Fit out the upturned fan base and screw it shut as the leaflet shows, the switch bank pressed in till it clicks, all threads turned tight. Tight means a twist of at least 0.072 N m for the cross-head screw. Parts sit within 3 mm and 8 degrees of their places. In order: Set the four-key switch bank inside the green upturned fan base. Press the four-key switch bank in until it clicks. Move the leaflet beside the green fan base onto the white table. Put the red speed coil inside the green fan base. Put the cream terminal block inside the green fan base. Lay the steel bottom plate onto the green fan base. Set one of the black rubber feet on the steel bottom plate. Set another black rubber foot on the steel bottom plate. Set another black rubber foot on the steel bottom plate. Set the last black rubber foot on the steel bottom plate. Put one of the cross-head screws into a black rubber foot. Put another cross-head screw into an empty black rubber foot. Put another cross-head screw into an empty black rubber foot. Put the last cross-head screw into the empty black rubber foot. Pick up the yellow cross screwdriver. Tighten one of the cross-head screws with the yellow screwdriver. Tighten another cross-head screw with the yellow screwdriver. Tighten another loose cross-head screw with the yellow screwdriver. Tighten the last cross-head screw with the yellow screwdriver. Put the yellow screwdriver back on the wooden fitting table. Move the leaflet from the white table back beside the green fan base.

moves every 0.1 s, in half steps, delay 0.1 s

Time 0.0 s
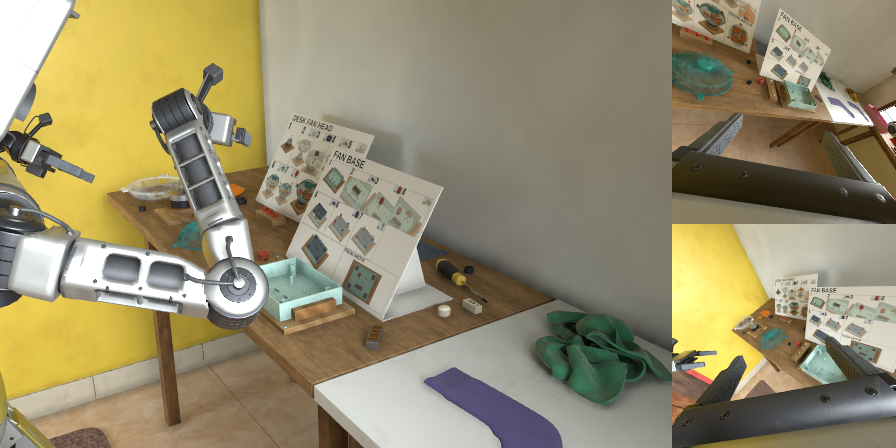C520 R444567559507536593598516486110e464602467 L357606632590543496514462409110e281626583

hold
R500496500 L500496500
R500482500e500484500 L500484500e500484500
R500466500e500466500 L500468500e500466500
R500454500e502456501 L500454500e499456502
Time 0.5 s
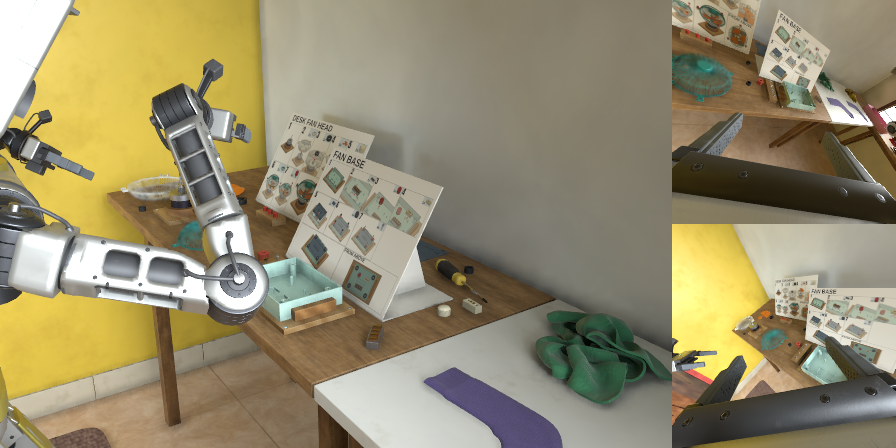C520 R445564559507536593598516486110e464600467 L357603632590543496513462409110e281625583

R500450500e501452503 L500450500e500456504
R500452500e501454503 L500452500e501456503
R500458500e500458500 L500458500e500458500
R500462500e501462498 L500460500e500460500
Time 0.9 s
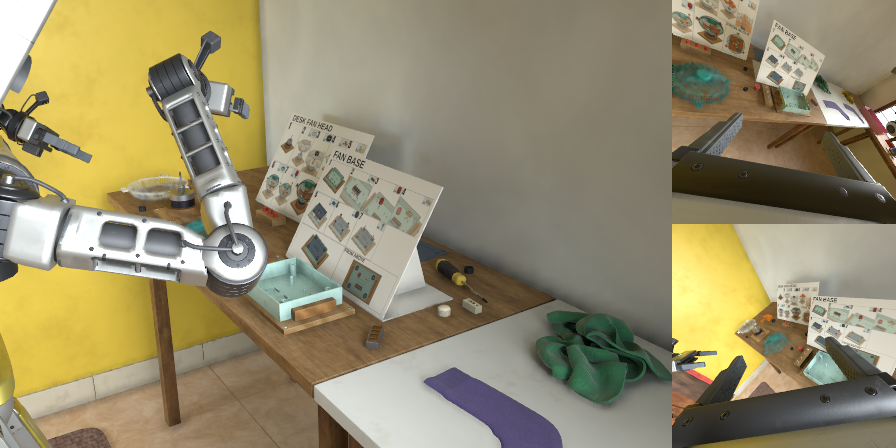C520 R444554559507536593598516486110e464590468 L357593632590543495514462409110e281615584

R500464500e501462498 L500462500e500462500
R500464500e500462500 L500462500e500462500
R500470500e499468497 L500470500e500464496
R500482500e498482495 L500484500e500476491
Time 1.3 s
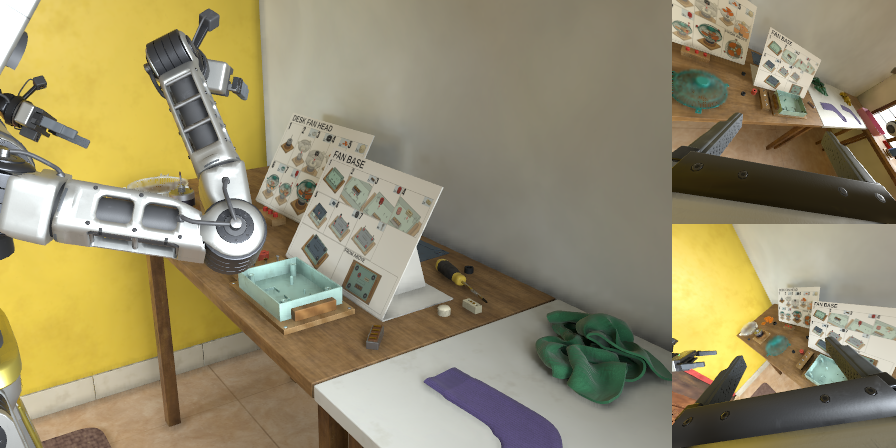C520 R444545559507536593598516486110e464581468 L357584632590543496513462409110e281606584

hold
R500500500
hold
hold
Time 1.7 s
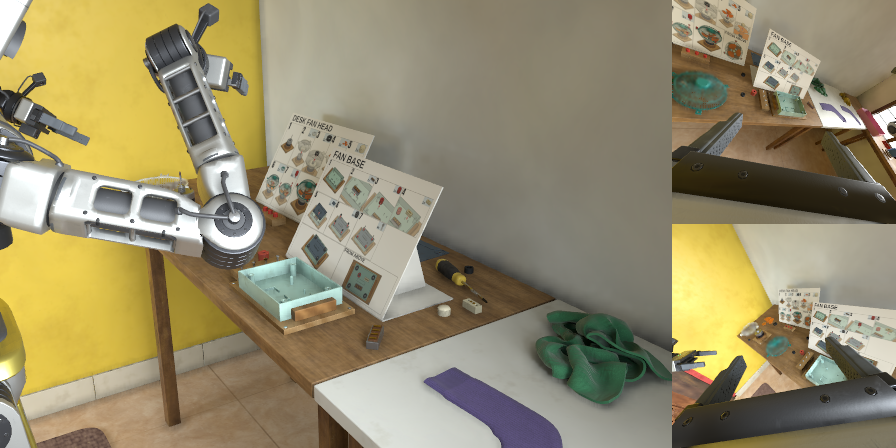C520 R445545559507536593598516486110e464579467 L357584632590543496514462409110e281603583

hold
B501500498
B502500493
B504500486
B505500479
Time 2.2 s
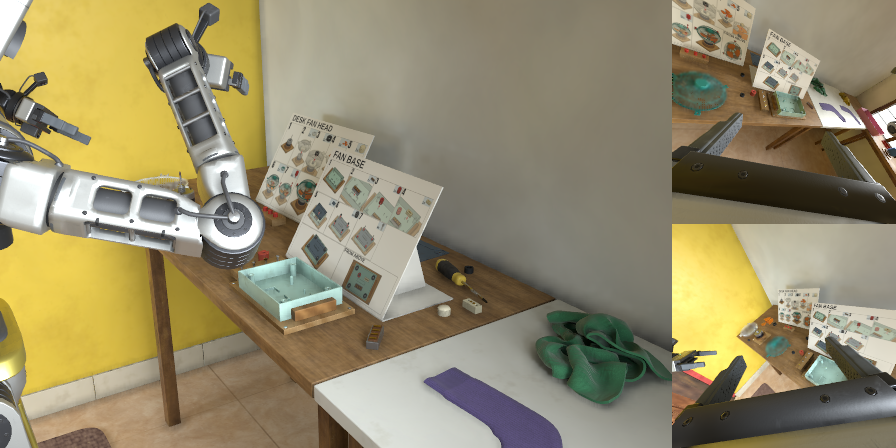C520 R445544559508536593598516485110e464579466 L358583632590543495513462408110e282603584

B507500472
R501500498 B509500466
L503500499 B511499460
B512499454
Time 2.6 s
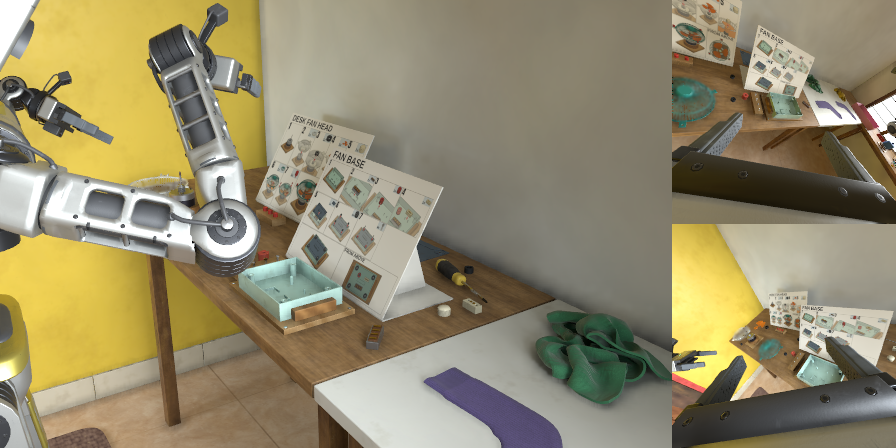C520 R452544552516536592596516477110e463579459 L371583633590543487505462408110e292603591

B514499449
B515500444
L502500501 B516499439
B517499434
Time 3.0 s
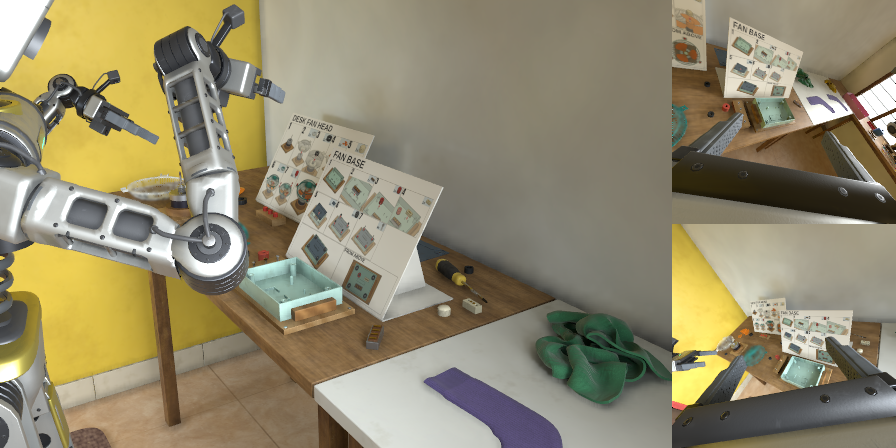C520 R465544539530536588591516463110e461579445 L397583631586543474491462408110e312603602

R501500498 B519499430
R501500498 B520499427
B520498424
B521498421
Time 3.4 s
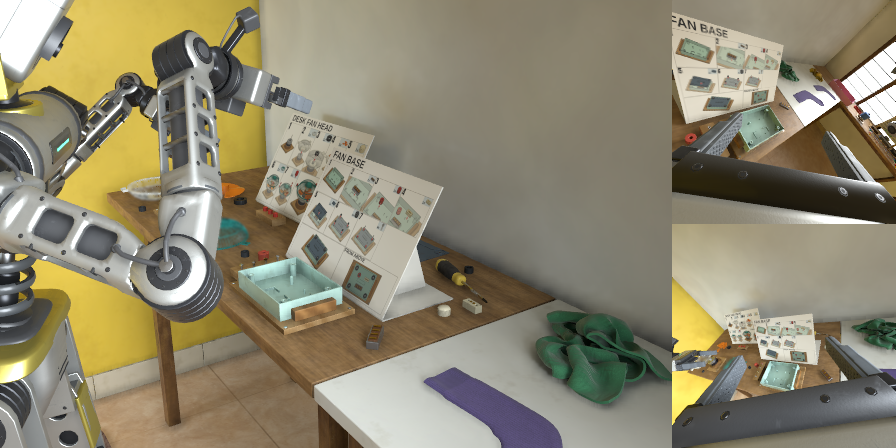C520 R478544518548536580581516444110e454579426 L432583622579543456472462412110e342603612

B522499419
B522499418
B522498417
B522498416
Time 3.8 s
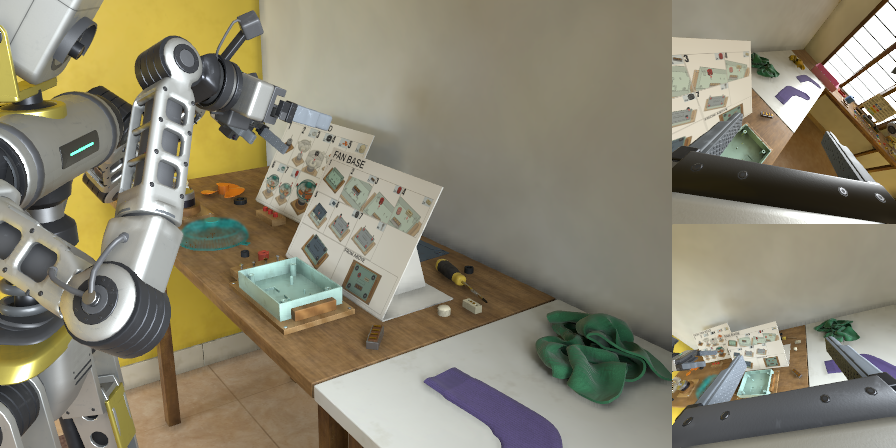C520 R487544490566536566565516426110e442579408 L468583603566543438451462422110e379603615

B522498416
B522498418
R500500500 L500500500 B522498419
B521499421
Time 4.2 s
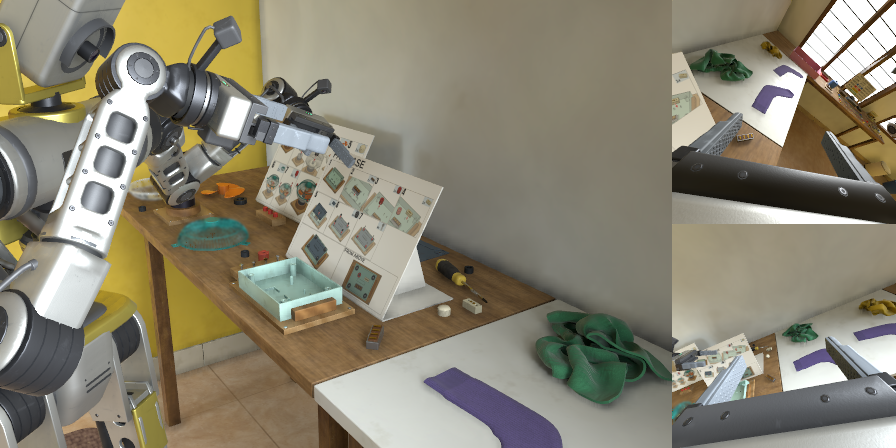C520 R489544460581536547544516412110e424579392 L500583574548543423433462437110e416603608

B520499423
B519499426
B519498429
B518499432
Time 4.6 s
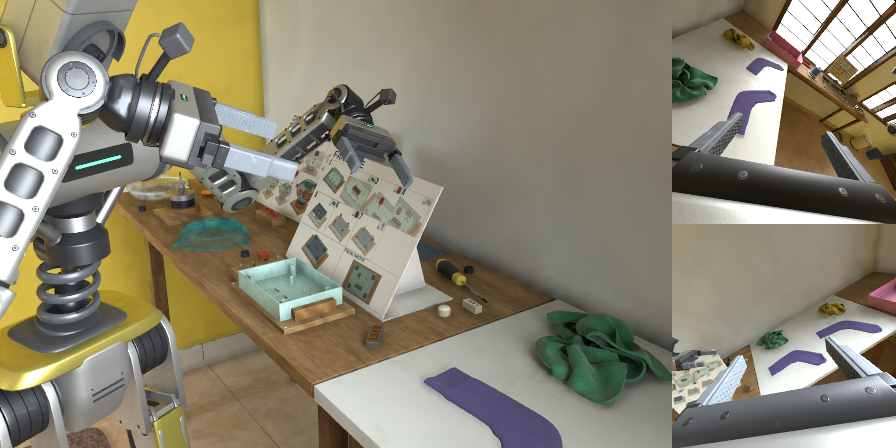C520 R485544433590536526522516404110e405579382 L522583541528543414419462455110e448603594

R500500500 B517499437
B515499442
B514499447
L499498502 B513500452
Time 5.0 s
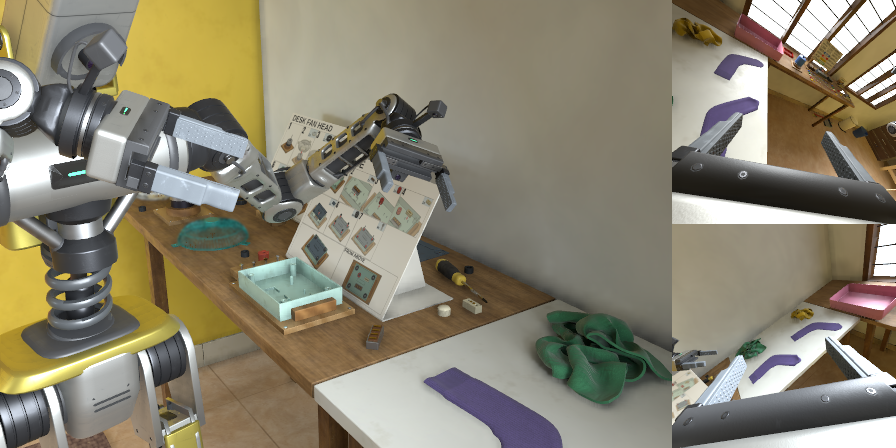C520 R476544411593536508503516401110e388579377 L533583510511543410412462471110e472603577

B511500458
B510500464
L499500502 B508500470
R502500501 L499500502 B506500477
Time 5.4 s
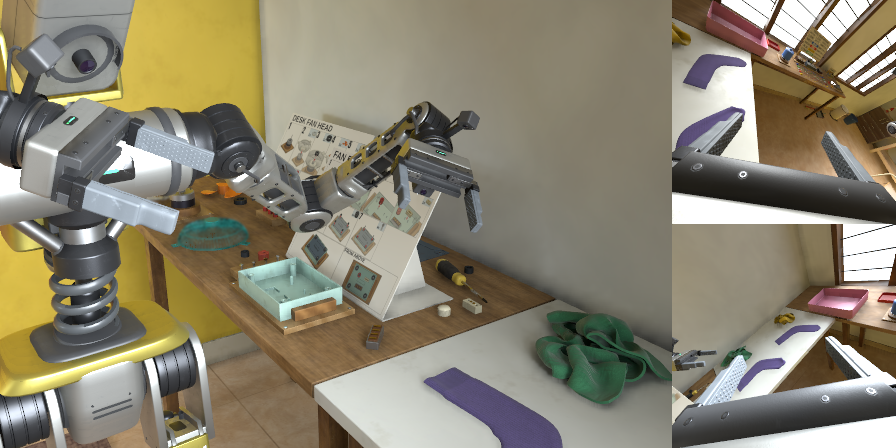C520 R467544398593536496490516402110e376579376 L537583489499543410409462483110e486603562

B504499484
B503500490
L499500502 B500500496
R502500501 B494500499
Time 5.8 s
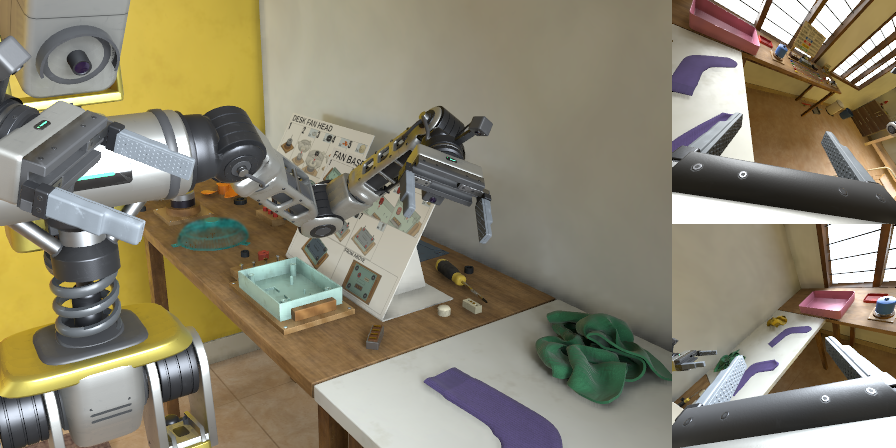C520 R464544393593536491484516402110e371579376 L538583480494543410408462488110e490603556

B484500500
B473500500
B463500500
B455500499
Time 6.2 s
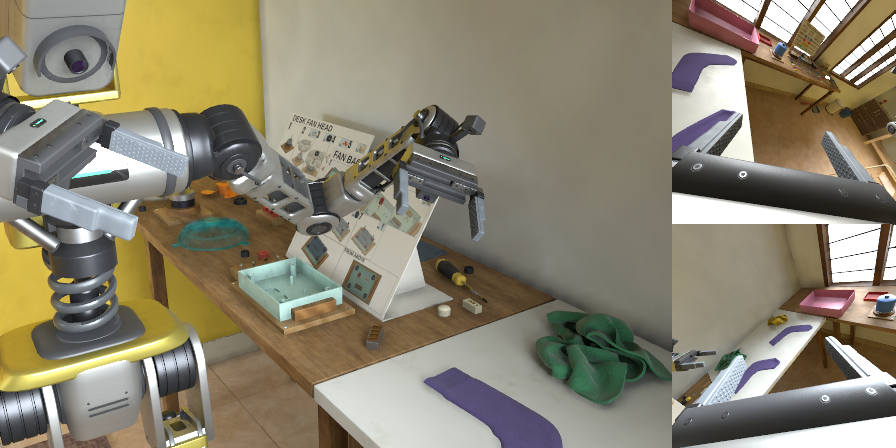C520 R461545398593536491484516403110e368579381 L535583485494543410408462488110e487603562

B448500498
B441500499
B437500499
B435500499
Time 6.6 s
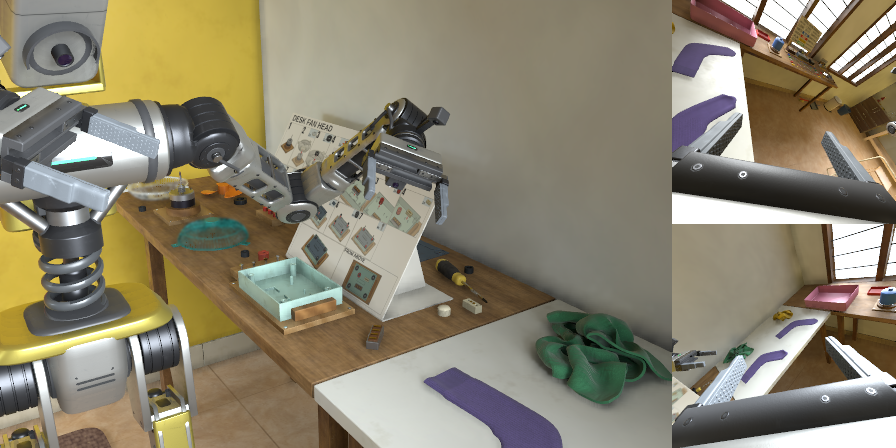C520 R449545418593536491484516403110e356579401 L523583504493543410408462488110e476603580

B434500499
B435500499
B438500499
B442500499
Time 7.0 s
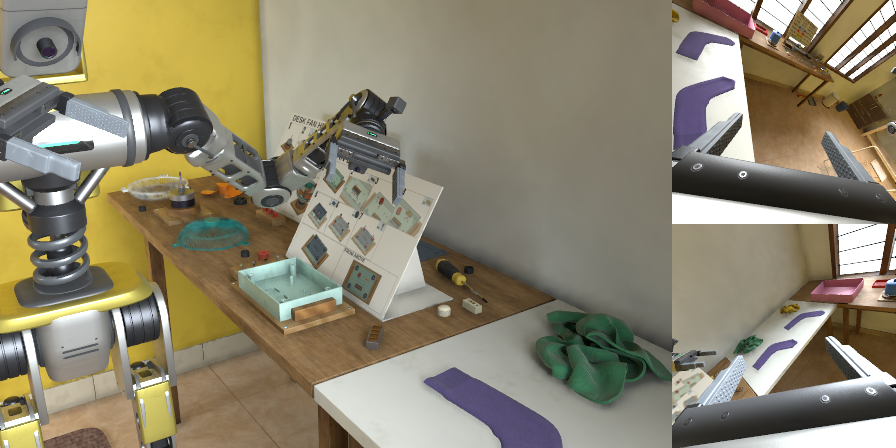C520 R433544443593536490484516403110e341579426 L508583529493543410408462489110e461603605

B448500499
B456500499
B465500499
B474500499
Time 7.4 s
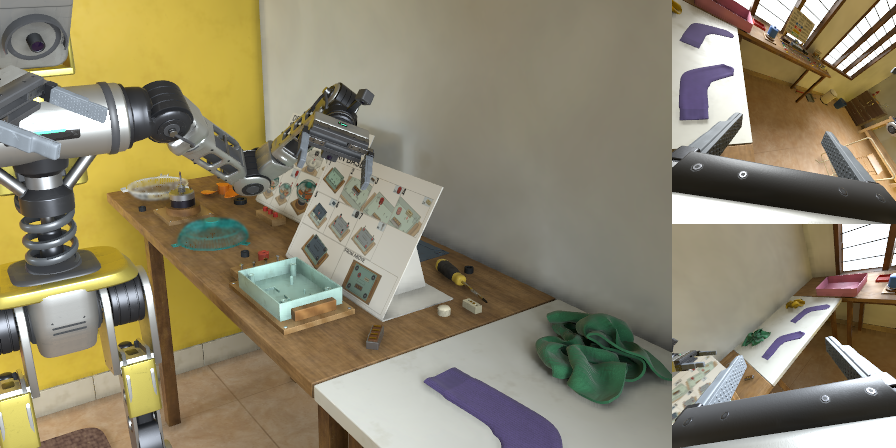C520 R421544463593536490483516403110e328579446 L496583549493543410408462489110e449603625

B484500500
B494500501
B499500508
B498500521
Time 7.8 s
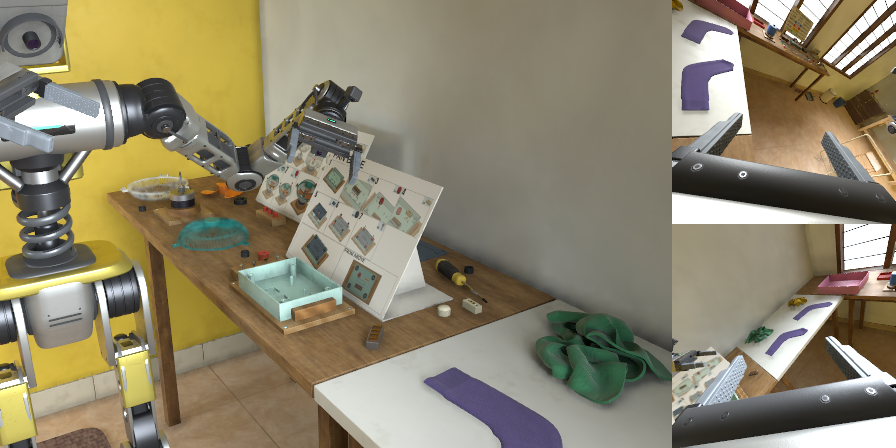C520 R417544470593536490483516403110e324579453 L492583556493543410408462489110e445603632

B494500536
L499500506 B491500549
R500498504 L500500504 B490500558
R502500501 B489500566
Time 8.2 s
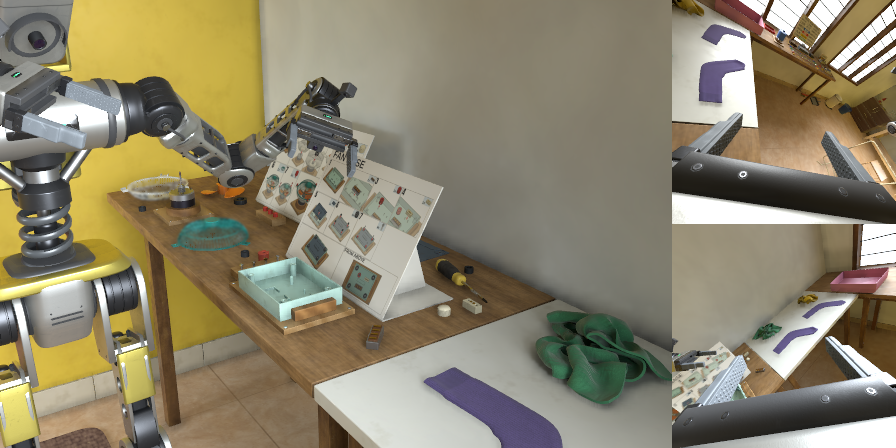C520 R425544477593536499493516401110e334579451 L492583570502543410410462480110e437603642

R502500501 L500500500 B488499571
B488499573
B488499571
B489499567
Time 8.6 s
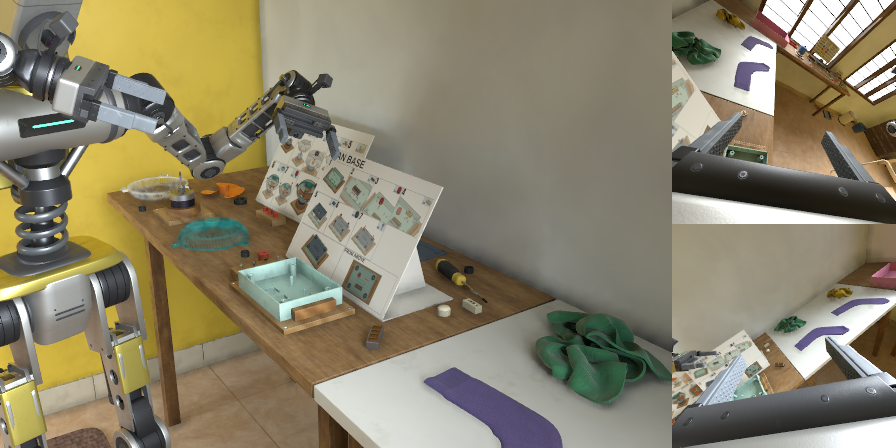C520 R439544497591536519514516402110e356579453 L484583602521543412416462461110e415603660

B490499560
B492500551
B494500539
B496500526
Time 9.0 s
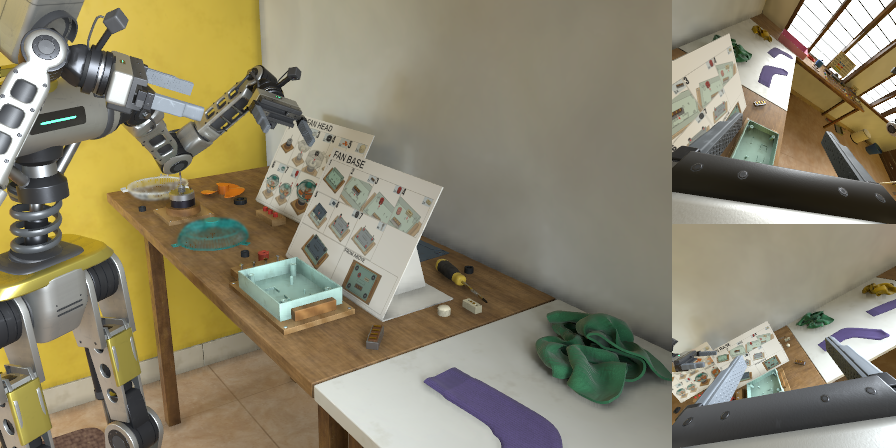C520 R447544517586536536532516407110e374579457 L472583628537543418425462446110e394603672

R499500497 L502500496 B498500512
R498500495
hold
L501500498
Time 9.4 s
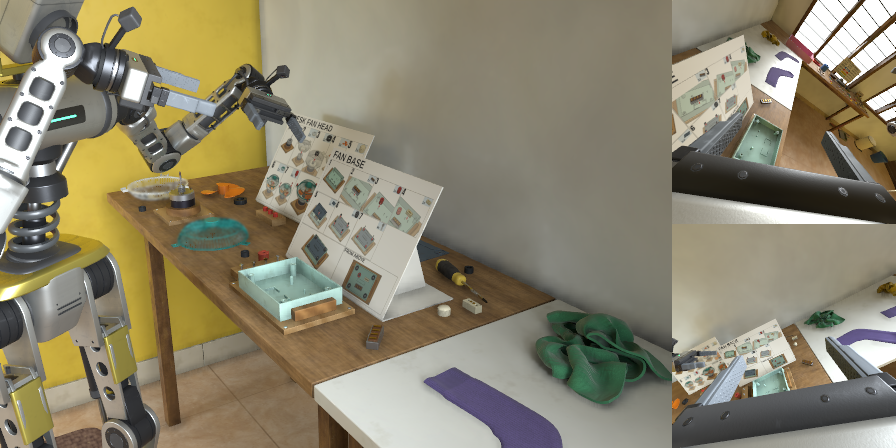C520 R449544522584536540537516408110e378579459 L468583635541543419427462443110e388603675

hold
hold
hold
L504520475505496503482
L510542451512492507500
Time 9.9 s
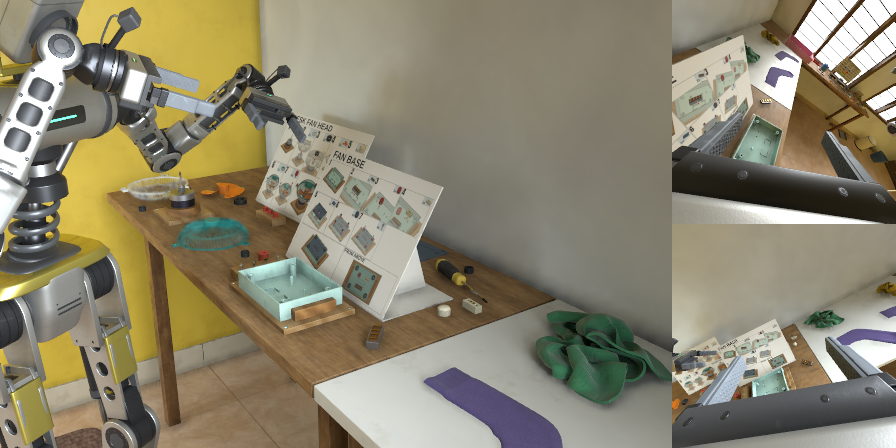C520 R449544521584536540536516408110e378579459 L468583634541543419427462443110e388603675

L517558430515488510500
L522568416518484512500
L525572411522482514500
L526572412522482514500
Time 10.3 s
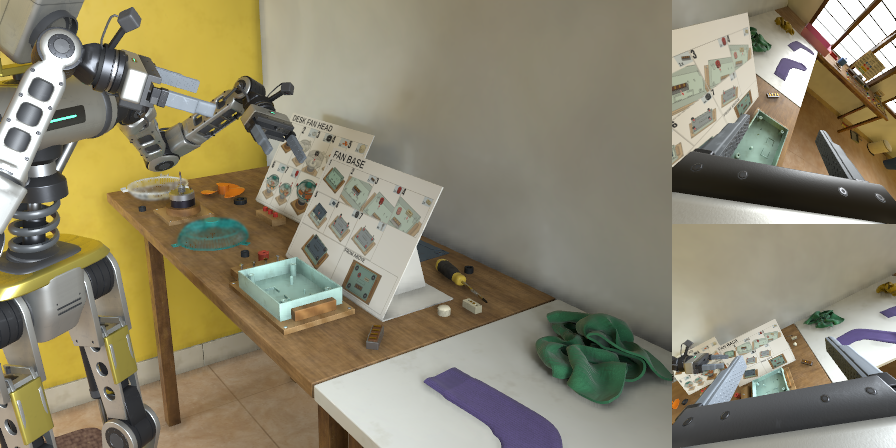C520 R449544522584536540536516408110e378579459 L472595620544554429435464433092e388602676

L533572413522482514500
L534568419522482514500
L528550440518486509500
L520530463511492506500
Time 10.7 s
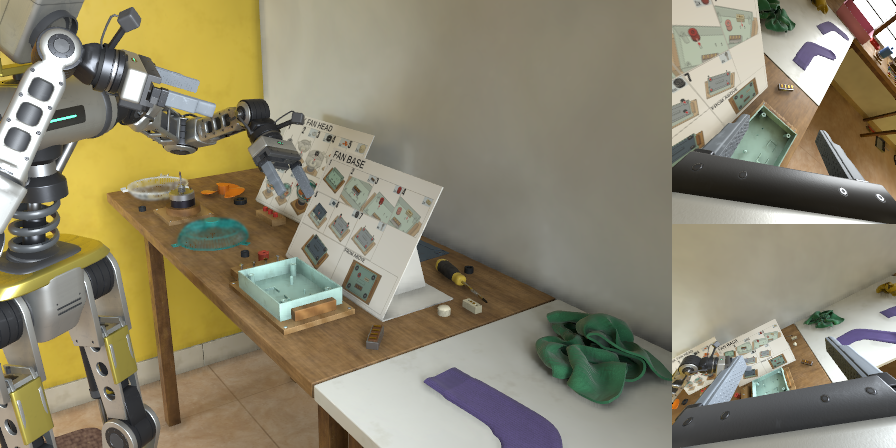C520 R449544522584536540536516408110e378579459 L478611601545570445449470419092e404592680

L514522474507494504500
L514522474507494504500e556448498
L514522474507494504500
L515522476509494505500e552472483
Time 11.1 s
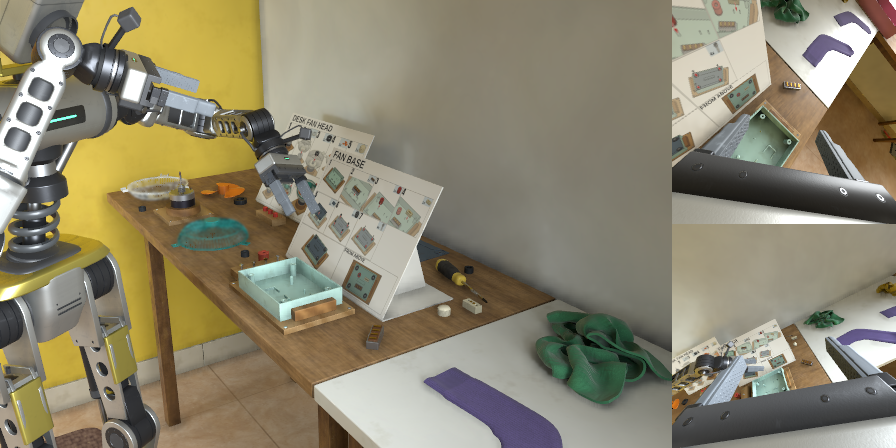C520 R449544522584536540536516408110e378579459 L482617593546575453454474415092e417582679

L518524475508492506500e541530465
L519526469510492507500e533578447
L519528460510492507500
L520528458511492506500
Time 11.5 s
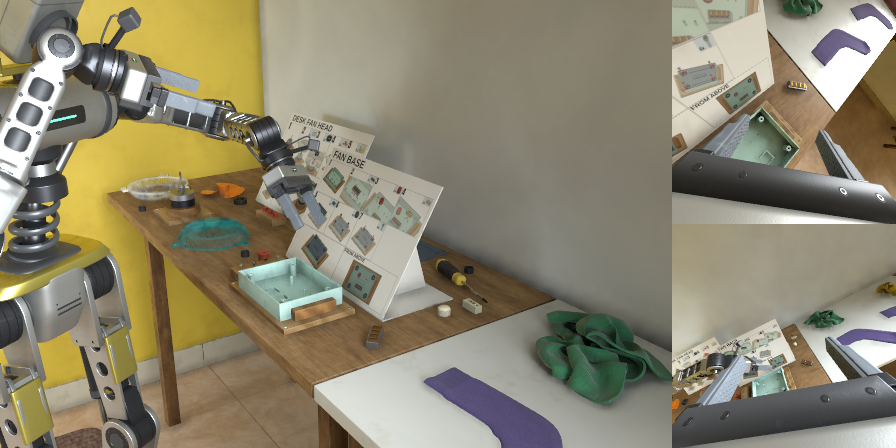C520 R449544522584536540536516408110e378579459 L486622587545580461461478411092e427587672

L525534452512492507500
L538544437515488510500
L551550421518484512500e562542372
L558546413520484513500
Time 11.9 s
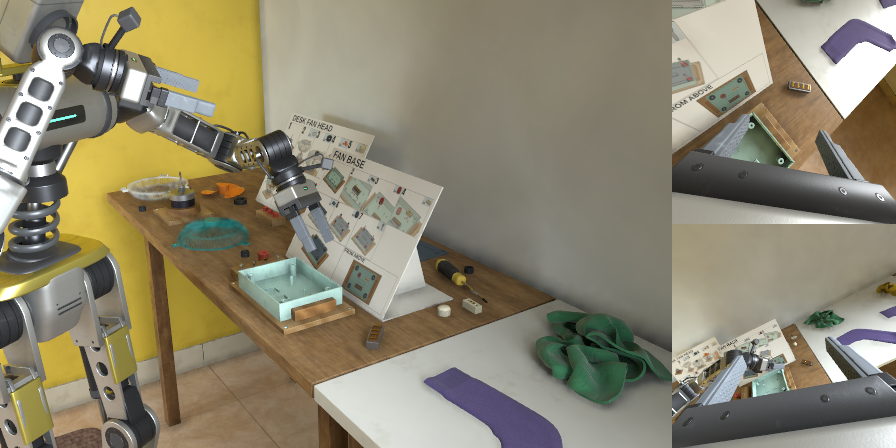C520 R449544522584536540536516408110e378579459 L492630576542586472468485406092e436601653

L561542415519486510500
L560548421518488509500
L554556436514490508500
L539562462507494504500
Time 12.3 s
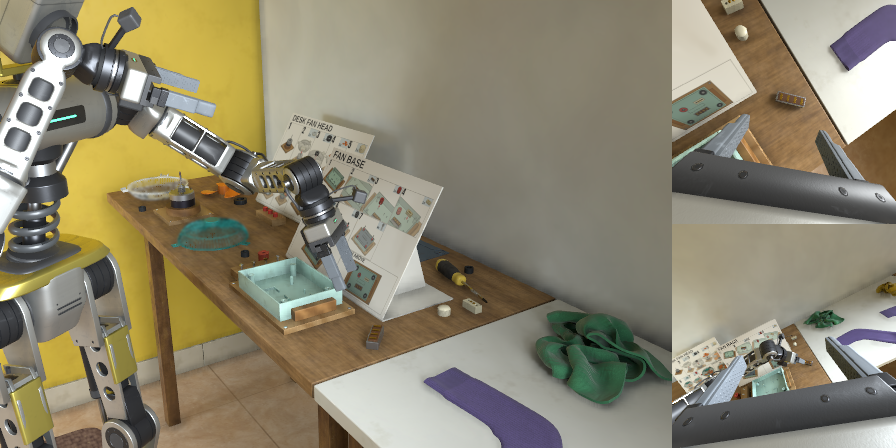C520 R449544522584536540536516408110e378579459 L505641557536593490480497402092e447603623

L524554485
L510530498498498499500
hold
hold
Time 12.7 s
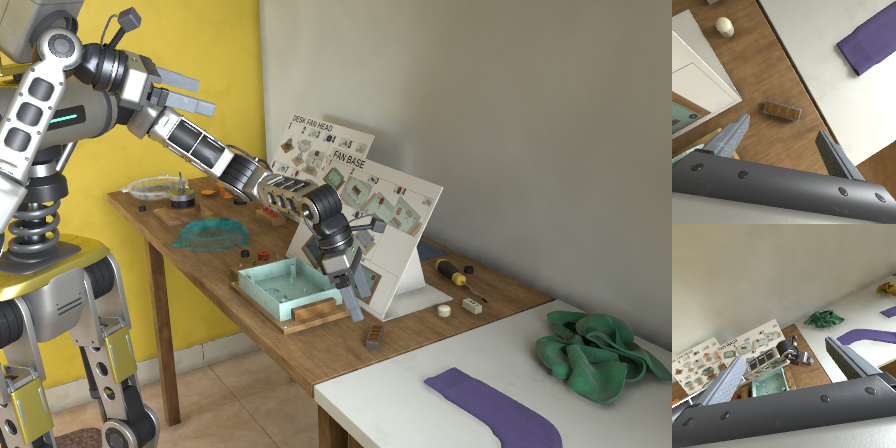C520 R449544522584536540536516408110e378579459 L511651552534594494483500402092e448603613

L501500503
hold
hold
L511524501500504500500
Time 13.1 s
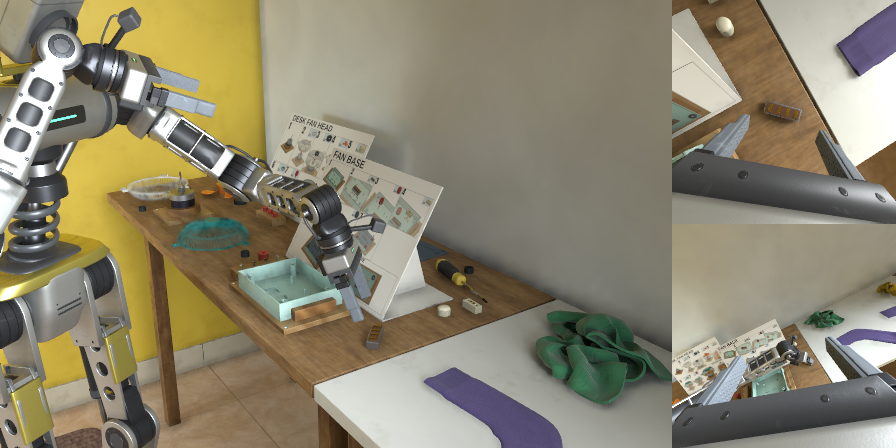C520 R449544522584536540537516408110e378579459 L511651552535594494483500401092e448603613

L522548501500506500500
L525556500499506502500
L523554499500504500500
L519544499e504492480
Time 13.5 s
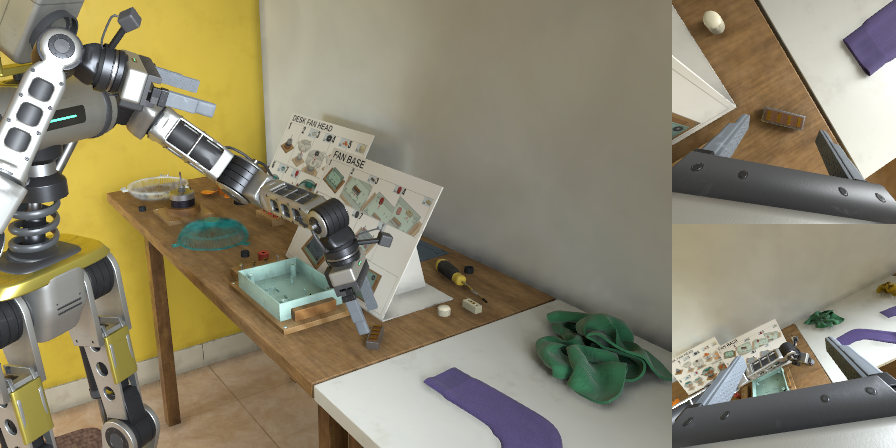C520 R449544522584536540536516408110e378579459 L514659552534594493480500402092e448603610

L514532499e508488486
L507518499e506492494
Le501498498
hold
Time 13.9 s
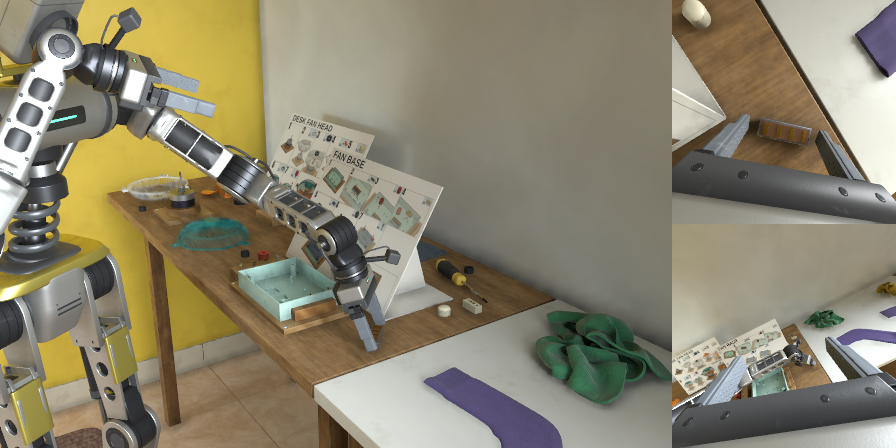C520 R449544522584536540536516408110e378579459 L517667552534594493479500402092e449602606

hold
L500500500500500500460
L500500500500500500460
L500500500500500500460
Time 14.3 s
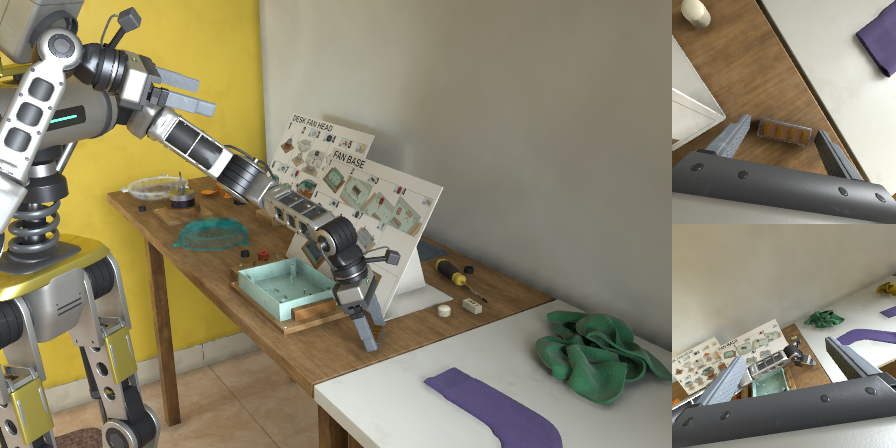C520 R449544522584536540537516408110e378579459 L517667552534594493479500402074e449602606

L500500500500500500490
L500500500500500500490
L500500500500500500490
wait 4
L499468502
L492436507500498500500
L471424525500488500500
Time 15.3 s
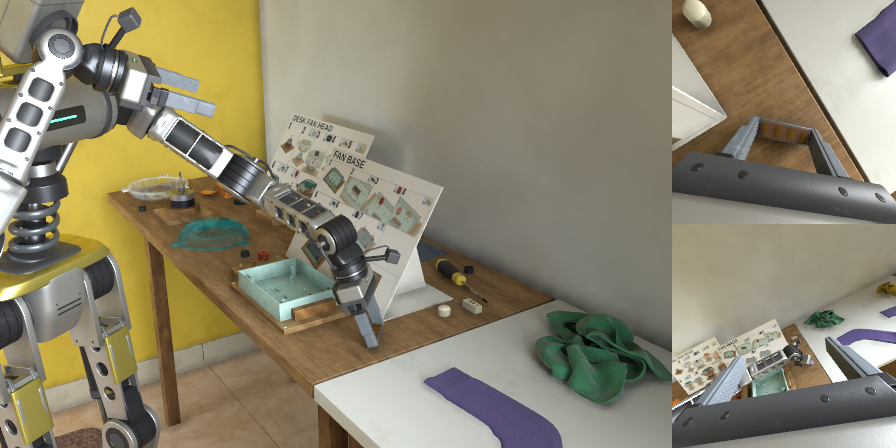C520 R449544521584536540537516408110e378579459 L517664552534594493479500402067e449601608

L444428545499476502500
L423442563499466502500
L410460575502460501500
L403480580502458501500
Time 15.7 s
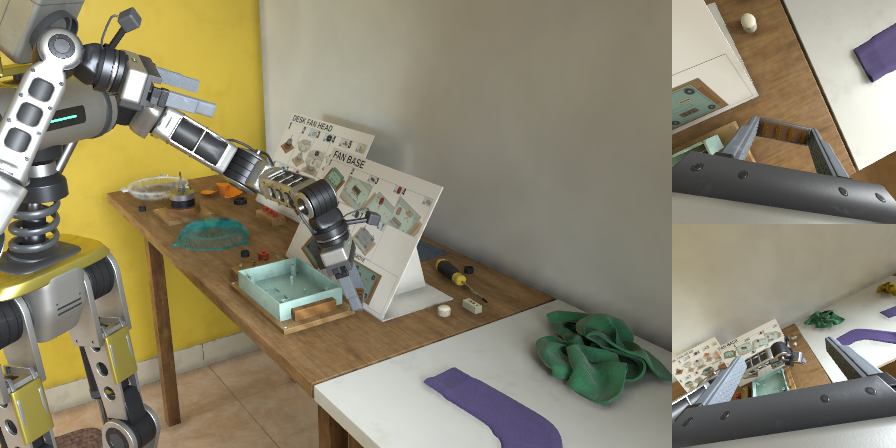C520 R449544522584536540537516408110e378579459 L506649561535594497495499400067e448602623

L399490582501456503500e472500582
L397498583501454503500e480480584
L397502583502454501500e480474580
L400516581502456501500e477476574
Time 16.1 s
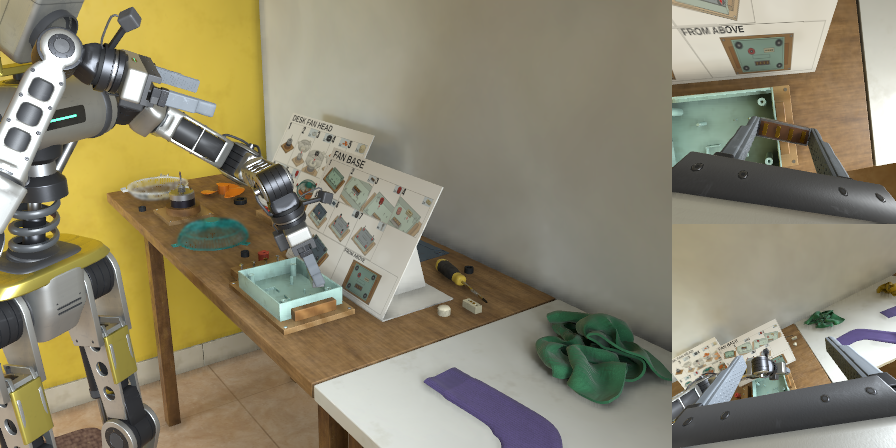C520 R449544522584536540537516408110e378579459 L485645579534594509527499404067e443601642

L406532574501460503500e469486563
L434552551501472503500
L468564526499486502500
L489548508
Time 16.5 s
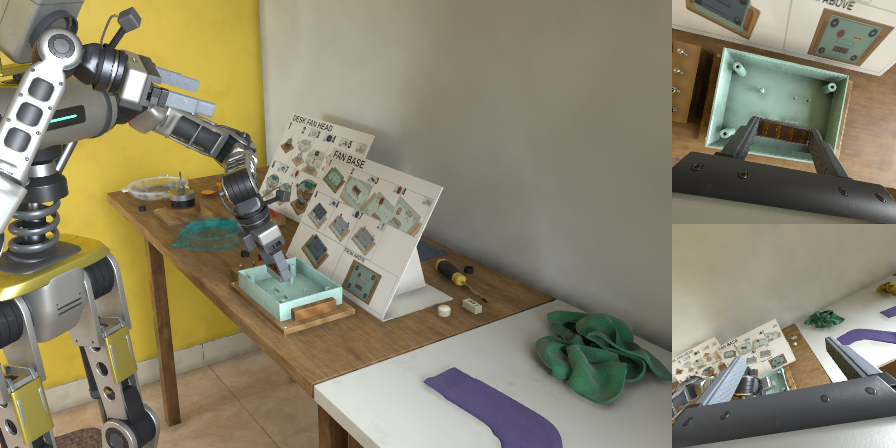C520 R449544522584536540537516408110e378579459 L466652594530594518552500415067e437599655

L497520501
hold
hold
hold
hold
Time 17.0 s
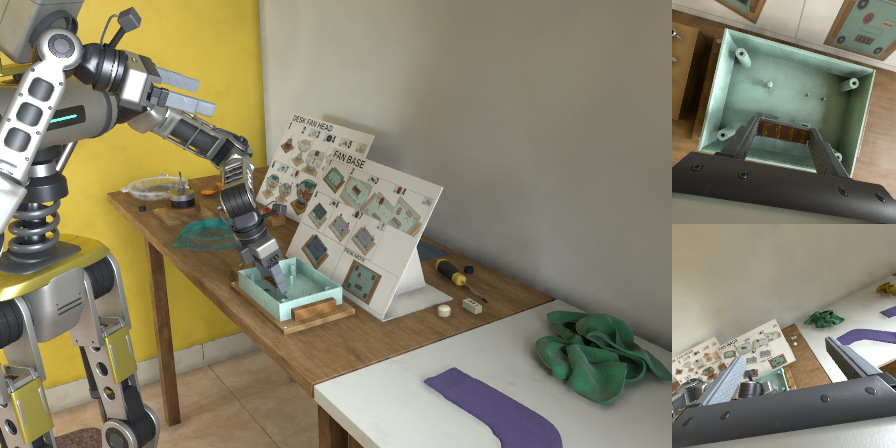C520 R449544522584536540537516408110e378579459 L465658595529594518554499416067e435600655

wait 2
L504504497
L504508497503502499500
L503510499
L500508500
L500508500
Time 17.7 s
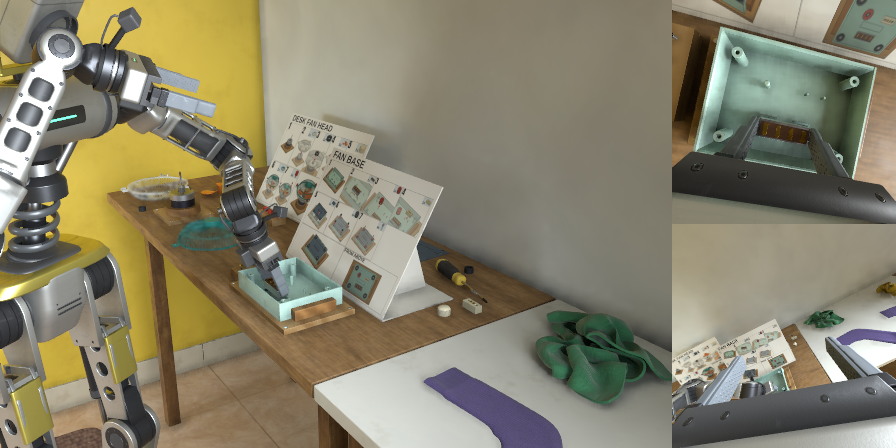C520 R449544522584536540537516408110e378579459 L465660594530594519553500415067e435601654

L500510500
L500510500
L500508500
hold
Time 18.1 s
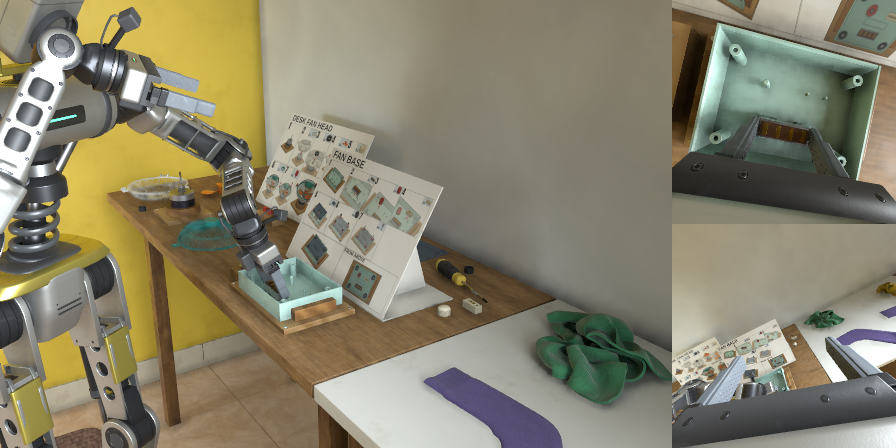C520 R448544522584536540537516408110e378579459 L465661594530593519553500415067e435602654

L500500500
hold
hold
hold
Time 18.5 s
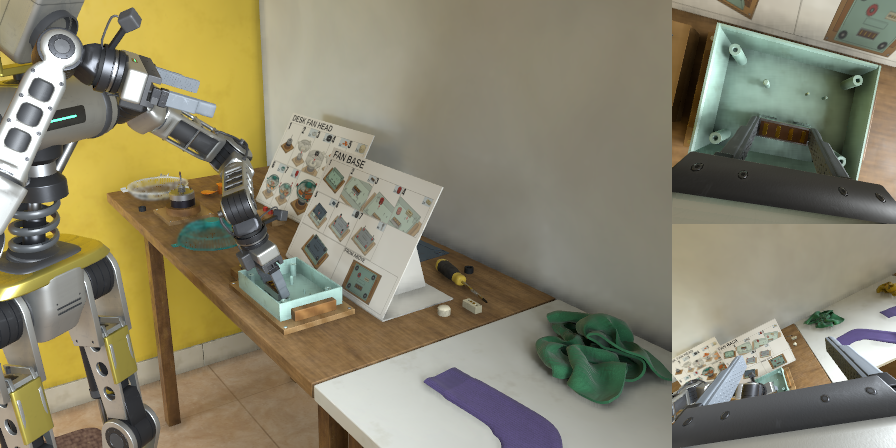C520 R449544522584536540537516408110e378579459 L465661594530594519553500415067e435601654

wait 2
L500502500
L500504500
L500506500
L500506500
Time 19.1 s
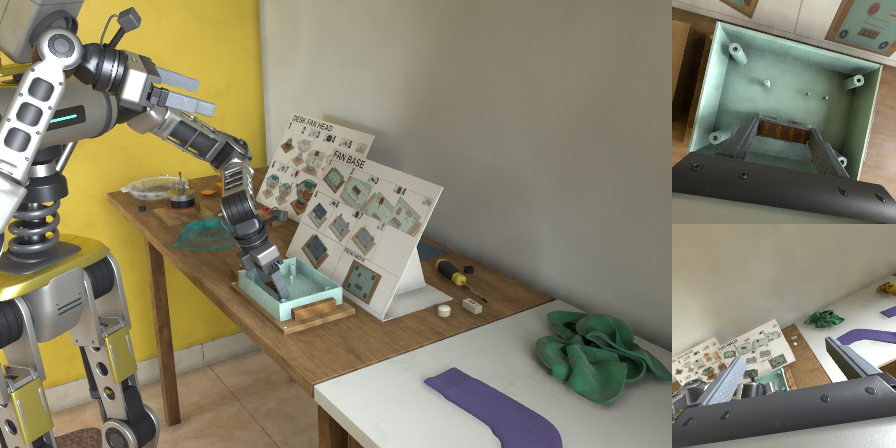C520 R449544522584536540537516408110e378579459 L465661594530594519553500415067e435602654

L500506500
L500508500
hold
L500508500499500502500
L500506500
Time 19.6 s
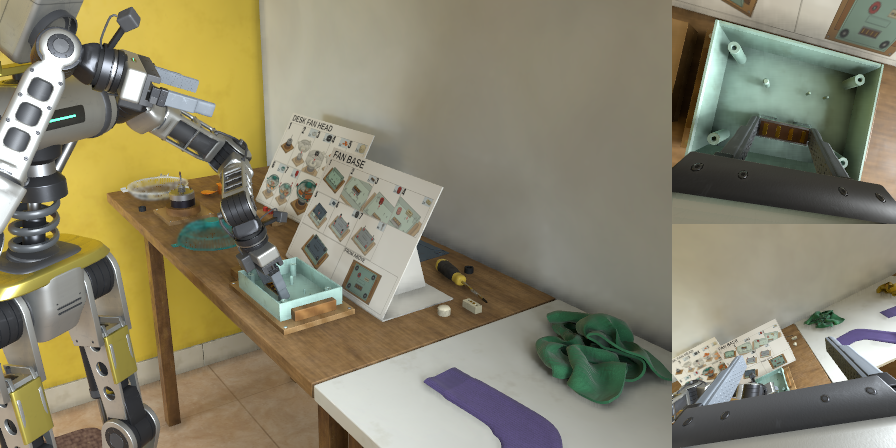C520 R448544522584536540537516408110e378579459 L465662594530593519553500415067e435602654

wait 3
L503506499
L501506498
L499506497
hold
L497506496
L496506498
L496506500
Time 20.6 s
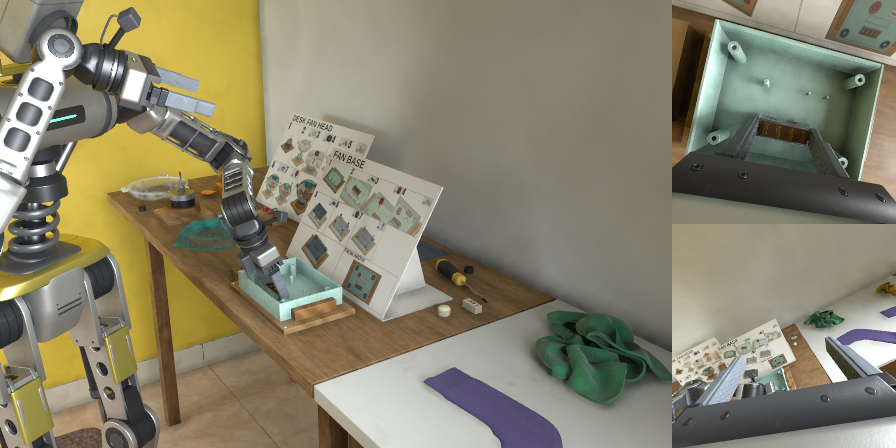C520 R449544522584536540537516408110e378579459 L465662594530593519553500415067e435602654

hold
L496506503
hold
L497508505
L500506504
hold
L502508505
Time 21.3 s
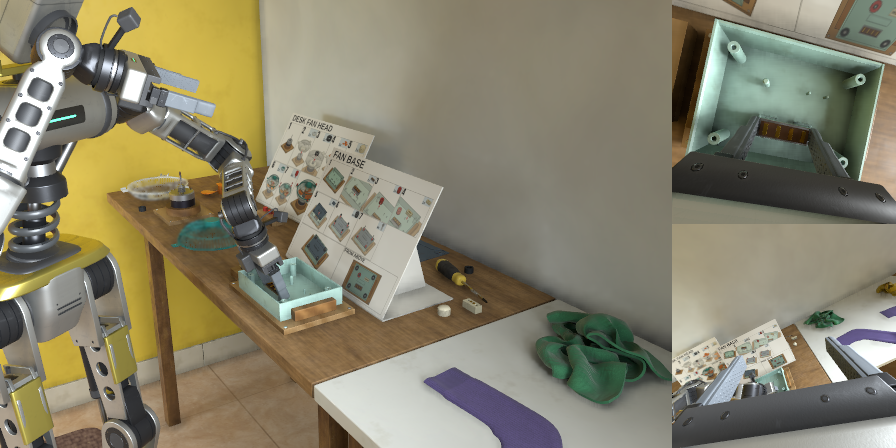C520 R448544521584536540537516408110e378579459 L465662594530594518553500415067e434602654

L504508505
L505506503
L504506502
L504506500
hold
L504506497
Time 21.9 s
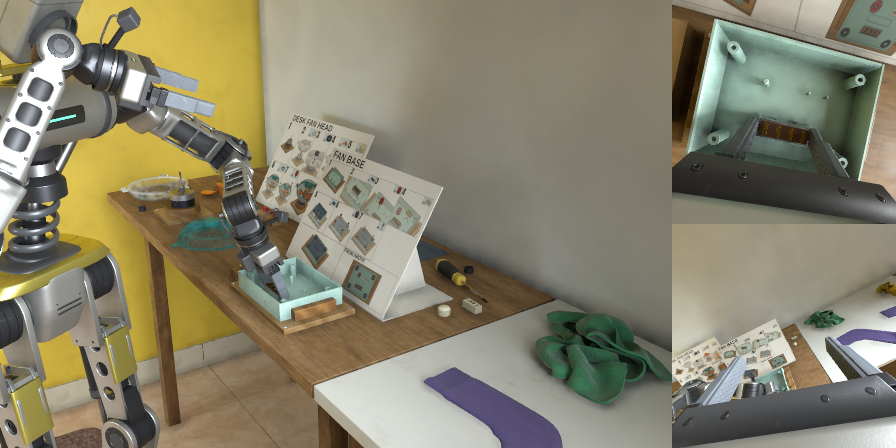C520 R448544522584536540537516408110e378579459 L466662594529594518553500415067e435602654

hold
L501506498
L499506497
L497506496
L496506498
L495506497
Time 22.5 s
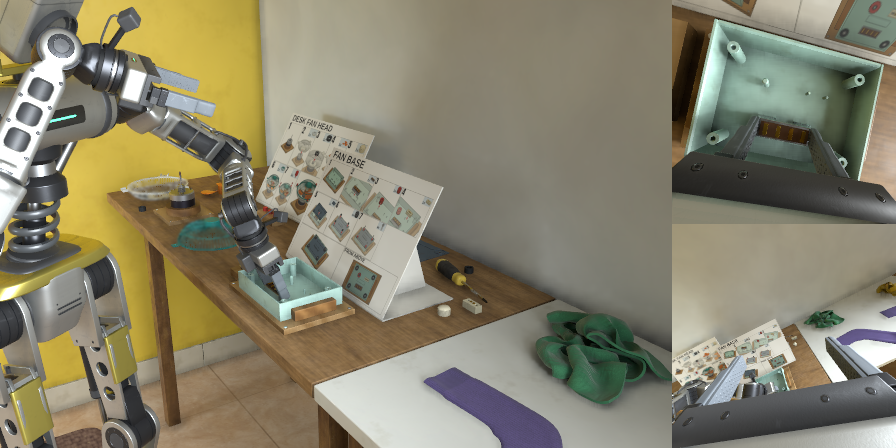C520 R449544522584536540537516408110e378579459 L466662594530594519553500415067e435602654

L494506499
L493506501
L492506502
L494506503
L494508506
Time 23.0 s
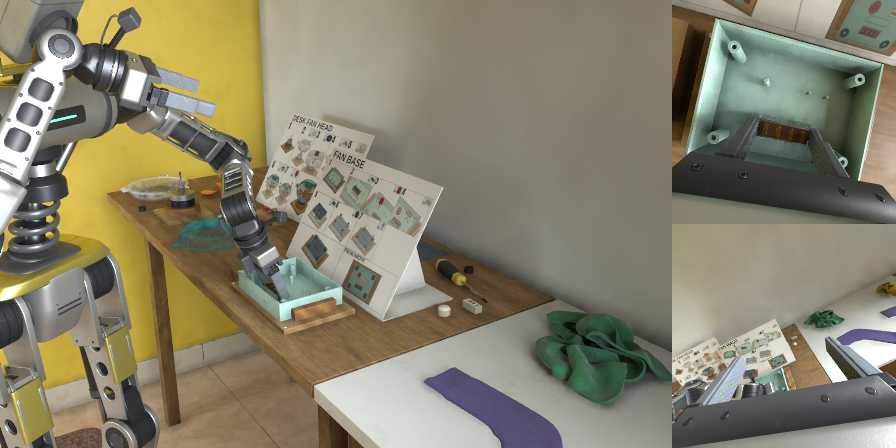C520 R449544521584536540536516408110e378579459 L465662594530593519553500416067e434602654

hold
L496508507
L498508508
L500508509
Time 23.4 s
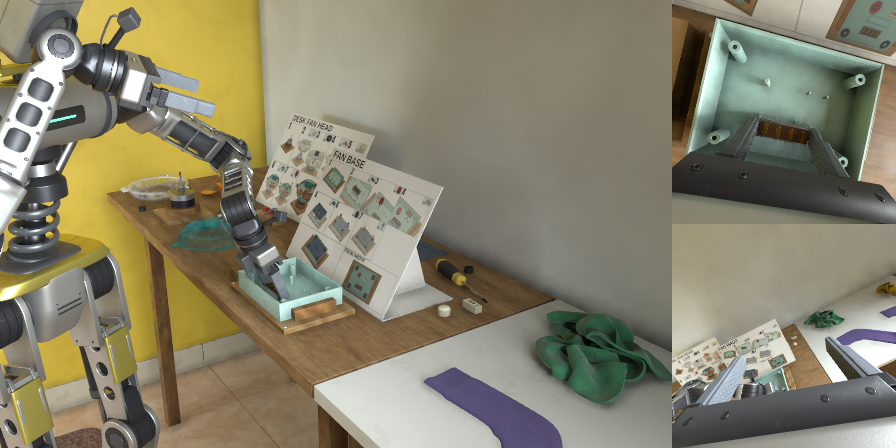C520 R449544521584536540537516408110e378579459 L465662594530594518553499415067e434602655

hold
L502508508
L504508509
L505508507
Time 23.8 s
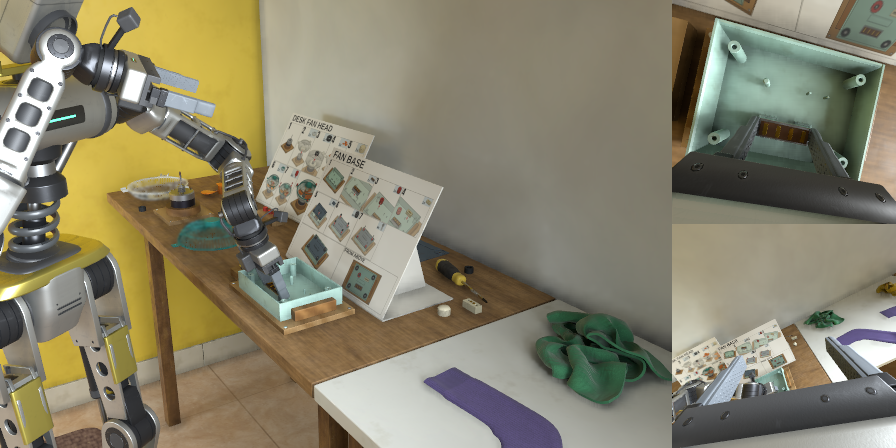C520 R448544521584536540537516408110e378579459 L465662594529594518553500415067e434602655

L506508506
L504508505
hold
L504506502
hold
L502506501
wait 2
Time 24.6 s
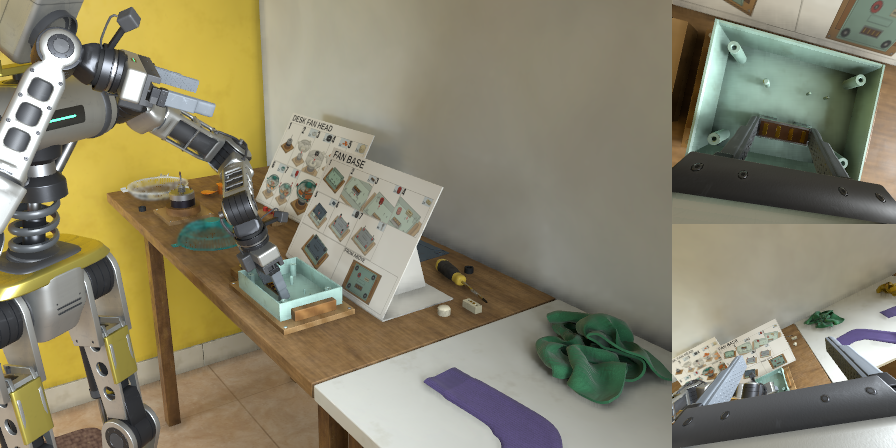C520 R448544522584536540537516408110e378579459 L465662594529594518553500415067e434602654

hold
L502506501500504500500
hold
L502506501
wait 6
L503508499
hold
L502506501
L503506499
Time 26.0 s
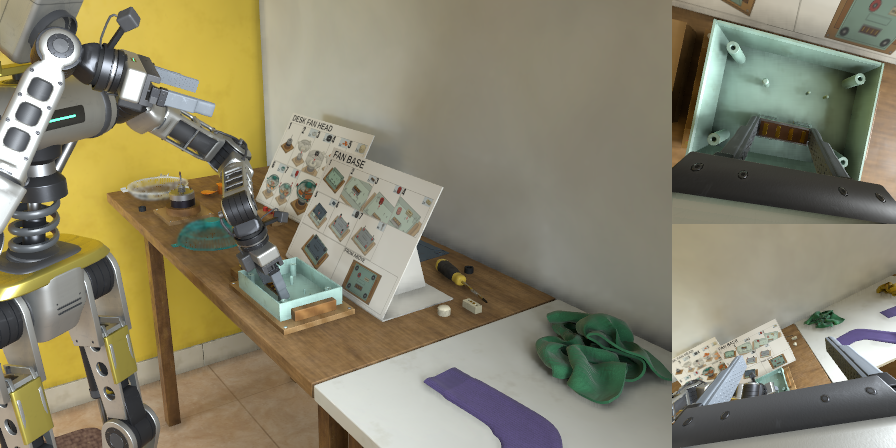C520 R448544522584536540537516408110e378579459 L465662594529594518552500415067e434602654

L501506498
hold
L500506500
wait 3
L500506500500500500500
L499506502
L501506503500498500500
L501506503500494500500
hold
L502506501500502500500
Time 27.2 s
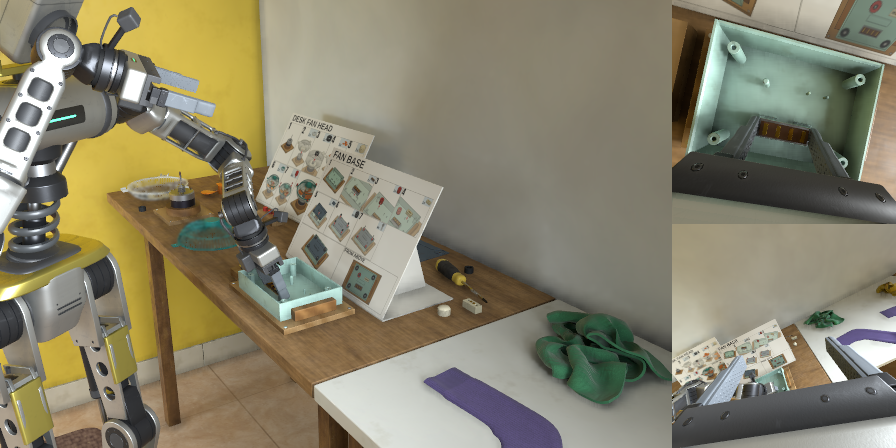C520 R448544521584536540537516408110e378579459 L465662594529594519554500416067e434602654

L504506502500506500500
L503508499500506500500
L502506501500500500500
L503506499500496500500
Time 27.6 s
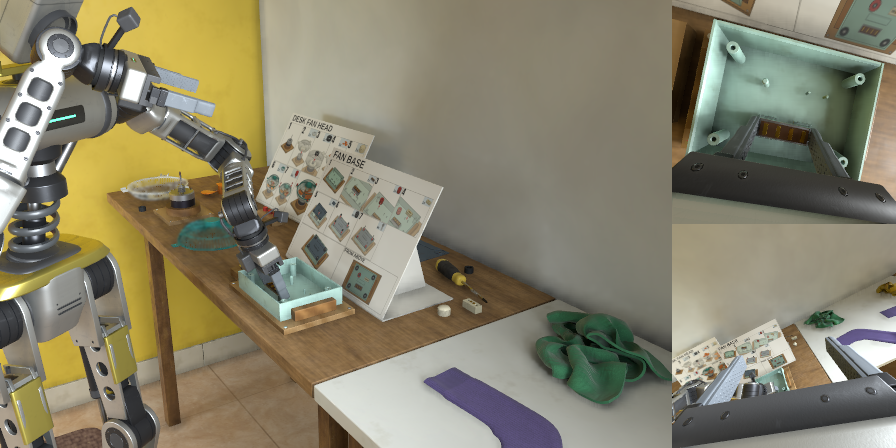C520 R448544522584536540537516408110e378579459 L465662594530594518552500415067e434602654

hold
L500506500501496498500
L498506499
L498506499500504500500
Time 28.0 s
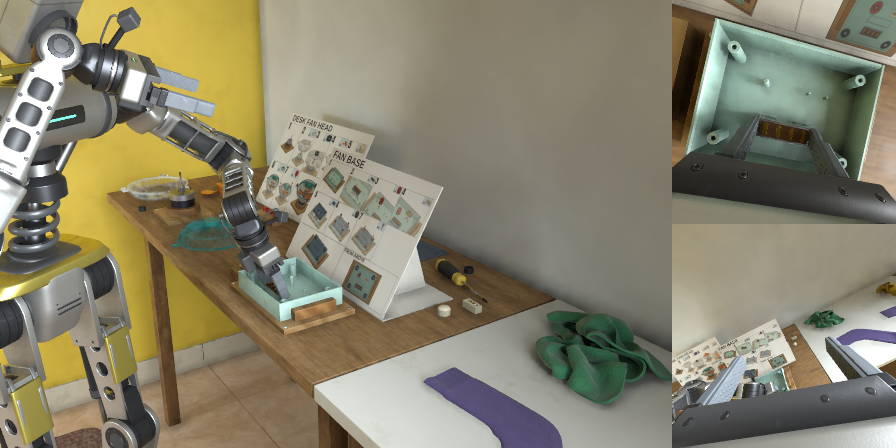C520 R448544522584536540537516408110e378579459 L465662594530594519554500416067e434602654

L498506499499508502500
L496506500
L495506502500498500500
L495508504500496500500
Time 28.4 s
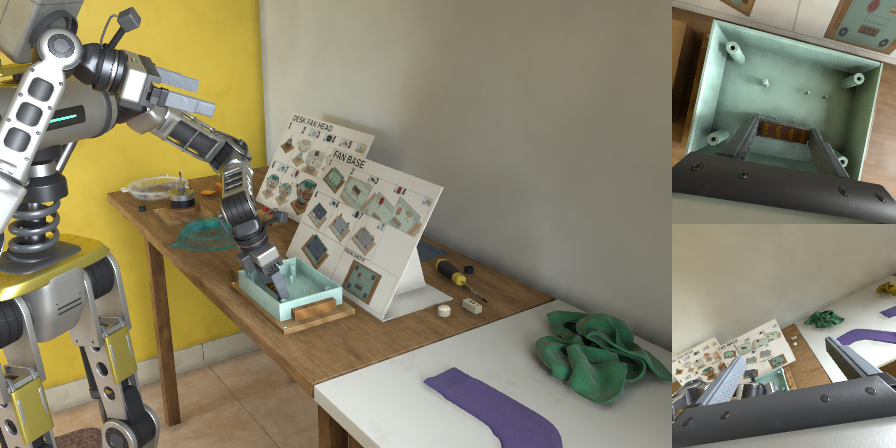C520 R449544522584536540537516408110e378579459 L465662594530594518552500415067e434602654

L495508504499496502500
L495508504
L494508506499502502500
L497508505500506500500
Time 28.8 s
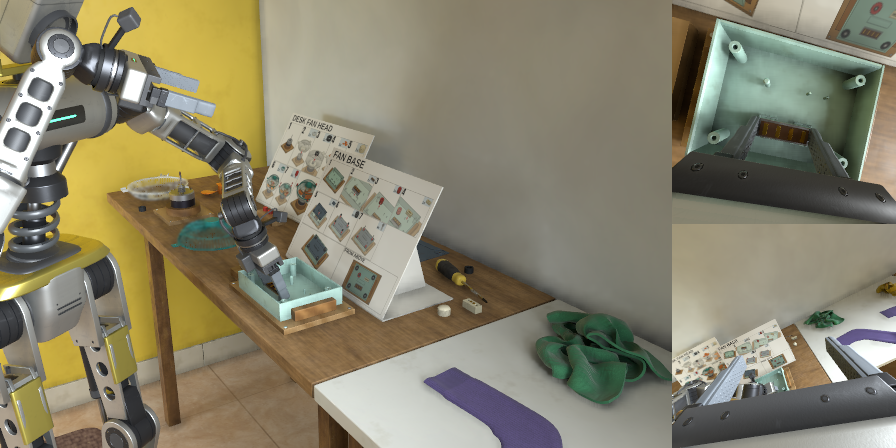C520 R449544521584536540537516408110e378579459 L465662594530594519554500416067e434602654

L499508506
L501508507
hold
L502508508
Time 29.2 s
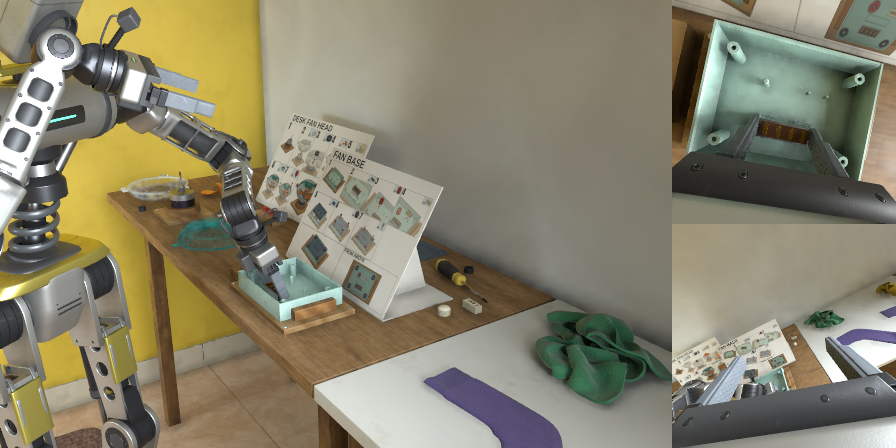C520 R448544521584536540537516408110e378579459 L465662594530594518552499415067e434602655

L503508506502500501500
hold
L506506506
L504506505501498498500
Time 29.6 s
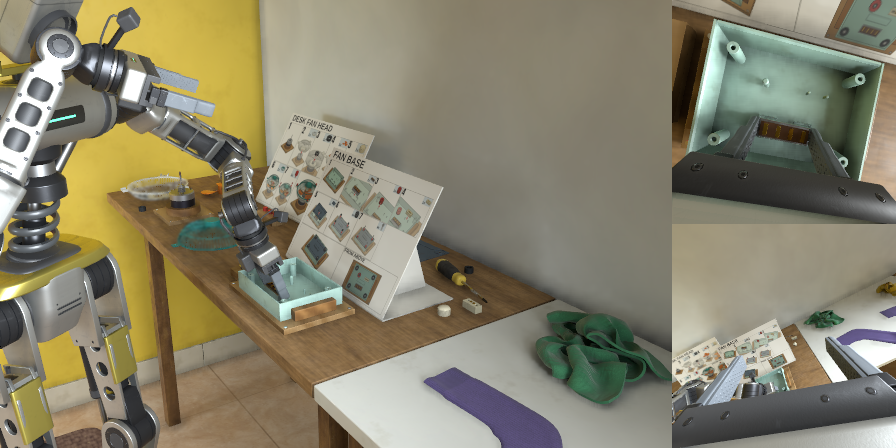C520 R448544521584536540537516408110e378579459 L465662594529594518552500415067e434602655

L505506503501494498500
hold
L504508500500504500500
L503506499500506500500
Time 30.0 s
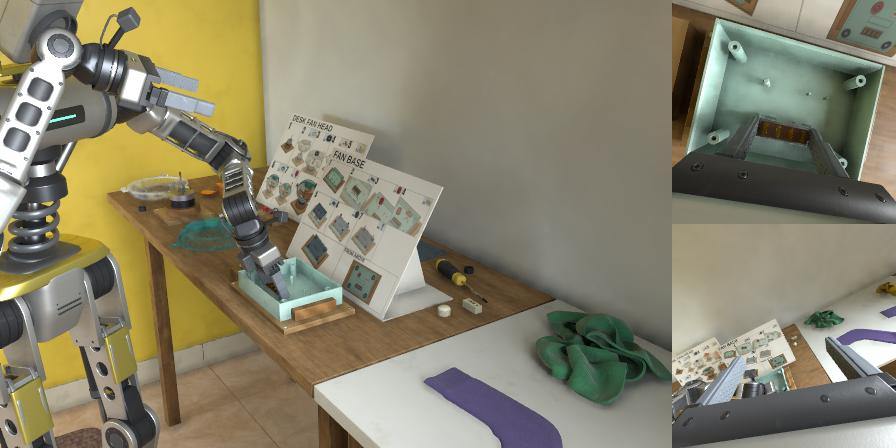C520 R448544522584536540537516408110e378579459 L465662594529594519554500416067e434602654

L501506498
hold
L499506497
hold
L496506498
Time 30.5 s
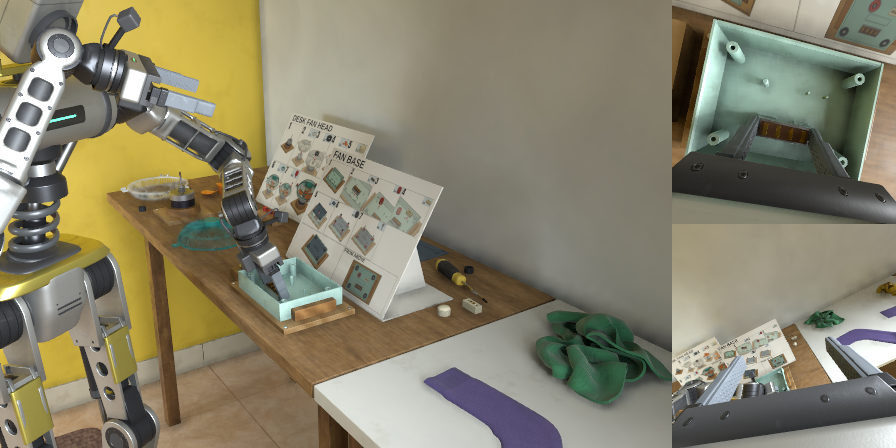C520 R448544522584536540537516408110e378579459 L465662594530594518552500415067e434602654

L494506499500500500500
hold
L495508502499496502500
L495508502499494502500
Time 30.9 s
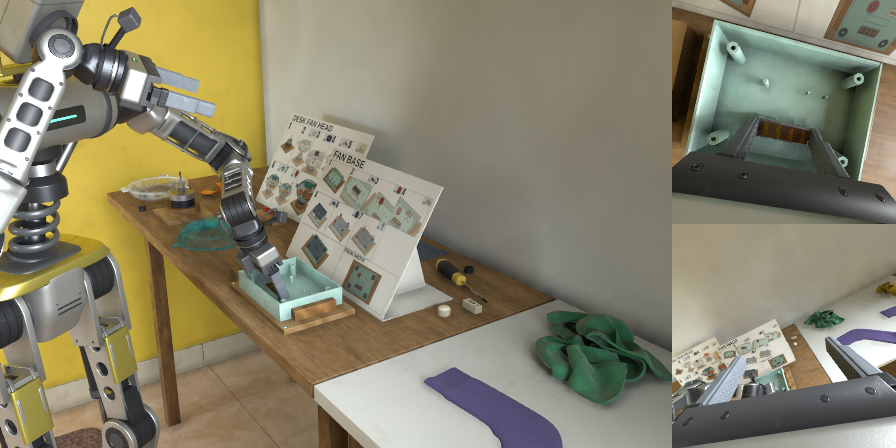C520 R449544521584536540537516408110e378579459 L465662594531593519552500415067e434602654

L492508502499498502500
L495508502499506502500
L496508503499508502500
L496508503499504502500
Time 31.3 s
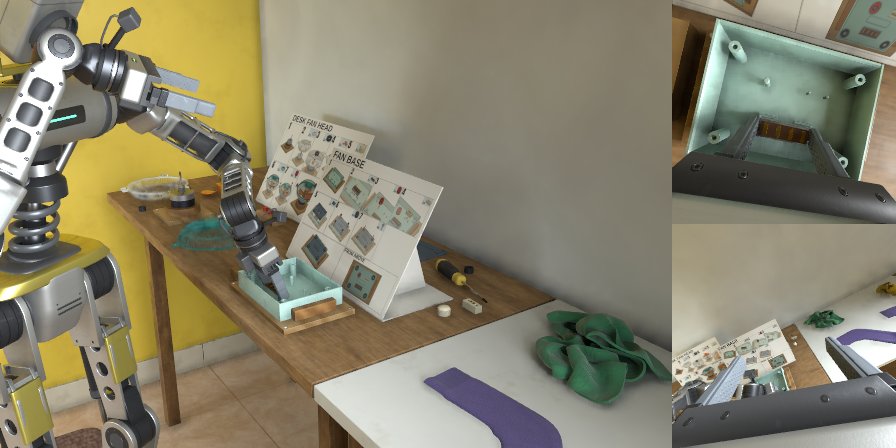C520 R449544521584536540537516408110e378579459 L465662594530593519553500415067e434602654

L496506503499500502500
L496508503
L496508503500498500500
L496508503500494500500
hold
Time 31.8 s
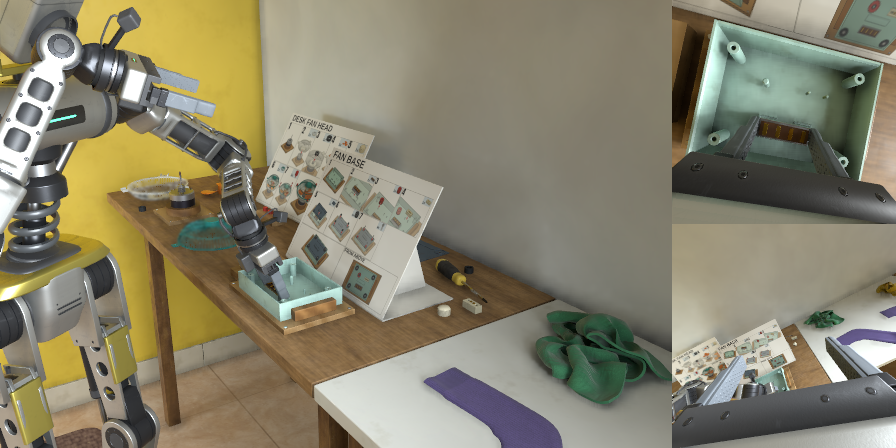C520 R449544521584536540537516408110e378579459 L465662594531593519553500415067e434602654

L497508501499500502500
L497506501499504502500
hold
L497508501499504502500
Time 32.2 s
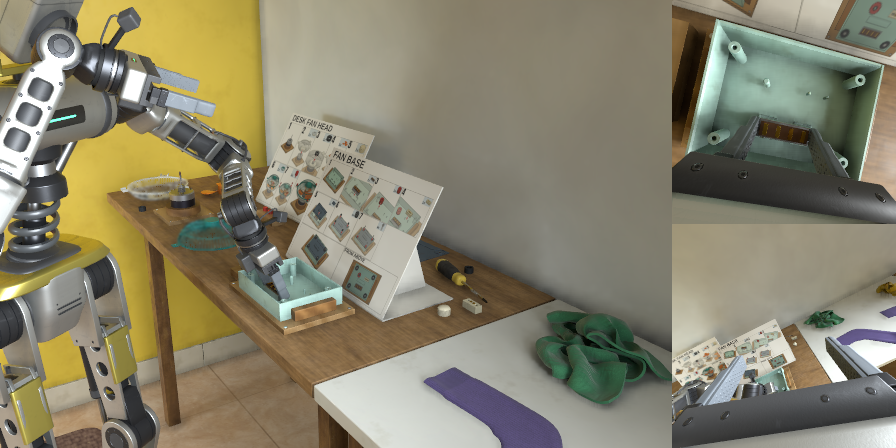C520 R448544522584536540537516408110e378579459 L465662594530593519553500415067e434602654

L497508501500502500500
L497508501500498500500
hold
L496508503499496502500
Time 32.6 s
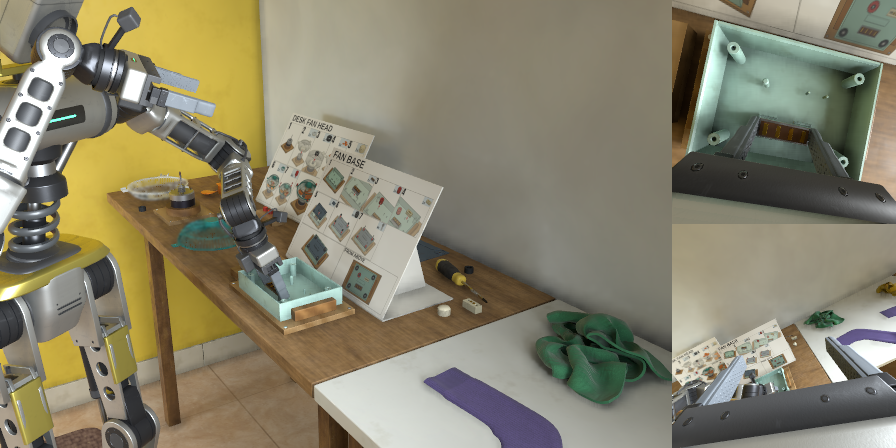C520 R448544522584536540537516408110e378579459 L465662594531593519553500415067e434602654

L496506503499496502500
L497506501499500502500
L497508501499506502500
L496508503
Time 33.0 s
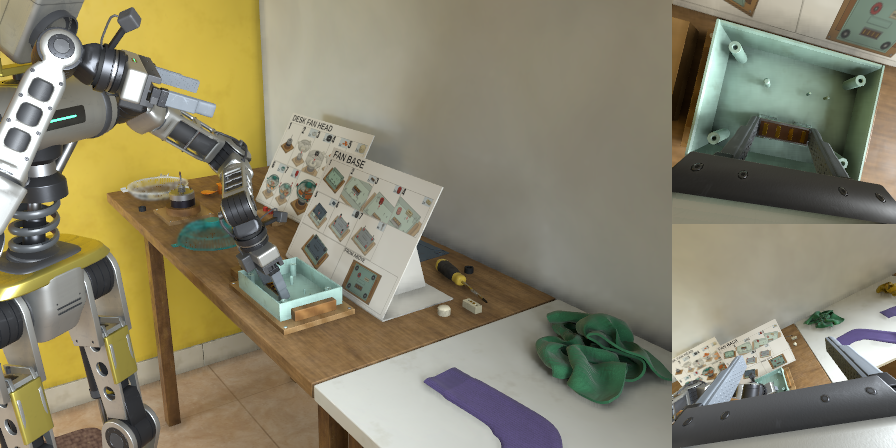C520 R449544521584536540537516408110e378579459 L465662594530594519554500416067e434602654

L498508504500500500500
L499508502500498500500
L498506504500496500500
L500508504500494500500
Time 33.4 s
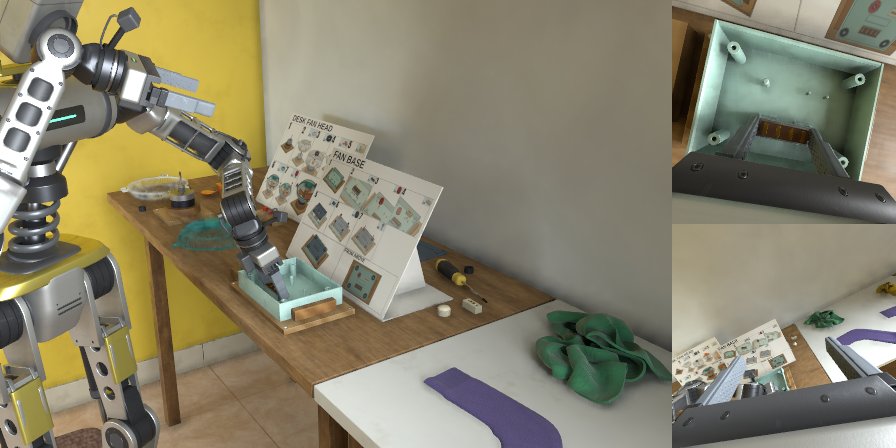C520 R448544522584536540537516408110e378579459 L465662594530594519553500415067e434602654

L501508503500498500500
L500506500500504500500
L500506500500506500500
L502508501
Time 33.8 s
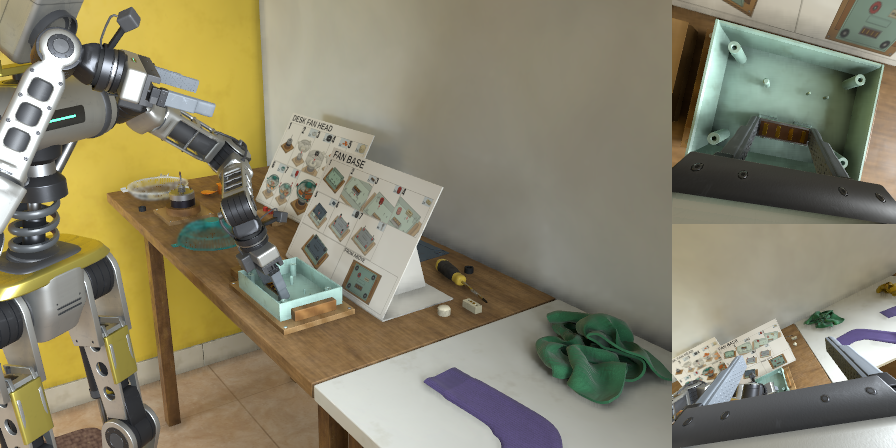C520 R448544522584536540537516408110e378579459 L465662594530593519553500415067e434602654

L500508500
L500506500500496500500
L500506500499494502500
L497508501499498502500
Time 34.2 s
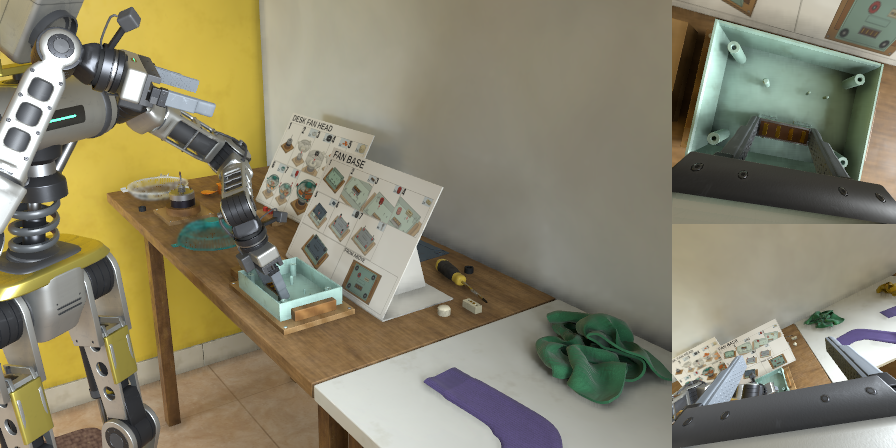C520 R449544522584536540537516408110e378579459 L465662594530594519554500416067e434602654

L497506501500504500500
L497506501500508500500
L499508502500504500500
L496508503499498502500
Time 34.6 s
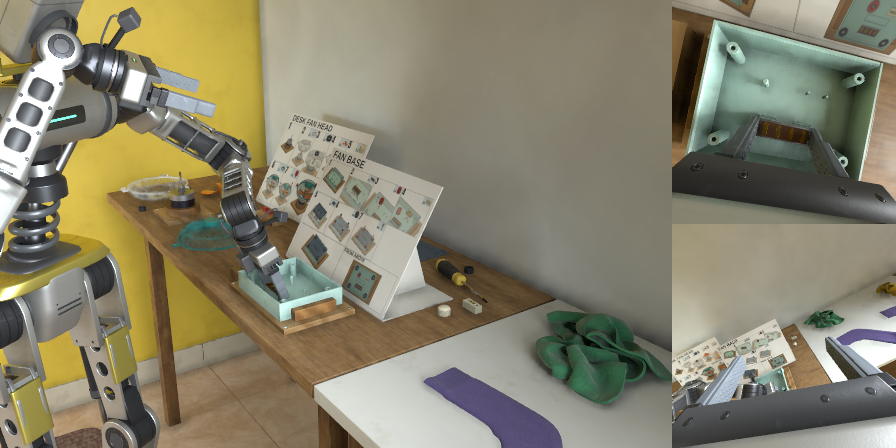C520 R449544522584536540537516408110e378579459 L465662594530593518552500415067e434602654

L497508505499496502500
L497506505500494500500
L497508505500496500500
L498508504500502500500
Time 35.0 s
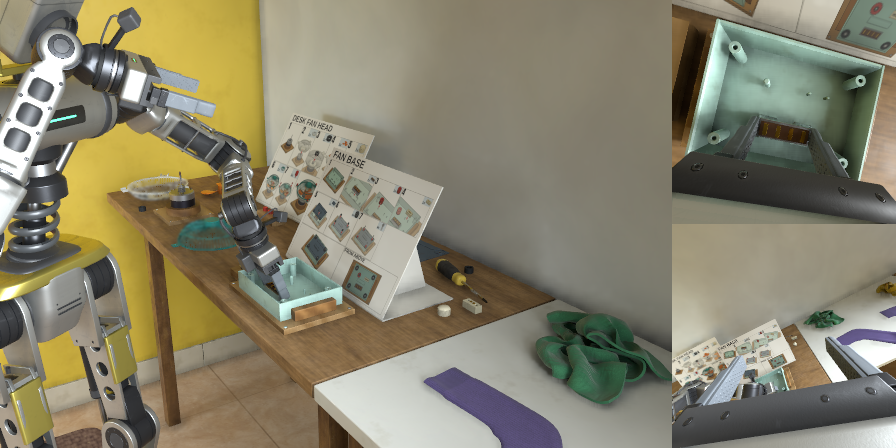C520 R449544521584536540537516408110e378579459 L465662594530593519554500416067e434602654

L500508504500504500500
L502508505500504500500
L503508504500504500500
L504508505500500500500
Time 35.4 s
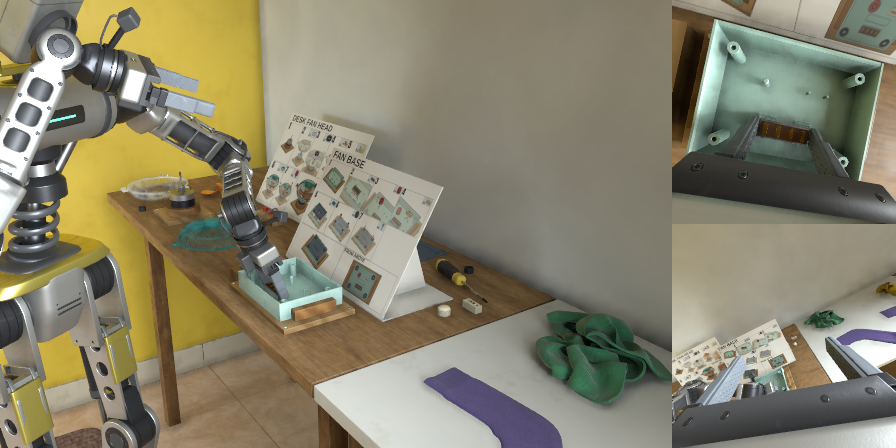C520 R448544521584536540537516408110e378579459 L465662594530594518552500415067e434602655

L504506505500498500500
L504506502
hold
hold
L503510504
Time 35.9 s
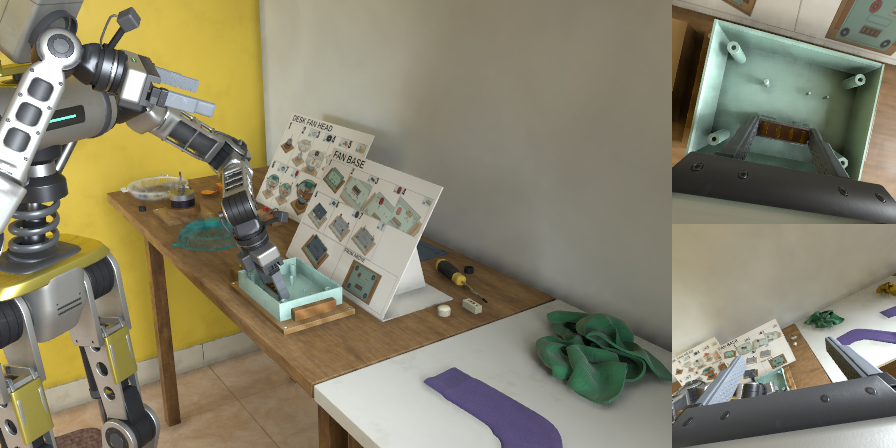C520 R448544522584536540537516408110e378579459 L465662594529594518553500415067e434602654

L504516502
L504520502
L504526502
L503532504
L503534504
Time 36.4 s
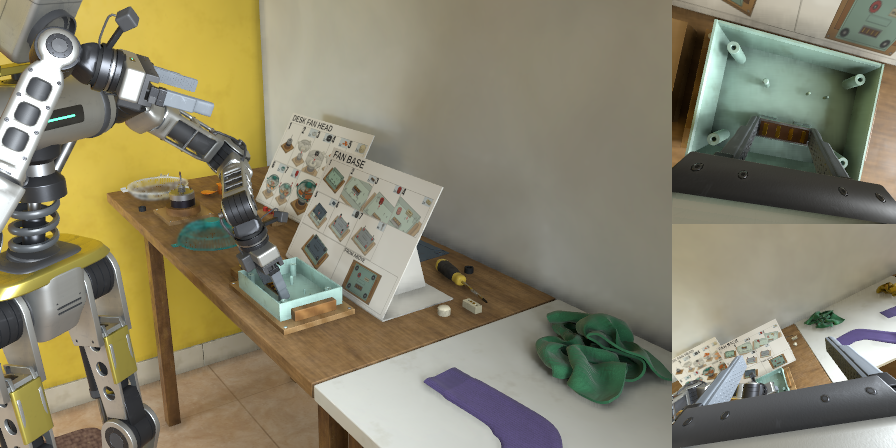C520 R448544522585536540537516408110e378579459 L465662594530594518553500415067e434602654

hold
hold
L504504500500500500510
L504504500500500500509
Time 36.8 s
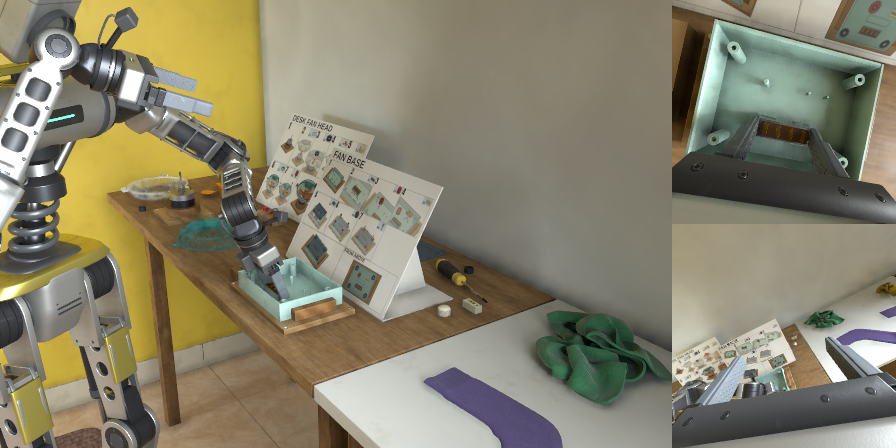C520 R448544522585536540537516408110e378579459 L465662594530594519553500415068e434602654

hold
hold
L500510500
L499520502
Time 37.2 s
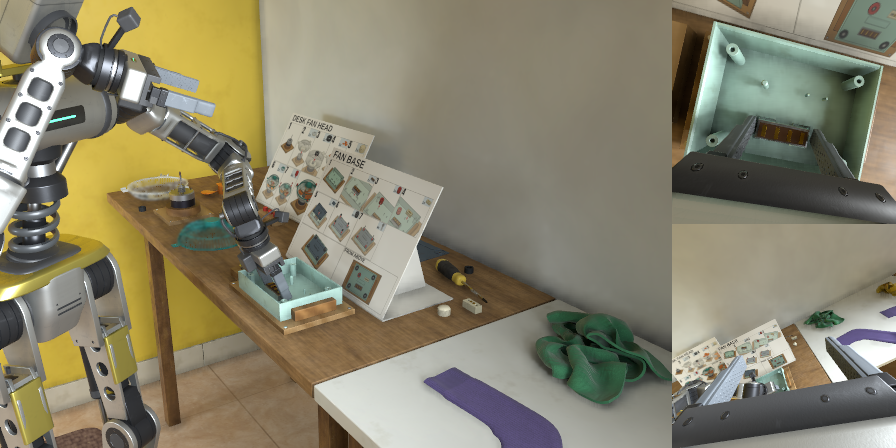C520 R448544521584536540537516408110e378579459 L466662594530594519553500415076e434602654

L499526502
hold
hold
L499526502
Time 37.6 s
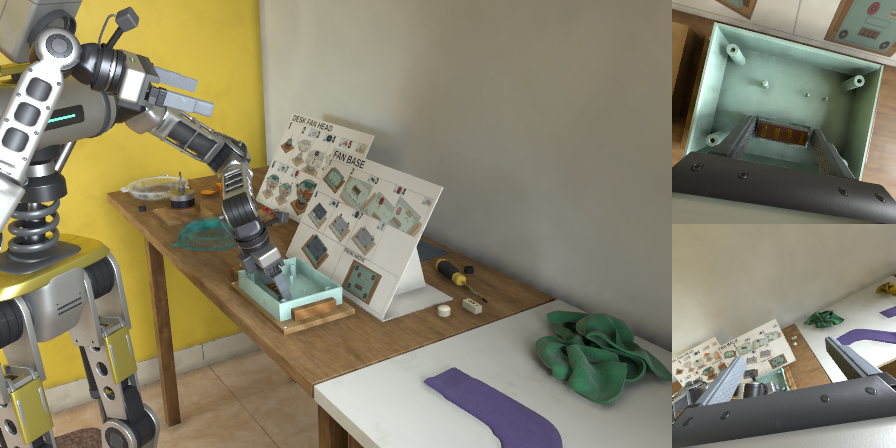C520 R448544521585536540537516408110e378579459 L466662594530593521553502415076e434603653

hold
hold
L499526502494500499460
L499526502494500499460
L499526502494500499460
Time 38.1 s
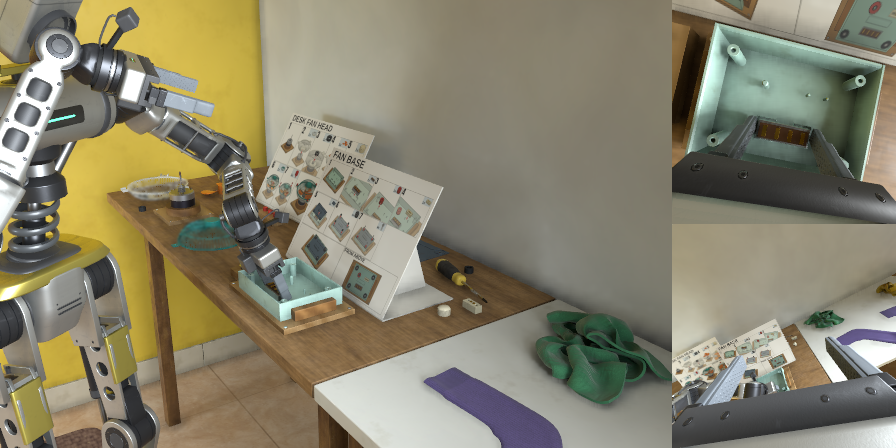C520 R448544521585536540537516408110e378579459 L466662595529593521553503415074e435603653

L498526504494500499460
L497526505494500499460
L497526505494500499460
L497526505494500499460
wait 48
L497528505
hold
L497530505
hold
hold
L497528505
hold
hold
hold
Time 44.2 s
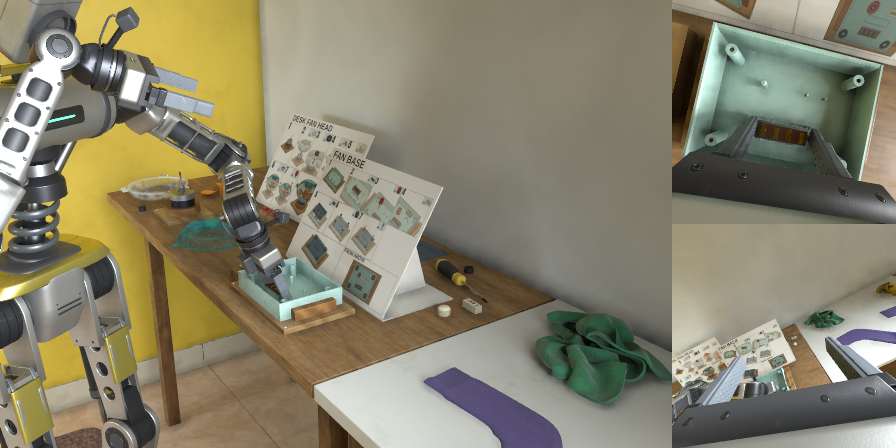C520 R448544521585536540537516408110e378579459 L466662594529593521553502415071e435603653

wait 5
L499504502497500501510
L494504503494500499507
L491502504
L492496502
L493494501
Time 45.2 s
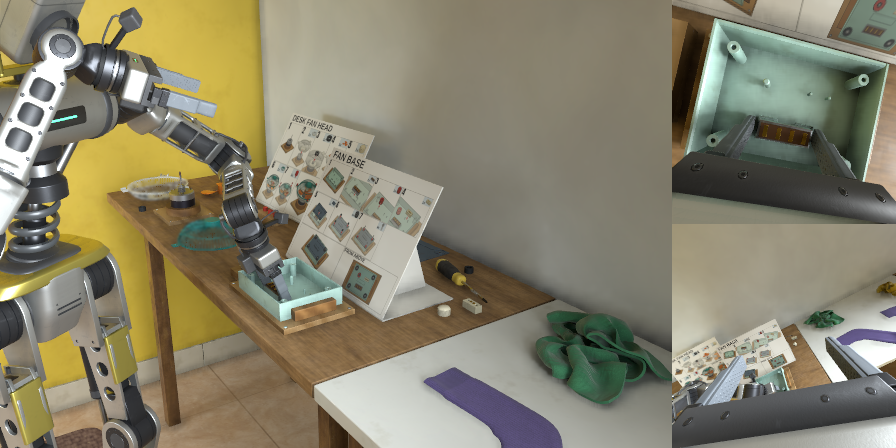C520 R449544522584536540537516408110e378579459 L465663595530594519553501415078e434603654

hold
hold
L497492501
L498486499
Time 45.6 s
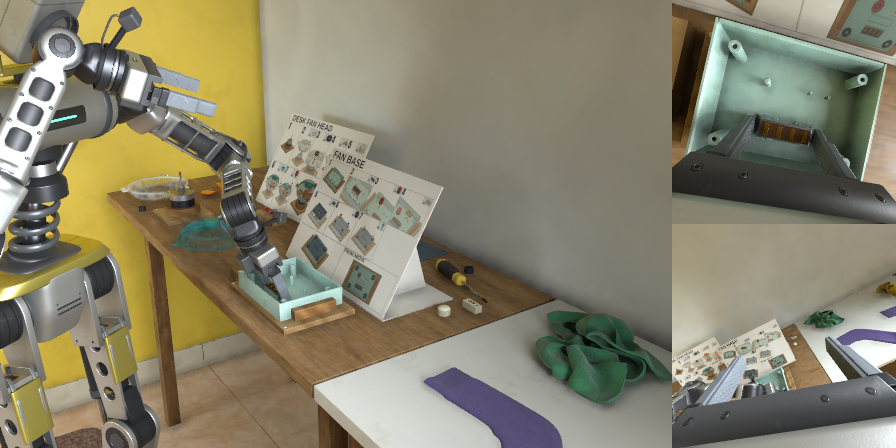C520 R449544521584536540537516408110e378579459 L465662595530594519553500415078e434602655

hold
hold
hold
hold
R500500500
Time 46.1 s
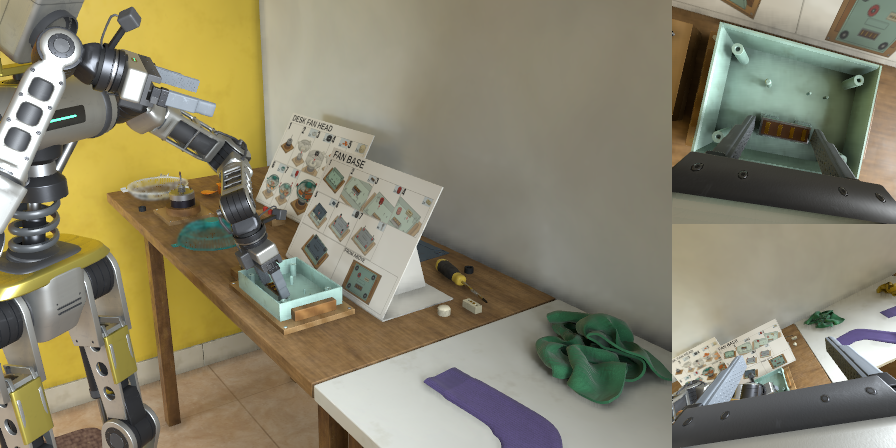C520 R449544522584536540537516408110e378579459 L465661595530594519553500415078e434602655

L501500498500500500460
L504500497500500500460
L503500499500500500460
hold
hold
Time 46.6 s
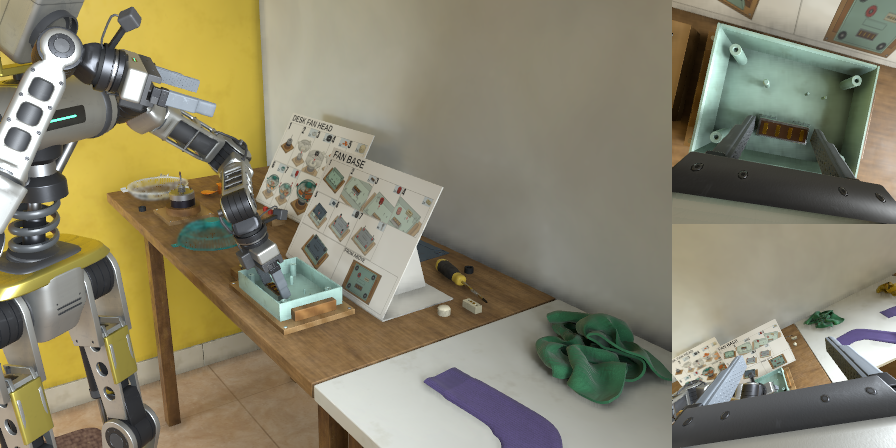C520 R449544522584536540536516408110e378579459 L465661594530594519553500415078e434602654

L500502500500500500460
L500502500500500500490
L500502500500500500490
L500502500500500500490
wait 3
L500504500
L500510500
L500514500
L500516500
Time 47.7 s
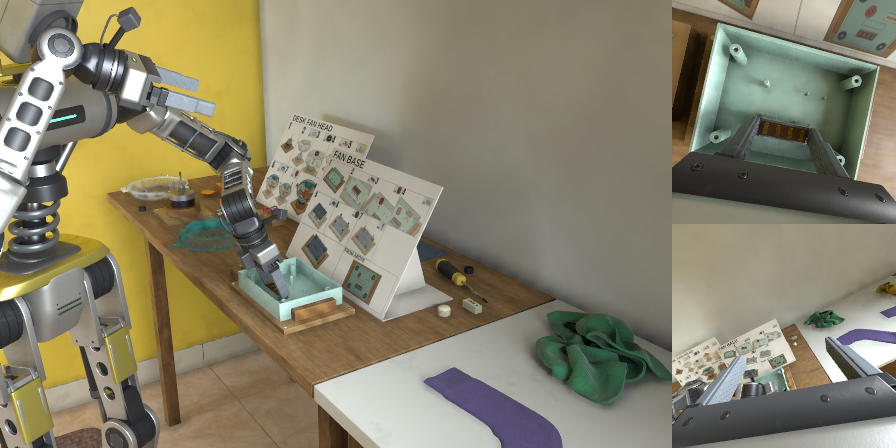C520 R448544522584536540537516408110e378579459 L465661594530593519553500415067e434602654

L500518500
hold
hold
hold
L500500500499500502516
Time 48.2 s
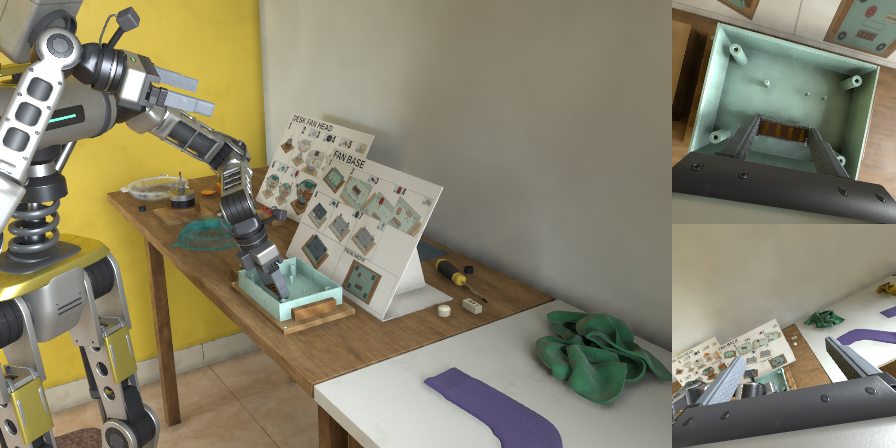C520 R448544522585536540537516408110e378579459 L465661594531593519553500415067e434602654

L498498499
hold
hold
L500498500
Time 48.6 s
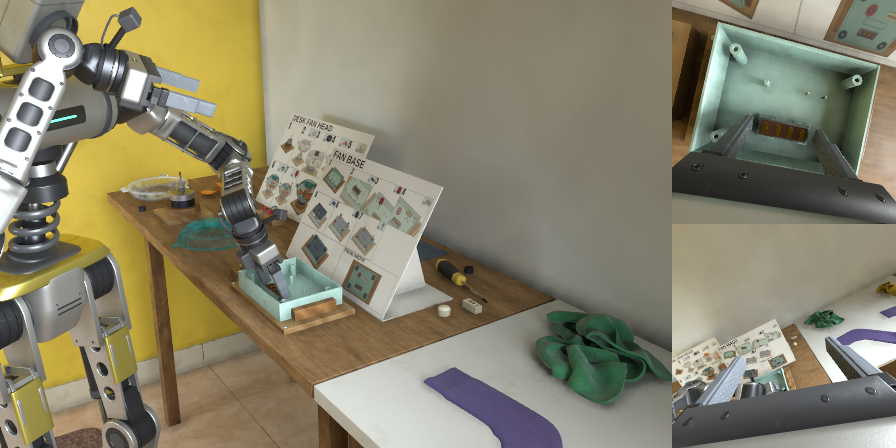C520 R449544521584536540536516408110e378579459 L465661594530594519553500415083e434602654

hold
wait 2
L495468497500502500500
L492432498498502499500
L507406517493508496500
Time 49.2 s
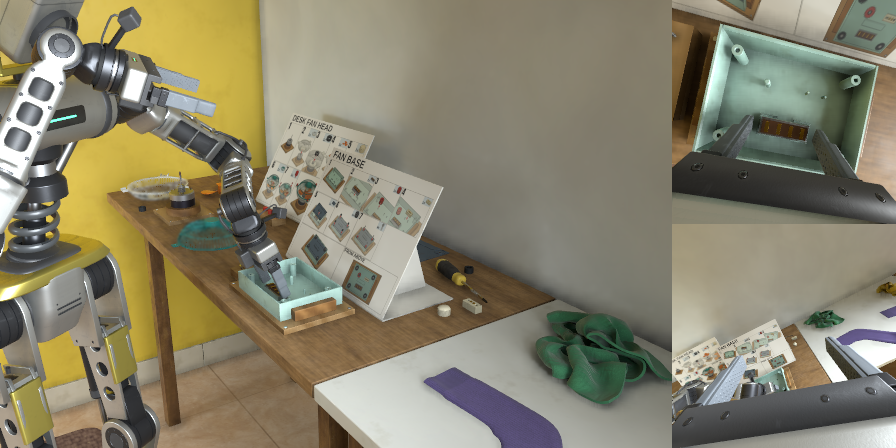C520 R449544522584536540537516408110e378579459 L465658594530594519553500415083e435601655

L524396540490514493500
L538396556486518488500
L543404564484520487500
L536418560486520488500
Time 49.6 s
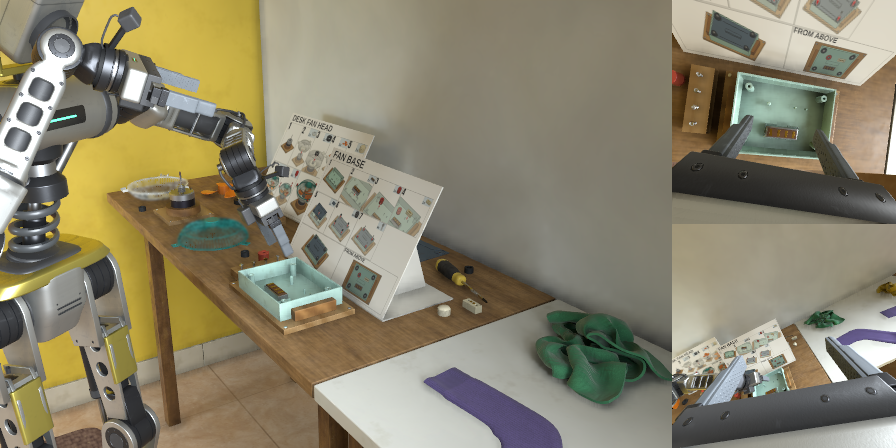C520 R449544522584536540537516408110e378579459 L469636601537593508545490411083e434585667

L528434554486520488500
L525442552487520486500
L520446556485520485500
L514452562483522484500e415346489
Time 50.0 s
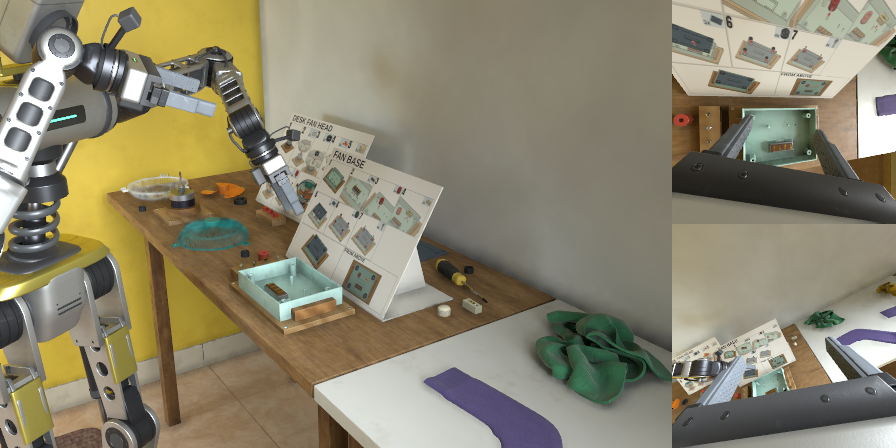C520 R449544522584536540537516408110e378579459 L476620614546589493529477407083e423548680

L510454566482524483500e415374477
L505462564483526482500e434400467
L503470563484526480500
L498476563484526480500e498424440
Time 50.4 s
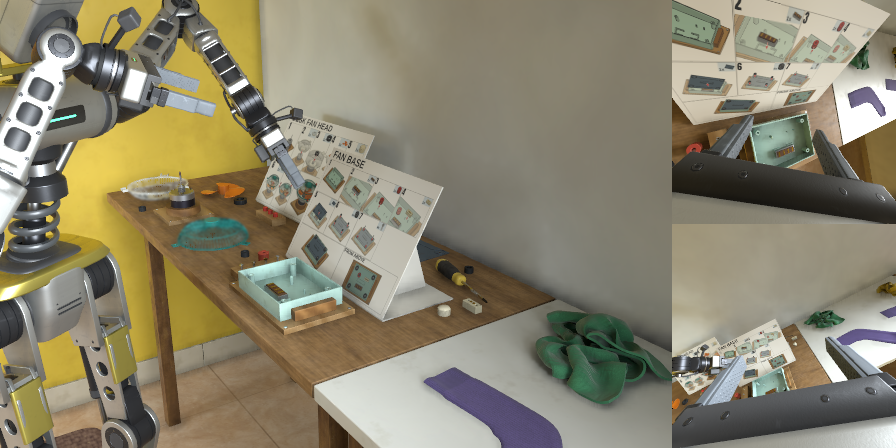C520 R449544522584536540537516408110e378579459 L478611628553580473508463407083e406519676

L496476566480528478500
L487480579476534473500
L480486596474540468500
L479504600470542466500
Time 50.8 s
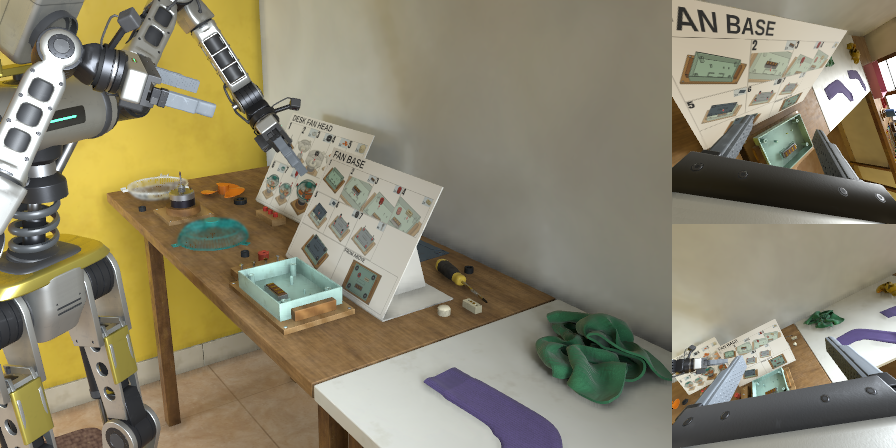C520 R449544521584536540537516408110e378579459 L477606644557565450481451415083e406510668

L480522598470540466500
L487544584476532469500
L495562570478524473500
L500568555481518476500
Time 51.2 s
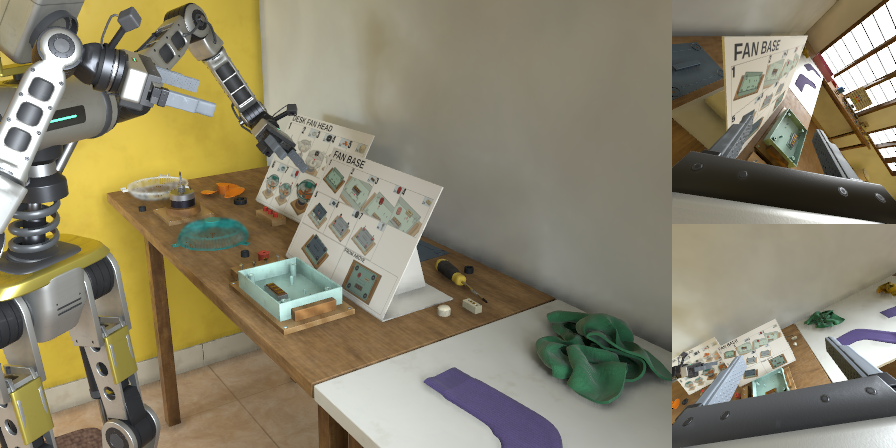C520 R449544522584536540537516408110e378579459 L472610666552539424446445436083e411530680

L506566540485512481500
L507562529489508483500
L509560525490506485500
L514562508490506488500
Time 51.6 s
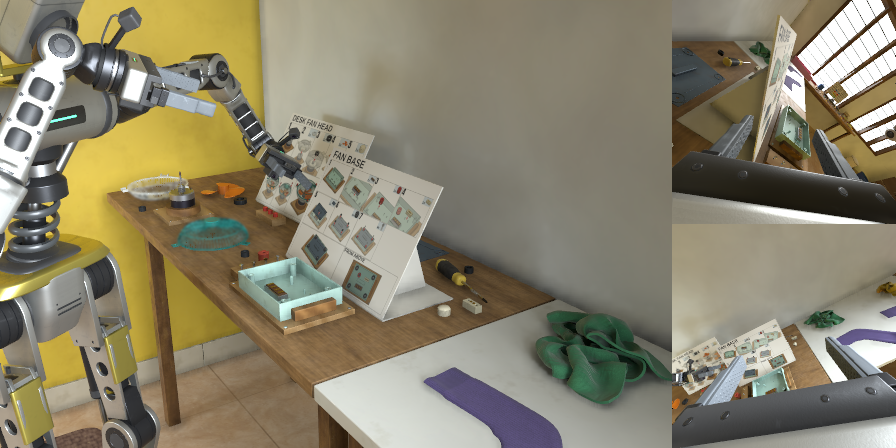C520 R449544522584536540537516408110e378579459 L472624676547523415432448449083e421558682

L521562486493504492500
L518544483496500495500
L511518492
hold
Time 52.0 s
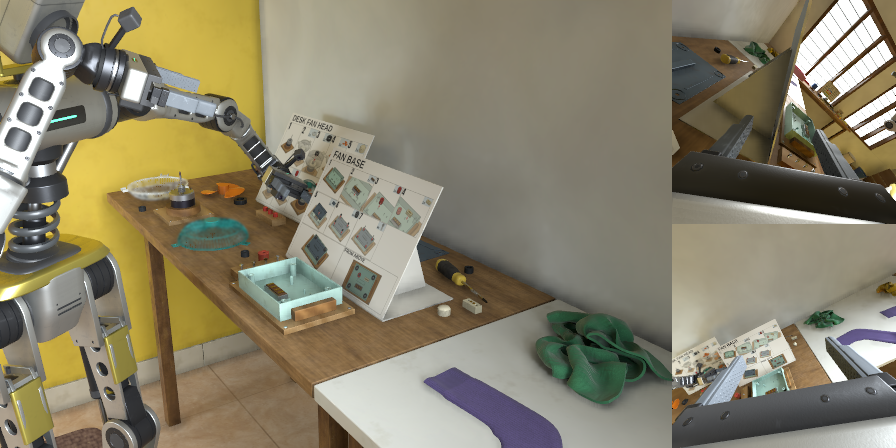C520 R449544522584536540536516408110e378579459 L475636676545516412427450454083e425580676

hold
L516498483500500500467
L530496466
L536494458
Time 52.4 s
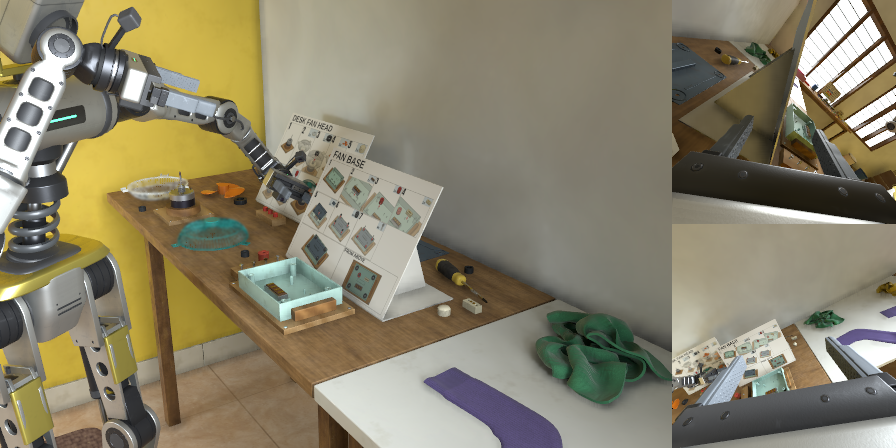C520 R449544522584536540537516408110e378579459 L477637674545515412427450454068e426580676

L536492458
L537492461
L533494463
L519498476
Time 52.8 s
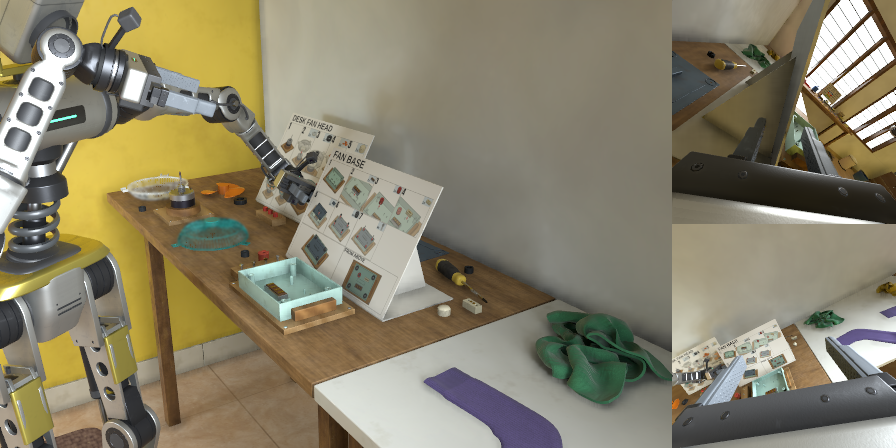C520 R449544522584536540536516408110e378579459 L485635665545515412427450454050e428574676

hold
hold
hold
hold
hold
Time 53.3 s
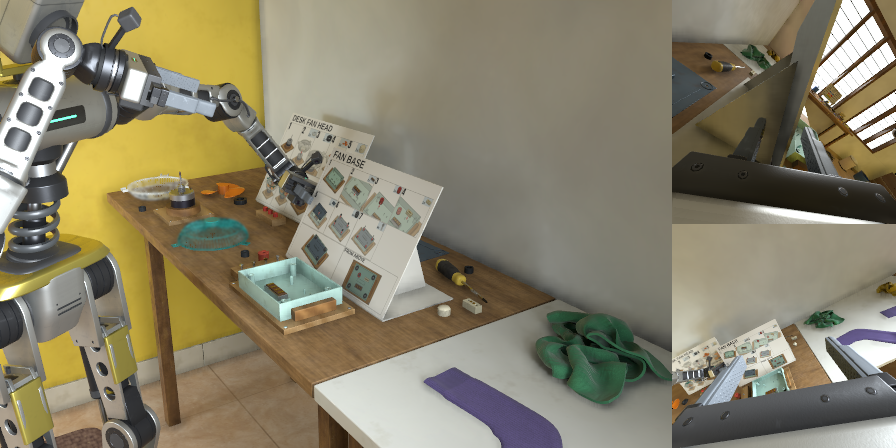C520 R449544522584536540537516408110e378579459 L487635662545515412427450454050e428573676

L500500500500500500460
L500500500500500500460
L500500500500500500468
hold
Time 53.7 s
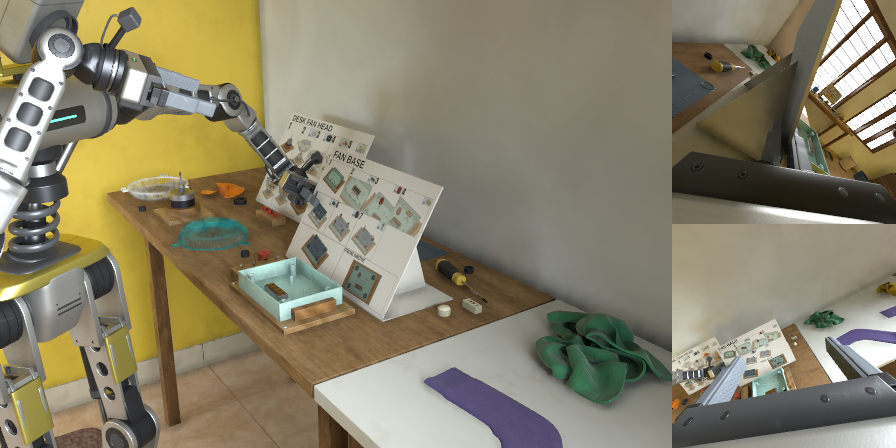C520 R449544522584536540537516408110e378579459 L487635662545515412427450454003e428573676

hold
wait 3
L502482501
L502464501
L502450501
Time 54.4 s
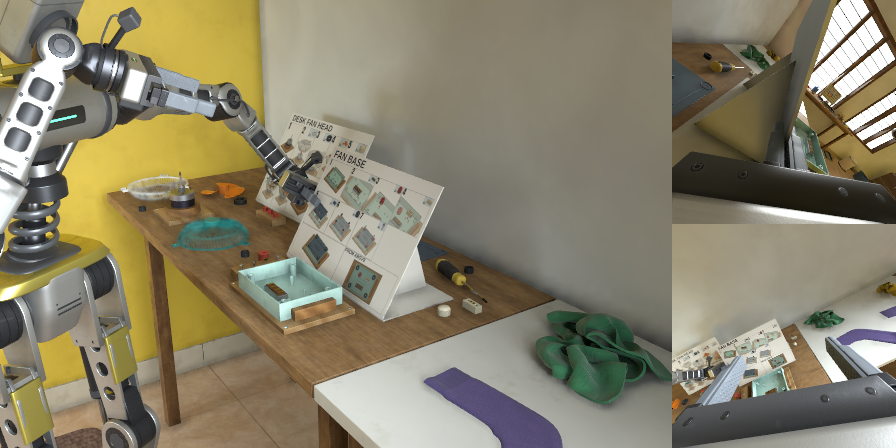C520 R449544522584536540537516408110e378579459 L487634662545516412427450454003e427571677

L498446499
L500448500
L500452500
L501470498
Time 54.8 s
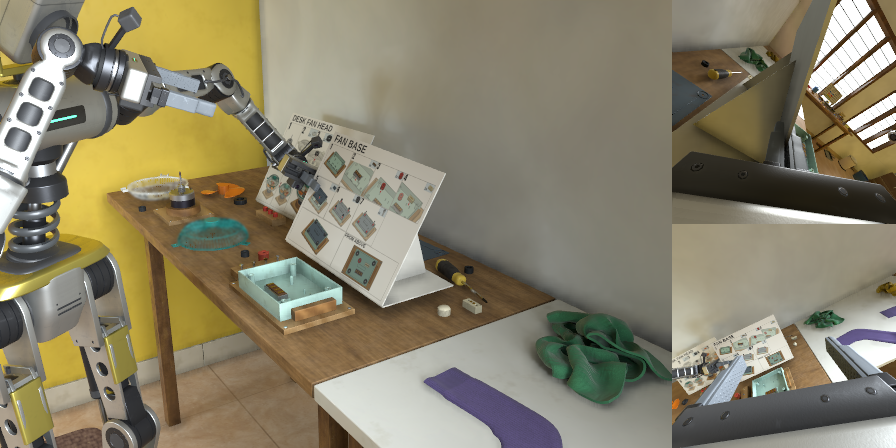C520 R449544522584536540537516408110e378579459 L487623662545517412427450453003e423561681

hold
hold
hold
L499474488496500495500
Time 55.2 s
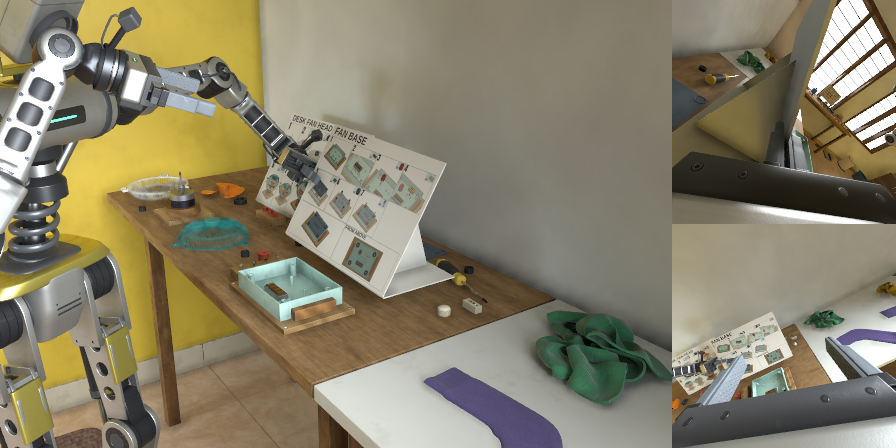C520 R449544522584536540537516408110e378579459 L488620662545517412427450453003e422559681

L498452470
L497450433
L496460398495500497500e462462512
L495468382
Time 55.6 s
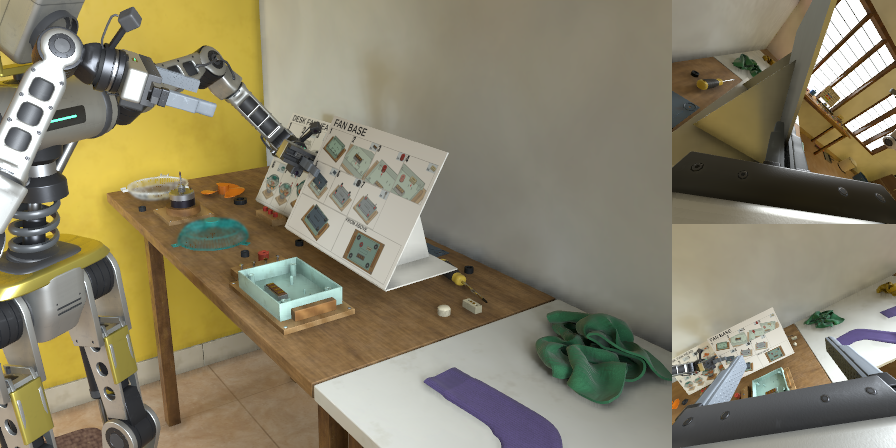C520 R449544522584536540537516408110e378579459 L487613655546517413427451452003e417551683

L494474379
L493482376
L494486375
L494492375
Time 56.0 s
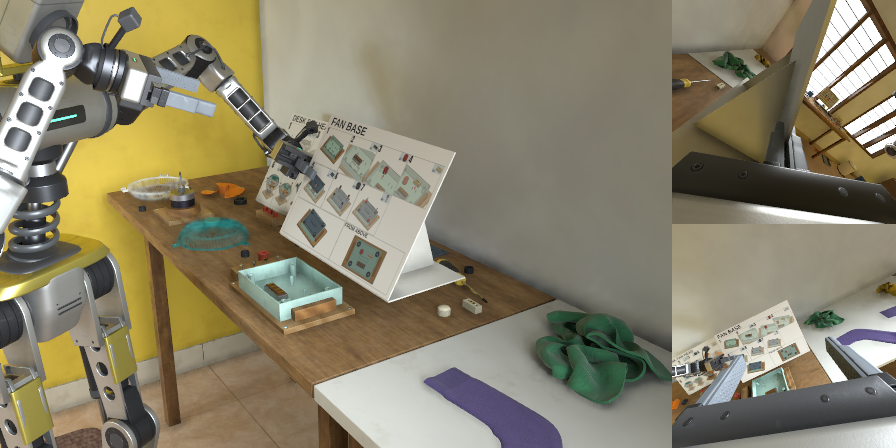C520 R449544522584536540536516408110e378579459 L486608628546516413427451452003e412546684

L494496375
L494500375
L496504376
L496506376
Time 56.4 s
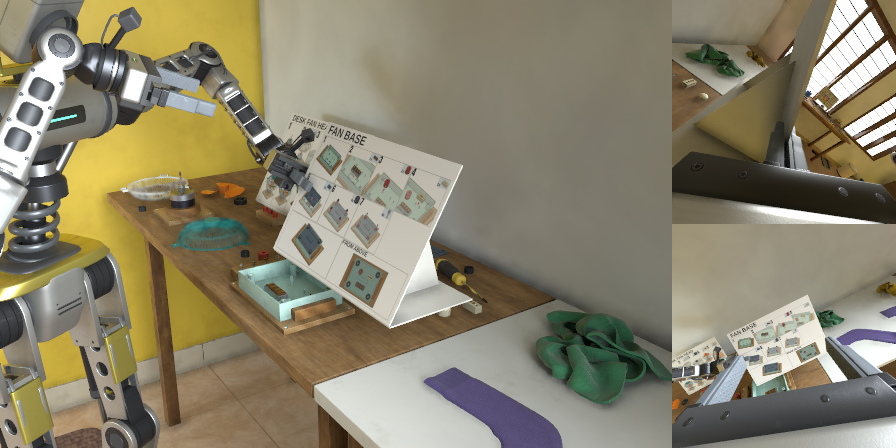C520 R449544522584536540536516408110e378579459 L485607601546516413427451452003e417551683

L494508375
L494514375
L494520375
L493526376e572568432
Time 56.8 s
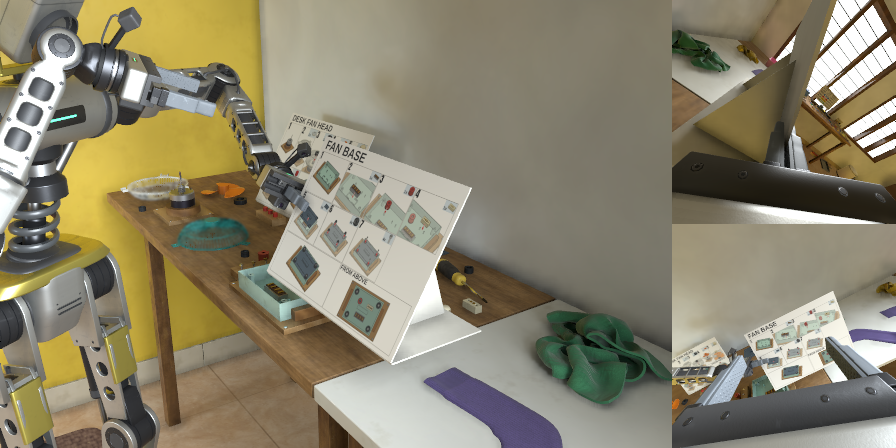C520 R449544522584536540536516408110e378579459 L484609574546516413427451453003e429564677

L492534378e572564420
L496548384
L495564400
L497570437
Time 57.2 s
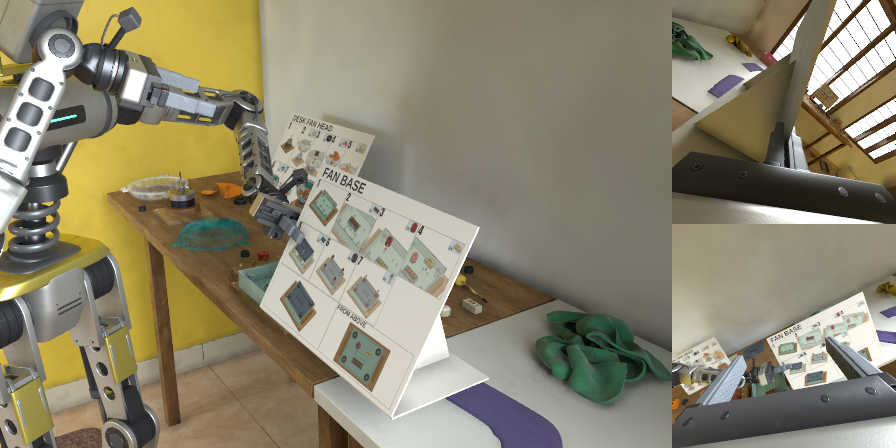C520 R449544521584536540536516408110e378579459 L483617549546515412427450453003e443578661

L498566474
L499540493
L499514497
hold
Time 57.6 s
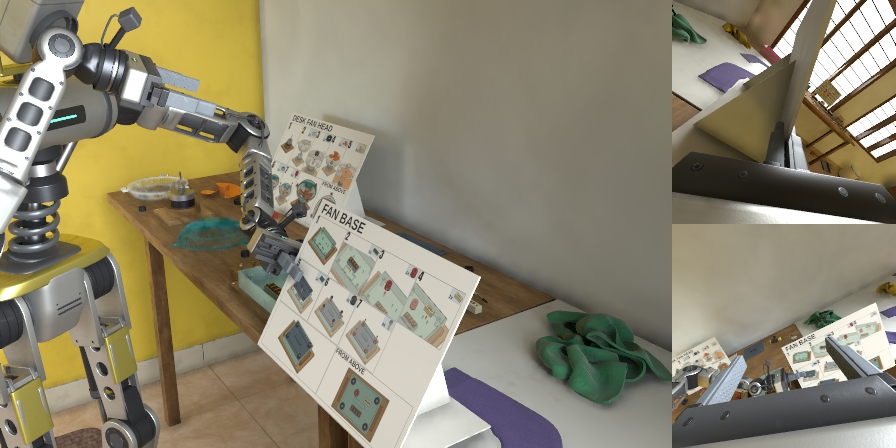C520 R449544522584536540537516408110e378579459 L483630541545515412427450454003e446588652

hold
L498502499
L498508499
L500512500
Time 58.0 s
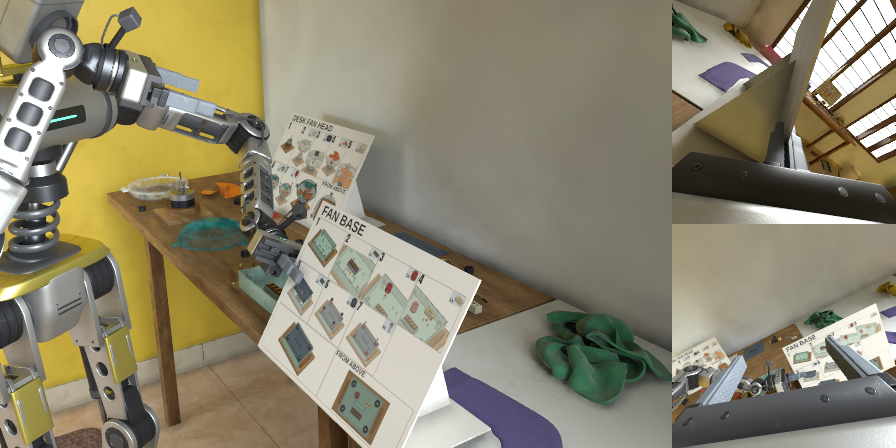C520 R449544522584536540537516408110e378579459 L483631540545515412427450454003e446588651

L500510500496500498500
L498510499
L498508499
L500504500
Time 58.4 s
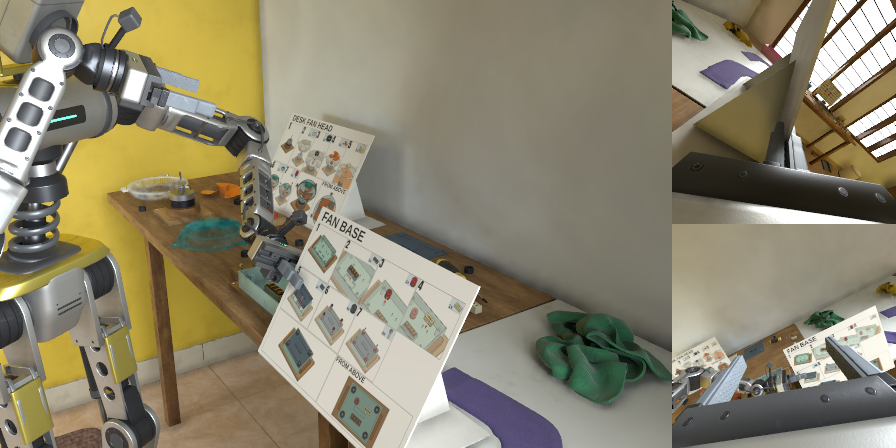C520 R449544522584536540537516408110e378579459 L483634540545515412427450454003e446590650

hold
hold
hold
L498500499500500500537
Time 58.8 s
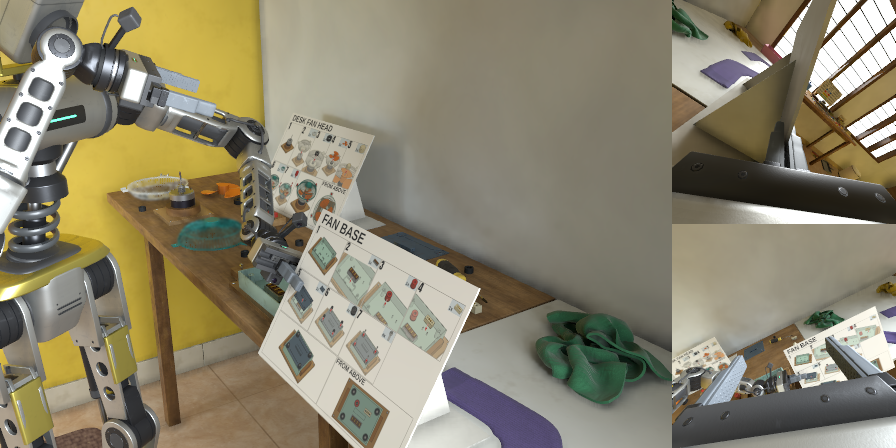C520 R449544522584536540537516408110e378579459 L483634540545515412427450454003e446590650

hold
hold
hold
hold
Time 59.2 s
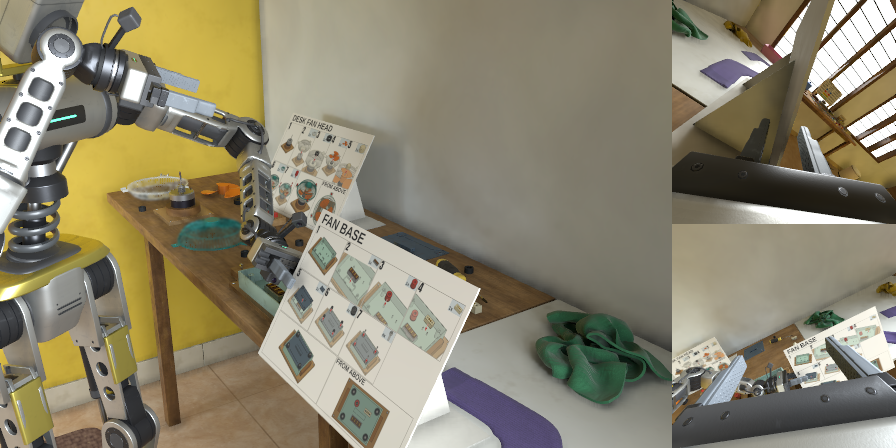C520 R449544522584536540537516408110e378579459 L483634540545515412427450454040e446590650

hold
L483500527
L466500559502500501500
L464504592507498504500
L472506612517494507500
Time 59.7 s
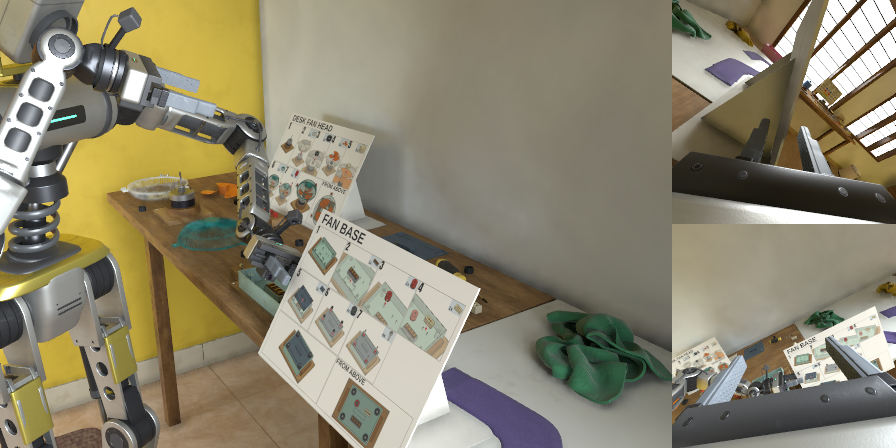C520 R449544521584536540537516408110e378579459 L479634547545515412427450454040e443588655

L491510622527490512500
L509512627536488517500
L506512628538486518500
L492512630536488517500
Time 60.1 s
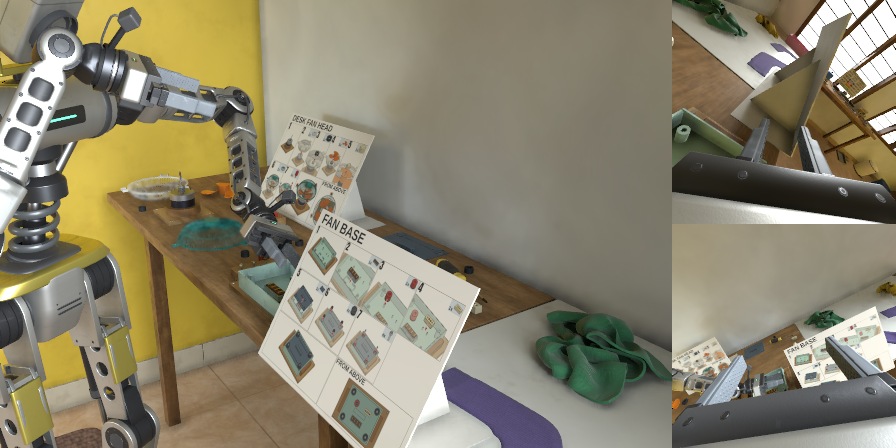C520 R449544522584536540537516408110e378579459 L477637573549536421435455439040e434573672

L480512630534488516500
L474512629532488517500
L471510627530490516500
L466510627531490514500
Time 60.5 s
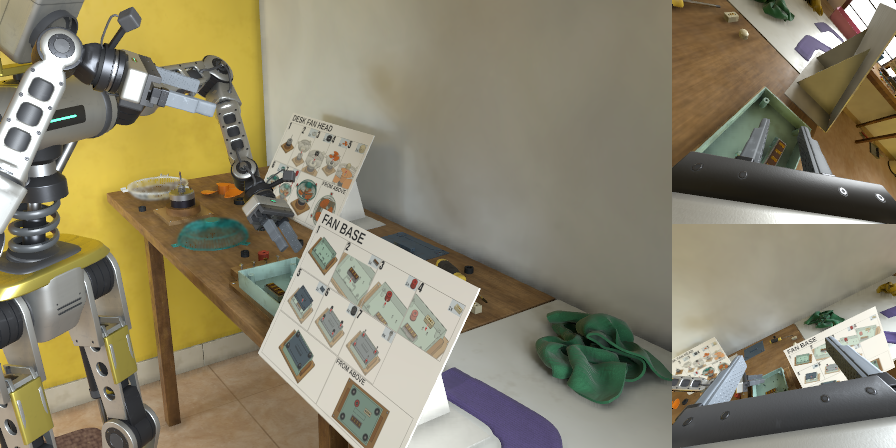C520 R449544522584536540537516408110e378579459 L473639602550561438447465423040e421556682

L460510626531488514500
L452510624533488515500
L441508618533490515500
L431508613533490515500
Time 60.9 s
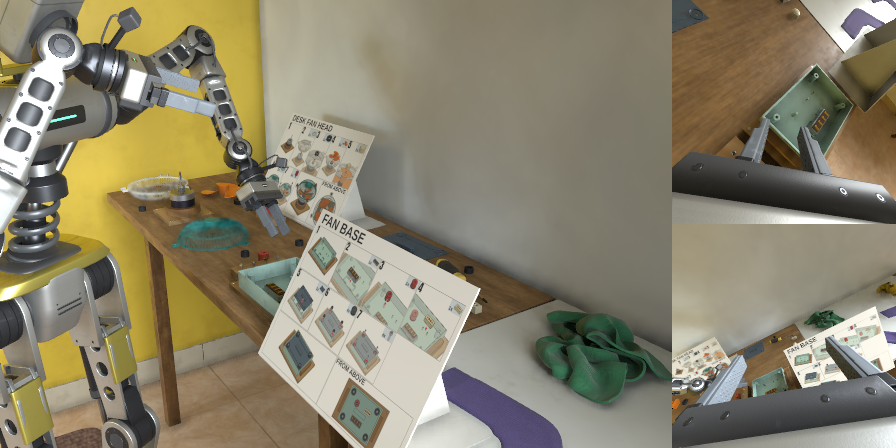C520 R449544522584536540537516408110e378579459 L464641629546579459457480412040e412538683

L419514604530488516500e482448483
L417524587528488515500e495468488
L450542555520492509500
L486556522511498506500
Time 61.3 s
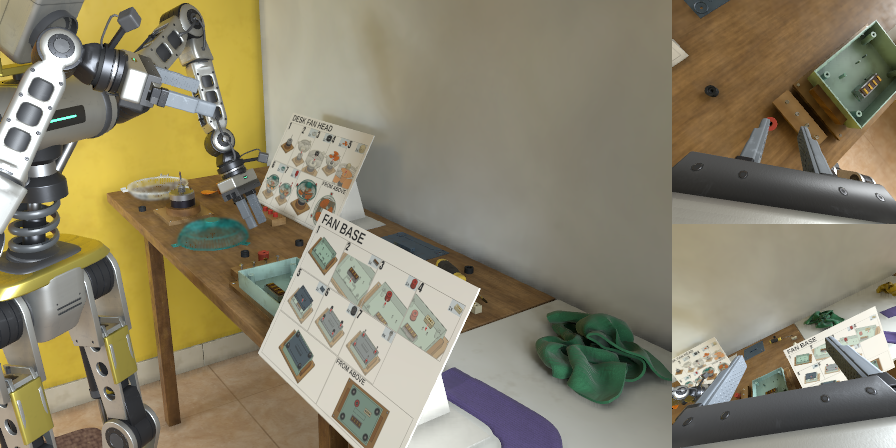C520 R449544522584536540537516408110e378579459 L448644652539590482466496406040e408527679

L502542505
hold
hold
hold
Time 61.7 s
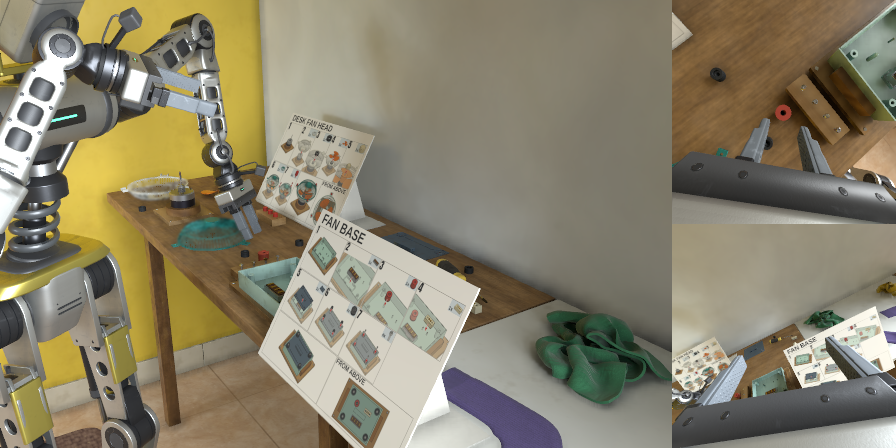C520 R449544522584536540537516408110e378579459 L446652655537592487467500406040e413533680

hold
L511524497500498500500
L521546495
L523554494
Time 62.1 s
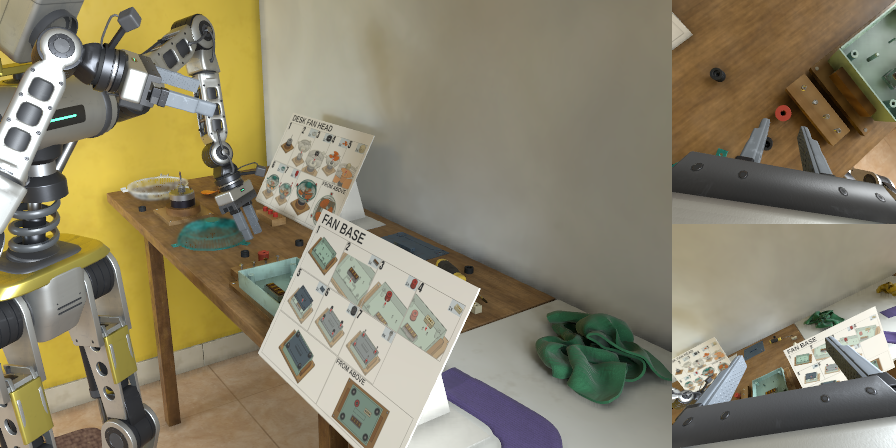C520 R449544521584536540537516408110e378579459 L447654655537592487467500406040e414535680

L521552495
L516542495
L514530496
L507516499
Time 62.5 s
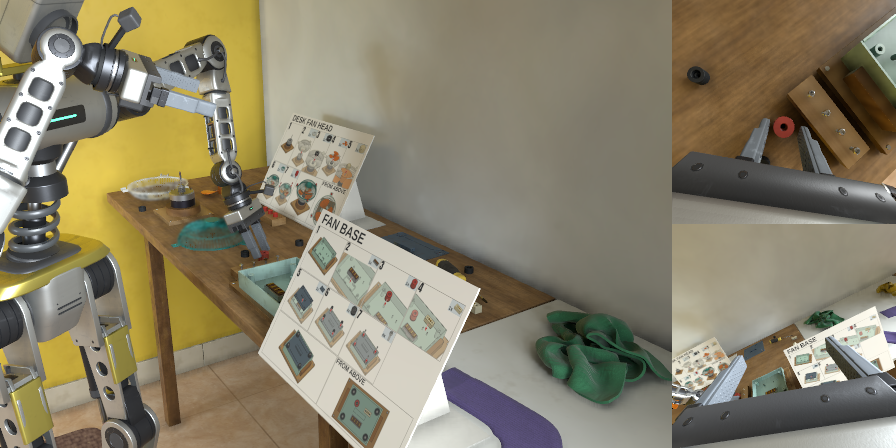C520 R449544522584536540537516408110e378579459 L451665653537592487467500405040e420546681

L503506499
hold
hold
L500498500500500500460
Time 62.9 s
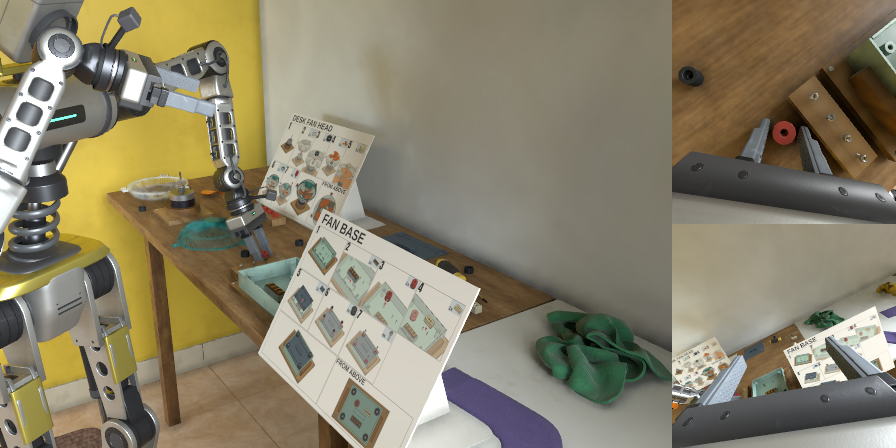C520 R449544522584536540537516408110e378579459 L452667653537592487467500405040e421549681

hold
hold
hold
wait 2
L501470498
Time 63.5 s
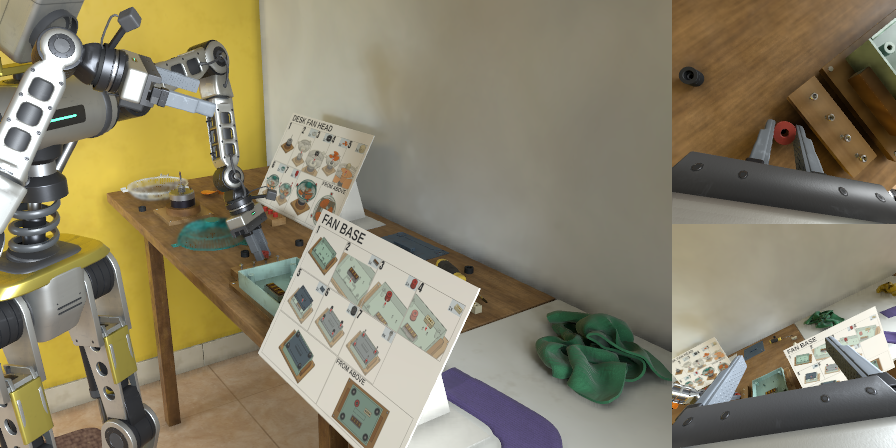C520 R449544522584536540537516408110e378579459 L452667653537592487467500405026e421548681

L504440493500498500500
L517432464500486500500
L533438429500474500500
L544456408500468500500
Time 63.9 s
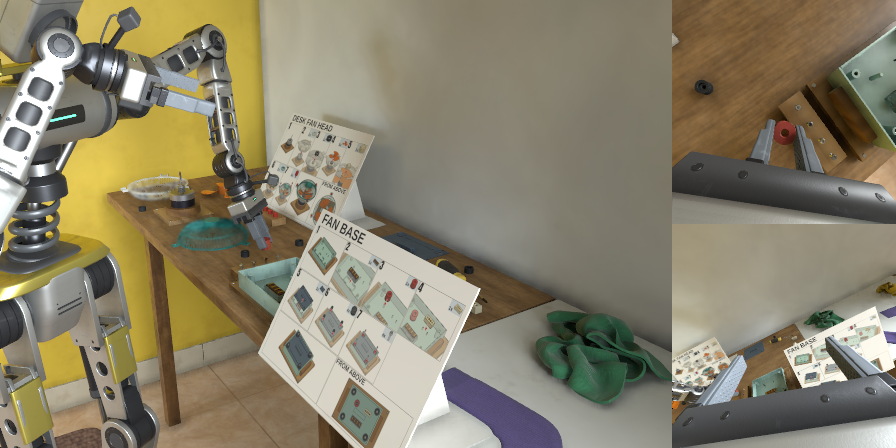C520 R448544522584536540536516408110e378579459 L455655648538592490475500403026e420539679

L549472399500466500500
L549478395498464499500
L549480395498464499500
L547490403498466499500e503682495
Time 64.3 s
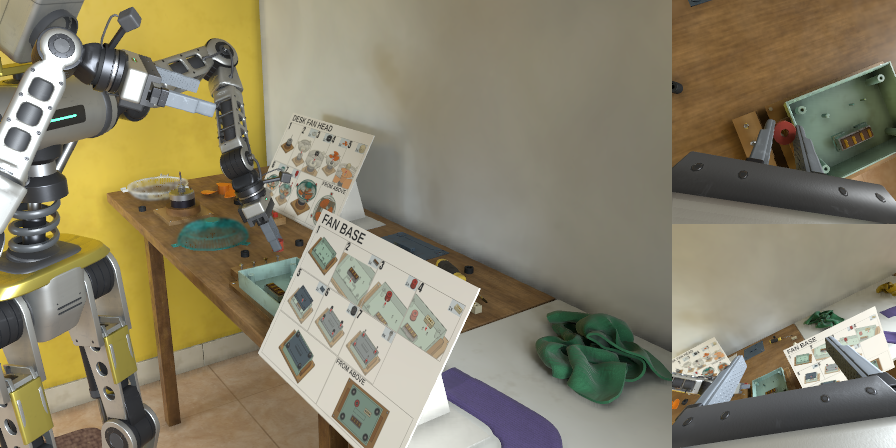C520 R449544522584536540536516408110e378579459 L465649626540592500500500400026e426548678

L543504414500470500500e510680464
L528528438500480500500
L511552472
L501544494501498498500
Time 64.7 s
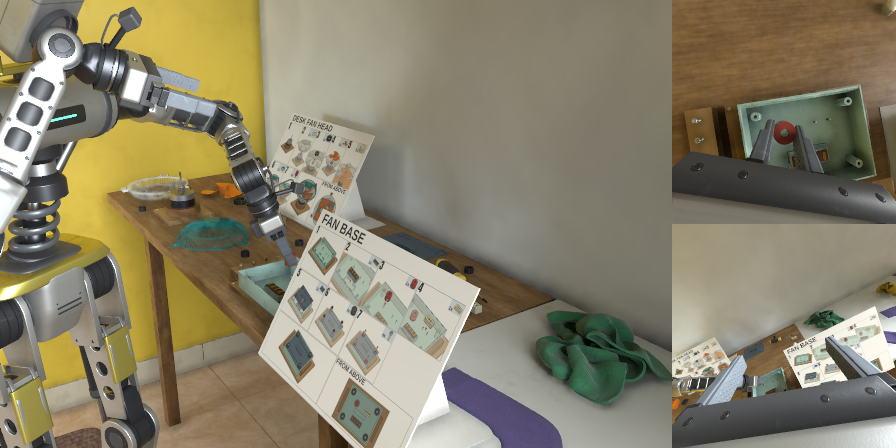C520 R449544521584536540536516408110e378579459 L473652610538592507519500402026e428583673

hold
hold
L500500500
hold
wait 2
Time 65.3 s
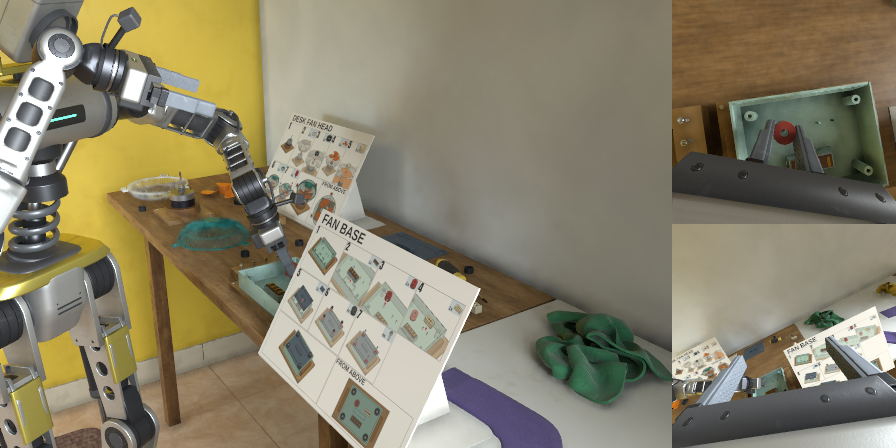C520 R449544522584536540537516408110e378579459 L473656609539592508519500402026e428588671

L500502500
L500506500
L500510500
L500510500
L500510500
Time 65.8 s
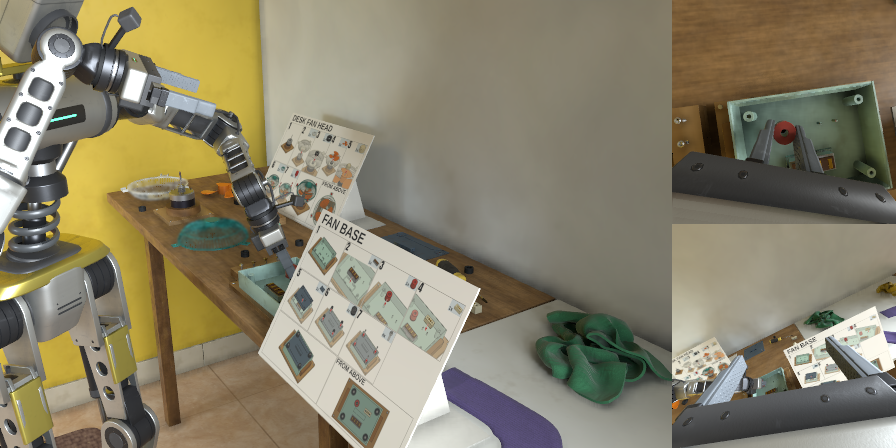C520 R449544522584536540537516408110e378579459 L473658609539592508519500402026e427589671

L500510500
L500510500
L500508500
L500508500
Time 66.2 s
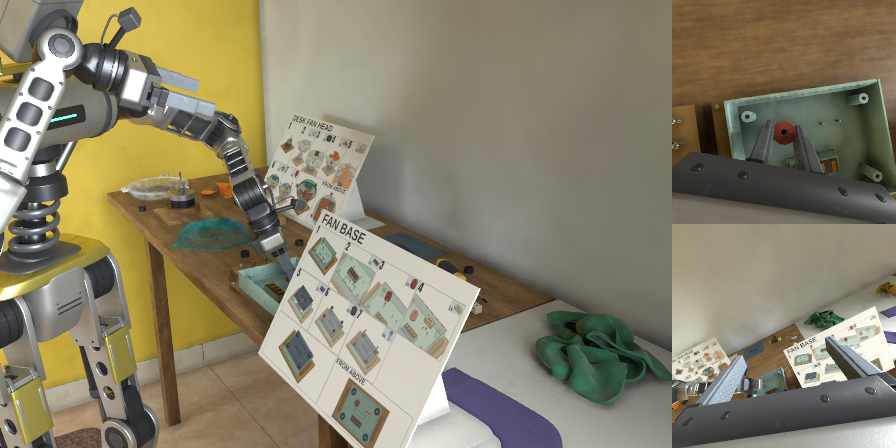C520 R449544522584536540537516408110e378579459 L473660609539592508519500402026e427590670

L500510500
L500510500
L500510500
L500508500500498500500
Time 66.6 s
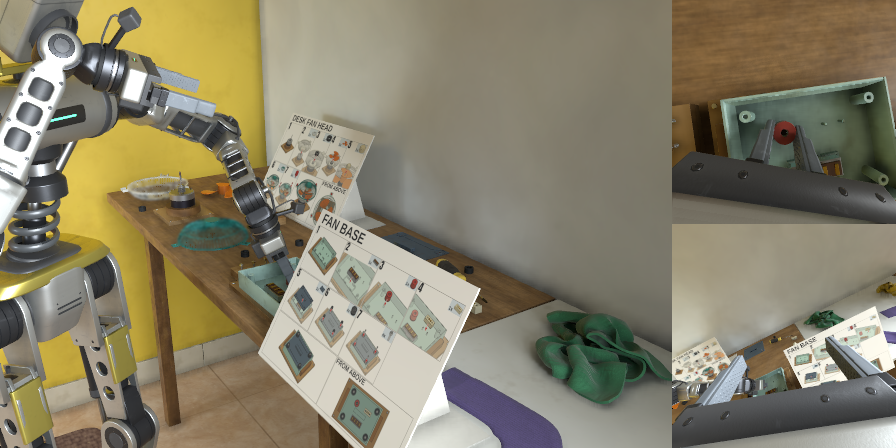C520 R449544522584536540537516408110e378579459 L473662609539592508519500402026e427591670

L500504500
L500500500500500500500
hold
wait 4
L500498500500500500516
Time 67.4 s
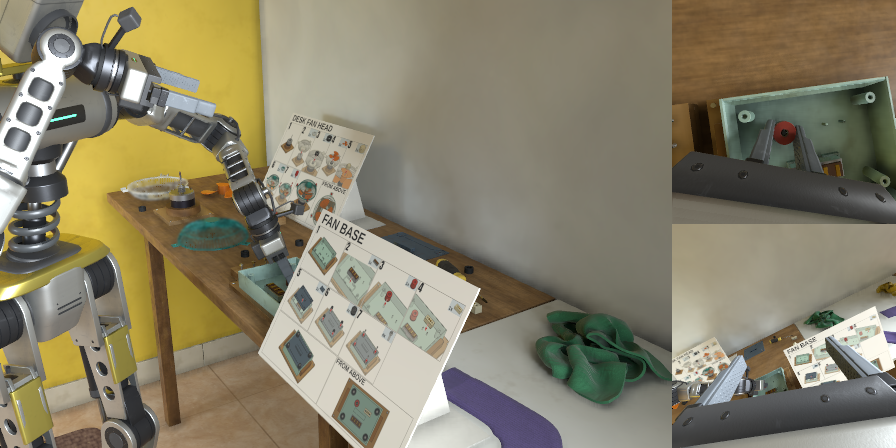C520 R449544522584536540537516408110e378579459 L473663609539592508519500402026e427591670

hold
hold
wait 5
L500502500
hold
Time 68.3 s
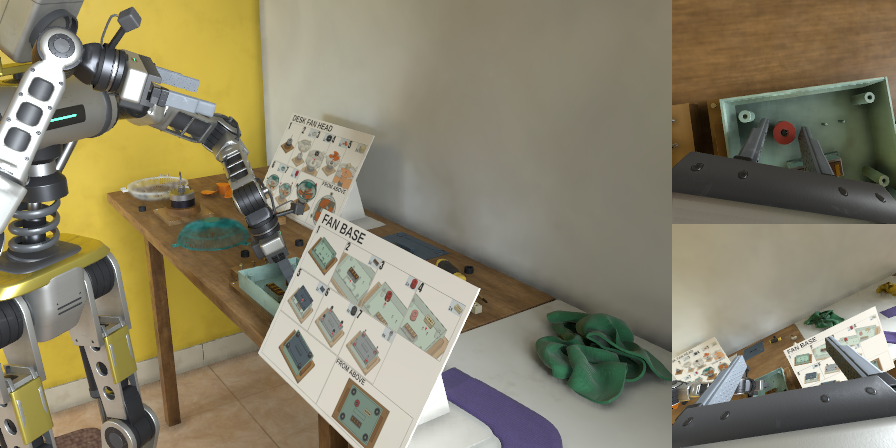C520 R449544522584536540537516408110e378579459 L473662609539592508519500402042e427591670

hold
hold
L493468501
L494436508500496500500
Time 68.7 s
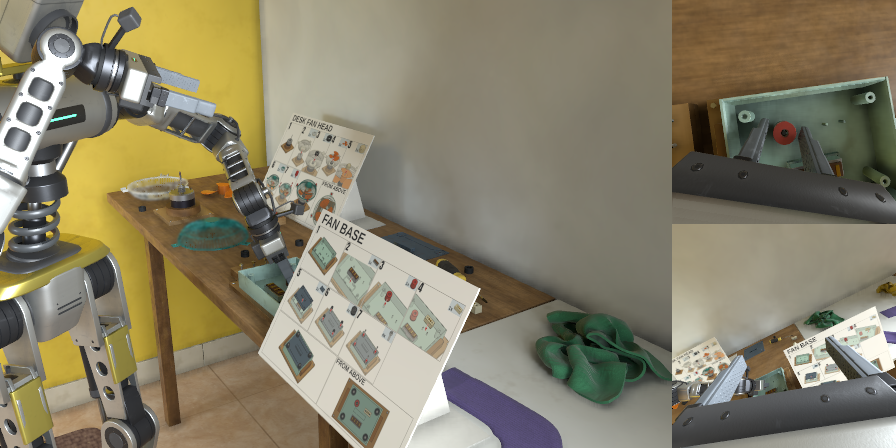C520 R449544522584536540537516408110e378579459 L473662609539592508519500402042e427591670

L523434537501484498500
L558450570501472498500
L582466589502466496500
L590478595502462496500
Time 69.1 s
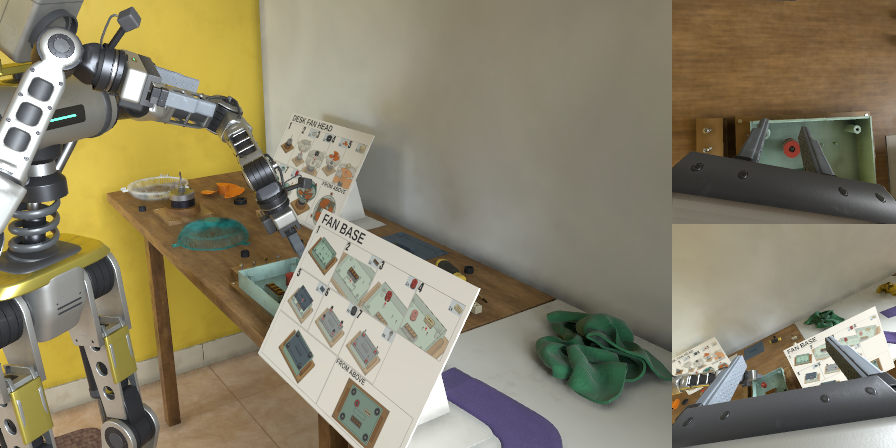C520 R449544522584536540537516408110e378579459 L481649620539591514534500406042e428581674

L590484595502462496500
L589484597503464495500
L590484595503464495500
L586484594503464495500
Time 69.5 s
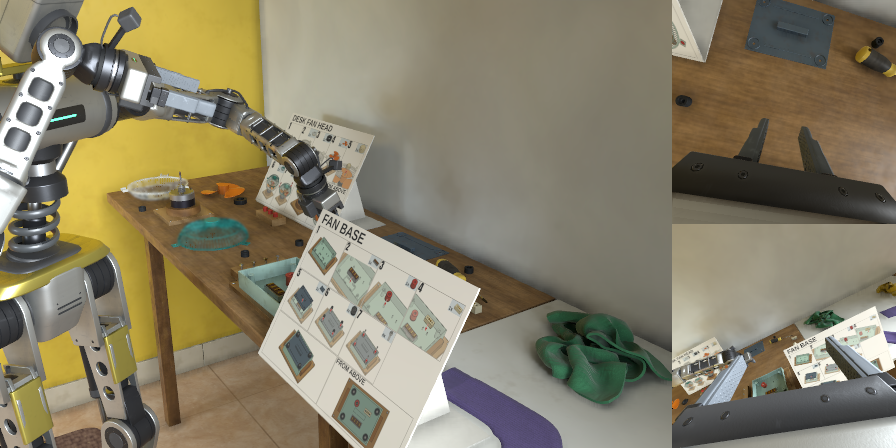C520 R449544522584536540537516408110e378579459 L501645641536590526559500419042e429577674

L575486581504468497500
L557490562504476497500
L530496532504488497500
L509500509
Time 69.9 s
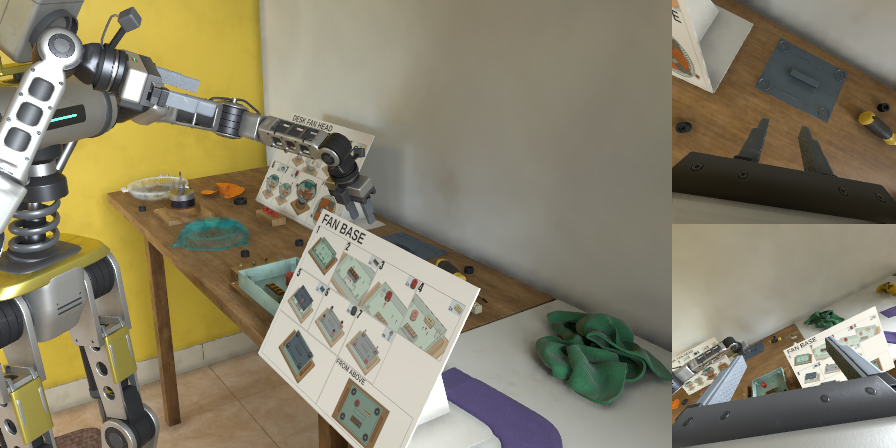C520 R449544522584536540536516408110e378579459 L515642657531589534575500434042e434582669

L500500500
L501500498500500500500
hold
hold
B501500499
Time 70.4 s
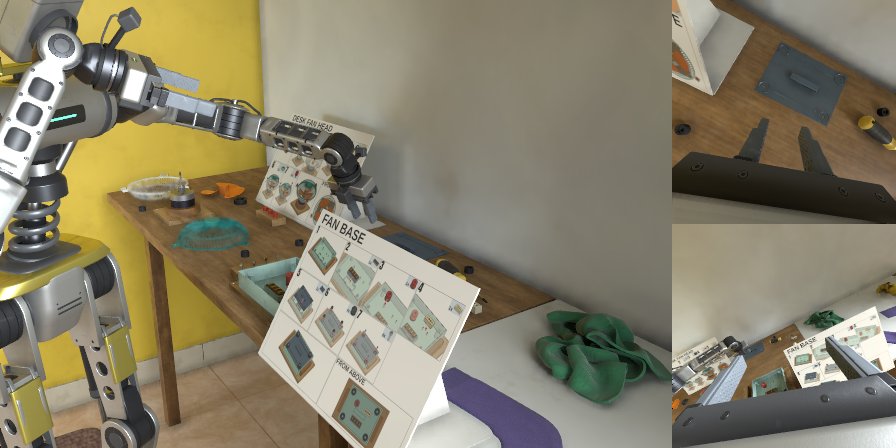C520 R449544522584536540537516408110e378579459 L516643657531589535575500434042e434583668

B508500490
L500500500 B522500474
R503500495 L504500497 B537499458
R506502492 L506500494 B548497445
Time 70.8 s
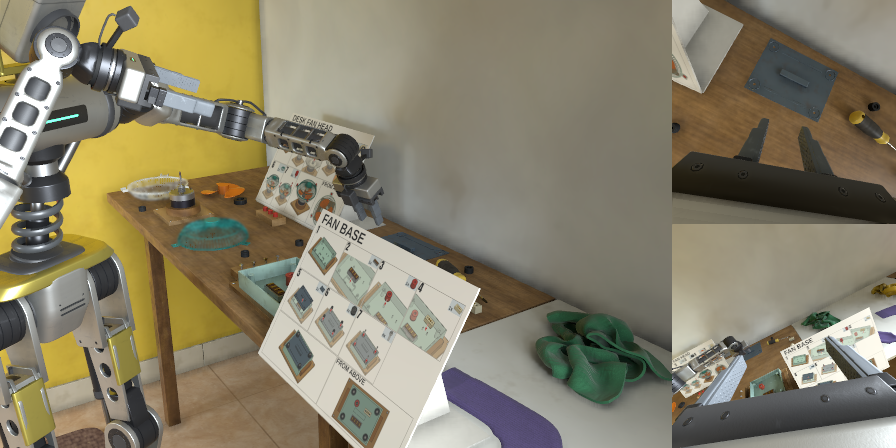C520 R450544517586536537533515407110e378579456 L522642650532588534573500431042e441583663

L503500495 B554497439
B553497438
B548498444
B537498456
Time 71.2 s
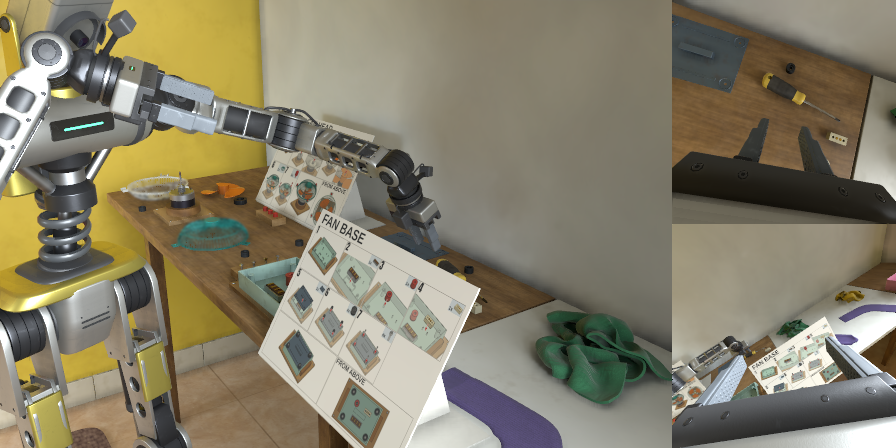C520 R458544487591536521516516403110e375579441 L552642605537589528559500419042e475583633

B523499472
B509499489
R498498508 L496500507
R499500506
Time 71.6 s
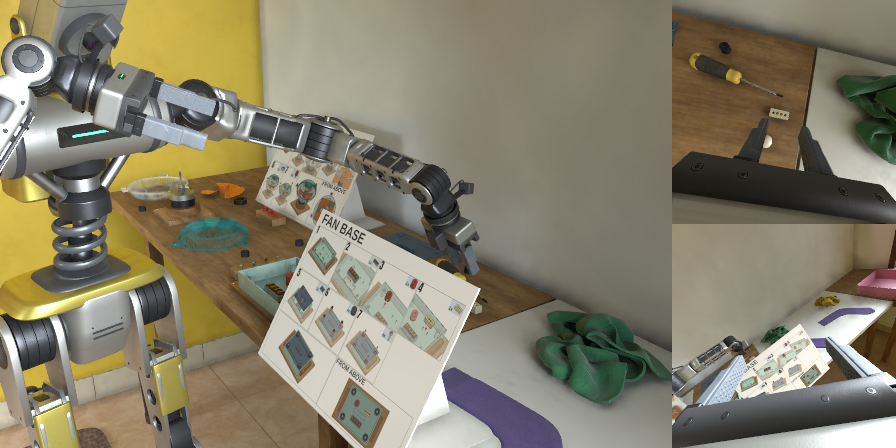C520 R459544471592536512507516402110e373579433 L565642579540588524551501414042e490583615

hold
hold
hold
R500500500
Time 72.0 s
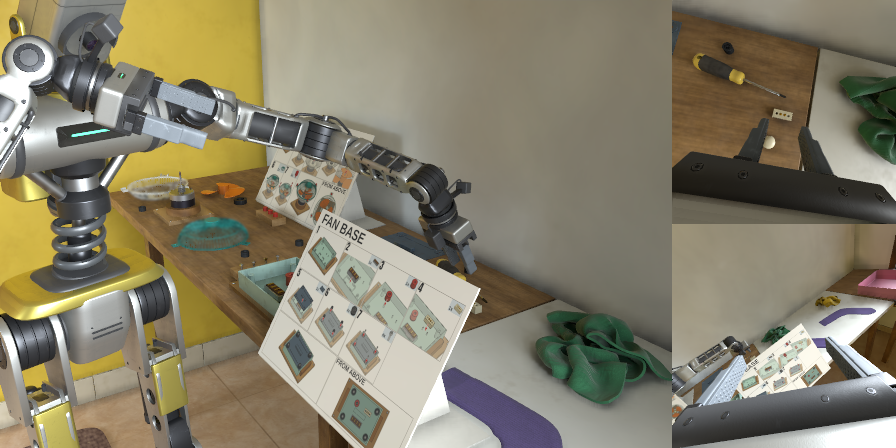C520 R459544472592536513507516402110e373579433 L564643581540588524552500414042e489583616

hold
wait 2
L494512494500500500524
L489528492
L496544498
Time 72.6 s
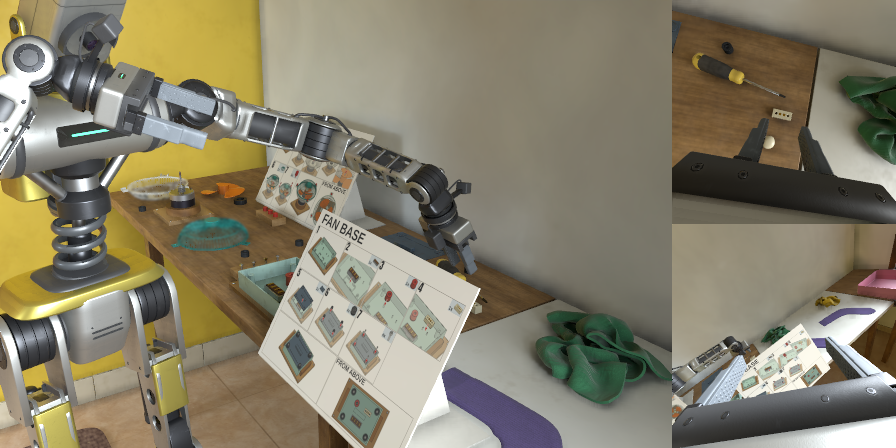C520 R459544472592536512507516402110e373579433 L563643581540588524552500414054e489583616

L511550506
L511534506
hold
hold
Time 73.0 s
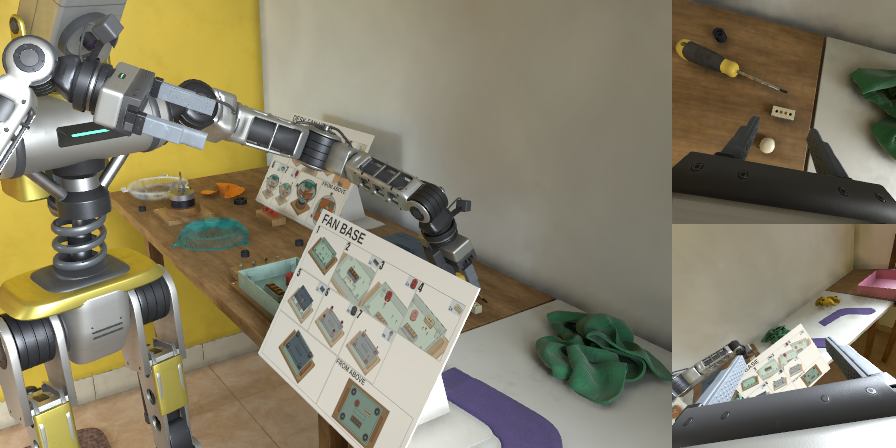C520 R459544472592536512507516402110e373579433 L564652581540589524552500414066e489587613

hold
hold
L510522507
L518544514500502500500
L522552514
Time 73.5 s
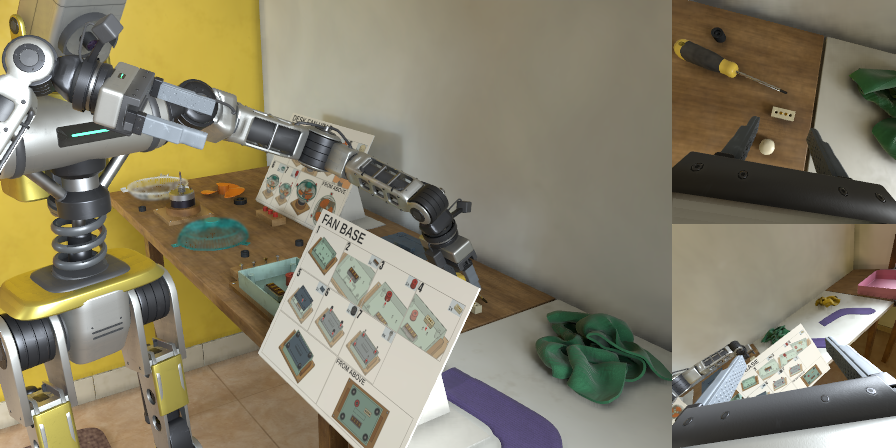C520 R459544472593536512507516402110e373579433 L565654582540588524552500414066e489588613

L522548514
L518540512
L514530508
L507516504
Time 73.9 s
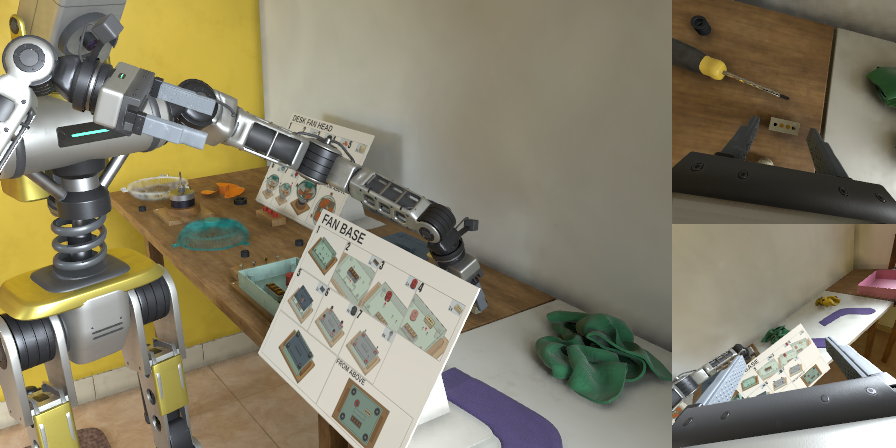C520 R459544472592536512507516402110e373579433 L569665585540589524551500414066e489593607

hold
L500500500
hold
L500500500500500500460
L500500500500500500460
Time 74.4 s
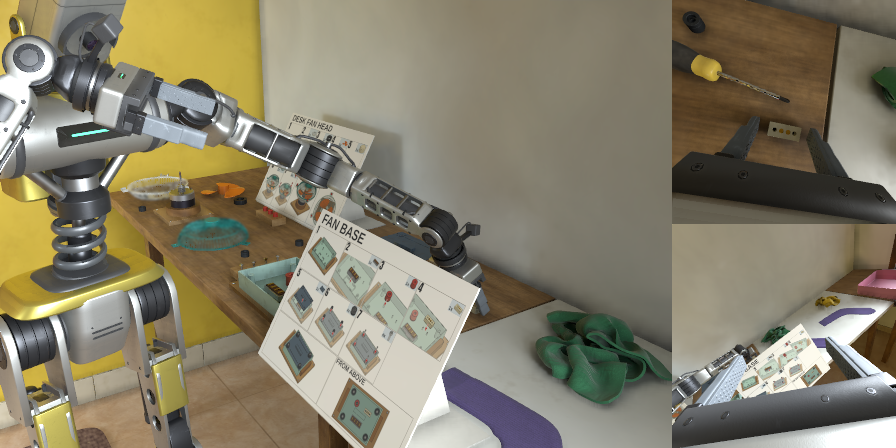C520 R459544472593536512507516402110e373579433 L570667585540588524551500414066e489594606

L500500500500500500460
L500500500500500500490
L500500500500500500490
L500500500500500500490
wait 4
L500476500
L498450499
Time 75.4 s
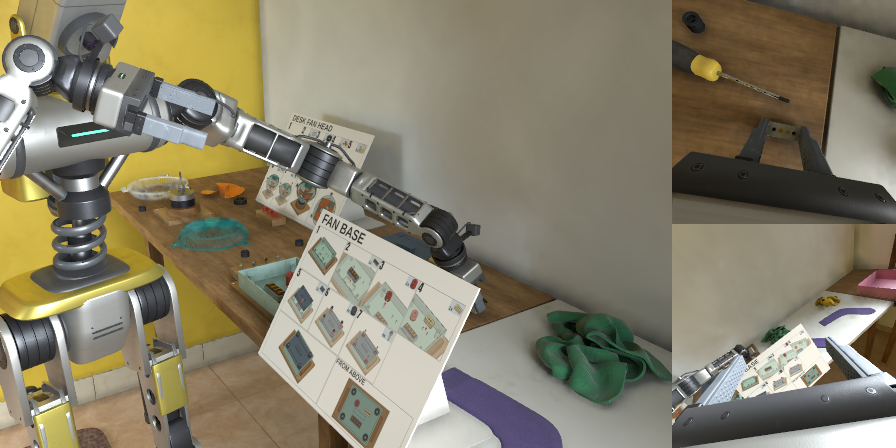C520 R459544472592536512507516402110e373579433 L570667585540588524551500414041e489594606

L495426497
L489418494
L486428492
L486448492
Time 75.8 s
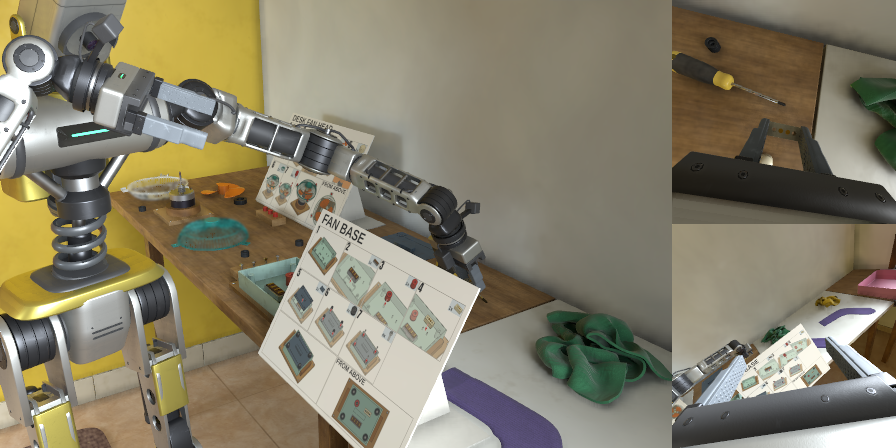C520 R459544472593536513507516402110e373579433 L569652584540588524551500414041e490587612

L493472496
hold
L501500498
hold
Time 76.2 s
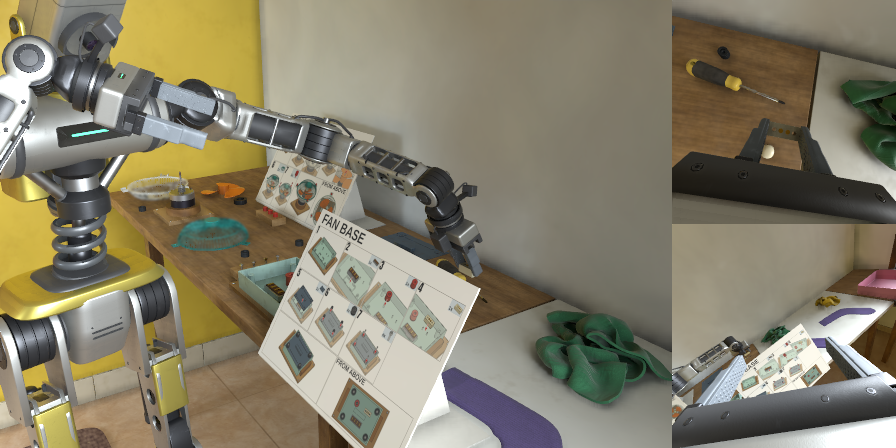C520 R459544472592536513507516402110e373579433 L567645583540588524551500414041e490584615

B499500500
B492500500
B479500500
L498498504 B464500500
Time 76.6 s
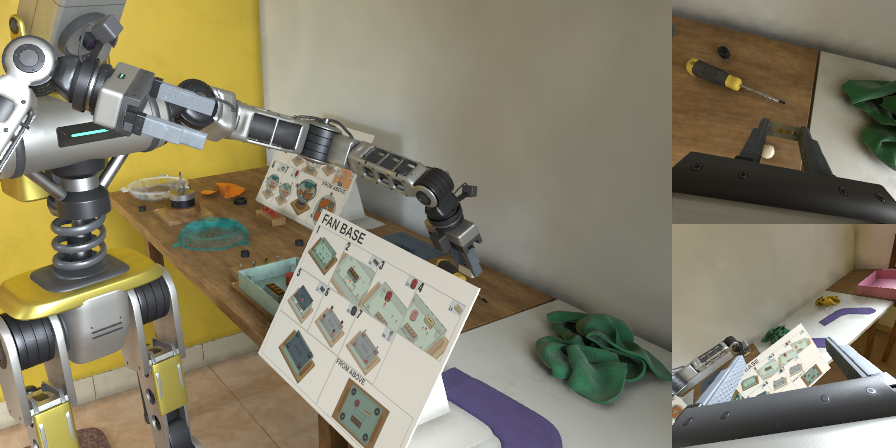C520 R459544472592536513507516402110e372579434 L567645584540589524551500414041e489584615

B452500500
B445500500
B442500500
B444500500
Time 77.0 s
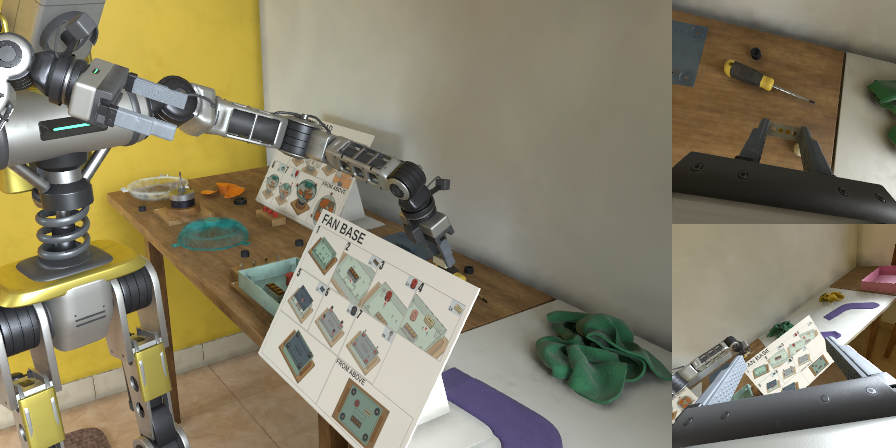C520 R445544486592536513507516402110e359579448 L553645598540588524551500414041e475584629

B451500500
B461500500
B475500500
B489500500
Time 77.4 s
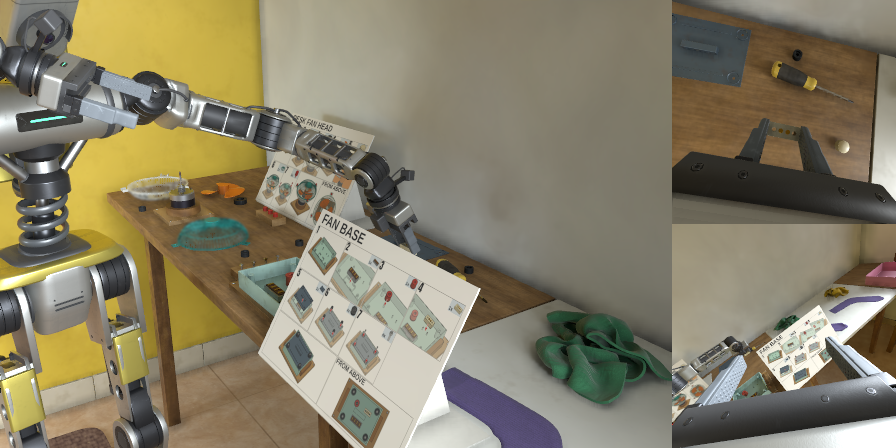C520 R429544503593536512507516401110e343579464 L537645614540588524551500414041e460584645

hold
hold
hold
hold
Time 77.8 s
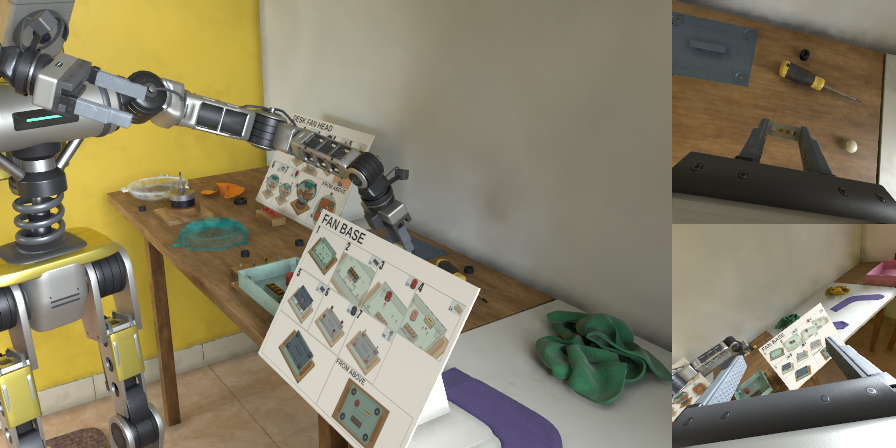C520 R428544504592536512507516402110e341579466 L536645616540588524551500414041e458584647

hold
hold
L473500490
L444500477
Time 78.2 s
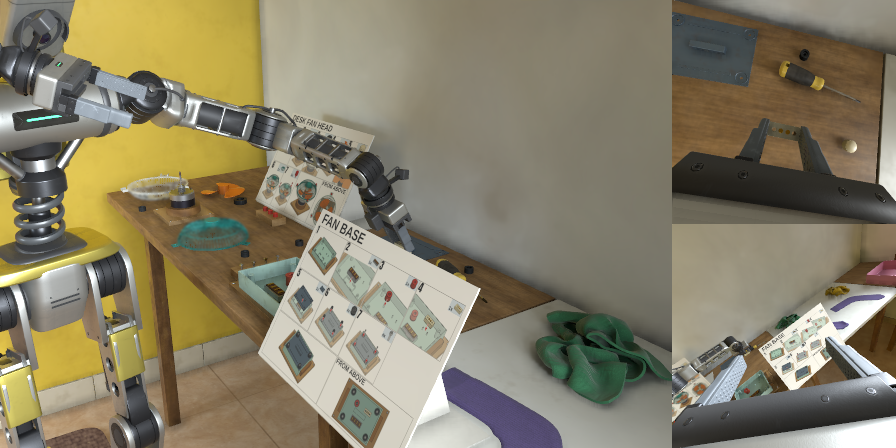C520 R427544504592536512507516402110e341579466 L536645616540588524551500414041e458584647

L419500466500498500500
L401500461
L393502459
L392504456499498502500
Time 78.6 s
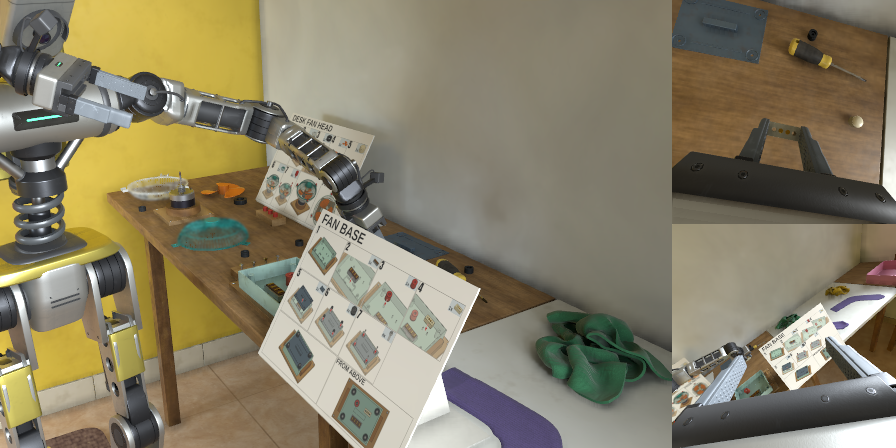C520 R427544504592536513507516402110e341579466 L519645609541588524551500414041e456580653

L392504456
L392506456501498503500
L397520459
L412534465500498500500
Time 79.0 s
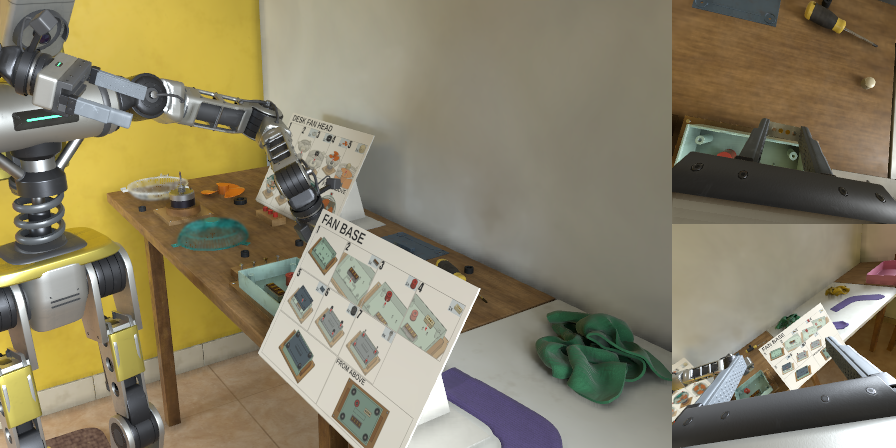C520 R427544504592536513507516402110e341579466 L495646600540589524552500415041e454581654

L446550478
L478556490
L496538498
hold
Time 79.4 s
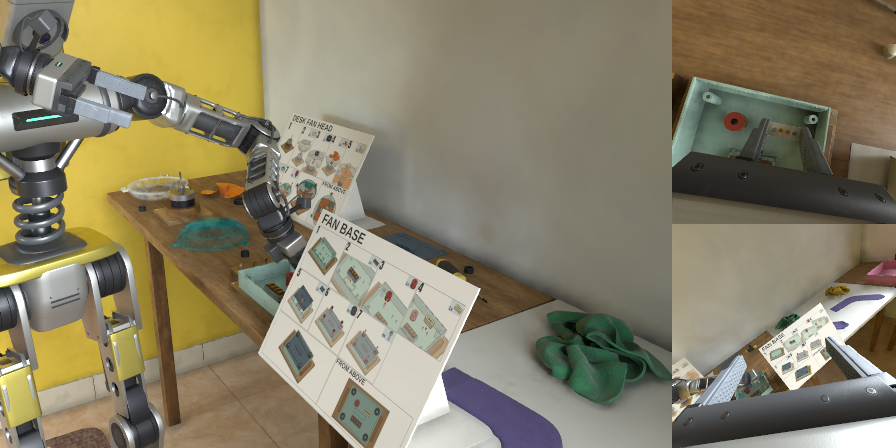C520 R427544504592536513507516402110e341579466 L482656595539588525553500415041e452591651

L500500500
hold
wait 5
L501500498
hold
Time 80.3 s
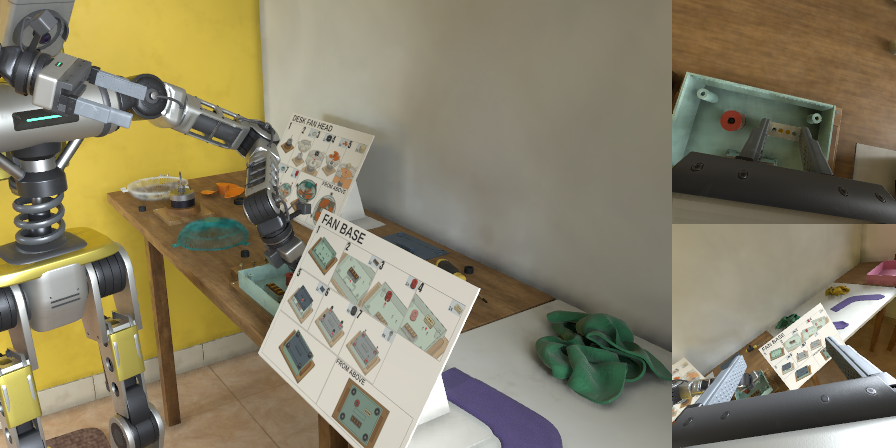C520 R427544504592536512507516402110e341579466 L482657595539589525553500415041e452592651

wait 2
L500502500
L501506498500498500500
L501510498
L500510500
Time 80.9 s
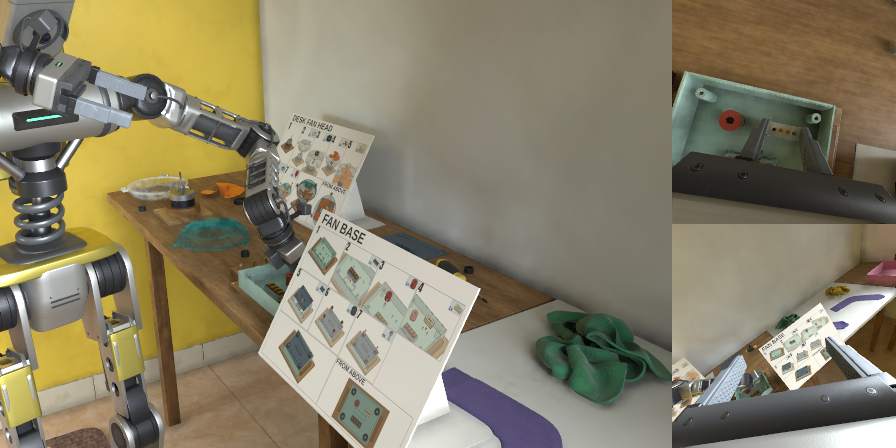C520 R427544504592536512507516402110e341579466 L483658594539589525553500415041e452592650

L500510500
L500510500
L500500500
hold
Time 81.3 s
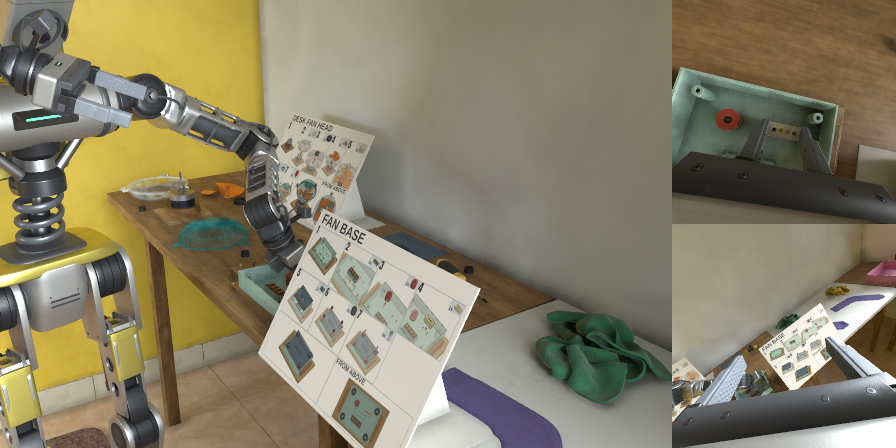C520 R427544504593536512507516402110e341579466 L483659594539588525554500416041e451593650

hold
hold
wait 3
L501502498
L501506498
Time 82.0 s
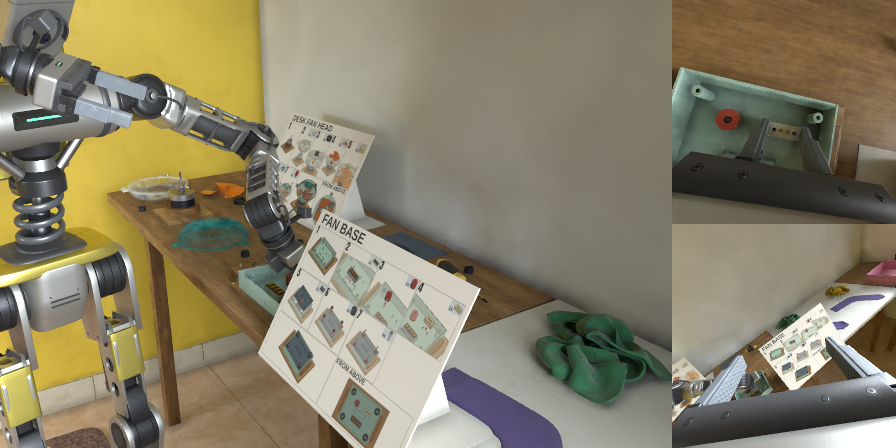C520 R427544504592536512507516402110e341579466 L483659594539589525554500416041e451593650

L501510498
L501516498
L500500500
L501500498
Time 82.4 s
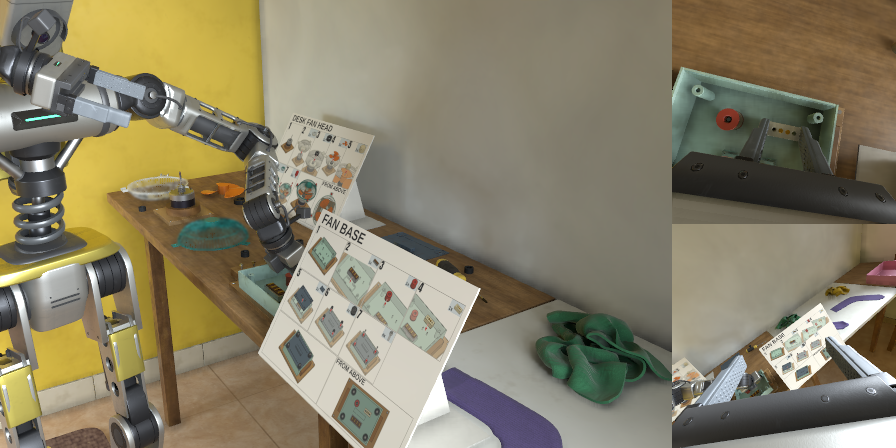C520 R427544504593536513507516402110e341579466 L482659594540588526554500416041e451594649

L503500499
hold
hold
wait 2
L501502498
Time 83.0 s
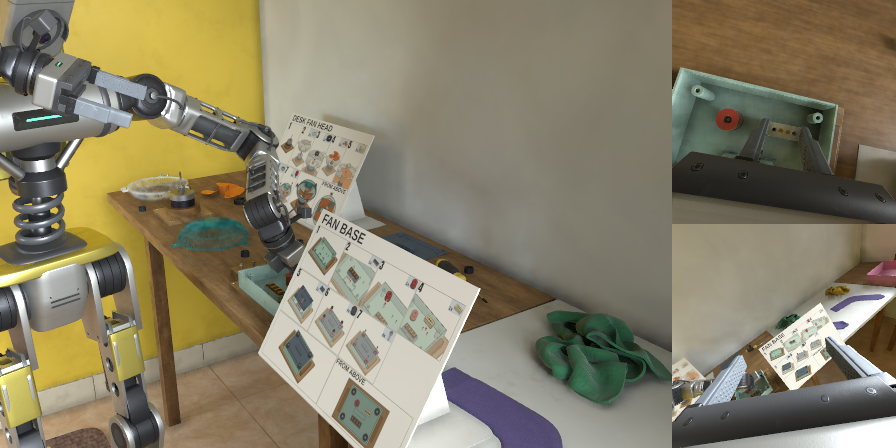C520 R427544504593536512507516402110e341579466 L483659594539588525554500416041e451593650

L501504498
L501506498
hold
hold
L500508500
hold
L500506500
L500506500
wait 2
L500506500
hold
L503508499
hold
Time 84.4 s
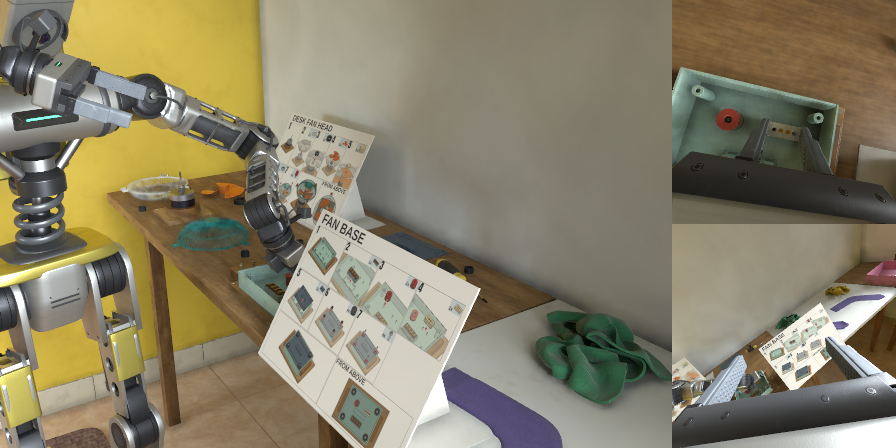C520 R427544504593536512507516402110e341579466 L483659594539588525554500416041e451593650

L500500500
L500500500
L500504500
L500508500
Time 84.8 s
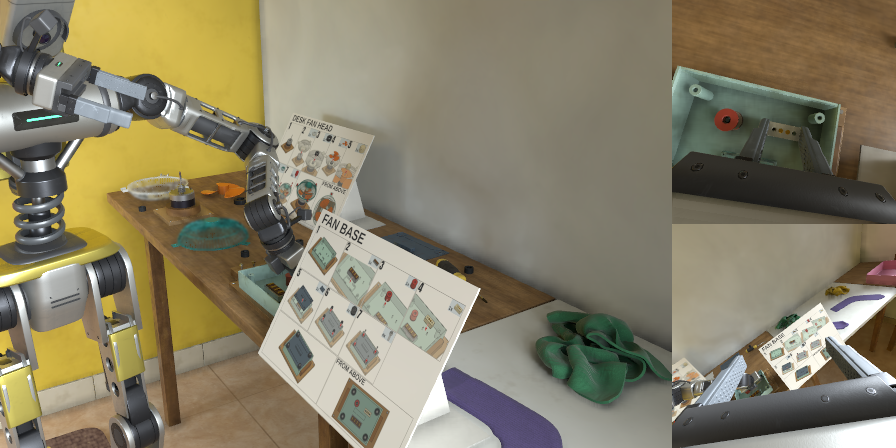C520 R427544504592536512507516402110e341579466 L483661594539589525554500416041e451593650

L500508500
L500506500
L500506500
L500508500
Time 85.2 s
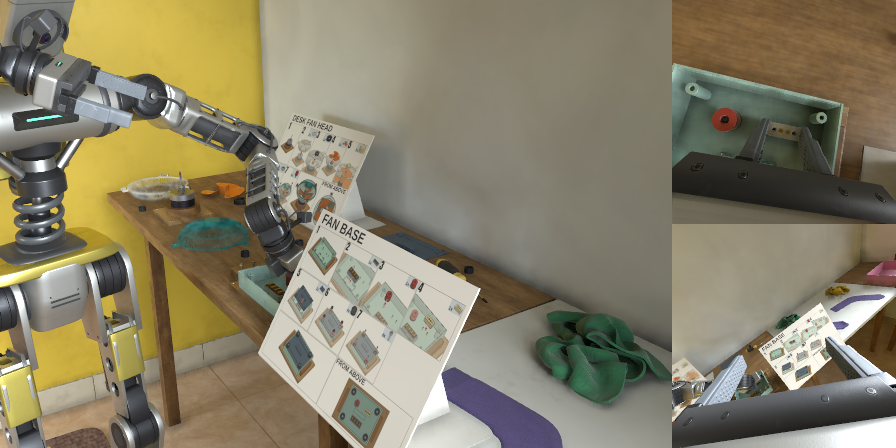C520 R427544504593536512507516402110e341579466 L483662594539589525554500416041e451594649

L500508500
L500510500
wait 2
L499508502
hold
L499506502
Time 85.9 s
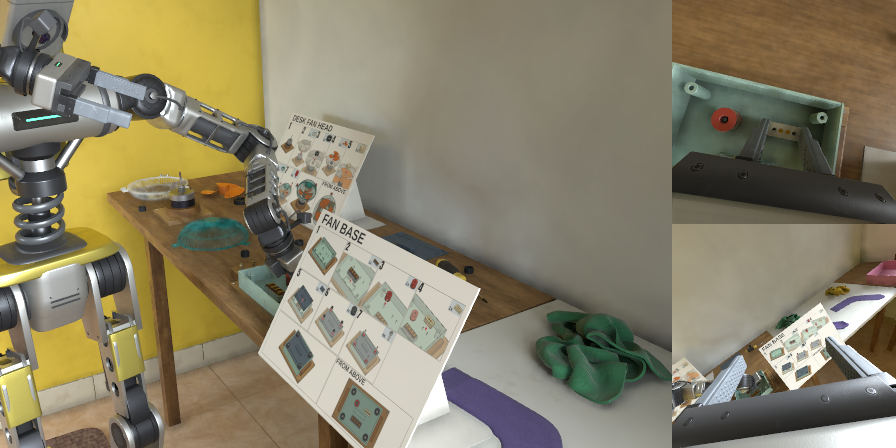C520 R427544504593536513507516402110e341579466 L483662594539588525554500416041e451594649

L500500500500500500500
hold
hold
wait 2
L500500500500500500516
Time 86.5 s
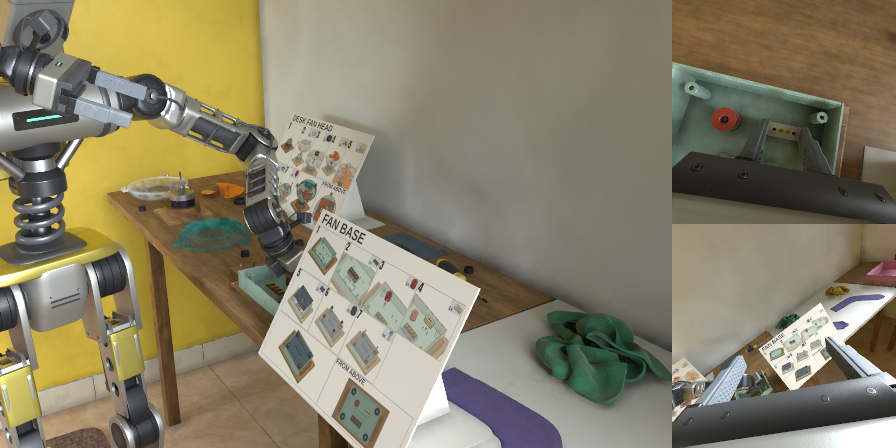C520 R427544504592536512507516402110e341579466 L483662594539588525554500416041e451594649

hold
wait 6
L500498500
hold
hold
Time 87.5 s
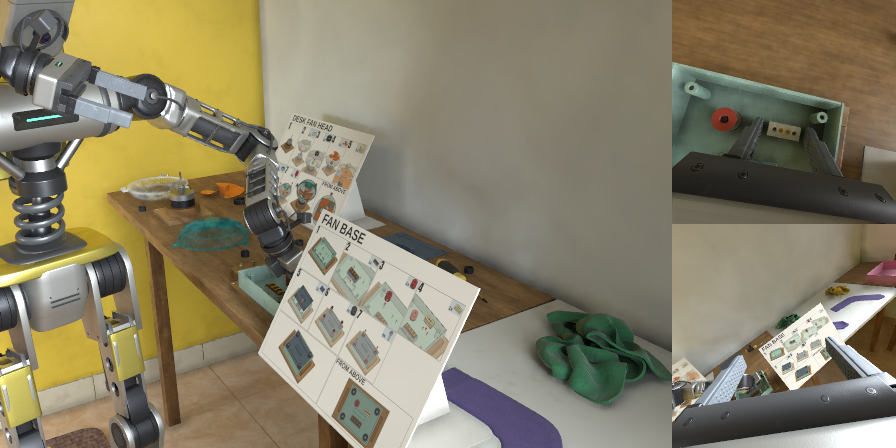C520 R427544504592536513507516402110e341579466 L483662594539588525554500416057e451594649

hold
L492472498
L491444500
L513438527
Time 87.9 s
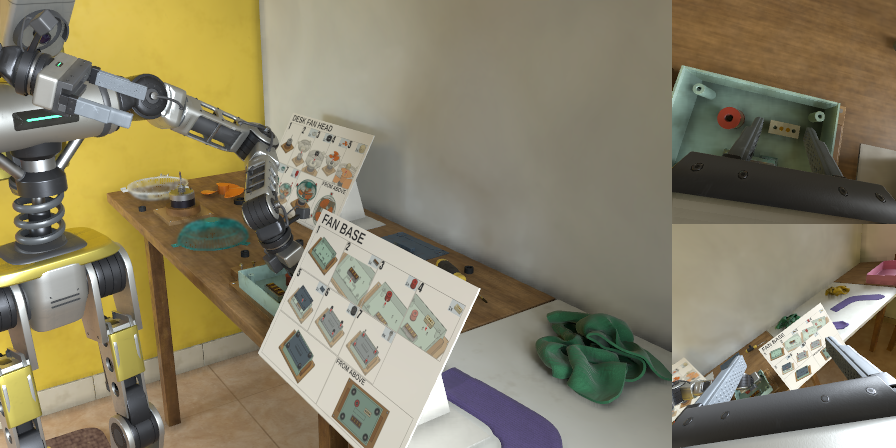C520 R427544504592536513507516402110e341579466 L482658594539588525554500416057e451593650

L539450564
L558470587500498500500
L566484594
L568490598
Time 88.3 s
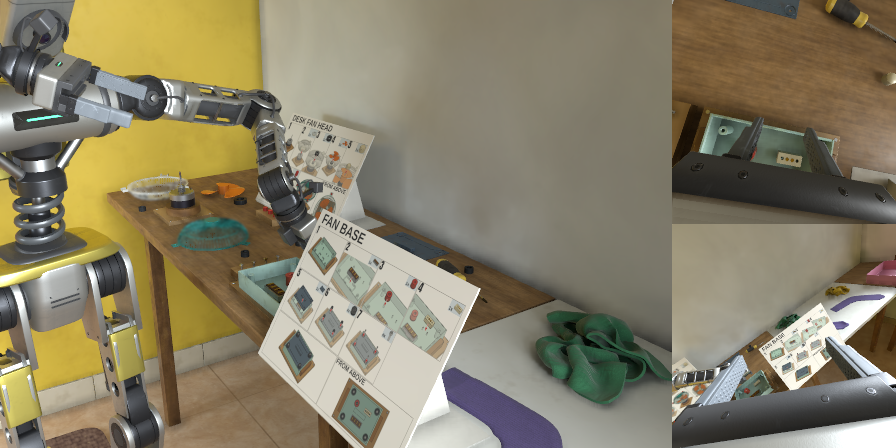C520 R427544504593536513507516402110e341579466 L491649609540588525554500416057e453575658

L570490598500498500500
L570490598
L569490596
L568492598
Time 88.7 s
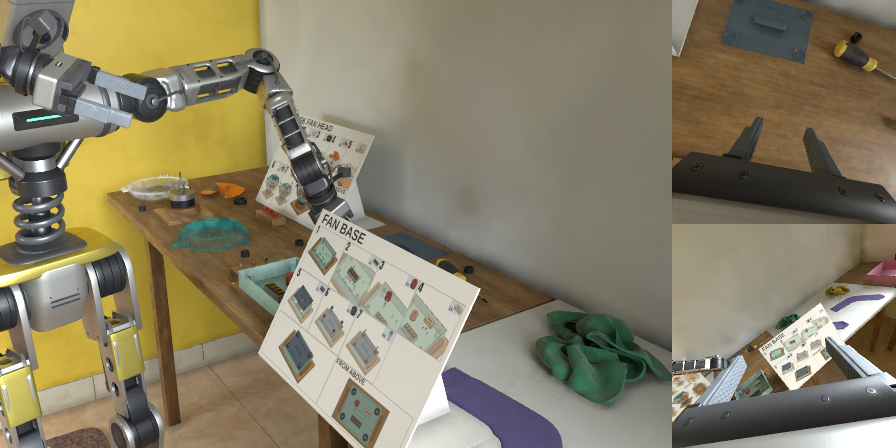C520 R427544504593536513507516402110e341579466 L506647630539588526555500417057e454552660

L570492598500498500500
L570490598
L569492596
L568502593501500498500
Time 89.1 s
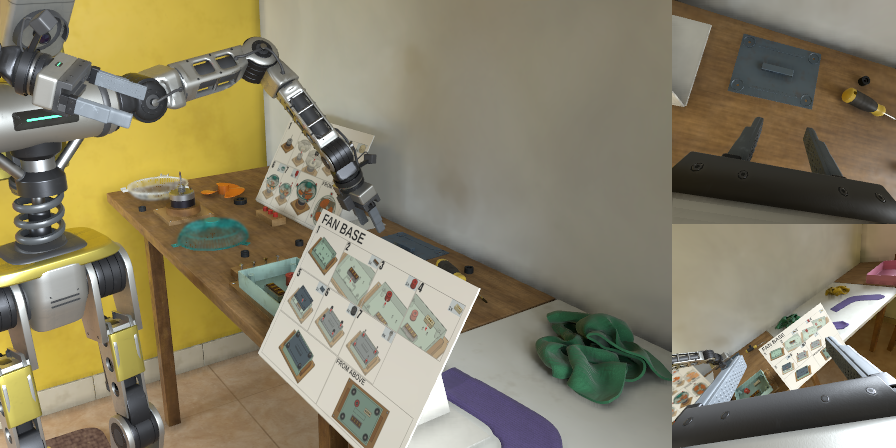C520 R427544504593536513507516402110e341579466 L522644652539588526556500417057e453546660

L565514587
L549534560
L530548532
L513536514
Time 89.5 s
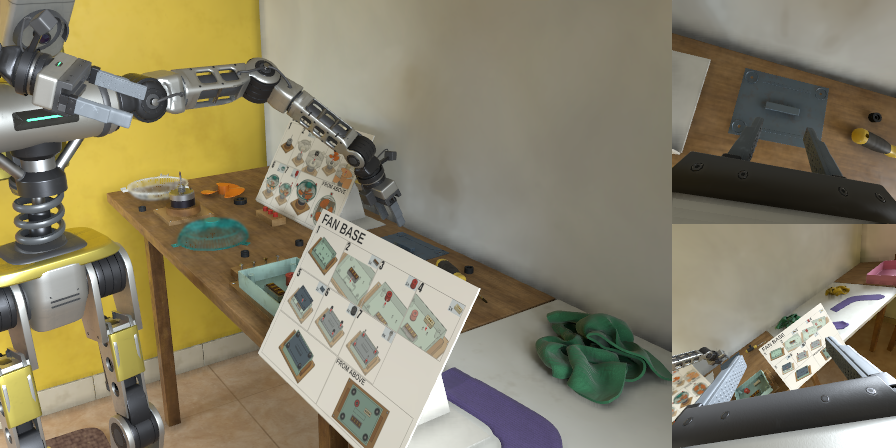C520 R427544504592536513507516402110e341579466 L534649668539588526556500417057e453558661

hold
hold
L499500497500498500500
hold
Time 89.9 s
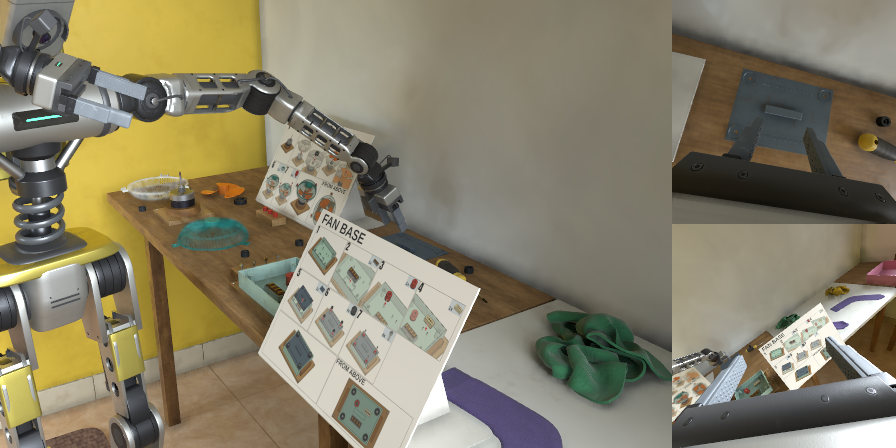C520 R427544504593536512507516402110e341579466 L535652669539588527556500417057e453565661

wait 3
L500502500
hold
hold
L501500498
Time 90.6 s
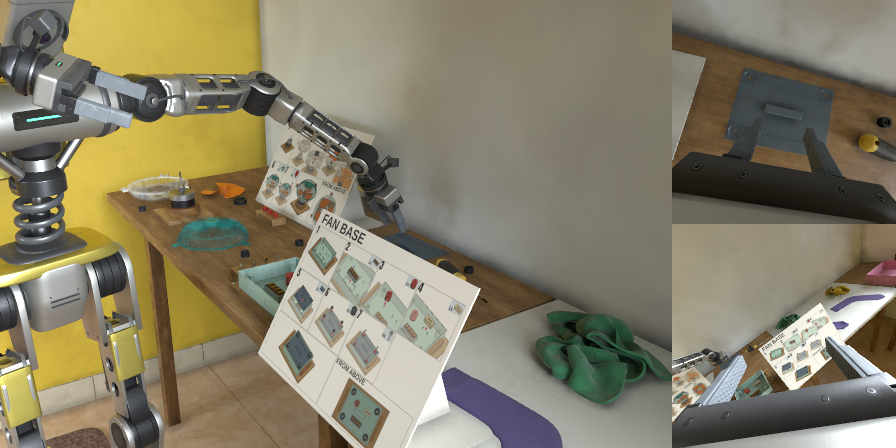C520 R427544504592536513507516402110e341579466 L535652669539588527557500418057e453565661

hold
hold
L500500500500500500539
hold
hold
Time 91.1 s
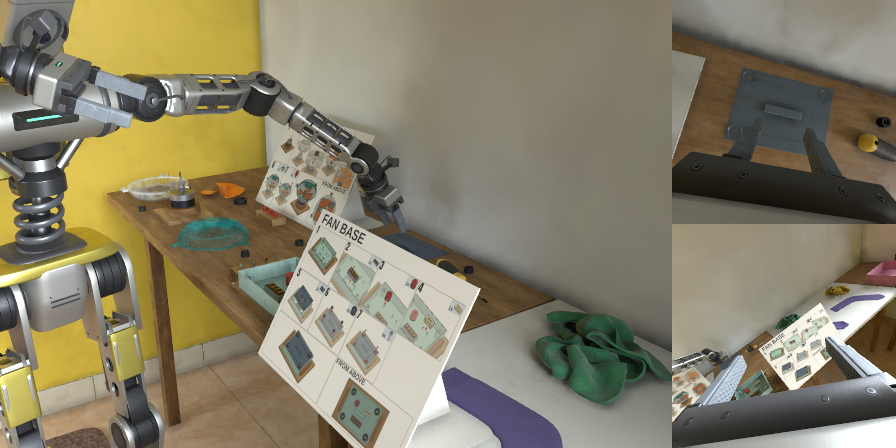C520 R427544504592536513507516402110e341579466 L535652668539588527557500418057e453565661

hold
hold
hold
L504512505
L516532513
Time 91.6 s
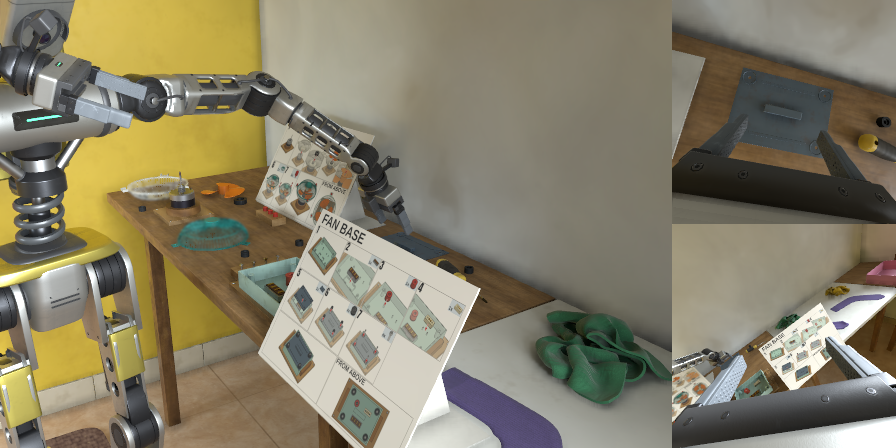C520 R427544504592536512507516402110e341579466 L535652668539588527557500418096e453565661

L525546518
L526552519
L521546516
L515538510
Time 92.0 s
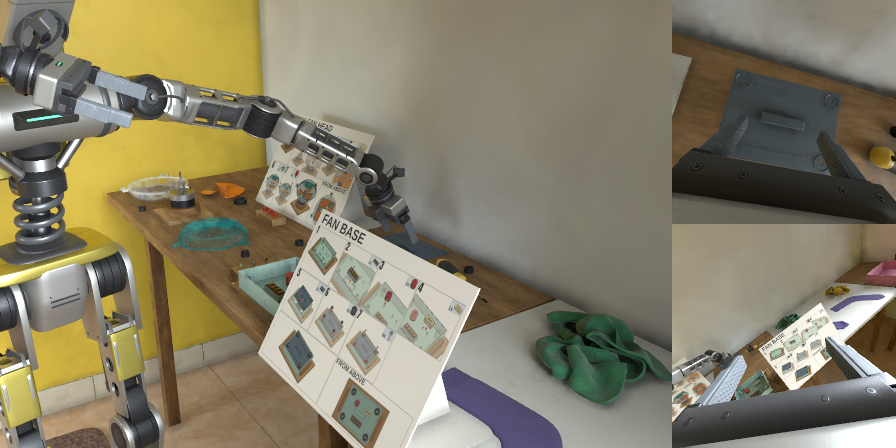C520 R427544504592536513507516402110e341579466 L540661672539588526557500418096e454580655

L511524506503502499500
hold
L501502503
hold
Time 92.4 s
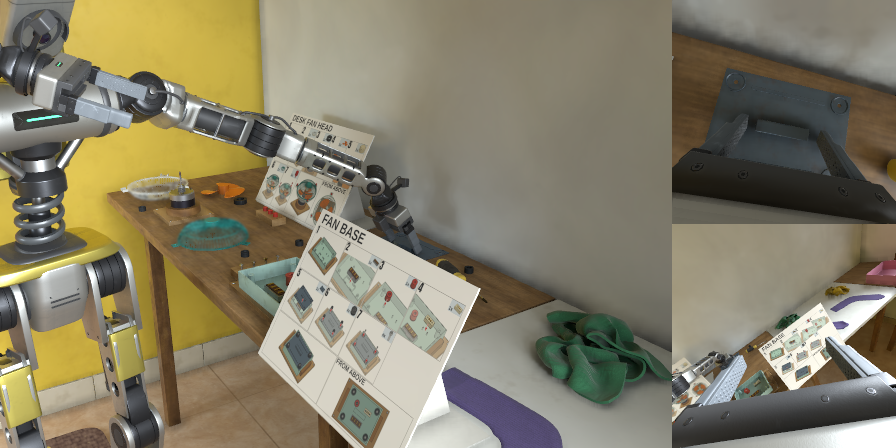C520 R427544504592536512507516402110e341579466 L542667673539588527556501417096e456588647

hold
L501500498498500499460
L500498500500500500460
L500498500500500500460
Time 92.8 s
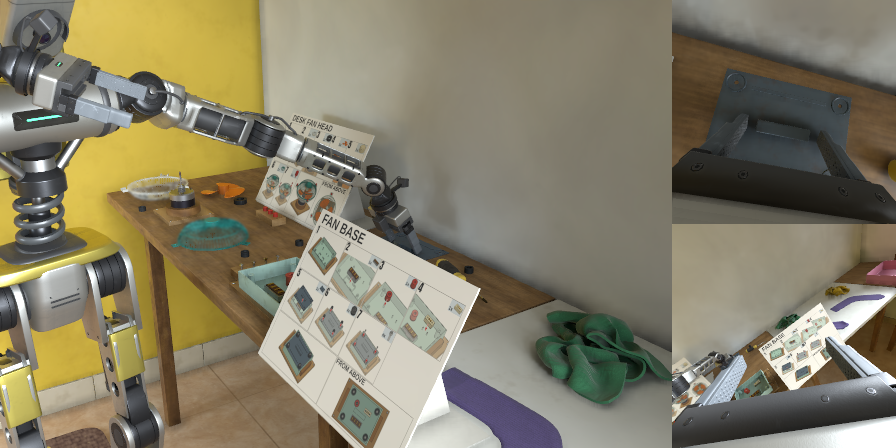C520 R427544504592536512507516402110e341579466 L542667673539588527556500417094e456588647

L500500500500500500460
L502500501500500500490
L502500501500500500490
L500500500500500500490
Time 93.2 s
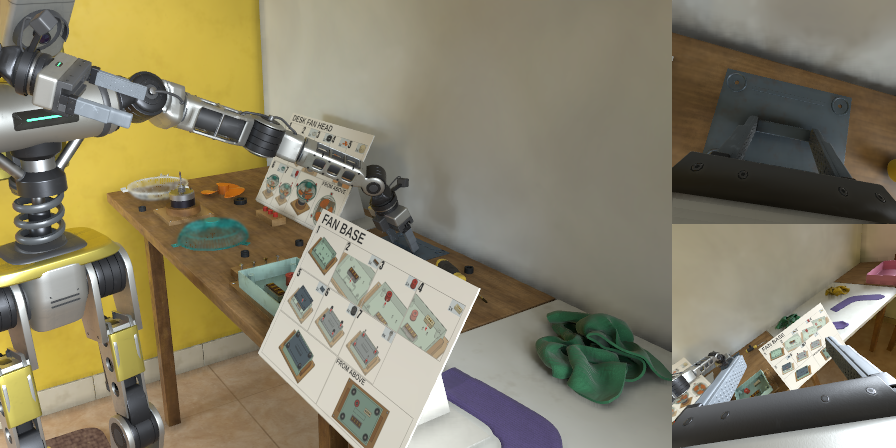C520 R427544504592536512507516402110e341579466 L542667673539588527556500417071e456588647

hold
hold
hold
hold
L501466498
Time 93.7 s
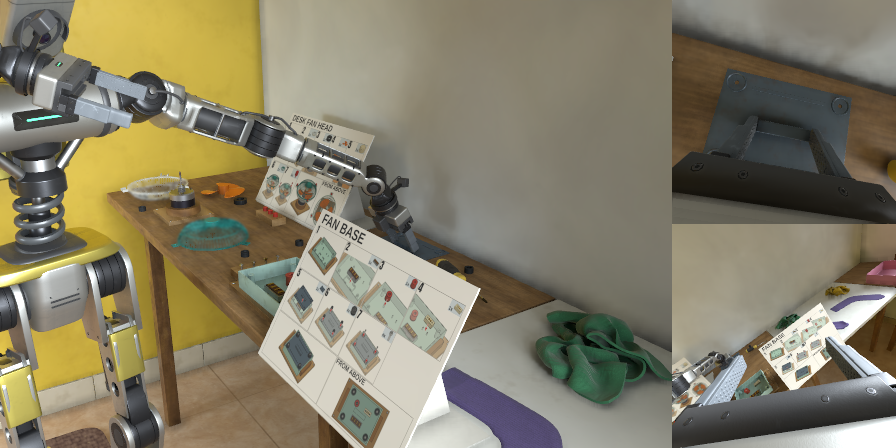C520 R427544504592536513507516402110e341579466 L542667673539588527556500417071e456588647

L506436489
L517430455502498501500
L524444417503498504500
L504460400504498502500
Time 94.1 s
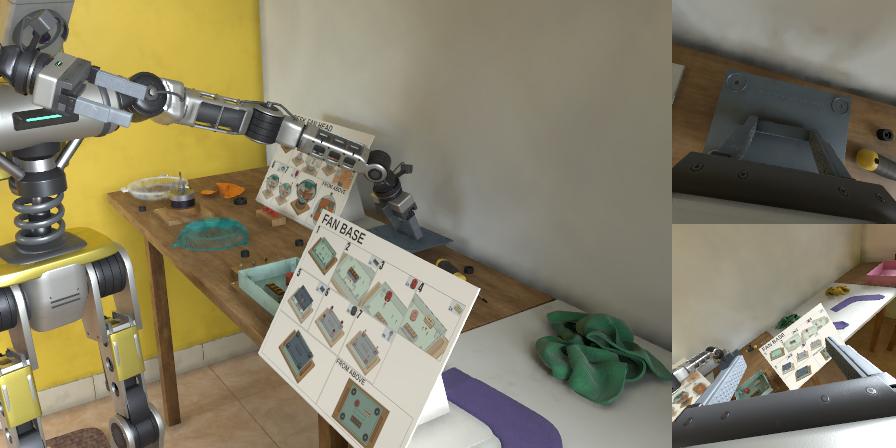C520 R427544504593536512507516401110e341579466 L545655666538588528557501418071e456581652

L470474395
L444482397502500501500
L433486396
L427488395
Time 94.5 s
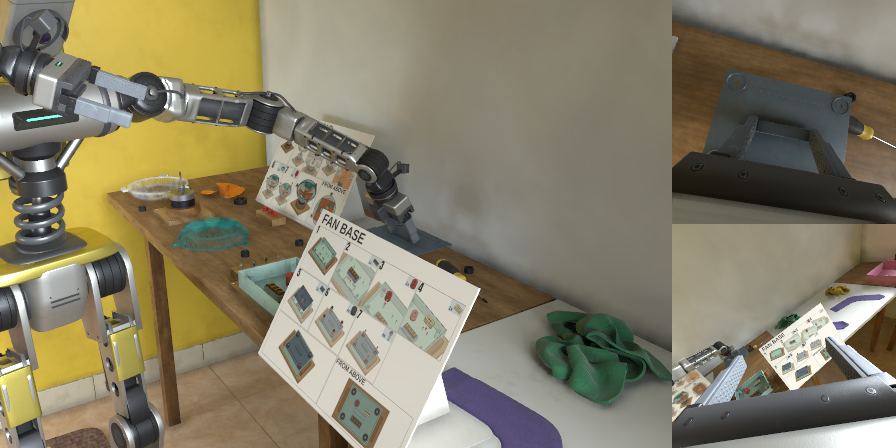C520 R427544504593536512507516402110e341579466 L537650644538588530557503418071e456576655

L423486398499502502500
L417486401
L412488406
L407490412498502499500
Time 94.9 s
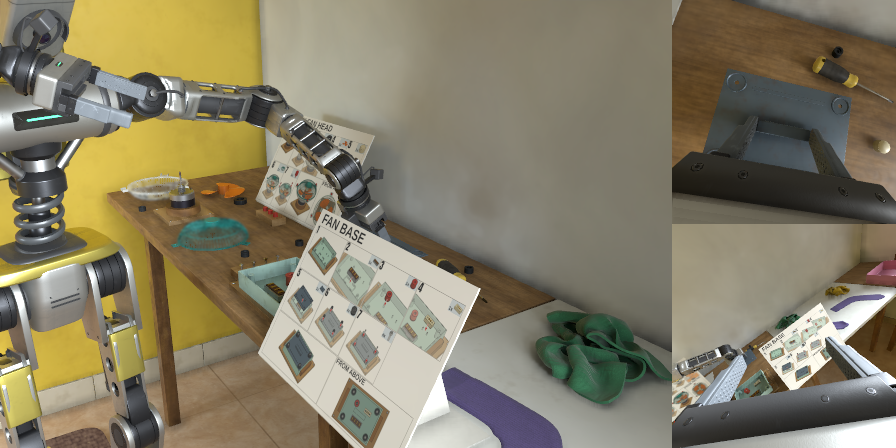C520 R427544504592536512507516402110e341579466 L520647622537588529557504418071e455572657

L401488418
L395490426
L391490433499502502500
L385492443
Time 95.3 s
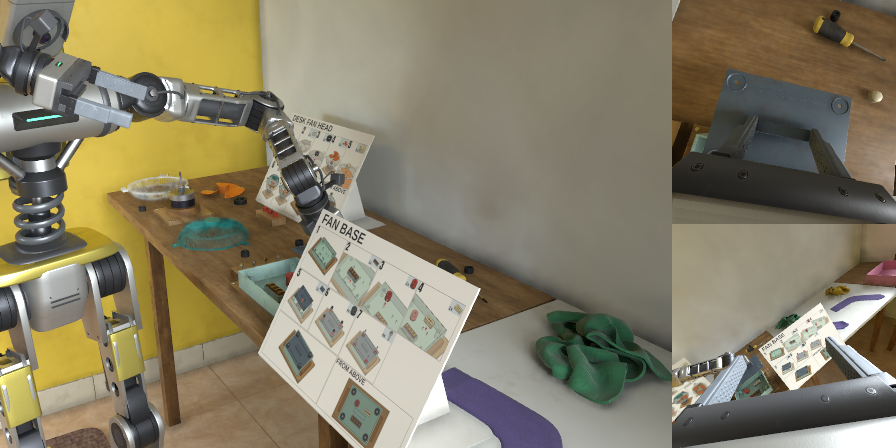C520 R427544504592536512507516402110e341579466 L498644605539588529556502417071e455575655

L380492452498502499500e501530485
L378494457498502499500
L379494458497502501500
L404506467499502502500
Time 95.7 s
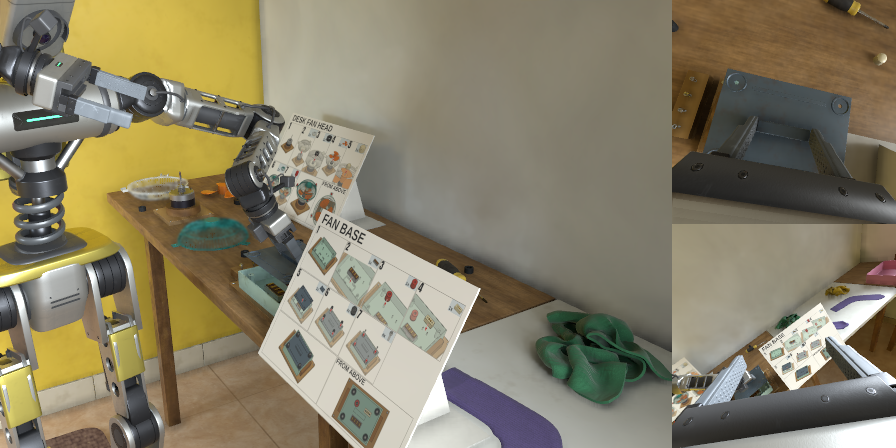C520 R427544504592536512507516402110e341579466 L472642594540588527554501416071e455583652

L437522478500502500500
L465520488
L487508495
hold
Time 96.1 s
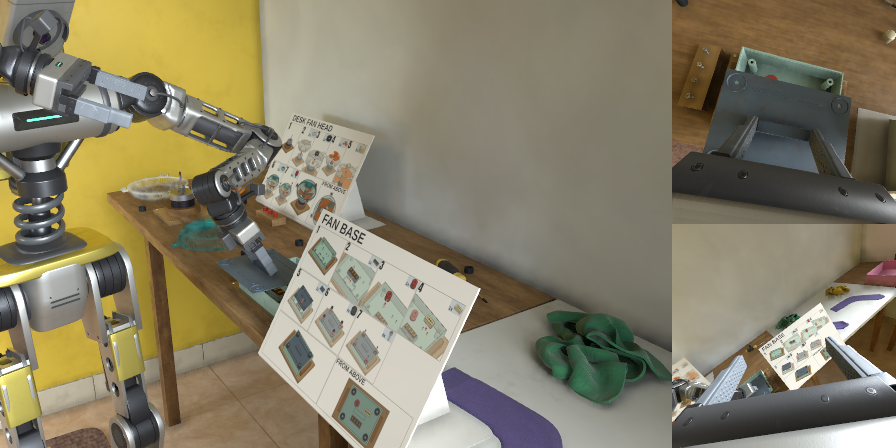C520 R427544504592536512507516402110e341579466 L460645590540588526554500416071e454593646

hold
hold
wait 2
L520506513
L542512527
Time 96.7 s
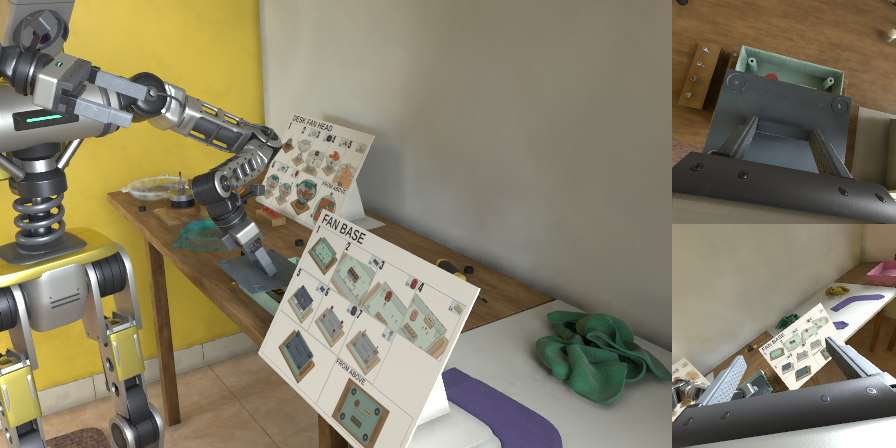C520 R427544504592536513507516402110e341579466 L460645590540588526553500415071e454594646

L548514533
L546514529
L534520521
L522522514
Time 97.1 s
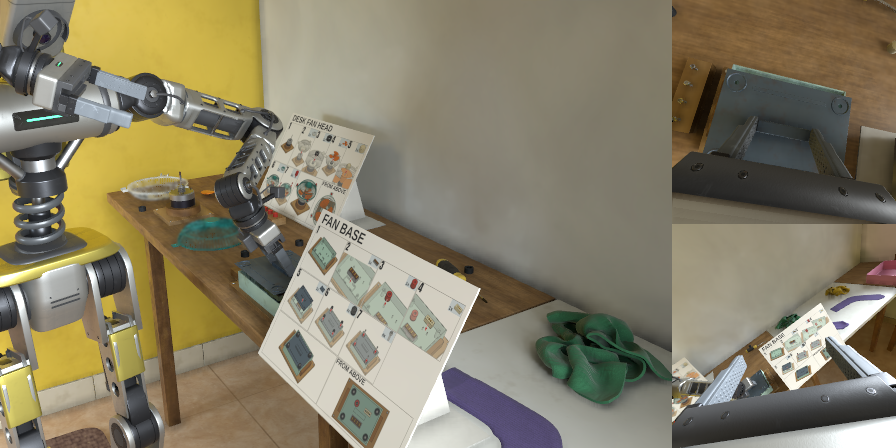C520 R427544504592536513507516402110e341579466 L470649597540588526554501416071e454585652

L511514508
hold
hold
hold
L498502499
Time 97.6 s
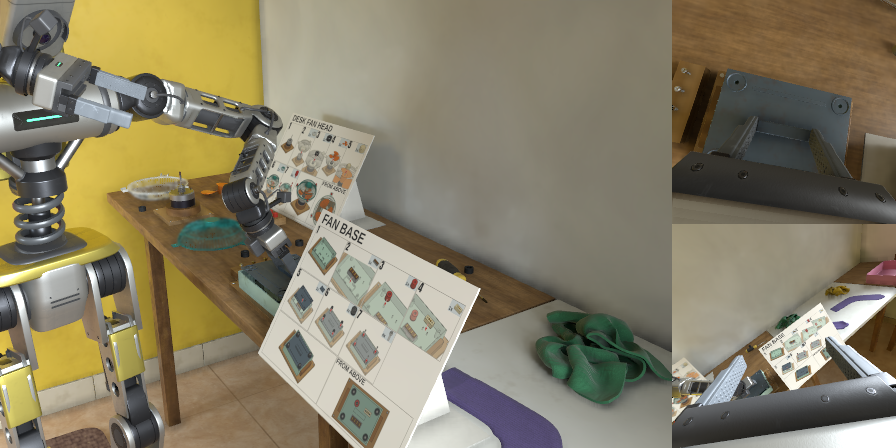C520 R427544504592536512507516402110e341579466 L472652598540588526554500416071e454584654

L498506499
L500508500
L500508500
L500508500
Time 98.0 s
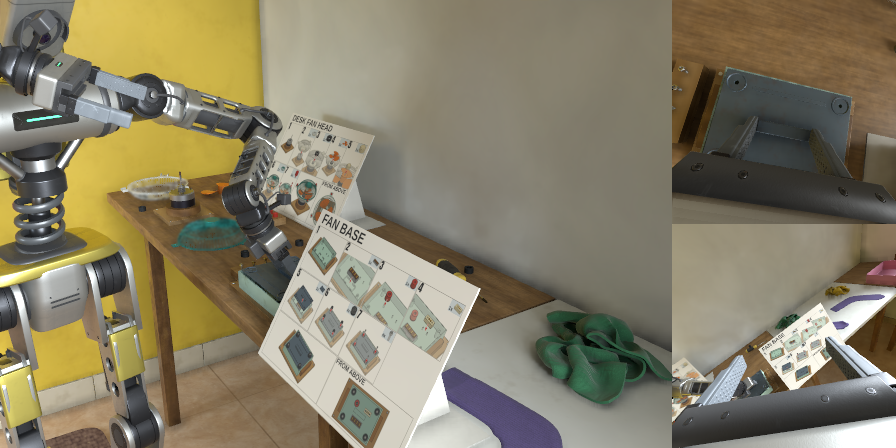C520 R427544504592536512507516402110e341579466 L472653598540588526554500416071e454585653

L500508500
L500508500
L500508500
L500506500
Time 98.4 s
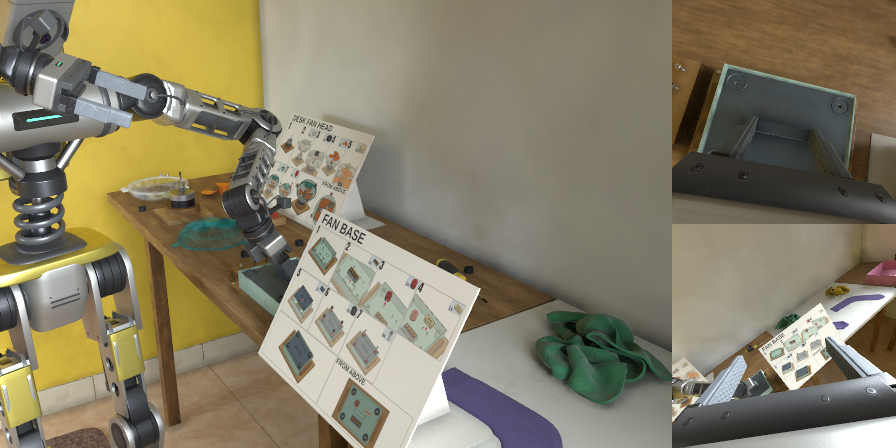C520 R427544504592536512507516402110e341579466 L472655598540588526553501415071e453585653

hold
L500500500
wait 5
L500500500500500500516
hold
hold
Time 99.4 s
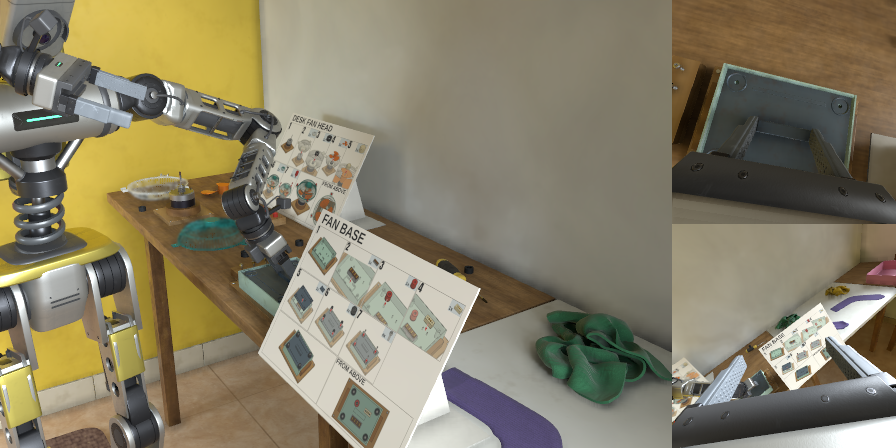C520 R427544504592536512507516402110e341579466 L472655598540588526553500415080e453586653

hold
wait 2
L494470494
L490438497
L506422526
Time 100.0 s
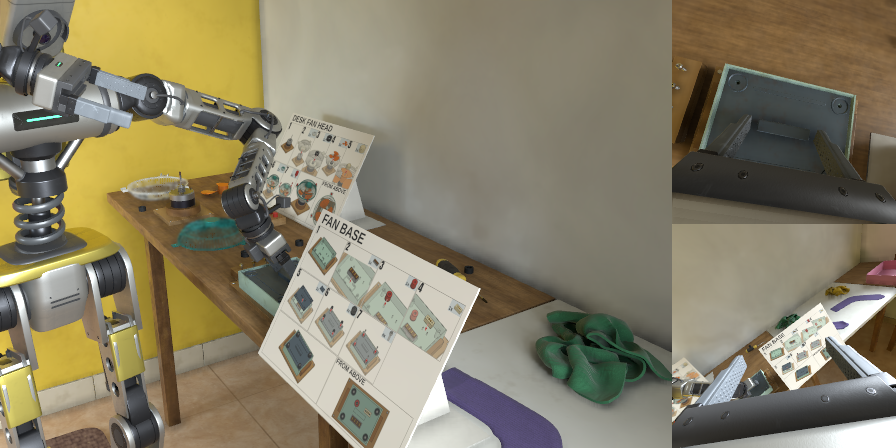C520 R427544504592536512507516402110e341579466 L472653598540588526553500415087e454585653

L528422558
L545430581501502503500
L554440590
L558444595500502500500
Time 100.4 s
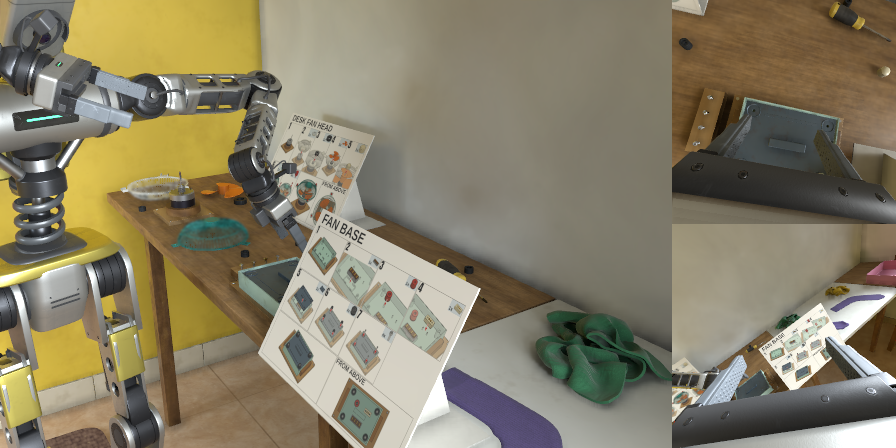C520 R427544504593536513507516402110e341579466 L477637609540588525553501415087e453559661

L560446596e443360506
L560444596500502500500e437392503
L560444596e441416500
L558444595500502500500
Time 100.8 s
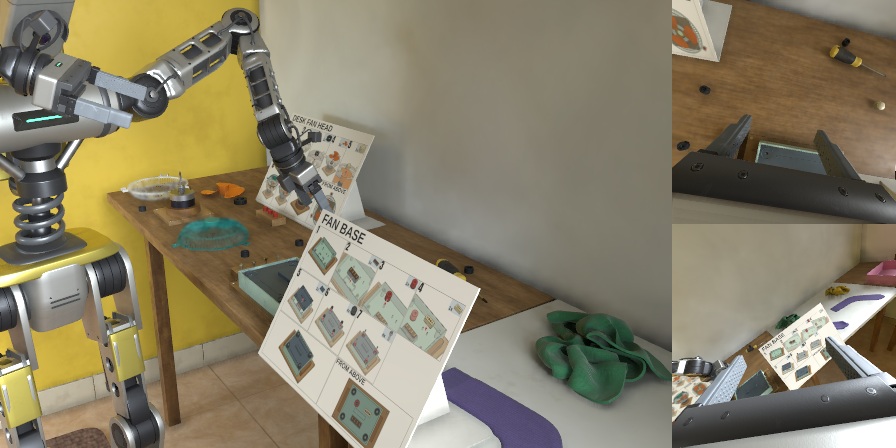C520 R427544504593536513507516402110e341579466 L490625629540588525552501414087e442528663

L558446595
L560446596501502498500
L560446596501504498500
L558446595
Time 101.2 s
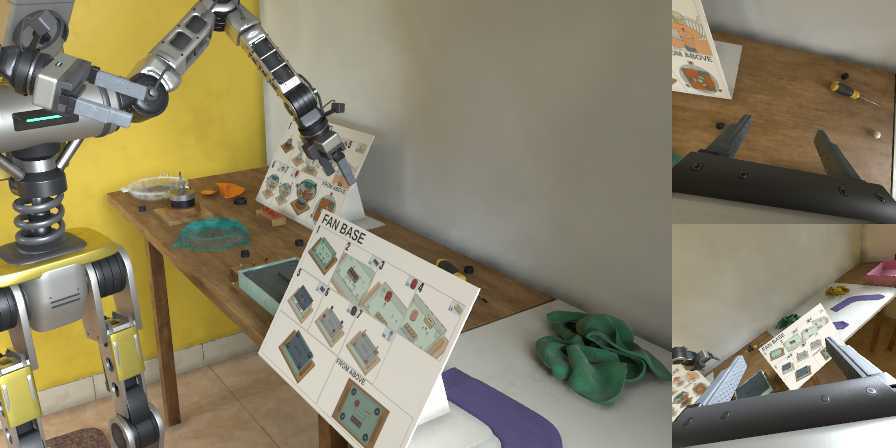C520 R427544504593536513507516402110e341579466 L503612650541588524551500414087e432516662

L558446595500502500500
L557446594
L556448591502504501500
L548456580502504501500
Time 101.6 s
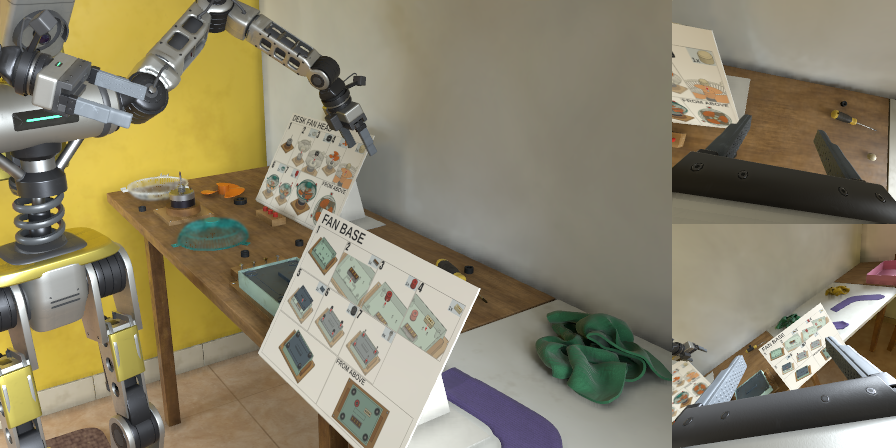C520 R427544504593536513507516402110e341579466 L516600671541588523549500413087e429519666

L537466563
L521482534
L506494510
hold
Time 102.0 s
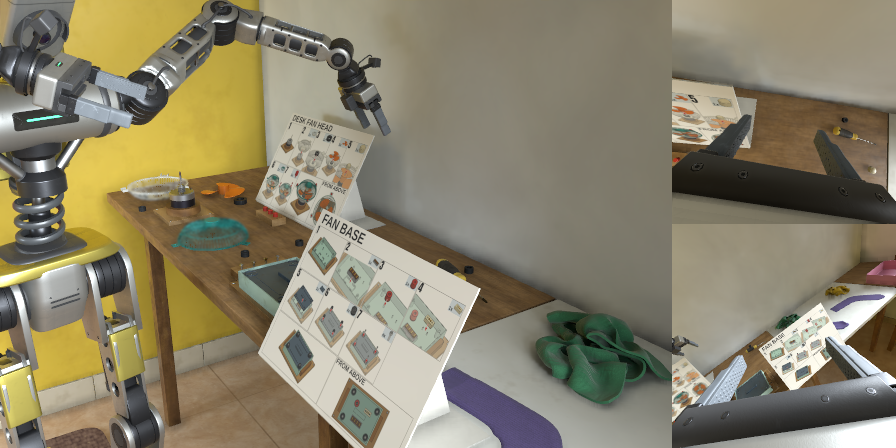C520 R427544504592536513507516402110e341579466 L524593685541588523548500412087e432525669

hold
hold
hold
L502498501
hold
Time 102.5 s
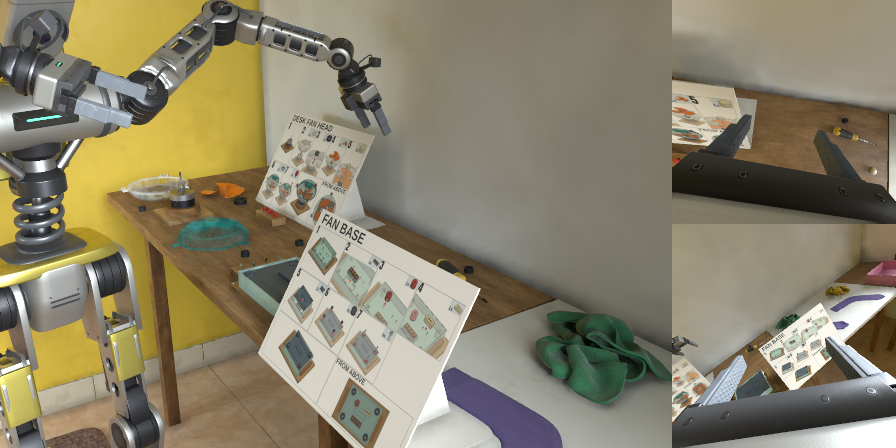C520 R427544504592536512507516402110e341579466 L524593685541588523548500412087e432525669

L502500501
hold
hold
hold
B503500500
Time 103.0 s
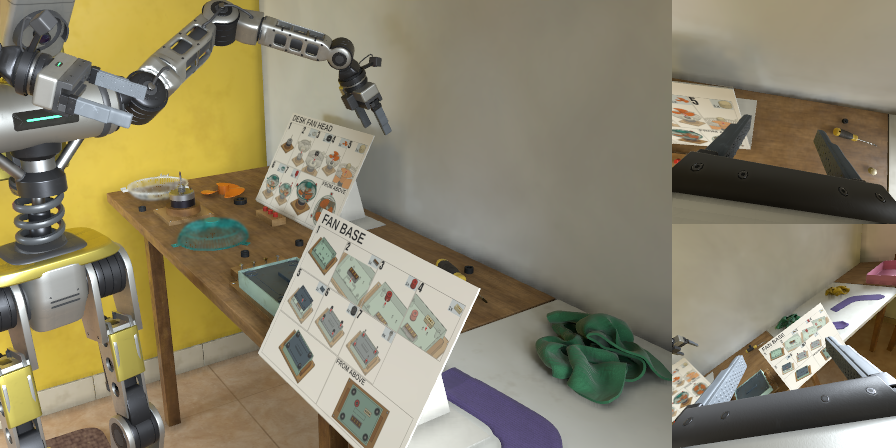C520 R427544504592536513507516402110e341579466 L524593685542588523548500412087e432526669

B512500498
B526500496
B539500494
B549500492
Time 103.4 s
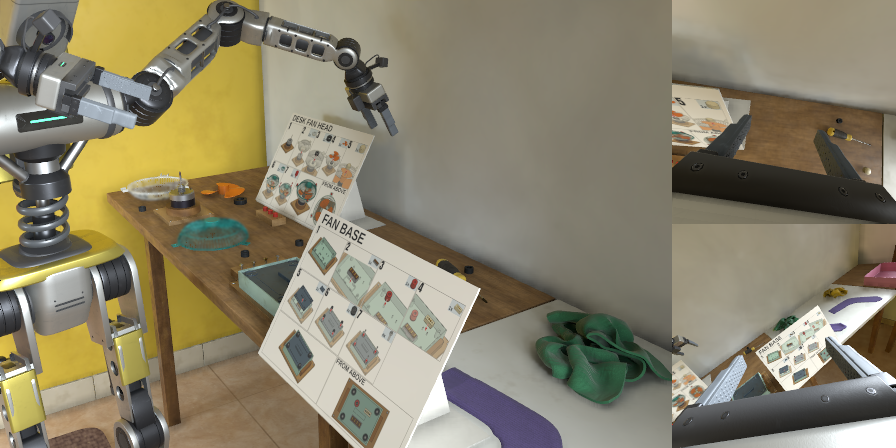C520 R432544499593536512506516401110e344579462 L530593679542588523547500412087e436526665

B556499491
B560499490
B561499490
B559500490
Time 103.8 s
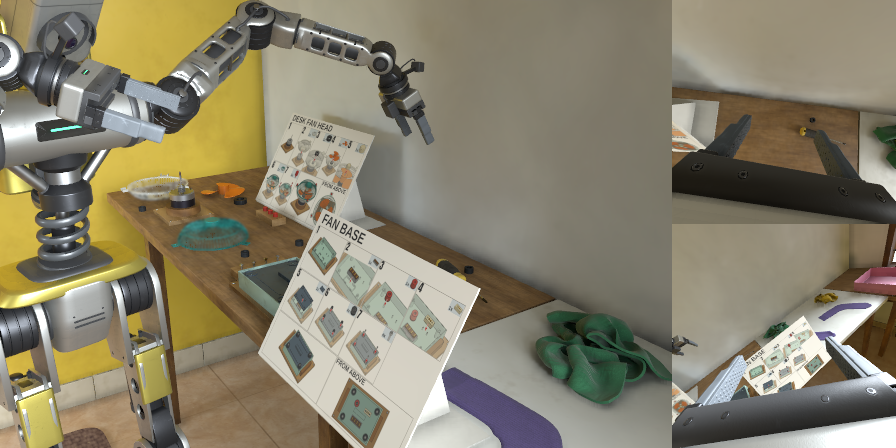C520 R447544478593536509504516401110e357579445 L550593655542588522545500411087e455526645

B554500491
B545500493
B534500495
B522500496
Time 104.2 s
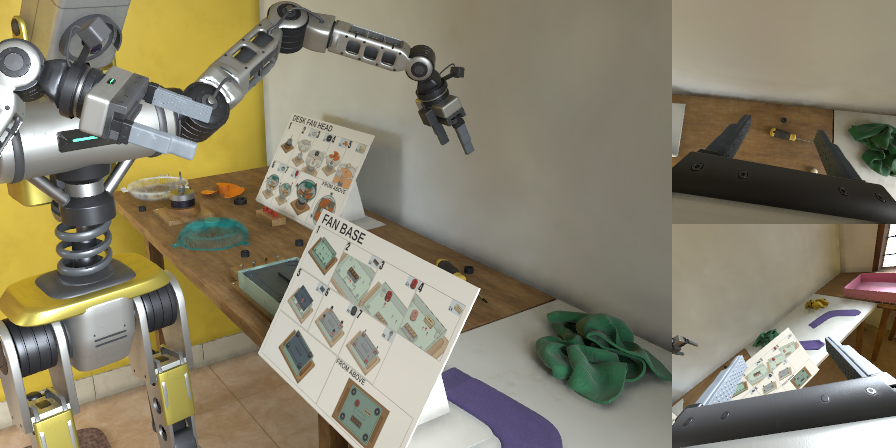C520 R460544459593536507501516401110e370579427 L568593633543588521542501409087e473526625

B510500498
hold
hold
hold
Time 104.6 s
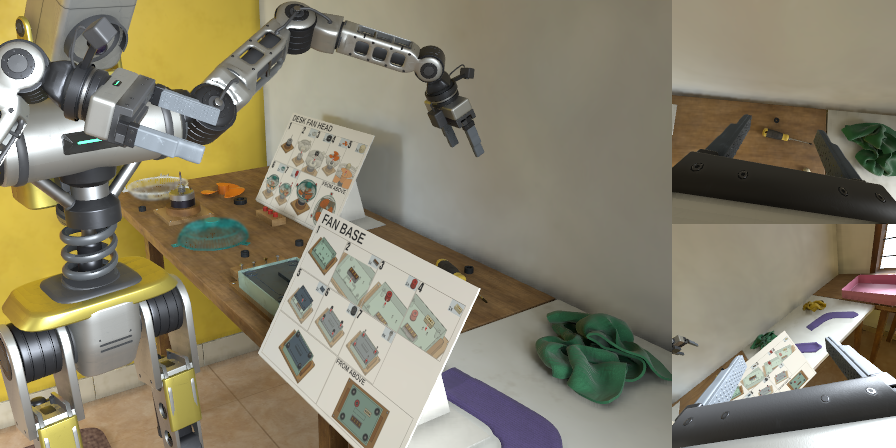C520 R462544456593536506501516401110e374579423 L571593630543588520542501409087e478526620

hold
hold
hold
hold
L498534499500500500460
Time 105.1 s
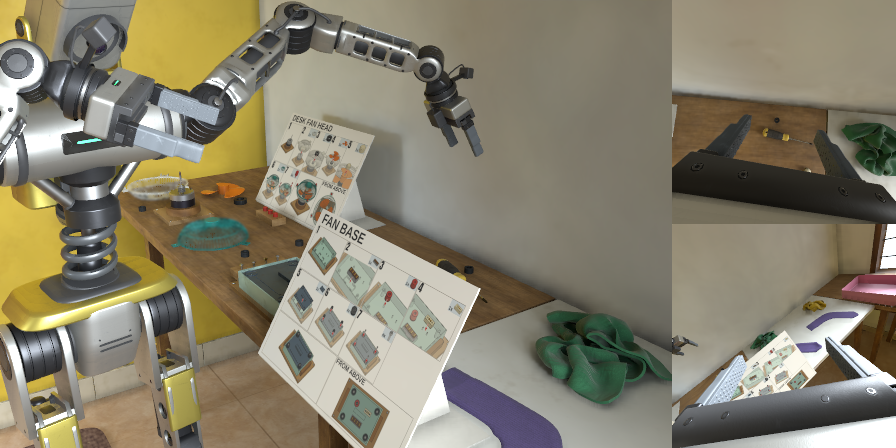C520 R462544456593536506501516401110e373579423 L571593630543588520542500409087e477526620

L495572497500498500460
L493604496500498500476
L490620497500498500500
L490628497
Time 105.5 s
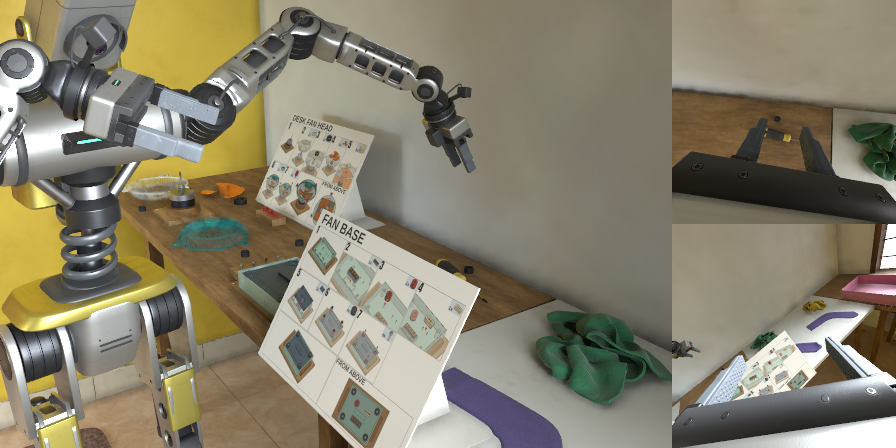C520 R462544456593536506501516401110e373579423 L570606629543588521543500410046e480529620

L491630495500498500500
L495630497
L499624502500498500500
L506604506
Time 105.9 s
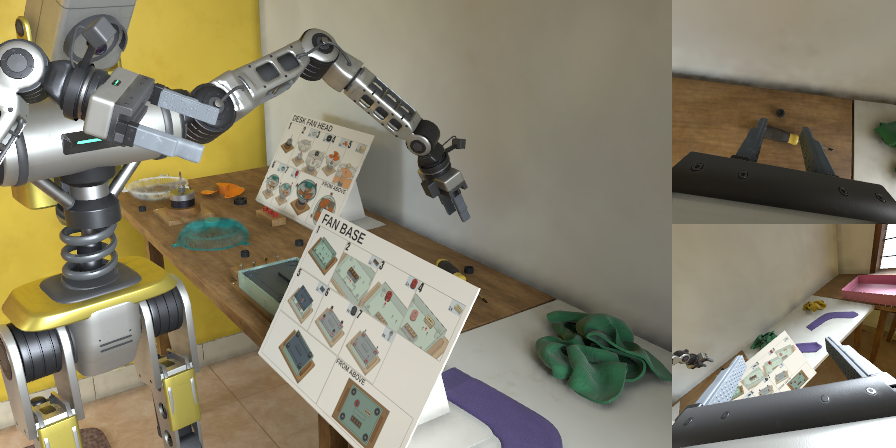C520 R462544456593536506501516401110e373579423 L568635628543588521544500410046e489541618

L514578508
L512542507
hold
L500498500
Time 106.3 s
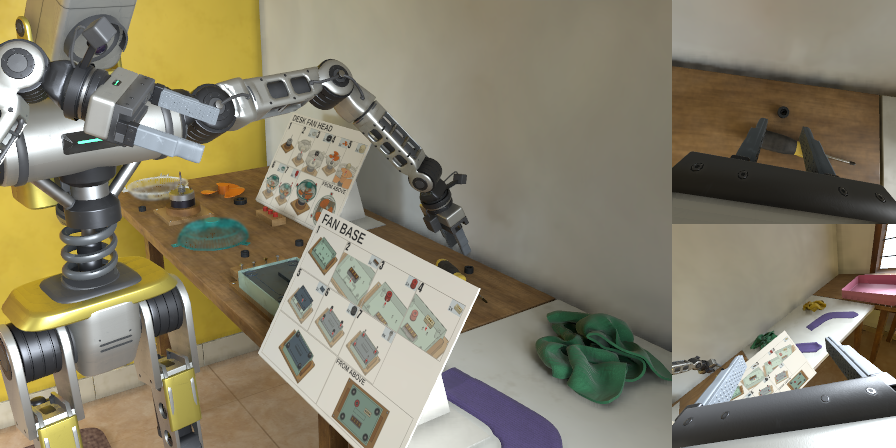C520 R462544456593536506501516401110e373579423 L570653630542588521544500410046e495554614

hold
hold
hold
L511520506
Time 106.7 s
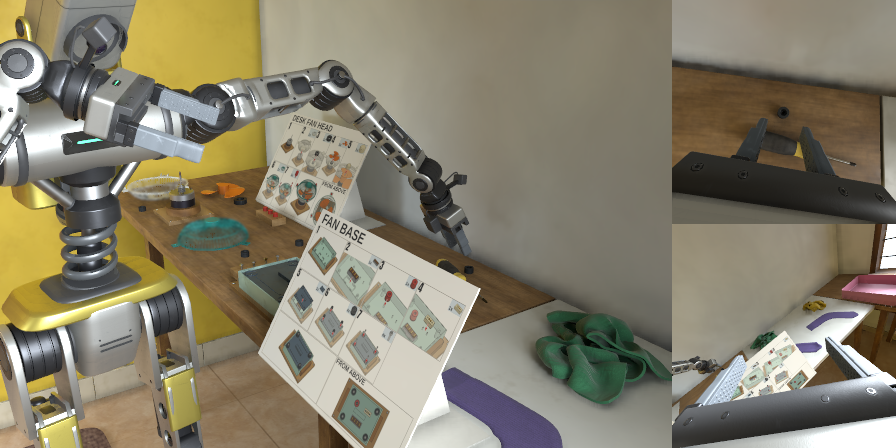C520 R462544456593536506501516401110e373579423 L570653630542588521544500410046e495554614

L521542511
L525554513
L524550515
L518540512
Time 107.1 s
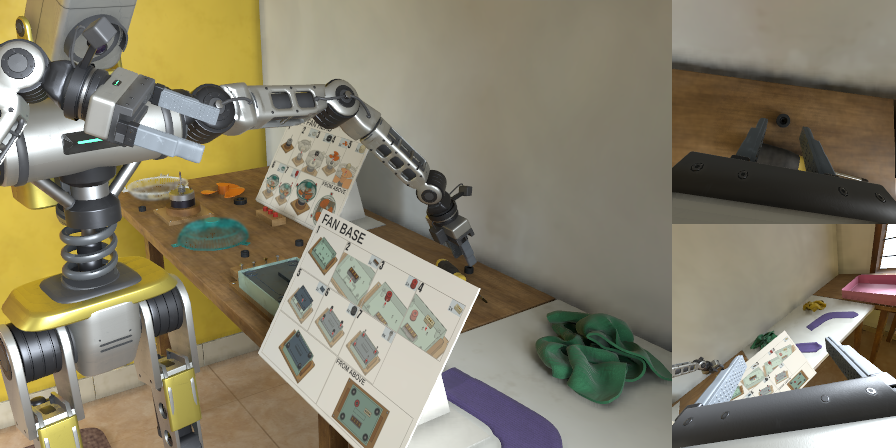C520 R462544456593536506501516401110e373579423 L574662632542588521544500410046e498563611

L514530508
L509516505
hold
hold
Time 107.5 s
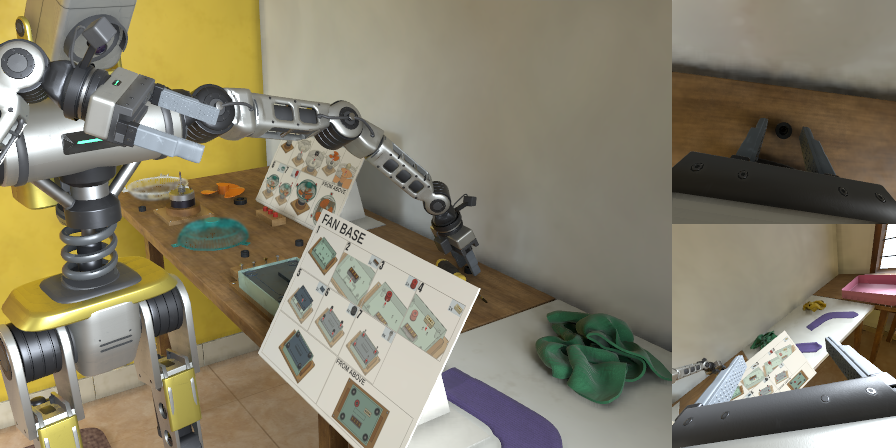C520 R462544456593536506501516401110e373579423 L577667634542588521544500410046e499573607

hold
L500500500498500499472
hold
L500500500500500500500
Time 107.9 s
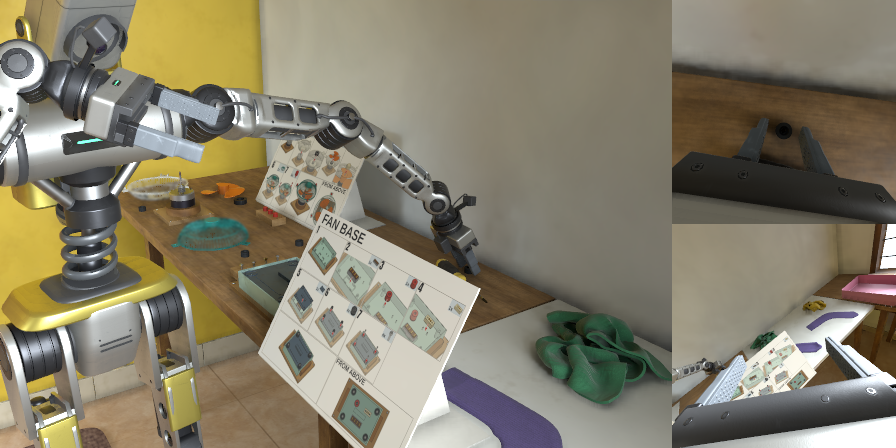C520 R462544456593536506501516401110e373579423 L577667633543588521544499410028e499573607

hold
hold
L500500500500500500496
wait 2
L501466498
L500430491500502500500
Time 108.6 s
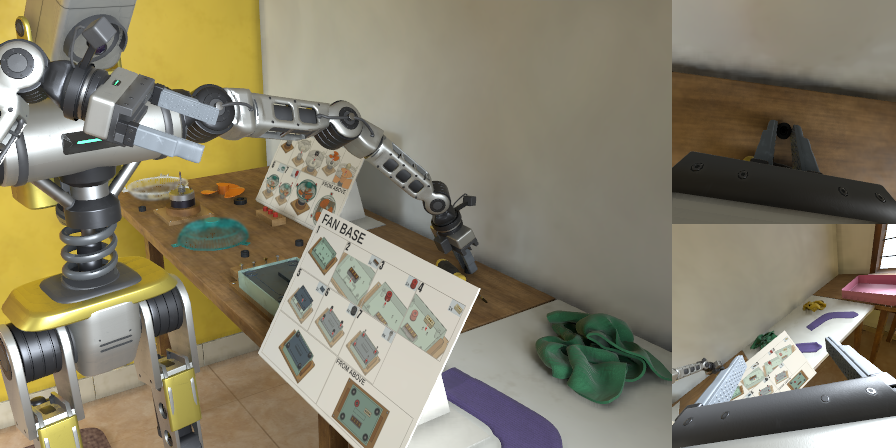C520 R462544456593536506501516401110e373579423 L577667633543588521544500410020e499573607

L500404470500510500500
L502396442499518502500
L503394427500524500500
L501396417500528500500
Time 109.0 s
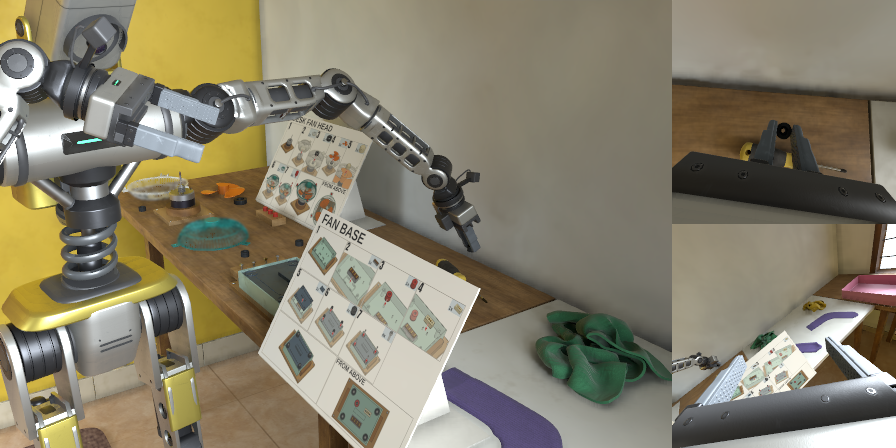C520 R462544456593536506501516401110e374579423 L577648627544588518538500407020e496556614

L495404407499528502500
L487412400499528502500
L481420395500530500500
L476426392498532499500
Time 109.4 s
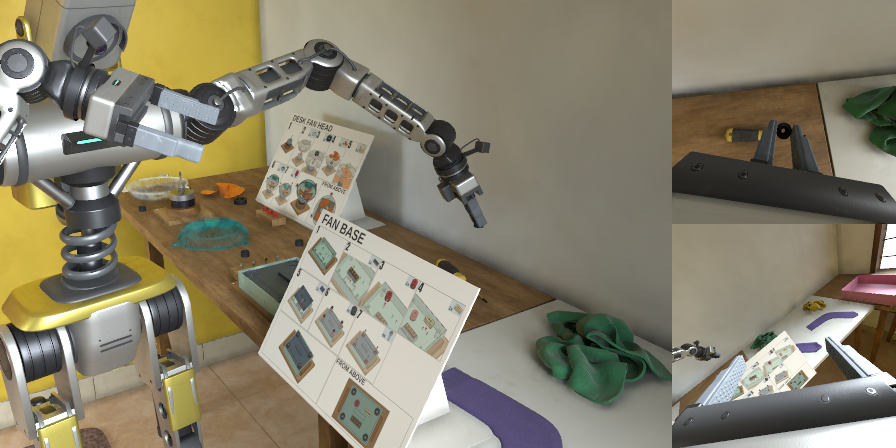C520 R462544456593536506501516401110e374579423 L576627607546588509518500402020e490543618

L469434388497530501500
L465440386499530502500
L464446385500530500500
L460448384500530500500
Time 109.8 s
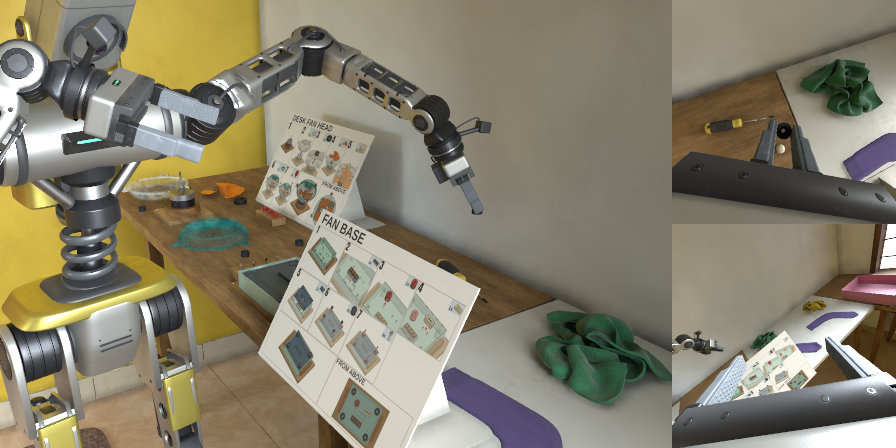C520 R462544456593536506501516401110e374579423 L569612583547588498495500400020e486537619

L456452383499530502500
L453456384499530502500
L450460385499530502500
L447464383500530500500
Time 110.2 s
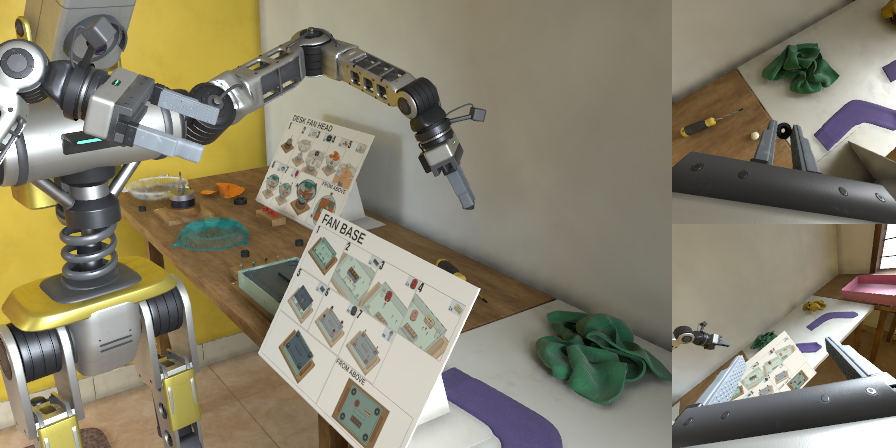C520 R462544456593536506501516401110e374579423 L560600557545588487472500404020e488538618

L440470384498532499500
L434476386497532501500
L430482390499532502500
L426488392500532500500
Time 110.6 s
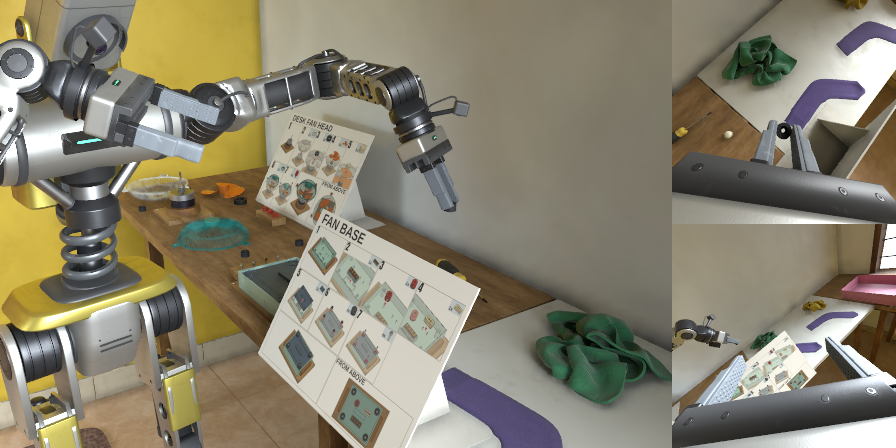C520 R462544456593536506501516401110e374579423 L546593532541588476450500413020e497553612

L420494394500532500500
L415500400500530500500
L422506417500526500500
L436508437500522500500
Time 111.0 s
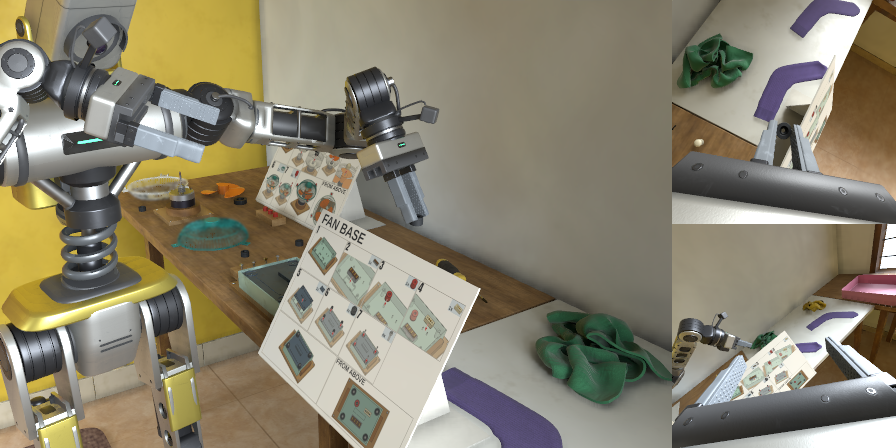C520 R462544456593536506501516401110e374579423 L529592509534588467431500427020e507577591

L464506465
L490502490499504502500
L500500500
hold
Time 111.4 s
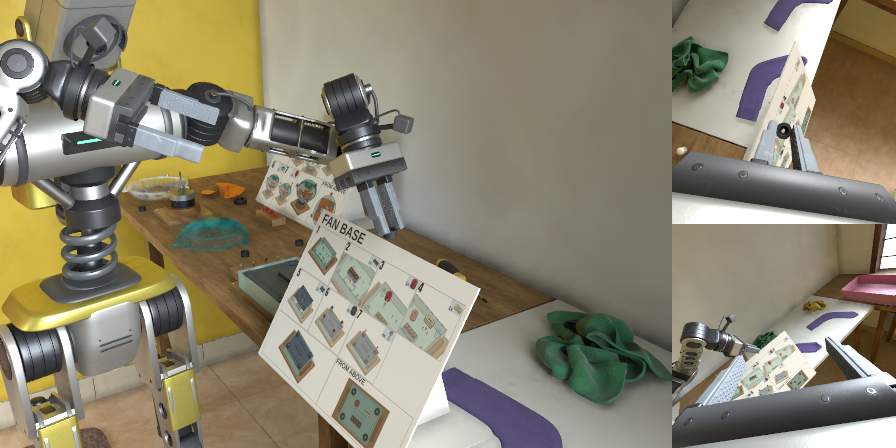C520 R462544456593536506501516401110e374579423 L520593501531588464424500435020e508581582

hold
B497500505
B493500514
B488500524
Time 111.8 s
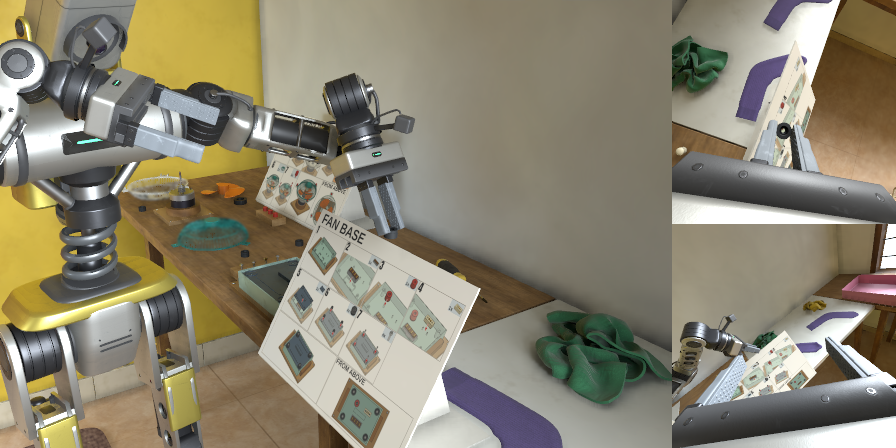C520 R462544456593536507501516401110e374579423 L520593501531588464424500434020e508581583

B484499533
R501498503 L501500503 B479499542
B475499551
L498498504 B472499558
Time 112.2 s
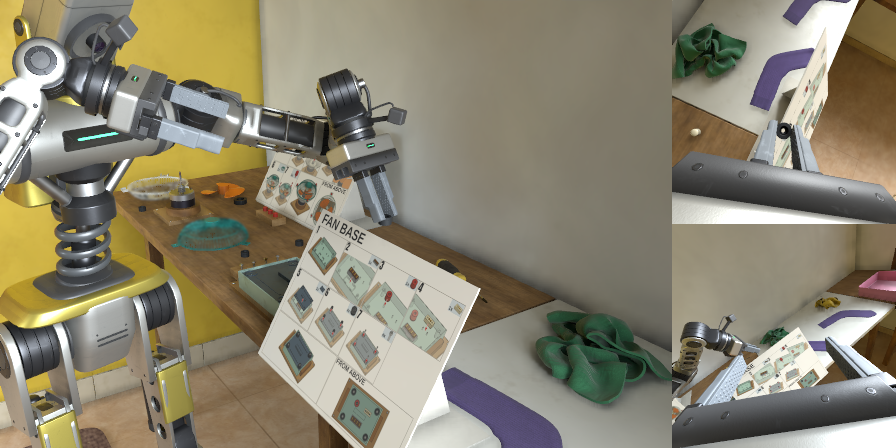C520 R465544468592536516511516402110e380579427 L518593519534588467431500427020e498581600

B469498564
R500500500 L499500502 B466498570
B464498574
B463497577
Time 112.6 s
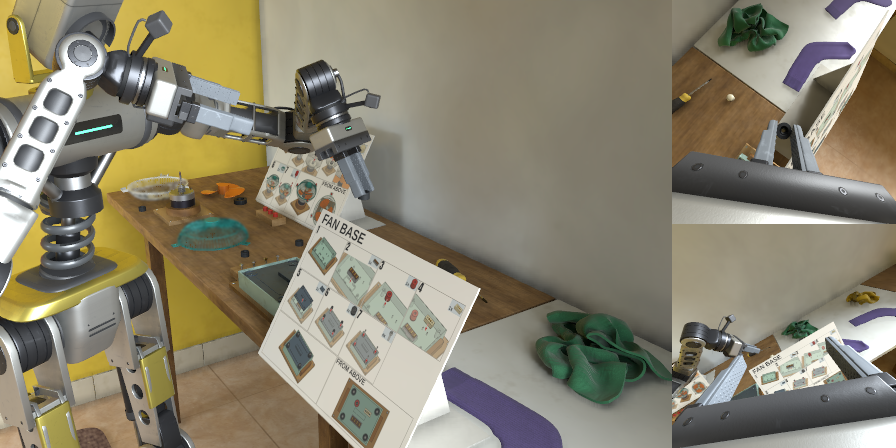C520 R468544494587536533529516406110e393579437 L510593555540588474447500415020e474581630

B462497579
R498500499 B461497579
B462497578
B463497577
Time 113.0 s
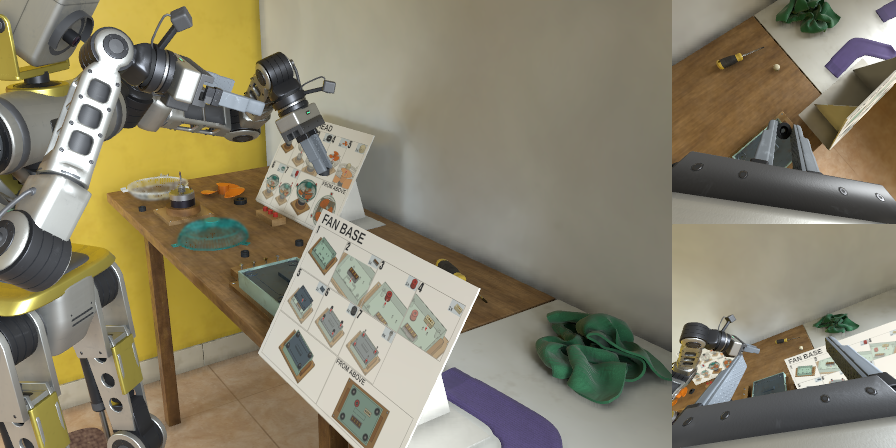C520 R463544526577536553551516416110e404579452 L490593594545588485468499405020e437581659

B464498574
B466498569
B469498564
L501500498 B473498557
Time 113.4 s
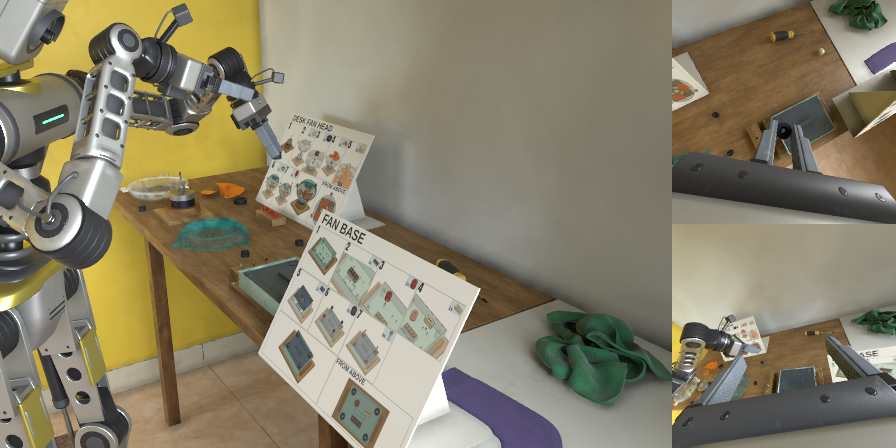C520 R452544554563536569569516429110e411579469 L463593627547588495490499400020e397581677

R502500496 B476499550
B480499542
L501500498 B484500533
R501502498 B489500523
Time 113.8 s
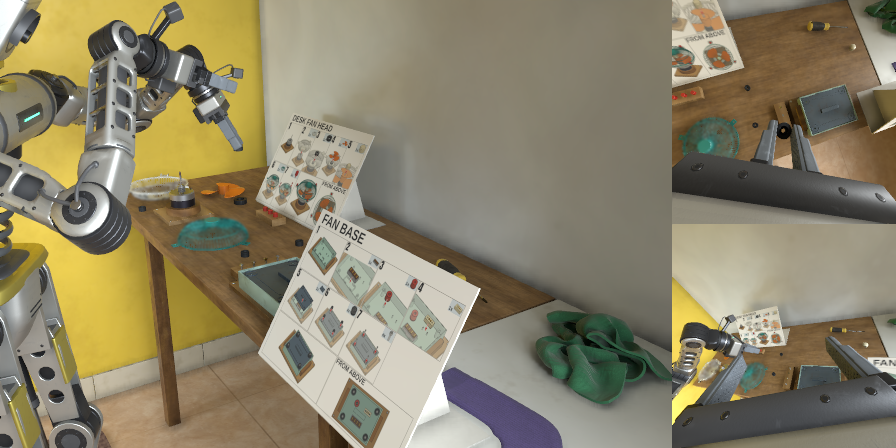C520 R441544571551536578579516441110e414579481 L440593645547588503506499400020e367581685

R502502496 L504500497502500501500 B493500514
L504502497
hold
hold
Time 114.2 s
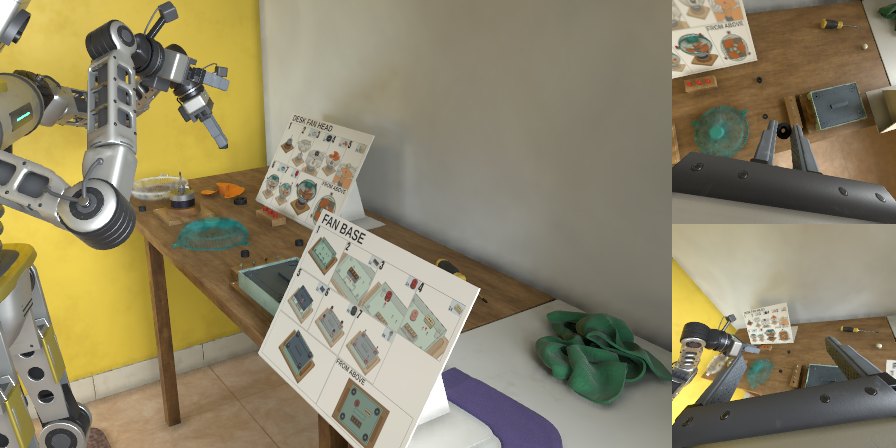C520 R437544576547536581582516445110e415579485 L433593649547588505511500401020e359581686

hold
hold
L519514481
L541530461
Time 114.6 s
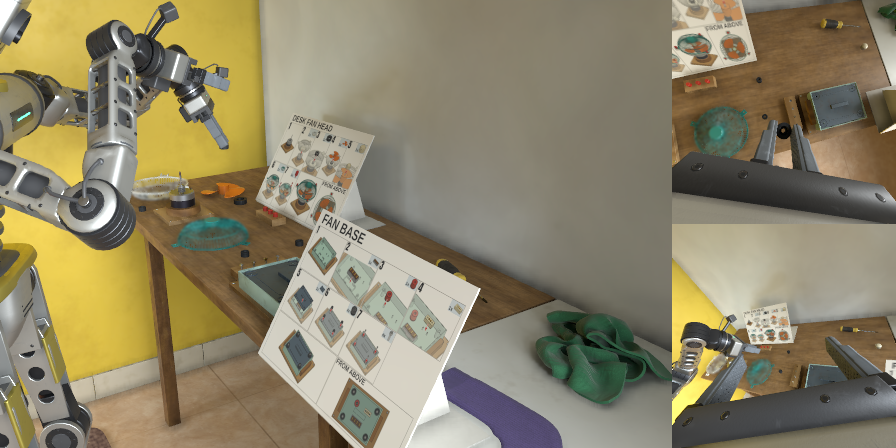C520 R438544576547536580582516445110e415579484 L433593649547588505511500401020e359581686

L560546443
L568554432500502500500
L574558426
L575558427
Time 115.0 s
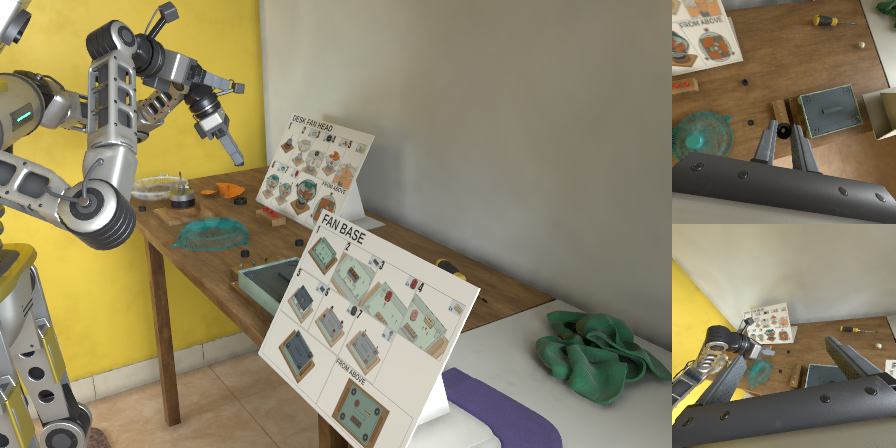C520 R438544576547536580582516445110e415579484 L445602638546589505511500401020e372588677

L575558427
L574558426499502497500
L574558426
L575558427
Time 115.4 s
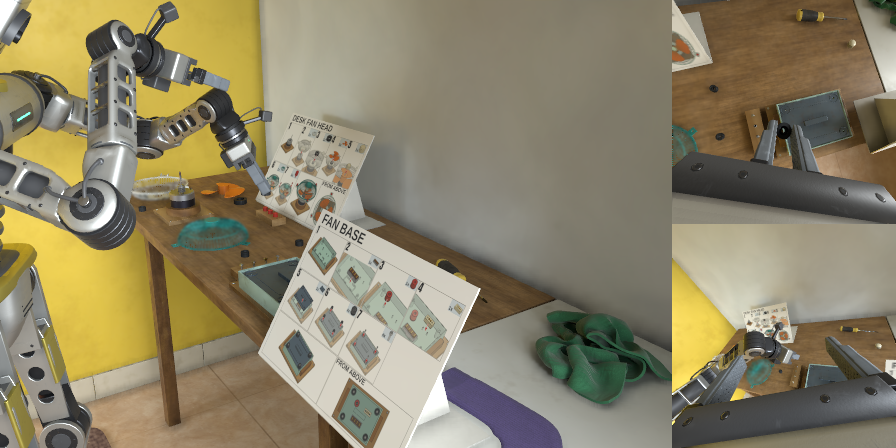C520 R438544576547536580582516445110e415579484 L461615621546588505510500400020e385593662

L575558427
L575558427501502498500
L575558427
L573558428498502499500
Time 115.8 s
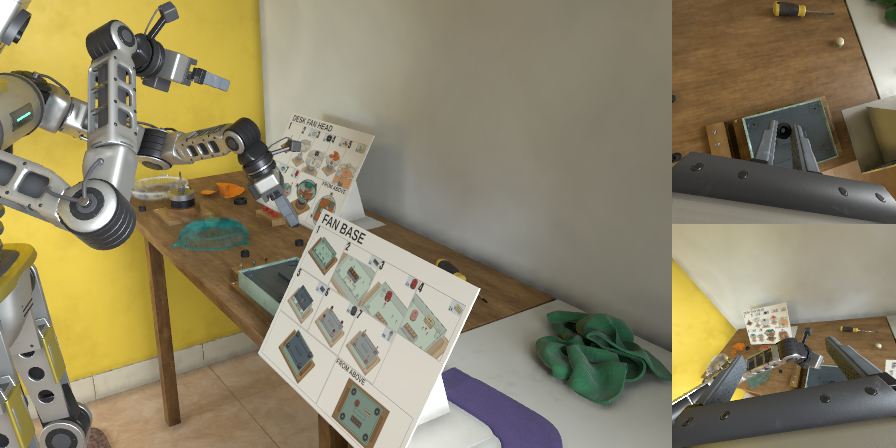C520 R438544576547536580582516445110e415579484 L477628605547588505509501400020e395594644

L562560438
L551564450
L537568465
L520568484
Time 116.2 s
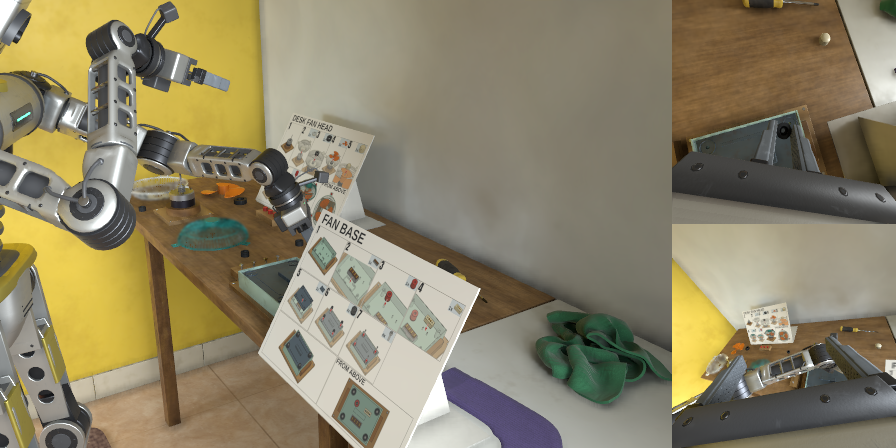C520 R438544576547536580582516445110e415579484 L491641591547588504508500400020e402591623

L507552495
L502526501
hold
L499500502500500500500
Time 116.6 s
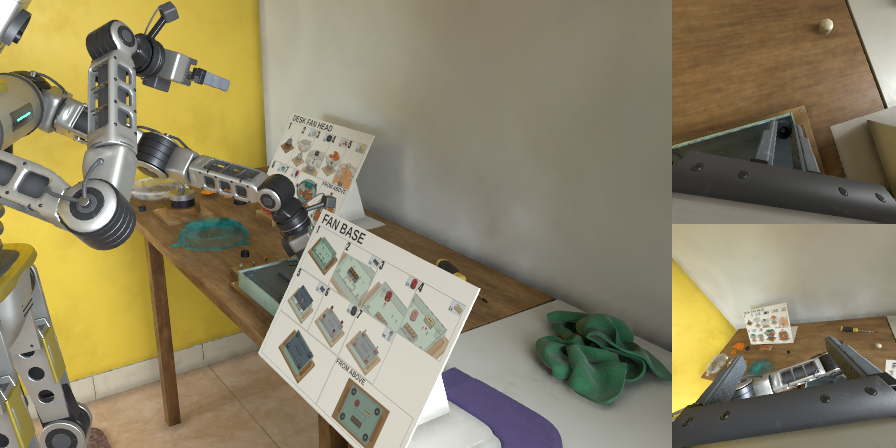C520 R437544576547536580582516445110e415579484 L494652589547588504508500400020e402590614

hold
hold
hold
hold
L500502500
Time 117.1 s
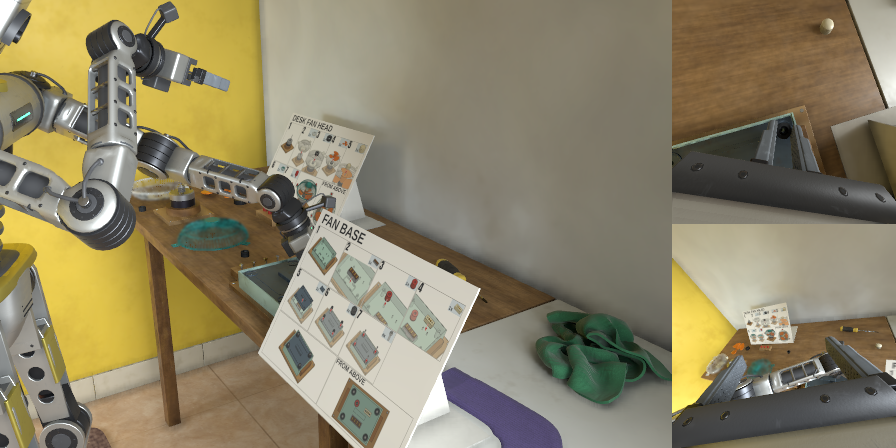C520 R437544576547536580582516445110e415579484 L494652589547588504508500400020e402590614

L501506498
L501508498
L501508498
L500510500
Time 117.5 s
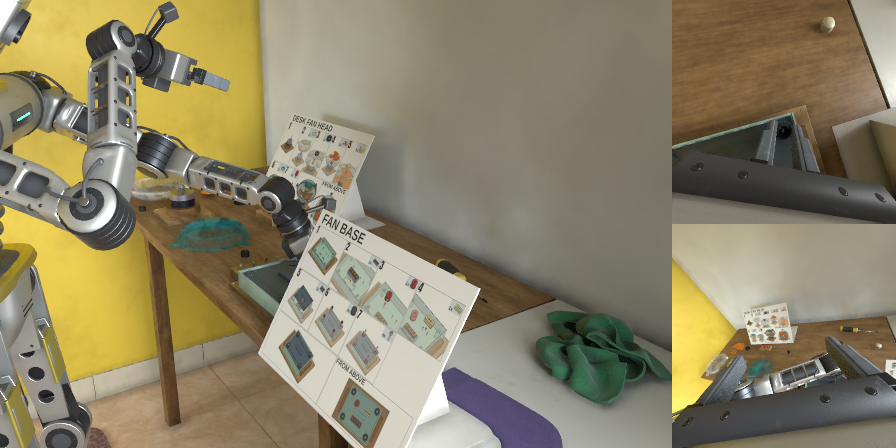C520 R438544576547536580582516445110e415579484 L494653589547588504508500400020e402590613

L498508499
L500506500
hold
hold
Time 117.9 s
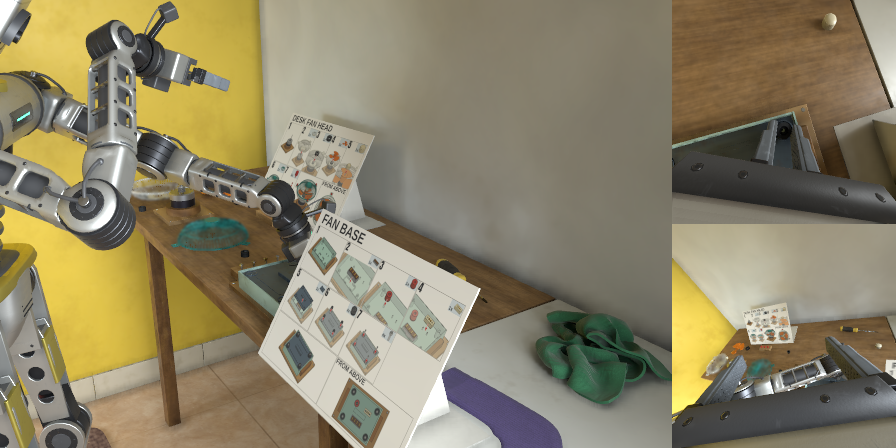C520 R437544576547536580582516445110e415579484 L494655589547588504508500400020e402590612

L500502500500500500512
hold
hold
hold
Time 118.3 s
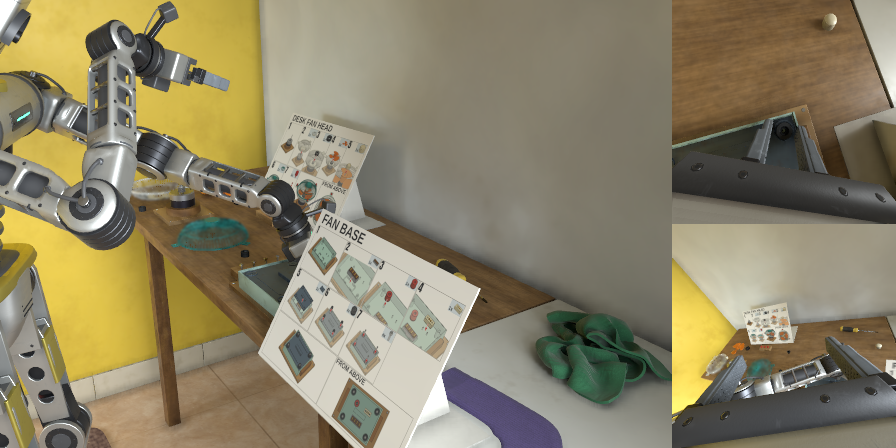C520 R437544576547536580582516445110e415579484 L494655589547588504508500400032e402590611

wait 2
L491472500
L478446502
L462448525500496500500
L447464544500494500500
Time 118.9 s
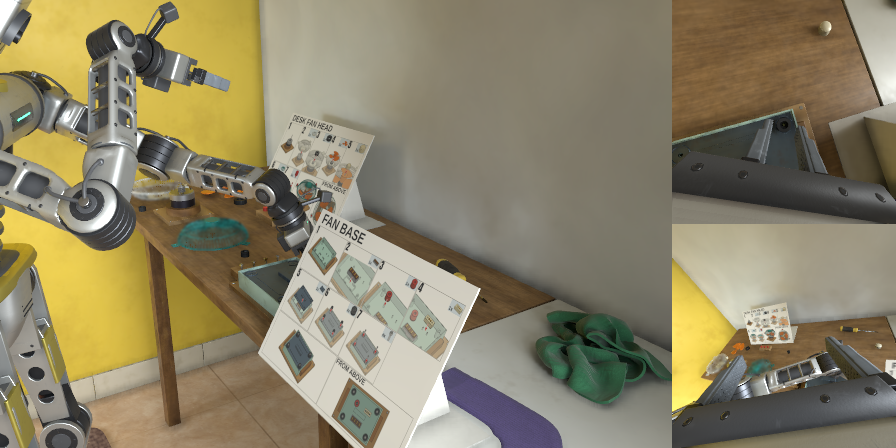C520 R438544576547536581582516445110e415579484 L491647589547588504508500400032e401592619

L435476563500492500500
L425488578500490500500
L419498588500488500500
L417502592500488500500
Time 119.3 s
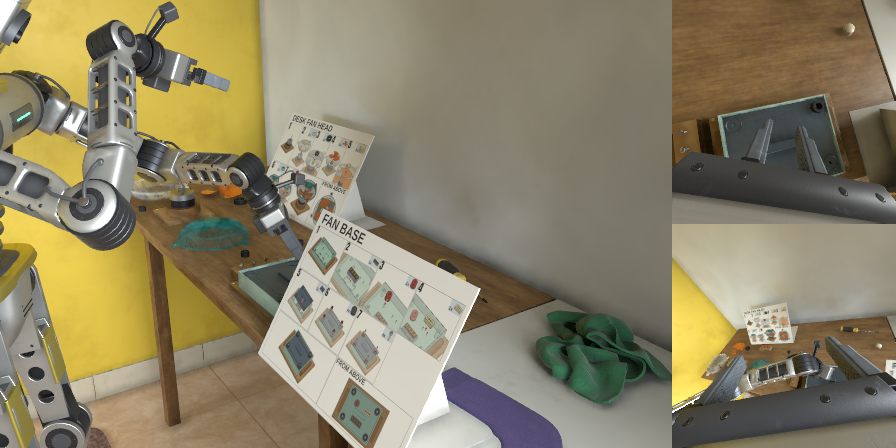C520 R438544576547536581582516445110e415579484 L476643604548588507515500401032e393600640

L416502594500488500500e426520588
L418502594500488500500
L419502593500486500500
L417502592500486500500
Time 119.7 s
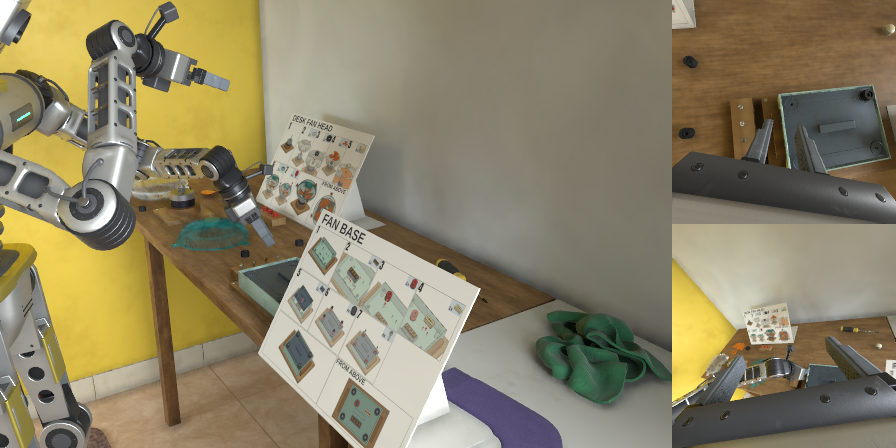C520 R437544576547536581582516445110e415579484 L458643624548587511523500403032e377604660

L417504592502488501500
L416502594502488501500
L419506593500488500500
L424514591500488500500
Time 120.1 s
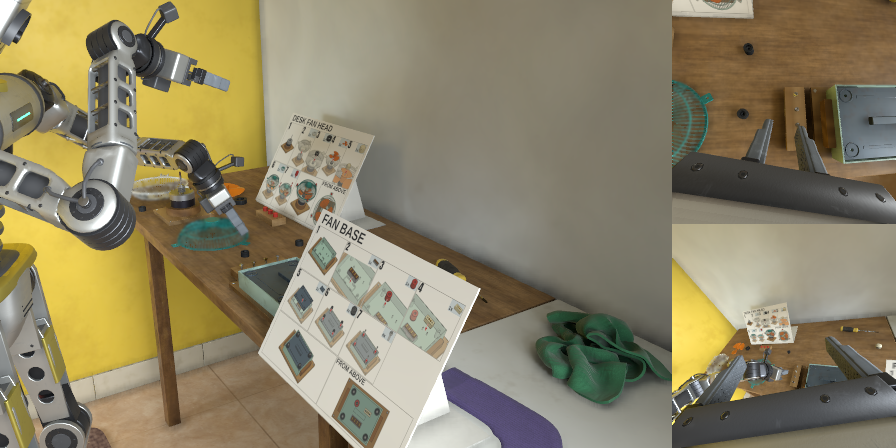C520 R438544576547536581582516445110e415579484 L439644645546587516533500405032e359599677

L446526576500490500500
L481544549500494500500
L503548524
L505526507
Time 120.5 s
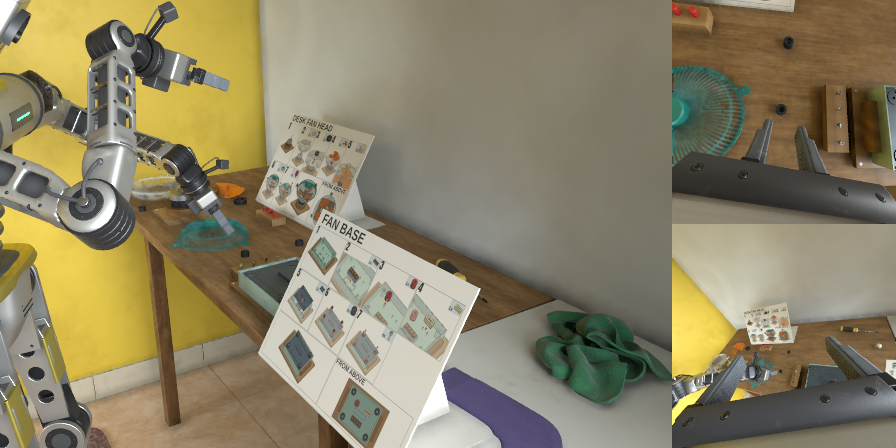C520 R437544576547536581582516445110e415579484 L431651658546587519538500408032e345591685

L502506501
hold
L500500500
hold
hold
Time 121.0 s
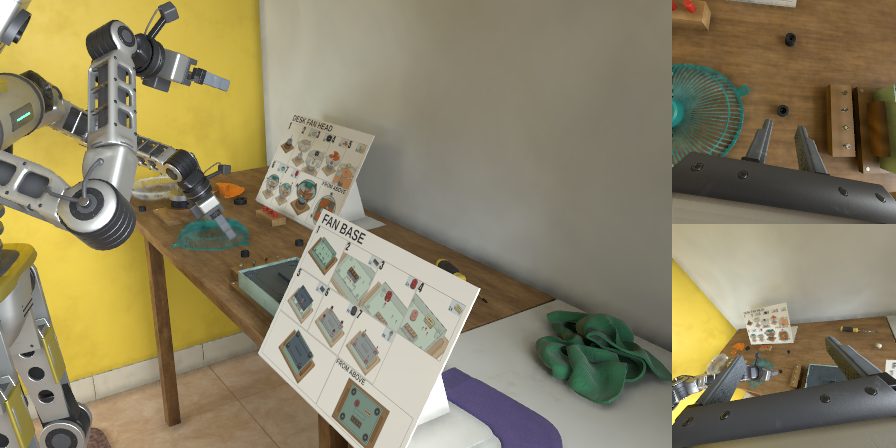C520 R438544576547536580582516445110e415579484 L431653659546587519538500408032e345592685

L512520507
L526540516
L532550517
L528550515
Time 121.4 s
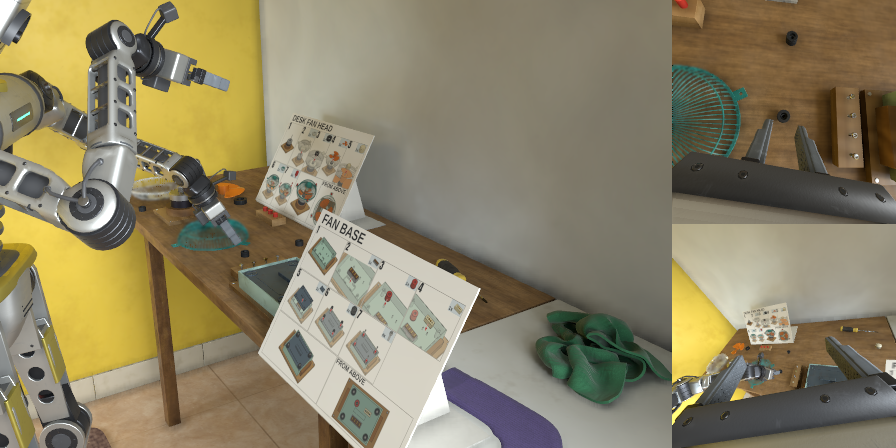C520 R438544576547536580582516445110e415579484 L435658661545587519538500408032e346595683

L522542510
L517530507
L509516505
hold
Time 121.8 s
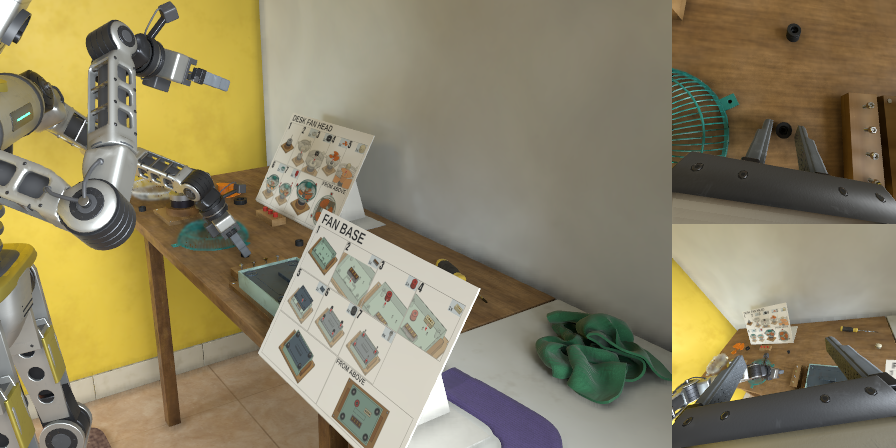C520 R438544576547536580582516445110e415579484 L440667663545587519538500408032e350599679

hold
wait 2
L500500500500500500485
hold
hold
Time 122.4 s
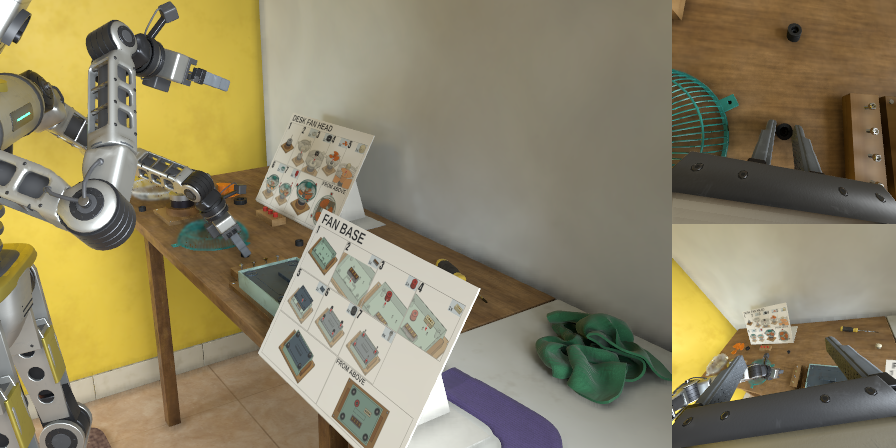C520 R437544576547536580582516445110e415579484 L440667663546587519538500408021e350600679

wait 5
L501498498
hold
L501500498
hold
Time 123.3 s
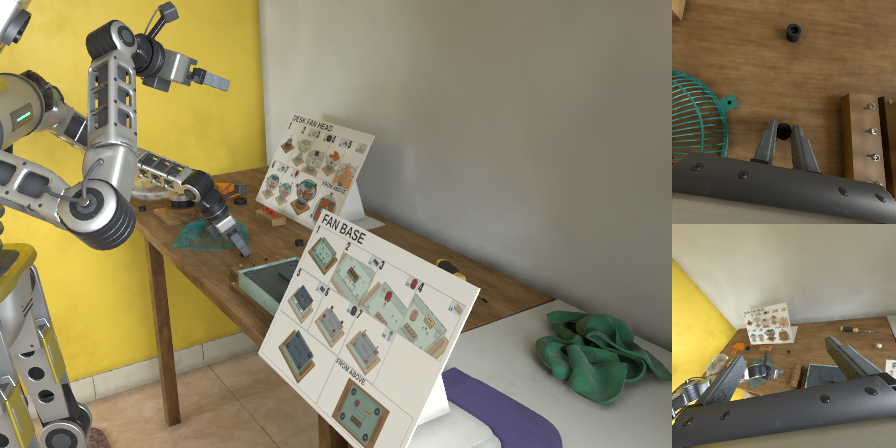C520 R437544576547536580582516445110e415579484 L440667663546587519538500408020e350600679

hold
L501468498
L506438492500502500500
L530432464500510500500
L556440433500516500500
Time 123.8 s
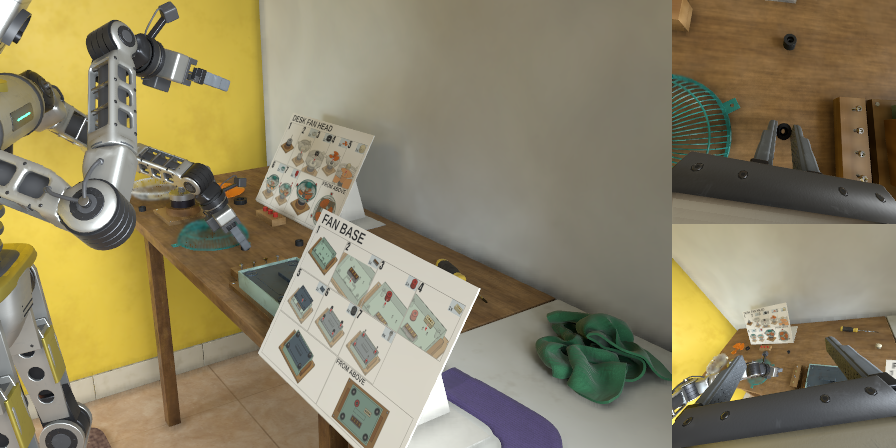C520 R437544576547536580582516445110e415579484 L440660662546587519538500407020e351597681

L571452413500522500500
L577462407500524500500
L578466405500524500500e581518441
L578466405500524500500
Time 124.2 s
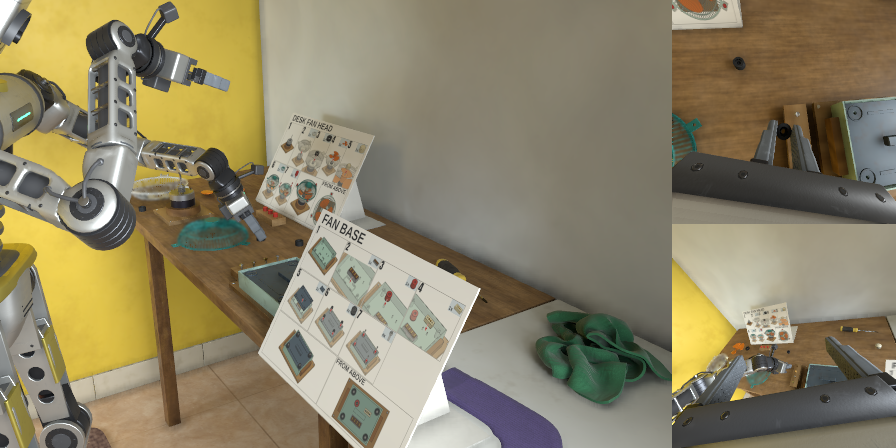C520 R438544576547536580582516445110e415579484 L454649645548587511523500403020e365600673

L577478407500524500500
L570494415500522500500
L544528444500514500500
L517552477498506499500
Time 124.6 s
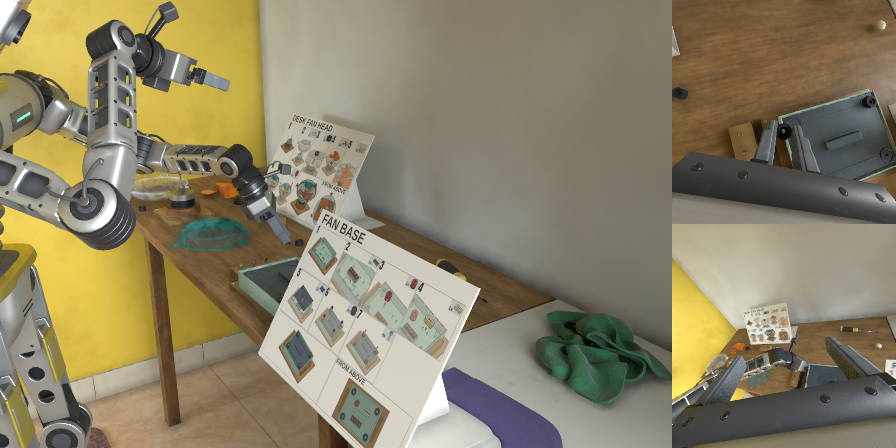C520 R438544576547536580582516445110e415579484 L471645625549587503505500400020e382601659

L502542496
L499514502501500498500
hold
hold
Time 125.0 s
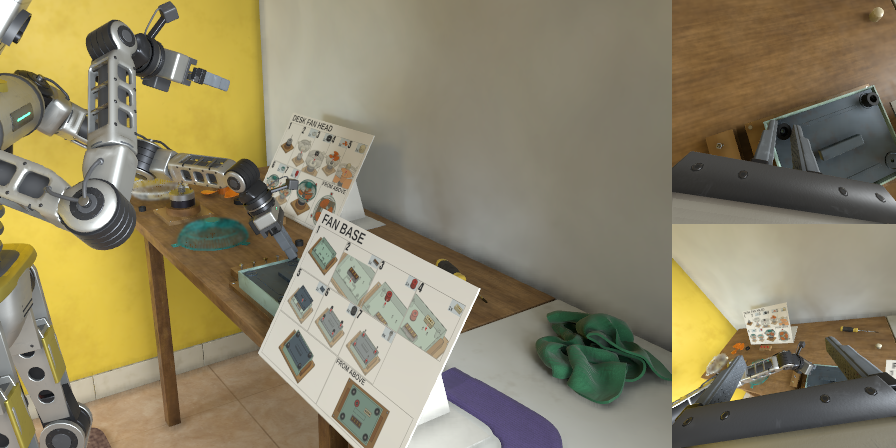C520 R437544576547536580582516445110e415579484 L473652622549587501503500400020e383603655

hold
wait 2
L502502501
L502508501
L500510500
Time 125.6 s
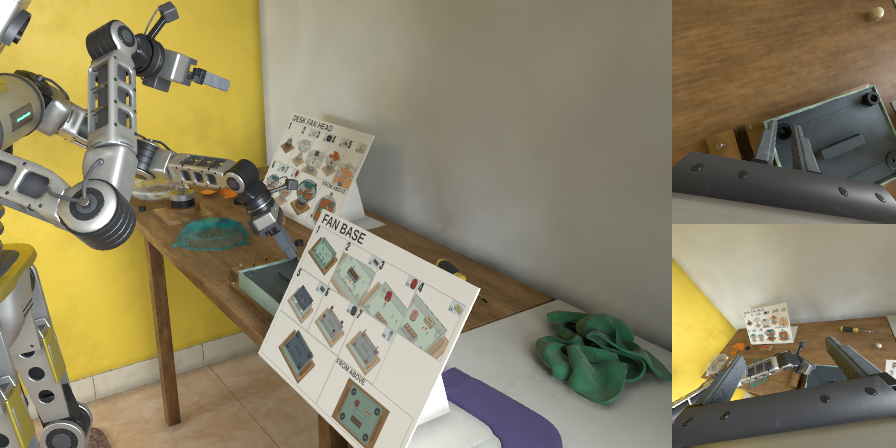C520 R437544576547536580582516445110e415579484 L473652622549587502503500400020e383603655

L500510500
L500508500
L500510500
L500508500
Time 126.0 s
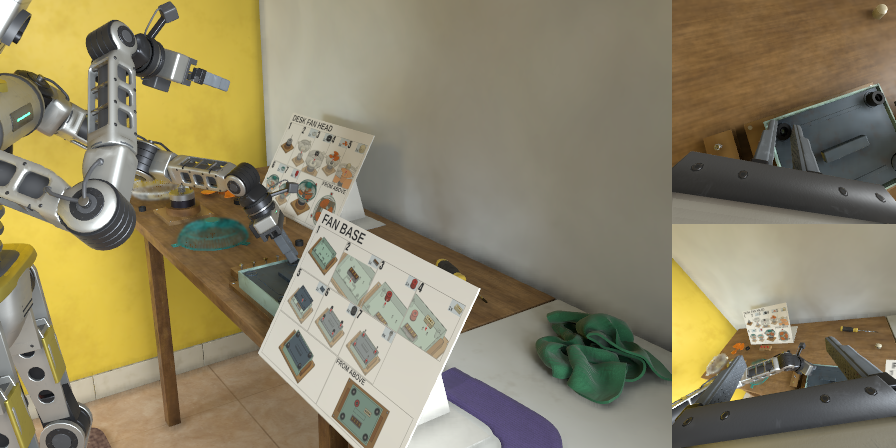C520 R437544576547536580582516445110e415579484 L473654622549587502503500400020e382603655

hold
L500500500
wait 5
L501500498498500499512
hold
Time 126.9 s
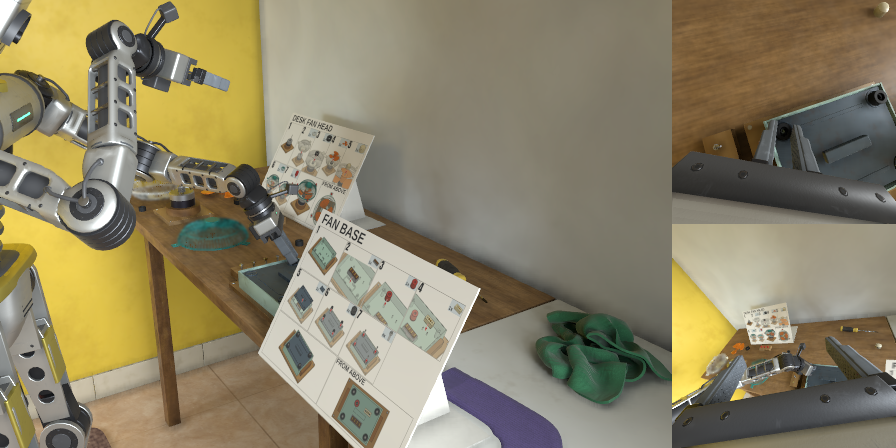C520 R437544576547536580582516445110e415579484 L473655622549587502503500400020e382604655

hold
hold
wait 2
L490472502
L481444510
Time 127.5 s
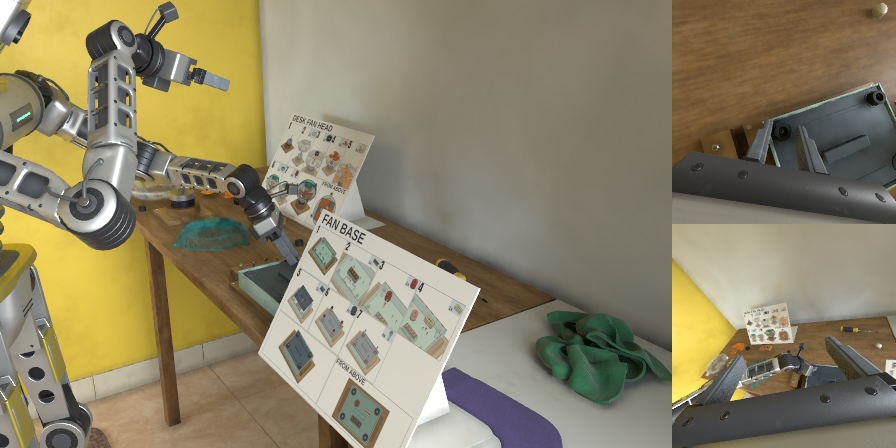C520 R438544576547536580582516445110e415579484 L473654622550587501503500400032e382604655

L475442548500490500500
L474460588500480500500
L476482614500476500500
L482496624500474500500
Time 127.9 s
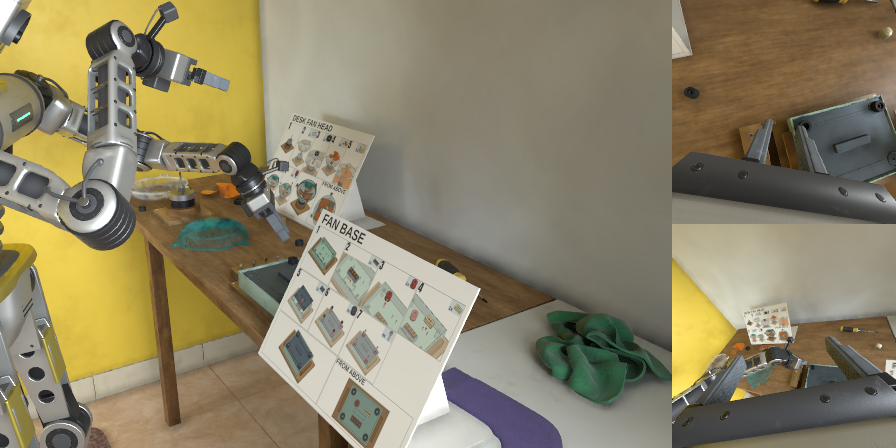C520 R437544576547536581582516445110e415579484 L468643635550587506512500401032e378600664

L482502627501474498500
L483506625501474498500
L486512624501474498500
L491522615501476498500
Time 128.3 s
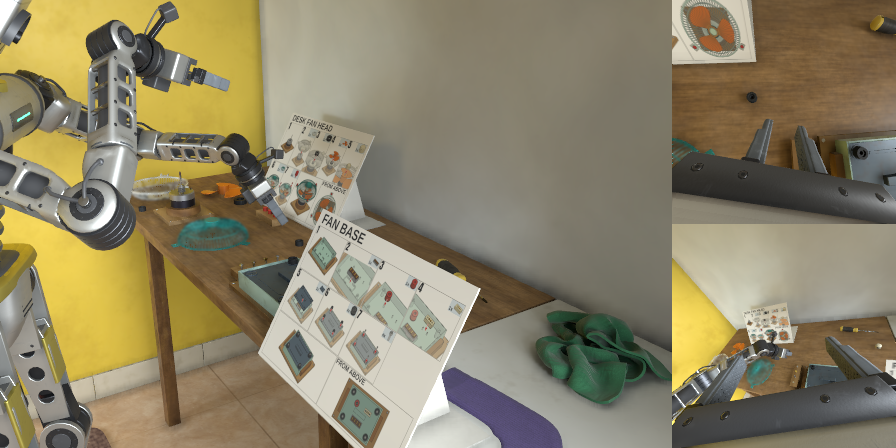C520 R437544576547536581582516445110e415579484 L464644663548586516532500405032e369596673

L503538579500484500500
L515550540
L514534512
L506510501503500499500
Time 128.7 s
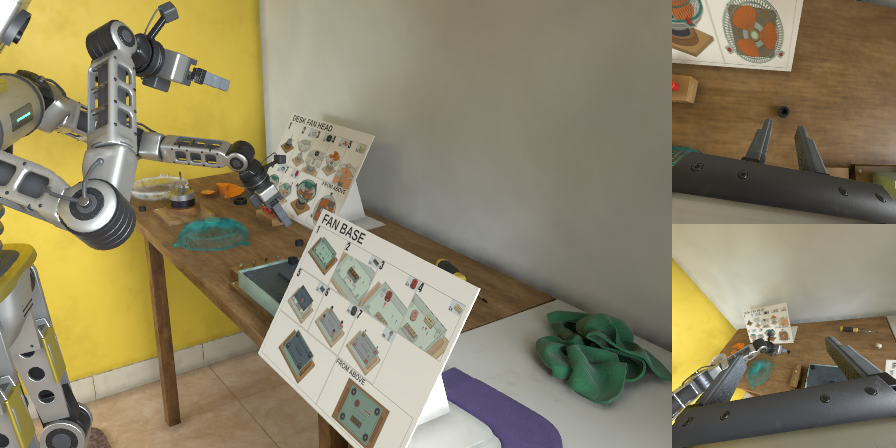C520 R438544576547536580582516445110e415579484 L465653677546586520541499409032e368596674

L500500500
hold
hold
hold
L512520504500500500514
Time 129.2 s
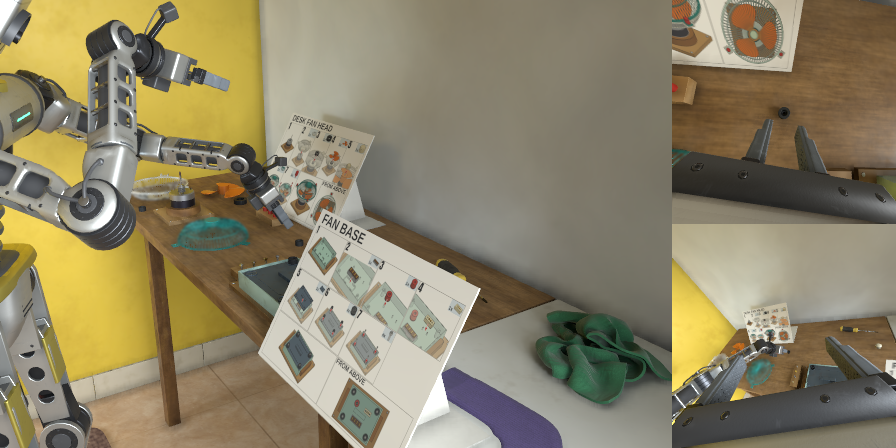C520 R438544576547536580582516445110e415579484 L465653677547586521541500409032e368597673

L524540510
L529550513
L527548512
L520540509
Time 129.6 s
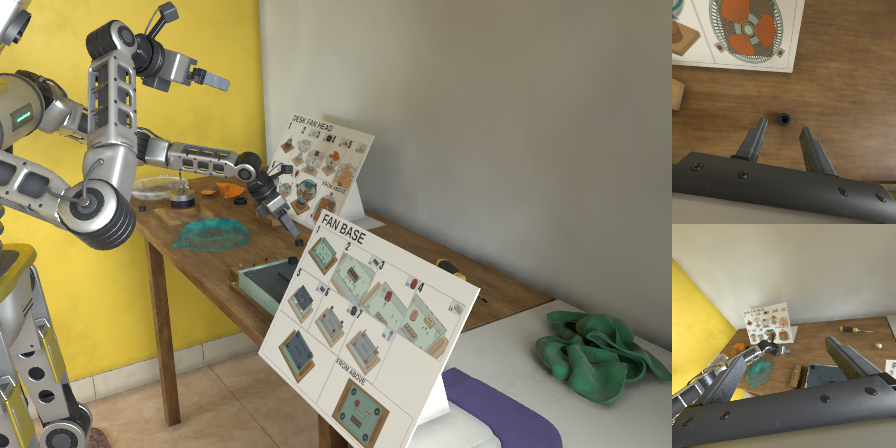C520 R438544576547536580582516445110e415579484 L470660679547586521541500409046e373599669

L515528506
L509516505
hold
hold
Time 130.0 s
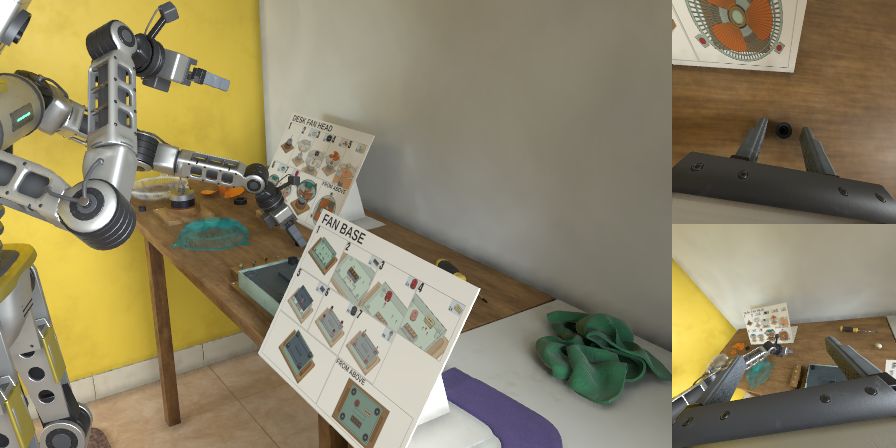C520 R438544576547536580582516445110e415579484 L473667681547586521541500409046e378600663

hold
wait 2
L499500502
hold
hold
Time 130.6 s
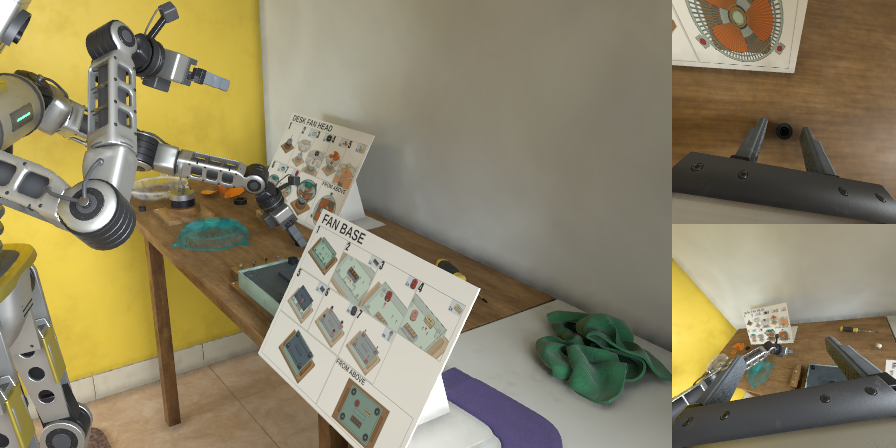C520 R437544576547536580582516445110e415579484 L473667681547586521541500409046e378600663

hold
L500500500500500500471
hold
hold
hold
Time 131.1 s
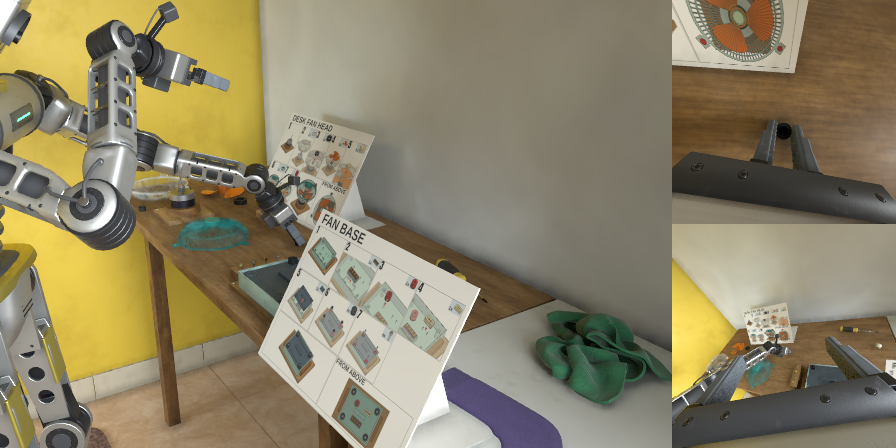C520 R437544576547536580582516445110e415579484 L473667681547586521541500409020e378600663

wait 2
L499472497
L498444492498502499500
L488436459498512499500
L478446422500524500500
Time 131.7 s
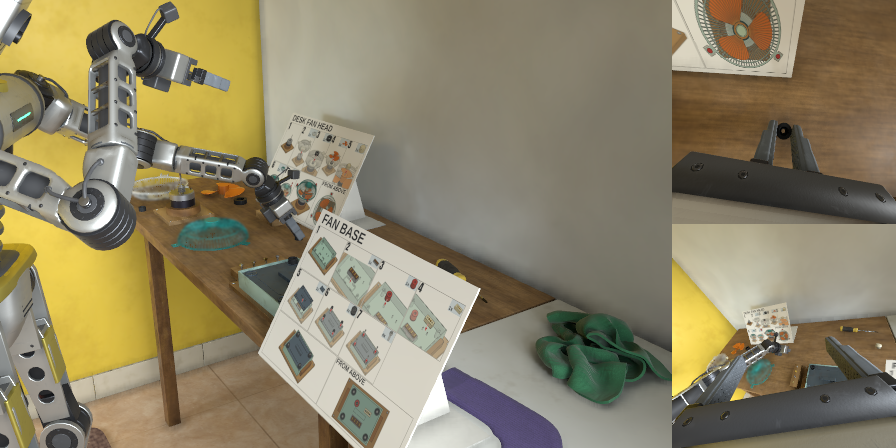C520 R438544576547536580582516445110e415579484 L473661680547586521540500408020e376598666

L472460399500530500500
L467472387499534502500
L465478384499536502500
L466480385500536500500
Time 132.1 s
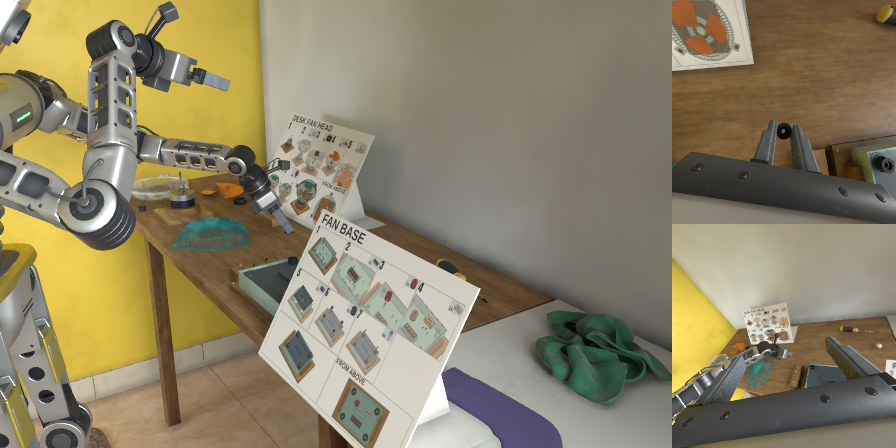C520 R437544576547536581582516445110e415579484 L467651660551586510520500402020e369598672

L466480385500536500500e496512495
L466480382499534502500
L467476383499534502500
L465478386500536500500
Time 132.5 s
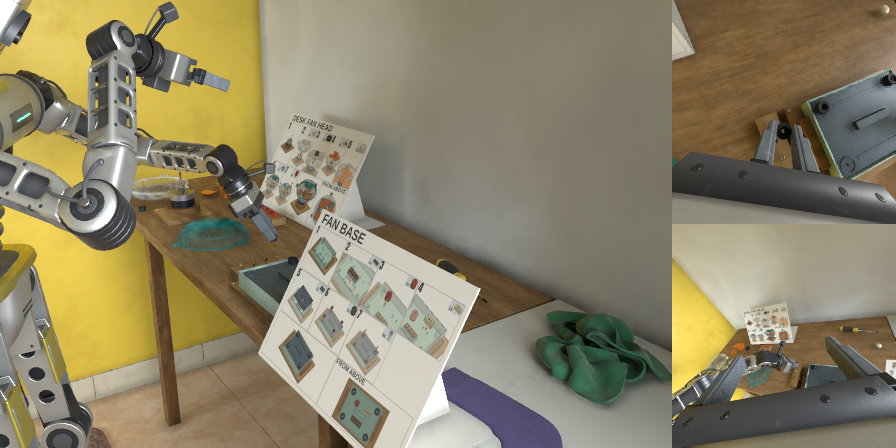C520 R437544576547536580582516445110e415579485 L459646635551586497494500400020e368600672

L466494389500534500500
L470512400499530502500
L480536435499520502500
L492552473498508499500
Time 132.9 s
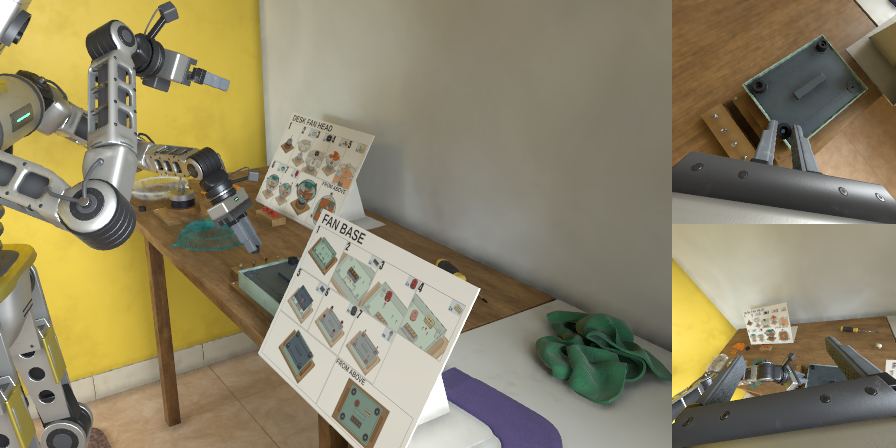C520 R437544576547536580582516445110e415579485 L452645611549586484469500405020e371602668

L497538494498502499500
hold
hold
hold
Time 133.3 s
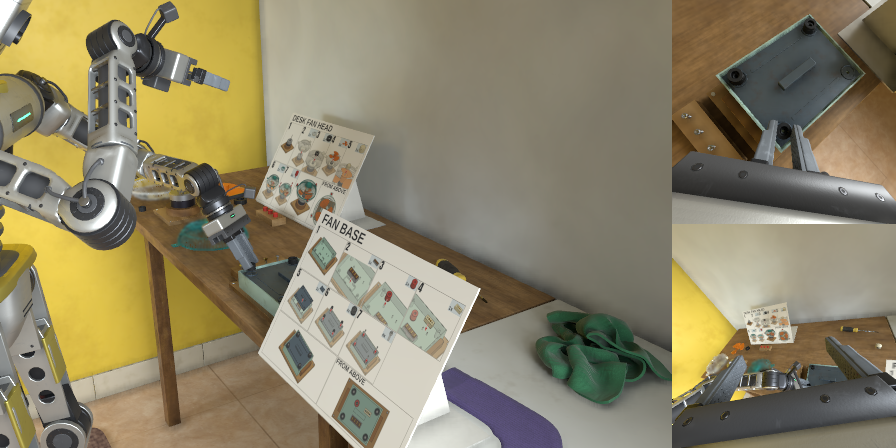C520 R437544576547536580582516445110e415579485 L451652607548586482465500406020e370605666

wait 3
L500502500
L500506500
L500510500
L500510500
L500508500
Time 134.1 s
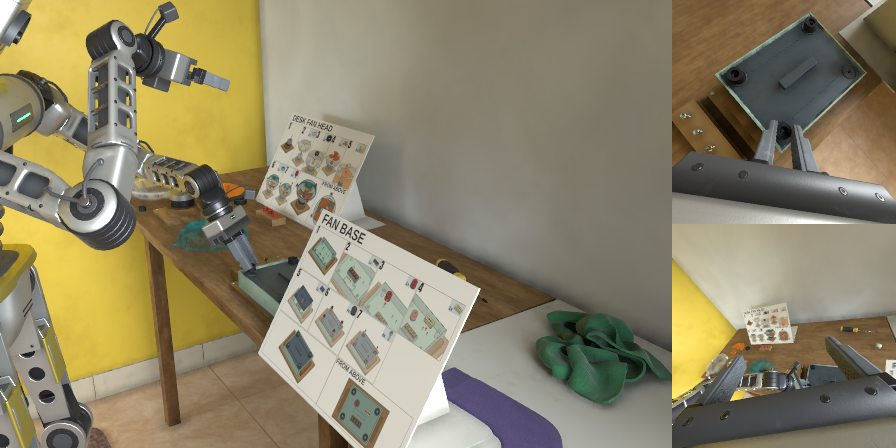C520 R437544576547536580582516445110e415579485 L451653607548586482465500406020e370605665

L500508500
hold
L499504497
hold
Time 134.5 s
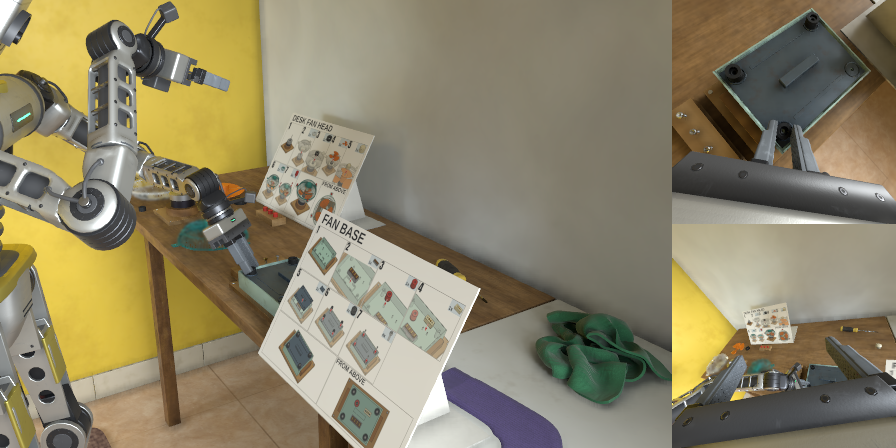C520 R437544576547536580582516445110e415579485 L451655608548586482465500406020e370605665

L500500500
hold
L500500500502500501512
hold
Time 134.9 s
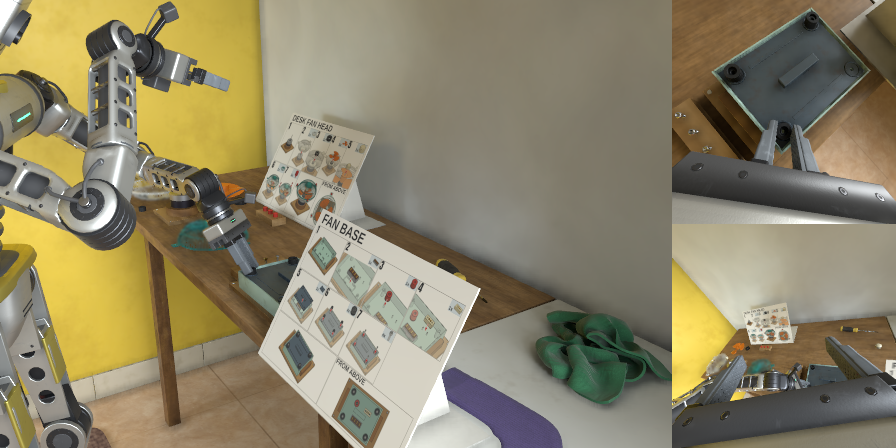C520 R438544576547536580582516445110e415579485 L451655607548586482465500406020e370605665

L497502494
hold
hold
hold
L488470505
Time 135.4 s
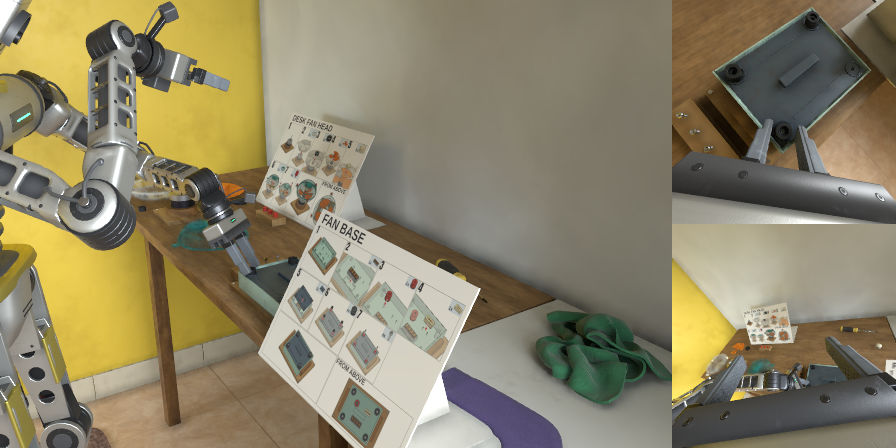C520 R437544576547536580582516445110e415579485 L451655607548586483465500406032e370605665

L473440517500496500500
L452440552498484499500e457476547
L432462584500470500500
L425484603500460500500
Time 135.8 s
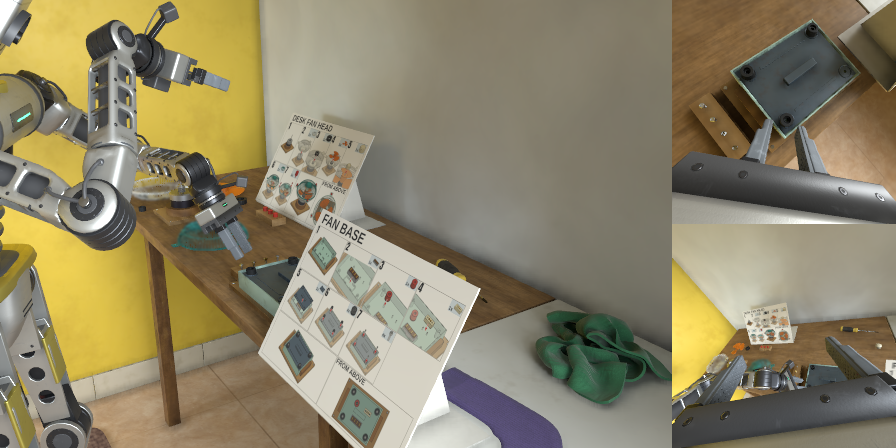C520 R438544576547536581582516445110e415579484 L445645612549586485470500405032e366602671

L423496611500456500500
L422500612500456500500
L420500612500458500500
L420502612500458500500
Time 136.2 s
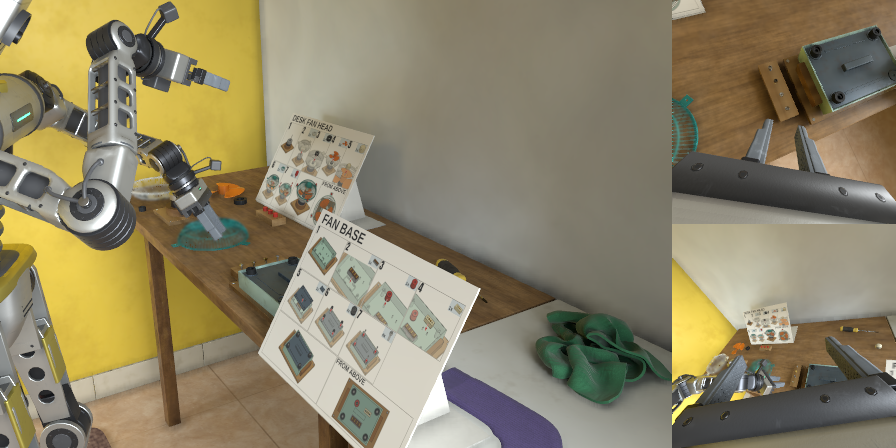C520 R437544576547536581582516445110e415579484 L428643636552586501501500400032e347591685

L420502612501456498500
L420502612500456500500
L421500610500456500500
L418500611502456501500
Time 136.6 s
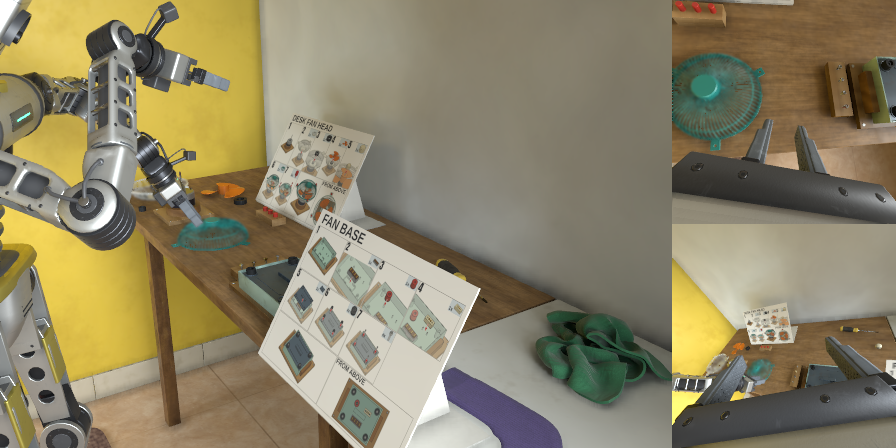C520 R437544576547536581582516445110e415579484 L410643661549585517533500406032e332567693

L417502610502456501500
L417502612500456500500
L417500612500456500500
L417500610500456500500
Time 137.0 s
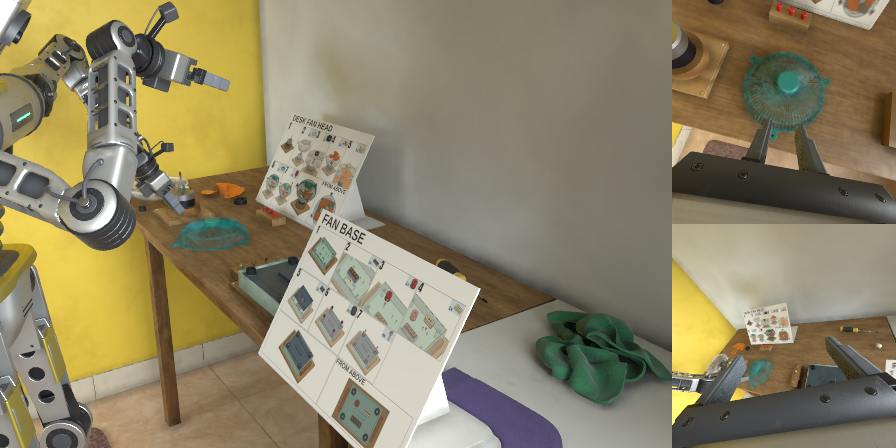C520 R438544576547536581582516445110e415579484 L392644685541585532562500421032e328543691

L417500610500456500500
L417500610500456500500
L416500607502456501500
L416502607502456501500e487492495
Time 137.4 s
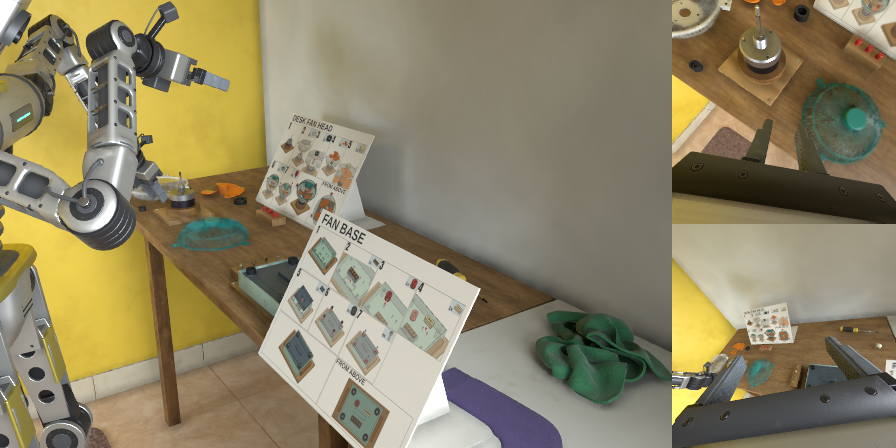C520 R437544576547536581582516445110e415579484 L374644709529585544584499446032e325533688

L416502607502456501500
L418508606500458500500
L426518601500462500500
L451538578502474501500
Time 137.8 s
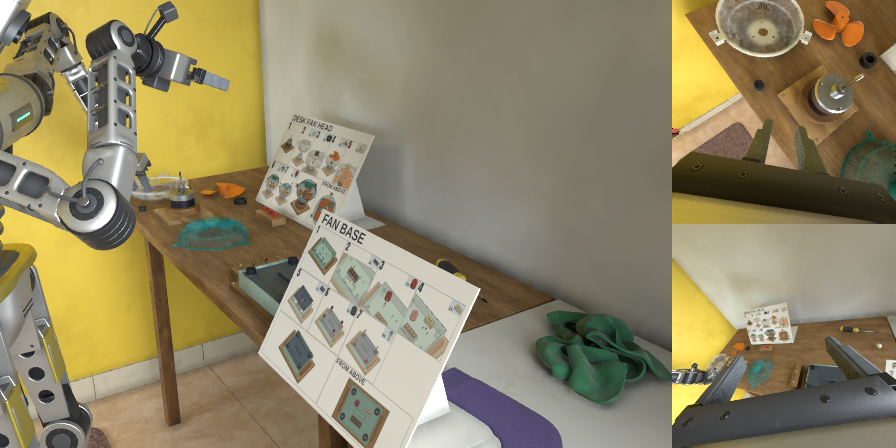C520 R437544576547536581582516445110e415579484 L355645733513585551597500476032e324532688

L478550550502488501500
L495536522
L499512506
hold
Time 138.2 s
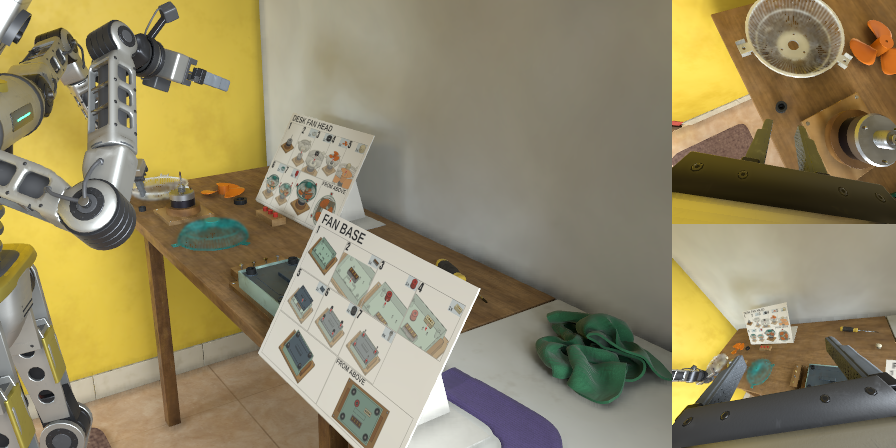C520 R438544576547536580582516445110e415579484 L349653745506585552599500489032e326541691

hold
hold
L499520520500500500514
L495538538
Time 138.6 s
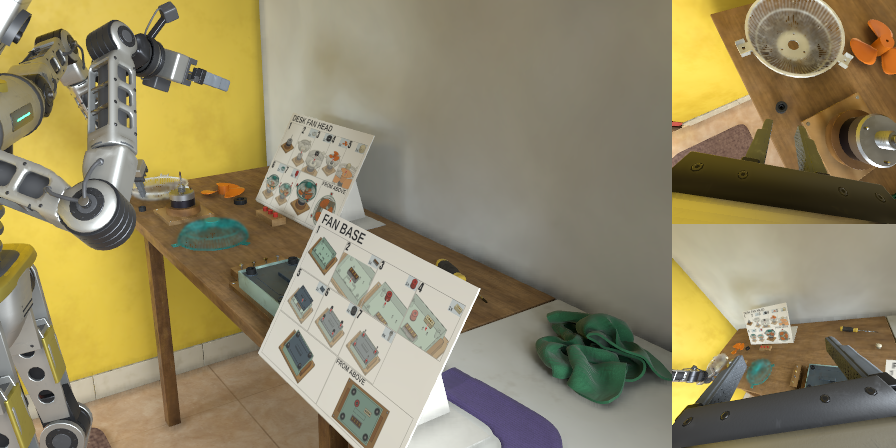C520 R437544576547536580582516445110e415579484 L349653746506585553599500488037e326541691

L496550541
L500548538
L502540530
L502530522
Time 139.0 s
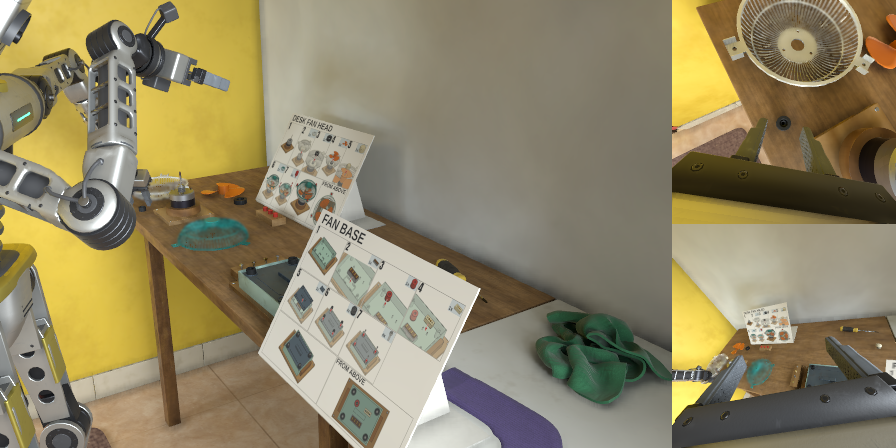C520 R437544576547536580582516445110e415579484 L348664755506585552599500489046e328553693

L501516512
hold
L500500500
hold
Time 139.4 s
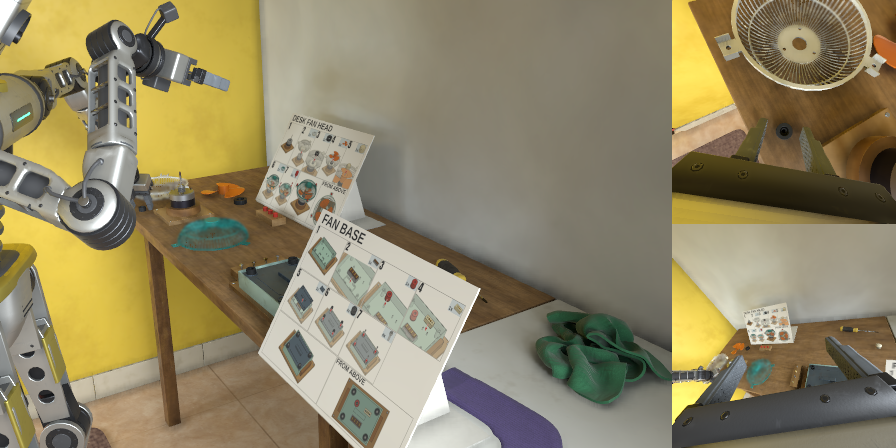C520 R437544576547536580582516445110e415579484 L348667757506585553599500488046e328559693

L500500500500498500472
L500500500
hold
hold
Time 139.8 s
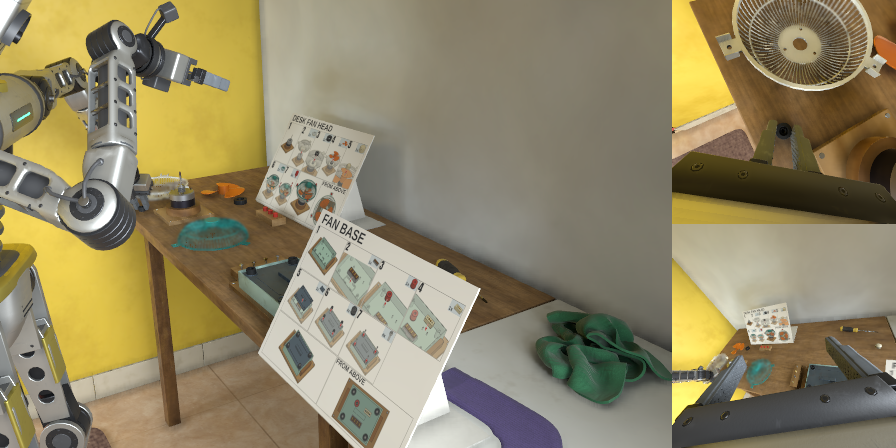C520 R437544576547536580582516445110e415579484 L348667757506585553599500489021e328559693

L500500500500500500496
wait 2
L502468496500502500500
L508438489500504500500
L524440456500512500500
L538462420500520500500
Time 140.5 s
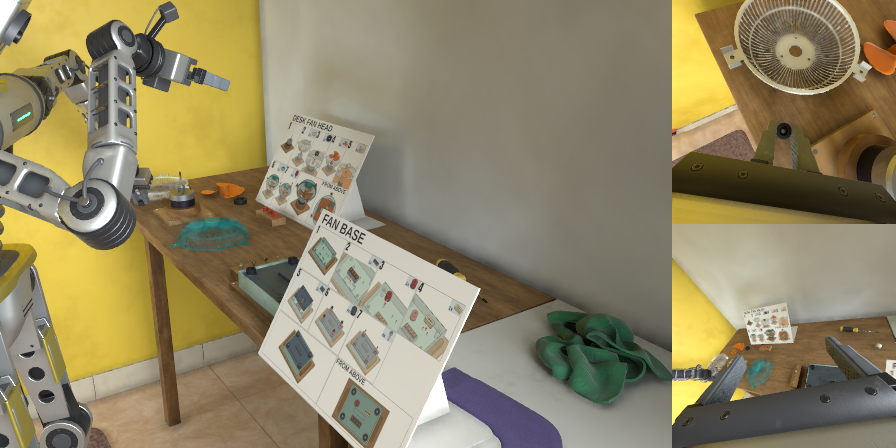C520 R437544576547536580582516445110e415579484 L349660756507585553599500488020e329552693

L549478399500524500500
L557486390500528500500
L561492385500530500500e480486494
L565492383498530499500
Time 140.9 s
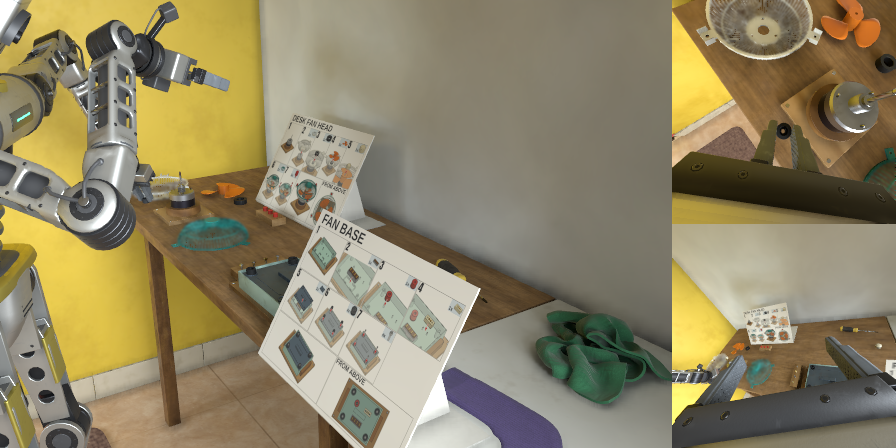C520 R437544576547536580582516445110e415579484 L359654735516585551596500470020e325542691

L565492383498532499500
L567492386500532500500
L570492386500532500500
L570492386499532502500
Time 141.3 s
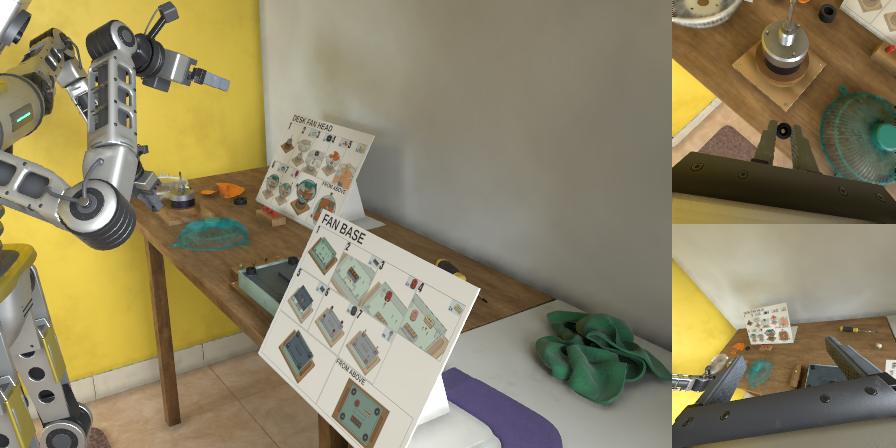C520 R437544576547536580582516445110e415579484 L373652709527584546586500449020e324542691

L572494386497532501500
L573492389498532499500
L574492390500532500500
L574492390500532500500
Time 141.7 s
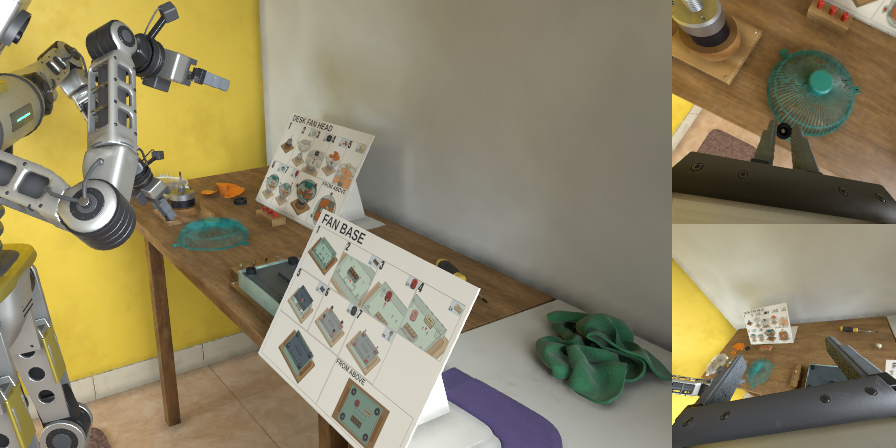C520 R437544576547536580582516445110e415579484 L389650684537585537571500429020e327551692

L575490388498532499500
L577490389498534499500
L576492391500534500500
L576492391501532498500e566598470
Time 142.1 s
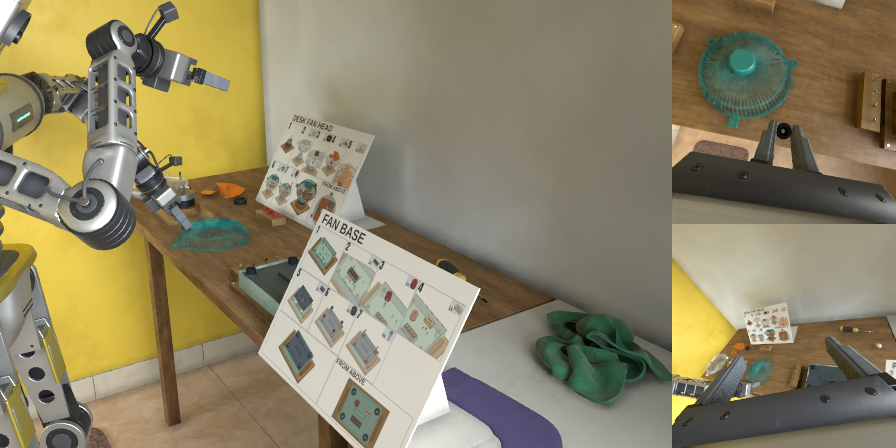C520 R437544576547536580582516445110e415579485 L406648660545585527551500414020e334572692

L576490391501532498500
L579490390500532500500
L578492392500532500500
L578492392498532499500
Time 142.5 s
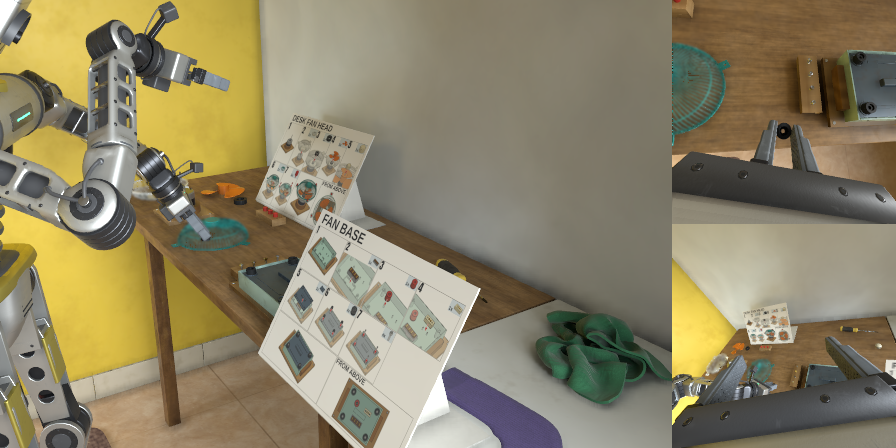C520 R437544576547536580582516445110e415579484 L422646636550585516529500404020e350593683

L580490393498532499500
L582490394500530500500
L582490397500530500500
L584492398498530499500
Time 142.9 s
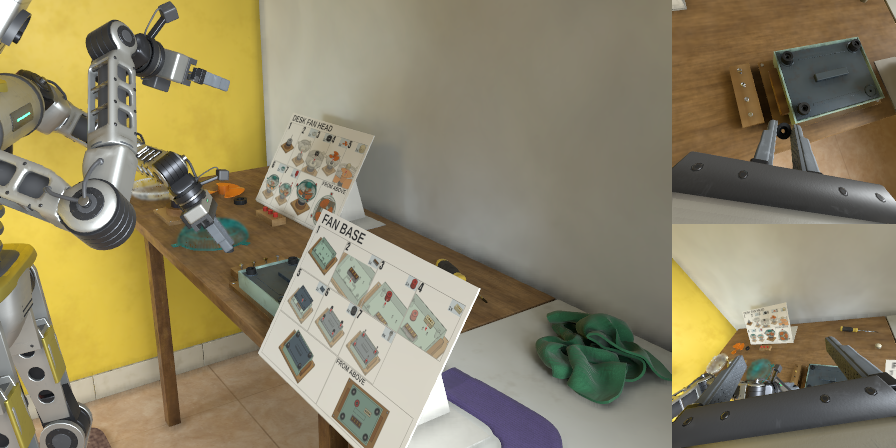C520 R437544576547536580582516445110e415579484 L440644612553585503505501400020e369602669

L585492400498528499500
L585492400498528499500
L584500402498526499500
L582512406498526499500
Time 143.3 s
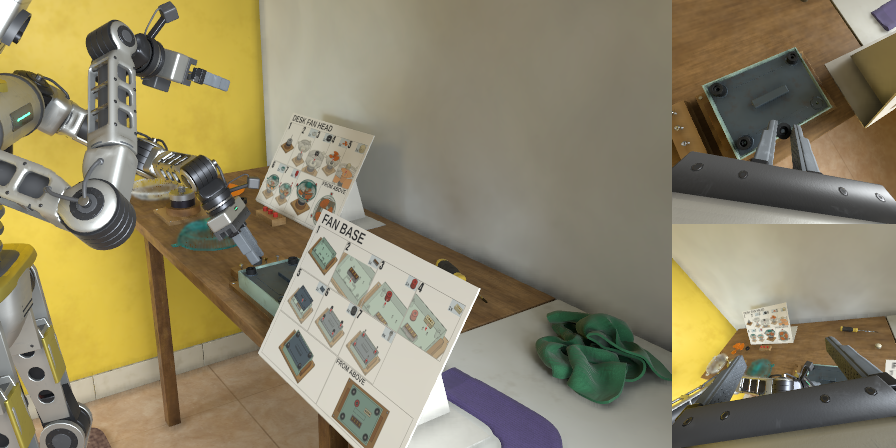C520 R437544576547536580582516445110e415579484 L459642590552585491483500401020e387601651

L561534433498520499500
L531558467
L509552491498502499500
L502524501
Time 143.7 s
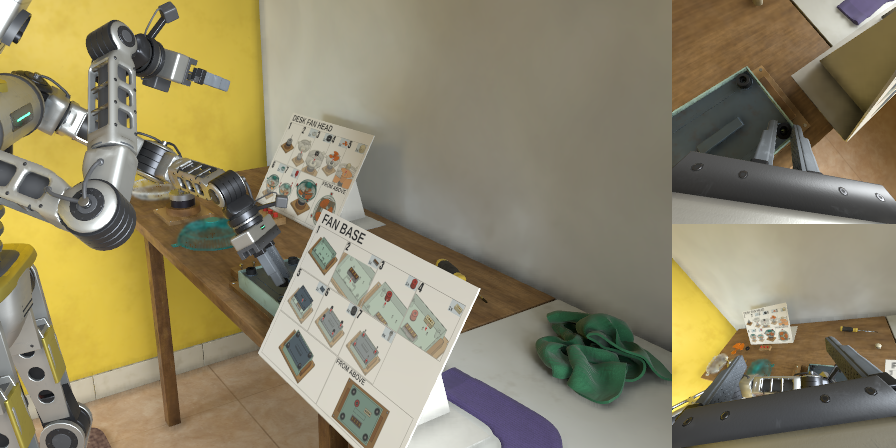C520 R438544576547536580582516445110e415579484 L472649574550585484469500405020e395600636

hold
hold
L499502502
L499502502
hold
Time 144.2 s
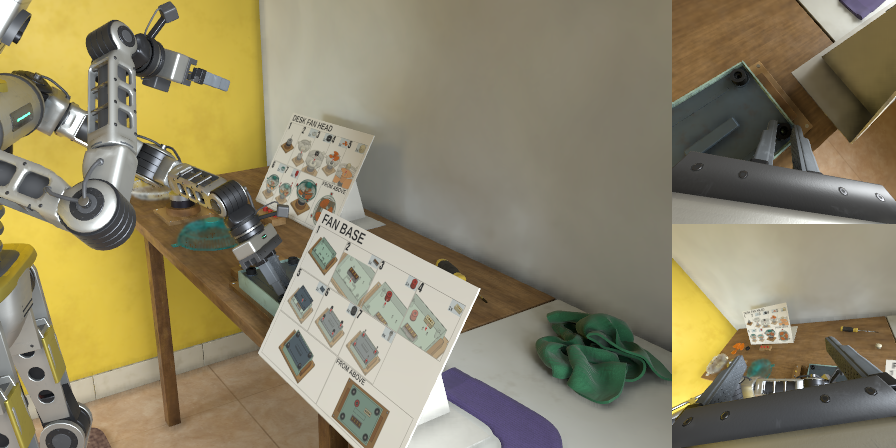C520 R437544576547536580582516445110e415579484 L472652574550585483469500405020e394601635

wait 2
L500502500
L498508499
L498510499
L498510499
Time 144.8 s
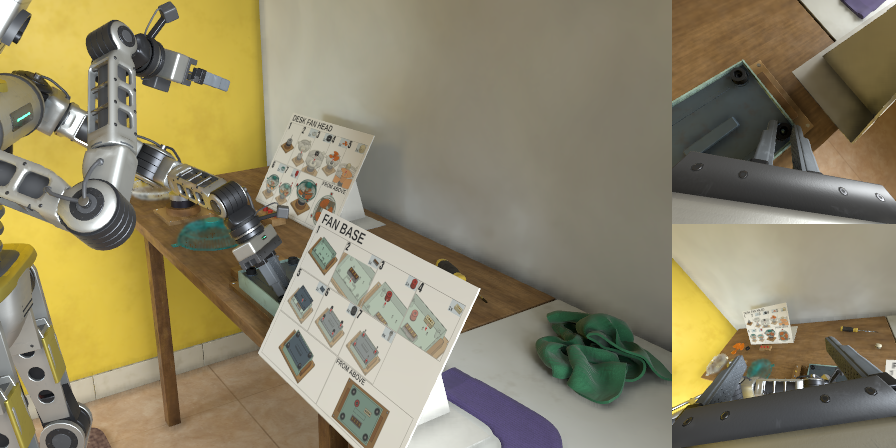C520 R437544576547536580582516445110e415579484 L472653574550585483469500405020e394601635

L500510500
L500510500
hold
hold
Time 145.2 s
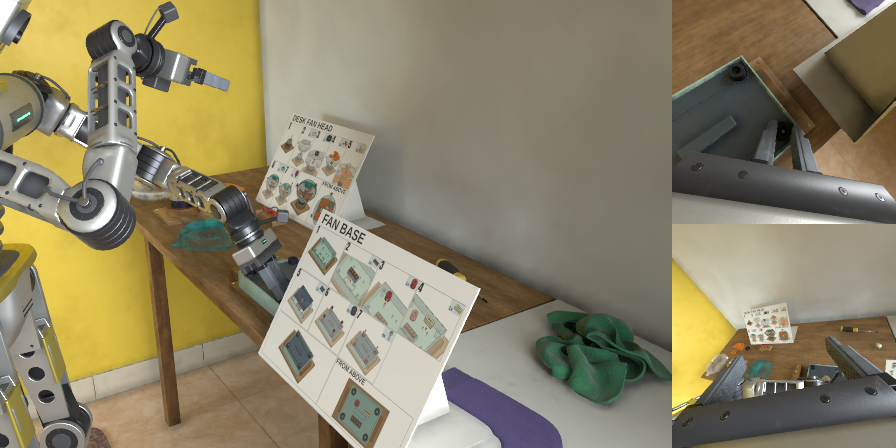C520 R437544576547536580582516445110e415579484 L472655574550585483469500405020e393602635

L500504500500500500512
hold
hold
hold
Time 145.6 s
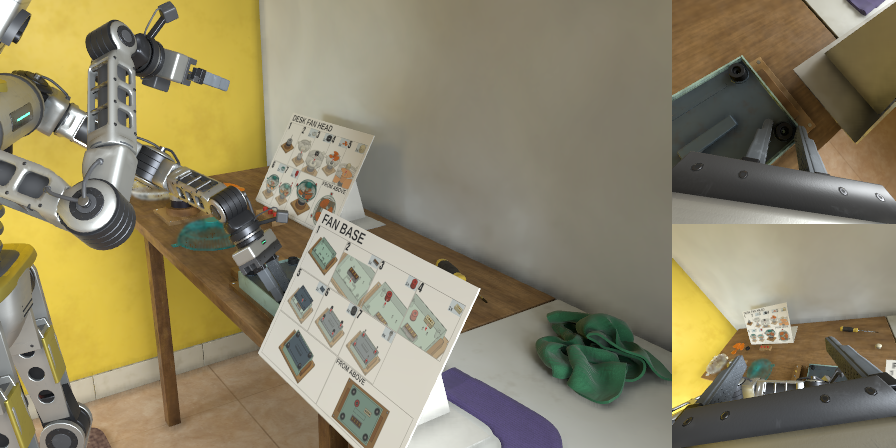C520 R437544576547536580582516445110e415579484 L472655575551585483469500405032e393602635

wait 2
L489476503
L476450510
L461438538502492501500e484496551
L445448566501486503500
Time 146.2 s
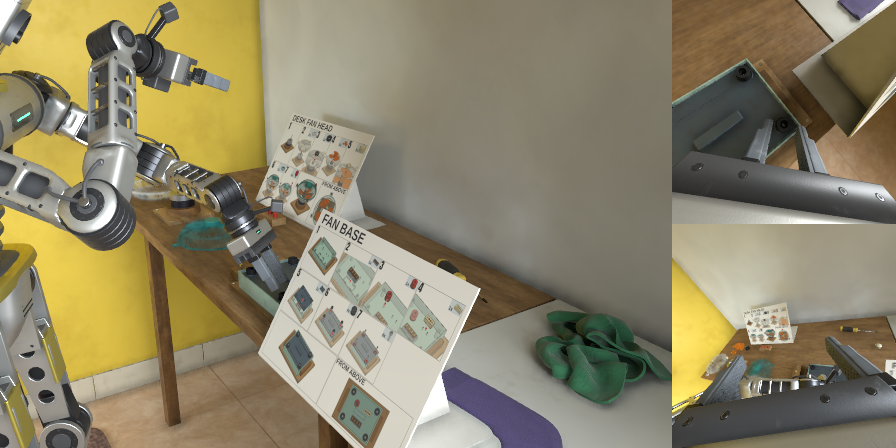C520 R438544576547536581582516445110e415579484 L468648576550585484470500405032e393601638

L436466586500482504500
L435482597502478505500
L433488600502476505500
L433490600502476505500
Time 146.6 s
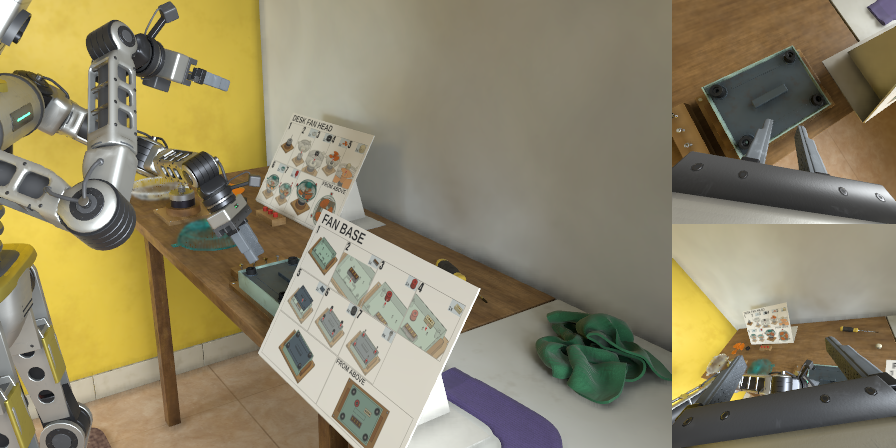C520 R437544576547536581582516445110e415579484 L454641595550586492484500401032e385601655

L433490600501478507500
L433492600499478506500
L435500601500478504500
L446510593502478505500
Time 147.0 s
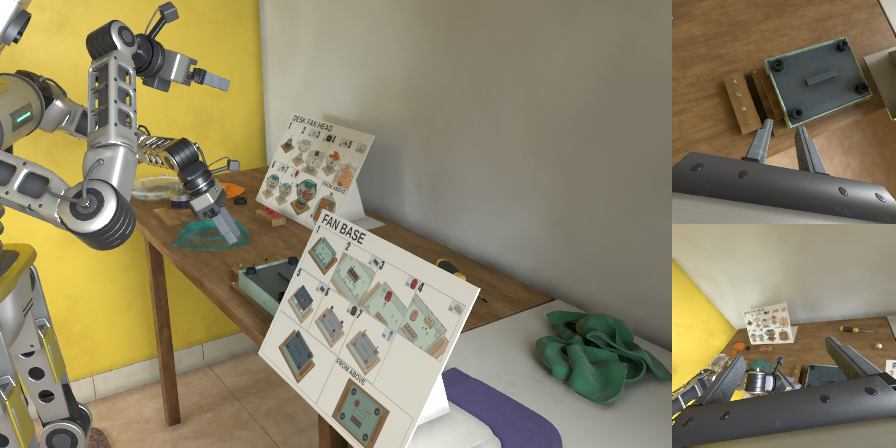C520 R438544576547536581582516445110e415579484 L439639617547588500501499400032e371597672

L473532563502486505500
L500548530501494503500
L508536511
L504512502
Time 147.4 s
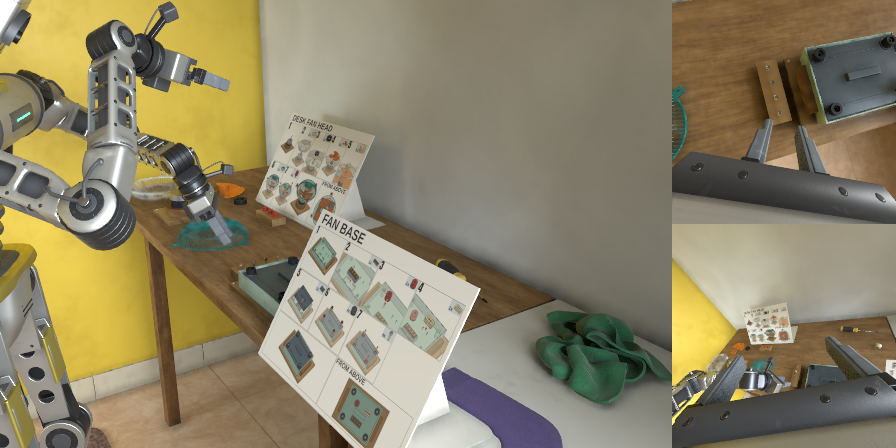C520 R438544576547536580582516445110e415579484 L435646629545589505510500400032e361595679

hold
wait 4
L501498498
hold
hold
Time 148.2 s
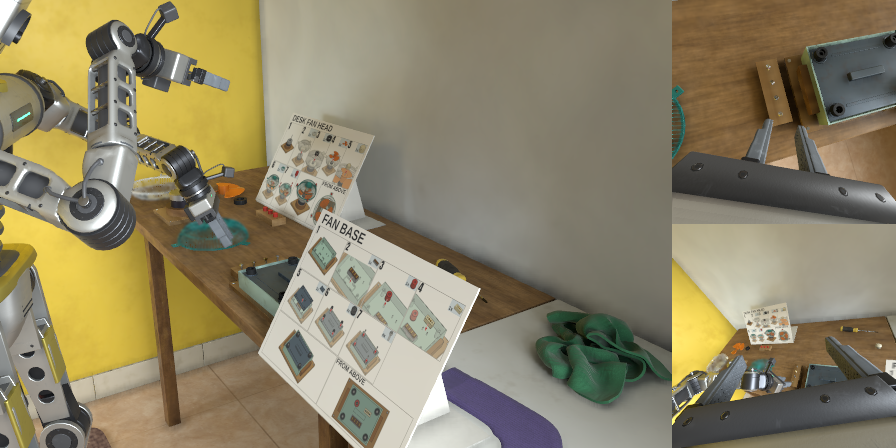C520 R437544576547536580582516445110e415579484 L435646629545589505510500400032e361595678

hold
L493488487500514500490
L488474471500532500500
L482468457500546500500
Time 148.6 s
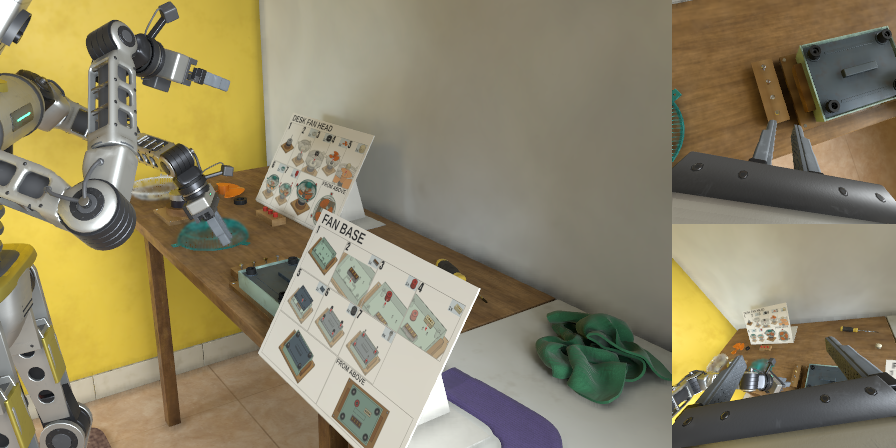C520 R438544576547536580582516445110e415579484 L434644627545589501502500400022e361595679

L481474451499552502500
L496508464499536502500
L511542483500516500500
L513538493
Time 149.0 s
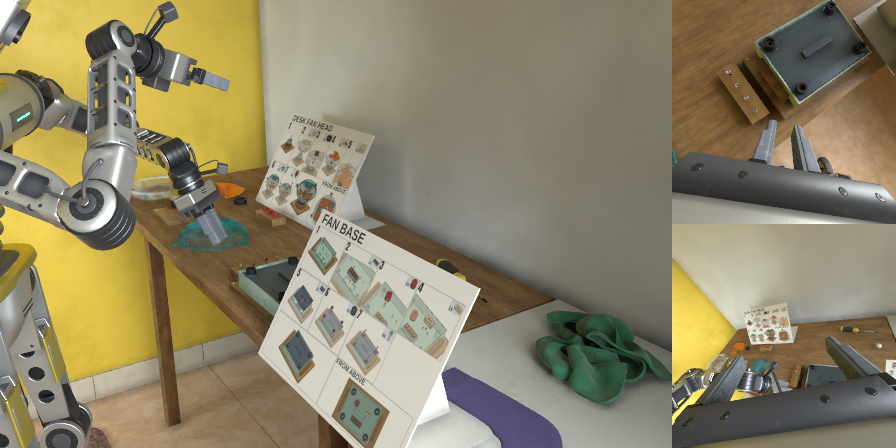C520 R437544576547536580582516445110e415579484 L432643618543589488473500404022e361592680

hold
L500500500
hold
hold
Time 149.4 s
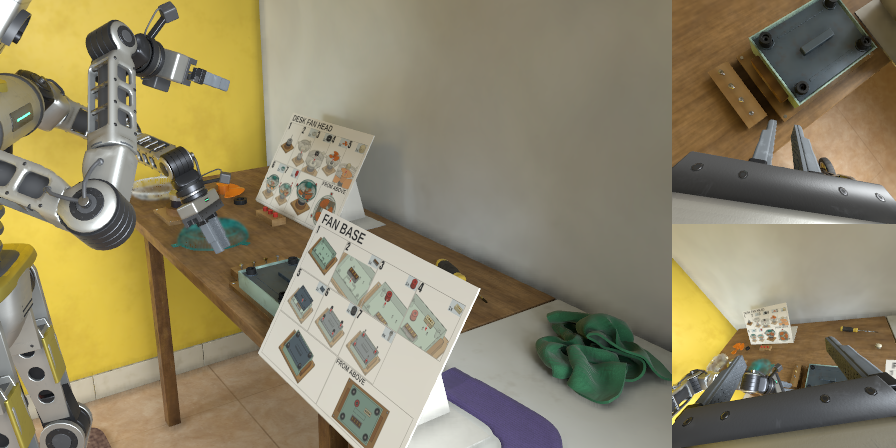C520 R437544576547536580582516445110e415579484 L433646618543589487472500404022e362594679

L510520494
L519542490
L524552488
L525552491
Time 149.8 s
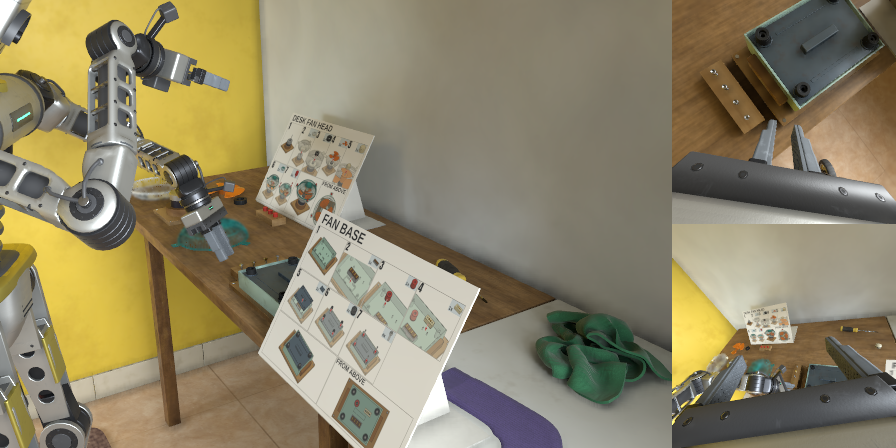C520 R438544576547536580582516445110e415579484 L436652616543589487472500404022e363596677

L520542492
L514530496
L508516498
hold
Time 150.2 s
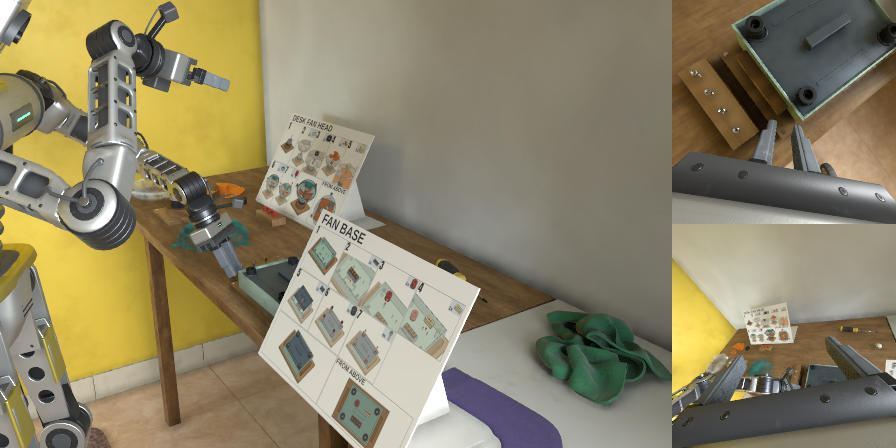C520 R438544576547536580582516445110e415579484 L440660615543589488472500404022e366600672

hold
hold
L492466502e493494510
L486430509500496500500
L490402527498486499500
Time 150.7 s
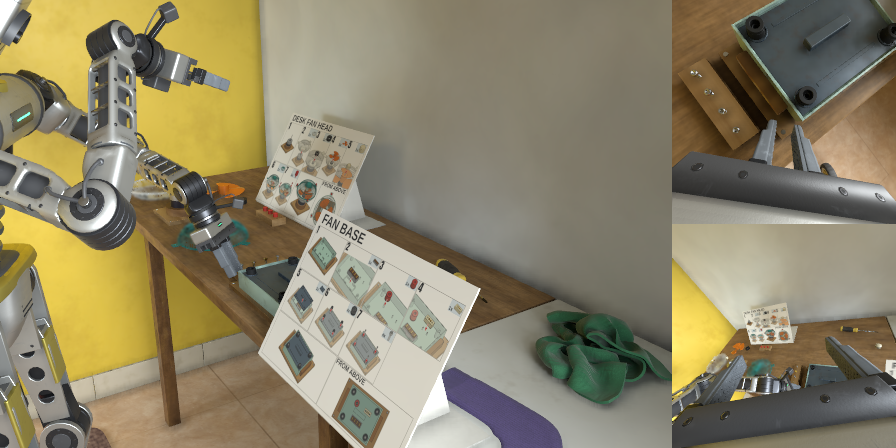C520 R438544576547536580582516445110e415579484 L440658615543589487472500404022e365600673

L500400538499478497500
L514462528501484498500
L524528510500492500500
L518538500
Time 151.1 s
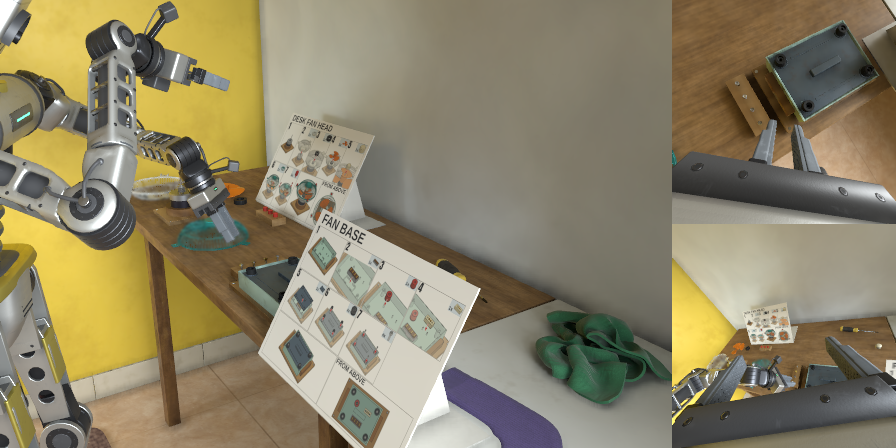C520 R437544576547536581582516445110e415579484 L440641621546589492483500401022e365594677

hold
hold
hold
hold
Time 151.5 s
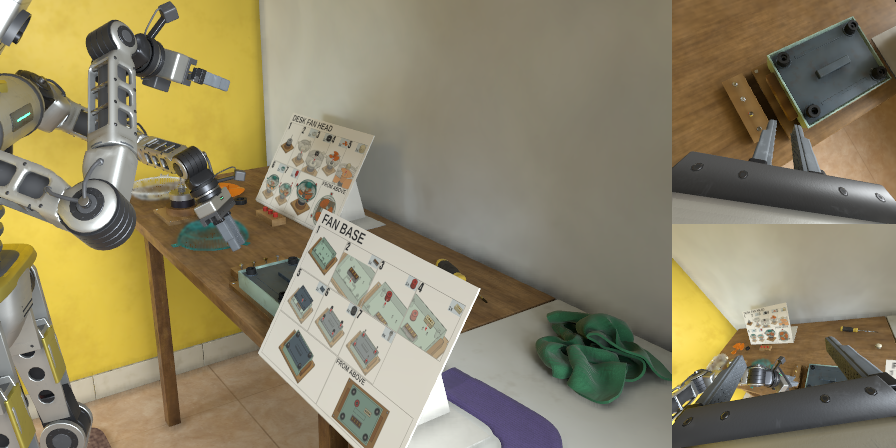C520 R437544576547536580582516445110e415579484 L442646621546589493484500401022e365596676

L486488513500488500500
L470474527500476500500
L460472540500466500500
L463482544499462502500
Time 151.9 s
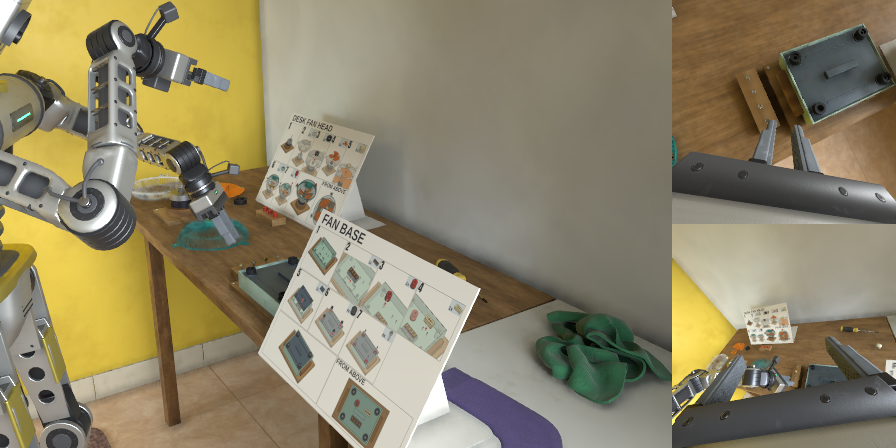C520 R437544576547536581582516445110e415579484 L438642625546589498496500400022e363595678

L484512530501476503500
L505536512502492501500
L511530501500498500500
hold
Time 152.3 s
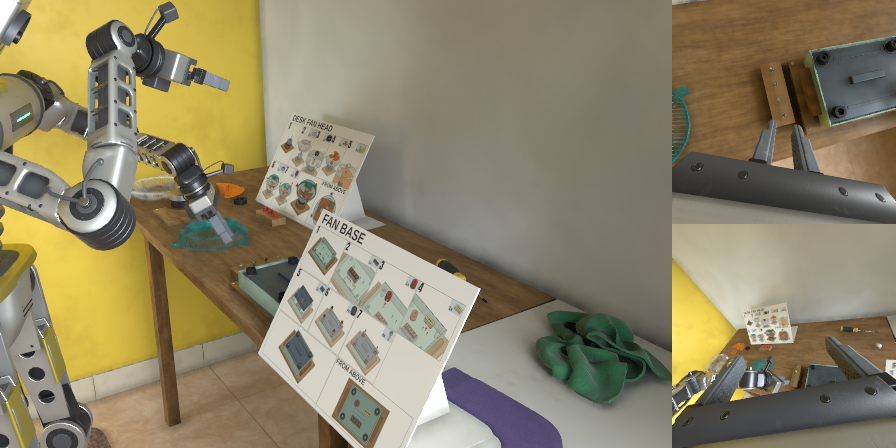C520 R438544576547536580582516445110e415579484 L435646630545589505511500401022e360595679

hold
hold
hold
L511522501
L523544503
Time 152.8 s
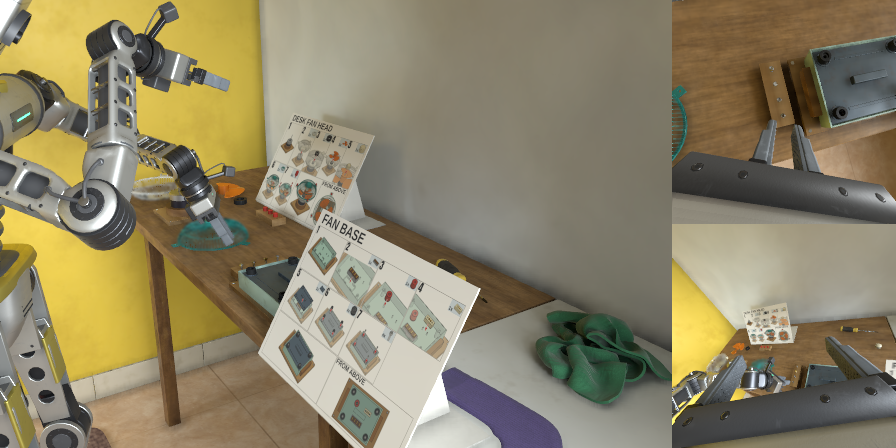C520 R437544576547536580582516445110e415579484 L436647630545589505512500401022e360595679

L526552502
L526550502
L521542502
L515530501
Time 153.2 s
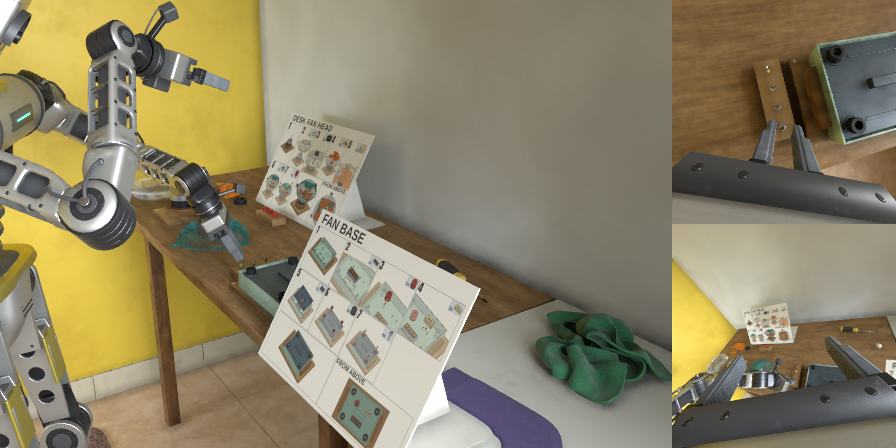C520 R437544576547536580582516445110e415579484 L442658631545589505512500401022e362599675

L509516500
hold
hold
hold
L499498502500500500478
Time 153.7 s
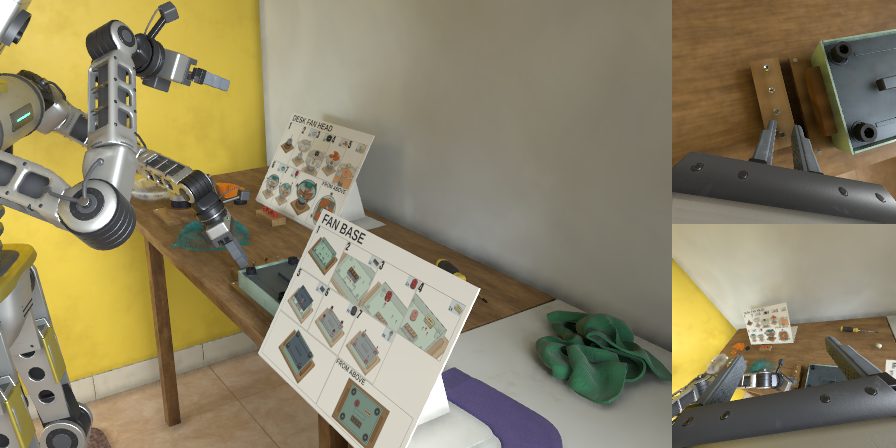C520 R437544576547536580582516445110e415579484 L443661631545589505512500401022e363601673

hold
L500500500
hold
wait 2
L500474500
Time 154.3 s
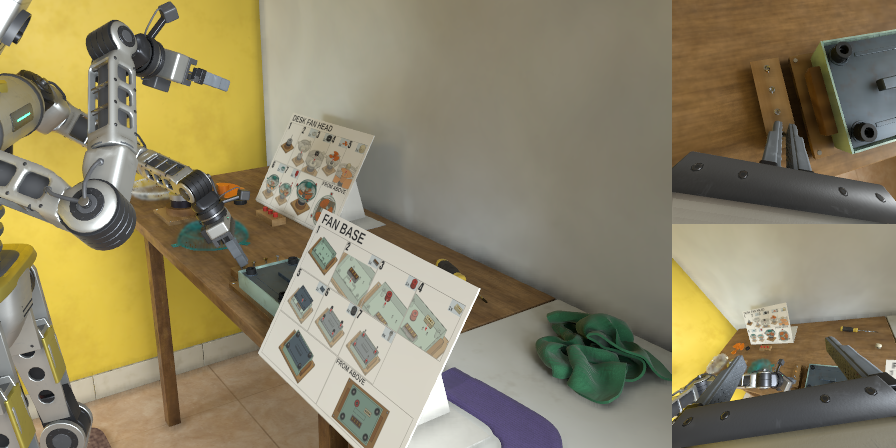C520 R437544576547536580582516445110e415579484 L443661631545589505512500401008e363601674

L502444496
L507422483500504500500
L512416465502510501500
L524426438500516500500
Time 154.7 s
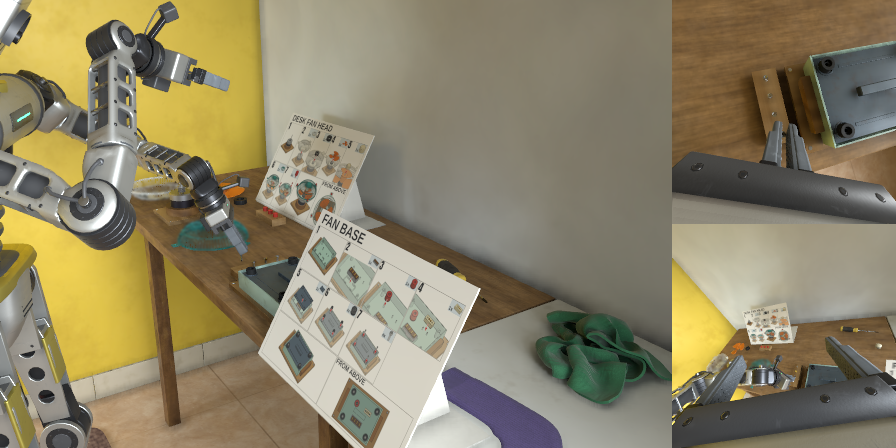C520 R437544576547536580582516445110e415579484 L444650630546589504510500401008e365598675

L533446418500520500500
L533474413500522500500
L528496422500520500500
L517526455500512500500
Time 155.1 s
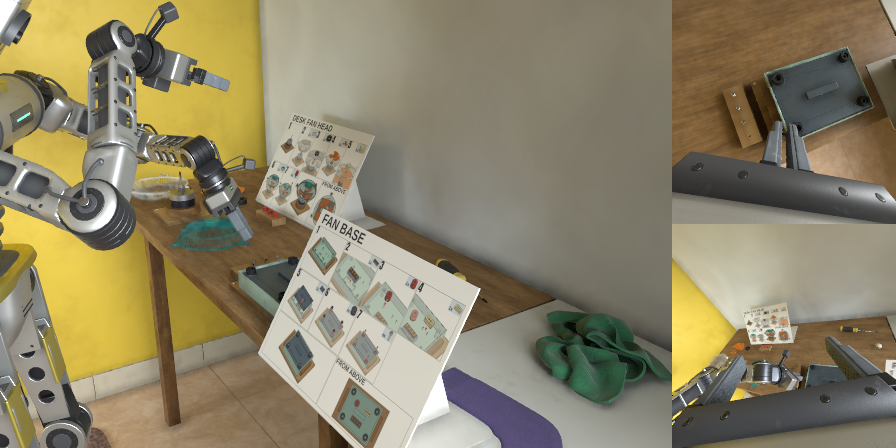C520 R438544576547536580582516445110e415579484 L450638614546589498496500400008e376597668

L506546485
L499536497
hold
hold
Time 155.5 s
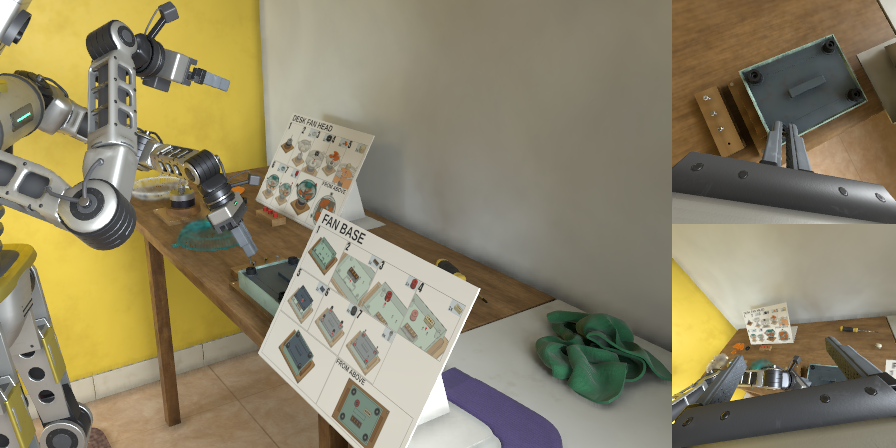C520 R437544576547536580582516445110e415579485 L452645607545589496491500400008e379600663

hold
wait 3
L502502501
L502508501
L502510501
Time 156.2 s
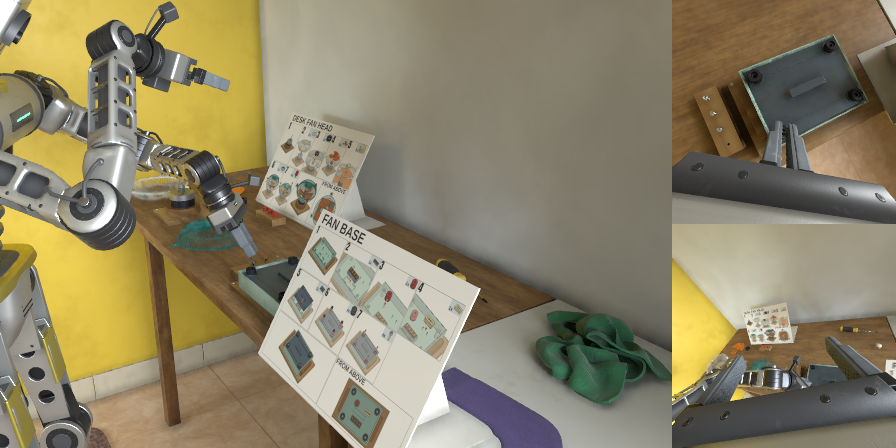C520 R437544576547536580582516445110e415579484 L452645608545589496491500400008e378600663

L502510501
L500510500
L498512499
L498512499
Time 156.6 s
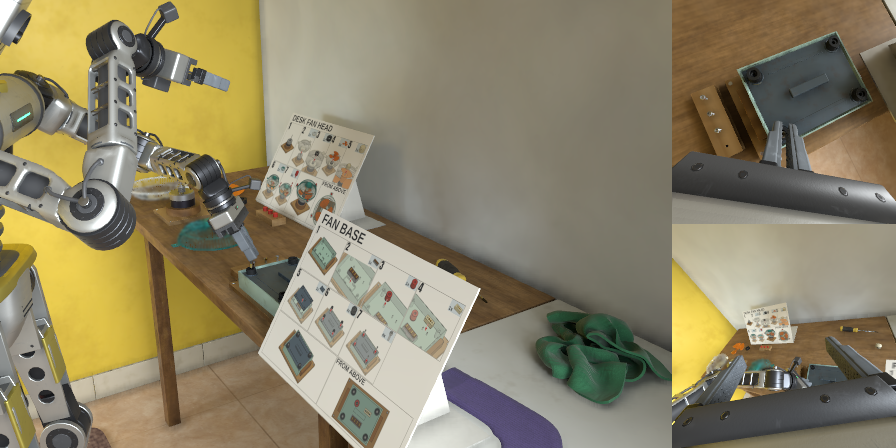C520 R438544576547536580582516445110e415579484 L452648608546589496491500400008e378600663

L500510500
L500510500
L500510500
L500510500
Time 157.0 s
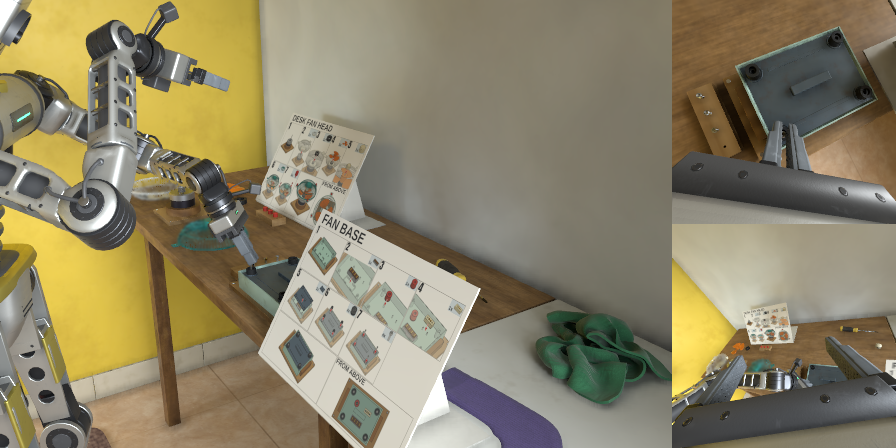C520 R437544576547536580582516445110e415579484 L452650608545589496491500400008e378601663

L500510500
L500508500
hold
hold
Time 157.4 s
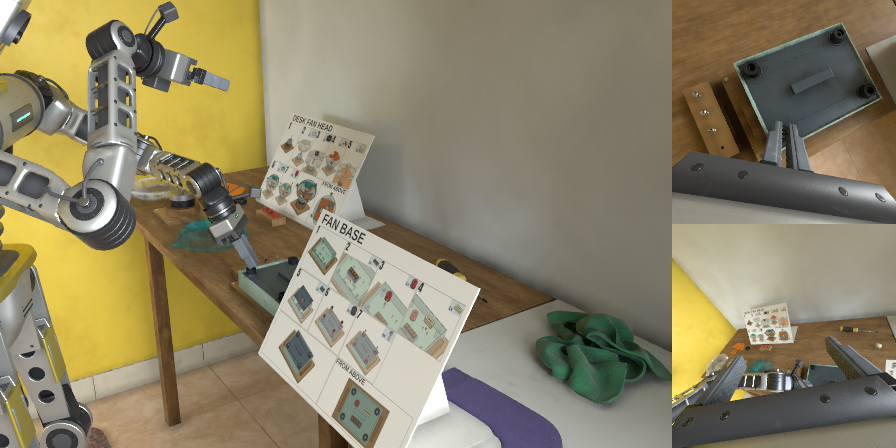C520 R437544576547536580582516445110e415579484 L452652608545589496491500400008e377602662

hold
L502500501
L504500500
L504500502
L502498505
L500498504
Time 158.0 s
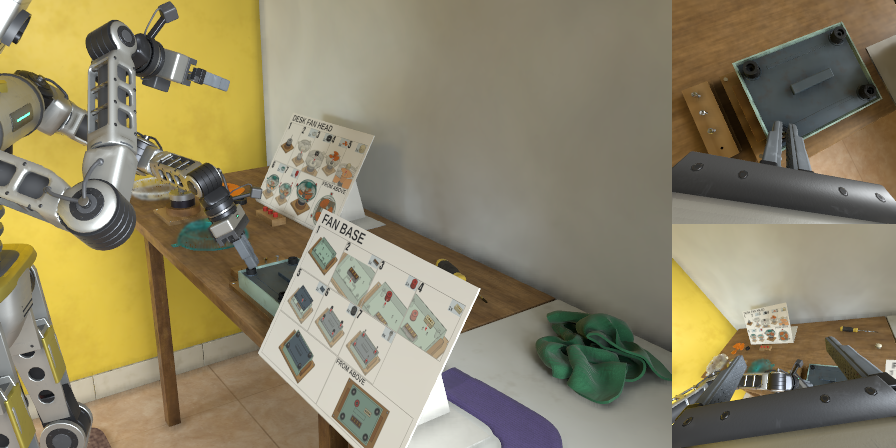C520 R437544576547536580582516445110e415579484 L452652607545589496491500400008e378602662

L498500504
L496500503
L497500501
L498502499
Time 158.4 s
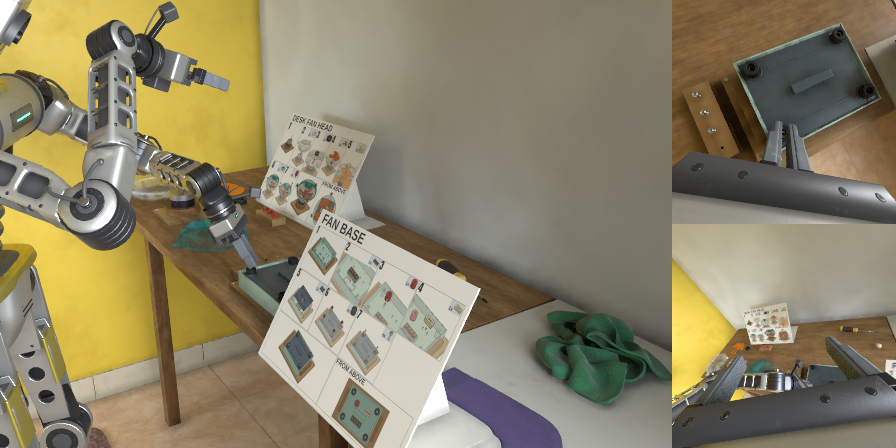C520 R438544576547536580582516445110e415579484 L452652608546589495491500400008e377602663

L501502498
L503500499
hold
hold
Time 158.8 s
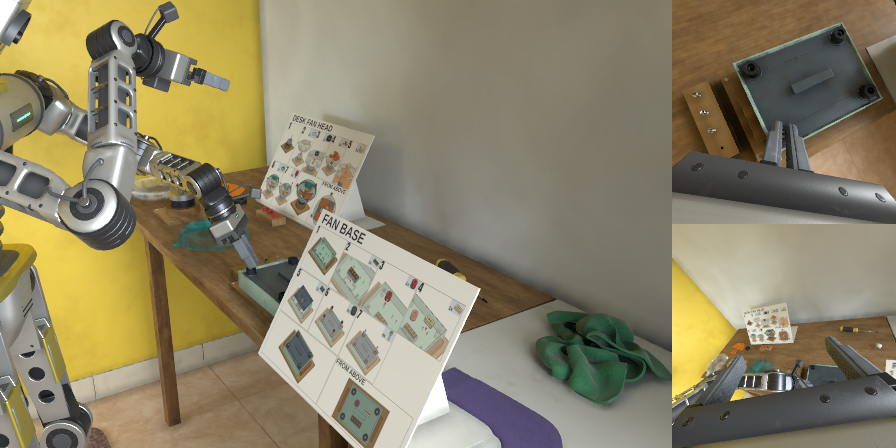C520 R438544576547536580582516445110e415579485 L452652608545589496491500400008e378602662

L499500502
hold
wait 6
L499500502500502500512
hold
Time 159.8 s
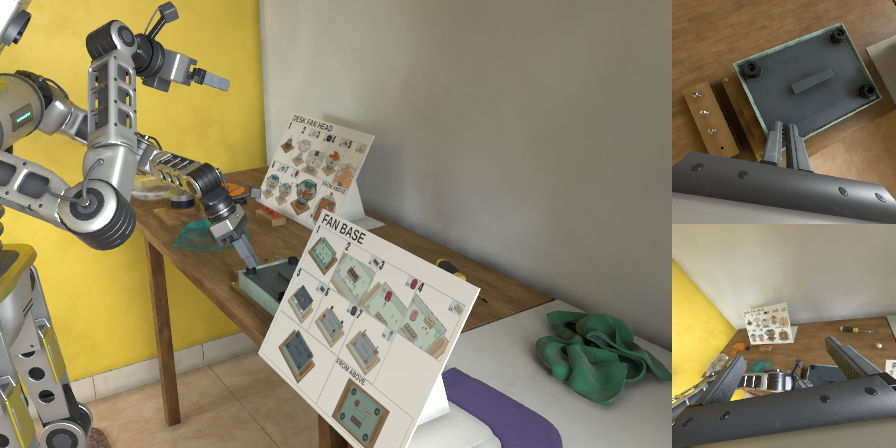C520 R437544576547536580582516445110e415579484 L452652608546589496491500400008e377602662

hold
L500500500
hold
hold
L490468502
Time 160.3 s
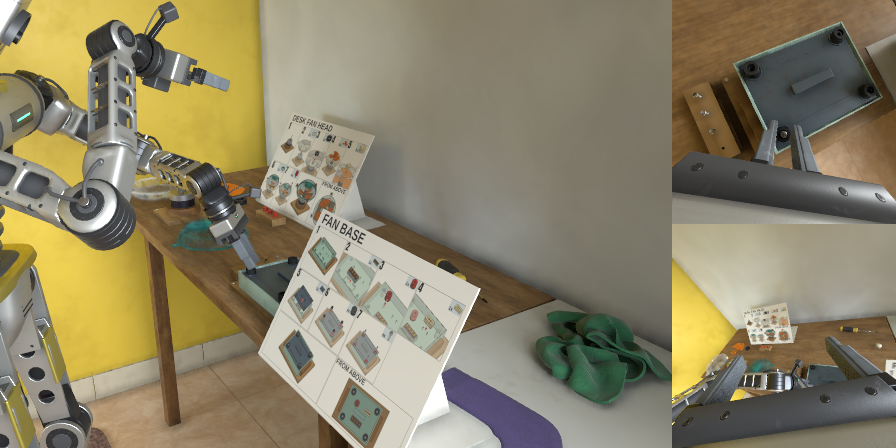C520 R437544576547536580582516445110e415579484 L452652608545589495490500401020e377602663

L478438511500496500500e491486520
L466436547501486498500
L455456585499478497500
L452476611500472496500
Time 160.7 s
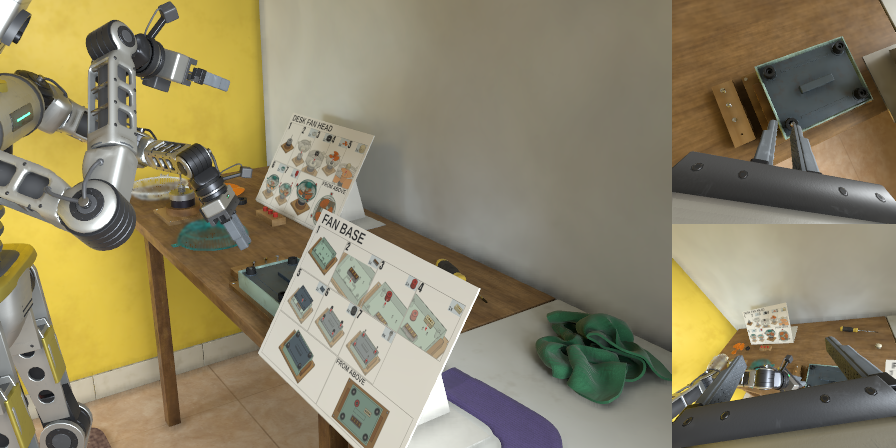C520 R438544576547536581582516445110e415579484 L446641615547588499497500400020e374599668

L459498612500470496500
L485530576500480496500
L511552535501492498500
L513542509
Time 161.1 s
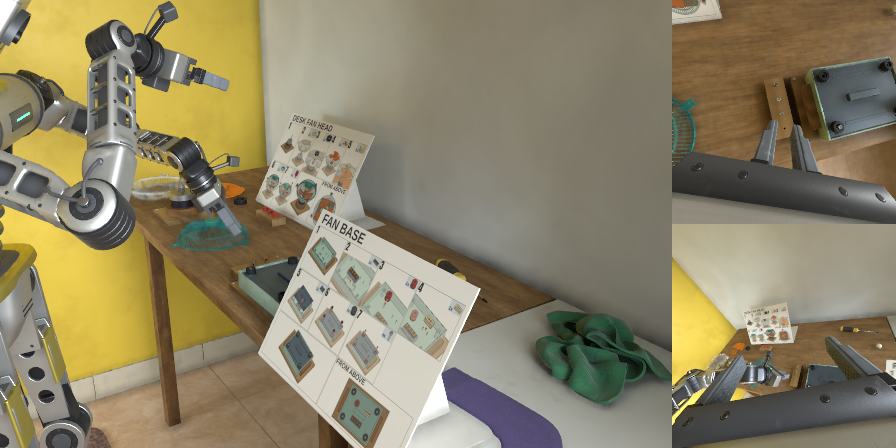C520 R437544576547536581582516445110e415579484 L440643635549587507514500401020e360593680

L506514501
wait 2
L500500500
hold
L502504501500498500503
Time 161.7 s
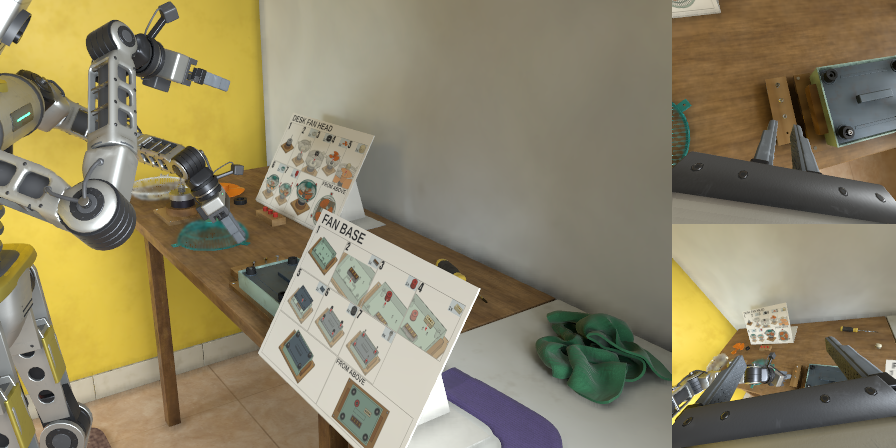C520 R438544576547536580582516445110e415579484 L442647635549587507514500401020e361595679

L512520499
L523540499
L529550502
L529550502
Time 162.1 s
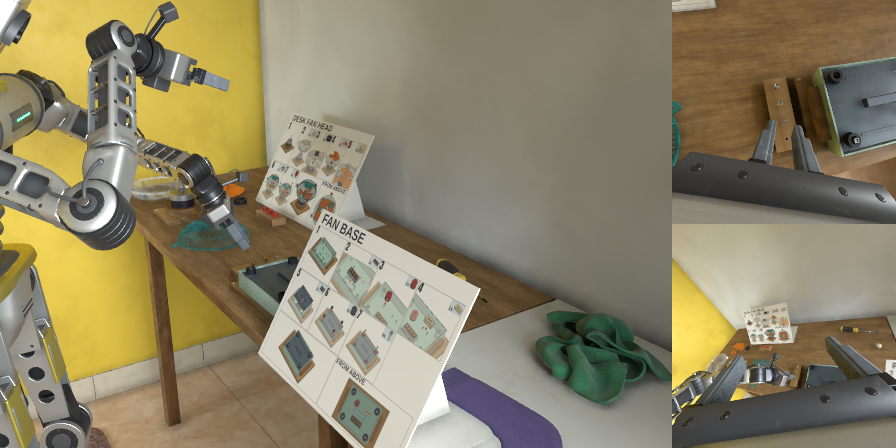C520 R438544576547536580582516445110e415579484 L445652635549587508515500401023e362597677

L521540502
L517528502
L508516502
hold
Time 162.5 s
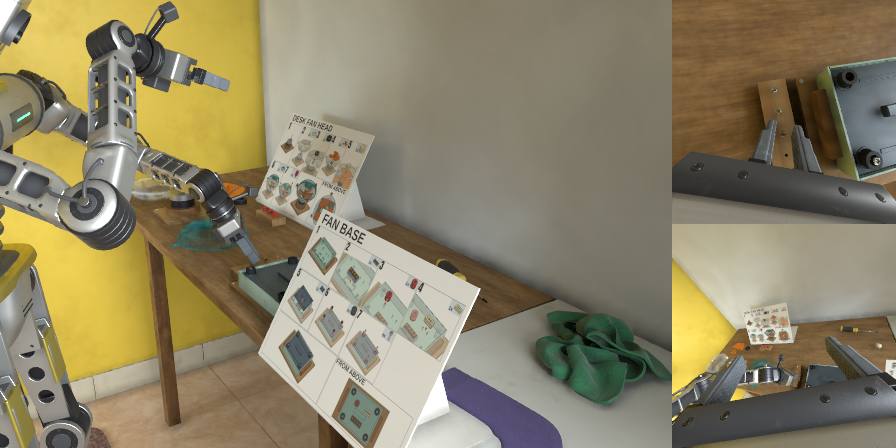C520 R437544576547536580582516445110e415579484 L450660636549587508515500401023e365601673

hold
hold
L500500500500500500477
hold
hold
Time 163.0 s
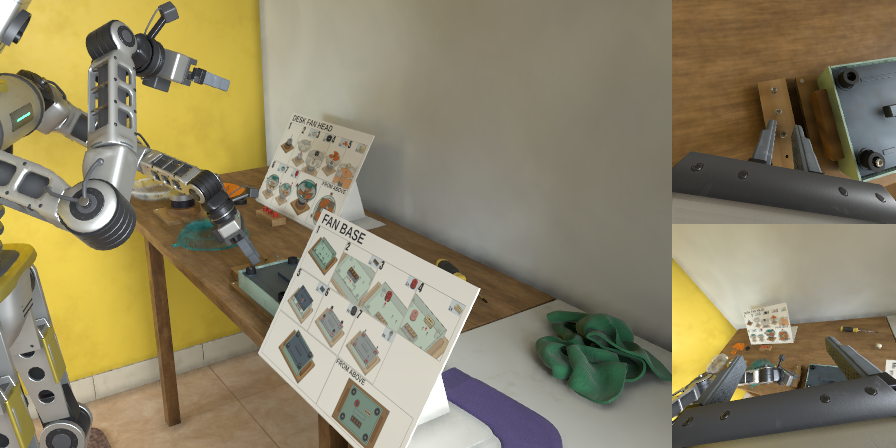C520 R437544576547536580582516445110e415579484 L450661636549587508515500401011e365601673

hold
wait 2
L500470500
L504440497
L522420489500504500500
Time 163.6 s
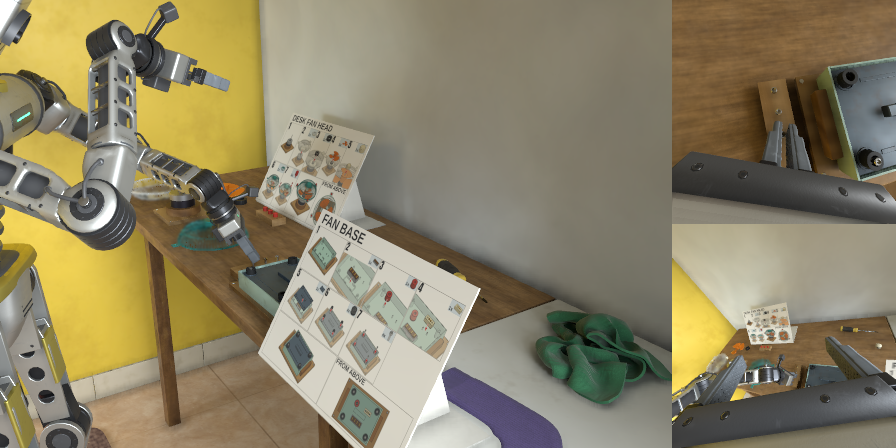C520 R438544576547536580582516445110e415579484 L450658636549587508515500401008e365600673

L542416477500506500500
L567428463500510500500
L584450454500512500500
L587472451500512500500
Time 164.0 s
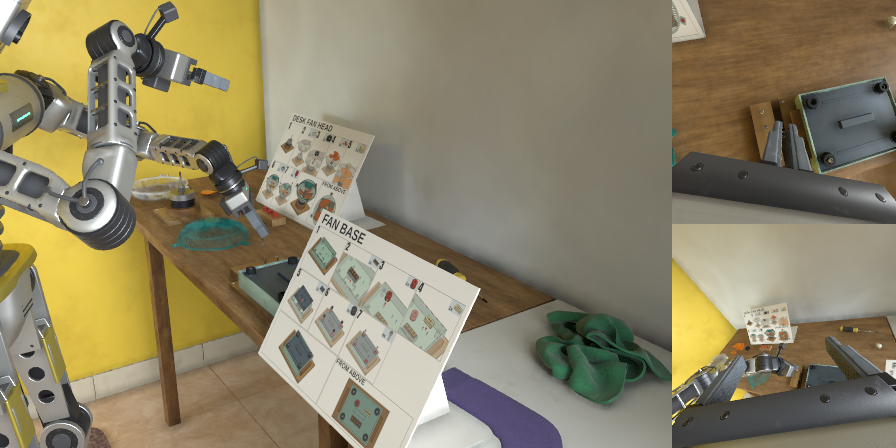C520 R437544576547536580582516445110e415579484 L458641631549587505511500401008e373595671

L578494456500512500500
L548524474
L516548491
L502538501
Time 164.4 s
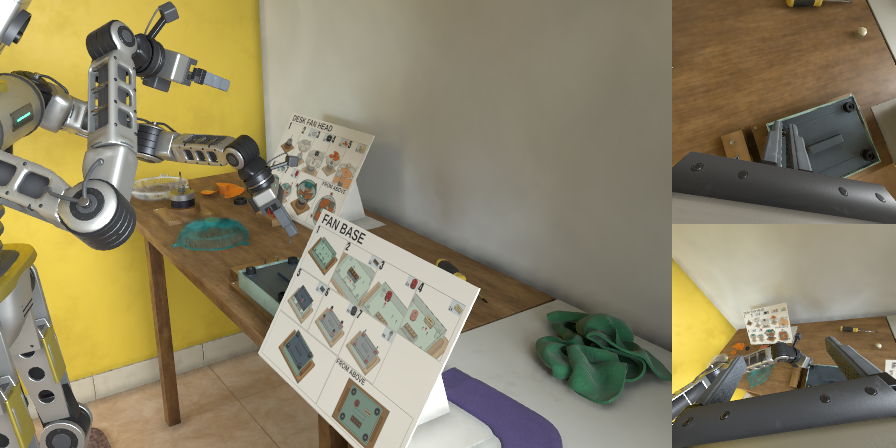C520 R438544576547536580582516445110e415579484 L474640622549587501503500400008e386594659

L499514502
hold
L500500500500502500500
hold
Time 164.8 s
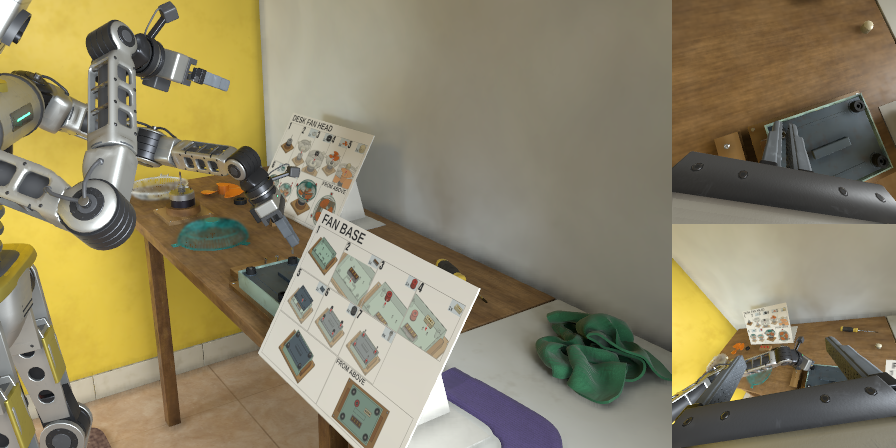C520 R437544576547536580582516445110e415579484 L474645622549587502503500400008e386596659

L499500502
hold
hold
hold
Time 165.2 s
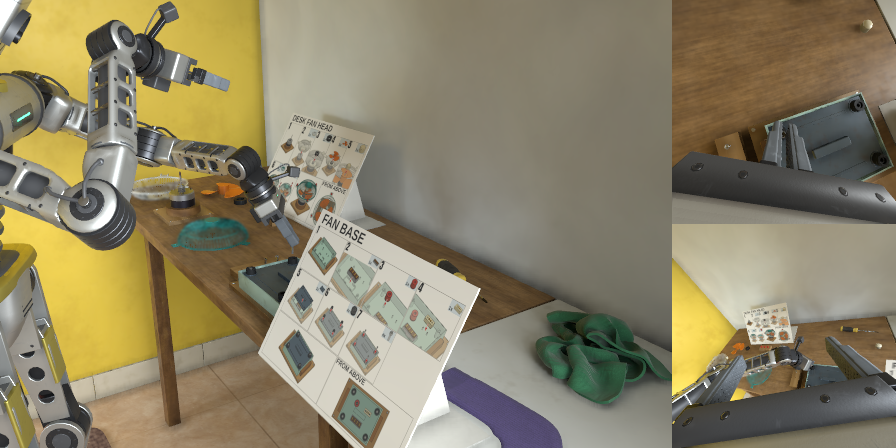C520 R437544576547536580582516445110e415579484 L474645622549587501502500400008e385596659

L500502500
L500508500
L500512500
L500512500
L500510500
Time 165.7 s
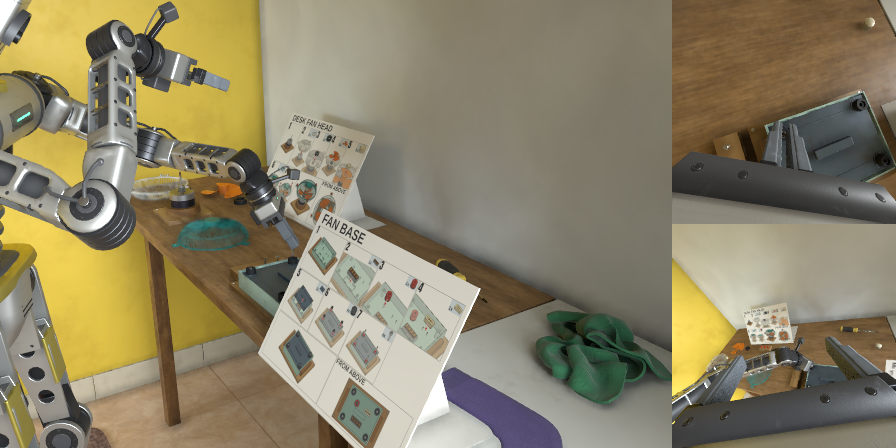C520 R438544576547536580582516445110e415579484 L474646622549587501502500400008e385597659

L500510500
L500510500
L498510499
L498510499
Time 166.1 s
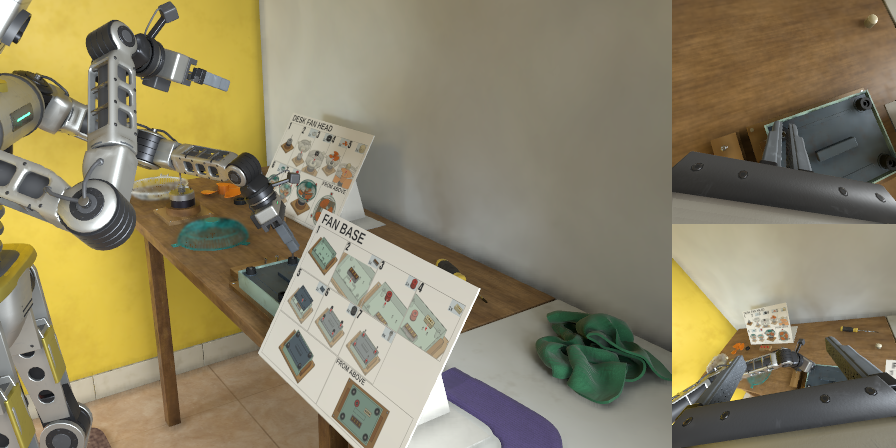C520 R438544576547536580582516445110e415579484 L474649622549587501502500400008e385597658

L500512500
L502512501
L500510500
L499508502
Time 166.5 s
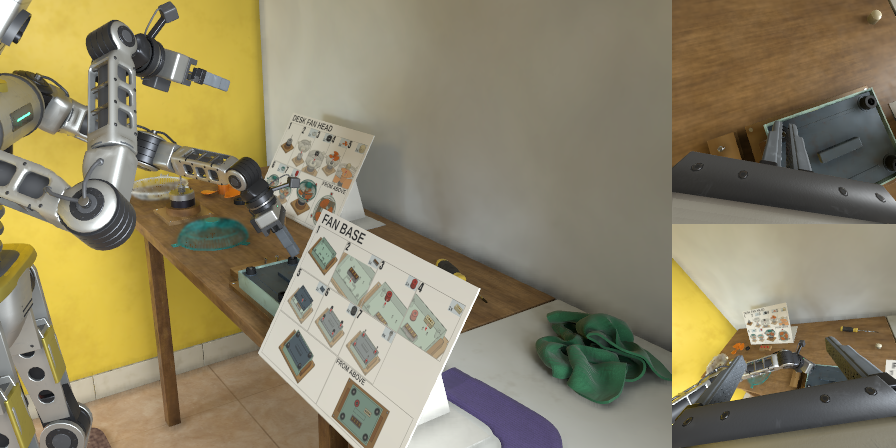C520 R438544576547536580582516445110e415579484 L474651622549587501502500400008e385598657

hold
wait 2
L503500499
L504500500
L502500501
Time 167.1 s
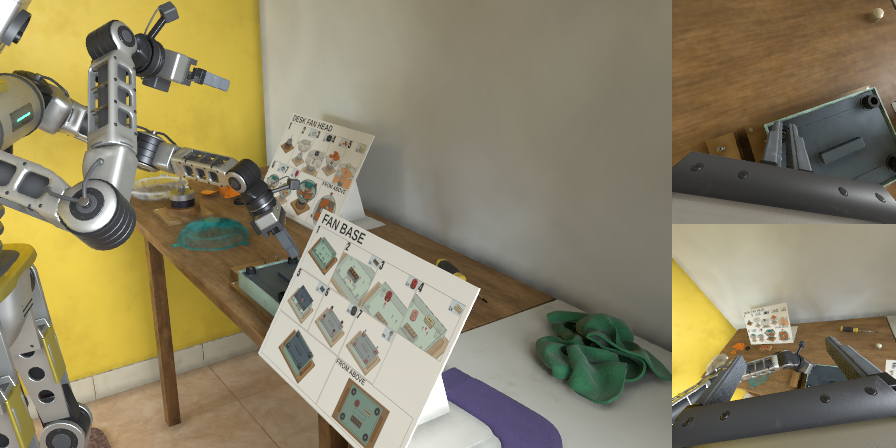C520 R437544576547536580582516445110e415579484 L474652622549587501502500400008e385599657

L498498504
hold
L497500501
L496500500
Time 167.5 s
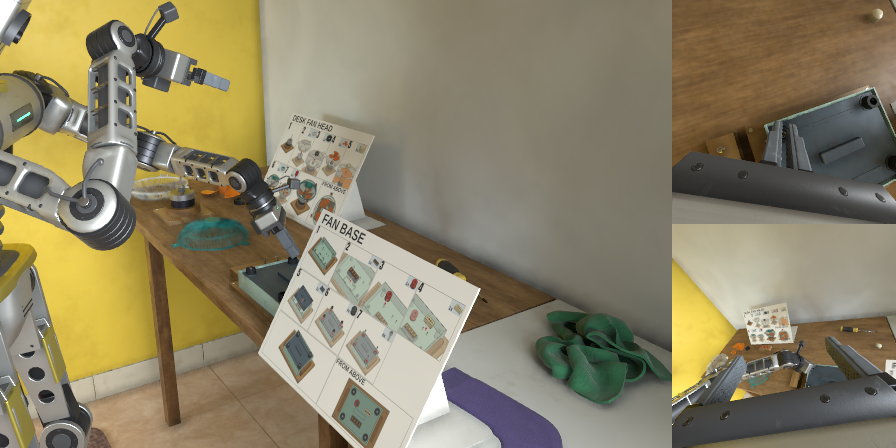C520 R438544576547536580582516445110e415579484 L474652622549587501502500400008e385598658

L496500498
L499502497
L502502496
hold
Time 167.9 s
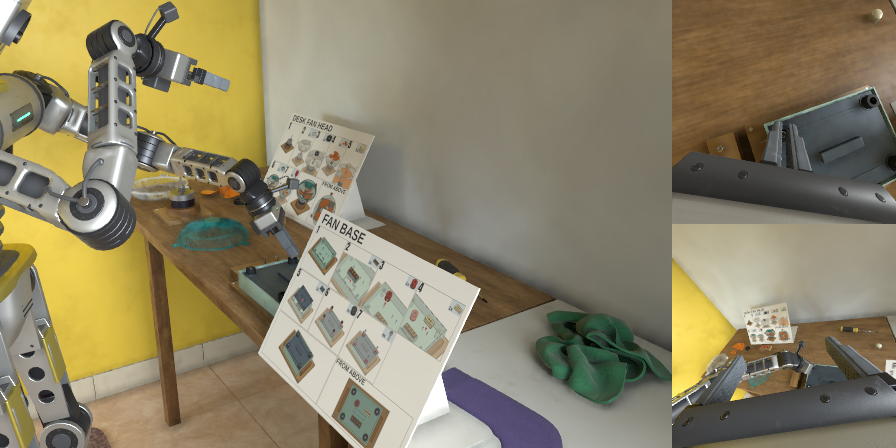C520 R438544576547536580582516445110e415579484 L474652622550587501502500400008e384599658

L502498501
hold
hold
L499500502
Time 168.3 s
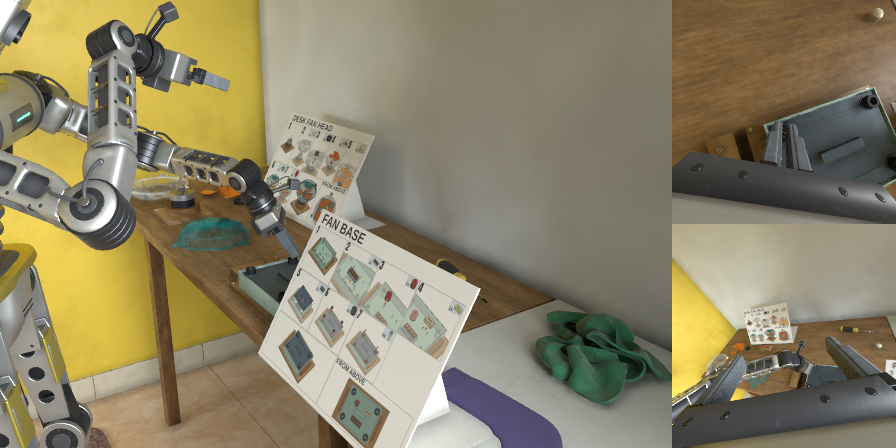C520 R437544576547536580582516445110e415579484 L474652622549587501502500400008e385598657

hold
hold
hold
L500500500500498500512
hold
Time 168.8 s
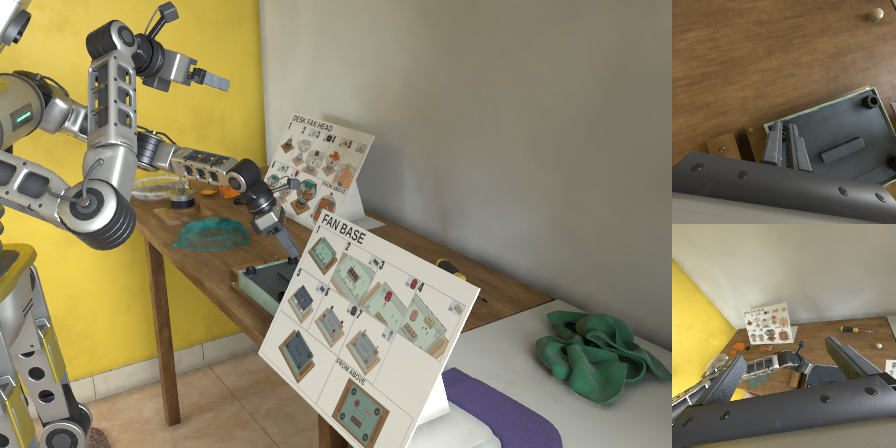C520 R437544576547536580582516445110e415579484 L474652622549587501502500400008e385598657

L500500500500500500500
hold
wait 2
L491476500
L479452500
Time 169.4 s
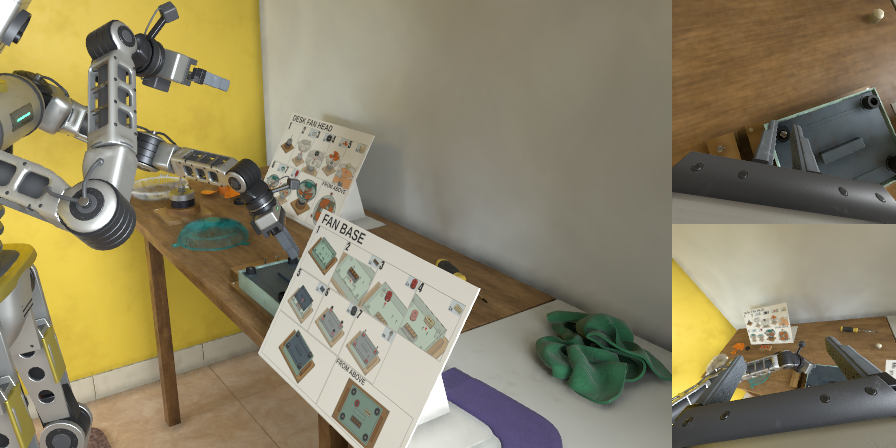C520 R437544576547536580582516445110e415579484 L474652622549587501502500400020e385599657

L458442514499496497500
L438448528499492497500
L418468543499488497500
L410486550500486496500
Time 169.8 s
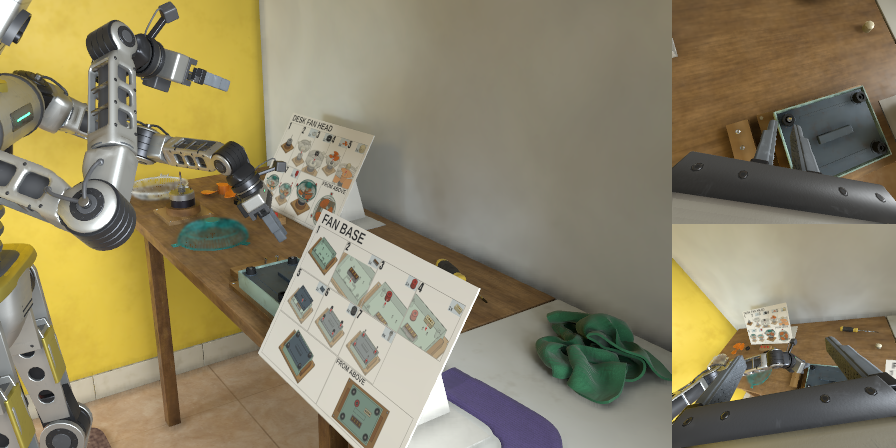C520 R438544576547536581582516445110e415579484 L465641625551586503505500400020e379596666

L414504554502486496500e422496553
L430520551501488498500
L467536532501492498500
L501546514
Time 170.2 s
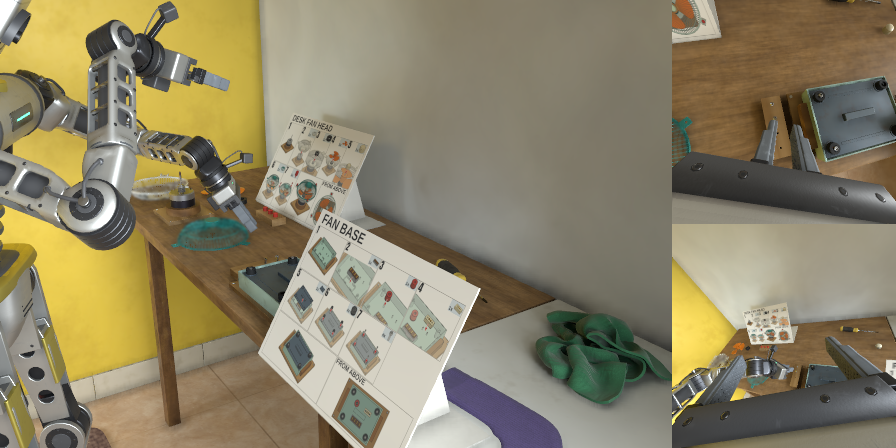C520 R437544576547536581582516445110e415579484 L448640636553585508515500401020e363594678

L510532503
L504512500
hold
hold
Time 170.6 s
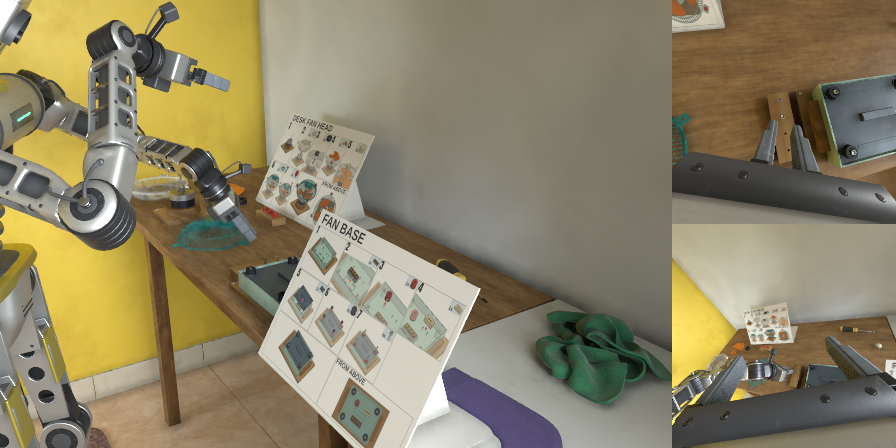C520 R438544576547536580582516445110e415579484 L448647638553584509517500401020e362596677

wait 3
L500498500
hold
hold
L500500500
hold
L503504499500500500503
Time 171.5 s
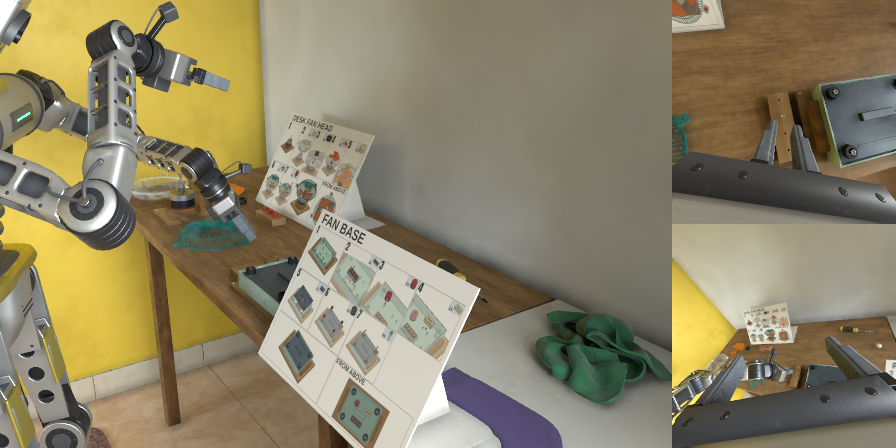C520 R437544576547536580582516445110e415579484 L448647638553584509517500401020e362596677

L512520502
L522540505
L528550506
L528548506498498499500
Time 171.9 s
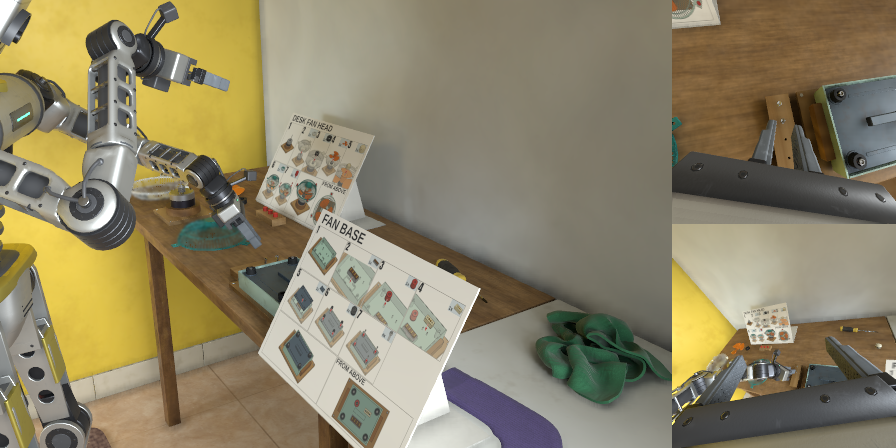C520 R437544576547536580582516445110e415579484 L451653639553584509517500401023e363598676

L523538503
L517528502500500500500
L510516503
hold
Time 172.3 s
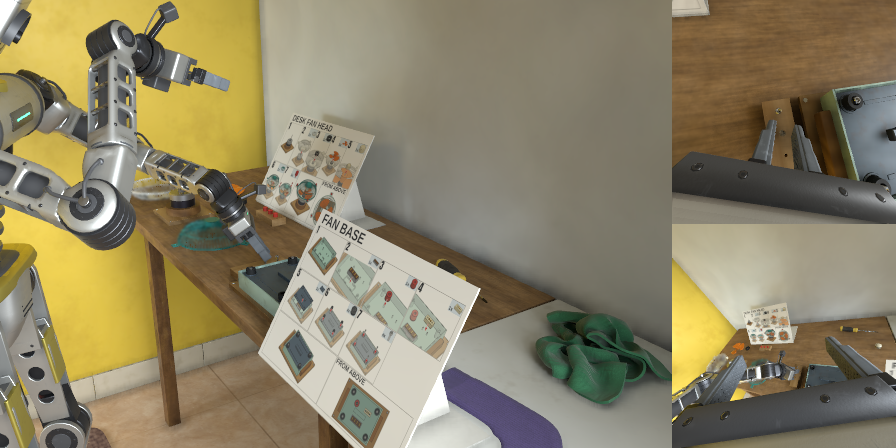C520 R437544576547536580582516445110e415579484 L456660640553584509517500402023e366601672

hold
hold
L500498500500500500477
hold
L500500500
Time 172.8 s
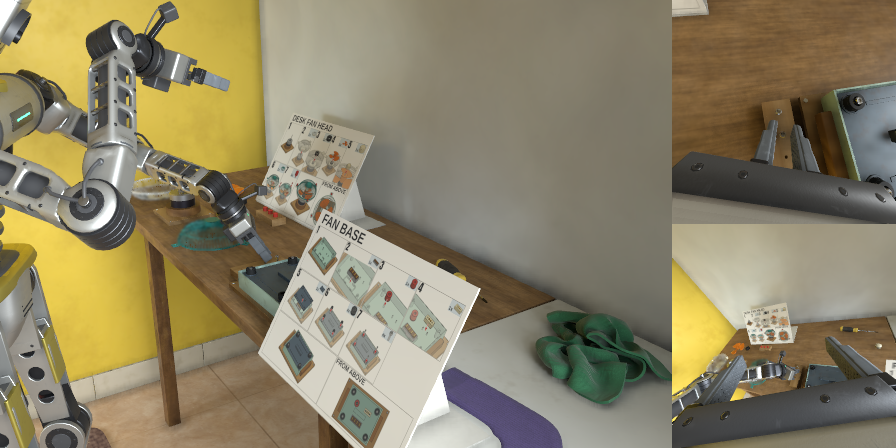C520 R437544576547536580582516445110e415579484 L456660640553584509517500402008e366601671

hold
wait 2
L500468500
L506436494500502500500
L522422471500506500500
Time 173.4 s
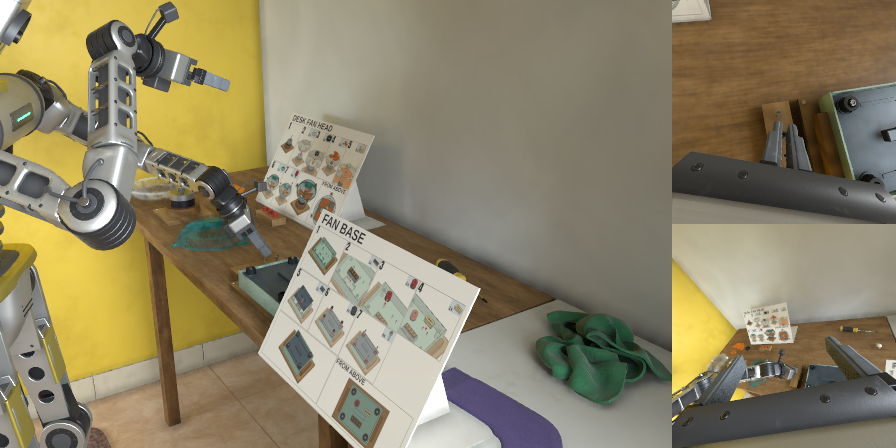C520 R438544576547536580582516445110e415579484 L457656640553584509517500401008e366600672

L544428444500510500500
L561446419500516500500
L570466408500520500500
L574476404500520500500
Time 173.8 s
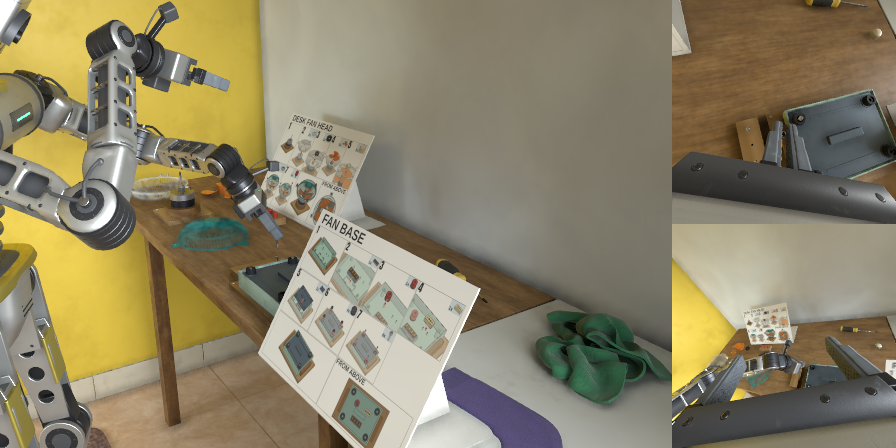C520 R438544576547536580582516445110e415579484 L467642626554584504507500400008e376597667

L575476402500520500500
L575476402500520500500
L574478404498518499500
L573490405498518499500
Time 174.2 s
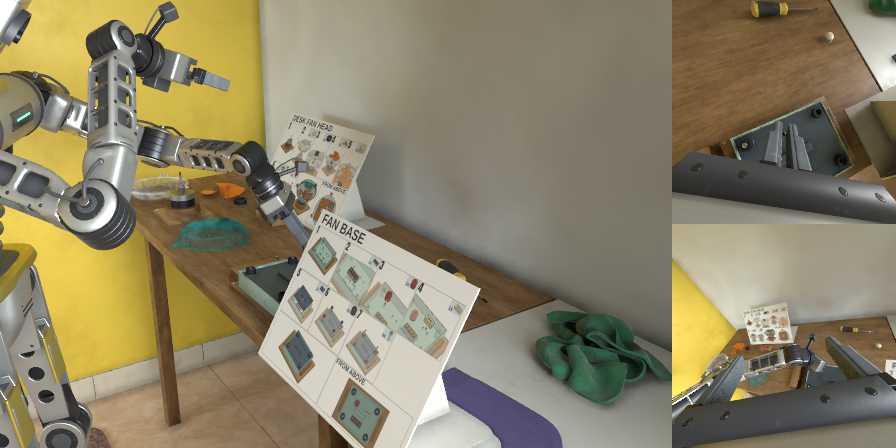C520 R438544576547536580582516445110e415579484 L483637604553585496492500400008e393594650

L565508412501518498500
L542534443501512498500
L518554478
L505542498
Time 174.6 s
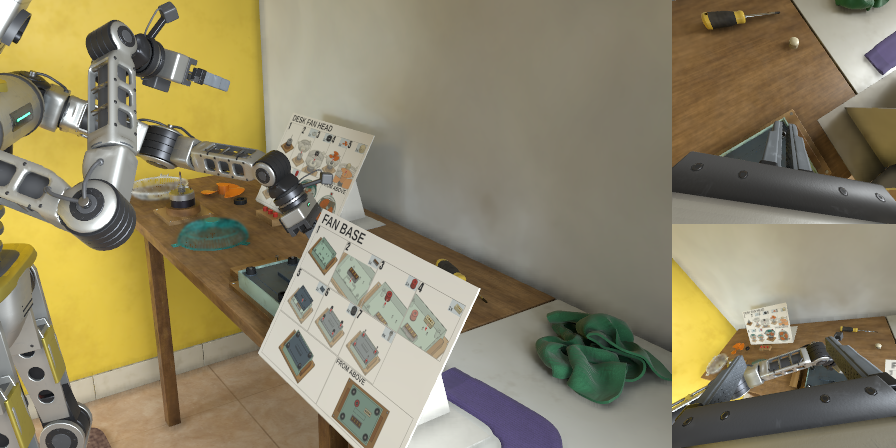C520 R438544576547536580582516445110e415579484 L495641589552585490482500402008e402589629

hold
hold
hold
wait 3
L500504500
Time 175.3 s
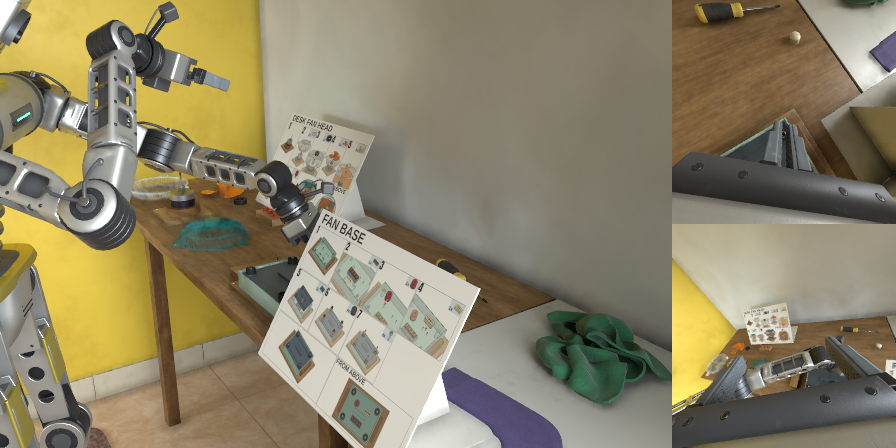C520 R437544576547536580582516445110e415579484 L495644589553584490482500402008e402590626

L501508498500502500500
L500510496
L499510497
L500510500
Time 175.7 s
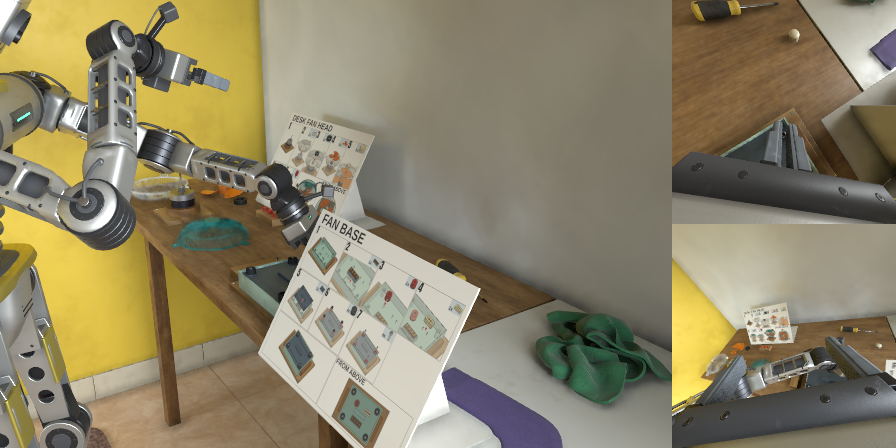C520 R438544576547536580582516445110e415579484 L495646588553584490481500402008e402591625

L501510503
L500510500
L500510500
L500510500
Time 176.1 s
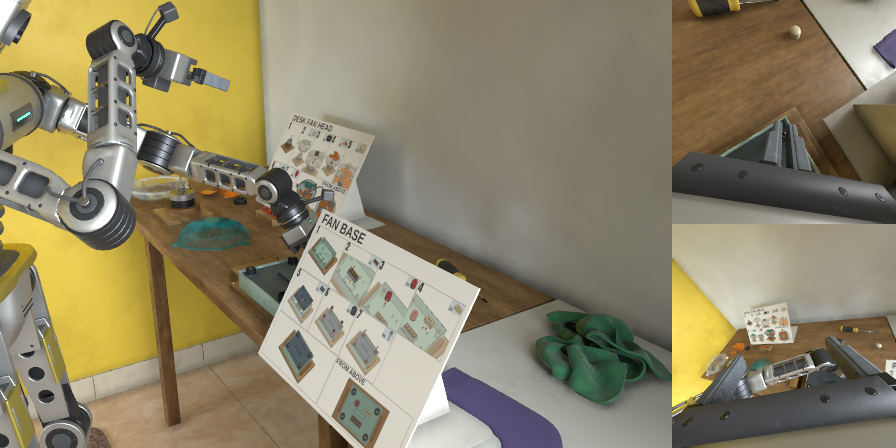C520 R438544576547536580582516445110e415579484 L495648588553584490481500402008e402591625

L500510500
L500510500
L500510500
L500508500
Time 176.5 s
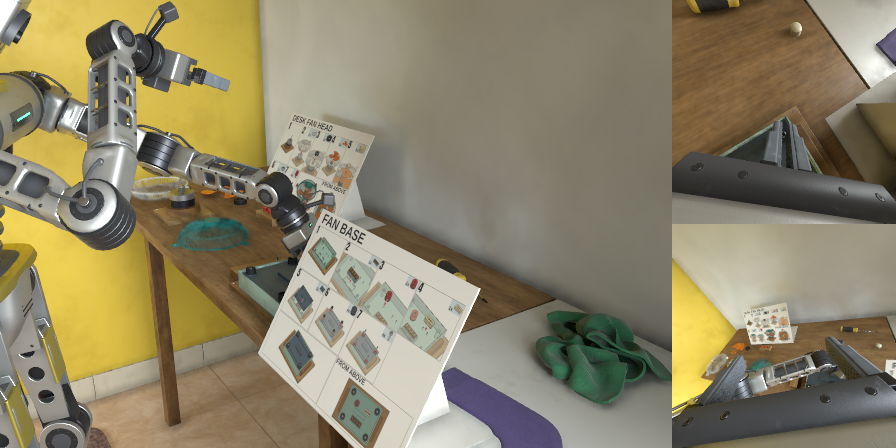C520 R437544576547536580582516445110e415579484 L495651589553584490481500402008e401592624

L500506500
hold
hold
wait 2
L503498499
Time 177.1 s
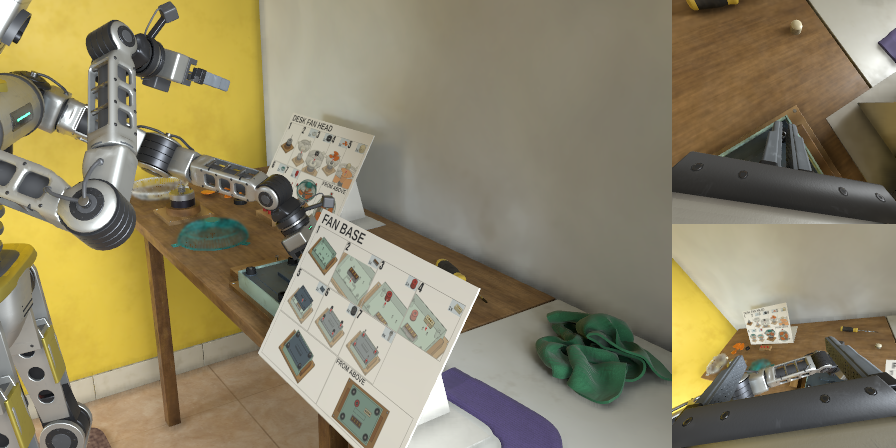C520 R437544576547536580582516445110e415579484 L495652589553584490481500402008e401592623

L502500501
L501498503
hold
L498500504
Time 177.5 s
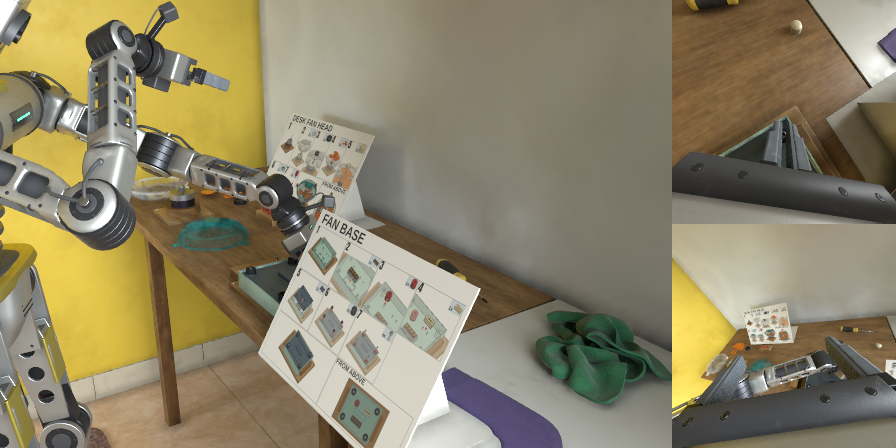C520 R437544576547536580582516445110e415579484 L495651589552585489481499402008e401592623

L497500501
L496502498
L499502497
L502502496
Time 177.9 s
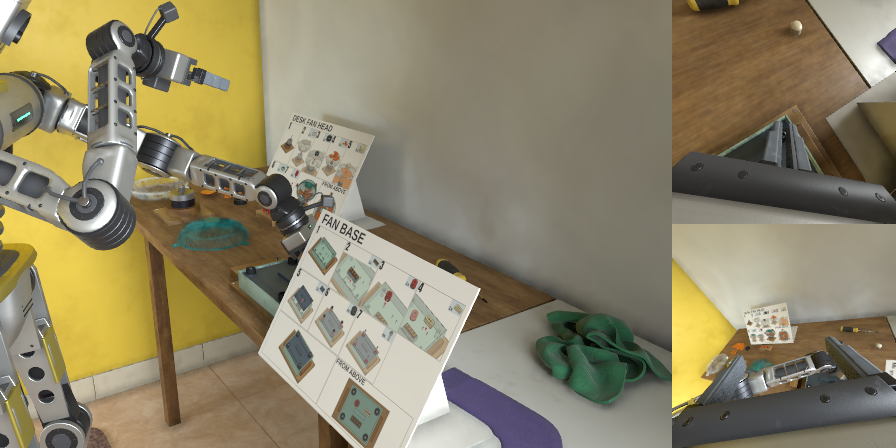C520 R437544576547536580582516445110e415579484 L495651588553584490481500402008e401592624

hold
L503498499
L502498501
hold
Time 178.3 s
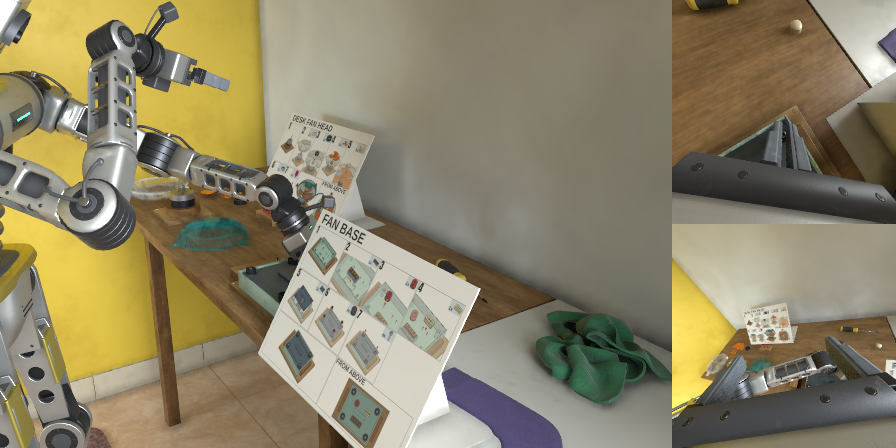C520 R437544576547536580582516445110e415579484 L495652588552585490481500402008e401592623

L499500502
hold
hold
hold
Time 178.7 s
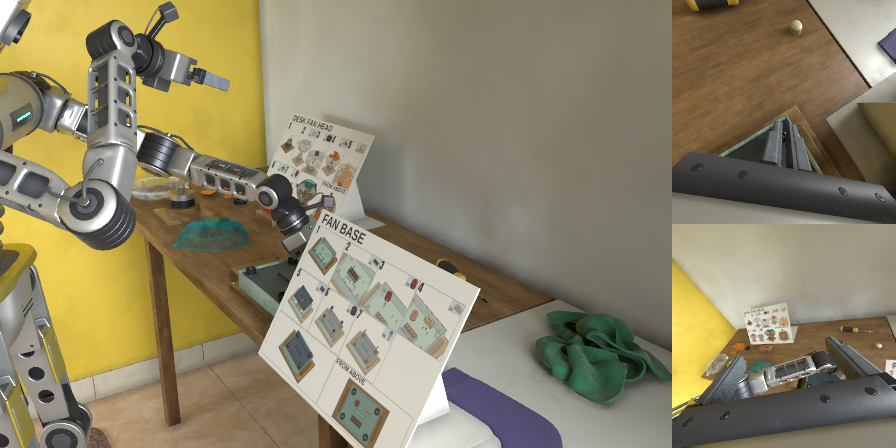C520 R437544576547536580582516445110e415579484 L495651589553584490481500402008e401592623

L500500500500500500512
hold
hold
hold
hold
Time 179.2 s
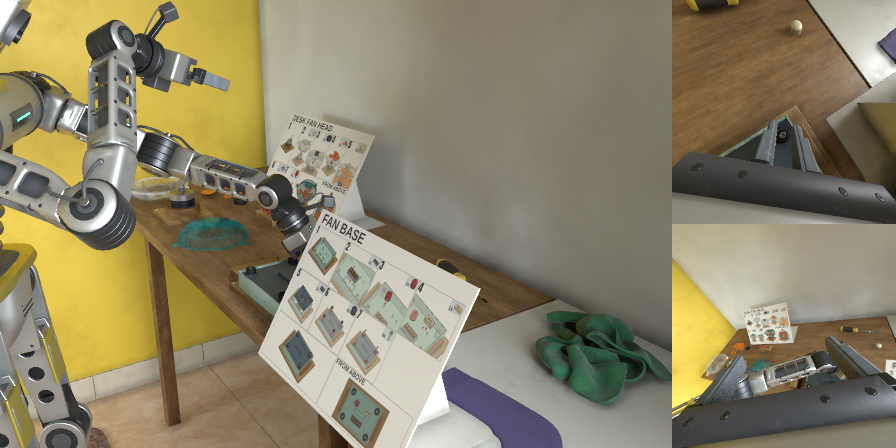C520 R437544576547536580582516445110e415579484 L495651589553584490481500402020e401592623

hold
L489472503
L476446510500498500500
L455444537500492500500
L437456564499486502500
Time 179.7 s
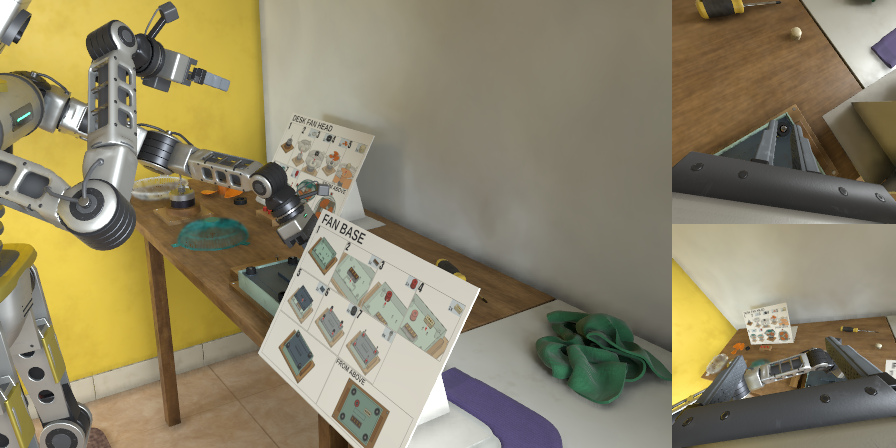C520 R437544576547536581582516445110e415579484 L491644590553584490483500402020e400592629

L427474586499482502500
L426490596499480502500
L427498599501480503500
L425498598501480503500
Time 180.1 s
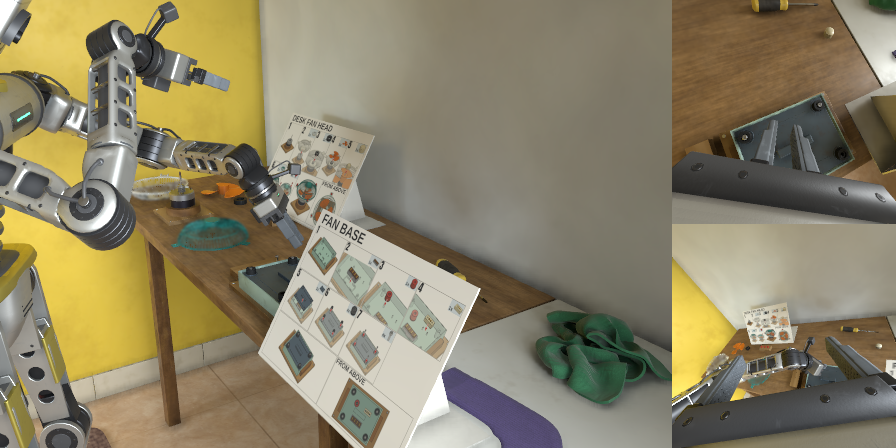C520 R437544576547536581582516445110e415579484 L476639609553585498496499400020e391596652

L425498598499480502500
L427498599499478502500
L429506598501478503500
L439516592502482501500
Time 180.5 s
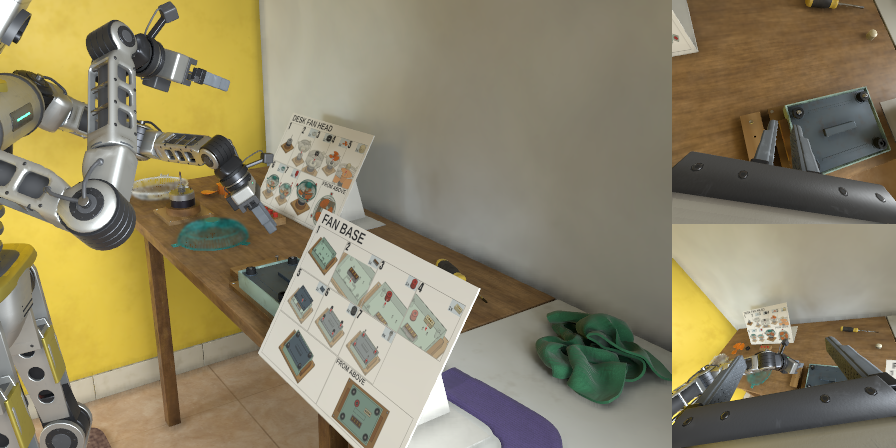C520 R437544576547536581582516445110e415579484 L459638631552585506512500401020e375595670

L471536564500488500500
L501548532
L510536512
L504514502
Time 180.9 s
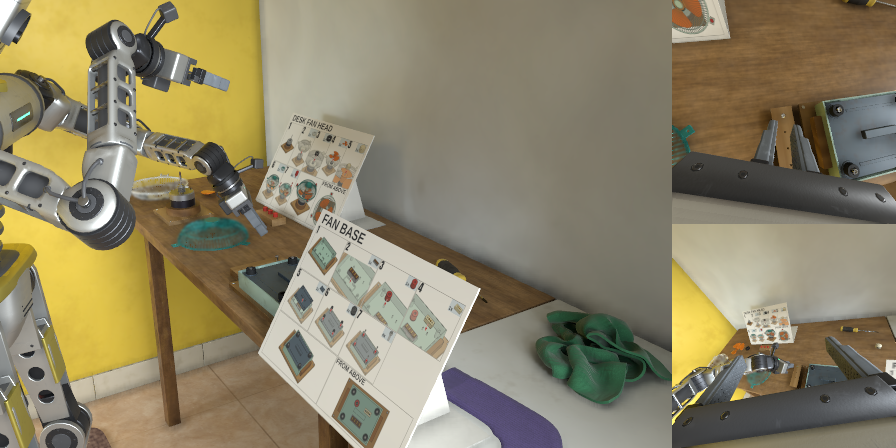C520 R438544576547536580582516445110e415579484 L454646643551585510519500402020e366594677

L500502500500498500500
hold
hold
L513518500500500500503
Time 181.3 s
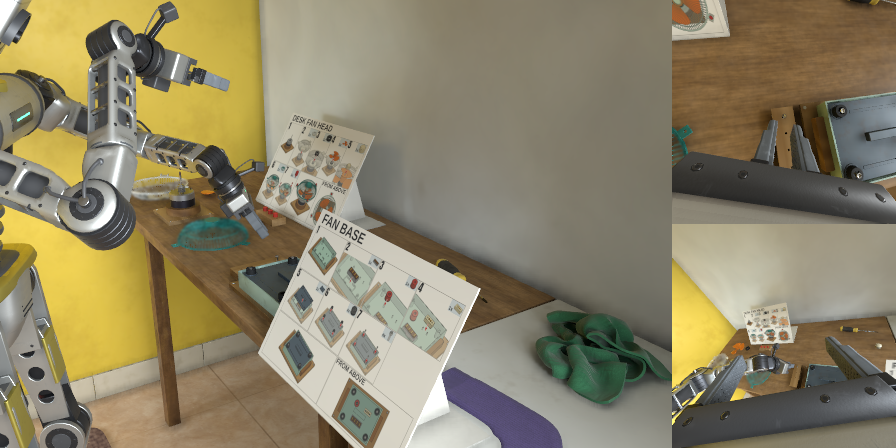C520 R438544576547536580582516445110e415579484 L455647643551585510520500402020e366595676

L524540502
L530550503
L529548504
L523538503
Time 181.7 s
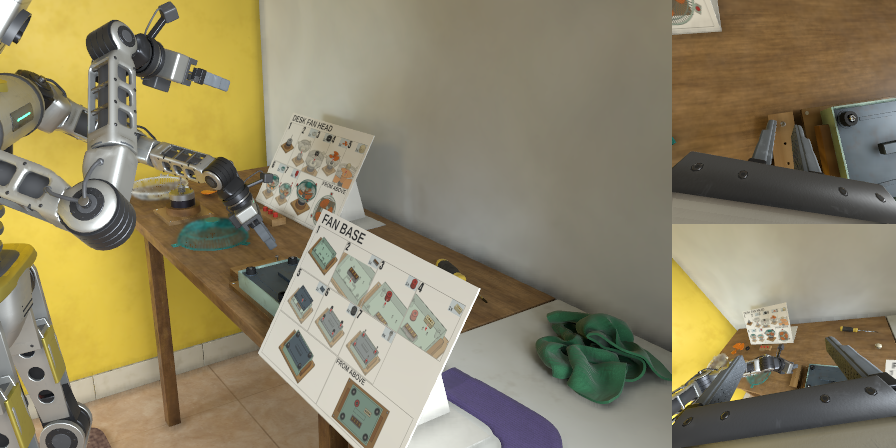C520 R438544576547536580582516445110e415579484 L460655643551585510520500402023e369598673

L517528502
L510516503
hold
hold
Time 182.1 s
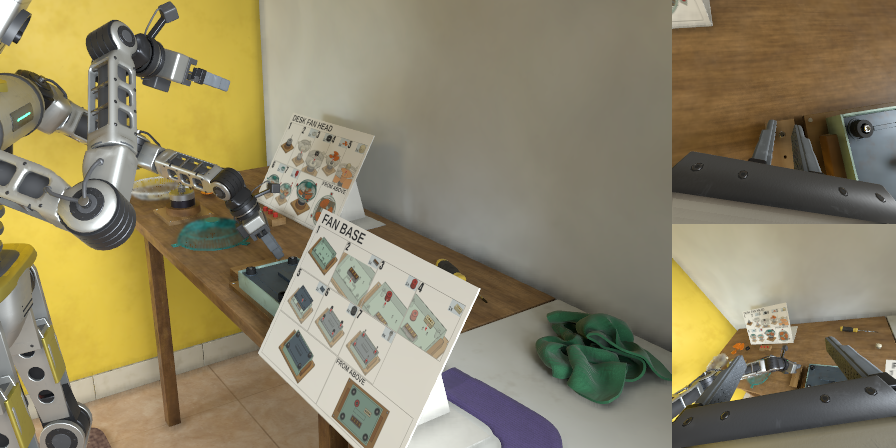C520 R438544576547536580582516445110e415579484 L463661644551585510520500402023e371600669

hold
L500500500502500501477
hold
hold
hold
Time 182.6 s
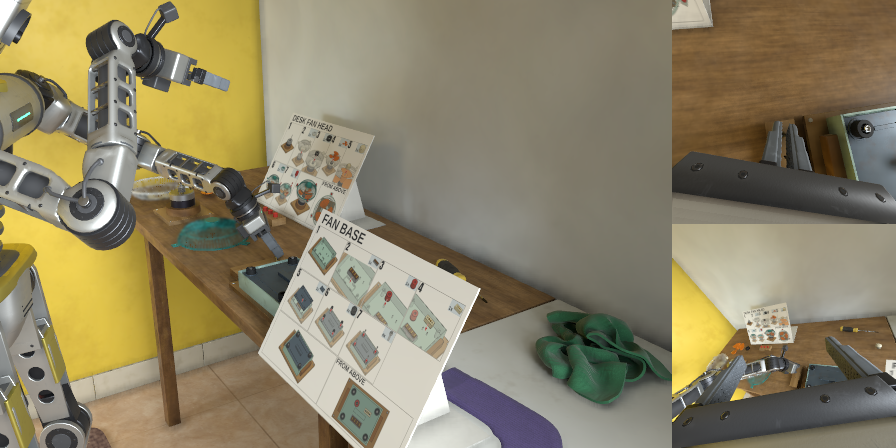C520 R437544576547536580582516445110e415579484 L463660644551585511520500402008e371600669

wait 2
L499464497
L501430489500502500500
L506422458500510500500
L513430421499518502500e530494482
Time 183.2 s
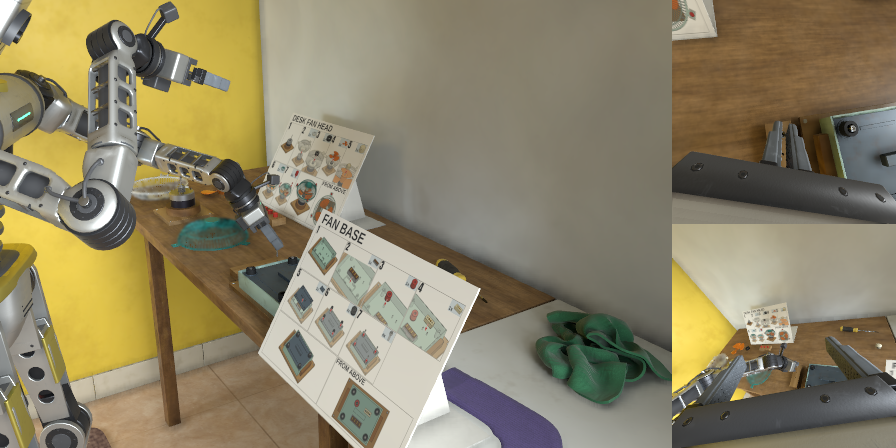C520 R438544576547536580582516445110e415579484 L463653643551585510519500402007e372597671

L516450389499522502500
L519468374500526500500
L520476370498528499500
L520478370498528499500
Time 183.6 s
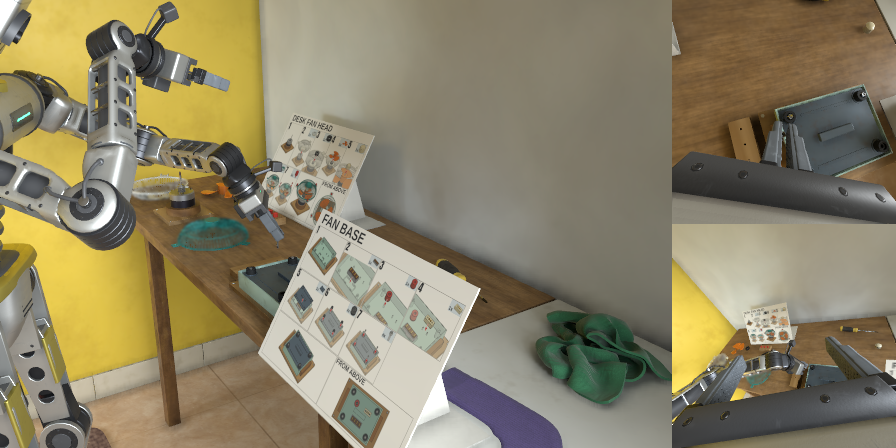C520 R438544576547536580582516445110e415579484 L466641621552586502503500400008e380597663

L518478369500528500500
L518480369500528500500
L519488372498526499500
L516502381498524499500
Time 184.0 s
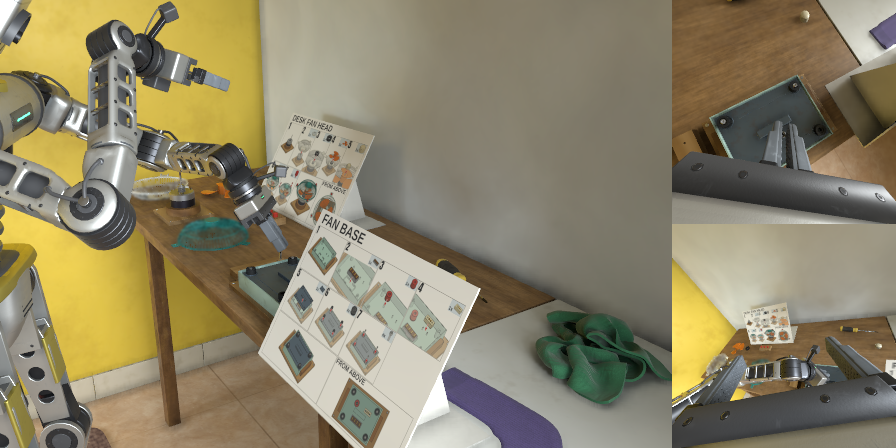C520 R438544576547536580582516445110e415579484 L470637592551586491482500402008e392596648

L510532422500518500500
L504556466
L502544492498502499500
hold
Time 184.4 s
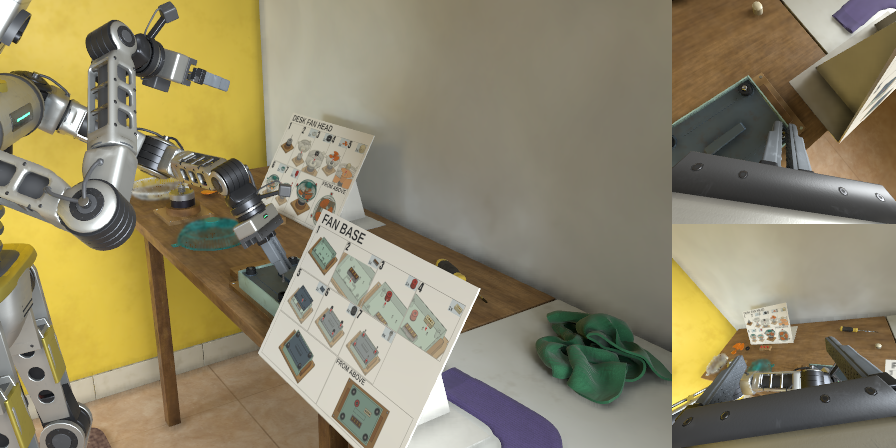C520 R438544576547536580582516445110e415579484 L473643574549586484469500405008e396597636

hold
hold
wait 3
L498502499
L497508501
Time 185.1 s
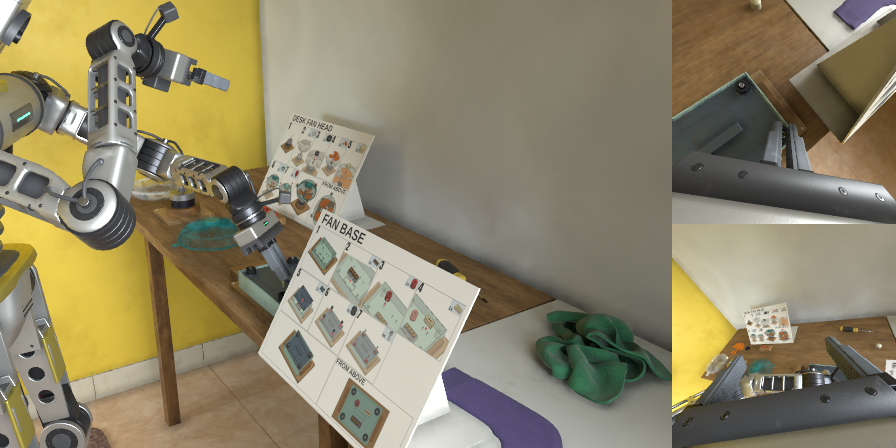C520 R437544576547536580582516445110e415579484 L473645574549585483469499405008e396598635

L499512502
L500512500
L500510500
L500510500
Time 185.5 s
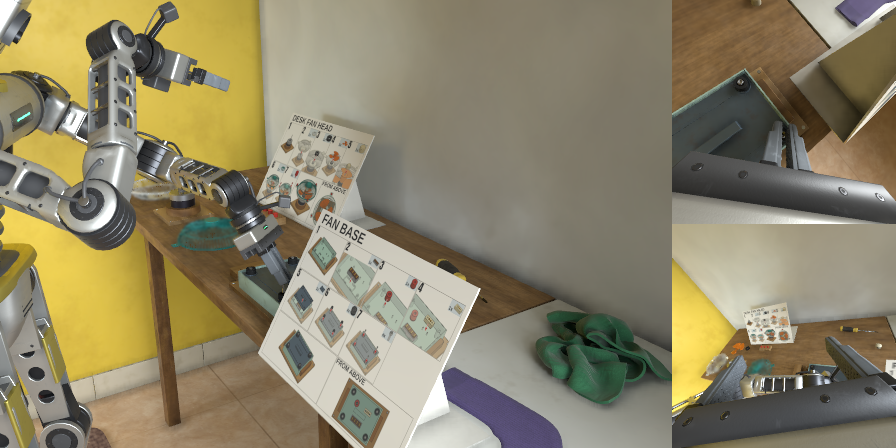C520 R438544576547536580582516445110e415579484 L472647574549585483469499405008e395599635

L500510500
L500510500
L500510500
L500510500
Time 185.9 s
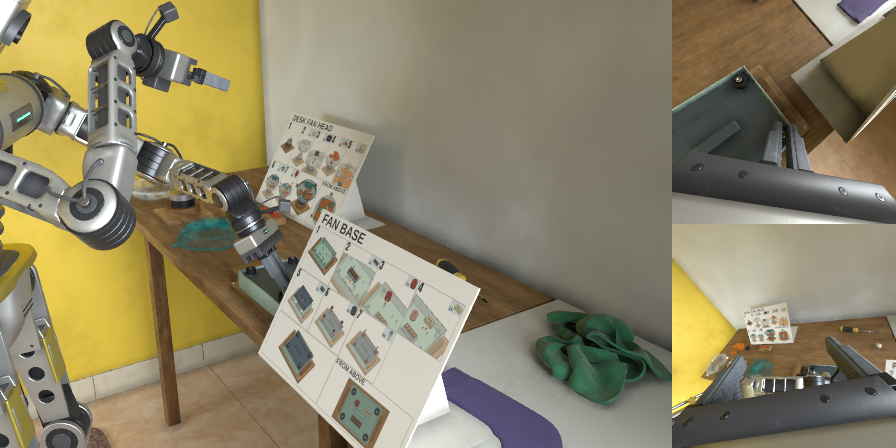C520 R438544576547536580582516445110e415579484 L472649574549585483469499405008e395600635

L500510500
L500510500
L500508500
hold
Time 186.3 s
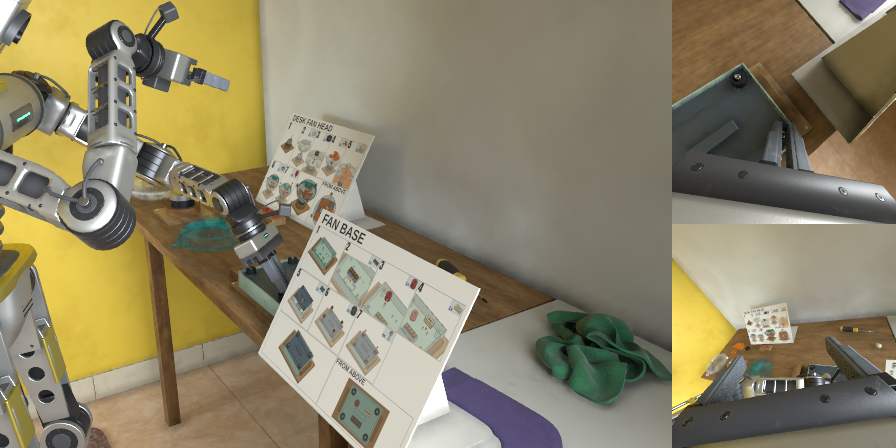C520 R437544576547536580582516445110e415579484 L473651574549585483469499405008e395600635

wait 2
L501500498
L503500499
hold
L501500503
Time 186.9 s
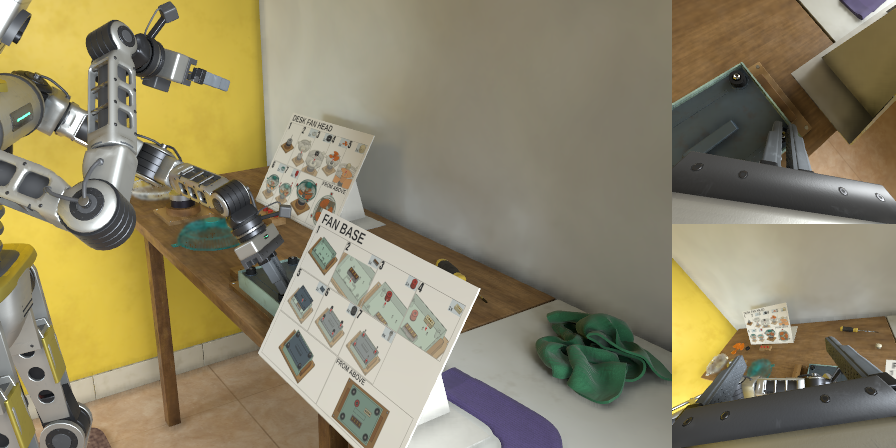C520 R437544576547536580582516445110e415579484 L473652574549585483469499405008e395600634

L498500504
L496500503
hold
L496500498
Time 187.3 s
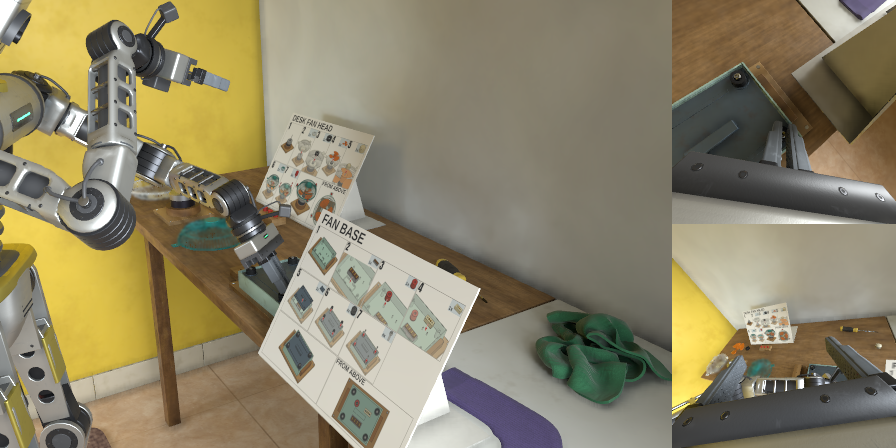C520 R438544576547536580582516445110e415579484 L472651574550585483469499405008e394601635

L497502496
L500502496
L502500496
L503498499500500500500
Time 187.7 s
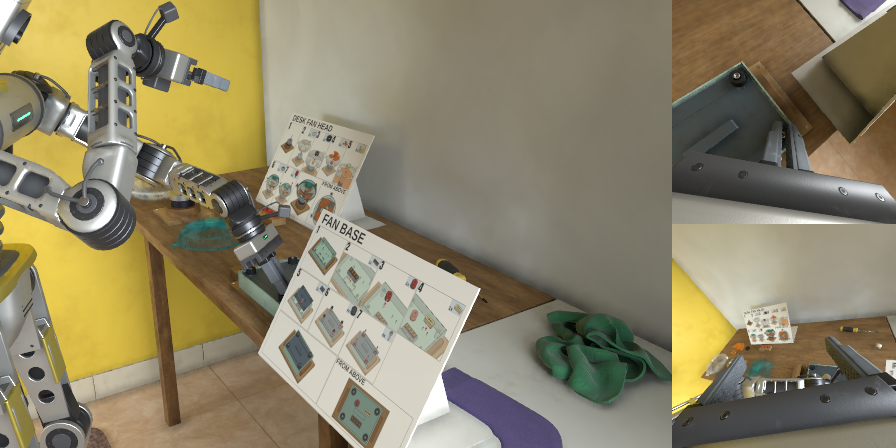C520 R437544576547536580582516445110e415579484 L472652574550585484469500405008e394601634

hold
L500498500
hold
L499500502
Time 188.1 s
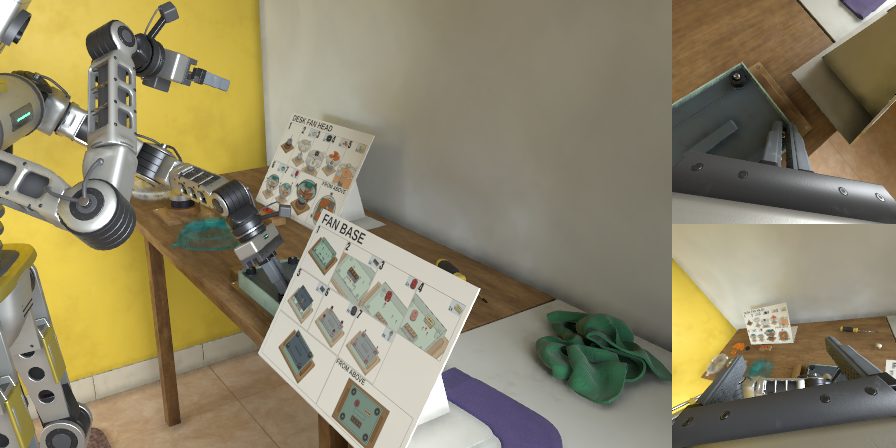C520 R437544576547536580582516445110e415579484 L473651574550585484469500405008e395600634

hold
hold
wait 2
L500500500500500500512
hold
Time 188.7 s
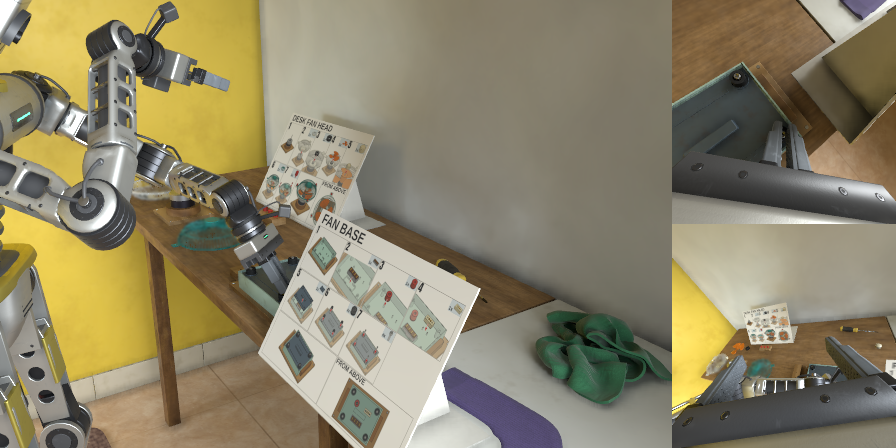C520 R437544576547536580582516445110e415579484 L472652574550585484469499405008e394601634

hold
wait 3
L490468506
L480436516500498500500
L478422550501492498500
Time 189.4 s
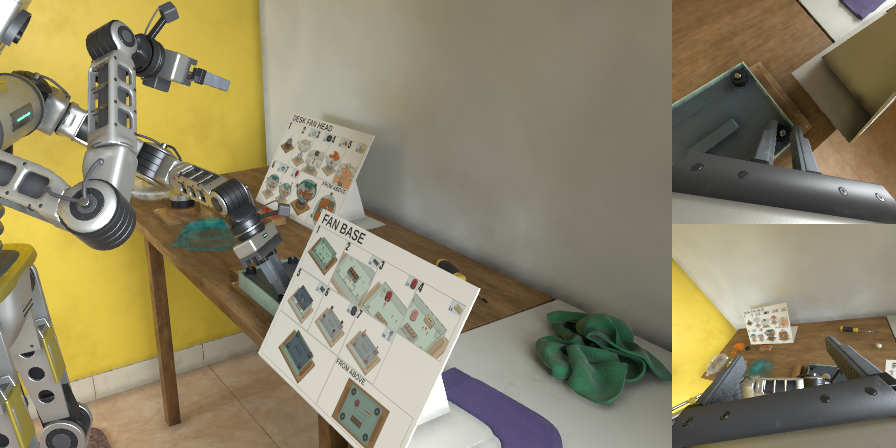C520 R438544576547536580582516445110e415579484 L472649575550585484469500405020e394600636

L481422583499484497500
L479432607499480497500e471486580
L475442616499478497500
L465450617499478497500
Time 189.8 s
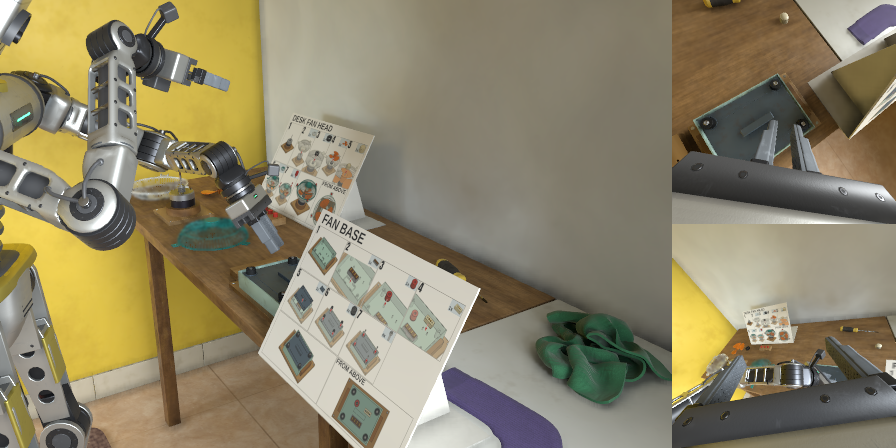C520 R438544576547536581582516445110e415579484 L467632591553584488479500402020e391596651

L456452617501480498500
L450456616501480498500
L445456616499480497500
L440458613501482498500
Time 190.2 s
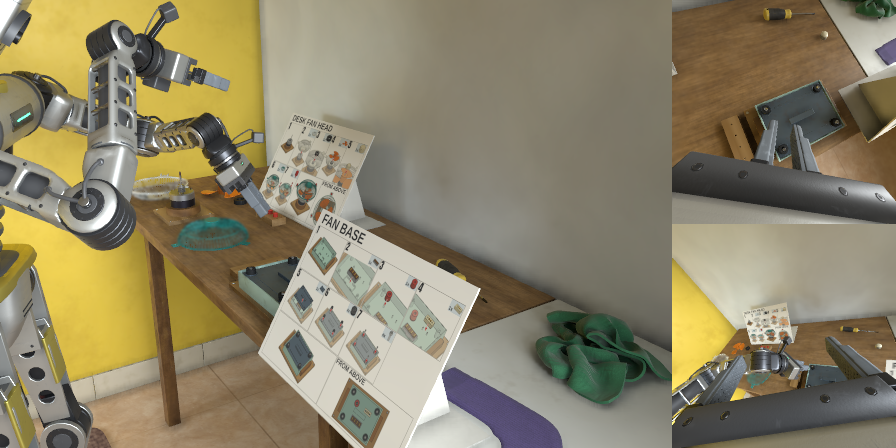C520 R437544576547536581582516445110e415579485 L458622616556583497494500400020e379591669

L438458612501482498500
L435458608501482498500
L432458606501482498500
L427458604499482497500
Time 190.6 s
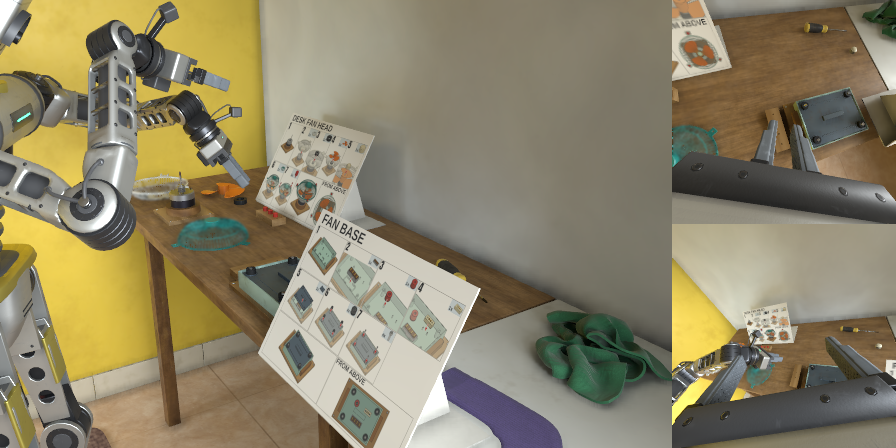C520 R438544576547536581582516445110e415579484 L444612640558582505508500400020e360582685

L422458599499482497500
L416458594501482498500
L414456590501482498500
L407456584501482498500
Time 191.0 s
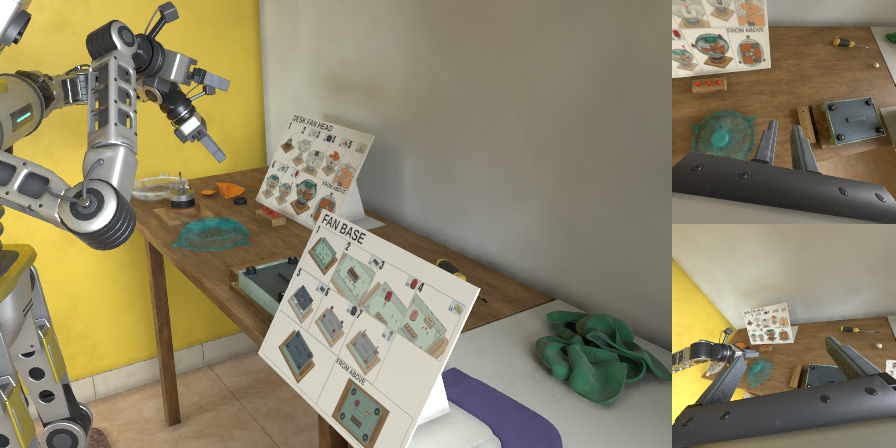C520 R437544576547536581582516445110e415579484 L427603662558580512521500402020e334561693

L404460578501482498500
L415464566502484496500
L432472550503488499500
L462486529502494501500
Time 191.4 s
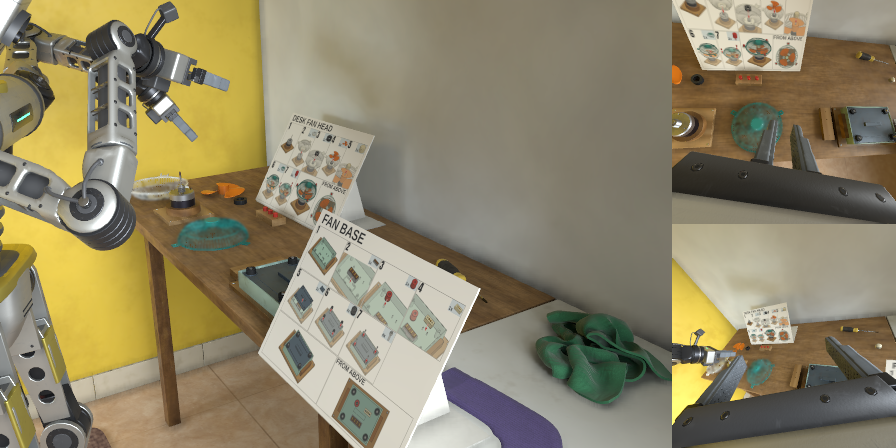C520 R437544576547536581582516445110e415579484 L407594678558579520534499406020e307535684

hold
hold
L500500500
B501500499
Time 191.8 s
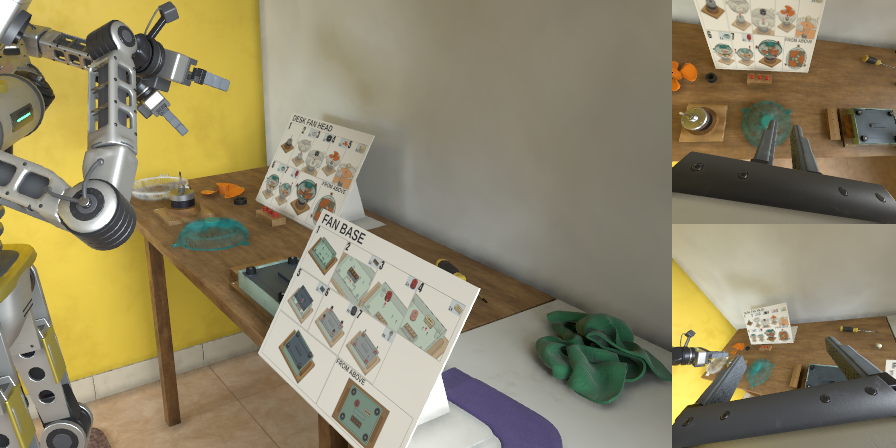C520 R438544576547536580582516445110e415579484 L403592682557579522536500407020e302532680

B508500493
L502500501 B521500481
B535499468
R510504498 B547498458
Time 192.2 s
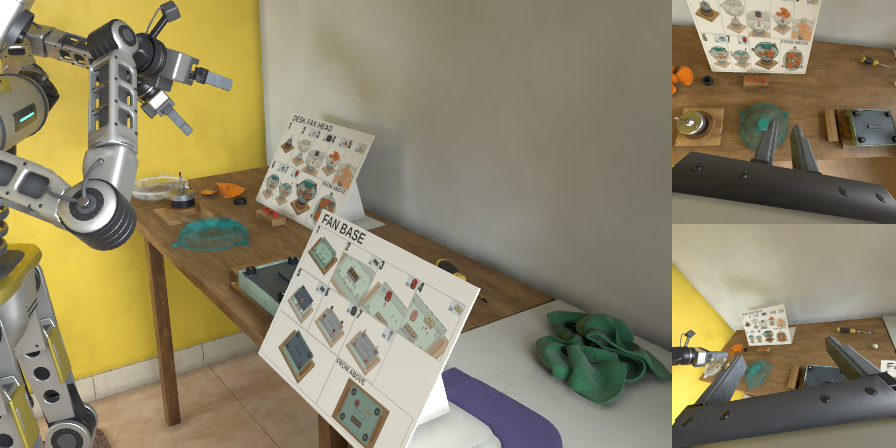C520 R441544574550536579581515443110e417579483 L409592681558579521534500406020e309532681

L505502498 B555498451
L504500497 B558497448
R501500498 B557497448
B553498452
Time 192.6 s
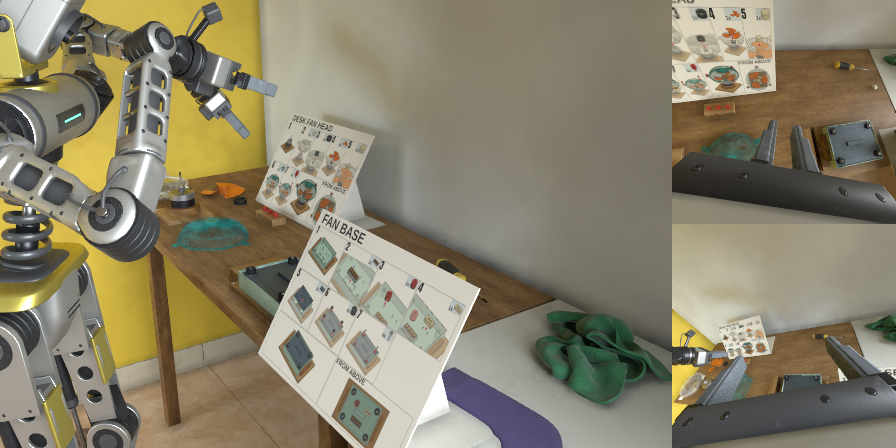C520 R465544558560536571571516432110e427579472 L449592669560579512520500402020e349532684

B544498460
R496500503 B532499471
L495498502 B517499484
R494498503 L494498503 B505500493
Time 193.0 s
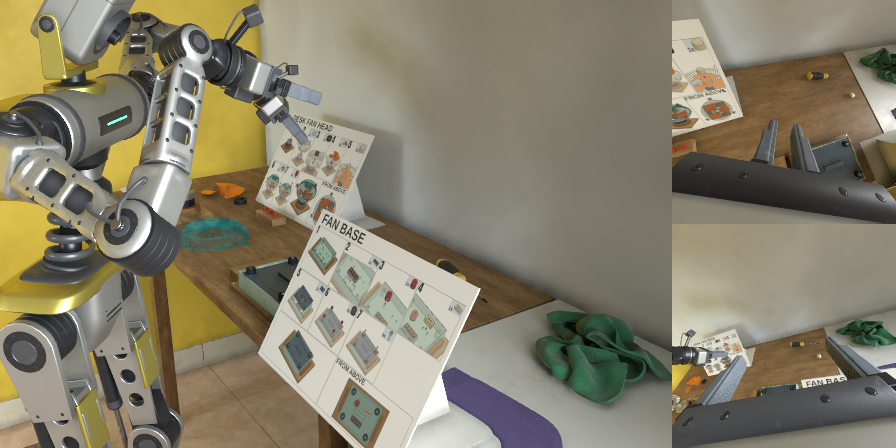C520 R484545541568536563562516424110e435579461 L482592653561579505508500400020e384532681

L494498503 B501500491
B503500481
B507500469
L505500496 B510500459
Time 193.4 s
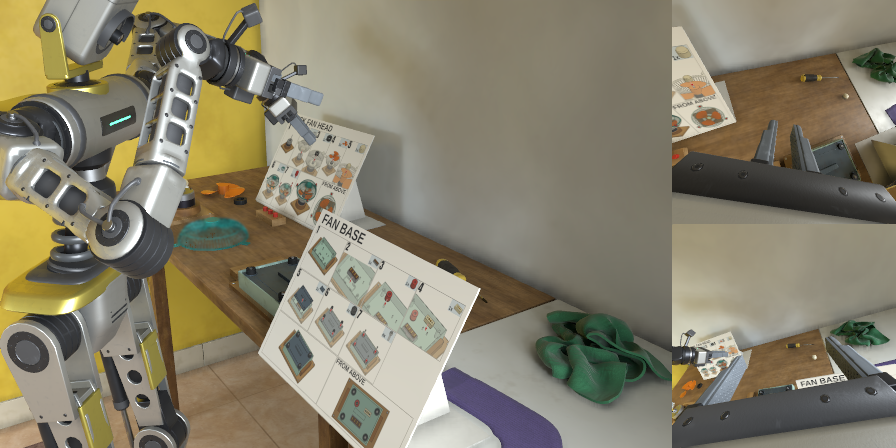C520 R484544538571536561560516421110e433579458 L486592650562579502504500400020e390532680

R501500498 B512500449
B513499441
B515499434
R499500497 B516499429
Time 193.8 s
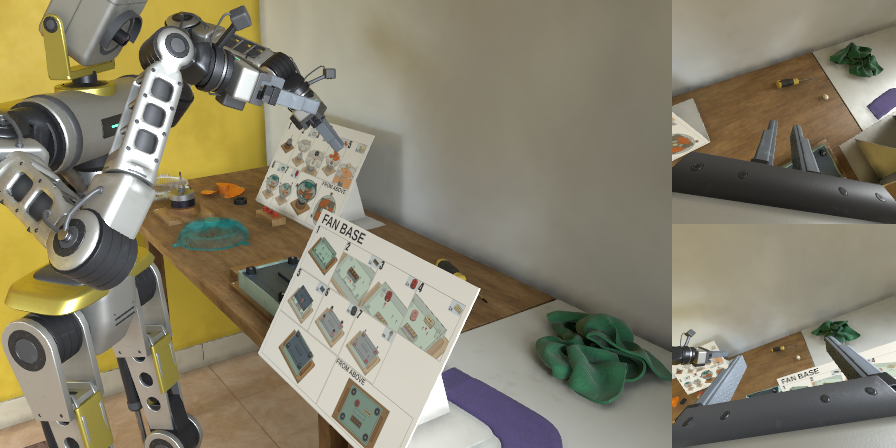C520 R484544520579536549547516413110e422579450 L503592630561579493489500401020e413532675

L501500498 B517499425
B517499423
B517499423
B517499424
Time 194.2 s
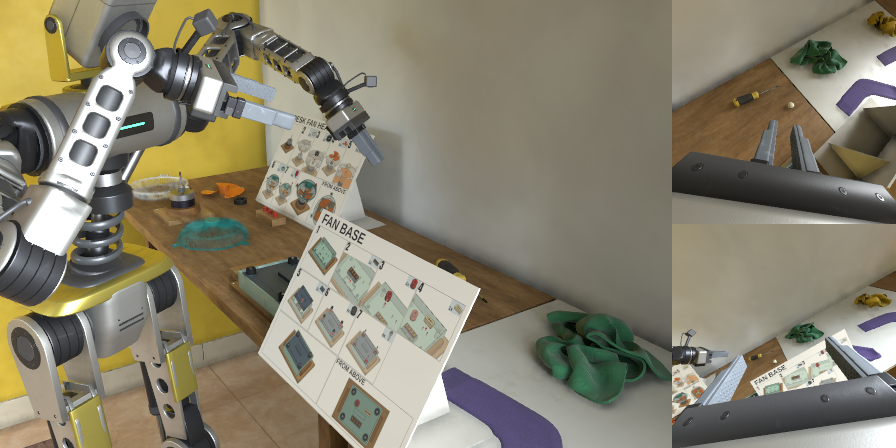C520 R480544494588536530526516405110e403579440 L523592597558579480467500406020e445532662

B517499426
B516499430
B514499436
B512499443
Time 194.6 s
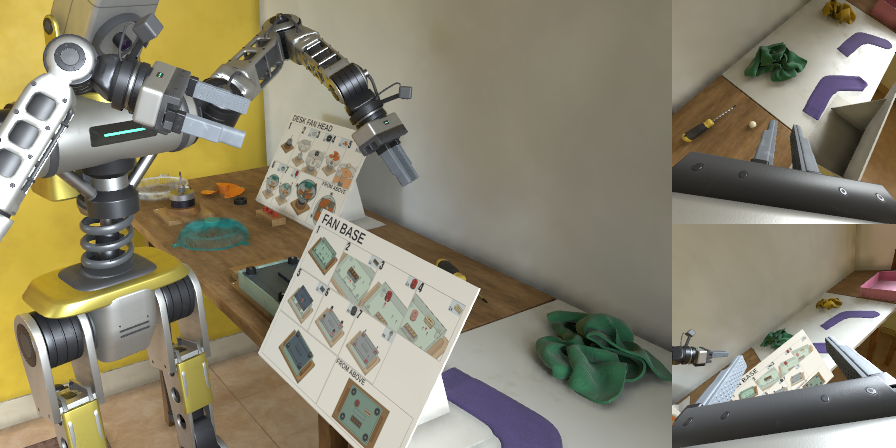C520 R469544470593536510504516401110e382579435 L535592561552579467446500416020e474532641

L499500502 B510499452
B509500461
R502500501 L499500502 B507500471
L501500503 B504500482
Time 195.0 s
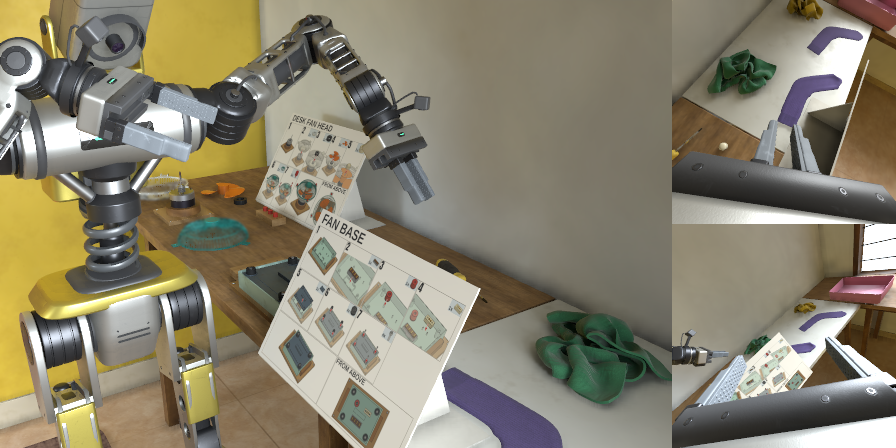C520 R459544456593536495489516402110e367579434 L537592536546579460434500425020e489532624

L500500504
R501498503
hold
hold
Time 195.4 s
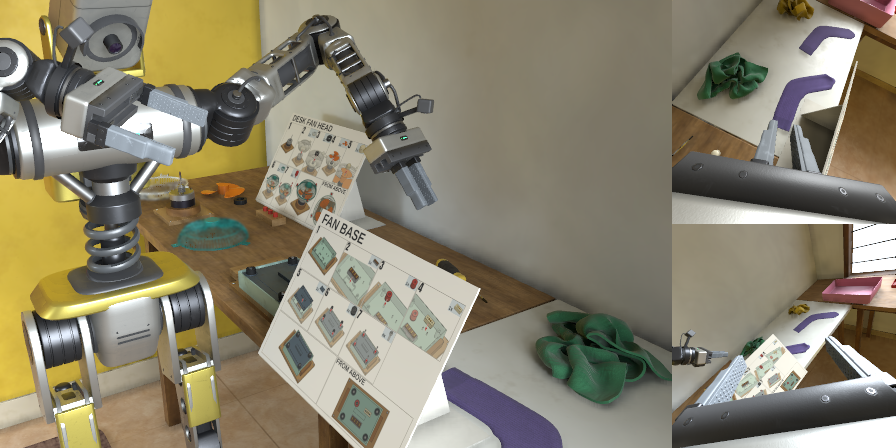C520 R457544453593536492486516402110e364579434 L537592531545579458432500427020e492532621

hold
hold
hold
L521512520503482504536
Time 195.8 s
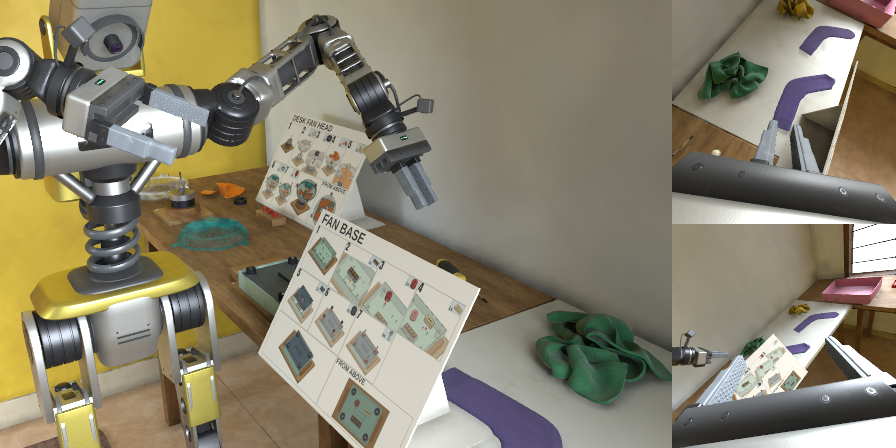C520 R457544453593536492486516402110e365579434 L537592531545579458432500427020e492532621

L544524541502464508500
L559536559502450513500
L566542572504440514500
L563544577503436515500
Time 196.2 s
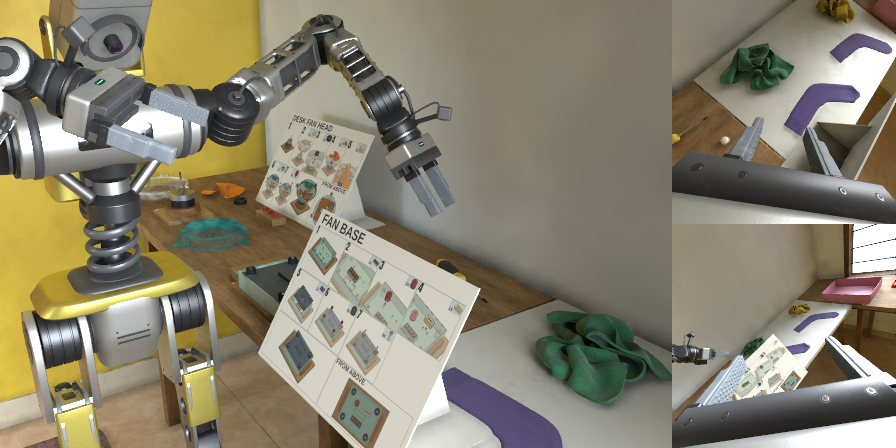C520 R457544453593536492486516402110e365579434 L547598541549583474456498410056e493532619

L557542580500436516500
L550544581499436515500
L543544582499436515500e517516493
L538544582496438516500e517520493
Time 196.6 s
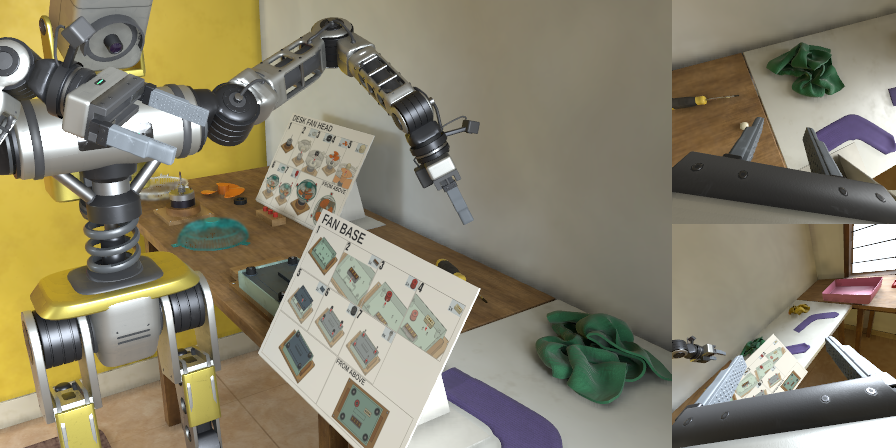C520 R457544453593536492486516402110e365579434 L560608559546589498504495400056e498533617

L534542581494438515500
L528542583494436515500
L524542583492436514500
L520542581491438513500
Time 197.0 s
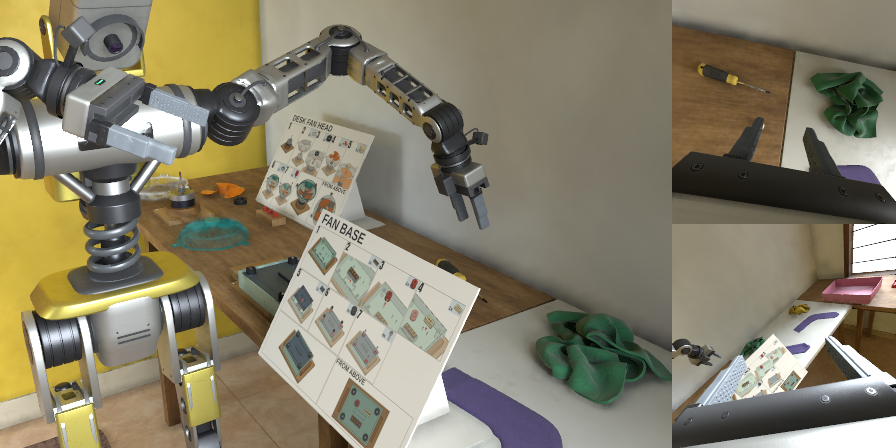C520 R457544453593536492486516402110e365579434 L567618577532594513551494414056e501536615

L517542579492438511500
L514542576490436510500
L511542574489436512500
L507542572488438510500
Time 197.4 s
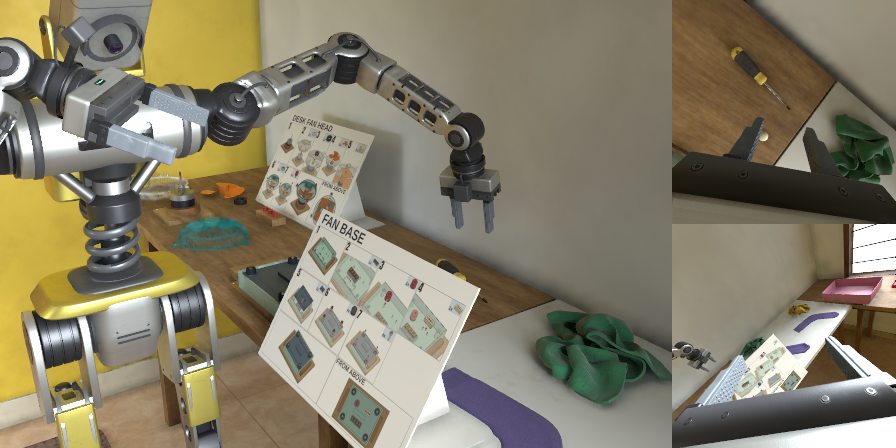C520 R457544453593536492486516402110e365579434 L570627594515598516586495449056e504540614

L504542568487438507500
L497540564486436506500
L491540559486436504500
L486540556486438501500
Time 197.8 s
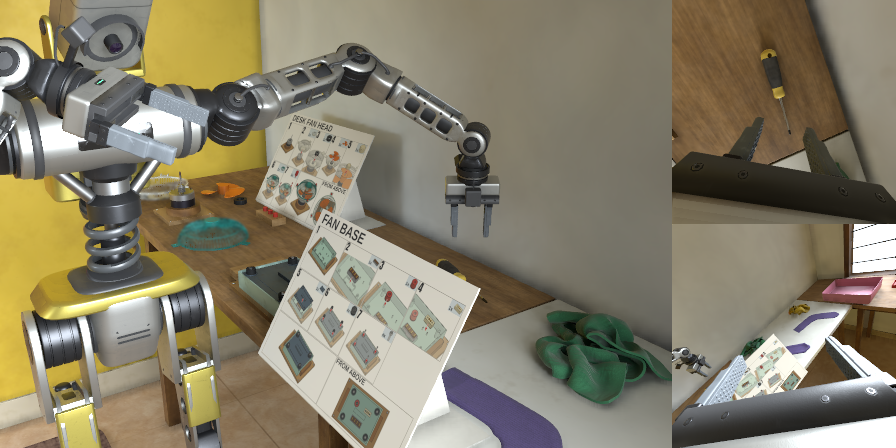C520 R457544453593536492486516402110e365579434 L571636609502599510600498496056e507546612

L483544550485440499500
L486548535489454499500
L490550522494472499500
L497532510497488501500
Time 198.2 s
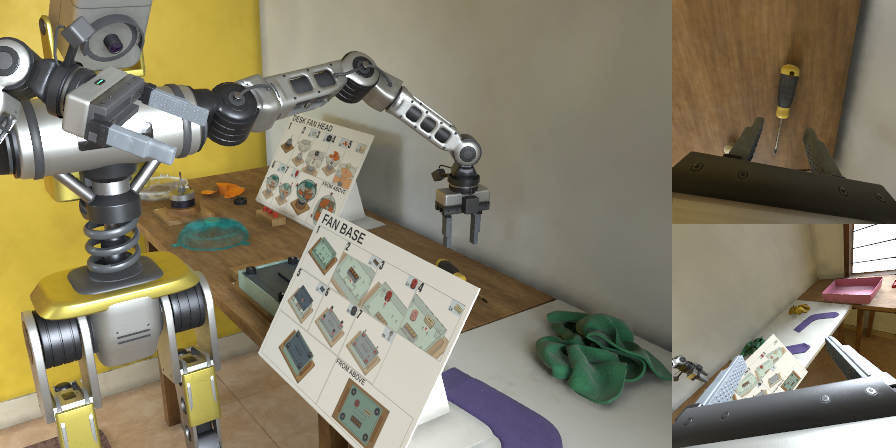C520 R457544453593536492486516402110e365579434 L567647618500600501594500534056e508550612

L500510504
L497500501500500500500
hold
L500500500
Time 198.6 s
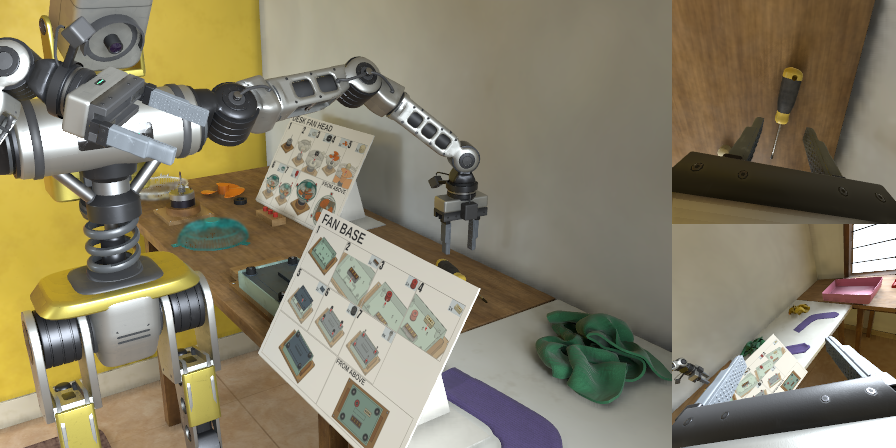C520 R457544453593536492486516402110e365579434 L567649619500600500593500538056e509552611

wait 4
L498502499
hold
hold
hold
L500528500
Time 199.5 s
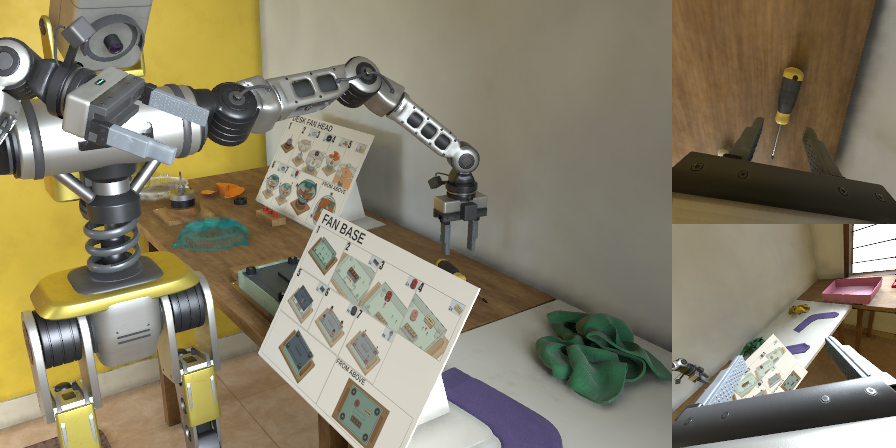C520 R457544453593536492486516402110e365579434 L567650619500600500593500537056e509552611

L497556501
L498568499
L500564500
L500552500
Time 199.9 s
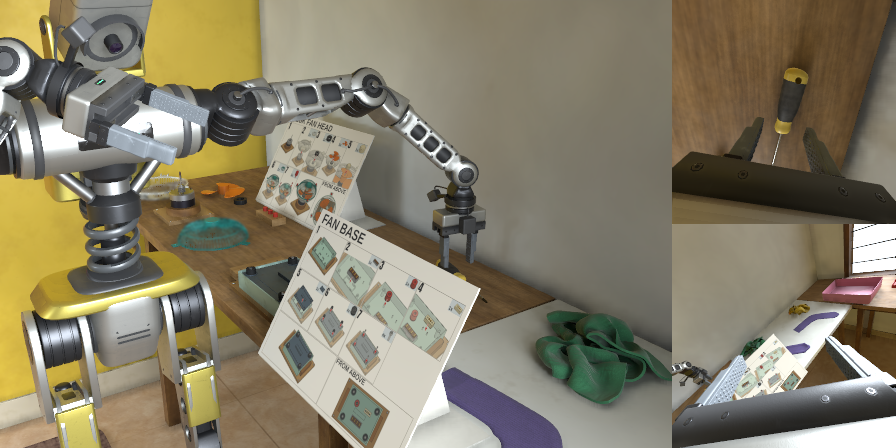C520 R457544453593536492486516402110e365579434 L567659619500600500593500537056e512558607

L500538500
L500520500
hold
hold
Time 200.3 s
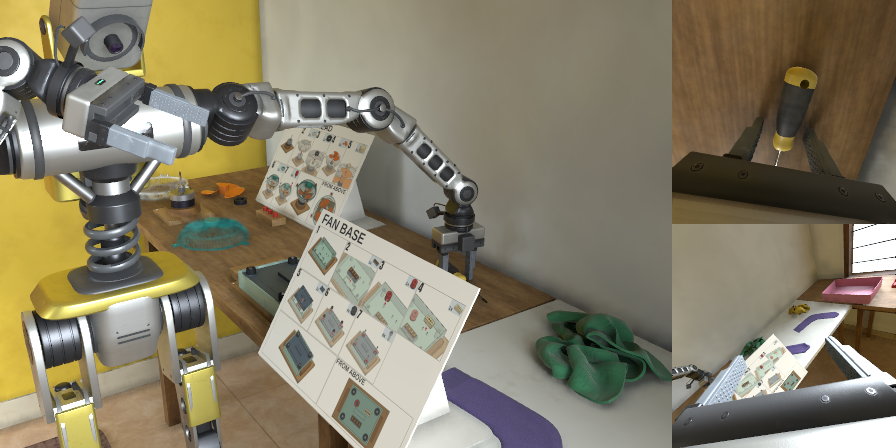C520 R457544453593536492486516402110e365579434 L566668619500600500593500537056e515565602

L500500500
hold
L500500500500500500460
L500500500500500500460
L500500500500500500460
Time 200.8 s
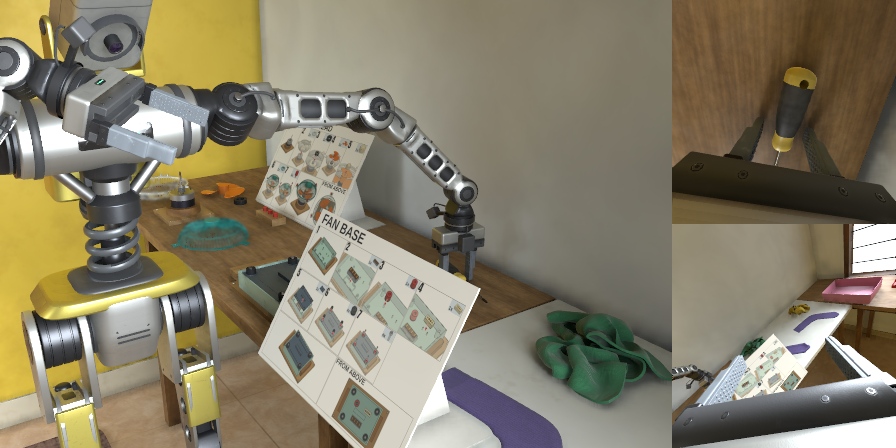C520 R457544453593536492486516402110e365579434 L567668619500600500593500537041e515565602

hold
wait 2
L499466497
L493432492501498503500
L474412472502490510500
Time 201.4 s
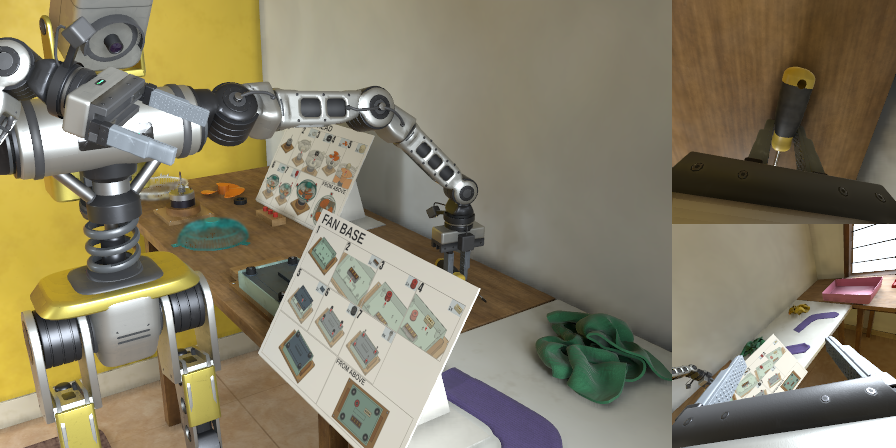C520 R457544453593536492486516402110e365579434 L566666619500600500593500537028e514563604

L453408448502482517500
L443408433505478521500
L436412425506474526500
L432414419506474526500
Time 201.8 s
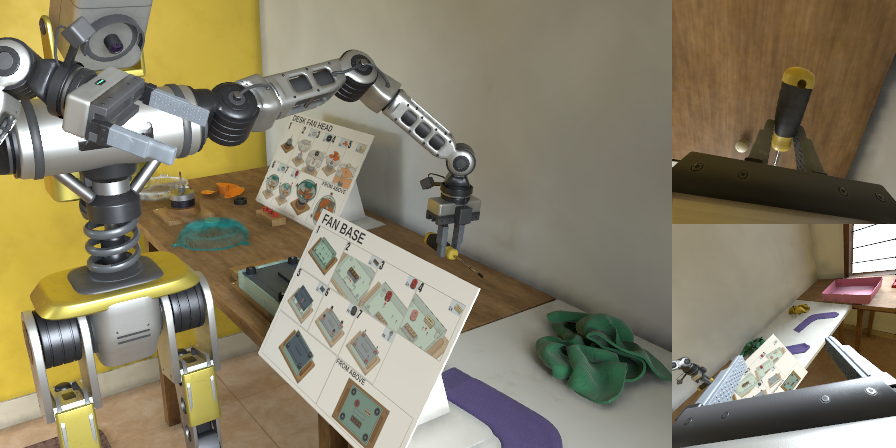C520 R457544453593536492486516402110e365579434 L558646609490599502587508548028e506548613

L432416414505474525500
L433416412503474524500
L436418412503474524500
L437418410503474524500
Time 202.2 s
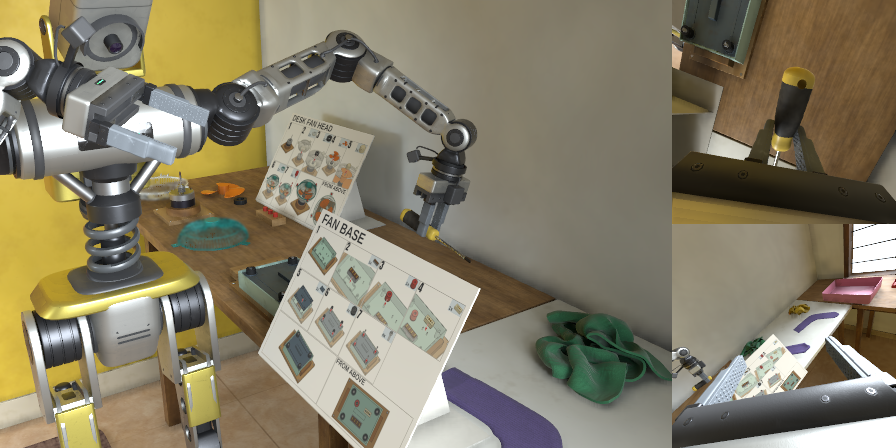C520 R457544453593536492486516402110e365579434 L544627591472596503574520564028e502539615

L435418409503474524500
L436420407503474524500
L437420405503474524500
L438418404501476523500
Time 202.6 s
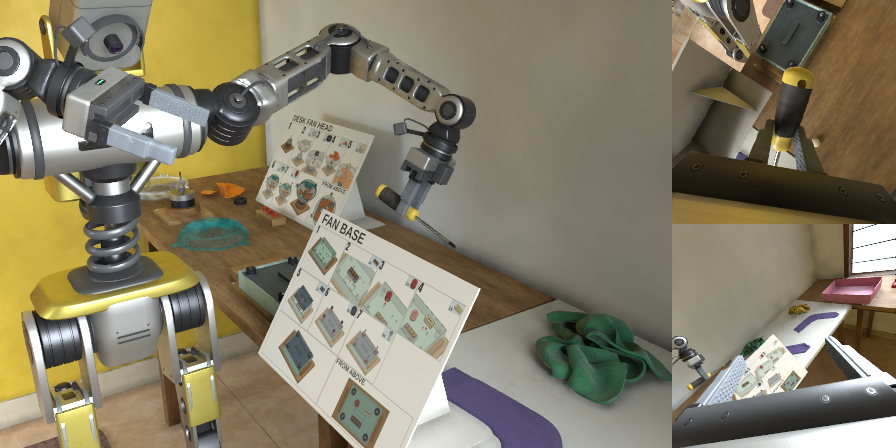C520 R457544453593536492486516402110e365579434 L530609571457590499556527578028e501536615

L438418404501476523500
L438420404501474523500
L436422403503474524500
L433426401502474526500
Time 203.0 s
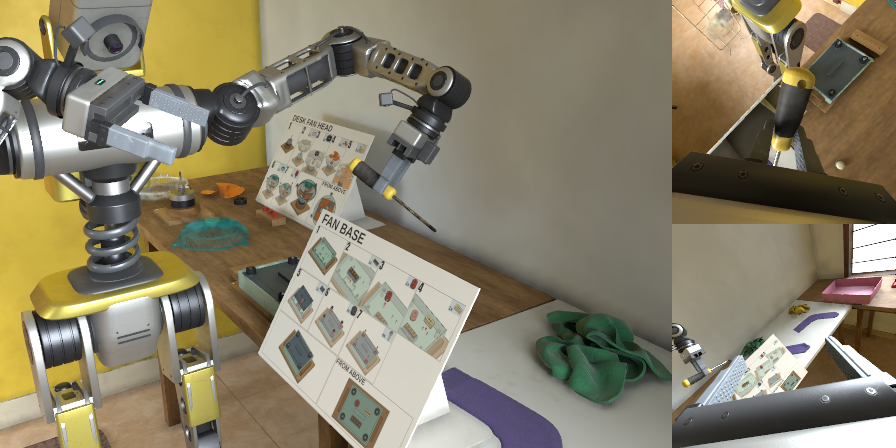C520 R457544453593536492486516402110e365579434 L517591551445583492536532587028e504538612

L431432400502472526500
L426442397502470526500
L420450394502470526500
L416462394503470529500
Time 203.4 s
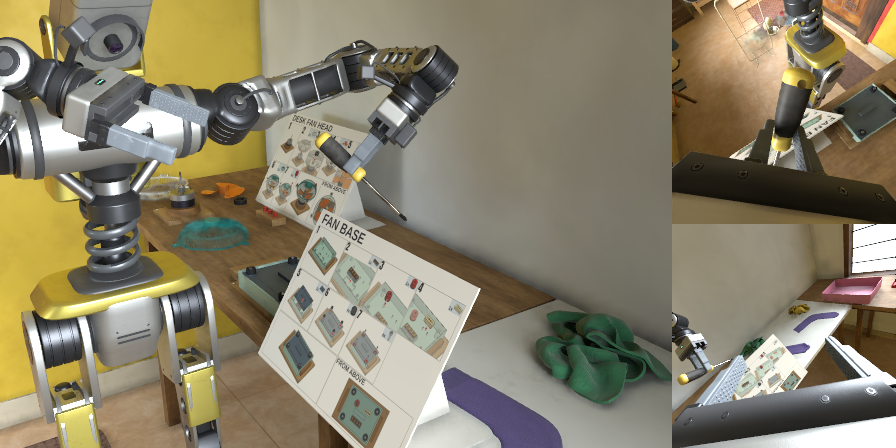C520 R457544453593536492486516402110e365579434 L502577530434573482512534593028e512547606

L412474397504468531500e539620419
L408490396502468530500e522578428
L403506401503470529500
L403526410503470529500
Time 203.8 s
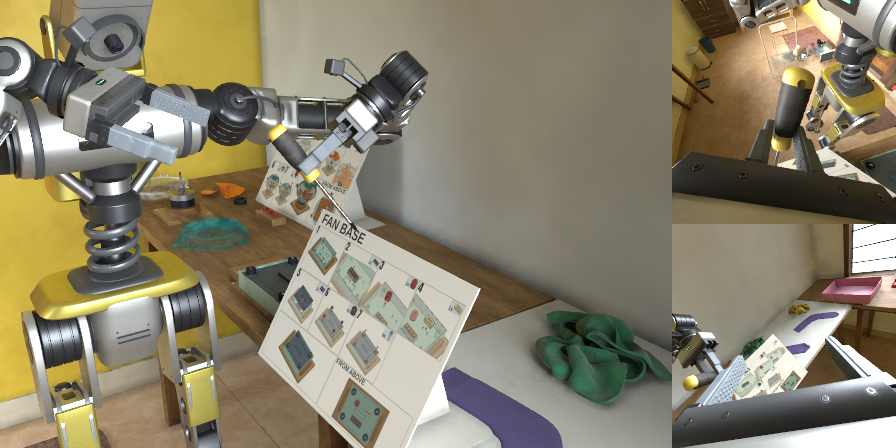C520 R457544453593536492486516402110e365579434 L483571507426560468484530594028e520570590

L406542418503472529500
L418548433503476524500
L436542450503480520500
L463526471
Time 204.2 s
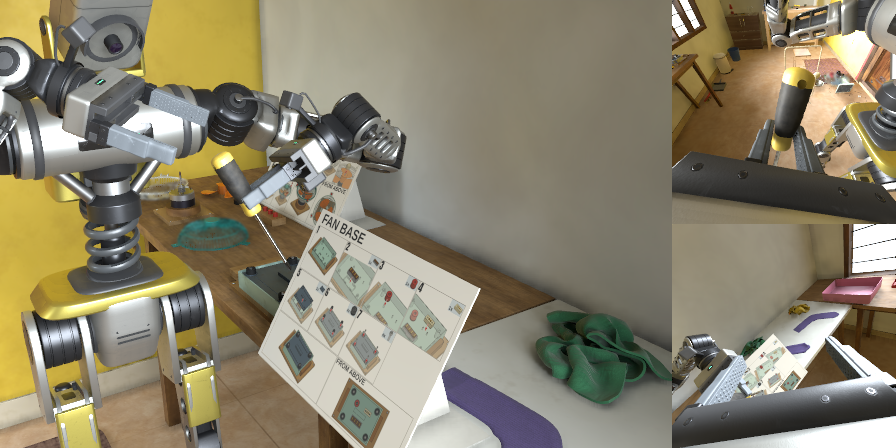C520 R457544453593536492486516402110e365579434 L463579490424546455461522589028e521581580

L488510489500496504500
hold
L500502500
hold
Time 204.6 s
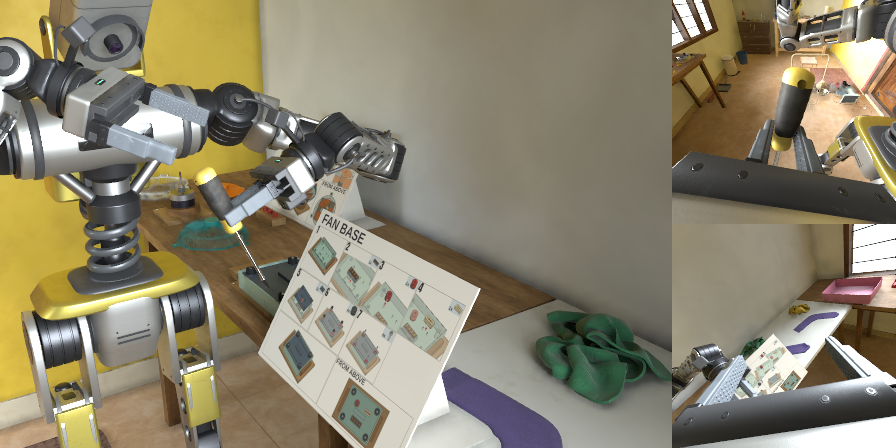C520 R457544453593536492486516402110e365579434 L458582486424543451455520587028e520584578

B496500505
B487500515
B477499526
B468499537
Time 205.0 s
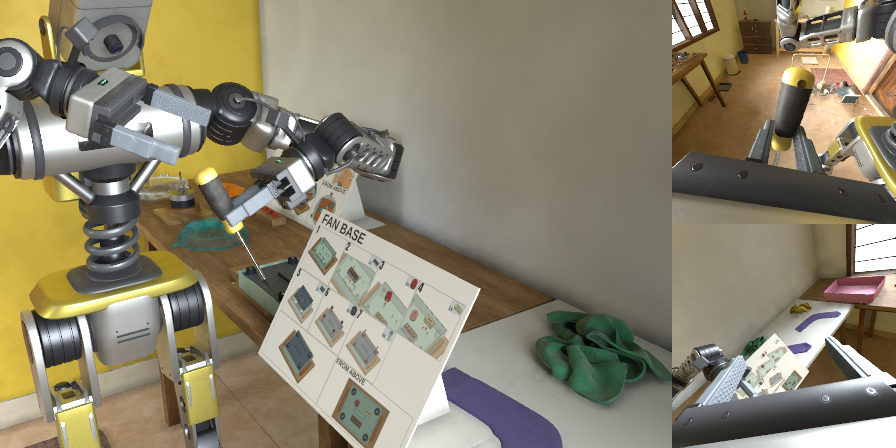C520 R458545456593536494488516402110e366579436 L458583489425543450453519586028e518584582

R500498504 B460499547
L501500503 B453498556
B447497563
B441496569
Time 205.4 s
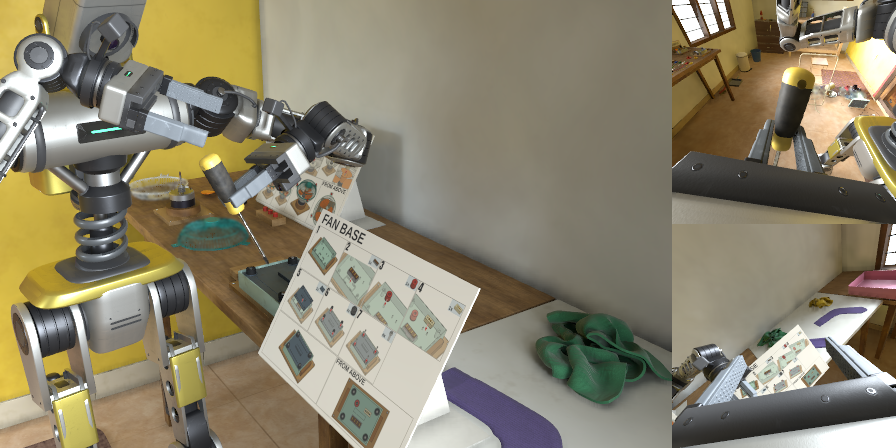C520 R460544479593536507501516401110e372579446 L456583512433543440442519579028e502584612

B437495573
B435495576
B435495578
R500500500 B436495577
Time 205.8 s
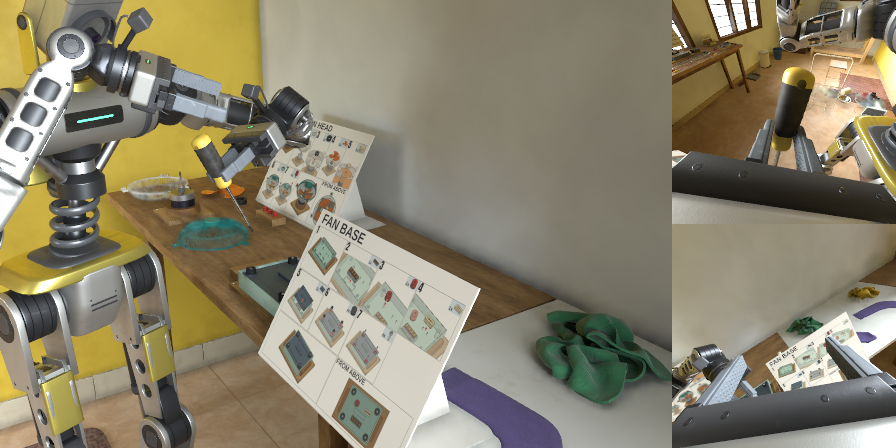C520 R456544516589536527523516404110e377579464 L445582547448543426426520564028e468584655

B437496575
B440496571
B445497565
B451497558
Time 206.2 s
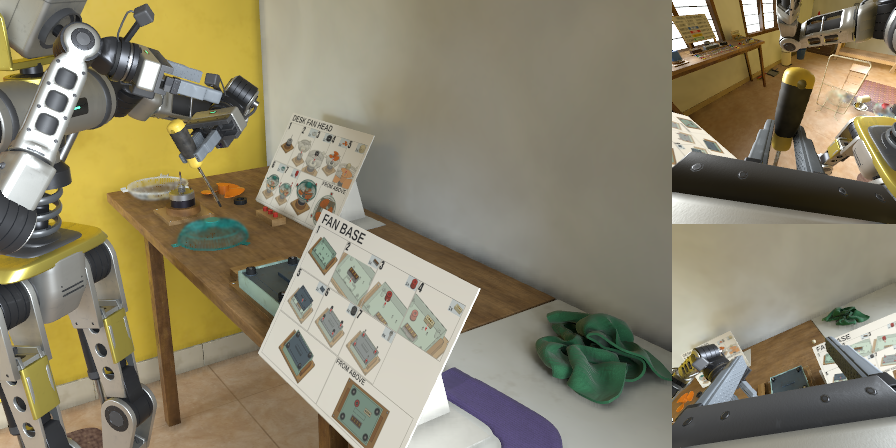C520 R444544553581536547545516412110e379579484 L425582580466543416413520545028e423584691

B458498550
L501500498 B466498540
R502500496 B475499530
B484500519
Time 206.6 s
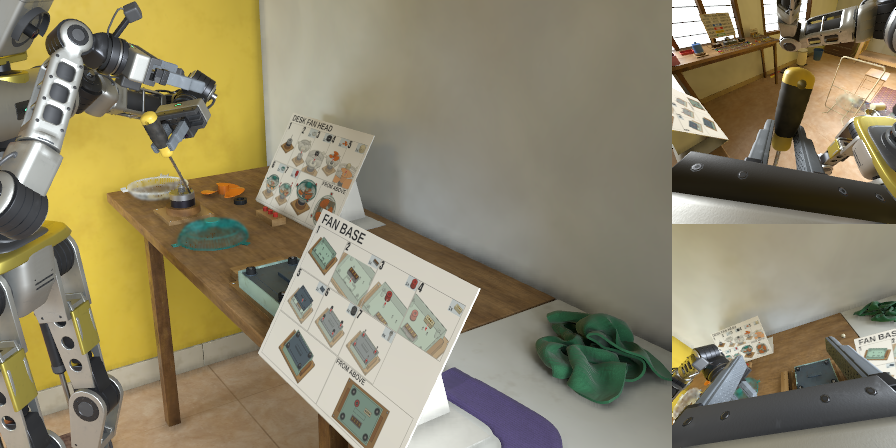C520 R430544575572536559558516420110e378579497 L408582600480543412407520531028e389584708

R502502496 L504500497 B493500509
B499500505
R502502496 L502502496 B501500511
B500500521
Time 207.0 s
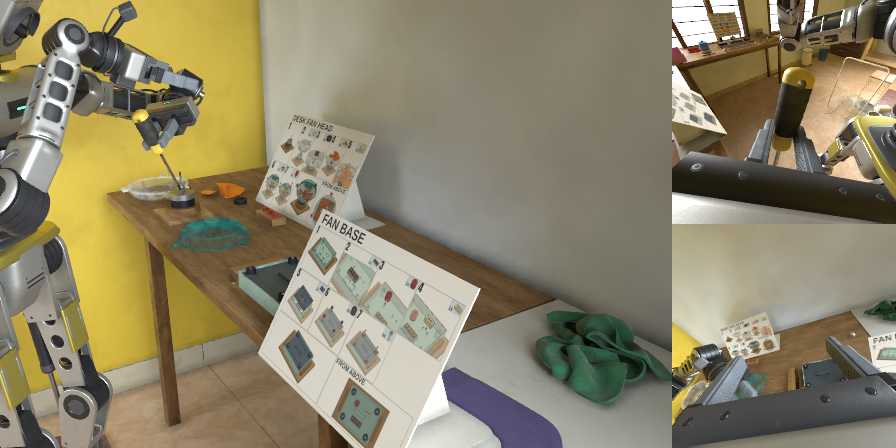C520 R427544580570536562561516422110e377579500 L404582604483543411406520527028e380584711

B500500531
R498498504 L498498504 B499500540
R501500503 B499500548
B499500555
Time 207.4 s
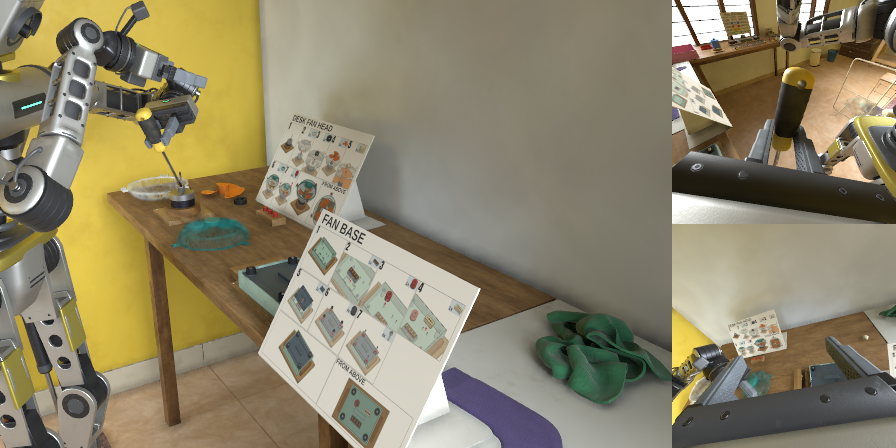C520 R429544589564536568568516428110e386579505 L404582611491543410404520519028e370584716

B499500562
B499500567
B499500572
R499500502 B500500575
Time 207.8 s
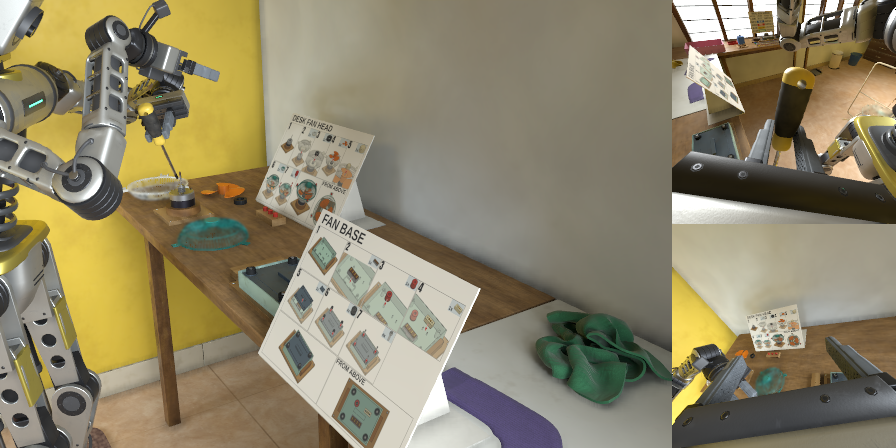C520 R428544610550536579580516442110e402579520 L400582626508543410402520501028e347584724

B500500578
B499500580
B499500580
B499500579
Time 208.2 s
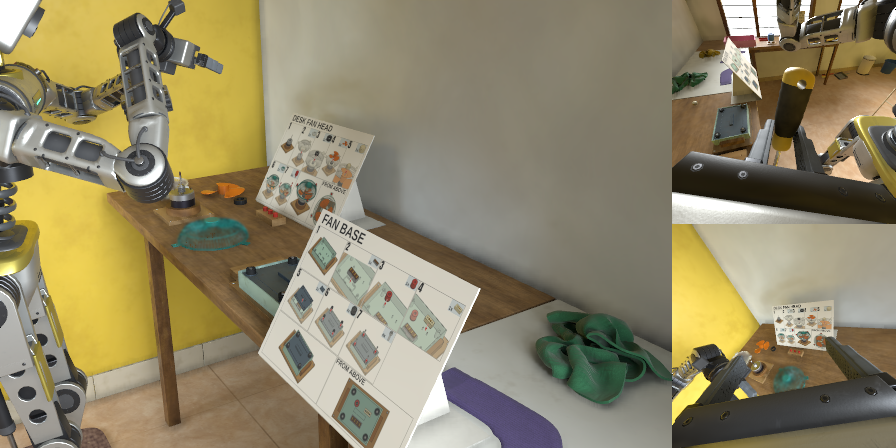C520 R423544636530536588591516462110e419579542 L391582645529543414405520478028e317584727

L500500500 B499500578
B499500575
B500500571
B500500566
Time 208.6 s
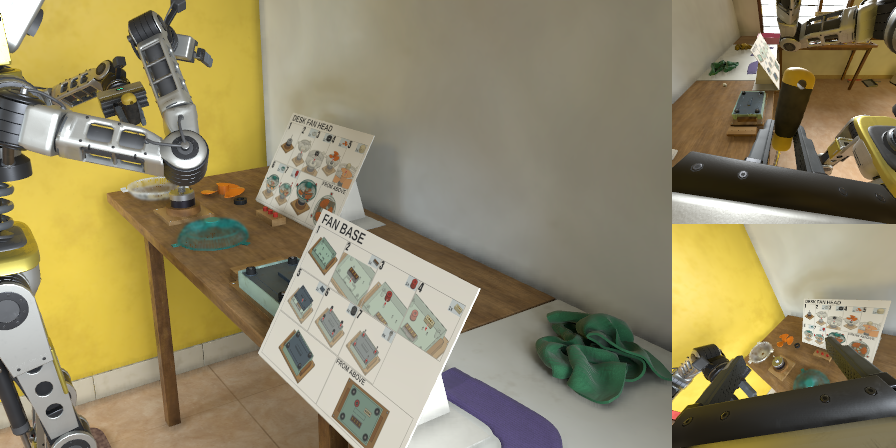C520 R411544660508536593598516485110e429579567 L378582661548543424413520456028e286584723

B499500560
R501500498 B499500553
B500500545
B500500537
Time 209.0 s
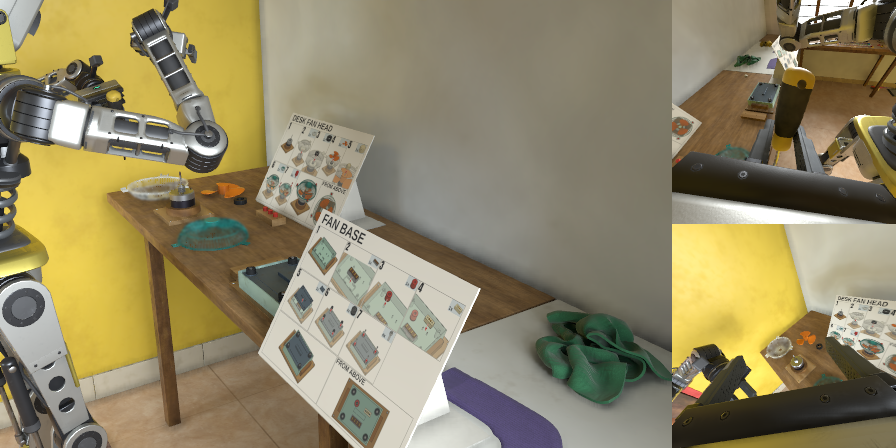C520 R398544676491536593599516504110e433579588 L365582671562543434422520440028e264584715

L503500499 B500500529
R501500498 B499500520
B500500510
hold
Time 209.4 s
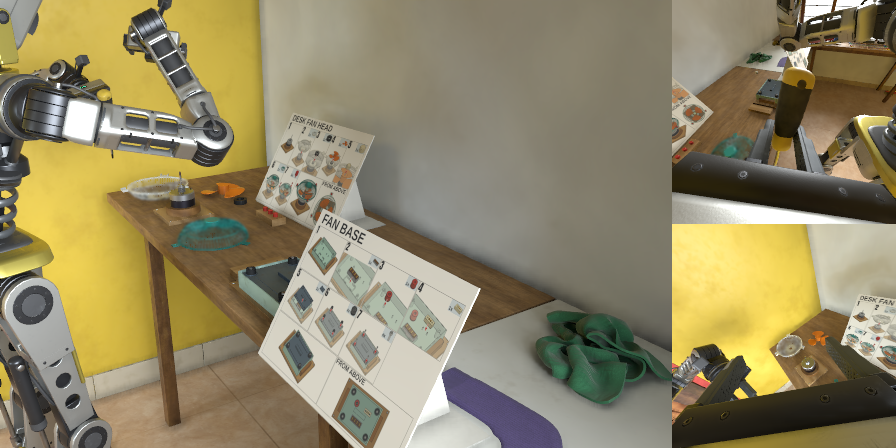C520 R390544683482536592598516513110e434579599 L358582675568543440428520433028e253584709

R503500499
hold
hold
hold
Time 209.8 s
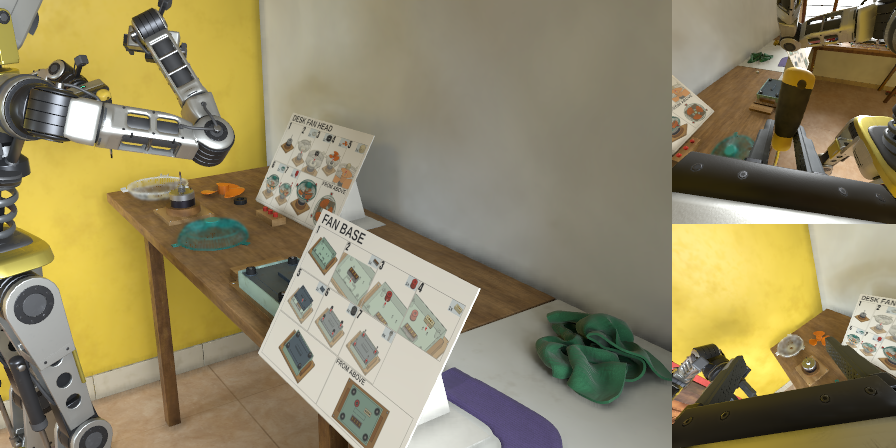C520 R391544683482536592598516513110e434579599 L358582675568543440429520433028e253584709

hold
R489506494497492489460 L516504517512502507500
R480514487492484477460 L533508536525506513500
R473530483487476466460 L548510555535510519500
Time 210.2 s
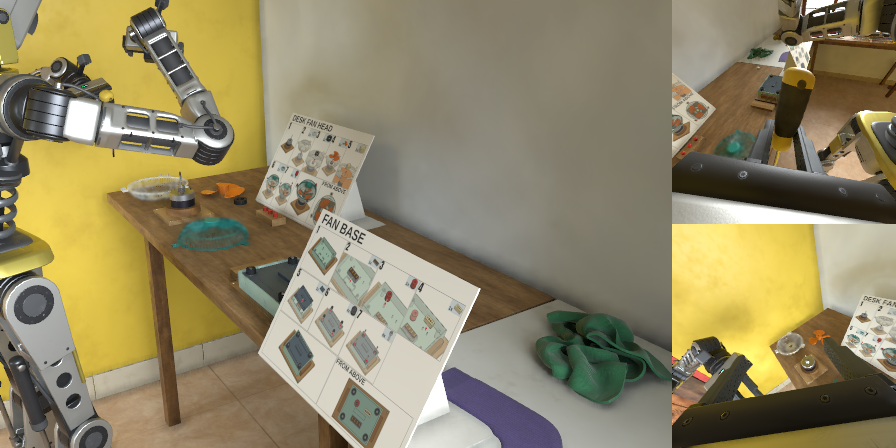C520 R389545682480539590598510517089e434578599 L360583677566549442427522435028e256584710

R466550479483470459482 L556512566542512523500
R461568475482468457500 L549510560539510521500
R464578474484468458500 L537506545530506516500
R470574480487474466500 L519502524516502508500
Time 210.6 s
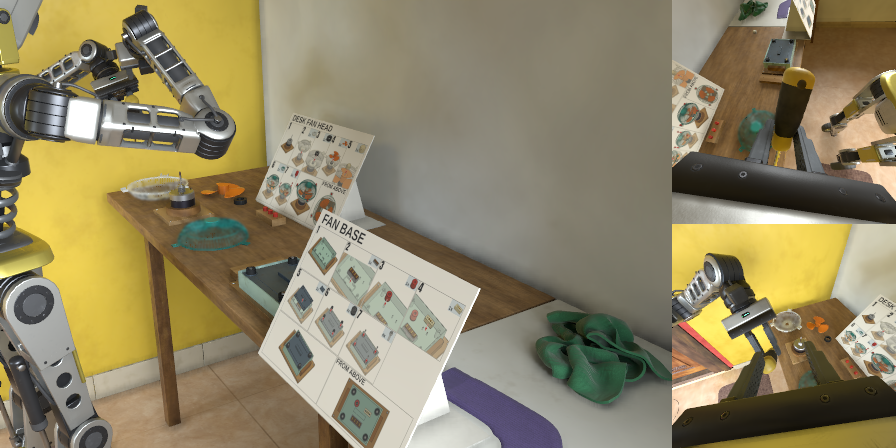C520 R381557677476556579591484538056e435575599 L371585690552572454419526448028e277581717

R478562486490482476500 L507500508505500503500
R489536492494490486500
hold
L498500499
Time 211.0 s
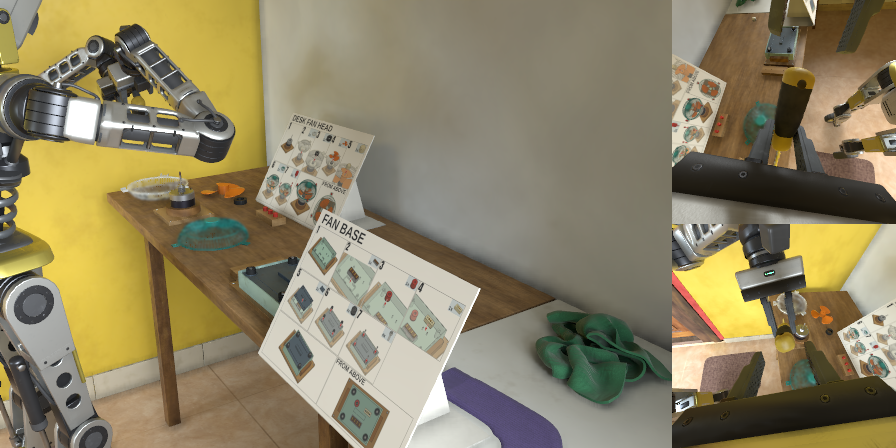C520 R377568674477564573582473550056e435577599 L373586692550576458418526450028e282579718

hold
L500500500
hold
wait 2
R497512514
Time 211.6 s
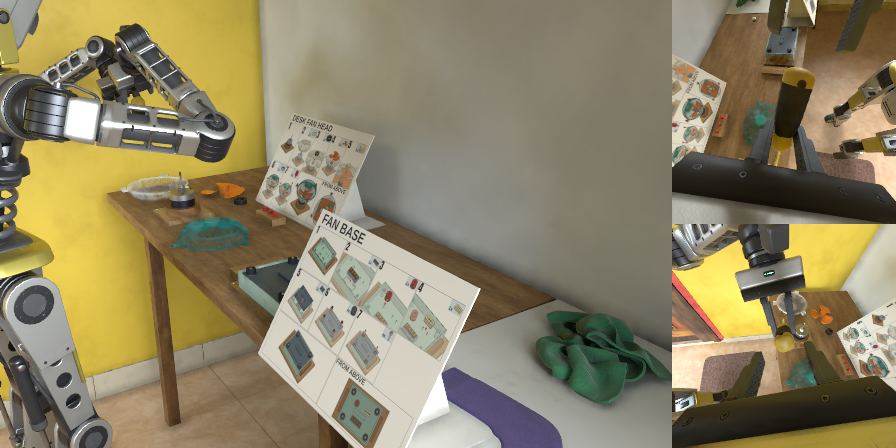C520 R378568674477564573582473550056e435577599 L373586692550576458418526450028e282579718

R494524528
R490532536497498501500
R488534539
R488536539500500500500
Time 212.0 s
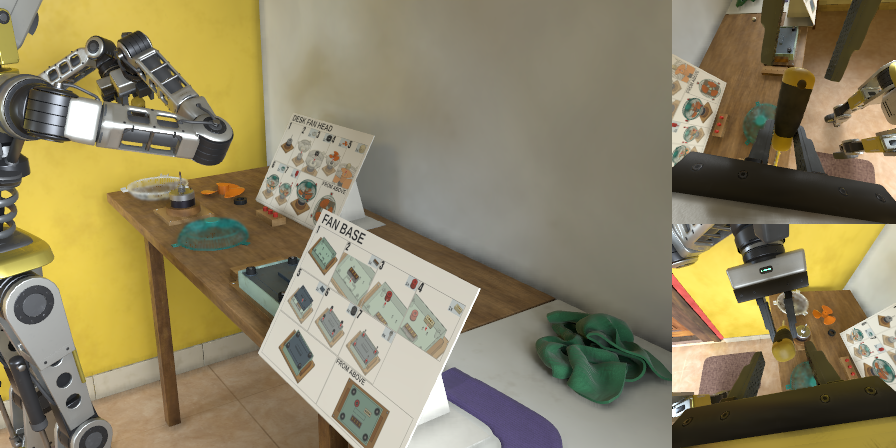C520 R376573681476565572582474551056e433579601 L373586692550576458418526450028e282579718

R486534538
R489528533
R491522525
R496512512
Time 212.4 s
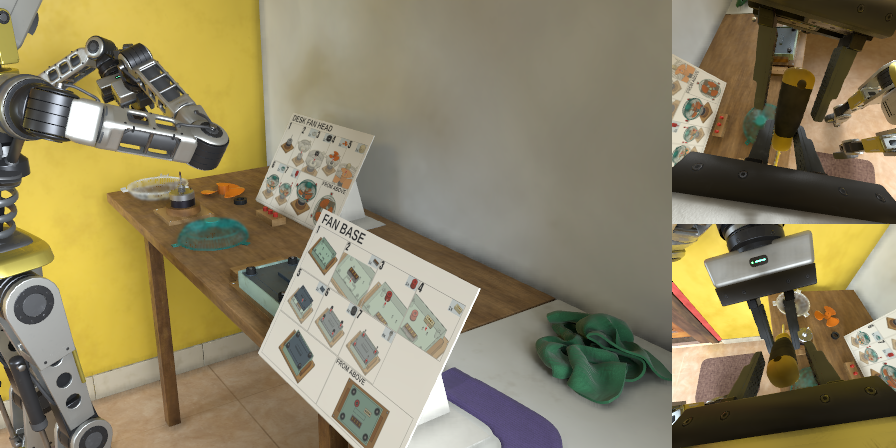C520 R374580689476565572582474551056e430583605 L373586692550576458418526450028e282579718

R498504504
R500500500
hold
R500498500500500500460
R500500500500500500460
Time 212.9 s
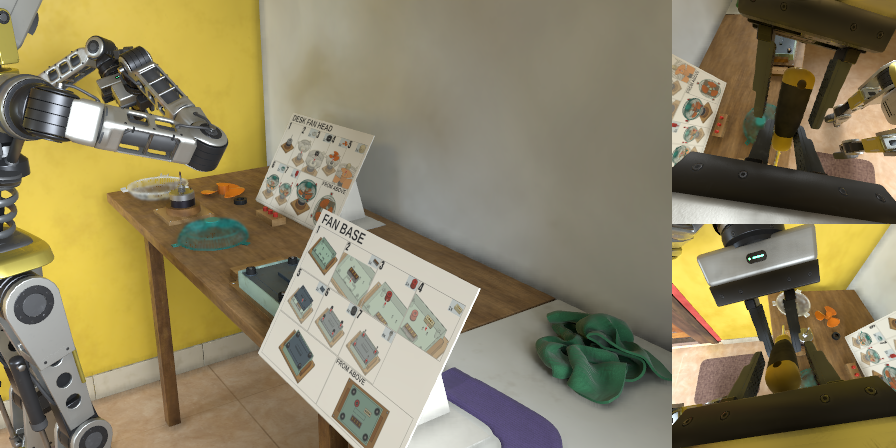C520 R373581690476565572582474551056e429584606 L373586692550576458418526450028e282579718

R500500500500500500460
R500500500500500500490
R500500500500500500490
R500500500500500500490
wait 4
L500500500500500500526
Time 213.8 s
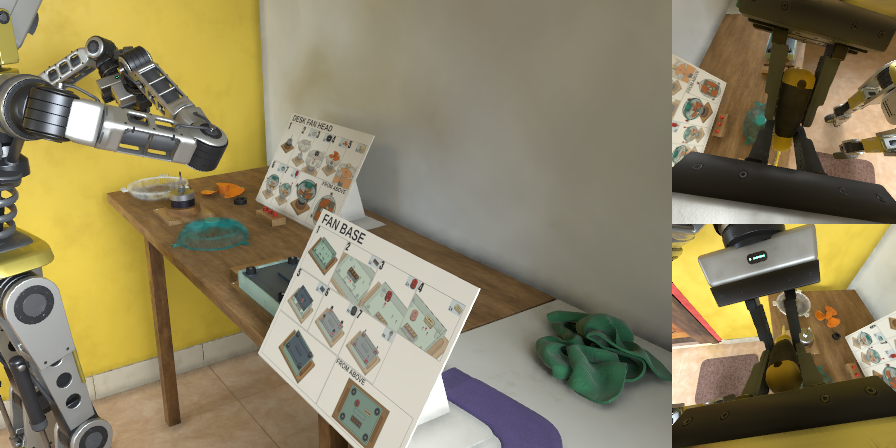C520 R373581689476565572582474551033e429584606 L373586692550576458418526450028e282579718

hold
hold
hold
R500498500
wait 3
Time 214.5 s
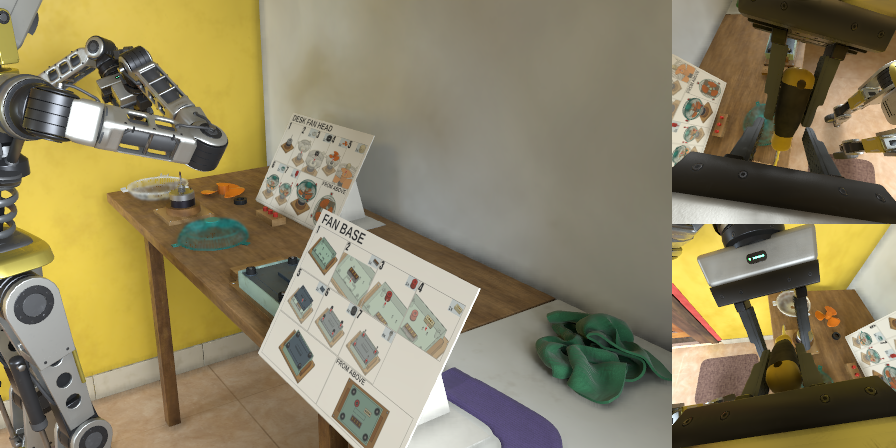C520 R373581690476565572582474551033e429583606 L373586692550576458418526450054e282579718

L482476513
L458458523496500498500
L427486509486498492500
R505500498499502502500 L412532482474498489500
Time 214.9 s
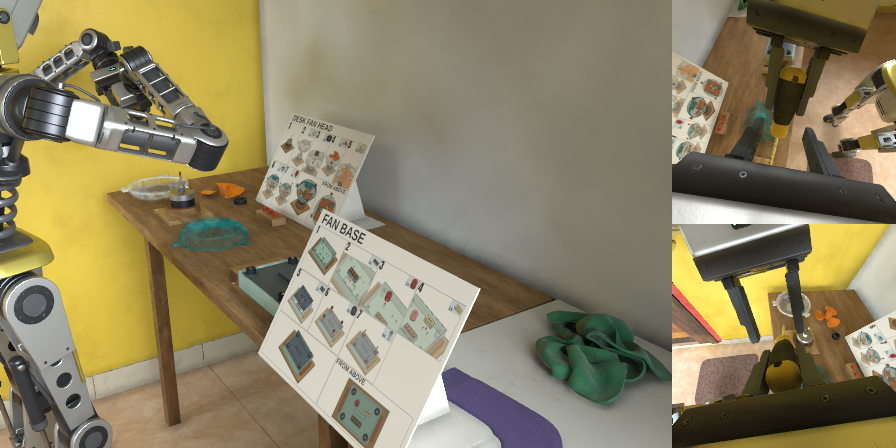C520 R373581689476565572582474551033e429583606 L367580695551574456418526449054e279577719

R531496485491510504500 L431564452468496488500
R564492469484520509500 L466582428466494487500
R593492450477526513500 L501586412469494486500
R609494436474528511500 L525582407471492487500
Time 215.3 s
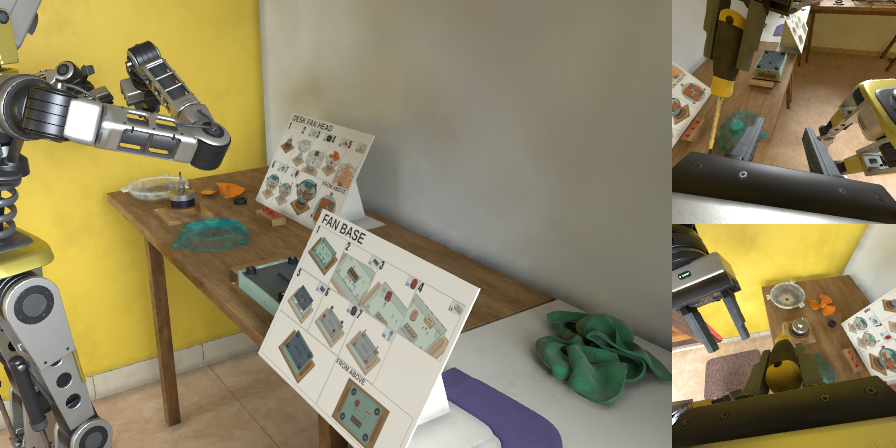C520 R383580685480570569588482544033e432582602 L355595683560556443423521440054e254582710

R612496426474528511500 L543578407473492488500
R606500420474530511500 L554574411476494490500
R602506414475530509500 L570564415478494490500
R600508410476530510500 L583558422478494490500
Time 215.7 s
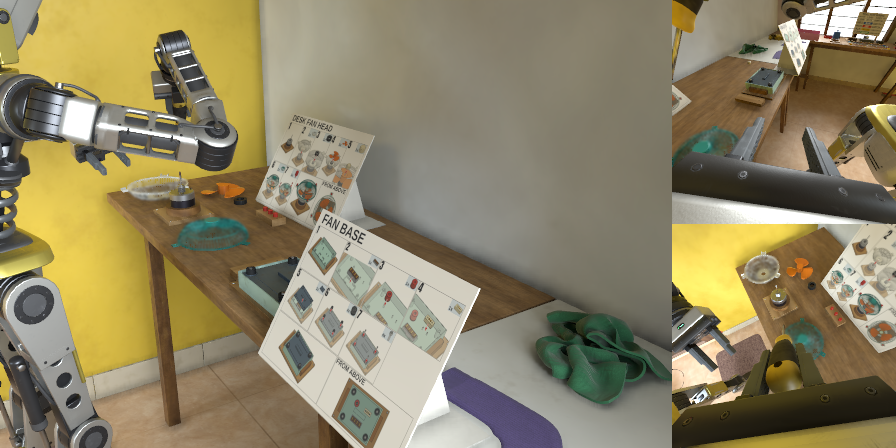C520 R406579668487581557597497526033e438578586 L365612663567538437428515433054e255596704

R597512407476530510500 L593550427480496491500
R594514405477530508500 L601544434481496492500e594570460
R592516404478530507500 L609540440483496493500e600560456
R588516402478528507500 L613536445484498492500e605552447
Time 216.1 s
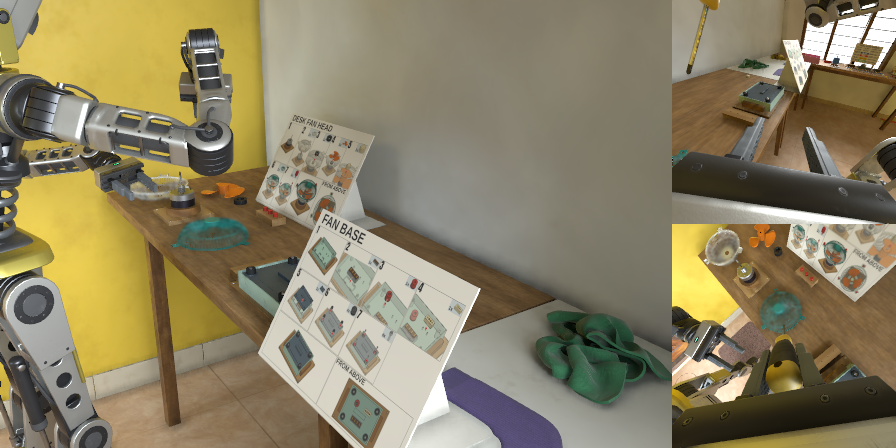C520 R427582647493589545600507503033e440575566 L386623647571523434431509428054e273614695

R585518400480528508500 L616530448486498492500
R583520399480530508500 L618526452485498494500
R582522397479532505500 L621524456485498494500
R579524395478530504500 L620522462488498493500
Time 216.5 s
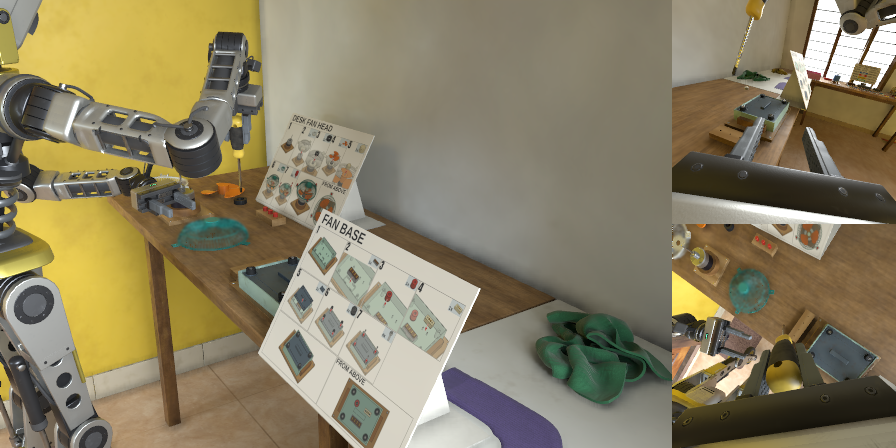C520 R446586625496595532597511479033e437570547 L411629635573511432432503427054e296624682

R573526394478530504500 L606518468491498495500
R569530392480532503500 L582514474492498498500
R560538387478532502500 L546506486
R550544386478532502500 L514502499498498499500
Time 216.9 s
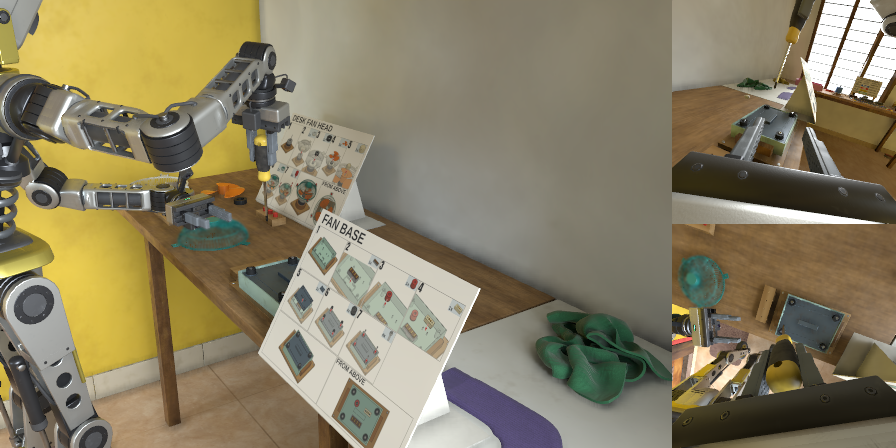C520 R462593601499598517589509455033e431564533 L432633628574504433433500426054e318623666

R540548387477532501500
R532554393479532500500
R522562425487528500500 L502498501
R511560463493520501500
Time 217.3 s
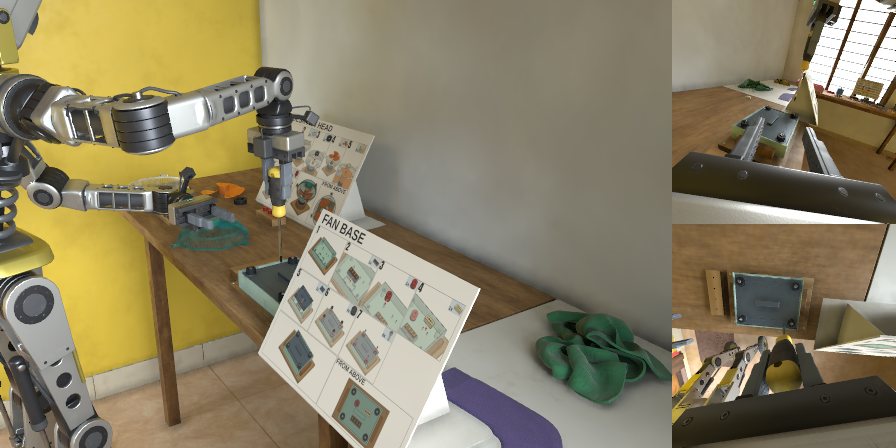C520 R470604577500600502575501434033e423555523 L432633628574503433433500426054e320623665

R504538488496510500500
R501512498498504499500
hold
hold
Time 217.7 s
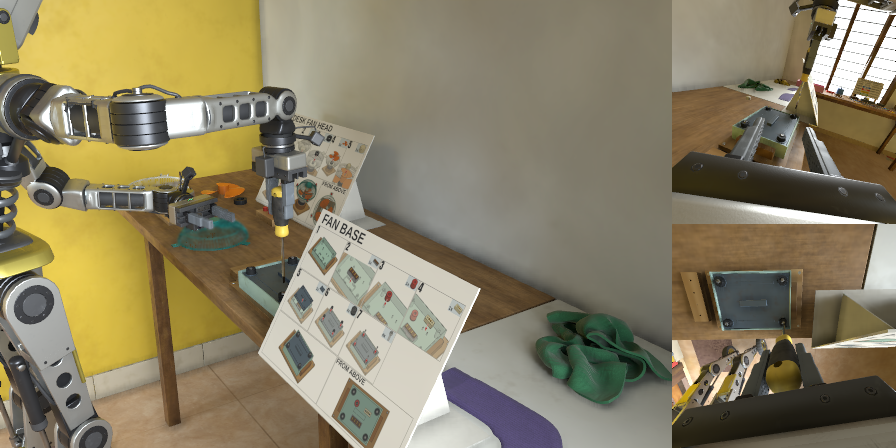C520 R471611574500600499570500428033e422553522 L432633628574503433433500426054e320622665

hold
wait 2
R500506500502460501500
R498512499502422501500
R498516499500408500500
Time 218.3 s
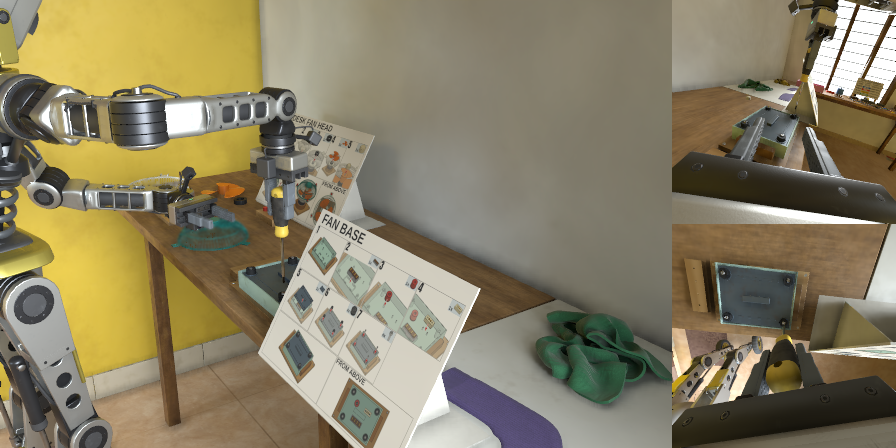C520 R471612575500600500583500444033e422553522 L432633628574503433433500426054e320622665

R497516501500408500500
R499514502500408500500
R500512500500414500500
R500508500500446500500
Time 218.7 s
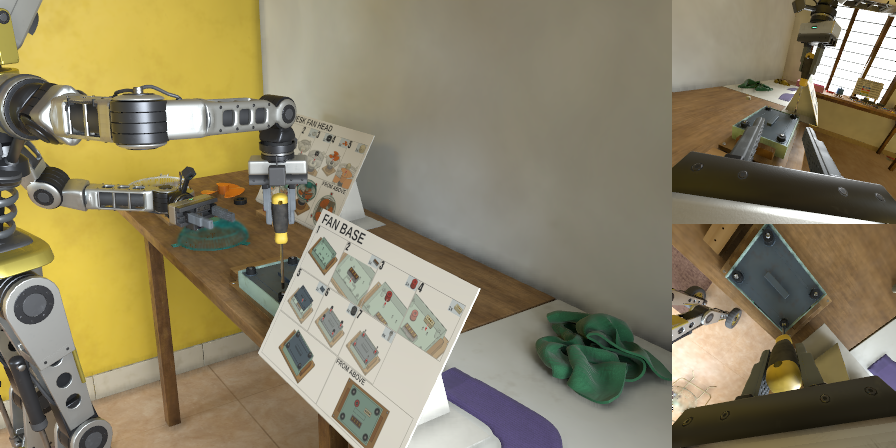C520 R471615575500600500599500510033e422553522 L432633628574503433433500426054e320622665

R500502500500480500500
hold
hold
R500506500
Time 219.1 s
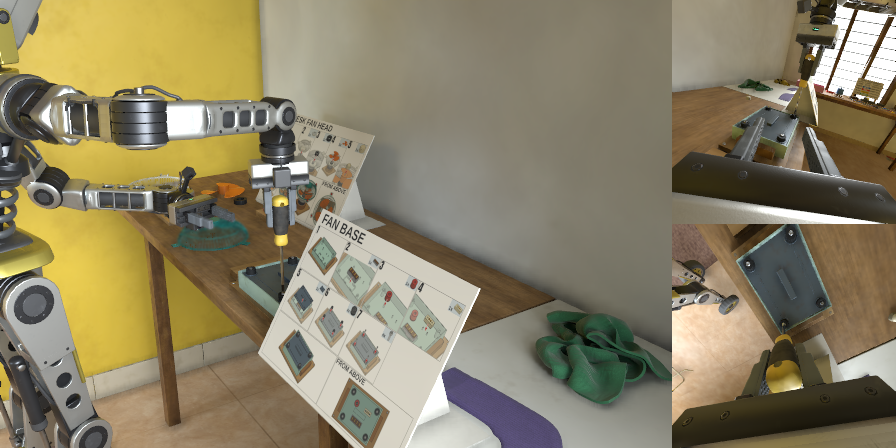C520 R471616575500600500596500526033e422553522 L432633628574503433433500426054e320622665

R500514500500508500500
R500510500500546500500
R498506499500588500500
R498506499502608501500
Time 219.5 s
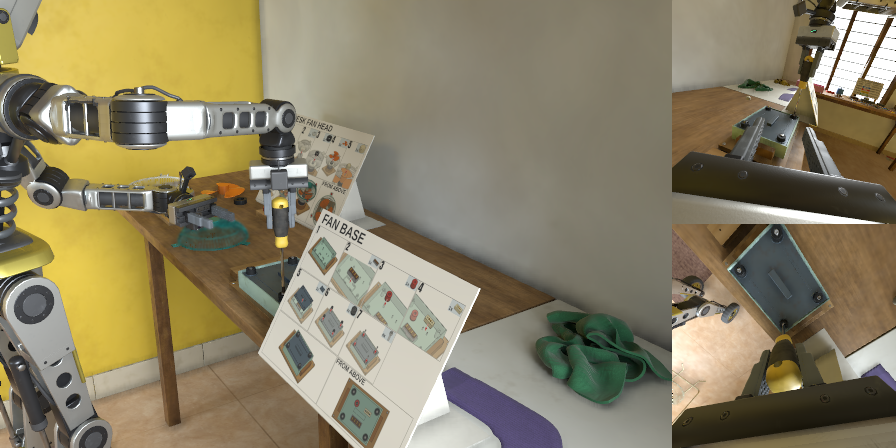C520 R471617575500600500600500503033e422553522 L432633628574503433433500426054e320622665

R499504502502610501500
R499504502500610500500
R499504502500612500500
R499504502502612501500
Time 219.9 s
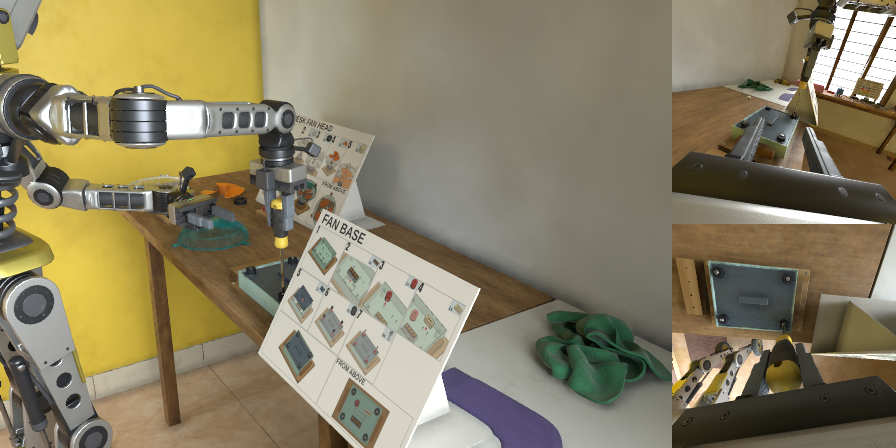C520 R470617575500600500570500428033e422553522 L432633628574503433433500426054e320622665

R501504503502610501500
R501504503500610500500
R501506503500612500500
R501506503501612498500
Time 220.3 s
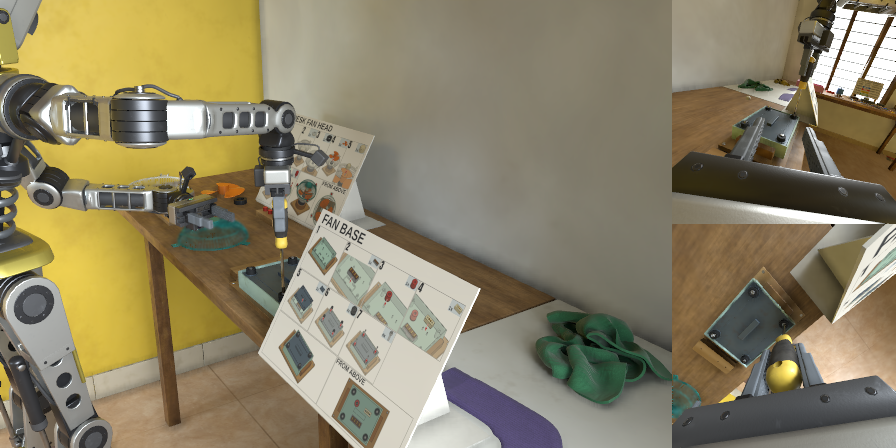C520 R470617575500600500494500400033e422553522 L432633628574503433433500426054e320622665

R502506501501606498500e501508498
R502506501503580499500
R502506501502552501500
R502506501500540500500
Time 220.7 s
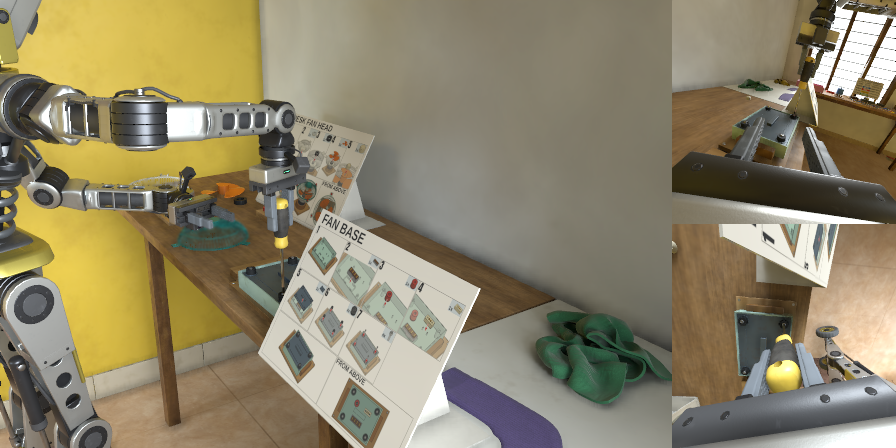C520 R470618575500600500433500426033e422554522 L432633628574503433433500426054e320622665

R502506501501538498500
R502506501501536498500
R502506501501542498500
R502506501501568498500
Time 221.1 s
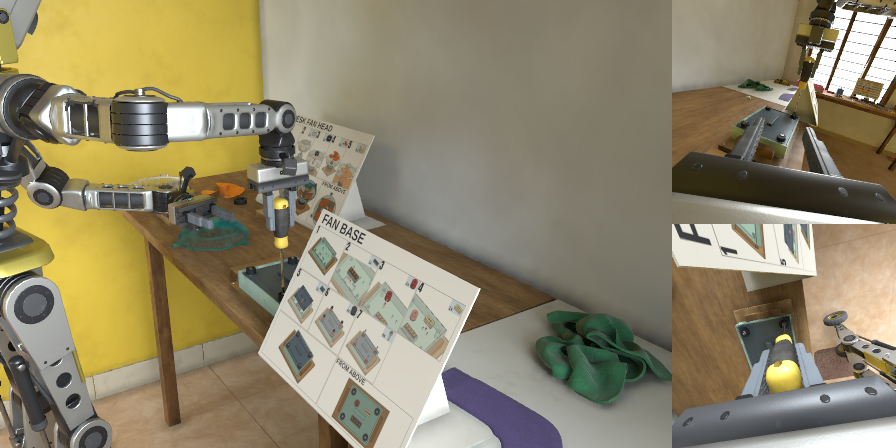C520 R470618575500600500415500448033e423554522 L432633628574503433433500426054e320622665

R502506501501588498500
R504506502500562500500
hold
R503506499501504498500
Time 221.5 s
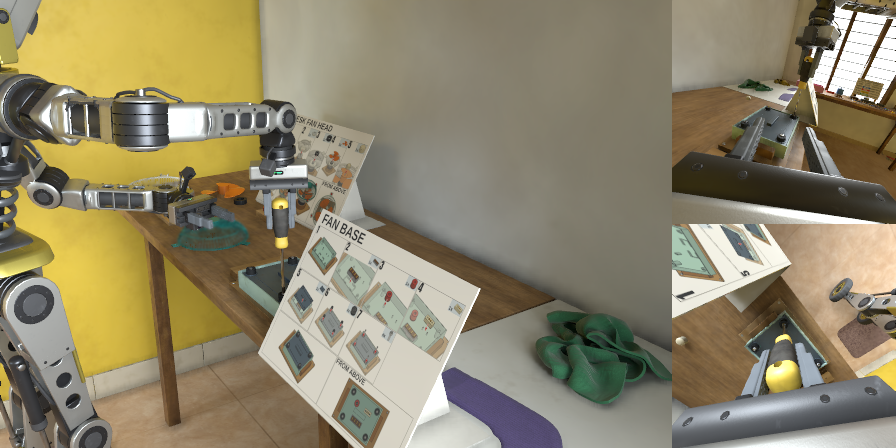C520 R471618575499600499400499492033e423554522 L432633628574503433433500426054e320622665

hold
hold
R502498501501494498500
R502492501501482498500
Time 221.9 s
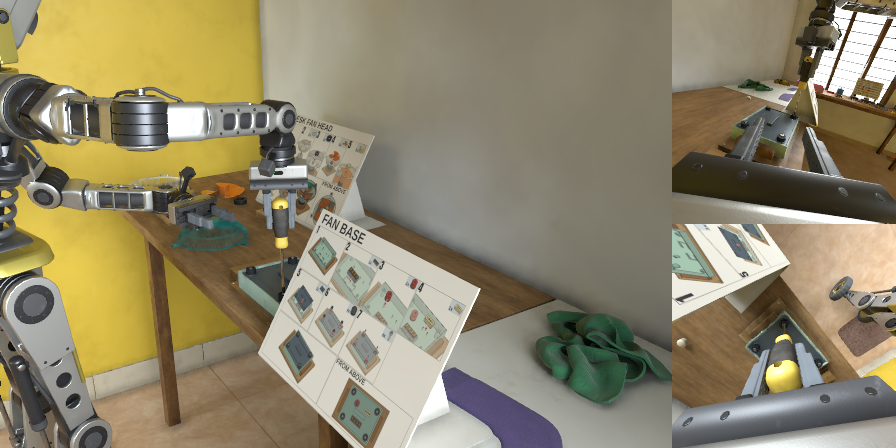C520 R471618575500600500400500492033e423554522 L432633628574503433433500426054e320622665

R502490501501444498500
R500494500501406498500
R498500499500390500500
R500500500498386499500
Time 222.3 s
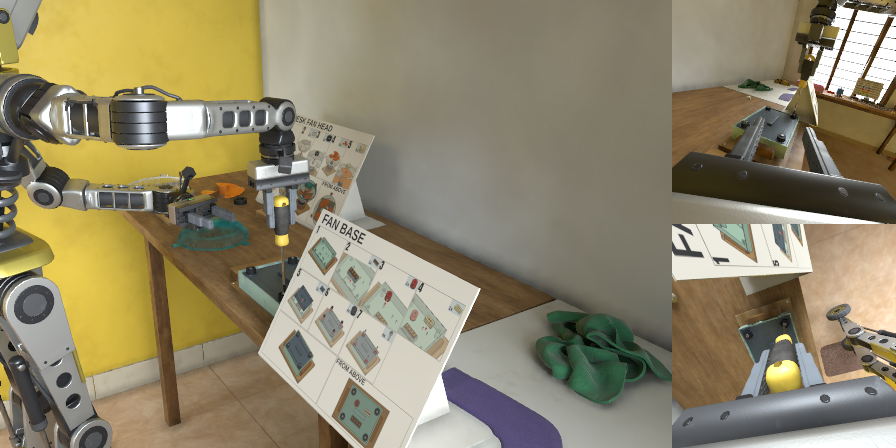C520 R471616575500600500417501445033e422553522 L432633628574503433433500426054e320622665

R500500500498386499500
R497500501500386500500
R497500501500386500500
R498498499500386500500
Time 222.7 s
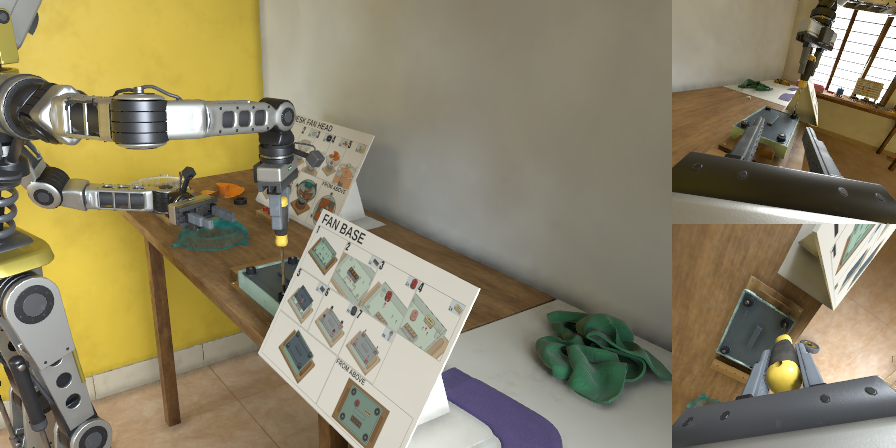C520 R471616575501600500488500401033e422553522 L432633628574503433433500426054e320622665

R500498500500386500500
R501500498500386500500
R501500498500386500500
R501500498500388500500
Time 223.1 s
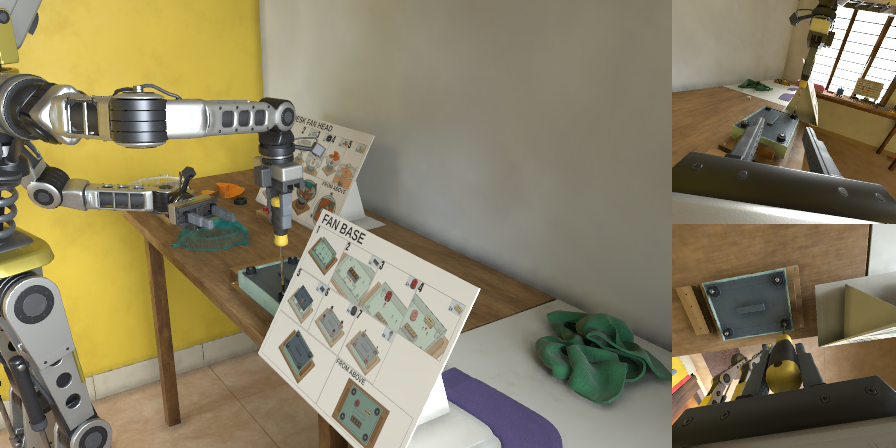C520 R470616575500600500568500426033e422552522 L432633628574503433433500426054e320622665

R500500500500386500500
R500500500500386500500
R500500500500386500500
R500500500500386500500
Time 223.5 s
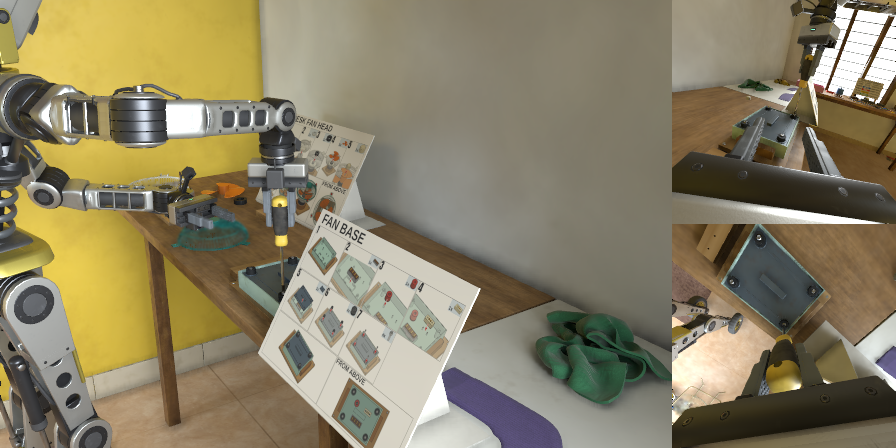C520 R471616575500600501600500503033e422552522 L432633628574503433433500426054e320622665

R501500498500386500500
R501498498500386500500
R500498500500386500500e501510498
R500500500500386500500
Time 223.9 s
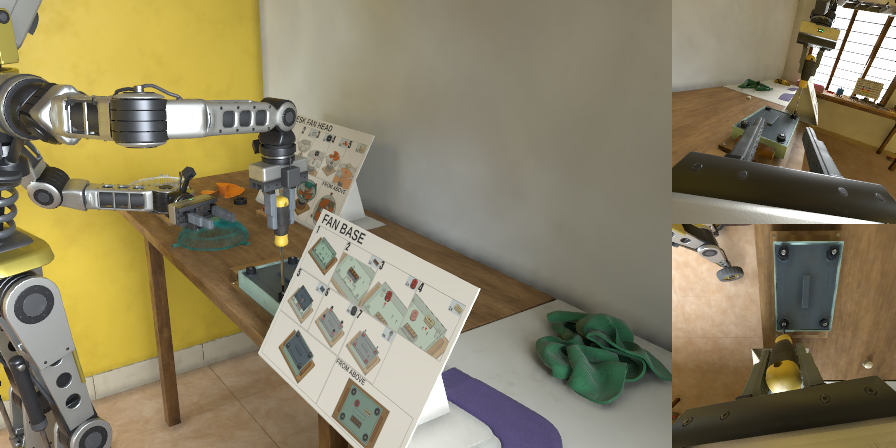C520 R471616574499600500563500578033e422552522 L432633628574503433433500426054e320622665

R502500501500386500500
R502500501498394499500
R500500500500434500500
R500500500500476500500
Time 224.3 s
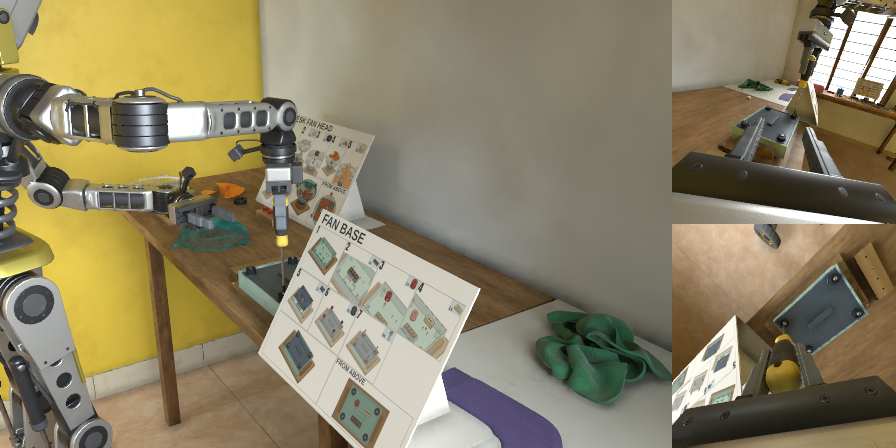C520 R471616575500600500489500599033e423554522 L432633628574503433433500426054e320622665

hold
hold
R499506502
R499512502500508500500
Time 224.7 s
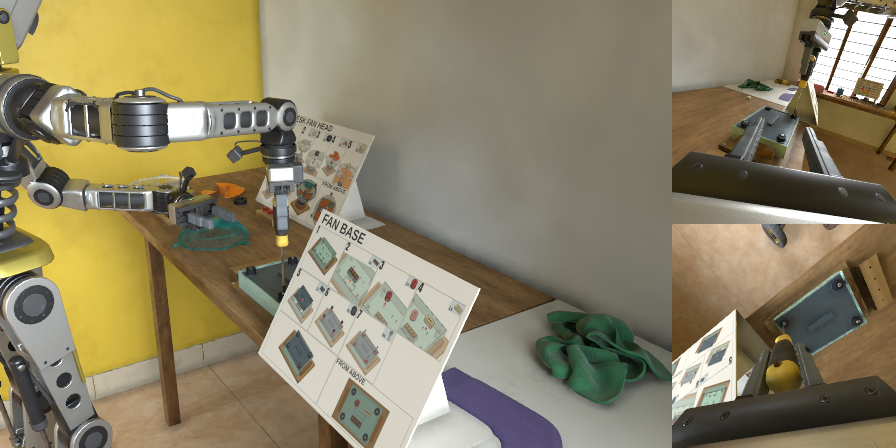C520 R471617575500600500484500599033e423554522 L432633628574503433433500426054e320622665

R500510500500548500500
R500504500500592500500
R498504499500612500500
R498504499500616500500
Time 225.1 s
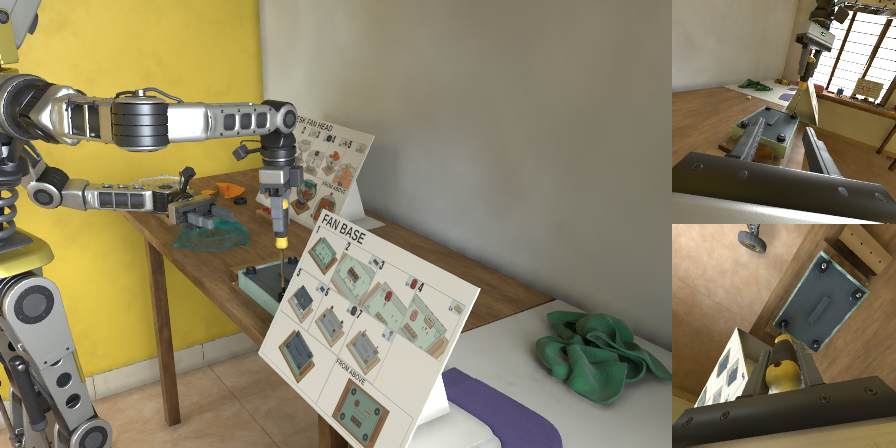C520 R471618575500600500530500596033e423554522 L432633628574503433433500426054e320622665

R498504499500616500500
R498504499500616500500
R500504500500618500500
R499506502502618501500
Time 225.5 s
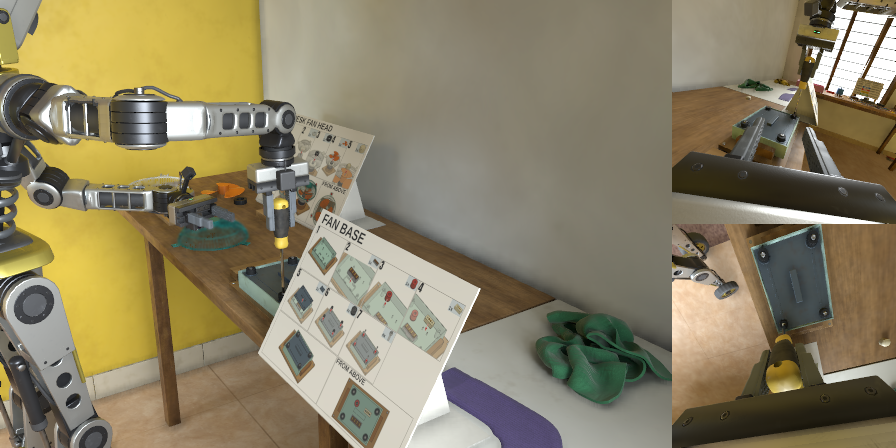C520 R471618575500600500592500539033e422553522 L432633628574503433433500426054e320622665

R499506502502616501500
R499506502502616501500
R499506502502616501500
R499506502502616501500
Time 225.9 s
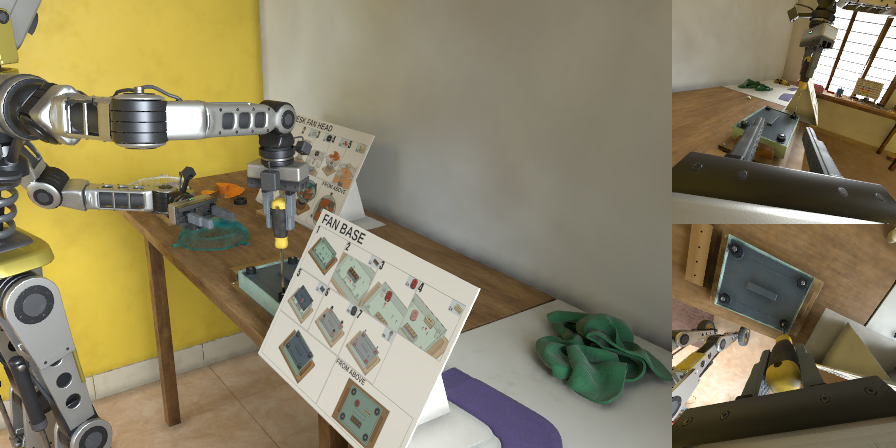C520 R471618575500600500589500454033e422553522 L432633628574503433433500426054e320622665

R501506503502616501500
R500506504500612500500
R500506504500584500500
R501506503503556499500
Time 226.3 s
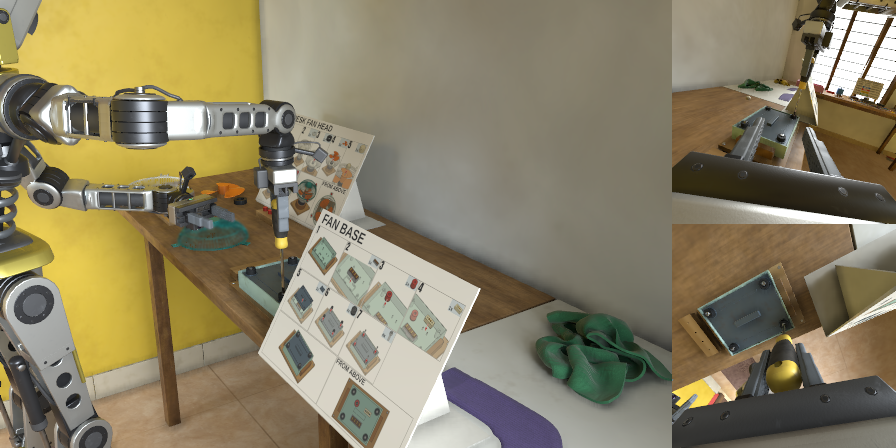C520 R470618575500600499527499404033e422553522 L432633628574503433433500426054e320622665

R502506501503542499500
R501506503503540499500
R501506503502540501500
R501506503502538501500
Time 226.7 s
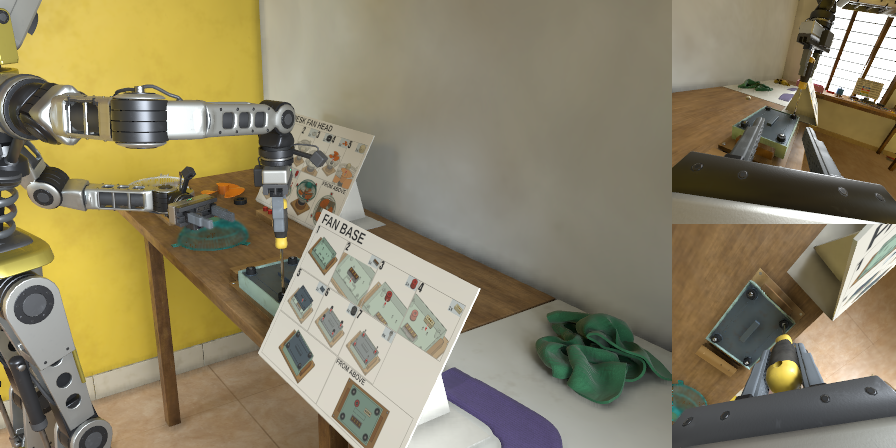C520 R470618575500600500494500400033e422553522 L432633628574503433433500426054e320622665

R501506503501538498500
R501506503501538498500
R502506501503540499500
R502506501503540499500
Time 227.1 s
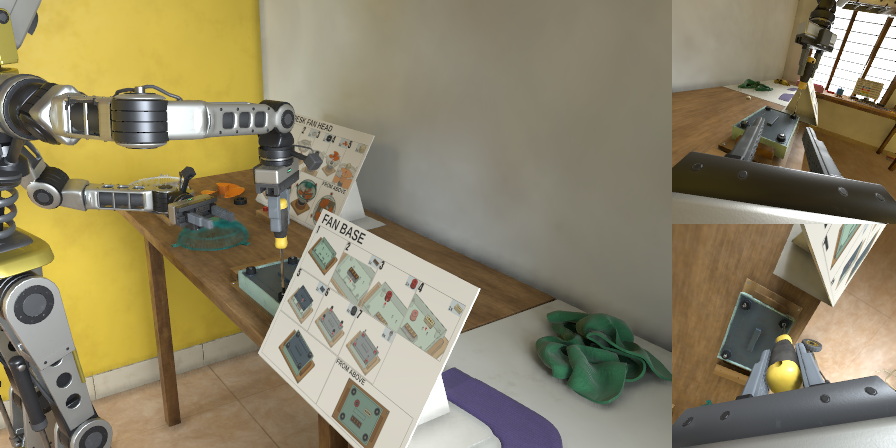C520 R470618575500600499467499406033e423553522 L432633628574503433433500426054e320622665

R501506503503538499500
R501506503500544500500
R504506502500572500500
R504506502503600499500e501508498
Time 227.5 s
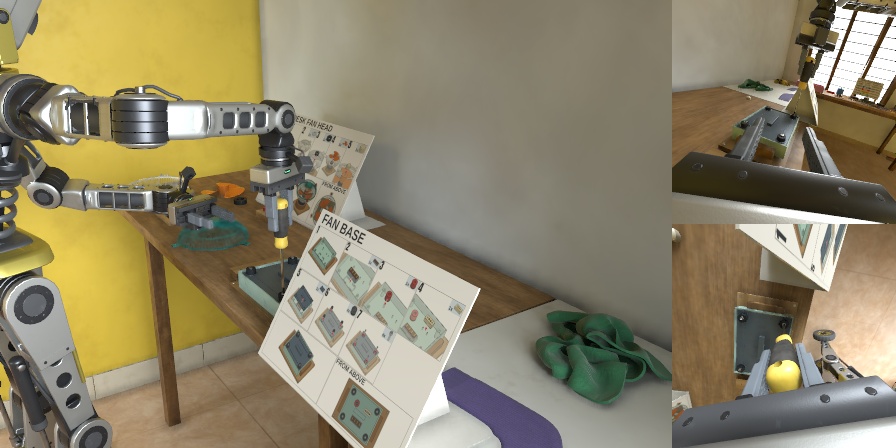C520 R470618575500600499437499422033e423553522 L432633628574503433433500426054e320622665

R502506501501612498500
R502506501501608498500
R502506501501568498500
R502506501501526498500
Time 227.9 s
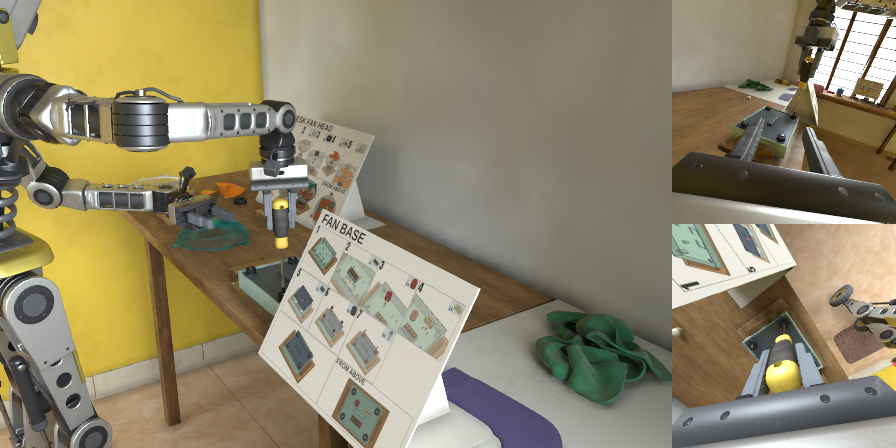C520 R471618575500600499401500488033e423554522 L432633628574503433433500426054e320622665

hold
hold
R502498501500494500500
R502492501500480500500
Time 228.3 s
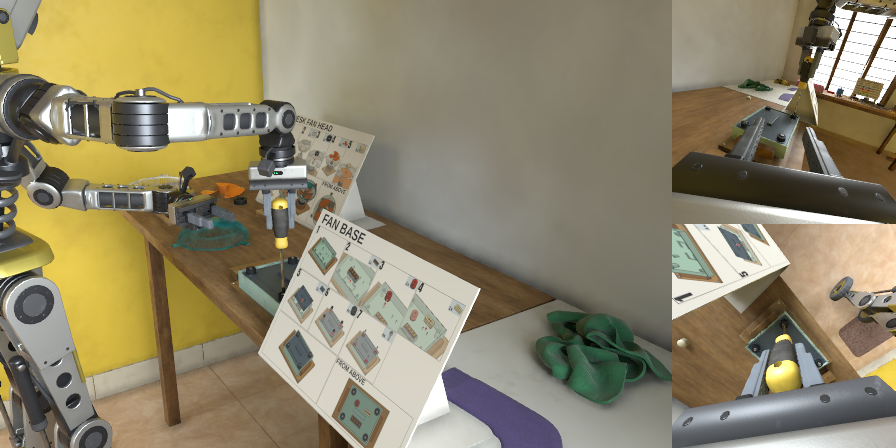C520 R471618575500600499400500493033e423554522 L432633628574503433433500426054e320622665

R502492501501444498500
R500494500501408498500
R498498499500390500500
R500500500500386500500
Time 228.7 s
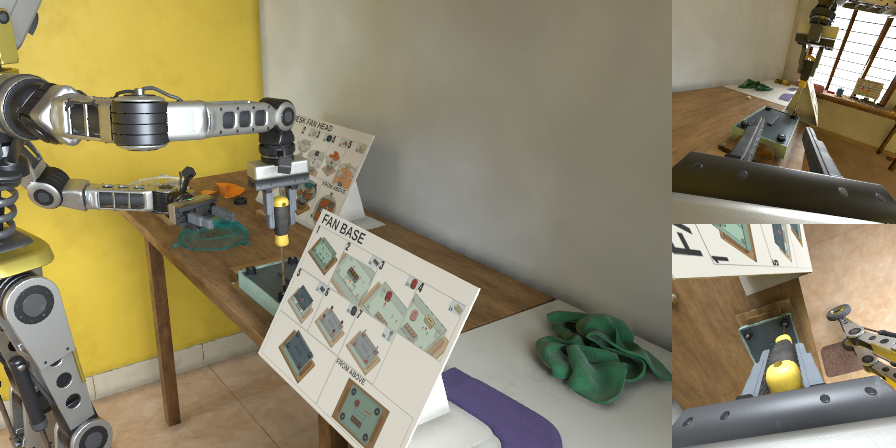C520 R471616575501600500416501445033e422553522 L432633628574503433433500426054e320622665

R500500500500386500500
R498500499500386500500
R498500499500386500500
R498500499500386500500
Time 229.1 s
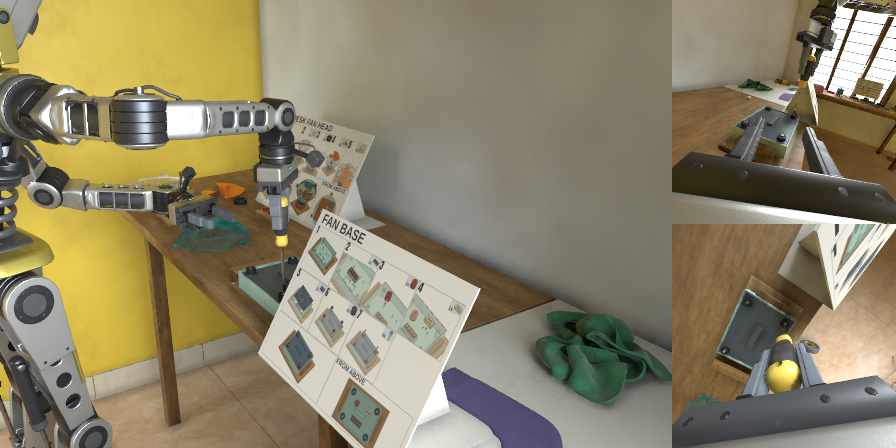C520 R471617575500600500488500401033e422553522 L432633628574503433433500426054e320622665

R500500500500386500500
R500498500500386500500
R500498500500386500500
R501500498500386500500
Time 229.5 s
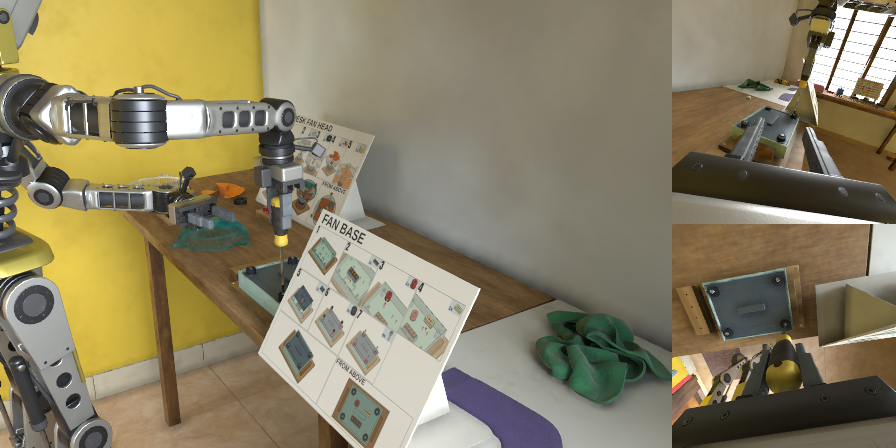C520 R470617575500600501567500426033e422553522 L432633628574503433433500426054e320622665

R501500498500386500500
R500500500500386500500
R500500500500386500500
R501500498500386500500
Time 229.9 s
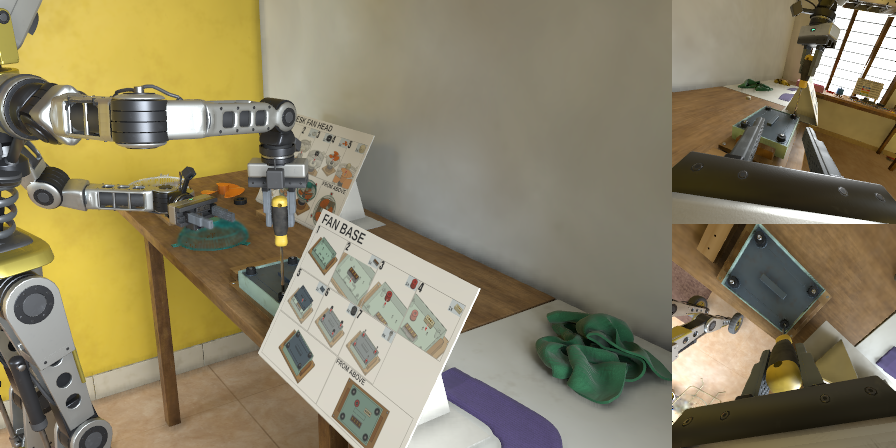C520 R471617575500600500600500503033e422553522 L432633628574503433433500426054e320622665

R501500498500386500500
R500500500500386500500
R500500500500386500500
R500500500500386500500
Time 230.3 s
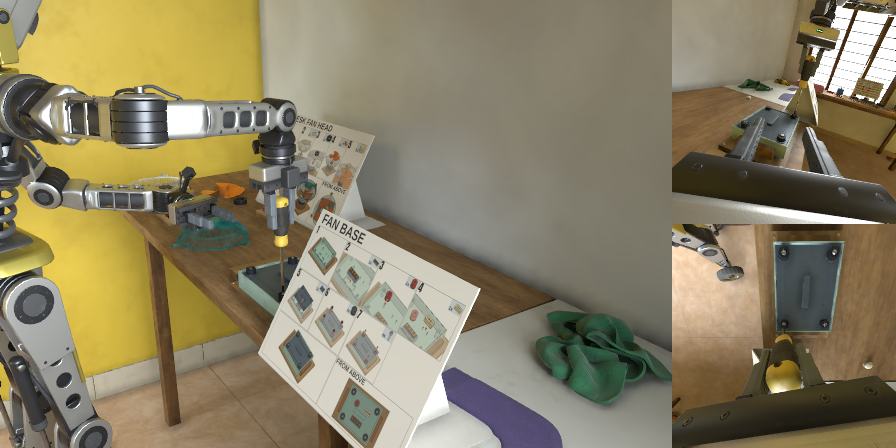C520 R471617575499600500563500578033e422553522 L432633628574503433433500426054e320622665

R502498501500386500500e501510498
R502498501500394500500
R502500501500434500500
hold
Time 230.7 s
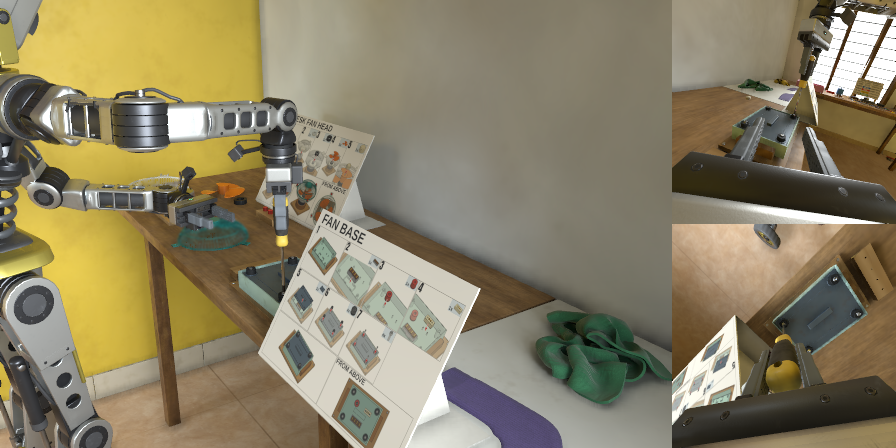C520 R471617575500600500488500599033e423554522 L432633628574503433433500426054e320623665

R500500500500496500500
hold
hold
R498504499
R500510500500508500500
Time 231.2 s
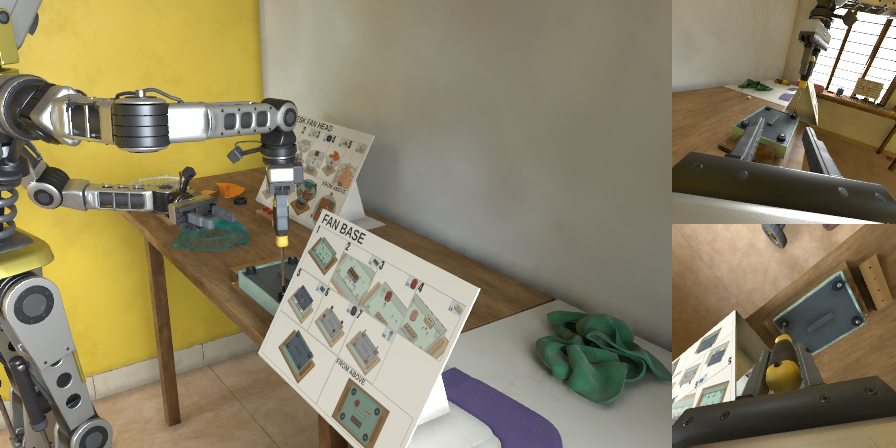C520 R471617575499600500484500599033e423554522 L432633628574503433433500426054e320623665

R500510500500548500500
R500506500500592500500
R498504499500612500500
R498504499500616500500
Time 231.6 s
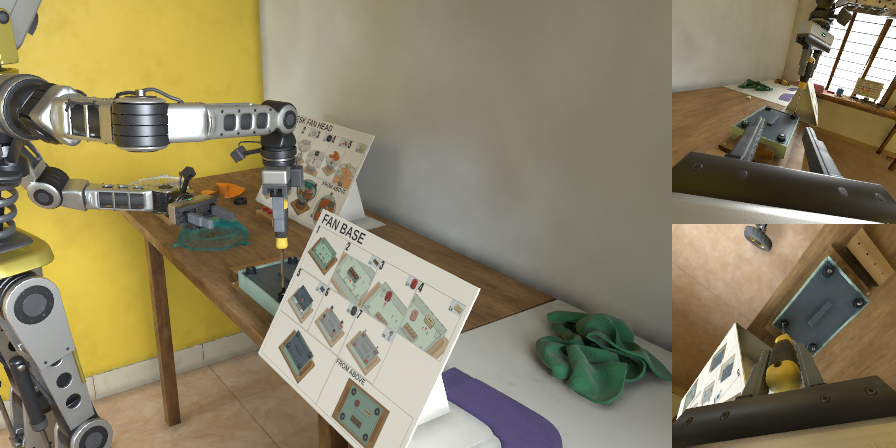C520 R471618575499600500519500598033e423554522 L432633628574503433433500426054e320623665

R498504499500616500500
R499504502500616500500
R499504502500616500500
R499506502500616500500
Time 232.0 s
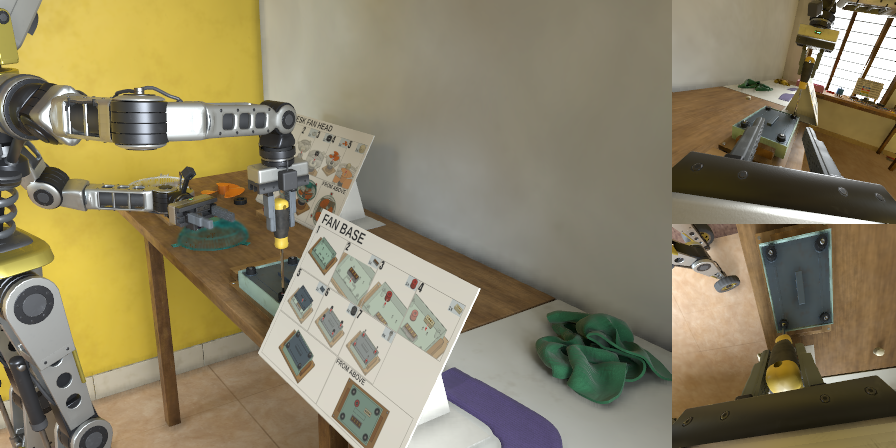C520 R471618575500600500587500549033e422553522 L432633628574503433433500426054e320623665

R499506502502616501500
R499506502502616501500
R499506502502618501500
R499506502502618501500
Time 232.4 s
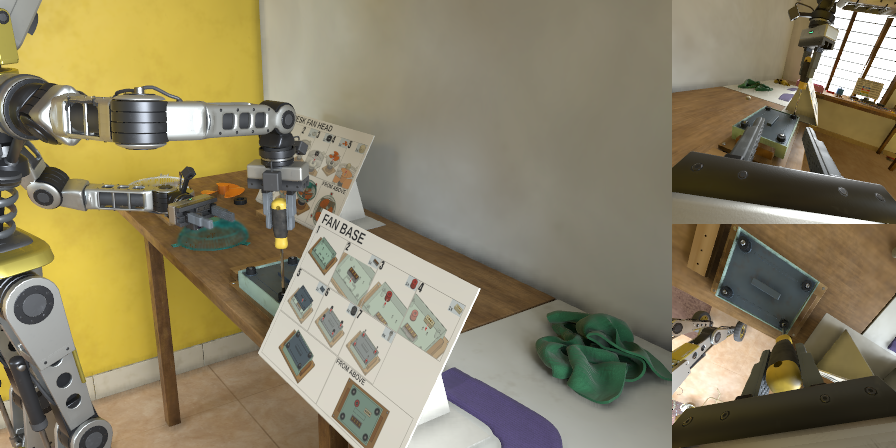C520 R471618575500600500594500465033e422553522 L432633628574503433433500426054e320623665

R499506502502616501500
R501506503502610501500
R501506503500584500500
R501506503500556500500
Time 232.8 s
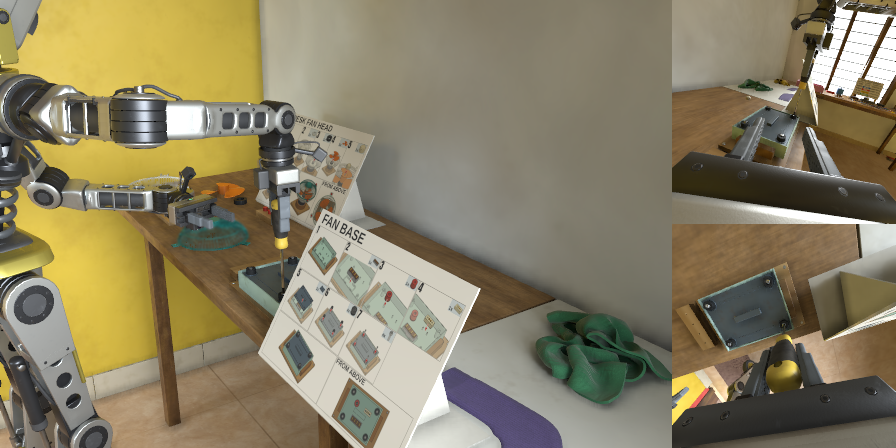C520 R470618575500600500534500406033e422553522 L432633628574503433433500426054e320623665

R501506503503542499500
R501506503503538499500
R501506503501538498500
R501506503500538500500
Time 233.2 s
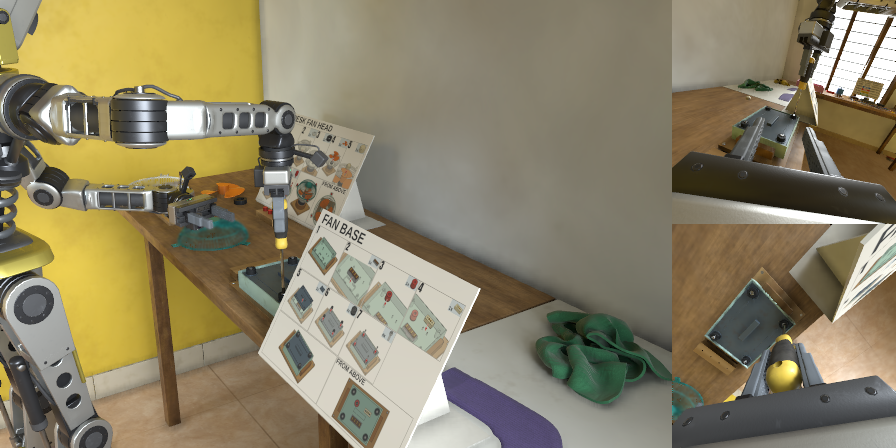C520 R470618575500600500498500400033e422553522 L432633628574503433433500426054e320623665

R501506503502538501500
R502506501503540499500
R501506503503540499500
R501506503501538498500
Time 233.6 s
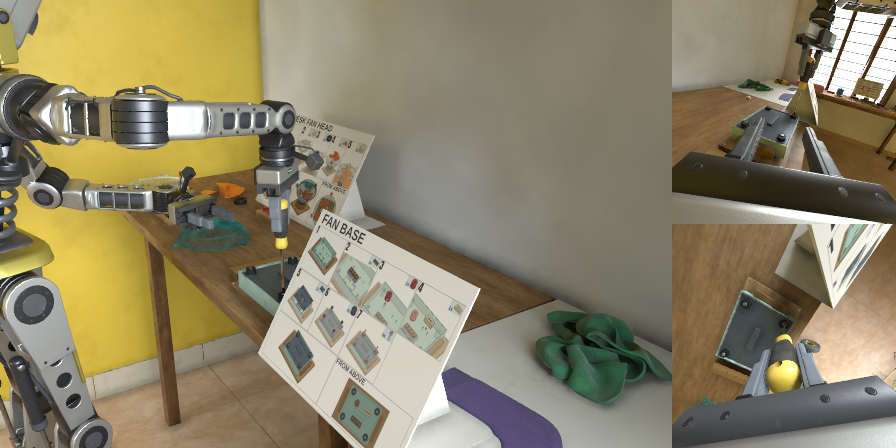C520 R470618575500600500470500405033e423553522 L432633628574503433433500426054e320623665

R501506503501538498500
R502506501503544499500
R504506502503572499500
R504506502500600500500e501510498
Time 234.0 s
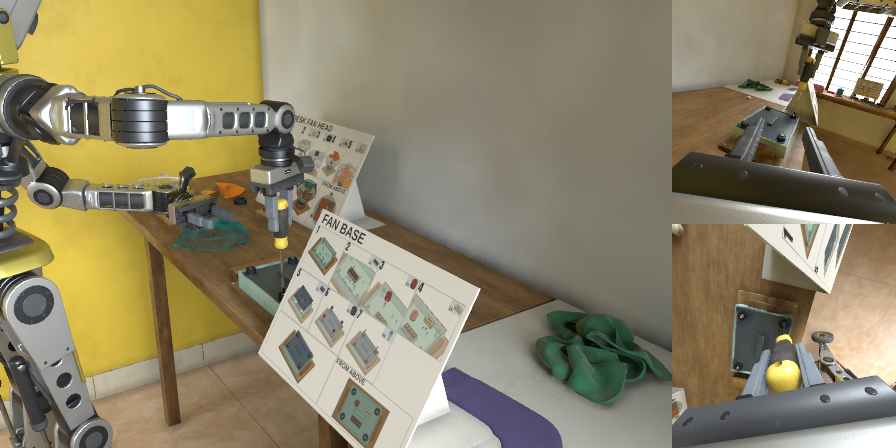C520 R470618575500600500442500418033e422553522 L432633628574503433433500426054e320623665

R504506502500612500500
R502506501501608498500
R502506501501568498500
R502506501501524498500
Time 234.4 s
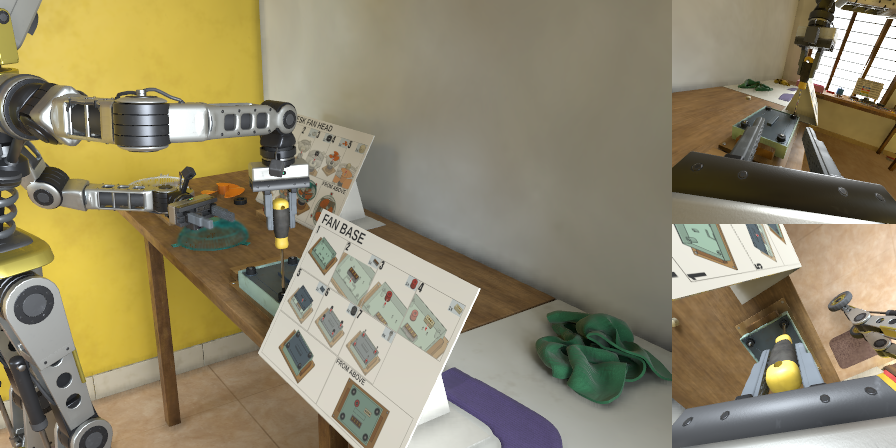C520 R471618575500600499402500482033e423554522 L432633628574503433433500426054e320623665

hold
hold
R502498501501494498500
R502492501501482498500
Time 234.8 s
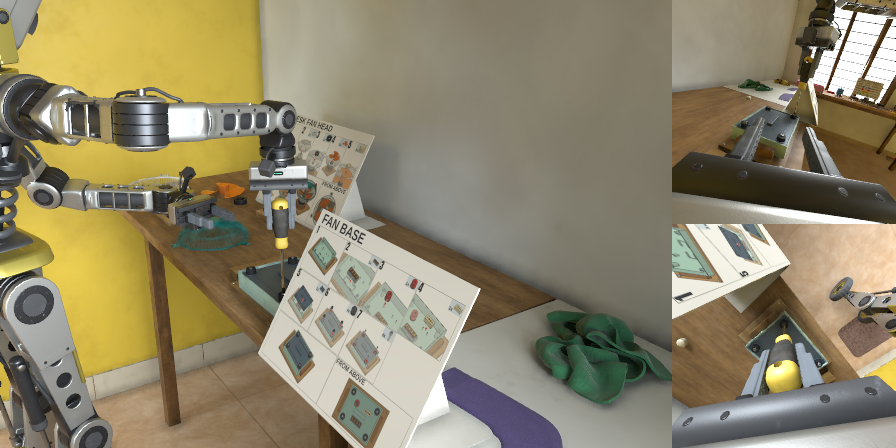C520 R471618575500600499400500492033e423554522 L432633628574503433433500426054e320623665

R502492501501444498500
R500494500500406500500
R498498499500390500500
R500500500500386500500
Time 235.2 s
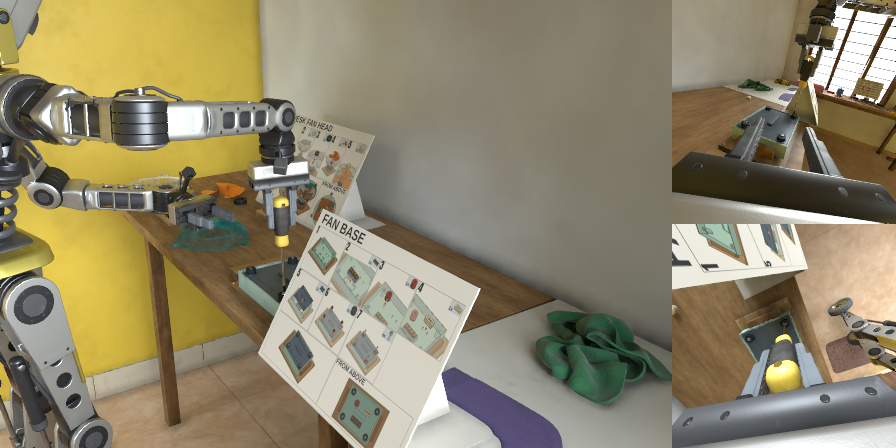C520 R471617575500600500411500454033e423553522 L432633628574503433433500426054e320623665

R498500499500386500500
R498500499500386500500
R500500500500386500500
R500500500500386500500
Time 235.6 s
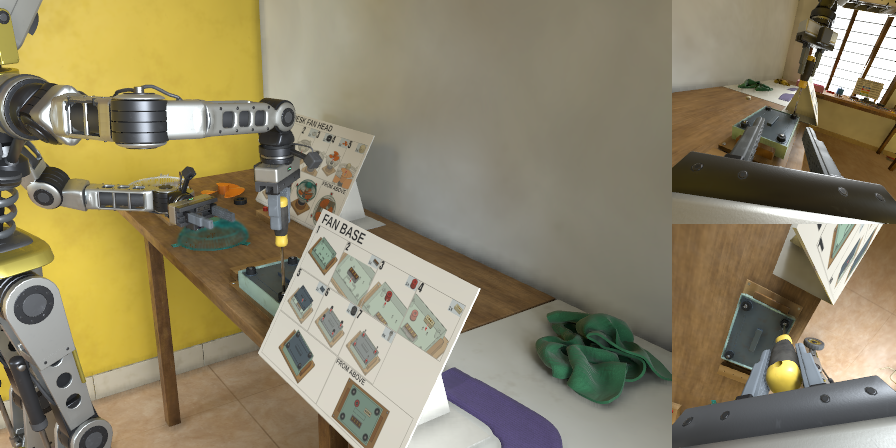C520 R471617575500600500477500403033e422553522 L432633628574503433433500426054e320623665

R500500500500386500500
R498500499500388500500
R498500499500388500500
R501498498500386500500
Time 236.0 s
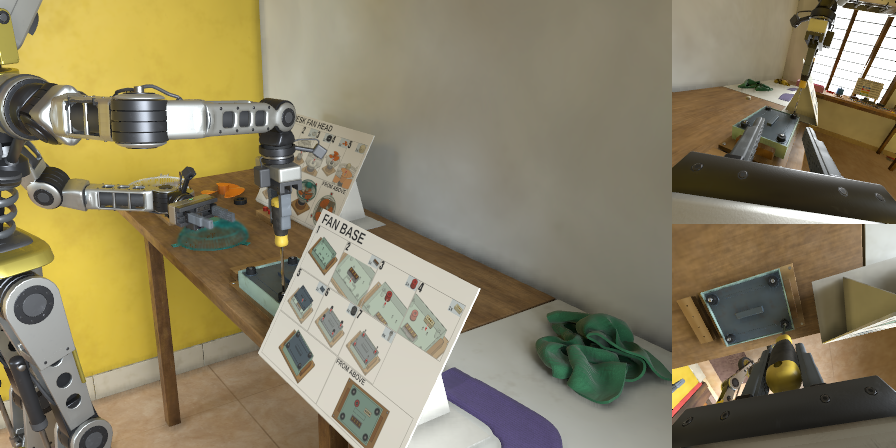C520 R470617575500600500559500419033e422553522 L432633628574503433433500426054e320623665

R501498498500386500500
R500500500500386500500
R500500500500386500500
R502500501500386500500e501510498
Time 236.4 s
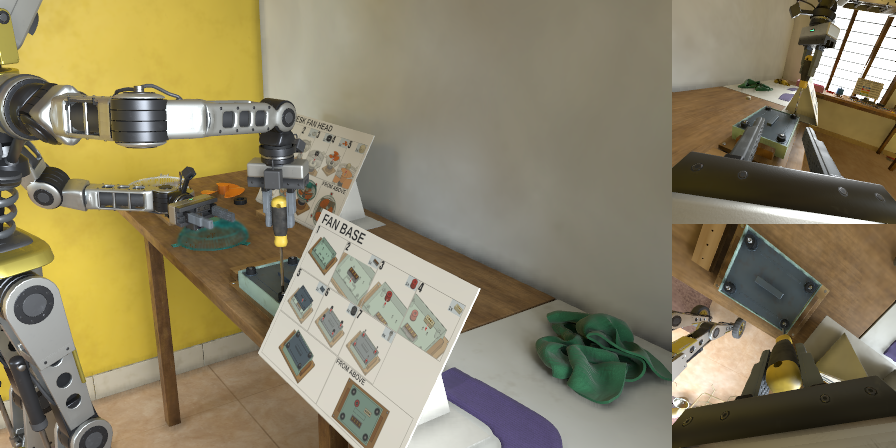C520 R470617575500600500600500492033e422552522 L432633628574503433433500426054e320623665

R502500501500386500500
R502500501500386500500
R501500498500386500500
R500498500500386500500
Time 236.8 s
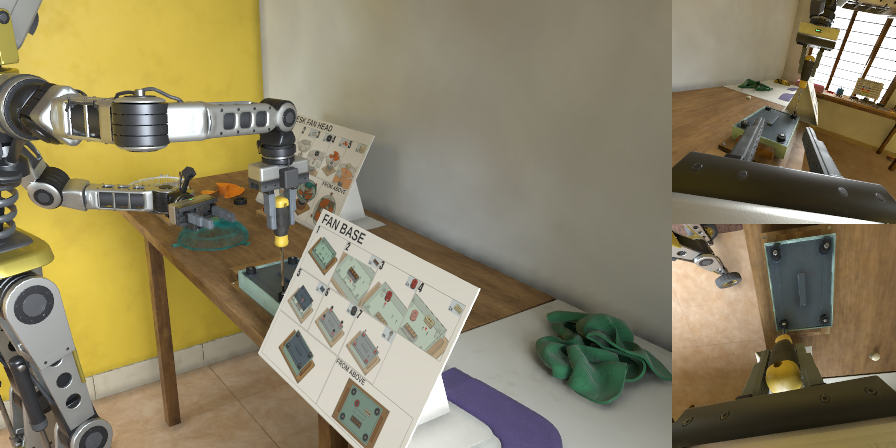C520 R471617575500600500571500571033e422554522 L432633628574503433433500426054e320623665

R500498500500386500500
R500500500500394500500
R500500500500434500500
R500500500500476500500
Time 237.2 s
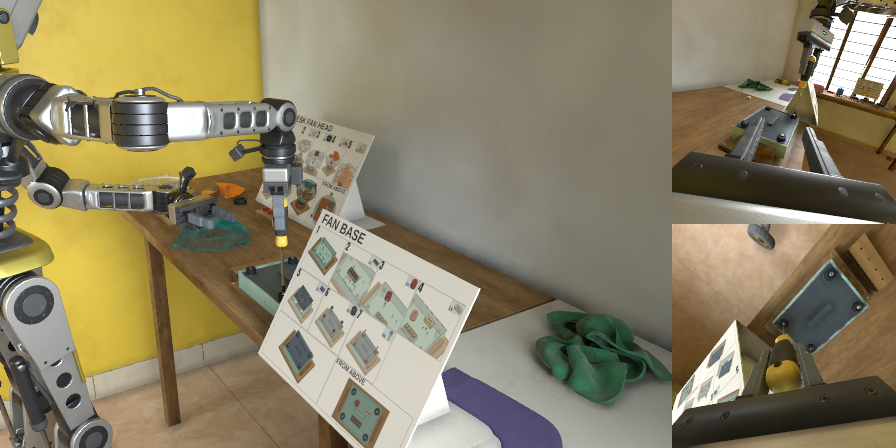C520 R471617575500600500495500600033e422554522 L432633628574503433433500426054e320623665

hold
hold
R500506500
R500512500500508500500
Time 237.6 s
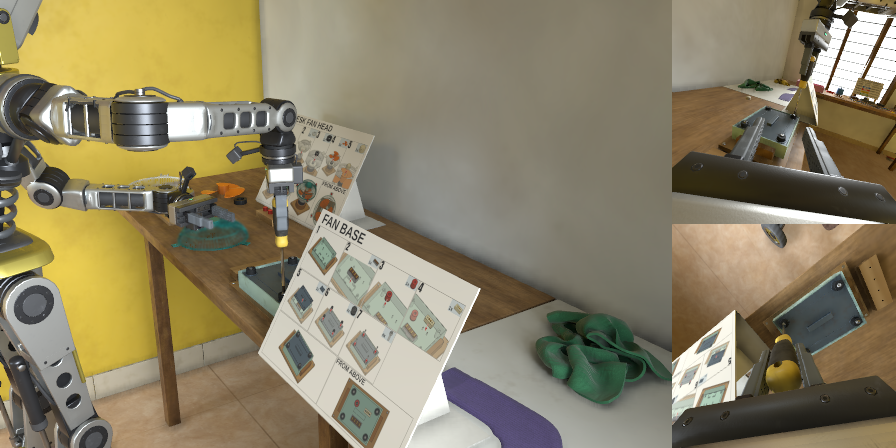C520 R471617575500600500484500599033e422554522 L432633628574503433433500426054e320623665

R500510500500548500500
R500506500500592500500
R500506500500612500500
R500506500500616500500
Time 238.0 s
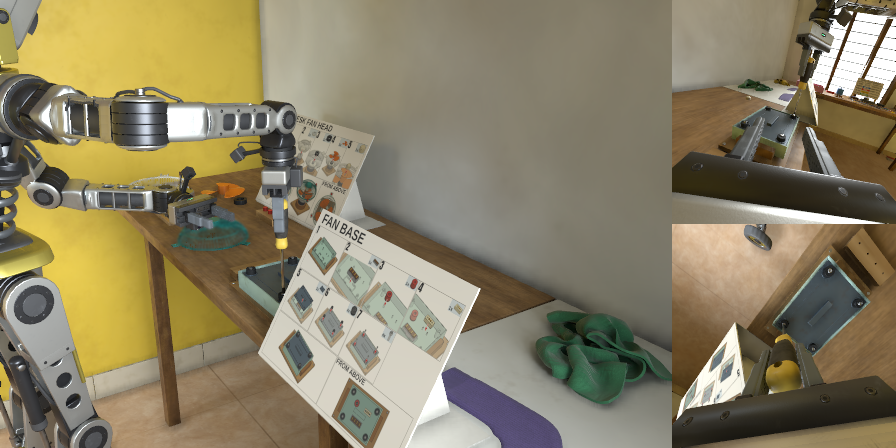C520 R471618575500600500519500598033e423554522 L432633628574503433433500426054e320622665

R498506499500616500500
R498506499500616500500
R500506500502616501500
R499506502502618501500
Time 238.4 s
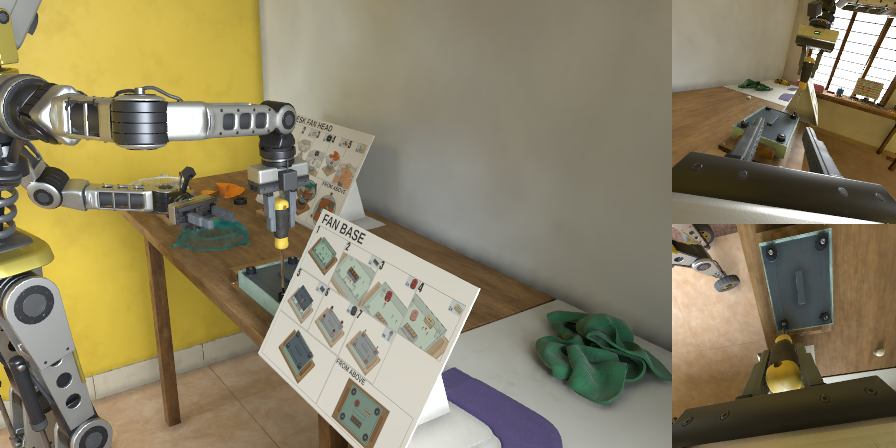C520 R471618575500600500587500549033e422553522 L432633628574503433433500426054e320622665

R499506502500618500500
R499506502500616500500
R499506502502616501500
R499506502502616501500
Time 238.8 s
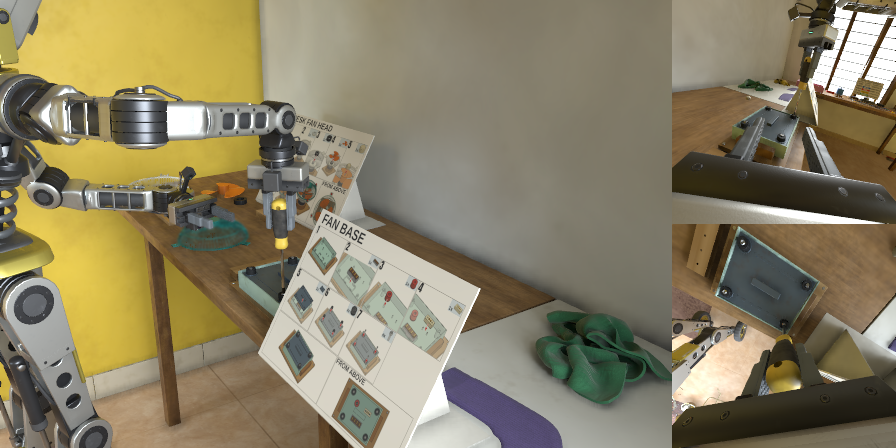C520 R471618575500600500593500464033e422553522 L432633628574503433433500426054e320623665

R501506503500616500500
R501506503500612500500e501510498
R501506503501586498500
R501506503503556499500
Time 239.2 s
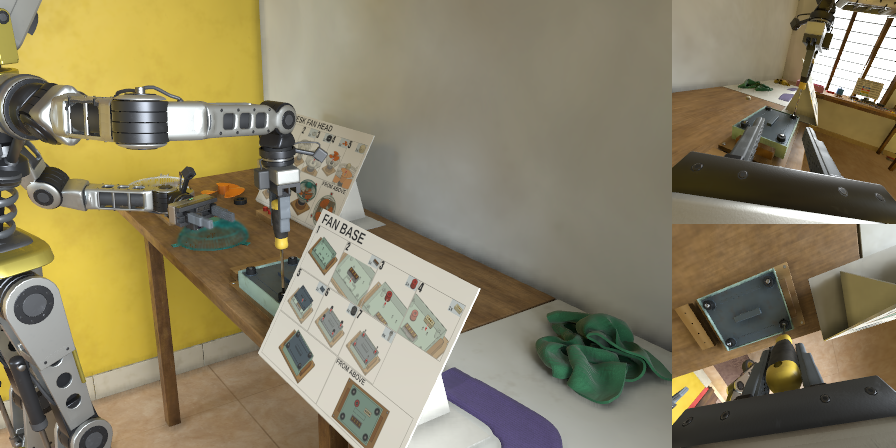C520 R470618575500600500534500406033e423554522 L432633628574503433433500426054e320623665

R501506503503542499500
R501506503501538498500
R501506503501538498500
R502506501503540499500
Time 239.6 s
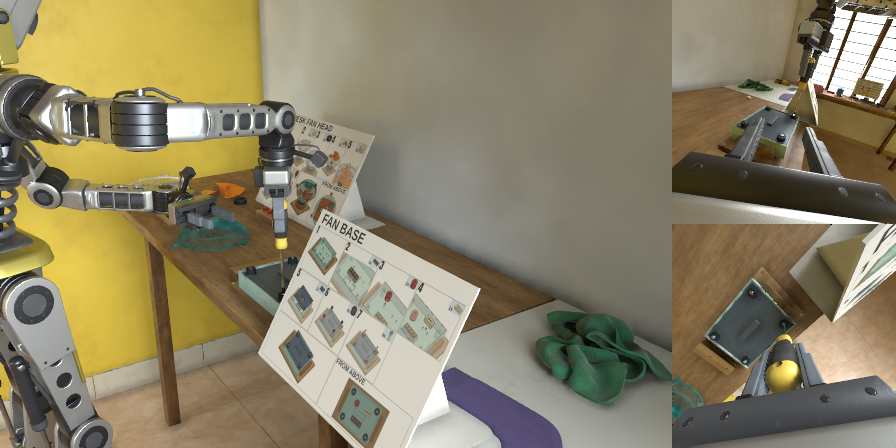C520 R470618575500600499499499400033e423554522 L432633628574503433433500426054e320623665

R502506501503540499500
R504506502501538498500
R503506504500538500500
R502506501501540498500
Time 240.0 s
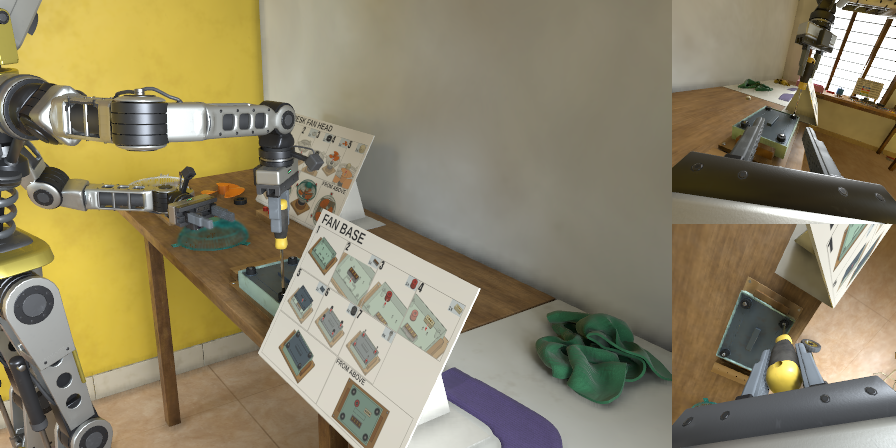C520 R470618575500600500470500405033e423554522 L432633628574503433433500426054e320623665

R502506501501540498500
R502506501501538498500
R502506501501538498500
R502506501501540498500
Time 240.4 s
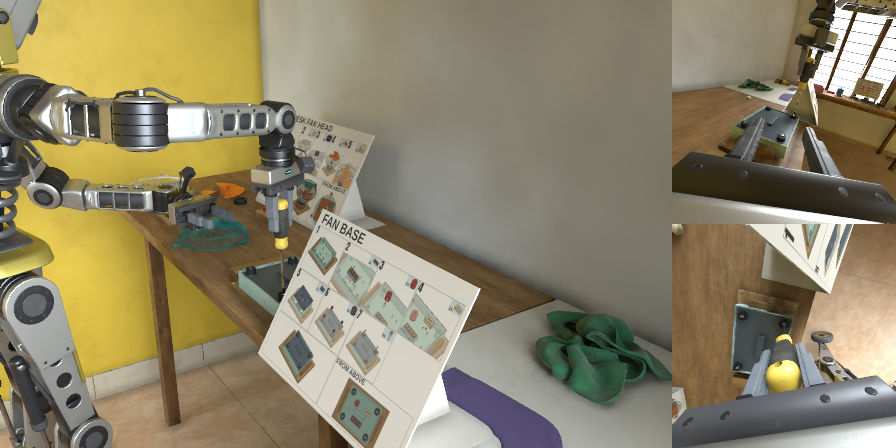C520 R470618575500600499444499417033e423554522 L432633628574503433433500426054e320623665

R502506501501540498500
R504506502501538498500
R502506501501538498500
R502506501501544498500
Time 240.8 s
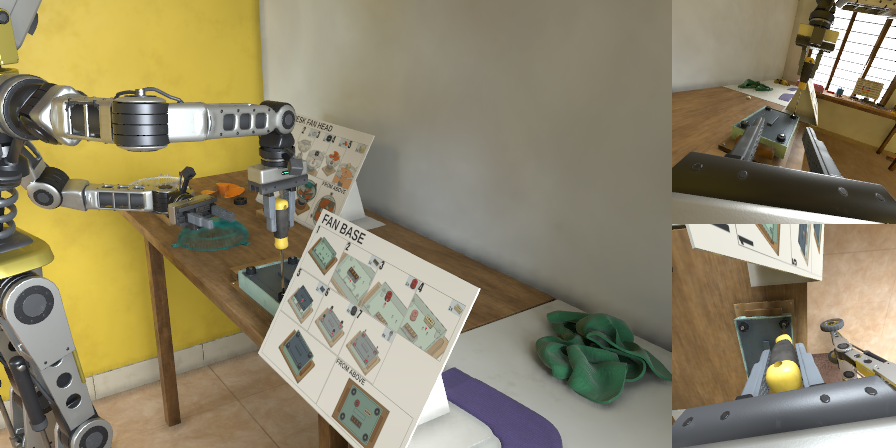C520 R470618575500600499422500437033e423554522 L432633628574503433433500426054e320623665

R503506499501572498500
R504506500501592498500
R503506499501564498500
R502506501501524498500
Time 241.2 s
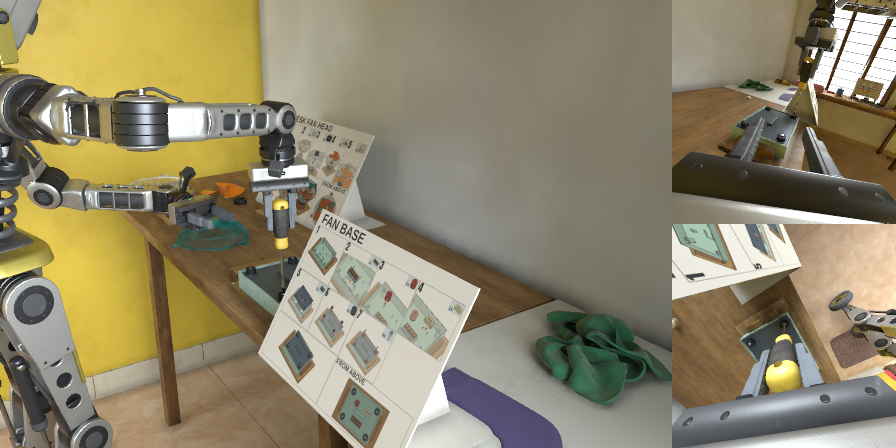C520 R471618575500600499402500482033e423554522 L432633628574503433433500426054e320623665

hold
hold
R502498501500494500500
R502492501500482500500
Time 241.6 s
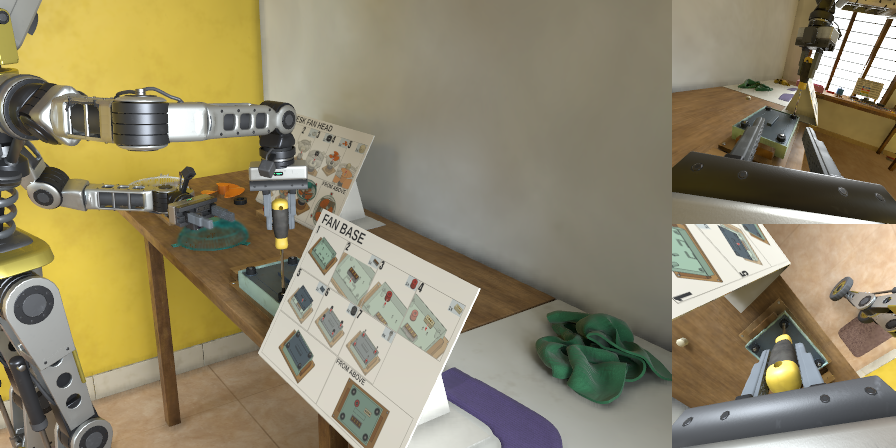C520 R471618575500600500400500492033e423554522 L432633628574503433433500426054e320623665

R502492501501444498500
R500496500501406498500
R498498499500390500500
R498500499500388500500
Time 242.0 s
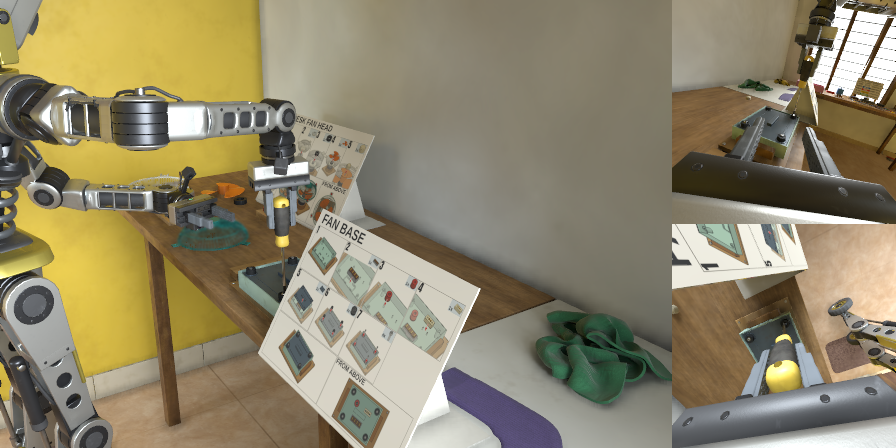C520 R471617575501600500412500453033e423553522 L432633628574503433433500426054e320623665

R498500499500386500500
R500500500500386500500
R500500500500386500500
R498500499500386500500
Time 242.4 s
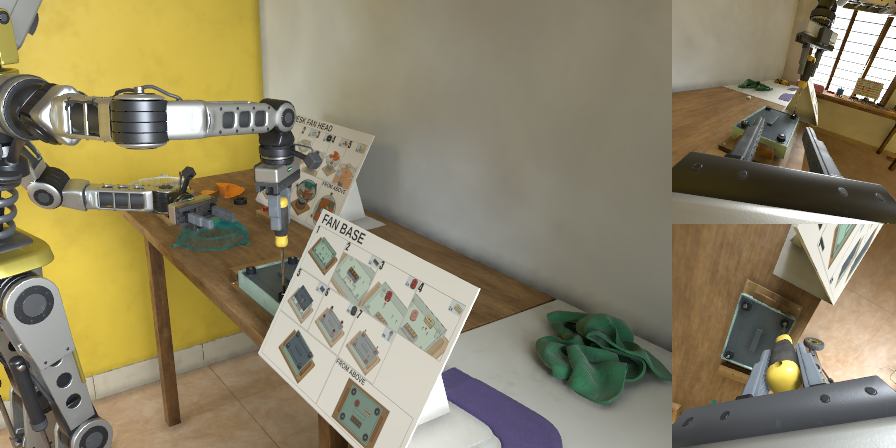C520 R471617575500600500477500403033e422553522 L432633628574503433433500426054e320623665

R498498499500386500500
R500500500500386500500
R500500500500386500500
R501500498500386500500
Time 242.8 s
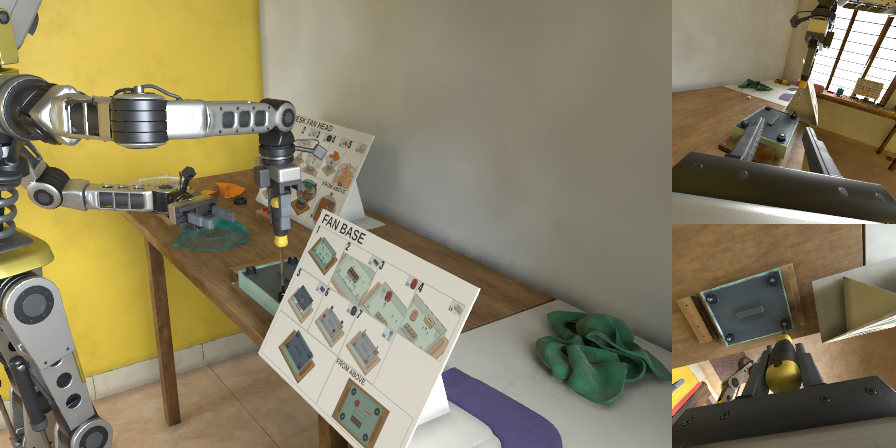C520 R470617575500600500559500419033e422553522 L432633628574503433433500426054e320623665

R501498498500386500500
R500498500500388500500
R500500500500386500500e501508498
R500500500500386500500
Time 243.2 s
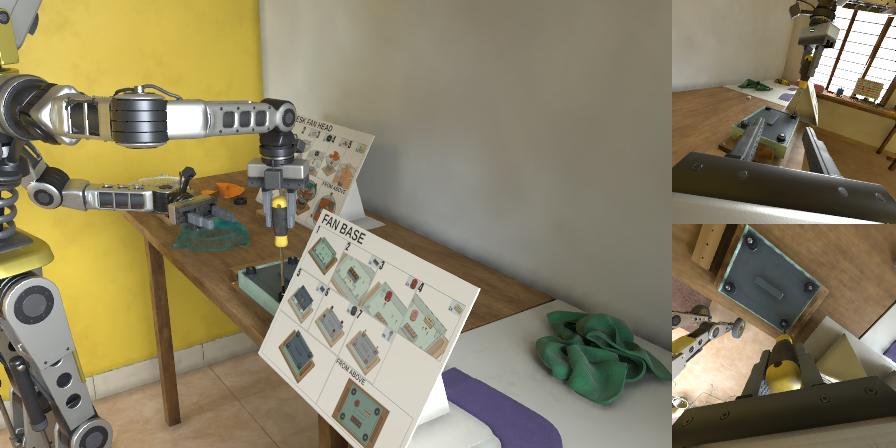C520 R471617575500600500600500492033e422553522 L432633628574503433433500426054e320623665

R503500499500386500500
R501500498500386500500
R500500500500386500500
R500500500500386500500
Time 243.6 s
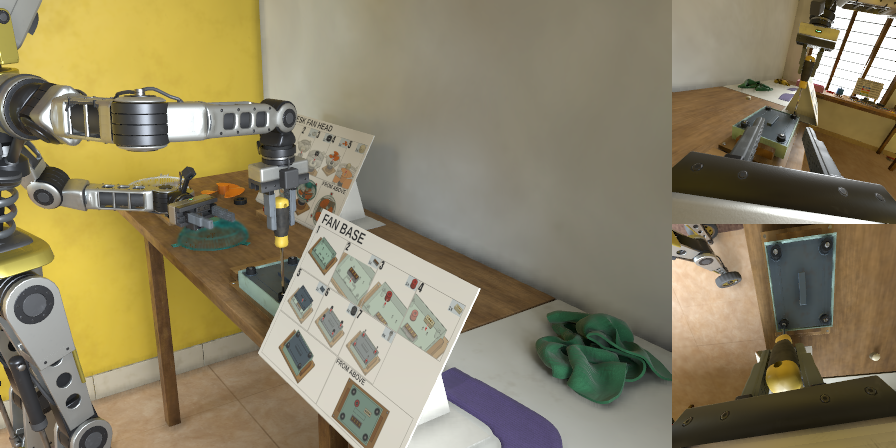C520 R471617575500600500571500571033e422554522 L432633628574503433433500426054e320622665

R502500501500386500500
R502498501500394500500
R500498500500434500500
R500500500
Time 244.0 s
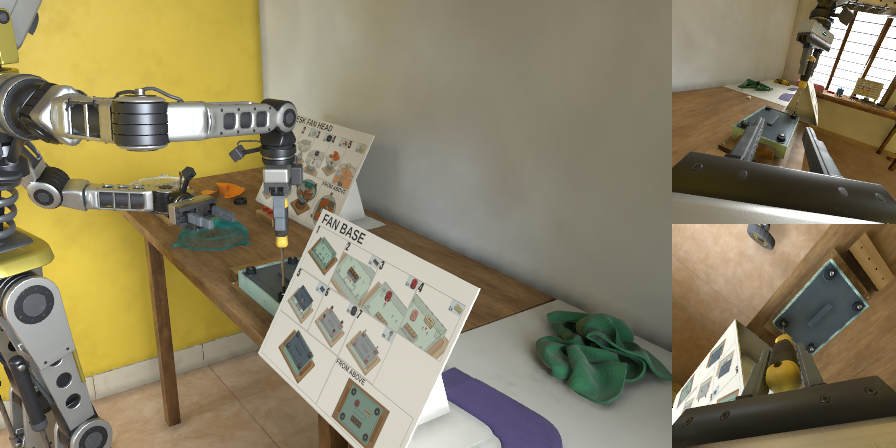C520 R471617575500600500494500600033e423554522 L432633628574503433433500426054e320622665

R500500500500496500500
hold
hold
R500506500
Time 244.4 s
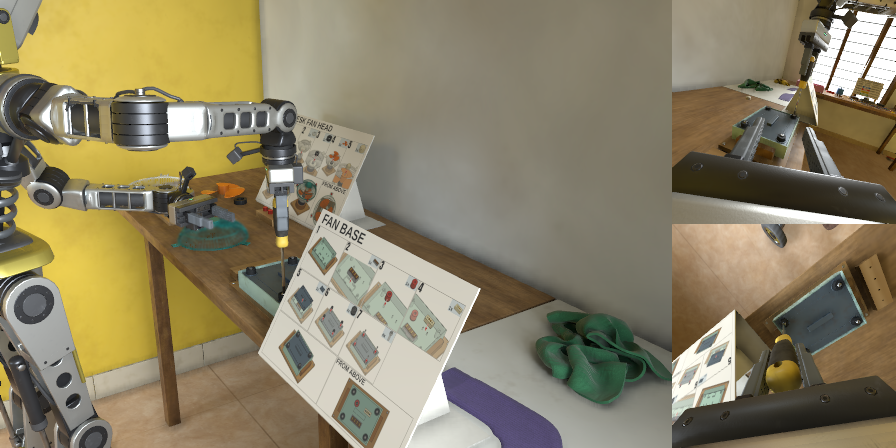C520 R471617575500600500484500599033e423554522 L432633628574503433433500426054e320622665

R500512500500508500500
R500510500500548500500
R500506500500592500500
R500506500500612500500
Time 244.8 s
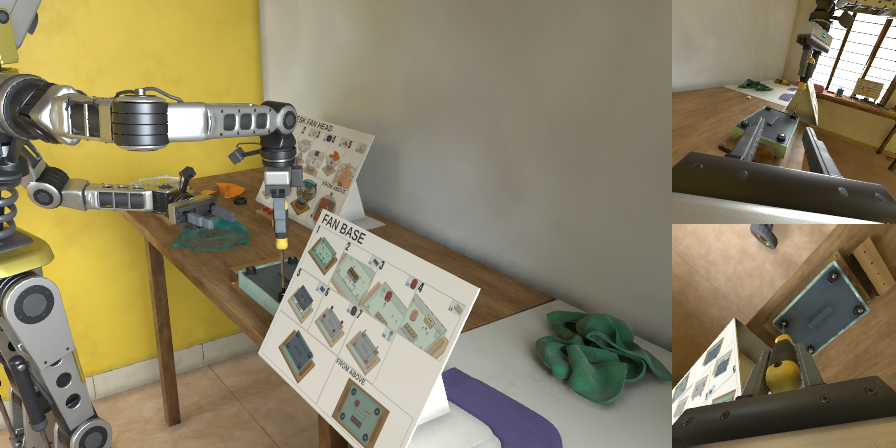C520 R471618575500600500509500600033e423554522 L432633628574503433433500426054e320622665

R498506499500616500500
R498506499500616500500
R497506501500616500500
R499506502500616500500
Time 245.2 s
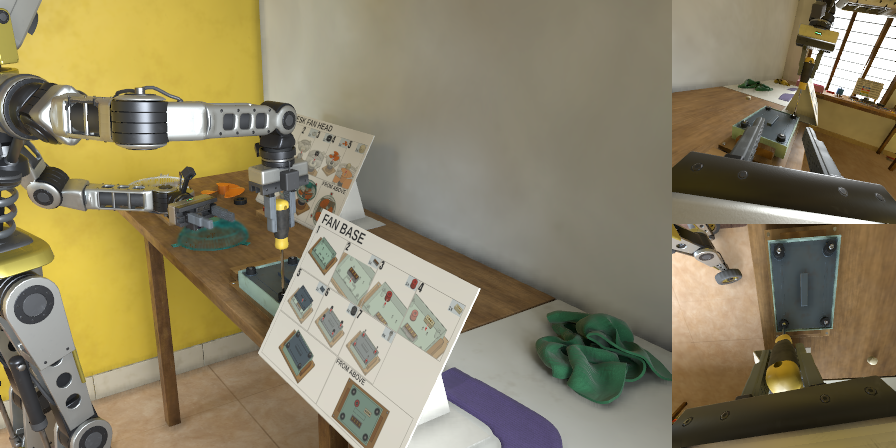C520 R471618574500600500581500558033e423553522 L432633628574503433433500426054e320622665

R499506502502616501500
R499506502502618501500
R499506502502618501500
R499506502502616501500
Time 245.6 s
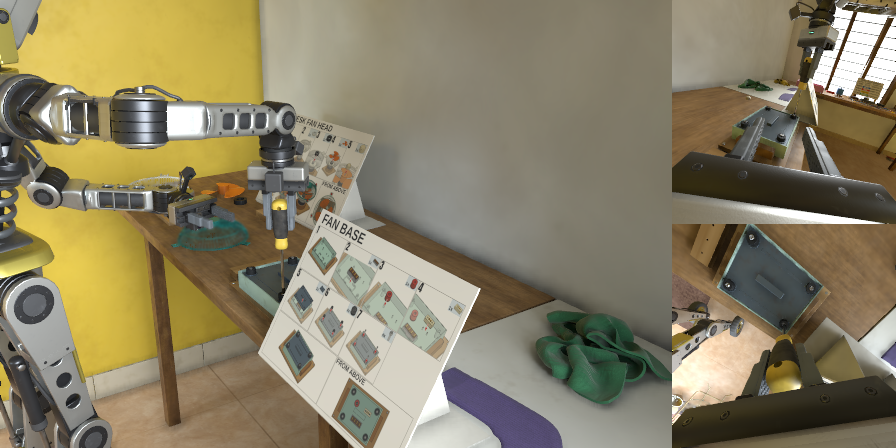C520 R471618574500600500597500474033e422553522 L432633628574503433433500426054e320622665

R501506503500616500500e499506497
R500506504500616500500
R501506503501612498500
R501506503503584499500
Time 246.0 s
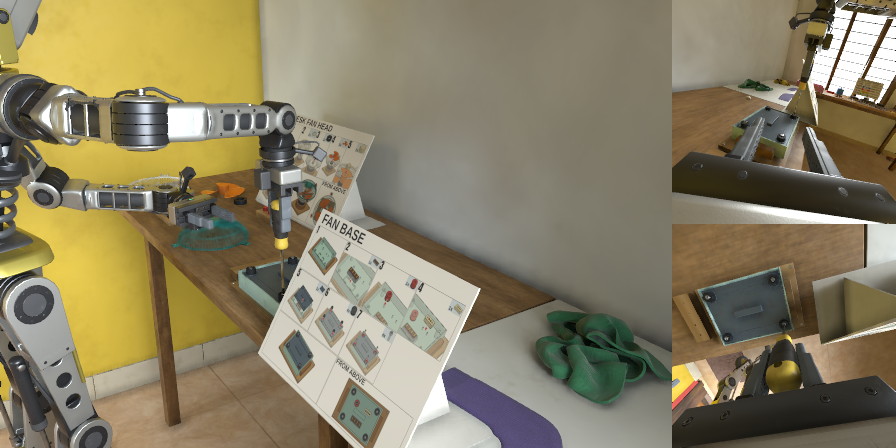C520 R470618575500600499543500410033e423554522 L432633628574503433433500426054e320622665

R502506501503556499500
R501506503501542498500
R501506503501538498500
R502506501501538498500
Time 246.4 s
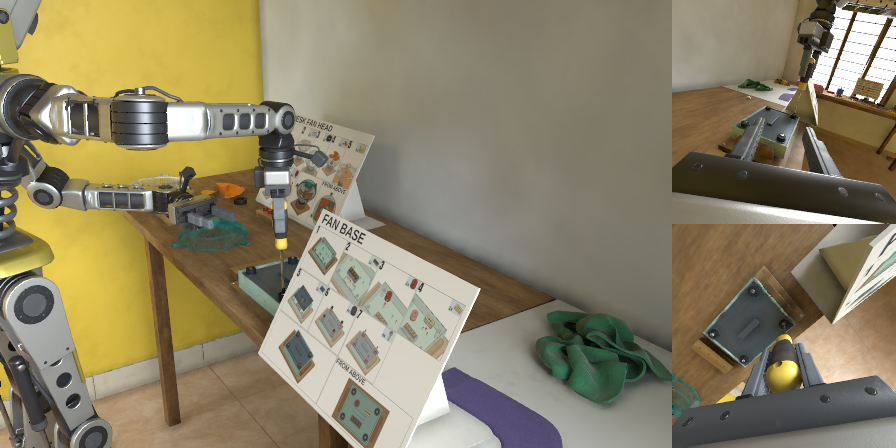C520 R470618575500600499502499400033e423553522 L432633628574503433433500426054e320622665

R502506501503540499500
R502506501503540499500
R503506504500538500500
R503506504500538500500
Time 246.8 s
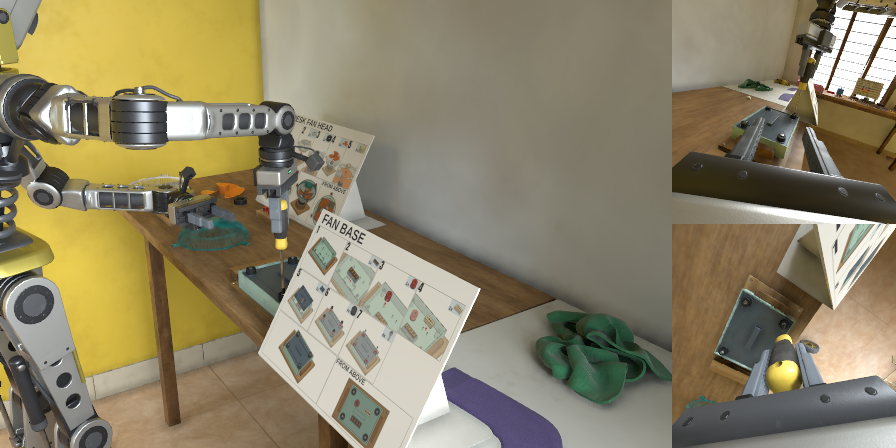C520 R470618575500600500473500404033e422553522 L432633628574503433433500426054e320622665

R502506501501540498500
R502506501501540498500
R502506501501538498500
R502506501501538498500
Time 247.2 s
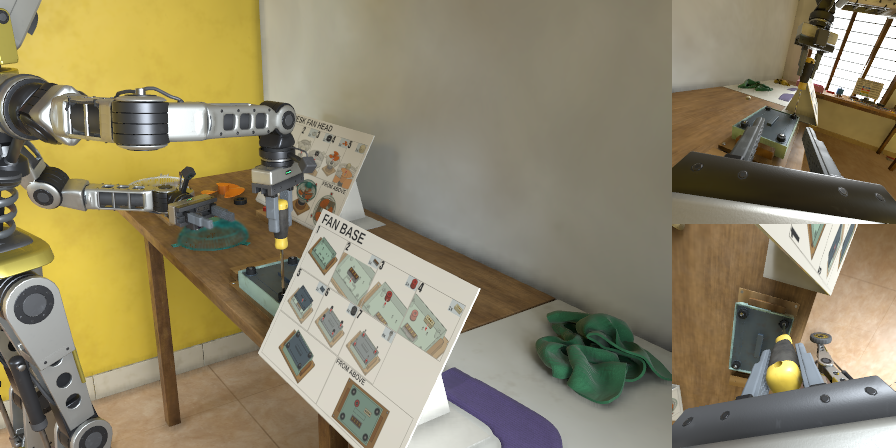C520 R470618575500600499447499415033e423554522 L432633628574503433433500426054e320622665

R502506501501540498500
R502506501501540498500
R502506501501538498500
R502506501501538498500
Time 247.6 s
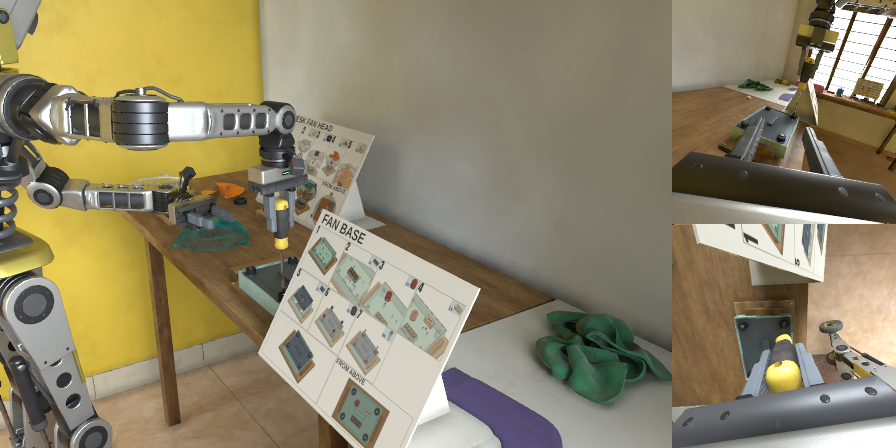C520 R470618575500600499425500434033e423553522 L432633628574503433433500426054e320622665

R503506499501544498500
R503506499501572498500
R503506499501592498500
R503506499500564500500
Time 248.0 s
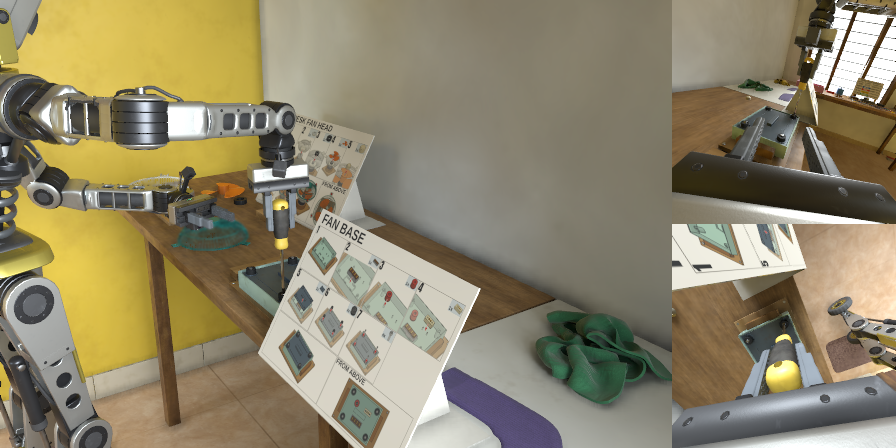C520 R470618575500600500404500473033e423553522 L432633628574503433433500426054e320622665

R503506499500524500500
R502506501
hold
hold
R502498501501494498500
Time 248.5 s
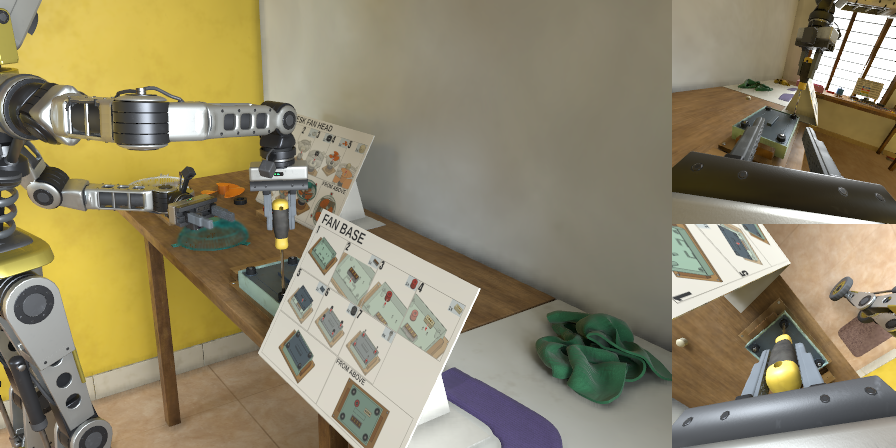C520 R471618575500600500400500492033e423553522 L432633628574503433433500426054e320622665

R502492501501482498500
R502492501501444498500
R500496500501406498500
R498498499500390500500
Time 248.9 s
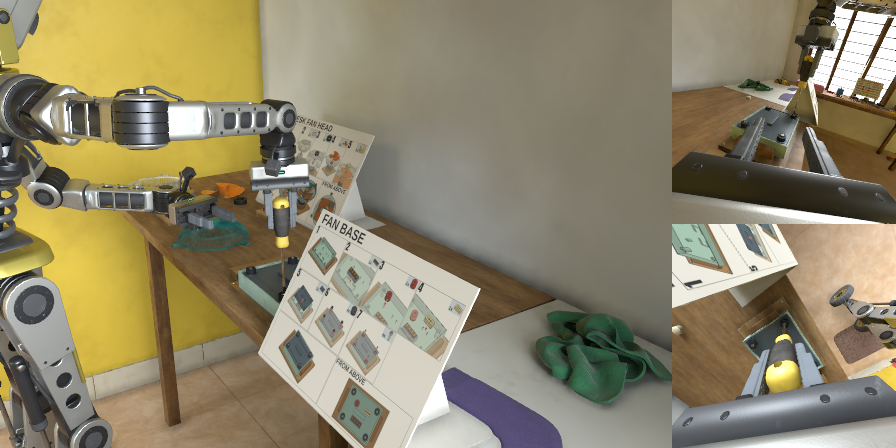C520 R471617575500600500404500472033e423553522 L432633628574503433433500426054e320622665

R498500499500388500500e501508498
R500500500500386500500
R499500502498386499500
R498500499498386499500
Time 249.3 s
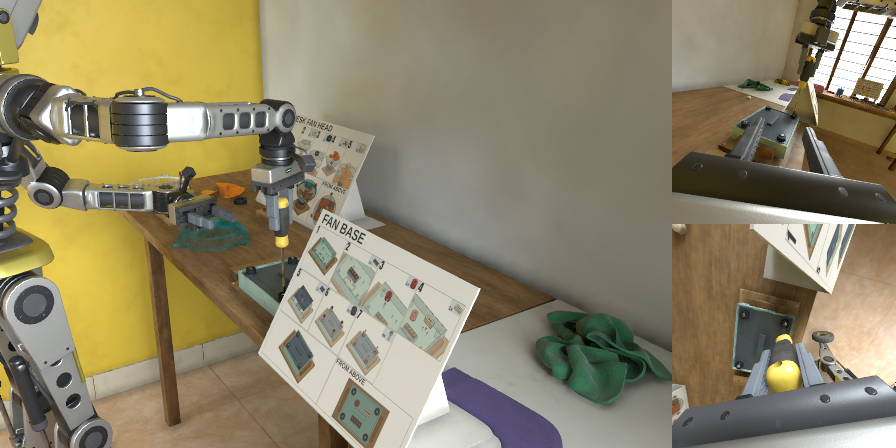C520 R471617575500600501457501410033e422554522 L432633628574503433433500426054e320622665

R498500499500386500500
R499498497500386500500
R501498498500386500500
R500500500500386500500
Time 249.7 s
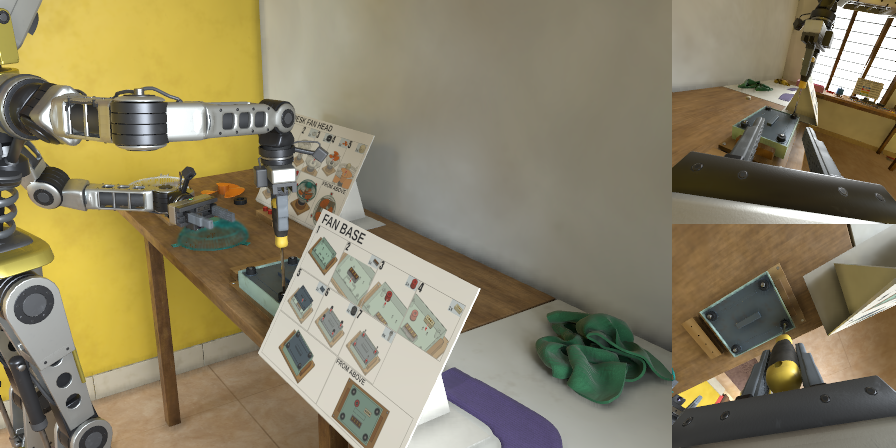C520 R470617575500600500541500409033e422553522 L432633628574503433433500426054e320622665

R500502500500386500500
R500500500500386500500
R501498498500386500500
R501498498500386500500
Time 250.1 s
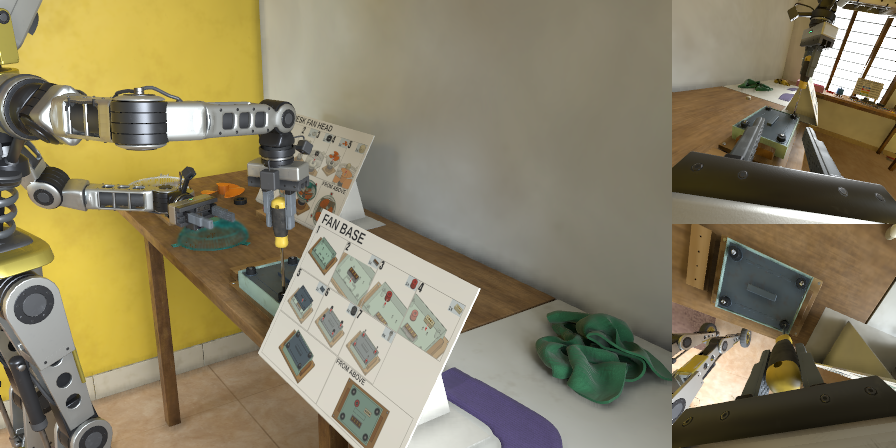C520 R471617575500600500596500471033e422553522 L432633628574503433433500426054e320622665

R500500500500386500500
R500500500500386500500
R500500500500386500500
R500500500500388500500
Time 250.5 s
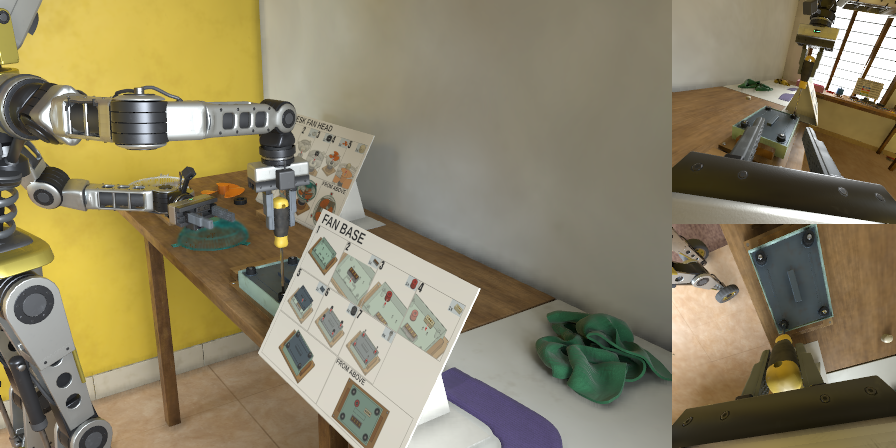C520 R471617575500600500584500554033e422553522 L432633628574503433433500426054e320622665

R502500501500388500500
R502500501498386499500
R500500500498394499500
R500500500500434500500
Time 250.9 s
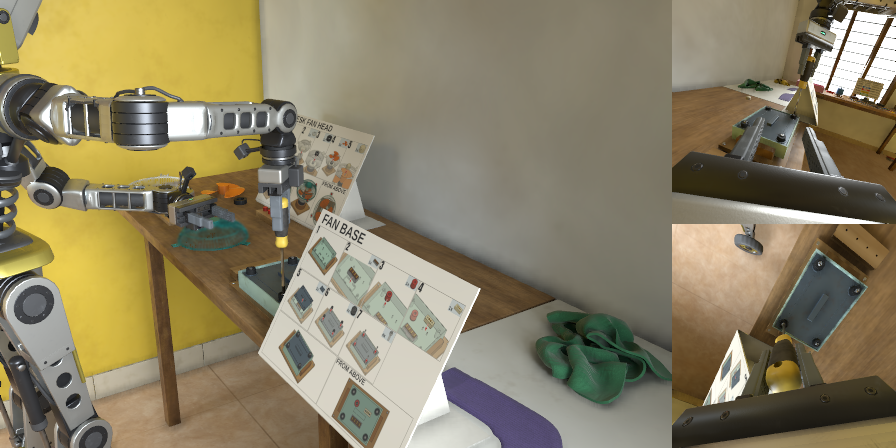C520 R471617575500600500514500599033e423553522 L432633628574503433433500426054e320622665

R500498500500476500500
hold
hold
R500506500
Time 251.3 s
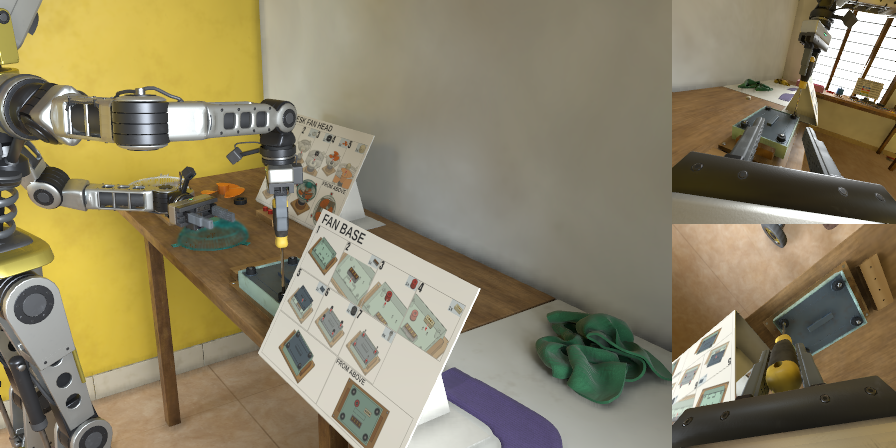C520 R471617575500600500484500599033e423553522 L432633628574503433433500426054e320622665

R500512500500508500500
R501510498500548500500
R501506498500590500500
R500506500500610500500
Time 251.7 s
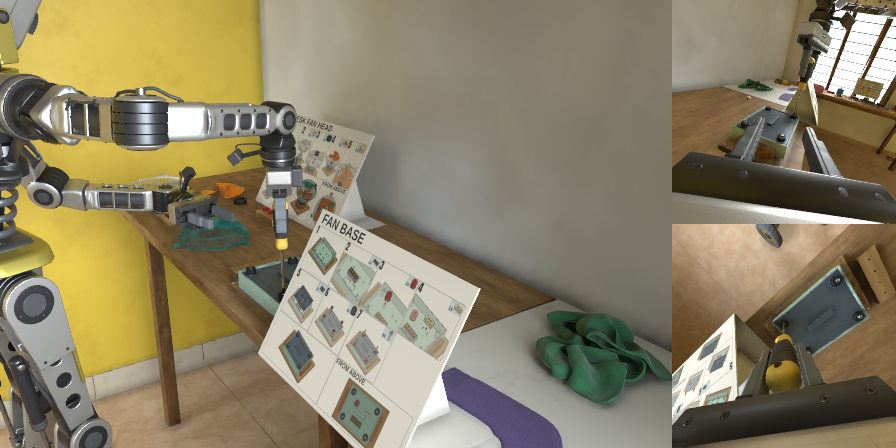C520 R471618575500600500499500600033e423553522 L432633628574503433433500426054e320622665

R500506500500614500500
R500506500500614500500
R498506499500614500500
R497506501502614501500e499504497
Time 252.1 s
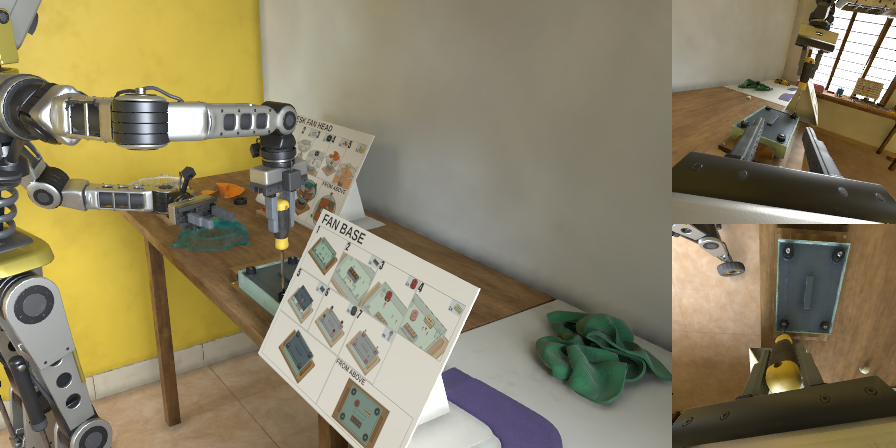C520 R471618575500600500574500568033e423553522 L432633628574503433433500426054e320622665

R499504502502614501500
R499504502500614500500
R499504502500614500500
R499504502501614498500
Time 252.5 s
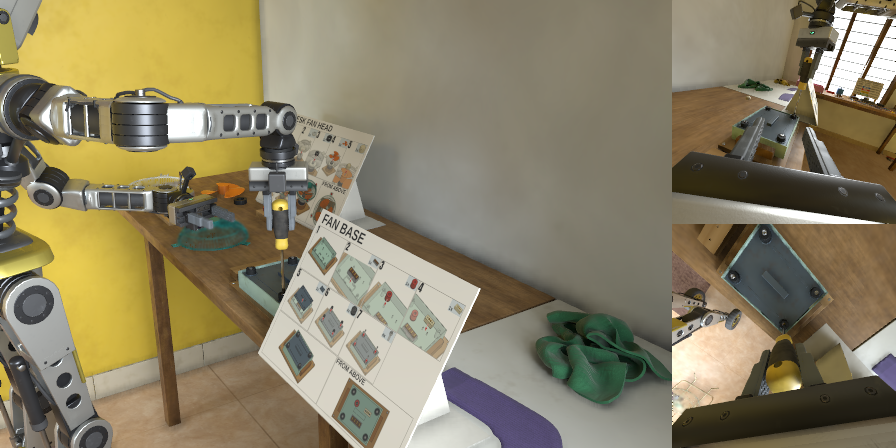C520 R471618575500600500599500489033e423554522 L432633628574503433433500426054e320623665

R499504502503616499500
R501504503503616499500
R501504503500608500500
R503504504500582500500
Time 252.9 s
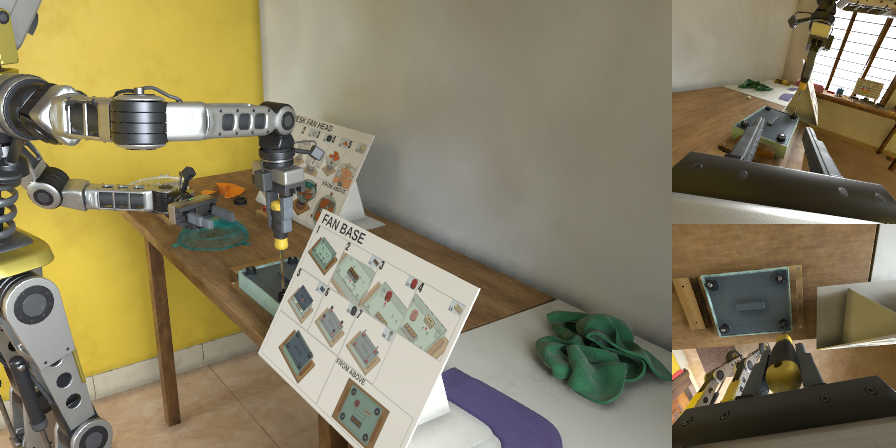C520 R470618575500600500556500417033e422553522 L432633628574503433433500426054e320623665

R501504503501556498500
R502504501501542498500
R502504501503538499500
R502504501503538499500
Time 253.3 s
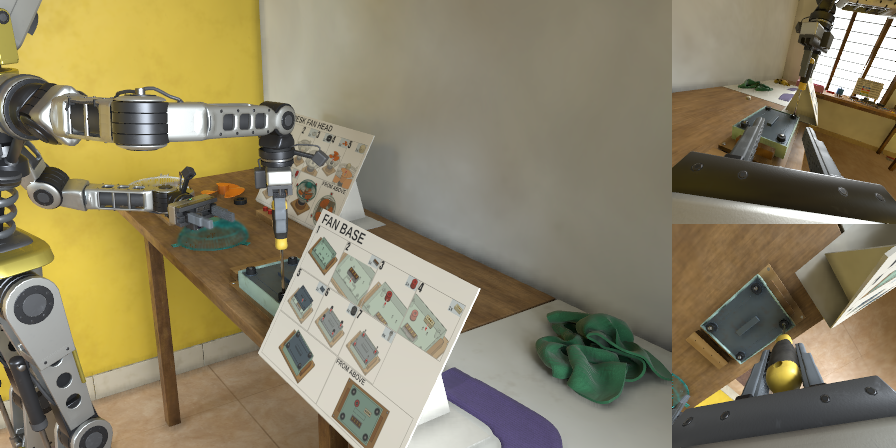C520 R470618575500600500511500401033e423553522 L432633628574503433433500426054e320623665

R501504503501538498500
R503504504501538498500
R504504502501538498500
R502504501501540498500
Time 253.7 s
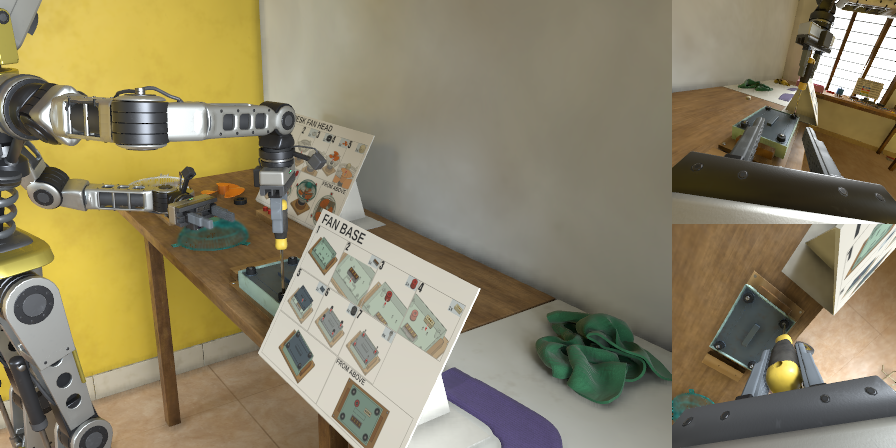C520 R470618575500600500484500401033e423553522 L432633628574503433433500426054e320623665

R502504501501540498500
R502504501501540498500
R504504502501540498500
R504504502501536498500
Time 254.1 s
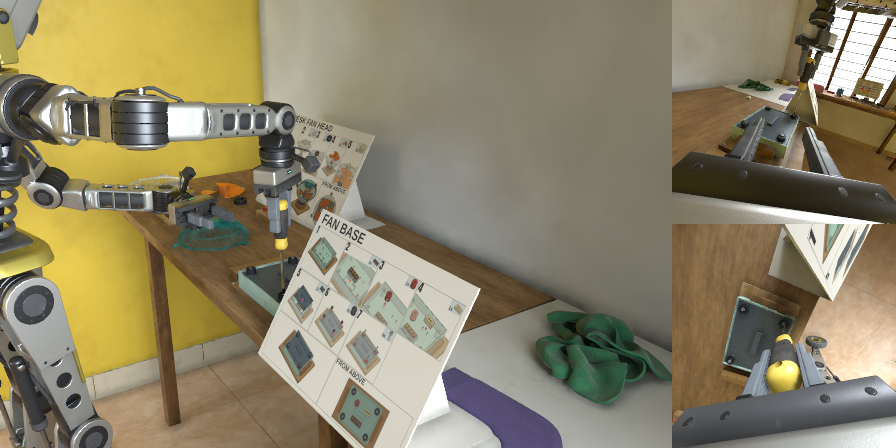C520 R470618575500600500457500410033e423553522 L432633628574503433433500426054e320623665

R502504501501532498500
R502504501501530498500
R503504499501530498500
R503504499501530498500
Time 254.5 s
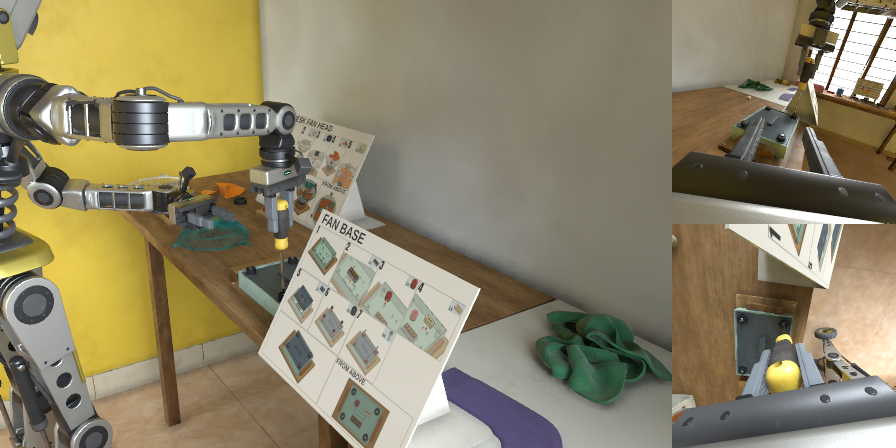C520 R470618575500600499437500422033e423553522 L432633628574503433433500426054e320623665

R502504501501534498500
R500500500500494500500
hold
hold
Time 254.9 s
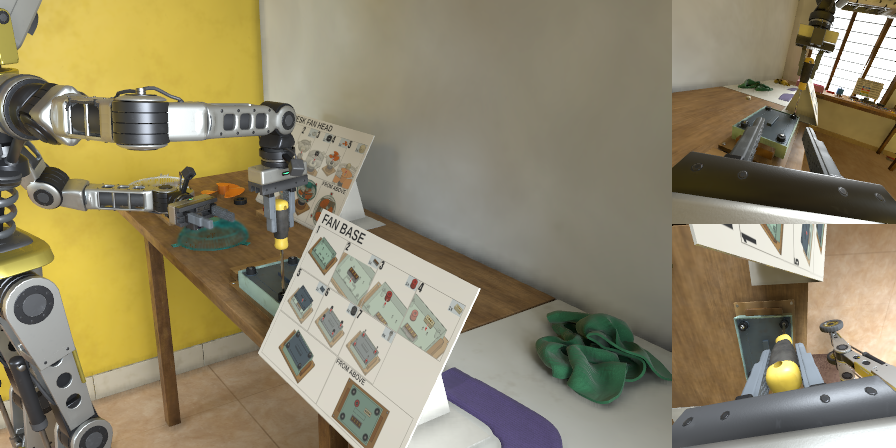C520 R470618575500600500430500429033e423553522 L432633628574503433433500426054e320623665

hold
hold
R500488500
R500478500500494500500
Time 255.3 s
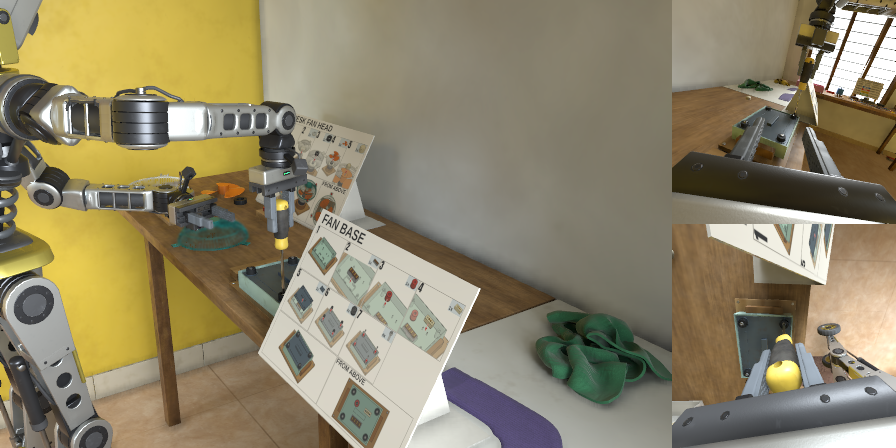C520 R470618575500600500432500427033e423553522 L432633628574503433433500426054e320623665

R501476512500462500500
R501480528500430500500
R501482548500414500500
R504484570500412500500
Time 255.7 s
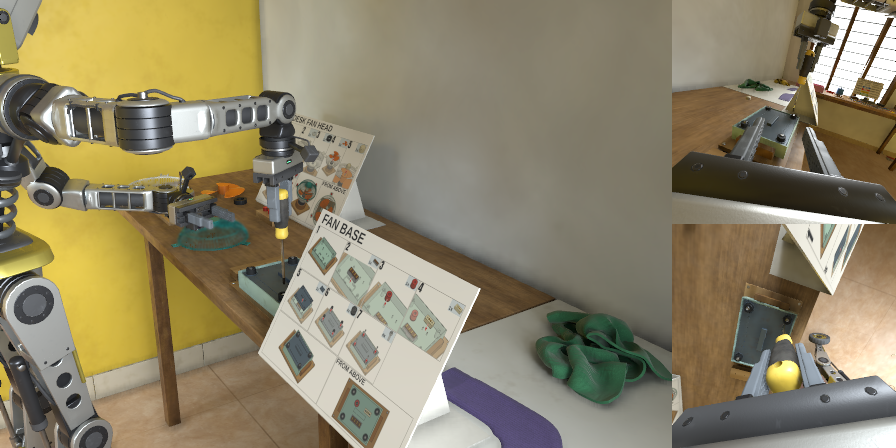C520 R471613579500600500462500408033e424555523 L432633628574503433433500426054e320623665

R504490590500412500500
R504498602500412500500
R503500606500412500500
R503500606500412500500e532538594
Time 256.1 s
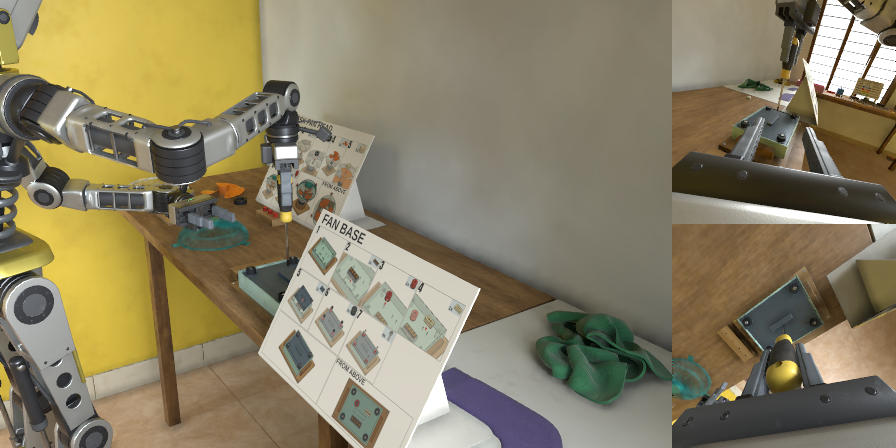C520 R472612599500600500528500404033e433571537 L432633628574503433433500426054e320623665

R504500595501412498500
R502500581501412498500e518502568
R501500557502412501500e512490545
R502498535502418501500
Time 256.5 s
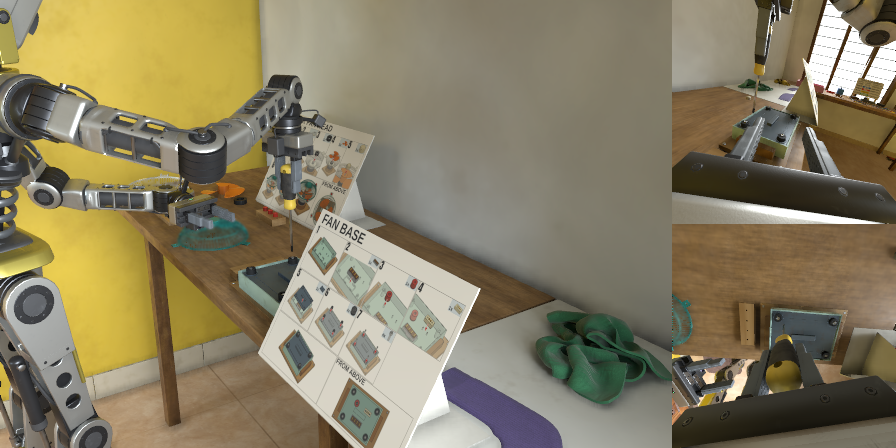C520 R472612619500600499582500442033e438576556 L432633628574503433433500426054e320622665

R501500514500448500500
hold
hold
hold
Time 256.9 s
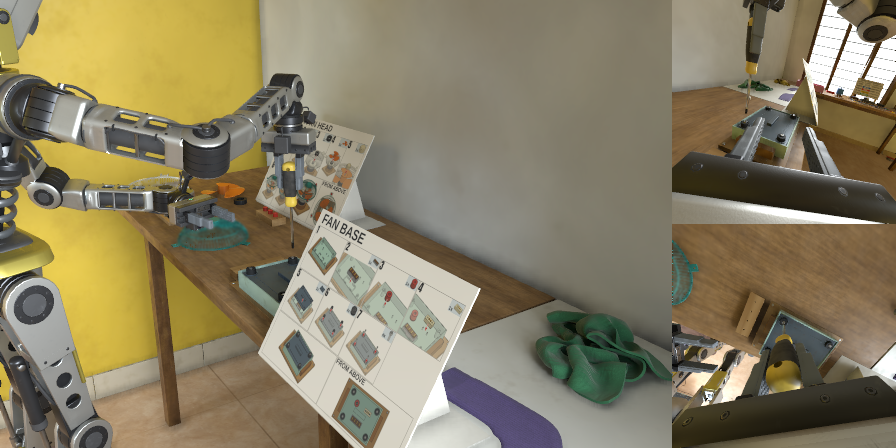C520 R472612622500600500595500470033e440575560 L432633628574503433433500426054e320623665

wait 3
R498508499502454501500
R498518499502408501500
R500522500500394500500
R499520502500402500500
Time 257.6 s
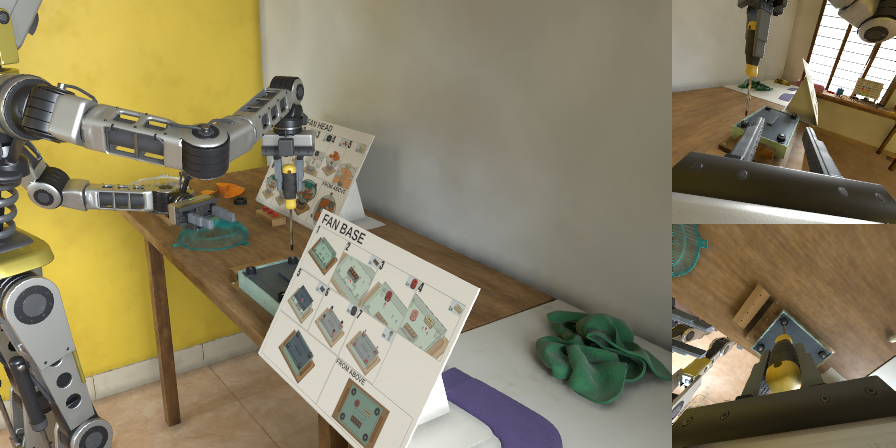C520 R472613621500600500600500504033e439575559 L432633628574503433433500426054e320623665

R499510502500438500500
R498502499500478500500
hold
R500500500
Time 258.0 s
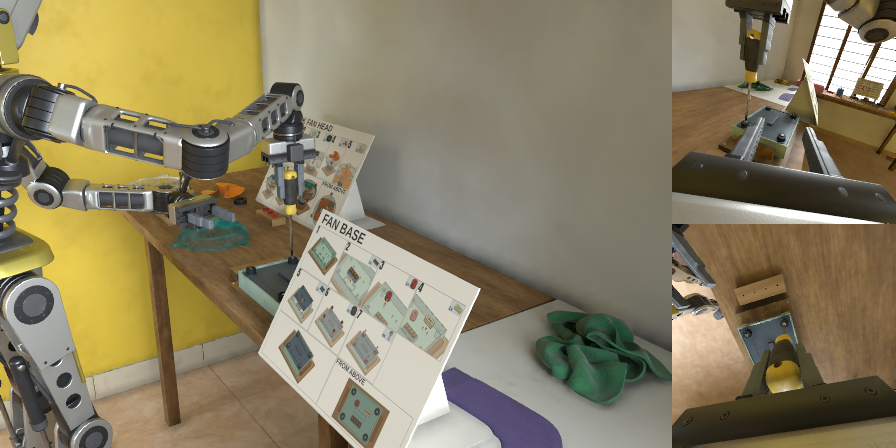C520 R472616622500600500587500549033e439575559 L432633628574503433433500426054e320623665

R500502500500500500500
R502508501
R502512501500508500500
R500510500500546500500
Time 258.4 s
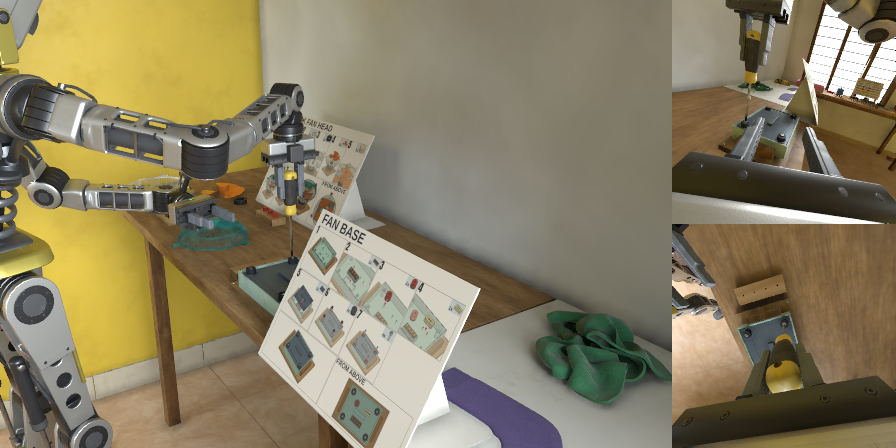C520 R472617622500600500587500549033e439575559 L432633628574503433433500426054e320623665

R497506501500586500500
R499506502500606500500
R500504500502610501500
R500504500502612501500
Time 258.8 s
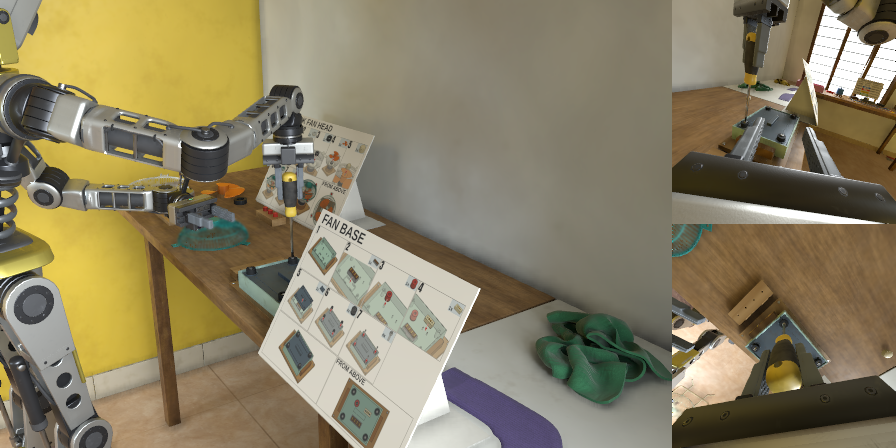C520 R472618622500600500600500497033e439576559 L432633628574503433433500426054e320623665

R499504502500612500500
R501504503500612500500
R502504501500610500500
R502504501501610498500
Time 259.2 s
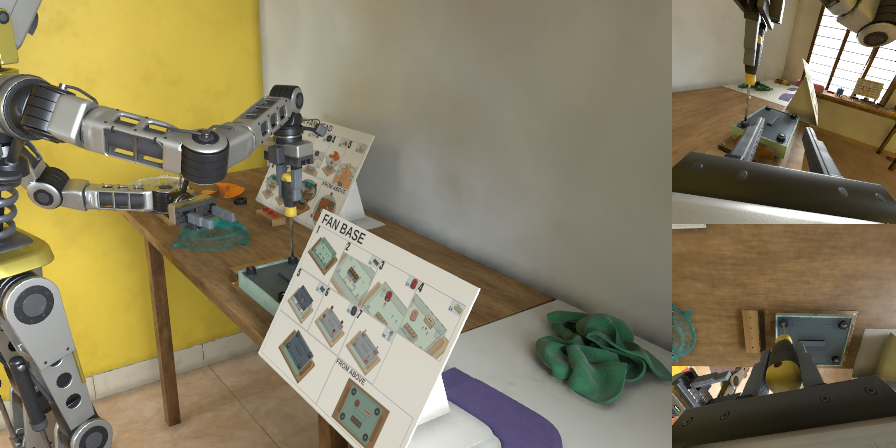C520 R472618622500600500565500424032e439577560 L432633628574503433433500426054e320623665

R502506501501606498500
R502506501501582498500
R502504501500554500500
R502504501500540500500
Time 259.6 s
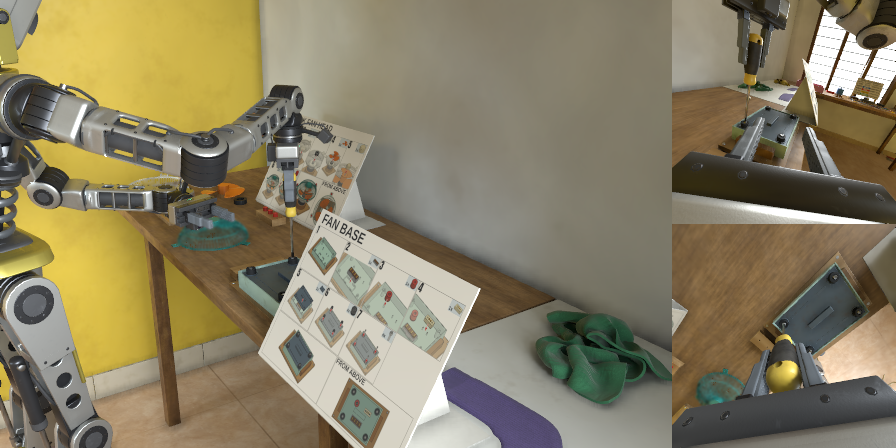C520 R472618622500600500497500400032e438579560 L432633628574503433433500426054e320623665

R502506501501536498500
R500506500501536498500
R502506501501538498500
R503506499500538500500
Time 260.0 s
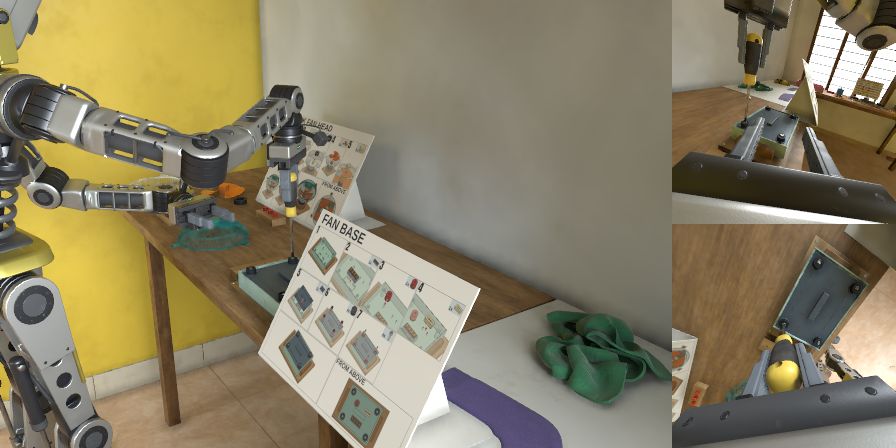C520 R472618622500600500469500405032e438579560 L432633628574503433433500426054e320623665

R503506499500538500500
R502506501501536498500
R502506501499536497500
R502506501498538499500
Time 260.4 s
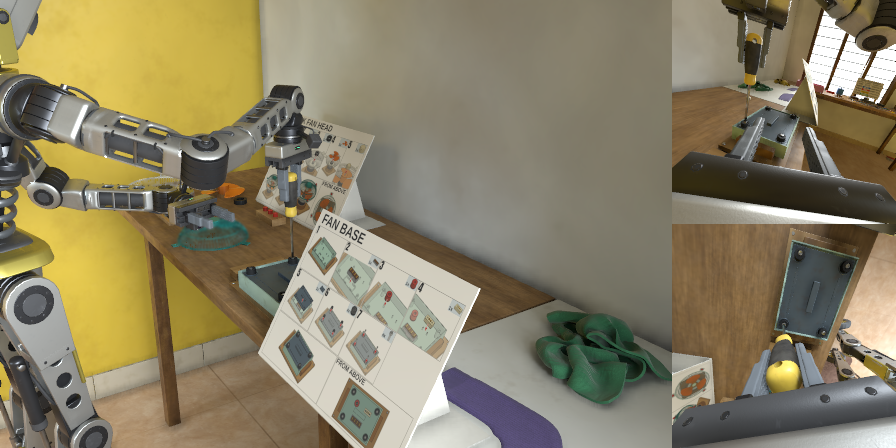C520 R472618622500600500444500417032e438580561 L432633628574503433433500426054e320623665

R503506499500542500500
R501506498501568498500e502496496
R501506498501588498500
R503506499500562500500
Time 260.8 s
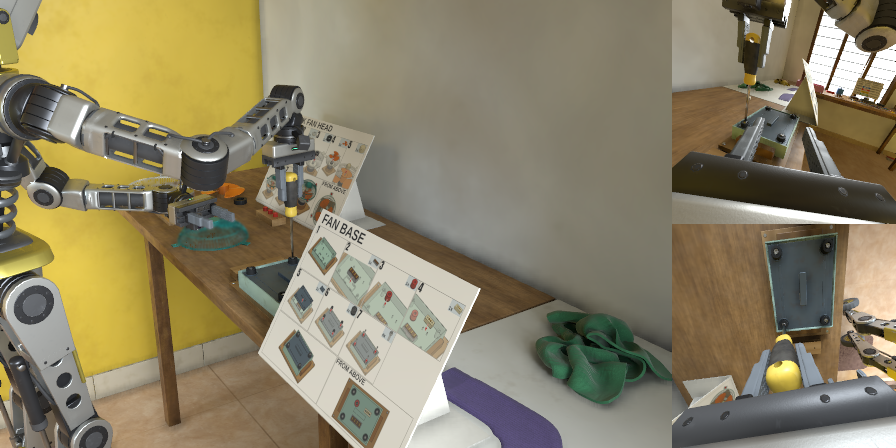C520 R472618622500600500417500444032e438580561 L432633628574503433433500426054e320623665

hold
R502506501498504499500
hold
R501504498
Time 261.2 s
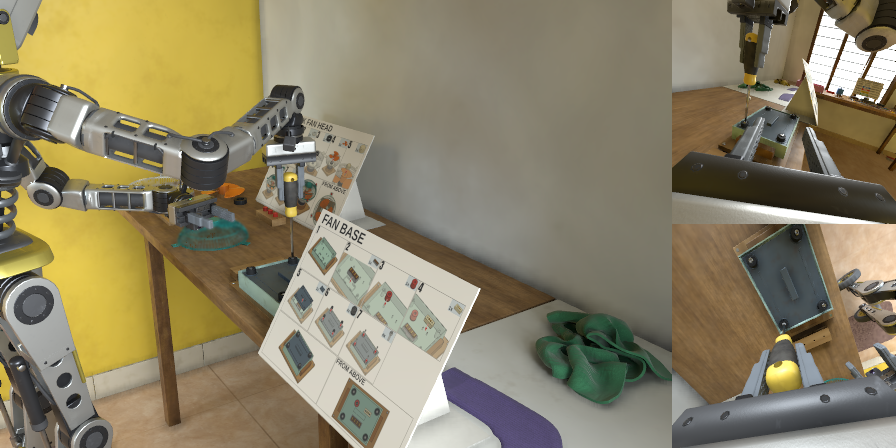C520 R472618622500600500405500468032e438580561 L432633628574503433433500426054e320623665

R501498498500494500500
R501492498500480500500
R501490498500444500500
R500494500501406498500
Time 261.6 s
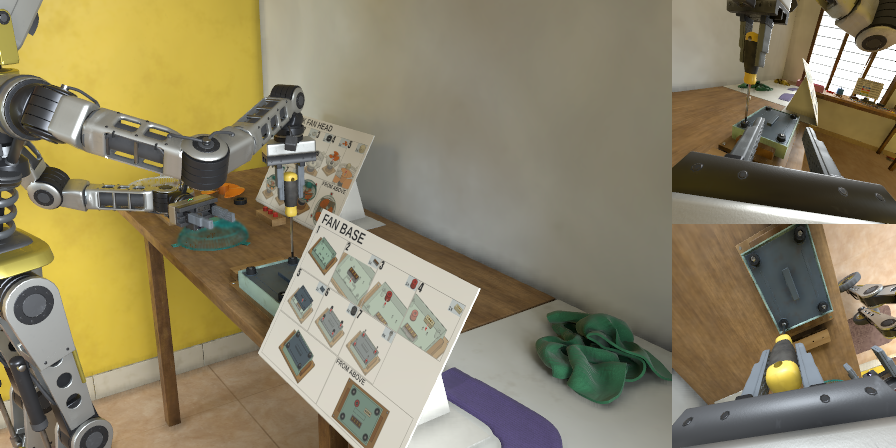C520 R472617622500600500408500462033e438580561 L432633628574503433433500426054e320623665

R500500500501390498500
R500500500500388500500
R500500500500386500500
R500500500500386500500
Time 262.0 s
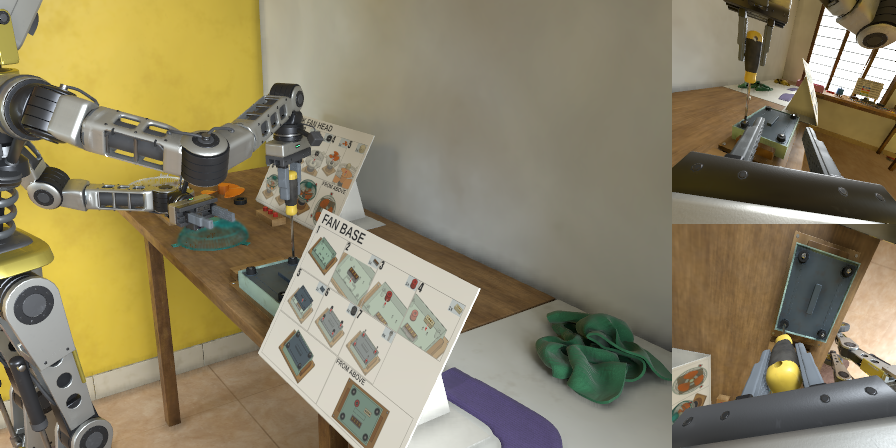C520 R472617622500600500460500408033e439578560 L432633628574503433433500426054e320623665

R498498499500386500500
R498498499500386500500
R500500500500386500500
R500500500500388500500
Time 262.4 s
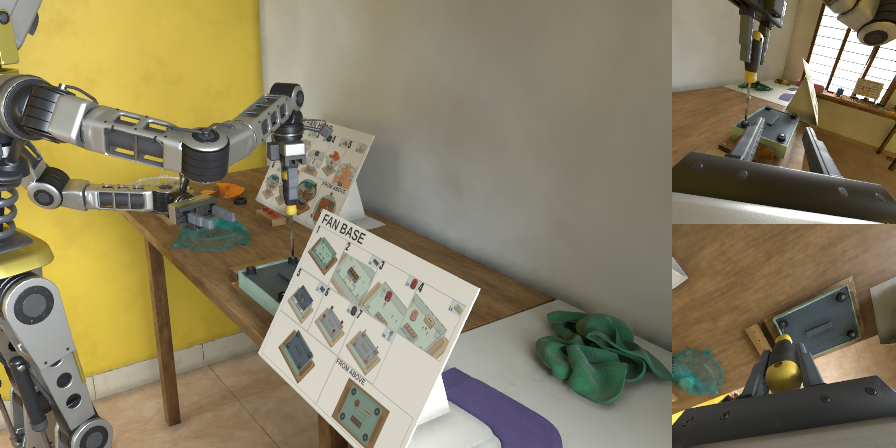C520 R472616622500600500544500410033e439576559 L432633628574503433433500426054e320623665

R500500500500388500500
R500498500500386500500
R501500498500386500500
R500500500502386501500
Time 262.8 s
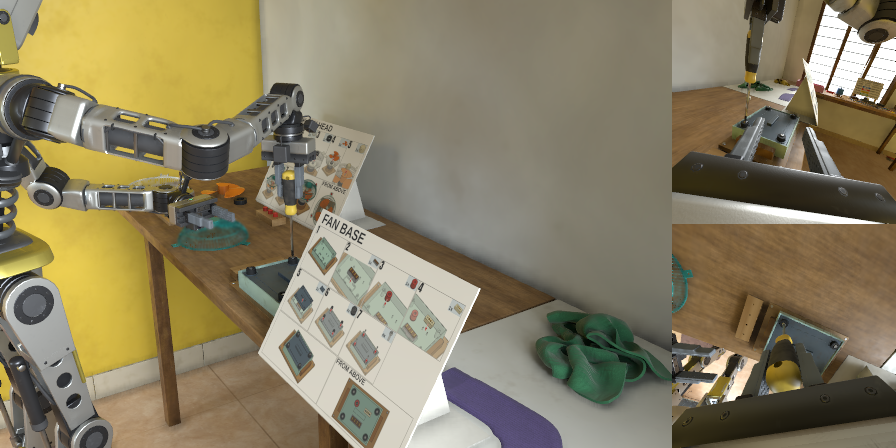C520 R472616622500600500597500475033e439575559 L432633628574503433433500426054e320623665

R500500500502386501500
R501498498500386500500
R501498498500386500500
R500500500500386500500
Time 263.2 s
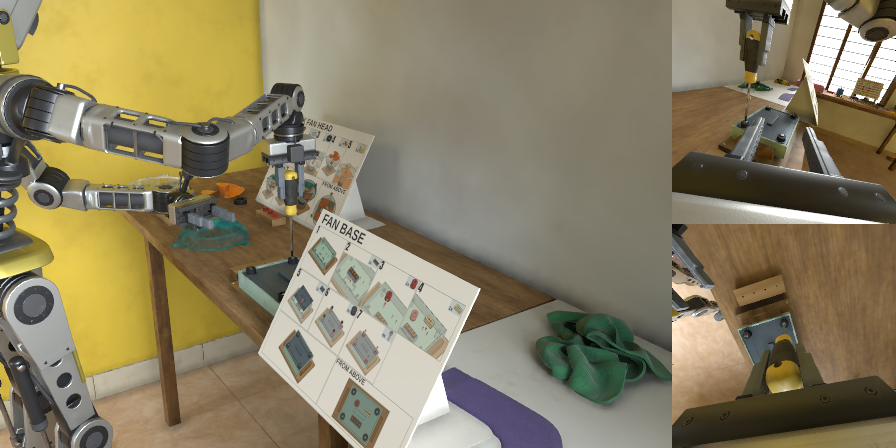C520 R472616622499600500582500557033e439574558 L432633628574503433433500426054e320623665

R500500500500386500500
R500500500500386500500
R500500500500386500500
R502500501500394500500
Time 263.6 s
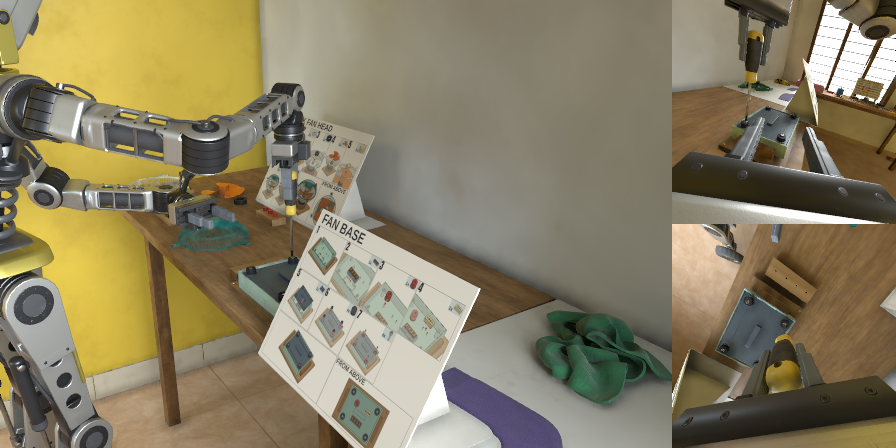C520 R472617622499600500510500599033e440573558 L432633628574503433433500426054e320623665

R502498501500434500500
hold
hold
R500500500500500500500
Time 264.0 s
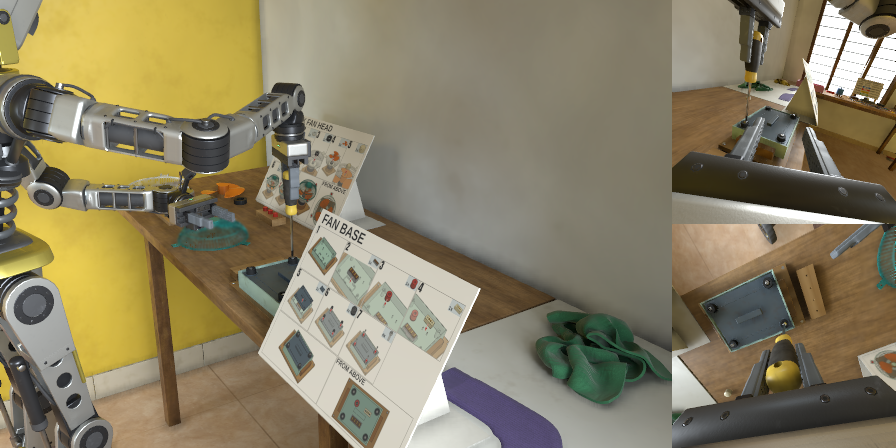C520 R473616622499600500460500592032e440572559 L432633628574503433433500426054e320623665

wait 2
R500508500
R499512502500508500500
R500510500500548500500
R498506499500590500500
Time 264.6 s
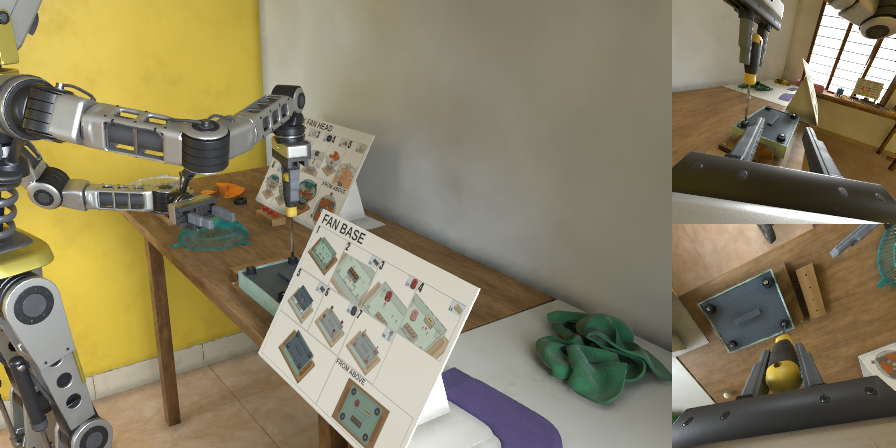C520 R473618622500600500463500593033e440572558 L432633628574503433433500426054e320623665

R498506499500612500500
R500506500500616500500
R500506500500616500500
R500506500500616500500
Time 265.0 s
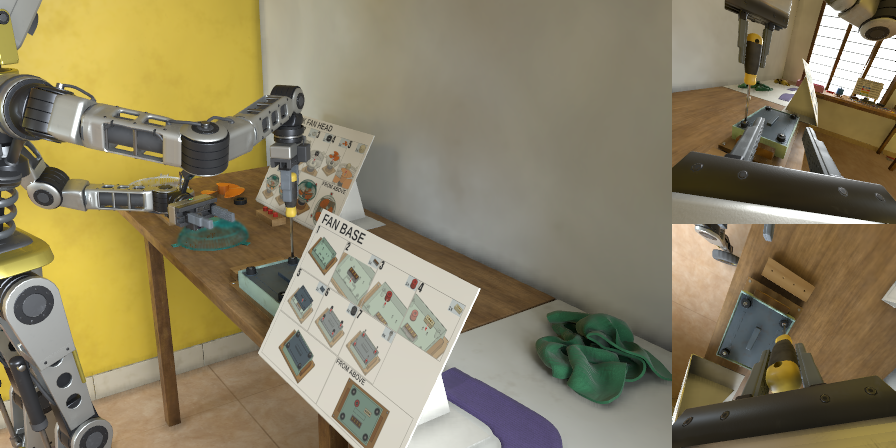C520 R472618622500600500537500593032e439573559 L432633628574503433433500426054e320623665

R500506500500616500500
R500506500500618500500
R499506502500618500500
R499506502500616500500
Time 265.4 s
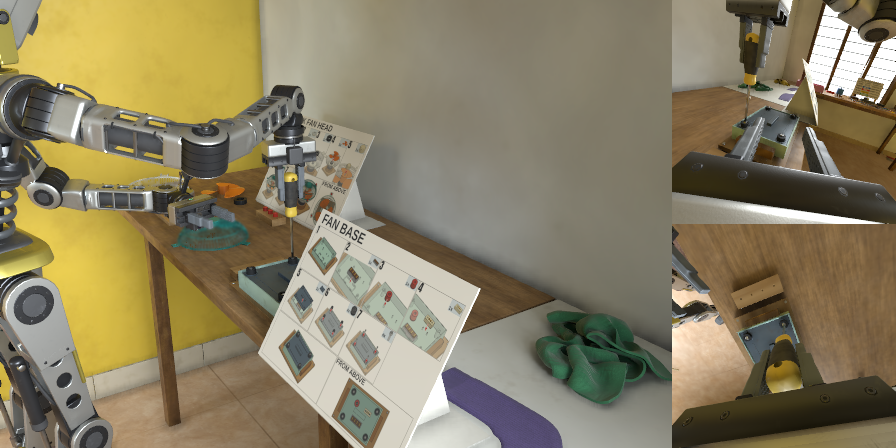C520 R472618622500600500595500532032e439574559 L432633628574503433433500426054e320623665

R499506502501616498500
R499506502501616498500
R501506503500616500500
R502506501502616501500
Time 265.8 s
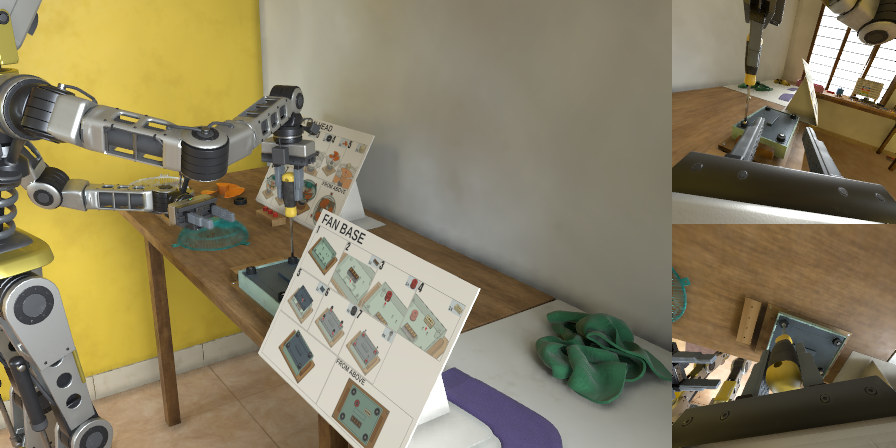C520 R472618622500600500585500448032e439576559 L432633628574503433433500426054e320623665

R502506501501616498500
R499506502501612498500
R501506503501586498500
R502506501501556498500
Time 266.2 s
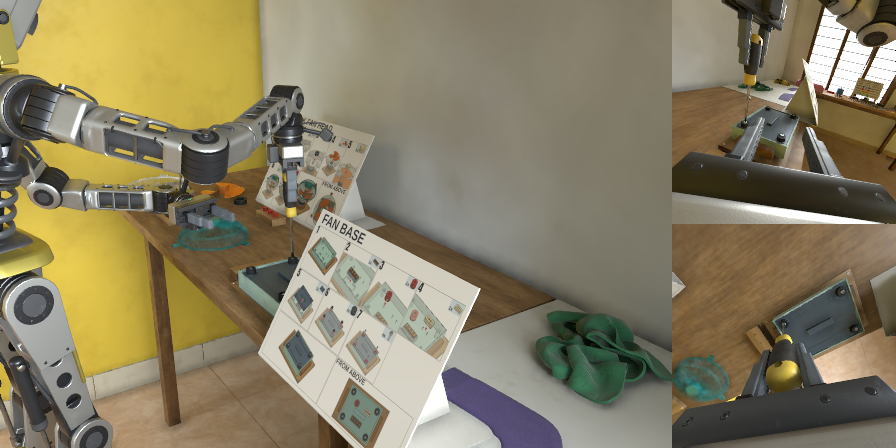C520 R472618622500600500516500401032e439577560 L432633628574503433433500426054e320623665

R502506501500542500500
R502506501501538498500
R502506501501538498500
R502506501501540498500
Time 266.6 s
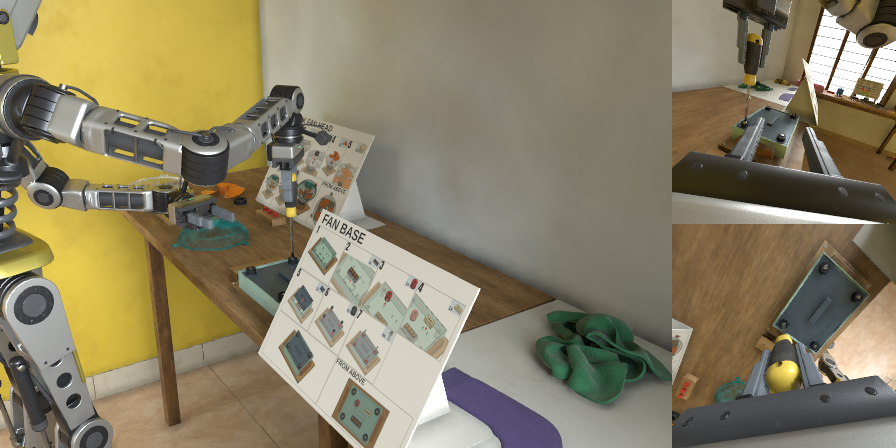C520 R472618622500600500480500402032e439578560 L432633628574503433433500426054e320623665

R502506501500540500500
R502506501500538500500
R502506501501538498500
R502506501501538498500
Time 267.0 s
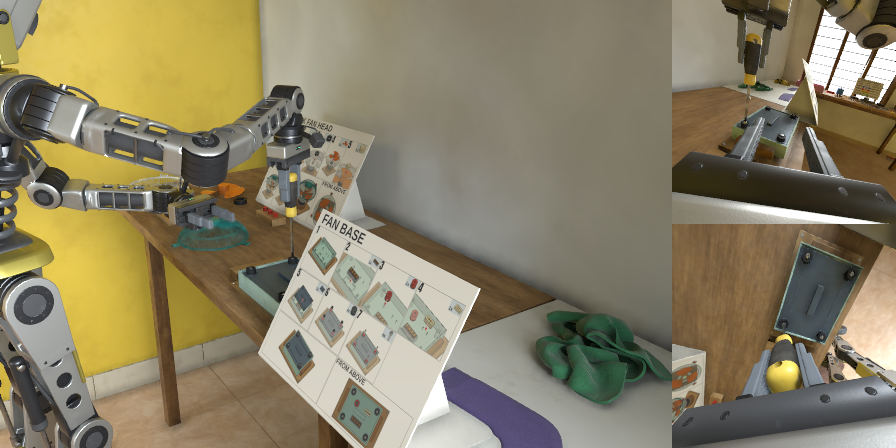C520 R472618622500600500453500412032e439579560 L432633628574503433433500426054e320623665

R502506501501540498500
R502506501500544500500
R502506501500570500500
R502506501501592498500
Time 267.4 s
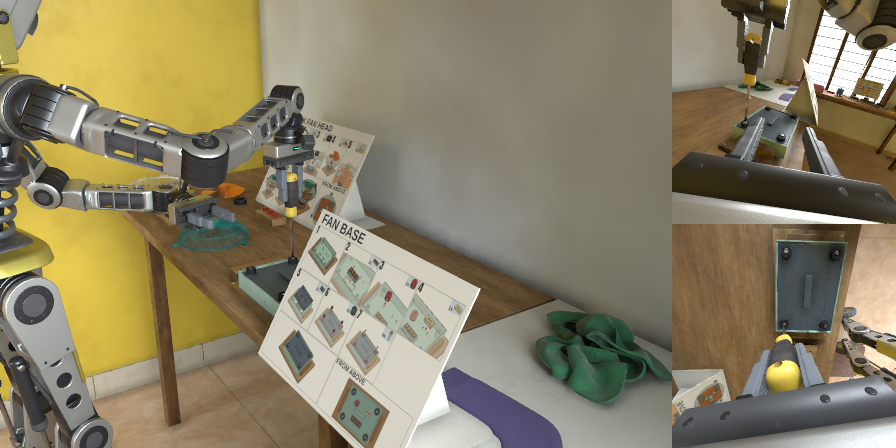C520 R472618622500600500429500430032e438579561 L432633628574503433433500426054e320623665

R500506500501566498500
hold
R502506501500504500500
R502506501500502500500
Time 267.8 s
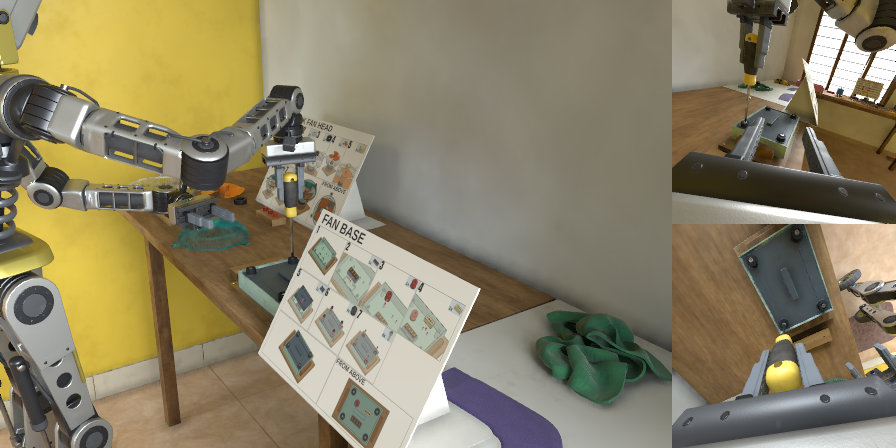C520 R472618622500600500405500468032e438580561 L432633628574503433433500426054e320623665

hold
hold
R500500500500494500500
R500494500500480500500
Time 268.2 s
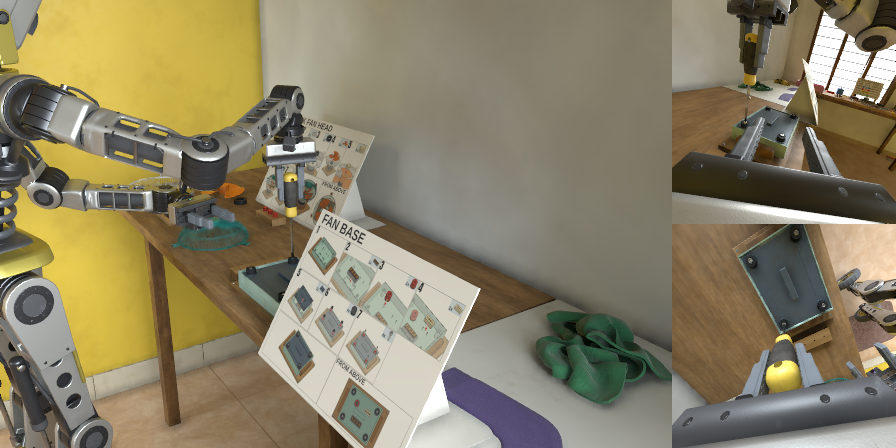C520 R472618622500600500405500468032e438580561 L432633628574503433433500426054e320623665

R500492500500444500500
R500494500501408498500
R500498500501390498500
R500498500500386500500
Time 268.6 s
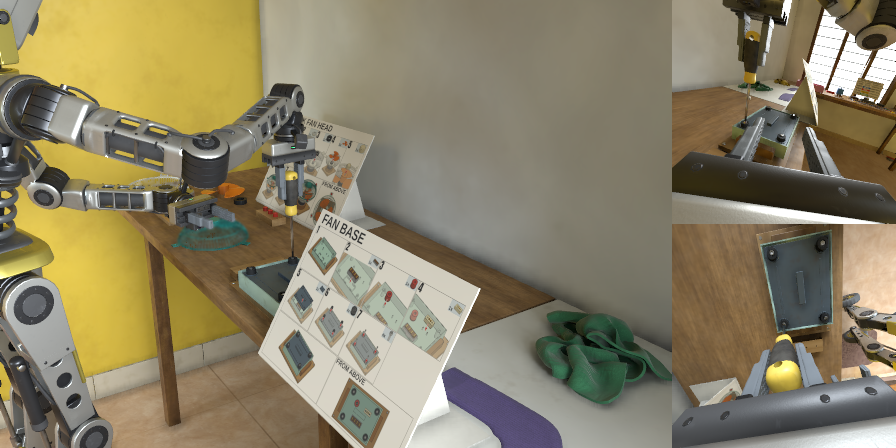C520 R472617622500600500425500433032e438579561 L432633628574503433433500426054e320623665

R500500500500386500500
R500500500500386500500
R498500499500386500500
R500498500500386500500
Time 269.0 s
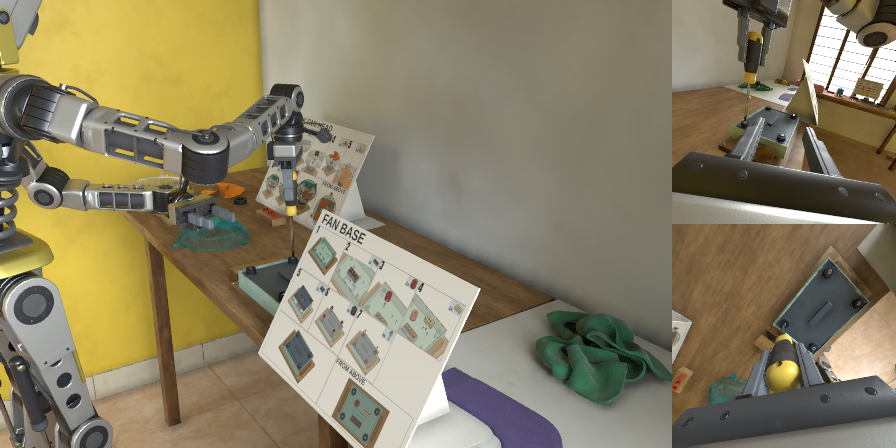C520 R472617622500600500502500400032e439577560 L432633628574503433433500426054e320623665

R500500500500386500500
R501500498500386500500
R499500497500386500500
R500498500500386500500
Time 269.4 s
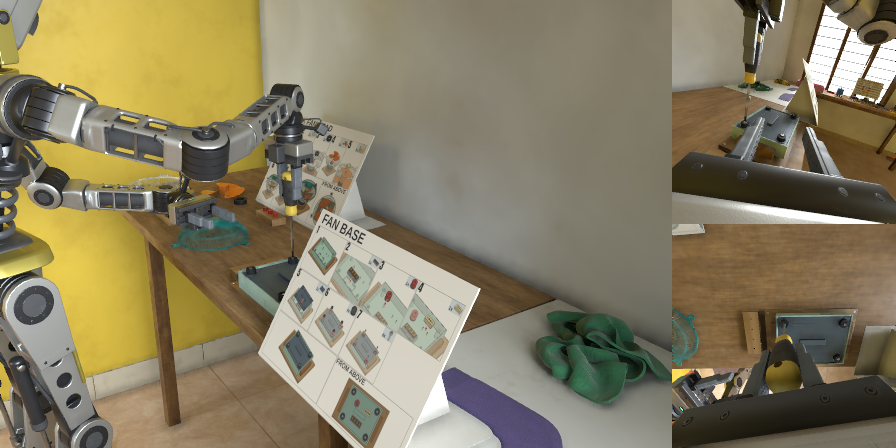C520 R472617622500600500577500437032e439576559 L432633628574503433433500426054e320623665

R500500500500386500500
R500500500500386500500
R500498500500386500500
R500498500500386500500
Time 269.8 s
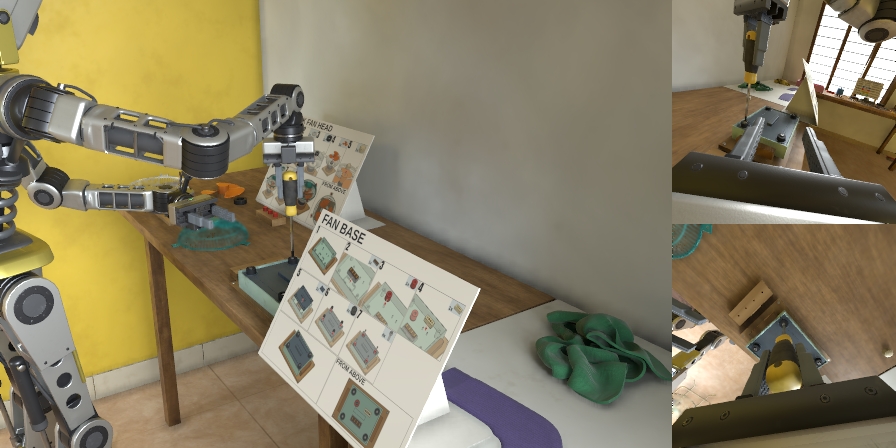C520 R472617622500600500598500518032e439574559 L432633628574503433433500426054e320623665

R500500500500388500500
R501500498500386500500
R503500499500386500500
R502500501500386500500
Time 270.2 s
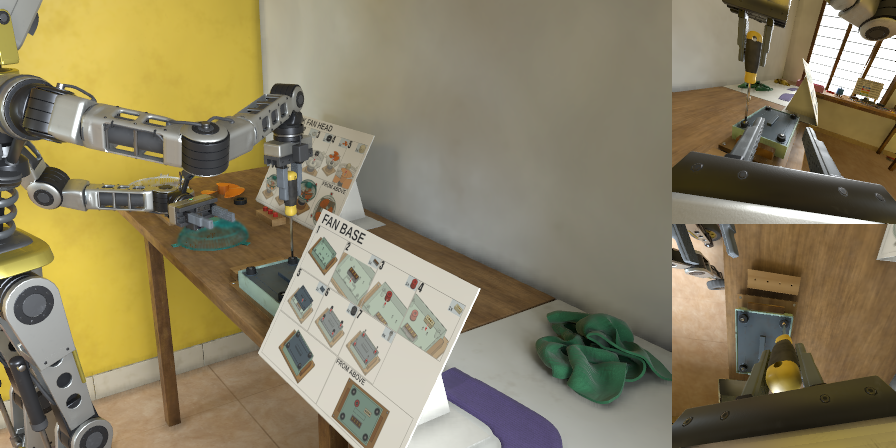C520 R472617622500600500551500586032e439573558 L432633628574503433433500426054e320623665

R499500502500386500500
R500498500500394500500
R500498500500434500500
hold
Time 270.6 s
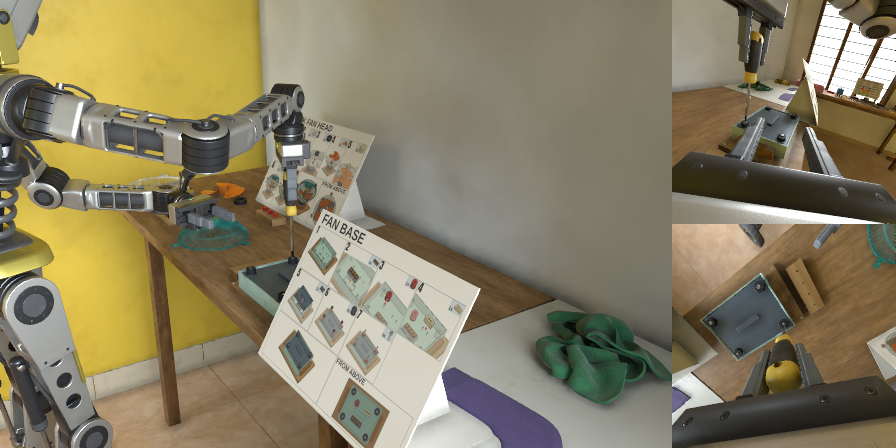C520 R473617622500600500470500595032e440572558 L432633628574503433433500426054e320623665

R500500500500496500500
hold
hold
R500506500
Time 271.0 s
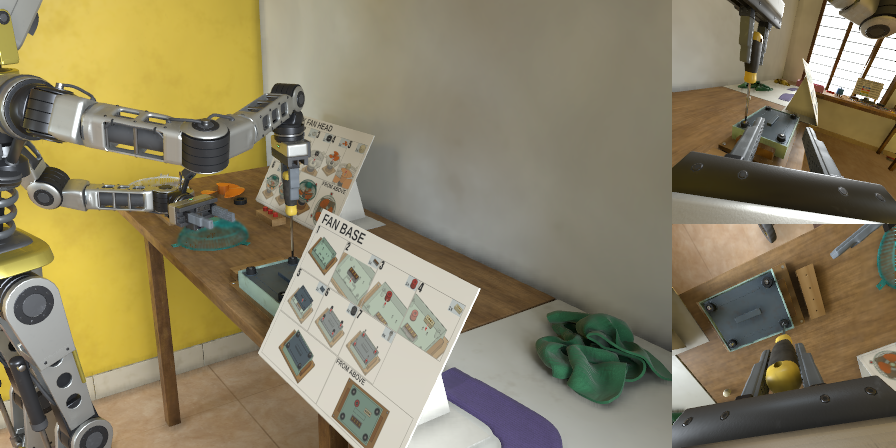C520 R473617622500600500460500592032e440572558 L432633628574503433433500426054e320623665

R500512500500508500500
R498510499500548500500
R498506499500592500500
R500506500499612502500
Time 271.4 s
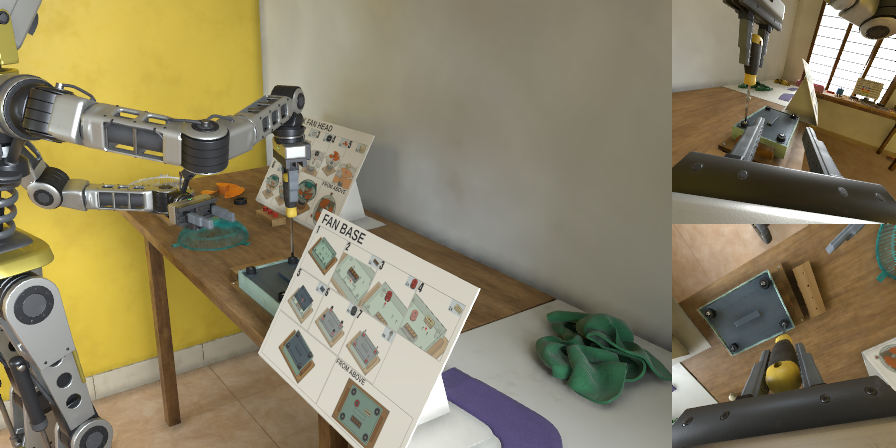C520 R472618622500600500474500597032e440573558 L432633628574503433433500426054e320623665

R500506500499616502500
R498506499500616500500
R498506499500616500500
R500506500502616501500
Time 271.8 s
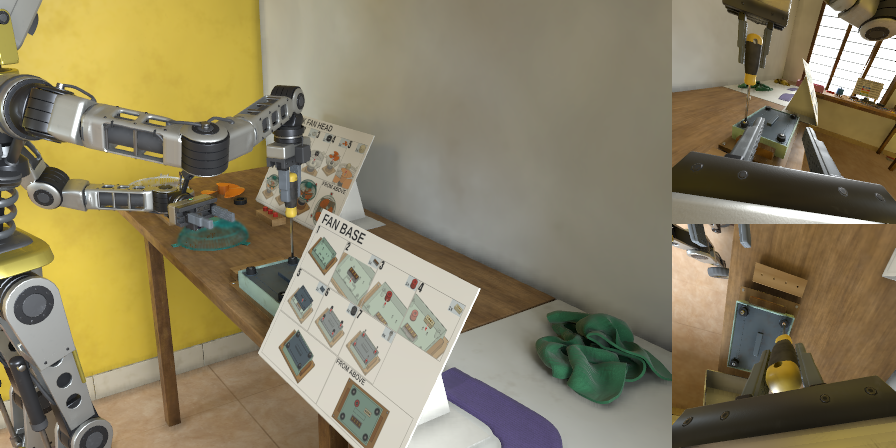C520 R472618622500600500556500583032e439574558 L432633628574503433433500426054e320623665

R500506500502616501500
R499506502500618500500
R499506502500618500500
R499506502500616500500
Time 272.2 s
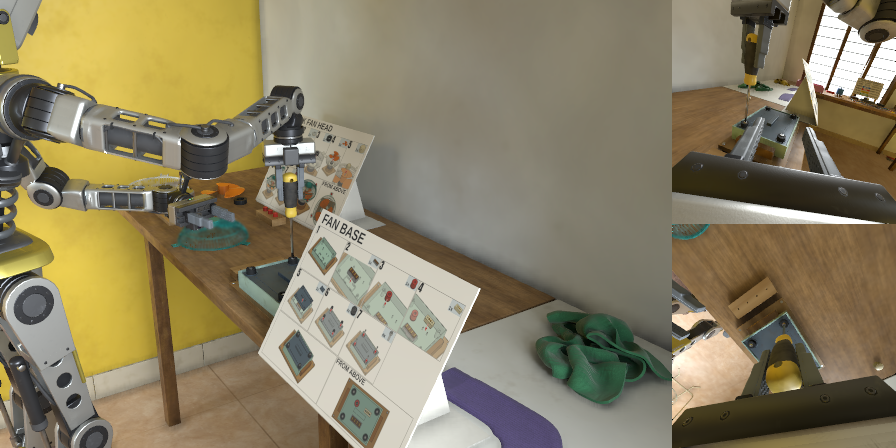C520 R472618622500600500599500510032e439575559 L432633628574503433433500426054e320623665

R499506502500616500500
R499506502500616500500
R501506503501616498500
R502506501501616498500
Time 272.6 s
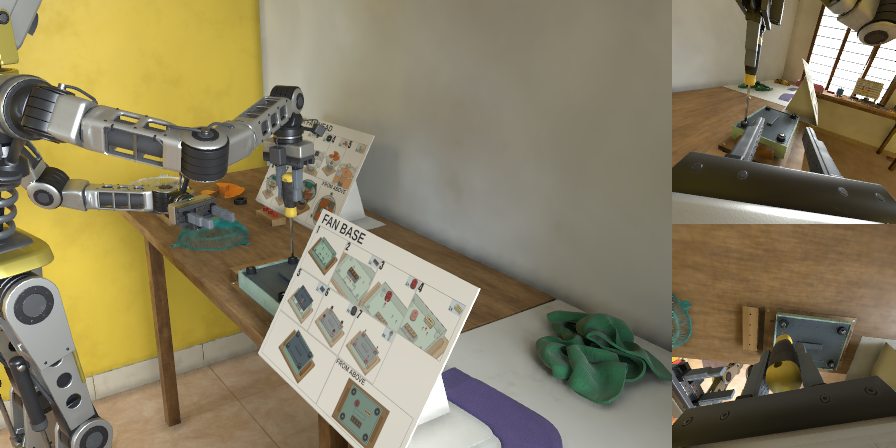C520 R472618622500600500572500431032e439576559 L432633628574503433433500426054e320623665

R502506501501612498500
R502506501501586498500
R502506501500556500500
R502506501500542500500
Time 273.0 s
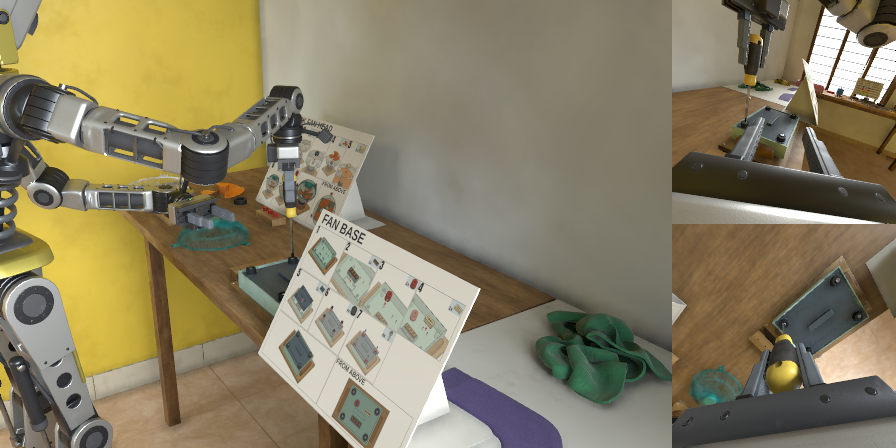C520 R472618622500600500503500400032e439578560 L432633628574503433433500426054e320623665

R502506501501540498500
R502506501501538498500
R502506501501538498500
R502506501500540500500
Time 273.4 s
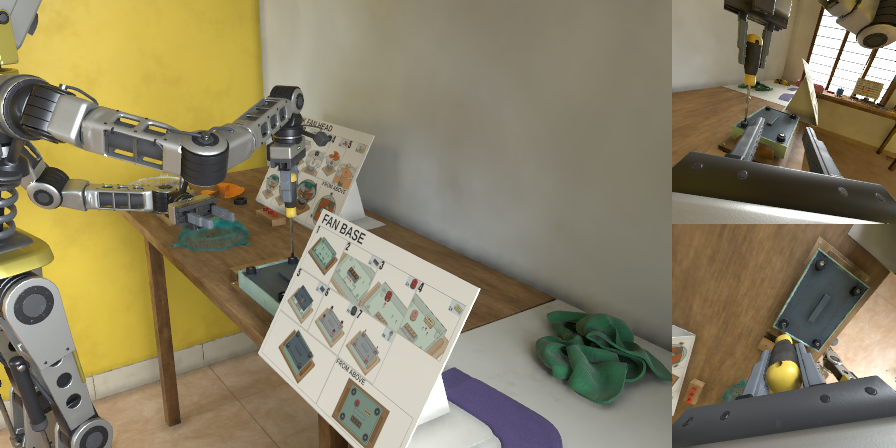C520 R472618622500600500473500404032e439578560 L432633628574503433433500426054e320623665

R502506501500540500500
R502506501499538497500
R500506500499538497500
R503506499501540498500
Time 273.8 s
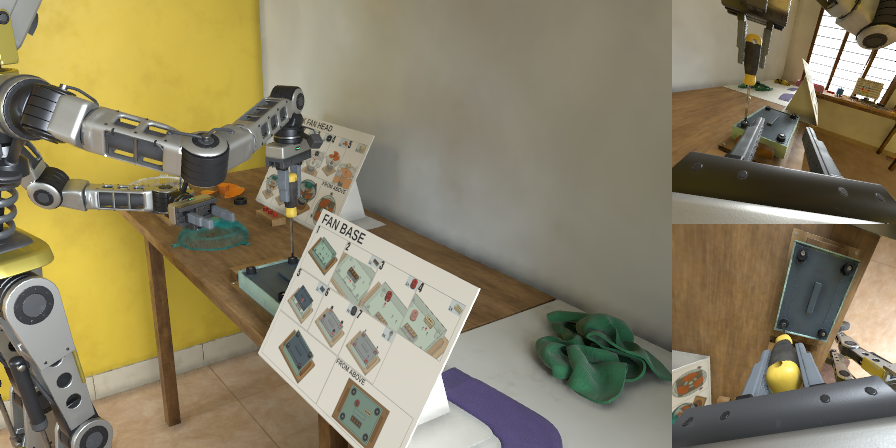C520 R472618622500600500447500415032e439579560 L432633628574503433433500426054e320623665

R503506499500540500500
R503506499500538500500
R500506500498538499500
R500506500499540497500
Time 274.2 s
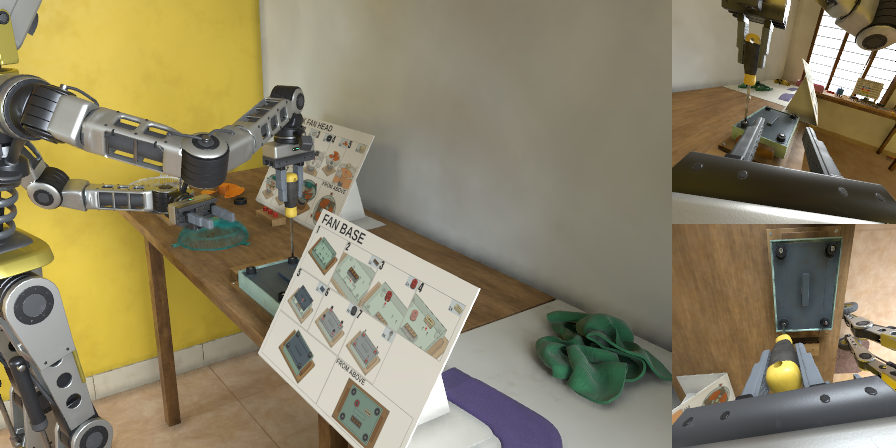C520 R472618622500600500425500434032e438579561 L432633628574503433433500426054e320623665

R501506498500540500500
R503506499500538500500
R503506499498536499500
R500506500498524499500
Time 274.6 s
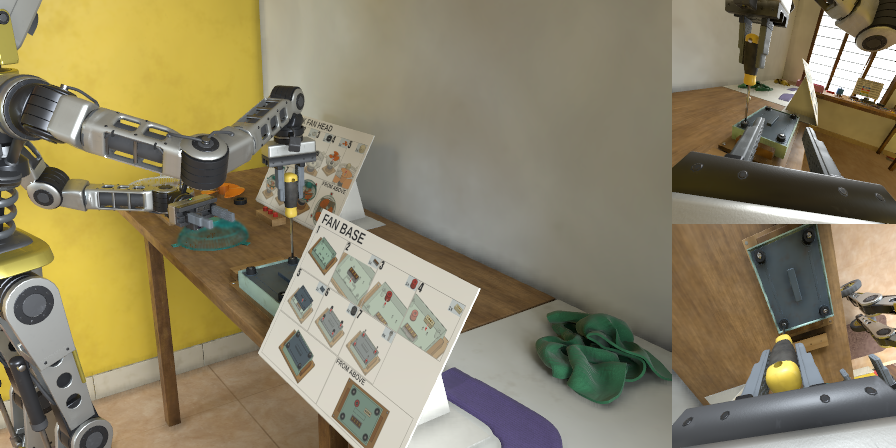C520 R472618622500600500409500459032e438580561 L432633628574503433433500426054e320623665

hold
hold
R501500498500494500500
R501494498500480500500
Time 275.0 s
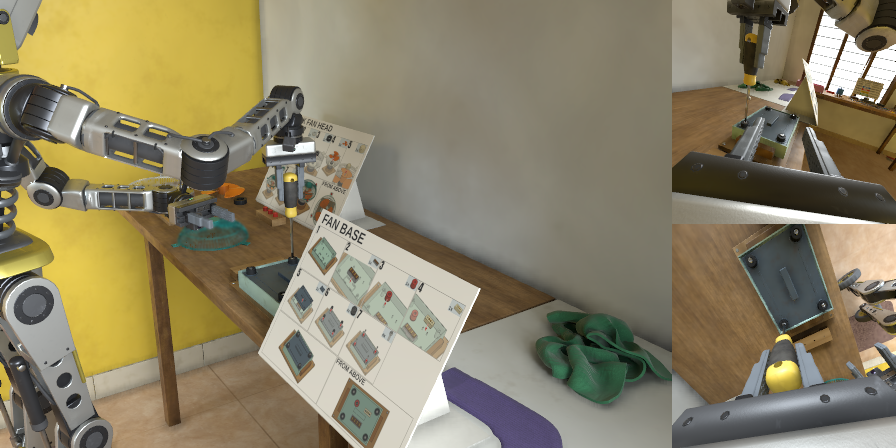C520 R472618622500600500405500468032e438580561 L432633628574503433433500426054e320623665

R501492498500444500500
R500494500498408499500
R499498502500390500500
R500500500500386500500
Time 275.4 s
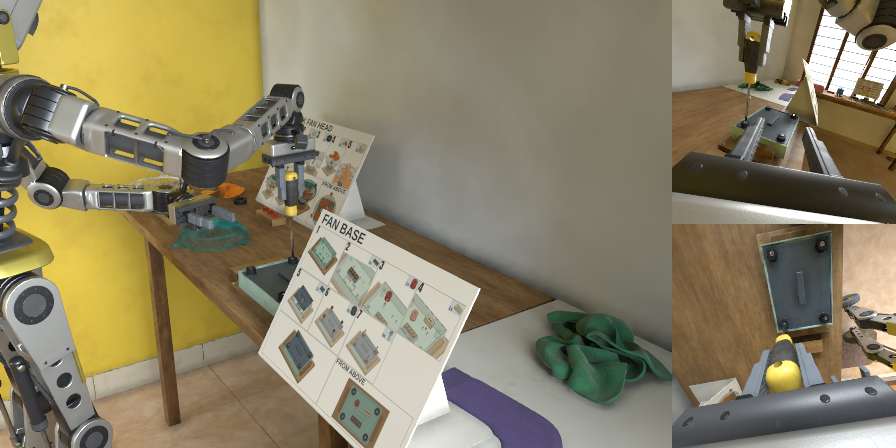C520 R472617622500600499425500433032e439579561 L432633628574503433433500426054e320623665

R500500500501386498500
R498500499500386500500
R500498500500386500500
R500498500500386500500
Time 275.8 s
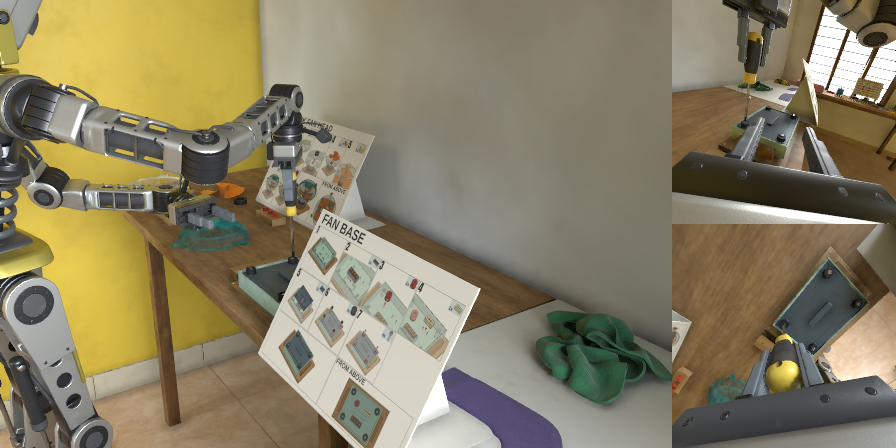C520 R472617622500600500502500400032e439577560 L432633628574503433433500426054e320623665

R500500500500386500500
R498500499500386500500
R501500498500388500500
R501500498500386500500
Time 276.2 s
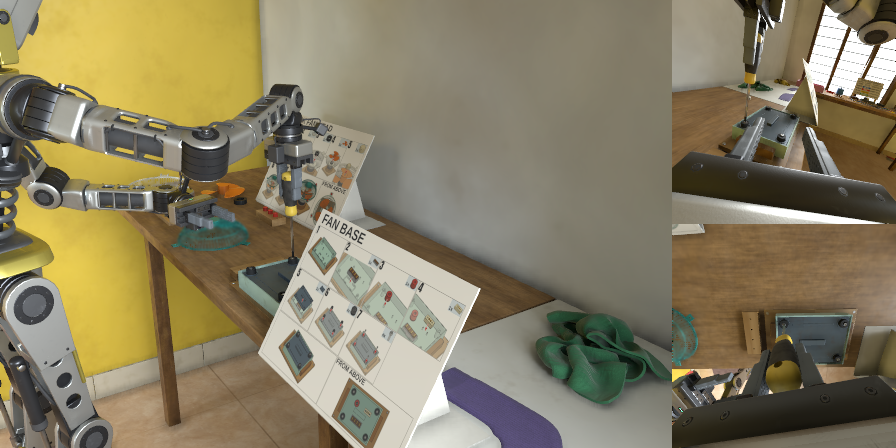C520 R472617622500600500577500437032e439575559 L432633628574503433433500426054e320623665

R500500500500386500500
R500498500500386500500
R500498500499386502500
R500500500499386502500
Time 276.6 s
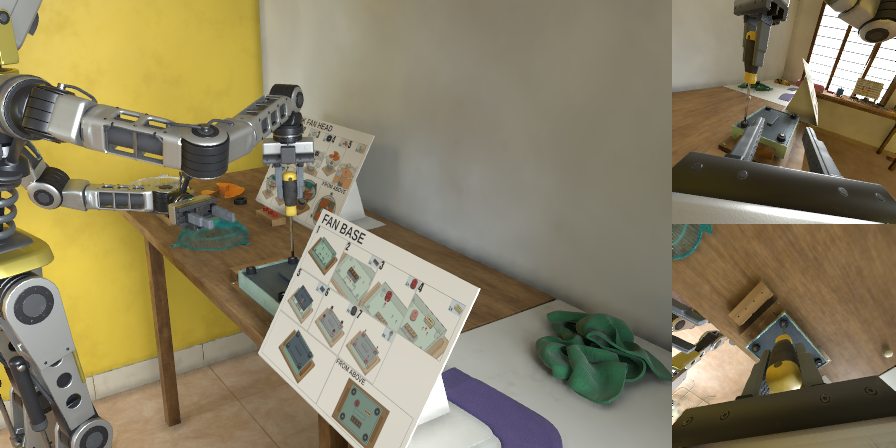C520 R472617622500600500598500517032e439574558 L432633628574503433433500426054e320623665

R500500500500386500500
R501500498500386500500
R500498500500386500500
R502500501500386500500
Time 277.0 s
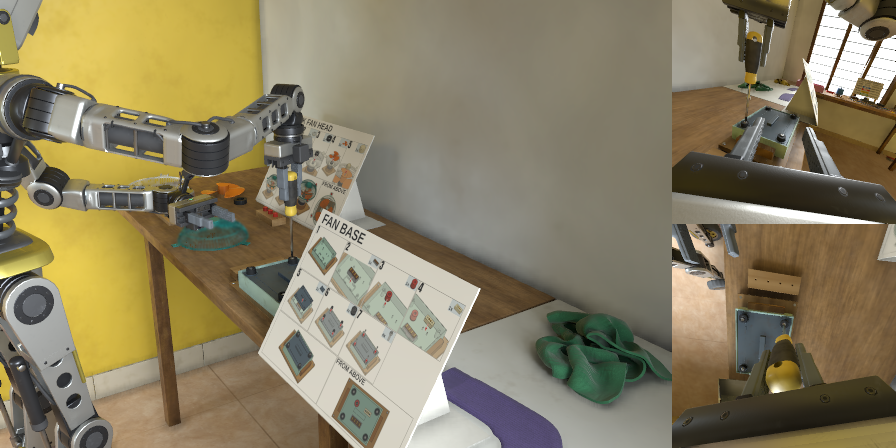C520 R472617622500600500551500586032e440573558 L432633628574503433433500426054e320623665

R502500501500386500500
R500500500500394500500
R500498500500434500500
hold
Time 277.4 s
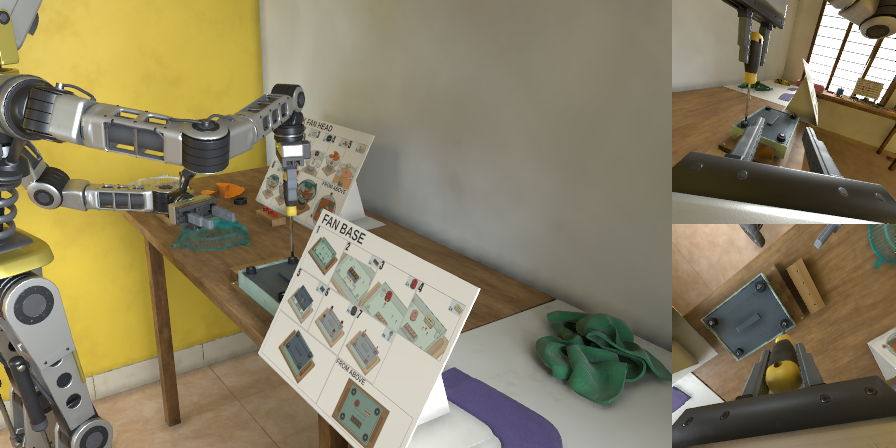C520 R473617622500600500470500595032e440572558 L432633628574503433433500426054e320623665

R500500500
R500500500500500500500
hold
R500500500
R500506500
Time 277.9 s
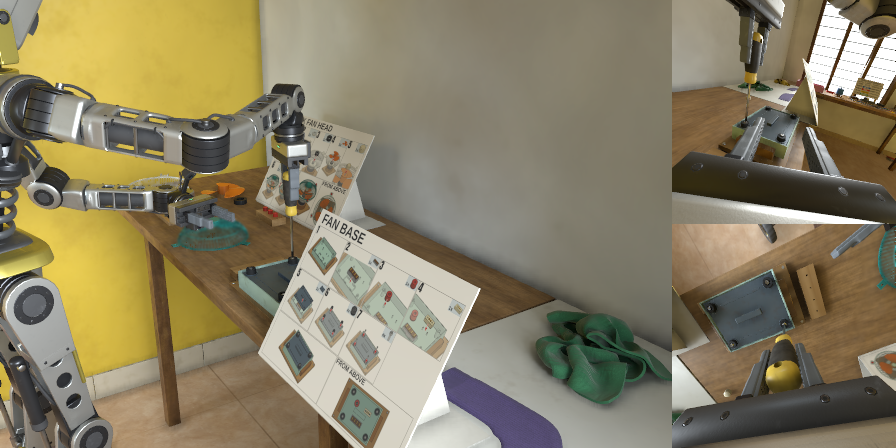C520 R473617622500600500460500592032e440572558 L432633628574503433433500426054e320623665

R500512500500508500500
R500508500500548500500
R498506499500592500500
R498506499500612500500
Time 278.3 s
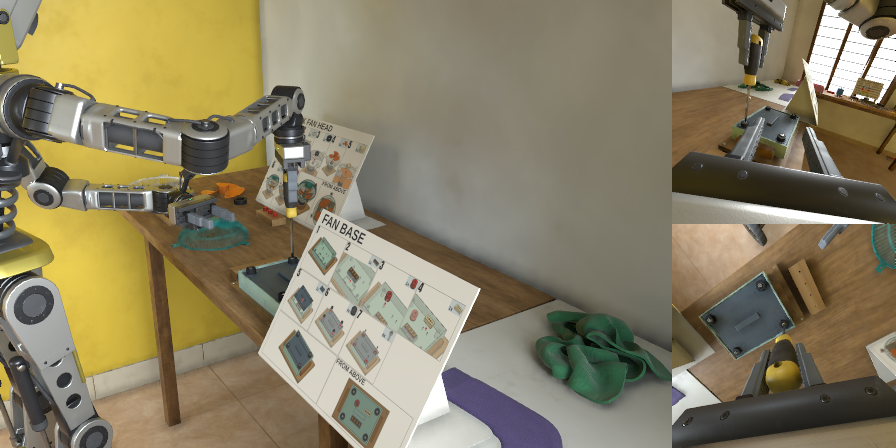C520 R473618622500600500484500599032e440573558 L432633628574503433433500426054e320623665

R498506499500616500500
R500506500500616500500
R500506500500616500500
R500506500502616501500
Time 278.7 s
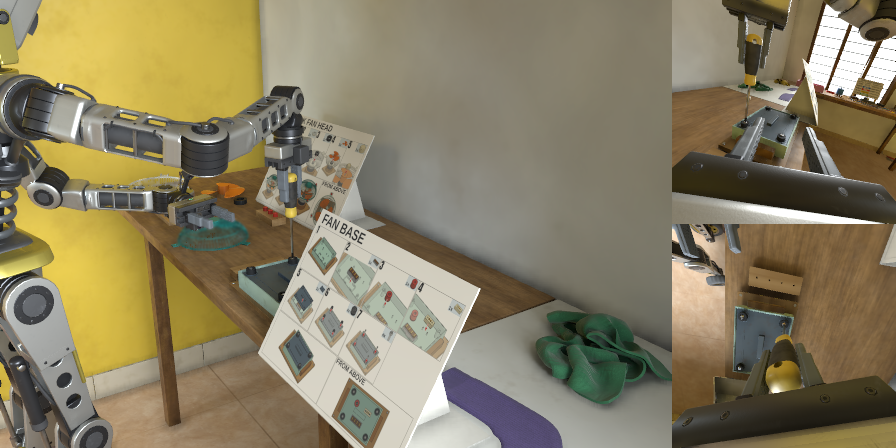C520 R472618622500600500565500576032e439574558 L432633628574503433433500426054e320623665

R500506500502616501500
R499506502500616500500
R499506502500616500500
R499506502500616500500
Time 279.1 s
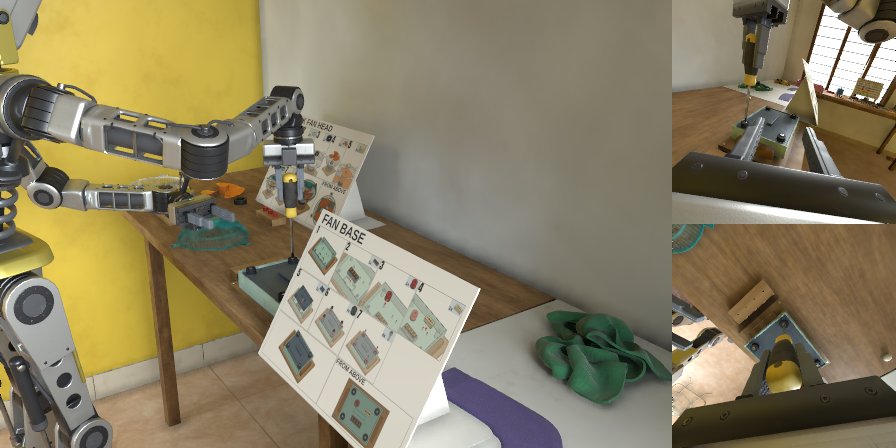C520 R472618622500600500600500500032e439575559 L432633628574503433433500426054e320623665

R499506502500616500500
R499506502500618500500
R501506503501612498500
R501506503501584498500
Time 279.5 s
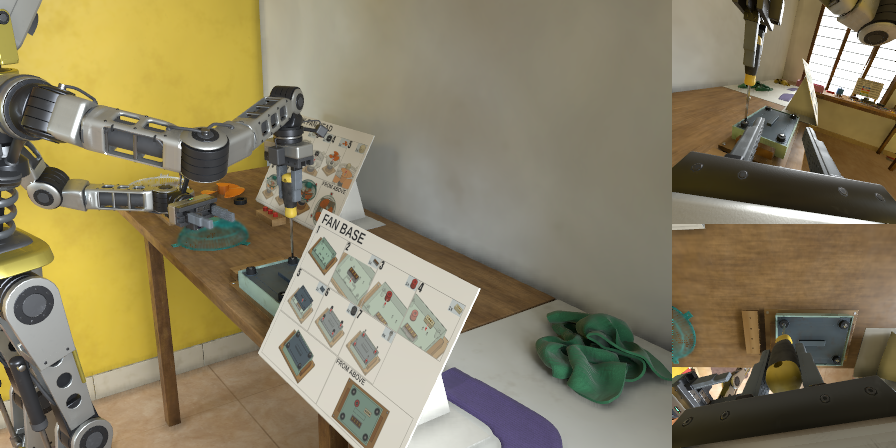C520 R472618622500600500564500423032e439576559 L432633628574503433433500426054e320623665

R502506501500556500500
R502506501501542498500
R500506500501538498500
R502506501501538498500
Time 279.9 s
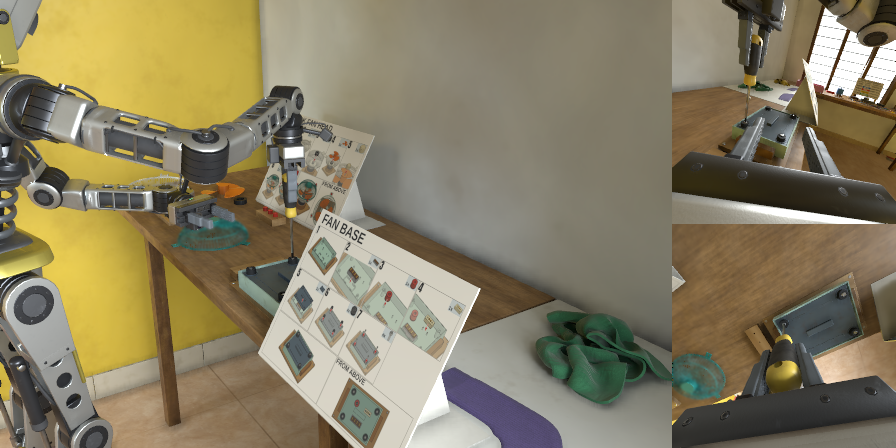C520 R472618622500600500527500404032e439577560 L432633628574503433433500426054e320623665

R502506501500540500500
R502506501500540500500
R502506501501540498500
R502506501501538498500
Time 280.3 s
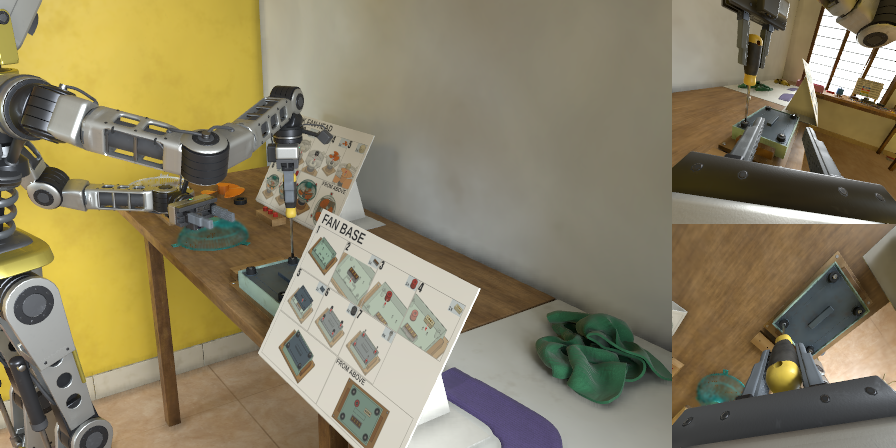C520 R472618622500600500498500400032e439578560 L432633628574503433433500426054e320623665

R502506501501538498500
R502506501500540500500
R502506501500544500500
R502506501501570498500
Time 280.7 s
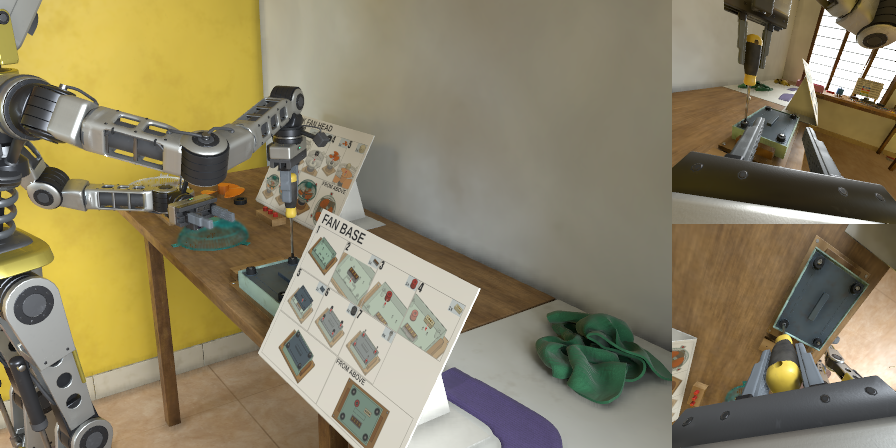C520 R472618622500600500469500405032e439578560 L432633628574503433433500426054e320623665

R502506501501600498500
R502506501498614499500
R502506501498608499500
R501506498501568498500
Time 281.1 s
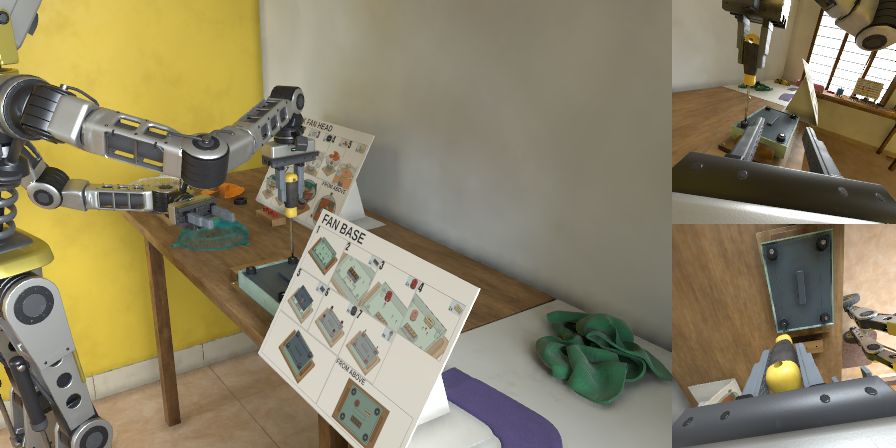C520 R472618622500600499414499450032e438580561 L432633628574503433433500426054e320623665

R501506498501526498500
hold
hold
R502500501498494499500
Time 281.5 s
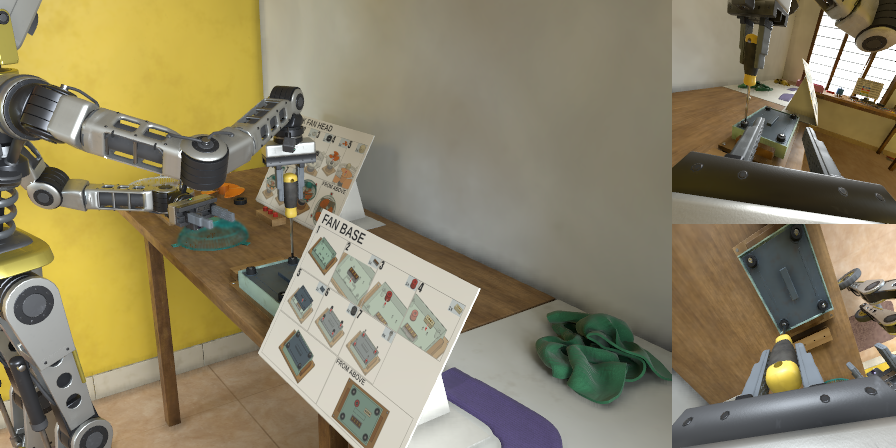C520 R472618622500600500405500468032e438580561 L432633628574503433433500426054e320623665

R502494501500480500500
R500492500500444500500
R500494500501408498500
R500498500501390498500
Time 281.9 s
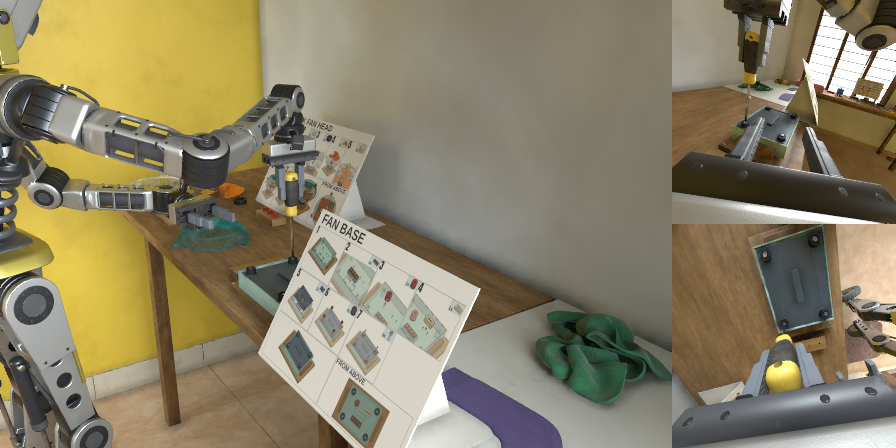C520 R472617622500600500419500441032e438579561 L432633628574503433433500426054e320623665

R500500500500386500500
R498500499500386500500
R498500499500386500500
R500498500500386500500
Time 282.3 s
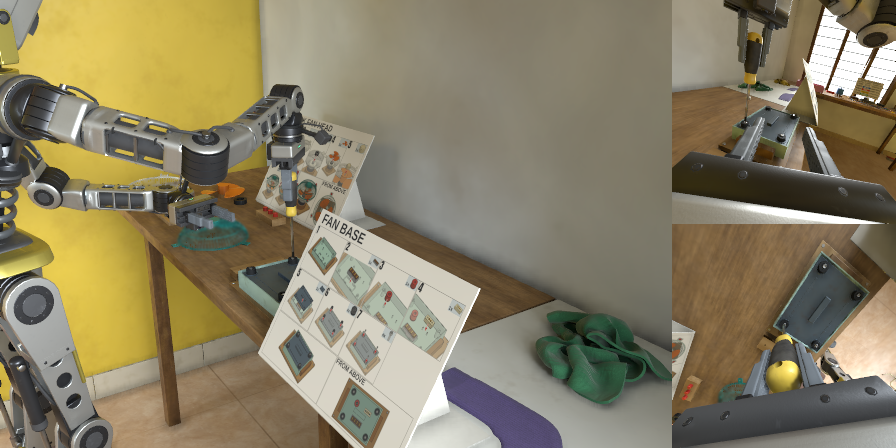C520 R472617622500600500491500400032e439578560 L432633628574503433433500426054e320623665

R500498500500386500500
R500500500500386500500
R498500499500386500500
R501500498500388500500
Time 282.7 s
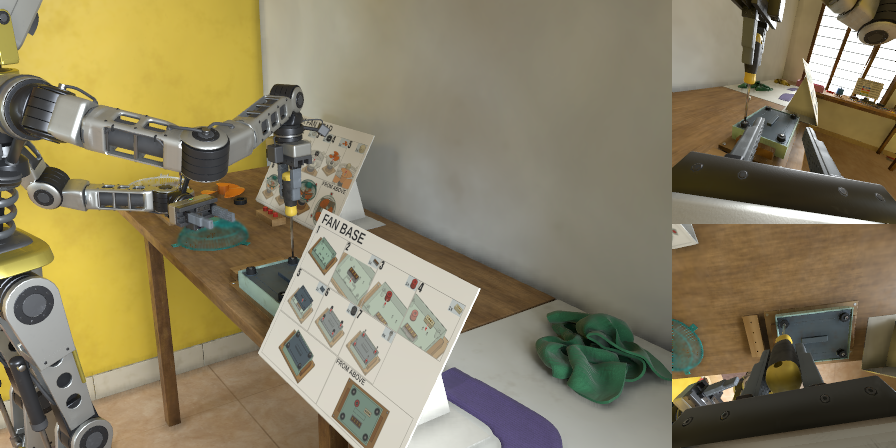C520 R472617622500600500570500429032e439576559 L432633628574503433433500426054e320623665

R501500498500386500500
R500500500500386500500
R500498500500386500500
R500498500500386500500
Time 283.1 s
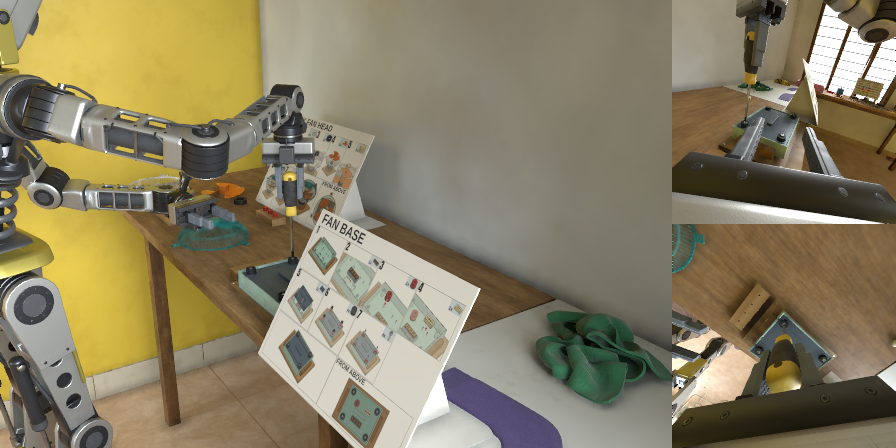C520 R472617622500600500600500507032e439575559 L432633628574503433433500426054e320623665

R500500500500386500500
R500500500500386500500
R501500498500386500500
R503498499500386500500
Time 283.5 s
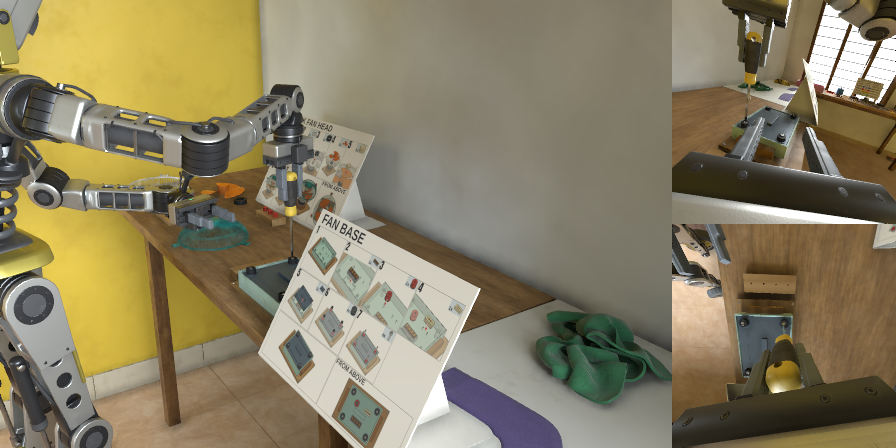C520 R472617622500600500560500580032e439573558 L432633628574503433433500426054e320623665

R502498501500386500500
R499500502500386500500
R499500502500394500500
R500500500500434500500
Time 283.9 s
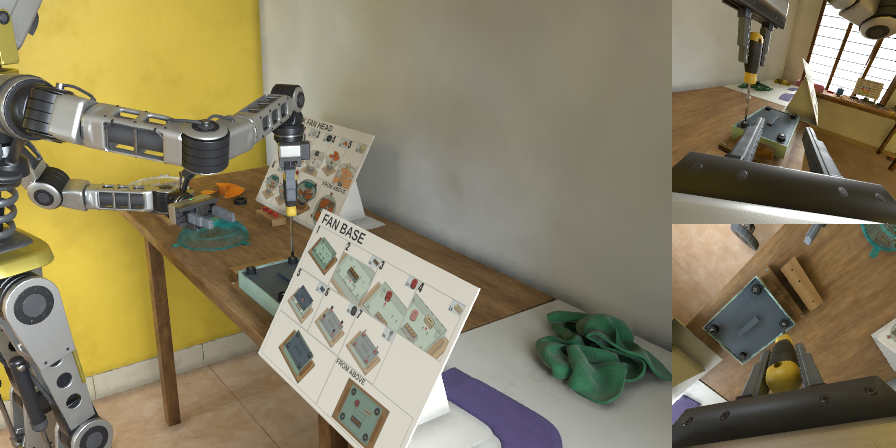C520 R472617622500600500479500598032e440572558 L432633628574503433433500426054e320623665

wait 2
R500498500500500500500
hold
R500500500
R500506500
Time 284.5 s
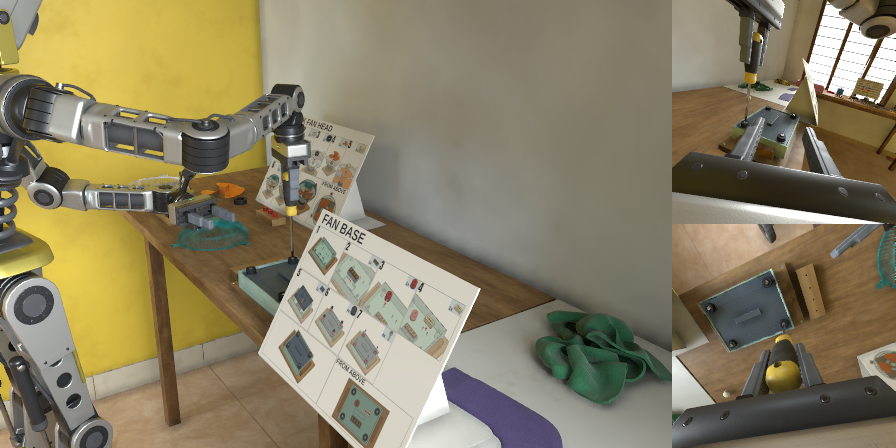C520 R473617622500600500460500592032e440572558 L432633628574503433433500426054e320623665

R500512500500508500500
R500510500500548500500
R500506500500590500500
R500506500500610500500
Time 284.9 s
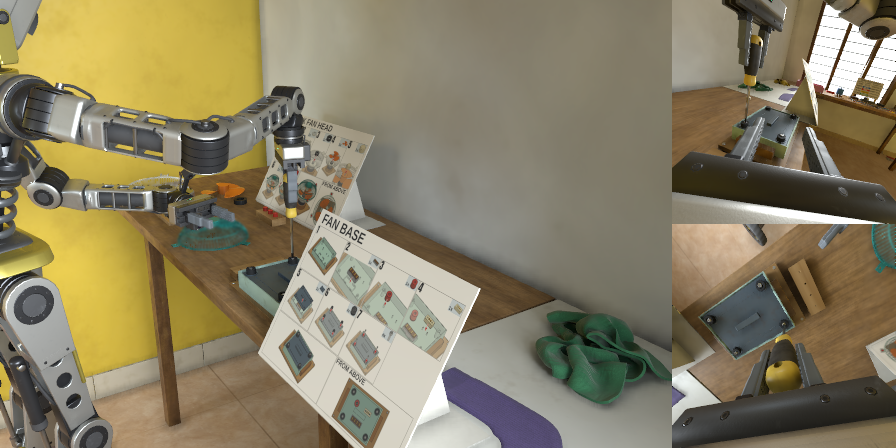C520 R472618622500600500484500599032e440573558 L432633628574503433433500426054e320623665

R498506499500616500500
R498506499500618500500
R500506500500616500500
R500506500502616501500
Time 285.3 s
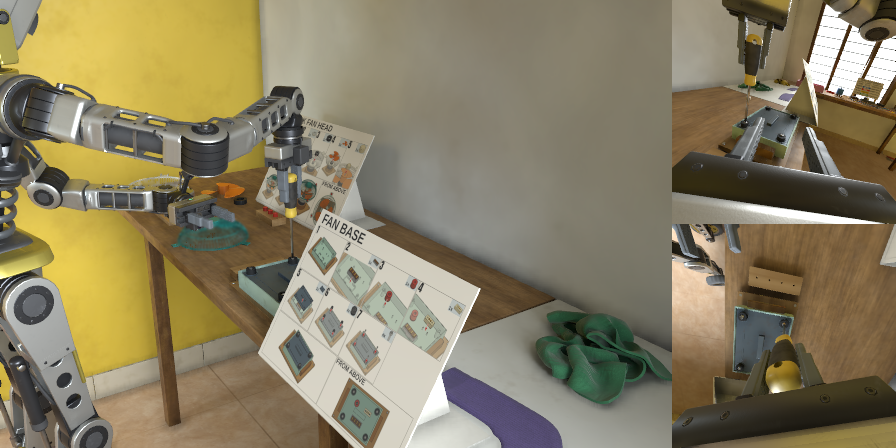C520 R472618622500600500565500576032e439574558 L432633628574503433433500426054e320623665

R500506500502618501500
R499506502500618500500
R499506502500616500500
R499506502500616500500
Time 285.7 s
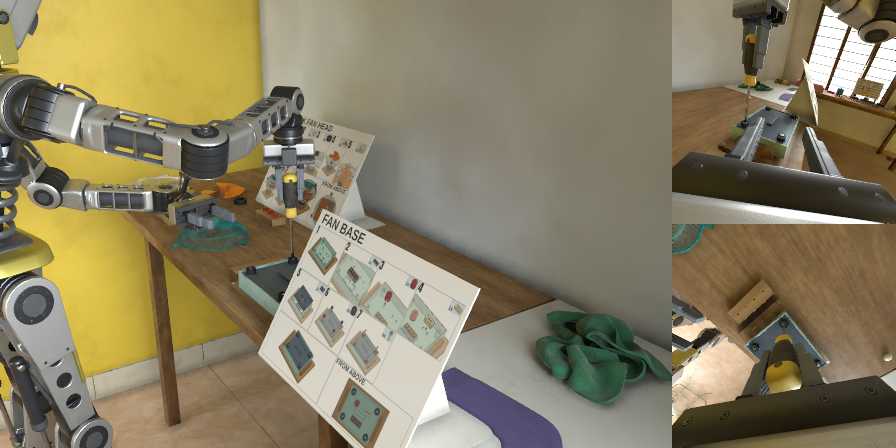C520 R472618622500600500600500499032e439575559 L432633628574503433433500426054e320623665

R499506502500616500500
R499506502500616500500
R502506501501616498500
R502506501501616498500
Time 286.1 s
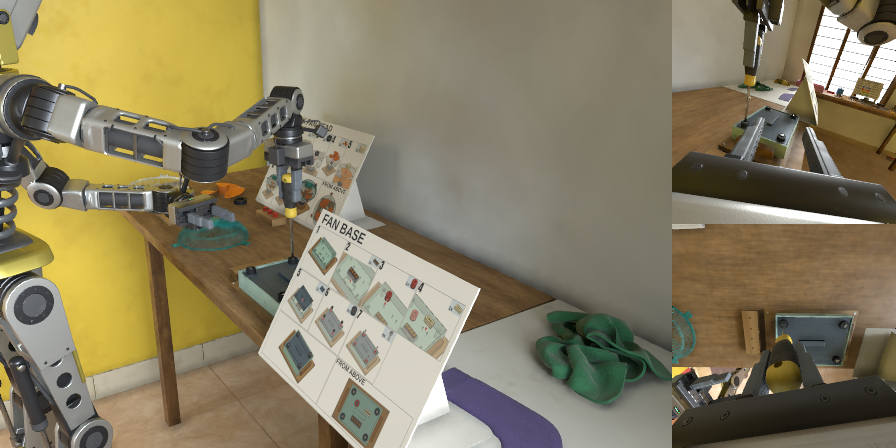C520 R472618622500600500564500423032e439576559 L432633628574503433433500426054e320623665

R502506501501612498500
R502506501501586498500
R502506501501556498500
R502506501500542500500
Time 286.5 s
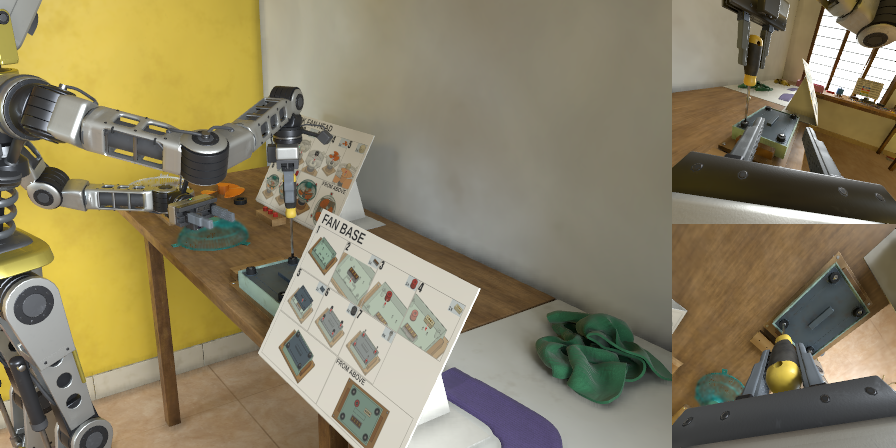C520 R472618622500600500499500400032e439578560 L432633628574503433433500426054e320623665

R502506501500540500500
R502506501501538498500
R502506501501538498500
R502506501501540498500
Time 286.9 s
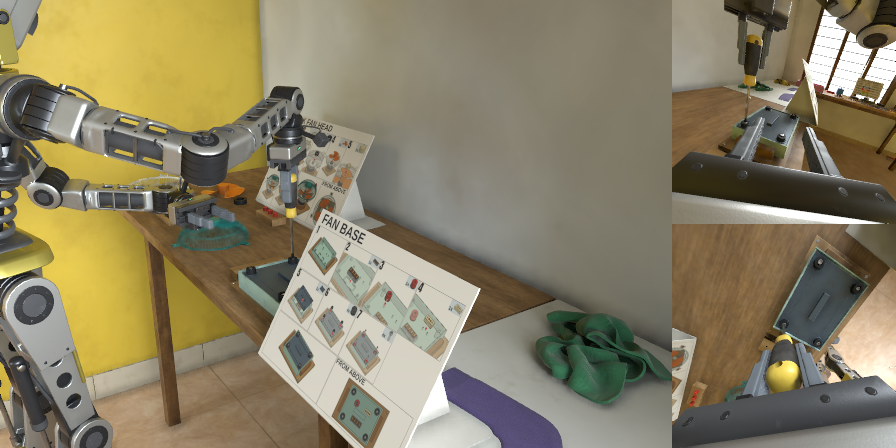C520 R472618622500600500470500405032e439578560 L432633628574503433433500426054e320623665

R502506501500540500500
R502506501500538500500
R502506501501538498500
R500506500501540498500
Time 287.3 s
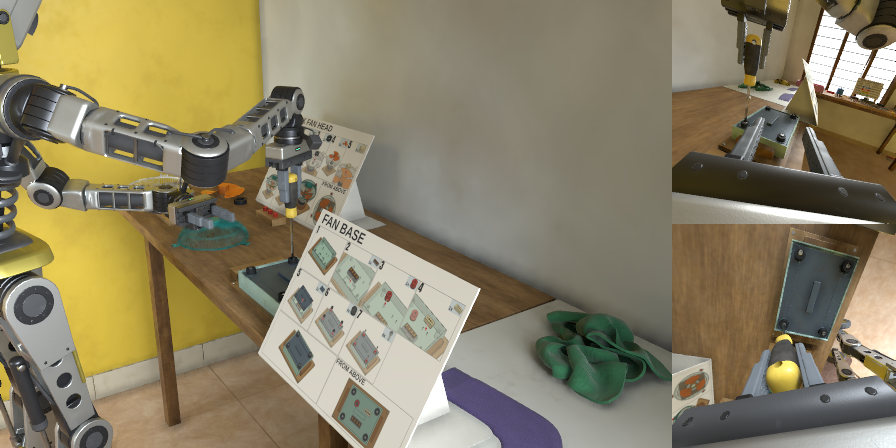C520 R472618622500600500444500417032e439579560 L432633628574503433433500426054e320623665

R502506501501544498500
R502506501500570500500
R502506501500592500500
R503506499500566500500
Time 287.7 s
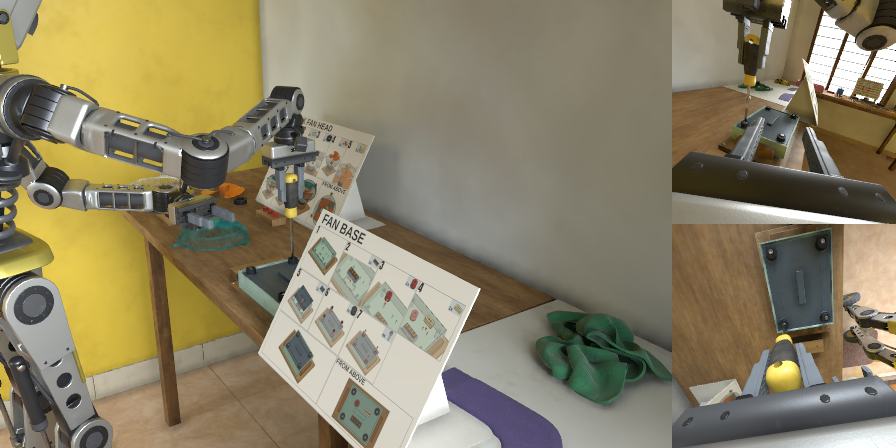C520 R472618622500600500413500450032e438580561 L432633628574503433433500426054e320623665

hold
R500506500
R500506500499502497500
hold
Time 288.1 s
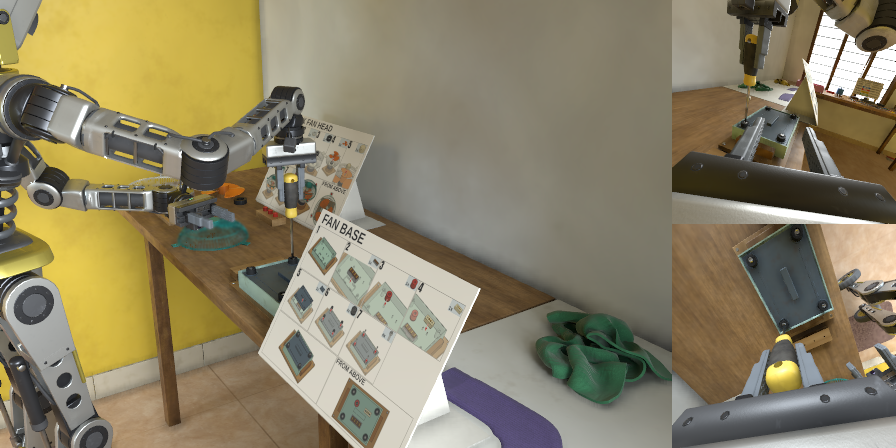C520 R472618622500600500405500468032e438580561 L432633628574503433433500426054e320623665

hold
R503500499500494500500
R503494499500480500500
R500492500500444500500
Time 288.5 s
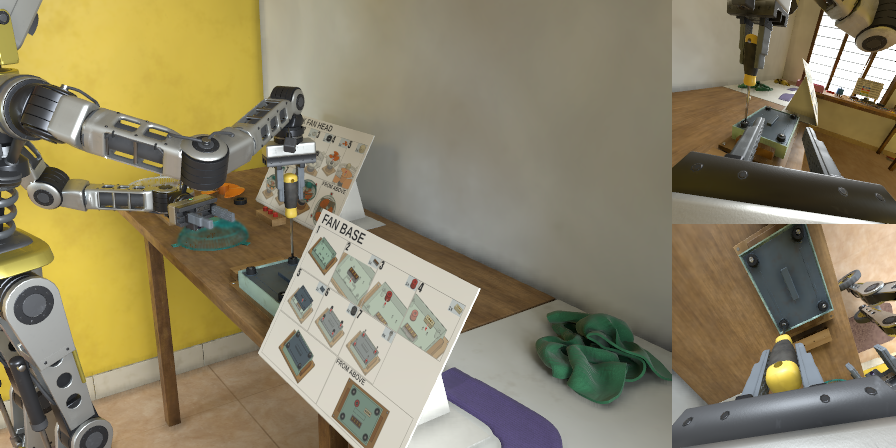C520 R472618622500600500406500465032e438580561 L432633628574503433433500426054e320623665

R500494500499408497500
R500498500501390498500
R500498500500386500500
R498500499500386500500
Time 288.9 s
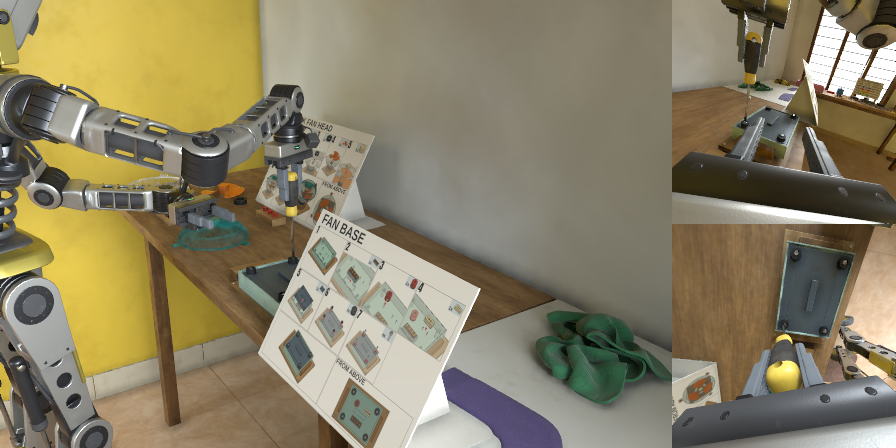C520 R473617622500600500450500413032e439578560 L432633628574503433433500426054e320623665

R497500501500386500500
R500498500500386500500
R500500500500386500500
R500500500500386500500
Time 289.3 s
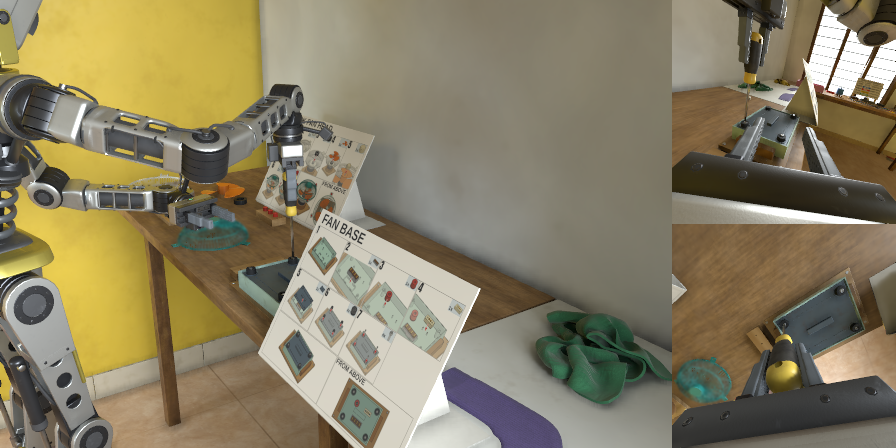C520 R472617622500600500534500406032e439577559 L432633628574503433433500426054e320623665

R499500497500386500500
R501498498500386500500
R500500500500386500500
R500500500500388500500
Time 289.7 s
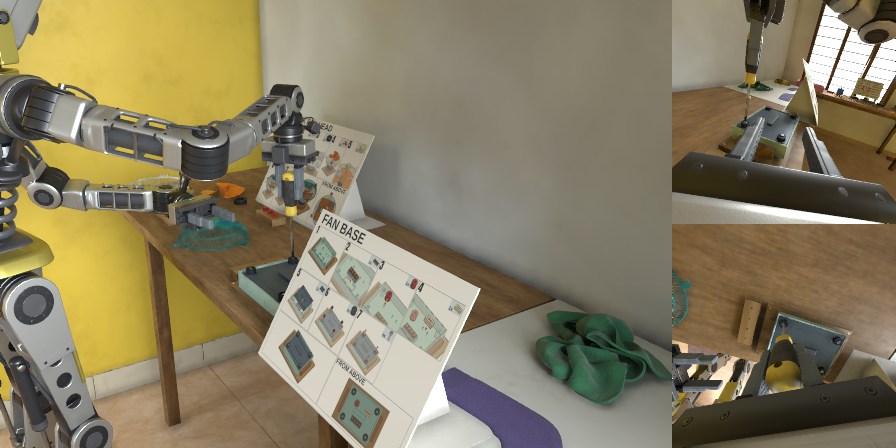C520 R472617622500600500594500465032e439575559 L432633628574503433433500426054e320623665

R500500500500386500500
R500500500500386500500
R500498500500386500500
R501498498500386500500
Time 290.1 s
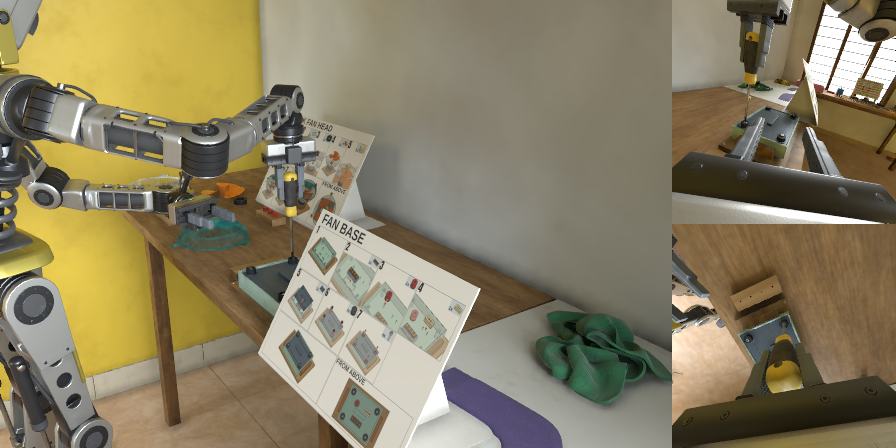C520 R472617622500600500588500548032e439574558 L432633628574503433433500426054e320623665

R501500498500386500500
R502500501500386500500
R502500501500386500500
R499500502500386500500
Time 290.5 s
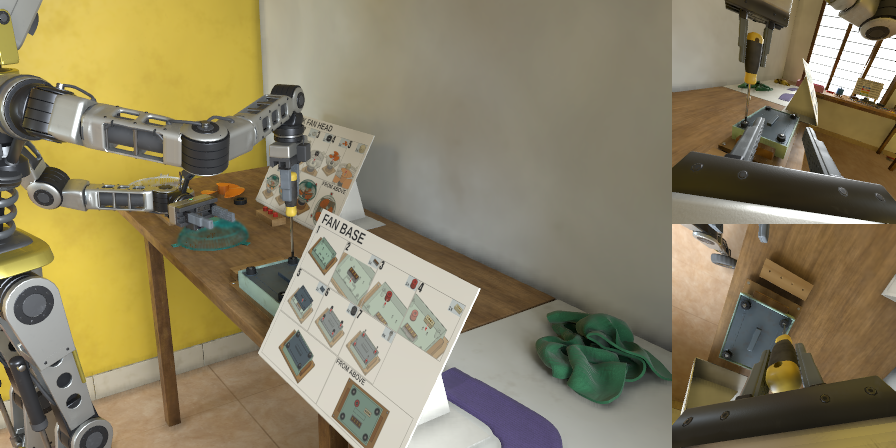C520 R473617622500600500521500598032e440573558 L432633628574503433433500426054e320623665

R500500500500394500500
R500498500500434500500
hold
R500500500498496499500
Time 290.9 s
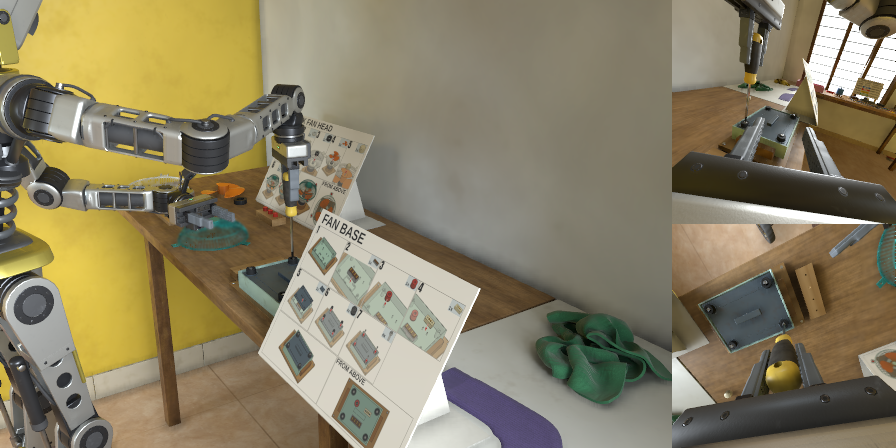C520 R473617622500600500461500592032e440572558 L432633628574503433433500426054e320623665

hold
R500500500500500500500
hold
R500506500
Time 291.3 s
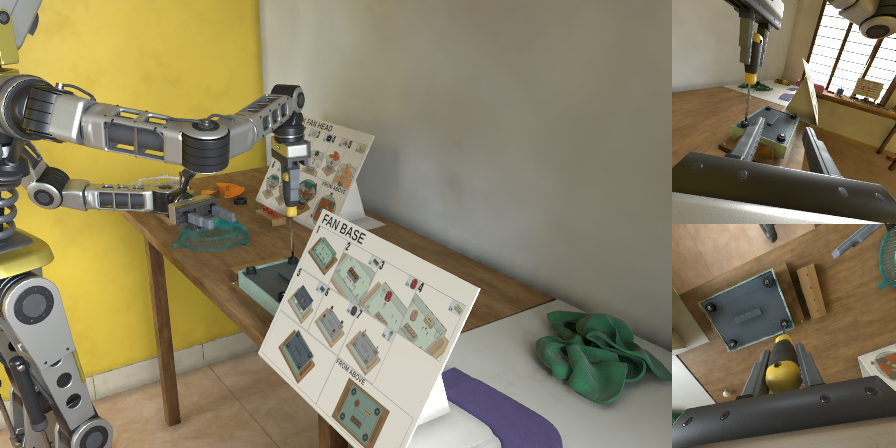C520 R473617622500600500460500592032e440572558 L432633628574503433433500426054e320623665

R500510500500508500500
R498508499500548500500
R498506499500590500500
R500506500500610500500
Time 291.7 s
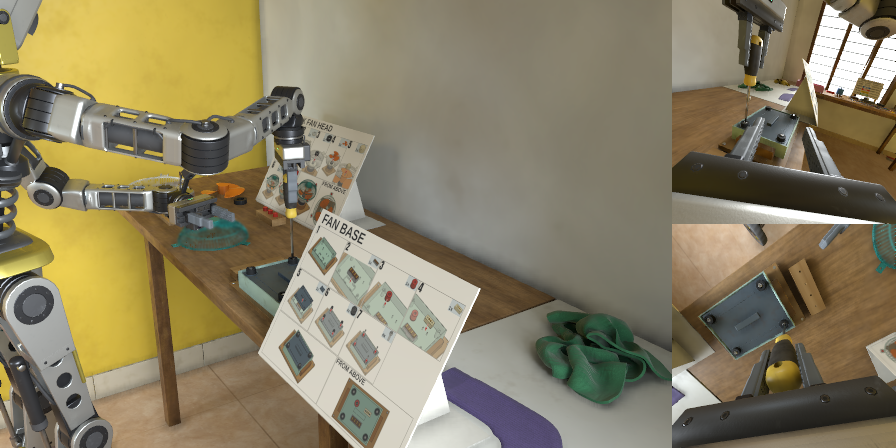C520 R472618622500600500484500599032e440573558 L432633628574503433433500426054e320623665

R500504500499614502500
R500504500500614500500
R498504499500614500500
R497504501500614500500
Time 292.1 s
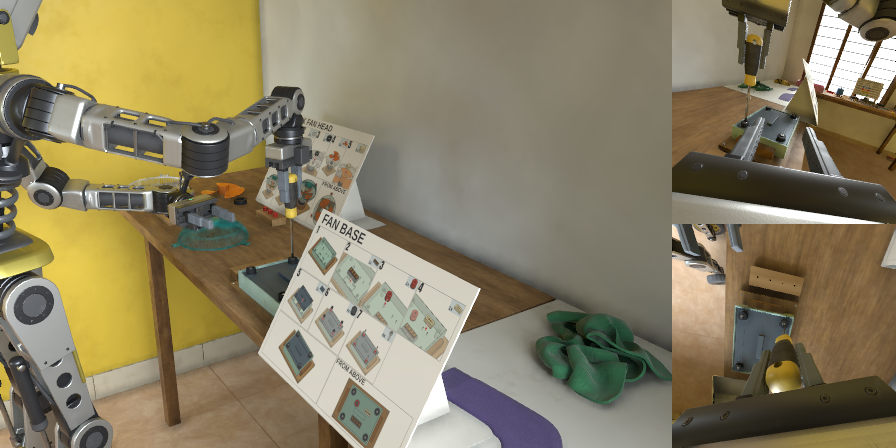C520 R472618622500600500563500578032e439574559 L432633628574503433433500426054e320623665

R499504502500614500500
R499504502500614500500
R499504502502614501500
R499504502502614501500
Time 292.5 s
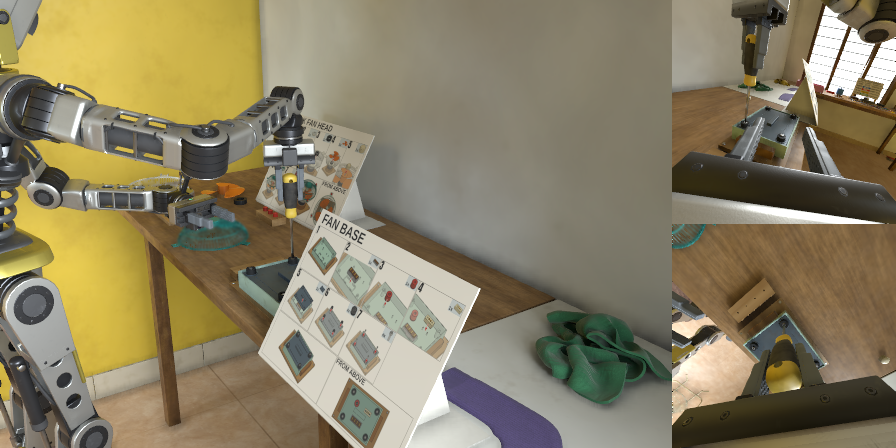C520 R472618622500600500600500503032e439575559 L432633628574503433433500426054e320623665

R499504502501614498500
R499504502501614498500
R501504503500610500500
R501504503500584500500
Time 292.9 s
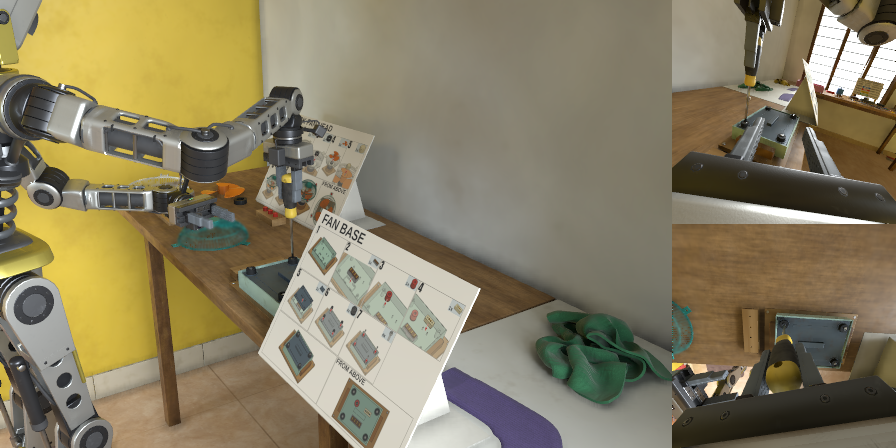C520 R472618622500600500568500427032e439576559 L432633628574503433433500426054e320623665

R502504501501554498500
R500504500501542498500
R502504501501540498500
R502504501500538500500
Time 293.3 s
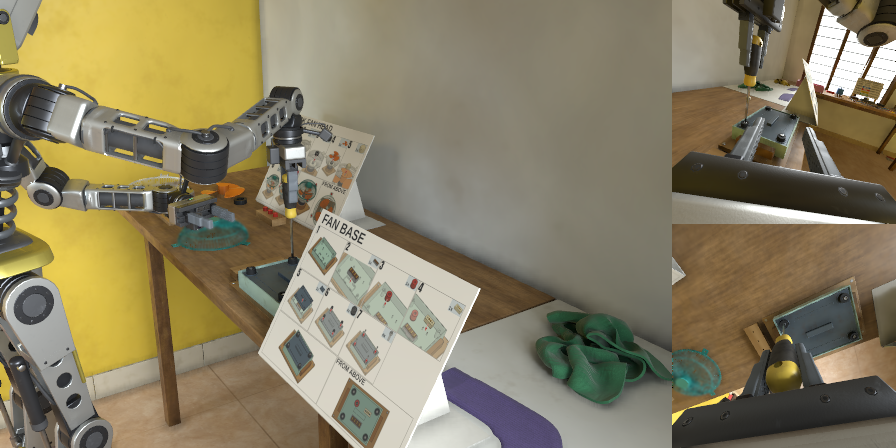C520 R472618622500600500532500405032e439577559 L432633628574503433433500426054e320623665

R502504501500538500500
R502504501501538498500
R500504500501538498500
R500500500500498500500
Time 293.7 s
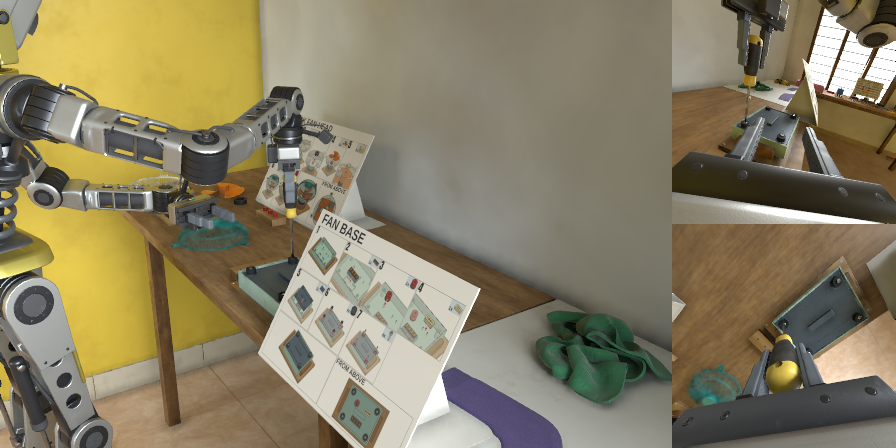C520 R472618622500600500506500400032e439578560 L432633628574503433433500426054e320623665

hold
hold
hold
hold
R500502500500504500500
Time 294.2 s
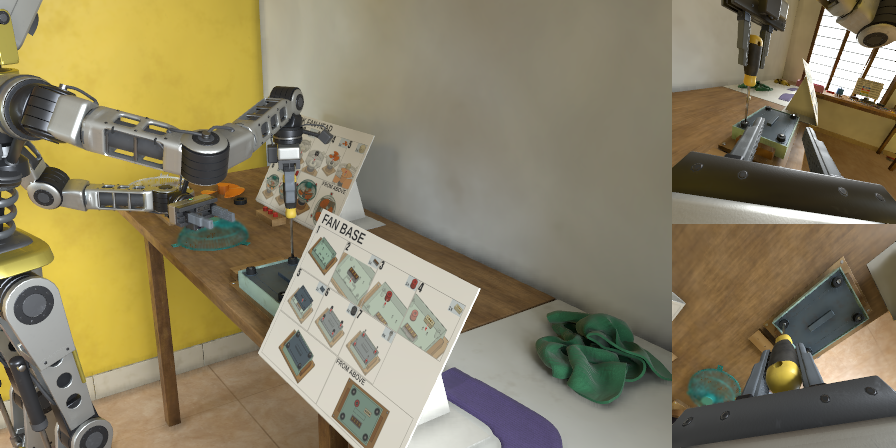C520 R472618622500600500510500401032e439578560 L432633628574503433433500426054e320623665

R500504500500508500500
R500506500500512500500
R500506500500516500500
R500506500500518500500
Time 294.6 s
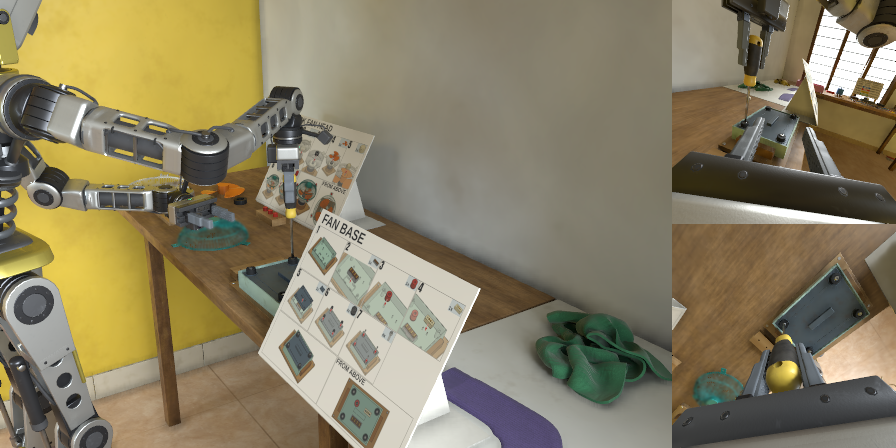C520 R472618622500600500503500400032e439578560 L432633628574503433433500426054e320623665

R500506500500518500500
R500506500500520500500
R502506501500520500500
R502506501500516500500
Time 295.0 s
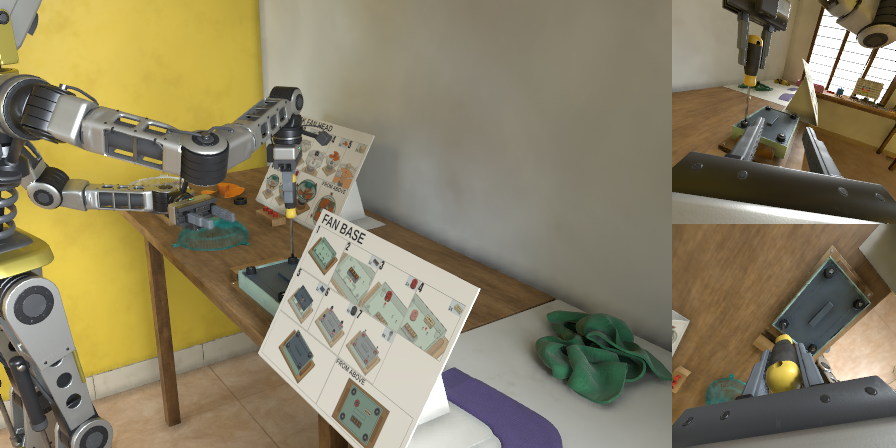C520 R472618622500600500491500400032e439578560 L432633628574503433433500426054e320623665

R500500500500496500500
hold
hold
hold
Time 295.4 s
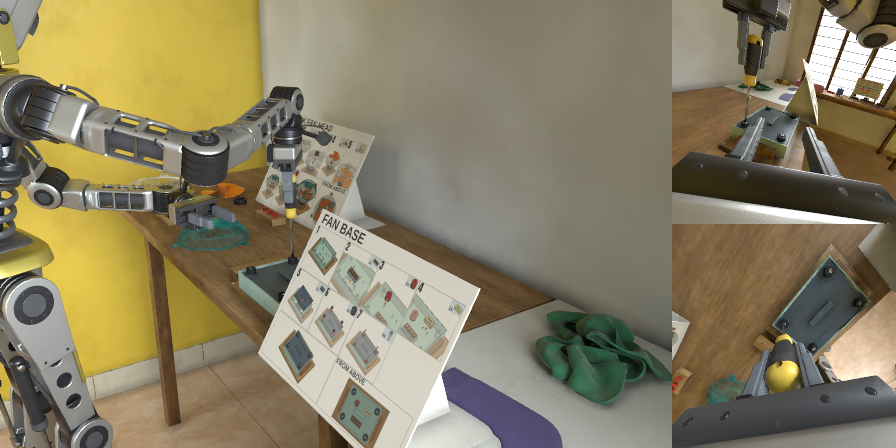C520 R472618622500600500491500400032e439578560 L432633628574503433433500426054e320623665

hold
R500488500
R498478499500494500500
R489476492500466500500
R474478481500438500500
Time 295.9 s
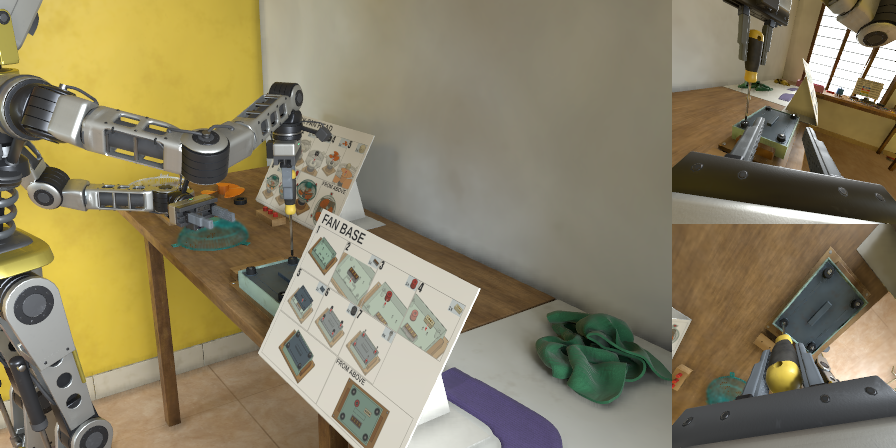C520 R472615622500600500496500400032e439577560 L432633628574503433433500426054e320623665

R453480468500424500500
R436484459500422500500
R429490455499422502500
R430496456499422502500
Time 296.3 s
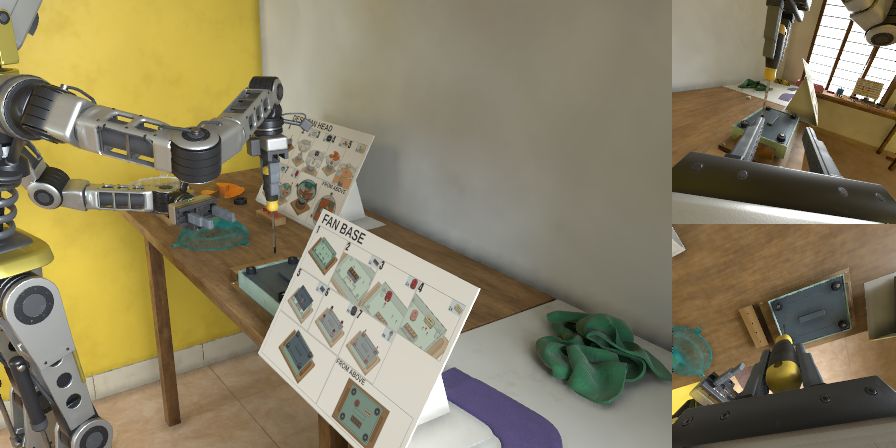C520 R460612614501600500551500414032e437574550 L432633628574503433433500426054e320623665

R446500465499422502500
R465500477499428502500
R483500489501454503500
hold
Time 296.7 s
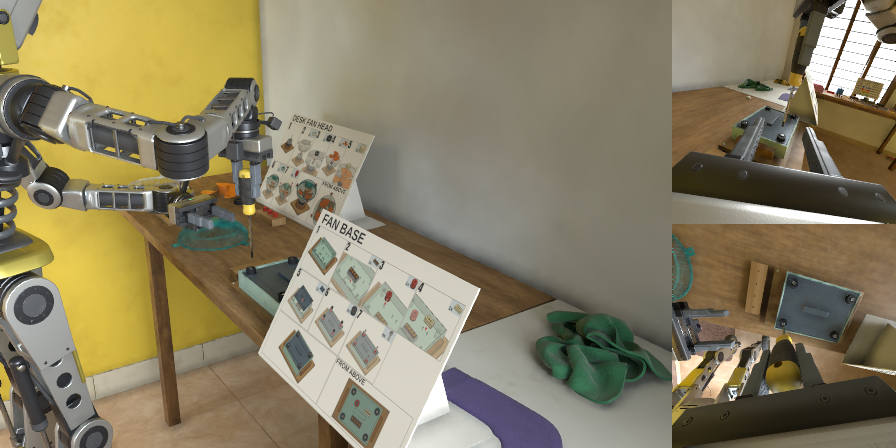C520 R450611608500600500588500453032e434570539 L432633628574503433433500426054e320623665

R500500500500498500500
hold
hold
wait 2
R500506500500456500500
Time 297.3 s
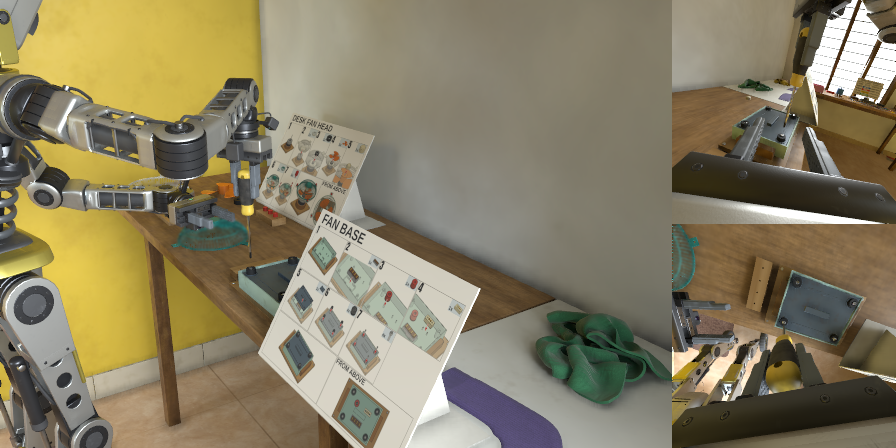C520 R450612608500600500590500456032e433569539 L432633628574503433433500426054e320623665

R498512499501410498500
R498514499501394498500
R500514500500392500500
R501514498500392500500
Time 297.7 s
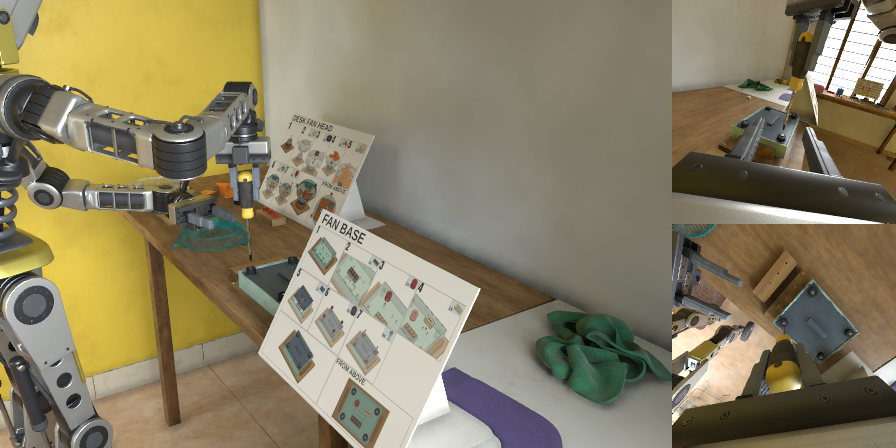C520 R450614608501600500600499508032e433569538 L432633628574503433433500426054e320623665

R501514498500400500500
R500508500500438500500
hold
hold
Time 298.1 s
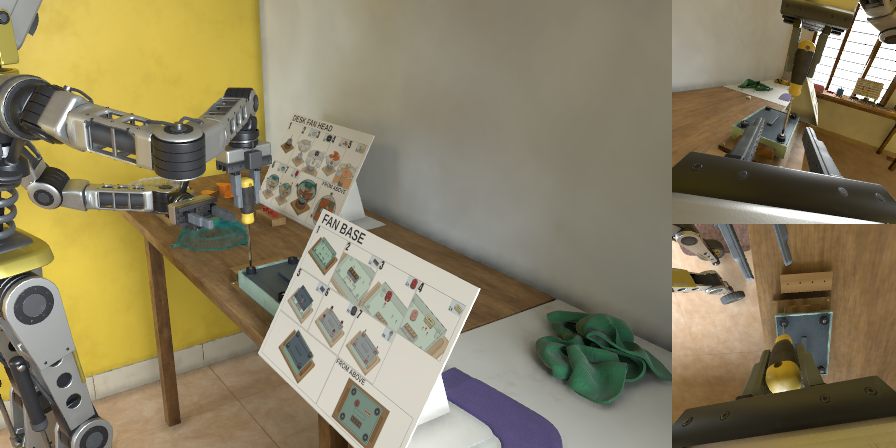C520 R450616607500600501573500568032e433570537 L432633628574503433433500426054e320623665

R500498500500500500500
hold
R500500500
R501508498
R501512498500506500500
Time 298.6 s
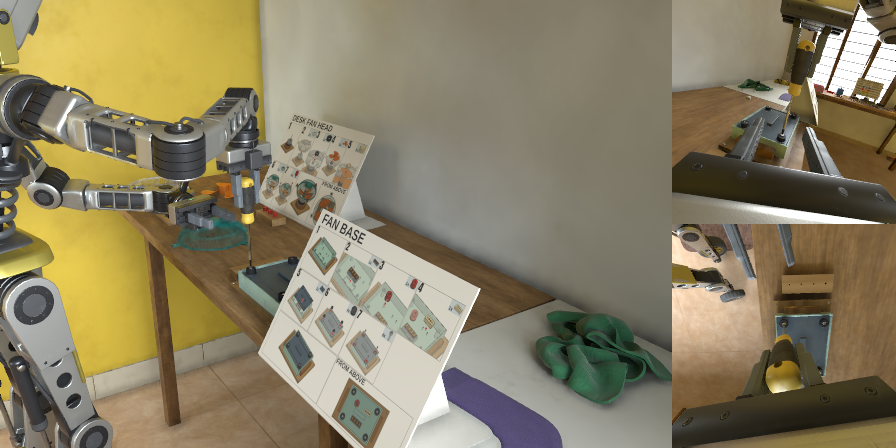C520 R450616608500600501572500569032e433570538 L432633628574503433433500426054e320623665

R501508498500546500500
R500506500500588500500
R500506500500606500500
R500506500498610499500
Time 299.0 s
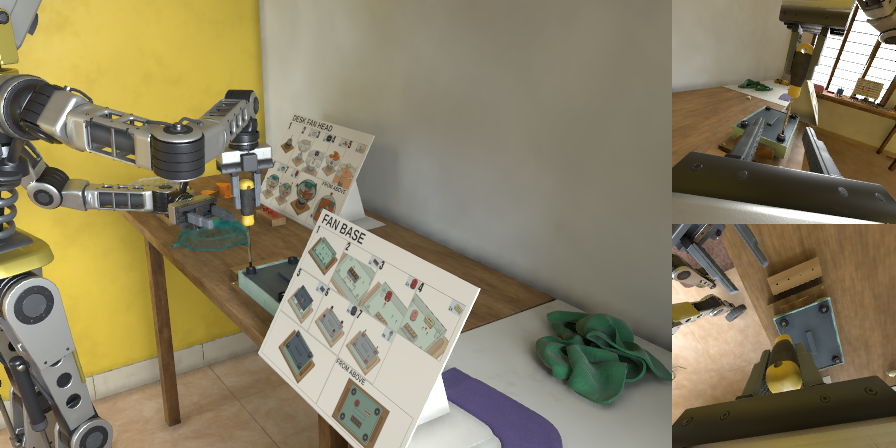C520 R450617607500600501595500532032e433570537 L432633628574503433433500426054e320623665

R500506500498612499500
R500504500500612500500
R500504500500612500500
R500504500500612500500
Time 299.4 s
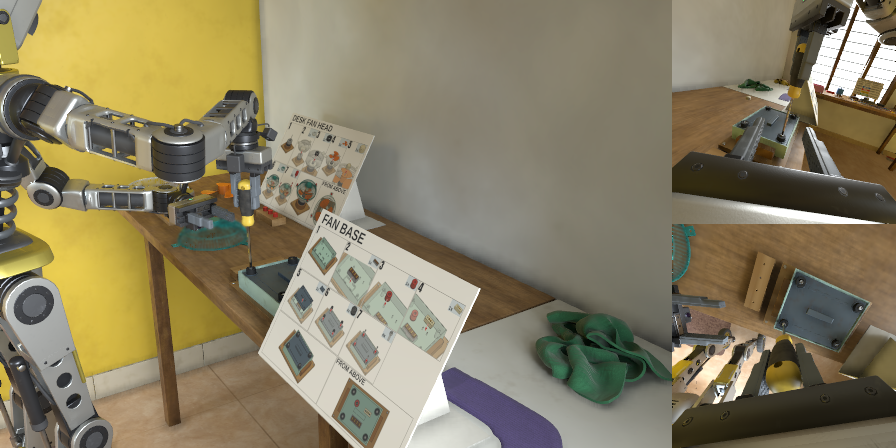C520 R450618607500600500587500451032e433571538 L432633628574503433433500426054e320623665

R500504500498610499500
R500506500498610499500e502494501
R500506500498612499500
R500506500500606500500
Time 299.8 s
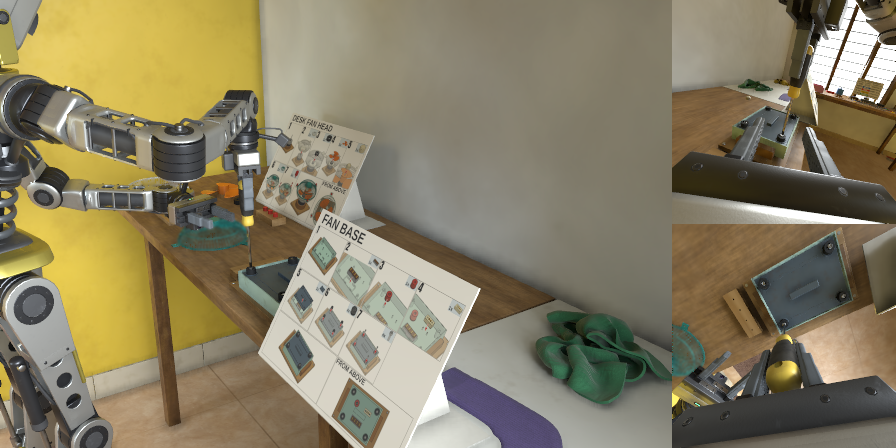C520 R450618608500600500523500403032e433570538 L432633628574503433433500426054e320623665

R500506500500580500500
R500506500500554500500
R500506500500540500500
R500506500500536500500
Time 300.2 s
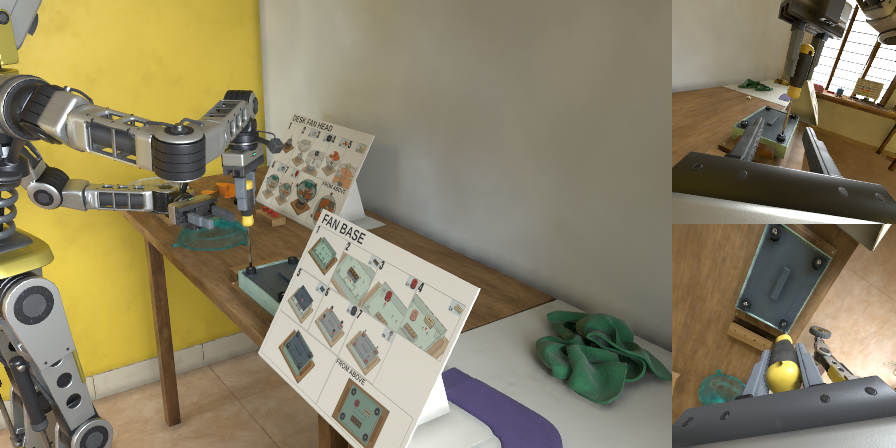C520 R450618608500600500469500405032e433570538 L432633628574503433433500426054e320623665

R500506500500536500500
R502506501500538500500
R502506501499538502500
R500506500500536500500
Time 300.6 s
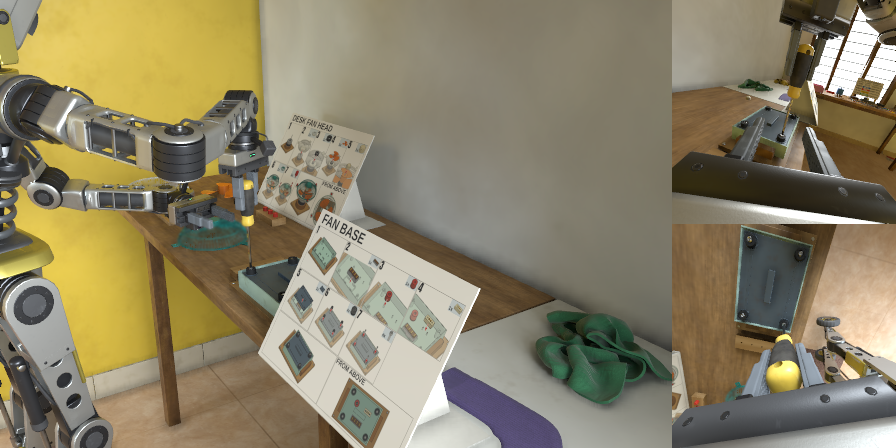C520 R450618608500600500444500417032e433570538 L432633628574503433433500426054e320623665

R500506500498536499500
R500506500500538500500
R501506498500538500500
R500506500500534500500
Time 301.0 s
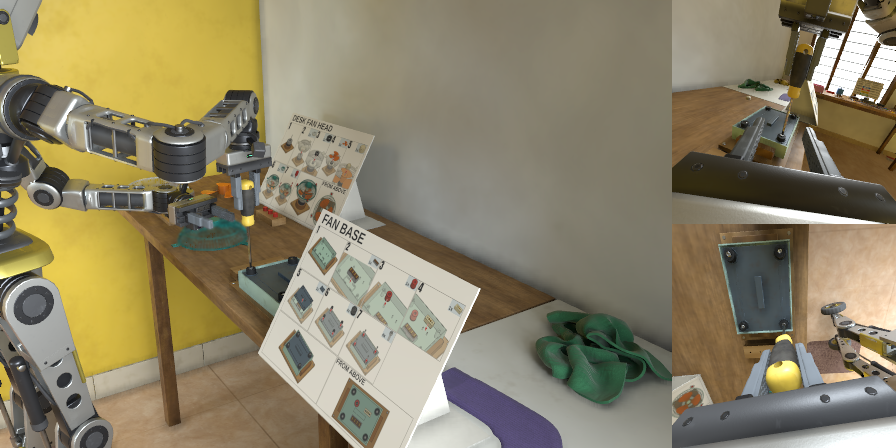C520 R450618608500600500423500436032e433571538 L432633628574503433433500426054e320623665

R500506500500520500500
hold
R500506500500502500500
hold
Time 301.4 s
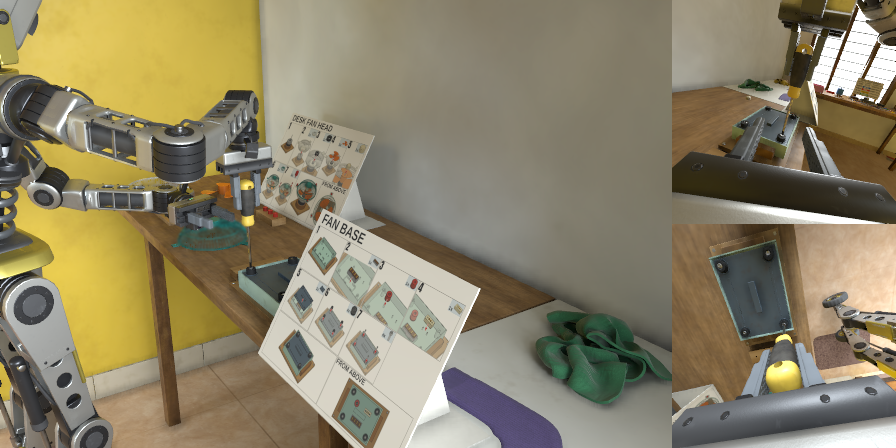C520 R450618608500600500416500446032e433571538 L432633628574503433433500426054e320623665

hold
R500498500500494500500
R500492500500482500500
R500492500500444500500
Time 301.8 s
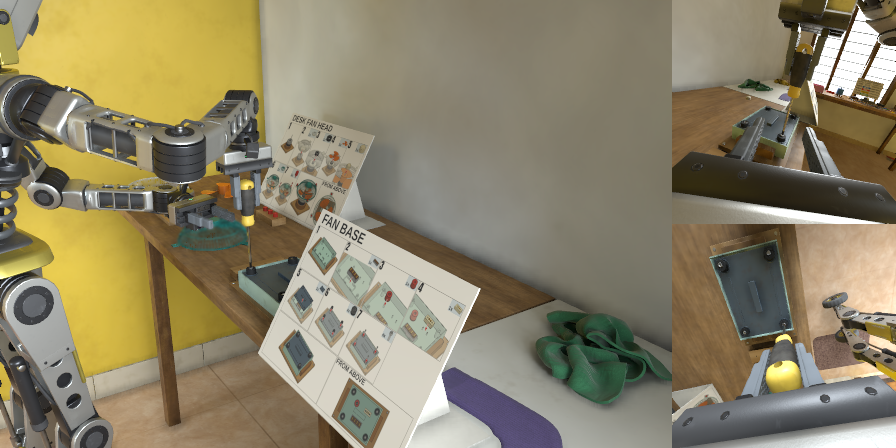C520 R450617608500600500418500443032e433571538 L432633628574503433433500426054e320623665

R500494500500406500500
R500498500498390499500
R500500500500388500500
R498500499500386500500
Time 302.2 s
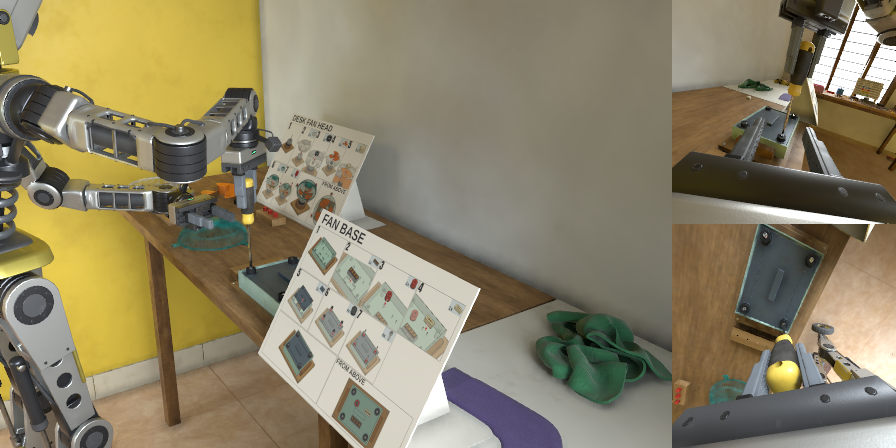C520 R450617608500600499473500404032e433571538 L432633628574503433433500426054e320623665

R499500497500386500500
R501500498500386500500
R500500500500386500500
R500498500500386500500
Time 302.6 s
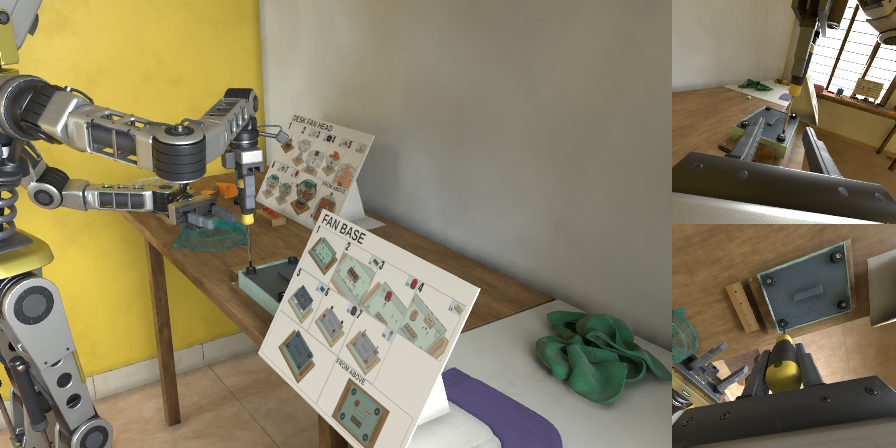C520 R450617607500600500555500417032e433570538 L432633628574503433433500426054e320623665

R500498500500386500500
R501500498500386500500
R501500498500386500500
R500500500500386500500
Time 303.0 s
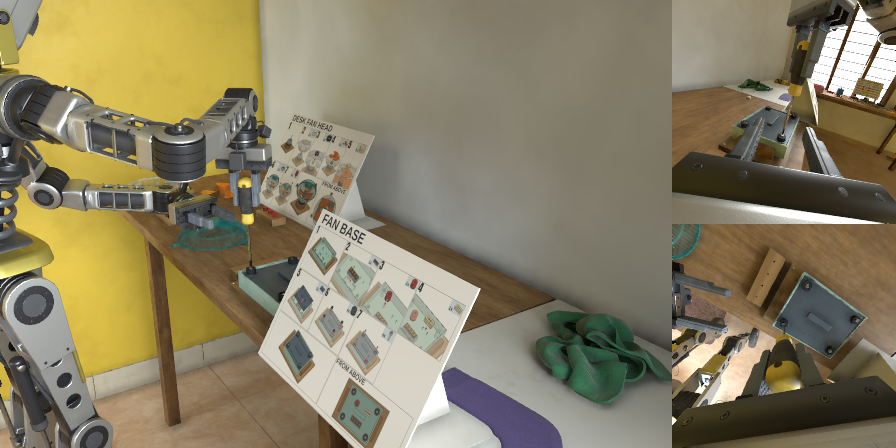C520 R450617607500600500599500488032e433570538 L432633628574503433433500426054e320623665

R502500501500386500500
R502500501500386500500
R500500500500386500500
R500500500500386500500
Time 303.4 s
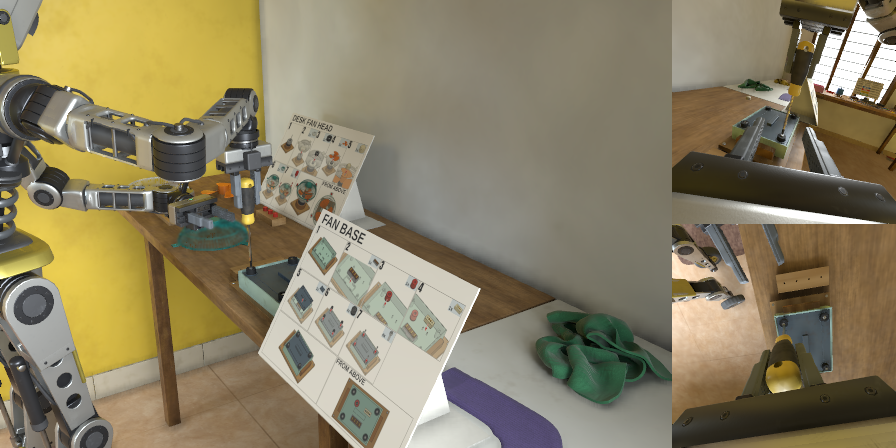C520 R450617607500600500574500568032e433570538 L432633628574503433433500426054e320623665

R500500500500386500500
R502498501500386500500
R502498501500386500500
R500500500500386500500
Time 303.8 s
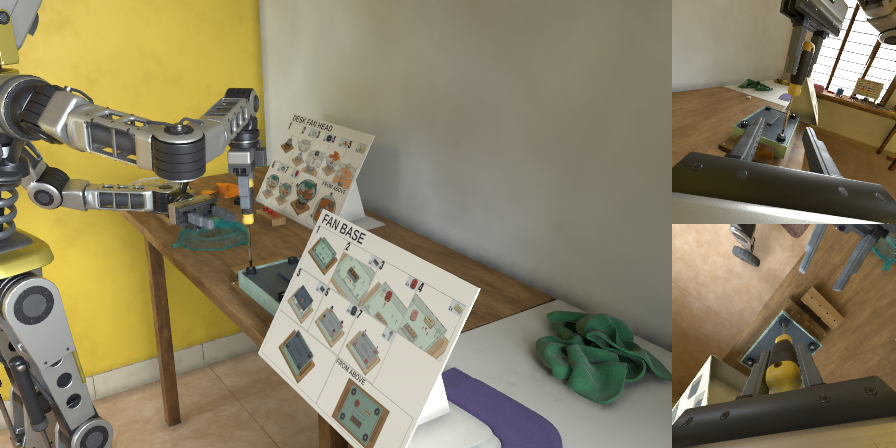C520 R450616607500600501497499600032e433570538 L432633628574503433433500426054e320623665

R497500501498394499500e502494501
R500500500498434499500
R500498500500476500500
R500500500
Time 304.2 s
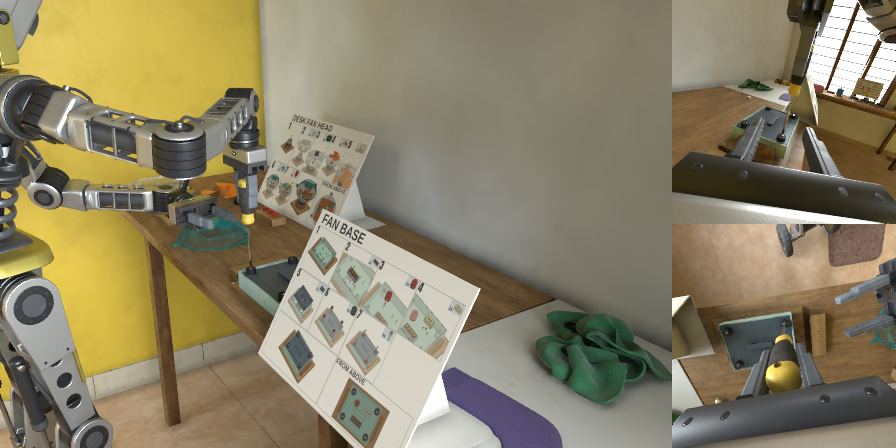C520 R450616608500600500439500580032e433569538 L432633628574503433433500426054e320623665

hold
hold
R500506500
R500512500500508500500
R500510500500548500500
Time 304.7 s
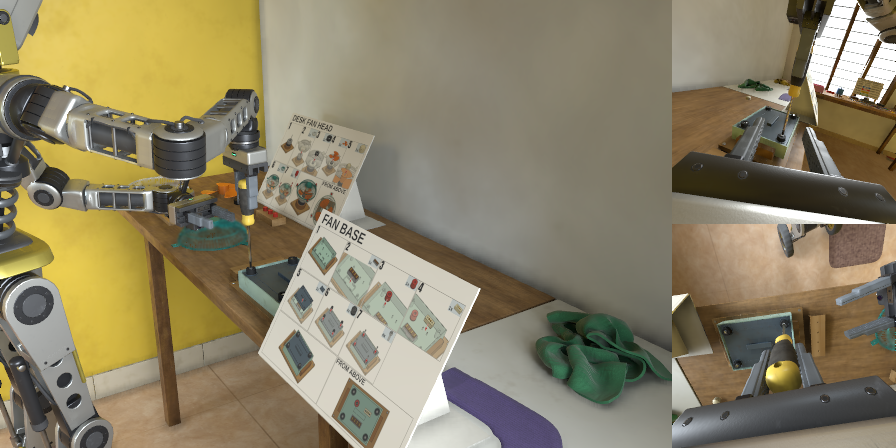C520 R450617608500600500440500580032e433569538 L432633628574503433433500426054e320623665

R500506500500592500500
R500506500500612500500
R501506498500616500500
R501506498500616500500
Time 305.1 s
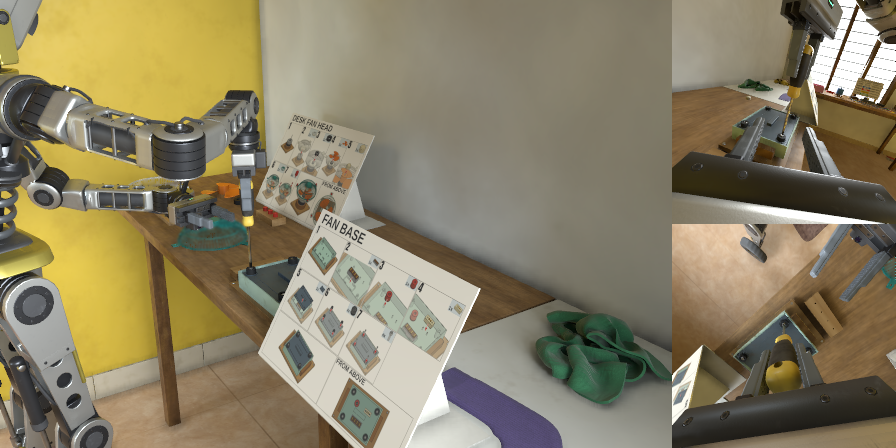C520 R450618608500600500502500600032e433570538 L432633628574503433433500426054e320623665

R500506500500616500500
R500506500500616500500
R500506500500616500500
R500506500500616500500
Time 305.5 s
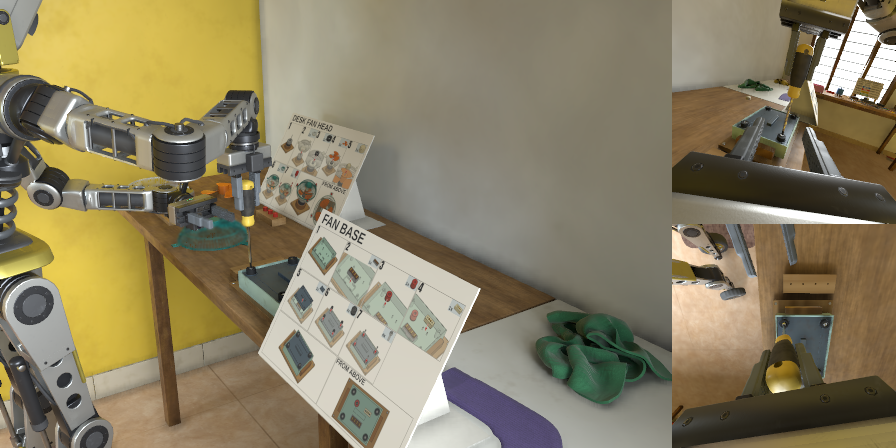C520 R450618607500600500578500563032e433570538 L432633628574503433433500426054e320623665

R500506500500616500500
R500506500501618498500
R500506500501618498500
R500506500500616500500
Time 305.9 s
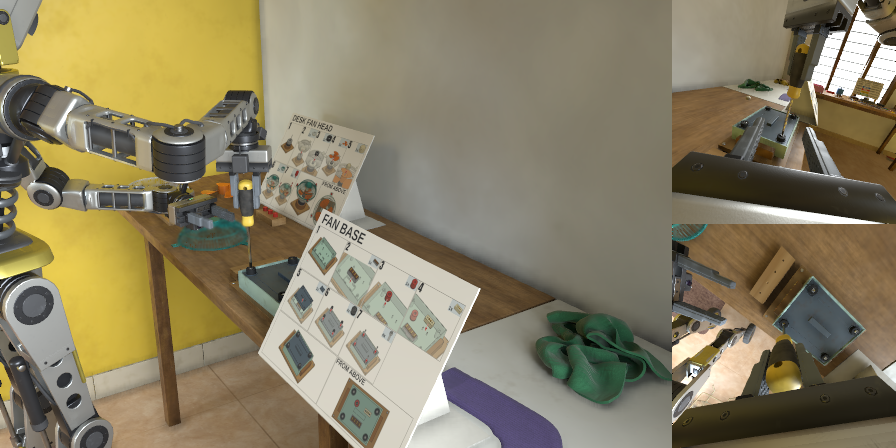C520 R450618607500600500598500481032e433571538 L432633628574503433433500426054e320623665

R500506500500616500500
R500506500498616499500
R500506500498616499500e502494501
R500506500500618500500
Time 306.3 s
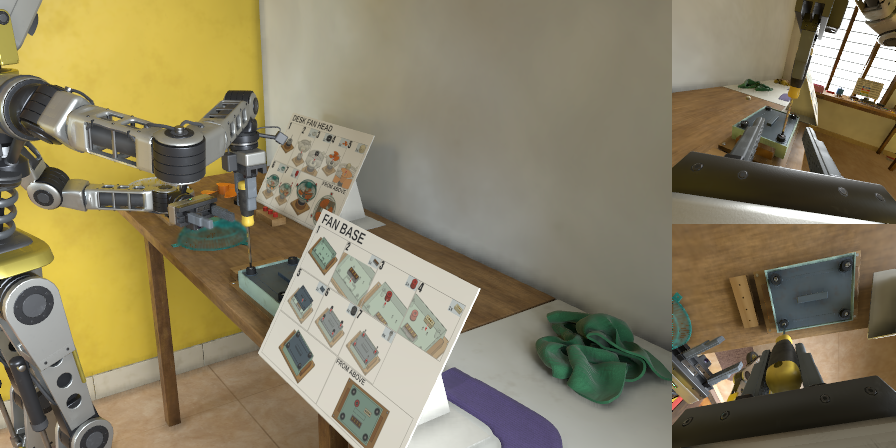C520 R450618608500600500549500413032e433571538 L432633628574503433433500426054e320623665

R500506500500612500500
R500506500500584500500
R502506501500556500500
R502506501500542500500
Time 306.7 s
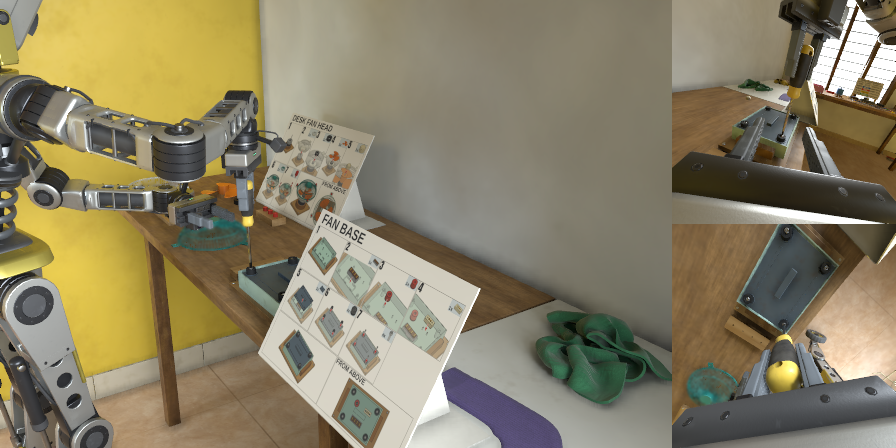C520 R450618608500600500480500402032e433570538 L432633628574503433433500426054e320623665

R500506500500540500500
R500506500500538500500
R500506500500538500500
R500506500500540500500
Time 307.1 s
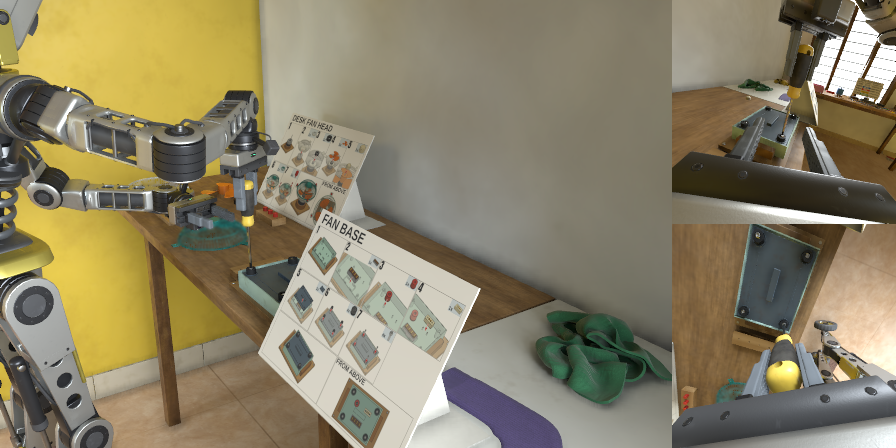C520 R450618608500600500452500412032e433571538 L432633628574503433433500426054e320623665

R500506500500540500500
R500506500500538500500
R500506500500538500500
R500506500500538500500
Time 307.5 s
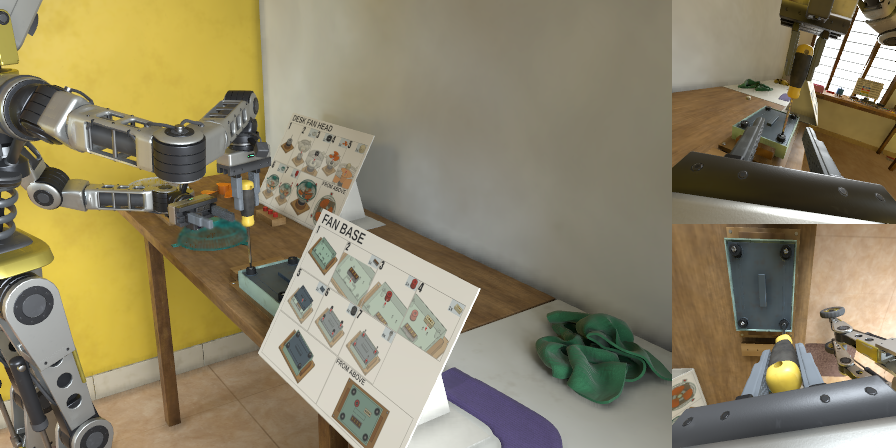C520 R450618608500600500429500430032e433571538 L432633628574503433433500426054e320623665

R502506501500536500500
R502506501500524500500
hold
R500506500
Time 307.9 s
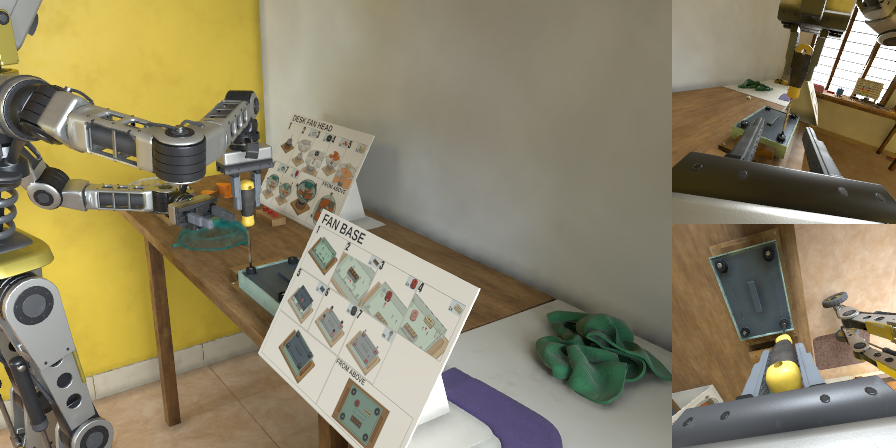C520 R450618608500600500416500446032e433571538 L432633628574503433433500426054e320623665

hold
R500506500500498500500
R500500500500494500500
R500494500500484500500
R500492500500446500500
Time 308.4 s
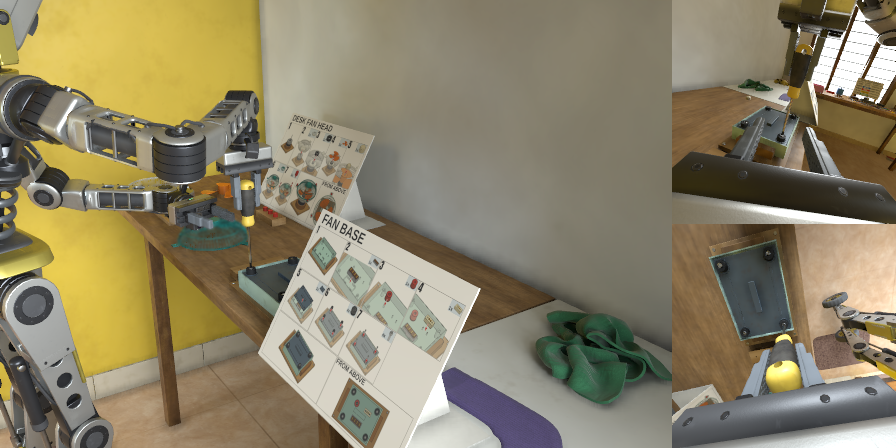C520 R450618608500600500417500445032e433571538 L432633628574503433433500426054e320623665

R500494500500406500500
R500498500500390500500
R500500500500386500500
R498500499500386500500
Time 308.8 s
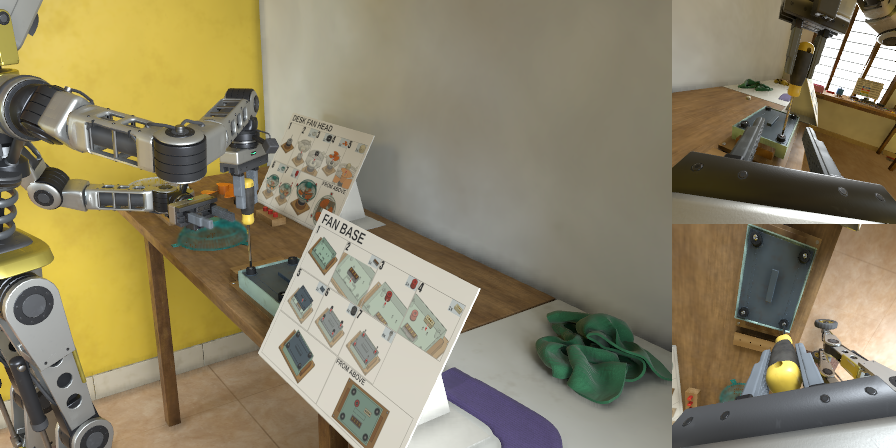C520 R450617608500600500462500407032e433571538 L432633628574503433433500426054e320623665

R498500499501386498500
R501498498501386498500
R501498498500386500500
R501500498500386500500
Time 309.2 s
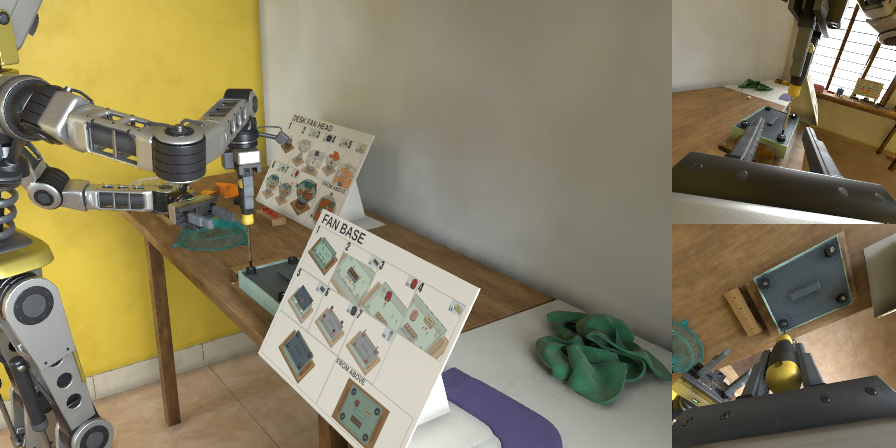C520 R450617608500600500546500411032e433570538 L432633628574503433433500426054e320623665

R501500498500386500500
R500500500500386500500
R500500500500386500500
R502500501500386500500
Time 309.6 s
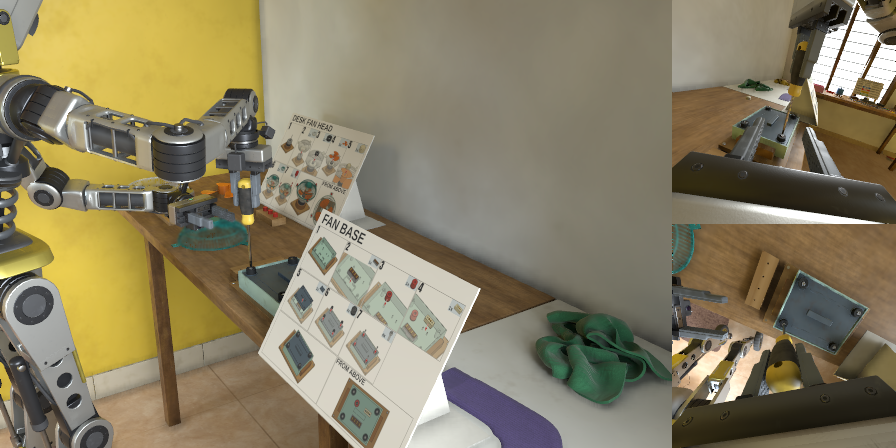C520 R450617607500600500597500477032e433570538 L432633628574503433433500426054e320623665

R503500499500386500500
R500500500500386500500
R500498500500386500500
R500498500500386500500
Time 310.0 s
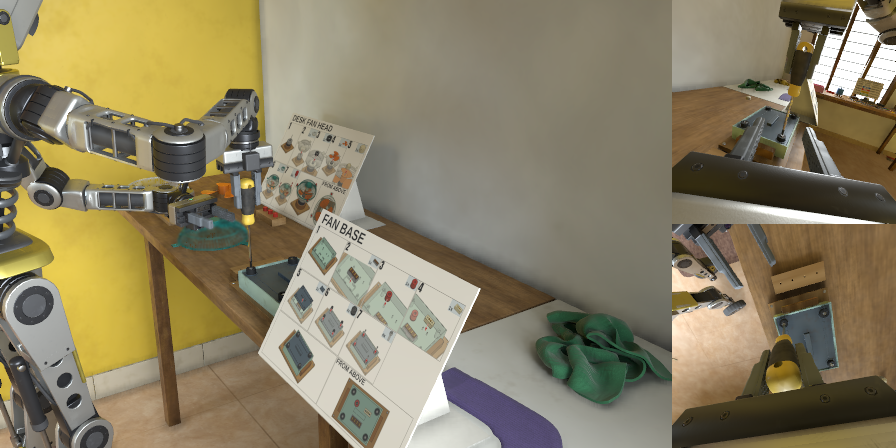C520 R450617607500600500581500559032e433570538 L432633628574503433433500426054e320623665

R500500500500386500500
R500500500500386500500
R502500501500386500500
R501500503500386500500e502494501
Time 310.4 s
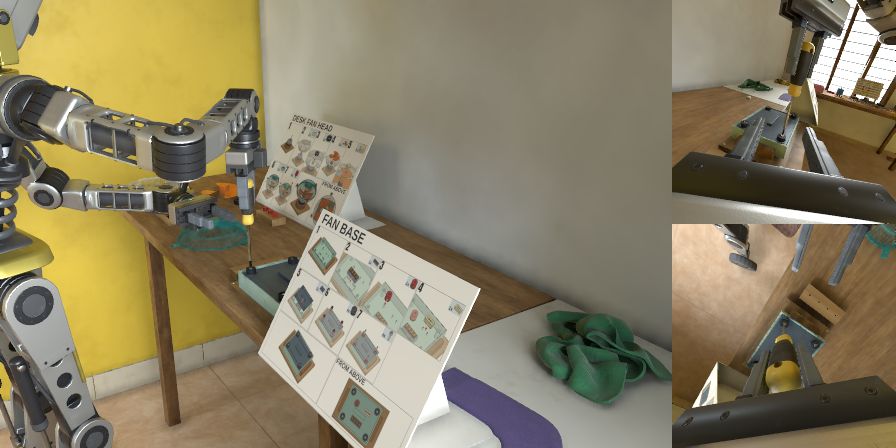C520 R450617607500600500507500600032e433570538 L432633628574503433433500426054e320623665

R499500502500394500500
R500498500500434500500
R500500500500476500500
hold
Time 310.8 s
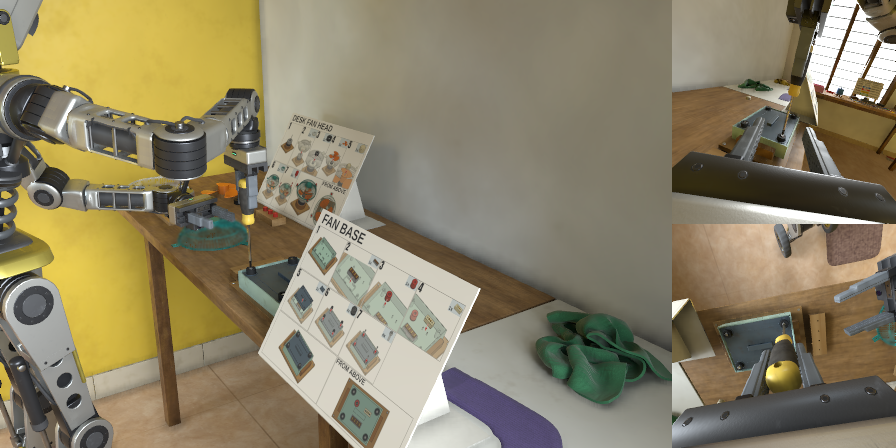C520 R450617608499600500440500580032e433569538 L432633628574503433433500426054e320623665

hold
R500506500
R500512500500508500500
R500508500500548500500
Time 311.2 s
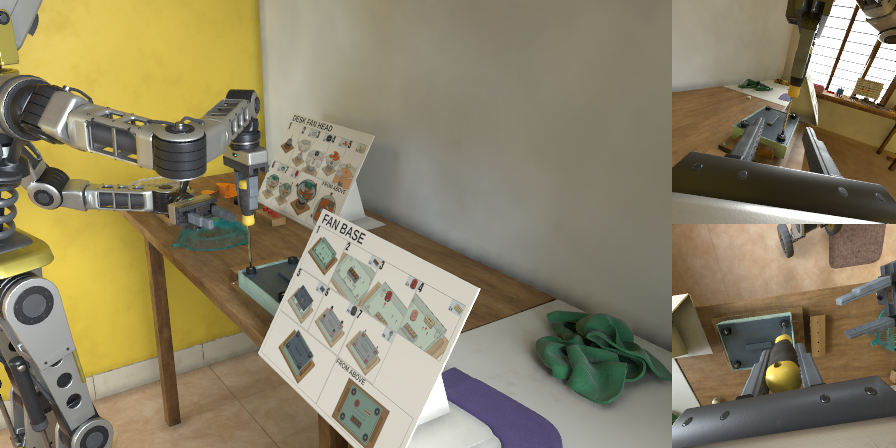C520 R450618608499600500439500580032e433570538 L432633628574503433433500426054e320623665

R498506499500592500500
R501506498500612500500
R501506498500616500500
R500506500500616500500
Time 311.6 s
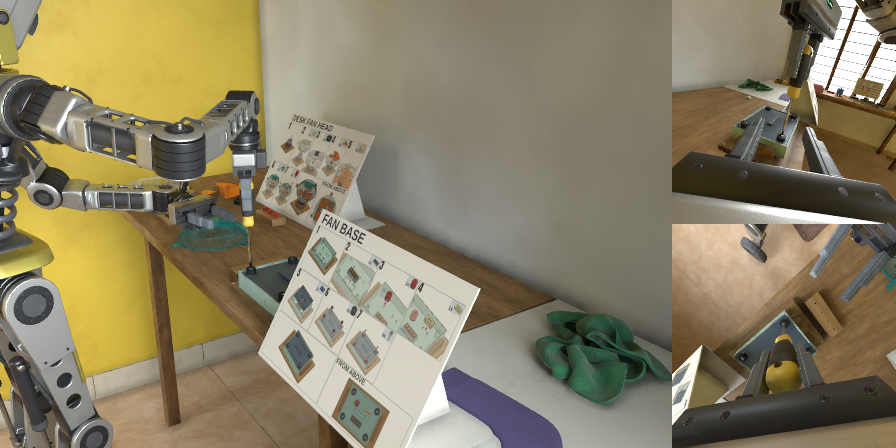C520 R450618608500600500502500600032e433570538 L432633628574503433433500426054e320623665

R498506499500616500500
R500506500500616500500
R500506500500618500500
R500506500500618500500
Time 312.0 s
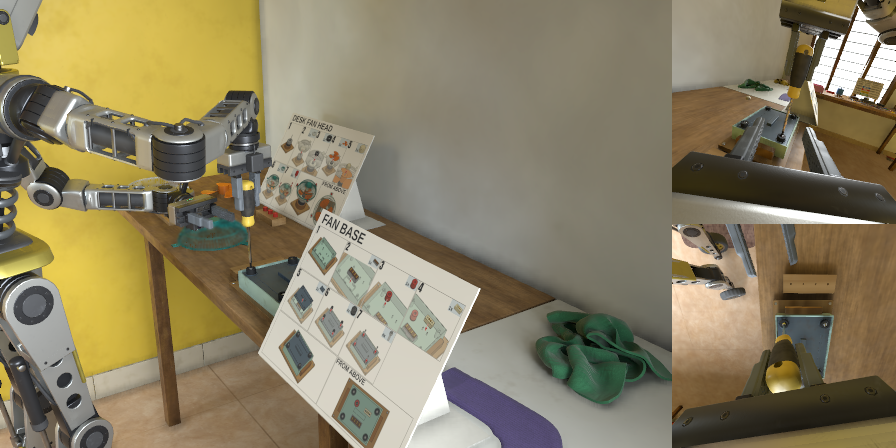C520 R450618607500600500578500563032e433570538 L432633628574503433433500426054e320623665

R500506500501616498500
R500506500501616498500
R500506500500618500500
R500506500500618500500
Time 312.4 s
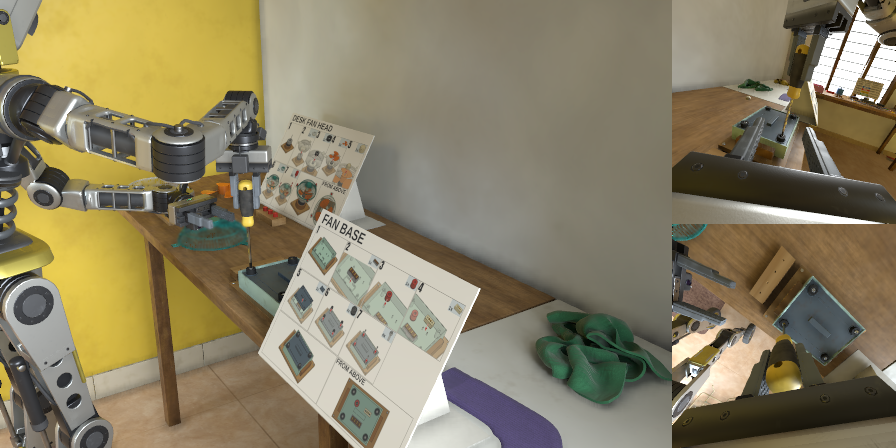C520 R450618607500600500598500481032e433571538 L432633628574503433433500426054e320623665

R500506500500616500500
R500506500498616499500
R500506500498616499500e501500503
R500506500500616500500
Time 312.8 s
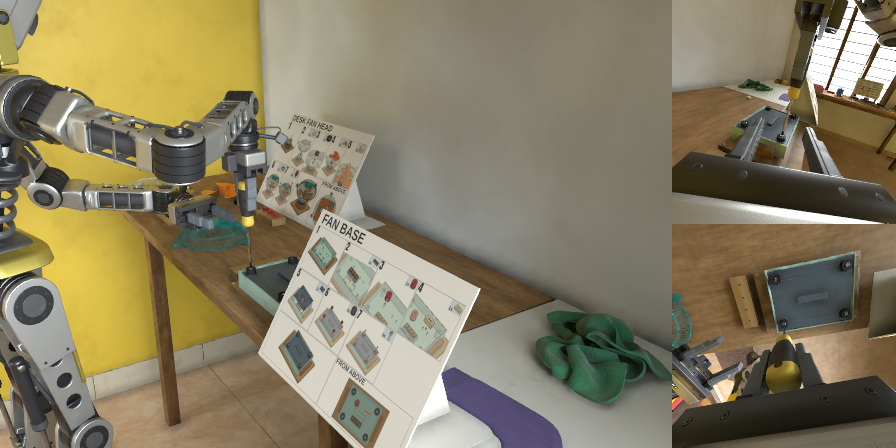C520 R450618608500600500549500413032e433571538 L432633628574503433433500426054e320623665

R502506501500618500500
R502506501498618499500
R502506501498612499500
R501506498500584500500
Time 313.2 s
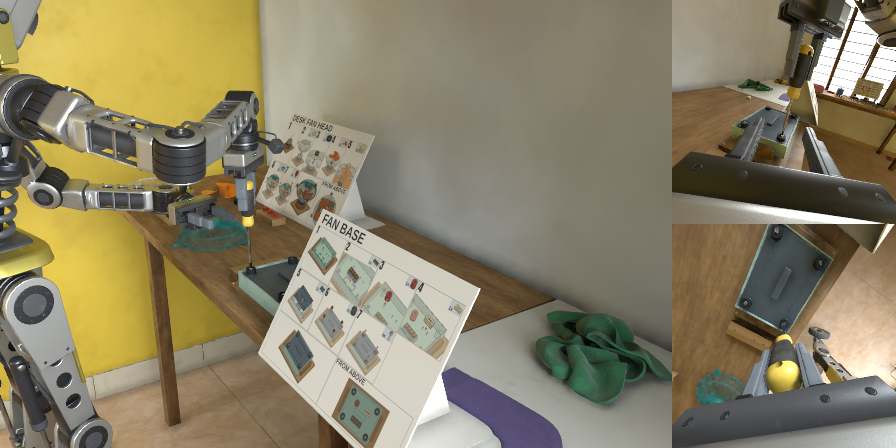C520 R450618608500600500464500407032e433572538 L432633628574503433433500426054e320623665

R501506498500556500500
R500506500498542499500
R500506500498540499500
R501506498500538500500
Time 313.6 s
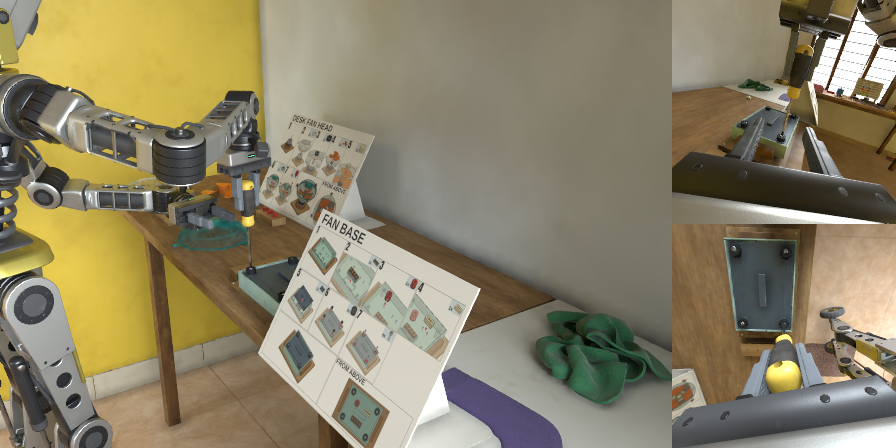C520 R450618608500600500429500430032e433572538 L432633628574503433433500426054e320623665

R501506498500536500500
R500506500500524500500
hold
hold
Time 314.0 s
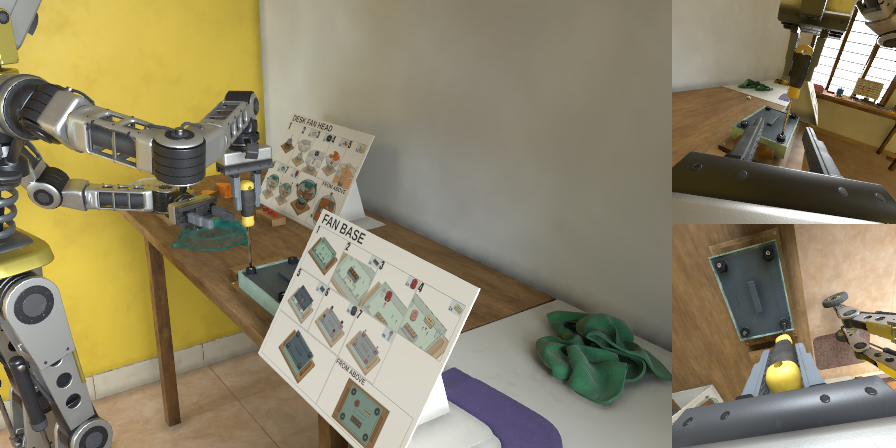C520 R450618608500600500416500446032e433572538 L432633628574503433433500426054e320623665

R500498500500494500500
R500492500500482500500
R500492500500446500500
R500496500498408499500
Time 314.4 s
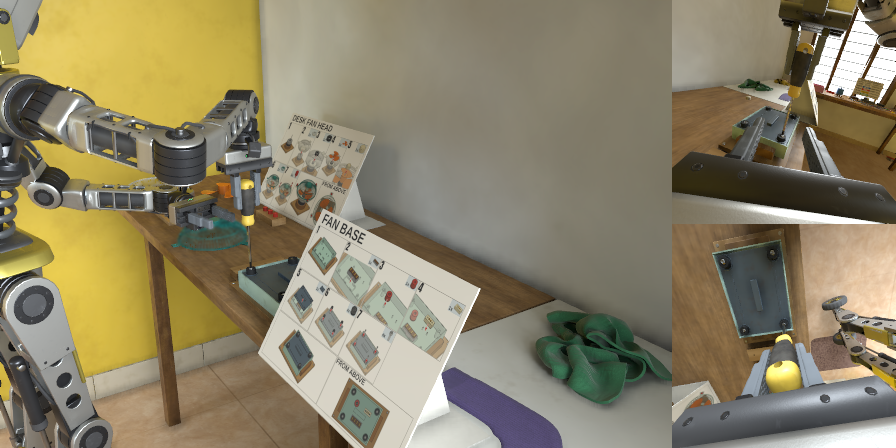C520 R450617608500600500423500437032e433572538 L432633628574503433433500426054e320623665

R500500500498390499500
R500500500500386500500
R499500497500386500500
R499498497500386500500
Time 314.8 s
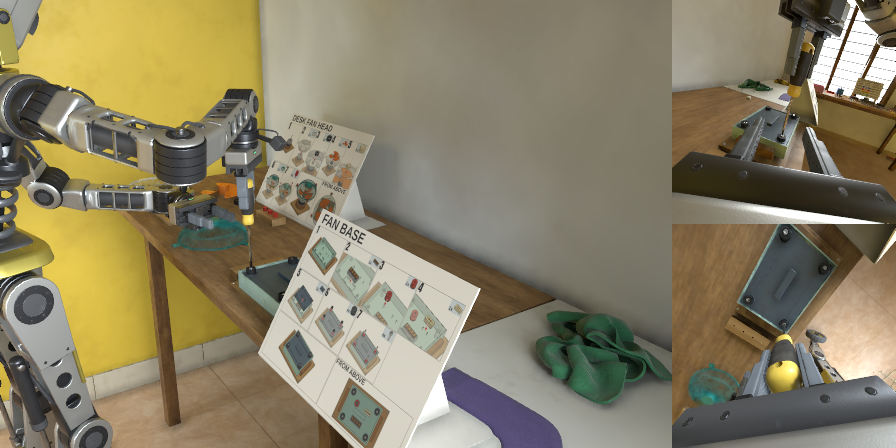C520 R450617608500600500494500400032e433572538 L432633628574503433433500426054e320623665

R500500500500386500500
R500500500500386500500
R500500500500386500500
R501500498500386500500e501488498
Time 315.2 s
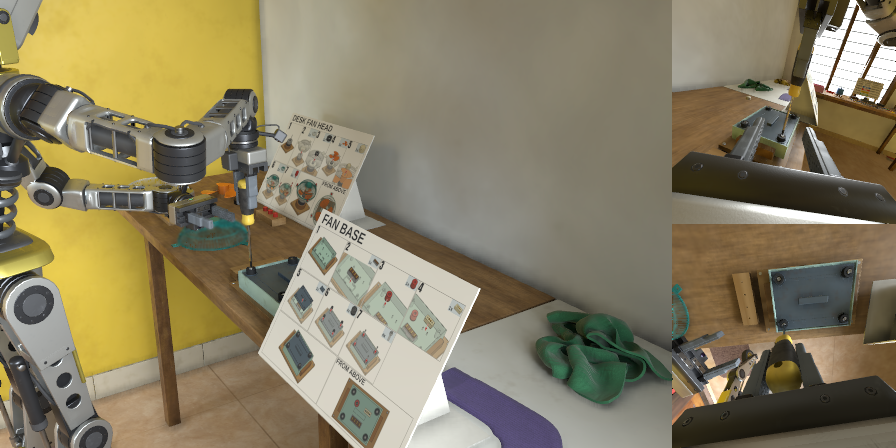C520 R450617607500600500572500430032e433571538 L432633628574503433433500426054e320623665

R501500498500386500500
R502498501500386500500
R500500500500386500500
R500500500500386500500
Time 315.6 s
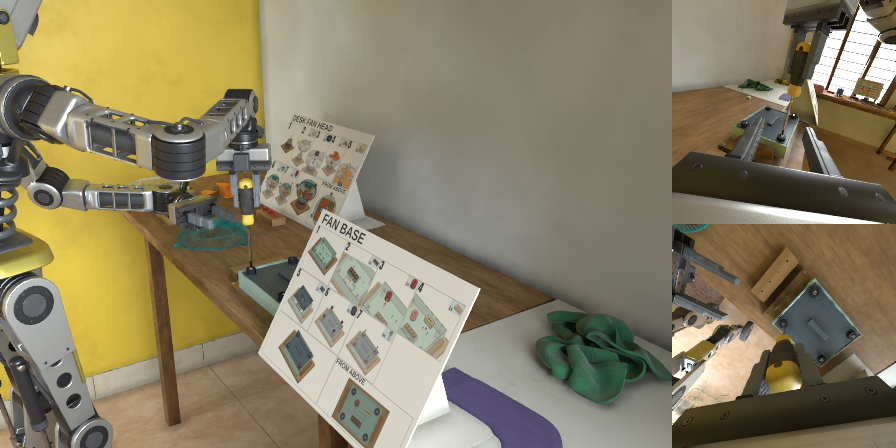C520 R450617607500600500600500510032e433570538 L432633628574503433433500426054e320623665

R501498498500386500500
R502498501500386500500
R502500501500386500500
R500500500500386500500
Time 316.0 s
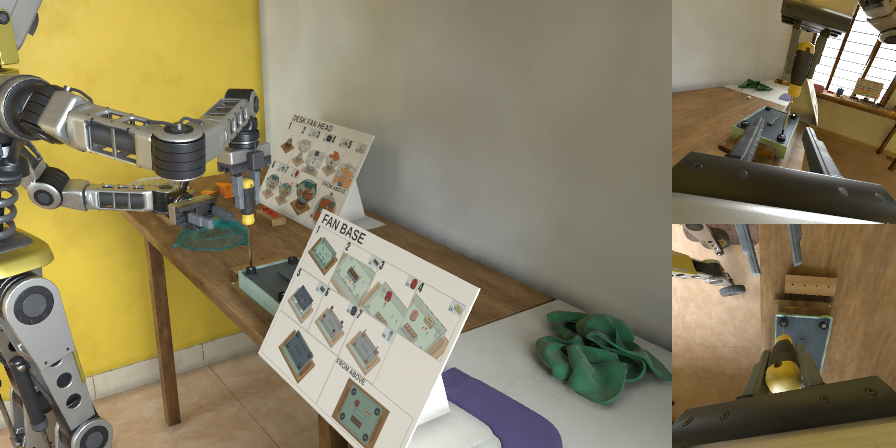C520 R450617607500600500558500582032e433570537 L432633628574503433433500426054e320623665

R500500500500386500500
R499500502500386500500
R501500503500386500500
R502500501500394500500
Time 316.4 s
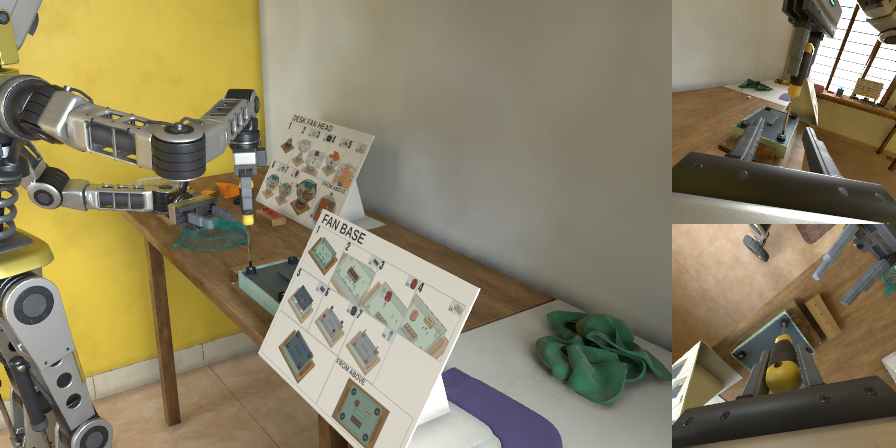C520 R450617608500600500475499597032e433570538 L432633628574503433433500426054e320623665

R500498500500434500500
R498498499498476499500
hold
R500500500500500500500
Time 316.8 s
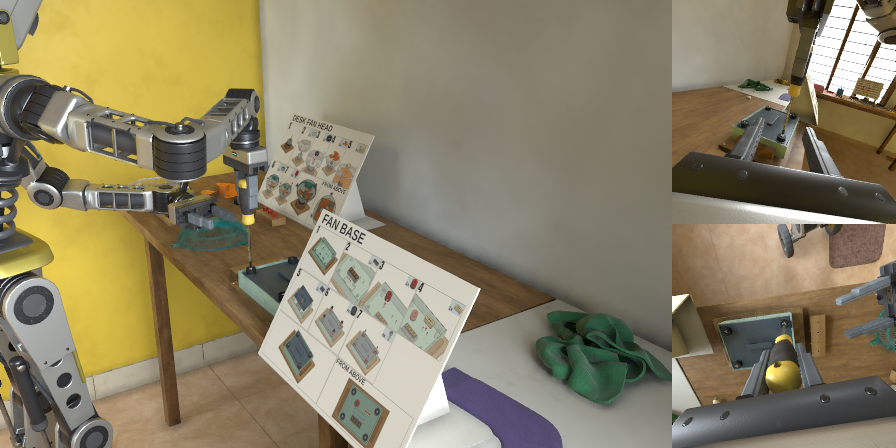C520 R450617608500600500439500579032e433570538 L432633628574503433433500426054e320623665

hold
R500502500
R500506500
R500512500500508500500
R500510500500548500500
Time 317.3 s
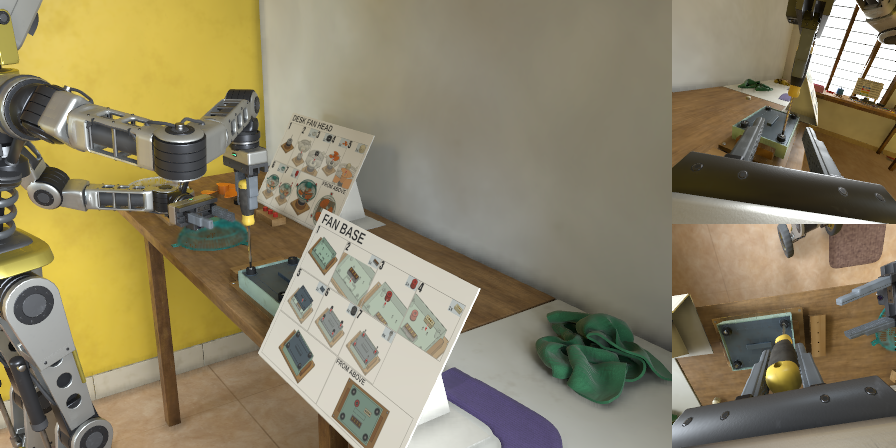C520 R450617608500600500439500579032e433570538 L432633628574503433433500426054e320623665

R500506500500592500500
R500506500500612500500
R500506500500616500500
R500506500500616500500
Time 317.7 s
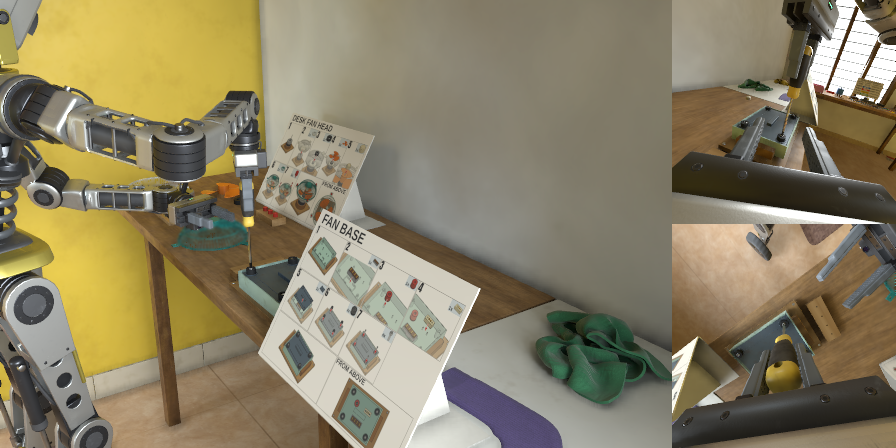C520 R450618608500600500491500600032e433570538 L432633628574503433433500426054e320623665

R500506500500616500500
R500506500500616500500
R500506500501616498500
R500506500501616498500
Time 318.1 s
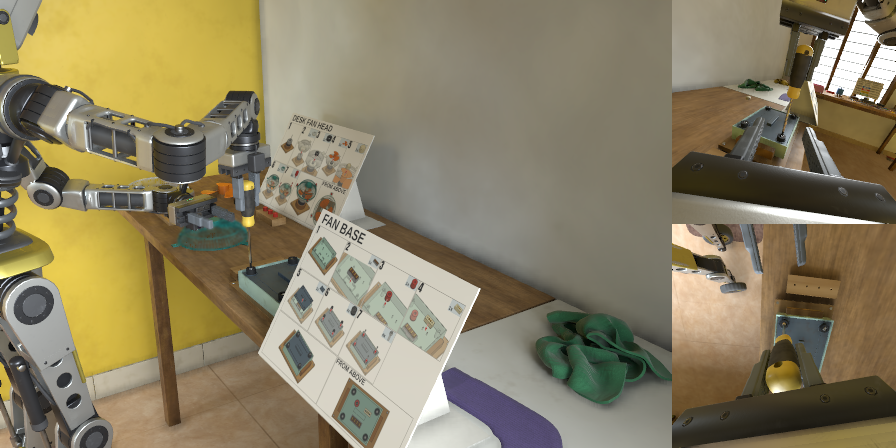C520 R450618607500600500571500571032e433571538 L432633628574503433433500426054e320623665

R500506500501616498500e499494497
R500506500500618500500
R500506500500618500500
R500506500501616498500
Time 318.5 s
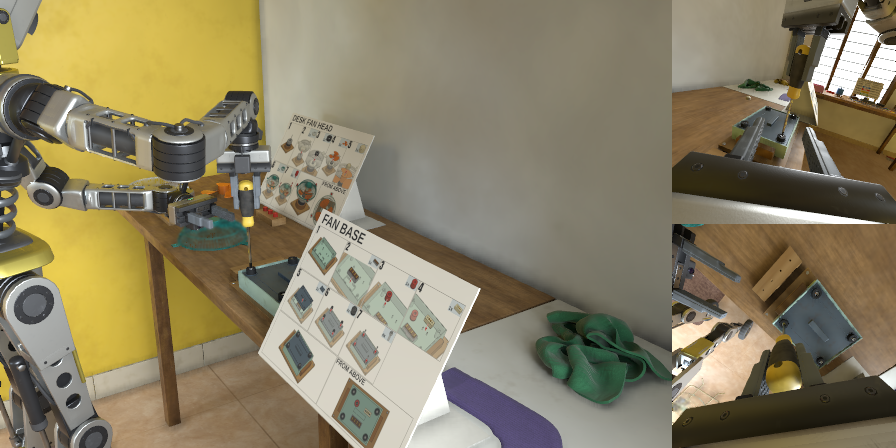C520 R450618607500600500600500491032e433570538 L432633628574503433433500426054e320622665

R499506502501616498500
R501506503500616500500
R502506501500616500500
R502506501500618500500
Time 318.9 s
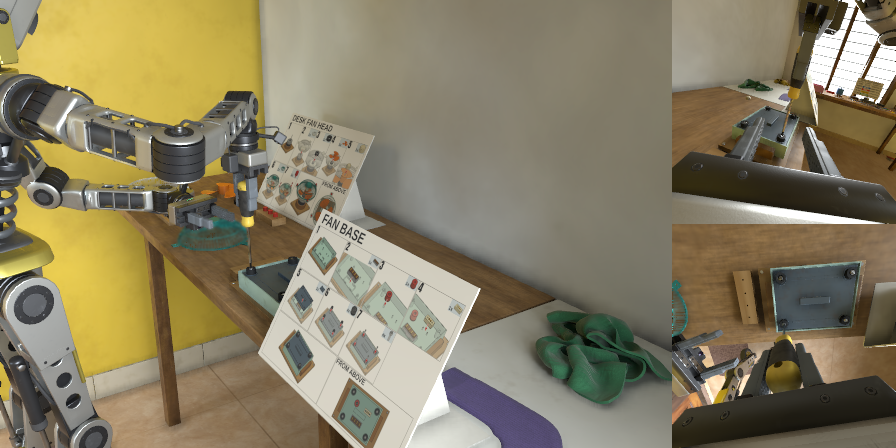C520 R450618608500600500558500418032e433571538 L432633628574503433433500426054e320622665

R502506501498612499500
R502506501498584499500
R500506500501556498500
R500506500501542498500
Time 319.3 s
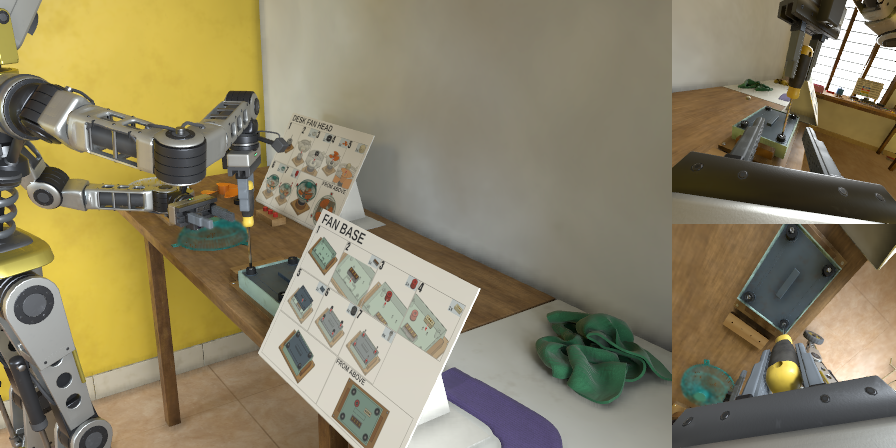C520 R450618608499600500484500401032e433572539 L432633628574503433433500426054e320622665

R502506501500538500500
R502506501498538499500
R500506500498540499500
R500506500500540500500
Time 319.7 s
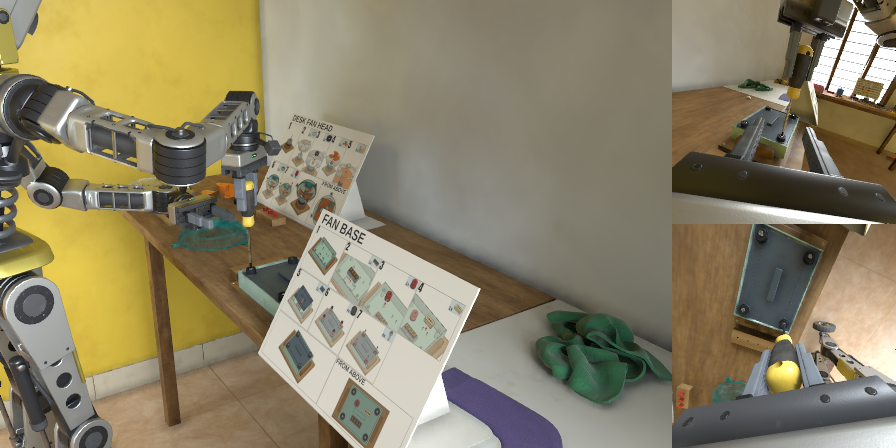C520 R450618608500600500456500410032e433572539 L432633628574503433433500426054e320622665

R501506498500538500500
R503506499500538500500
R502506501500540500500
R500506500498540499500
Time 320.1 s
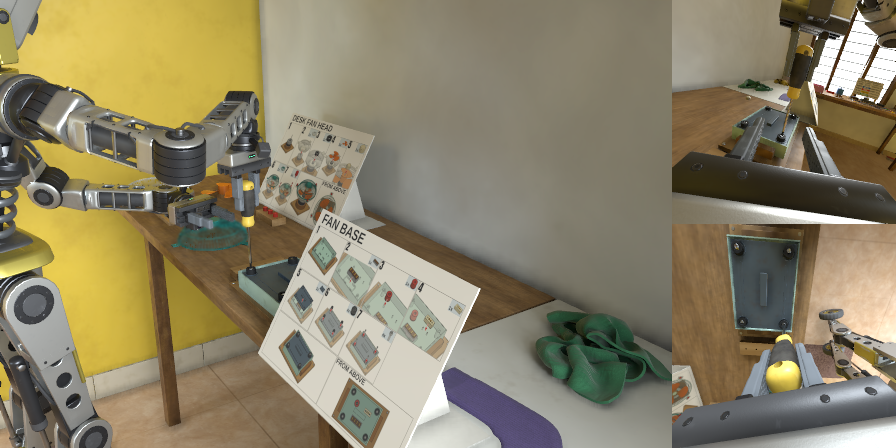C520 R450618608500600500432500427032e433572538 L432633628574503433433500426054e320622665

R500506500498536499500
R501506498500522500500
hold
R500506500
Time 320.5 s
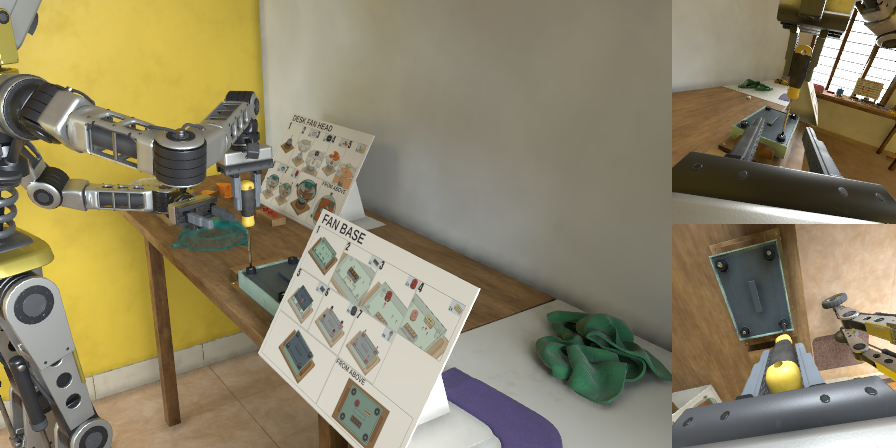C520 R450618608500600500416500445032e433573539 L432633628574503433433500426054e320622665

hold
hold
R500500500500496500500
R500494500500482500500
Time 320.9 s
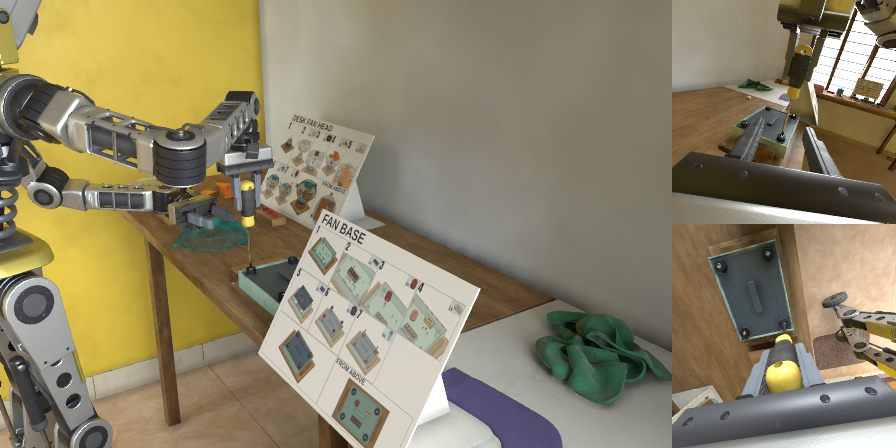C520 R450618608500600500416500446032e433573539 L432633628574503433433500426054e320622665

R500492500500444500500
R500494500500406500500
R499498497500390500500
R499500497500388500500
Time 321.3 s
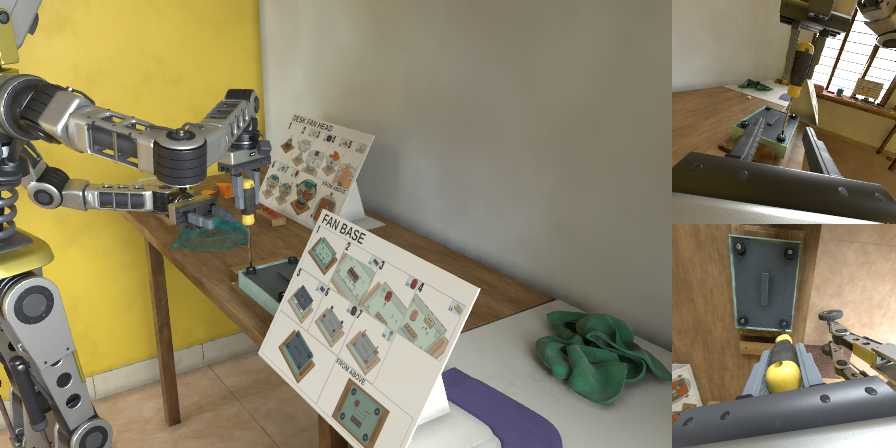C520 R450617608500600500444499417032e433572539 L432633628574503433433500426054e320623665

R500500500501386498500
R500500500501386498500
R500500500500386500500
R500500500500386500500
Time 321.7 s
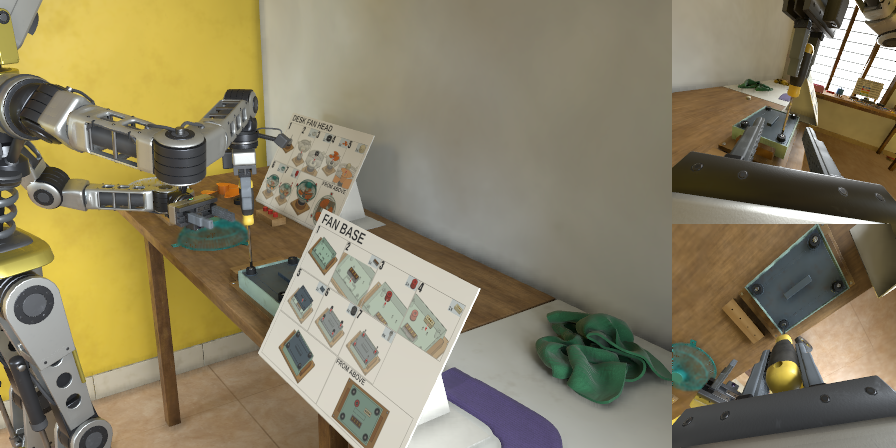C520 R450617608501600500526500403032e433572538 L432633628574503433433500426054e320622665

R500500500500386500500e501490498
R501500498500386500500
R501498498500386500500
R500498500500386500500
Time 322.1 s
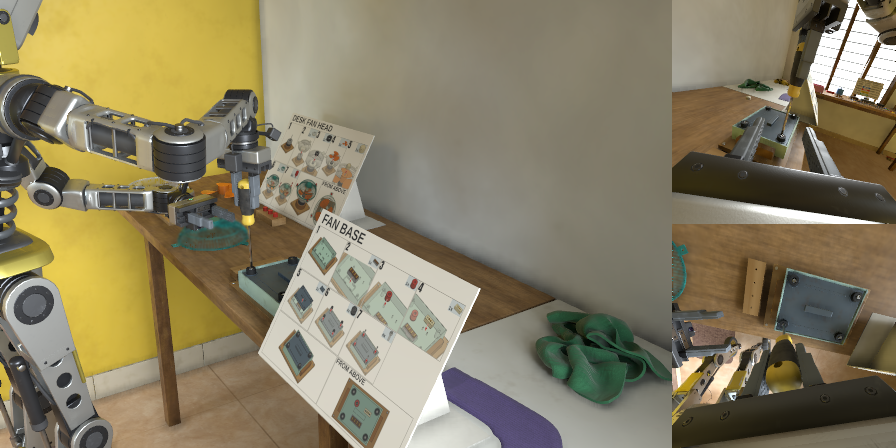C520 R450617608501600500590500457032e433570538 L432633628574503433433500426054e320623665

R500500500500386500500
R502500501500386500500
R503500499500386500500
R500500500500386500500
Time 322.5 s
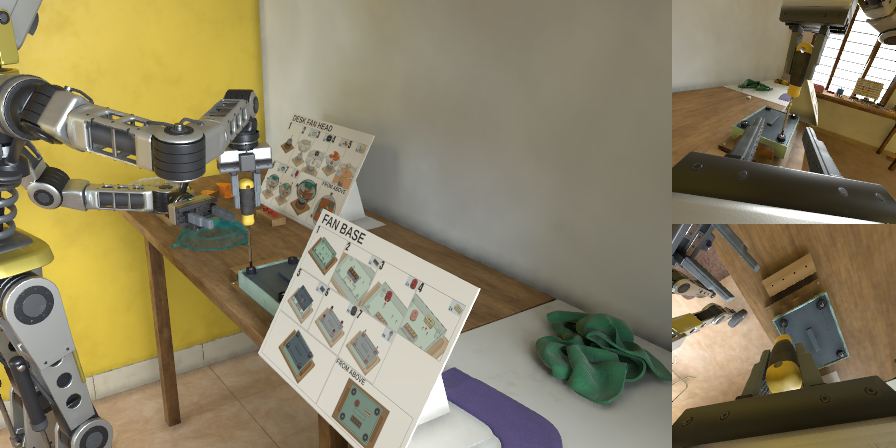C520 R450617607500600500591500541032e433570538 L432633628574503433433500426054e320623665

R500500500500386500500
R500498500500386500500
R500498500498386499500
R499500502498386499500
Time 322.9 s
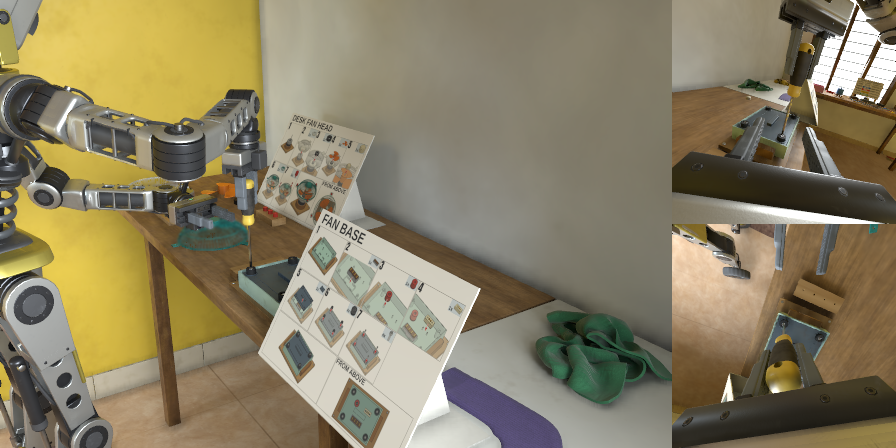C520 R450617607500600501528499596032e433570538 L432633628574503433433500426054e320623665

R499500502500386500500
R502500501500394500500
R500500500500434500500
R500500500500476500500
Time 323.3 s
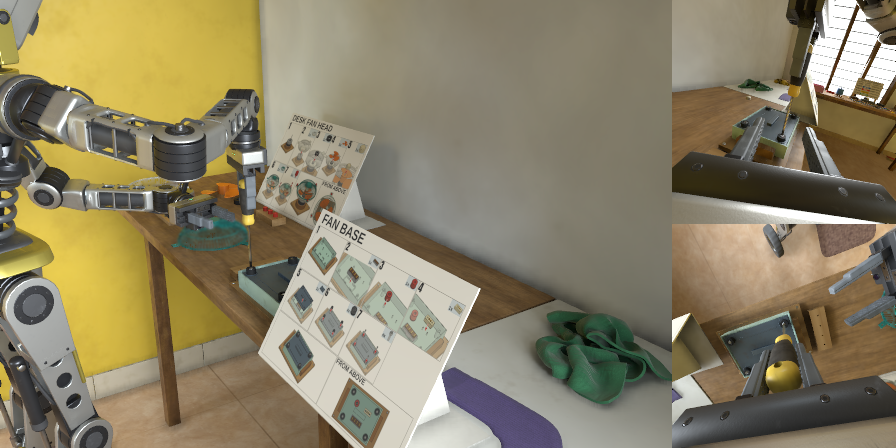C520 R450617608500600500448500585032e433570538 L432633628574503433433500426054e320623665

hold
hold
R500506500
R498512499500508500500
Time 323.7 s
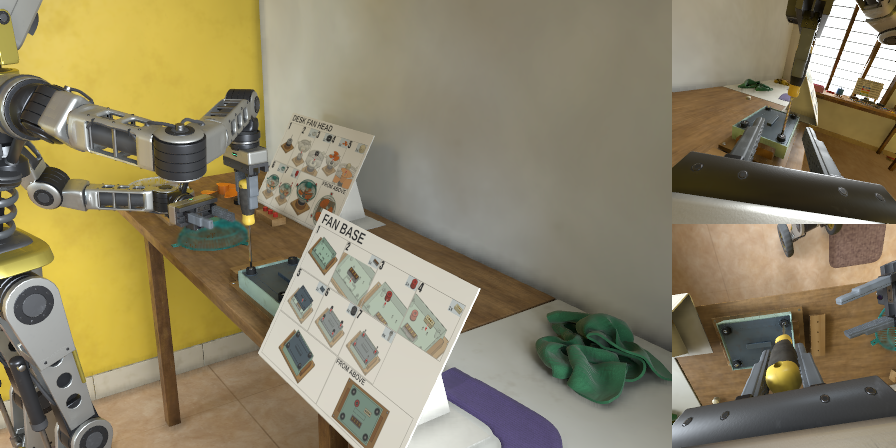C520 R450617608500600500439500579032e433570538 L432633628574503433433500426054e320623665

R498510499500548500500
R500506500500592500500
R501506498500612500500
R501506498500616500500
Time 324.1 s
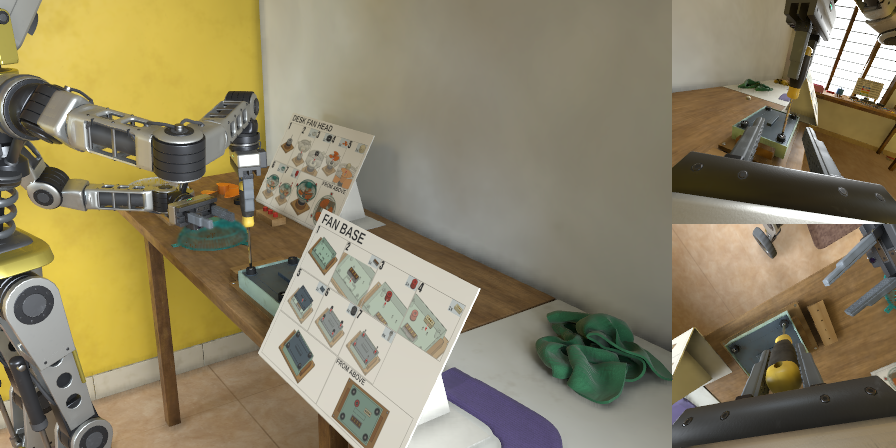C520 R450618608500600500480500598032e433571538 L432633628574503433433500426054e320623665

R500506500500616500500
R500506500500616500500
R500506500500618500500e499496497
R500506500500618500500
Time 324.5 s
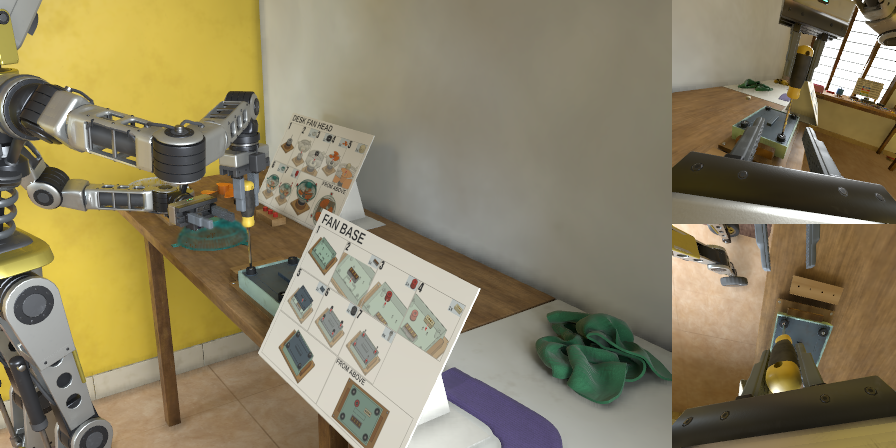C520 R450618607500600500562500578032e433571538 L432633628574503433433500426054e320623665

R500506500500616500500
R500506500501616498500
R500506500501616498500
R500506500500616500500
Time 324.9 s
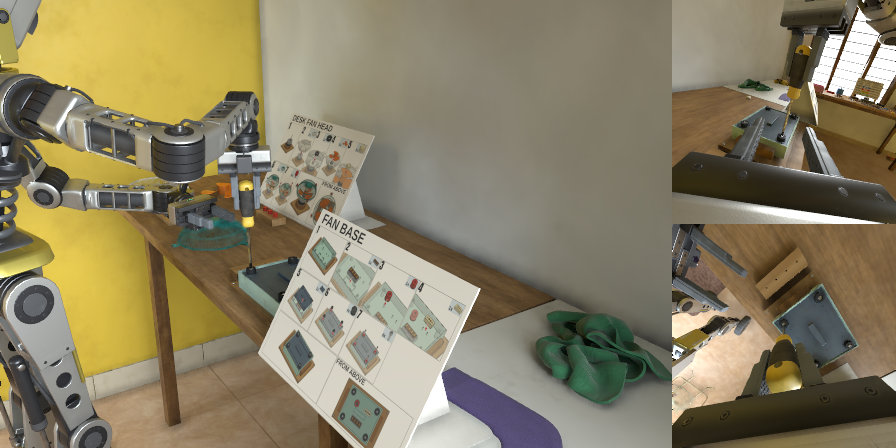C520 R450618607500600500600500503032e433571538 L432633628574503433433500426054e320622665

R502506501500618500500
R499506502498618499500
R499506502499616497500
R500506500501616498500
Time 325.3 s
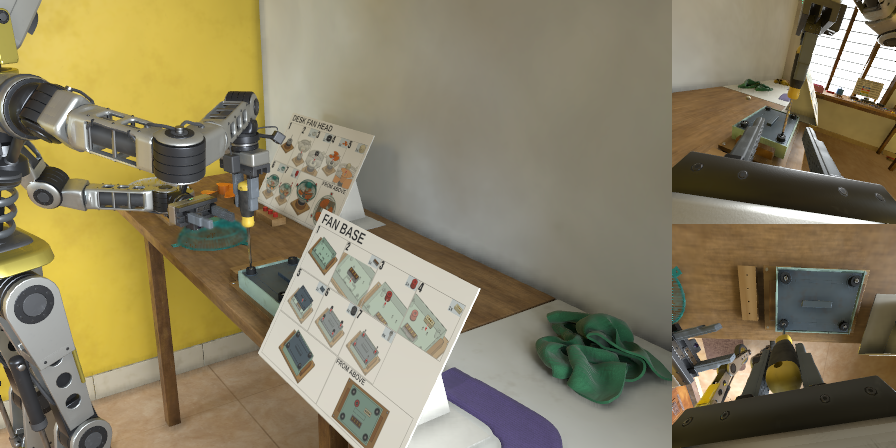C520 R450618608500600500566500425032e433571538 L432633628574503433433500426054e320622665

R502506501500618500500
R502506501500612500500
R502506501498584499500
R502506501500556500500
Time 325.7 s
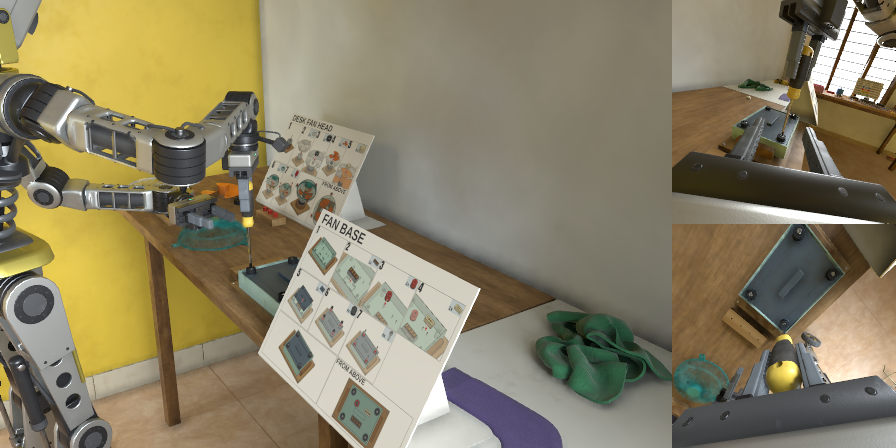C520 R450618608500600500490500401032e433572538 L432633628574503433433500426054e320622665

R503506499500542500500
R501506498500540500500
R500506500498540499500
R500506500498544499500e501496498
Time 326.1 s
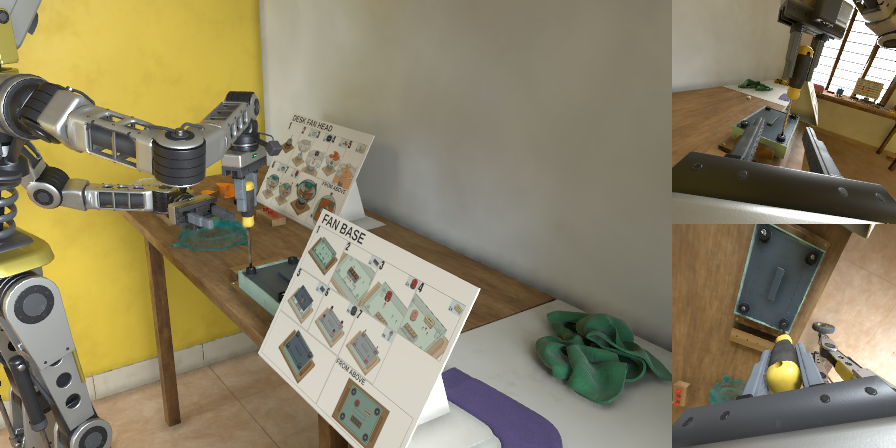C520 R450618608499600500458500409032e433572538 L432633628574503433433500426054e320622665

R501506498500570500500
R503506499500592500500
R502506501498566499500
hold
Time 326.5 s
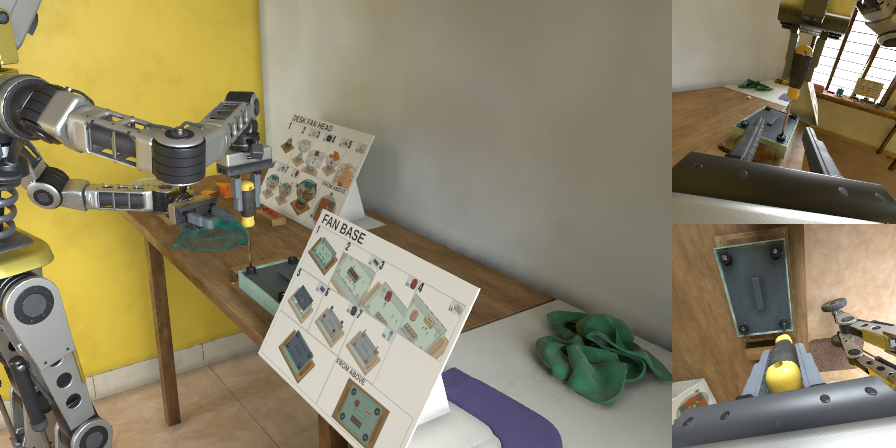C520 R450618608500600500418500442032e433572538 L432633628574503433433500426054e320623665

hold
hold
R501500498500496500500
R501494498500482500500
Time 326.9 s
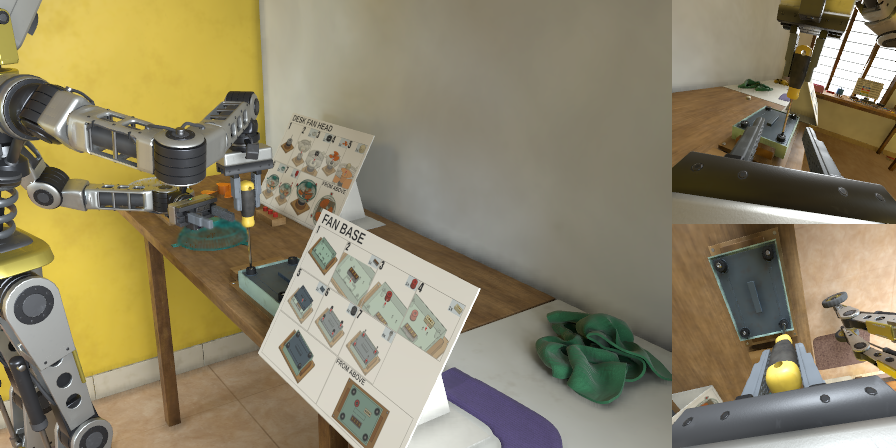C520 R450618608500600500416500445032e433572539 L432633628574503433433500426054e320623665

R500492500500444500500
R498494499499408497500
R498500499498390499500
R500500500500386500500
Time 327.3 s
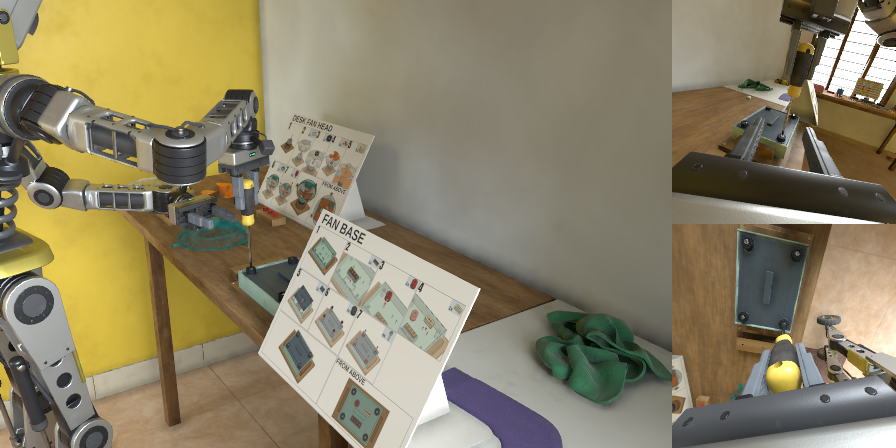C520 R450617608500600500453500412032e433572538 L432633628574503433433500426054e320623665

R500500500502386501500
R500498500500386500500
R500500500500386500500
R500500500500386500500
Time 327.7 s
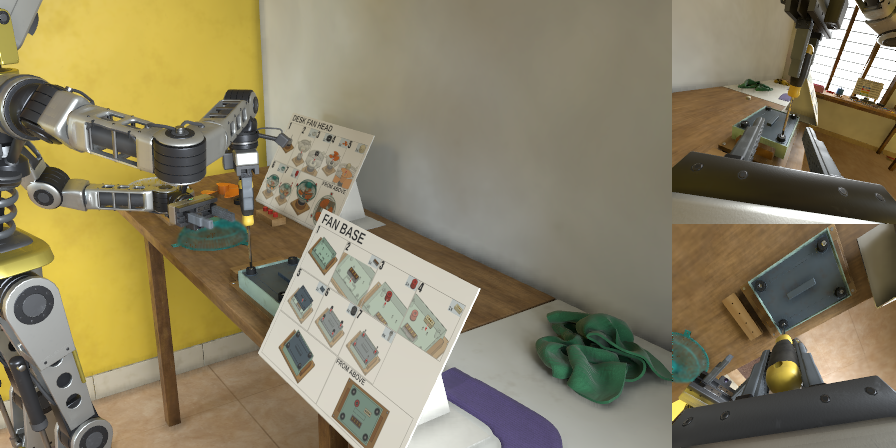C520 R450617608500600500537500407032e433571538 L432633628574503433433500426054e320623665

R501500498500386500500
R501498498500386500500
R500498500500386500500
R500500500500386500500
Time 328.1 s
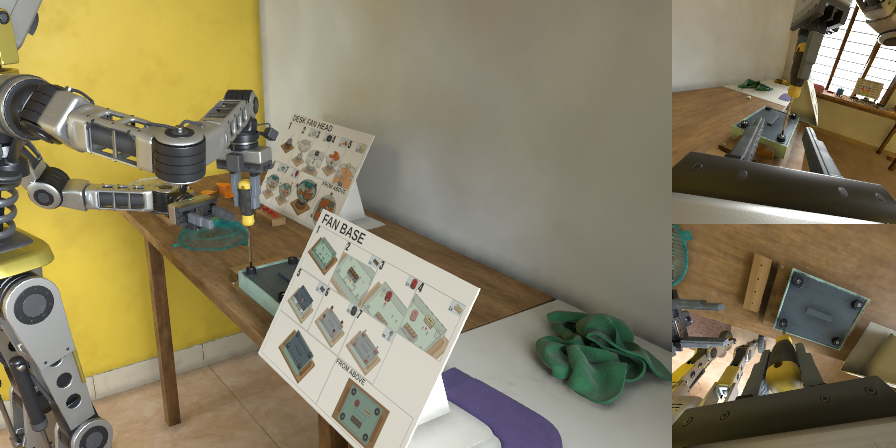C520 R450617607500600500594500467032e433571538 L432633628574503433433500426054e320623665

R500500500500386500500
R503500499500386500500
R502500501500386500500
R500500500500386500500
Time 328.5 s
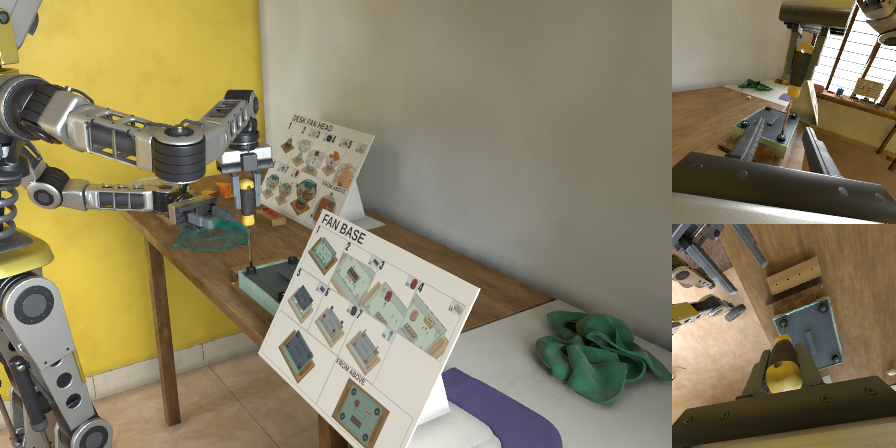C520 R450617607500600500586500550032e433571538 L432633628574503433433500426054e320623665

R500500500500386500500
R500500500500386500500
R500500500500386500500
R500498500500386500500
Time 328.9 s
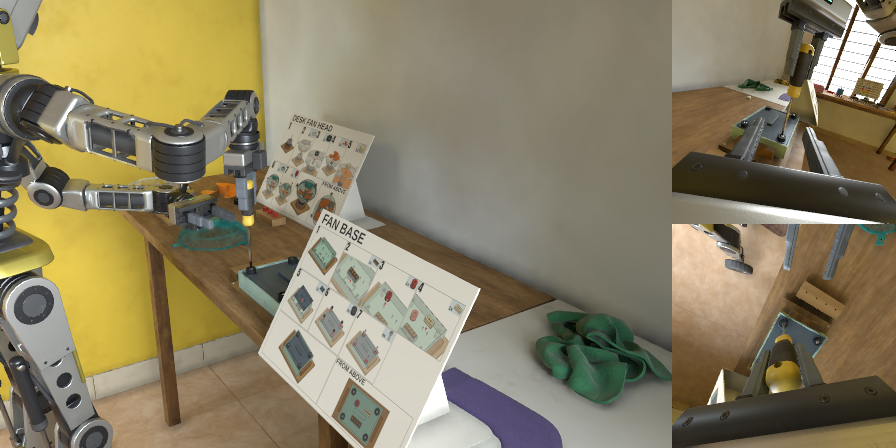C520 R450617608500600501518499598032e433571538 L432633628574503433433500426054e320623665

R500498500500386500500
R500500500498394499500
R500500500498434499500
hold
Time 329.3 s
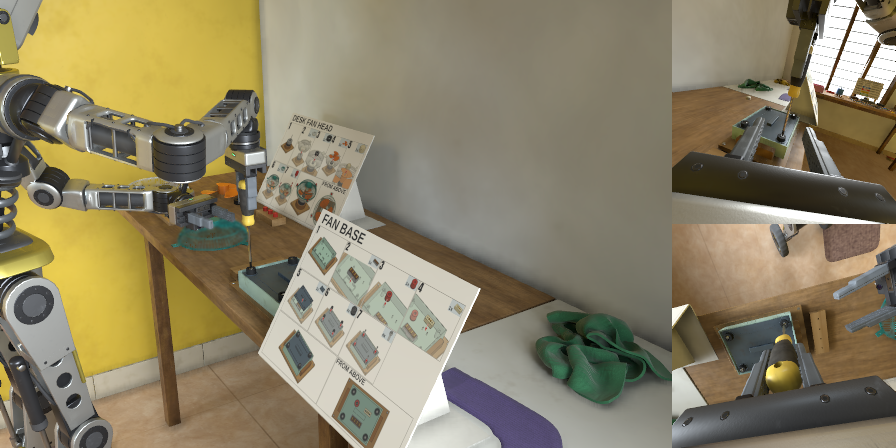C520 R450617608500600500442500582032e433571538 L432633628574503433433500426054e320623665

R499500502500496500500
hold
hold
R500506500
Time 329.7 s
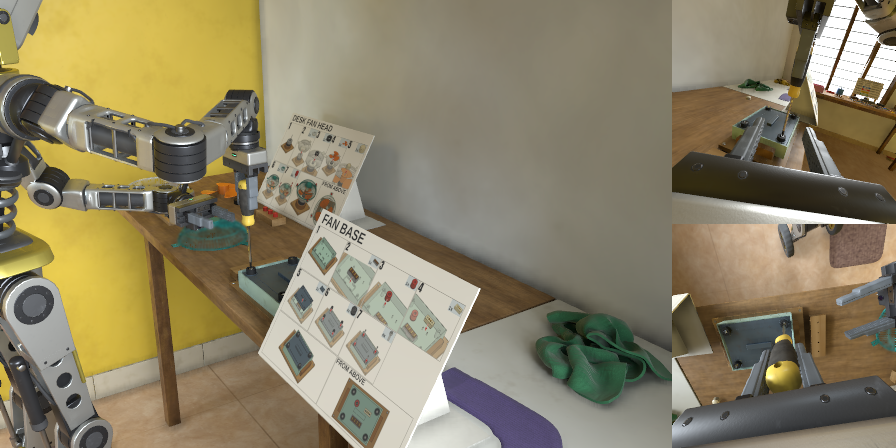C520 R450617608500600500439500579032e433571538 L432633628574503433433500426054e320623665

R500510500500508500500
R501508498500548500500e499496497
R501506498500590500500e499496497
R501506498500610500500
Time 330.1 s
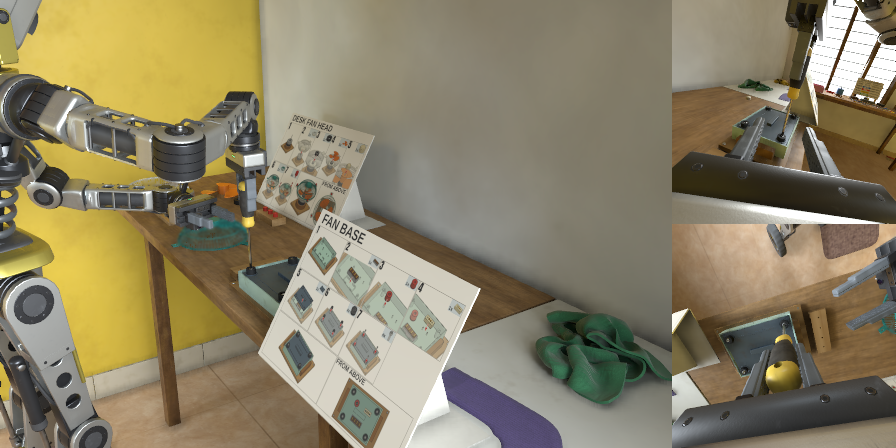C520 R450618608500600500460500592032e433570538 L432633628574503433433500426054e320622665

R501506498500614500500
R500506500500614500500
R500506500500614500500
R500506500500614500500
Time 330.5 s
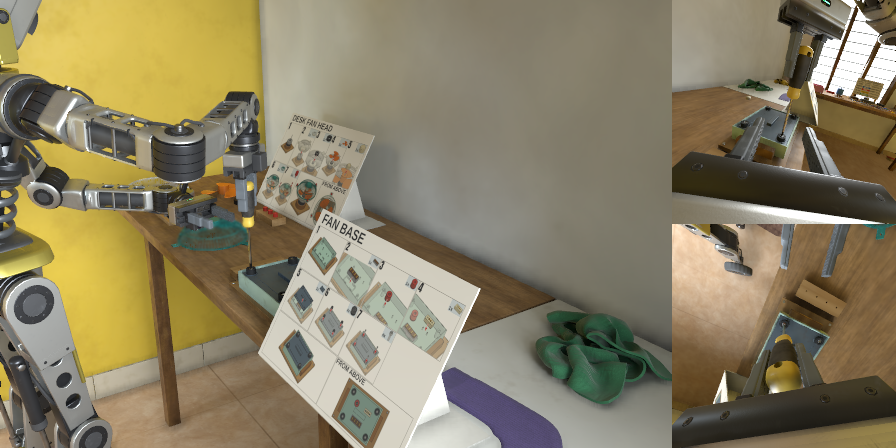C520 R450618607500600500542500591032e433571538 L432633628574503433433500426054e320622665

R500506500500616500500
R500506500501616498500
R500506500501614498500
R500506500500614500500
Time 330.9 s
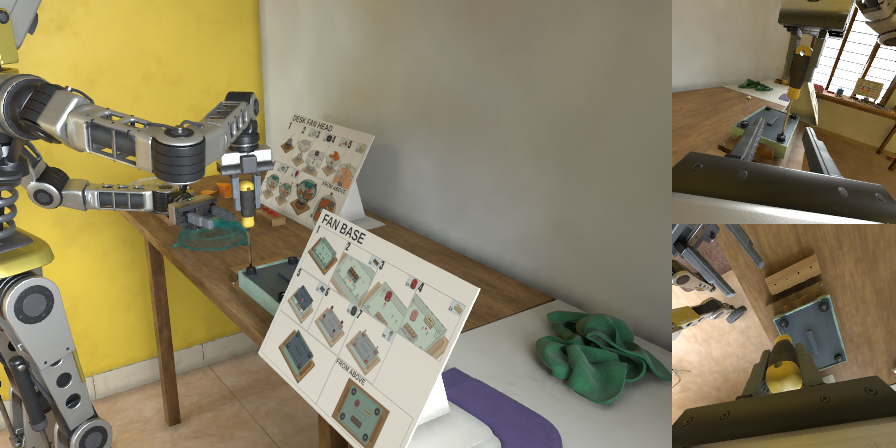C520 R450618607500600500596500527032e433571538 L432633628574503433433500426054e320622665

R500504500500614500500
R500504500501614498500e499498497
R500504500501614498500
R502504501500616500500
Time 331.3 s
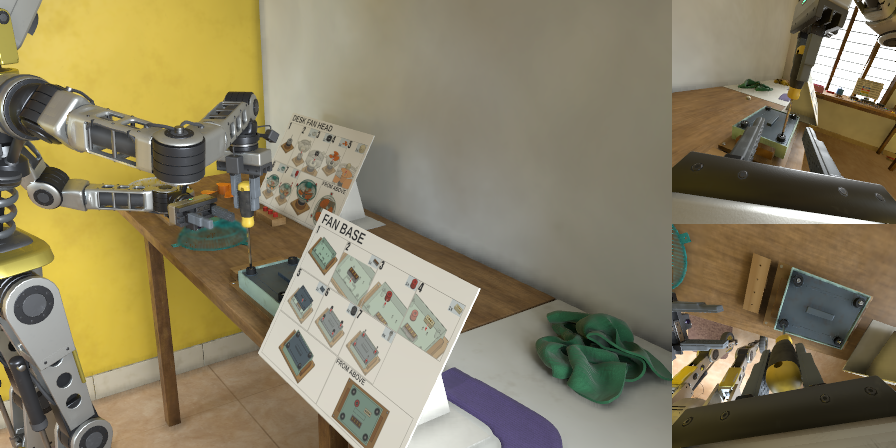C520 R450618607500600500584500446032e433571538 L432633628574503433433500426054e320623665

R502504501500610500500
R500504500498584499500
R500504500498554499500
R500504500498540499500
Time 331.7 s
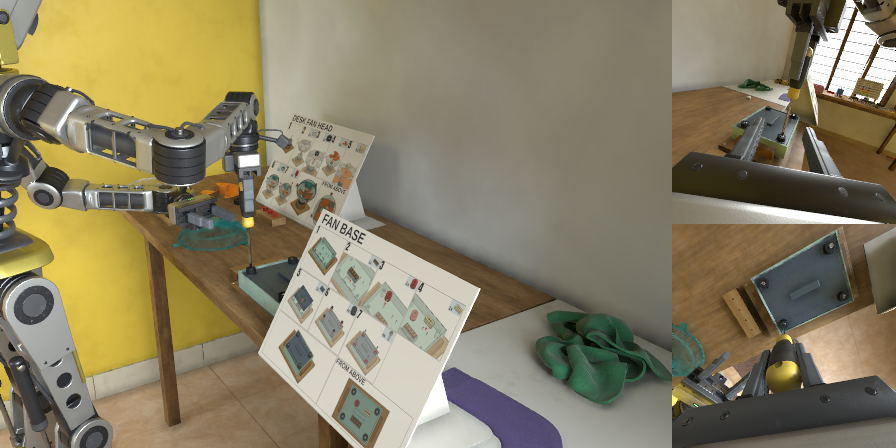C520 R450618608500600500529500404032e433572538 L432633628574503433433500426054e320623665

R500504500500540500500
R501504498500540500500
R503504499500538500500
R502504501498534499500
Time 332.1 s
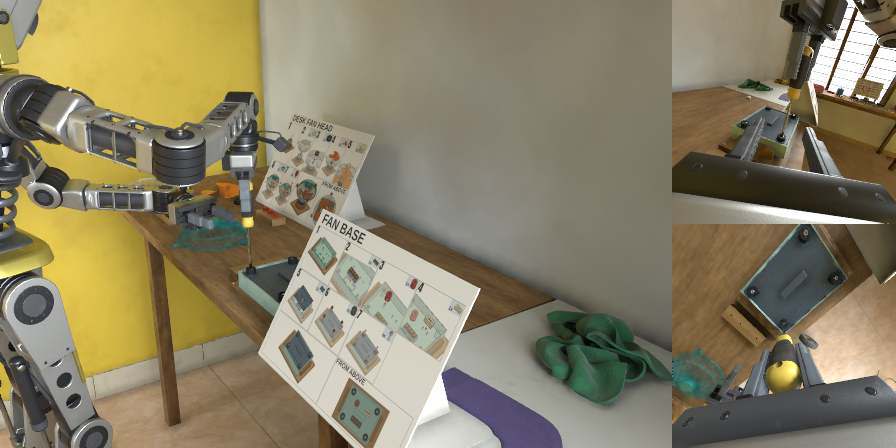C520 R450618608500600500501500400032e433572538 L432633628574503433433500426054e320623665

R500504500498530499500
R501504498500530500500
R501504498500530500500
R501504498500528500500
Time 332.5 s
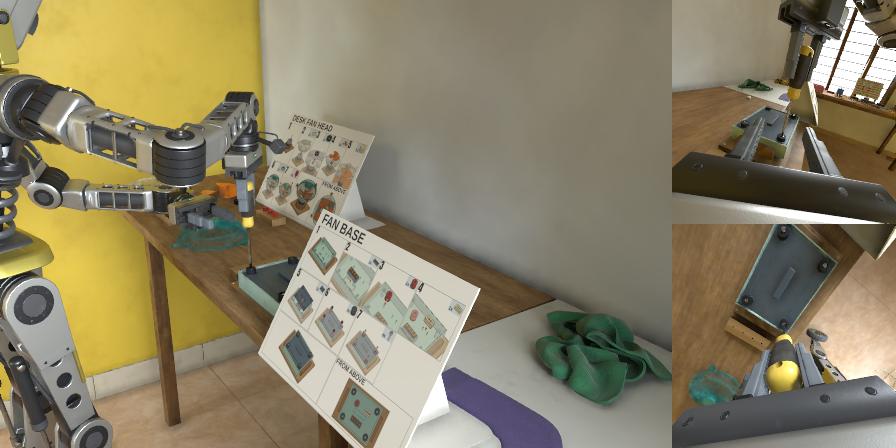C520 R450618608500600500478500402032e433572538 L432633628574503433433500426054e320623665

R500504500498532499500
R502504501498554499500e502496501
R503504499500570500500
R503504499500560500500
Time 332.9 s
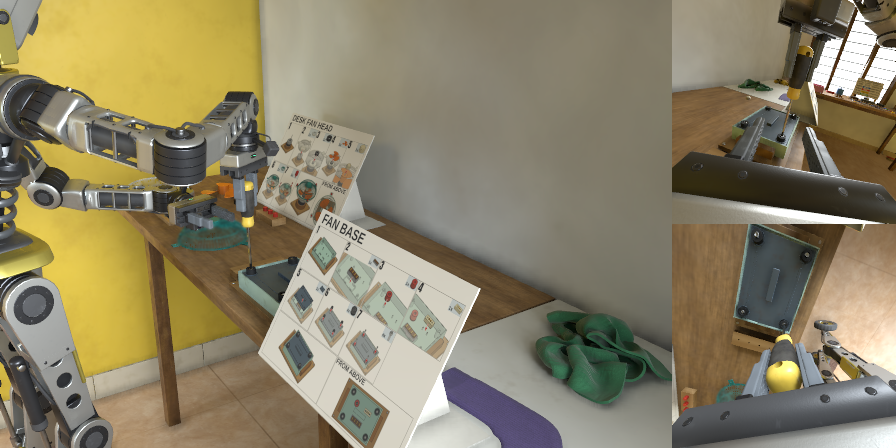C520 R450618608500600500449500414032e433572538 L432633628574503433433500426054e320623665

R501504498500542500500
R500504500498534499500
R500504500498532499500
R501504498500532500500
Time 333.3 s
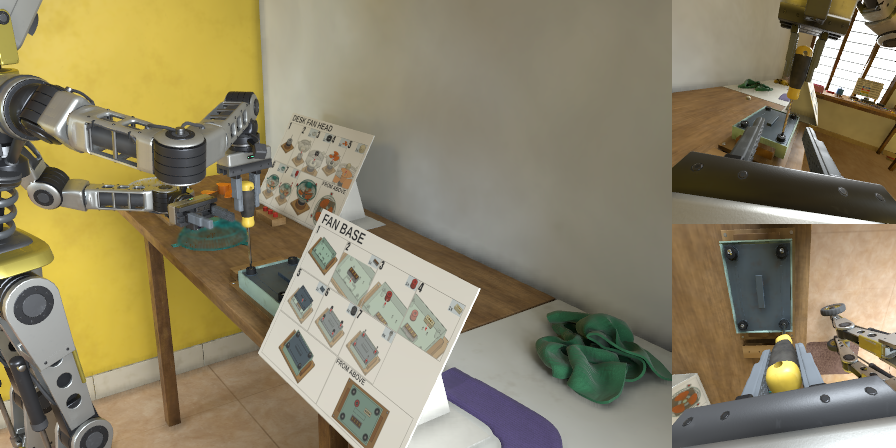C520 R450618608500600500426500433032e433572538 L432633628574503433433500426054e320623665

R501504498500530500500
R501504498500520500500
hold
R500500500500498500500
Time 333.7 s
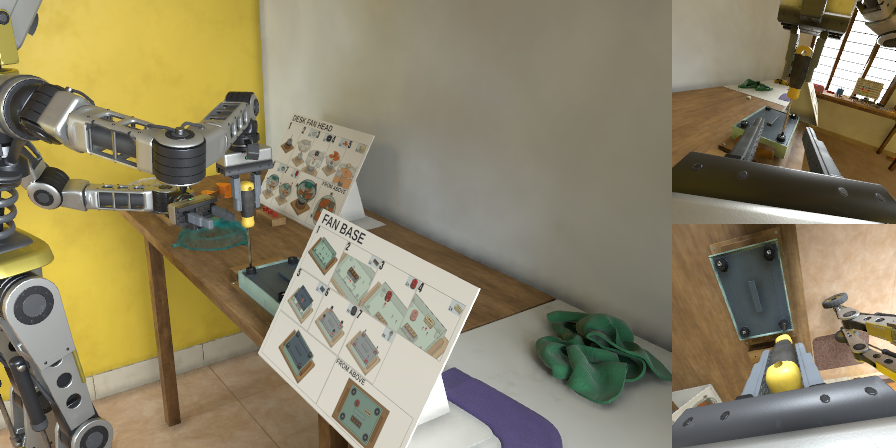C520 R450618608500600500417500445032e433572538 L432633628574503433433500426054e320623665

hold
hold
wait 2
R500488500
R502478501500492500500
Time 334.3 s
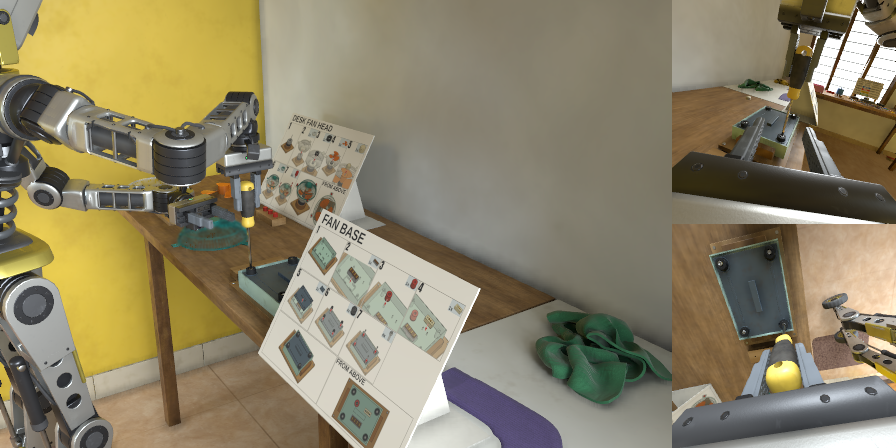C520 R450618608500600500417500444032e433572538 L432633628574503433433500426054e320623665

R504476505500458500500
R511480508500422500500
R524482515500404500500
R534482521498402499500
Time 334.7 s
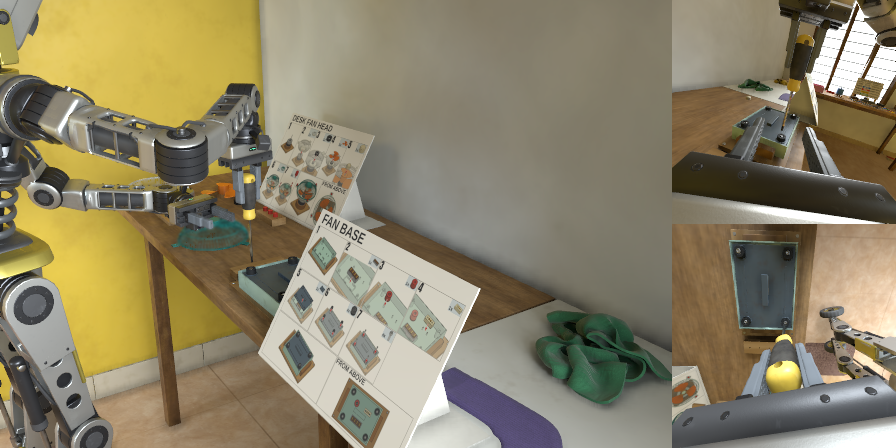C520 R451614609500600500439500421032e434572540 L432633628574503433433500426054e320623665

R542490527501402498500
R549496531501400498500
R552500530500400500500
R549500531500400500500
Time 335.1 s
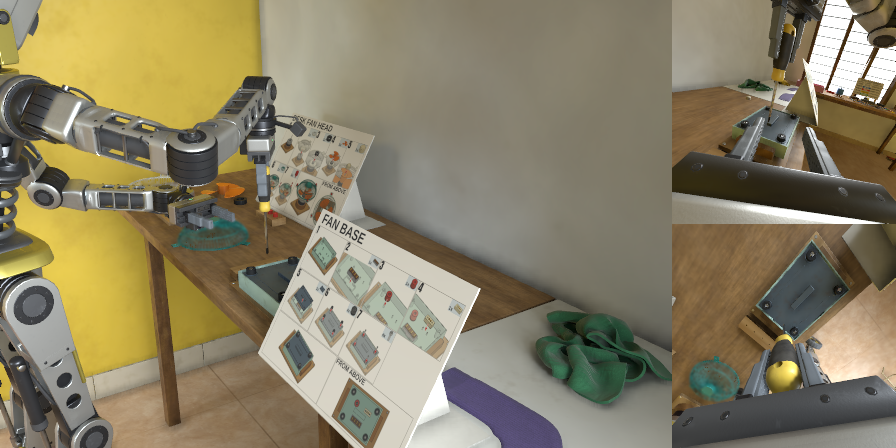C520 R460612614500600500509500400032e437575548 L432633628574503433433500426054e320623665

R544500528501400498500
R540498523501400498500
R528500515501400498500
R517500511501408498500
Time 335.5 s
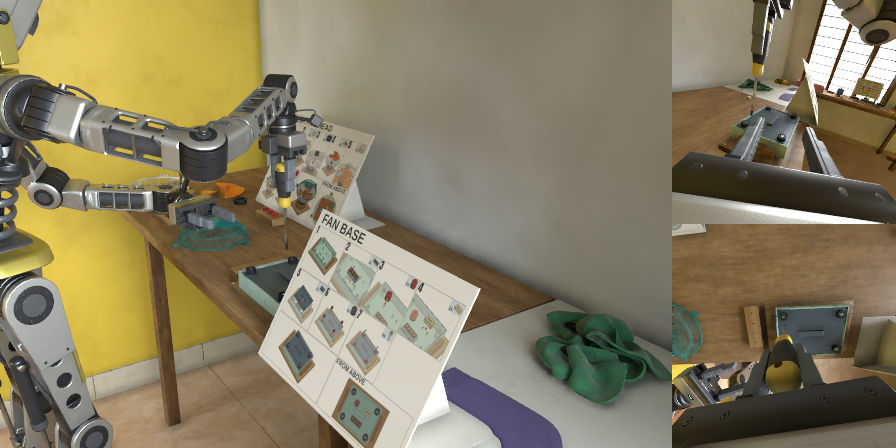C520 R470612620500600500575500433032e439575558 L432633628574503433433500426054e320623665

R509500505500442500500
hold
hold
hold
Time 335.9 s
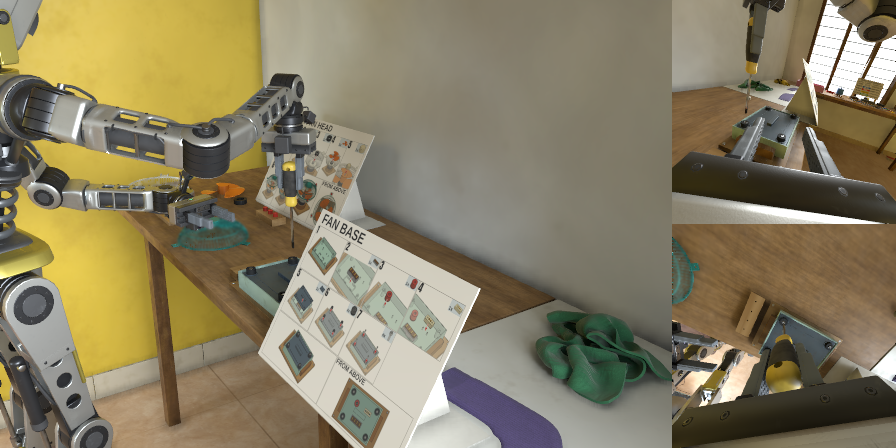C520 R473612622500600500596500472032e440574560 L432633628574503433433500426054e320623665

hold
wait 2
R497504501500536500500
R497510501500574500500
R500512500500588500500
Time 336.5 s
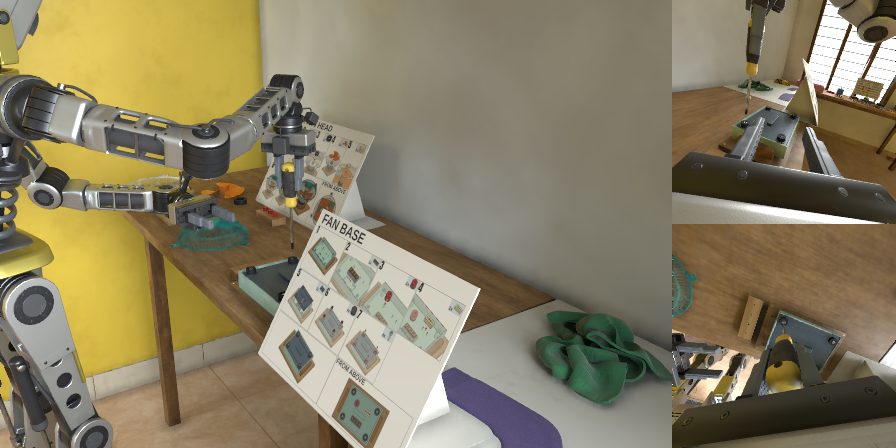C520 R472612622500600500589500454032e439575560 L432633628574503433433500426054e320623665

R500512500500588500500
R500512500500588500500
R499512502500588500500
R499512502500588500500
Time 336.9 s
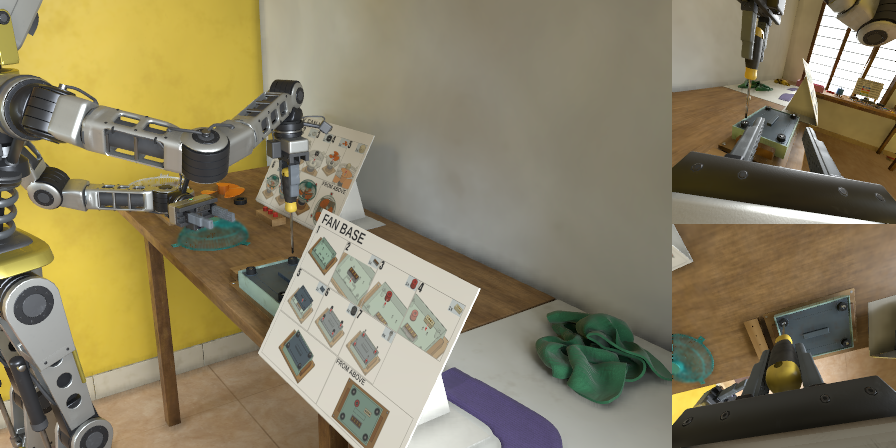C520 R472615622500600500541500409032e439577560 L432633628574503433433500426054e320623665

R500512500500582500500
R500506500500550500500
R500502500500518500500
hold
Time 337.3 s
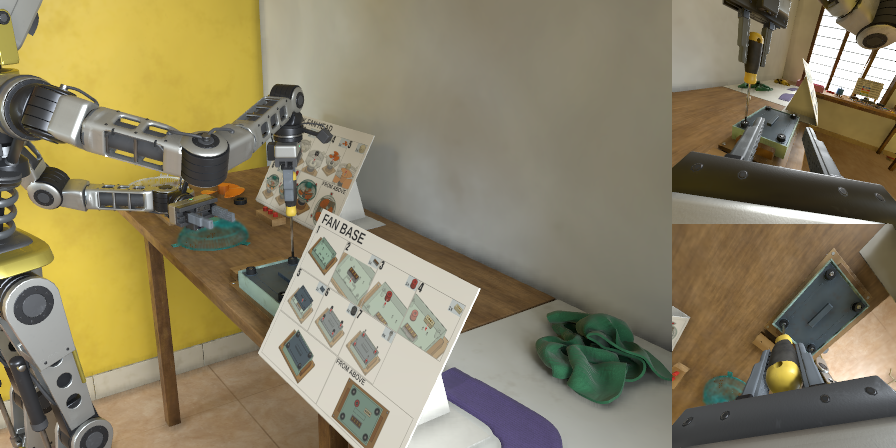C520 R472617622500600500495500400032e439578560 L432633628574503433433500426054e320623665

hold
R500506500500502500500
R500512500500508500500
R500510500500520500500
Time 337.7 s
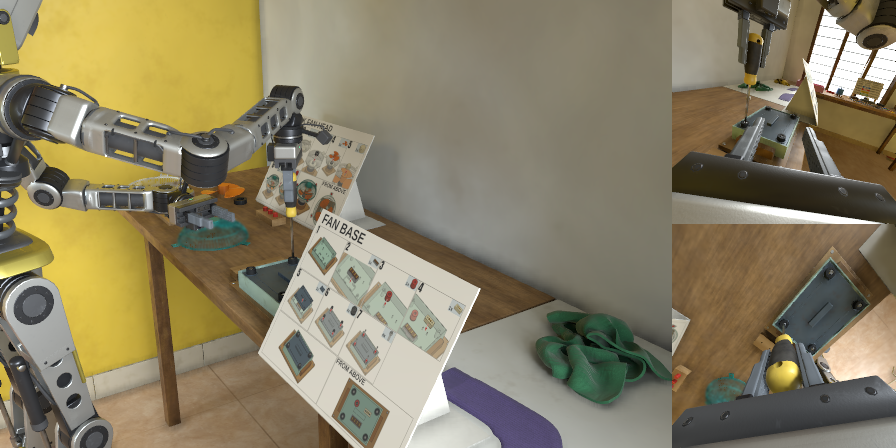C520 R472618622500600500493500400032e439579560 L432633628574503433433500426054e320623665

R500504500500530500500
R500504500498534499500
R500504500498534499500
R501504498500534500500
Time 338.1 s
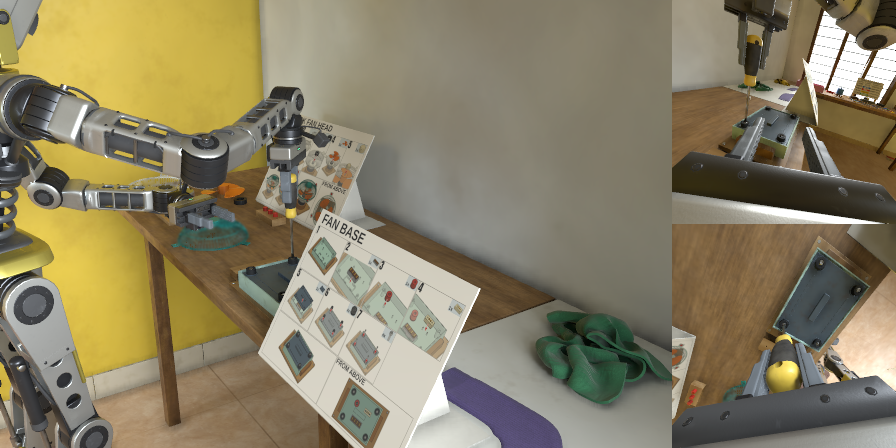C520 R472618622500600500472500404032e438579560 L432633628574503433433500426054e320623665

R501504498500534500500
R501504498500528500500
R501504498500520500500
R501504498500516500500
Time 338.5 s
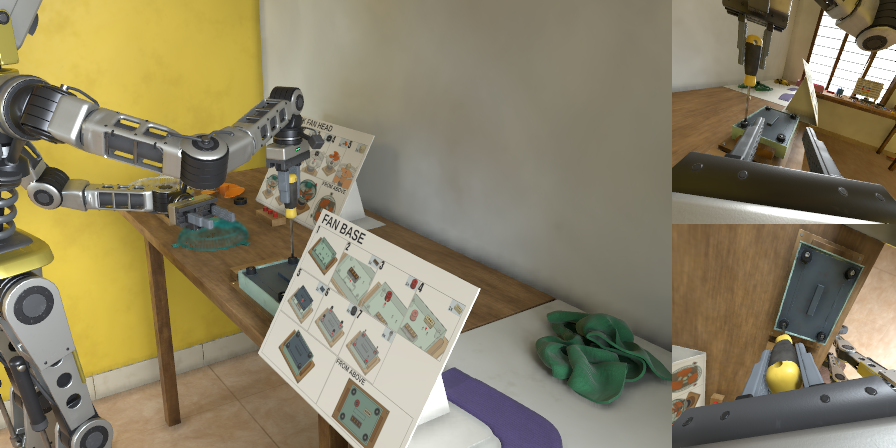C520 R472618622500600500454500411032e438580560 L432633628574503433433500426054e320623665

R500500500500500500500
hold
hold
hold
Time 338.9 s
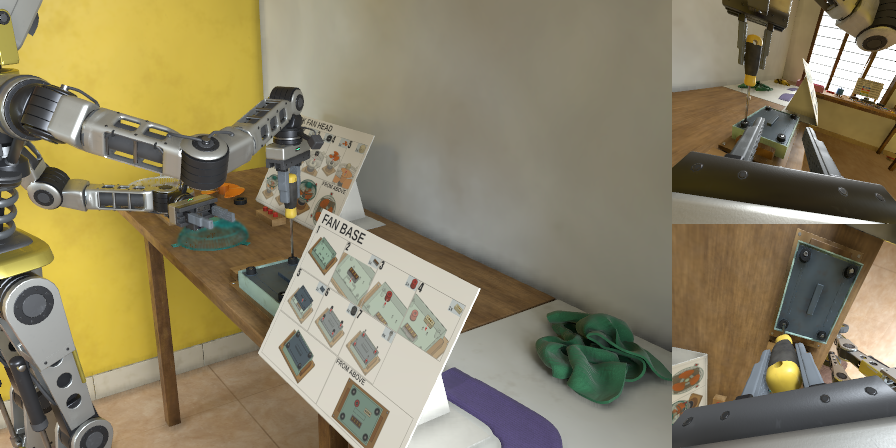C520 R472618622500600500453500412032e438580560 L432633628574503433433500426054e320623665

hold
R500488500
R501478498500494500500
R508476489500468500500
R519480474500440500500
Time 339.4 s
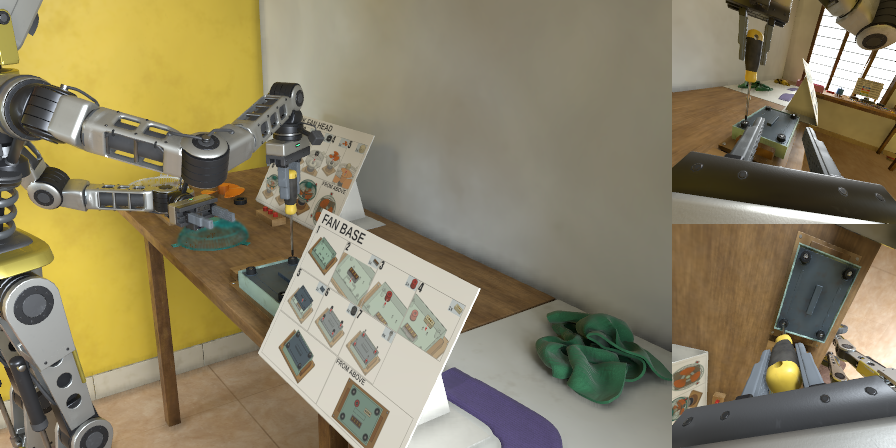C520 R472616622500600500457500409032e438579560 L432633628574503433433500426054e320623665

R533480452500428500500
R543482432500426500500
R550490418500426500500
R556496412500424500500
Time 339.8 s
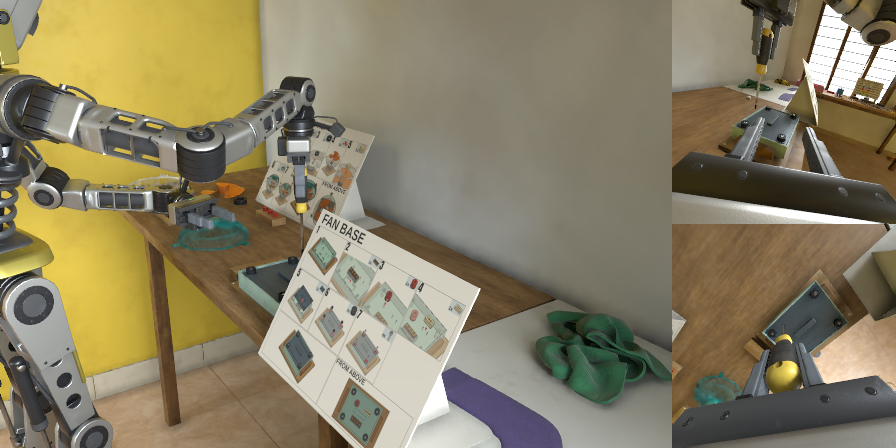C520 R480612610500600500510500400032e438575555 L432633628574503433433500426054e320623665

R554500416500424500500
R548500426499424497500
R536500445499424497500
R523498465500430500500
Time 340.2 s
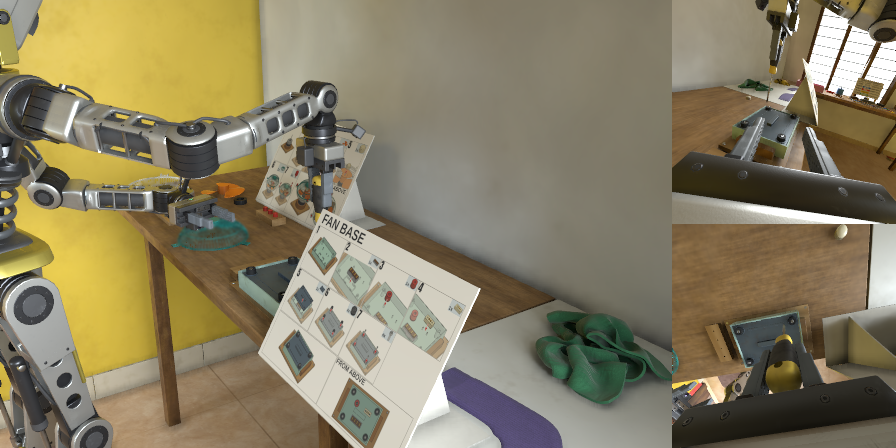C520 R491612592500600500562500421032e437571547 L432633628574503433433500426054e320623665

R511498483500456500500
hold
hold
hold
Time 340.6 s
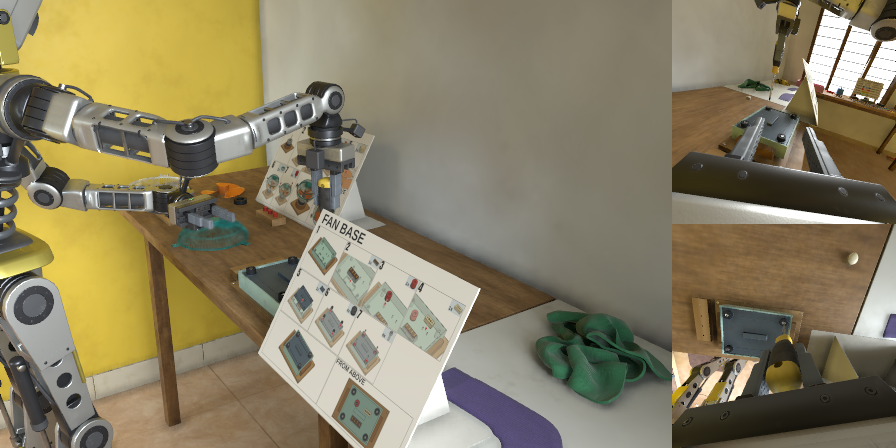C520 R493611589500600500580500440032e437570546 L432633628574503433433500426054e320623665

hold
R500500500500498500500
hold
hold
R498510499500462500500
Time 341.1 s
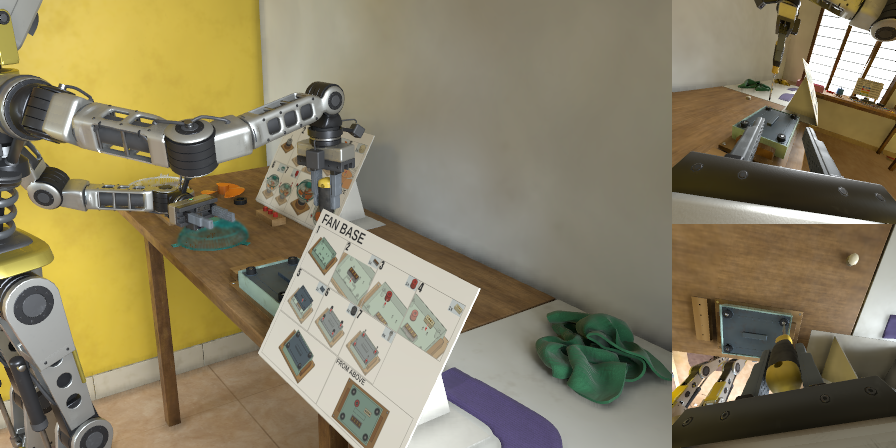C520 R493612589500600500581500441032e437570546 L432633628574503433433500426054e320623665

R497518501499422502500
R498522499499408502500
R498520499500414500500
R498512499500446500500
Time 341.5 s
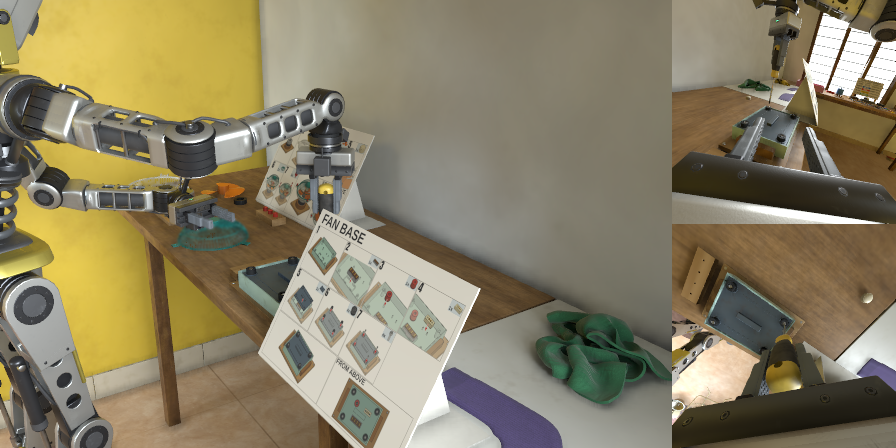C520 R493615589500600499600500491032e436570546 L432633628574503433433500426054e320623665

hold
hold
R500498500500500500500
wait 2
R502500501
R504502502
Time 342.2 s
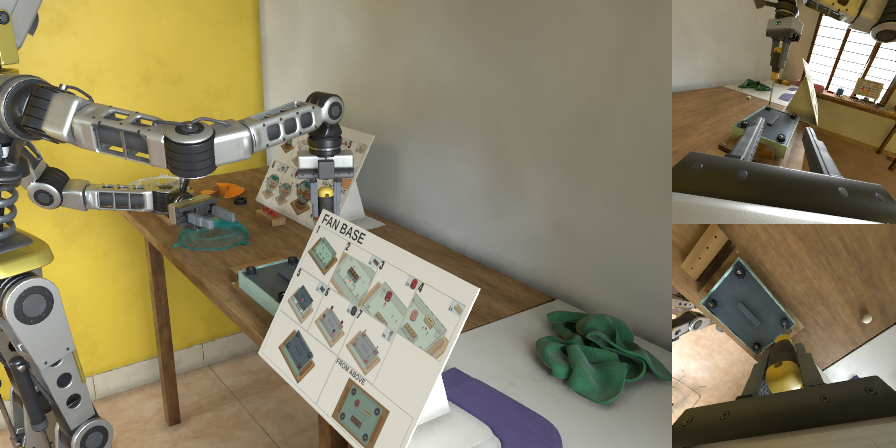C520 R493616589500600499600501508032e436570545 L432633628574503433433500426054e320623665

R502508501
R500510500500508500500
R500508500501546498500
R500506500500586500500
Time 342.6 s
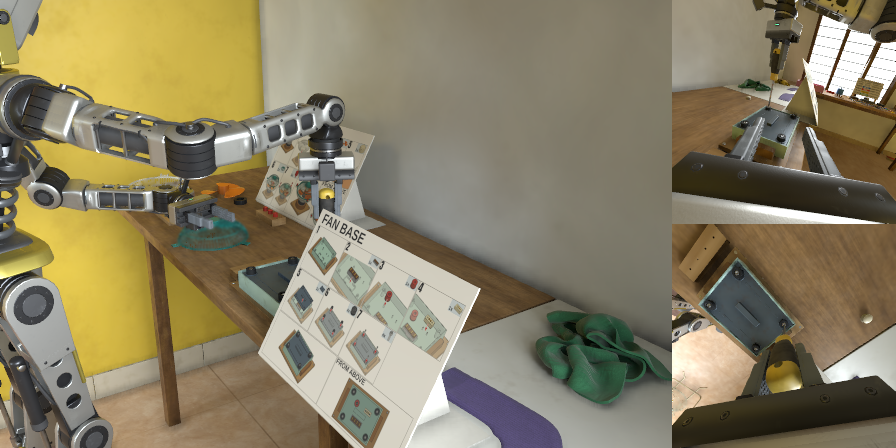C520 R493617589500600499600500505032e436571546 L432633628574503433433500426054e320623665

R502506501500606500500
R499506502500612500500
R499506502500612500500
R501506503500610500500
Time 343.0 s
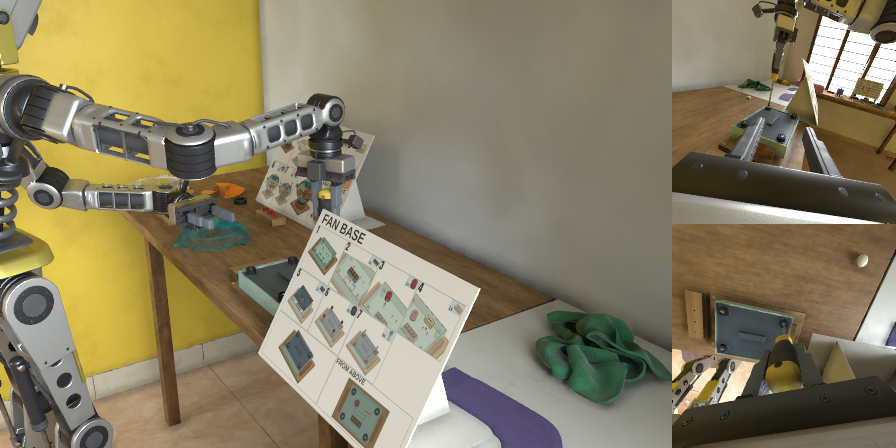C520 R493617589500600500578500437032e436571546 L432633628574503433433500426054e320623665

R502506501500610500500
R502506501501612498500
R502504501501612498500
R502504501501610498500
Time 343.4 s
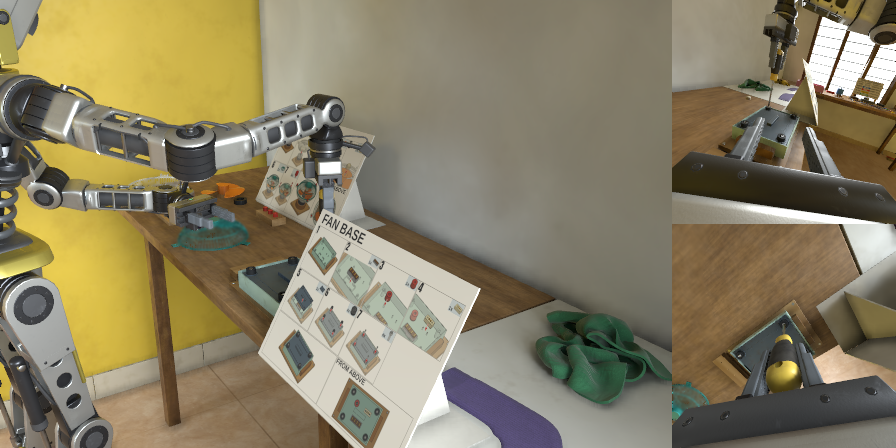C520 R493618589499600500506500400032e436572546 L432633628574503433433500426054e320623665

R502504501501610498500
R502504501501612498500
R504504502501612498500
R504506502501606498500
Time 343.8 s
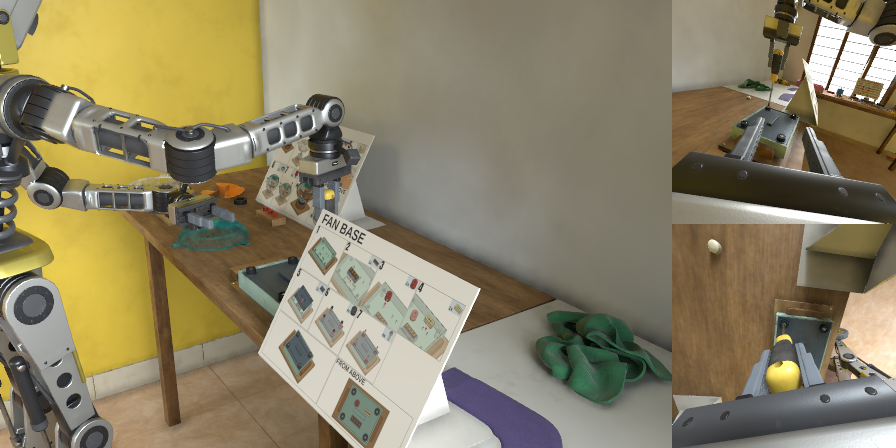C520 R493618589500600500430500428032e436573546 L432633628574503433433500426054e320623665

R502506501501580498500
R502506501501552498500
R503506499503540499500
R504506502501538498500
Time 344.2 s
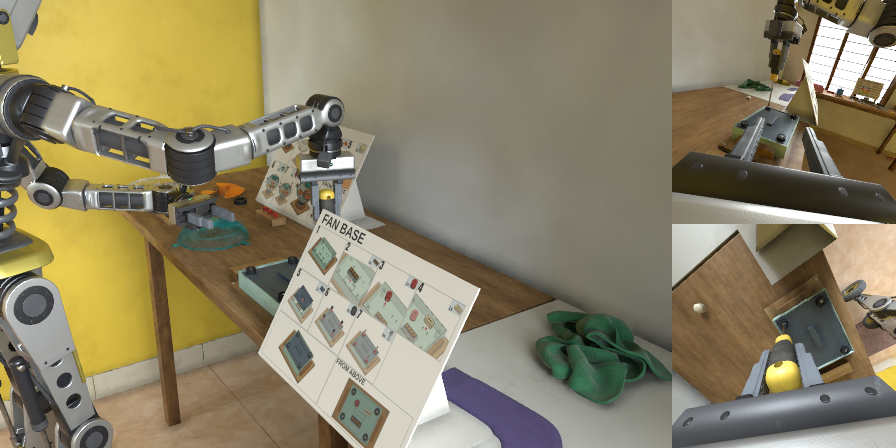C520 R493618589500600500402500481032e436574547 L432633628574503433433500426054e320623665

R504506502500536500500
R504506502501534498500
R502506501501522498500
hold
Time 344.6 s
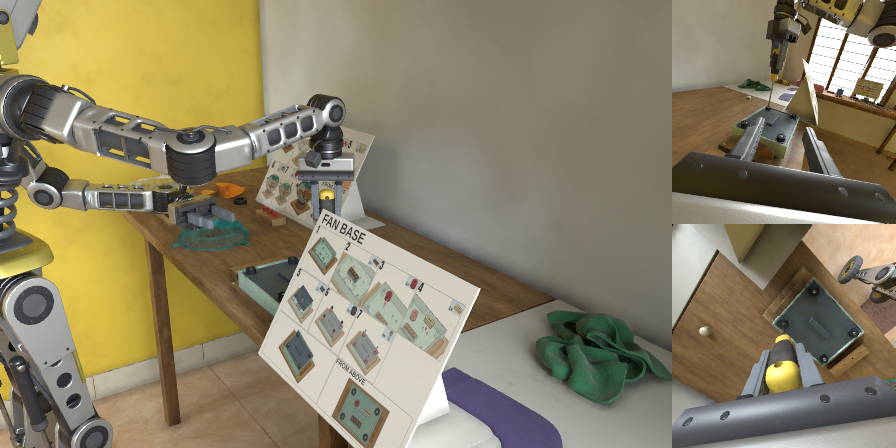C520 R493618589500600500400500508032e436574547 L432633628574503433433500426054e320623665

hold
R502498501501494498500
R502492501501482498500
R502490501501446498500
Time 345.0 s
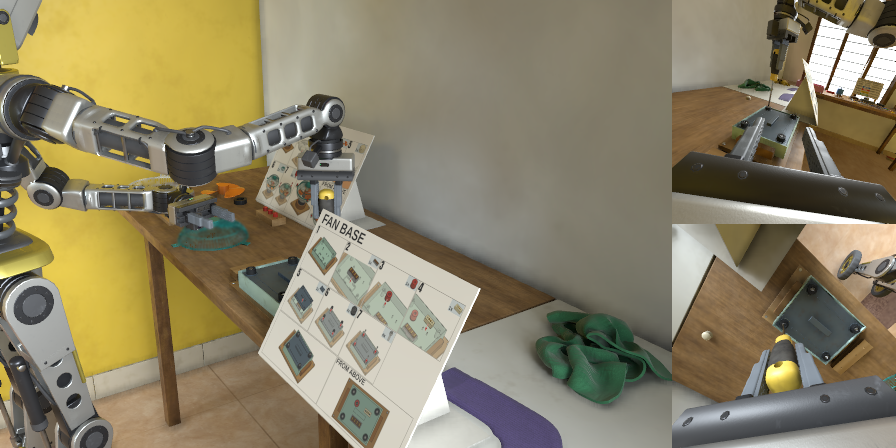C520 R493618589500600500401500510032e436574547 L432633628574503433433500426054e320623665

R500494500501406498500
R500498500500390500500
R500500500500388500500
R499500502500386500500
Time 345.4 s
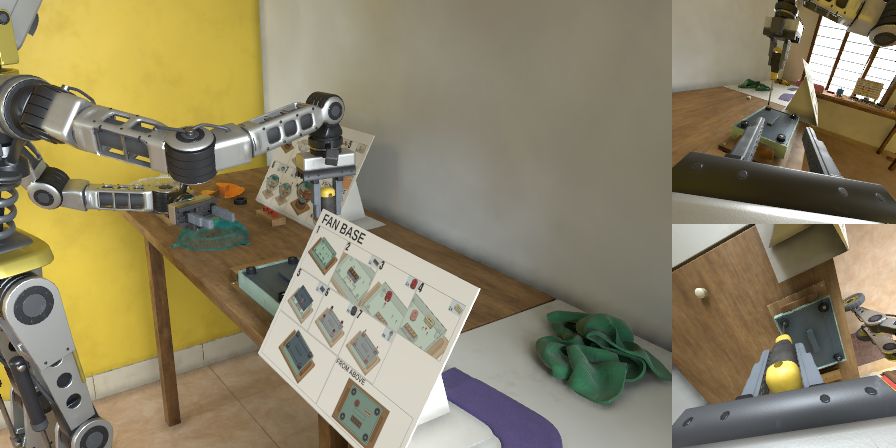C520 R493616589500600500412500452032e436573546 L432633628574503433433500426054e320623665

R498500499500386500500
R498500499500386500500
R500500500500386500500
R500498500500386500500
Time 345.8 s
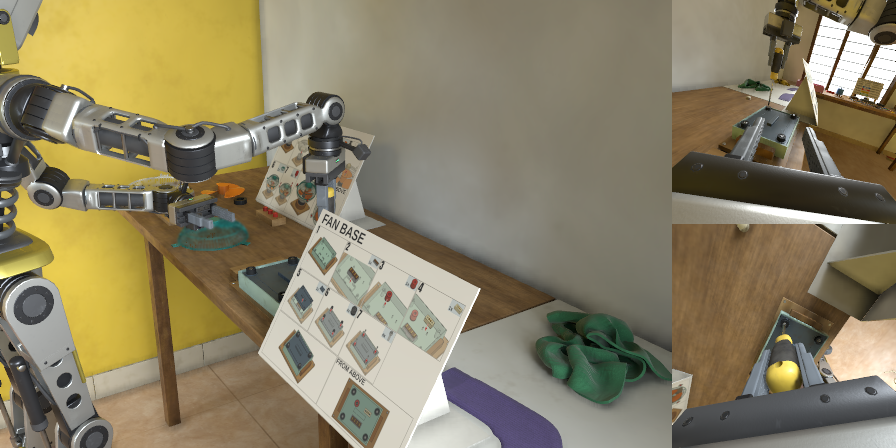C520 R493617589500600500479500402032e436572546 L432633628574503433433500426054e320623665

R500498500500386500500
R501500498500386500500
R501500498500386500500
R498500499500386500500
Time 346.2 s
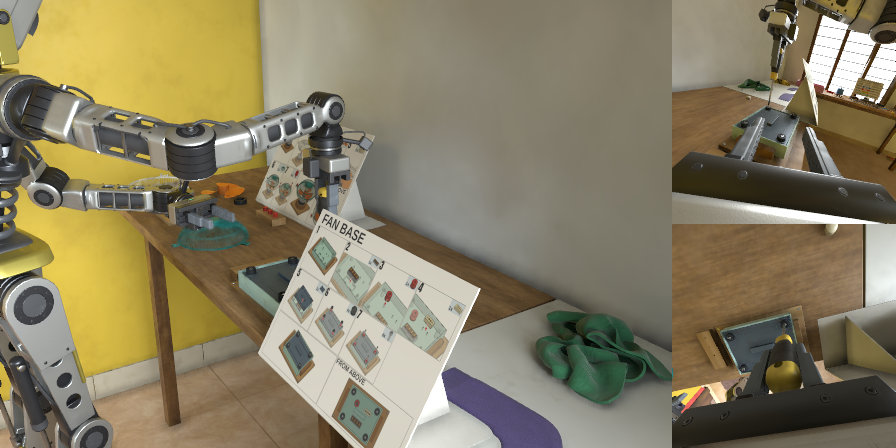C520 R493617589500600500561500421032e436571546 L432633628574503433433500426054e320623665

R498500499500386500500
R500500500500386500500
R500498500500386500500
R500498500500386500500
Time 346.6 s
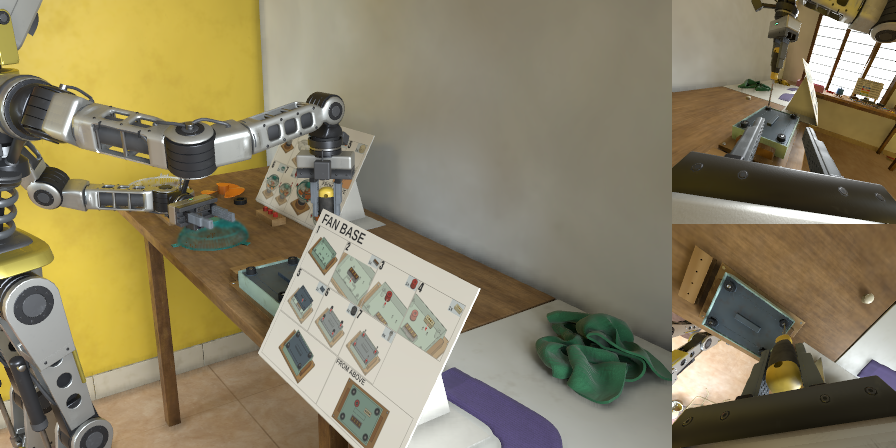C520 R493617589500600500600500494032e436571546 L432633628574503433433500426054e320623665

R500500500500386500500
R503500499500386500500
R503500499500386500500
R500500500500386500500
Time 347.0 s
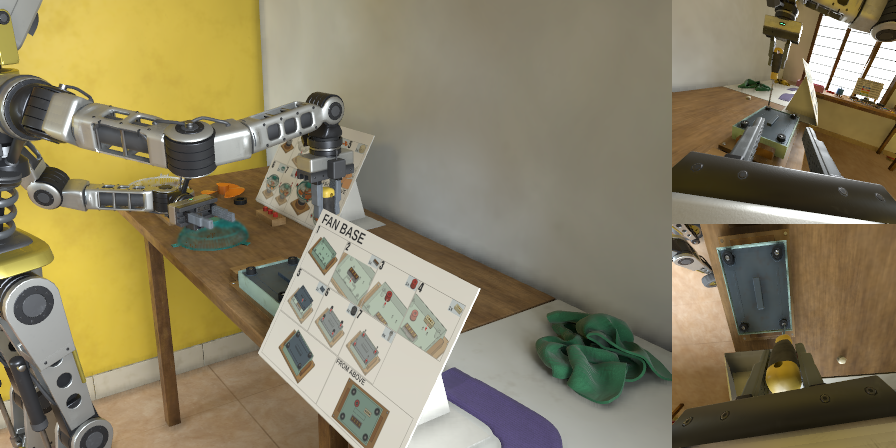C520 R493617589500600500569500572032e436570545 L432633628574503433433500426054e320623665

R500500500500394500500
R500498500500434500500
R500498500500476500500
hold
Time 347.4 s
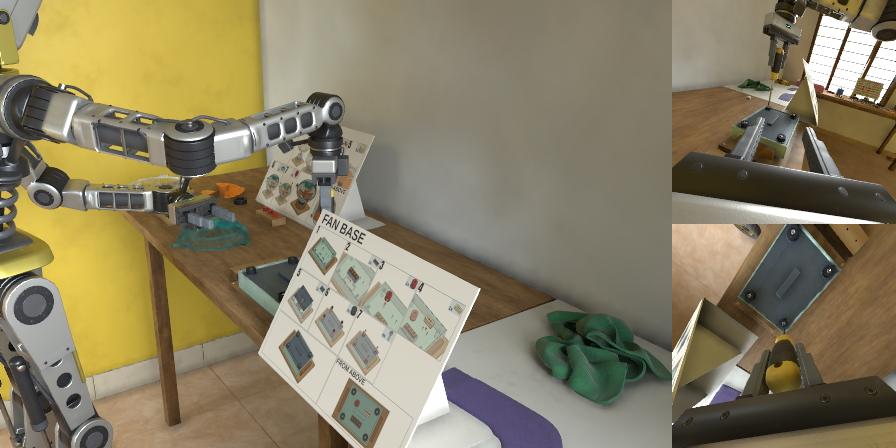C520 R494617589500600500505500600032e436570545 L432633628574503433433500426054e320623665

hold
R498500499
R498502499
R498508499
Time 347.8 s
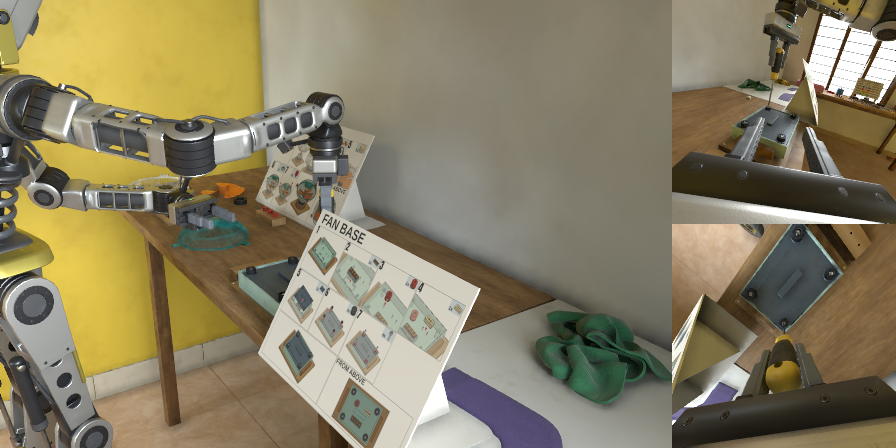C520 R493617589501600500503500600032e436570545 L432633628574503433433500426054e320623665

R498510499500508500500
R500508500500548500500
R500504500500590500500
R500504500500610500500
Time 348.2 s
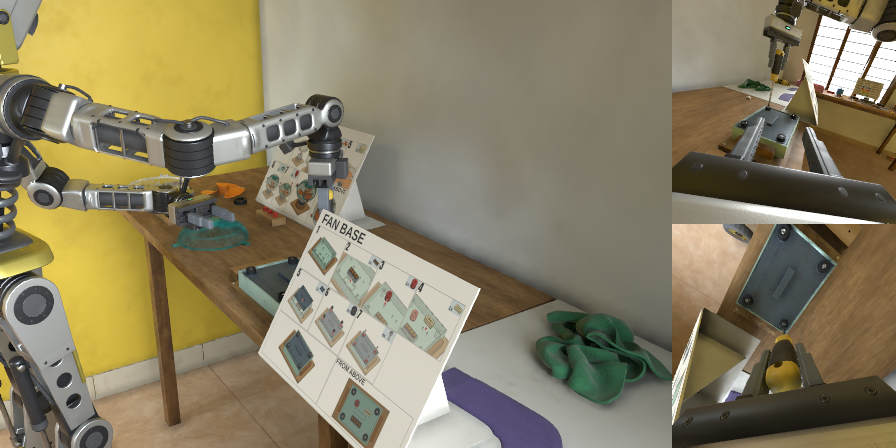C520 R493618589500600500528500596032e436570545 L432633628574503433433500426054e320623665

R500504500500616500500
R500504500500618500500
R500506500500616500500
R500506500500616500500
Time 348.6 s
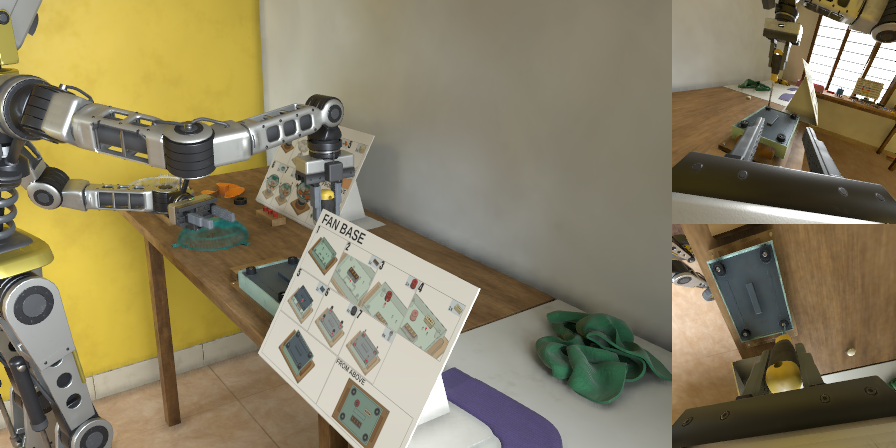C520 R493618589500600500591500541032e436570545 L432633628574503433433500426054e320623665

R499506502499616502500
R499506502499616502500
R499506502500616500500
R499506502500616500500
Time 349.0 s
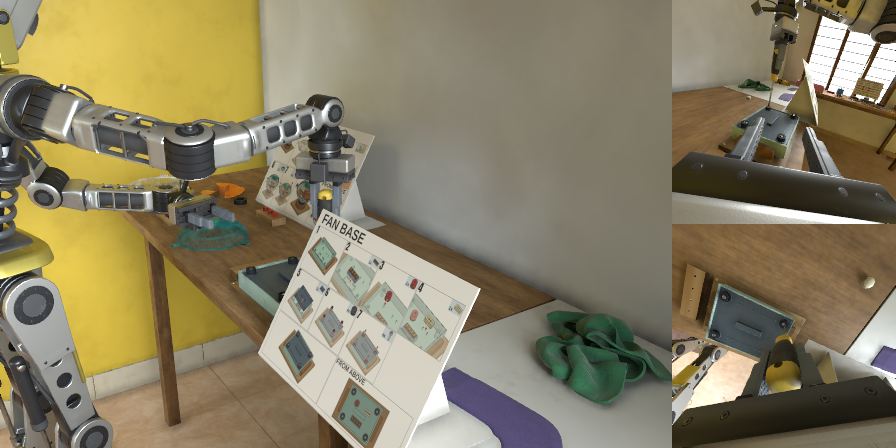C520 R493618589500600500590500457032e436571545 L432633628574503433433500426054e320623665

R499506502500612500500
R499506502500584500500
R500506500500554500500
R502506501502542501500
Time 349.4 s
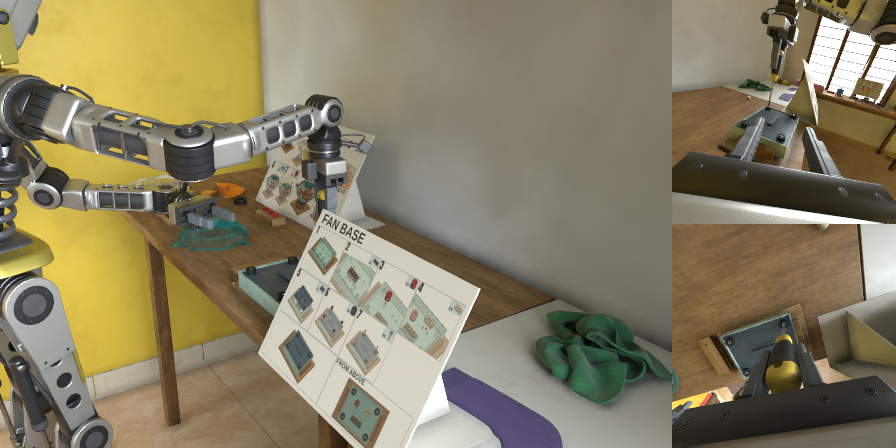C520 R493618589500600500541500409032e436572545 L432633628574503433433500426054e320623665

R502506501500540500500
R501506503500538500500
R499506502500538500500
R500506500500540500500
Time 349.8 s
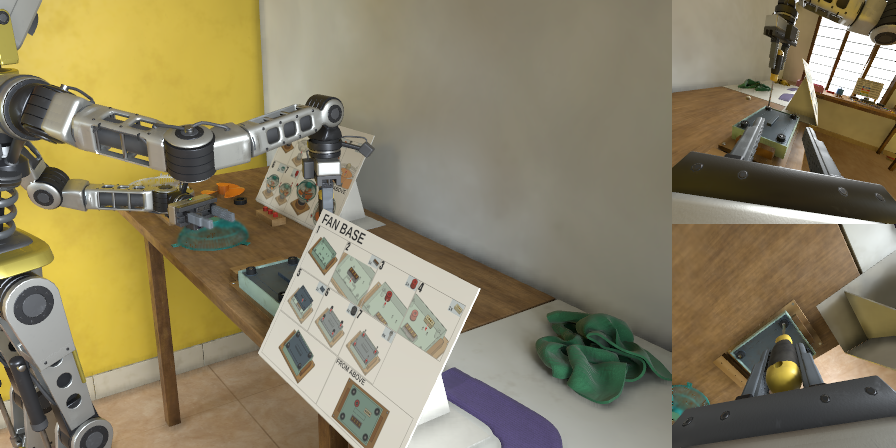C520 R493618589500600500512500401032e436572546 L432633628574503433433500426054e320623665

R502506501500538500500
R502506501500538500500
R502506501500538500500
R500506500500540500500
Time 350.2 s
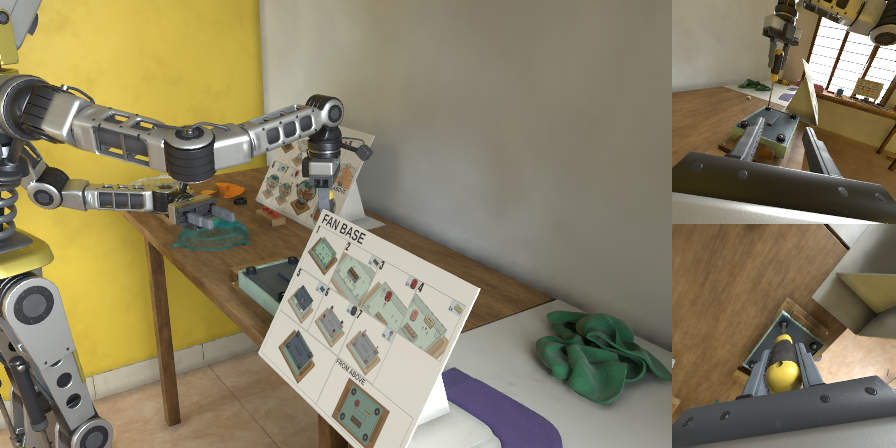C520 R493618589500600500483500401032e436572546 L432633628574503433433500426054e320623665

R500506500500544500500
R502506501500570500500
R502506501500600500500
R502506501500614500500
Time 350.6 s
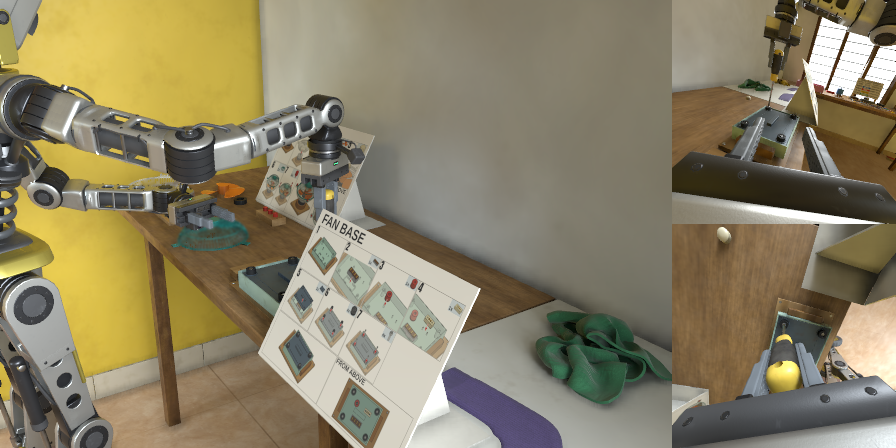C520 R493618589500600500442500419032e436573546 L432633628574503433433500426054e320623665

R502506501500610500500
R502506501500584500500
R500506500500556500500
R500506500500542500500
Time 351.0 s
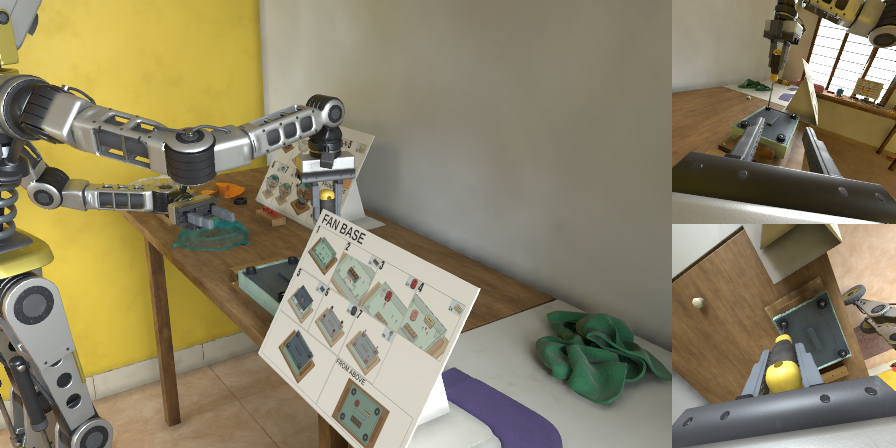C520 R493618589500600500403500476032e436574546 L432633628574503433433500426054e320623665

R500506500500538500500
R502506501500538500500
R502506501500536500500
R500506500500524500500
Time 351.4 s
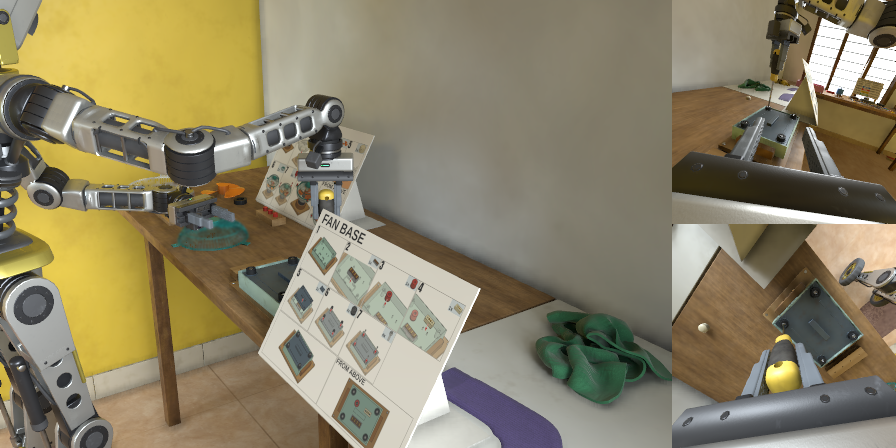C520 R493618589500600500400500505032e436574546 L432633628574503433433500426054e320623665

hold
hold
hold
R502498501500494500500
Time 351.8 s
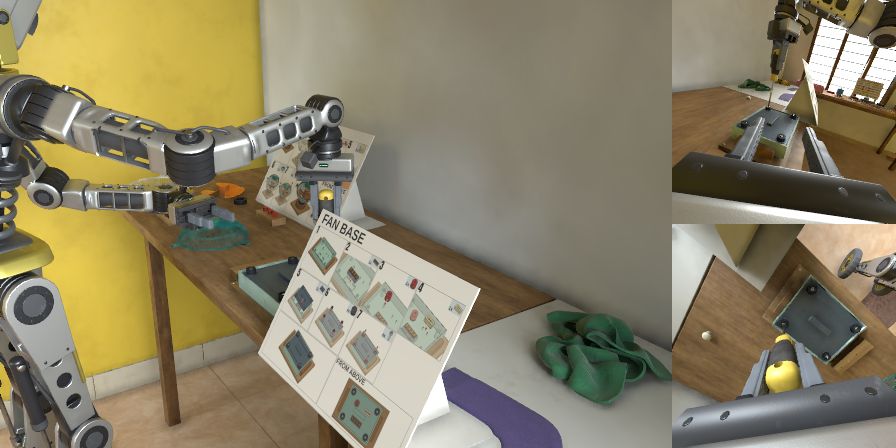C520 R493618589500600500401500512032e436574546 L432633628574503433433500426054e320623665

R502492501500482500500
R500492500500446500500
R497496501500408500500
R499498502500390500500
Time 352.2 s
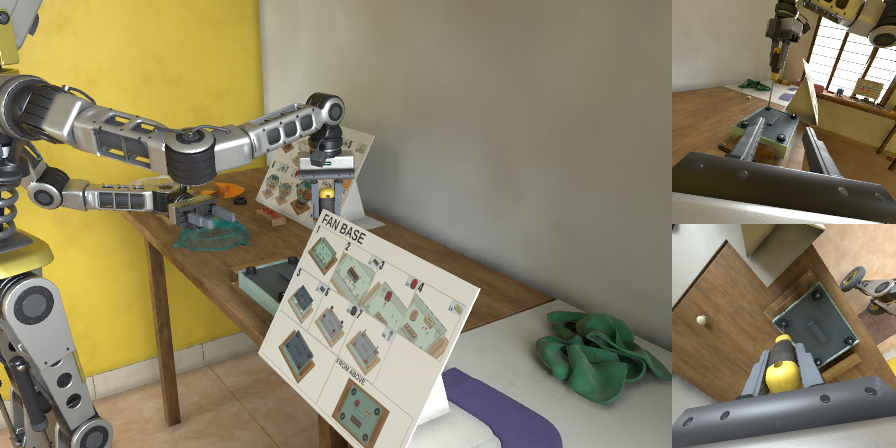C520 R493617589500600500402500483032e436574546 L432633628574503433433500426054e320623665

R500498500500386500500
R500500500500386500500
R500500500501386498500
R500500500501386498500
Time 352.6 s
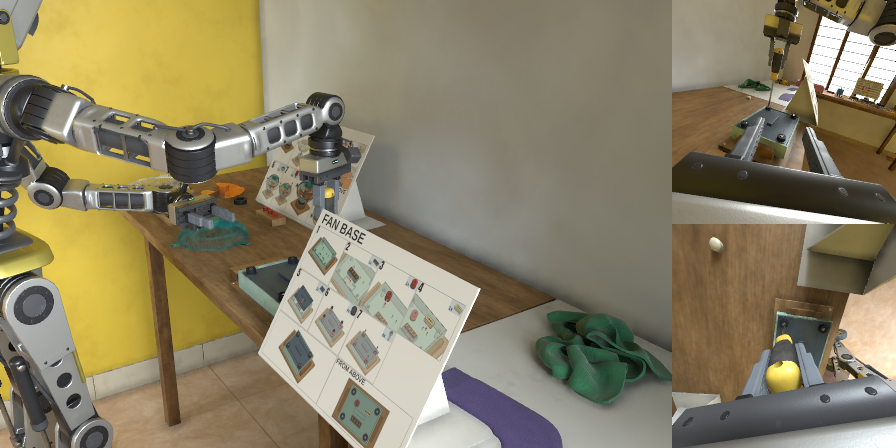C520 R493617589499600500449500414032e436573546 L432633628574503433433500426054e320623665

R498498499500386500500
R498498499500386500500
R500500500500386500500
R500500500500386500500
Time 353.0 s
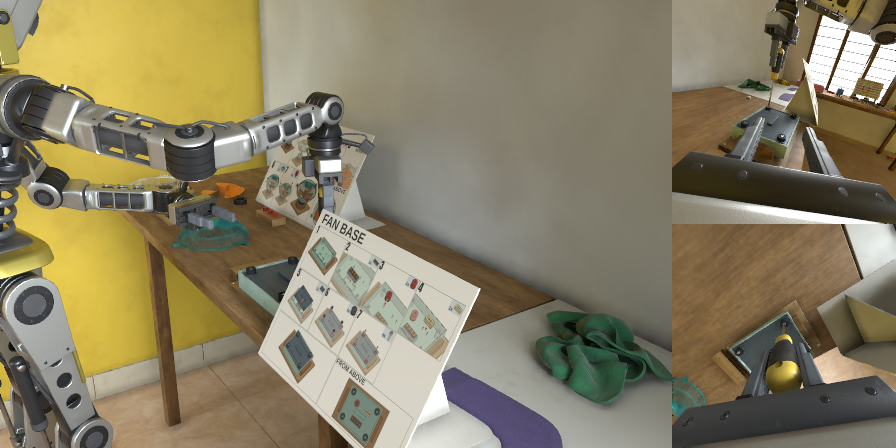C520 R493617589500600500532500405032e436572545 L432633628574503433433500426054e320623665

R500500500500386500500
R501500498500386500500
R500500500500386500500
R500500500500386500500
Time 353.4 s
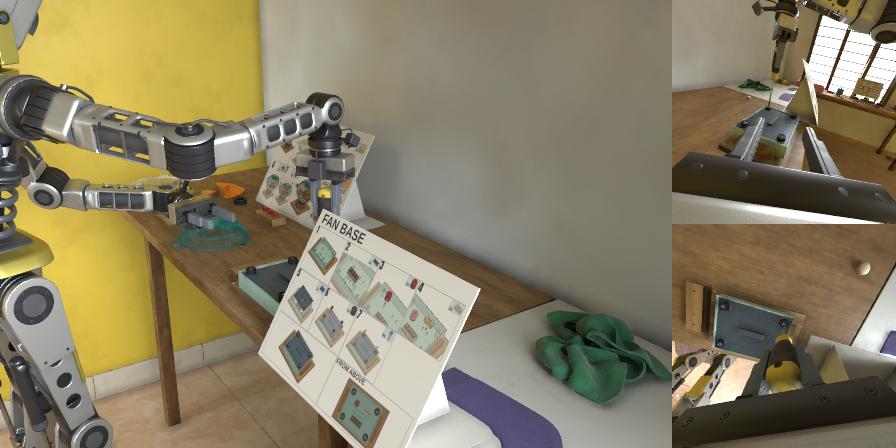C520 R493617589500600500593500463032e436571545 L432633628574503433433500426054e320623665

R500498500500386500500
R501498498500386500500
R501500498500386500500
R500500500500386500500
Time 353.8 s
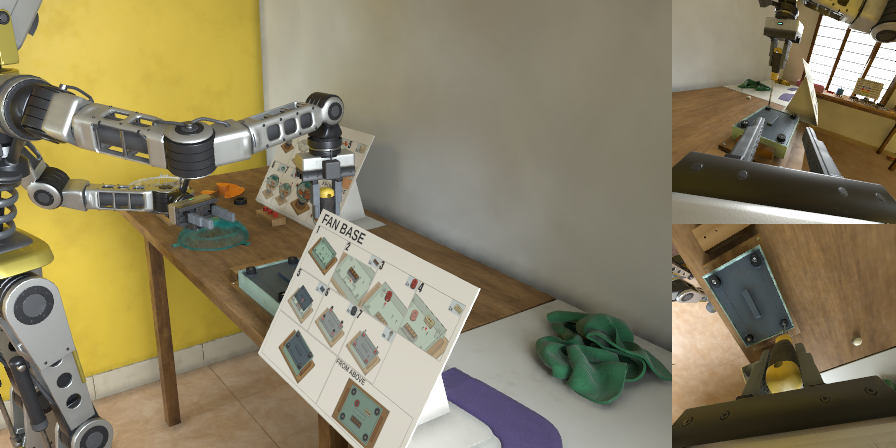C520 R493617589500600500589500546032e436570545 L432633628574503433433500426054e320623665

R500500500500386500500
R500498500500386500500
R500500500500394500500
R500500500500434500500
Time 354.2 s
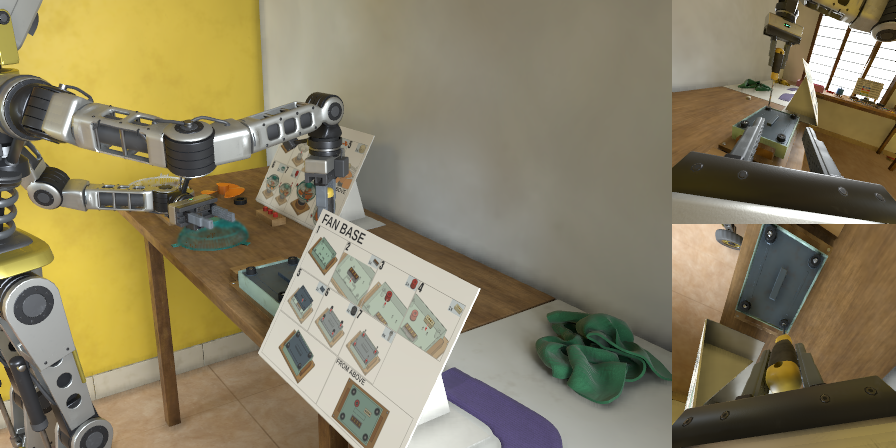C520 R493617589500600500523500597032e436570545 L432633628574503433433500426054e320623665

R500500500500476500500
hold
hold
R500506500
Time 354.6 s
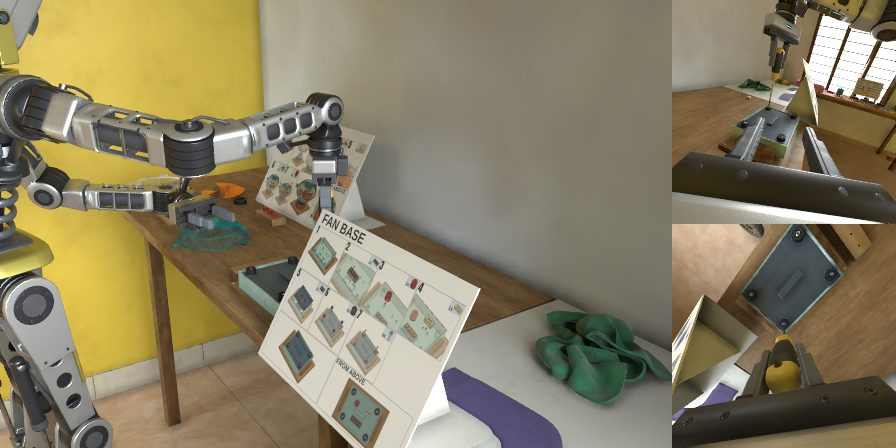C520 R493617589500600500503500600032e436570545 L432633628574503433433500426054e320623665

R500512500500508500500
R500510500500548500500
R500504500500592500500
R500504500500612500500
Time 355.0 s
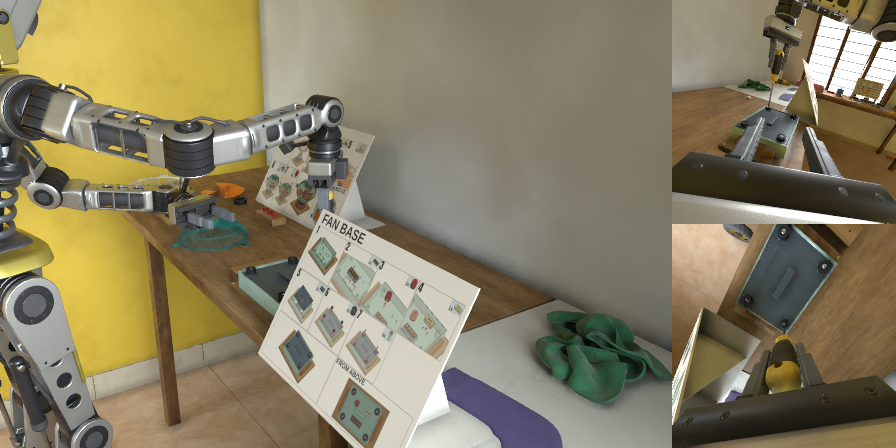C520 R493618589501600500528500596032e436570545 L432633628574503433433500426054e320623665

R500506500500616500500
R500506500500616500500
R500506500500616500500
R500506500500616500500
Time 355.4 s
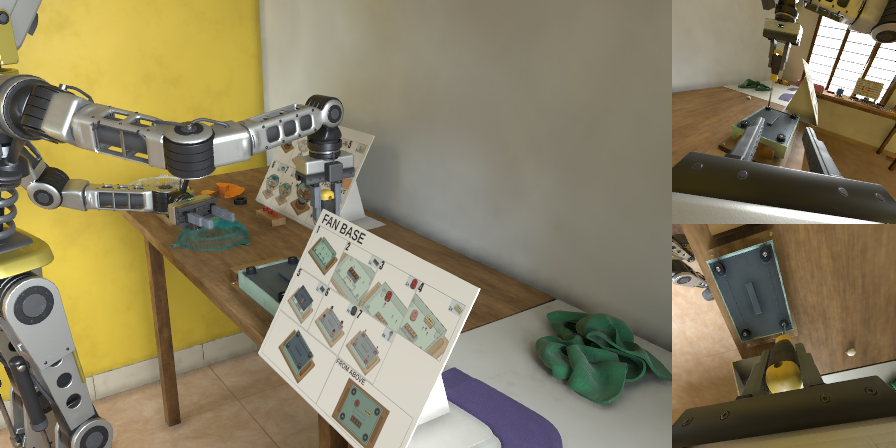C520 R493618589500600500591500541032e436571545 L432633628574503433433500426054e320623665

R500506500500616500500
R500506500500616500500
R499506502500618500500
R499506502500618500500
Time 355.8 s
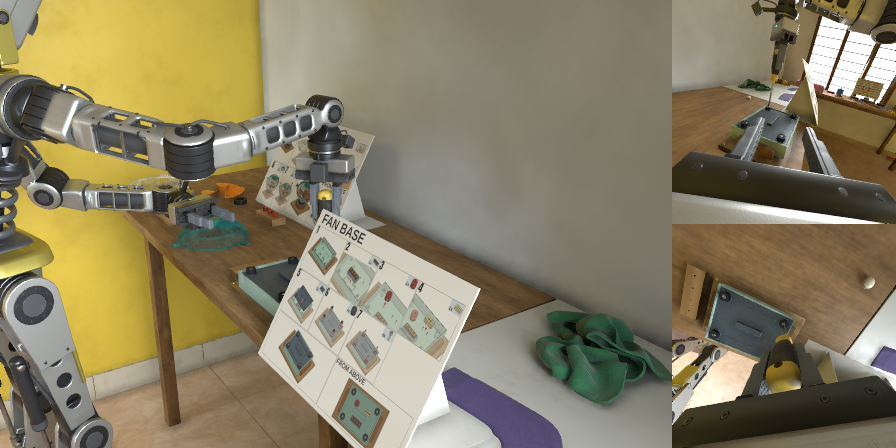C520 R493618589500600500590500457032e436571545 L432633628574503433433500426054e320623665

R499506502500610500500
R502506501500584500500
R502506501499556502500
R502506501500542500500
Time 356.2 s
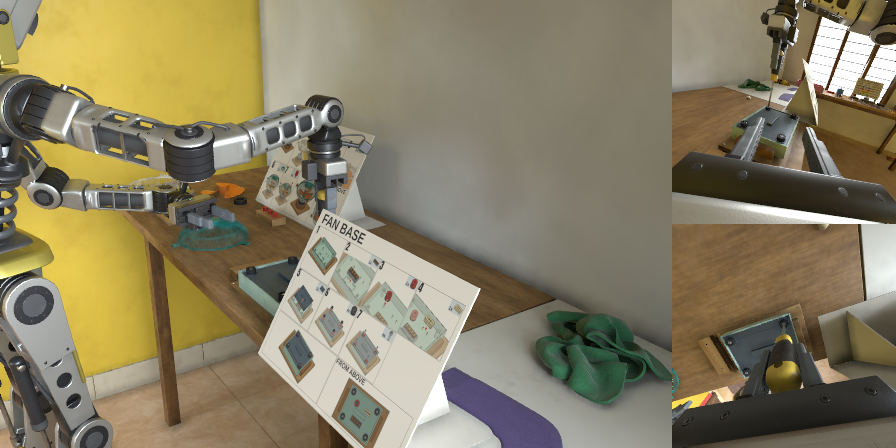C520 R493618589500600500540500409032e436572545 L432633628574503433433500426054e320623665

R500506500500540500500
R500506500500540500500
R500506500500538500500
R500506500500538500500
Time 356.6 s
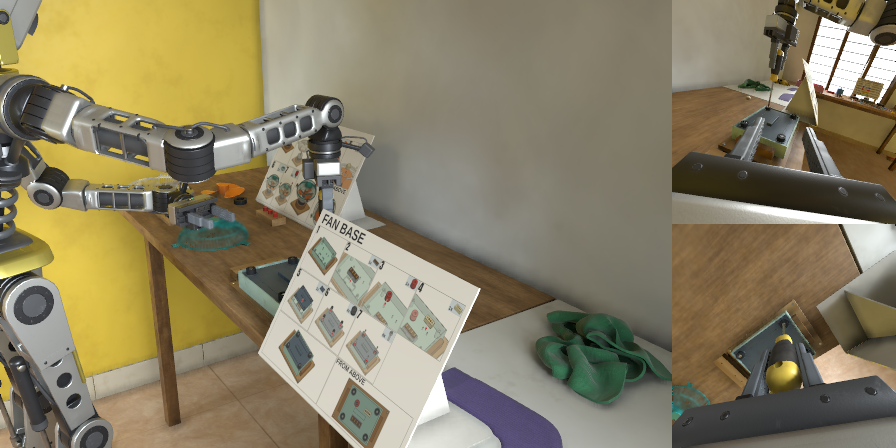C520 R493618589500600500512500401032e436572546 L432633628574503433433500426054e320623665

R502506501500540500500
R502506501500540500500
R502506501500538500500
R500506500500538500500
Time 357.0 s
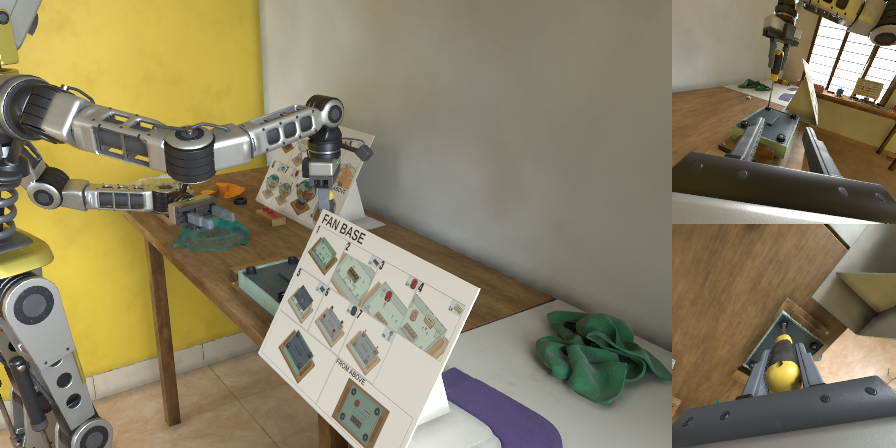C520 R493618589500600500483500401032e436573546 L432633628574503433433500426054e320623665

R500506500500540500500
R500506500500540500500
R502506501500538500500
R502506501500538500500
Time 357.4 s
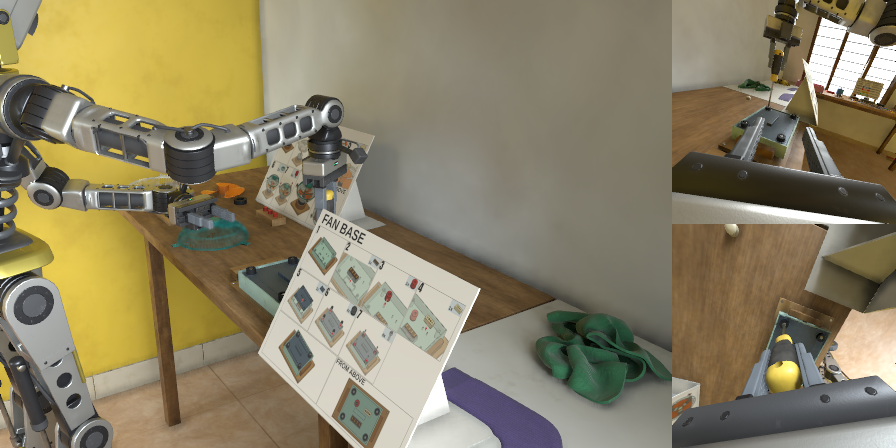C520 R493618589500600500455500410032e436573546 L432633628574503433433500426054e320623665

R502506501500540500500
R500506500500540500500
R500506500500544500500
R502506501500570500500
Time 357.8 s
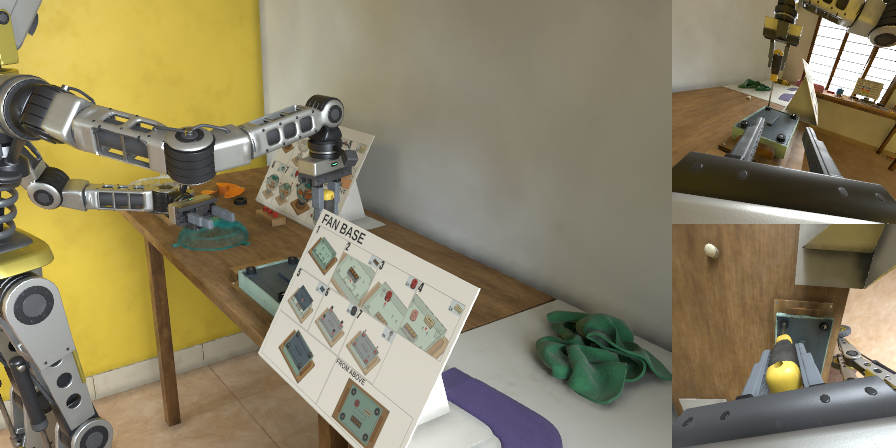C520 R493618589500600500431500427032e436573546 L432633628574503433433500426054e320623665

R502506501500600500500
R503506499500614500500
R503506499500608500500
R500506500500568500500
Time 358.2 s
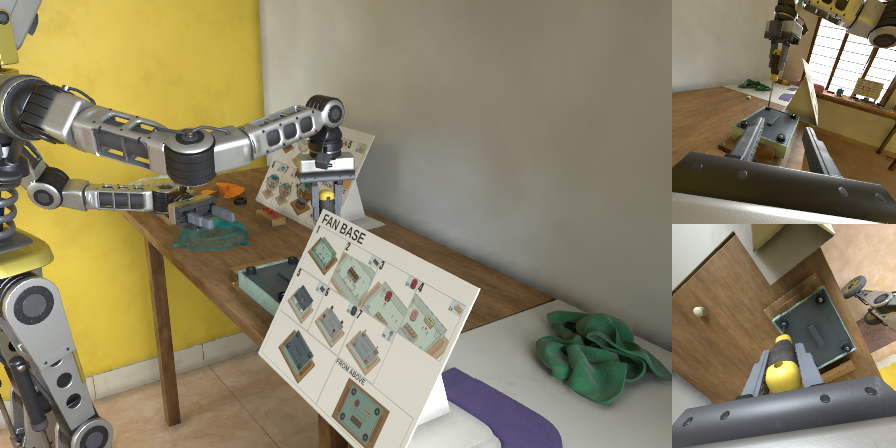C520 R493618589500600500400500491032e436574546 L432633628574503433433500426054e320623665

R500506500500526500500
hold
hold
R500498500500494500500
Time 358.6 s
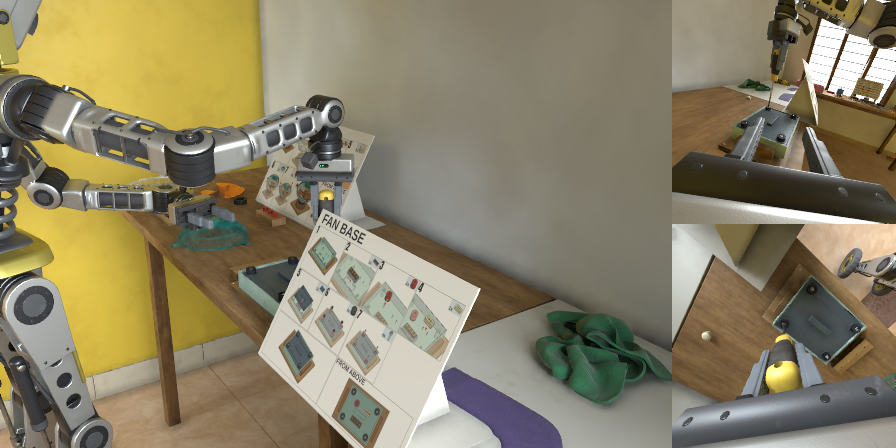C520 R493618589500600501401500512032e436574546 L432633628574503433433500426054e320623665

R500492500500482500500
R500492500500446500500
R499496502500408500500
R499498502500390500500
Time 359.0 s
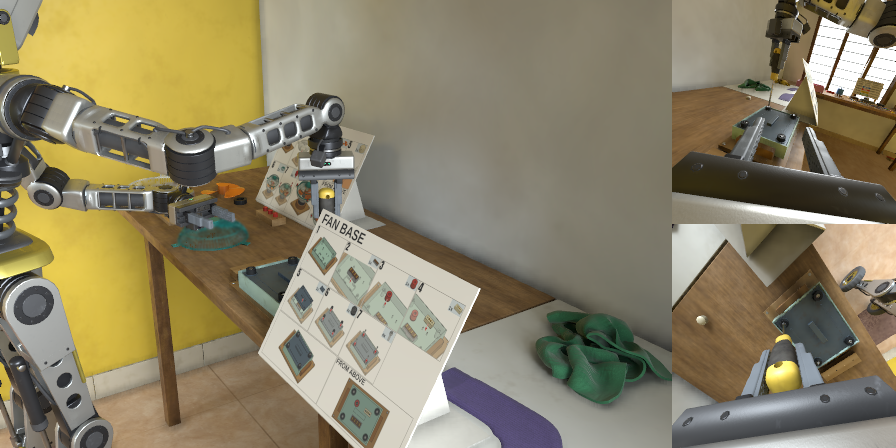C520 R493617589500600501402500482032e436574546 L432633628574503433433500426054e320623665

R500500500500386500500
R500500500501386498500
R500500500501386498500
R500498500500386500500
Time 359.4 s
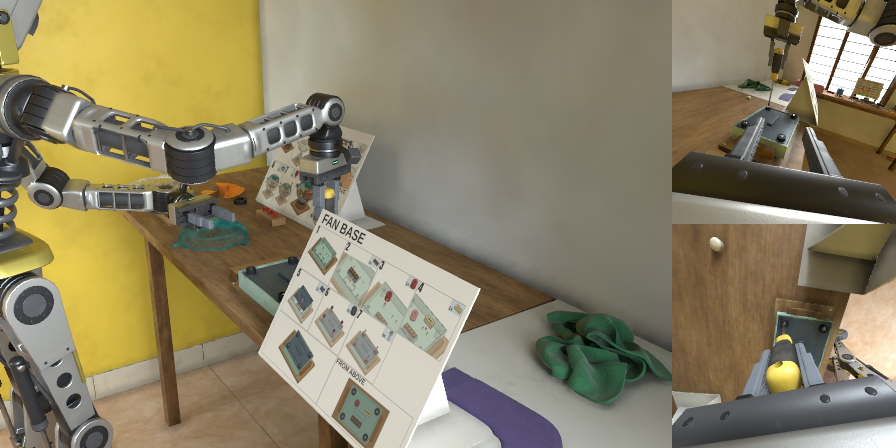C520 R493617589500600501449500414032e436573546 L432633628574503433433500426054e320623665

R500498500500386500500
R498500499500386500500
R498500499500386500500
R500500500500386500500
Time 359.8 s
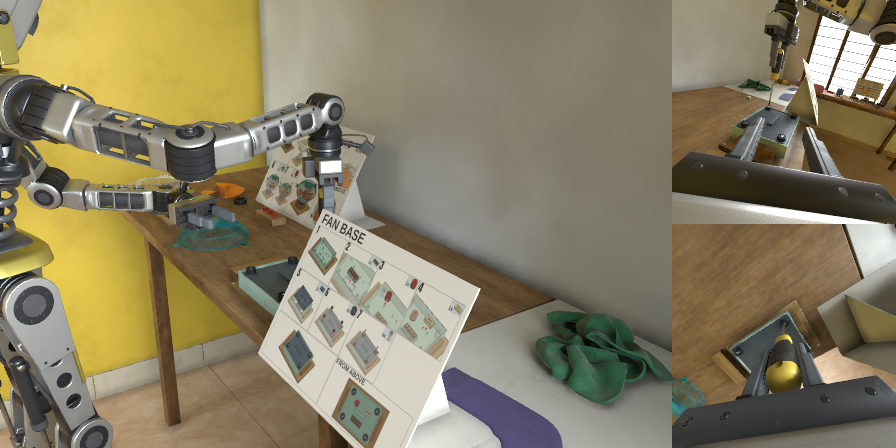C520 R493617589499600500532500405032e436572546 L432633628574503433433500426054e320623665

R501500498500386500500
R501498498500386500500
R500498500500386500500
R500500500500386500500
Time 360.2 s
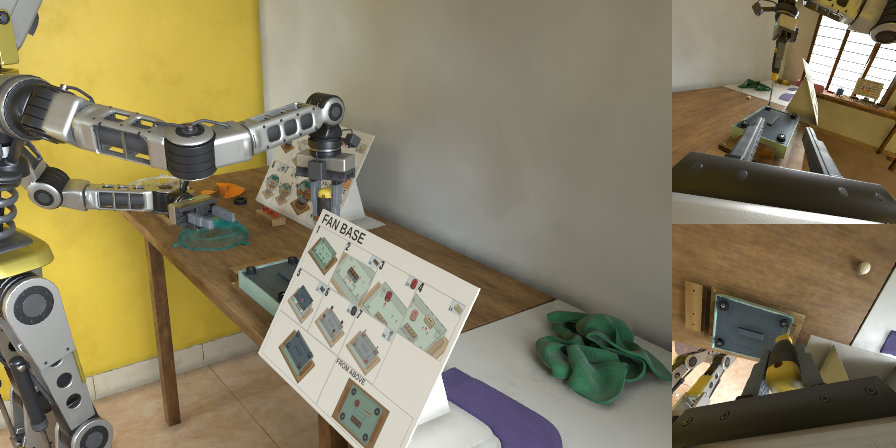C520 R493617589500600499593500463032e436571546 L432633628574503433433500426054e320623665

R500500500500386500500
R500500500502386501500
R500500500500386500500
R501500498500386500500
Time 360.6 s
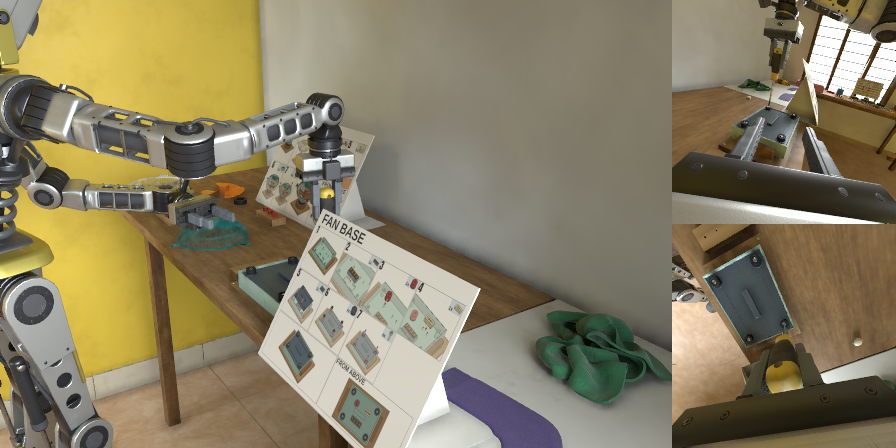C520 R493617589500600500589500546032e436571545 L432633628574503433433500426054e320623665

R500498500500386500500
R502498501500386500500
R502500501500394500500
R500500500500434500500
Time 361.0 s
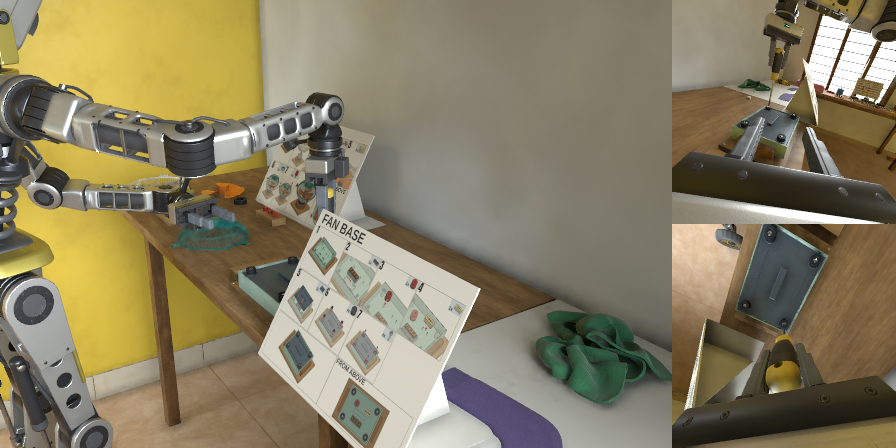C520 R493617589500600500523500597032e436570545 L432633628574503433433500426054e320623665

R498500499500476500500
hold
R500500500
hold
R500506500
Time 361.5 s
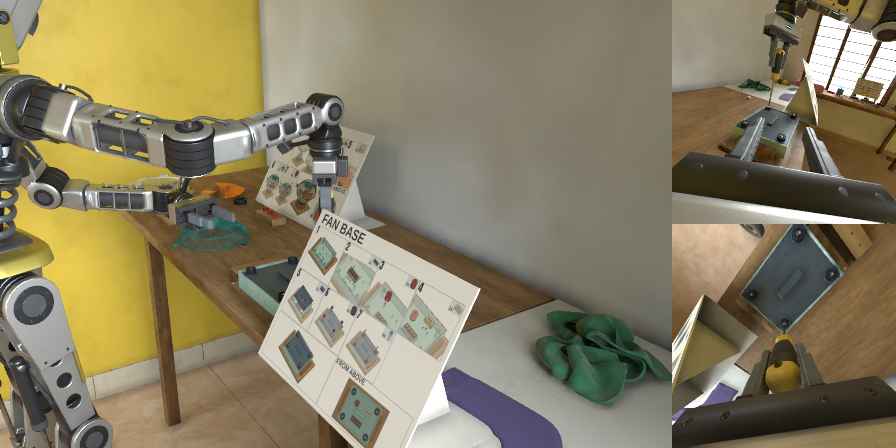C520 R493617589500600500503500600032e436570545 L432633628574503433433500426054e320623665

R500512500500508500500
R500510500500548500500
R500506500500592500500
R500506500500612500500
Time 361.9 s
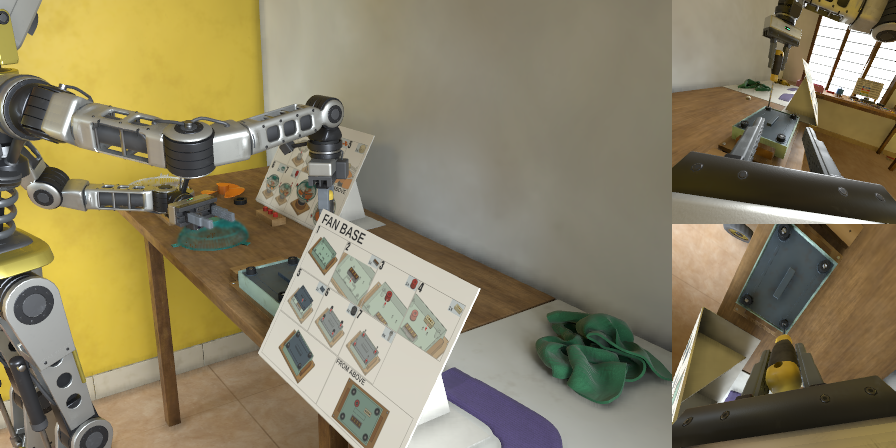C520 R493618589500600500528500596032e436570545 L432633628574503433433500426054e320623665

R500506500500616500500
R500506500500616500500
R500506500500616500500
R500506500500616500500
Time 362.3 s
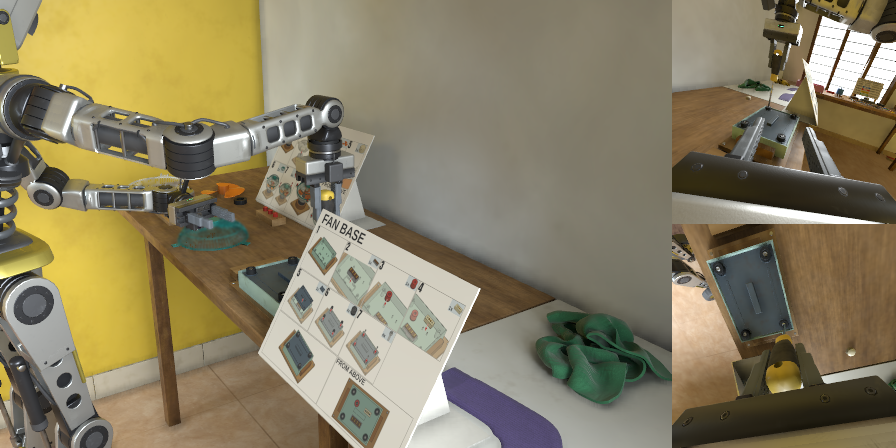C520 R493618589500600500591500541032e436571545 L432633628574503433433500426054e320623665

R500506500500616500500
R499506502500618500500
R499506502500618500500
R499506502500616500500
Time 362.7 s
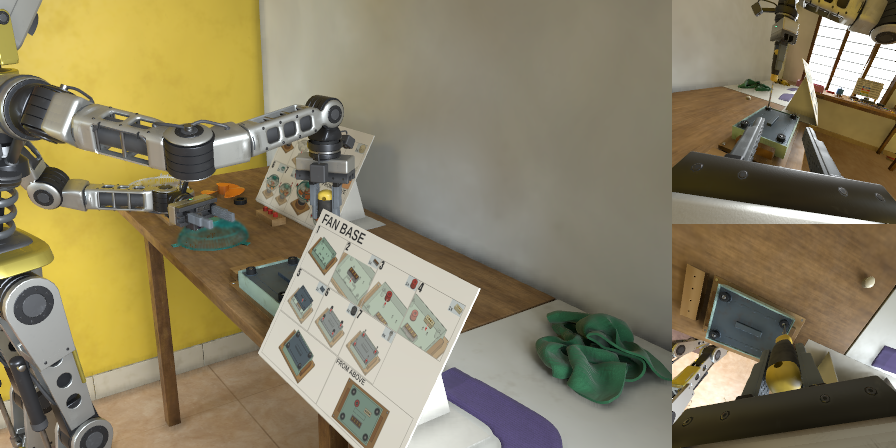C520 R493618589500600500590500457032e436571545 L432633628574503433433500426054e320623665

R501506503500610500500
R502506501500584500500
R502506501500556500500
R500506500500542500500
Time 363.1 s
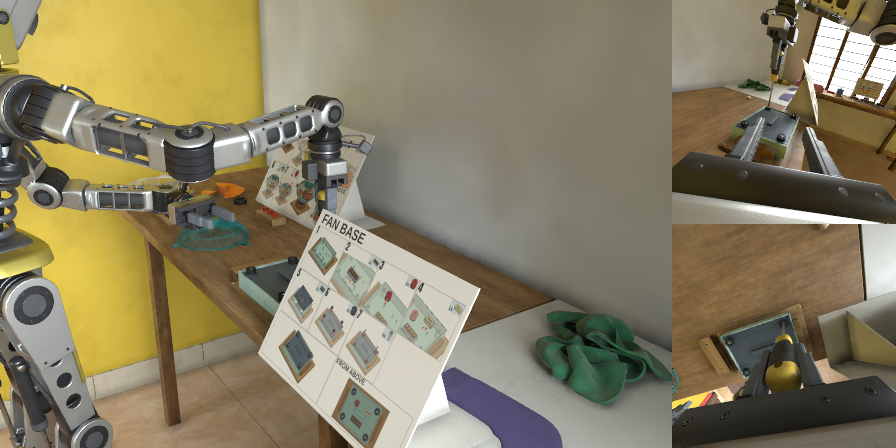C520 R493618589500600500541500409032e436572545 L432633628574503433433500426054e320623665

R500506500500540500500
R500506500500540500500
R502506501500538500500
R502506501500538500500
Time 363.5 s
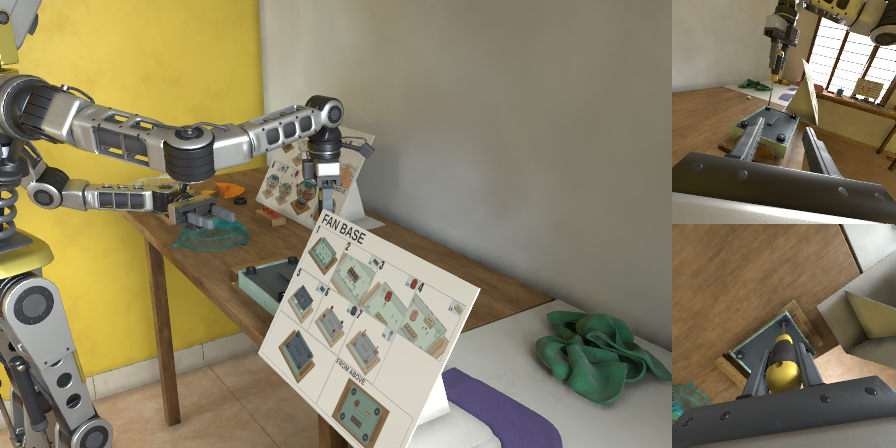C520 R493618589500600500512500401032e436572545 L432633628574503433433500426054e320623665

R502506501500540500500
R500506500500540500500
R500506500500538500500
R500506500500538500500
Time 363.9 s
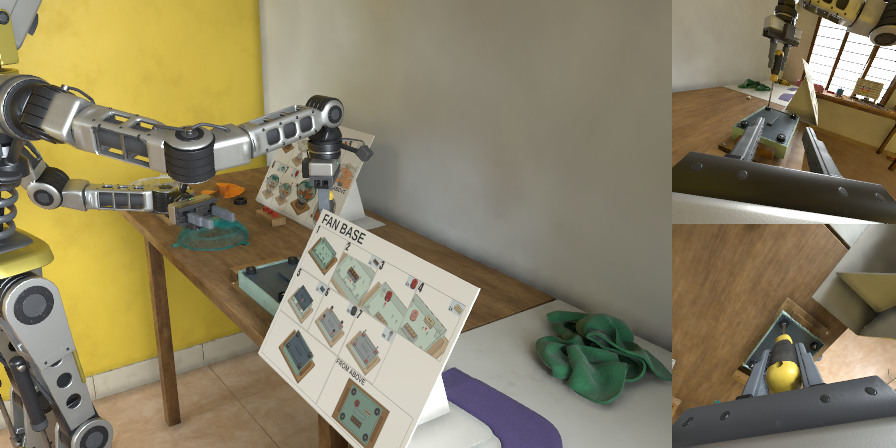C520 R493618589500600500483500401032e436573546 L432633628574503433433500426054e320623665

R502506501500540500500
R502506501500540500500
R502506501500538500500
R500506500500538500500
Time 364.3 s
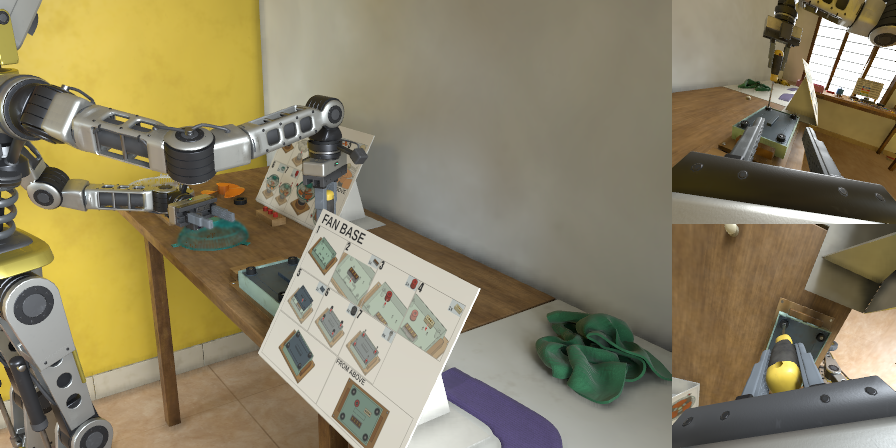C520 R493618589500600500456500410032e436573546 L432633628574503433433500426054e320623665

R500506500500540500500
R502506501500540500500
R502506501500544500500e499496497
R502506501500570500500
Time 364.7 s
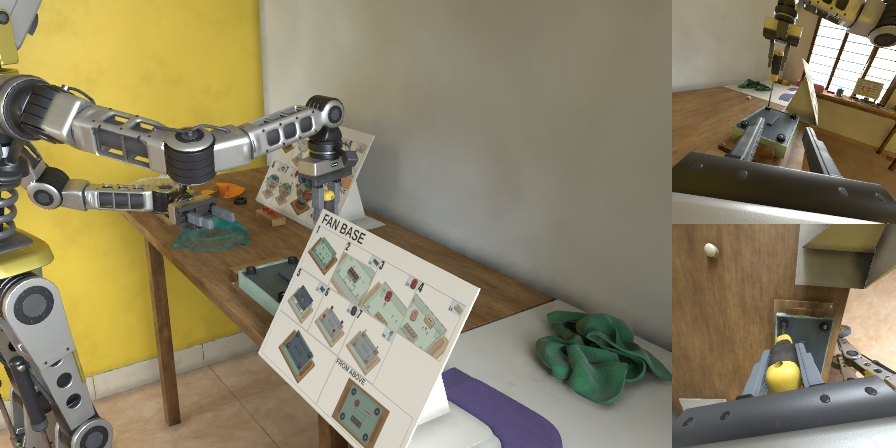C520 R493618589500600500431500427032e436573546 L432633628574503433433500426054e320623665

R503506499500600500500
R503506499500614500500
R501506498500608500500
R500506500500568500500
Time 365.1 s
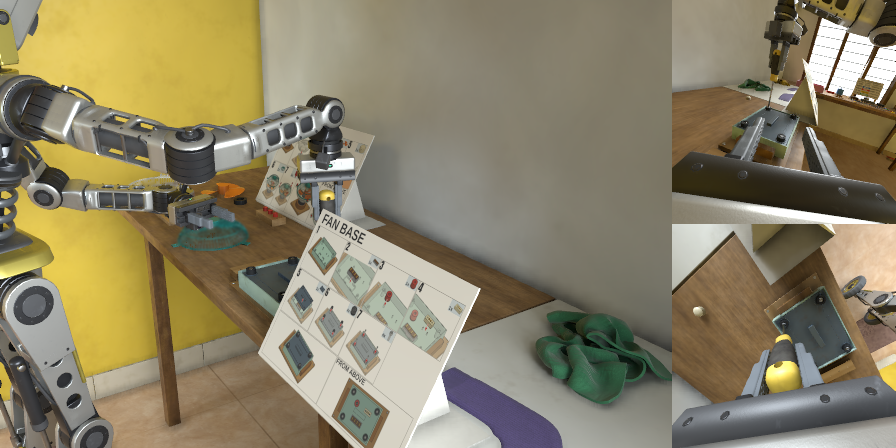C520 R493618589500600500400500491032e436573546 L432633628574503433433500426054e320623665

R500506500500526500500
hold
hold
R500500500500496500500
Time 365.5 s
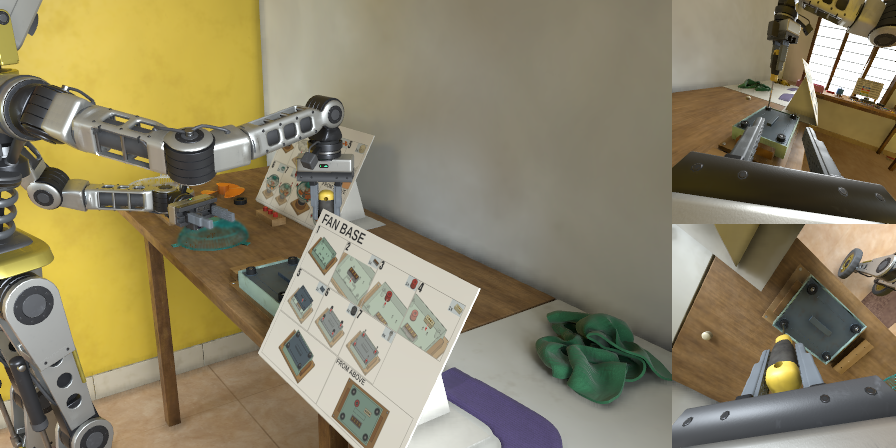C520 R493618589500600500401500512032e436573546 L432633628574503433433500426054e320623665

R500494500500482500500
R500492500500444500500
R500494500500408500500
R500498500500390500500
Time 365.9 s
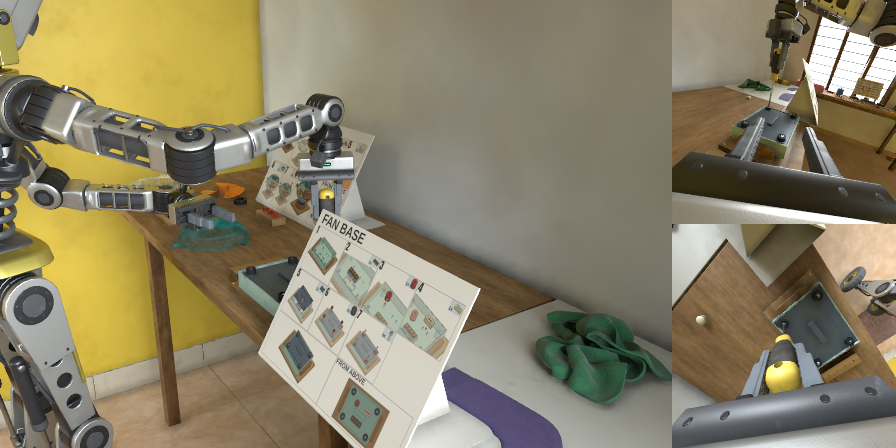C520 R493617589500600500402500482032e436573546 L432633628574503433433500426054e320623665

R500500500500386500500
R500500500500386500500
R500498500500386500500
R500498500501386498500
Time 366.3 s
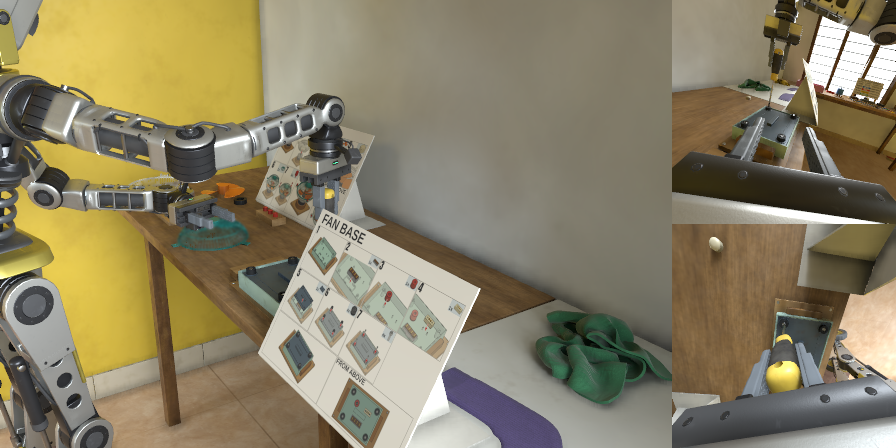C520 R493617589499600500449500414032e436572546 L432633628574503433433500426054e320623665

R498500499501386498500
R498500499500386500500
R499500502500386500500
R499500502500386500500
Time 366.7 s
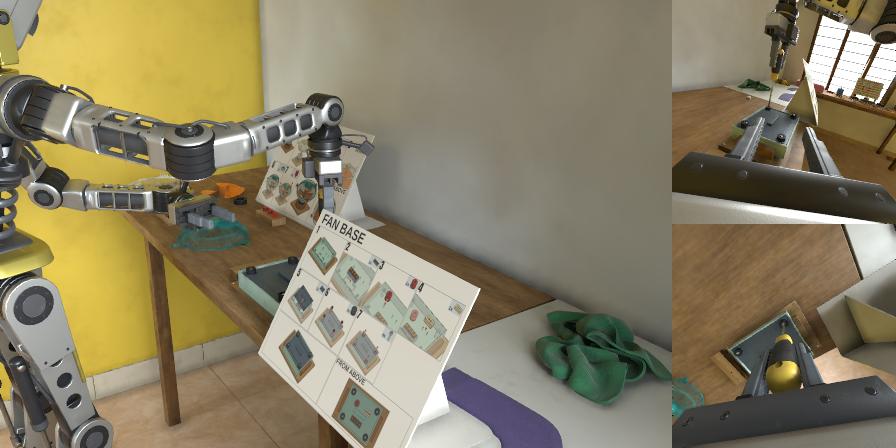C520 R493617589500600500532500405032e436571545 L432633628574503433433500426054e320623665

R500500500500386500500
R501498498500386500500
R501498498500386500500
R501500498500386500500
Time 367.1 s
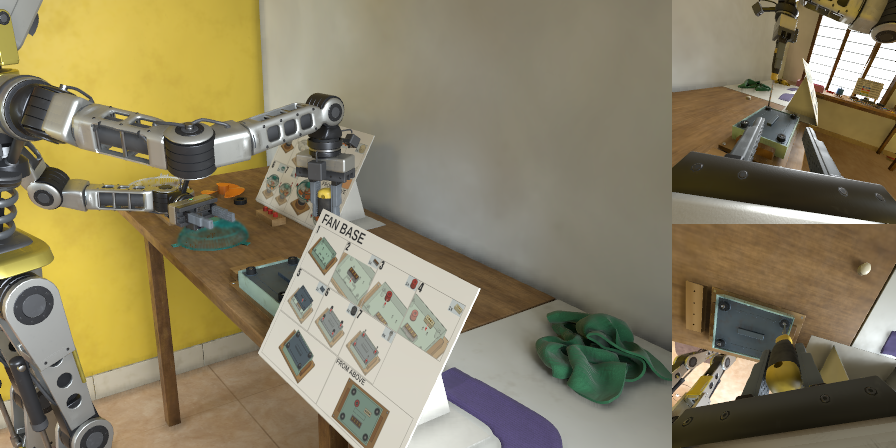C520 R493617589500600500593500463032e436571545 L432633628574503433433500426054e320623665

R500500500500386500500
R500500500500386500500
R500498500500386500500
R501498498500386500500
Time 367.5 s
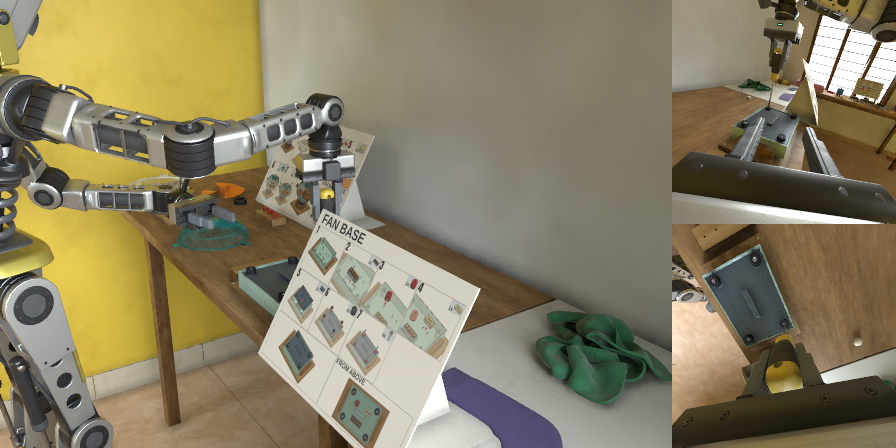C520 R493617589500600500588500547032e436570545 L432633628574503433433500426054e320623665

R501500498500386500500
R500500500500386500500
R500500500500394500500
R500500500500434500500
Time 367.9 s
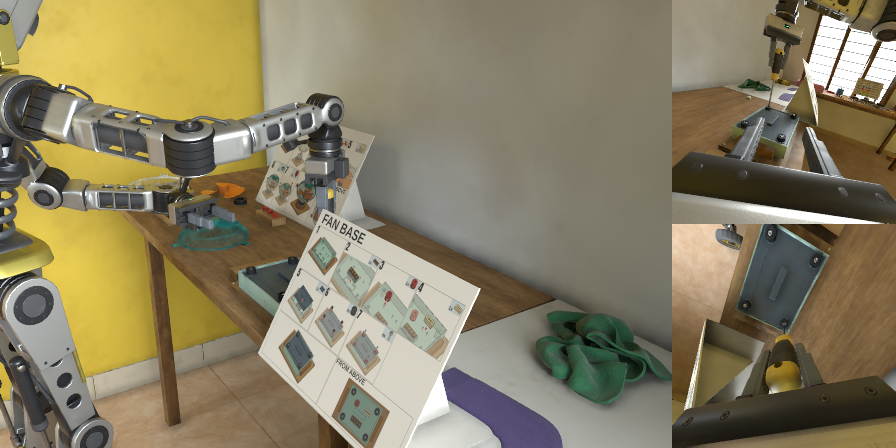C520 R493617589500600500523500597032e436570545 L432633628574503433433500426054e320623665

R500500500500476500500
hold
hold
R500506500
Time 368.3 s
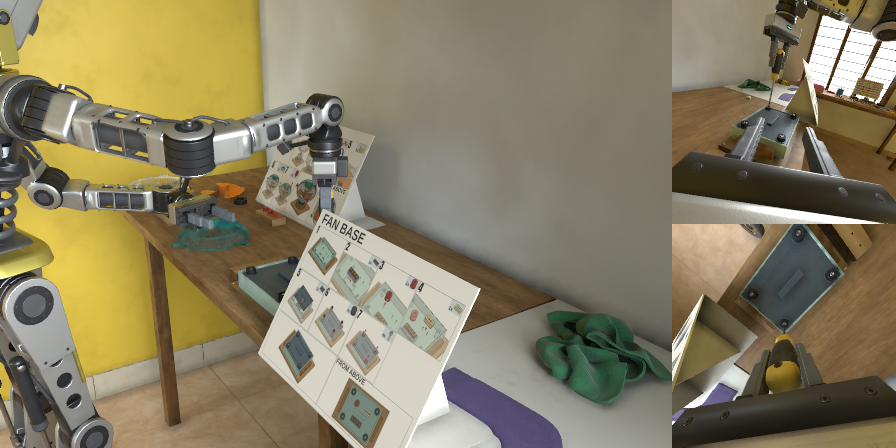C520 R493617588500600500503500600032e436570545 L432633628574503433433500426054e320623665

R500512500500508500500
R499508502500548500500
R500506500500592500500
R500506500500612500500
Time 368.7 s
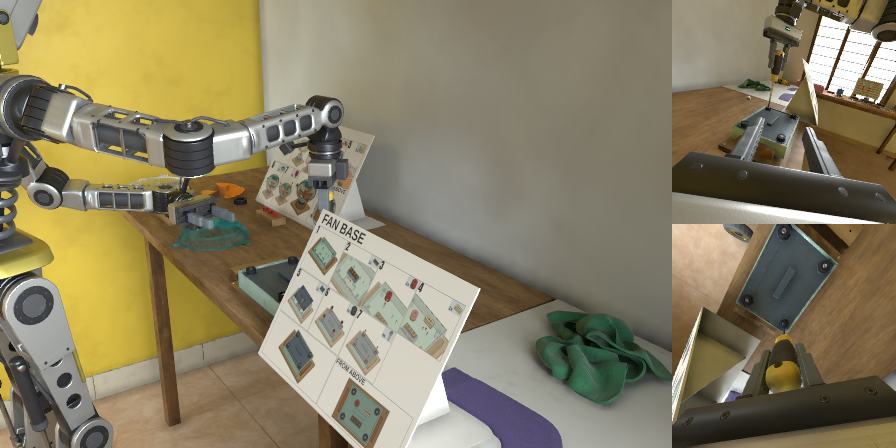C520 R493618589501600500527500596032e436570545 L432633628574503433433500426054e320623665

R500506500500616500500
R500506500500616500500
R500506500500618500500
R500506500500618500500
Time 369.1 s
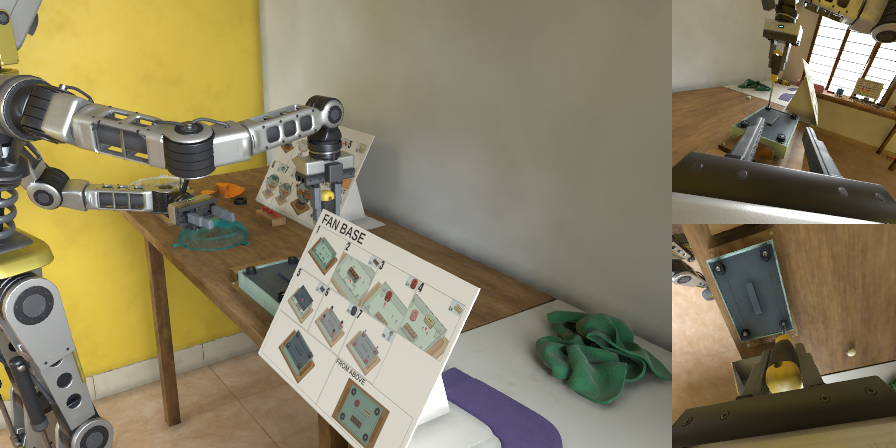C520 R493618589500600500591500541032e436571545 L432633628574503433433500426054e320623665

R499506502500616500500
R499506502500616500500
R499506502500616500500
R502506501500616500500
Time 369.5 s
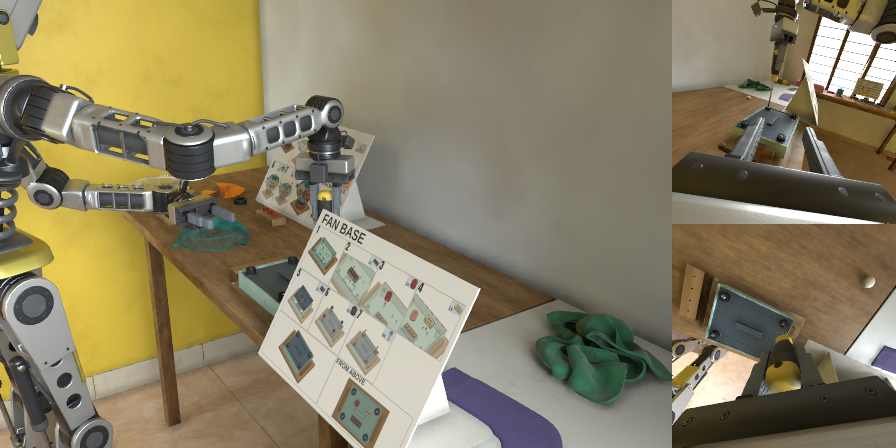C520 R493618589500600500590500457032e436571545 L432633628574503433433500426054e320623665

R502506501500612500500
R502506501500586500500
R500506500500556500500
R500506500500542500500
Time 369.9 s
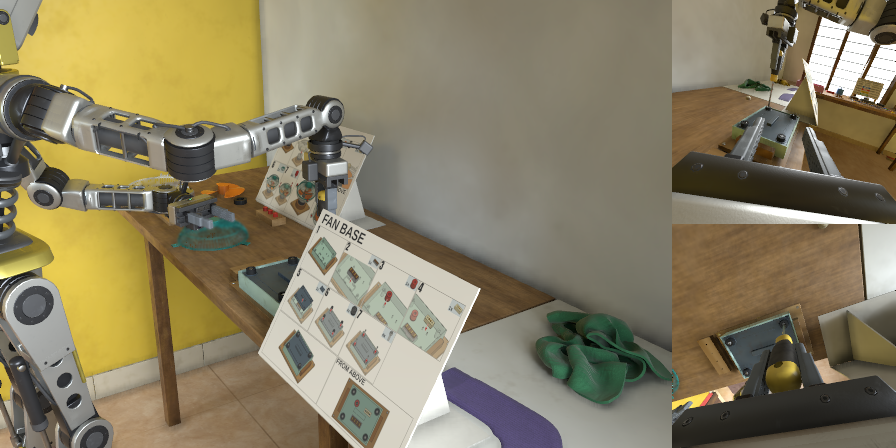C520 R493618589500600500540500408032e436572546 L432633628574503433433500426054e320623665

R500506500500540500500
R502506501500538500500
R502506501500538500500
R500506500500540500500
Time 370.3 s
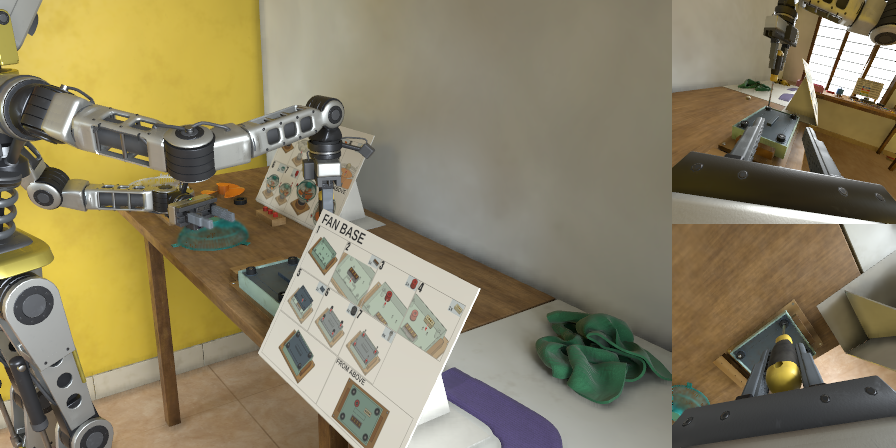C520 R493618589500600500512500401032e436572546 L432633628574503433433500426054e320623665

R500506500500540500500
R502506501500538500500
R502506501500538500500
R500506500500540500500
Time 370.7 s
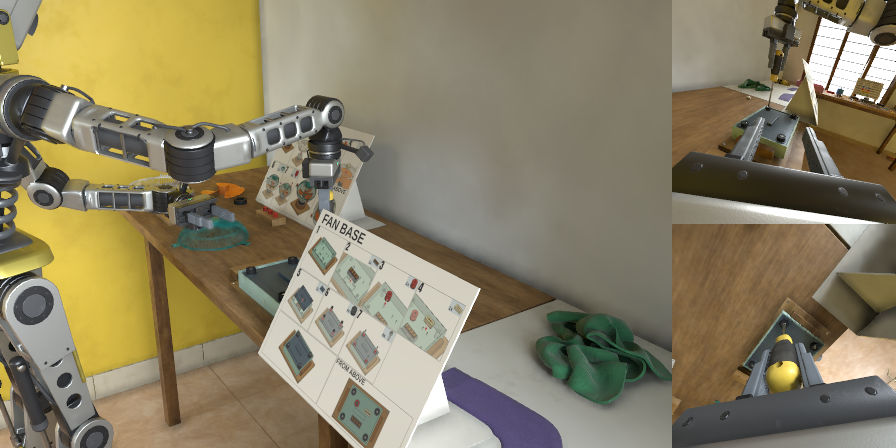C520 R493618589500600500483500401032e436573546 L432633628574503433433500426054e320623665

R500506500500546500500
R502506501500572500500
R502506501500600500500
R502506501500612500500
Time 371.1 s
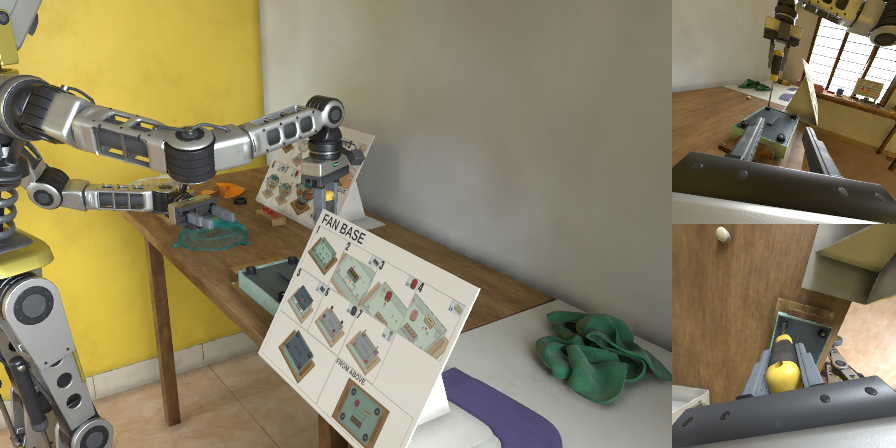C520 R493618589500600500441500419032e436573546 L432633628574503433433500426054e320623665

R502506501500616500500
R503506499500616500500
R501506498500608500500
R500506500500570500500
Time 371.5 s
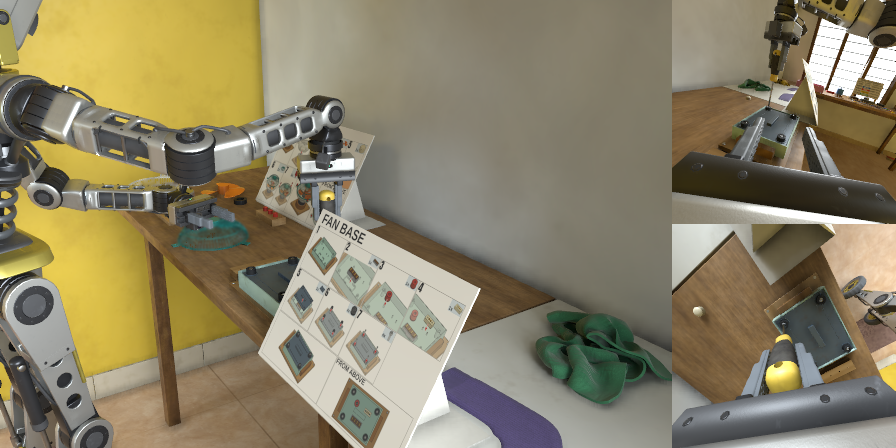C520 R493618589500600500400500491032e436574546 L432633628574503433433500426054e320623665

hold
hold
hold
R500498500500496500500
R500492500500482500500
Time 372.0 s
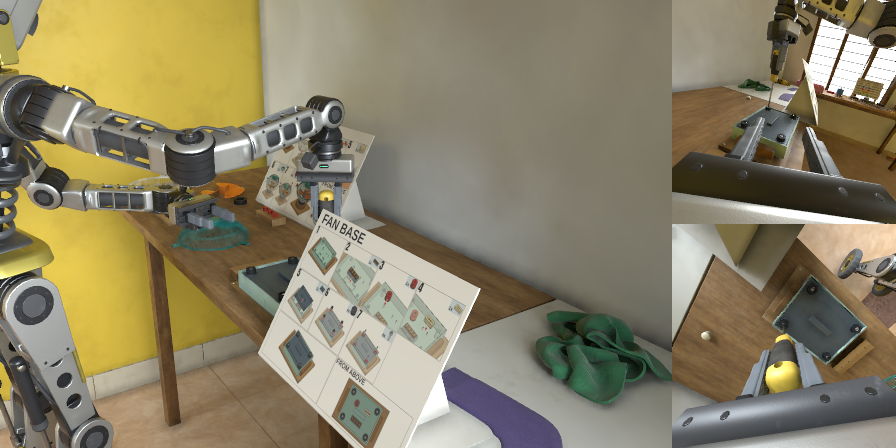C520 R493618589500600500401500512032e436574546 L432633628574503433433500426054e320623665

R500492500500444500500
R500496500500408500500
R500498500500390500500
R500500500500386500500
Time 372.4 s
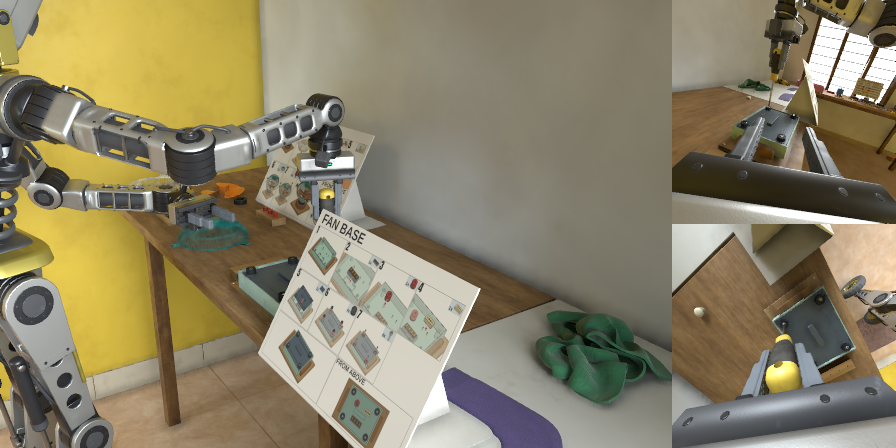C520 R493617589500600500404500472032e436573546 L432633628574503433433500426054e320623665

R500500500500386500500
R500498500500388500500
R498498499501386498500
R498500499500386500500
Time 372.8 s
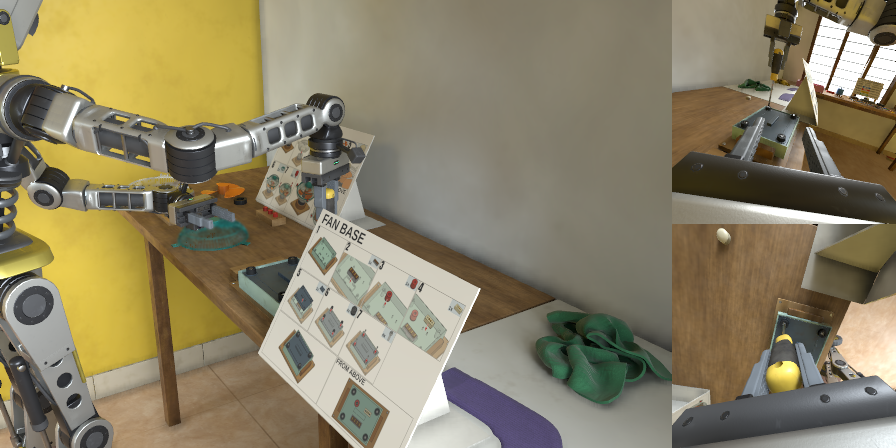C520 R493617589499600500458500409032e436573546 L432633628574503433433500426054e320623665

R500500500500386500500
R499500502500386500500
R498500499500386500500
R500500500500386500500
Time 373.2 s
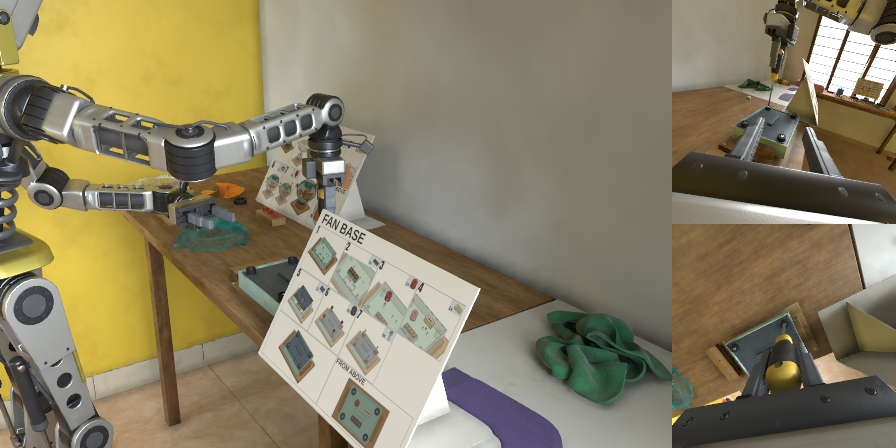C520 R493617589500600500542500409032e436572545 L432633628574503433433500426054e320623665

R500500500500386500500
R500500500500386500500
R501498498500386500500
R501498498500386500500
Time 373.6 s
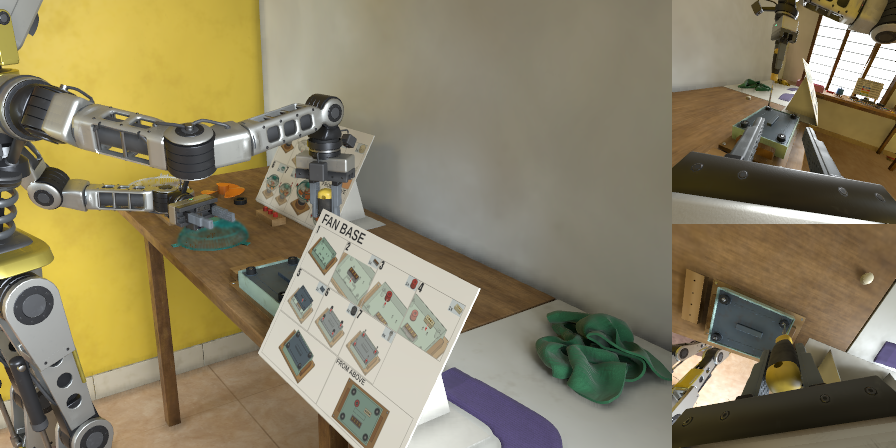C520 R493617589500600500596500473032e436571545 L432633628574503433433500426054e320623665

R501500498500386500500
R500500500500386500500
R500498500500386500500
R500498500500386500500
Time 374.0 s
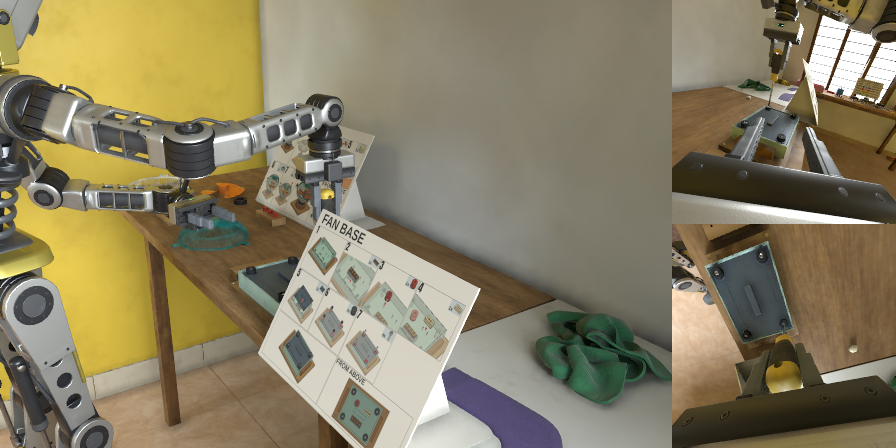C520 R493617589500600500583500556032e436570545 L432633628574503433433500426054e320623665

R502500501500386500500
R502500501500394500500
R500500500500434500500
R500500500500476500500
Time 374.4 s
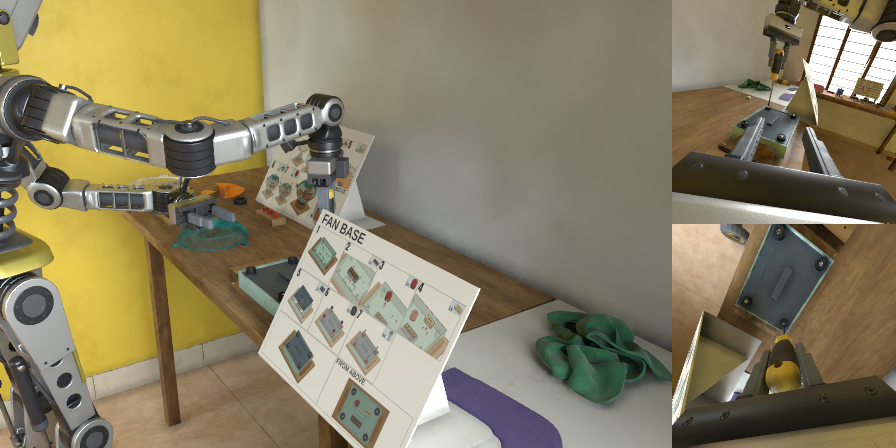C520 R493617589500600500514500599032e436570545 L432633628574503433433500426054e320623665

hold
R500500500
hold
R498506499
R498512499500508500500
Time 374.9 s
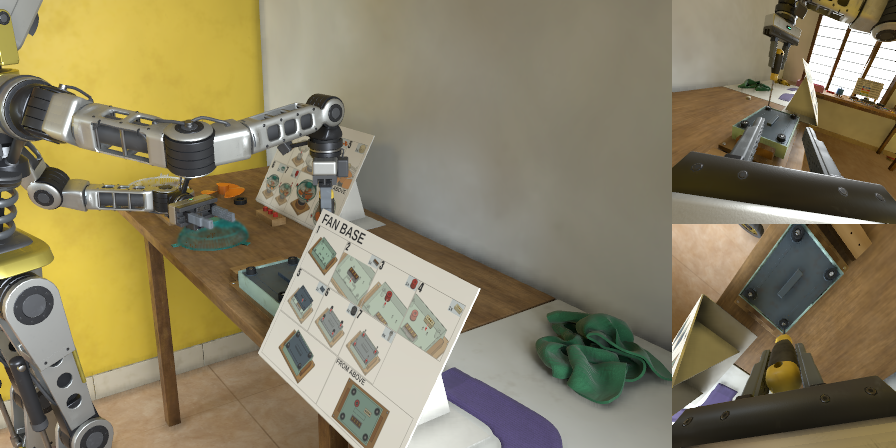C520 R493617589500600500503500600032e436570545 L432633628574503433433500426054e320623665

R498508499500546500500
R500506500500590500500
R500506500499610502500
R500504500499614502500
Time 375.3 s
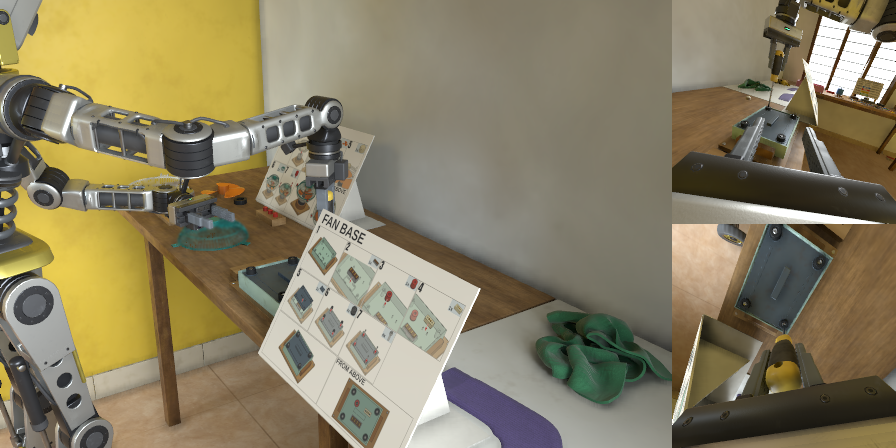C520 R493618589501600500537500593032e436570544 L432633628574503433433500426054e320623665

R498504499500614500500
R498504499500614500500
R500504500500614500500
R500504500499616502500
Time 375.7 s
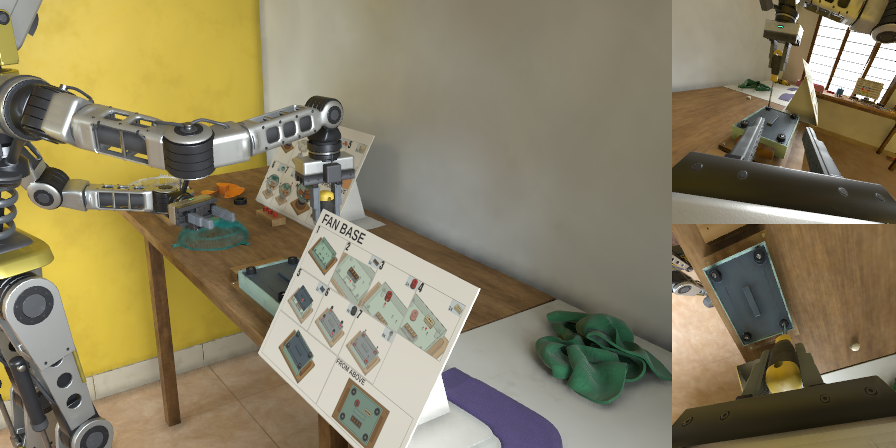C520 R493618589500600500594500534032e436571545 L432633628574503433433500426054e320623665

R500504500499616502500
R500504500500614500500
R499504502500614500500
R499504502500610500500
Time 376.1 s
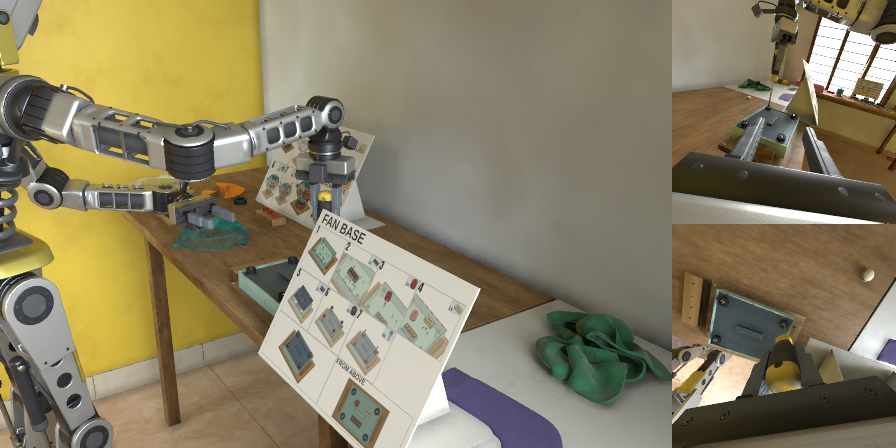C520 R493618589500600500587500451032e436572545 L432633628574503433433500426054e320623665

R499504502500584500500
R500504500500554500500
R500504500500540500500
R502504501499538502500
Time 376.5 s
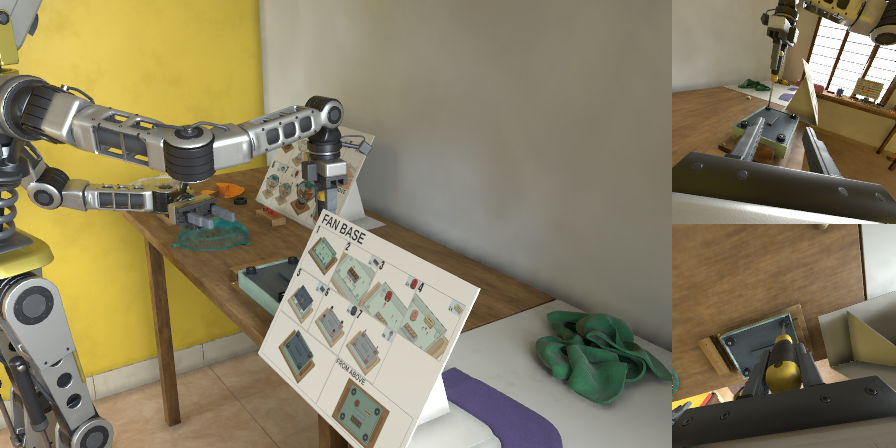C520 R493618589500600500541500409032e436572545 L432633628574503433433500426054e320623665

R502504501499538502500e501496503
R500504500500538500500
R500504500500540500500
R500504500500538500500
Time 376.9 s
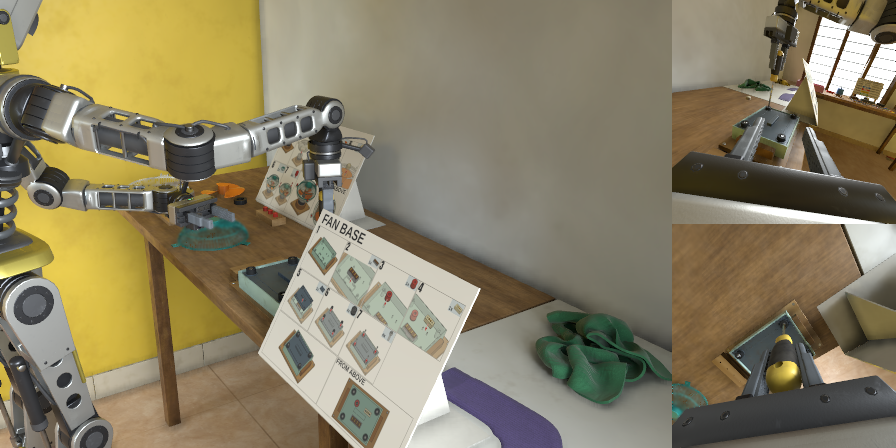C520 R493618589500600500514500401032e436572545 L432633628574503433433500426054e320623665

R500504500500538500500
R500504500500538500500
R502504501500538500500
R501504503500544500500
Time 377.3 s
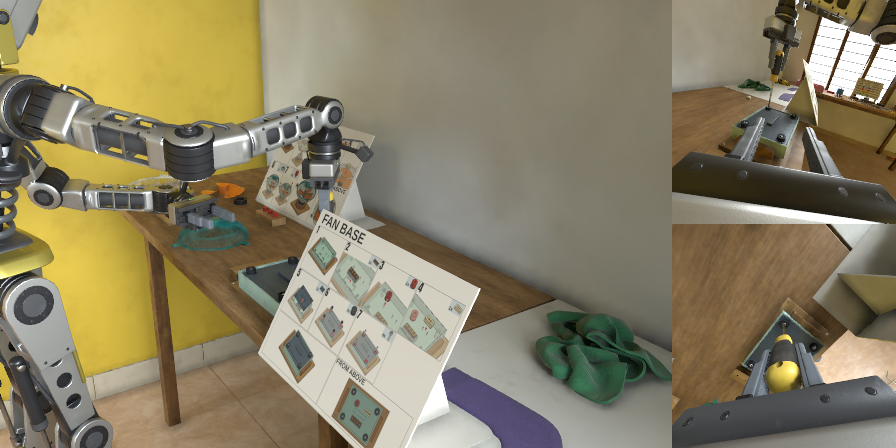C520 R493618589500600501485501401032e436572545 L432633628574503433433500426054e320623665

R501504503500570500500
R502504501500596500500
R502504501500598500500
R502504501500590500500
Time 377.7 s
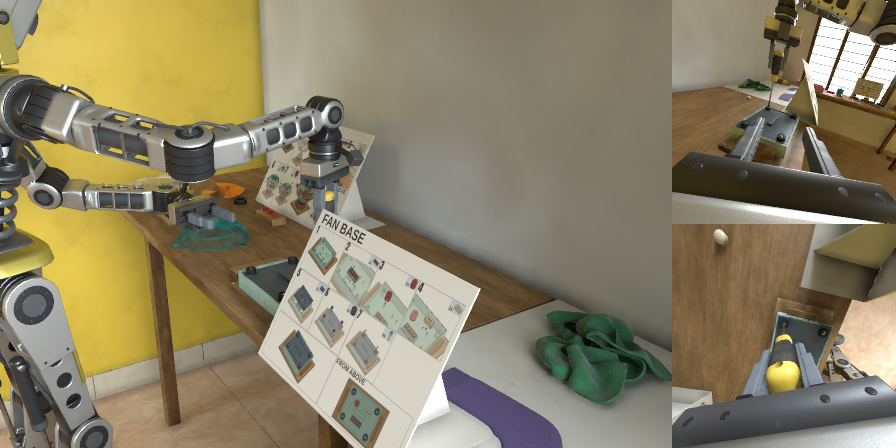C520 R493618589500600500439500421032e436572545 L432633628574503433433500426054e320623665

R500504500500584500500
R500504500500584500500
R500504500500584500500
R503504499500578500500
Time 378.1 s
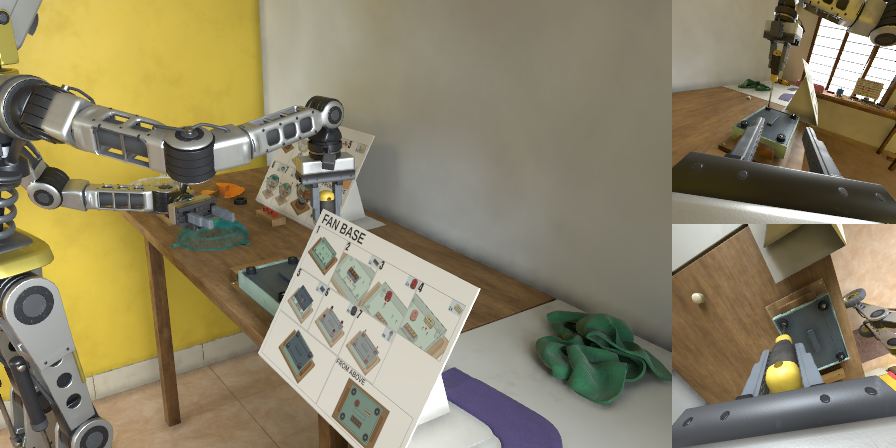C520 R493618589500600500403500474032e436573545 L432633628574503433433500426054e320623665

R503504499500550500500
R500504500500520500500
R500504500
hold
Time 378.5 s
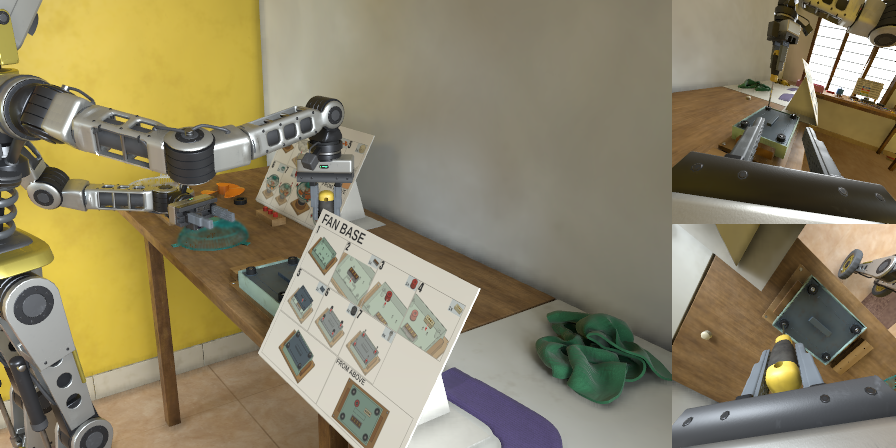C520 R493618589500600500401500511032e436573546 L432633628574503433433500426054e320623665

hold
R500496500500496500500
R500490500500484500500
R500490500500448500500
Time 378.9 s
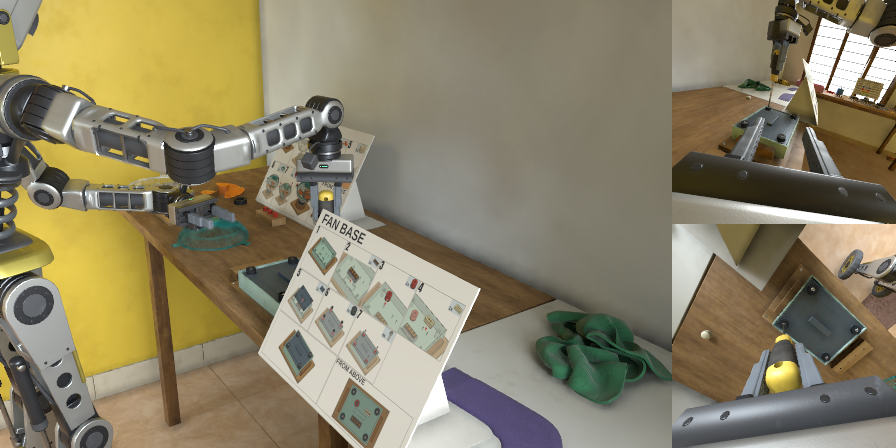C520 R493618589500600500400500509032e436573546 L432633628574503433433500426054e320623665

R500496500500412500500
R500500500500398500500
R500500500500396500500
R500498500500394500500
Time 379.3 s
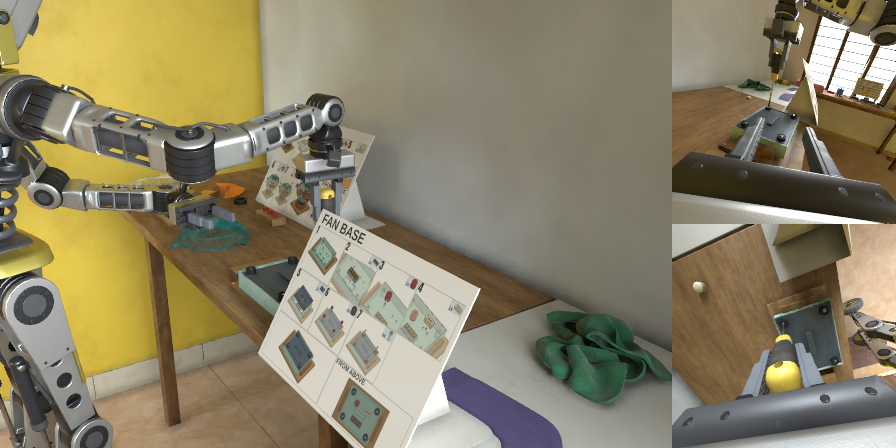C520 R493617589500600500415500447032e436572546 L432633628574503433433500426054e320623665

R500498500500394500500
R500500500500394500500
R498500499500400500500
R498500499501438498500
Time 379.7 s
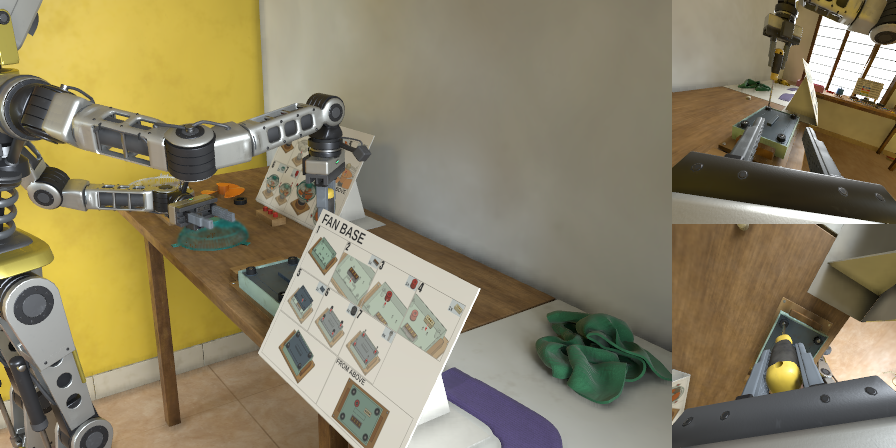C520 R493617589499600500479500402032e436572546 L432633628574503433433500426054e320623665

hold
R499500502500498500500
hold
hold
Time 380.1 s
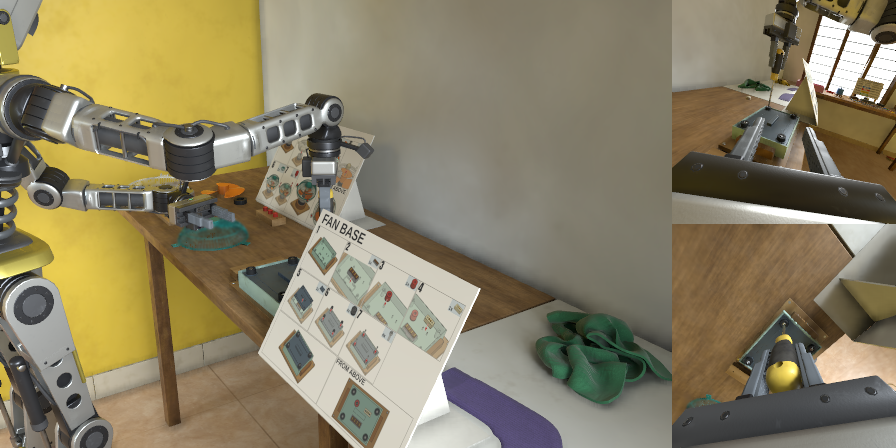C520 R493617589500600500496500400032e436571545 L432633628574503433433500426054e320623665

R500506500
R502512501500506500500
R502510501500538500500
R502504501500574500500
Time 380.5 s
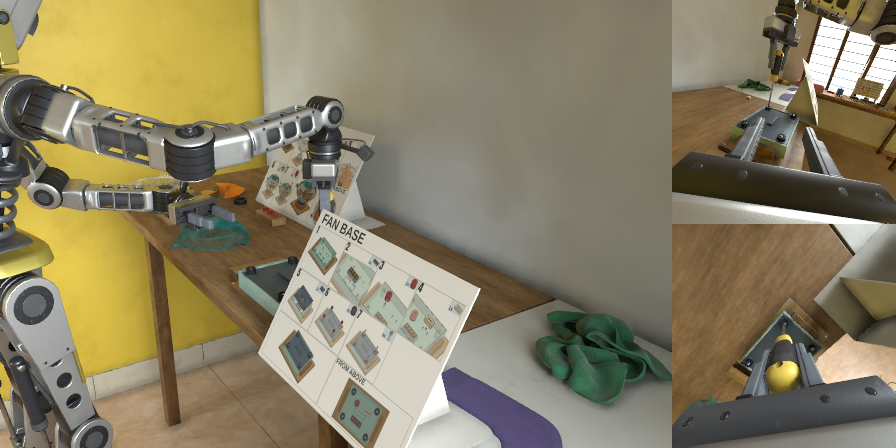C520 R493618589500600500491500400032e436572545 L432633628574503433433500426054e320623665

R502504501500592500500
R502504501500598500500
R503504499500594500500
R503504499500590500500
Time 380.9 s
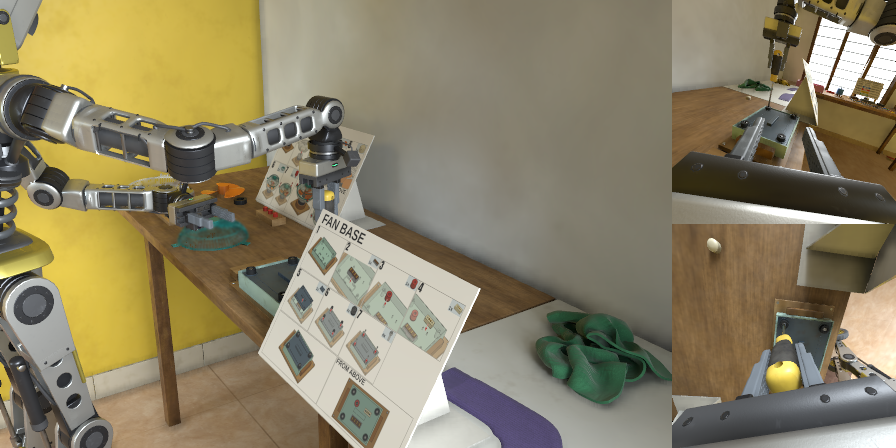C520 R493618589500600500432500427032e436572546 L432633628574503433433500426054e320623665

R501504498501590498500
R500500500500486500490
R502500501500448500490
R500500500500482500490
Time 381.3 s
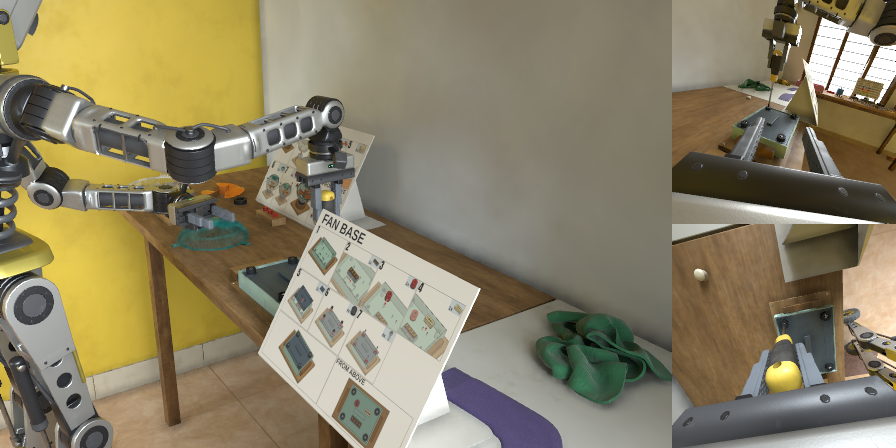C520 R493618589500600500421500438033e436573546 L432633628574503433433500426054e320623665

hold
R501500498500500500500
R500494500 L496500503500500500503
R497468501500498500500 L470496514504500502500
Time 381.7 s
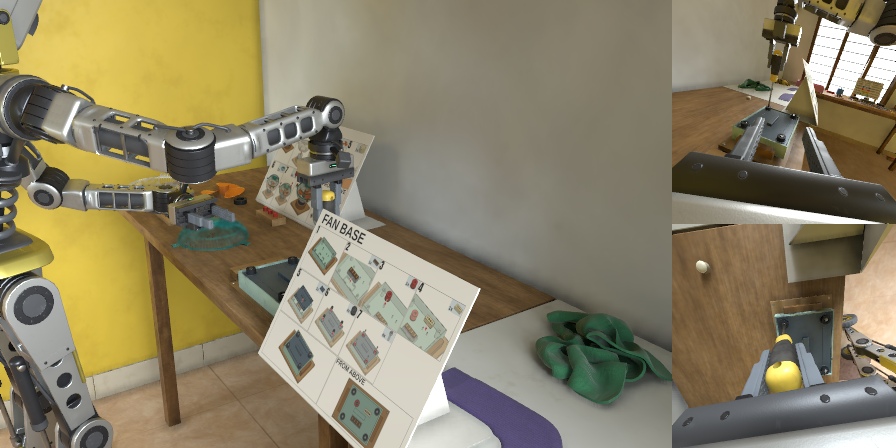C520 R493618589500600500422500438033e436573546 L432633628574503433433500426054e320623665

R485440503501494503500 L438492528505500503500
R441448509504476509500 L410488541507502504500
R396476517508456515500 L396484546509502505500
R372500518510446519500 L388482549511502506500
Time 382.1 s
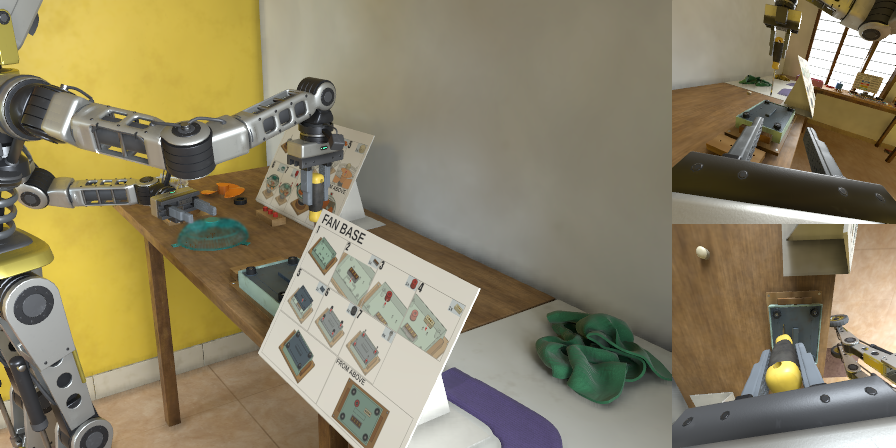C520 R484609591495600502431498428033e436570544 L417631635574508433433502426057e307625673

R367510520511442522500 L387478551511502506500
R369510525513440518500 L389476552512504507500e397468565
R374508532517438516500 L390474553512504507500
R383504542521438511500 L392468554514504508500
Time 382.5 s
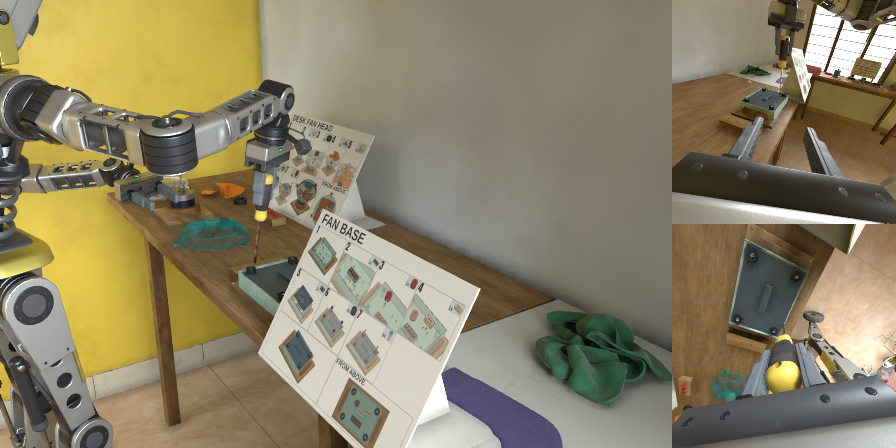C520 R456611596481598505468499405033e430566532 L393626646572518434432505427057e284622688

R395500548527438505500 L392466554516504508500
R407496555531440501500 L395462553516504508500
R418492560535442498500 L397454554518504509500
R428490563537442495500 L403446555522506510500
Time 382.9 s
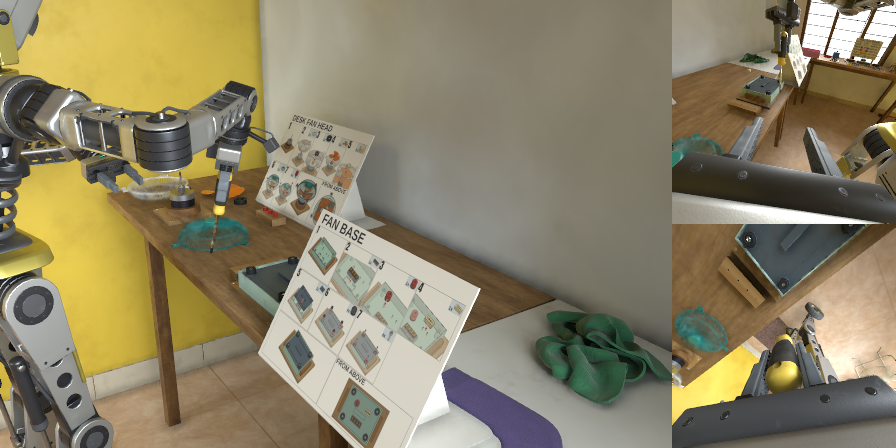C520 R434610607475596514514518403033e429564530 L369618658569531435430509429057e262608698

R434488564538444493500 L410438554524508510500
R439484567540446492500 L420426557526508514500
R443482569541448490500 L434418560529508513500
R447482569542450489500 L457412568531508514500
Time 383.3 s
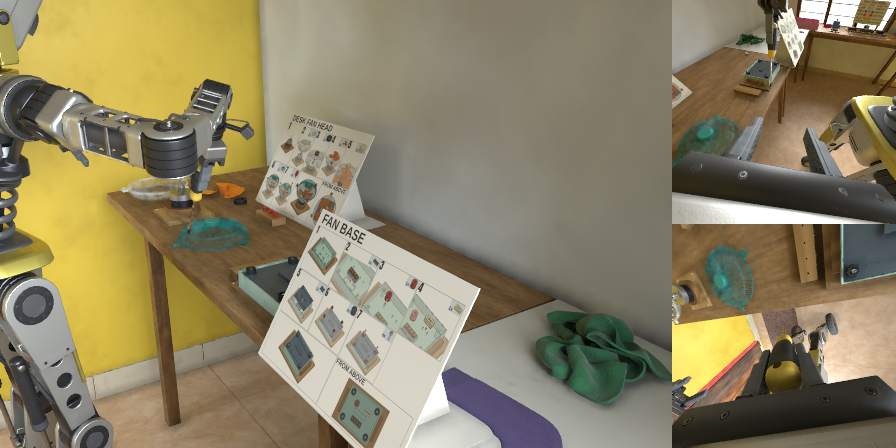C520 R420607621471591530553542426033e430567533 L350604670563549440425516435057e245586704

R448478572541450488500e515532535 L483408575531508514500
R448476576540450485500e518536551 L515410578527506510500
R444474579542450481500 L544418578524506506500
R442472580541452479500 L563424577521506507500
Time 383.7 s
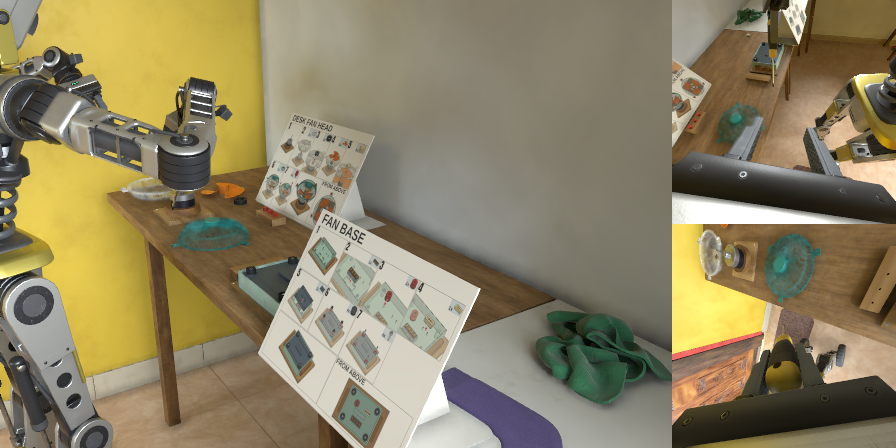C520 R408603637466583545580551467033e434575542 L349585686555567450421522443057e250578710

R441470582538454475500 L572434568520506506500
R440466586538454471500 L566464542516504504500
R439464590538456466500 L551494518511502501500
R435462592538460463500 L529506504
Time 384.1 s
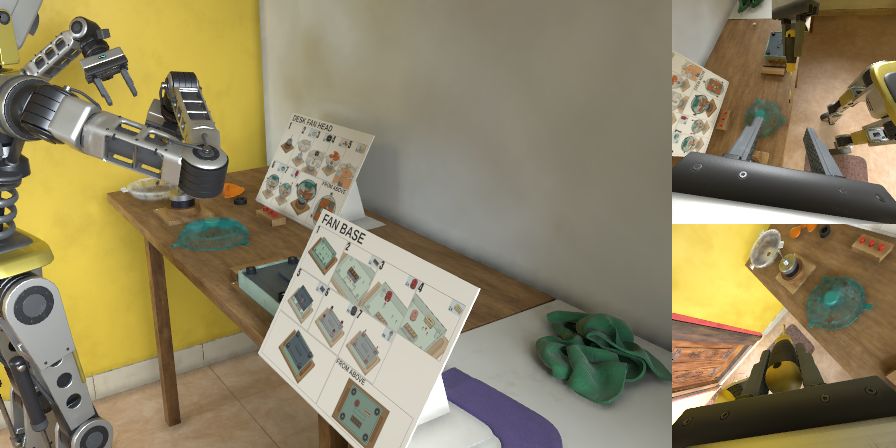C520 R395596656464575555593535512033e437584561 L363574698550575457417526450057e276576719

R433458596538464459500
R434456598535466455500 L500500500
R437456598533470454500 L499500502500500500500
R446460584531476460500 L500500500
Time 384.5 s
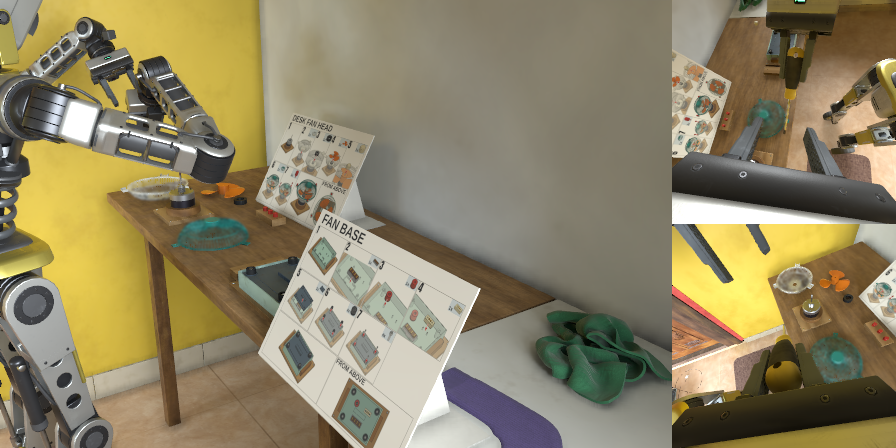C520 R380587677471569566590497543033e436585588 L365574698550576458418527450057e280576719

R458466566524482468500
R478480536514492482500
R494494511
hold
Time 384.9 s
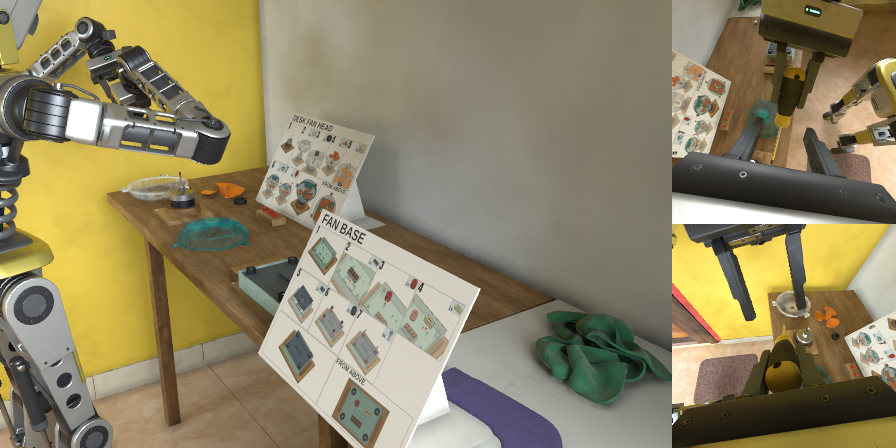C520 R373581689477565573582473551033e431580605 L365574698550576458417526450057e280575719

R503500499500500500500
hold
hold
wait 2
L512516490
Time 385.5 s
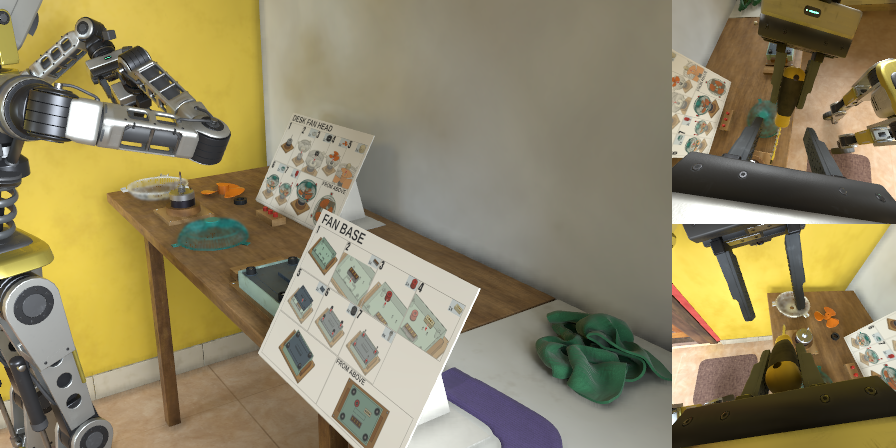C520 R373581689476565573582473551033e431580605 L365574698550576458417526450057e280575719

L522534480499500497500
L528542477
L527542478
R500500500 L522534480
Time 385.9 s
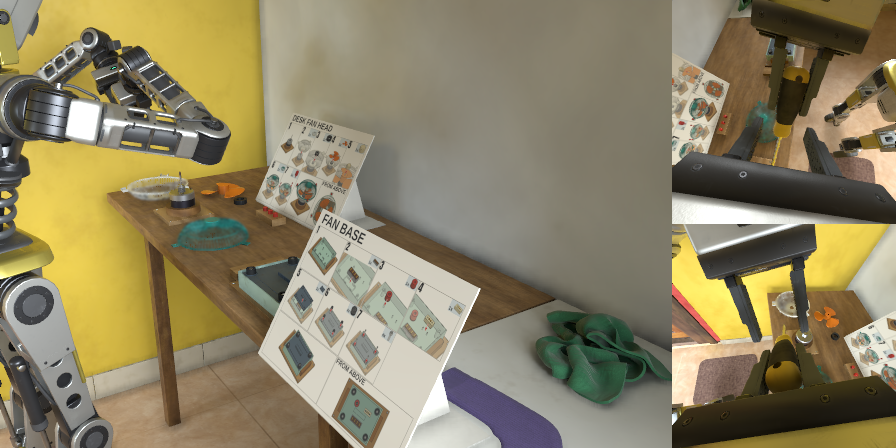C520 R373581689477565573582473551033e431580605 L370582694551575457418527450057e281579718

L517526484
L511514492
hold
hold
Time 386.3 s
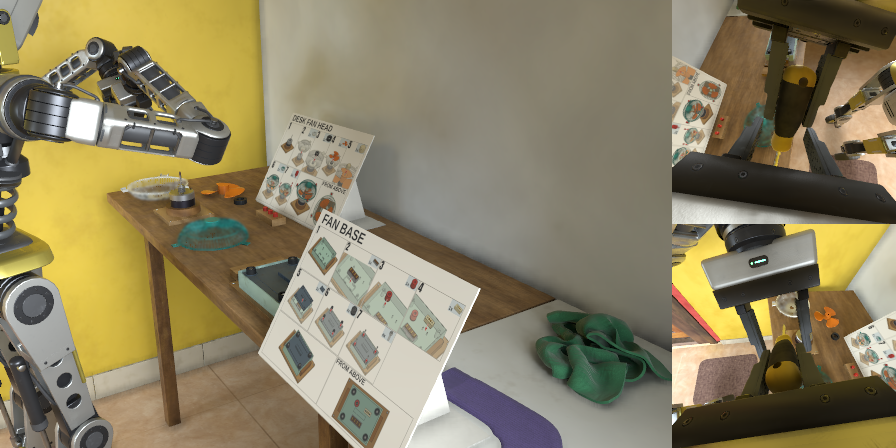C520 R373581689476565573582473551033e431580605 L373586691551575457418527450057e283582718

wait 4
L499500502
hold
hold
hold
L500500500500500500460
L500500500500500500460
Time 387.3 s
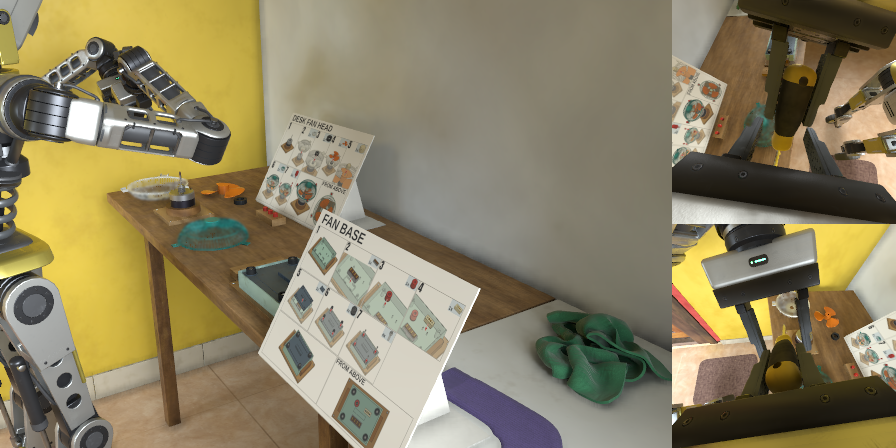C520 R373581689477565573582473551033e431580605 L373586692551575457418527450057e283582718

L500500500500500500460
L500500500500500500490
L500500500500500500490
L500500500500500500490
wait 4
R500500500500500500522
hold
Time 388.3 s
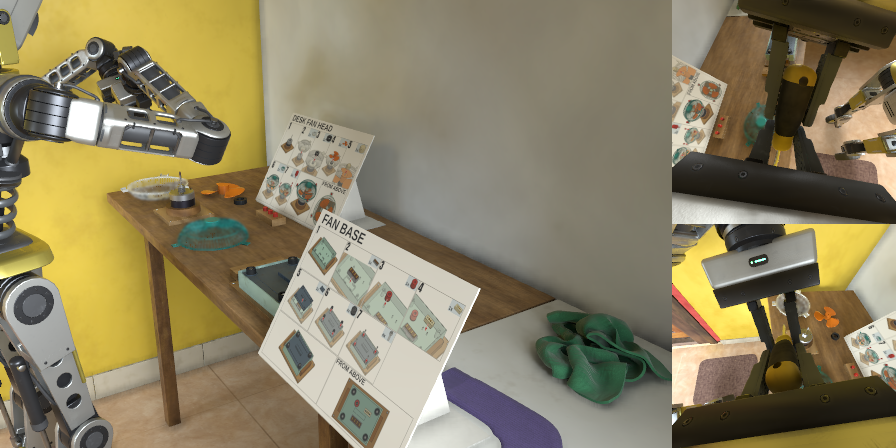C520 R373581689477565573582473551033e431580605 L373586692551575457418527450027e283582718

hold
hold
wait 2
R508480477
R516462452500502500500
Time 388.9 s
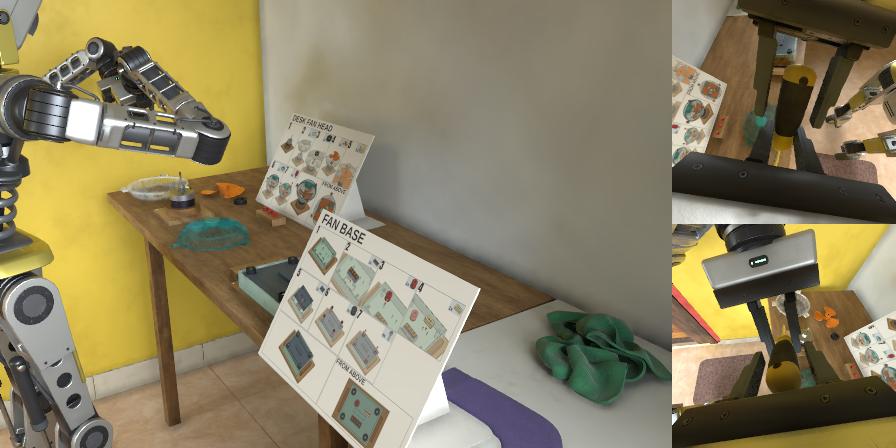C520 R373581689476565572582473551055e431580605 L373586692551575457418527450027e283582718

R534454432498508504500
R552464419496518507500 L501496498
R572498425492536511500 L500480500
R588534436485550515500 L500462500
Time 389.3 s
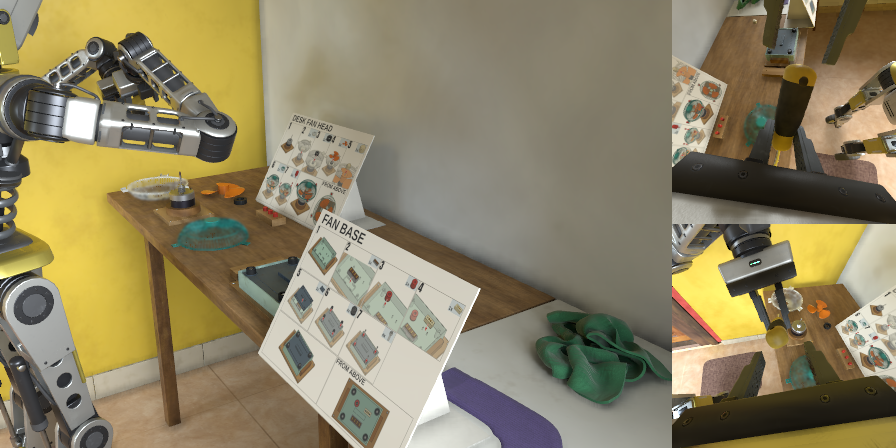C520 R382572673482565574588477542055e437576595 L373586692551575457418527450027e283582718

R595552442484558517500 L500454500
R596556443484558517500 L500456500
R595556442484558517500 L498474499
R590552442487556516500 L500492500
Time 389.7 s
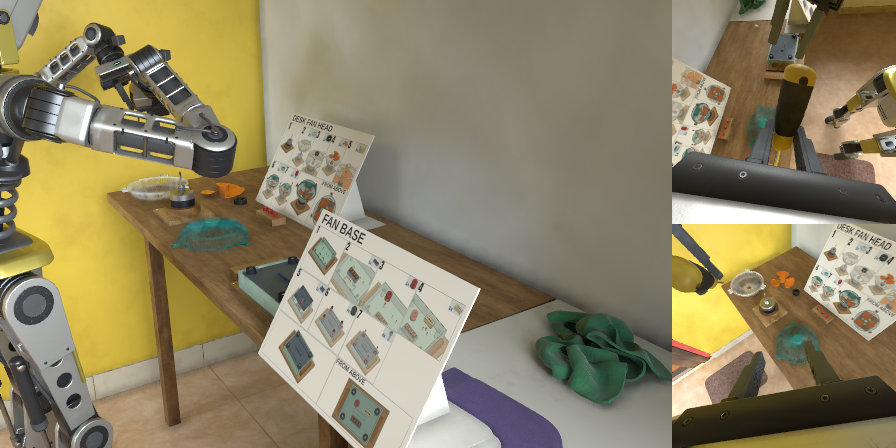C520 R403583660504572569600492503055e440578575 L373576692551575457418527450027e286577719

R576544450489548512500
R556534462490536510500 L500500500
R531518480494520506500
R510506494
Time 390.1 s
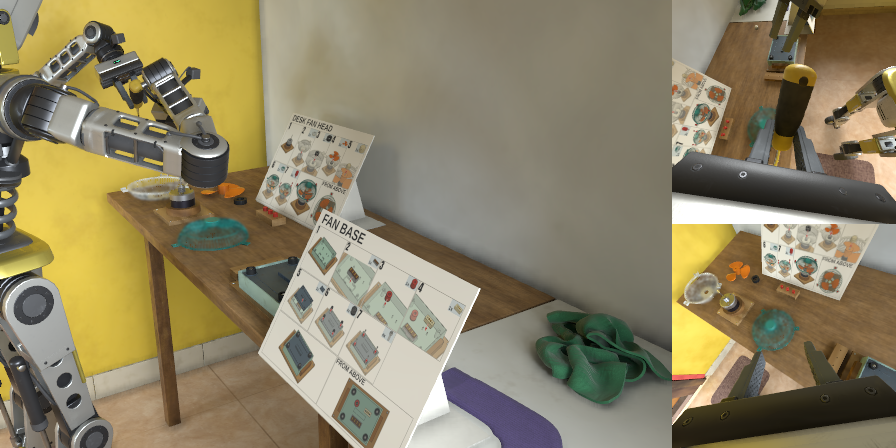C520 R418592650518578559596500471055e439579560 L373576692551575457418527450027e287577719

hold
hold
B499500497
B496500486
B491500472
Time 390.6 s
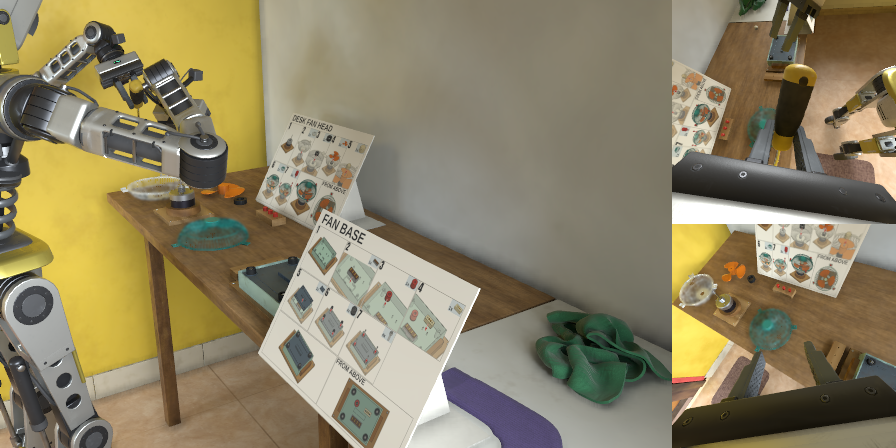C520 R418592649519579559595500470055e438579558 L374576691550575457417527451027e287577719

R500498496 L502498496 B487500457
R500498496 B483501446
B480501437
B479501431
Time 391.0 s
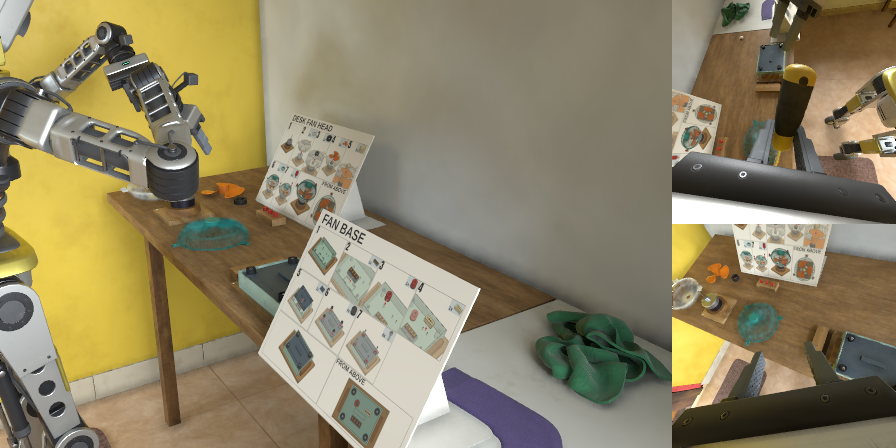C520 R420592630527579556590500457055e429578540 L382576678544575450411527463027e298577718

R499500497 B479502429
L501500498 B479502430
B480501434
B482501441
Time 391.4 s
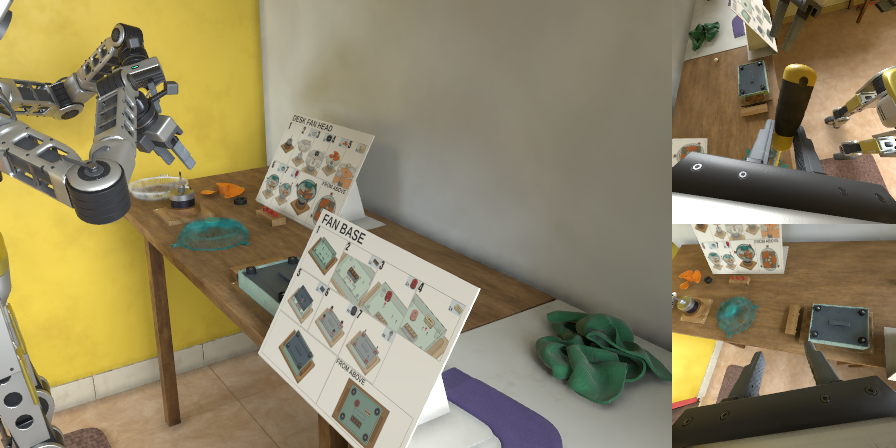C520 R417592601538578549579500438055e406578512 L390576656532575442405527483027e317577713

B485501452
R501500503 B489500465
L500500504 B494500479
R501502503 B498500492
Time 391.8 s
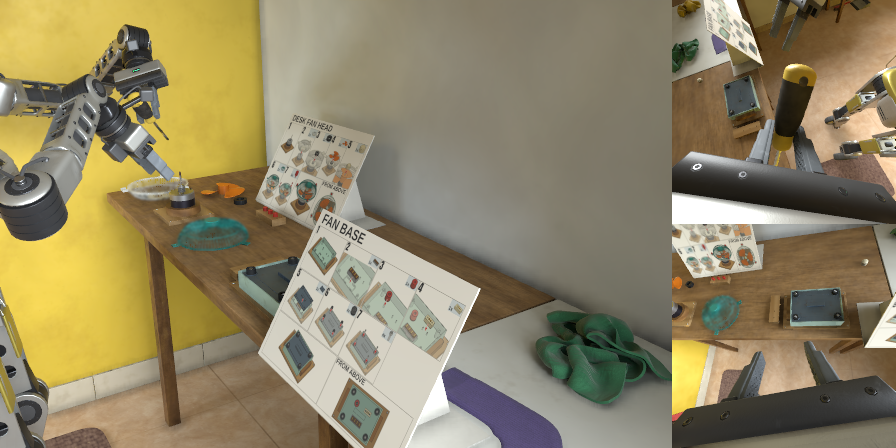C520 R411592584544578544570500428055e387578495 L392576641524575438404527495027e329577707

L500500504 B503500495
R501500503 B507500489
B511500480
B515500472
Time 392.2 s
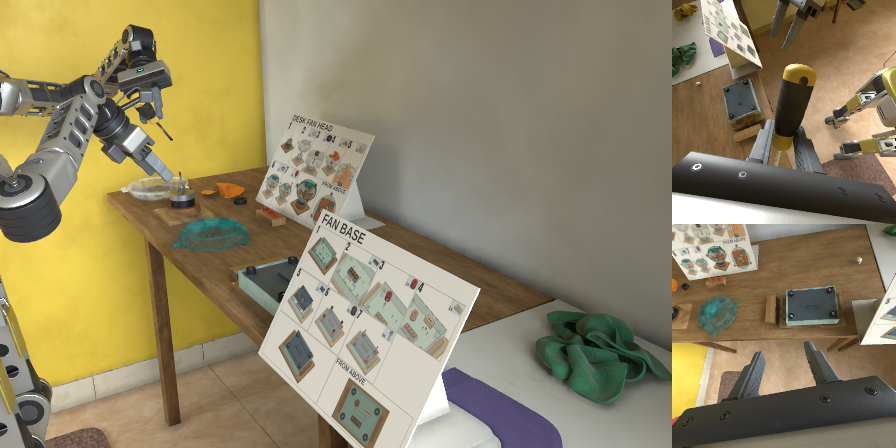C520 R413592581546578542568500426055e385579493 L395576640522575437404527498027e333577707

L501500498 B519499464
B523499457
R501500498 B527499451
L501500498 B530499445
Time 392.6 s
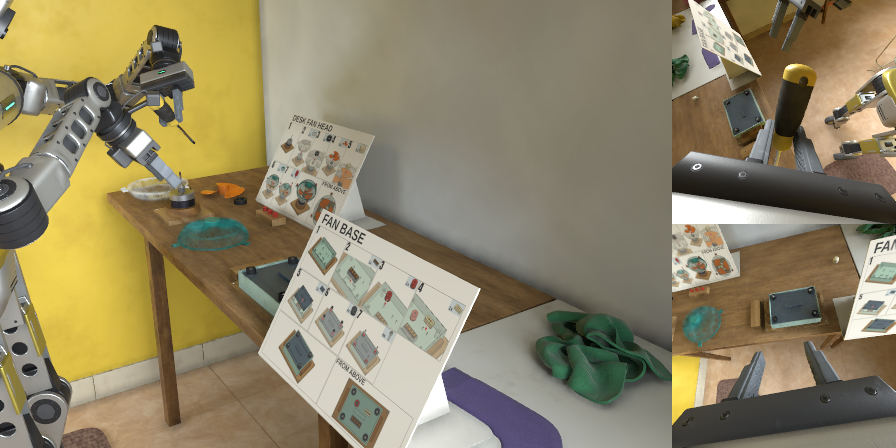C520 R420592571550578536559500419055e382578487 L409576631515575435404527509027e353577705

B532498440
R501502498 L501500498 B535498435
B538497430
B540497426
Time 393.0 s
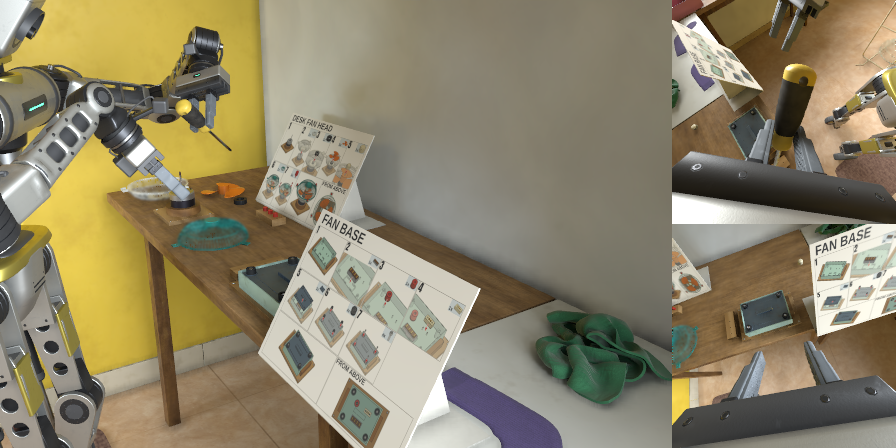C520 R429592551556578526542500409055e376578477 L430576612502575434408527528027e387577697

B542497423
R498500499 B543497421
B543497419
B544497418
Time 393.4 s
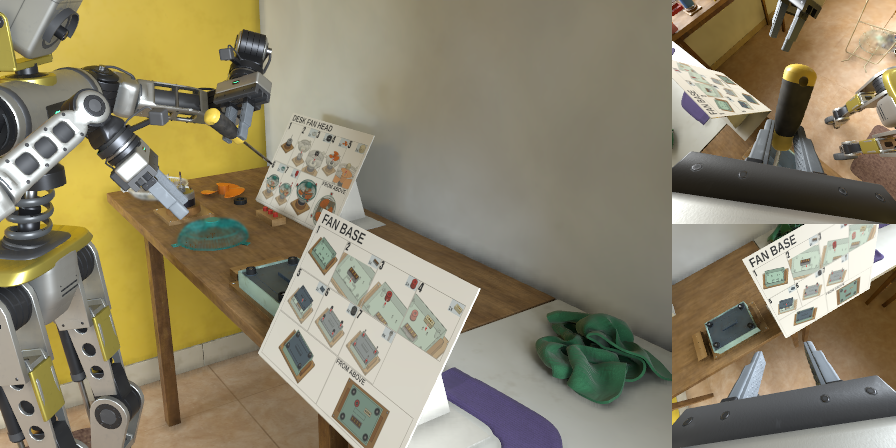C520 R435592526561578512519500402055e366578466 L450576585486575435417527549027e428577677

B545497418
B544496418
B543496419
B542497422
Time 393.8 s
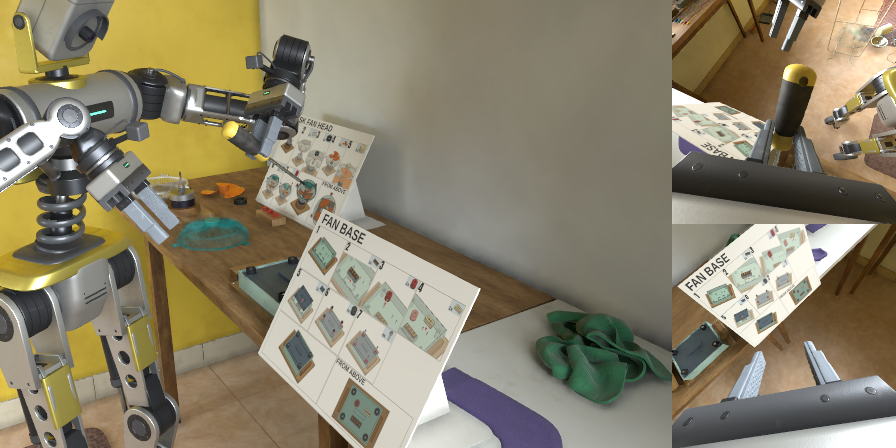C520 R434592498562579497494500400055e352578457 L464576551470575441432527568027e466577646

B541497425
B539497428
B537498431
B534498436
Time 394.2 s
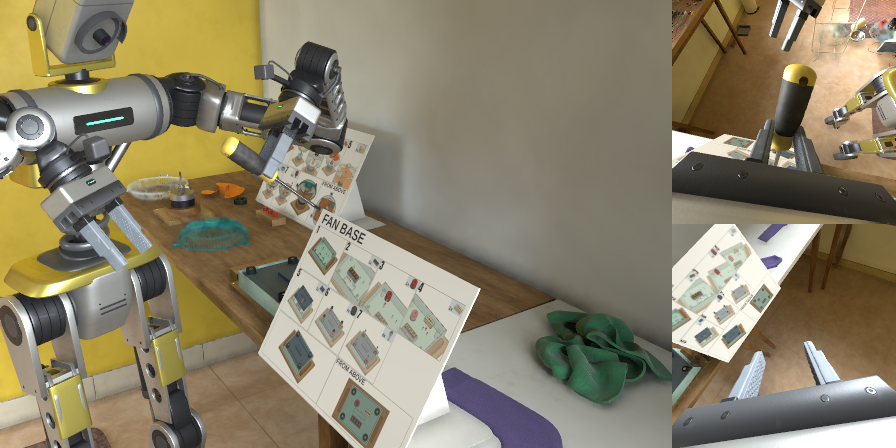C520 R427592473559579483472500404055e338578452 L469576518458575449449527582027e492577609

B532498441
B529499447
B525499454
B521499461
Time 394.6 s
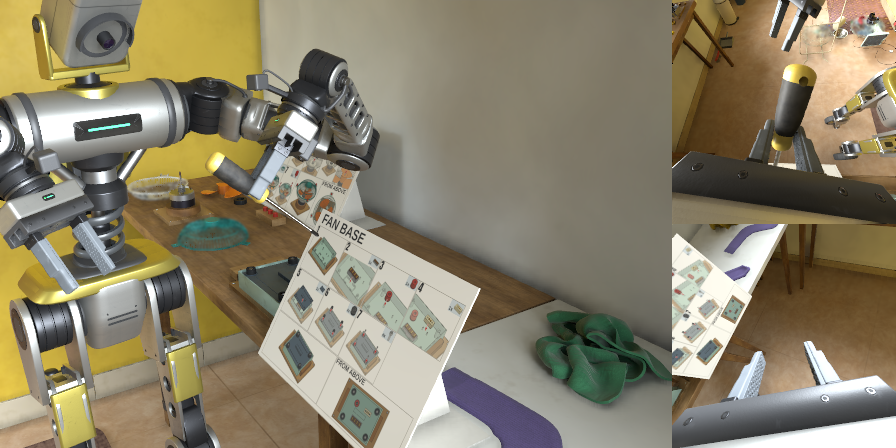C520 R419592456556579473455500411055e326578451 L467576493450575457464527589027e507577577

B517500467
B514500474
R502500501 B510500482
R502500501 L501498503 B505500490
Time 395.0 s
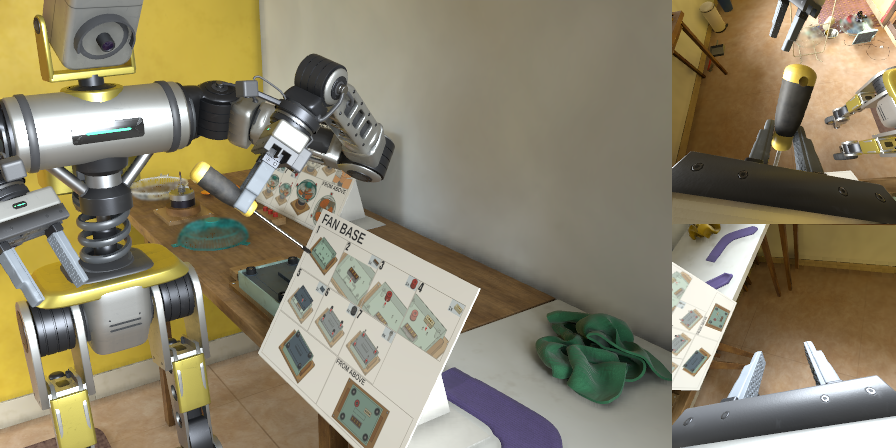C520 R413592447553579467447500415055e320578451 L464576480446575462473527592027e513577558

L501498503
R501498503
hold
hold
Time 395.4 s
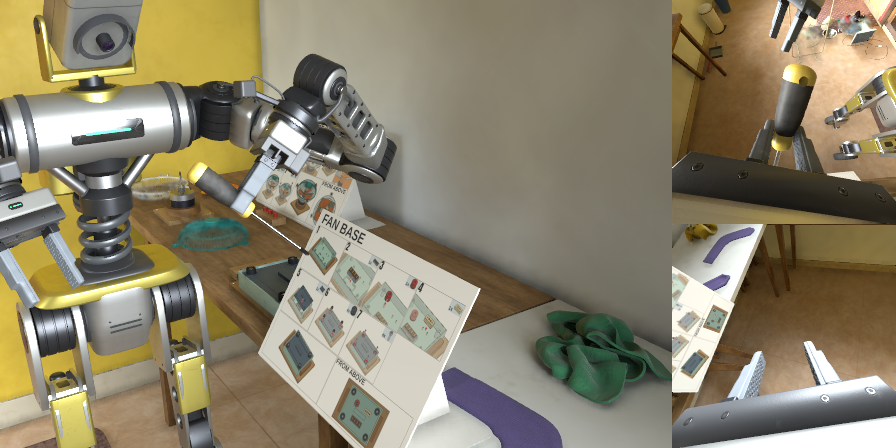C520 R412592447552578467446500416055e319579451 L464576479445575462474527593027e513577555

hold
hold
L503496533501506498500
L505490571503510495500
L511486603504516493500
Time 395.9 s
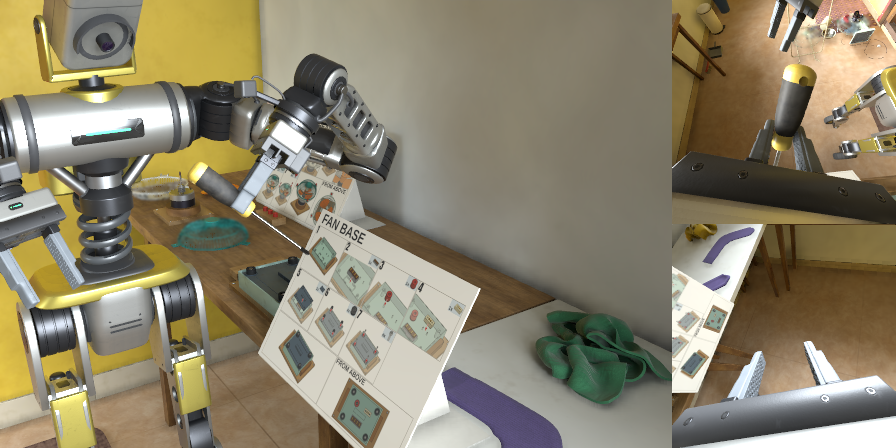C520 R412592447552579467446500416055e319579451 L464576481445575464475527593027e514577557

L513486620505520491500
L518492628505522491500
L522498629504524488500
L529504629504526488500
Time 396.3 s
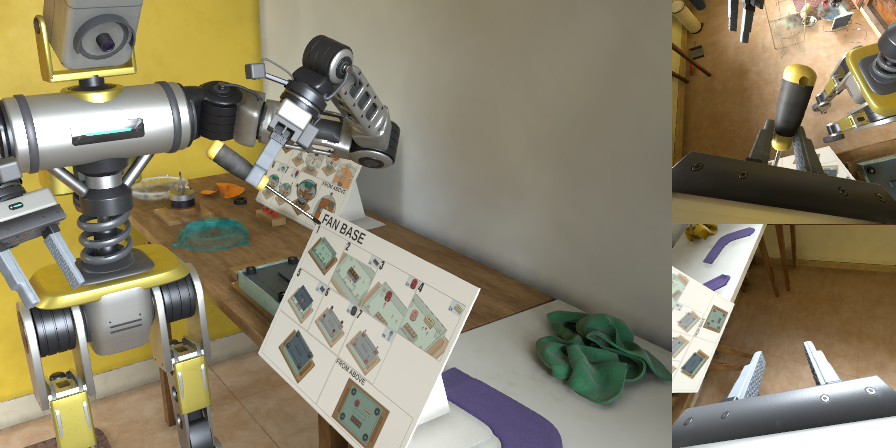C520 R412592447552578467446500416055e319579451 L467573506446580472489526596027e517574574

L534510623505526487500
L537518608504526488500
L537522592504524488500
L541526585502522488500e435390622
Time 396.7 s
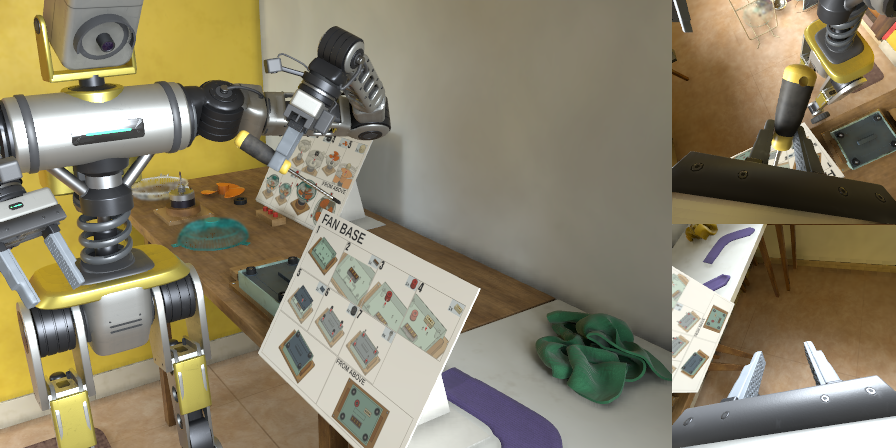C520 R412592447552578467446500416055e319579451 L475576532450585484510524597027e514565602

L549534587501524485500e418384606
L558544590501528485500
L569556587502530483500
L578566580500532482500
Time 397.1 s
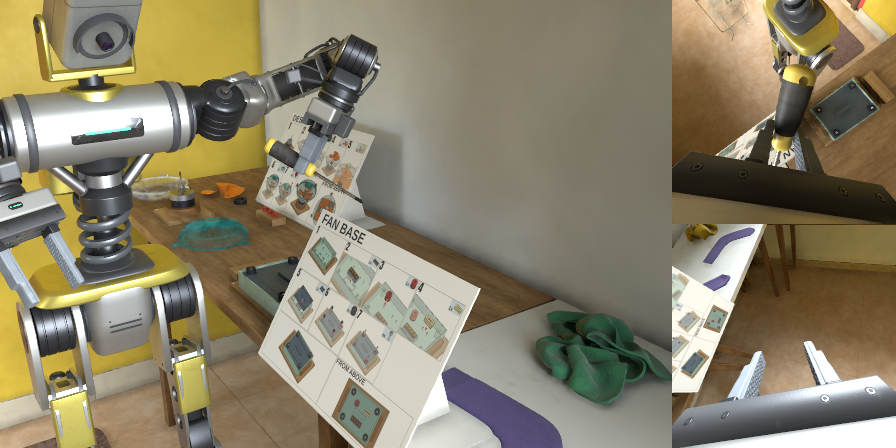C520 R412592447552578467446500416055e319578451 L485583551456590494530521593027e498543625

L580572575499532481500
L582574571499530481500
L586574568499530481500
L587574567499530481500
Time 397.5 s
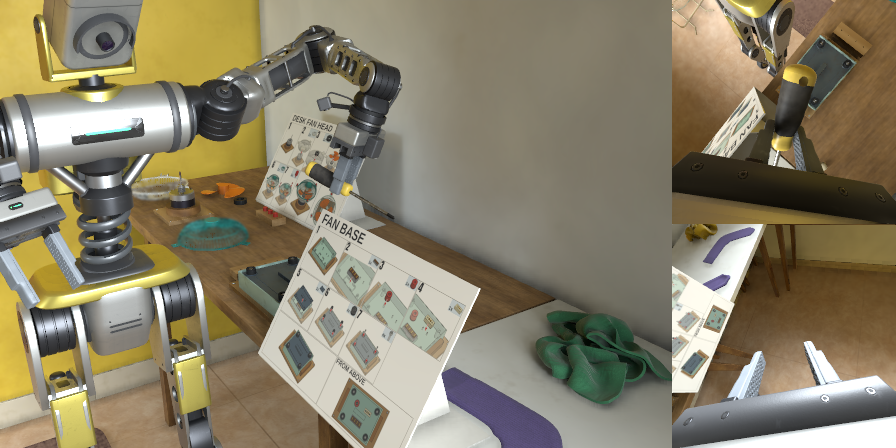C520 R412592447552579467446500416055e319578451 L502599568467595502552517584027e489538631

L585572566498528483500
L585572566498528483500
L587572567498526483500
L588572565497524485500
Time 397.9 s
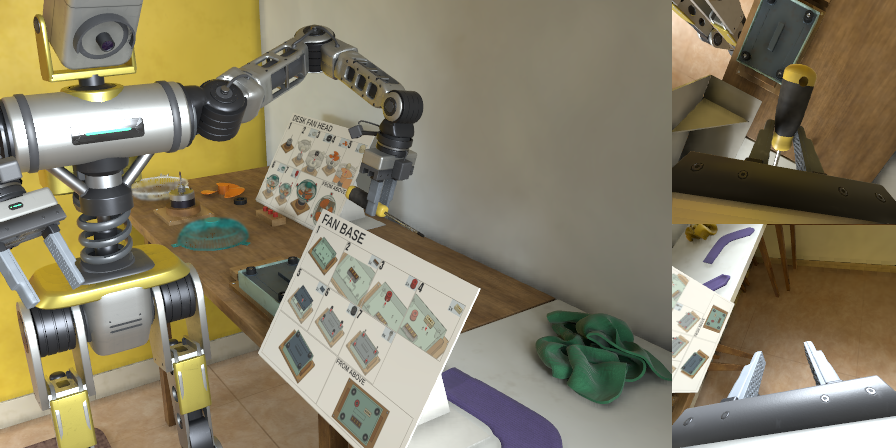C520 R412592447552578467446500416055e319578451 L520615582480598505570511570027e488538632

L586572564496524486500
L586570564495524488500
L586570564497522489500
L588570565497520489500
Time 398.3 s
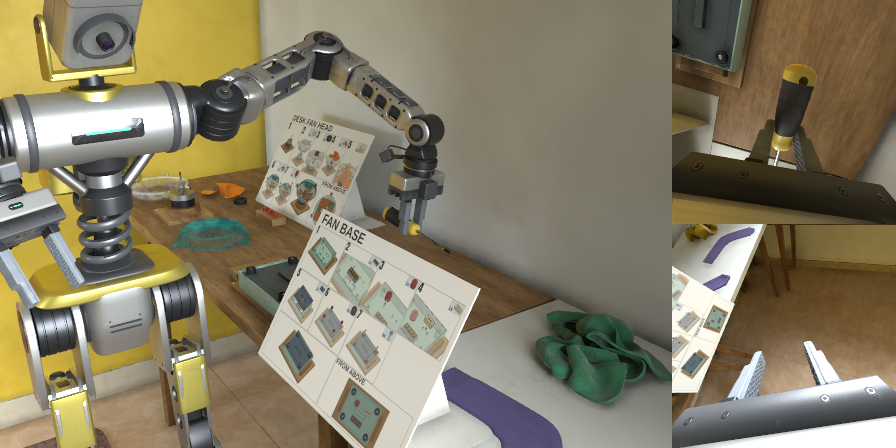C520 R412592447552578467446500416055e319578451 L539630597489599504582506556027e492542630

L588568565494518490500
L585570561494518490500
L577580555496518491500
L564590546497514494500
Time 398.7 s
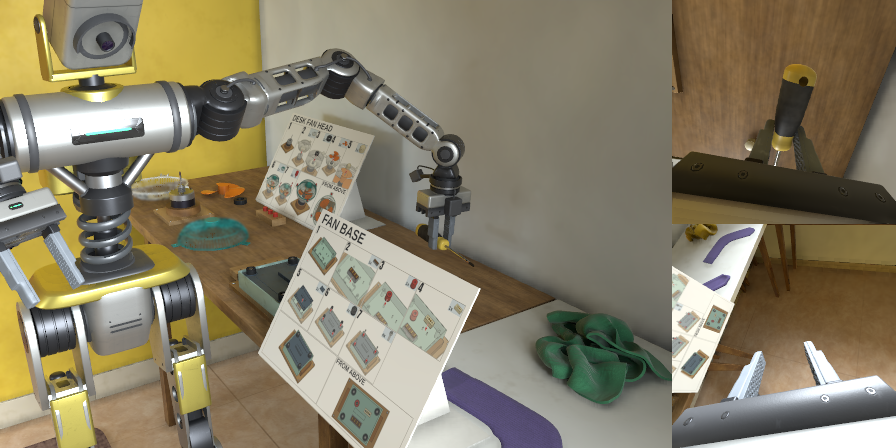C520 R412592447552578467446500416055e319578451 L557645612496600501590503544027e500551624

L543586525498510495500
L521572507
L508544498
L502516496501500498500
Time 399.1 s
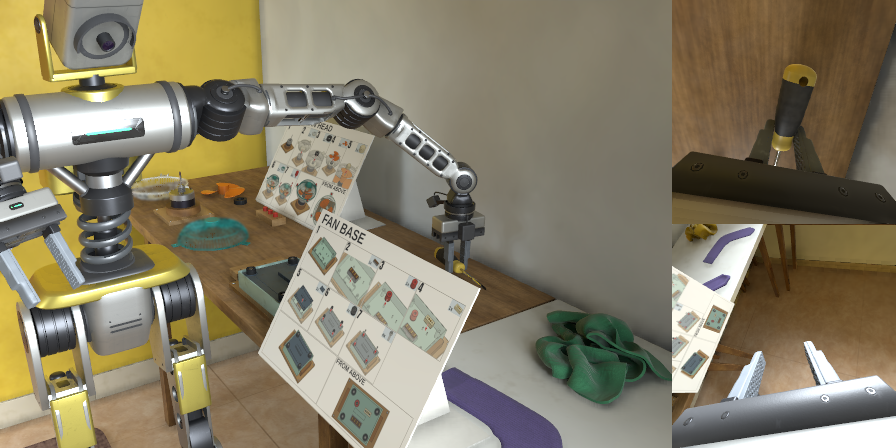C520 R412592447552579467446500416055e319578451 L566663619499600500593500537027e509565612

hold
hold
hold
L501500498
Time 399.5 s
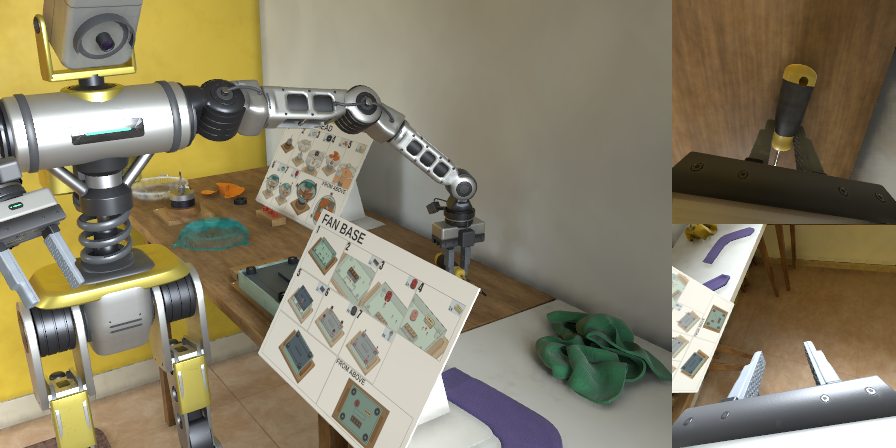C520 R412592447552579467446500416055e319578451 L567665619500600501593499537027e509566611

L501502498
L500506500
L498510499
L498512499
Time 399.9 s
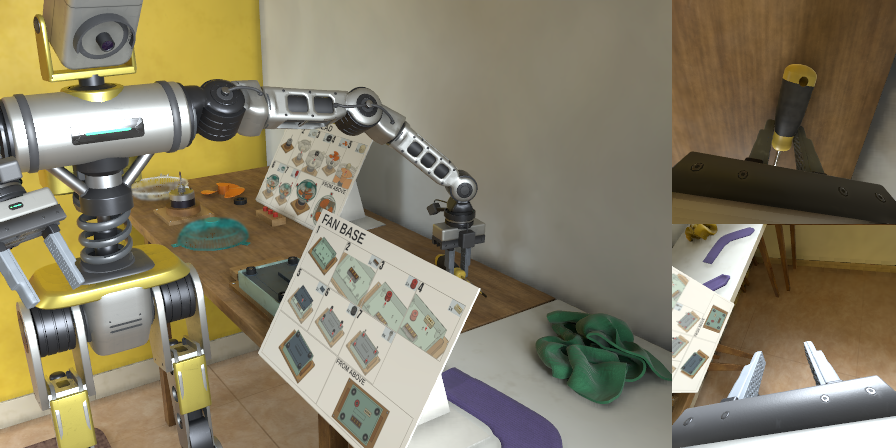C520 R412592447552579467446500416055e319578451 L567666619500600500593500537027e510567610

L500510500
L502510501
L500508500
hold
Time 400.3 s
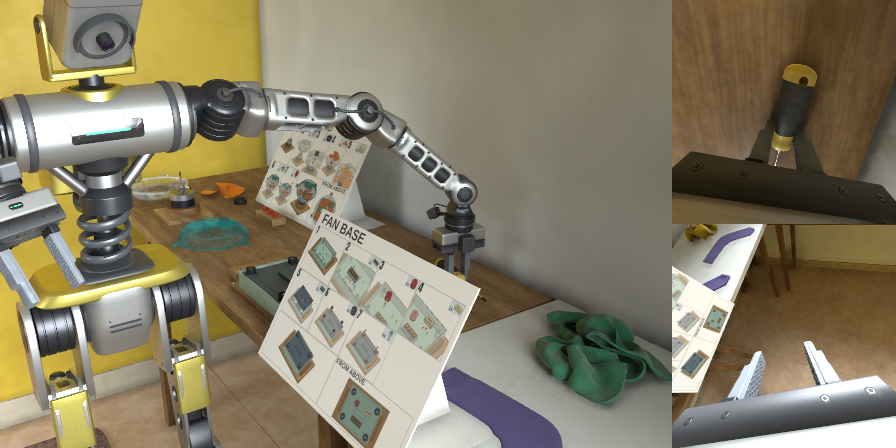C520 R412592447552578467446500416055e319578451 L567668619500600500593500537027e510569609

hold
hold
hold
L500500500500500500524
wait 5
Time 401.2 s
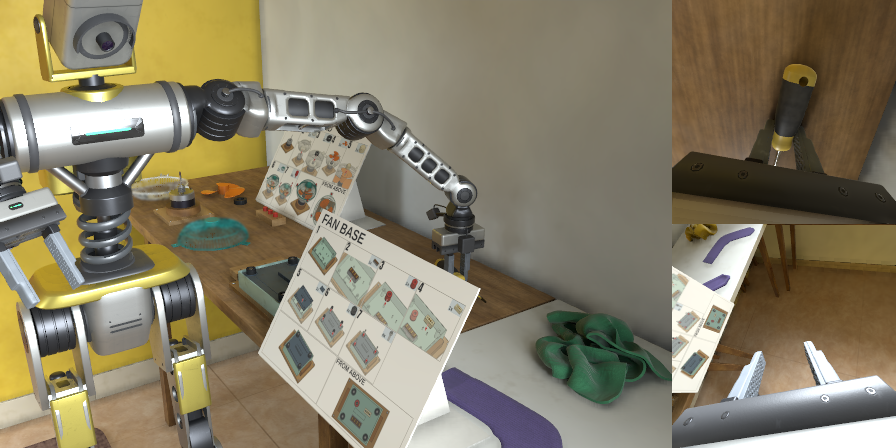C520 R412592447552579467446500416055e319578451 L567669619500600500593500537032e510570608

hold
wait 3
L500466500
L497430496500504500500
L485414481504522502500
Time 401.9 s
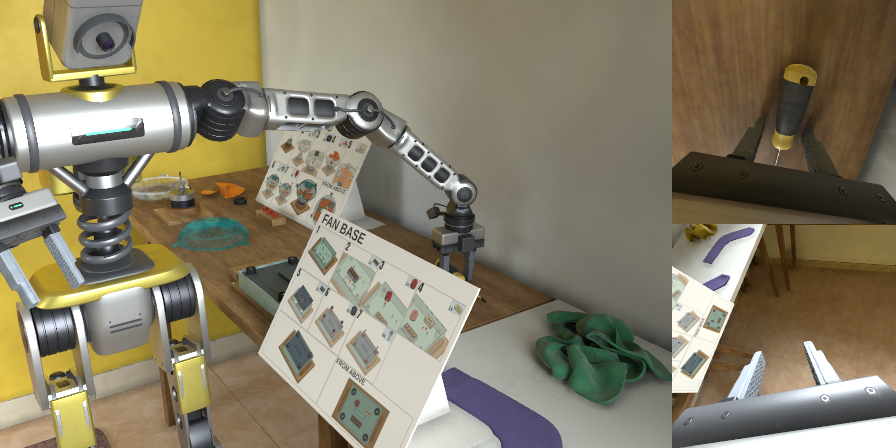C520 R412592447552579467446500416055e319578451 L567666619500600501593500537051e510567610

L478414461510542503500
L476424451513556500500
L472438446517562498500
L469446443517566498500
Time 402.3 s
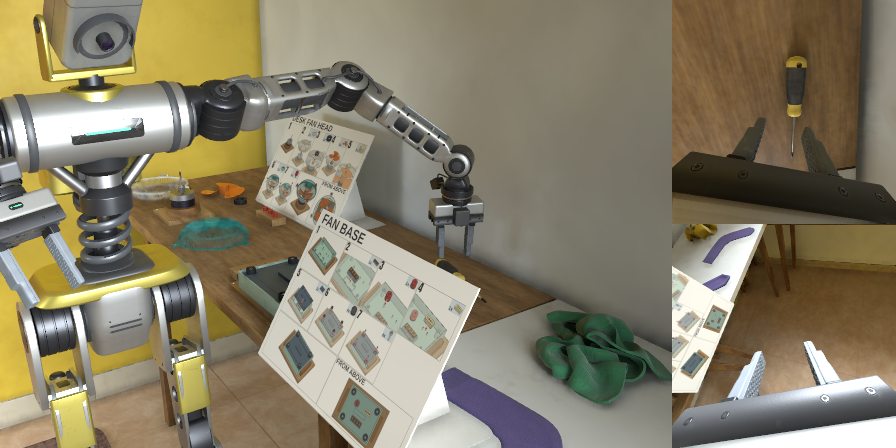C520 R412592447552579467446500416055e319578451 L563648612501600507599499511051e502555622

L470450441516568495500
L471450439513568493500
L470450437512566490500
L472448438513566489500
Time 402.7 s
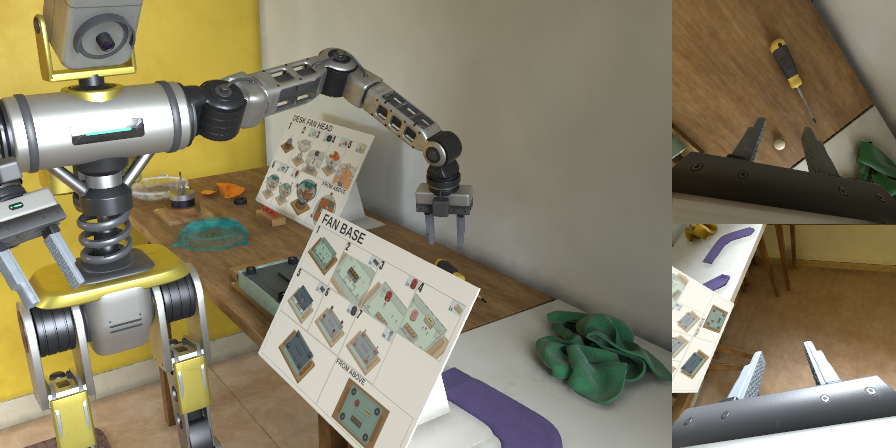C520 R412592447552579467446500416055e319578451 L556636599511598516592496460051e497548627

L472448438513566489500
L471450435511566488500
L471450435509564487500
L472448433508564486500e486494509
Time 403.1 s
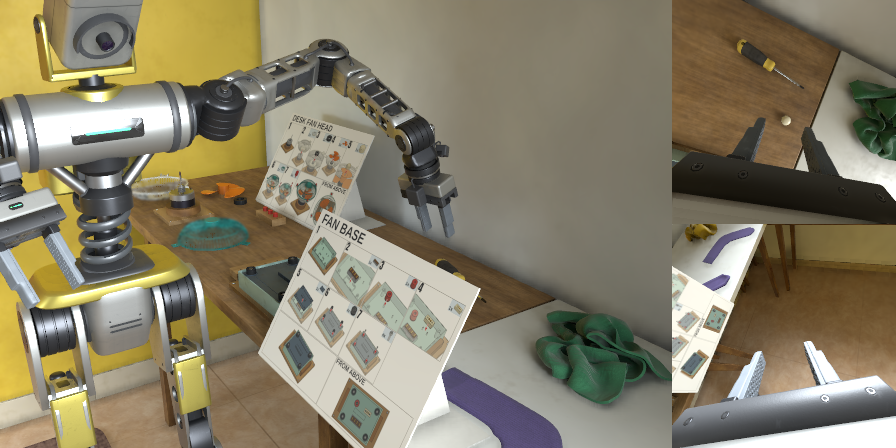C520 R412592447552579467446500416055e319578451 L550624585529595515560494420051e494544629

L473448431508566486500e485494510
L473448431506566485500e485494510
L470448432504566484500
L470448429501566485500
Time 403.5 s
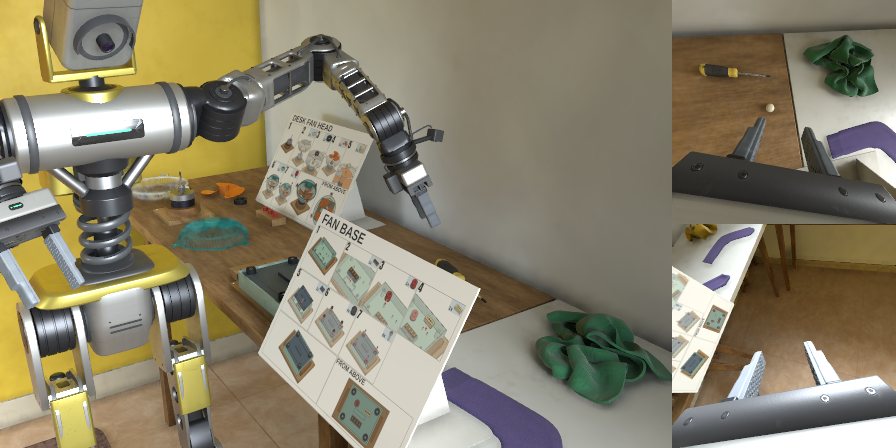C520 R412592447552579467446500416055e319579451 L544612570544590502514496401051e490542631

L470448429501566485500
L469448427500566484500
L466448428497566485500e488504510
L469452436496558486500
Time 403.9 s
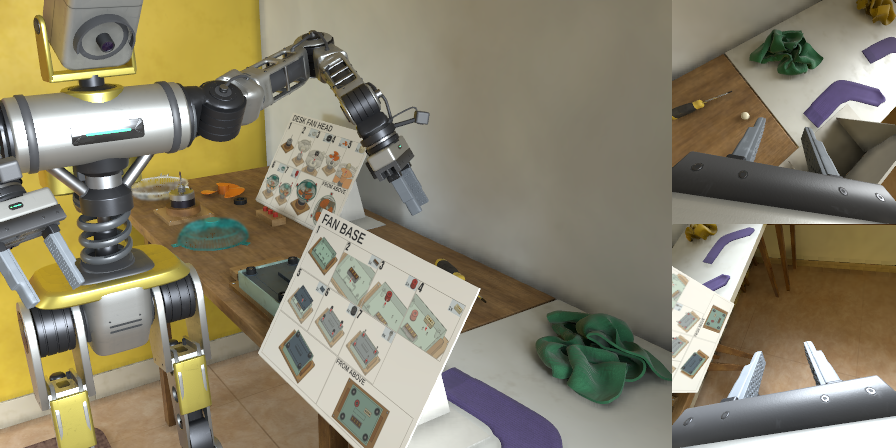C520 R412592447552579467446500416055e319579451 L537601554550584479463498407051e487540633

L475460448495548488500
L485478469497530494500
L495492488
hold
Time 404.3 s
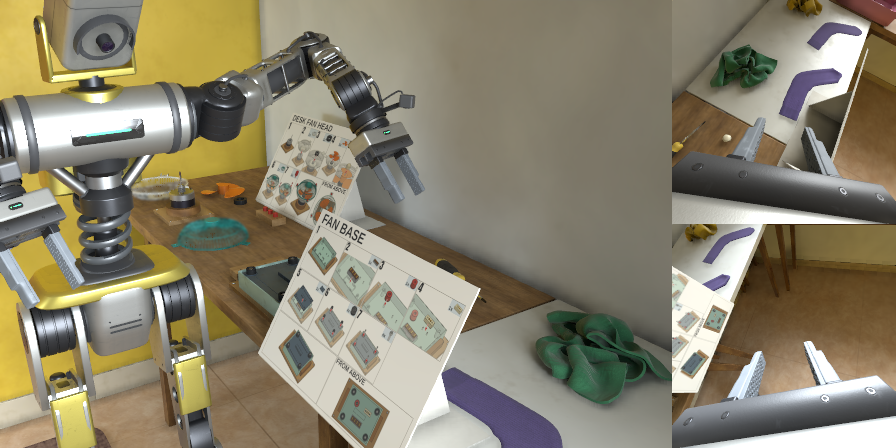C520 R412592447552579467446500416055e319579451 L531592543546579459433501426051e486541635

hold
L500500500500500500500
hold
B498500502
B490500510
L499500502 B478500521
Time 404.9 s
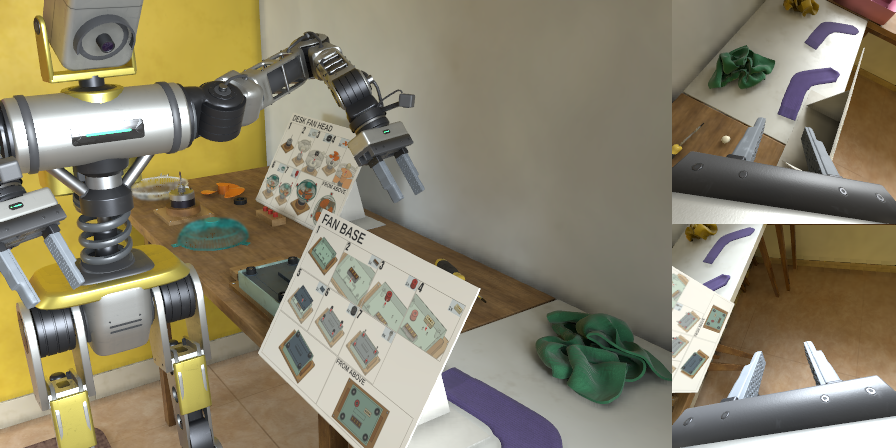C520 R412592447552579467446500416055e319579451 L531592543546579459433500426051e486541635

B465499534
L498498508 B455498544
R501498503 B446497553
B441497558
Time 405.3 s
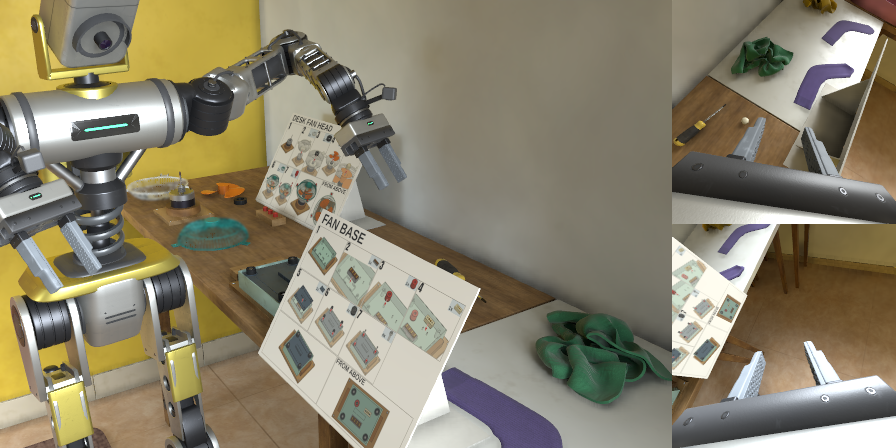C520 R415592461555579472455500411055e322579456 L524592568549579463440500420051e470541655

L498500504 B438497561
B438497561
B441496558
B447497553
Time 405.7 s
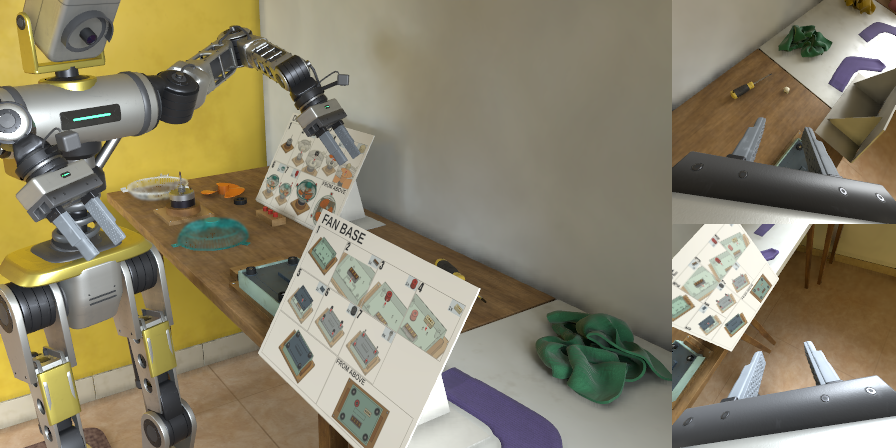C520 R416592489559579483472500404055e325579467 L503592614555579473456500410051e434541689

B455498545
R501502498 B466499534
L504502497 B478499523
L503500495 B490500511
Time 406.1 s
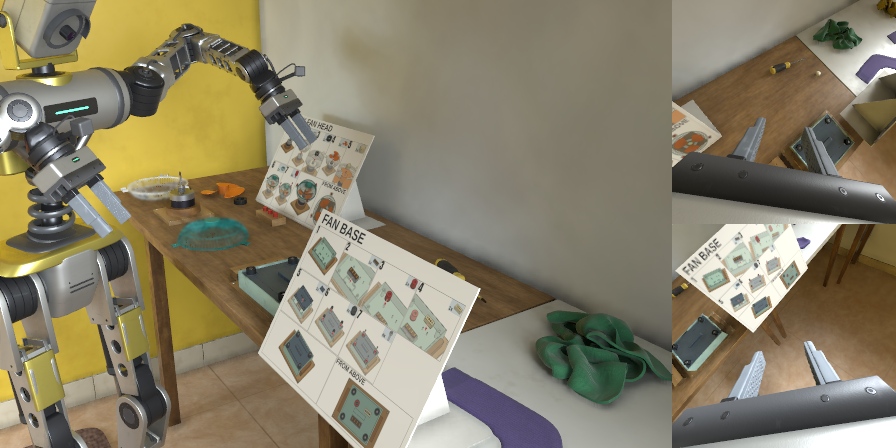C520 R412592509561578491485500401055e326579475 L481592646559579481469500405051e402541710

R500502496 L504502493
hold
hold
L499498502
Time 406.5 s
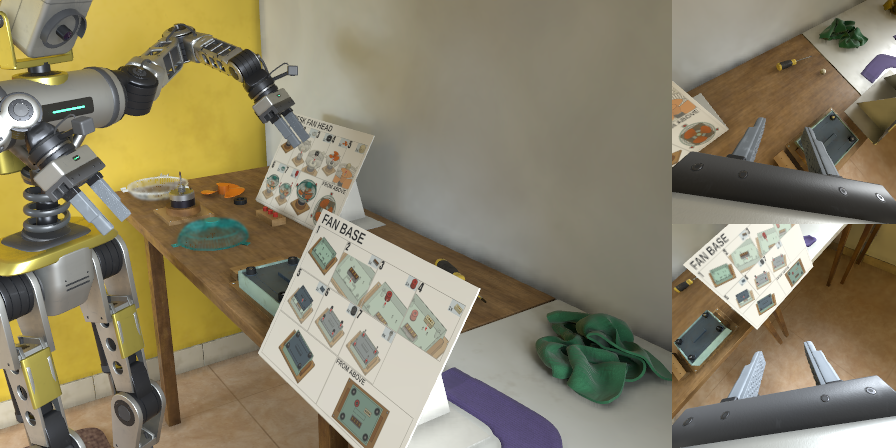C520 R412592511561579492487500401055e326579475 L479592649559579482471500404051e399541713

R500500500
hold
hold
L514510474494504499500
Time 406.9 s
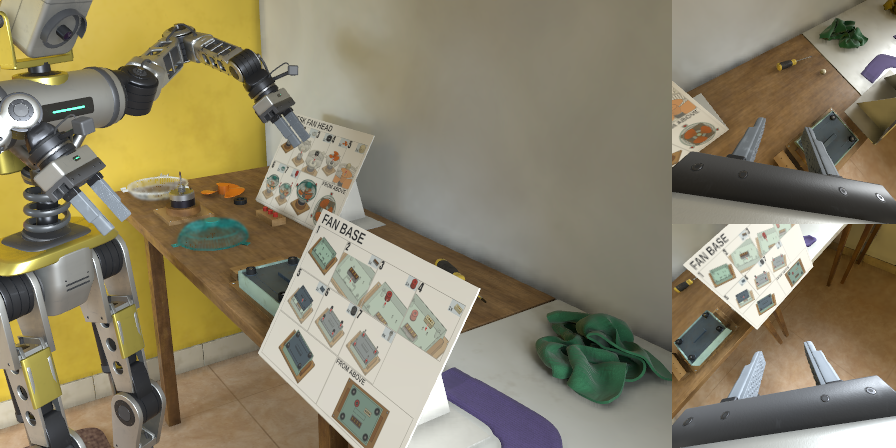C520 R412592511561579492487500401055e326579476 L479592649559579482471500404051e399541713

L528522443487508495500
L538536416480510494500
L540540399475514491500
L533542391473516490500
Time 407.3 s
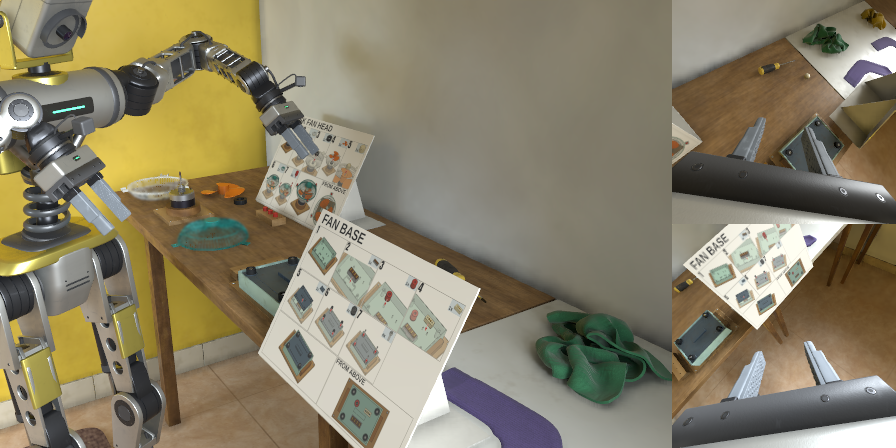C520 R412592511561579492487500401055e326579476 L485598635560574470464491407051e409546711

L522544387472516492500
L512542384471514491500
L505542385472514489500
L496542384472516489500
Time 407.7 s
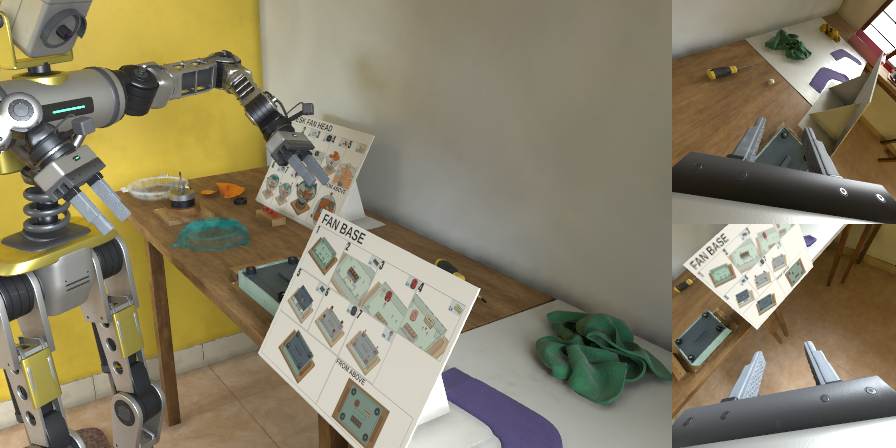C520 R412592511561579492487500401055e326579476 L489607610560561448453475415051e426558704

L489542385472516492500
L482542386471516491500
L476544388472516489500
L466546394469518490500
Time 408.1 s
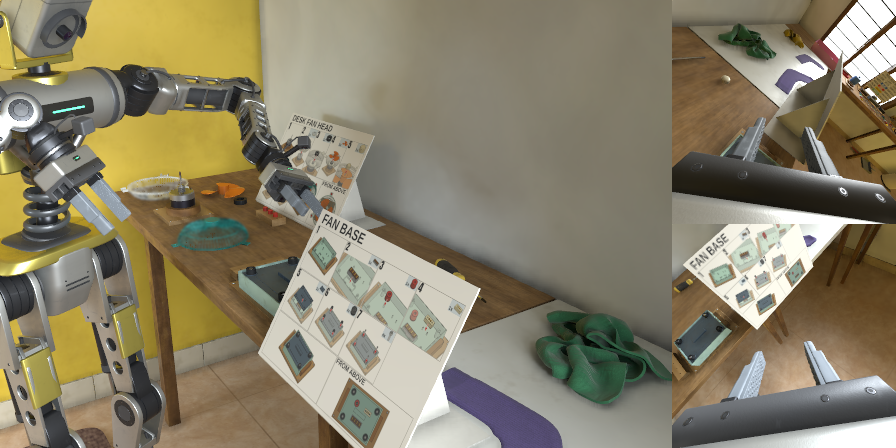C520 R412592511561579492487500401055e326579476 L486617585556544430441462429051e438572693

L456546400469518490500
L442548408469518490500
L439548420469516490500
L464550440480510491500
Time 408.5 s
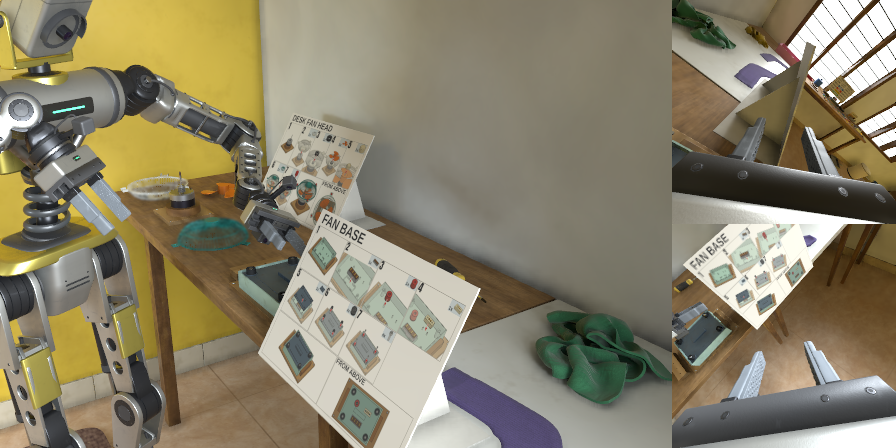C520 R412592511561579492487500401055e326579476 L475627563547522415430451448051e438596681

L493546458491504495500
L504526475
hold
hold
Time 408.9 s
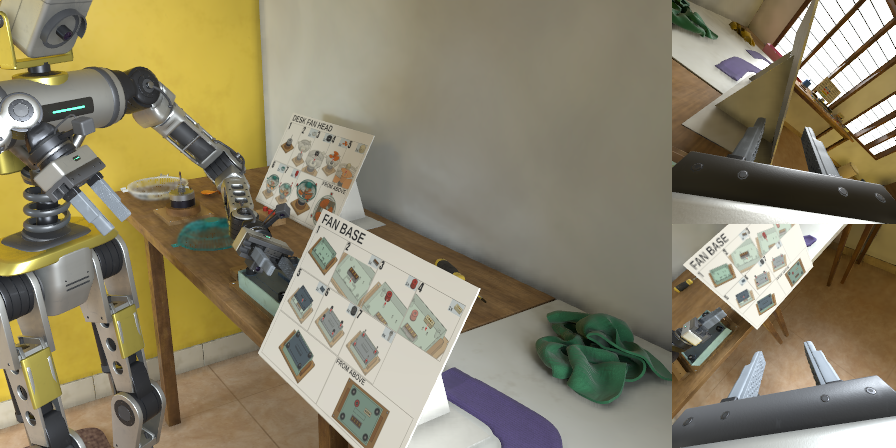C520 R412592511561579492487500401055e326579476 L473635555545515412427450454051e428613672

hold
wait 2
L500500500
L507500490
L520500472
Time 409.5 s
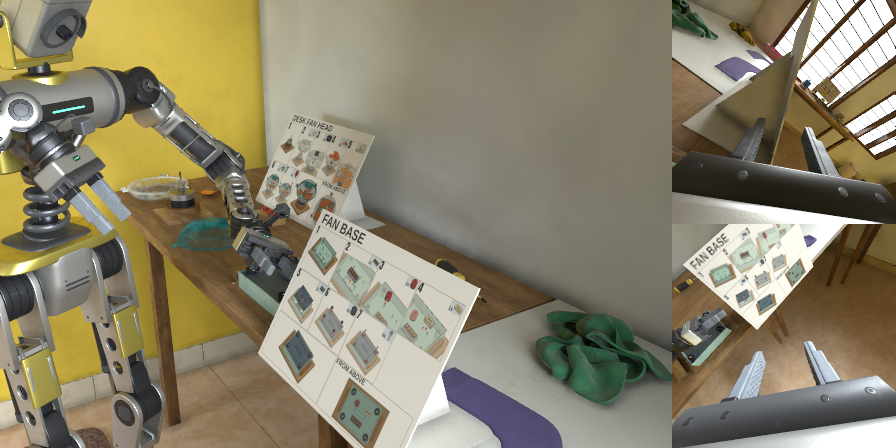C520 R412592511561578492487500401055e326579476 L473635555545515412427450454051e428613672

L527500458
L529500454
L529500454
L528500456
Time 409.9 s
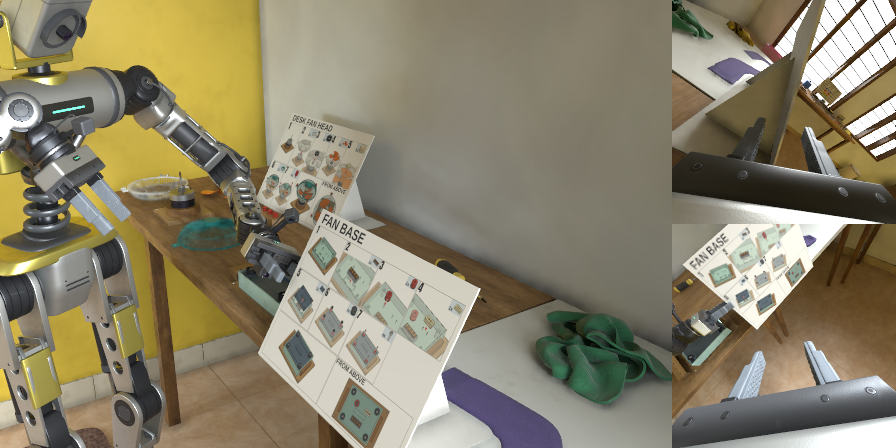C520 R412592511561579492487500401055e326579476 L479635546545515412427450454051e432613664

L522500467
L510500485
hold
hold
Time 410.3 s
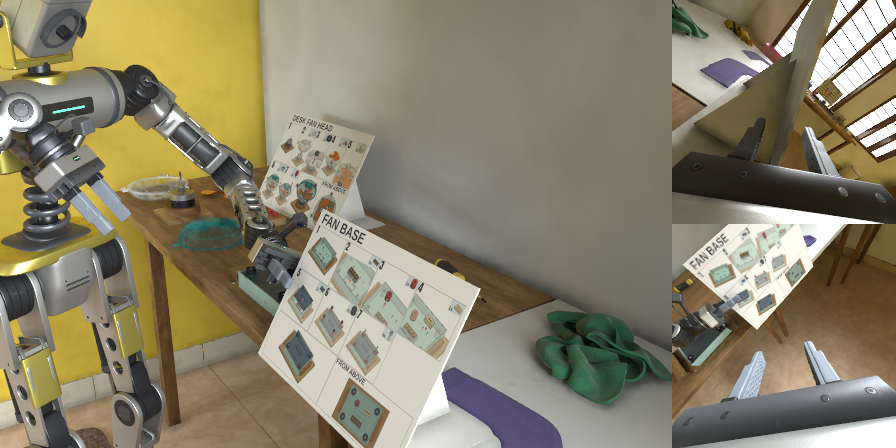C520 R412592511561579492487500401055e326579476 L483635540545515412427450454051e435613656

hold
L500500500500500500460
L500500500500500500460
L500500500500500500467
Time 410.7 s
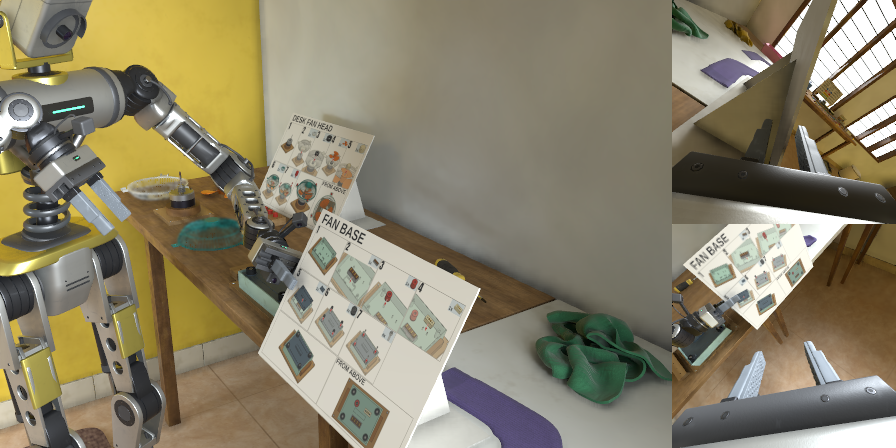C520 R412592511561578492487500401055e326579476 L483635540545515412427450454018e435613656

hold
hold
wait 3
L500480500
L500462500
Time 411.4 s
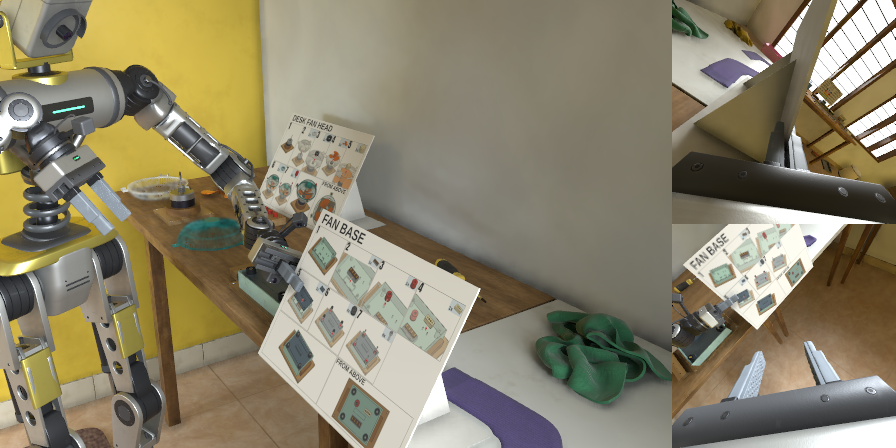C520 R412592511561579492487500401055e326579476 L483635540545515412427450454003e435613656

L503448499
L499444497
L496446498493502496500
L498452499
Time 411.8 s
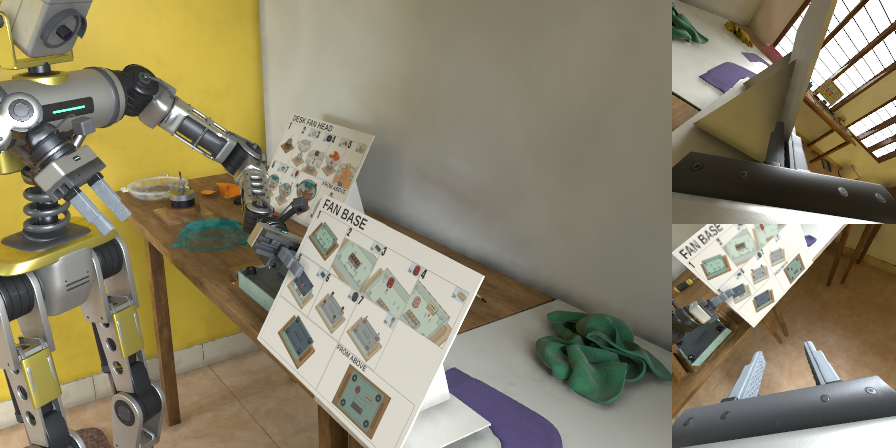C520 R412592511561579492487500401055e326579476 L483626541545518413428450452003e443604658

L500470500
hold
hold
hold
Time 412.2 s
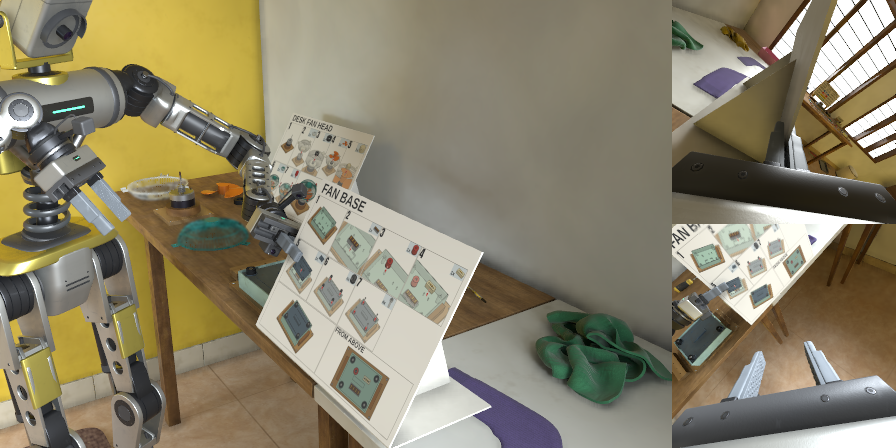C520 R412592511561579492487500401055e326579476 L482620541545516412427450454003e445601659

L501496498497500496500
hold
L499480502
L497452505495500497500
L488438530
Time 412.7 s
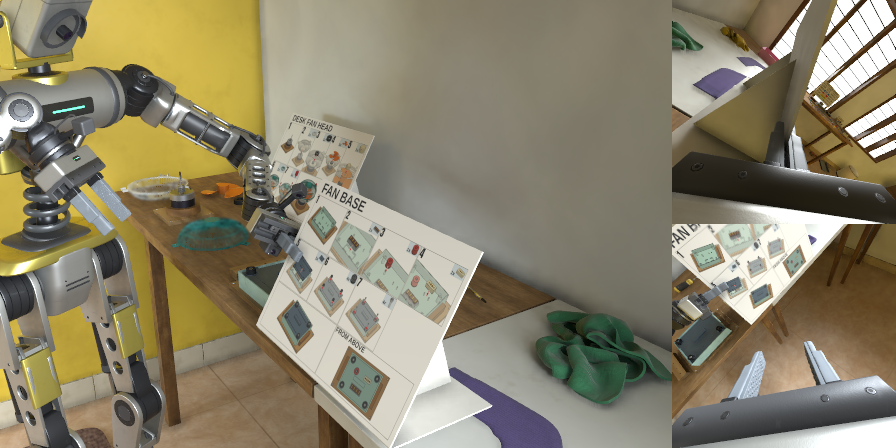C520 R412592511561579492487500401055e326579476 L483619541545516412427450454003e446600659

L472446569
L462462600
L459468612
L460474613e454442607
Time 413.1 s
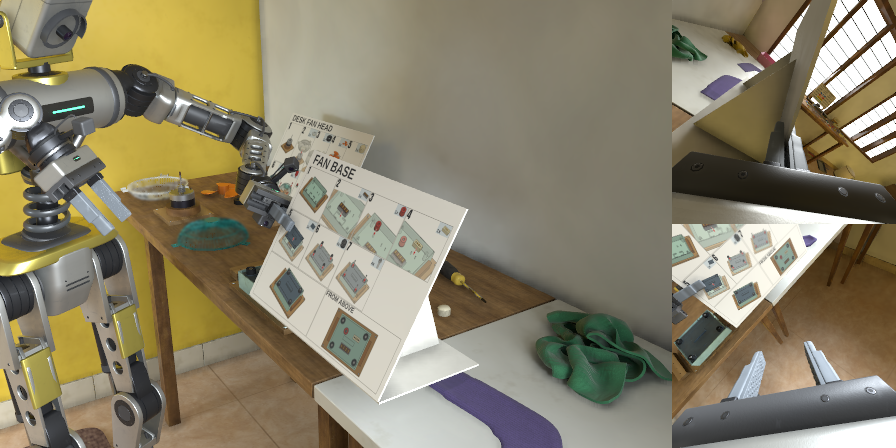C520 R412592511561579492487500401055e326579476 L478608554545515412427450454003e445592674

L466478615e448426602
L473484610e442420592
L478490601498498499500e450410568
L484492594499498497500
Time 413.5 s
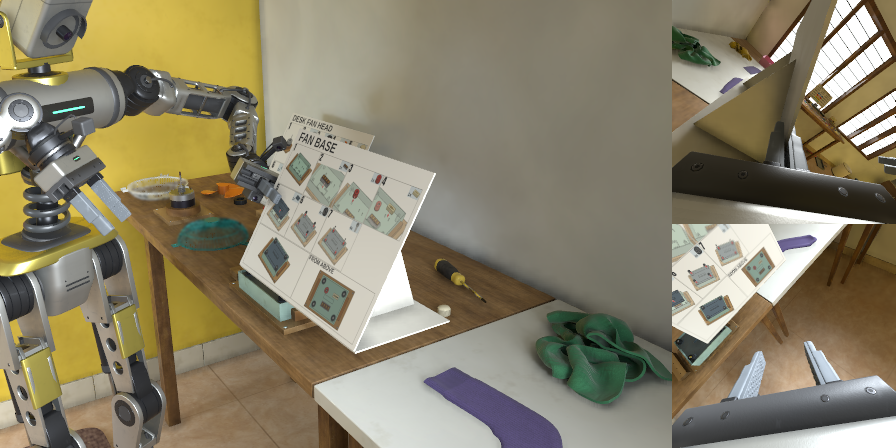C520 R412592511561579492487500401055e326579476 L470604579545514412426450455003e434576696

L488496595
L491498602
L495502611
L500504618
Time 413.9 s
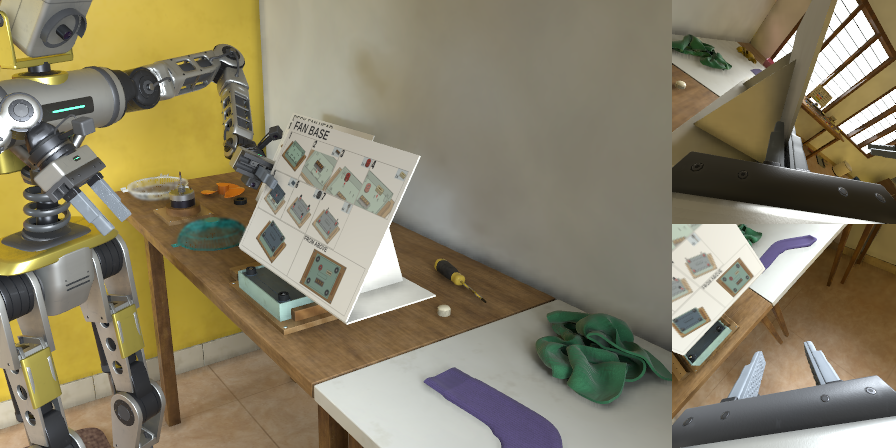C520 R412592511561579492487500401055e326579476 L467603601545514412426450454003e426550704

L508508622
L516512622
L529518620
L542524617
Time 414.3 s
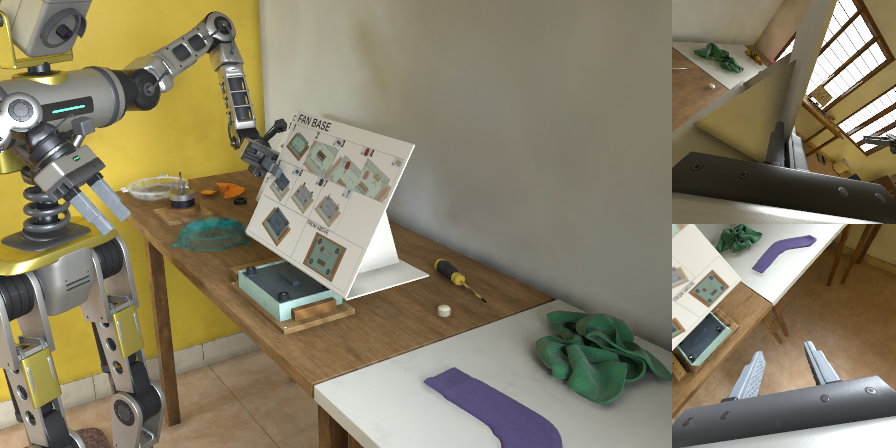C520 R412592511561579492487500401055e326579476 L468605626545514412426450454003e422533701

L553530610
L561534603
L562550592
L554572577
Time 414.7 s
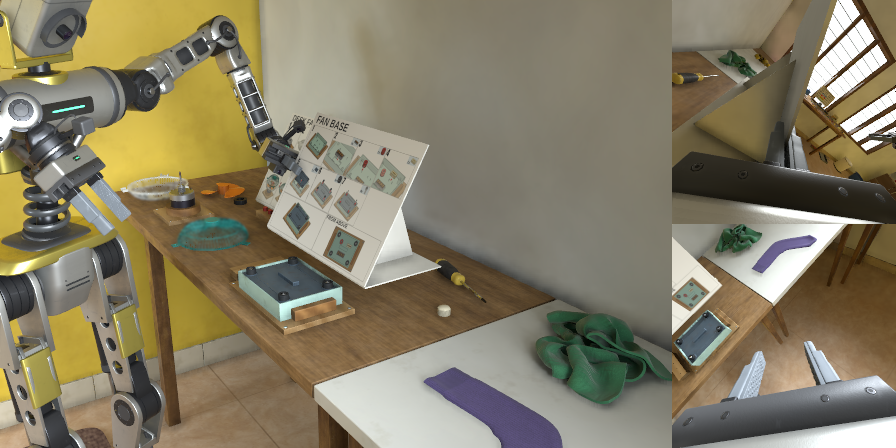C520 R412592511561578492487500401055e326579476 L479611650545514412426450454003e425537701

L536580551
L516578525
L505554507
L501522503
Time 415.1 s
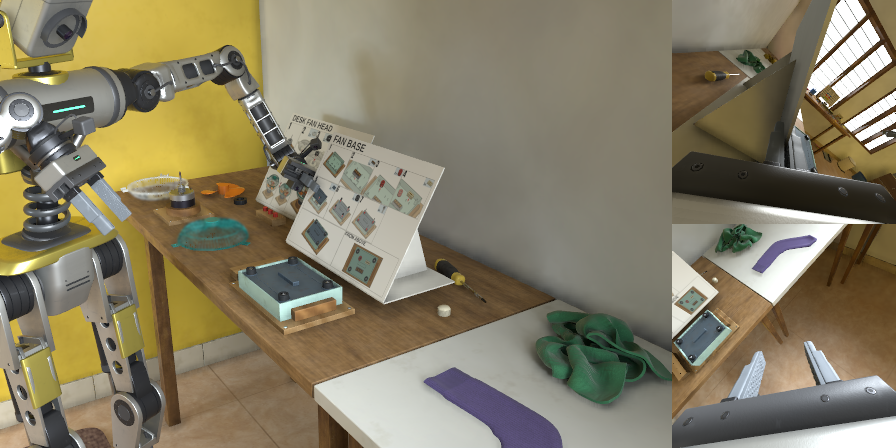C520 R412592511561579492487500401055e326579476 L487627661545515412427450454003e427556704

hold
hold
L500500500
L500504500
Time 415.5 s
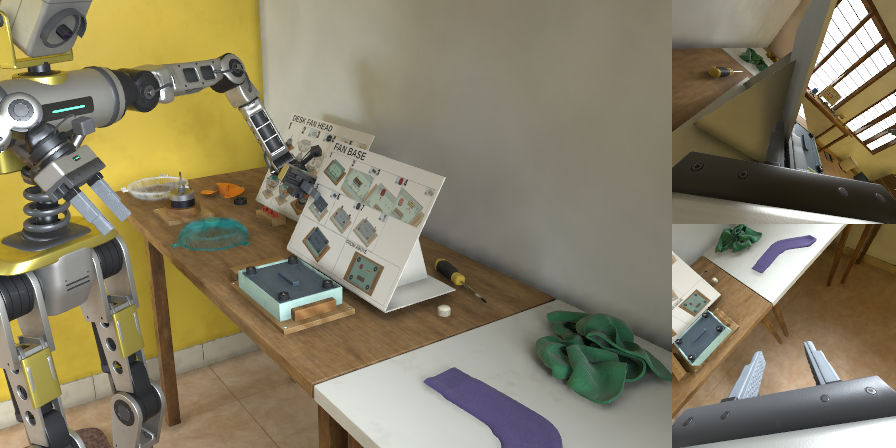C520 R412592511561579492487500401055e326579476 L487630662546515412427450453003e427559704

L500508500
L500510500
L500512500
L500512500
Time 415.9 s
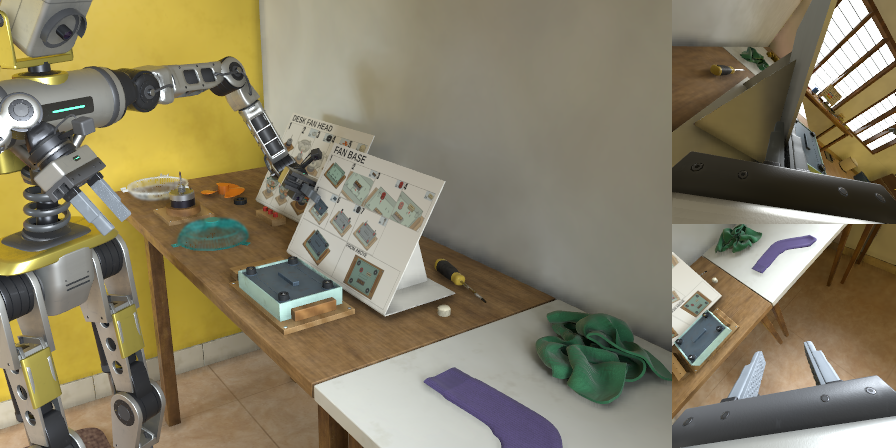C520 R412592511561579492487500401055e326579476 L487632662546515412427450453003e427561704

L498510499
L500504500
hold
hold
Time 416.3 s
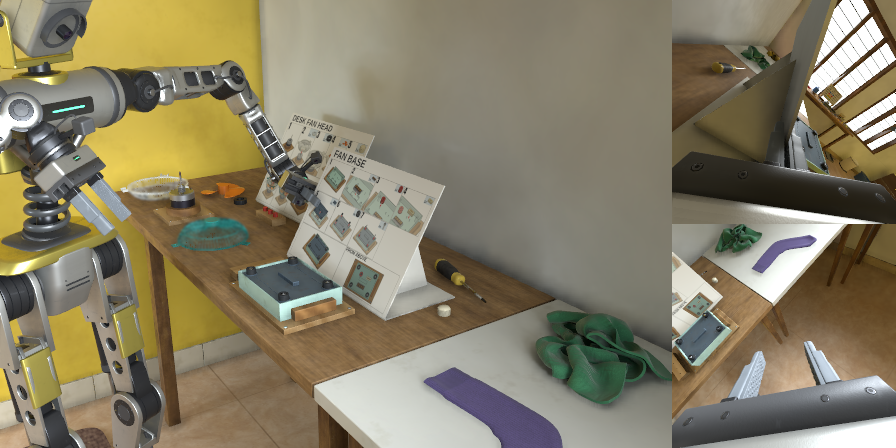C520 R412592511561579492487500401055e326579476 L487635662546515412427450453003e427563703

hold
hold
hold
L499496497
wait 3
L500498500500500500537
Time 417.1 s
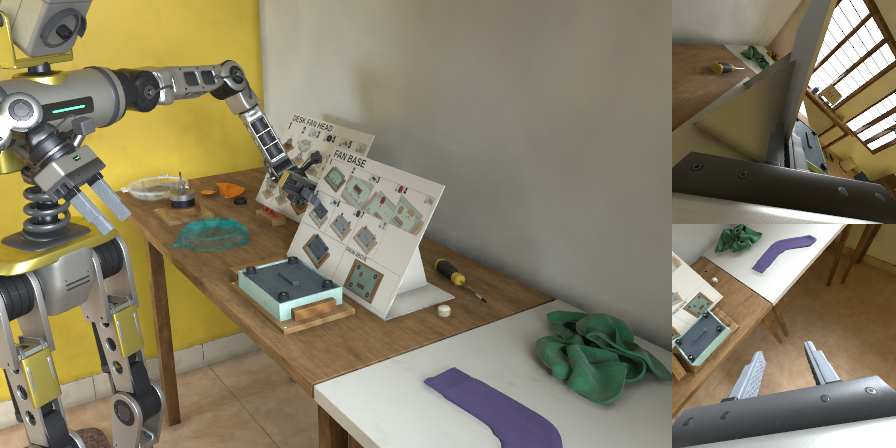C520 R412592511561579492487500401055e326579476 L487634662546515412427450453003e427563703

hold
L500502500
hold
hold
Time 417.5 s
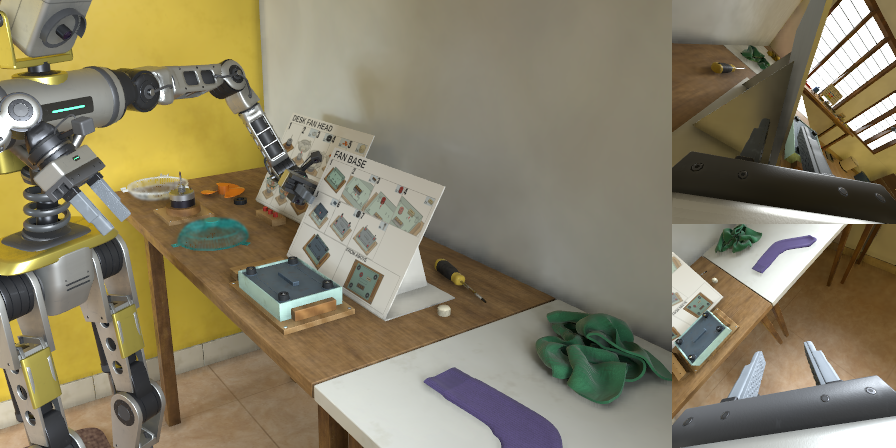C520 R412592511561578492487500401055e326579476 L487634662546515412427450453040e427563704

hold
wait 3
L500502500
hold
hold
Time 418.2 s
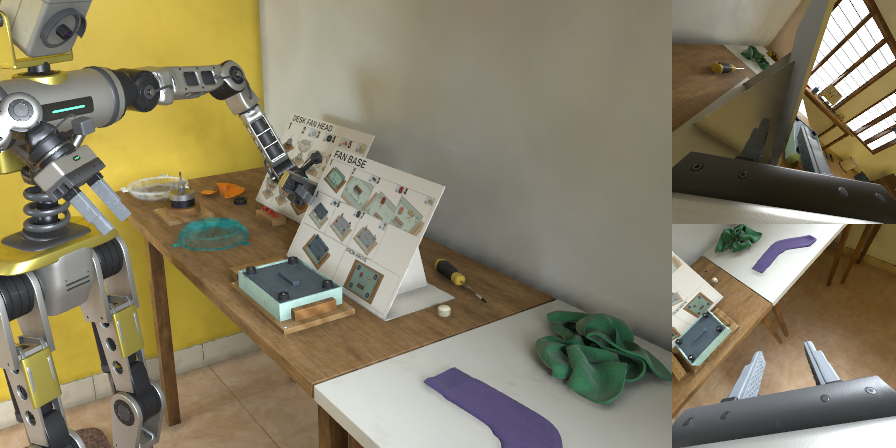C520 R412592511561579492487500401055e326579476 L487634662546515412427450453040e427564703

hold
L483500527
L463498553
L442486566
L426470562
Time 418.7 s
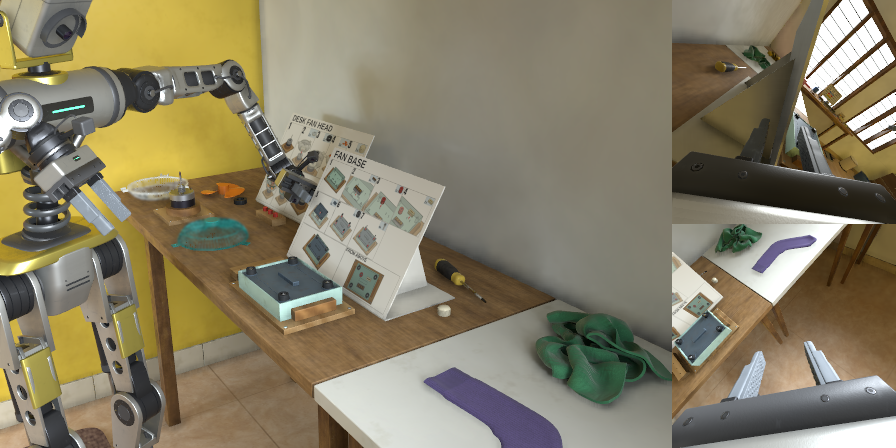C520 R412592511561579492487500401055e326579476 L484634667546515412427450453040e427562704

L420446527
L420426489
L420416471
L418414470
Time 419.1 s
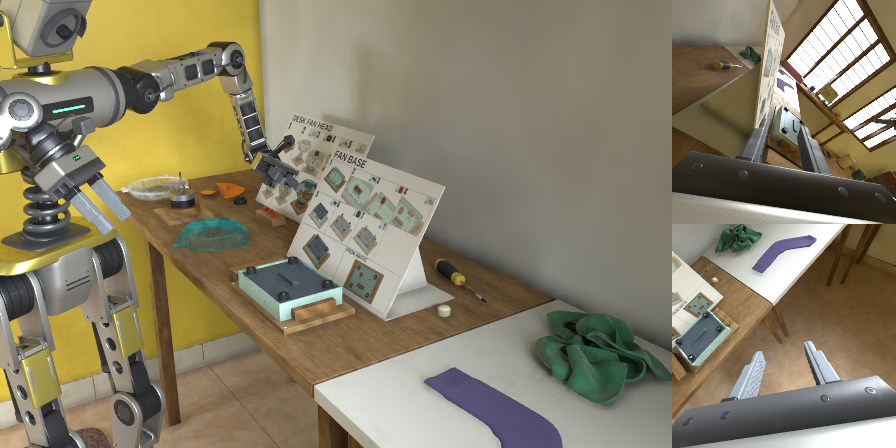C520 R412592511561579492487500401055e326579476 L467623674546515413427450453040e428547702

L418414470
L421418469
L433430473
L448446479
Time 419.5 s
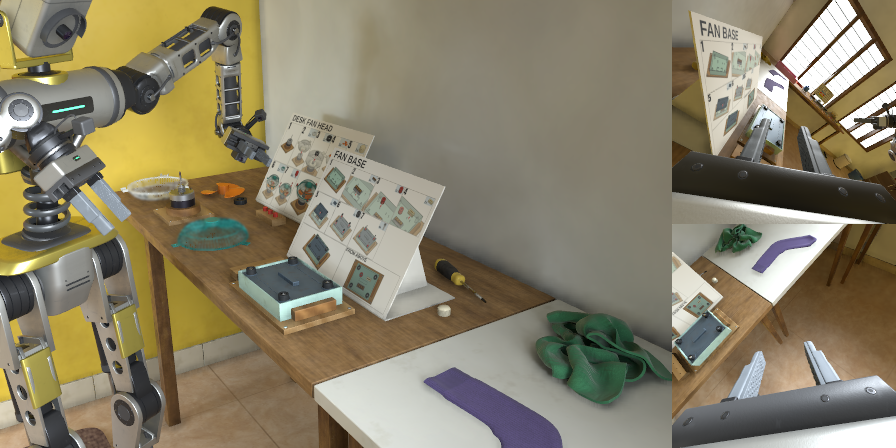C520 R412592511561579492487500401055e326579476 L449605668547515413427451452040e427528695

L471470487
hold
hold
hold
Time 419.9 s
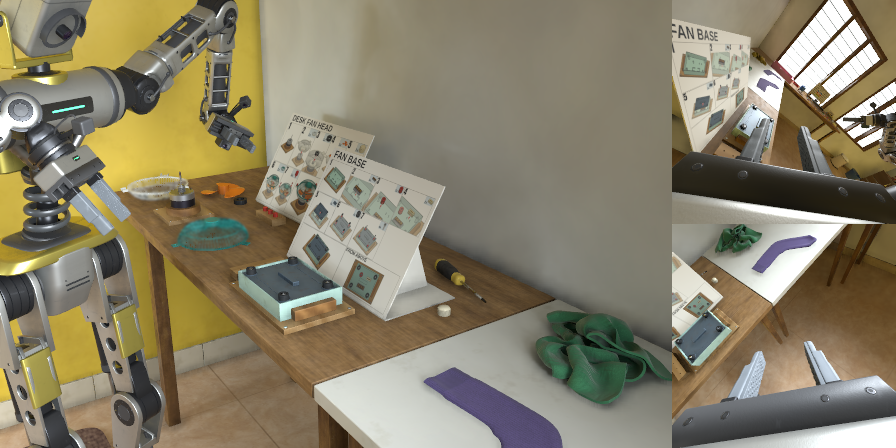C520 R412592511561578492487500401055e326579476 L442598665546515413427450453040e427521691

hold
hold
hold
hold
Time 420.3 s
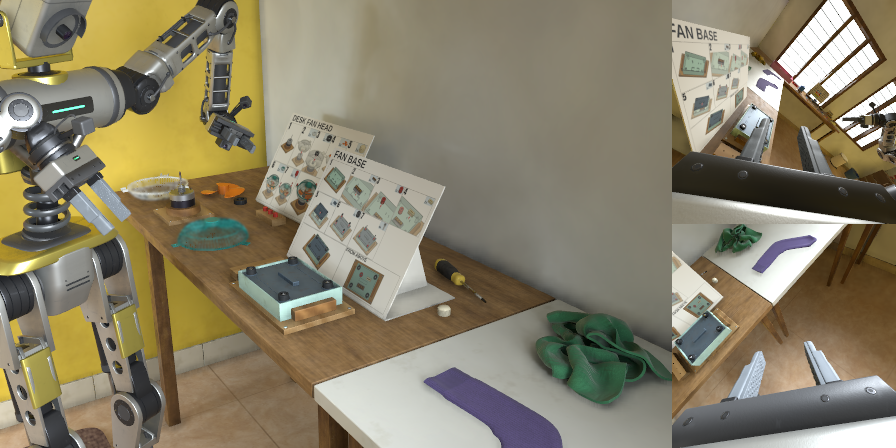C520 R412592511561578492487500401055e326579476 L442598665546515412427450453040e427521691

hold
hold
hold
hold
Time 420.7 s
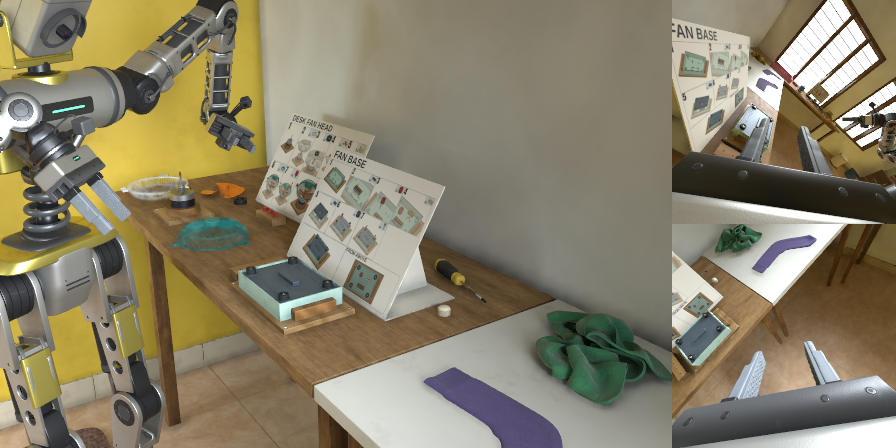C520 R412592511561579492487500401055e326579476 L442598665546515412427450453040e427521691

done
